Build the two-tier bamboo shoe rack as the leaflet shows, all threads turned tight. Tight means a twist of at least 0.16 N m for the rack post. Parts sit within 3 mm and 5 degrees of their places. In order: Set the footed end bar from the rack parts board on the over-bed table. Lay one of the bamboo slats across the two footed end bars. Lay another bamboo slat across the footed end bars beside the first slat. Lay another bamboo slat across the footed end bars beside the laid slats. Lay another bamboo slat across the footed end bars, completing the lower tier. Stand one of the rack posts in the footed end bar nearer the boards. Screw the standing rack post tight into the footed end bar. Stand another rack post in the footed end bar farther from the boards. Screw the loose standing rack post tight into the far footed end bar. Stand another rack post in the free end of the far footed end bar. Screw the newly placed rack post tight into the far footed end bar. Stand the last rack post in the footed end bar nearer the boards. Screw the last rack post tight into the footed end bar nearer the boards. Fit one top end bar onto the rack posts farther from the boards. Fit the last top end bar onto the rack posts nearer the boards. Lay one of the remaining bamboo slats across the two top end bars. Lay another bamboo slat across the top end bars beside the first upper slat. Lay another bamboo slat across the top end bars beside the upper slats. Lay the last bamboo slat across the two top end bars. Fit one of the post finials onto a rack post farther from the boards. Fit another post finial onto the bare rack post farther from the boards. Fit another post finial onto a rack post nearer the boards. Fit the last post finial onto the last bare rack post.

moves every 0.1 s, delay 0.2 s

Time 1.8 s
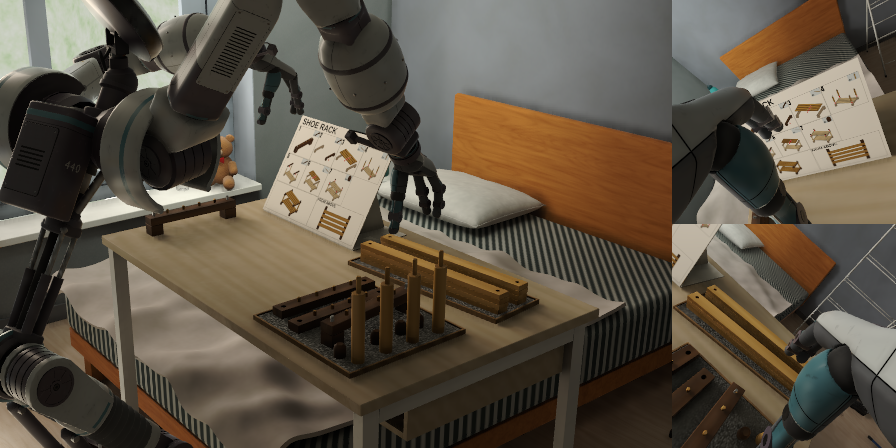C520 R540661719500600500560500580119t521486652i530630654m506630655e478521641 L464635845500600500441500420119t522514652i530370654m506370654e346611868

hold
R500498500 L500497500e502504500
R500492500e499493499 L500491500e506510499
R500484500e499486497 L500483499e509510497
R500476500e498479497 L500476499501500499500e509503496
R500471500501500500500e496473500 L500470499e509497494
R500468500e493470503 L499467500e510494494
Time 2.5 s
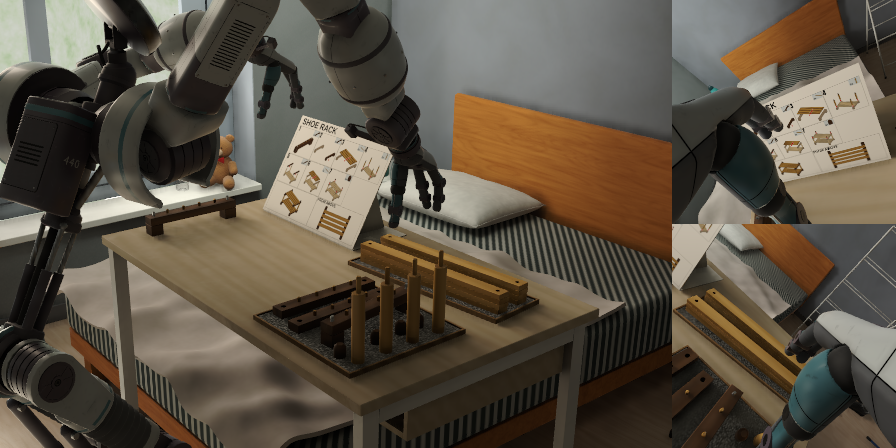C520 R540657720501600500560499580119t521486652i530630654m506630655e478518641 L464630845500600500440500420119t522514652i530370654m506370654e348614868

R500471500e495473501 L500471500e508490493
R500475500500500499500e499476498 L500476500501500500500e504488493
R500478500e502479496 L500478499e502486493
R500478499e502478496 L500477499e502485492
R500478499e504479495 L500478499e501485491
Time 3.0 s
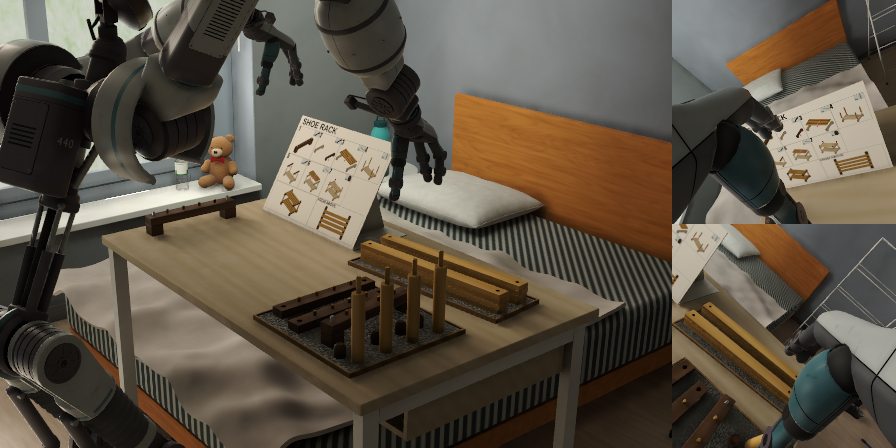C520 R540642720501600501560498580119t521486652i530630654m506630655e476505641 L463615845501600501440501420119t522514652i530370654m506370654e351610865

R500477500e503478495 L500476500e501485490
R500478500e504479495 L500477500e500486489
R499479500e504479497 L500480500e501489487
R499483500e507481497 L501485501e500492486
R500489501499500501500e512486496 L501492501499500501500e498495484
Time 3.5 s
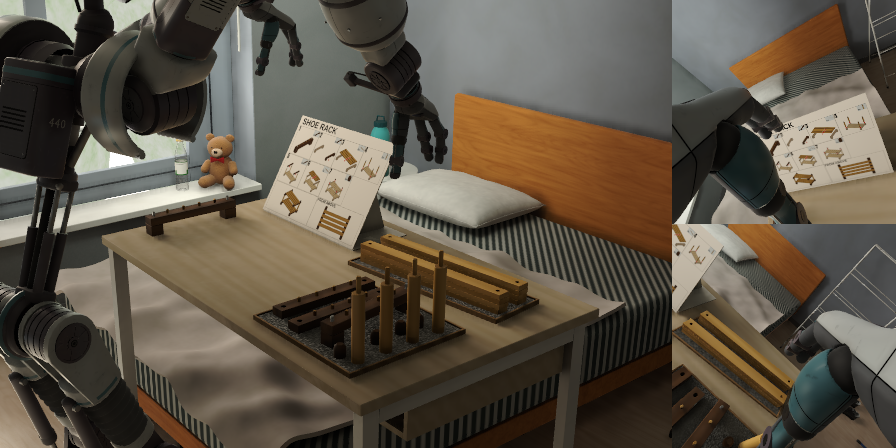C520 R540630719502600501560498580119t521486652i530630654m506630655e477493639 L463603845501600501440501420119t522514652i530370654m506370654e352603860

R501499500e512495498 L501502501e501507487
R501505500e509501502 L501506501e503511493
R500509500499500501500e504503504
Re496499498
R499495501
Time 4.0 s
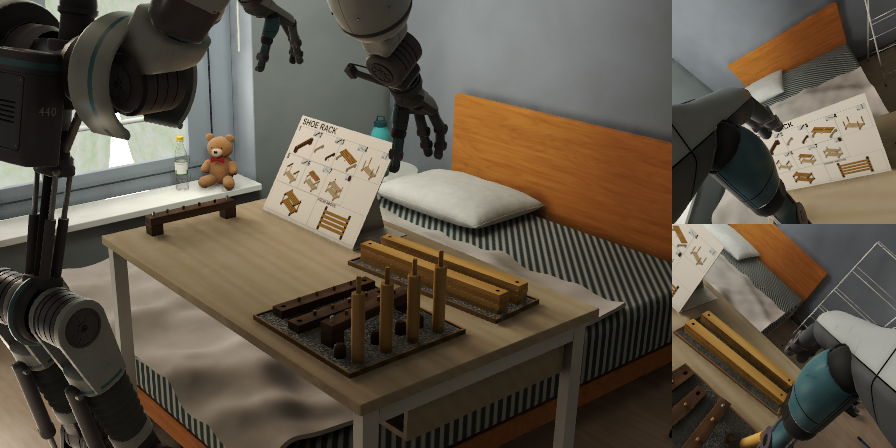C520 R540629719500600500560500580119t521486652i530630654m506630655e482488638 L464603845500600499441499420119t522514652i530370654m506370654e352603853

L498498498500500500500
hold
Ri501500500
Ri502500500m501500500
Ri503500500m502500500
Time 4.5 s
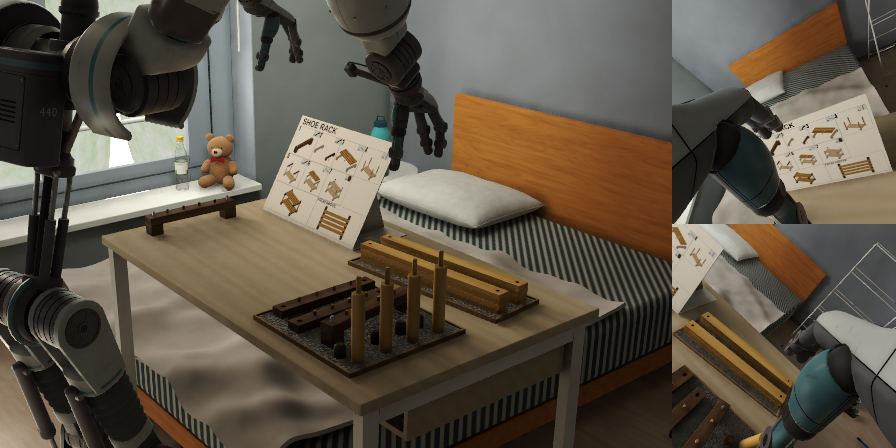C520 R540627719500600500560500580119t521486652i530630654m506630655e481488638 L463601845500600500440500420119t522514652i530370654m506370654e352603854

Rm503500500
hold
hold
Ri501500500 L500499500
hold
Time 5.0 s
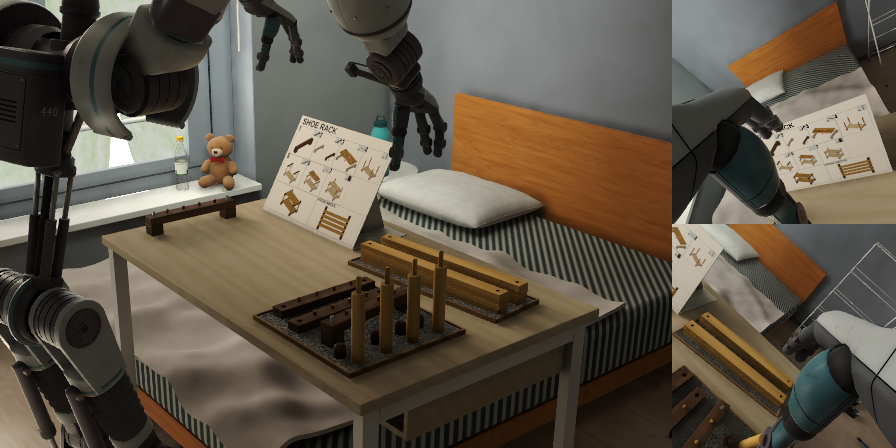C520 R540628720500600500560500580119t521486652i533629654m509630655e481488638 L464601845500600500440500420119t522514652i530370654m506370654e352603854

Lt502499500i500499500
Lt529481503i501489495m500494499
Lt564446493i503477488m500479496
Lt571411469i506459473m500463488
Lt537393447i507459468m500453477
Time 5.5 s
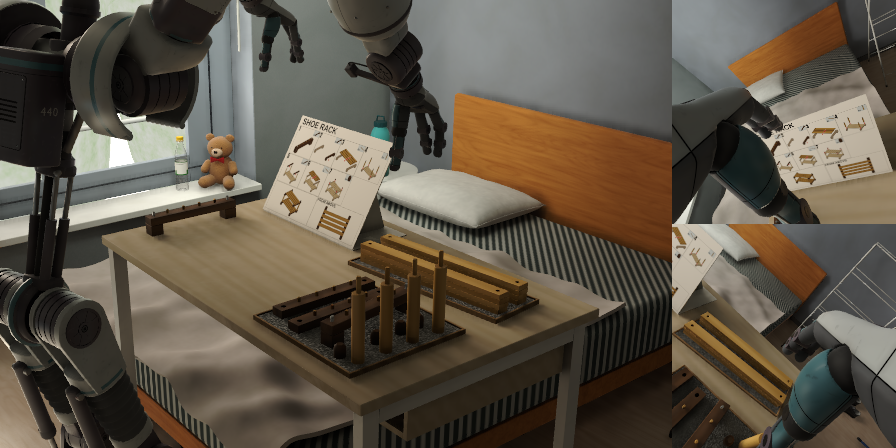C520 R540628720500600500560500580119t521486652i534629654m509630655e481488638 L464601845500600500440500420117t539504654i530367652m506366654e352603854

Lt489408446i505476480m501465478
Li502491490m501481485
Lt483482490i500496495m500496495
Lt496502504i495511510m499515512
Lt495520514i489550529m499567526
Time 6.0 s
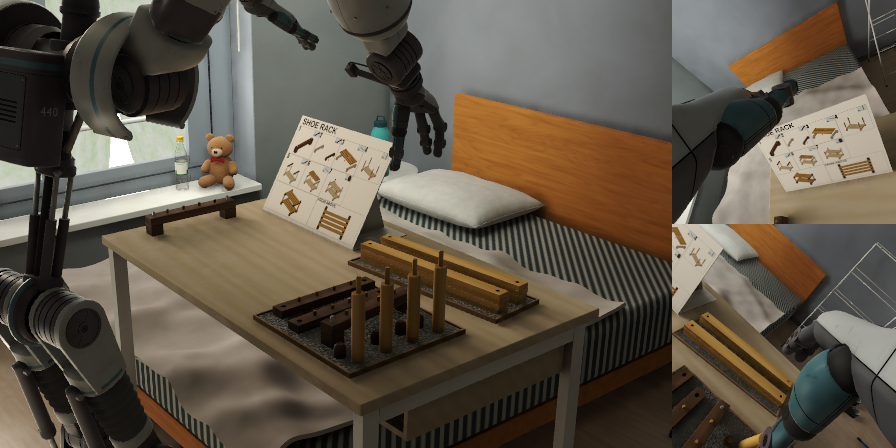C520 R540628720500600500560500580119t521486652i534629654m509630655e481488638 L464601845500600500441500420035t579376594i537329627m506313629e352603854

Lt483536515i490590529m501616498
Lt468550506i495592514m503608454
Lt462550495i499557500m502561445
Lt471535491
Lt484518493i500505499m501503491
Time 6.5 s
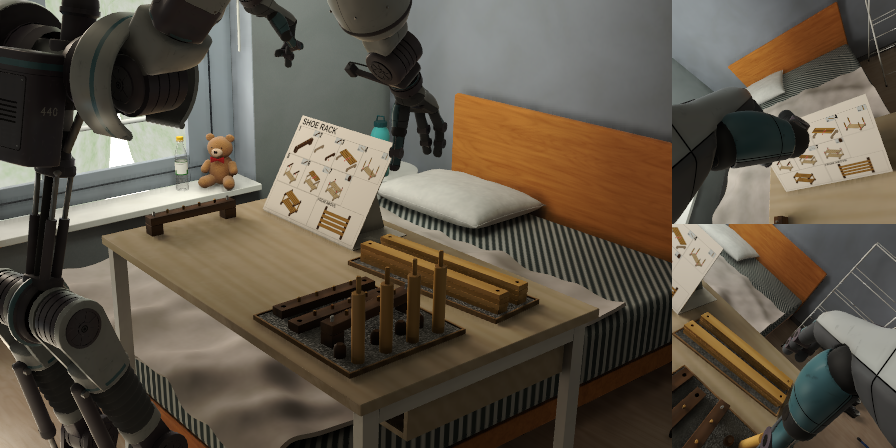C520 R540628719500600500560500580119t521486652i534629654m509630655e481488638 L464601845500600500440500420000t553418609i525423658m507439616e352603854

Lt495503496m501501493
Lt497502498i501507498 B500501501
Li500503499m500500496 B498505504
Li500503499 B494513508
Li500502499 B490521513
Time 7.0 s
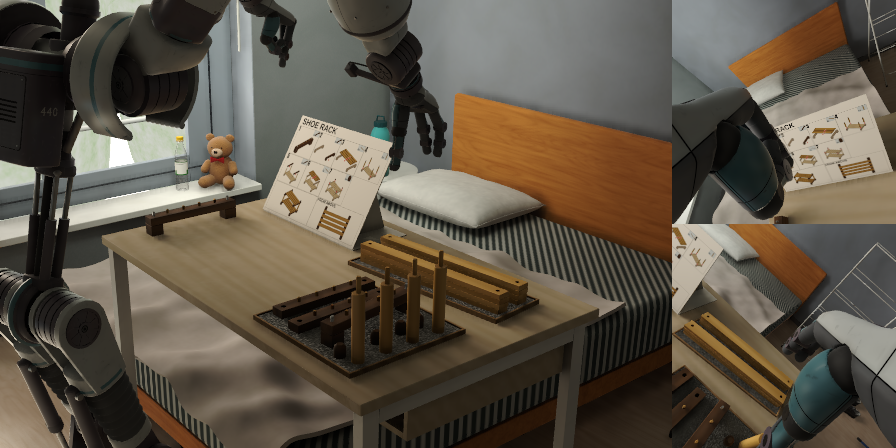C520 R540628720500600500560500580119t521486652i534629654m509630655e481488638 L464601845500600500441500420000t531444601i525435655m509446594e352603854

B487528518
B486532522
B485534523
B485533522
B486530520
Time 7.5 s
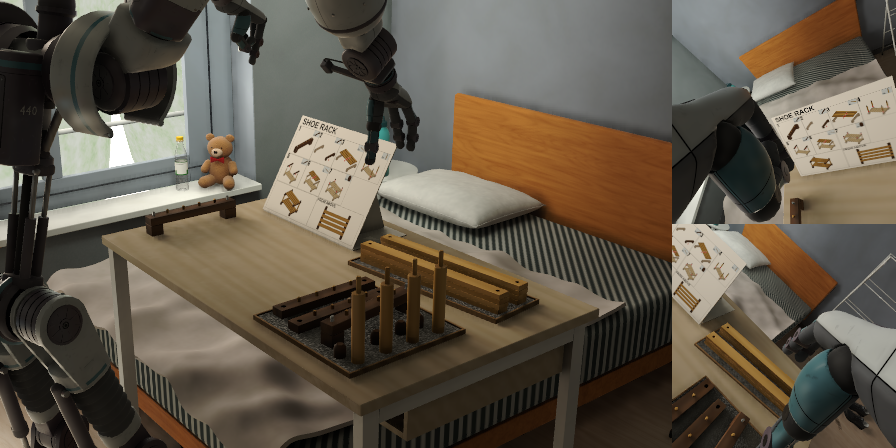C520 R525627732500600500555500584119t521486652i534629654m509630655e472488646 L441601854500600500445500416000t529445600i526440653m509446593e333603855

B488525517
B492518513
B495510507
B502506505
B512509511
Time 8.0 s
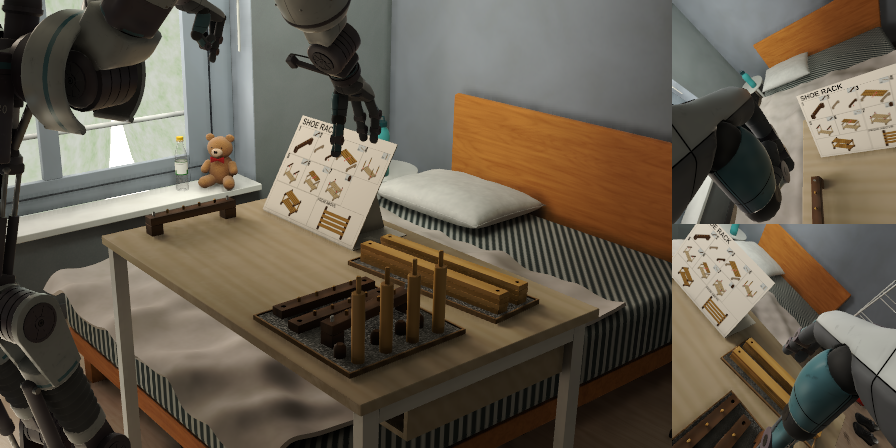C520 R508627745501600500550500587119t521486652i534629654m509630655e461488657 L417601861501600500450500413000t529445600i526440653m509446593e308603856

B525517522
B534525531
B538529535
B535527532
B526520524
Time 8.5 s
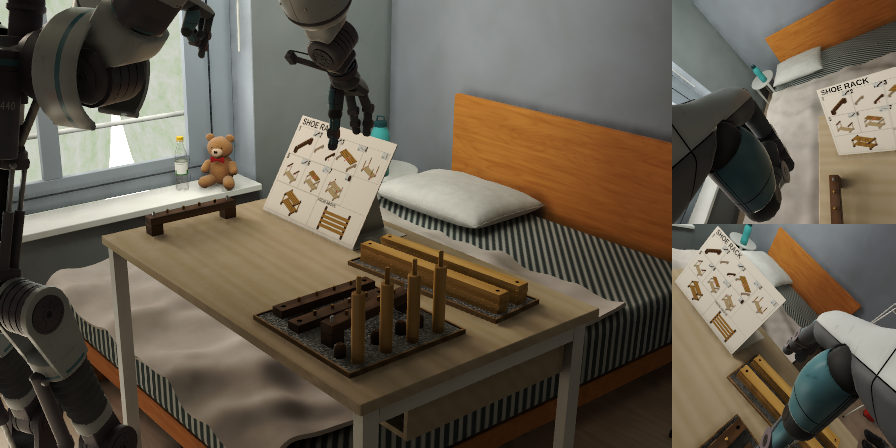C520 R505628767500600501544499590119t521486652i534629654m509630655e462488673 L407601876500600501456500410000t529445600i526440653m509446593e298603864

B513510511
hold
hold
hold
hold
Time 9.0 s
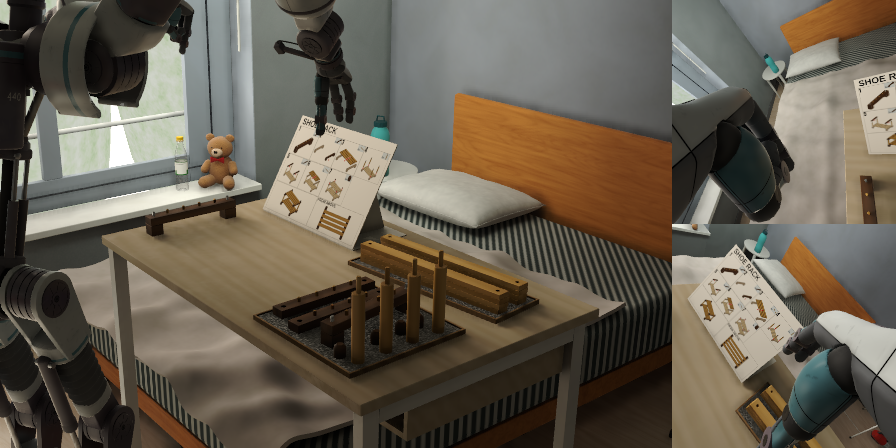C520 R499627789501600500539500592119t521486652i534629654m509630655e461487697 L395601893500600499461500408000t529445600i526440653m509446593e284603875

hold
hold
hold
hold
hold
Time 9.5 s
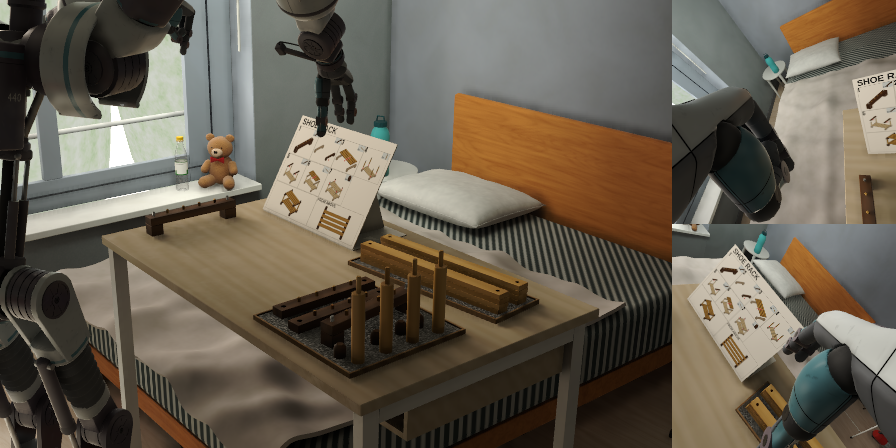C520 R499628790501600500539500592119t521486652i534629654m509630655e461488695 L395602894500600499461499408000t529445600i526440653m509446593e285603874

hold
R501506495500502500500t500503501i500494501m500497500
R503512488500505500500t500506501i500491501m500493500
R507521475500512500500t500509501i500489500m500490500 L500499500
R511528464500519500500t500510501i500490500m500489500
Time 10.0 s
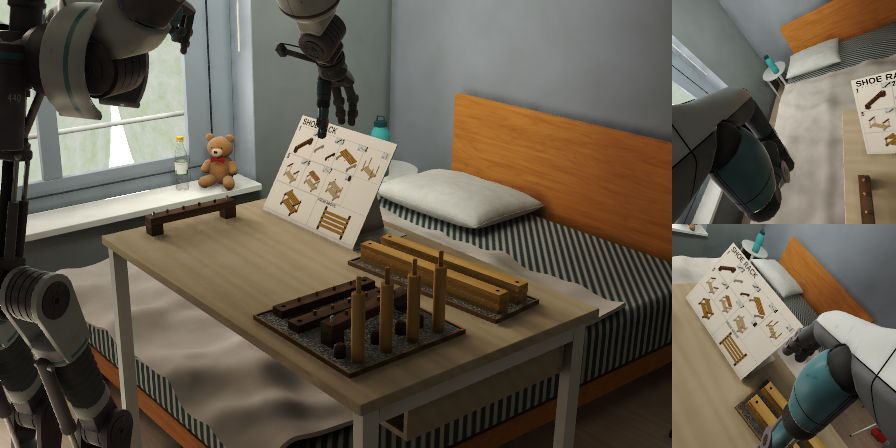C520 R499629787500600500541500591119t521488652i534625655m509629654e462489694 L395601893500600500461500408000t529445600i526440653m509446593e285603874

R513536455500528500500t500510500i500490500m500489500e526556437
R513540452500534500500t500511500i500490500m500490500e524560442
R512542453500538499500t500510500i500489500m500490500e521555457
R511541455499539499500t500510500i500489500m500489500e518546473
R511541456498540499500t500511500i500489500m500489500e518539487
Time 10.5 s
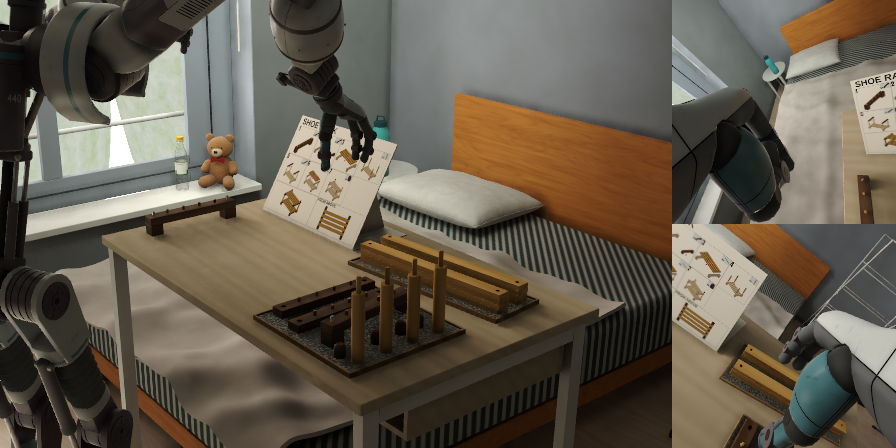C520 R505646767499600501575500566086t522504653i534608655m509612654e473511668 L395601892500600500461500408000t529445600i526440653m509446593e285603874

R512540455498540499500t500510500i500489500m500489500e518535496
R513539454499540499500t500509500i500495500m500489500
R513539453499540499500t500509500i500496500m500495500
R513541452498540499500t500502500i500498500m500496500
R513542452498540500500t500503500m500498500
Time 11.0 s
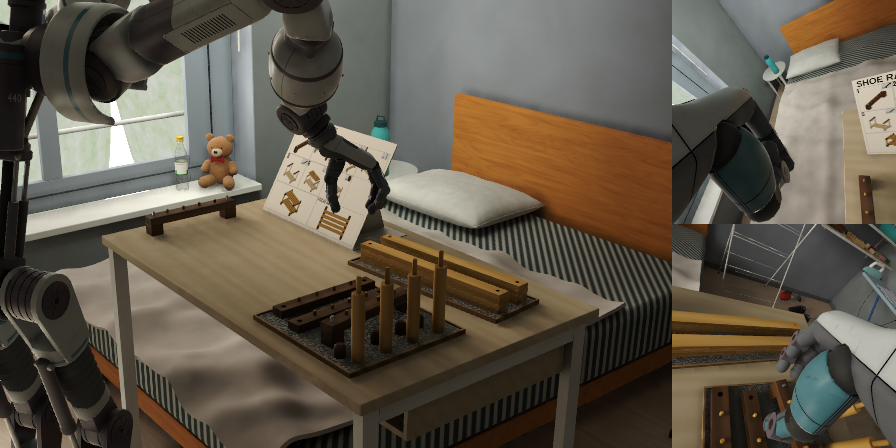C520 R510666745500600501600500503055t522519654i534594655m509595654e481530660 L395601893500600500461500408000t529445600i526440653m509446593e285603874

R513543452498538500500i500498500
R513542452499536500500t500508499i499495499m500496499
R511540457499529499500t500502500i499500500m500499500
R510535465499522499500i500501500
R506529479498513500500
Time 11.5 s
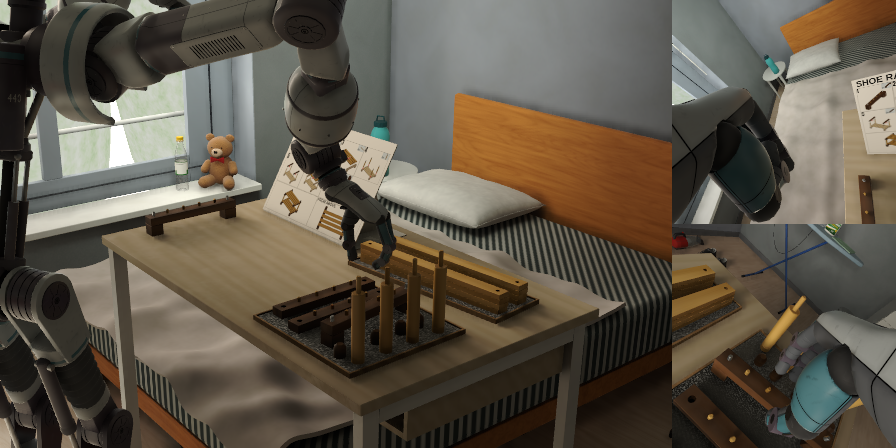C520 R517687721499600501581501441044t522526653i533589654m509591654e489545661 L395601893500600500461500408000t529445600i526440653m509446593e285603874

R502522492m500501500
R500512499
hold
hold
R500500499
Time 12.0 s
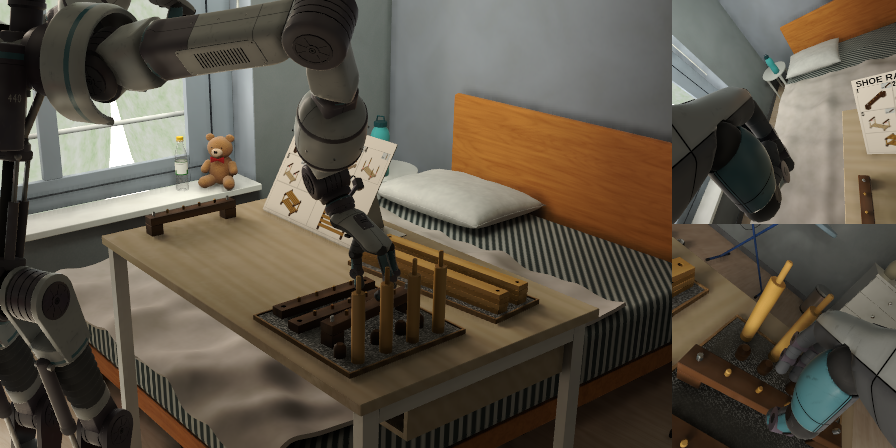C520 R518698714499600500571500430046t521525653i534591654m509592654e492554664 L395601892500600500461500408000t529445600i526440653m509446593e285603874

hold
hold
Re498504494
Re497507490
Re497509490
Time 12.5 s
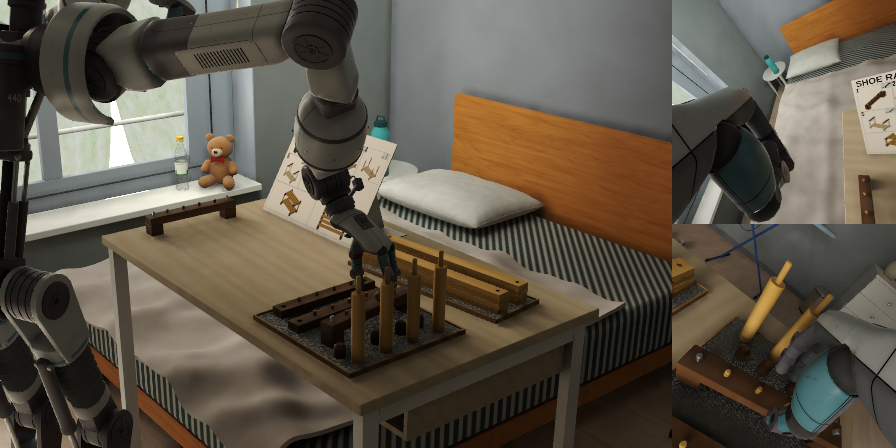C520 R518698714500600500571500430046t521525653i534591654m509592654e492555664 L395601892500600500461500408000t529445600i526440653m509446593e285603874

Re497508490
Re497508490
Re496509489
hold
R500500500e497507492
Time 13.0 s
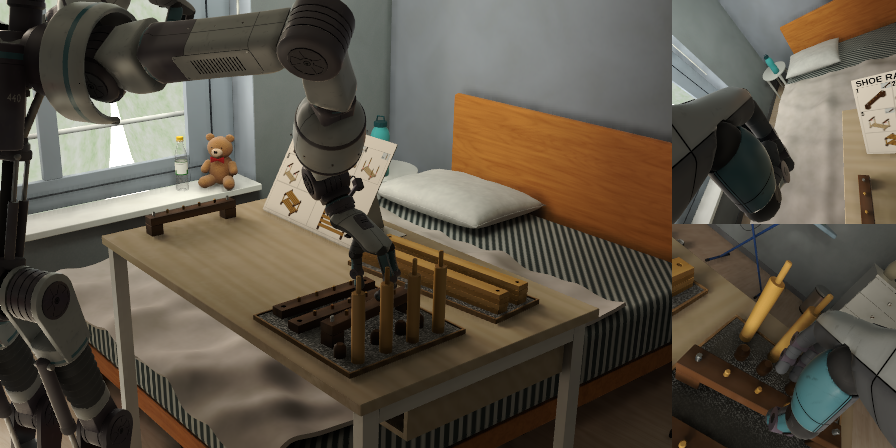C520 R518698714500600500571500430046t521525653i534591654m509592654e491558659 L395601892500600500461500408000t529445600i526440653m509446593e285603874

Re496508490
Re496509490
Re497508493
Re496508491
Re496509491
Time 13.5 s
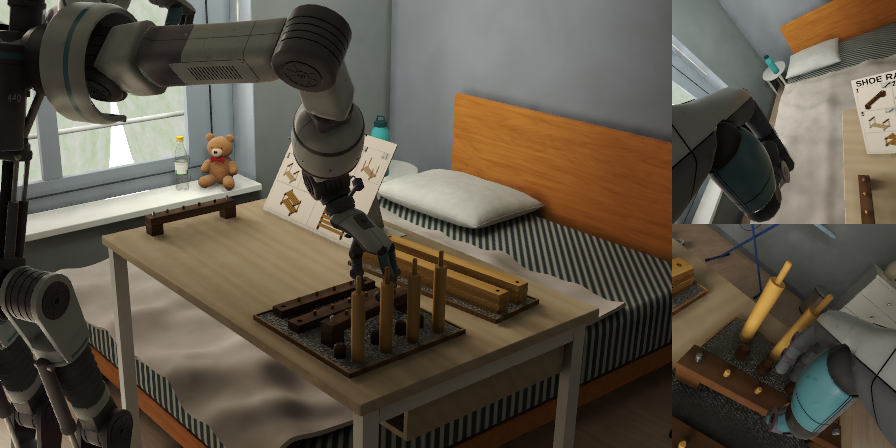C520 R518698713500600500571500430046t521525653i534591654m509592654e489563654 L395601892500600500461500408000t529445600i526440653m509446593e285603874

Re496509491
Re496508491
Re496508492
Re496509492
Re495510490
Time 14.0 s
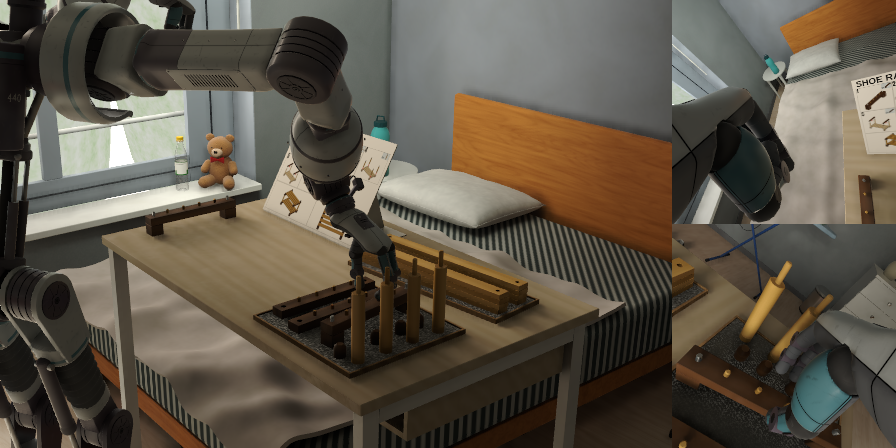C520 R518698714500600500571500430046t521525653i534591654m509592654e487567650 L395601892500600500461500408000t529445600i526440653m509446593e285603874

hold
Re496509493
Re495510491
R501499500e494512490
Re494511491
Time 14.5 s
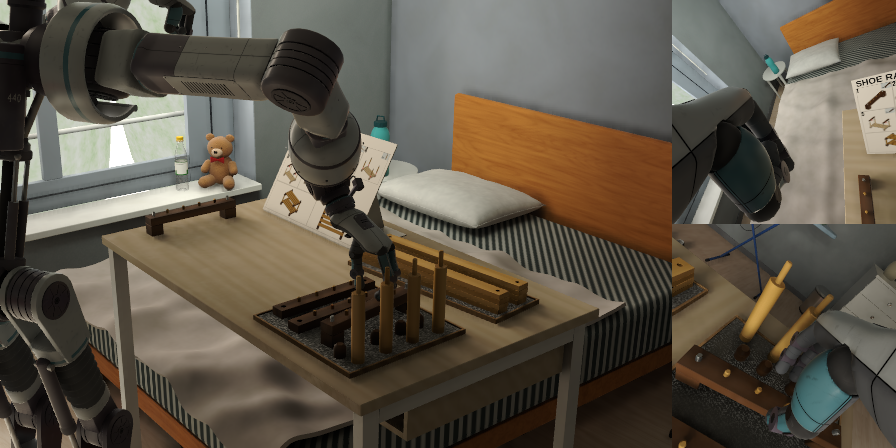C520 R518698714500600500571500430046t521525653i534591654m509592654e485571646 L395601892500600500461500408000t529445600i526440653m509446593e285603874

Re494511491
Re494512491
Re494511491
Re494512492
hold
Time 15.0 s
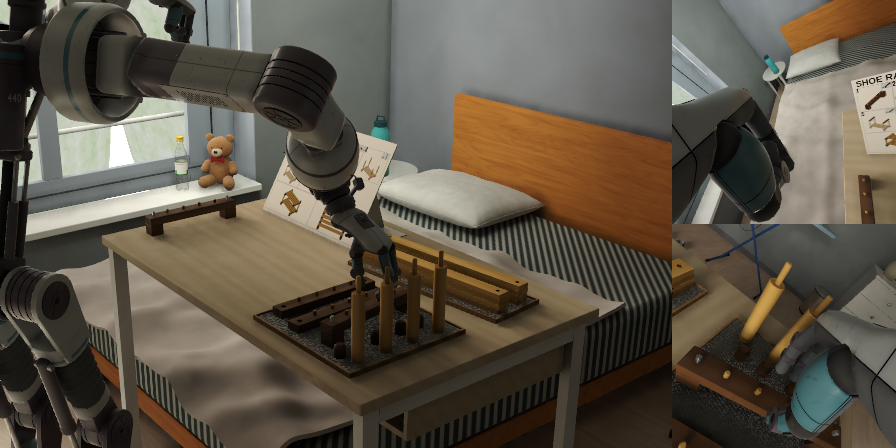C520 R519698714500600500571500430046t521525653i534591654m509592654e482577642 L395601892500600500461500408000t529445600i526440653m509446593e285603874

R500500500
hold
hold
hold
hold
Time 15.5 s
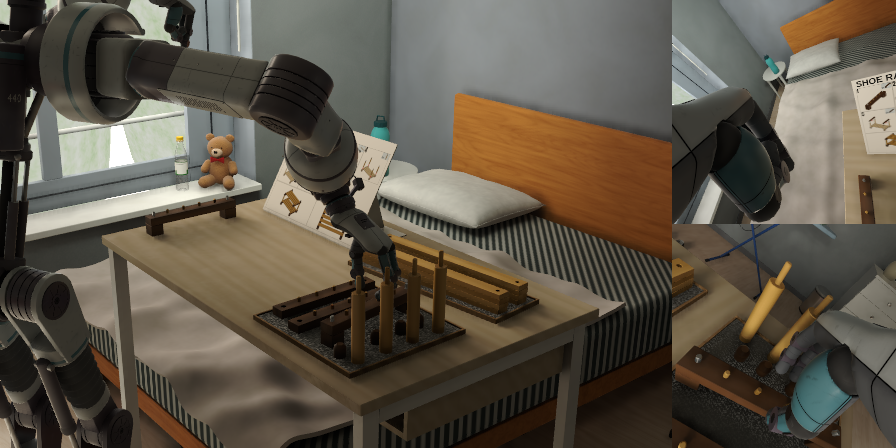C520 R518698714500600500571500430046t521525653i534591654m509592654e481580640 L395601892500600500461500408000t529445600i526440653m509446593e285603874

R499508500
R499516500
R500522500
R500523500501499499500
R499519500
R499513499
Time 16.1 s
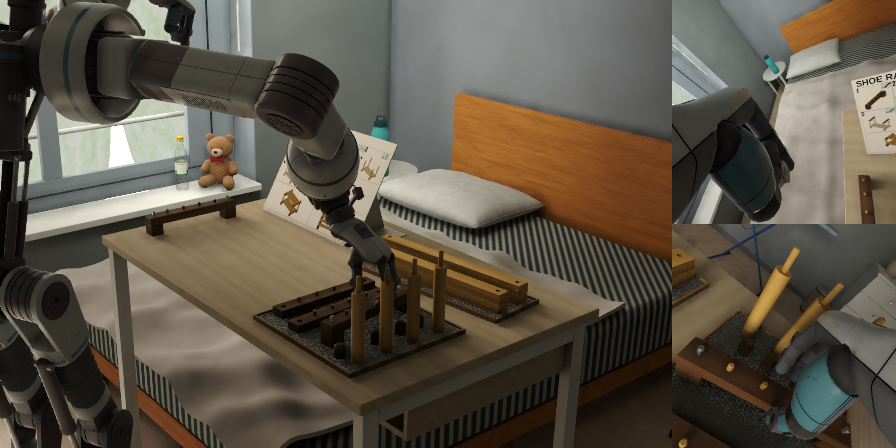C520 R518705714500600500571500430046t521525653i534591654m509592654e483581643 L395601892500600500461500408000t529445600i526440653m509446593e285603874

hold
R500502500
hold
hold
hold
Rt500504500i500497500m500497500
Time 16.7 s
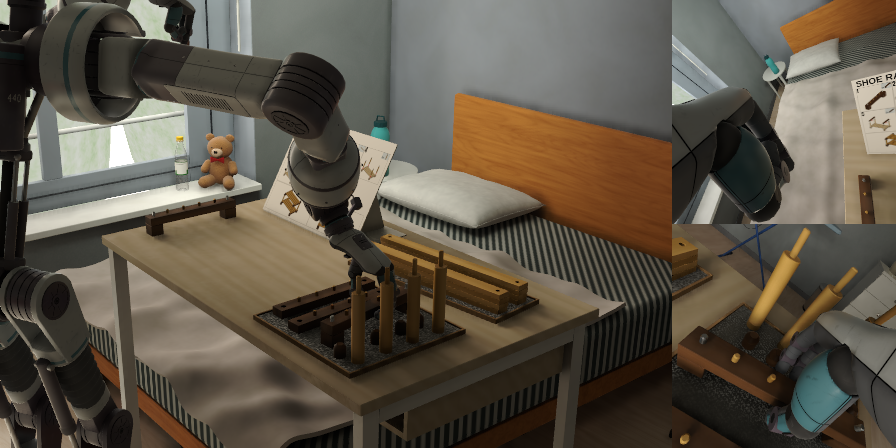C520 R518709714500600500572500430046t521525653i534591654m509592654e486581647 L395601892500600500461500408000t529445600i526440653m509446593e285603874

Rt500506500i500496500m500495500
Ri500496500
Rt500505500i500496500m500495500
Rt500504500i500496500m500495500
Rt500499500i500496500m500495500
Rt500499500i500499500m500501500
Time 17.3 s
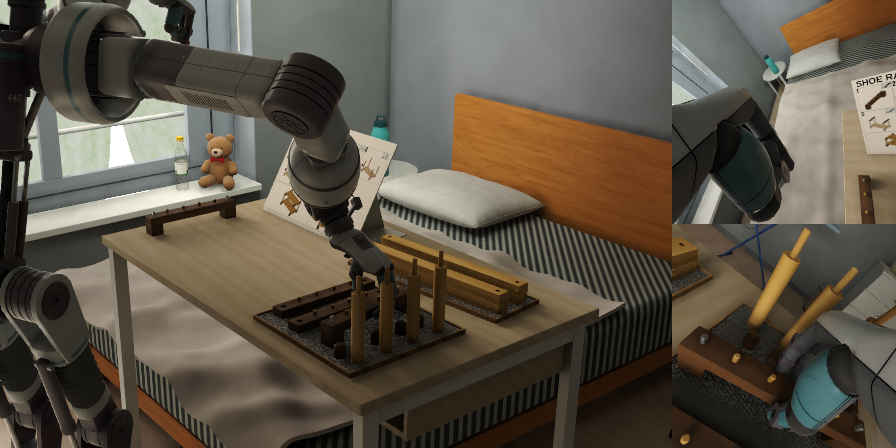C520 R518709714500600500572500430037t522530654i534587654m509587654e486581647 L395601892500600500461500408000t529445600i526440653m509446593e285603874

Rt501514497i499495499m500495498
Rt502530491i499489497m499489495
Rt504539486i498483495m499483493
Rt504536487
Ri498482494m499482493
hold
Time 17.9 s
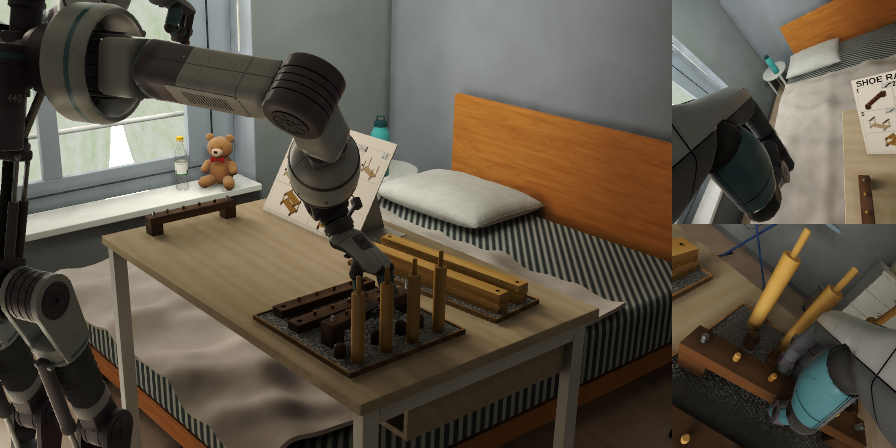C520 R518710714500600500572500430030t522534653i534584654m509584654e486581647 L395601892500600500461500408000t529445600i526440653m509446593e285603874

Ri498482495
hold
Rt506535487
hold
hold
Rt504535487
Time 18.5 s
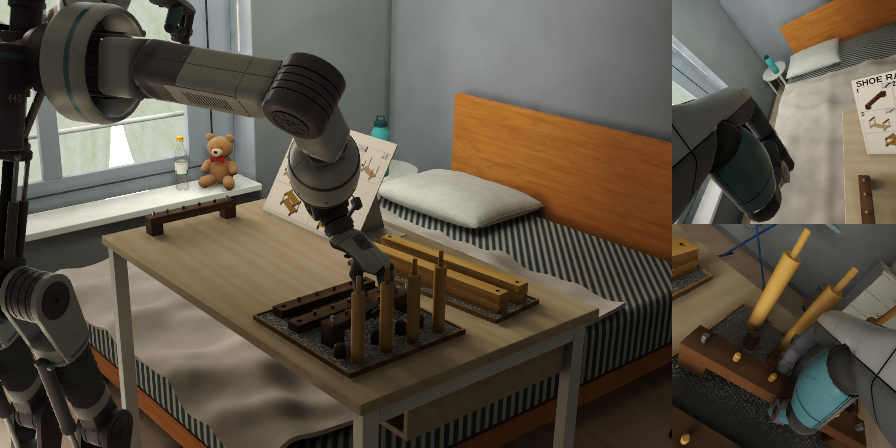C520 R518710714501600500572500430030t522534653i533584654m508584654e486581647 L395601892500600500461500408000t529445600i526440653m509446593e285603874

hold
Rt503535487
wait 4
R500493500
R499486501
R495480507500499500500e493500490
R489479514500496500500 L499500500
R485481522500488500500
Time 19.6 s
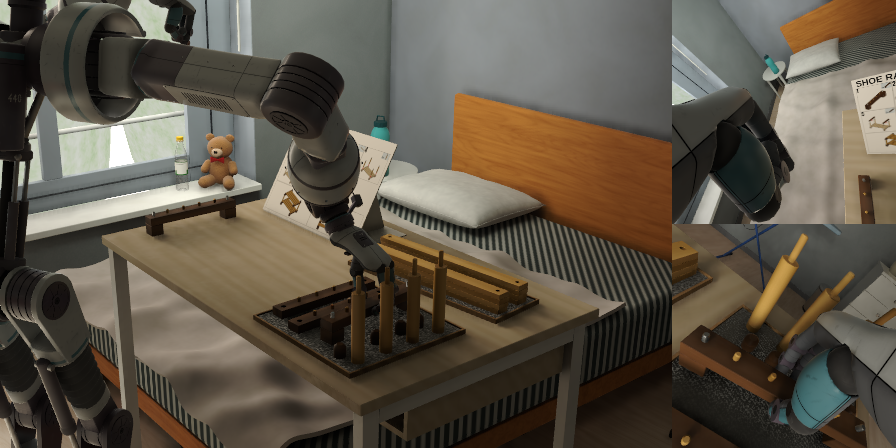C520 R518707714500600500572500430030t522534653i533584655m508584654e485581645 L395601892500600500461500408000t529445600i526440653m509446593e285603874

R482485526499480500500
R481488528499476500500
R481489527500475500500
R482489525501475501500e495497494
R482489524501475501500e494498493
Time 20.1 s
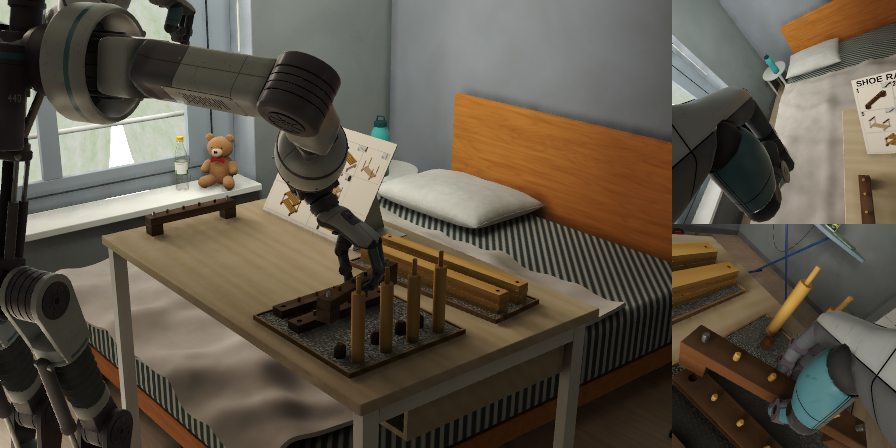C520 R511698724501600499586499449030t522534653i533584655m508584654e484580644 L395601893500600500461500408000t529445600i526440653m509446593e285603874

R483490524501475500500e495497494
R484491523500475500500e496496495
R484492523500475500500
R485492523501475500500
R485493522501475501500
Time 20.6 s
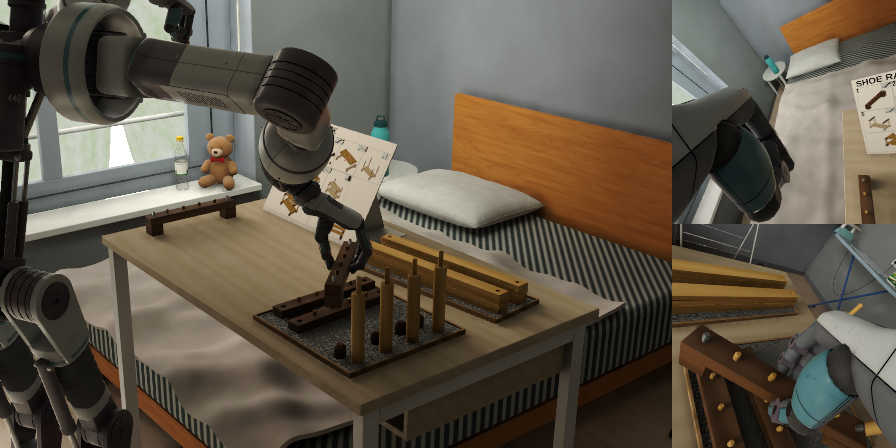C520 R502694737500600499600500491030t522534653i533584655m508584654e482578642 L395601892500600500461500408000t529445600i526440653m509446593e285603874

R485493521501475501500
R485494521501475500500
R485496521501475500500
R485497522500475501500e500498500
R485497522500475501500
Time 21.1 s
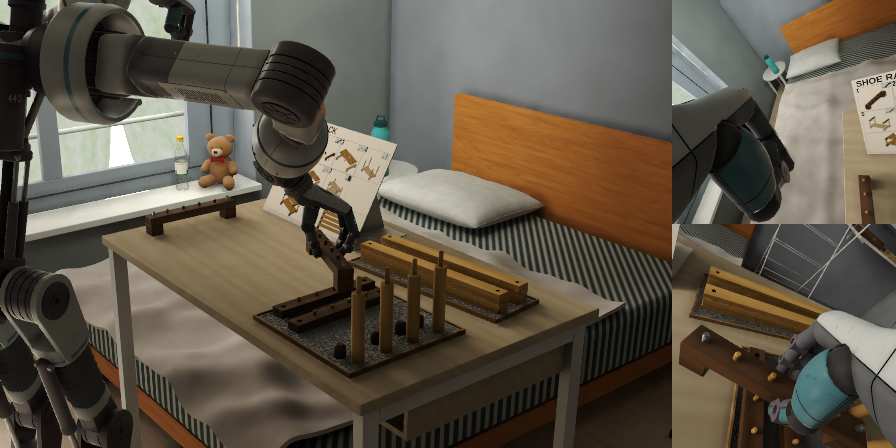C520 R494690748500600499594500535030t522534653i533584655m508584654e481575641 L395601892500600500461500408000t529445600i526440653m509446593e285603874

R486498522501475500500
R485500521501475500500
R485500521501475501500
R485501522500475501500
R486502522500475501500
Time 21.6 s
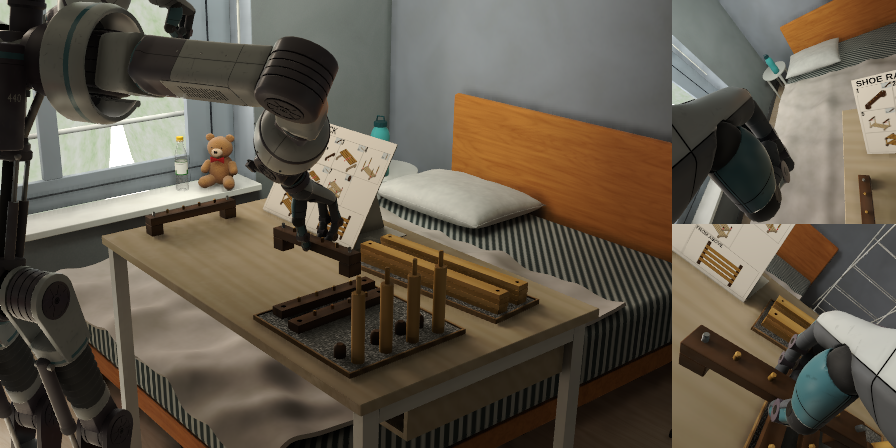C520 R487689759501600499570500571030t522534653i533584655m508584654e483574643 L395601892500600500461500408000t529445600i526440653m509446593e285603874

R486502522501475501500
R485503522501475501500
R484504522500475500500
R484506523500475500500
R485506523500475501500
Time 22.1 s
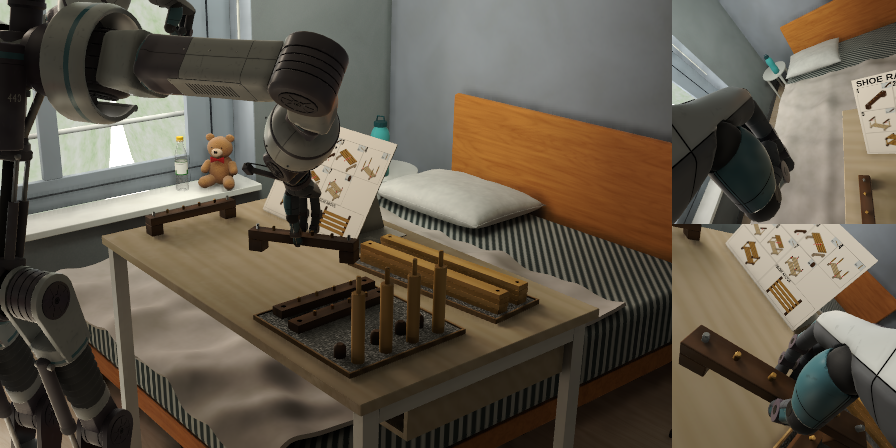C520 R479691770501600500532500595030t522534653i533584655m508584654e488573651 L395601893500600500461500408000t529445600i526440653m509446593e285603874

R485507524500475501500
R484507524500475501500
R483508524500475501500
R483508524500475500500
R481508526501475500500
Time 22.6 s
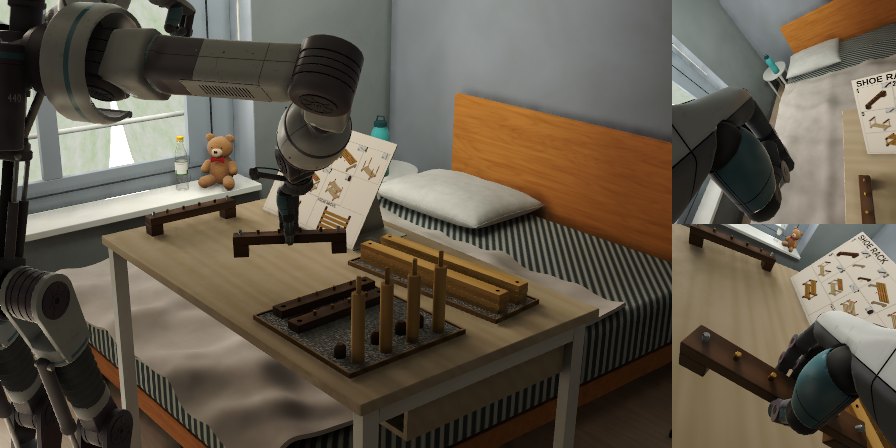C520 R472694781501600499493501600030t522534653i533584655m508584654e496577664 L395601893500600500461500408000t529445600i526440653m509446593e285603874

R481509527501475500500
R481511527500477501500
R482513525500480501500
R488517518500487500500e506519528
R494518509
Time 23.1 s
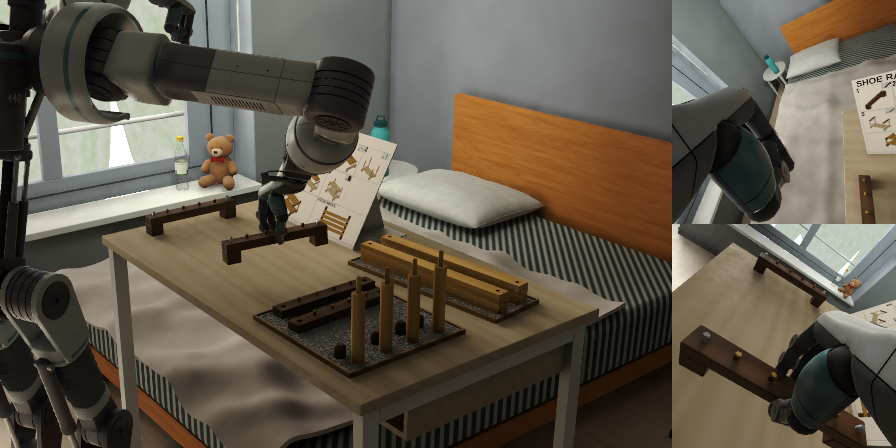C520 R462699795501600500448500586030t522534653i533584655m508584654e501589679 L395601892500600500461500408000t529445600i526440653m509446593e285603874

R499512502
hold
R500500499
hold
hold
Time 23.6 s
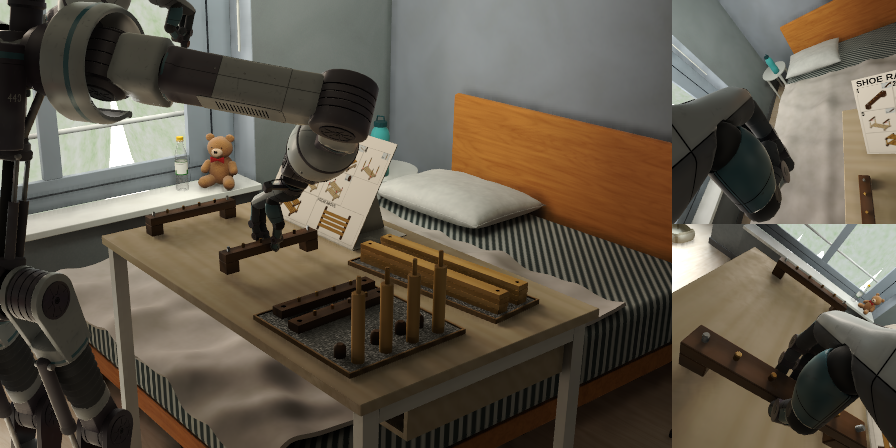C520 R459706800501600500439500579030t522534653i533584655m508584654e503595687 L395601893500600500461500408000t529445600i526440653m509446593e285603874

hold
R502503501500499502500
R503507501500498503500
R503510501
R502510501
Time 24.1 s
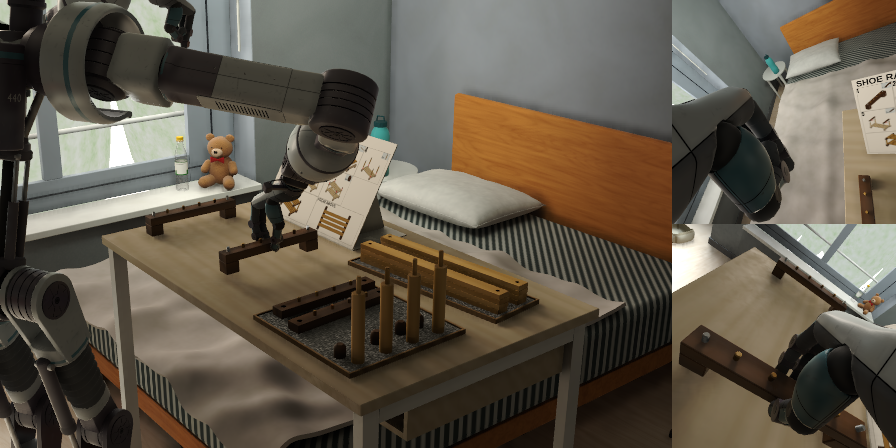C520 R459706800500600500438500579030t522534653i533584655m508584654e503595687 L395601893500600500461500408000t529445600i526440653m509446593e285603874

R501506501
hold
hold
hold
hold
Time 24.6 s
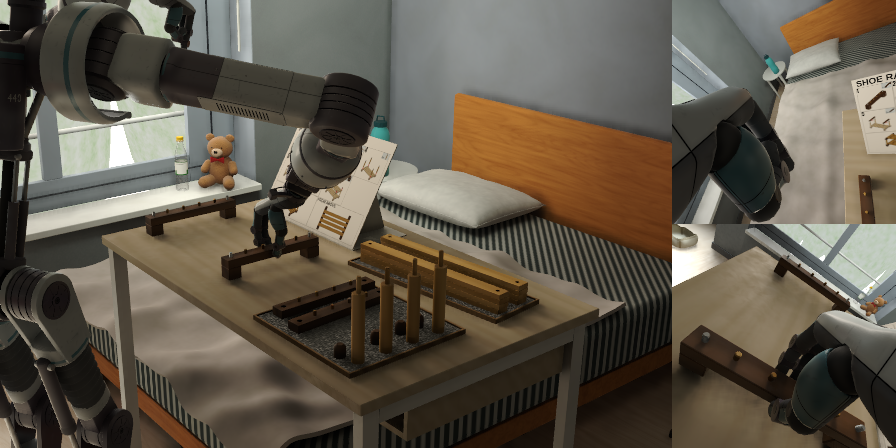C520 R460710801498600500437499578030t522534653i533584655m508584654e503597689 L395601893500600500461500408000t529445600i526440653m509446593e285603874

R500501499
R500502499501500500500
R500503499
R500503500
hold
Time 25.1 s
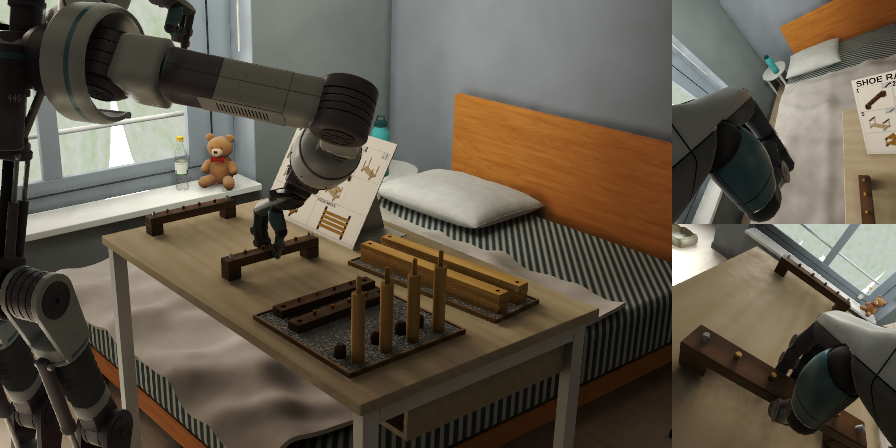C520 R460711800498600501437498578030t522534653i533584655m508584654e503597689 L395601893500600500461500408000t529445600i526440653m509446593e285603874

hold
hold
Rt500488500i500506500m501508500
Rt499481499i501508500m501511500
Rt500480499i501510500m501511499
Rt500488499i500505500m499505500
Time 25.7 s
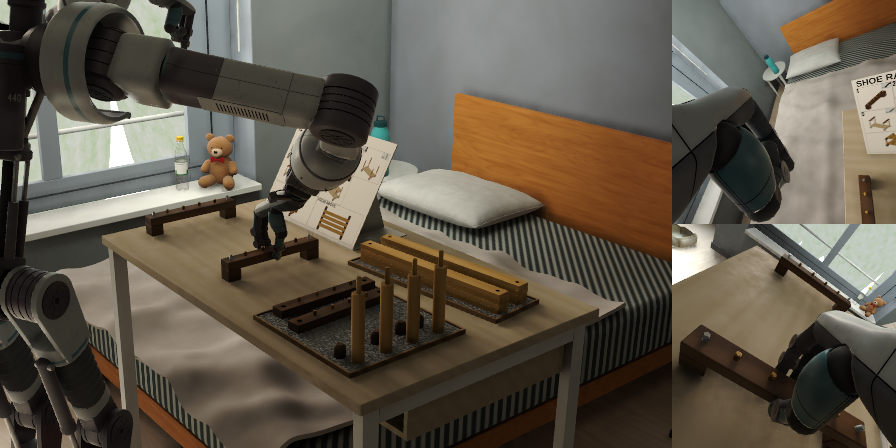C520 R460712800498600501437498578031t522533653i533585655m509584654e503598689 L395601893500600500461500408000t529445600i526440653m509446593e285603874

R500501500t500503501i497498500m498497501
Rt500509501i497495500m497495501
Rt500509501i497496500m498495500
Rt500506500m499497500
hold
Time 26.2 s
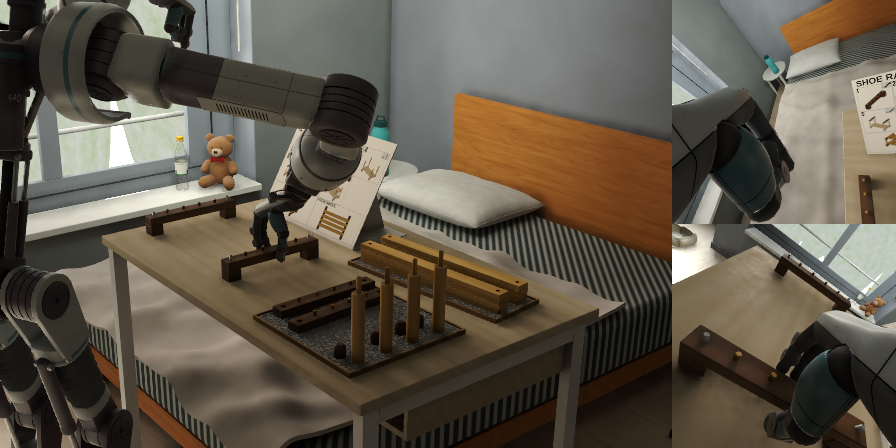C520 R460712800498600501438498578053t522518653i532591655m508592654e503598689 L395601892500600500461500408000t529445600i526440653m509446593e285603874

hold
hold
R500494500
R500488500
R500480500
R500475500
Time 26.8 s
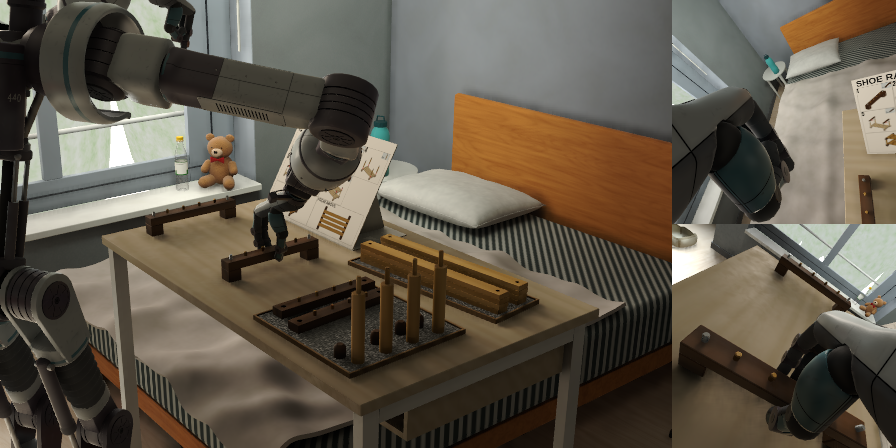C520 R460711800498600501437498578042t522526653i530589654m506588654e503597689 L395601893500600500461500408000t529445600i526440653m509446593e285603874

R500468500
R500465500
R500469499
R500478500
R500489500
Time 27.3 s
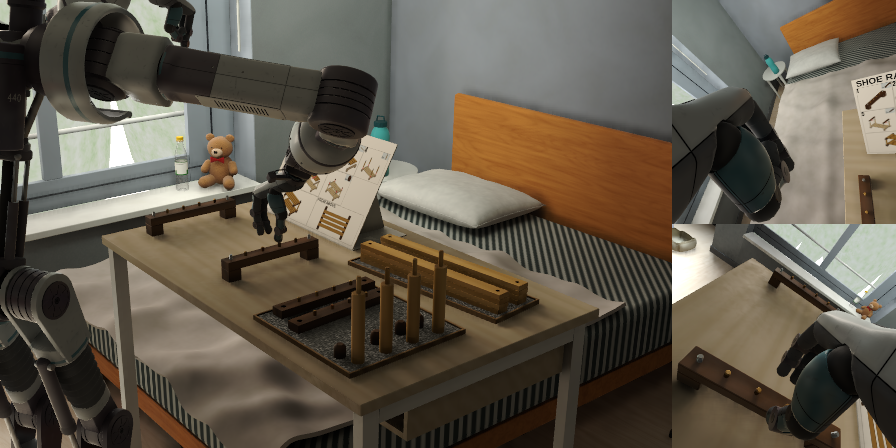C520 R460698800498600501438498578042t522526653i530589654m506588654e502592684 L395601893500600500461500408000t529445600i526440653m509446593e285603874

hold
hold
hold
hold
B501502499
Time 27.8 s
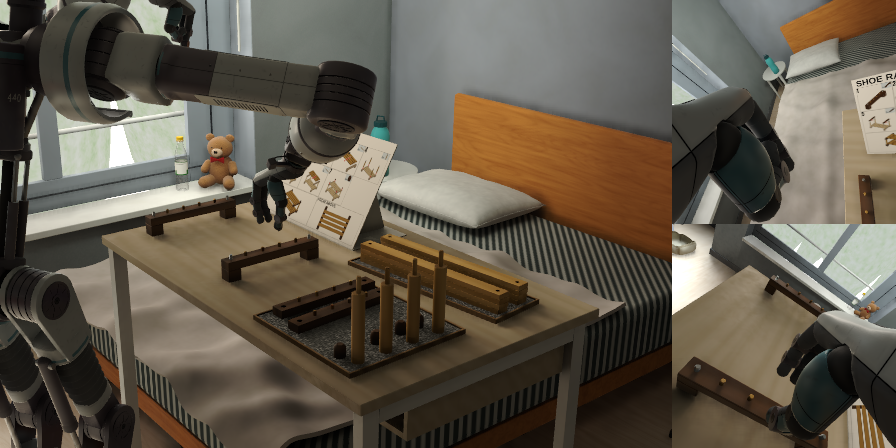C520 R460692800498600501438498578042t522526653i530589654m506588654e502590682 L395601893500600500461500408000t529445600i526440653m509446593e285603874

B502506495
B504512490
B507518484
B510524479
B512529475
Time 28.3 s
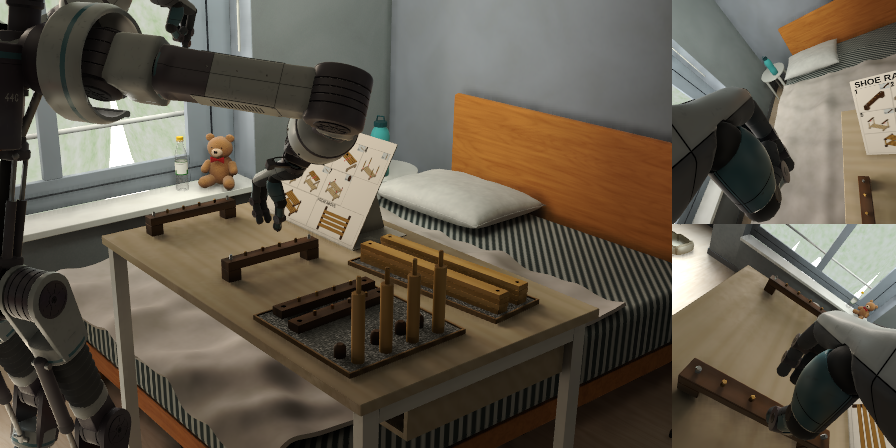C520 R459692800498600501439498579042t522526653i530589654m506588654e500590681 L396601893500600500460500408000t529445600i526440653m509446593e285603876

B513533472
B514536469
B514537468
B515537468
B514536469
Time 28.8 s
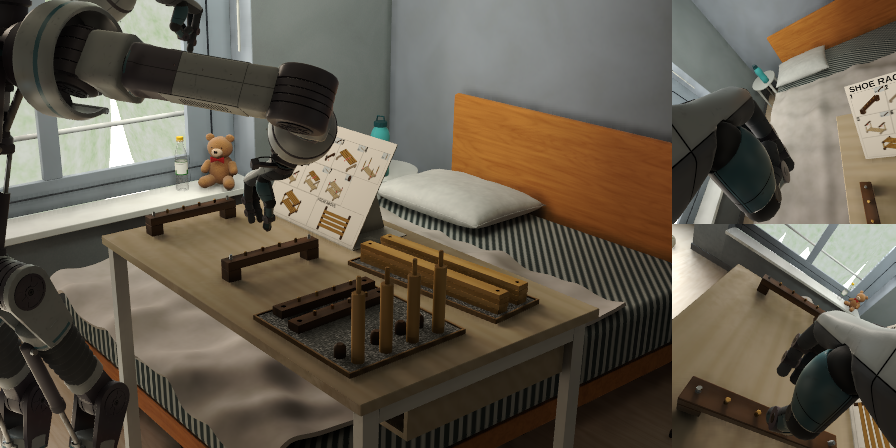C520 R453692801498600501447498585042t522526653i530589654m506588654e484590679 L399601899500600500451500413000t529445600i526440653m509446593e287603892

B513534470
B512530473
B510526477
B508521482
B506515488
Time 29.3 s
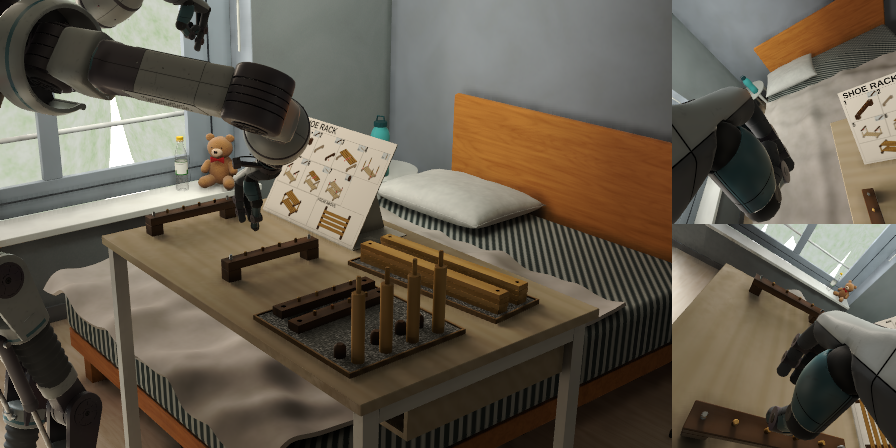C520 R447692801498600501456498590042t522526653i530589654m506588654e464590677 L403601905500600500442500418000t529445600i526440653m509446593e292603909

B503508493
hold
hold
hold
hold
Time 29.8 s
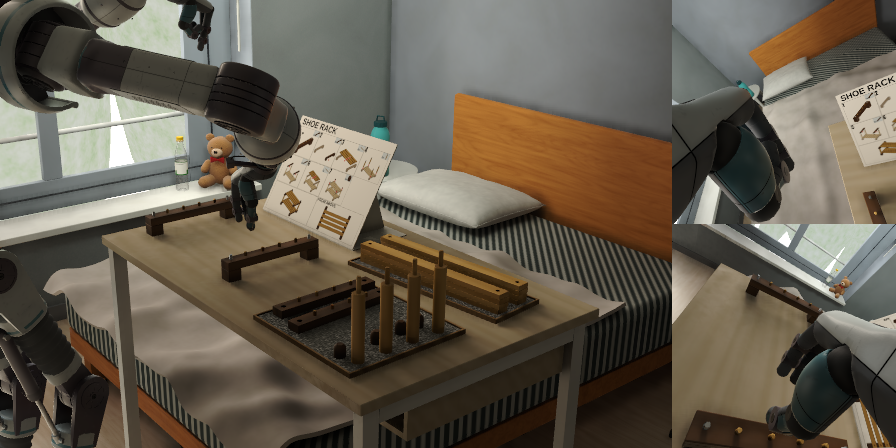C520 R445692802498600501459498591042t522526653i530589654m506588654e457590676 L405601907500600500440500420000t529445600i526440653m509446593e294603916

hold
hold
R510500499500501500500t500499500i503501500m503501500
R521500497500503500500t500502500i503499500m503499500
R537501494500507500500t499500500i503500500m502501500
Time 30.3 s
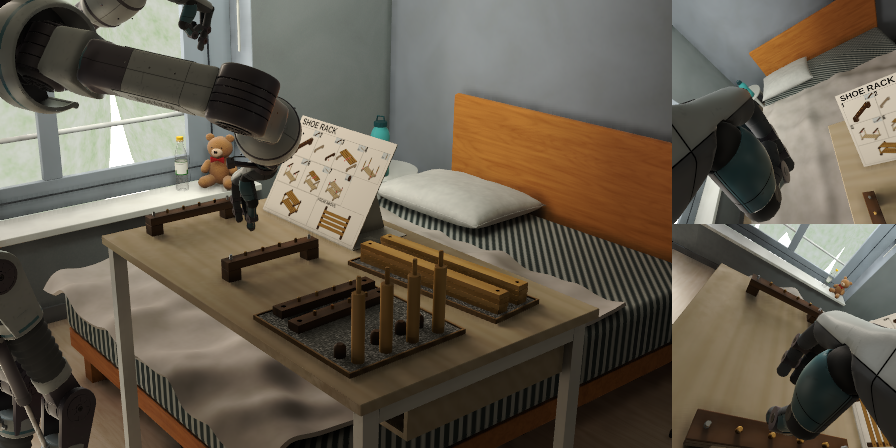C520 R445692802498600501459498591042t522526653i530589654m506588654e457590676 L405601907500600500440500420000t529445600i526440653m509446593e294603916

R549502493500511500500t500501500m501500500
R560502492500515500500m500501500
R566502491500518500500i500501500
R569502490500520499500
R569502490500521499500
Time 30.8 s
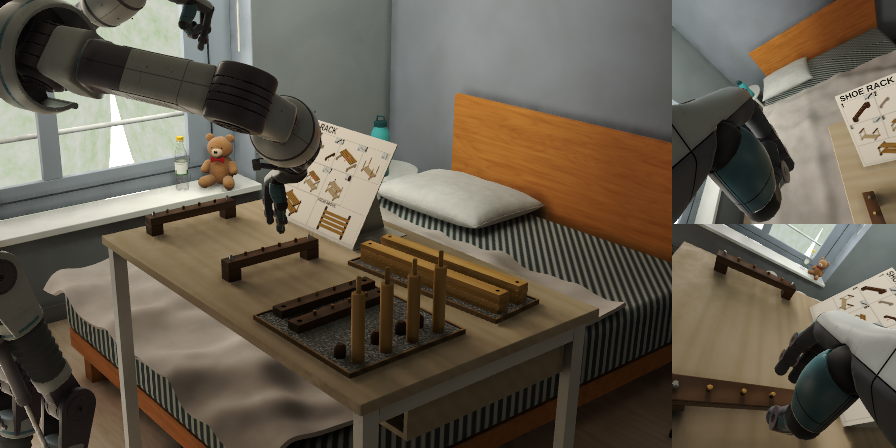C520 R464692799498600502472498596042t522526653i534589655m509589654e456588675 L405601907500600500440500420000t529445600i526440653m509446593e294603916

R569502490499522499500
R569503490499523499500
R569502491499524498500
R569502491500524498500
R569502491500523499500
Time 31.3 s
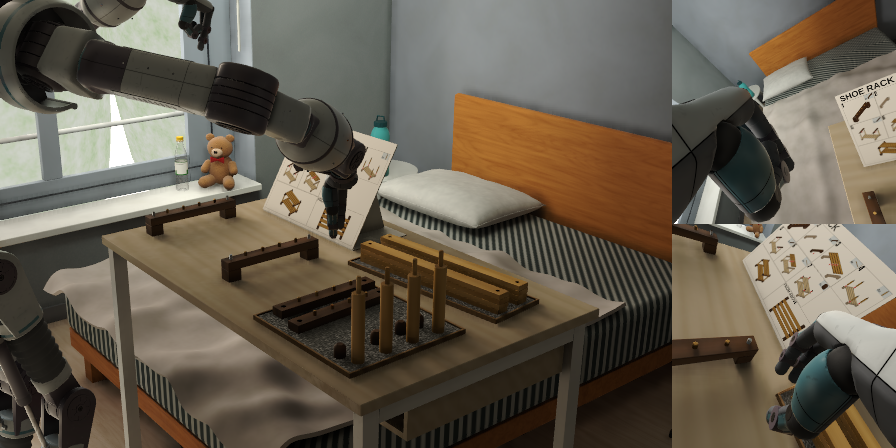C520 R503693793498600501513499599043t522526653i534589655m509589654e456589676 L405601907500600500440500420000t529445600i526440653m509446593e294603916

R569503490499523499500e508507517
R569502491499522498500
R570501491499522498500
R569504490499521499500
R568503491499519499500
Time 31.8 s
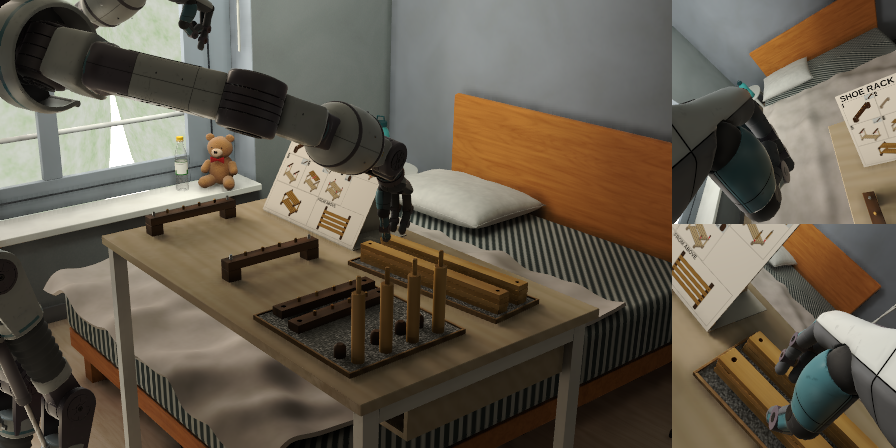C520 R538694788499600501550500586043t522526653i534589655m509589654e460593683 L405601907500600500440500420000t529445600i526440653m509446593e294603916

R561504492499516498500
R550506494499512498500e509512531
R530513496499507498500
R512517499
R501514500
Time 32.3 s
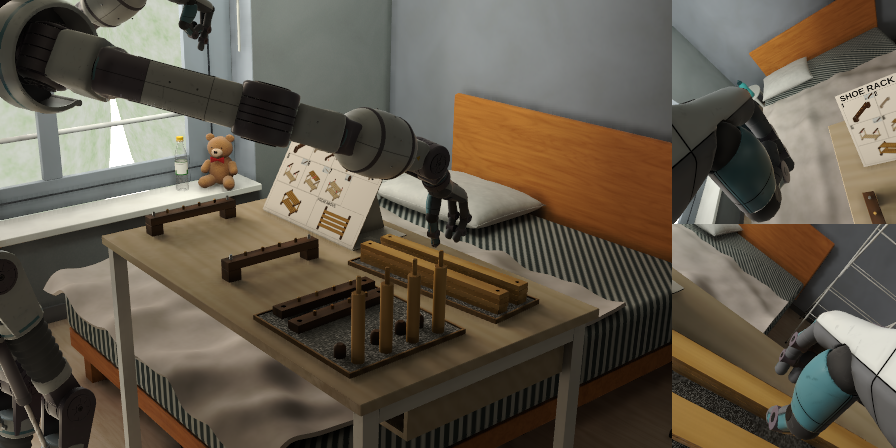C520 R567697783498600500572501569043t522526653i534589655m509589654e465601699 L405601907500600500440500420000t529445600i526440653m509446593e294603916

hold
hold
hold
hold
R501506500
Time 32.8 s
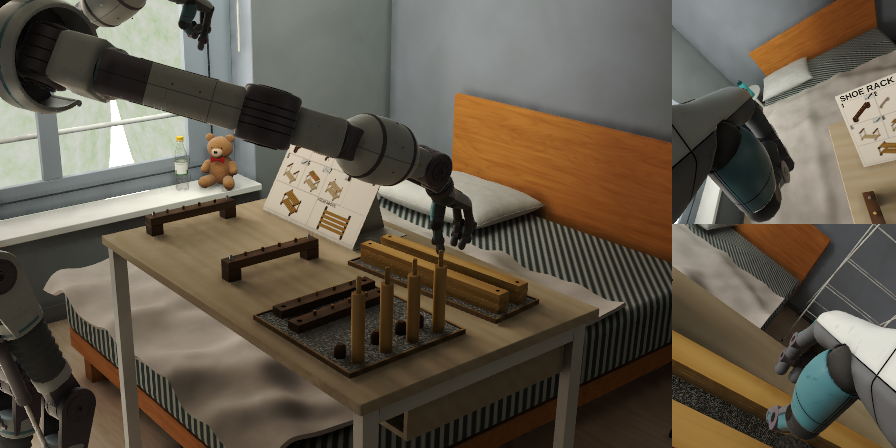C520 R568701783500600500573500568043t522526653i534589655m509589654e466604702 L405601907500600500440500420000t529445600i526440653m509446593e294603916

R502512498500500499500
R501517498
R501517499
R500514500
R501510500
R500505500
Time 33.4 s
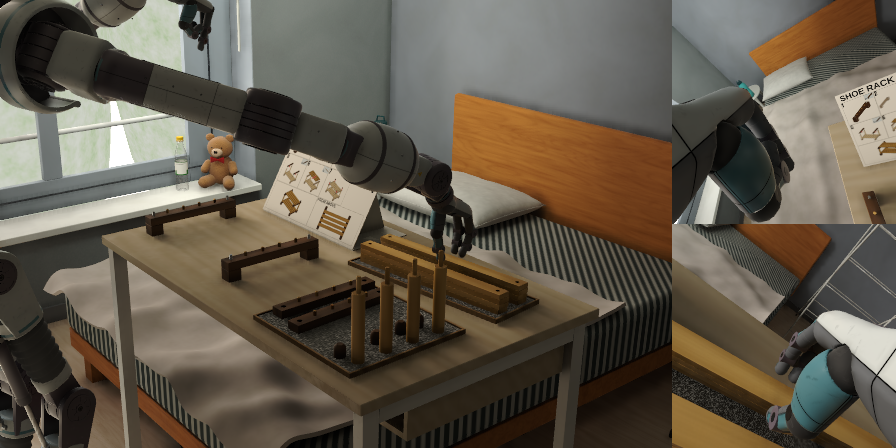C520 R569706783501600500573500568043t522526653i534589655m509589654e466607704 L405601907500600500440500420000t529445600i526440653m509446593e294603916

hold
hold
hold
hold
Rt500503500i500497500m500497500
Rt500504500i500495500m500495500
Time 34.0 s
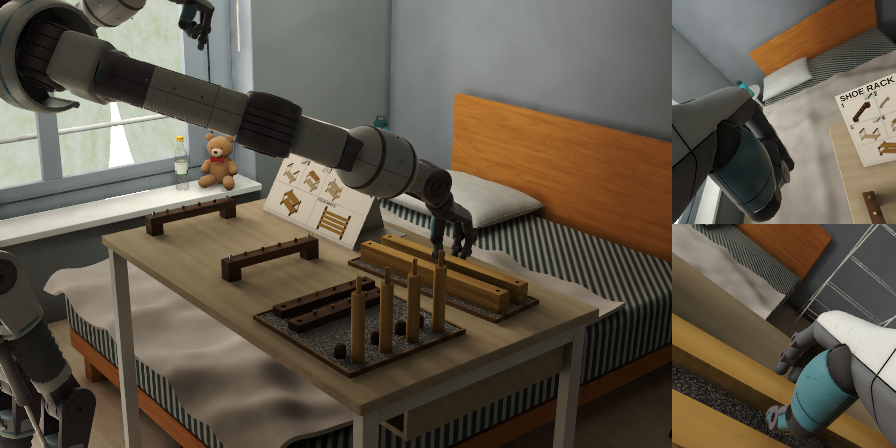C520 R569709783501600500573500568043t522526653i534589655m509589654e466608705 L405601907500600500440500420000t529445600i526440653m509446593e294603916

Rm500495500
Rt500503500i500495500m500495500
Rt500503500i500495500m500495500
Rt499499500i500495500m500495500
Rt500504499i500498499m500497499
Rt501519495i499492497m499492496
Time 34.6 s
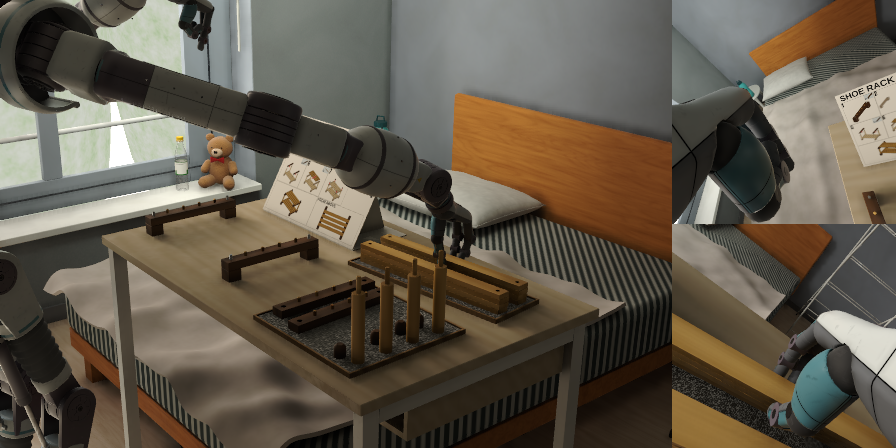C520 R569709783501600500573500568032t522530653i534583655m509583655e466608705 L405601907500600500440500420000t529445600i526440653m509446593e294603916

Rt503534490i498487496m499487494
Rt504536488i498484495m499484493
Rt504535488i498483495m499483493
Rt503535488
hold
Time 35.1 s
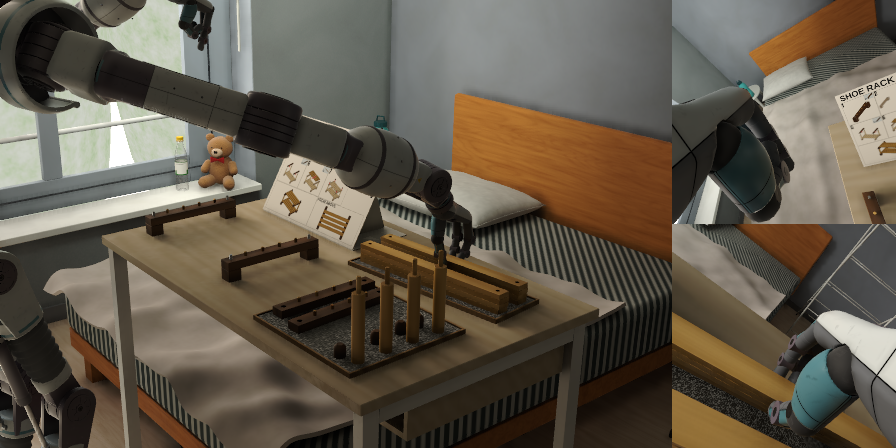C520 R569709783501600500573500568028t522533653i534581654m509581654e466608705 L405601907500600500440500420000t529445600i526440653m509446593e294603916

hold
Rt506535488
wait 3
Rt504535487
Rt503535487
hold
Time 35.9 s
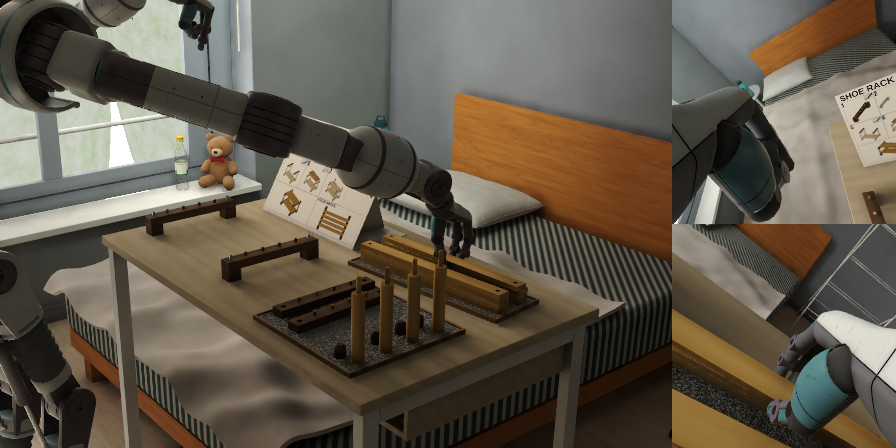C520 R569709783501600500573500569028t523533653i534581654m509581654e466608705 L405601907500600500440500420000t529445600i526440653m509446593e294603916

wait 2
R500494500
R499487500
R492480504
R482477509
R468477517
R459479522500501500500
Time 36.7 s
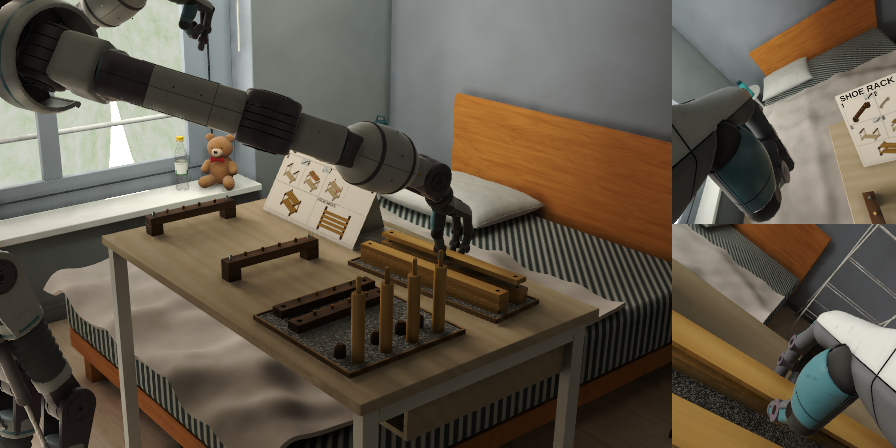C520 R568705783501600500573500568028t523533653i534581654m509581654e466605703 L405601907500600500440500420000t529445600i526440653m509446593e294603916

R452481526e496481480
R451481527500501501500e497484485
R450481528500501501500
R451481527
R451481527500501501500
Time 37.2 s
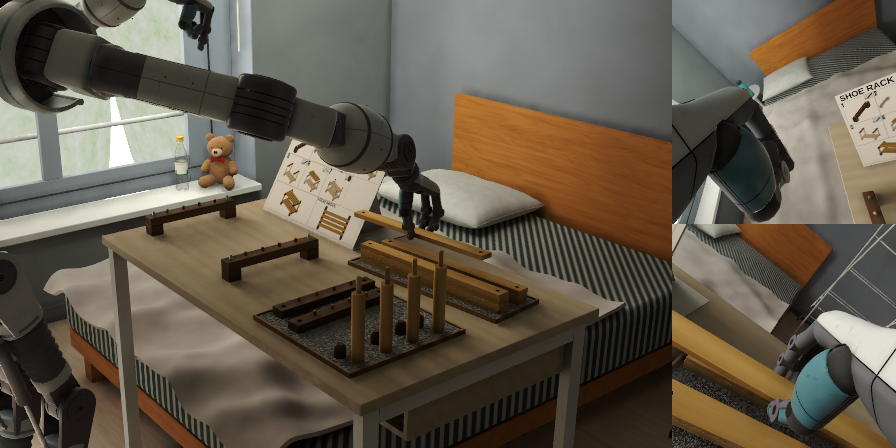C520 R548695794501600500574499568028t523533653i534581654m509581654e464596693 L405601907500600500440500420000t529445600i526440653m509446593e294603916

R451482527
R450484528500501501500
R449487528499501501500
R449490528499501501500
R448493528500501501500e504502511
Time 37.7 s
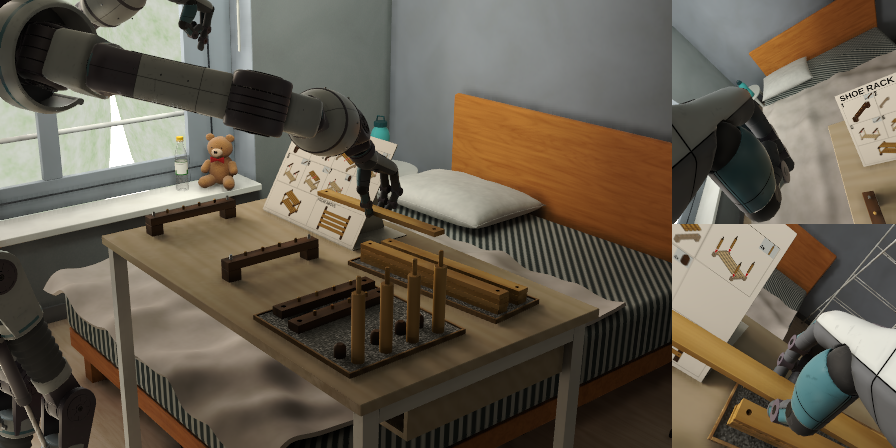C520 R525686807501600500575499566028t523533653i534581654m509581654e463594689 L405601907500600500440500420000t529445600i526440653m509446593e294603916

R448497528500502500500e505504514
R448500528e506508518
R448504529e506513521
R449506528500501501500e506514524
R449508529e506516528
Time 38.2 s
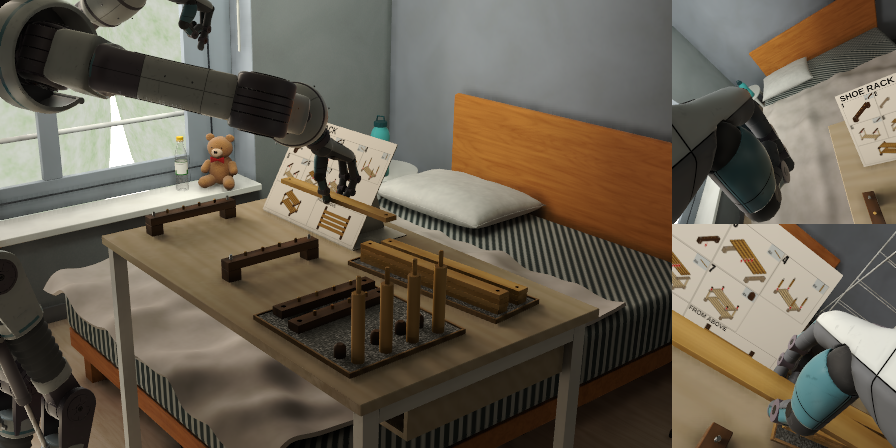C520 R497683822501600500577499564028t523533653i534581654m509581654e465596694 L405601907500600500440500420000t529445600i526440653m509446593e294603916

R449512527499501501500e506518531
R449513527499501500500e505521534
R450511528e504521536
R449512528500501500500e502523538
R450513527e500524540
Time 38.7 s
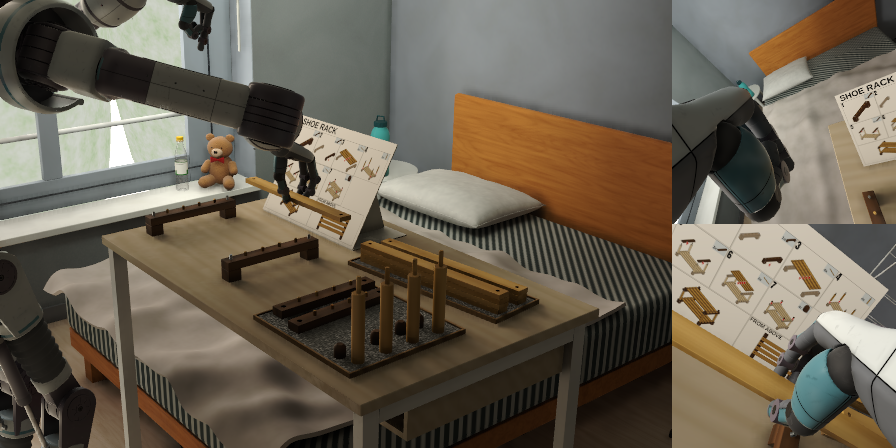C520 R471687837501600499578500562028t523533653i534581654m509581654e467605708 L405601907500600500440500420000t529445600i526440653m509446593e294603916

R453513526500501500500e498523539
R460516522e497522535
R475518514e497518523
R489519506e497512511
R498512501
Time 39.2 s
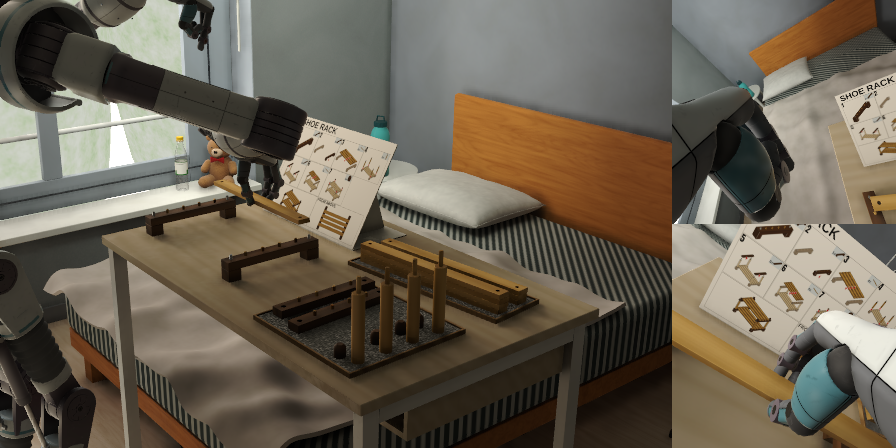C520 R447694850501600500579500561028t523533653i534581654m509581654e467616727 L405601907500600500440500420000t529445600i526440653m509446593e294603916

hold
hold
hold
hold
R500504501501498501500
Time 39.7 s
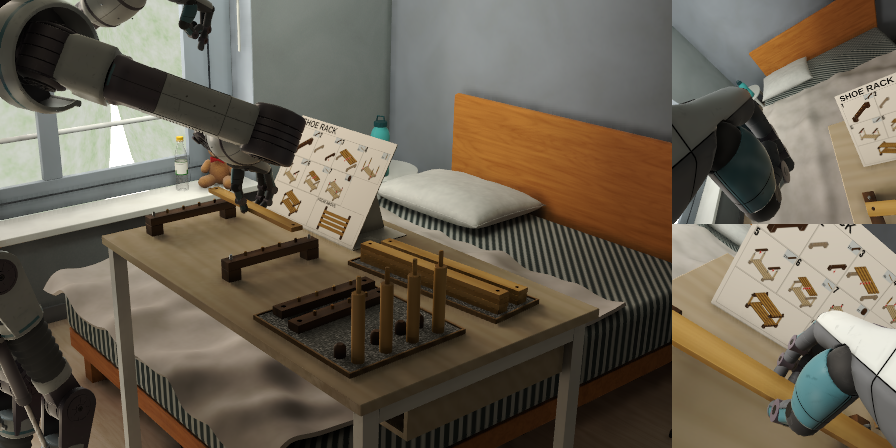C520 R444699851501600499579500561028t523533653i534581654m509581654e466620730 L405601907500600500440500420000t529445600i526440653m509446593e294603916

R500509501502496501500
R501511500
R501509500
R500505501
hold
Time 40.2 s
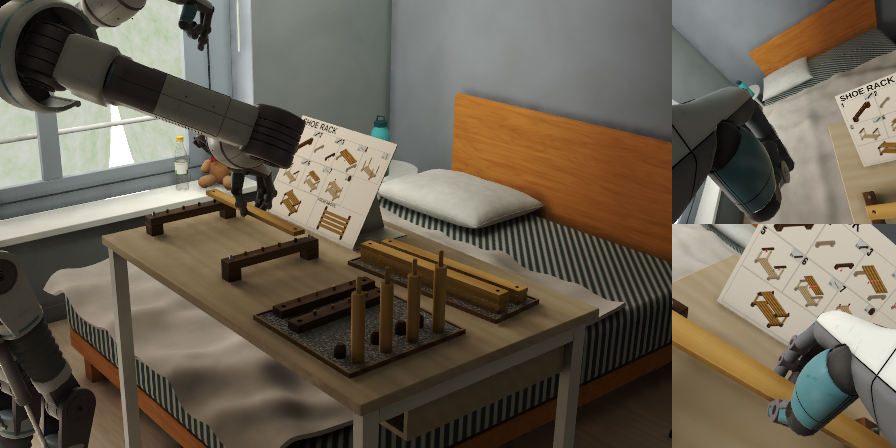C520 R444702852500600501577500564028t523533653i534581654m509581654e466620729 L405601907500600500440500420000t529445600i526440653m509446593e294603916

hold
hold
hold
hold
R500502499
R500504499501500500500
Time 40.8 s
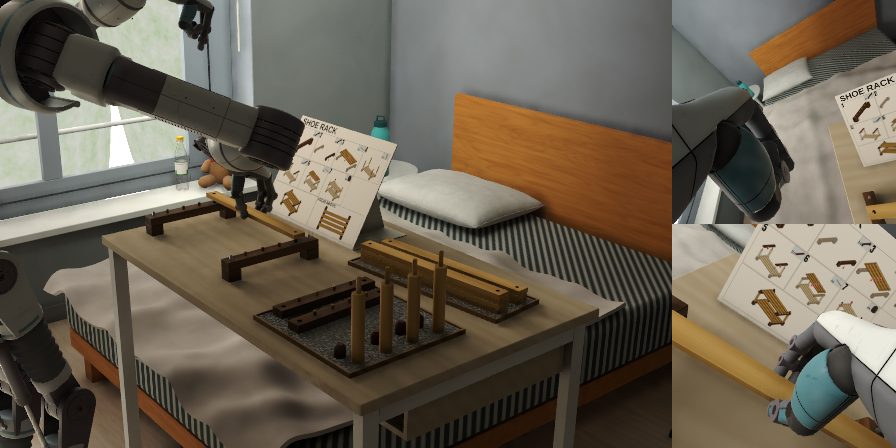C520 R444704852500600501577499564028t523533653i534581654m509581654e466621729 L405601907500600500440500420000t529445600i526440653m509446593e294603916

R500506499
R500506500
R500506500
R500506500
R501504500
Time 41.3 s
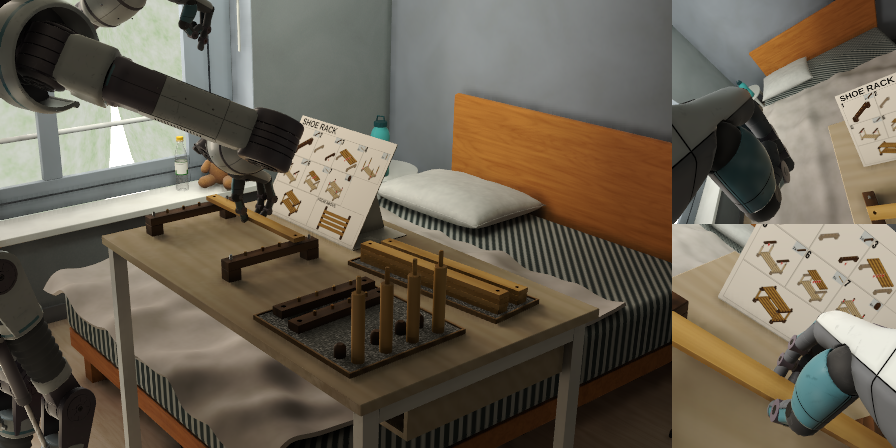C520 R444706852500600502577499564028t523533653i534581654m509581654e465622729 L405601907500600500440500420000t529445600i526440653m509446593e294603916

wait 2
R500500500
hold
Rt499490500i501508500m501508500
Rt498485500i501510500m501511500
Rt498480499i501510499m501510499
Rt499489500i499505500m499504500
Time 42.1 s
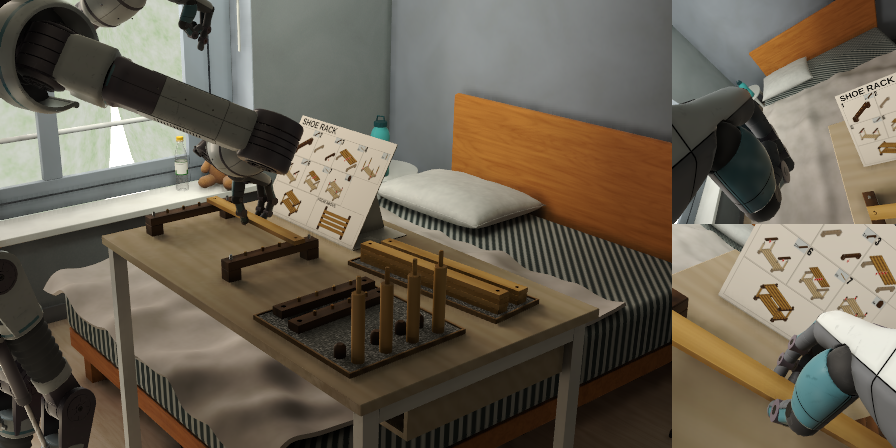C520 R444707852500600502577499564028t523533653i534582654m509581654e465623729 L405601907500600500440500420000t529445600i526440653m509446593e294603916

Rt500502500i497498500m498497500
Rt500508501i496496501m497495501
hold
Ri498498500
Rm499499500
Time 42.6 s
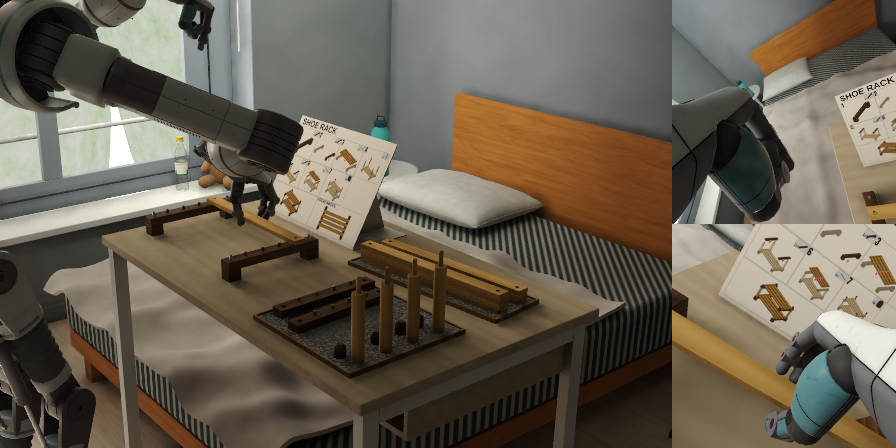C520 R444707852500600502577499564047t521521653i532589654m507588654e465623729 L405601907500600500440500420000t529445600i526440653m509446593e294603916

hold
hold
R501491499t500501500i504502500m503503500
R504481497t500503500
R519478487i503502500m503503500e506479481
R534482475e506473467
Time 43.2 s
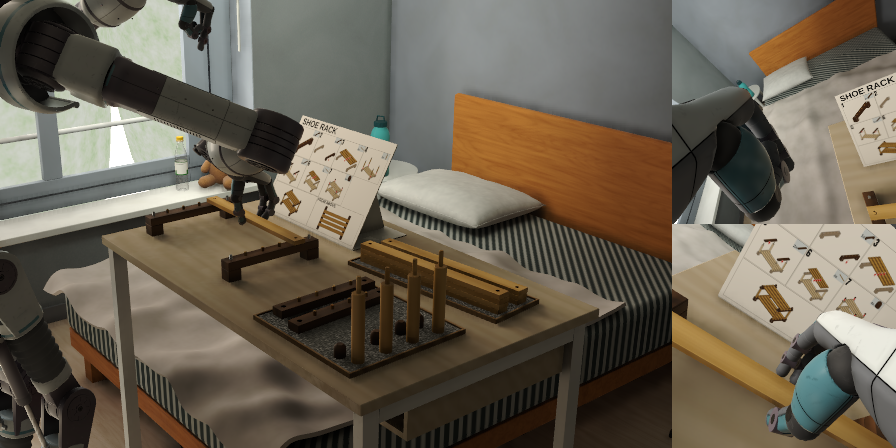C520 R444705852500600502577499564043t521524653i532588654m507587654e465623729 L405601907500600500440500420000t529445600i526440653m509446593e294603916

R548486464499499501500e503470455
R554487460e500470451
R558487459500499500500e497469451
R557488459e495471454
R557488460500499500500
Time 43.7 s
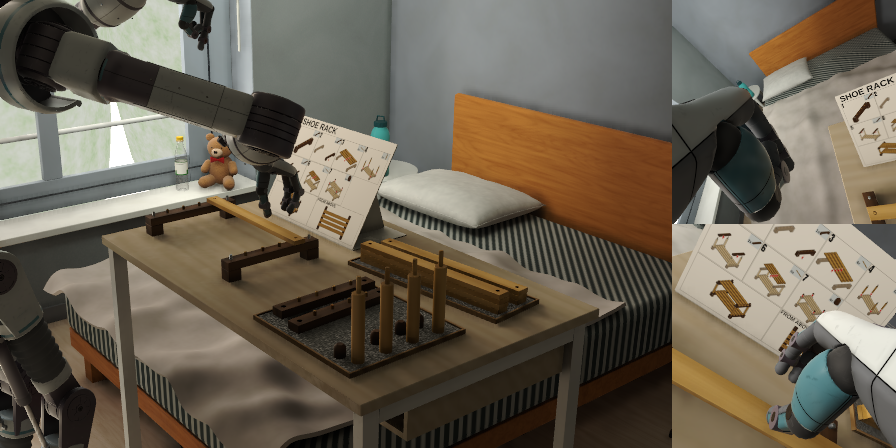C520 R465697837500600501576499565042t521527653i534589654m509589654e467610712 L405601907500600500440500420000t529445600i526440653m509446593e294603916

R557490459
R557492459500499500500
R558493459
R558497458500499500500
R558498458
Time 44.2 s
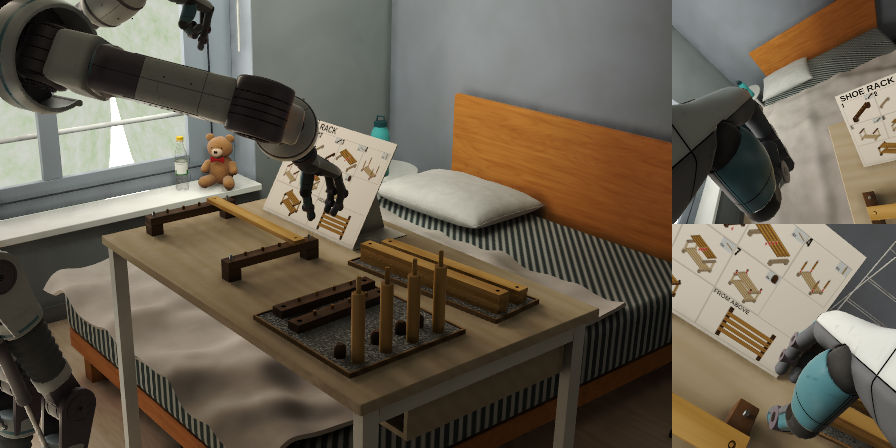C520 R493692816500600501575500566042t521527653i534589654m509589654e463597691 L405601907500600500440500420000t529445600i526440653m509446593e294603916

R557501459499499500500
R557502460
R557504460
R557506459500499499500e499495497
R557507458
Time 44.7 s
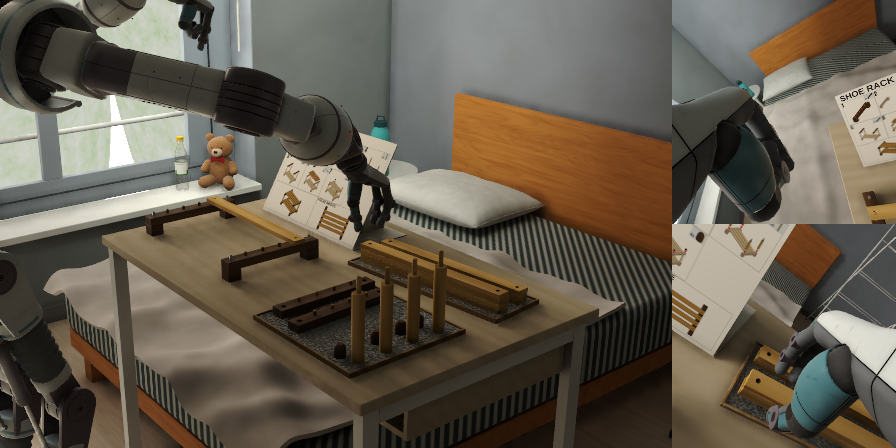C520 R519692797499600500574501567042t521527653i534589654m509589654e459592682 L405601907500600500440500420000t529445600i526440653m509446593e294603916

R557506459
R551508463
R543511469
R528515481
R513518491
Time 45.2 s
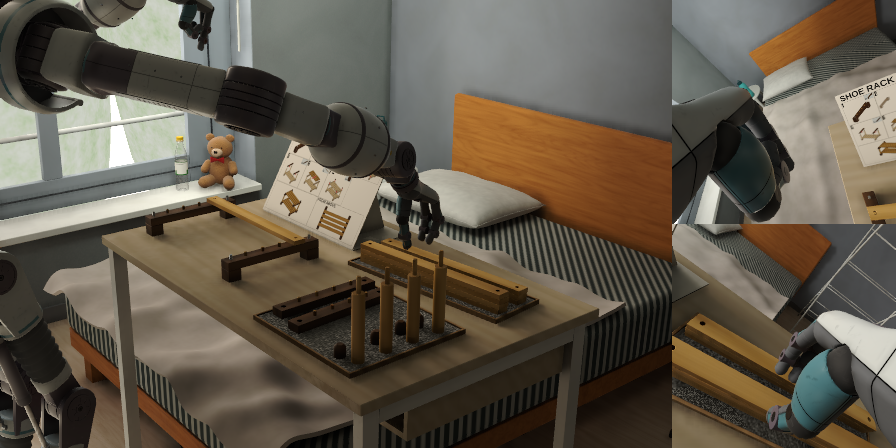C520 R550695775500600500573500568042t521527653i534589654m509589654e460591682 L405601907500600500440500420000t529445600i526440653m509446593e294603916

R503513498
R500505500
hold
hold
R500501500500499500500
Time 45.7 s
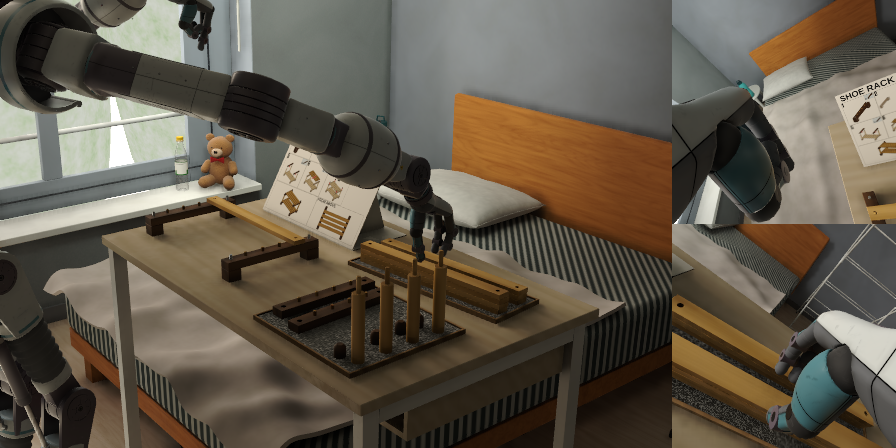C520 R555701771500600500573500568042t521527653i534589654m509589654e461595685 L405601907500600500440500420000t529445600i526440653m509446593e294603916

hold
hold
hold
R500505499
R500512498
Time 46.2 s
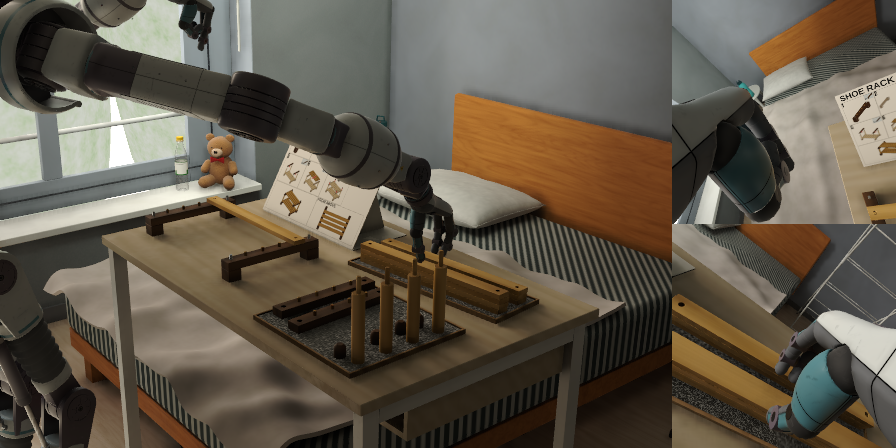C520 R555701771500600500573500569042t521527653i534589654m509589654e461595686 L405601907500600500440500420000t529445600i526440653m509446593e294603916

R501517497
R501517498
R501513499499500500500
R500510500
hold
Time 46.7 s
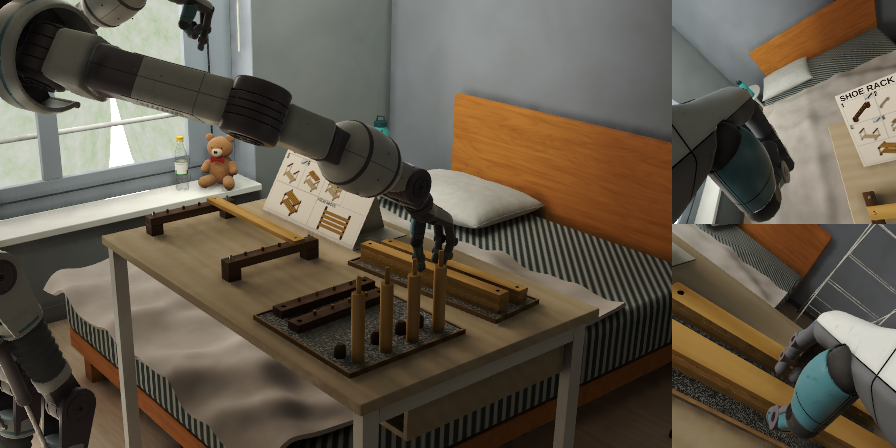C520 R556707770500600500573500569042t521527653i534589654m509589654e461597687 L405601907500600500440500420000t529445600i526440653m509446593e294603916

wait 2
R500500500
hold
Rt500504500i500497500m500497500
Rt500505500i500496500m500495500
Rt500505500i500496500
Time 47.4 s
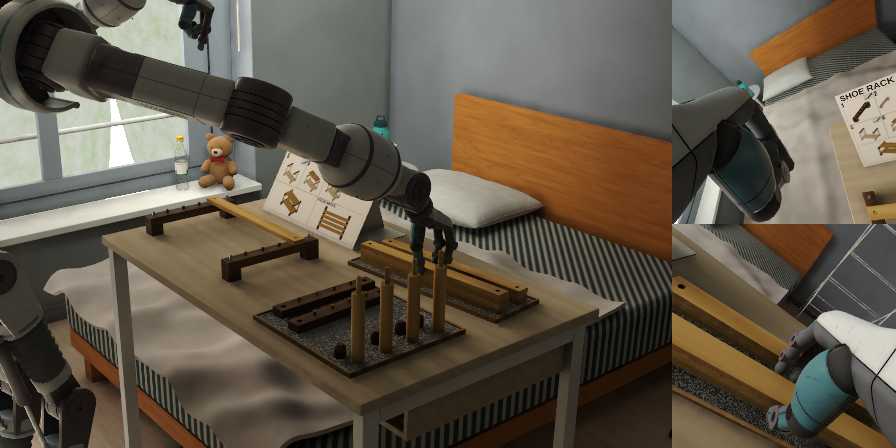C520 R556709770500600499573501569042t521527653i534589654m509589654e462598688 L405601907500600500440500420000t529445600i526440653m509446593e294603916

Rt500504500i500496500m500495500
Rt500501500i500496500m500495500
Rt500499500i500496500m499500500
Rt500506499i499498500m500497499
Rt502521495i499493498m499491497
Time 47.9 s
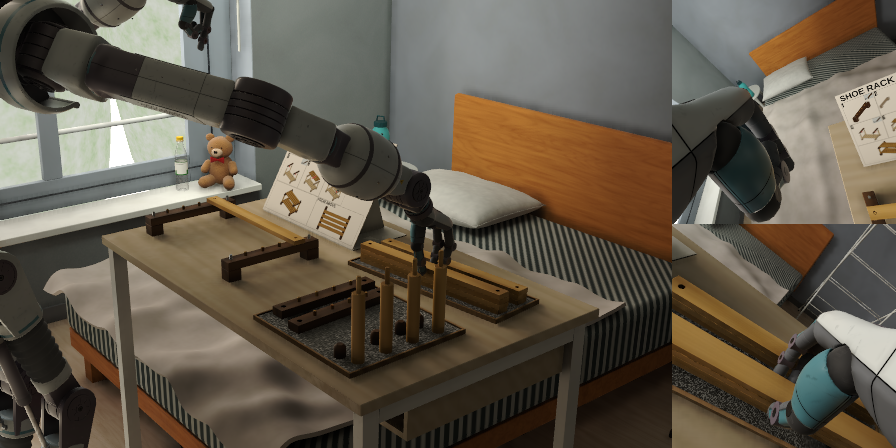C520 R556709770500600499573501569032t521531653i534584655m509583655e462598688 L405601907500600500440500420000t529445600i526440653m509446593e294603916

Rt503534489i498486496m499485494
Rt504537487i498483495m499483493
Rt504536487i498482495m499481493
Ri498482494
hold
hold
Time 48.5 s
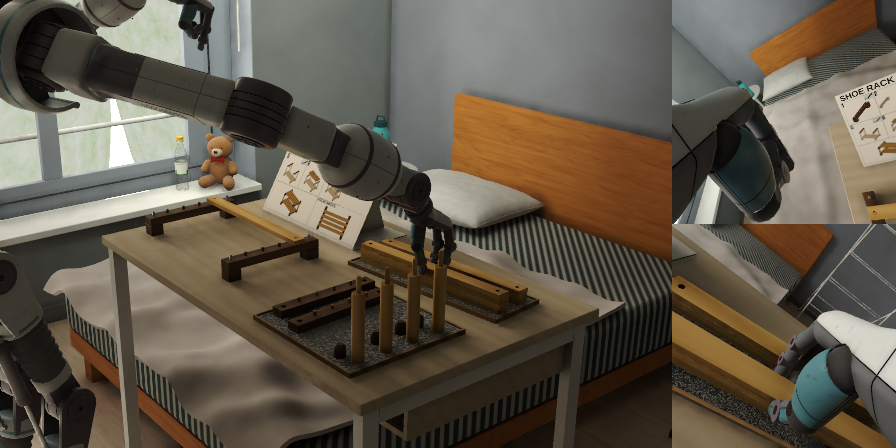C520 R556709770500600499573501569028t521534653i534582654m509582654e462598688 L405601907500600500440500420000t529445600i526440653m509446593e294603916

Rt506536487
hold
hold
hold
Rt504536487m499483493
hold
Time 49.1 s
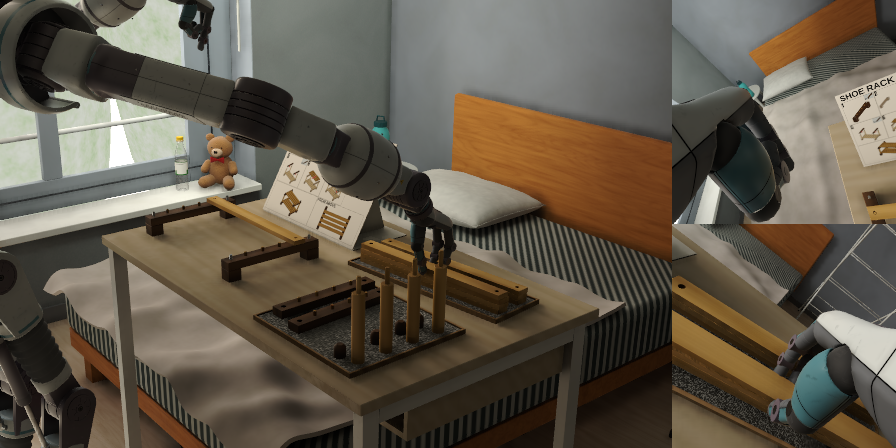C520 R556709770500600499573501569028t522534653i534582654m509582654e462598688 L405601907500600500440500420000t529445600i526440653m509446593e294603916

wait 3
R500494500
R498487501
R491482505
R481483511
R466488520501501499500
R455492527502501498500
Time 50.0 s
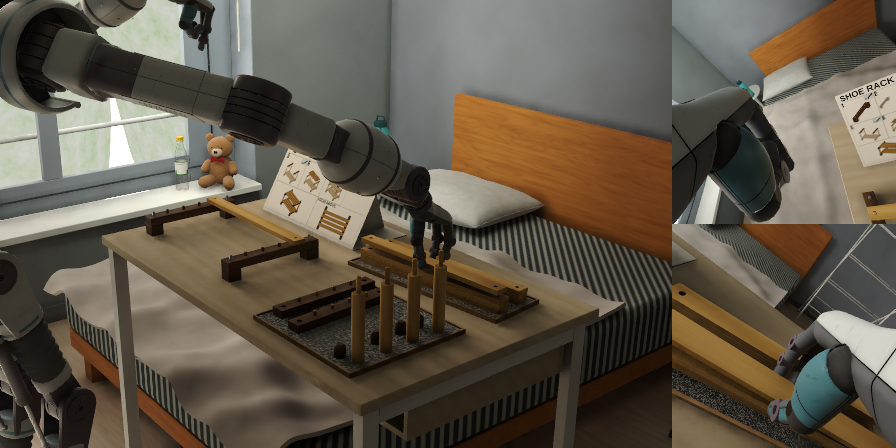C520 R555705771500600499573500569028t522534653i534582654m509581654e461596686 L405601907500600500440500420000t529445600i526440653m509446593e294603916

R448496531502501498500
R447496531502501498500
R446496532502501498500
R447495531503502498500e499496498
R447496531503502498500
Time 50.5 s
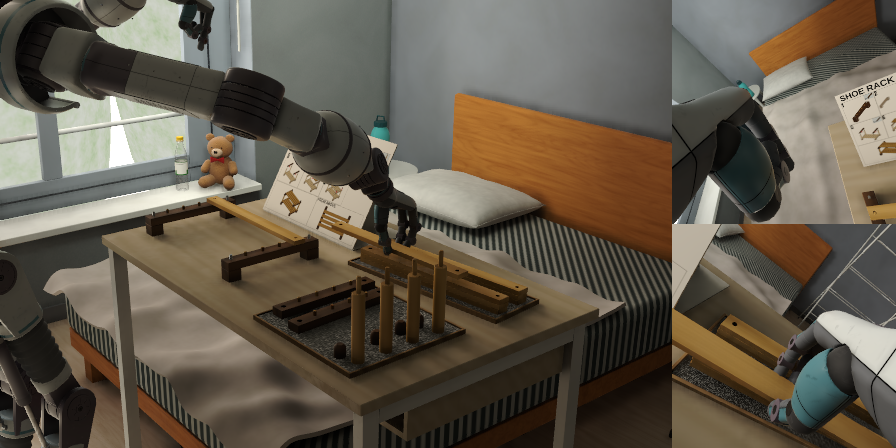C520 R533701784503600502574496567028t522534653i534582654m509581654e459592680 L405601907500600500440500420000t529445600i526440653m509446593e294603916

R447495532503501498500
R445498531502501498500
R447496531502501497500
R447496532503501497500
R446496532503501498500
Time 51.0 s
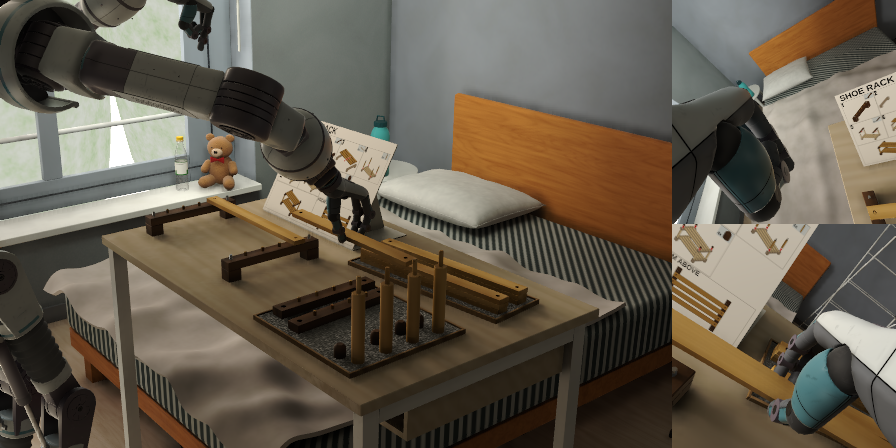C520 R506699800508599506575490565028t522534653i534582654m509581654e459593680 L405601907500600500440500420000t529445600i526440653m509446593e294603916

R446496531502502498500e507516519
R446496531502501497500e508518524
R446497532502501497500e508521527
R447496532502501498500e507524531
R447496532502501498500e506527534
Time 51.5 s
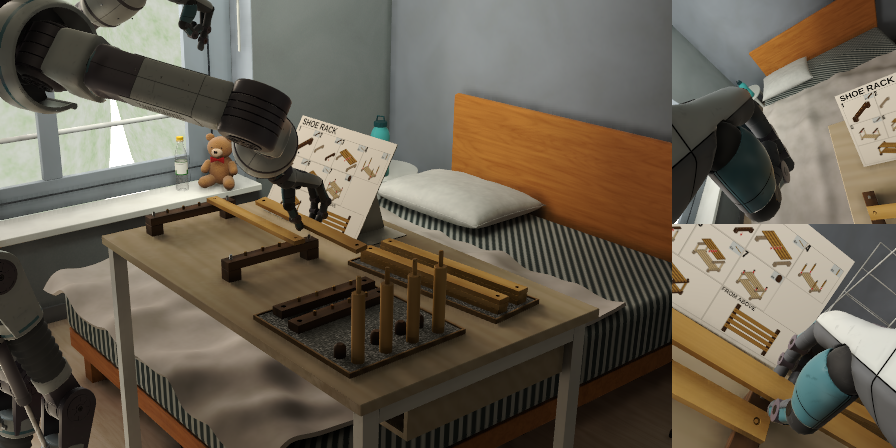C520 R479697816514599510576483562028t522534653i534582654m509581654e461600688 L405601907500600500440500420000t529445600i526440653m509446593e294603916

R446497530502501497500e505530538
R446497531502501497500e504532542
R447497531501501498500e502533546
R450499530501501498500e499533547
R456501527501501498500e496531544
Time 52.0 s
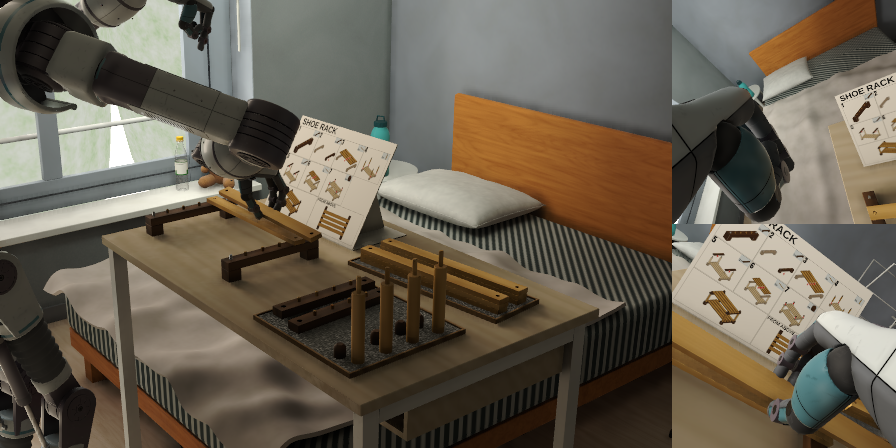C520 R452695832519597514577477560028t522534653i534582654m509581654e464614706 L405601907500600500440500420000t529445600i526440653m509446593e294603916

R470509518e495524530
R485516508e495516515
R497513501e497507504
R500505500e499501500
Re500500499
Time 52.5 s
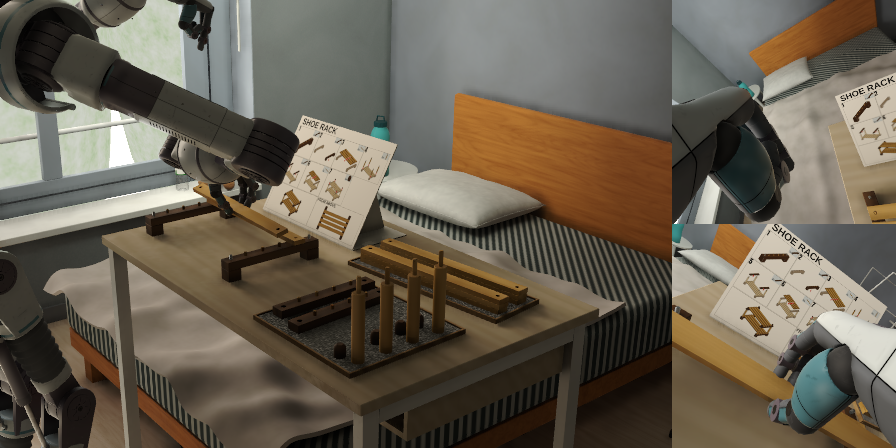C520 R434698844521597515577474559028t522534653i534582654m509581654e463628724 L405601907500600500440500420000t529445600i526440653m509446593e294603916

hold
hold
R499503500500499499500
R498507499500498498500
R497510499499498499500
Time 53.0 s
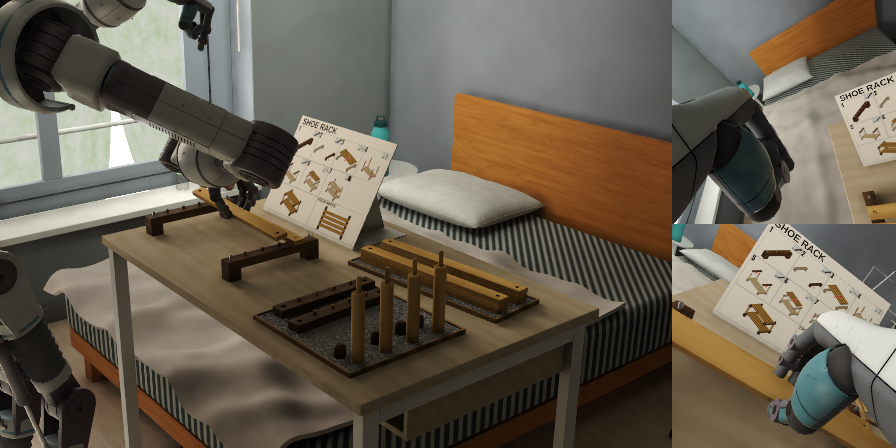C520 R434699844521597515577474559028t522534653i534582654m509581654e462628724 L405601907500600500440500420000t529445600i526440653m509446593e294603916

R498509500
hold
R500502500
hold
hold
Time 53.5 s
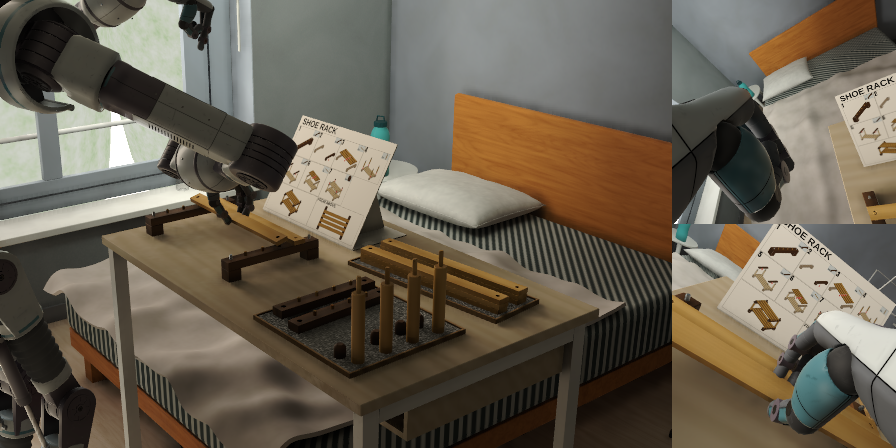C520 R433703843522596515575474561028t522534653i534582654m509581654e462630724 L405601907500600500440500420000t529445600i526440653m509446593e294603916

hold
R500502500
R500504500500499499500
R500505500
R500505500
hold
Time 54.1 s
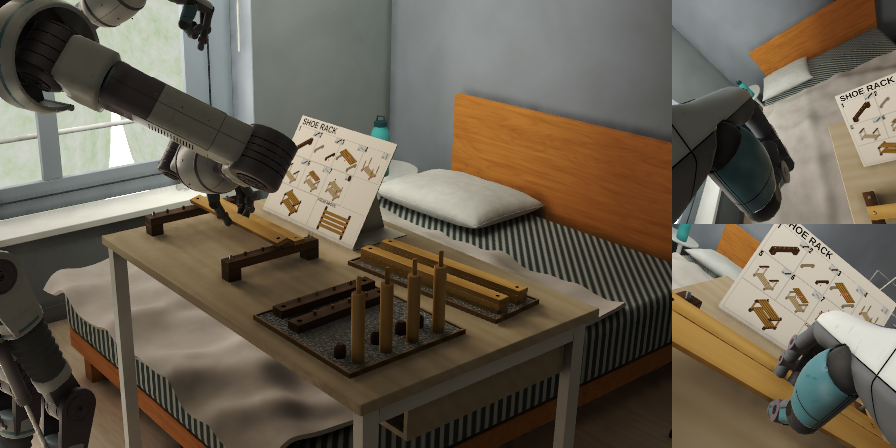C520 R433704843522596515574473561028t522534653i534582654m509581654e461630724 L405601907500600500440500420000t529445600i526440653m509446593e294603916

hold
hold
Rt501508498i500502500m500502500
Rt498487500i500503500m500503500
Rt498482499i500504500m500504500
Rt497480498i500501499m500501499
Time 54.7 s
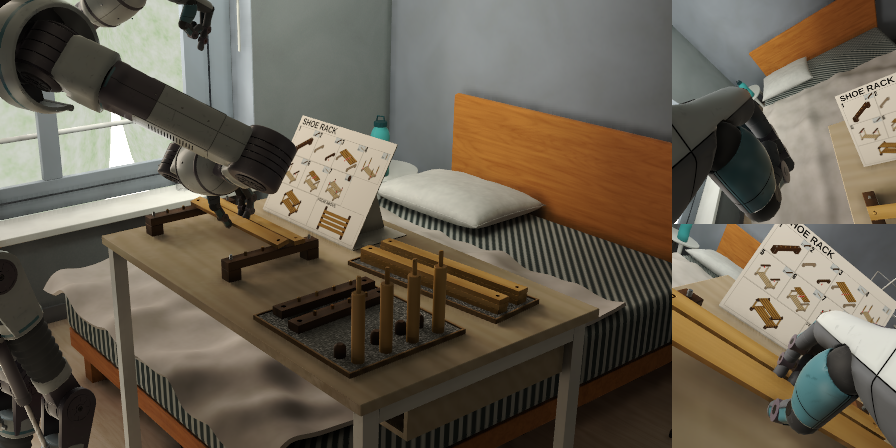C520 R433705844523596515574473561030t523533653i534584654m509583655e461631724 L405601907500600500440500420000t529445600i526440653m509446593e294603916

R500501500t499495500i499500500m499500500
Rt501507501i498498500m498499500
Rt501511501i497498500
Rt501509500i497499500
Rm499499500
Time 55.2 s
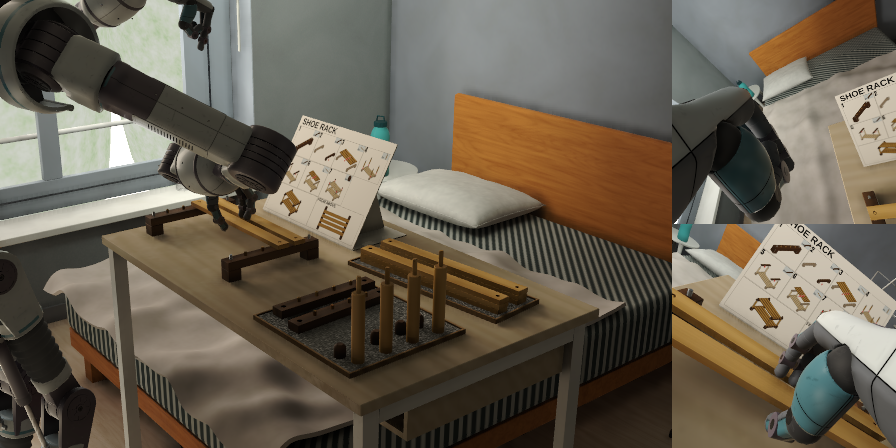C520 R433705844523596515574473561043t521521653i532584654m507584654e461631724 L405601907500600500440500420000t529445600i526440653m509446593e294603916

Rt500502500
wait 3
R501490500t500499500i504505500m503506500e503494500
R505481498e505488496
R520479491e507478483
R537486483500500501500e507471469
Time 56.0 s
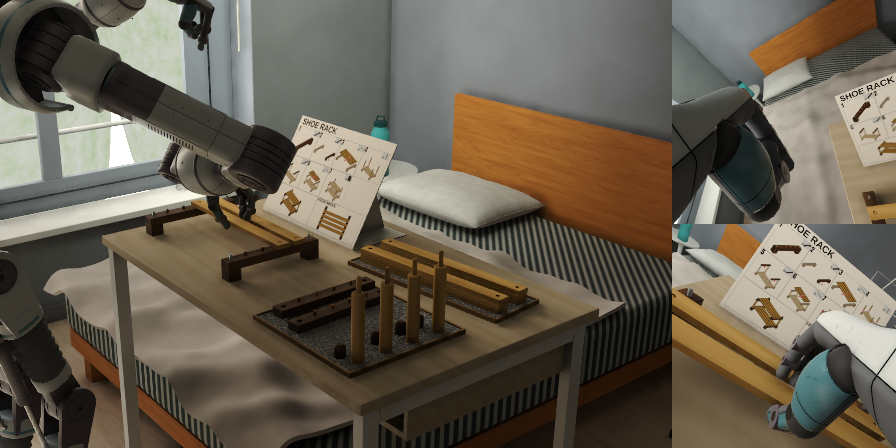C520 R433704843523596515574473561037t522527653i531585654m507585654e461631724 L405601907500600500440500420000t529445600i526440653m509446593e294603916

R553491476499500502500e506464458
R561492473498499503500e504462454
R565493472498499503500e501461455
R564494472498499504500
R565492473498499504500
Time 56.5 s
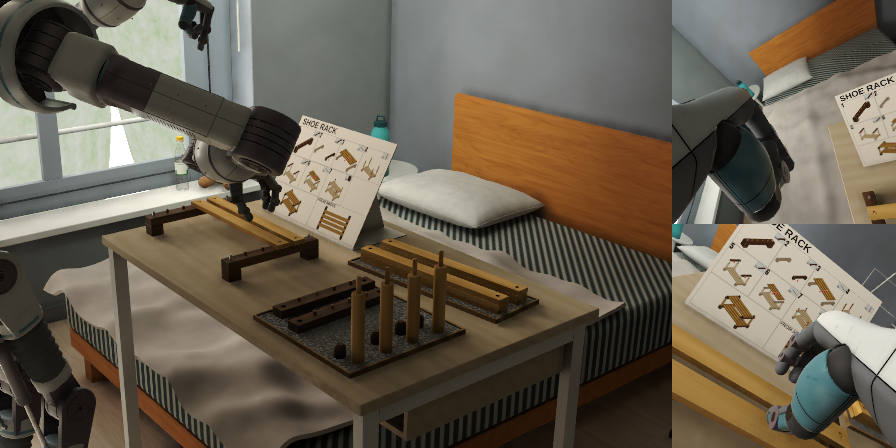C520 R452697835521597514574475562042t521526653i534589654m509589654e464616709 L405601907500600500440500420000t529445600i526440653m509446593e294603916

R564493472498499504500
R564495472498499503500
R564495473498499503500
R564498473498499503500
R564499473498499504500e497485488
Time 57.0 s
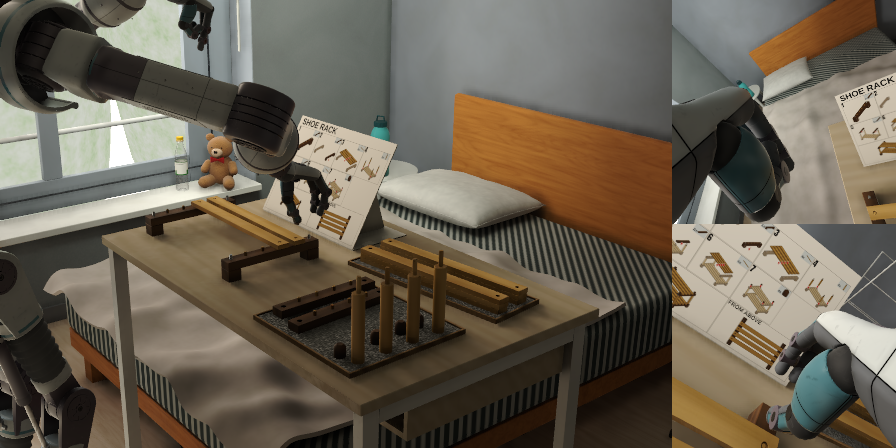C520 R481695822515598510575482564042t521526653i534589654m509589654e462601691 L405601907500600500440500420000t529445600i526440653m509446593e294603916

R564500472498499503500e499487494
R564501473498499503500
R563504472498499503500
R563505473498499503500
R564505473498500503500
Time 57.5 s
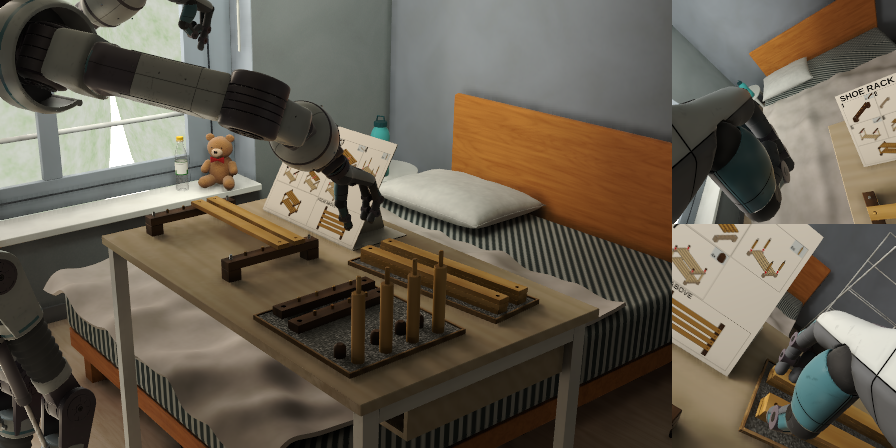C520 R517694806508599506574490566042t521526653i534589654m509589654e461594686 L405601907500600500440500420000t529445600i526440653m509446593e294603916

R564505473497500503500
R563506472497499503500
R561506474498499502500e508508524
R556508476499499501500e508511527
R547510480e508514527
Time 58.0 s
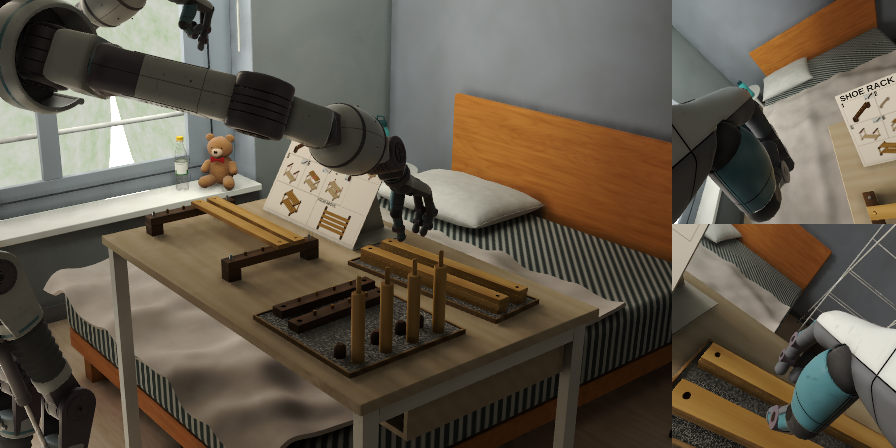C520 R549697792502600501574498568042t521526653i534589654m509589654e464596692 L405601907500600500440500420000t529445600i526440653m509446593e294603916

R530515487499500500500
R513519493
R503513499
hold
hold
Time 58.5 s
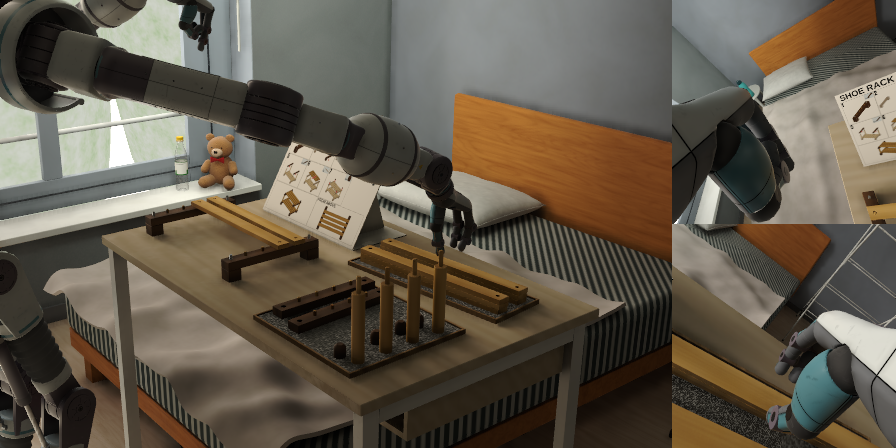C520 R569703783499600500573500568042t521526653i534589654m509589654e467603704 L405601907500600500440500420000t529445600i526440653m509446593e294603916

hold
hold
R500507499
R501513498
R501517498
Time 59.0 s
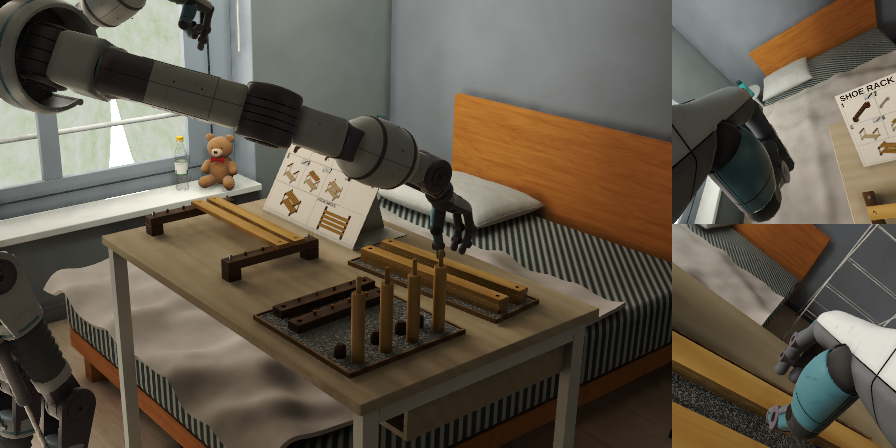C520 R569704783500600500573500568042t521526653i534589654m509589654e467603704 L405601907500600500440500420000t529445600i526440653m509446593e294603916

R502516499499500500500
R501514499
R500510499
R500505500
hold
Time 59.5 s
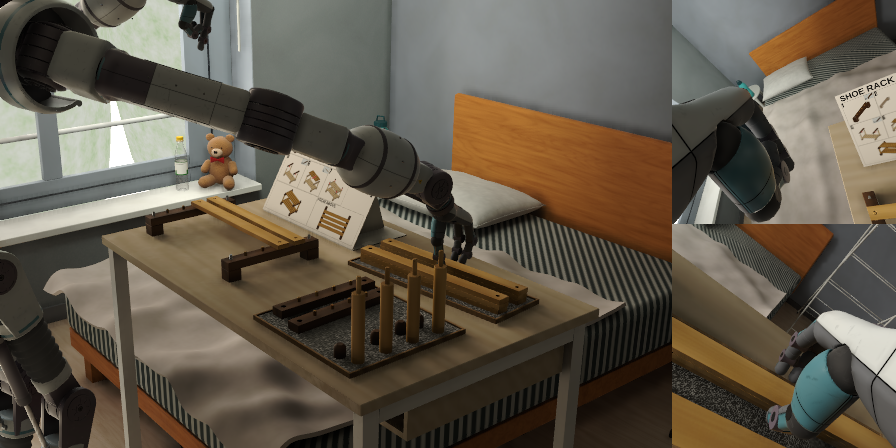C520 R569710782500600499573501568042t521526653i534589654m509589654e467607707 L405601907500600500440500420000t529445600i526440653m509446593e294603916

hold
hold
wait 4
Rt500504500i500498500m500497500
Rt500506500i500496500m500495500
hold
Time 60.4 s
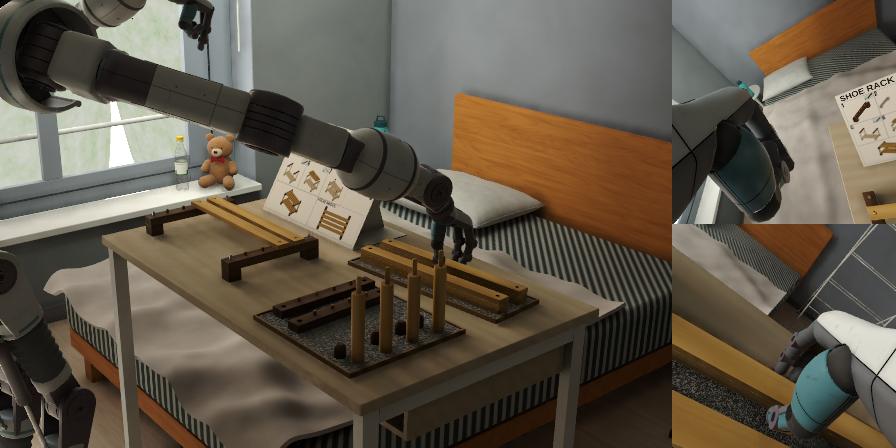C520 R569712782500600499573501568042t521527653i534589654m509589654e466608708 L405601907500600500440500420000t529445600i526440653m509446593e294603916

Rt500504500i500496500m500495500
Rt500499500i500497500m500495500
Ri500497500m501500500
Ri500496501m500501500
hold
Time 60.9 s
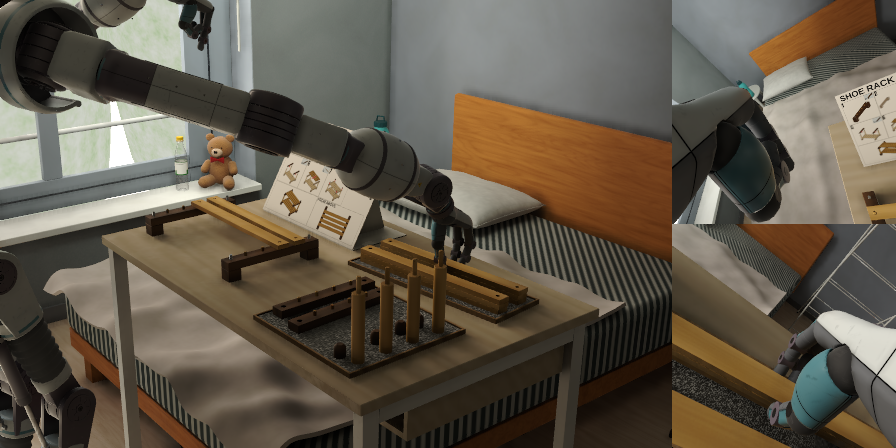C520 R569712782500600499573501568032t522530653i534583654m509583655e466608708 L405601907500600500440500420000t529445600i526440653m509446593e294603916

Rt500507499i499498499m499496499
Rt502521495i498492497m499489496
Rt503534489i498486495m499483494
Rt504536487i498483494m499483493
Ri498482494m499482493
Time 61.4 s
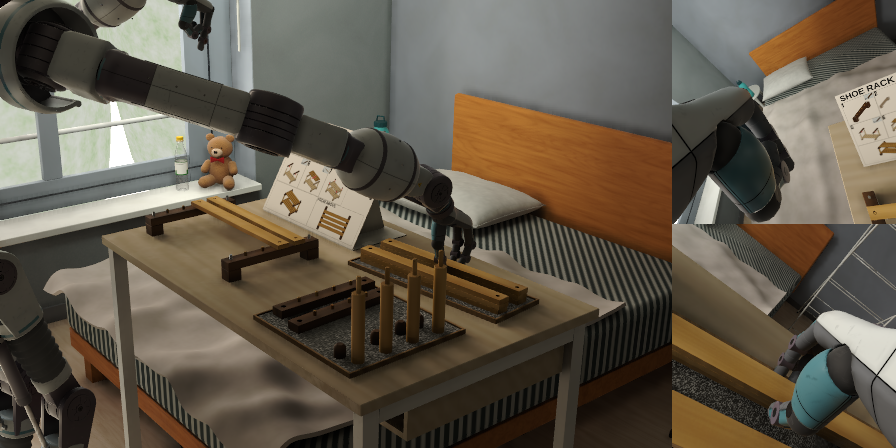C520 R569712782500600499573501568029t521533653i533582654m509582654e466608708 L405601907500600500440500420000t529445600i526440653m509446593e294603916

hold
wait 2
Rt506534488
hold
Rt505534488
hold
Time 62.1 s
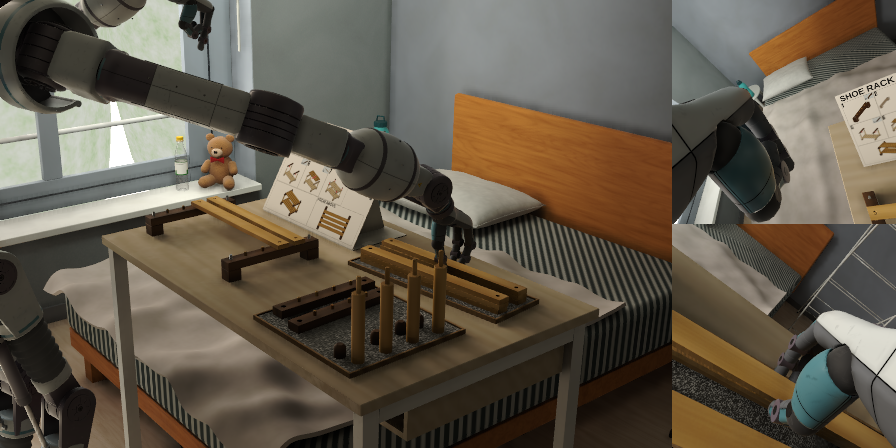C520 R569712782500600499573501568028t523533653i533582654m508581654e466608708 L405601907500600500440500420000t529445600i526440653m509446593e294603916

Rt502535487
Rt501535487
hold
hold
hold
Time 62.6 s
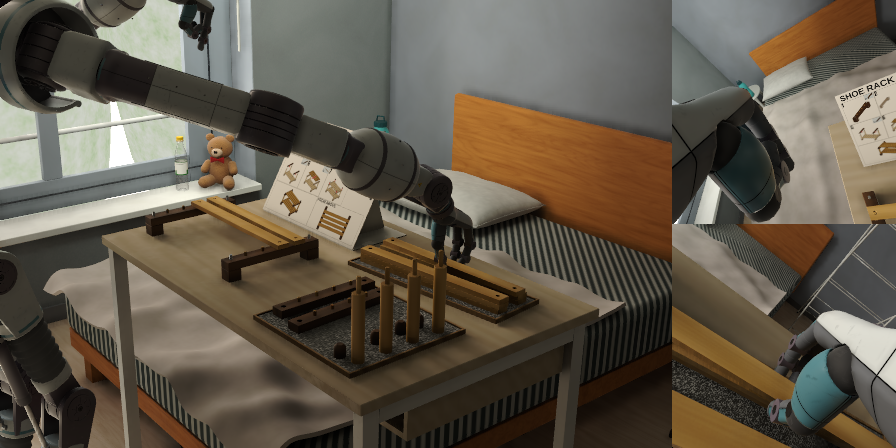C520 R569712782500600499573501568028t523533653i533582654m508581654e467608708 L405601907500600500440500420000t529445600i526440653m509446593e294603916

R500493500
R498486500
R490480503
R477479508501500500500
R462480513501500499500
R450483518501500499500
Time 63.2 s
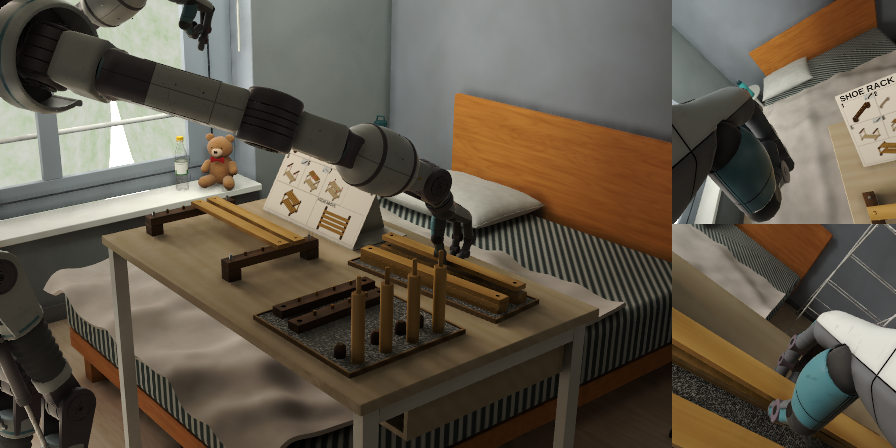C520 R568708783500600499573500568028t522533653i533581654m508581654e466605705 L405601907500600500440500420000t529445600i526440653m509446593e294603916

R443485520502501499500
R442485520502501499500
R443485520502501498500
R443485521502501498500
R442486521502501499500
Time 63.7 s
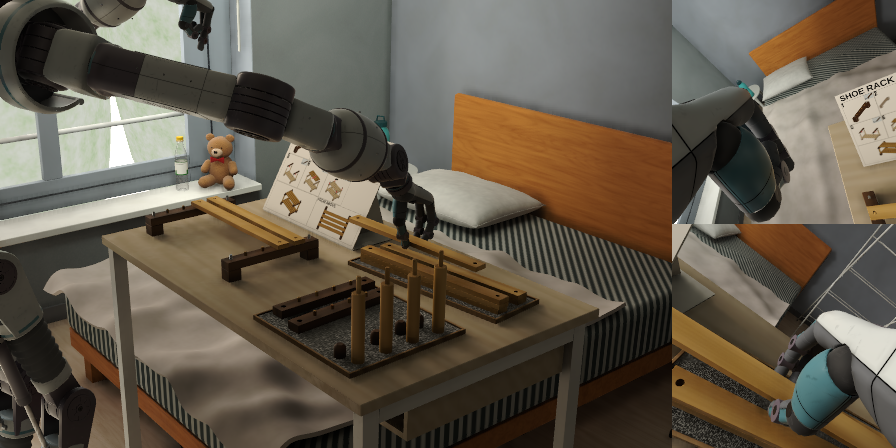C520 R544700791503600502574497567028t522533653i533581654m508581654e463595689 L405601907500600500440500420000t529445600i526440653m509446593e294603916

R442486521502501499500e496492490
R442488521502501498500
R442489521503501498500
R441493521503501498500
R442494521502501498500
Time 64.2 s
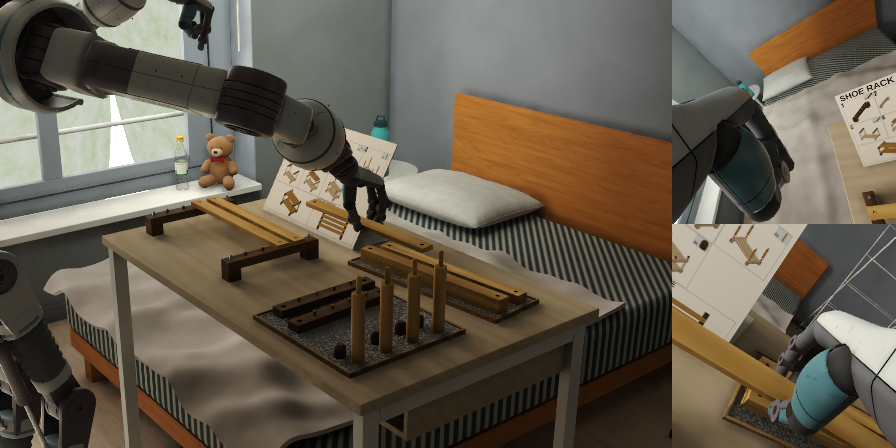C520 R515692802508600505575491566028t522533653i533581654m508581654e460591682 L405601907500600500440500420000t529445600i526440653m509446593e294603916

R441496521502501498500
R441497522502501498500
R441501521502501498500e506513516
R442502521502501498500e508514522
R442504521502501498500
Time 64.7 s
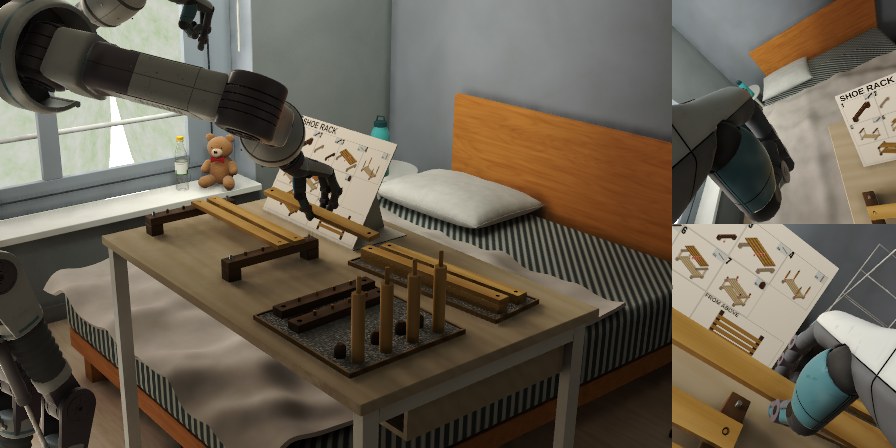C520 R488689812512599509576485564028t522533653i533581654m508581654e460595684 L405601907500600500440500420000t529445600i526440653m509446593e294603916

R441505521502501498500
R441506521501501498500
R441505521501501498500
R441505522501501498500e504534543
R442506521501500498500e502535546
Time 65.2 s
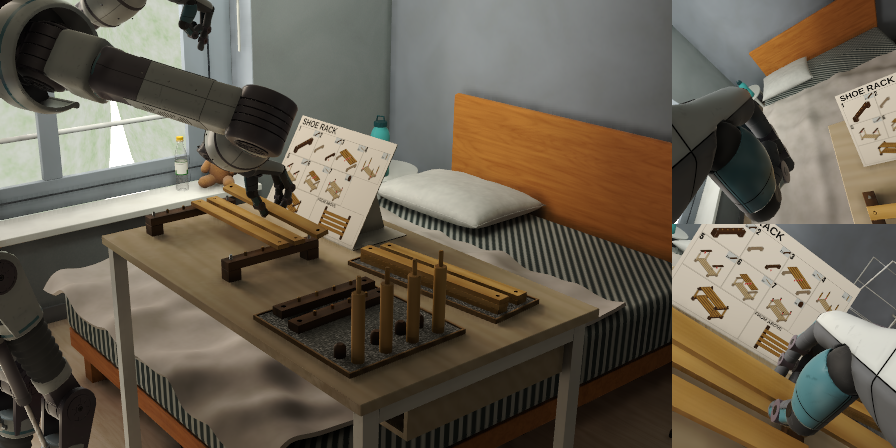C520 R456691824517598513576479561028t522533653i533581654m508581654e464605697 L405601907500600500440500420000t529445600i526440653m509446593e294603916

R445507520501500498500e499536547
R451511517501501499500e495536543
R468514512
R485517506500500499500
R496514501
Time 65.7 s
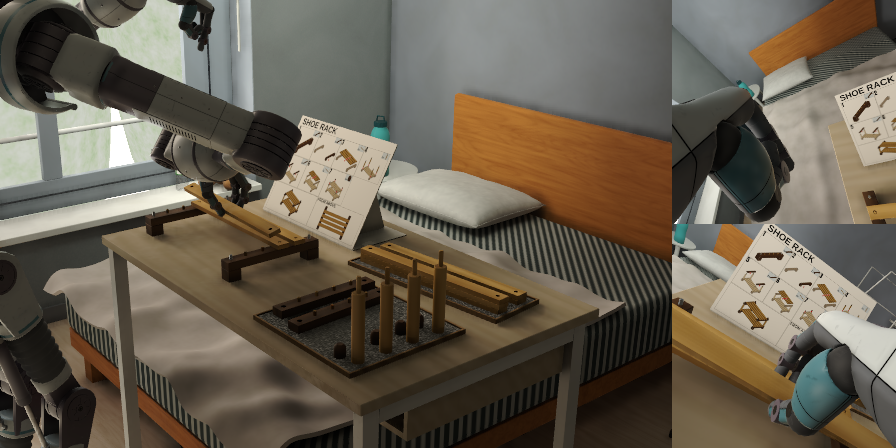C520 R428694834520597516576475559028t522533653i533581654m508581654e464623719 L405601907500600500440500420000t529445600i526440653m509446593e294603916

hold
R501500500
hold
hold
R499504500499499500500
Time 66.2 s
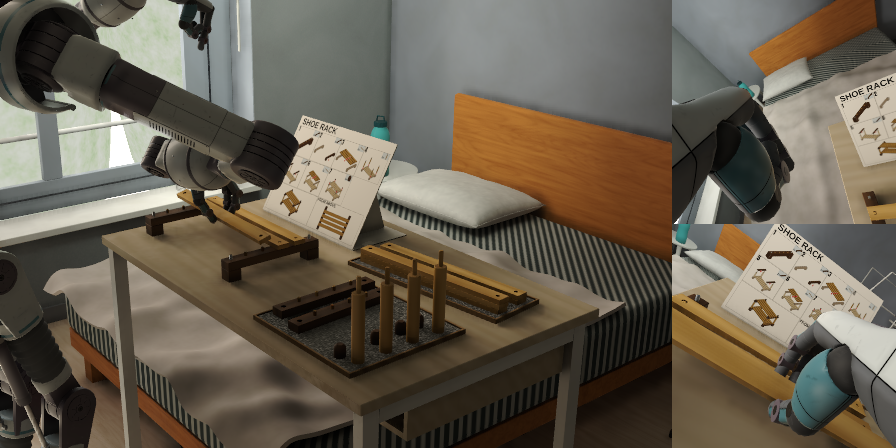C520 R424699836521596516576474559028t522533653i533581654m508581654e462628723 L405601907500600500440500420000t529445600i526440653m509446593e294603916

R498509501499497500500
R497512501
R499511500499499500500
hold
R500502500
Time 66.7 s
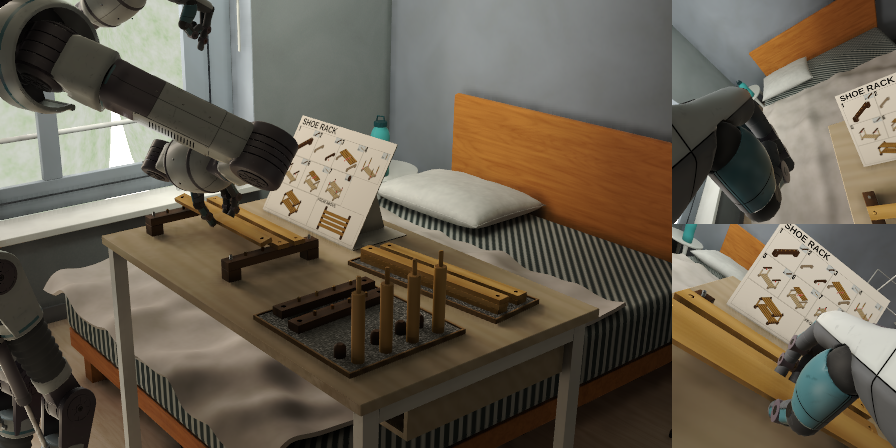C520 R424702836521597515575474562028t522533653i533581654m508581654e462629723 L405601907500600500440500420000t529445600i526440653m509446593e294603916

hold
hold
R499501500
R499503500501500500500
R499505500
R500505500
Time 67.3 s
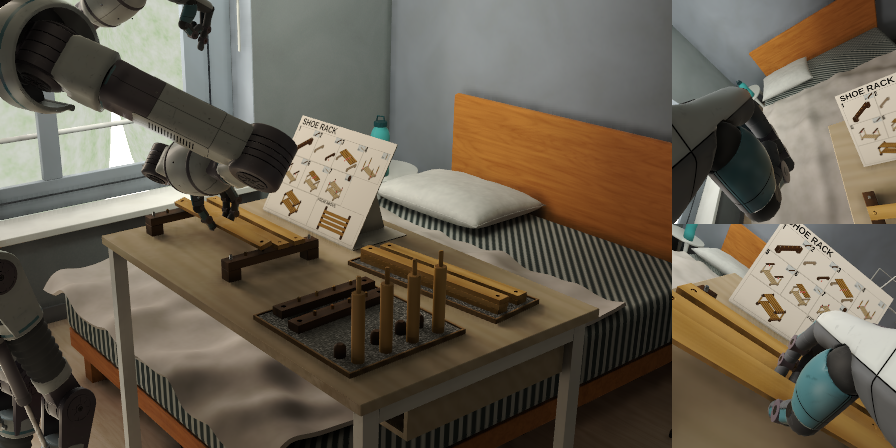C520 R423704836521597514574475562028t522533653i533581654m508581654e462630723 L405601907500600500440500420000t529445600i526440653m509446593e294603916

R500503500
hold
hold
Rt500490500i500503500m500505500
Rt500484500i500504500m501508500
Rt500480499i500505500m501510500
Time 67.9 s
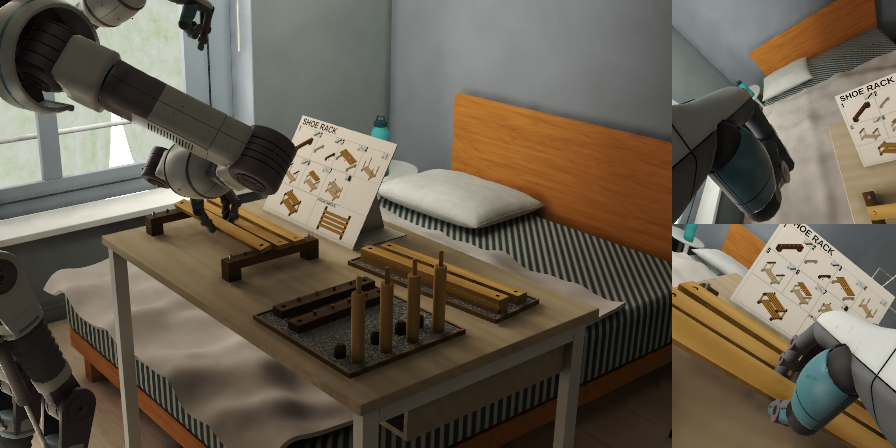C520 R423706836521597515574474562028t522533653i533581654m508581654e461631723 L405601907500600500440500420000t529445600i526440653m509446593e294603916

Rt500490500i501503500m501505500
Rt500504500i500499500m499498500
Rt500510501i500497500m499492501
Ri499497500m498493500
Ri498499500m499497500
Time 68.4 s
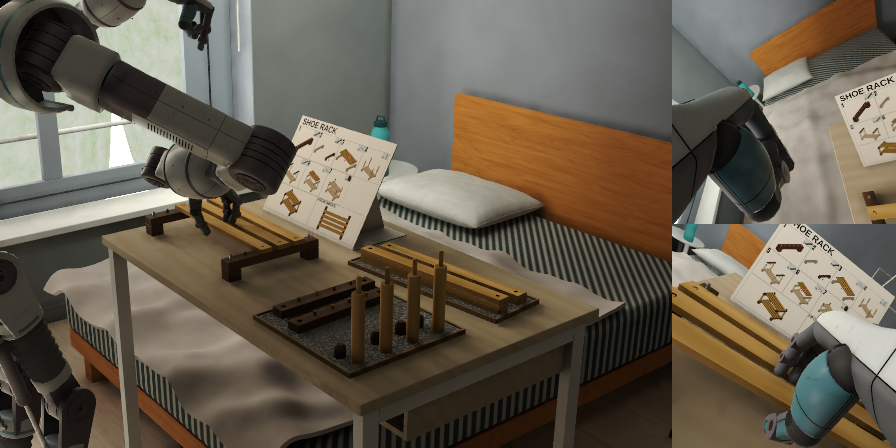C520 R423706836521597515574474562049t522518652i534586654m509589654e461631723 L405601907500600500440500420000t529445600i526440653m509446593e294603916

Ri498499500m498500499
Rm498501500
Rm499502500
Rm500501500
Rm501500500
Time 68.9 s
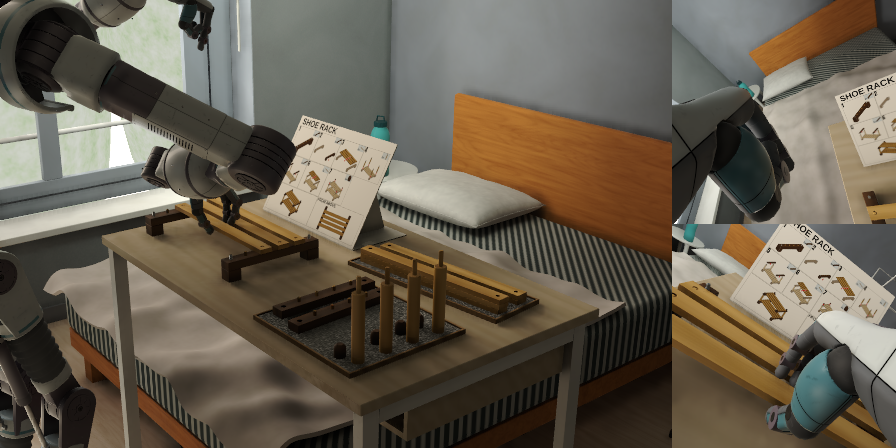C520 R423706836521597515574474562038t522526653i532584654m506584654e461631723 L405601907500600500440500420000t529445600i526440653m509446593e294603916

R500496500t499501500i503507500m503505500e502496502
R501486499i503508500e504492501
R512480495i502506500e506483490
R529482486499500501500i500501500e507473473
R546487478e506463457
R556491472499499502500i500499500e503458449
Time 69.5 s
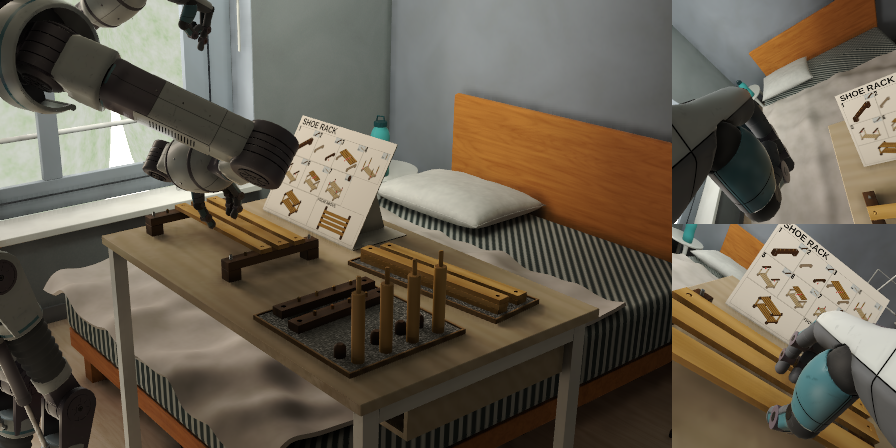C520 R426701835521597515574474562043t521527653i534591654m509589654e463628722 L405601907500600500440500420000t529445600i526440653m509446593e294603916

R561492470498499503500i500499500e500456447
R563493469498499503500e496457449
R563492471498499503500e493460453
R563492470498499503500e491463458
R562493470498499503500
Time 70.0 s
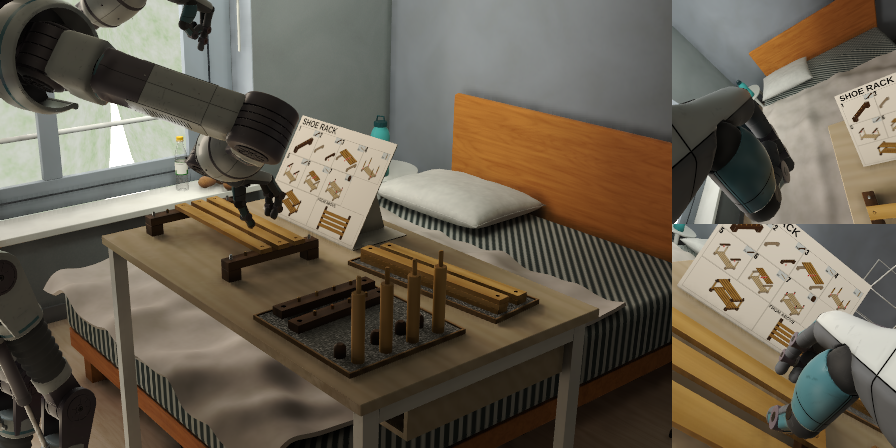C520 R455697820517598512575479563042t521527653i534589654m509589654e464608698 L405601907500600500440500420000t529445600i526440653m509446593e294603916

R562495469498499503500
R563495470498499503500
R563497470498499504500
R562499470498499504500
R562501471498499503500
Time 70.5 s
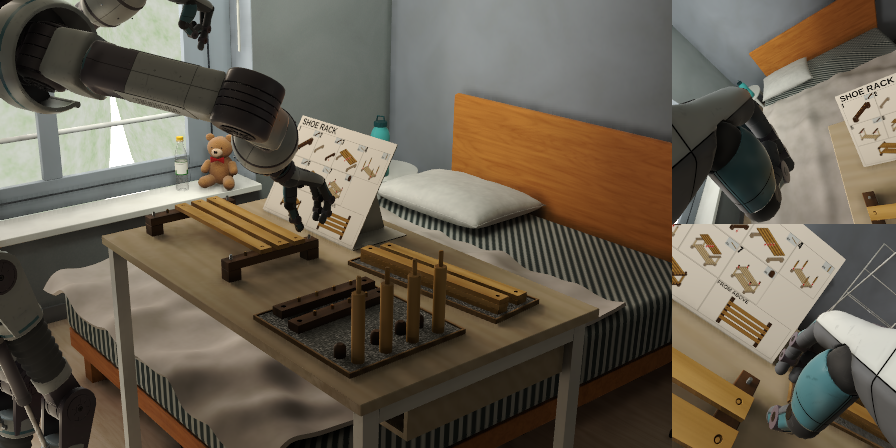C520 R486694805511599508574486566042t521527653i534589654m509589654e459593680 L405601907500600500440500420000t529445600i526440653m509446593e294603916

R563502470498499503500
R563504470498499503500
R563504470498500502500
R562505471498500502500
R561505471498499502500
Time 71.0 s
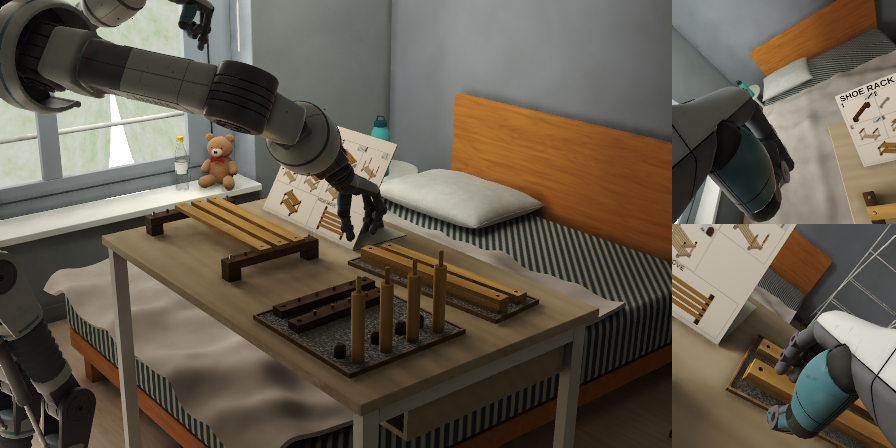C520 R514695791505600504574493567042t521527653i534589654m509589654e456588675 L405601907500600500440500420000t529445600i526440653m509446593e294603916

R561506470498499502500e508505515
R558507471498499502500
R553508476
R537514482499500501500
R520518490499500500500
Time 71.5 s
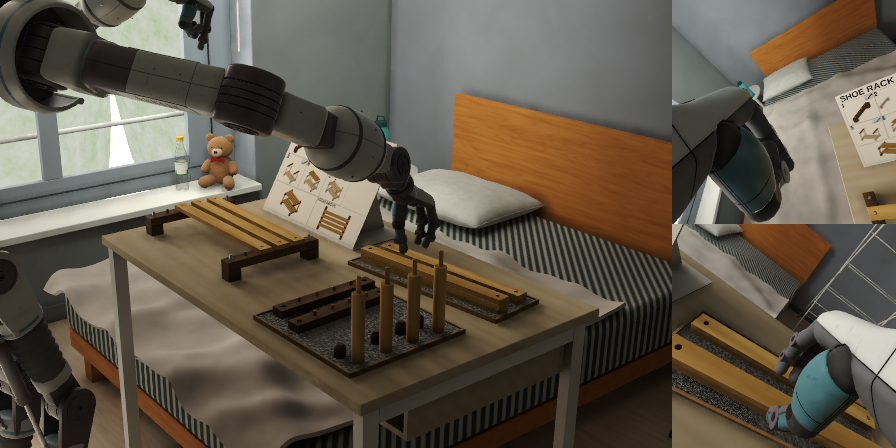C520 R548698774500600501573499569042t521527653i534589654m509589654e459591681 L405601907500600500440500420000t529445600i526440653m509446593e294603916

R507516496
hold
hold
hold
hold
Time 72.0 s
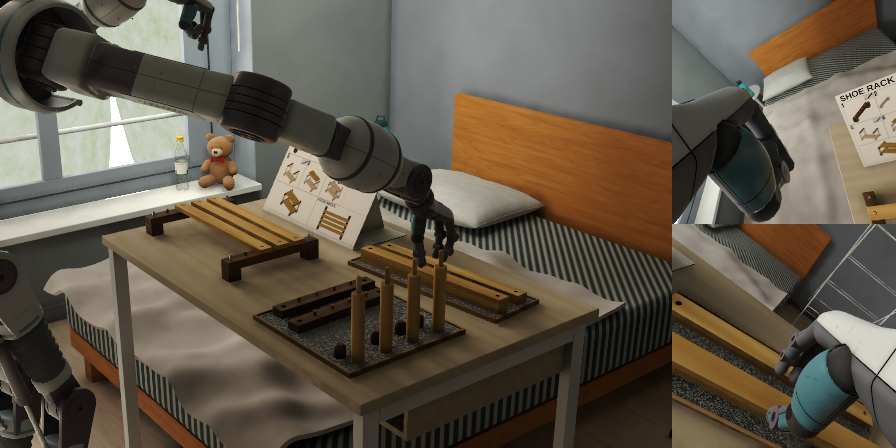C520 R556704770500600500573500569042t521527653i534589654m509589654e462595687 L405601907500600500440500420000t529445600i526440653m509446593e294603916

R500507499
R500513498
R500518498
R500517499
R500515500
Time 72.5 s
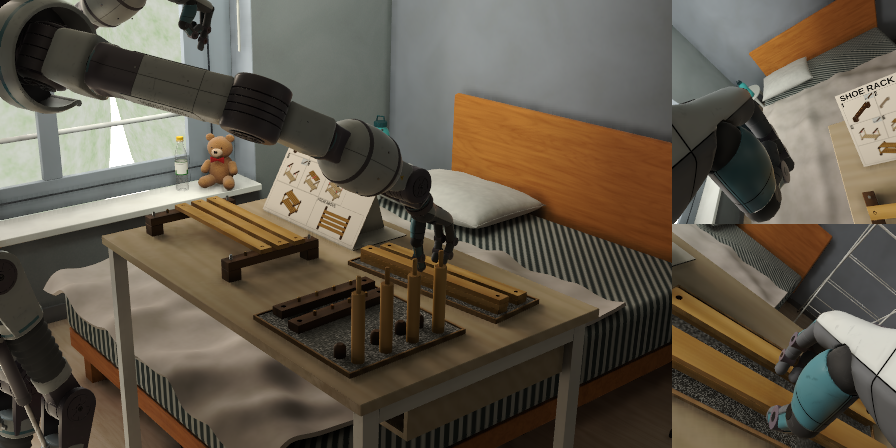C520 R556707770500600500573500569042t521527653i534589654m509589654e462596688 L405601907500600500440500420000t529445600i526440653m509446593e294603916

R500510500
R500505500
hold
R500500500
hold
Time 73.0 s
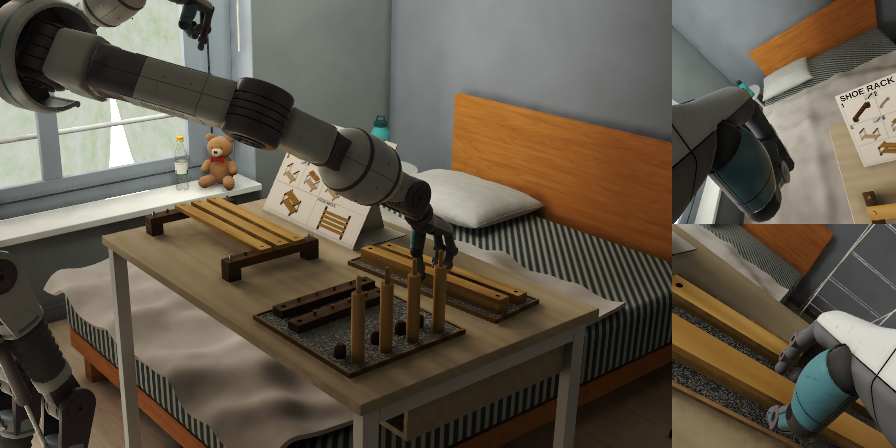C520 R556713770500600500573500569042t521527653i534589654m509589654e462599690 L405601907500600500440500420000t529445600i526440653m509446593e294603916

hold
Rt500504500i500497500m500497500
Rt500505500i500496500m500496500
Rt500505500i500496500m500496500
Rt500504500i500496500m500496500
Rt500499500i500496500m500496500
Ri500496500m500496500
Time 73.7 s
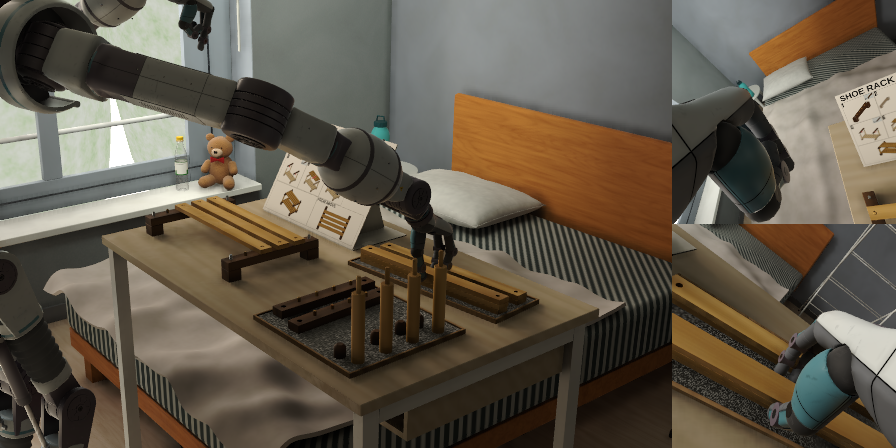C520 R556712770500600500573500569035t521531653i534586654m509586654e462599690 L405601907500600500440500420000t529445600i526440653m509446593e294603916

Rt501507498i499498499m500498499
Rt502523494i499493498m500493497
Rt504536488i498487496m499487494
Rt504536487i498484495m499484493
Ri498483495
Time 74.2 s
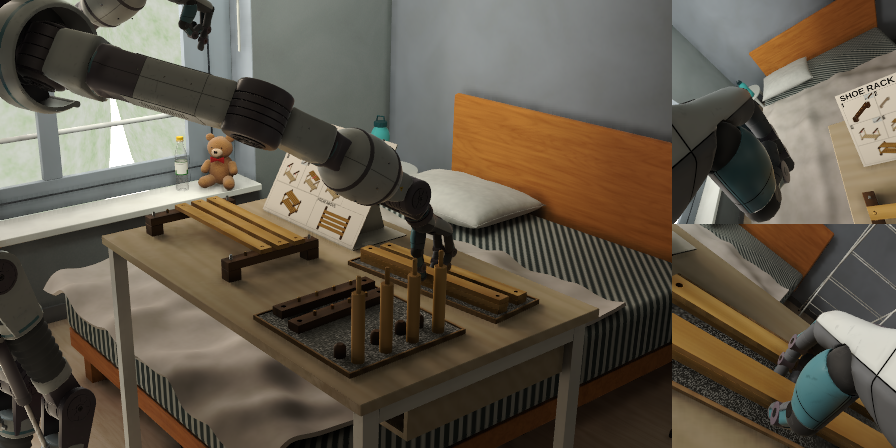C520 R556713770500600500573500569030t522533653i534583654m509583654e462599690 L405601907500600500440500420000t529445600i526440653m509446593e294603916

Ri498482495m499483494
Rt503534488
hold
hold
Rt506534488
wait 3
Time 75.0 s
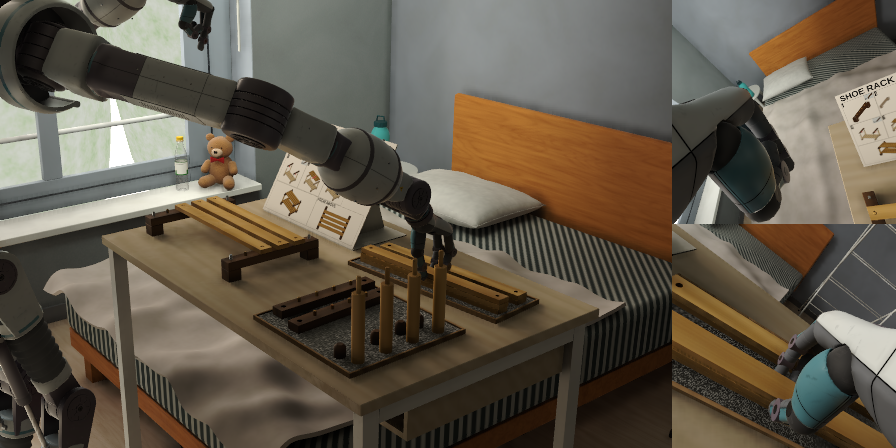C520 R556712770500600500573500569028t522535653i534583654m509583654e462599690 L405601907500600500440500420000t529445600i526440653m509446593e294603916

Rt504534487
Rt503534487
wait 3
R500494500
R498487501
R490480504
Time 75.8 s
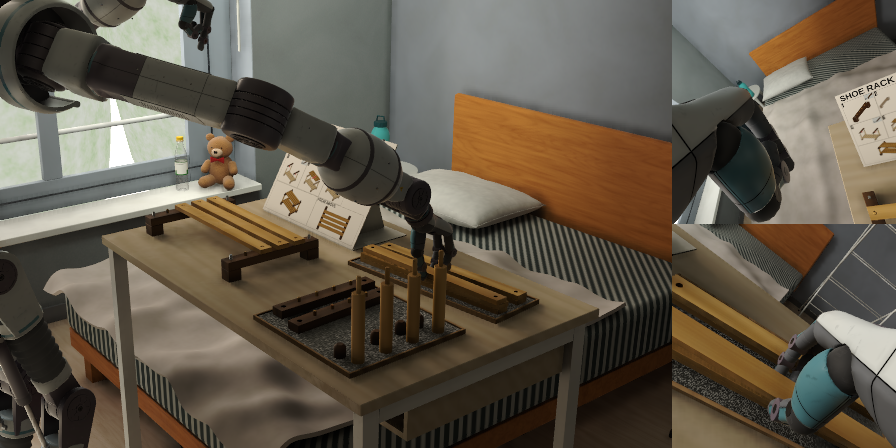C520 R556712770500600500573500569028t523535653i534583654m509582654e462599690 L405601907500600500440500420000t529445600i526440653m509446593e294603916

R479478508
R463480514500500499500
R451483519501501499500
R445485522502501498500
R444485523502501498500
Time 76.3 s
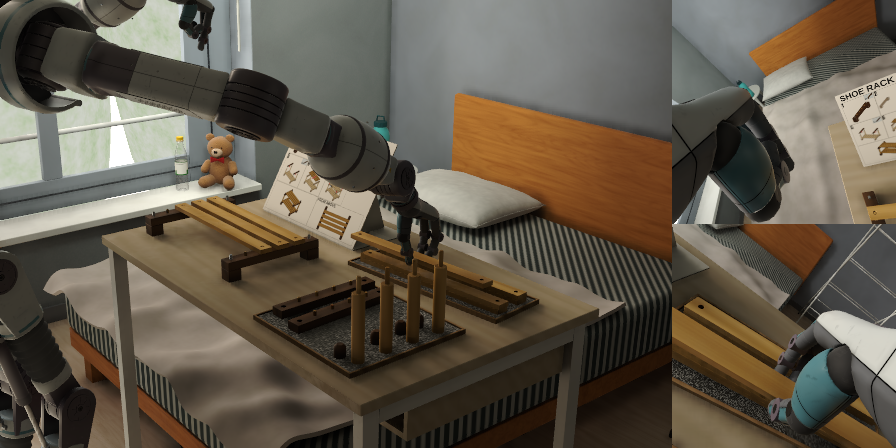C520 R545704774501600500573499568028t523535653i534583654m509582654e460593683 L405601907500600500440500420000t529445600i526440653m509446593e294603916

R444486523502501498500
R444485523502501499500
R444486522502501499500
R444486522502501498500
R443488523502501498500
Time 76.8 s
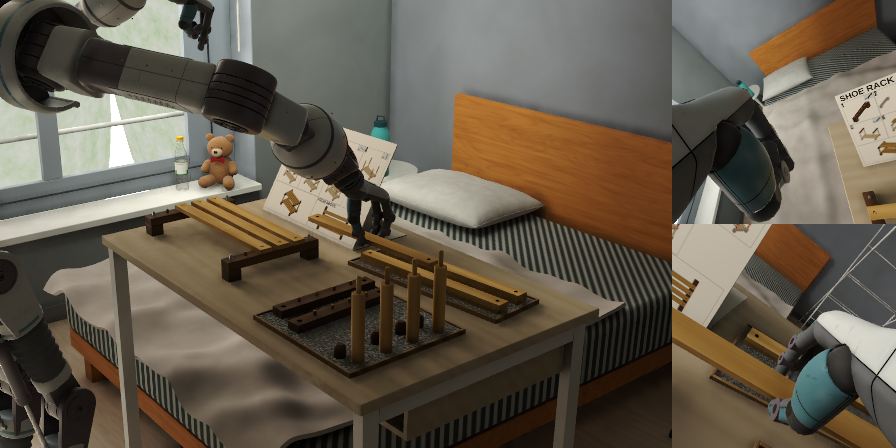C520 R517696786505600504574494567028t523535653i534583654m509582654e456588674 L405601907500600500440500420000t529445600i526440653m509446593e294603916

R443490523502501498500
R443492523502501498500
R443494523502501498500
R442496523502501498500e507509512
R442498523502501498500e510511519
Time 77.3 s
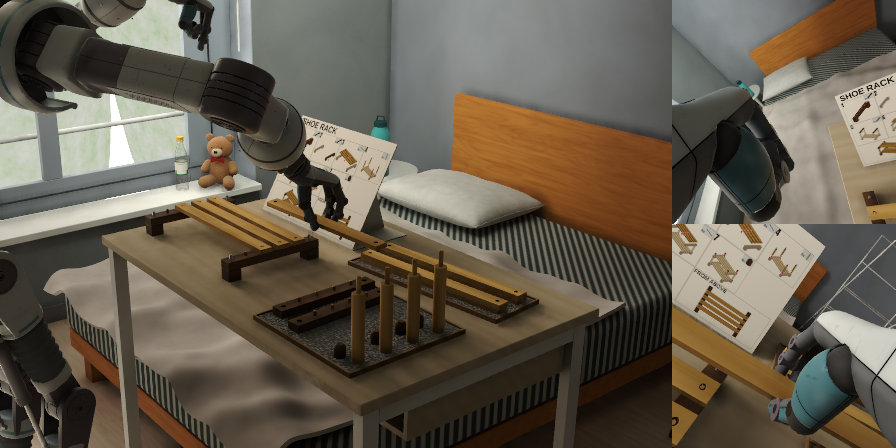C520 R488690798510599507575487565028t523535653i534583654m509582654e455587673 L405601907500600500440500420000t529445600i526440653m509446593e294603916

R443499524502501498500e511516523
R442502523502501498500e511523527
R442504523502501498500e512527532
R442506523502501497500
R443505524
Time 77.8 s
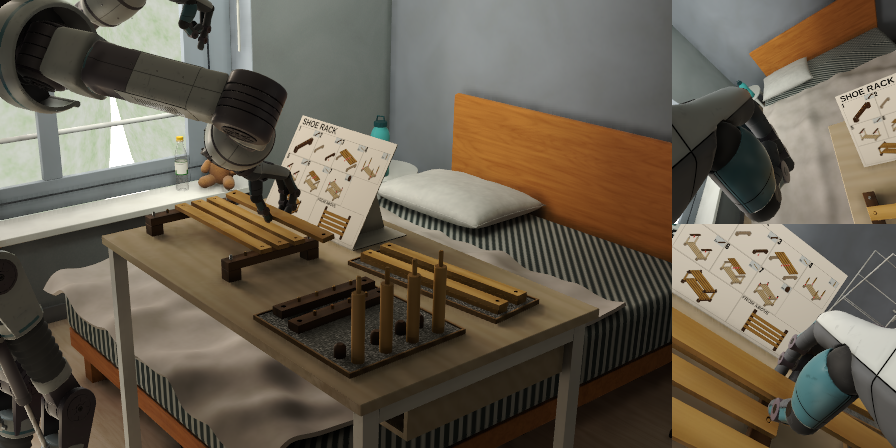C520 R459690809515598511576482562028t523535653i534583654m509582654e459594682 L405601907500600500440500420000t529445600i526440653m509446593e294603916

R443505523501501498500
R443506523501501498500e506541552
R442507523501501498500e502543556
R446507522501501498500e498543555
R452510519501501498500e493541549
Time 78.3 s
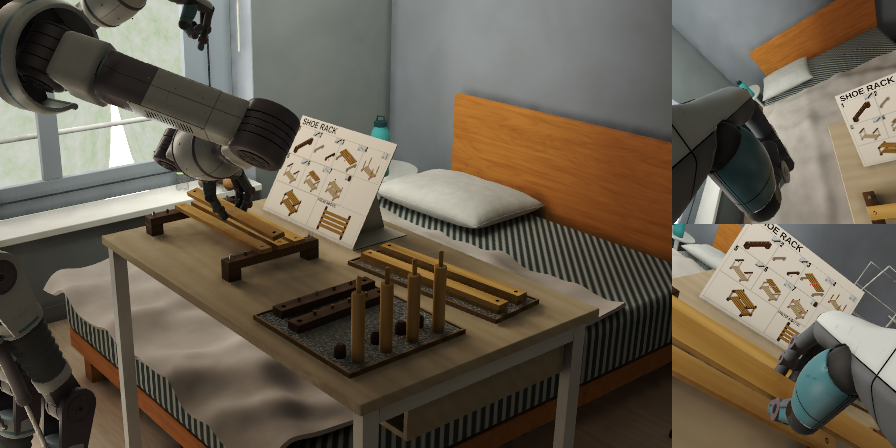C520 R431693821519597514576477560028t523535653i534583654m509582654e464613703 L405601907500600500440500420000t529445600i526440653m509446593e294603916

R469516512e493531533
R486517506
R497513501
hold
hold
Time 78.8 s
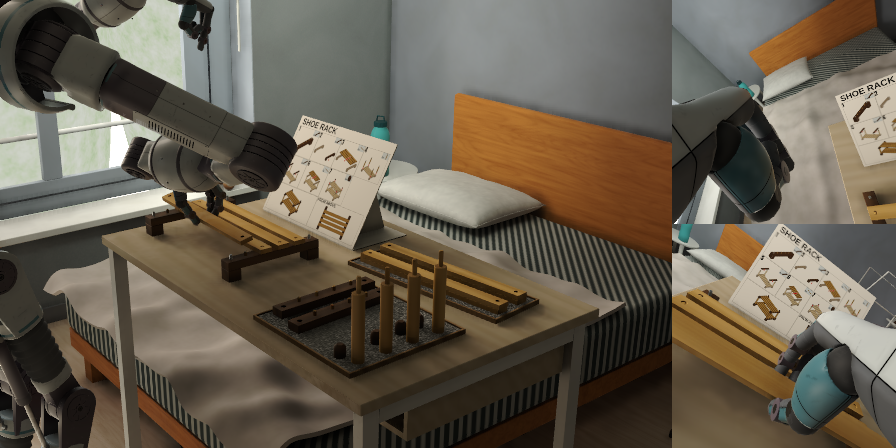C520 R414699828521597515576474559028t523535653i534583654m509582654e462630723 L405601907500600500440500420000t529445600i526440653m509446593e294603916

R499500500
hold
hold
R499504500501498500500
R498509499502496499500
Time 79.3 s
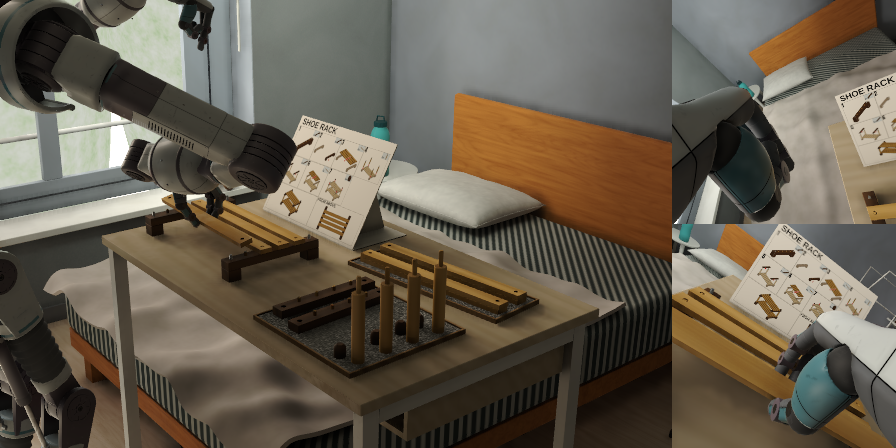C520 R414700828521597515576474559028t523535653i534583654m509582654e461631724 L405601907500600500440500420000t529445600i526440653m509446593e294603916

R498511499502496499500
R499509499
R500506500
hold
hold
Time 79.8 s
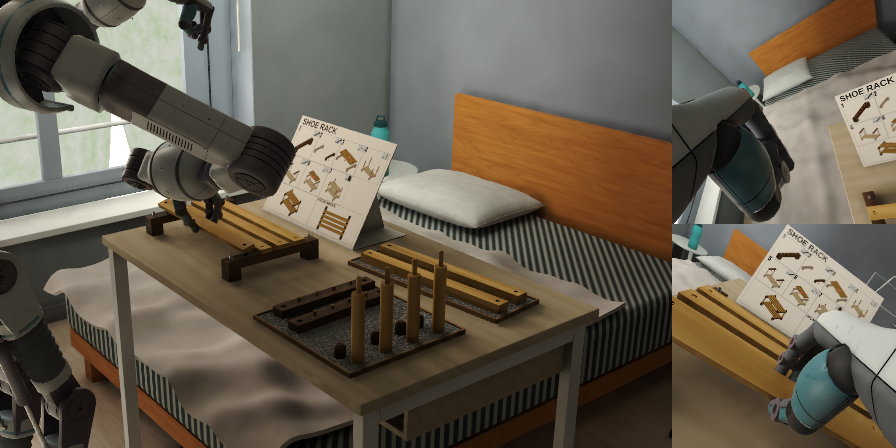C520 R413704828521596518573472562028t523535653i534583654m509582654e461631722 L405601907500600500440500420000t529445600i526440653m509446593e294603916

hold
R499501500
R499503500
R499505500
R500506500
R500504500500500499500
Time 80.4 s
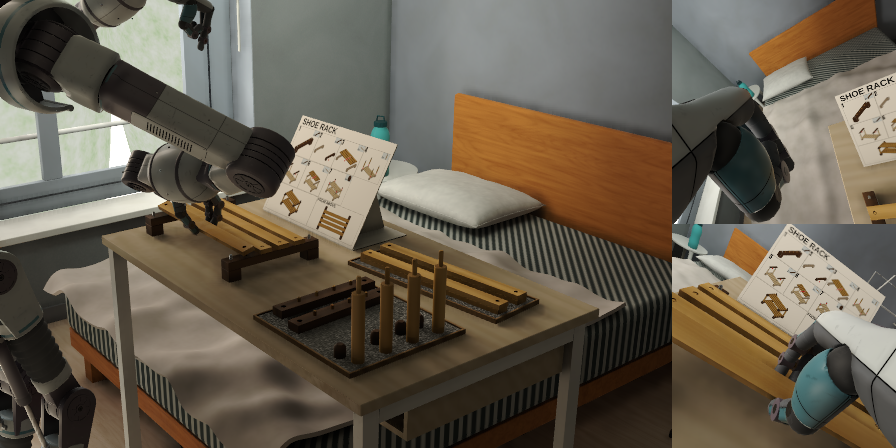C520 R413705828521596518573472562028t523535653i534583654m509582654e460632722 L405601907500600500440500420000t529445600i526440653m509446593e294603916

hold
hold
hold
Rt499490500i500506500m500505500
Rt499485500i501508500m501508500
Rt498480499i501510499m501510499
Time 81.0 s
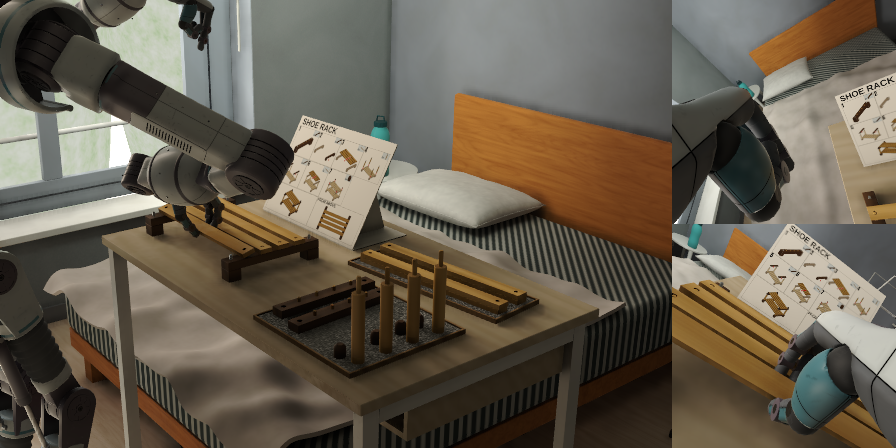C520 R413706828522596518573472562028t523535653i534583654m509583654e460633722 L405601907500600500440500420000t529445600i526440653m509446593e294603916

Rt499490500i500505500m500505500
Rt500503500i499500500m499498500
Rt501509501i499495502m499495501
Rt501509500i499491501m500495500
Ri500495500m500497500
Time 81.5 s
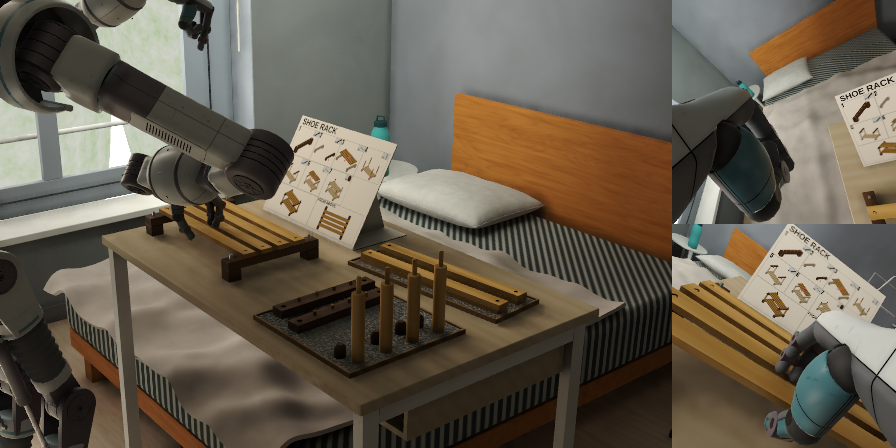C520 R413706828522596518573471562048t521521652i534590654m509589654e460633722 L405601907500600500440500420000t529445600i526440653m509446593e294603916

Rt500502500i499499499m499499500
Ri498503499m499499500
Ri497504499
Rt500499500i499502500m499500500
Rt499499500i499500500
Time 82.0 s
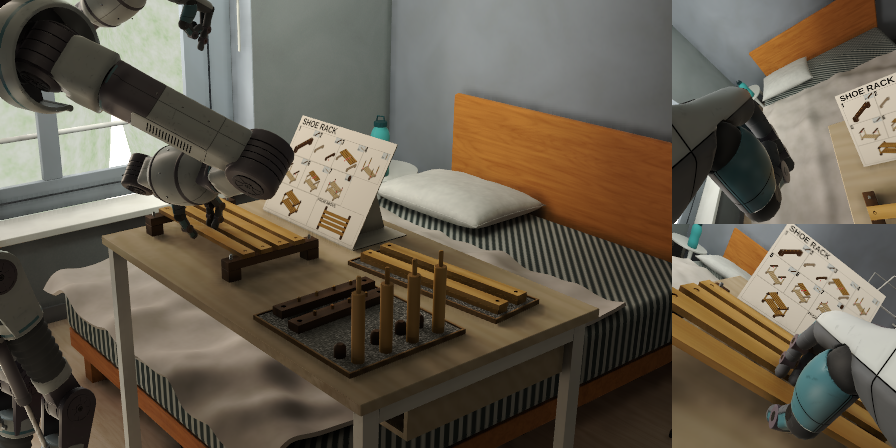C520 R413706828522596518573472562037t522528653i532585654m508586654e460633722 L405601907500600500440500420000t529445600i526440653m509446593e294603916

R500497500m498500500
R500492500e503495502
R500485500e504492502
R500480500e504491501
R500478500
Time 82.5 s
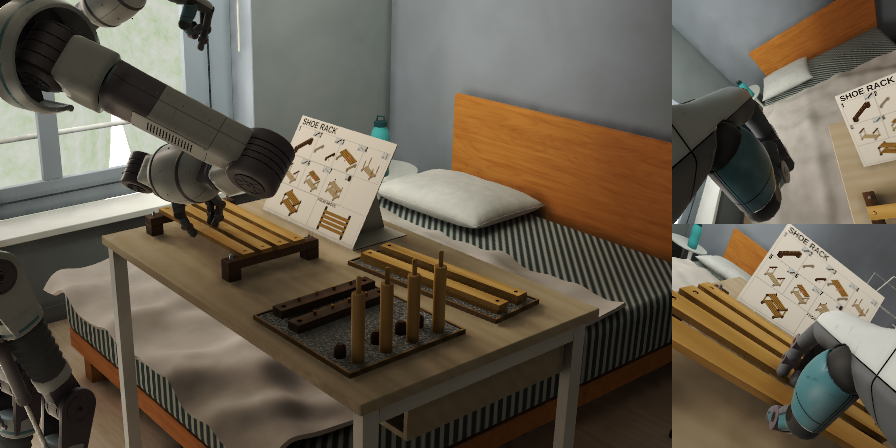C520 R413704828522596518573471562039t521527653i530587654m506585654e460632722 L405601907500600500440500420000t529445600i526440653m509446593e294603916

R500480500
R500486500
R500493500
hold
hold
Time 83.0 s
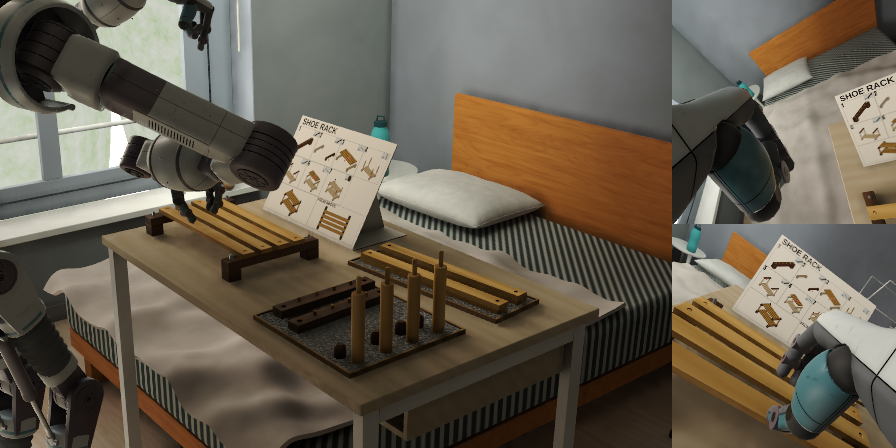C520 R413695828522596518573472562039t521527653i530587654m506585654e462629722 L405601907500600500440500420000t529445600i526440653m509446593e294603916

B500500501
B497504508
B493512522
B487520537
B483527549
R495498501 B480531556
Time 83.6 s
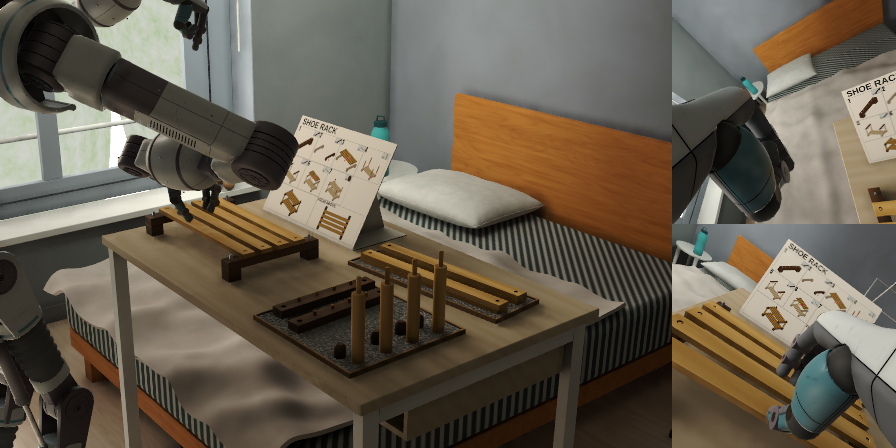C520 R408696832521596519571472565039t521527653i530587654m506585654e461629726 L398601910499600500443500418000t529445600i526440653m509446593e288603916

B480531557
B482528551
B486522541
B491514527
hold
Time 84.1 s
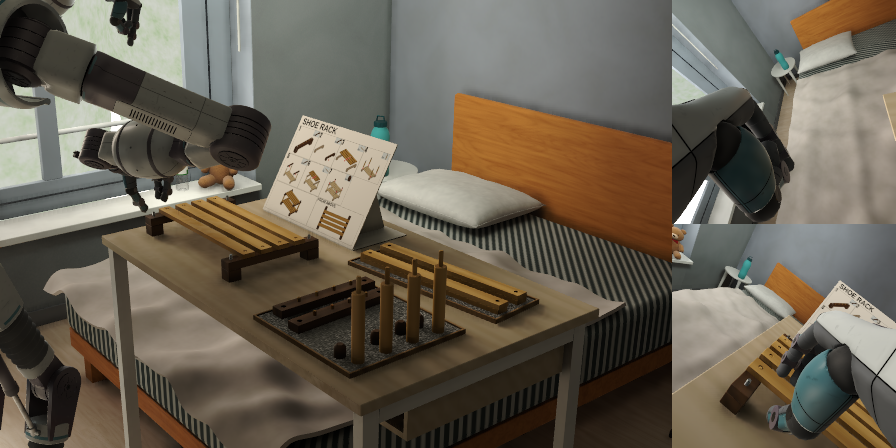C520 R377695849518596522559471576039t521527653i530587654m506585654e448629755 L353601925501600500458500409000t529445600i526440653m509446593e243603910

hold
hold
hold
hold
hold
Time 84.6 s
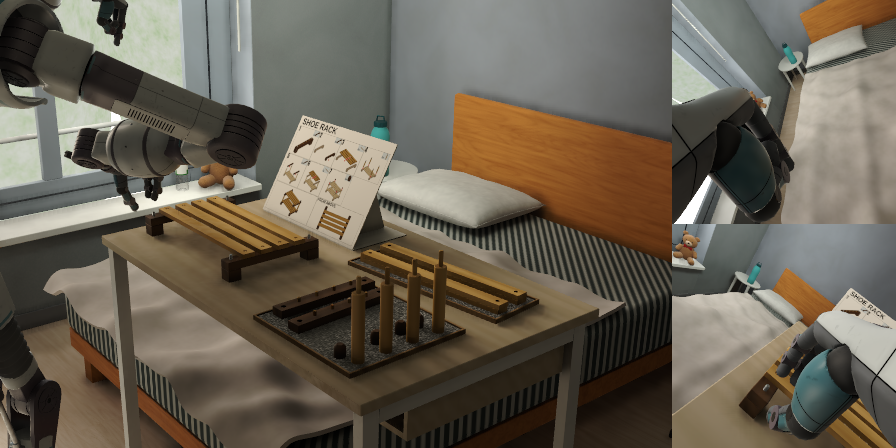C520 R371695853517596523555472578039t521527653i530587654m506585654e444629762 L343601927500600500462500408000t529445600i526440653m509446593e232603907

hold
hold
hold
hold
R501500499i501501500m501500500 L500501499
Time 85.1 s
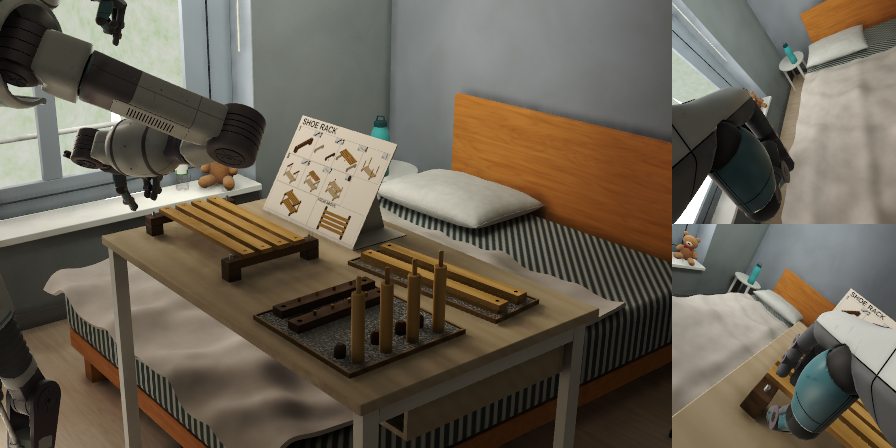C520 R370695853517596523555471578039t521527653i530587654m506585654e444629762 L342601927500600500462500408000t529445600i526440653m509446593e232603907

R507498494500499500500t500503500i503499500m503500500 L503505494e498495501
R515496488500496500500i503501500 L509512488501501500500e495489502
R527494479500491500500t501511498i502496499m502495498e518459456 L516520479502502499500e494483502
R536492472499487501500t500501500i501499500m501500500e519444437 L520527471502503499500e500493501
R541491469499484501500t500503500m500499500e515437423 L521528469502504499500e507506499
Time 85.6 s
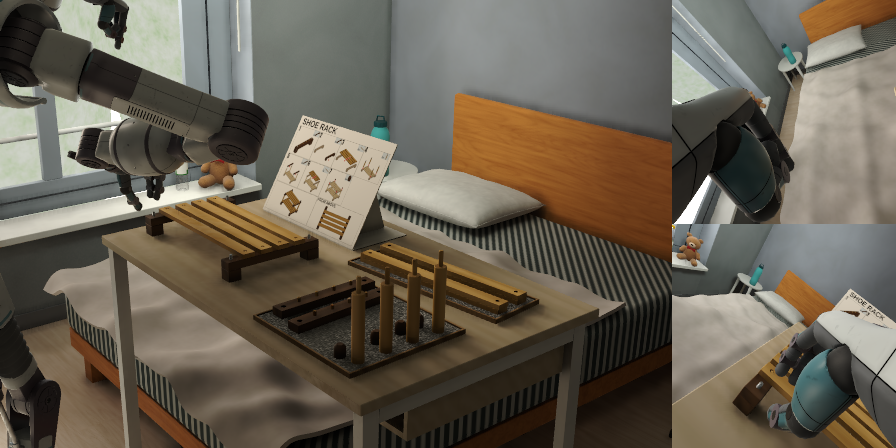C520 R373695851517596523553472580037t522529653i533587654m508585654e446625758 L344603925500600500462500408000t529445600i526440653m509446593e231601908

R540492469499482501500t500509499i499496500m500496500 L520528471502504499500
R539491469499481501500t500498501i500500501m500501501 L519526473502504498500
R541490469498480502500t500502500i500498500m500499500 L519527473502504498500
R543490468498479502500t499493502i501502501m500504501 L519528471502504498500
R543491467498479501500t500496501i500501500 L520528471503504498500
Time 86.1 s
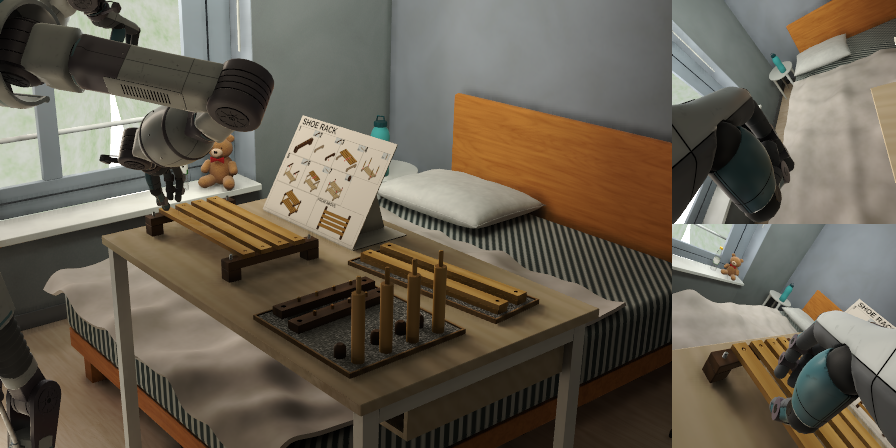C520 R393690834509596525527474593027t522536652i533584654m509582654e451597722 L355618909502600505455505411000t529445600i526440653m509446593e235603907

R541491468499480501500 L519526473503505498500e514514497
R539492470499480501500 L519525474502505499500e514512497
R534493476499482501500t500499500 L515521478502504499500
R527493482499485501500 L513517483502503499500
R522495485498488501500 L510516487501502499500
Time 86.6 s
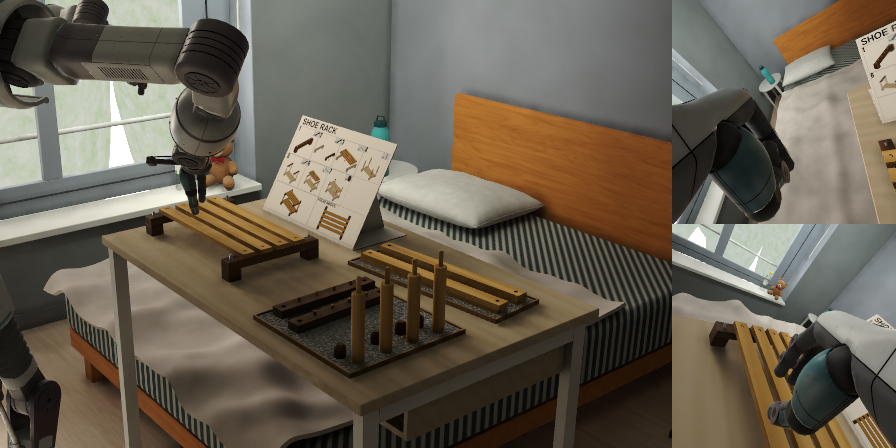C520 R413686818500597524493477597034t522531654i533585655m509585655e441573693 L365631895505599509449510415000t529445600i526440653m509446593e243612906

R520496486498489501500 L509514487501502499500
R520496486499489500500 L509513486501503498500
R524496482499486500500e500474510 L511516483502503498500
R533493475498481500500e500471514 L515522477502504498500
R542492469498476500500e501474515 L520528472503505498500e517515493
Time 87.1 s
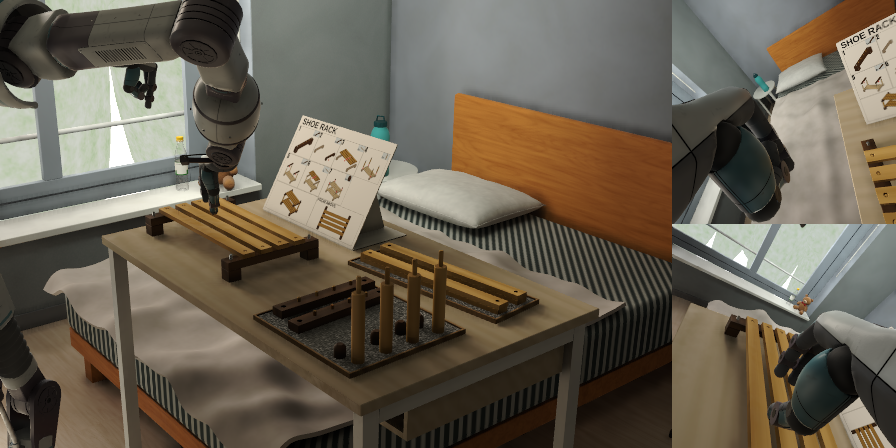C520 R424683811495598521473478594034t522531653i533585655m509585655e440559693 L370639888508599511445514417000t529445600i526440653m509446593e247617904

R549491465498472499500e502484513 L524532467504506497500e520517491
R553490462497469499500e504495511 L526535465504506497500e521519488
R555490460496467498500 L526537462503507497500e522525485
R555489459497466498500 L526536463503507497500e521532481
R554490459497466498500 L525537463504507496500
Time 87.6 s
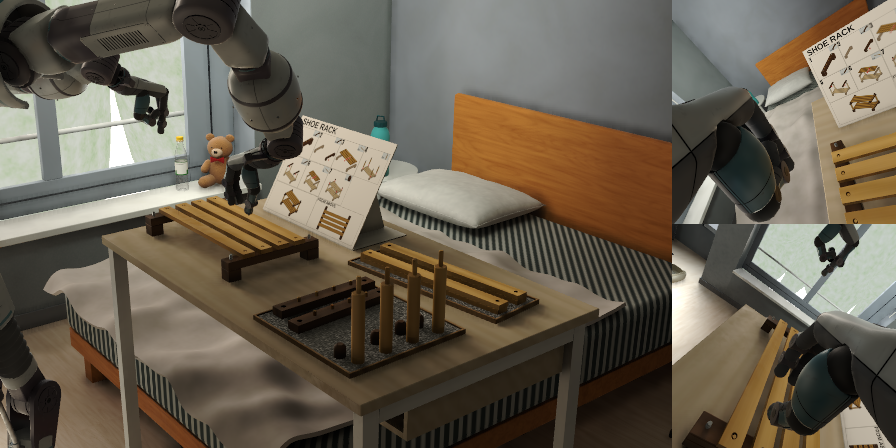C520 R443679795489598516437481576034t522531653i533585655m509585655e440549699 L380652875512598516440520423000t529445600i526440653m509446593e256625900

R554490460497466498500 L525536463504506496500
R554490460497467497500 L526535463503506496500e522522482
R554490459497467496500 L526536463503506496500e522520482
R553490459497466496500 L525537463503506496500e521520481
R553490459498466496500 L525537463503506497500e521520479
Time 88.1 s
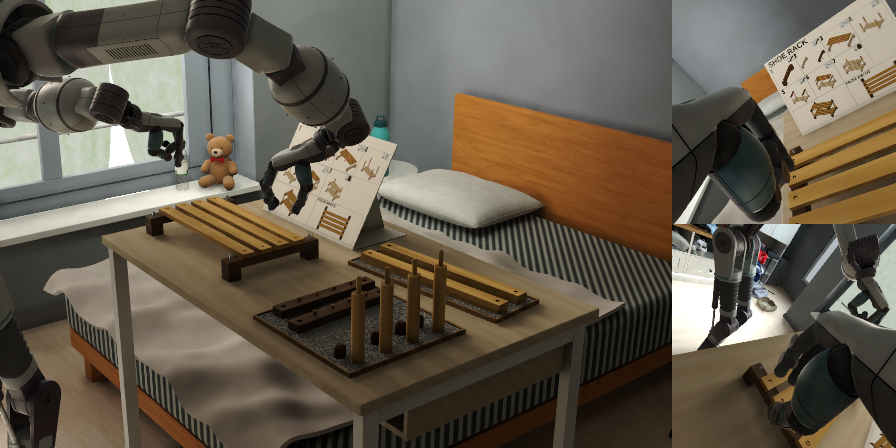C520 R473672772486599506404485523034t522531653i533585655m509585655e444557703 L395672854520596520432529432000t529445600i526440653m509446593e268639890

R553490459498467496500 L526536463502506497500e521520477
R553490459499467496500 L526536464502506497500e521519476
R553490459499467496500 L523535467502505497500e519518477
R553491459499468496500 L520533471501504497500e516517479
R553490459499469496500 L512528482e508513485
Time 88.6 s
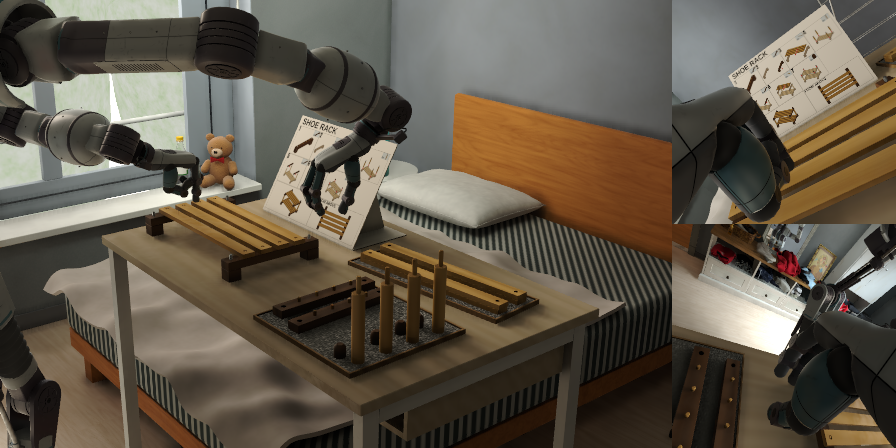C520 R497667753490599500405490471034t522531653i533585655m509585655e447569707 L407689837526594522428535440000t529445600i526440653m509446593e280649879

R553490459500469495500 L504524493e501510491
R553489459500469495500 L500518501e496506496
R553489459500470496500 L499514502e497505497
R552489460500473496500 L500507501
R551491461500475496500 L500503500
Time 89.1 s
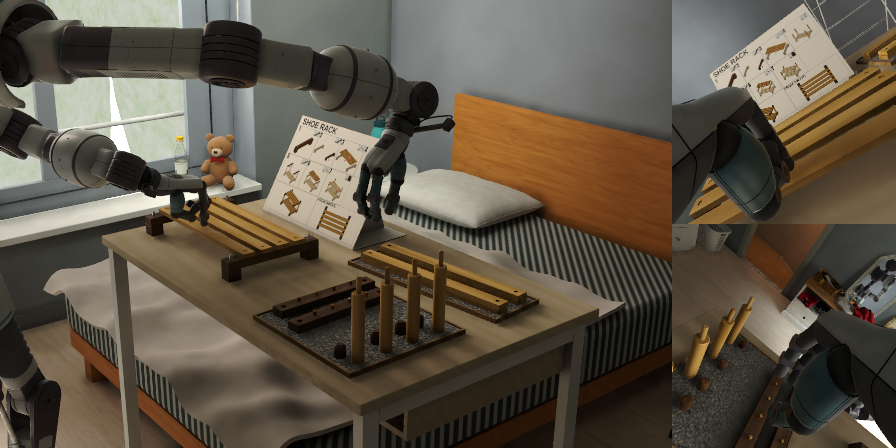C520 R526661730495600498437495423034t522531653i533585655m509585655e448574709 L412703829529593522426537443000t529445600i526440653m509446593e284655872

R552491461501475496500 Li499496502
R553491461501475497500
R540506471501478497500 Li500497501
R521529486500482497500 Li501504499
R508538497499488497500 Li500503499
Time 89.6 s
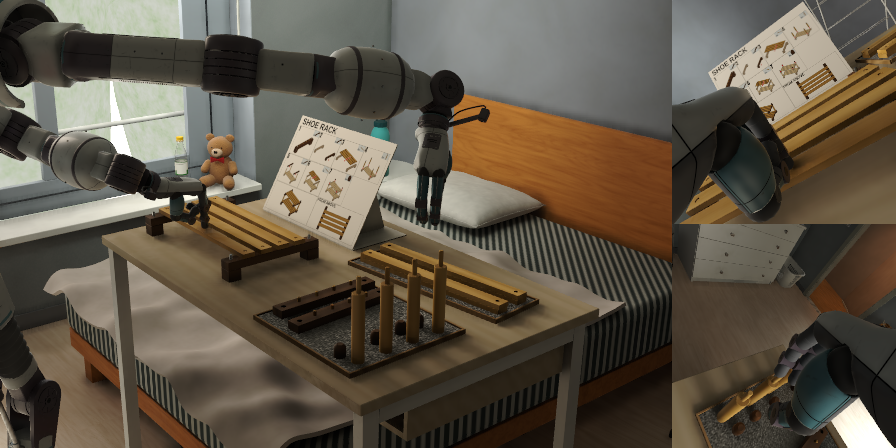C520 R551655709497600500474499403034t522531653i533585655m509585655e449580710 L412704829530593522427537443000t529445600i525437655m509446593e283656871

R503531501 Li500503499
R502518502500498498500 Li500504499
R501508501
hold
hold
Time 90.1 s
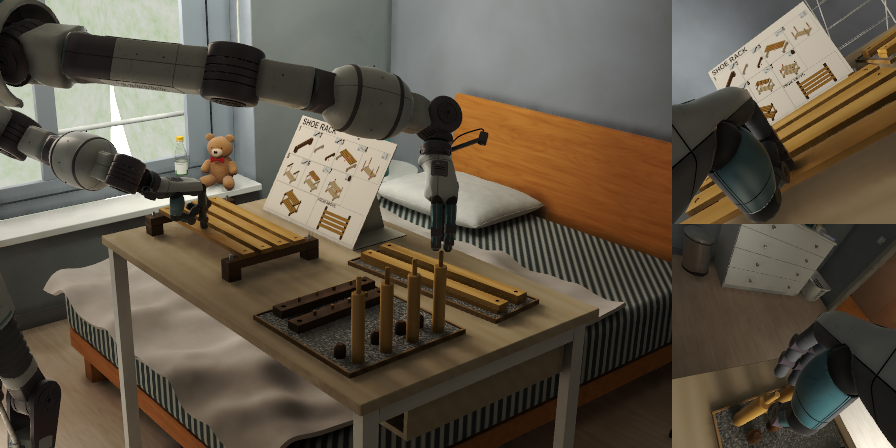C520 R554669708499600500488500401034t522531653i533585655m509585655e449584711 L412704830530593522427537443000t529446600i526440654m509446593e283656871

Li500502499
hold
Li500503499
R500501501 Li501503499
Li501504499
Li500501499
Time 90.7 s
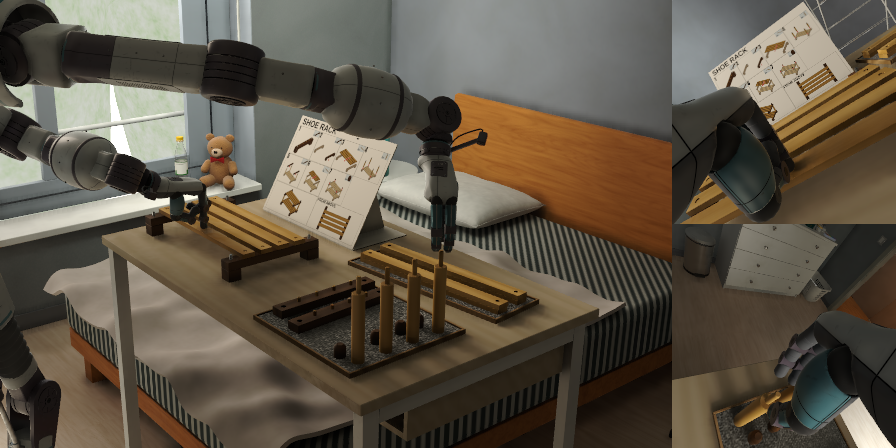C520 R554669708500600500488500401034t522531653i533585655m509585655e449584710 L412704830530593522427537443000t529445600i526441653m509446593e283656871

Li500502499
Li499500500
Li500498501
Li499500500
Li500501499
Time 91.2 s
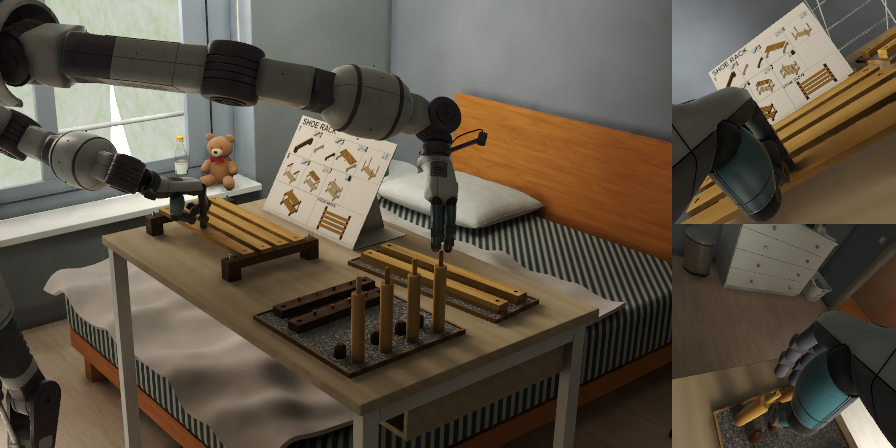C520 R554669708500600500488500401034t522531653i533585655m509585655e449584711 L412704829530593522427537443000t529445600i526442653m509446593e283656871

hold
Li500501500
Li499497501
Li500498500
Li500502499
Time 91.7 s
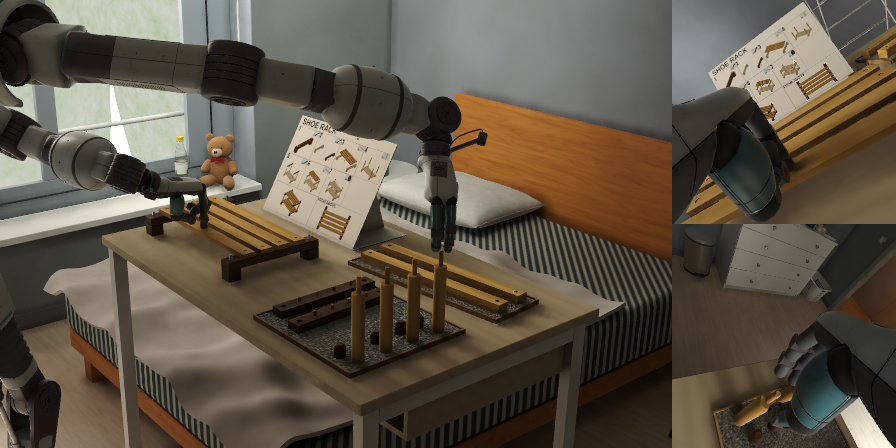C520 R554669708500600500488500401034t522531653i533585655m509585655e449584711 L412704829530593522427537443000t529445600i526441653m509446593e283656871

Li500501499
hold
R500505500
R500512499 Li500499500
R500521498
R500526497
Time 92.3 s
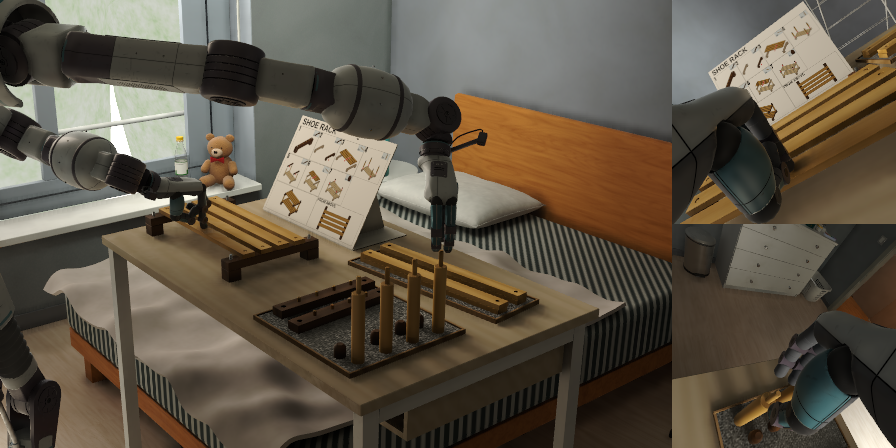C520 R554669708500600500488500401034t522531653i533585655m509585655e449584711 L412704830530593522427537443000t529446600i526441653m509446593e283656871

R499528498
R500525499 Li499498500
R500518499
R500513500
R500507500 Li499497500
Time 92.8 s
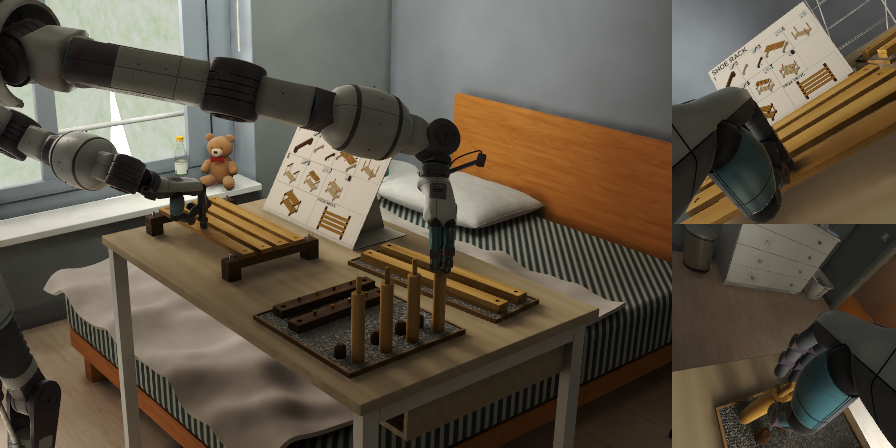C520 R554681707499600500488500401034t522531653i533585655m509585655e449593713 L412704829530593522427537443000t529446600i526441653m509446593e283656871

hold
hold
hold
Li499497501
R500500499
hold
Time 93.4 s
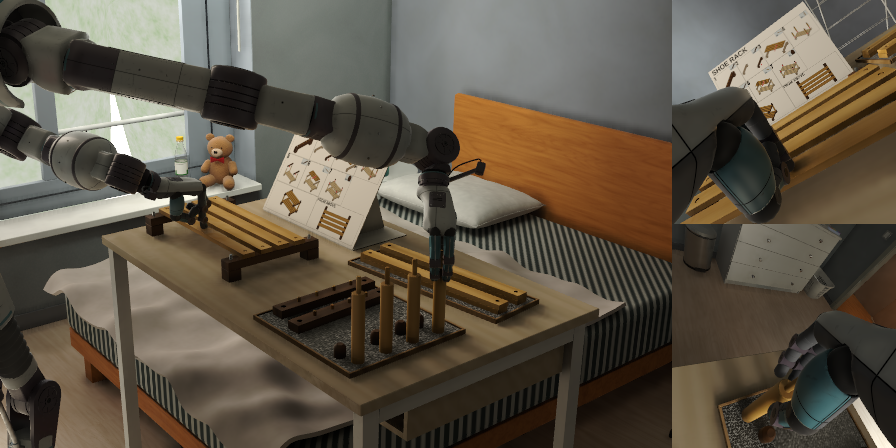C520 R554685707500600500488500401034t522531653i533585655m509585655e449596714 L412704829530593522427537443000t529446600i526440653m509446593e283656871

Li500499500
Li500501500
hold
Li500501500
Rt500502500m500499500
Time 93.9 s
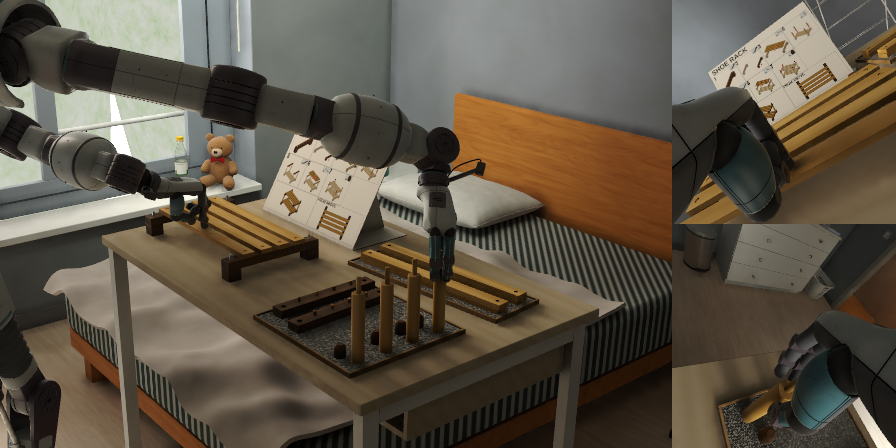C520 R554685707500600500488500401034t522531653i533585655m509585655e449596713 L412704829530593522427537443000t529446600i526439654m509446593e283656871

Rt500505500i500496500m500496500 Li500502499
Rt500506500i500493500m500492500
Rt500505500i500490500m500495500
Rt500505500i500495500m500495500
Rt500502500i500496500m500496500 Li500499500
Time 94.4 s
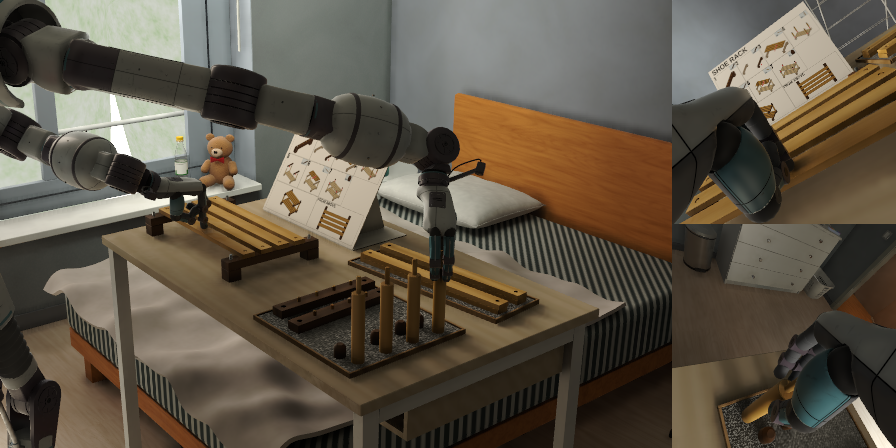C520 R554685707500600500488500401027t522535654i533582655m509581655e449596713 L412704830530593522427537443000t529446600i526440654m509446593e283656871

Rt500506498i500499499m500497499
Rt501512496i499495498m500495497
R500500500t501515496i499495498m500495497
Rt501515496i499493498m499493497 Li499498501
Rt501514496
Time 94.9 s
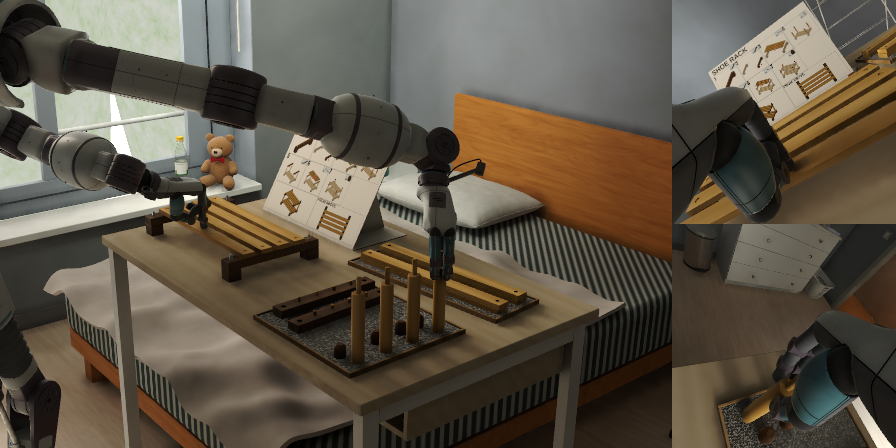C520 R554685707500600500488500401018t522538653i534577654m509577654e449596713 L412704829530593522427537443000t529446600i526441653m509446593e283656871

hold
Li500499500
Li499500500
Li499500500
Li499500500
Li500501500
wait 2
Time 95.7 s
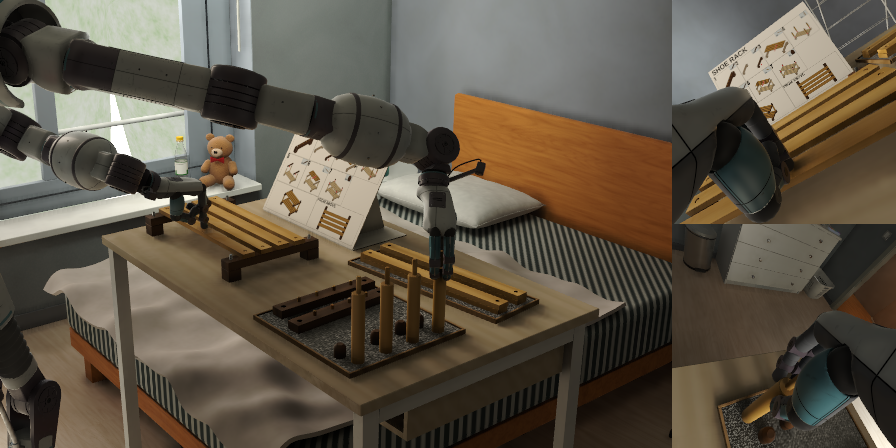C520 R554685707500600500488500401018t522539653i534577654m508577654e449596713 L412704829530593522427537443000t529446600i526440654m509446593e283656871

hold
Li500502500
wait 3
L500501500
L500504500
L499506500
L499509499
L499511500
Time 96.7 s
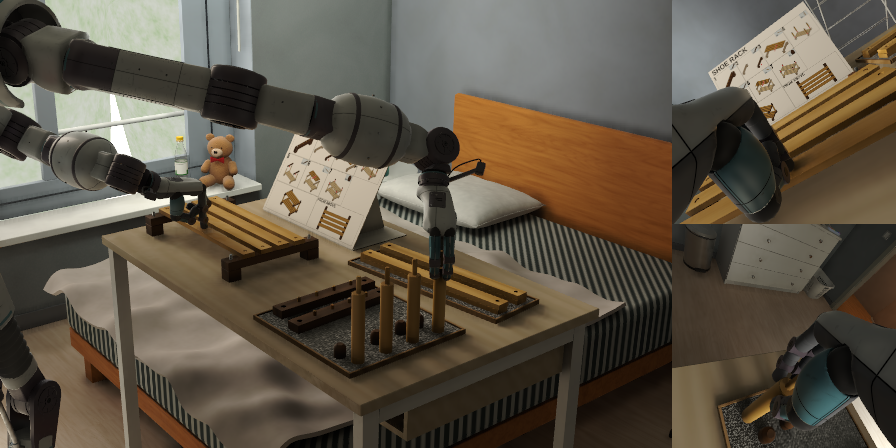C520 R554685707500600500488500401018t522539653i534577654m508577654e449596713 L412704830530593522427537443000t529446600i526440654m509446593e283656871

hold
L500511501
hold
Li500504499
hold
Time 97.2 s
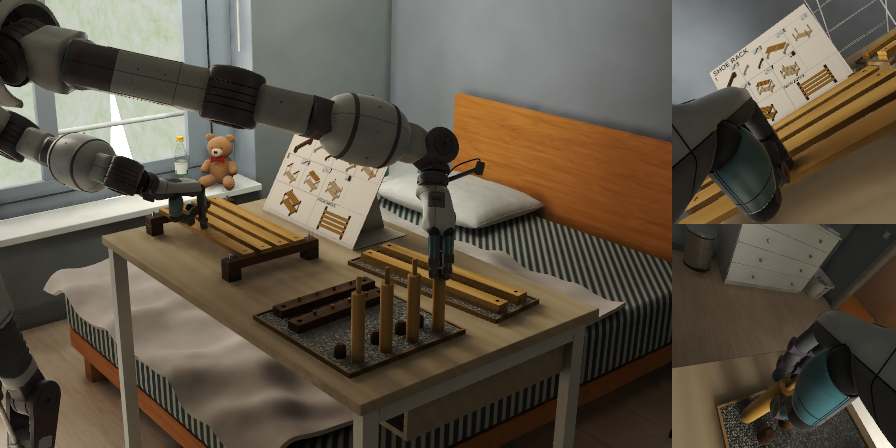C520 R553685707500600500488500401017t522539653i534577654m508577654e449596713 L412704829531592522427538443000t529446600i525438654m509446593e282657871

R501496501 L500512501i501505498
R501490501 L500514501i501506498
R500481503 L500516501500500502500
R497476507 L500518501
R491471519500496500500 L500519501i501507497
R483470533500492501500e497440490 L500520501i501508497
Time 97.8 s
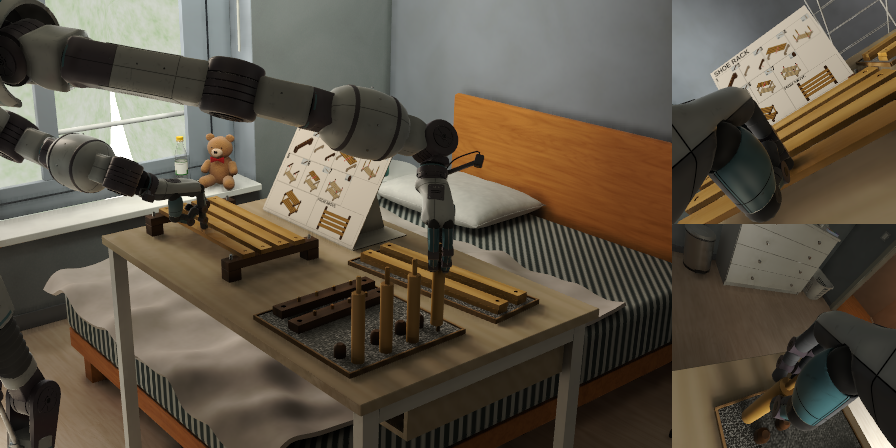C520 R553679707500600500488500401017t522539653i534577654m508577654e449592712 L412704829532592523427539443000t529445600i525438654m509446593e282657871

R475468544500488501500e494436491 Li501509497e501502498
R472468548500486501500e491440492 Li501507498
R470470548500484502500 Li501509497
R472467548501483502500 L501520502i502511496
R472467549501482502500 Li502512496
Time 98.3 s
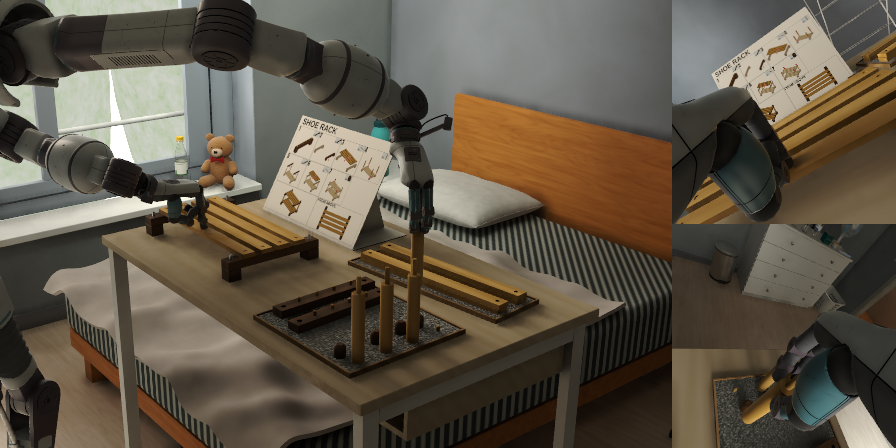C520 R541664725501600498506498400017t522539653i534577654m508577654e447565707 L411705828533592523428540443000t529445600i525436655m509446593e282657870

R471469549501481501500 L501521502i502513496
R471471551501480501500 L501521502i502514495
R471475552501480501500
R470483554500480502500e493484498 Li503514495
R469489555500480501500e497492500
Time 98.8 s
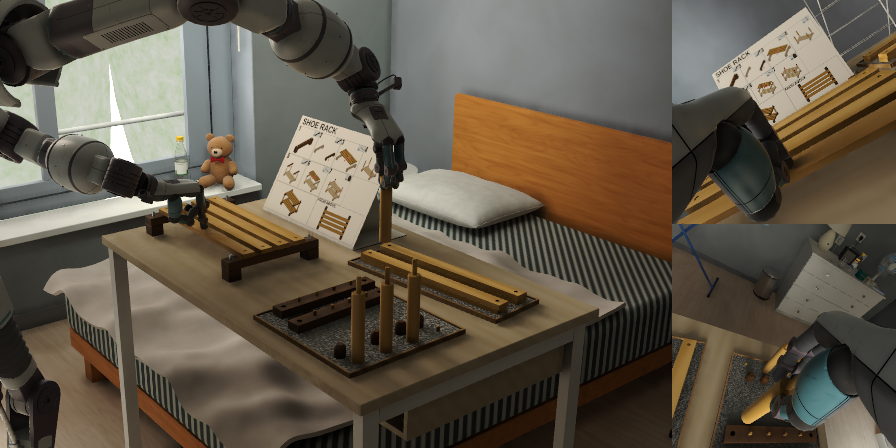C520 R527649746502600498535498406017t522539653i534577654m508577654e441542706 L412705829533591523428540444000t529445600i525437655m509446593e282657870

R468497556501480501500e500498501 Li502514495
R468503555501480501500e503504504
R468512554501480501500 Li502514495
R468517554501481501500
R469520554501482501500
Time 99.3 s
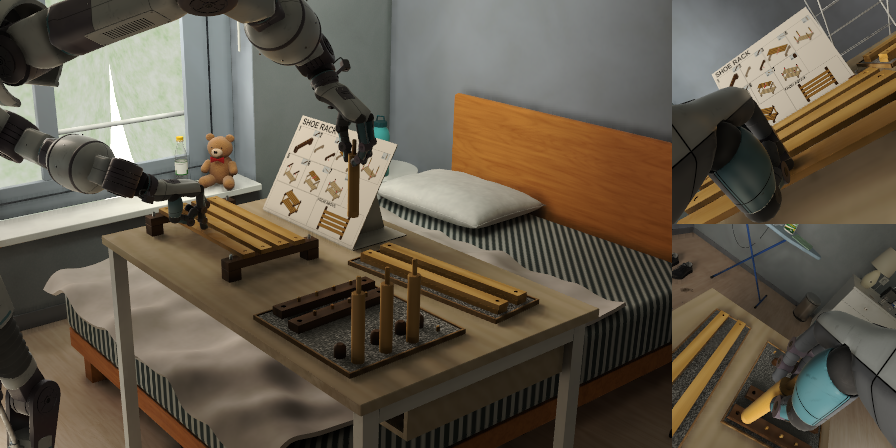C520 R508644776501600498567498426017t522539653i534577654m508577654e440538707 L412705829533592523428540443000t529446600i525438654m509446593e282657870

R469523553500482501500
R471523549500484500500e515545508
R473522546501486500500e514555505
R478519540501488500500e512565501 Li502514495
R485516528501492501500e505566497
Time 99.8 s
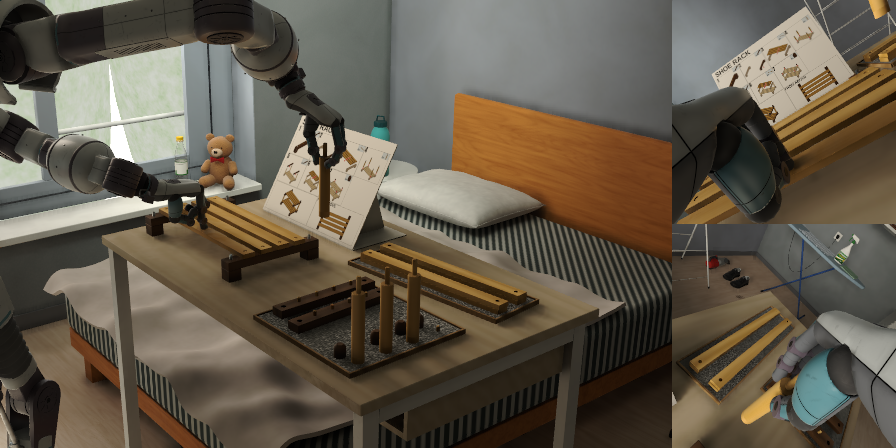C520 R491653802502600498587497450017t522539653i534577654m508577654e446554712 L412705829533592523428540443000t529446600i526439654m509446593e282657871

R492512517501495501500e501572494
R495510514501496500500e497570497 Li503515494
R494511514500497500500e496562501
R494513515500497500500e497545508 Li503516493
R496514512e497530506
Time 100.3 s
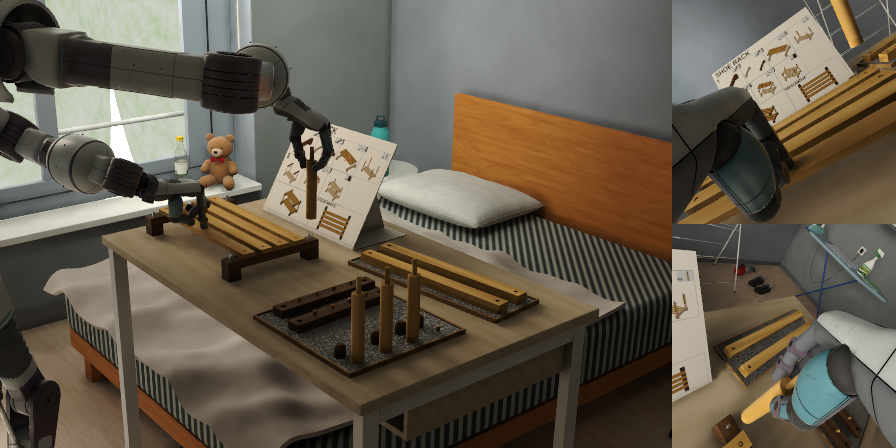C520 R484659813501600499592499461017t522539653i534577654m508577654e449588711 L412704829533591523428540443000t529446600i526439654m509446593e282657871

R499519507e497522504
R501517503e498514502 Li501517492
R502509501e499506500 Li501517492
Li501518492
R502502500 Li502518492
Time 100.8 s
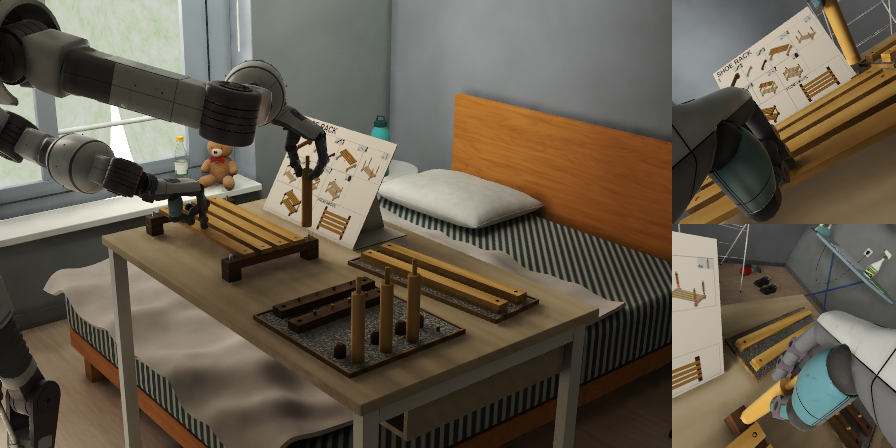C520 R481666818501600499593498463017t522539653i534577654m508577654e447605714 L412704830533591523428540443000t529445600i528439654m509446593e282657871

hold
Li503518492
L499521500i504519492
R504502502
R505503502
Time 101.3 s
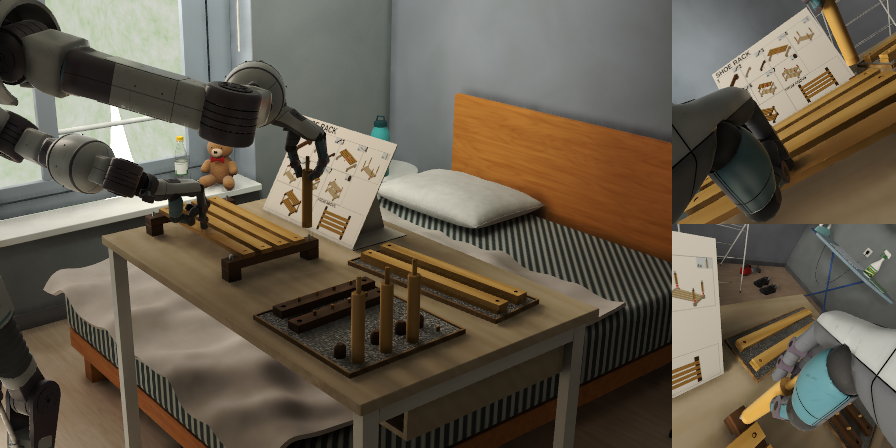C520 R481666817501600499593498463017t522539653i534577654m508577654e447605713 L412704829533591523428540443000t529445600i526439654m509446593e282657870

hold
hold
hold
R501507502500500499500
R501512502500500498500
R501515502
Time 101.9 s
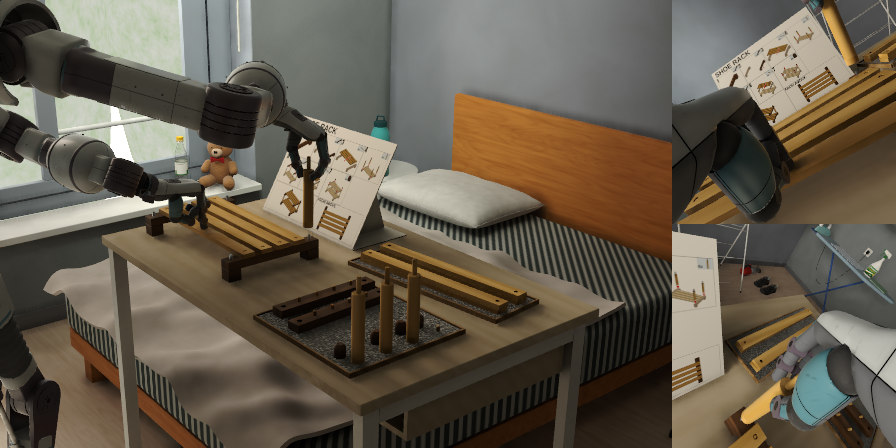C520 R482666818501600499593498463017t522539653i534577654m508577654e447606714 L412705829533592523428540444000t529446600i526440654m509446593e282657870

R502512502 L499521500i504517492
R502509501
Li504518492
Li504519491
Li504518492
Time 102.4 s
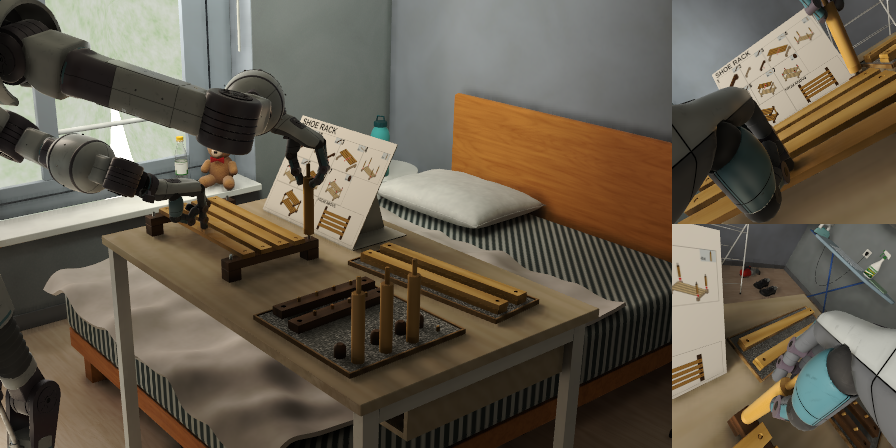C520 R482671818503600499593497463017t522539653i534577654m508577654e446609714 L412704829533591523428540444000t529445600i526440654m509446593e282657870

Li504520491
R502503501
R502504501
R503506501 L498522499i504519491
R503507501
R502507500
hold
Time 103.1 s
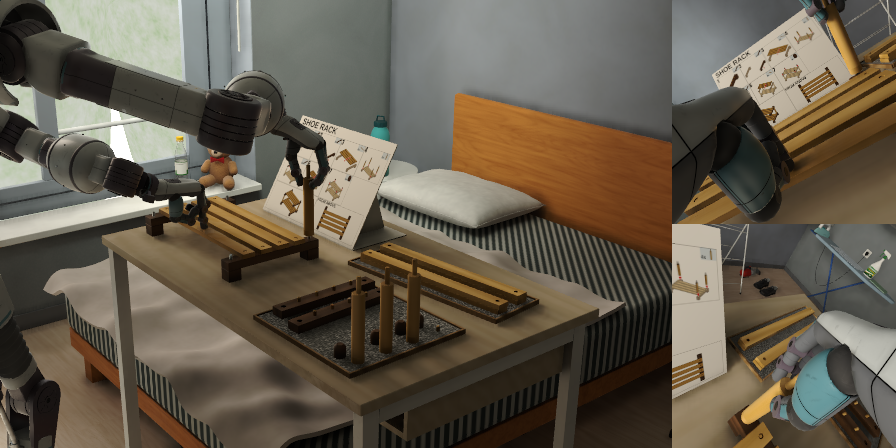C520 R482672818503600499593497463017t522539653i534577654m508577654e446609714 L412704829533591523428540443000t529445600i526440654m509446593e282657870

Li504520491
R502502501
hold
Rt502513496
R502502501500501500500
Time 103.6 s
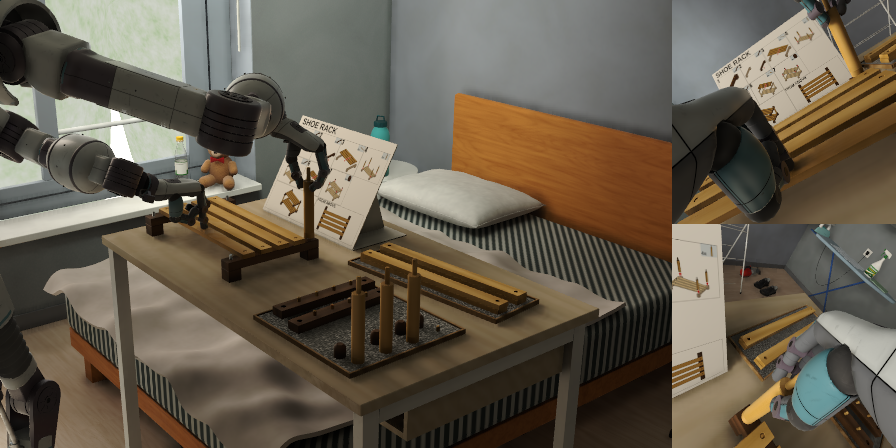C520 R482673818503600499593497463017t522539653i534577654m508577654e446610714 L412704829533591523428540443000t529445600i526440654m509446593e282657870

R502502501500502500500e501499503
R502502501500504501500t501513496e502498505 Li505521491
R502502501500505501500e502500506
R502502501500506500500e502502507
R502502500499506500500
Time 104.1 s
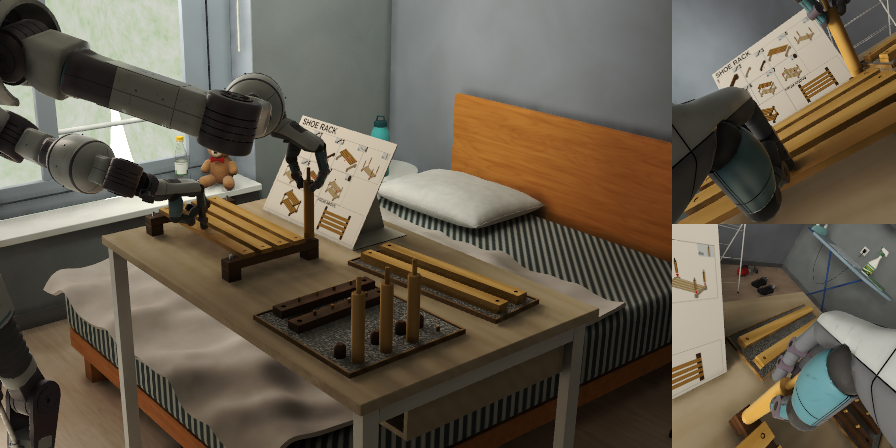C520 R482673818503600499592497460017t522539653i534577654m508577654e447610715 L412704829533591523428540443000t529446600i526440654m509446593e282657870

hold
hold
hold
hold
Li504519491
R502502501500498500500t501507498i499497499m500497499
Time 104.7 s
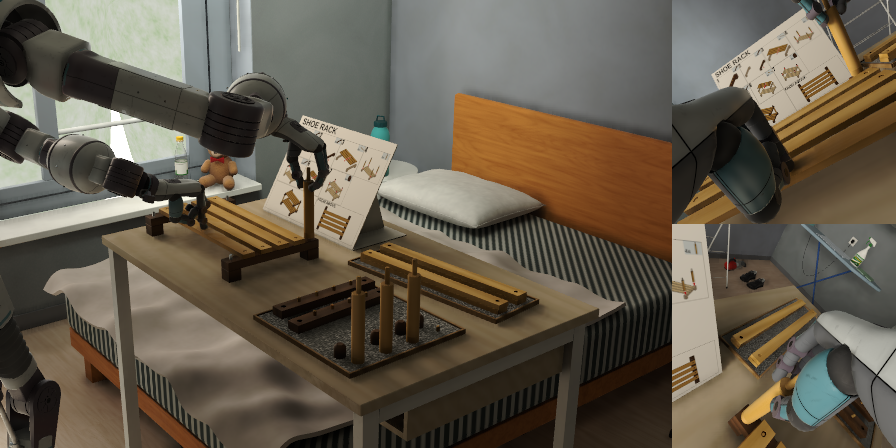C520 R482673818503600498589496454017t522539653i534577654m508577654e447611718 L412705829533592523428540443000t529446600i526441653m509446593e282657871

R502502500500494500500t500499500i500499500m500499500 Li504518492
R503502500501487502500i500501500m500501500 Li504520491
R504503499502479505500
R503502500502472507500t499500500i500501500m500502500
R502501502502468509500t500499500i500502500e505409490
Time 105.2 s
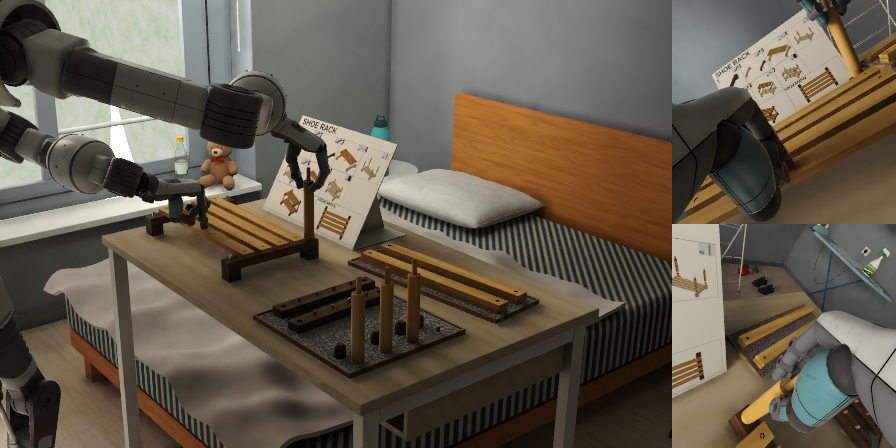C520 R482674818502600499594498465021t522537653i534578655m508578654e448606715 L412704829533591523428540443000t529446600i526440654m509446593e282657871

R503502502501467510500t500496500i500506500m500505500e499417497
R505502502500466510500t500494500i500508500m500506500
R504503501499464511500i500506500m501506500e496452501
R504503502498462511500i500502500m501503500e496468499 Li505520490
R505502503497463510500
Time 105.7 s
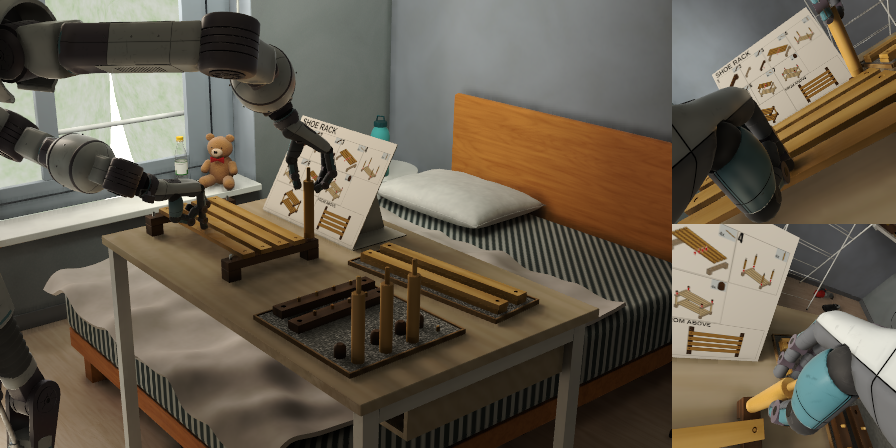C520 R482674818489599497598511514030t522533653i534584655m508583654e449571710 L412704829533591523428540443000t529446600i526440654m509446593e282656870

R505502503496465509500e501493506 Li505521490
R504501504496467508500e502502505 Li505522489
R503503503495469507500e504521503 Li505522489
R502504503496477505500 Li505522489
R503502501498489503500
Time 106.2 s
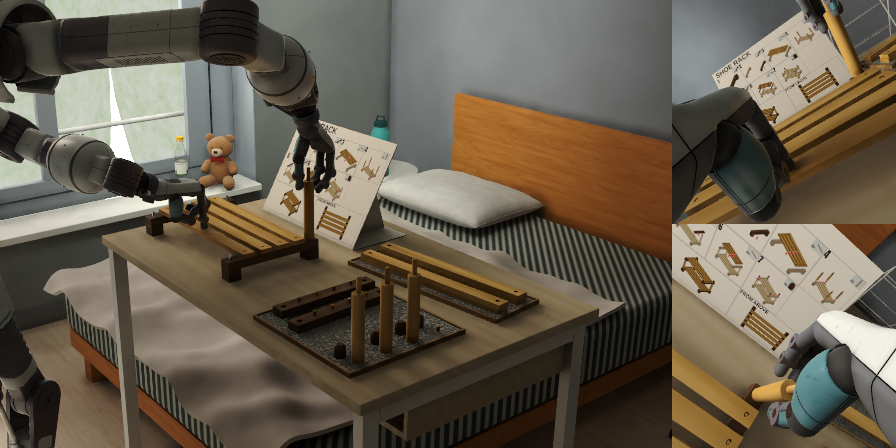C520 R483674818480595477564530570035t521531653i534586655m509586654e448564712 L412704829533591523428541443000t529445600i526440654m509446593e282657870

L498522499i505522489
hold
hold
hold
Li505523489
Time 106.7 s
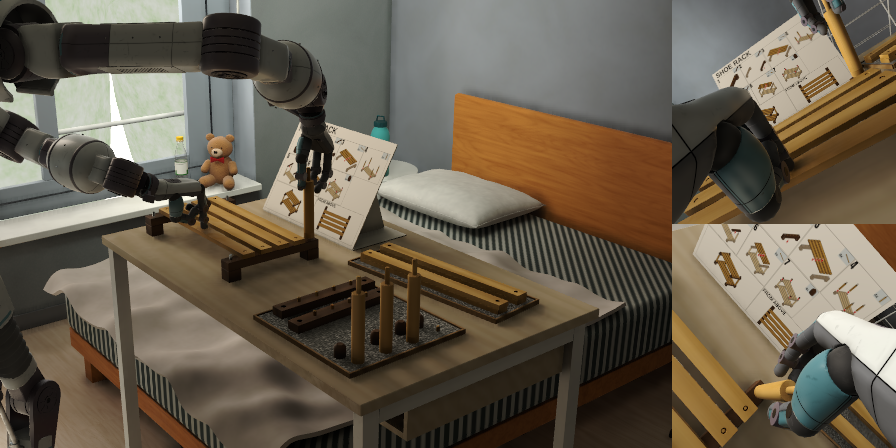C520 R483675818481594472552534578035t522531653i534586655m509586654e449571712 L412704829533591523428541443000t529445600i526440654m509446593e282657870

hold
R501503501
Li505522490
Li505521490
hold
Li505521491
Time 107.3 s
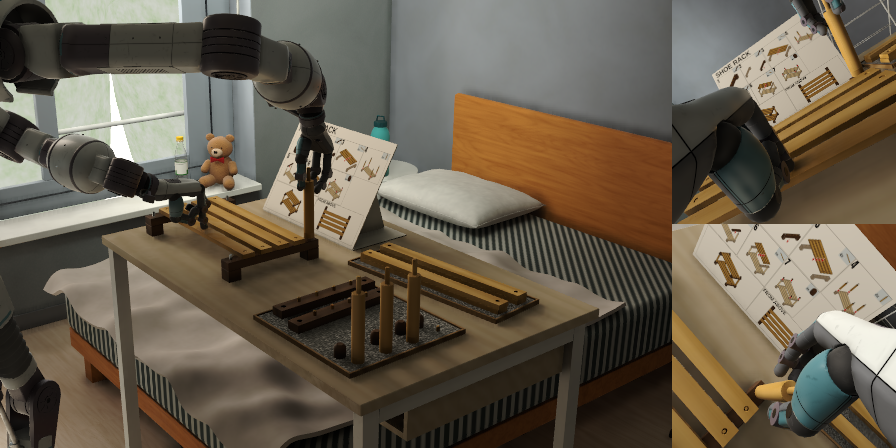C520 R482675818481594472552534578035t522531653i534586655m509586654e449572712 L412704829533591523428540443000t529445600i526441653m509446593e282657870

R503502500t500502500i500498500m500498500
R503502500500501500500t500505500i500495500m500495500
R503502500500502500500 Li504519492
R502502500500502500500i500495500m500495500
R503502500500503500500t500499500i500495500m500495500
R503502500500508500500t500498500i500495500m500499500
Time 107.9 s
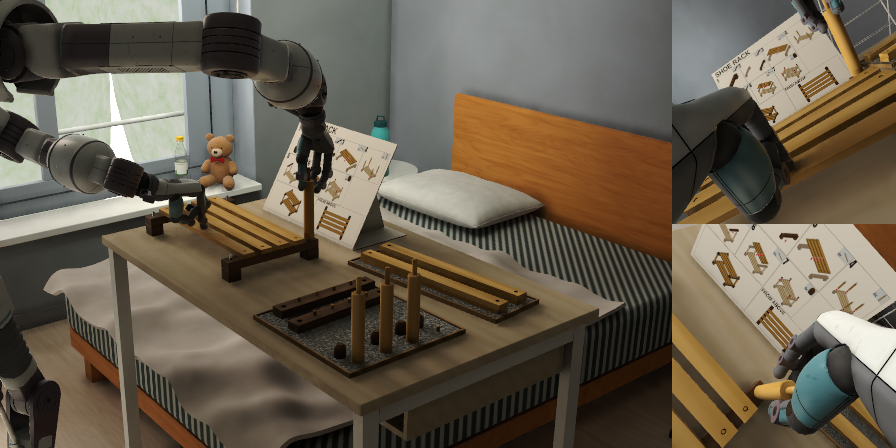C520 R483675818481594472553534578027t522534653i534582655m509582654e449571712 L412705829533592523428540443000t529447600i526441653m509446593e282657870

R503503499500515501500i500495500m500501500
R502502499499528501500t500502499i499499499m500498499 Li504518492
R503502498499540501500t500508499i499497499m500495499
R503503497499547500500t501512498i499495498m499492498
R502503497500550500500t501513497i499494498m499491497 Li504519491
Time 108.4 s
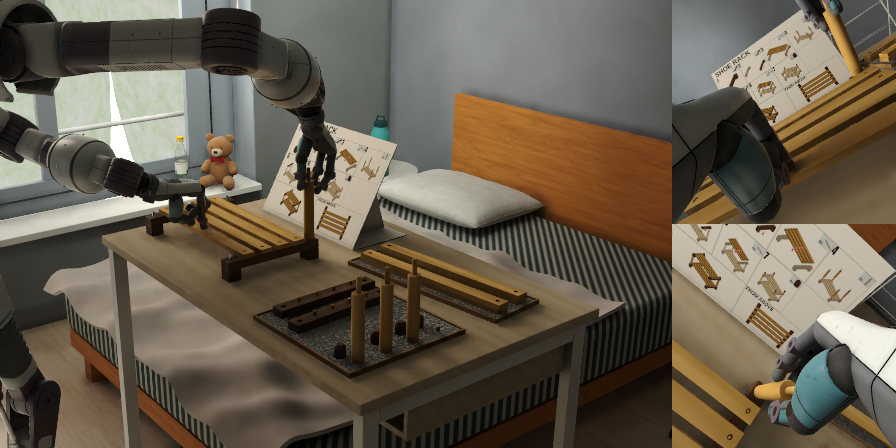C520 R483675818474594477569534564025t522534653i534577655m509581655e449569712 L412705829533592523428540443000t529447600i526441653m509446593e282657870

R502503497500552500500
R501503496499552501500
R501503496499552501500
R500503495499551502500m500490496
R499503496499551502500
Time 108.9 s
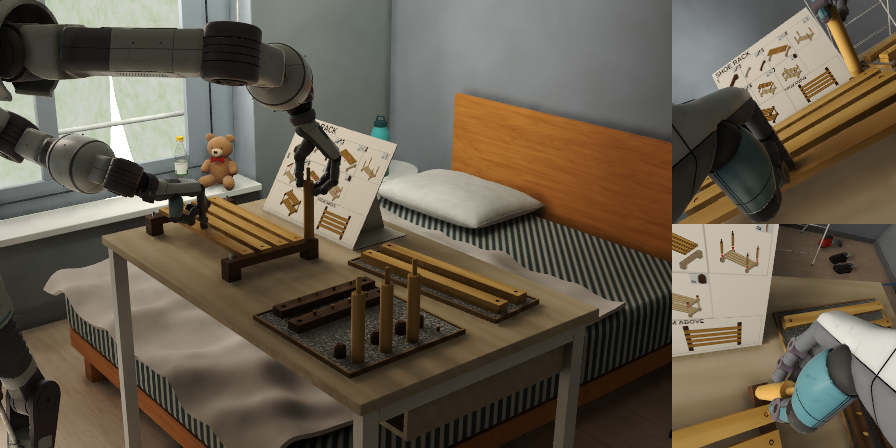C520 R483675818466594503594534497021t522536653i534575654m509581655e449578711 L412704829533591523428540443000t529446600i526440654m509446593e282657870

R498503497499551502500
R498503499499546502500
R498503499499538502500e500521514
R499503500499523501500
hold
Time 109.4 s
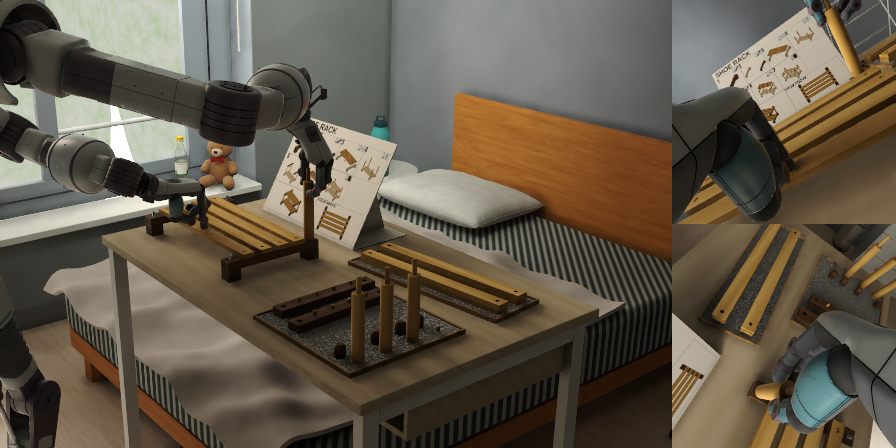C520 R483675817483594530550535421021t522536653i534575654m509580655e447606714 L412704829533591523428540443000t529446600i526441653m509446593e282657870

hold
hold
R502502500500500500500
hold
hold
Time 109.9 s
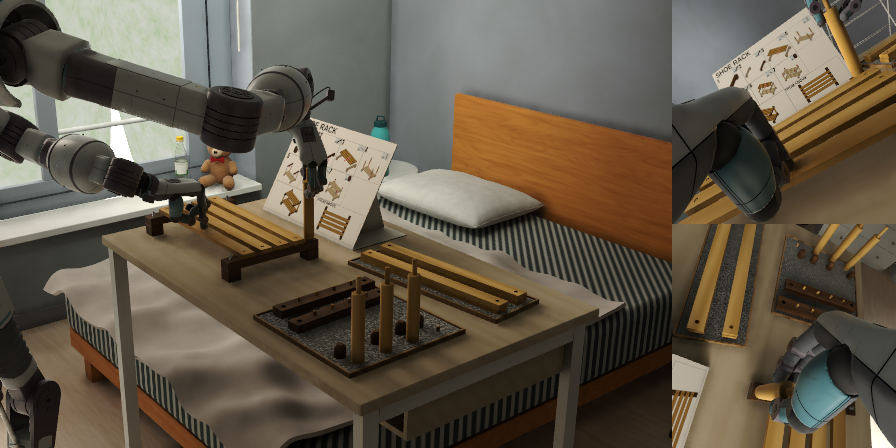C520 R483675817489594532533534412021t522536653i534575654m509580655e447608716 L412704829533591523428540443000t529445600i526441654m509446593e282657871

hold
R502502500500500500500
Li504520491
Rt499512497i499497499m499492497
hold
R502502501500499501500t500509498i500498500m500494498
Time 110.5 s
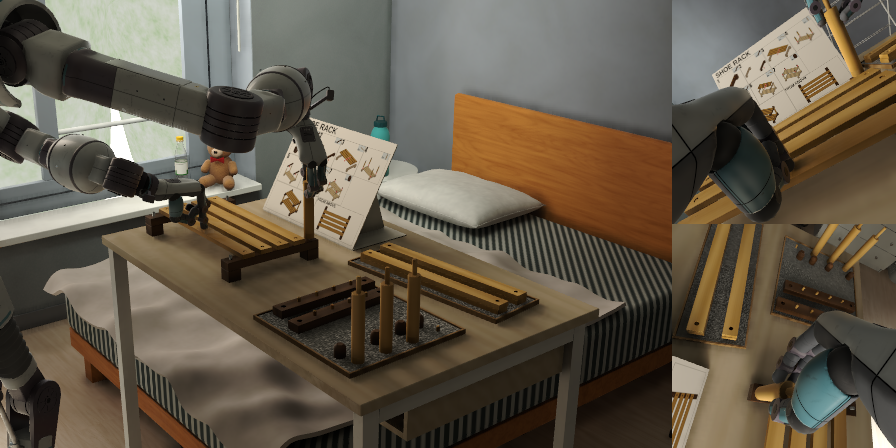C520 R483675817491594531533533411021t522536653i534575654m509580655e447608716 L412704829533591523428540443000t529445600i526441654m509446593e282657871

R501502501501495502500t500503499i500499500m500498499 Li504519491
R500503501501490502500t501500500i501500500m501500500
R501503501501480502500t500499500i500501500m500501500
R502503502500470501500t499499500
R503502503500456500500t499499500i499501500m500502500
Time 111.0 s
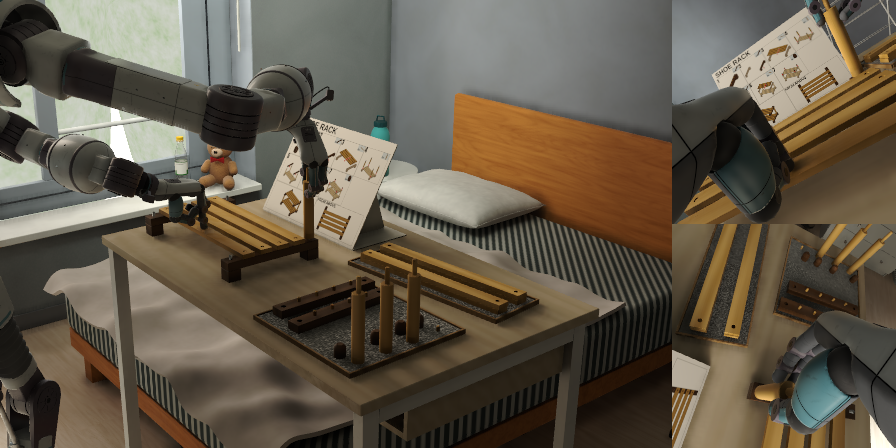C520 R483675817487594531538534414023t523535653i534575654m509580655e448607716 L412704829533591523428540443000t529446600i526441654m509446593e282657871

R503502504501446500500t499497500i499502499m500504500
R503501505501441500500t500496500i499503499m500504500 Li504520491
R502501506501440500500t500497500m500503500
R502502506501441500500t500500499 Li504519491
R502502505501444500500t500501500
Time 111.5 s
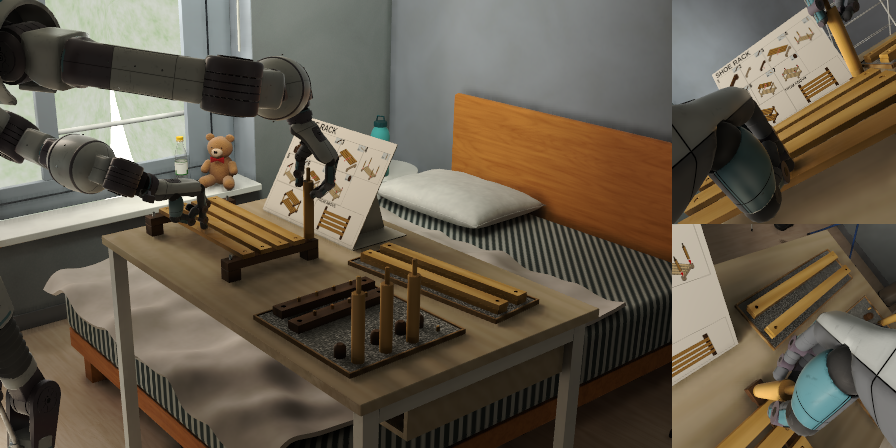C520 R483675817468594513587534464030t522531653i533580654m509584655e449588711 L412704829533591523428540443000t529445600i526441654m509446593e282657871

R502502504501447500500
R502501504501450500500i501499500
R502501503501454500500
R502501503501461500500
R501502502501472500500i500503501m500501500
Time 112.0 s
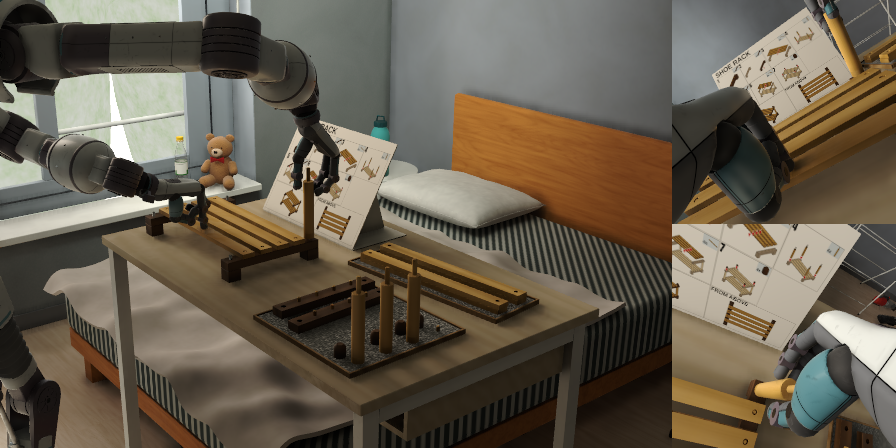C520 R482675818471594481579535550032t522531653i533581654m509585655e449571712 L412704829533591523428540443000t529446600i526441654m509446593e282657871

R502502502501485500500i500504501
R503502501t499499500
Ri500502500
hold
hold
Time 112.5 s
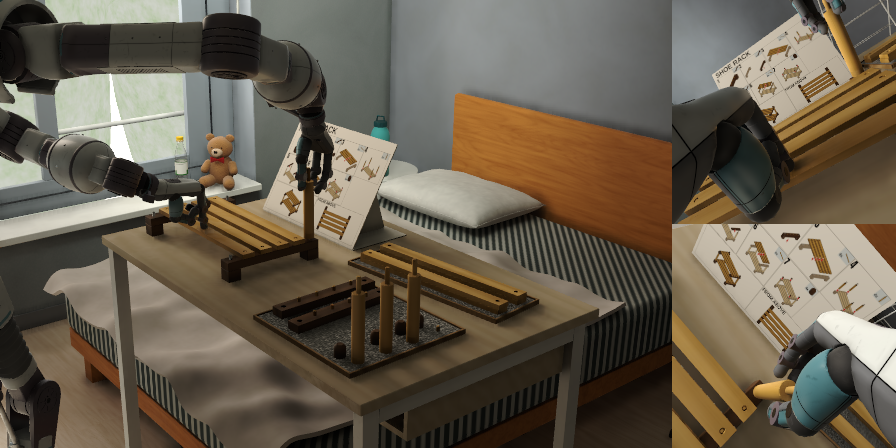C520 R483675818482594471552534578034t522531653i534584654m509586655e449571712 L412704829533591523428540443000t529445600i526441654m509446593e282657871

Ri500501500e501495503
Re501489505
Re501484508
R501502500e501481510
R501503501e500478510 Li504520491
Re500477512 Li504520491
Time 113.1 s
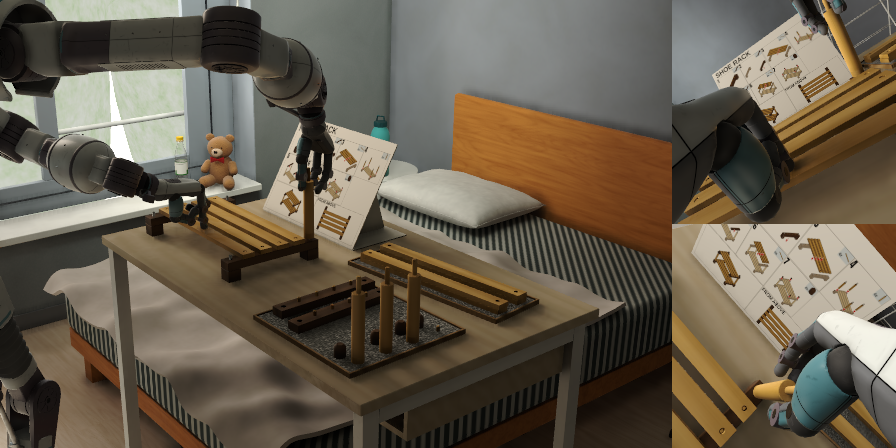C520 R483675818482594471552534578035t521530653i534586654m509586655e449568713 L412704829533591523428540443000t529445600i526441653m509446593e282657870

R502503501500500501500e500478514
Re500485510 Li504520491
hold
hold
hold
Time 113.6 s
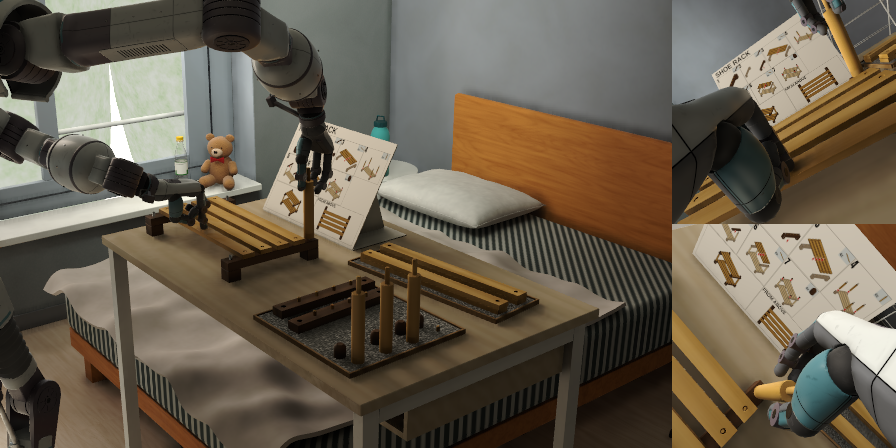C520 R483675818481594471552534578035t521530653i534586654m509586655e449557719 L412704829533592523428540443000t529446600i526440654m509446593e282658871

hold
hold
R502502501500501500500t500502500i500498500m500496499
R502502501500502500500t500504500i500496500m500494499
R502502501500502500500i500496500m500495500
R502502501500503500500t500504500i500496500m500496500
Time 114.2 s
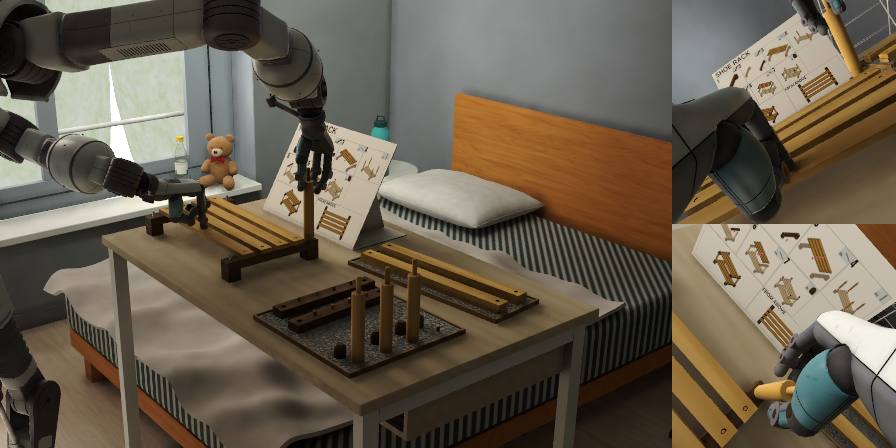C520 R483675818481594472553534578033t521531653i534585654m509584654e449557719 L412704829533592523428540443000t529446600i526441654m509446593e282657870

R503502501500507501500t500503500i500496500m500496500
R503502501500514501500t500498500i500496500m499500500
R503503500499526501500t500498500i500495500
R503503499499536500500i500495500e499490505
R503503498499543500500i500495500 Li504519492
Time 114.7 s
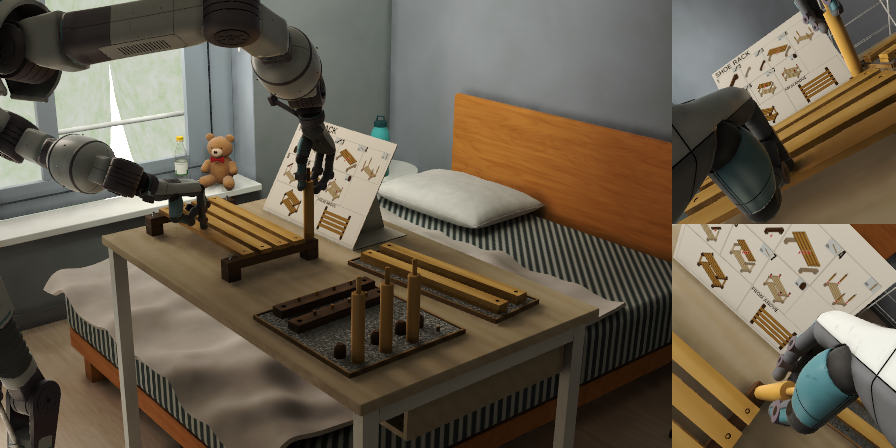C520 R483675818476594475564534569026t521533653i534578654m509580655e449555720 L412704829533592523428540443000t529446600i526441654m509446593e282657870

R502503498500546500500t500501500i499500500
R502502497500548500500t501506499i499499499m500497499
R501502497499551501500t501511498i499496498m500494498
R500503497499554501500t501514497i499493498m500492497
R499503497499556501500m500491497
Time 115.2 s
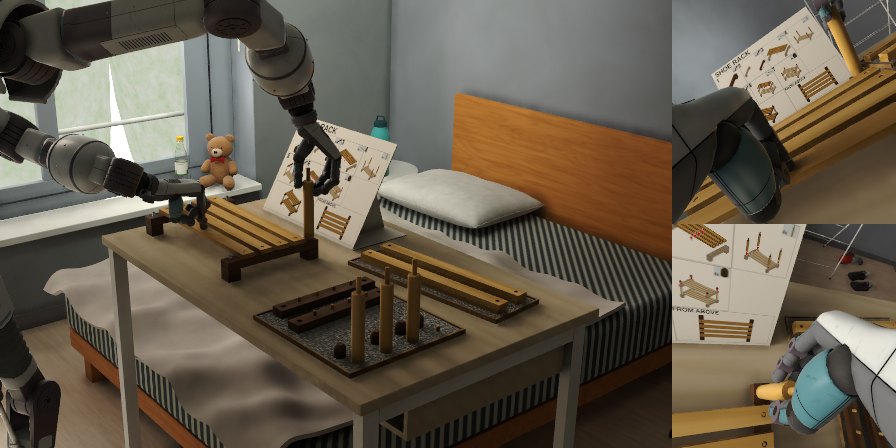C520 R483675818466594497593534512025t521534653i534576655m509582655e449551724 L412705829533592523428540443000t529447600i526441653m509446593e282657870

R497503497499558501500
R496503497499559502500t501510497
R495504497499559502500 Li504518492
R495504498499559502500
R494503499499558502500 Li503517492
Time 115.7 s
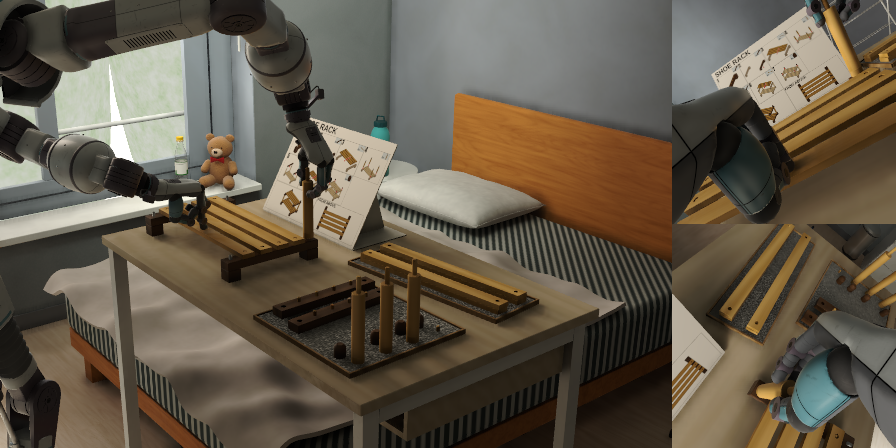C520 R483675818482594529554535423020t522537652i534574654m509582655e450551732 L412705829533592523428540443000t529447600i526441653m509446593e282657870

R494503500500558503500 Li503517493
R495503501500559503500
R496503502500559503500
R496503504500559502500 Li502515494
R497503505501559502500e502507499
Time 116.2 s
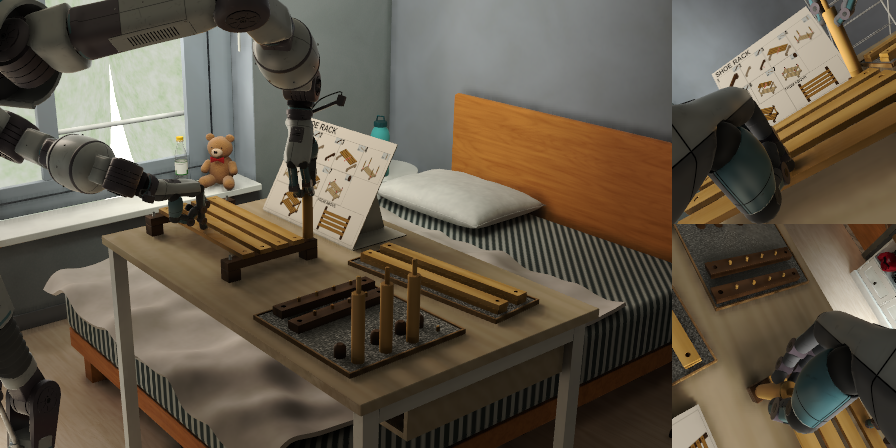C520 R482675817516594531461535415020t523536653i534574654m509580654e451551740 L412705829533592523428540443000t529446600i526441653m509446593e282657871

R498503505501558502500t498512497i499496499m500494498e501507494
R500503505502558502500e500507491
R502503506501559501500e499501490
R503503507501559501500e499501489 Li499514494
R504503506501559501500e498497489 Li499514494
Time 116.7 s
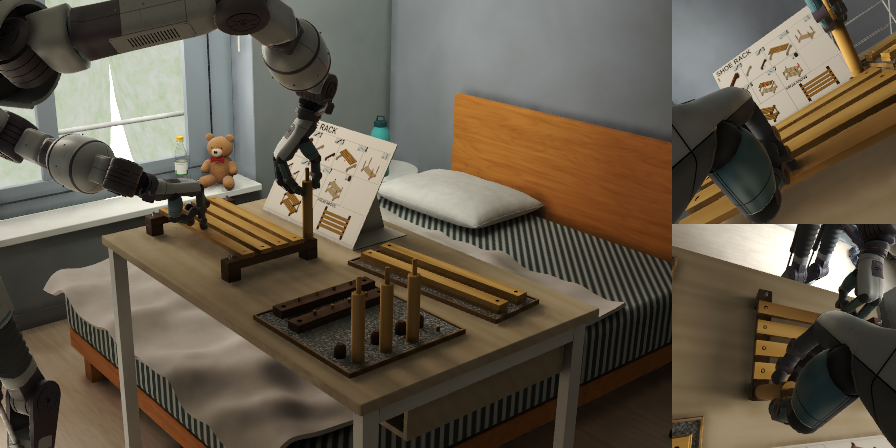C520 R482675817535594503407535489020t522536653i534573654m509580654e452552741 L412704830533592523428540443000t529446600i529441654m509446593e282657871

R505503506502558500500 L500521499i500513494
R506503505501558500500 Li501513494
R507503505501559500500 Li502513494
R507503504501558500500 Li503515493
R507503503501551500500 Li502514494
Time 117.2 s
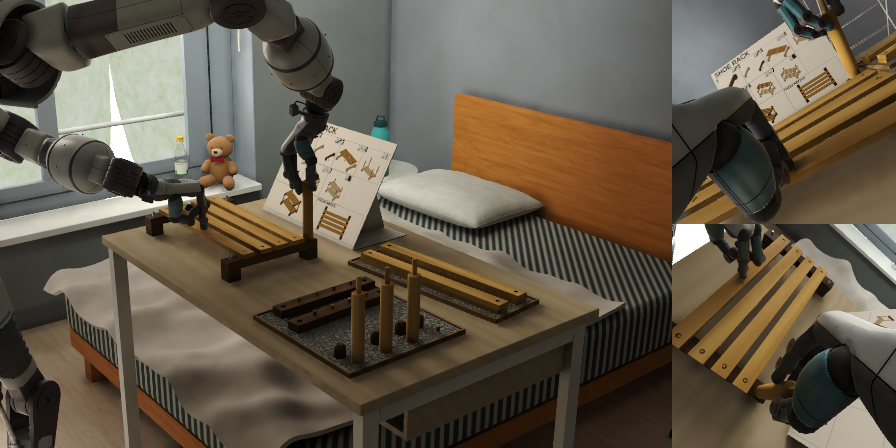C520 R481675818523594474436535568020t521537652i534573654m509581655e450548738 L412704828533592523428540444000t529446600i526440654m509446593e282657870

R507504502500541500500
R506503501500525499500
R505504500500510499500
Li503515494
R504503500499500500500
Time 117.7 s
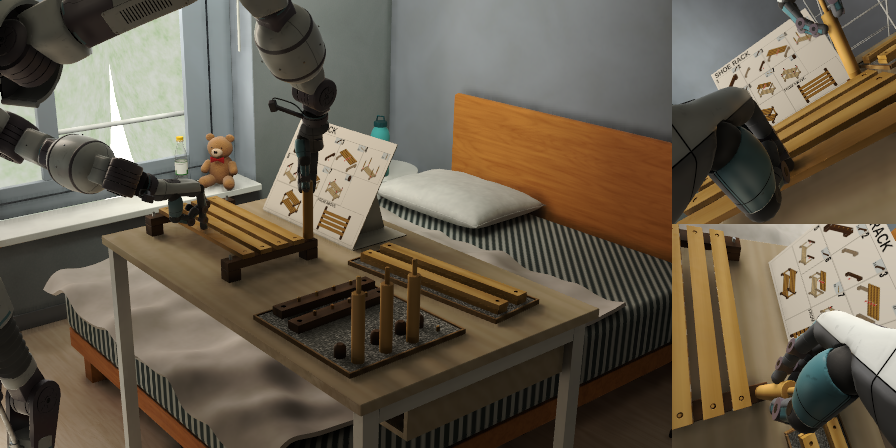C520 R482675818498594466505534594020t521537652i534573654m509581655e446533747 L412704828533592523428540444000t529445600i526440654m509446593e282657870

Li503515493
R504504501
R504504501500498500500t501507498i499498499m500495498
R504503500500494500500t500501500i500499500m500499500 Li500516493
R504503500500487500500t499500500i500501500m500501500 Li501517492
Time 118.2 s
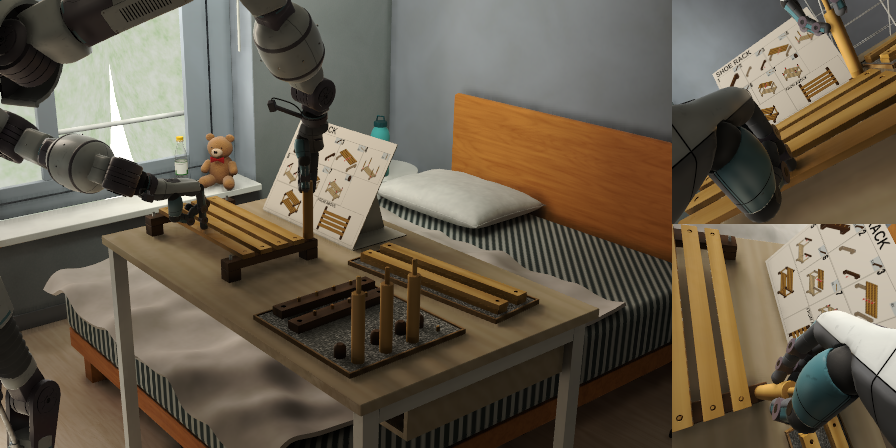C520 R482675818498594466507534594020t521536652i534573654m509581655e445532748 L412704829533592523428540443000t529445600i529441654m509446593e282657871

R503503500499477500500t499500500i500501500m500502500 Li501515493
R502503500499465500500t499499500i500501500m500502500e510530475
R501503500499453500500m500502500
R501503499500446500500t500496499i499503499m500504500 Li504516493
R500502498500442500500t500494500i499508499
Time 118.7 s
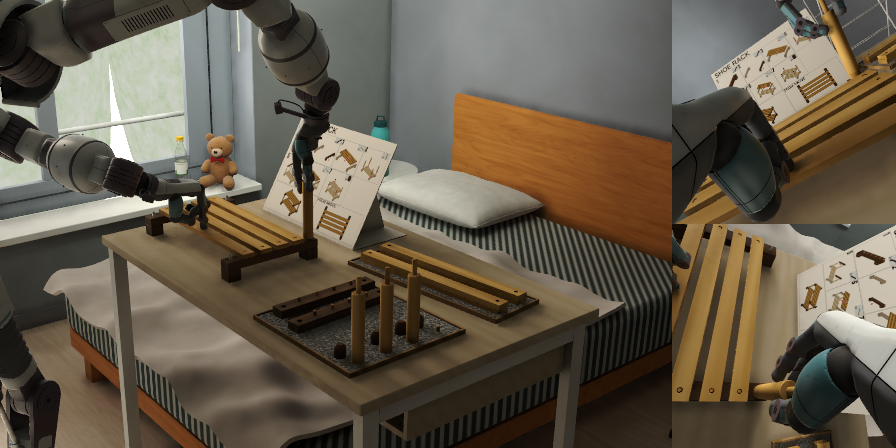C520 R482675818511594467472534590025t521534653i535577655m509583655e448539741 L412704829533592523428540444000t529445600i526441653m509446593e282657870

R500503497499442500500i499510499m500502500
R500502497499442500500t500498501i499509500 Li503514494
R500502498499442500500t500501501i500503501
R501502498499441500500i500499501
R501502497499441500500t500501500 Li502514494
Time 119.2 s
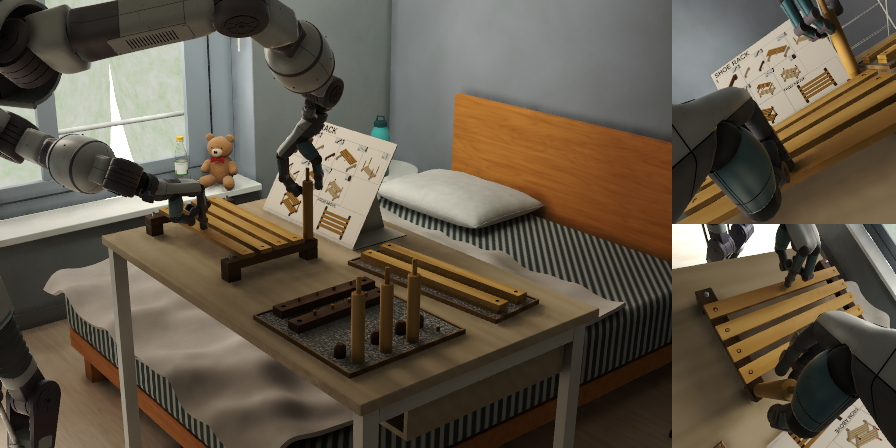C520 R482675818534594491410535526038t521529653i533588654m509586655e452553737 L412704828533592523428540444000t529446600i526441653m509446593e282657871

R502502497499442500500i500498500
R503502498499442500500
R504503499499442499500e500499502
R504503499499441499500 Li502513494
R505502499499442499500
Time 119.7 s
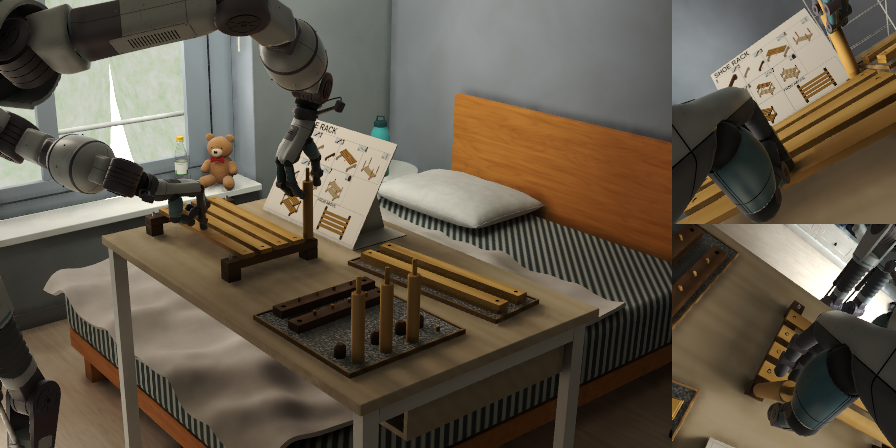C520 R482675817525594524430535437036t521530653i534586655m509586655e452553741 L412704828533592523428540444000t529446600i526441653m509446593e282657871

R505502500499442499500
R505502501499442499500 Li503514494
R505502501499441500500 Li503515493
R506501503500442500500
R506502503500442499500 Li500515494
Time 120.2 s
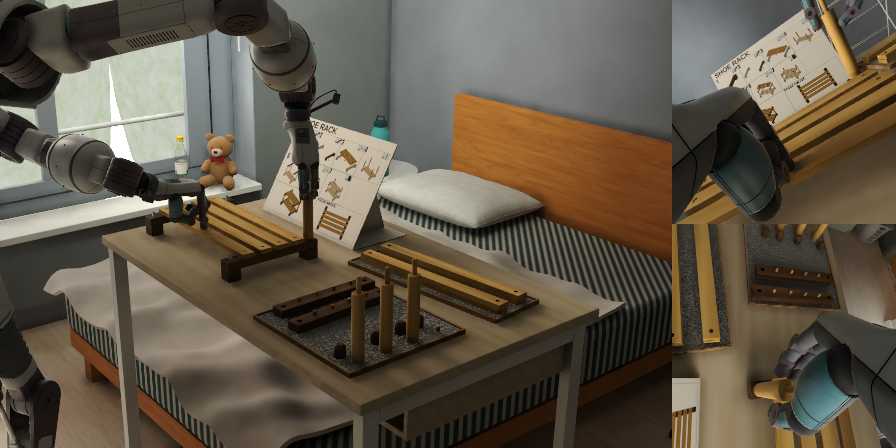C520 R482675817498594535507535406035t521530653i534586655m509586655e451552737 L412704829533592523428540444000t529445600i526441653m509446593e282657871

R506502502501442499500 Li501513494
R504502503500441499500 Li502513495
R503502504500442499500
R503502505500443499500
R503502505501446499500e497497490
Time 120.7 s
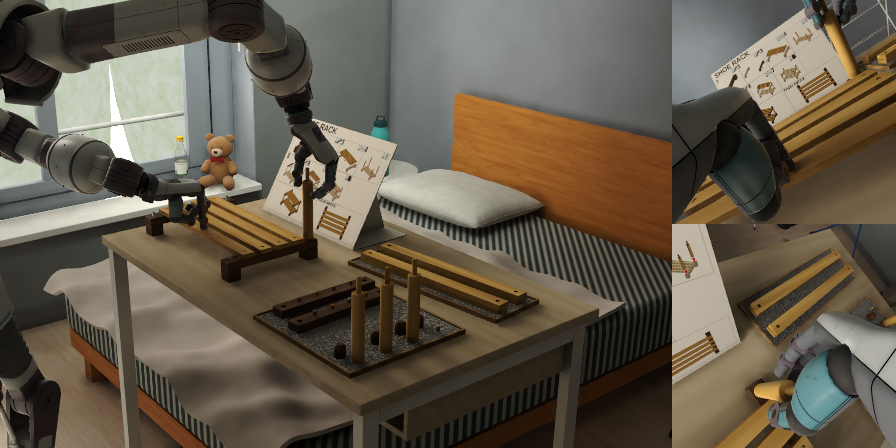C520 R483675817468594513587535465035t521530653i534586655m509586655e450554727 L412704828533592523428540444000t529445600i526441653m509446593e282657871

R502502504501448500500e497492495
R502502503501451500500e498497495
R502502503500454499500
R501503502500458499500 Li502513495
R501501503501463500500 L499522503
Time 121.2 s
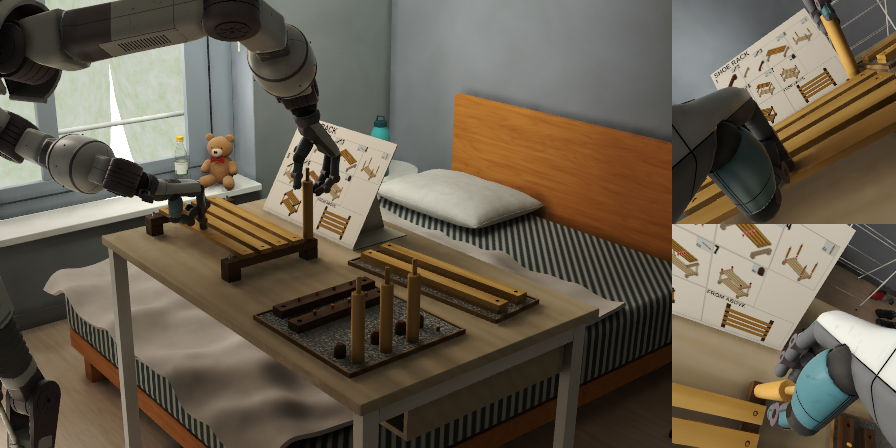C520 R483675818470594483582535546035t521530653i534586655m509586655e449553722 L412704828533592523428540444000t529446600i526441653m509446593e282657870

R501502502501473501500 Li502512495
R502503501500486501500 Li502512495
hold
hold
hold
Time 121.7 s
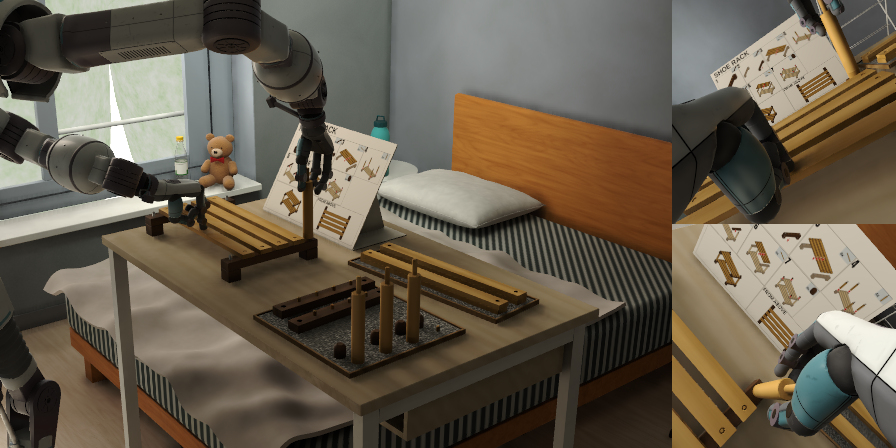C520 R483675818481594471551534579035t521530653i534586655m509586655e449559718 L412705828533592523428540444000t529447600i526441653m509446593e282658871

hold
R501502501500501500500t500502500i500498500m500498500
R501502502500502500500t500505500i500494500m500495500
R501502502500503500500t500505500m500494500 Li501511495
R502503501500504500500t500505500i500494500m500494500
R503503501500507500500t500504500i500494500m500494500 Li500509496
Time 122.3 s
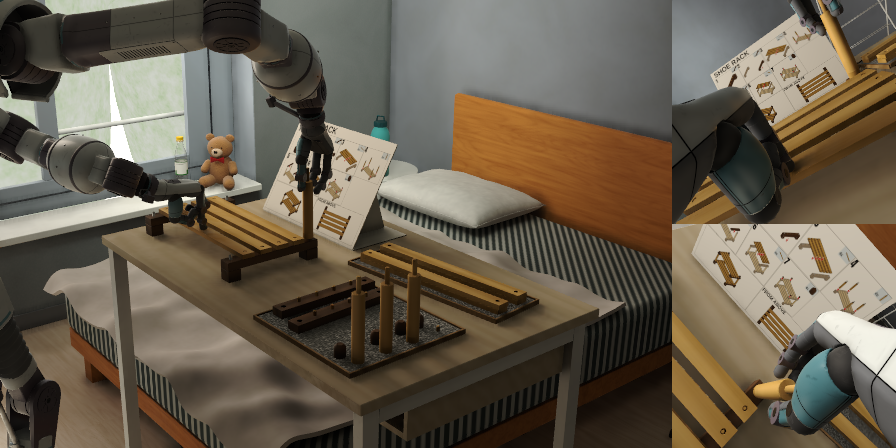C520 R483675818481594472553534578029t521533653i534582655m509583655e449559718 L412705828533592523428540444000t529447600i526442653m509446593e282658871

R503503501499513501500t500501500i500499500m500499500 Li501511495
R503503500499526501500t500505499i500498499m500497499e500492506 Li502513494
R503503499500537501500t501511497i499496498m499495497e499493502
R503502499500543500500t502515496i499493498m499492497
R502503498499546500500i499494498 Li502512495
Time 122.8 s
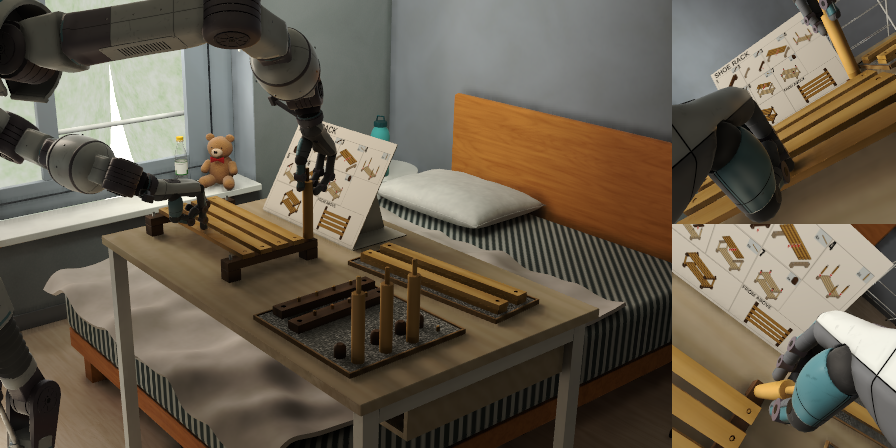C520 R483675818473594478572534560023t521535653i534578655m509580655e449556720 L412704828533592523428540444000t529445600i526441653m509446593e282658870

R502502498499548501500t502513496m500492497
R501503498499551501500 L498522503
R500503498499554501500 Li502513495
R499503498499557501500
R498503499500558502500 Li501512495
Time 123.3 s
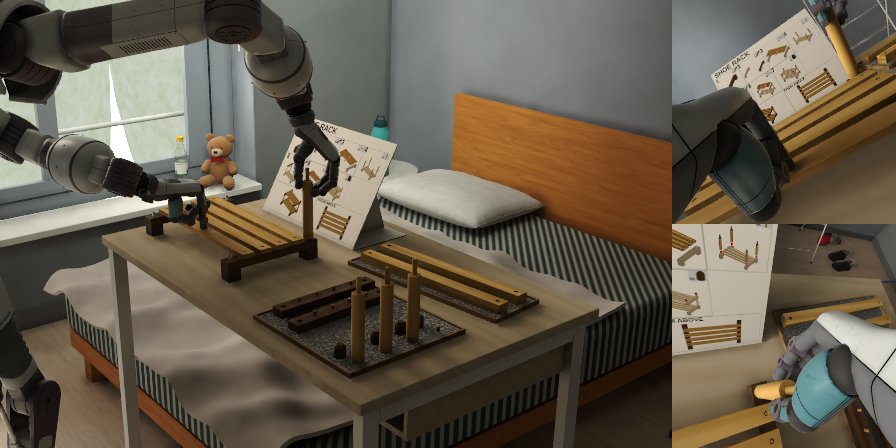C520 R483675818467594506593534486022t521536653i534577654m509580655e450554723 L412704828533592523428540444000t529445600i526441653m509446593e282658871

R498503499500559502500 Li501511495
R497503499499559502500
R497503500499559502500 Li501512495
R497503501500558503500 Li502514495
R497503502500558502500
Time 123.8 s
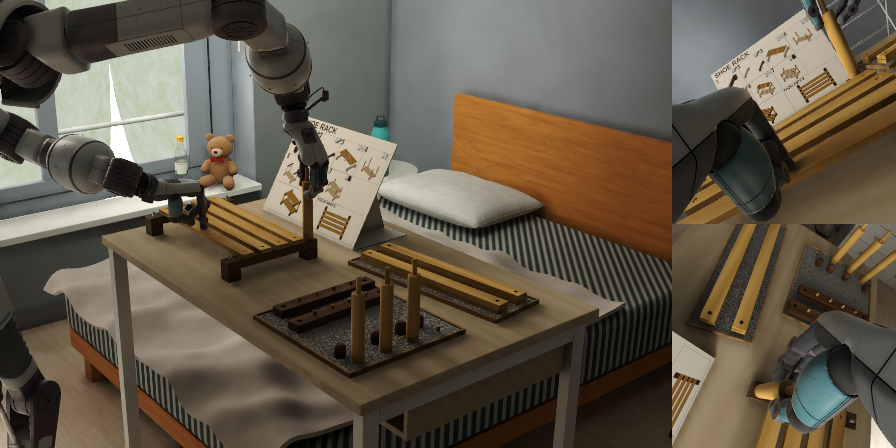C520 R482675817488594532537534413022t522536653i534577654m509580654e451554732 L412704828533592523428540444000t529445600i526440654m509446593e282658871

R497503502500559502500 Li501512495
R498503503500559502500 Li501510496
R499503503501558502500
R500503503501558501500 L499521503
R501503504501558501500 Li500509496
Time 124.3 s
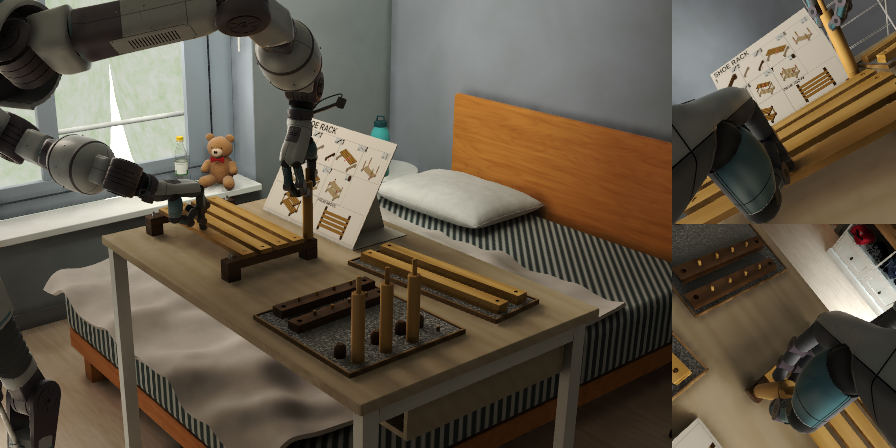C520 R482675817521594527444534424022t522536653i534577654m509579654e452553741 L412705828533592523428540444000t529446600i526441653m509446593e282658871

R502502504501558501500e501506490
R503502504501559501500e501506486
R504502504501559501500e500503485
R504503504501558500500e498498486 L498522503e499501497
R505503504501558500500e497493487 Le499507497
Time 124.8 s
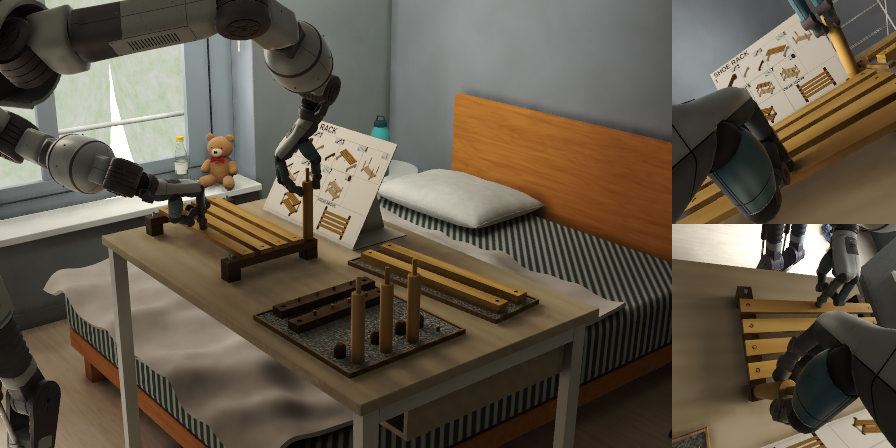C520 R482675818534594496407534509022t521536653i534577654m509579654e452554739 L412705828533592523428540444000t529447600i526442653m509446593e282657870

R505503504501558500500e495485491 Li500508497
R506503503500558500500e494478499
R506503503500558500500 Li500508497
R506503502500551499500
R505503501500541499500 L499523504
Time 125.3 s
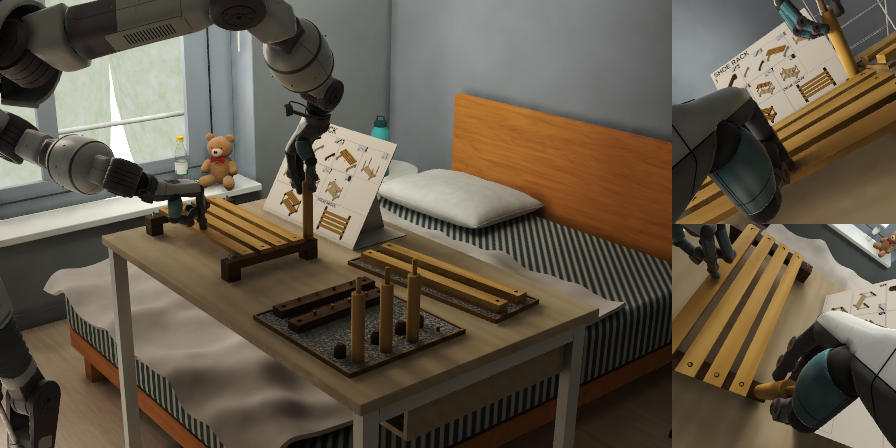C520 R482676818514594468460534585022t521536653i534577654m509579654e450549736 L412705828533592523428540444000t529446600i526440654m509446593e282658870

R504503500500525499500
Li500508497
hold
Rt503510498i499497500m500494498
Rt503509498i499498500 Li500509496
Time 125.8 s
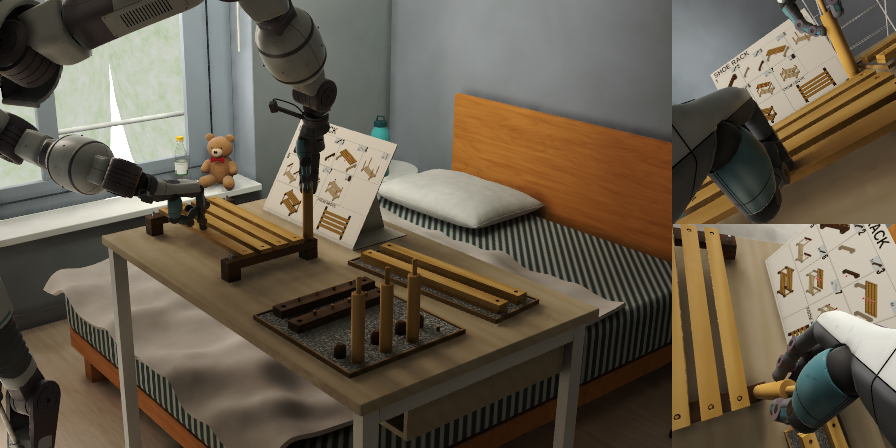C520 R482675818498594466506534594022t521536653i534577654m509579654e446535744 L412705828533592522428540444000t529446600i526440654m509446593e282658870

R502503501499499500500t501505499m500497499
R502503501499495500500t500501500i500499500m500499500 Li500509496
R502503501499488501500t499500500i500500499m500501500 Li501510495
R501503501499478501500t500499500 L499523504i499508497
R501503500500466500500i500501500m500502500 Li500510496
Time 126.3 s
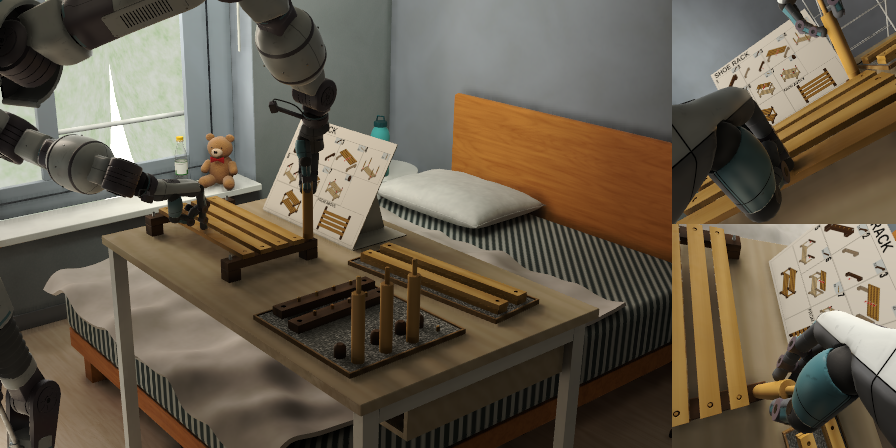C520 R482675818499594466503534594023t521536653i534578655m509579655e447535744 L412704828533591523428540444000t529445600i526439654m509446593e282658870

R501502500500454500500t500499500i500501500 Li499507497
R500502499500447500500t500496500i500504500m500504500 Li501511495
R500503499499444500500i500504500
R500503499499443500500t500498500i500503500
R500502499499443500500t500499500i500502500m500502500 L499523503i501512495
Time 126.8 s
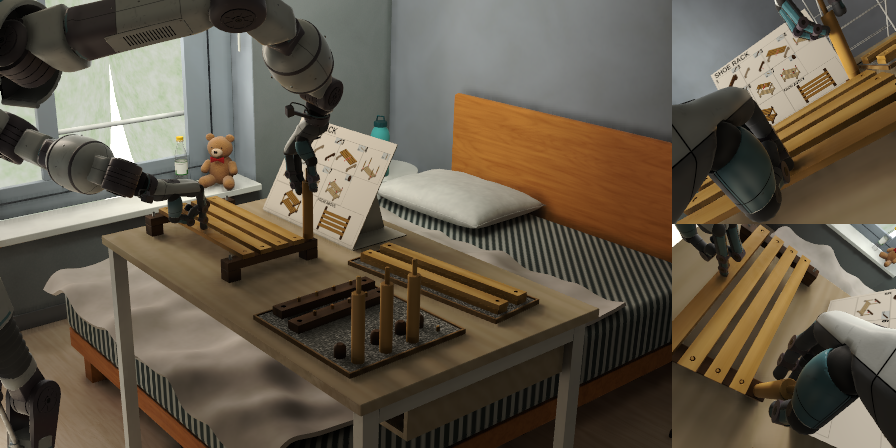C520 R482676818523594475439534572029t521533653i534582654m509583655e450550735 L412704828533591523428540444000t529445600i526439654m509446593e282658870

R500502498499443500500i500502500
R501503498499443500500e503502512 Li502512495
R501503498499443500500 Li501511496
R502503498499443499500
R503502499499443499500 Li502513495
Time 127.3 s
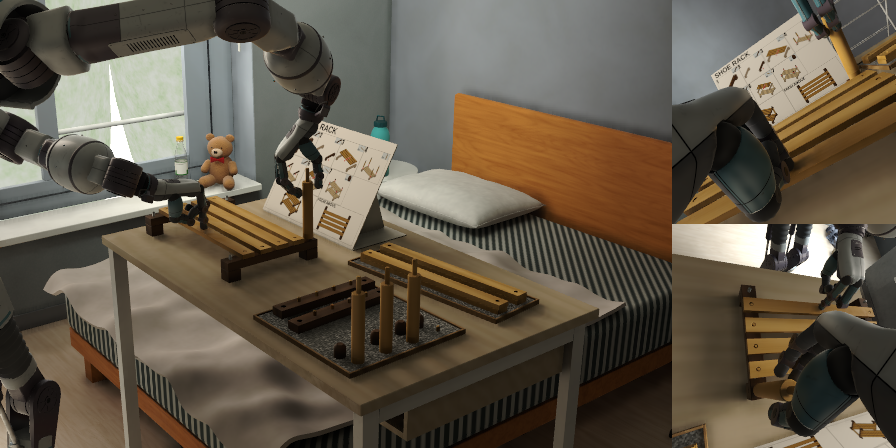C520 R482676818534594506407535487034t521531653i534585654m509586655e452556737 L412704828533591523428540444000t529445600i526440654m509446593e282658870

R504502499499443499500 Li501511496
R505503500499443499500e500498500
R505503500499442499500 Li501510496
R505503500499442499500 Li500509496
R505503501499443499500 Li501510496
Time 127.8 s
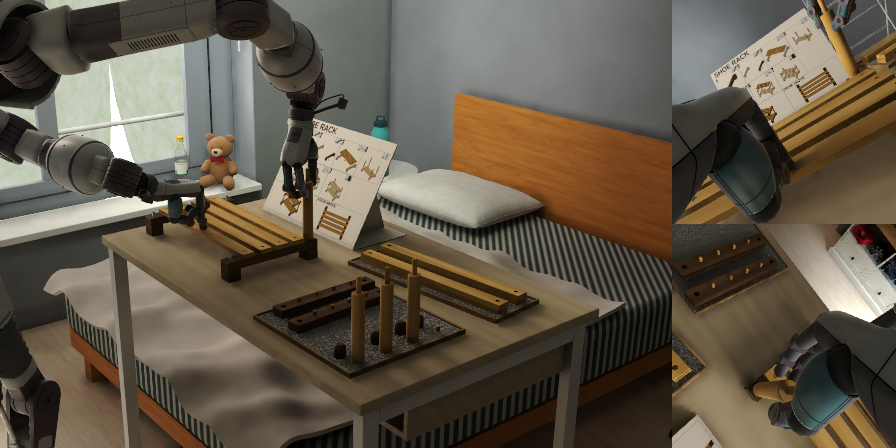C520 R482676818514594532461535415034t521531653i534585654m509586655e452555739 L412705828533592523428540444000t529446600i526441653m509446593e282658870

R506502503500443499500
R506502503500443499500
R505502503500443499500
R505502504501443499500
R505502505501443499500 Li500509496
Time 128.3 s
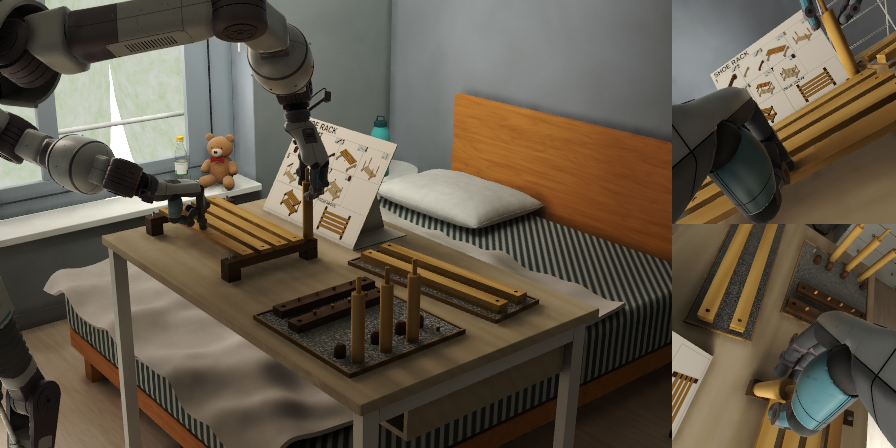C520 R482675818480594528552534422034t521531653i534585654m509586655e451555732 L412705828533592523428540444000t529447600i526441653m509446593e282658870

R504502505501443499500
R503503505501444499500
R502503505501447499500e497496491
R502502505501449500500e497489497 Li500508497
R502501505501452500500e498494497
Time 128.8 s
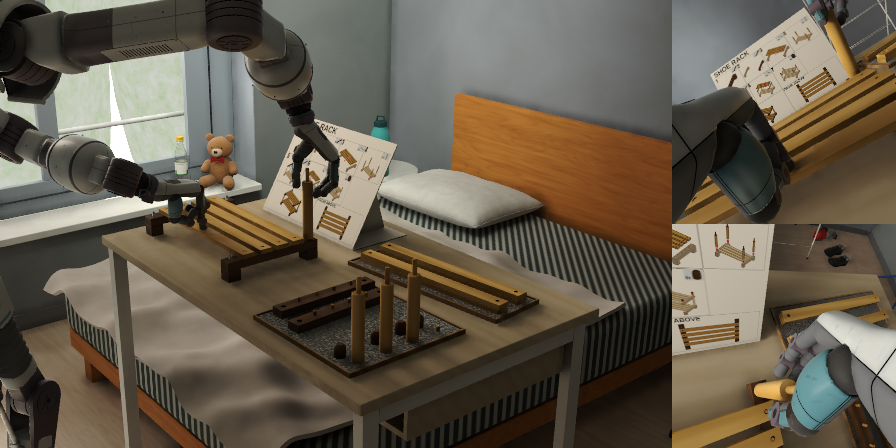C520 R482676818466594499594534501034t521531653i534585654m509586655e450558722 L412705828533592523428540444000t529447600i526441653m509446593e282658870

R502502504501455500500
R502503503501459500500 Li500508497
R502502502501464500500 Li499506497
R501502502501474500500
R502502502501487501500 Li500507497
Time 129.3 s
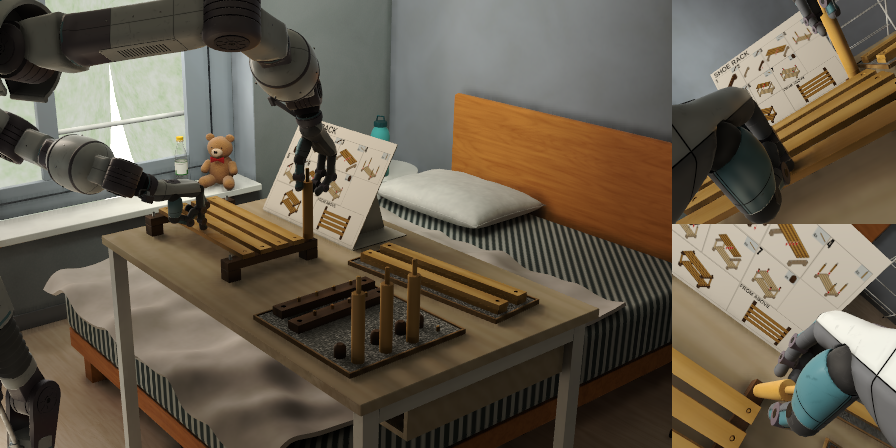C520 R483676818477594474565535568034t521531653i534585654m509586655e449558719 L412705828533592523428540444000t529446600i526440653m509446593e282658870

R502503502500496501500
hold
Li499506497
Rt500501500i500499500m500498500 Li499505497
R502503501500501500500t500505500i500496500m500494500 Li499505498
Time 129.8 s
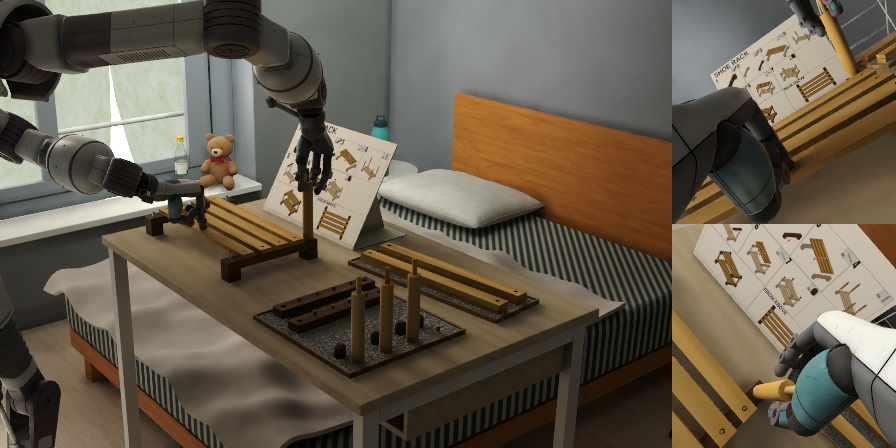C520 R483675818481594471552534578034t521531653i534585654m509586655e450561717 L412705828533592523428540444000t529447600i526441653m509446593e282658870

R502503501500502500500 Li499504498
R502502501500502501500t500504500i500496500m500494499 Li498503498
R502502501500503501500t500504500i500496500m500494500 Li498503498
R502502501500507500500t500498500i500496500m500499500 Li498502498
R502503501500513500500i500495500 Li498502499
R503503500500524501500t501502500i499500500m500497499 Li498501499
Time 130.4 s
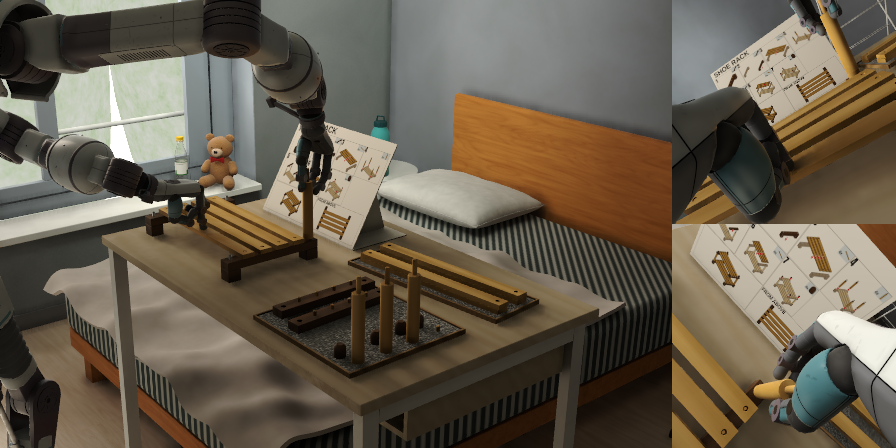C520 R483676818480594472554534577024t521535653i534580654m509580655e449561717 L412705828533592523428540444000t529447600i526440653m509446593e282658870

R503503499499535501500t501509498i499498499m500494498e500496503 Li497501499
R503503499499543501500t501514497i499496498m499492497 Li497500499
R502504499499547501500t501515496i499494498m499490496
R502504498499548501500 Li497499499
R501504498499551501500
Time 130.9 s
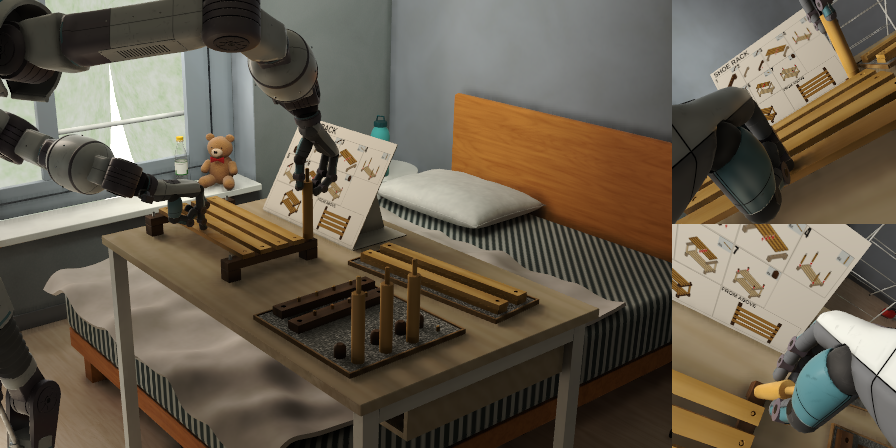C520 R483675818469594484583534544023t521536653i533578654m509580655e449558719 L412705828533592523428540444000t529446600i526440654m509446593e282658870

R500504498499554501500 Li497499499
R499504498499557501500 Li497498499
R498504498499558502500
R498504498499558502500 Li496498500
R497504499499559502500
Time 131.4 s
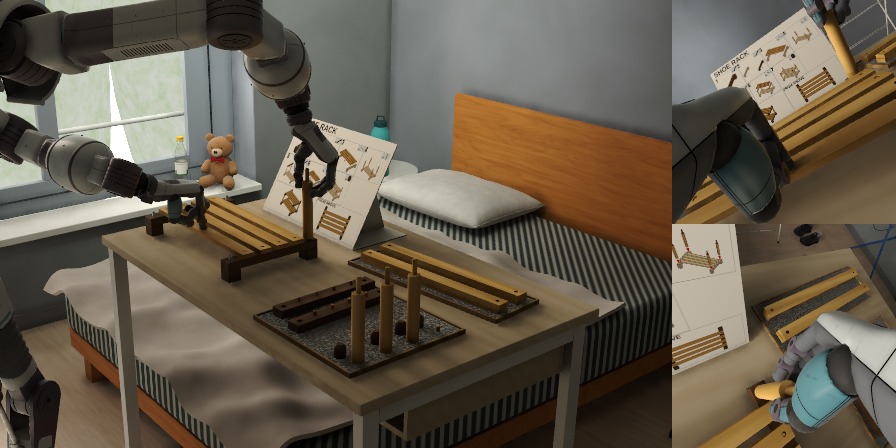C520 R483675818468594512589534470022t521536653i533577654m509580655e450557724 L412705828533592523428540444000t529446600i526439654m509446593e282658870

R497504500500559502500 Li496497500
R497504501500559502500
R497504501500559503500 Li496497500
R497504502500559503500 Li496497500
R498504503500559502500 L500522505i496496500
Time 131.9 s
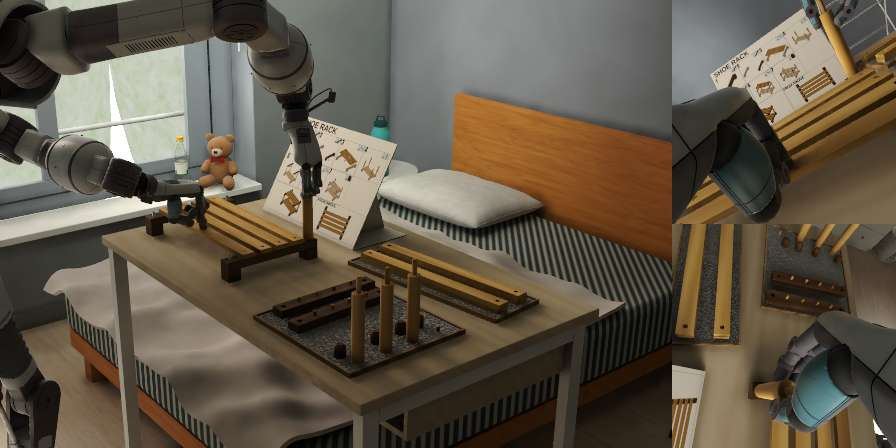C520 R482675817498594535511535407022t522536653i533577654m509580655e452555735 L412705828533592523428540444000t529446600i525439654m509446593e282658870

R499504504500558502500e502505504 Li496496500
R500504504501558502500e501508498 Li496496500
R501504504501558501500e501507494 L501522505i496496500
R502504505501559501500t500515496m500493497e500505491
R503504505501559501500e501505490 Li496496500
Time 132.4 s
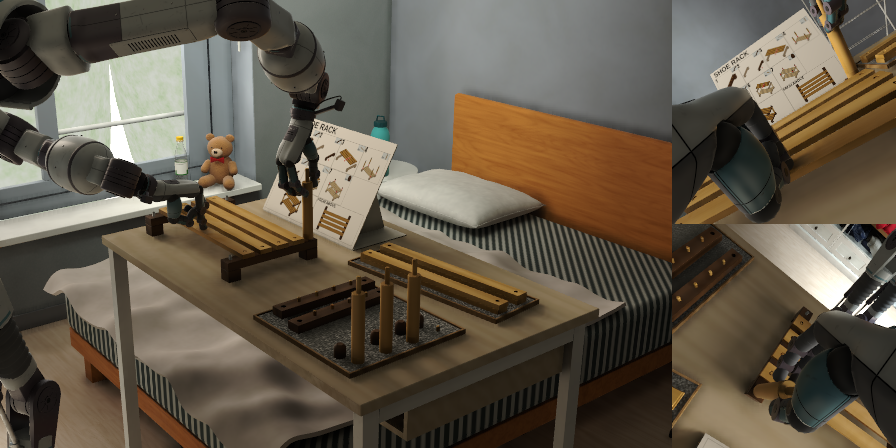C520 R482675818528594520425535443022t522535653i533577654m509578655e452556740 L411705828533592522427540444000t529446600i525438654m509446593e282658870

R504504504501558501500e500504485
R505504504501558501500e500502484 L500523505i496495500
R506503504501558500500e497497484 Le499503496
R506504504500559500500e496491488
R506504504500559500500e495483494
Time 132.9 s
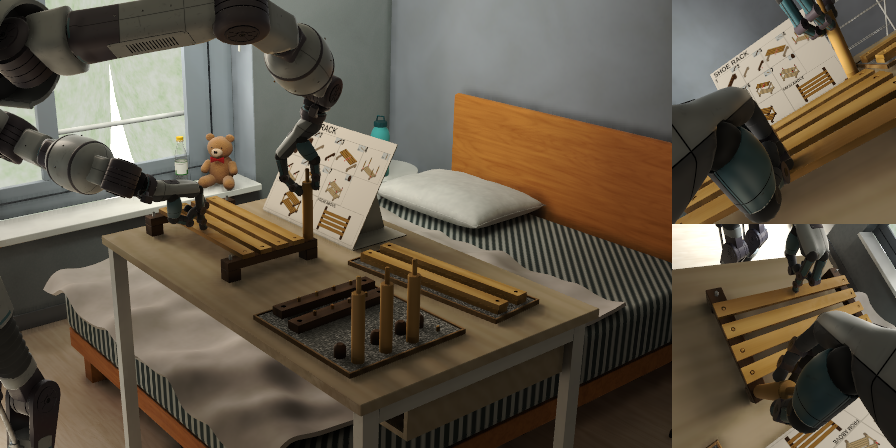C520 R482675818532594487413534535022t520536653i533577654m509579655e452556735 L412705828533592523427540444000t529446600i525438654m509446593e282657870

R507504503500558500500e493470505 Li496496500
R507504502501551500500
R506504501500542500500 Li496496500
R505504501500527499500
hold
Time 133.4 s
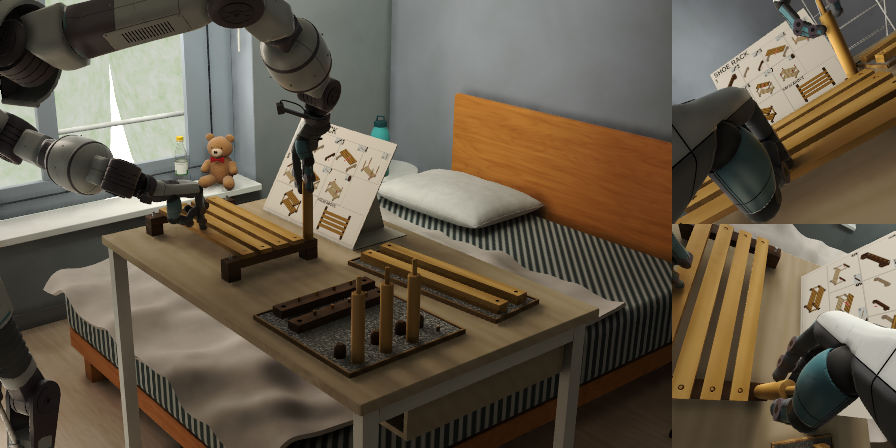C520 R482676818505594466483534592022t520536653i533577654m509580655e449546735 L411705828533592523427540444000t529446600i525437654m509446593e282658870

Li496496500
Rt503512497i499497499 Li496496500
Rt503514497i499496499m500491497 Li496496500
R503504501499499501500t502509498i500497499m500494498 Li496496500
R503504501499496501500t500502500i500499500m500499500 Li496496500
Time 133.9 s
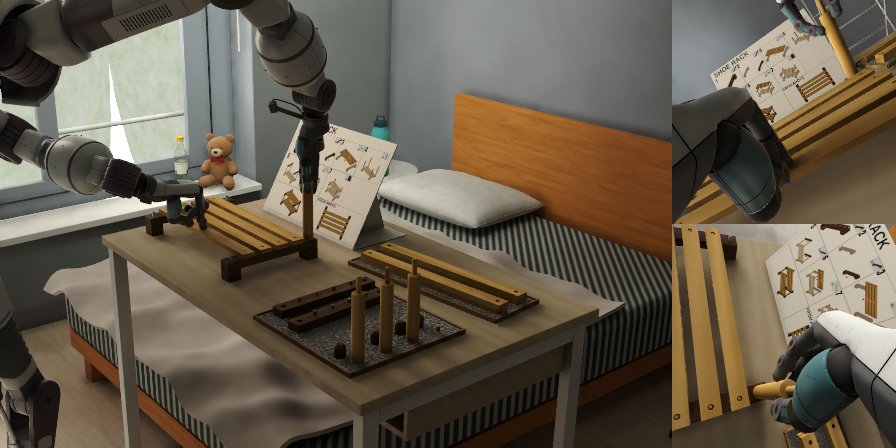C520 R482676818498594467506533594022t520536653i533577654m509580655e448539740 L411705828533592523427540444000t529446600i525437654m509446593e282658870

R503504501499489500500t499500500i499500500m500501500 Li496496500
R502504501499478500500t499499500i500501500
R501504500499467500500i500501500m500502500
R500504500500456500500t499499500m500502500 Li496496500
R500503500500447500500t500496500i500503500m500504500
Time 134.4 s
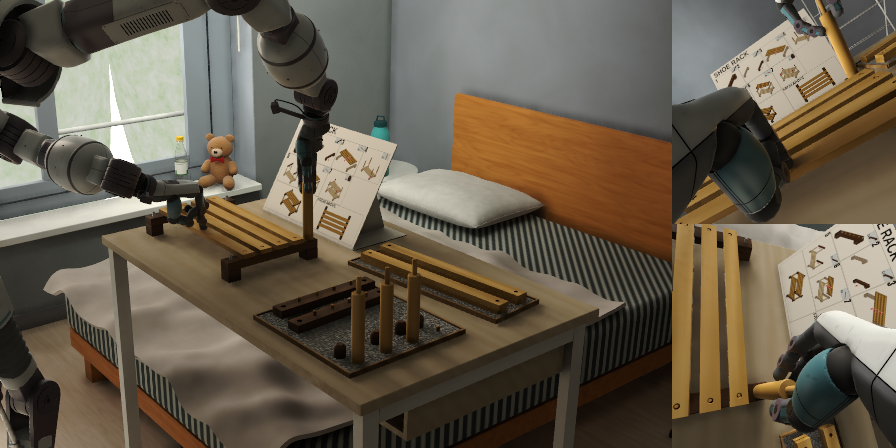C520 R482676818504594466491534594024t521535653i533579654m509580655e449543737 L411705828533592523427540444000t529446600i525437654m509446593e282658870

R500503499499444500500i500504500m500504500
R500502499499443500500
R500503499499443500500m500502500
R501503499499443500500i500501500e503503514
R501503499499443500500t501499500i500501500
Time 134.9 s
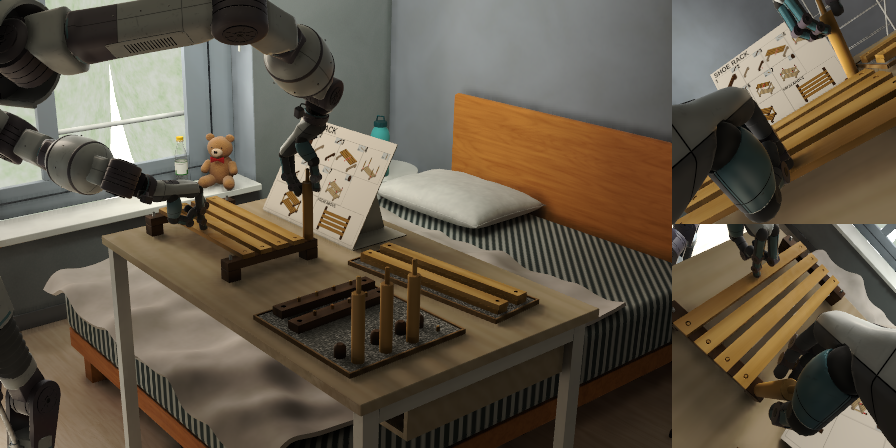C520 R482676818529594482422535552033t520531653i534583654m509585655e452557733 L411705828533592523428540444000t529446600i525437654m509446593e282658870

R502503499499443500500i500502500
R503502499499443500500 Li496496500
R504503499499443499500e499496507 Li496496500
R504503499499443499500e500497504
R504503500499443499500e500497500
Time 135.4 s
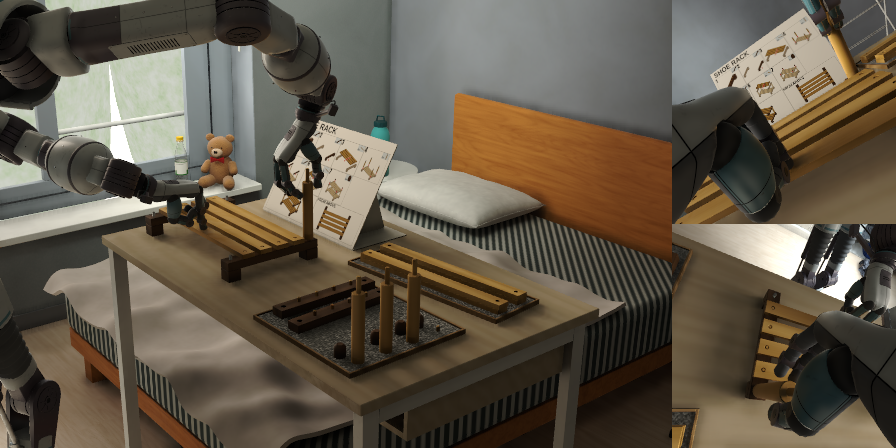C520 R482676817533594512411535470035t521530653i534585654m509586655e453557738 L411705828533592523428540444000t529446600i525437654m509446593e282658870

R505503500499443499500e500497497 L501523505
R506503501499443499500e500499492
R507502502499442498500
R506503503500442498500 Li496495500
R506503504500443499500
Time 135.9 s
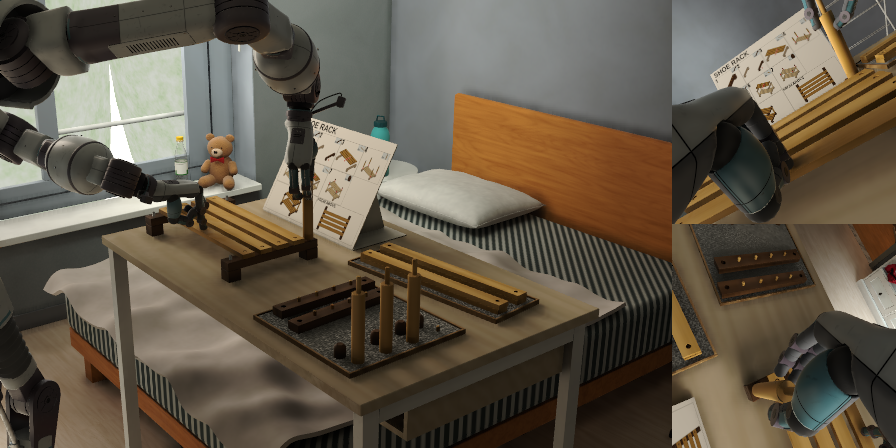C520 R482676817508594534477535409035t521530653i534586654m509586655e452557736 L411705828533592523427540444000t529446600i525437654m509446593e282658870

R506503504500443499500
R506502505500443499500
R505503505501443499500
R505502506501443499500
R504503506501443499500e496506481
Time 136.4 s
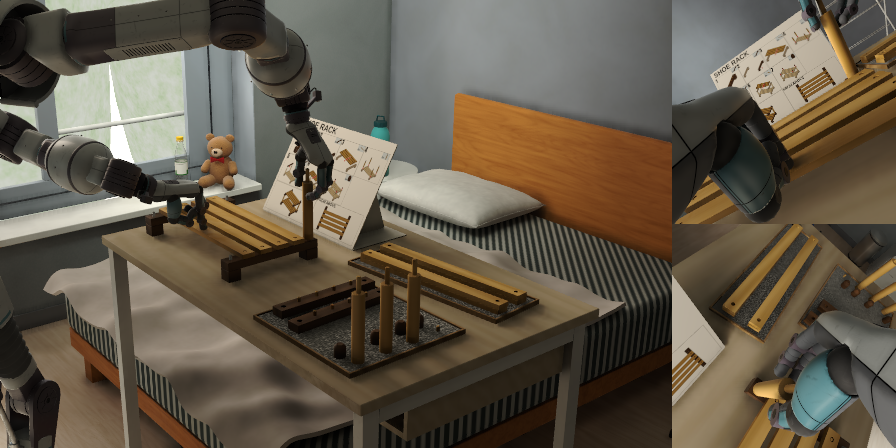C520 R482676817473594521572534439035t521530653i534586654m509586655e451559726 L411705828533592523427540444000t529446600i525437654m509446593e282658870

R503503506501445500500e496497487
R503503506501448500500e497489496
R503502506501452500500e498490499
R503502505501454500500
R502503503501458500500
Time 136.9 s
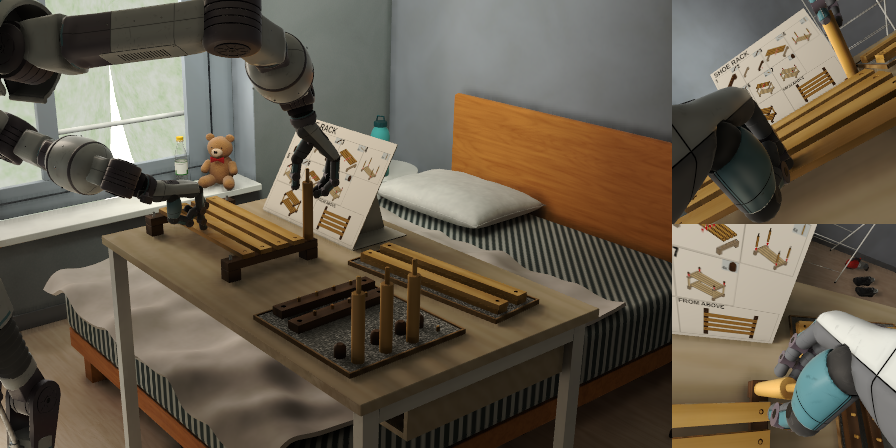C520 R482676818467594490590535525035t521530653i534586654m509586655e450560719 L411705828533592523428540444000t529446600i525437655m509446593e282658870

R502503503501464500500
R502502504501474500500
R503503503501487501500
hold
hold
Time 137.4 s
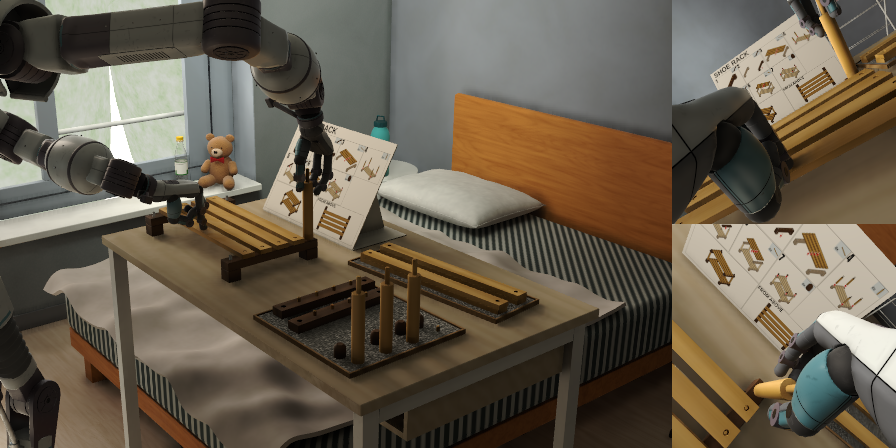C520 R482676818481594472555534576035t521530653i534586654m509586655e450562717 L411705828533592523428540444000t529446600i525437654m509446593e282658870

hold
R503503502500500500500
Rt500502500m500498499
R503503501500501500500t500505500i500496500m500494499
R503503501499502501500m500495500
R503503502499502501500t500505500i500496500m500496500
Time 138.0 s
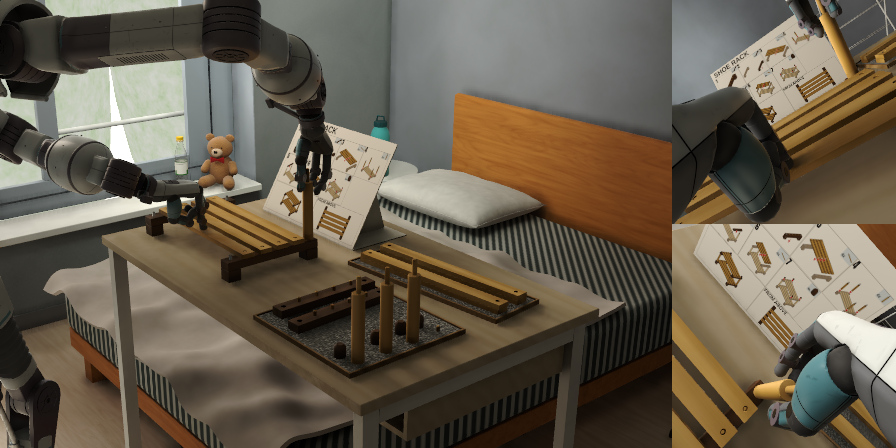C520 R482676818481594472552534579034t521531653i534586654m509585654e450563716 L411705828533592523428540444000t529446600i525437654m509446593e282658870

R503504502500503500500t500504500i500496500m500496500 Li497495500
R503504501500507500500t500504500i500496500m500495500
R503503501500513500500t500499500i500496500m500501500
R503503500500524501500t500502499i499500500m500499499e500497502
R504504500499535501500t501508498i499499499m500496498
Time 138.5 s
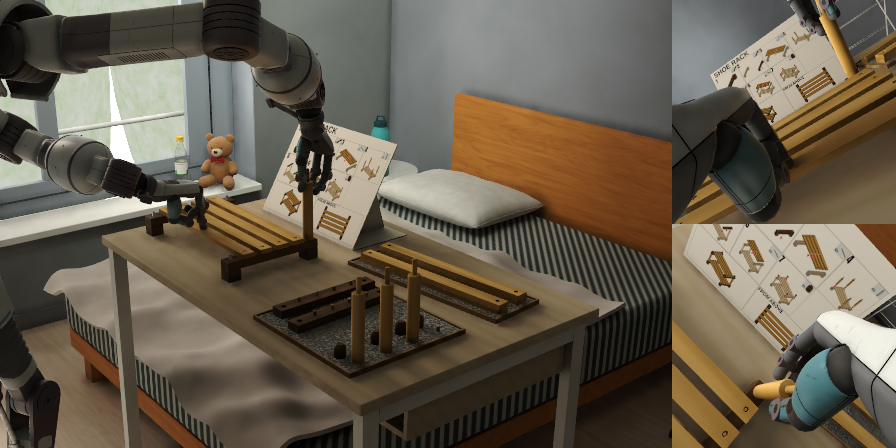C520 R482676818479594473558534574024t521536654i534579654m509580655e450562717 L411705828533592523428540444000t529446600i525437654m509446593e282658870

R504503499499543501500t502513497i499497499m500492498
R503503499499546501500t502515496i500494498m499491497e501498505
R503503499500549500500
R502504499499552501500t501513497
R501503498499555501500 Li497496500
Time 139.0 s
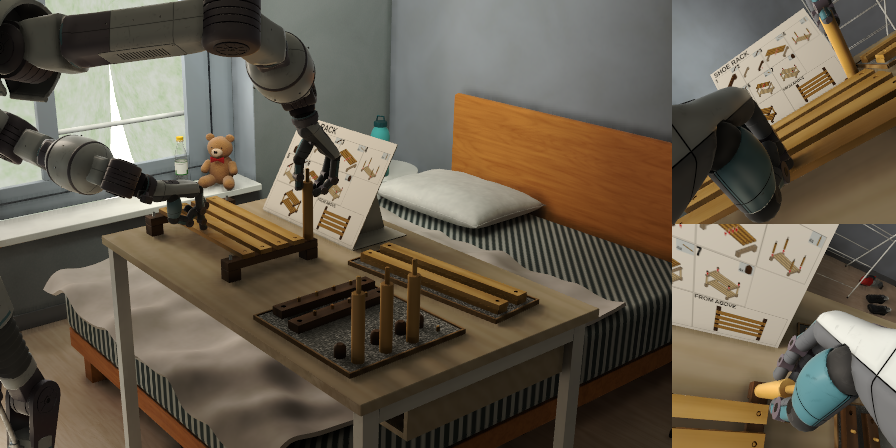C520 R482676818467594493591534522022t521538653i534579654m509581655e450560718 L411705828533592523428540444000t529446600i525437654m509446593e282658870

R501504498499556502500m500490497
R500504498499556502500
R499504499499557502500
R498504499499557502500
R498504500499556502500
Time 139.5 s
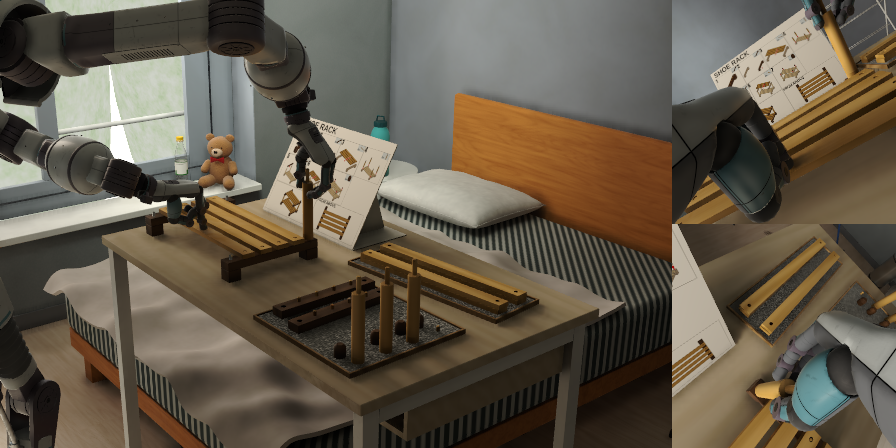C520 R482676818475594524570535438022t521537653i534578654m509581655e451561723 L411705828533592523428540444000t529446600i525437654m509446593e282658870

R498504500499556502500
R498504501499556502500e503497518
R498504501500556502500e502501513
R498504502500556502500e502502509 Li497495500
R499504503500556502500e501504506 Le501501497
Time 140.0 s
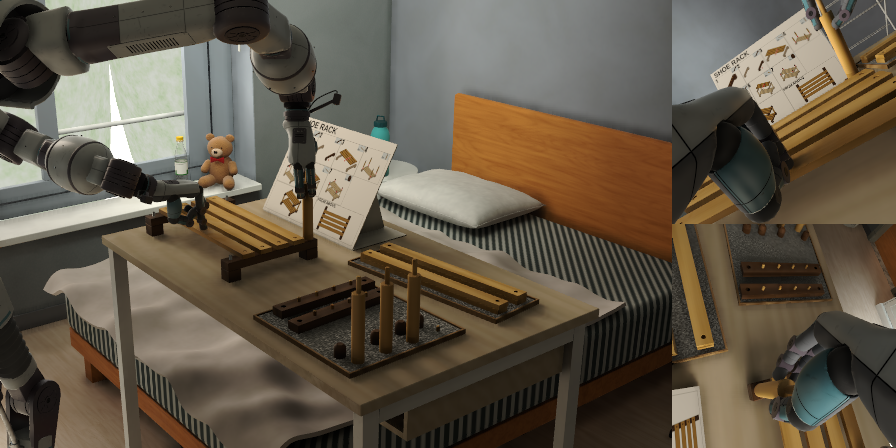C520 R482676818507594534486534407021t522537653i534578654m509580655e452556735 L411705828533592523428540444000t529446600i525437654m509446593e282658870

R500504503500556502500
R501504504501557502500t500515496i499497500m500493497 Li497496500
R501504504501557501500
R502504504501556501500
R504504504501556501500
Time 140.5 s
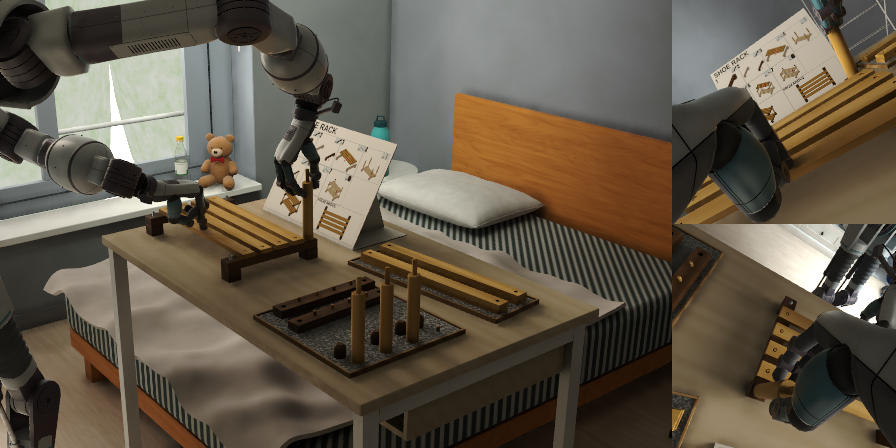C520 R482676818532594513414535461021t521536653i534577654m509579655e453557739 L411705828533592523428540444000t529446600i525437654m509446593e282657870

R504504504501556501500e500506483
R505504504501556500500e499505479
R506504504501556500500
R507504503501556500500
R506504503501555500500t504514496
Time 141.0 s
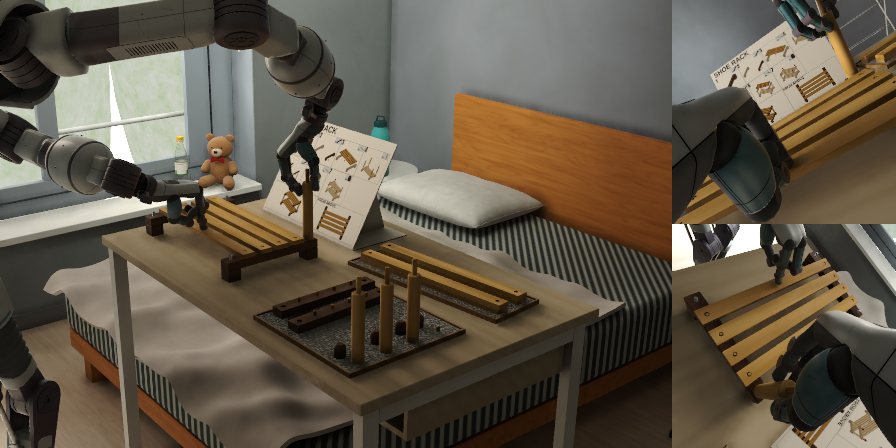C520 R482676818529594481421535550021t520537653i534577654m509580655e452559733 L411705828533592523428540444000t529446600i525437654m509446593e282658870

R506504503500548500500
R506504502500538500500
R505504501500521500500
R504504501500508499500
Rt502511497i499497499
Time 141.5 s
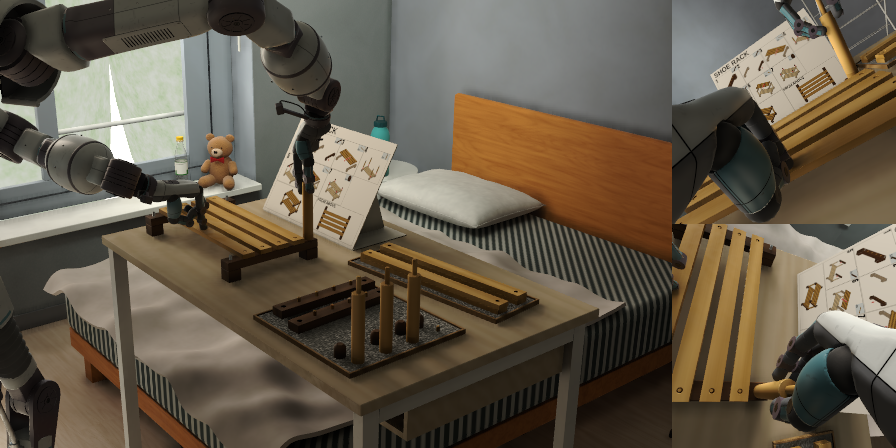C520 R482676818506594466483534592021t521537653i534578654m509580655e450551731 L411705828533592523428540444000t529446600i525437654m509446593e282657870

Rt502513497
Ri499496499
R503504501499497500500t501507498i499498499m500496498 Li497496500
R503503501499493500500t500500499i500500501m500501500
R502503501499485500500t500499500i500501500
R501504501500475500500m500501500
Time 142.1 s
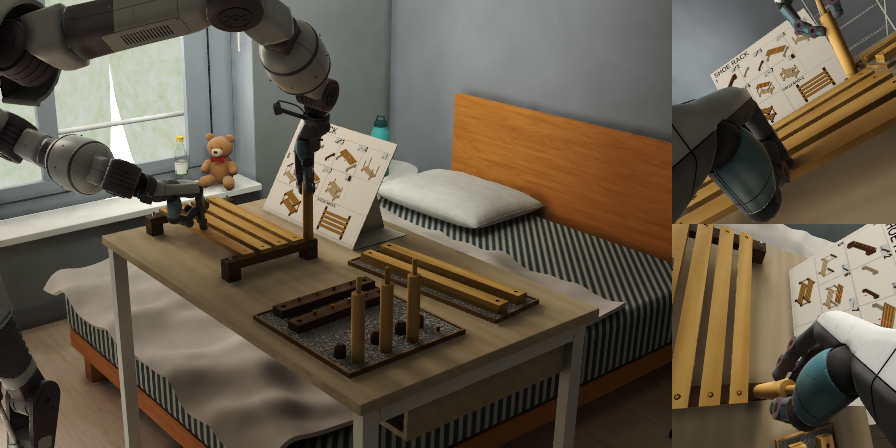C520 R482676818505594467485534593021t521537653i534578654m509580655e450549732 L411705828533592523428540444000t529446600i525437655m509446593e282657870

R501504500500464500500t500499500i500501499m500502500
R501503500499454500500
R500503500499448500500t500496500i500505500m500505500
R500503500499445500500t500495500i500506500e504508512
R500503499499445500500t500496500m500503500
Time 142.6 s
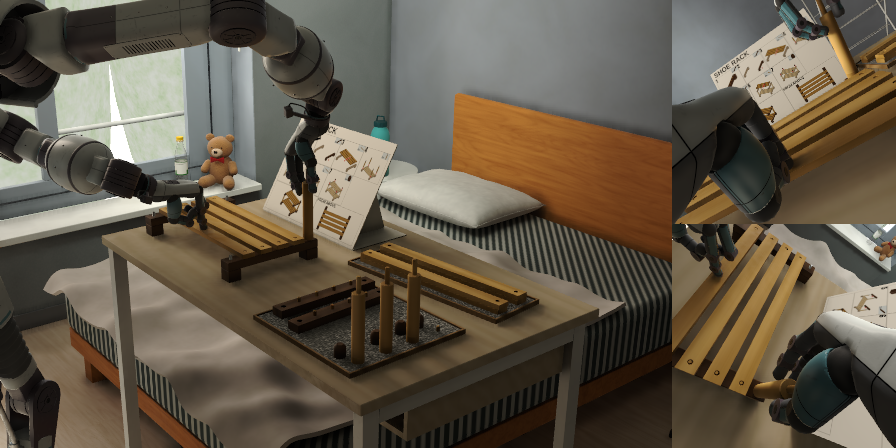C520 R482676818521594473443534575026t521535653i534580654m509582655e452557730 L411705828533592523428540444000t529446600i525437654m509446593e282657870

R501504498499445500500
R502502499499445500500i500500501
R502503498499445500500
R502503498499445500500e500497509
R504503499499445499500
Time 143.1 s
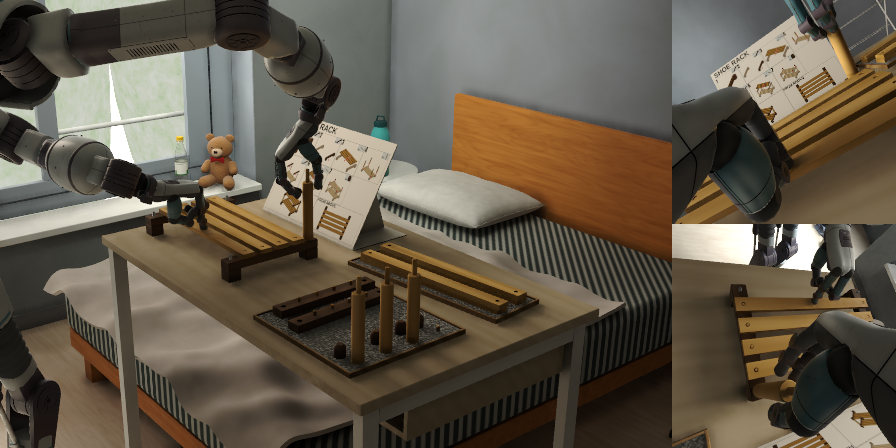C520 R482676818535594503406535496035t521530653i534586654m509586655e453559735 L412705828533592523428540444000t529446600i525437654m509446593e282658871

R505503499499445499500
R505503500499444499500
R505503500499445499500e499499495
R506503501499445499500e500501491
R506503501500445499500 Li498497500
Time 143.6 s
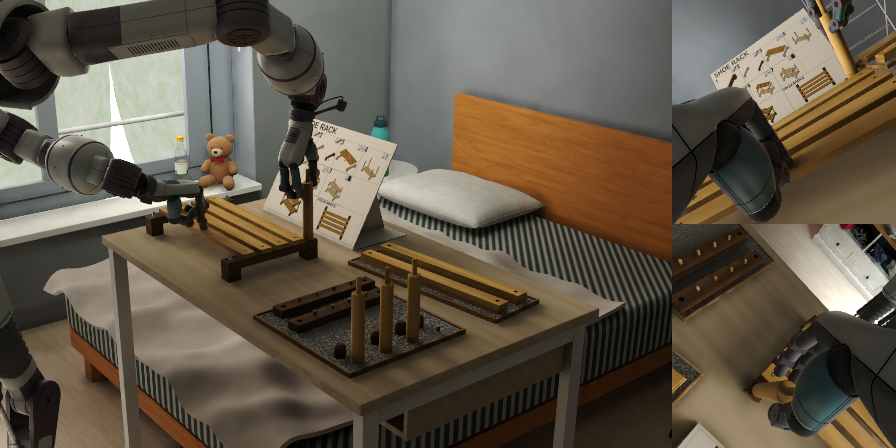C520 R481676818518594530451535420035t521530653i534586655m509586655e453558737 L412705828533592523428540444000t529446600i525437654m509446593e282658870

R507504502500445499500
R506502503500450499500
R505502504500459499500
R504503503500473499500
R504503502500488499500
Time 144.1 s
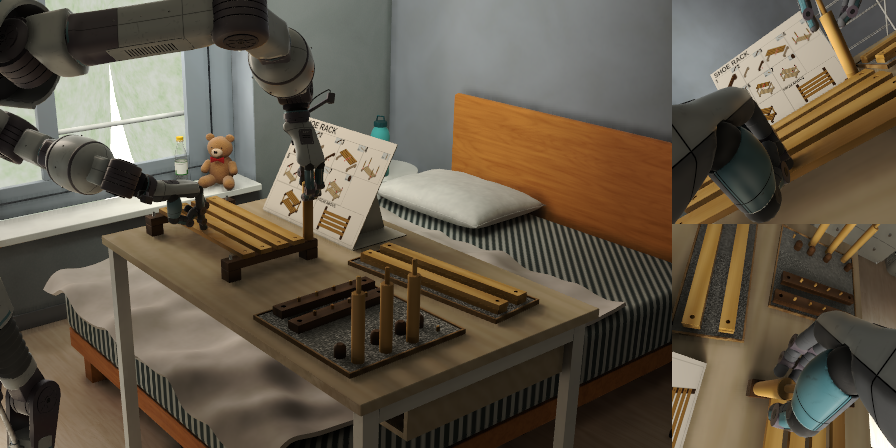C520 R482676818486594532536535413035t521530653i534586655m509586655e452559731 L412705828533592523428540444000t529446600i525437654m509446593e282658870

hold
R503503502500500500500
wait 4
R503503502 Li498496500
hold
hold
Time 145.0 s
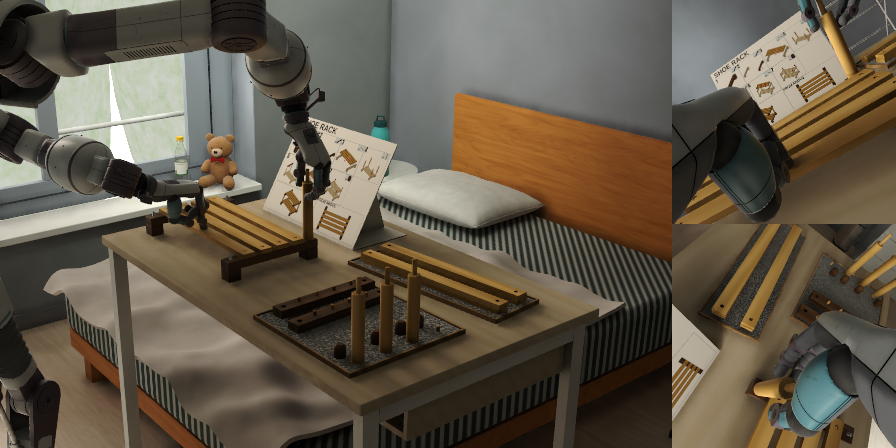C520 R482676818480594528556534425035t521530653i534586655m509586655e452560728 L412705828533592523428540444000t529446600i525437654m509446593e282658870

R504503502500501500500t500503501i500495500m500496500
R504503502500502500500t500504501i500493500m500495500
R504503501500503500500t500505500i500493500m500495500
R504503501500503501500t500506500i499498500m500495500
R503503501500507501500t500506500m500495500
R502503501500514501500t500501499i499497499m500499499
R500504501500531500500t502514496i499490497m500493497
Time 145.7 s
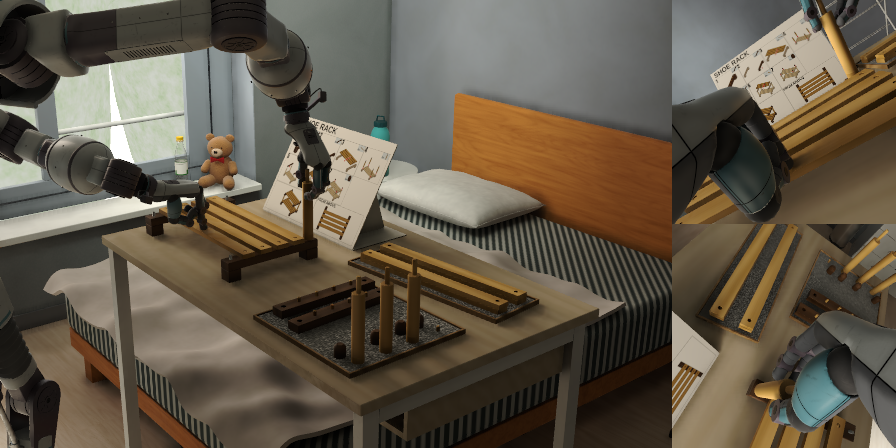C520 R482676818481594528554534423026t521534654i534580655m509581655e452560728 L412705828533592523428540444000t529446600i525437654m509446593e282658870

R499504501499547501500t503527490i498484495m499487494 Li498497500
R499503502499556501500t504533488i498482494m499484493e503496519
R499503502499556502500t504536486i497482494m499482492
R500503502500546502500
R500503502501535501500t505535486
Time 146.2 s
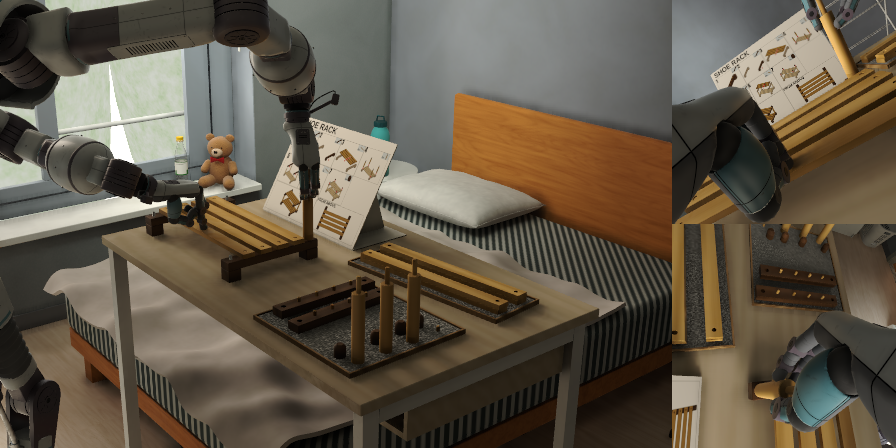C520 R482676818501594534500534406021t521537653i534577654m509580654e452558735 L412705828533592523428540444000t529446600i525437654m509446593e282658870

R501503502501529501500t505532488i497485495
R501503502501527501500t504526491i498488496m499486494
R501503503501527501500t504524492
R501503503501527500500e500505495
R502503503501527500500t504528490i497487496m499485494
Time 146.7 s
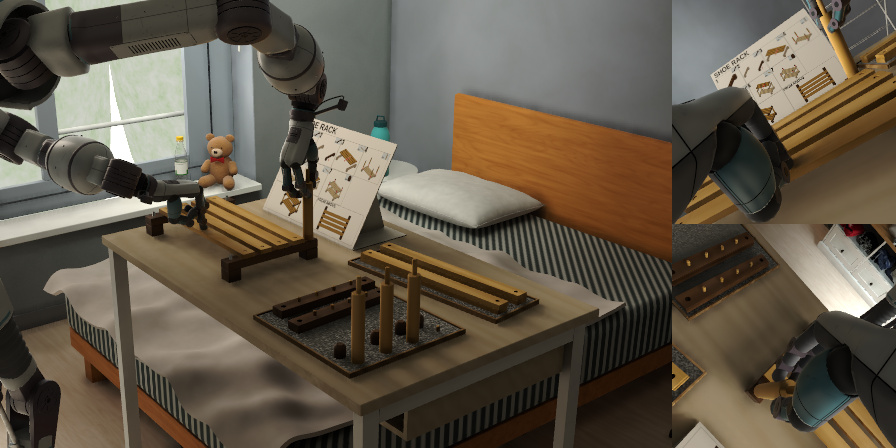C520 R482676818521594526443534425020t520538653i534576654m509580655e453557739 L412705828533592523428540444000t529446600i525437654m509446593e282658870

R502503503501526500500t504526491m499486494
R502503503501526500500i498488496 Li498496500
R502503503501527500500t504524492m500487495
R502503503501527500500t504526491i498487496m500486494
R503503503501527500500t504524492i497488496m500487495
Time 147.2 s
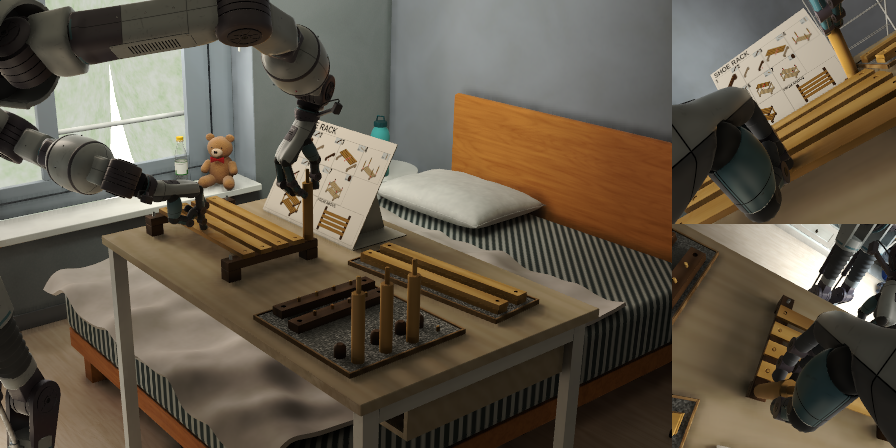C520 R482676818531594514415534460020t521538653i534576655m508580654e453558739 L412705828533592523428540444000t529446600i525437654m509446593e282657870

R503503503501527500500t505528490i497487495m499485493e500505490
R504503504501527500500t506532488i497486495m499483493
R504503504500527499500t508535486i497484494m499481492
R504503504500527499500 Li498497500
R504503504501527499500 Li498497500
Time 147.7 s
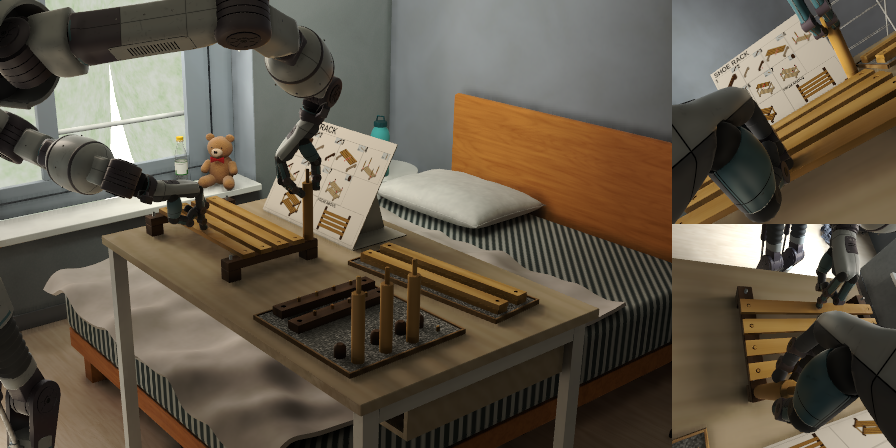C520 R482676818533594498406533503019t518538652i534575654m508580654e453560736 L412705828533592523428540444000t529446600i525437655m509446593e282658870

R505503504501527499500t511535487i497486495e499504487 Li498497500
R505503504500521498500e499502489 Li498497500
R505503504500514498500t514534487m499479491e500501495 Li498497500
R502503501500494501500e499499503 Li498497500
Rt516534487
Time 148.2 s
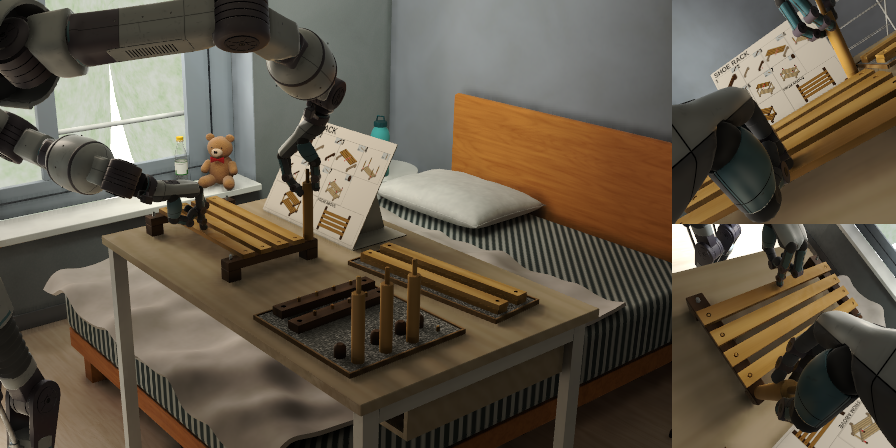C520 R482676818529594484416533543018t514539652i535574654m508581655e453560733 L412705828533592523428540444000t529446600i525437655m509446593e282657870

hold
Li498497500
Rt515534486i496485494
R502503501500499498500t509520494i498491497m500489495 Li498497500
R502503501500495499500t501502500i500499500m500499500
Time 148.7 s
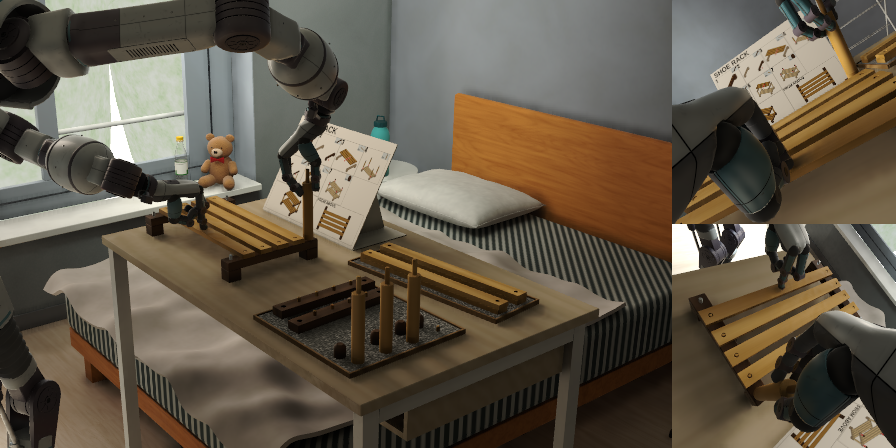C520 R482676818528595486413531539018t516539652i535575654m508580655e453560734 L412705828533592523428540444000t529446600i525437654m509446593e282658870

R502503501500487499500t500499500i500501500m500501500
R502503500499477499500 Li498497500
R502504500499469499500t500500499i500501500m500502500
R502503501500465499500i500501500m500502500
R502503501500463499500t500497500i500504500m500505500e501500510
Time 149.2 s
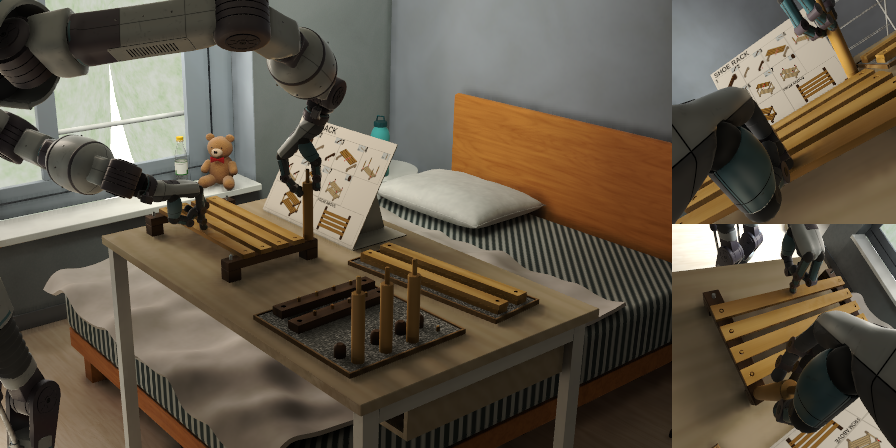C520 R482676818531595491408532523022t516536653i535576654m508581655e453560735 L412705828533592523428540444000t529446600i525437654m509446593e282658870

R502503499499463500500t503493500i500510500m500506500
R503503499499464500500t505493501i499510500m500504500
R504503500499467500500t504496501i499505500m501501500
R503503500499474500500t502500500
R502503501499487500500t501502500i499499500m500499500
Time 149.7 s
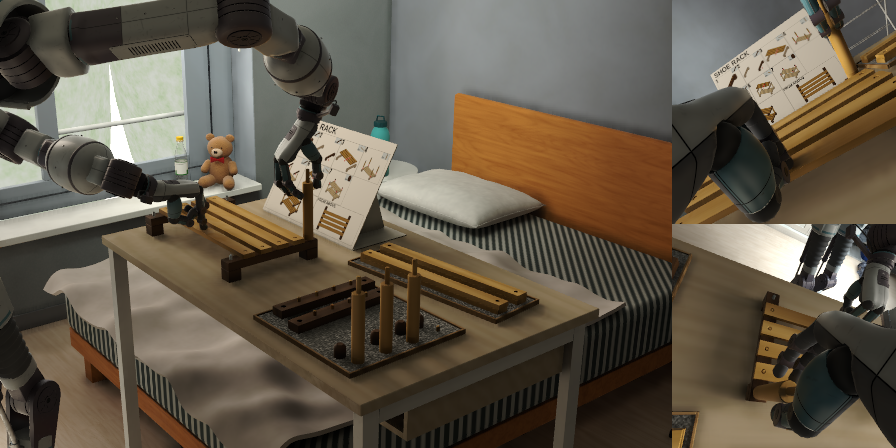C520 R482676818531594512412533465036t519530653i535585654m508587655e453559739 L412705828533592523428540444000t529446600i525437654m509446593e282658870

Rm500499500
R503503501500500500500
hold
hold
R504503502499501500500t500501500i500499500m500498500
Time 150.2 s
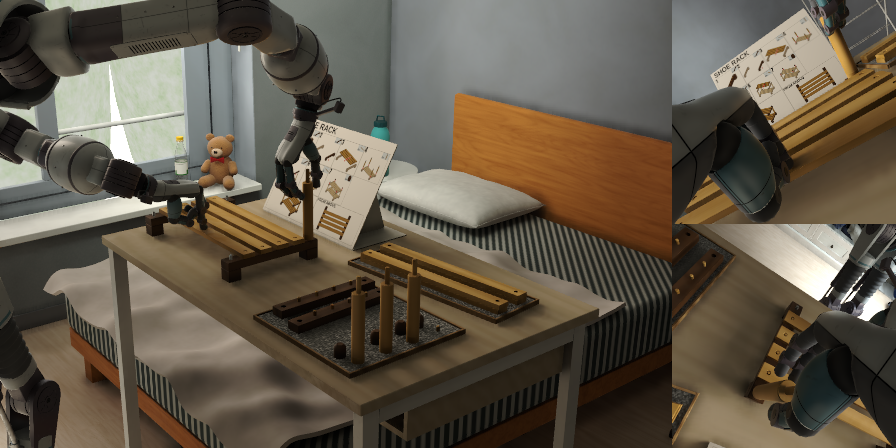C520 R482676818527594518423533445035t521530653i534586654m509586655e453558740 L412705828533592523428540444000t529446600i525437654m509446593e282658870

R504503502499502500500t500504500i500496500m500495500
R503503502500503500500i500496500m500494500
R503503502500504501500t500504500i500496500m500494500
R503503502500507501500t500504500i500496500m500494500
R503503502500512500500i500496500m500498499
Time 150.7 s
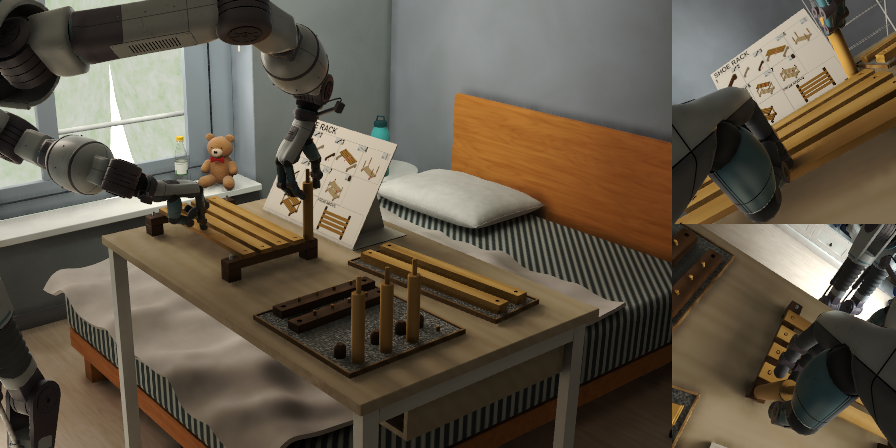C520 R482676818528594517422533447029t521533653i534583654m509582655e453558740 L412705828533592523428540444000t529446600i525437654m509446593e282658870

R502503502500519500500t500499500i500496500m500499499
R503503503500525501500i500495500e501506497
R503503504500527501500t501502500i500501500
R503503504500528501500t502516496i499495498m499492497
R503503504500528500500t503529491i498489496m499486495
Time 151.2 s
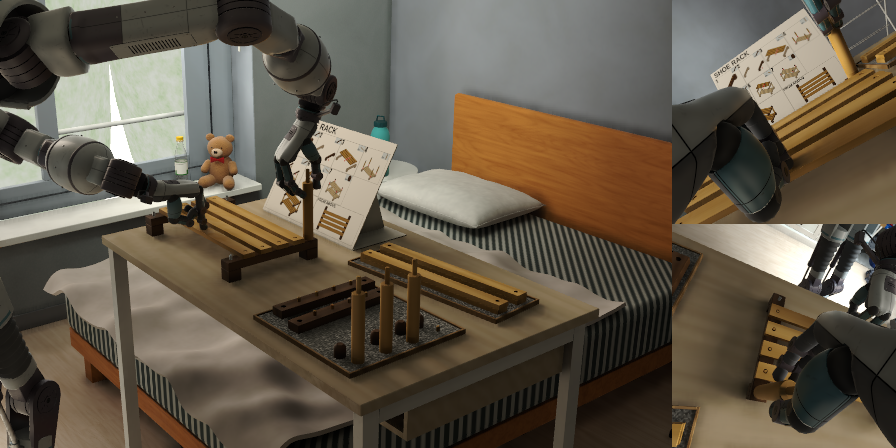C520 R482676818532594509411533469025t521534653i534578655m509580655e453558740 L412705828533592523428540444000t529446600i525437654m509446593e282658870

R503503503500528500500t504536486i497482494m499481492
R503503503500527500500 Li499498500
R504503504501527500500t508535486m499480491
R505503504501528500500i498486495e500505489
R505503504500527499500t513535487m498479491e499504487
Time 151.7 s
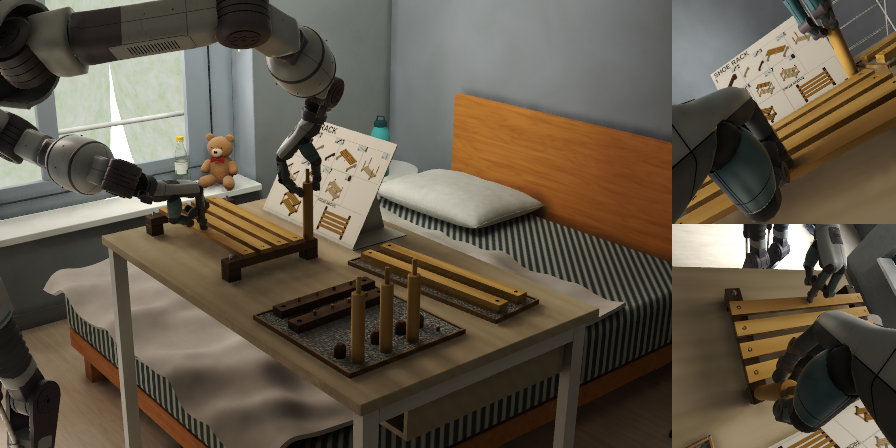C520 R482676818532595494406533510020t517537653i534575654m509580655e453559737 L412705828533592523428540444000t529446600i525437654m509446593e282658870

R505503504500521499500
R505503504501514498500t517534487m498477490
R503503501500494500500
R502503501t519534487
hold
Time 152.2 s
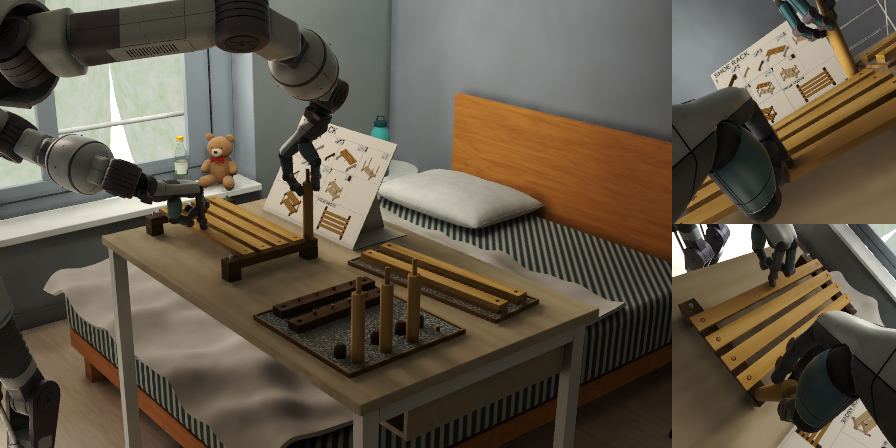C520 R482676818525595482418531548017t512540652i535573653m509580655e453561733 L412705828533592523428540444000t529446600i525437654m509446593e282657870

hold
hold
R502503500500496499500t509518495i498493498m499489496
R502503501500491499500t500501500i500499500m500499500
R502504500499481499500t500499500i500501500m500501500
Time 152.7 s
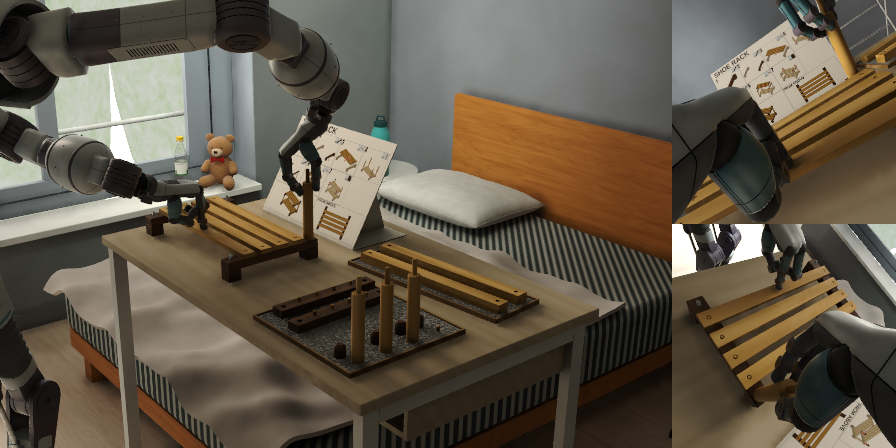C520 R482676818526595484414530540017t515539652i535574654m509579655e453560735 L412705828533592523428540444000t529446600i525437654m509446593e282657870

R502504500499471498500
R502504500500465499500t500500499i500501500m500502500
R503503500500463500500m500502500
R503503499499463500500t500496500i500505500m500505500e500498508
R503503499499463499500t504493501i500510500m500506500
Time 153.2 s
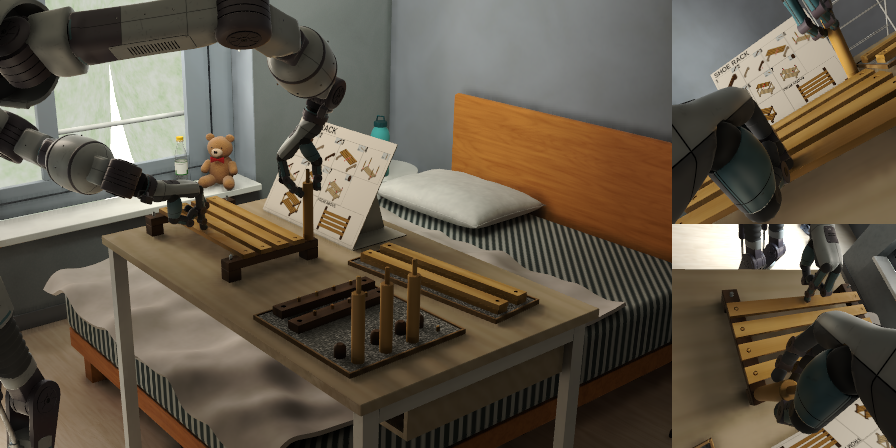C520 R482676818531595495405531506022t515536652i535576654m508580655e453559738 L412705828533592523428540444000t529446600i525437654m509446593e282657870

R502503500499466499500t505494501i498510500m501504500
R503502500499471500500t505498500i498505500
R503502500499482500500t503500500
R503503501m500500499
hold
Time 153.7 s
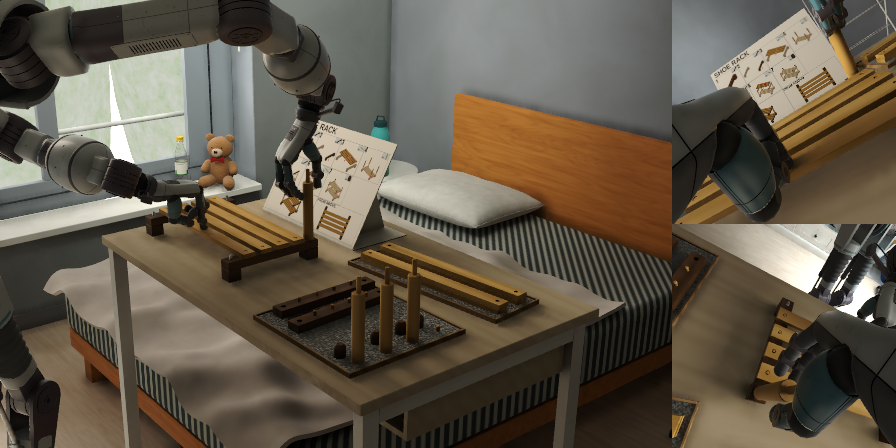C520 R482676818528595514419532451036t519529653i534586654m509586655e453558742 L412705828533592523428540444000t529446600i525437654m509446593e282657870

Li499498500
hold
Rt501503500i500498500m500497500
R503503501500501500500t501504500i500497500m500496500 Li499498500
R503503502500502500500t501504500i500497500m500496500 Li499498500
R503503502500503501500t500503500i500497500m500496500 Li499498500
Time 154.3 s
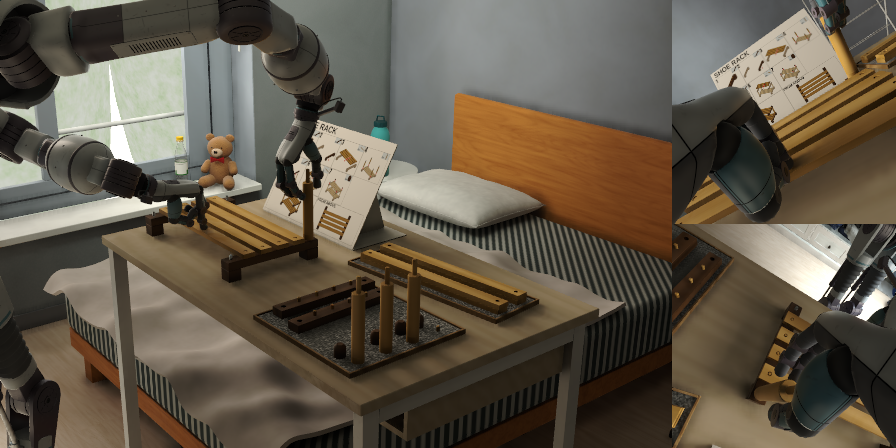C520 R482676818528595515422532446035t521530653i534586654m509585654e453558742 L412705828533592523428540444000t529446600i525437654m509446593e282657870

R502503502500505501500t500503500i500497500m500496500 Li499498500
R502503502500510501500t500503500i500497500m500496500 Li499498500
R503503502500516500500t500498500i500497500m500496500 Li499498500
R503503503499522500500i500497500m500501500 Li499498500
R503503503499526501500i500497500m500501500 Li499498500
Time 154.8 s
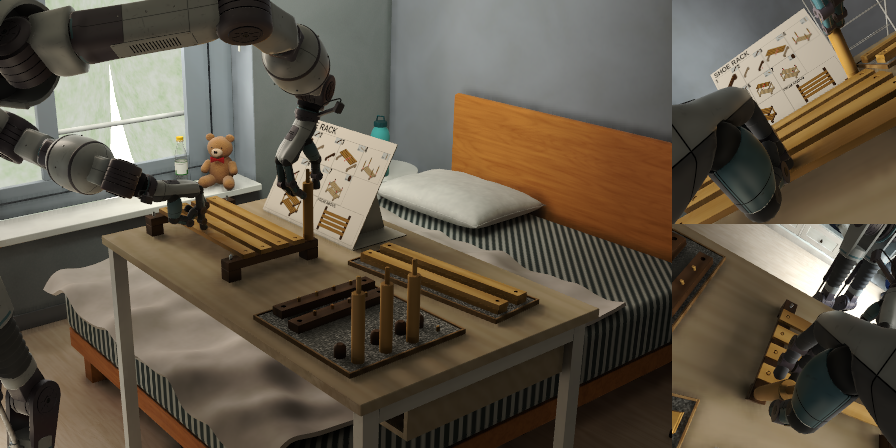C520 R482676818529595513418532453025t521535653i534581654m509579654e453558742 L412705828533592523428540444000t529446600i525437654m509446593e282657870

R503503504500528501500i500497500e500504493 Li499498500
R503503503500528501500t501506499i500499500m500497499e500505490 Li499498500
R504503503501527500500t502520495i499493497m499490496 Li499498500
R504503503500527500500t503532489i498486495m499484493 Li499498500
R504503504500527500500t504534487i497485494m499482492 Li499498500
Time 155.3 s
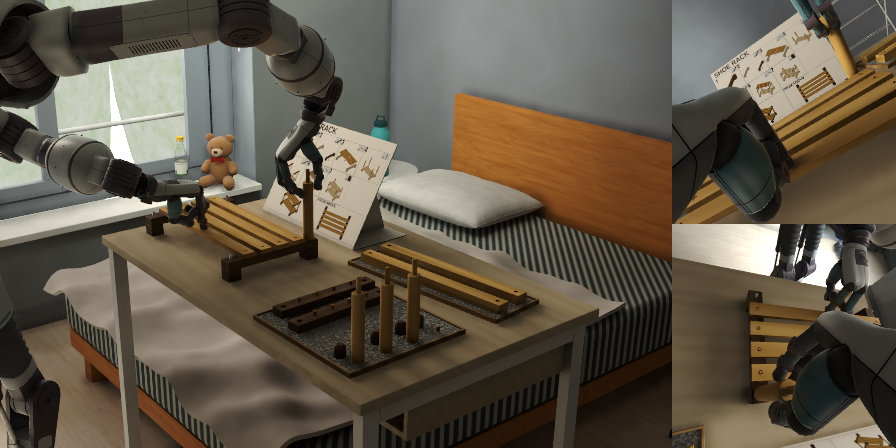C520 R482676818532595499405531492025t521533653i534578654m509580655e453559740 L412705828533592523428540444000t529446600i525437654m509446593e282657870

R504503504500528501500m499480492
R504503504501528500500t508533488i497487496e499504484
R505503504501528499500m498479491e499504483
R505503504500528499500t513533488i498488496e499503485
R506503504500524499500
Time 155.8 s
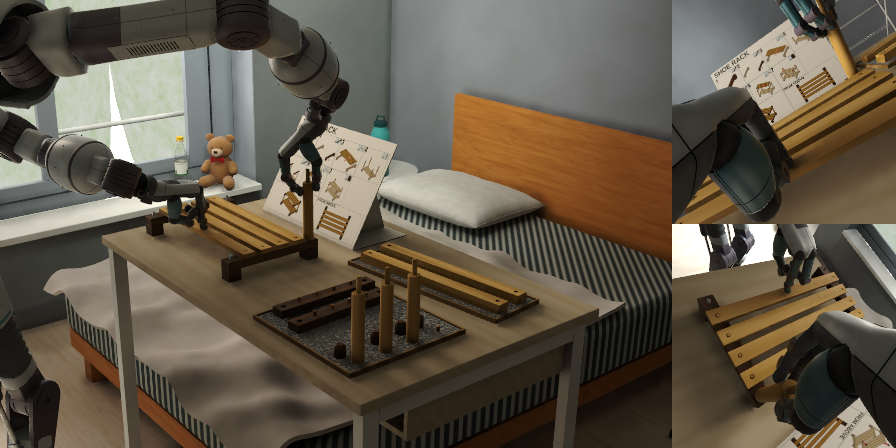C520 R482676818526595484412530537019t515538652i533574653m510580655e453560736 L412705828533592523428540444000t529446600i525437655m509446593e282657870

R506503504500518499500t518533488m498478490
R505503503501512498500
R503503501500496500500 Li499499500
Rt521532488
hold
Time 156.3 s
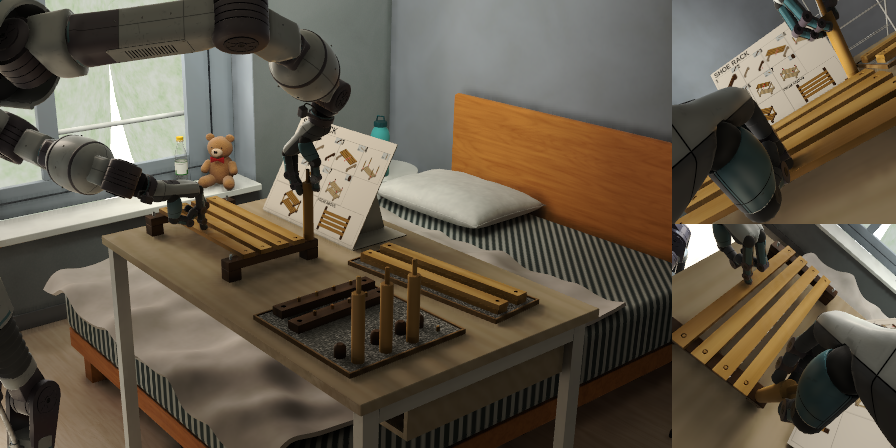C520 R482676818519595476430530564017t511539651i534573653m510580655e452561731 L412705828533592523428540444000t529446600i525437655m509446593e282658870

R502503502
Rt521533487i497488495
Rt513520494i498493497m499487494
R502502502t502504499i500499499m500498499
Rt500499500i500501500m500501500
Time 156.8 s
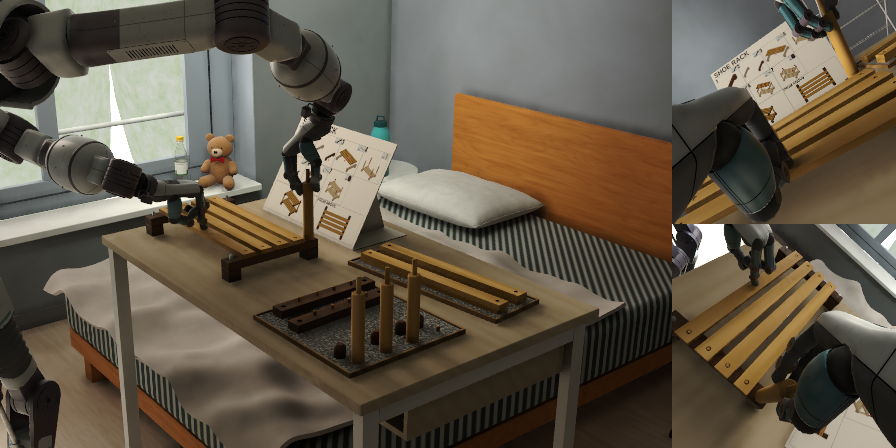C520 R482676818520595478425529560018t513539651i534574653m509580655e453561733 L412705828533592523428540444000t529446600i525437654m509446593e282658870

R502501502
R503500502t501500500i500501500m500502500
R503497501t501500500i500501500
R503494501t501497500i500504500m500504500
R502488501t505492501i500509501m500507500
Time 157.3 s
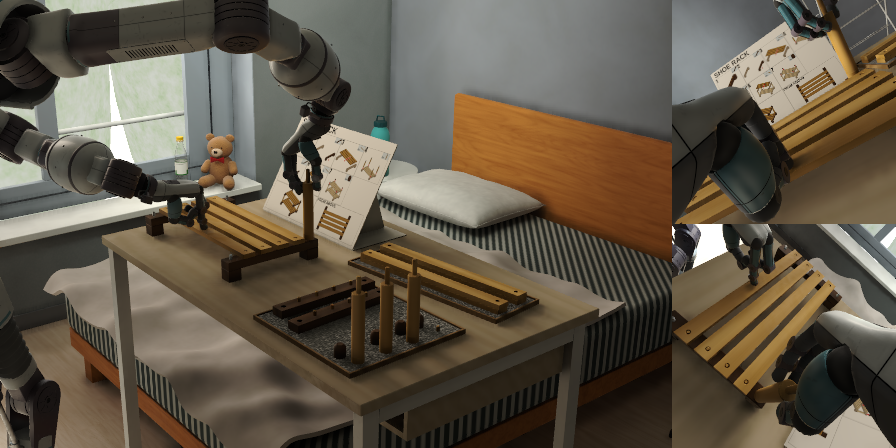C520 R482676818520595477426530560022t512536652i535576653m509581655e453561732 L412705828533592523428540444000t529446600i525437654m509446593e282658870

R502487502t507490501i499513501m500508500
R502492502t506493501i499509501m500505500
Rt504497501
hold
hold
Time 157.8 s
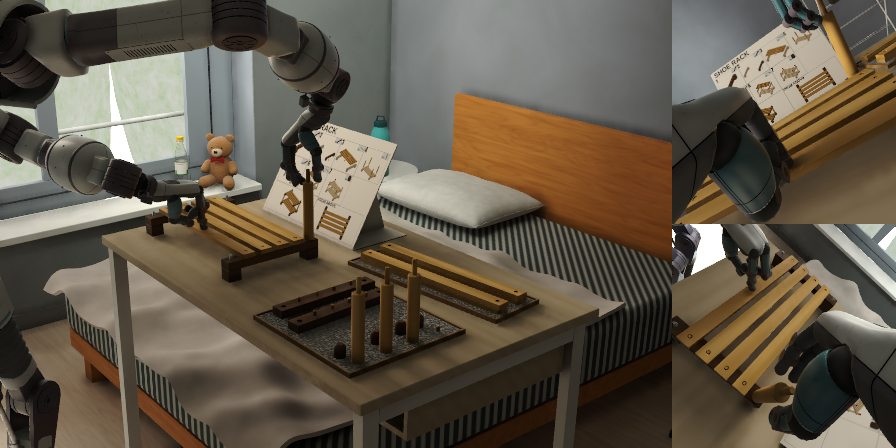C520 R482670818520595478426530560042t519526653i534589654m509590655e452559729 L412705828533592523428540444000t529446600i525437654m509446593e282658870

R503493501t501503500i500499500m500498500
R503484500t501505500i500496500m500496500e498500490
R502482497t501508499i500498500m499497499e498507483
R501489492500499501500t501502500m500498500e497514478
R502493489t500502500i500499500m500498500e497516478
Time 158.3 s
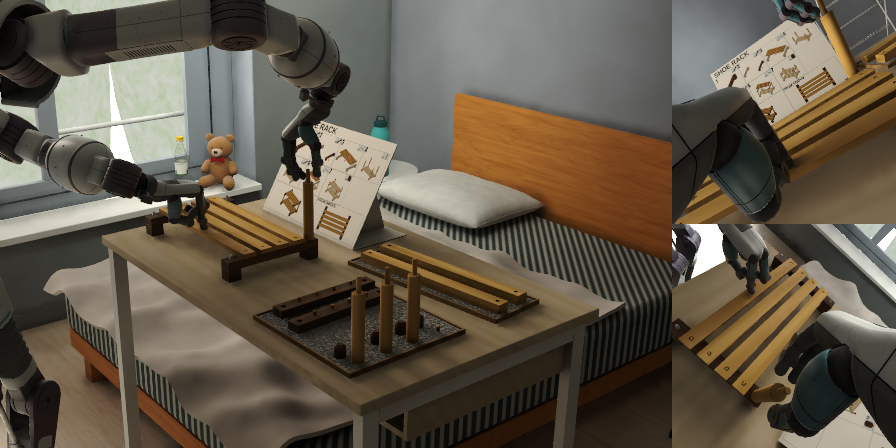C520 R482665818521595477426530560037t521530653i534587654m509587655e452559728 L412705828533592523428540444000t529446600i525437654m509446593e282658870

R502494488499498501500t500498500m500499500e497516480
R501492489e496512483
R501493489499498500500e496502486 Le500500496
R500497486500496500500e495489489 Le500502498
R499501481500494501500e494477492 Li499499500
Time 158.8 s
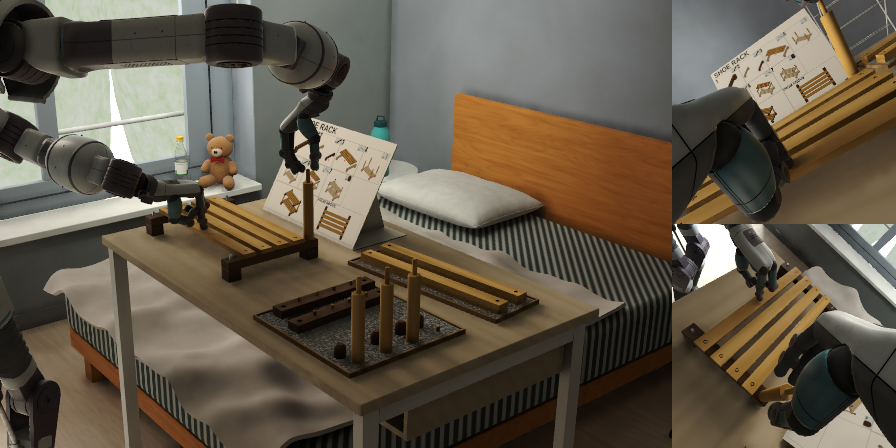C520 R481660812520595478425529559034t521531653i534585654m509585654e450567717 L412705828533592523428540444000t529446600i525437654m509446593e282657870

R499502479500493502500e493469495
R500502478500493502500e493466499
R499503478500493501500e492468498
R500502478500493501500e492471498
R501503464501488502500e490472494
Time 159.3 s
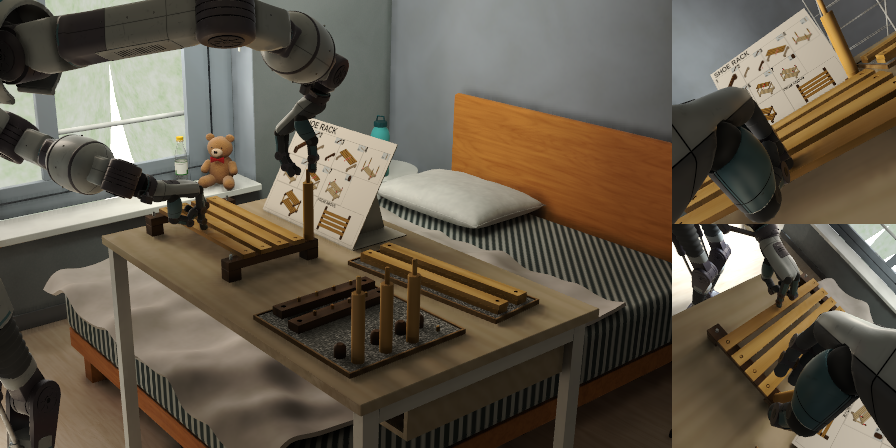C520 R479659803521596481419528551034t521530653i534585654m509585654e447556713 L412705828533592523428540444000t529446600i525437655m509446593e282658871

R505502446501480503500
R511502433501475504500
R517503431501472505500e488483486
R524503433500471505500e492488492
R530503436499470505500e495494495
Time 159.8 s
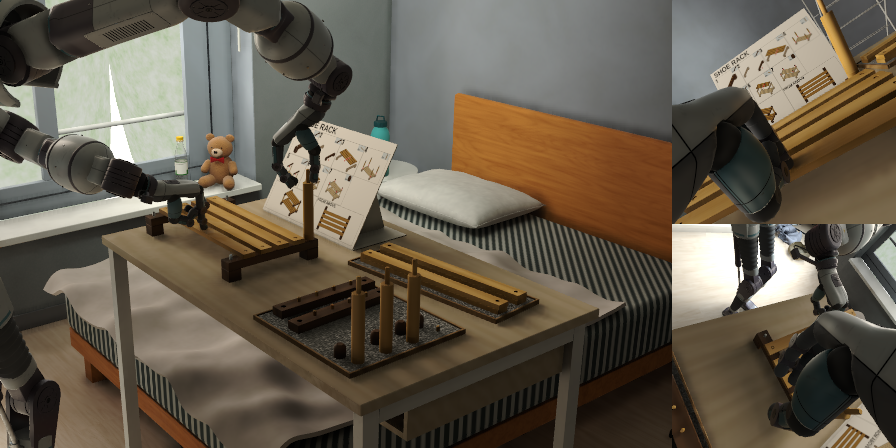C520 R481659777523597491406524524034t521530653i534585654m509585654e441541707 L412705828533592523428540444000t529446600i525437654m509446593e282657871

R533503438499470505500
R536503438498469505500
R537502438497469505500
R538503439497469505500
R537503439496470504500
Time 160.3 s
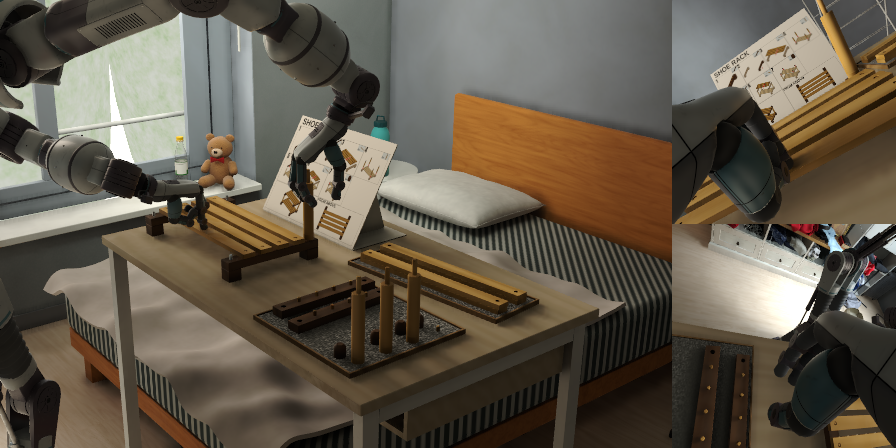C520 R494659744515599503405515473034t521530653i534585654m509585654e438538703 L412705828533592523428540444000t529446600i525437654m509446593e282658871

R537503440496470503500
R537503440496471503500
R537503440495472503500
R537503440495473502500
R537504441495475501500
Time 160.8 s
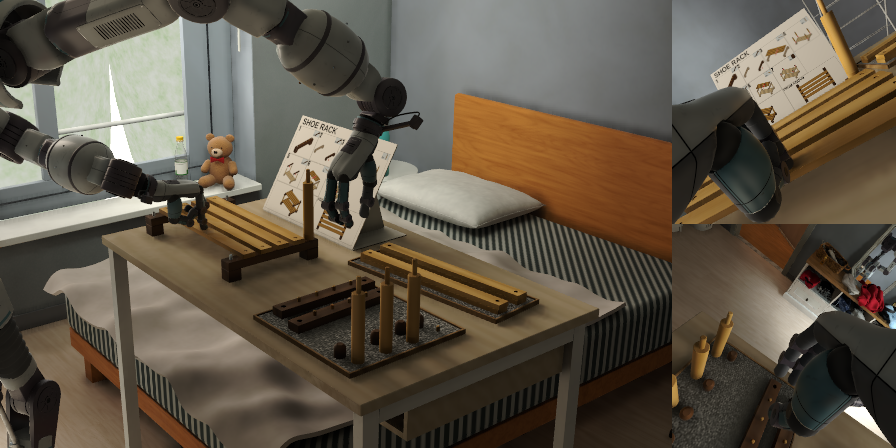C520 R510659713505600505430507429034t521530653i534585654m509585654e438540703 L412705828533592523428540444000t529446600i525437654m509446593e282658871

R532512448496478501500
R526523459496482500500
R518528476497489500500
R510527490
R505519499
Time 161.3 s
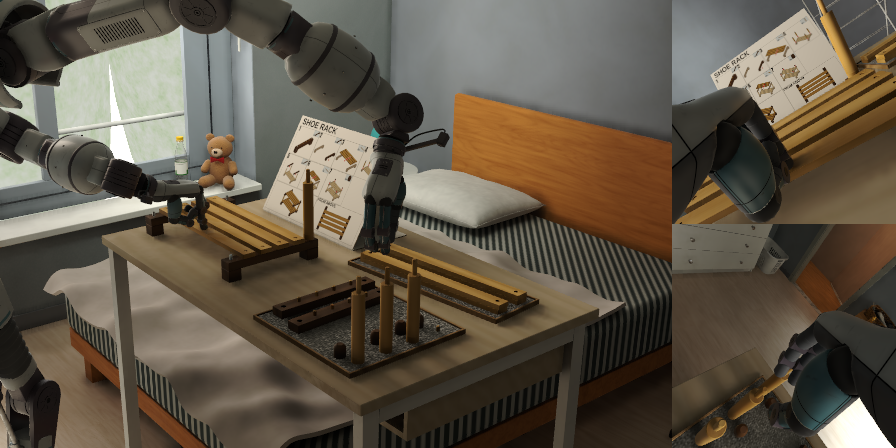C520 R524664686500600501461501408034t521530653i534585654m509585654e440545703 L412705828533592523428540444000t529446600i525437655m509446593e282658871

Li499500499
R503503502499500499500
hold
hold
R503509501499499500500
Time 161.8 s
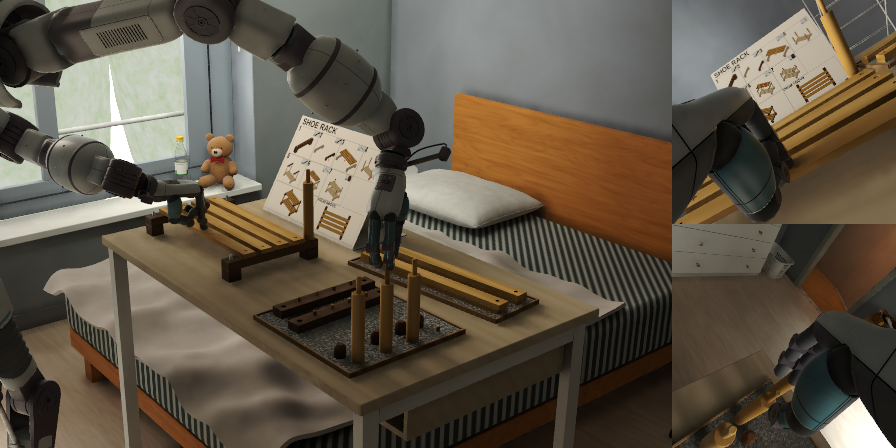C520 R525669685501600500463500407034t521530653i534585654m509585654e442550703 L412705828533592523428540444000t529446600i525437654m509446593e282658871

R503516501
R502525500499498501500
R502529500499498501500
R501529500
R502524500 Li500500499
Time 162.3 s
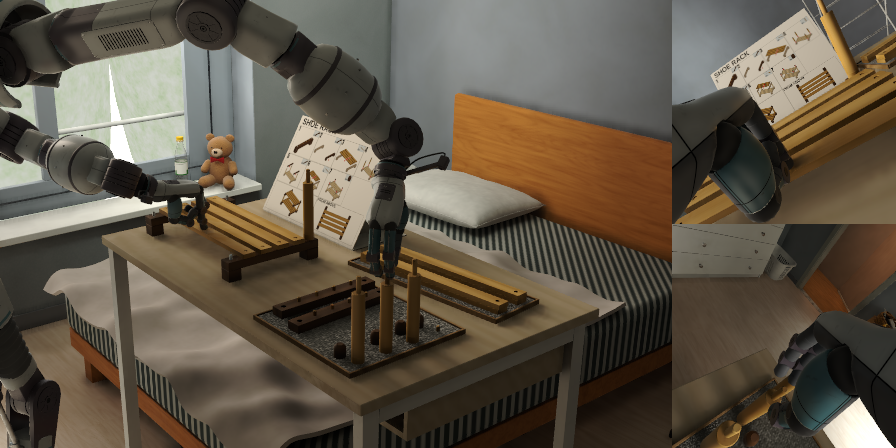C520 R525675684500600499465499406034t521530653i534585654m509585654e443553704 L412705828533592523428540444000t529446600i525437654m509446593e282658871

R503518500
R503513501
R502508502
hold
hold
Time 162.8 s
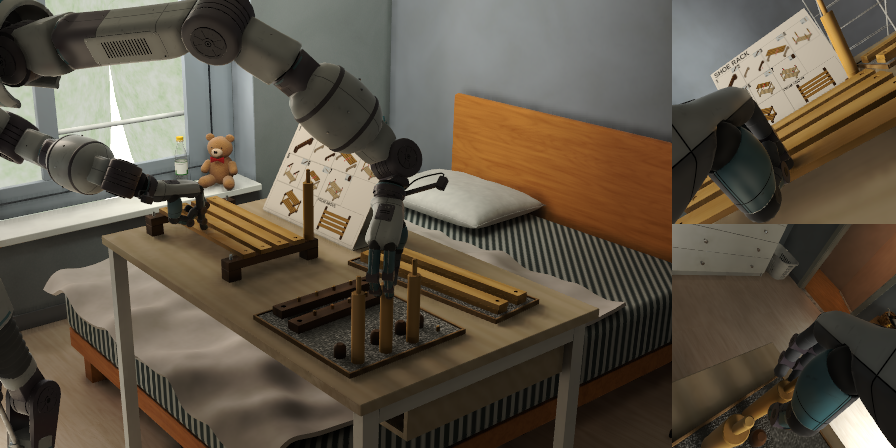C520 R525684684500600499465499406034t521530653i534585654m509585654e445560704 L412705828533592523428540444000t529446600i525437654m509446593e282658871

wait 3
Rt500501500i500499500m500499500
Rt500505500i500495500m500495500
Rt500508500i500492500m500492500
Rt500510500m500495500
Rt500503500i500495500m500495500
Rt500499500i500499500m500499500
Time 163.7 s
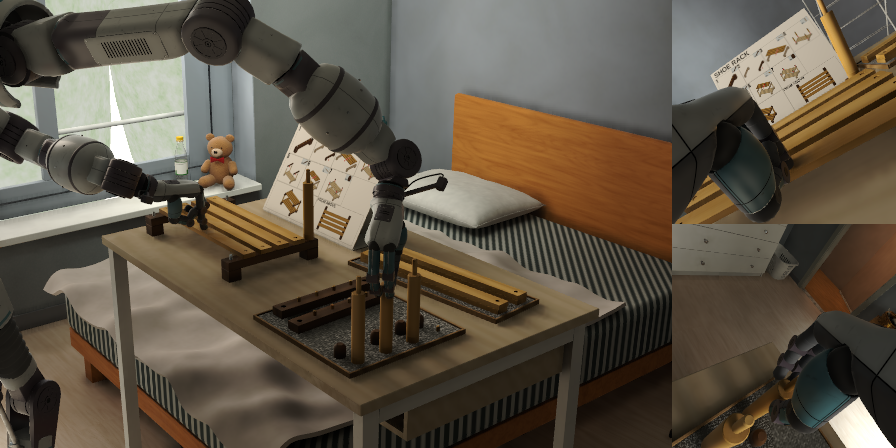C520 R525684684500600499465499406023t521536653i534579655m509579654e445560704 L412705828533592523428540444000t529446600i525437654m509446593e282658871

Rt501506498i499496499m500496498
Rt502515496i499494498m500493497
Rt502521493i499491497m499491496
Rt502519494
Rt501519494i498490497m499491497
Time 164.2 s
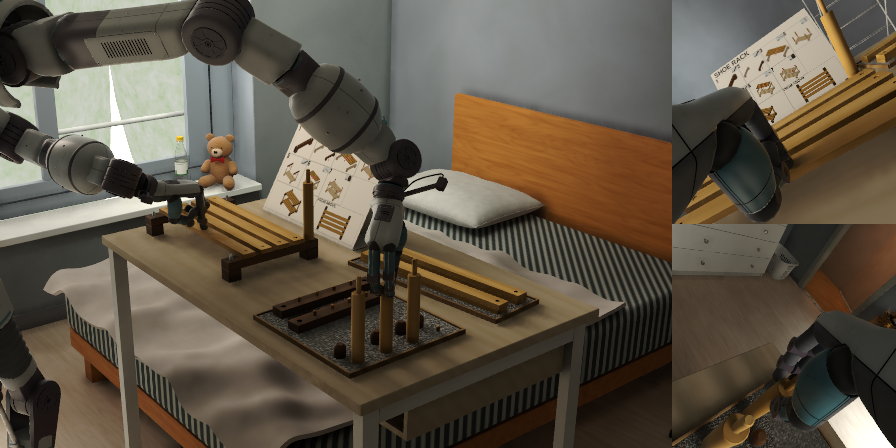C520 R525684684500600499465499406018t522539653i534577654m509577654e445560704 L412705828533592523428540444000t529446600i525437654m509446593e282658871

Rm500491497
hold
hold
hold
hold
R502501501
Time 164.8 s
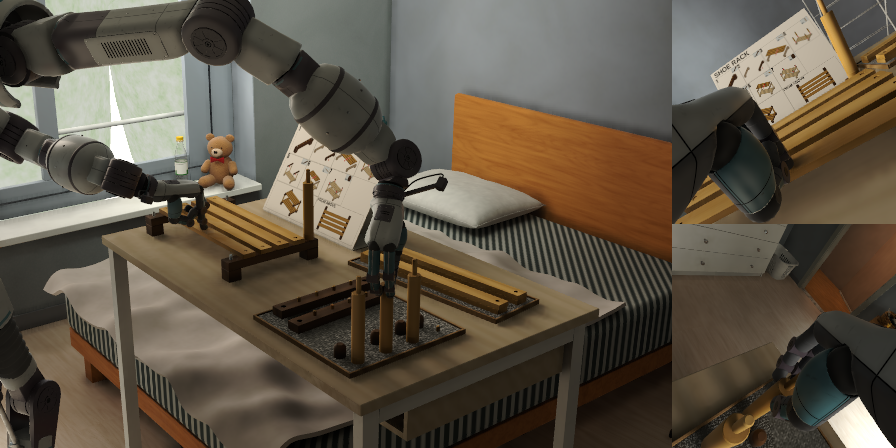C520 R525684684500600499465499406017t522540652i534577654m508576654e445560704 L412705828533592523428540444000t529446600i525437654m509446593e282658871

hold
hold
hold
Rt503518495
hold
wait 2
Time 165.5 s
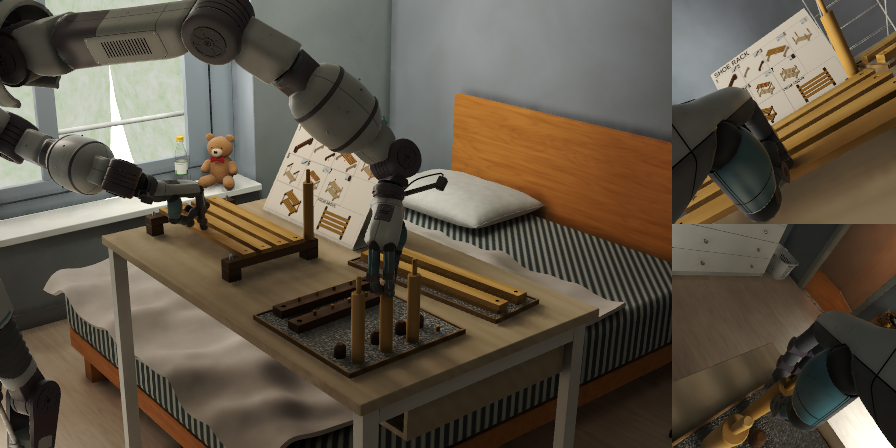C520 R525684684500600499465499406017t522540652i534577654m508576654e445560704 L412705828533592523428540444000t529446600i525437654m509446593e282658871

Ri498489497
Rt501518494
hold
hold
hold
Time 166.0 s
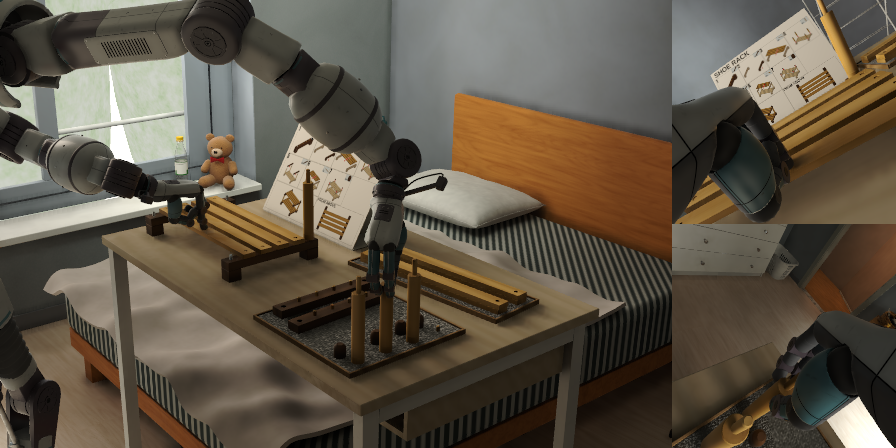C520 R525684684500600499465499406017t523540653i534577655m508576654e445560704 L412705828533592523428540444000t529446600i525437654m509446593e282658871

R503496502
R502489502
R500482507e495485495
R496479515500499501500e494480496
R489481530500494501500e492472498 Li499499500
R480487545500488501500e491468501
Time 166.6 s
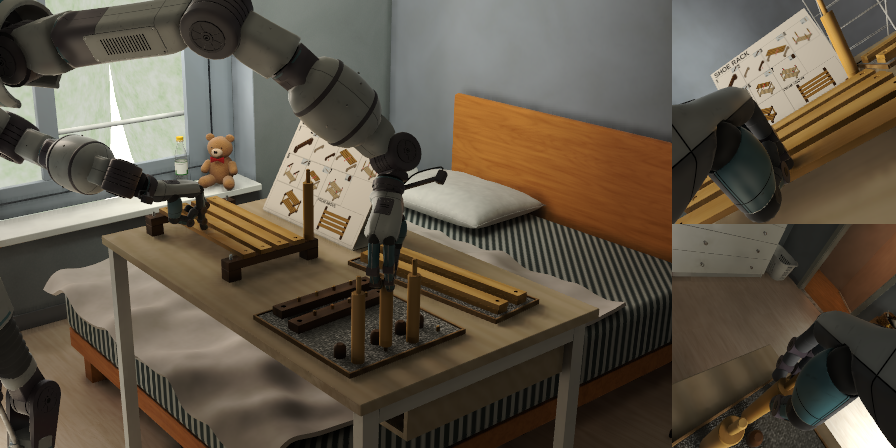C520 R524680685500600499465499406017t523540653i534577655m508576654e444557704 L412705828533592523428540444000t529446600i525437654m509446593e282657871

R475490556500482500500e490467502
R475490559500480500500
R474490559500479501500
R474490559500478501500
R474490559500477501500
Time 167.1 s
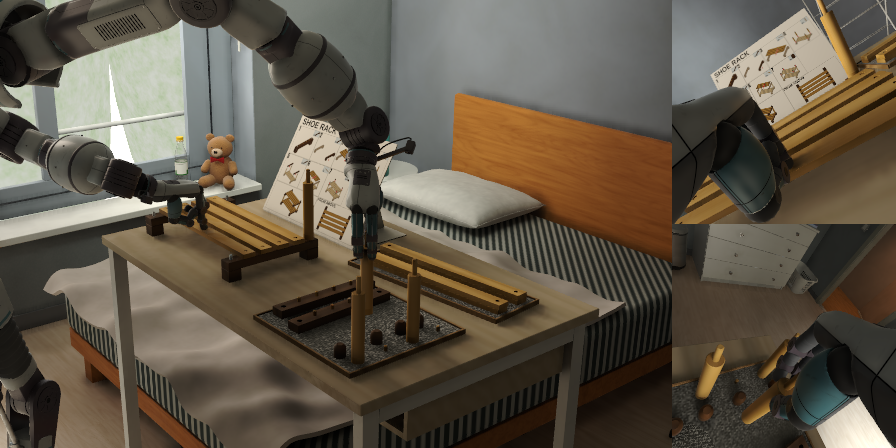C520 R514671706501600498487499401017t523540653i534577655m508576654e439541704 L412705828533592523428540444000t529446600i525437655m509446593e282658871

R474490559500476501500 Li500500499
R474491558500475501500e494485502
R474491558501474501500e495489501
R474490559501474501500
R474491559500474501500
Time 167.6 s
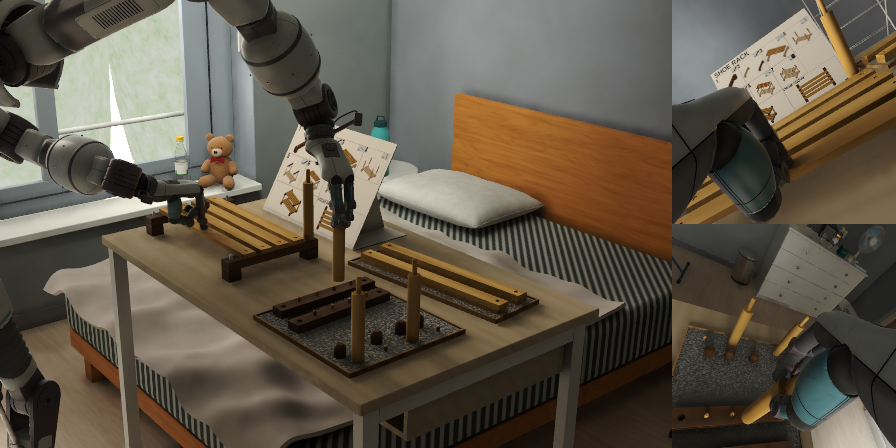C520 R501666733501600498524498403017t523540653i534577655m508576654e436530707 L412705828533592523428540444000t529446600i525437654m509446593e282658871

R473491559500473501500
R474491559501472501500
R474492559501472501500
R474493558501472501500
R474495559501471501500
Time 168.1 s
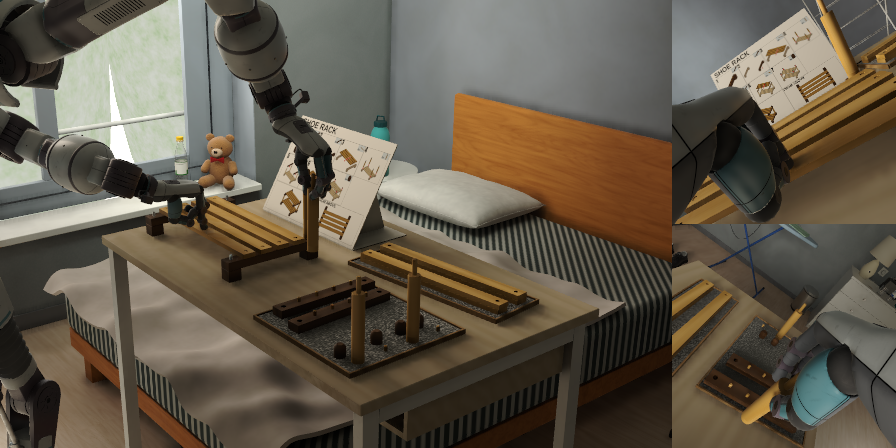C520 R486660762502600498565498424017t523540653i534577655m508576654e435527709 L412705828533592523428540444000t529446600i525437654m509446593e282657871

R474496560501471501500
R474499560500471501500
R474500559501471500500
R474502559501471501500
R474503560501472501500
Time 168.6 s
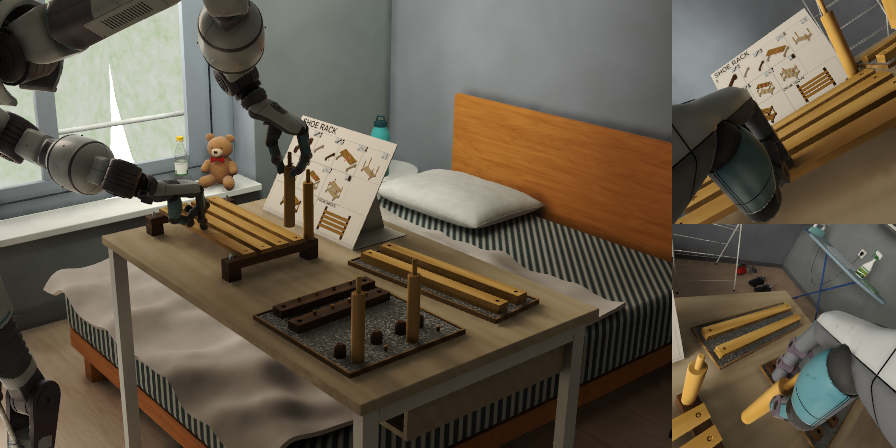C520 R472655791502600499594498465017t523540653i534577655m508576654e439531713 L412705828533592523428540444000t529446600i525437654m509446593e282657871

R475505560501472501500
R476507559501473501500
R479506552501476501500e514538511
R483506543501480501500e511531511
R485505538502483501500
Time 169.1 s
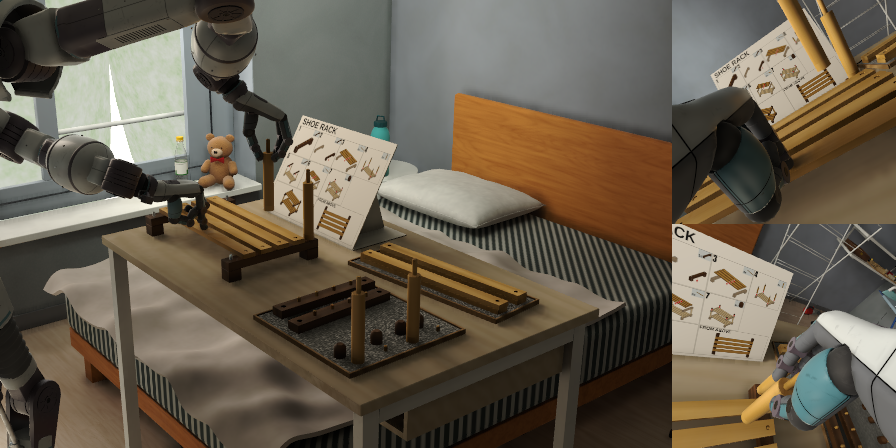C520 R456656824502600499598498519017t523540653i534577655m508576654e446546720 L412705828533591523428540444000t529446600i525437654m509446593e282657871

R485504541502482501500
R482506545501481501500
R479507551500479501500 L500522504
R477507556500477501500
R476507559501476501500e496484555
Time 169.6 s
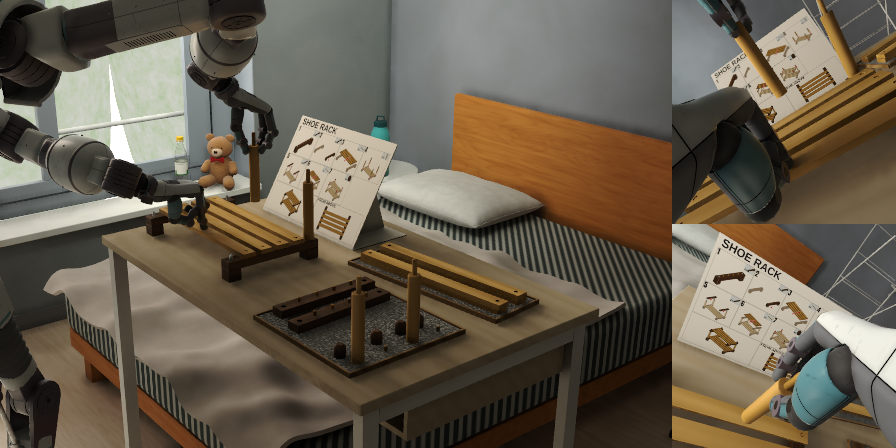C520 R446657845502600500586498551017t523540653i534577655m508576654e450548733 L412705828533591523428540444000t529446600i525437654m509446593e282657871

R475506559501477501500e496492552
R475506559501478501500e495495552
R475505560501479502500
R475507559501480502500
R478509554501483501500
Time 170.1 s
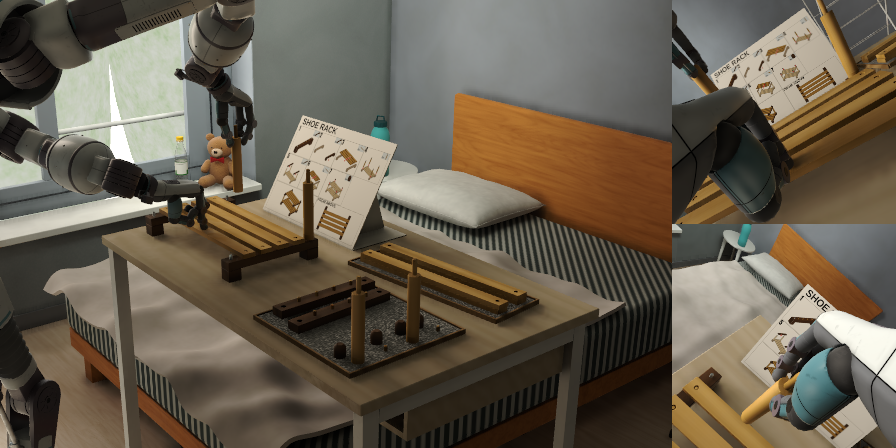C520 R432659873502600500559499580017t523540653i534577655m508576654e447539762 L412705828533592523428540444000t529446600i525437654m509446593e282657871

R484512543502488501500
R493517525501494501500
R500518511
R504513503501500501500
hold
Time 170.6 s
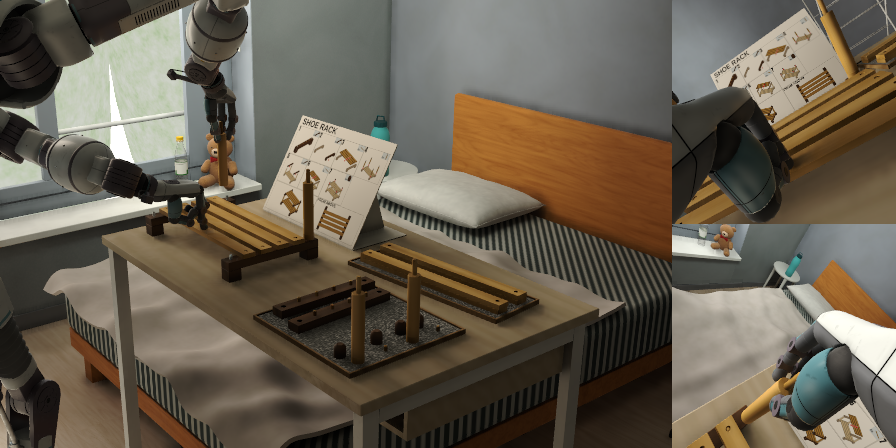C520 R421663896501600500537499593017t523540653i534577655m508576654e441537786 L412705828533592523428540444000t529446600i525437654m509446593e282657870

hold
Li500499500
R503503502
R506506502501500500500
R509510502502500500500
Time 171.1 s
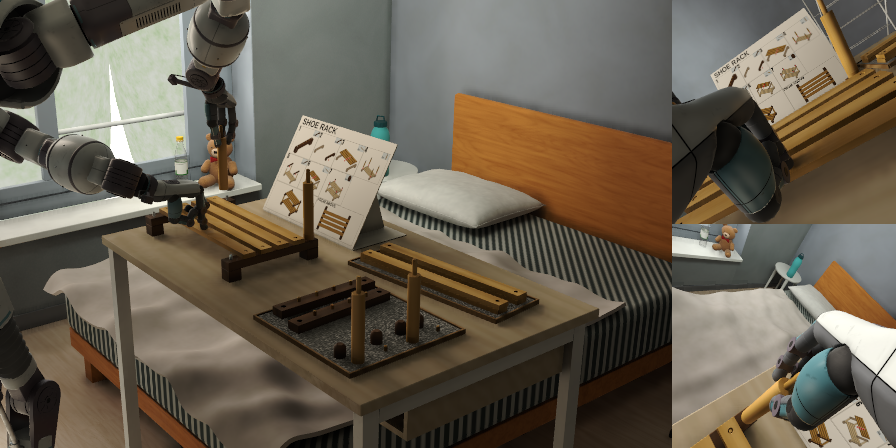C520 R421666897501600501537498593017t523540653i534577655m508576654e442540787 L412705828533592523428540444000t529446600i525437654m509446593e282657871

R509513502
R507514502501500501500
R504511502
hold
hold
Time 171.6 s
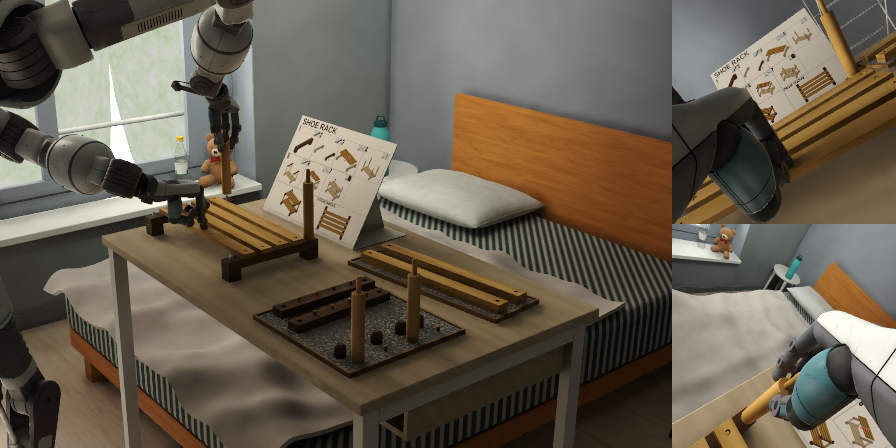C520 R423670897501600504537496593017t523540653i534577655m508576654e444544786 L412705828533592523428540444000t529446600i525437654m509446593e282657871

hold
hold
R502505501
R502507501
R502509501
R503508501
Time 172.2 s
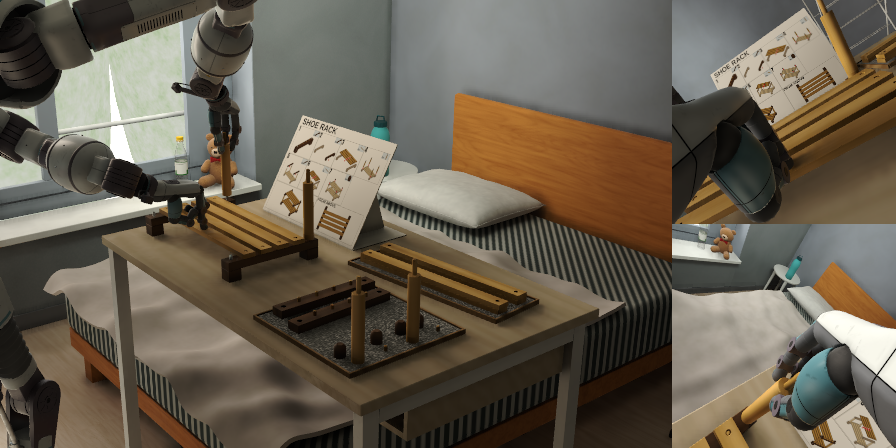C520 R423671897501600504537496593017t523540653i534577655m508576654e444545786 L412705828533592523428540444000t529446600i525437654m509446593e282657871

R503506501
hold
R502503501
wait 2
R502503501500506500500t502518494
R502503501500513500500
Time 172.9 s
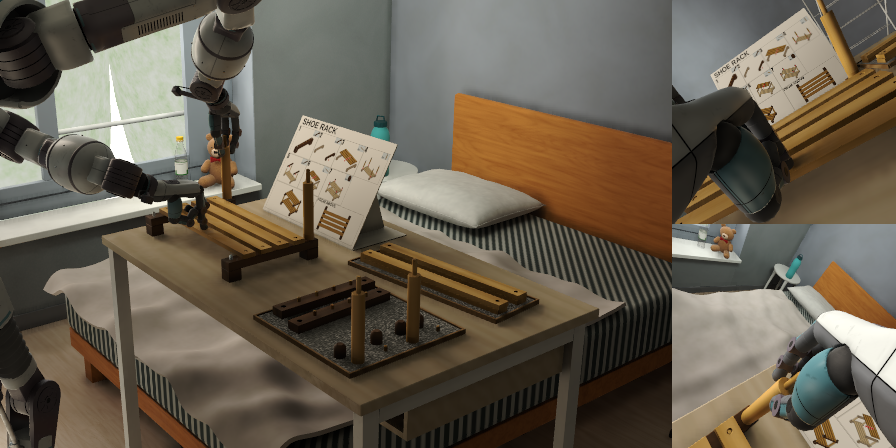C520 R423673897501600504537496593017t523540653i534577655m508576654e444547787 L412705828533592523428540444000t529446600i525437654m509446593e282657871

R502503501499522500500
R501503502499528501500t501518494
R501504502499530500500
R501504502499530500500e491504525
R501504502499529500500e489504527
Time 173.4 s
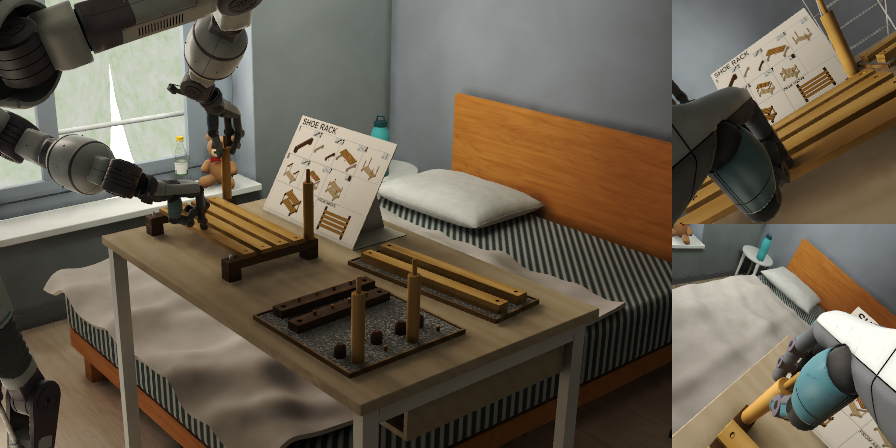C520 R423673897501600504560496580016t523540653i534577655m508576654e443549791 L412705828533592523428540444000t529446600i525437654m509446593e282657871

R502504501499527500500e489504525
R502504501499517500500 Li500500499
R502504501
hold
hold
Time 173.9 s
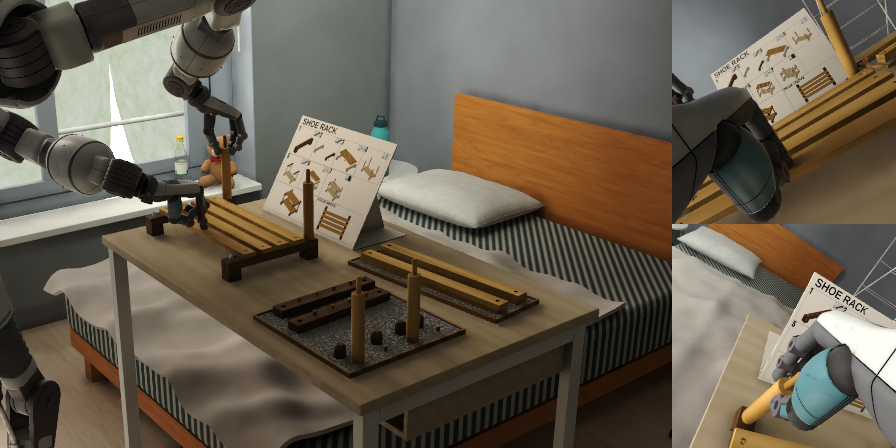C520 R422672897503600503589496545016t522540652i534577655m508576654e439550801 L412705828533592523428540444000t529446600i525437654m509446593e282657870

R503504501499496500500t501509497i499494498m500495498
R503504502499491501500t499500500i500499500m500499500
R504504502497480504500t500499500i500501500m500501500
R505505503494471508500
R505505504492467510500t500499500i500501500m500501500
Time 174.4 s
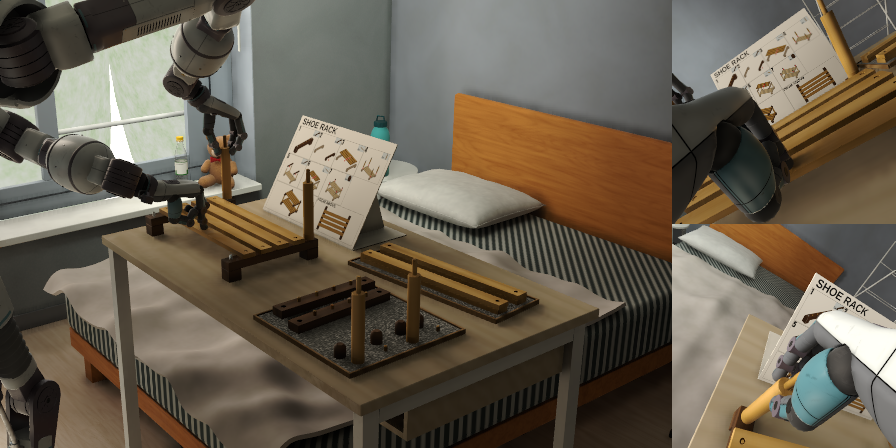C520 R423672897503600502587496549018t523539653i534578655m508576654e439550801 L412705828533592523428540444000t529446600i525437654m509446593e282657870

R504504504491468509500i500501500m500501500
R504503505491470508500t500496500i500505500m500505500
R503502505491473506500t499493500i499508499m500509500
R503502505492475505500m501509499
R503502505492475504500i500502500m501504500e504513501
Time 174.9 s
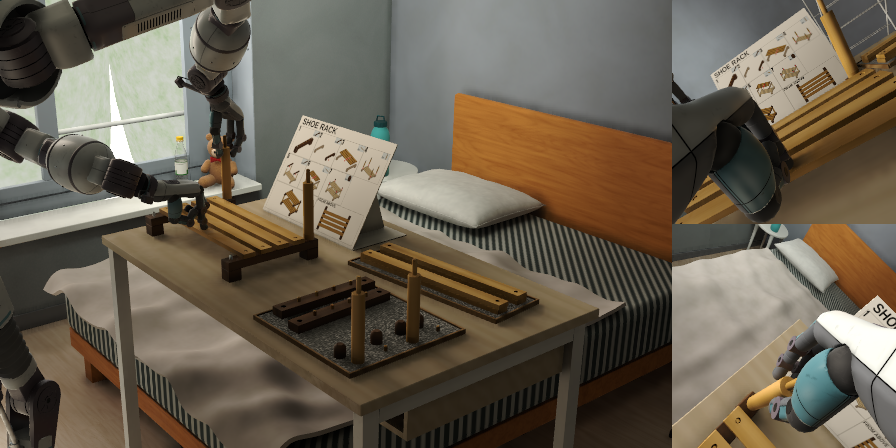C520 R423674897492599486551516585024t522537653i534581655m508580654e440545796 L412705828533592523428540444000t529446600i525437654m509446593e282657870

R503504504491475503500m501500500e510528498
R503505503491478503500
R503503502495487502500m500498500
R502502502498495501500 Li500500499
hold
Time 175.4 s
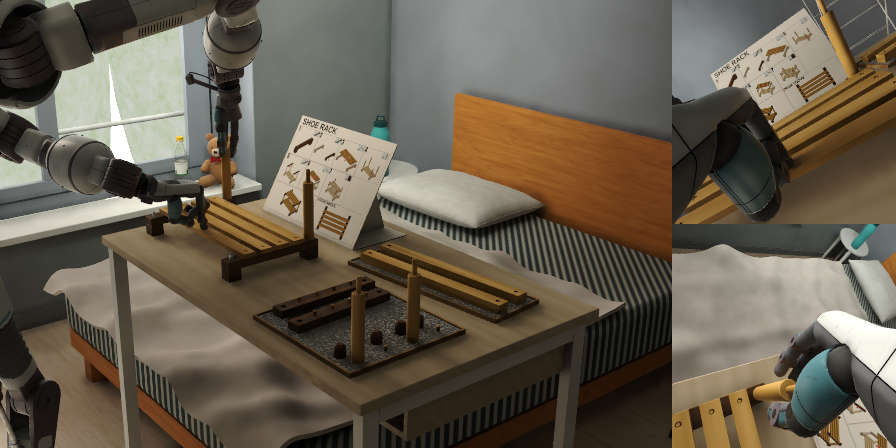C520 R423674898497595468510532594036t522530653i534586655m509587654e441551798 L412705828533592523428540444000t529446600i525437654m509446593e282657871

hold
hold
hold
hold
R503504501
hold
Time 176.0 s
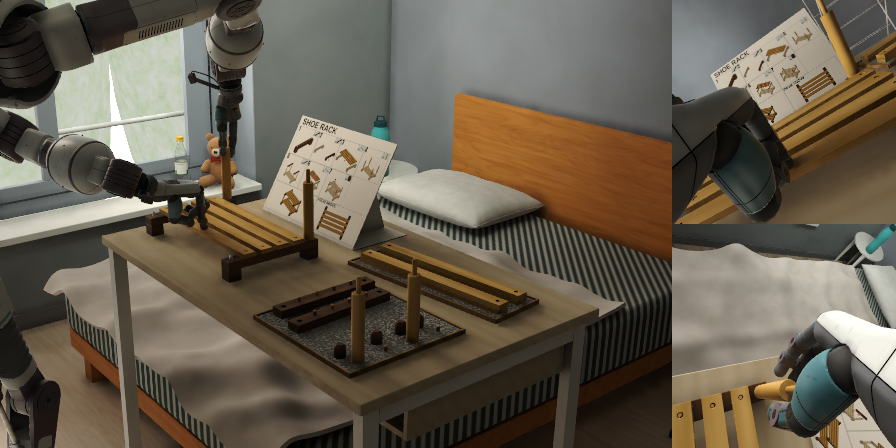C520 R423674898497594466506534594035t522530653i534586655m509585654e442552798 L412705828533592523428540444000t529446600i525437654m509446593e282657871

hold
R503502502
hold
Ri500498500
R503503501500501500500t500503501i500495500m500496501
Ri500494500
R502503502500502500500t500504500i500494500m500495500
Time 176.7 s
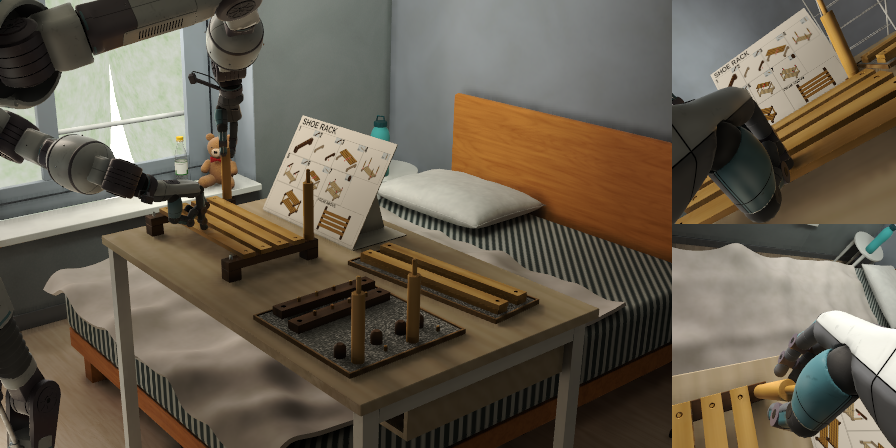C520 R423674898497594466506534594035t522530653i534585655m509585654e442553798 L412705828533592523428540444000t529446600i525437654m509446593e282657871

R502502502500502501500t500506500i500494500m500494500
R503502502500505501500i500494500m500494500
R504503501500510500500t499500500i500498500m500499500
R503503501499517500500t500505499i499497499m499497498
R503503500499522500500t501511497i499495498m499495497
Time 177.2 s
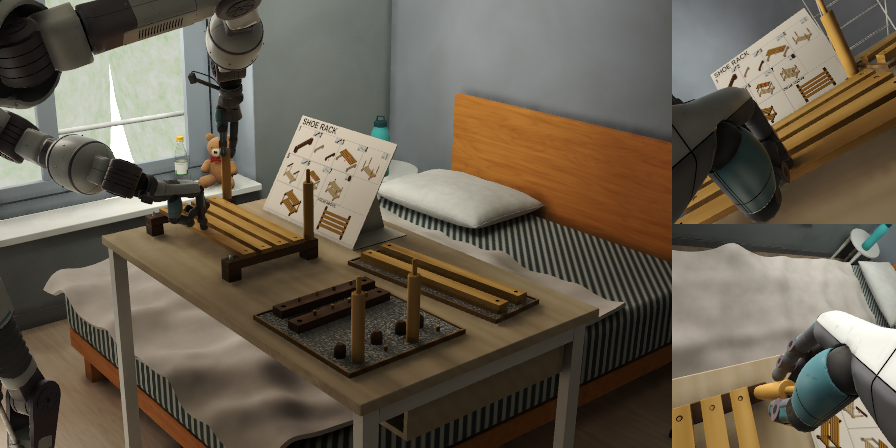C520 R423674898496594467509534594024t522535654i534578655m509580655e441552798 L412705828533592523428540444000t529446600i525437654m509446593e282657871

R504503500499518500500
hold
hold
Rm500494497
Rt502510497i499495498m500493497
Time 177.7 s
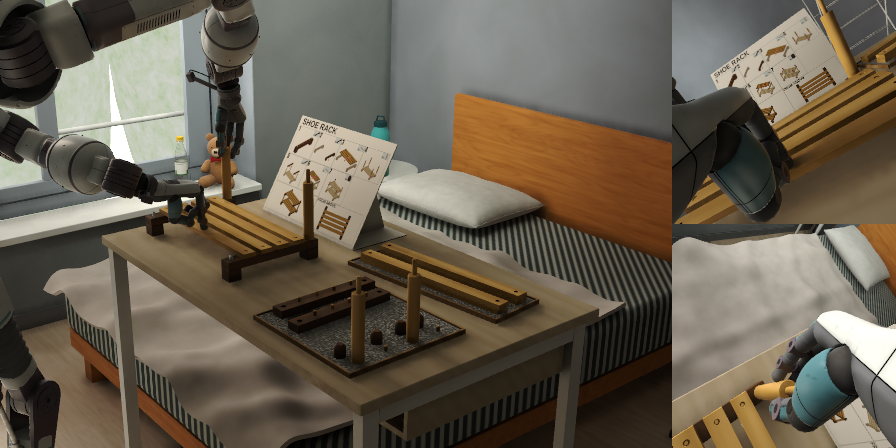C520 R423674898487594469535534588021t521536653i534576655m509579655e439547801 L412705828533592523428540444000t529446600i525437654m509446593e282657871

Rt501506499i499497499m500496499
R503502501500497501500t500501500i500499500m500499500
R502502501500492501500t500499500i500501500m500501500
R502503501500485500500
R502503502499480500500t499499500i500501500m500502500
R502503502499479500500i500501500m500502500
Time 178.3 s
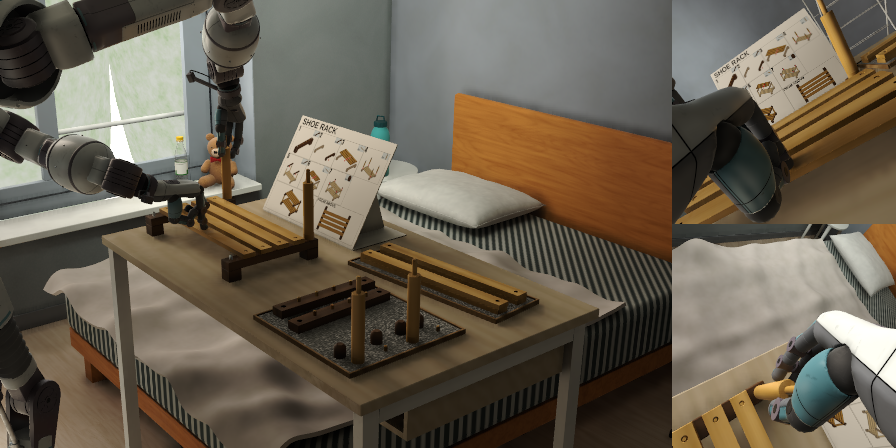C520 R423674898490594468528533590024t522535653i535578655m509580655e439548800 L412705828533592523428540444000t529446600i525437654m509446593e282657871

R502502501500483501500t499496500i500504500m500504500
R502502501500490501500t500495500i499508500m500505500
hold
Rt500499500i499503500m500502500
hold
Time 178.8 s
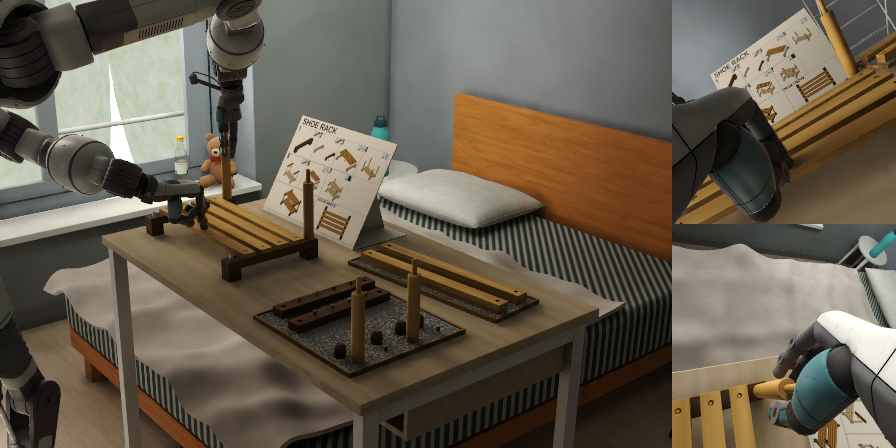C520 R423674898499594466502534594034t521530653i534584655m509585655e441552798 L412705828533592523428540444000t529446600i525437654m509446593e282657871

hold
hold
hold
R502502501
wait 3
R502503502500501500500t500504500i500496500m500497500
R502503502500502500500t500506500i500494500m500495500
R502502502500503500500t500506500i500494500m500495500 Li500499500
R503502501500503501500t500505500i500494500m500494500
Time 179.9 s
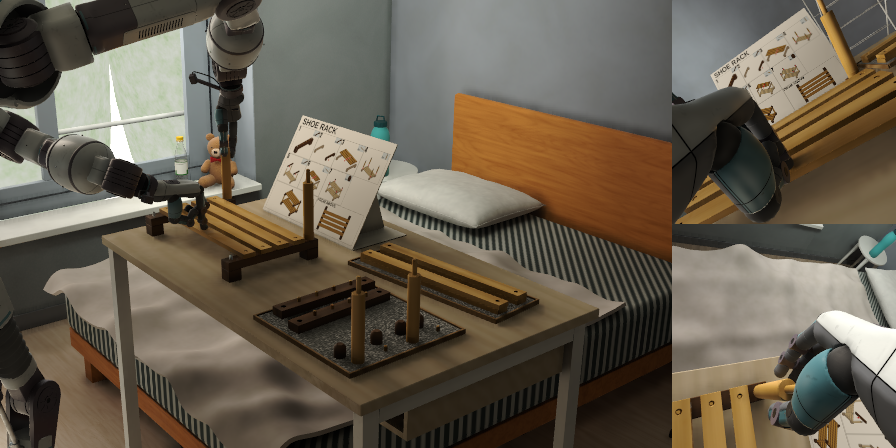C520 R423674898499594466503534594032t521532653i533584655m509585655e441552798 L412705828533592523428540444000t529446600i525437654m509446593e282657871

R503502501500507501500t500500499i500494500m500495500e500499499
R503503501500514500500i500498500m500494500
R503503501499526500500t501505499i500497499m500498499 Li500500499
R504504500499536501500t501512498i499496498m500496498e490483510
R504504499499539501500t502517496i499493497m500494496e492488509
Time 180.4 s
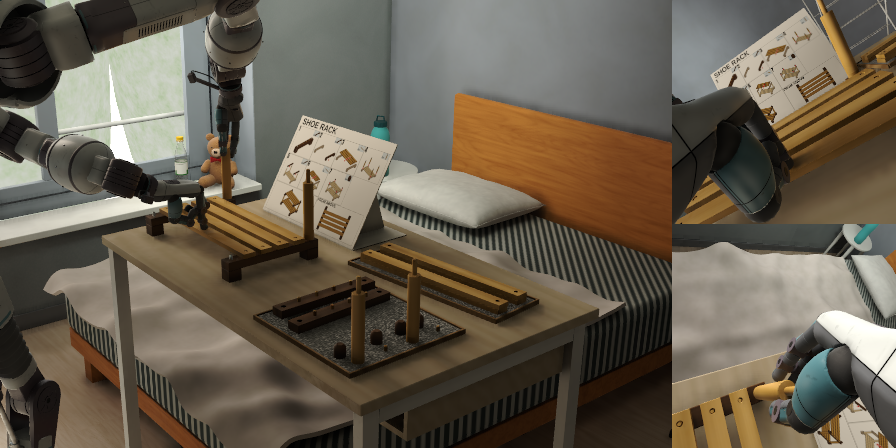C520 R423674898493594467518533593024t521534653i534578655m509579656e441551798 L412705828533592523428540444000t529446600i525437654m509446593e282657870

R504504499499537500500m499492496e498498503
R504503499499526500500e501503501
R503503500499512500500
R503503501499503500500t502514497m500491497
R502503501
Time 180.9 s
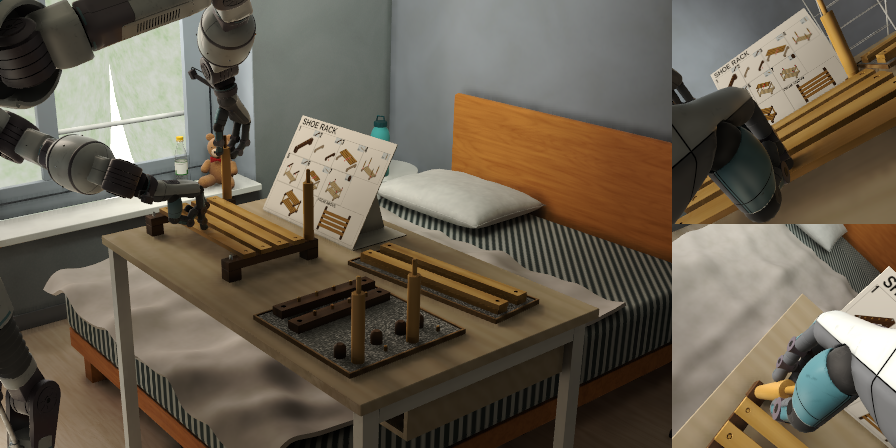C520 R423674898476594477564533569021t521537653i534577654m509580654e438547801 L412705828533592523428540444000t529446600i525437654m509446593e282657871

hold
R502503501499499501500t501509498i499496499m500494498
R502503501499495501500t500502500i500499500m500499500
R502503501499489500500t500499500i500501500m500501500
R502503502500479500500
R501503502500471501500t500499500m500501500
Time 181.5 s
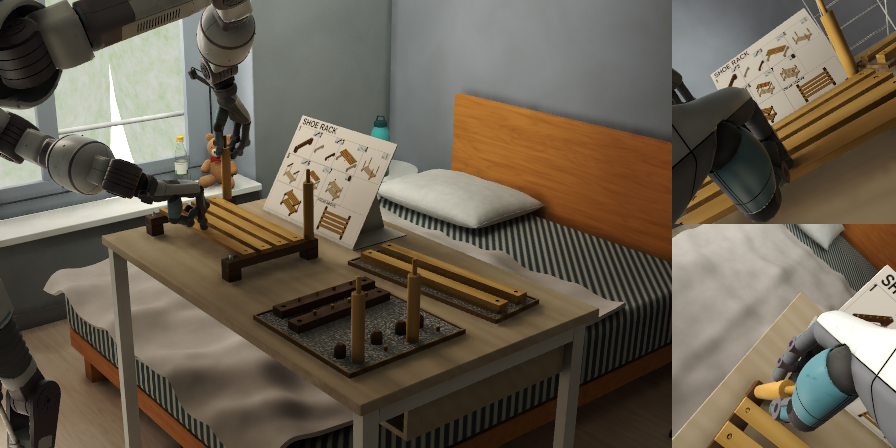C520 R423674898477594476564533569022t521537653i534577654m509580655e438547801 L412705828533592523428540444000t529446600i525437654m509446593e282658871

R501503502500468501500i500501500m500502500
R501502502500469500500t500496500i500504500m500504500
R501502502500470500500t500495500i500507500m500504500e508517492
R502502502500474501500i499507500
R502503501500484501500t501498500i500503500 Li500500499
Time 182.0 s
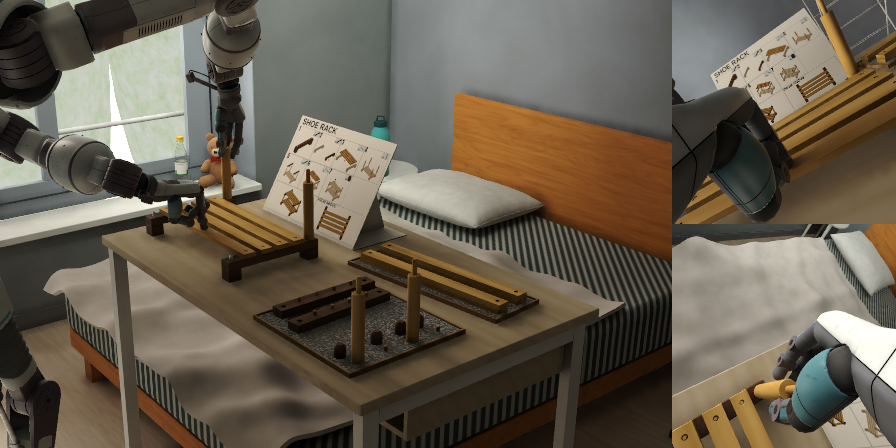C520 R423674898491594467525534591027t521534654i534580654m509583655e441551799 L412705828533592523428540444000t529446600i525437654m509446593e282658871

hold
Ri500499500
hold
Rt500502500m500498500
R503503502500501501500t500506500i500497500m500495500
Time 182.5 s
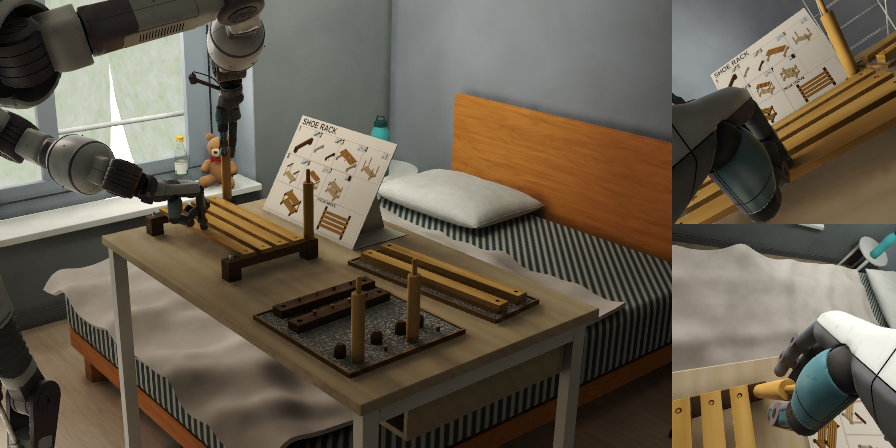C520 R423674898499594466502534594035t521530653i534586654m509585655e443555797 L412705828533592523428540444000t529446600i525437654m509446593e282657871

R503503502500502501500i500496500m500494500
R502503502500503500500t500505500i500496500m500494500
R502502501500503500500t500502499i500496500m500494499
R502502501500506500500t500500499i500496500m500494499
R503503501499511501500i500495500m500499499
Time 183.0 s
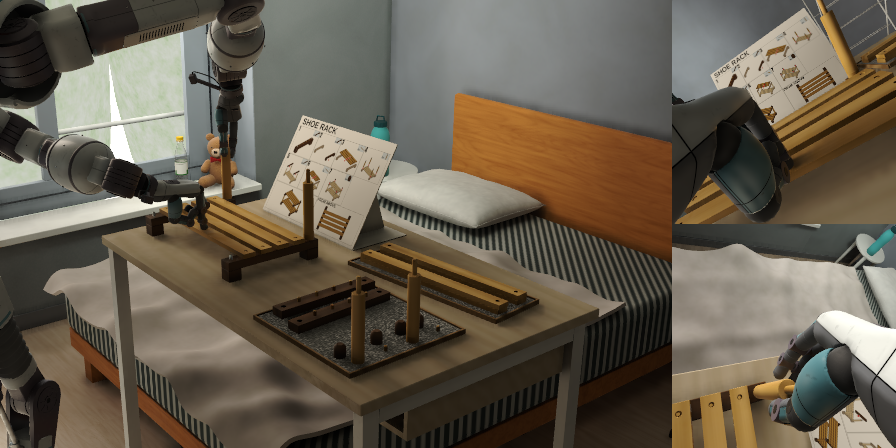C520 R423674898498594466505534594025t521535654i534581654m509579655e443555797 L412705828533592523428540444000t529446600i525437654m509446593e282657871

R504503501499521501500i500495500
R504503500499533500500t500500501i500498500
R504503500499541500500t501505499m500495498e490482510
R504503499499545500500t501511498i499497499m500492498e490485511
R505504498499544500500t501514496i499494498m499490497e491489511
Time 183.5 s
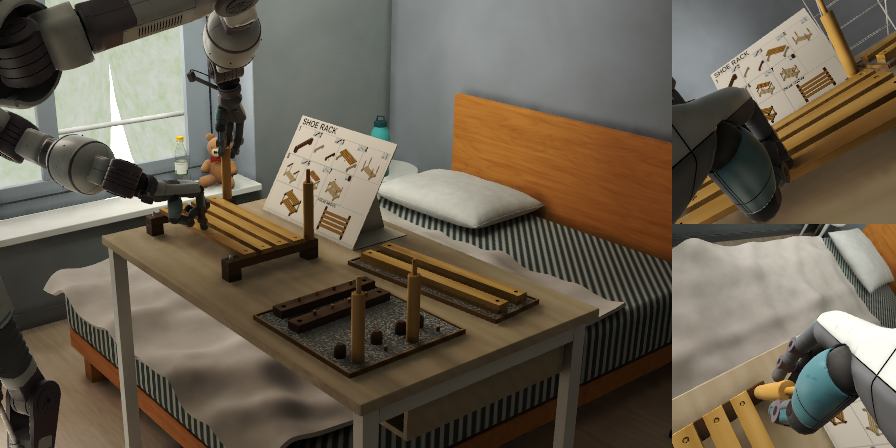C520 R423674898486594469538534586025t521533653i534577655m509580655e441550799 L412705828533592523428540444000t529446600i525437654m509446593e282657871

R504503498499540500500e492492511
R503503499499529500500e497500506
R502503500499514500500 Li500500499
hold
hold
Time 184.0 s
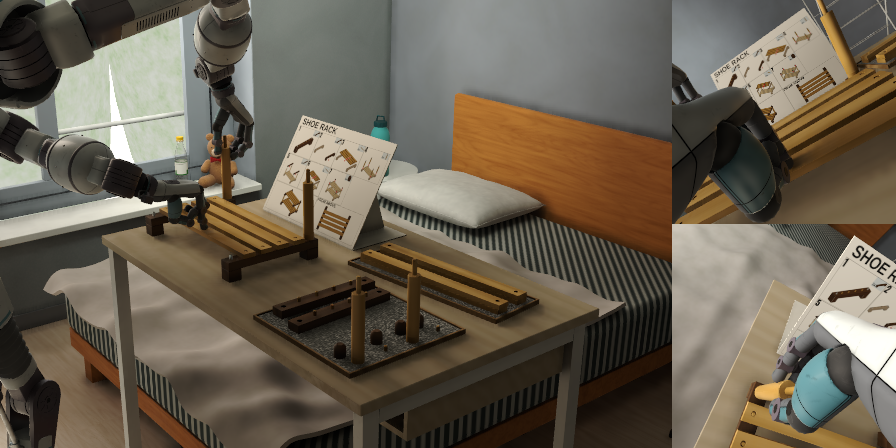C520 R423674898470594485583533546021t522536653i534576654m508579655e437546803 L412705828533592523428540444000t529446600i525437655m509446593e282658871

R502503501499496501500t500509498i499497499m500493498
R502503501499491501500t500503499i500499499m500497499
R502503501499481501500t500499500i500501500m500501500
R501503502500471501500
R501503502500465501500t499499500m500502500
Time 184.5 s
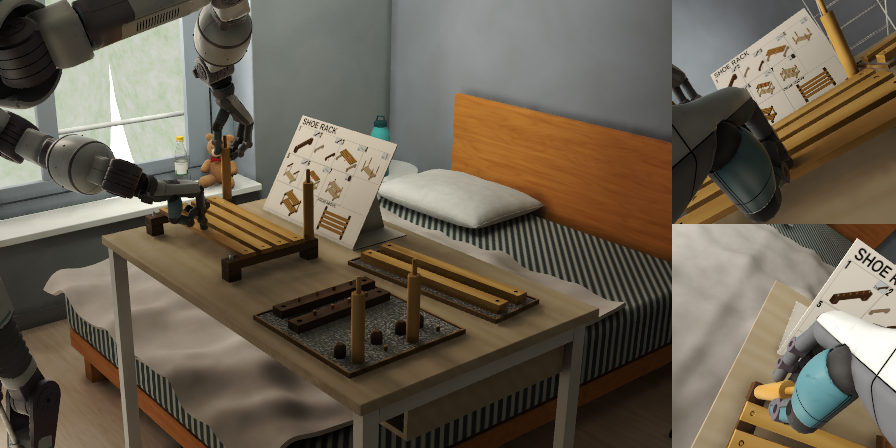C520 R423674898472594482579533552022t522535653i534576654m508579655e437546803 L412705828533592523428540444000t529446600i525437654m509446593e282657871

R501502502500463501500i499500500
R501502502500463501500t500497500i500502500m500504500e510516489 Li500500499
R500502502501463500500t500495500i500507500m500506500
R500502502501466501500i500508499m500504499
R501502502501470501500t500498500
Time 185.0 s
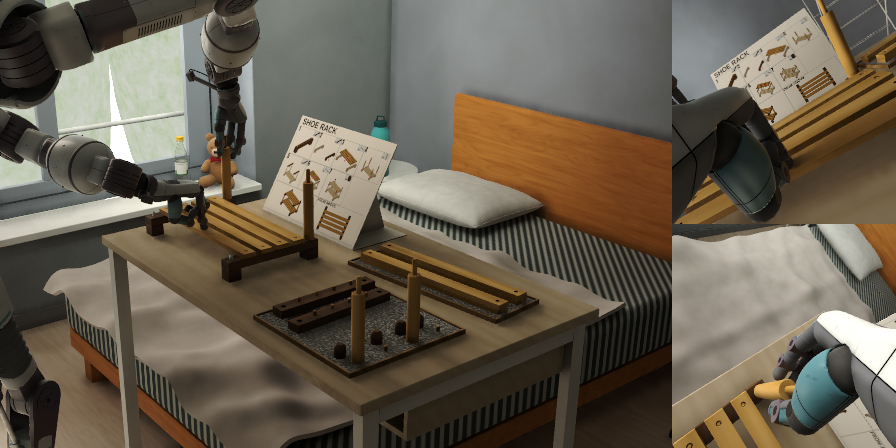C520 R423674898487594468535534587028t522533653i534580655m508583655e440550799 L412705828533592523428540444000t529446600i525437654m509446593e282657871

R502503502500481501500i500502500
hold
hold
Ri500499500
hold
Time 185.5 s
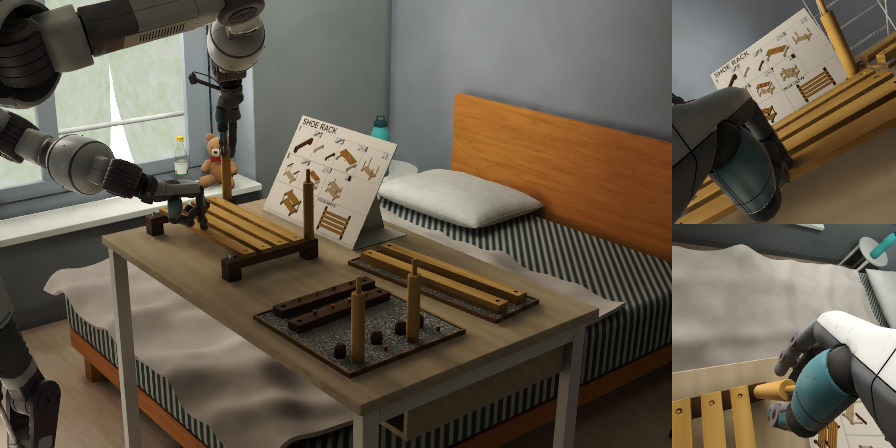C520 R423674898499594466502534594036t522530653i534586654m508586654e443555796 L412705828533592523428540444000t529446600i525437654m509446593e282657871

Rt500503500i500497500m501497500
R503503502500502500500t500504500i500496500m501496500
Ri500496500m500496500
R502502501500503500500t500503500i500496500m500496500
R503502501500505501500t500503500i500496500m500496500
R503502501500510501500t500503500i500496500m500496500
R504504501499519500500t500498500i500496500m500501500e497493503
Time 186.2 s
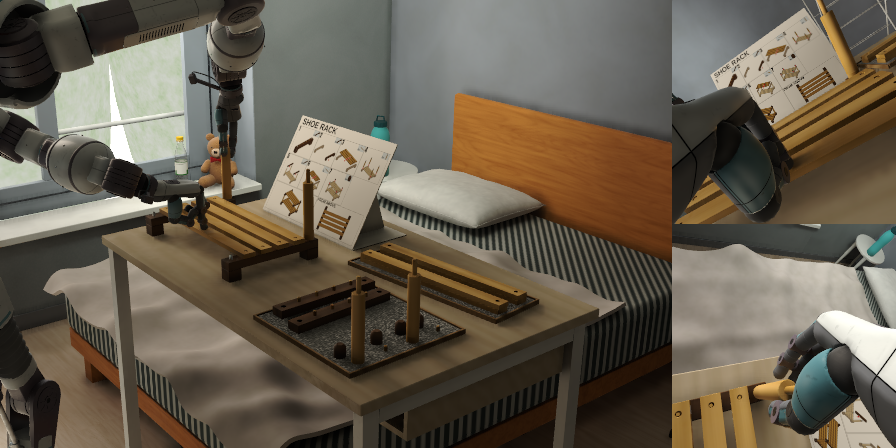C520 R423674898498594466505534594027t522534653i534581654m509581654e443555796 L412705828533592523428540444000t529446600i525437654m509446593e282657871

R504504500499531500500i500499500m500501500
R504503500499540500500t500505499m500497499
R505502499499544500500t501511498i499497499m500494498
R505503499499544500500t501515497i499494498m499492497e490487512
R504504499499541500500t501512497e492492510
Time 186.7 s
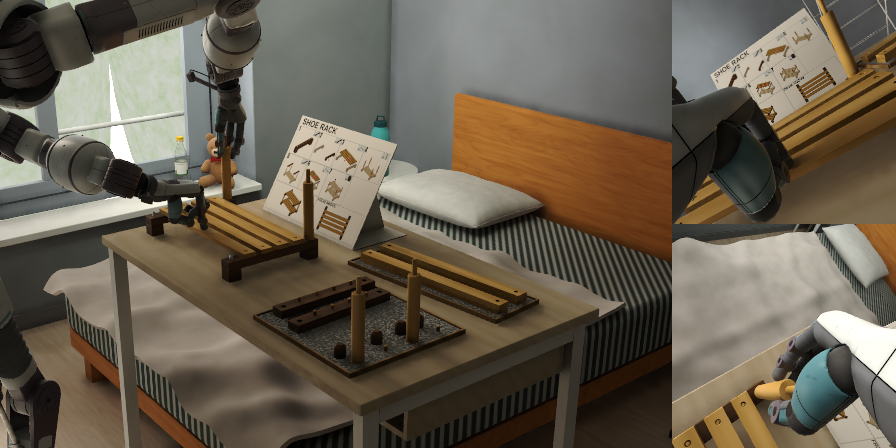C520 R423674898484594470542534584025t522534653i534578655m509581654e441550799 L412705828533592523428540444000t529446600i525437654m509446593e282657871

R504503499499532500500t501512497i499494498m499491497
R503503500499517500500
Rt501511498i499495499m500493498
Rt501508498i499497499m500494498
hold
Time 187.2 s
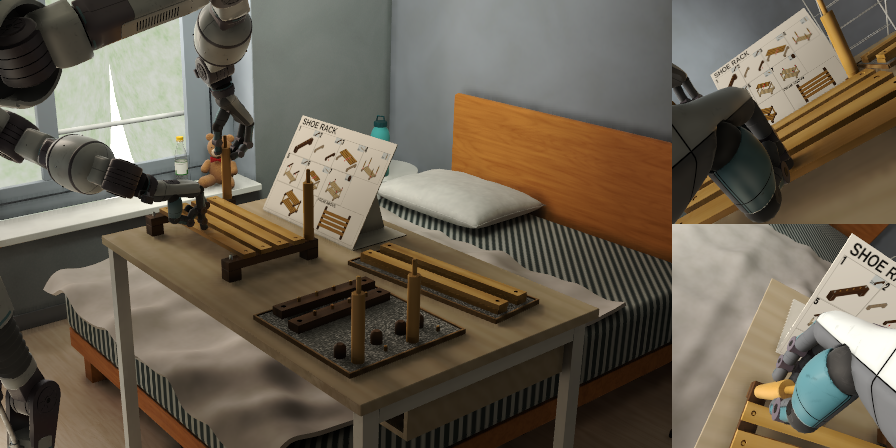C520 R424674898470594485583533545021t522536653i534577654m509579654e437546803 L412705828533592523428540444000t529446600i525437654m509446593e282657870

Rt500507498i499497499m500495498
R502503501500497501500t500503500i500499500m500498500
R502503501500493501500t500500501i501500500m500501500
R502503501500483501500t500499500i500501500
R501503502500473500500m500502500
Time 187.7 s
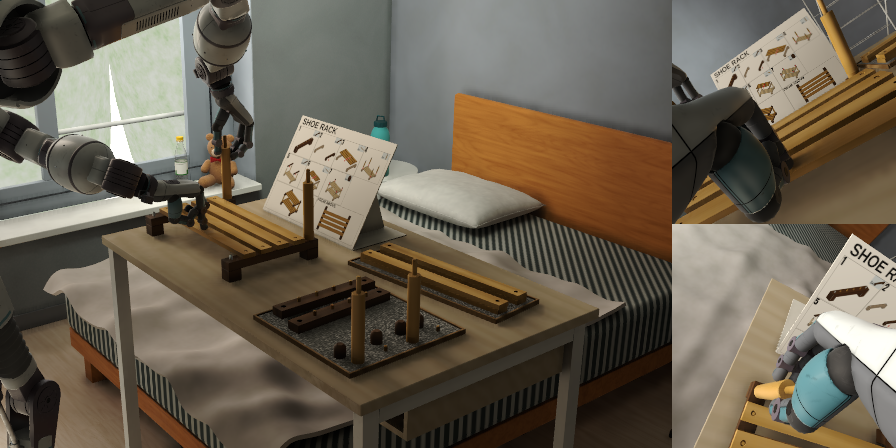C520 R424674898471594484582533547023t522536653i534578654m509579654e437546803 L412705828533592523428540444000t529446600i525437654m509446593e282657870

R501503503500466500500t500499499i499501500 Li500501499
R501502503500464501500t500498500i500501500m500503500
R501502503500463501500t500496500i500505500m500504500e510515489
R500502503500463501500i500506500m500504500
R500503502501465500500t500497500
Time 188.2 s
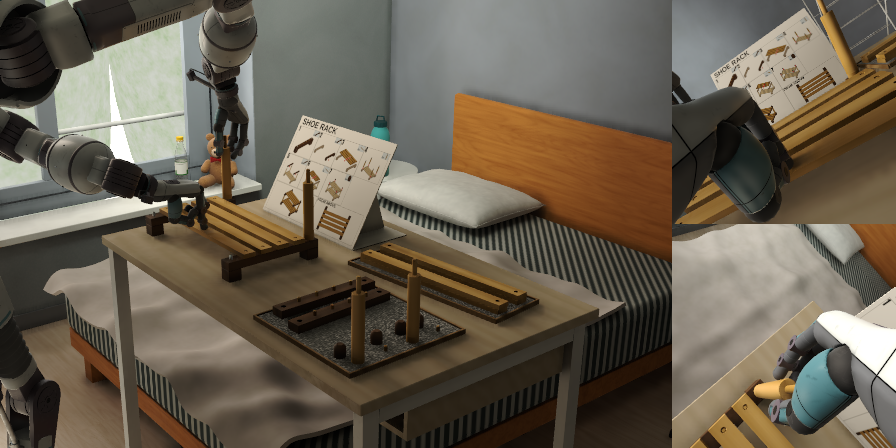C520 R423674898483594471548534581027t522534653i534581655m509582654e439548800 L412705828533592523428540444000t529446600i525437654m509446593e282657870

R501502502501469501500i500502500
R501502502500479501500
R502502502500491501500
hold
hold
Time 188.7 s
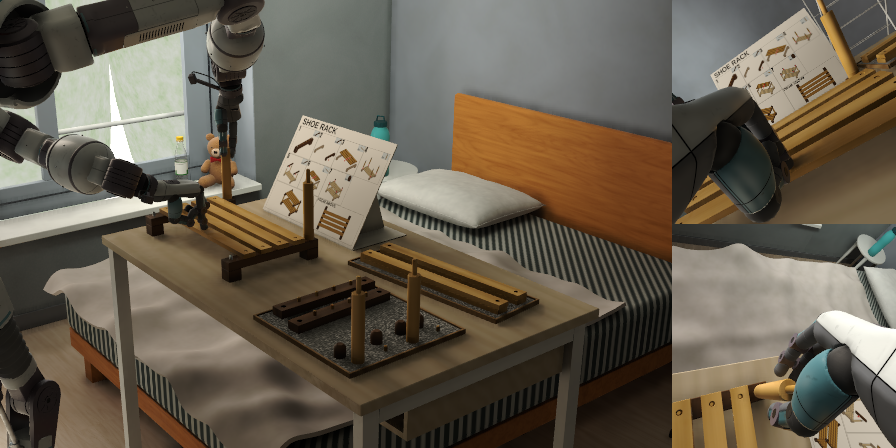C520 R423674898498594466504534594035t521531653i534586654m509586655e443555797 L412705828533592523428540444000t529446600i525437654m509446593e282657871

hold
R503503502500501500500t500502500i500497500m500497500
R503503502500502500500t500504500i500495500m500495500
R502502501500503500500t500504500
R502502501499504501500t500504500i500495500m500495500
R503503501499507501500t500503500i500495500m500495500
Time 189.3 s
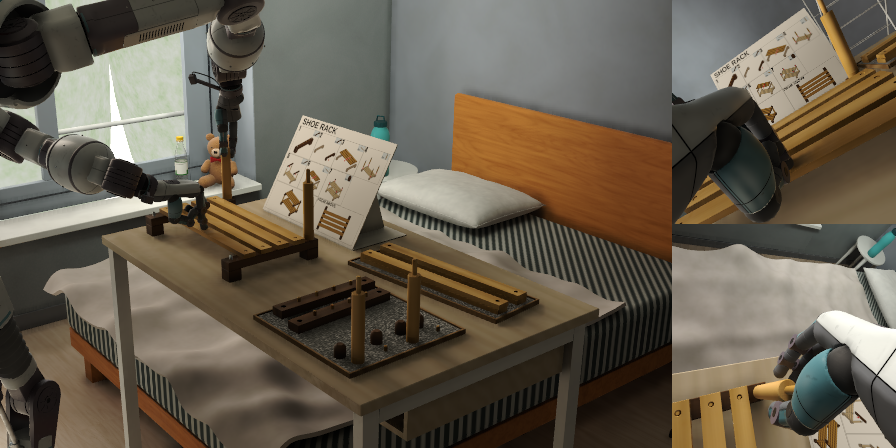C520 R423674898498594466504534594029t522533653i534582655m509582655e443555797 L412705828533592523428540444000t529446600i525437654m509446593e282657871

R504504501500513501500t500503500i500495500m500495500
R504503500500525500500t500498500i500495500m500500499e496490503
R504503500499536500500t500504499i499499499m500497498e493486507
R504503499499543500500t501510498i499497499m500495498e491484510
R505503499499545500500t501514497i498495498m500492498
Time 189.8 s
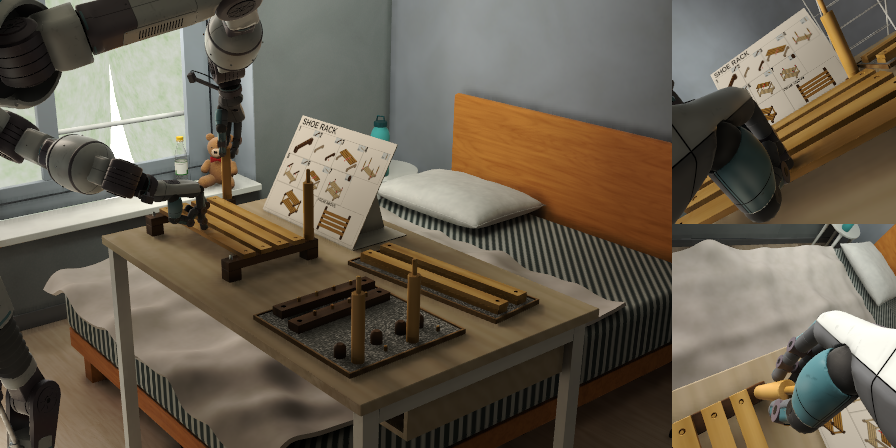C520 R423674898489594468529534590024t521534653i535577655m509580655e442552797 L412705828533592523428540444000t529446600i525437654m509446593e282657871

R505503498499543500500m500492497
R504504498499538500500i499494498m500491497
R503503499499525500500
hold
hold
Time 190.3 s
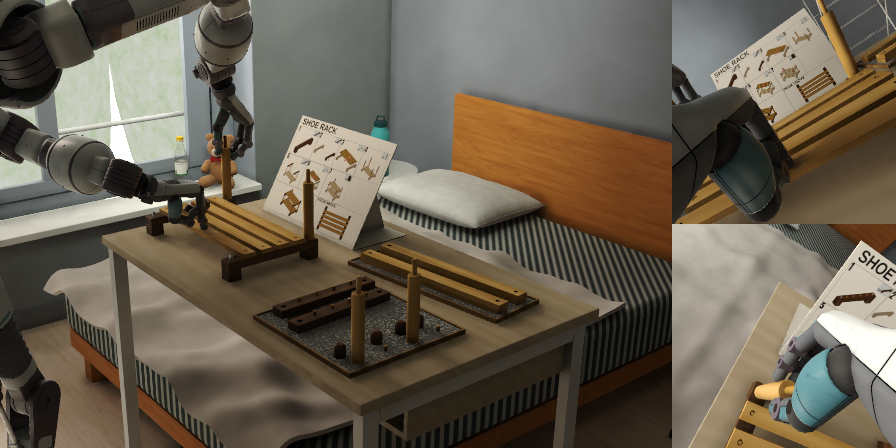C520 R424674898471594484581533549021t522536653i534577654m509580655e437545802 L412705828533592523428540444000t529446600i525437654m509446593e282657871

R502503500499500501500t500511497i499495499
Rt500512497
hold
R502503500499498501500t500507498i499497499m500494498
R502503501499495501500t500501500i500499500m500499500
R502503501499488501500t500499500i500501500m500501500
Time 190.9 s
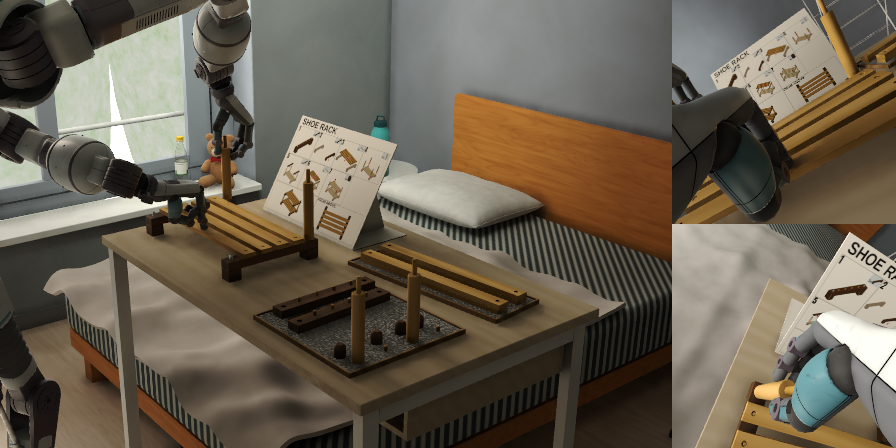C520 R424674898470594485583533545021t522536653i534577655m509580655e436544804 L412705828533592523428540444000t529446600i525437654m509446593e282657871

R501503502500478501500
R501503502500469501500t500499500i500501500m500502500e509510489
R501503503500464501500m500502500
R501502503501463500500t500496500i500503499m500505500
R500502503501463500500t499496500i499507499 Li500500499
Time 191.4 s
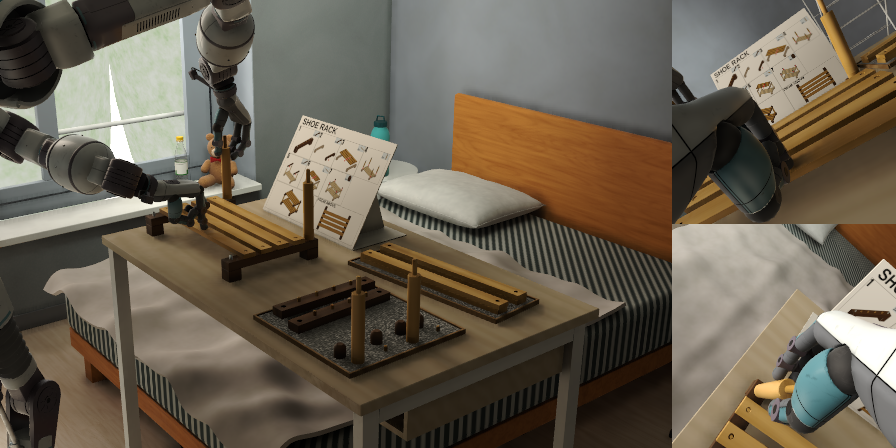C520 R423674897477594475563534570026t522535653i534580655m509581655e438546802 L412705828533592523428540444000t529446600i525437654m509446593e282657871

R500502503501464501500
R500502503500466501500i500504500e509519491
R502502502500473501500
R502502502500485501500
hold
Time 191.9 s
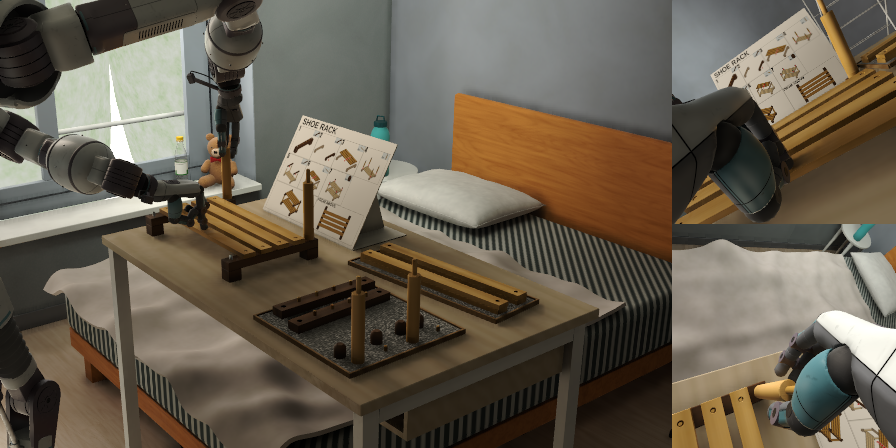C520 R423674898497594466510534593035t522531653i534586654m509586655e442553798 L412705828533592523428540444000t529446600i525437654m509446593e282657871

hold
hold
R503503501500501500500t500501500i500501500m500498499
R503503501500502500500t500505500i500497500m500494499
R502503501500503500500
R502502501500504501500t500505500m500495500
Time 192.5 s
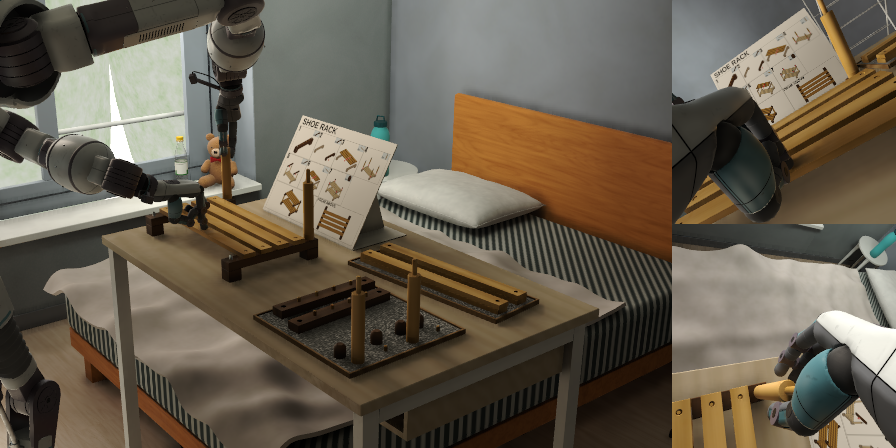C520 R423674898499594466503534594035t522531653i534586654m509586655e443555797 L412705828533592523428540444000t529446600i525437654m509446593e282657870

R503502501500507501500t500501500i500497500m500496500
R504503501500513500500t500499500i500497500m500501500
R504503501499525500500i500497501m500501500
R504503500499536501500t500499500i500497501
R505503500499543501500i500496500e491484510
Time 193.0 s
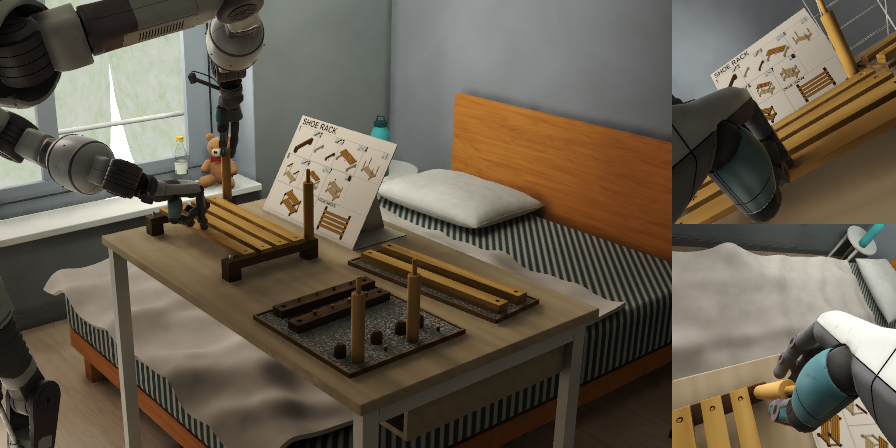C520 R423674898495594467511534594026t521535653i534582654m509580655e442553797 L412705828533592523428540444000t529446600i525437654m509446593e282657870

R505503499499545500500i500494500e491486510
R505503499499543500500t500503499i499498499m500498499
R504502499499538499500t501509498i499496499m500496499 Li500501499
R504503499499524499500t501513497i498494498m499494498
R502503500499510500500
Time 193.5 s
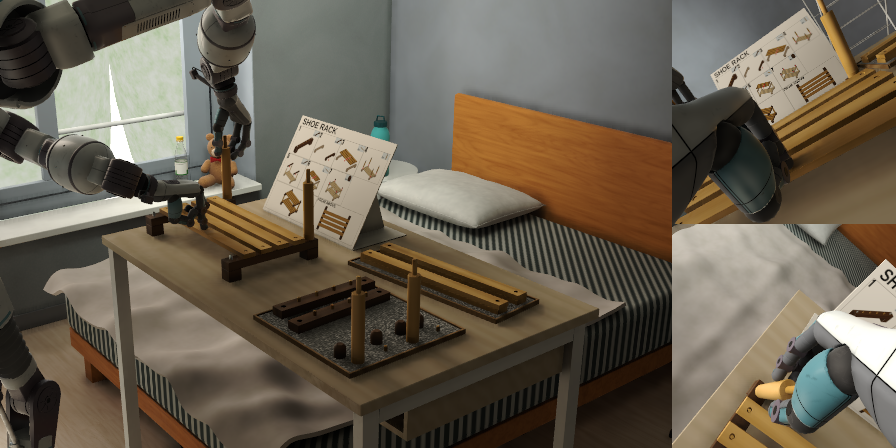C520 R423674898473594479571534562025t521534653i534578655m509581655e438546802 L412705828533592523428540444000t529446600i525437654m509446593e282657871

Rt501509498
Rt501508498i499495498
Rt501509498m500495498
R502503501499498500500t501506499i500497499m500497499
R502503501500495500500t500501500i500499500m500499500
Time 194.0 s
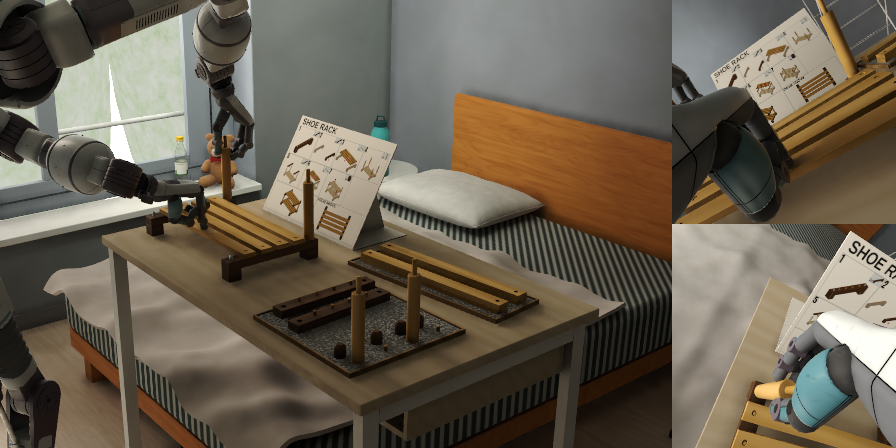C520 R424674898470594485583534545022t521536653i533577655m508580654e436544804 L412705828533592523428540444000t529446600i525437654m509446593e282657871

R502503501500488500500t500499500i500500501m500501500
R502503502500478501500i500501500
R501503503500469501500t500499500m500502500 Li500501499
R501503503500465501500t500499500i499501499m500502500e510512488 Li500501499
R500502503500463500500t500496500i499504500m500505500 Li500501499
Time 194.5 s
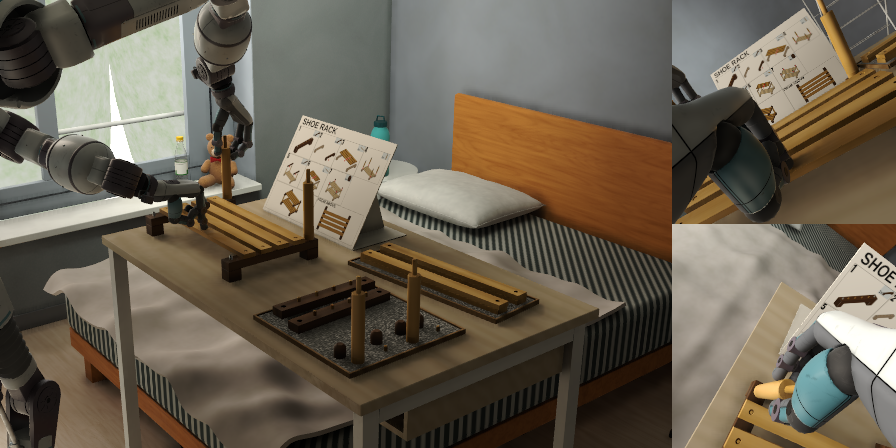C520 R423674898473594480574533558025t521535653i534579655m508580654e437545803 L412705828533592523428540444000t529446600i525437654m509446593e282657871

R501501503501463500500i499504500m500504500
R500501503501464501500i500504500m500502500
R501502502500467501500i500503500
R501502502500473501500m500501500
R502503502500485501500t500499500
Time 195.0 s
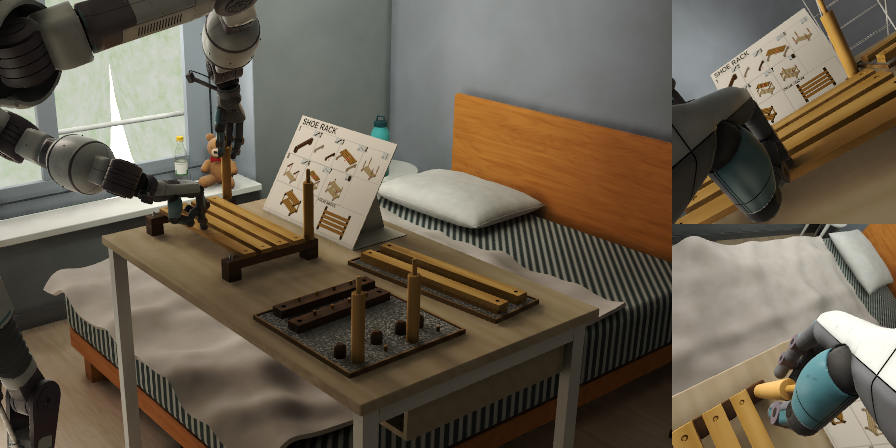C520 R423675898491594467526534591033t521531653i533584655m508585654e441551798 L412705828533592523428540444000t529446600i525437654m509446593e282657871

hold
hold
Rm501500500
Rt500501500i500498500
R502503501500501500500t500504500i501495500m500496500
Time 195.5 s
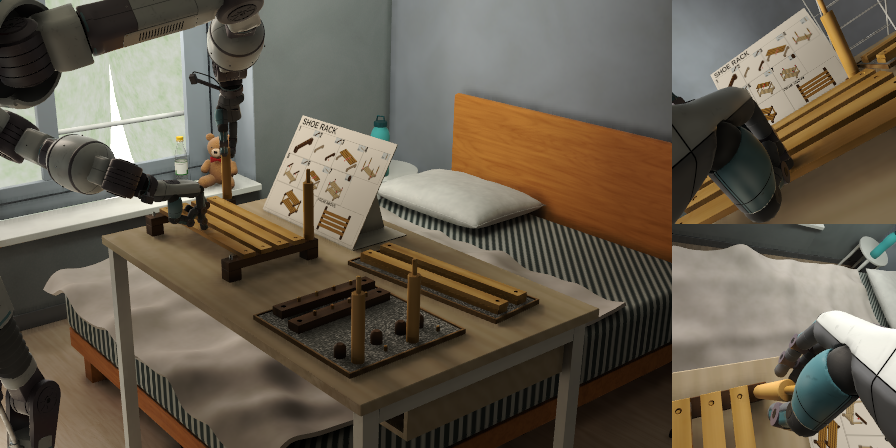C520 R423674898499594466502534594035t521530653i533586655m509586654e442554797 L412705828533592523428540444000t529446600i525437654m509446593e282657871

R502503501500502500500i501494500
R502502501500502500500t500504500i500494500m500496500e501501498
R502502501500503500500t500503500i500494500m500496500
R503502501500507501500t500503500i500494499m500496500
R503503501500512501500t500498500i500499499m500496500
R504503500499522500500t500501500i499497500m500499500
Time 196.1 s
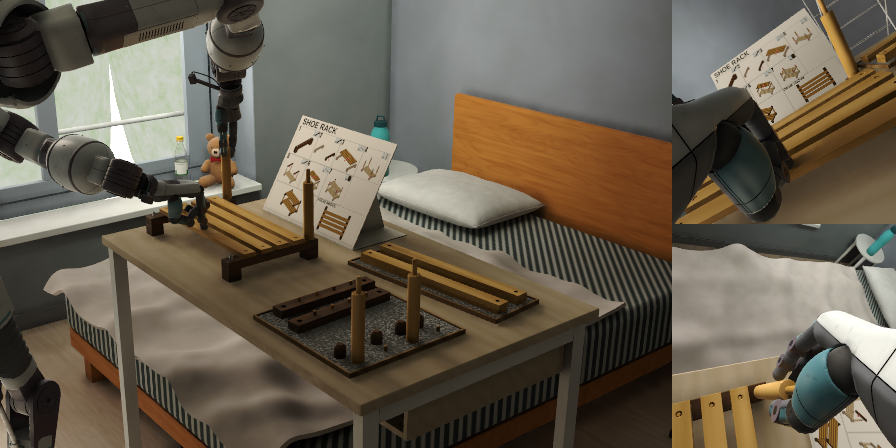C520 R423674898498594466505534594025t521535653i534579655m509581654e442554797 L412705828533592523428540444000t529446600i525437654m509446593e282657870

R504503500499531500500t501508498i499496499m500498499
R505503499499538500500t501513497i499493498m500495498e491483509
R505503498499539500500t501514496i499492497m500493497e492487509
R505503498499538500500t501513497m499492497
R504503498499535500500 Li500501499
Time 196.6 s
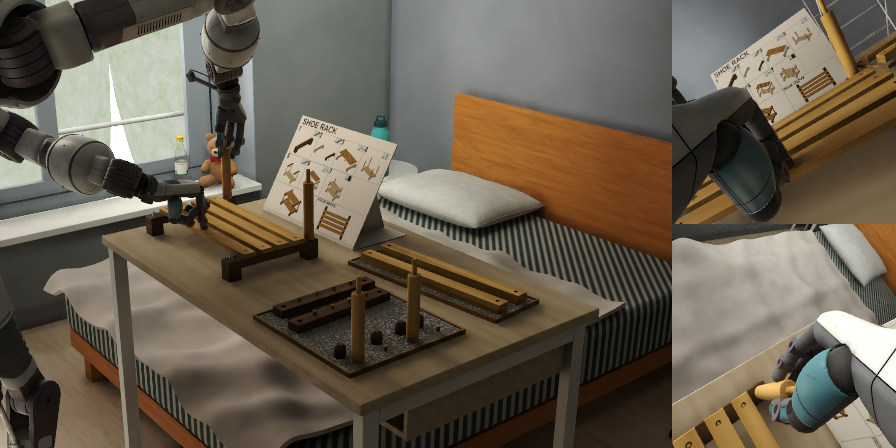C520 R423674898484594470544534583022t521536653i534576655m509581655e440548799 L412705828533592523428540444000t529446600i525437654m509446593e282657870

R504503499499524500500
R503503500499511500500
hold
hold
R503503500499496501500t501510498m500494498
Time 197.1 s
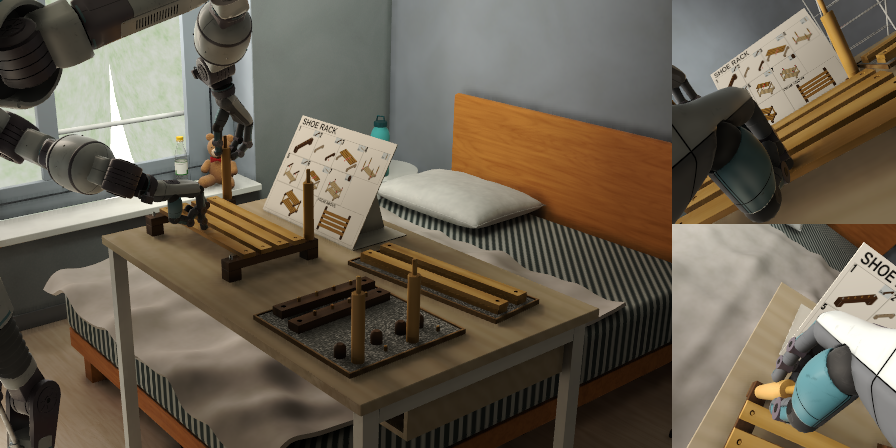C520 R423674898472594482578533553021t521537653i534576654m508580654e436544803 L412705828533592523428540444000t529446600i525437654m509446593e282657871

R502503500499490501500t500504499i499497499m500497499
R502503501499480501500t499500500i500501500m500501500
R501503501500470500500t499499500
R501503502500463500500m500501500e510513488
R501502502500459500500t500499500i500500499m500502500
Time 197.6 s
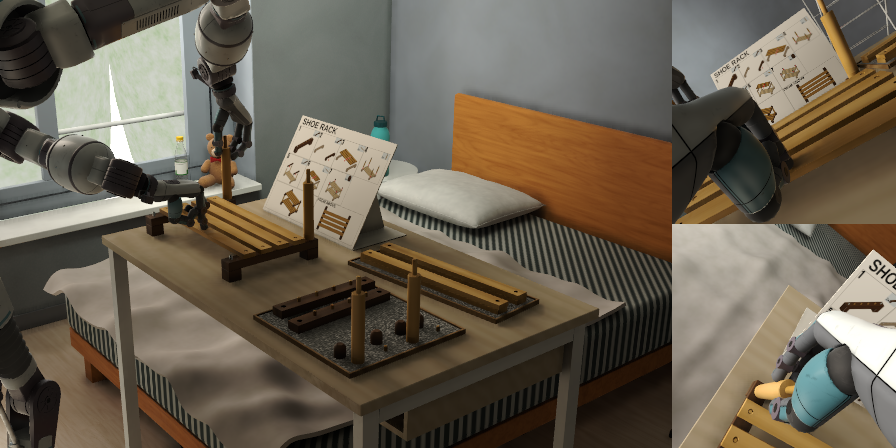C520 R423674898475594478570534563022t522536653i534577655m508580654e437545802 L412705828533592523428540444000t529446600i525437654m509446593e282657871

R501502502500459501500t500498500i500501500m500503500
R500503502500463501500t500494500i499505500m500505500
R501502502501470501500t500495500i499507500m500503500
R501502502501483501500t500497500i499507500
R502502502500494501500i500503500
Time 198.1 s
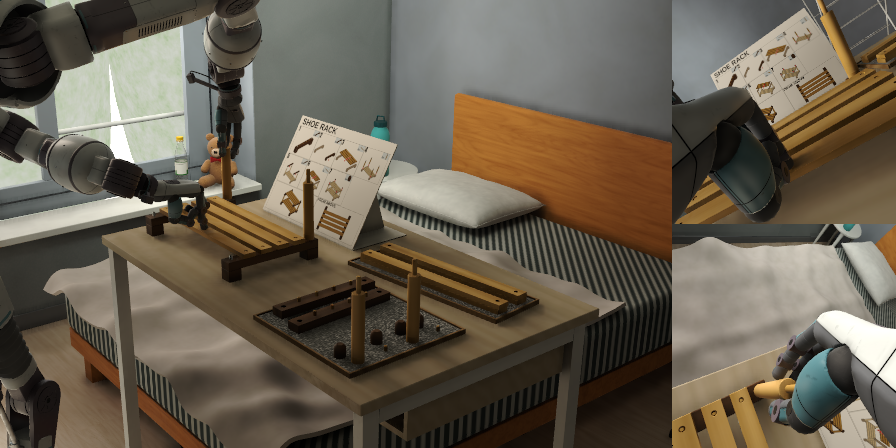C520 R423675898494594466517534592029t521533653i535581655m508584654e441552798 L412705828533592523428540444000t529446600i525437654m509446593e282657870

Rm501500500
Ri500499500
Rt500501500
R503502501500501500500t500504500i500496500m500496500
R503502501500502500500t500505500i500495500m500495500
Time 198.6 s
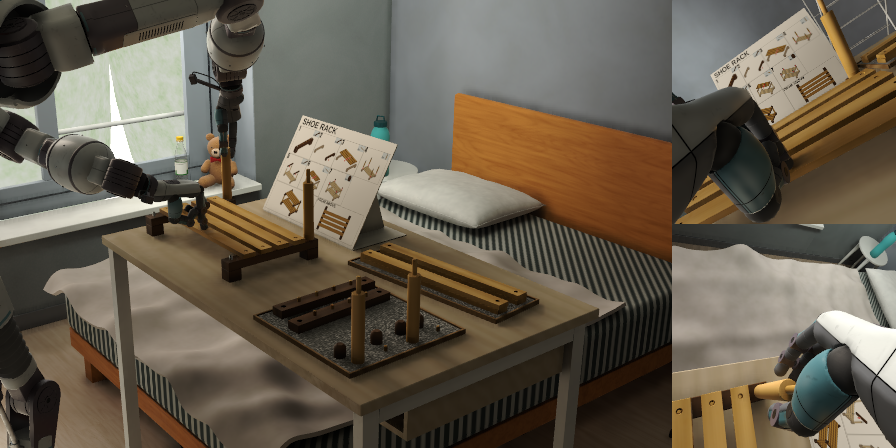C520 R423675898499594466503534594036t521530653i534587655m509586654e442554797 L412705828533592523428540444000t529446600i525437654m509446593e282657870

R502503501500502500500i500495500m500495500
R502503501500502500500t500504500i500495500m500495500
R503503502500506501500t500503500i500495500m500498500
R503502501500511501500t500501500i500495500m499500500
R504503500499519500500i500499499m500498499e497493503
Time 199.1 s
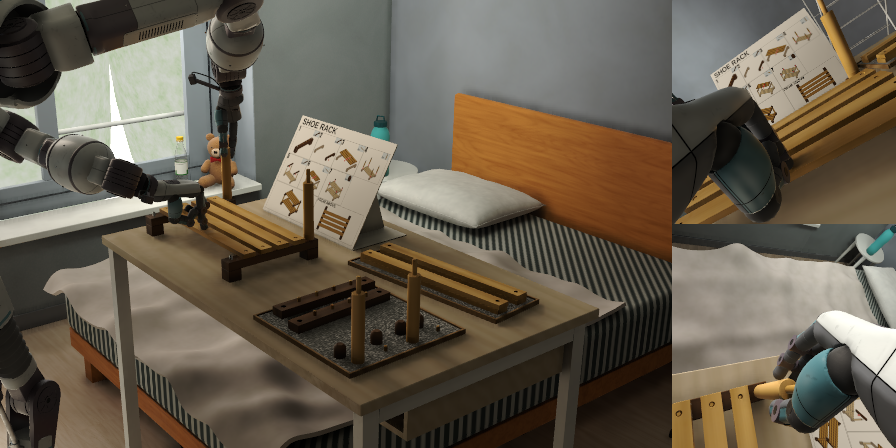C520 R423675898498594466505534594025t521535653i534580655m509581655e442553797 L412705828533592523428540444000t529446600i525437654m509446593e282657870

R504503500499526500500t501507498i499498499m500496498
R504503500499530501500t501510497i499496498m500494498
R504502500499532500500t501511497
R504503499499533500500t501511498i499495499m499493498
R504502499499533500500
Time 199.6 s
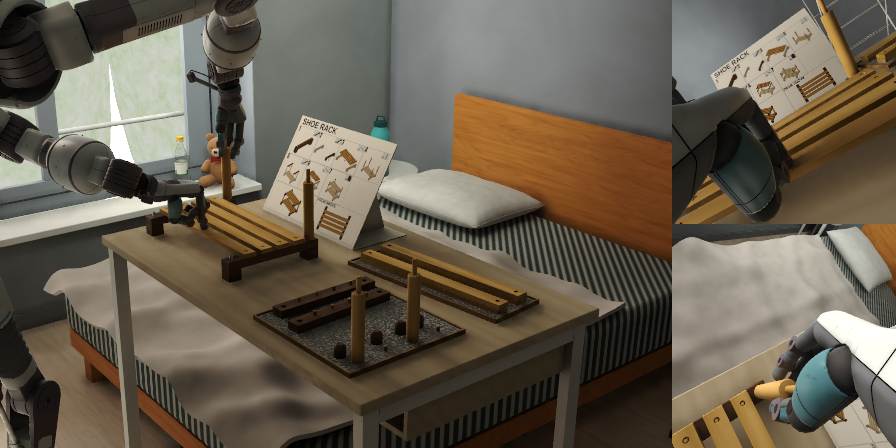C520 R423675898486594469537534586023t521536653i534578654m509580654e440549799 L412705828533592523428540444000t529446600i525437654m509446593e282657871

R504502499499525500500
R503503500499512500500t501511497i499494498m500492497
Re501502500
hold
hold
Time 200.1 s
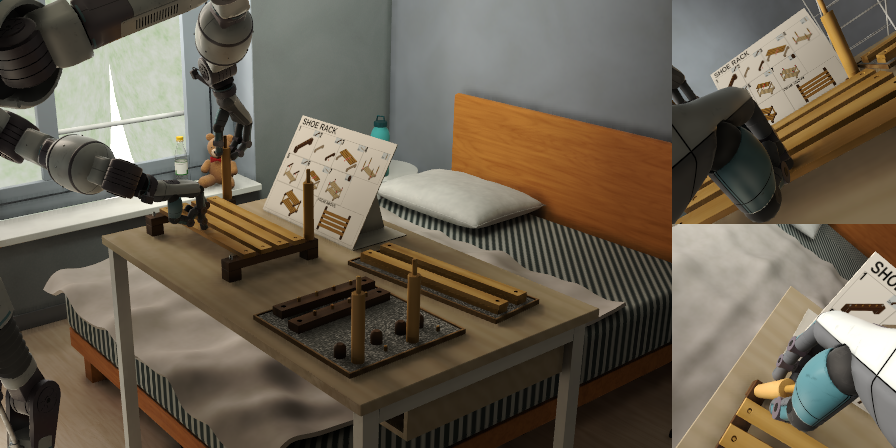C520 R424674897474594479572533561022t521537653i534578655m508580655e436544803 L412705828533592523428540444000t529446600i525437654m509446593e282657871

R502502501500496501500t501507498i499496499m500495498
R502502502500491501500t500502500i500499500m500499500
R502502502500481501500t500499500i500501500m500501500
R501502503500471500500
R500503503500463500500t500499500i500501500m500502500
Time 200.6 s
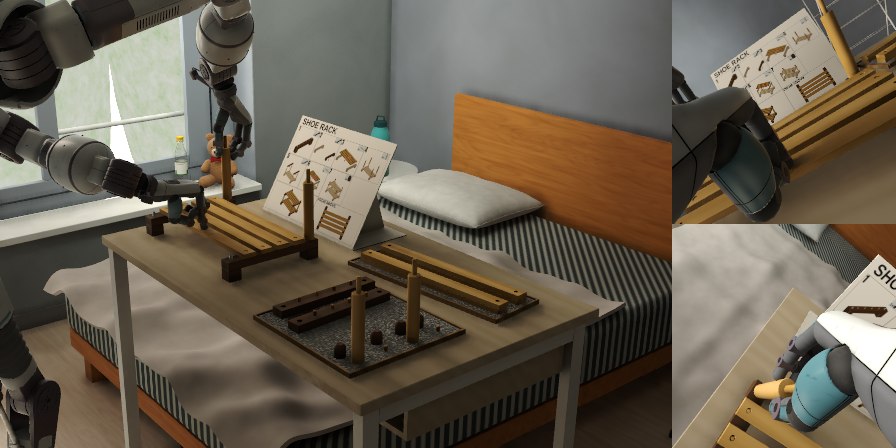C520 R424675897475594478568533565022t522537653i534579654m509580654e437545802 L412705828533592523428540444000t529446600i525437654m509446593e282658871

R500503503500460500500m500502500
R501502503500462501500t500496500i500504500m500504500e511520489
R501502502500468501500t500495500i499506500m500504500
R502502502500480501500i499505500
hold
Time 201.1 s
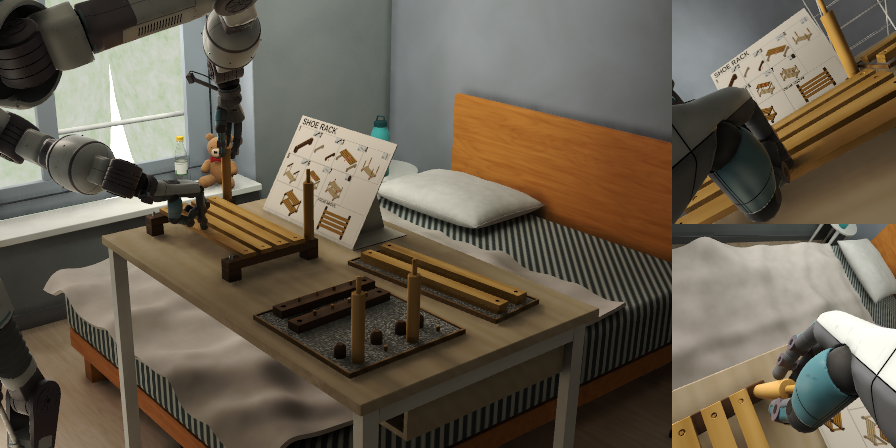C520 R423675898493594467519534592027t521534653i534581655m509582654e441551799 L412705828533592523428540444000t529446600i525437654m509446593e282658871

R502502502
hold
hold
R503502501500501500500t500505500i500497500m500497500
R502502501500502500500t500506500i500495500m500495500
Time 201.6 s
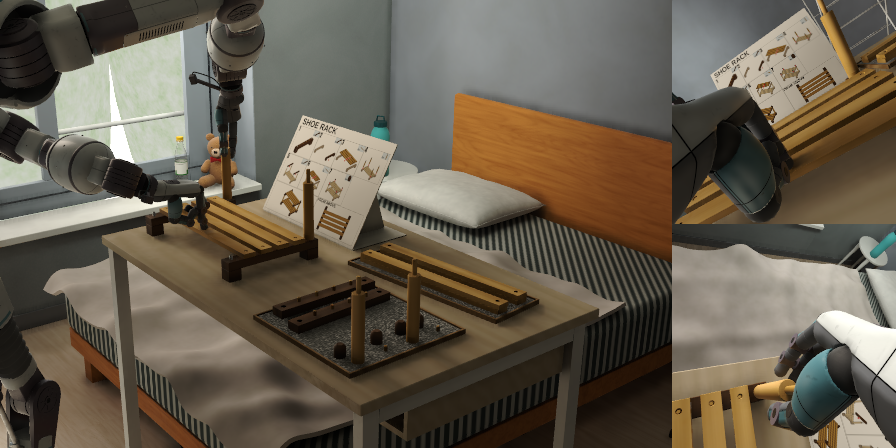C520 R423675898499594466503534594035t521530653i533586655m509585655e442554797 L412705828533592523428540444000t529446600i525437654m509446593e282657871

R502502501500503500500t500506500
R502503501500503501500t500505500i500495500m501495500
R503503501500507501500t500499500i500495500m501495500
R504503501499513501500t500499500i500495500m500499500
R504503501499521500500t500504499i500499500m500498499
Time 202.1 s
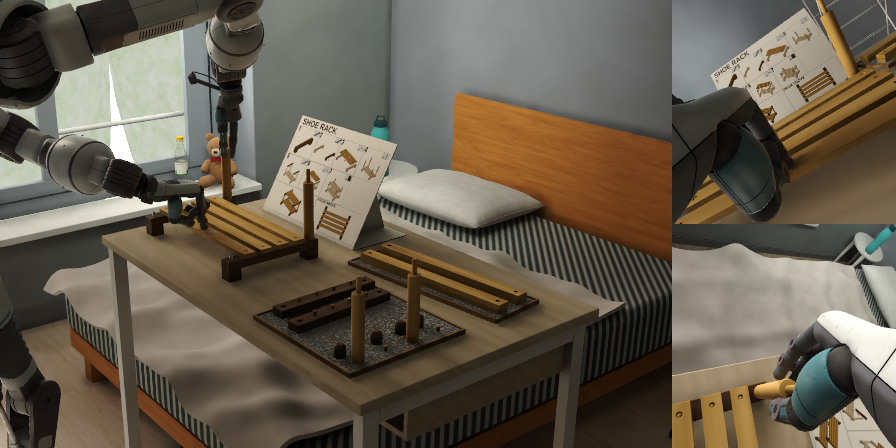C520 R423674898497594467506534594024t521536654i534580655m509580655e442553797 L412705828533592523428540444000t529446600i525437654m509446593e282657871

R504503500499528500500t501511498i499498499m499496498e493487506
R504503499500531500500t502515496i499496498m500494497e493487506
R505503499500532500500t502512497i499496499e492487508
R505503499499533500500t501510498e491487510
R504503500499532500500i499496499e495496507
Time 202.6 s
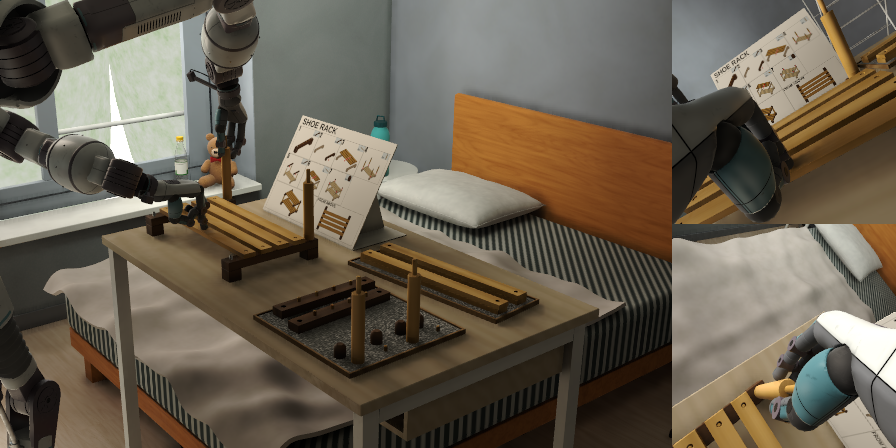C520 R423674898485594470541534585022t521537653i534579655m509581655e440548799 L412705828533592523428540444000t529446600i525437654m509446593e282657870

R504503500499521500500t500509498m499493498e500503502
Rt501510497e501503500
hold
R503503501499500501500t500511497
Rt500513497i499495499m500493498
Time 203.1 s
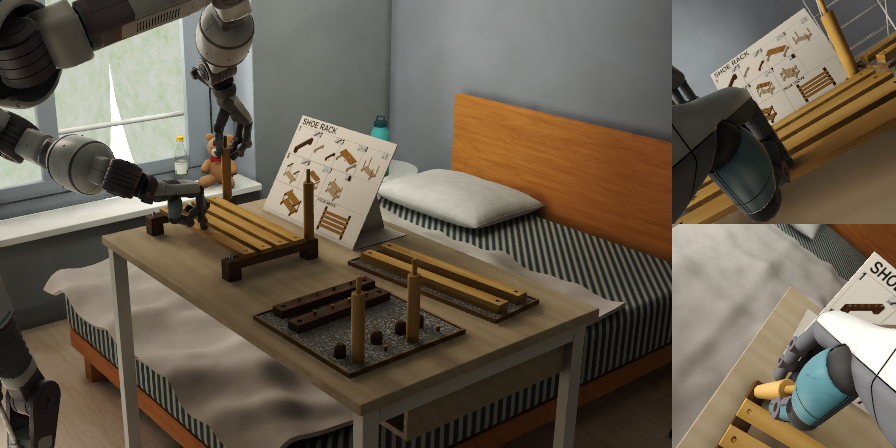C520 R424674897474594479572533561022t522537653i533579655m509580655e438546801 L412705828533592523428540444000t529446600i525437655m509446593e282657871

Rt500514496i499494498m500492497 Li500502499
hold
R502503501499498500500t500507498i500497499m500496499
R502503501499494500500t500499500i500501500m499500500
R502503501500486501500m500501500
R502502502500476501500i500501500
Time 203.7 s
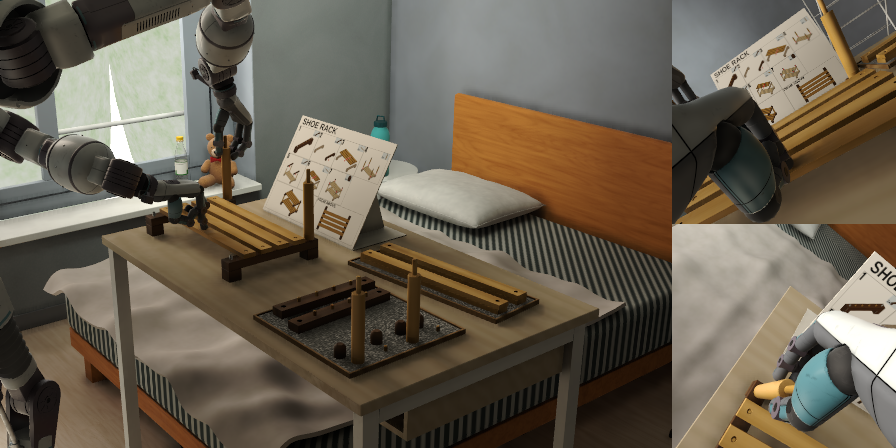C520 R424675897475594479571533562022t522537653i534578654m509580654e438546802 L412705828533592523428540444000t529446600i525437654m509446593e282657871

R501502503500467501500t500499500i500501500m500502500
R500502503500461501500i500501500m500502500
R500502503500460501500t500495500i499505500m500505500
R500502502500464500500t499495500i499506500e509519492
R501502502501474501500i500504500
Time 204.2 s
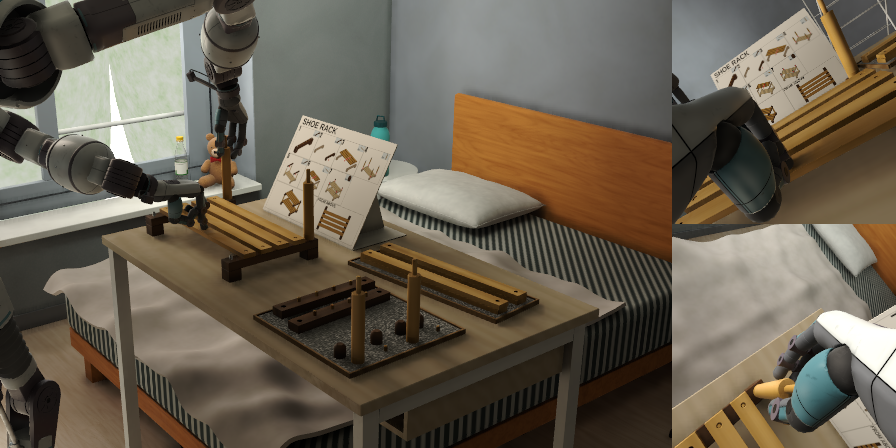C520 R423675897486594469538534586026t523535653i534581655m509582655e440549799 L412705828533592523428540444000t529446600i525437654m509446593e282657871

R501503501501487501500
R503502502500496501500 Li501502499
Ri500499500
hold
Rt500503500m500499500 Li500502499
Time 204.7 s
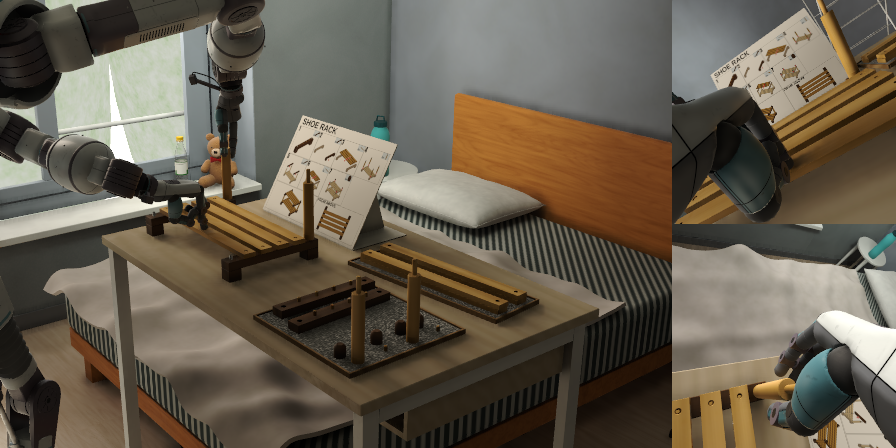C520 R423674898499594466503534594035t522530653i534586655m509586655e443555796 L412705828533592523428540444000t529446600i525437654m509446593e282657871

R502502501500501500500t500506500i500496500m500495500
R502502501500502500500i500495500
R502502502500502500500t500505500i500495500m500495500
R502503502500503501500t499504500i500495500m500495500
R503503501500507501500t500499500i500495500m500495500
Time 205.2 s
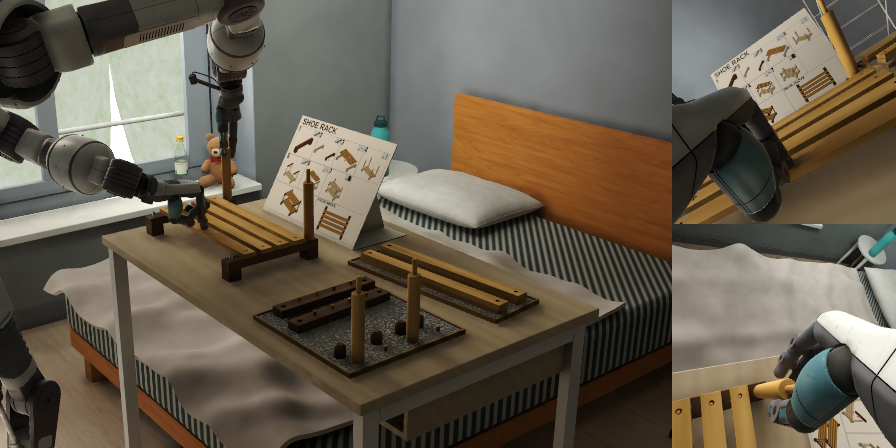C520 R423674898499594466503534594029t522534653i533584655m509583655e443555797 L412705828533592523428540444000t529446600i525437654m509446593e282657871

R504503501500513501500i500495500m501500500
R504503500499524500500t500505499i500499500m500498499
R504503499499535500500t501512498i499498499m500496498
R505503499499542500500t502516496i499496498m499493497e490482510
R505504498499545500500t502515496i499494498m499491497e491487510
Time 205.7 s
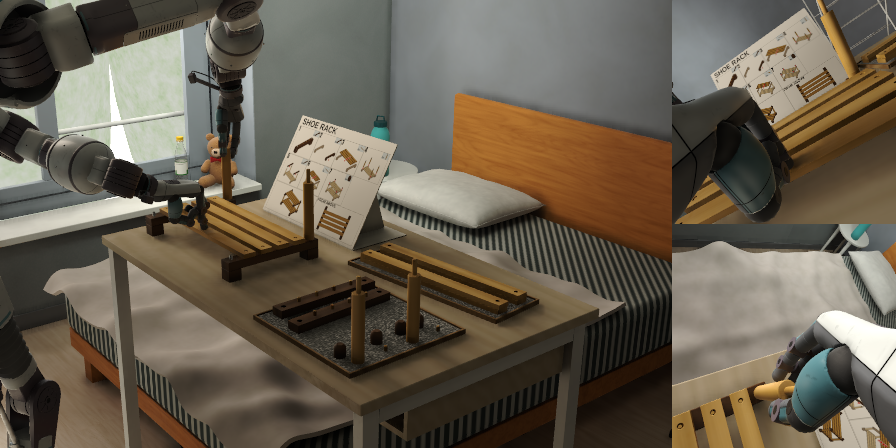C520 R423675898491594467522534592024t521534654i534578655m509580655e442552798 L412705828533592523428540444000t529446600i525437654m509446593e282657871

R505504498499543500500
R505503498499539500500m500491497e493494510
R504503499499526500500e498501505
R503503500499512500500t500514496
hold
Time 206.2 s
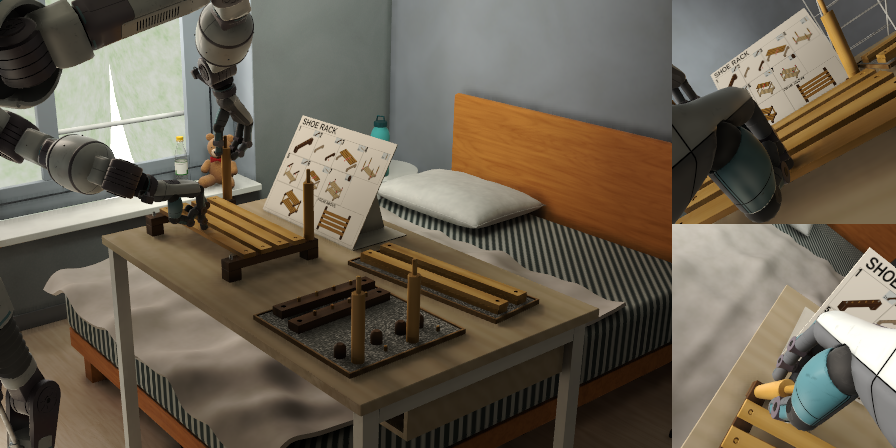C520 R424674897472594482578533553021t522537653i534578655m509580655e437545802 L412705828533592523428540444000t529446600i525437654m509446593e282657870

hold
R503503501499496501500t500513496m500492497
R503503501499490501500t500506499i499498500m500496499
R502503502499480501500t499500500i500501500m500501500
R501503503499471501500t500499500
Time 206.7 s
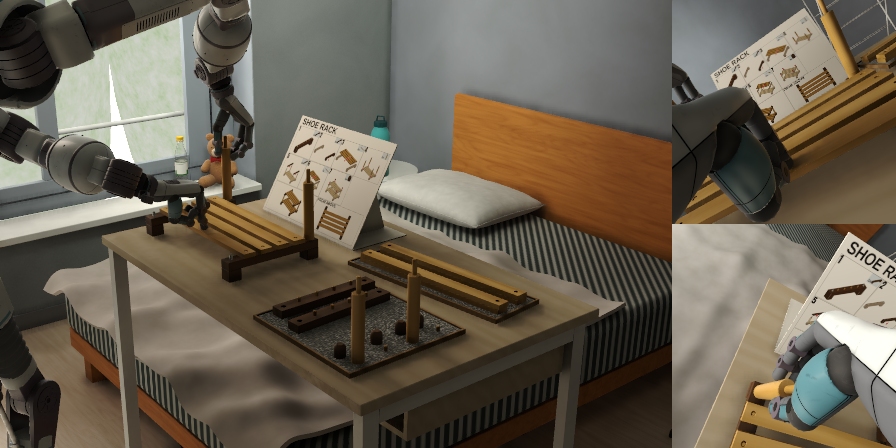C520 R424674897471594485583533546021t523537653i534578655m509580655e437546802 L412705828533592523428540444000t529446600i525437654m509446593e282657871

R501503503500465501500m500502500
R501502503500462501500t500499500i500501500m500502500
R501502503501462501500t500498500i500501500m500503500e510515488
R500502503501462501500t499494500i500505500m500505500
R500502503501465501500i500506500
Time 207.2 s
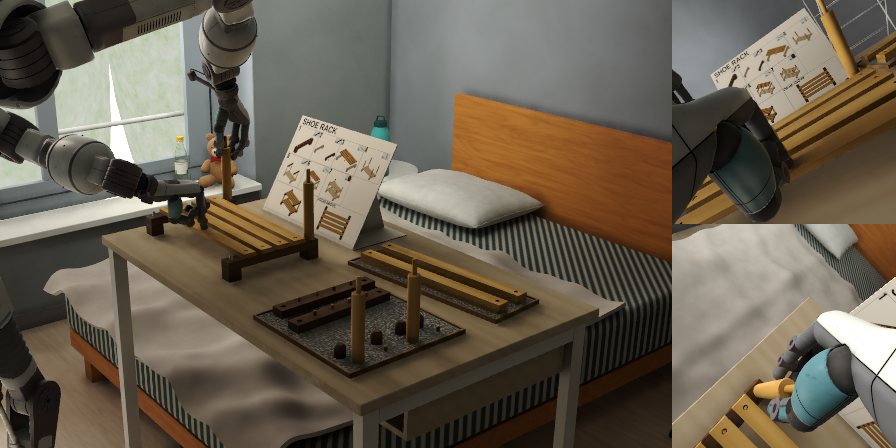C520 R424675897481594471552534579025t523535654i534581655m509581655e440549800 L412705828533592523428540444000t529446600i525437654m509446593e282657871

R500502503501470500500t499497500i500504500
R501502502500481500500
hold
R503503501500499501500
hold
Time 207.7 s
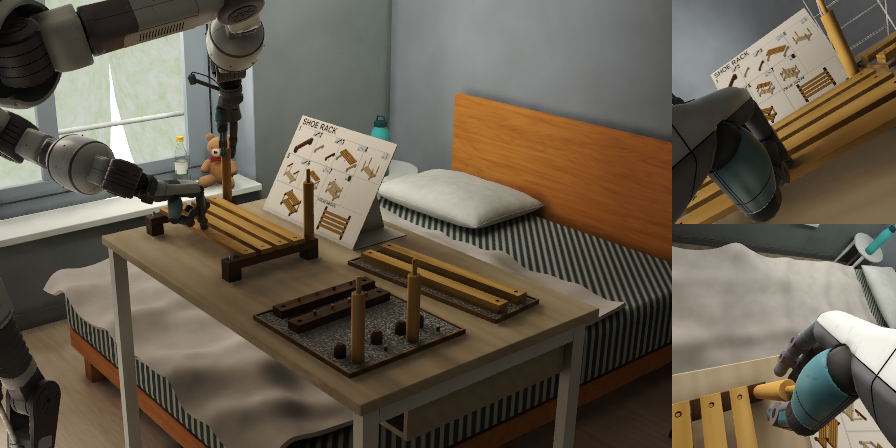C520 R423675898499594466504534594036t522530654i534586655m509586655e443555797 L412705828533592523428540444000t529446600i525437654m509446593e282657871

hold
R502502502500501501500t500506500i499495500m500495500
R502502502500502501500t500507500i499494500m500494500
R502502502500502500500t500507500i500493500m500494500
R503502501500503500500t500506500i500493500m500494500
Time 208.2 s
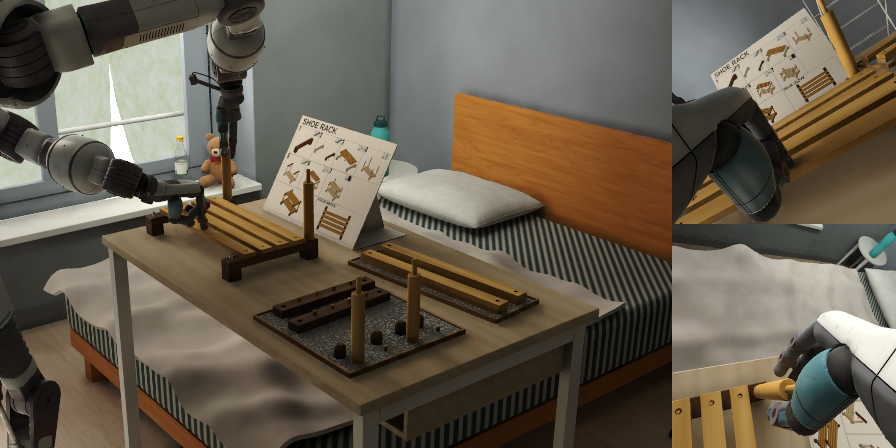C520 R423675898498594466503534594034t522531654i534585655m509585655e443555796 L412705828533592523428540444000t529446600i525437654m509446593e282657871

R503503501499507500500t500500499i500493499m500494499
R504503501499514501500t500503499i500498499m500498499e498496502
R504503500499524500500t500508498i499497499m500496498e496491504
R505503499499534500500t501515496i499496498m500495497e494486505
R504503499499538500500t502517496i499493498m499492497
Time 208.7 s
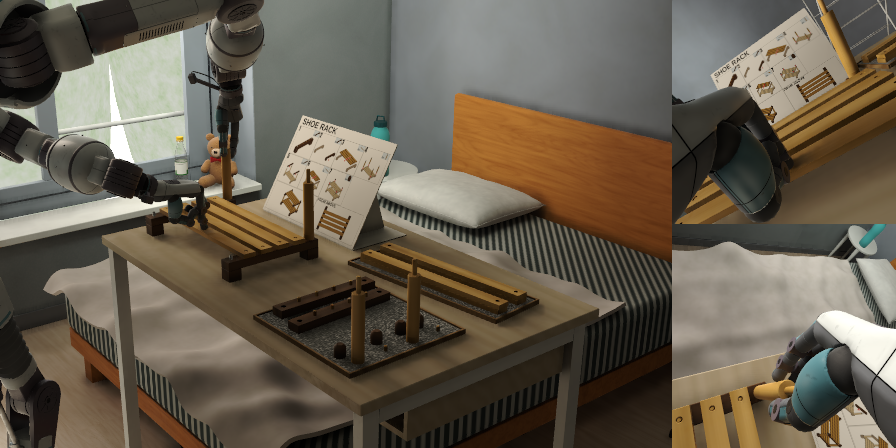C520 R423675898494594466514534593023t521535654i534577655m509579655e442554797 L412705828533592523428540444000t529446600i525437654m509446593e282657871

R505503499499539500500
R504503499499538500500
R504503499499534500500e493493509
R504503500499521500500t501514496e496497506
hold
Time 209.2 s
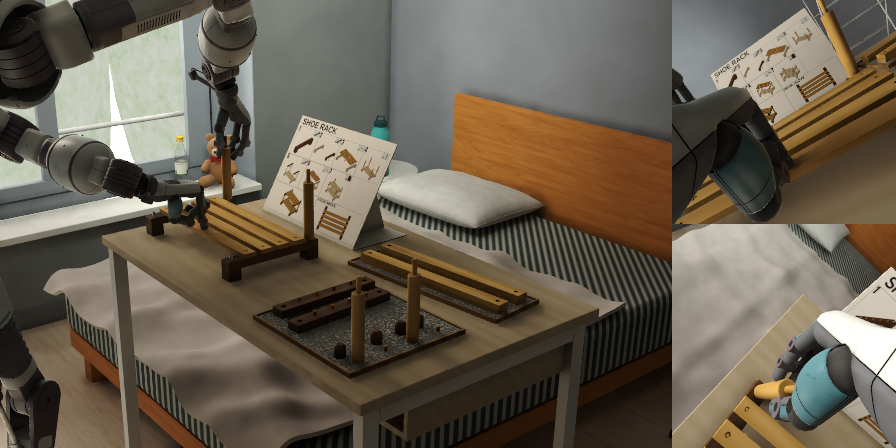C520 R424675898477594475562534571021t522537653i534577655m509580655e438547801 L412705828533592523428540444000t529446600i525437654m509446593e282657871

R503503501499501501500
hold
hold
R502503501499496500500t500508498i499497499m500496498
R502503501499491500500t500501500i500500501m500500501
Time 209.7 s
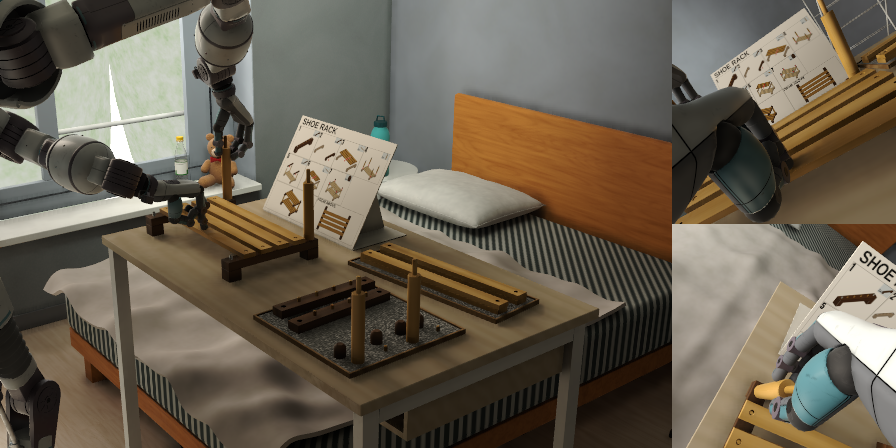C520 R424675898472594482578533553021t522537653i534577655m508579655e438546802 L412705828533592523428540444000t529446600i525437654m509446593e282657871

R502503502500481501500t500499500i500501500m500501500
R501503502500471501500m500501500
R501503503500463501500t499499499i500500499m500502499
R500502503500459501500t500499500i500501500m500502500e510515489
R500502503500459501500t500495500i500504500m500505500
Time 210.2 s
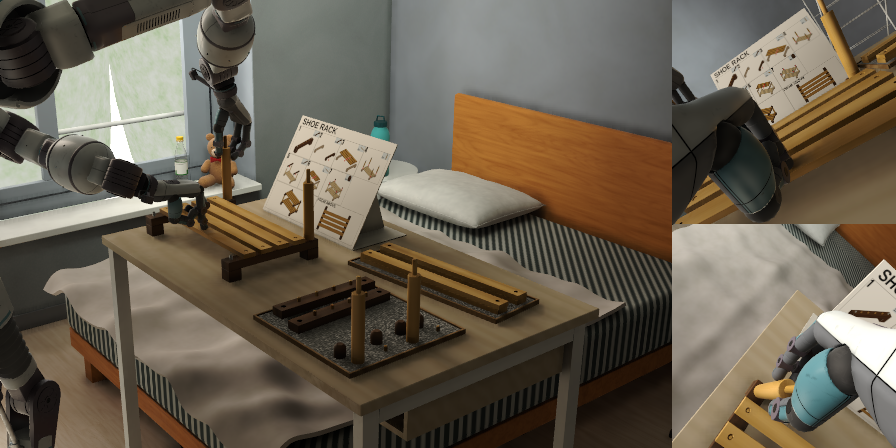C520 R424675898476594477567533567024t522535654i534579655m508580655e439547801 L412705828533592523428540444000t529446600i525437654m509446593e282657871

R500502502501463500500t500494500i499507500m500505500
R501501503501471501500t500496500i499507499
R501502502500484501500i499503500
Rm501500500
Ri500499500
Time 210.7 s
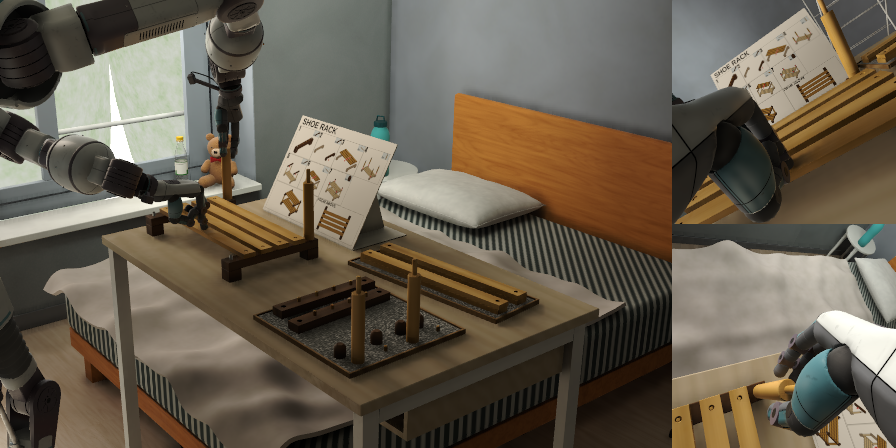C520 R423675898498594466507534594036t522530653i534586655m508586655e442554797 L412705828533592523428540444000t529446600i525437654m509446593e282658871

Rt500501500
Ri500499500m500499500
Rt500505500i500496500m500496500
R502503501500501500500t500505500m500495500
R502503501500502500500t499505500i500495500m500495500
R502503501500503501500t499504500i500495500m500495500
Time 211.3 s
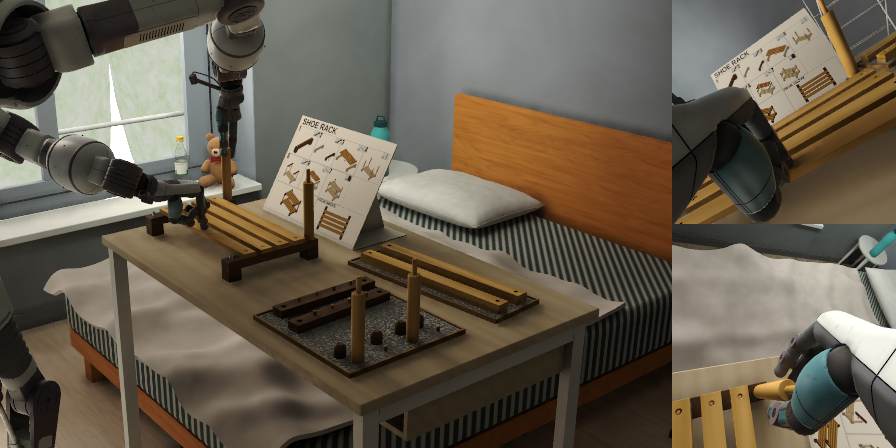C520 R423675898499594466503534594031t522532653i533584655m509584655e443555797 L412705828533592523428540444000t529446600i525437654m509446593e282658871

R503502501500506501500t500504500i500495500m500495500
R503502501500511501500t500499500i500495500m500499500
R504503501499521500500t500503499i500499500m500498499e496492503
R504503500499531500500t501508498i499498499m499495498
R505503499499537500500t501514496i499496498m499493497
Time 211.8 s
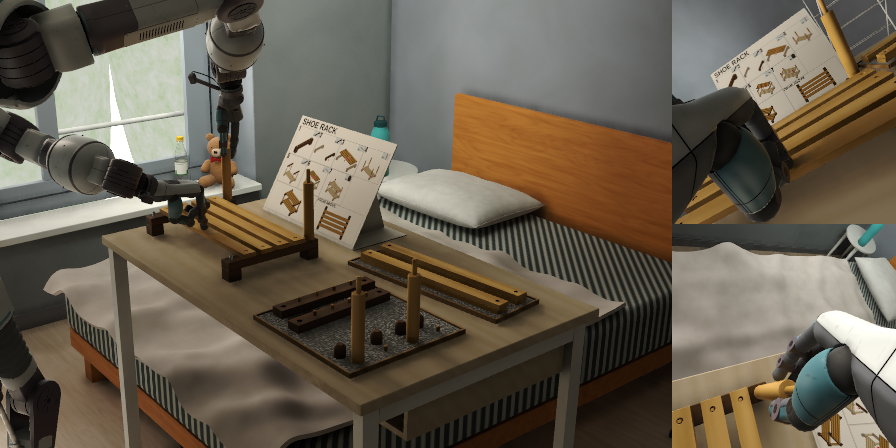C520 R423675898494594467515534593024t521535654i534578655m509580655e442554797 L412705828533592523428540444000t529446600i525437654m509446593e282658871

R504503499499539500500t502515496i499494498m499492497
R505503499499539500500t501514496e492489510
R504503499499536500500m500491497
R504503499499525500500
R503503500499512500500
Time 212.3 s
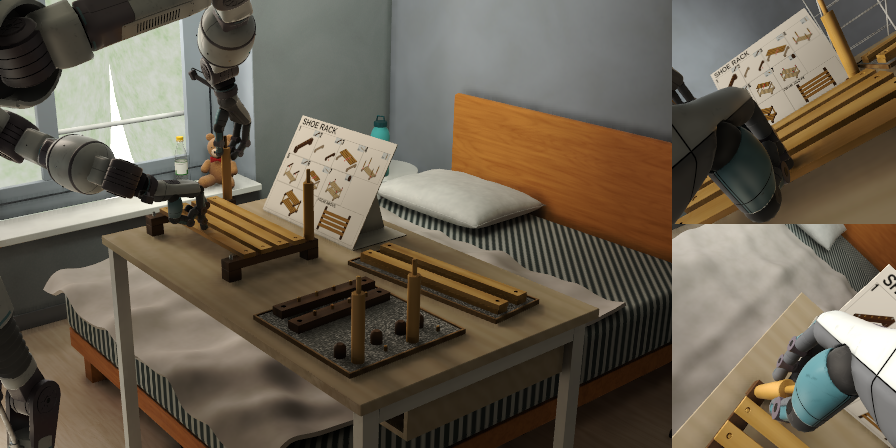C520 R424675898475594478568533565021t522537653i534578654m509580655e438547801 L412705828533592523428540444000t529446600i525437654m509446593e282657870

Rt500512497m500492497
Rt500513497
hold
R503503501499498501500t500507498i499497499m500495498
R503503501499495501500t500502500i500499500m500499500
R502503501500489501500t500499500i500501500m500501500
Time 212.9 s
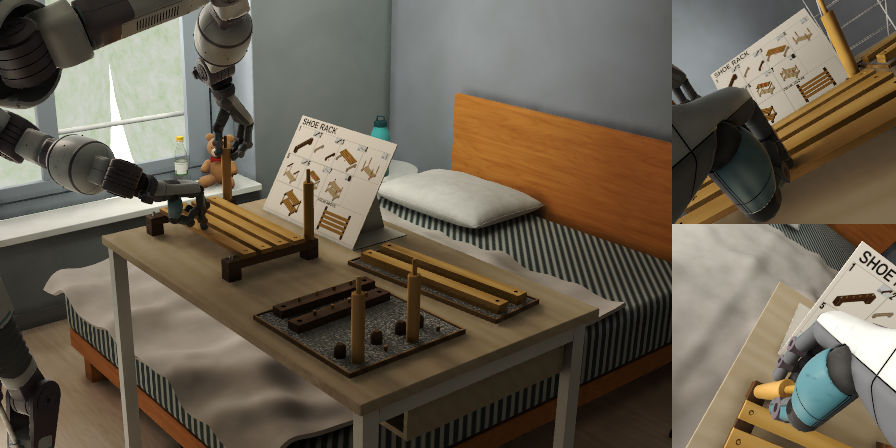C520 R424675897472594482578533553021t522537653i534578654m509580655e437545803 L412705828533592523428540444000t529446600i525437654m509446593e282657871

R501503502500479501500
R501502502500469501500t499500500i500501500m500502500
R500502503500462501500t500499500i500501500m500502500
R500502503501459500500t500496500i500503500m500504500e511517488
R500502503501460500500t500495500i499505500m500505500
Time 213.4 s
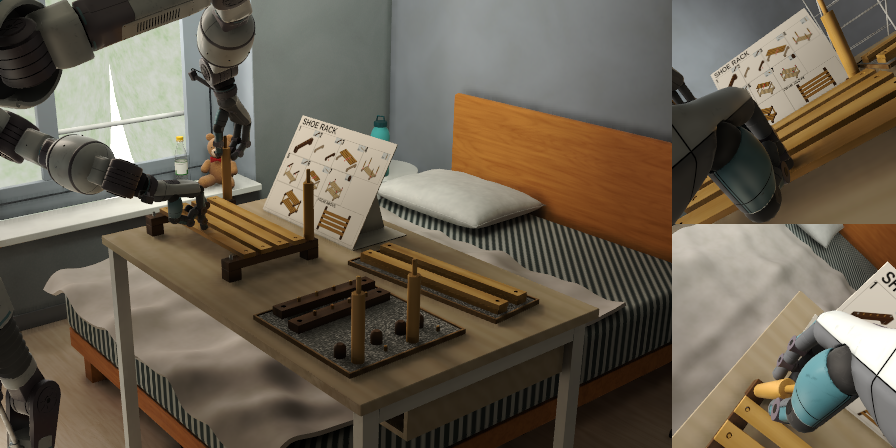C520 R424675897477594476565534568025t522535653i534580655m509581655e438547801 L412705828533592523428540444000t529446600i525437654m509446593e282657871

R500502502500465501500m500503500
R501501503500474501500
R501503502500486501500i500501500
Li500501499
hold
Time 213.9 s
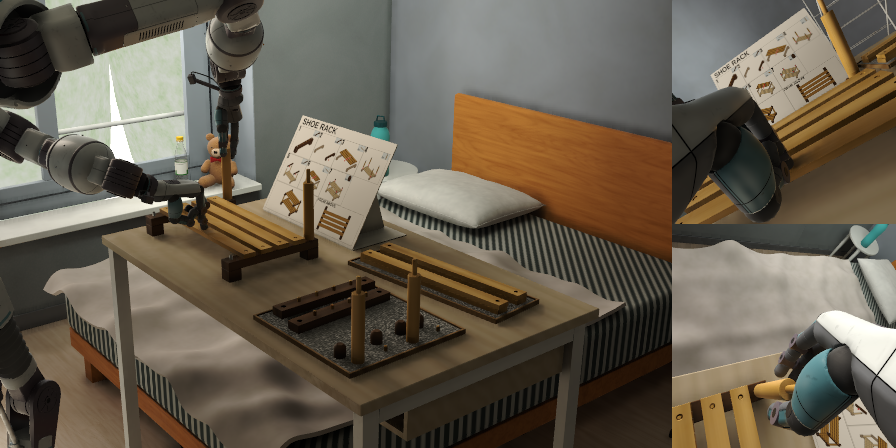C520 R423675898498594466507534594035t522530653i533586655m509586655e442554797 L412705828533592523428540444000t529446600i525437654m509446593e282657871

hold
R503502501500501501500t500502500i500498500m500498500
R503502501500502501500t500506500i500495500m500494500
R503503502500503500500i500495500
R503503502500503500500t500505500i500494500m500494500
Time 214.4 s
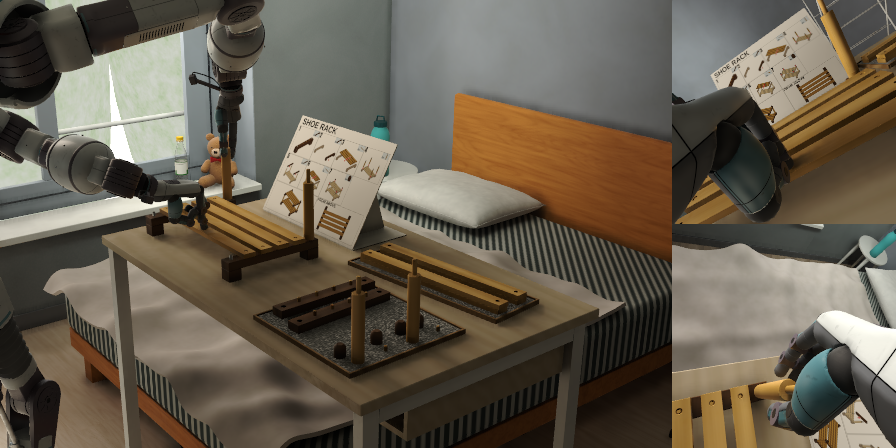C520 R423675898499594466503534594035t522530653i533586655m509586655e443555797 L412705828533592523428540444000t529446600i525437654m509446593e282657871

R503503501500507500500t500504500i500494500m500494500
R503502501500513501500t500499500i500494500m500497500
R504503500499524501500t500504498i500498499m500497498
R504503499499534500500t501510497i499497498m499495497e493486507
R504503499499539500500t501516496i499496498m499493497
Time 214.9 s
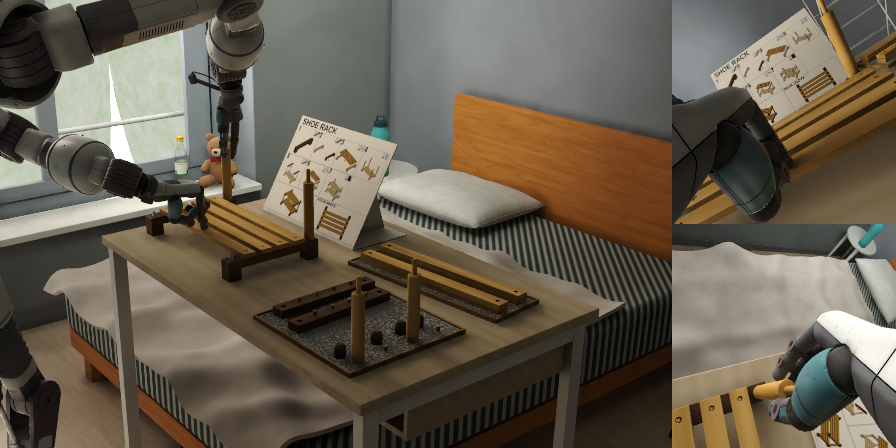C520 R423675898494594467514533593024t521535654i534578655m509579656e442553797 L412705828533592523428540444000t529446600i525437654m509446593e282657871

R505503499499539500500i499494498m499492497
R505503499499537500500m500491497
R504503499499534500500t501513497
R504503499499522500500
hold
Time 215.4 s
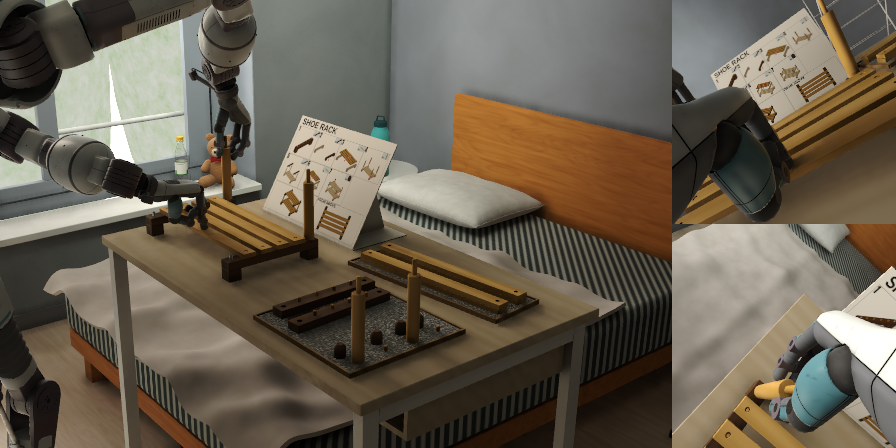C520 R424675898476594477566534567022t522537653i534578654m509580655e438546801 L412705828533592523428540444000t529446600i525437654m509446593e282657871

hold
hold
R502503501499496501500t500507498i499497499m500496498
R502503501499490501500t499500500i500499500m499500500
R502502502500480501500t500499500i500501500m500501500
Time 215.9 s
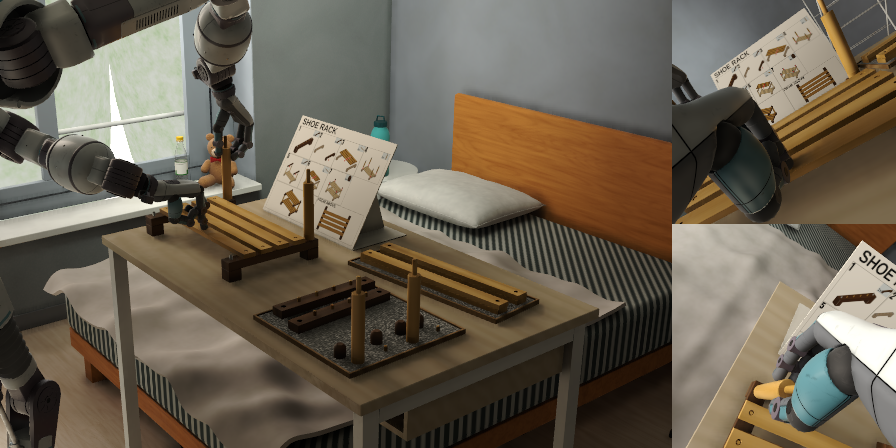C520 R424675897472594482578533553022t522537653i534578654m509579655e436544803 L412705828533592523428540444000t529446600i525437654m509446593e282657871

R501502502500471501500e509510489
R501502503500463500500t500499500i500501500m501502500
R500502503500459500500t500499500i500501500m500502500
R499502503500459501500t500495500i500504500m500506500
R500502503501463501500i499505500
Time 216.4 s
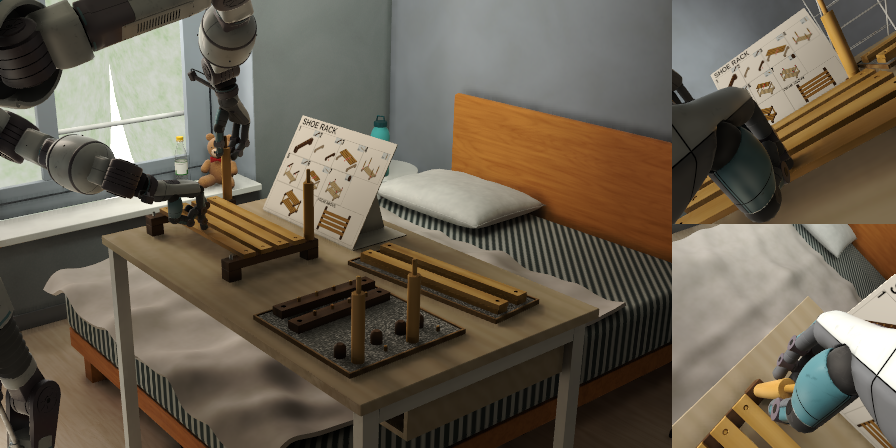C520 R424675897479594473558534574025t522535653i534580655m509580655e439548800 L412705828533592523428540444000t529446600i525437654m509446593e282657871

R501502503501471501500t499497500i499505500m500503500
R502502502500483501500i500502500
R502502502500494501500
hold
R502503501
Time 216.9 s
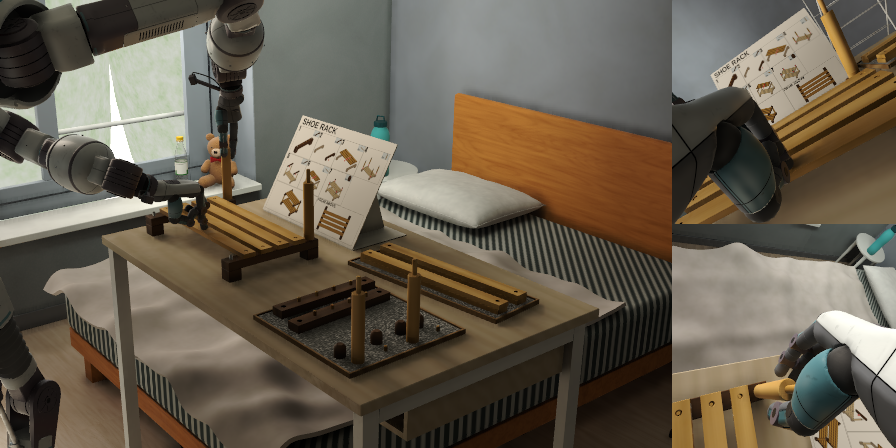C520 R423675898499594466503534594035t522531653i533586655m509586655e442554797 L412705828533592523428540444000t529446600i525437654m509446593e282657871

hold
Li501502499
Rt500503500i500497500m500496500
R502502501500501500500t500505500i500495500m500494500
R502502501500502500500t500505500i500495500m500494500 Li500502499
R503502501500502500500t500505500i500494500m500494499e501502499
R503503501500504500500t500504500i500495500m500497499
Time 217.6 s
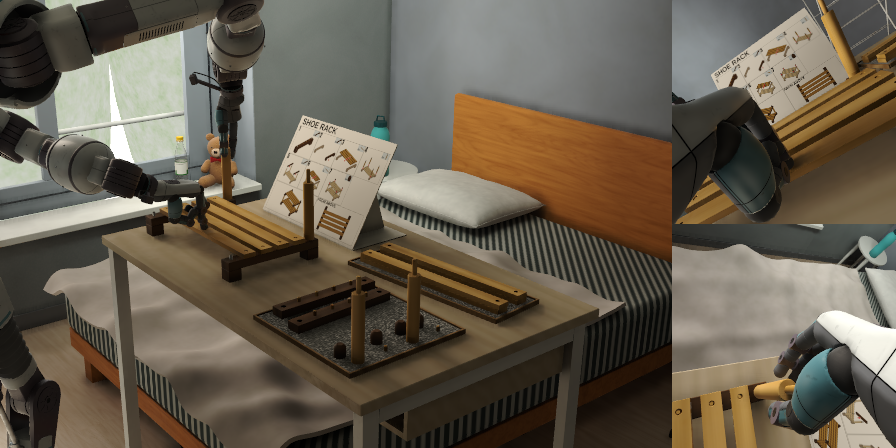C520 R423675898498594466503534594030t521533653i534584655m509583655e442554797 L412705828533592523428540444000t529446600i526437655m509446593e282657871

R503503501499508501500t500499500i500494500m500499499
R503503501499515501500t500504499i499498499m500497499
R504503500499523500500t501509497i499497498m500494498
R505503500500529500500t501514496i499496498m499492497
R504503499500531500500t501512497m499493498e493487507
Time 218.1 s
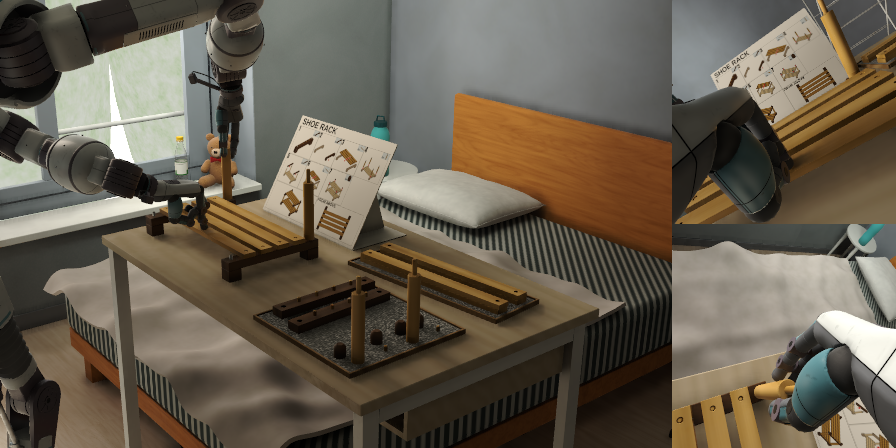C520 R423675898495594466511534593024t521535654i534578655m509580655e442553797 L412705828533592523428540444000t529446600i525437654m509446593e282657871

R505503499499532500500t501513497i499495499m499492497e493489507
R505503499498533500500e492490509
R504503499499530501500
R504503500499519500500t500508498i499496499m500493498
R503503500499507500500t500509498
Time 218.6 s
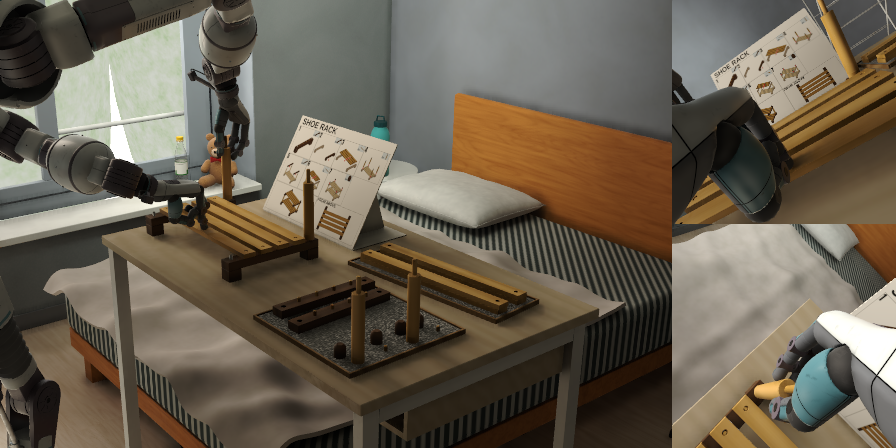C520 R424675897478594475561534572021t522537653i534578654m509580655e438547801 L412705828533592523428540444000t529446600i525437654m509446593e282657870

Rt500511497
Rt500513497i499495499
Rt500512497
R503503501499497501500t500505499i500498500m500497499
R503503501499493501500t500499500i500501500m500500499
R502503501499483501500m500501500
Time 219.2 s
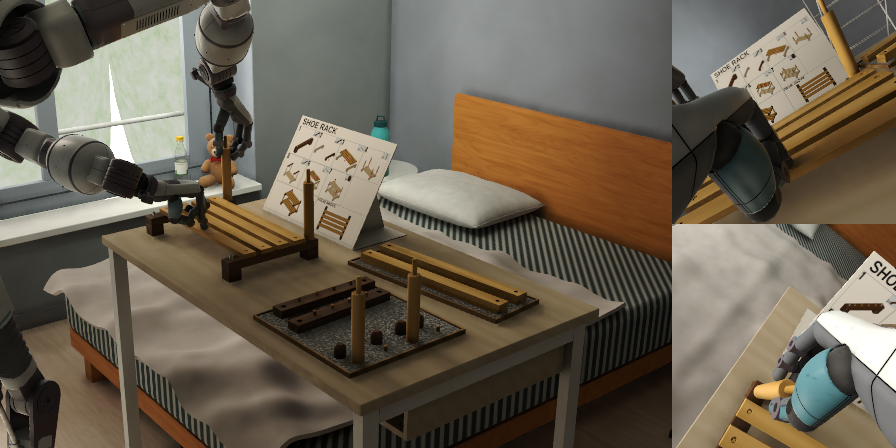C520 R424675897474594479572533561021t522537653i534578655m509579655e437545802 L412705828533592523428540444000t529446600i525437654m509446593e282657870

R501503502500473501500t499499500i500501500
R500502503500465500500m500502501
R500502503500460500500t500498500i500501499m500503500
R500502502500460501500t500495500i499505499m500506500
R500502502501465501500i499506500e511521489
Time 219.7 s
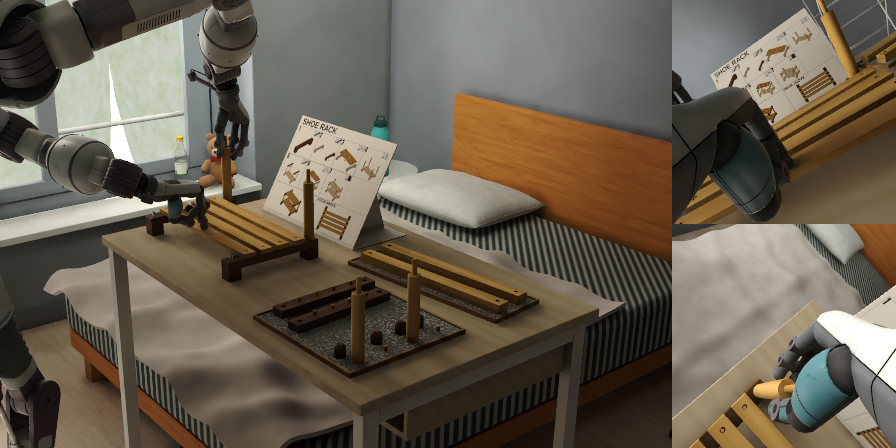C520 R424675897483594471548534581025t522535653i534580655m509580655e439548800 L412705828533592523428540444000t529446600i525437654m509446593e282657870

R501501502501476501500m500503500
R502502502501488501500
R502502502500497501500t499500500i500499500
Ri500499500
hold
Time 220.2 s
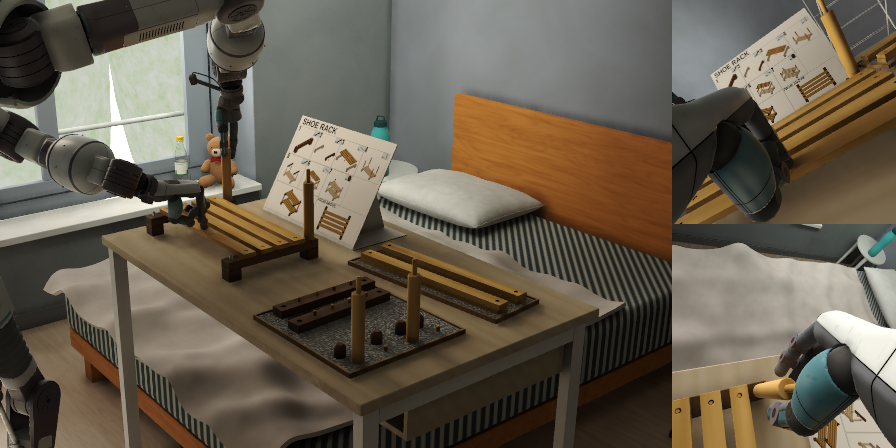C520 R424675898499594466503534594036t522530653i533586655m509586655e442554797 L412705828533592523428540444000t529446600i525437654m509446593e282657870

Rt500503500i500498500m500497500
R503503502500501500500t500506500i500495500m500494500
R502503502500502500500i500495500
R502502502500502501500t500505500i500495500m500494500
R502502501500504501500t500505500i500495500m500494500
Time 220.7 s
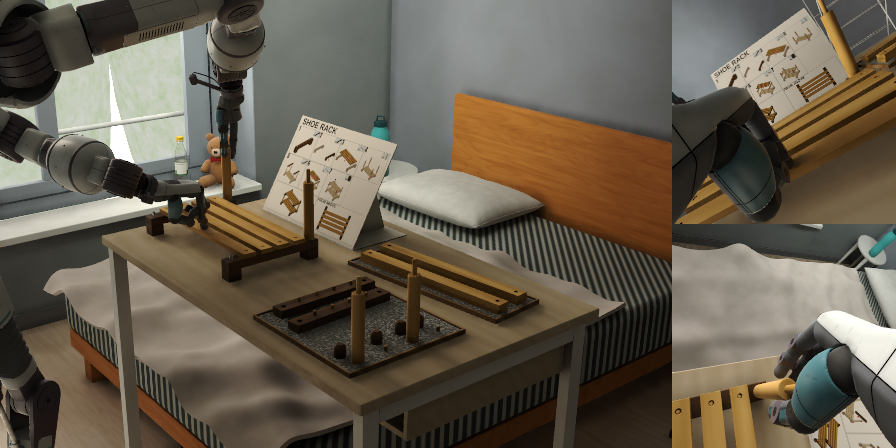C520 R424675898499594466504534594028t521534653i533582655m509582655e442555797 L412705828533592523428540444000t529446600i525437654m509446593e282657870

R503502501500508500500t500499500i500494500m500498500
R503503501499514500500t500504499i500498500m500497499
R504503500499525501500t501510497i499497498m500495497
R505503499499534501500t502516496i499495498m500493497
R505503499499539500500i499495498m500492497e491484509
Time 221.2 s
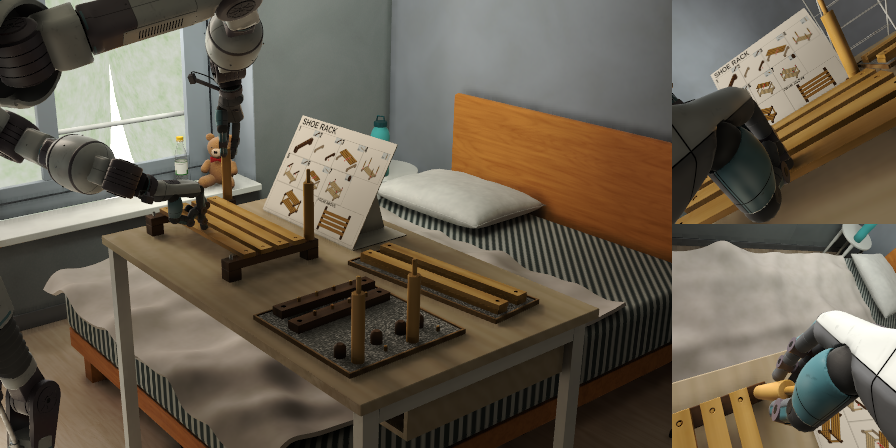C520 R423675898493594467518534592023t521535654i534578655m509579655e442553798 L412705828533592523428540444000t529446600i525437654m509446593e282657870

R505503499499539500500
R504503499499537500500i499494498e493492509
R504503499499533500500e500504503
R504503500499520500500m499491496e503508499
hold
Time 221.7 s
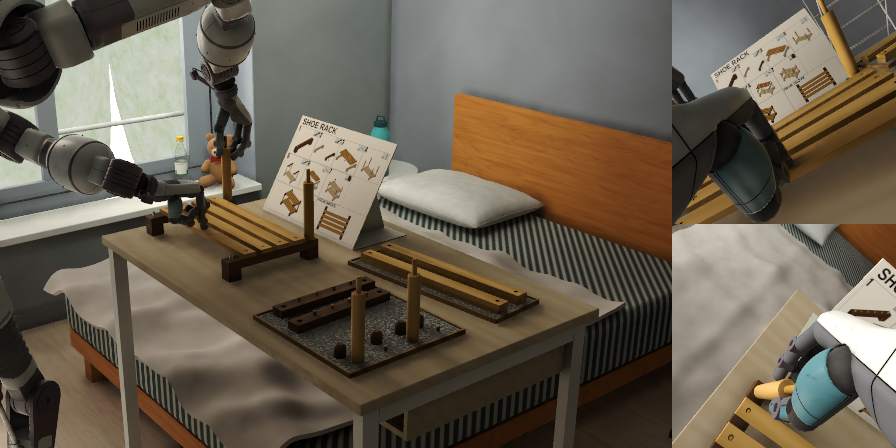C520 R424675897474594479571533562022t522537653i534578654m509580655e438546801 L412705828533592523428540444000t529446600i525437654m509446593e282657870

hold
hold
R503503501499496501500t500510497i499496499m500495498
R502503501499491501500t500503500i500499500m500498500
R502503501499480501500t500499500i500501500m500501500
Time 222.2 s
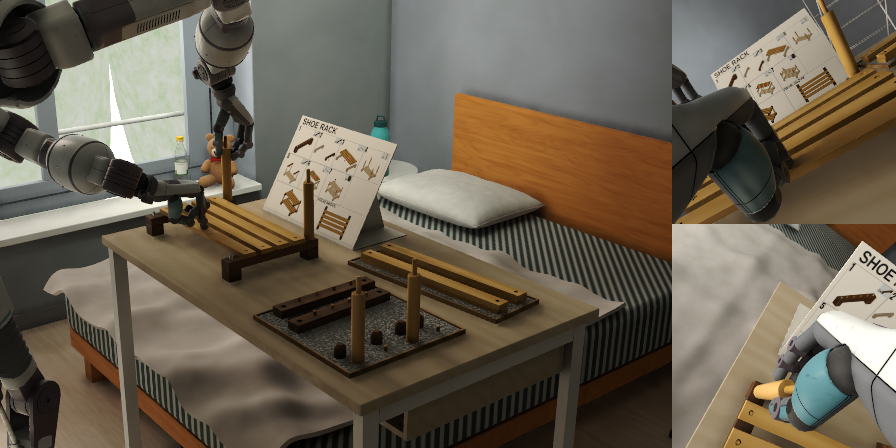C520 R424675897472594482578533554021t522537653i534578654m509579655e438548801 L412705828533592523428540444000t529446600i525437654m509446593e282657870

R501503502500470501500
R501503503500462501500t499499500i500501500m500502500
R500502503500458500500m500502500e509515490
R499501503501458500500t500497500i500502500m500504500
R500502502501463501500t500495500i500505500m500505500
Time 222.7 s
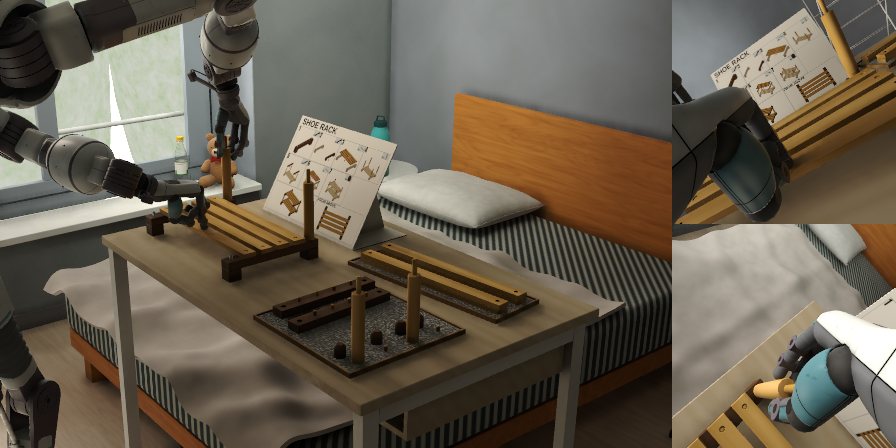C520 R424675897481594472552534578025t522535654i534581655m509580655e440550799 L412705828533592523428540444000t529446600i525437654m509446593e282657870

R501502503501472501500i499506500
R501502502500485501500i500503500
hold
hold
hold
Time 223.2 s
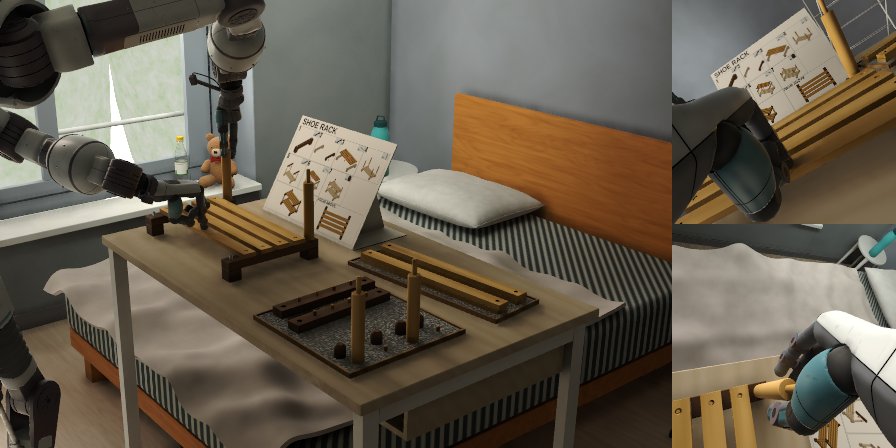C520 R423675898499594466503534594035t522530654i534586655m509586655e443556796 L412705828533592523428540444000t529446600i525437654m509446593e282657870

Rt500503500i500499500m501499500
R503503502500502500500t500507500i500495500m501495500
R503503502500503500500i500495500
R502503502500503500500t500506500i500495500m500494500
R502502501500507501500t500500499i500494500m500494500
R503502501500514501500m500494500
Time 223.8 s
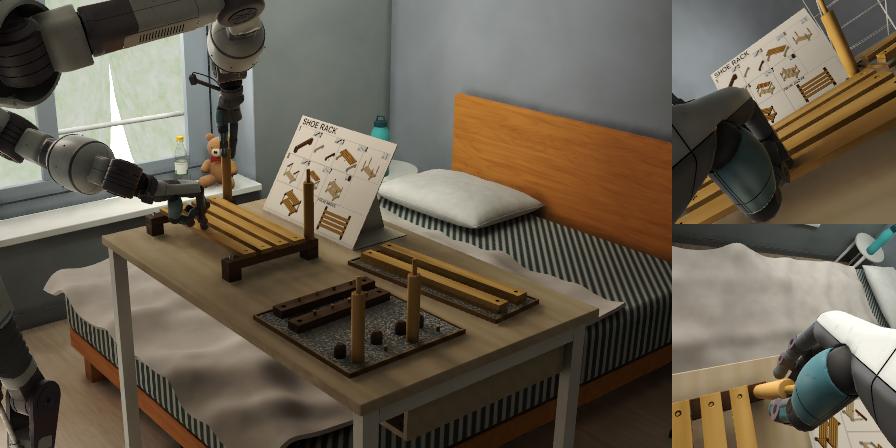C520 R423675898498594466506534594026t522535654i534581655m509581655e443556796 L412705828533592523428540444000t529446600i525437654m509446593e282657870

R504502501499526501500i500497500m500499499e496490504
R504503500499536500500t500508499i499499499m499496498e493486508
R504503499499543500500t501514497i499497498m499494497e491485511
R504503499499545500500t502518496i499495498m499491497e491487511
R505503498499547500500t502516496e497500506
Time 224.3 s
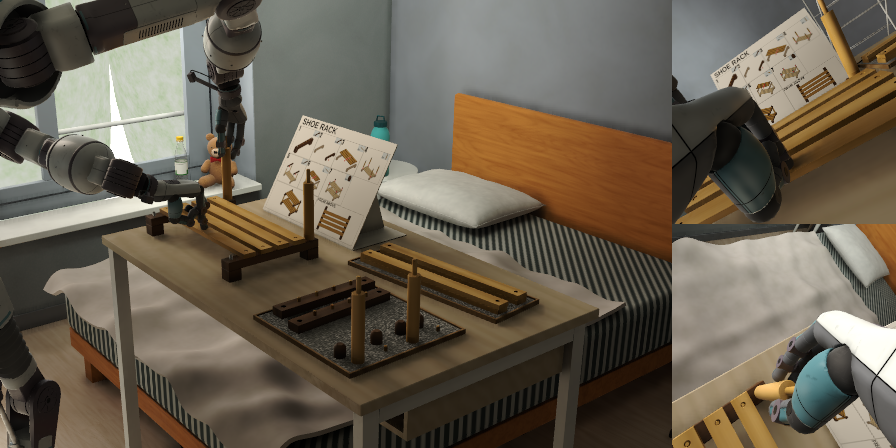C520 R423675898484594470542534584023t521535653i534578655m509580655e442552798 L412705828533592523428540444000t529446600i525437654m509446593e282657871

R504504498499551500500e498504507
R504504498499555501500m500490496e494501512
R503504497498556501500e490497518 Li500501499
R502504497498556501500e489499520
R501504498498557501500e489501520
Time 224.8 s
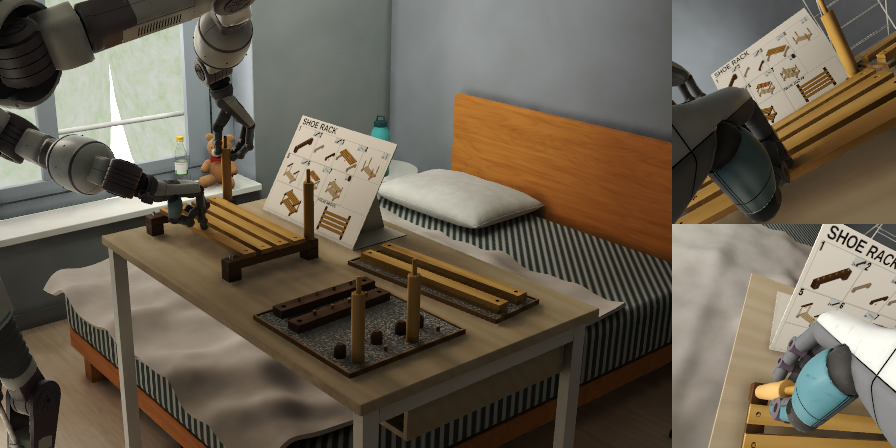C520 R424675898467594495592534521022t521537653i534577654m509580655e439550801 L412705828533592523428540444000t529446600i525437654m509446593e282657871

R501504498498557501500e490502518
R500504498498557502500e490504519
R499504499498556502500e492506516
R499504500498556502500e494508513
R499504500499556502500e495508511
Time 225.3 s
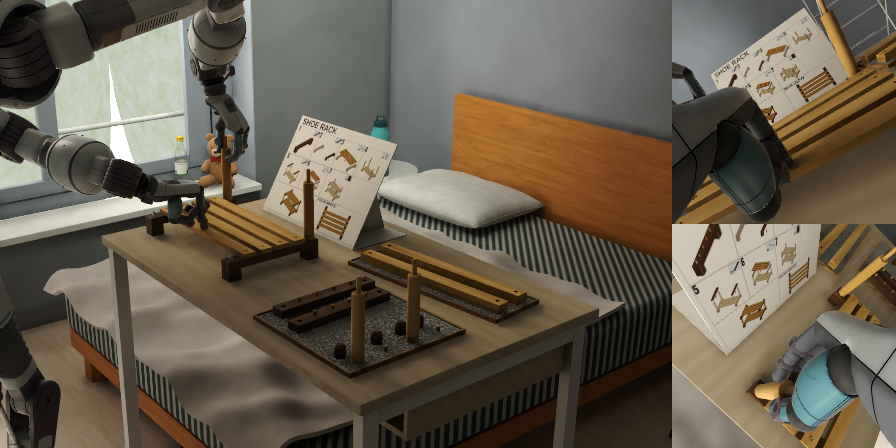C520 R424675897477594525567534434022t522536653i534577654m509580655e434549810 L412705828533592523428540444000t529446600i525437655m509446593e282657871

R499504500499557502500e497508508
R499504501499557501500e498508506 Li501502499
R499504502499557501500e500508503
R499504503500556501500e502506500
R499504503501556502500 Li500502499
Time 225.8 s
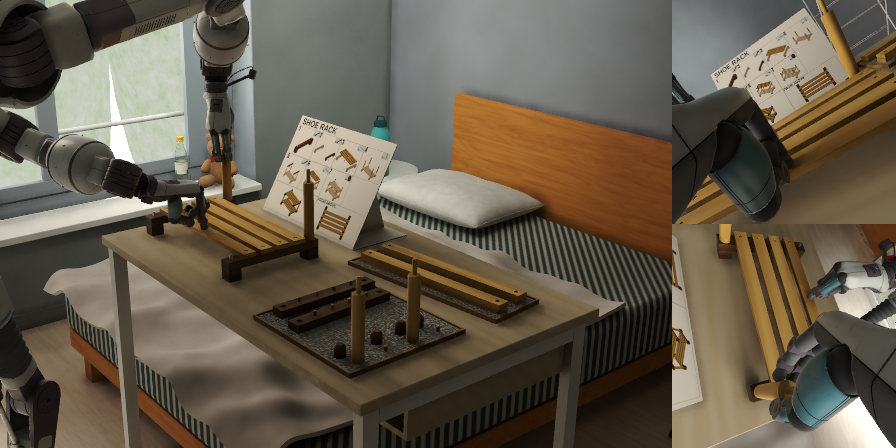C520 R423675897509594533482534408022t521536653i534577654m509580655e432552815 L412705828533592523428540444000t529446600i525437655m509446593e282657870

R500504504501557502500
R501504505501557502500
R501504505500557501500e504496492
R502504505500556501500e504494491
R503504505500556501500e502489492
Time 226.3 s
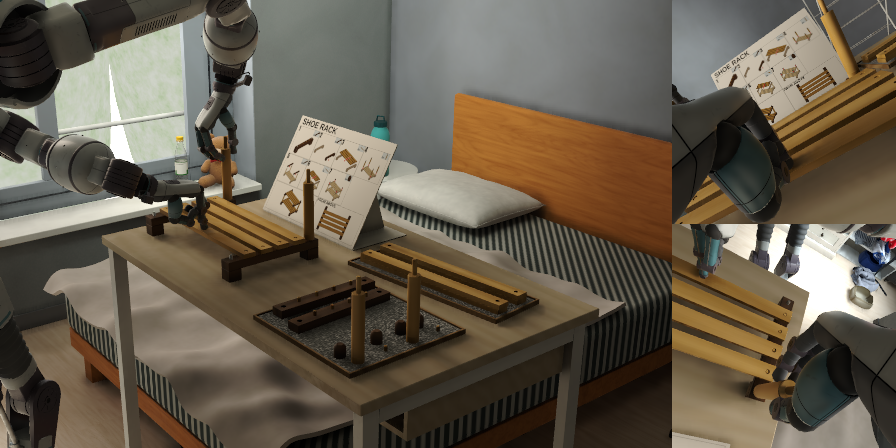C520 R423675897532594512413534465022t521537653i534577654m510580655e432553815 L412705828533592523428540444000t529446600i525437655m509446593e282657871

R504504505501557501500e499483494
R504504505501556500500e497480495
R505504504501548500500e500486492
R505503503501538500500e504494491 Li500503499
R505503502501522500500e504498493
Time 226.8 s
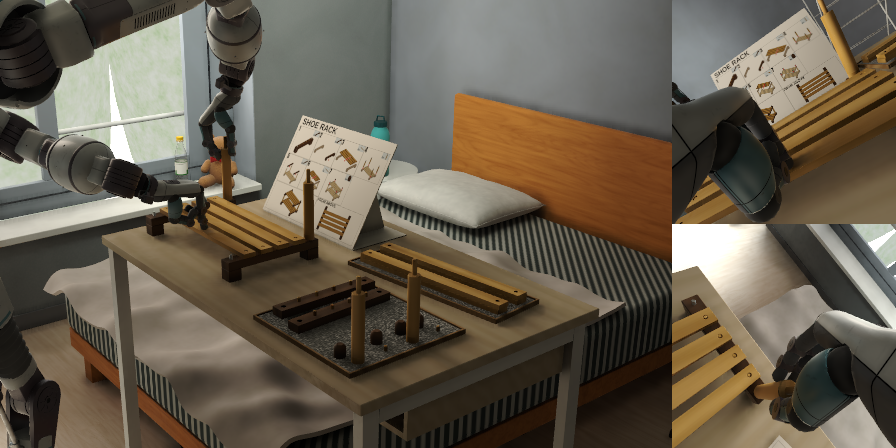C520 R423675898530594482418535546022t521537653i534577654m510580655e432546812 L412705828533592523428540444000t529446600i525437655m509446593e282657871

R503504501t501513497i499497499
R503503501500501500500t501514496i499496499m499490496
Rt501515496
Rt502515496
R503503501500497500500t501507498i500498499m500495498 Li501504498
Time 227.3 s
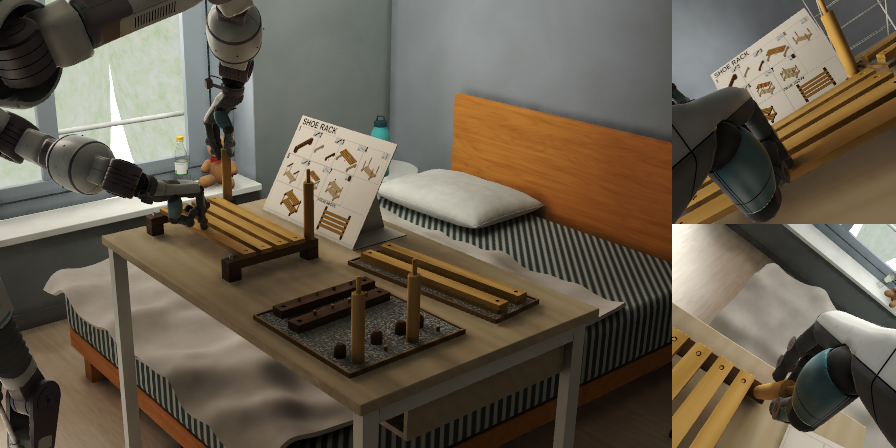C520 R423675898521594474439534572022t521537653i534577654m509580655e433544809 L412705828533592523428540444000t529446600i525437655m509446593e282657871

R503503501500494500500t500499500i500499500m501500500
R503504501499486500500i500501500m500501500
R502503501499476499500
R502504500500463499500t500499500i500501500m500502500
R502503499500450500500i500501500m500502500e507525501
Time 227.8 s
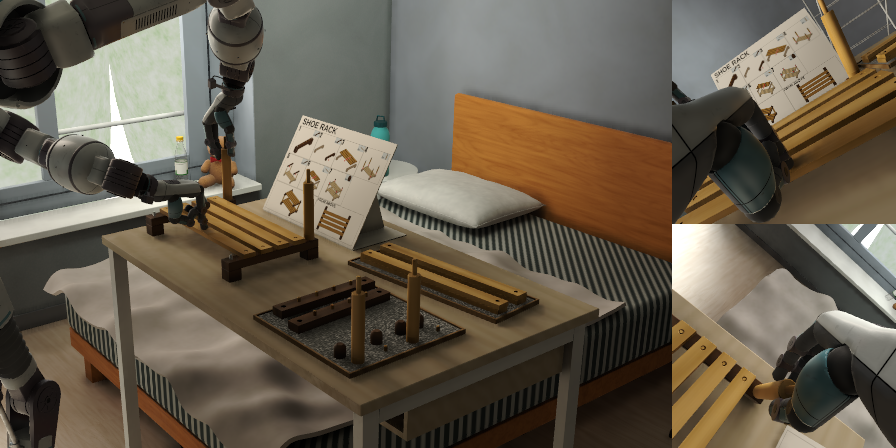C520 R423675898525594477430534563024t522535653i534579654m510581655e434546809 L412705828533592523428540444000t529446600i525437654m509446593e282657871

R503503498499442500500t500495500i500504500m500505500
R503503497499439500500i499506500
R502502499500439500500i499506500e497513510
R503503498500439500500
R504503498500439499500i500501500m500500499
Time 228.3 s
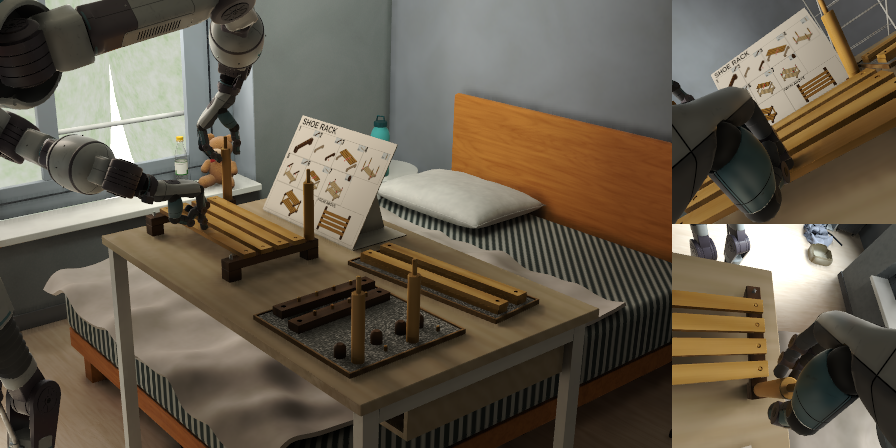C520 R423675897534594507408534483034t521531653i534585654m509586655e436556810 L412705828533592523428540444000t529446600i525438654m509446593e282658871

R505502498499439499500i500499500e495501508
R505502499499439499500e497500505 Li500503499
R505503500500440499500e498497502
R505503501500440499500e499494499
R506501502500439499500e500493497
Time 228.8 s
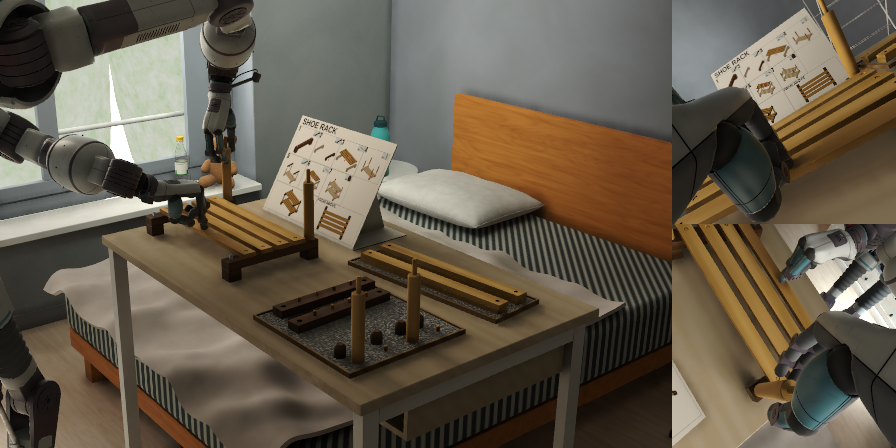C520 R424675897510594533471534411036t521530653i533586654m509586654e435558812 L412705828533592523428540444000t529446600i525437654m509446593e282657871

R506502502500439499500e502493494
R505503503501439499500e505493489
R505503503501439499500e507494486
R504502504501439499500e508495485
R503501505501439499500e509496482 Li500503498
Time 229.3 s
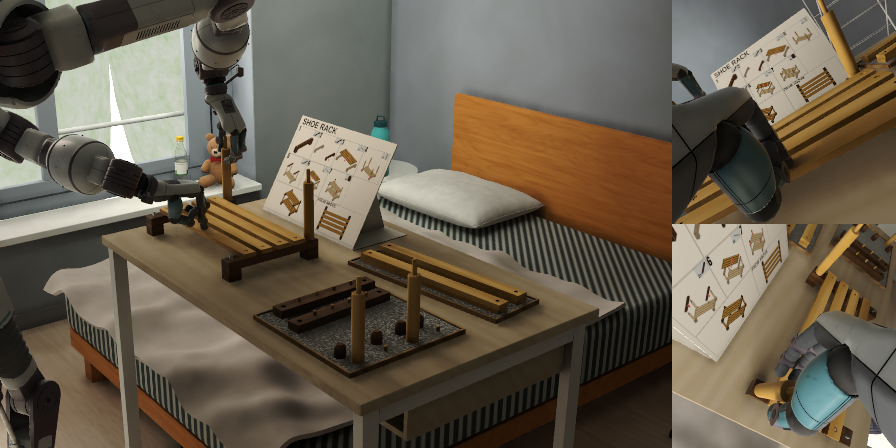C520 R424675897476594525564535431036t521530653i533586654m509586654e436555810 L412705828533592523428540444000t529446600i525437655m509446593e282657871

R503502505501439499500e510499481
R502501505502440500500e510500480
R502503504501441500500e508499483
R501502504502443500500e503492490
R500502504502447501500
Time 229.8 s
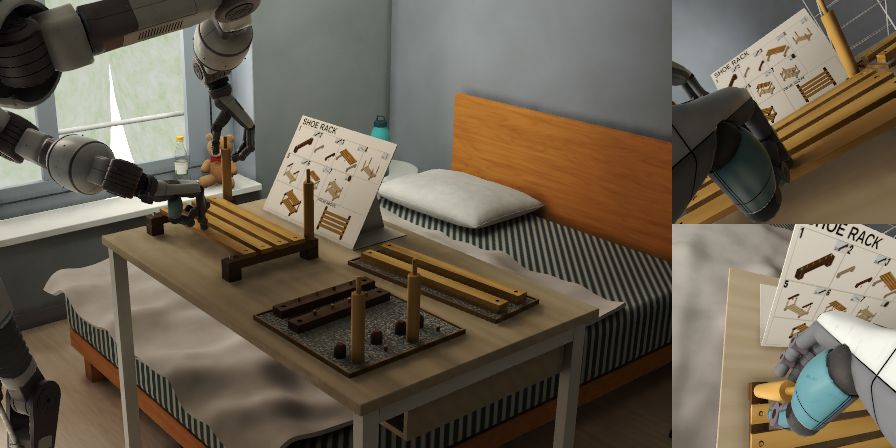C520 R424675898467594491591534522036t521530653i533586654m509586654e440554802 L412705828533592523428540444000t529446600i525437654m509446593e282657871

R500502504501450501500
R501501503501453501500
R500501503501455501500e508513489
R500502502501458501500
R500503502501463501500
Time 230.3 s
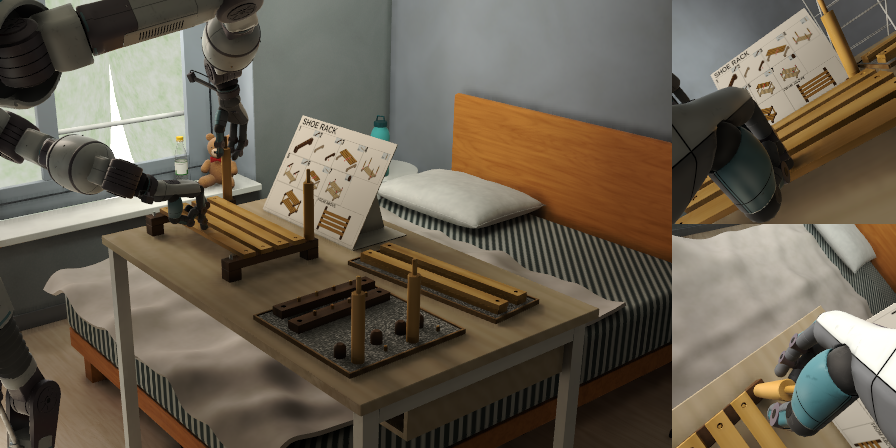C520 R424675898486594468539535585036t521530653i533586654m509586654e442554797 L412705828533592523428540444000t529446600i525437654m509446593e282657871

R500502502501470501500
R501502502501483501500
hold
hold
hold
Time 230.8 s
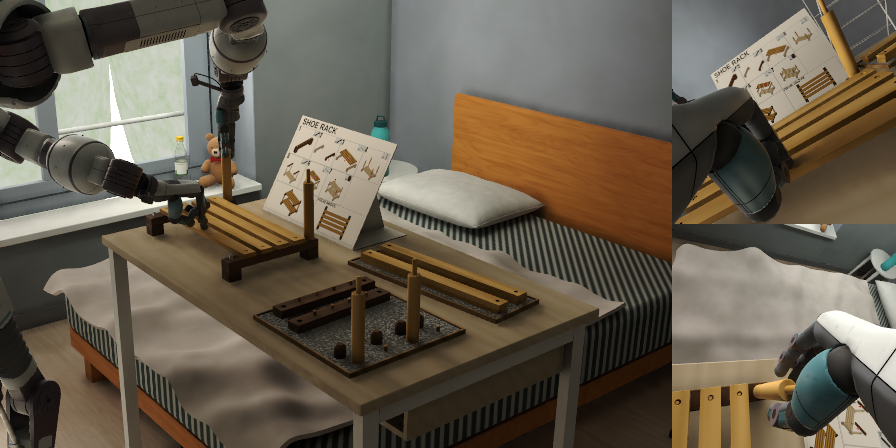C520 R423675898502594466494534594036t521530653i533586654m509586654e444560795 L412705828533592523428540444000t529446600i525437654m509446593e282657871

Rt500502500i500498500m500498500
R502503501500502500500t500505500i500496500m500496500
Rt500505500i500496500m500496500
R502502501499503500500t500505500i500495500m500496500
R503502501499508501500t500504500i500495500m500496500
R503502502500514501500t500504500i500495500m500496500
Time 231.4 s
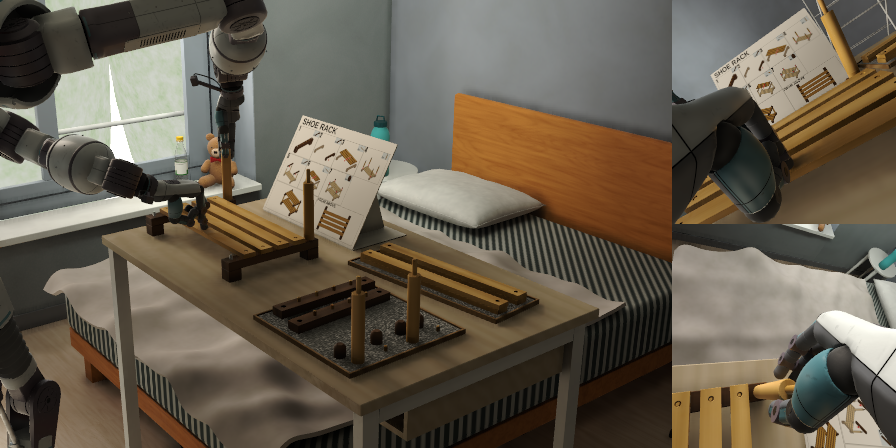C520 R423675898502594466495534594027t522534653i533582654m509582654e445560795 L412705828533592523428540444000t529446600i525437654m509446593e282657871

R504503501500525500500t500499500i500501500m500499500
R504503500499535500500t501505498i500498499m500498499
R504503500499542500500t502511497i499496499m499496498
R504503500499544500500t502515496i499493498m499494497
R505503500499546500500m499493497
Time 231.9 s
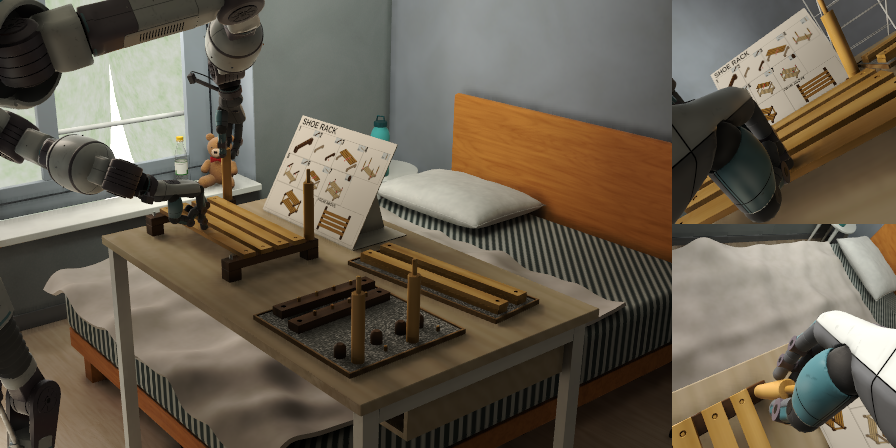C520 R423675898490594467526534590024t521535653i534580655m509580655e443555796 L412705828533592523428540444000t529446600i525437654m509446593e282657871

R505503499499549500500e494496510
R504503498499552500500m500493498e495499509
R504503498499555500500e492498514
R503503498498557500500e488496520
R502503498498558501500
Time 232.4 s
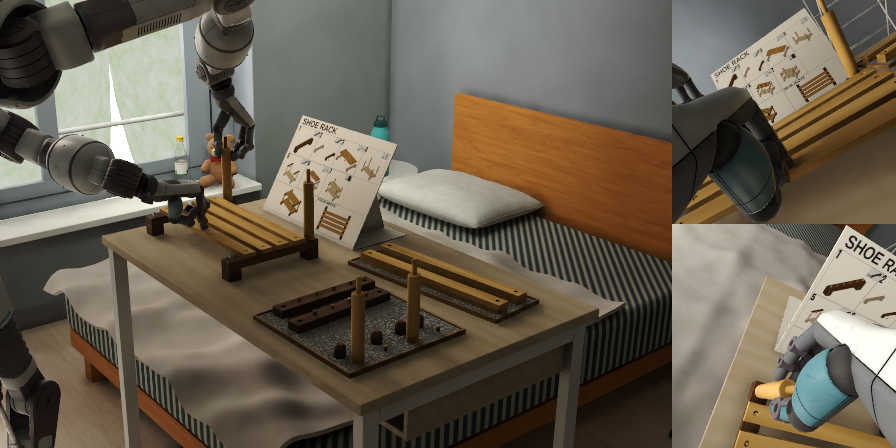C520 R424675898468594490588534534022t521537653i533578654m509580654e439550801 L412705828533592523428540444000t529446600i525437654m509446593e282657871

R502503498498558501500
R501503498498557501500e490504519
R500503499498557501500
R500504499498558501500
R500504500499558501500
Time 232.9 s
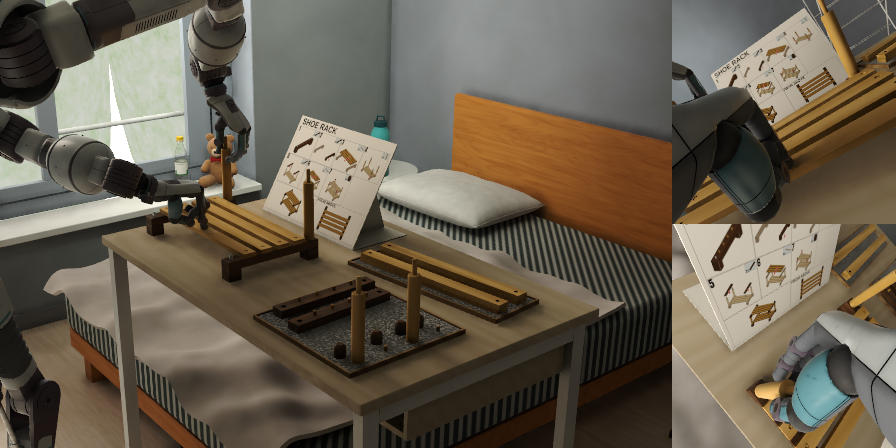C520 R424675897474594522575534443022t521537653i533578654m509580654e434548810 L412705828533592523428540444000t529446600i525437654m509446593e282657871

R499503500499558502500e497509509
R499504501499558502500
R499504502499558502500
R499503503500557501500e501507501
R500503503500557501500
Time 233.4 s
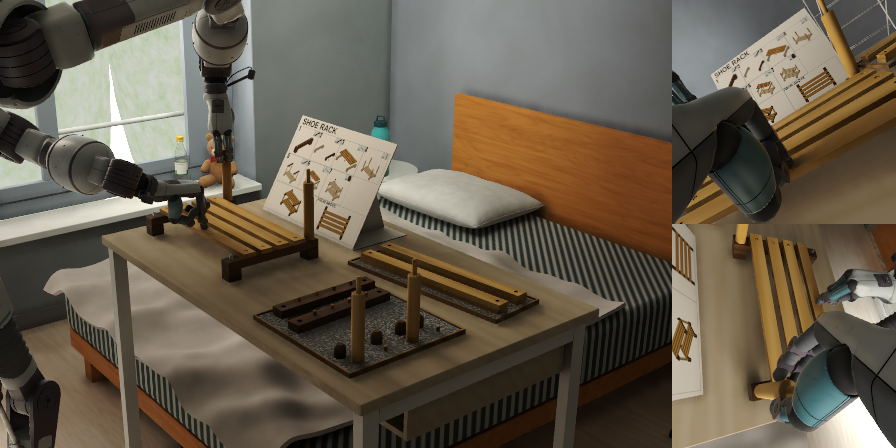C520 R423675897505594534491534406022t521537653i533578654m509580654e431551816 L412705828533592523428540444000t529446600i525437654m509446593e282657871

R500503504500558502500
R500504505500558502500e505502494
R501504505501558501500e506499492
R502503505501557501500e505494491
R503503506501557501500e502488492
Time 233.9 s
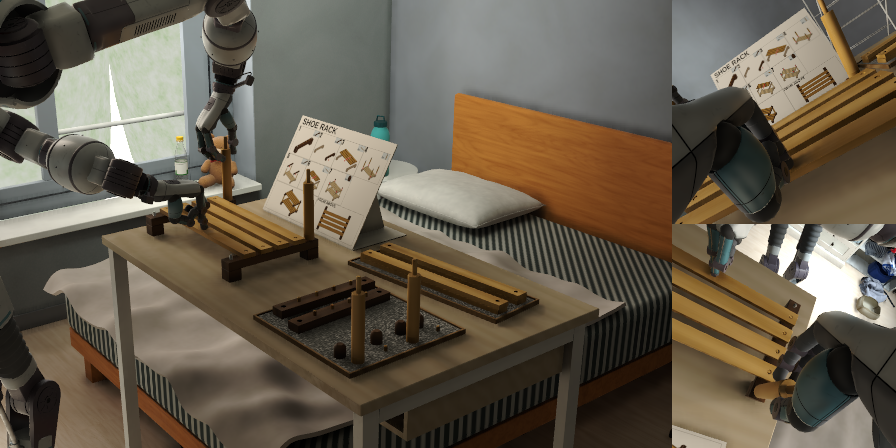C520 R423675897531594514416534458021t521537653i534578654m509580654e431553816 L412705828533592523428540444000t529446600i525437654m509446593e282657871

R504503506500558501500e499484494
R504503505500558500500e496480496
R505503505501551500500e498483494
R505503504501542500500e503492491
R504503503501527500500e504497492
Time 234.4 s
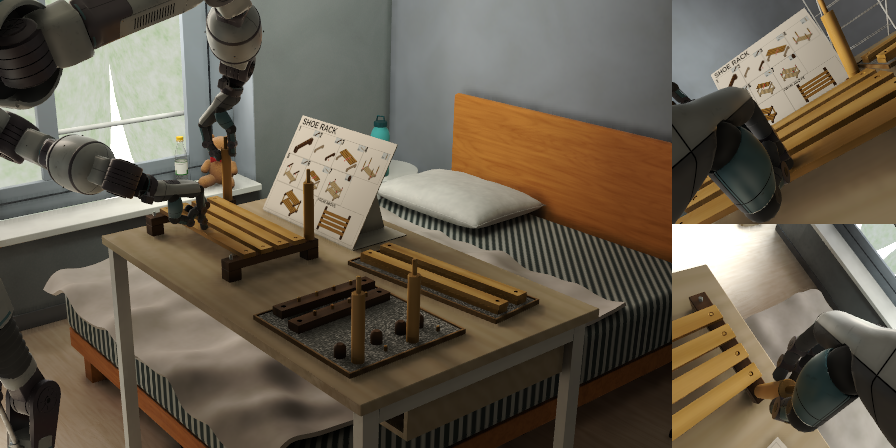C520 R423675898529594481420535548021t522537653i534578654m509580654e431546813 L412705828533592523428540444000t529446600i525437654m509446593e282658871

R504503502501512500500
hold
hold
R503503502500496500500t500508498i499497499m500495498
R503503502500490500500t500502500i500499500m500499500e507511495
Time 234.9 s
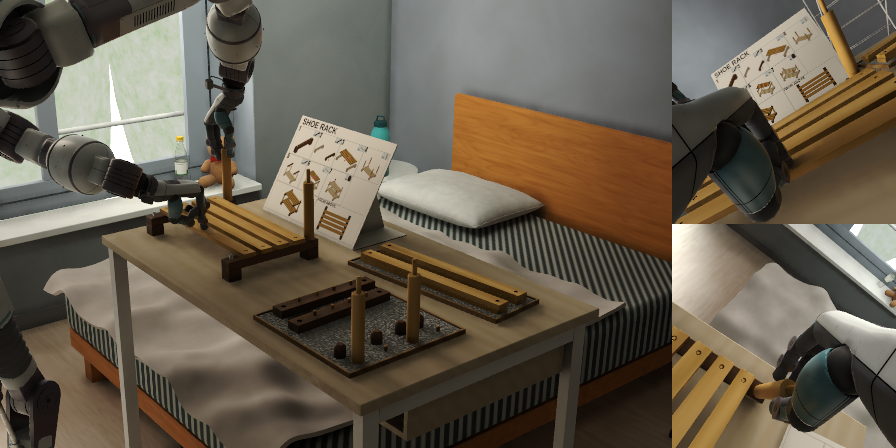C520 R423675898522594474439534572021t522537653i534578654m509580654e432544810 L412705828533592523428540444000t529446600i525437654m509446593e282657871

R502503501500480500500t500499500i500501500m500501500e512521492
R502503500499469500500
R502503499499456500500t499499500i500501500m500502500
R501503499500445500500m500502500e504524505
R502503498500440500500t500496500i500503500m500504500
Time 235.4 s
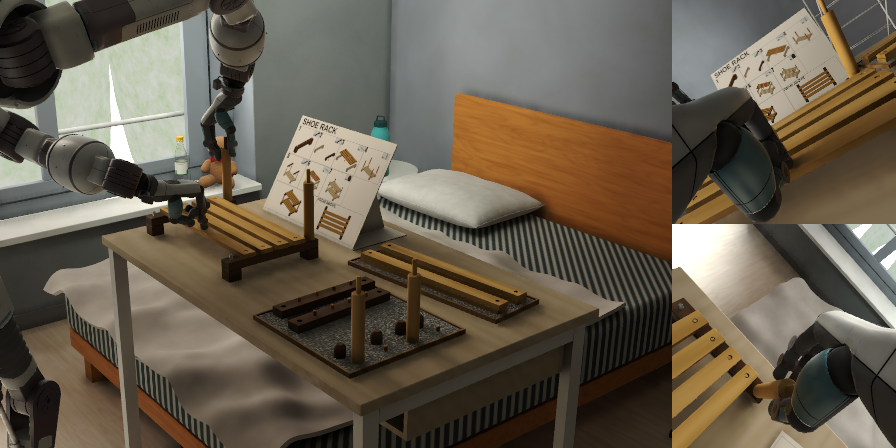C520 R423675898529594482420534549025t522536653i534580654m509581654e436550808 L412705828533592523428540444000t529446600i525437654m509446593e282657871

R503503497500439500500i500504500m500504500e499516509
R503502497500438499500
R503503498499438499500e495507510
R503502499499438499500t500499500
R504503499499439499500
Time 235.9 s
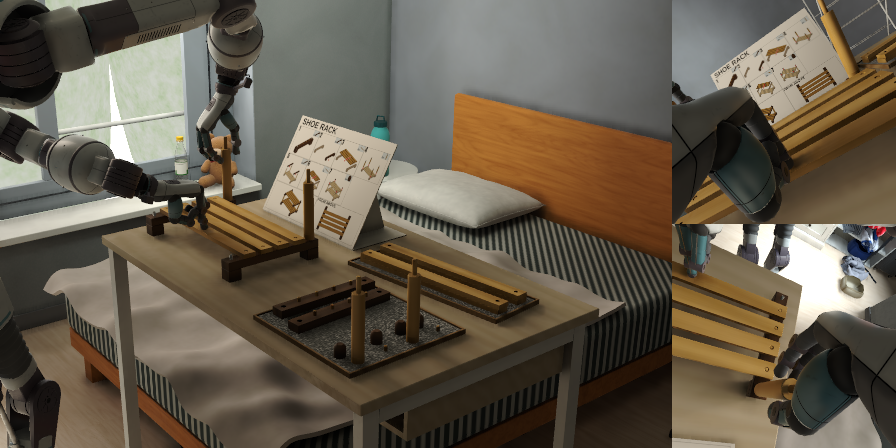C520 R424676897530594517418535455033t522532653i534585655m509585654e437558810 L412705828533592523428540444000t529446600i525437654m509446593e282658871

R505503499499439499500i500501500e497497504
R505502500499439499500t499499500e499497500
R506502501500439499500e501496497
R505502502500439500500e502493494
R505503502500438499500e503493493 Li500502499
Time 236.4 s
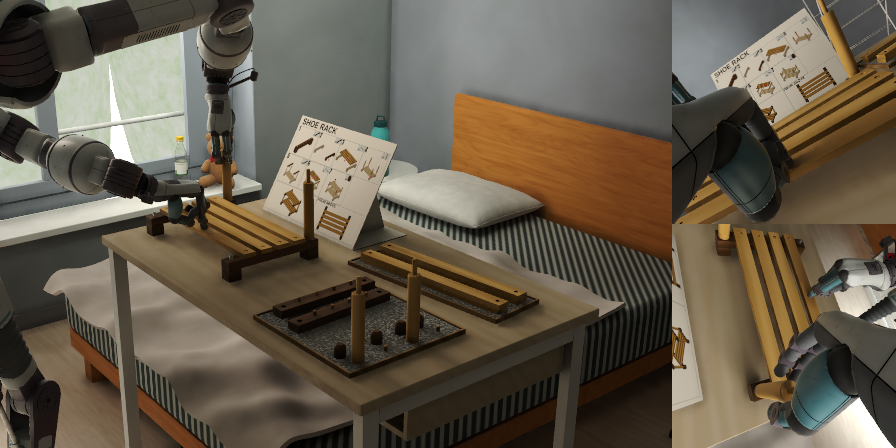C520 R424676897501594534500534406034t522531653i534586655m509586654e435559812 L412705828533592523428540444000t529446600i525437654m509446593e282657871

R504502503500438499500e505493489
R504501504500439499500e507494486
R504502504501439499500e508496484
R503503504501439500500e506491485
R502501505501439500500e506492484
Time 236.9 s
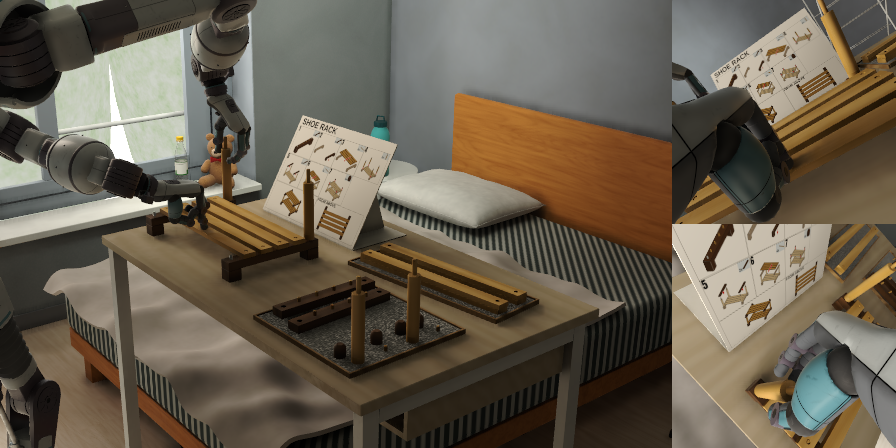C520 R424675898470594517582534454035t521531653i534586655m509586654e437555807 L412705828533592523428540444000t529446600i525437654m509446593e282657871

R501503504501441500500e508498484
R501502504501443500500e510503482
R501503503501446500500e508502485
R501501504501449500500
R500502503501451500500
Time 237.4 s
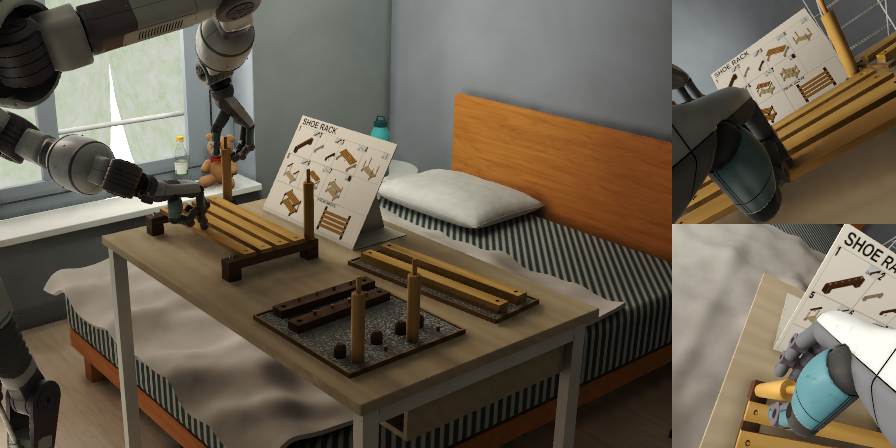C520 R423676898470594483581534547035t521531653i534586655m509586654e441554800 L412705828533592523428540444000t529446600i525437655m509446593e282657871

R500502502501453501500
R500503502501455501500
R501502502501459501500
R500502502501465501500e506516494
R501503501500475501500
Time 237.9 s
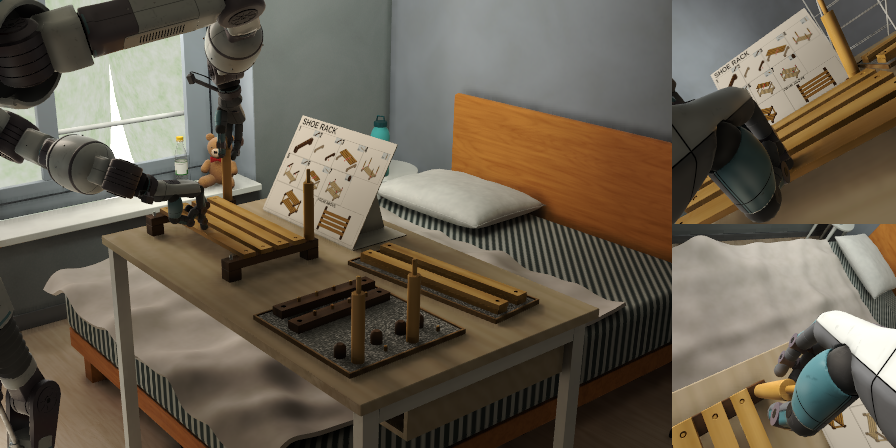C520 R423675898493594467521534592035t521531653i534586655m509586654e443556796 L412705828533592523428540444000t529446600i525437654m509446593e282657871

R502503501500487501500
hold
hold
R502503501
R502503501500501500500t500502500i500498500m500499500
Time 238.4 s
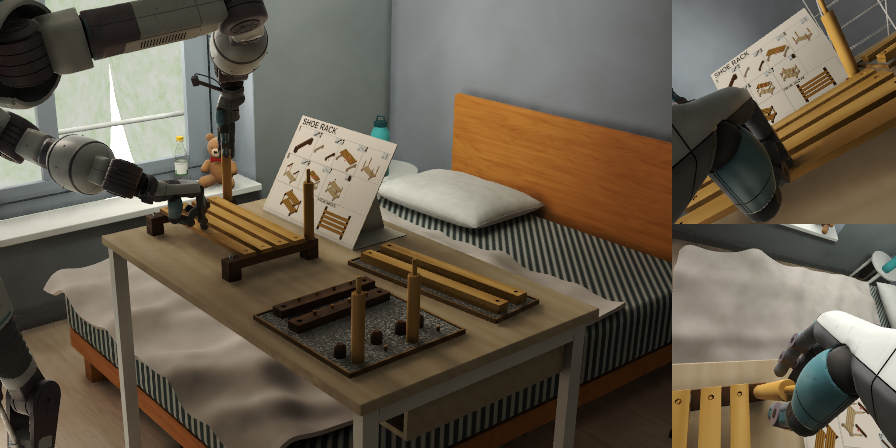C520 R423675898502594466492534594035t521531653i534586655m509586654e445561794 L412705828533592523428540444000t529446600i525437654m509446593e282657871

Rt500505500i500495500m500495500
R502502501500502500500
R503502501499503500500t500504500i500495500m500495500
R503503501499504500500t500504500i500495500m500495500
R503503501500507501500t500499500i500495500m500495500
R503503501500513501500t500501500i500499500m500499500
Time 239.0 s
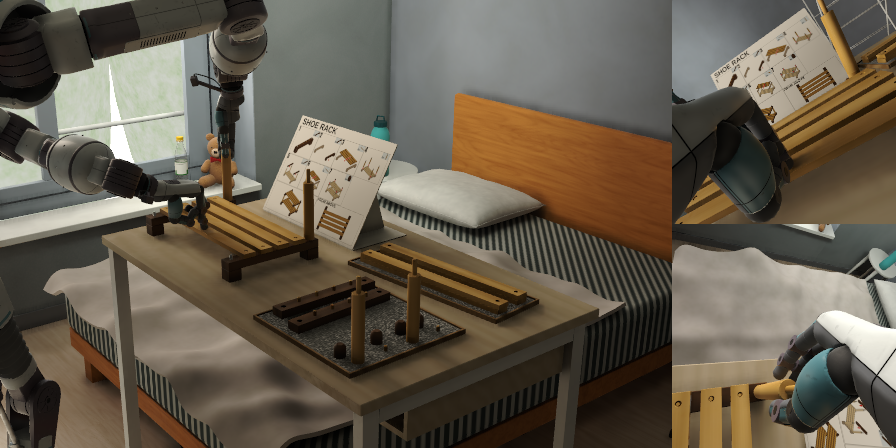C520 R423675898502594466495534594025t521535653i534581655m509581654e445560794 L412705828533592523428540444000t529446600i525437654m509446593e282657871

R504503500499525501500t502514496i499495498m500494497e494484506
R504503500499535500500t503528491i498489496m499488494e491479510
R504503500499542500500t504537486i497484494m499482492e491480509
R504503500499544500500t504535487e491484510
R505503499499546500500m499480492e491487512
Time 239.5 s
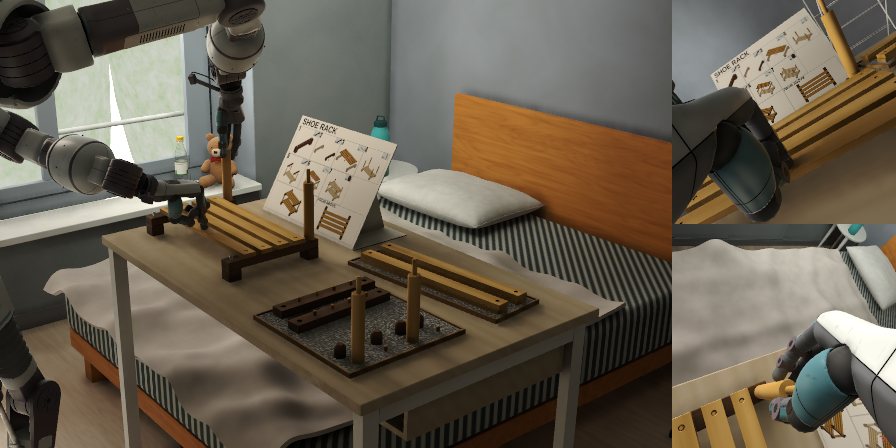C520 R423675898490594468526534590021t522537653i534577654m509580655e443555796 L412705828533592523428540444000t529446600i525437654m509446593e282657871

R504503499498549501500e490489514
R504503498498552501500t504534486m499480491e490492516
R504504498498554501500e488492518 Li501503498
R503504497498556501500e488495519
R502504498498557502500e488499520
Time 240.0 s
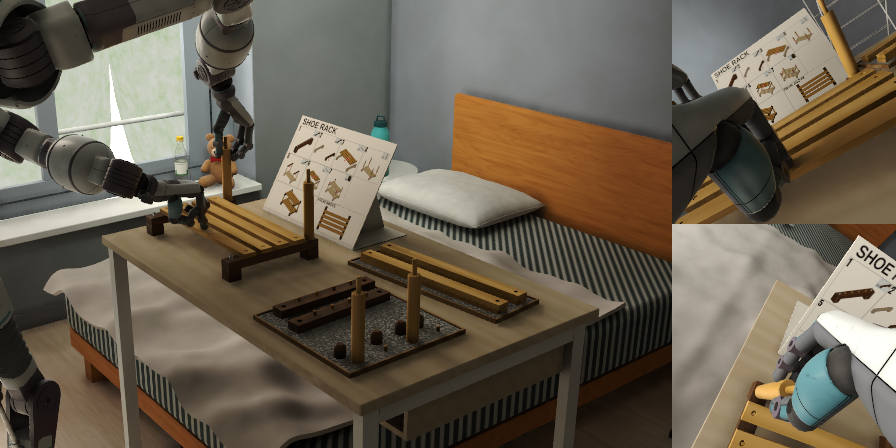C520 R424675898471594484580533550020t521538653i534576654m508580655e439548802 L412705828533592523428540444000t529446600i525437655m509446593e282657871

R502504498498557502500e492506517
R501504498498557502500e495511514
R500504498498557503500e496512513
R500504499499557503500e495510513 Li500503498
R499504499499557503500e496509511
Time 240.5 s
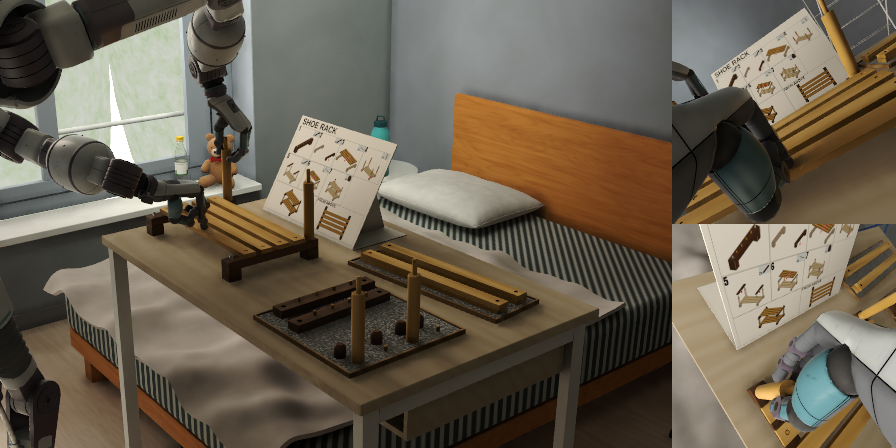C520 R424675897473594519582533453020t521538653i533576654m508580654e434548810 L412705828533592523428540444000t529446600i525437655m509446593e282657870

R499504500500558502500e497509508
R498504501500558502500e499509505
R499504502501557502500e500508503
R499504503501556502500e502507500
R500504503501549502500e503505498
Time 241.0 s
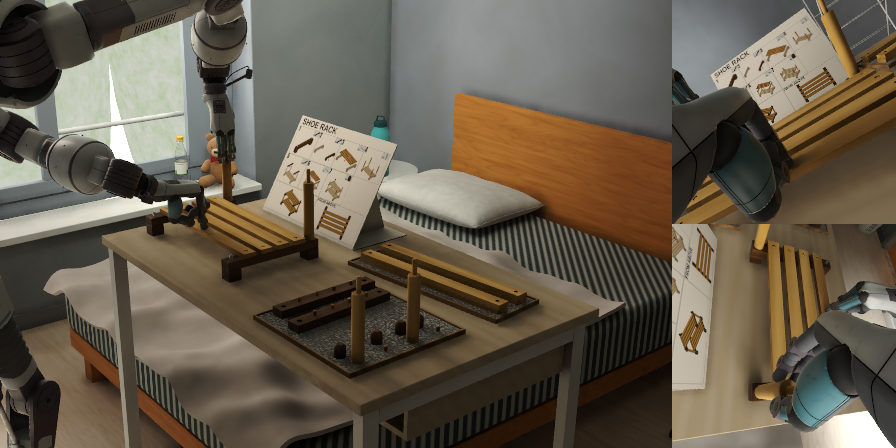C520 R424675897501594534503533406020t521538653i533576654m508580654e431552816 L412705828533592523428540444000t529446600i525437654m509446593e282657870

R501504503501539502500e504504496
R501504503501531501500e504502495
R501504503502528500500
R501504504502528500500
R502504504501528500500
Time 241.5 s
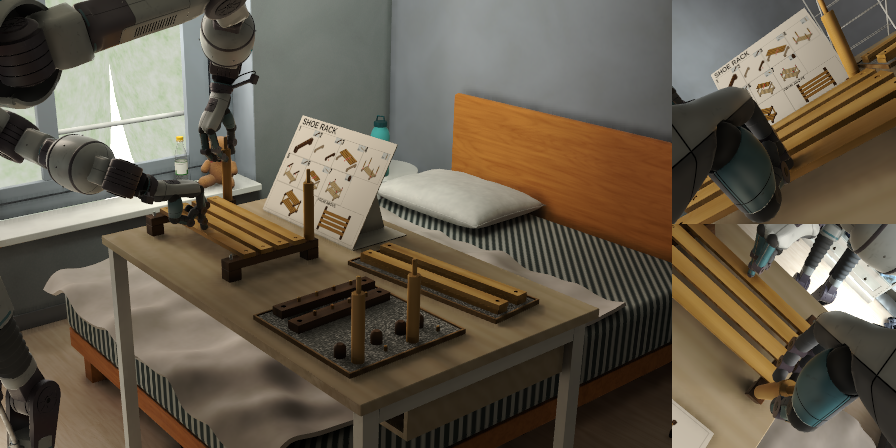C520 R423675897524594523435533431019t521538653i533576654m508580655e431554816 L412705828533592523428540444000t529446600i525437654m509446593e282657870

R502503504501528500500
R502503504501528500500
R502504504501529500500e504497493
R503503504501529500500t503534486
R503503504501528499500
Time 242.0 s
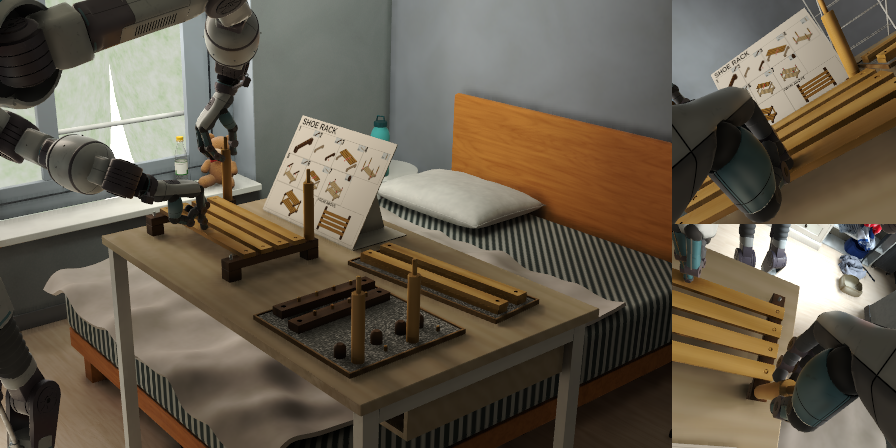C520 R423675897532594509411533470019t521538653i533576654m508580655e432553815 L412705828533592523428540444000t529446600i525437654m509446593e282657871

R503503505501528499500
R503503505501528499500e503496493
R504503505501528499500e506500490
R505503505500528499500e503496493
R504504505500529499500e500492497
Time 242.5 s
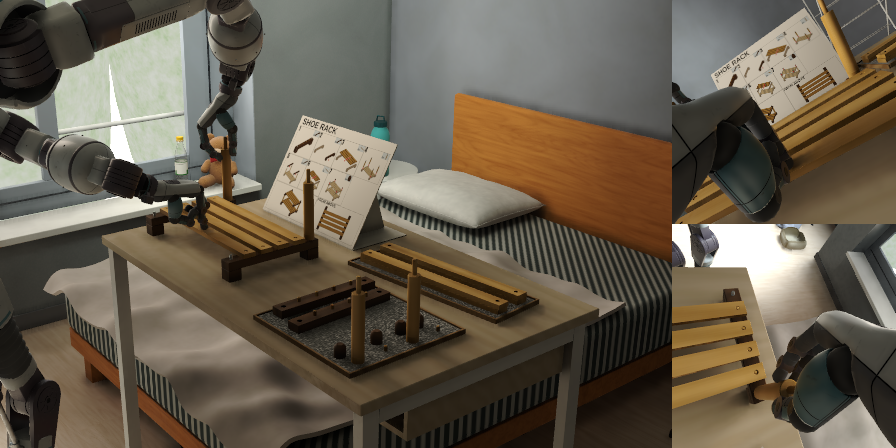C520 R423675897532594492407533517019t519538652i533575654m509581655e433551812 L412705828533591523428540444000t529446600i525437655m509446593e282657871

R504503505500524498500t509533487i498487496m499478490e500493497
R505503505501516498500e501496496 Li501504498
R505503505501511498500e499496499
R503503501499499500500t512534487i497489496m498477490e499500502
R503503501499495500500
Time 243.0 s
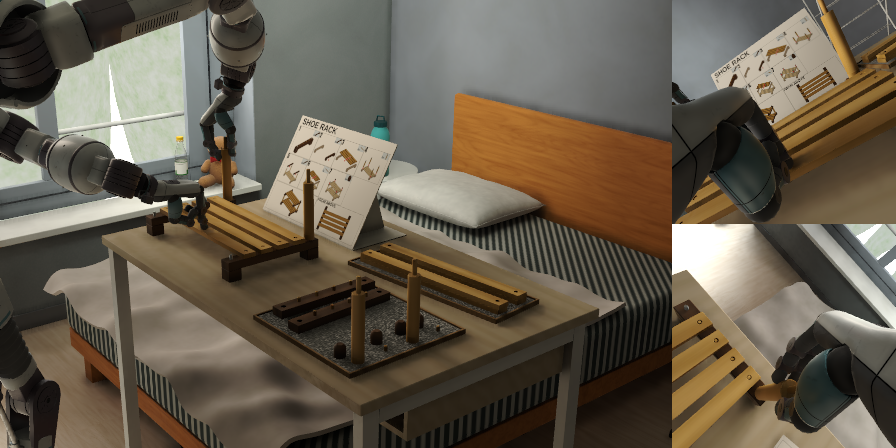C520 R423675897527594480421533552018t515539652i534574653m509582655e435550808 L412705828533591523428540444000t529446600i525437655m509446593e282657871

R502503502
Rt512534487
hold
R503503502500499499500t510526491i498491497m499483493
R503503502500496499500t503509498i499497499m499494498
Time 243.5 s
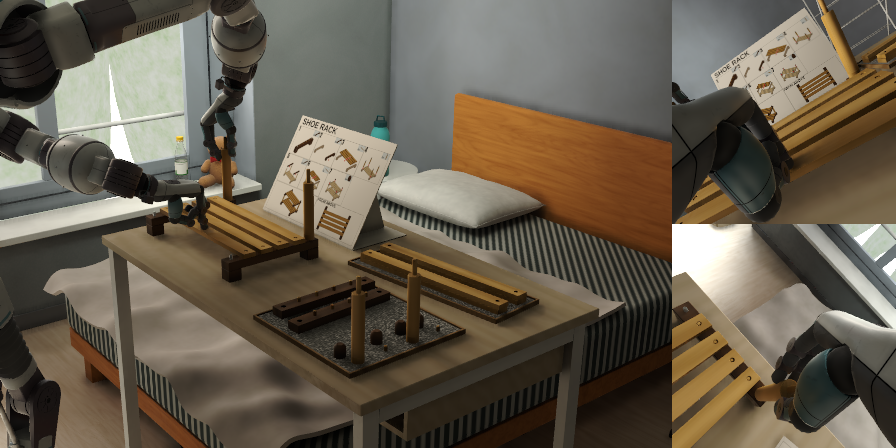C520 R423676897525595480421532552018t516539652i534574654m509581655e436551808 L412705828533592523428540444000t529446600i525437654m509446593e282657871

R503503502500491499500t499500500i500501500m500501500
R502503502499481499500t500499500
R502503501499470499500m500502500
R503503501500458499500t500500499i500501500
R503502500500449499500t499498500i500502500m500503500e498514509
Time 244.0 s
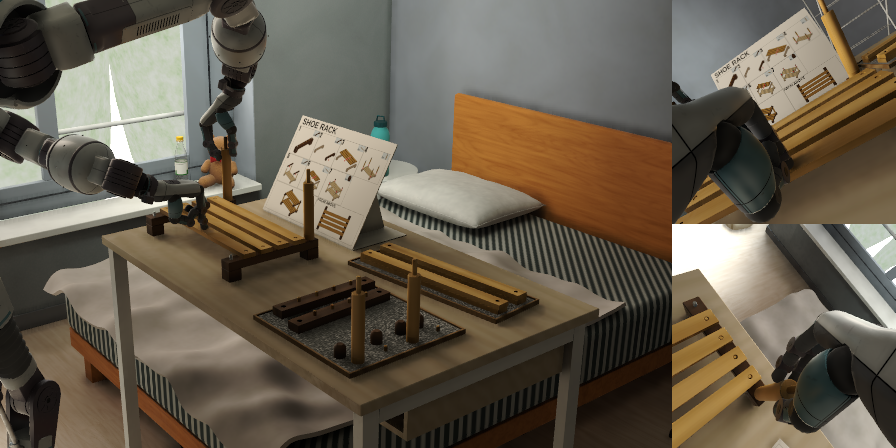C520 R423675897528595484415532541022t516536653i534576654m509582655e436552808 L412705828533591523428540444000t529446600i525437654m509446593e282657871

R503503498500444499500t501494500i499508500m500506500
R504503498500443499500t503493501i499508500m500504500
R504503498500443500500t504496501i499508500m500501500e494504510
R504502498499445499500i500503500e495503508 Li500503498
R503503499499453499500t502501500i500499500
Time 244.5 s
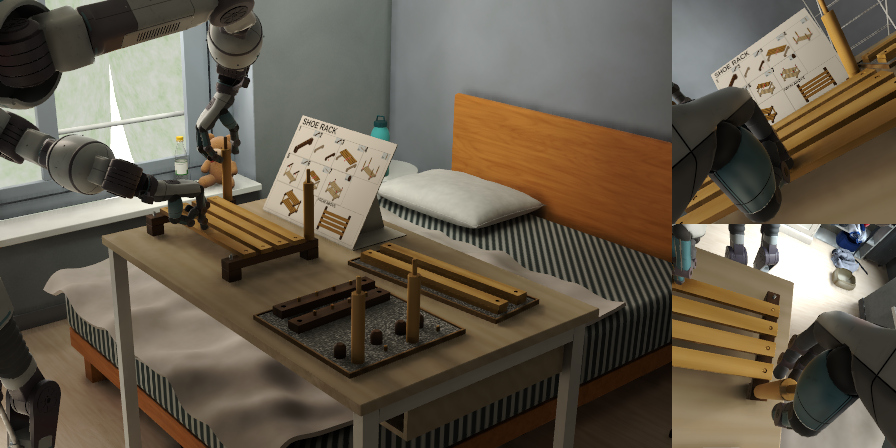C520 R423676898531594512413533463034t517531653i534584654m509587655e435558812 L412705828533592523428540444000t529446600i525437654m509446593e282657871

R503503500499465499500i500499500m500499500
R503503501499480500500
R503502501t501500500
hold
hold
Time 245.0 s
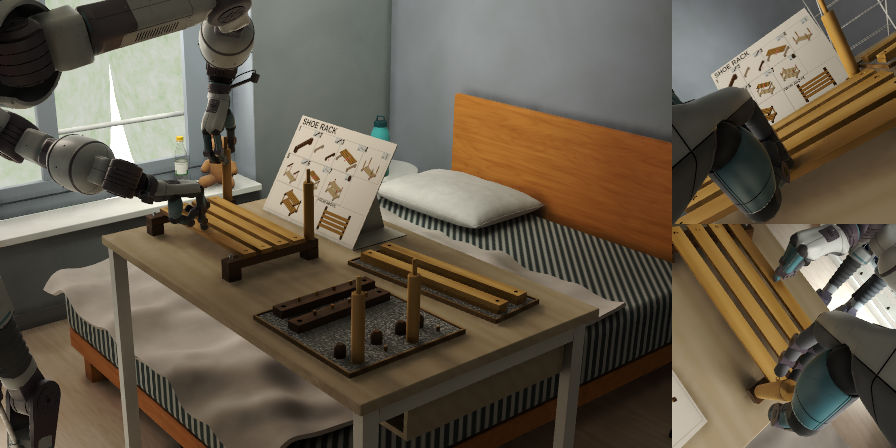C520 R423676897516594529459533415035t521530653i534586654m509586655e433558815 L412705828533592523428540444000t529446600i525437654m509446593e282657870

R502502501500501500500t500503500i500497500m500496500
R502502501500502500500t500505500i500496500m500495500
R502503501500503500500i500496500m500495500
R502503501500503500500t500504500i500496500m500494500
R502502501499507500500t500504500i500496500m500494500
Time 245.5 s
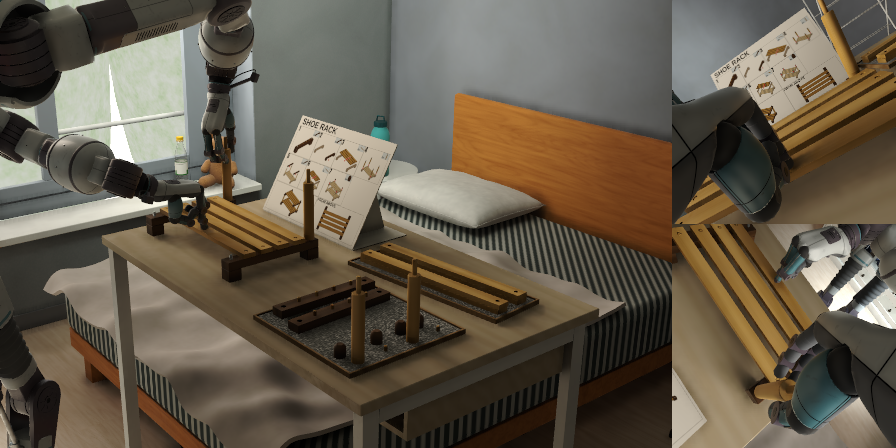C520 R423675897517594529459533415030t521532653i534584654m509583655e433558815 L412705828533592523428540444000t529446600i525437654m509446593e282657871

R502502501499513500500t500499500i500496500m500500499
R502503502500520501500i500496500
R502503503500525501500i500496500e504504496
R502502503500527501500t500502500i500501500m500499500
R501502503500527501500t501515496i499495498m500492498
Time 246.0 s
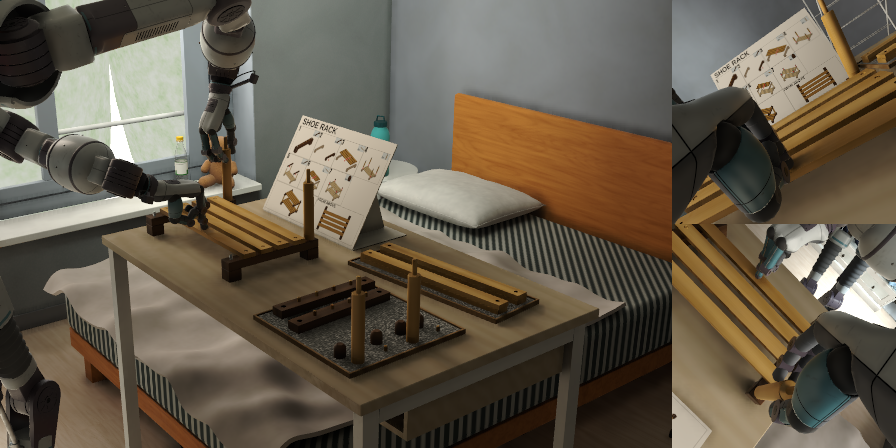C520 R423676897522594525444533424025t521534653i534578654m509580654e433558815 L412705828533592523428540444000t529446600i525437654m509446593e282657870

R501501504500527500500t503528491i498489496m499486495
R502502503500527500500t504536486i497483494m499481492
R502502504500528501500m498480491e503500495
R502502505501528501500t508535487m498479491e504500493
R502502505501528500500e504498493
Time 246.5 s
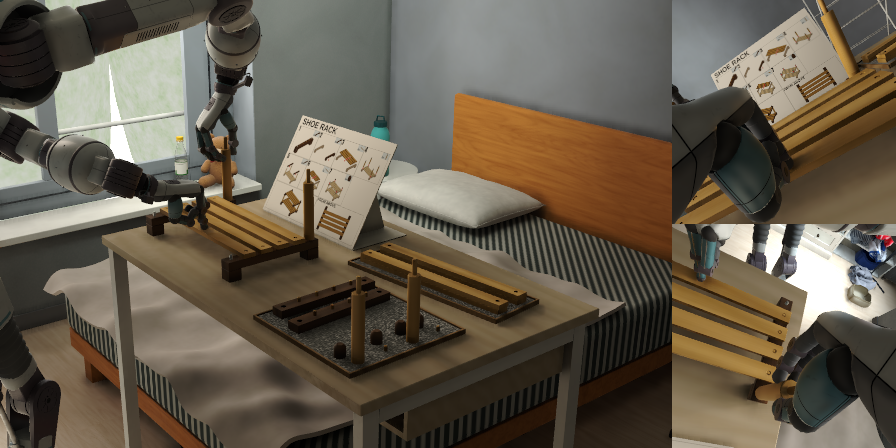C520 R423676897531594510413533462020t517538652i533574653m510582655e434558814 L412705828533592523428540444000t529446600i525437654m509446593e282658871

R502502505501527499500t514534487i498489496m498478490
R503502505501521499500
R502502502500497500500t518533487m498477490
hold
hold
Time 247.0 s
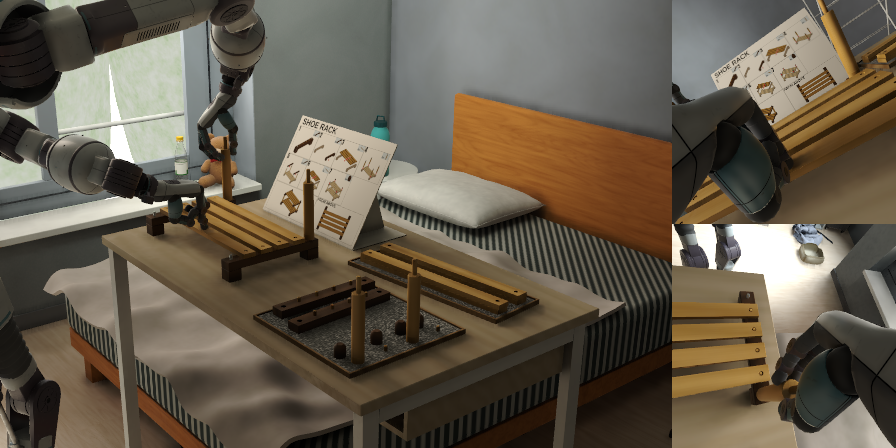C520 R423676897532595496405532499017t511540651i534571653m510583655e435557811 L412705828533592523428540444000t529446600i525437654m509446593e282657871

Rt518533487
hold
Rt516527491i498491497m498481492
Rt506511498i499497499m499492498
Rt500499500i500501500m500501500
R502501501
Ri500501500m501502500 Li500503499
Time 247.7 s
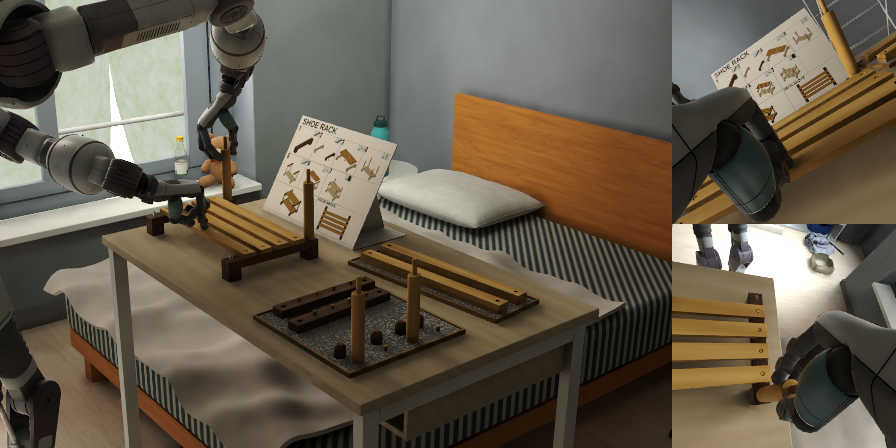C520 R423675897531595499406531489018t513539652i534572653m509582655e435558812 L412705828533592523428540444000t529446600i525437654m509446593e282657871

R502498501t501500500i500501500
R502495502t500498500i500502500m500503500
R502489502t503493500i500508500m500506500
R502486501t506489500i500514500m499508499
R503489501t507491501i499513501
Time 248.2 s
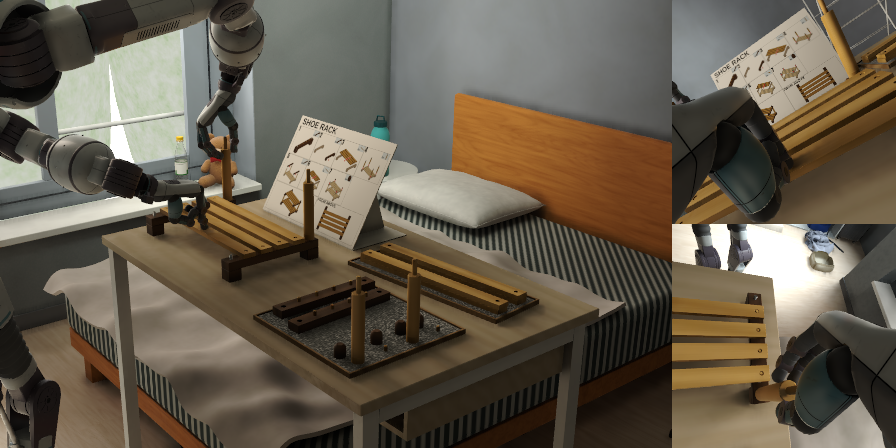C520 R423674897532595499406532490024t513536652i535576654m510585655e435556811 L412705828533592523428540444000t529446600i525437655m509446593e282657871

Rt505496501i499507501m499502500 Li500503498
Rm500498500
Rm500497500
Rt501500500
R502498501t501504500i500497500m500498500
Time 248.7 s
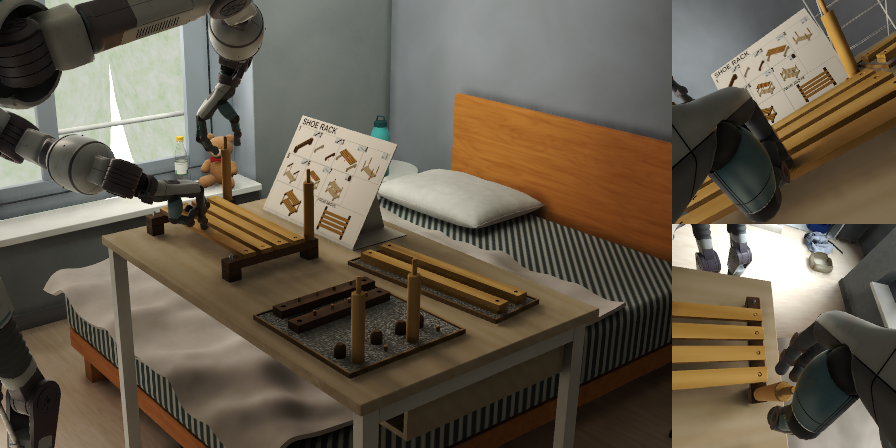C520 R423669897532595499406532490043t520526653i534589655m509591655e435553810 L412705828533592523428540444000t529446600i525437655m509446593e282657871

R502489501t501501500i500499500m500499500e502496495
R505478496t501508499i500496499m500496499
R511470487500501501500t501500500i500499500m500499500
R520470473500504501500t500501500 Li500504498
R529478458500509502500t501508498i500495499m500496499
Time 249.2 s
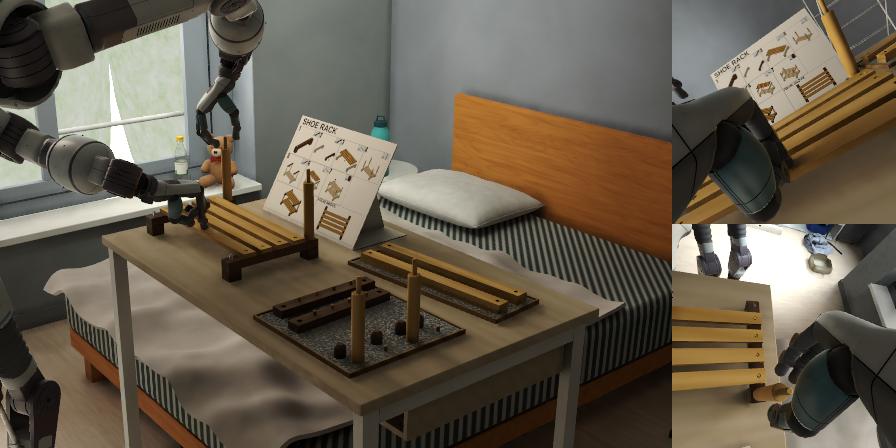C520 R424663896533595500406532490035t521531653i533586654m509587654e436551808 L412705828533592523428540444000t529446600i525437654m509446593e282657871

R535486448499514503500t500499500i500499500m500499500e524494438
R538489445499516503500t500501500i500499500m500499500
R538489445500517503500t500506499i500497499m500497499
R537488445500518503500t500499500i500501500m500500501
R537488445500518503500t500497501e514510427
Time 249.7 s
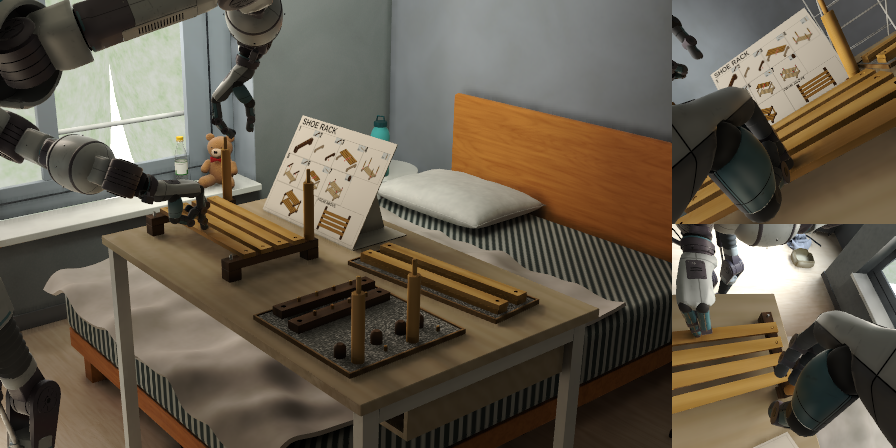C520 R438652872529596494405529509032t522533652i534584654m509585654e445545782 L412705828533592523428540444000t529446600i525437654m509446593e282657871

R538488445500519503500m500502501e511515426
R538488444500520503500e507523424 Le500503497
R537488445500520503500e502531424
R535490449500518502500e499541429
R531491456500516502500
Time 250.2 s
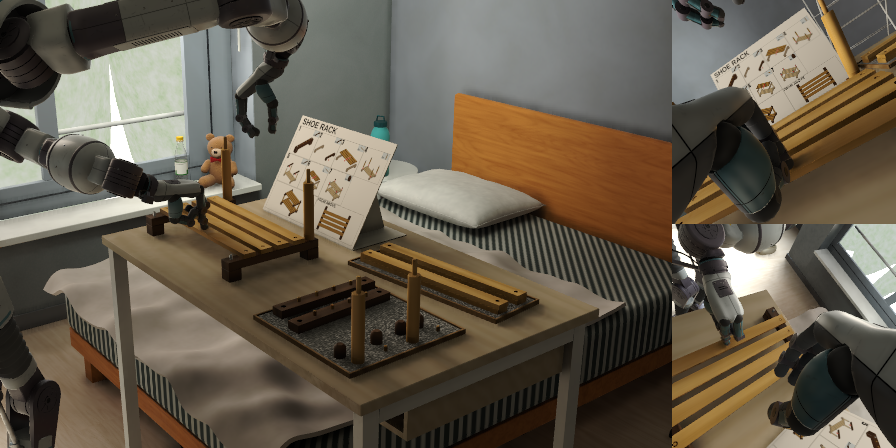C520 R454645843521597488412524541034t522531653i534585654m509585655e451550743 L412705828533592523428540444000t529446600i525437654m509446593e282657871

R528492462500515502500
R526493465500514501500
R526494465500514501500e490571465
R527495463500515501500e486561469
R530496458500516501500e483550471
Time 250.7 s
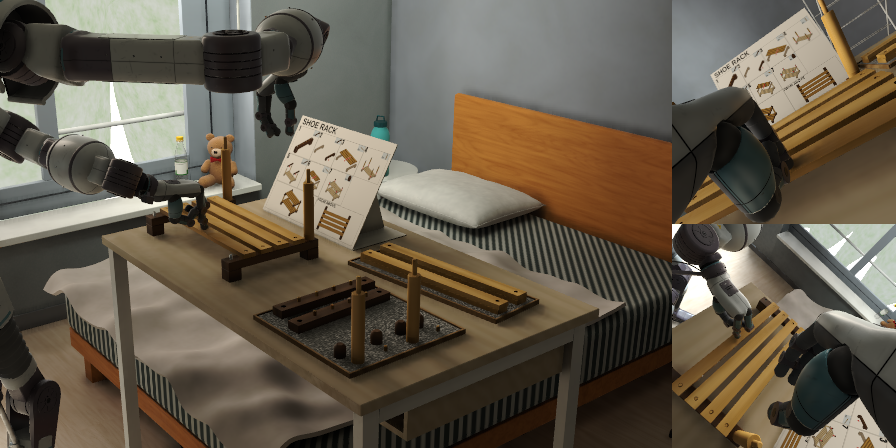C520 R467640822514598486425520564034t522531653i534585654m509586655e450578712 L412705828533592523428540444000t529446600i525437654m509446593e282657871

R533497451500519501500e479551471 Li500503498
R537498445501521501500e476552473
R539502441501522501500e474547474
R540505441502523501500e475539477
R540509442502523501500
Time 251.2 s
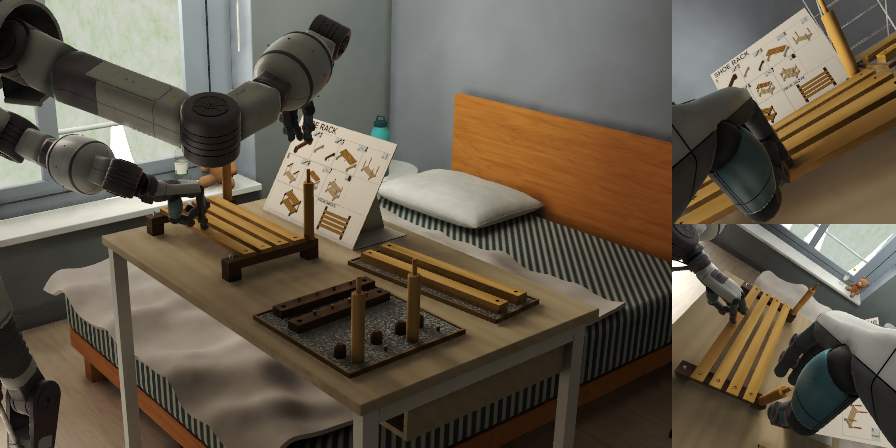C520 R481638798506599486449515584034t522531653i534585654m509586655e440609697 L412705828533592523428540444000t529446600i525437654m509446593e282657871

R539512442501522501500
R538514442501522500500
R538516442502522499500
R538518442502522499500
R538518442502521499500
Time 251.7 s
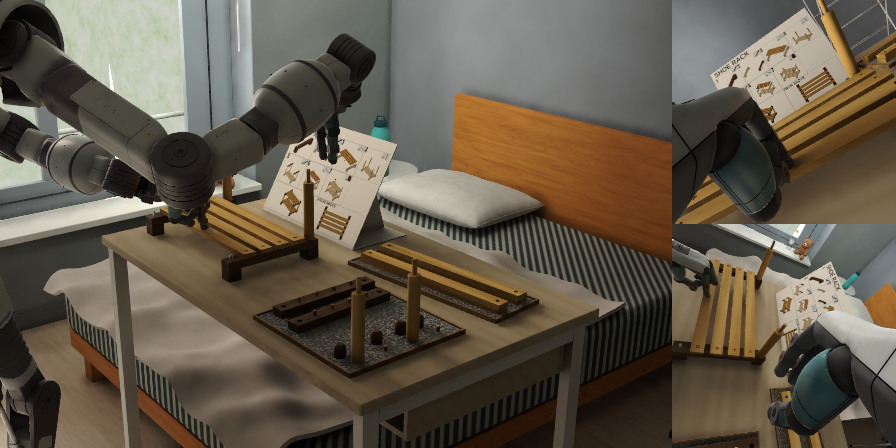C520 R498643768499600490485510598034t522531653i534585654m509586655e427626687 L412705828533592523428540444000t529446600i525437654m509446593e282657871

R538517443501521499500
R537517442501520499500
R537517442501520498500
R537518442501519498500
R538517443501518498500
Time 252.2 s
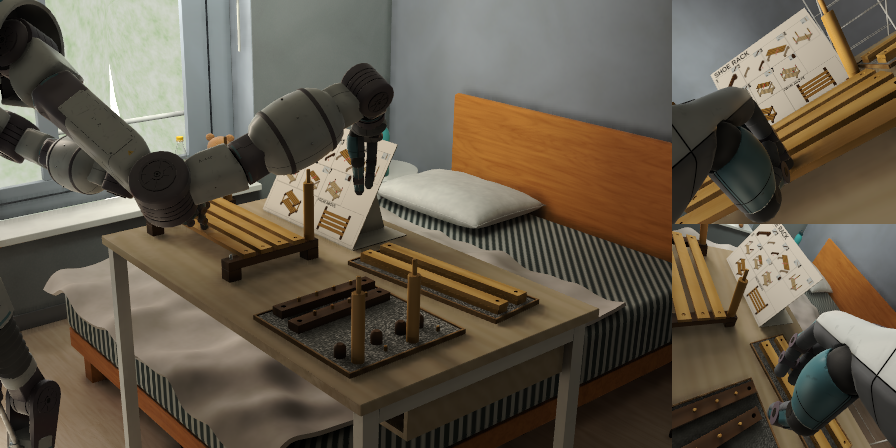C520 R515651739497600496521505598034t522531653i534585654m509586655e418634681 L412705828533592523428540444000t529446600i525437654m509446593e282657871

R537517443501518498500
R537517443501517497500
R536517444500516497500
R532518451500513498500
R526519461499510498500
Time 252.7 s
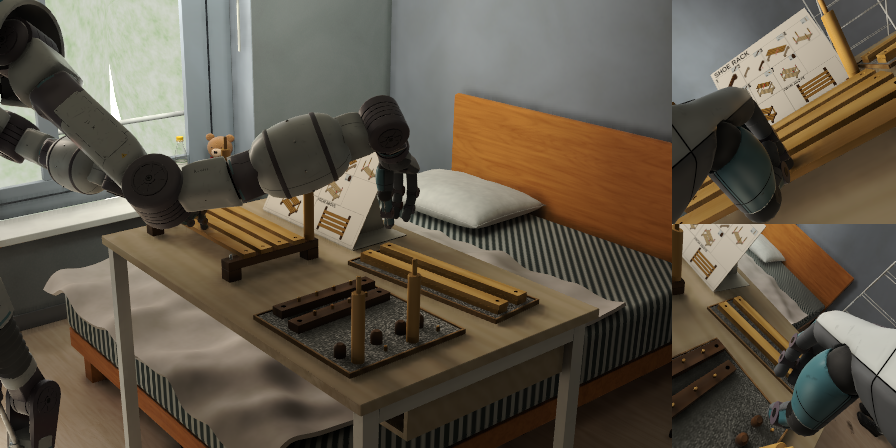C520 R530659713498600500548501588034t522531653i534585654m509586655e416634679 L412705828533592523428540444000t529446600i525437654m509446593e282657871

R517520477
R510517491
R506511499
hold
hold
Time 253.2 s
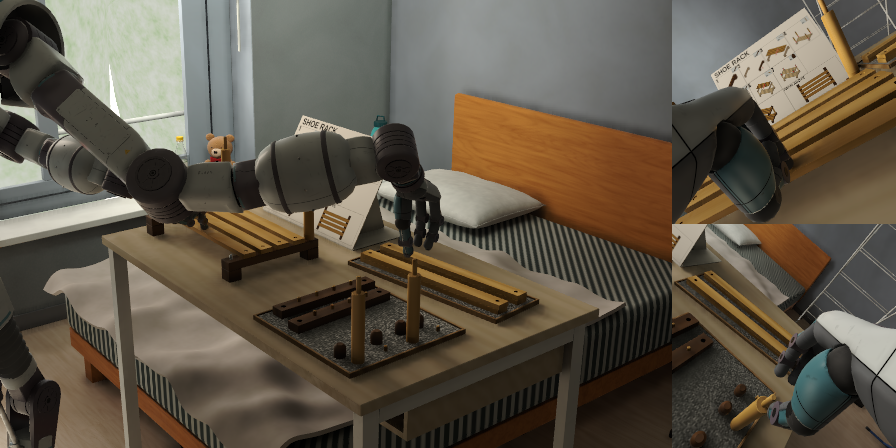C520 R539669696500600501559499580034t522531653i534585654m509586655e418632679 L412705828533592523428540444000t529446600i525437654m509446593e282657871

hold
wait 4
R503502500
hold
R502502501
hold
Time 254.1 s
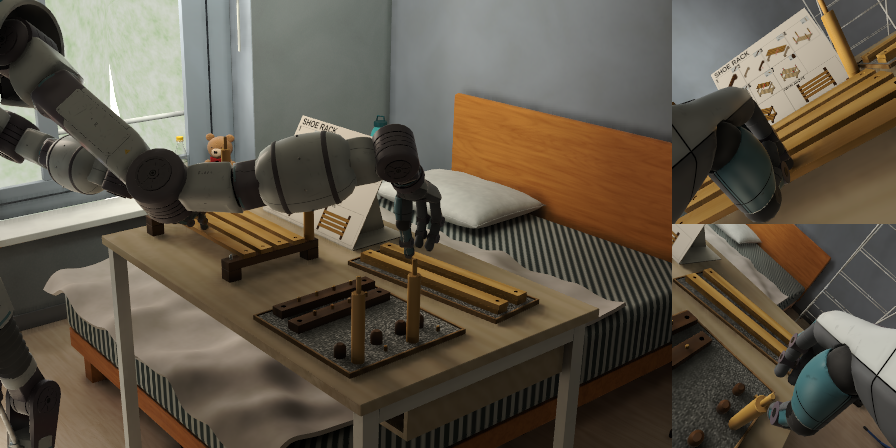C520 R540669696501600500559499580034t522531653i534585654m509586655e418632679 L412705828533592523428540444000t529446600i525437654m509446593e282657871

hold
R503502501
Re499491492
R503502502e498484486
Re497483485
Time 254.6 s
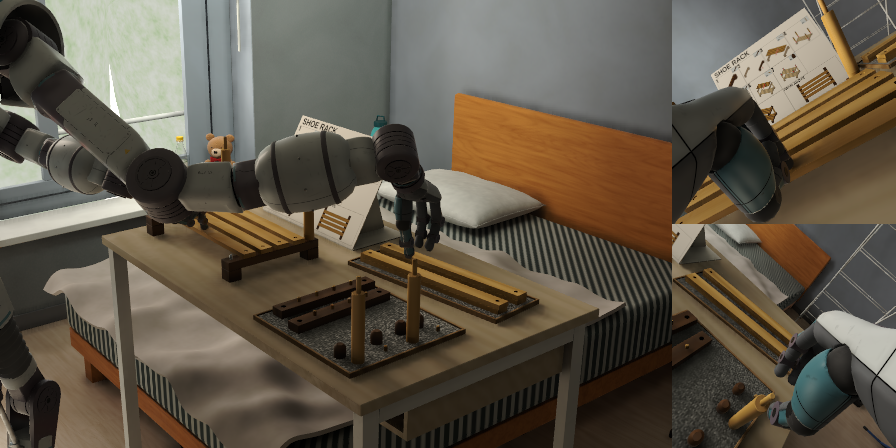C520 R540668696501600501559499580034t522531653i534585654m509586655e418632679 L412705828533592523428540444000t529446600i525437654m509446593e282657871

Re497484487
Re497483487
Re499482488 Li501503498
R502502502e499483489
Re499483490
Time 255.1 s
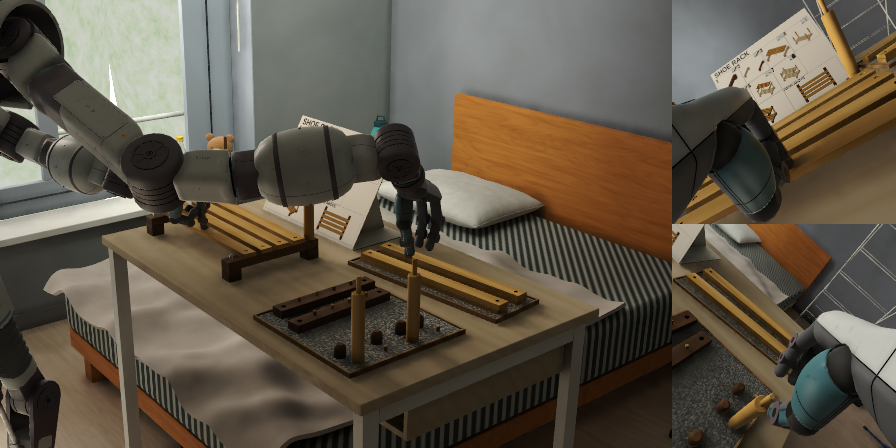C520 R540668696500600500559500580034t522531653i534585654m509586655e417623673 L412705828533592523428540444000t529446600i525437654m509446593e282657871

Re500483491
Re499482491
Re500481492
hold
Re501494498
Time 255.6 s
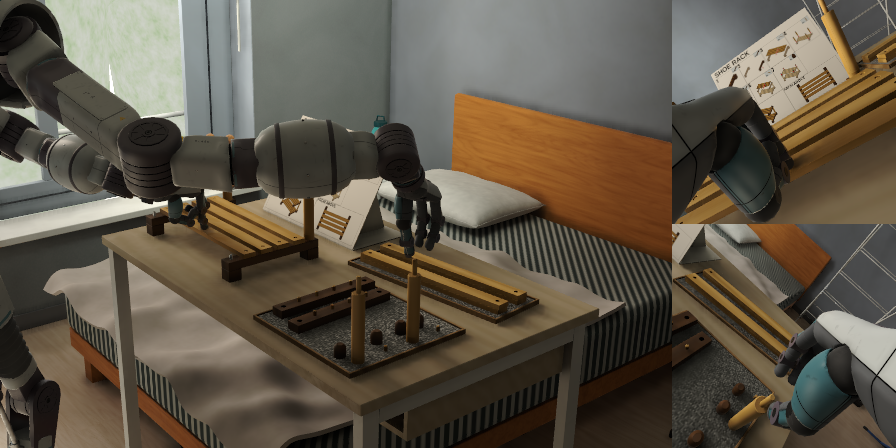C520 R540668696500600500560500580034t522531653i534585654m509586655e417614668 L412705828533592523428540444000t529446600i526437654m509446593e282657871

R503502502 Li500503498
hold
hold
hold
R502510501
R501519501500500501500
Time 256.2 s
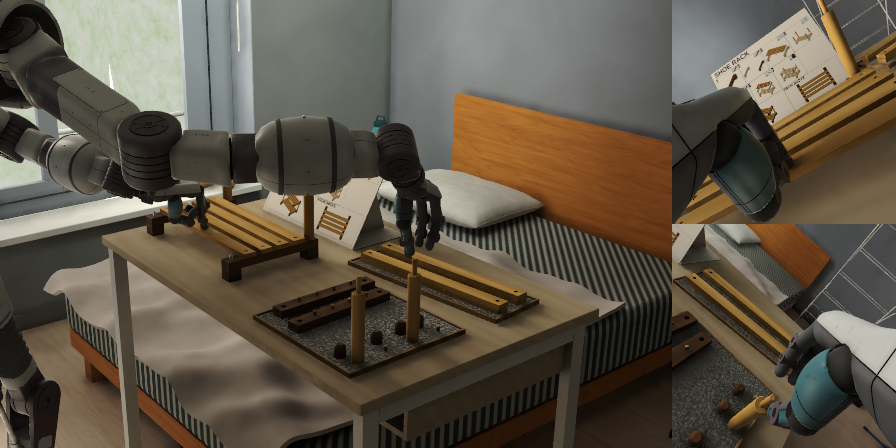C520 R540668696501600500560499580034t522531653i534585654m509586655e417611666 L412705828533592523428540444000t529446600i525437655m509446593e282657871

R501528501
R501531501499500501500
R501531500
R501527501 Li500504498
R501521501
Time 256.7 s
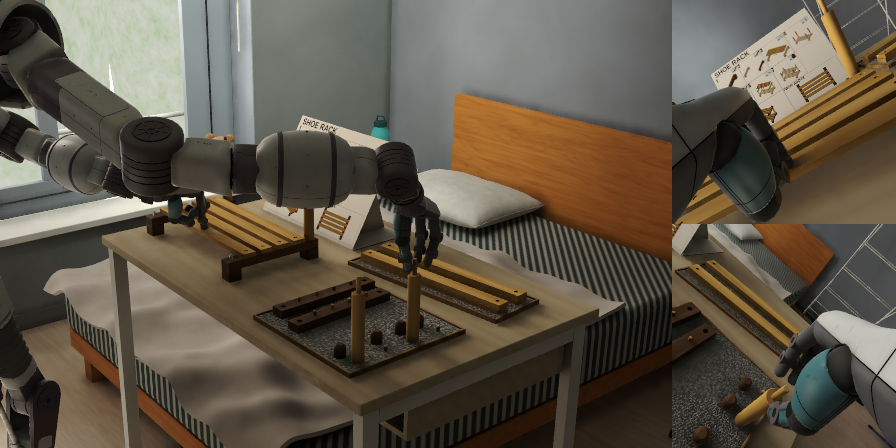C520 R539679696499600500560500580034t522531653i534585654m509586655e417614667 L412705828533592523428540444000t529446600i525437655m509446593e282657871

R502515501
R502509501
hold
hold
hold
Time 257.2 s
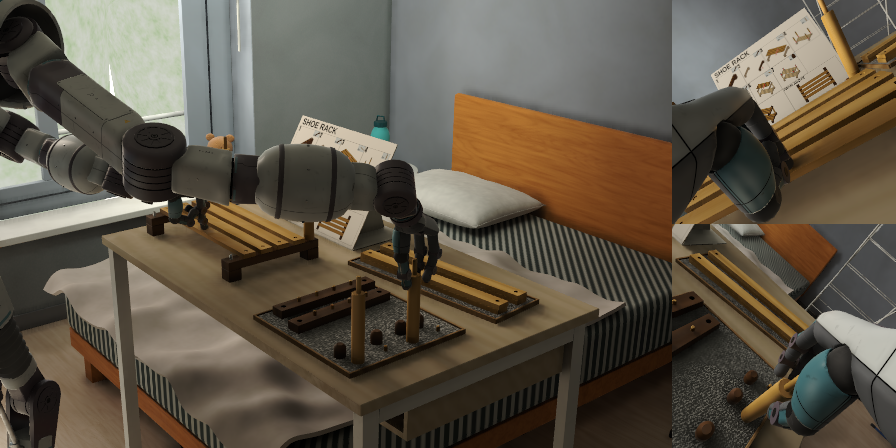C520 R539686696500600500560500580034t522531653i534585654m509586655e417617669 L412705828533592523428540444000t529446600i525437654m509446593e282657871

Rt500504500i500498500m500496500
Rt500506500i500494500m500493500
Ri500491500m500490500
Rt500504500i500494500m500495500
Rt500504500i500496500m500496500
Rt500503499i500499500m500498499
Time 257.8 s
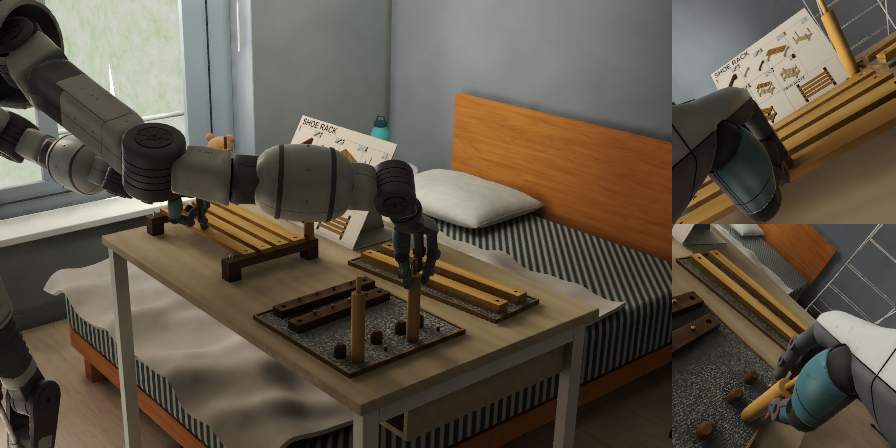C520 R539686696500600500560500580022t522536653i534578654m509578655e417617669 L412705828533592523428540444000t529446600i525437654m509446593e282657871

Rt500510497i499496499m500494498
Rt501518494i499493497m499491495
Rt501520494i499492497m499490495
Rt501517495m499490496
Rt500512497i499494499m500492498
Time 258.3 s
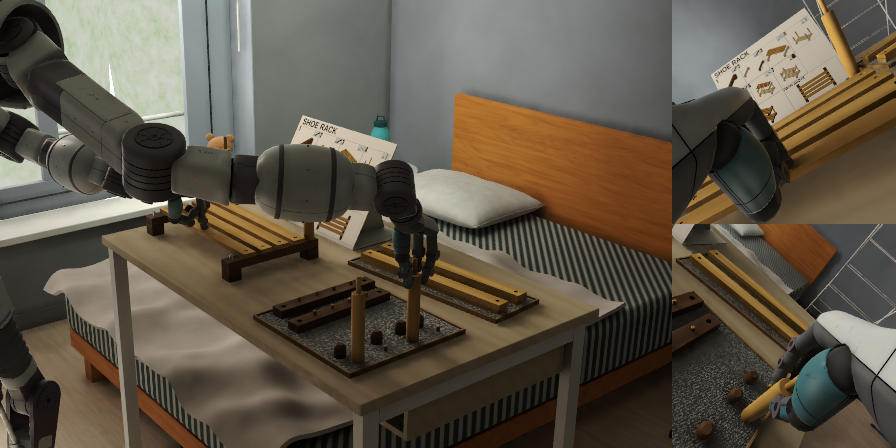C520 R539686696500600500560500580017t522539653i533576654m509577654e417617669 L412705828533592523428540444000t529446600i525437654m509446593e282657871

hold
Rm500492497
Rt501513497
Ri499495498
hold
Rt501514496
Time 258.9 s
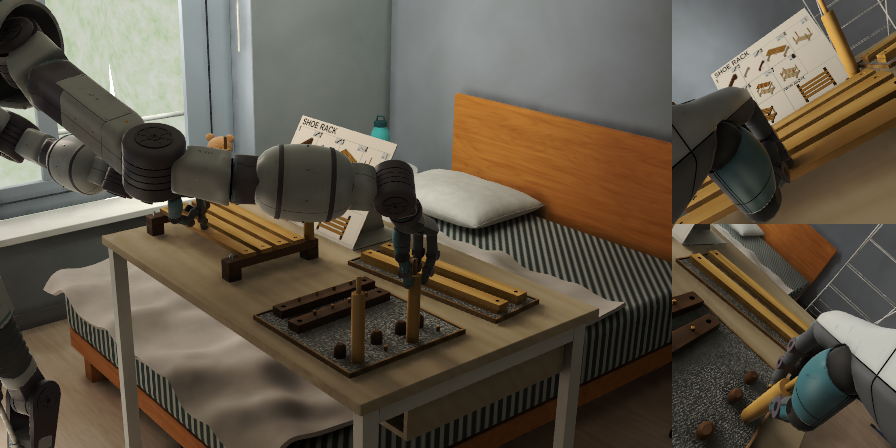C520 R539686696500600500560500580017t522538653i534576654m509576655e417617669 L412705828533592523428540444000t529446600i525437654m509446593e282657871

Rt500514496
hold
Li501504498
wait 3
R502496501
R502489501
R502480501
R501472502
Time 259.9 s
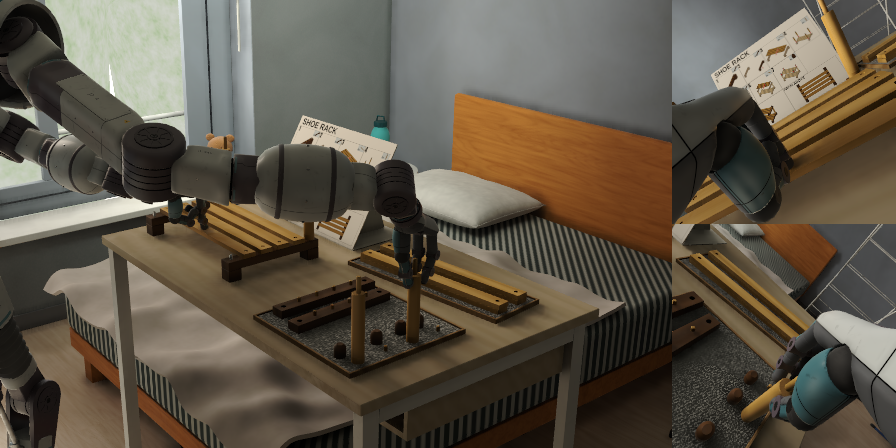C520 R539685696500600500560500580017t522538653i534576654m509576655e417617669 L412705828533592523428540444000t529446600i525437654m509446593e282657871

R497462510500496501500
R490456520500493501500
R481463534500490501500
R472477546500489501500
R467491553500488501500
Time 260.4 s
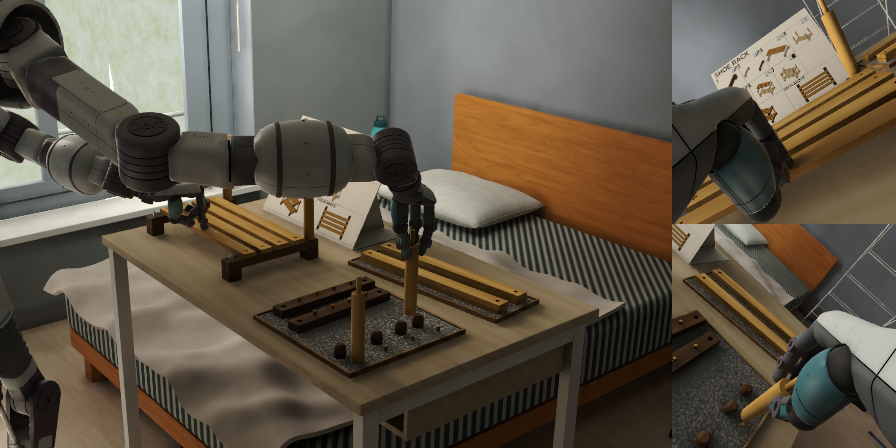C520 R537669700500600500556500583017t522538653i534576654m509576655e415610665 L412705828533592523428540444000t529446600i525437654m509446593e282657871

R466499556500487501500
R466503557500487501500 Li500503498
R465503557501487501500
R465503557501486501500
R465503557501485501500
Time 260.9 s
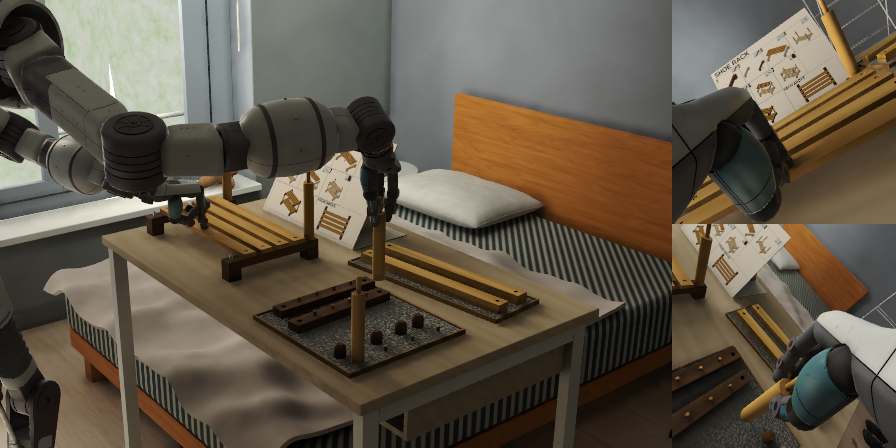C520 R520662725500600499538501593017t522538653i534576654m509576655e410609660 L412705828533592523428540444000t529446600i525437654m509446593e282657871

R465503558501485502500
R465503557501485502500
R465503557501485501500
R465503557500484501500
R466503558500484501500
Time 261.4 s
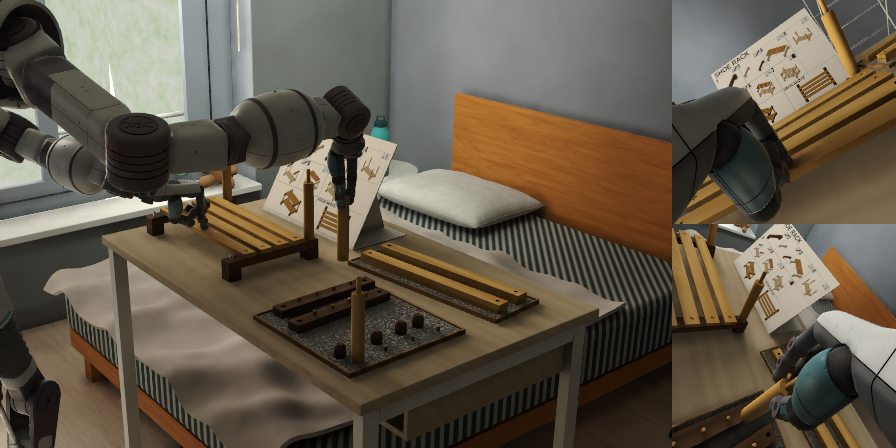C520 R501662753500600499514501599017t522538653i534576654m509576655e412610662 L412705828533592523428540444000t529446600i525437654m509446593e282657871

R466503558501484501500
R465503558501484501500
R465502557500484501500
R465502557500484501500
R465502557501484501500
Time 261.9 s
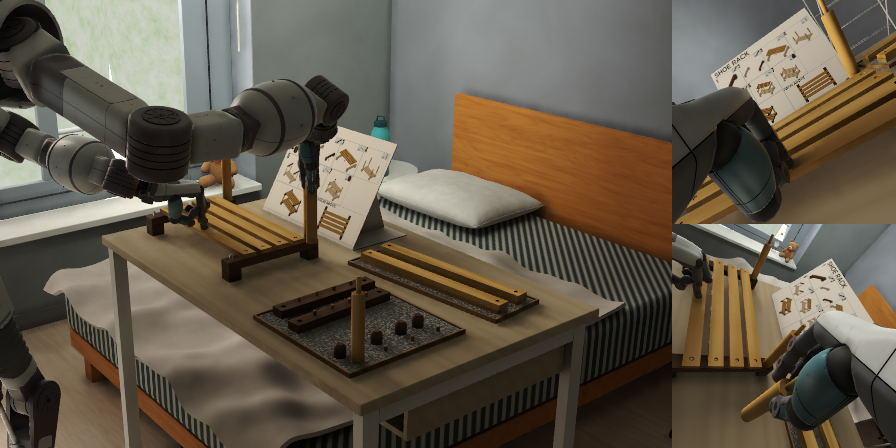C520 R483662781500600499486501599017t522538653i534576654m509576655e421608669 L412705828533592523428540444000t529446600i525437654m509446593e282657871

R465503557501484501500
R466502557500484501500
R466502557500484501500e532471543
R465502557500484501500e531467547
R462503555501484501500e529465550
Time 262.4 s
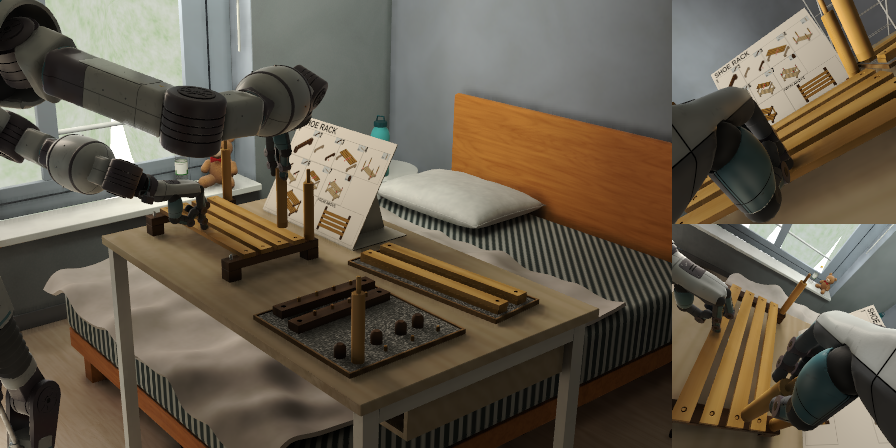C520 R464662809501600499459502591017t522538653i534576654m509576655e435600685 L412705828533591523428540444000t529446600i525437654m509446593e282657871

R460502553501484501500
R455503549501485501500
R452501546501485501500
R448502540500485501500
R445502535500486501500
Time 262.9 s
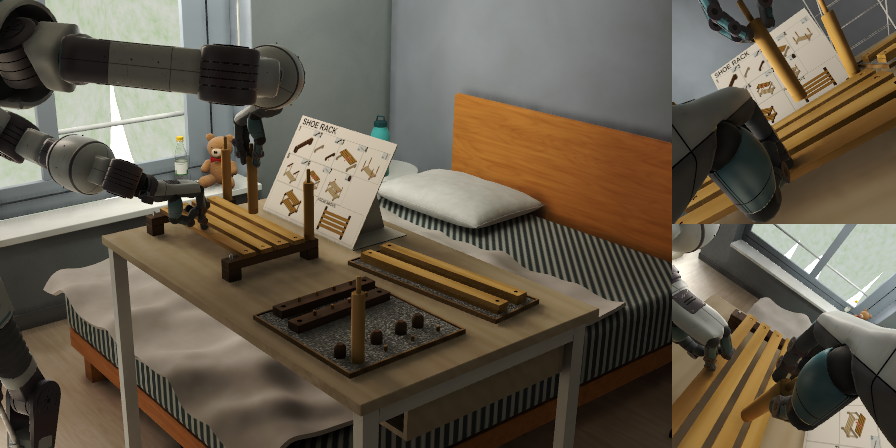C520 R444662835501600499436501577017t522538653i534576654m509576655e449583711 L412705828533591523428540444000t529446600i525437654m509446593e283657871

R443502529501486501500
R440502524501486501500
R439502521501487501500
R438502519500488500500
R438502517500488501500
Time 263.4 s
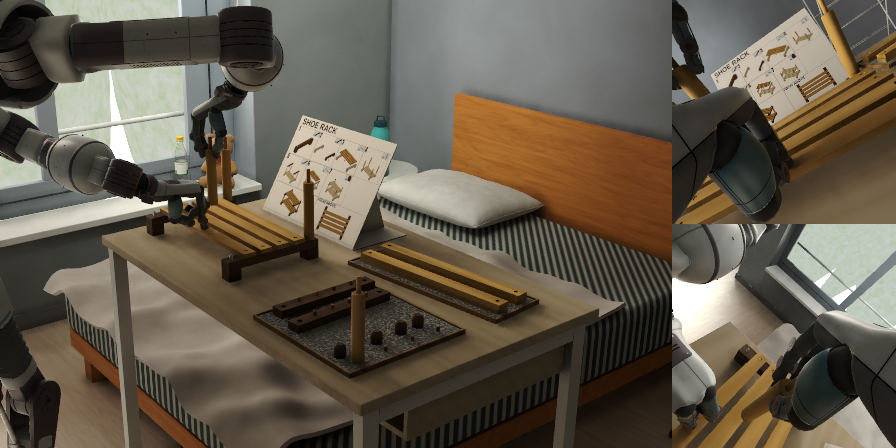C520 R415662851501600499419501558017t522538653i534576654m509576655e454569737 L412705828533592523428540444000t529446600i525437654m509446593e283657871

R438502517500489501500
R443504516500490501500e494488551
R452507514501492501500e493492545
R470514509e493494534
R487517505501498501500e494492523
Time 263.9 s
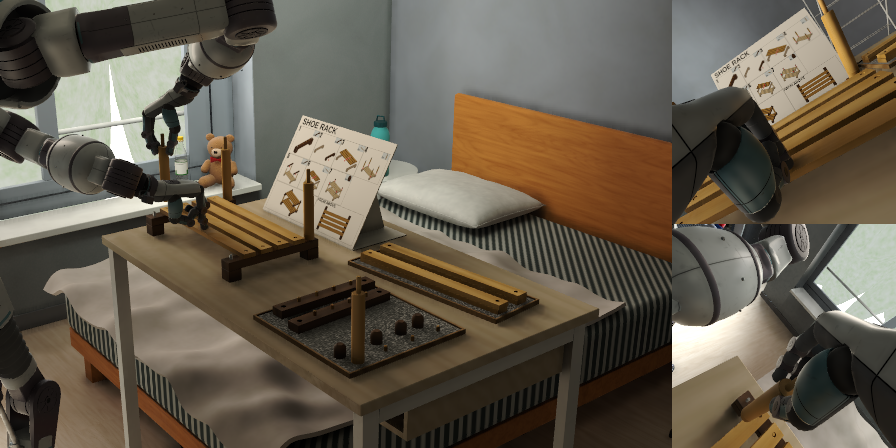C520 R383662860502600499409502541017t522538653i534576654m509576655e453559763 L412705828533591523428540444000t529446600i525437654m509446593e283657871

R499513502e497497511
R503507501500500501500e499501504
hold
R503501502
hold
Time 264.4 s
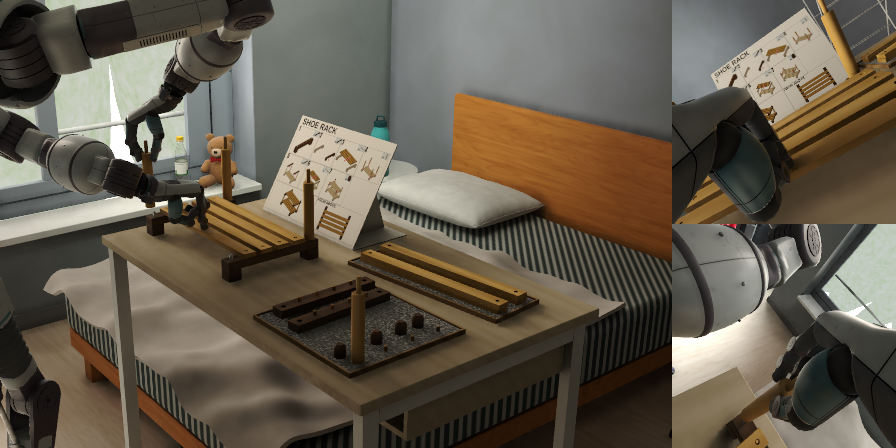C520 R374668862501600499407501537017t522538653i534576654m509576655e450556774 L412705828533592523428540444000t529446600i525437654m509446593e282657871

hold
R506504501501500501500
R510506501
R510509500
R506510501
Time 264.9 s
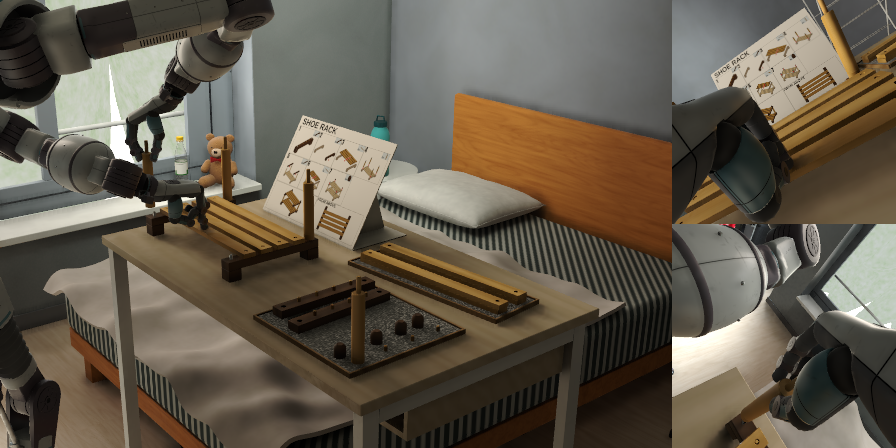C520 R374668862501600499407501537017t522538653i534576654m509576655e450556774 L412705828533592523428540444000t529446600i525437654m509446593e282657871

R503508501500500500500
hold
hold
hold
hold
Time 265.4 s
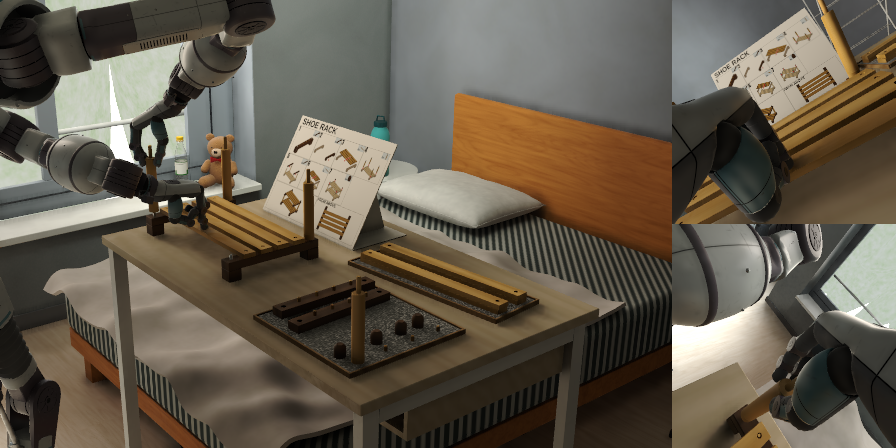C520 R377671862500600500407500537017t522538653i534576654m509576655e451558773 L412705828533592523428540444000t529446600i525437654m509446593e282657871

R503504501
R503506501
R503508501
R502508502
hold
R502503501
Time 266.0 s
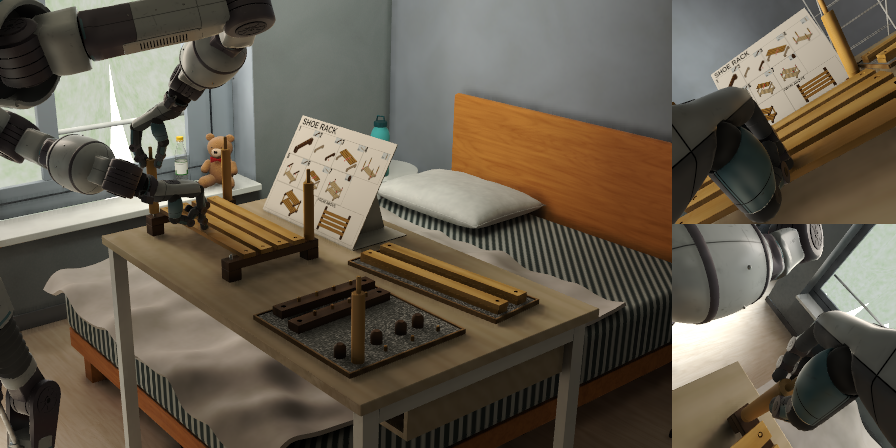C520 R377672862500600501407500537017t522538653i534576654m509576655e451559774 L412705828533592523428540444000t529446600i525437654m509446593e282657871

R503502501
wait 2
R503502501500501500500t501514496
R503502501500503500500
R502502501500504500500
R502502502500506501500t500513496
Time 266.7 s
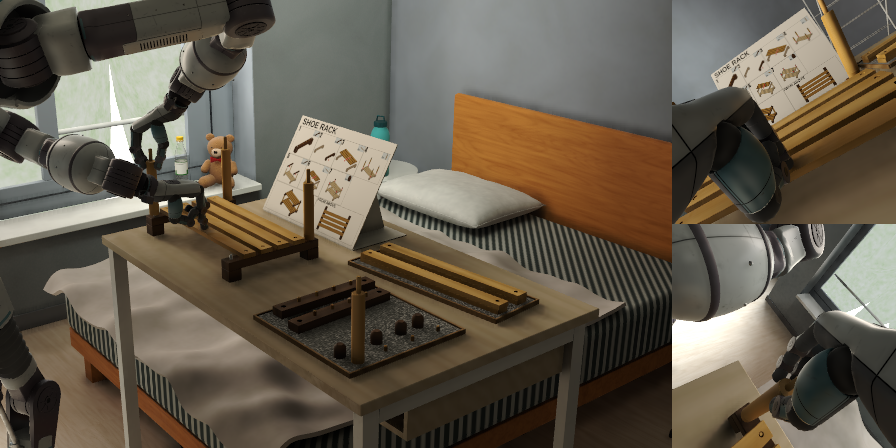C520 R377673862501600501407500537017t522538653i534576654m509576655e451559774 L412705828533592523428540444000t529446600i525437654m509446593e282657871

R502502502500506501500
R503502501500505500500
R503502501500503500500
hold
hold
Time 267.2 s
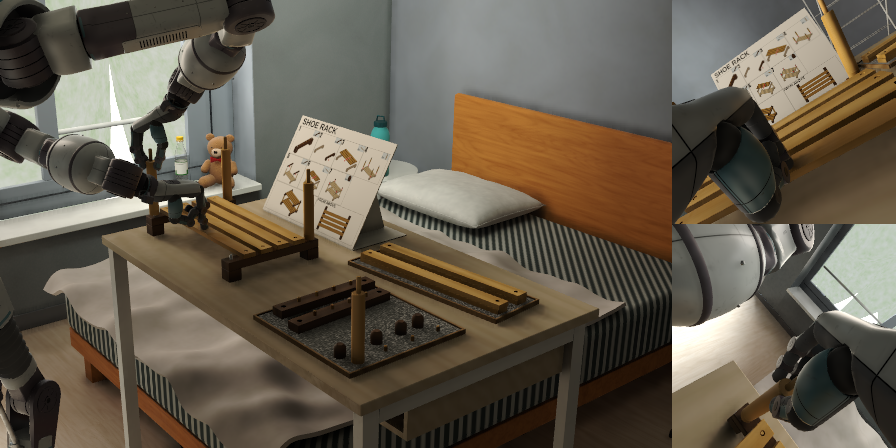C520 R377673862500600501411500545017t522539653i534576654m509577655e451557774 L412705828533592523428540444000t529446600i525437654m509446593e282657871

R502502502500496500500t501510498i499496499m500494498e501507501
R502502502499491500500t500503499i500499499m500498499
R502503502499481497500t499500500i500501500m500501500e497504516
R501503502498470494500t499500500e490494534
R500504502498456491500t499499500m500501500
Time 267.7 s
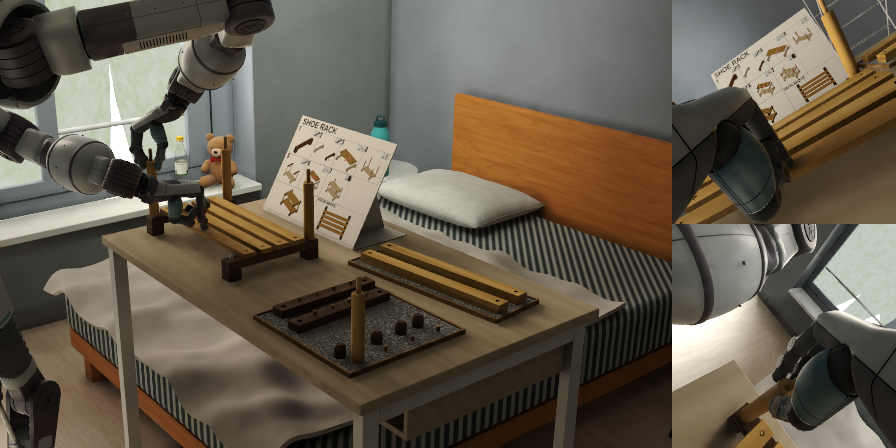C520 R377673862501600501409500541018t523538653i534576654m509576655e451559774 L412705828533591523428540444000t529446600i525437654m509446593e282657871

R499505501499446488500t500499500i500501500m500501500
R499504500502440487500t500497500i500503500m500503500e477489554
R500504499505439486500t500493500i500508500m500509500e476486547
R502504497507439488500i500508500e480487535
R503503497509439490500t499497500i500505501m500504500e486492523
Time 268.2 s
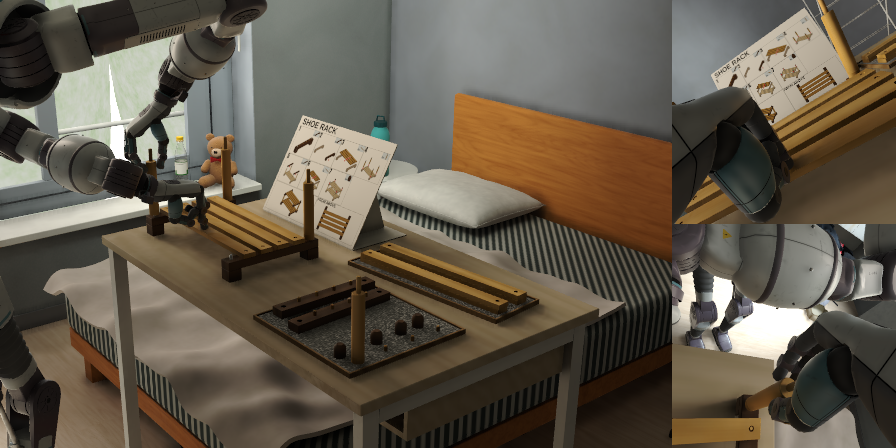C520 R377674862515599507407516466023t522536653i534579654m509579655e444555795 L412705828533592523428540444000t529446600i525437654m509446593e283657871

R504504497507439493500
R505503499505439496500i500499500e493495511
R506501501502439498500e494494508
R506502501500439499500e495494506
R506502502500439499500e495492504
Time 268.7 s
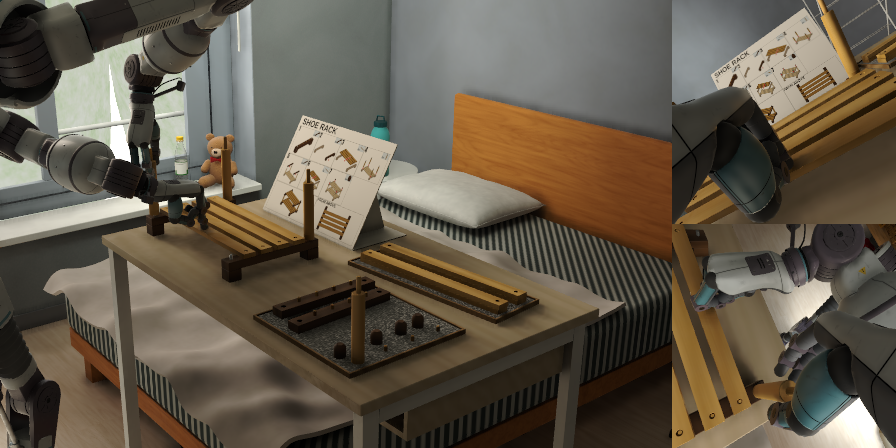C520 R377675862505594534486535407035t521530653i534586655m509586655e437551805 L412705828533592523428540444000t529446600i525437654m509446593e282657871

R506502503500439499500e498492500
R505501504501439499500
R504502504501440500500
R503500505501440500500
R503501505501439500500e503490487
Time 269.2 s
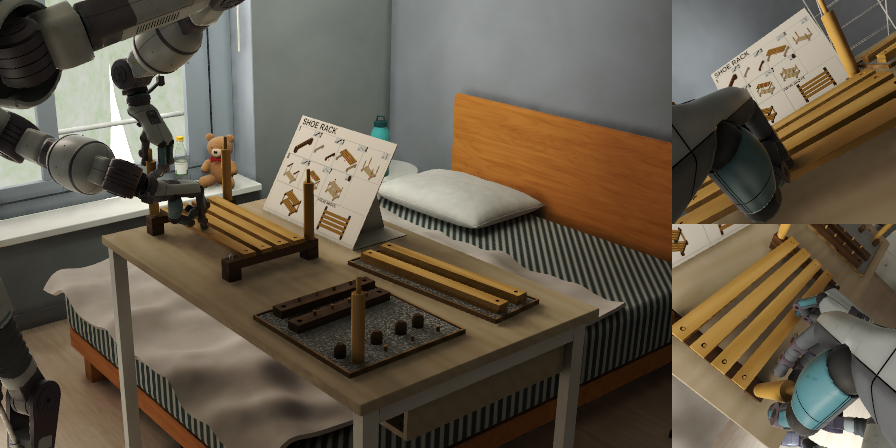C520 R377675862473594520575534443035t521530653i534585654m509586655e436548806 L412705828533592523428540444000t529446600i525437655m509446593e282657871

R502501504501439500500e506493484
R502501504502439500500
R500502504502439500500
R500500504502439500500
R500501503501441501500 L499523503
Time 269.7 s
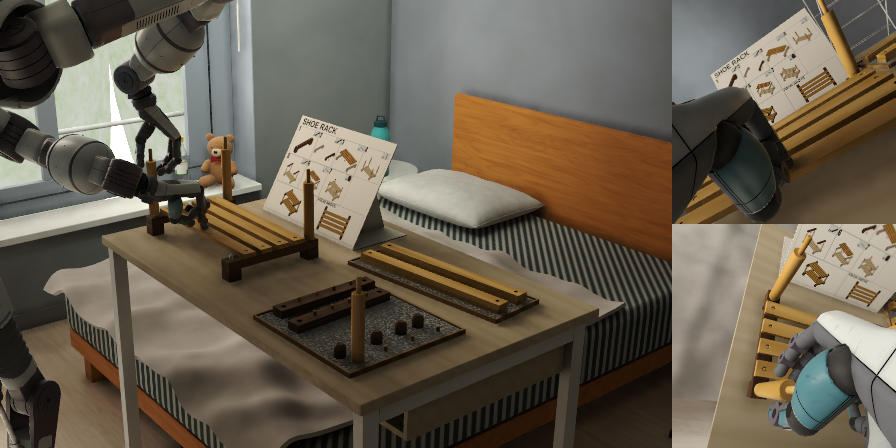C520 R377675862469594485586535538035t521530653i534585654m509586655e437543800 L412705828533592523428540444000t529446600i525437655m509446593e282657871

R499502502501444501500e498487493
R499501502501448501500
R499501502501452501500e490483505
R500502502500455501500e489484508
R500502501500461501500e497497503
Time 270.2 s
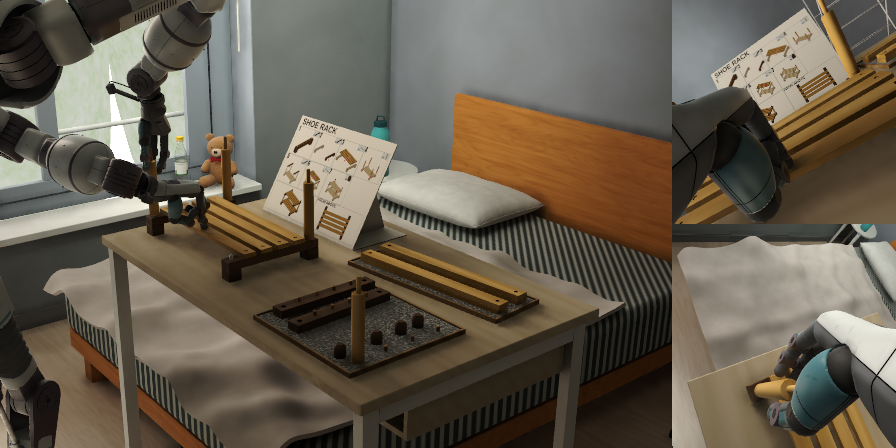C520 R377675863496594466514534593035t521530653i534585654m509586655e436535797 L412705828533591523428540444000t529446600i525437654m509446593e282657871

R501499502501470501500e506506494 L500522504
R502503500500483502500 Li501504498
hold
R502501502500499501500
hold
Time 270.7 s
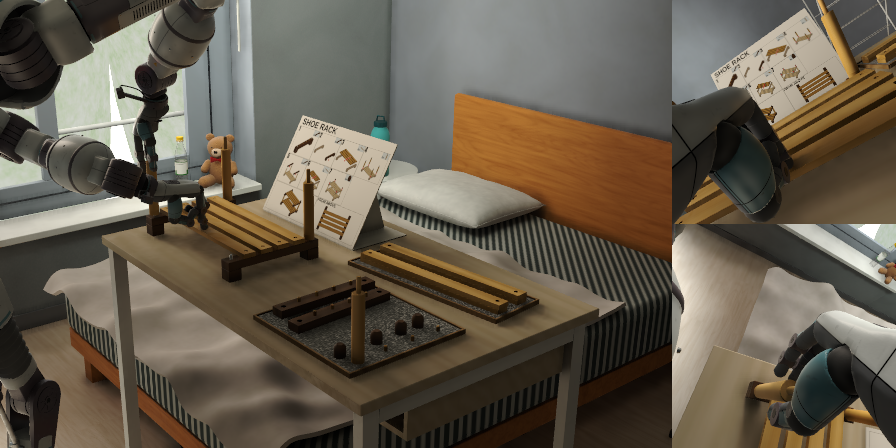C520 R377675863515594469459534585035t521530653i534585654m509586655e435534798 L412705828533591523428540444000t529446600i525437655m509446593e282657871

Rm500499500
R503502501500501500500t500504500i500497500m500495500e504503496
R503502501500502500500t500505500i500496500m500494500e507509494
Rt500505500i500496500m500494500e508510493
R502503500499502501500t500504500i500496500m500494500e508512494
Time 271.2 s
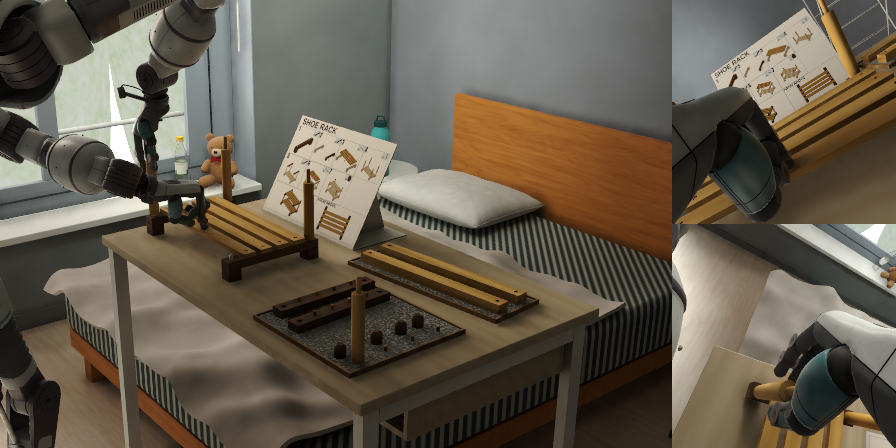C520 R377675863515594470458534584034t521531653i534585654m509585655e435535798 L412705828533591523428540444000t529446600i525437654m509446593e282657871

R503501502500506501500t500504500i500496500m500498500e507509493
R503502501500511500500t500499500i500496500m500499499e502502498
R504501501500520500500i500496500
R504501501499532500500t500505499i499499500m500496499
R505502501499540501500t501511498i499497499m500493498
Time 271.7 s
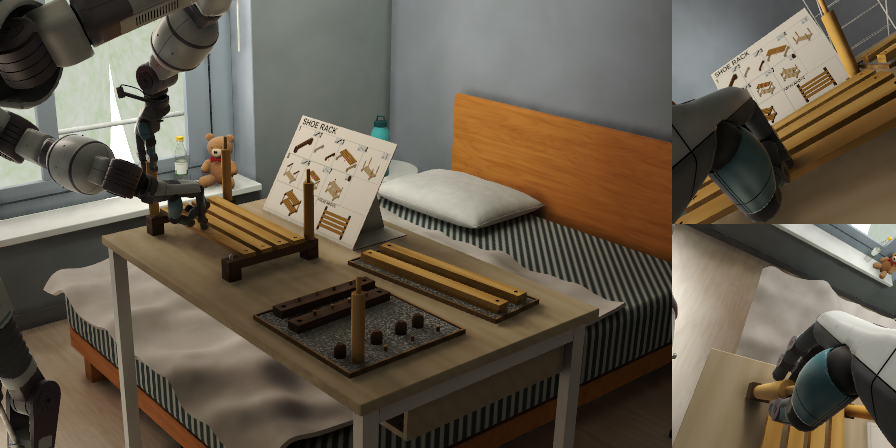C520 R377675863512594468466534588024t521535654i534579655m509580655e438539795 L412705828533591523428540444000t529446600i525437654m509446593e282657871

R506502501499546500500t501516496i499495498m500491497
R506502500499550500500m500490496 Li500503498
R505503499499553500500t501515496e504516503
R505503498499556500500e502514506
R505503498499557500500e498511512
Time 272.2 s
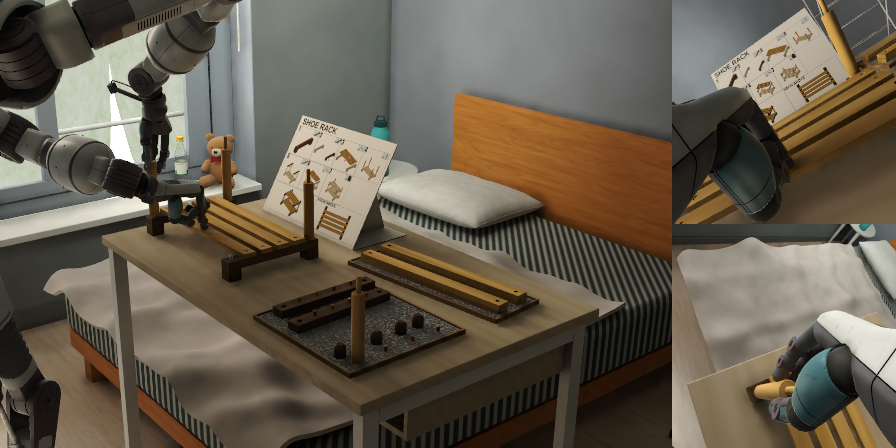C520 R377675863488594468531534589022t521536653i534577654m509580655e441543793 L412705828533592523428540444000t529446600i525437654m509446593e282657871

R504503498498558500500e495508517
R503503497498558500500e495509518
R502503497498558501500
R501503497498557501500
R501503497498557501500e496510515
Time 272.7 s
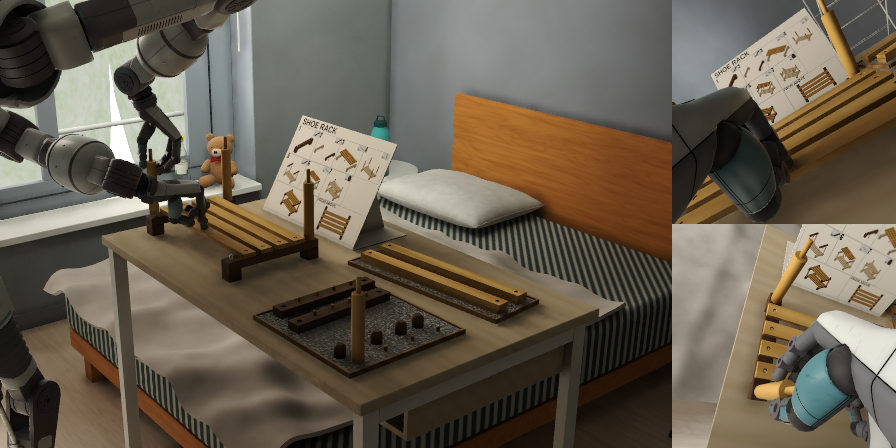C520 R377675863467594493592534522022t521536653i534577654m510580655e441549797 L412705828533591523428540444000t529446600i525437655m509446593e282657870

R500503498498557501500
R499503498499558502500
R499502499499558502500e500510504
R499503500499558502500
R498503501499557502500e503511499
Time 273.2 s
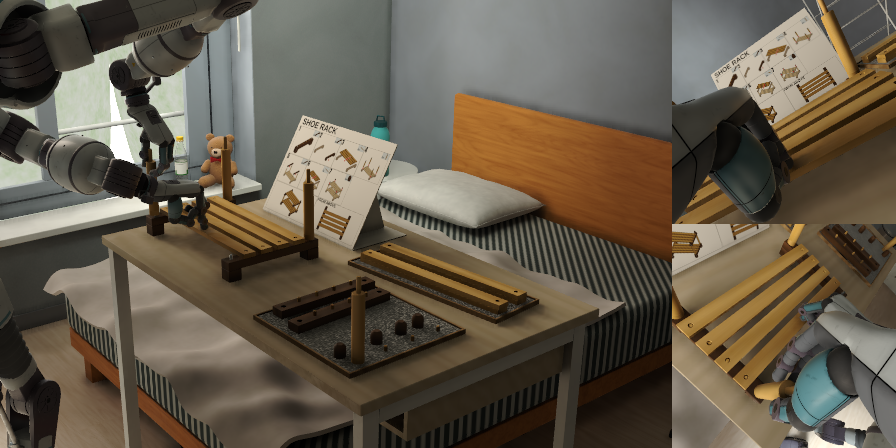C520 R377675862477594525567534434022t521536653i534577654m509580655e439553804 L412705828533591523428540444000t529446600i525437655m509446593e282657871

R498502501499557502500
R499502502500558502500e507509491 Li500504498
R499502503500558502500
R499502503500557502500e509507485
R500502504501557501500
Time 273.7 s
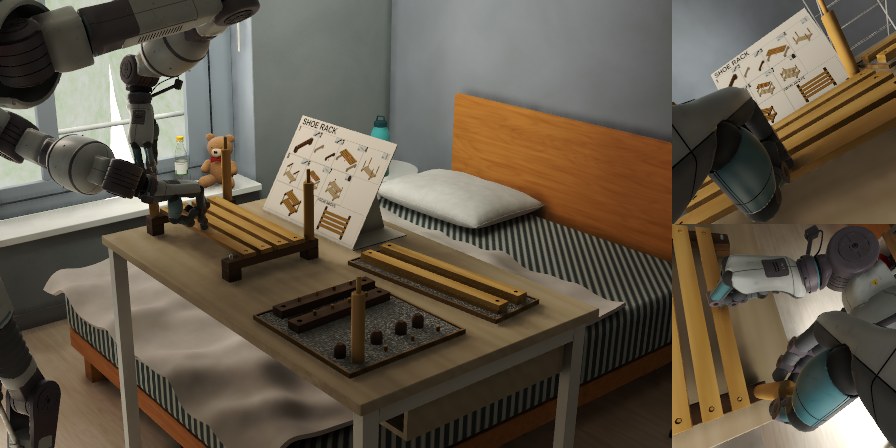C520 R377675862505594534490534407022t521536653i534577654m510580655e440557804 L412705828533591523428540444000t529446600i525437655m509446593e282657871

R500502505501558501500e508502483
R501502505501558501500e507499483
R502502505501557501500e507496482
R502502505501555501500e498476491
R503502505501550501500e491464499
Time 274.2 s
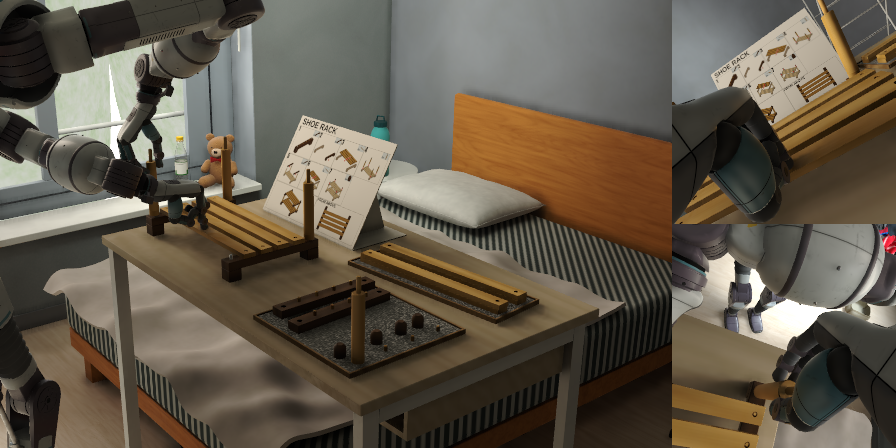C520 R376675862533594510412535469022t521536653i534577654m510580655e443558797 L412705828533591523428540444000t529446600i525437654m509446593e282657871

R503502504501542501500
R503502503500528501500
R503502502500513501500
R503502501
hold
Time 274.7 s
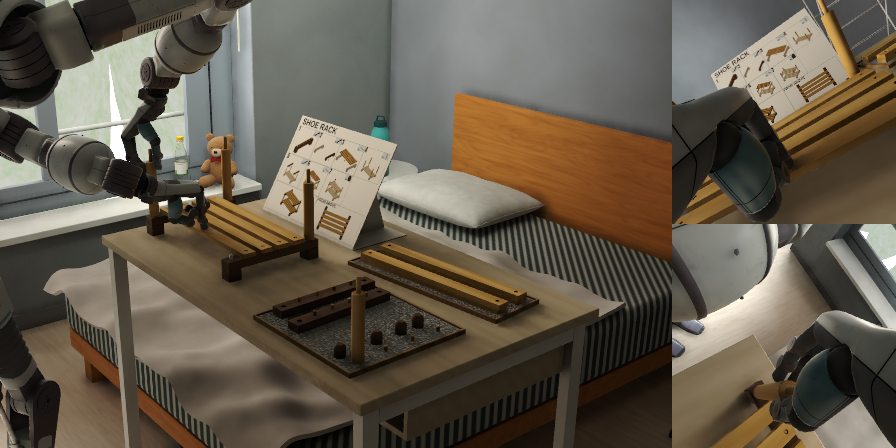C520 R376675862531594486414534538022t521536653i534576654m509580655e441547795 L412705828533591523428540444000t529446600i525437654m509446593e282657871

Rt503515496i499497499m499489496
R502502501500499499500t502510497i500498499m499492497
R503502501500496499500t500503499i500499500m500498499
R503502501500490500500t499500500i501500500m500501500
R503502500500480500500t499499500i500501500
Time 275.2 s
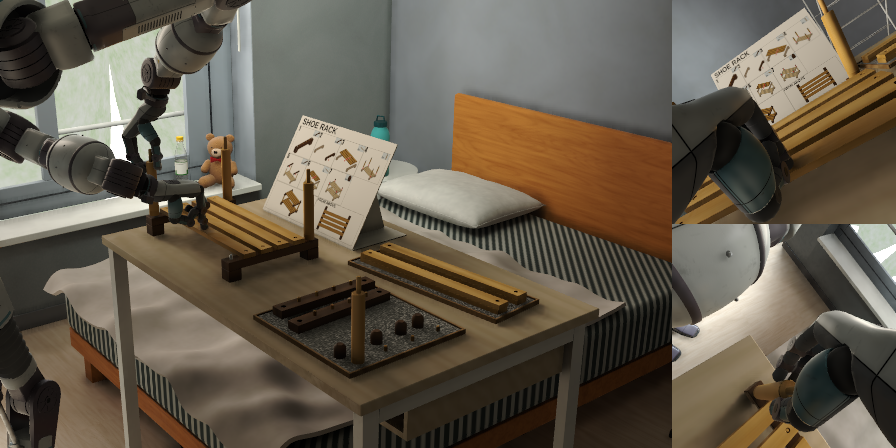C520 R376675862530594484416534543022t521536653i534577654m509580655e441546795 L412705828533591523428540444000t529446600i525437654m509446593e282657871

R502502499500469500500m500502500
R502502499500459499500t500499500i499501500e501515507
R503502499500452499500t500496500i500503500m500504500
R504502498500446500500t500495500i500507500m500505500e498513512
R504502498499441500500i500507500m500504500e496510515
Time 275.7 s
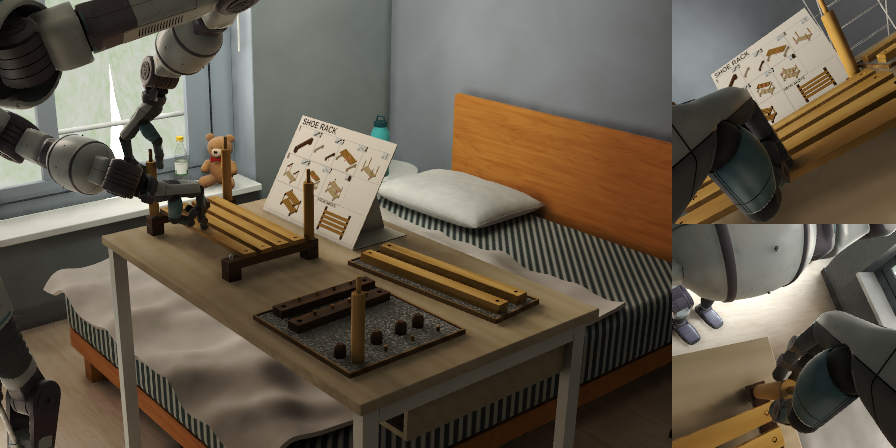C520 R377675862534594496407534513025t521535653i534578654m509582655e442550796 L412705828533591523428540444000t529446600i525437654m509446593e282657871

R504502499499440499500t501498500i499504501m500501500e494507517
R505501500500439499500t501500500e491500517
R505503499500439499500e491498516
R506502500500439499500e492495513 Li500503498
R506502501500440499500e492494512
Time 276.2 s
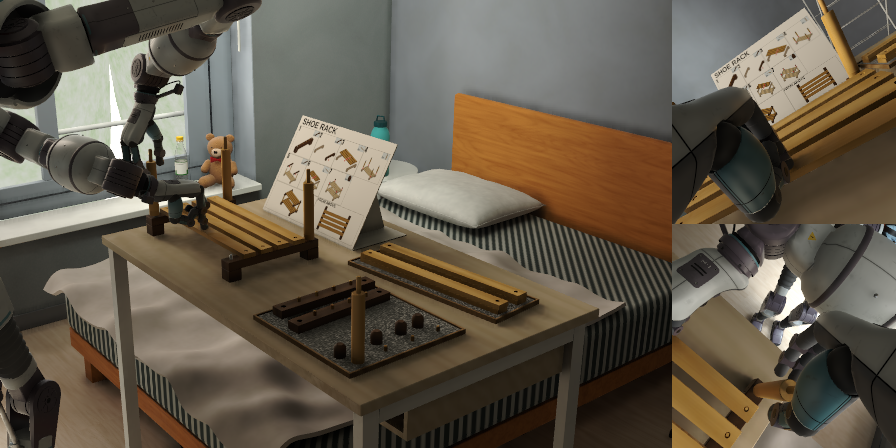C520 R377675862519594529446535423036t521530653i533586655m509586655e440555802 L412705828533591523428540444000t529446600i525437654m509446593e282657871

R506501502500440499500e493493509
R506502503500440499500e495491505
R505502503501439499500e497491501
R505501504501439499500e498489498
R504502504501439499500e500490495
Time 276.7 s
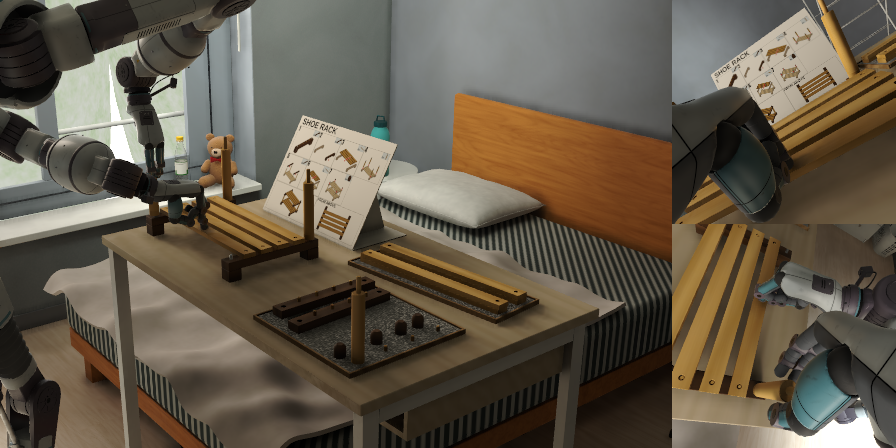C520 R377675862484594530541534415035t521530653i533586655m509586655e438552806 L412705828533591523428540444000t529446600i525437654m509446593e282657871

R504500505502440499500e502489490
R503501505502440500500e503490487
R502501505501439500500e505491485
R502501505501439500500
R501502505502439500500
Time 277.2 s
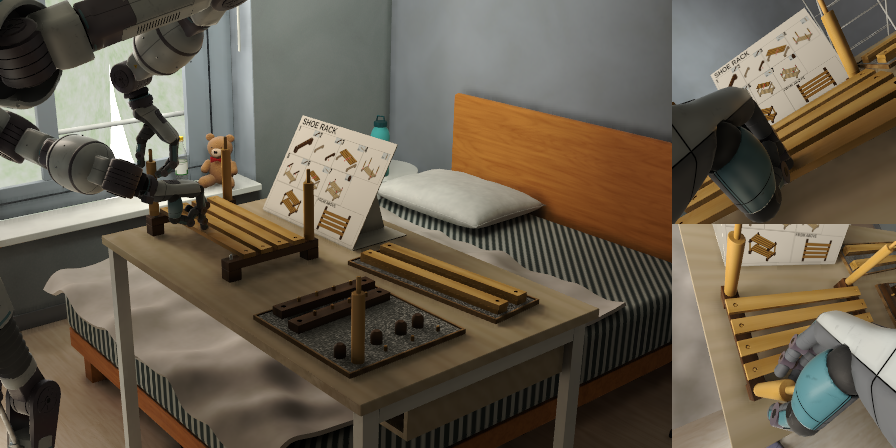C520 R377675862465594501594535495035t521530653i533586655m509586655e438547802 L412705828533592523428540444000t529446600i525437654m509446593e282657871

R500501505502440500500
R500501504502441501500
R499501503501443501500e500488491
R499501502501447501500
R499501502501452501500
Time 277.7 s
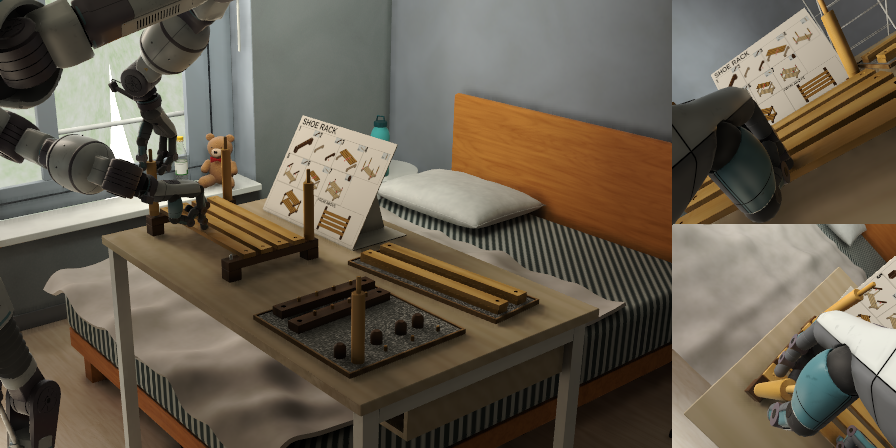C520 R377675863483594470550534580035t521530653i533586655m509586655e439541797 L412705828533591523428540444000t529446600i525437654m509446593e282657871

R500501502501455501500e489482507
R500501502501461501500e496495503
R501501502500468501500e506509496
R502501502500480502500
hold
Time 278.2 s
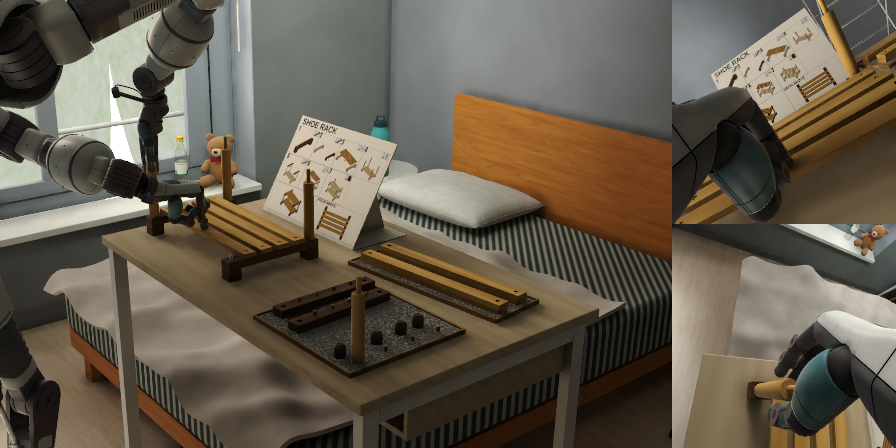C520 R377675863511594467474534590035t521530653i533586655m509586655e435535798 L412705828533591523428540444000t529446600i525437654m509446593e282657871

hold
R501502501
hold
Rt500504500i500495500m500496500e503503497
R503502501500501500500t500505500i500494500m500494500e506507494
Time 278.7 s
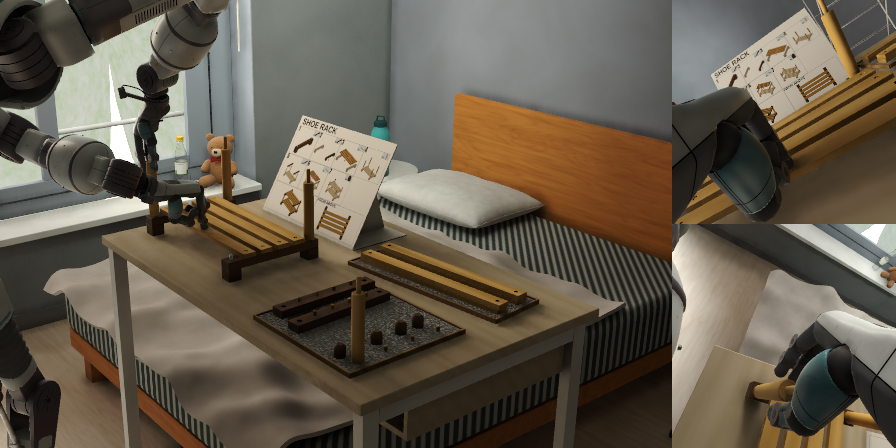C520 R377675863515594470458534584035t521530653i533586655m509586655e437537796 L412705828533591523428540444000t529446600i525437654m509446593e282658871

R503502500500502500500t500505500i500493500m500494500e506509494
R502503500499503500500t500504500i500493500m500494500e504508498
R502502501500505500500t500504500i500498499m500499499e502502498
R503502501500509500500t500502500i500497499m500498499e502503498
R504501501500518501500t501508498i500496499m500496498
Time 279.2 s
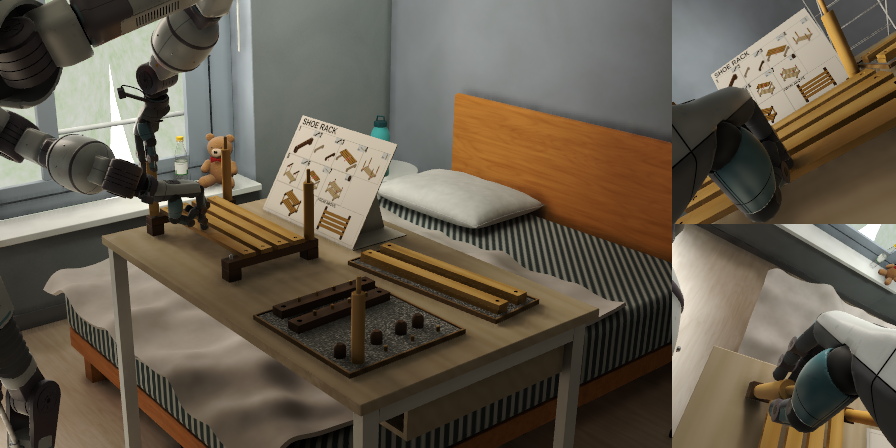C520 R377675863515594469460534585024t521535653i533579655m509580655e439540795 L412705828533591523428540444000t529446600i525437654m509446593e282657871

R504503500499530501500t501512496i499493498m500493497
R505501501499539500500t502514496i499493498m499492497
R505502500499545500500e507516495
R505501500499549500500e507516496
R506501499499553500500e504514501
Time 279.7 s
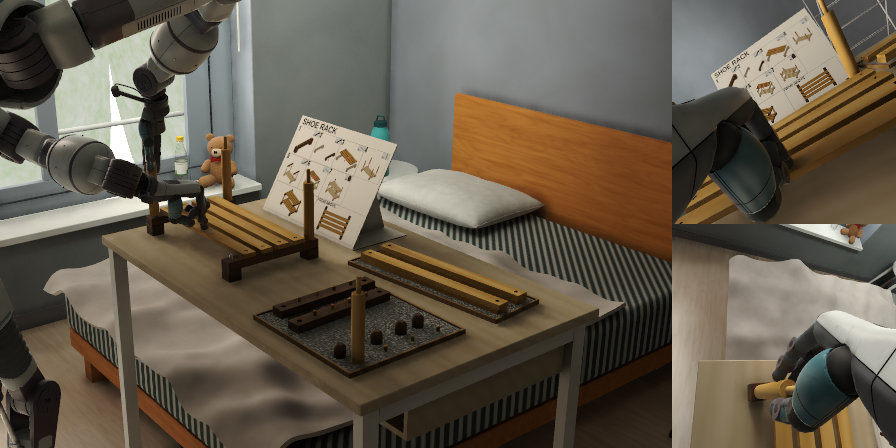C520 R377675863501594466496534594022t521536653i534577655m509580655e441543792 L412705828533591523428540444000t529446600i525437654m509446593e282658871

R505502499499556500500e500510509
R504502498499557500500e497509514
R504502498498558500500e496508516
R503502498498558500500e494508519
R503502497498558501500
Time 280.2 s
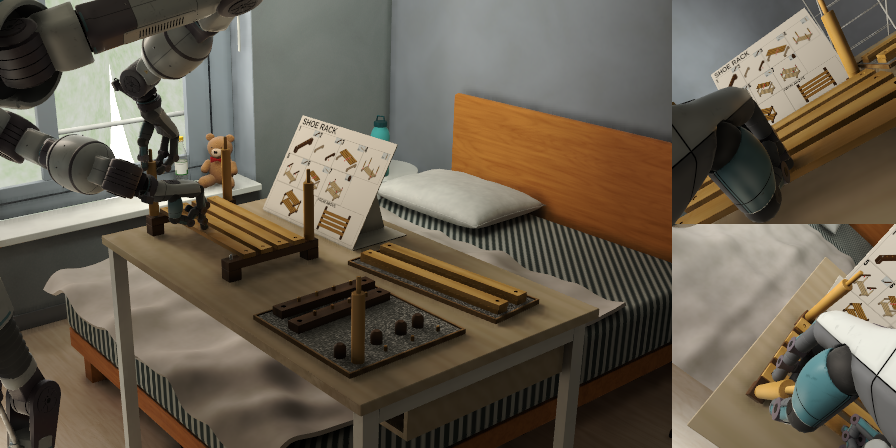C520 R377675863473594480573534560021t521536653i534577655m508579654e443550793 L412705828533592523428540444000t529446600i525437654m509446593e282658871

R502502497498558501500
R501502497498558501500e495509515
R500502498498557501500
R500502498498557501500e498512509
R499502499499558501500
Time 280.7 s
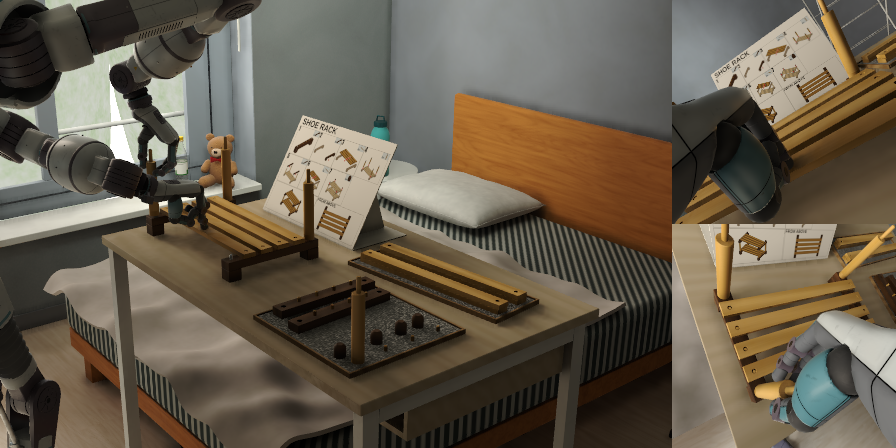C520 R377675862468594512589534470022t521536653i534577655m508579654e441554801 L412705828533591523428540444000t529446600i525437654m509446593e282657871

R499501499499558501500e502511502
R499501500499558502500
R499502501499558502500
R499501502500558502500
R499501503500558501500
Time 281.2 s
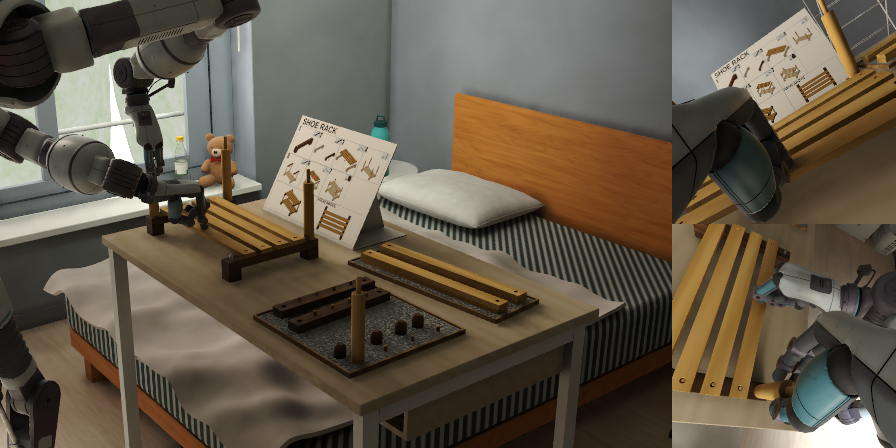C520 R377675862491594533531534411021t521536653i534577654m508579654e440559804 L412705828533591523428540444000t529446600i525437654m509446593e282657871

R499501503500558502500 Li501503498
R500501504500558502500e503490489
R501501504501558501500e502484488
R501501505501558501500e502486488
R501501505500557501500e504489486
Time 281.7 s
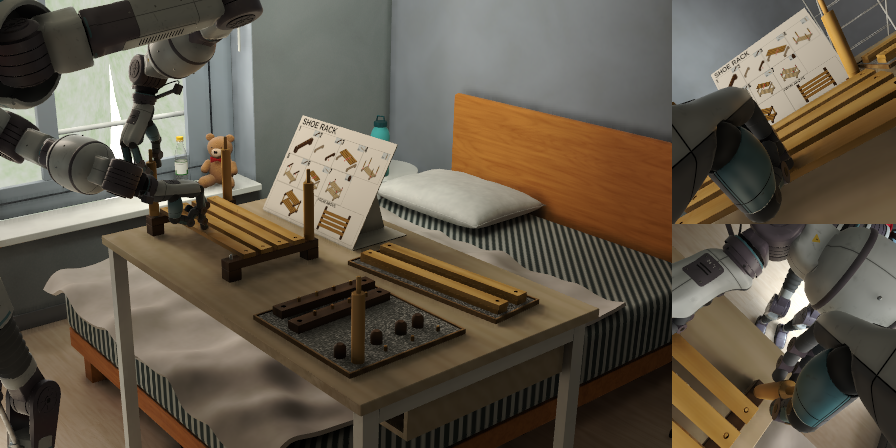C520 R376675862523594526441534427021t521536653i534577654m508579654e441558801 L412705828533591523428540444000t529446600i525437654m509446593e282657871

R503501505500555501500e504489486
R503501505501550501500e498478491 Li500504498
R503501504501543501500e495475495
R503501503501533500500t503514496m501494498e494481499
R503501502500518500500
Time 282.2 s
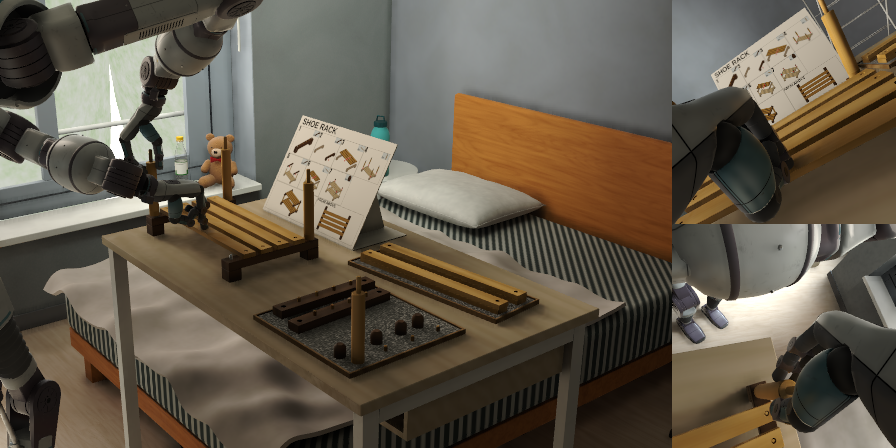C520 R376675862534594493408535517021t521536653i534577654m508579654e442550796 L412705828533592523428540444000t529446600i525437654m509446593e282657871

hold
hold
R502501500500496500500t502512497m500494498
R502501500500491500500t501505499i499498499m500498499
R502501499500480500500t500499500i499500500m500501500 Li500503498
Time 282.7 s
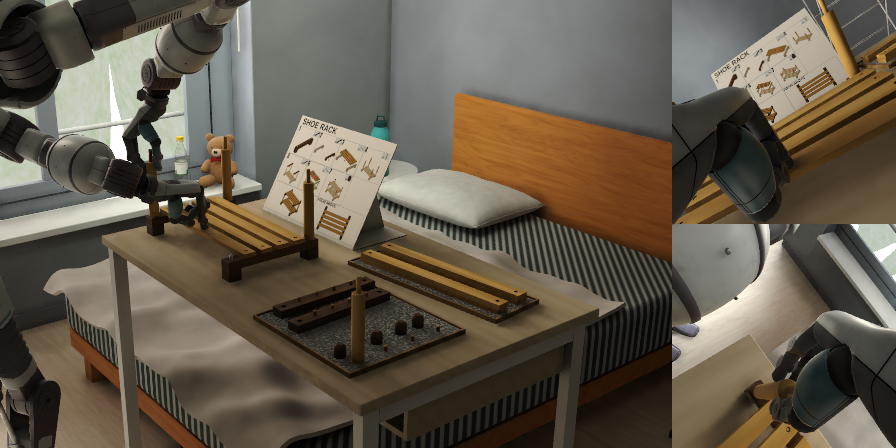C520 R377675863530594484417534544021t521537653i534577655m509579654e441546795 L412705828533592523428540444000t529446600i525437654m509446593e282657871

R502501499500470499500i500501500
R502502498500459499500t500499500m500501500
R502502498500452499500t500499500i500501500m500501500e499515511
R503502498499446500500t500497500i500502500m500503500
R504502498499442500500t500494500i500506500m500506500e496511515
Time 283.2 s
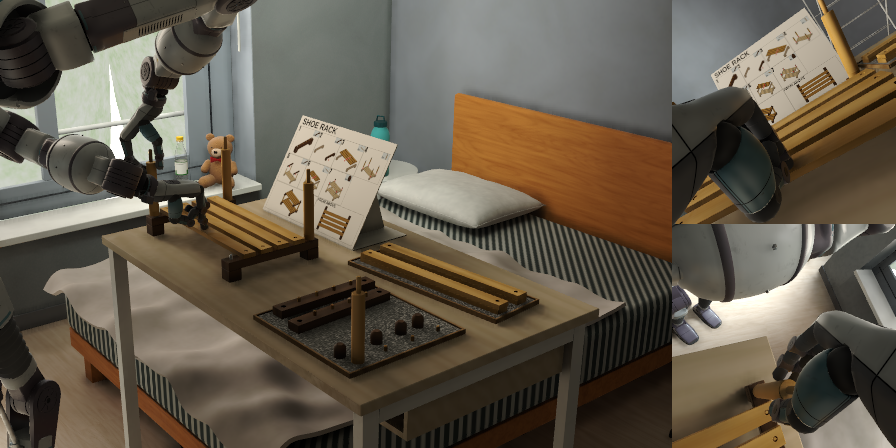C520 R377675862534594498406534507024t521535653i534579655m509581655e441549796 L412705828533591523428540444000t529446600i525437654m509446593e282657871

R505502499500440499500t500495500i500506500m500504500e494505515
R505502499500440499500t500498500e492503516
R505501500500440499500e491499516
R505502500500439499500e491496515
R506503501500439499500e492494512
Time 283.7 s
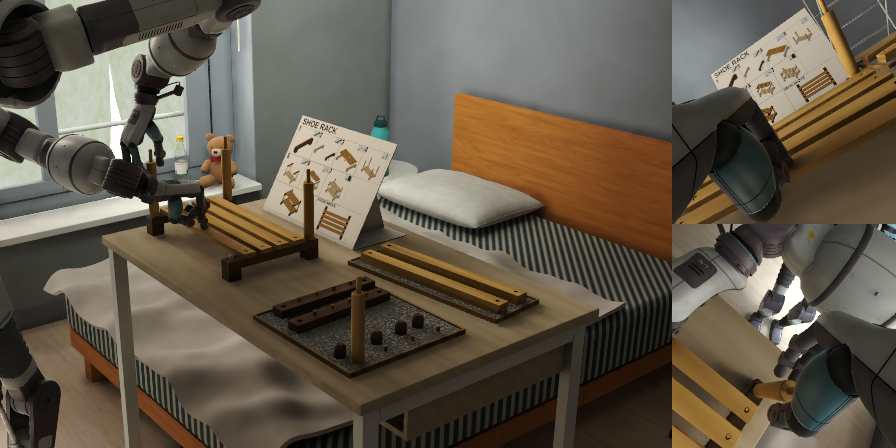C520 R377675862520594528444535425036t521530653i534585655m509586655e440554802 L412705828533591523428540444000t529446600i525437654m509446593e282657871

R507502502500439499500e493493509
R507501503501440499500e494490505
R505502503501440499500e496491502
R505500504501440498500e499491498
R505502504501439499500
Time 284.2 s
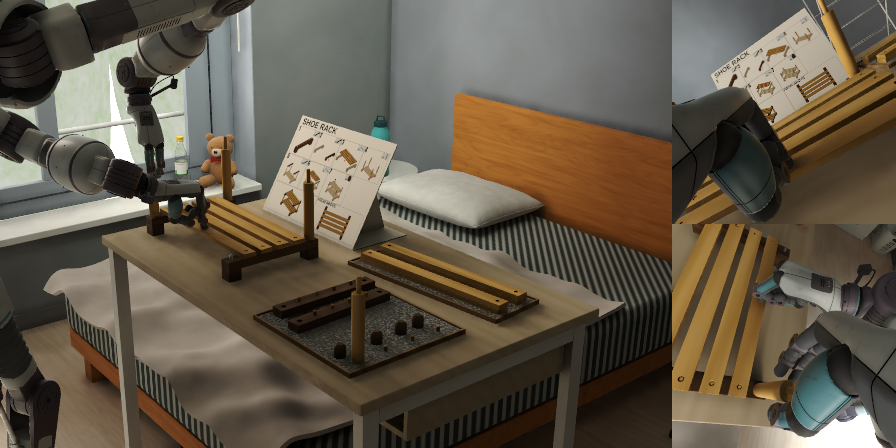C520 R377676862485594531539535415035t521530653i534586655m509586655e437551806 L412705828533592523428540444000t529446600i525437655m509446593e282657871

R504502505501439499500
R503501506502439500500
R502500505502439500500e504490485
R502501505501440500500e506493483
R501501505501440500500
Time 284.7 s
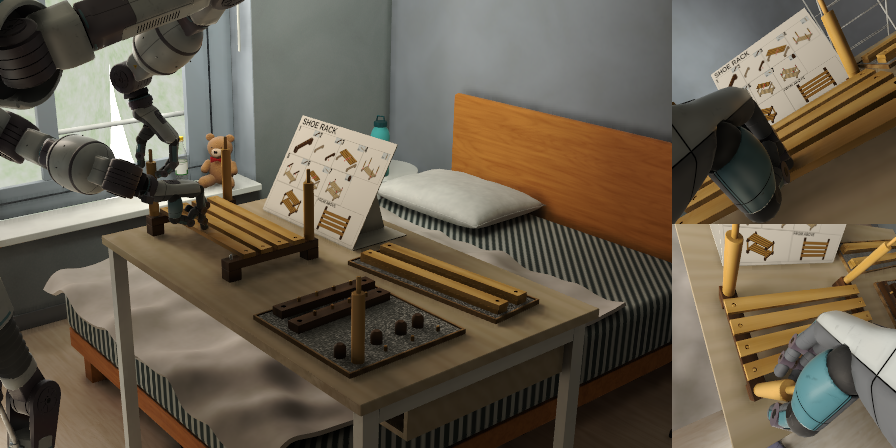C520 R377675862466594505593534484035t521530653i534586655m509586655e437546803 L412705828533591523428540444000t529446600i525437654m509446593e282657871

R500501504502440500500
R499502503502441501500
R499501503501443501500
R500501503501446501500e495485498
R499501502501451501500
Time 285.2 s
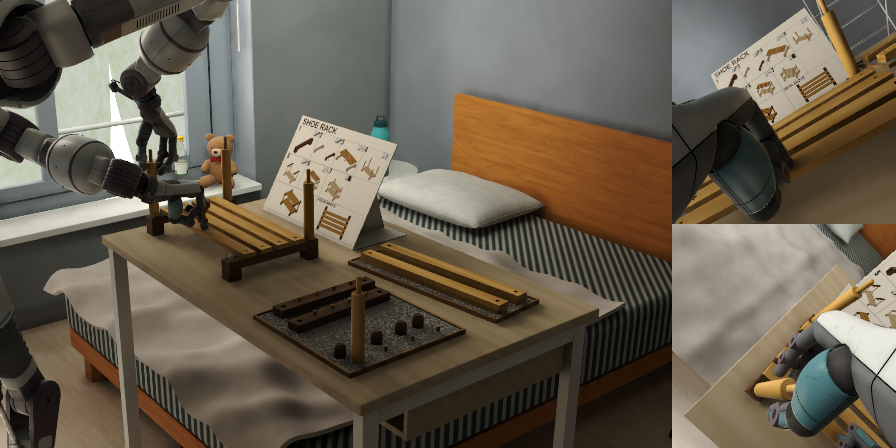C520 R377675862482594471552534578035t521530653i534586655m509586655e438541797 L412705828533592523428540444000t529446600i525437654m509446593e282657871

R500501502501454502500
R500500502501460501500e494489503 Li501504498
R500501502501467501500e505507496
R501502501500479501500e509514494
hold
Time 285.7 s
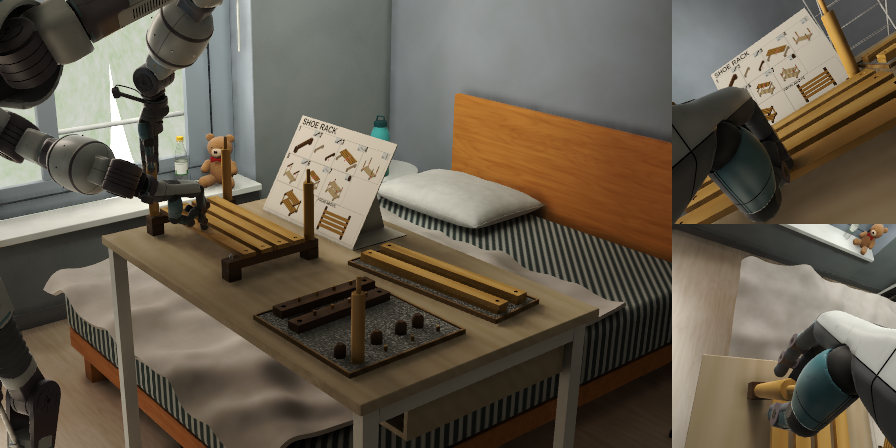C520 R377675863510594467475534591035t521530653i534586655m509586655e434533799 L412705828533591523428540444000t529446600i525437655m509446593e282657871

hold
hold
hold
hold
R503502501500501501500t500502500i500498500m500499500e503504497
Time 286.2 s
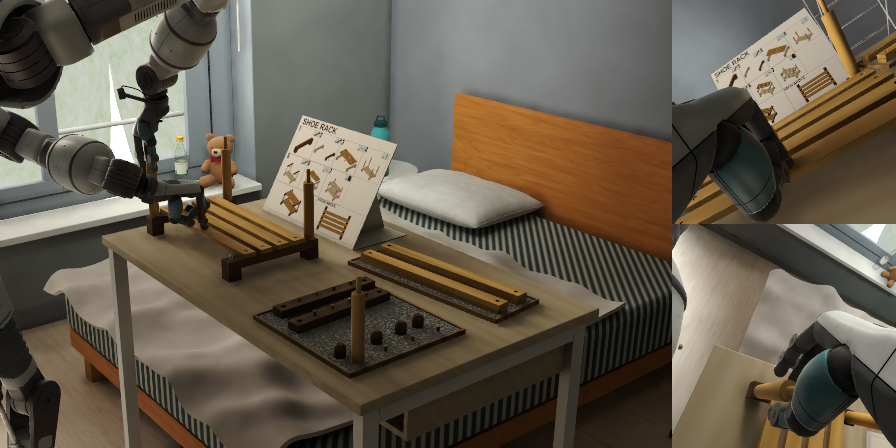C520 R377675863516594470458534584035t521530653i534586655m509586655e436536797 L412705828533591523428540444000t529446600i525437654m509446593e282657871

R503502501500502501500t500505500i500495500m500495500e506507494
R503502501500502500500t500505500i500494500e505508496
R503501501500503500500t500505500i500494500m500495500 Li500503498
R503502501499507500500t500504500i500494500m500495500
R503501502499514501500t500504500i500494500m500499500
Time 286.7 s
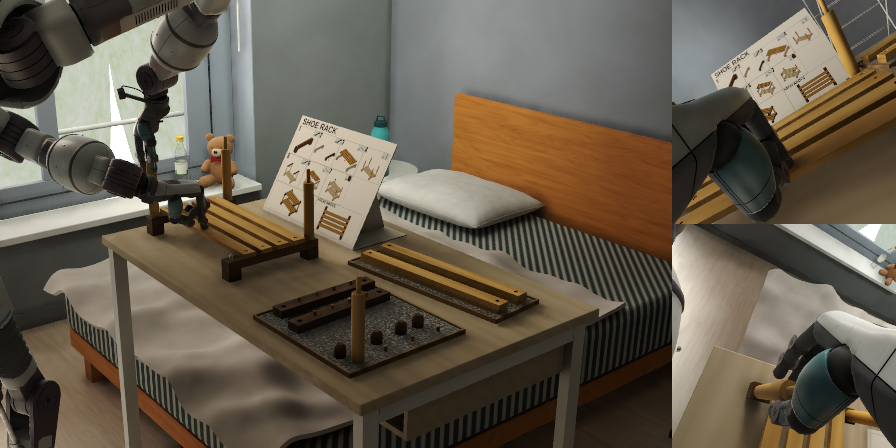C520 R377675863515594469460534585027t521534653i534581655m509582655e438538796 L412705828533591523428540444000t529446600i525437654m509446593e282657871

R504502501499525500500t500502499i499498499m500498499
R505502501500536500500t501508498i499497498m500496498e509514491
R506502501500543500500t502512496i499495497m500493497e510518491
R506502500500548500500t502513497i499494498m500492497e509517494
R506502500499551500500t501512497e505515500
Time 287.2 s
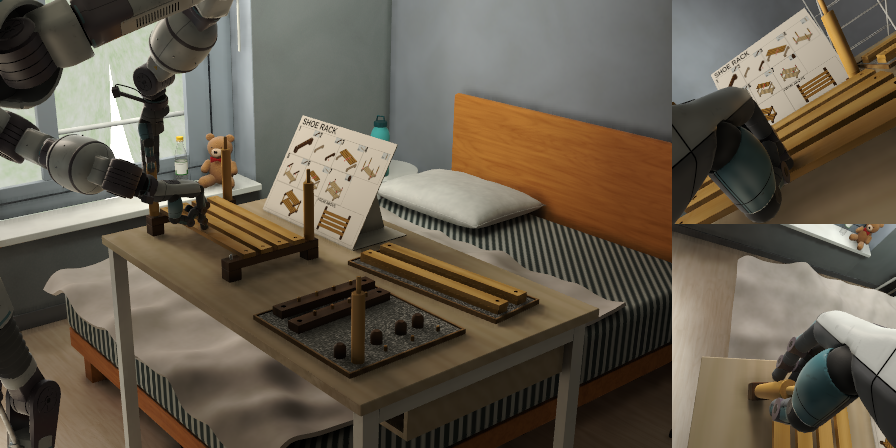C520 R377675863504594466490535593023t521536653i534578655m509581655e440541794 L412705828533591523428540444000t529446600i525437654m509446593e282657871

R505502500499554500500e502513505
R505501499499556500500e499510510
R505502498499557500500e497509514
R504502497498558500500e495509517
R503502497498558500500e494508518
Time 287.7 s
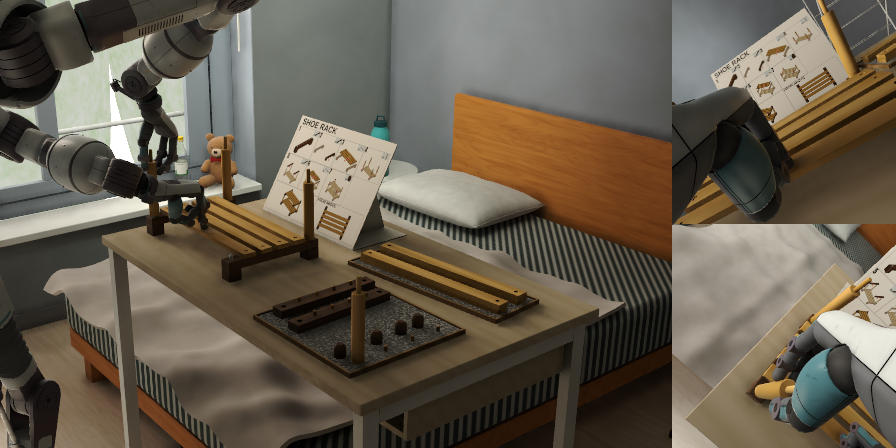C520 R377675863475594477568534565022t522537653i534577654m509581655e443549793 L412705828533591523428540444000t529446600i525437654m509446593e282657871

R503502497498557501500
R502502497498557501500
R501502497498557501500e496510513
R500502498499558501500
R500502498499557501500e499511507
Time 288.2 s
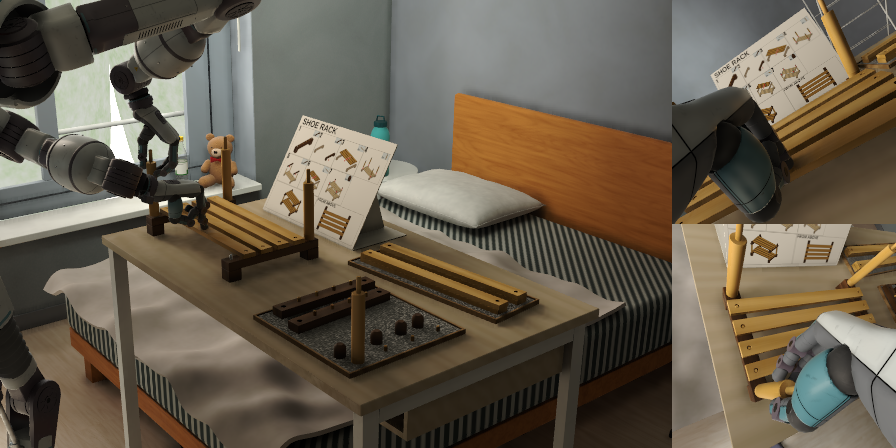C520 R377675862467594510591534477022t522537653i534577654m509580655e440553801 L412705828533592523428540444000t529446600i525437654m509446593e282657871

R499502499499557501500
R499502500499557501500e503511500
R499502500499558502500
R499502501500557502500
R499502502500557501500
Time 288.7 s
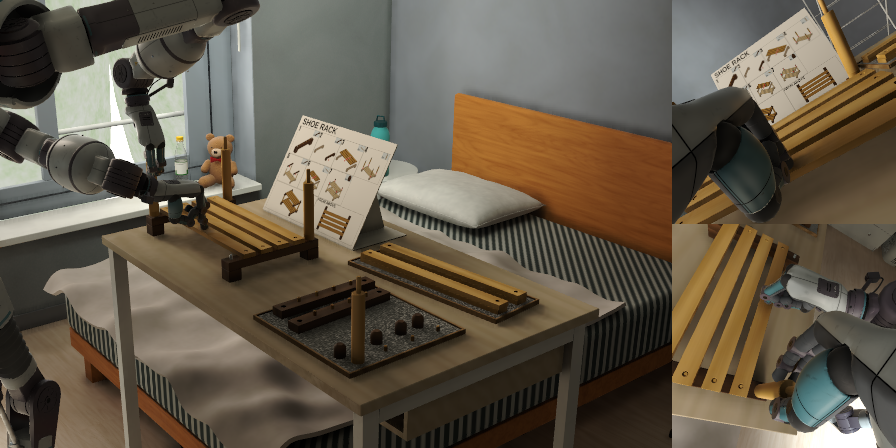C520 R377675862491594533529534411021t522537653i534577654m509580655e440558804 L412705828533591523428540444000t529446600i525437654m509446593e282657871

R499501503500557501500
R500501504500557501500
R500501504501557502500e508501483
R501501504501558501500e509501481
R502501505501557501500e508498481
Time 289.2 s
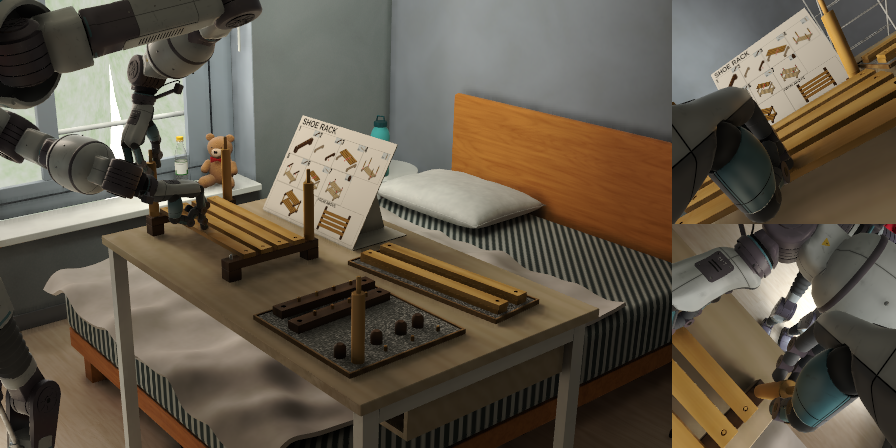C520 R377676862524594525440534428021t522537653i534577654m509580655e441558801 L412705828533591523428540444000t529446600i525437654m509446593e282657871

R502502505501555501500e501484489
R502502505501552501500e494468496
R503501505501546501500e491465499
R504501504500538501500e492474500
R504501503500523500500e496488500
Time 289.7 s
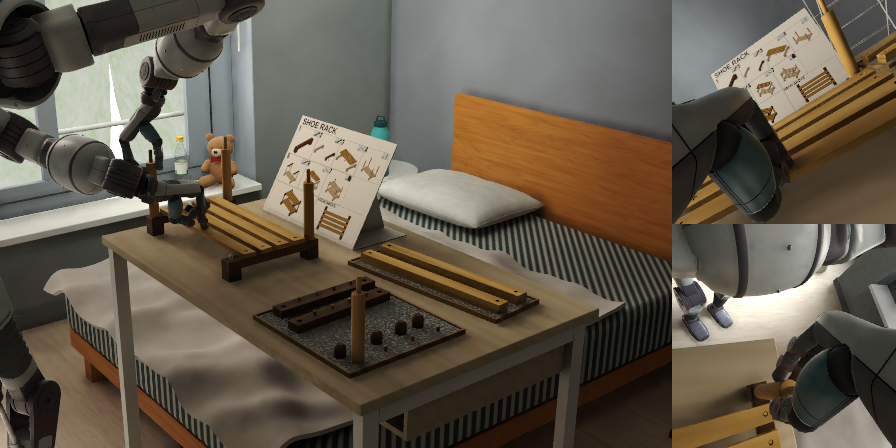C520 R376676862534594495407535511021t521537653i534577654m509580654e442552796 L412705828533592523428540444000t529446600i525437654m509446593e282657871

Re499494499
R503501501501501500500
hold
hold
R502502501500496500500t501507498i499498499m500495498
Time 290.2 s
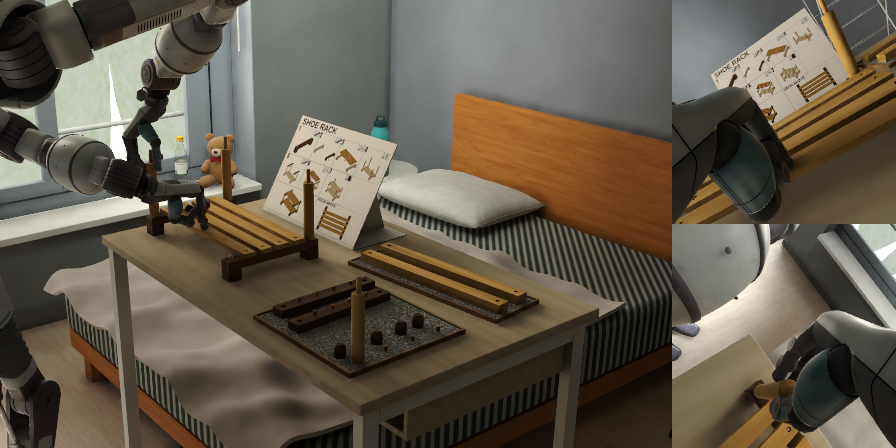C520 R377676862530594484417534544021t521537653i534577654m509580655e440545795 L412705828533591523428540444000t529446600i525437654m509446593e282657871

R502502501499490500500t500501500i500499500m500499500
R502502500499480499500t500499500i500501500m500501500
R502502500500470499500
R503502499500460500500t499499500i500501500m500502500e502516506
R503502499500452500500i500501500m500502500
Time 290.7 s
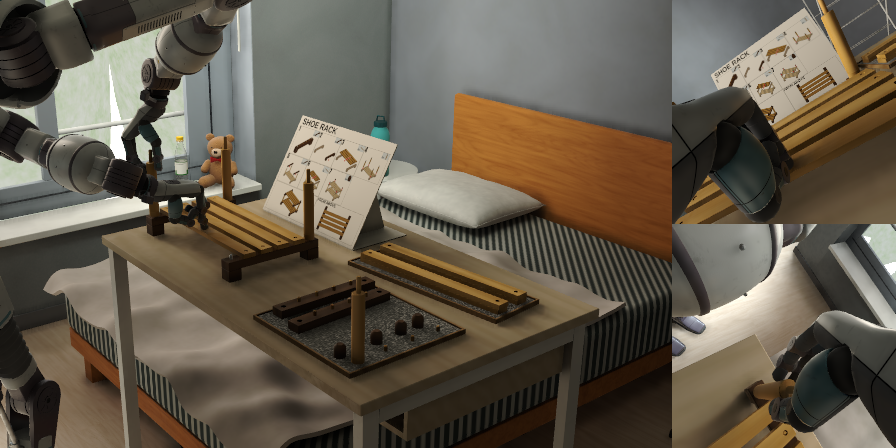C520 R377676862532594488412534532023t522536653i534578654m509580655e441547796 L412705828533591523428540444000t529446600i525437654m509446593e282657871

R503502497500446500500t500496500i500504500m500505500e499515511
R504501498500442499500t500495500i500507500m500504500
R505502498499440499500t500496500e494507516
R505502499499439499500e493504516
R505502499500439499500i499500500e492501515
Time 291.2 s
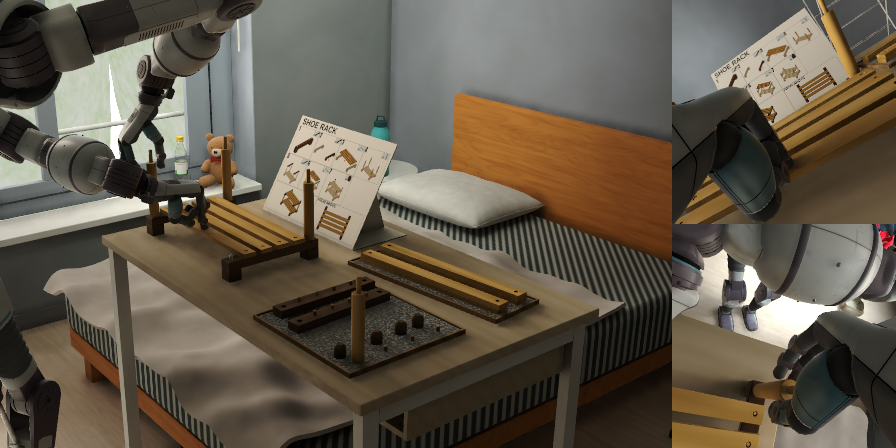C520 R377676862530594517418535455032t521532653i534583655m509585655e441553799 L412705828533591523428540444000t529446600i525437654m509446593e282657871

R506502500500439499500e492494513
R506502501500439499500i500499500e492494512
R506502502500440499500e493494509
R506502502500440499500e495492505
R506501503501439499500e495489502
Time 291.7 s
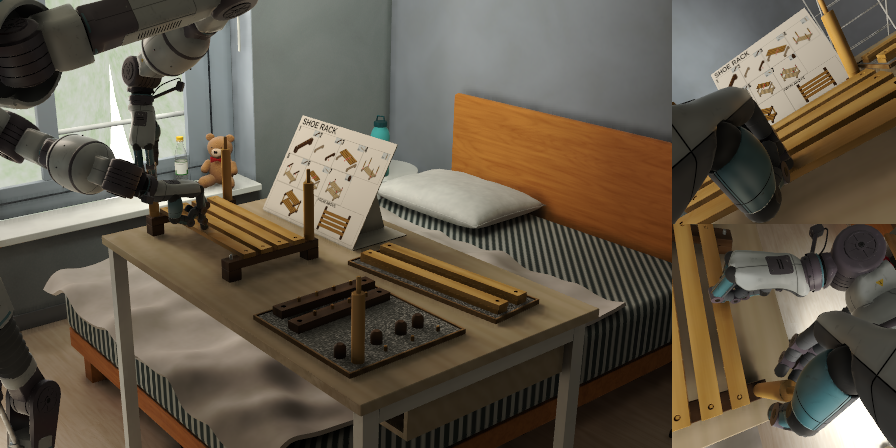C520 R377676862499594535501535406035t521530653i533586655m509586655e438553805 L412705828533591523428540444000t529446600i525437654m509446593e282657871

R506501503501439499500e497489498
R504502504501439499500e500490495
R504501505501439499500e502492492
R503502504501439499500
R503501505502440500500
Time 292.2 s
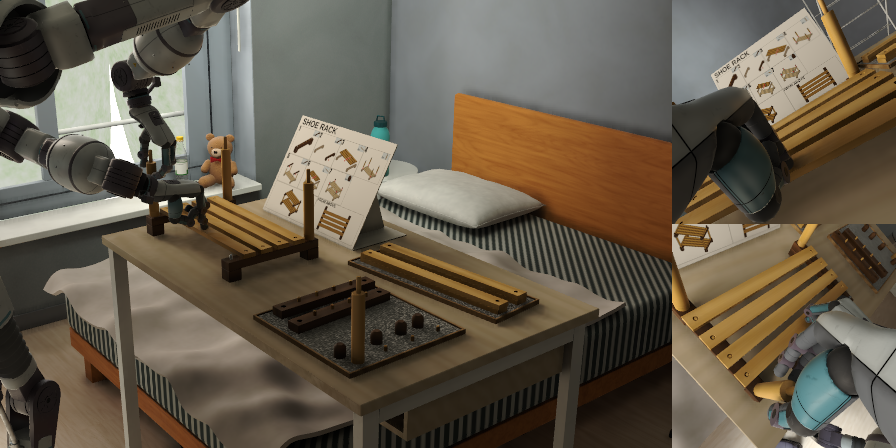C520 R377675862469594516582535455035t521530653i534585655m509586655e437549805 L412705828533591523428540444000t529446600i525437654m509446593e282657871

R502501505502440500500
R501501504501439500500e505492484
R500501504501439500500e504491485
R500501504501441501500
R499501503501443501500
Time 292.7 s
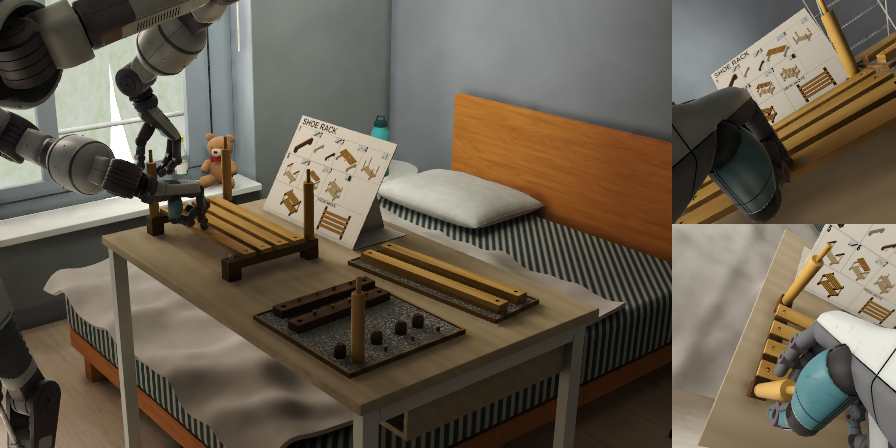C520 R377676863472594481579534551035t521530653i534585655m509586655e438544799 L412705828533591523428540444000t529446600i525437654m509446593e282657871

R499502502501446501500
R499501502501451501500
R500501502501454501500e489483507
R500501501501460501500e495493503
R501502501501467502500e505505495
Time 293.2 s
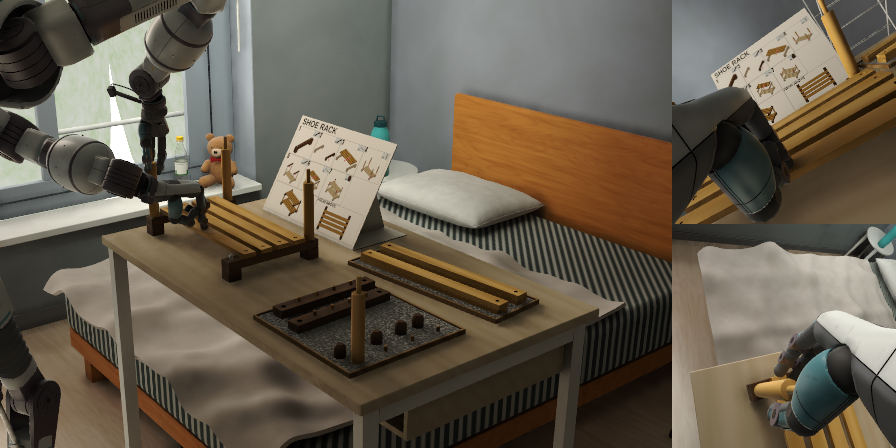C520 R377676863500594465503535594035t521530653i534585655m509586655e436536798 L412705828533591523428540444000t529446600i525437654m509446593e282657871

R502501501500479502500e508510493
hold
hold
hold
hold
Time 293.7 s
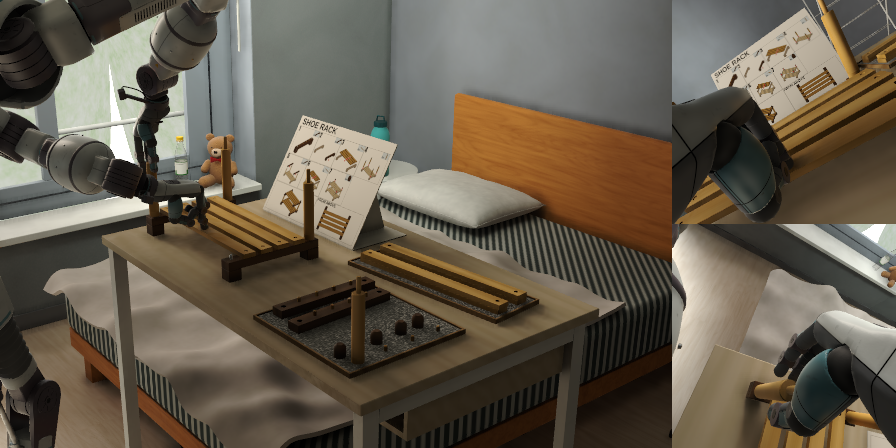C520 R377676862515594469458534584035t521530653i534585655m509586655e436536798 L412705828533591523428540444000t529446600i525437654m509446593e282657871

R503502501500501500500t500503500i500497500m500497500e503503497
R503502501500502500500t500505500i500495500m500494500e506508495
R503501501500502500500
R502503501500503500500t500504500i500495500m500494500
R503500503500507500500t500504500i500495500m500499500
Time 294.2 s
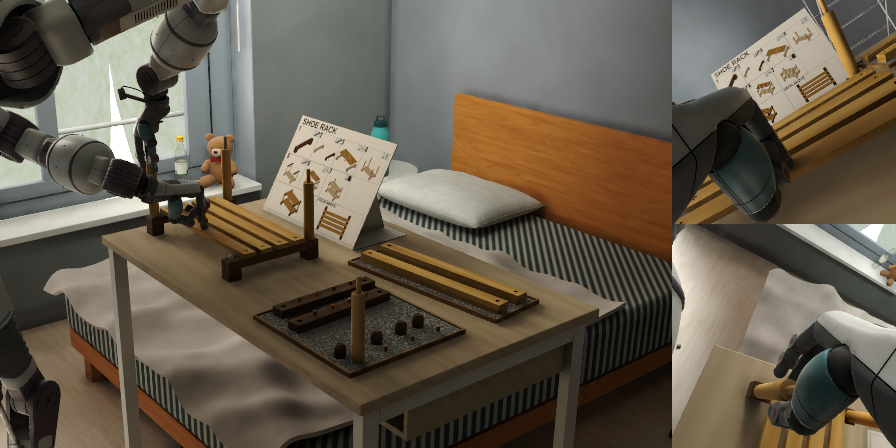C520 R377676863515594469459534585032t521532653i534584655m509585655e437537796 L412705828533591523428540444000t529446600i525437654m509446593e282657871

R503502501499514501500t500499500i500495500
R504502501499525501500t500502500i499499500m500497499 L499521503
R505502501500536500500t501507498i499498499m500495498e510515490
R506502501500543500500t501513497i499496498m499492497e511519490 L499522503
R506502500500548500500t502515496i499494498m499491497e509518493
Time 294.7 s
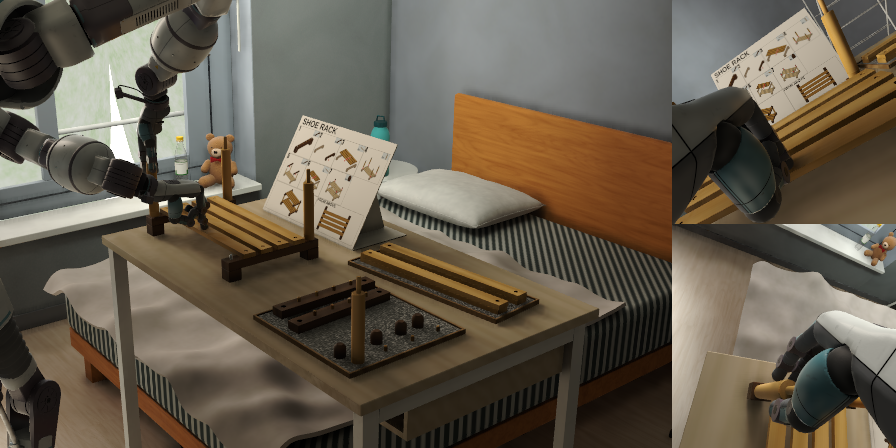C520 R377676863508594466477534591024t521535653i534578655m509580655e439540795 L412705828533592523428540444000t529446600i525437654m509446593e282658871

R505502500499551500500e505515500 L499522503
R505502500499554500500i499494498e501512506
R505502499499556500500m500491497e499511510
R504502498499557500500e497510514
R504502498498558500500e495509518
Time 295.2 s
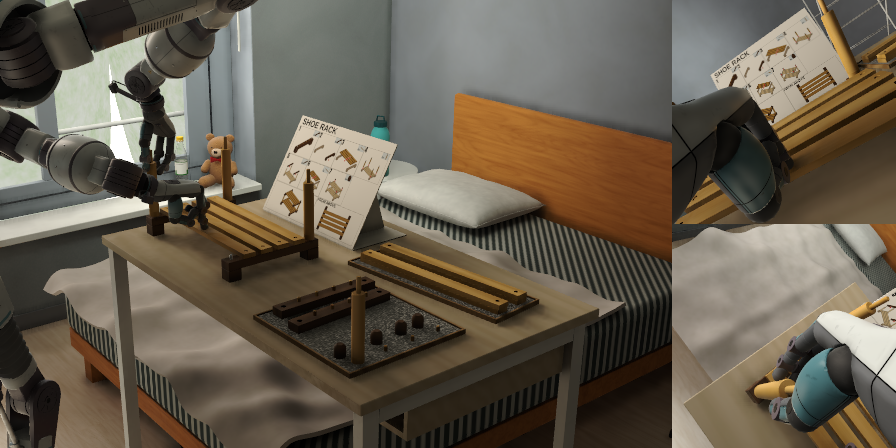C520 R377676863480594473553534578022t522536653i534578654m509579655e443548792 L412705828533592523428540444000t529446600i525437654m509446593e282657871

R503502498498558501500e494508518
R502502498498557501500
R502502498498557501500e494509516
R501502499498557501500
R500502499498558501500e498511511
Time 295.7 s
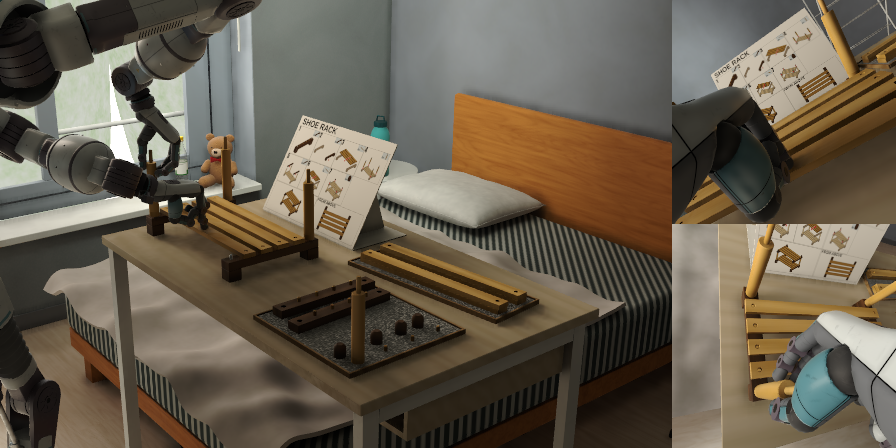C520 R378676862466594503594534496022t522536653i534577654m509579655e441552799 L412705828533591523428540444000t529446600i525437654m509446593e282657871

R500502499499558501500
R500502500499558501500e501511503
R499502501499557502500
R499502502499557502500e504510496
R499502502500558502500
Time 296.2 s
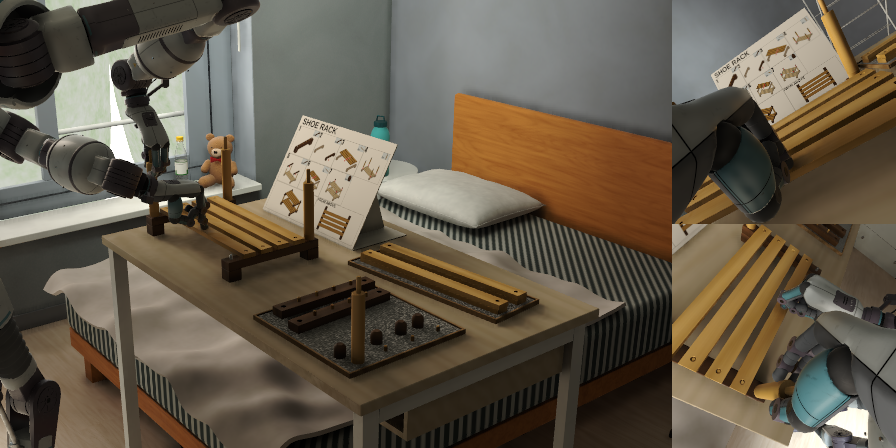C520 R377676862485594530546534418022t521536653i534577654m509579655e440557804 L412705828533591523428540444000t529446600i525437655m509446593e282657871

R499502503500558501500 Li501504498
R500502504500558501500
R500502504500558501500
R501502505501558501500
R502502505501557501500e509499482
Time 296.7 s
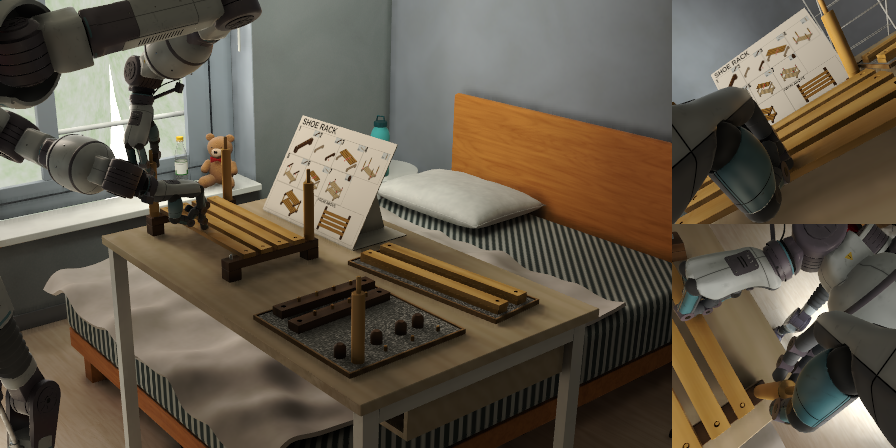C520 R377676862518594529455534417022t521536653i534577654m509579655e441559802 L412705828533592523428540444000t529446600i525437654m509446593e282657871

R503502505501557501500e509498480
R503502505501555501500e504486485
R503502505501553501500e494466495
R503502505501546501500e491465500
R504502504500538500500e493474500
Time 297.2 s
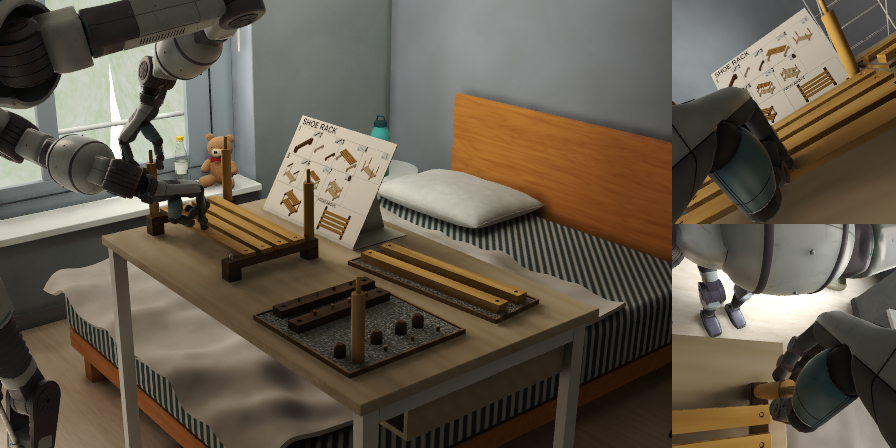C520 R377676862535594501406535493022t521536653i534577654m509579655e443556796 L412705828533591523428540444000t529446600i526437654m509446593e282657871

R504502502500523500500e496487500 Li500504498
Li500504498
R503502501501502500500
R503502501500500500500
hold
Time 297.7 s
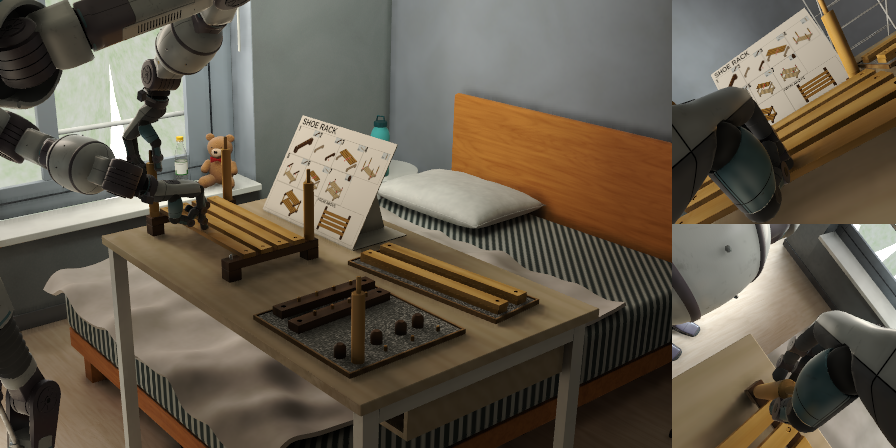C520 R377676863530594484417534543021t521536653i534577654m509579655e441546796 L412705828533592523428540444000t529446600i525437654m509446593e282657871

hold
hold
R502502501500496500500t500508498i499497499m500495498
R502502500500491500500t500501500i500499500m500499500
R502502499500480499500t500499500i500501500m500501500
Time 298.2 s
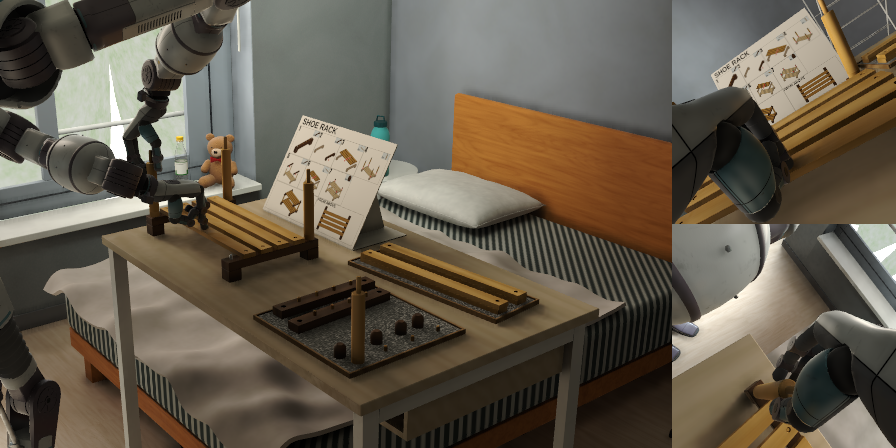C520 R377676863530594484417534544021t521536653i534577654m509579655e441546795 L412705828533592523428540444000t529446600i525437654m509446593e282657871

R502502499500470499500
R502502498500459499500t500499500i500501500m500502500e502516506
R503502498499452500500t500499500i500501500
R503502497499446500500t500495500i500504500m500505500
R504501499500442500500i500505500m500506499e495509514
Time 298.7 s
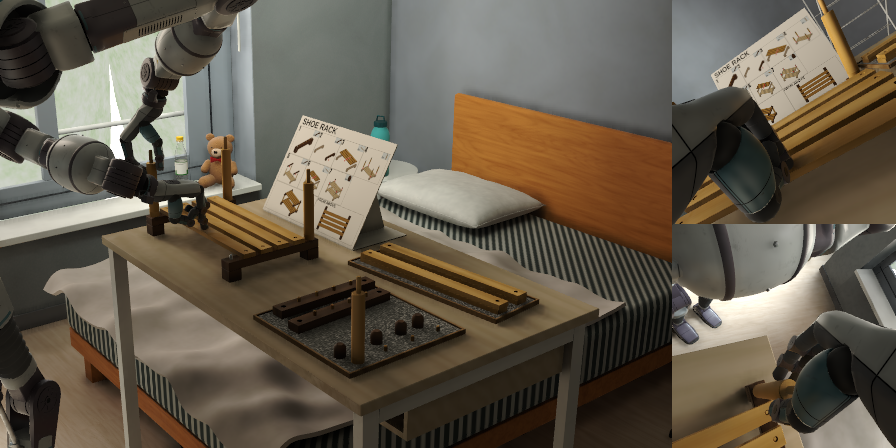C520 R377676862535594498406535507025t521535653i534579654m509581655e442550796 L412705828533592523428540444000t529446600i525437654m509446593e282657871

R504502499500440499500i500505500e494507515
R505502499500440499500t500499500m500501500e492503516
R505503499500439499500e492499516
R506502500500439499500e492496514
R506502501500440499500e492494512
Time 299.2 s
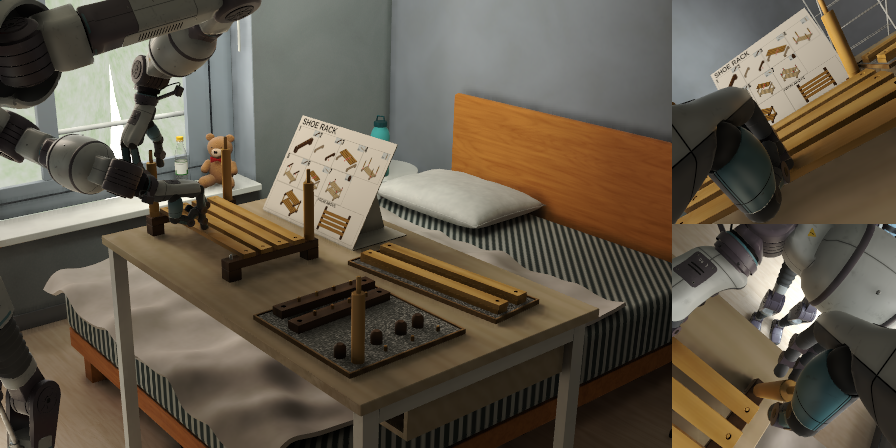C520 R377676862520594528444535425035t521530653i534585654m509587654e440555802 L412705828533592523428540444000t529446600i525437654m509446593e282657871

R506501502500440499500e493490508
R506501503500439498500e494490506
R505501503501439498500e497492502
R505501504501440499500
R505502504501440500500
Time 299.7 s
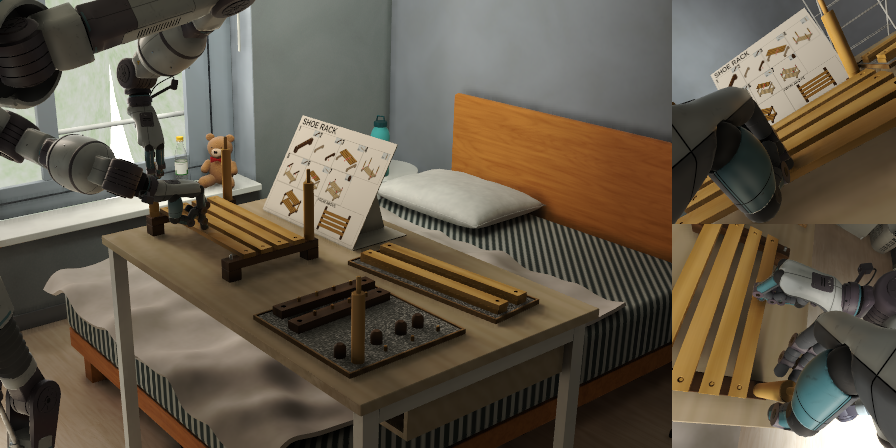C520 R377676862485594531539534415035t521530653i534585654m509586655e437552806 L412705828533592523428540444000t529446600i525437654m509446593e282657871

R504501505501439499500
R503501504501439499500e502490489
R502501505502439500500e504492485
R502501505502440501500e505492483
R501502505501440500500e505491485
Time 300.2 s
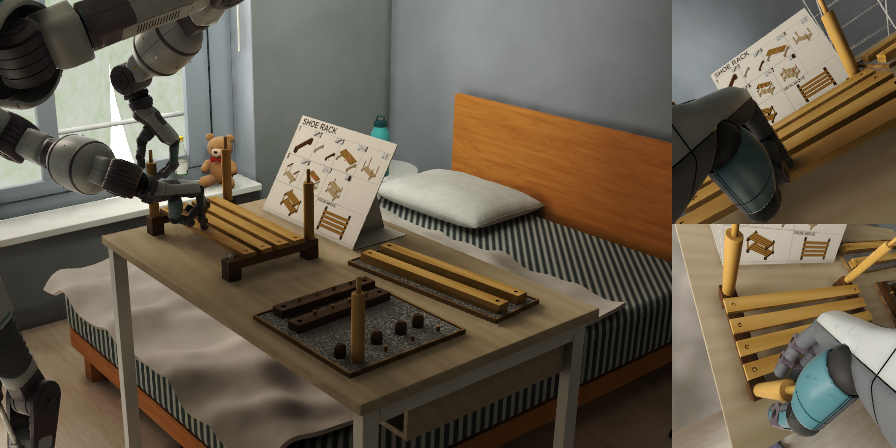C520 R377676862466594501594534494035t521530653i534585654m509586655e437547803 L412705828533592523428540444000t529446600i525437654m509446593e282657871

R500501505501440500500
R499500504502441501500
R499501503502443501500
R499501502501446501500
R499501502501451501500e490483505
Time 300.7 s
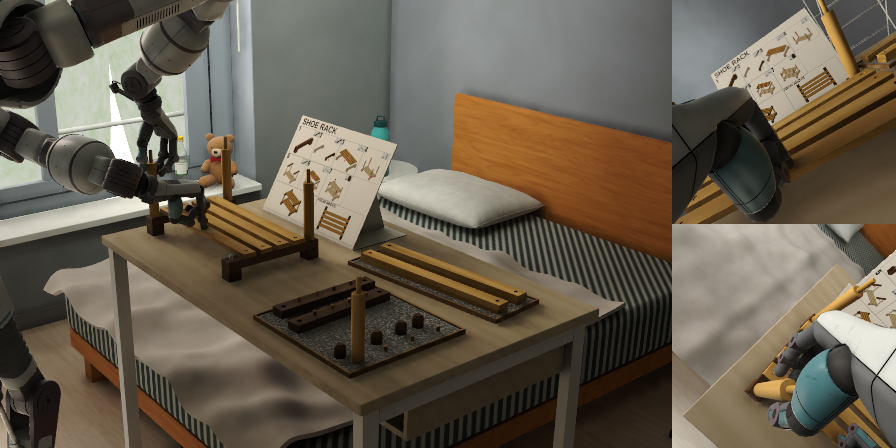C520 R377676863482594471552534578035t521530653i534585654m509586655e438541797 L412705828533592523428540444000t529446600i525437654m509446593e282657871

R499500502501455502500
R500501501500460502500e493491505
R501500503501466501500e503503497
R502501502500479501500e508510494
R502502500500491501500
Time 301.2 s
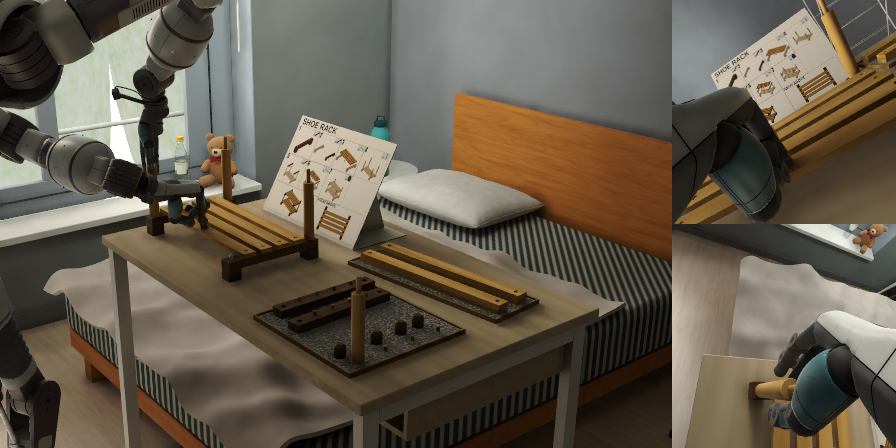C520 R377676862510594467475535590035t521530653i534585654m509586655e433533800 L412705828533592523428540444000t529446600i525437654m509446593e282657871

hold
R502501502
hold
Rt500503500i500499501m500497500
R502502501500502500500t500506500i500496501m500494500e504506497
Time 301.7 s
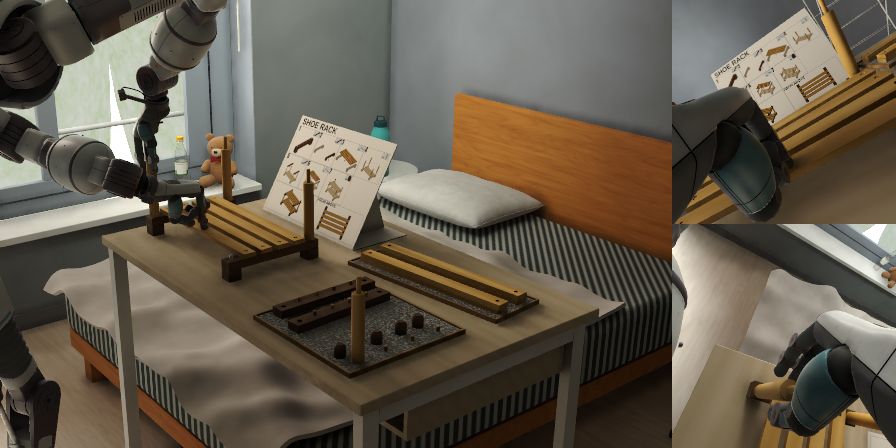C520 R377676863516594470458534584035t521530653i534585654m509586655e435536798 L412705828533592523428540444000t529446600i525437654m509446593e282657871

Re507510494
R503502501500503501500t500505500i500493500m500494500e509511491
R503501502500504501500t500504500i500493500m500494500e507510493
R503502501499509500500t500499500i500493500m500499500e504506497
R503502501499517500500t500504499i499497499m500497498e500500500
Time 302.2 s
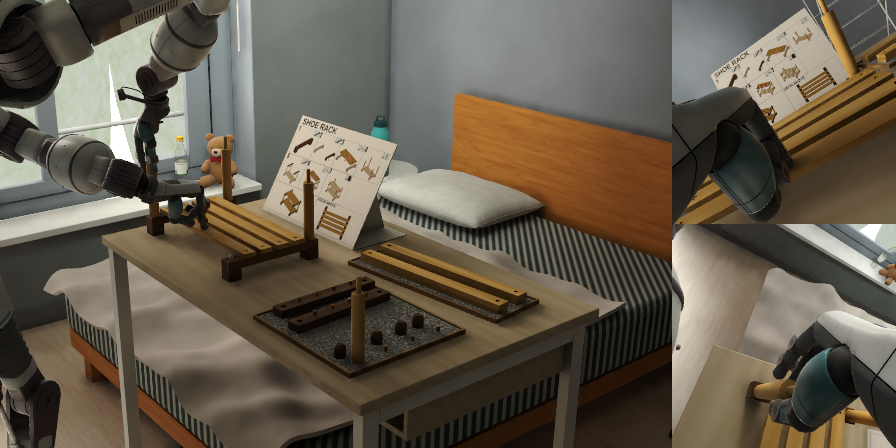C520 R377676863515594469460534585025t521535653i534581655m509580655e438538796 L412705828533592523428540444000t529446600i525437654m509446593e282657871

R504502501499529500500t502519495i498492497m500490496
R505502501500538500500t504532489i497486494m499484493
R506502500500544500500t505537485i497483493m499480491
R506502500499548500500e508517496
R506502500499552500500i497483494m499479491e505516501 Li500503498
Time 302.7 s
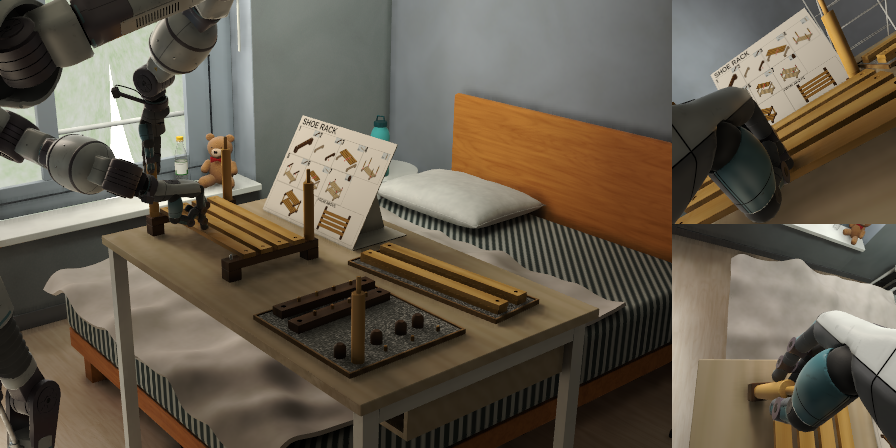C520 R377676863502594466495534594021t521537653i534576655m509579655e440541794 L412705828533592523428540444000t529446600i525437654m509446593e282657871

R505502499498556501500e502513506
R505502498498558501500e498510512
R505502498498559501500t503532488i497485495m499481492e496509515
R504502498497560501500t503535486i497483494m499479491e494509518
R503503498497560502500t503536486e494509518
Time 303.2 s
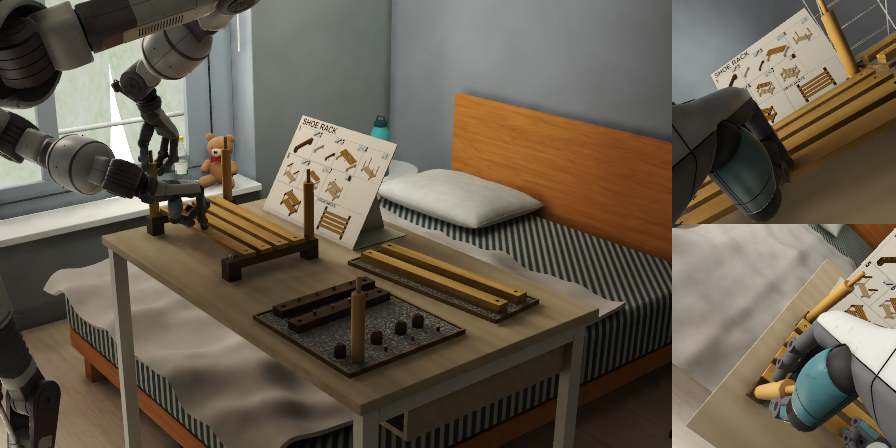C520 R377676863474594480572533561020t522538653i534576654m509580655e442549794 L412705828533592523428540444000t529446600i525437654m509446593e282657871

R502503498498560502500
R501502497498560502500e496510514
R501503498498560502500
R500503498499560503500e500512506
R500502499500556503500
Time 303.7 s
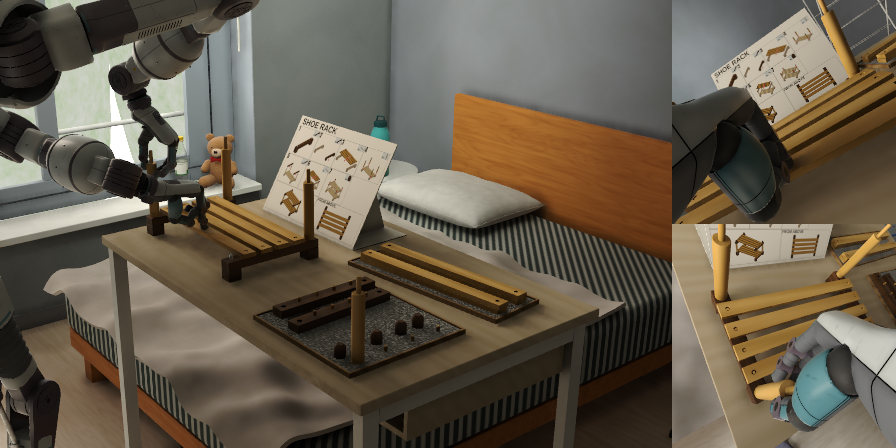C520 R378676862470594513589533467020t521537653i534576654m509579655e440554802 L412705828533592523428540444000t529446600i525437655m509446593e282657871

R500502500500545503500e503511498 Li501504498
R500502501500534502500
R501502501501529502500
R501502501501528502500e505506493
R501502501501528502500
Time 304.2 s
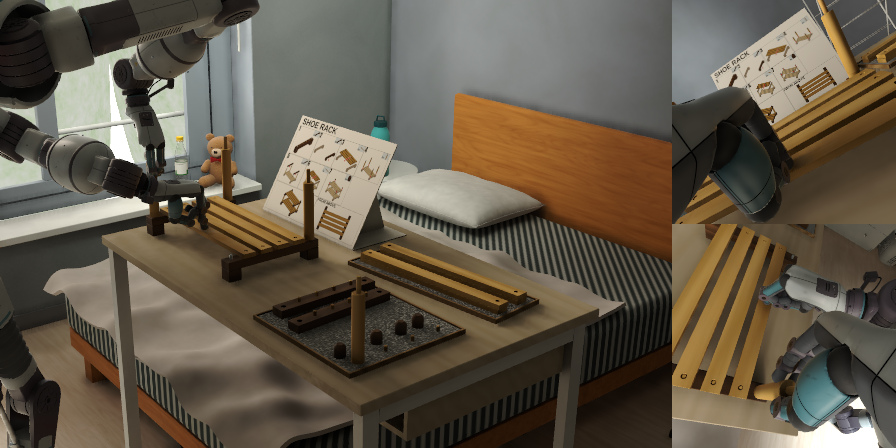C520 R377676862490594531532533411020t521537653i534575654m509579655e439558805 L412705828533592523428540444000t529446600i525437654m509446593e282657871

R501502502502527502500
R500502502502527501500e505504493
R500502502502528501500
R500502502502528501500t507536485i497485494m499478490e503498494
R501502503502528501500
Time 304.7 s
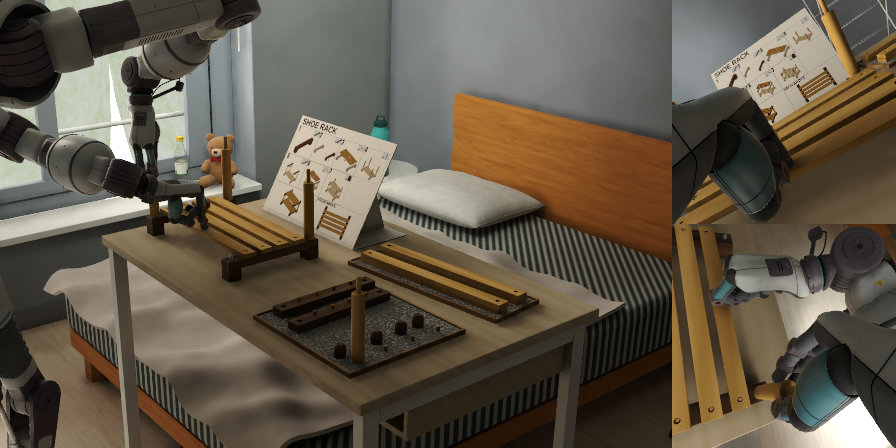C520 R377676862506594532487533406019t519537653i534575654m509580655e440560804 L412705828533592523428540444000t529446600i525437654m509446593e282657871

R500502503502528500500 Li500503498
R501502503502528500500t510537486i497487495
R501502503502528500500
R501502504502526500500t513537486e505501490
R501502504503520500500
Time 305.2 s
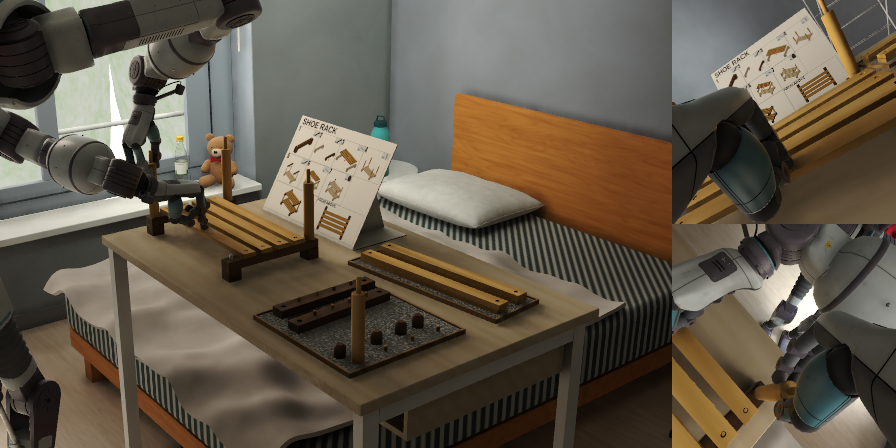C520 R377676862521594525444533424019t515537653i534573654m510580655e441559802 L412705828533591523428540444000t529446600i525437654m509446593e282657871

R503501501500493500500t517537486m497476489
hold
R502502502501492500500t518537486
hold
hold
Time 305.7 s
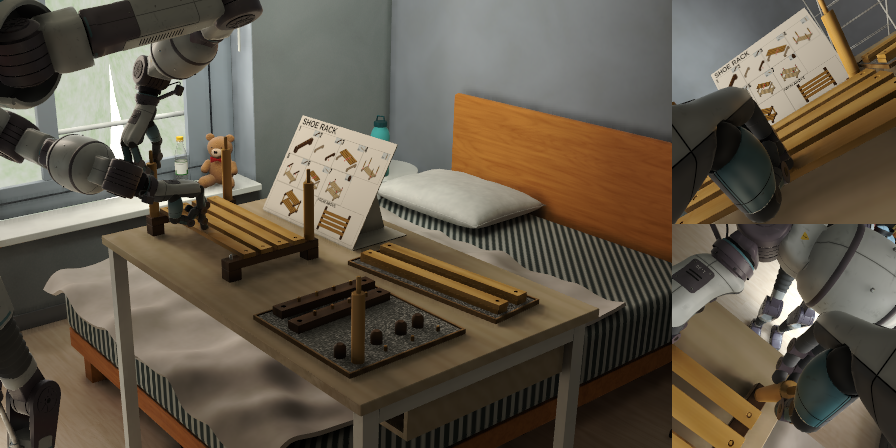C520 R377676862523595520436531430019t515538653i533574654m510580655e441559802 L412705828533592523428540444000t529446600i525437654m509446593e282657871

R503501501t510523493i499492497m498486494
Rt502504499i500499499m500497499
R502500501t500499500i500501500m500501500
hold
R503497501t501500500i499500500m500501500
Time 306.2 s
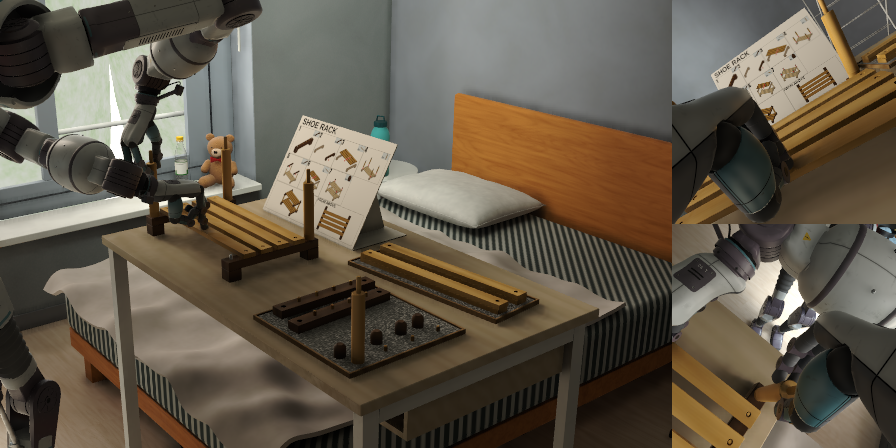C520 R377676862523595521436531430020t515537653i534574654m510580655e441559802 L412705828533592523428540444000t529446600i525437654m509446593e282657871

R503493501t501500500i499501500m500501500
R502487501t500497500i500504500m500504500
R502485501t503493500i500509500m500507499
R502489501t505490500i500513500m499509499
Rt505494500i500509500m499505499
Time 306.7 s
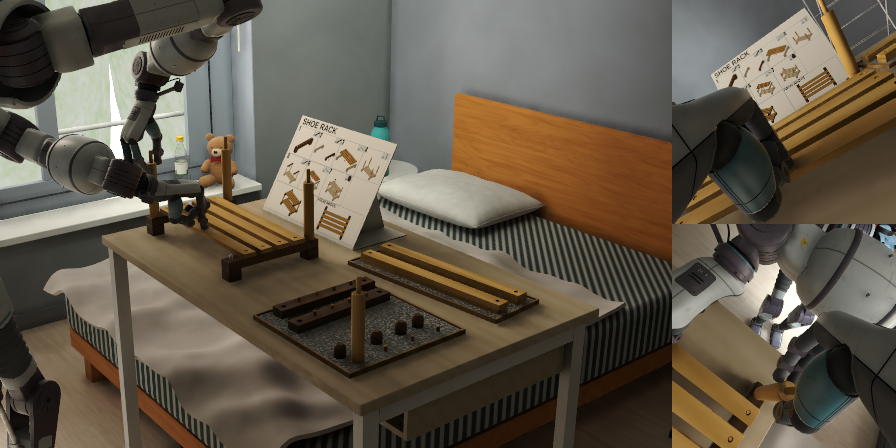C520 R377673862524595522435532431025t516534653i533578654m510583656e441557800 L412705828533592523428540444000t529446600i525437654m509446593e282657871

Rm499501500
Rm500499500
hold
R502496501t501504501i500498501m500497500
R502487501i500497501m500496500
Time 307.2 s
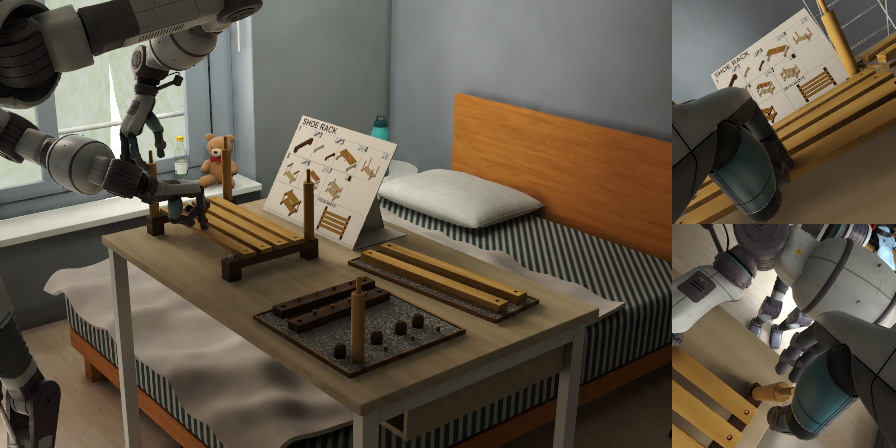C520 R377670862524595522435533431043t521526653i533589654m509590655e441555799 L412705828533592523428540444000t529446600i525437654m509446593e282657871

R507477495500501500500i500496500e505491484
R515471484500503500500t500506499m500496499e511491468
R526473469499508501500t500501500m500499500e518496449
R536481456499515502500e522502430
R542491448498521502500t500498500e523511417
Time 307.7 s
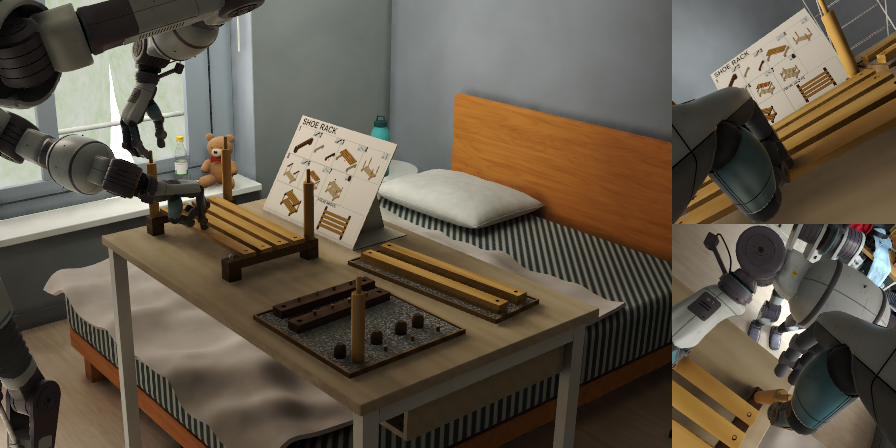C520 R380659857525594522434533433033t521532653i533585654m509585654e444552793 L412705828533592523428540444000t529446600i525437654m509446593e282657871

R543493447498524502500e519520411
R540494450498524503500
R538494454498523503500
R537494457498523502500
R535495458498523502500
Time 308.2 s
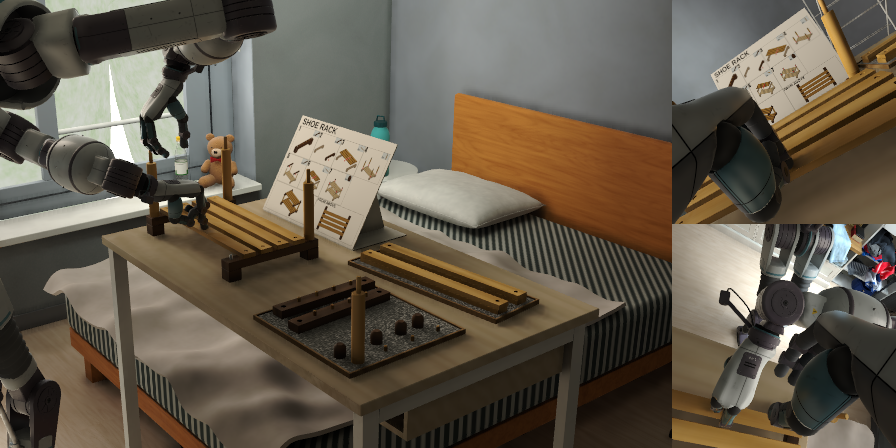C520 R398653831526596511412528461034t521531653i533585654m509585654e453558751 L412705828533592523428540444000t529446600i525437655m509446593e282658871

R534496459498523502500
R534495460499523502500e481559428
R535495459499524502500e474554432
R537495457499525502500e468545435
R539495453499527502500e462543439
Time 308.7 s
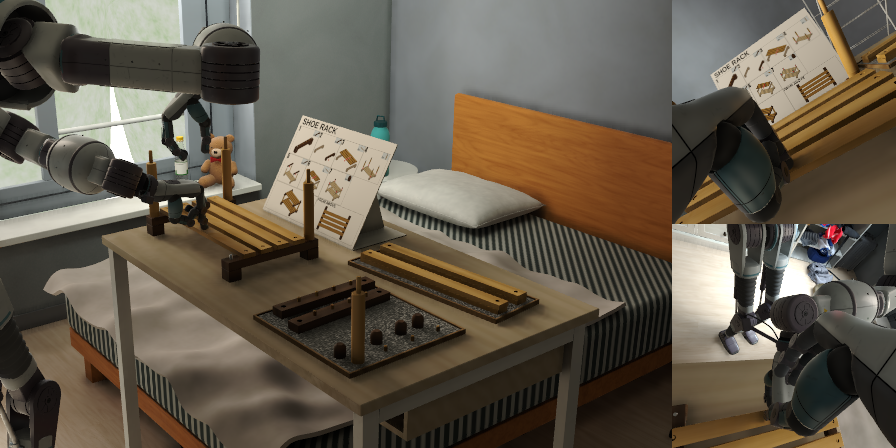C520 R414650809524597500403524498034t521530653i533585654m509585654e449583710 L412705828533592523428540444000t529446600i525437654m509446593e282658871

R542493451499529502500e457545441
R544495447499532502500e452543444
R545496446500533502500e450539450
R546498444501534502500e449533456
R546501443501534503500e450529461
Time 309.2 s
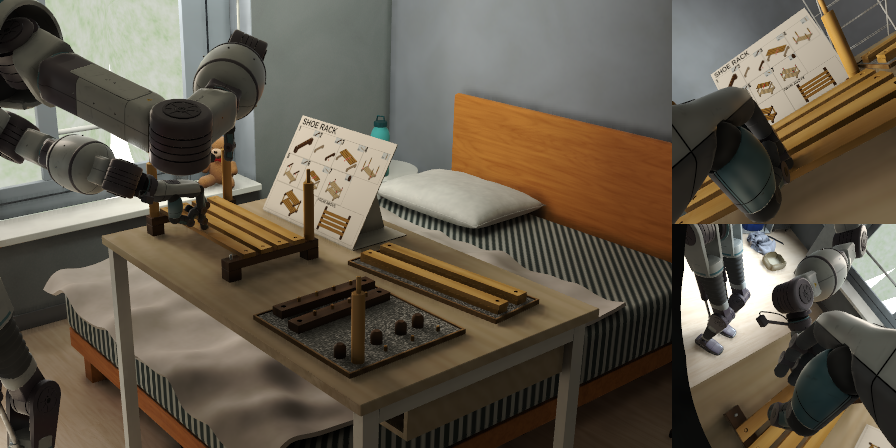C520 R432646784517598491413519546034t521530653i533585654m509585654e428607678 L412705828533592523428540444000t529446600i525437654m509446593e282657871

R547502444502534502500e453523467
R546506444501534502500
R546508444502534501500
R546510443502533500500
R546512442502533500500
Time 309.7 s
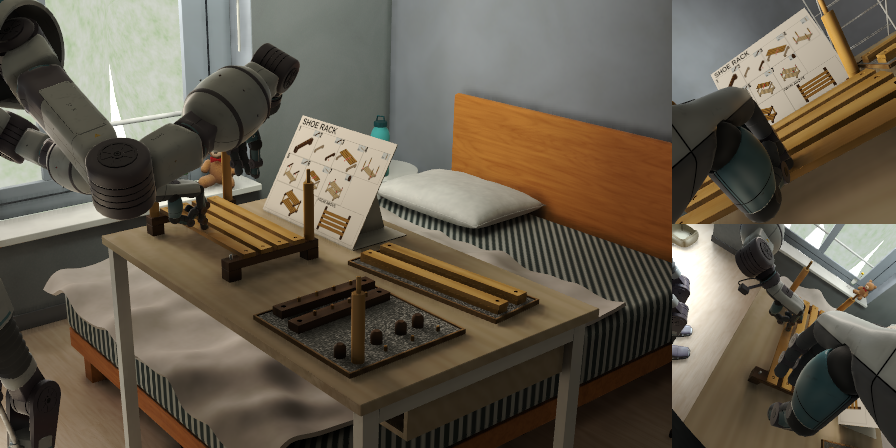C520 R453647755505599488453513587034t521530653i533585654m509585654e403622659 L412705828533592523428540444000t529446600i525437654m509446593e282657871

R545513443502533500500
R545513444502532499500e473518494
R544512445502531498500e477518497
R543512445502530498500e483514499
R543513444501529498500
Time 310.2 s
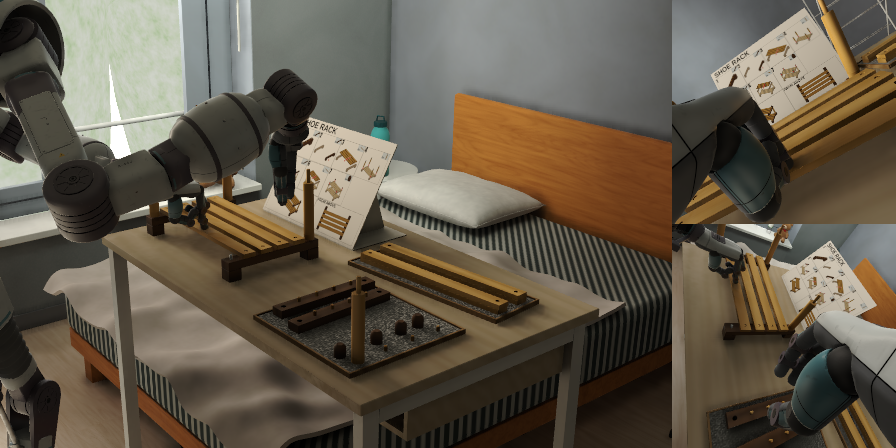C520 R471652729498600492502508600034t521530653i533585654m509585654e387630653 L412705828533592523428540444000t529446600i525437654m509446593e282657871

R544513443502529498500
R544514443501528498500
R544513443501527497500
R545512444501526497500
R542513447500523497500
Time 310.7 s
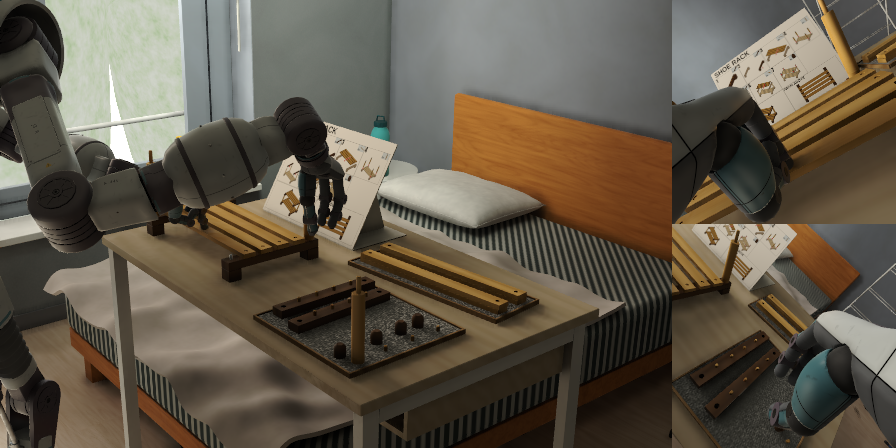C520 R491658700497600498550503587034t521530653i533585654m509585654e380635652 L412705828533592523428540444000t529446600i525437654m509446593e282657871

R538514453500519497500
R529516465499513498500
R518520480499507499500 Li501504498
R509517493
R505510499
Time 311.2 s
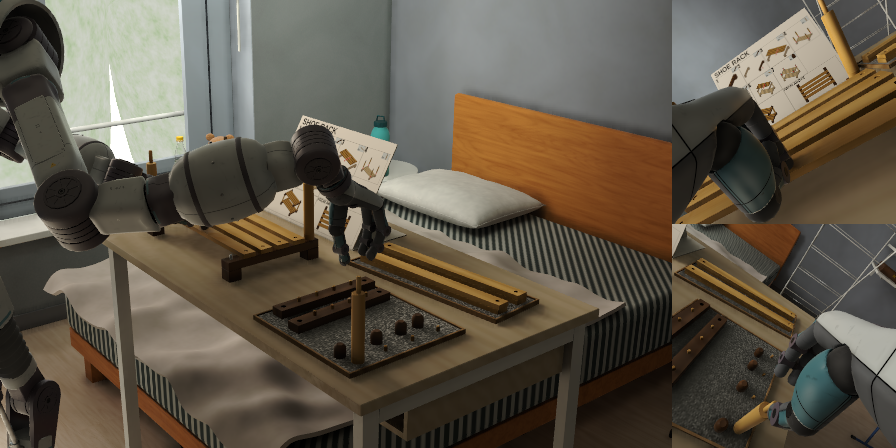C520 R509666675499600502578500563034t521530653i533585654m509585654e383635653 L412705828533592523428540444000t529446600i525437654m509446593e282657871

hold
R503501501499500499500
hold
R503503501
R502509502e499506503
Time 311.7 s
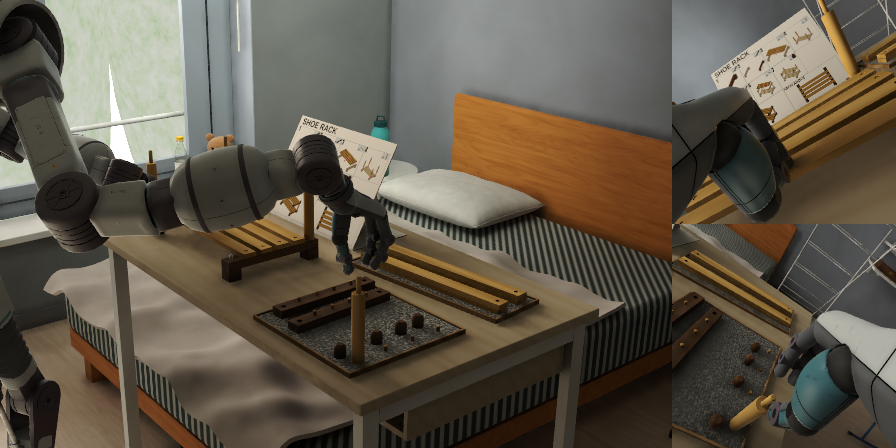C520 R510669674500600501579499562034t521530653i533585654m509585654e383636654 L412705828533592523428540444000t529446600i525437654m509446593e282657871

R502517502499499501500e501508505
R501526502499498501500e500509505
R502530502499497501500
R501530501 Li500504498
R501526501
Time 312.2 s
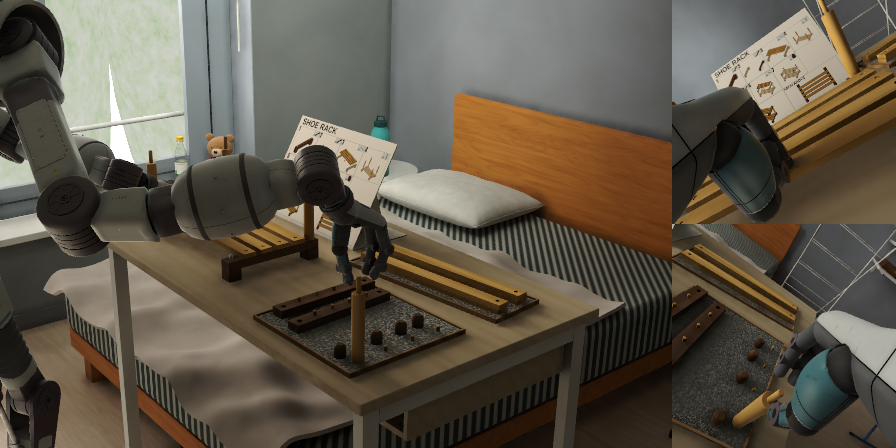C520 R510674674500600500578500563034t521530653i533585654m509585654e383638656 L412705828533591523428540444000t529446600i525437654m509446593e282657871

R501520501
R502514501
hold
R502504501
hold
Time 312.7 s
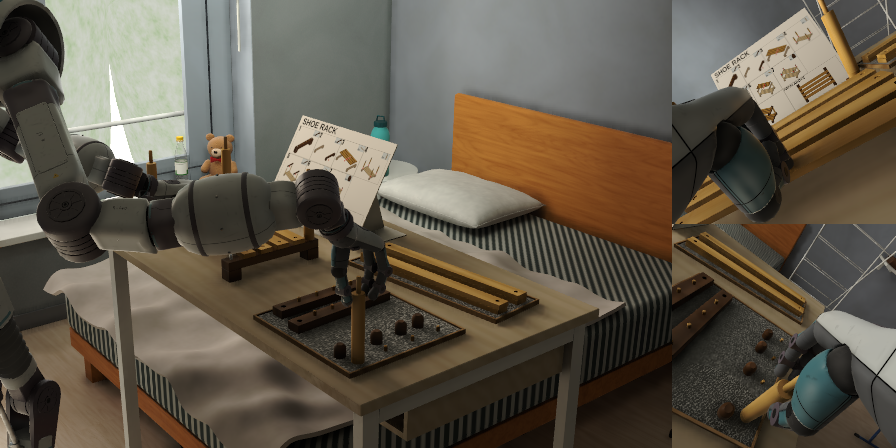C520 R510686674499600499577501564034t521530653i533585654m509585654e382642657 L412705828533591523428540444000t529446600i525437654m509446593e282657871

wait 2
Rt500504500i500498500m500496500
Rt500507500i500494500m500493500
Rt500510500i500491500m500495500
Rt500504500i500496500m500495500
Rt500504500i500496500m500495500
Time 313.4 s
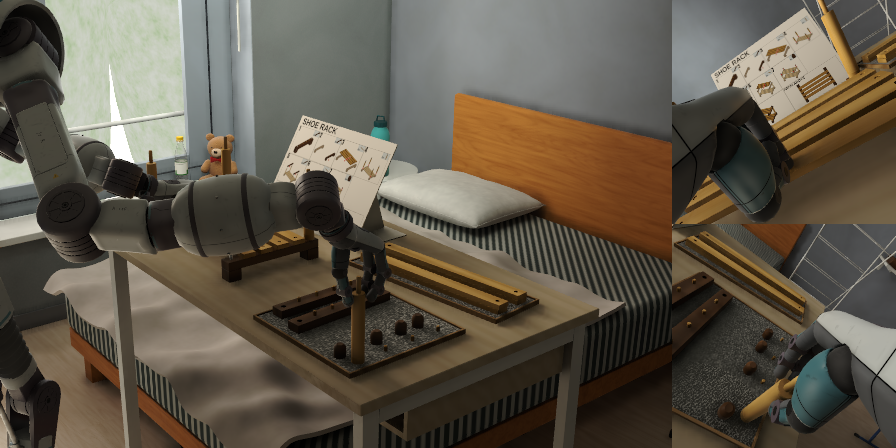C520 R510686674500600499577501564025t521535653i534581654m509580655e382642657 L412705828533592523428540444000t529446600i525437654m509446593e282657871

Rt500504499i500499500m500498499
Rt501512497i499495499m500496498
Rt502515495i499494498m499495497
hold
Rt501514496i499492498m500492497
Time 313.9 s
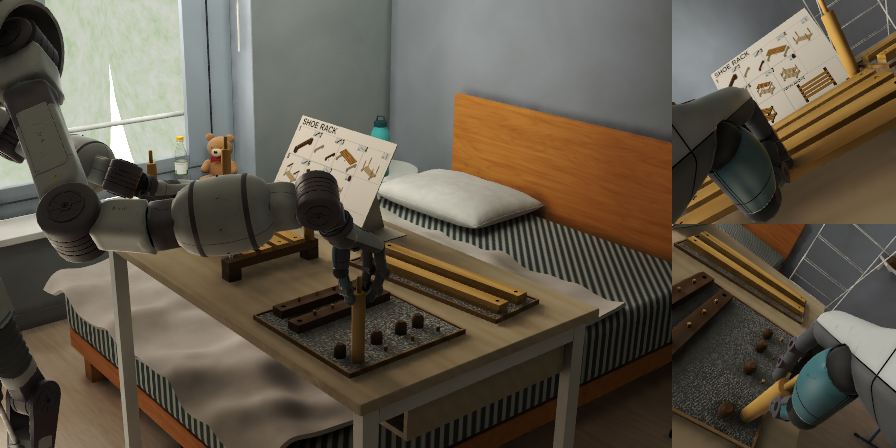C520 R510686674500600499577501564019t521539653i534578655m509578654e382642657 L412705828533592523428540444000t529446600i525437654m509446593e282657871

hold
hold
Rt502514497
Rt502514496
hold
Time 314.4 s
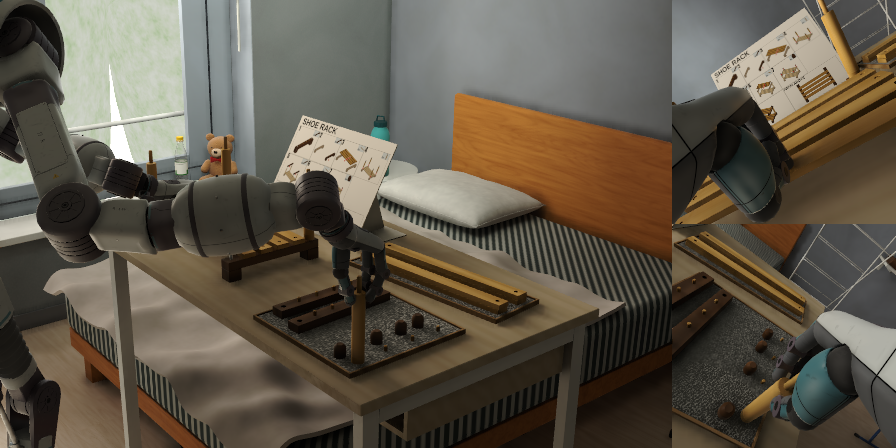C520 R510686674500600500577501564018t522539653i534577655m509577654e382642657 L412705828533592523428540444000t529446600i525437654m509446593e282657871

hold
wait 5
R503495501
R502488502 Li500503498
R498481508
R492480515
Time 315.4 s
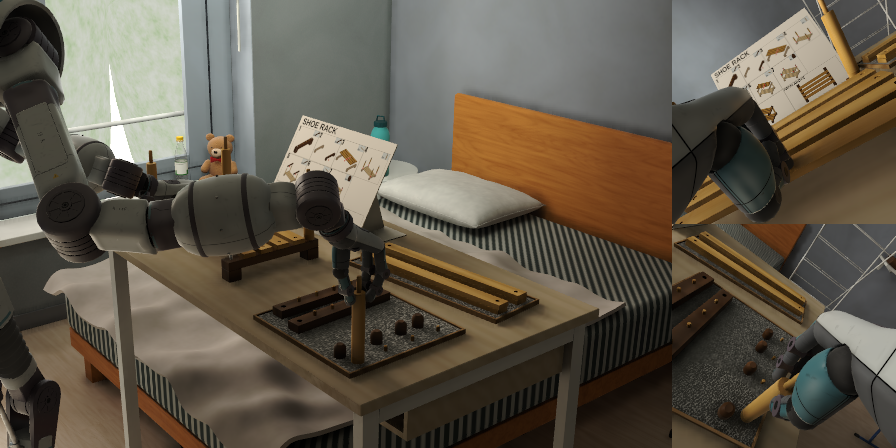C520 R510685674500600500577501564018t522539653i534577655m509577654e382642657 L412705828533592523428540444000t529446600i525437654m509446593e282657871

R482484529500496500500
R474490542500491500500e483509498
R468494551500488501500
R466494555500487501500
R465494556500485501500
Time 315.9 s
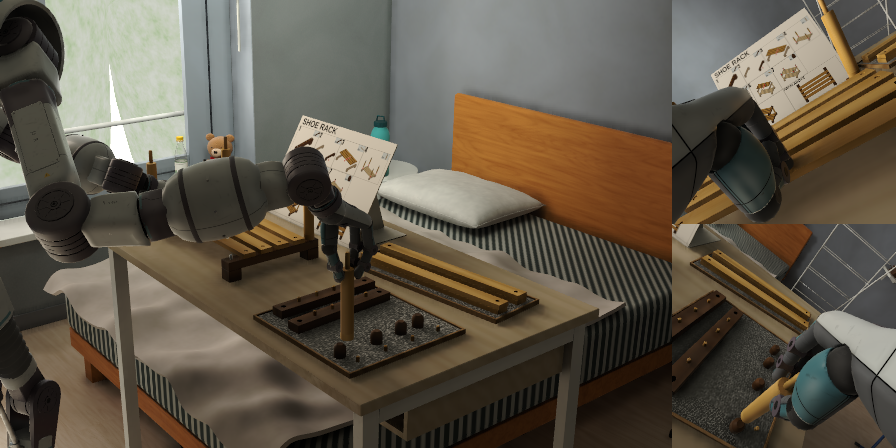C520 R503676684501600499573500568018t522539653i534578655m509577654e377642655 L412705828533592523428540444000t529446600i525437654m509446593e282657871

R466494555501484501500
R466495555501484501500
R466495555501483502500
R465495555500483502500
R465494555500482502500
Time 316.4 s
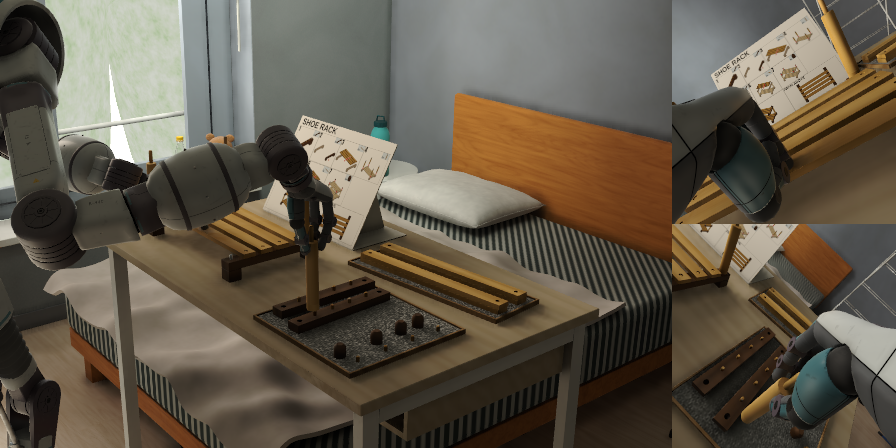C520 R484672711501600499554500584018t522539653i534578655m509577654e371644654 L412705828533592523428540444000t529446600i525437654m509446593e282657871

R466494555501482501500
R466494555501482501500
R466495555501483501500
R466494556500483501500
R466494556500484502500
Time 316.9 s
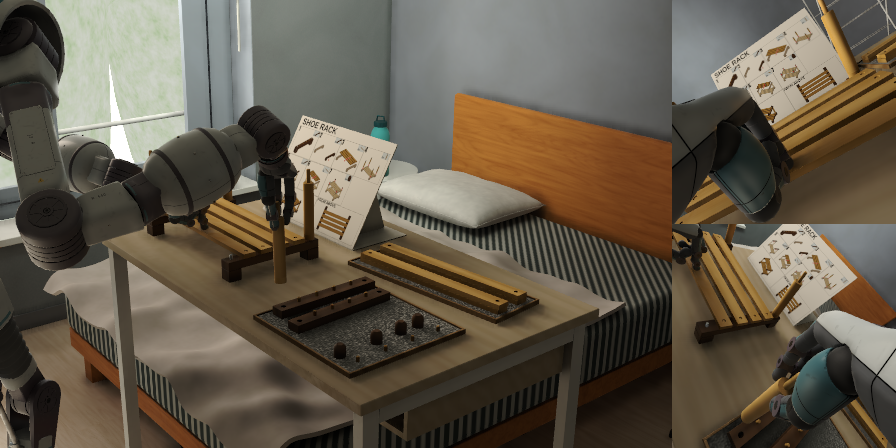C520 R466668738501600499526501597018t522539653i534578655m509577654e373644655 L412705828533592523428540444000t529446600i525437654m509446593e282657871

R466494556500484502500
R466495555501485501500
R466495554501486501500 Li501504498
R469497550501488501500
R474500544501491501500
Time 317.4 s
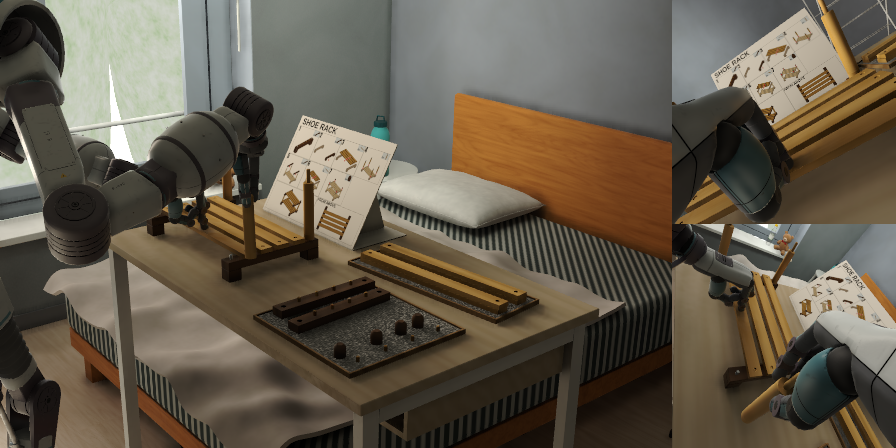C520 R447664765501600498499502600018t522539653i534578655m509577654e383643659 L412705828533591523428540444000t529446600i525437654m509446593e282657871

R484509529501495501500
R494516515
R500514505
R502507502
R503502501 Li500504498
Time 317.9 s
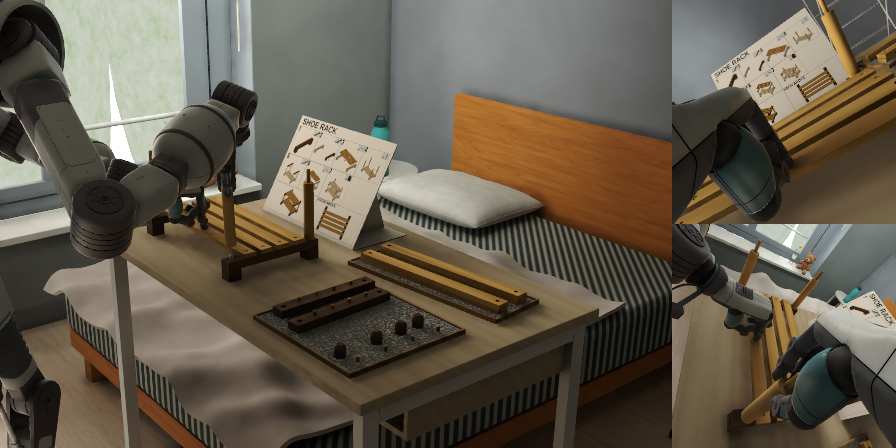C520 R435666783501600499486501599018t522539653i534578655m509577654e392643664 L412705828533592523428540444000t529446600i525437654m509446593e282657871

hold
hold
R505505500501500502500
R507508499501500503500
R507511499501500503500
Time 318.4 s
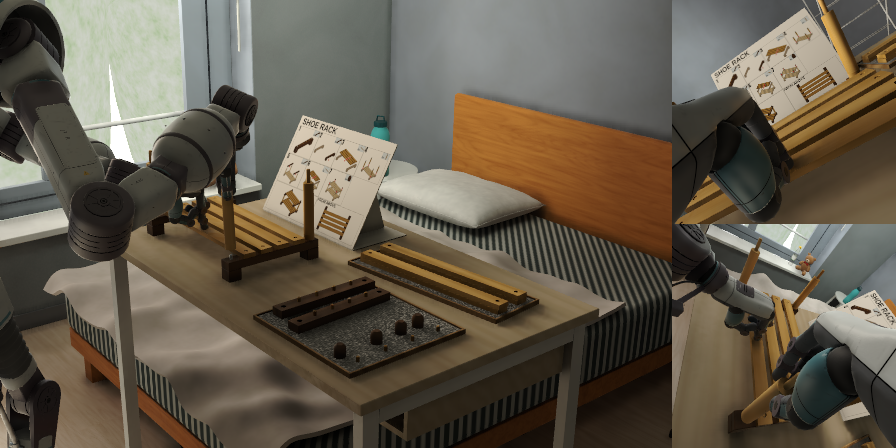C520 R435667783501600500486500599018t522539653i534578655m509577654e391644664 L412705828533592523428540444000t529446600i525437654m509446593e282657871

R505511500
hold
hold
hold
hold
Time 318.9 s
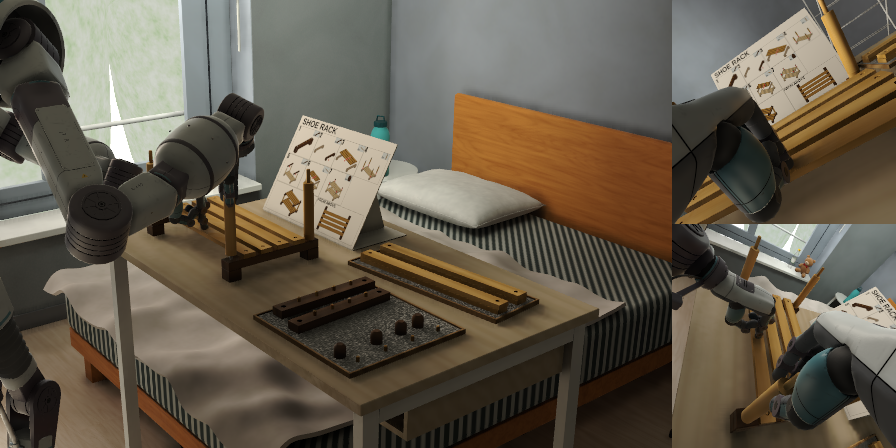C520 R437671782498600501486498599018t522539653i534578655m509577654e390645664 L412705828533592523428540444000t529446600i525437654m509446593e282657871

R502504502
R502506502
R502508502
R502507501
R502505501
Li500503498
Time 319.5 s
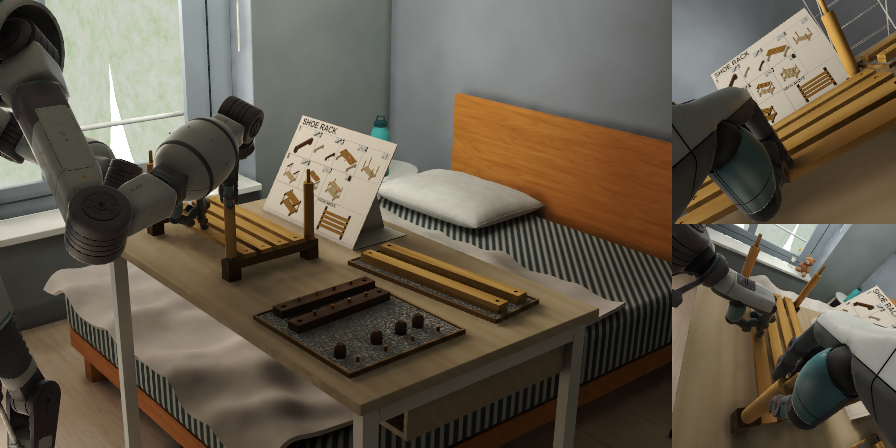C520 R436673783498600501485499599018t522539653i534578655m509577654e390646664 L412705828533592523428540444000t529446600i525437654m509446593e282657871

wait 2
R503502501500502500500
R503502501500505500500
R502502501500509500500t501514496
R502502501500511500500t500514496
R502502501500512500500
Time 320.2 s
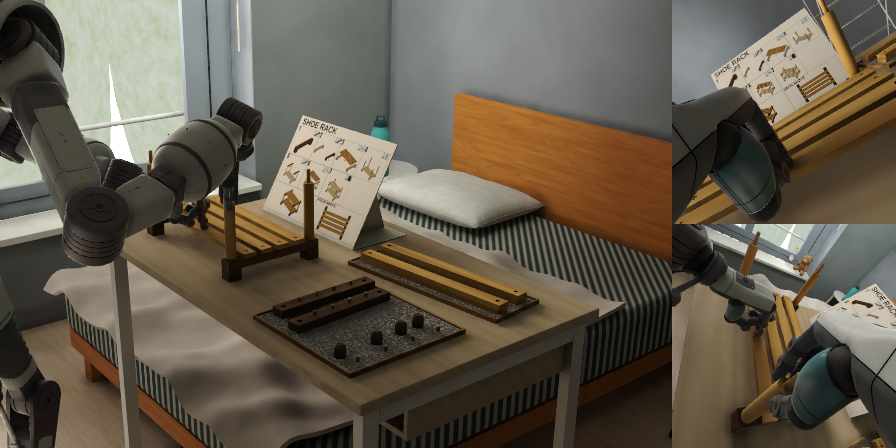C520 R436673782498600501487498599018t522539653i534578655m509577654e388646664 L412705828533592523428540444000t529446600i525437654m509446593e282657871

R503502501500511500500
hold
hold
hold
R502502502500497501500t501507498i499496499m500496499
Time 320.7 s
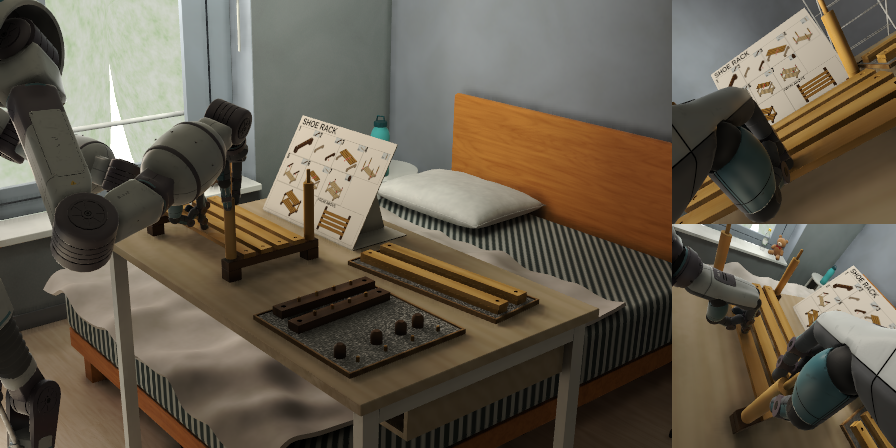C520 R436673782498600502506498600018t522539653i534577655m509577654e383649663 L412705828533592523428540444000t529446600i525437655m509446593e282657871

R502502502499491501500t499500500i500499500m500499500
R502503503496480500500t500499500i500501500m500501500
R501504504494470499500
R500504505490457497500t500500499i500501500m500502500
R499504505488447494500t500499500i500502500
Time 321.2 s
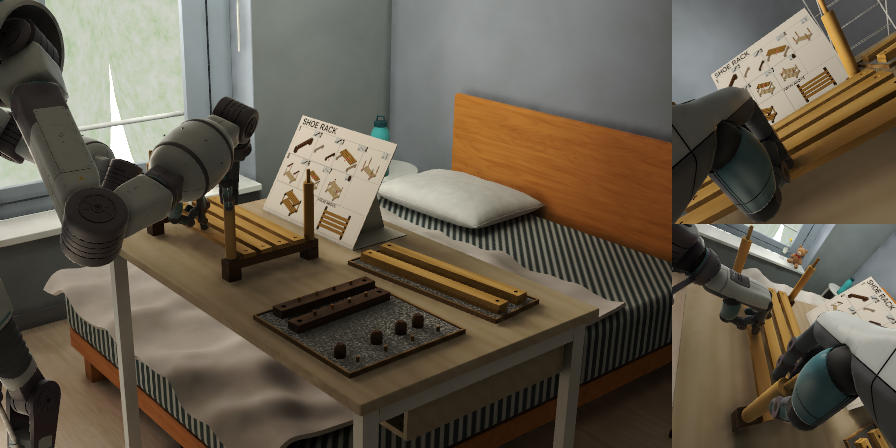C520 R436673783499600499487501599021t522537653i534579655m509578654e388646664 L412705828533591523428540444000t529446600i525437655m509446593e282657871

R499503504489441492500t500496500i500505500m500505500
R499504503490440490500t500493500i500507500m500507500 Li501504498
R498504501492440488500t499493500
R498504499494440487500t500497500
R499503498497440491500e527468516
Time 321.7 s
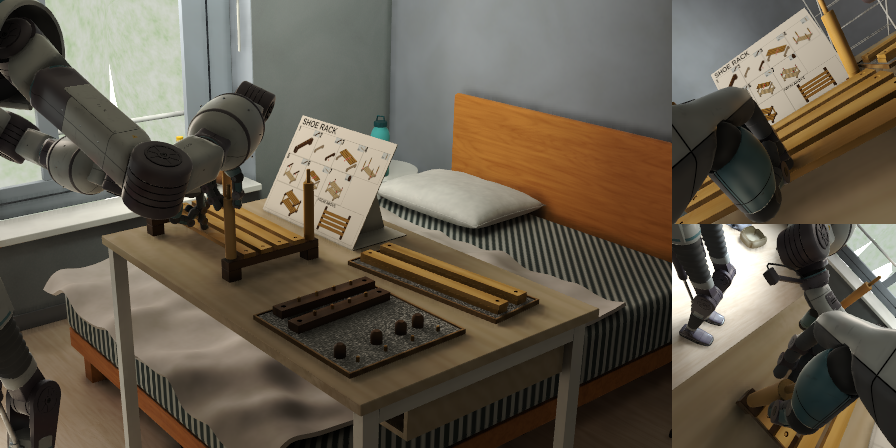C520 R436674783521597490414523546033t522531653i534584655m509584654e416627674 L412705828533591523428540444000t529446600i525437654m509446593e282657871

R502502498499441495500t500501500
R503502498499441498500t500501500e516476509
R504502498499440499500
R504502499499440500500e510480504 Li500504498
R505501499499440500500e506485503
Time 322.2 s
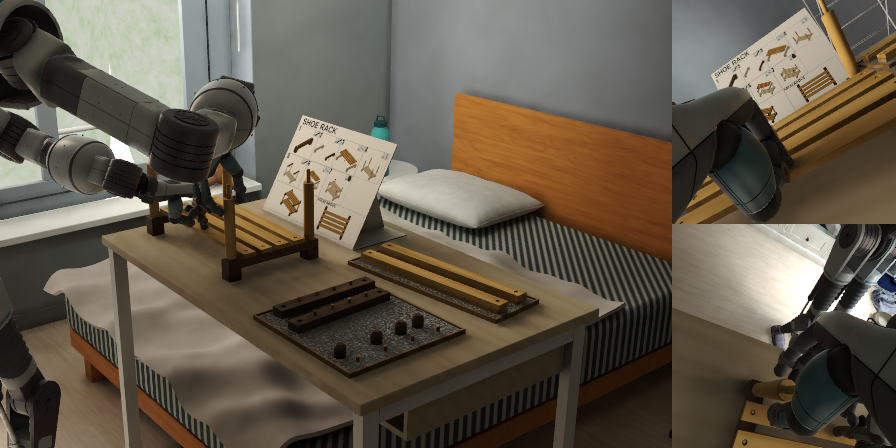C520 R436675783529594518420534451036t522530653i534586655m509586655e429612681 L412705828533591523428540444000t529446600i525437654m509446593e282657871

R506501500499441499500e503487499
R506502500499441499500e499491495
R506502501500442499500e495492490
R505502501500442499500e492493487
R505501502500443498500e490495484
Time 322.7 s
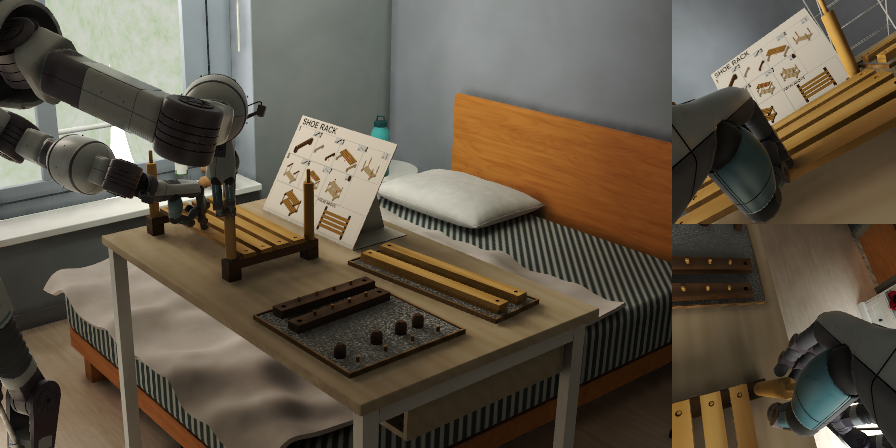C520 R436675783502594534493534406036t522530653i534586655m509586655e431605681 L412705828533592523428540444000t529446600i525437654m509446593e282657871

R505501503500443498500e487496482
R505501504501444499500e485496481
R504501504501444499500e484495481
R504501503501451499500e482505481
R504501502501461499500e480519484
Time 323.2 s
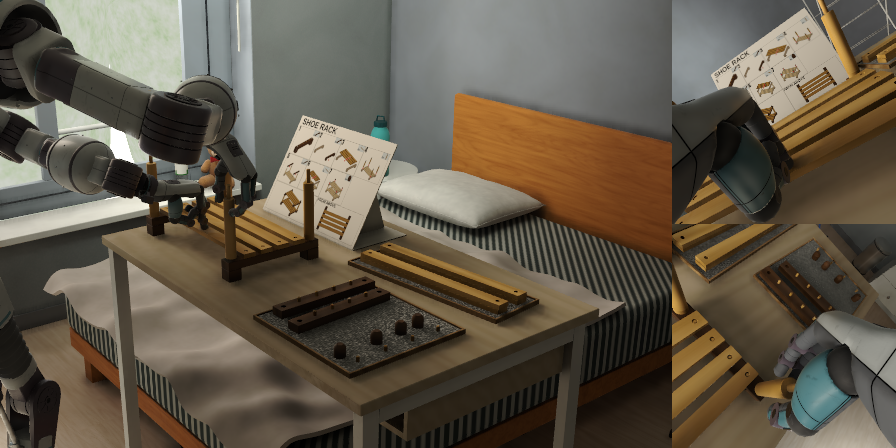C520 R436675783470594517580534451036t522530653i534586655m509586655e427602674 L412705828533592523428540444000t529446600i525437654m509446593e282657871

R504500503501476499500e485520489
hold
hold
hold
hold
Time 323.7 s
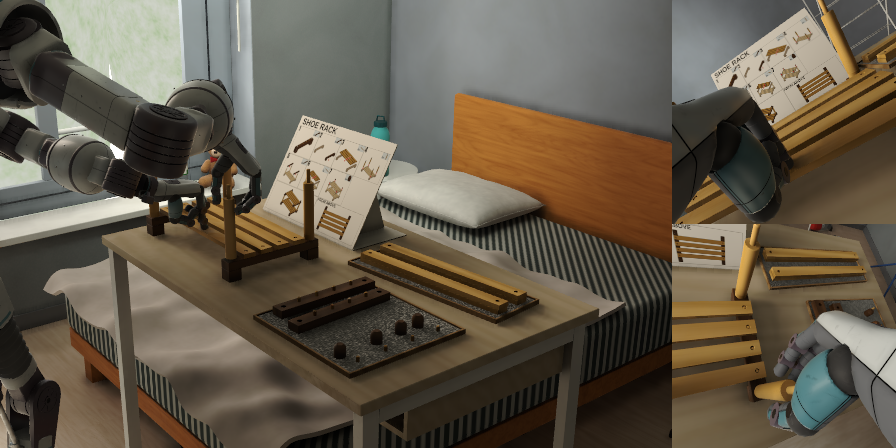C520 R436674783466594501594534494036t522530653i534586655m509586655e420607669 L412705828533591523428540444000t529446600i525437654m509446593e282657871

Rt500501500i500498500m500499500e497507498
R503502500500502500500t500504500i500494500m500496500
R503502500500503501500t500505500i500494500m500495500e496513500
R503502500500504501500t500505500i500493500m500495500e495513499
R503502500500507500500t500504500i500493500m500495500e497510500
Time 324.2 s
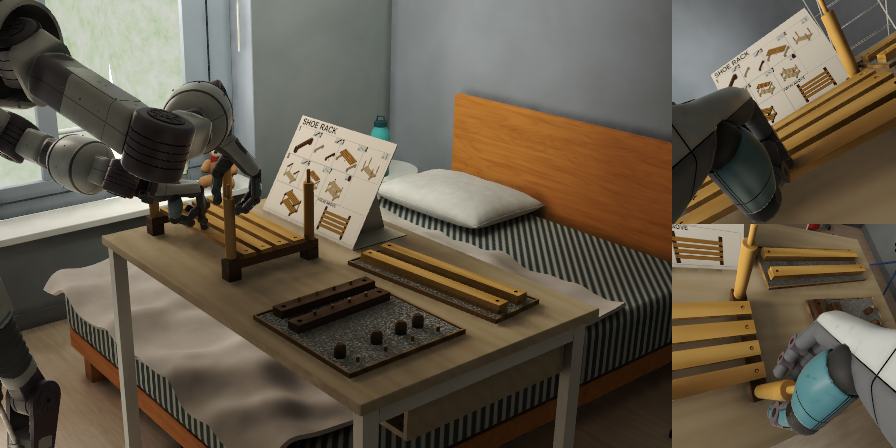C520 R436675783467594503594533493031t522532653i534583655m509584655e419609668 L412705828533592523428540444000t529446600i525437654m509446593e282657871

R502501500500514500500t500504500i500493500m499500500
R501502500500527500500t500502499i499498499m500499499e508500509
R501502499500539501500t501507498i498496498m500496498
R501502499499545501500t501511497i498494498m500493498e514502515
R500502499499546501500t501513497i499493498m499492498e516499518
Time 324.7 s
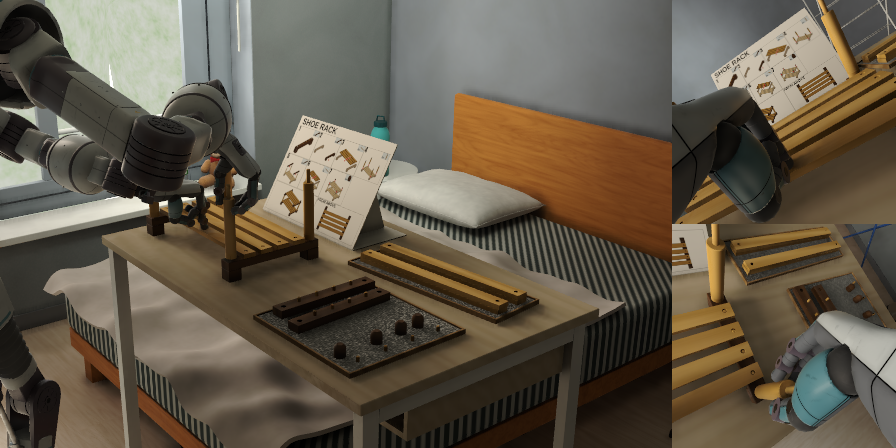C520 R436675783469594513588534467023t521536653i534577655m509581654e419613669 L412705828533592523428540444000t529446600i525437654m509446593e282657871

R499502499499542501500e516493516
R499502500500535501500e515485513
R500502501499521502500m500493497
R501502501499509502500 Li500503498
hold
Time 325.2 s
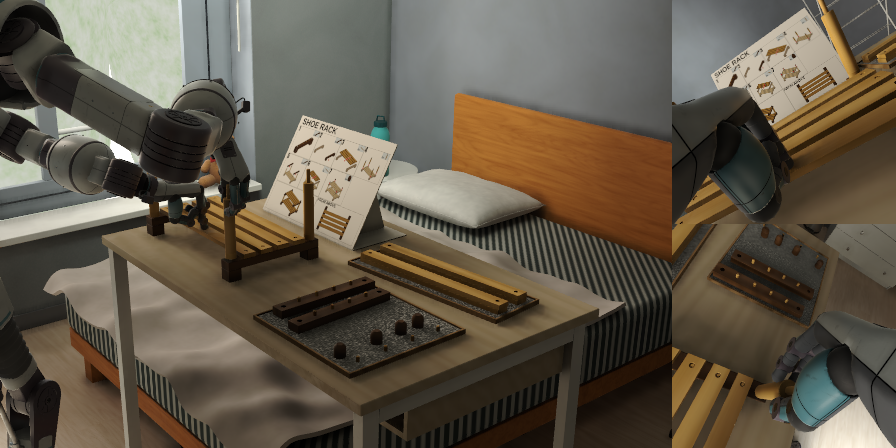C520 R436675782486594530545534417021t522537653i534576655m509580655e426611676 L412705828533592523428540444000t529446600i525437654m509446593e282658871

hold
R502502502501495501500t501509497i499496498m500494498e499497499
R502502502501490501500t500503499i500499499m500498499
R502502502500480501500t500499500i500501500m500501500
R503502503500470500500
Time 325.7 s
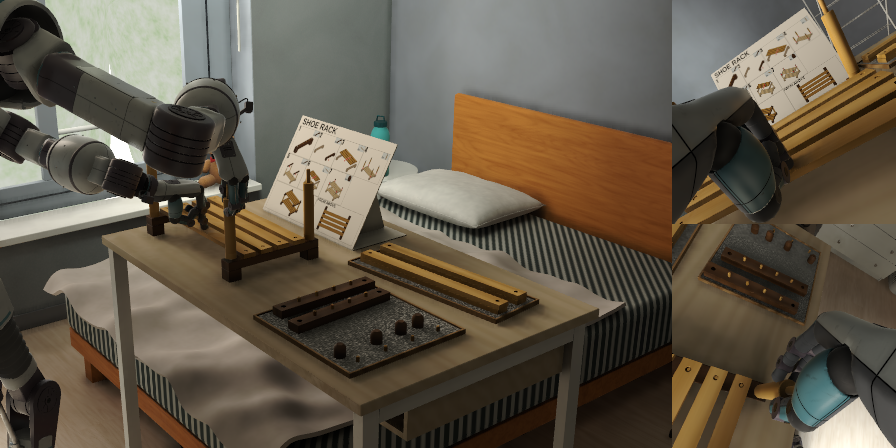C520 R436675782485594530543533416021t522537653i534576655m509581654e427609677 L412705828533592523428540444000t529446600i525437654m509446593e282658871

R504502503500457500500t499499500m500501500
R504501504501448500500t499499500i499500500m500502500e485494480
R503501504501444500500t499497500i500502500m500504500e485491481
R503501504501443499500t500494500i500507500m500505500
R502502504500443499500t500496500i499509499
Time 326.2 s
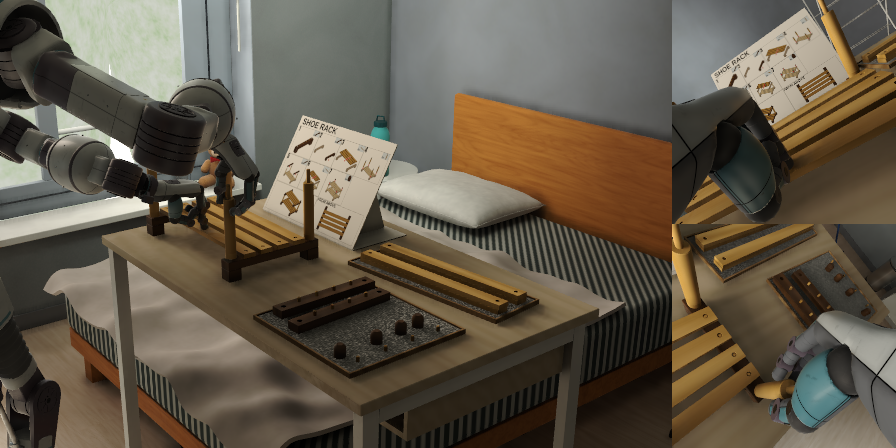C520 R436675783468594513586534462025t522535653i534579655m509583654e424606672 L412705828533592523428540444000t529446600i525437654m509446593e282657871

R503501505501444499500i499506499m500501500
R502501504501445500500i500501500m500499500e492490490
R501502504501446500500e495489492
R501501504501450500500e497496496
R501502503501459500500e494512497
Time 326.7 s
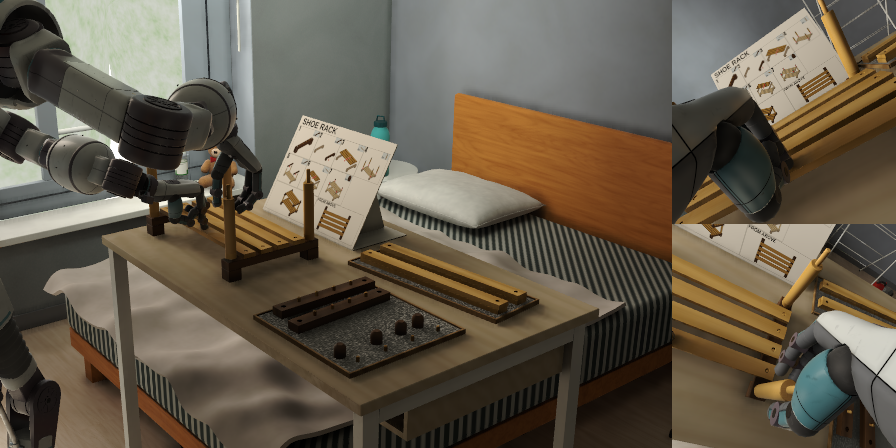C520 R436675783472594481579534550035t522531653i534587654m509586654e419602666 L412705828533592523428540444000t529446600i525437654m509446593e282658871

R502501502501472500500e493517497 Li501504498
R502502501501486501500
R503502501500496501500
hold
hold
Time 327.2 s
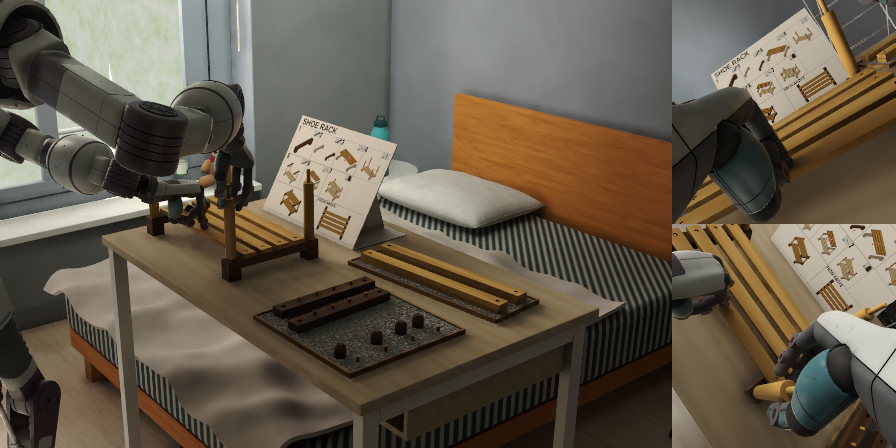C520 R436675783485594470543534584035t522531653i534586655m509586654e417604665 L412705828533592523428540444000t529446600i525437654m509446593e282658871

R502501501500501500500t500501500i500498500m500499500e497507499
R502501500500502500500t500504500i500495500m500495500e495512499
R502502500500503501500i500494500e494516499
R503502501500503501500t500504500i499494500m500495500e496512500
R503502501500507500500t500503500i499494500m500495500e496509499
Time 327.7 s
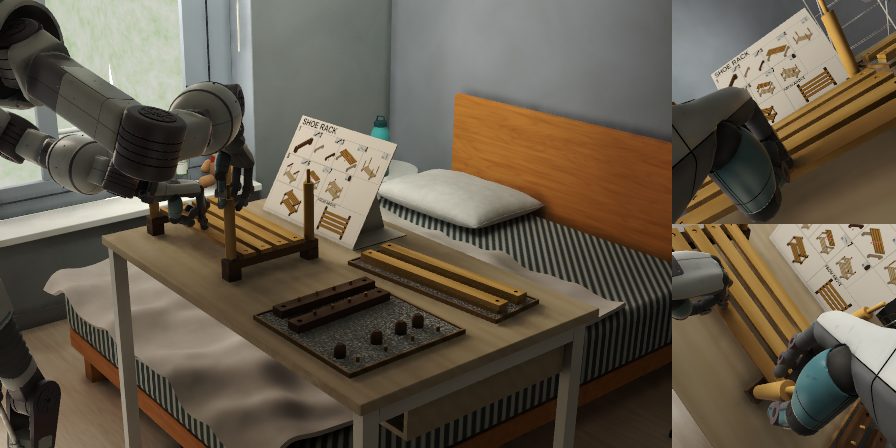C520 R436675783484594470545534583030t522533653i534583655m509583655e416607665 L412705828533592523428540444000t529446600i525437654m509446593e282658871

R503502500500514500500t500503500i500494500m500495500 Li500503498
R503502500500530500500t499500500i500499500m500499500
R504502499499544501500t500505499i500498499m500497498
R504502498499552501500t501510497i499496498m500495497
R504502497500553501500t502513497i499494498m500492497
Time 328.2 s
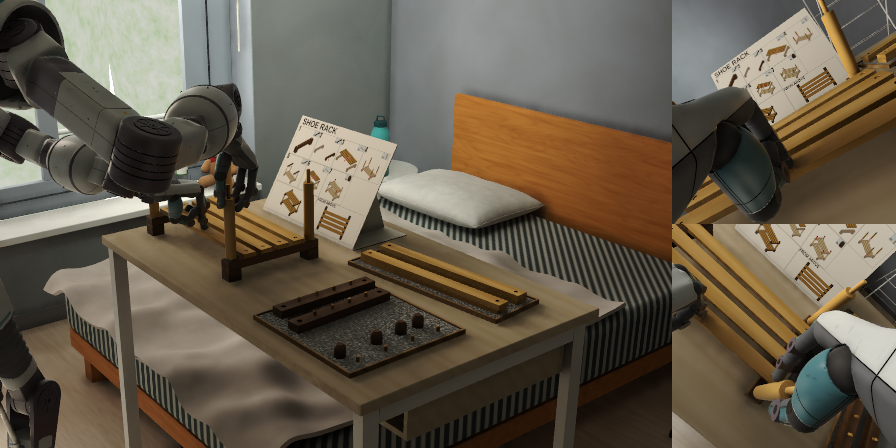C520 R436675783476594477568533566024t521535653i534577655m509580655e414612664 L412705828533592523428540444000t529446600i525437654m509446593e283658871

R503502497500551500500
R502502498499548500500t501513497i499493498m499491497e510504511
R501502498499549501500e515499516
R501502498499551501500
R500502498499547501500e518494517
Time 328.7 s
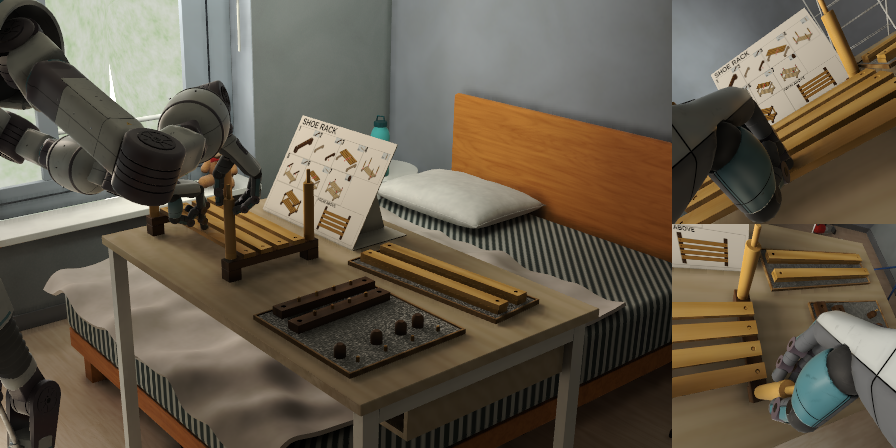C520 R436675783466594503594534497022t522537653i534577655m509580655e414618667 L412705828533592523428540444000t529446600i525437654m509446593e282658871

R500502499499540502500e521482516
R500502500499527502500
R501502501
hold
hold
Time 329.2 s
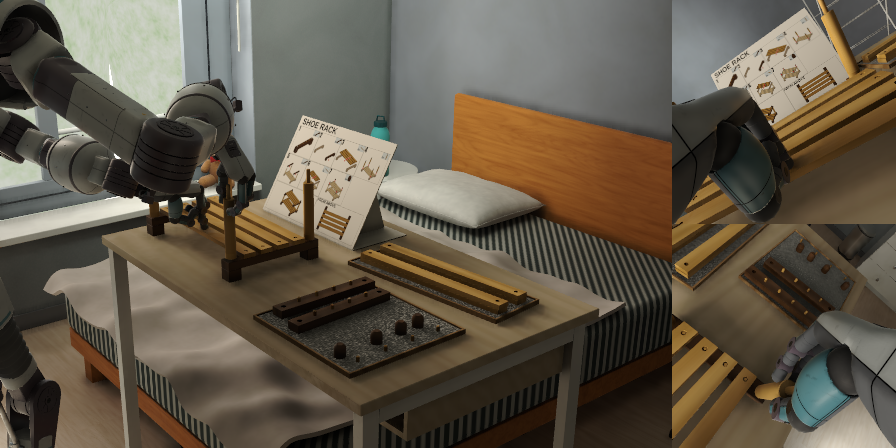C520 R436675782477594525566534433021t522537653i534576654m508580655e422615674 L412705828533592523428540444000t529446600i525437654m509446593e282657871

R501502501500496501500t501508498i499496499m500494498
R501502502500491501500t500502500i500499500m500499500
R502502502500480501500t500499500i500501500m500501500
R502502503500470501500
R502502503500460500500t499499500i500501500m500501500e491490486
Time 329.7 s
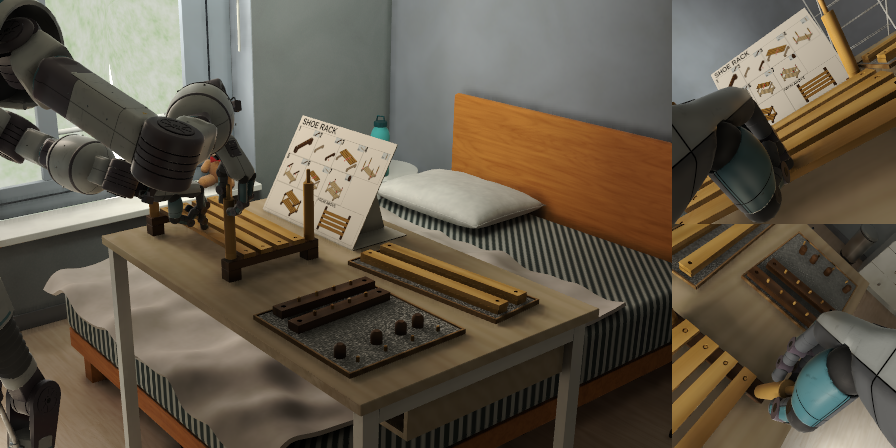C520 R436675783475594522571534438022t523536653i534577655m508580655e422614674 L412705828533592523428540444000t529446600i525437654m509446593e282657871

R502502503500454500500t500499500m500502500
R502501504500451500500t500496500i500502500m500505500
R502502504501451500500t500495500i499507499m500505500
R502502504501451500500t499496500i499507499m500503500
R502501503501452500500e493489490
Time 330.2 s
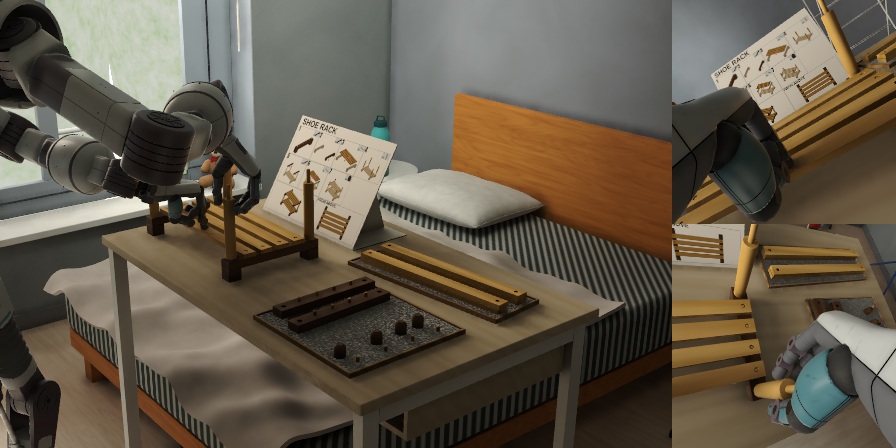C520 R436675783466594498594534502029t522533653i535581655m508584655e419610668 L412705828533592523428540444000t529446600i525437654m509446593e282657871

R502501503501452500500i500501500e492501493
R501502503501453500500e492509496
R501501503501459500500m501500500e492517498
R501501502501467500500e494514499
R502501502501480500500
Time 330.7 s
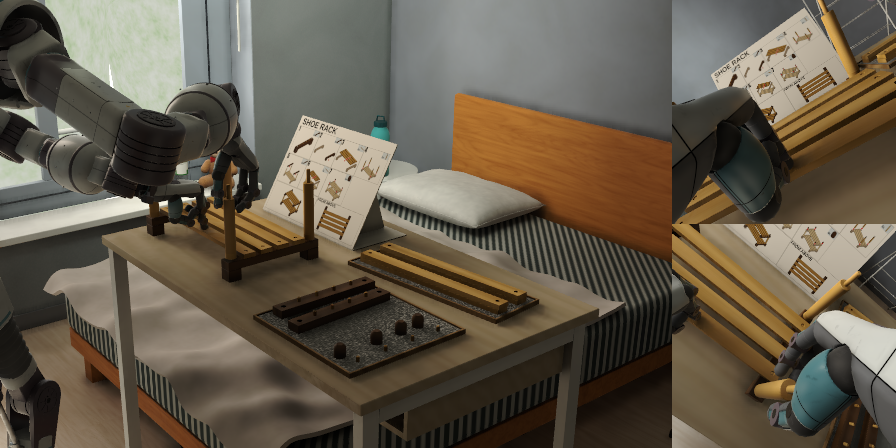C520 R436675783475594476567534565036t521530653i534586654m508586655e416609665 L412705828533592523428540444000t529446600i525437654m509446593e282657871

R503502502500491500500
hold
hold
hold
hold
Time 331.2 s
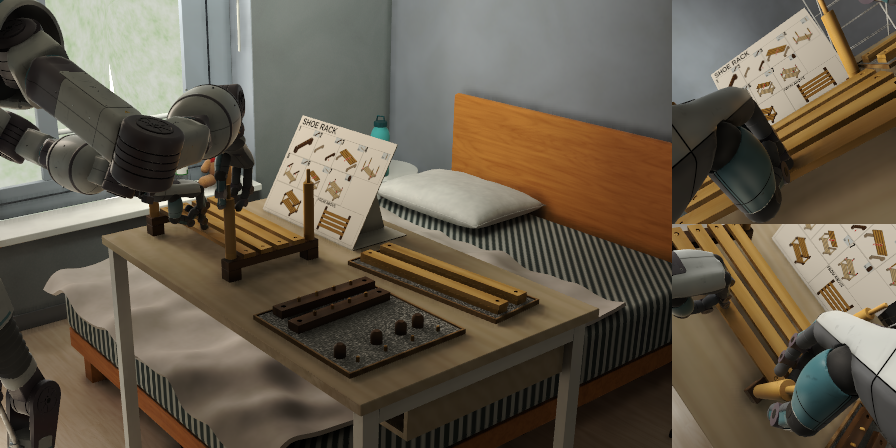C520 R436675783485594470543534584036t521530653i534586654m509586655e415612665 L412705828533592523428540444000t529446600i525437654m509446593e282657871

Re503490499
R502502501e506480499
Re507477499
Re507478501
Re507477501
hold
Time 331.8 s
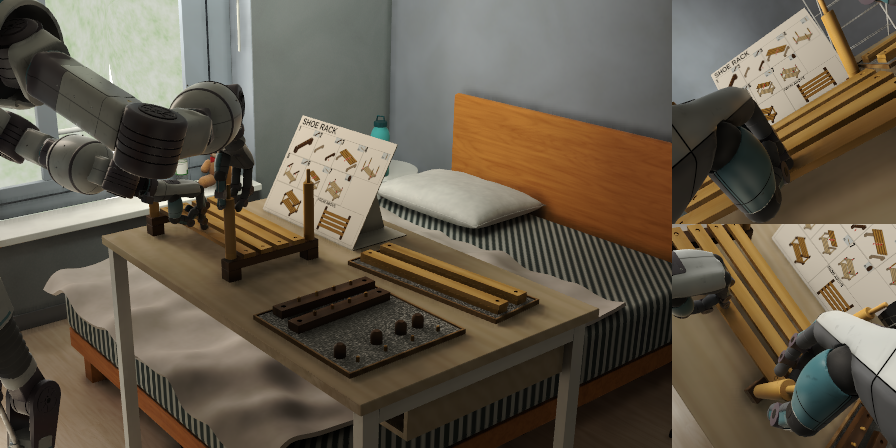C520 R436675783485594470543534584036t521530653i534586654m509586655e417606665 L412705828533592523428540444000t529446600i525437654m509446593e282657871

hold
hold
hold
R502502501500501500500t500501500i500501501m500498500
R503502501500502500500t500504500i500497501m500495500e498506500
R503502501500503501500t500505500i500496500m500494500
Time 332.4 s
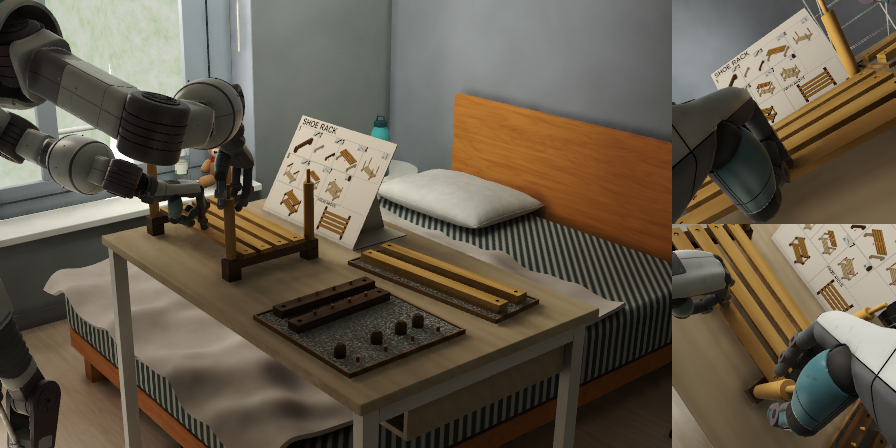C520 R436675783485594470543534584036t521530653i534586654m509586655e418600665 L412705828533592523428540444000t529446600i525437654m509446593e282658871

R503502501500504501500t500505500i500494500m500494500
R502502501500507500500t500504500i500494500m500494500
R502502501500514500500t500504500i500495500m500499499
R503502500500529501500t500499500i500494500
R504502499500543501500i500494500
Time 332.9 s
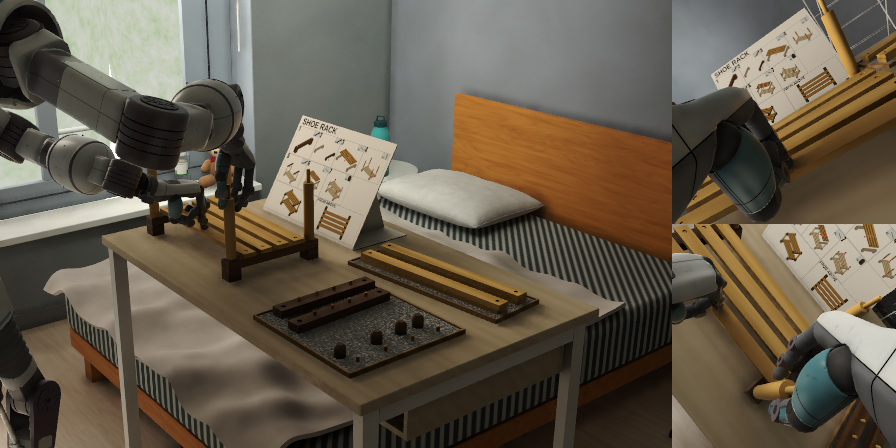C520 R436675783482594472551533580025t521535653i534580655m510580656e418602665 L412705828533592523428540444000t529446600i525437654m509446593e282657871

R504502498499551501500t500505499i499498499m499496499
R504502497499554500500t501511498i499496498m499493498e505508508
R503502497499556500500t501515496i498494497m499491497e508508510
R502502497499557500500t501514496m500490497
R501503497499557501500
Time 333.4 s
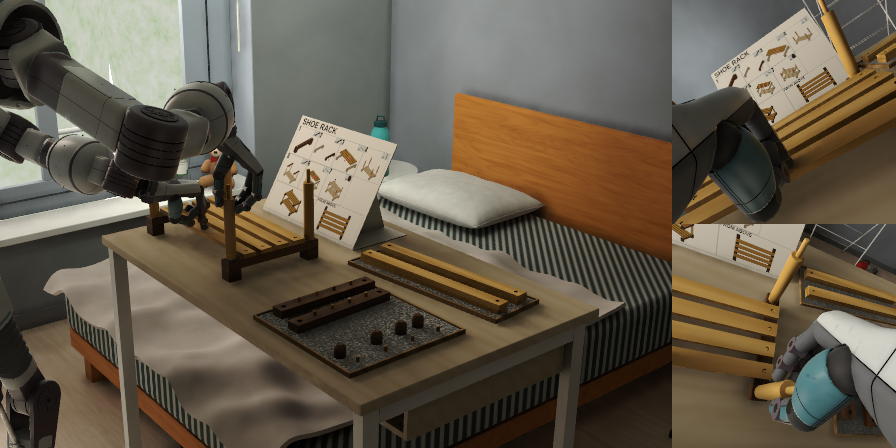C520 R436675783467594494592534520022t521537653i534577655m509581655e417607665 L412705828533592523428540444000t529446600i525437654m509446593e282657871

R500503497499557502500e515507519
R500503498499557502500
R499503498499558502500
R498503499499558502500
R498503500499557502500
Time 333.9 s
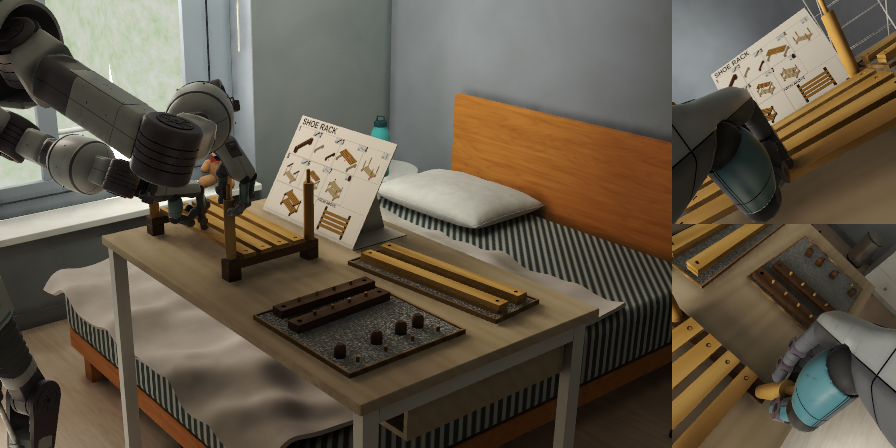C520 R437675782477594526566534433021t522537653i534576654m509580655e422612673 L412705828533591523428540444000t529446600i525437654m509446593e282657871

R498502501500556502500
R498502501500556502500e504514512
R498503502500555502500e510491508
R498502503501554502500e515466504
R499502504501555502500e511468499
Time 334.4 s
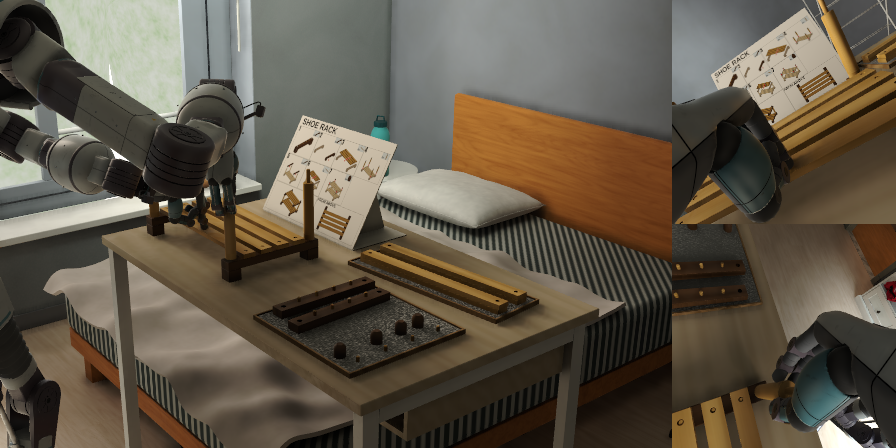C520 R436675782509594533479534408021t522536653i534576654m509580655e426619681 L412705828533591523428540444000t529446600i525437654m509446593e282657871

R499502504501557502500e501491498
R500502505501557501500e492512494
R501502505501557501500e487520491
R502502505501557501500e483524488
R503502505501558500500e480526487
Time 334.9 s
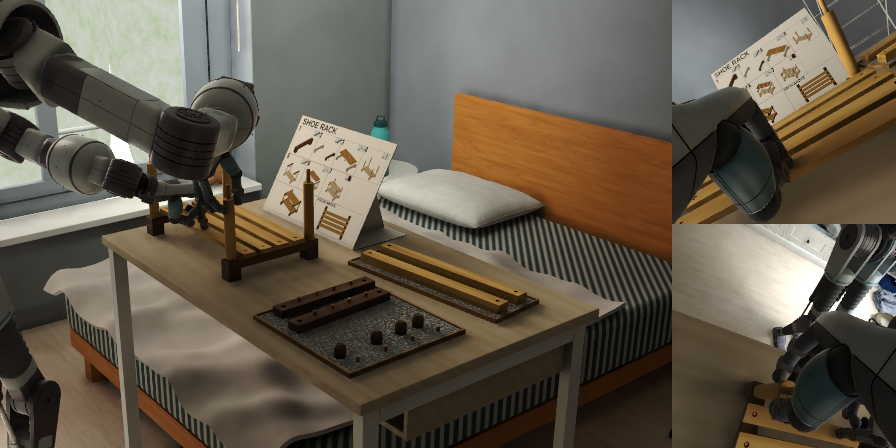C520 R436675782532594511412534467021t522536653i534576654m509580655e430611682 L412705828533592523428540444000t529446600i525437654m509446593e282657871

R504502505501557499500t500515496i499496499e478526486
R504502504501557500500t500512497i499497499m499492497e476526486
R505502504501557500500t500514496i499496499m499491496e475525485
R506502503501558499500
R506502502500553499500e473532492
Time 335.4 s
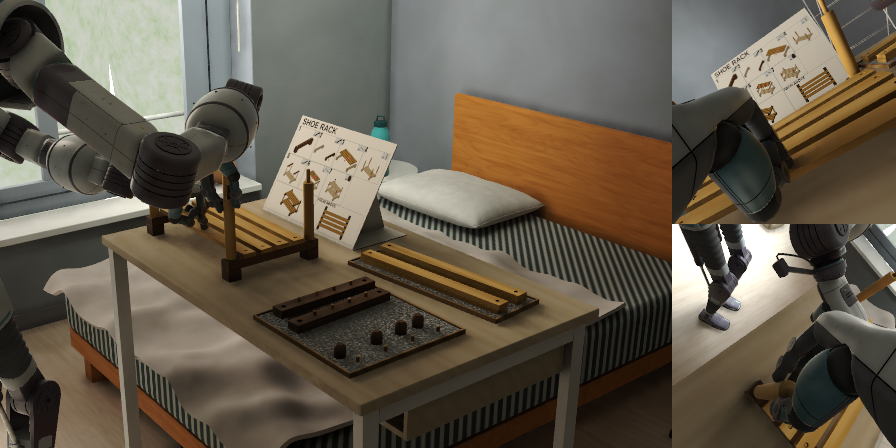C520 R435675783526594479426534558021t521536653i533576654m509580655e421623676 L412705828533592523428540444000t529446600i525437654m509446593e282658871

R506502502500544500500e476531496
R505502502500530499500e484520498
R504502501500514499500t501511497m500491497
Rt500509498i500497499m500492497
Rt501510498
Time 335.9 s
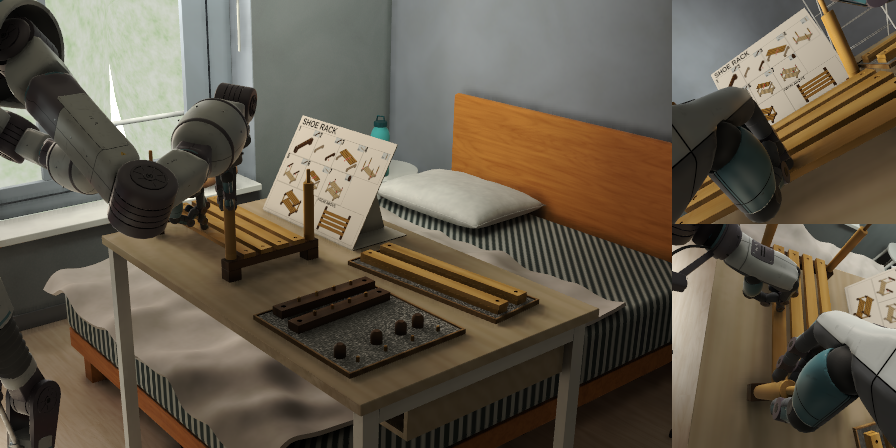C520 R436675783505594467485534593021t521537653i534576654m509581655e409636673 L412705828533592523428540444000t529446600i525437654m509446593e282657871

Rt501511497i499496499m499491497
Rt500509498i499497500m500493498
R503502501499496500500t500503499i500499500m500498499
R502502501499490500500t500499500i500500499m500501500
R502502500499480500500i500501500m500501500
R501502500499469500500t499499500i500501500m500502500
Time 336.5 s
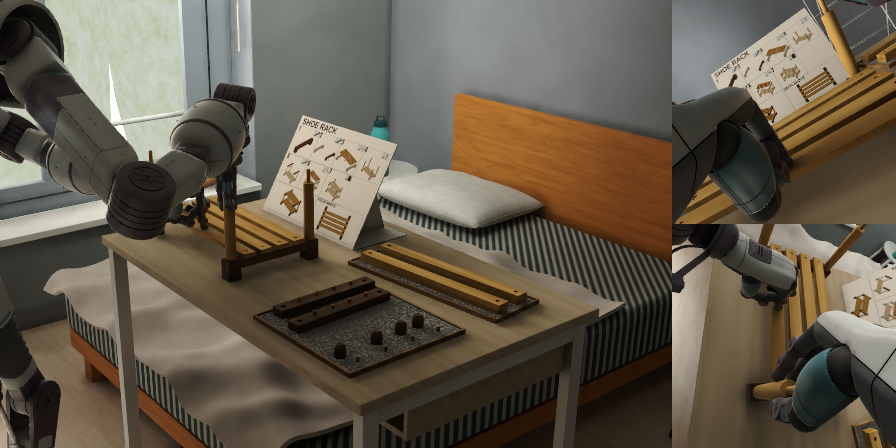C520 R436675783505594467485533593022t521537653i534577655m509580655e409636673 L412705828533592523428540444000t529446600i525437654m509446593e282657871

R500502500499456500500i500501500m500502500
R499502499499446500500t500497500i500502500m500504500
R499503499499440500500t500495500i499507500m500504500e527470510
R500503498499439500500i499507500
R501502498499439500500i500504500
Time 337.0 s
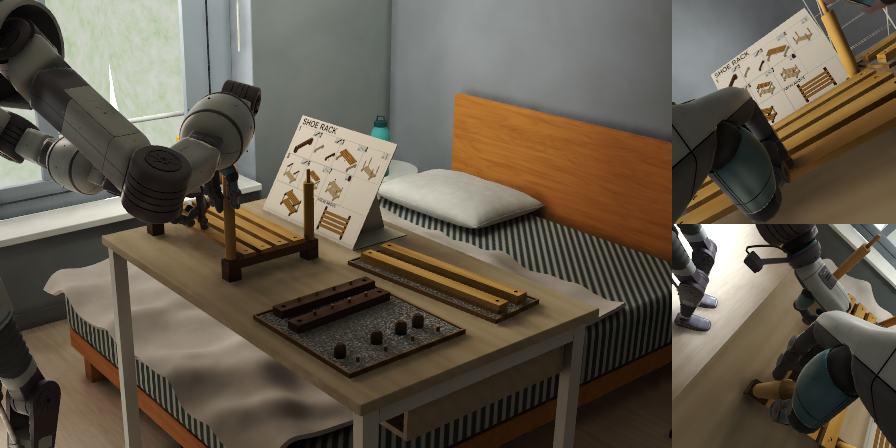C520 R436675783527594479428534561028t521534653i534580655m509584655e416629675 L412705828533591523428540444000t529446600i525437654m509446593e282657871

R502501498499439500500t501499500i500501500 Li501504498
R502502498498438500500
R503502498498438500500e518474511
R504502498498439500500
R504502498498439500500e511478505
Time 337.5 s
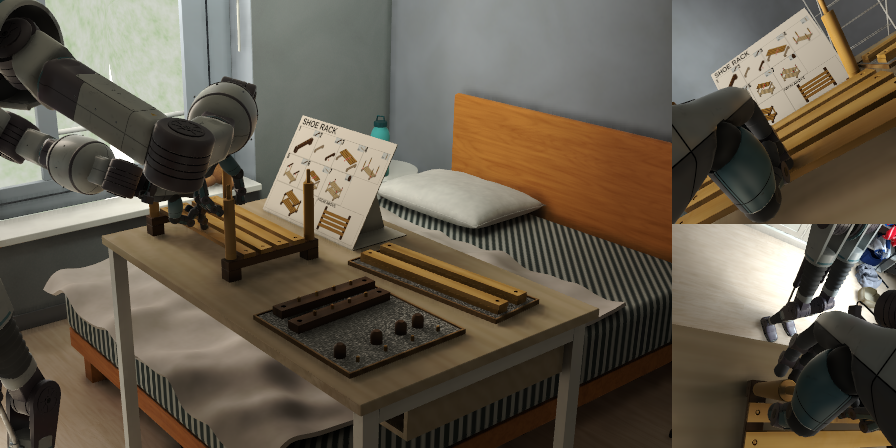C520 R436675783532594513413535466035t521530653i534586655m509586655e427616680 L412705828533591523428540444000t529446600i525437654m509446593e283658871

R505502498498439500500e507482501
R505502500499439499500e503485499
R505501501499440499500e499489495
R505502501499441499500e495492489
R505501502499442499500e493492487
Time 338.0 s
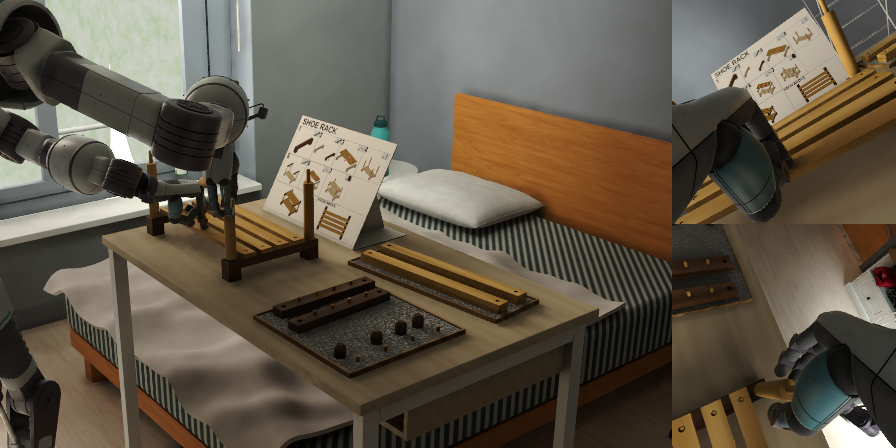C520 R436675783505594534488535407035t521530653i534586655m509586655e431607681 L412705828533592523428540444000t529446600i525437654m509446593e282658871

R505502502500443499500e490494485 Li500503498
R505501503500444499500e487494482
R504502503500445499500e486494481
R503502504500444499500
R503501504500444499500
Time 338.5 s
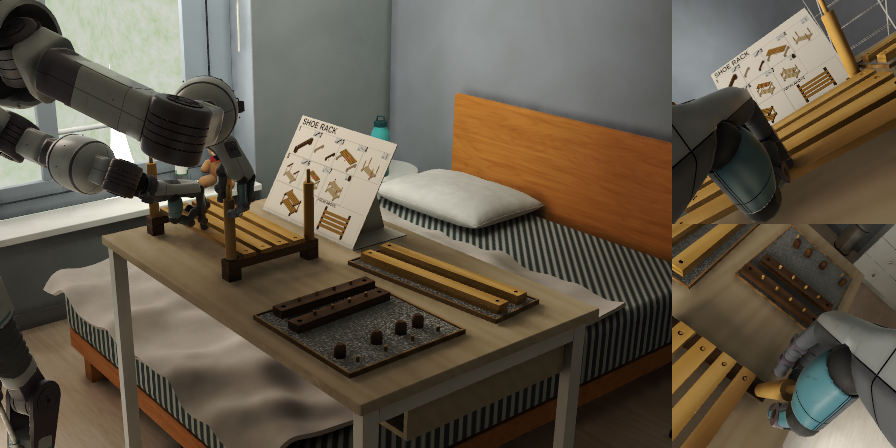C520 R436675783474594522572534439035t521530653i534586655m509586655e427603675 L412705828533592523428540444000t529446600i525437654m509446593e282657871

R503501504501445500500
R502501504501445500500e487493485
R502501504501445500500e490490487
R501502504501445500500e493489490
R500503503501447500500
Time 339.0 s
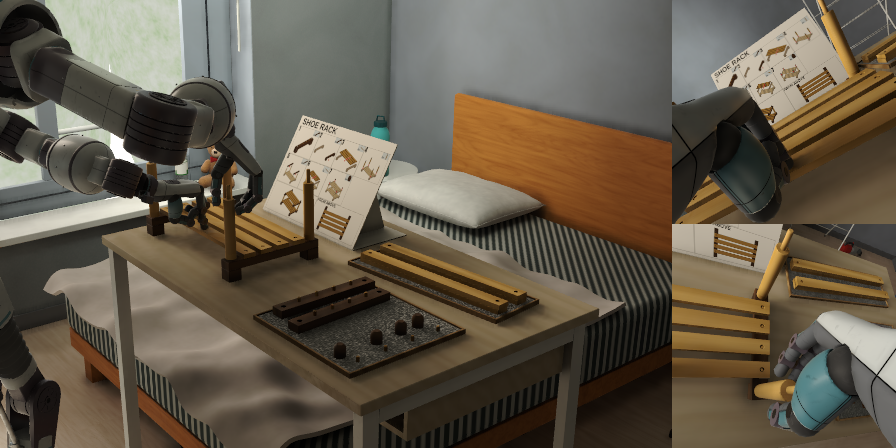C520 R436675783466594494593534515035t521530653i534586655m509586655e421600667 L412705828533592523428540444000t529446600i525437655m509446593e282657871

R500502503501454500500e495503495
R501501502501464500500e494514497
R501501502501478500500e494517498
R502502501
hold
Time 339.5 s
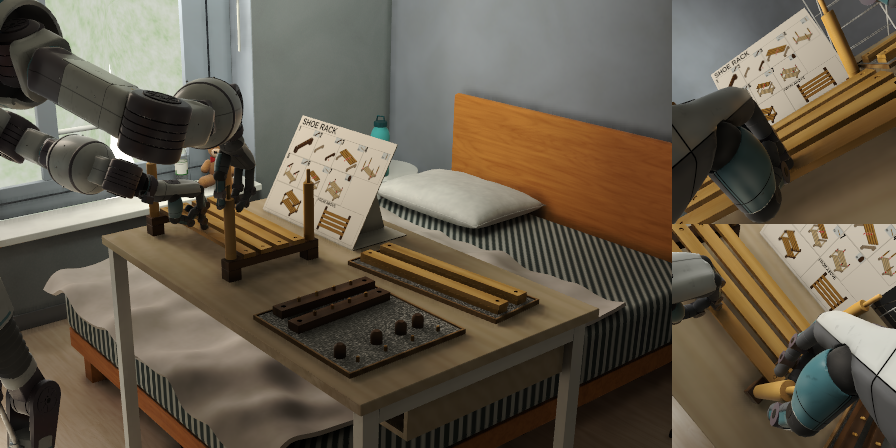C520 R436675783482594471550534580035t521530653i534586655m509586655e419599665 L412705828533592523428540444000t529446600i525437654m509446593e282657871

R503502501500500501500
hold
hold
R502502501500501500500t500503500i500497500m500497500e498506500
R502502501500502500500t500505500i500495500m500494500e497509500
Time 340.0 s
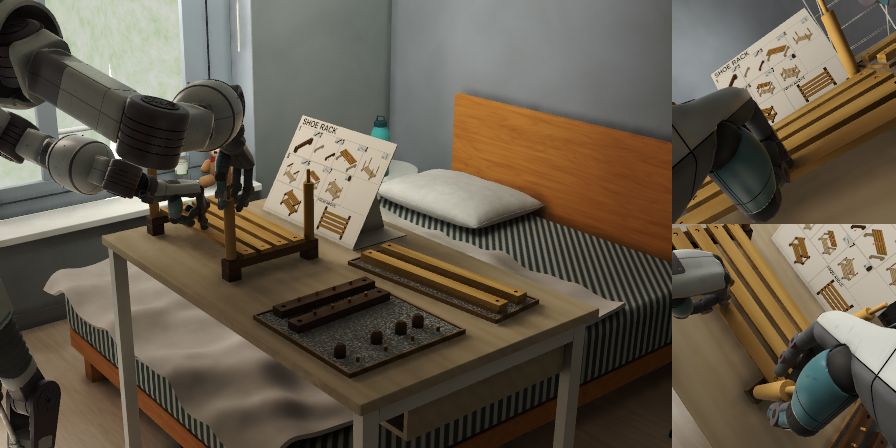C520 R436675783485594470543534584035t521530653i534586655m509586655e418602665 L412705828533592523428540444000t529446600i525437654m509446593e282657871

R502501501500503501500i500495500e498506500
R502502500499503501500t500504500i500495500m500494500e499504500
R503502501500507500500t500503500i500495500m500494500e498503499
R503502501500514500500t500499500i500495500m500499499
R503502500500529501500i500494500
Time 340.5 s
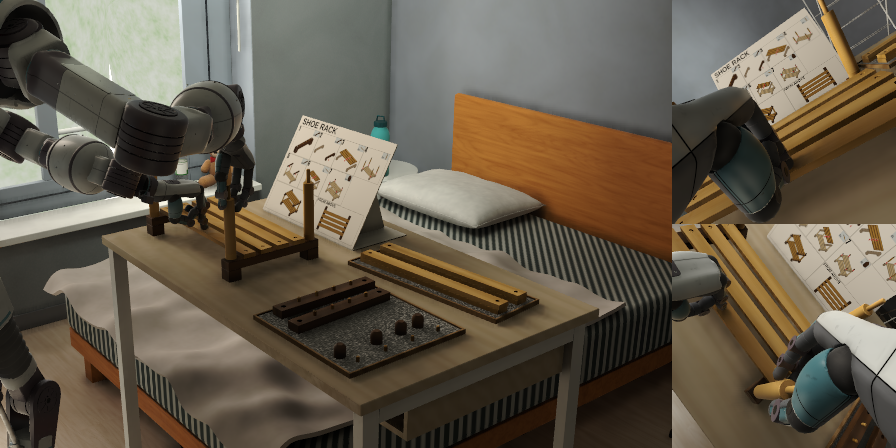C520 R436675783483594471547534582025t522535653i534579655m509581655e417604665 L412705828533592523428540444000t529446600i525437654m509446593e282657871

R504502498500543501500t500504499i500499499m500496498
R504502498499552500500t501509498i499497498m500493498
R504502497499555500500t501514497i499495498m500490498
R503502497499556501500t501514497i499493498m499489497e508509510
R502502497500557501500
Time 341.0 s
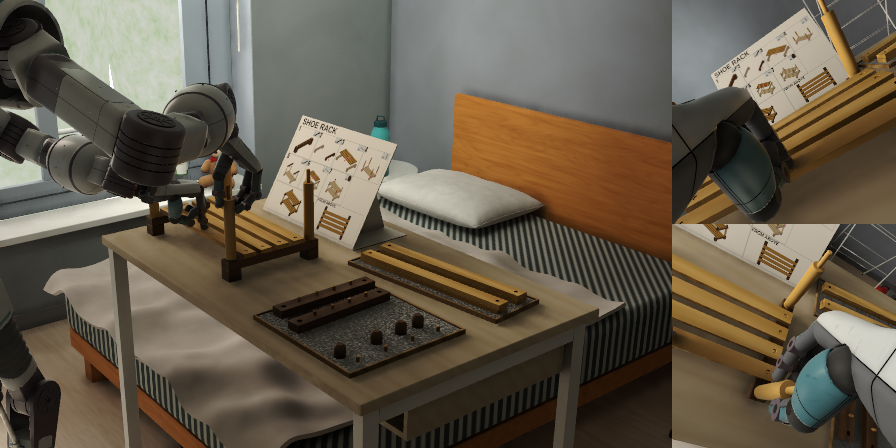C520 R436675783469594487587534537022t522536653i534577654m509580655e416609665 L412705828533592523428540444000t529446600i525437654m509446593e282658871

R500503497499558501500
R500503497499558501500i498495498
R499503498499558502500t500513496
R498503498499558502500
R498503499499558503500
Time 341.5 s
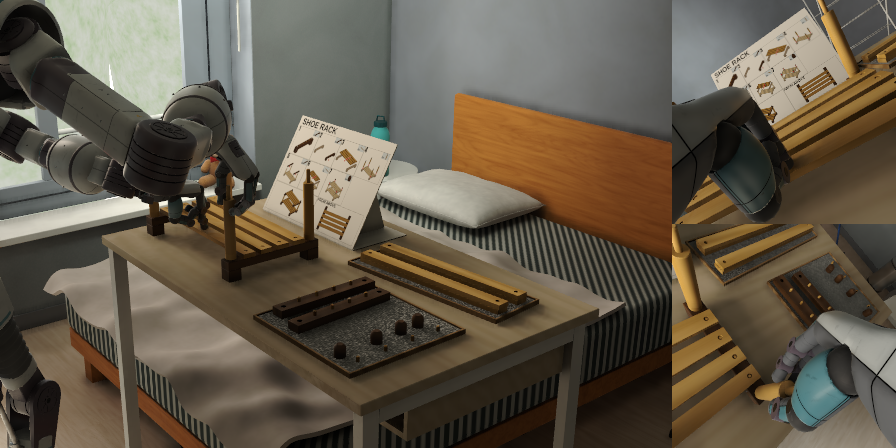C520 R437675782474594521578534447021t523536653i534575654m509580655e419615671 L412705828533592523428540444000t529446600i525437654m509446593e282657871

R498503500499557503500e509517520
R498503501500551502500e510503515
R498503502500542502500t498514496i500496499e515481509
R499503502500527502500e513477504
hold
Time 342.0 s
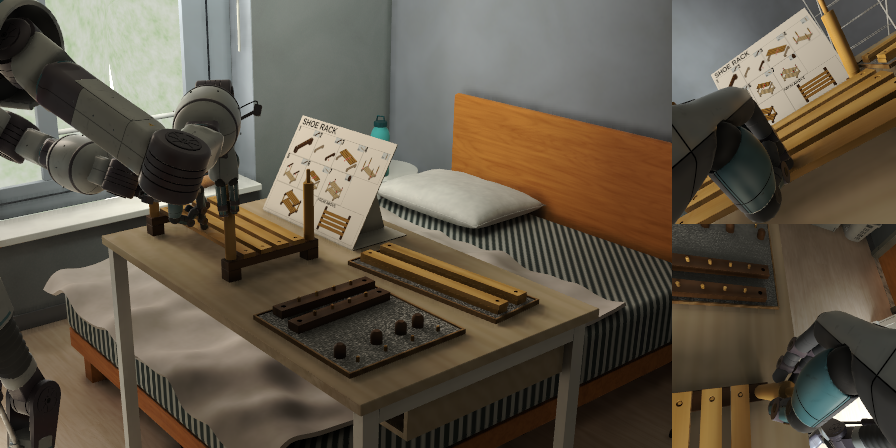C520 R436675782501594534501534406021t523536653i533575654m508579655e424622680 L412705828533591523428540444000t529446600i525437654m509446593e282657871

hold
hold
R502502501500500500500
hold
hold
hold
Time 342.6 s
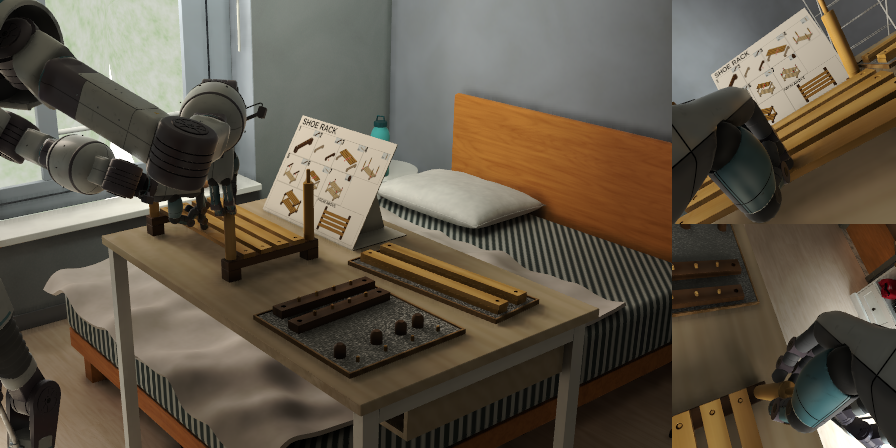C520 R436675782506594533484533407021t522536653i534575654m509579655e428616681 L412705828533592523428540444000t529446600i525437654m509446593e282658871

R502502501500500500500
hold
hold
Rt497514496m500491496
Rt498512497i499498500m500492497
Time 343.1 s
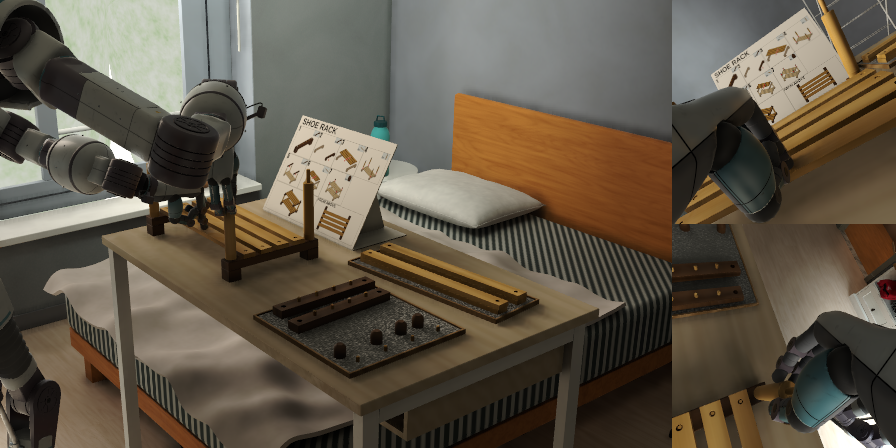C520 R436675782507595532484532407021t522536653i534575654m508579655e428615682 L412705828533592523428540444000t529446600i525437654m509446593e282658871

R502502501501497500500t499505499i500499500m500497499
R501502502502492501500t501500500i500500499m500501500e500491497
R501503502502483501500t500499500i500501500e502482496
R502503502501473500500i500501500m500501500
R504502502500461500500t500499500m500501500
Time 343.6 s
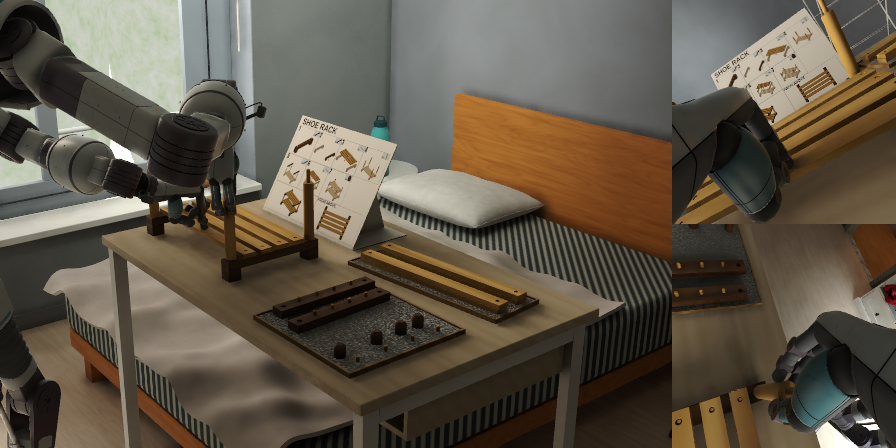C520 R436675782503594533491534406023t523535653i534576654m509579655e428614681 L412705828533592523428540444000t529446600i525437654m509446593e282657871

R505501503500451500500t500498500i500501500m500503500e494491489
R505501504500447499500t500495500i500506500m500507500e492491487
R504502503500449499500t499496500i499507500m500506500e487499483
R504502503501450499500t499498500i499507500
R504501504501448500500i499503500m500500499
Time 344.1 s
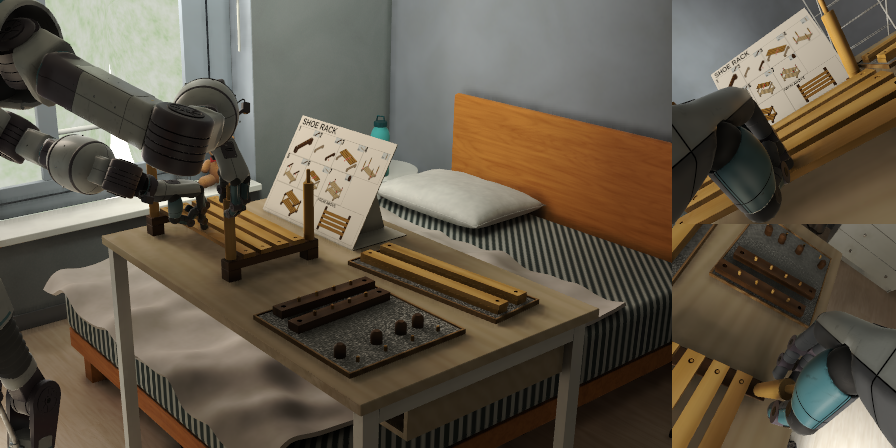C520 R436675782479594527557534425032t522531653i534582654m509585655e427608677 L412705828533592523428540444000t529446600i525437654m509446593e282658871

R504501504500444499500i499500500
R504501504500443499500i500499500e486492482
R503502504501443499500e487489484
R503502504501444500500
R502501504501445500500
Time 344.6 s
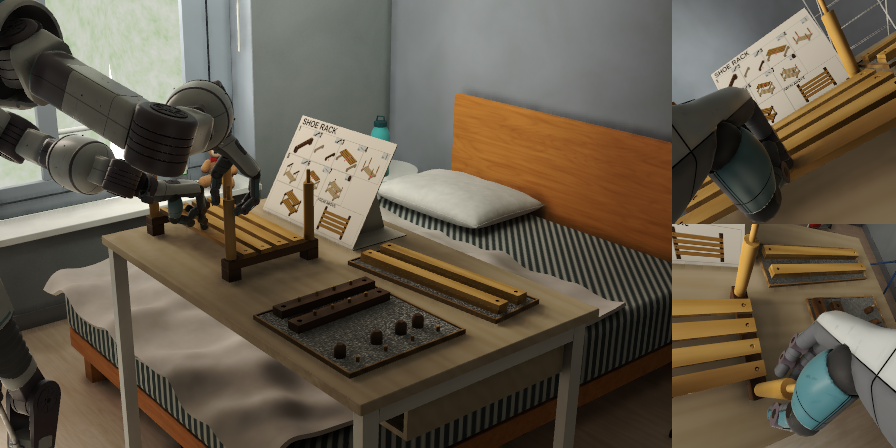C520 R436675783466594501594534493036t522530653i533586654m509586654e421606669 L412705828533592523428540444000t529446600i525437654m509446593e282658871

R501502503501447500500
R501502503501449500500
R501502503501457500500e497503497
R502501503501467500500e496516501
R502501502501481501500
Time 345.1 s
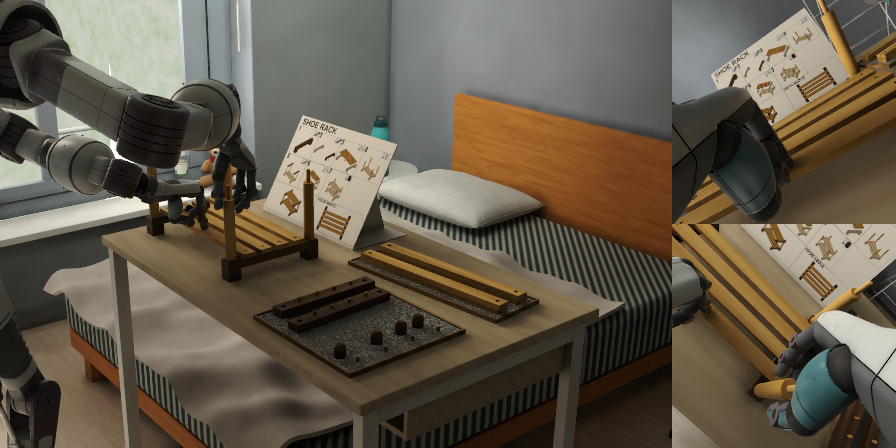C520 R436675783481594471554534577036t522530653i534586654m509586654e418601665 L412705828533592523428540444000t529446600i525437654m509446593e282658871

hold
hold
R502502501
hold
Rt500504500i500497500m500497500e499504501
R503502501500501500500t500505500i500496500m500496500e497509500
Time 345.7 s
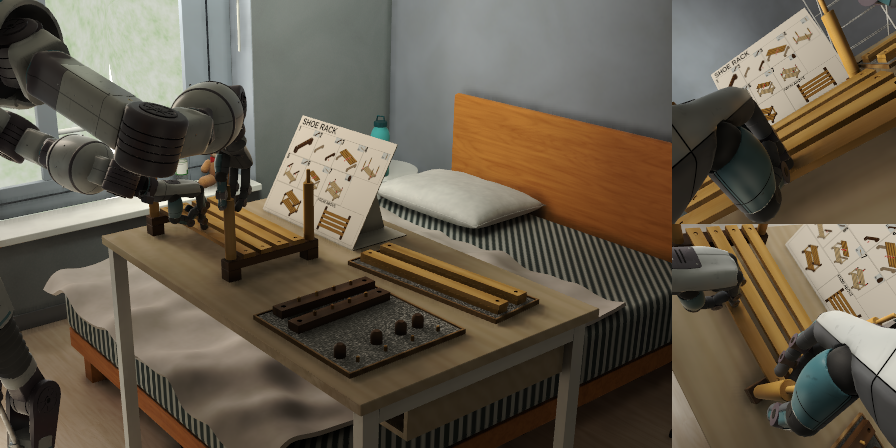C520 R436675783488594469534534588036t522530653i534586654m509586654e417605665 L412705828533592523428540444000t529446600i525437654m509446593e282657871

R503502501500502500500t500505500i500496500m501496500e496511500
R503502501500503500500t500504500i500495500m501496500e496512501
R502503501499505500500t500504500i500496500m500496500e496513500
R503501501500510500500t500504500i500495500m500499500
R503502500500522501500t499500500i500495500m500501500
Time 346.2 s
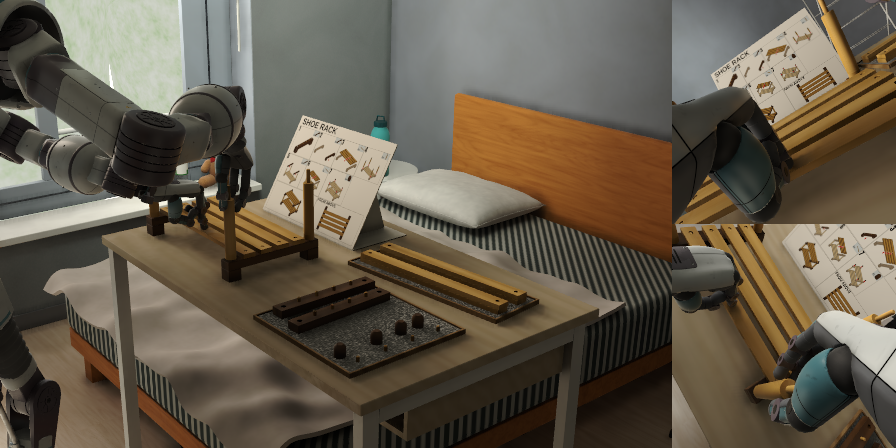C520 R436675783487594469537534587026t522535653i534581655m509581654e416609665 L412705828533592523428540444000t529446600i525437655m509446593e282658871

R504502499500538501500t500503499i500499499m500498499
R505502499500550501500t501507498i499498499m500495499
R505502498499554500500t502513497i499496499m499492498
R504502498499554500500t502514496i499494498m499491497
R502502498499550500500e507507509
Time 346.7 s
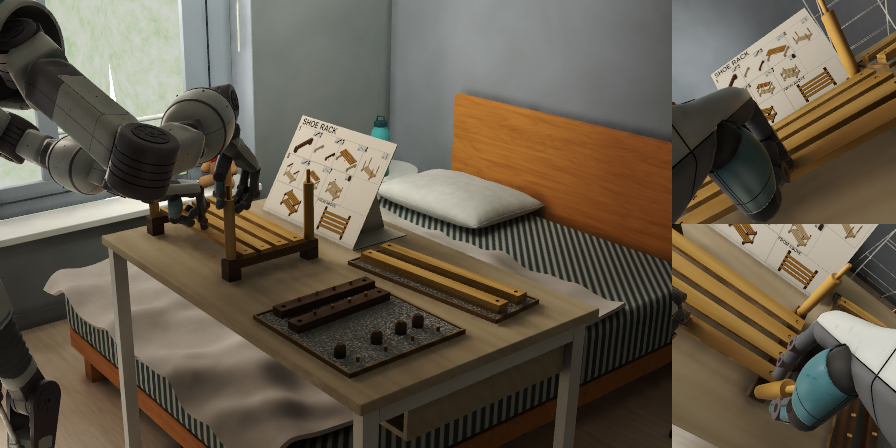C520 R436675783471594482579534552023t521537653i534578654m509581655e413615664 L412705828533592523428540444000t529446600i525437654m509446593e283658871

R502502498499547501500i499494498e511501510
R501502498499547501500m500491497
R501502498499551501500t500513497
R500502498499555502500
R499502499500557502500
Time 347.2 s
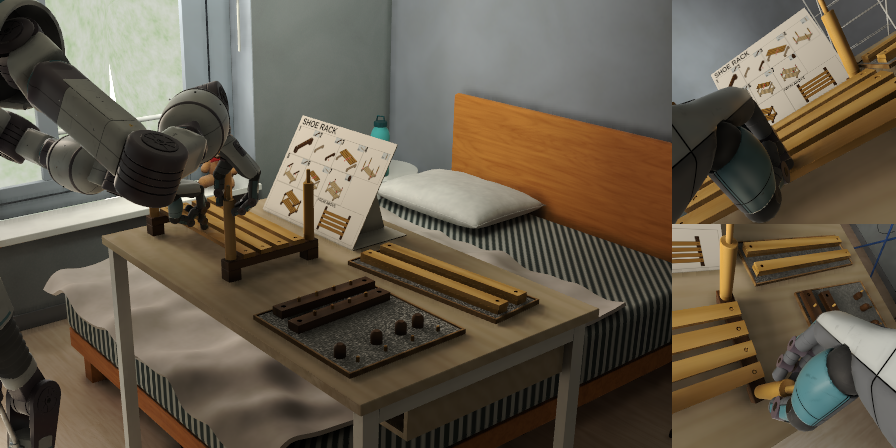C520 R436675783469594511590533473021t523538653i534578654m509580655e415620669 L412705828533592523428540444000t529446600i525437654m509446593e283657871

R499503499500556502500e509519523
R498503500499553502500e513507518 Li501503499
R498503501499550502500t499514496e516495514
R498502501500544502500e518480511
R499502501500538502500e518471505
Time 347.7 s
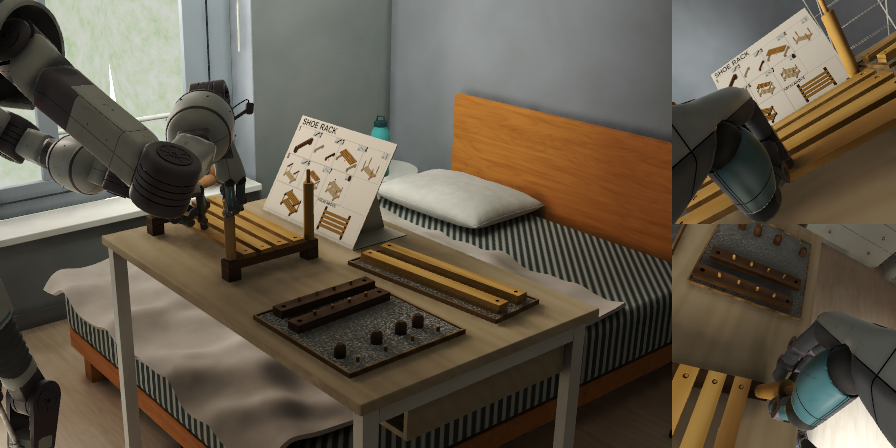C520 R436675782491594533529534410021t523537653i534578654m509580655e420628678 L412705828533591523428540444000t529446600i525437654m509446593e282657871

R500502502500526502500e514475503
hold
R501502501 Li500502499
R501502501501500501500
hold
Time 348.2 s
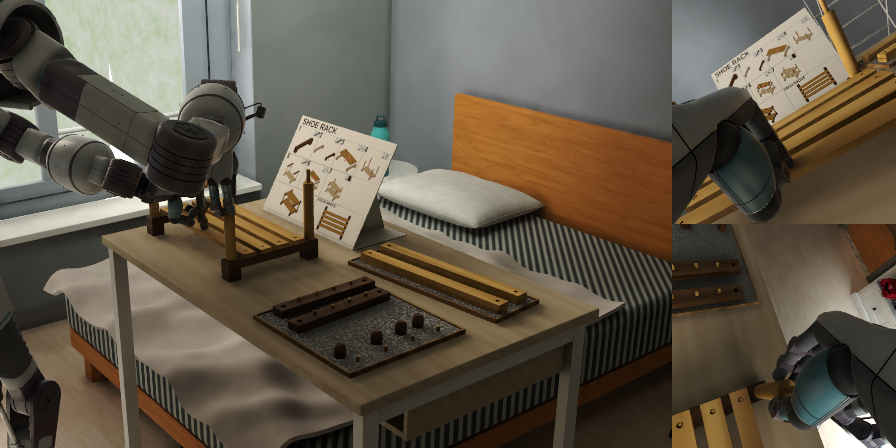C520 R436675782507594533485533407021t523537653i534577654m509580655e427618682 L412705828533592523428540444000t529446600i526437654m509446593e282657871

hold
R502501501500500500500
hold
hold
hold
R502501501500500500500t498514496
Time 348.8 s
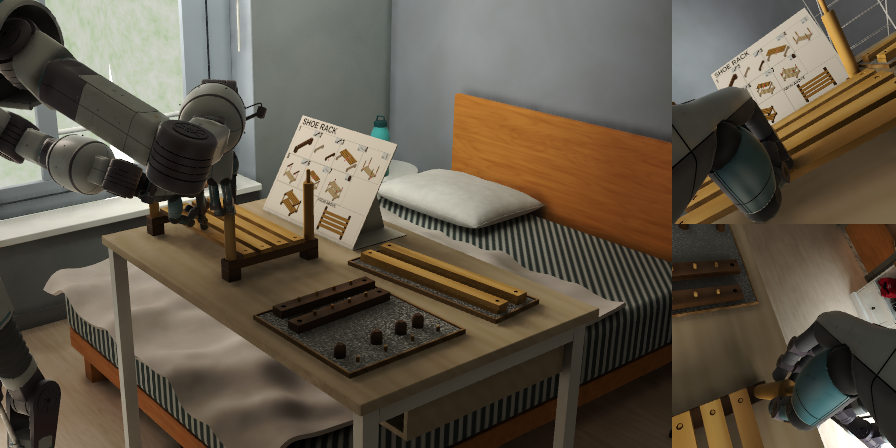C520 R436675782507594532484533407021t523537653i534577654m509580655e427618682 L412705828533592523428540444000t529446600i525437654m509446593e282657871

hold
hold
hold
R502502501501495501500t498512497i499496499m500493497e499497497
R502502501502489501500t499505499i500498500m500497499e500489496
R502502501501480500500t500499500i500501500m500501500e502482493
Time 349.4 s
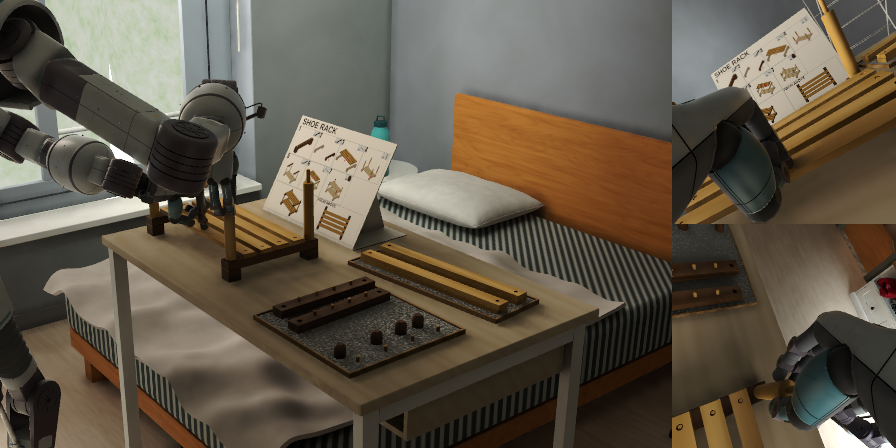C520 R436675782507595532483533407021t522537653i534577654m509580655e428618682 L412705828533592523428540444000t529446600i525437654m509446593e282657871

R503502502501472500500
R504502502501461500500i500501500m500502500
R505502503501451500500t500500499i500501500m500502500e492491486
R505502502500447499500t500498500i500501500m500503500e491489484
R505501503500448499500t499493500i499505500m500505500e489493484
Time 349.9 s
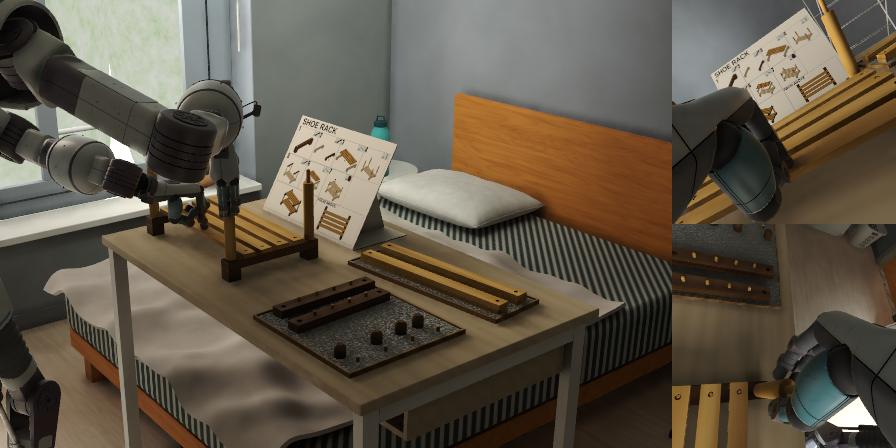C520 R436675782493594533519534408025t522535654i534580654m509581655e428612679 L412705828533592523428540444000t529446600i525437654m509446593e282658871

R505501503500449499500t499495500i499506500m500504500e485500482
R505501504501447499500i499506500m500502500
R505501504501445499500i500502500
R504501504501443499500i500499500
R503501504501443499500e487490484 L499523503
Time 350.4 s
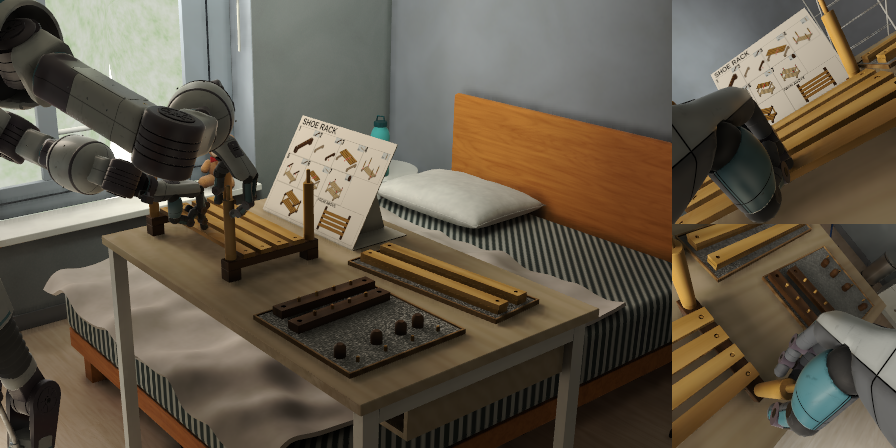C520 R436675783471594517580534451035t522530653i533586655m509586655e422609672 L412705828533592523428540444000t529446600i525437655m509446593e282658871

R502501504501443500500 Li500503498
R502501504501444500500
R502502503501446499500
R501502503501447499500
R502501503501453500500
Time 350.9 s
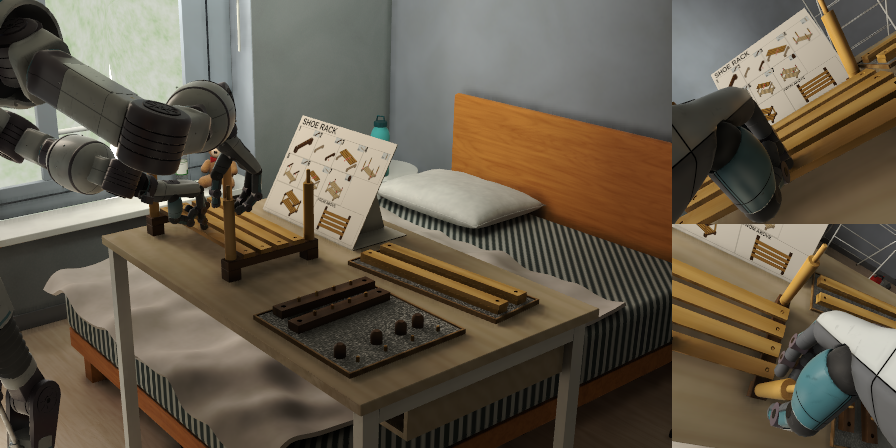C520 R436675783470594482581535547035t522530653i533586655m509586655e418604665 L412705828533591523428540444000t529446600i525437655m509446593e282657871

R502501502501461500500e498509501
R503501502501473500500e496518502
hold
R503502501500496501500
hold
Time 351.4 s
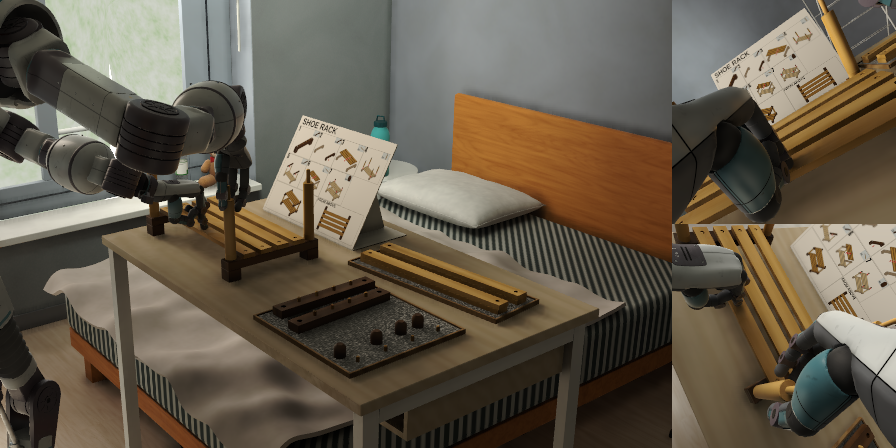C520 R436675783490594468528534590035t522530653i533586655m509586655e417605665 L412705828533591523428540444000t529446600i525437655m509446593e282657871

R502502501
Li501504498
hold
R503502501500501500500t500503500i500497500m500496500
R503502501500502500500t500505500i500495500m500494500e497509501
R503502501499502500500i500495500e496514500
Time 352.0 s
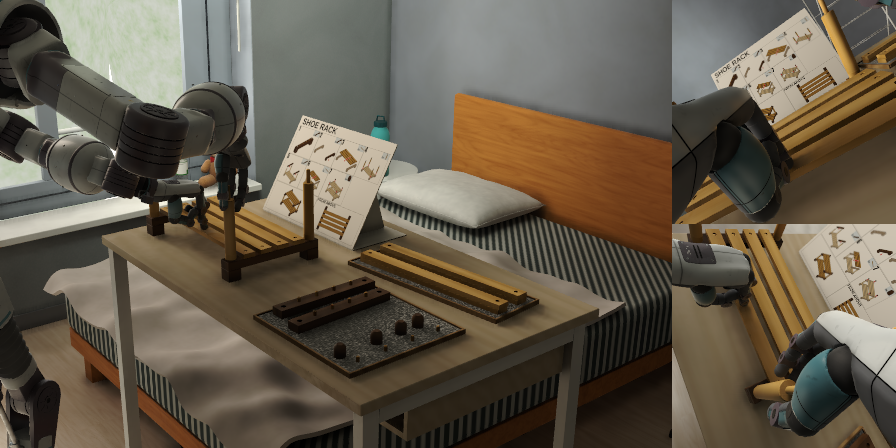C520 R436675783491594468525534591035t522530653i533586655m509586655e417606665 L412705828533591523428540444000t529446600i525437655m509446593e282657871

R502502501499502500500t500504500i500495500m500494500e496515501
R503502501500505500500t500504500i500495500m500494500
R503501501500510500500i500495500m500499499 L500522503
R503502500500522501500t500504499i500498499m500497498 Li500504498
R504502499500538501500t501509497i499497498m500495497
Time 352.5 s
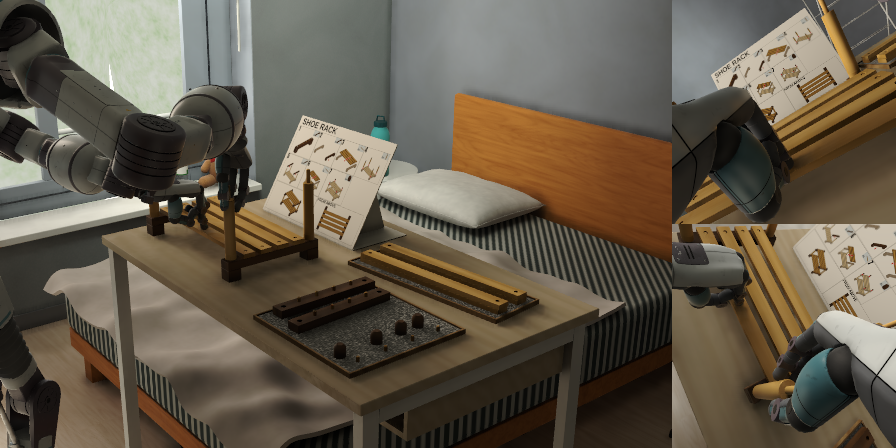C520 R436675783489594468531534589023t522535654i534579655m509579656e416611665 L412705828533591523428540444000t529446600i525437654m509446593e282657871

R505502498500550501500t501510497i499497498m500494497
R505502498500555500500t501510497i499496498m500493497
R504502498499555500500t501512497i499494499m499491497
R503502498499552501500
R503502498499549501500i499495499e510503511
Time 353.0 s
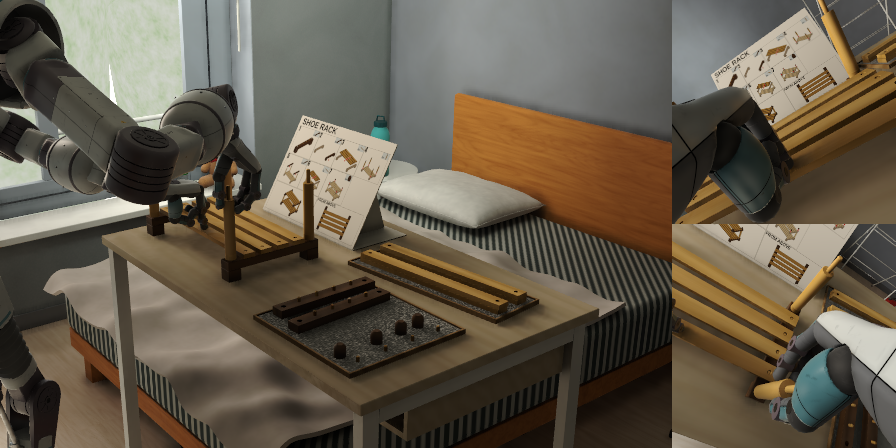C520 R436675783470594485583533545022t522537653i533578654m509580654e412617665 L412705828533591523428540444000t529446600i525437654m509446593e282657871

R502502498499550501500
R501502497499554501500
R500502498499557501500
R499502498499558502500
R499502499499555502500
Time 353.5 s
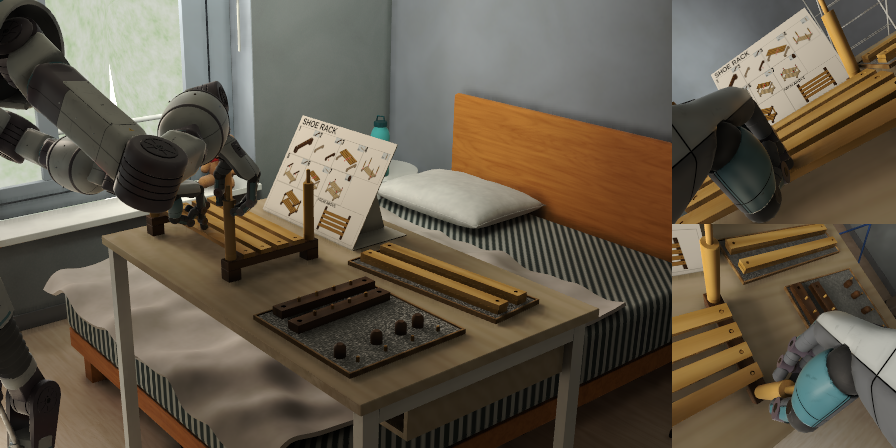C520 R436675782470594516586534461021t522537653i533578654m508580654e415622670 L412705828533591523428540444000t529446600i525437654m509446593e282657871

R499502499499551502500e513507519
R499502500499550502500e519489515
R498502501499551502500e520484513
R498502501500552502500e512495512
R498502502500552502500e507501509
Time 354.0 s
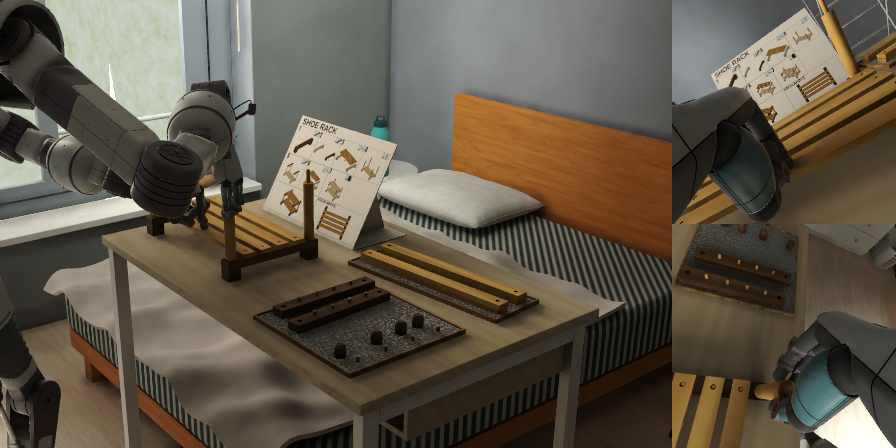C520 R436675782495594534519534408022t522537653i533578654m508579654e420628679 L412705828533591523428540444000t529446600i525437654m509446593e282657871

R499502502501552502500e509487504
R500502503501546502500e513471499
R500502503501537502500t499513497m500493498e513465497
R501502502501521501500
R502502501501508501500
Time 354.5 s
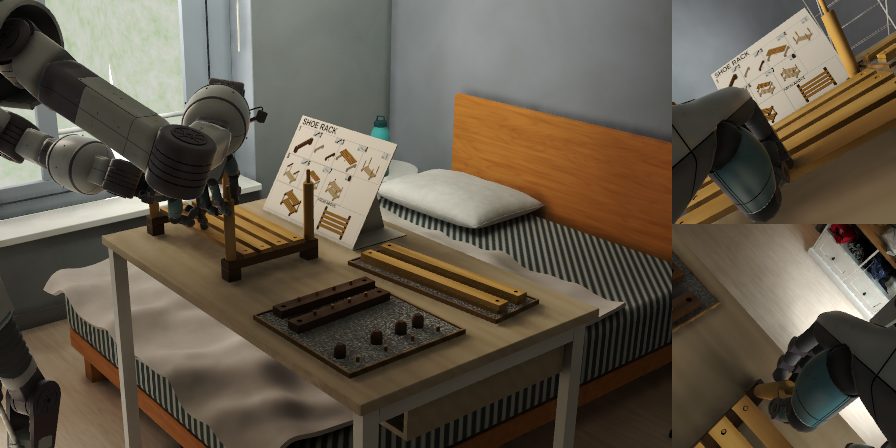C520 R435675782522594526442534426021t523536653i533577654m508579654e427621683 L412705828533591523428540444000t529446600i525437654m509446593e282657871

R502502501
hold
Li500503498
R502502502500497500500t500507499i500498500m500497499e502495500
R502502502500494500500t500499500i500499500m500499500e504489499
R502502501500486500500i500501500m500501500e507480501
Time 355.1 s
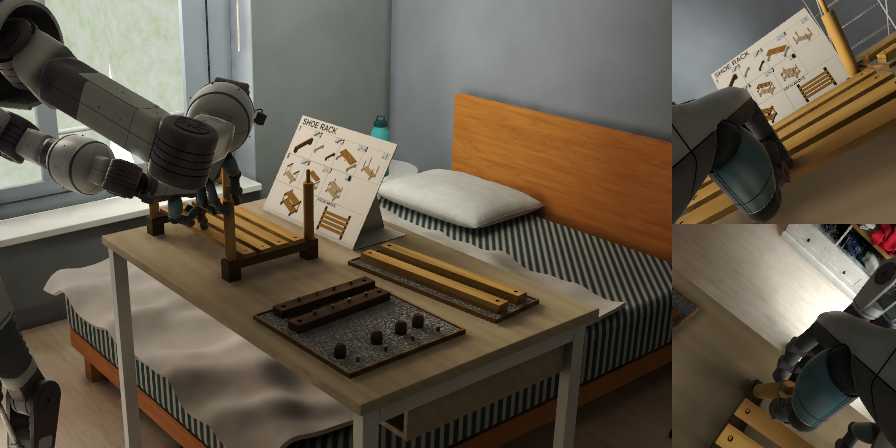C520 R435675782524594524433534434021t522536653i533577654m508579655e428616682 L412705828533592523428540444000t529446600i525437654m509446593e282657871

R503503500500475500500
R504502501500462499500t499500500i500501500m500502500e504485498
R505502501500452499500t500499500i500501500m500502500e501489496
R506501501500445499500t500495500i500505500m500506500e499489495
R507501501500442499500t500496500i500506500e495491490
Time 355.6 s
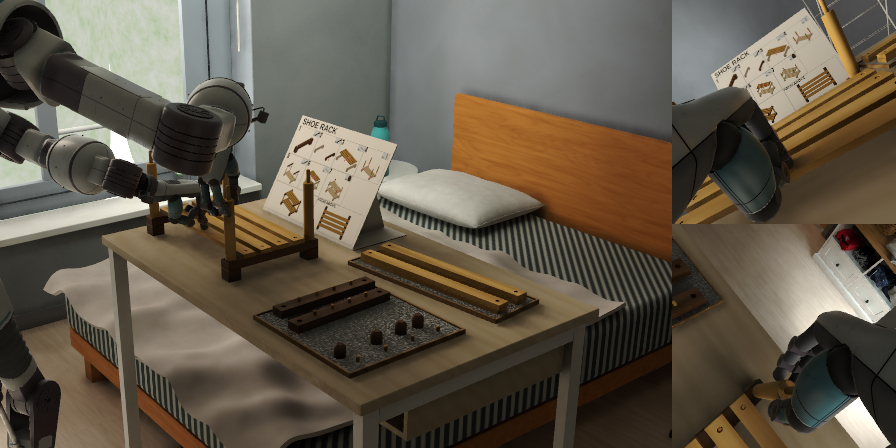C520 R435676782517594529451534420025t522534654i533579654m508580655e431609682 L412705828533591523428540444000t529446600i525437654m509446593e282658871

R506502501500443499500i500506500e491496487
R506501502500446499500i500503500e488501485
R505502503500447499500i499500500
R505501503500446499500i500499500
R504502503500444499500
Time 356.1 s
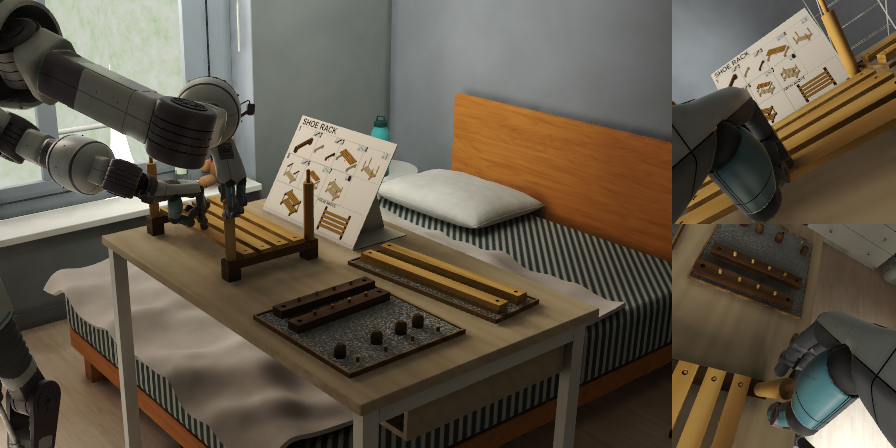C520 R436676782483594530544534417036t522530654i534587655m508586655e428605677 L412705828533592523428540444000t529446600i525437655m509446593e282658871

R505501504500443499500m501500500e485493479
R504501504501444499500e486490483
R503501504501445499500
R502502504501445499500
R502501504501445499500
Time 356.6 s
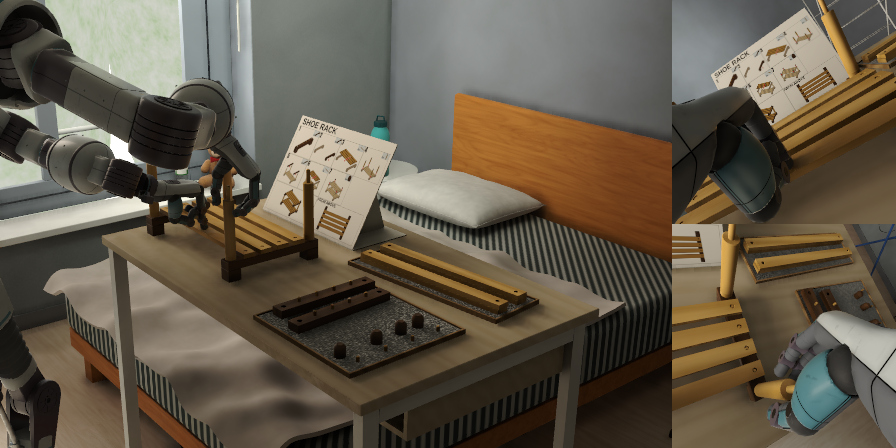C520 R436676783466594506592534481036t522530654i534586655m509586655e422602669 L412705828533592523428540444000t529446600i525437654m509446593e282658871

R502502503501447500500e495490493
R501502503501447500500
R501501503501447500500
R501502502501457500500
R502501502501472500500e500502501
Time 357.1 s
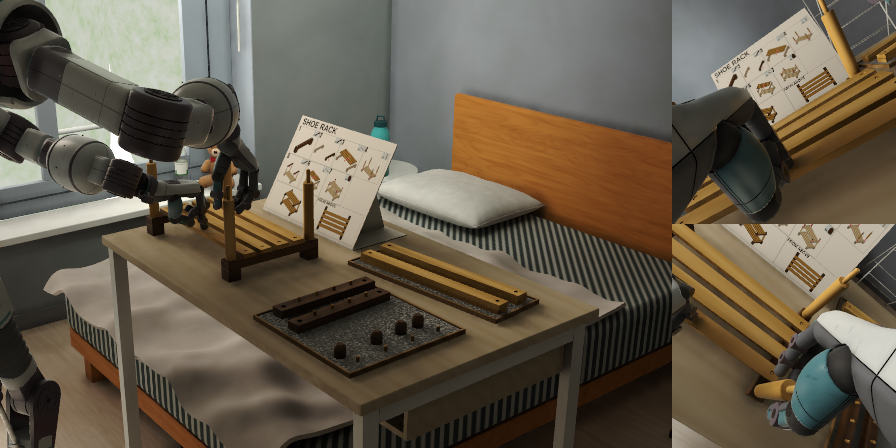C520 R436676783475594476569534563036t522530654i534586655m509586655e419598665 L412705828533592523428540444000t529446600i525437654m509446593e282657871

R502502501500482500500e499508501
R502502501500488500500e502496501
R501502502500493501500e507481504
R501502502499497501500
hold
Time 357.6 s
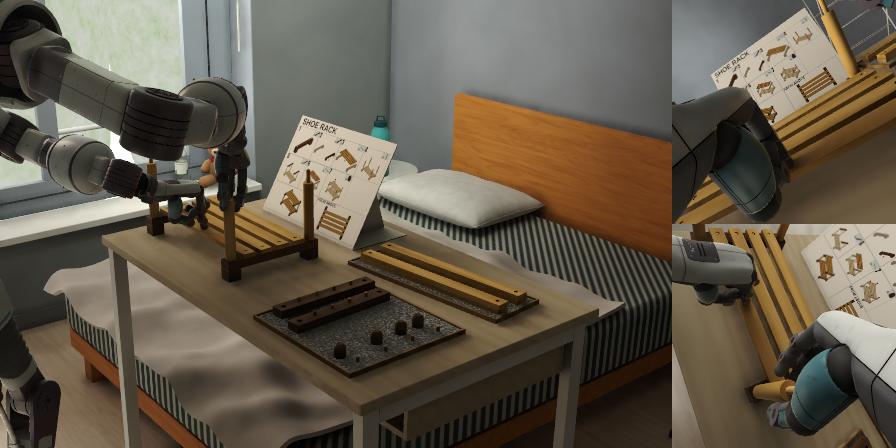C520 R436675783493594467522533592036t522530654i534586655m509586655e420597666 L412705828533591523428540444000t529446600i525437654m509446593e282657871

R503502502500500500500
R503502501
Rt500502500i500499500m500498500
Rt500506500i500496500m500495500
R503502501500502500500i500495500m500494500e498505499
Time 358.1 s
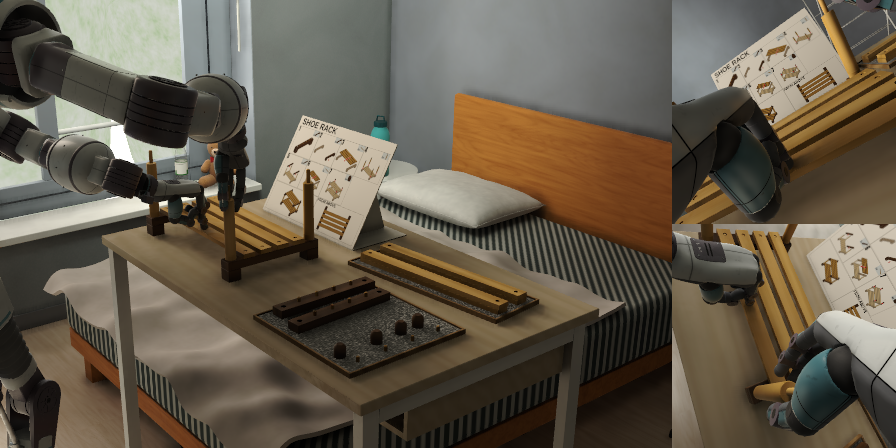C520 R436676783494594467519534592036t522530654i534586655m509586655e422593667 L412705828533592523428540444000t529446600i525437654m509446593e282657871

Rt499505500i500495500m500494500e497509499
R503502500500503501500t499502500i500495500m500494500e496511498
R503502500500506501500t499500500i500495500m500499500e494515497
R503502500500512500500i500495500e492520497
R504502500499526500500i500498500
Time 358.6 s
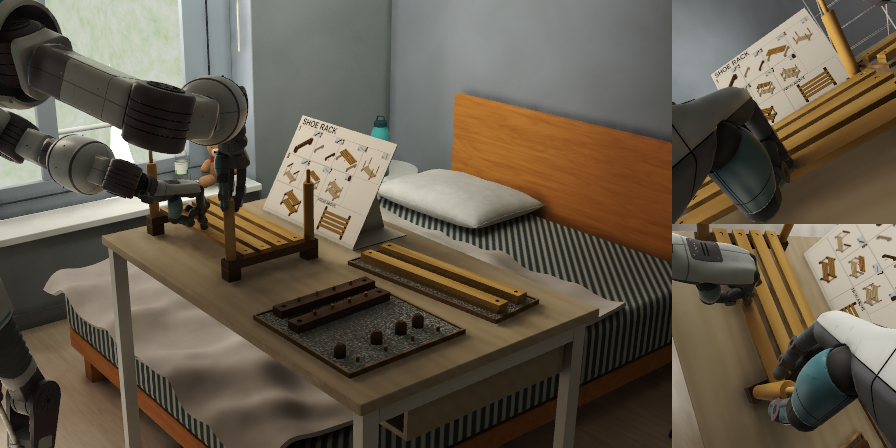C520 R436676783493594467522534592025t522535654i534580655m509580655e421596666 L412705828533592523428540444000t529446600i525437654m509446593e282657871

R505501499500542501500t501508498m499495498
R505503498500551501500t501513497i499496498m499492497
R504503498500553500500t501516496i499494498m499490497
R504503498499554500500i499493498
R503503497499555501500
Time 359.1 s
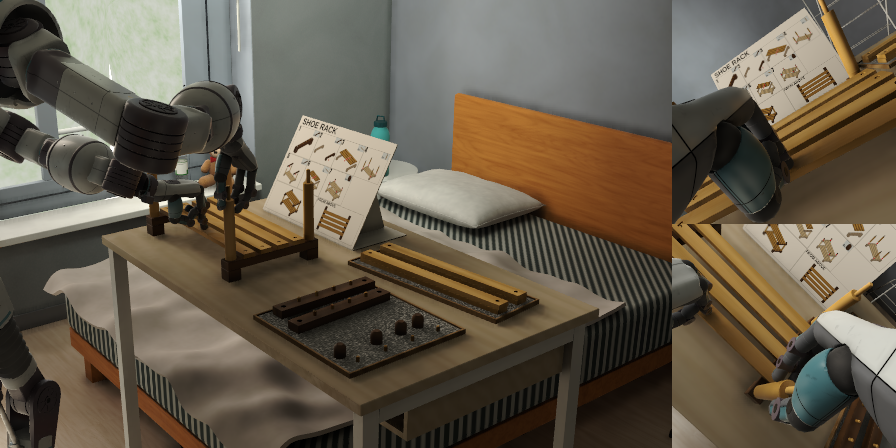C520 R436675783476594476565534568022t522536653i534577655m509580655e417604664 L412705828533592523428540444000t529446600i525437654m509446593e282657871

R502503497499555501500m500490496
R501503497499556501500i499495498e512508515
R500503498499555502500
R500503498499552502500e517499517
R499503499499548502500
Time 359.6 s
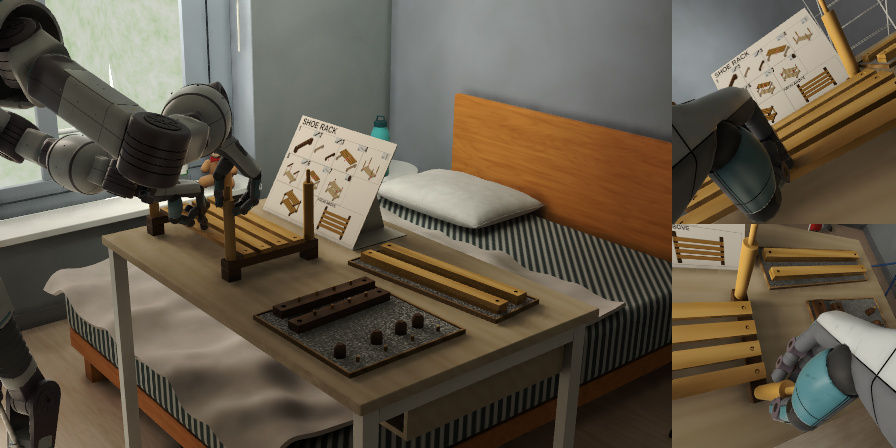C520 R436675783467594507593533485021t522537653i534576654m509580655e418611668 L412705828533592523428540444000t529446600i525437654m509446593e282657871

R498503499499549502500
R498503499499553502500e513508519
R498503500500555502500 Li500503499
R497503501500555502500
R497503502500556503500
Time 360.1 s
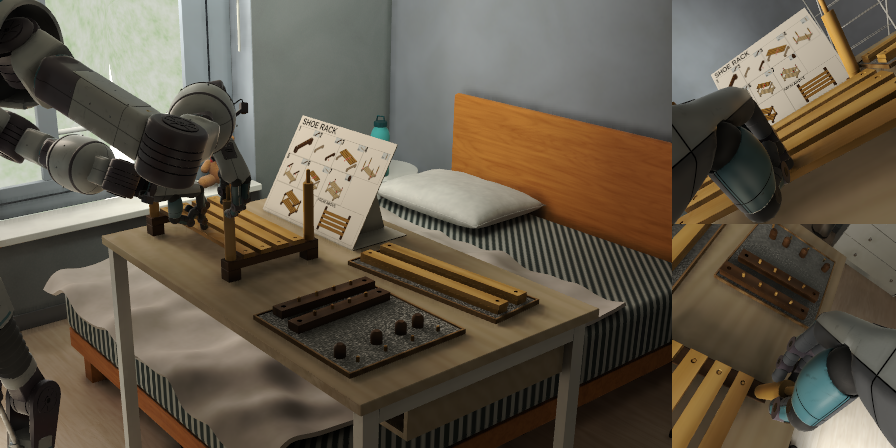C520 R436675782485594530545534418021t522536653i534576654m509580655e425614676 L412705828533591523428540444000t529446600i525437654m509446593e282657871

R497503503500556503500e503513511
R498503504501556502500e508490506
R498503504501557501500e513466501
R498503505501558502500e508472497
R500503506501558502500e497498495 Li501504498
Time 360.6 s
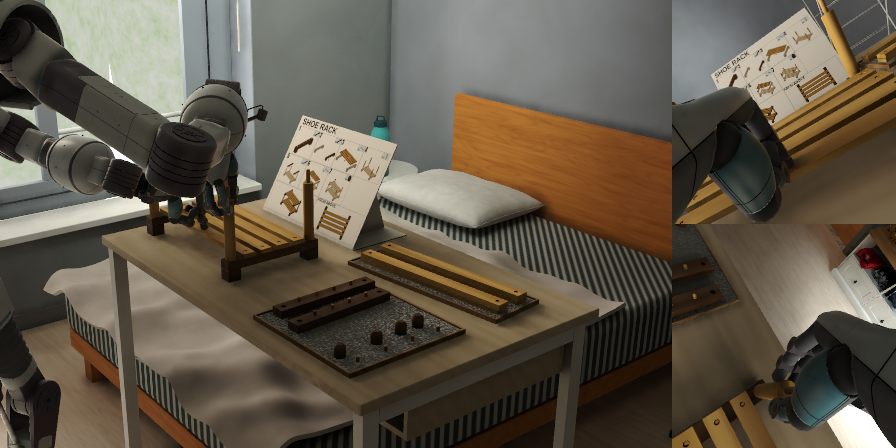C520 R436676782517594530456534417021t522536653i534576654m509580655e428618682 L412705828533591523428540444000t529446600i525437655m509446593e282657871

R501502505502559501500t498515496e487517491
R502502505502559501500e482524488
R503502505501559501500e480526487
R504502506501558501500e478527486
R504502505501558500500e477525487
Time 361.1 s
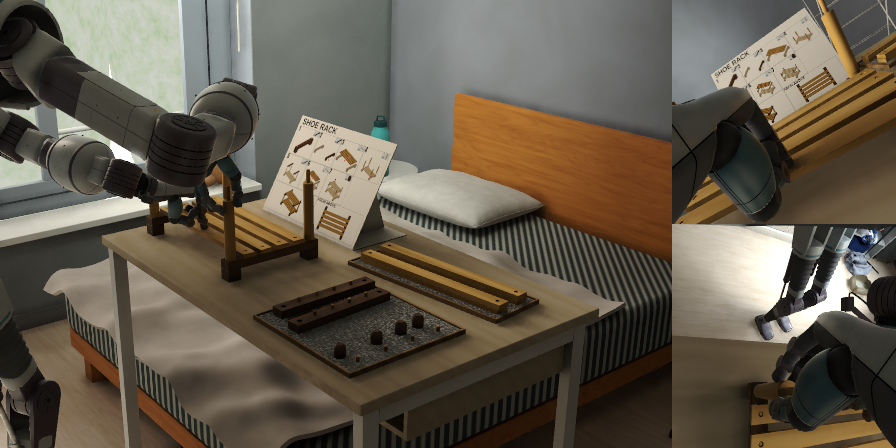C520 R435676782534594501406534495021t521536653i534576654m509580655e427615680 L412705828533592523428540444000t529446600i525437655m509446593e282657871

R505502504501558499500
R506502503501554499500e473531490
R506502503501545500500e475531494
R505502502500532500500e483522497
R504502501500516500500
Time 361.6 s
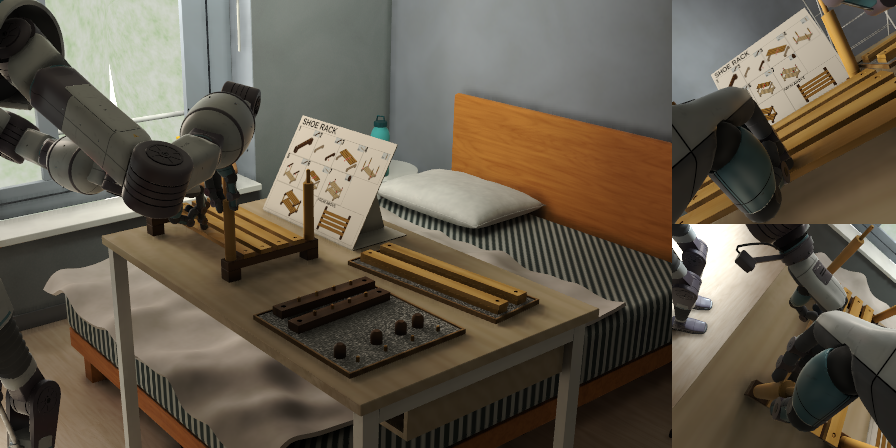C520 R435676783520594472446534577021t521537653i534576654m509580655e415629674 L412705828533592523428540444000t529446600i525437655m509446593e282658871

hold
hold
R503502501499496499500t501511497i499497499m499491497 Li500504498
R503502501499490500500t500504499i500499500m500497499
R502503501499480500500t500499500i500501500m500501500
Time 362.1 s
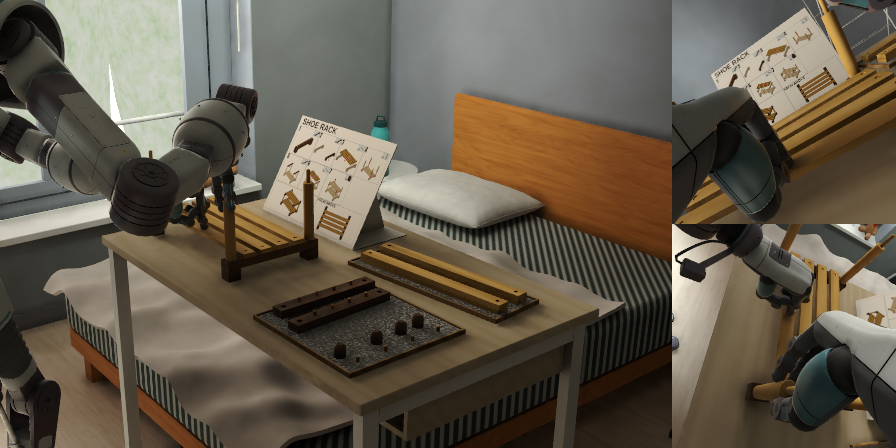C520 R435676783510594469471533590021t520537653i534576654m509580655e410635673 L412705828533592523428540444000t529446600i525437654m509446593e282658871

R501503501499469500500
R500503500499456499500t499499500m500502500
R500502499499447500500i500501500m500502500
R500502498498442500500t499498500i500502500m500503500e527469511
R500502498498441500500t500494500i500507500m500505500
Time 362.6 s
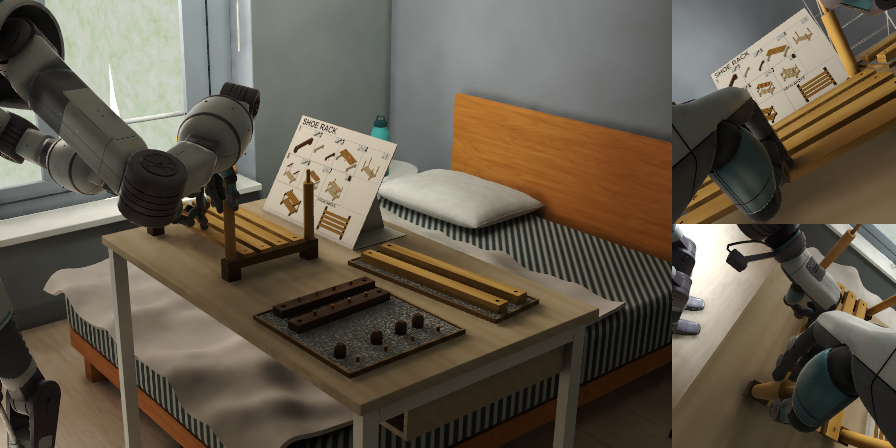C520 R435676783524594476438534570024t521535654i534578654m509581655e415630675 L412705828533591523428540444000t529446600i525437654m509446593e283658871

R501502498499440500500t500495500i499508500
R501502498499440501500i499505500
R502502498498441500500t501500499m500500499
R503502498498441500500e517474510
R504502498498441500500t501501500
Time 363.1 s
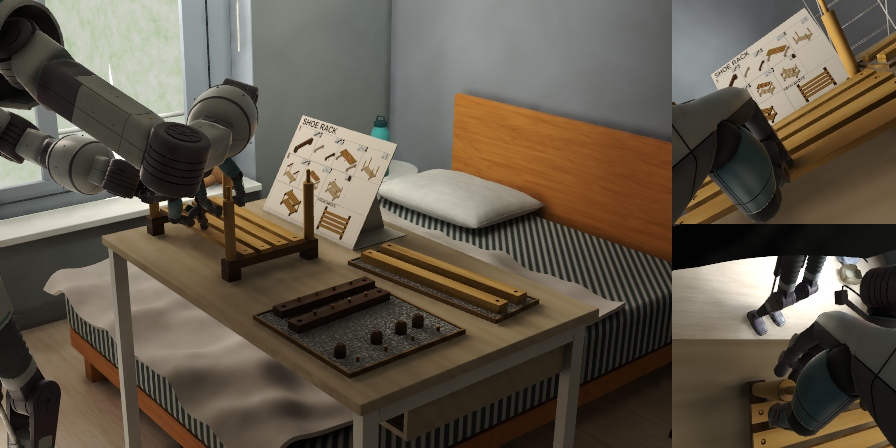C520 R435676783534594508408535484036t520529654i534586654m509586655e426617679 L412705828533591523428540444000t529446600i525437654m509446593e283657871

R505502499499441500500
R505502499499441500500e505484501
R505502499499440499500e501486497
R505501500499440499500e499486495
R506501502499441499500
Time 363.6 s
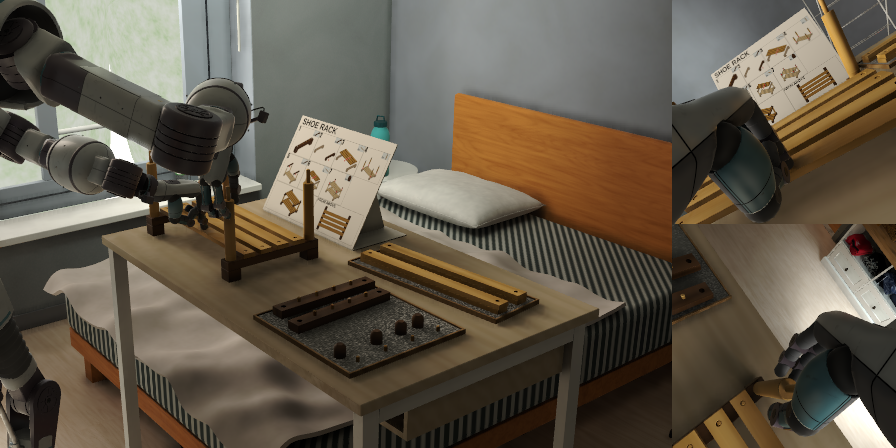C520 R436676783512594533465535413035t521530653i533586654m509586654e430608681 L412705828533592523428540444000t529446600i525437654m509446593e283658871

R506502502499442499500
R505502503499443499500
R504502502499444499500e488494484
R504502503500444499500e486492480
R503502503500443499500e485492480 Li500503498
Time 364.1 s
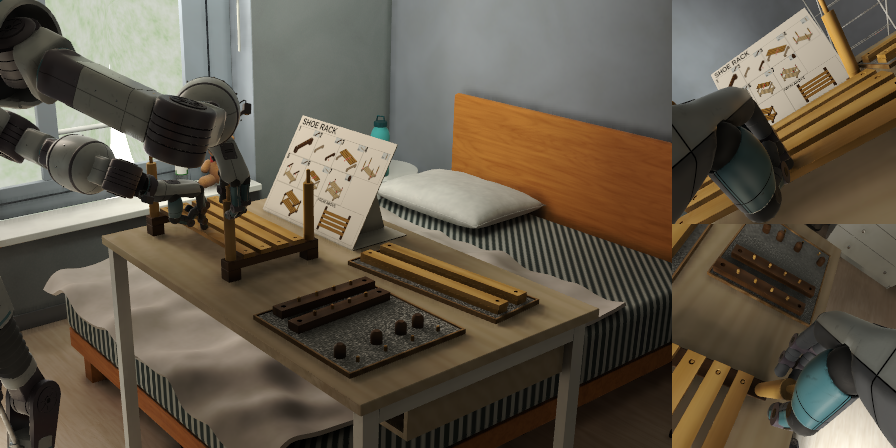C520 R436676783479594527556534425035t521531653i533586654m509586654e428604676 L412705828533592523428540444000t529446600i525437654m509446593e282657871

R503501504500443500500
R503501504500444500500
R502503504500444500500e488494484
R501502504501445500500e490492487
R500501504501445500500e494490492
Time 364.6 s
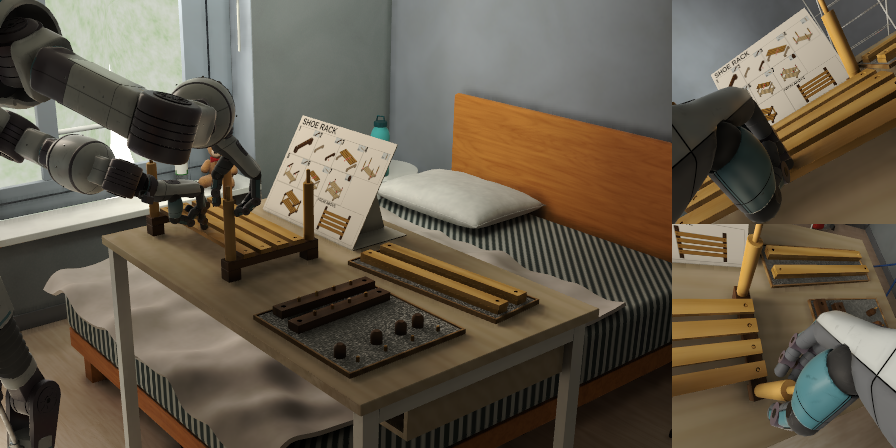C520 R436676783466594497594534504035t521531653i533586654m509586654e422600669 L412705828533591523428540444000t529446600i525437654m509446593e282657871

R500502503501450500500e495496494
R501502502501459500500e494508496
R502502502501472500500e493517497
R501502501500486501500
R501502501500495501500
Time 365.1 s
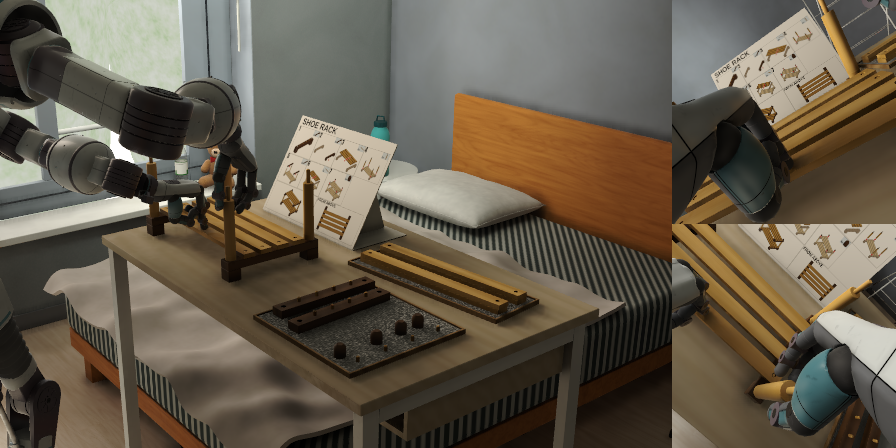C520 R436676783480594472557534575035t521531653i533586654m509586654e419598665 L412705828533591523428540444000t529446600i525437654m509446593e282658871

hold
R503502501
Rt500501500m500499500
R503502501500501500500t500505500i500496500m500496500e498506500
R502502501500502500500e497509500
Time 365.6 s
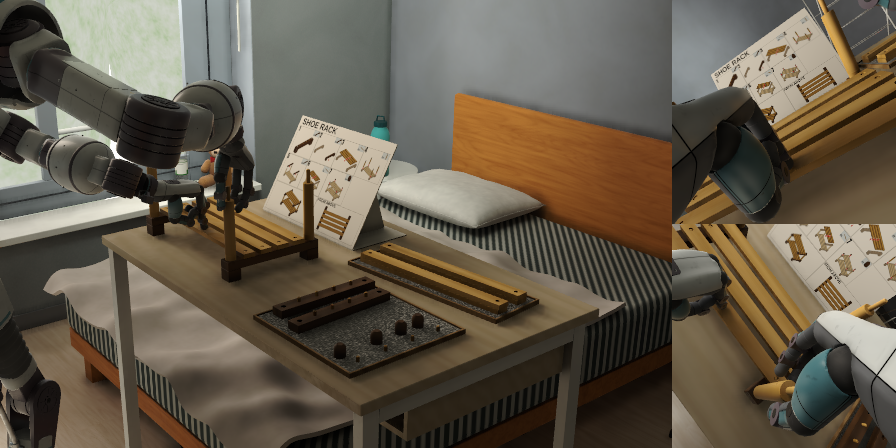C520 R436676783484594470546534582035t521531653i533586654m509586654e418601665 L412705828533592523428540444000t529446600i525437654m509446593e283658871

R502502501500503500500t500505500i500496500m500496500e497508499
R502502500499503501500t500499500i500496500m500496500e499503499
R503502500499507501500i500496500m500496500
R503502501500513501500i500496500m500501500 Li501503498
R504502500500528500500i500496500m500501500
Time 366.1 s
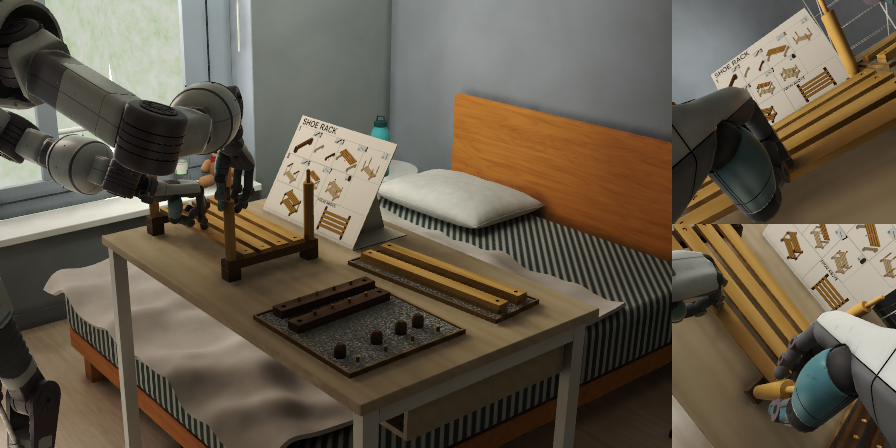C520 R436676783483594471549534580026t521535653i533581654m509581654e417604665 L412705828533591523428540444000t529446600i525437654m509446593e282657871

R504502499500544500500i500496500m500501500
R504502498500553500500t501511498i499496499m500494499
R504503498500554501500t502525493i498490497m499488496
R503503497499555501500t504535487i497484494m499482493e509509510
R502503497499557501500t504534487m499482492
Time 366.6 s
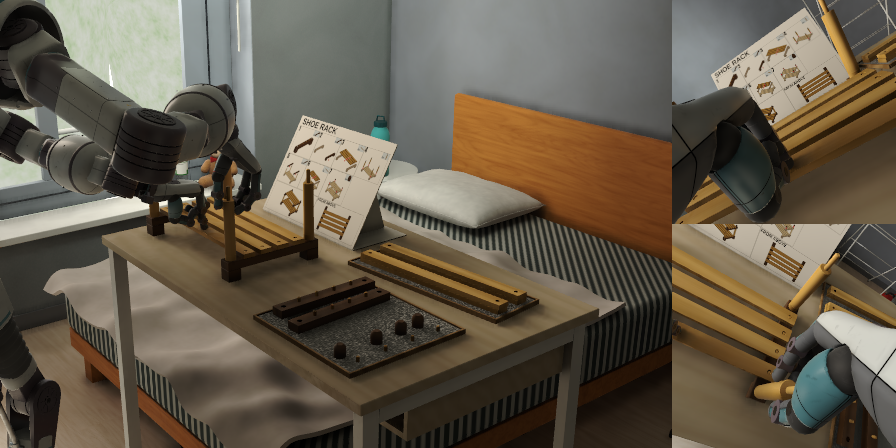C520 R436676783471594483580534549026t521533653i534577655m509581655e416609665 L412705828533591523428540444000t529446600i526437654m509446593e283658871

R501503497499557501500t504535487i498483494m499480492
R500503498499557502500
R499503498499557502500 Li500503498
R498503498499557503500
R498503499500557503500
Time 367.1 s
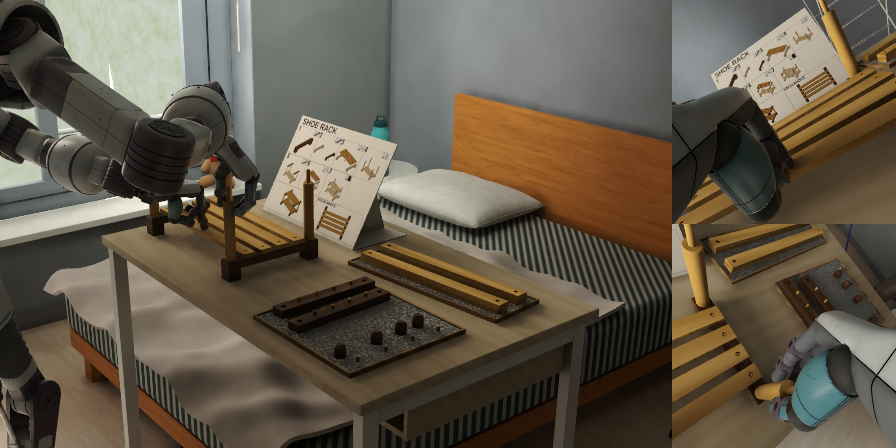C520 R436676783472594519581533452019t522538653i534575654m509581655e420615671 L412705828533591523428540444000t529446600i526437654m509446593e283658871

R497503500500557503500
R497503501500549503500e507508513
R498503501501537503500e510488507
R499503502501529502500e512477502
R499503502501527502500e511476502
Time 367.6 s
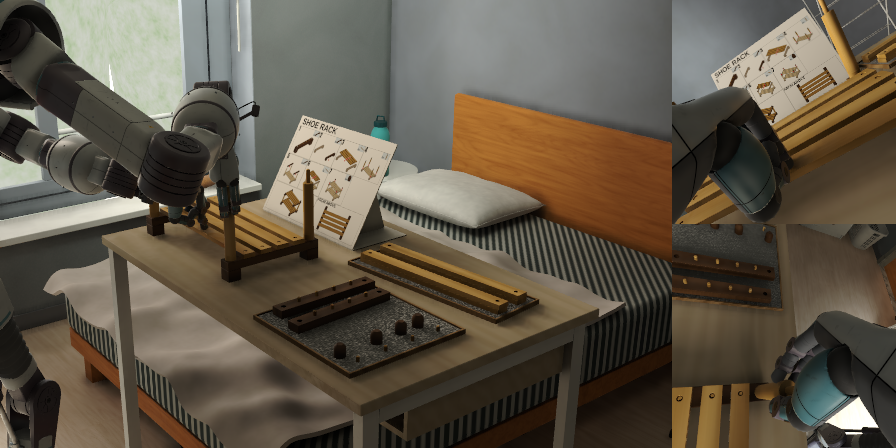C520 R436676782500594533506533406019t522538653i535574654m509580655e424623681 L412705828533591523428540444000t529446600i525437654m509446593e282657871

R499503503502527502500e509475500
R499503503502527501500e507477498
R499503503502527501500e504485499
R499503503502527501500
R499503504502527501500
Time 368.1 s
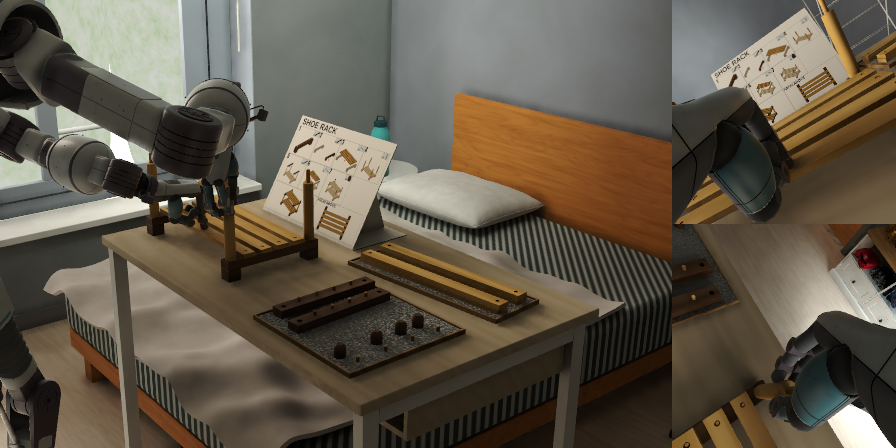C520 R436676782516594529460533415019t522538653i535574654m509580655e431610683 L412705828533592523428540444000t529446600i525437654m509446593e282657871

R500503503502527501500t502535486i496486495m499480491
R500503504502527501500
R500503504502527500500
R500503504502527500500e492511494
R501503504502527499500e492509493 Li500502499
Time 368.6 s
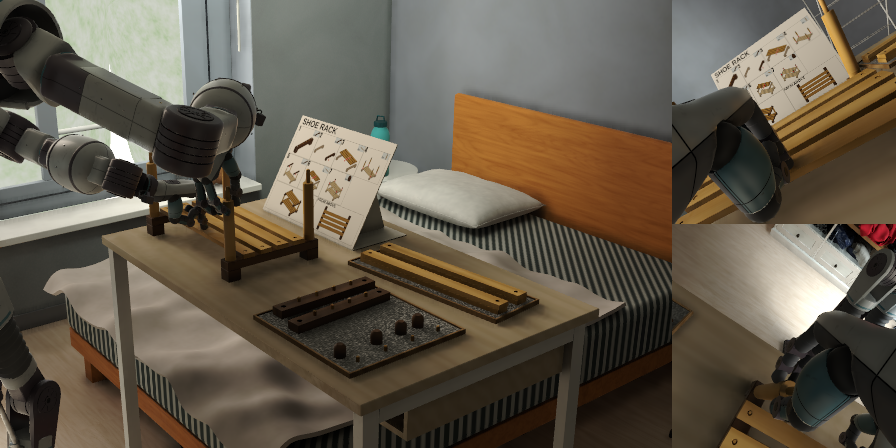C520 R436676782527594519425533443019t521538653i534574654m509580655e430611683 L412705828533592523428540444000t529446600i525437654m509446593e282657871

R501503504502527499500
R501503505502528499500t508535486i498488495
R502503505502528499500
R503503505502527499500t512535486
R503503505502522499500
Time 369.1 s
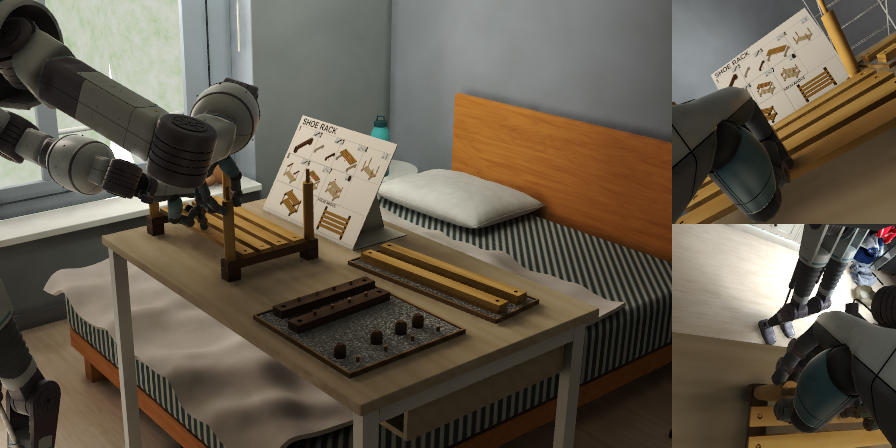C520 R435676782533594505407533483019t515537652i534572653m510581655e427615681 L412705828533591523428540444000t529446600i525437654m509446593e282657871

R503503504502516498500
R503502502500497500500t514535486i497491496m497477490
Li500503498
hold
hold
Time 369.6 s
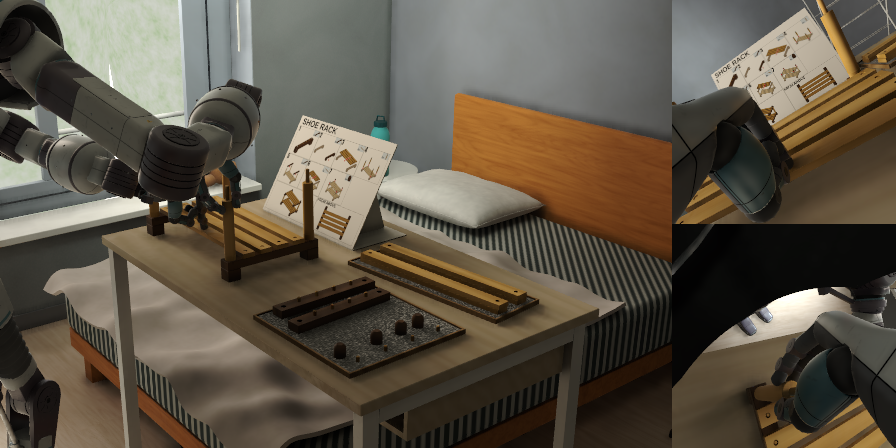C520 R435676782532595495406532509017t516538652i534570653m510581655e425619679 L412705828533591523428540444000t529446600i525437655m509446593e282657871

hold
R503502502501491498500t512535486i498491497 L500516503
R503502502501483499500 L500510503
R503502502500481499500 L500503503
R503501502500485498500 L499497502
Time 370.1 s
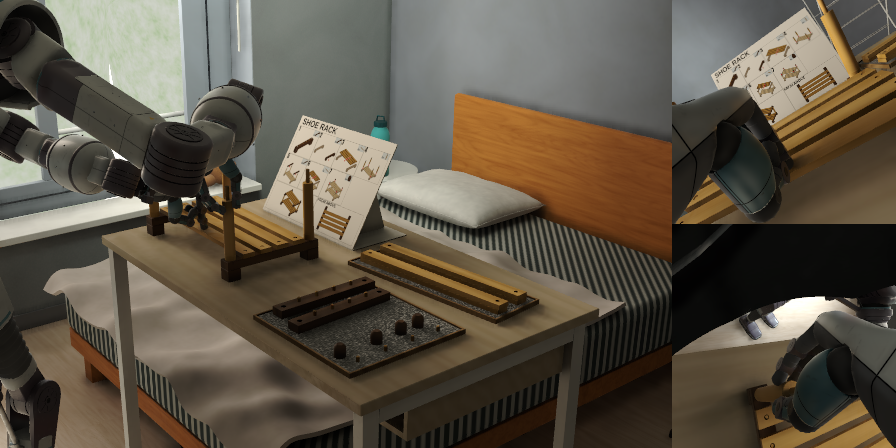C520 R435676782531595498405531501017t519538652i533571653m509581655e426618680 L412705828533592523428540444000t529446600i525437655m509446593e282657871

R503501501501491498500 L499491501e503493504
R502502501501496498500t504534486i498489496 L500487500
L500491499i500498501
hold
Li500499500
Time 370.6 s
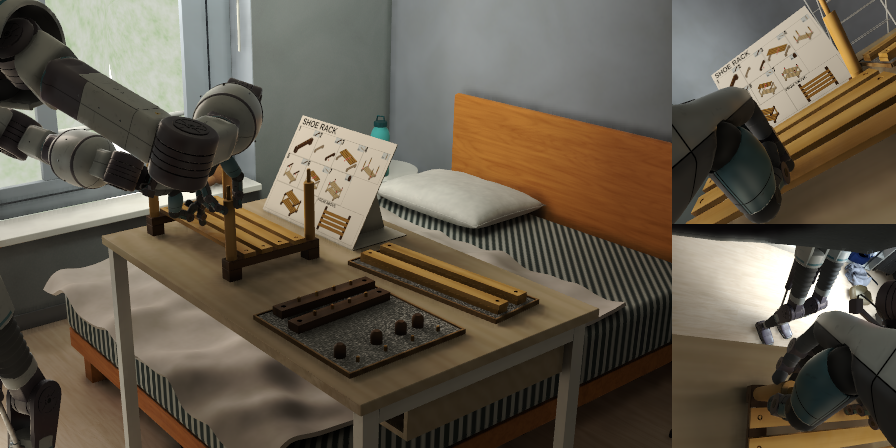C520 R436676783531595505407531480017t525539653i533573653m508580655e428616681 L412701829530593523427538443000t529446600i526440653m509446593e283655872

Rt502533486 L500502500i500501500
hold
hold
hold
Rt501533487 L500503499
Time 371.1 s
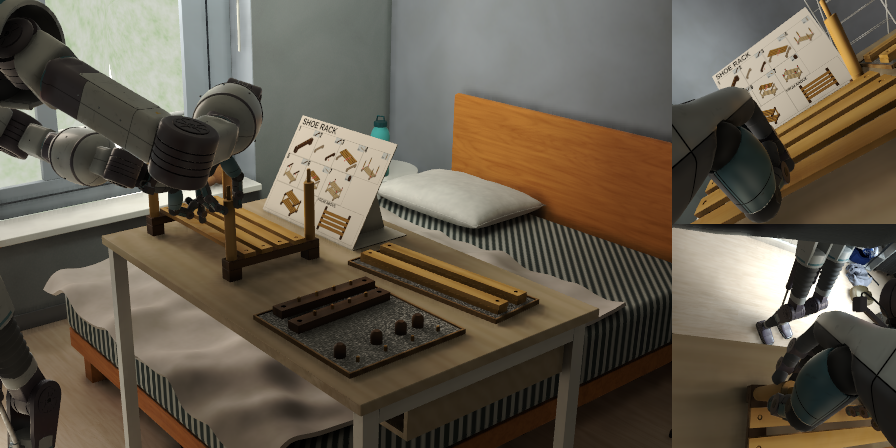C520 R436676783531595505407531480017t525539653i533572653m508580655e428616681 L412700829530593523427538443000t529446600i526440654m509446593e284655872

L500504499i500501500
hold
Rt500533487i498490497 Li500501500
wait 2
R501502501
R502501501t499533486
R503501501
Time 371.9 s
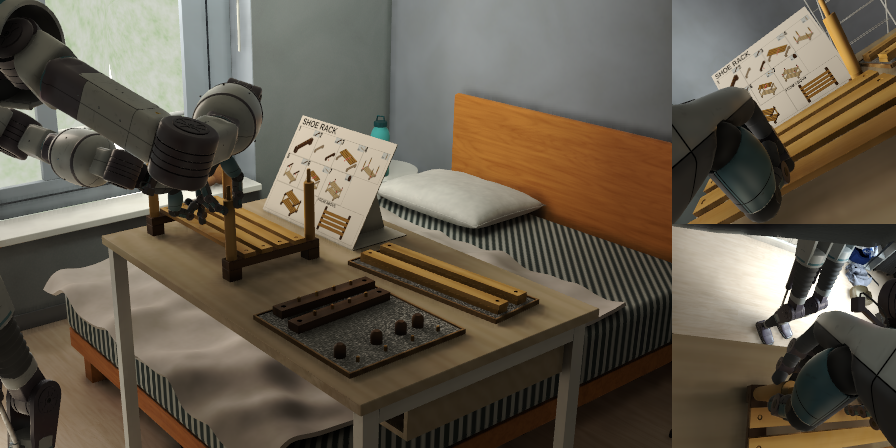C520 R436676783531595505407531480017t525539653i533572653m508580655e428616681 L412701829530593523427537443000t529445600i526441653m509446593e283655872

R504501501
hold
hold
Rt499533486m500478489
R500502500
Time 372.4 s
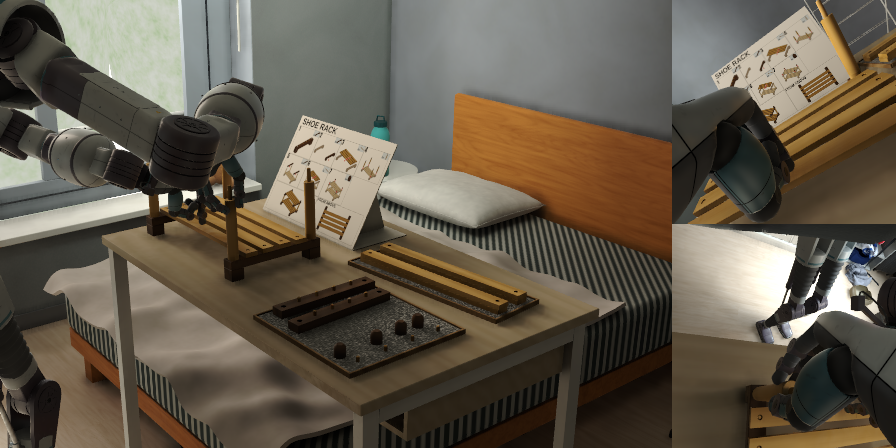C520 R437676783531595505407531480017t524539653i533572653m508580655e428615682 L412701829530593523427537443000t529445600i526441653m509446593e283655872

hold
hold
Rt498533486
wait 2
R500501499t498517494i499495498m500488495
R500500499t501500500i500499500m500499500
Rt500499500i500501500m500501500
R500499500
R500496500i500501500m500502500
R500493500t500500499i500502500
R500487500t500495500i500506500m500505500
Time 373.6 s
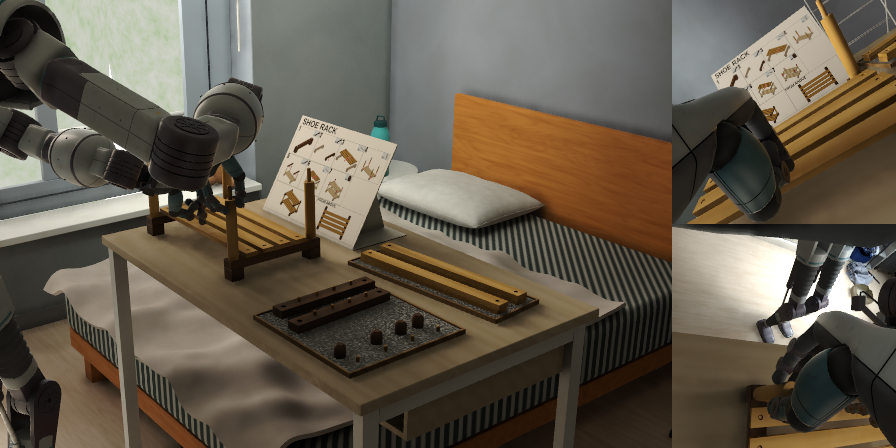C520 R437676783532595505407532480021t524536653i533574654m508581655e428616681 L412701829530593523427537443000t529445600i526441653m509446593e283655872

R500483500t498491500i500513500m500509499
R500487500t498490501i500513501m501509500
Rt498494501m501504500
Rt499498500m501500500
Rm500498500
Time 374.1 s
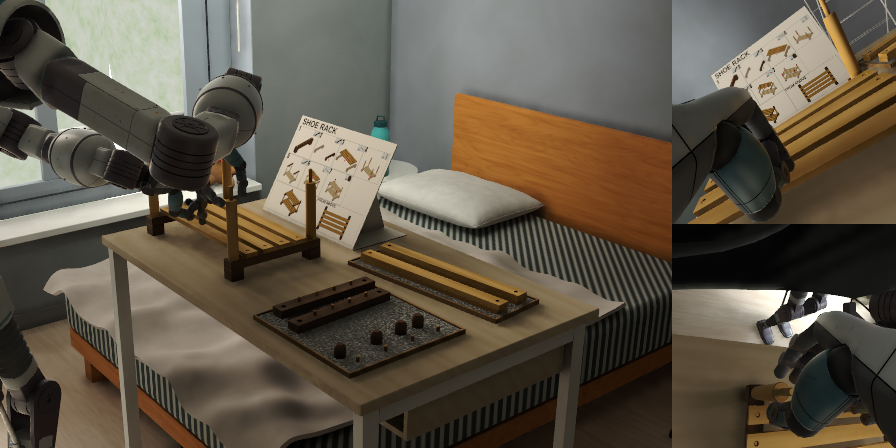C520 R437670783532595506408533480035t523531653i533583654m508588654e428616681 L412701829530593523427537443000t529445600i526441653m509446593e283655872

hold
Rm500499500
R499500500
R498499500
R498499499
R498499499
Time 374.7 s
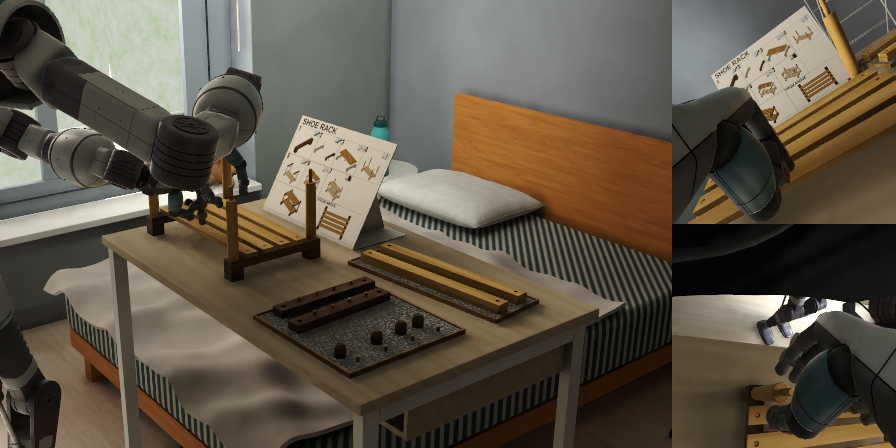C520 R437670783532595505407532480042t522527653i533589655m509589655e428615682 L412701829530593523427537443000t529445600i526441653m509446593e283655872

hold
R500500500
L500500500
hold
Re503490499
Re505483499
Re506479499
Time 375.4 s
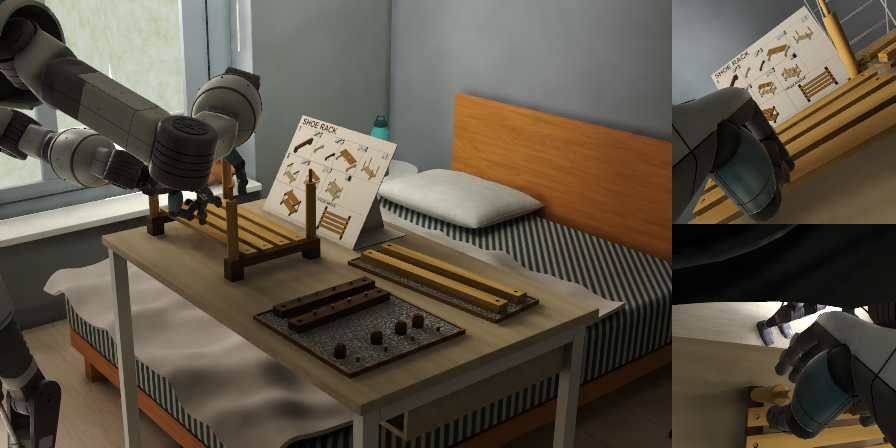C520 R436669783532595505407532480042t522527653i533589655m509589655e428616681 L412701829530593522427537443000t529445600i526441653m509446593e283655872

Re505480498
Re505481500
Re505481501
Re505481501
hold
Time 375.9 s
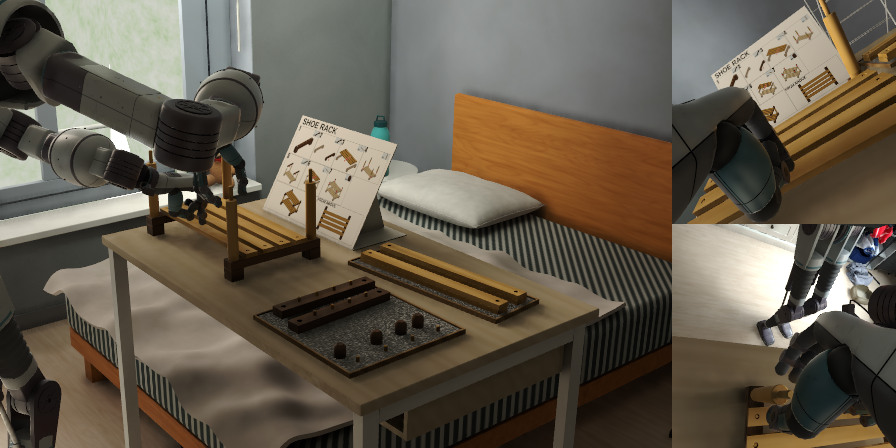C520 R436669783532595505408532480042t522527653i533589655m509589655e430606681 L412701829530593522427537443000t529445600i526441653m509446593e283656872

hold
R500499501e501497501
hold
hold
hold
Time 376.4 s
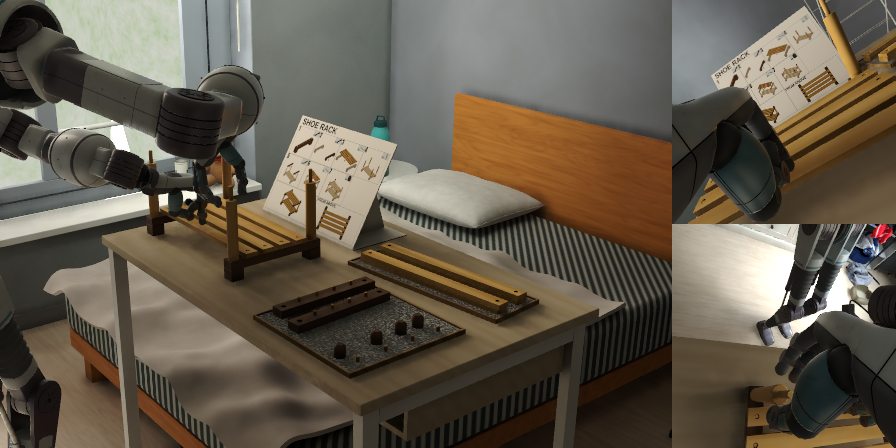C520 R436669783532595505407532480042t522527653i533589655m509589655e432601681 L412701829530593523427537443000t529445600i526441653m509446593e283655872

hold
R500491500t499498500i500502500m500502500 L500489501
R501480499 L498478504e501490509
R508468495500501500500 L493467514500503501500e492480521
R518463489500503501500t500499500 L487463527499507502500e480472533
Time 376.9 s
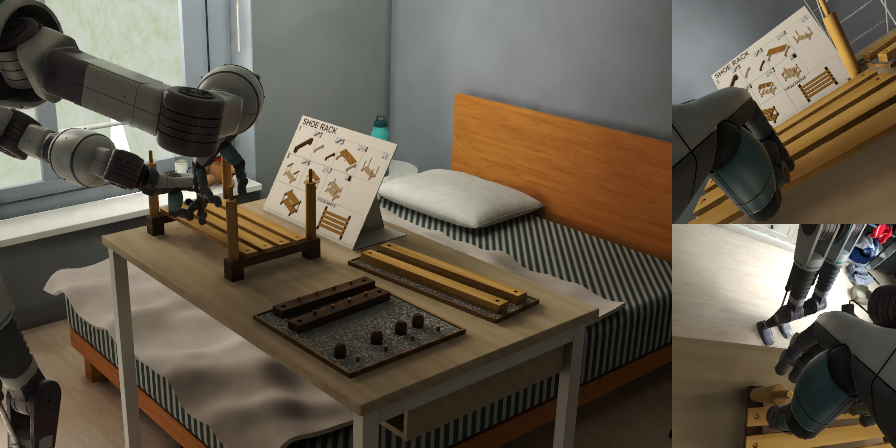C520 R436668783532595505407532480042t522527653i533589655m509590655e432601681 L412700829530593522427537443000t529445600i526441653m509446593e283655872

R533464480499510503500 L482459537498511503500e468463541
R546471473499516505500 L480459541497514504500e462456544
R555483468499521506500 L480458543497516505500e459448544
R557496467500523507500 L480459543497517505500e459443541
R555515468500525507500 L480459543497518506500
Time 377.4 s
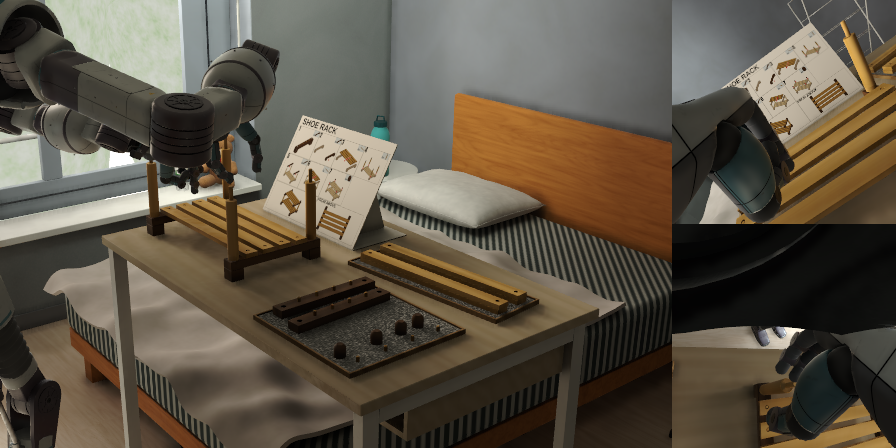C520 R448652775529596502405529492046t521525653i533591655m509591655e428604677 L405681842529594517418534453000t529445600i526441653m509446593e273640888

R550532471501525507500 L480460544497518506500
R543546474502526506500e491509493 L478464547497519506500
R537552477502526506500e492508494 L477470550498519507500
R533555480503526505500 L476479552498519507500
R531556481504524505500 L475489553498519507500
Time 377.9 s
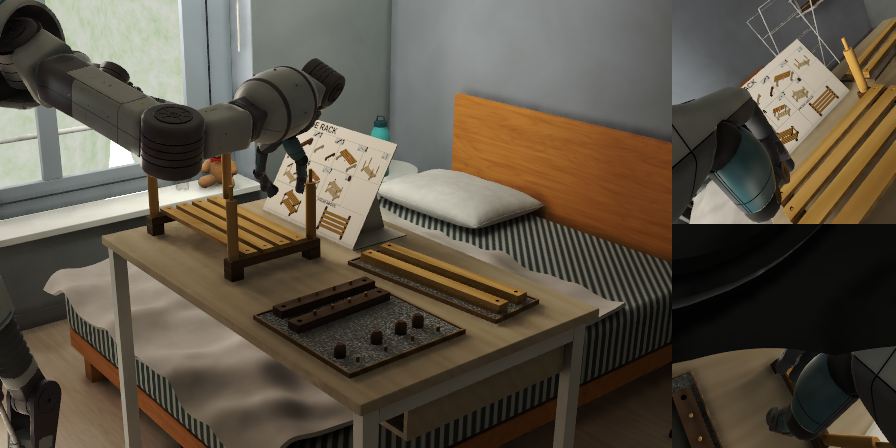C520 R473661760514599495407515533046t521525653i533591655m509591655e424609673 L395662863523597506405524480000t529445600i526441653m509446593e253610905

R529556482504522504500 L476500552498518506500
R528553483504521503500 L478506551499517505500
R525550485504518502500 L479517549499516505500
R521546486504515501500 L479524548500517506500
R515539490503510500500 L479530547501517506500
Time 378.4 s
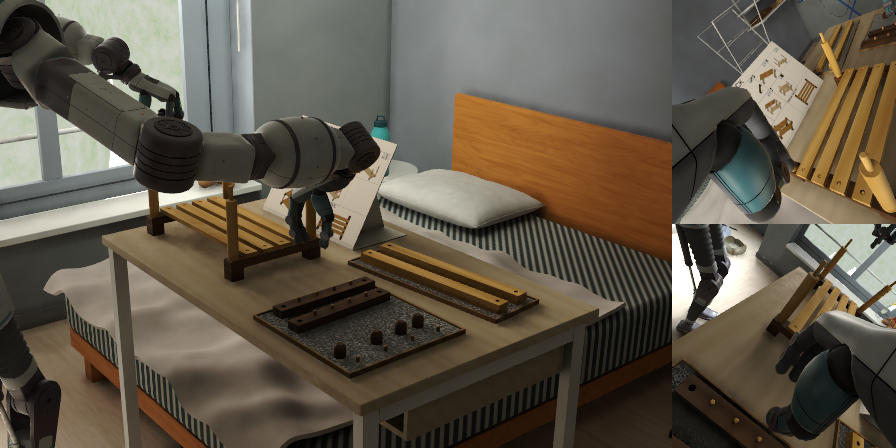C520 R487688751502600497427504568046t521525653i533591655m509591655e422615674 L382658888514599499402514511000t529445600i526441653m509446593e239585910

R508531495 L479531547501517506500
R503520499 L478532546502515505500
R501509500 L479531543502514505500e507521497
R500502499 L483526536502511504500e509514498
L488519527502508503500e508509499
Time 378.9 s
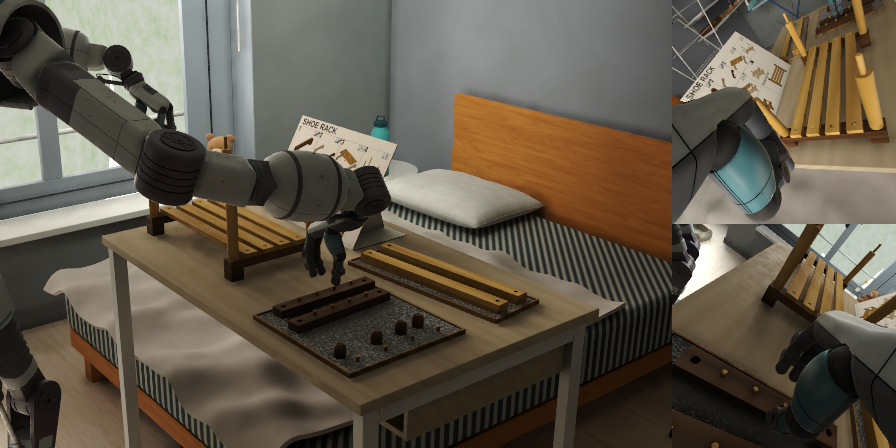C520 R494706747500600501437499578046t521525653i533591655m509591655e422621677 L371672912504600498408505539000t529445600i526441653m509446593e237598909

L492512516501504502500e505505499
L496506507
hold
hold
hold
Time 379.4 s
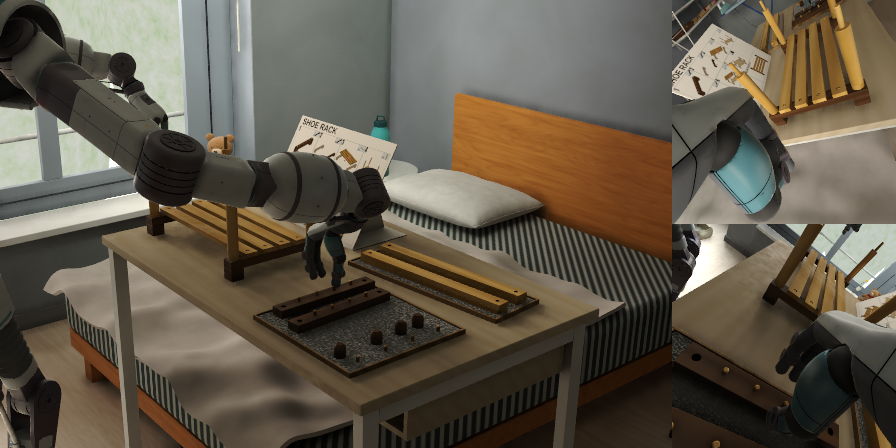C520 R494706747500600501437500578046t521525653i533591655m509591655e422622677 L365680924501600499413501550000t529445600i526441653m509446593e240603908

hold
hold
L500499500
L501498500
hold
hold
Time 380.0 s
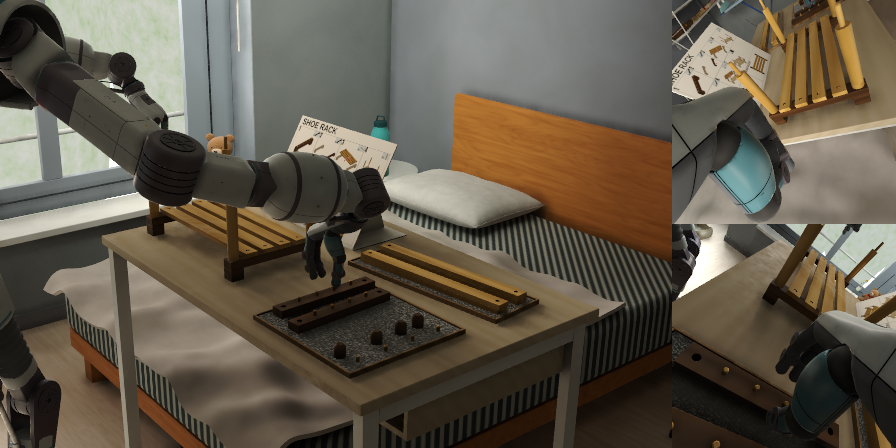C520 R494706746500600500437500578046t521525653i533591655m509591655e422622677 L365680924500600499413500550000t529445600i526441653m509446593e240603908

hold
R499508500499500500500
R499516500499500501500
R499522500499500501500
R499522500
R499518500
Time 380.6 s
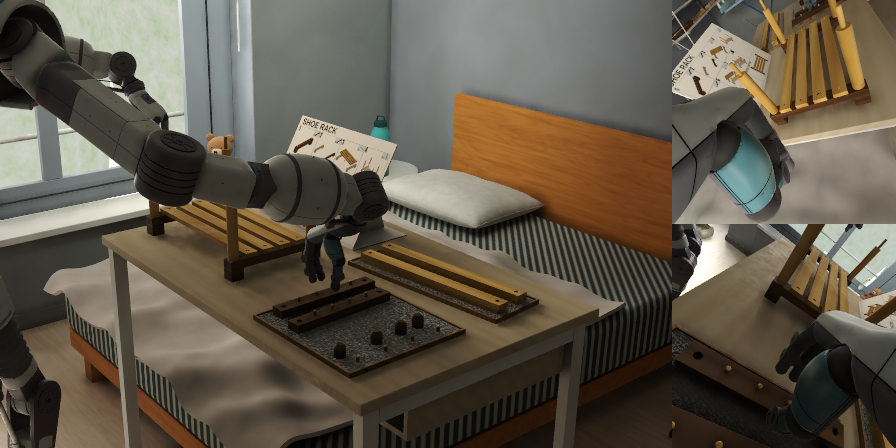C520 R493709746500600499437500578046t521525653i533591655m509591655e422622678 L365680924500600500413500550000t529445600i526441653m509446593e240603908

R499512500
hold
R500503500
hold
Ri501502500
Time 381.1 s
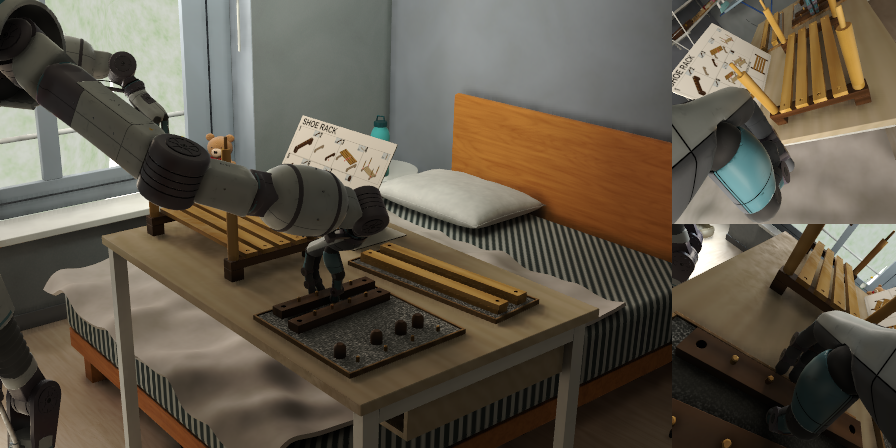C520 R493716747499600499437500578045t521525653i533590654m509591654e423625680 L365680924500600500413500550000t529445600i526441653m509446593e240603908

hold
Rt500503500i500498500m500497500
Rt500505500i500496500m500496500
hold
Rt500504500i500501500m500496500
Rt500498500m500496500
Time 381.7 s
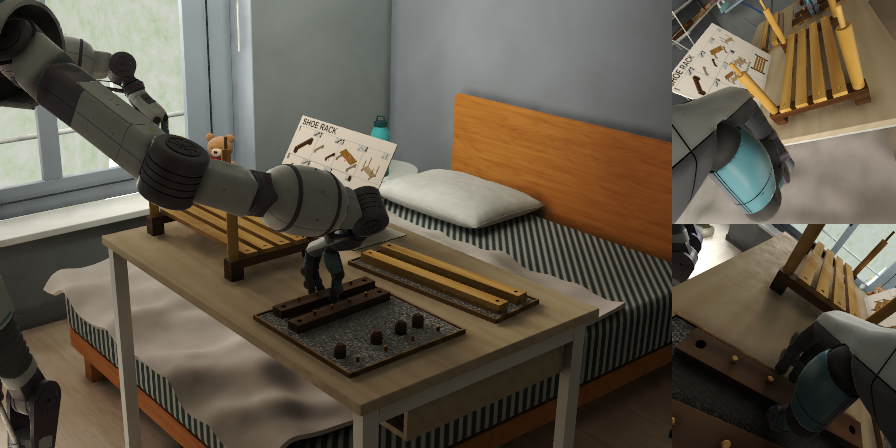C520 R493717747499600500437500578042t521527653i534590654m509590654e423625680 L365680924500600499413500550000t529445600i526441653m509446593e240603908

Rm500496500
Rm500496500 L500500500
Rt500503500i500499500m499500500
Rt501515497i499493499m499495498
Rt502527493i498487497m499489496
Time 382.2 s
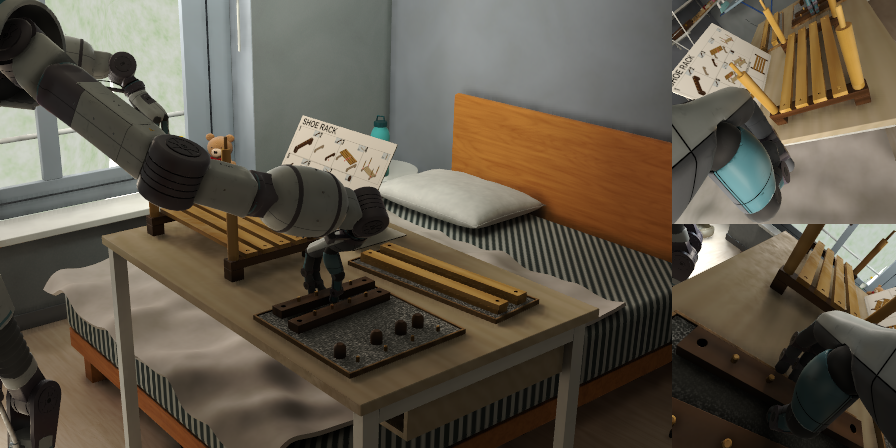C520 R493717747499600500437500578041t521527653i534591654m509585654e423625680 L365680924500600500413500550000t529445600i526441653m509446593e240603908

Rt503534488i498481495m500484494
Rt502530490i498482496m500483494
Ri498481495m500481493
hold
R501501499499500500500i498482496
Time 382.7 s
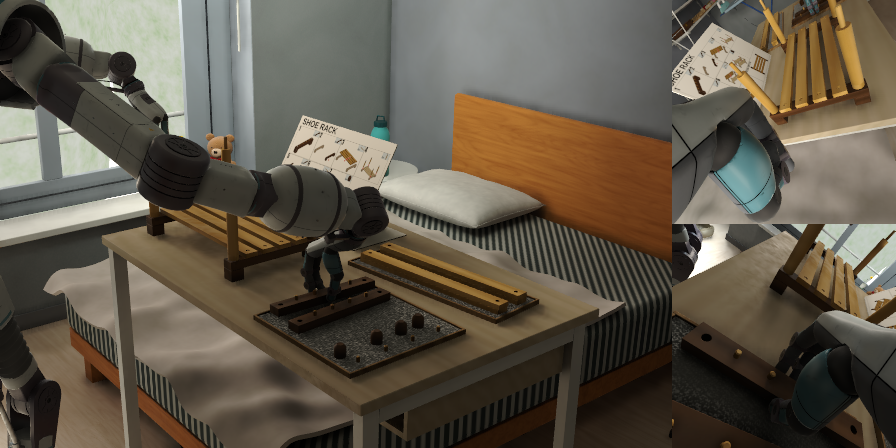C520 R493717747499600500437500578031t522536652i534588654m509585654e423625680 L365680924500600500413500550000t529445600i526441653m509446593e240603908

Rt502530490
hold
Rt504529490
hold
hold
Rt503529489
Rt502530489
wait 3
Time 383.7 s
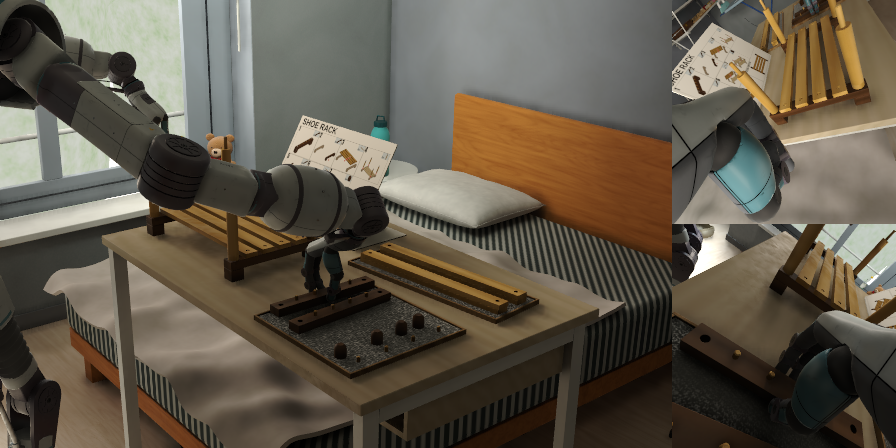C520 R493717747499600499437500578030t523536652i533587655m510585654e423625680 L365680924500600499413500550000t529445600i526441653m509446593e240603908

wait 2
R501495498
R500488499
R497478504
R491470511
R484463521
R479459529
R476457534e497494493
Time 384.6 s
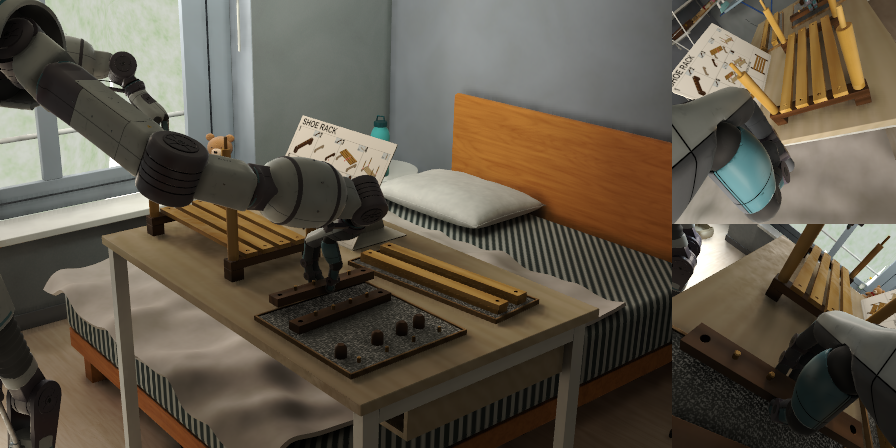C520 R492709748499600499437501578030t523535652i533586654m510585654e422622677 L365680924500600500413500550000t529445600i526441653m509446593e240603908

R476457534
R475457534
R475457534
R475457534
R476457533
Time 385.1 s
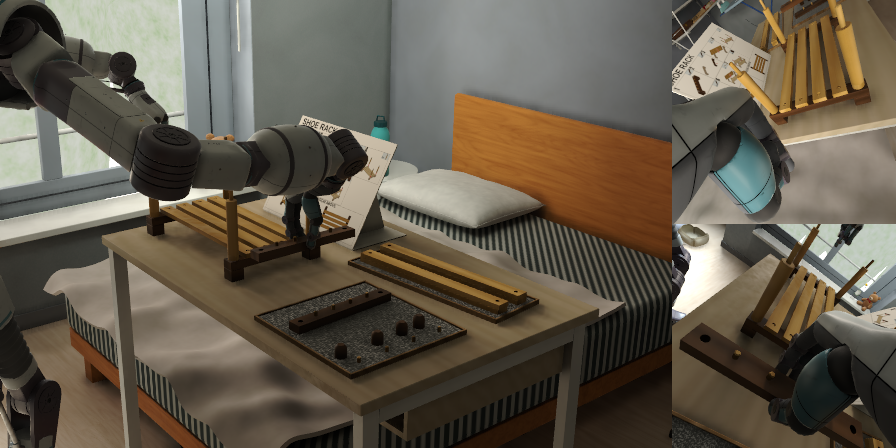C520 R480688764500600498437501578030t523535652i533586654m510585654e420618673 L365680924500600499413500550000t529445600i526441653m509446593e240603908

R476457534
R476457534
R475457534
R475457534
R476457534
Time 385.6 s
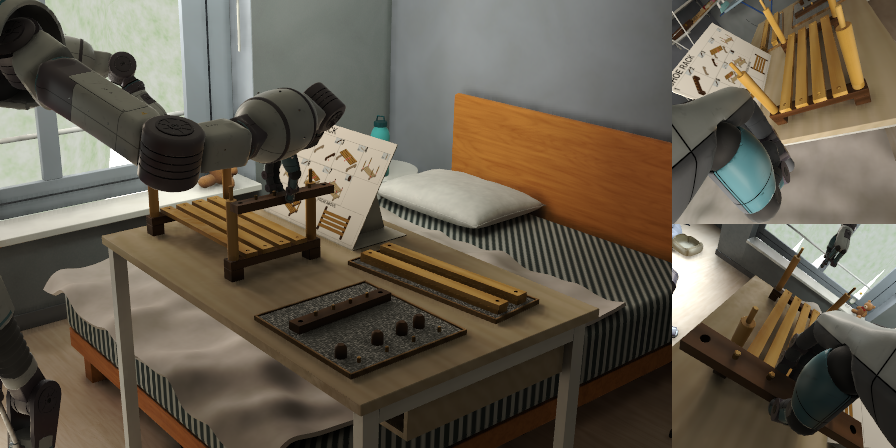C520 R468666782500600498437501578030t523535652i533586654m510585654e424614675 L365680924500600499413500550000t529445600i526441653m509446593e240603908

R475458534
R474460536
R473462538
R471468541
R469474543e521473525
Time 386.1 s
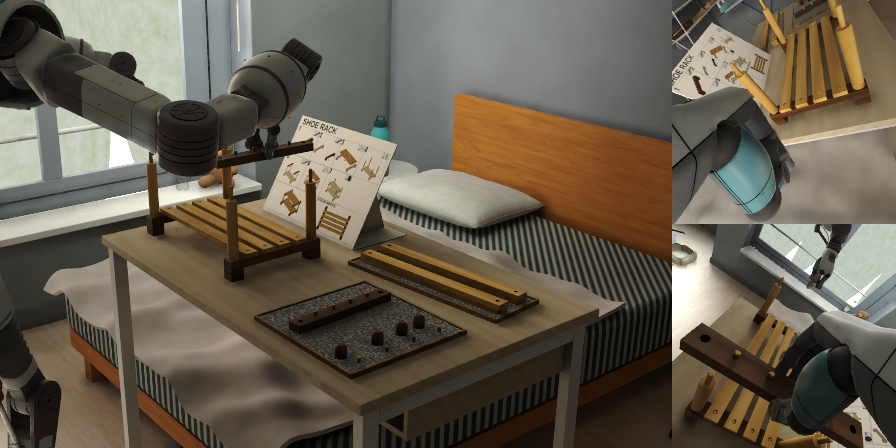C520 R455645799500600498438501578030t523535652i533586654m510585654e431608682 L365680924500600500413500550000t529445600i526441653m509446593e240603908

R467482545
R465489547
R465498548
R465504549
R466510548
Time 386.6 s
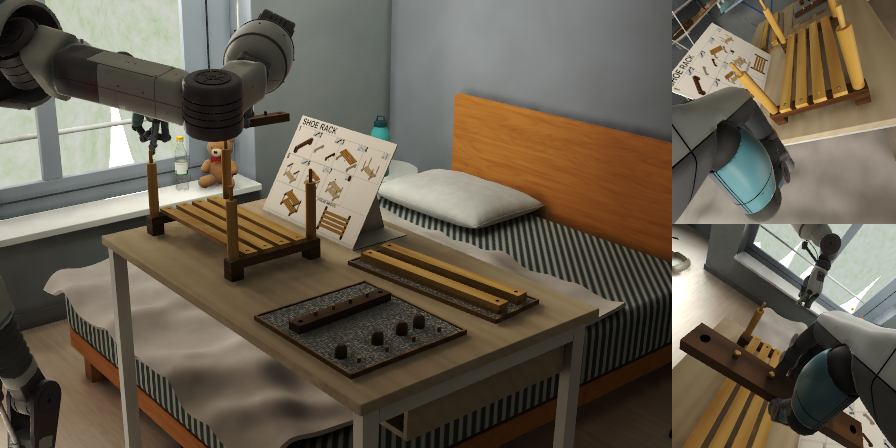C520 R440633821500600498438502578030t523535652i533586654m510585654e442594696 L365680924500600500413500550000t529445600i526441653m509446593e240603908

R466514548
R466517547
R466517547
R467518547e509471554
R467517547e507476556
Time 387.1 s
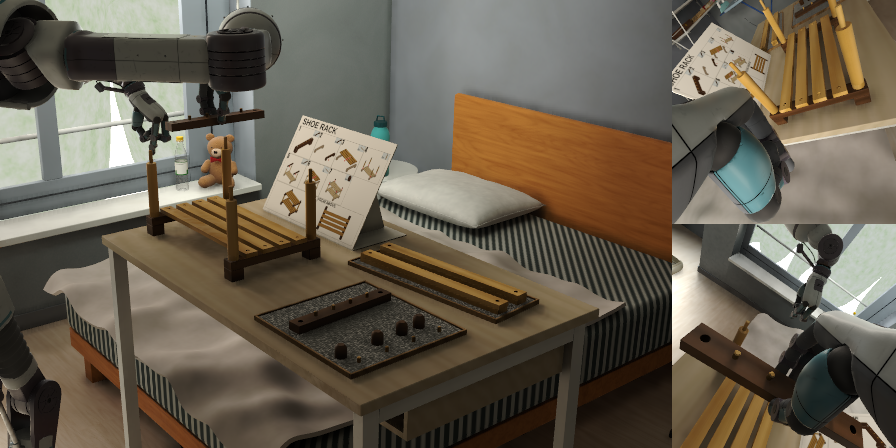C520 R422638846500600497438502578030t523535652i533586654m510585654e451576718 L365680924500600500413500550000t529445600i526441653m509446593e240603908

R466518547
R467518547
R469517544e495473561
R473520537e491473558
R483521523e492479540
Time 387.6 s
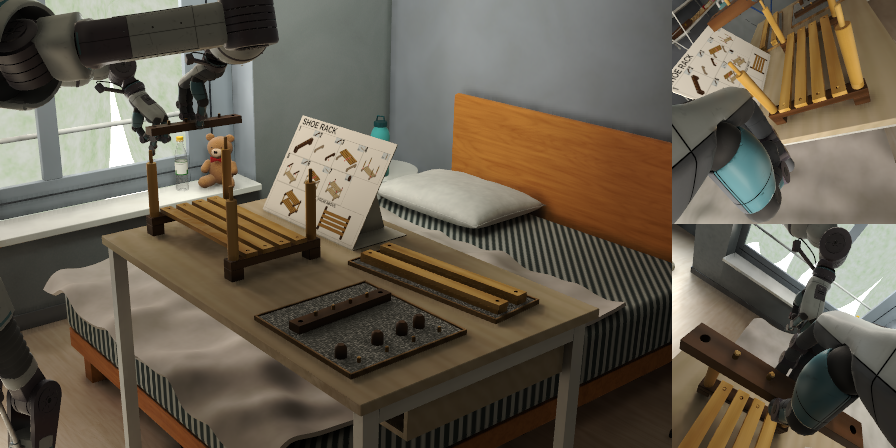C520 R405646870500600497438502578030t523535652i533586654m510585654e454561748 L365680924500600500413500550000t529445600i526441653m509446593e240603908

R494522510e495492524
R501513502
R502503500
hold
hold
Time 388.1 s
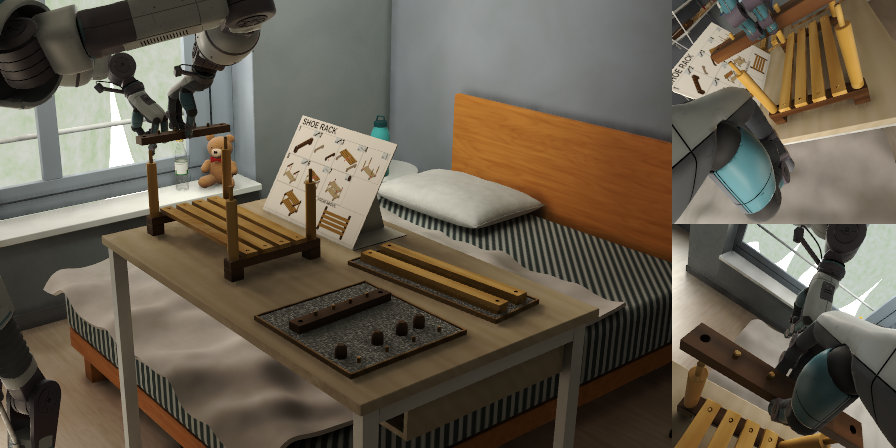C520 R398655881501600498438502578030t523535652i533586654m510585654e451553766 L365680924500600500413500549000t529445600i526441653m509446593e240603908

hold
hold
R504502500501498501500
R508504499502497502500
R508507499
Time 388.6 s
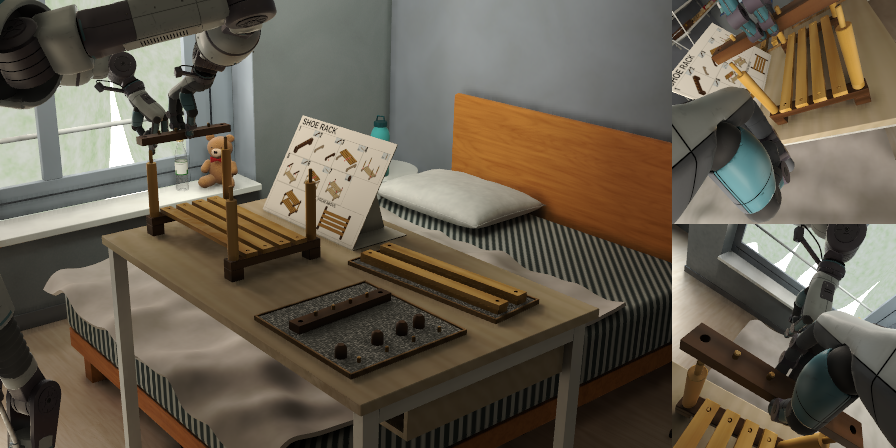C520 R398656880500600499438501578030t523535652i533586654m510585654e451553766 L365680924500600500413500550000t529445600i526441653m509446593e240603908

R505508500e500501502
hold
hold
hold
R500500499
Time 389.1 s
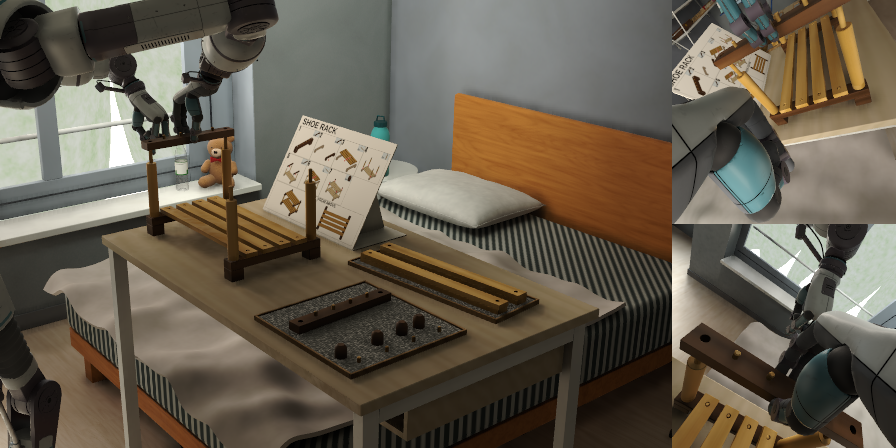C520 R401658880499600501436499577030t523535652i533586654m510585654e452556765 L365680924500600500413500550000t529445600i526441653m509446593e240603908

hold
hold
hold
R500499499500499499500
hold
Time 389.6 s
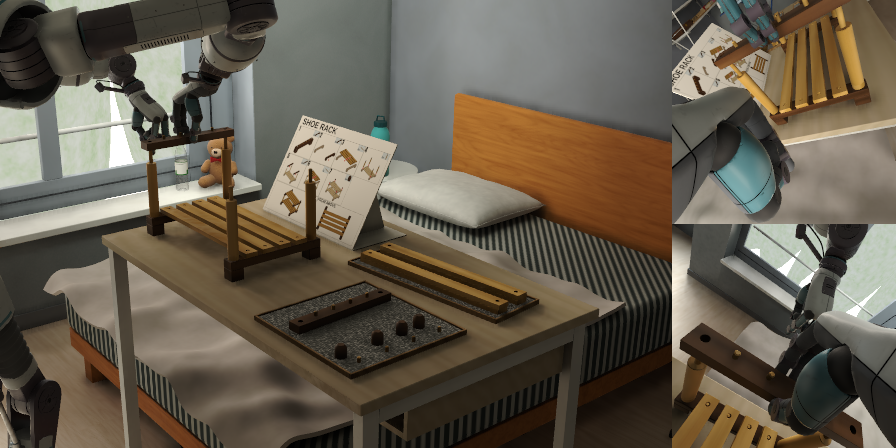C520 R401659880499600500436499577030t523535652i533586654m510585654e452556765 L365680924500600500413500550000t529445600i526441653m509446593e240603908

hold
hold
R500502500
R500505500500500501500
R500509500
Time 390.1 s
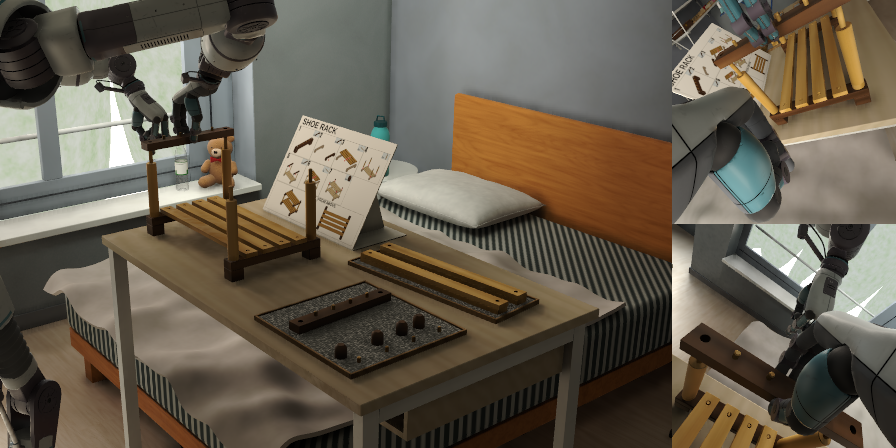C520 R401659880500600501435499576030t523535652i533586654m510585654e452556765 L365680924500600500413500550000t529445600i526441653m509446593e240603908

R500512500e499500506
R500514500t504530489e497494510
R500514501t503530489
R500514500
R501514499t502530489
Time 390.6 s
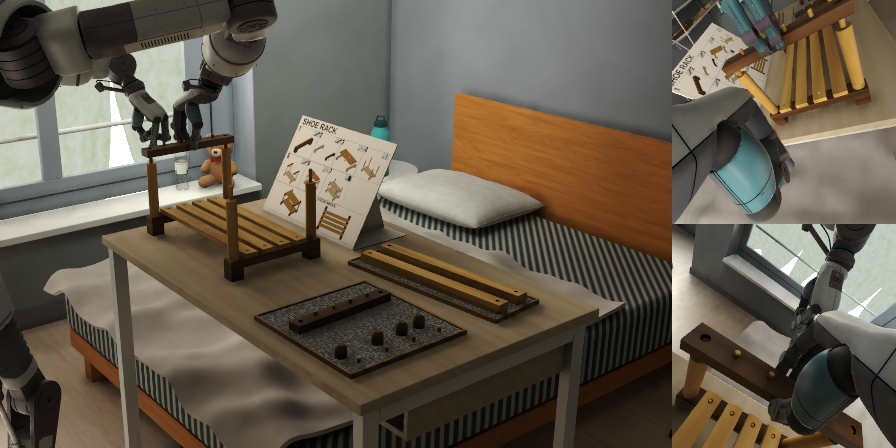C520 R401664880499600500435499576030t523535652i533586654m510585654e452556768 L365680924500600500413500550000t529445600i526441653m509446593e240603908

R501508500501501500500t501530489
R500503500t500531489
hold
L500500500
hold
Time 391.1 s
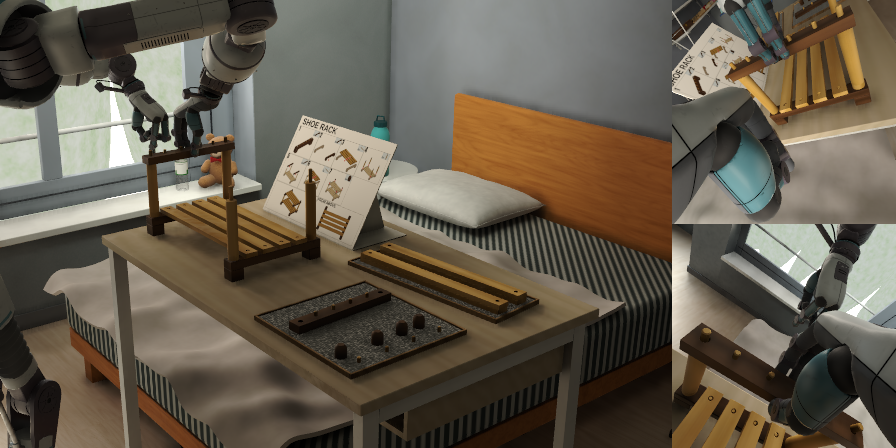C520 R401668880499600501436498576030t523535652i533586654m510585654e451557770 L365680924500600500413500550000t529445600i526441653m509446593e240603908

Rt500488500i500505500m501505500
Rt500481500i501508500m501508500
Rt500480499i501511500m501510500
Rt500487499i500505500m500505500
Rt499502500i498498500m497498500
Rt499508501i497495500m496495500
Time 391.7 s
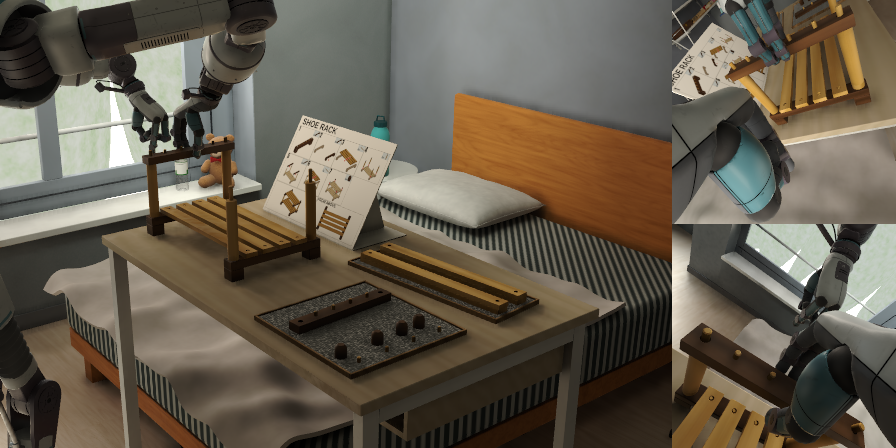C520 R401669880499600501436498577052t523520652i534593654m511592654e451557770 L365680924500600499413500550000t529445600i526441653m509446593e240603908

Rt499508502m497496501
Ri498498500m498498501
hold
hold
hold
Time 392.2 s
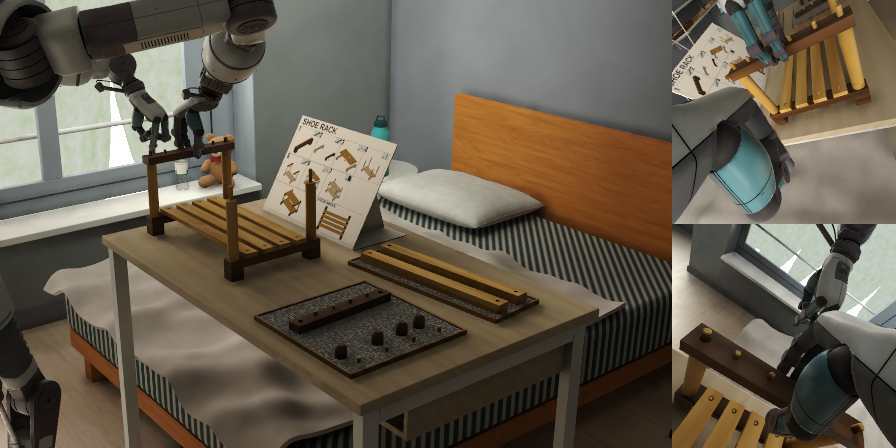C520 R401669880499600501436498576046t522523653i531590654m507589654e451557770 L365680924500600500413500550000t529445600i526441653m509446593e240603908

R500490500t500501500i504501500m503503500
R501479498
R507467490e502492475
R515465479e504497461
R526479463e507511444
R535498451e506523437
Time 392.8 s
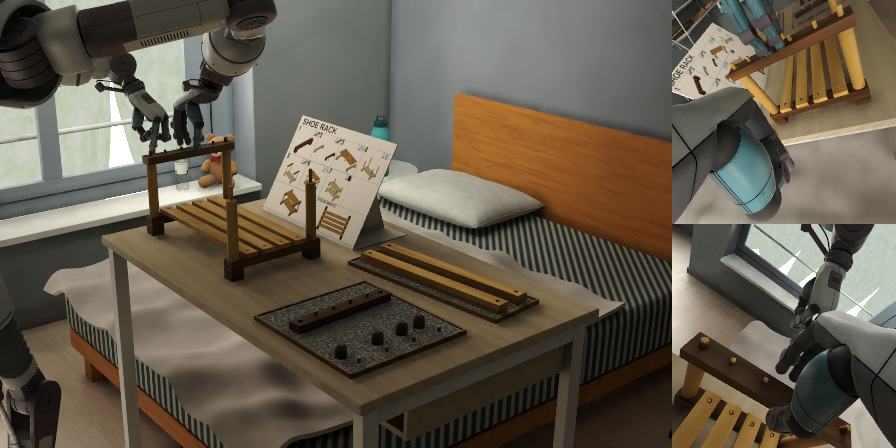C520 R401663880499600501436498576046t522525654i533591654m509591655e451554765 L365680924500600500413500550000t529445600i526441653m509446593e240603908

R540515443499499500500e504534432
R541518444e500540430
R540519444
R539520443
R539518444499500499500
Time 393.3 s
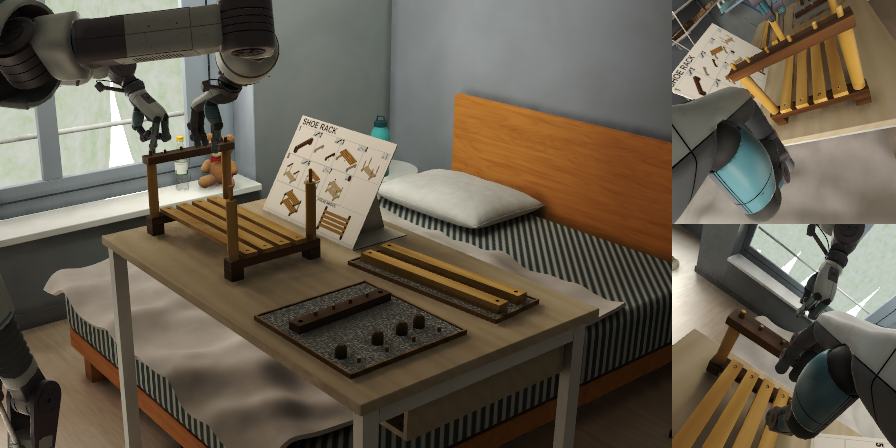C520 R418659855499600502435498576046t522525653i534591654m509591655e453566733 L365679924500600500413500550000t529445600i526441653m509446593e240602908

R539519443e478554439
R540520443e474551445
R541519444e472546452
R540520444e472539459
R540519444498500499500e473532465
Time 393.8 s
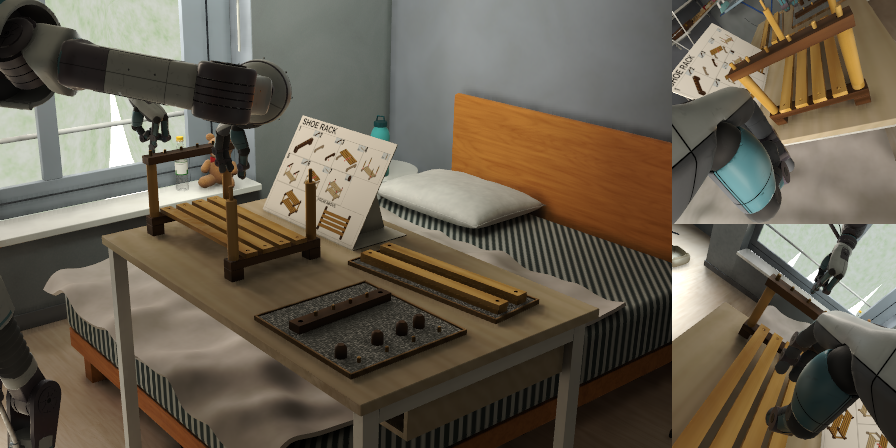C520 R437669827499600502435497576046t522525653i534591654m509591655e444594700 L365679924500600500413500550000t529445600i526441653m509446593e240602908

R540519443e474524468
R540520443
R540519443
R540518443
R540519443498500499500
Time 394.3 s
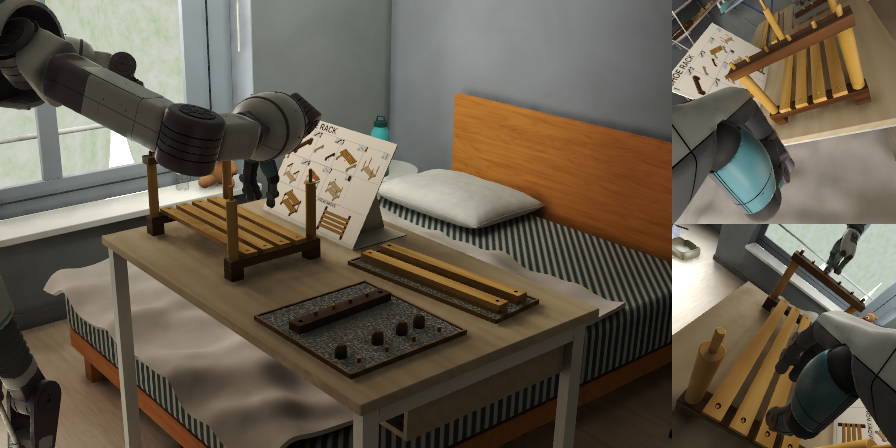C520 R456678799499600502435498576046t522525653i534591654m509591655e430611682 L365680924500600499413500550000t529445600i526441653m509446593e240603908

R540519443
R540519444
R540519443
R540519444
R540519443
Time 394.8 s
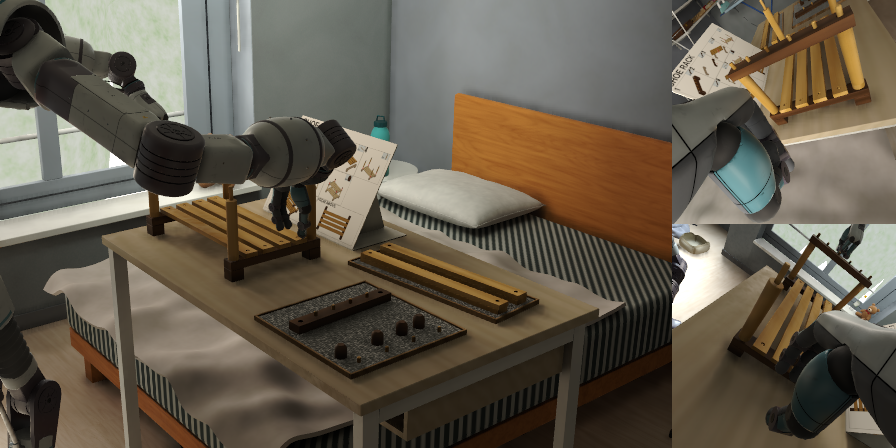C520 R476688771499600502435498576046t522525653i534591654m509591655e422617674 L365680924500600500413500550000t529445600i526441653m509446593e240603908

R540519444
R539519445
R535519450498500498500
R530519457
R519520473
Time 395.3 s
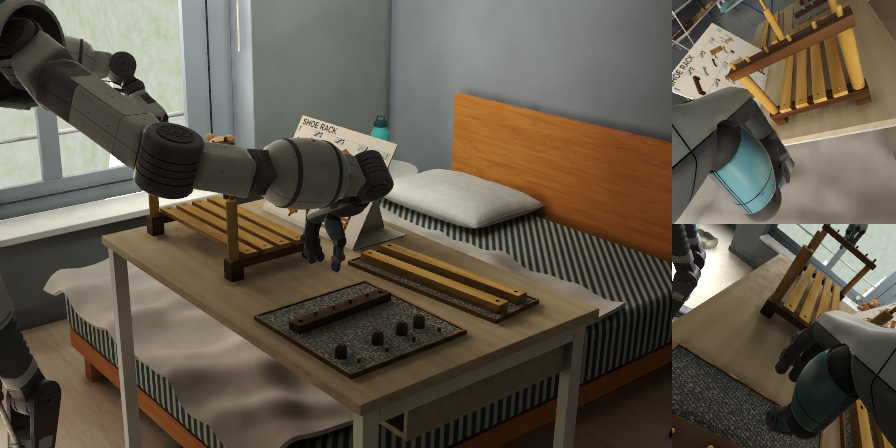C520 R495697743499600502435498576046t522525653i534591654m509591655e422617675 L365680924500600500413500550000t529445600i526441653m509446593e240603908

R510520487
R503513497
R501505499
hold
hold
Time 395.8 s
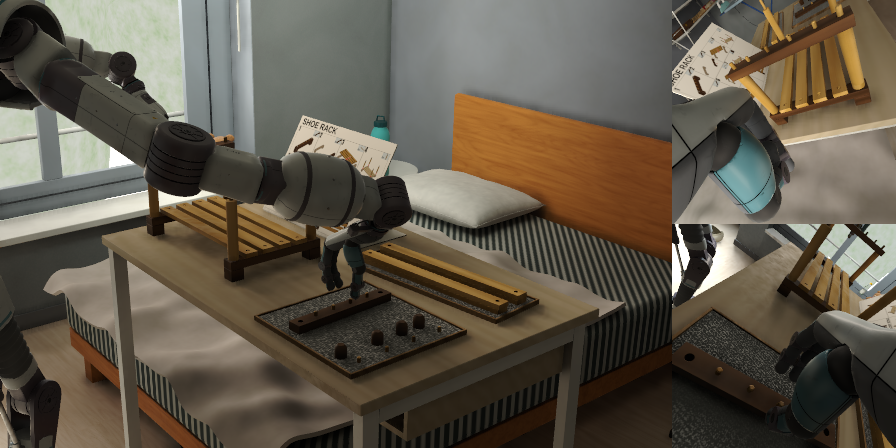C520 R504706730500600501435499576046t522525653i534591654m509591655e426618680 L365680924500600500413500550000t529445600i526441653m509446593e240603908

hold
Re502496500
Re503489499
Re507484500
Re506484500
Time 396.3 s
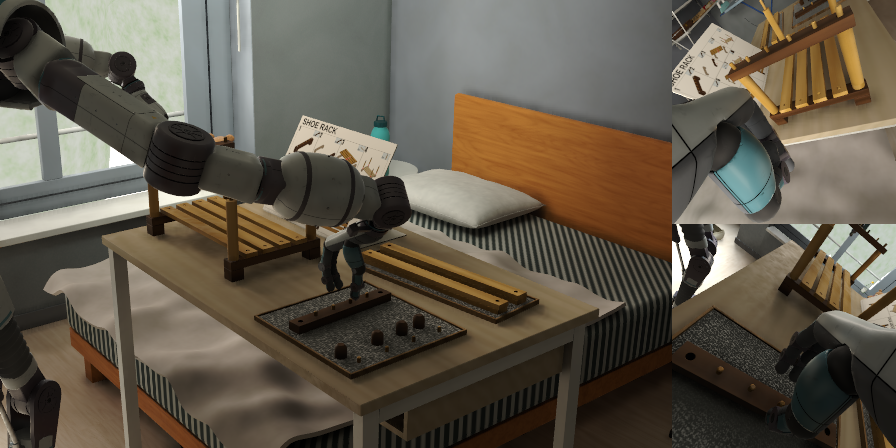C520 R504706730500600500435500576046t522525653i534591654m509591655e426617680 L365680924500600500413500550000t529445600i526441653m509446593e240603908

hold
hold
hold
hold
hold
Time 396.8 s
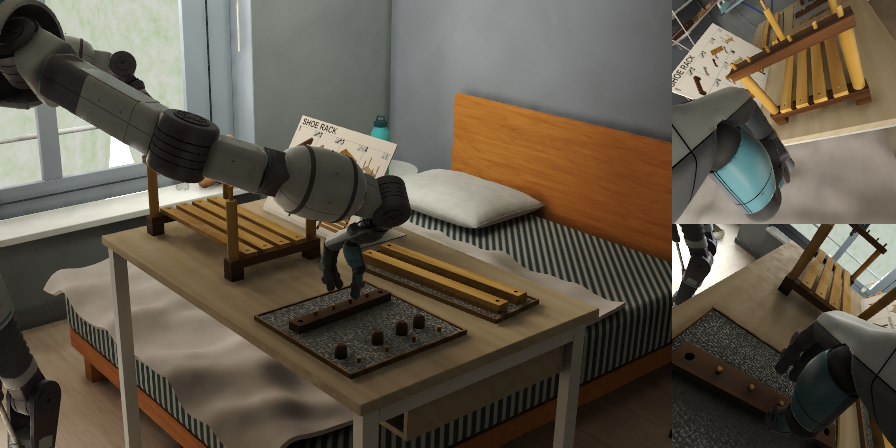C520 R504706730500600500435500576046t522525653i534591654m509591655e428612680 L365680924500600500413500550000t529445600i526441653m509446593e240602908

hold
R500501500
R500508500
R500515499500500501500
R500521498
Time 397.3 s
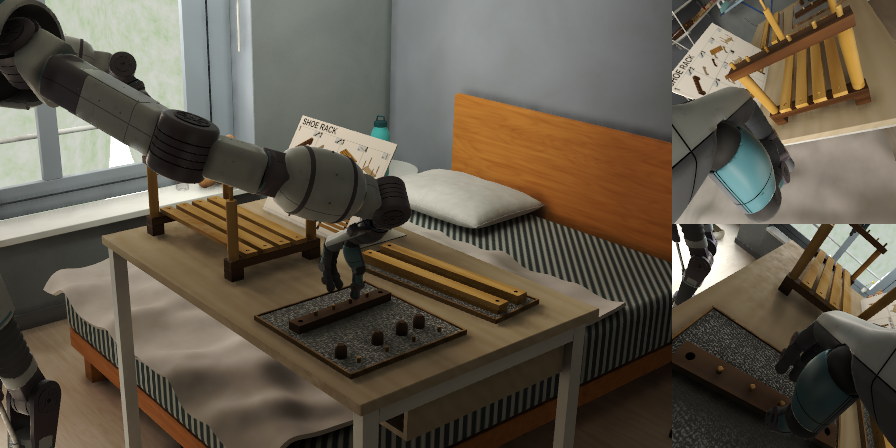C520 R504707730500600500435500576046t522525653i534591654m509591655e428612680 L365680924500600500413500550000t529445600i526441653m509446593e240603908

R500522498
R499518499
R499512500
R500506500
hold
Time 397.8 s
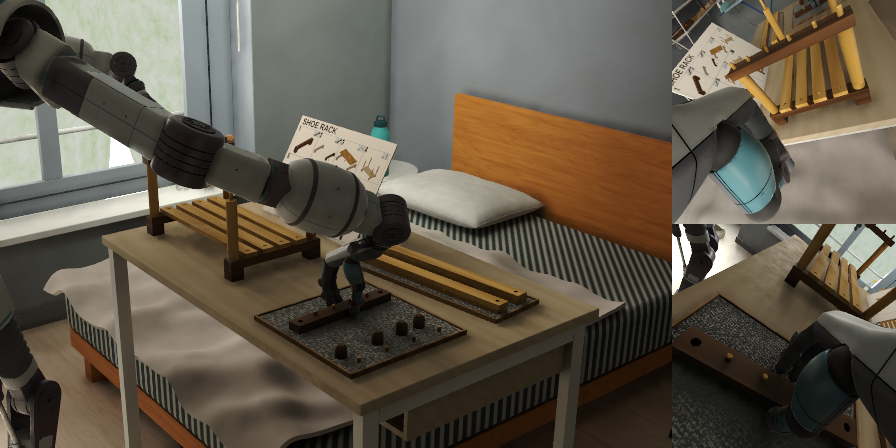C520 R504716730499600500435499576046t522525653i534591654m509591655e429616683 L365680924500600500413500550000t529445600i526441653m509446593e240603908

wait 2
Rt500504500i500497500m500496500
Rt500506500i500496500m500495500
Ri500496500m500495500
Rt500505500i500496500m500495500
Rt500505500i500496500m500495500
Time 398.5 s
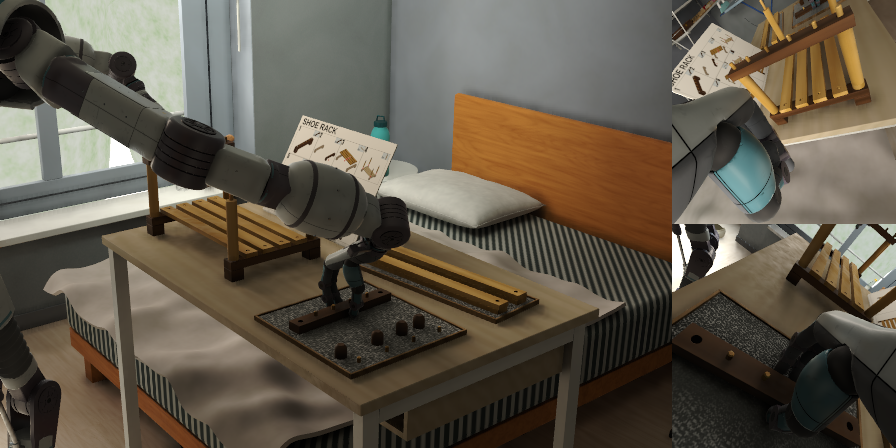C520 R504717729500600500435500576040t522528654i534588654m509588655e429616684 L365680924500600500413500550000t529445600i526441653m509446593e240603908

Rt499500500i500496501m500495500
Ri500496500m500500499
Rt501515496i499495498m500494497
Rt503530491i498490496m499488495
R500500500t504540486i498484495m499483494
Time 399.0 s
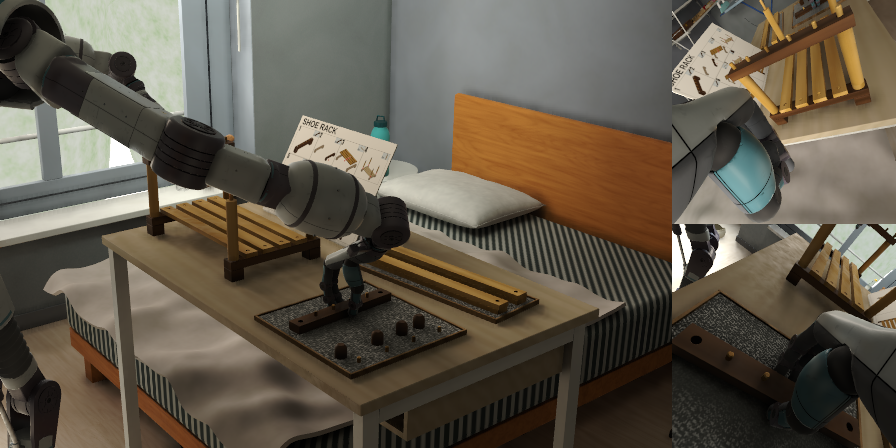C520 R503717729500600500434500576034t521529654i534583655m509584655e429616684 L365680924500600500413500550000t529445600i526441653m509446593e240603908

Rt504537487i498483495
Rm499482493
hold
hold
Rt505535487
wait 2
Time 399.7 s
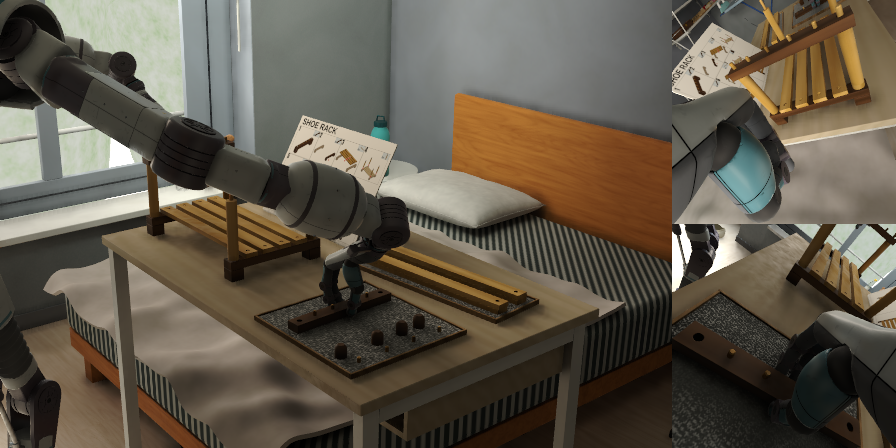C520 R503717729500600500435500576030t522534653i534584654m509583654e429616684 L365680924500600500413500550000t529445600i526441653m509446593e240603908

hold
Rt504535487
Rt503535487
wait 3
R500494500
R499487501
R497478505
R493473511
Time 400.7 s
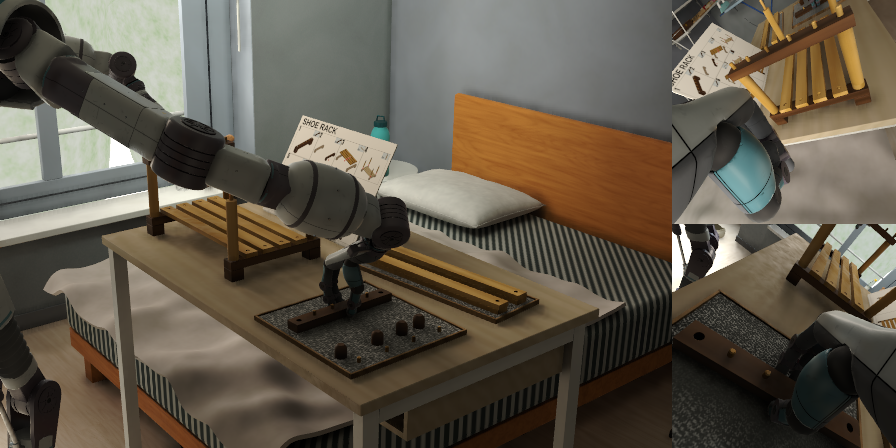C520 R504717729500600500435500576030t522534653i534584654m509583654e429616684 L365680924500600500413500550000t529445600i526441653m509446593e240603908

R487468522
R480465532
R477463538
R477462540500501501500
R477462540
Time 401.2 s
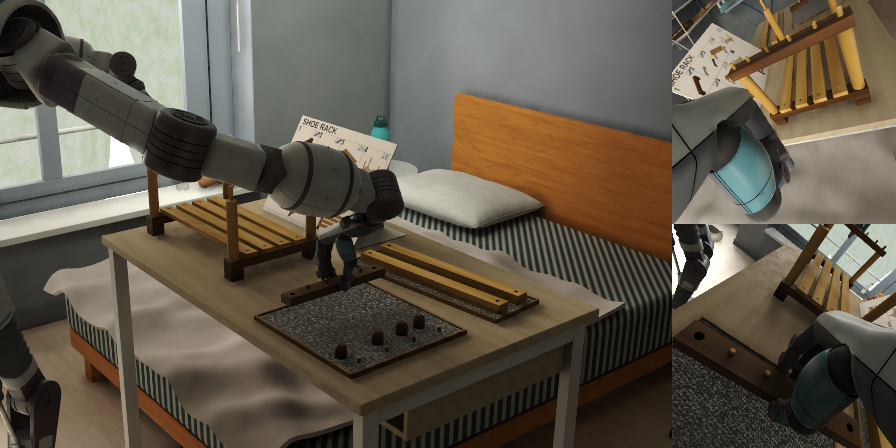C520 R499703738500600500435500576030t522534653i534584654m509583654e426610677 L365680924500600499413500550000t529445600i526441653m509446593e240603908

R477462540500501501500
R476462539
R476462539501501501500
R476463539501501501500e500506502
R477463540e502510506
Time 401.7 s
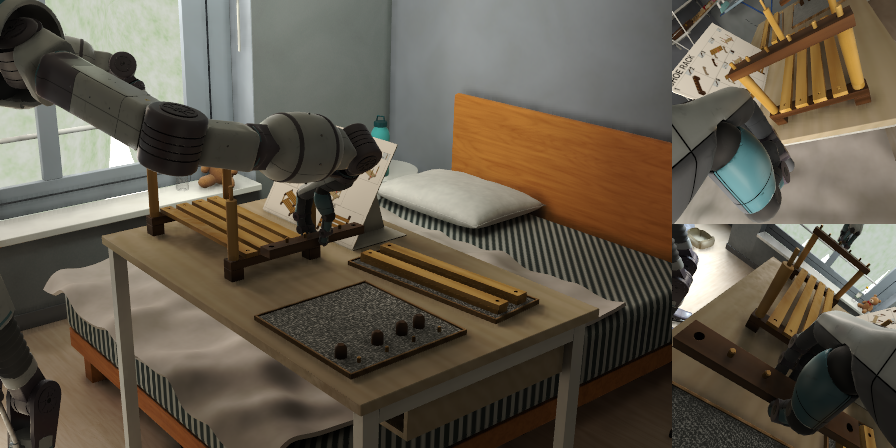C520 R487684758500600499436501577030t522534653i534584654m509583654e424606673 L365680924500600499413500550000t529445600i526441653m509446593e240603908

R477462540e506503508
R477461540501501501500
R477462539
R476463540500501501500
R476463540
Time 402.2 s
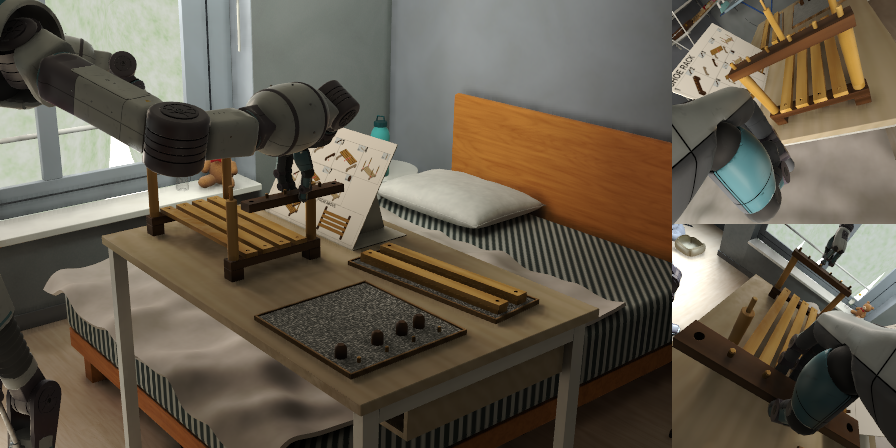C520 R475664778500600499437501577030t522534653i534584654m509583654e426607675 L365680924500600500413500550000t529445600i526441653m509446593e240603908

R477467540
R479485536501501500500
R483505530
R489519517
R496520506
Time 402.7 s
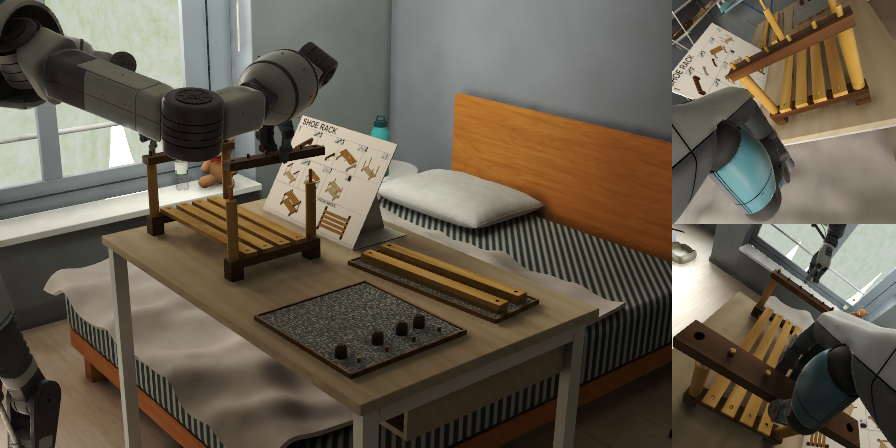C520 R464648798500600499438501578030t522534653i534584654m509583654e433602683 L365680924500600500413500550000t529445600i526441653m509446593e240603908

R500514500
hold
hold
hold
hold
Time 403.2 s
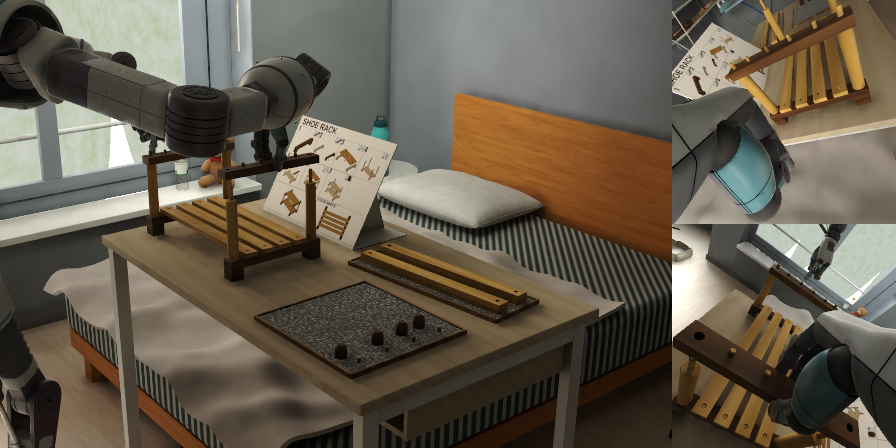C520 R461656803500600499438501579030t522534653i534584654m509583654e434601684 L365680924500600500413500550000t529445600i526441653m509446593e240603908

R501503499501499500500
R503507499502497501500
R503509499e501496500
R502508499e501498501
Re500500500
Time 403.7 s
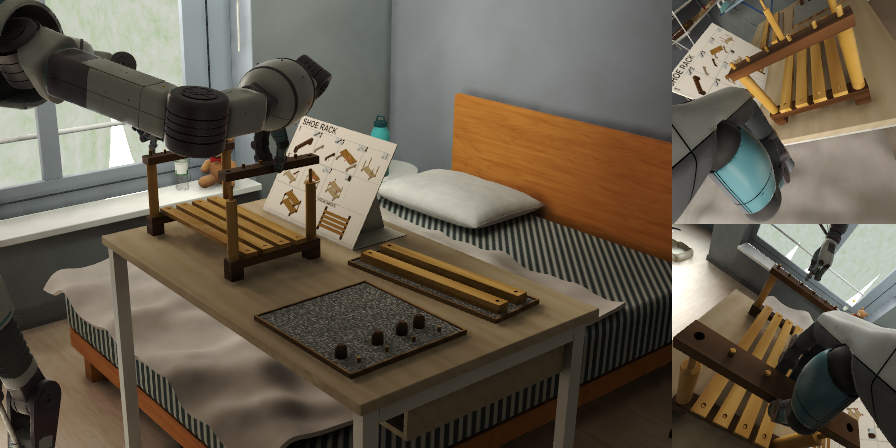C520 R461656803500600500437500578030t522534653i534584654m509583654e434601684 L365680924500600500413500550000t529445600i526441653m509446593e240603908

hold
R499499501
hold
R500500500
R500501500
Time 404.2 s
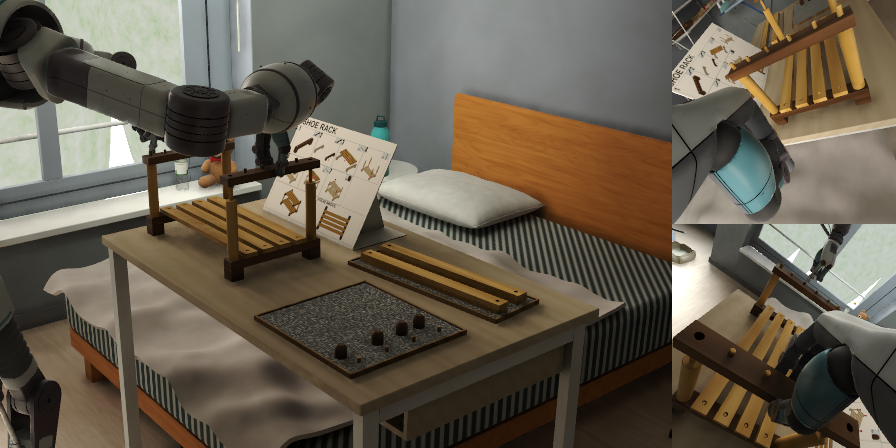C520 R462659802499600501436498577030t522534653i534584654m509583654e434601685 L365680924500600500413500550000t529445600i526441653m509446593e240603908

R500502500
R500506500501500499500
R500510500
R500514500
R500515500
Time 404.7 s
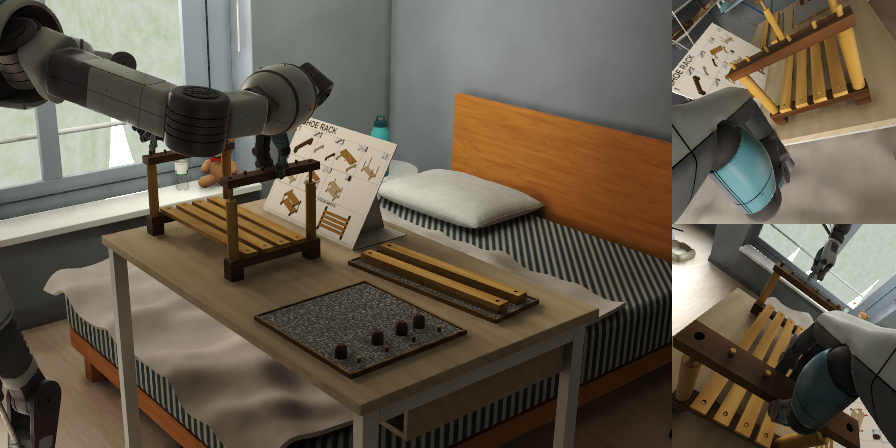C520 R462661802500600502436498577030t522534653i534584654m509583654e434601684 L365680924500600500413500550000t529445600i526441653m509446593e240603908

R500515500
R500514500
R500510500
R500505500
hold
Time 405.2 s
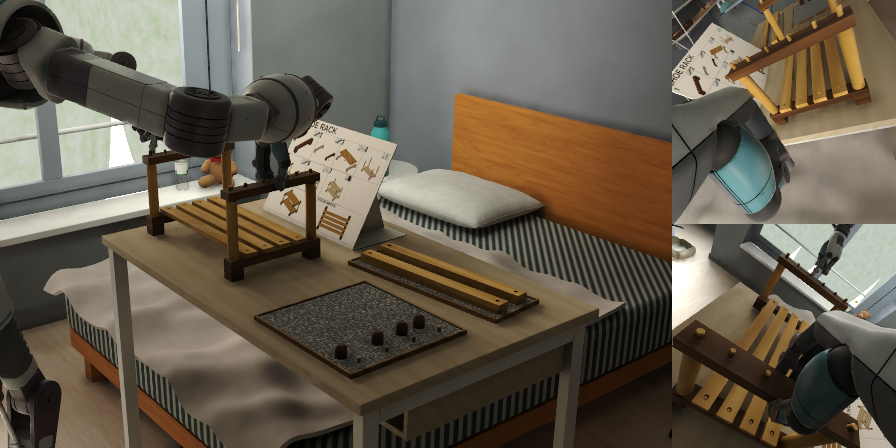C520 R462668802500600502436498577030t522534653i534584654m509583654e434602685 L365680924500600500413500550000t529445600i526441653m509446593e240603908

hold
Rt501506498i501506500m500504500
Rt499484500i501510500m501507500
Rt499478499i501511499m501508500
hold
Rt500495500i498498500m498499500
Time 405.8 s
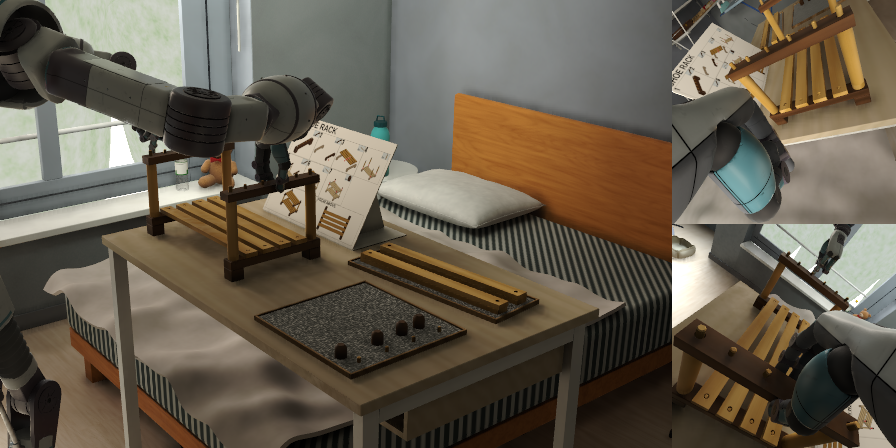C520 R462669802500600502436498577035t522532652i534589654m509587654e434602685 L365680924500600500413500550000t529445600i526441653m509446593e240603908

Rt500507501i496495501m497496500
Rt500510501i496494501m497496500
hold
Rt500504500m499499500
hold
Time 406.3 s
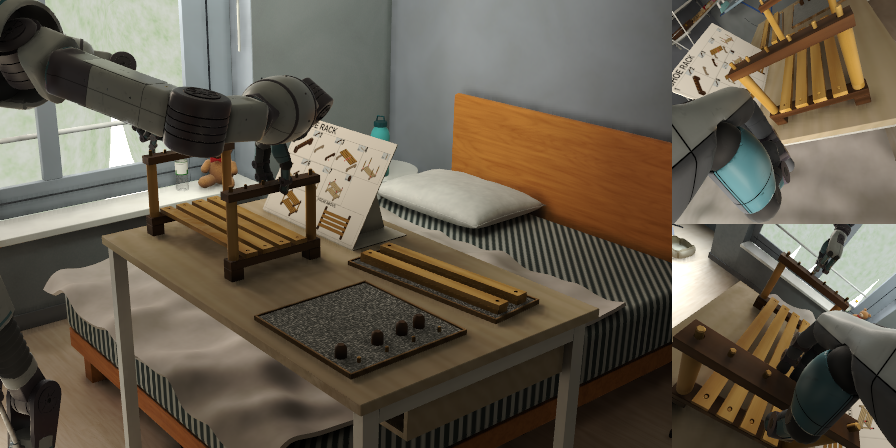C520 R462669802500600502436498577048t522521653i531590654m507588654e434602685 L365680924500600500413500550000t529445600i526441653m509446593e240603908

hold
hold
R500495500 L500495500
R500489500 L500488500
R500480500 L500480500
R500475500e500495498 L500474500
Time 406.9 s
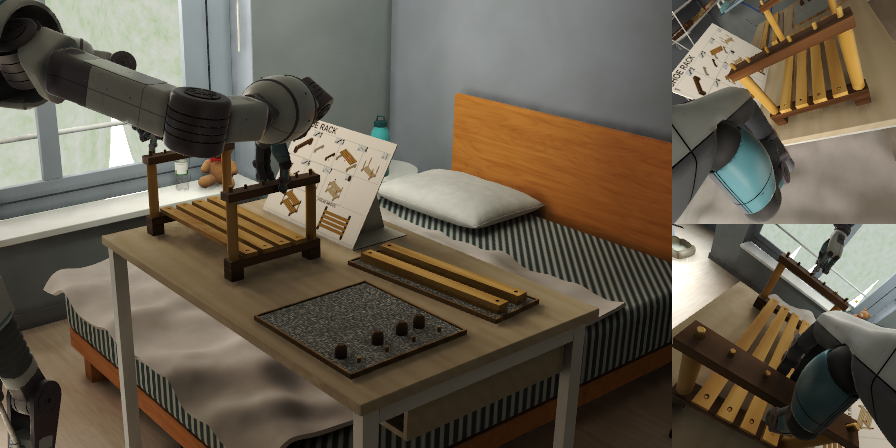C520 R462668802500600502436498577043t522524653i530589655m506587654e434602685 L365679924500600499413500550000t529445600i526441653m509446593e240603908

R500468500e501495500 L500464500
R499465500 L500456500
R500470500 L500456500e497475503
R500480500 L500461500e498478503
R500489500 L500469500e499483502
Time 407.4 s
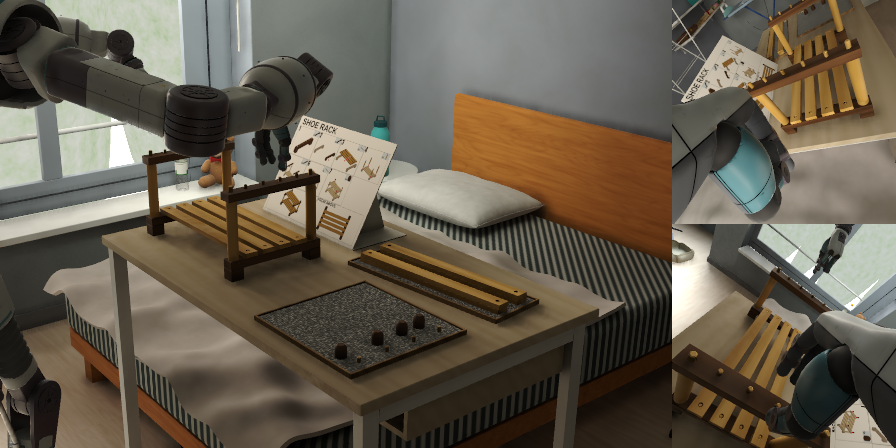C520 R462653802500600502436498577043t522524653i530589655m506587654e434601684 L365662924500600500413500550000t529445600i526441653m509446593e238595909

R500496500 L500477500
L500489500
hold
hold
B501500499
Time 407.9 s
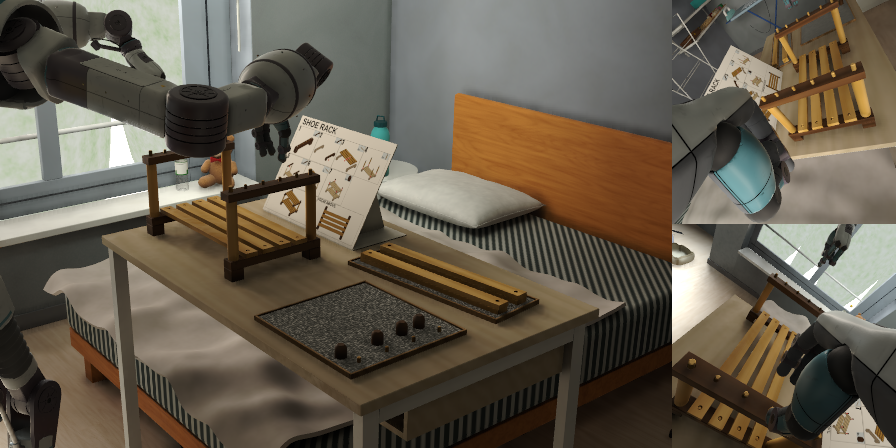C520 R462649802500600502436498577043t522524653i530589655m506587654e434601684 L365650924500600500413500550000t529445600i526441653m509446593e237587910

B505498490
B513494473
B522490454
B528487441
B531486435
B530486438
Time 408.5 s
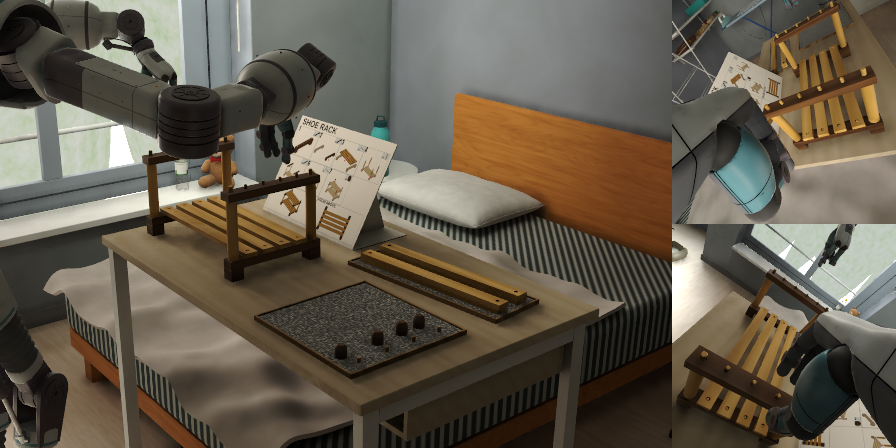C520 R467648794501600502441499581043t522524653i530589655m506587654e432601678 L378649921501600500417501555000t529445600i526441653m509446593e250588916

B525488448
B517492464
B507497483
hold
hold
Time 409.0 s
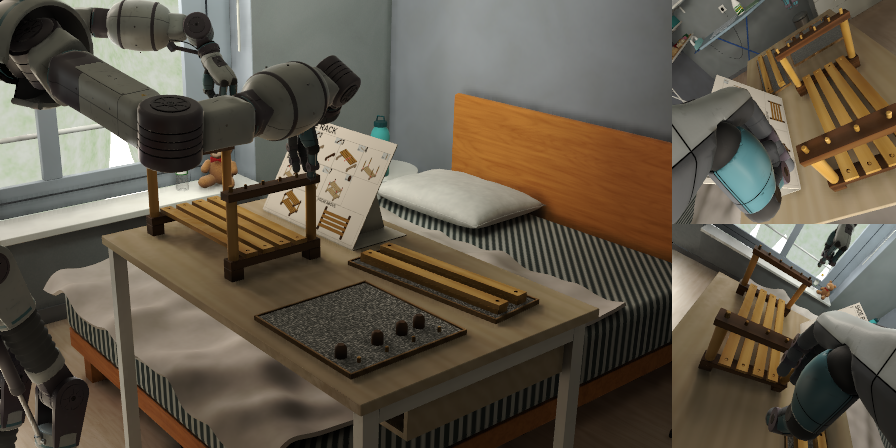C520 R482650769500600502457498590043t522524653i530589655m506587654e424601660 L418650911499600499428500570000t529445600i526441653m509446593e292587929

hold
hold
hold
hold
hold
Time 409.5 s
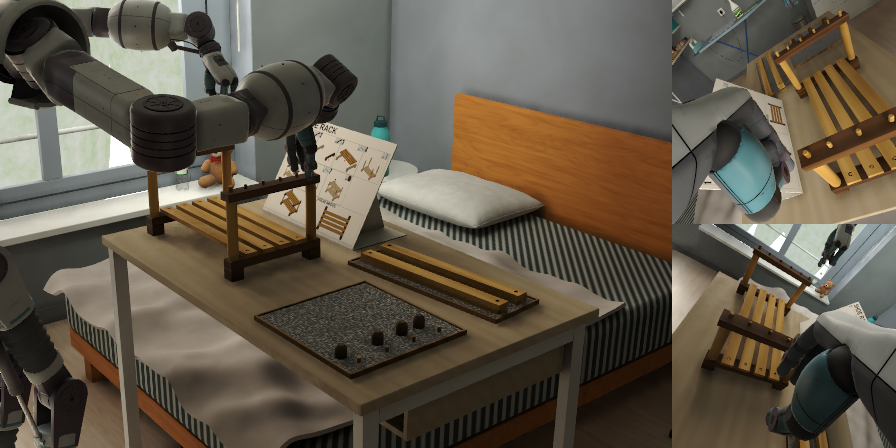C520 R481649766500600502459498591043t522524653i530589655m506587654e424601660 L419650909500600500429500571000t529445600i526441653m509446593e293587929

hold
hold
hold
hold
Re499508501
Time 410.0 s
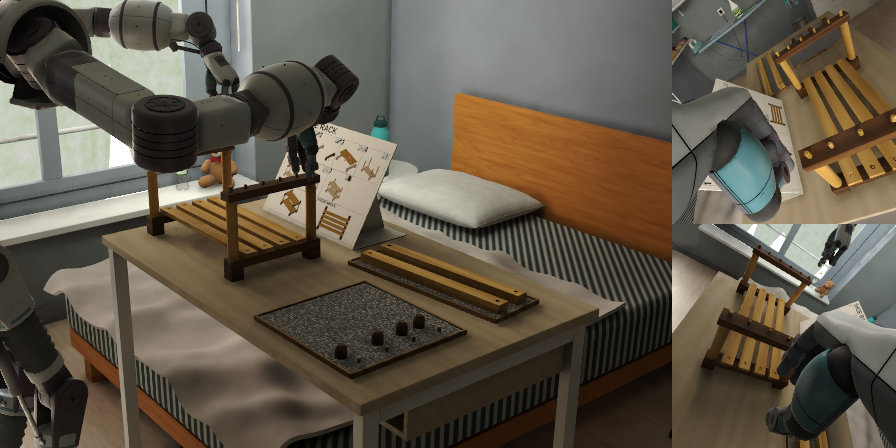C520 R482649766500600502459498591043t522524653i530589655m506587654e424601660 L420650909500600500429500571000t529445600i526441653m509446593e293587929

Re499515503
Re499518504
R500499500e499517504
Re498519504
Re498518504
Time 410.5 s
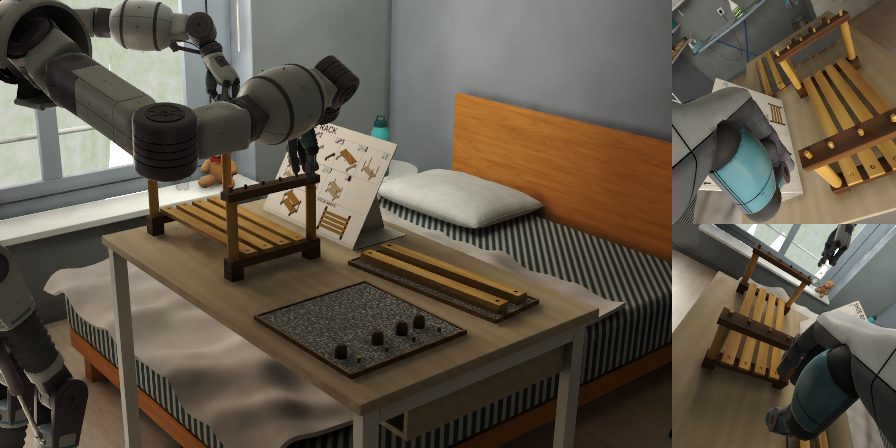C520 R482649766500600502459498591043t522524653i530589655m506587654e423605660 L420650909500600500429500571000t529445600i526441653m509446593e293587929

Re499519506
Re499518506
R500500499e499519507
Re499518507
Re499515506
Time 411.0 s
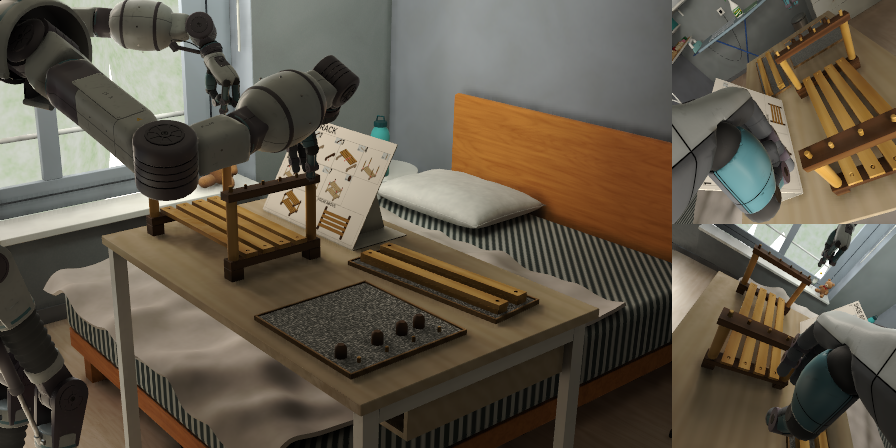C520 R482649766500600502459498591043t522524653i530589655m506587654e423615663 L420650909500600499429500571000t529445600i526441653m509446593e293588929

hold
hold
hold
hold
hold
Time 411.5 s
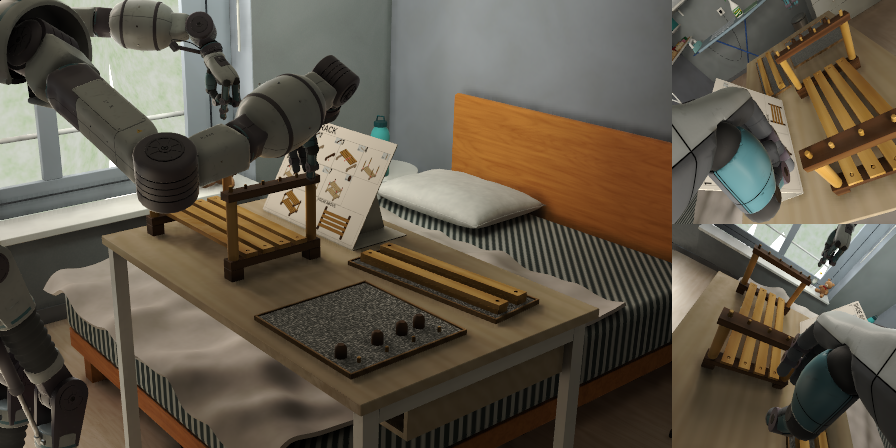C520 R482649766500600502459498591043t522524653i530589655m506587654e422620665 L420650909500600500429500571000t529445600i526441653m509446593e293587929

R507505502500501500500t500502500i503501500m503502500 L494501505
R516510504500503500500t500503500i503499500m503501500 L487502511
R528517506500507500500t500501500i503500500m502502500 L477505520
R537521508500512500500t500501500 L470507526500499500500e471503506
R546527510500517500500i500501500 L464509531e466503506
R552530511500521499500 L462508532500499500500e464503506
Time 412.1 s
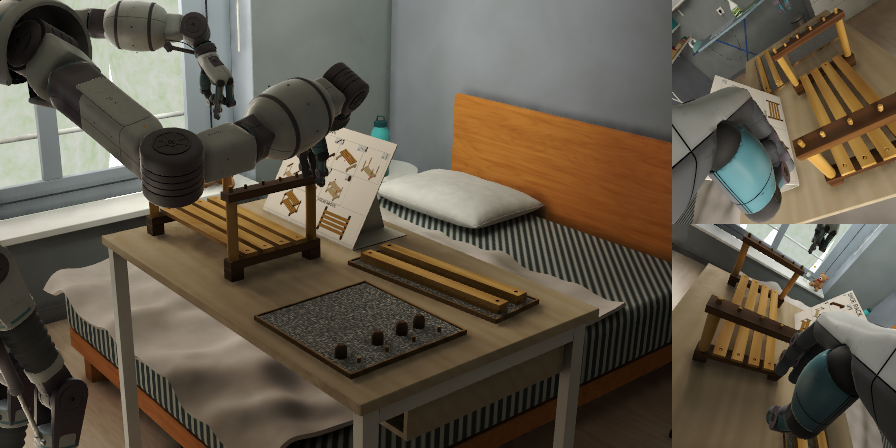C520 R488653767500600502463498593042t522526653i533588655m509588654e425618666 L415651913500600500429500571000t529445600i526441653m509446593e289589930

R555533511500524499500 L460509533500499500500e464504504
R555533511500525499500 L461509533e466504503
R551529511500524498500 L467506529500499500500e472502501
R545527510500522498500e516487515 L473508523500499501500
R540524509501519498500e515488515 L479506518
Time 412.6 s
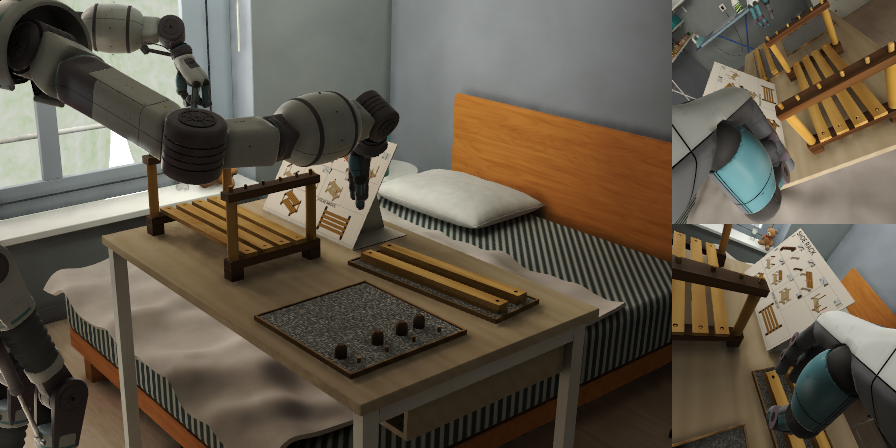C520 R516669773499600501502499600042t522527653i533589655m509589654e434610673 L394655931501600500428500569000t529445600i526441653m509446593e270590933

R534520508501516498500e513490514 L486503512
R529517505501514499500e509502513 L491502507
R526515505501513499500e503525514 L494501505
R526517505500513499500e500539517 L494501505
R532520507500515499500e499550526 L496500503
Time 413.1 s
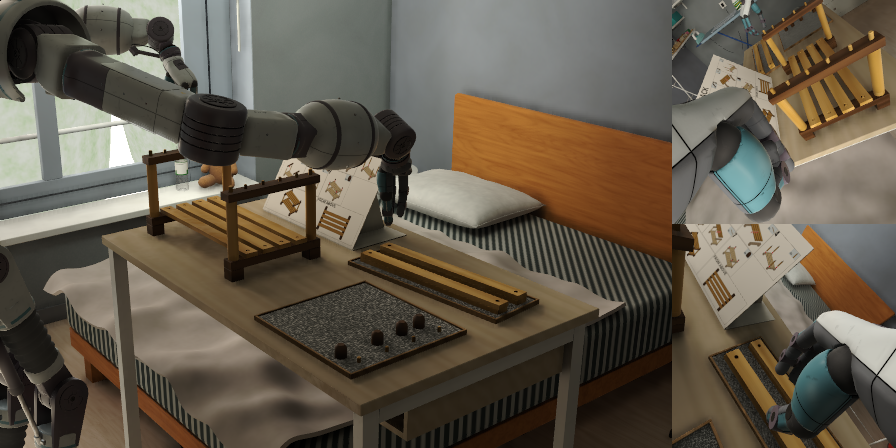C520 R534680776499600500532500595042t522527653i533589655m509589654e442604681 L386658938500600500427500569000t529445600i526441653m509446593e263591933

R540524508500518499500e500557537
R546528510500520499500e502558549
R549531511499521499500e507544555
R549531512499520499500e511526556
R543528510499516498500
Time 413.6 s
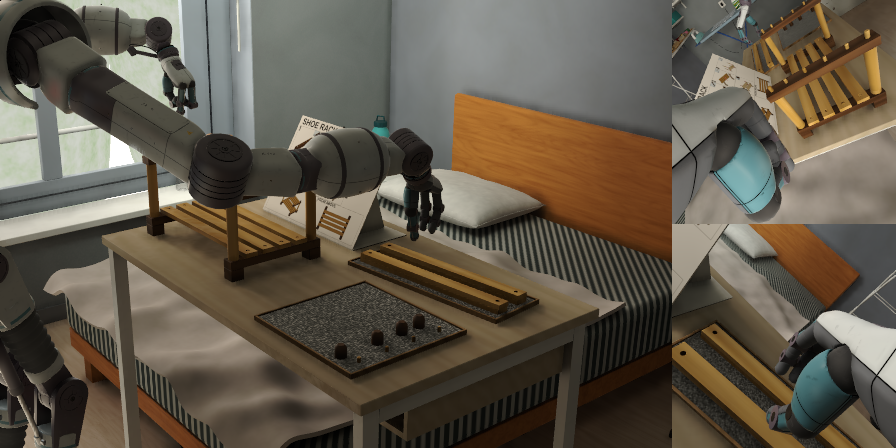C520 R552692779499600501557500582042t522527653i533589655m509589654e443629697 L385658939500600500428500569000t529445600i526441653m509446593e261591933

R532527508499511498500
R517524505499506498500
R505519502
hold
hold
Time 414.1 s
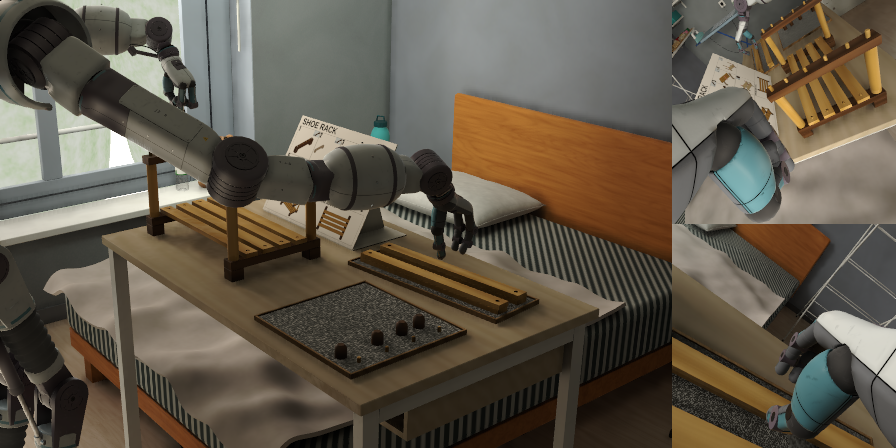C520 R568705783499600500573500568042t522527653i533589655m509589654e448637721 L385658939500600500427500569000t529445600i526441653m509446593e261591933

R500500500
hold
L500501501
hold
hold
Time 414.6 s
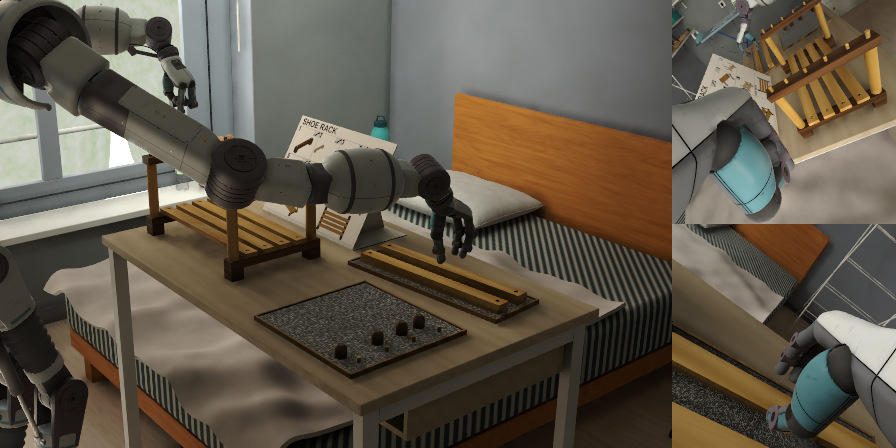C520 R568707783500600500573500568042t522527653i533589655m509589654e447638721 L385658939500600500427500569000t529445600i526441653m509446593e261591933

R501499500
hold
hold
hold
R500500501
Re503491495
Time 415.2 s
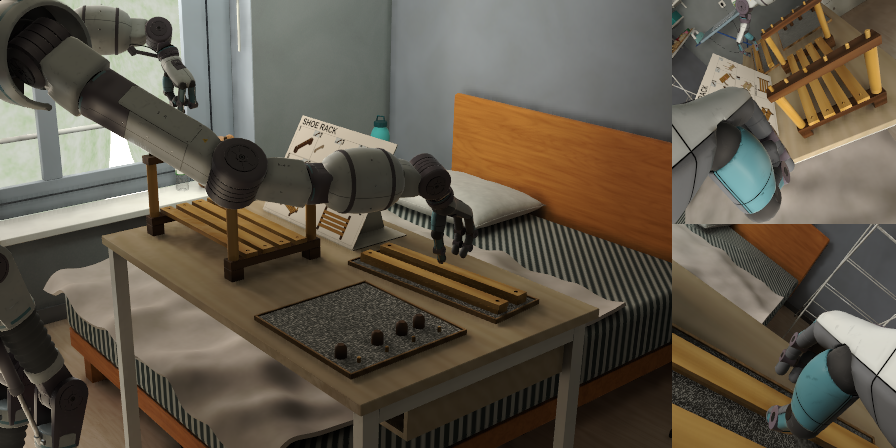C520 R569707783500600500573500568042t522527653i533589655m509589654e448638722 L385658939500600500427500569000t529445600i526441653m509446593e261591933

Re506483490
R500499499e508479489
Re507481491
R500500501e507481492
Re507481494
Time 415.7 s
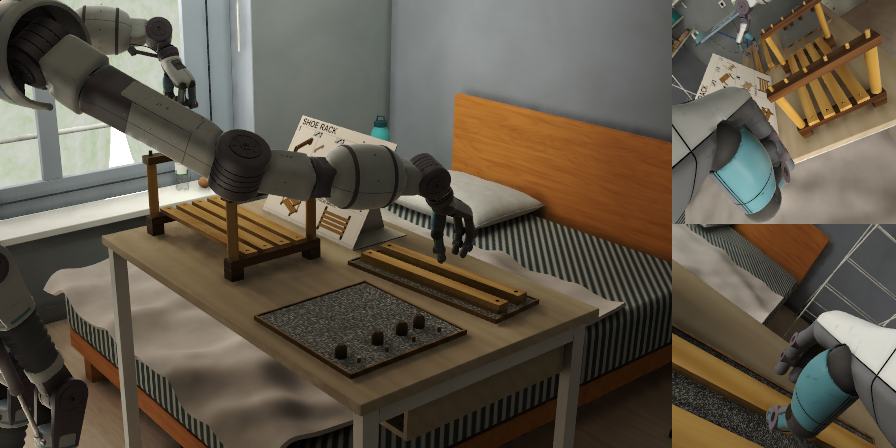C520 R568707783500600500573500568042t522527653i533589655m509589654e450633719 L385658939500600500427500569000t529445600i526441653m509446593e261591933

Re507482495
Re506482496
Re506483498
R499500500e506483499
Re505484499
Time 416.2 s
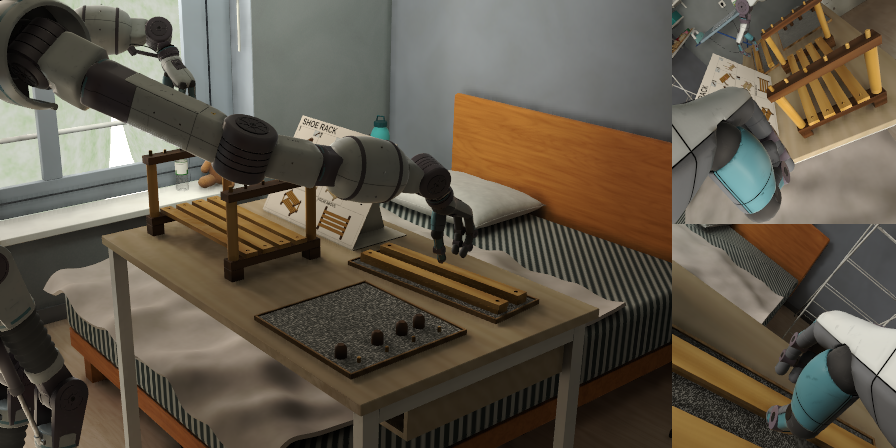C520 R569707783500600500573500568042t522527653i533589655m509589654e453623716 L385658939500600500427500569000t529445600i526441653m509446593e261591933

R499501500e505485500
Re505486500
Re505485501
Re505486502
Re505486503
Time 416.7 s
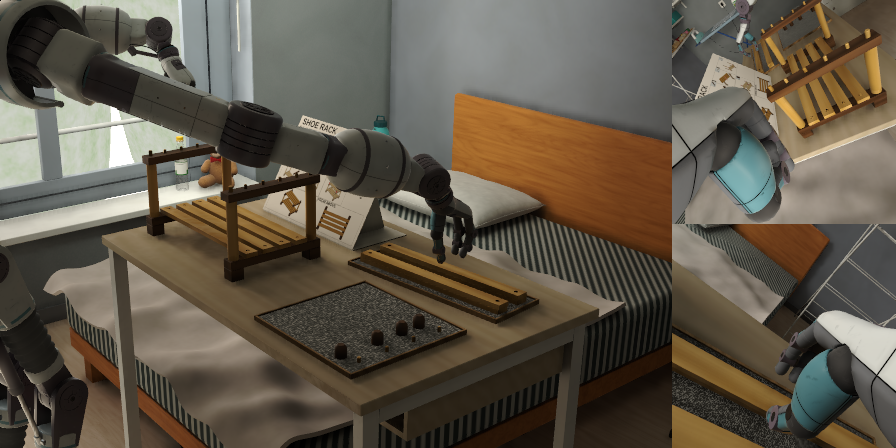C520 R569707783501600500573500568042t522527653i533589655m509589654e456615715 L385658939500600500427500569000t529445600i526441653m509446593e261591933

R500500500e505487503
R500500501e505488504
Re504488504
Re504488504
Re504488505
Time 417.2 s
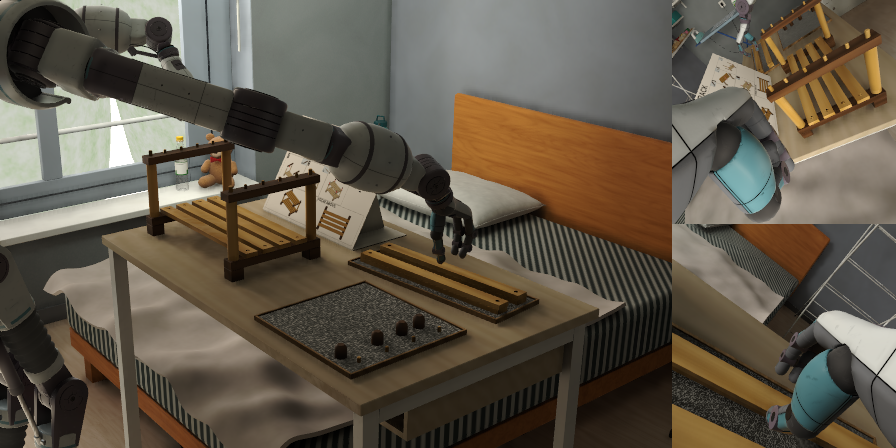C520 R569707783501600500573500568042t522527653i533589655m509589654e458609717 L385658939500600500427500569000t529445600i526441653m509446593e261591933

R499501500e504489505
Re504487505
Re504489506
Re504490506
Re504490507
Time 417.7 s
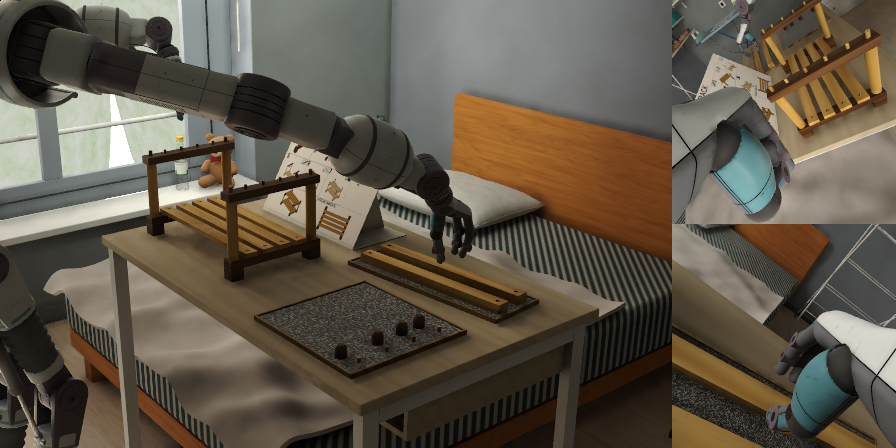C520 R569707783501600500573499568042t522527653i533589655m509589654e460602719 L385658939500600500427500569000t529445600i526441653m509446593e261591933

R500501500e504490508
Re504490508
Re504491508
Re503491507
hold
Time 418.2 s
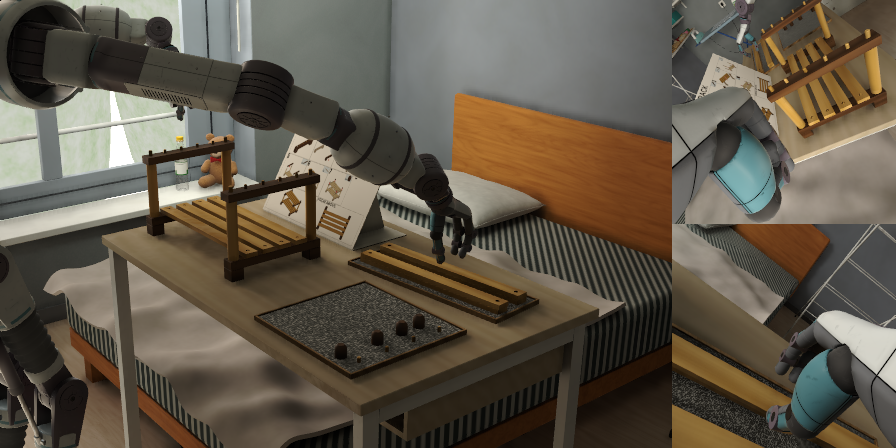C520 R569707783501600500573499568042t522527653i533589655m509589654e462597722 L385658939500600500427500569000t529445600i526441653m509446593e261591933

hold
hold
hold
R500506499500500501500
R499512498
R499517498
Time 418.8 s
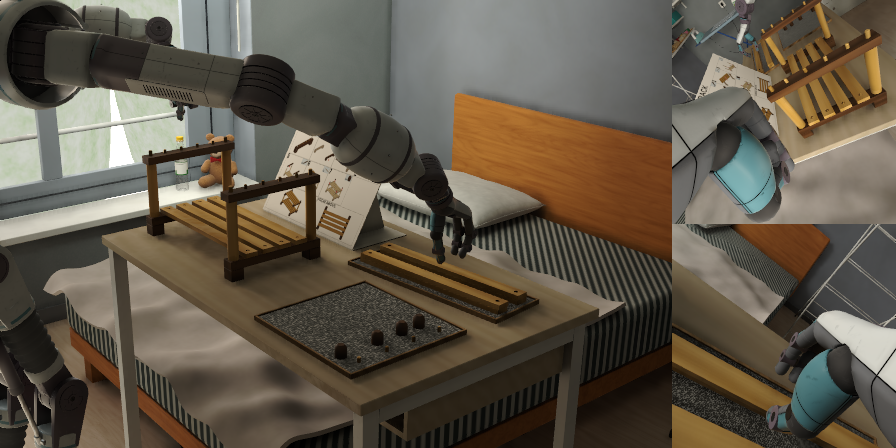C520 R569707783501600500573499568042t522527653i533589655m509589654e462595724 L385658939500600500427500569000t529445600i526441653m509446593e261591933

R500517498499499500500
R500514498
R500510499500500500500
hold
hold
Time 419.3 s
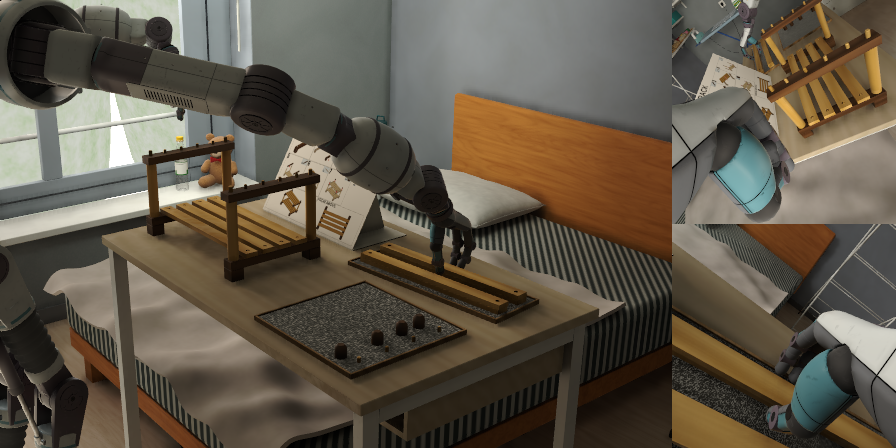C520 R568714782499600499572501569042t522527653i533589655m509589654e462601727 L385658939500600500427500569000t529445600i526441653m509446593e261591933

hold
Rt500501500i500498500m500499500
Rt500505500i500495500m500495500
hold
Ri500495500m500495500
Rt499503500i500495500m500495500
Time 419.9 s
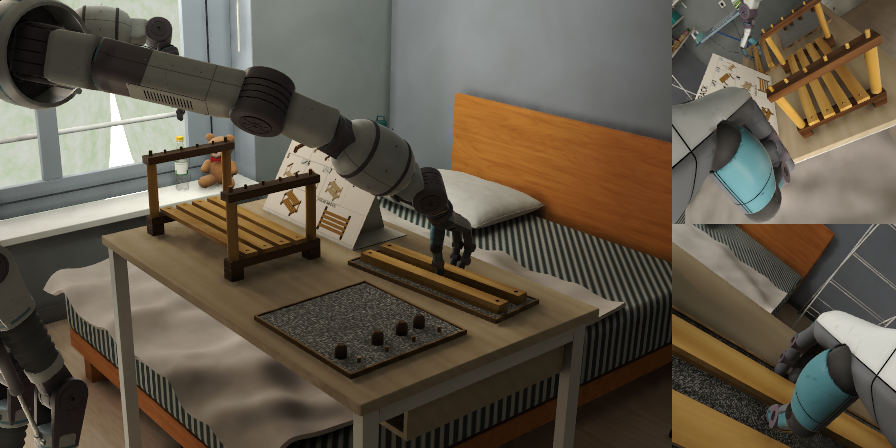C520 R568715782500600500573501569039t522528653i533587655m509588654e462602727 L385658939500600500427500569000t529445600i526441653m509446593e261591933

Rt499499500i500495500m500495500
Rt500505499i500497499m500498499
Rt502520495i499492498m500493497
Rt503534489i498487495m499487494
R500500500t504536488i498484495m499485494
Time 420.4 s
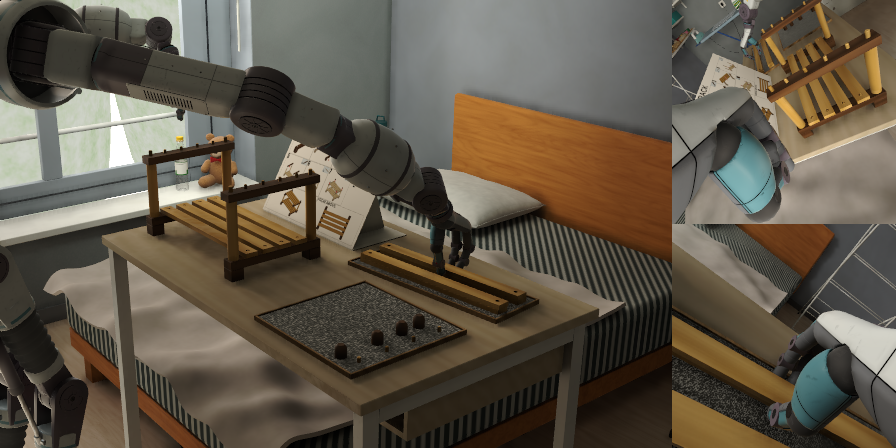C520 R568715782500600500573500569031t521530653i534582655m509582655e462602727 L385658939500600500427500569000t529445600i526441653m509446593e261591933

Rt504536487i498482494m499483493
hold
hold
Rt506535487
hold
hold
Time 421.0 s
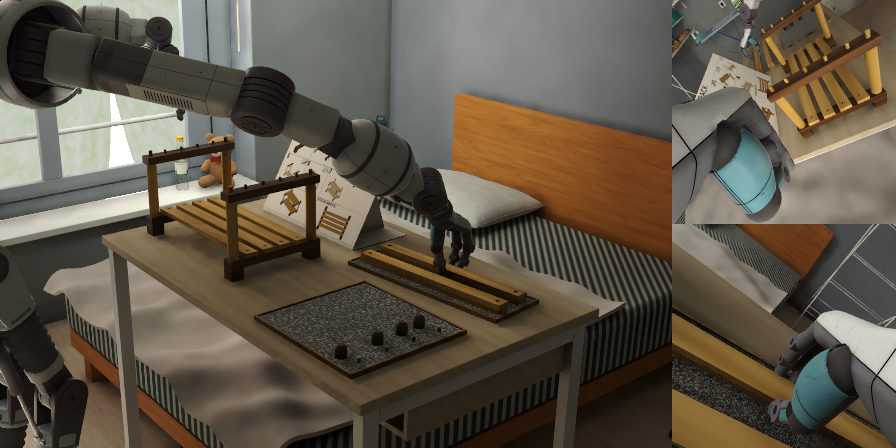C520 R568715782500600500573500569028t522534653i534582654m509582654e462602727 L385658939500600500427500569000t529445600i526441653m509446593e261591933

Rt504535487
hold
Rt503535487
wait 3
R500494500
R499487500
R495478502500499500500
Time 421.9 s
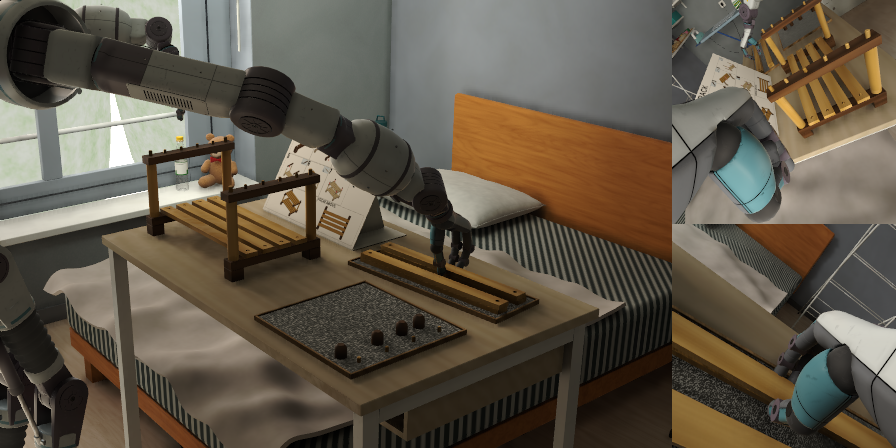C520 R568715782500600500573501569028t522534653i534582654m509582654e462602727 L385658939500600500427500569000t529445600i526441653m509446593e261591933

R487473504500497500500
R474467507500490500500
R463464511500483500500
R458463513500478500500
R458464512500476501500
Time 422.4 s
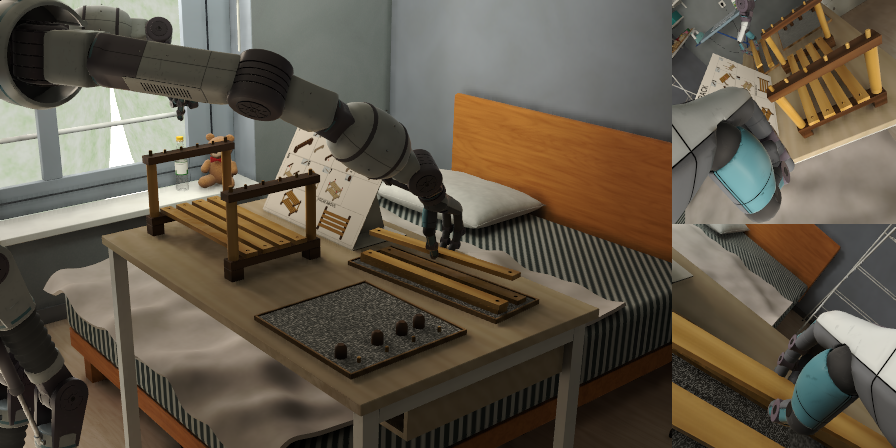C520 R561703784500600499566500575028t522534653i534582654m509582654e462591719 L385658939500600500427500569000t529445600i526441653m509446593e261591933

R459465512500475501500
R461466512500475502500
R462467511500475502500
R463468511500475501500
R464469511500475501500
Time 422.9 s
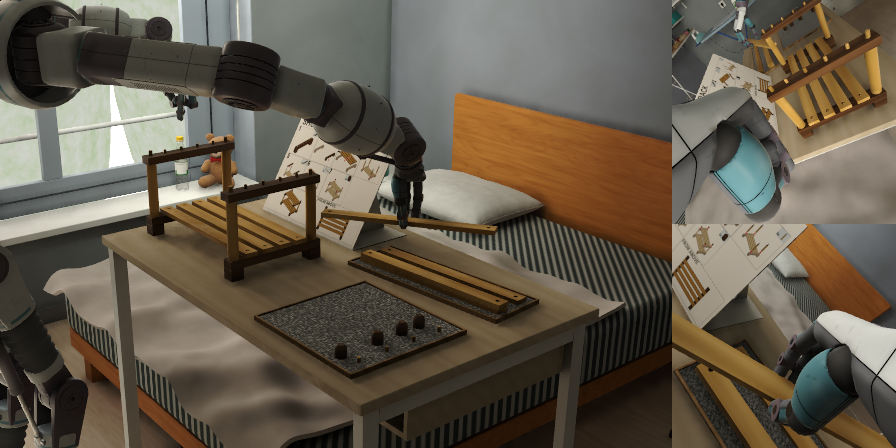C520 R541685791501600499530501595028t522534653i534582654m509582654e456584702 L385658939500600500427500569000t529445600i526441653m509446593e261591933

R465470511500475501500
R466471511500475502500
R466471510500475502500e500493500
R467471510500475501500
R467472510500475501500
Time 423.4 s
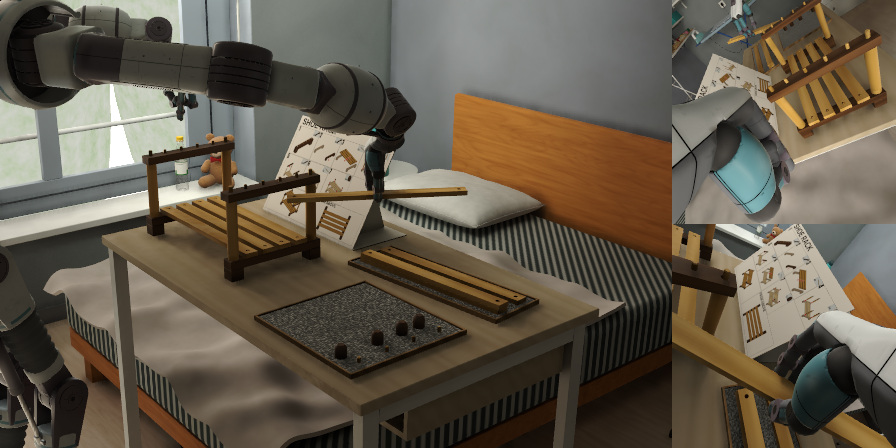C520 R523671796501600499488501599028t522534653i534582654m509582654e454582696 L385658939500600500427500569000t529445600i526441653m509446593e261591933

R466474510500475501500
R466475510499475501500
R465477511499475501500
R464479512499475502500
R463481512500475502500
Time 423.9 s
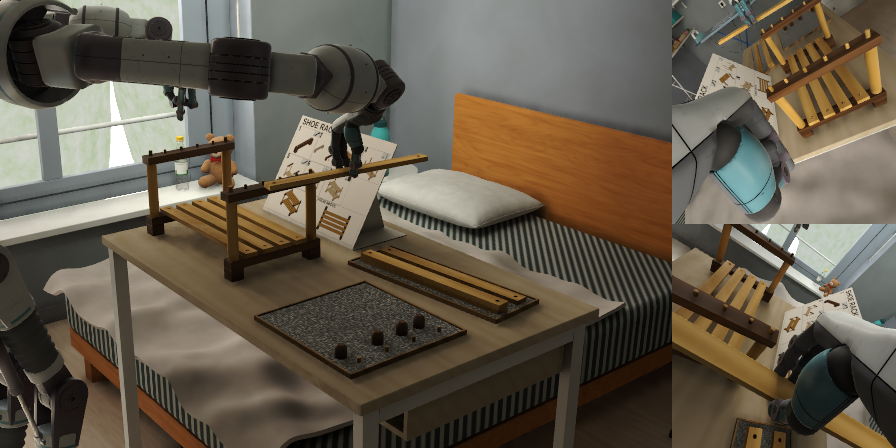C520 R506657801502600500447501585028t522534653i534582654m509582654e454579696 L385658939500600500427500569000t529445600i526441653m509446593e261591933

R462482512500475501500e506492513
R460486512500475501500
R459488512499475501500
R459491513499475501500
R458493514500475501500
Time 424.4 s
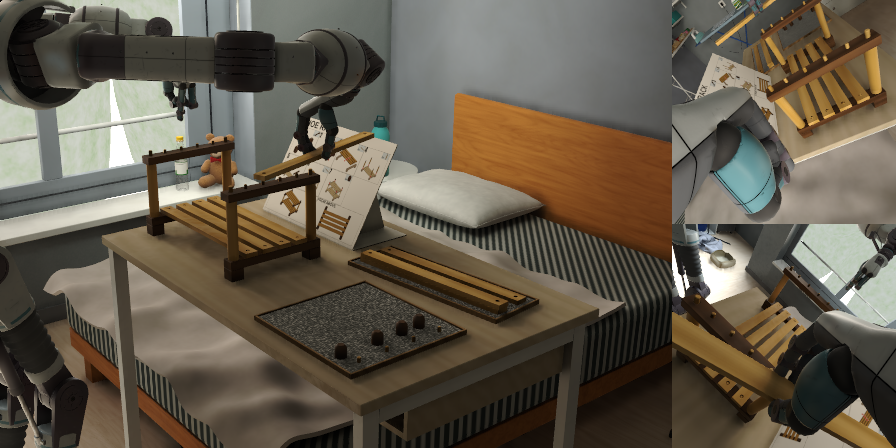C520 R487649807501600500417501555028t522534653i534582654m509582654e456576701 L385658939500600500427500569000t529445600i526441653m509446593e261592933

R457497513500475501500
R457499513500475501500
R456501514499475501500e508494525
R455502514499475501500e508492527
R454503514500475500500e507492527
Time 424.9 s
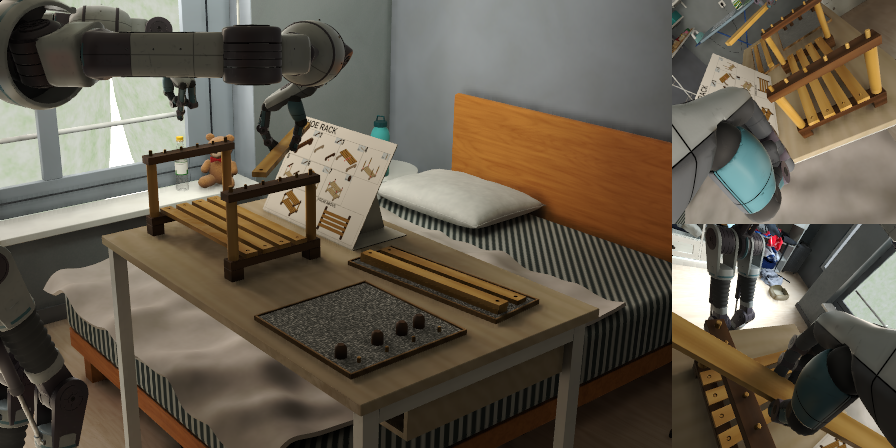C520 R468647812501600501402501519028t522534653i534582654m509582654e459574709 L385658939500600500427500569000t529445600i526441653m509446593e261591933

R453503514500476500500e507494529
R451503515500476501500e507494532
R450504515499476501500
R448504516500475501500
R446505516500476501500
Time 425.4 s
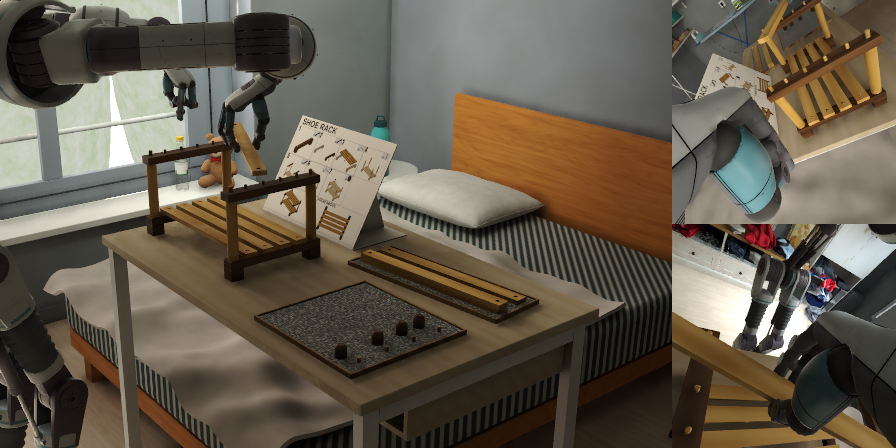C520 R442649820501600501404501472028t522534653i534582654m509582654e462571723 L385658939500600500427500569000t529445600i526441653m509446593e262591933

R448507515500479501500e504495545
R454509513500483500500
R470513509500489500500
R486516504
R497512500
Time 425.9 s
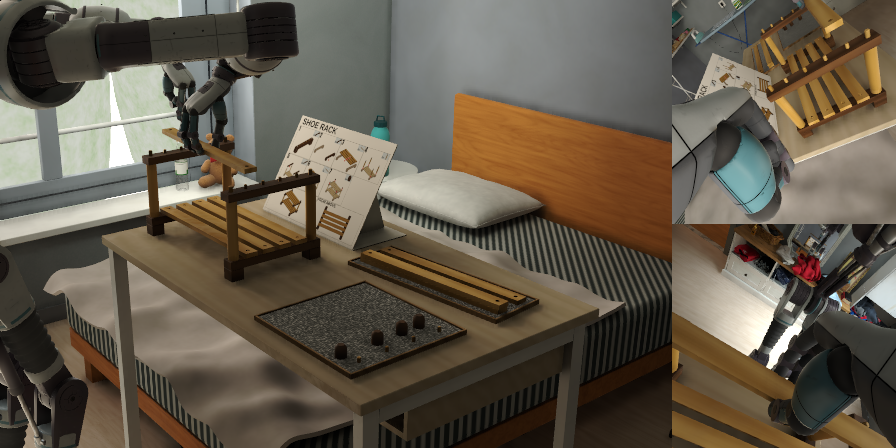C520 R417652828501600501421501439028t522534653i534582654m509582654e465569744 L384658939500600500427500569000t529445600i526441653m509446593e261591933

hold
hold
hold
hold
hold
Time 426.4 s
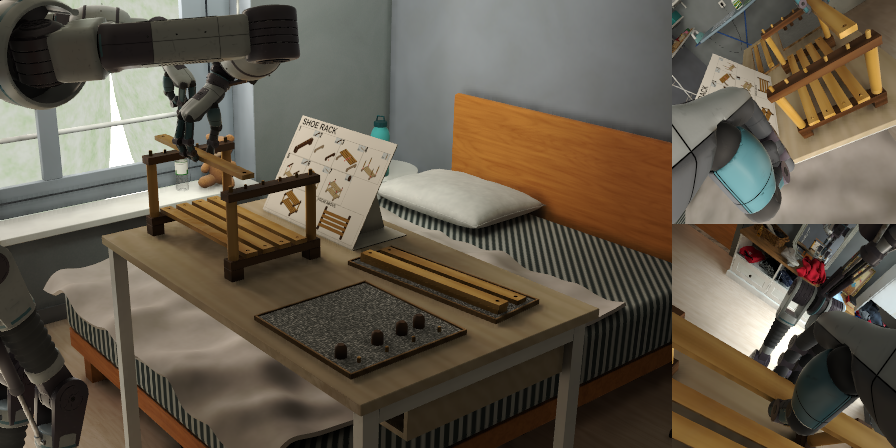C520 R415656828500600501422501438028t522534653i534582654m509582654e465570748 L385658939500600500427500569000t529445600i526441653m509446593e261591933

R502504502499500500500
R503509503498500500500
R502512503
R501510502499500500500
R500506501
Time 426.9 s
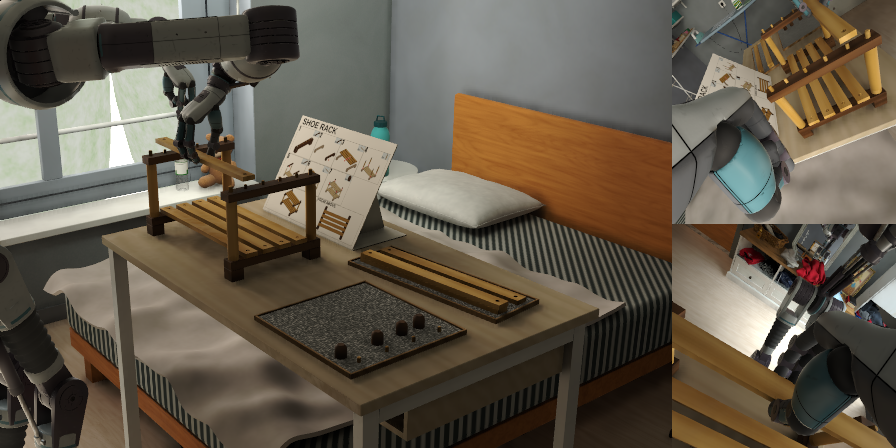C520 R416659829500600499422500438028t522534653i534582654m509582654e465571750 L385658939500600500427500569000t529445600i526441653m509446593e261591933

hold
hold
hold
hold
R500501500
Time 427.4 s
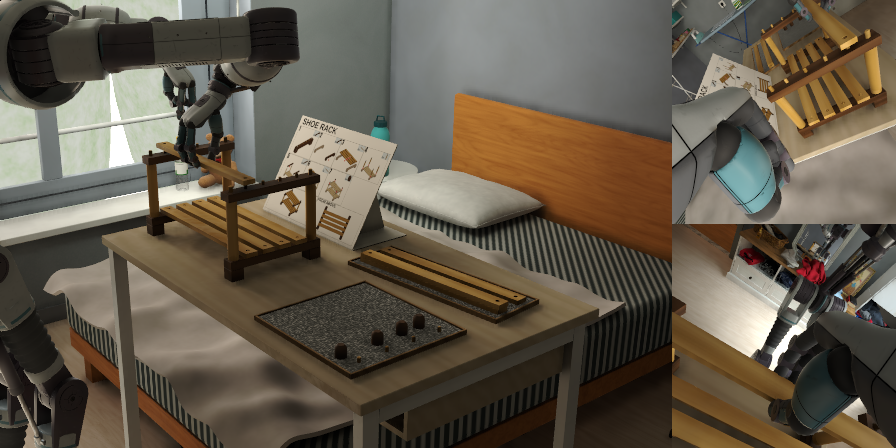C520 R416661829500600498422499438028t522534653i534582654m509582654e465573751 L385658939500600500427500569000t529445600i526441653m509446593e261591933

R500503499
R500505499
R500506499
R500507500
R500506500
R500504500
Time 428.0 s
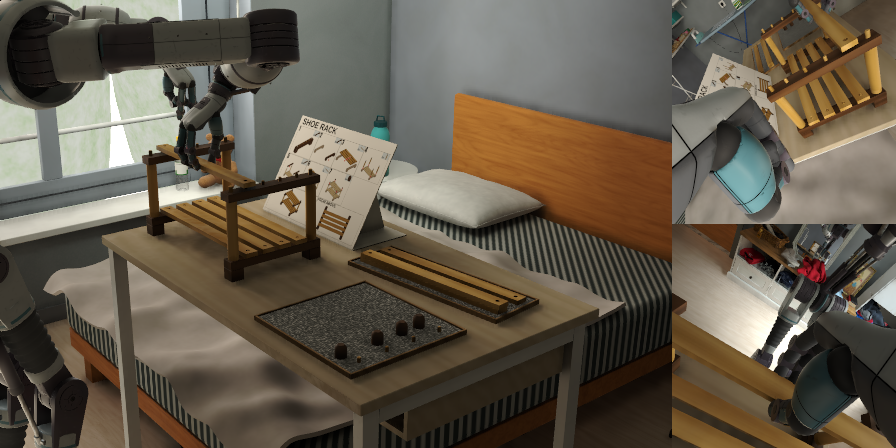C520 R416662829500600498422499438028t522534653i534582654m509582654e465573751 L385658939500600500427500569000t529445600i526441653m509446593e261591933

hold
hold
hold
Rt501506498i500505500m500504500
Rt500487500i501510500m501507500
Rt500482499i501510499m501508499
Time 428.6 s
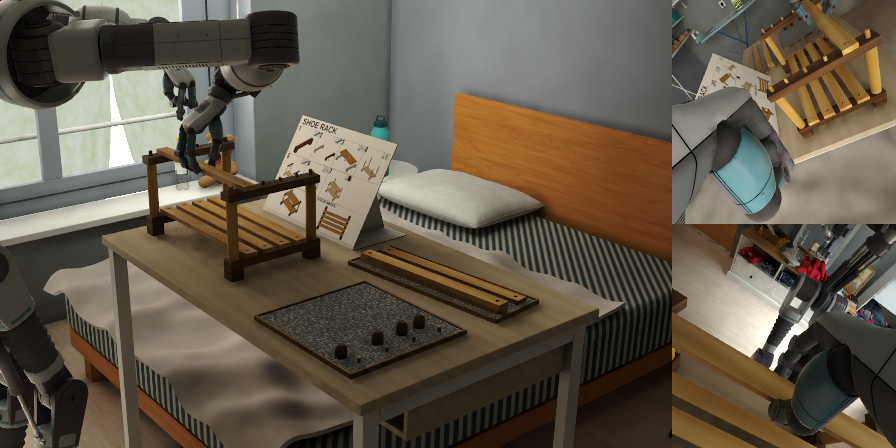C520 R416664829500600498422499438028t522534653i534582654m509582654e465574752 L385658939500600500427500569000t529445600i526441653m509446593e261591933

Rt499479499i501508499
Rt499496500i498499500m498499500
Rt499506501i497495501m497496501
Rt500510501i496494501m497496501
hold
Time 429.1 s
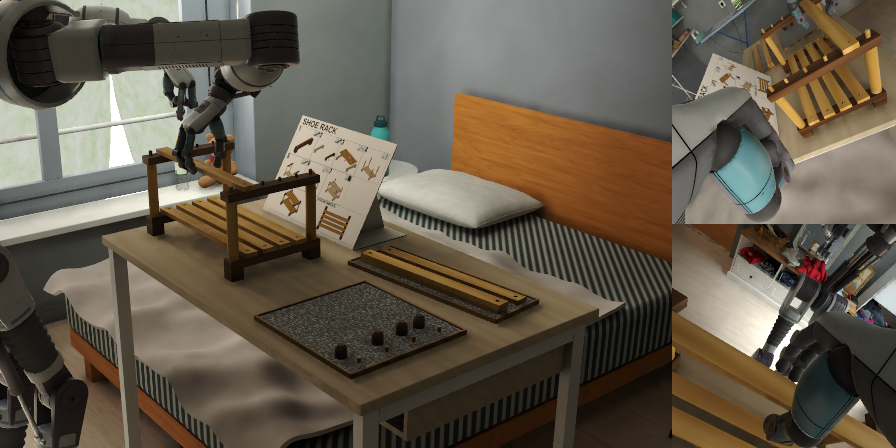C520 R416664829500600498422499438055t522516652i534593654m510590653e465574752 L385658939500600500427500569000t529445600i526441653m509446593e261591933

Rm499499500
hold
hold
R501490500t500501500i503502500m503504500
R505481498500501500500e500490492
R522480491500507500500m502503500e499490476
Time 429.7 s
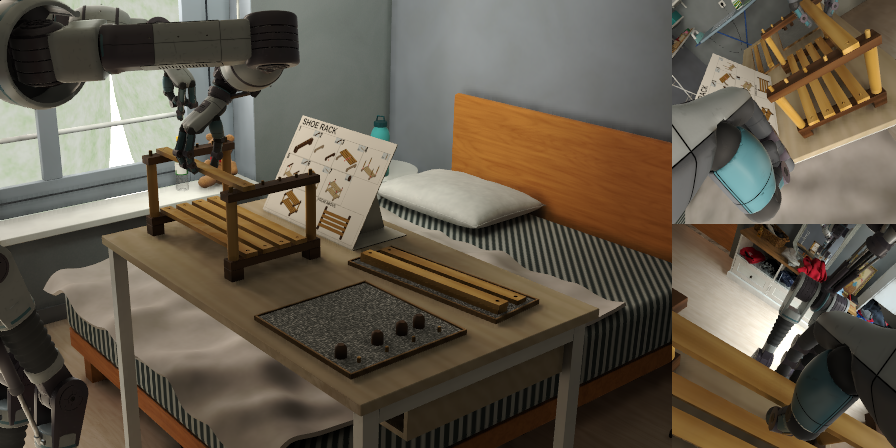C520 R416664829500600498422499438040t522525653i530587655m506586654e465574752 L385658939500600500427500569000t529445600i526441653m509446593e261591933

R540487483500514500500i501501500
R556491476500523501500
R563494473500529501500
R567495472500534500500e491506440
R566494473500537499500e488504442
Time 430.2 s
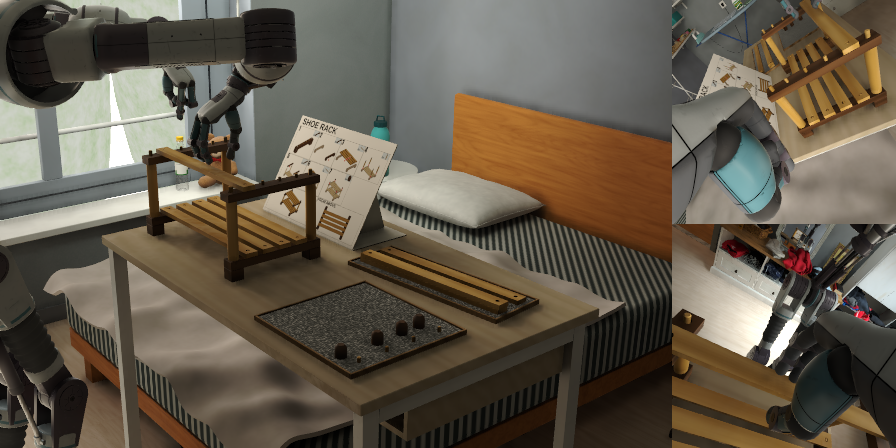C520 R429657824500600499412499453043t522526653i533589655m509589654e465572737 L384658939500600500427500569000t529445600i526441653m509446593e261591933

R565495473500539499500e486506446
R565496473500540499500
R565500473500541499500
R564505473500542499500
R562511474500542499500
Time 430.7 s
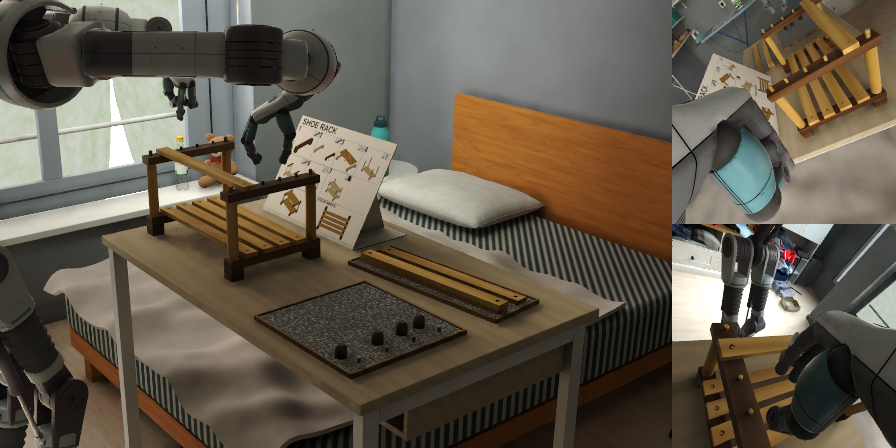C520 R463654810499600499401499516043t522526653i534589655m509589654e459576708 L384658939500600500427500569000t529445600i526441653m509446593e261591933

R561515476500542499500
R559521477500542499500
R557525477501542499500
R555530477501542498500
R554534478500542498500
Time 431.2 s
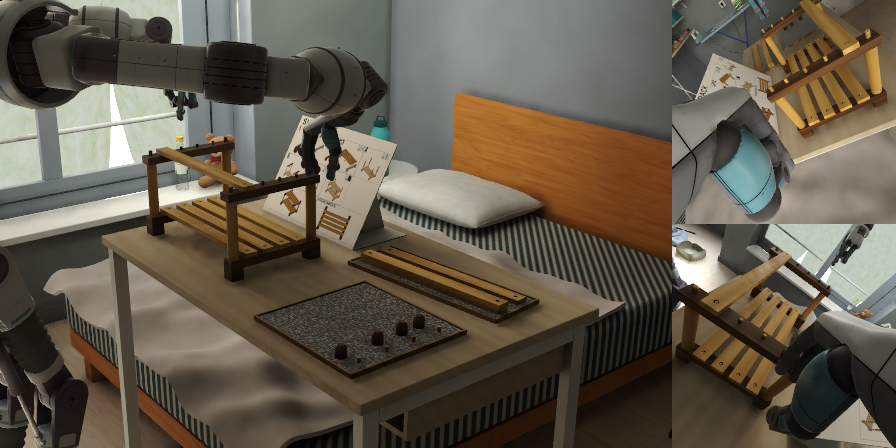C520 R494660796498600499438500578043t522526653i534589655m509589654e451581692 L385658939500600500427500569000t529445600i526441653m509446593e261591933

R554537479500542498500
R555538479500542498500
R555539478500541498500
R555540479500539498500e507500511
R554540479500536498500
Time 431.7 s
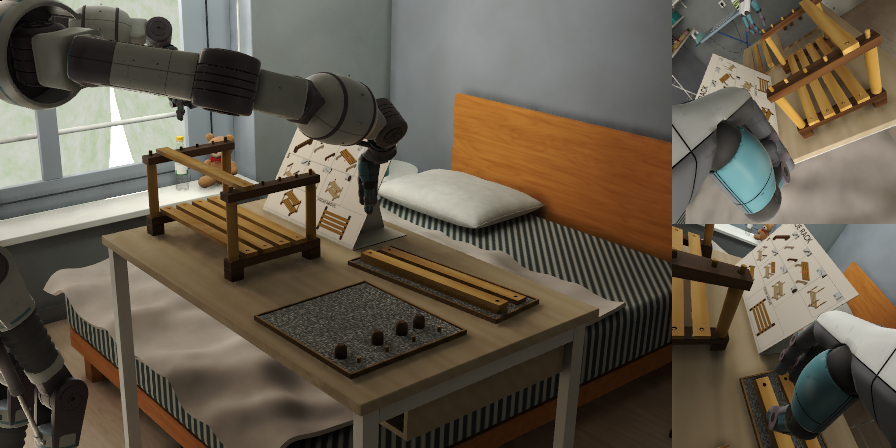C520 R522677784498600499507501600043t522526653i534589655m509589654e448584687 L385658939500600500427500569000t529445600i526441653m509446593e261591933

R554538481500534497500
R548539481499529498500
R540537485499523498500
R525532492499513498500
R511526497500505498500
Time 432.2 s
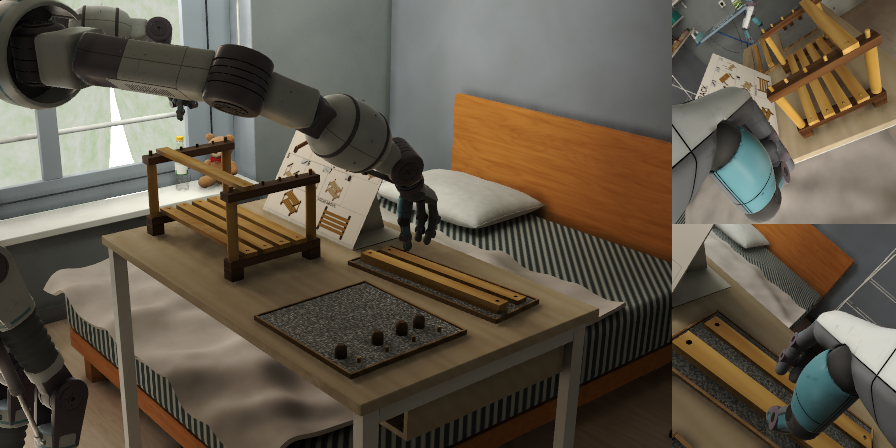C520 R549696773498600500564501577043t522526653i534589655m509589654e454585697 L385658939500600500427500569000t529445600i526441653m509446593e261591933

R502515501
R500506502
hold
R499501501
hold
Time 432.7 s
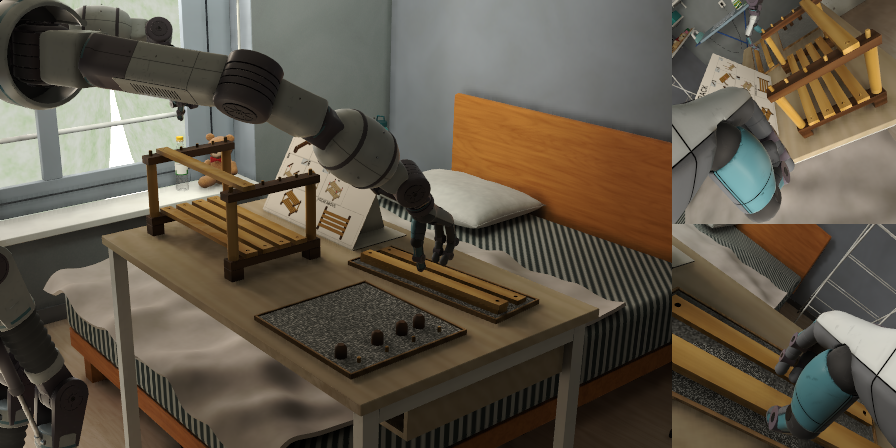C520 R556706770499600501573500568043t522526653i534589655m509589654e457589704 L385658939500600500427500569000t529445600i526441653m509446593e261591933

hold
R500506499499500500500
R500512498
R500517498499500499500
R500518498
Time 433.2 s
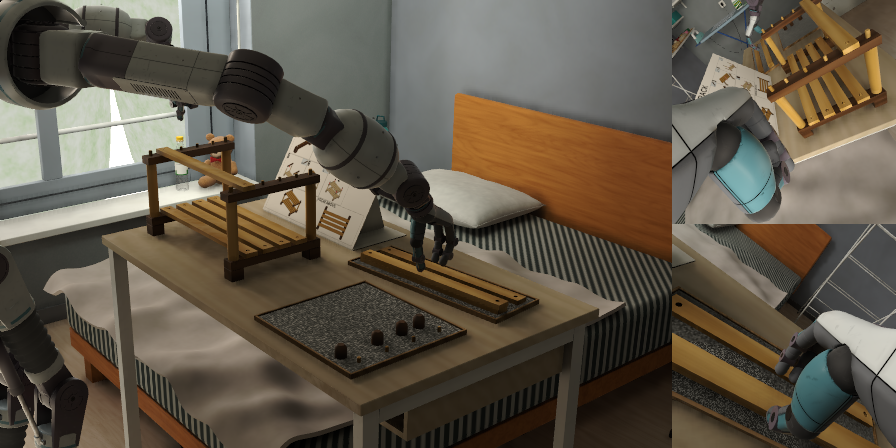C520 R556707770500600500573500569043t522526653i534589655m509589654e457589705 L385658939500600500427500569000t529445600i526441653m509446593e261591933

R500514499
R500510499
R500505500500500500500
hold
hold
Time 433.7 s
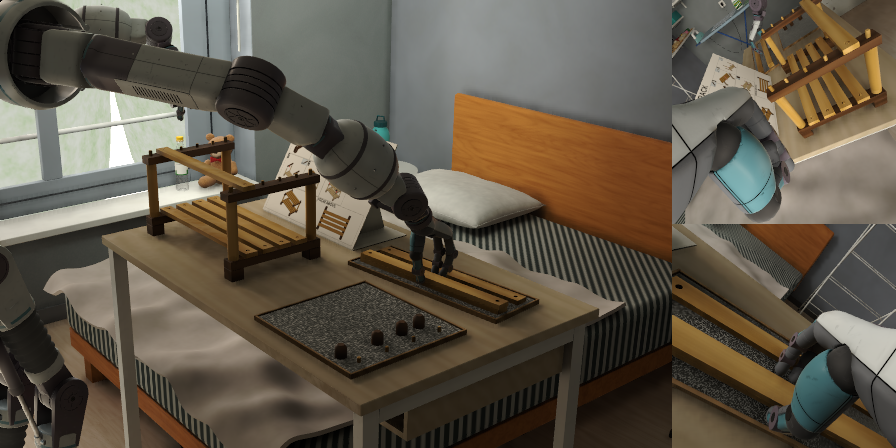C520 R556715769500600499573500569043t522526653i534589655m509589654e458593707 L385658939500600500427500569000t529445600i526441653m509446593e261591933

hold
Rt500503500i500497500m500497500
Rt500504500i500495500m500495500
Ri500495500
Rt499503500i500495500m500495500
Rt499503500i500495500m500495500
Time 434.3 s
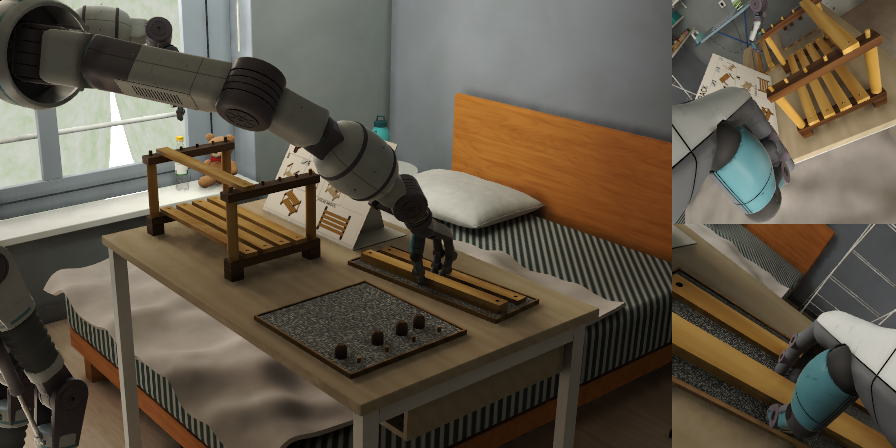C520 R556715769500600499573501569036t522529653i534586655m509586654e458594708 L385658939500600500427500569000t529445600i526441653m509446593e261591933

Ri500495500m500495500
Rt500505499i500497499m500498499
Rt502519495i499492497m500493496
Rt503533490i498486495m499487494
Rt504535488i498483495m499485494
Rt504535488i498482495m499483494
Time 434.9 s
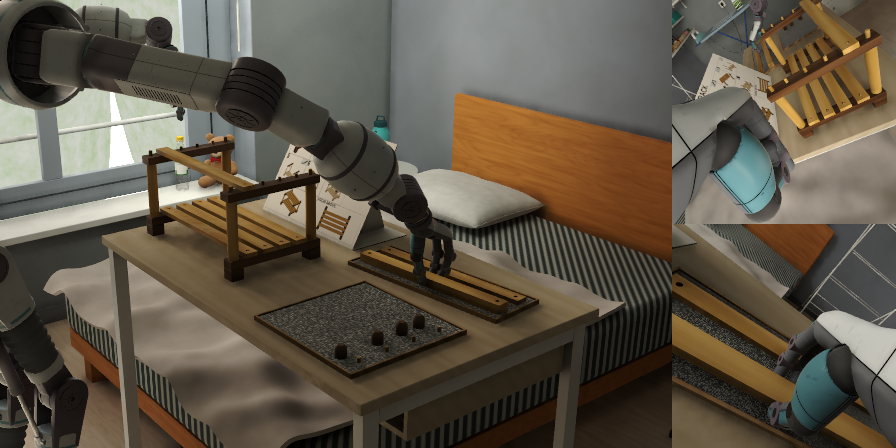C520 R555715769500600499573501569029t522532653i534581654m509582654e458594708 L385658939500600500427500569000t529445600i526441653m509446593e261591933

hold
hold
Ri497482494
hold
Rt506534488
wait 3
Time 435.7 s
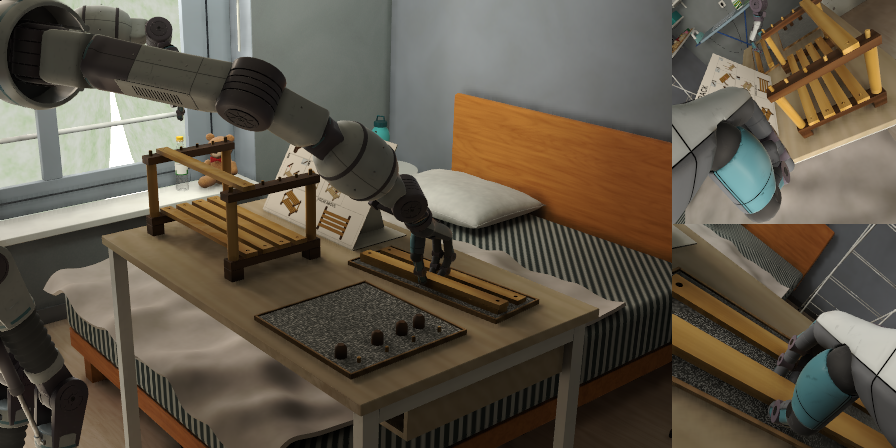C520 R556715769500600499573501569028t522533653i534581654m509581654e458594708 L385658939500600500427500569000t529445600i526441653m509446593e261591933

hold
hold
hold
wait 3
R500493500
R499486501
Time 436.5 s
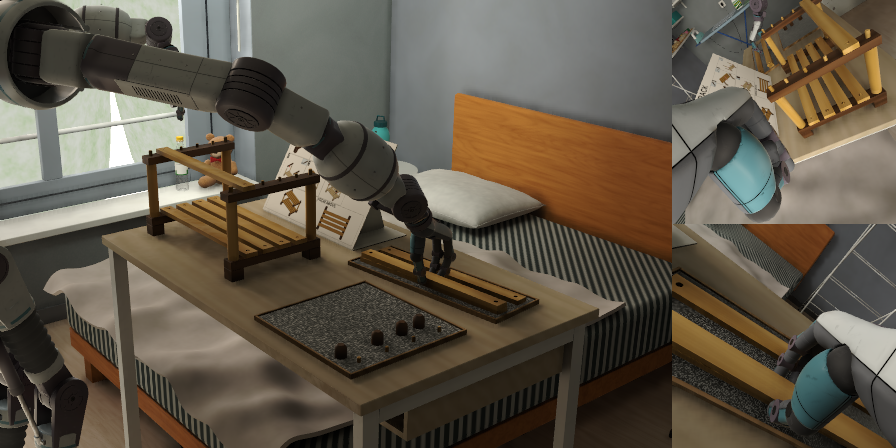C520 R555715769500600499573501569028t523533653i534581655m509581654e458594708 L385658939500600500427500569000t529445600i526441653m509446593e261591933

R495478503500499500500
R487473507500496500500
R477467511501489499500
R468464516501482499500
R464463517501477499500
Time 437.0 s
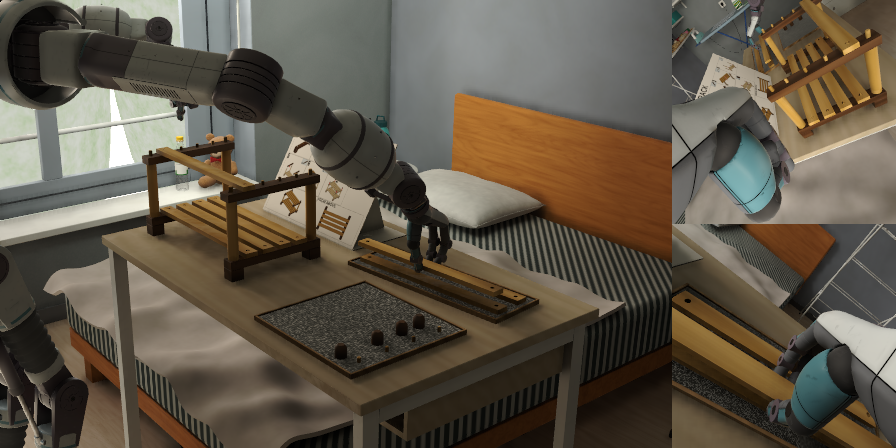C520 R552706771501600499570500571028t523533653i534581655m509580654e457588703 L385658939500600500427500569000t529445600i526441653m509446593e261591933

R464464518502476500500
R466466517502475500500
R467468516502475500500
R468468516502475501500
R469469515502475501500
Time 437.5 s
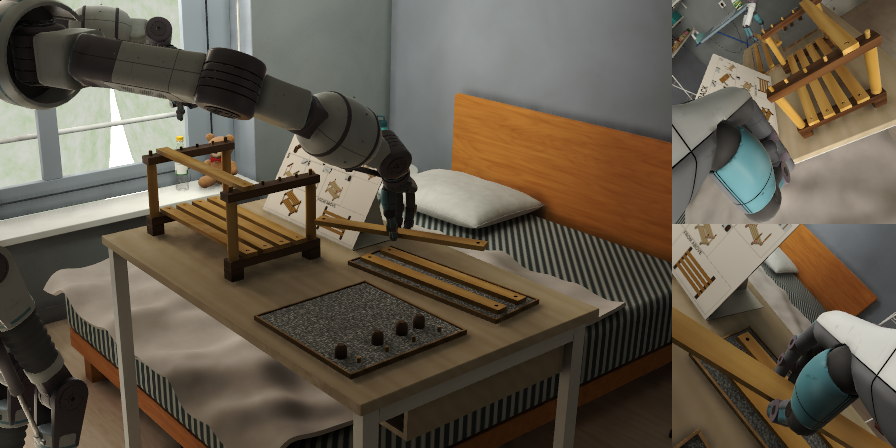C520 R535689780503600502537497593028t524533653i534581655m509580654e450585689 L385658939500600500427500569000t529445600i526441653m509446593e261591933

R470470515503475501500
R471471514503475501500
R472472514502476502500
R472473515502475502500
R472473515502475502500
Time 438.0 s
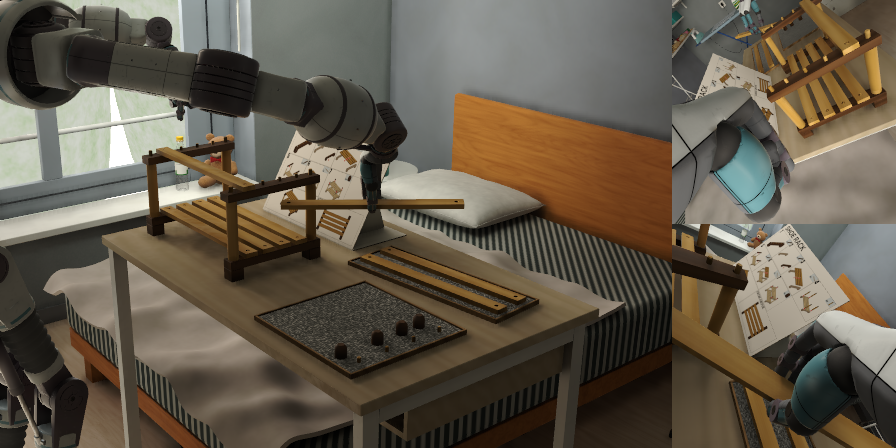C520 R520674787502600507495493600028t524533653i534581655m509580654e448584685 L385658939500600500427500569000t529445600i526441653m509446593e261591933

R473473515502475501500
R473474515501475502500e508494514
R472475515501475502500e509492516
R471477516501475502500
R470480516501475502500
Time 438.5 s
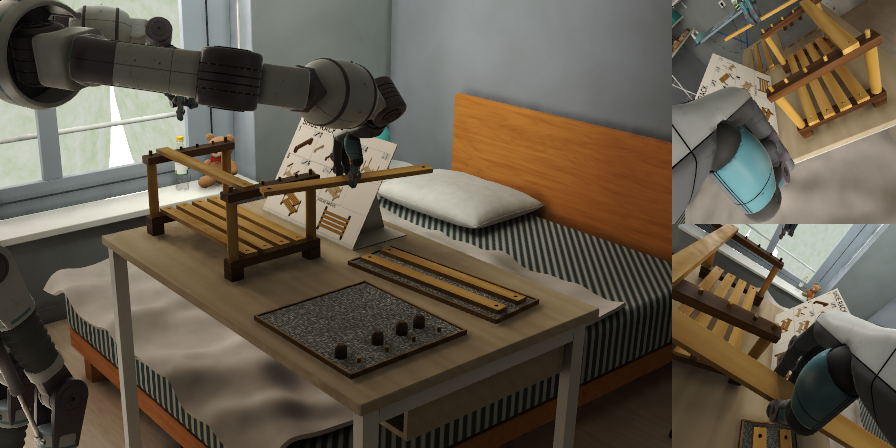C520 R506661794497599510454490588028t524533653i534581655m509580654e450582689 L385658939500600500427500569000t529445600i526441653m509446593e261591933

R469482517501475503500
R468483518501476503500
R467486518501475503500
R466488518501475503500
R465491519501475503500e511493527
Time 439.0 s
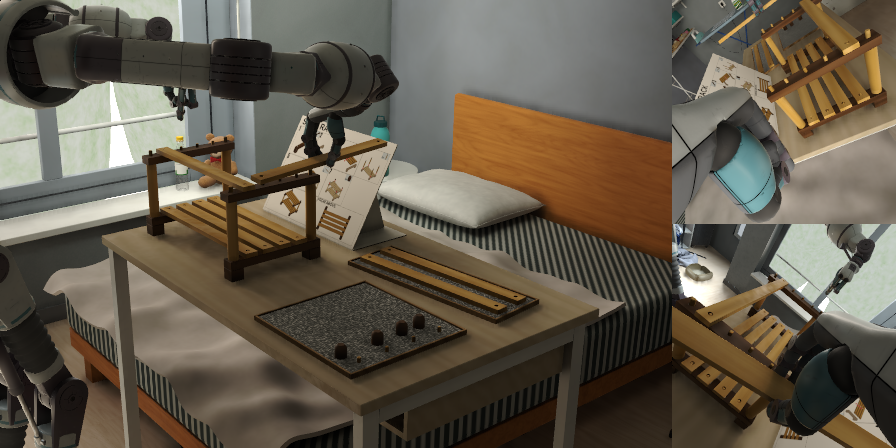C520 R490651803490599509422487562028t524533653i534581655m509580654e454579697 L385658939500600500427500569000t529445600i526441653m509446593e261591933

R464493520501475503500e511492529
R464495521500475502500
R463497521500475502500
R462500521500476503500
R461502521500476503500
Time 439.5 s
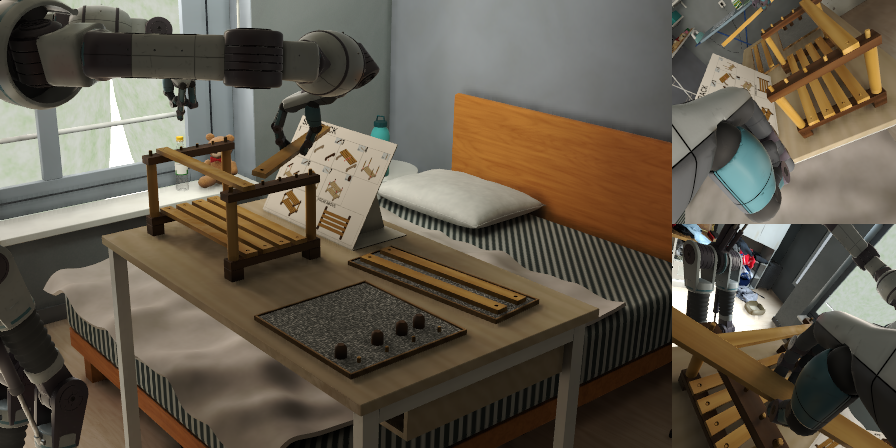C520 R473647812484599505404483523028t524533653i534581655m509580654e459576710 L385658939500600500427500569000t529445600i526441653m509446593e261591933

R461503522499475503500e509495540
R460503522499475503500e508494543
R458503523499476502500
R456504523499476502500
R454504524499476502500
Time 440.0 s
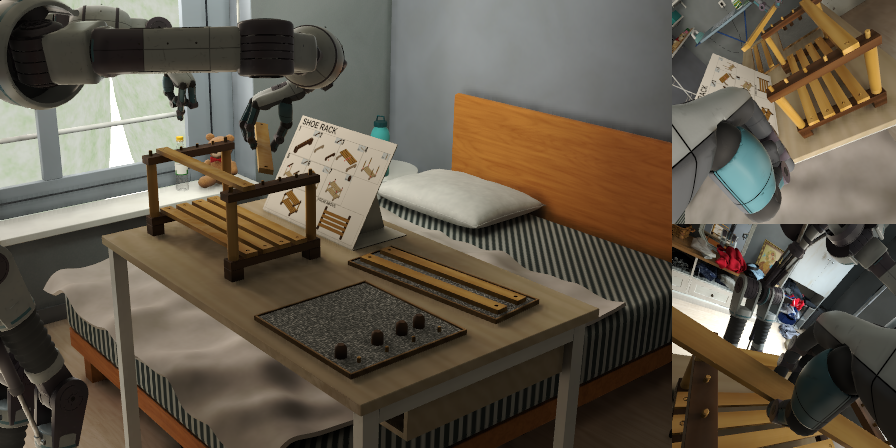C520 R453648822479598497404479481028t524533653i534581655m509580654e464575728 L385658939500600500427500569000t529445600i526441653m509446593e261591933

R453505524499476502500e502499552
R455506525499478502500e500498551
R458510522499482502500e498501547
R472514514499490501500
R487516506500496501500
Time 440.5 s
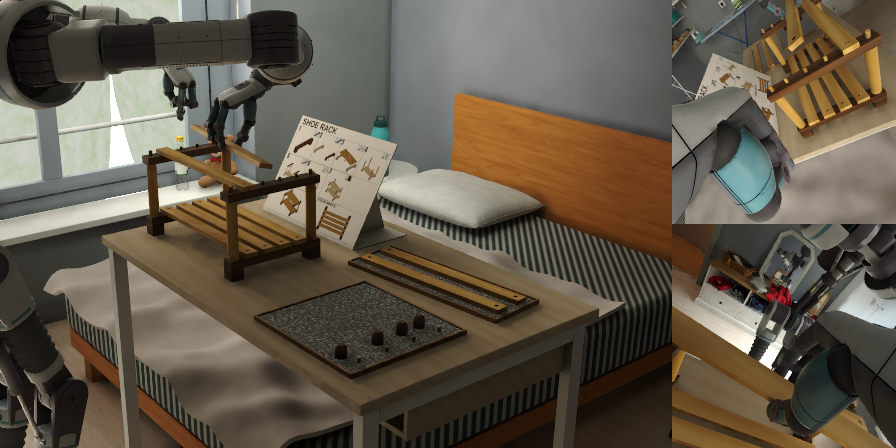C520 R430651834480597486420476445028t524533653i534581655m509580654e465574753 L385658939500600500427500569000t529445600i526441653m509446593e261591933

R498512500
R501505499
hold
hold
hold
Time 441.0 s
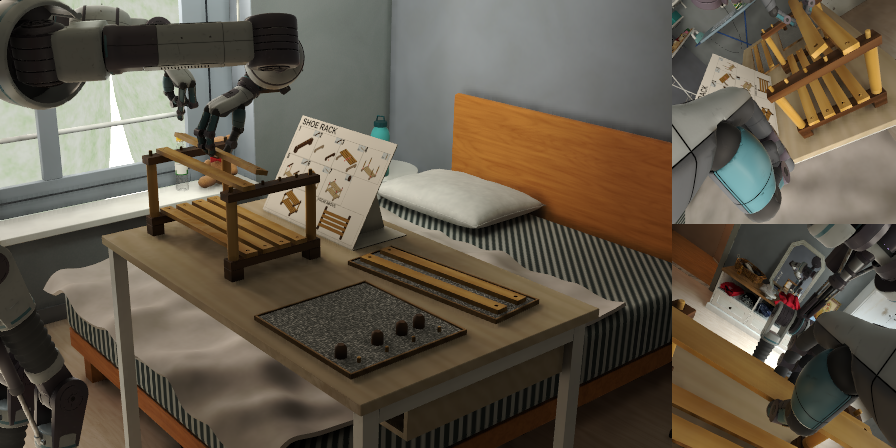C520 R425657836480597485424475440028t524533653i534581655m509580654e465577762 L385658939500600500428500569000t529445600i526441653m509446593e261591933

hold
R502504501500497500500
R503508502500495500500
R502511502
R501510502
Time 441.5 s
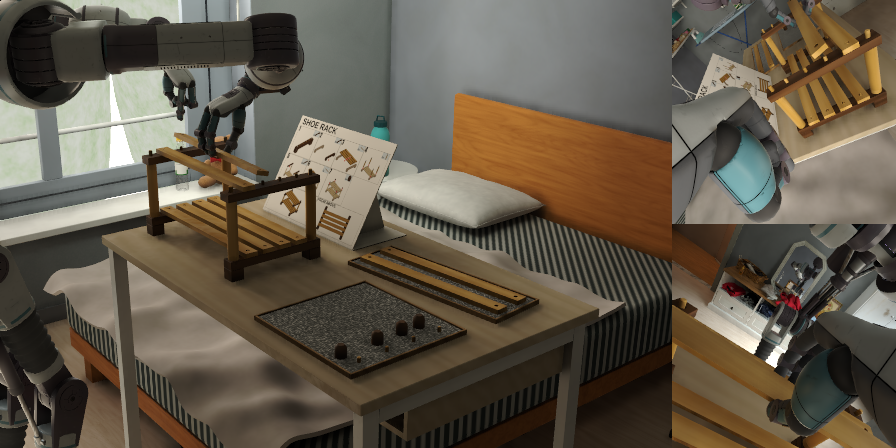C520 R425657837480597485425475439028t524533653i534581655m509580654e465577762 L385658939500600500427500569000t529445600i526441653m509446593e261591933

R501506501500499499500
hold
hold
hold
hold
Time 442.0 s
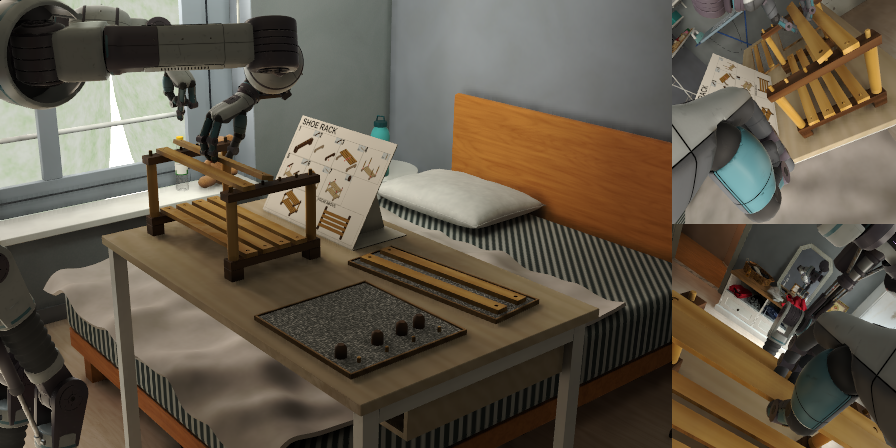C520 R426661837481597484427475436028t524533653i534581655m509580654e465578765 L385658939500600500427500569000t529445600i526441653m509446593e261591933

R499502500
R499503501
R499505500500500501500
R500505500
R500504500
hold
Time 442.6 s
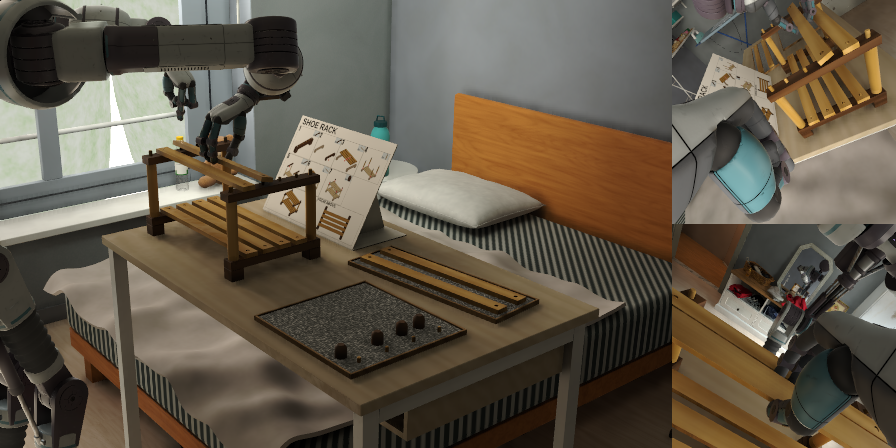C520 R426662838481597484427475436028t524533653i534581655m509580654e464579765 L385658939500600500427500569000t529445600i526441653m509446593e261591933

R500500500
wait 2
Rt497490500i500503500m500503500
Rt496485499i500504500m500504500
Rt495481499i501505500m501505500
Rt498489499
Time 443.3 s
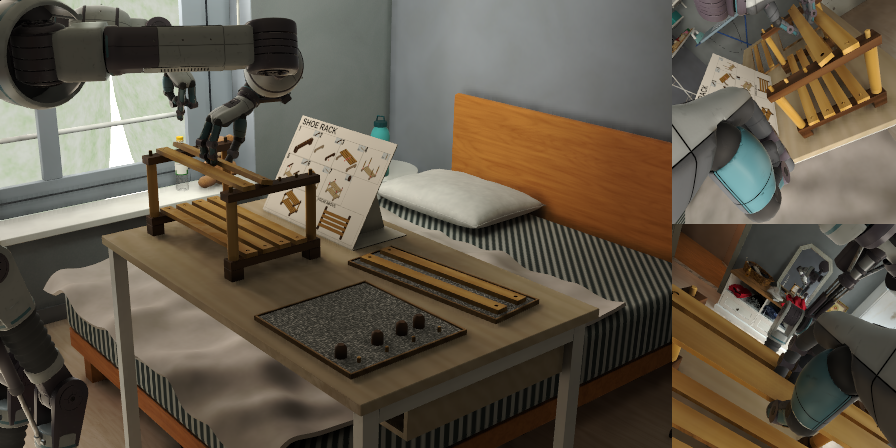C520 R426663837480597484427474436029t524532653i534581655m509580654e464580765 L385658939500600500427500569000t529445600i526441653m509446593e261591933

Rt501502500i499500500m499499500
Rt502508501i497498500m497498500
Rt501508501i496498500
Rm498499501
hold
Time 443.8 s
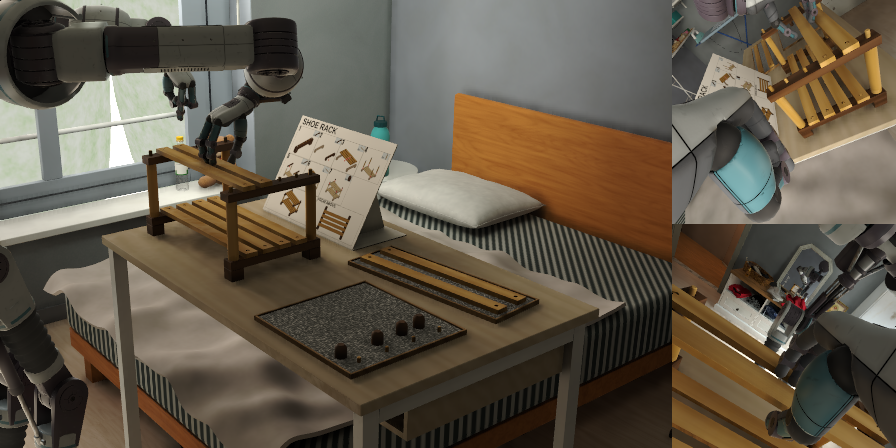C520 R426663837480597484427474436042t521522653i532585655m508583654e464580765 L385658939500600500427500569000t529445600i526441653m509446593e261591933

Rm499499500
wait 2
R501491500t500502500i503505500m503507500
R504483498500501500500
R519481493500506499500i503504500e502489483
R536486486500511499500e503491470
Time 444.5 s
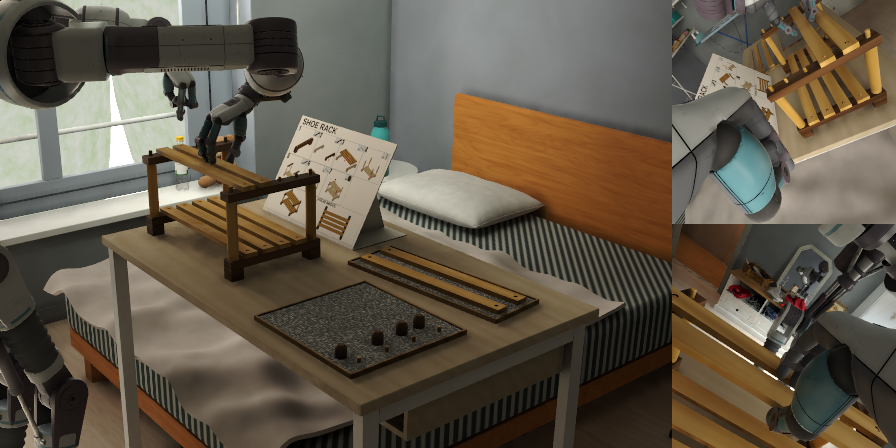C520 R426661837480597484427474436040t521525653i532587655m507586654e465579765 L385658939500600500427500569000t529445600i526441653m509446593e261591933

R553490479501520499500e503496456
R561494476501527499500e502499448
R564495474501532498500
R563495474501534497500
R562494475500536496500
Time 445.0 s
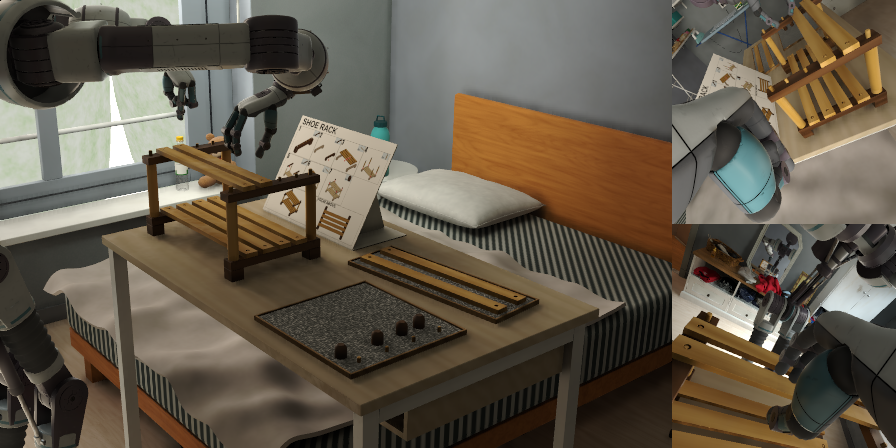C520 R445655830478597490413476457042t521526653i534589655m509589654e466576748 L385658939500600500427500569000t529445600i526441653m509446593e261591933

R562494476500537496500
R561498475500538496500e491500454
R562502475500539496500
R560507476499540497500
R559513477499540497500
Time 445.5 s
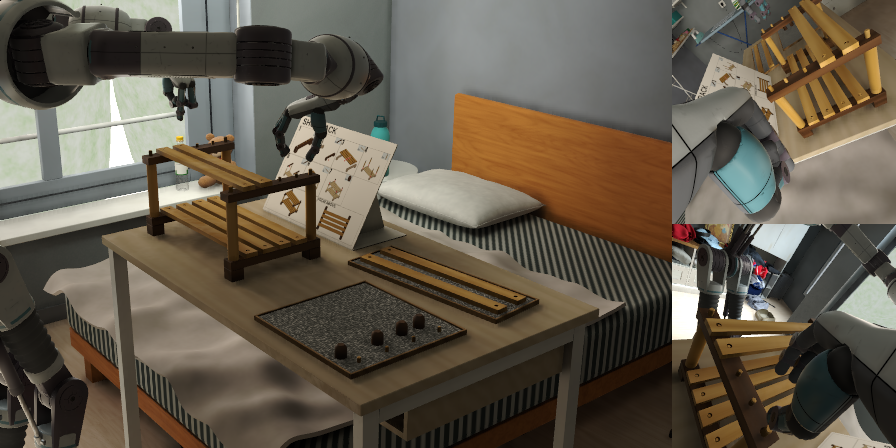C520 R479653817482598504405482524042t521526653i534589655m509589654e463577723 L384658939500600500427500569000t529445600i526441653m509446593e261591933

R557517479498540496500
R555521480498540496500
R552526481498540497500
R551531481498540497500e492503480
R550535482497540497500
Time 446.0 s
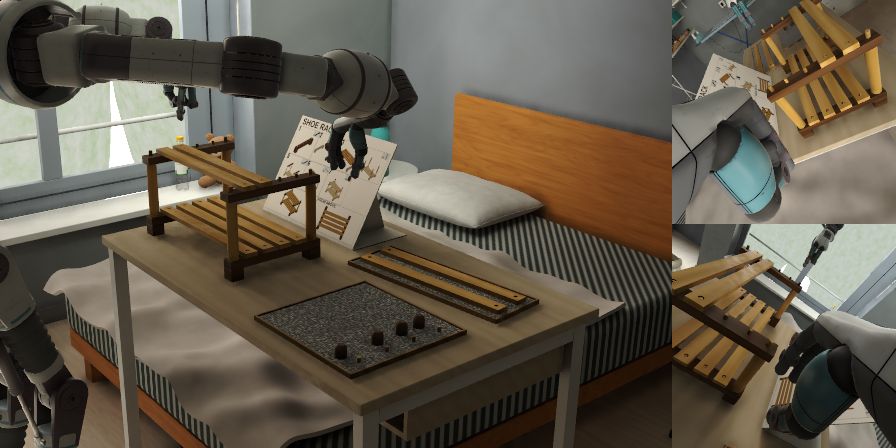C520 R509661806492599509442488581042t521526653i534589655m509589654e458580707 L385658939500600500427500569000t529445600i526441653m509446593e261591933

R550537483497540498500
R550539482497539498500
R551539482497539498500
R551539483497538499500
R550540484497536499500
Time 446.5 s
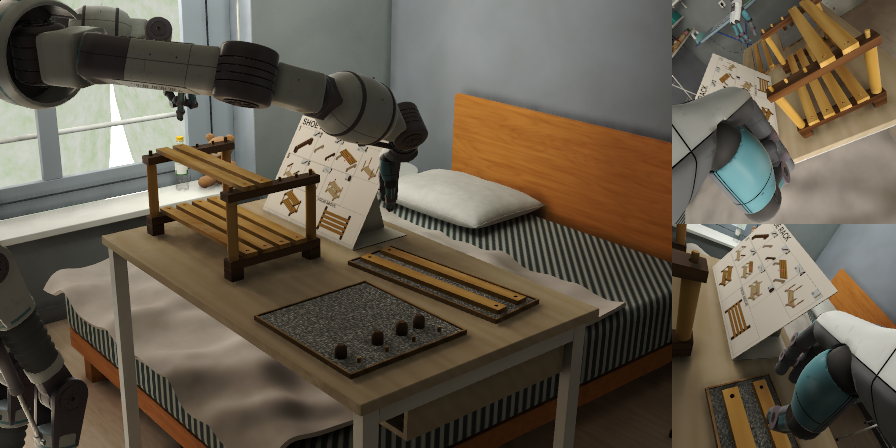C520 R535679795499600505508495600042t521526653i534589655m509589654e456583702 L385658939500600500427500569000t529445600i526441653m509446593e261591933

R550541484497534499500
R550541484497531499500e511510537
R544538486498526500500e511514541
R536535489498520499500
R522530494499512499500
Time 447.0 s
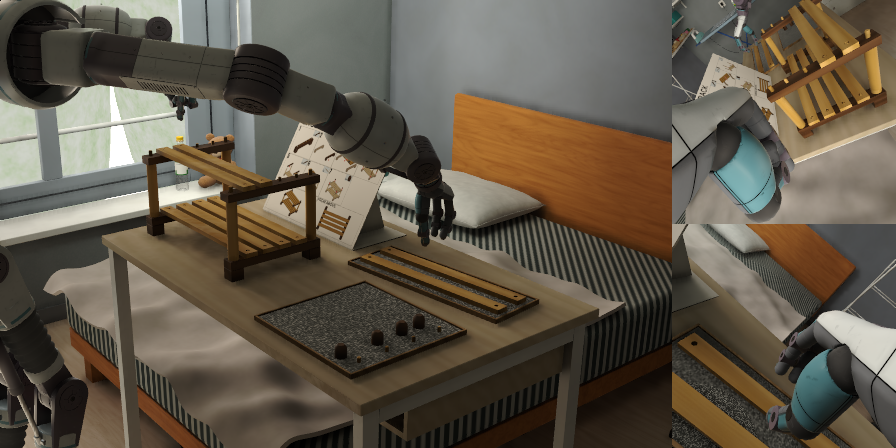C520 R558696786499600501559500581042t521526653i534589655m509589654e460588714 L385658939500600500427500569000t529445600i526441653m509446593e261591933

R509525498
R501515500
R499506502
hold
hold
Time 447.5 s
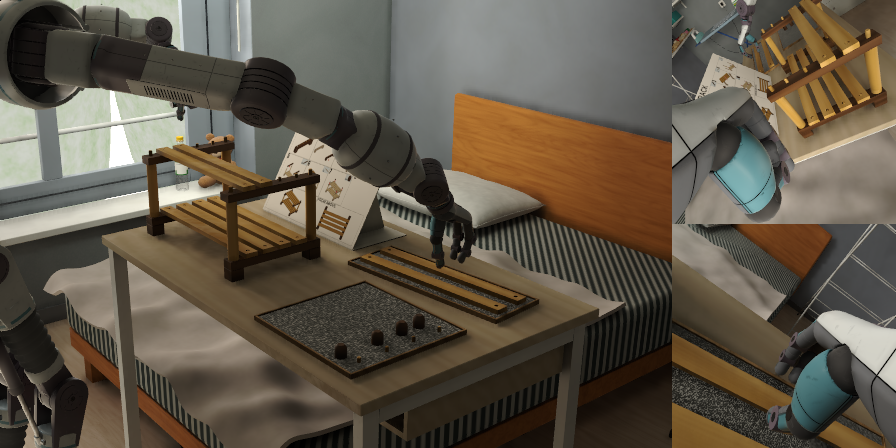C520 R568709783499600501573500568042t521526653i534589655m509589654e462597726 L385658939500600500427500569000t529445600i526441653m509446593e261591933

hold
hold
R500506498499500499500
R499512497
R498517496499499499500
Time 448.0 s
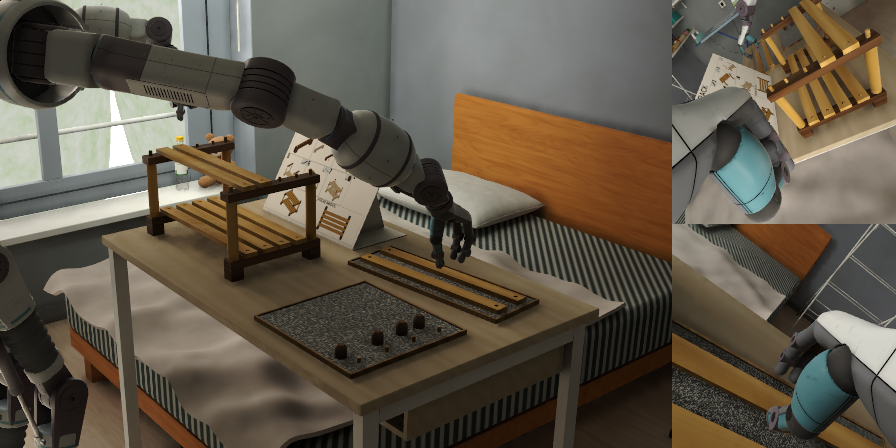C520 R568710783499600500573500568042t521526653i534589655m509589654e462597726 L385658939500600500427500569000t529445600i526441653m509446593e261591933

R499517497
R500515499
R500511500
R500505500
hold
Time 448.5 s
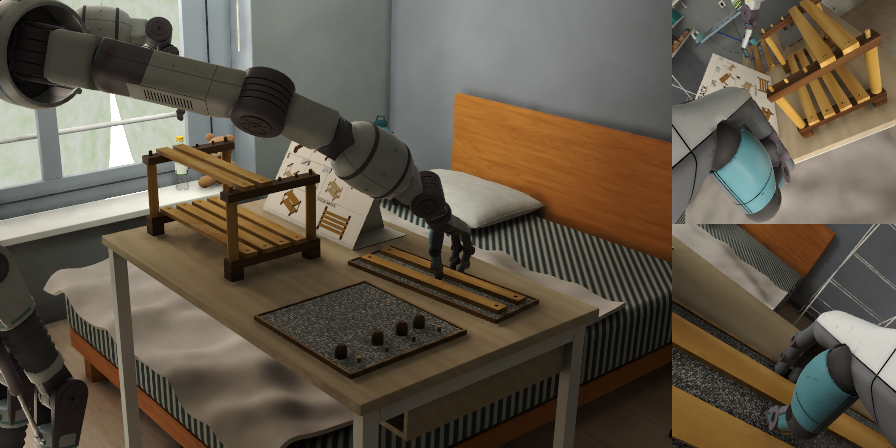C520 R568717782500600499573500569043t521526653i534589655m509589654e462602728 L385658939500600500427500569000t529445600i526441653m509446593e261591933

Rt500501501
hold
hold
Rt500503500i500497500m500497500
Rt500506500i500495500m500495500
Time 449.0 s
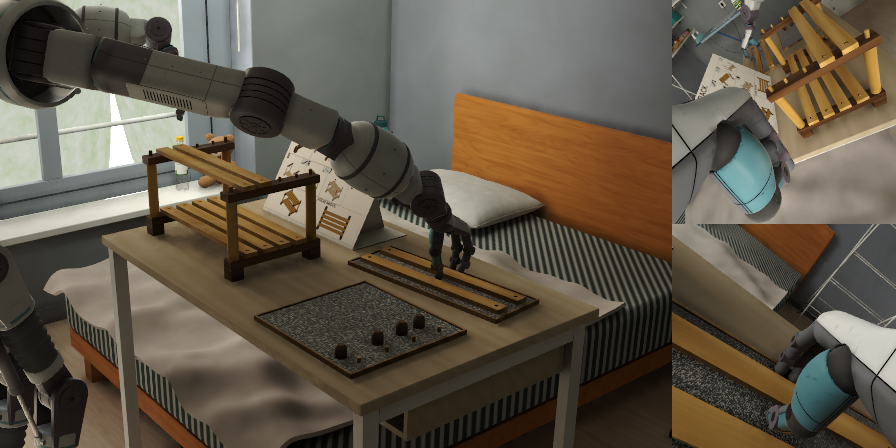C520 R568717782500600499573501569042t521527653i534589655m509589654e462602728 L384658939500600500427500569000t529445600i526441653m509446593e261591933

Ri500495500m500495500
Rt500506500i500495500m500495500
Rt500507499i500495500m500495500
Rt500508499i500495500m500495500
Ri500495500m500495500
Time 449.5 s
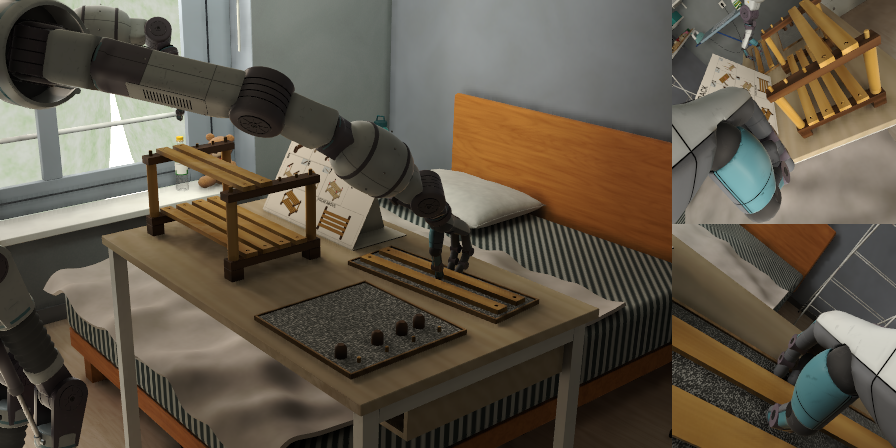C520 R568716781500600499573501569035t521528654i534583655m509583655e462602729 L384658939500600500427500569000t529445600i526441653m509446593e261591933

Rt500504499i500499500m500499500
Rt501518496i499494498m500494497
Rt503532491i498488496m499488495
Rt504542486i497483494m499484493
Rt504540486
R501504501t504540486i498483494m499484493
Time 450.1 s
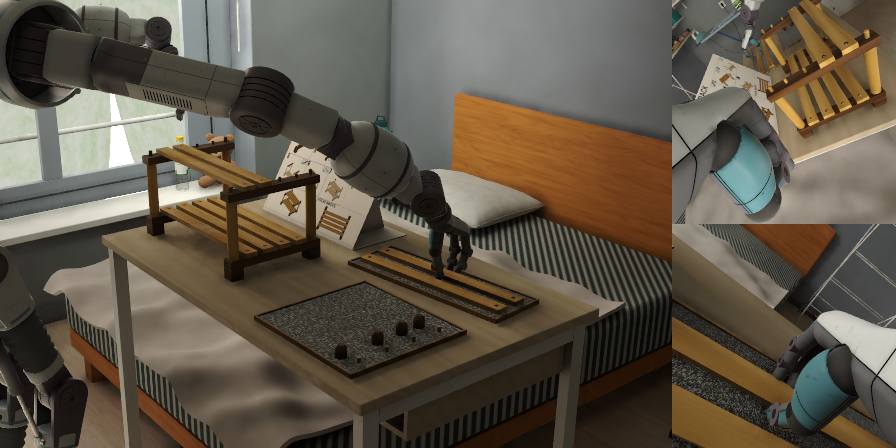C520 R568717781500600498573501569029t522529654i534579654m509579654e462602729 L384658939500600500427500569000t529445600i526441653m509446593e261591933

R501501502
R501499502
hold
hold
hold
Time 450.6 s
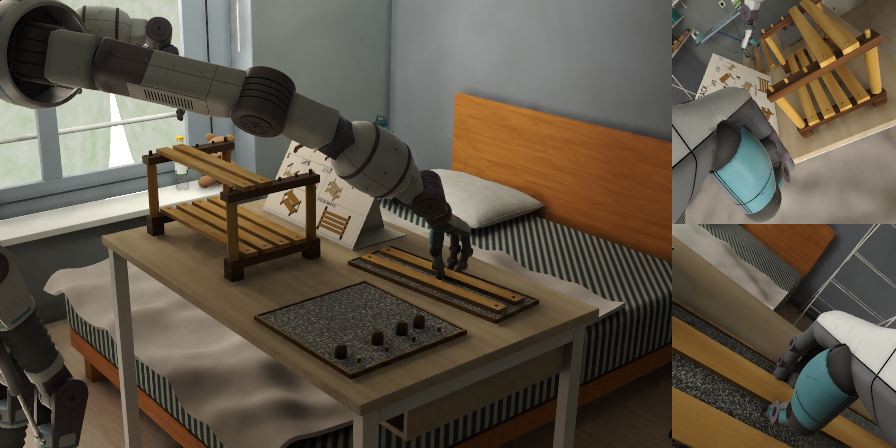C520 R568717782500600499572501569028t522531653i534579654m509579654e462602728 L385658939500600500427500569000t529445600i526441653m509446593e261591933

hold
hold
hold
Rt506539486
hold
hold
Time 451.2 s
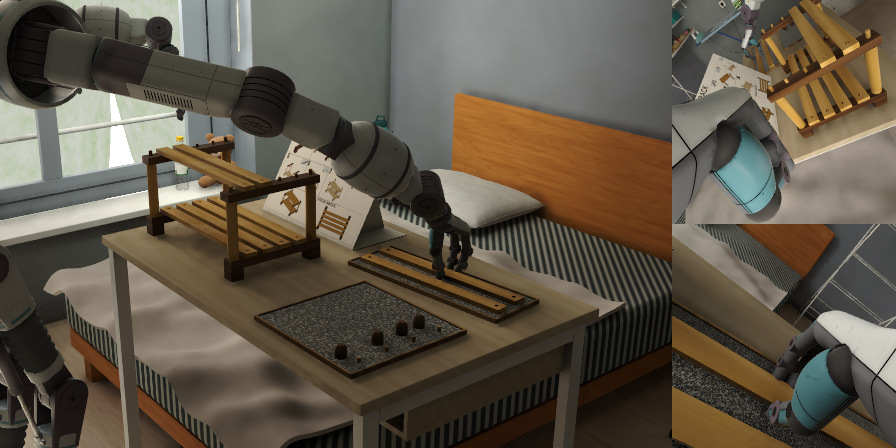C520 R568716782501600499572500569027t522531653i534579654m509579654e462602728 L385658939500600500427500569000t529445600i526441653m509446593e261591933

Rt504539486
hold
Rt503539486
hold
hold
hold
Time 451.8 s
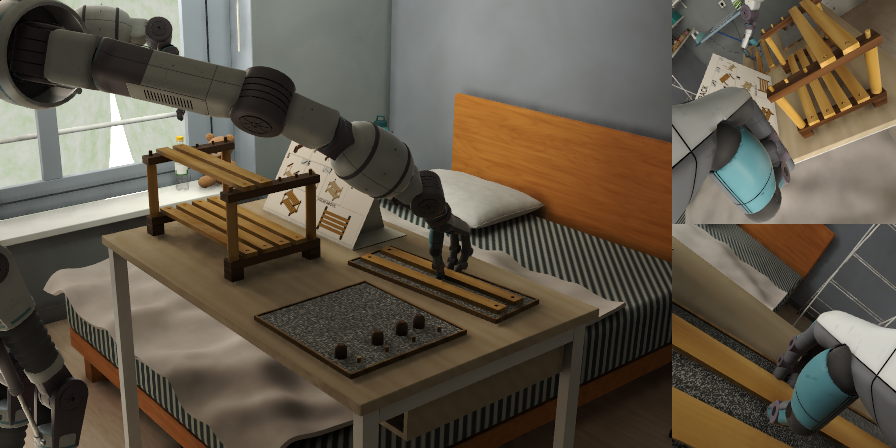C520 R568716782501600499572500569027t522531653i534579654m509579654e462602728 L385658939500600500427500569000t529445600i526441653m509446593e261591933

R499494500
R499487500
R495478502500499500500
R489472505500497500500
R478465510500490500500
R469460514501482499500
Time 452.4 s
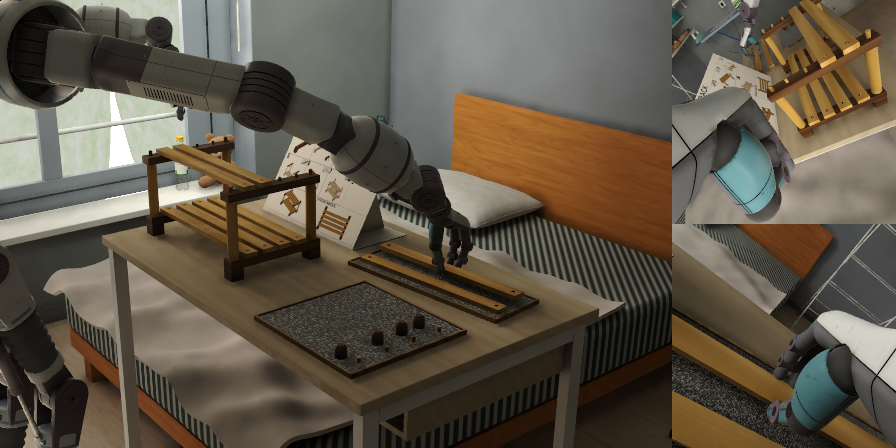C520 R567712782501600499572500569027t522531653i534579654m509579654e462597725 L385658939500600500427500569000t529445600i526441653m509446593e261591933

R465458516502477499500
R465459515502476500500
R466461515502475500500
R468463515502475500500
R469464515502475501500
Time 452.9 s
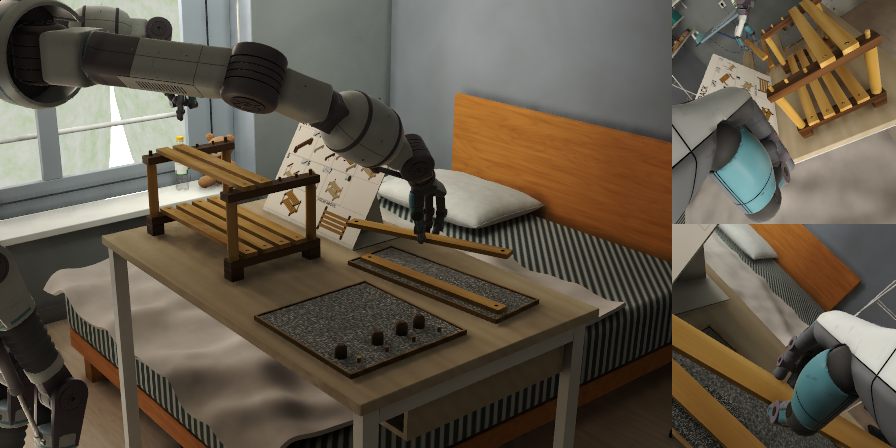C520 R553693788503600501549497587027t522531653i534579654m509579654e459586709 L385658939500600500427500569000t529445600i526441653m509446593e261591933

R470465514502475501500
R471465514502475501500
R472466513502475501500
R472467513502475502500
R473469513502476502500
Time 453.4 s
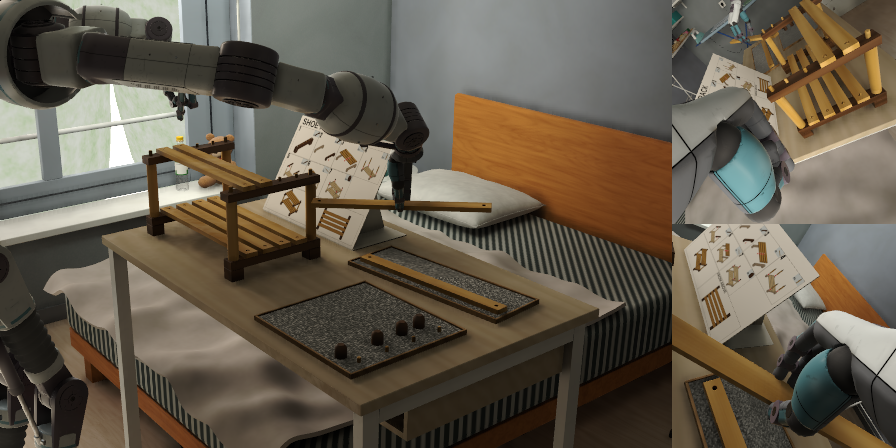C520 R537676796503600505508494599027t522531653i534579654m509579654e456583701 L385658939500600500427500569000t529445600i526441653m509446593e261591933

R473469513502475502500e504493509
R473469513502475502500e505491512
R473469514502475502500
R473469514502475502500
R472473514501475502500
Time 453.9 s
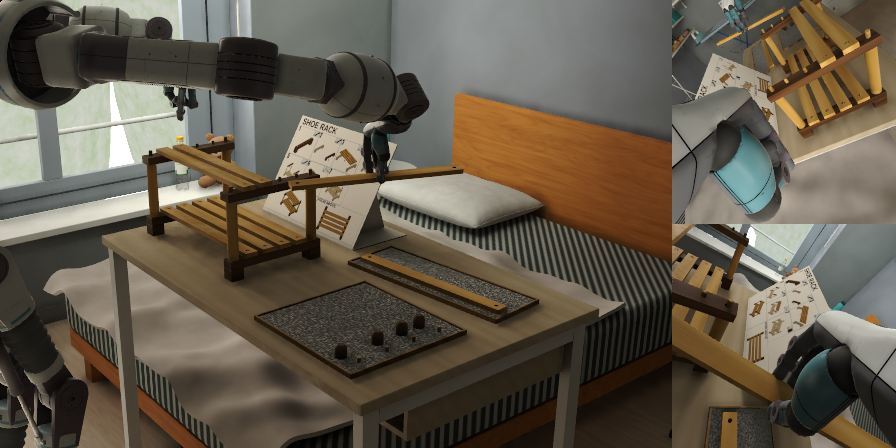C520 R523660802499600509466491594027t522531653i534579654m509579654e457580703 L385658939500600500427500569000t529445600i526441653m509446593e261592933

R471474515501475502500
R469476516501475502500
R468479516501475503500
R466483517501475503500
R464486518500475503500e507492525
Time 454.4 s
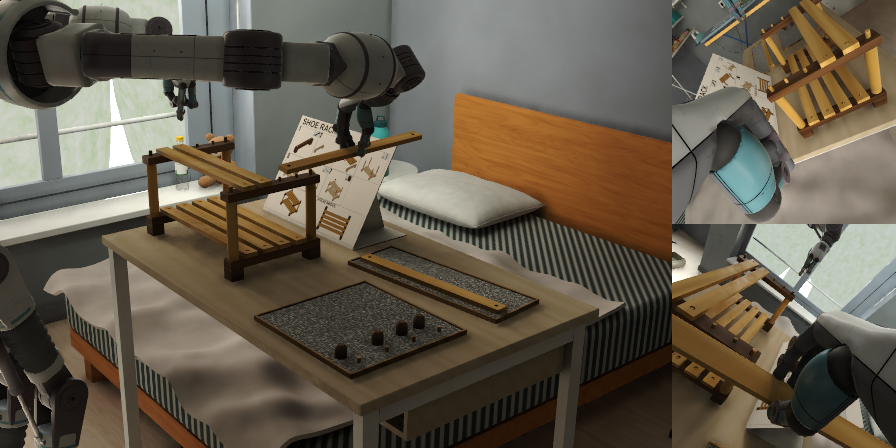C520 R509646809493599511431487571027t522531653i534579654m509579654e459577710 L385658939500600500427500569000t529445600i526441653m509446593e261591933

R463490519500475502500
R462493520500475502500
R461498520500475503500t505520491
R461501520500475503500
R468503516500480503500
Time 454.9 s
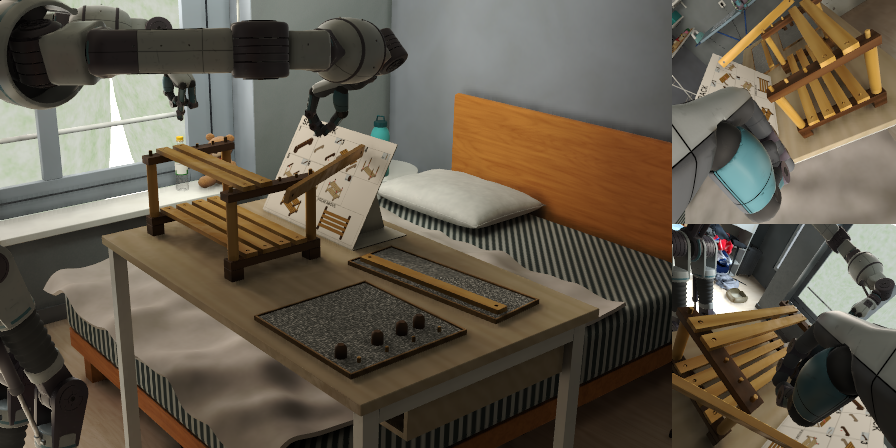C520 R491639818486599507408484535000t523557646i532569651m508565648e462574720 L385658939500600500427500569000t529445600i526441653m509446593e261591933

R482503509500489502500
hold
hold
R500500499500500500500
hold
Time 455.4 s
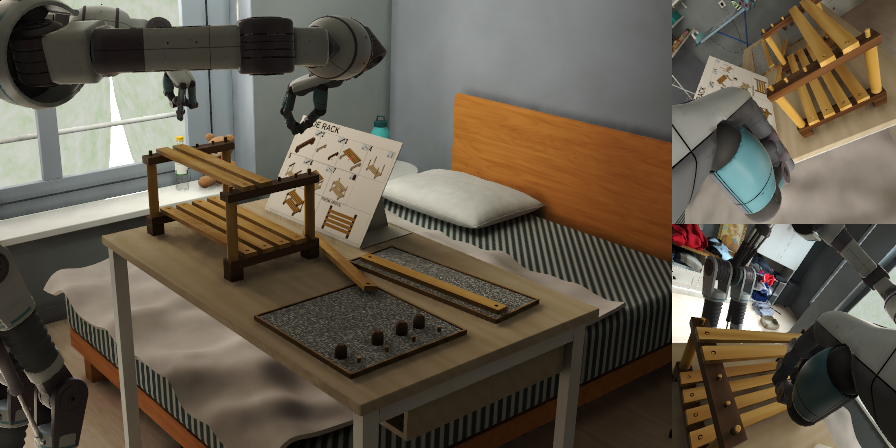C520 R478640824482598503402481509000t525558646i533570651m508564648e464574729 L385658939500600500427500569000t529445600i526441653m509446593e261591933

hold
R504495497t497482506i501509503m501514506
R511491492t497478506i501513503m501518506
R523492483500497499500t497476506i501516503m501519505
R533499475500494498500t498480503i501513501m500514502
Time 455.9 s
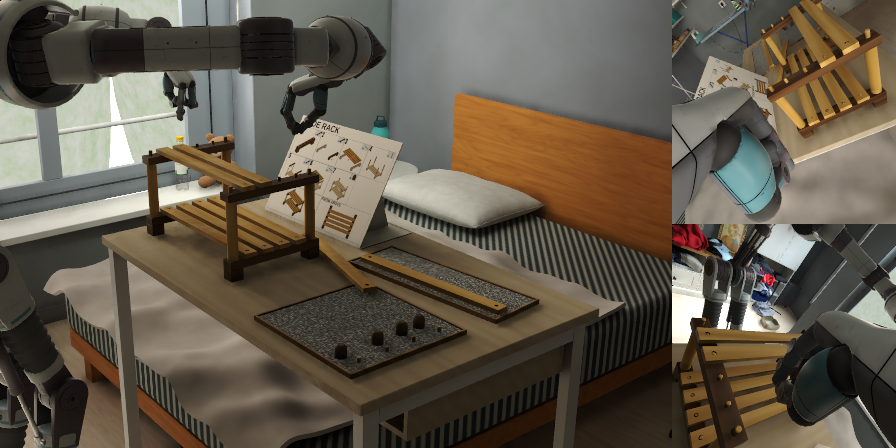C520 R478640824482598503402481509000t524556646i533571652m508567649e464574729 L385658939500600500427500569000t529445600i526441653m509446593e261591933

R541511469500491496500
R542524468499489495500t500493501i500503500m500504500
R531541476499487494500e502507511
R517556487499486494500e502510515
R506564496499485493500e502514516
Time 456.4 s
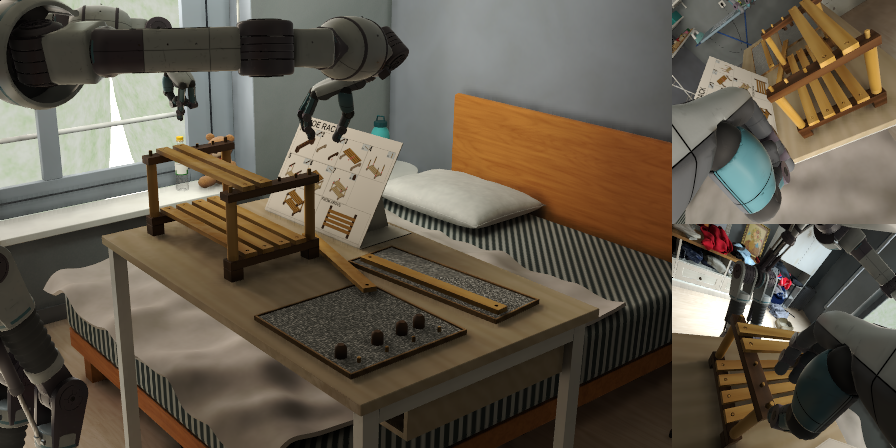C520 R495642811485599502401485498042t521527653i534589655m509589655e464575730 L385658939500600500427500569000t529445600i526441653m509446593e261591933

R501567499500486493500e502517515
R499567500500487493500
R499566500501488494500
R499566500501490495500
R499565500501493497500
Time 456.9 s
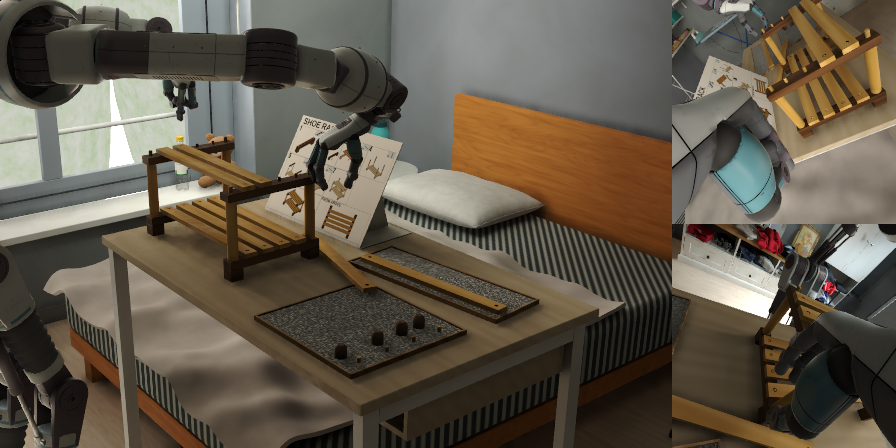C520 R500672807495600499403495475042t521526653i534589655m509589654e465583737 L384658939500600500427500569000t529445600i526441653m509446593e261591933

R499559500501496498500e499522518
R499550500
R499537500
R499525500
R500512500
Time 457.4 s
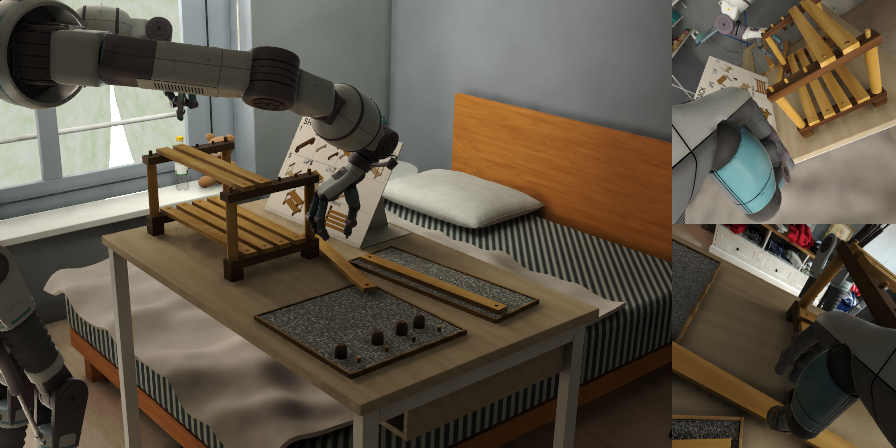C520 R500703807499600500407499464042t521526653i534589655m509589654e465594747 L385658939500600500427500569000t529445600i526441653m509446593e261591933

hold
R500500500
hold
hold
R500492500
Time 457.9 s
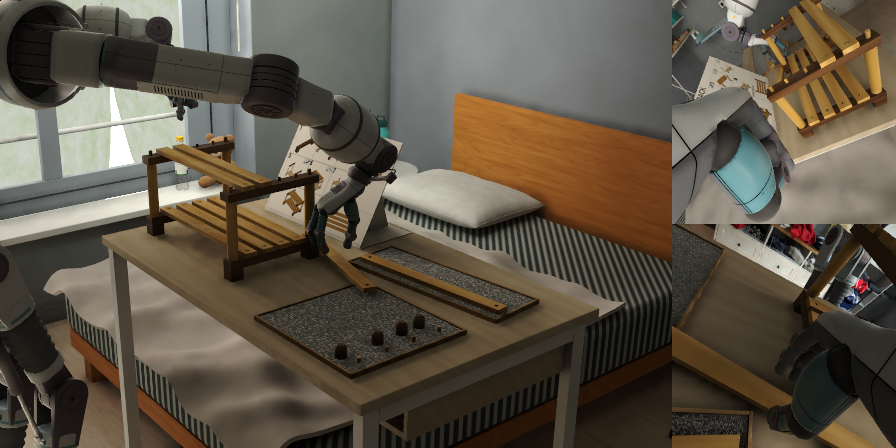C520 R500710807500600500407500464042t521526653i534589655m509589654e464598749 L385658939500600500427500569000t529445600i526441653m509446593e261591933

R501486500
R501495500
R499510499
R499513499
R501505501
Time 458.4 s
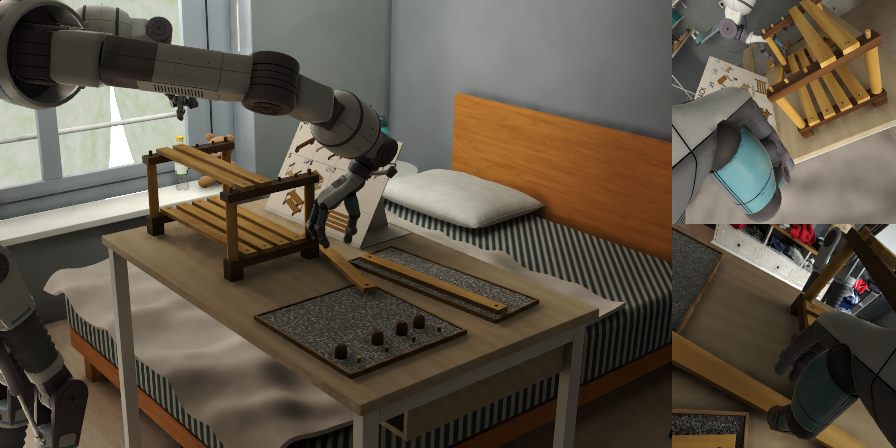C520 R500707807500600501407500464042t521526653i534589655m509589654e465596748 L385657939500600500427500569000t529445600i526441653m509446593e261591933

hold
hold
hold
hold
R500492500
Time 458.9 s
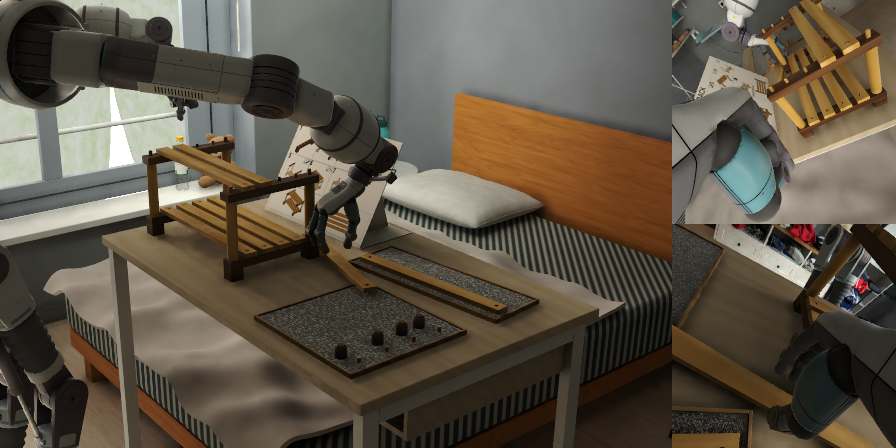C520 R500710807500600500407500464042t521526653i534589655m509589654e464598749 L385658939500600500427500569000t529445600i526441653m509446593e261591933

R500487500
R500494500
R499509500
R500513500
hold
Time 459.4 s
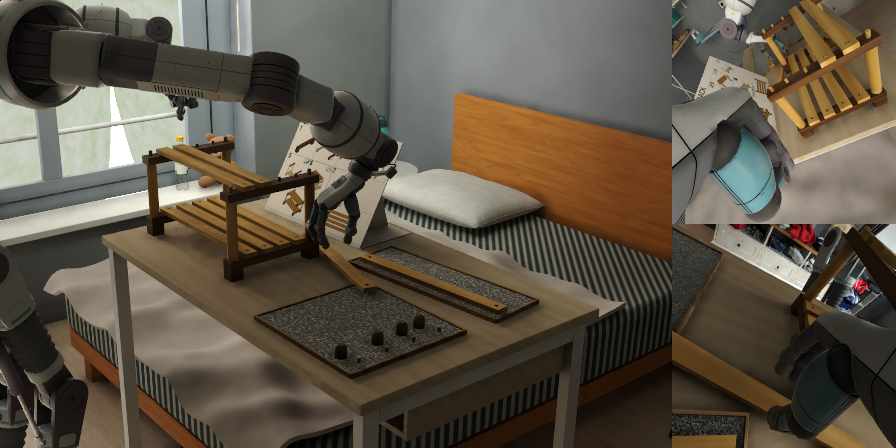C520 R500707807500600501407500464042t521526653i534589655m509589654e465597747 L385658939500600500427500569000t529445600i526441653m509446593e261591933

hold
hold
R499500499
hold
hold
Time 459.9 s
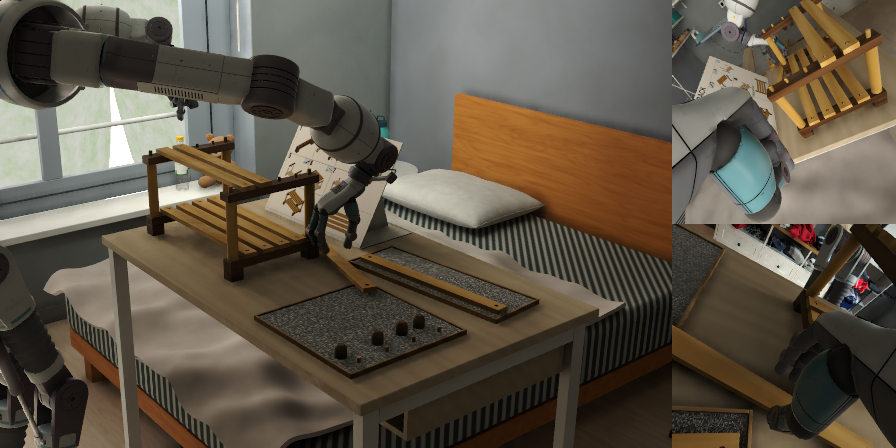C520 R500710807500600500407500464042t521526653i534589655m509589654e464598749 L385658939500600500427500569000t529445600i526441653m509446593e261591933

hold
hold
R499500499
hold
hold
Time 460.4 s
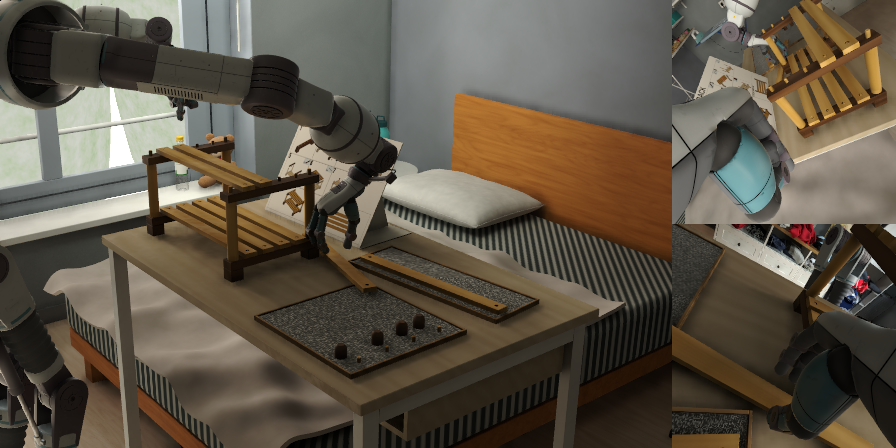C520 R500710807500600500407500464042t521526653i534589655m509589654e464598749 L385658939500600500427500569000t529445600i526441653m509446593e261591933

hold
R500492501
R500487501
R501495500
R500509499
R500513500
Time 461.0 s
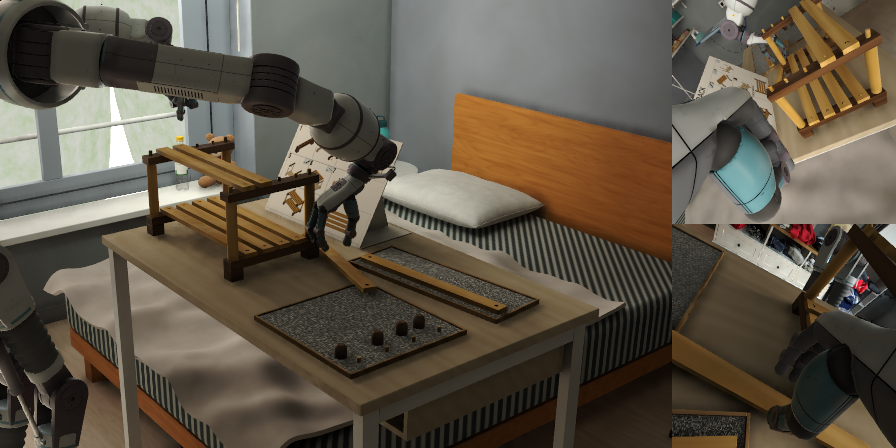C520 R499708807500600500407500464042t521526653i534589655m509589654e465597747 L385658939500600500427500569000t529445600i526441653m509446593e261591933

hold
hold
hold
hold
hold
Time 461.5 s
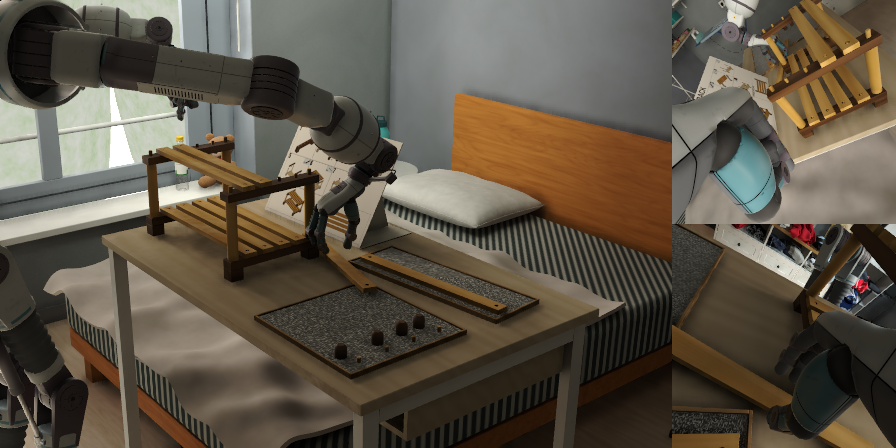C520 R500710807500600500407500464042t521526653i534589655m509589654e464599749 L385658939500600500427500569000t529445600i526441653m509446593e261591933

R500506499
R500512499499499500500e499503507
R500516499
R501514500499500499500
R500512500
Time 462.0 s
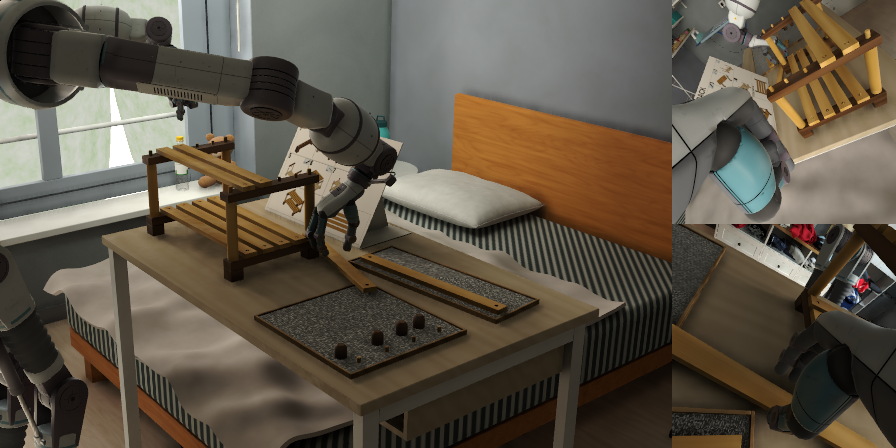C520 R499711807500600500407500464042t521526653i534589655m509589654e464600750 L385658939500600500427500569000t529445600i526441653m509446593e261591933

R500508500
R500504500
R500502500
hold
hold
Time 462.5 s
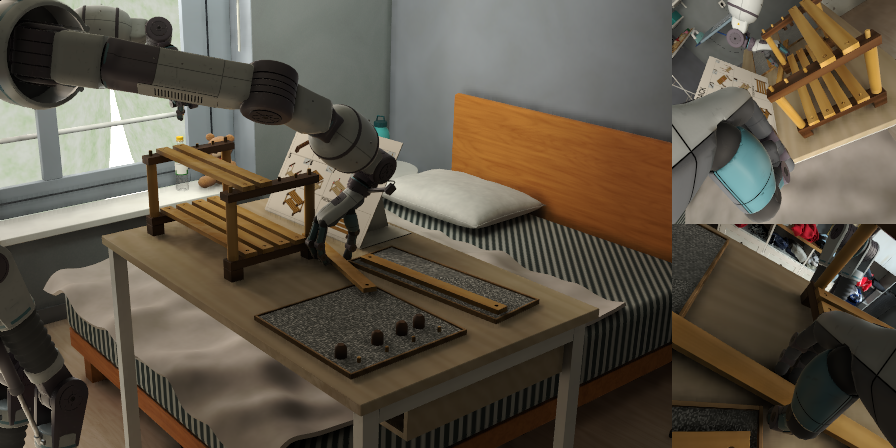C520 R500718807500600499407500464042t521526653i534589655m509589654e464602752 L385658939500600500427500569000t529445600i526441653m509446593e261591933

hold
Rt500505500i500496500m500497500
Rt500506500i500495500m500495500
Rt500506500i500495500
Rt500505500i500495500m500495500
Rt500499500i500495500m500495500
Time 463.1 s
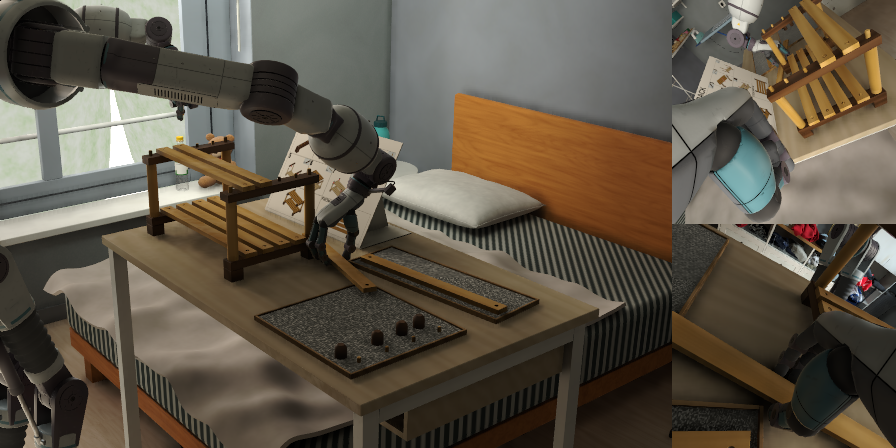C520 R500718807500600499407500464036t521530653i534586655m509587654e464602753 L385658939500600500427500569000t529445600i526441653m509446593e261591933

Rt500500499i500499500m501500500
Rt501514497i499494498m500495498
Rt503530491i498488496m499490495
Rt504538487i497483494m499484493
Rt504535487
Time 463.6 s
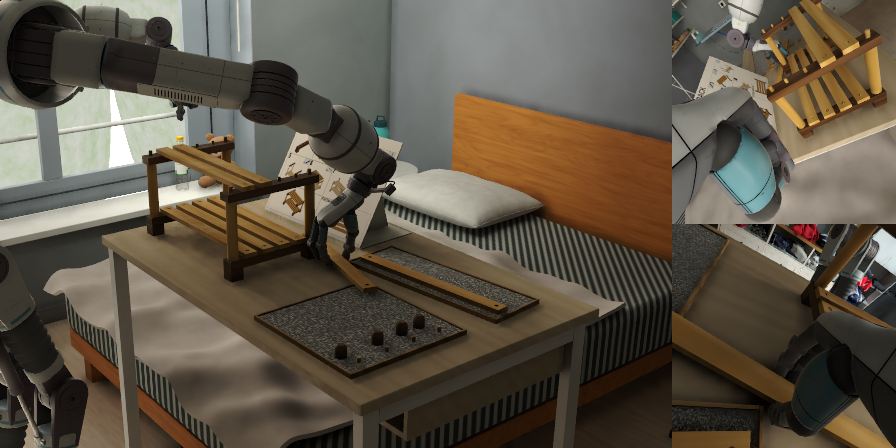C520 R500718807500600499407500464030t521533653i534582655m509583654e464602753 L385658939500600500427500569000t529445600i526441653m509446593e261591933

Rt504535487i498482494m499483493
hold
hold
Rt507534488
hold
hold
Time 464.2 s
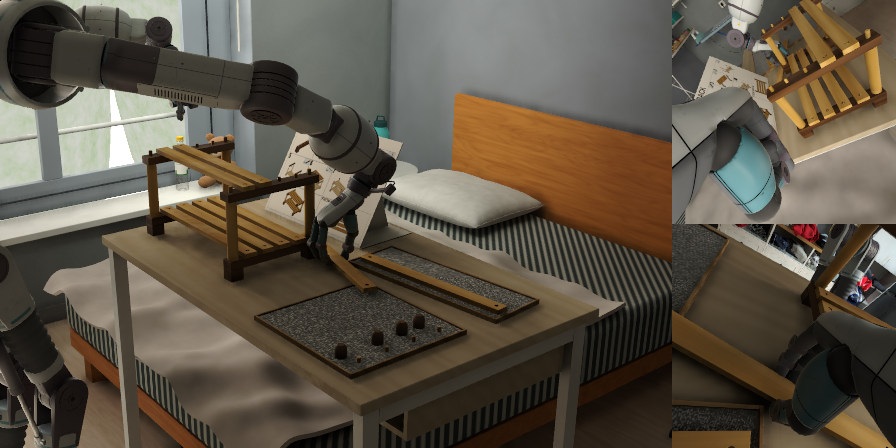C520 R500718807500600499407500464028t521534653i534582654m509582654e464602753 L385658939500600500427500569000t529445600i526441653m509446593e261591933

hold
Rt504535488m499484494
Rt503535487
hold
hold
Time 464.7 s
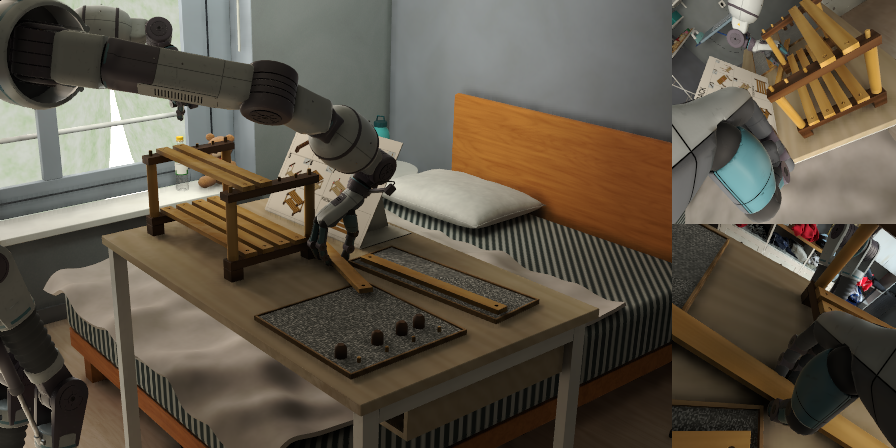C520 R500718807500600499407500464028t523534653i534582654m509581654e464602753 L385658939500600500427500569000t529445600i526441653m509446593e261591933

hold
R500493500
R500486499
R501476499
R503468498
R506457498
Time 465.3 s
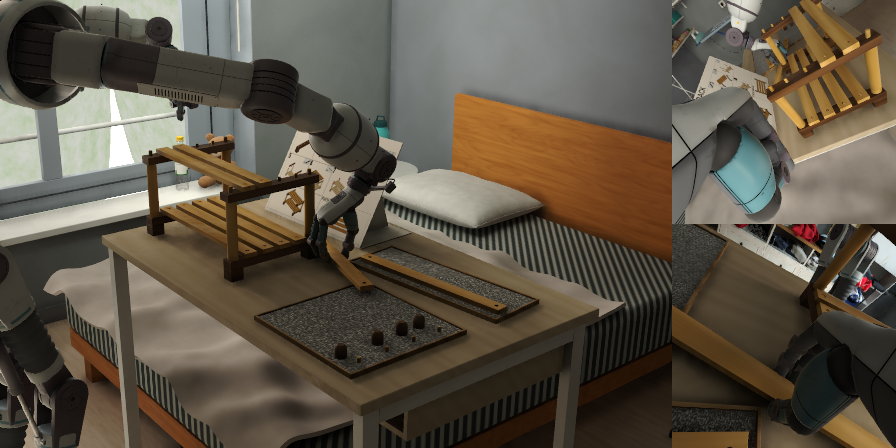C520 R500715807500600499407500464028t523534653i534582654m509582654e464601751 L385658939500600500427500569000t529445600i526441653m509446593e261591933

R509449495
R510445495e502473485
R509445495
R507444496
R505444497
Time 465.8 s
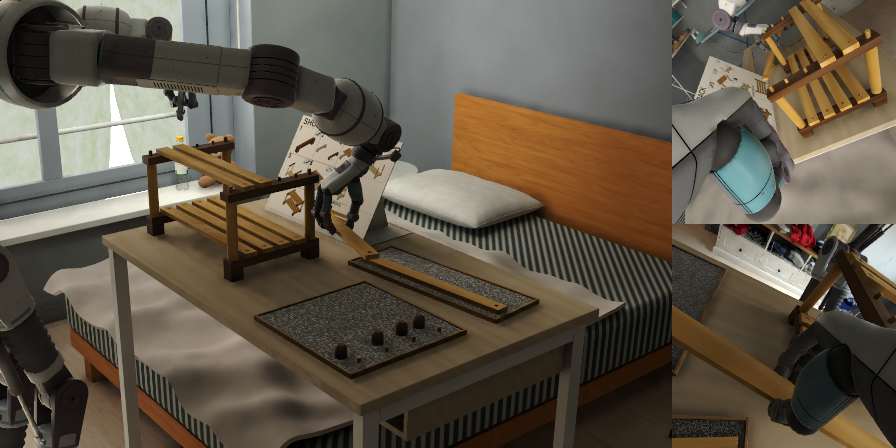C520 R503694805501600499407500464028t523534653i534582654m509582654e465590743 L385658939500600500427500569000t529445600i526441653m509446593e261591933

R503443499
R500444501e499478490
R494445503
R487449507
R473463515
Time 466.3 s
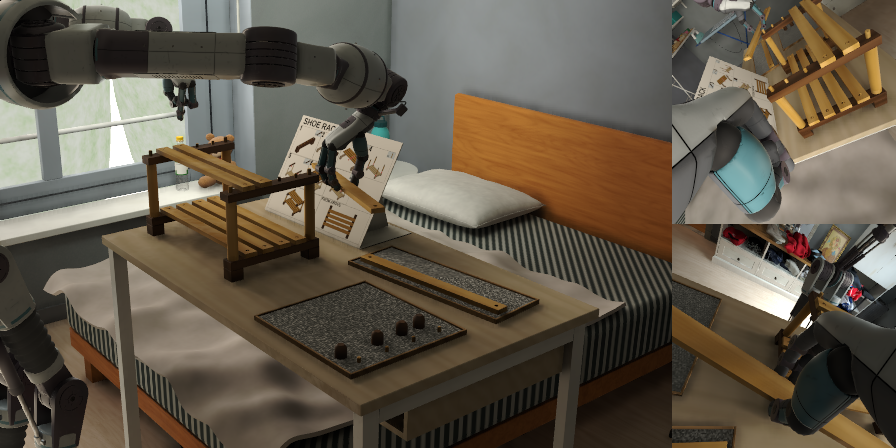C520 R505665804501600499407500464028t523534653i534582654m509582654e465579735 L385658939500600500427500569000t529445600i526441653m509446593e261591933

R461479523499499501500
R454492527499498502500e501495505
R452497529499496504500e502496513
R451500529498494506500e502498519
R451500530497492507500e502500525
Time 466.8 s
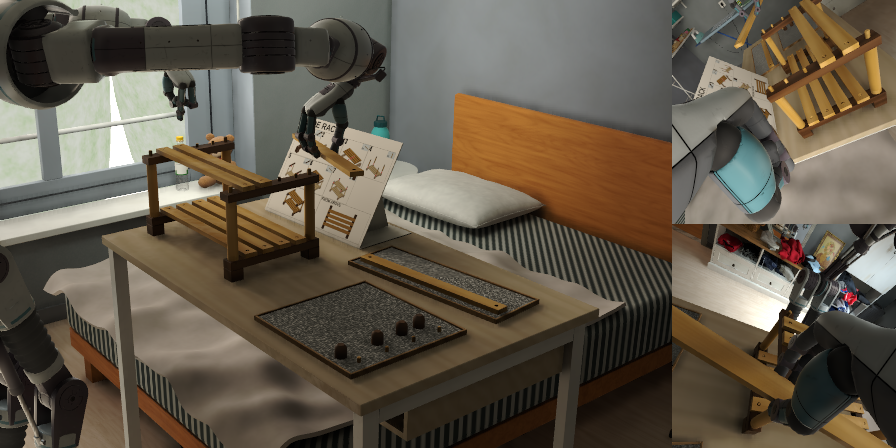C520 R491649812501600499407500463028t523534653i534582654m509582654e464573732 L385658939500600500427500569000t529445600i526441653m509446593e261591933

R452501530497492508500e502501530
R451502530497491509500e502502534
R452500530496491508500e501502537
R451500529496491508500e500503539
R452501529496491507500e498503539
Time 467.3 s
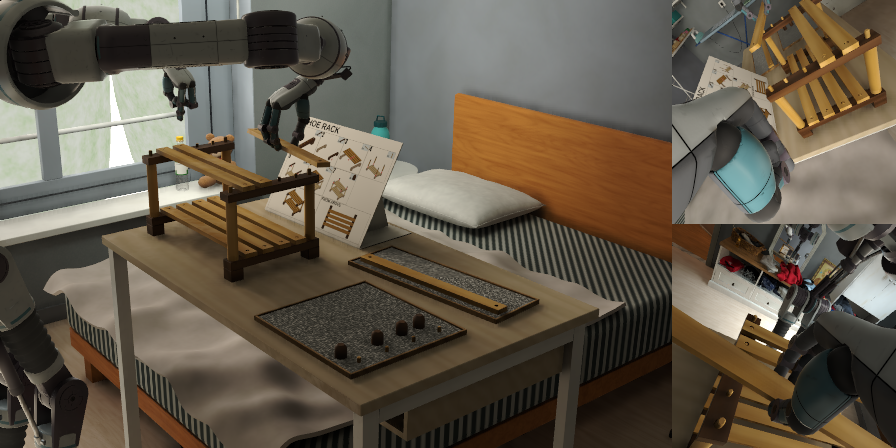C520 R466649827490599493413488451028t523534653i534582654m509582654e465573745 L385658939500600500427500569000t529445600i526441653m509446593e261591933

R452501529496492507500e497503540
R454505527497494505500e496504537
R460511523498497503500e496507530
R474516515500499502500e497508519
R488518507
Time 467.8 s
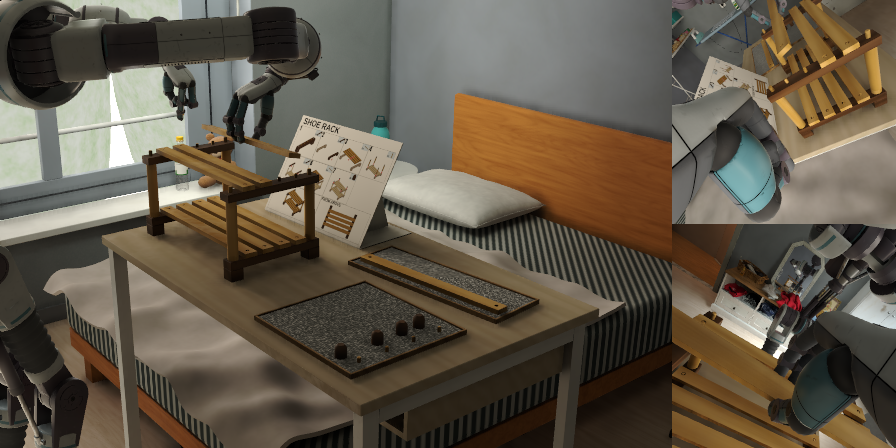C520 R441650841481597484423475441028t523534653i534582654m509582654e464574765 L385658939500600500427500569000t529445600i526441653m509446593e261591933

R498514500
hold
hold
hold
hold
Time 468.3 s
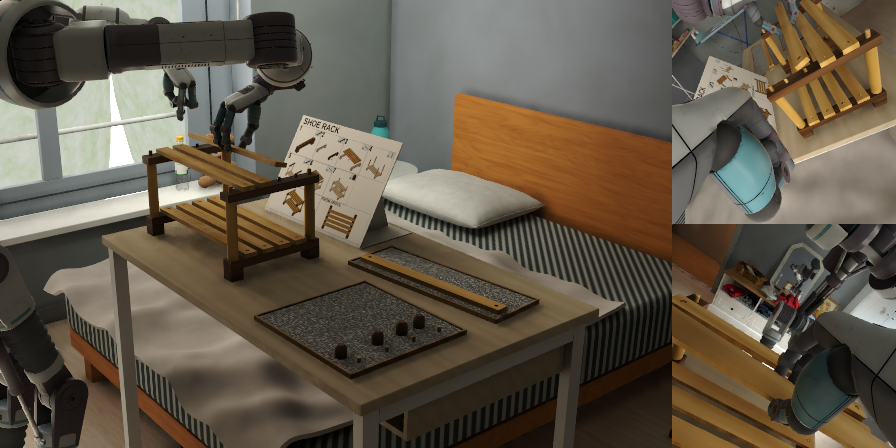C520 R434656845480596483424474440028t523534653i534582654m509582654e464577770 L385658939500600500427500569000t529445600i526441653m509446593e261591933

R502504503501499501500
R503509504502498502500
R503512504502498502500
R501511502
R500507501
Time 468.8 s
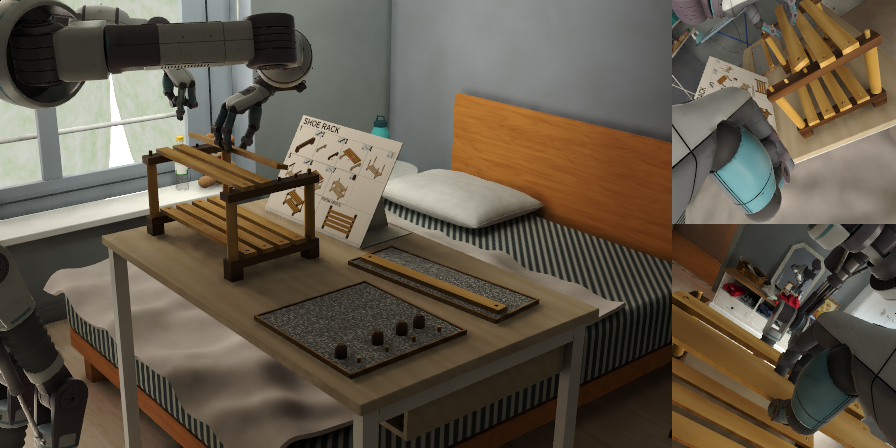C520 R435658846478596484425473439028t523534653i534582654m509582654e464578771 L384658939500600500427500569000t529445600i526441653m509446593e261591933

hold
hold
hold
hold
R500499499500501500500
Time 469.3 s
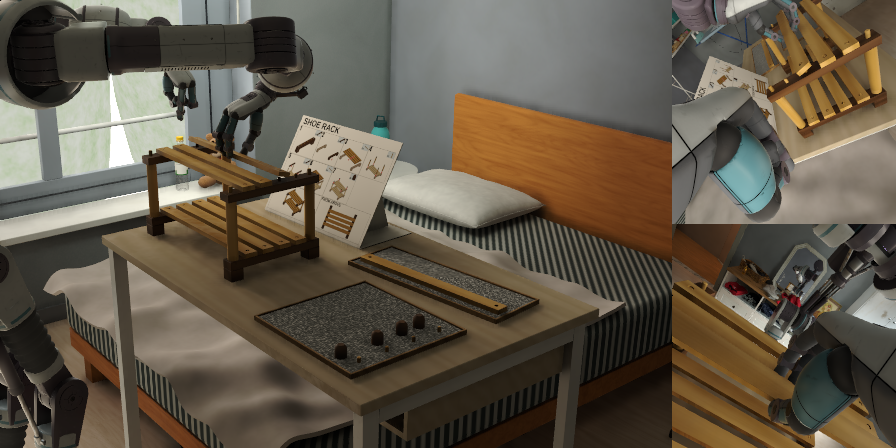C520 R435661846478596485426473438028t523534653i534582654m509582654e463580772 L385658939500600500427500569000t529445600i526441653m509446593e261591933

hold
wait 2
R500500500
hold
hold
R501501500
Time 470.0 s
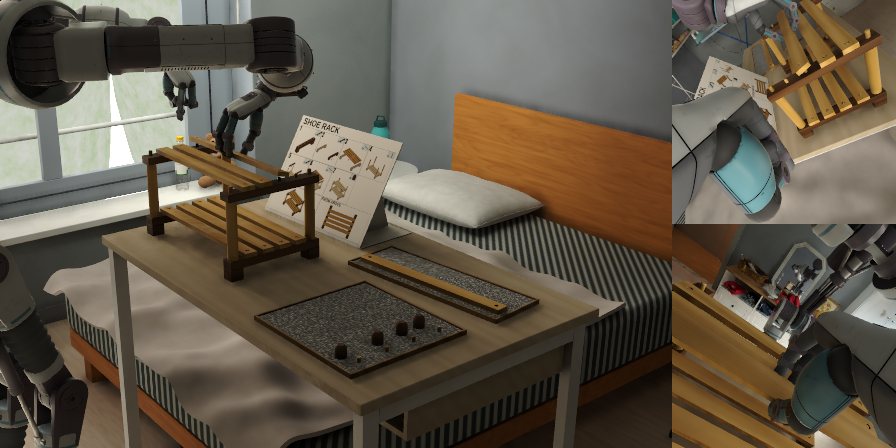C520 R435661846478596485426474439028t523534653i534582654m509582654e463580771 L385658939500600500427500569000t529445600i526441653m509446593e261591933

R501503500
R500506500
R500506500
R500504500
hold
hold
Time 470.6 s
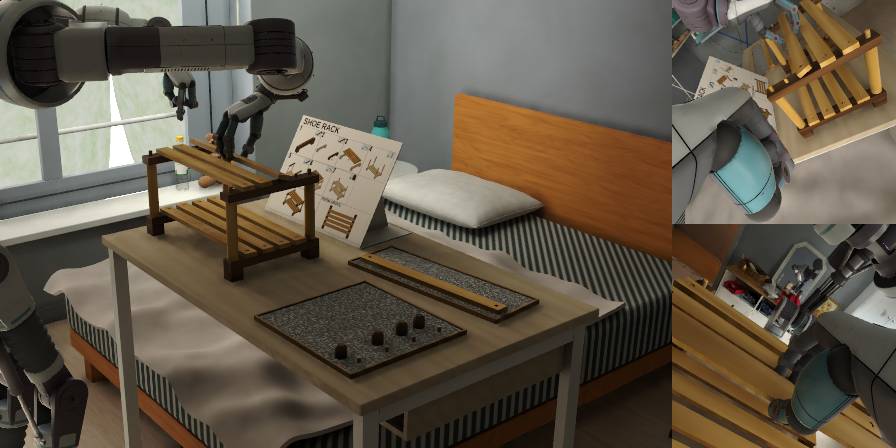C520 R435663846478596485426473439028t523534653i534582654m509582654e463581772 L385658939500600500427500569000t529445600i526441653m509446593e261591933

Rt499490500i501506500m500503500
Rt499485500i501508500m500504500
Rt499480499i501510500m501505500
Rt499489500i500504500
Rt500503500i498497500m499499500
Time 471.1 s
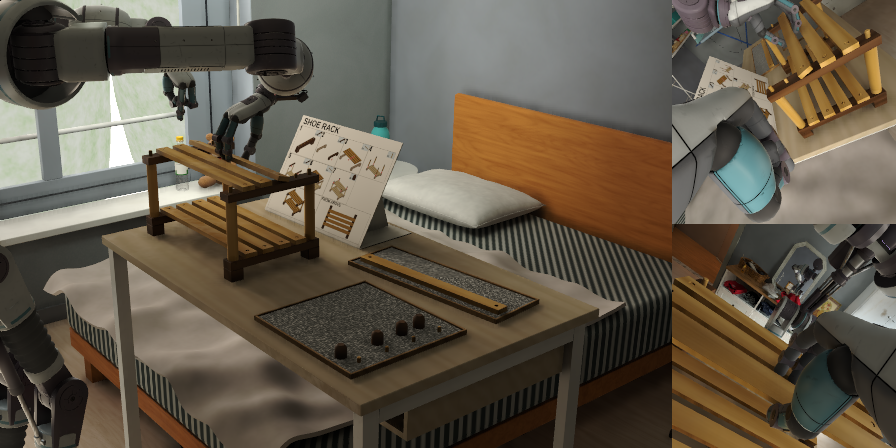C520 R435663846478596485426474439041t522525653i535588654m509585654e463581772 L385658939500600500427500569000t529445600i526441653m509446593e261591933

Rt500509501i497492500m499497500
Rt500509500i497494500m498497500
Rt500504500i498498500m498499500
hold
Ri499502500
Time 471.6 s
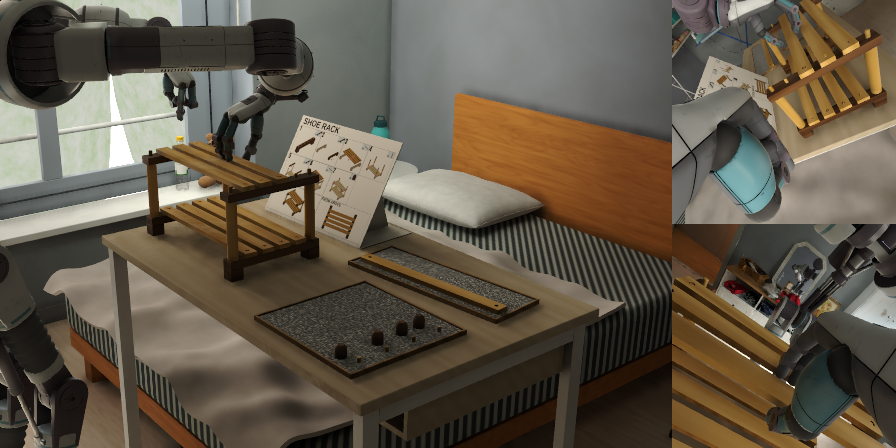C520 R435663846478596485426474439038t521526653i532584654m508584654e463581772 L385658939500600500427500569000t529445600i526441653m509446593e261591933

Ri500501500
hold
Ri499500500m499500500
R500495500i503504500m502505500
R501486499
R510481493500502500500
R526483483500508500500
R541489472501516499500e506493457
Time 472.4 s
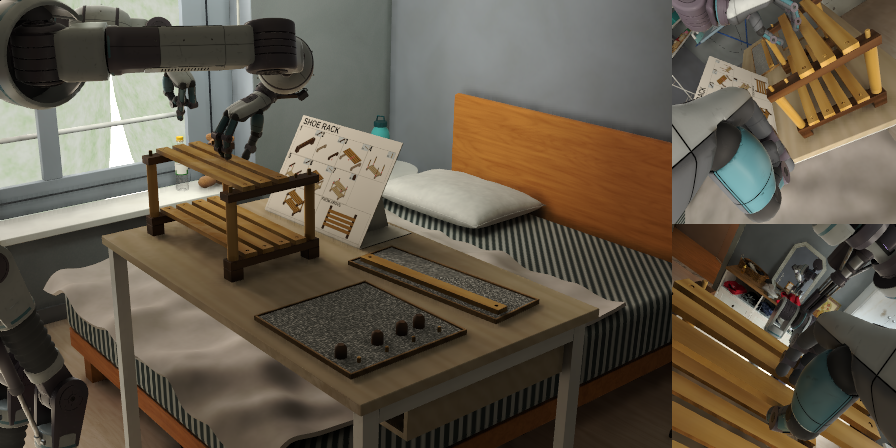C520 R435661846478596485426474439041t522526653i533588654m508588654e464580771 L385658939500600500427500569000t529445600i526441653m509446593e261591933

R552493465501523498500e505495445
R556494462501529498500e503497438
R557494461501532498500e500500436
R556495461500534497500e497502438
R556494462500536497500e493500439
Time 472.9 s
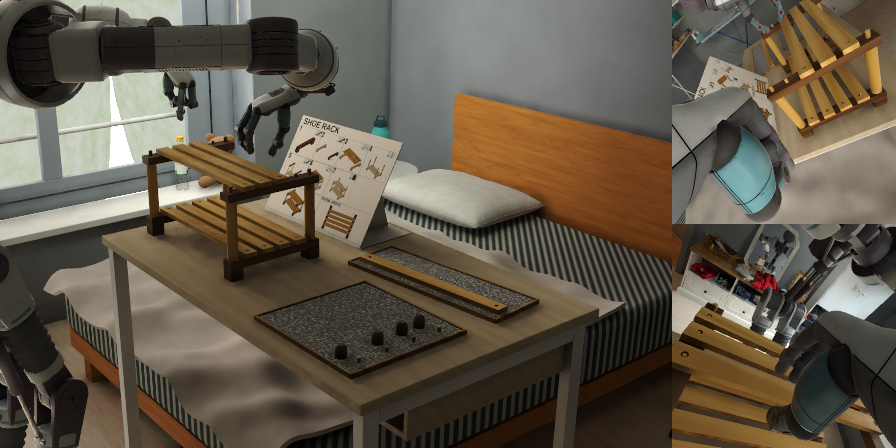C520 R455655833477597493410476463043t522526653i534589654m509589654e466577749 L385658939500600500427500569000t529445600i526441653m509446593e261591933

R556495462500538496500
R556499461500539496500
R555504461499539497500
R555509462498540497500
R553515464498540497500
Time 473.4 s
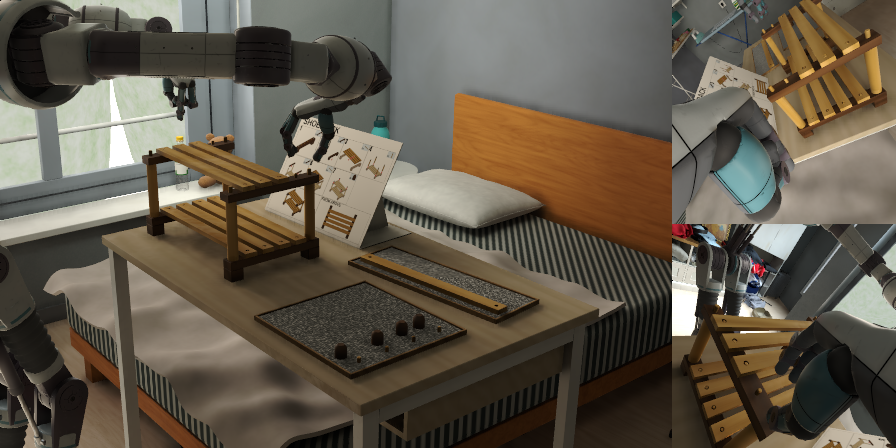C520 R484653814482598507405481525043t522526653i534589654m509589654e462578719 L384658939500600500427500569000t529445600i526441653m509446593e261591933

R551520466498540497500
R549525467498540497500
R548530468497540497500
R547533469497540497500
R546537470497540498500
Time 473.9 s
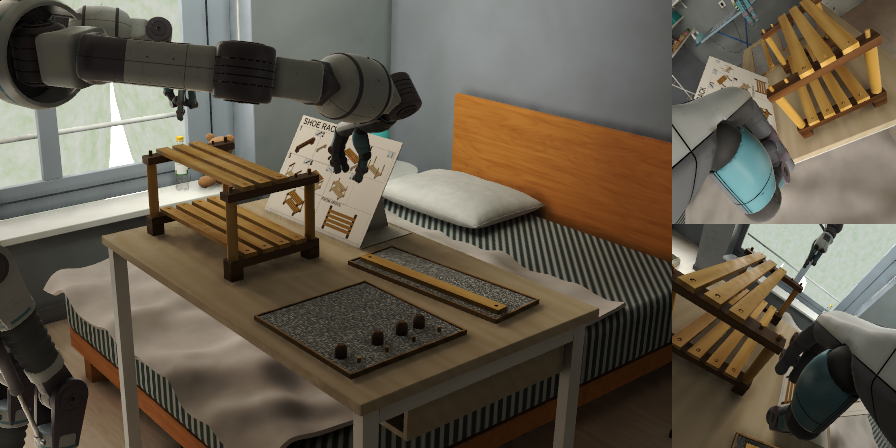C520 R508659797491599511438486577043t522526653i534589654m509589654e455582699 L385658939500600500427500569000t529445600i526441653m509446593e261591933

R546538471497539498500
R546539471497539499500e497501494
R546540472497538499500
R546539472497536499500
R545541471497534500500
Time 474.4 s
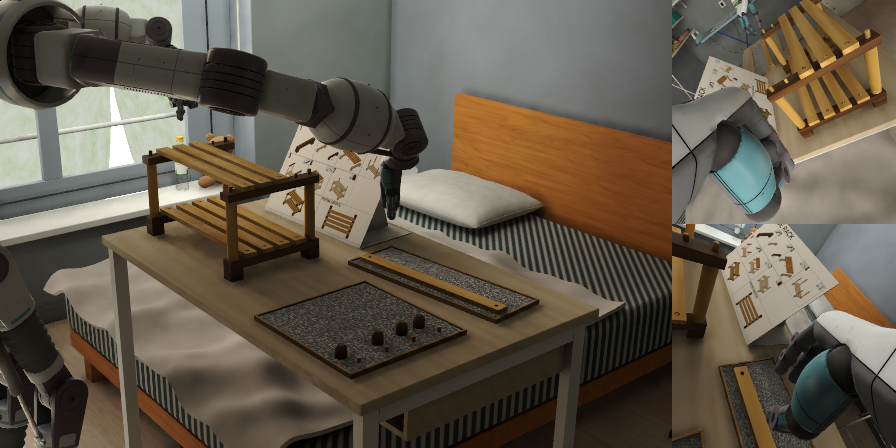C520 R535679779500600506509494599043t522526653i534589654m509589654e451584691 L385658939500600500427500569000t529445600i526441653m509446593e261591933

R546540471497532500500
R543540474497528500500
R538538478498523500500
R527534485498516499500
R513529493
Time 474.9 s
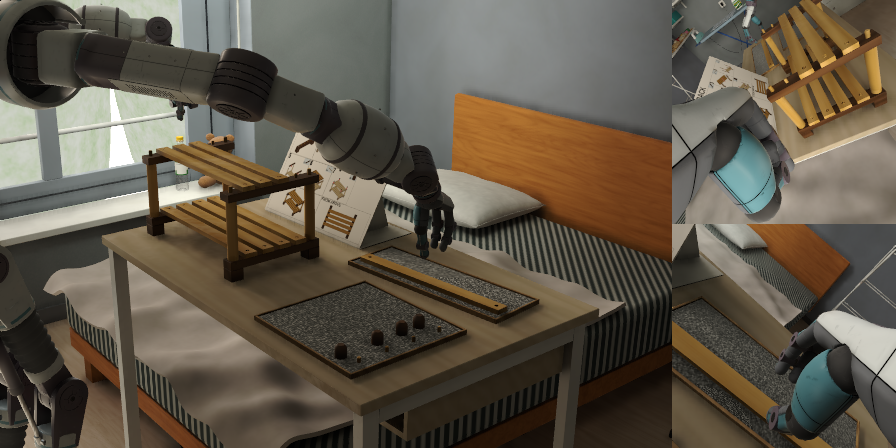C520 R558698764499600502562499578043t522526653i534589654m509589654e455588700 L385658939500600500427500569000t529445600i526441653m509446593e261591933

R504520499499502499500
hold
R500503501
hold
hold
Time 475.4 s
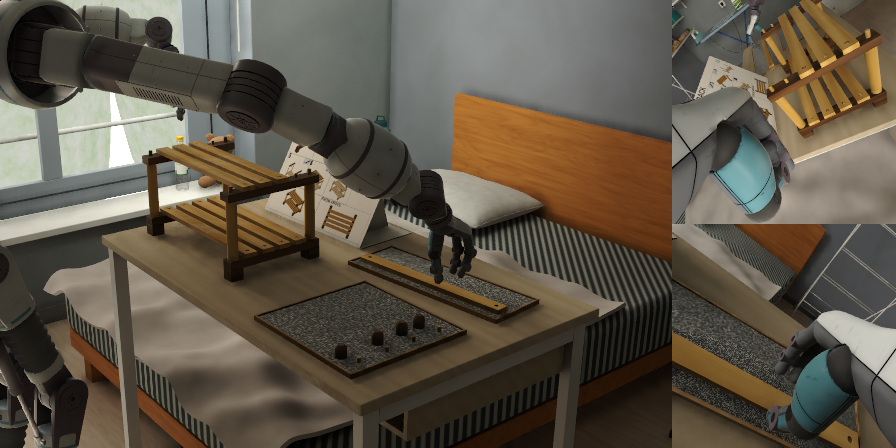C520 R565710759499600501573500568043t522526653i534589654m509589654e458595709 L385658939500600500427500569000t529445600i526441653m509446593e261591933

hold
hold
hold
R500500501
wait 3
R501506500
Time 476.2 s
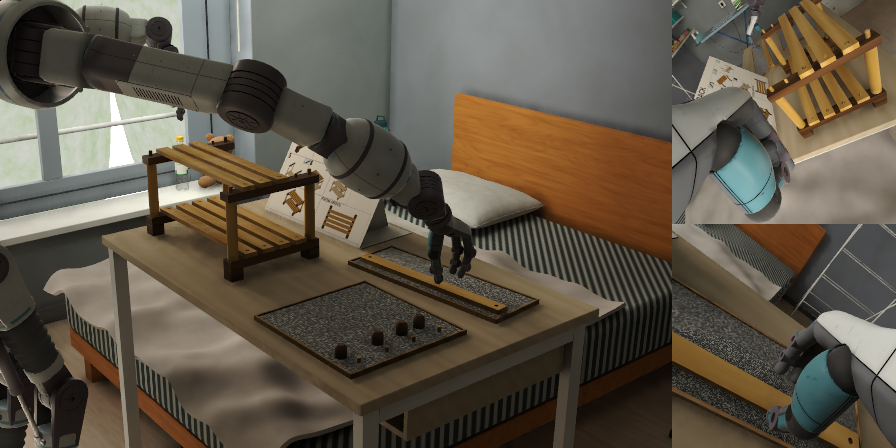C520 R565710760500600500573500568043t522526653i534589654m509589654e458595709 L385658939500600500427500569000t529445600i526441653m509446593e261591933

R502513500499500499500
R502518500
R502518500
R502514501
R502510502
hold
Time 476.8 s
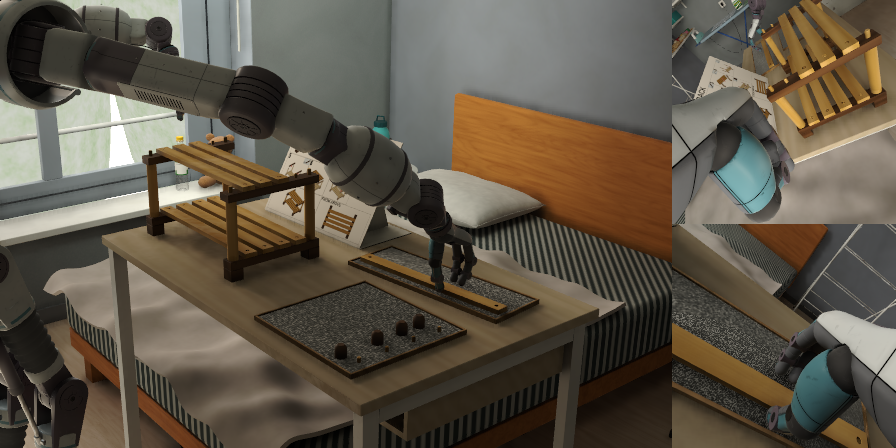C520 R566716760501600499573500568043t522526653i534589654m509589654e459599713 L385658939500600500427500569000t529445600i526441653m509446593e261591933

hold
R501506501t500505500i500498500m500499500
Rt500509499i499497499m500497499
hold
Rt501518497i499493499m500494498
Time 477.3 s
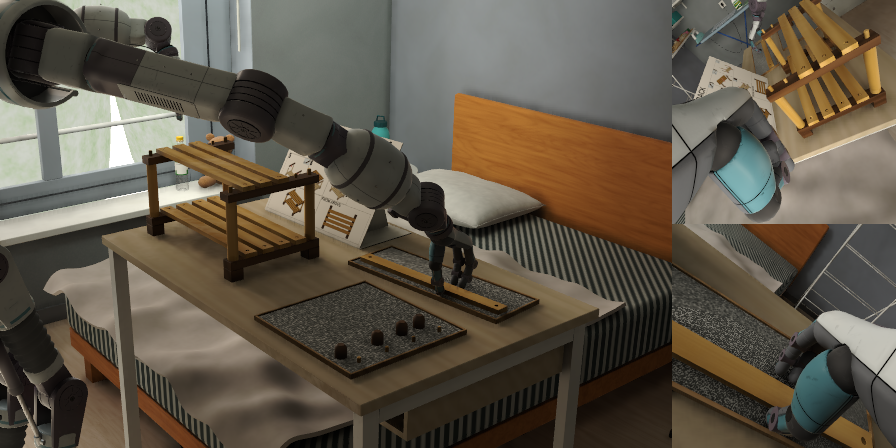C520 R566717760500600499573501568044t522525653i534589654m509589654e459601715 L384658939500600500427500569000t529445600i526441653m509446593e261591933

Rt502529493i499489498m499489497
Rt503536489i499486497m499487496
Rm499488496
Rt503532489i499486496m500486495
Rt503532489m500485495
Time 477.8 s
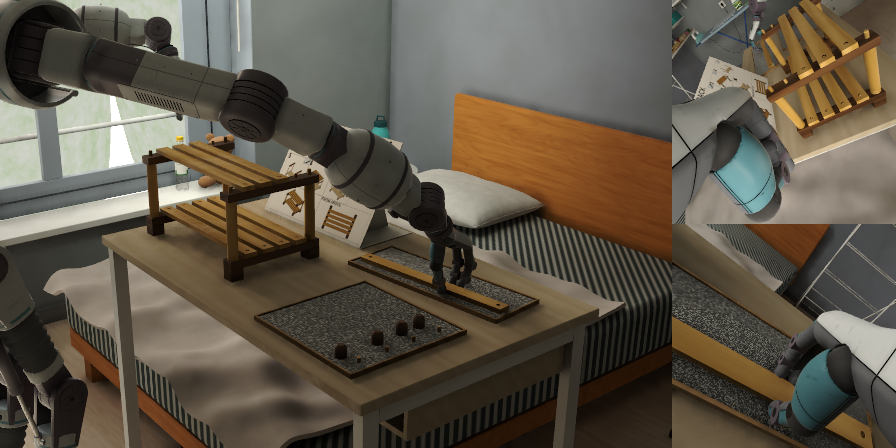C520 R566717760500600499573501568028t522534652i533582653m509583652e459601715 L384658939500600500427500569000t529445600i526441653m509446593e261591933

R501502500500500500500t503533489i498485496
Rm499485495
hold
hold
hold
Rt505532489
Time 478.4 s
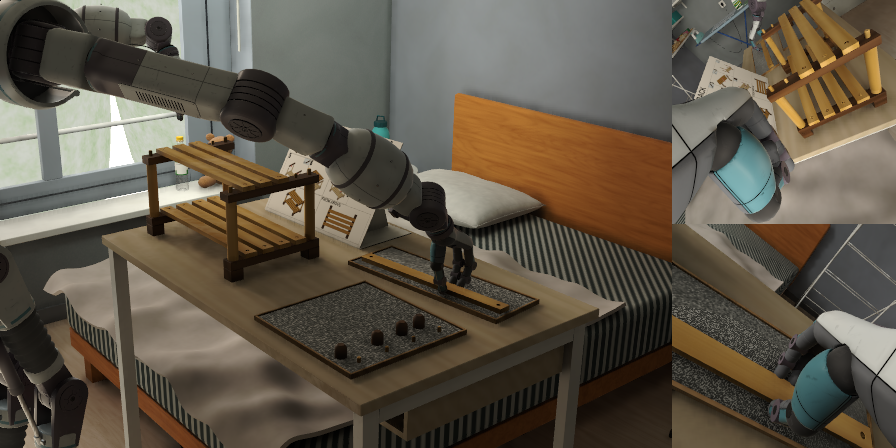C520 R566717760500600498573501568028t522534652i533582653m509582653e459601715 L384658939500600500427500569000t529445600i526441653m509446593e261591933

L501501500
hold
hold
Rt504532489
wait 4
R500496500
R500489501
R496480504500500500500
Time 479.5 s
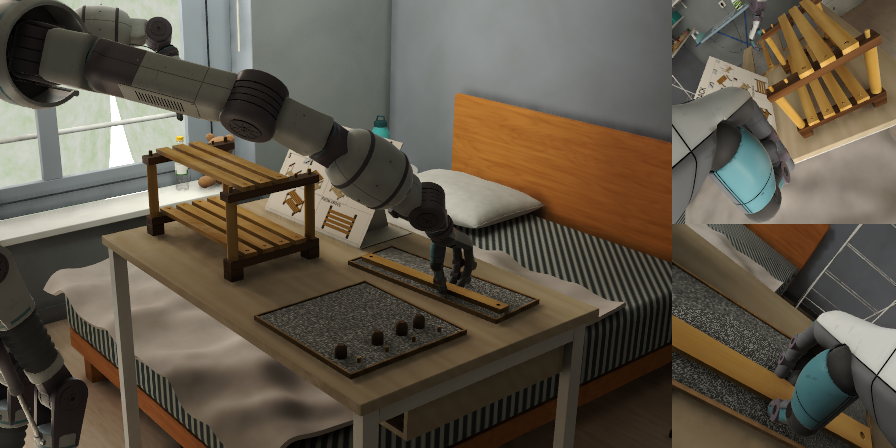C520 R566717760500600499573501569028t523534652i533582653m509582653e459601715 L384658939500600500427500569000t529445600i526441653m509446593e261591933

R490474508500498500500
R479467516501491500500
R469464523501483499500
R464462527502478499500
R464463528502476500500
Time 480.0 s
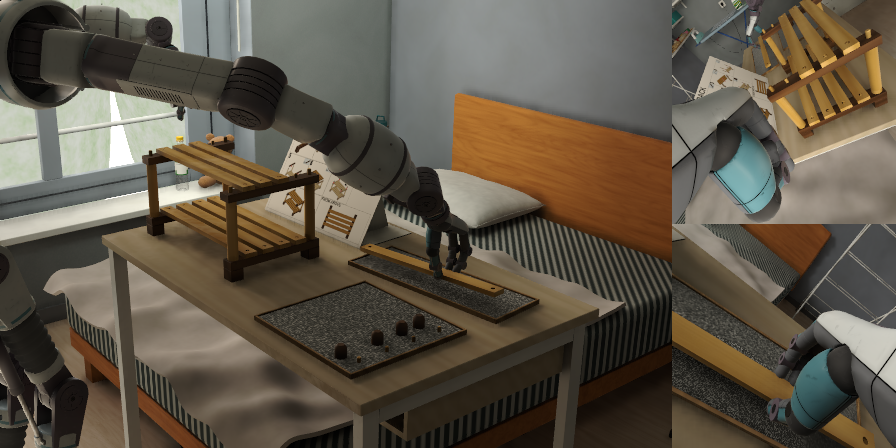C520 R564709762500600498571501570028t524534652i533583654m509582653e458592708 L385658939500600500427500569000t529445600i526441653m509446593e261591933

R465463527502475500500
R466464527502475500500
R467466525503475501500
R468467524503475501500
R469468524502475501500
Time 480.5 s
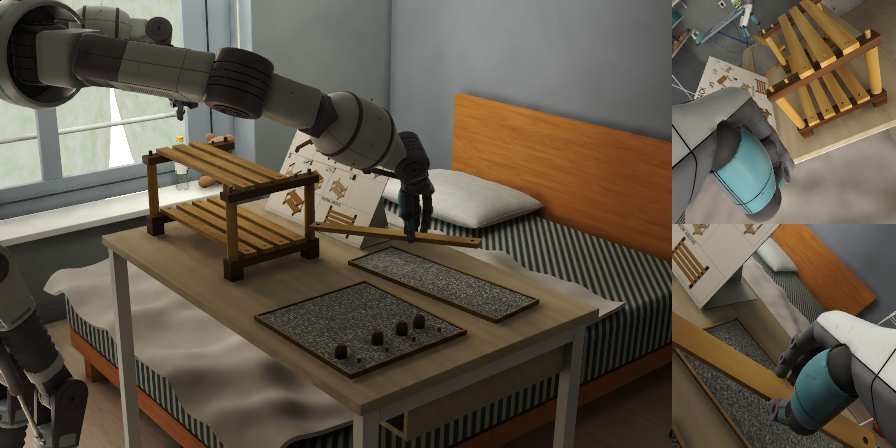C520 R545689777504600502536497593027t524534652i533583654m509582653e453585695 L385658939500600500427500569000t529445600i526441653m509446593e261591933

R470469524502475502500
R471470523502475502500
R471471522502474502500
R472470523502474502500
R472470523502475502500e508493516
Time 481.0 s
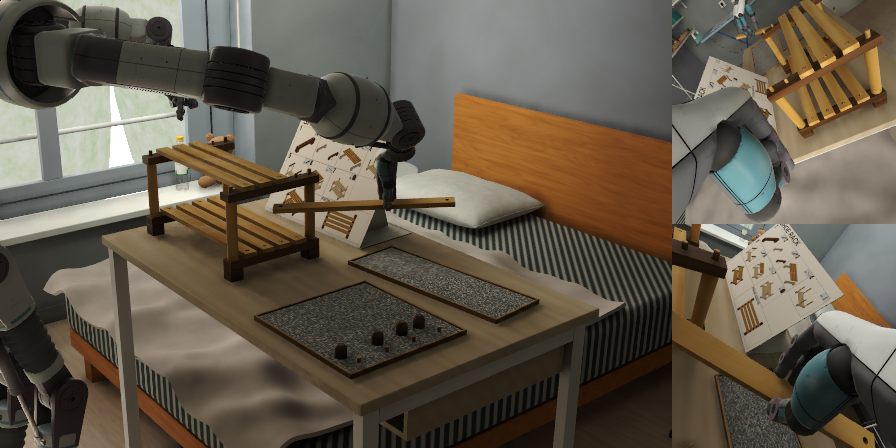C520 R529673789502600506493494600027t524534652i533583654m509582653e452584694 L385658939500600500427500569000t529445600i526441653m509446593e261591933

R472472523502475502500e509491519
R472473523502475502500
R471476524502475503500
R470478525501475503500
R469481526501475503500
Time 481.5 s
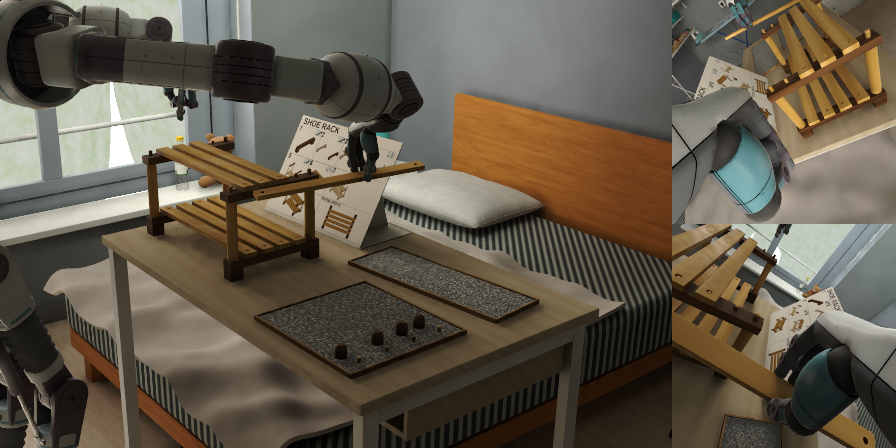C520 R515659800497599510452490587027t524534652i533583654m509582653e455580700 L385658939500600500427500569000t529445600i526441653m509446593e261591933

R468482527501475503500
R466486527501475503500
R465488528501475503500
R465491529501474503500
R465493530500475503500e509494539
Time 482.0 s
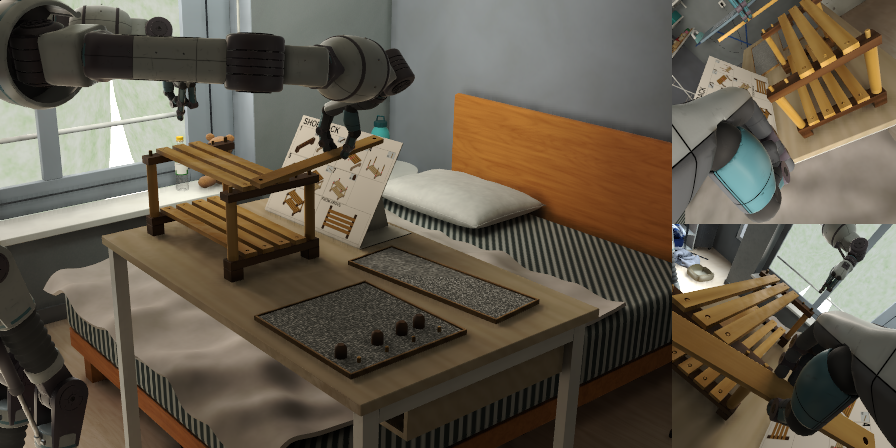C520 R499649813490599509420486559027t524534652i533583654m509582653e460579712 L385658939500600500427500569000t529445600i526441653m509446593e262591933

R464497531500475503500e508494541
R463499531500475503500
R462502531500475503500
R461503532499475502500
R461503532499475502500
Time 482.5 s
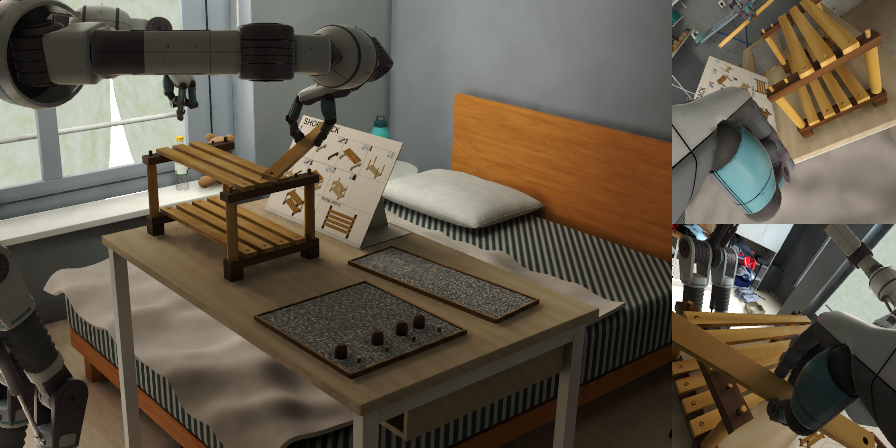C520 R483646826483598506404483523027t524534652i533583654m509582653e464577731 L385658939500600500427500569000t529445600i526441653m509446593e261591933

R460504533499475502500e501499551
R458505534499476503500e499499553
R456504535499476502500e496499555
R455504536499476502500e493501557
R454504537499476502500
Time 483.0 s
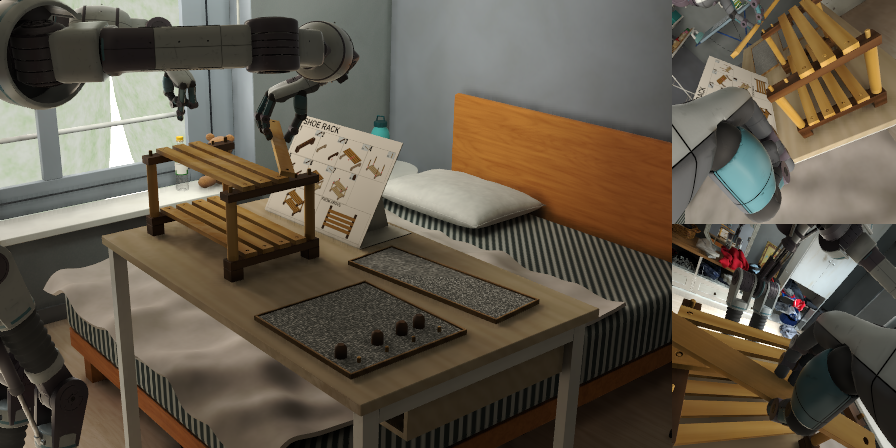C520 R461648844479598496405478477027t524534652i533583654m509582653e465577755 L385658939500600500427500569000t529445600i526441653m509446593e261591933

R455507535498479502500
R461510531498483501500
R475513520499490500500
R489517509500496500500
R498512501
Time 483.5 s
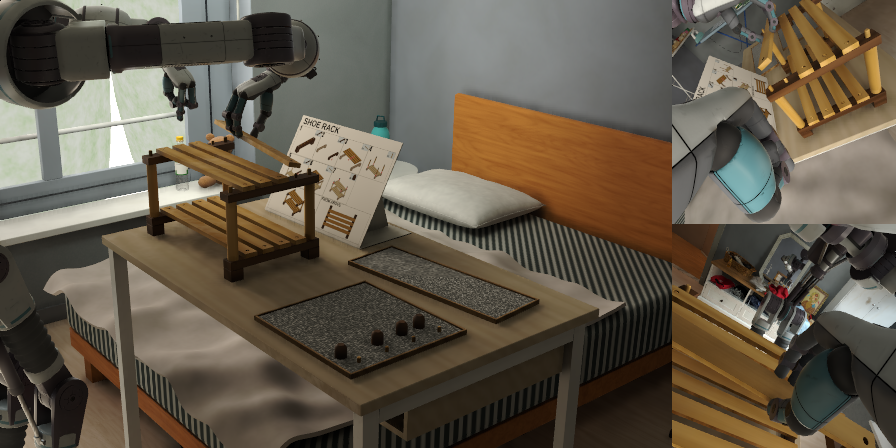C520 R439651861479597485422475443027t524534652i533583654m509582653e461579783 L385658939500600500427500569000t529445600i526441653m509446593e262591933

hold
hold
hold
hold
hold
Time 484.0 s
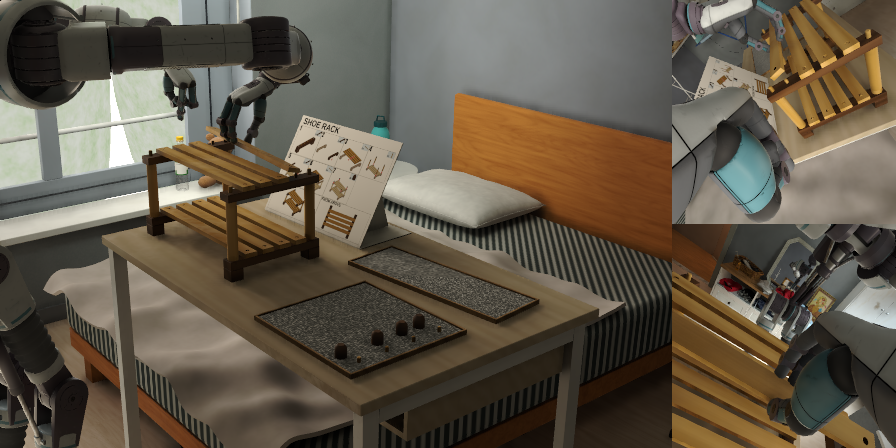C520 R436656863480597485424475441027t524534652i533583654m509582653e459581786 L385658939500600500427500569000t529445600i526441653m509446593e262591933

R501503503499497498500
R502507505498494497500
R501509505498495497500
R500509503
R500506501
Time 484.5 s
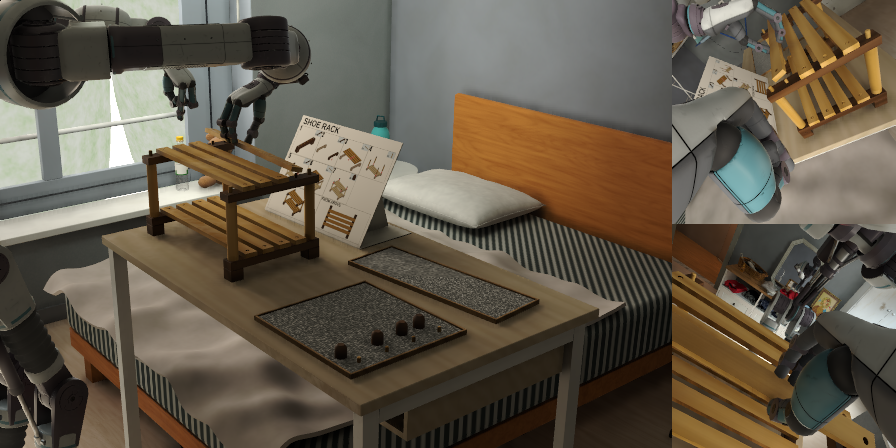C520 R437657864482597483426475438027t524534652i533583654m509582653e458582789 L385658939500600500427500569000t529445600i526441653m509446593e261591933

hold
hold
hold
hold
R499501500
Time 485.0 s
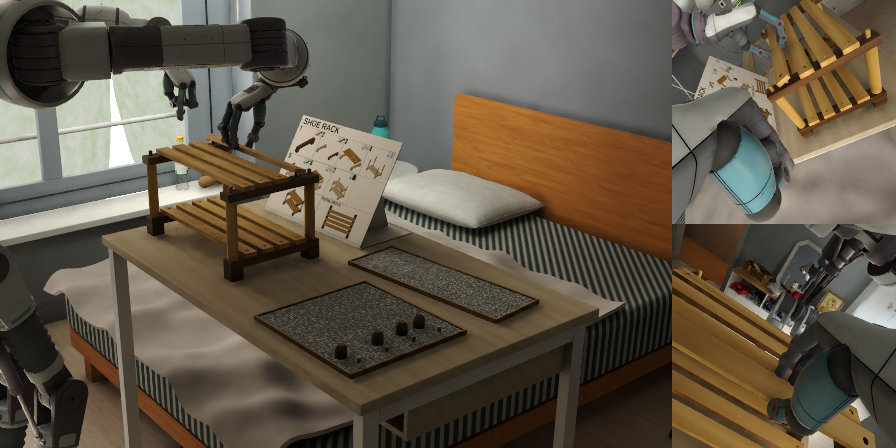C520 R437660865484597482426476437027t524534652i533583654m509582653e458583791 L385658939500600500427500569000t529445600i526441653m509446593e261591933

R499502500
R500504499
R500505500
hold
hold
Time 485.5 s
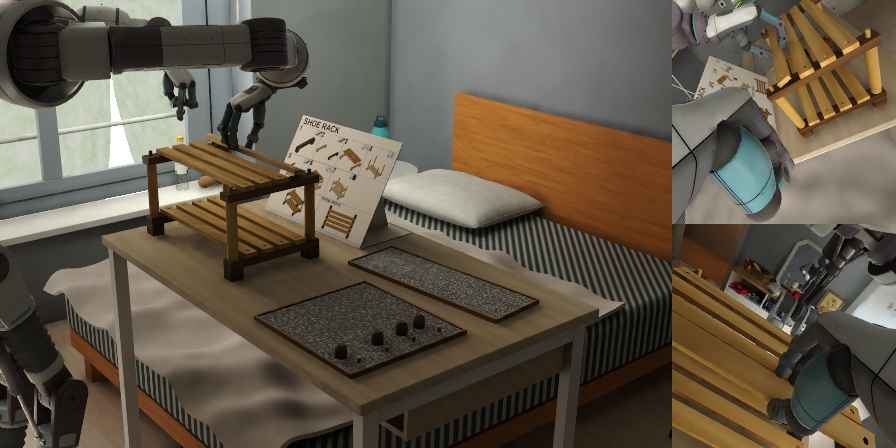C520 R437661865484597482426476437027t524534652i533583654m509582653e458583791 L385658939500600500427500569000t529445600i526441653m509446593e261591933

hold
R500500500
hold
Rt497490500i500506500m501505500
Rt496485500i500508500m501508500
Rt494481499i501510499m501510499
Rt498491500i500504500m499504500
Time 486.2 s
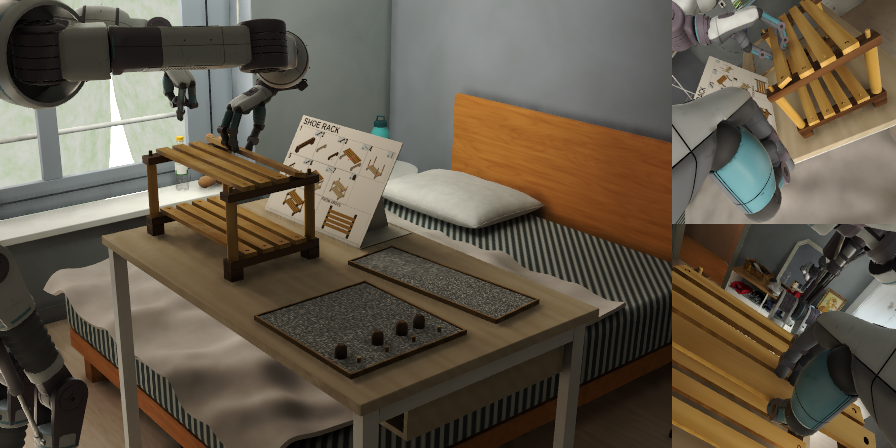C520 R437662865484597482426476437029t524534652i533583654m509582653e458584791 L385658939500600500427500569000t529445600i526441653m509446593e261591933

Rt500502501i498497501m497497502
Rt502506501i497494501m497494502
Rt501505501m498495501
Rm499497500
Rm499499500
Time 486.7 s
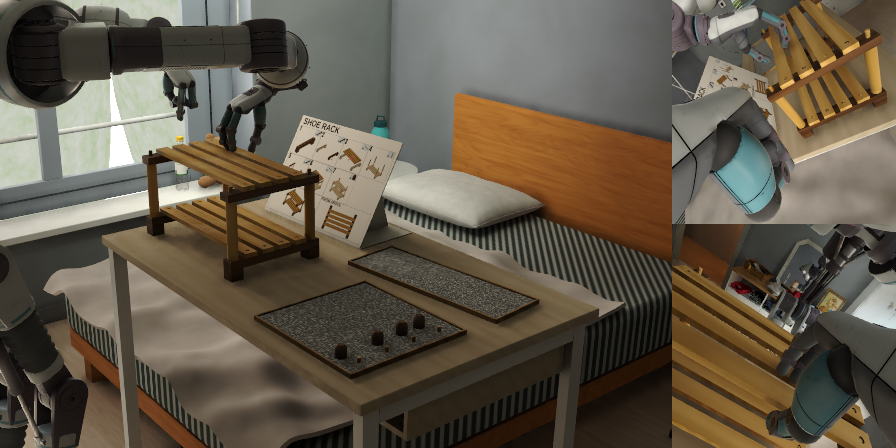C520 R437662865484597482426476437045t521522653i531588654m507587654e458584791 L385658939500600500427500569000t529445600i526441653m509446593e261591933

hold
hold
R500491499t500503500i504501500m503500500e501492498
R503483496t500506500i504498500e503488493
R511480482501502500500t500506500e508487477
R521486466501506500500t500502500i500501500e513491459
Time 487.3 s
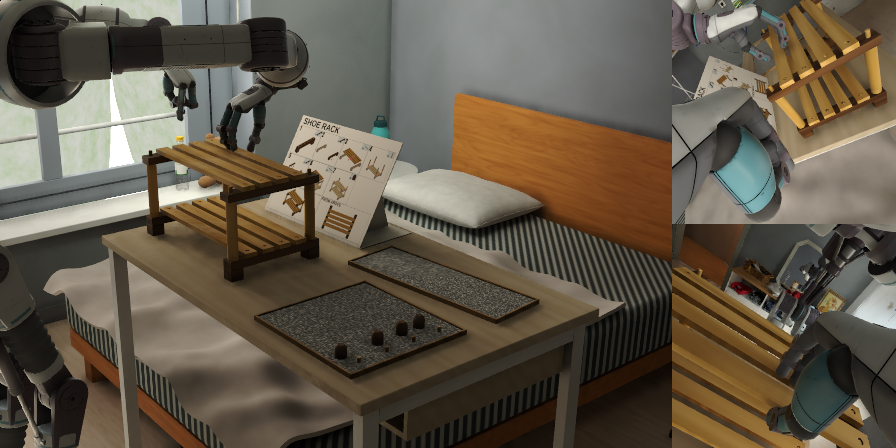C520 R437660865484597482426476437039t521525653i532586654m508584654e458583791 L385658939500600500427500569000t529445600i526441653m509446593e261591933

R530491451501512499500t501506499i499499500m500497500e517493441
R535494444501516499500t500501500i500500501m500500501e516495431
R537496441501518499500t500503500i500499500m500499500e512497426
R537494442501519499500t499500500m500502500e507497426
R535494442501520499500m500501500e502498427
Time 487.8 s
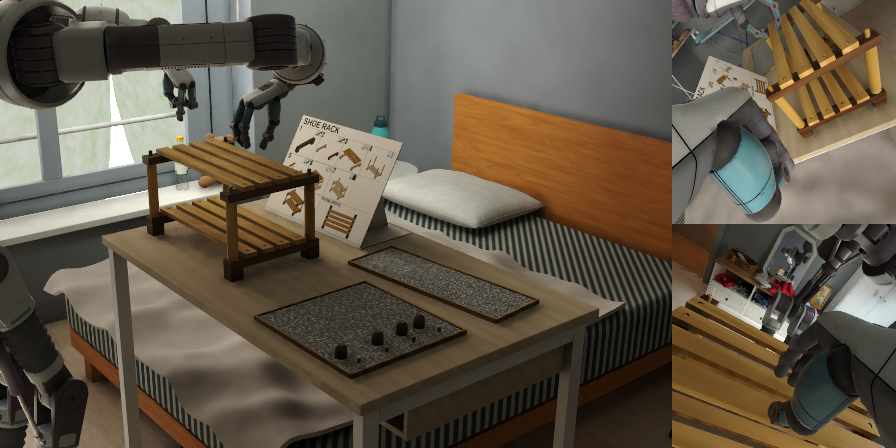C520 R449654844483598487416478450032t522532653i533585655m509583655e464578769 L385658939500600500427500569000t529445600i526441653m509446593e261592933

R535496442501521498500e498500428
R536494442501522498500t500499500e494500430
R536496442500523498500e489500431
R535498441500523498500
R535500442500523497500
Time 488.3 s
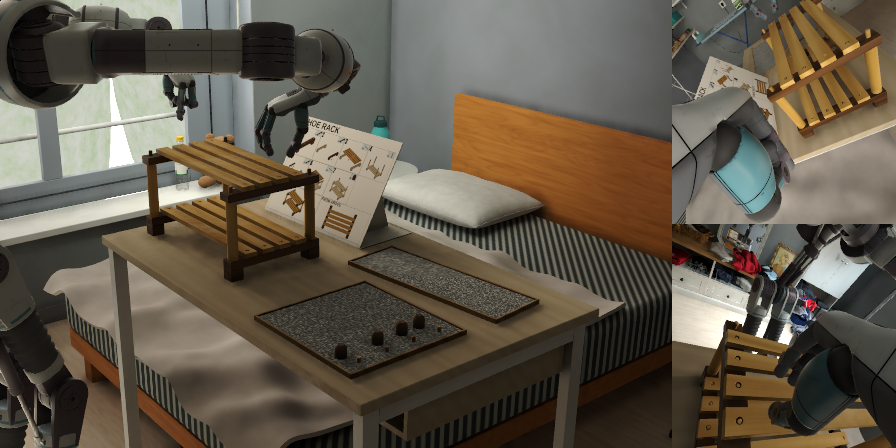C520 R467651815483598495403482483032t521532653i533584654m509584655e464577731 L385658939500600500427500569000t529445600i526441653m509446593e261591933

R535504442500524497500
R535508443500524497500
R535513444499524497500
R534518445499524497500
R533523446499525497500
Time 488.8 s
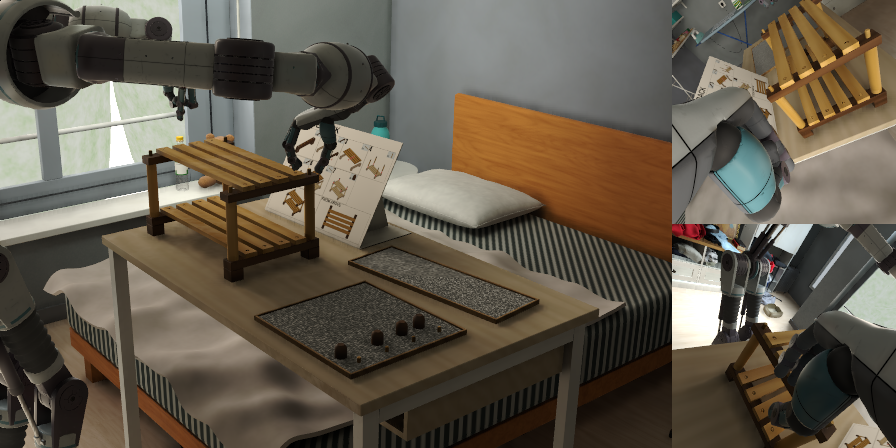C520 R485653786487599502404487525032t521531653i533584654m509584655e455580700 L385658939500600500427500569000t529445600i526441653m509446593e261591933

R532526447499524497500
R531529448499524497500
R531531450499524497500
R531532450499524497500
R531533450498523497500
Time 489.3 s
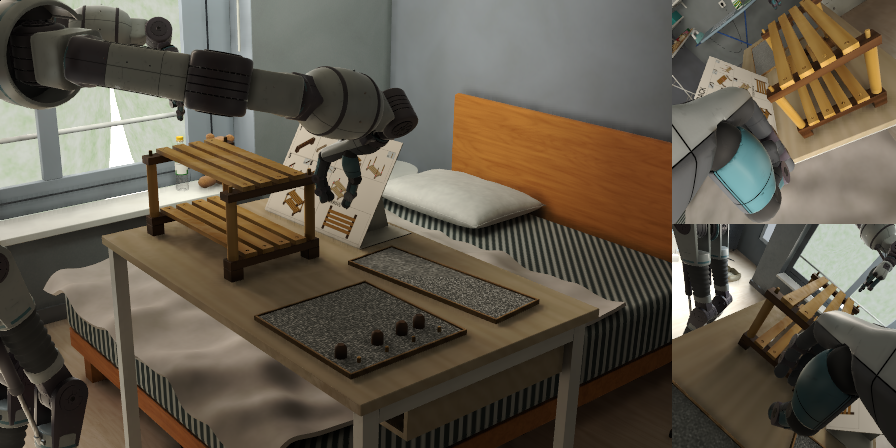C520 R501666759492600504423491563032t521531653i533584654m509584655e445583682 L385658939500600500427500569000t529445600i526441653m509446593e261591933

R531533450498522497500
R531533451498521498500e495504495
R531533451498521498500e499504499
R531534451498520498500e503504505
R531533452498519498500
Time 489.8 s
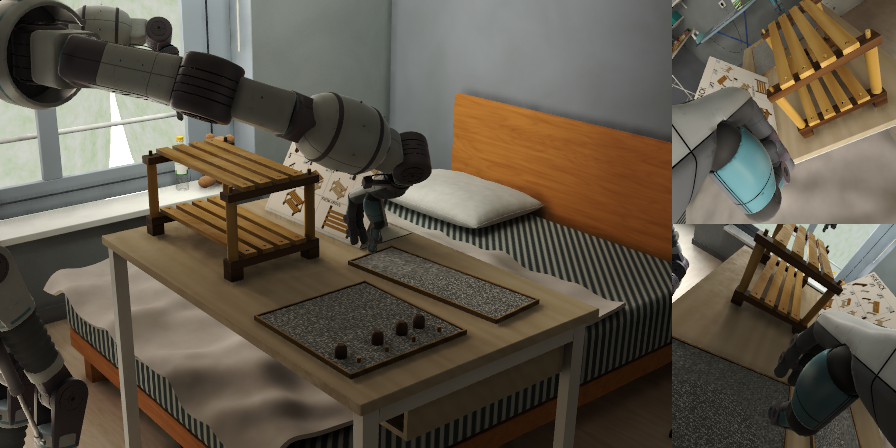C520 R516681736496600504450495586032t521531653i533584654m509584655e441584676 L385658939500600500427500569000t529445600i526441653m509446593e261591933

R530534452498518498500
R527534458497515498500
R522531466498511498500e517512528
R514528480498506499500e514514527
R507522492
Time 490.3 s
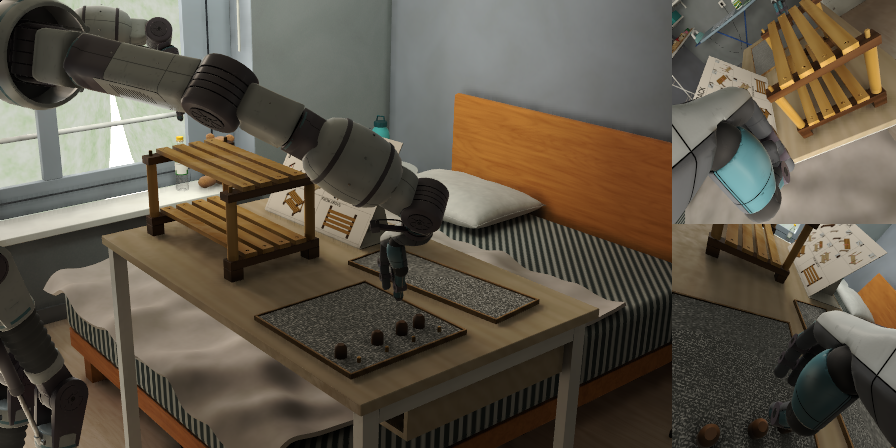C520 R532699709499600501482499598033t521531653i533584654m509584655e446588683 L385658939500600500427500569000t529445600i526441653m509446593e261592933

R500516499499500499500
hold
R500500501
hold
hold
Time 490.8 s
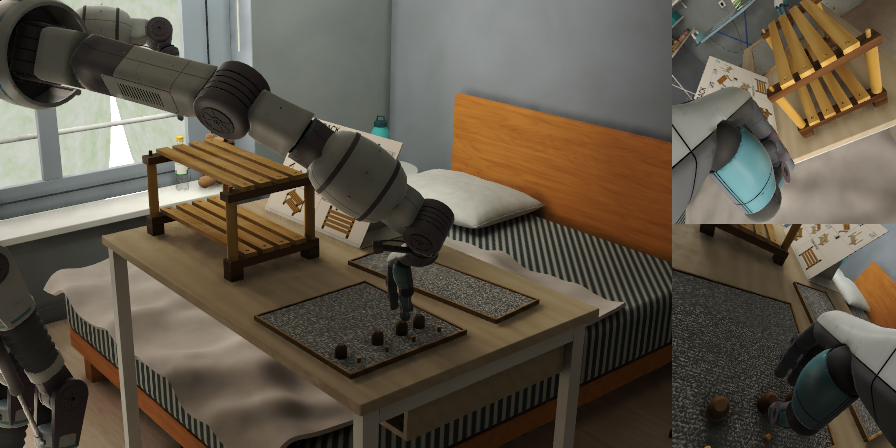C520 R534706705500600500486500599033t521531653i533584654m509584655e450593691 L385658939500600500427500569000t529445600i526441653m509446593e261591933

hold
R501507500
R500514499
R500520499499500500500
R500521498
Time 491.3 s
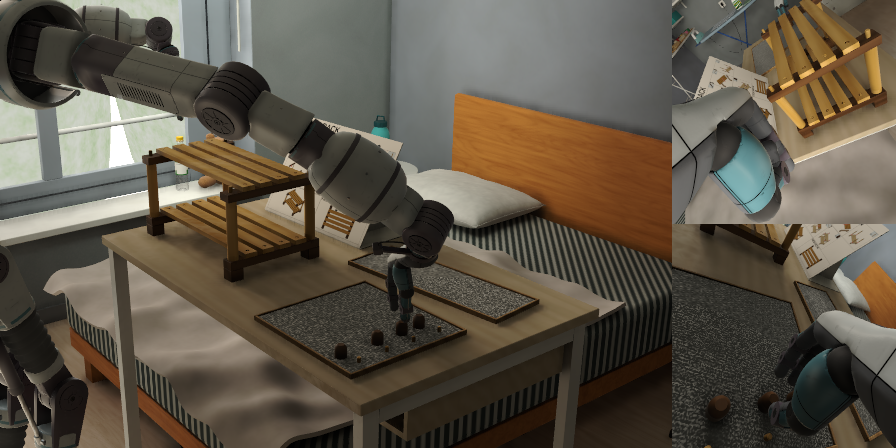C520 R534708705500600500486500599033t521531653i533584654m509584655e451593692 L385658939500600500427500569000t529445600i526441653m509446593e261591933

R500517499
R500512499
hold
hold
R500500500
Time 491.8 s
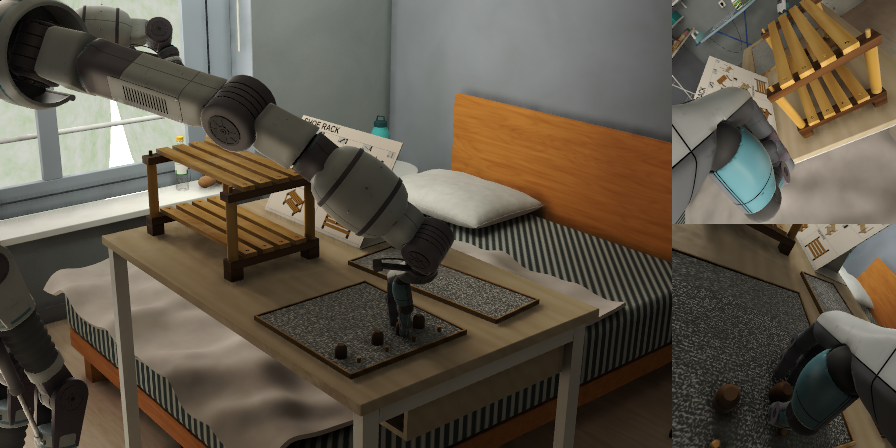C520 R534716705500600499486501599033t521531653i533584654m509584655e453601698 L385658939500600500427500569000t529445600i526441653m509446593e261591933

hold
hold
Rt500503500i500498500m500496500
Rt500506500i500494500m500495500
Rt500509500i500491500m500495499
Rt500504500i500496500m500495500
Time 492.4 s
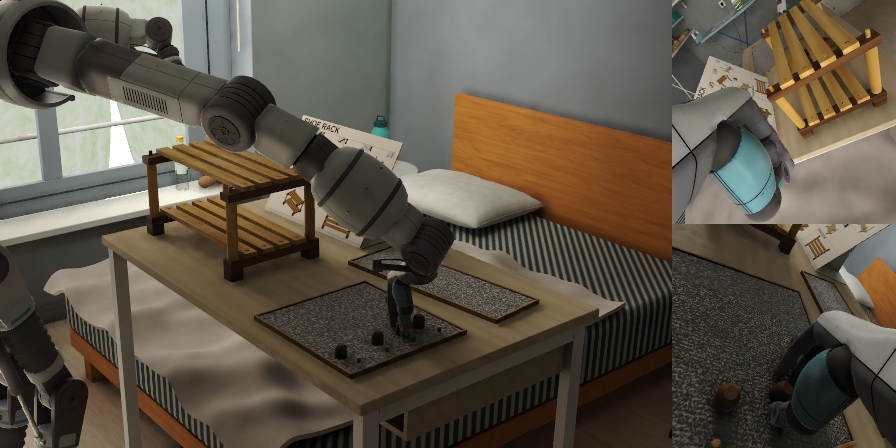C520 R534716705500600499486501599030t521533653i533583654m509582655e453601698 L385658939500600500427500569000t529445600i526441653m509446593e261591933

Rt500503500i500496500m500495500
Ri500499500m500499500
Rt501508498i500496499m500498498
Rt501511497m500497498
Ri499496499
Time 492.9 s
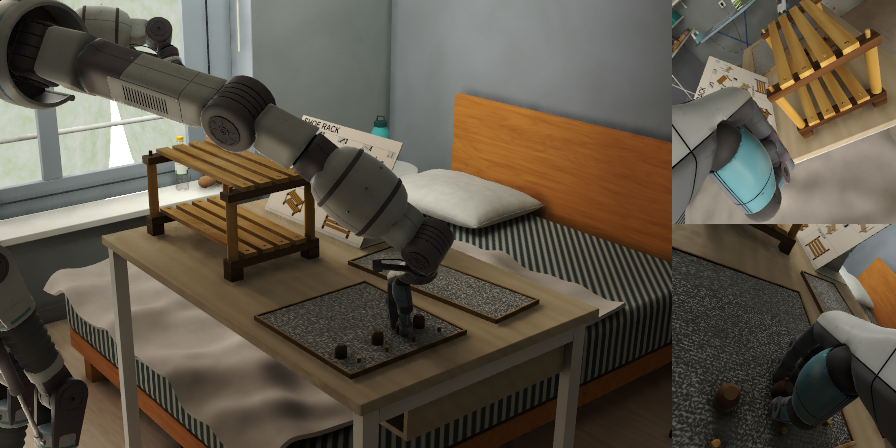C520 R534716705500600499486501599019t521538653i534577655m509577655e453601698 L385658939500600500427500569000t529445600i526441653m509446593e261591933

Rt501511497i499494498m500495498
hold
Ri499493498m499494498
Rt501511497
Rt501512497
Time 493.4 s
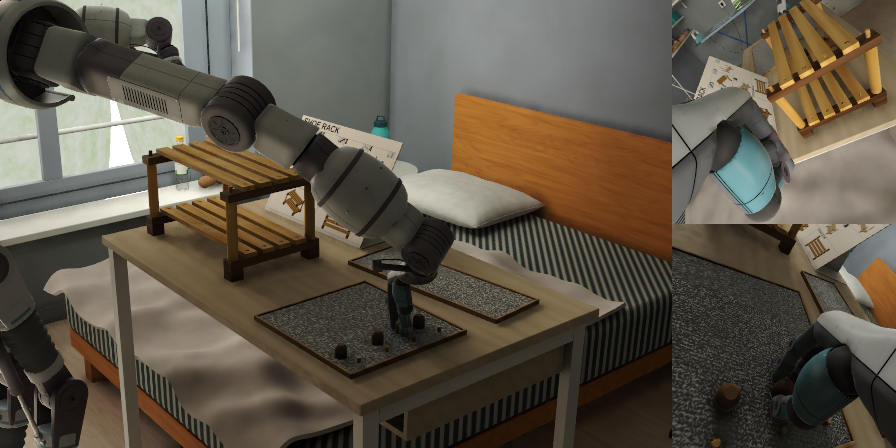C520 R534716705500600499486501599017t521540653i534576654m509577654e453601698 L385658939500600500427500569000t529445600i526441653m509446593e261591933

hold
hold
Rt501513496
R500500499i499493498m500494498
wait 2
Rt501513496i498492498
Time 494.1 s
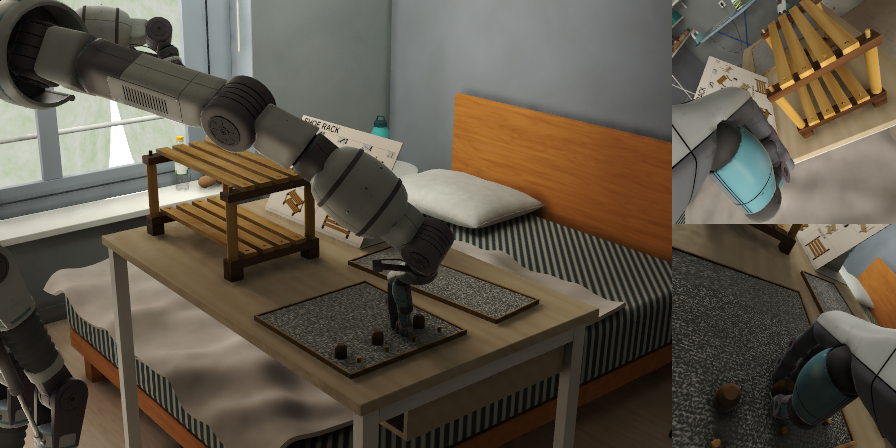C520 R534716705500600499486501599016t521540653i534576654m508577654e453601698 L385658939500600500427500569000t529445600i526441653m509446593e261591933

Rt502513496m500493497
Rt503513496
hold
hold
hold
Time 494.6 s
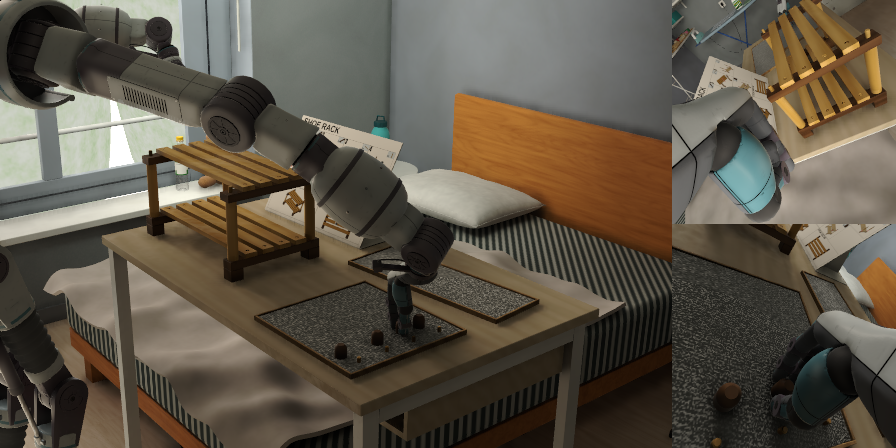C520 R534716705500600499486501599016t522540653i533576655m509577654e453601698 L385658939500600500427500569000t529445600i526441653m509446593e261591933

Rt501514496
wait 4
R500494500
R499487501
R496479506e493479477
R492475514e488475470
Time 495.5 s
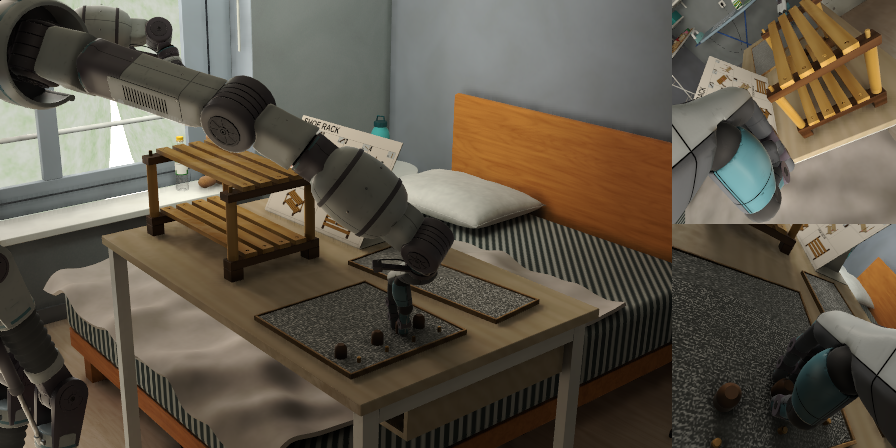C520 R534716705500600499485501599016t522540653i533576655m509576654e452600697 L385658939500600500427500569000t529445600i526441653m509446593e261591933

R485470526500499500500
R478468538500498500500
R473466546501497500500
R472465549501496501500
R471465549501496501500
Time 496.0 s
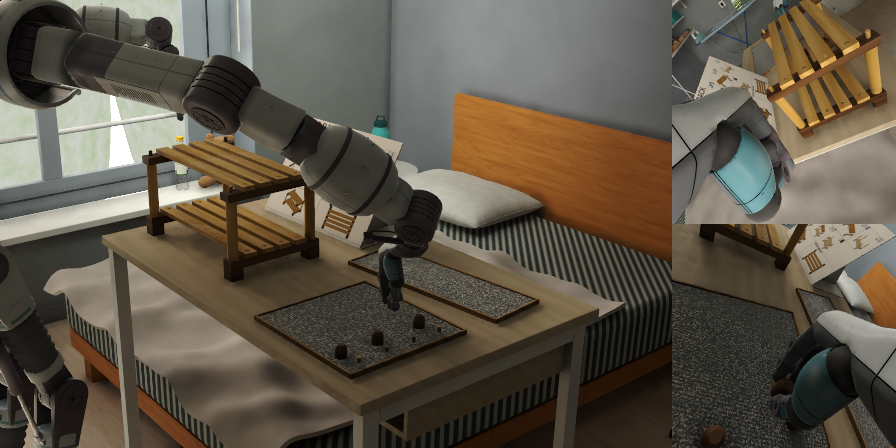C520 R529703714501600498484502599016t522540653i533576655m509576654e445587682 L385658939500600500427500569000t529445600i526441653m509446593e261591933

R471466549501496501500
R471466548501496501500
R471466549501496501500
R471466549501496501500
R470467549501495501500
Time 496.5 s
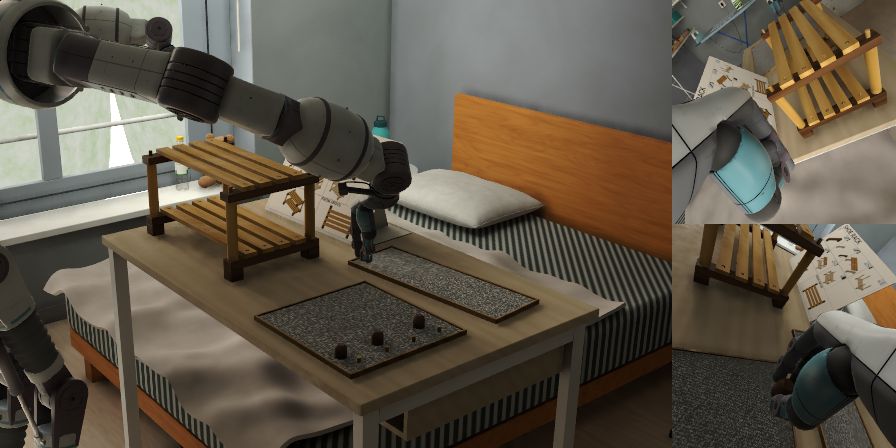C520 R514686739501600499478502597016t522540653i533577655m509576654e436581669 L385658939500600500427500569000t529445600i526441653m509446593e261591933

R471467548501495501500e498501498
R471467548500495501500
R471466549500495501500
R471466550501495501500
R471467549501495501500
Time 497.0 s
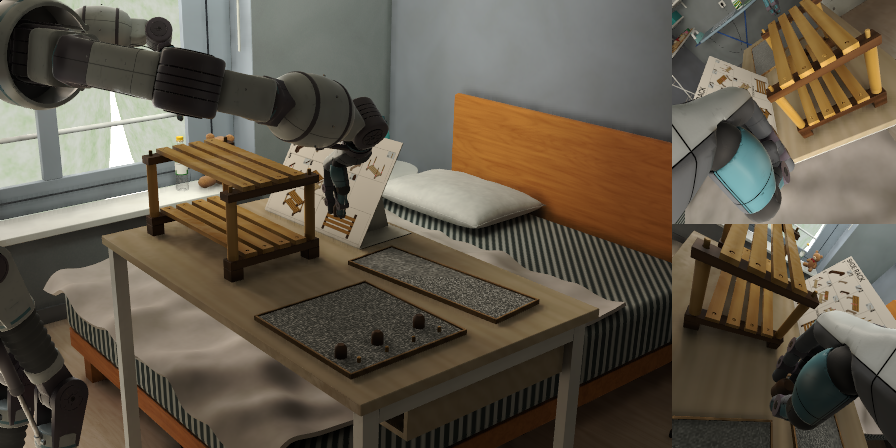C520 R501671761501600499471501596016t522540653i533577655m509576654e434580668 L385658939500600500427500569000t529445600i526441653m509446593e261592933

R471469548500496501500
R470471550500495501500
R469475552501495501500
R468479554501495501500
R468483555501495500500
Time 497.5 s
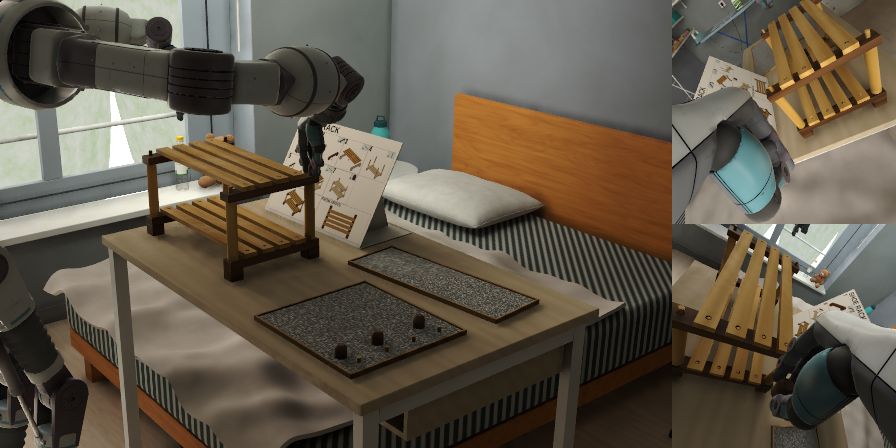C520 R485653789501600498462502593016t522540653i533577655m509576654e440580674 L385658939500600500427500569000t529445600i526441653m509446593e261592933

R467488555500495500500
R467492556500495500500e522503536
R467497556501495501500e522499540
R467499557501496500500e521500543
R466504556500496500500e521504548
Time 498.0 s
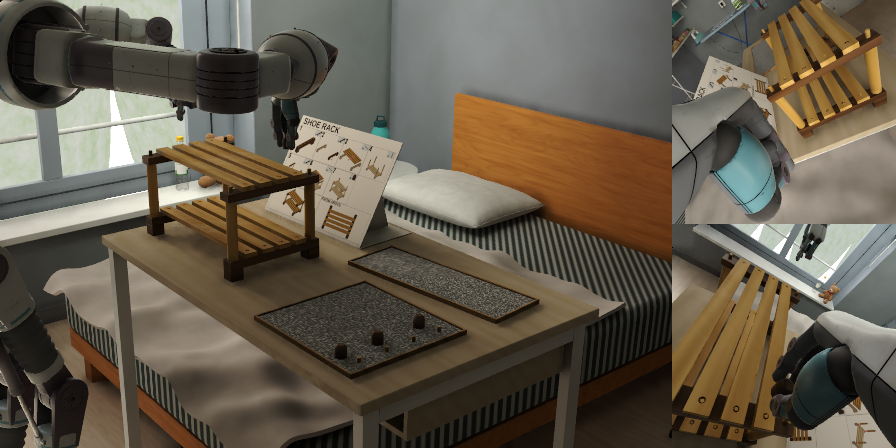C520 R469645817501600498454502589016t522540653i533577655m509576654e450583690 L385658939500600500427500569000t529445600i526441653m509446593e261592933

R466504556501495500500e519505550
R467504556501495500500
R467503557501496500500
R466504556501496501500
R466504556501496500500e510503557
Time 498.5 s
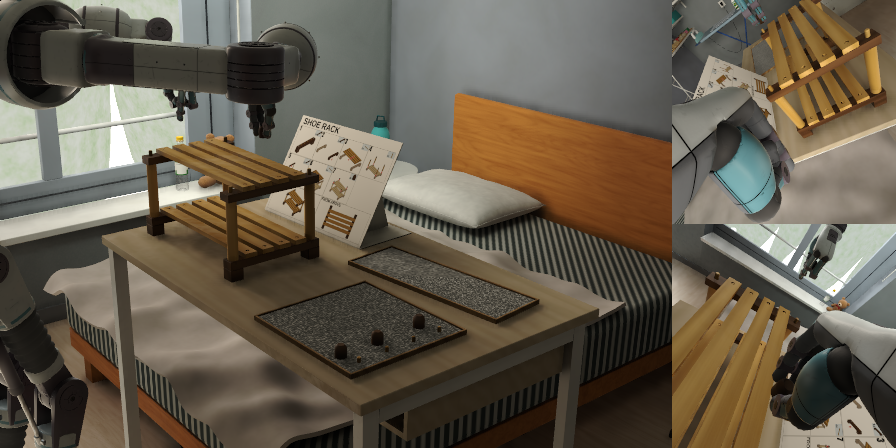C520 R452646845501600499447502585016t522540653i533577655m509576654e461584714 L385658939500600500427500569000t529445600i526441653m509446593e261591933

R466504556501496500500e508496559
R466503557501496500500e505495561
R467504556501497500500e501499561
R467503556501497500500
R470506551501497500500
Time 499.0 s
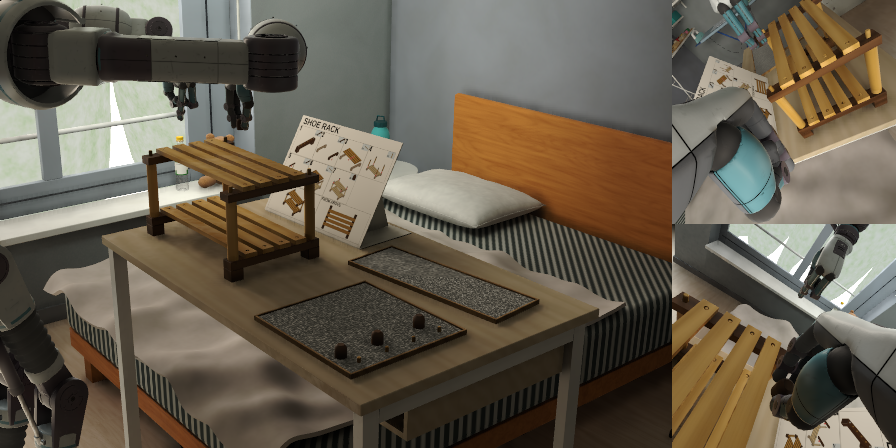C520 R435648874500600498441501581016t522540653i533577655m509576654e466584745 L385658939500600500427500569000t529445600i526441653m509446593e262592933

R474510543
R484514528501499500500
R493516513
R500513502
hold
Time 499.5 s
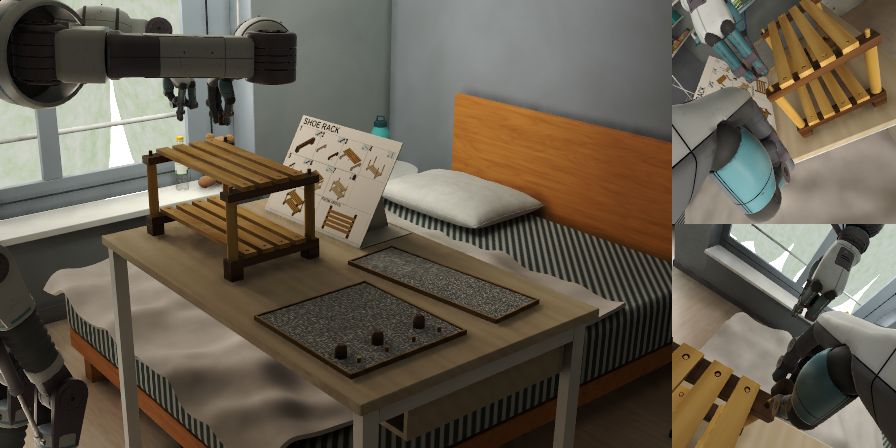C520 R421651898500600499438501578016t522540653i533577655m509576654e463586770 L385658939500600500427500569000t529445600i526441653m509446593e261591933

hold
hold
hold
hold
hold
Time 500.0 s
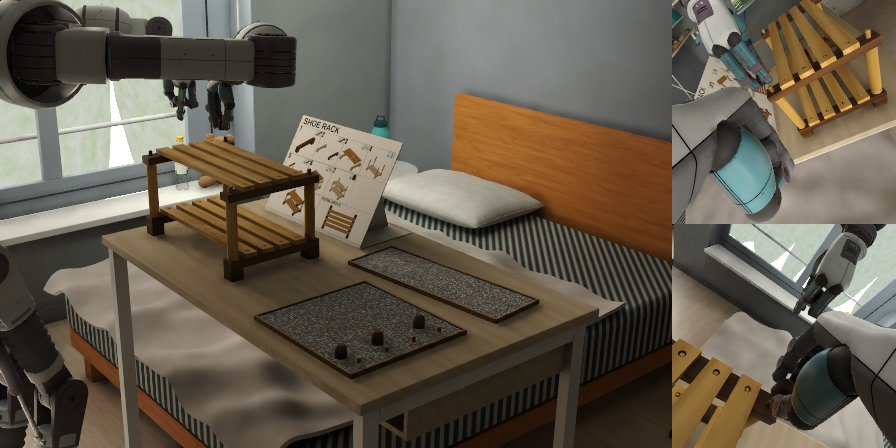C520 R421655898500600499438501578016t522540653i533577655m509576654e463588771 L385658939500600500427500569000t529445600i526441653m509446593e261591933

hold
hold
hold
hold
R504504500
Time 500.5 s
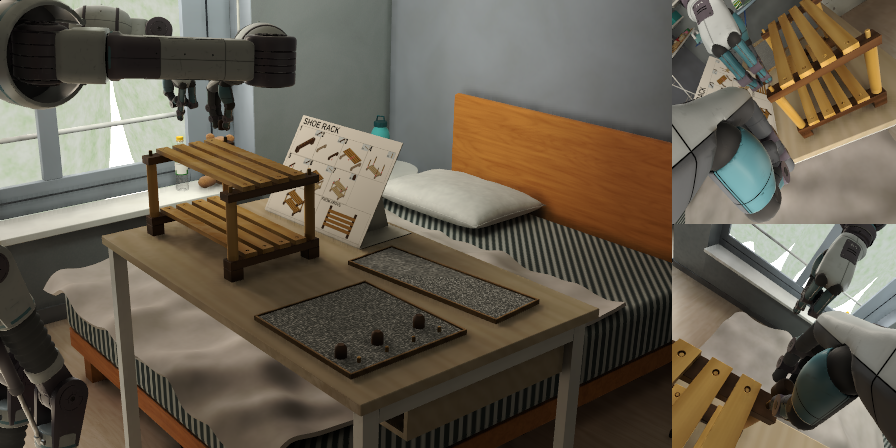C520 R421655898500600499438501578016t522540653i533577655m509576654e463588771 L385658939500600500427500569000t529445600i526441653m509446593e261591933

R506508499500500501500
R506512498
R503511499500500501500
R501507499
hold
hold
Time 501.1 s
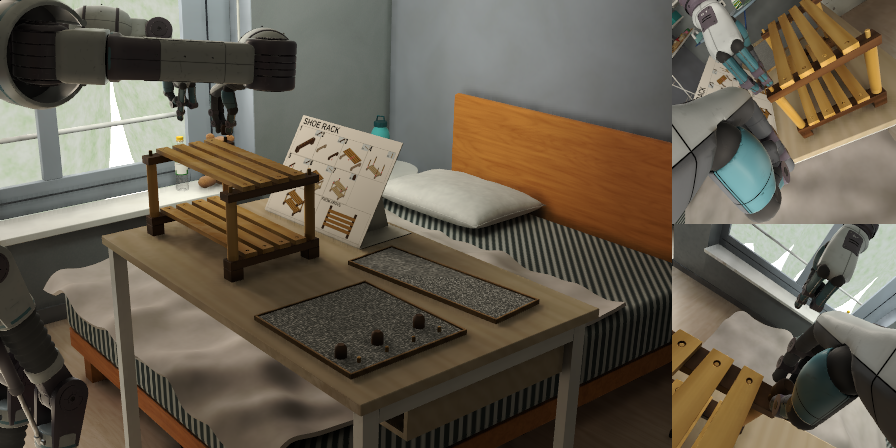C520 R423658898499600499438500578016t522540653i533577655m509576654e463590770 L385658939500600500427500569000t529445600i526441653m509446593e261591933

hold
hold
R499502500
R499504501
R499507500
R500508500
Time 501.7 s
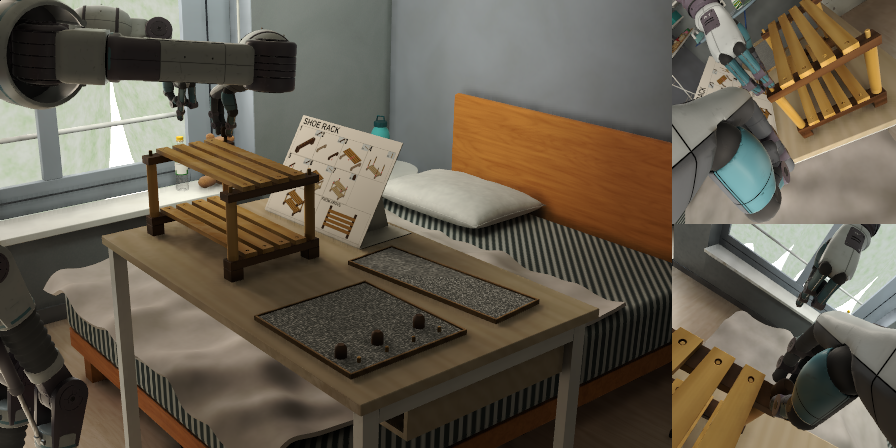C520 R423660898499600499438500578016t522540653i533577655m509576654e463591770 L385658939500600500427500569000t529445600i526441653m509446593e261591933

R500509500
R500509500
R500506500
hold
hold
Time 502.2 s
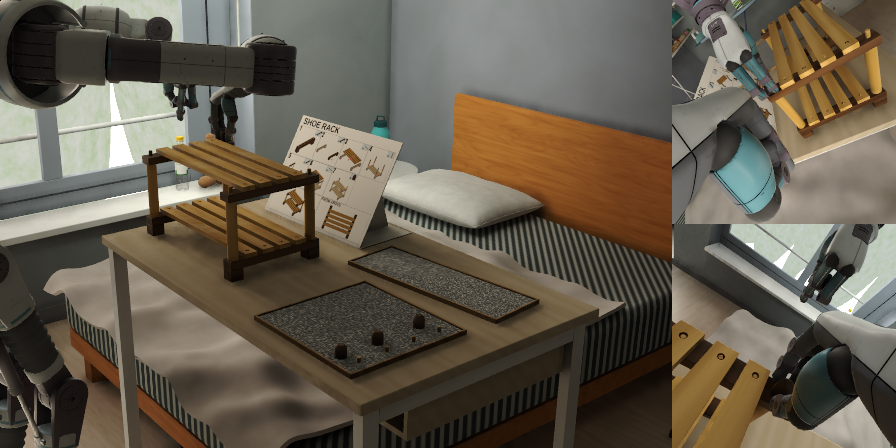C520 R423663898499600499438500578016t522540653i533577655m509576654e463593771 L385658939500600500427500569000t529445600i526441653m509446593e261591933

hold
Rt500492500i500504500m501504499
Rt501492500
Rt501492500i500504500m501504499
Rt500492500i500505500m499504501
Rt499497500i498502500m498502501
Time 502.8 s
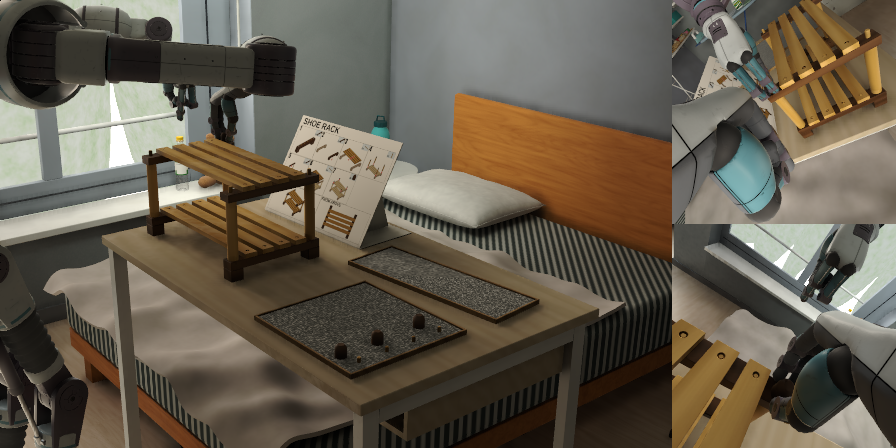C520 R423664898499600499438500578023t523535653i533579655m510579653e463593771 L385658939500600500427500569000t529445600i526441653m509446593e261591933

Rm498500501
Rt499501501i498500500m498499501
Ri498500500m498499501
hold
hold
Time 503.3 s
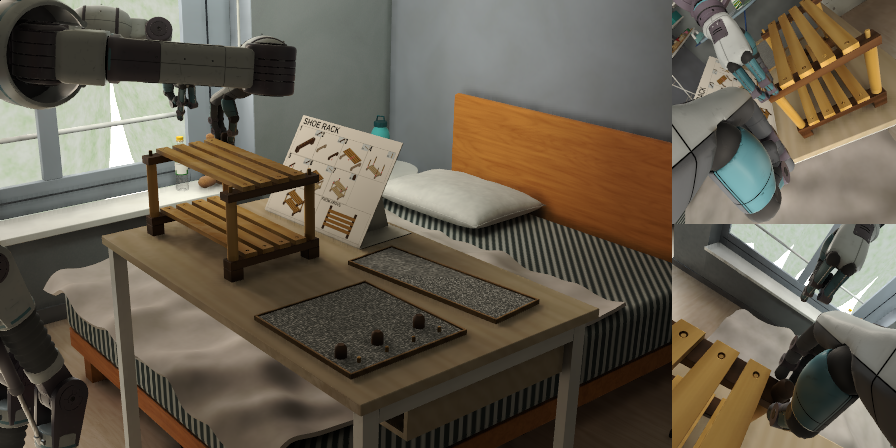C520 R423664898499600499438500578032t522530653i531582655m508581654e463593771 L385658939500600500427500569000t529445600i526441653m509446593e261591933

hold
R500490500t500501500i504502500m503503500
R502481497e502488497
R510476485500501500500
R520479469499502500500
R531486454500505500500
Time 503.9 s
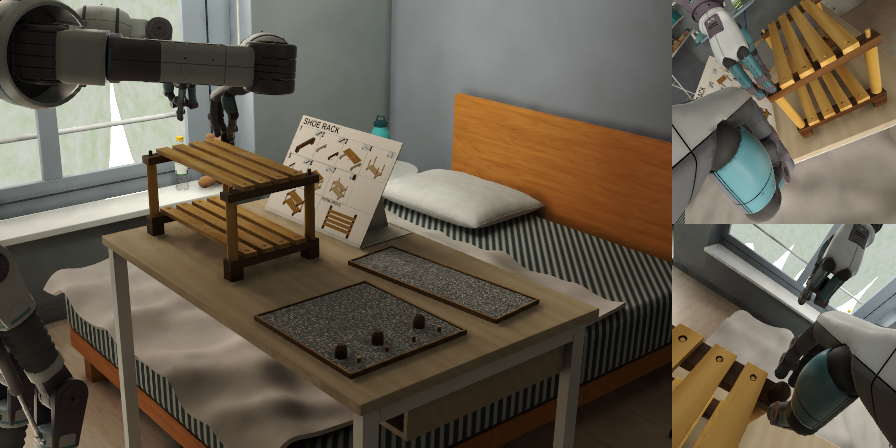C520 R423662898499600499438500578032t522531654i532583655m508583655e463591770 L385658939500600500427500569000t529445600i526441653m509446593e261591933

R537491446500508500500
R539496441500510501500
R538496442499510501500e497493434
R538497443499510500500e494492436
R538496444499511500500e491493438
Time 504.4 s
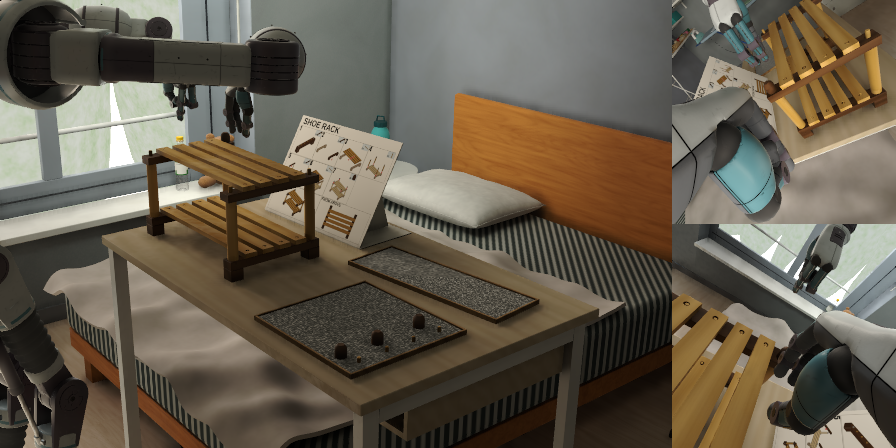C520 R438653876499600500446500584033t522531654i534584655m509584655e465587744 L385658939500600500427500569000t529445600i526441653m509446593e261591933

R538498442499511500500e487496437
R539495442500511500500e484495440
R540494442500512500500
R539498441499513500500
R538497443499513500500
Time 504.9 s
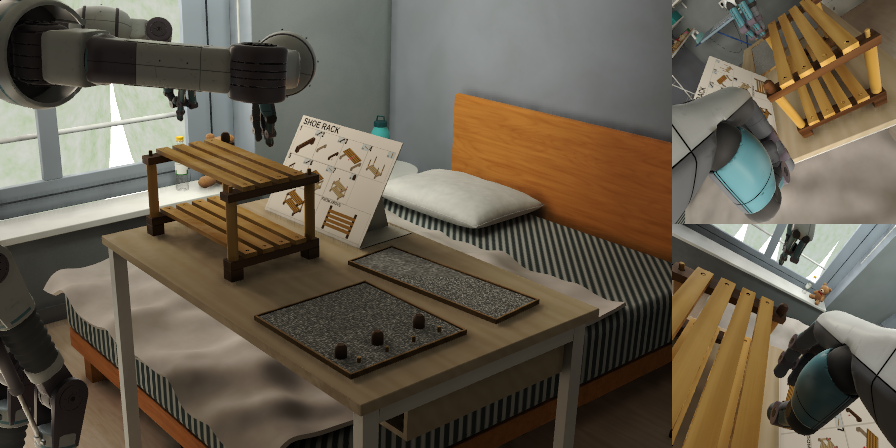C520 R457651846499600500463499593033t522531654i534584655m509584655e460584712 L385657939500600500427500569000t529445600i526441653m509446593e261591933

R538499443499512500500
R538504443499512500500
R539507443499513500500
R539511443500513499500
R538515444500514499500
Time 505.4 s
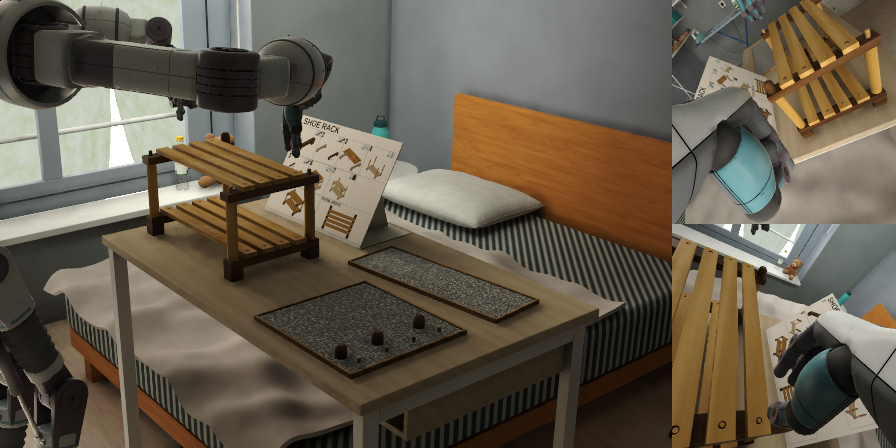C520 R476651817499600500485500599033t522531654i534584655m509584655e448582686 L385658939500600500427500569000t529445600i526441653m509446593e261591933

R537519445499514500500
R536522446499513500500e481500476
R536526447499513500500
R536528448500513499500
R535531447500513499500
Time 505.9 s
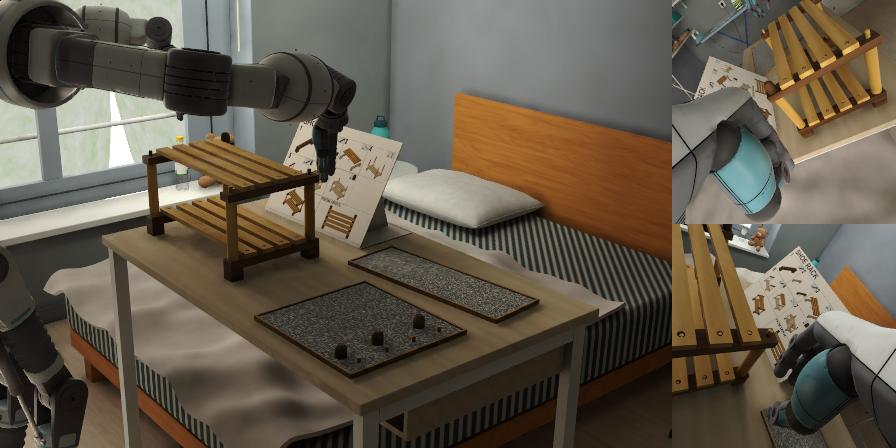C520 R495659788499600500509500600033t522531654i534584655m509584655e437580670 L385658939500600500427500569000t529445600i526441653m509446593e261591933

R535530447500513499500
R535529448499512499500e492501492
R535530448499512499500e495503495
R535530448500512499500e497504497
R536529448500512499500e501502501
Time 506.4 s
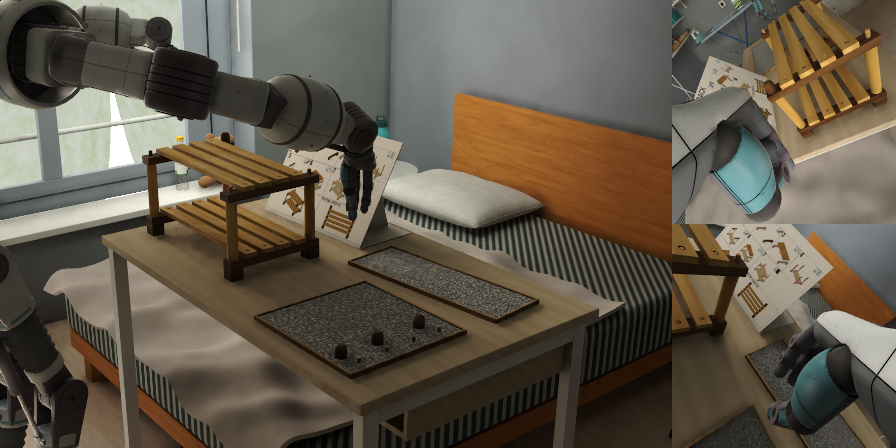C520 R513674761499600500531500595033t522531654i534584655m509584655e431580664 L385658939500600500427500569000t529445600i526441653m509446593e261591933

R535530448499511499500e505503505
R535531448499511500500e508507508
R535530448500510499500
R534530449500510499500
R530531454499508499500
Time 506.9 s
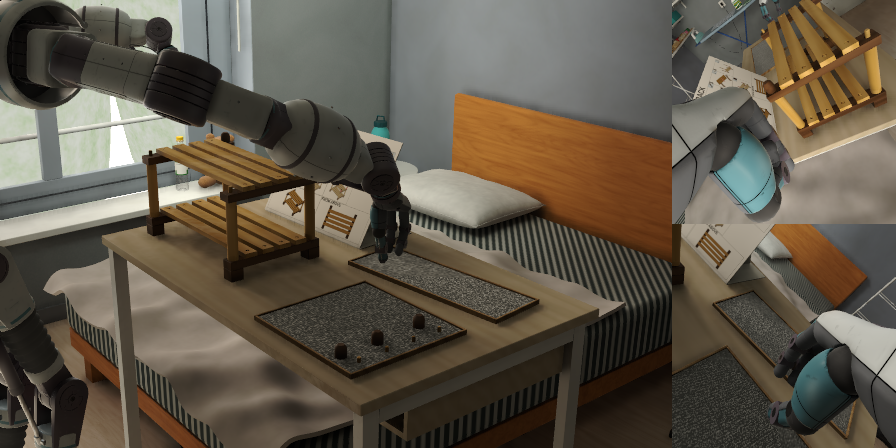C520 R528687737499600500547500588033t522531654i534584655m509584655e432582665 L385658939500600500427500569000t529445600i526441653m509446593e261591933

R526529463499506499500
R517526477499504499500
R508522490
R501514498
hold
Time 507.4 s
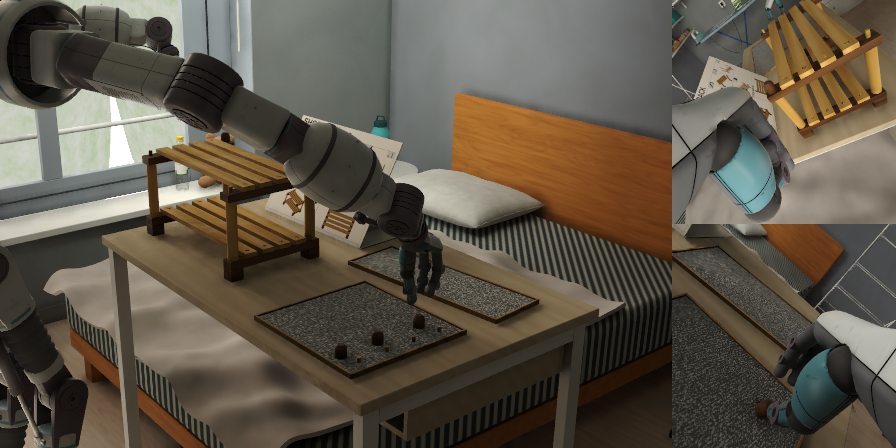C520 R544702714500600501559499581033t522531654i534584655m509584655e440586675 L385658939500600500427500569000t529445600i526441653m509446593e261591933

hold
hold
hold
hold
hold
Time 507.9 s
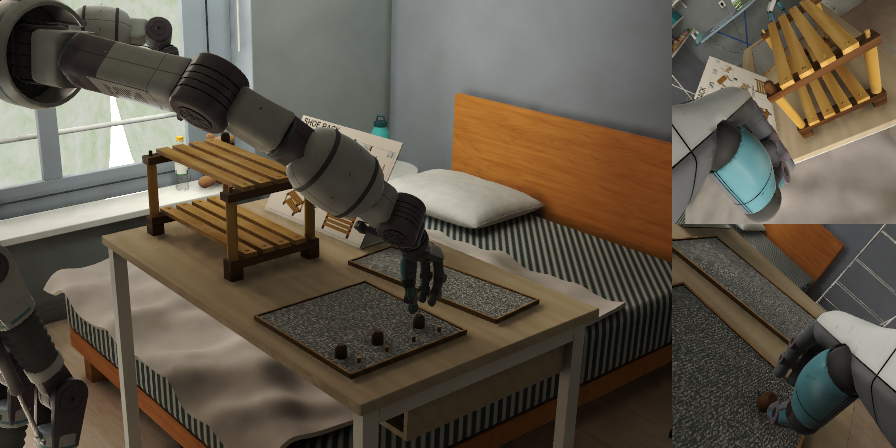C520 R544706713500600500560500580033t522531654i534584655m509584655e442586677 L385658939500600500427500569000t529445600i526441653m509446593e261591933

R500500501
R499500501
hold
hold
hold
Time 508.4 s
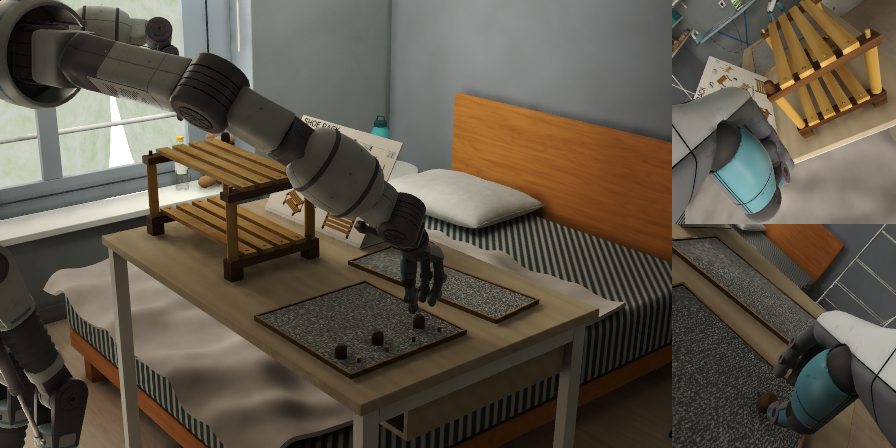C520 R544706713500600500560500580033t522531654i534584655m509584655e442586677 L385658939500600500427500569000t529445600i526441653m509446593e261591933

R500508500
R500516499499500500500
R500522499
R500522499
R500518499
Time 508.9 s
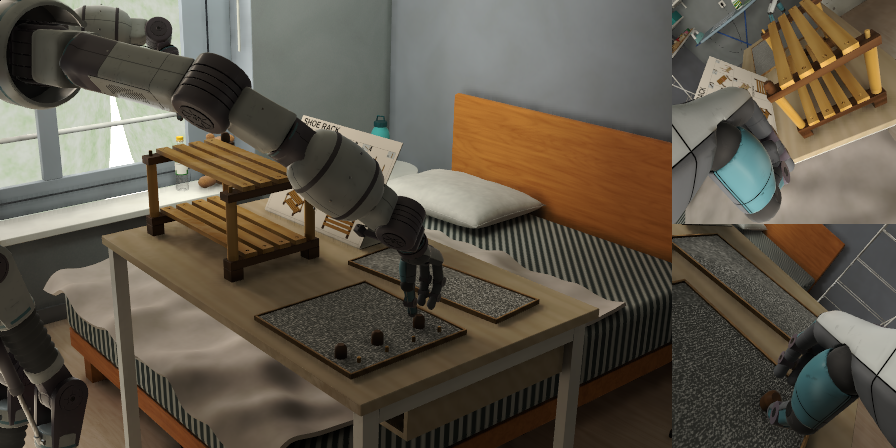C520 R544709713500600500560500580033t522531654i534584655m509584655e443587679 L384658939500600500427500569000t529445600i526441653m509446593e261591933

R499512499
R499506499
hold
Rt499500500
hold
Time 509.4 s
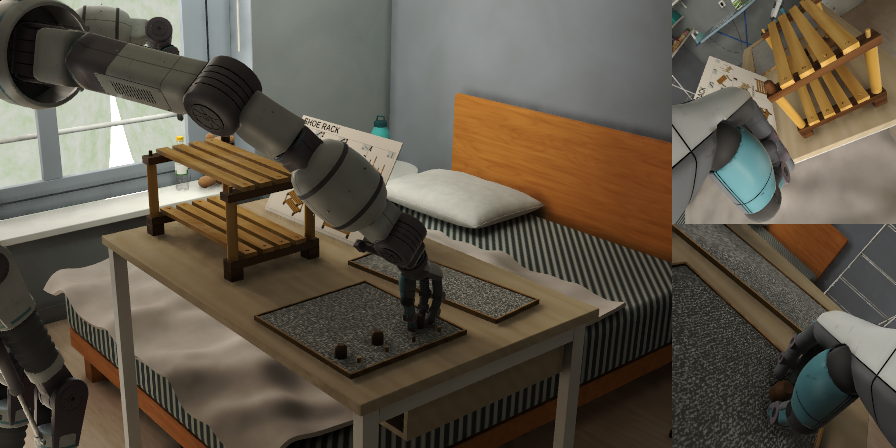C520 R544717713500600499560500580033t522531653i534584655m509584655e447589684 L385658939500600500427500569000t529445600i526441653m509446593e261591933

hold
Rt500504500i500496500m500496500
Rt500506500i500495500m500495500
Ri500495500m500495500
Rt500506500i500495500m500494500
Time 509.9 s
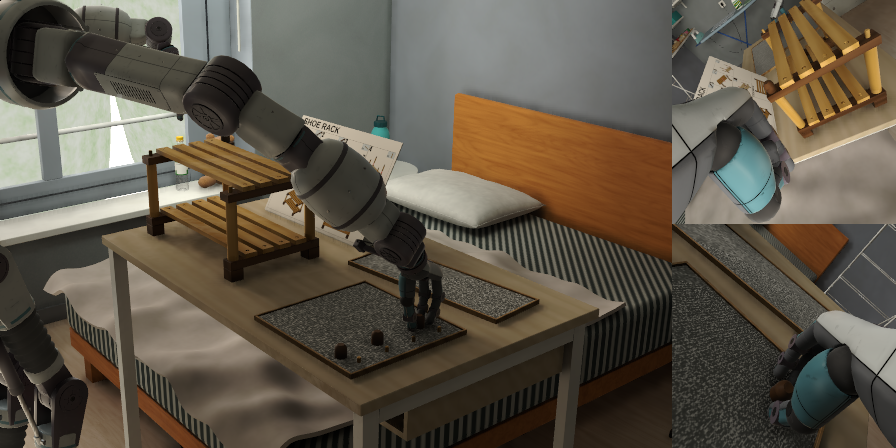C520 R544717713500600499560501580030t522532654i534582655m509582655e447589684 L385658939500600500427500569000t529445600i526441653m509446593e261591933

Rt499507499i500495500m500495500
R501502501t500504499i500499500m500499500
Rt500509498i499497499m500498499
Rt501515496i499495498m500495497
Rt501519495i499492498m499492497
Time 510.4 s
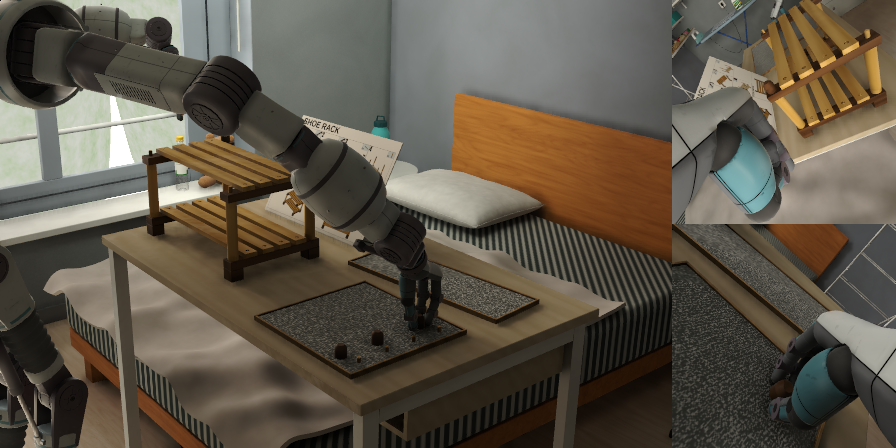C520 R544717712500600499560501580021t522536654i534577655m509576655e447589684 L384658939500600500427500569000t529445600i526441653m509446593e261591933

Ri499492498
hold
hold
Rt502515495
hold
hold
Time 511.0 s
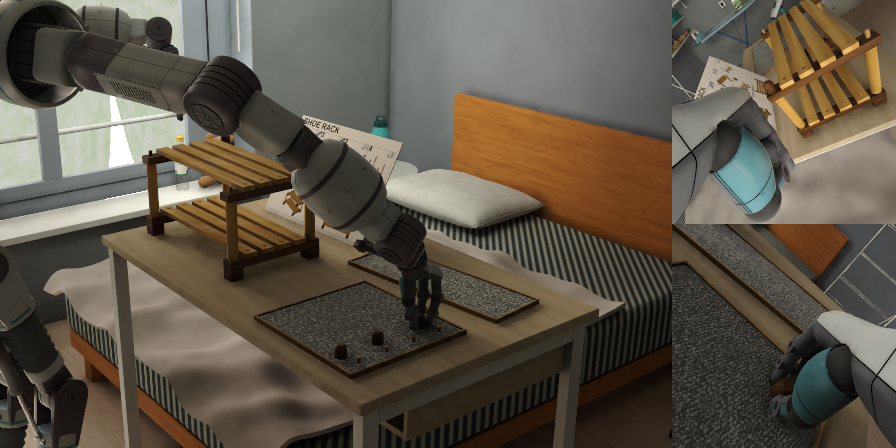C520 R544717712500600499560501580016t522539653i534576655m508574654e447589685 L384658939500600500427500569000t529445600i526441653m509446593e261591933

Rt501515496
hold
hold
hold
hold
hold
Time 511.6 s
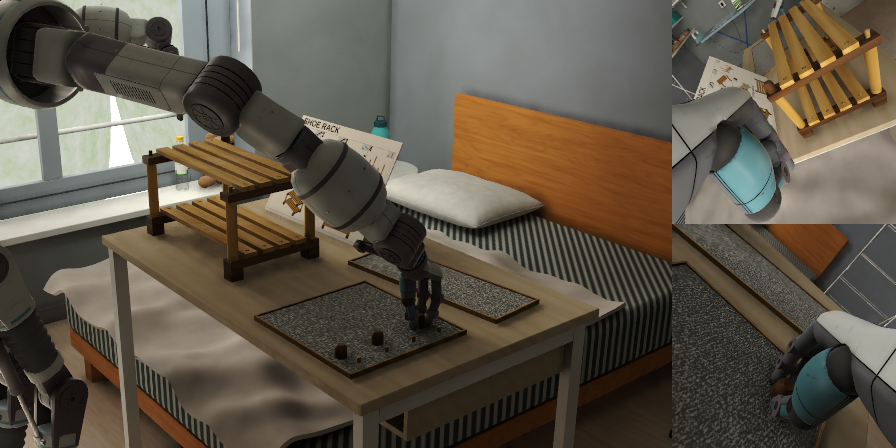C520 R544717712500600499560500580016t522539653i534576655m508574654e447589685 L385658939500600500427500569000t529445600i526441653m509446593e261591933

R500495501
R500488501
R500479500
R500471499500498500500
R500458500501492500500
R500447501501486500500
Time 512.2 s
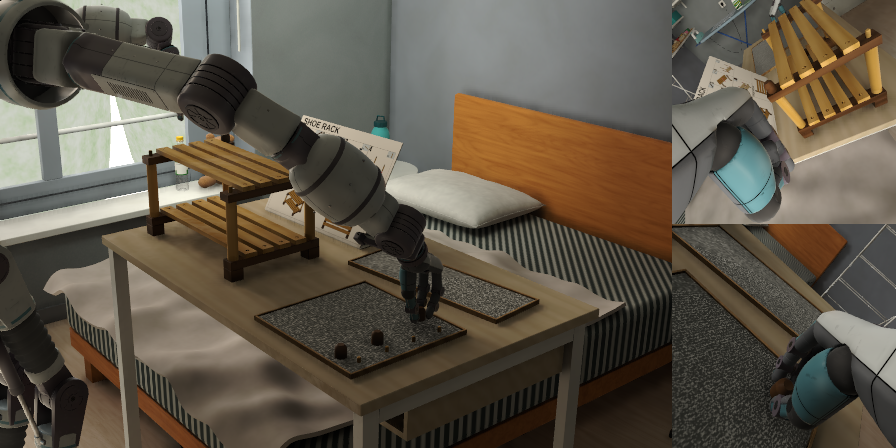C520 R544711713500600499560500580015t522539653i534576655m508574654e445588681 L385658939500600500427500569000t529445600i526441653m509446593e261591933

R501439500500482500500
R501435499500479501500
R500434499500477501500
R499434501500476501500
R496434505500475501500
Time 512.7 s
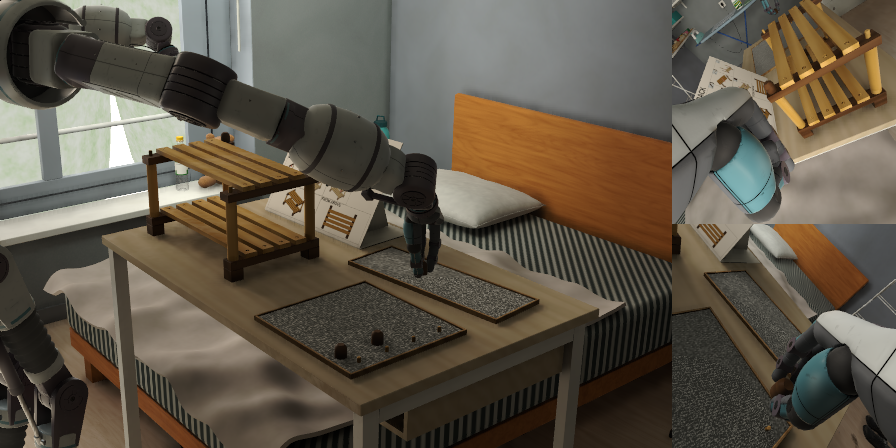C520 R544683713501600500535500594015t522539653i534576655m508574654e438584671 L385658939500600500427500569000t529445600i526441653m509446593e261591933

R492437510500475501500
R481449524499474502500
R470463537499473502500
R462480547500471501500
R458492550500471501500
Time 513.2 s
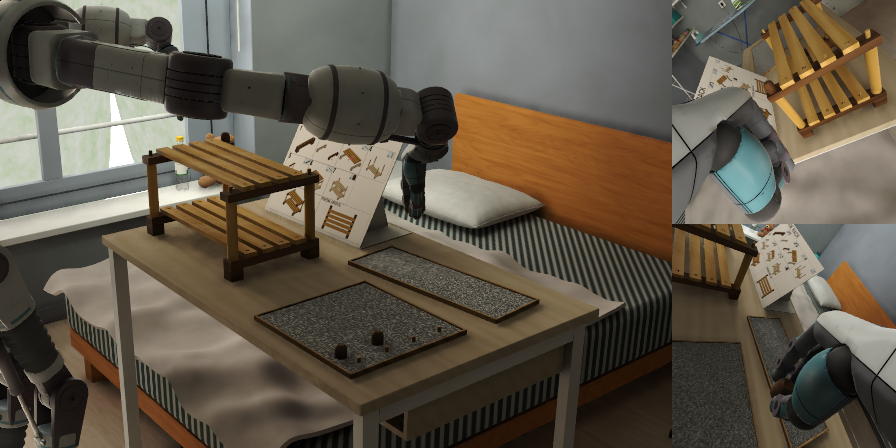C520 R539653719501600499493501600015t522539653i534576655m508574654e438582671 L385658939500600500427500569000t529445600i526441653m509446593e261591933

R456499552500471502500
R456500553500470502500
R457501553500470502500
R456501553500469501500
R456501553500469501500
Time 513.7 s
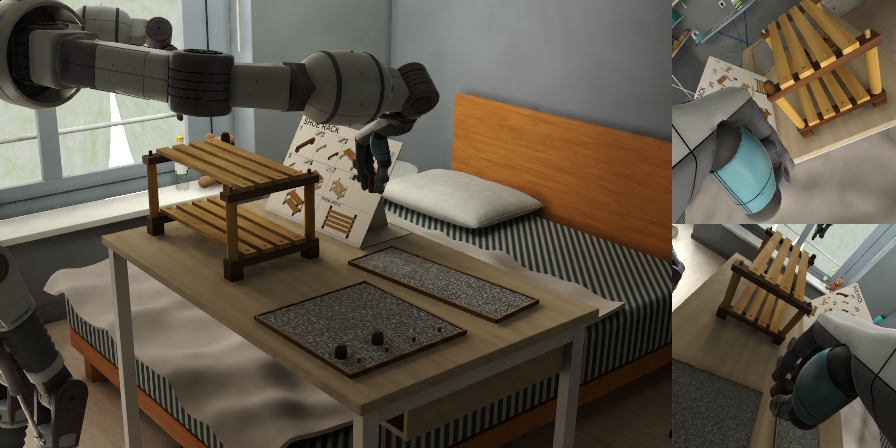C520 R520650741502600499450501586015t522539653i534576655m508574654e439581673 L385658939500600500427500569000t529445600i526441653m509446593e261591933

R456501553500469502500
R456501553500469502500
R456501553500468502500
R455501552500468502500e520501533
R454501552500469501500
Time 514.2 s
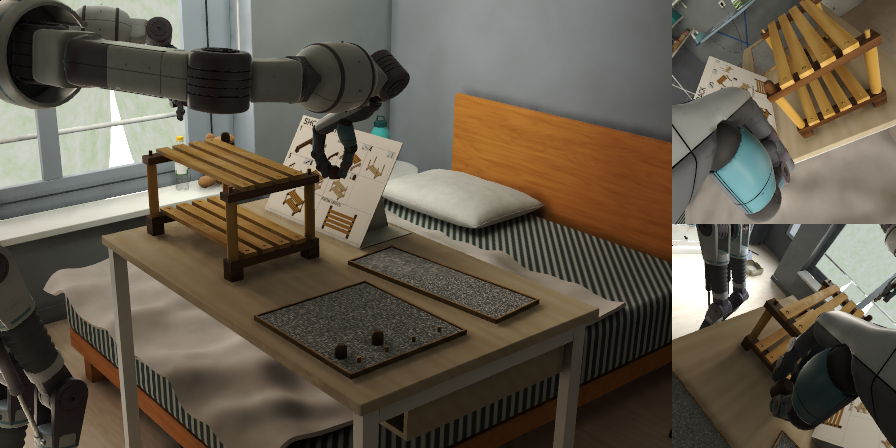C520 R497650770502600500410502544015t522539653i534576655m508574654e446582682 L385658939500600500427500569000t529445600i526441653m509446593e261591933

R453499551500469501500
R452501548500469501500e519500540
R451501546500469501500e518498543
R450500544500469501500e517498545
R448500542500470501500e516499548
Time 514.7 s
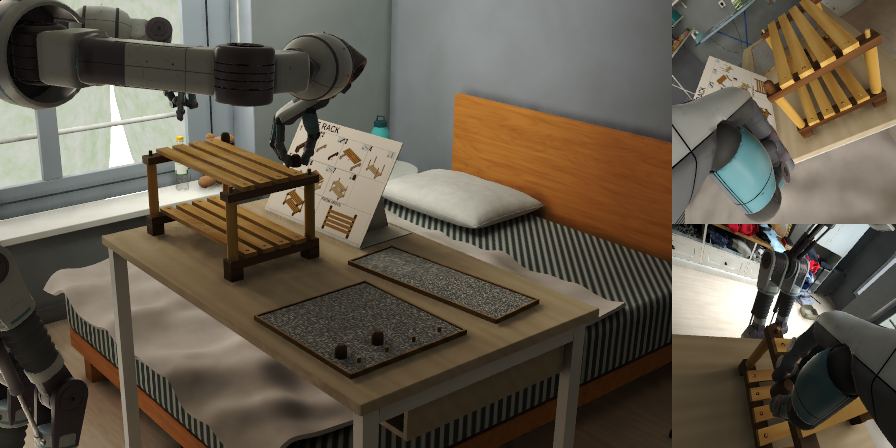C520 R474650795501600500400501491015t522539653i534576655m508574654e456582700 L385658939500600500427500569000t529445600i526441653m509446593e261591933

R447501540500470501500
R446500539500471501500
R445498538500471500500
R444500536500472500500e508500557
R443501535500472501500e505499561
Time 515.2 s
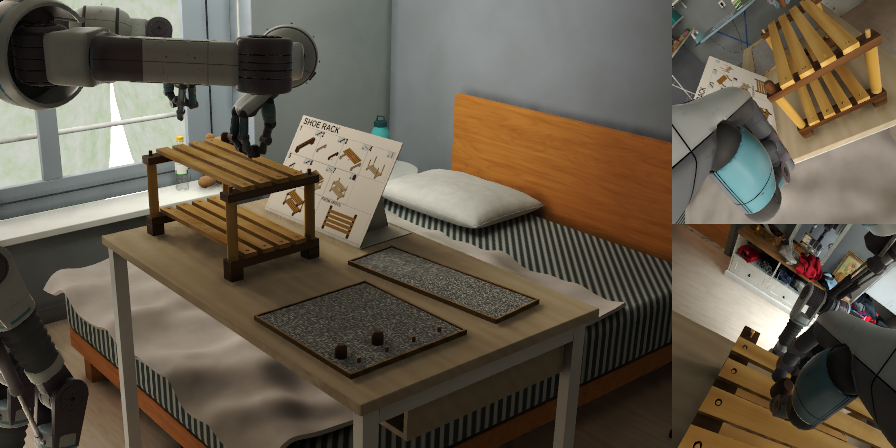C520 R448650816501600500419501441015t522539653i534576655m508574654e463582724 L385658939500600500427500569000t529445600i526441653m509446593e261591933

R444500535500473501500e502499564
R444500535500473501500e498498569
R443501536500474501500e494486572
R444500536500475500500e489477575
R444499536500476500500e483469577
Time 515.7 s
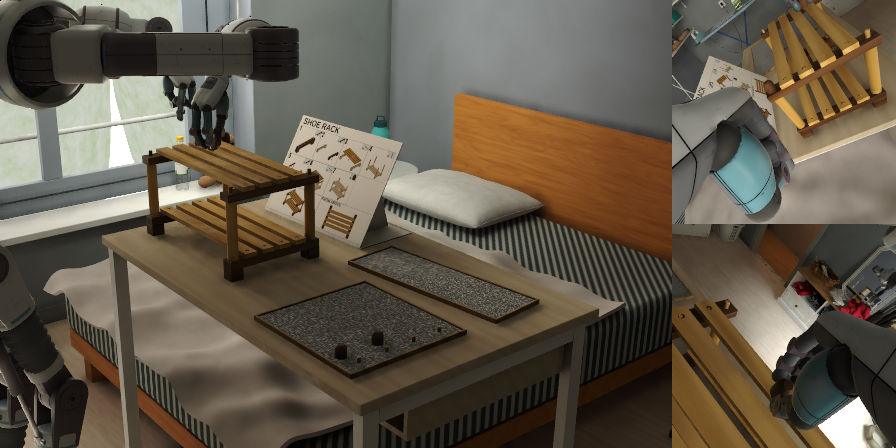C520 R419650834500600500456500410015t522539653i534576655m508574654e465582756 L385658939500600500427500569000t529445600i526441653m509446593e262591933

R443500535500477501500e477476576
R443499535501477501500e470472575
R445500534501478501500e466476571
R449502531501481500500e466488563
R456505528501485500500e470501552
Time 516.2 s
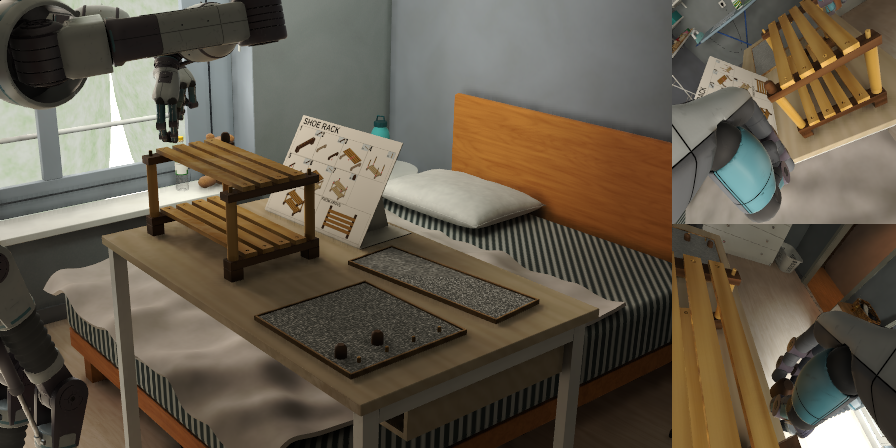C520 R391650852500600500497500400015t522539653i534576655m508574654e456569795 L385658939500600500427500569000t529445600i526441653m509446593e261591933

R472510518501491501500e479507533
R487517508500497501500
R498513501
hold
hold
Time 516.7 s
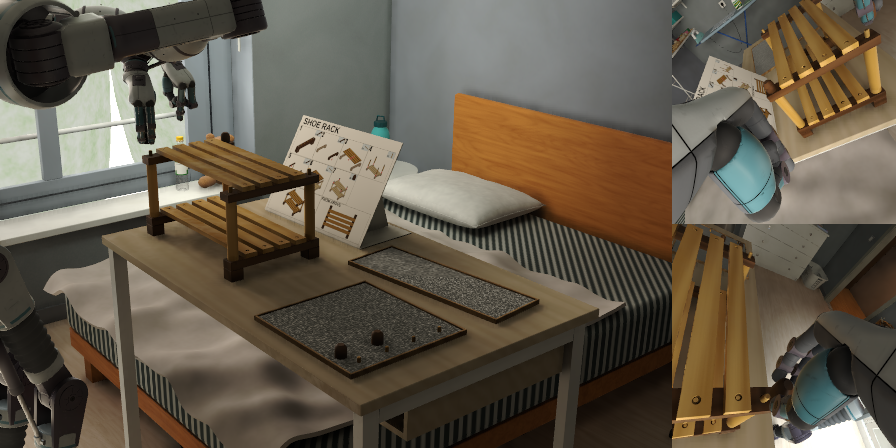C520 R375655862500600499515499401015t522539653i534576655m508574654e443568817 L384658939500600500427500569000t529445600i526441653m509446593e261591933

hold
hold
R502503502500500499500
R504505504
R503507503499500499500
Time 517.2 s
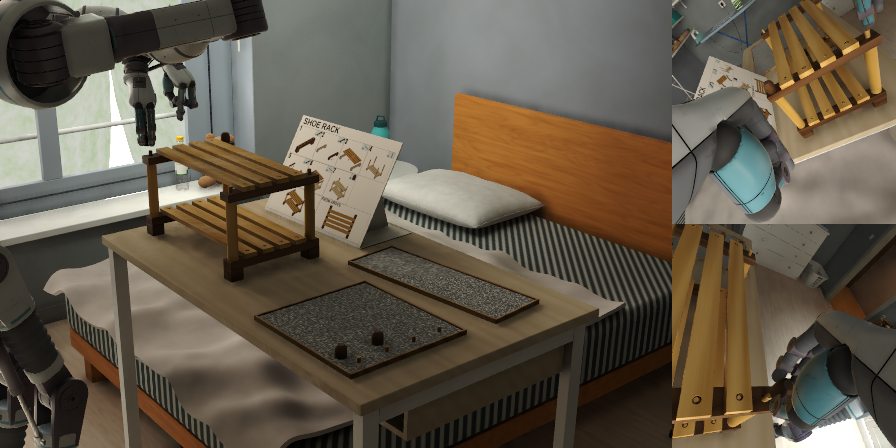C520 R375655862500600500515500401015t522539653i534576655m508574654e443569817 L385658939500600500427500569000t529445600i526441653m509446593e261591933

R501507501
R500506500
hold
hold
hold
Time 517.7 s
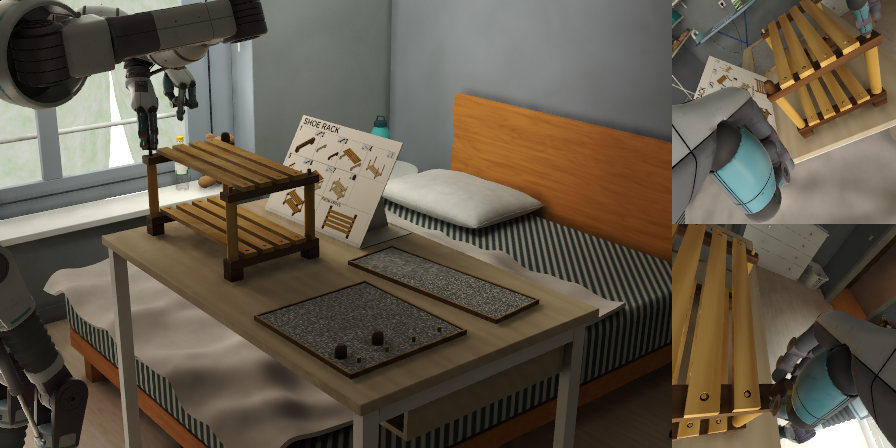C520 R376658863501600499515499401015t522539653i534576655m508574654e443570819 L385658939500600500427500569000t529445600i526441653m509446593e261591933

hold
hold
hold
R500499499
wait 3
R501502501
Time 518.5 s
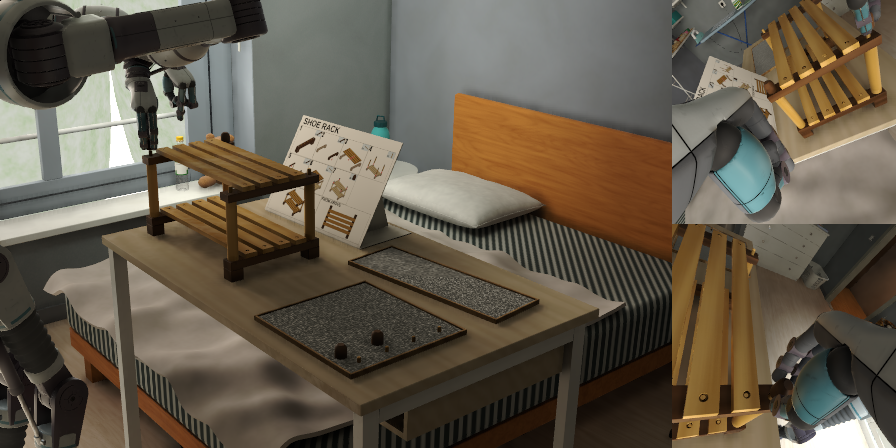C520 R376658863501600499515499401015t522539653i534576655m508574654e443570818 L385658939500600500427500569000t529445600i526441653m509446593e261591933

R501505501
R500507500
R500509500
R500509500
R500509500
R500506500
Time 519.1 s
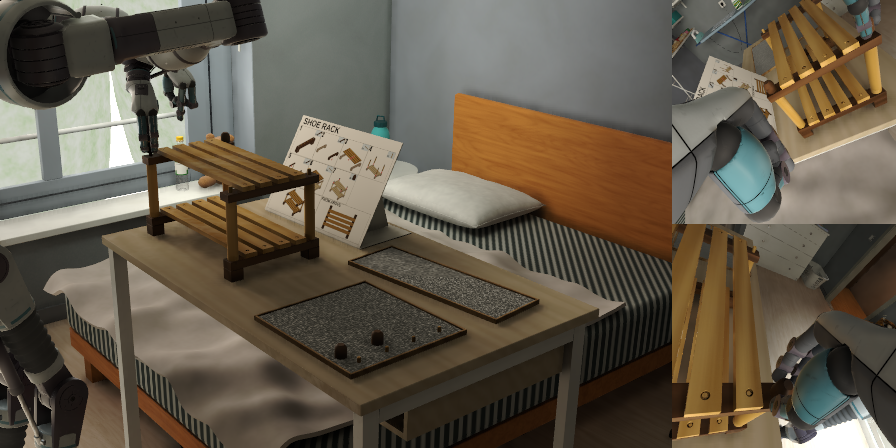C520 R376661863501600499515499401015t522539653i534576655m508574654e443572819 L385658939500600500427500569000t529445600i526441653m509446593e261591933

hold
hold
Rt500492500i500504500m501504499
Rt501492500
Rt502492500i500504500m501504499
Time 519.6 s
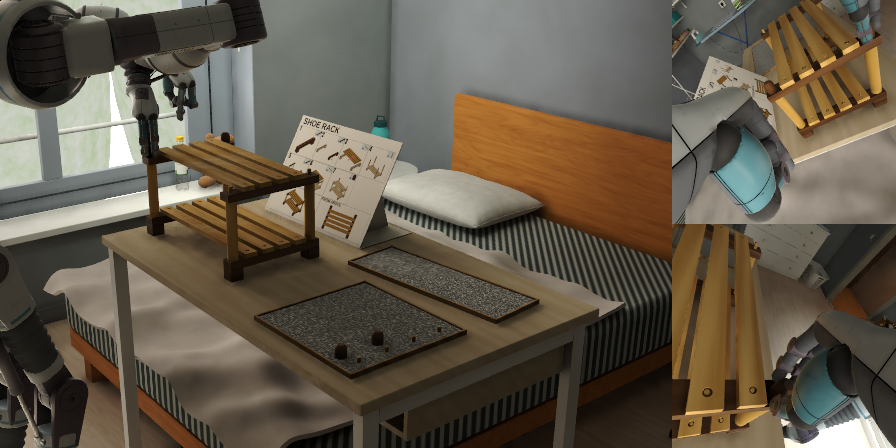C520 R376663863501600499515499401015t522539653i534576655m508574654e442573819 L385658939500600500427500569000t529445600i526441653m509446593e261591933

Rt501492500i501503500m500505500
Rt499498500i500501500m499502501
Ri498500500m498500501
hold
Rt499501500i498499500m498499501
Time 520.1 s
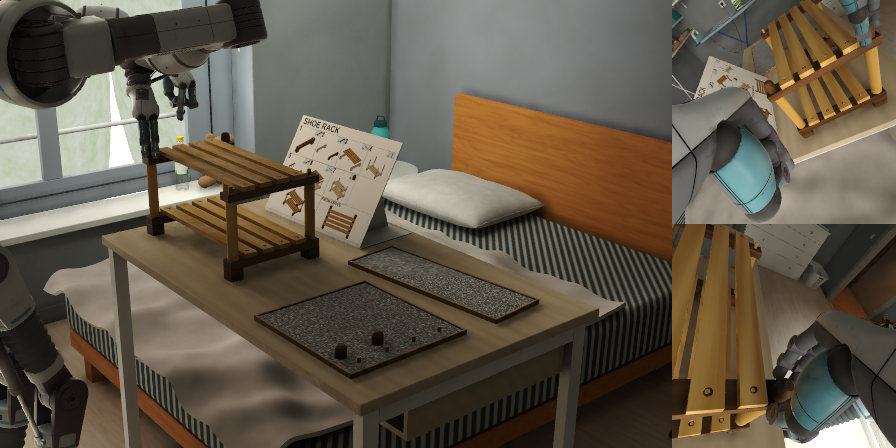C520 R377664863501600499515499401032t523529653i535581655m509581653e442573819 L385658939500600500427500569000t529445600i526441653m509446593e261591933

Ri498500500
Ri498500500m498500501
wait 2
R500491500t500501500i503504500m503507500
R501481497m504508500
R510476485500503500500m504505500
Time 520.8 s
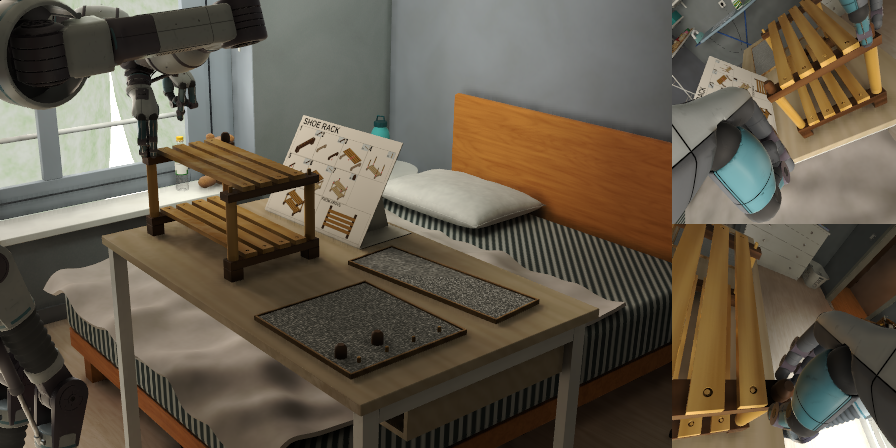C520 R377663863501600499515499401029t522530653i530581655m505579654e443573819 L385658939500600500427500569000t529445600i526441653m509446593e261591933

R521479470500508500500i501501500m501501500e522485463
R533486455500516500500m500499500e532489443
R539492446500522500500e536494429
R541497441499526501500e536500418
R540497442499528501500e531502411
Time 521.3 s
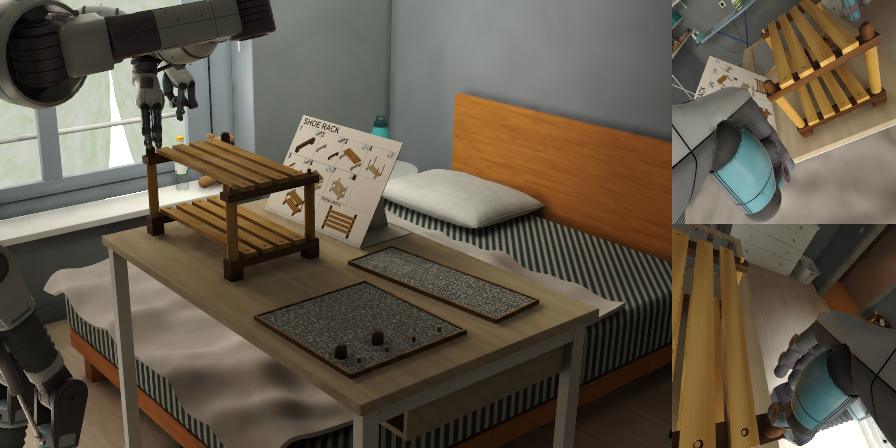C520 R383654853501600500504500400033t522531653i534584655m509585655e450567805 L384658939500600500427500569000t529445600i526441653m509446593e261591933

R540495444499529500500e524501406
R538496445499530500500e516498404
R537497445499530500500e508500405
R537496447499530500500e501504402
R536496448499530500500e493511403
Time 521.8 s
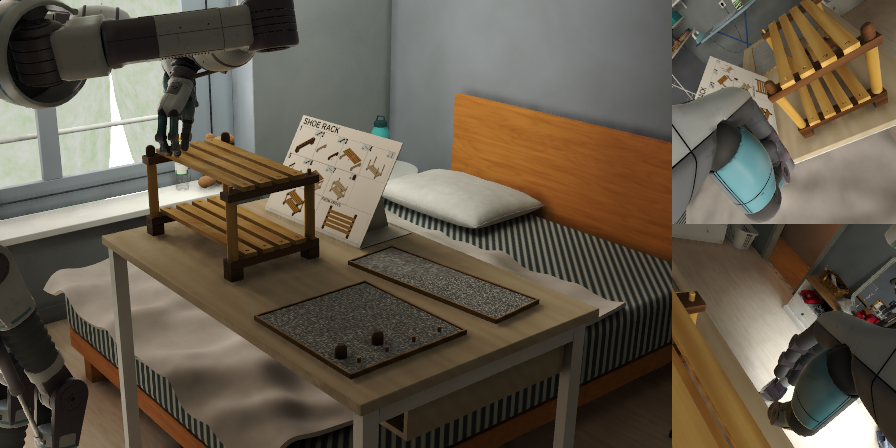C520 R403652824500600500457500410033t522531653i534584655m509585654e464567760 L385658939500600500427500569000t529445600i526441653m509446593e261591933

R535497450499530500500e486515404
R535497450499530500500e478518408
R534498450499531500500e471521412
R535499450499532500500e463526415
R535503449500533500500
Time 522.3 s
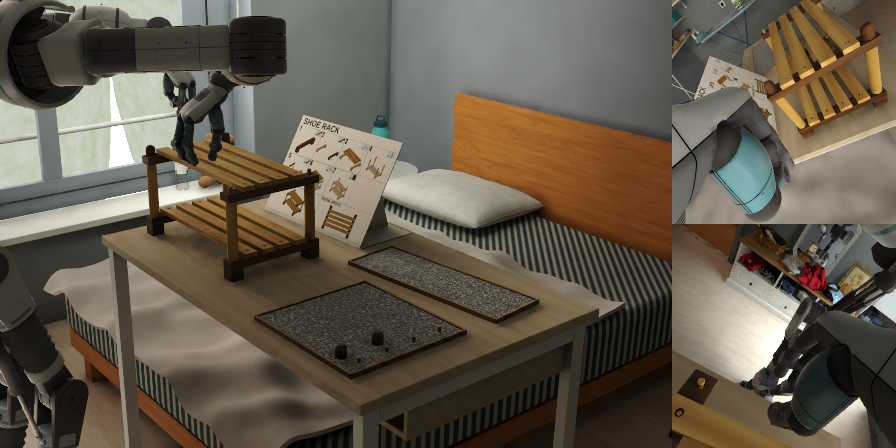C520 R421650797500600500417500445033t522531653i534584655m509585654e459573711 L385658939500600500427500569000t529445600i526441653m509446593e261592933

R538507446500534499500
R538512445499535499500e447528431
R538515444499536500500e445529439
R538518446500537500500e443528446
R538521447500537499500e446521455
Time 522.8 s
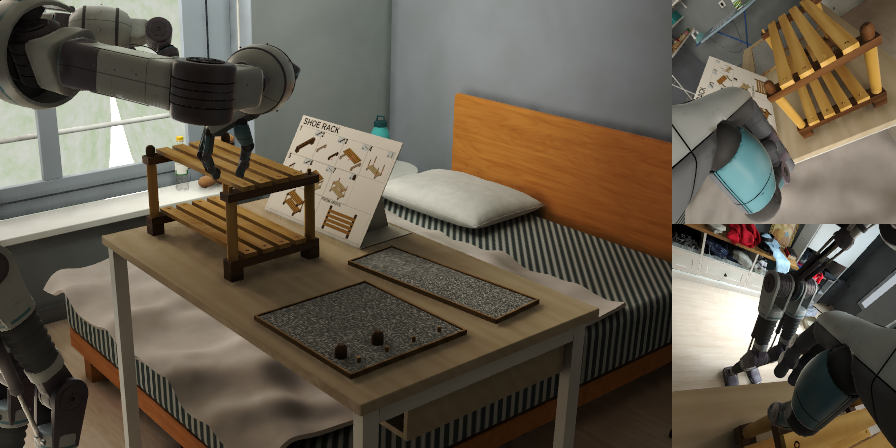C520 R439653770499600500400499501033t522531653i534584655m509585654e437586670 L385658939500600500427500569000t529445600i526441653m509446593e261592933

R537528446499536499500e450519464
R536529447499536499500e453518470
R537529448500535499500e457515475
R537528449500535499500e461511479
R536530448500535499500e465510483
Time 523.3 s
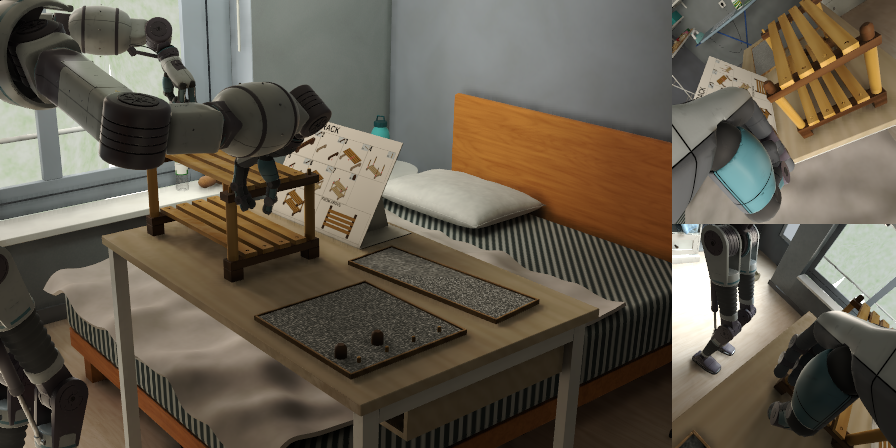C520 R456663745499600500417499556033t522531653i534584655m509585654e410598649 L385658939500600500427500569000t529445600i526441653m509446593e261592933

R536530448499534498500e469512487
R537529449500533498500e473513490
R537530449500532498500e479511493
R537530448500531498500e484513496
R538529448499529498500e488512498
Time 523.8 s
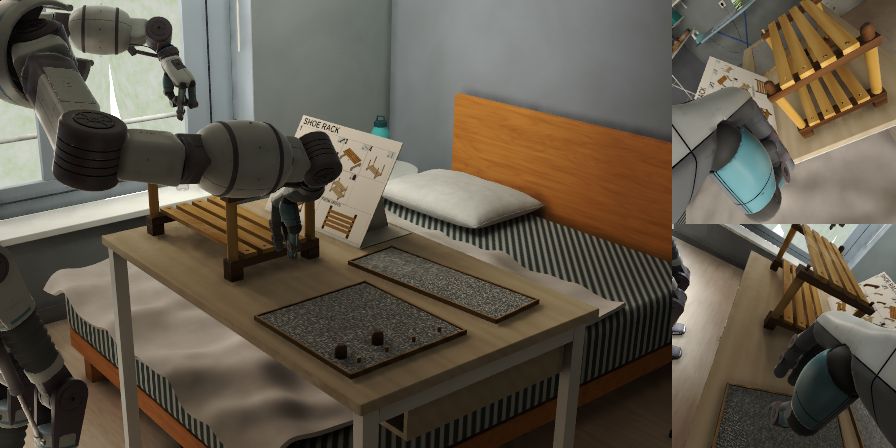C520 R474678719498600500464499593033t522531653i534584655m509585654e393604641 L385658939500600500427500569000t529445600i526441653m509446593e261591933

R537529449499528498500e493512500
R537529451499526498500e498510502
R533528455499523499500e501511504
R528527463499518499500e506512506
R518525478499510498500e507512506
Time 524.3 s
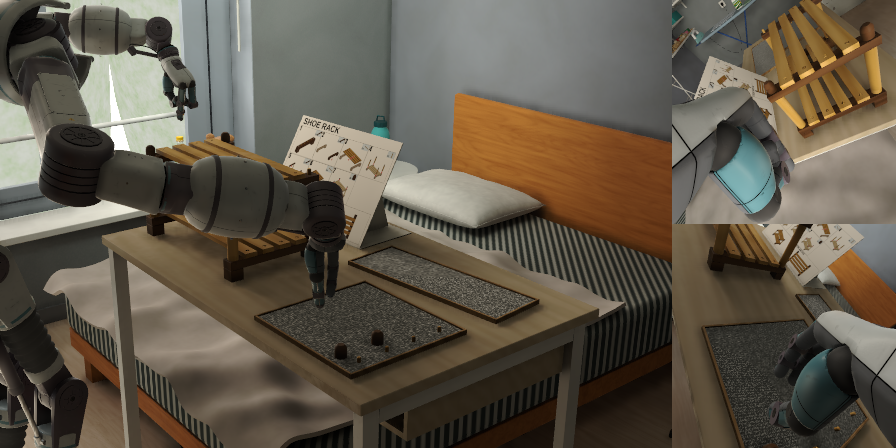C520 R494695690499600501521499598033t522531653i534584655m509585654e389610640 L385658939500600500427500569000t529445600i526441653m509446593e261591933

R510521491e505509505
R504512499e504505503
hold
hold
hold
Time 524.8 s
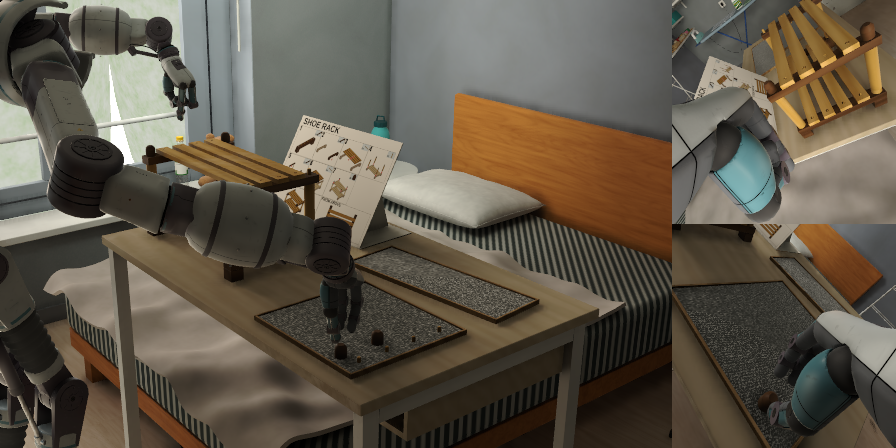C520 R501707679499600501537500593033t522531653i534584655m509585654e391616643 L385658939500600500427500569000t529445600i526441653m509446593e261592933

hold
R500507500500501500500
R499515500
R499521500499501500500
R499522499e501512505
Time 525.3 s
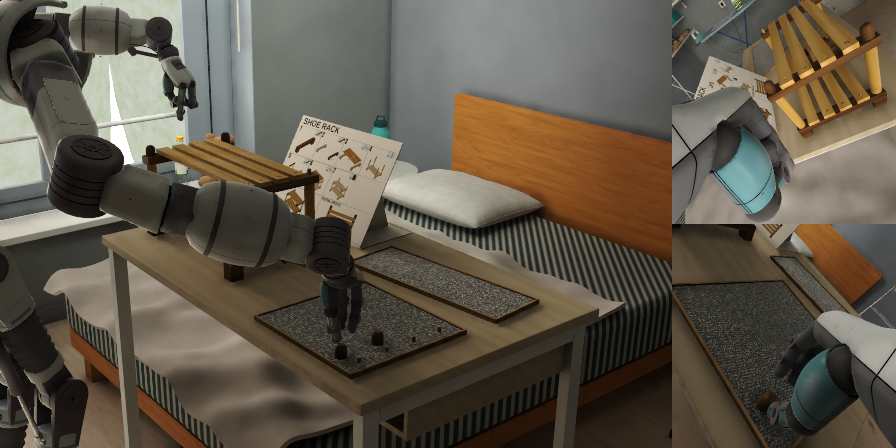C520 R502707679500600500537500593033t522531653i534584655m509585654e391616643 L385658939500600500427500569000t529445600i526441653m509446593e261591933

R500518499e500513505
R500512500e499507503
R500506500
R499502500
hold
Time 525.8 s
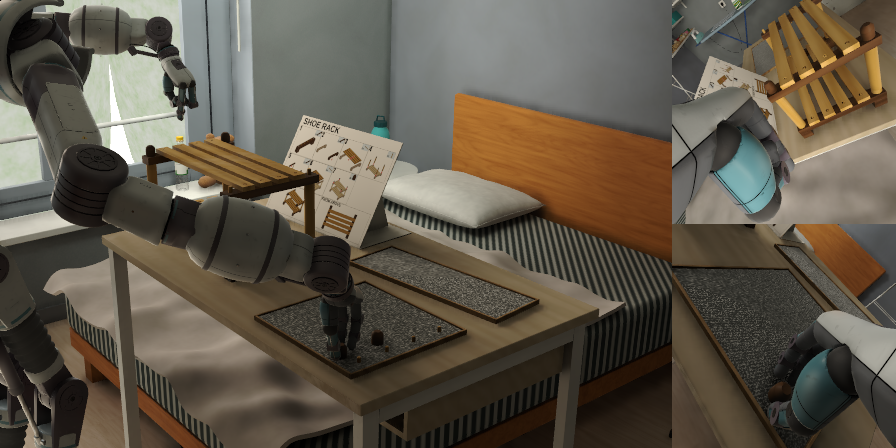C520 R501717679500600499538501593033t522531653i534584655m509585654e392620645 L385658939500600500427500569000t529445600i526441653m509446593e261591933

hold
hold
Rt500502501i500496500m500497500
Rt500505500i500495500m500493500
Rt500505500i500495500m500495500
Rt500505500i500495500m500495500
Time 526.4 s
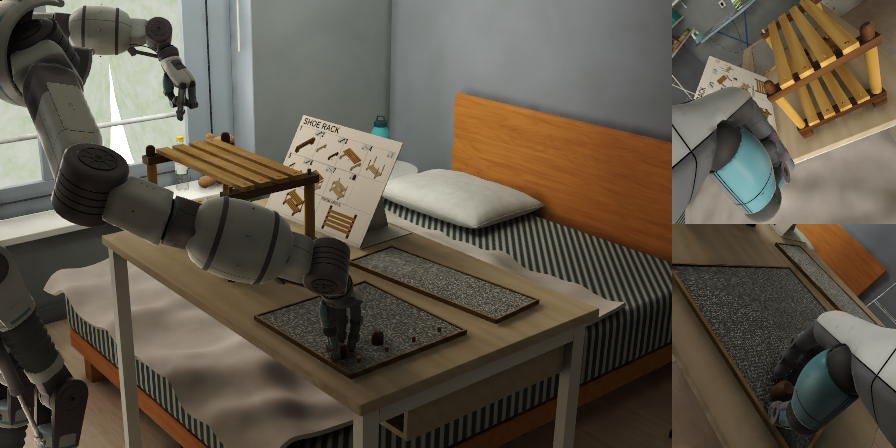C520 R501717679500600499538501593031t521533653i534584655m509584654e392620645 L385658939500600500427500569000t529445600i526441653m509446593e261591933

Ri500495500m500495500
Rt500504500
Rt500503499i500499499m500499499
Rt501510497i499497499m500497498
Rt501515495i499494498m499494497
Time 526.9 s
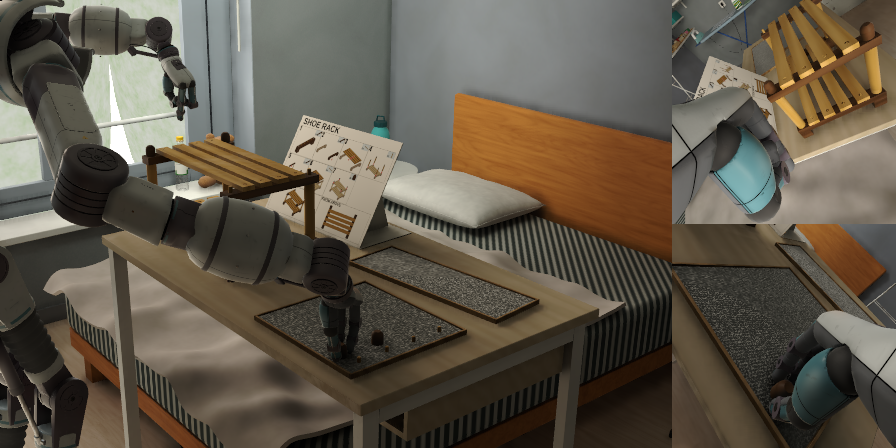C520 R501717679500600499538501593019t521537654i534576655m509577655e392620645 L385658939500600500427500569000t529445600i526441653m509446593e261591933

Rt501515496i499493498
Rt501514496i499491498m499492497
Ri499491497
Rt500508498i499494499m500494498
Ri499496499
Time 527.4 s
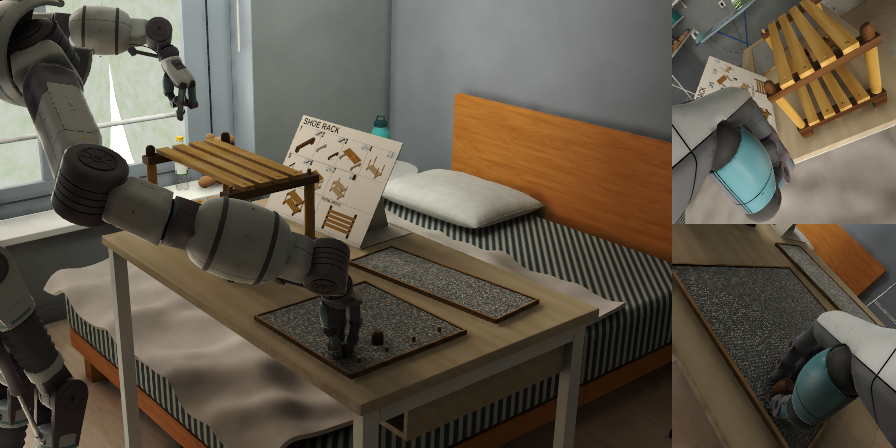C520 R501717679500600499538501593015t522541652i534576655m508577654e392620645 L385658939500600500427500569000t529445600i526441653m509446593e261591933

Rt500509498
Rt501509497
hold
hold
Rt501509498
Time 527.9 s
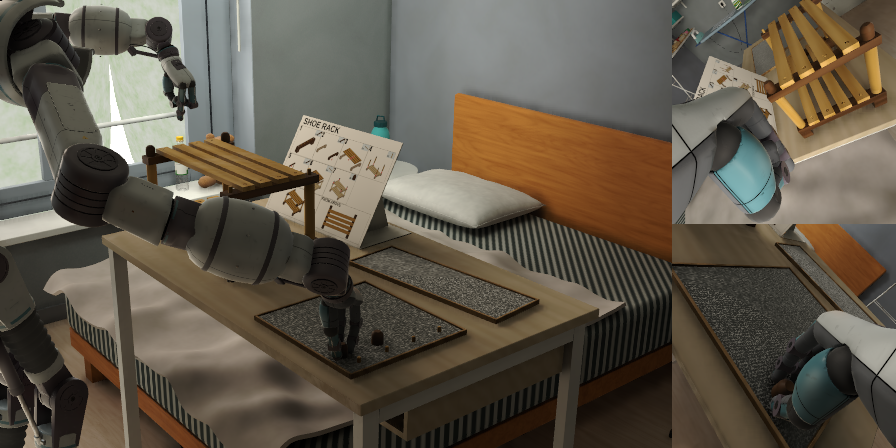C520 R501717679500600499538501593016t522540653i534575655m508577654e392620645 L385658939500600500427500569000t529445600i526441653m509446593e261591933

hold
hold
hold
hold
hold
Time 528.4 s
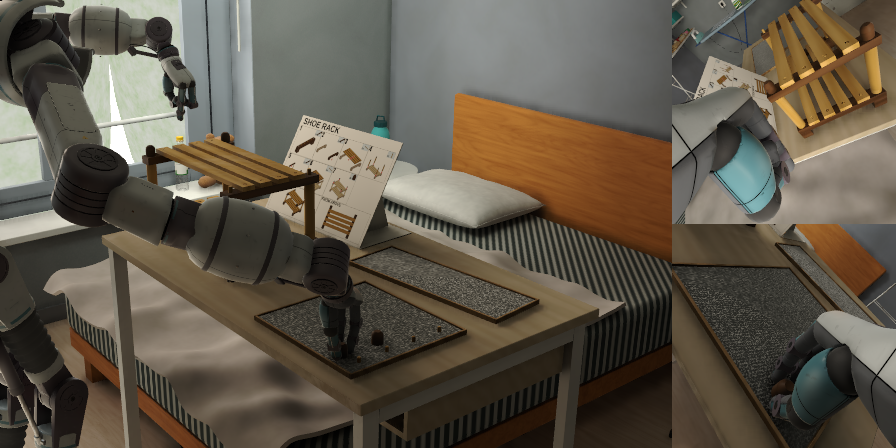C520 R501717679500600499538501593016t522540653i534575655m508577654e392620645 L385658939500600500427500569000t529445600i526441653m509446593e261591933

hold
R500494500
R500486502
R499479511
R497476523500499500500e496487494
R495475539500497500500e499489496
R493475552501495500500
R492475559500494500500
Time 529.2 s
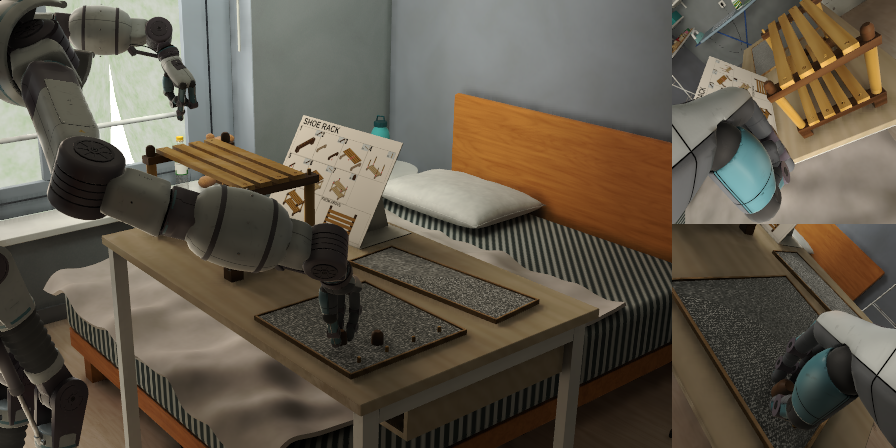C520 R501710683500600499538501593016t522540653i534575655m508577654e391616643 L385658939500600500427500569000t529445600i526441653m509446593e261591933

R492472562501494500500e511483500
R491473562501493500500e514488503
R491475561501493501500e518490506
R492475561501492501500e522487508
R492473562501492500500e525486510
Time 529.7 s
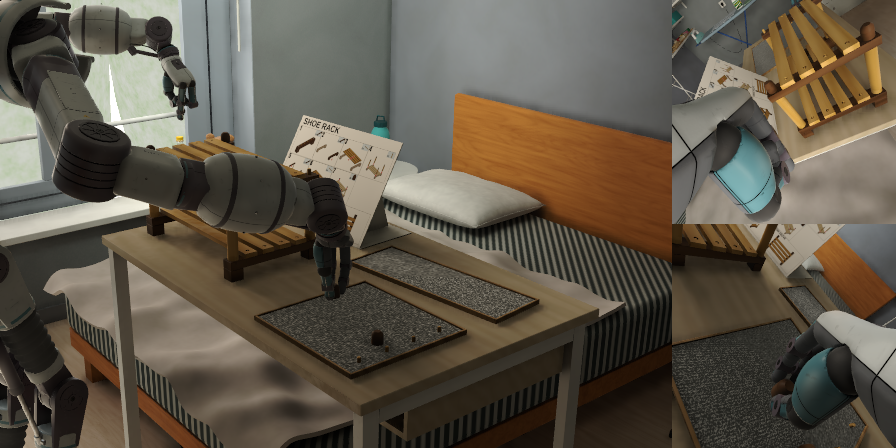C520 R497696712501600499528501596016t522540653i534575655m508577654e395608643 L385658939500600500427500569000t529445600i526441653m509446593e261591933

R492473562500492500500e525487511
R491473561501492500500e527490514
R491474561501492501500e530490517
R491474561501492501500e531490519
R492473562501492500500e534486522
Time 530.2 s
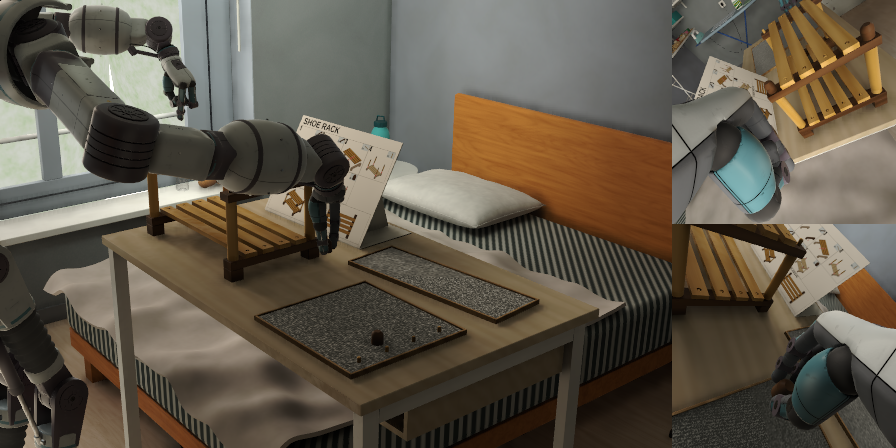C520 R493683743501600499515501599016t522540653i534575655m508577654e408601648 L385658939500600500427500569000t529445600i526441653m509446593e261591933

R492474561500492500500e535486525
R492474561500493500500
R491474561501493500500
R491473562501493500500
R491473561501493500500
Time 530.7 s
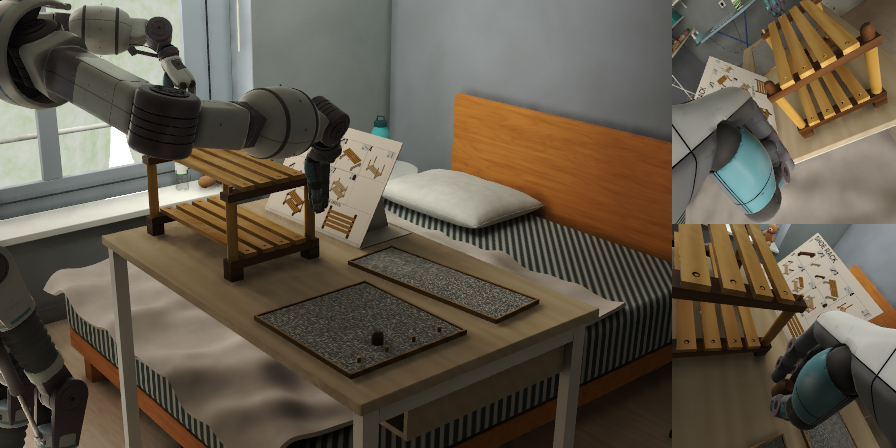C520 R489670774501600499502501600016t522540653i534575655m508577654e425594660 L385658939500600500427500569000t529445600i526441653m509446593e261592933

R491475561500493501500
R492475561501493500500
R492477558501494500500
R493482550501496500500e525480538
R495496533
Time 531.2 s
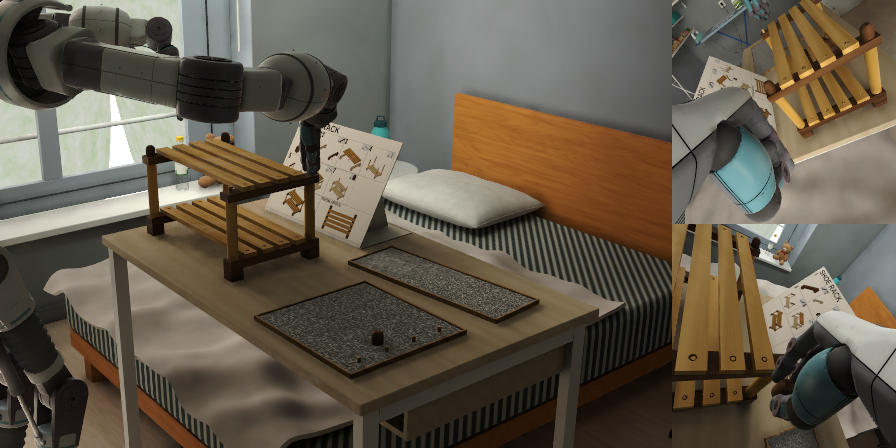C520 R485657805501600500489501599016t522540653i534575655m508577654e444584679 L385658939500600500427500569000t529445600i526441653m509446593e261591933

R498508516
R499514502
R500506499
hold
hold
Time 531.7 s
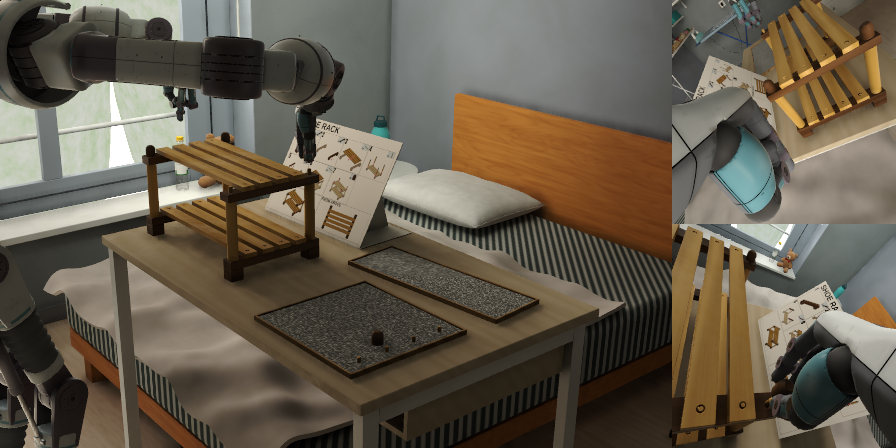C520 R483655820501600500486500599015t522540653i534575655m508577654e451578691 L384658939500600500427500569000t529445600i526441653m509446593e261591933

hold
R501504499499500501500
R501507498499500502500
R501509498499500502500
R501508499
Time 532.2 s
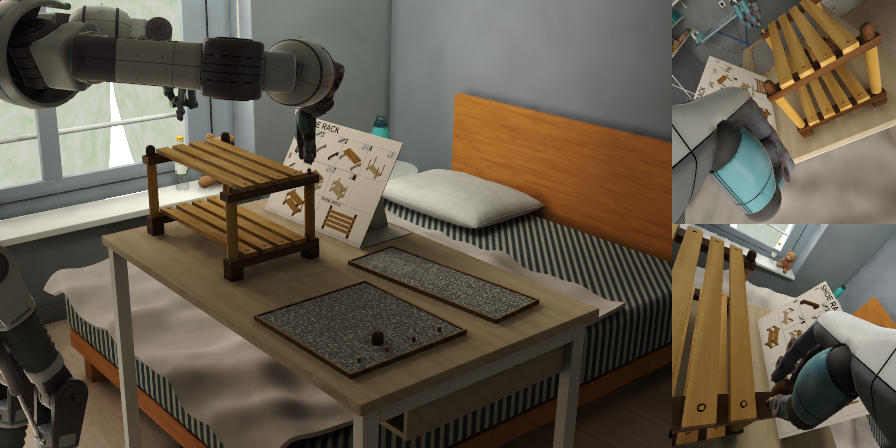C520 R483656820500600500486500599015t522540653i534575655m508577654e451578691 L385658939500600500427500569000t529445600i526441653m509446593e261591933

R500505499
hold
hold
hold
hold
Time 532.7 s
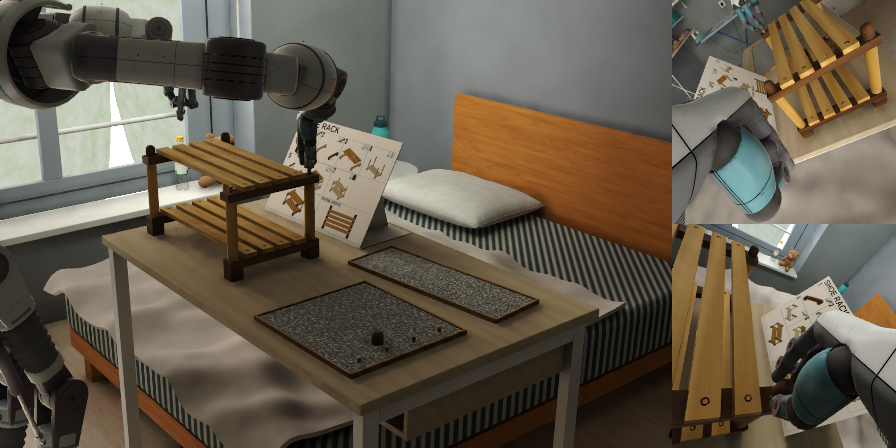C520 R483659819498600499486501599015t522540653i534575655m508577654e452578692 L385658939500600500427500569000t529445600i526441653m509446593e261591933

R500502500
R500504501
R500507500
R500509500
R500510500
R500509500
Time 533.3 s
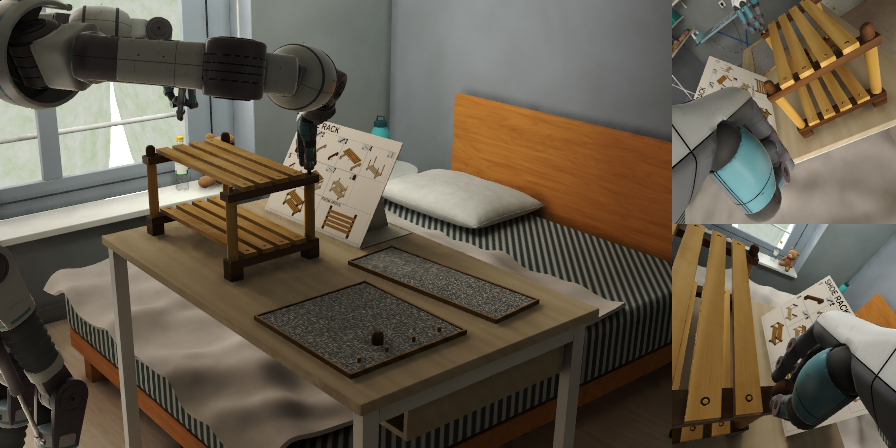C520 R483660819499600499486501599015t522540653i534575655m508577654e452578692 L385658939500600500427500569000t529445600i526441653m509446593e261591933

hold
R500502500
hold
hold
Rt500492500i500504500m500505500
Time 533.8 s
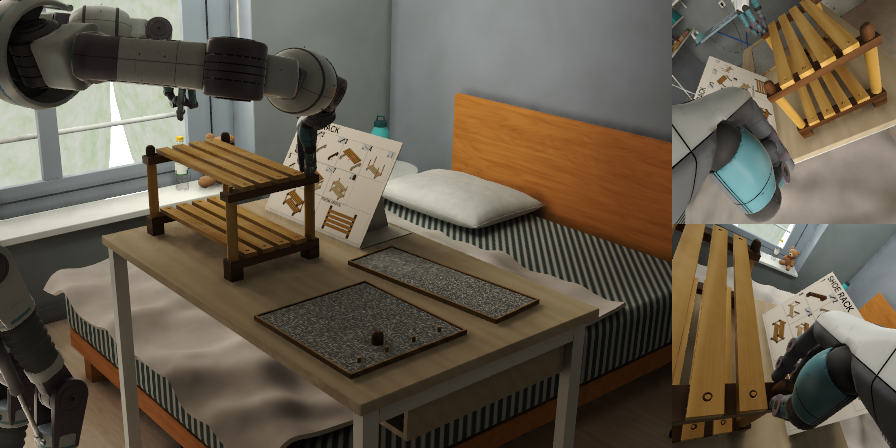C520 R483663819499600499486501599015t522540653i534575655m508576654e452579693 L385658939500600500427500569000t529445600i526441653m509446593e261591933

hold
Rt501492500i500504500m501504499
Rt500493500i499504500m500503500
Rt499498500i499502500m499501500
Rm499500501
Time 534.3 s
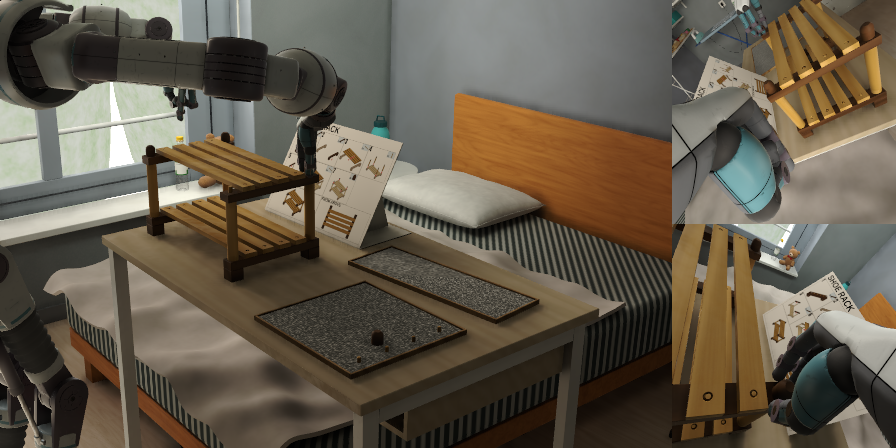C520 R483664819498600499486501599025t522534653i534578655m508580654e452579693 L385658939500600500427500569000t529445600i526441653m509446593e261591933

Rt499501500
Rt500501500i499499500
Ri498500500m499499500
Ri498500500
Ri498500500m499500500
Rm499500500
Ri499500500
R500495500t500501500i503504500m503504500
R501486500
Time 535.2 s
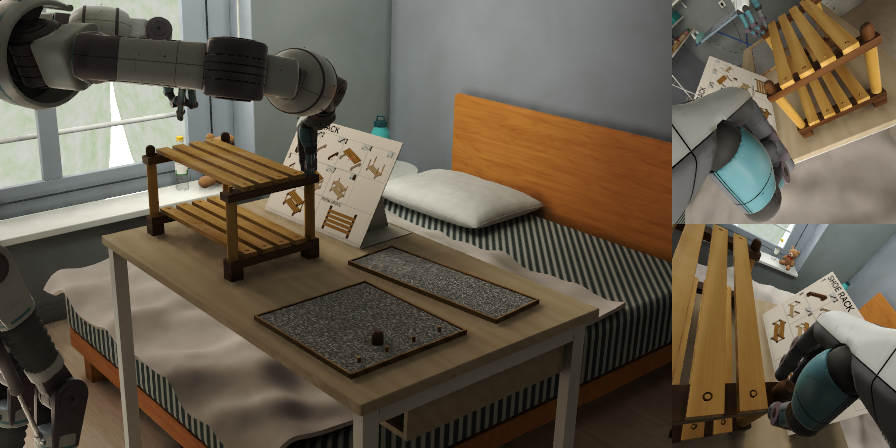C520 R483664819499600499486501599029t522531653i530580655m506581654e452579693 L385658939500600500427500569000t529445600i526441653m509446593e261591933

R503478491500498500500i503503500
R508476474500496500500
R513481456500491500500
R518487442500484500500
R521492435499479500500
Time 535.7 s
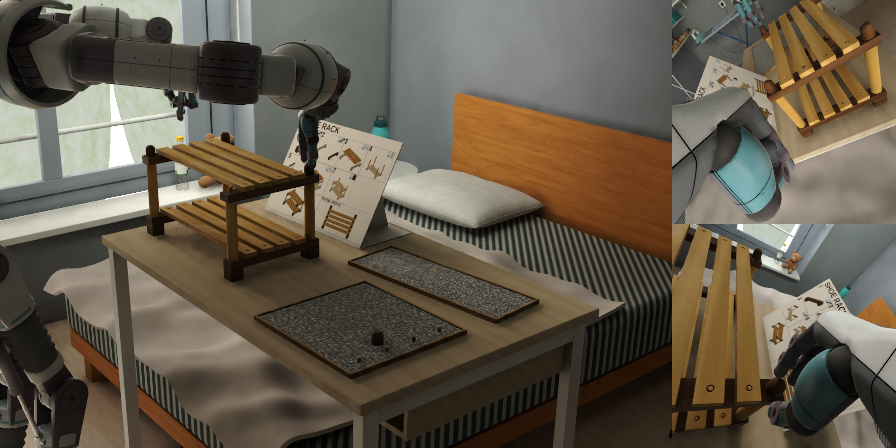C520 R485655813499600499482501598032t522532653i534584655m509585655e450579689 L385658939500600500427500569000t529445600i526441653m509446593e261591933

R522495433499476500500
R522496434499475500500
R521499434499473500500
R521504434498472500500
R521510434498471500500
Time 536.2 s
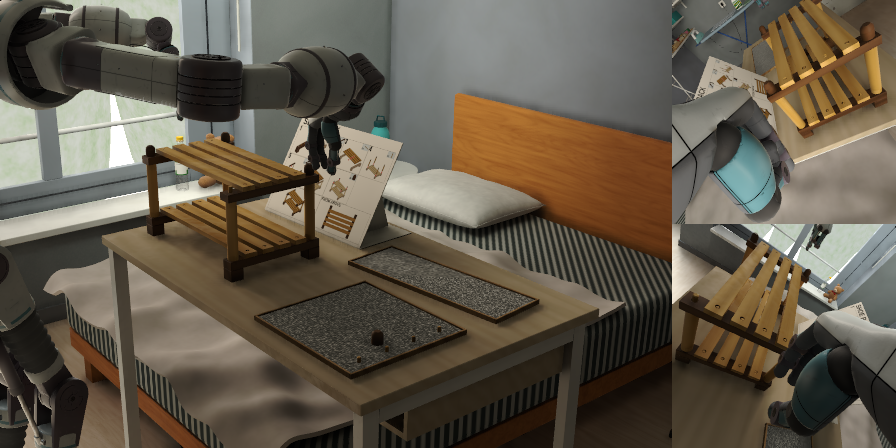C520 R494652784500600500450500587032t522532653i534584655m509585655e442584677 L385658939500600500427500569000t529445600i526441653m509446593e261591933

R521517436498471500500
R520524437498471500500
R519530440498470500500
R518536443498470500500
R518540445497470500500
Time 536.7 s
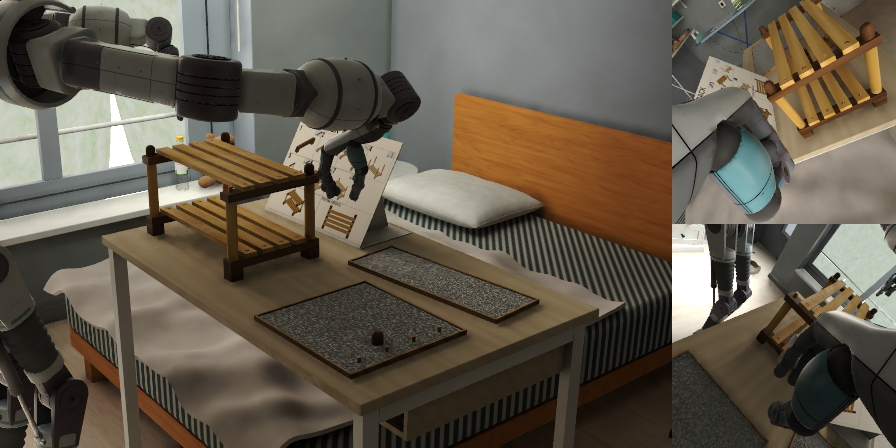C520 R504657751501600501415500553032t522532653i534584655m509585655e442584676 L385658939500600500427500569000t529445600i526441653m509446593e261591933

R517543447498471499500
R517544448498472499500
R516545448498473499500e512500517
R516545448498474499500e512500519
R517544447498475499500
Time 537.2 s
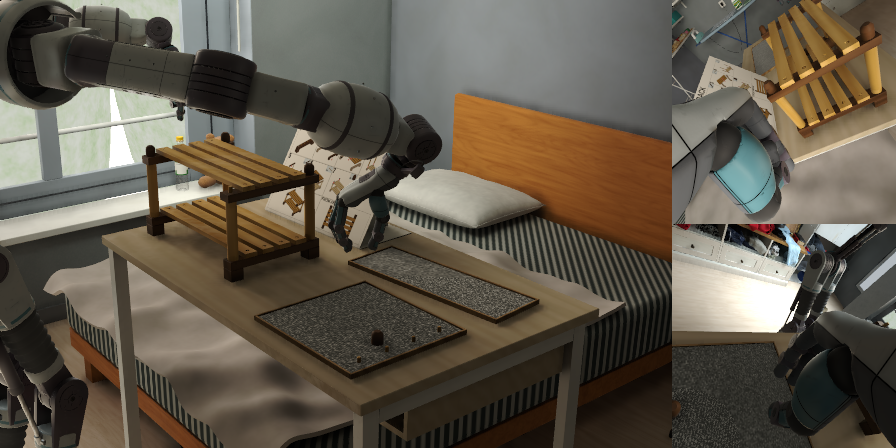C520 R513679720500600501400500500032t522532653i534584655m509585655e446584683 L385658939500600500427500569000t529445600i526441653m509446593e261591933

R515544450498478499500
R514541457499481499500
R510535469499487498500
R506529483
R502519494
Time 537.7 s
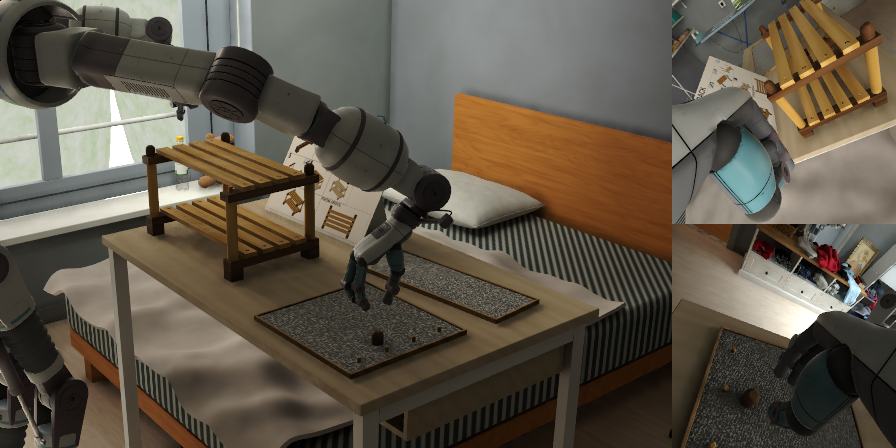C520 R520700696499600501407499463032t522532653i534584655m509585655e452586694 L385658939500600500427500569000t529445600i526441653m509446593e261591933

R501509499
hold
R500500500
hold
R500501500
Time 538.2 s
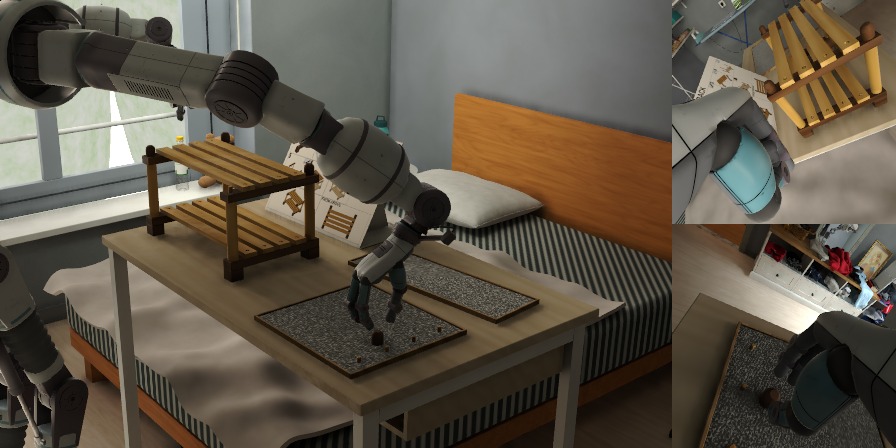C520 R521706694500600500408500461032t522532653i534584655m509585655e454589698 L385658939500600500427500569000t529445600i526441653m509446593e261591933

R500506499500499500500e500506500
R500512498e502510504
R499517498e503514506
R500518499500500500500e502514507
R499515499e501512505
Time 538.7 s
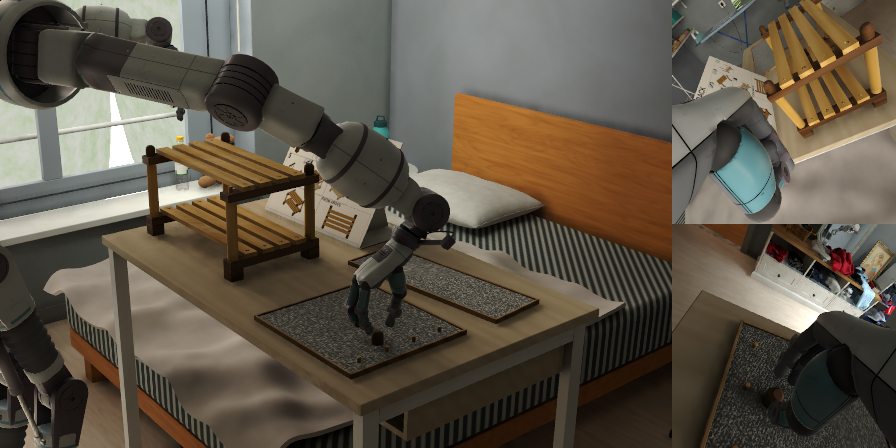C520 R521709693500600500408500460032t522532653i534584655m509585655e454591699 L385658939500600500427500569000t529445600i526441653m509446593e261591933

R499510499e500509502
R500504500
hold
hold
hold
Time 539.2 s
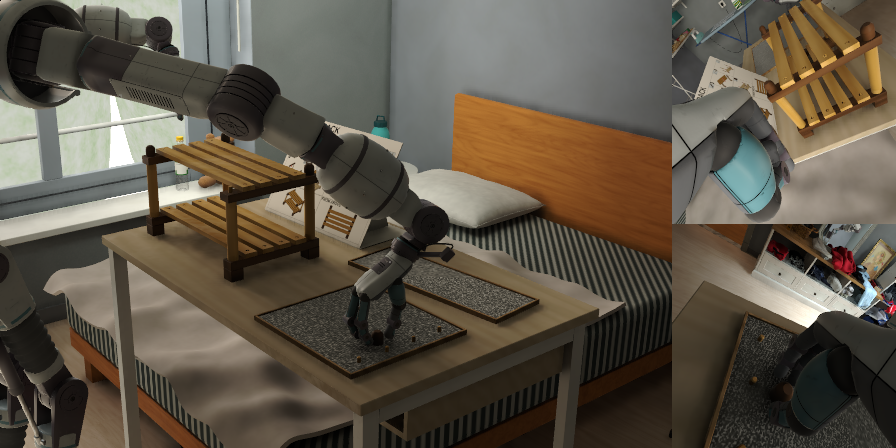C520 R521715693500600500408500460032t522532653i534584655m509585655e455596701 L385658939500600500427500569000t529445600i526441653m509446593e261591933

Rt500501500i500498500m500498500
Rt500504500i500495500m500495500
Rt500508500i500495500m500495500
Rt500504500i500495500m500495500
Rt500503500i500495500m500495500
Rt499503500i500495500m500495500
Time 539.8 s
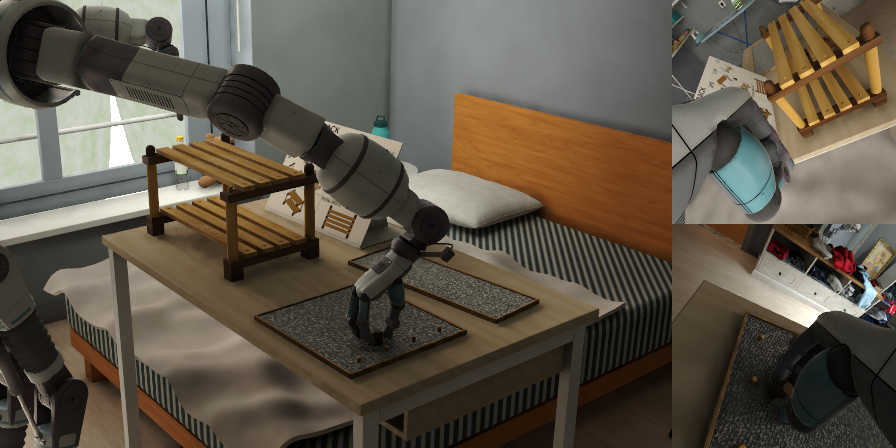C520 R521715693500600500408500460022t522537653i534580655m509580655e455596701 L385658939500600500427500569000t529445600i526441653m509446593e261591933

Rt500502499i500499499m500499499
Rt501509498i499498499m499497498
Rt501515496i499495498m499495497
Rt501515496i499494498m499494497
Rt501514496i499492498m500492497
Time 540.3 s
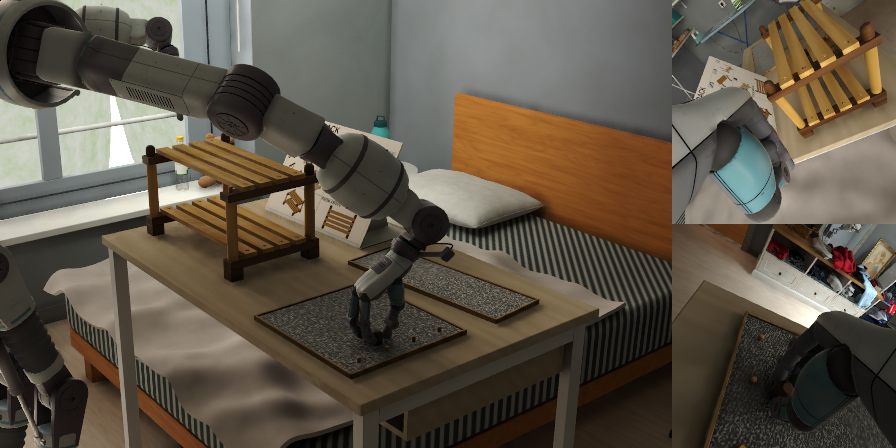C520 R521715693500600500408500460018t522539653i534577654m509577654e455596701 L385658939500600500427500569000t529445600i526441653m509446593e261591933

hold
hold
Rt502514496
Rt501514496
hold
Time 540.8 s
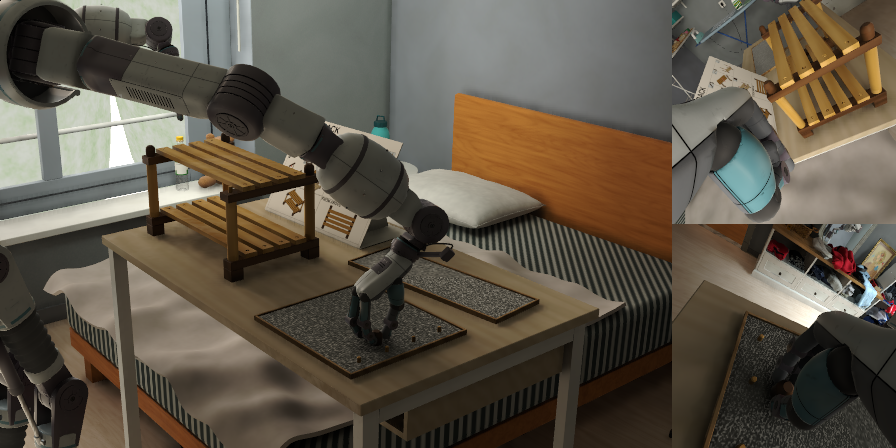C520 R521715693500600500408500460016t522540653i534576654m509577654e455596701 L385658939500600500427500569000t529445600i526441653m509446593e261591933

hold
Rt500514496
hold
hold
hold
hold
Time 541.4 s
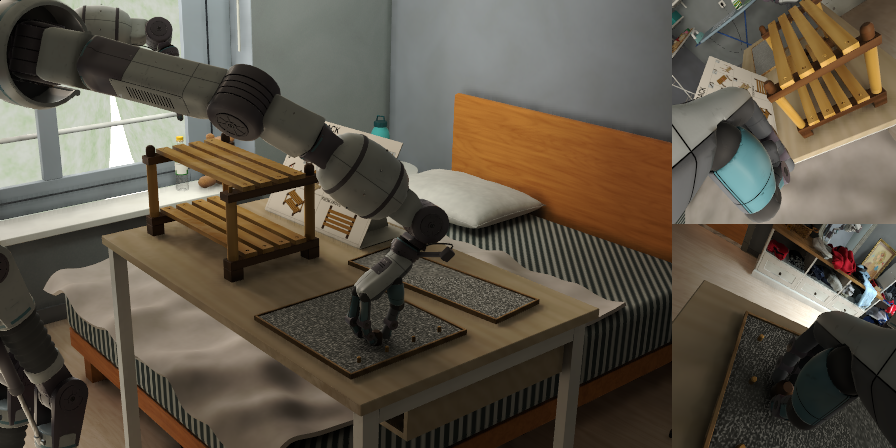C520 R521715693500600500408500460016t522540653i534575654m509577654e455596701 L385658939500600500427500569000t529445600i526441653m509446593e261591933

R500494500
R499487501
R494479506
R487476512500502500500
R477473525500507500500
R468472534500512501500
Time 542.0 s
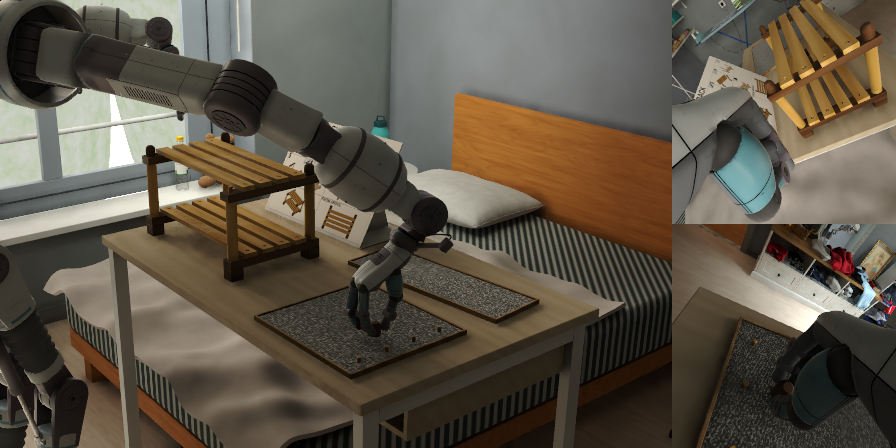C520 R519709694500600500408500460016t522540653i534575654m509577654e453593697 L385658939500600500427500569000t529445600i526441653m509446593e261591933

R462471541501515501500
R460471542501517501500
R459471543501519501500
R459471543501520502500
R459470543501521502500e482497475
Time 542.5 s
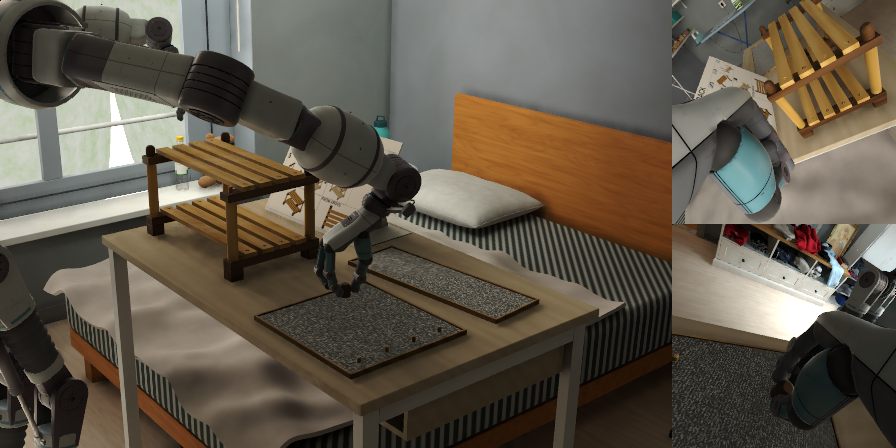C520 R502695713501600499402501482016t522540653i534575654m509577654e445585681 L385658939500600500427500569000t529445600i526441653m509446593e261591933

R459470543502521502500e481500475
R459471543502522502500
R460469544502522501500
R458472542501522502500
R458471543502522502500e482501482
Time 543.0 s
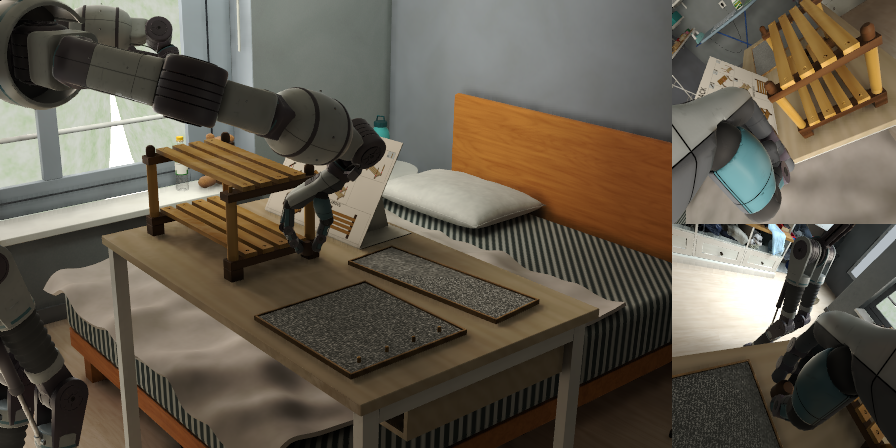C520 R482680735501600500402502518016t522540653i534575654m509577654e434584668 L385657939500600500427500569000t529445600i526441653m509446593e261591933

R459471544502522502500e482501482
R459471544502522501500e483502484
R459471543502521501500e487501489
R459472542501520502500e489500490
R459470544502519501500e493500495
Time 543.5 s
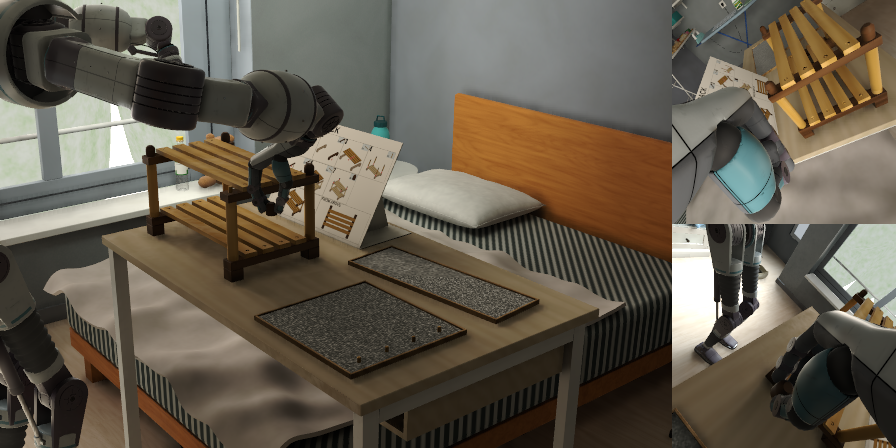C520 R461665757502600499415502553016t522540653i534575654m509577654e426583659 L385657939500600500427500569000t529445600i526441653m509446593e261591933

R460471544502517501500e496500496
R461475540502515501500
R467480535502512501500
R478496524501507501500
R489510513
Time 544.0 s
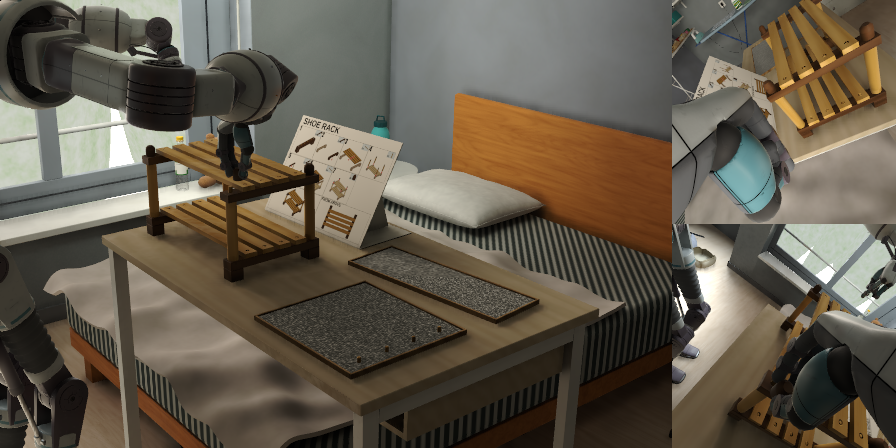C520 R441652778501600499435501576016t522540653i534575654m509577654e423583657 L385658939500600500427500569000t529445600i526441653m509446593e261591933

R497512504
hold
hold
R500500500
hold
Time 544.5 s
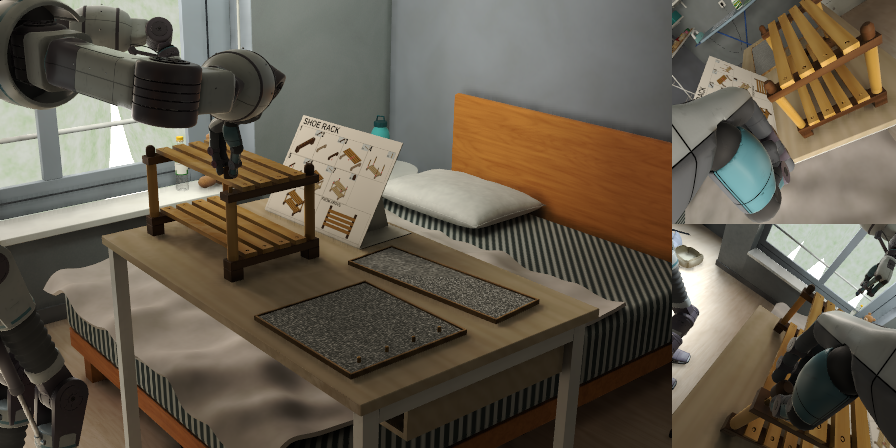C520 R437654782501600500438501578016t522540653i534575654m509577654e425582659 L385658939500600500427500569000t529445600i526441653m509446593e261591933

R501503501500500501500
R502507501499500502500
R502510500498500502500
R502511500
R501508500
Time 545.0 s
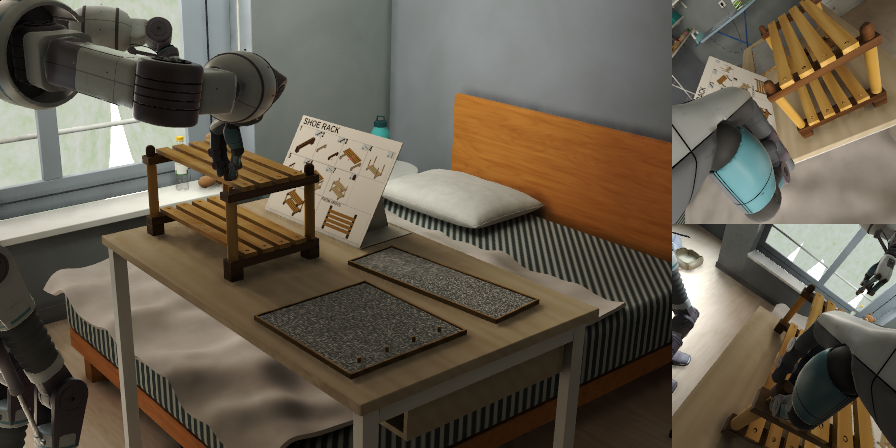C520 R437655783499600500438500578016t522540653i534575654m509577654e426582659 L385658939500600500427500569000t529445600i526441653m509446593e261591933

R500504500
Re499504499
hold
hold
hold
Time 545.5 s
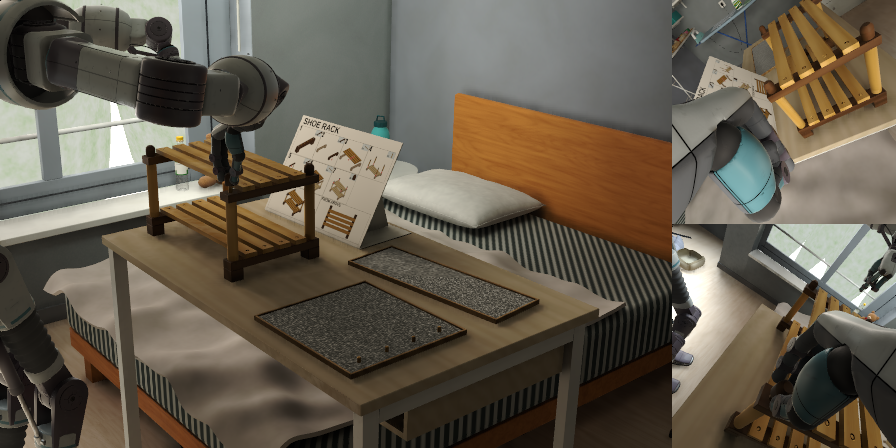C520 R438658783498600498438500578016t522540653i534575654m509577654e427582661 L385658939500600500427500569000t529445600i526441653m509446593e261591933

R500502499
R500504498
R500506499
R500508500
R500510500
R500509500
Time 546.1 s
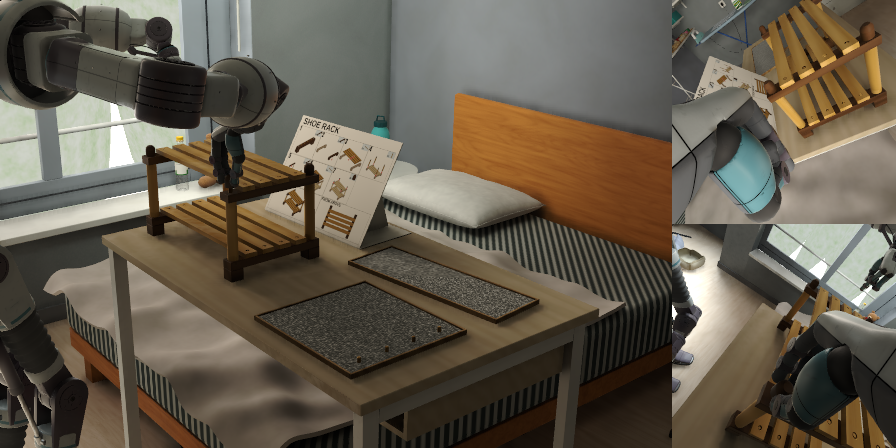C520 R438659782499600498438500578016t522540653i534575654m509577654e427583660 L385658939500600500427500569000t529445600i526441653m509446593e261591933

R500506500
hold
hold
hold
Rt501492500i500504500m501505500
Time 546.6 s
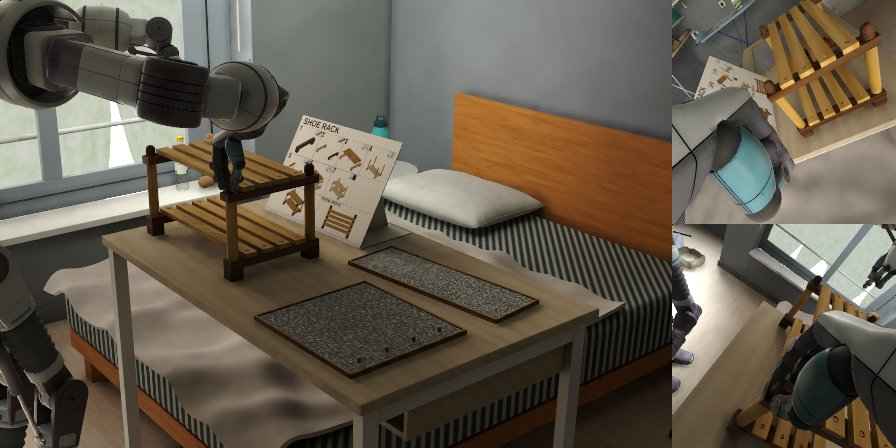C520 R438663782499600498438500578016t522540653i534575654m509577654e428583661 L385658939500600500427500569000t529445600i526441653m509446593e261591933

Rt502492500m501504499
Rt503491500i500504500m501504499
Rt500493500i501504500m500503500
Rt498497500i499502500m498500501
Rt498500500i498501500
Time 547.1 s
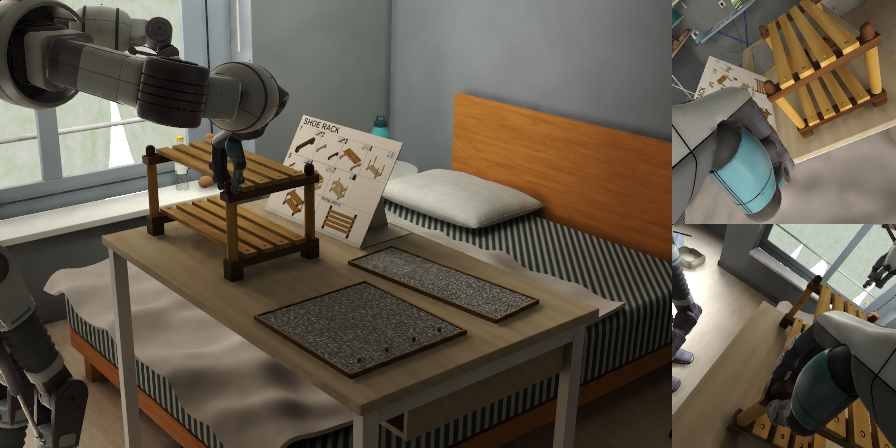C520 R438663782499600498438500578028t524532653i534580654m510581653e428583661 L385658939500600500427500569000t529445600i526441653m509446593e261591933

Rt498501501m498499501
Ri498499500m498499500
Ri498499500
hold
Ri499500500
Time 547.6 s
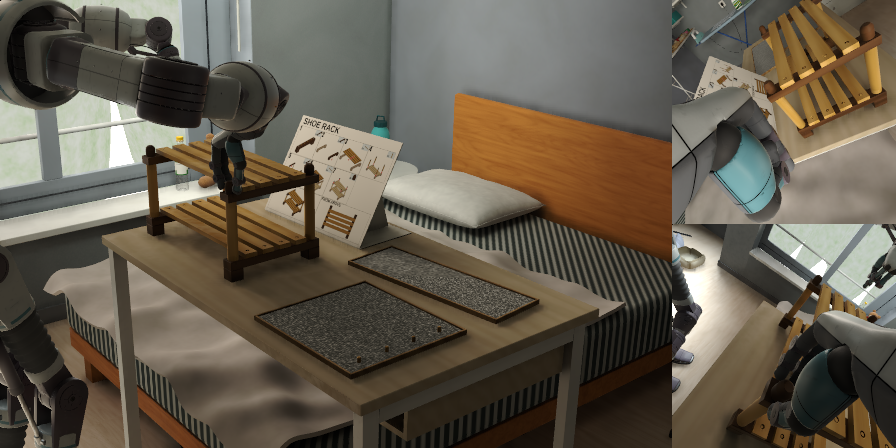C520 R438663782499600498438500578030t521530653i532581654m507581654e428583661 L385658939500600500427500569000t529445600i526441653m509446593e261591933

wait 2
R500490500
R502479499
R513467498
R527462496e500503500
R542459494
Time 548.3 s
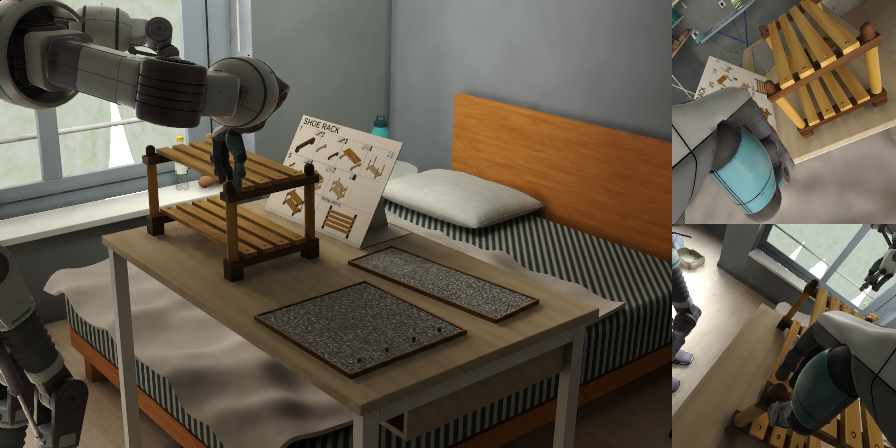C520 R438659782499600499438500578030t521531654i530580654m506581654e427582660 L385658939500600500427500569000t529445600i526441653m509446593e261591933

R552460493
R557460492
R557460492
R552462493
R546467494
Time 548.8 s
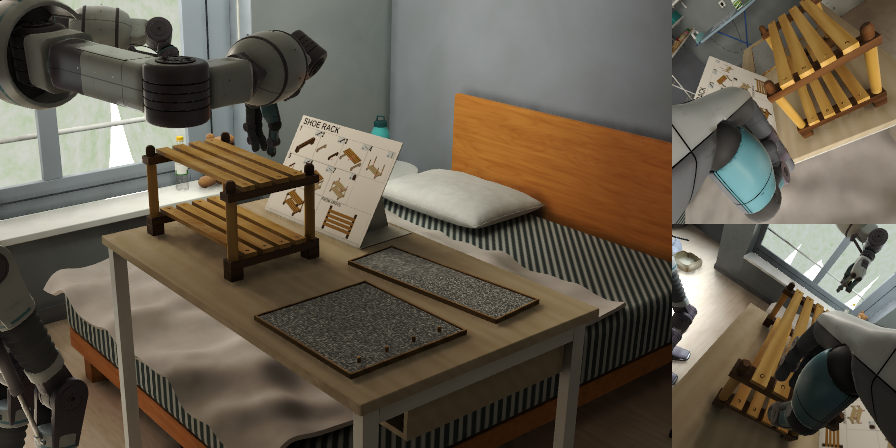C520 R461637778498600499438500578030t521531654i530580654m506581654e429582662 L385658939500600500427500569000t529445600i526441653m509446593e261591933

R535475496
R524484497
R512492499
hold
hold
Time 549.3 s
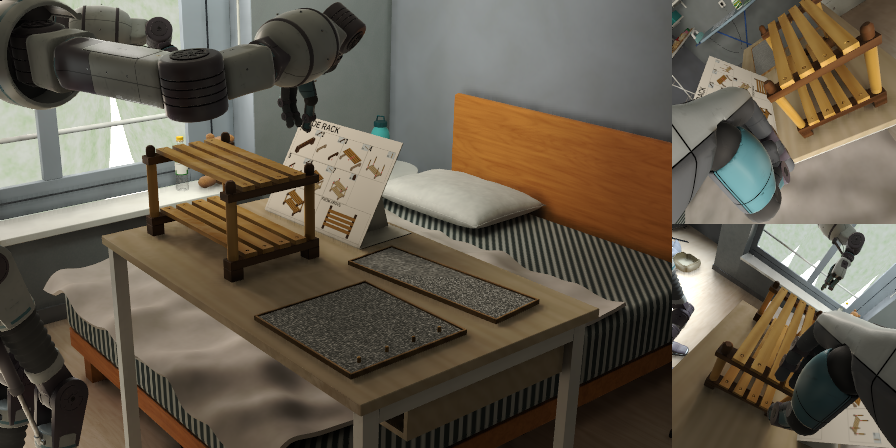C520 R480624776498600499438500578030t521531654i530580654m506581654e436581669 L385658939500600500427500569000t529445600i526441653m509446593e261591933

R500500500
hold
R499505500500499500500t500505499i503498500m503498500
R497514499501498499500t500507499
R493527497502493498500t500502499i503501500m502501500e497504496
R490539495503486496500t500505500i501499500m500499500e496506495
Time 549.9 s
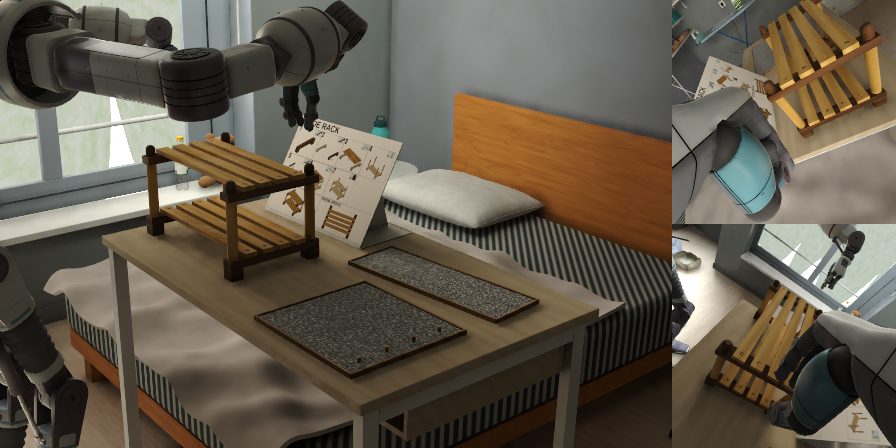C520 R480624776498600498437500578028t521531653i531580654m507580654e436581670 L385658939500600500427500569000t529445600i526441653m509446593e261591933

R488548494506479495500t500500501
R487554493507475494500t500499500i500501500m500500501
R486555492508473494500t501505498i499497499m500496499
R487553493509472495500t500502500i500499500m500499500
R488550493509472496500t500504500m500498499
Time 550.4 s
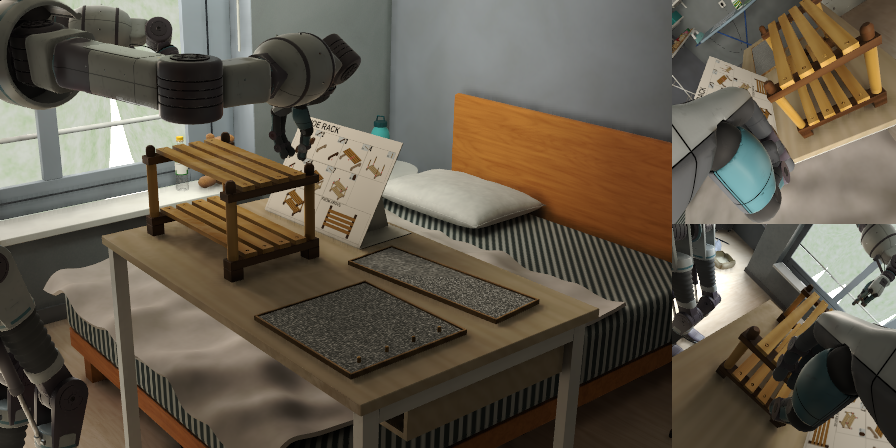C520 R475644774505600506419500558022t521536653i534579654m509579654e435582668 L385658939500600500427500569000t529445600i526441653m509446593e261591933

R489549493510472497500t500508499i500497500m500497499
R490549493510472498500t500499500i500500501m500501500
R490549493510472499500t500497501m500502501
R490549494510472499500i500502500
R491550494510473500500
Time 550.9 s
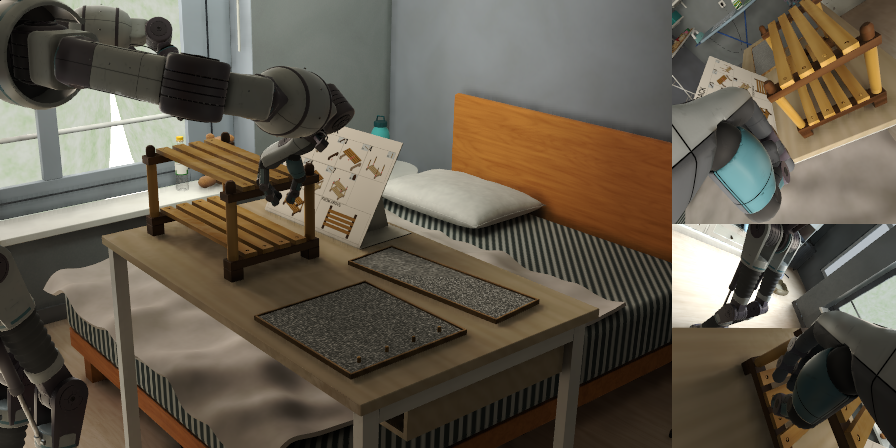C520 R469667771504597524402500518013t522543652i533576654m509575653e437582670 L385658939500600500427500569000t529445600i526441653m509446593e261591933

R491551494510473501500t500499500
R490554494509472502500
R490554494508473503500
R490551495507476503500e521511535
R492543496506482503500
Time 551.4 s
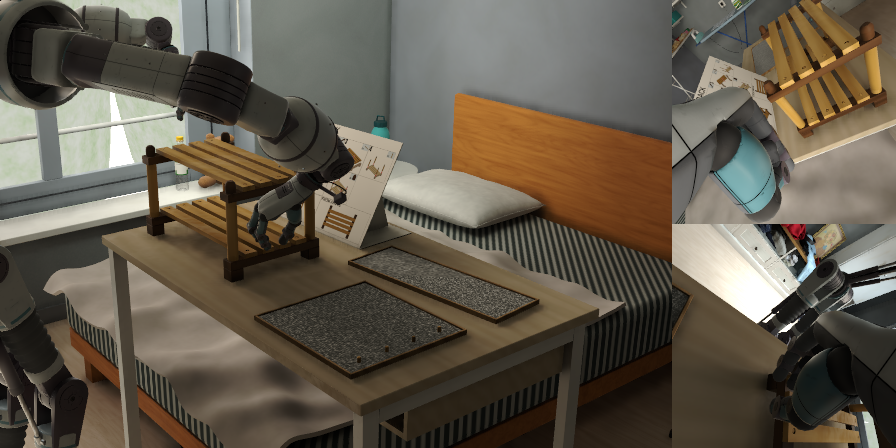C520 R463696768485590541406500465020t521538653i533578654m509578654e445585681 L385658939500600500427500569000t529445600i526441653m509446593e261591933

R495531498504487501500
R493520500501492501500
R491508507
R488501514
R485499520
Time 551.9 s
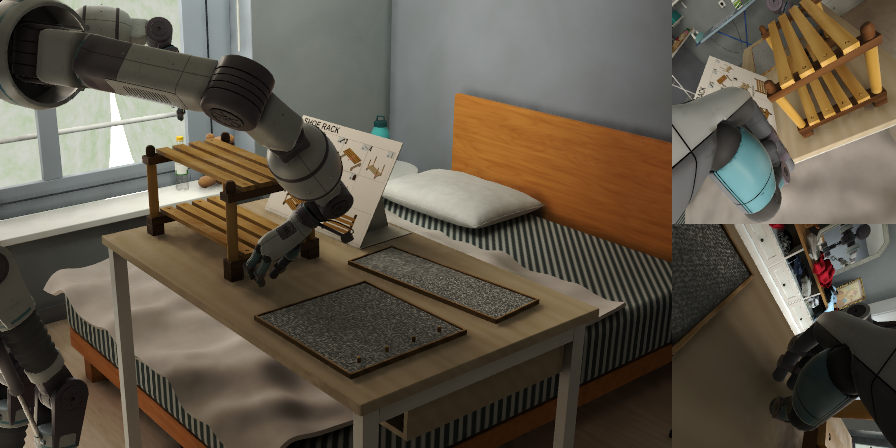C520 R458715767467585542421500438020t521538653i533578654m509578655e453590695 L385658939500600500427500569000t529445600i526441653m509446593e261591933

R485500520
R487500516
R492500510
R496500505
hold
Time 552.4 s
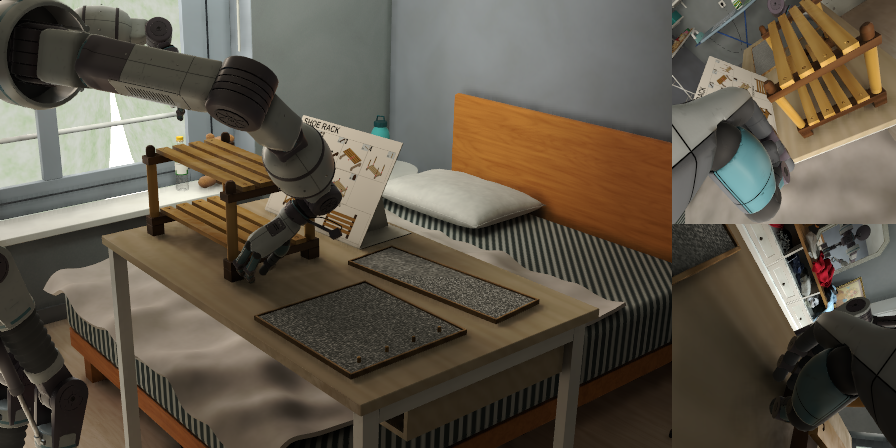C520 R452715775468585541421500438020t521538653i533578654m509578655e454592699 L385658939500600500427500569000t529445600i526441653m509446593e261591933

hold
hold
R498499501
R496499502
R495499503
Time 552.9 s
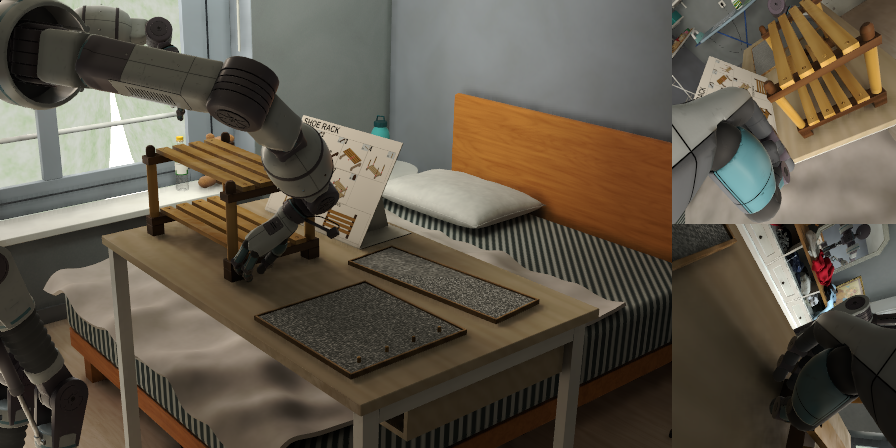C520 R451715776468585541421500438020t521538653i533578654m509578655e455592699 L385658939500600500427500569000t529445600i526441653m509446593e261591933

R495500503
R495500503
R496500503
R497499502
hold
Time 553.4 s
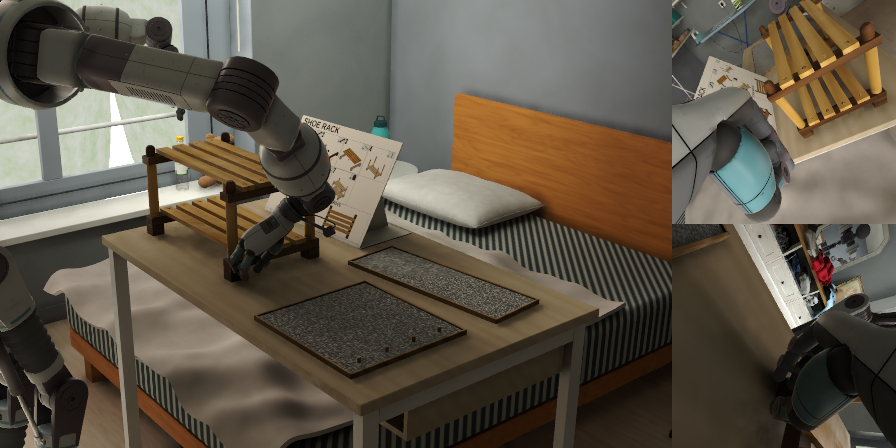C520 R448715777468585541421500438020t521538653i533578654m509578654e455592699 L385658939500600500427500569000t529445600i526441653m509446593e261591933

hold
hold
R502500498t500496500i500504500m500506500
R505500494t500493500i500507500m500511500
R511497486t500490500i500510500m500512500
R516493479t500489500i500511500m500510500
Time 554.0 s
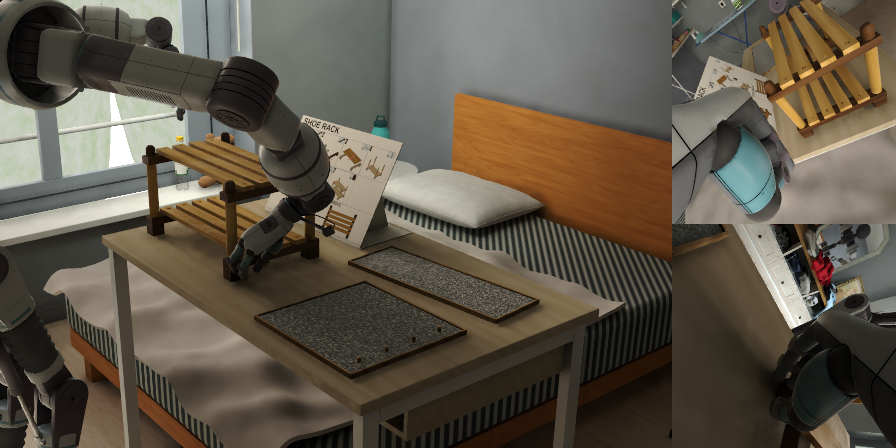C520 R448715778468585541421500438021t521537653i533579654m509579654e455592699 L385658939500600500427500569000t529445600i526441653m509446593e261591933

R521482473t500489500i500511500m500509500
R523470471t500490500i500510500m500508500
R523460472
R520455475
R516451480500500500500
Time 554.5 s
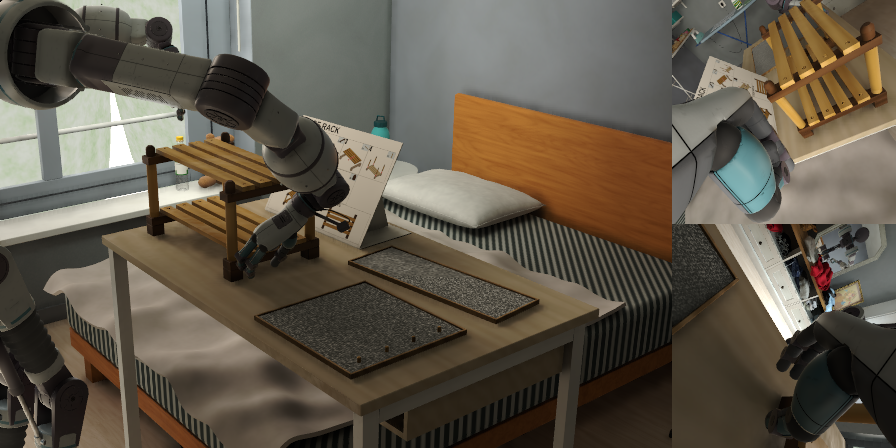C520 R458706765468585542421500438056t521520653i533596654m509597654e451589691 L385658939500600500427500569000t529445600i526441653m509446593e261591933

R512448484
R510446487
R509446489
R508447490e486499483 Le501500500
R507451491e488501485
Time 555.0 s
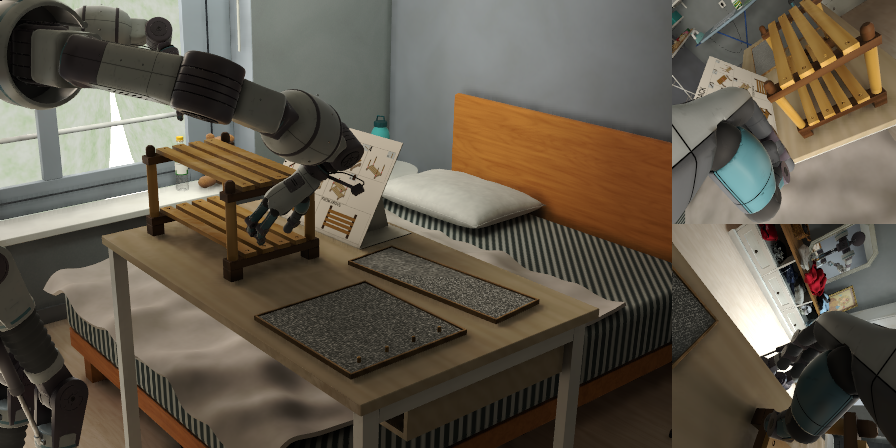C520 R464683757468585542421501439060t521518653i533598654m509598654e441584676 L385658939500600500427500569000t529445600i526441653m509446593e261591933

R506460494
R504472495
R502487498
hold
hold
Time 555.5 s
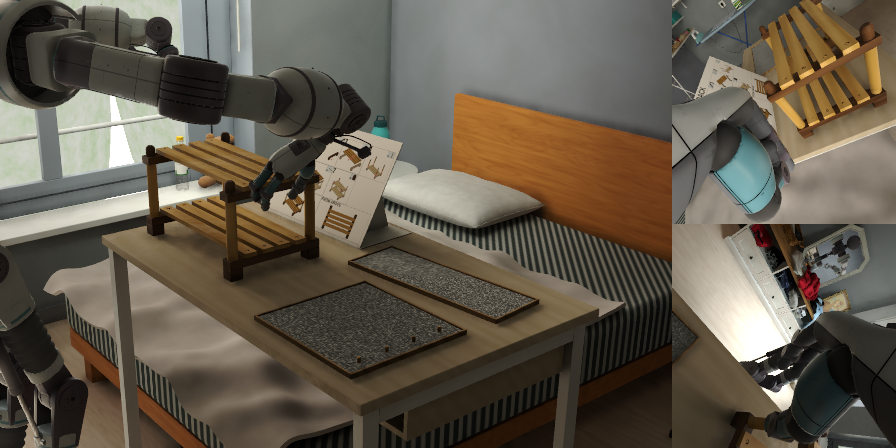C520 R468660752468585542421501439060t521518653i533598654m509598654e436583669 L385658939500600500427500569000t529445600i526441653m509446593e261591933

hold
R500499500
hold
hold
hold
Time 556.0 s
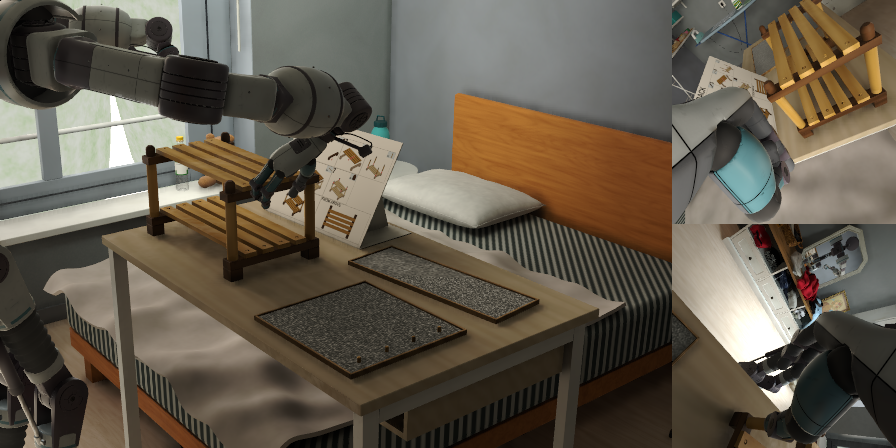C520 R468660752468585542421500439060t521518653i533598654m509598654e436583669 L385658939500600500427500569000t529445600i526441653m509446593e261591933

hold
hold
hold
hold
hold
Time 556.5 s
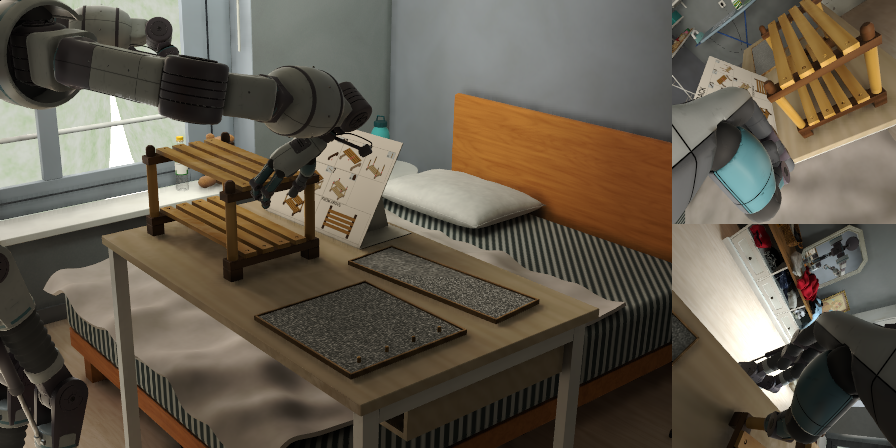C520 R468660752468585542421500439060t521518653i533598654m509598654e436583669 L385658939500600500427500569000t529445600i526441653m509446593e261591933

hold
hold
hold
hold
hold
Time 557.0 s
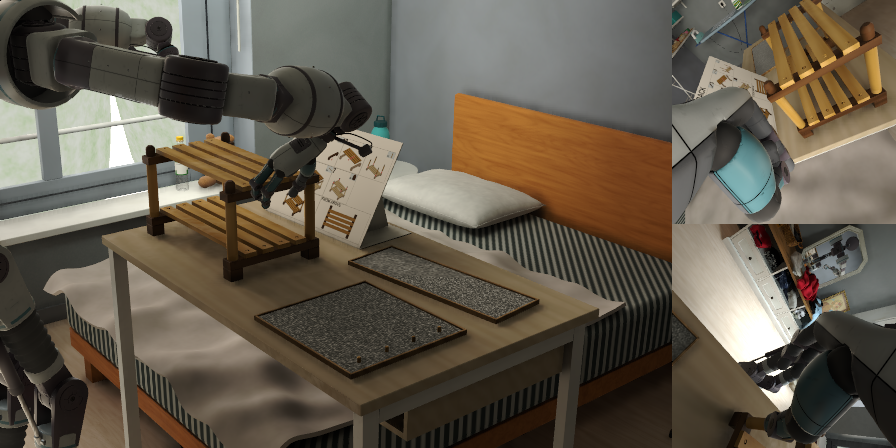C520 R468660752468585542421500439060t521518653i533598654m509598654e436583669 L385658939500600500427500569000t529445600i526441653m509446593e261591933

done
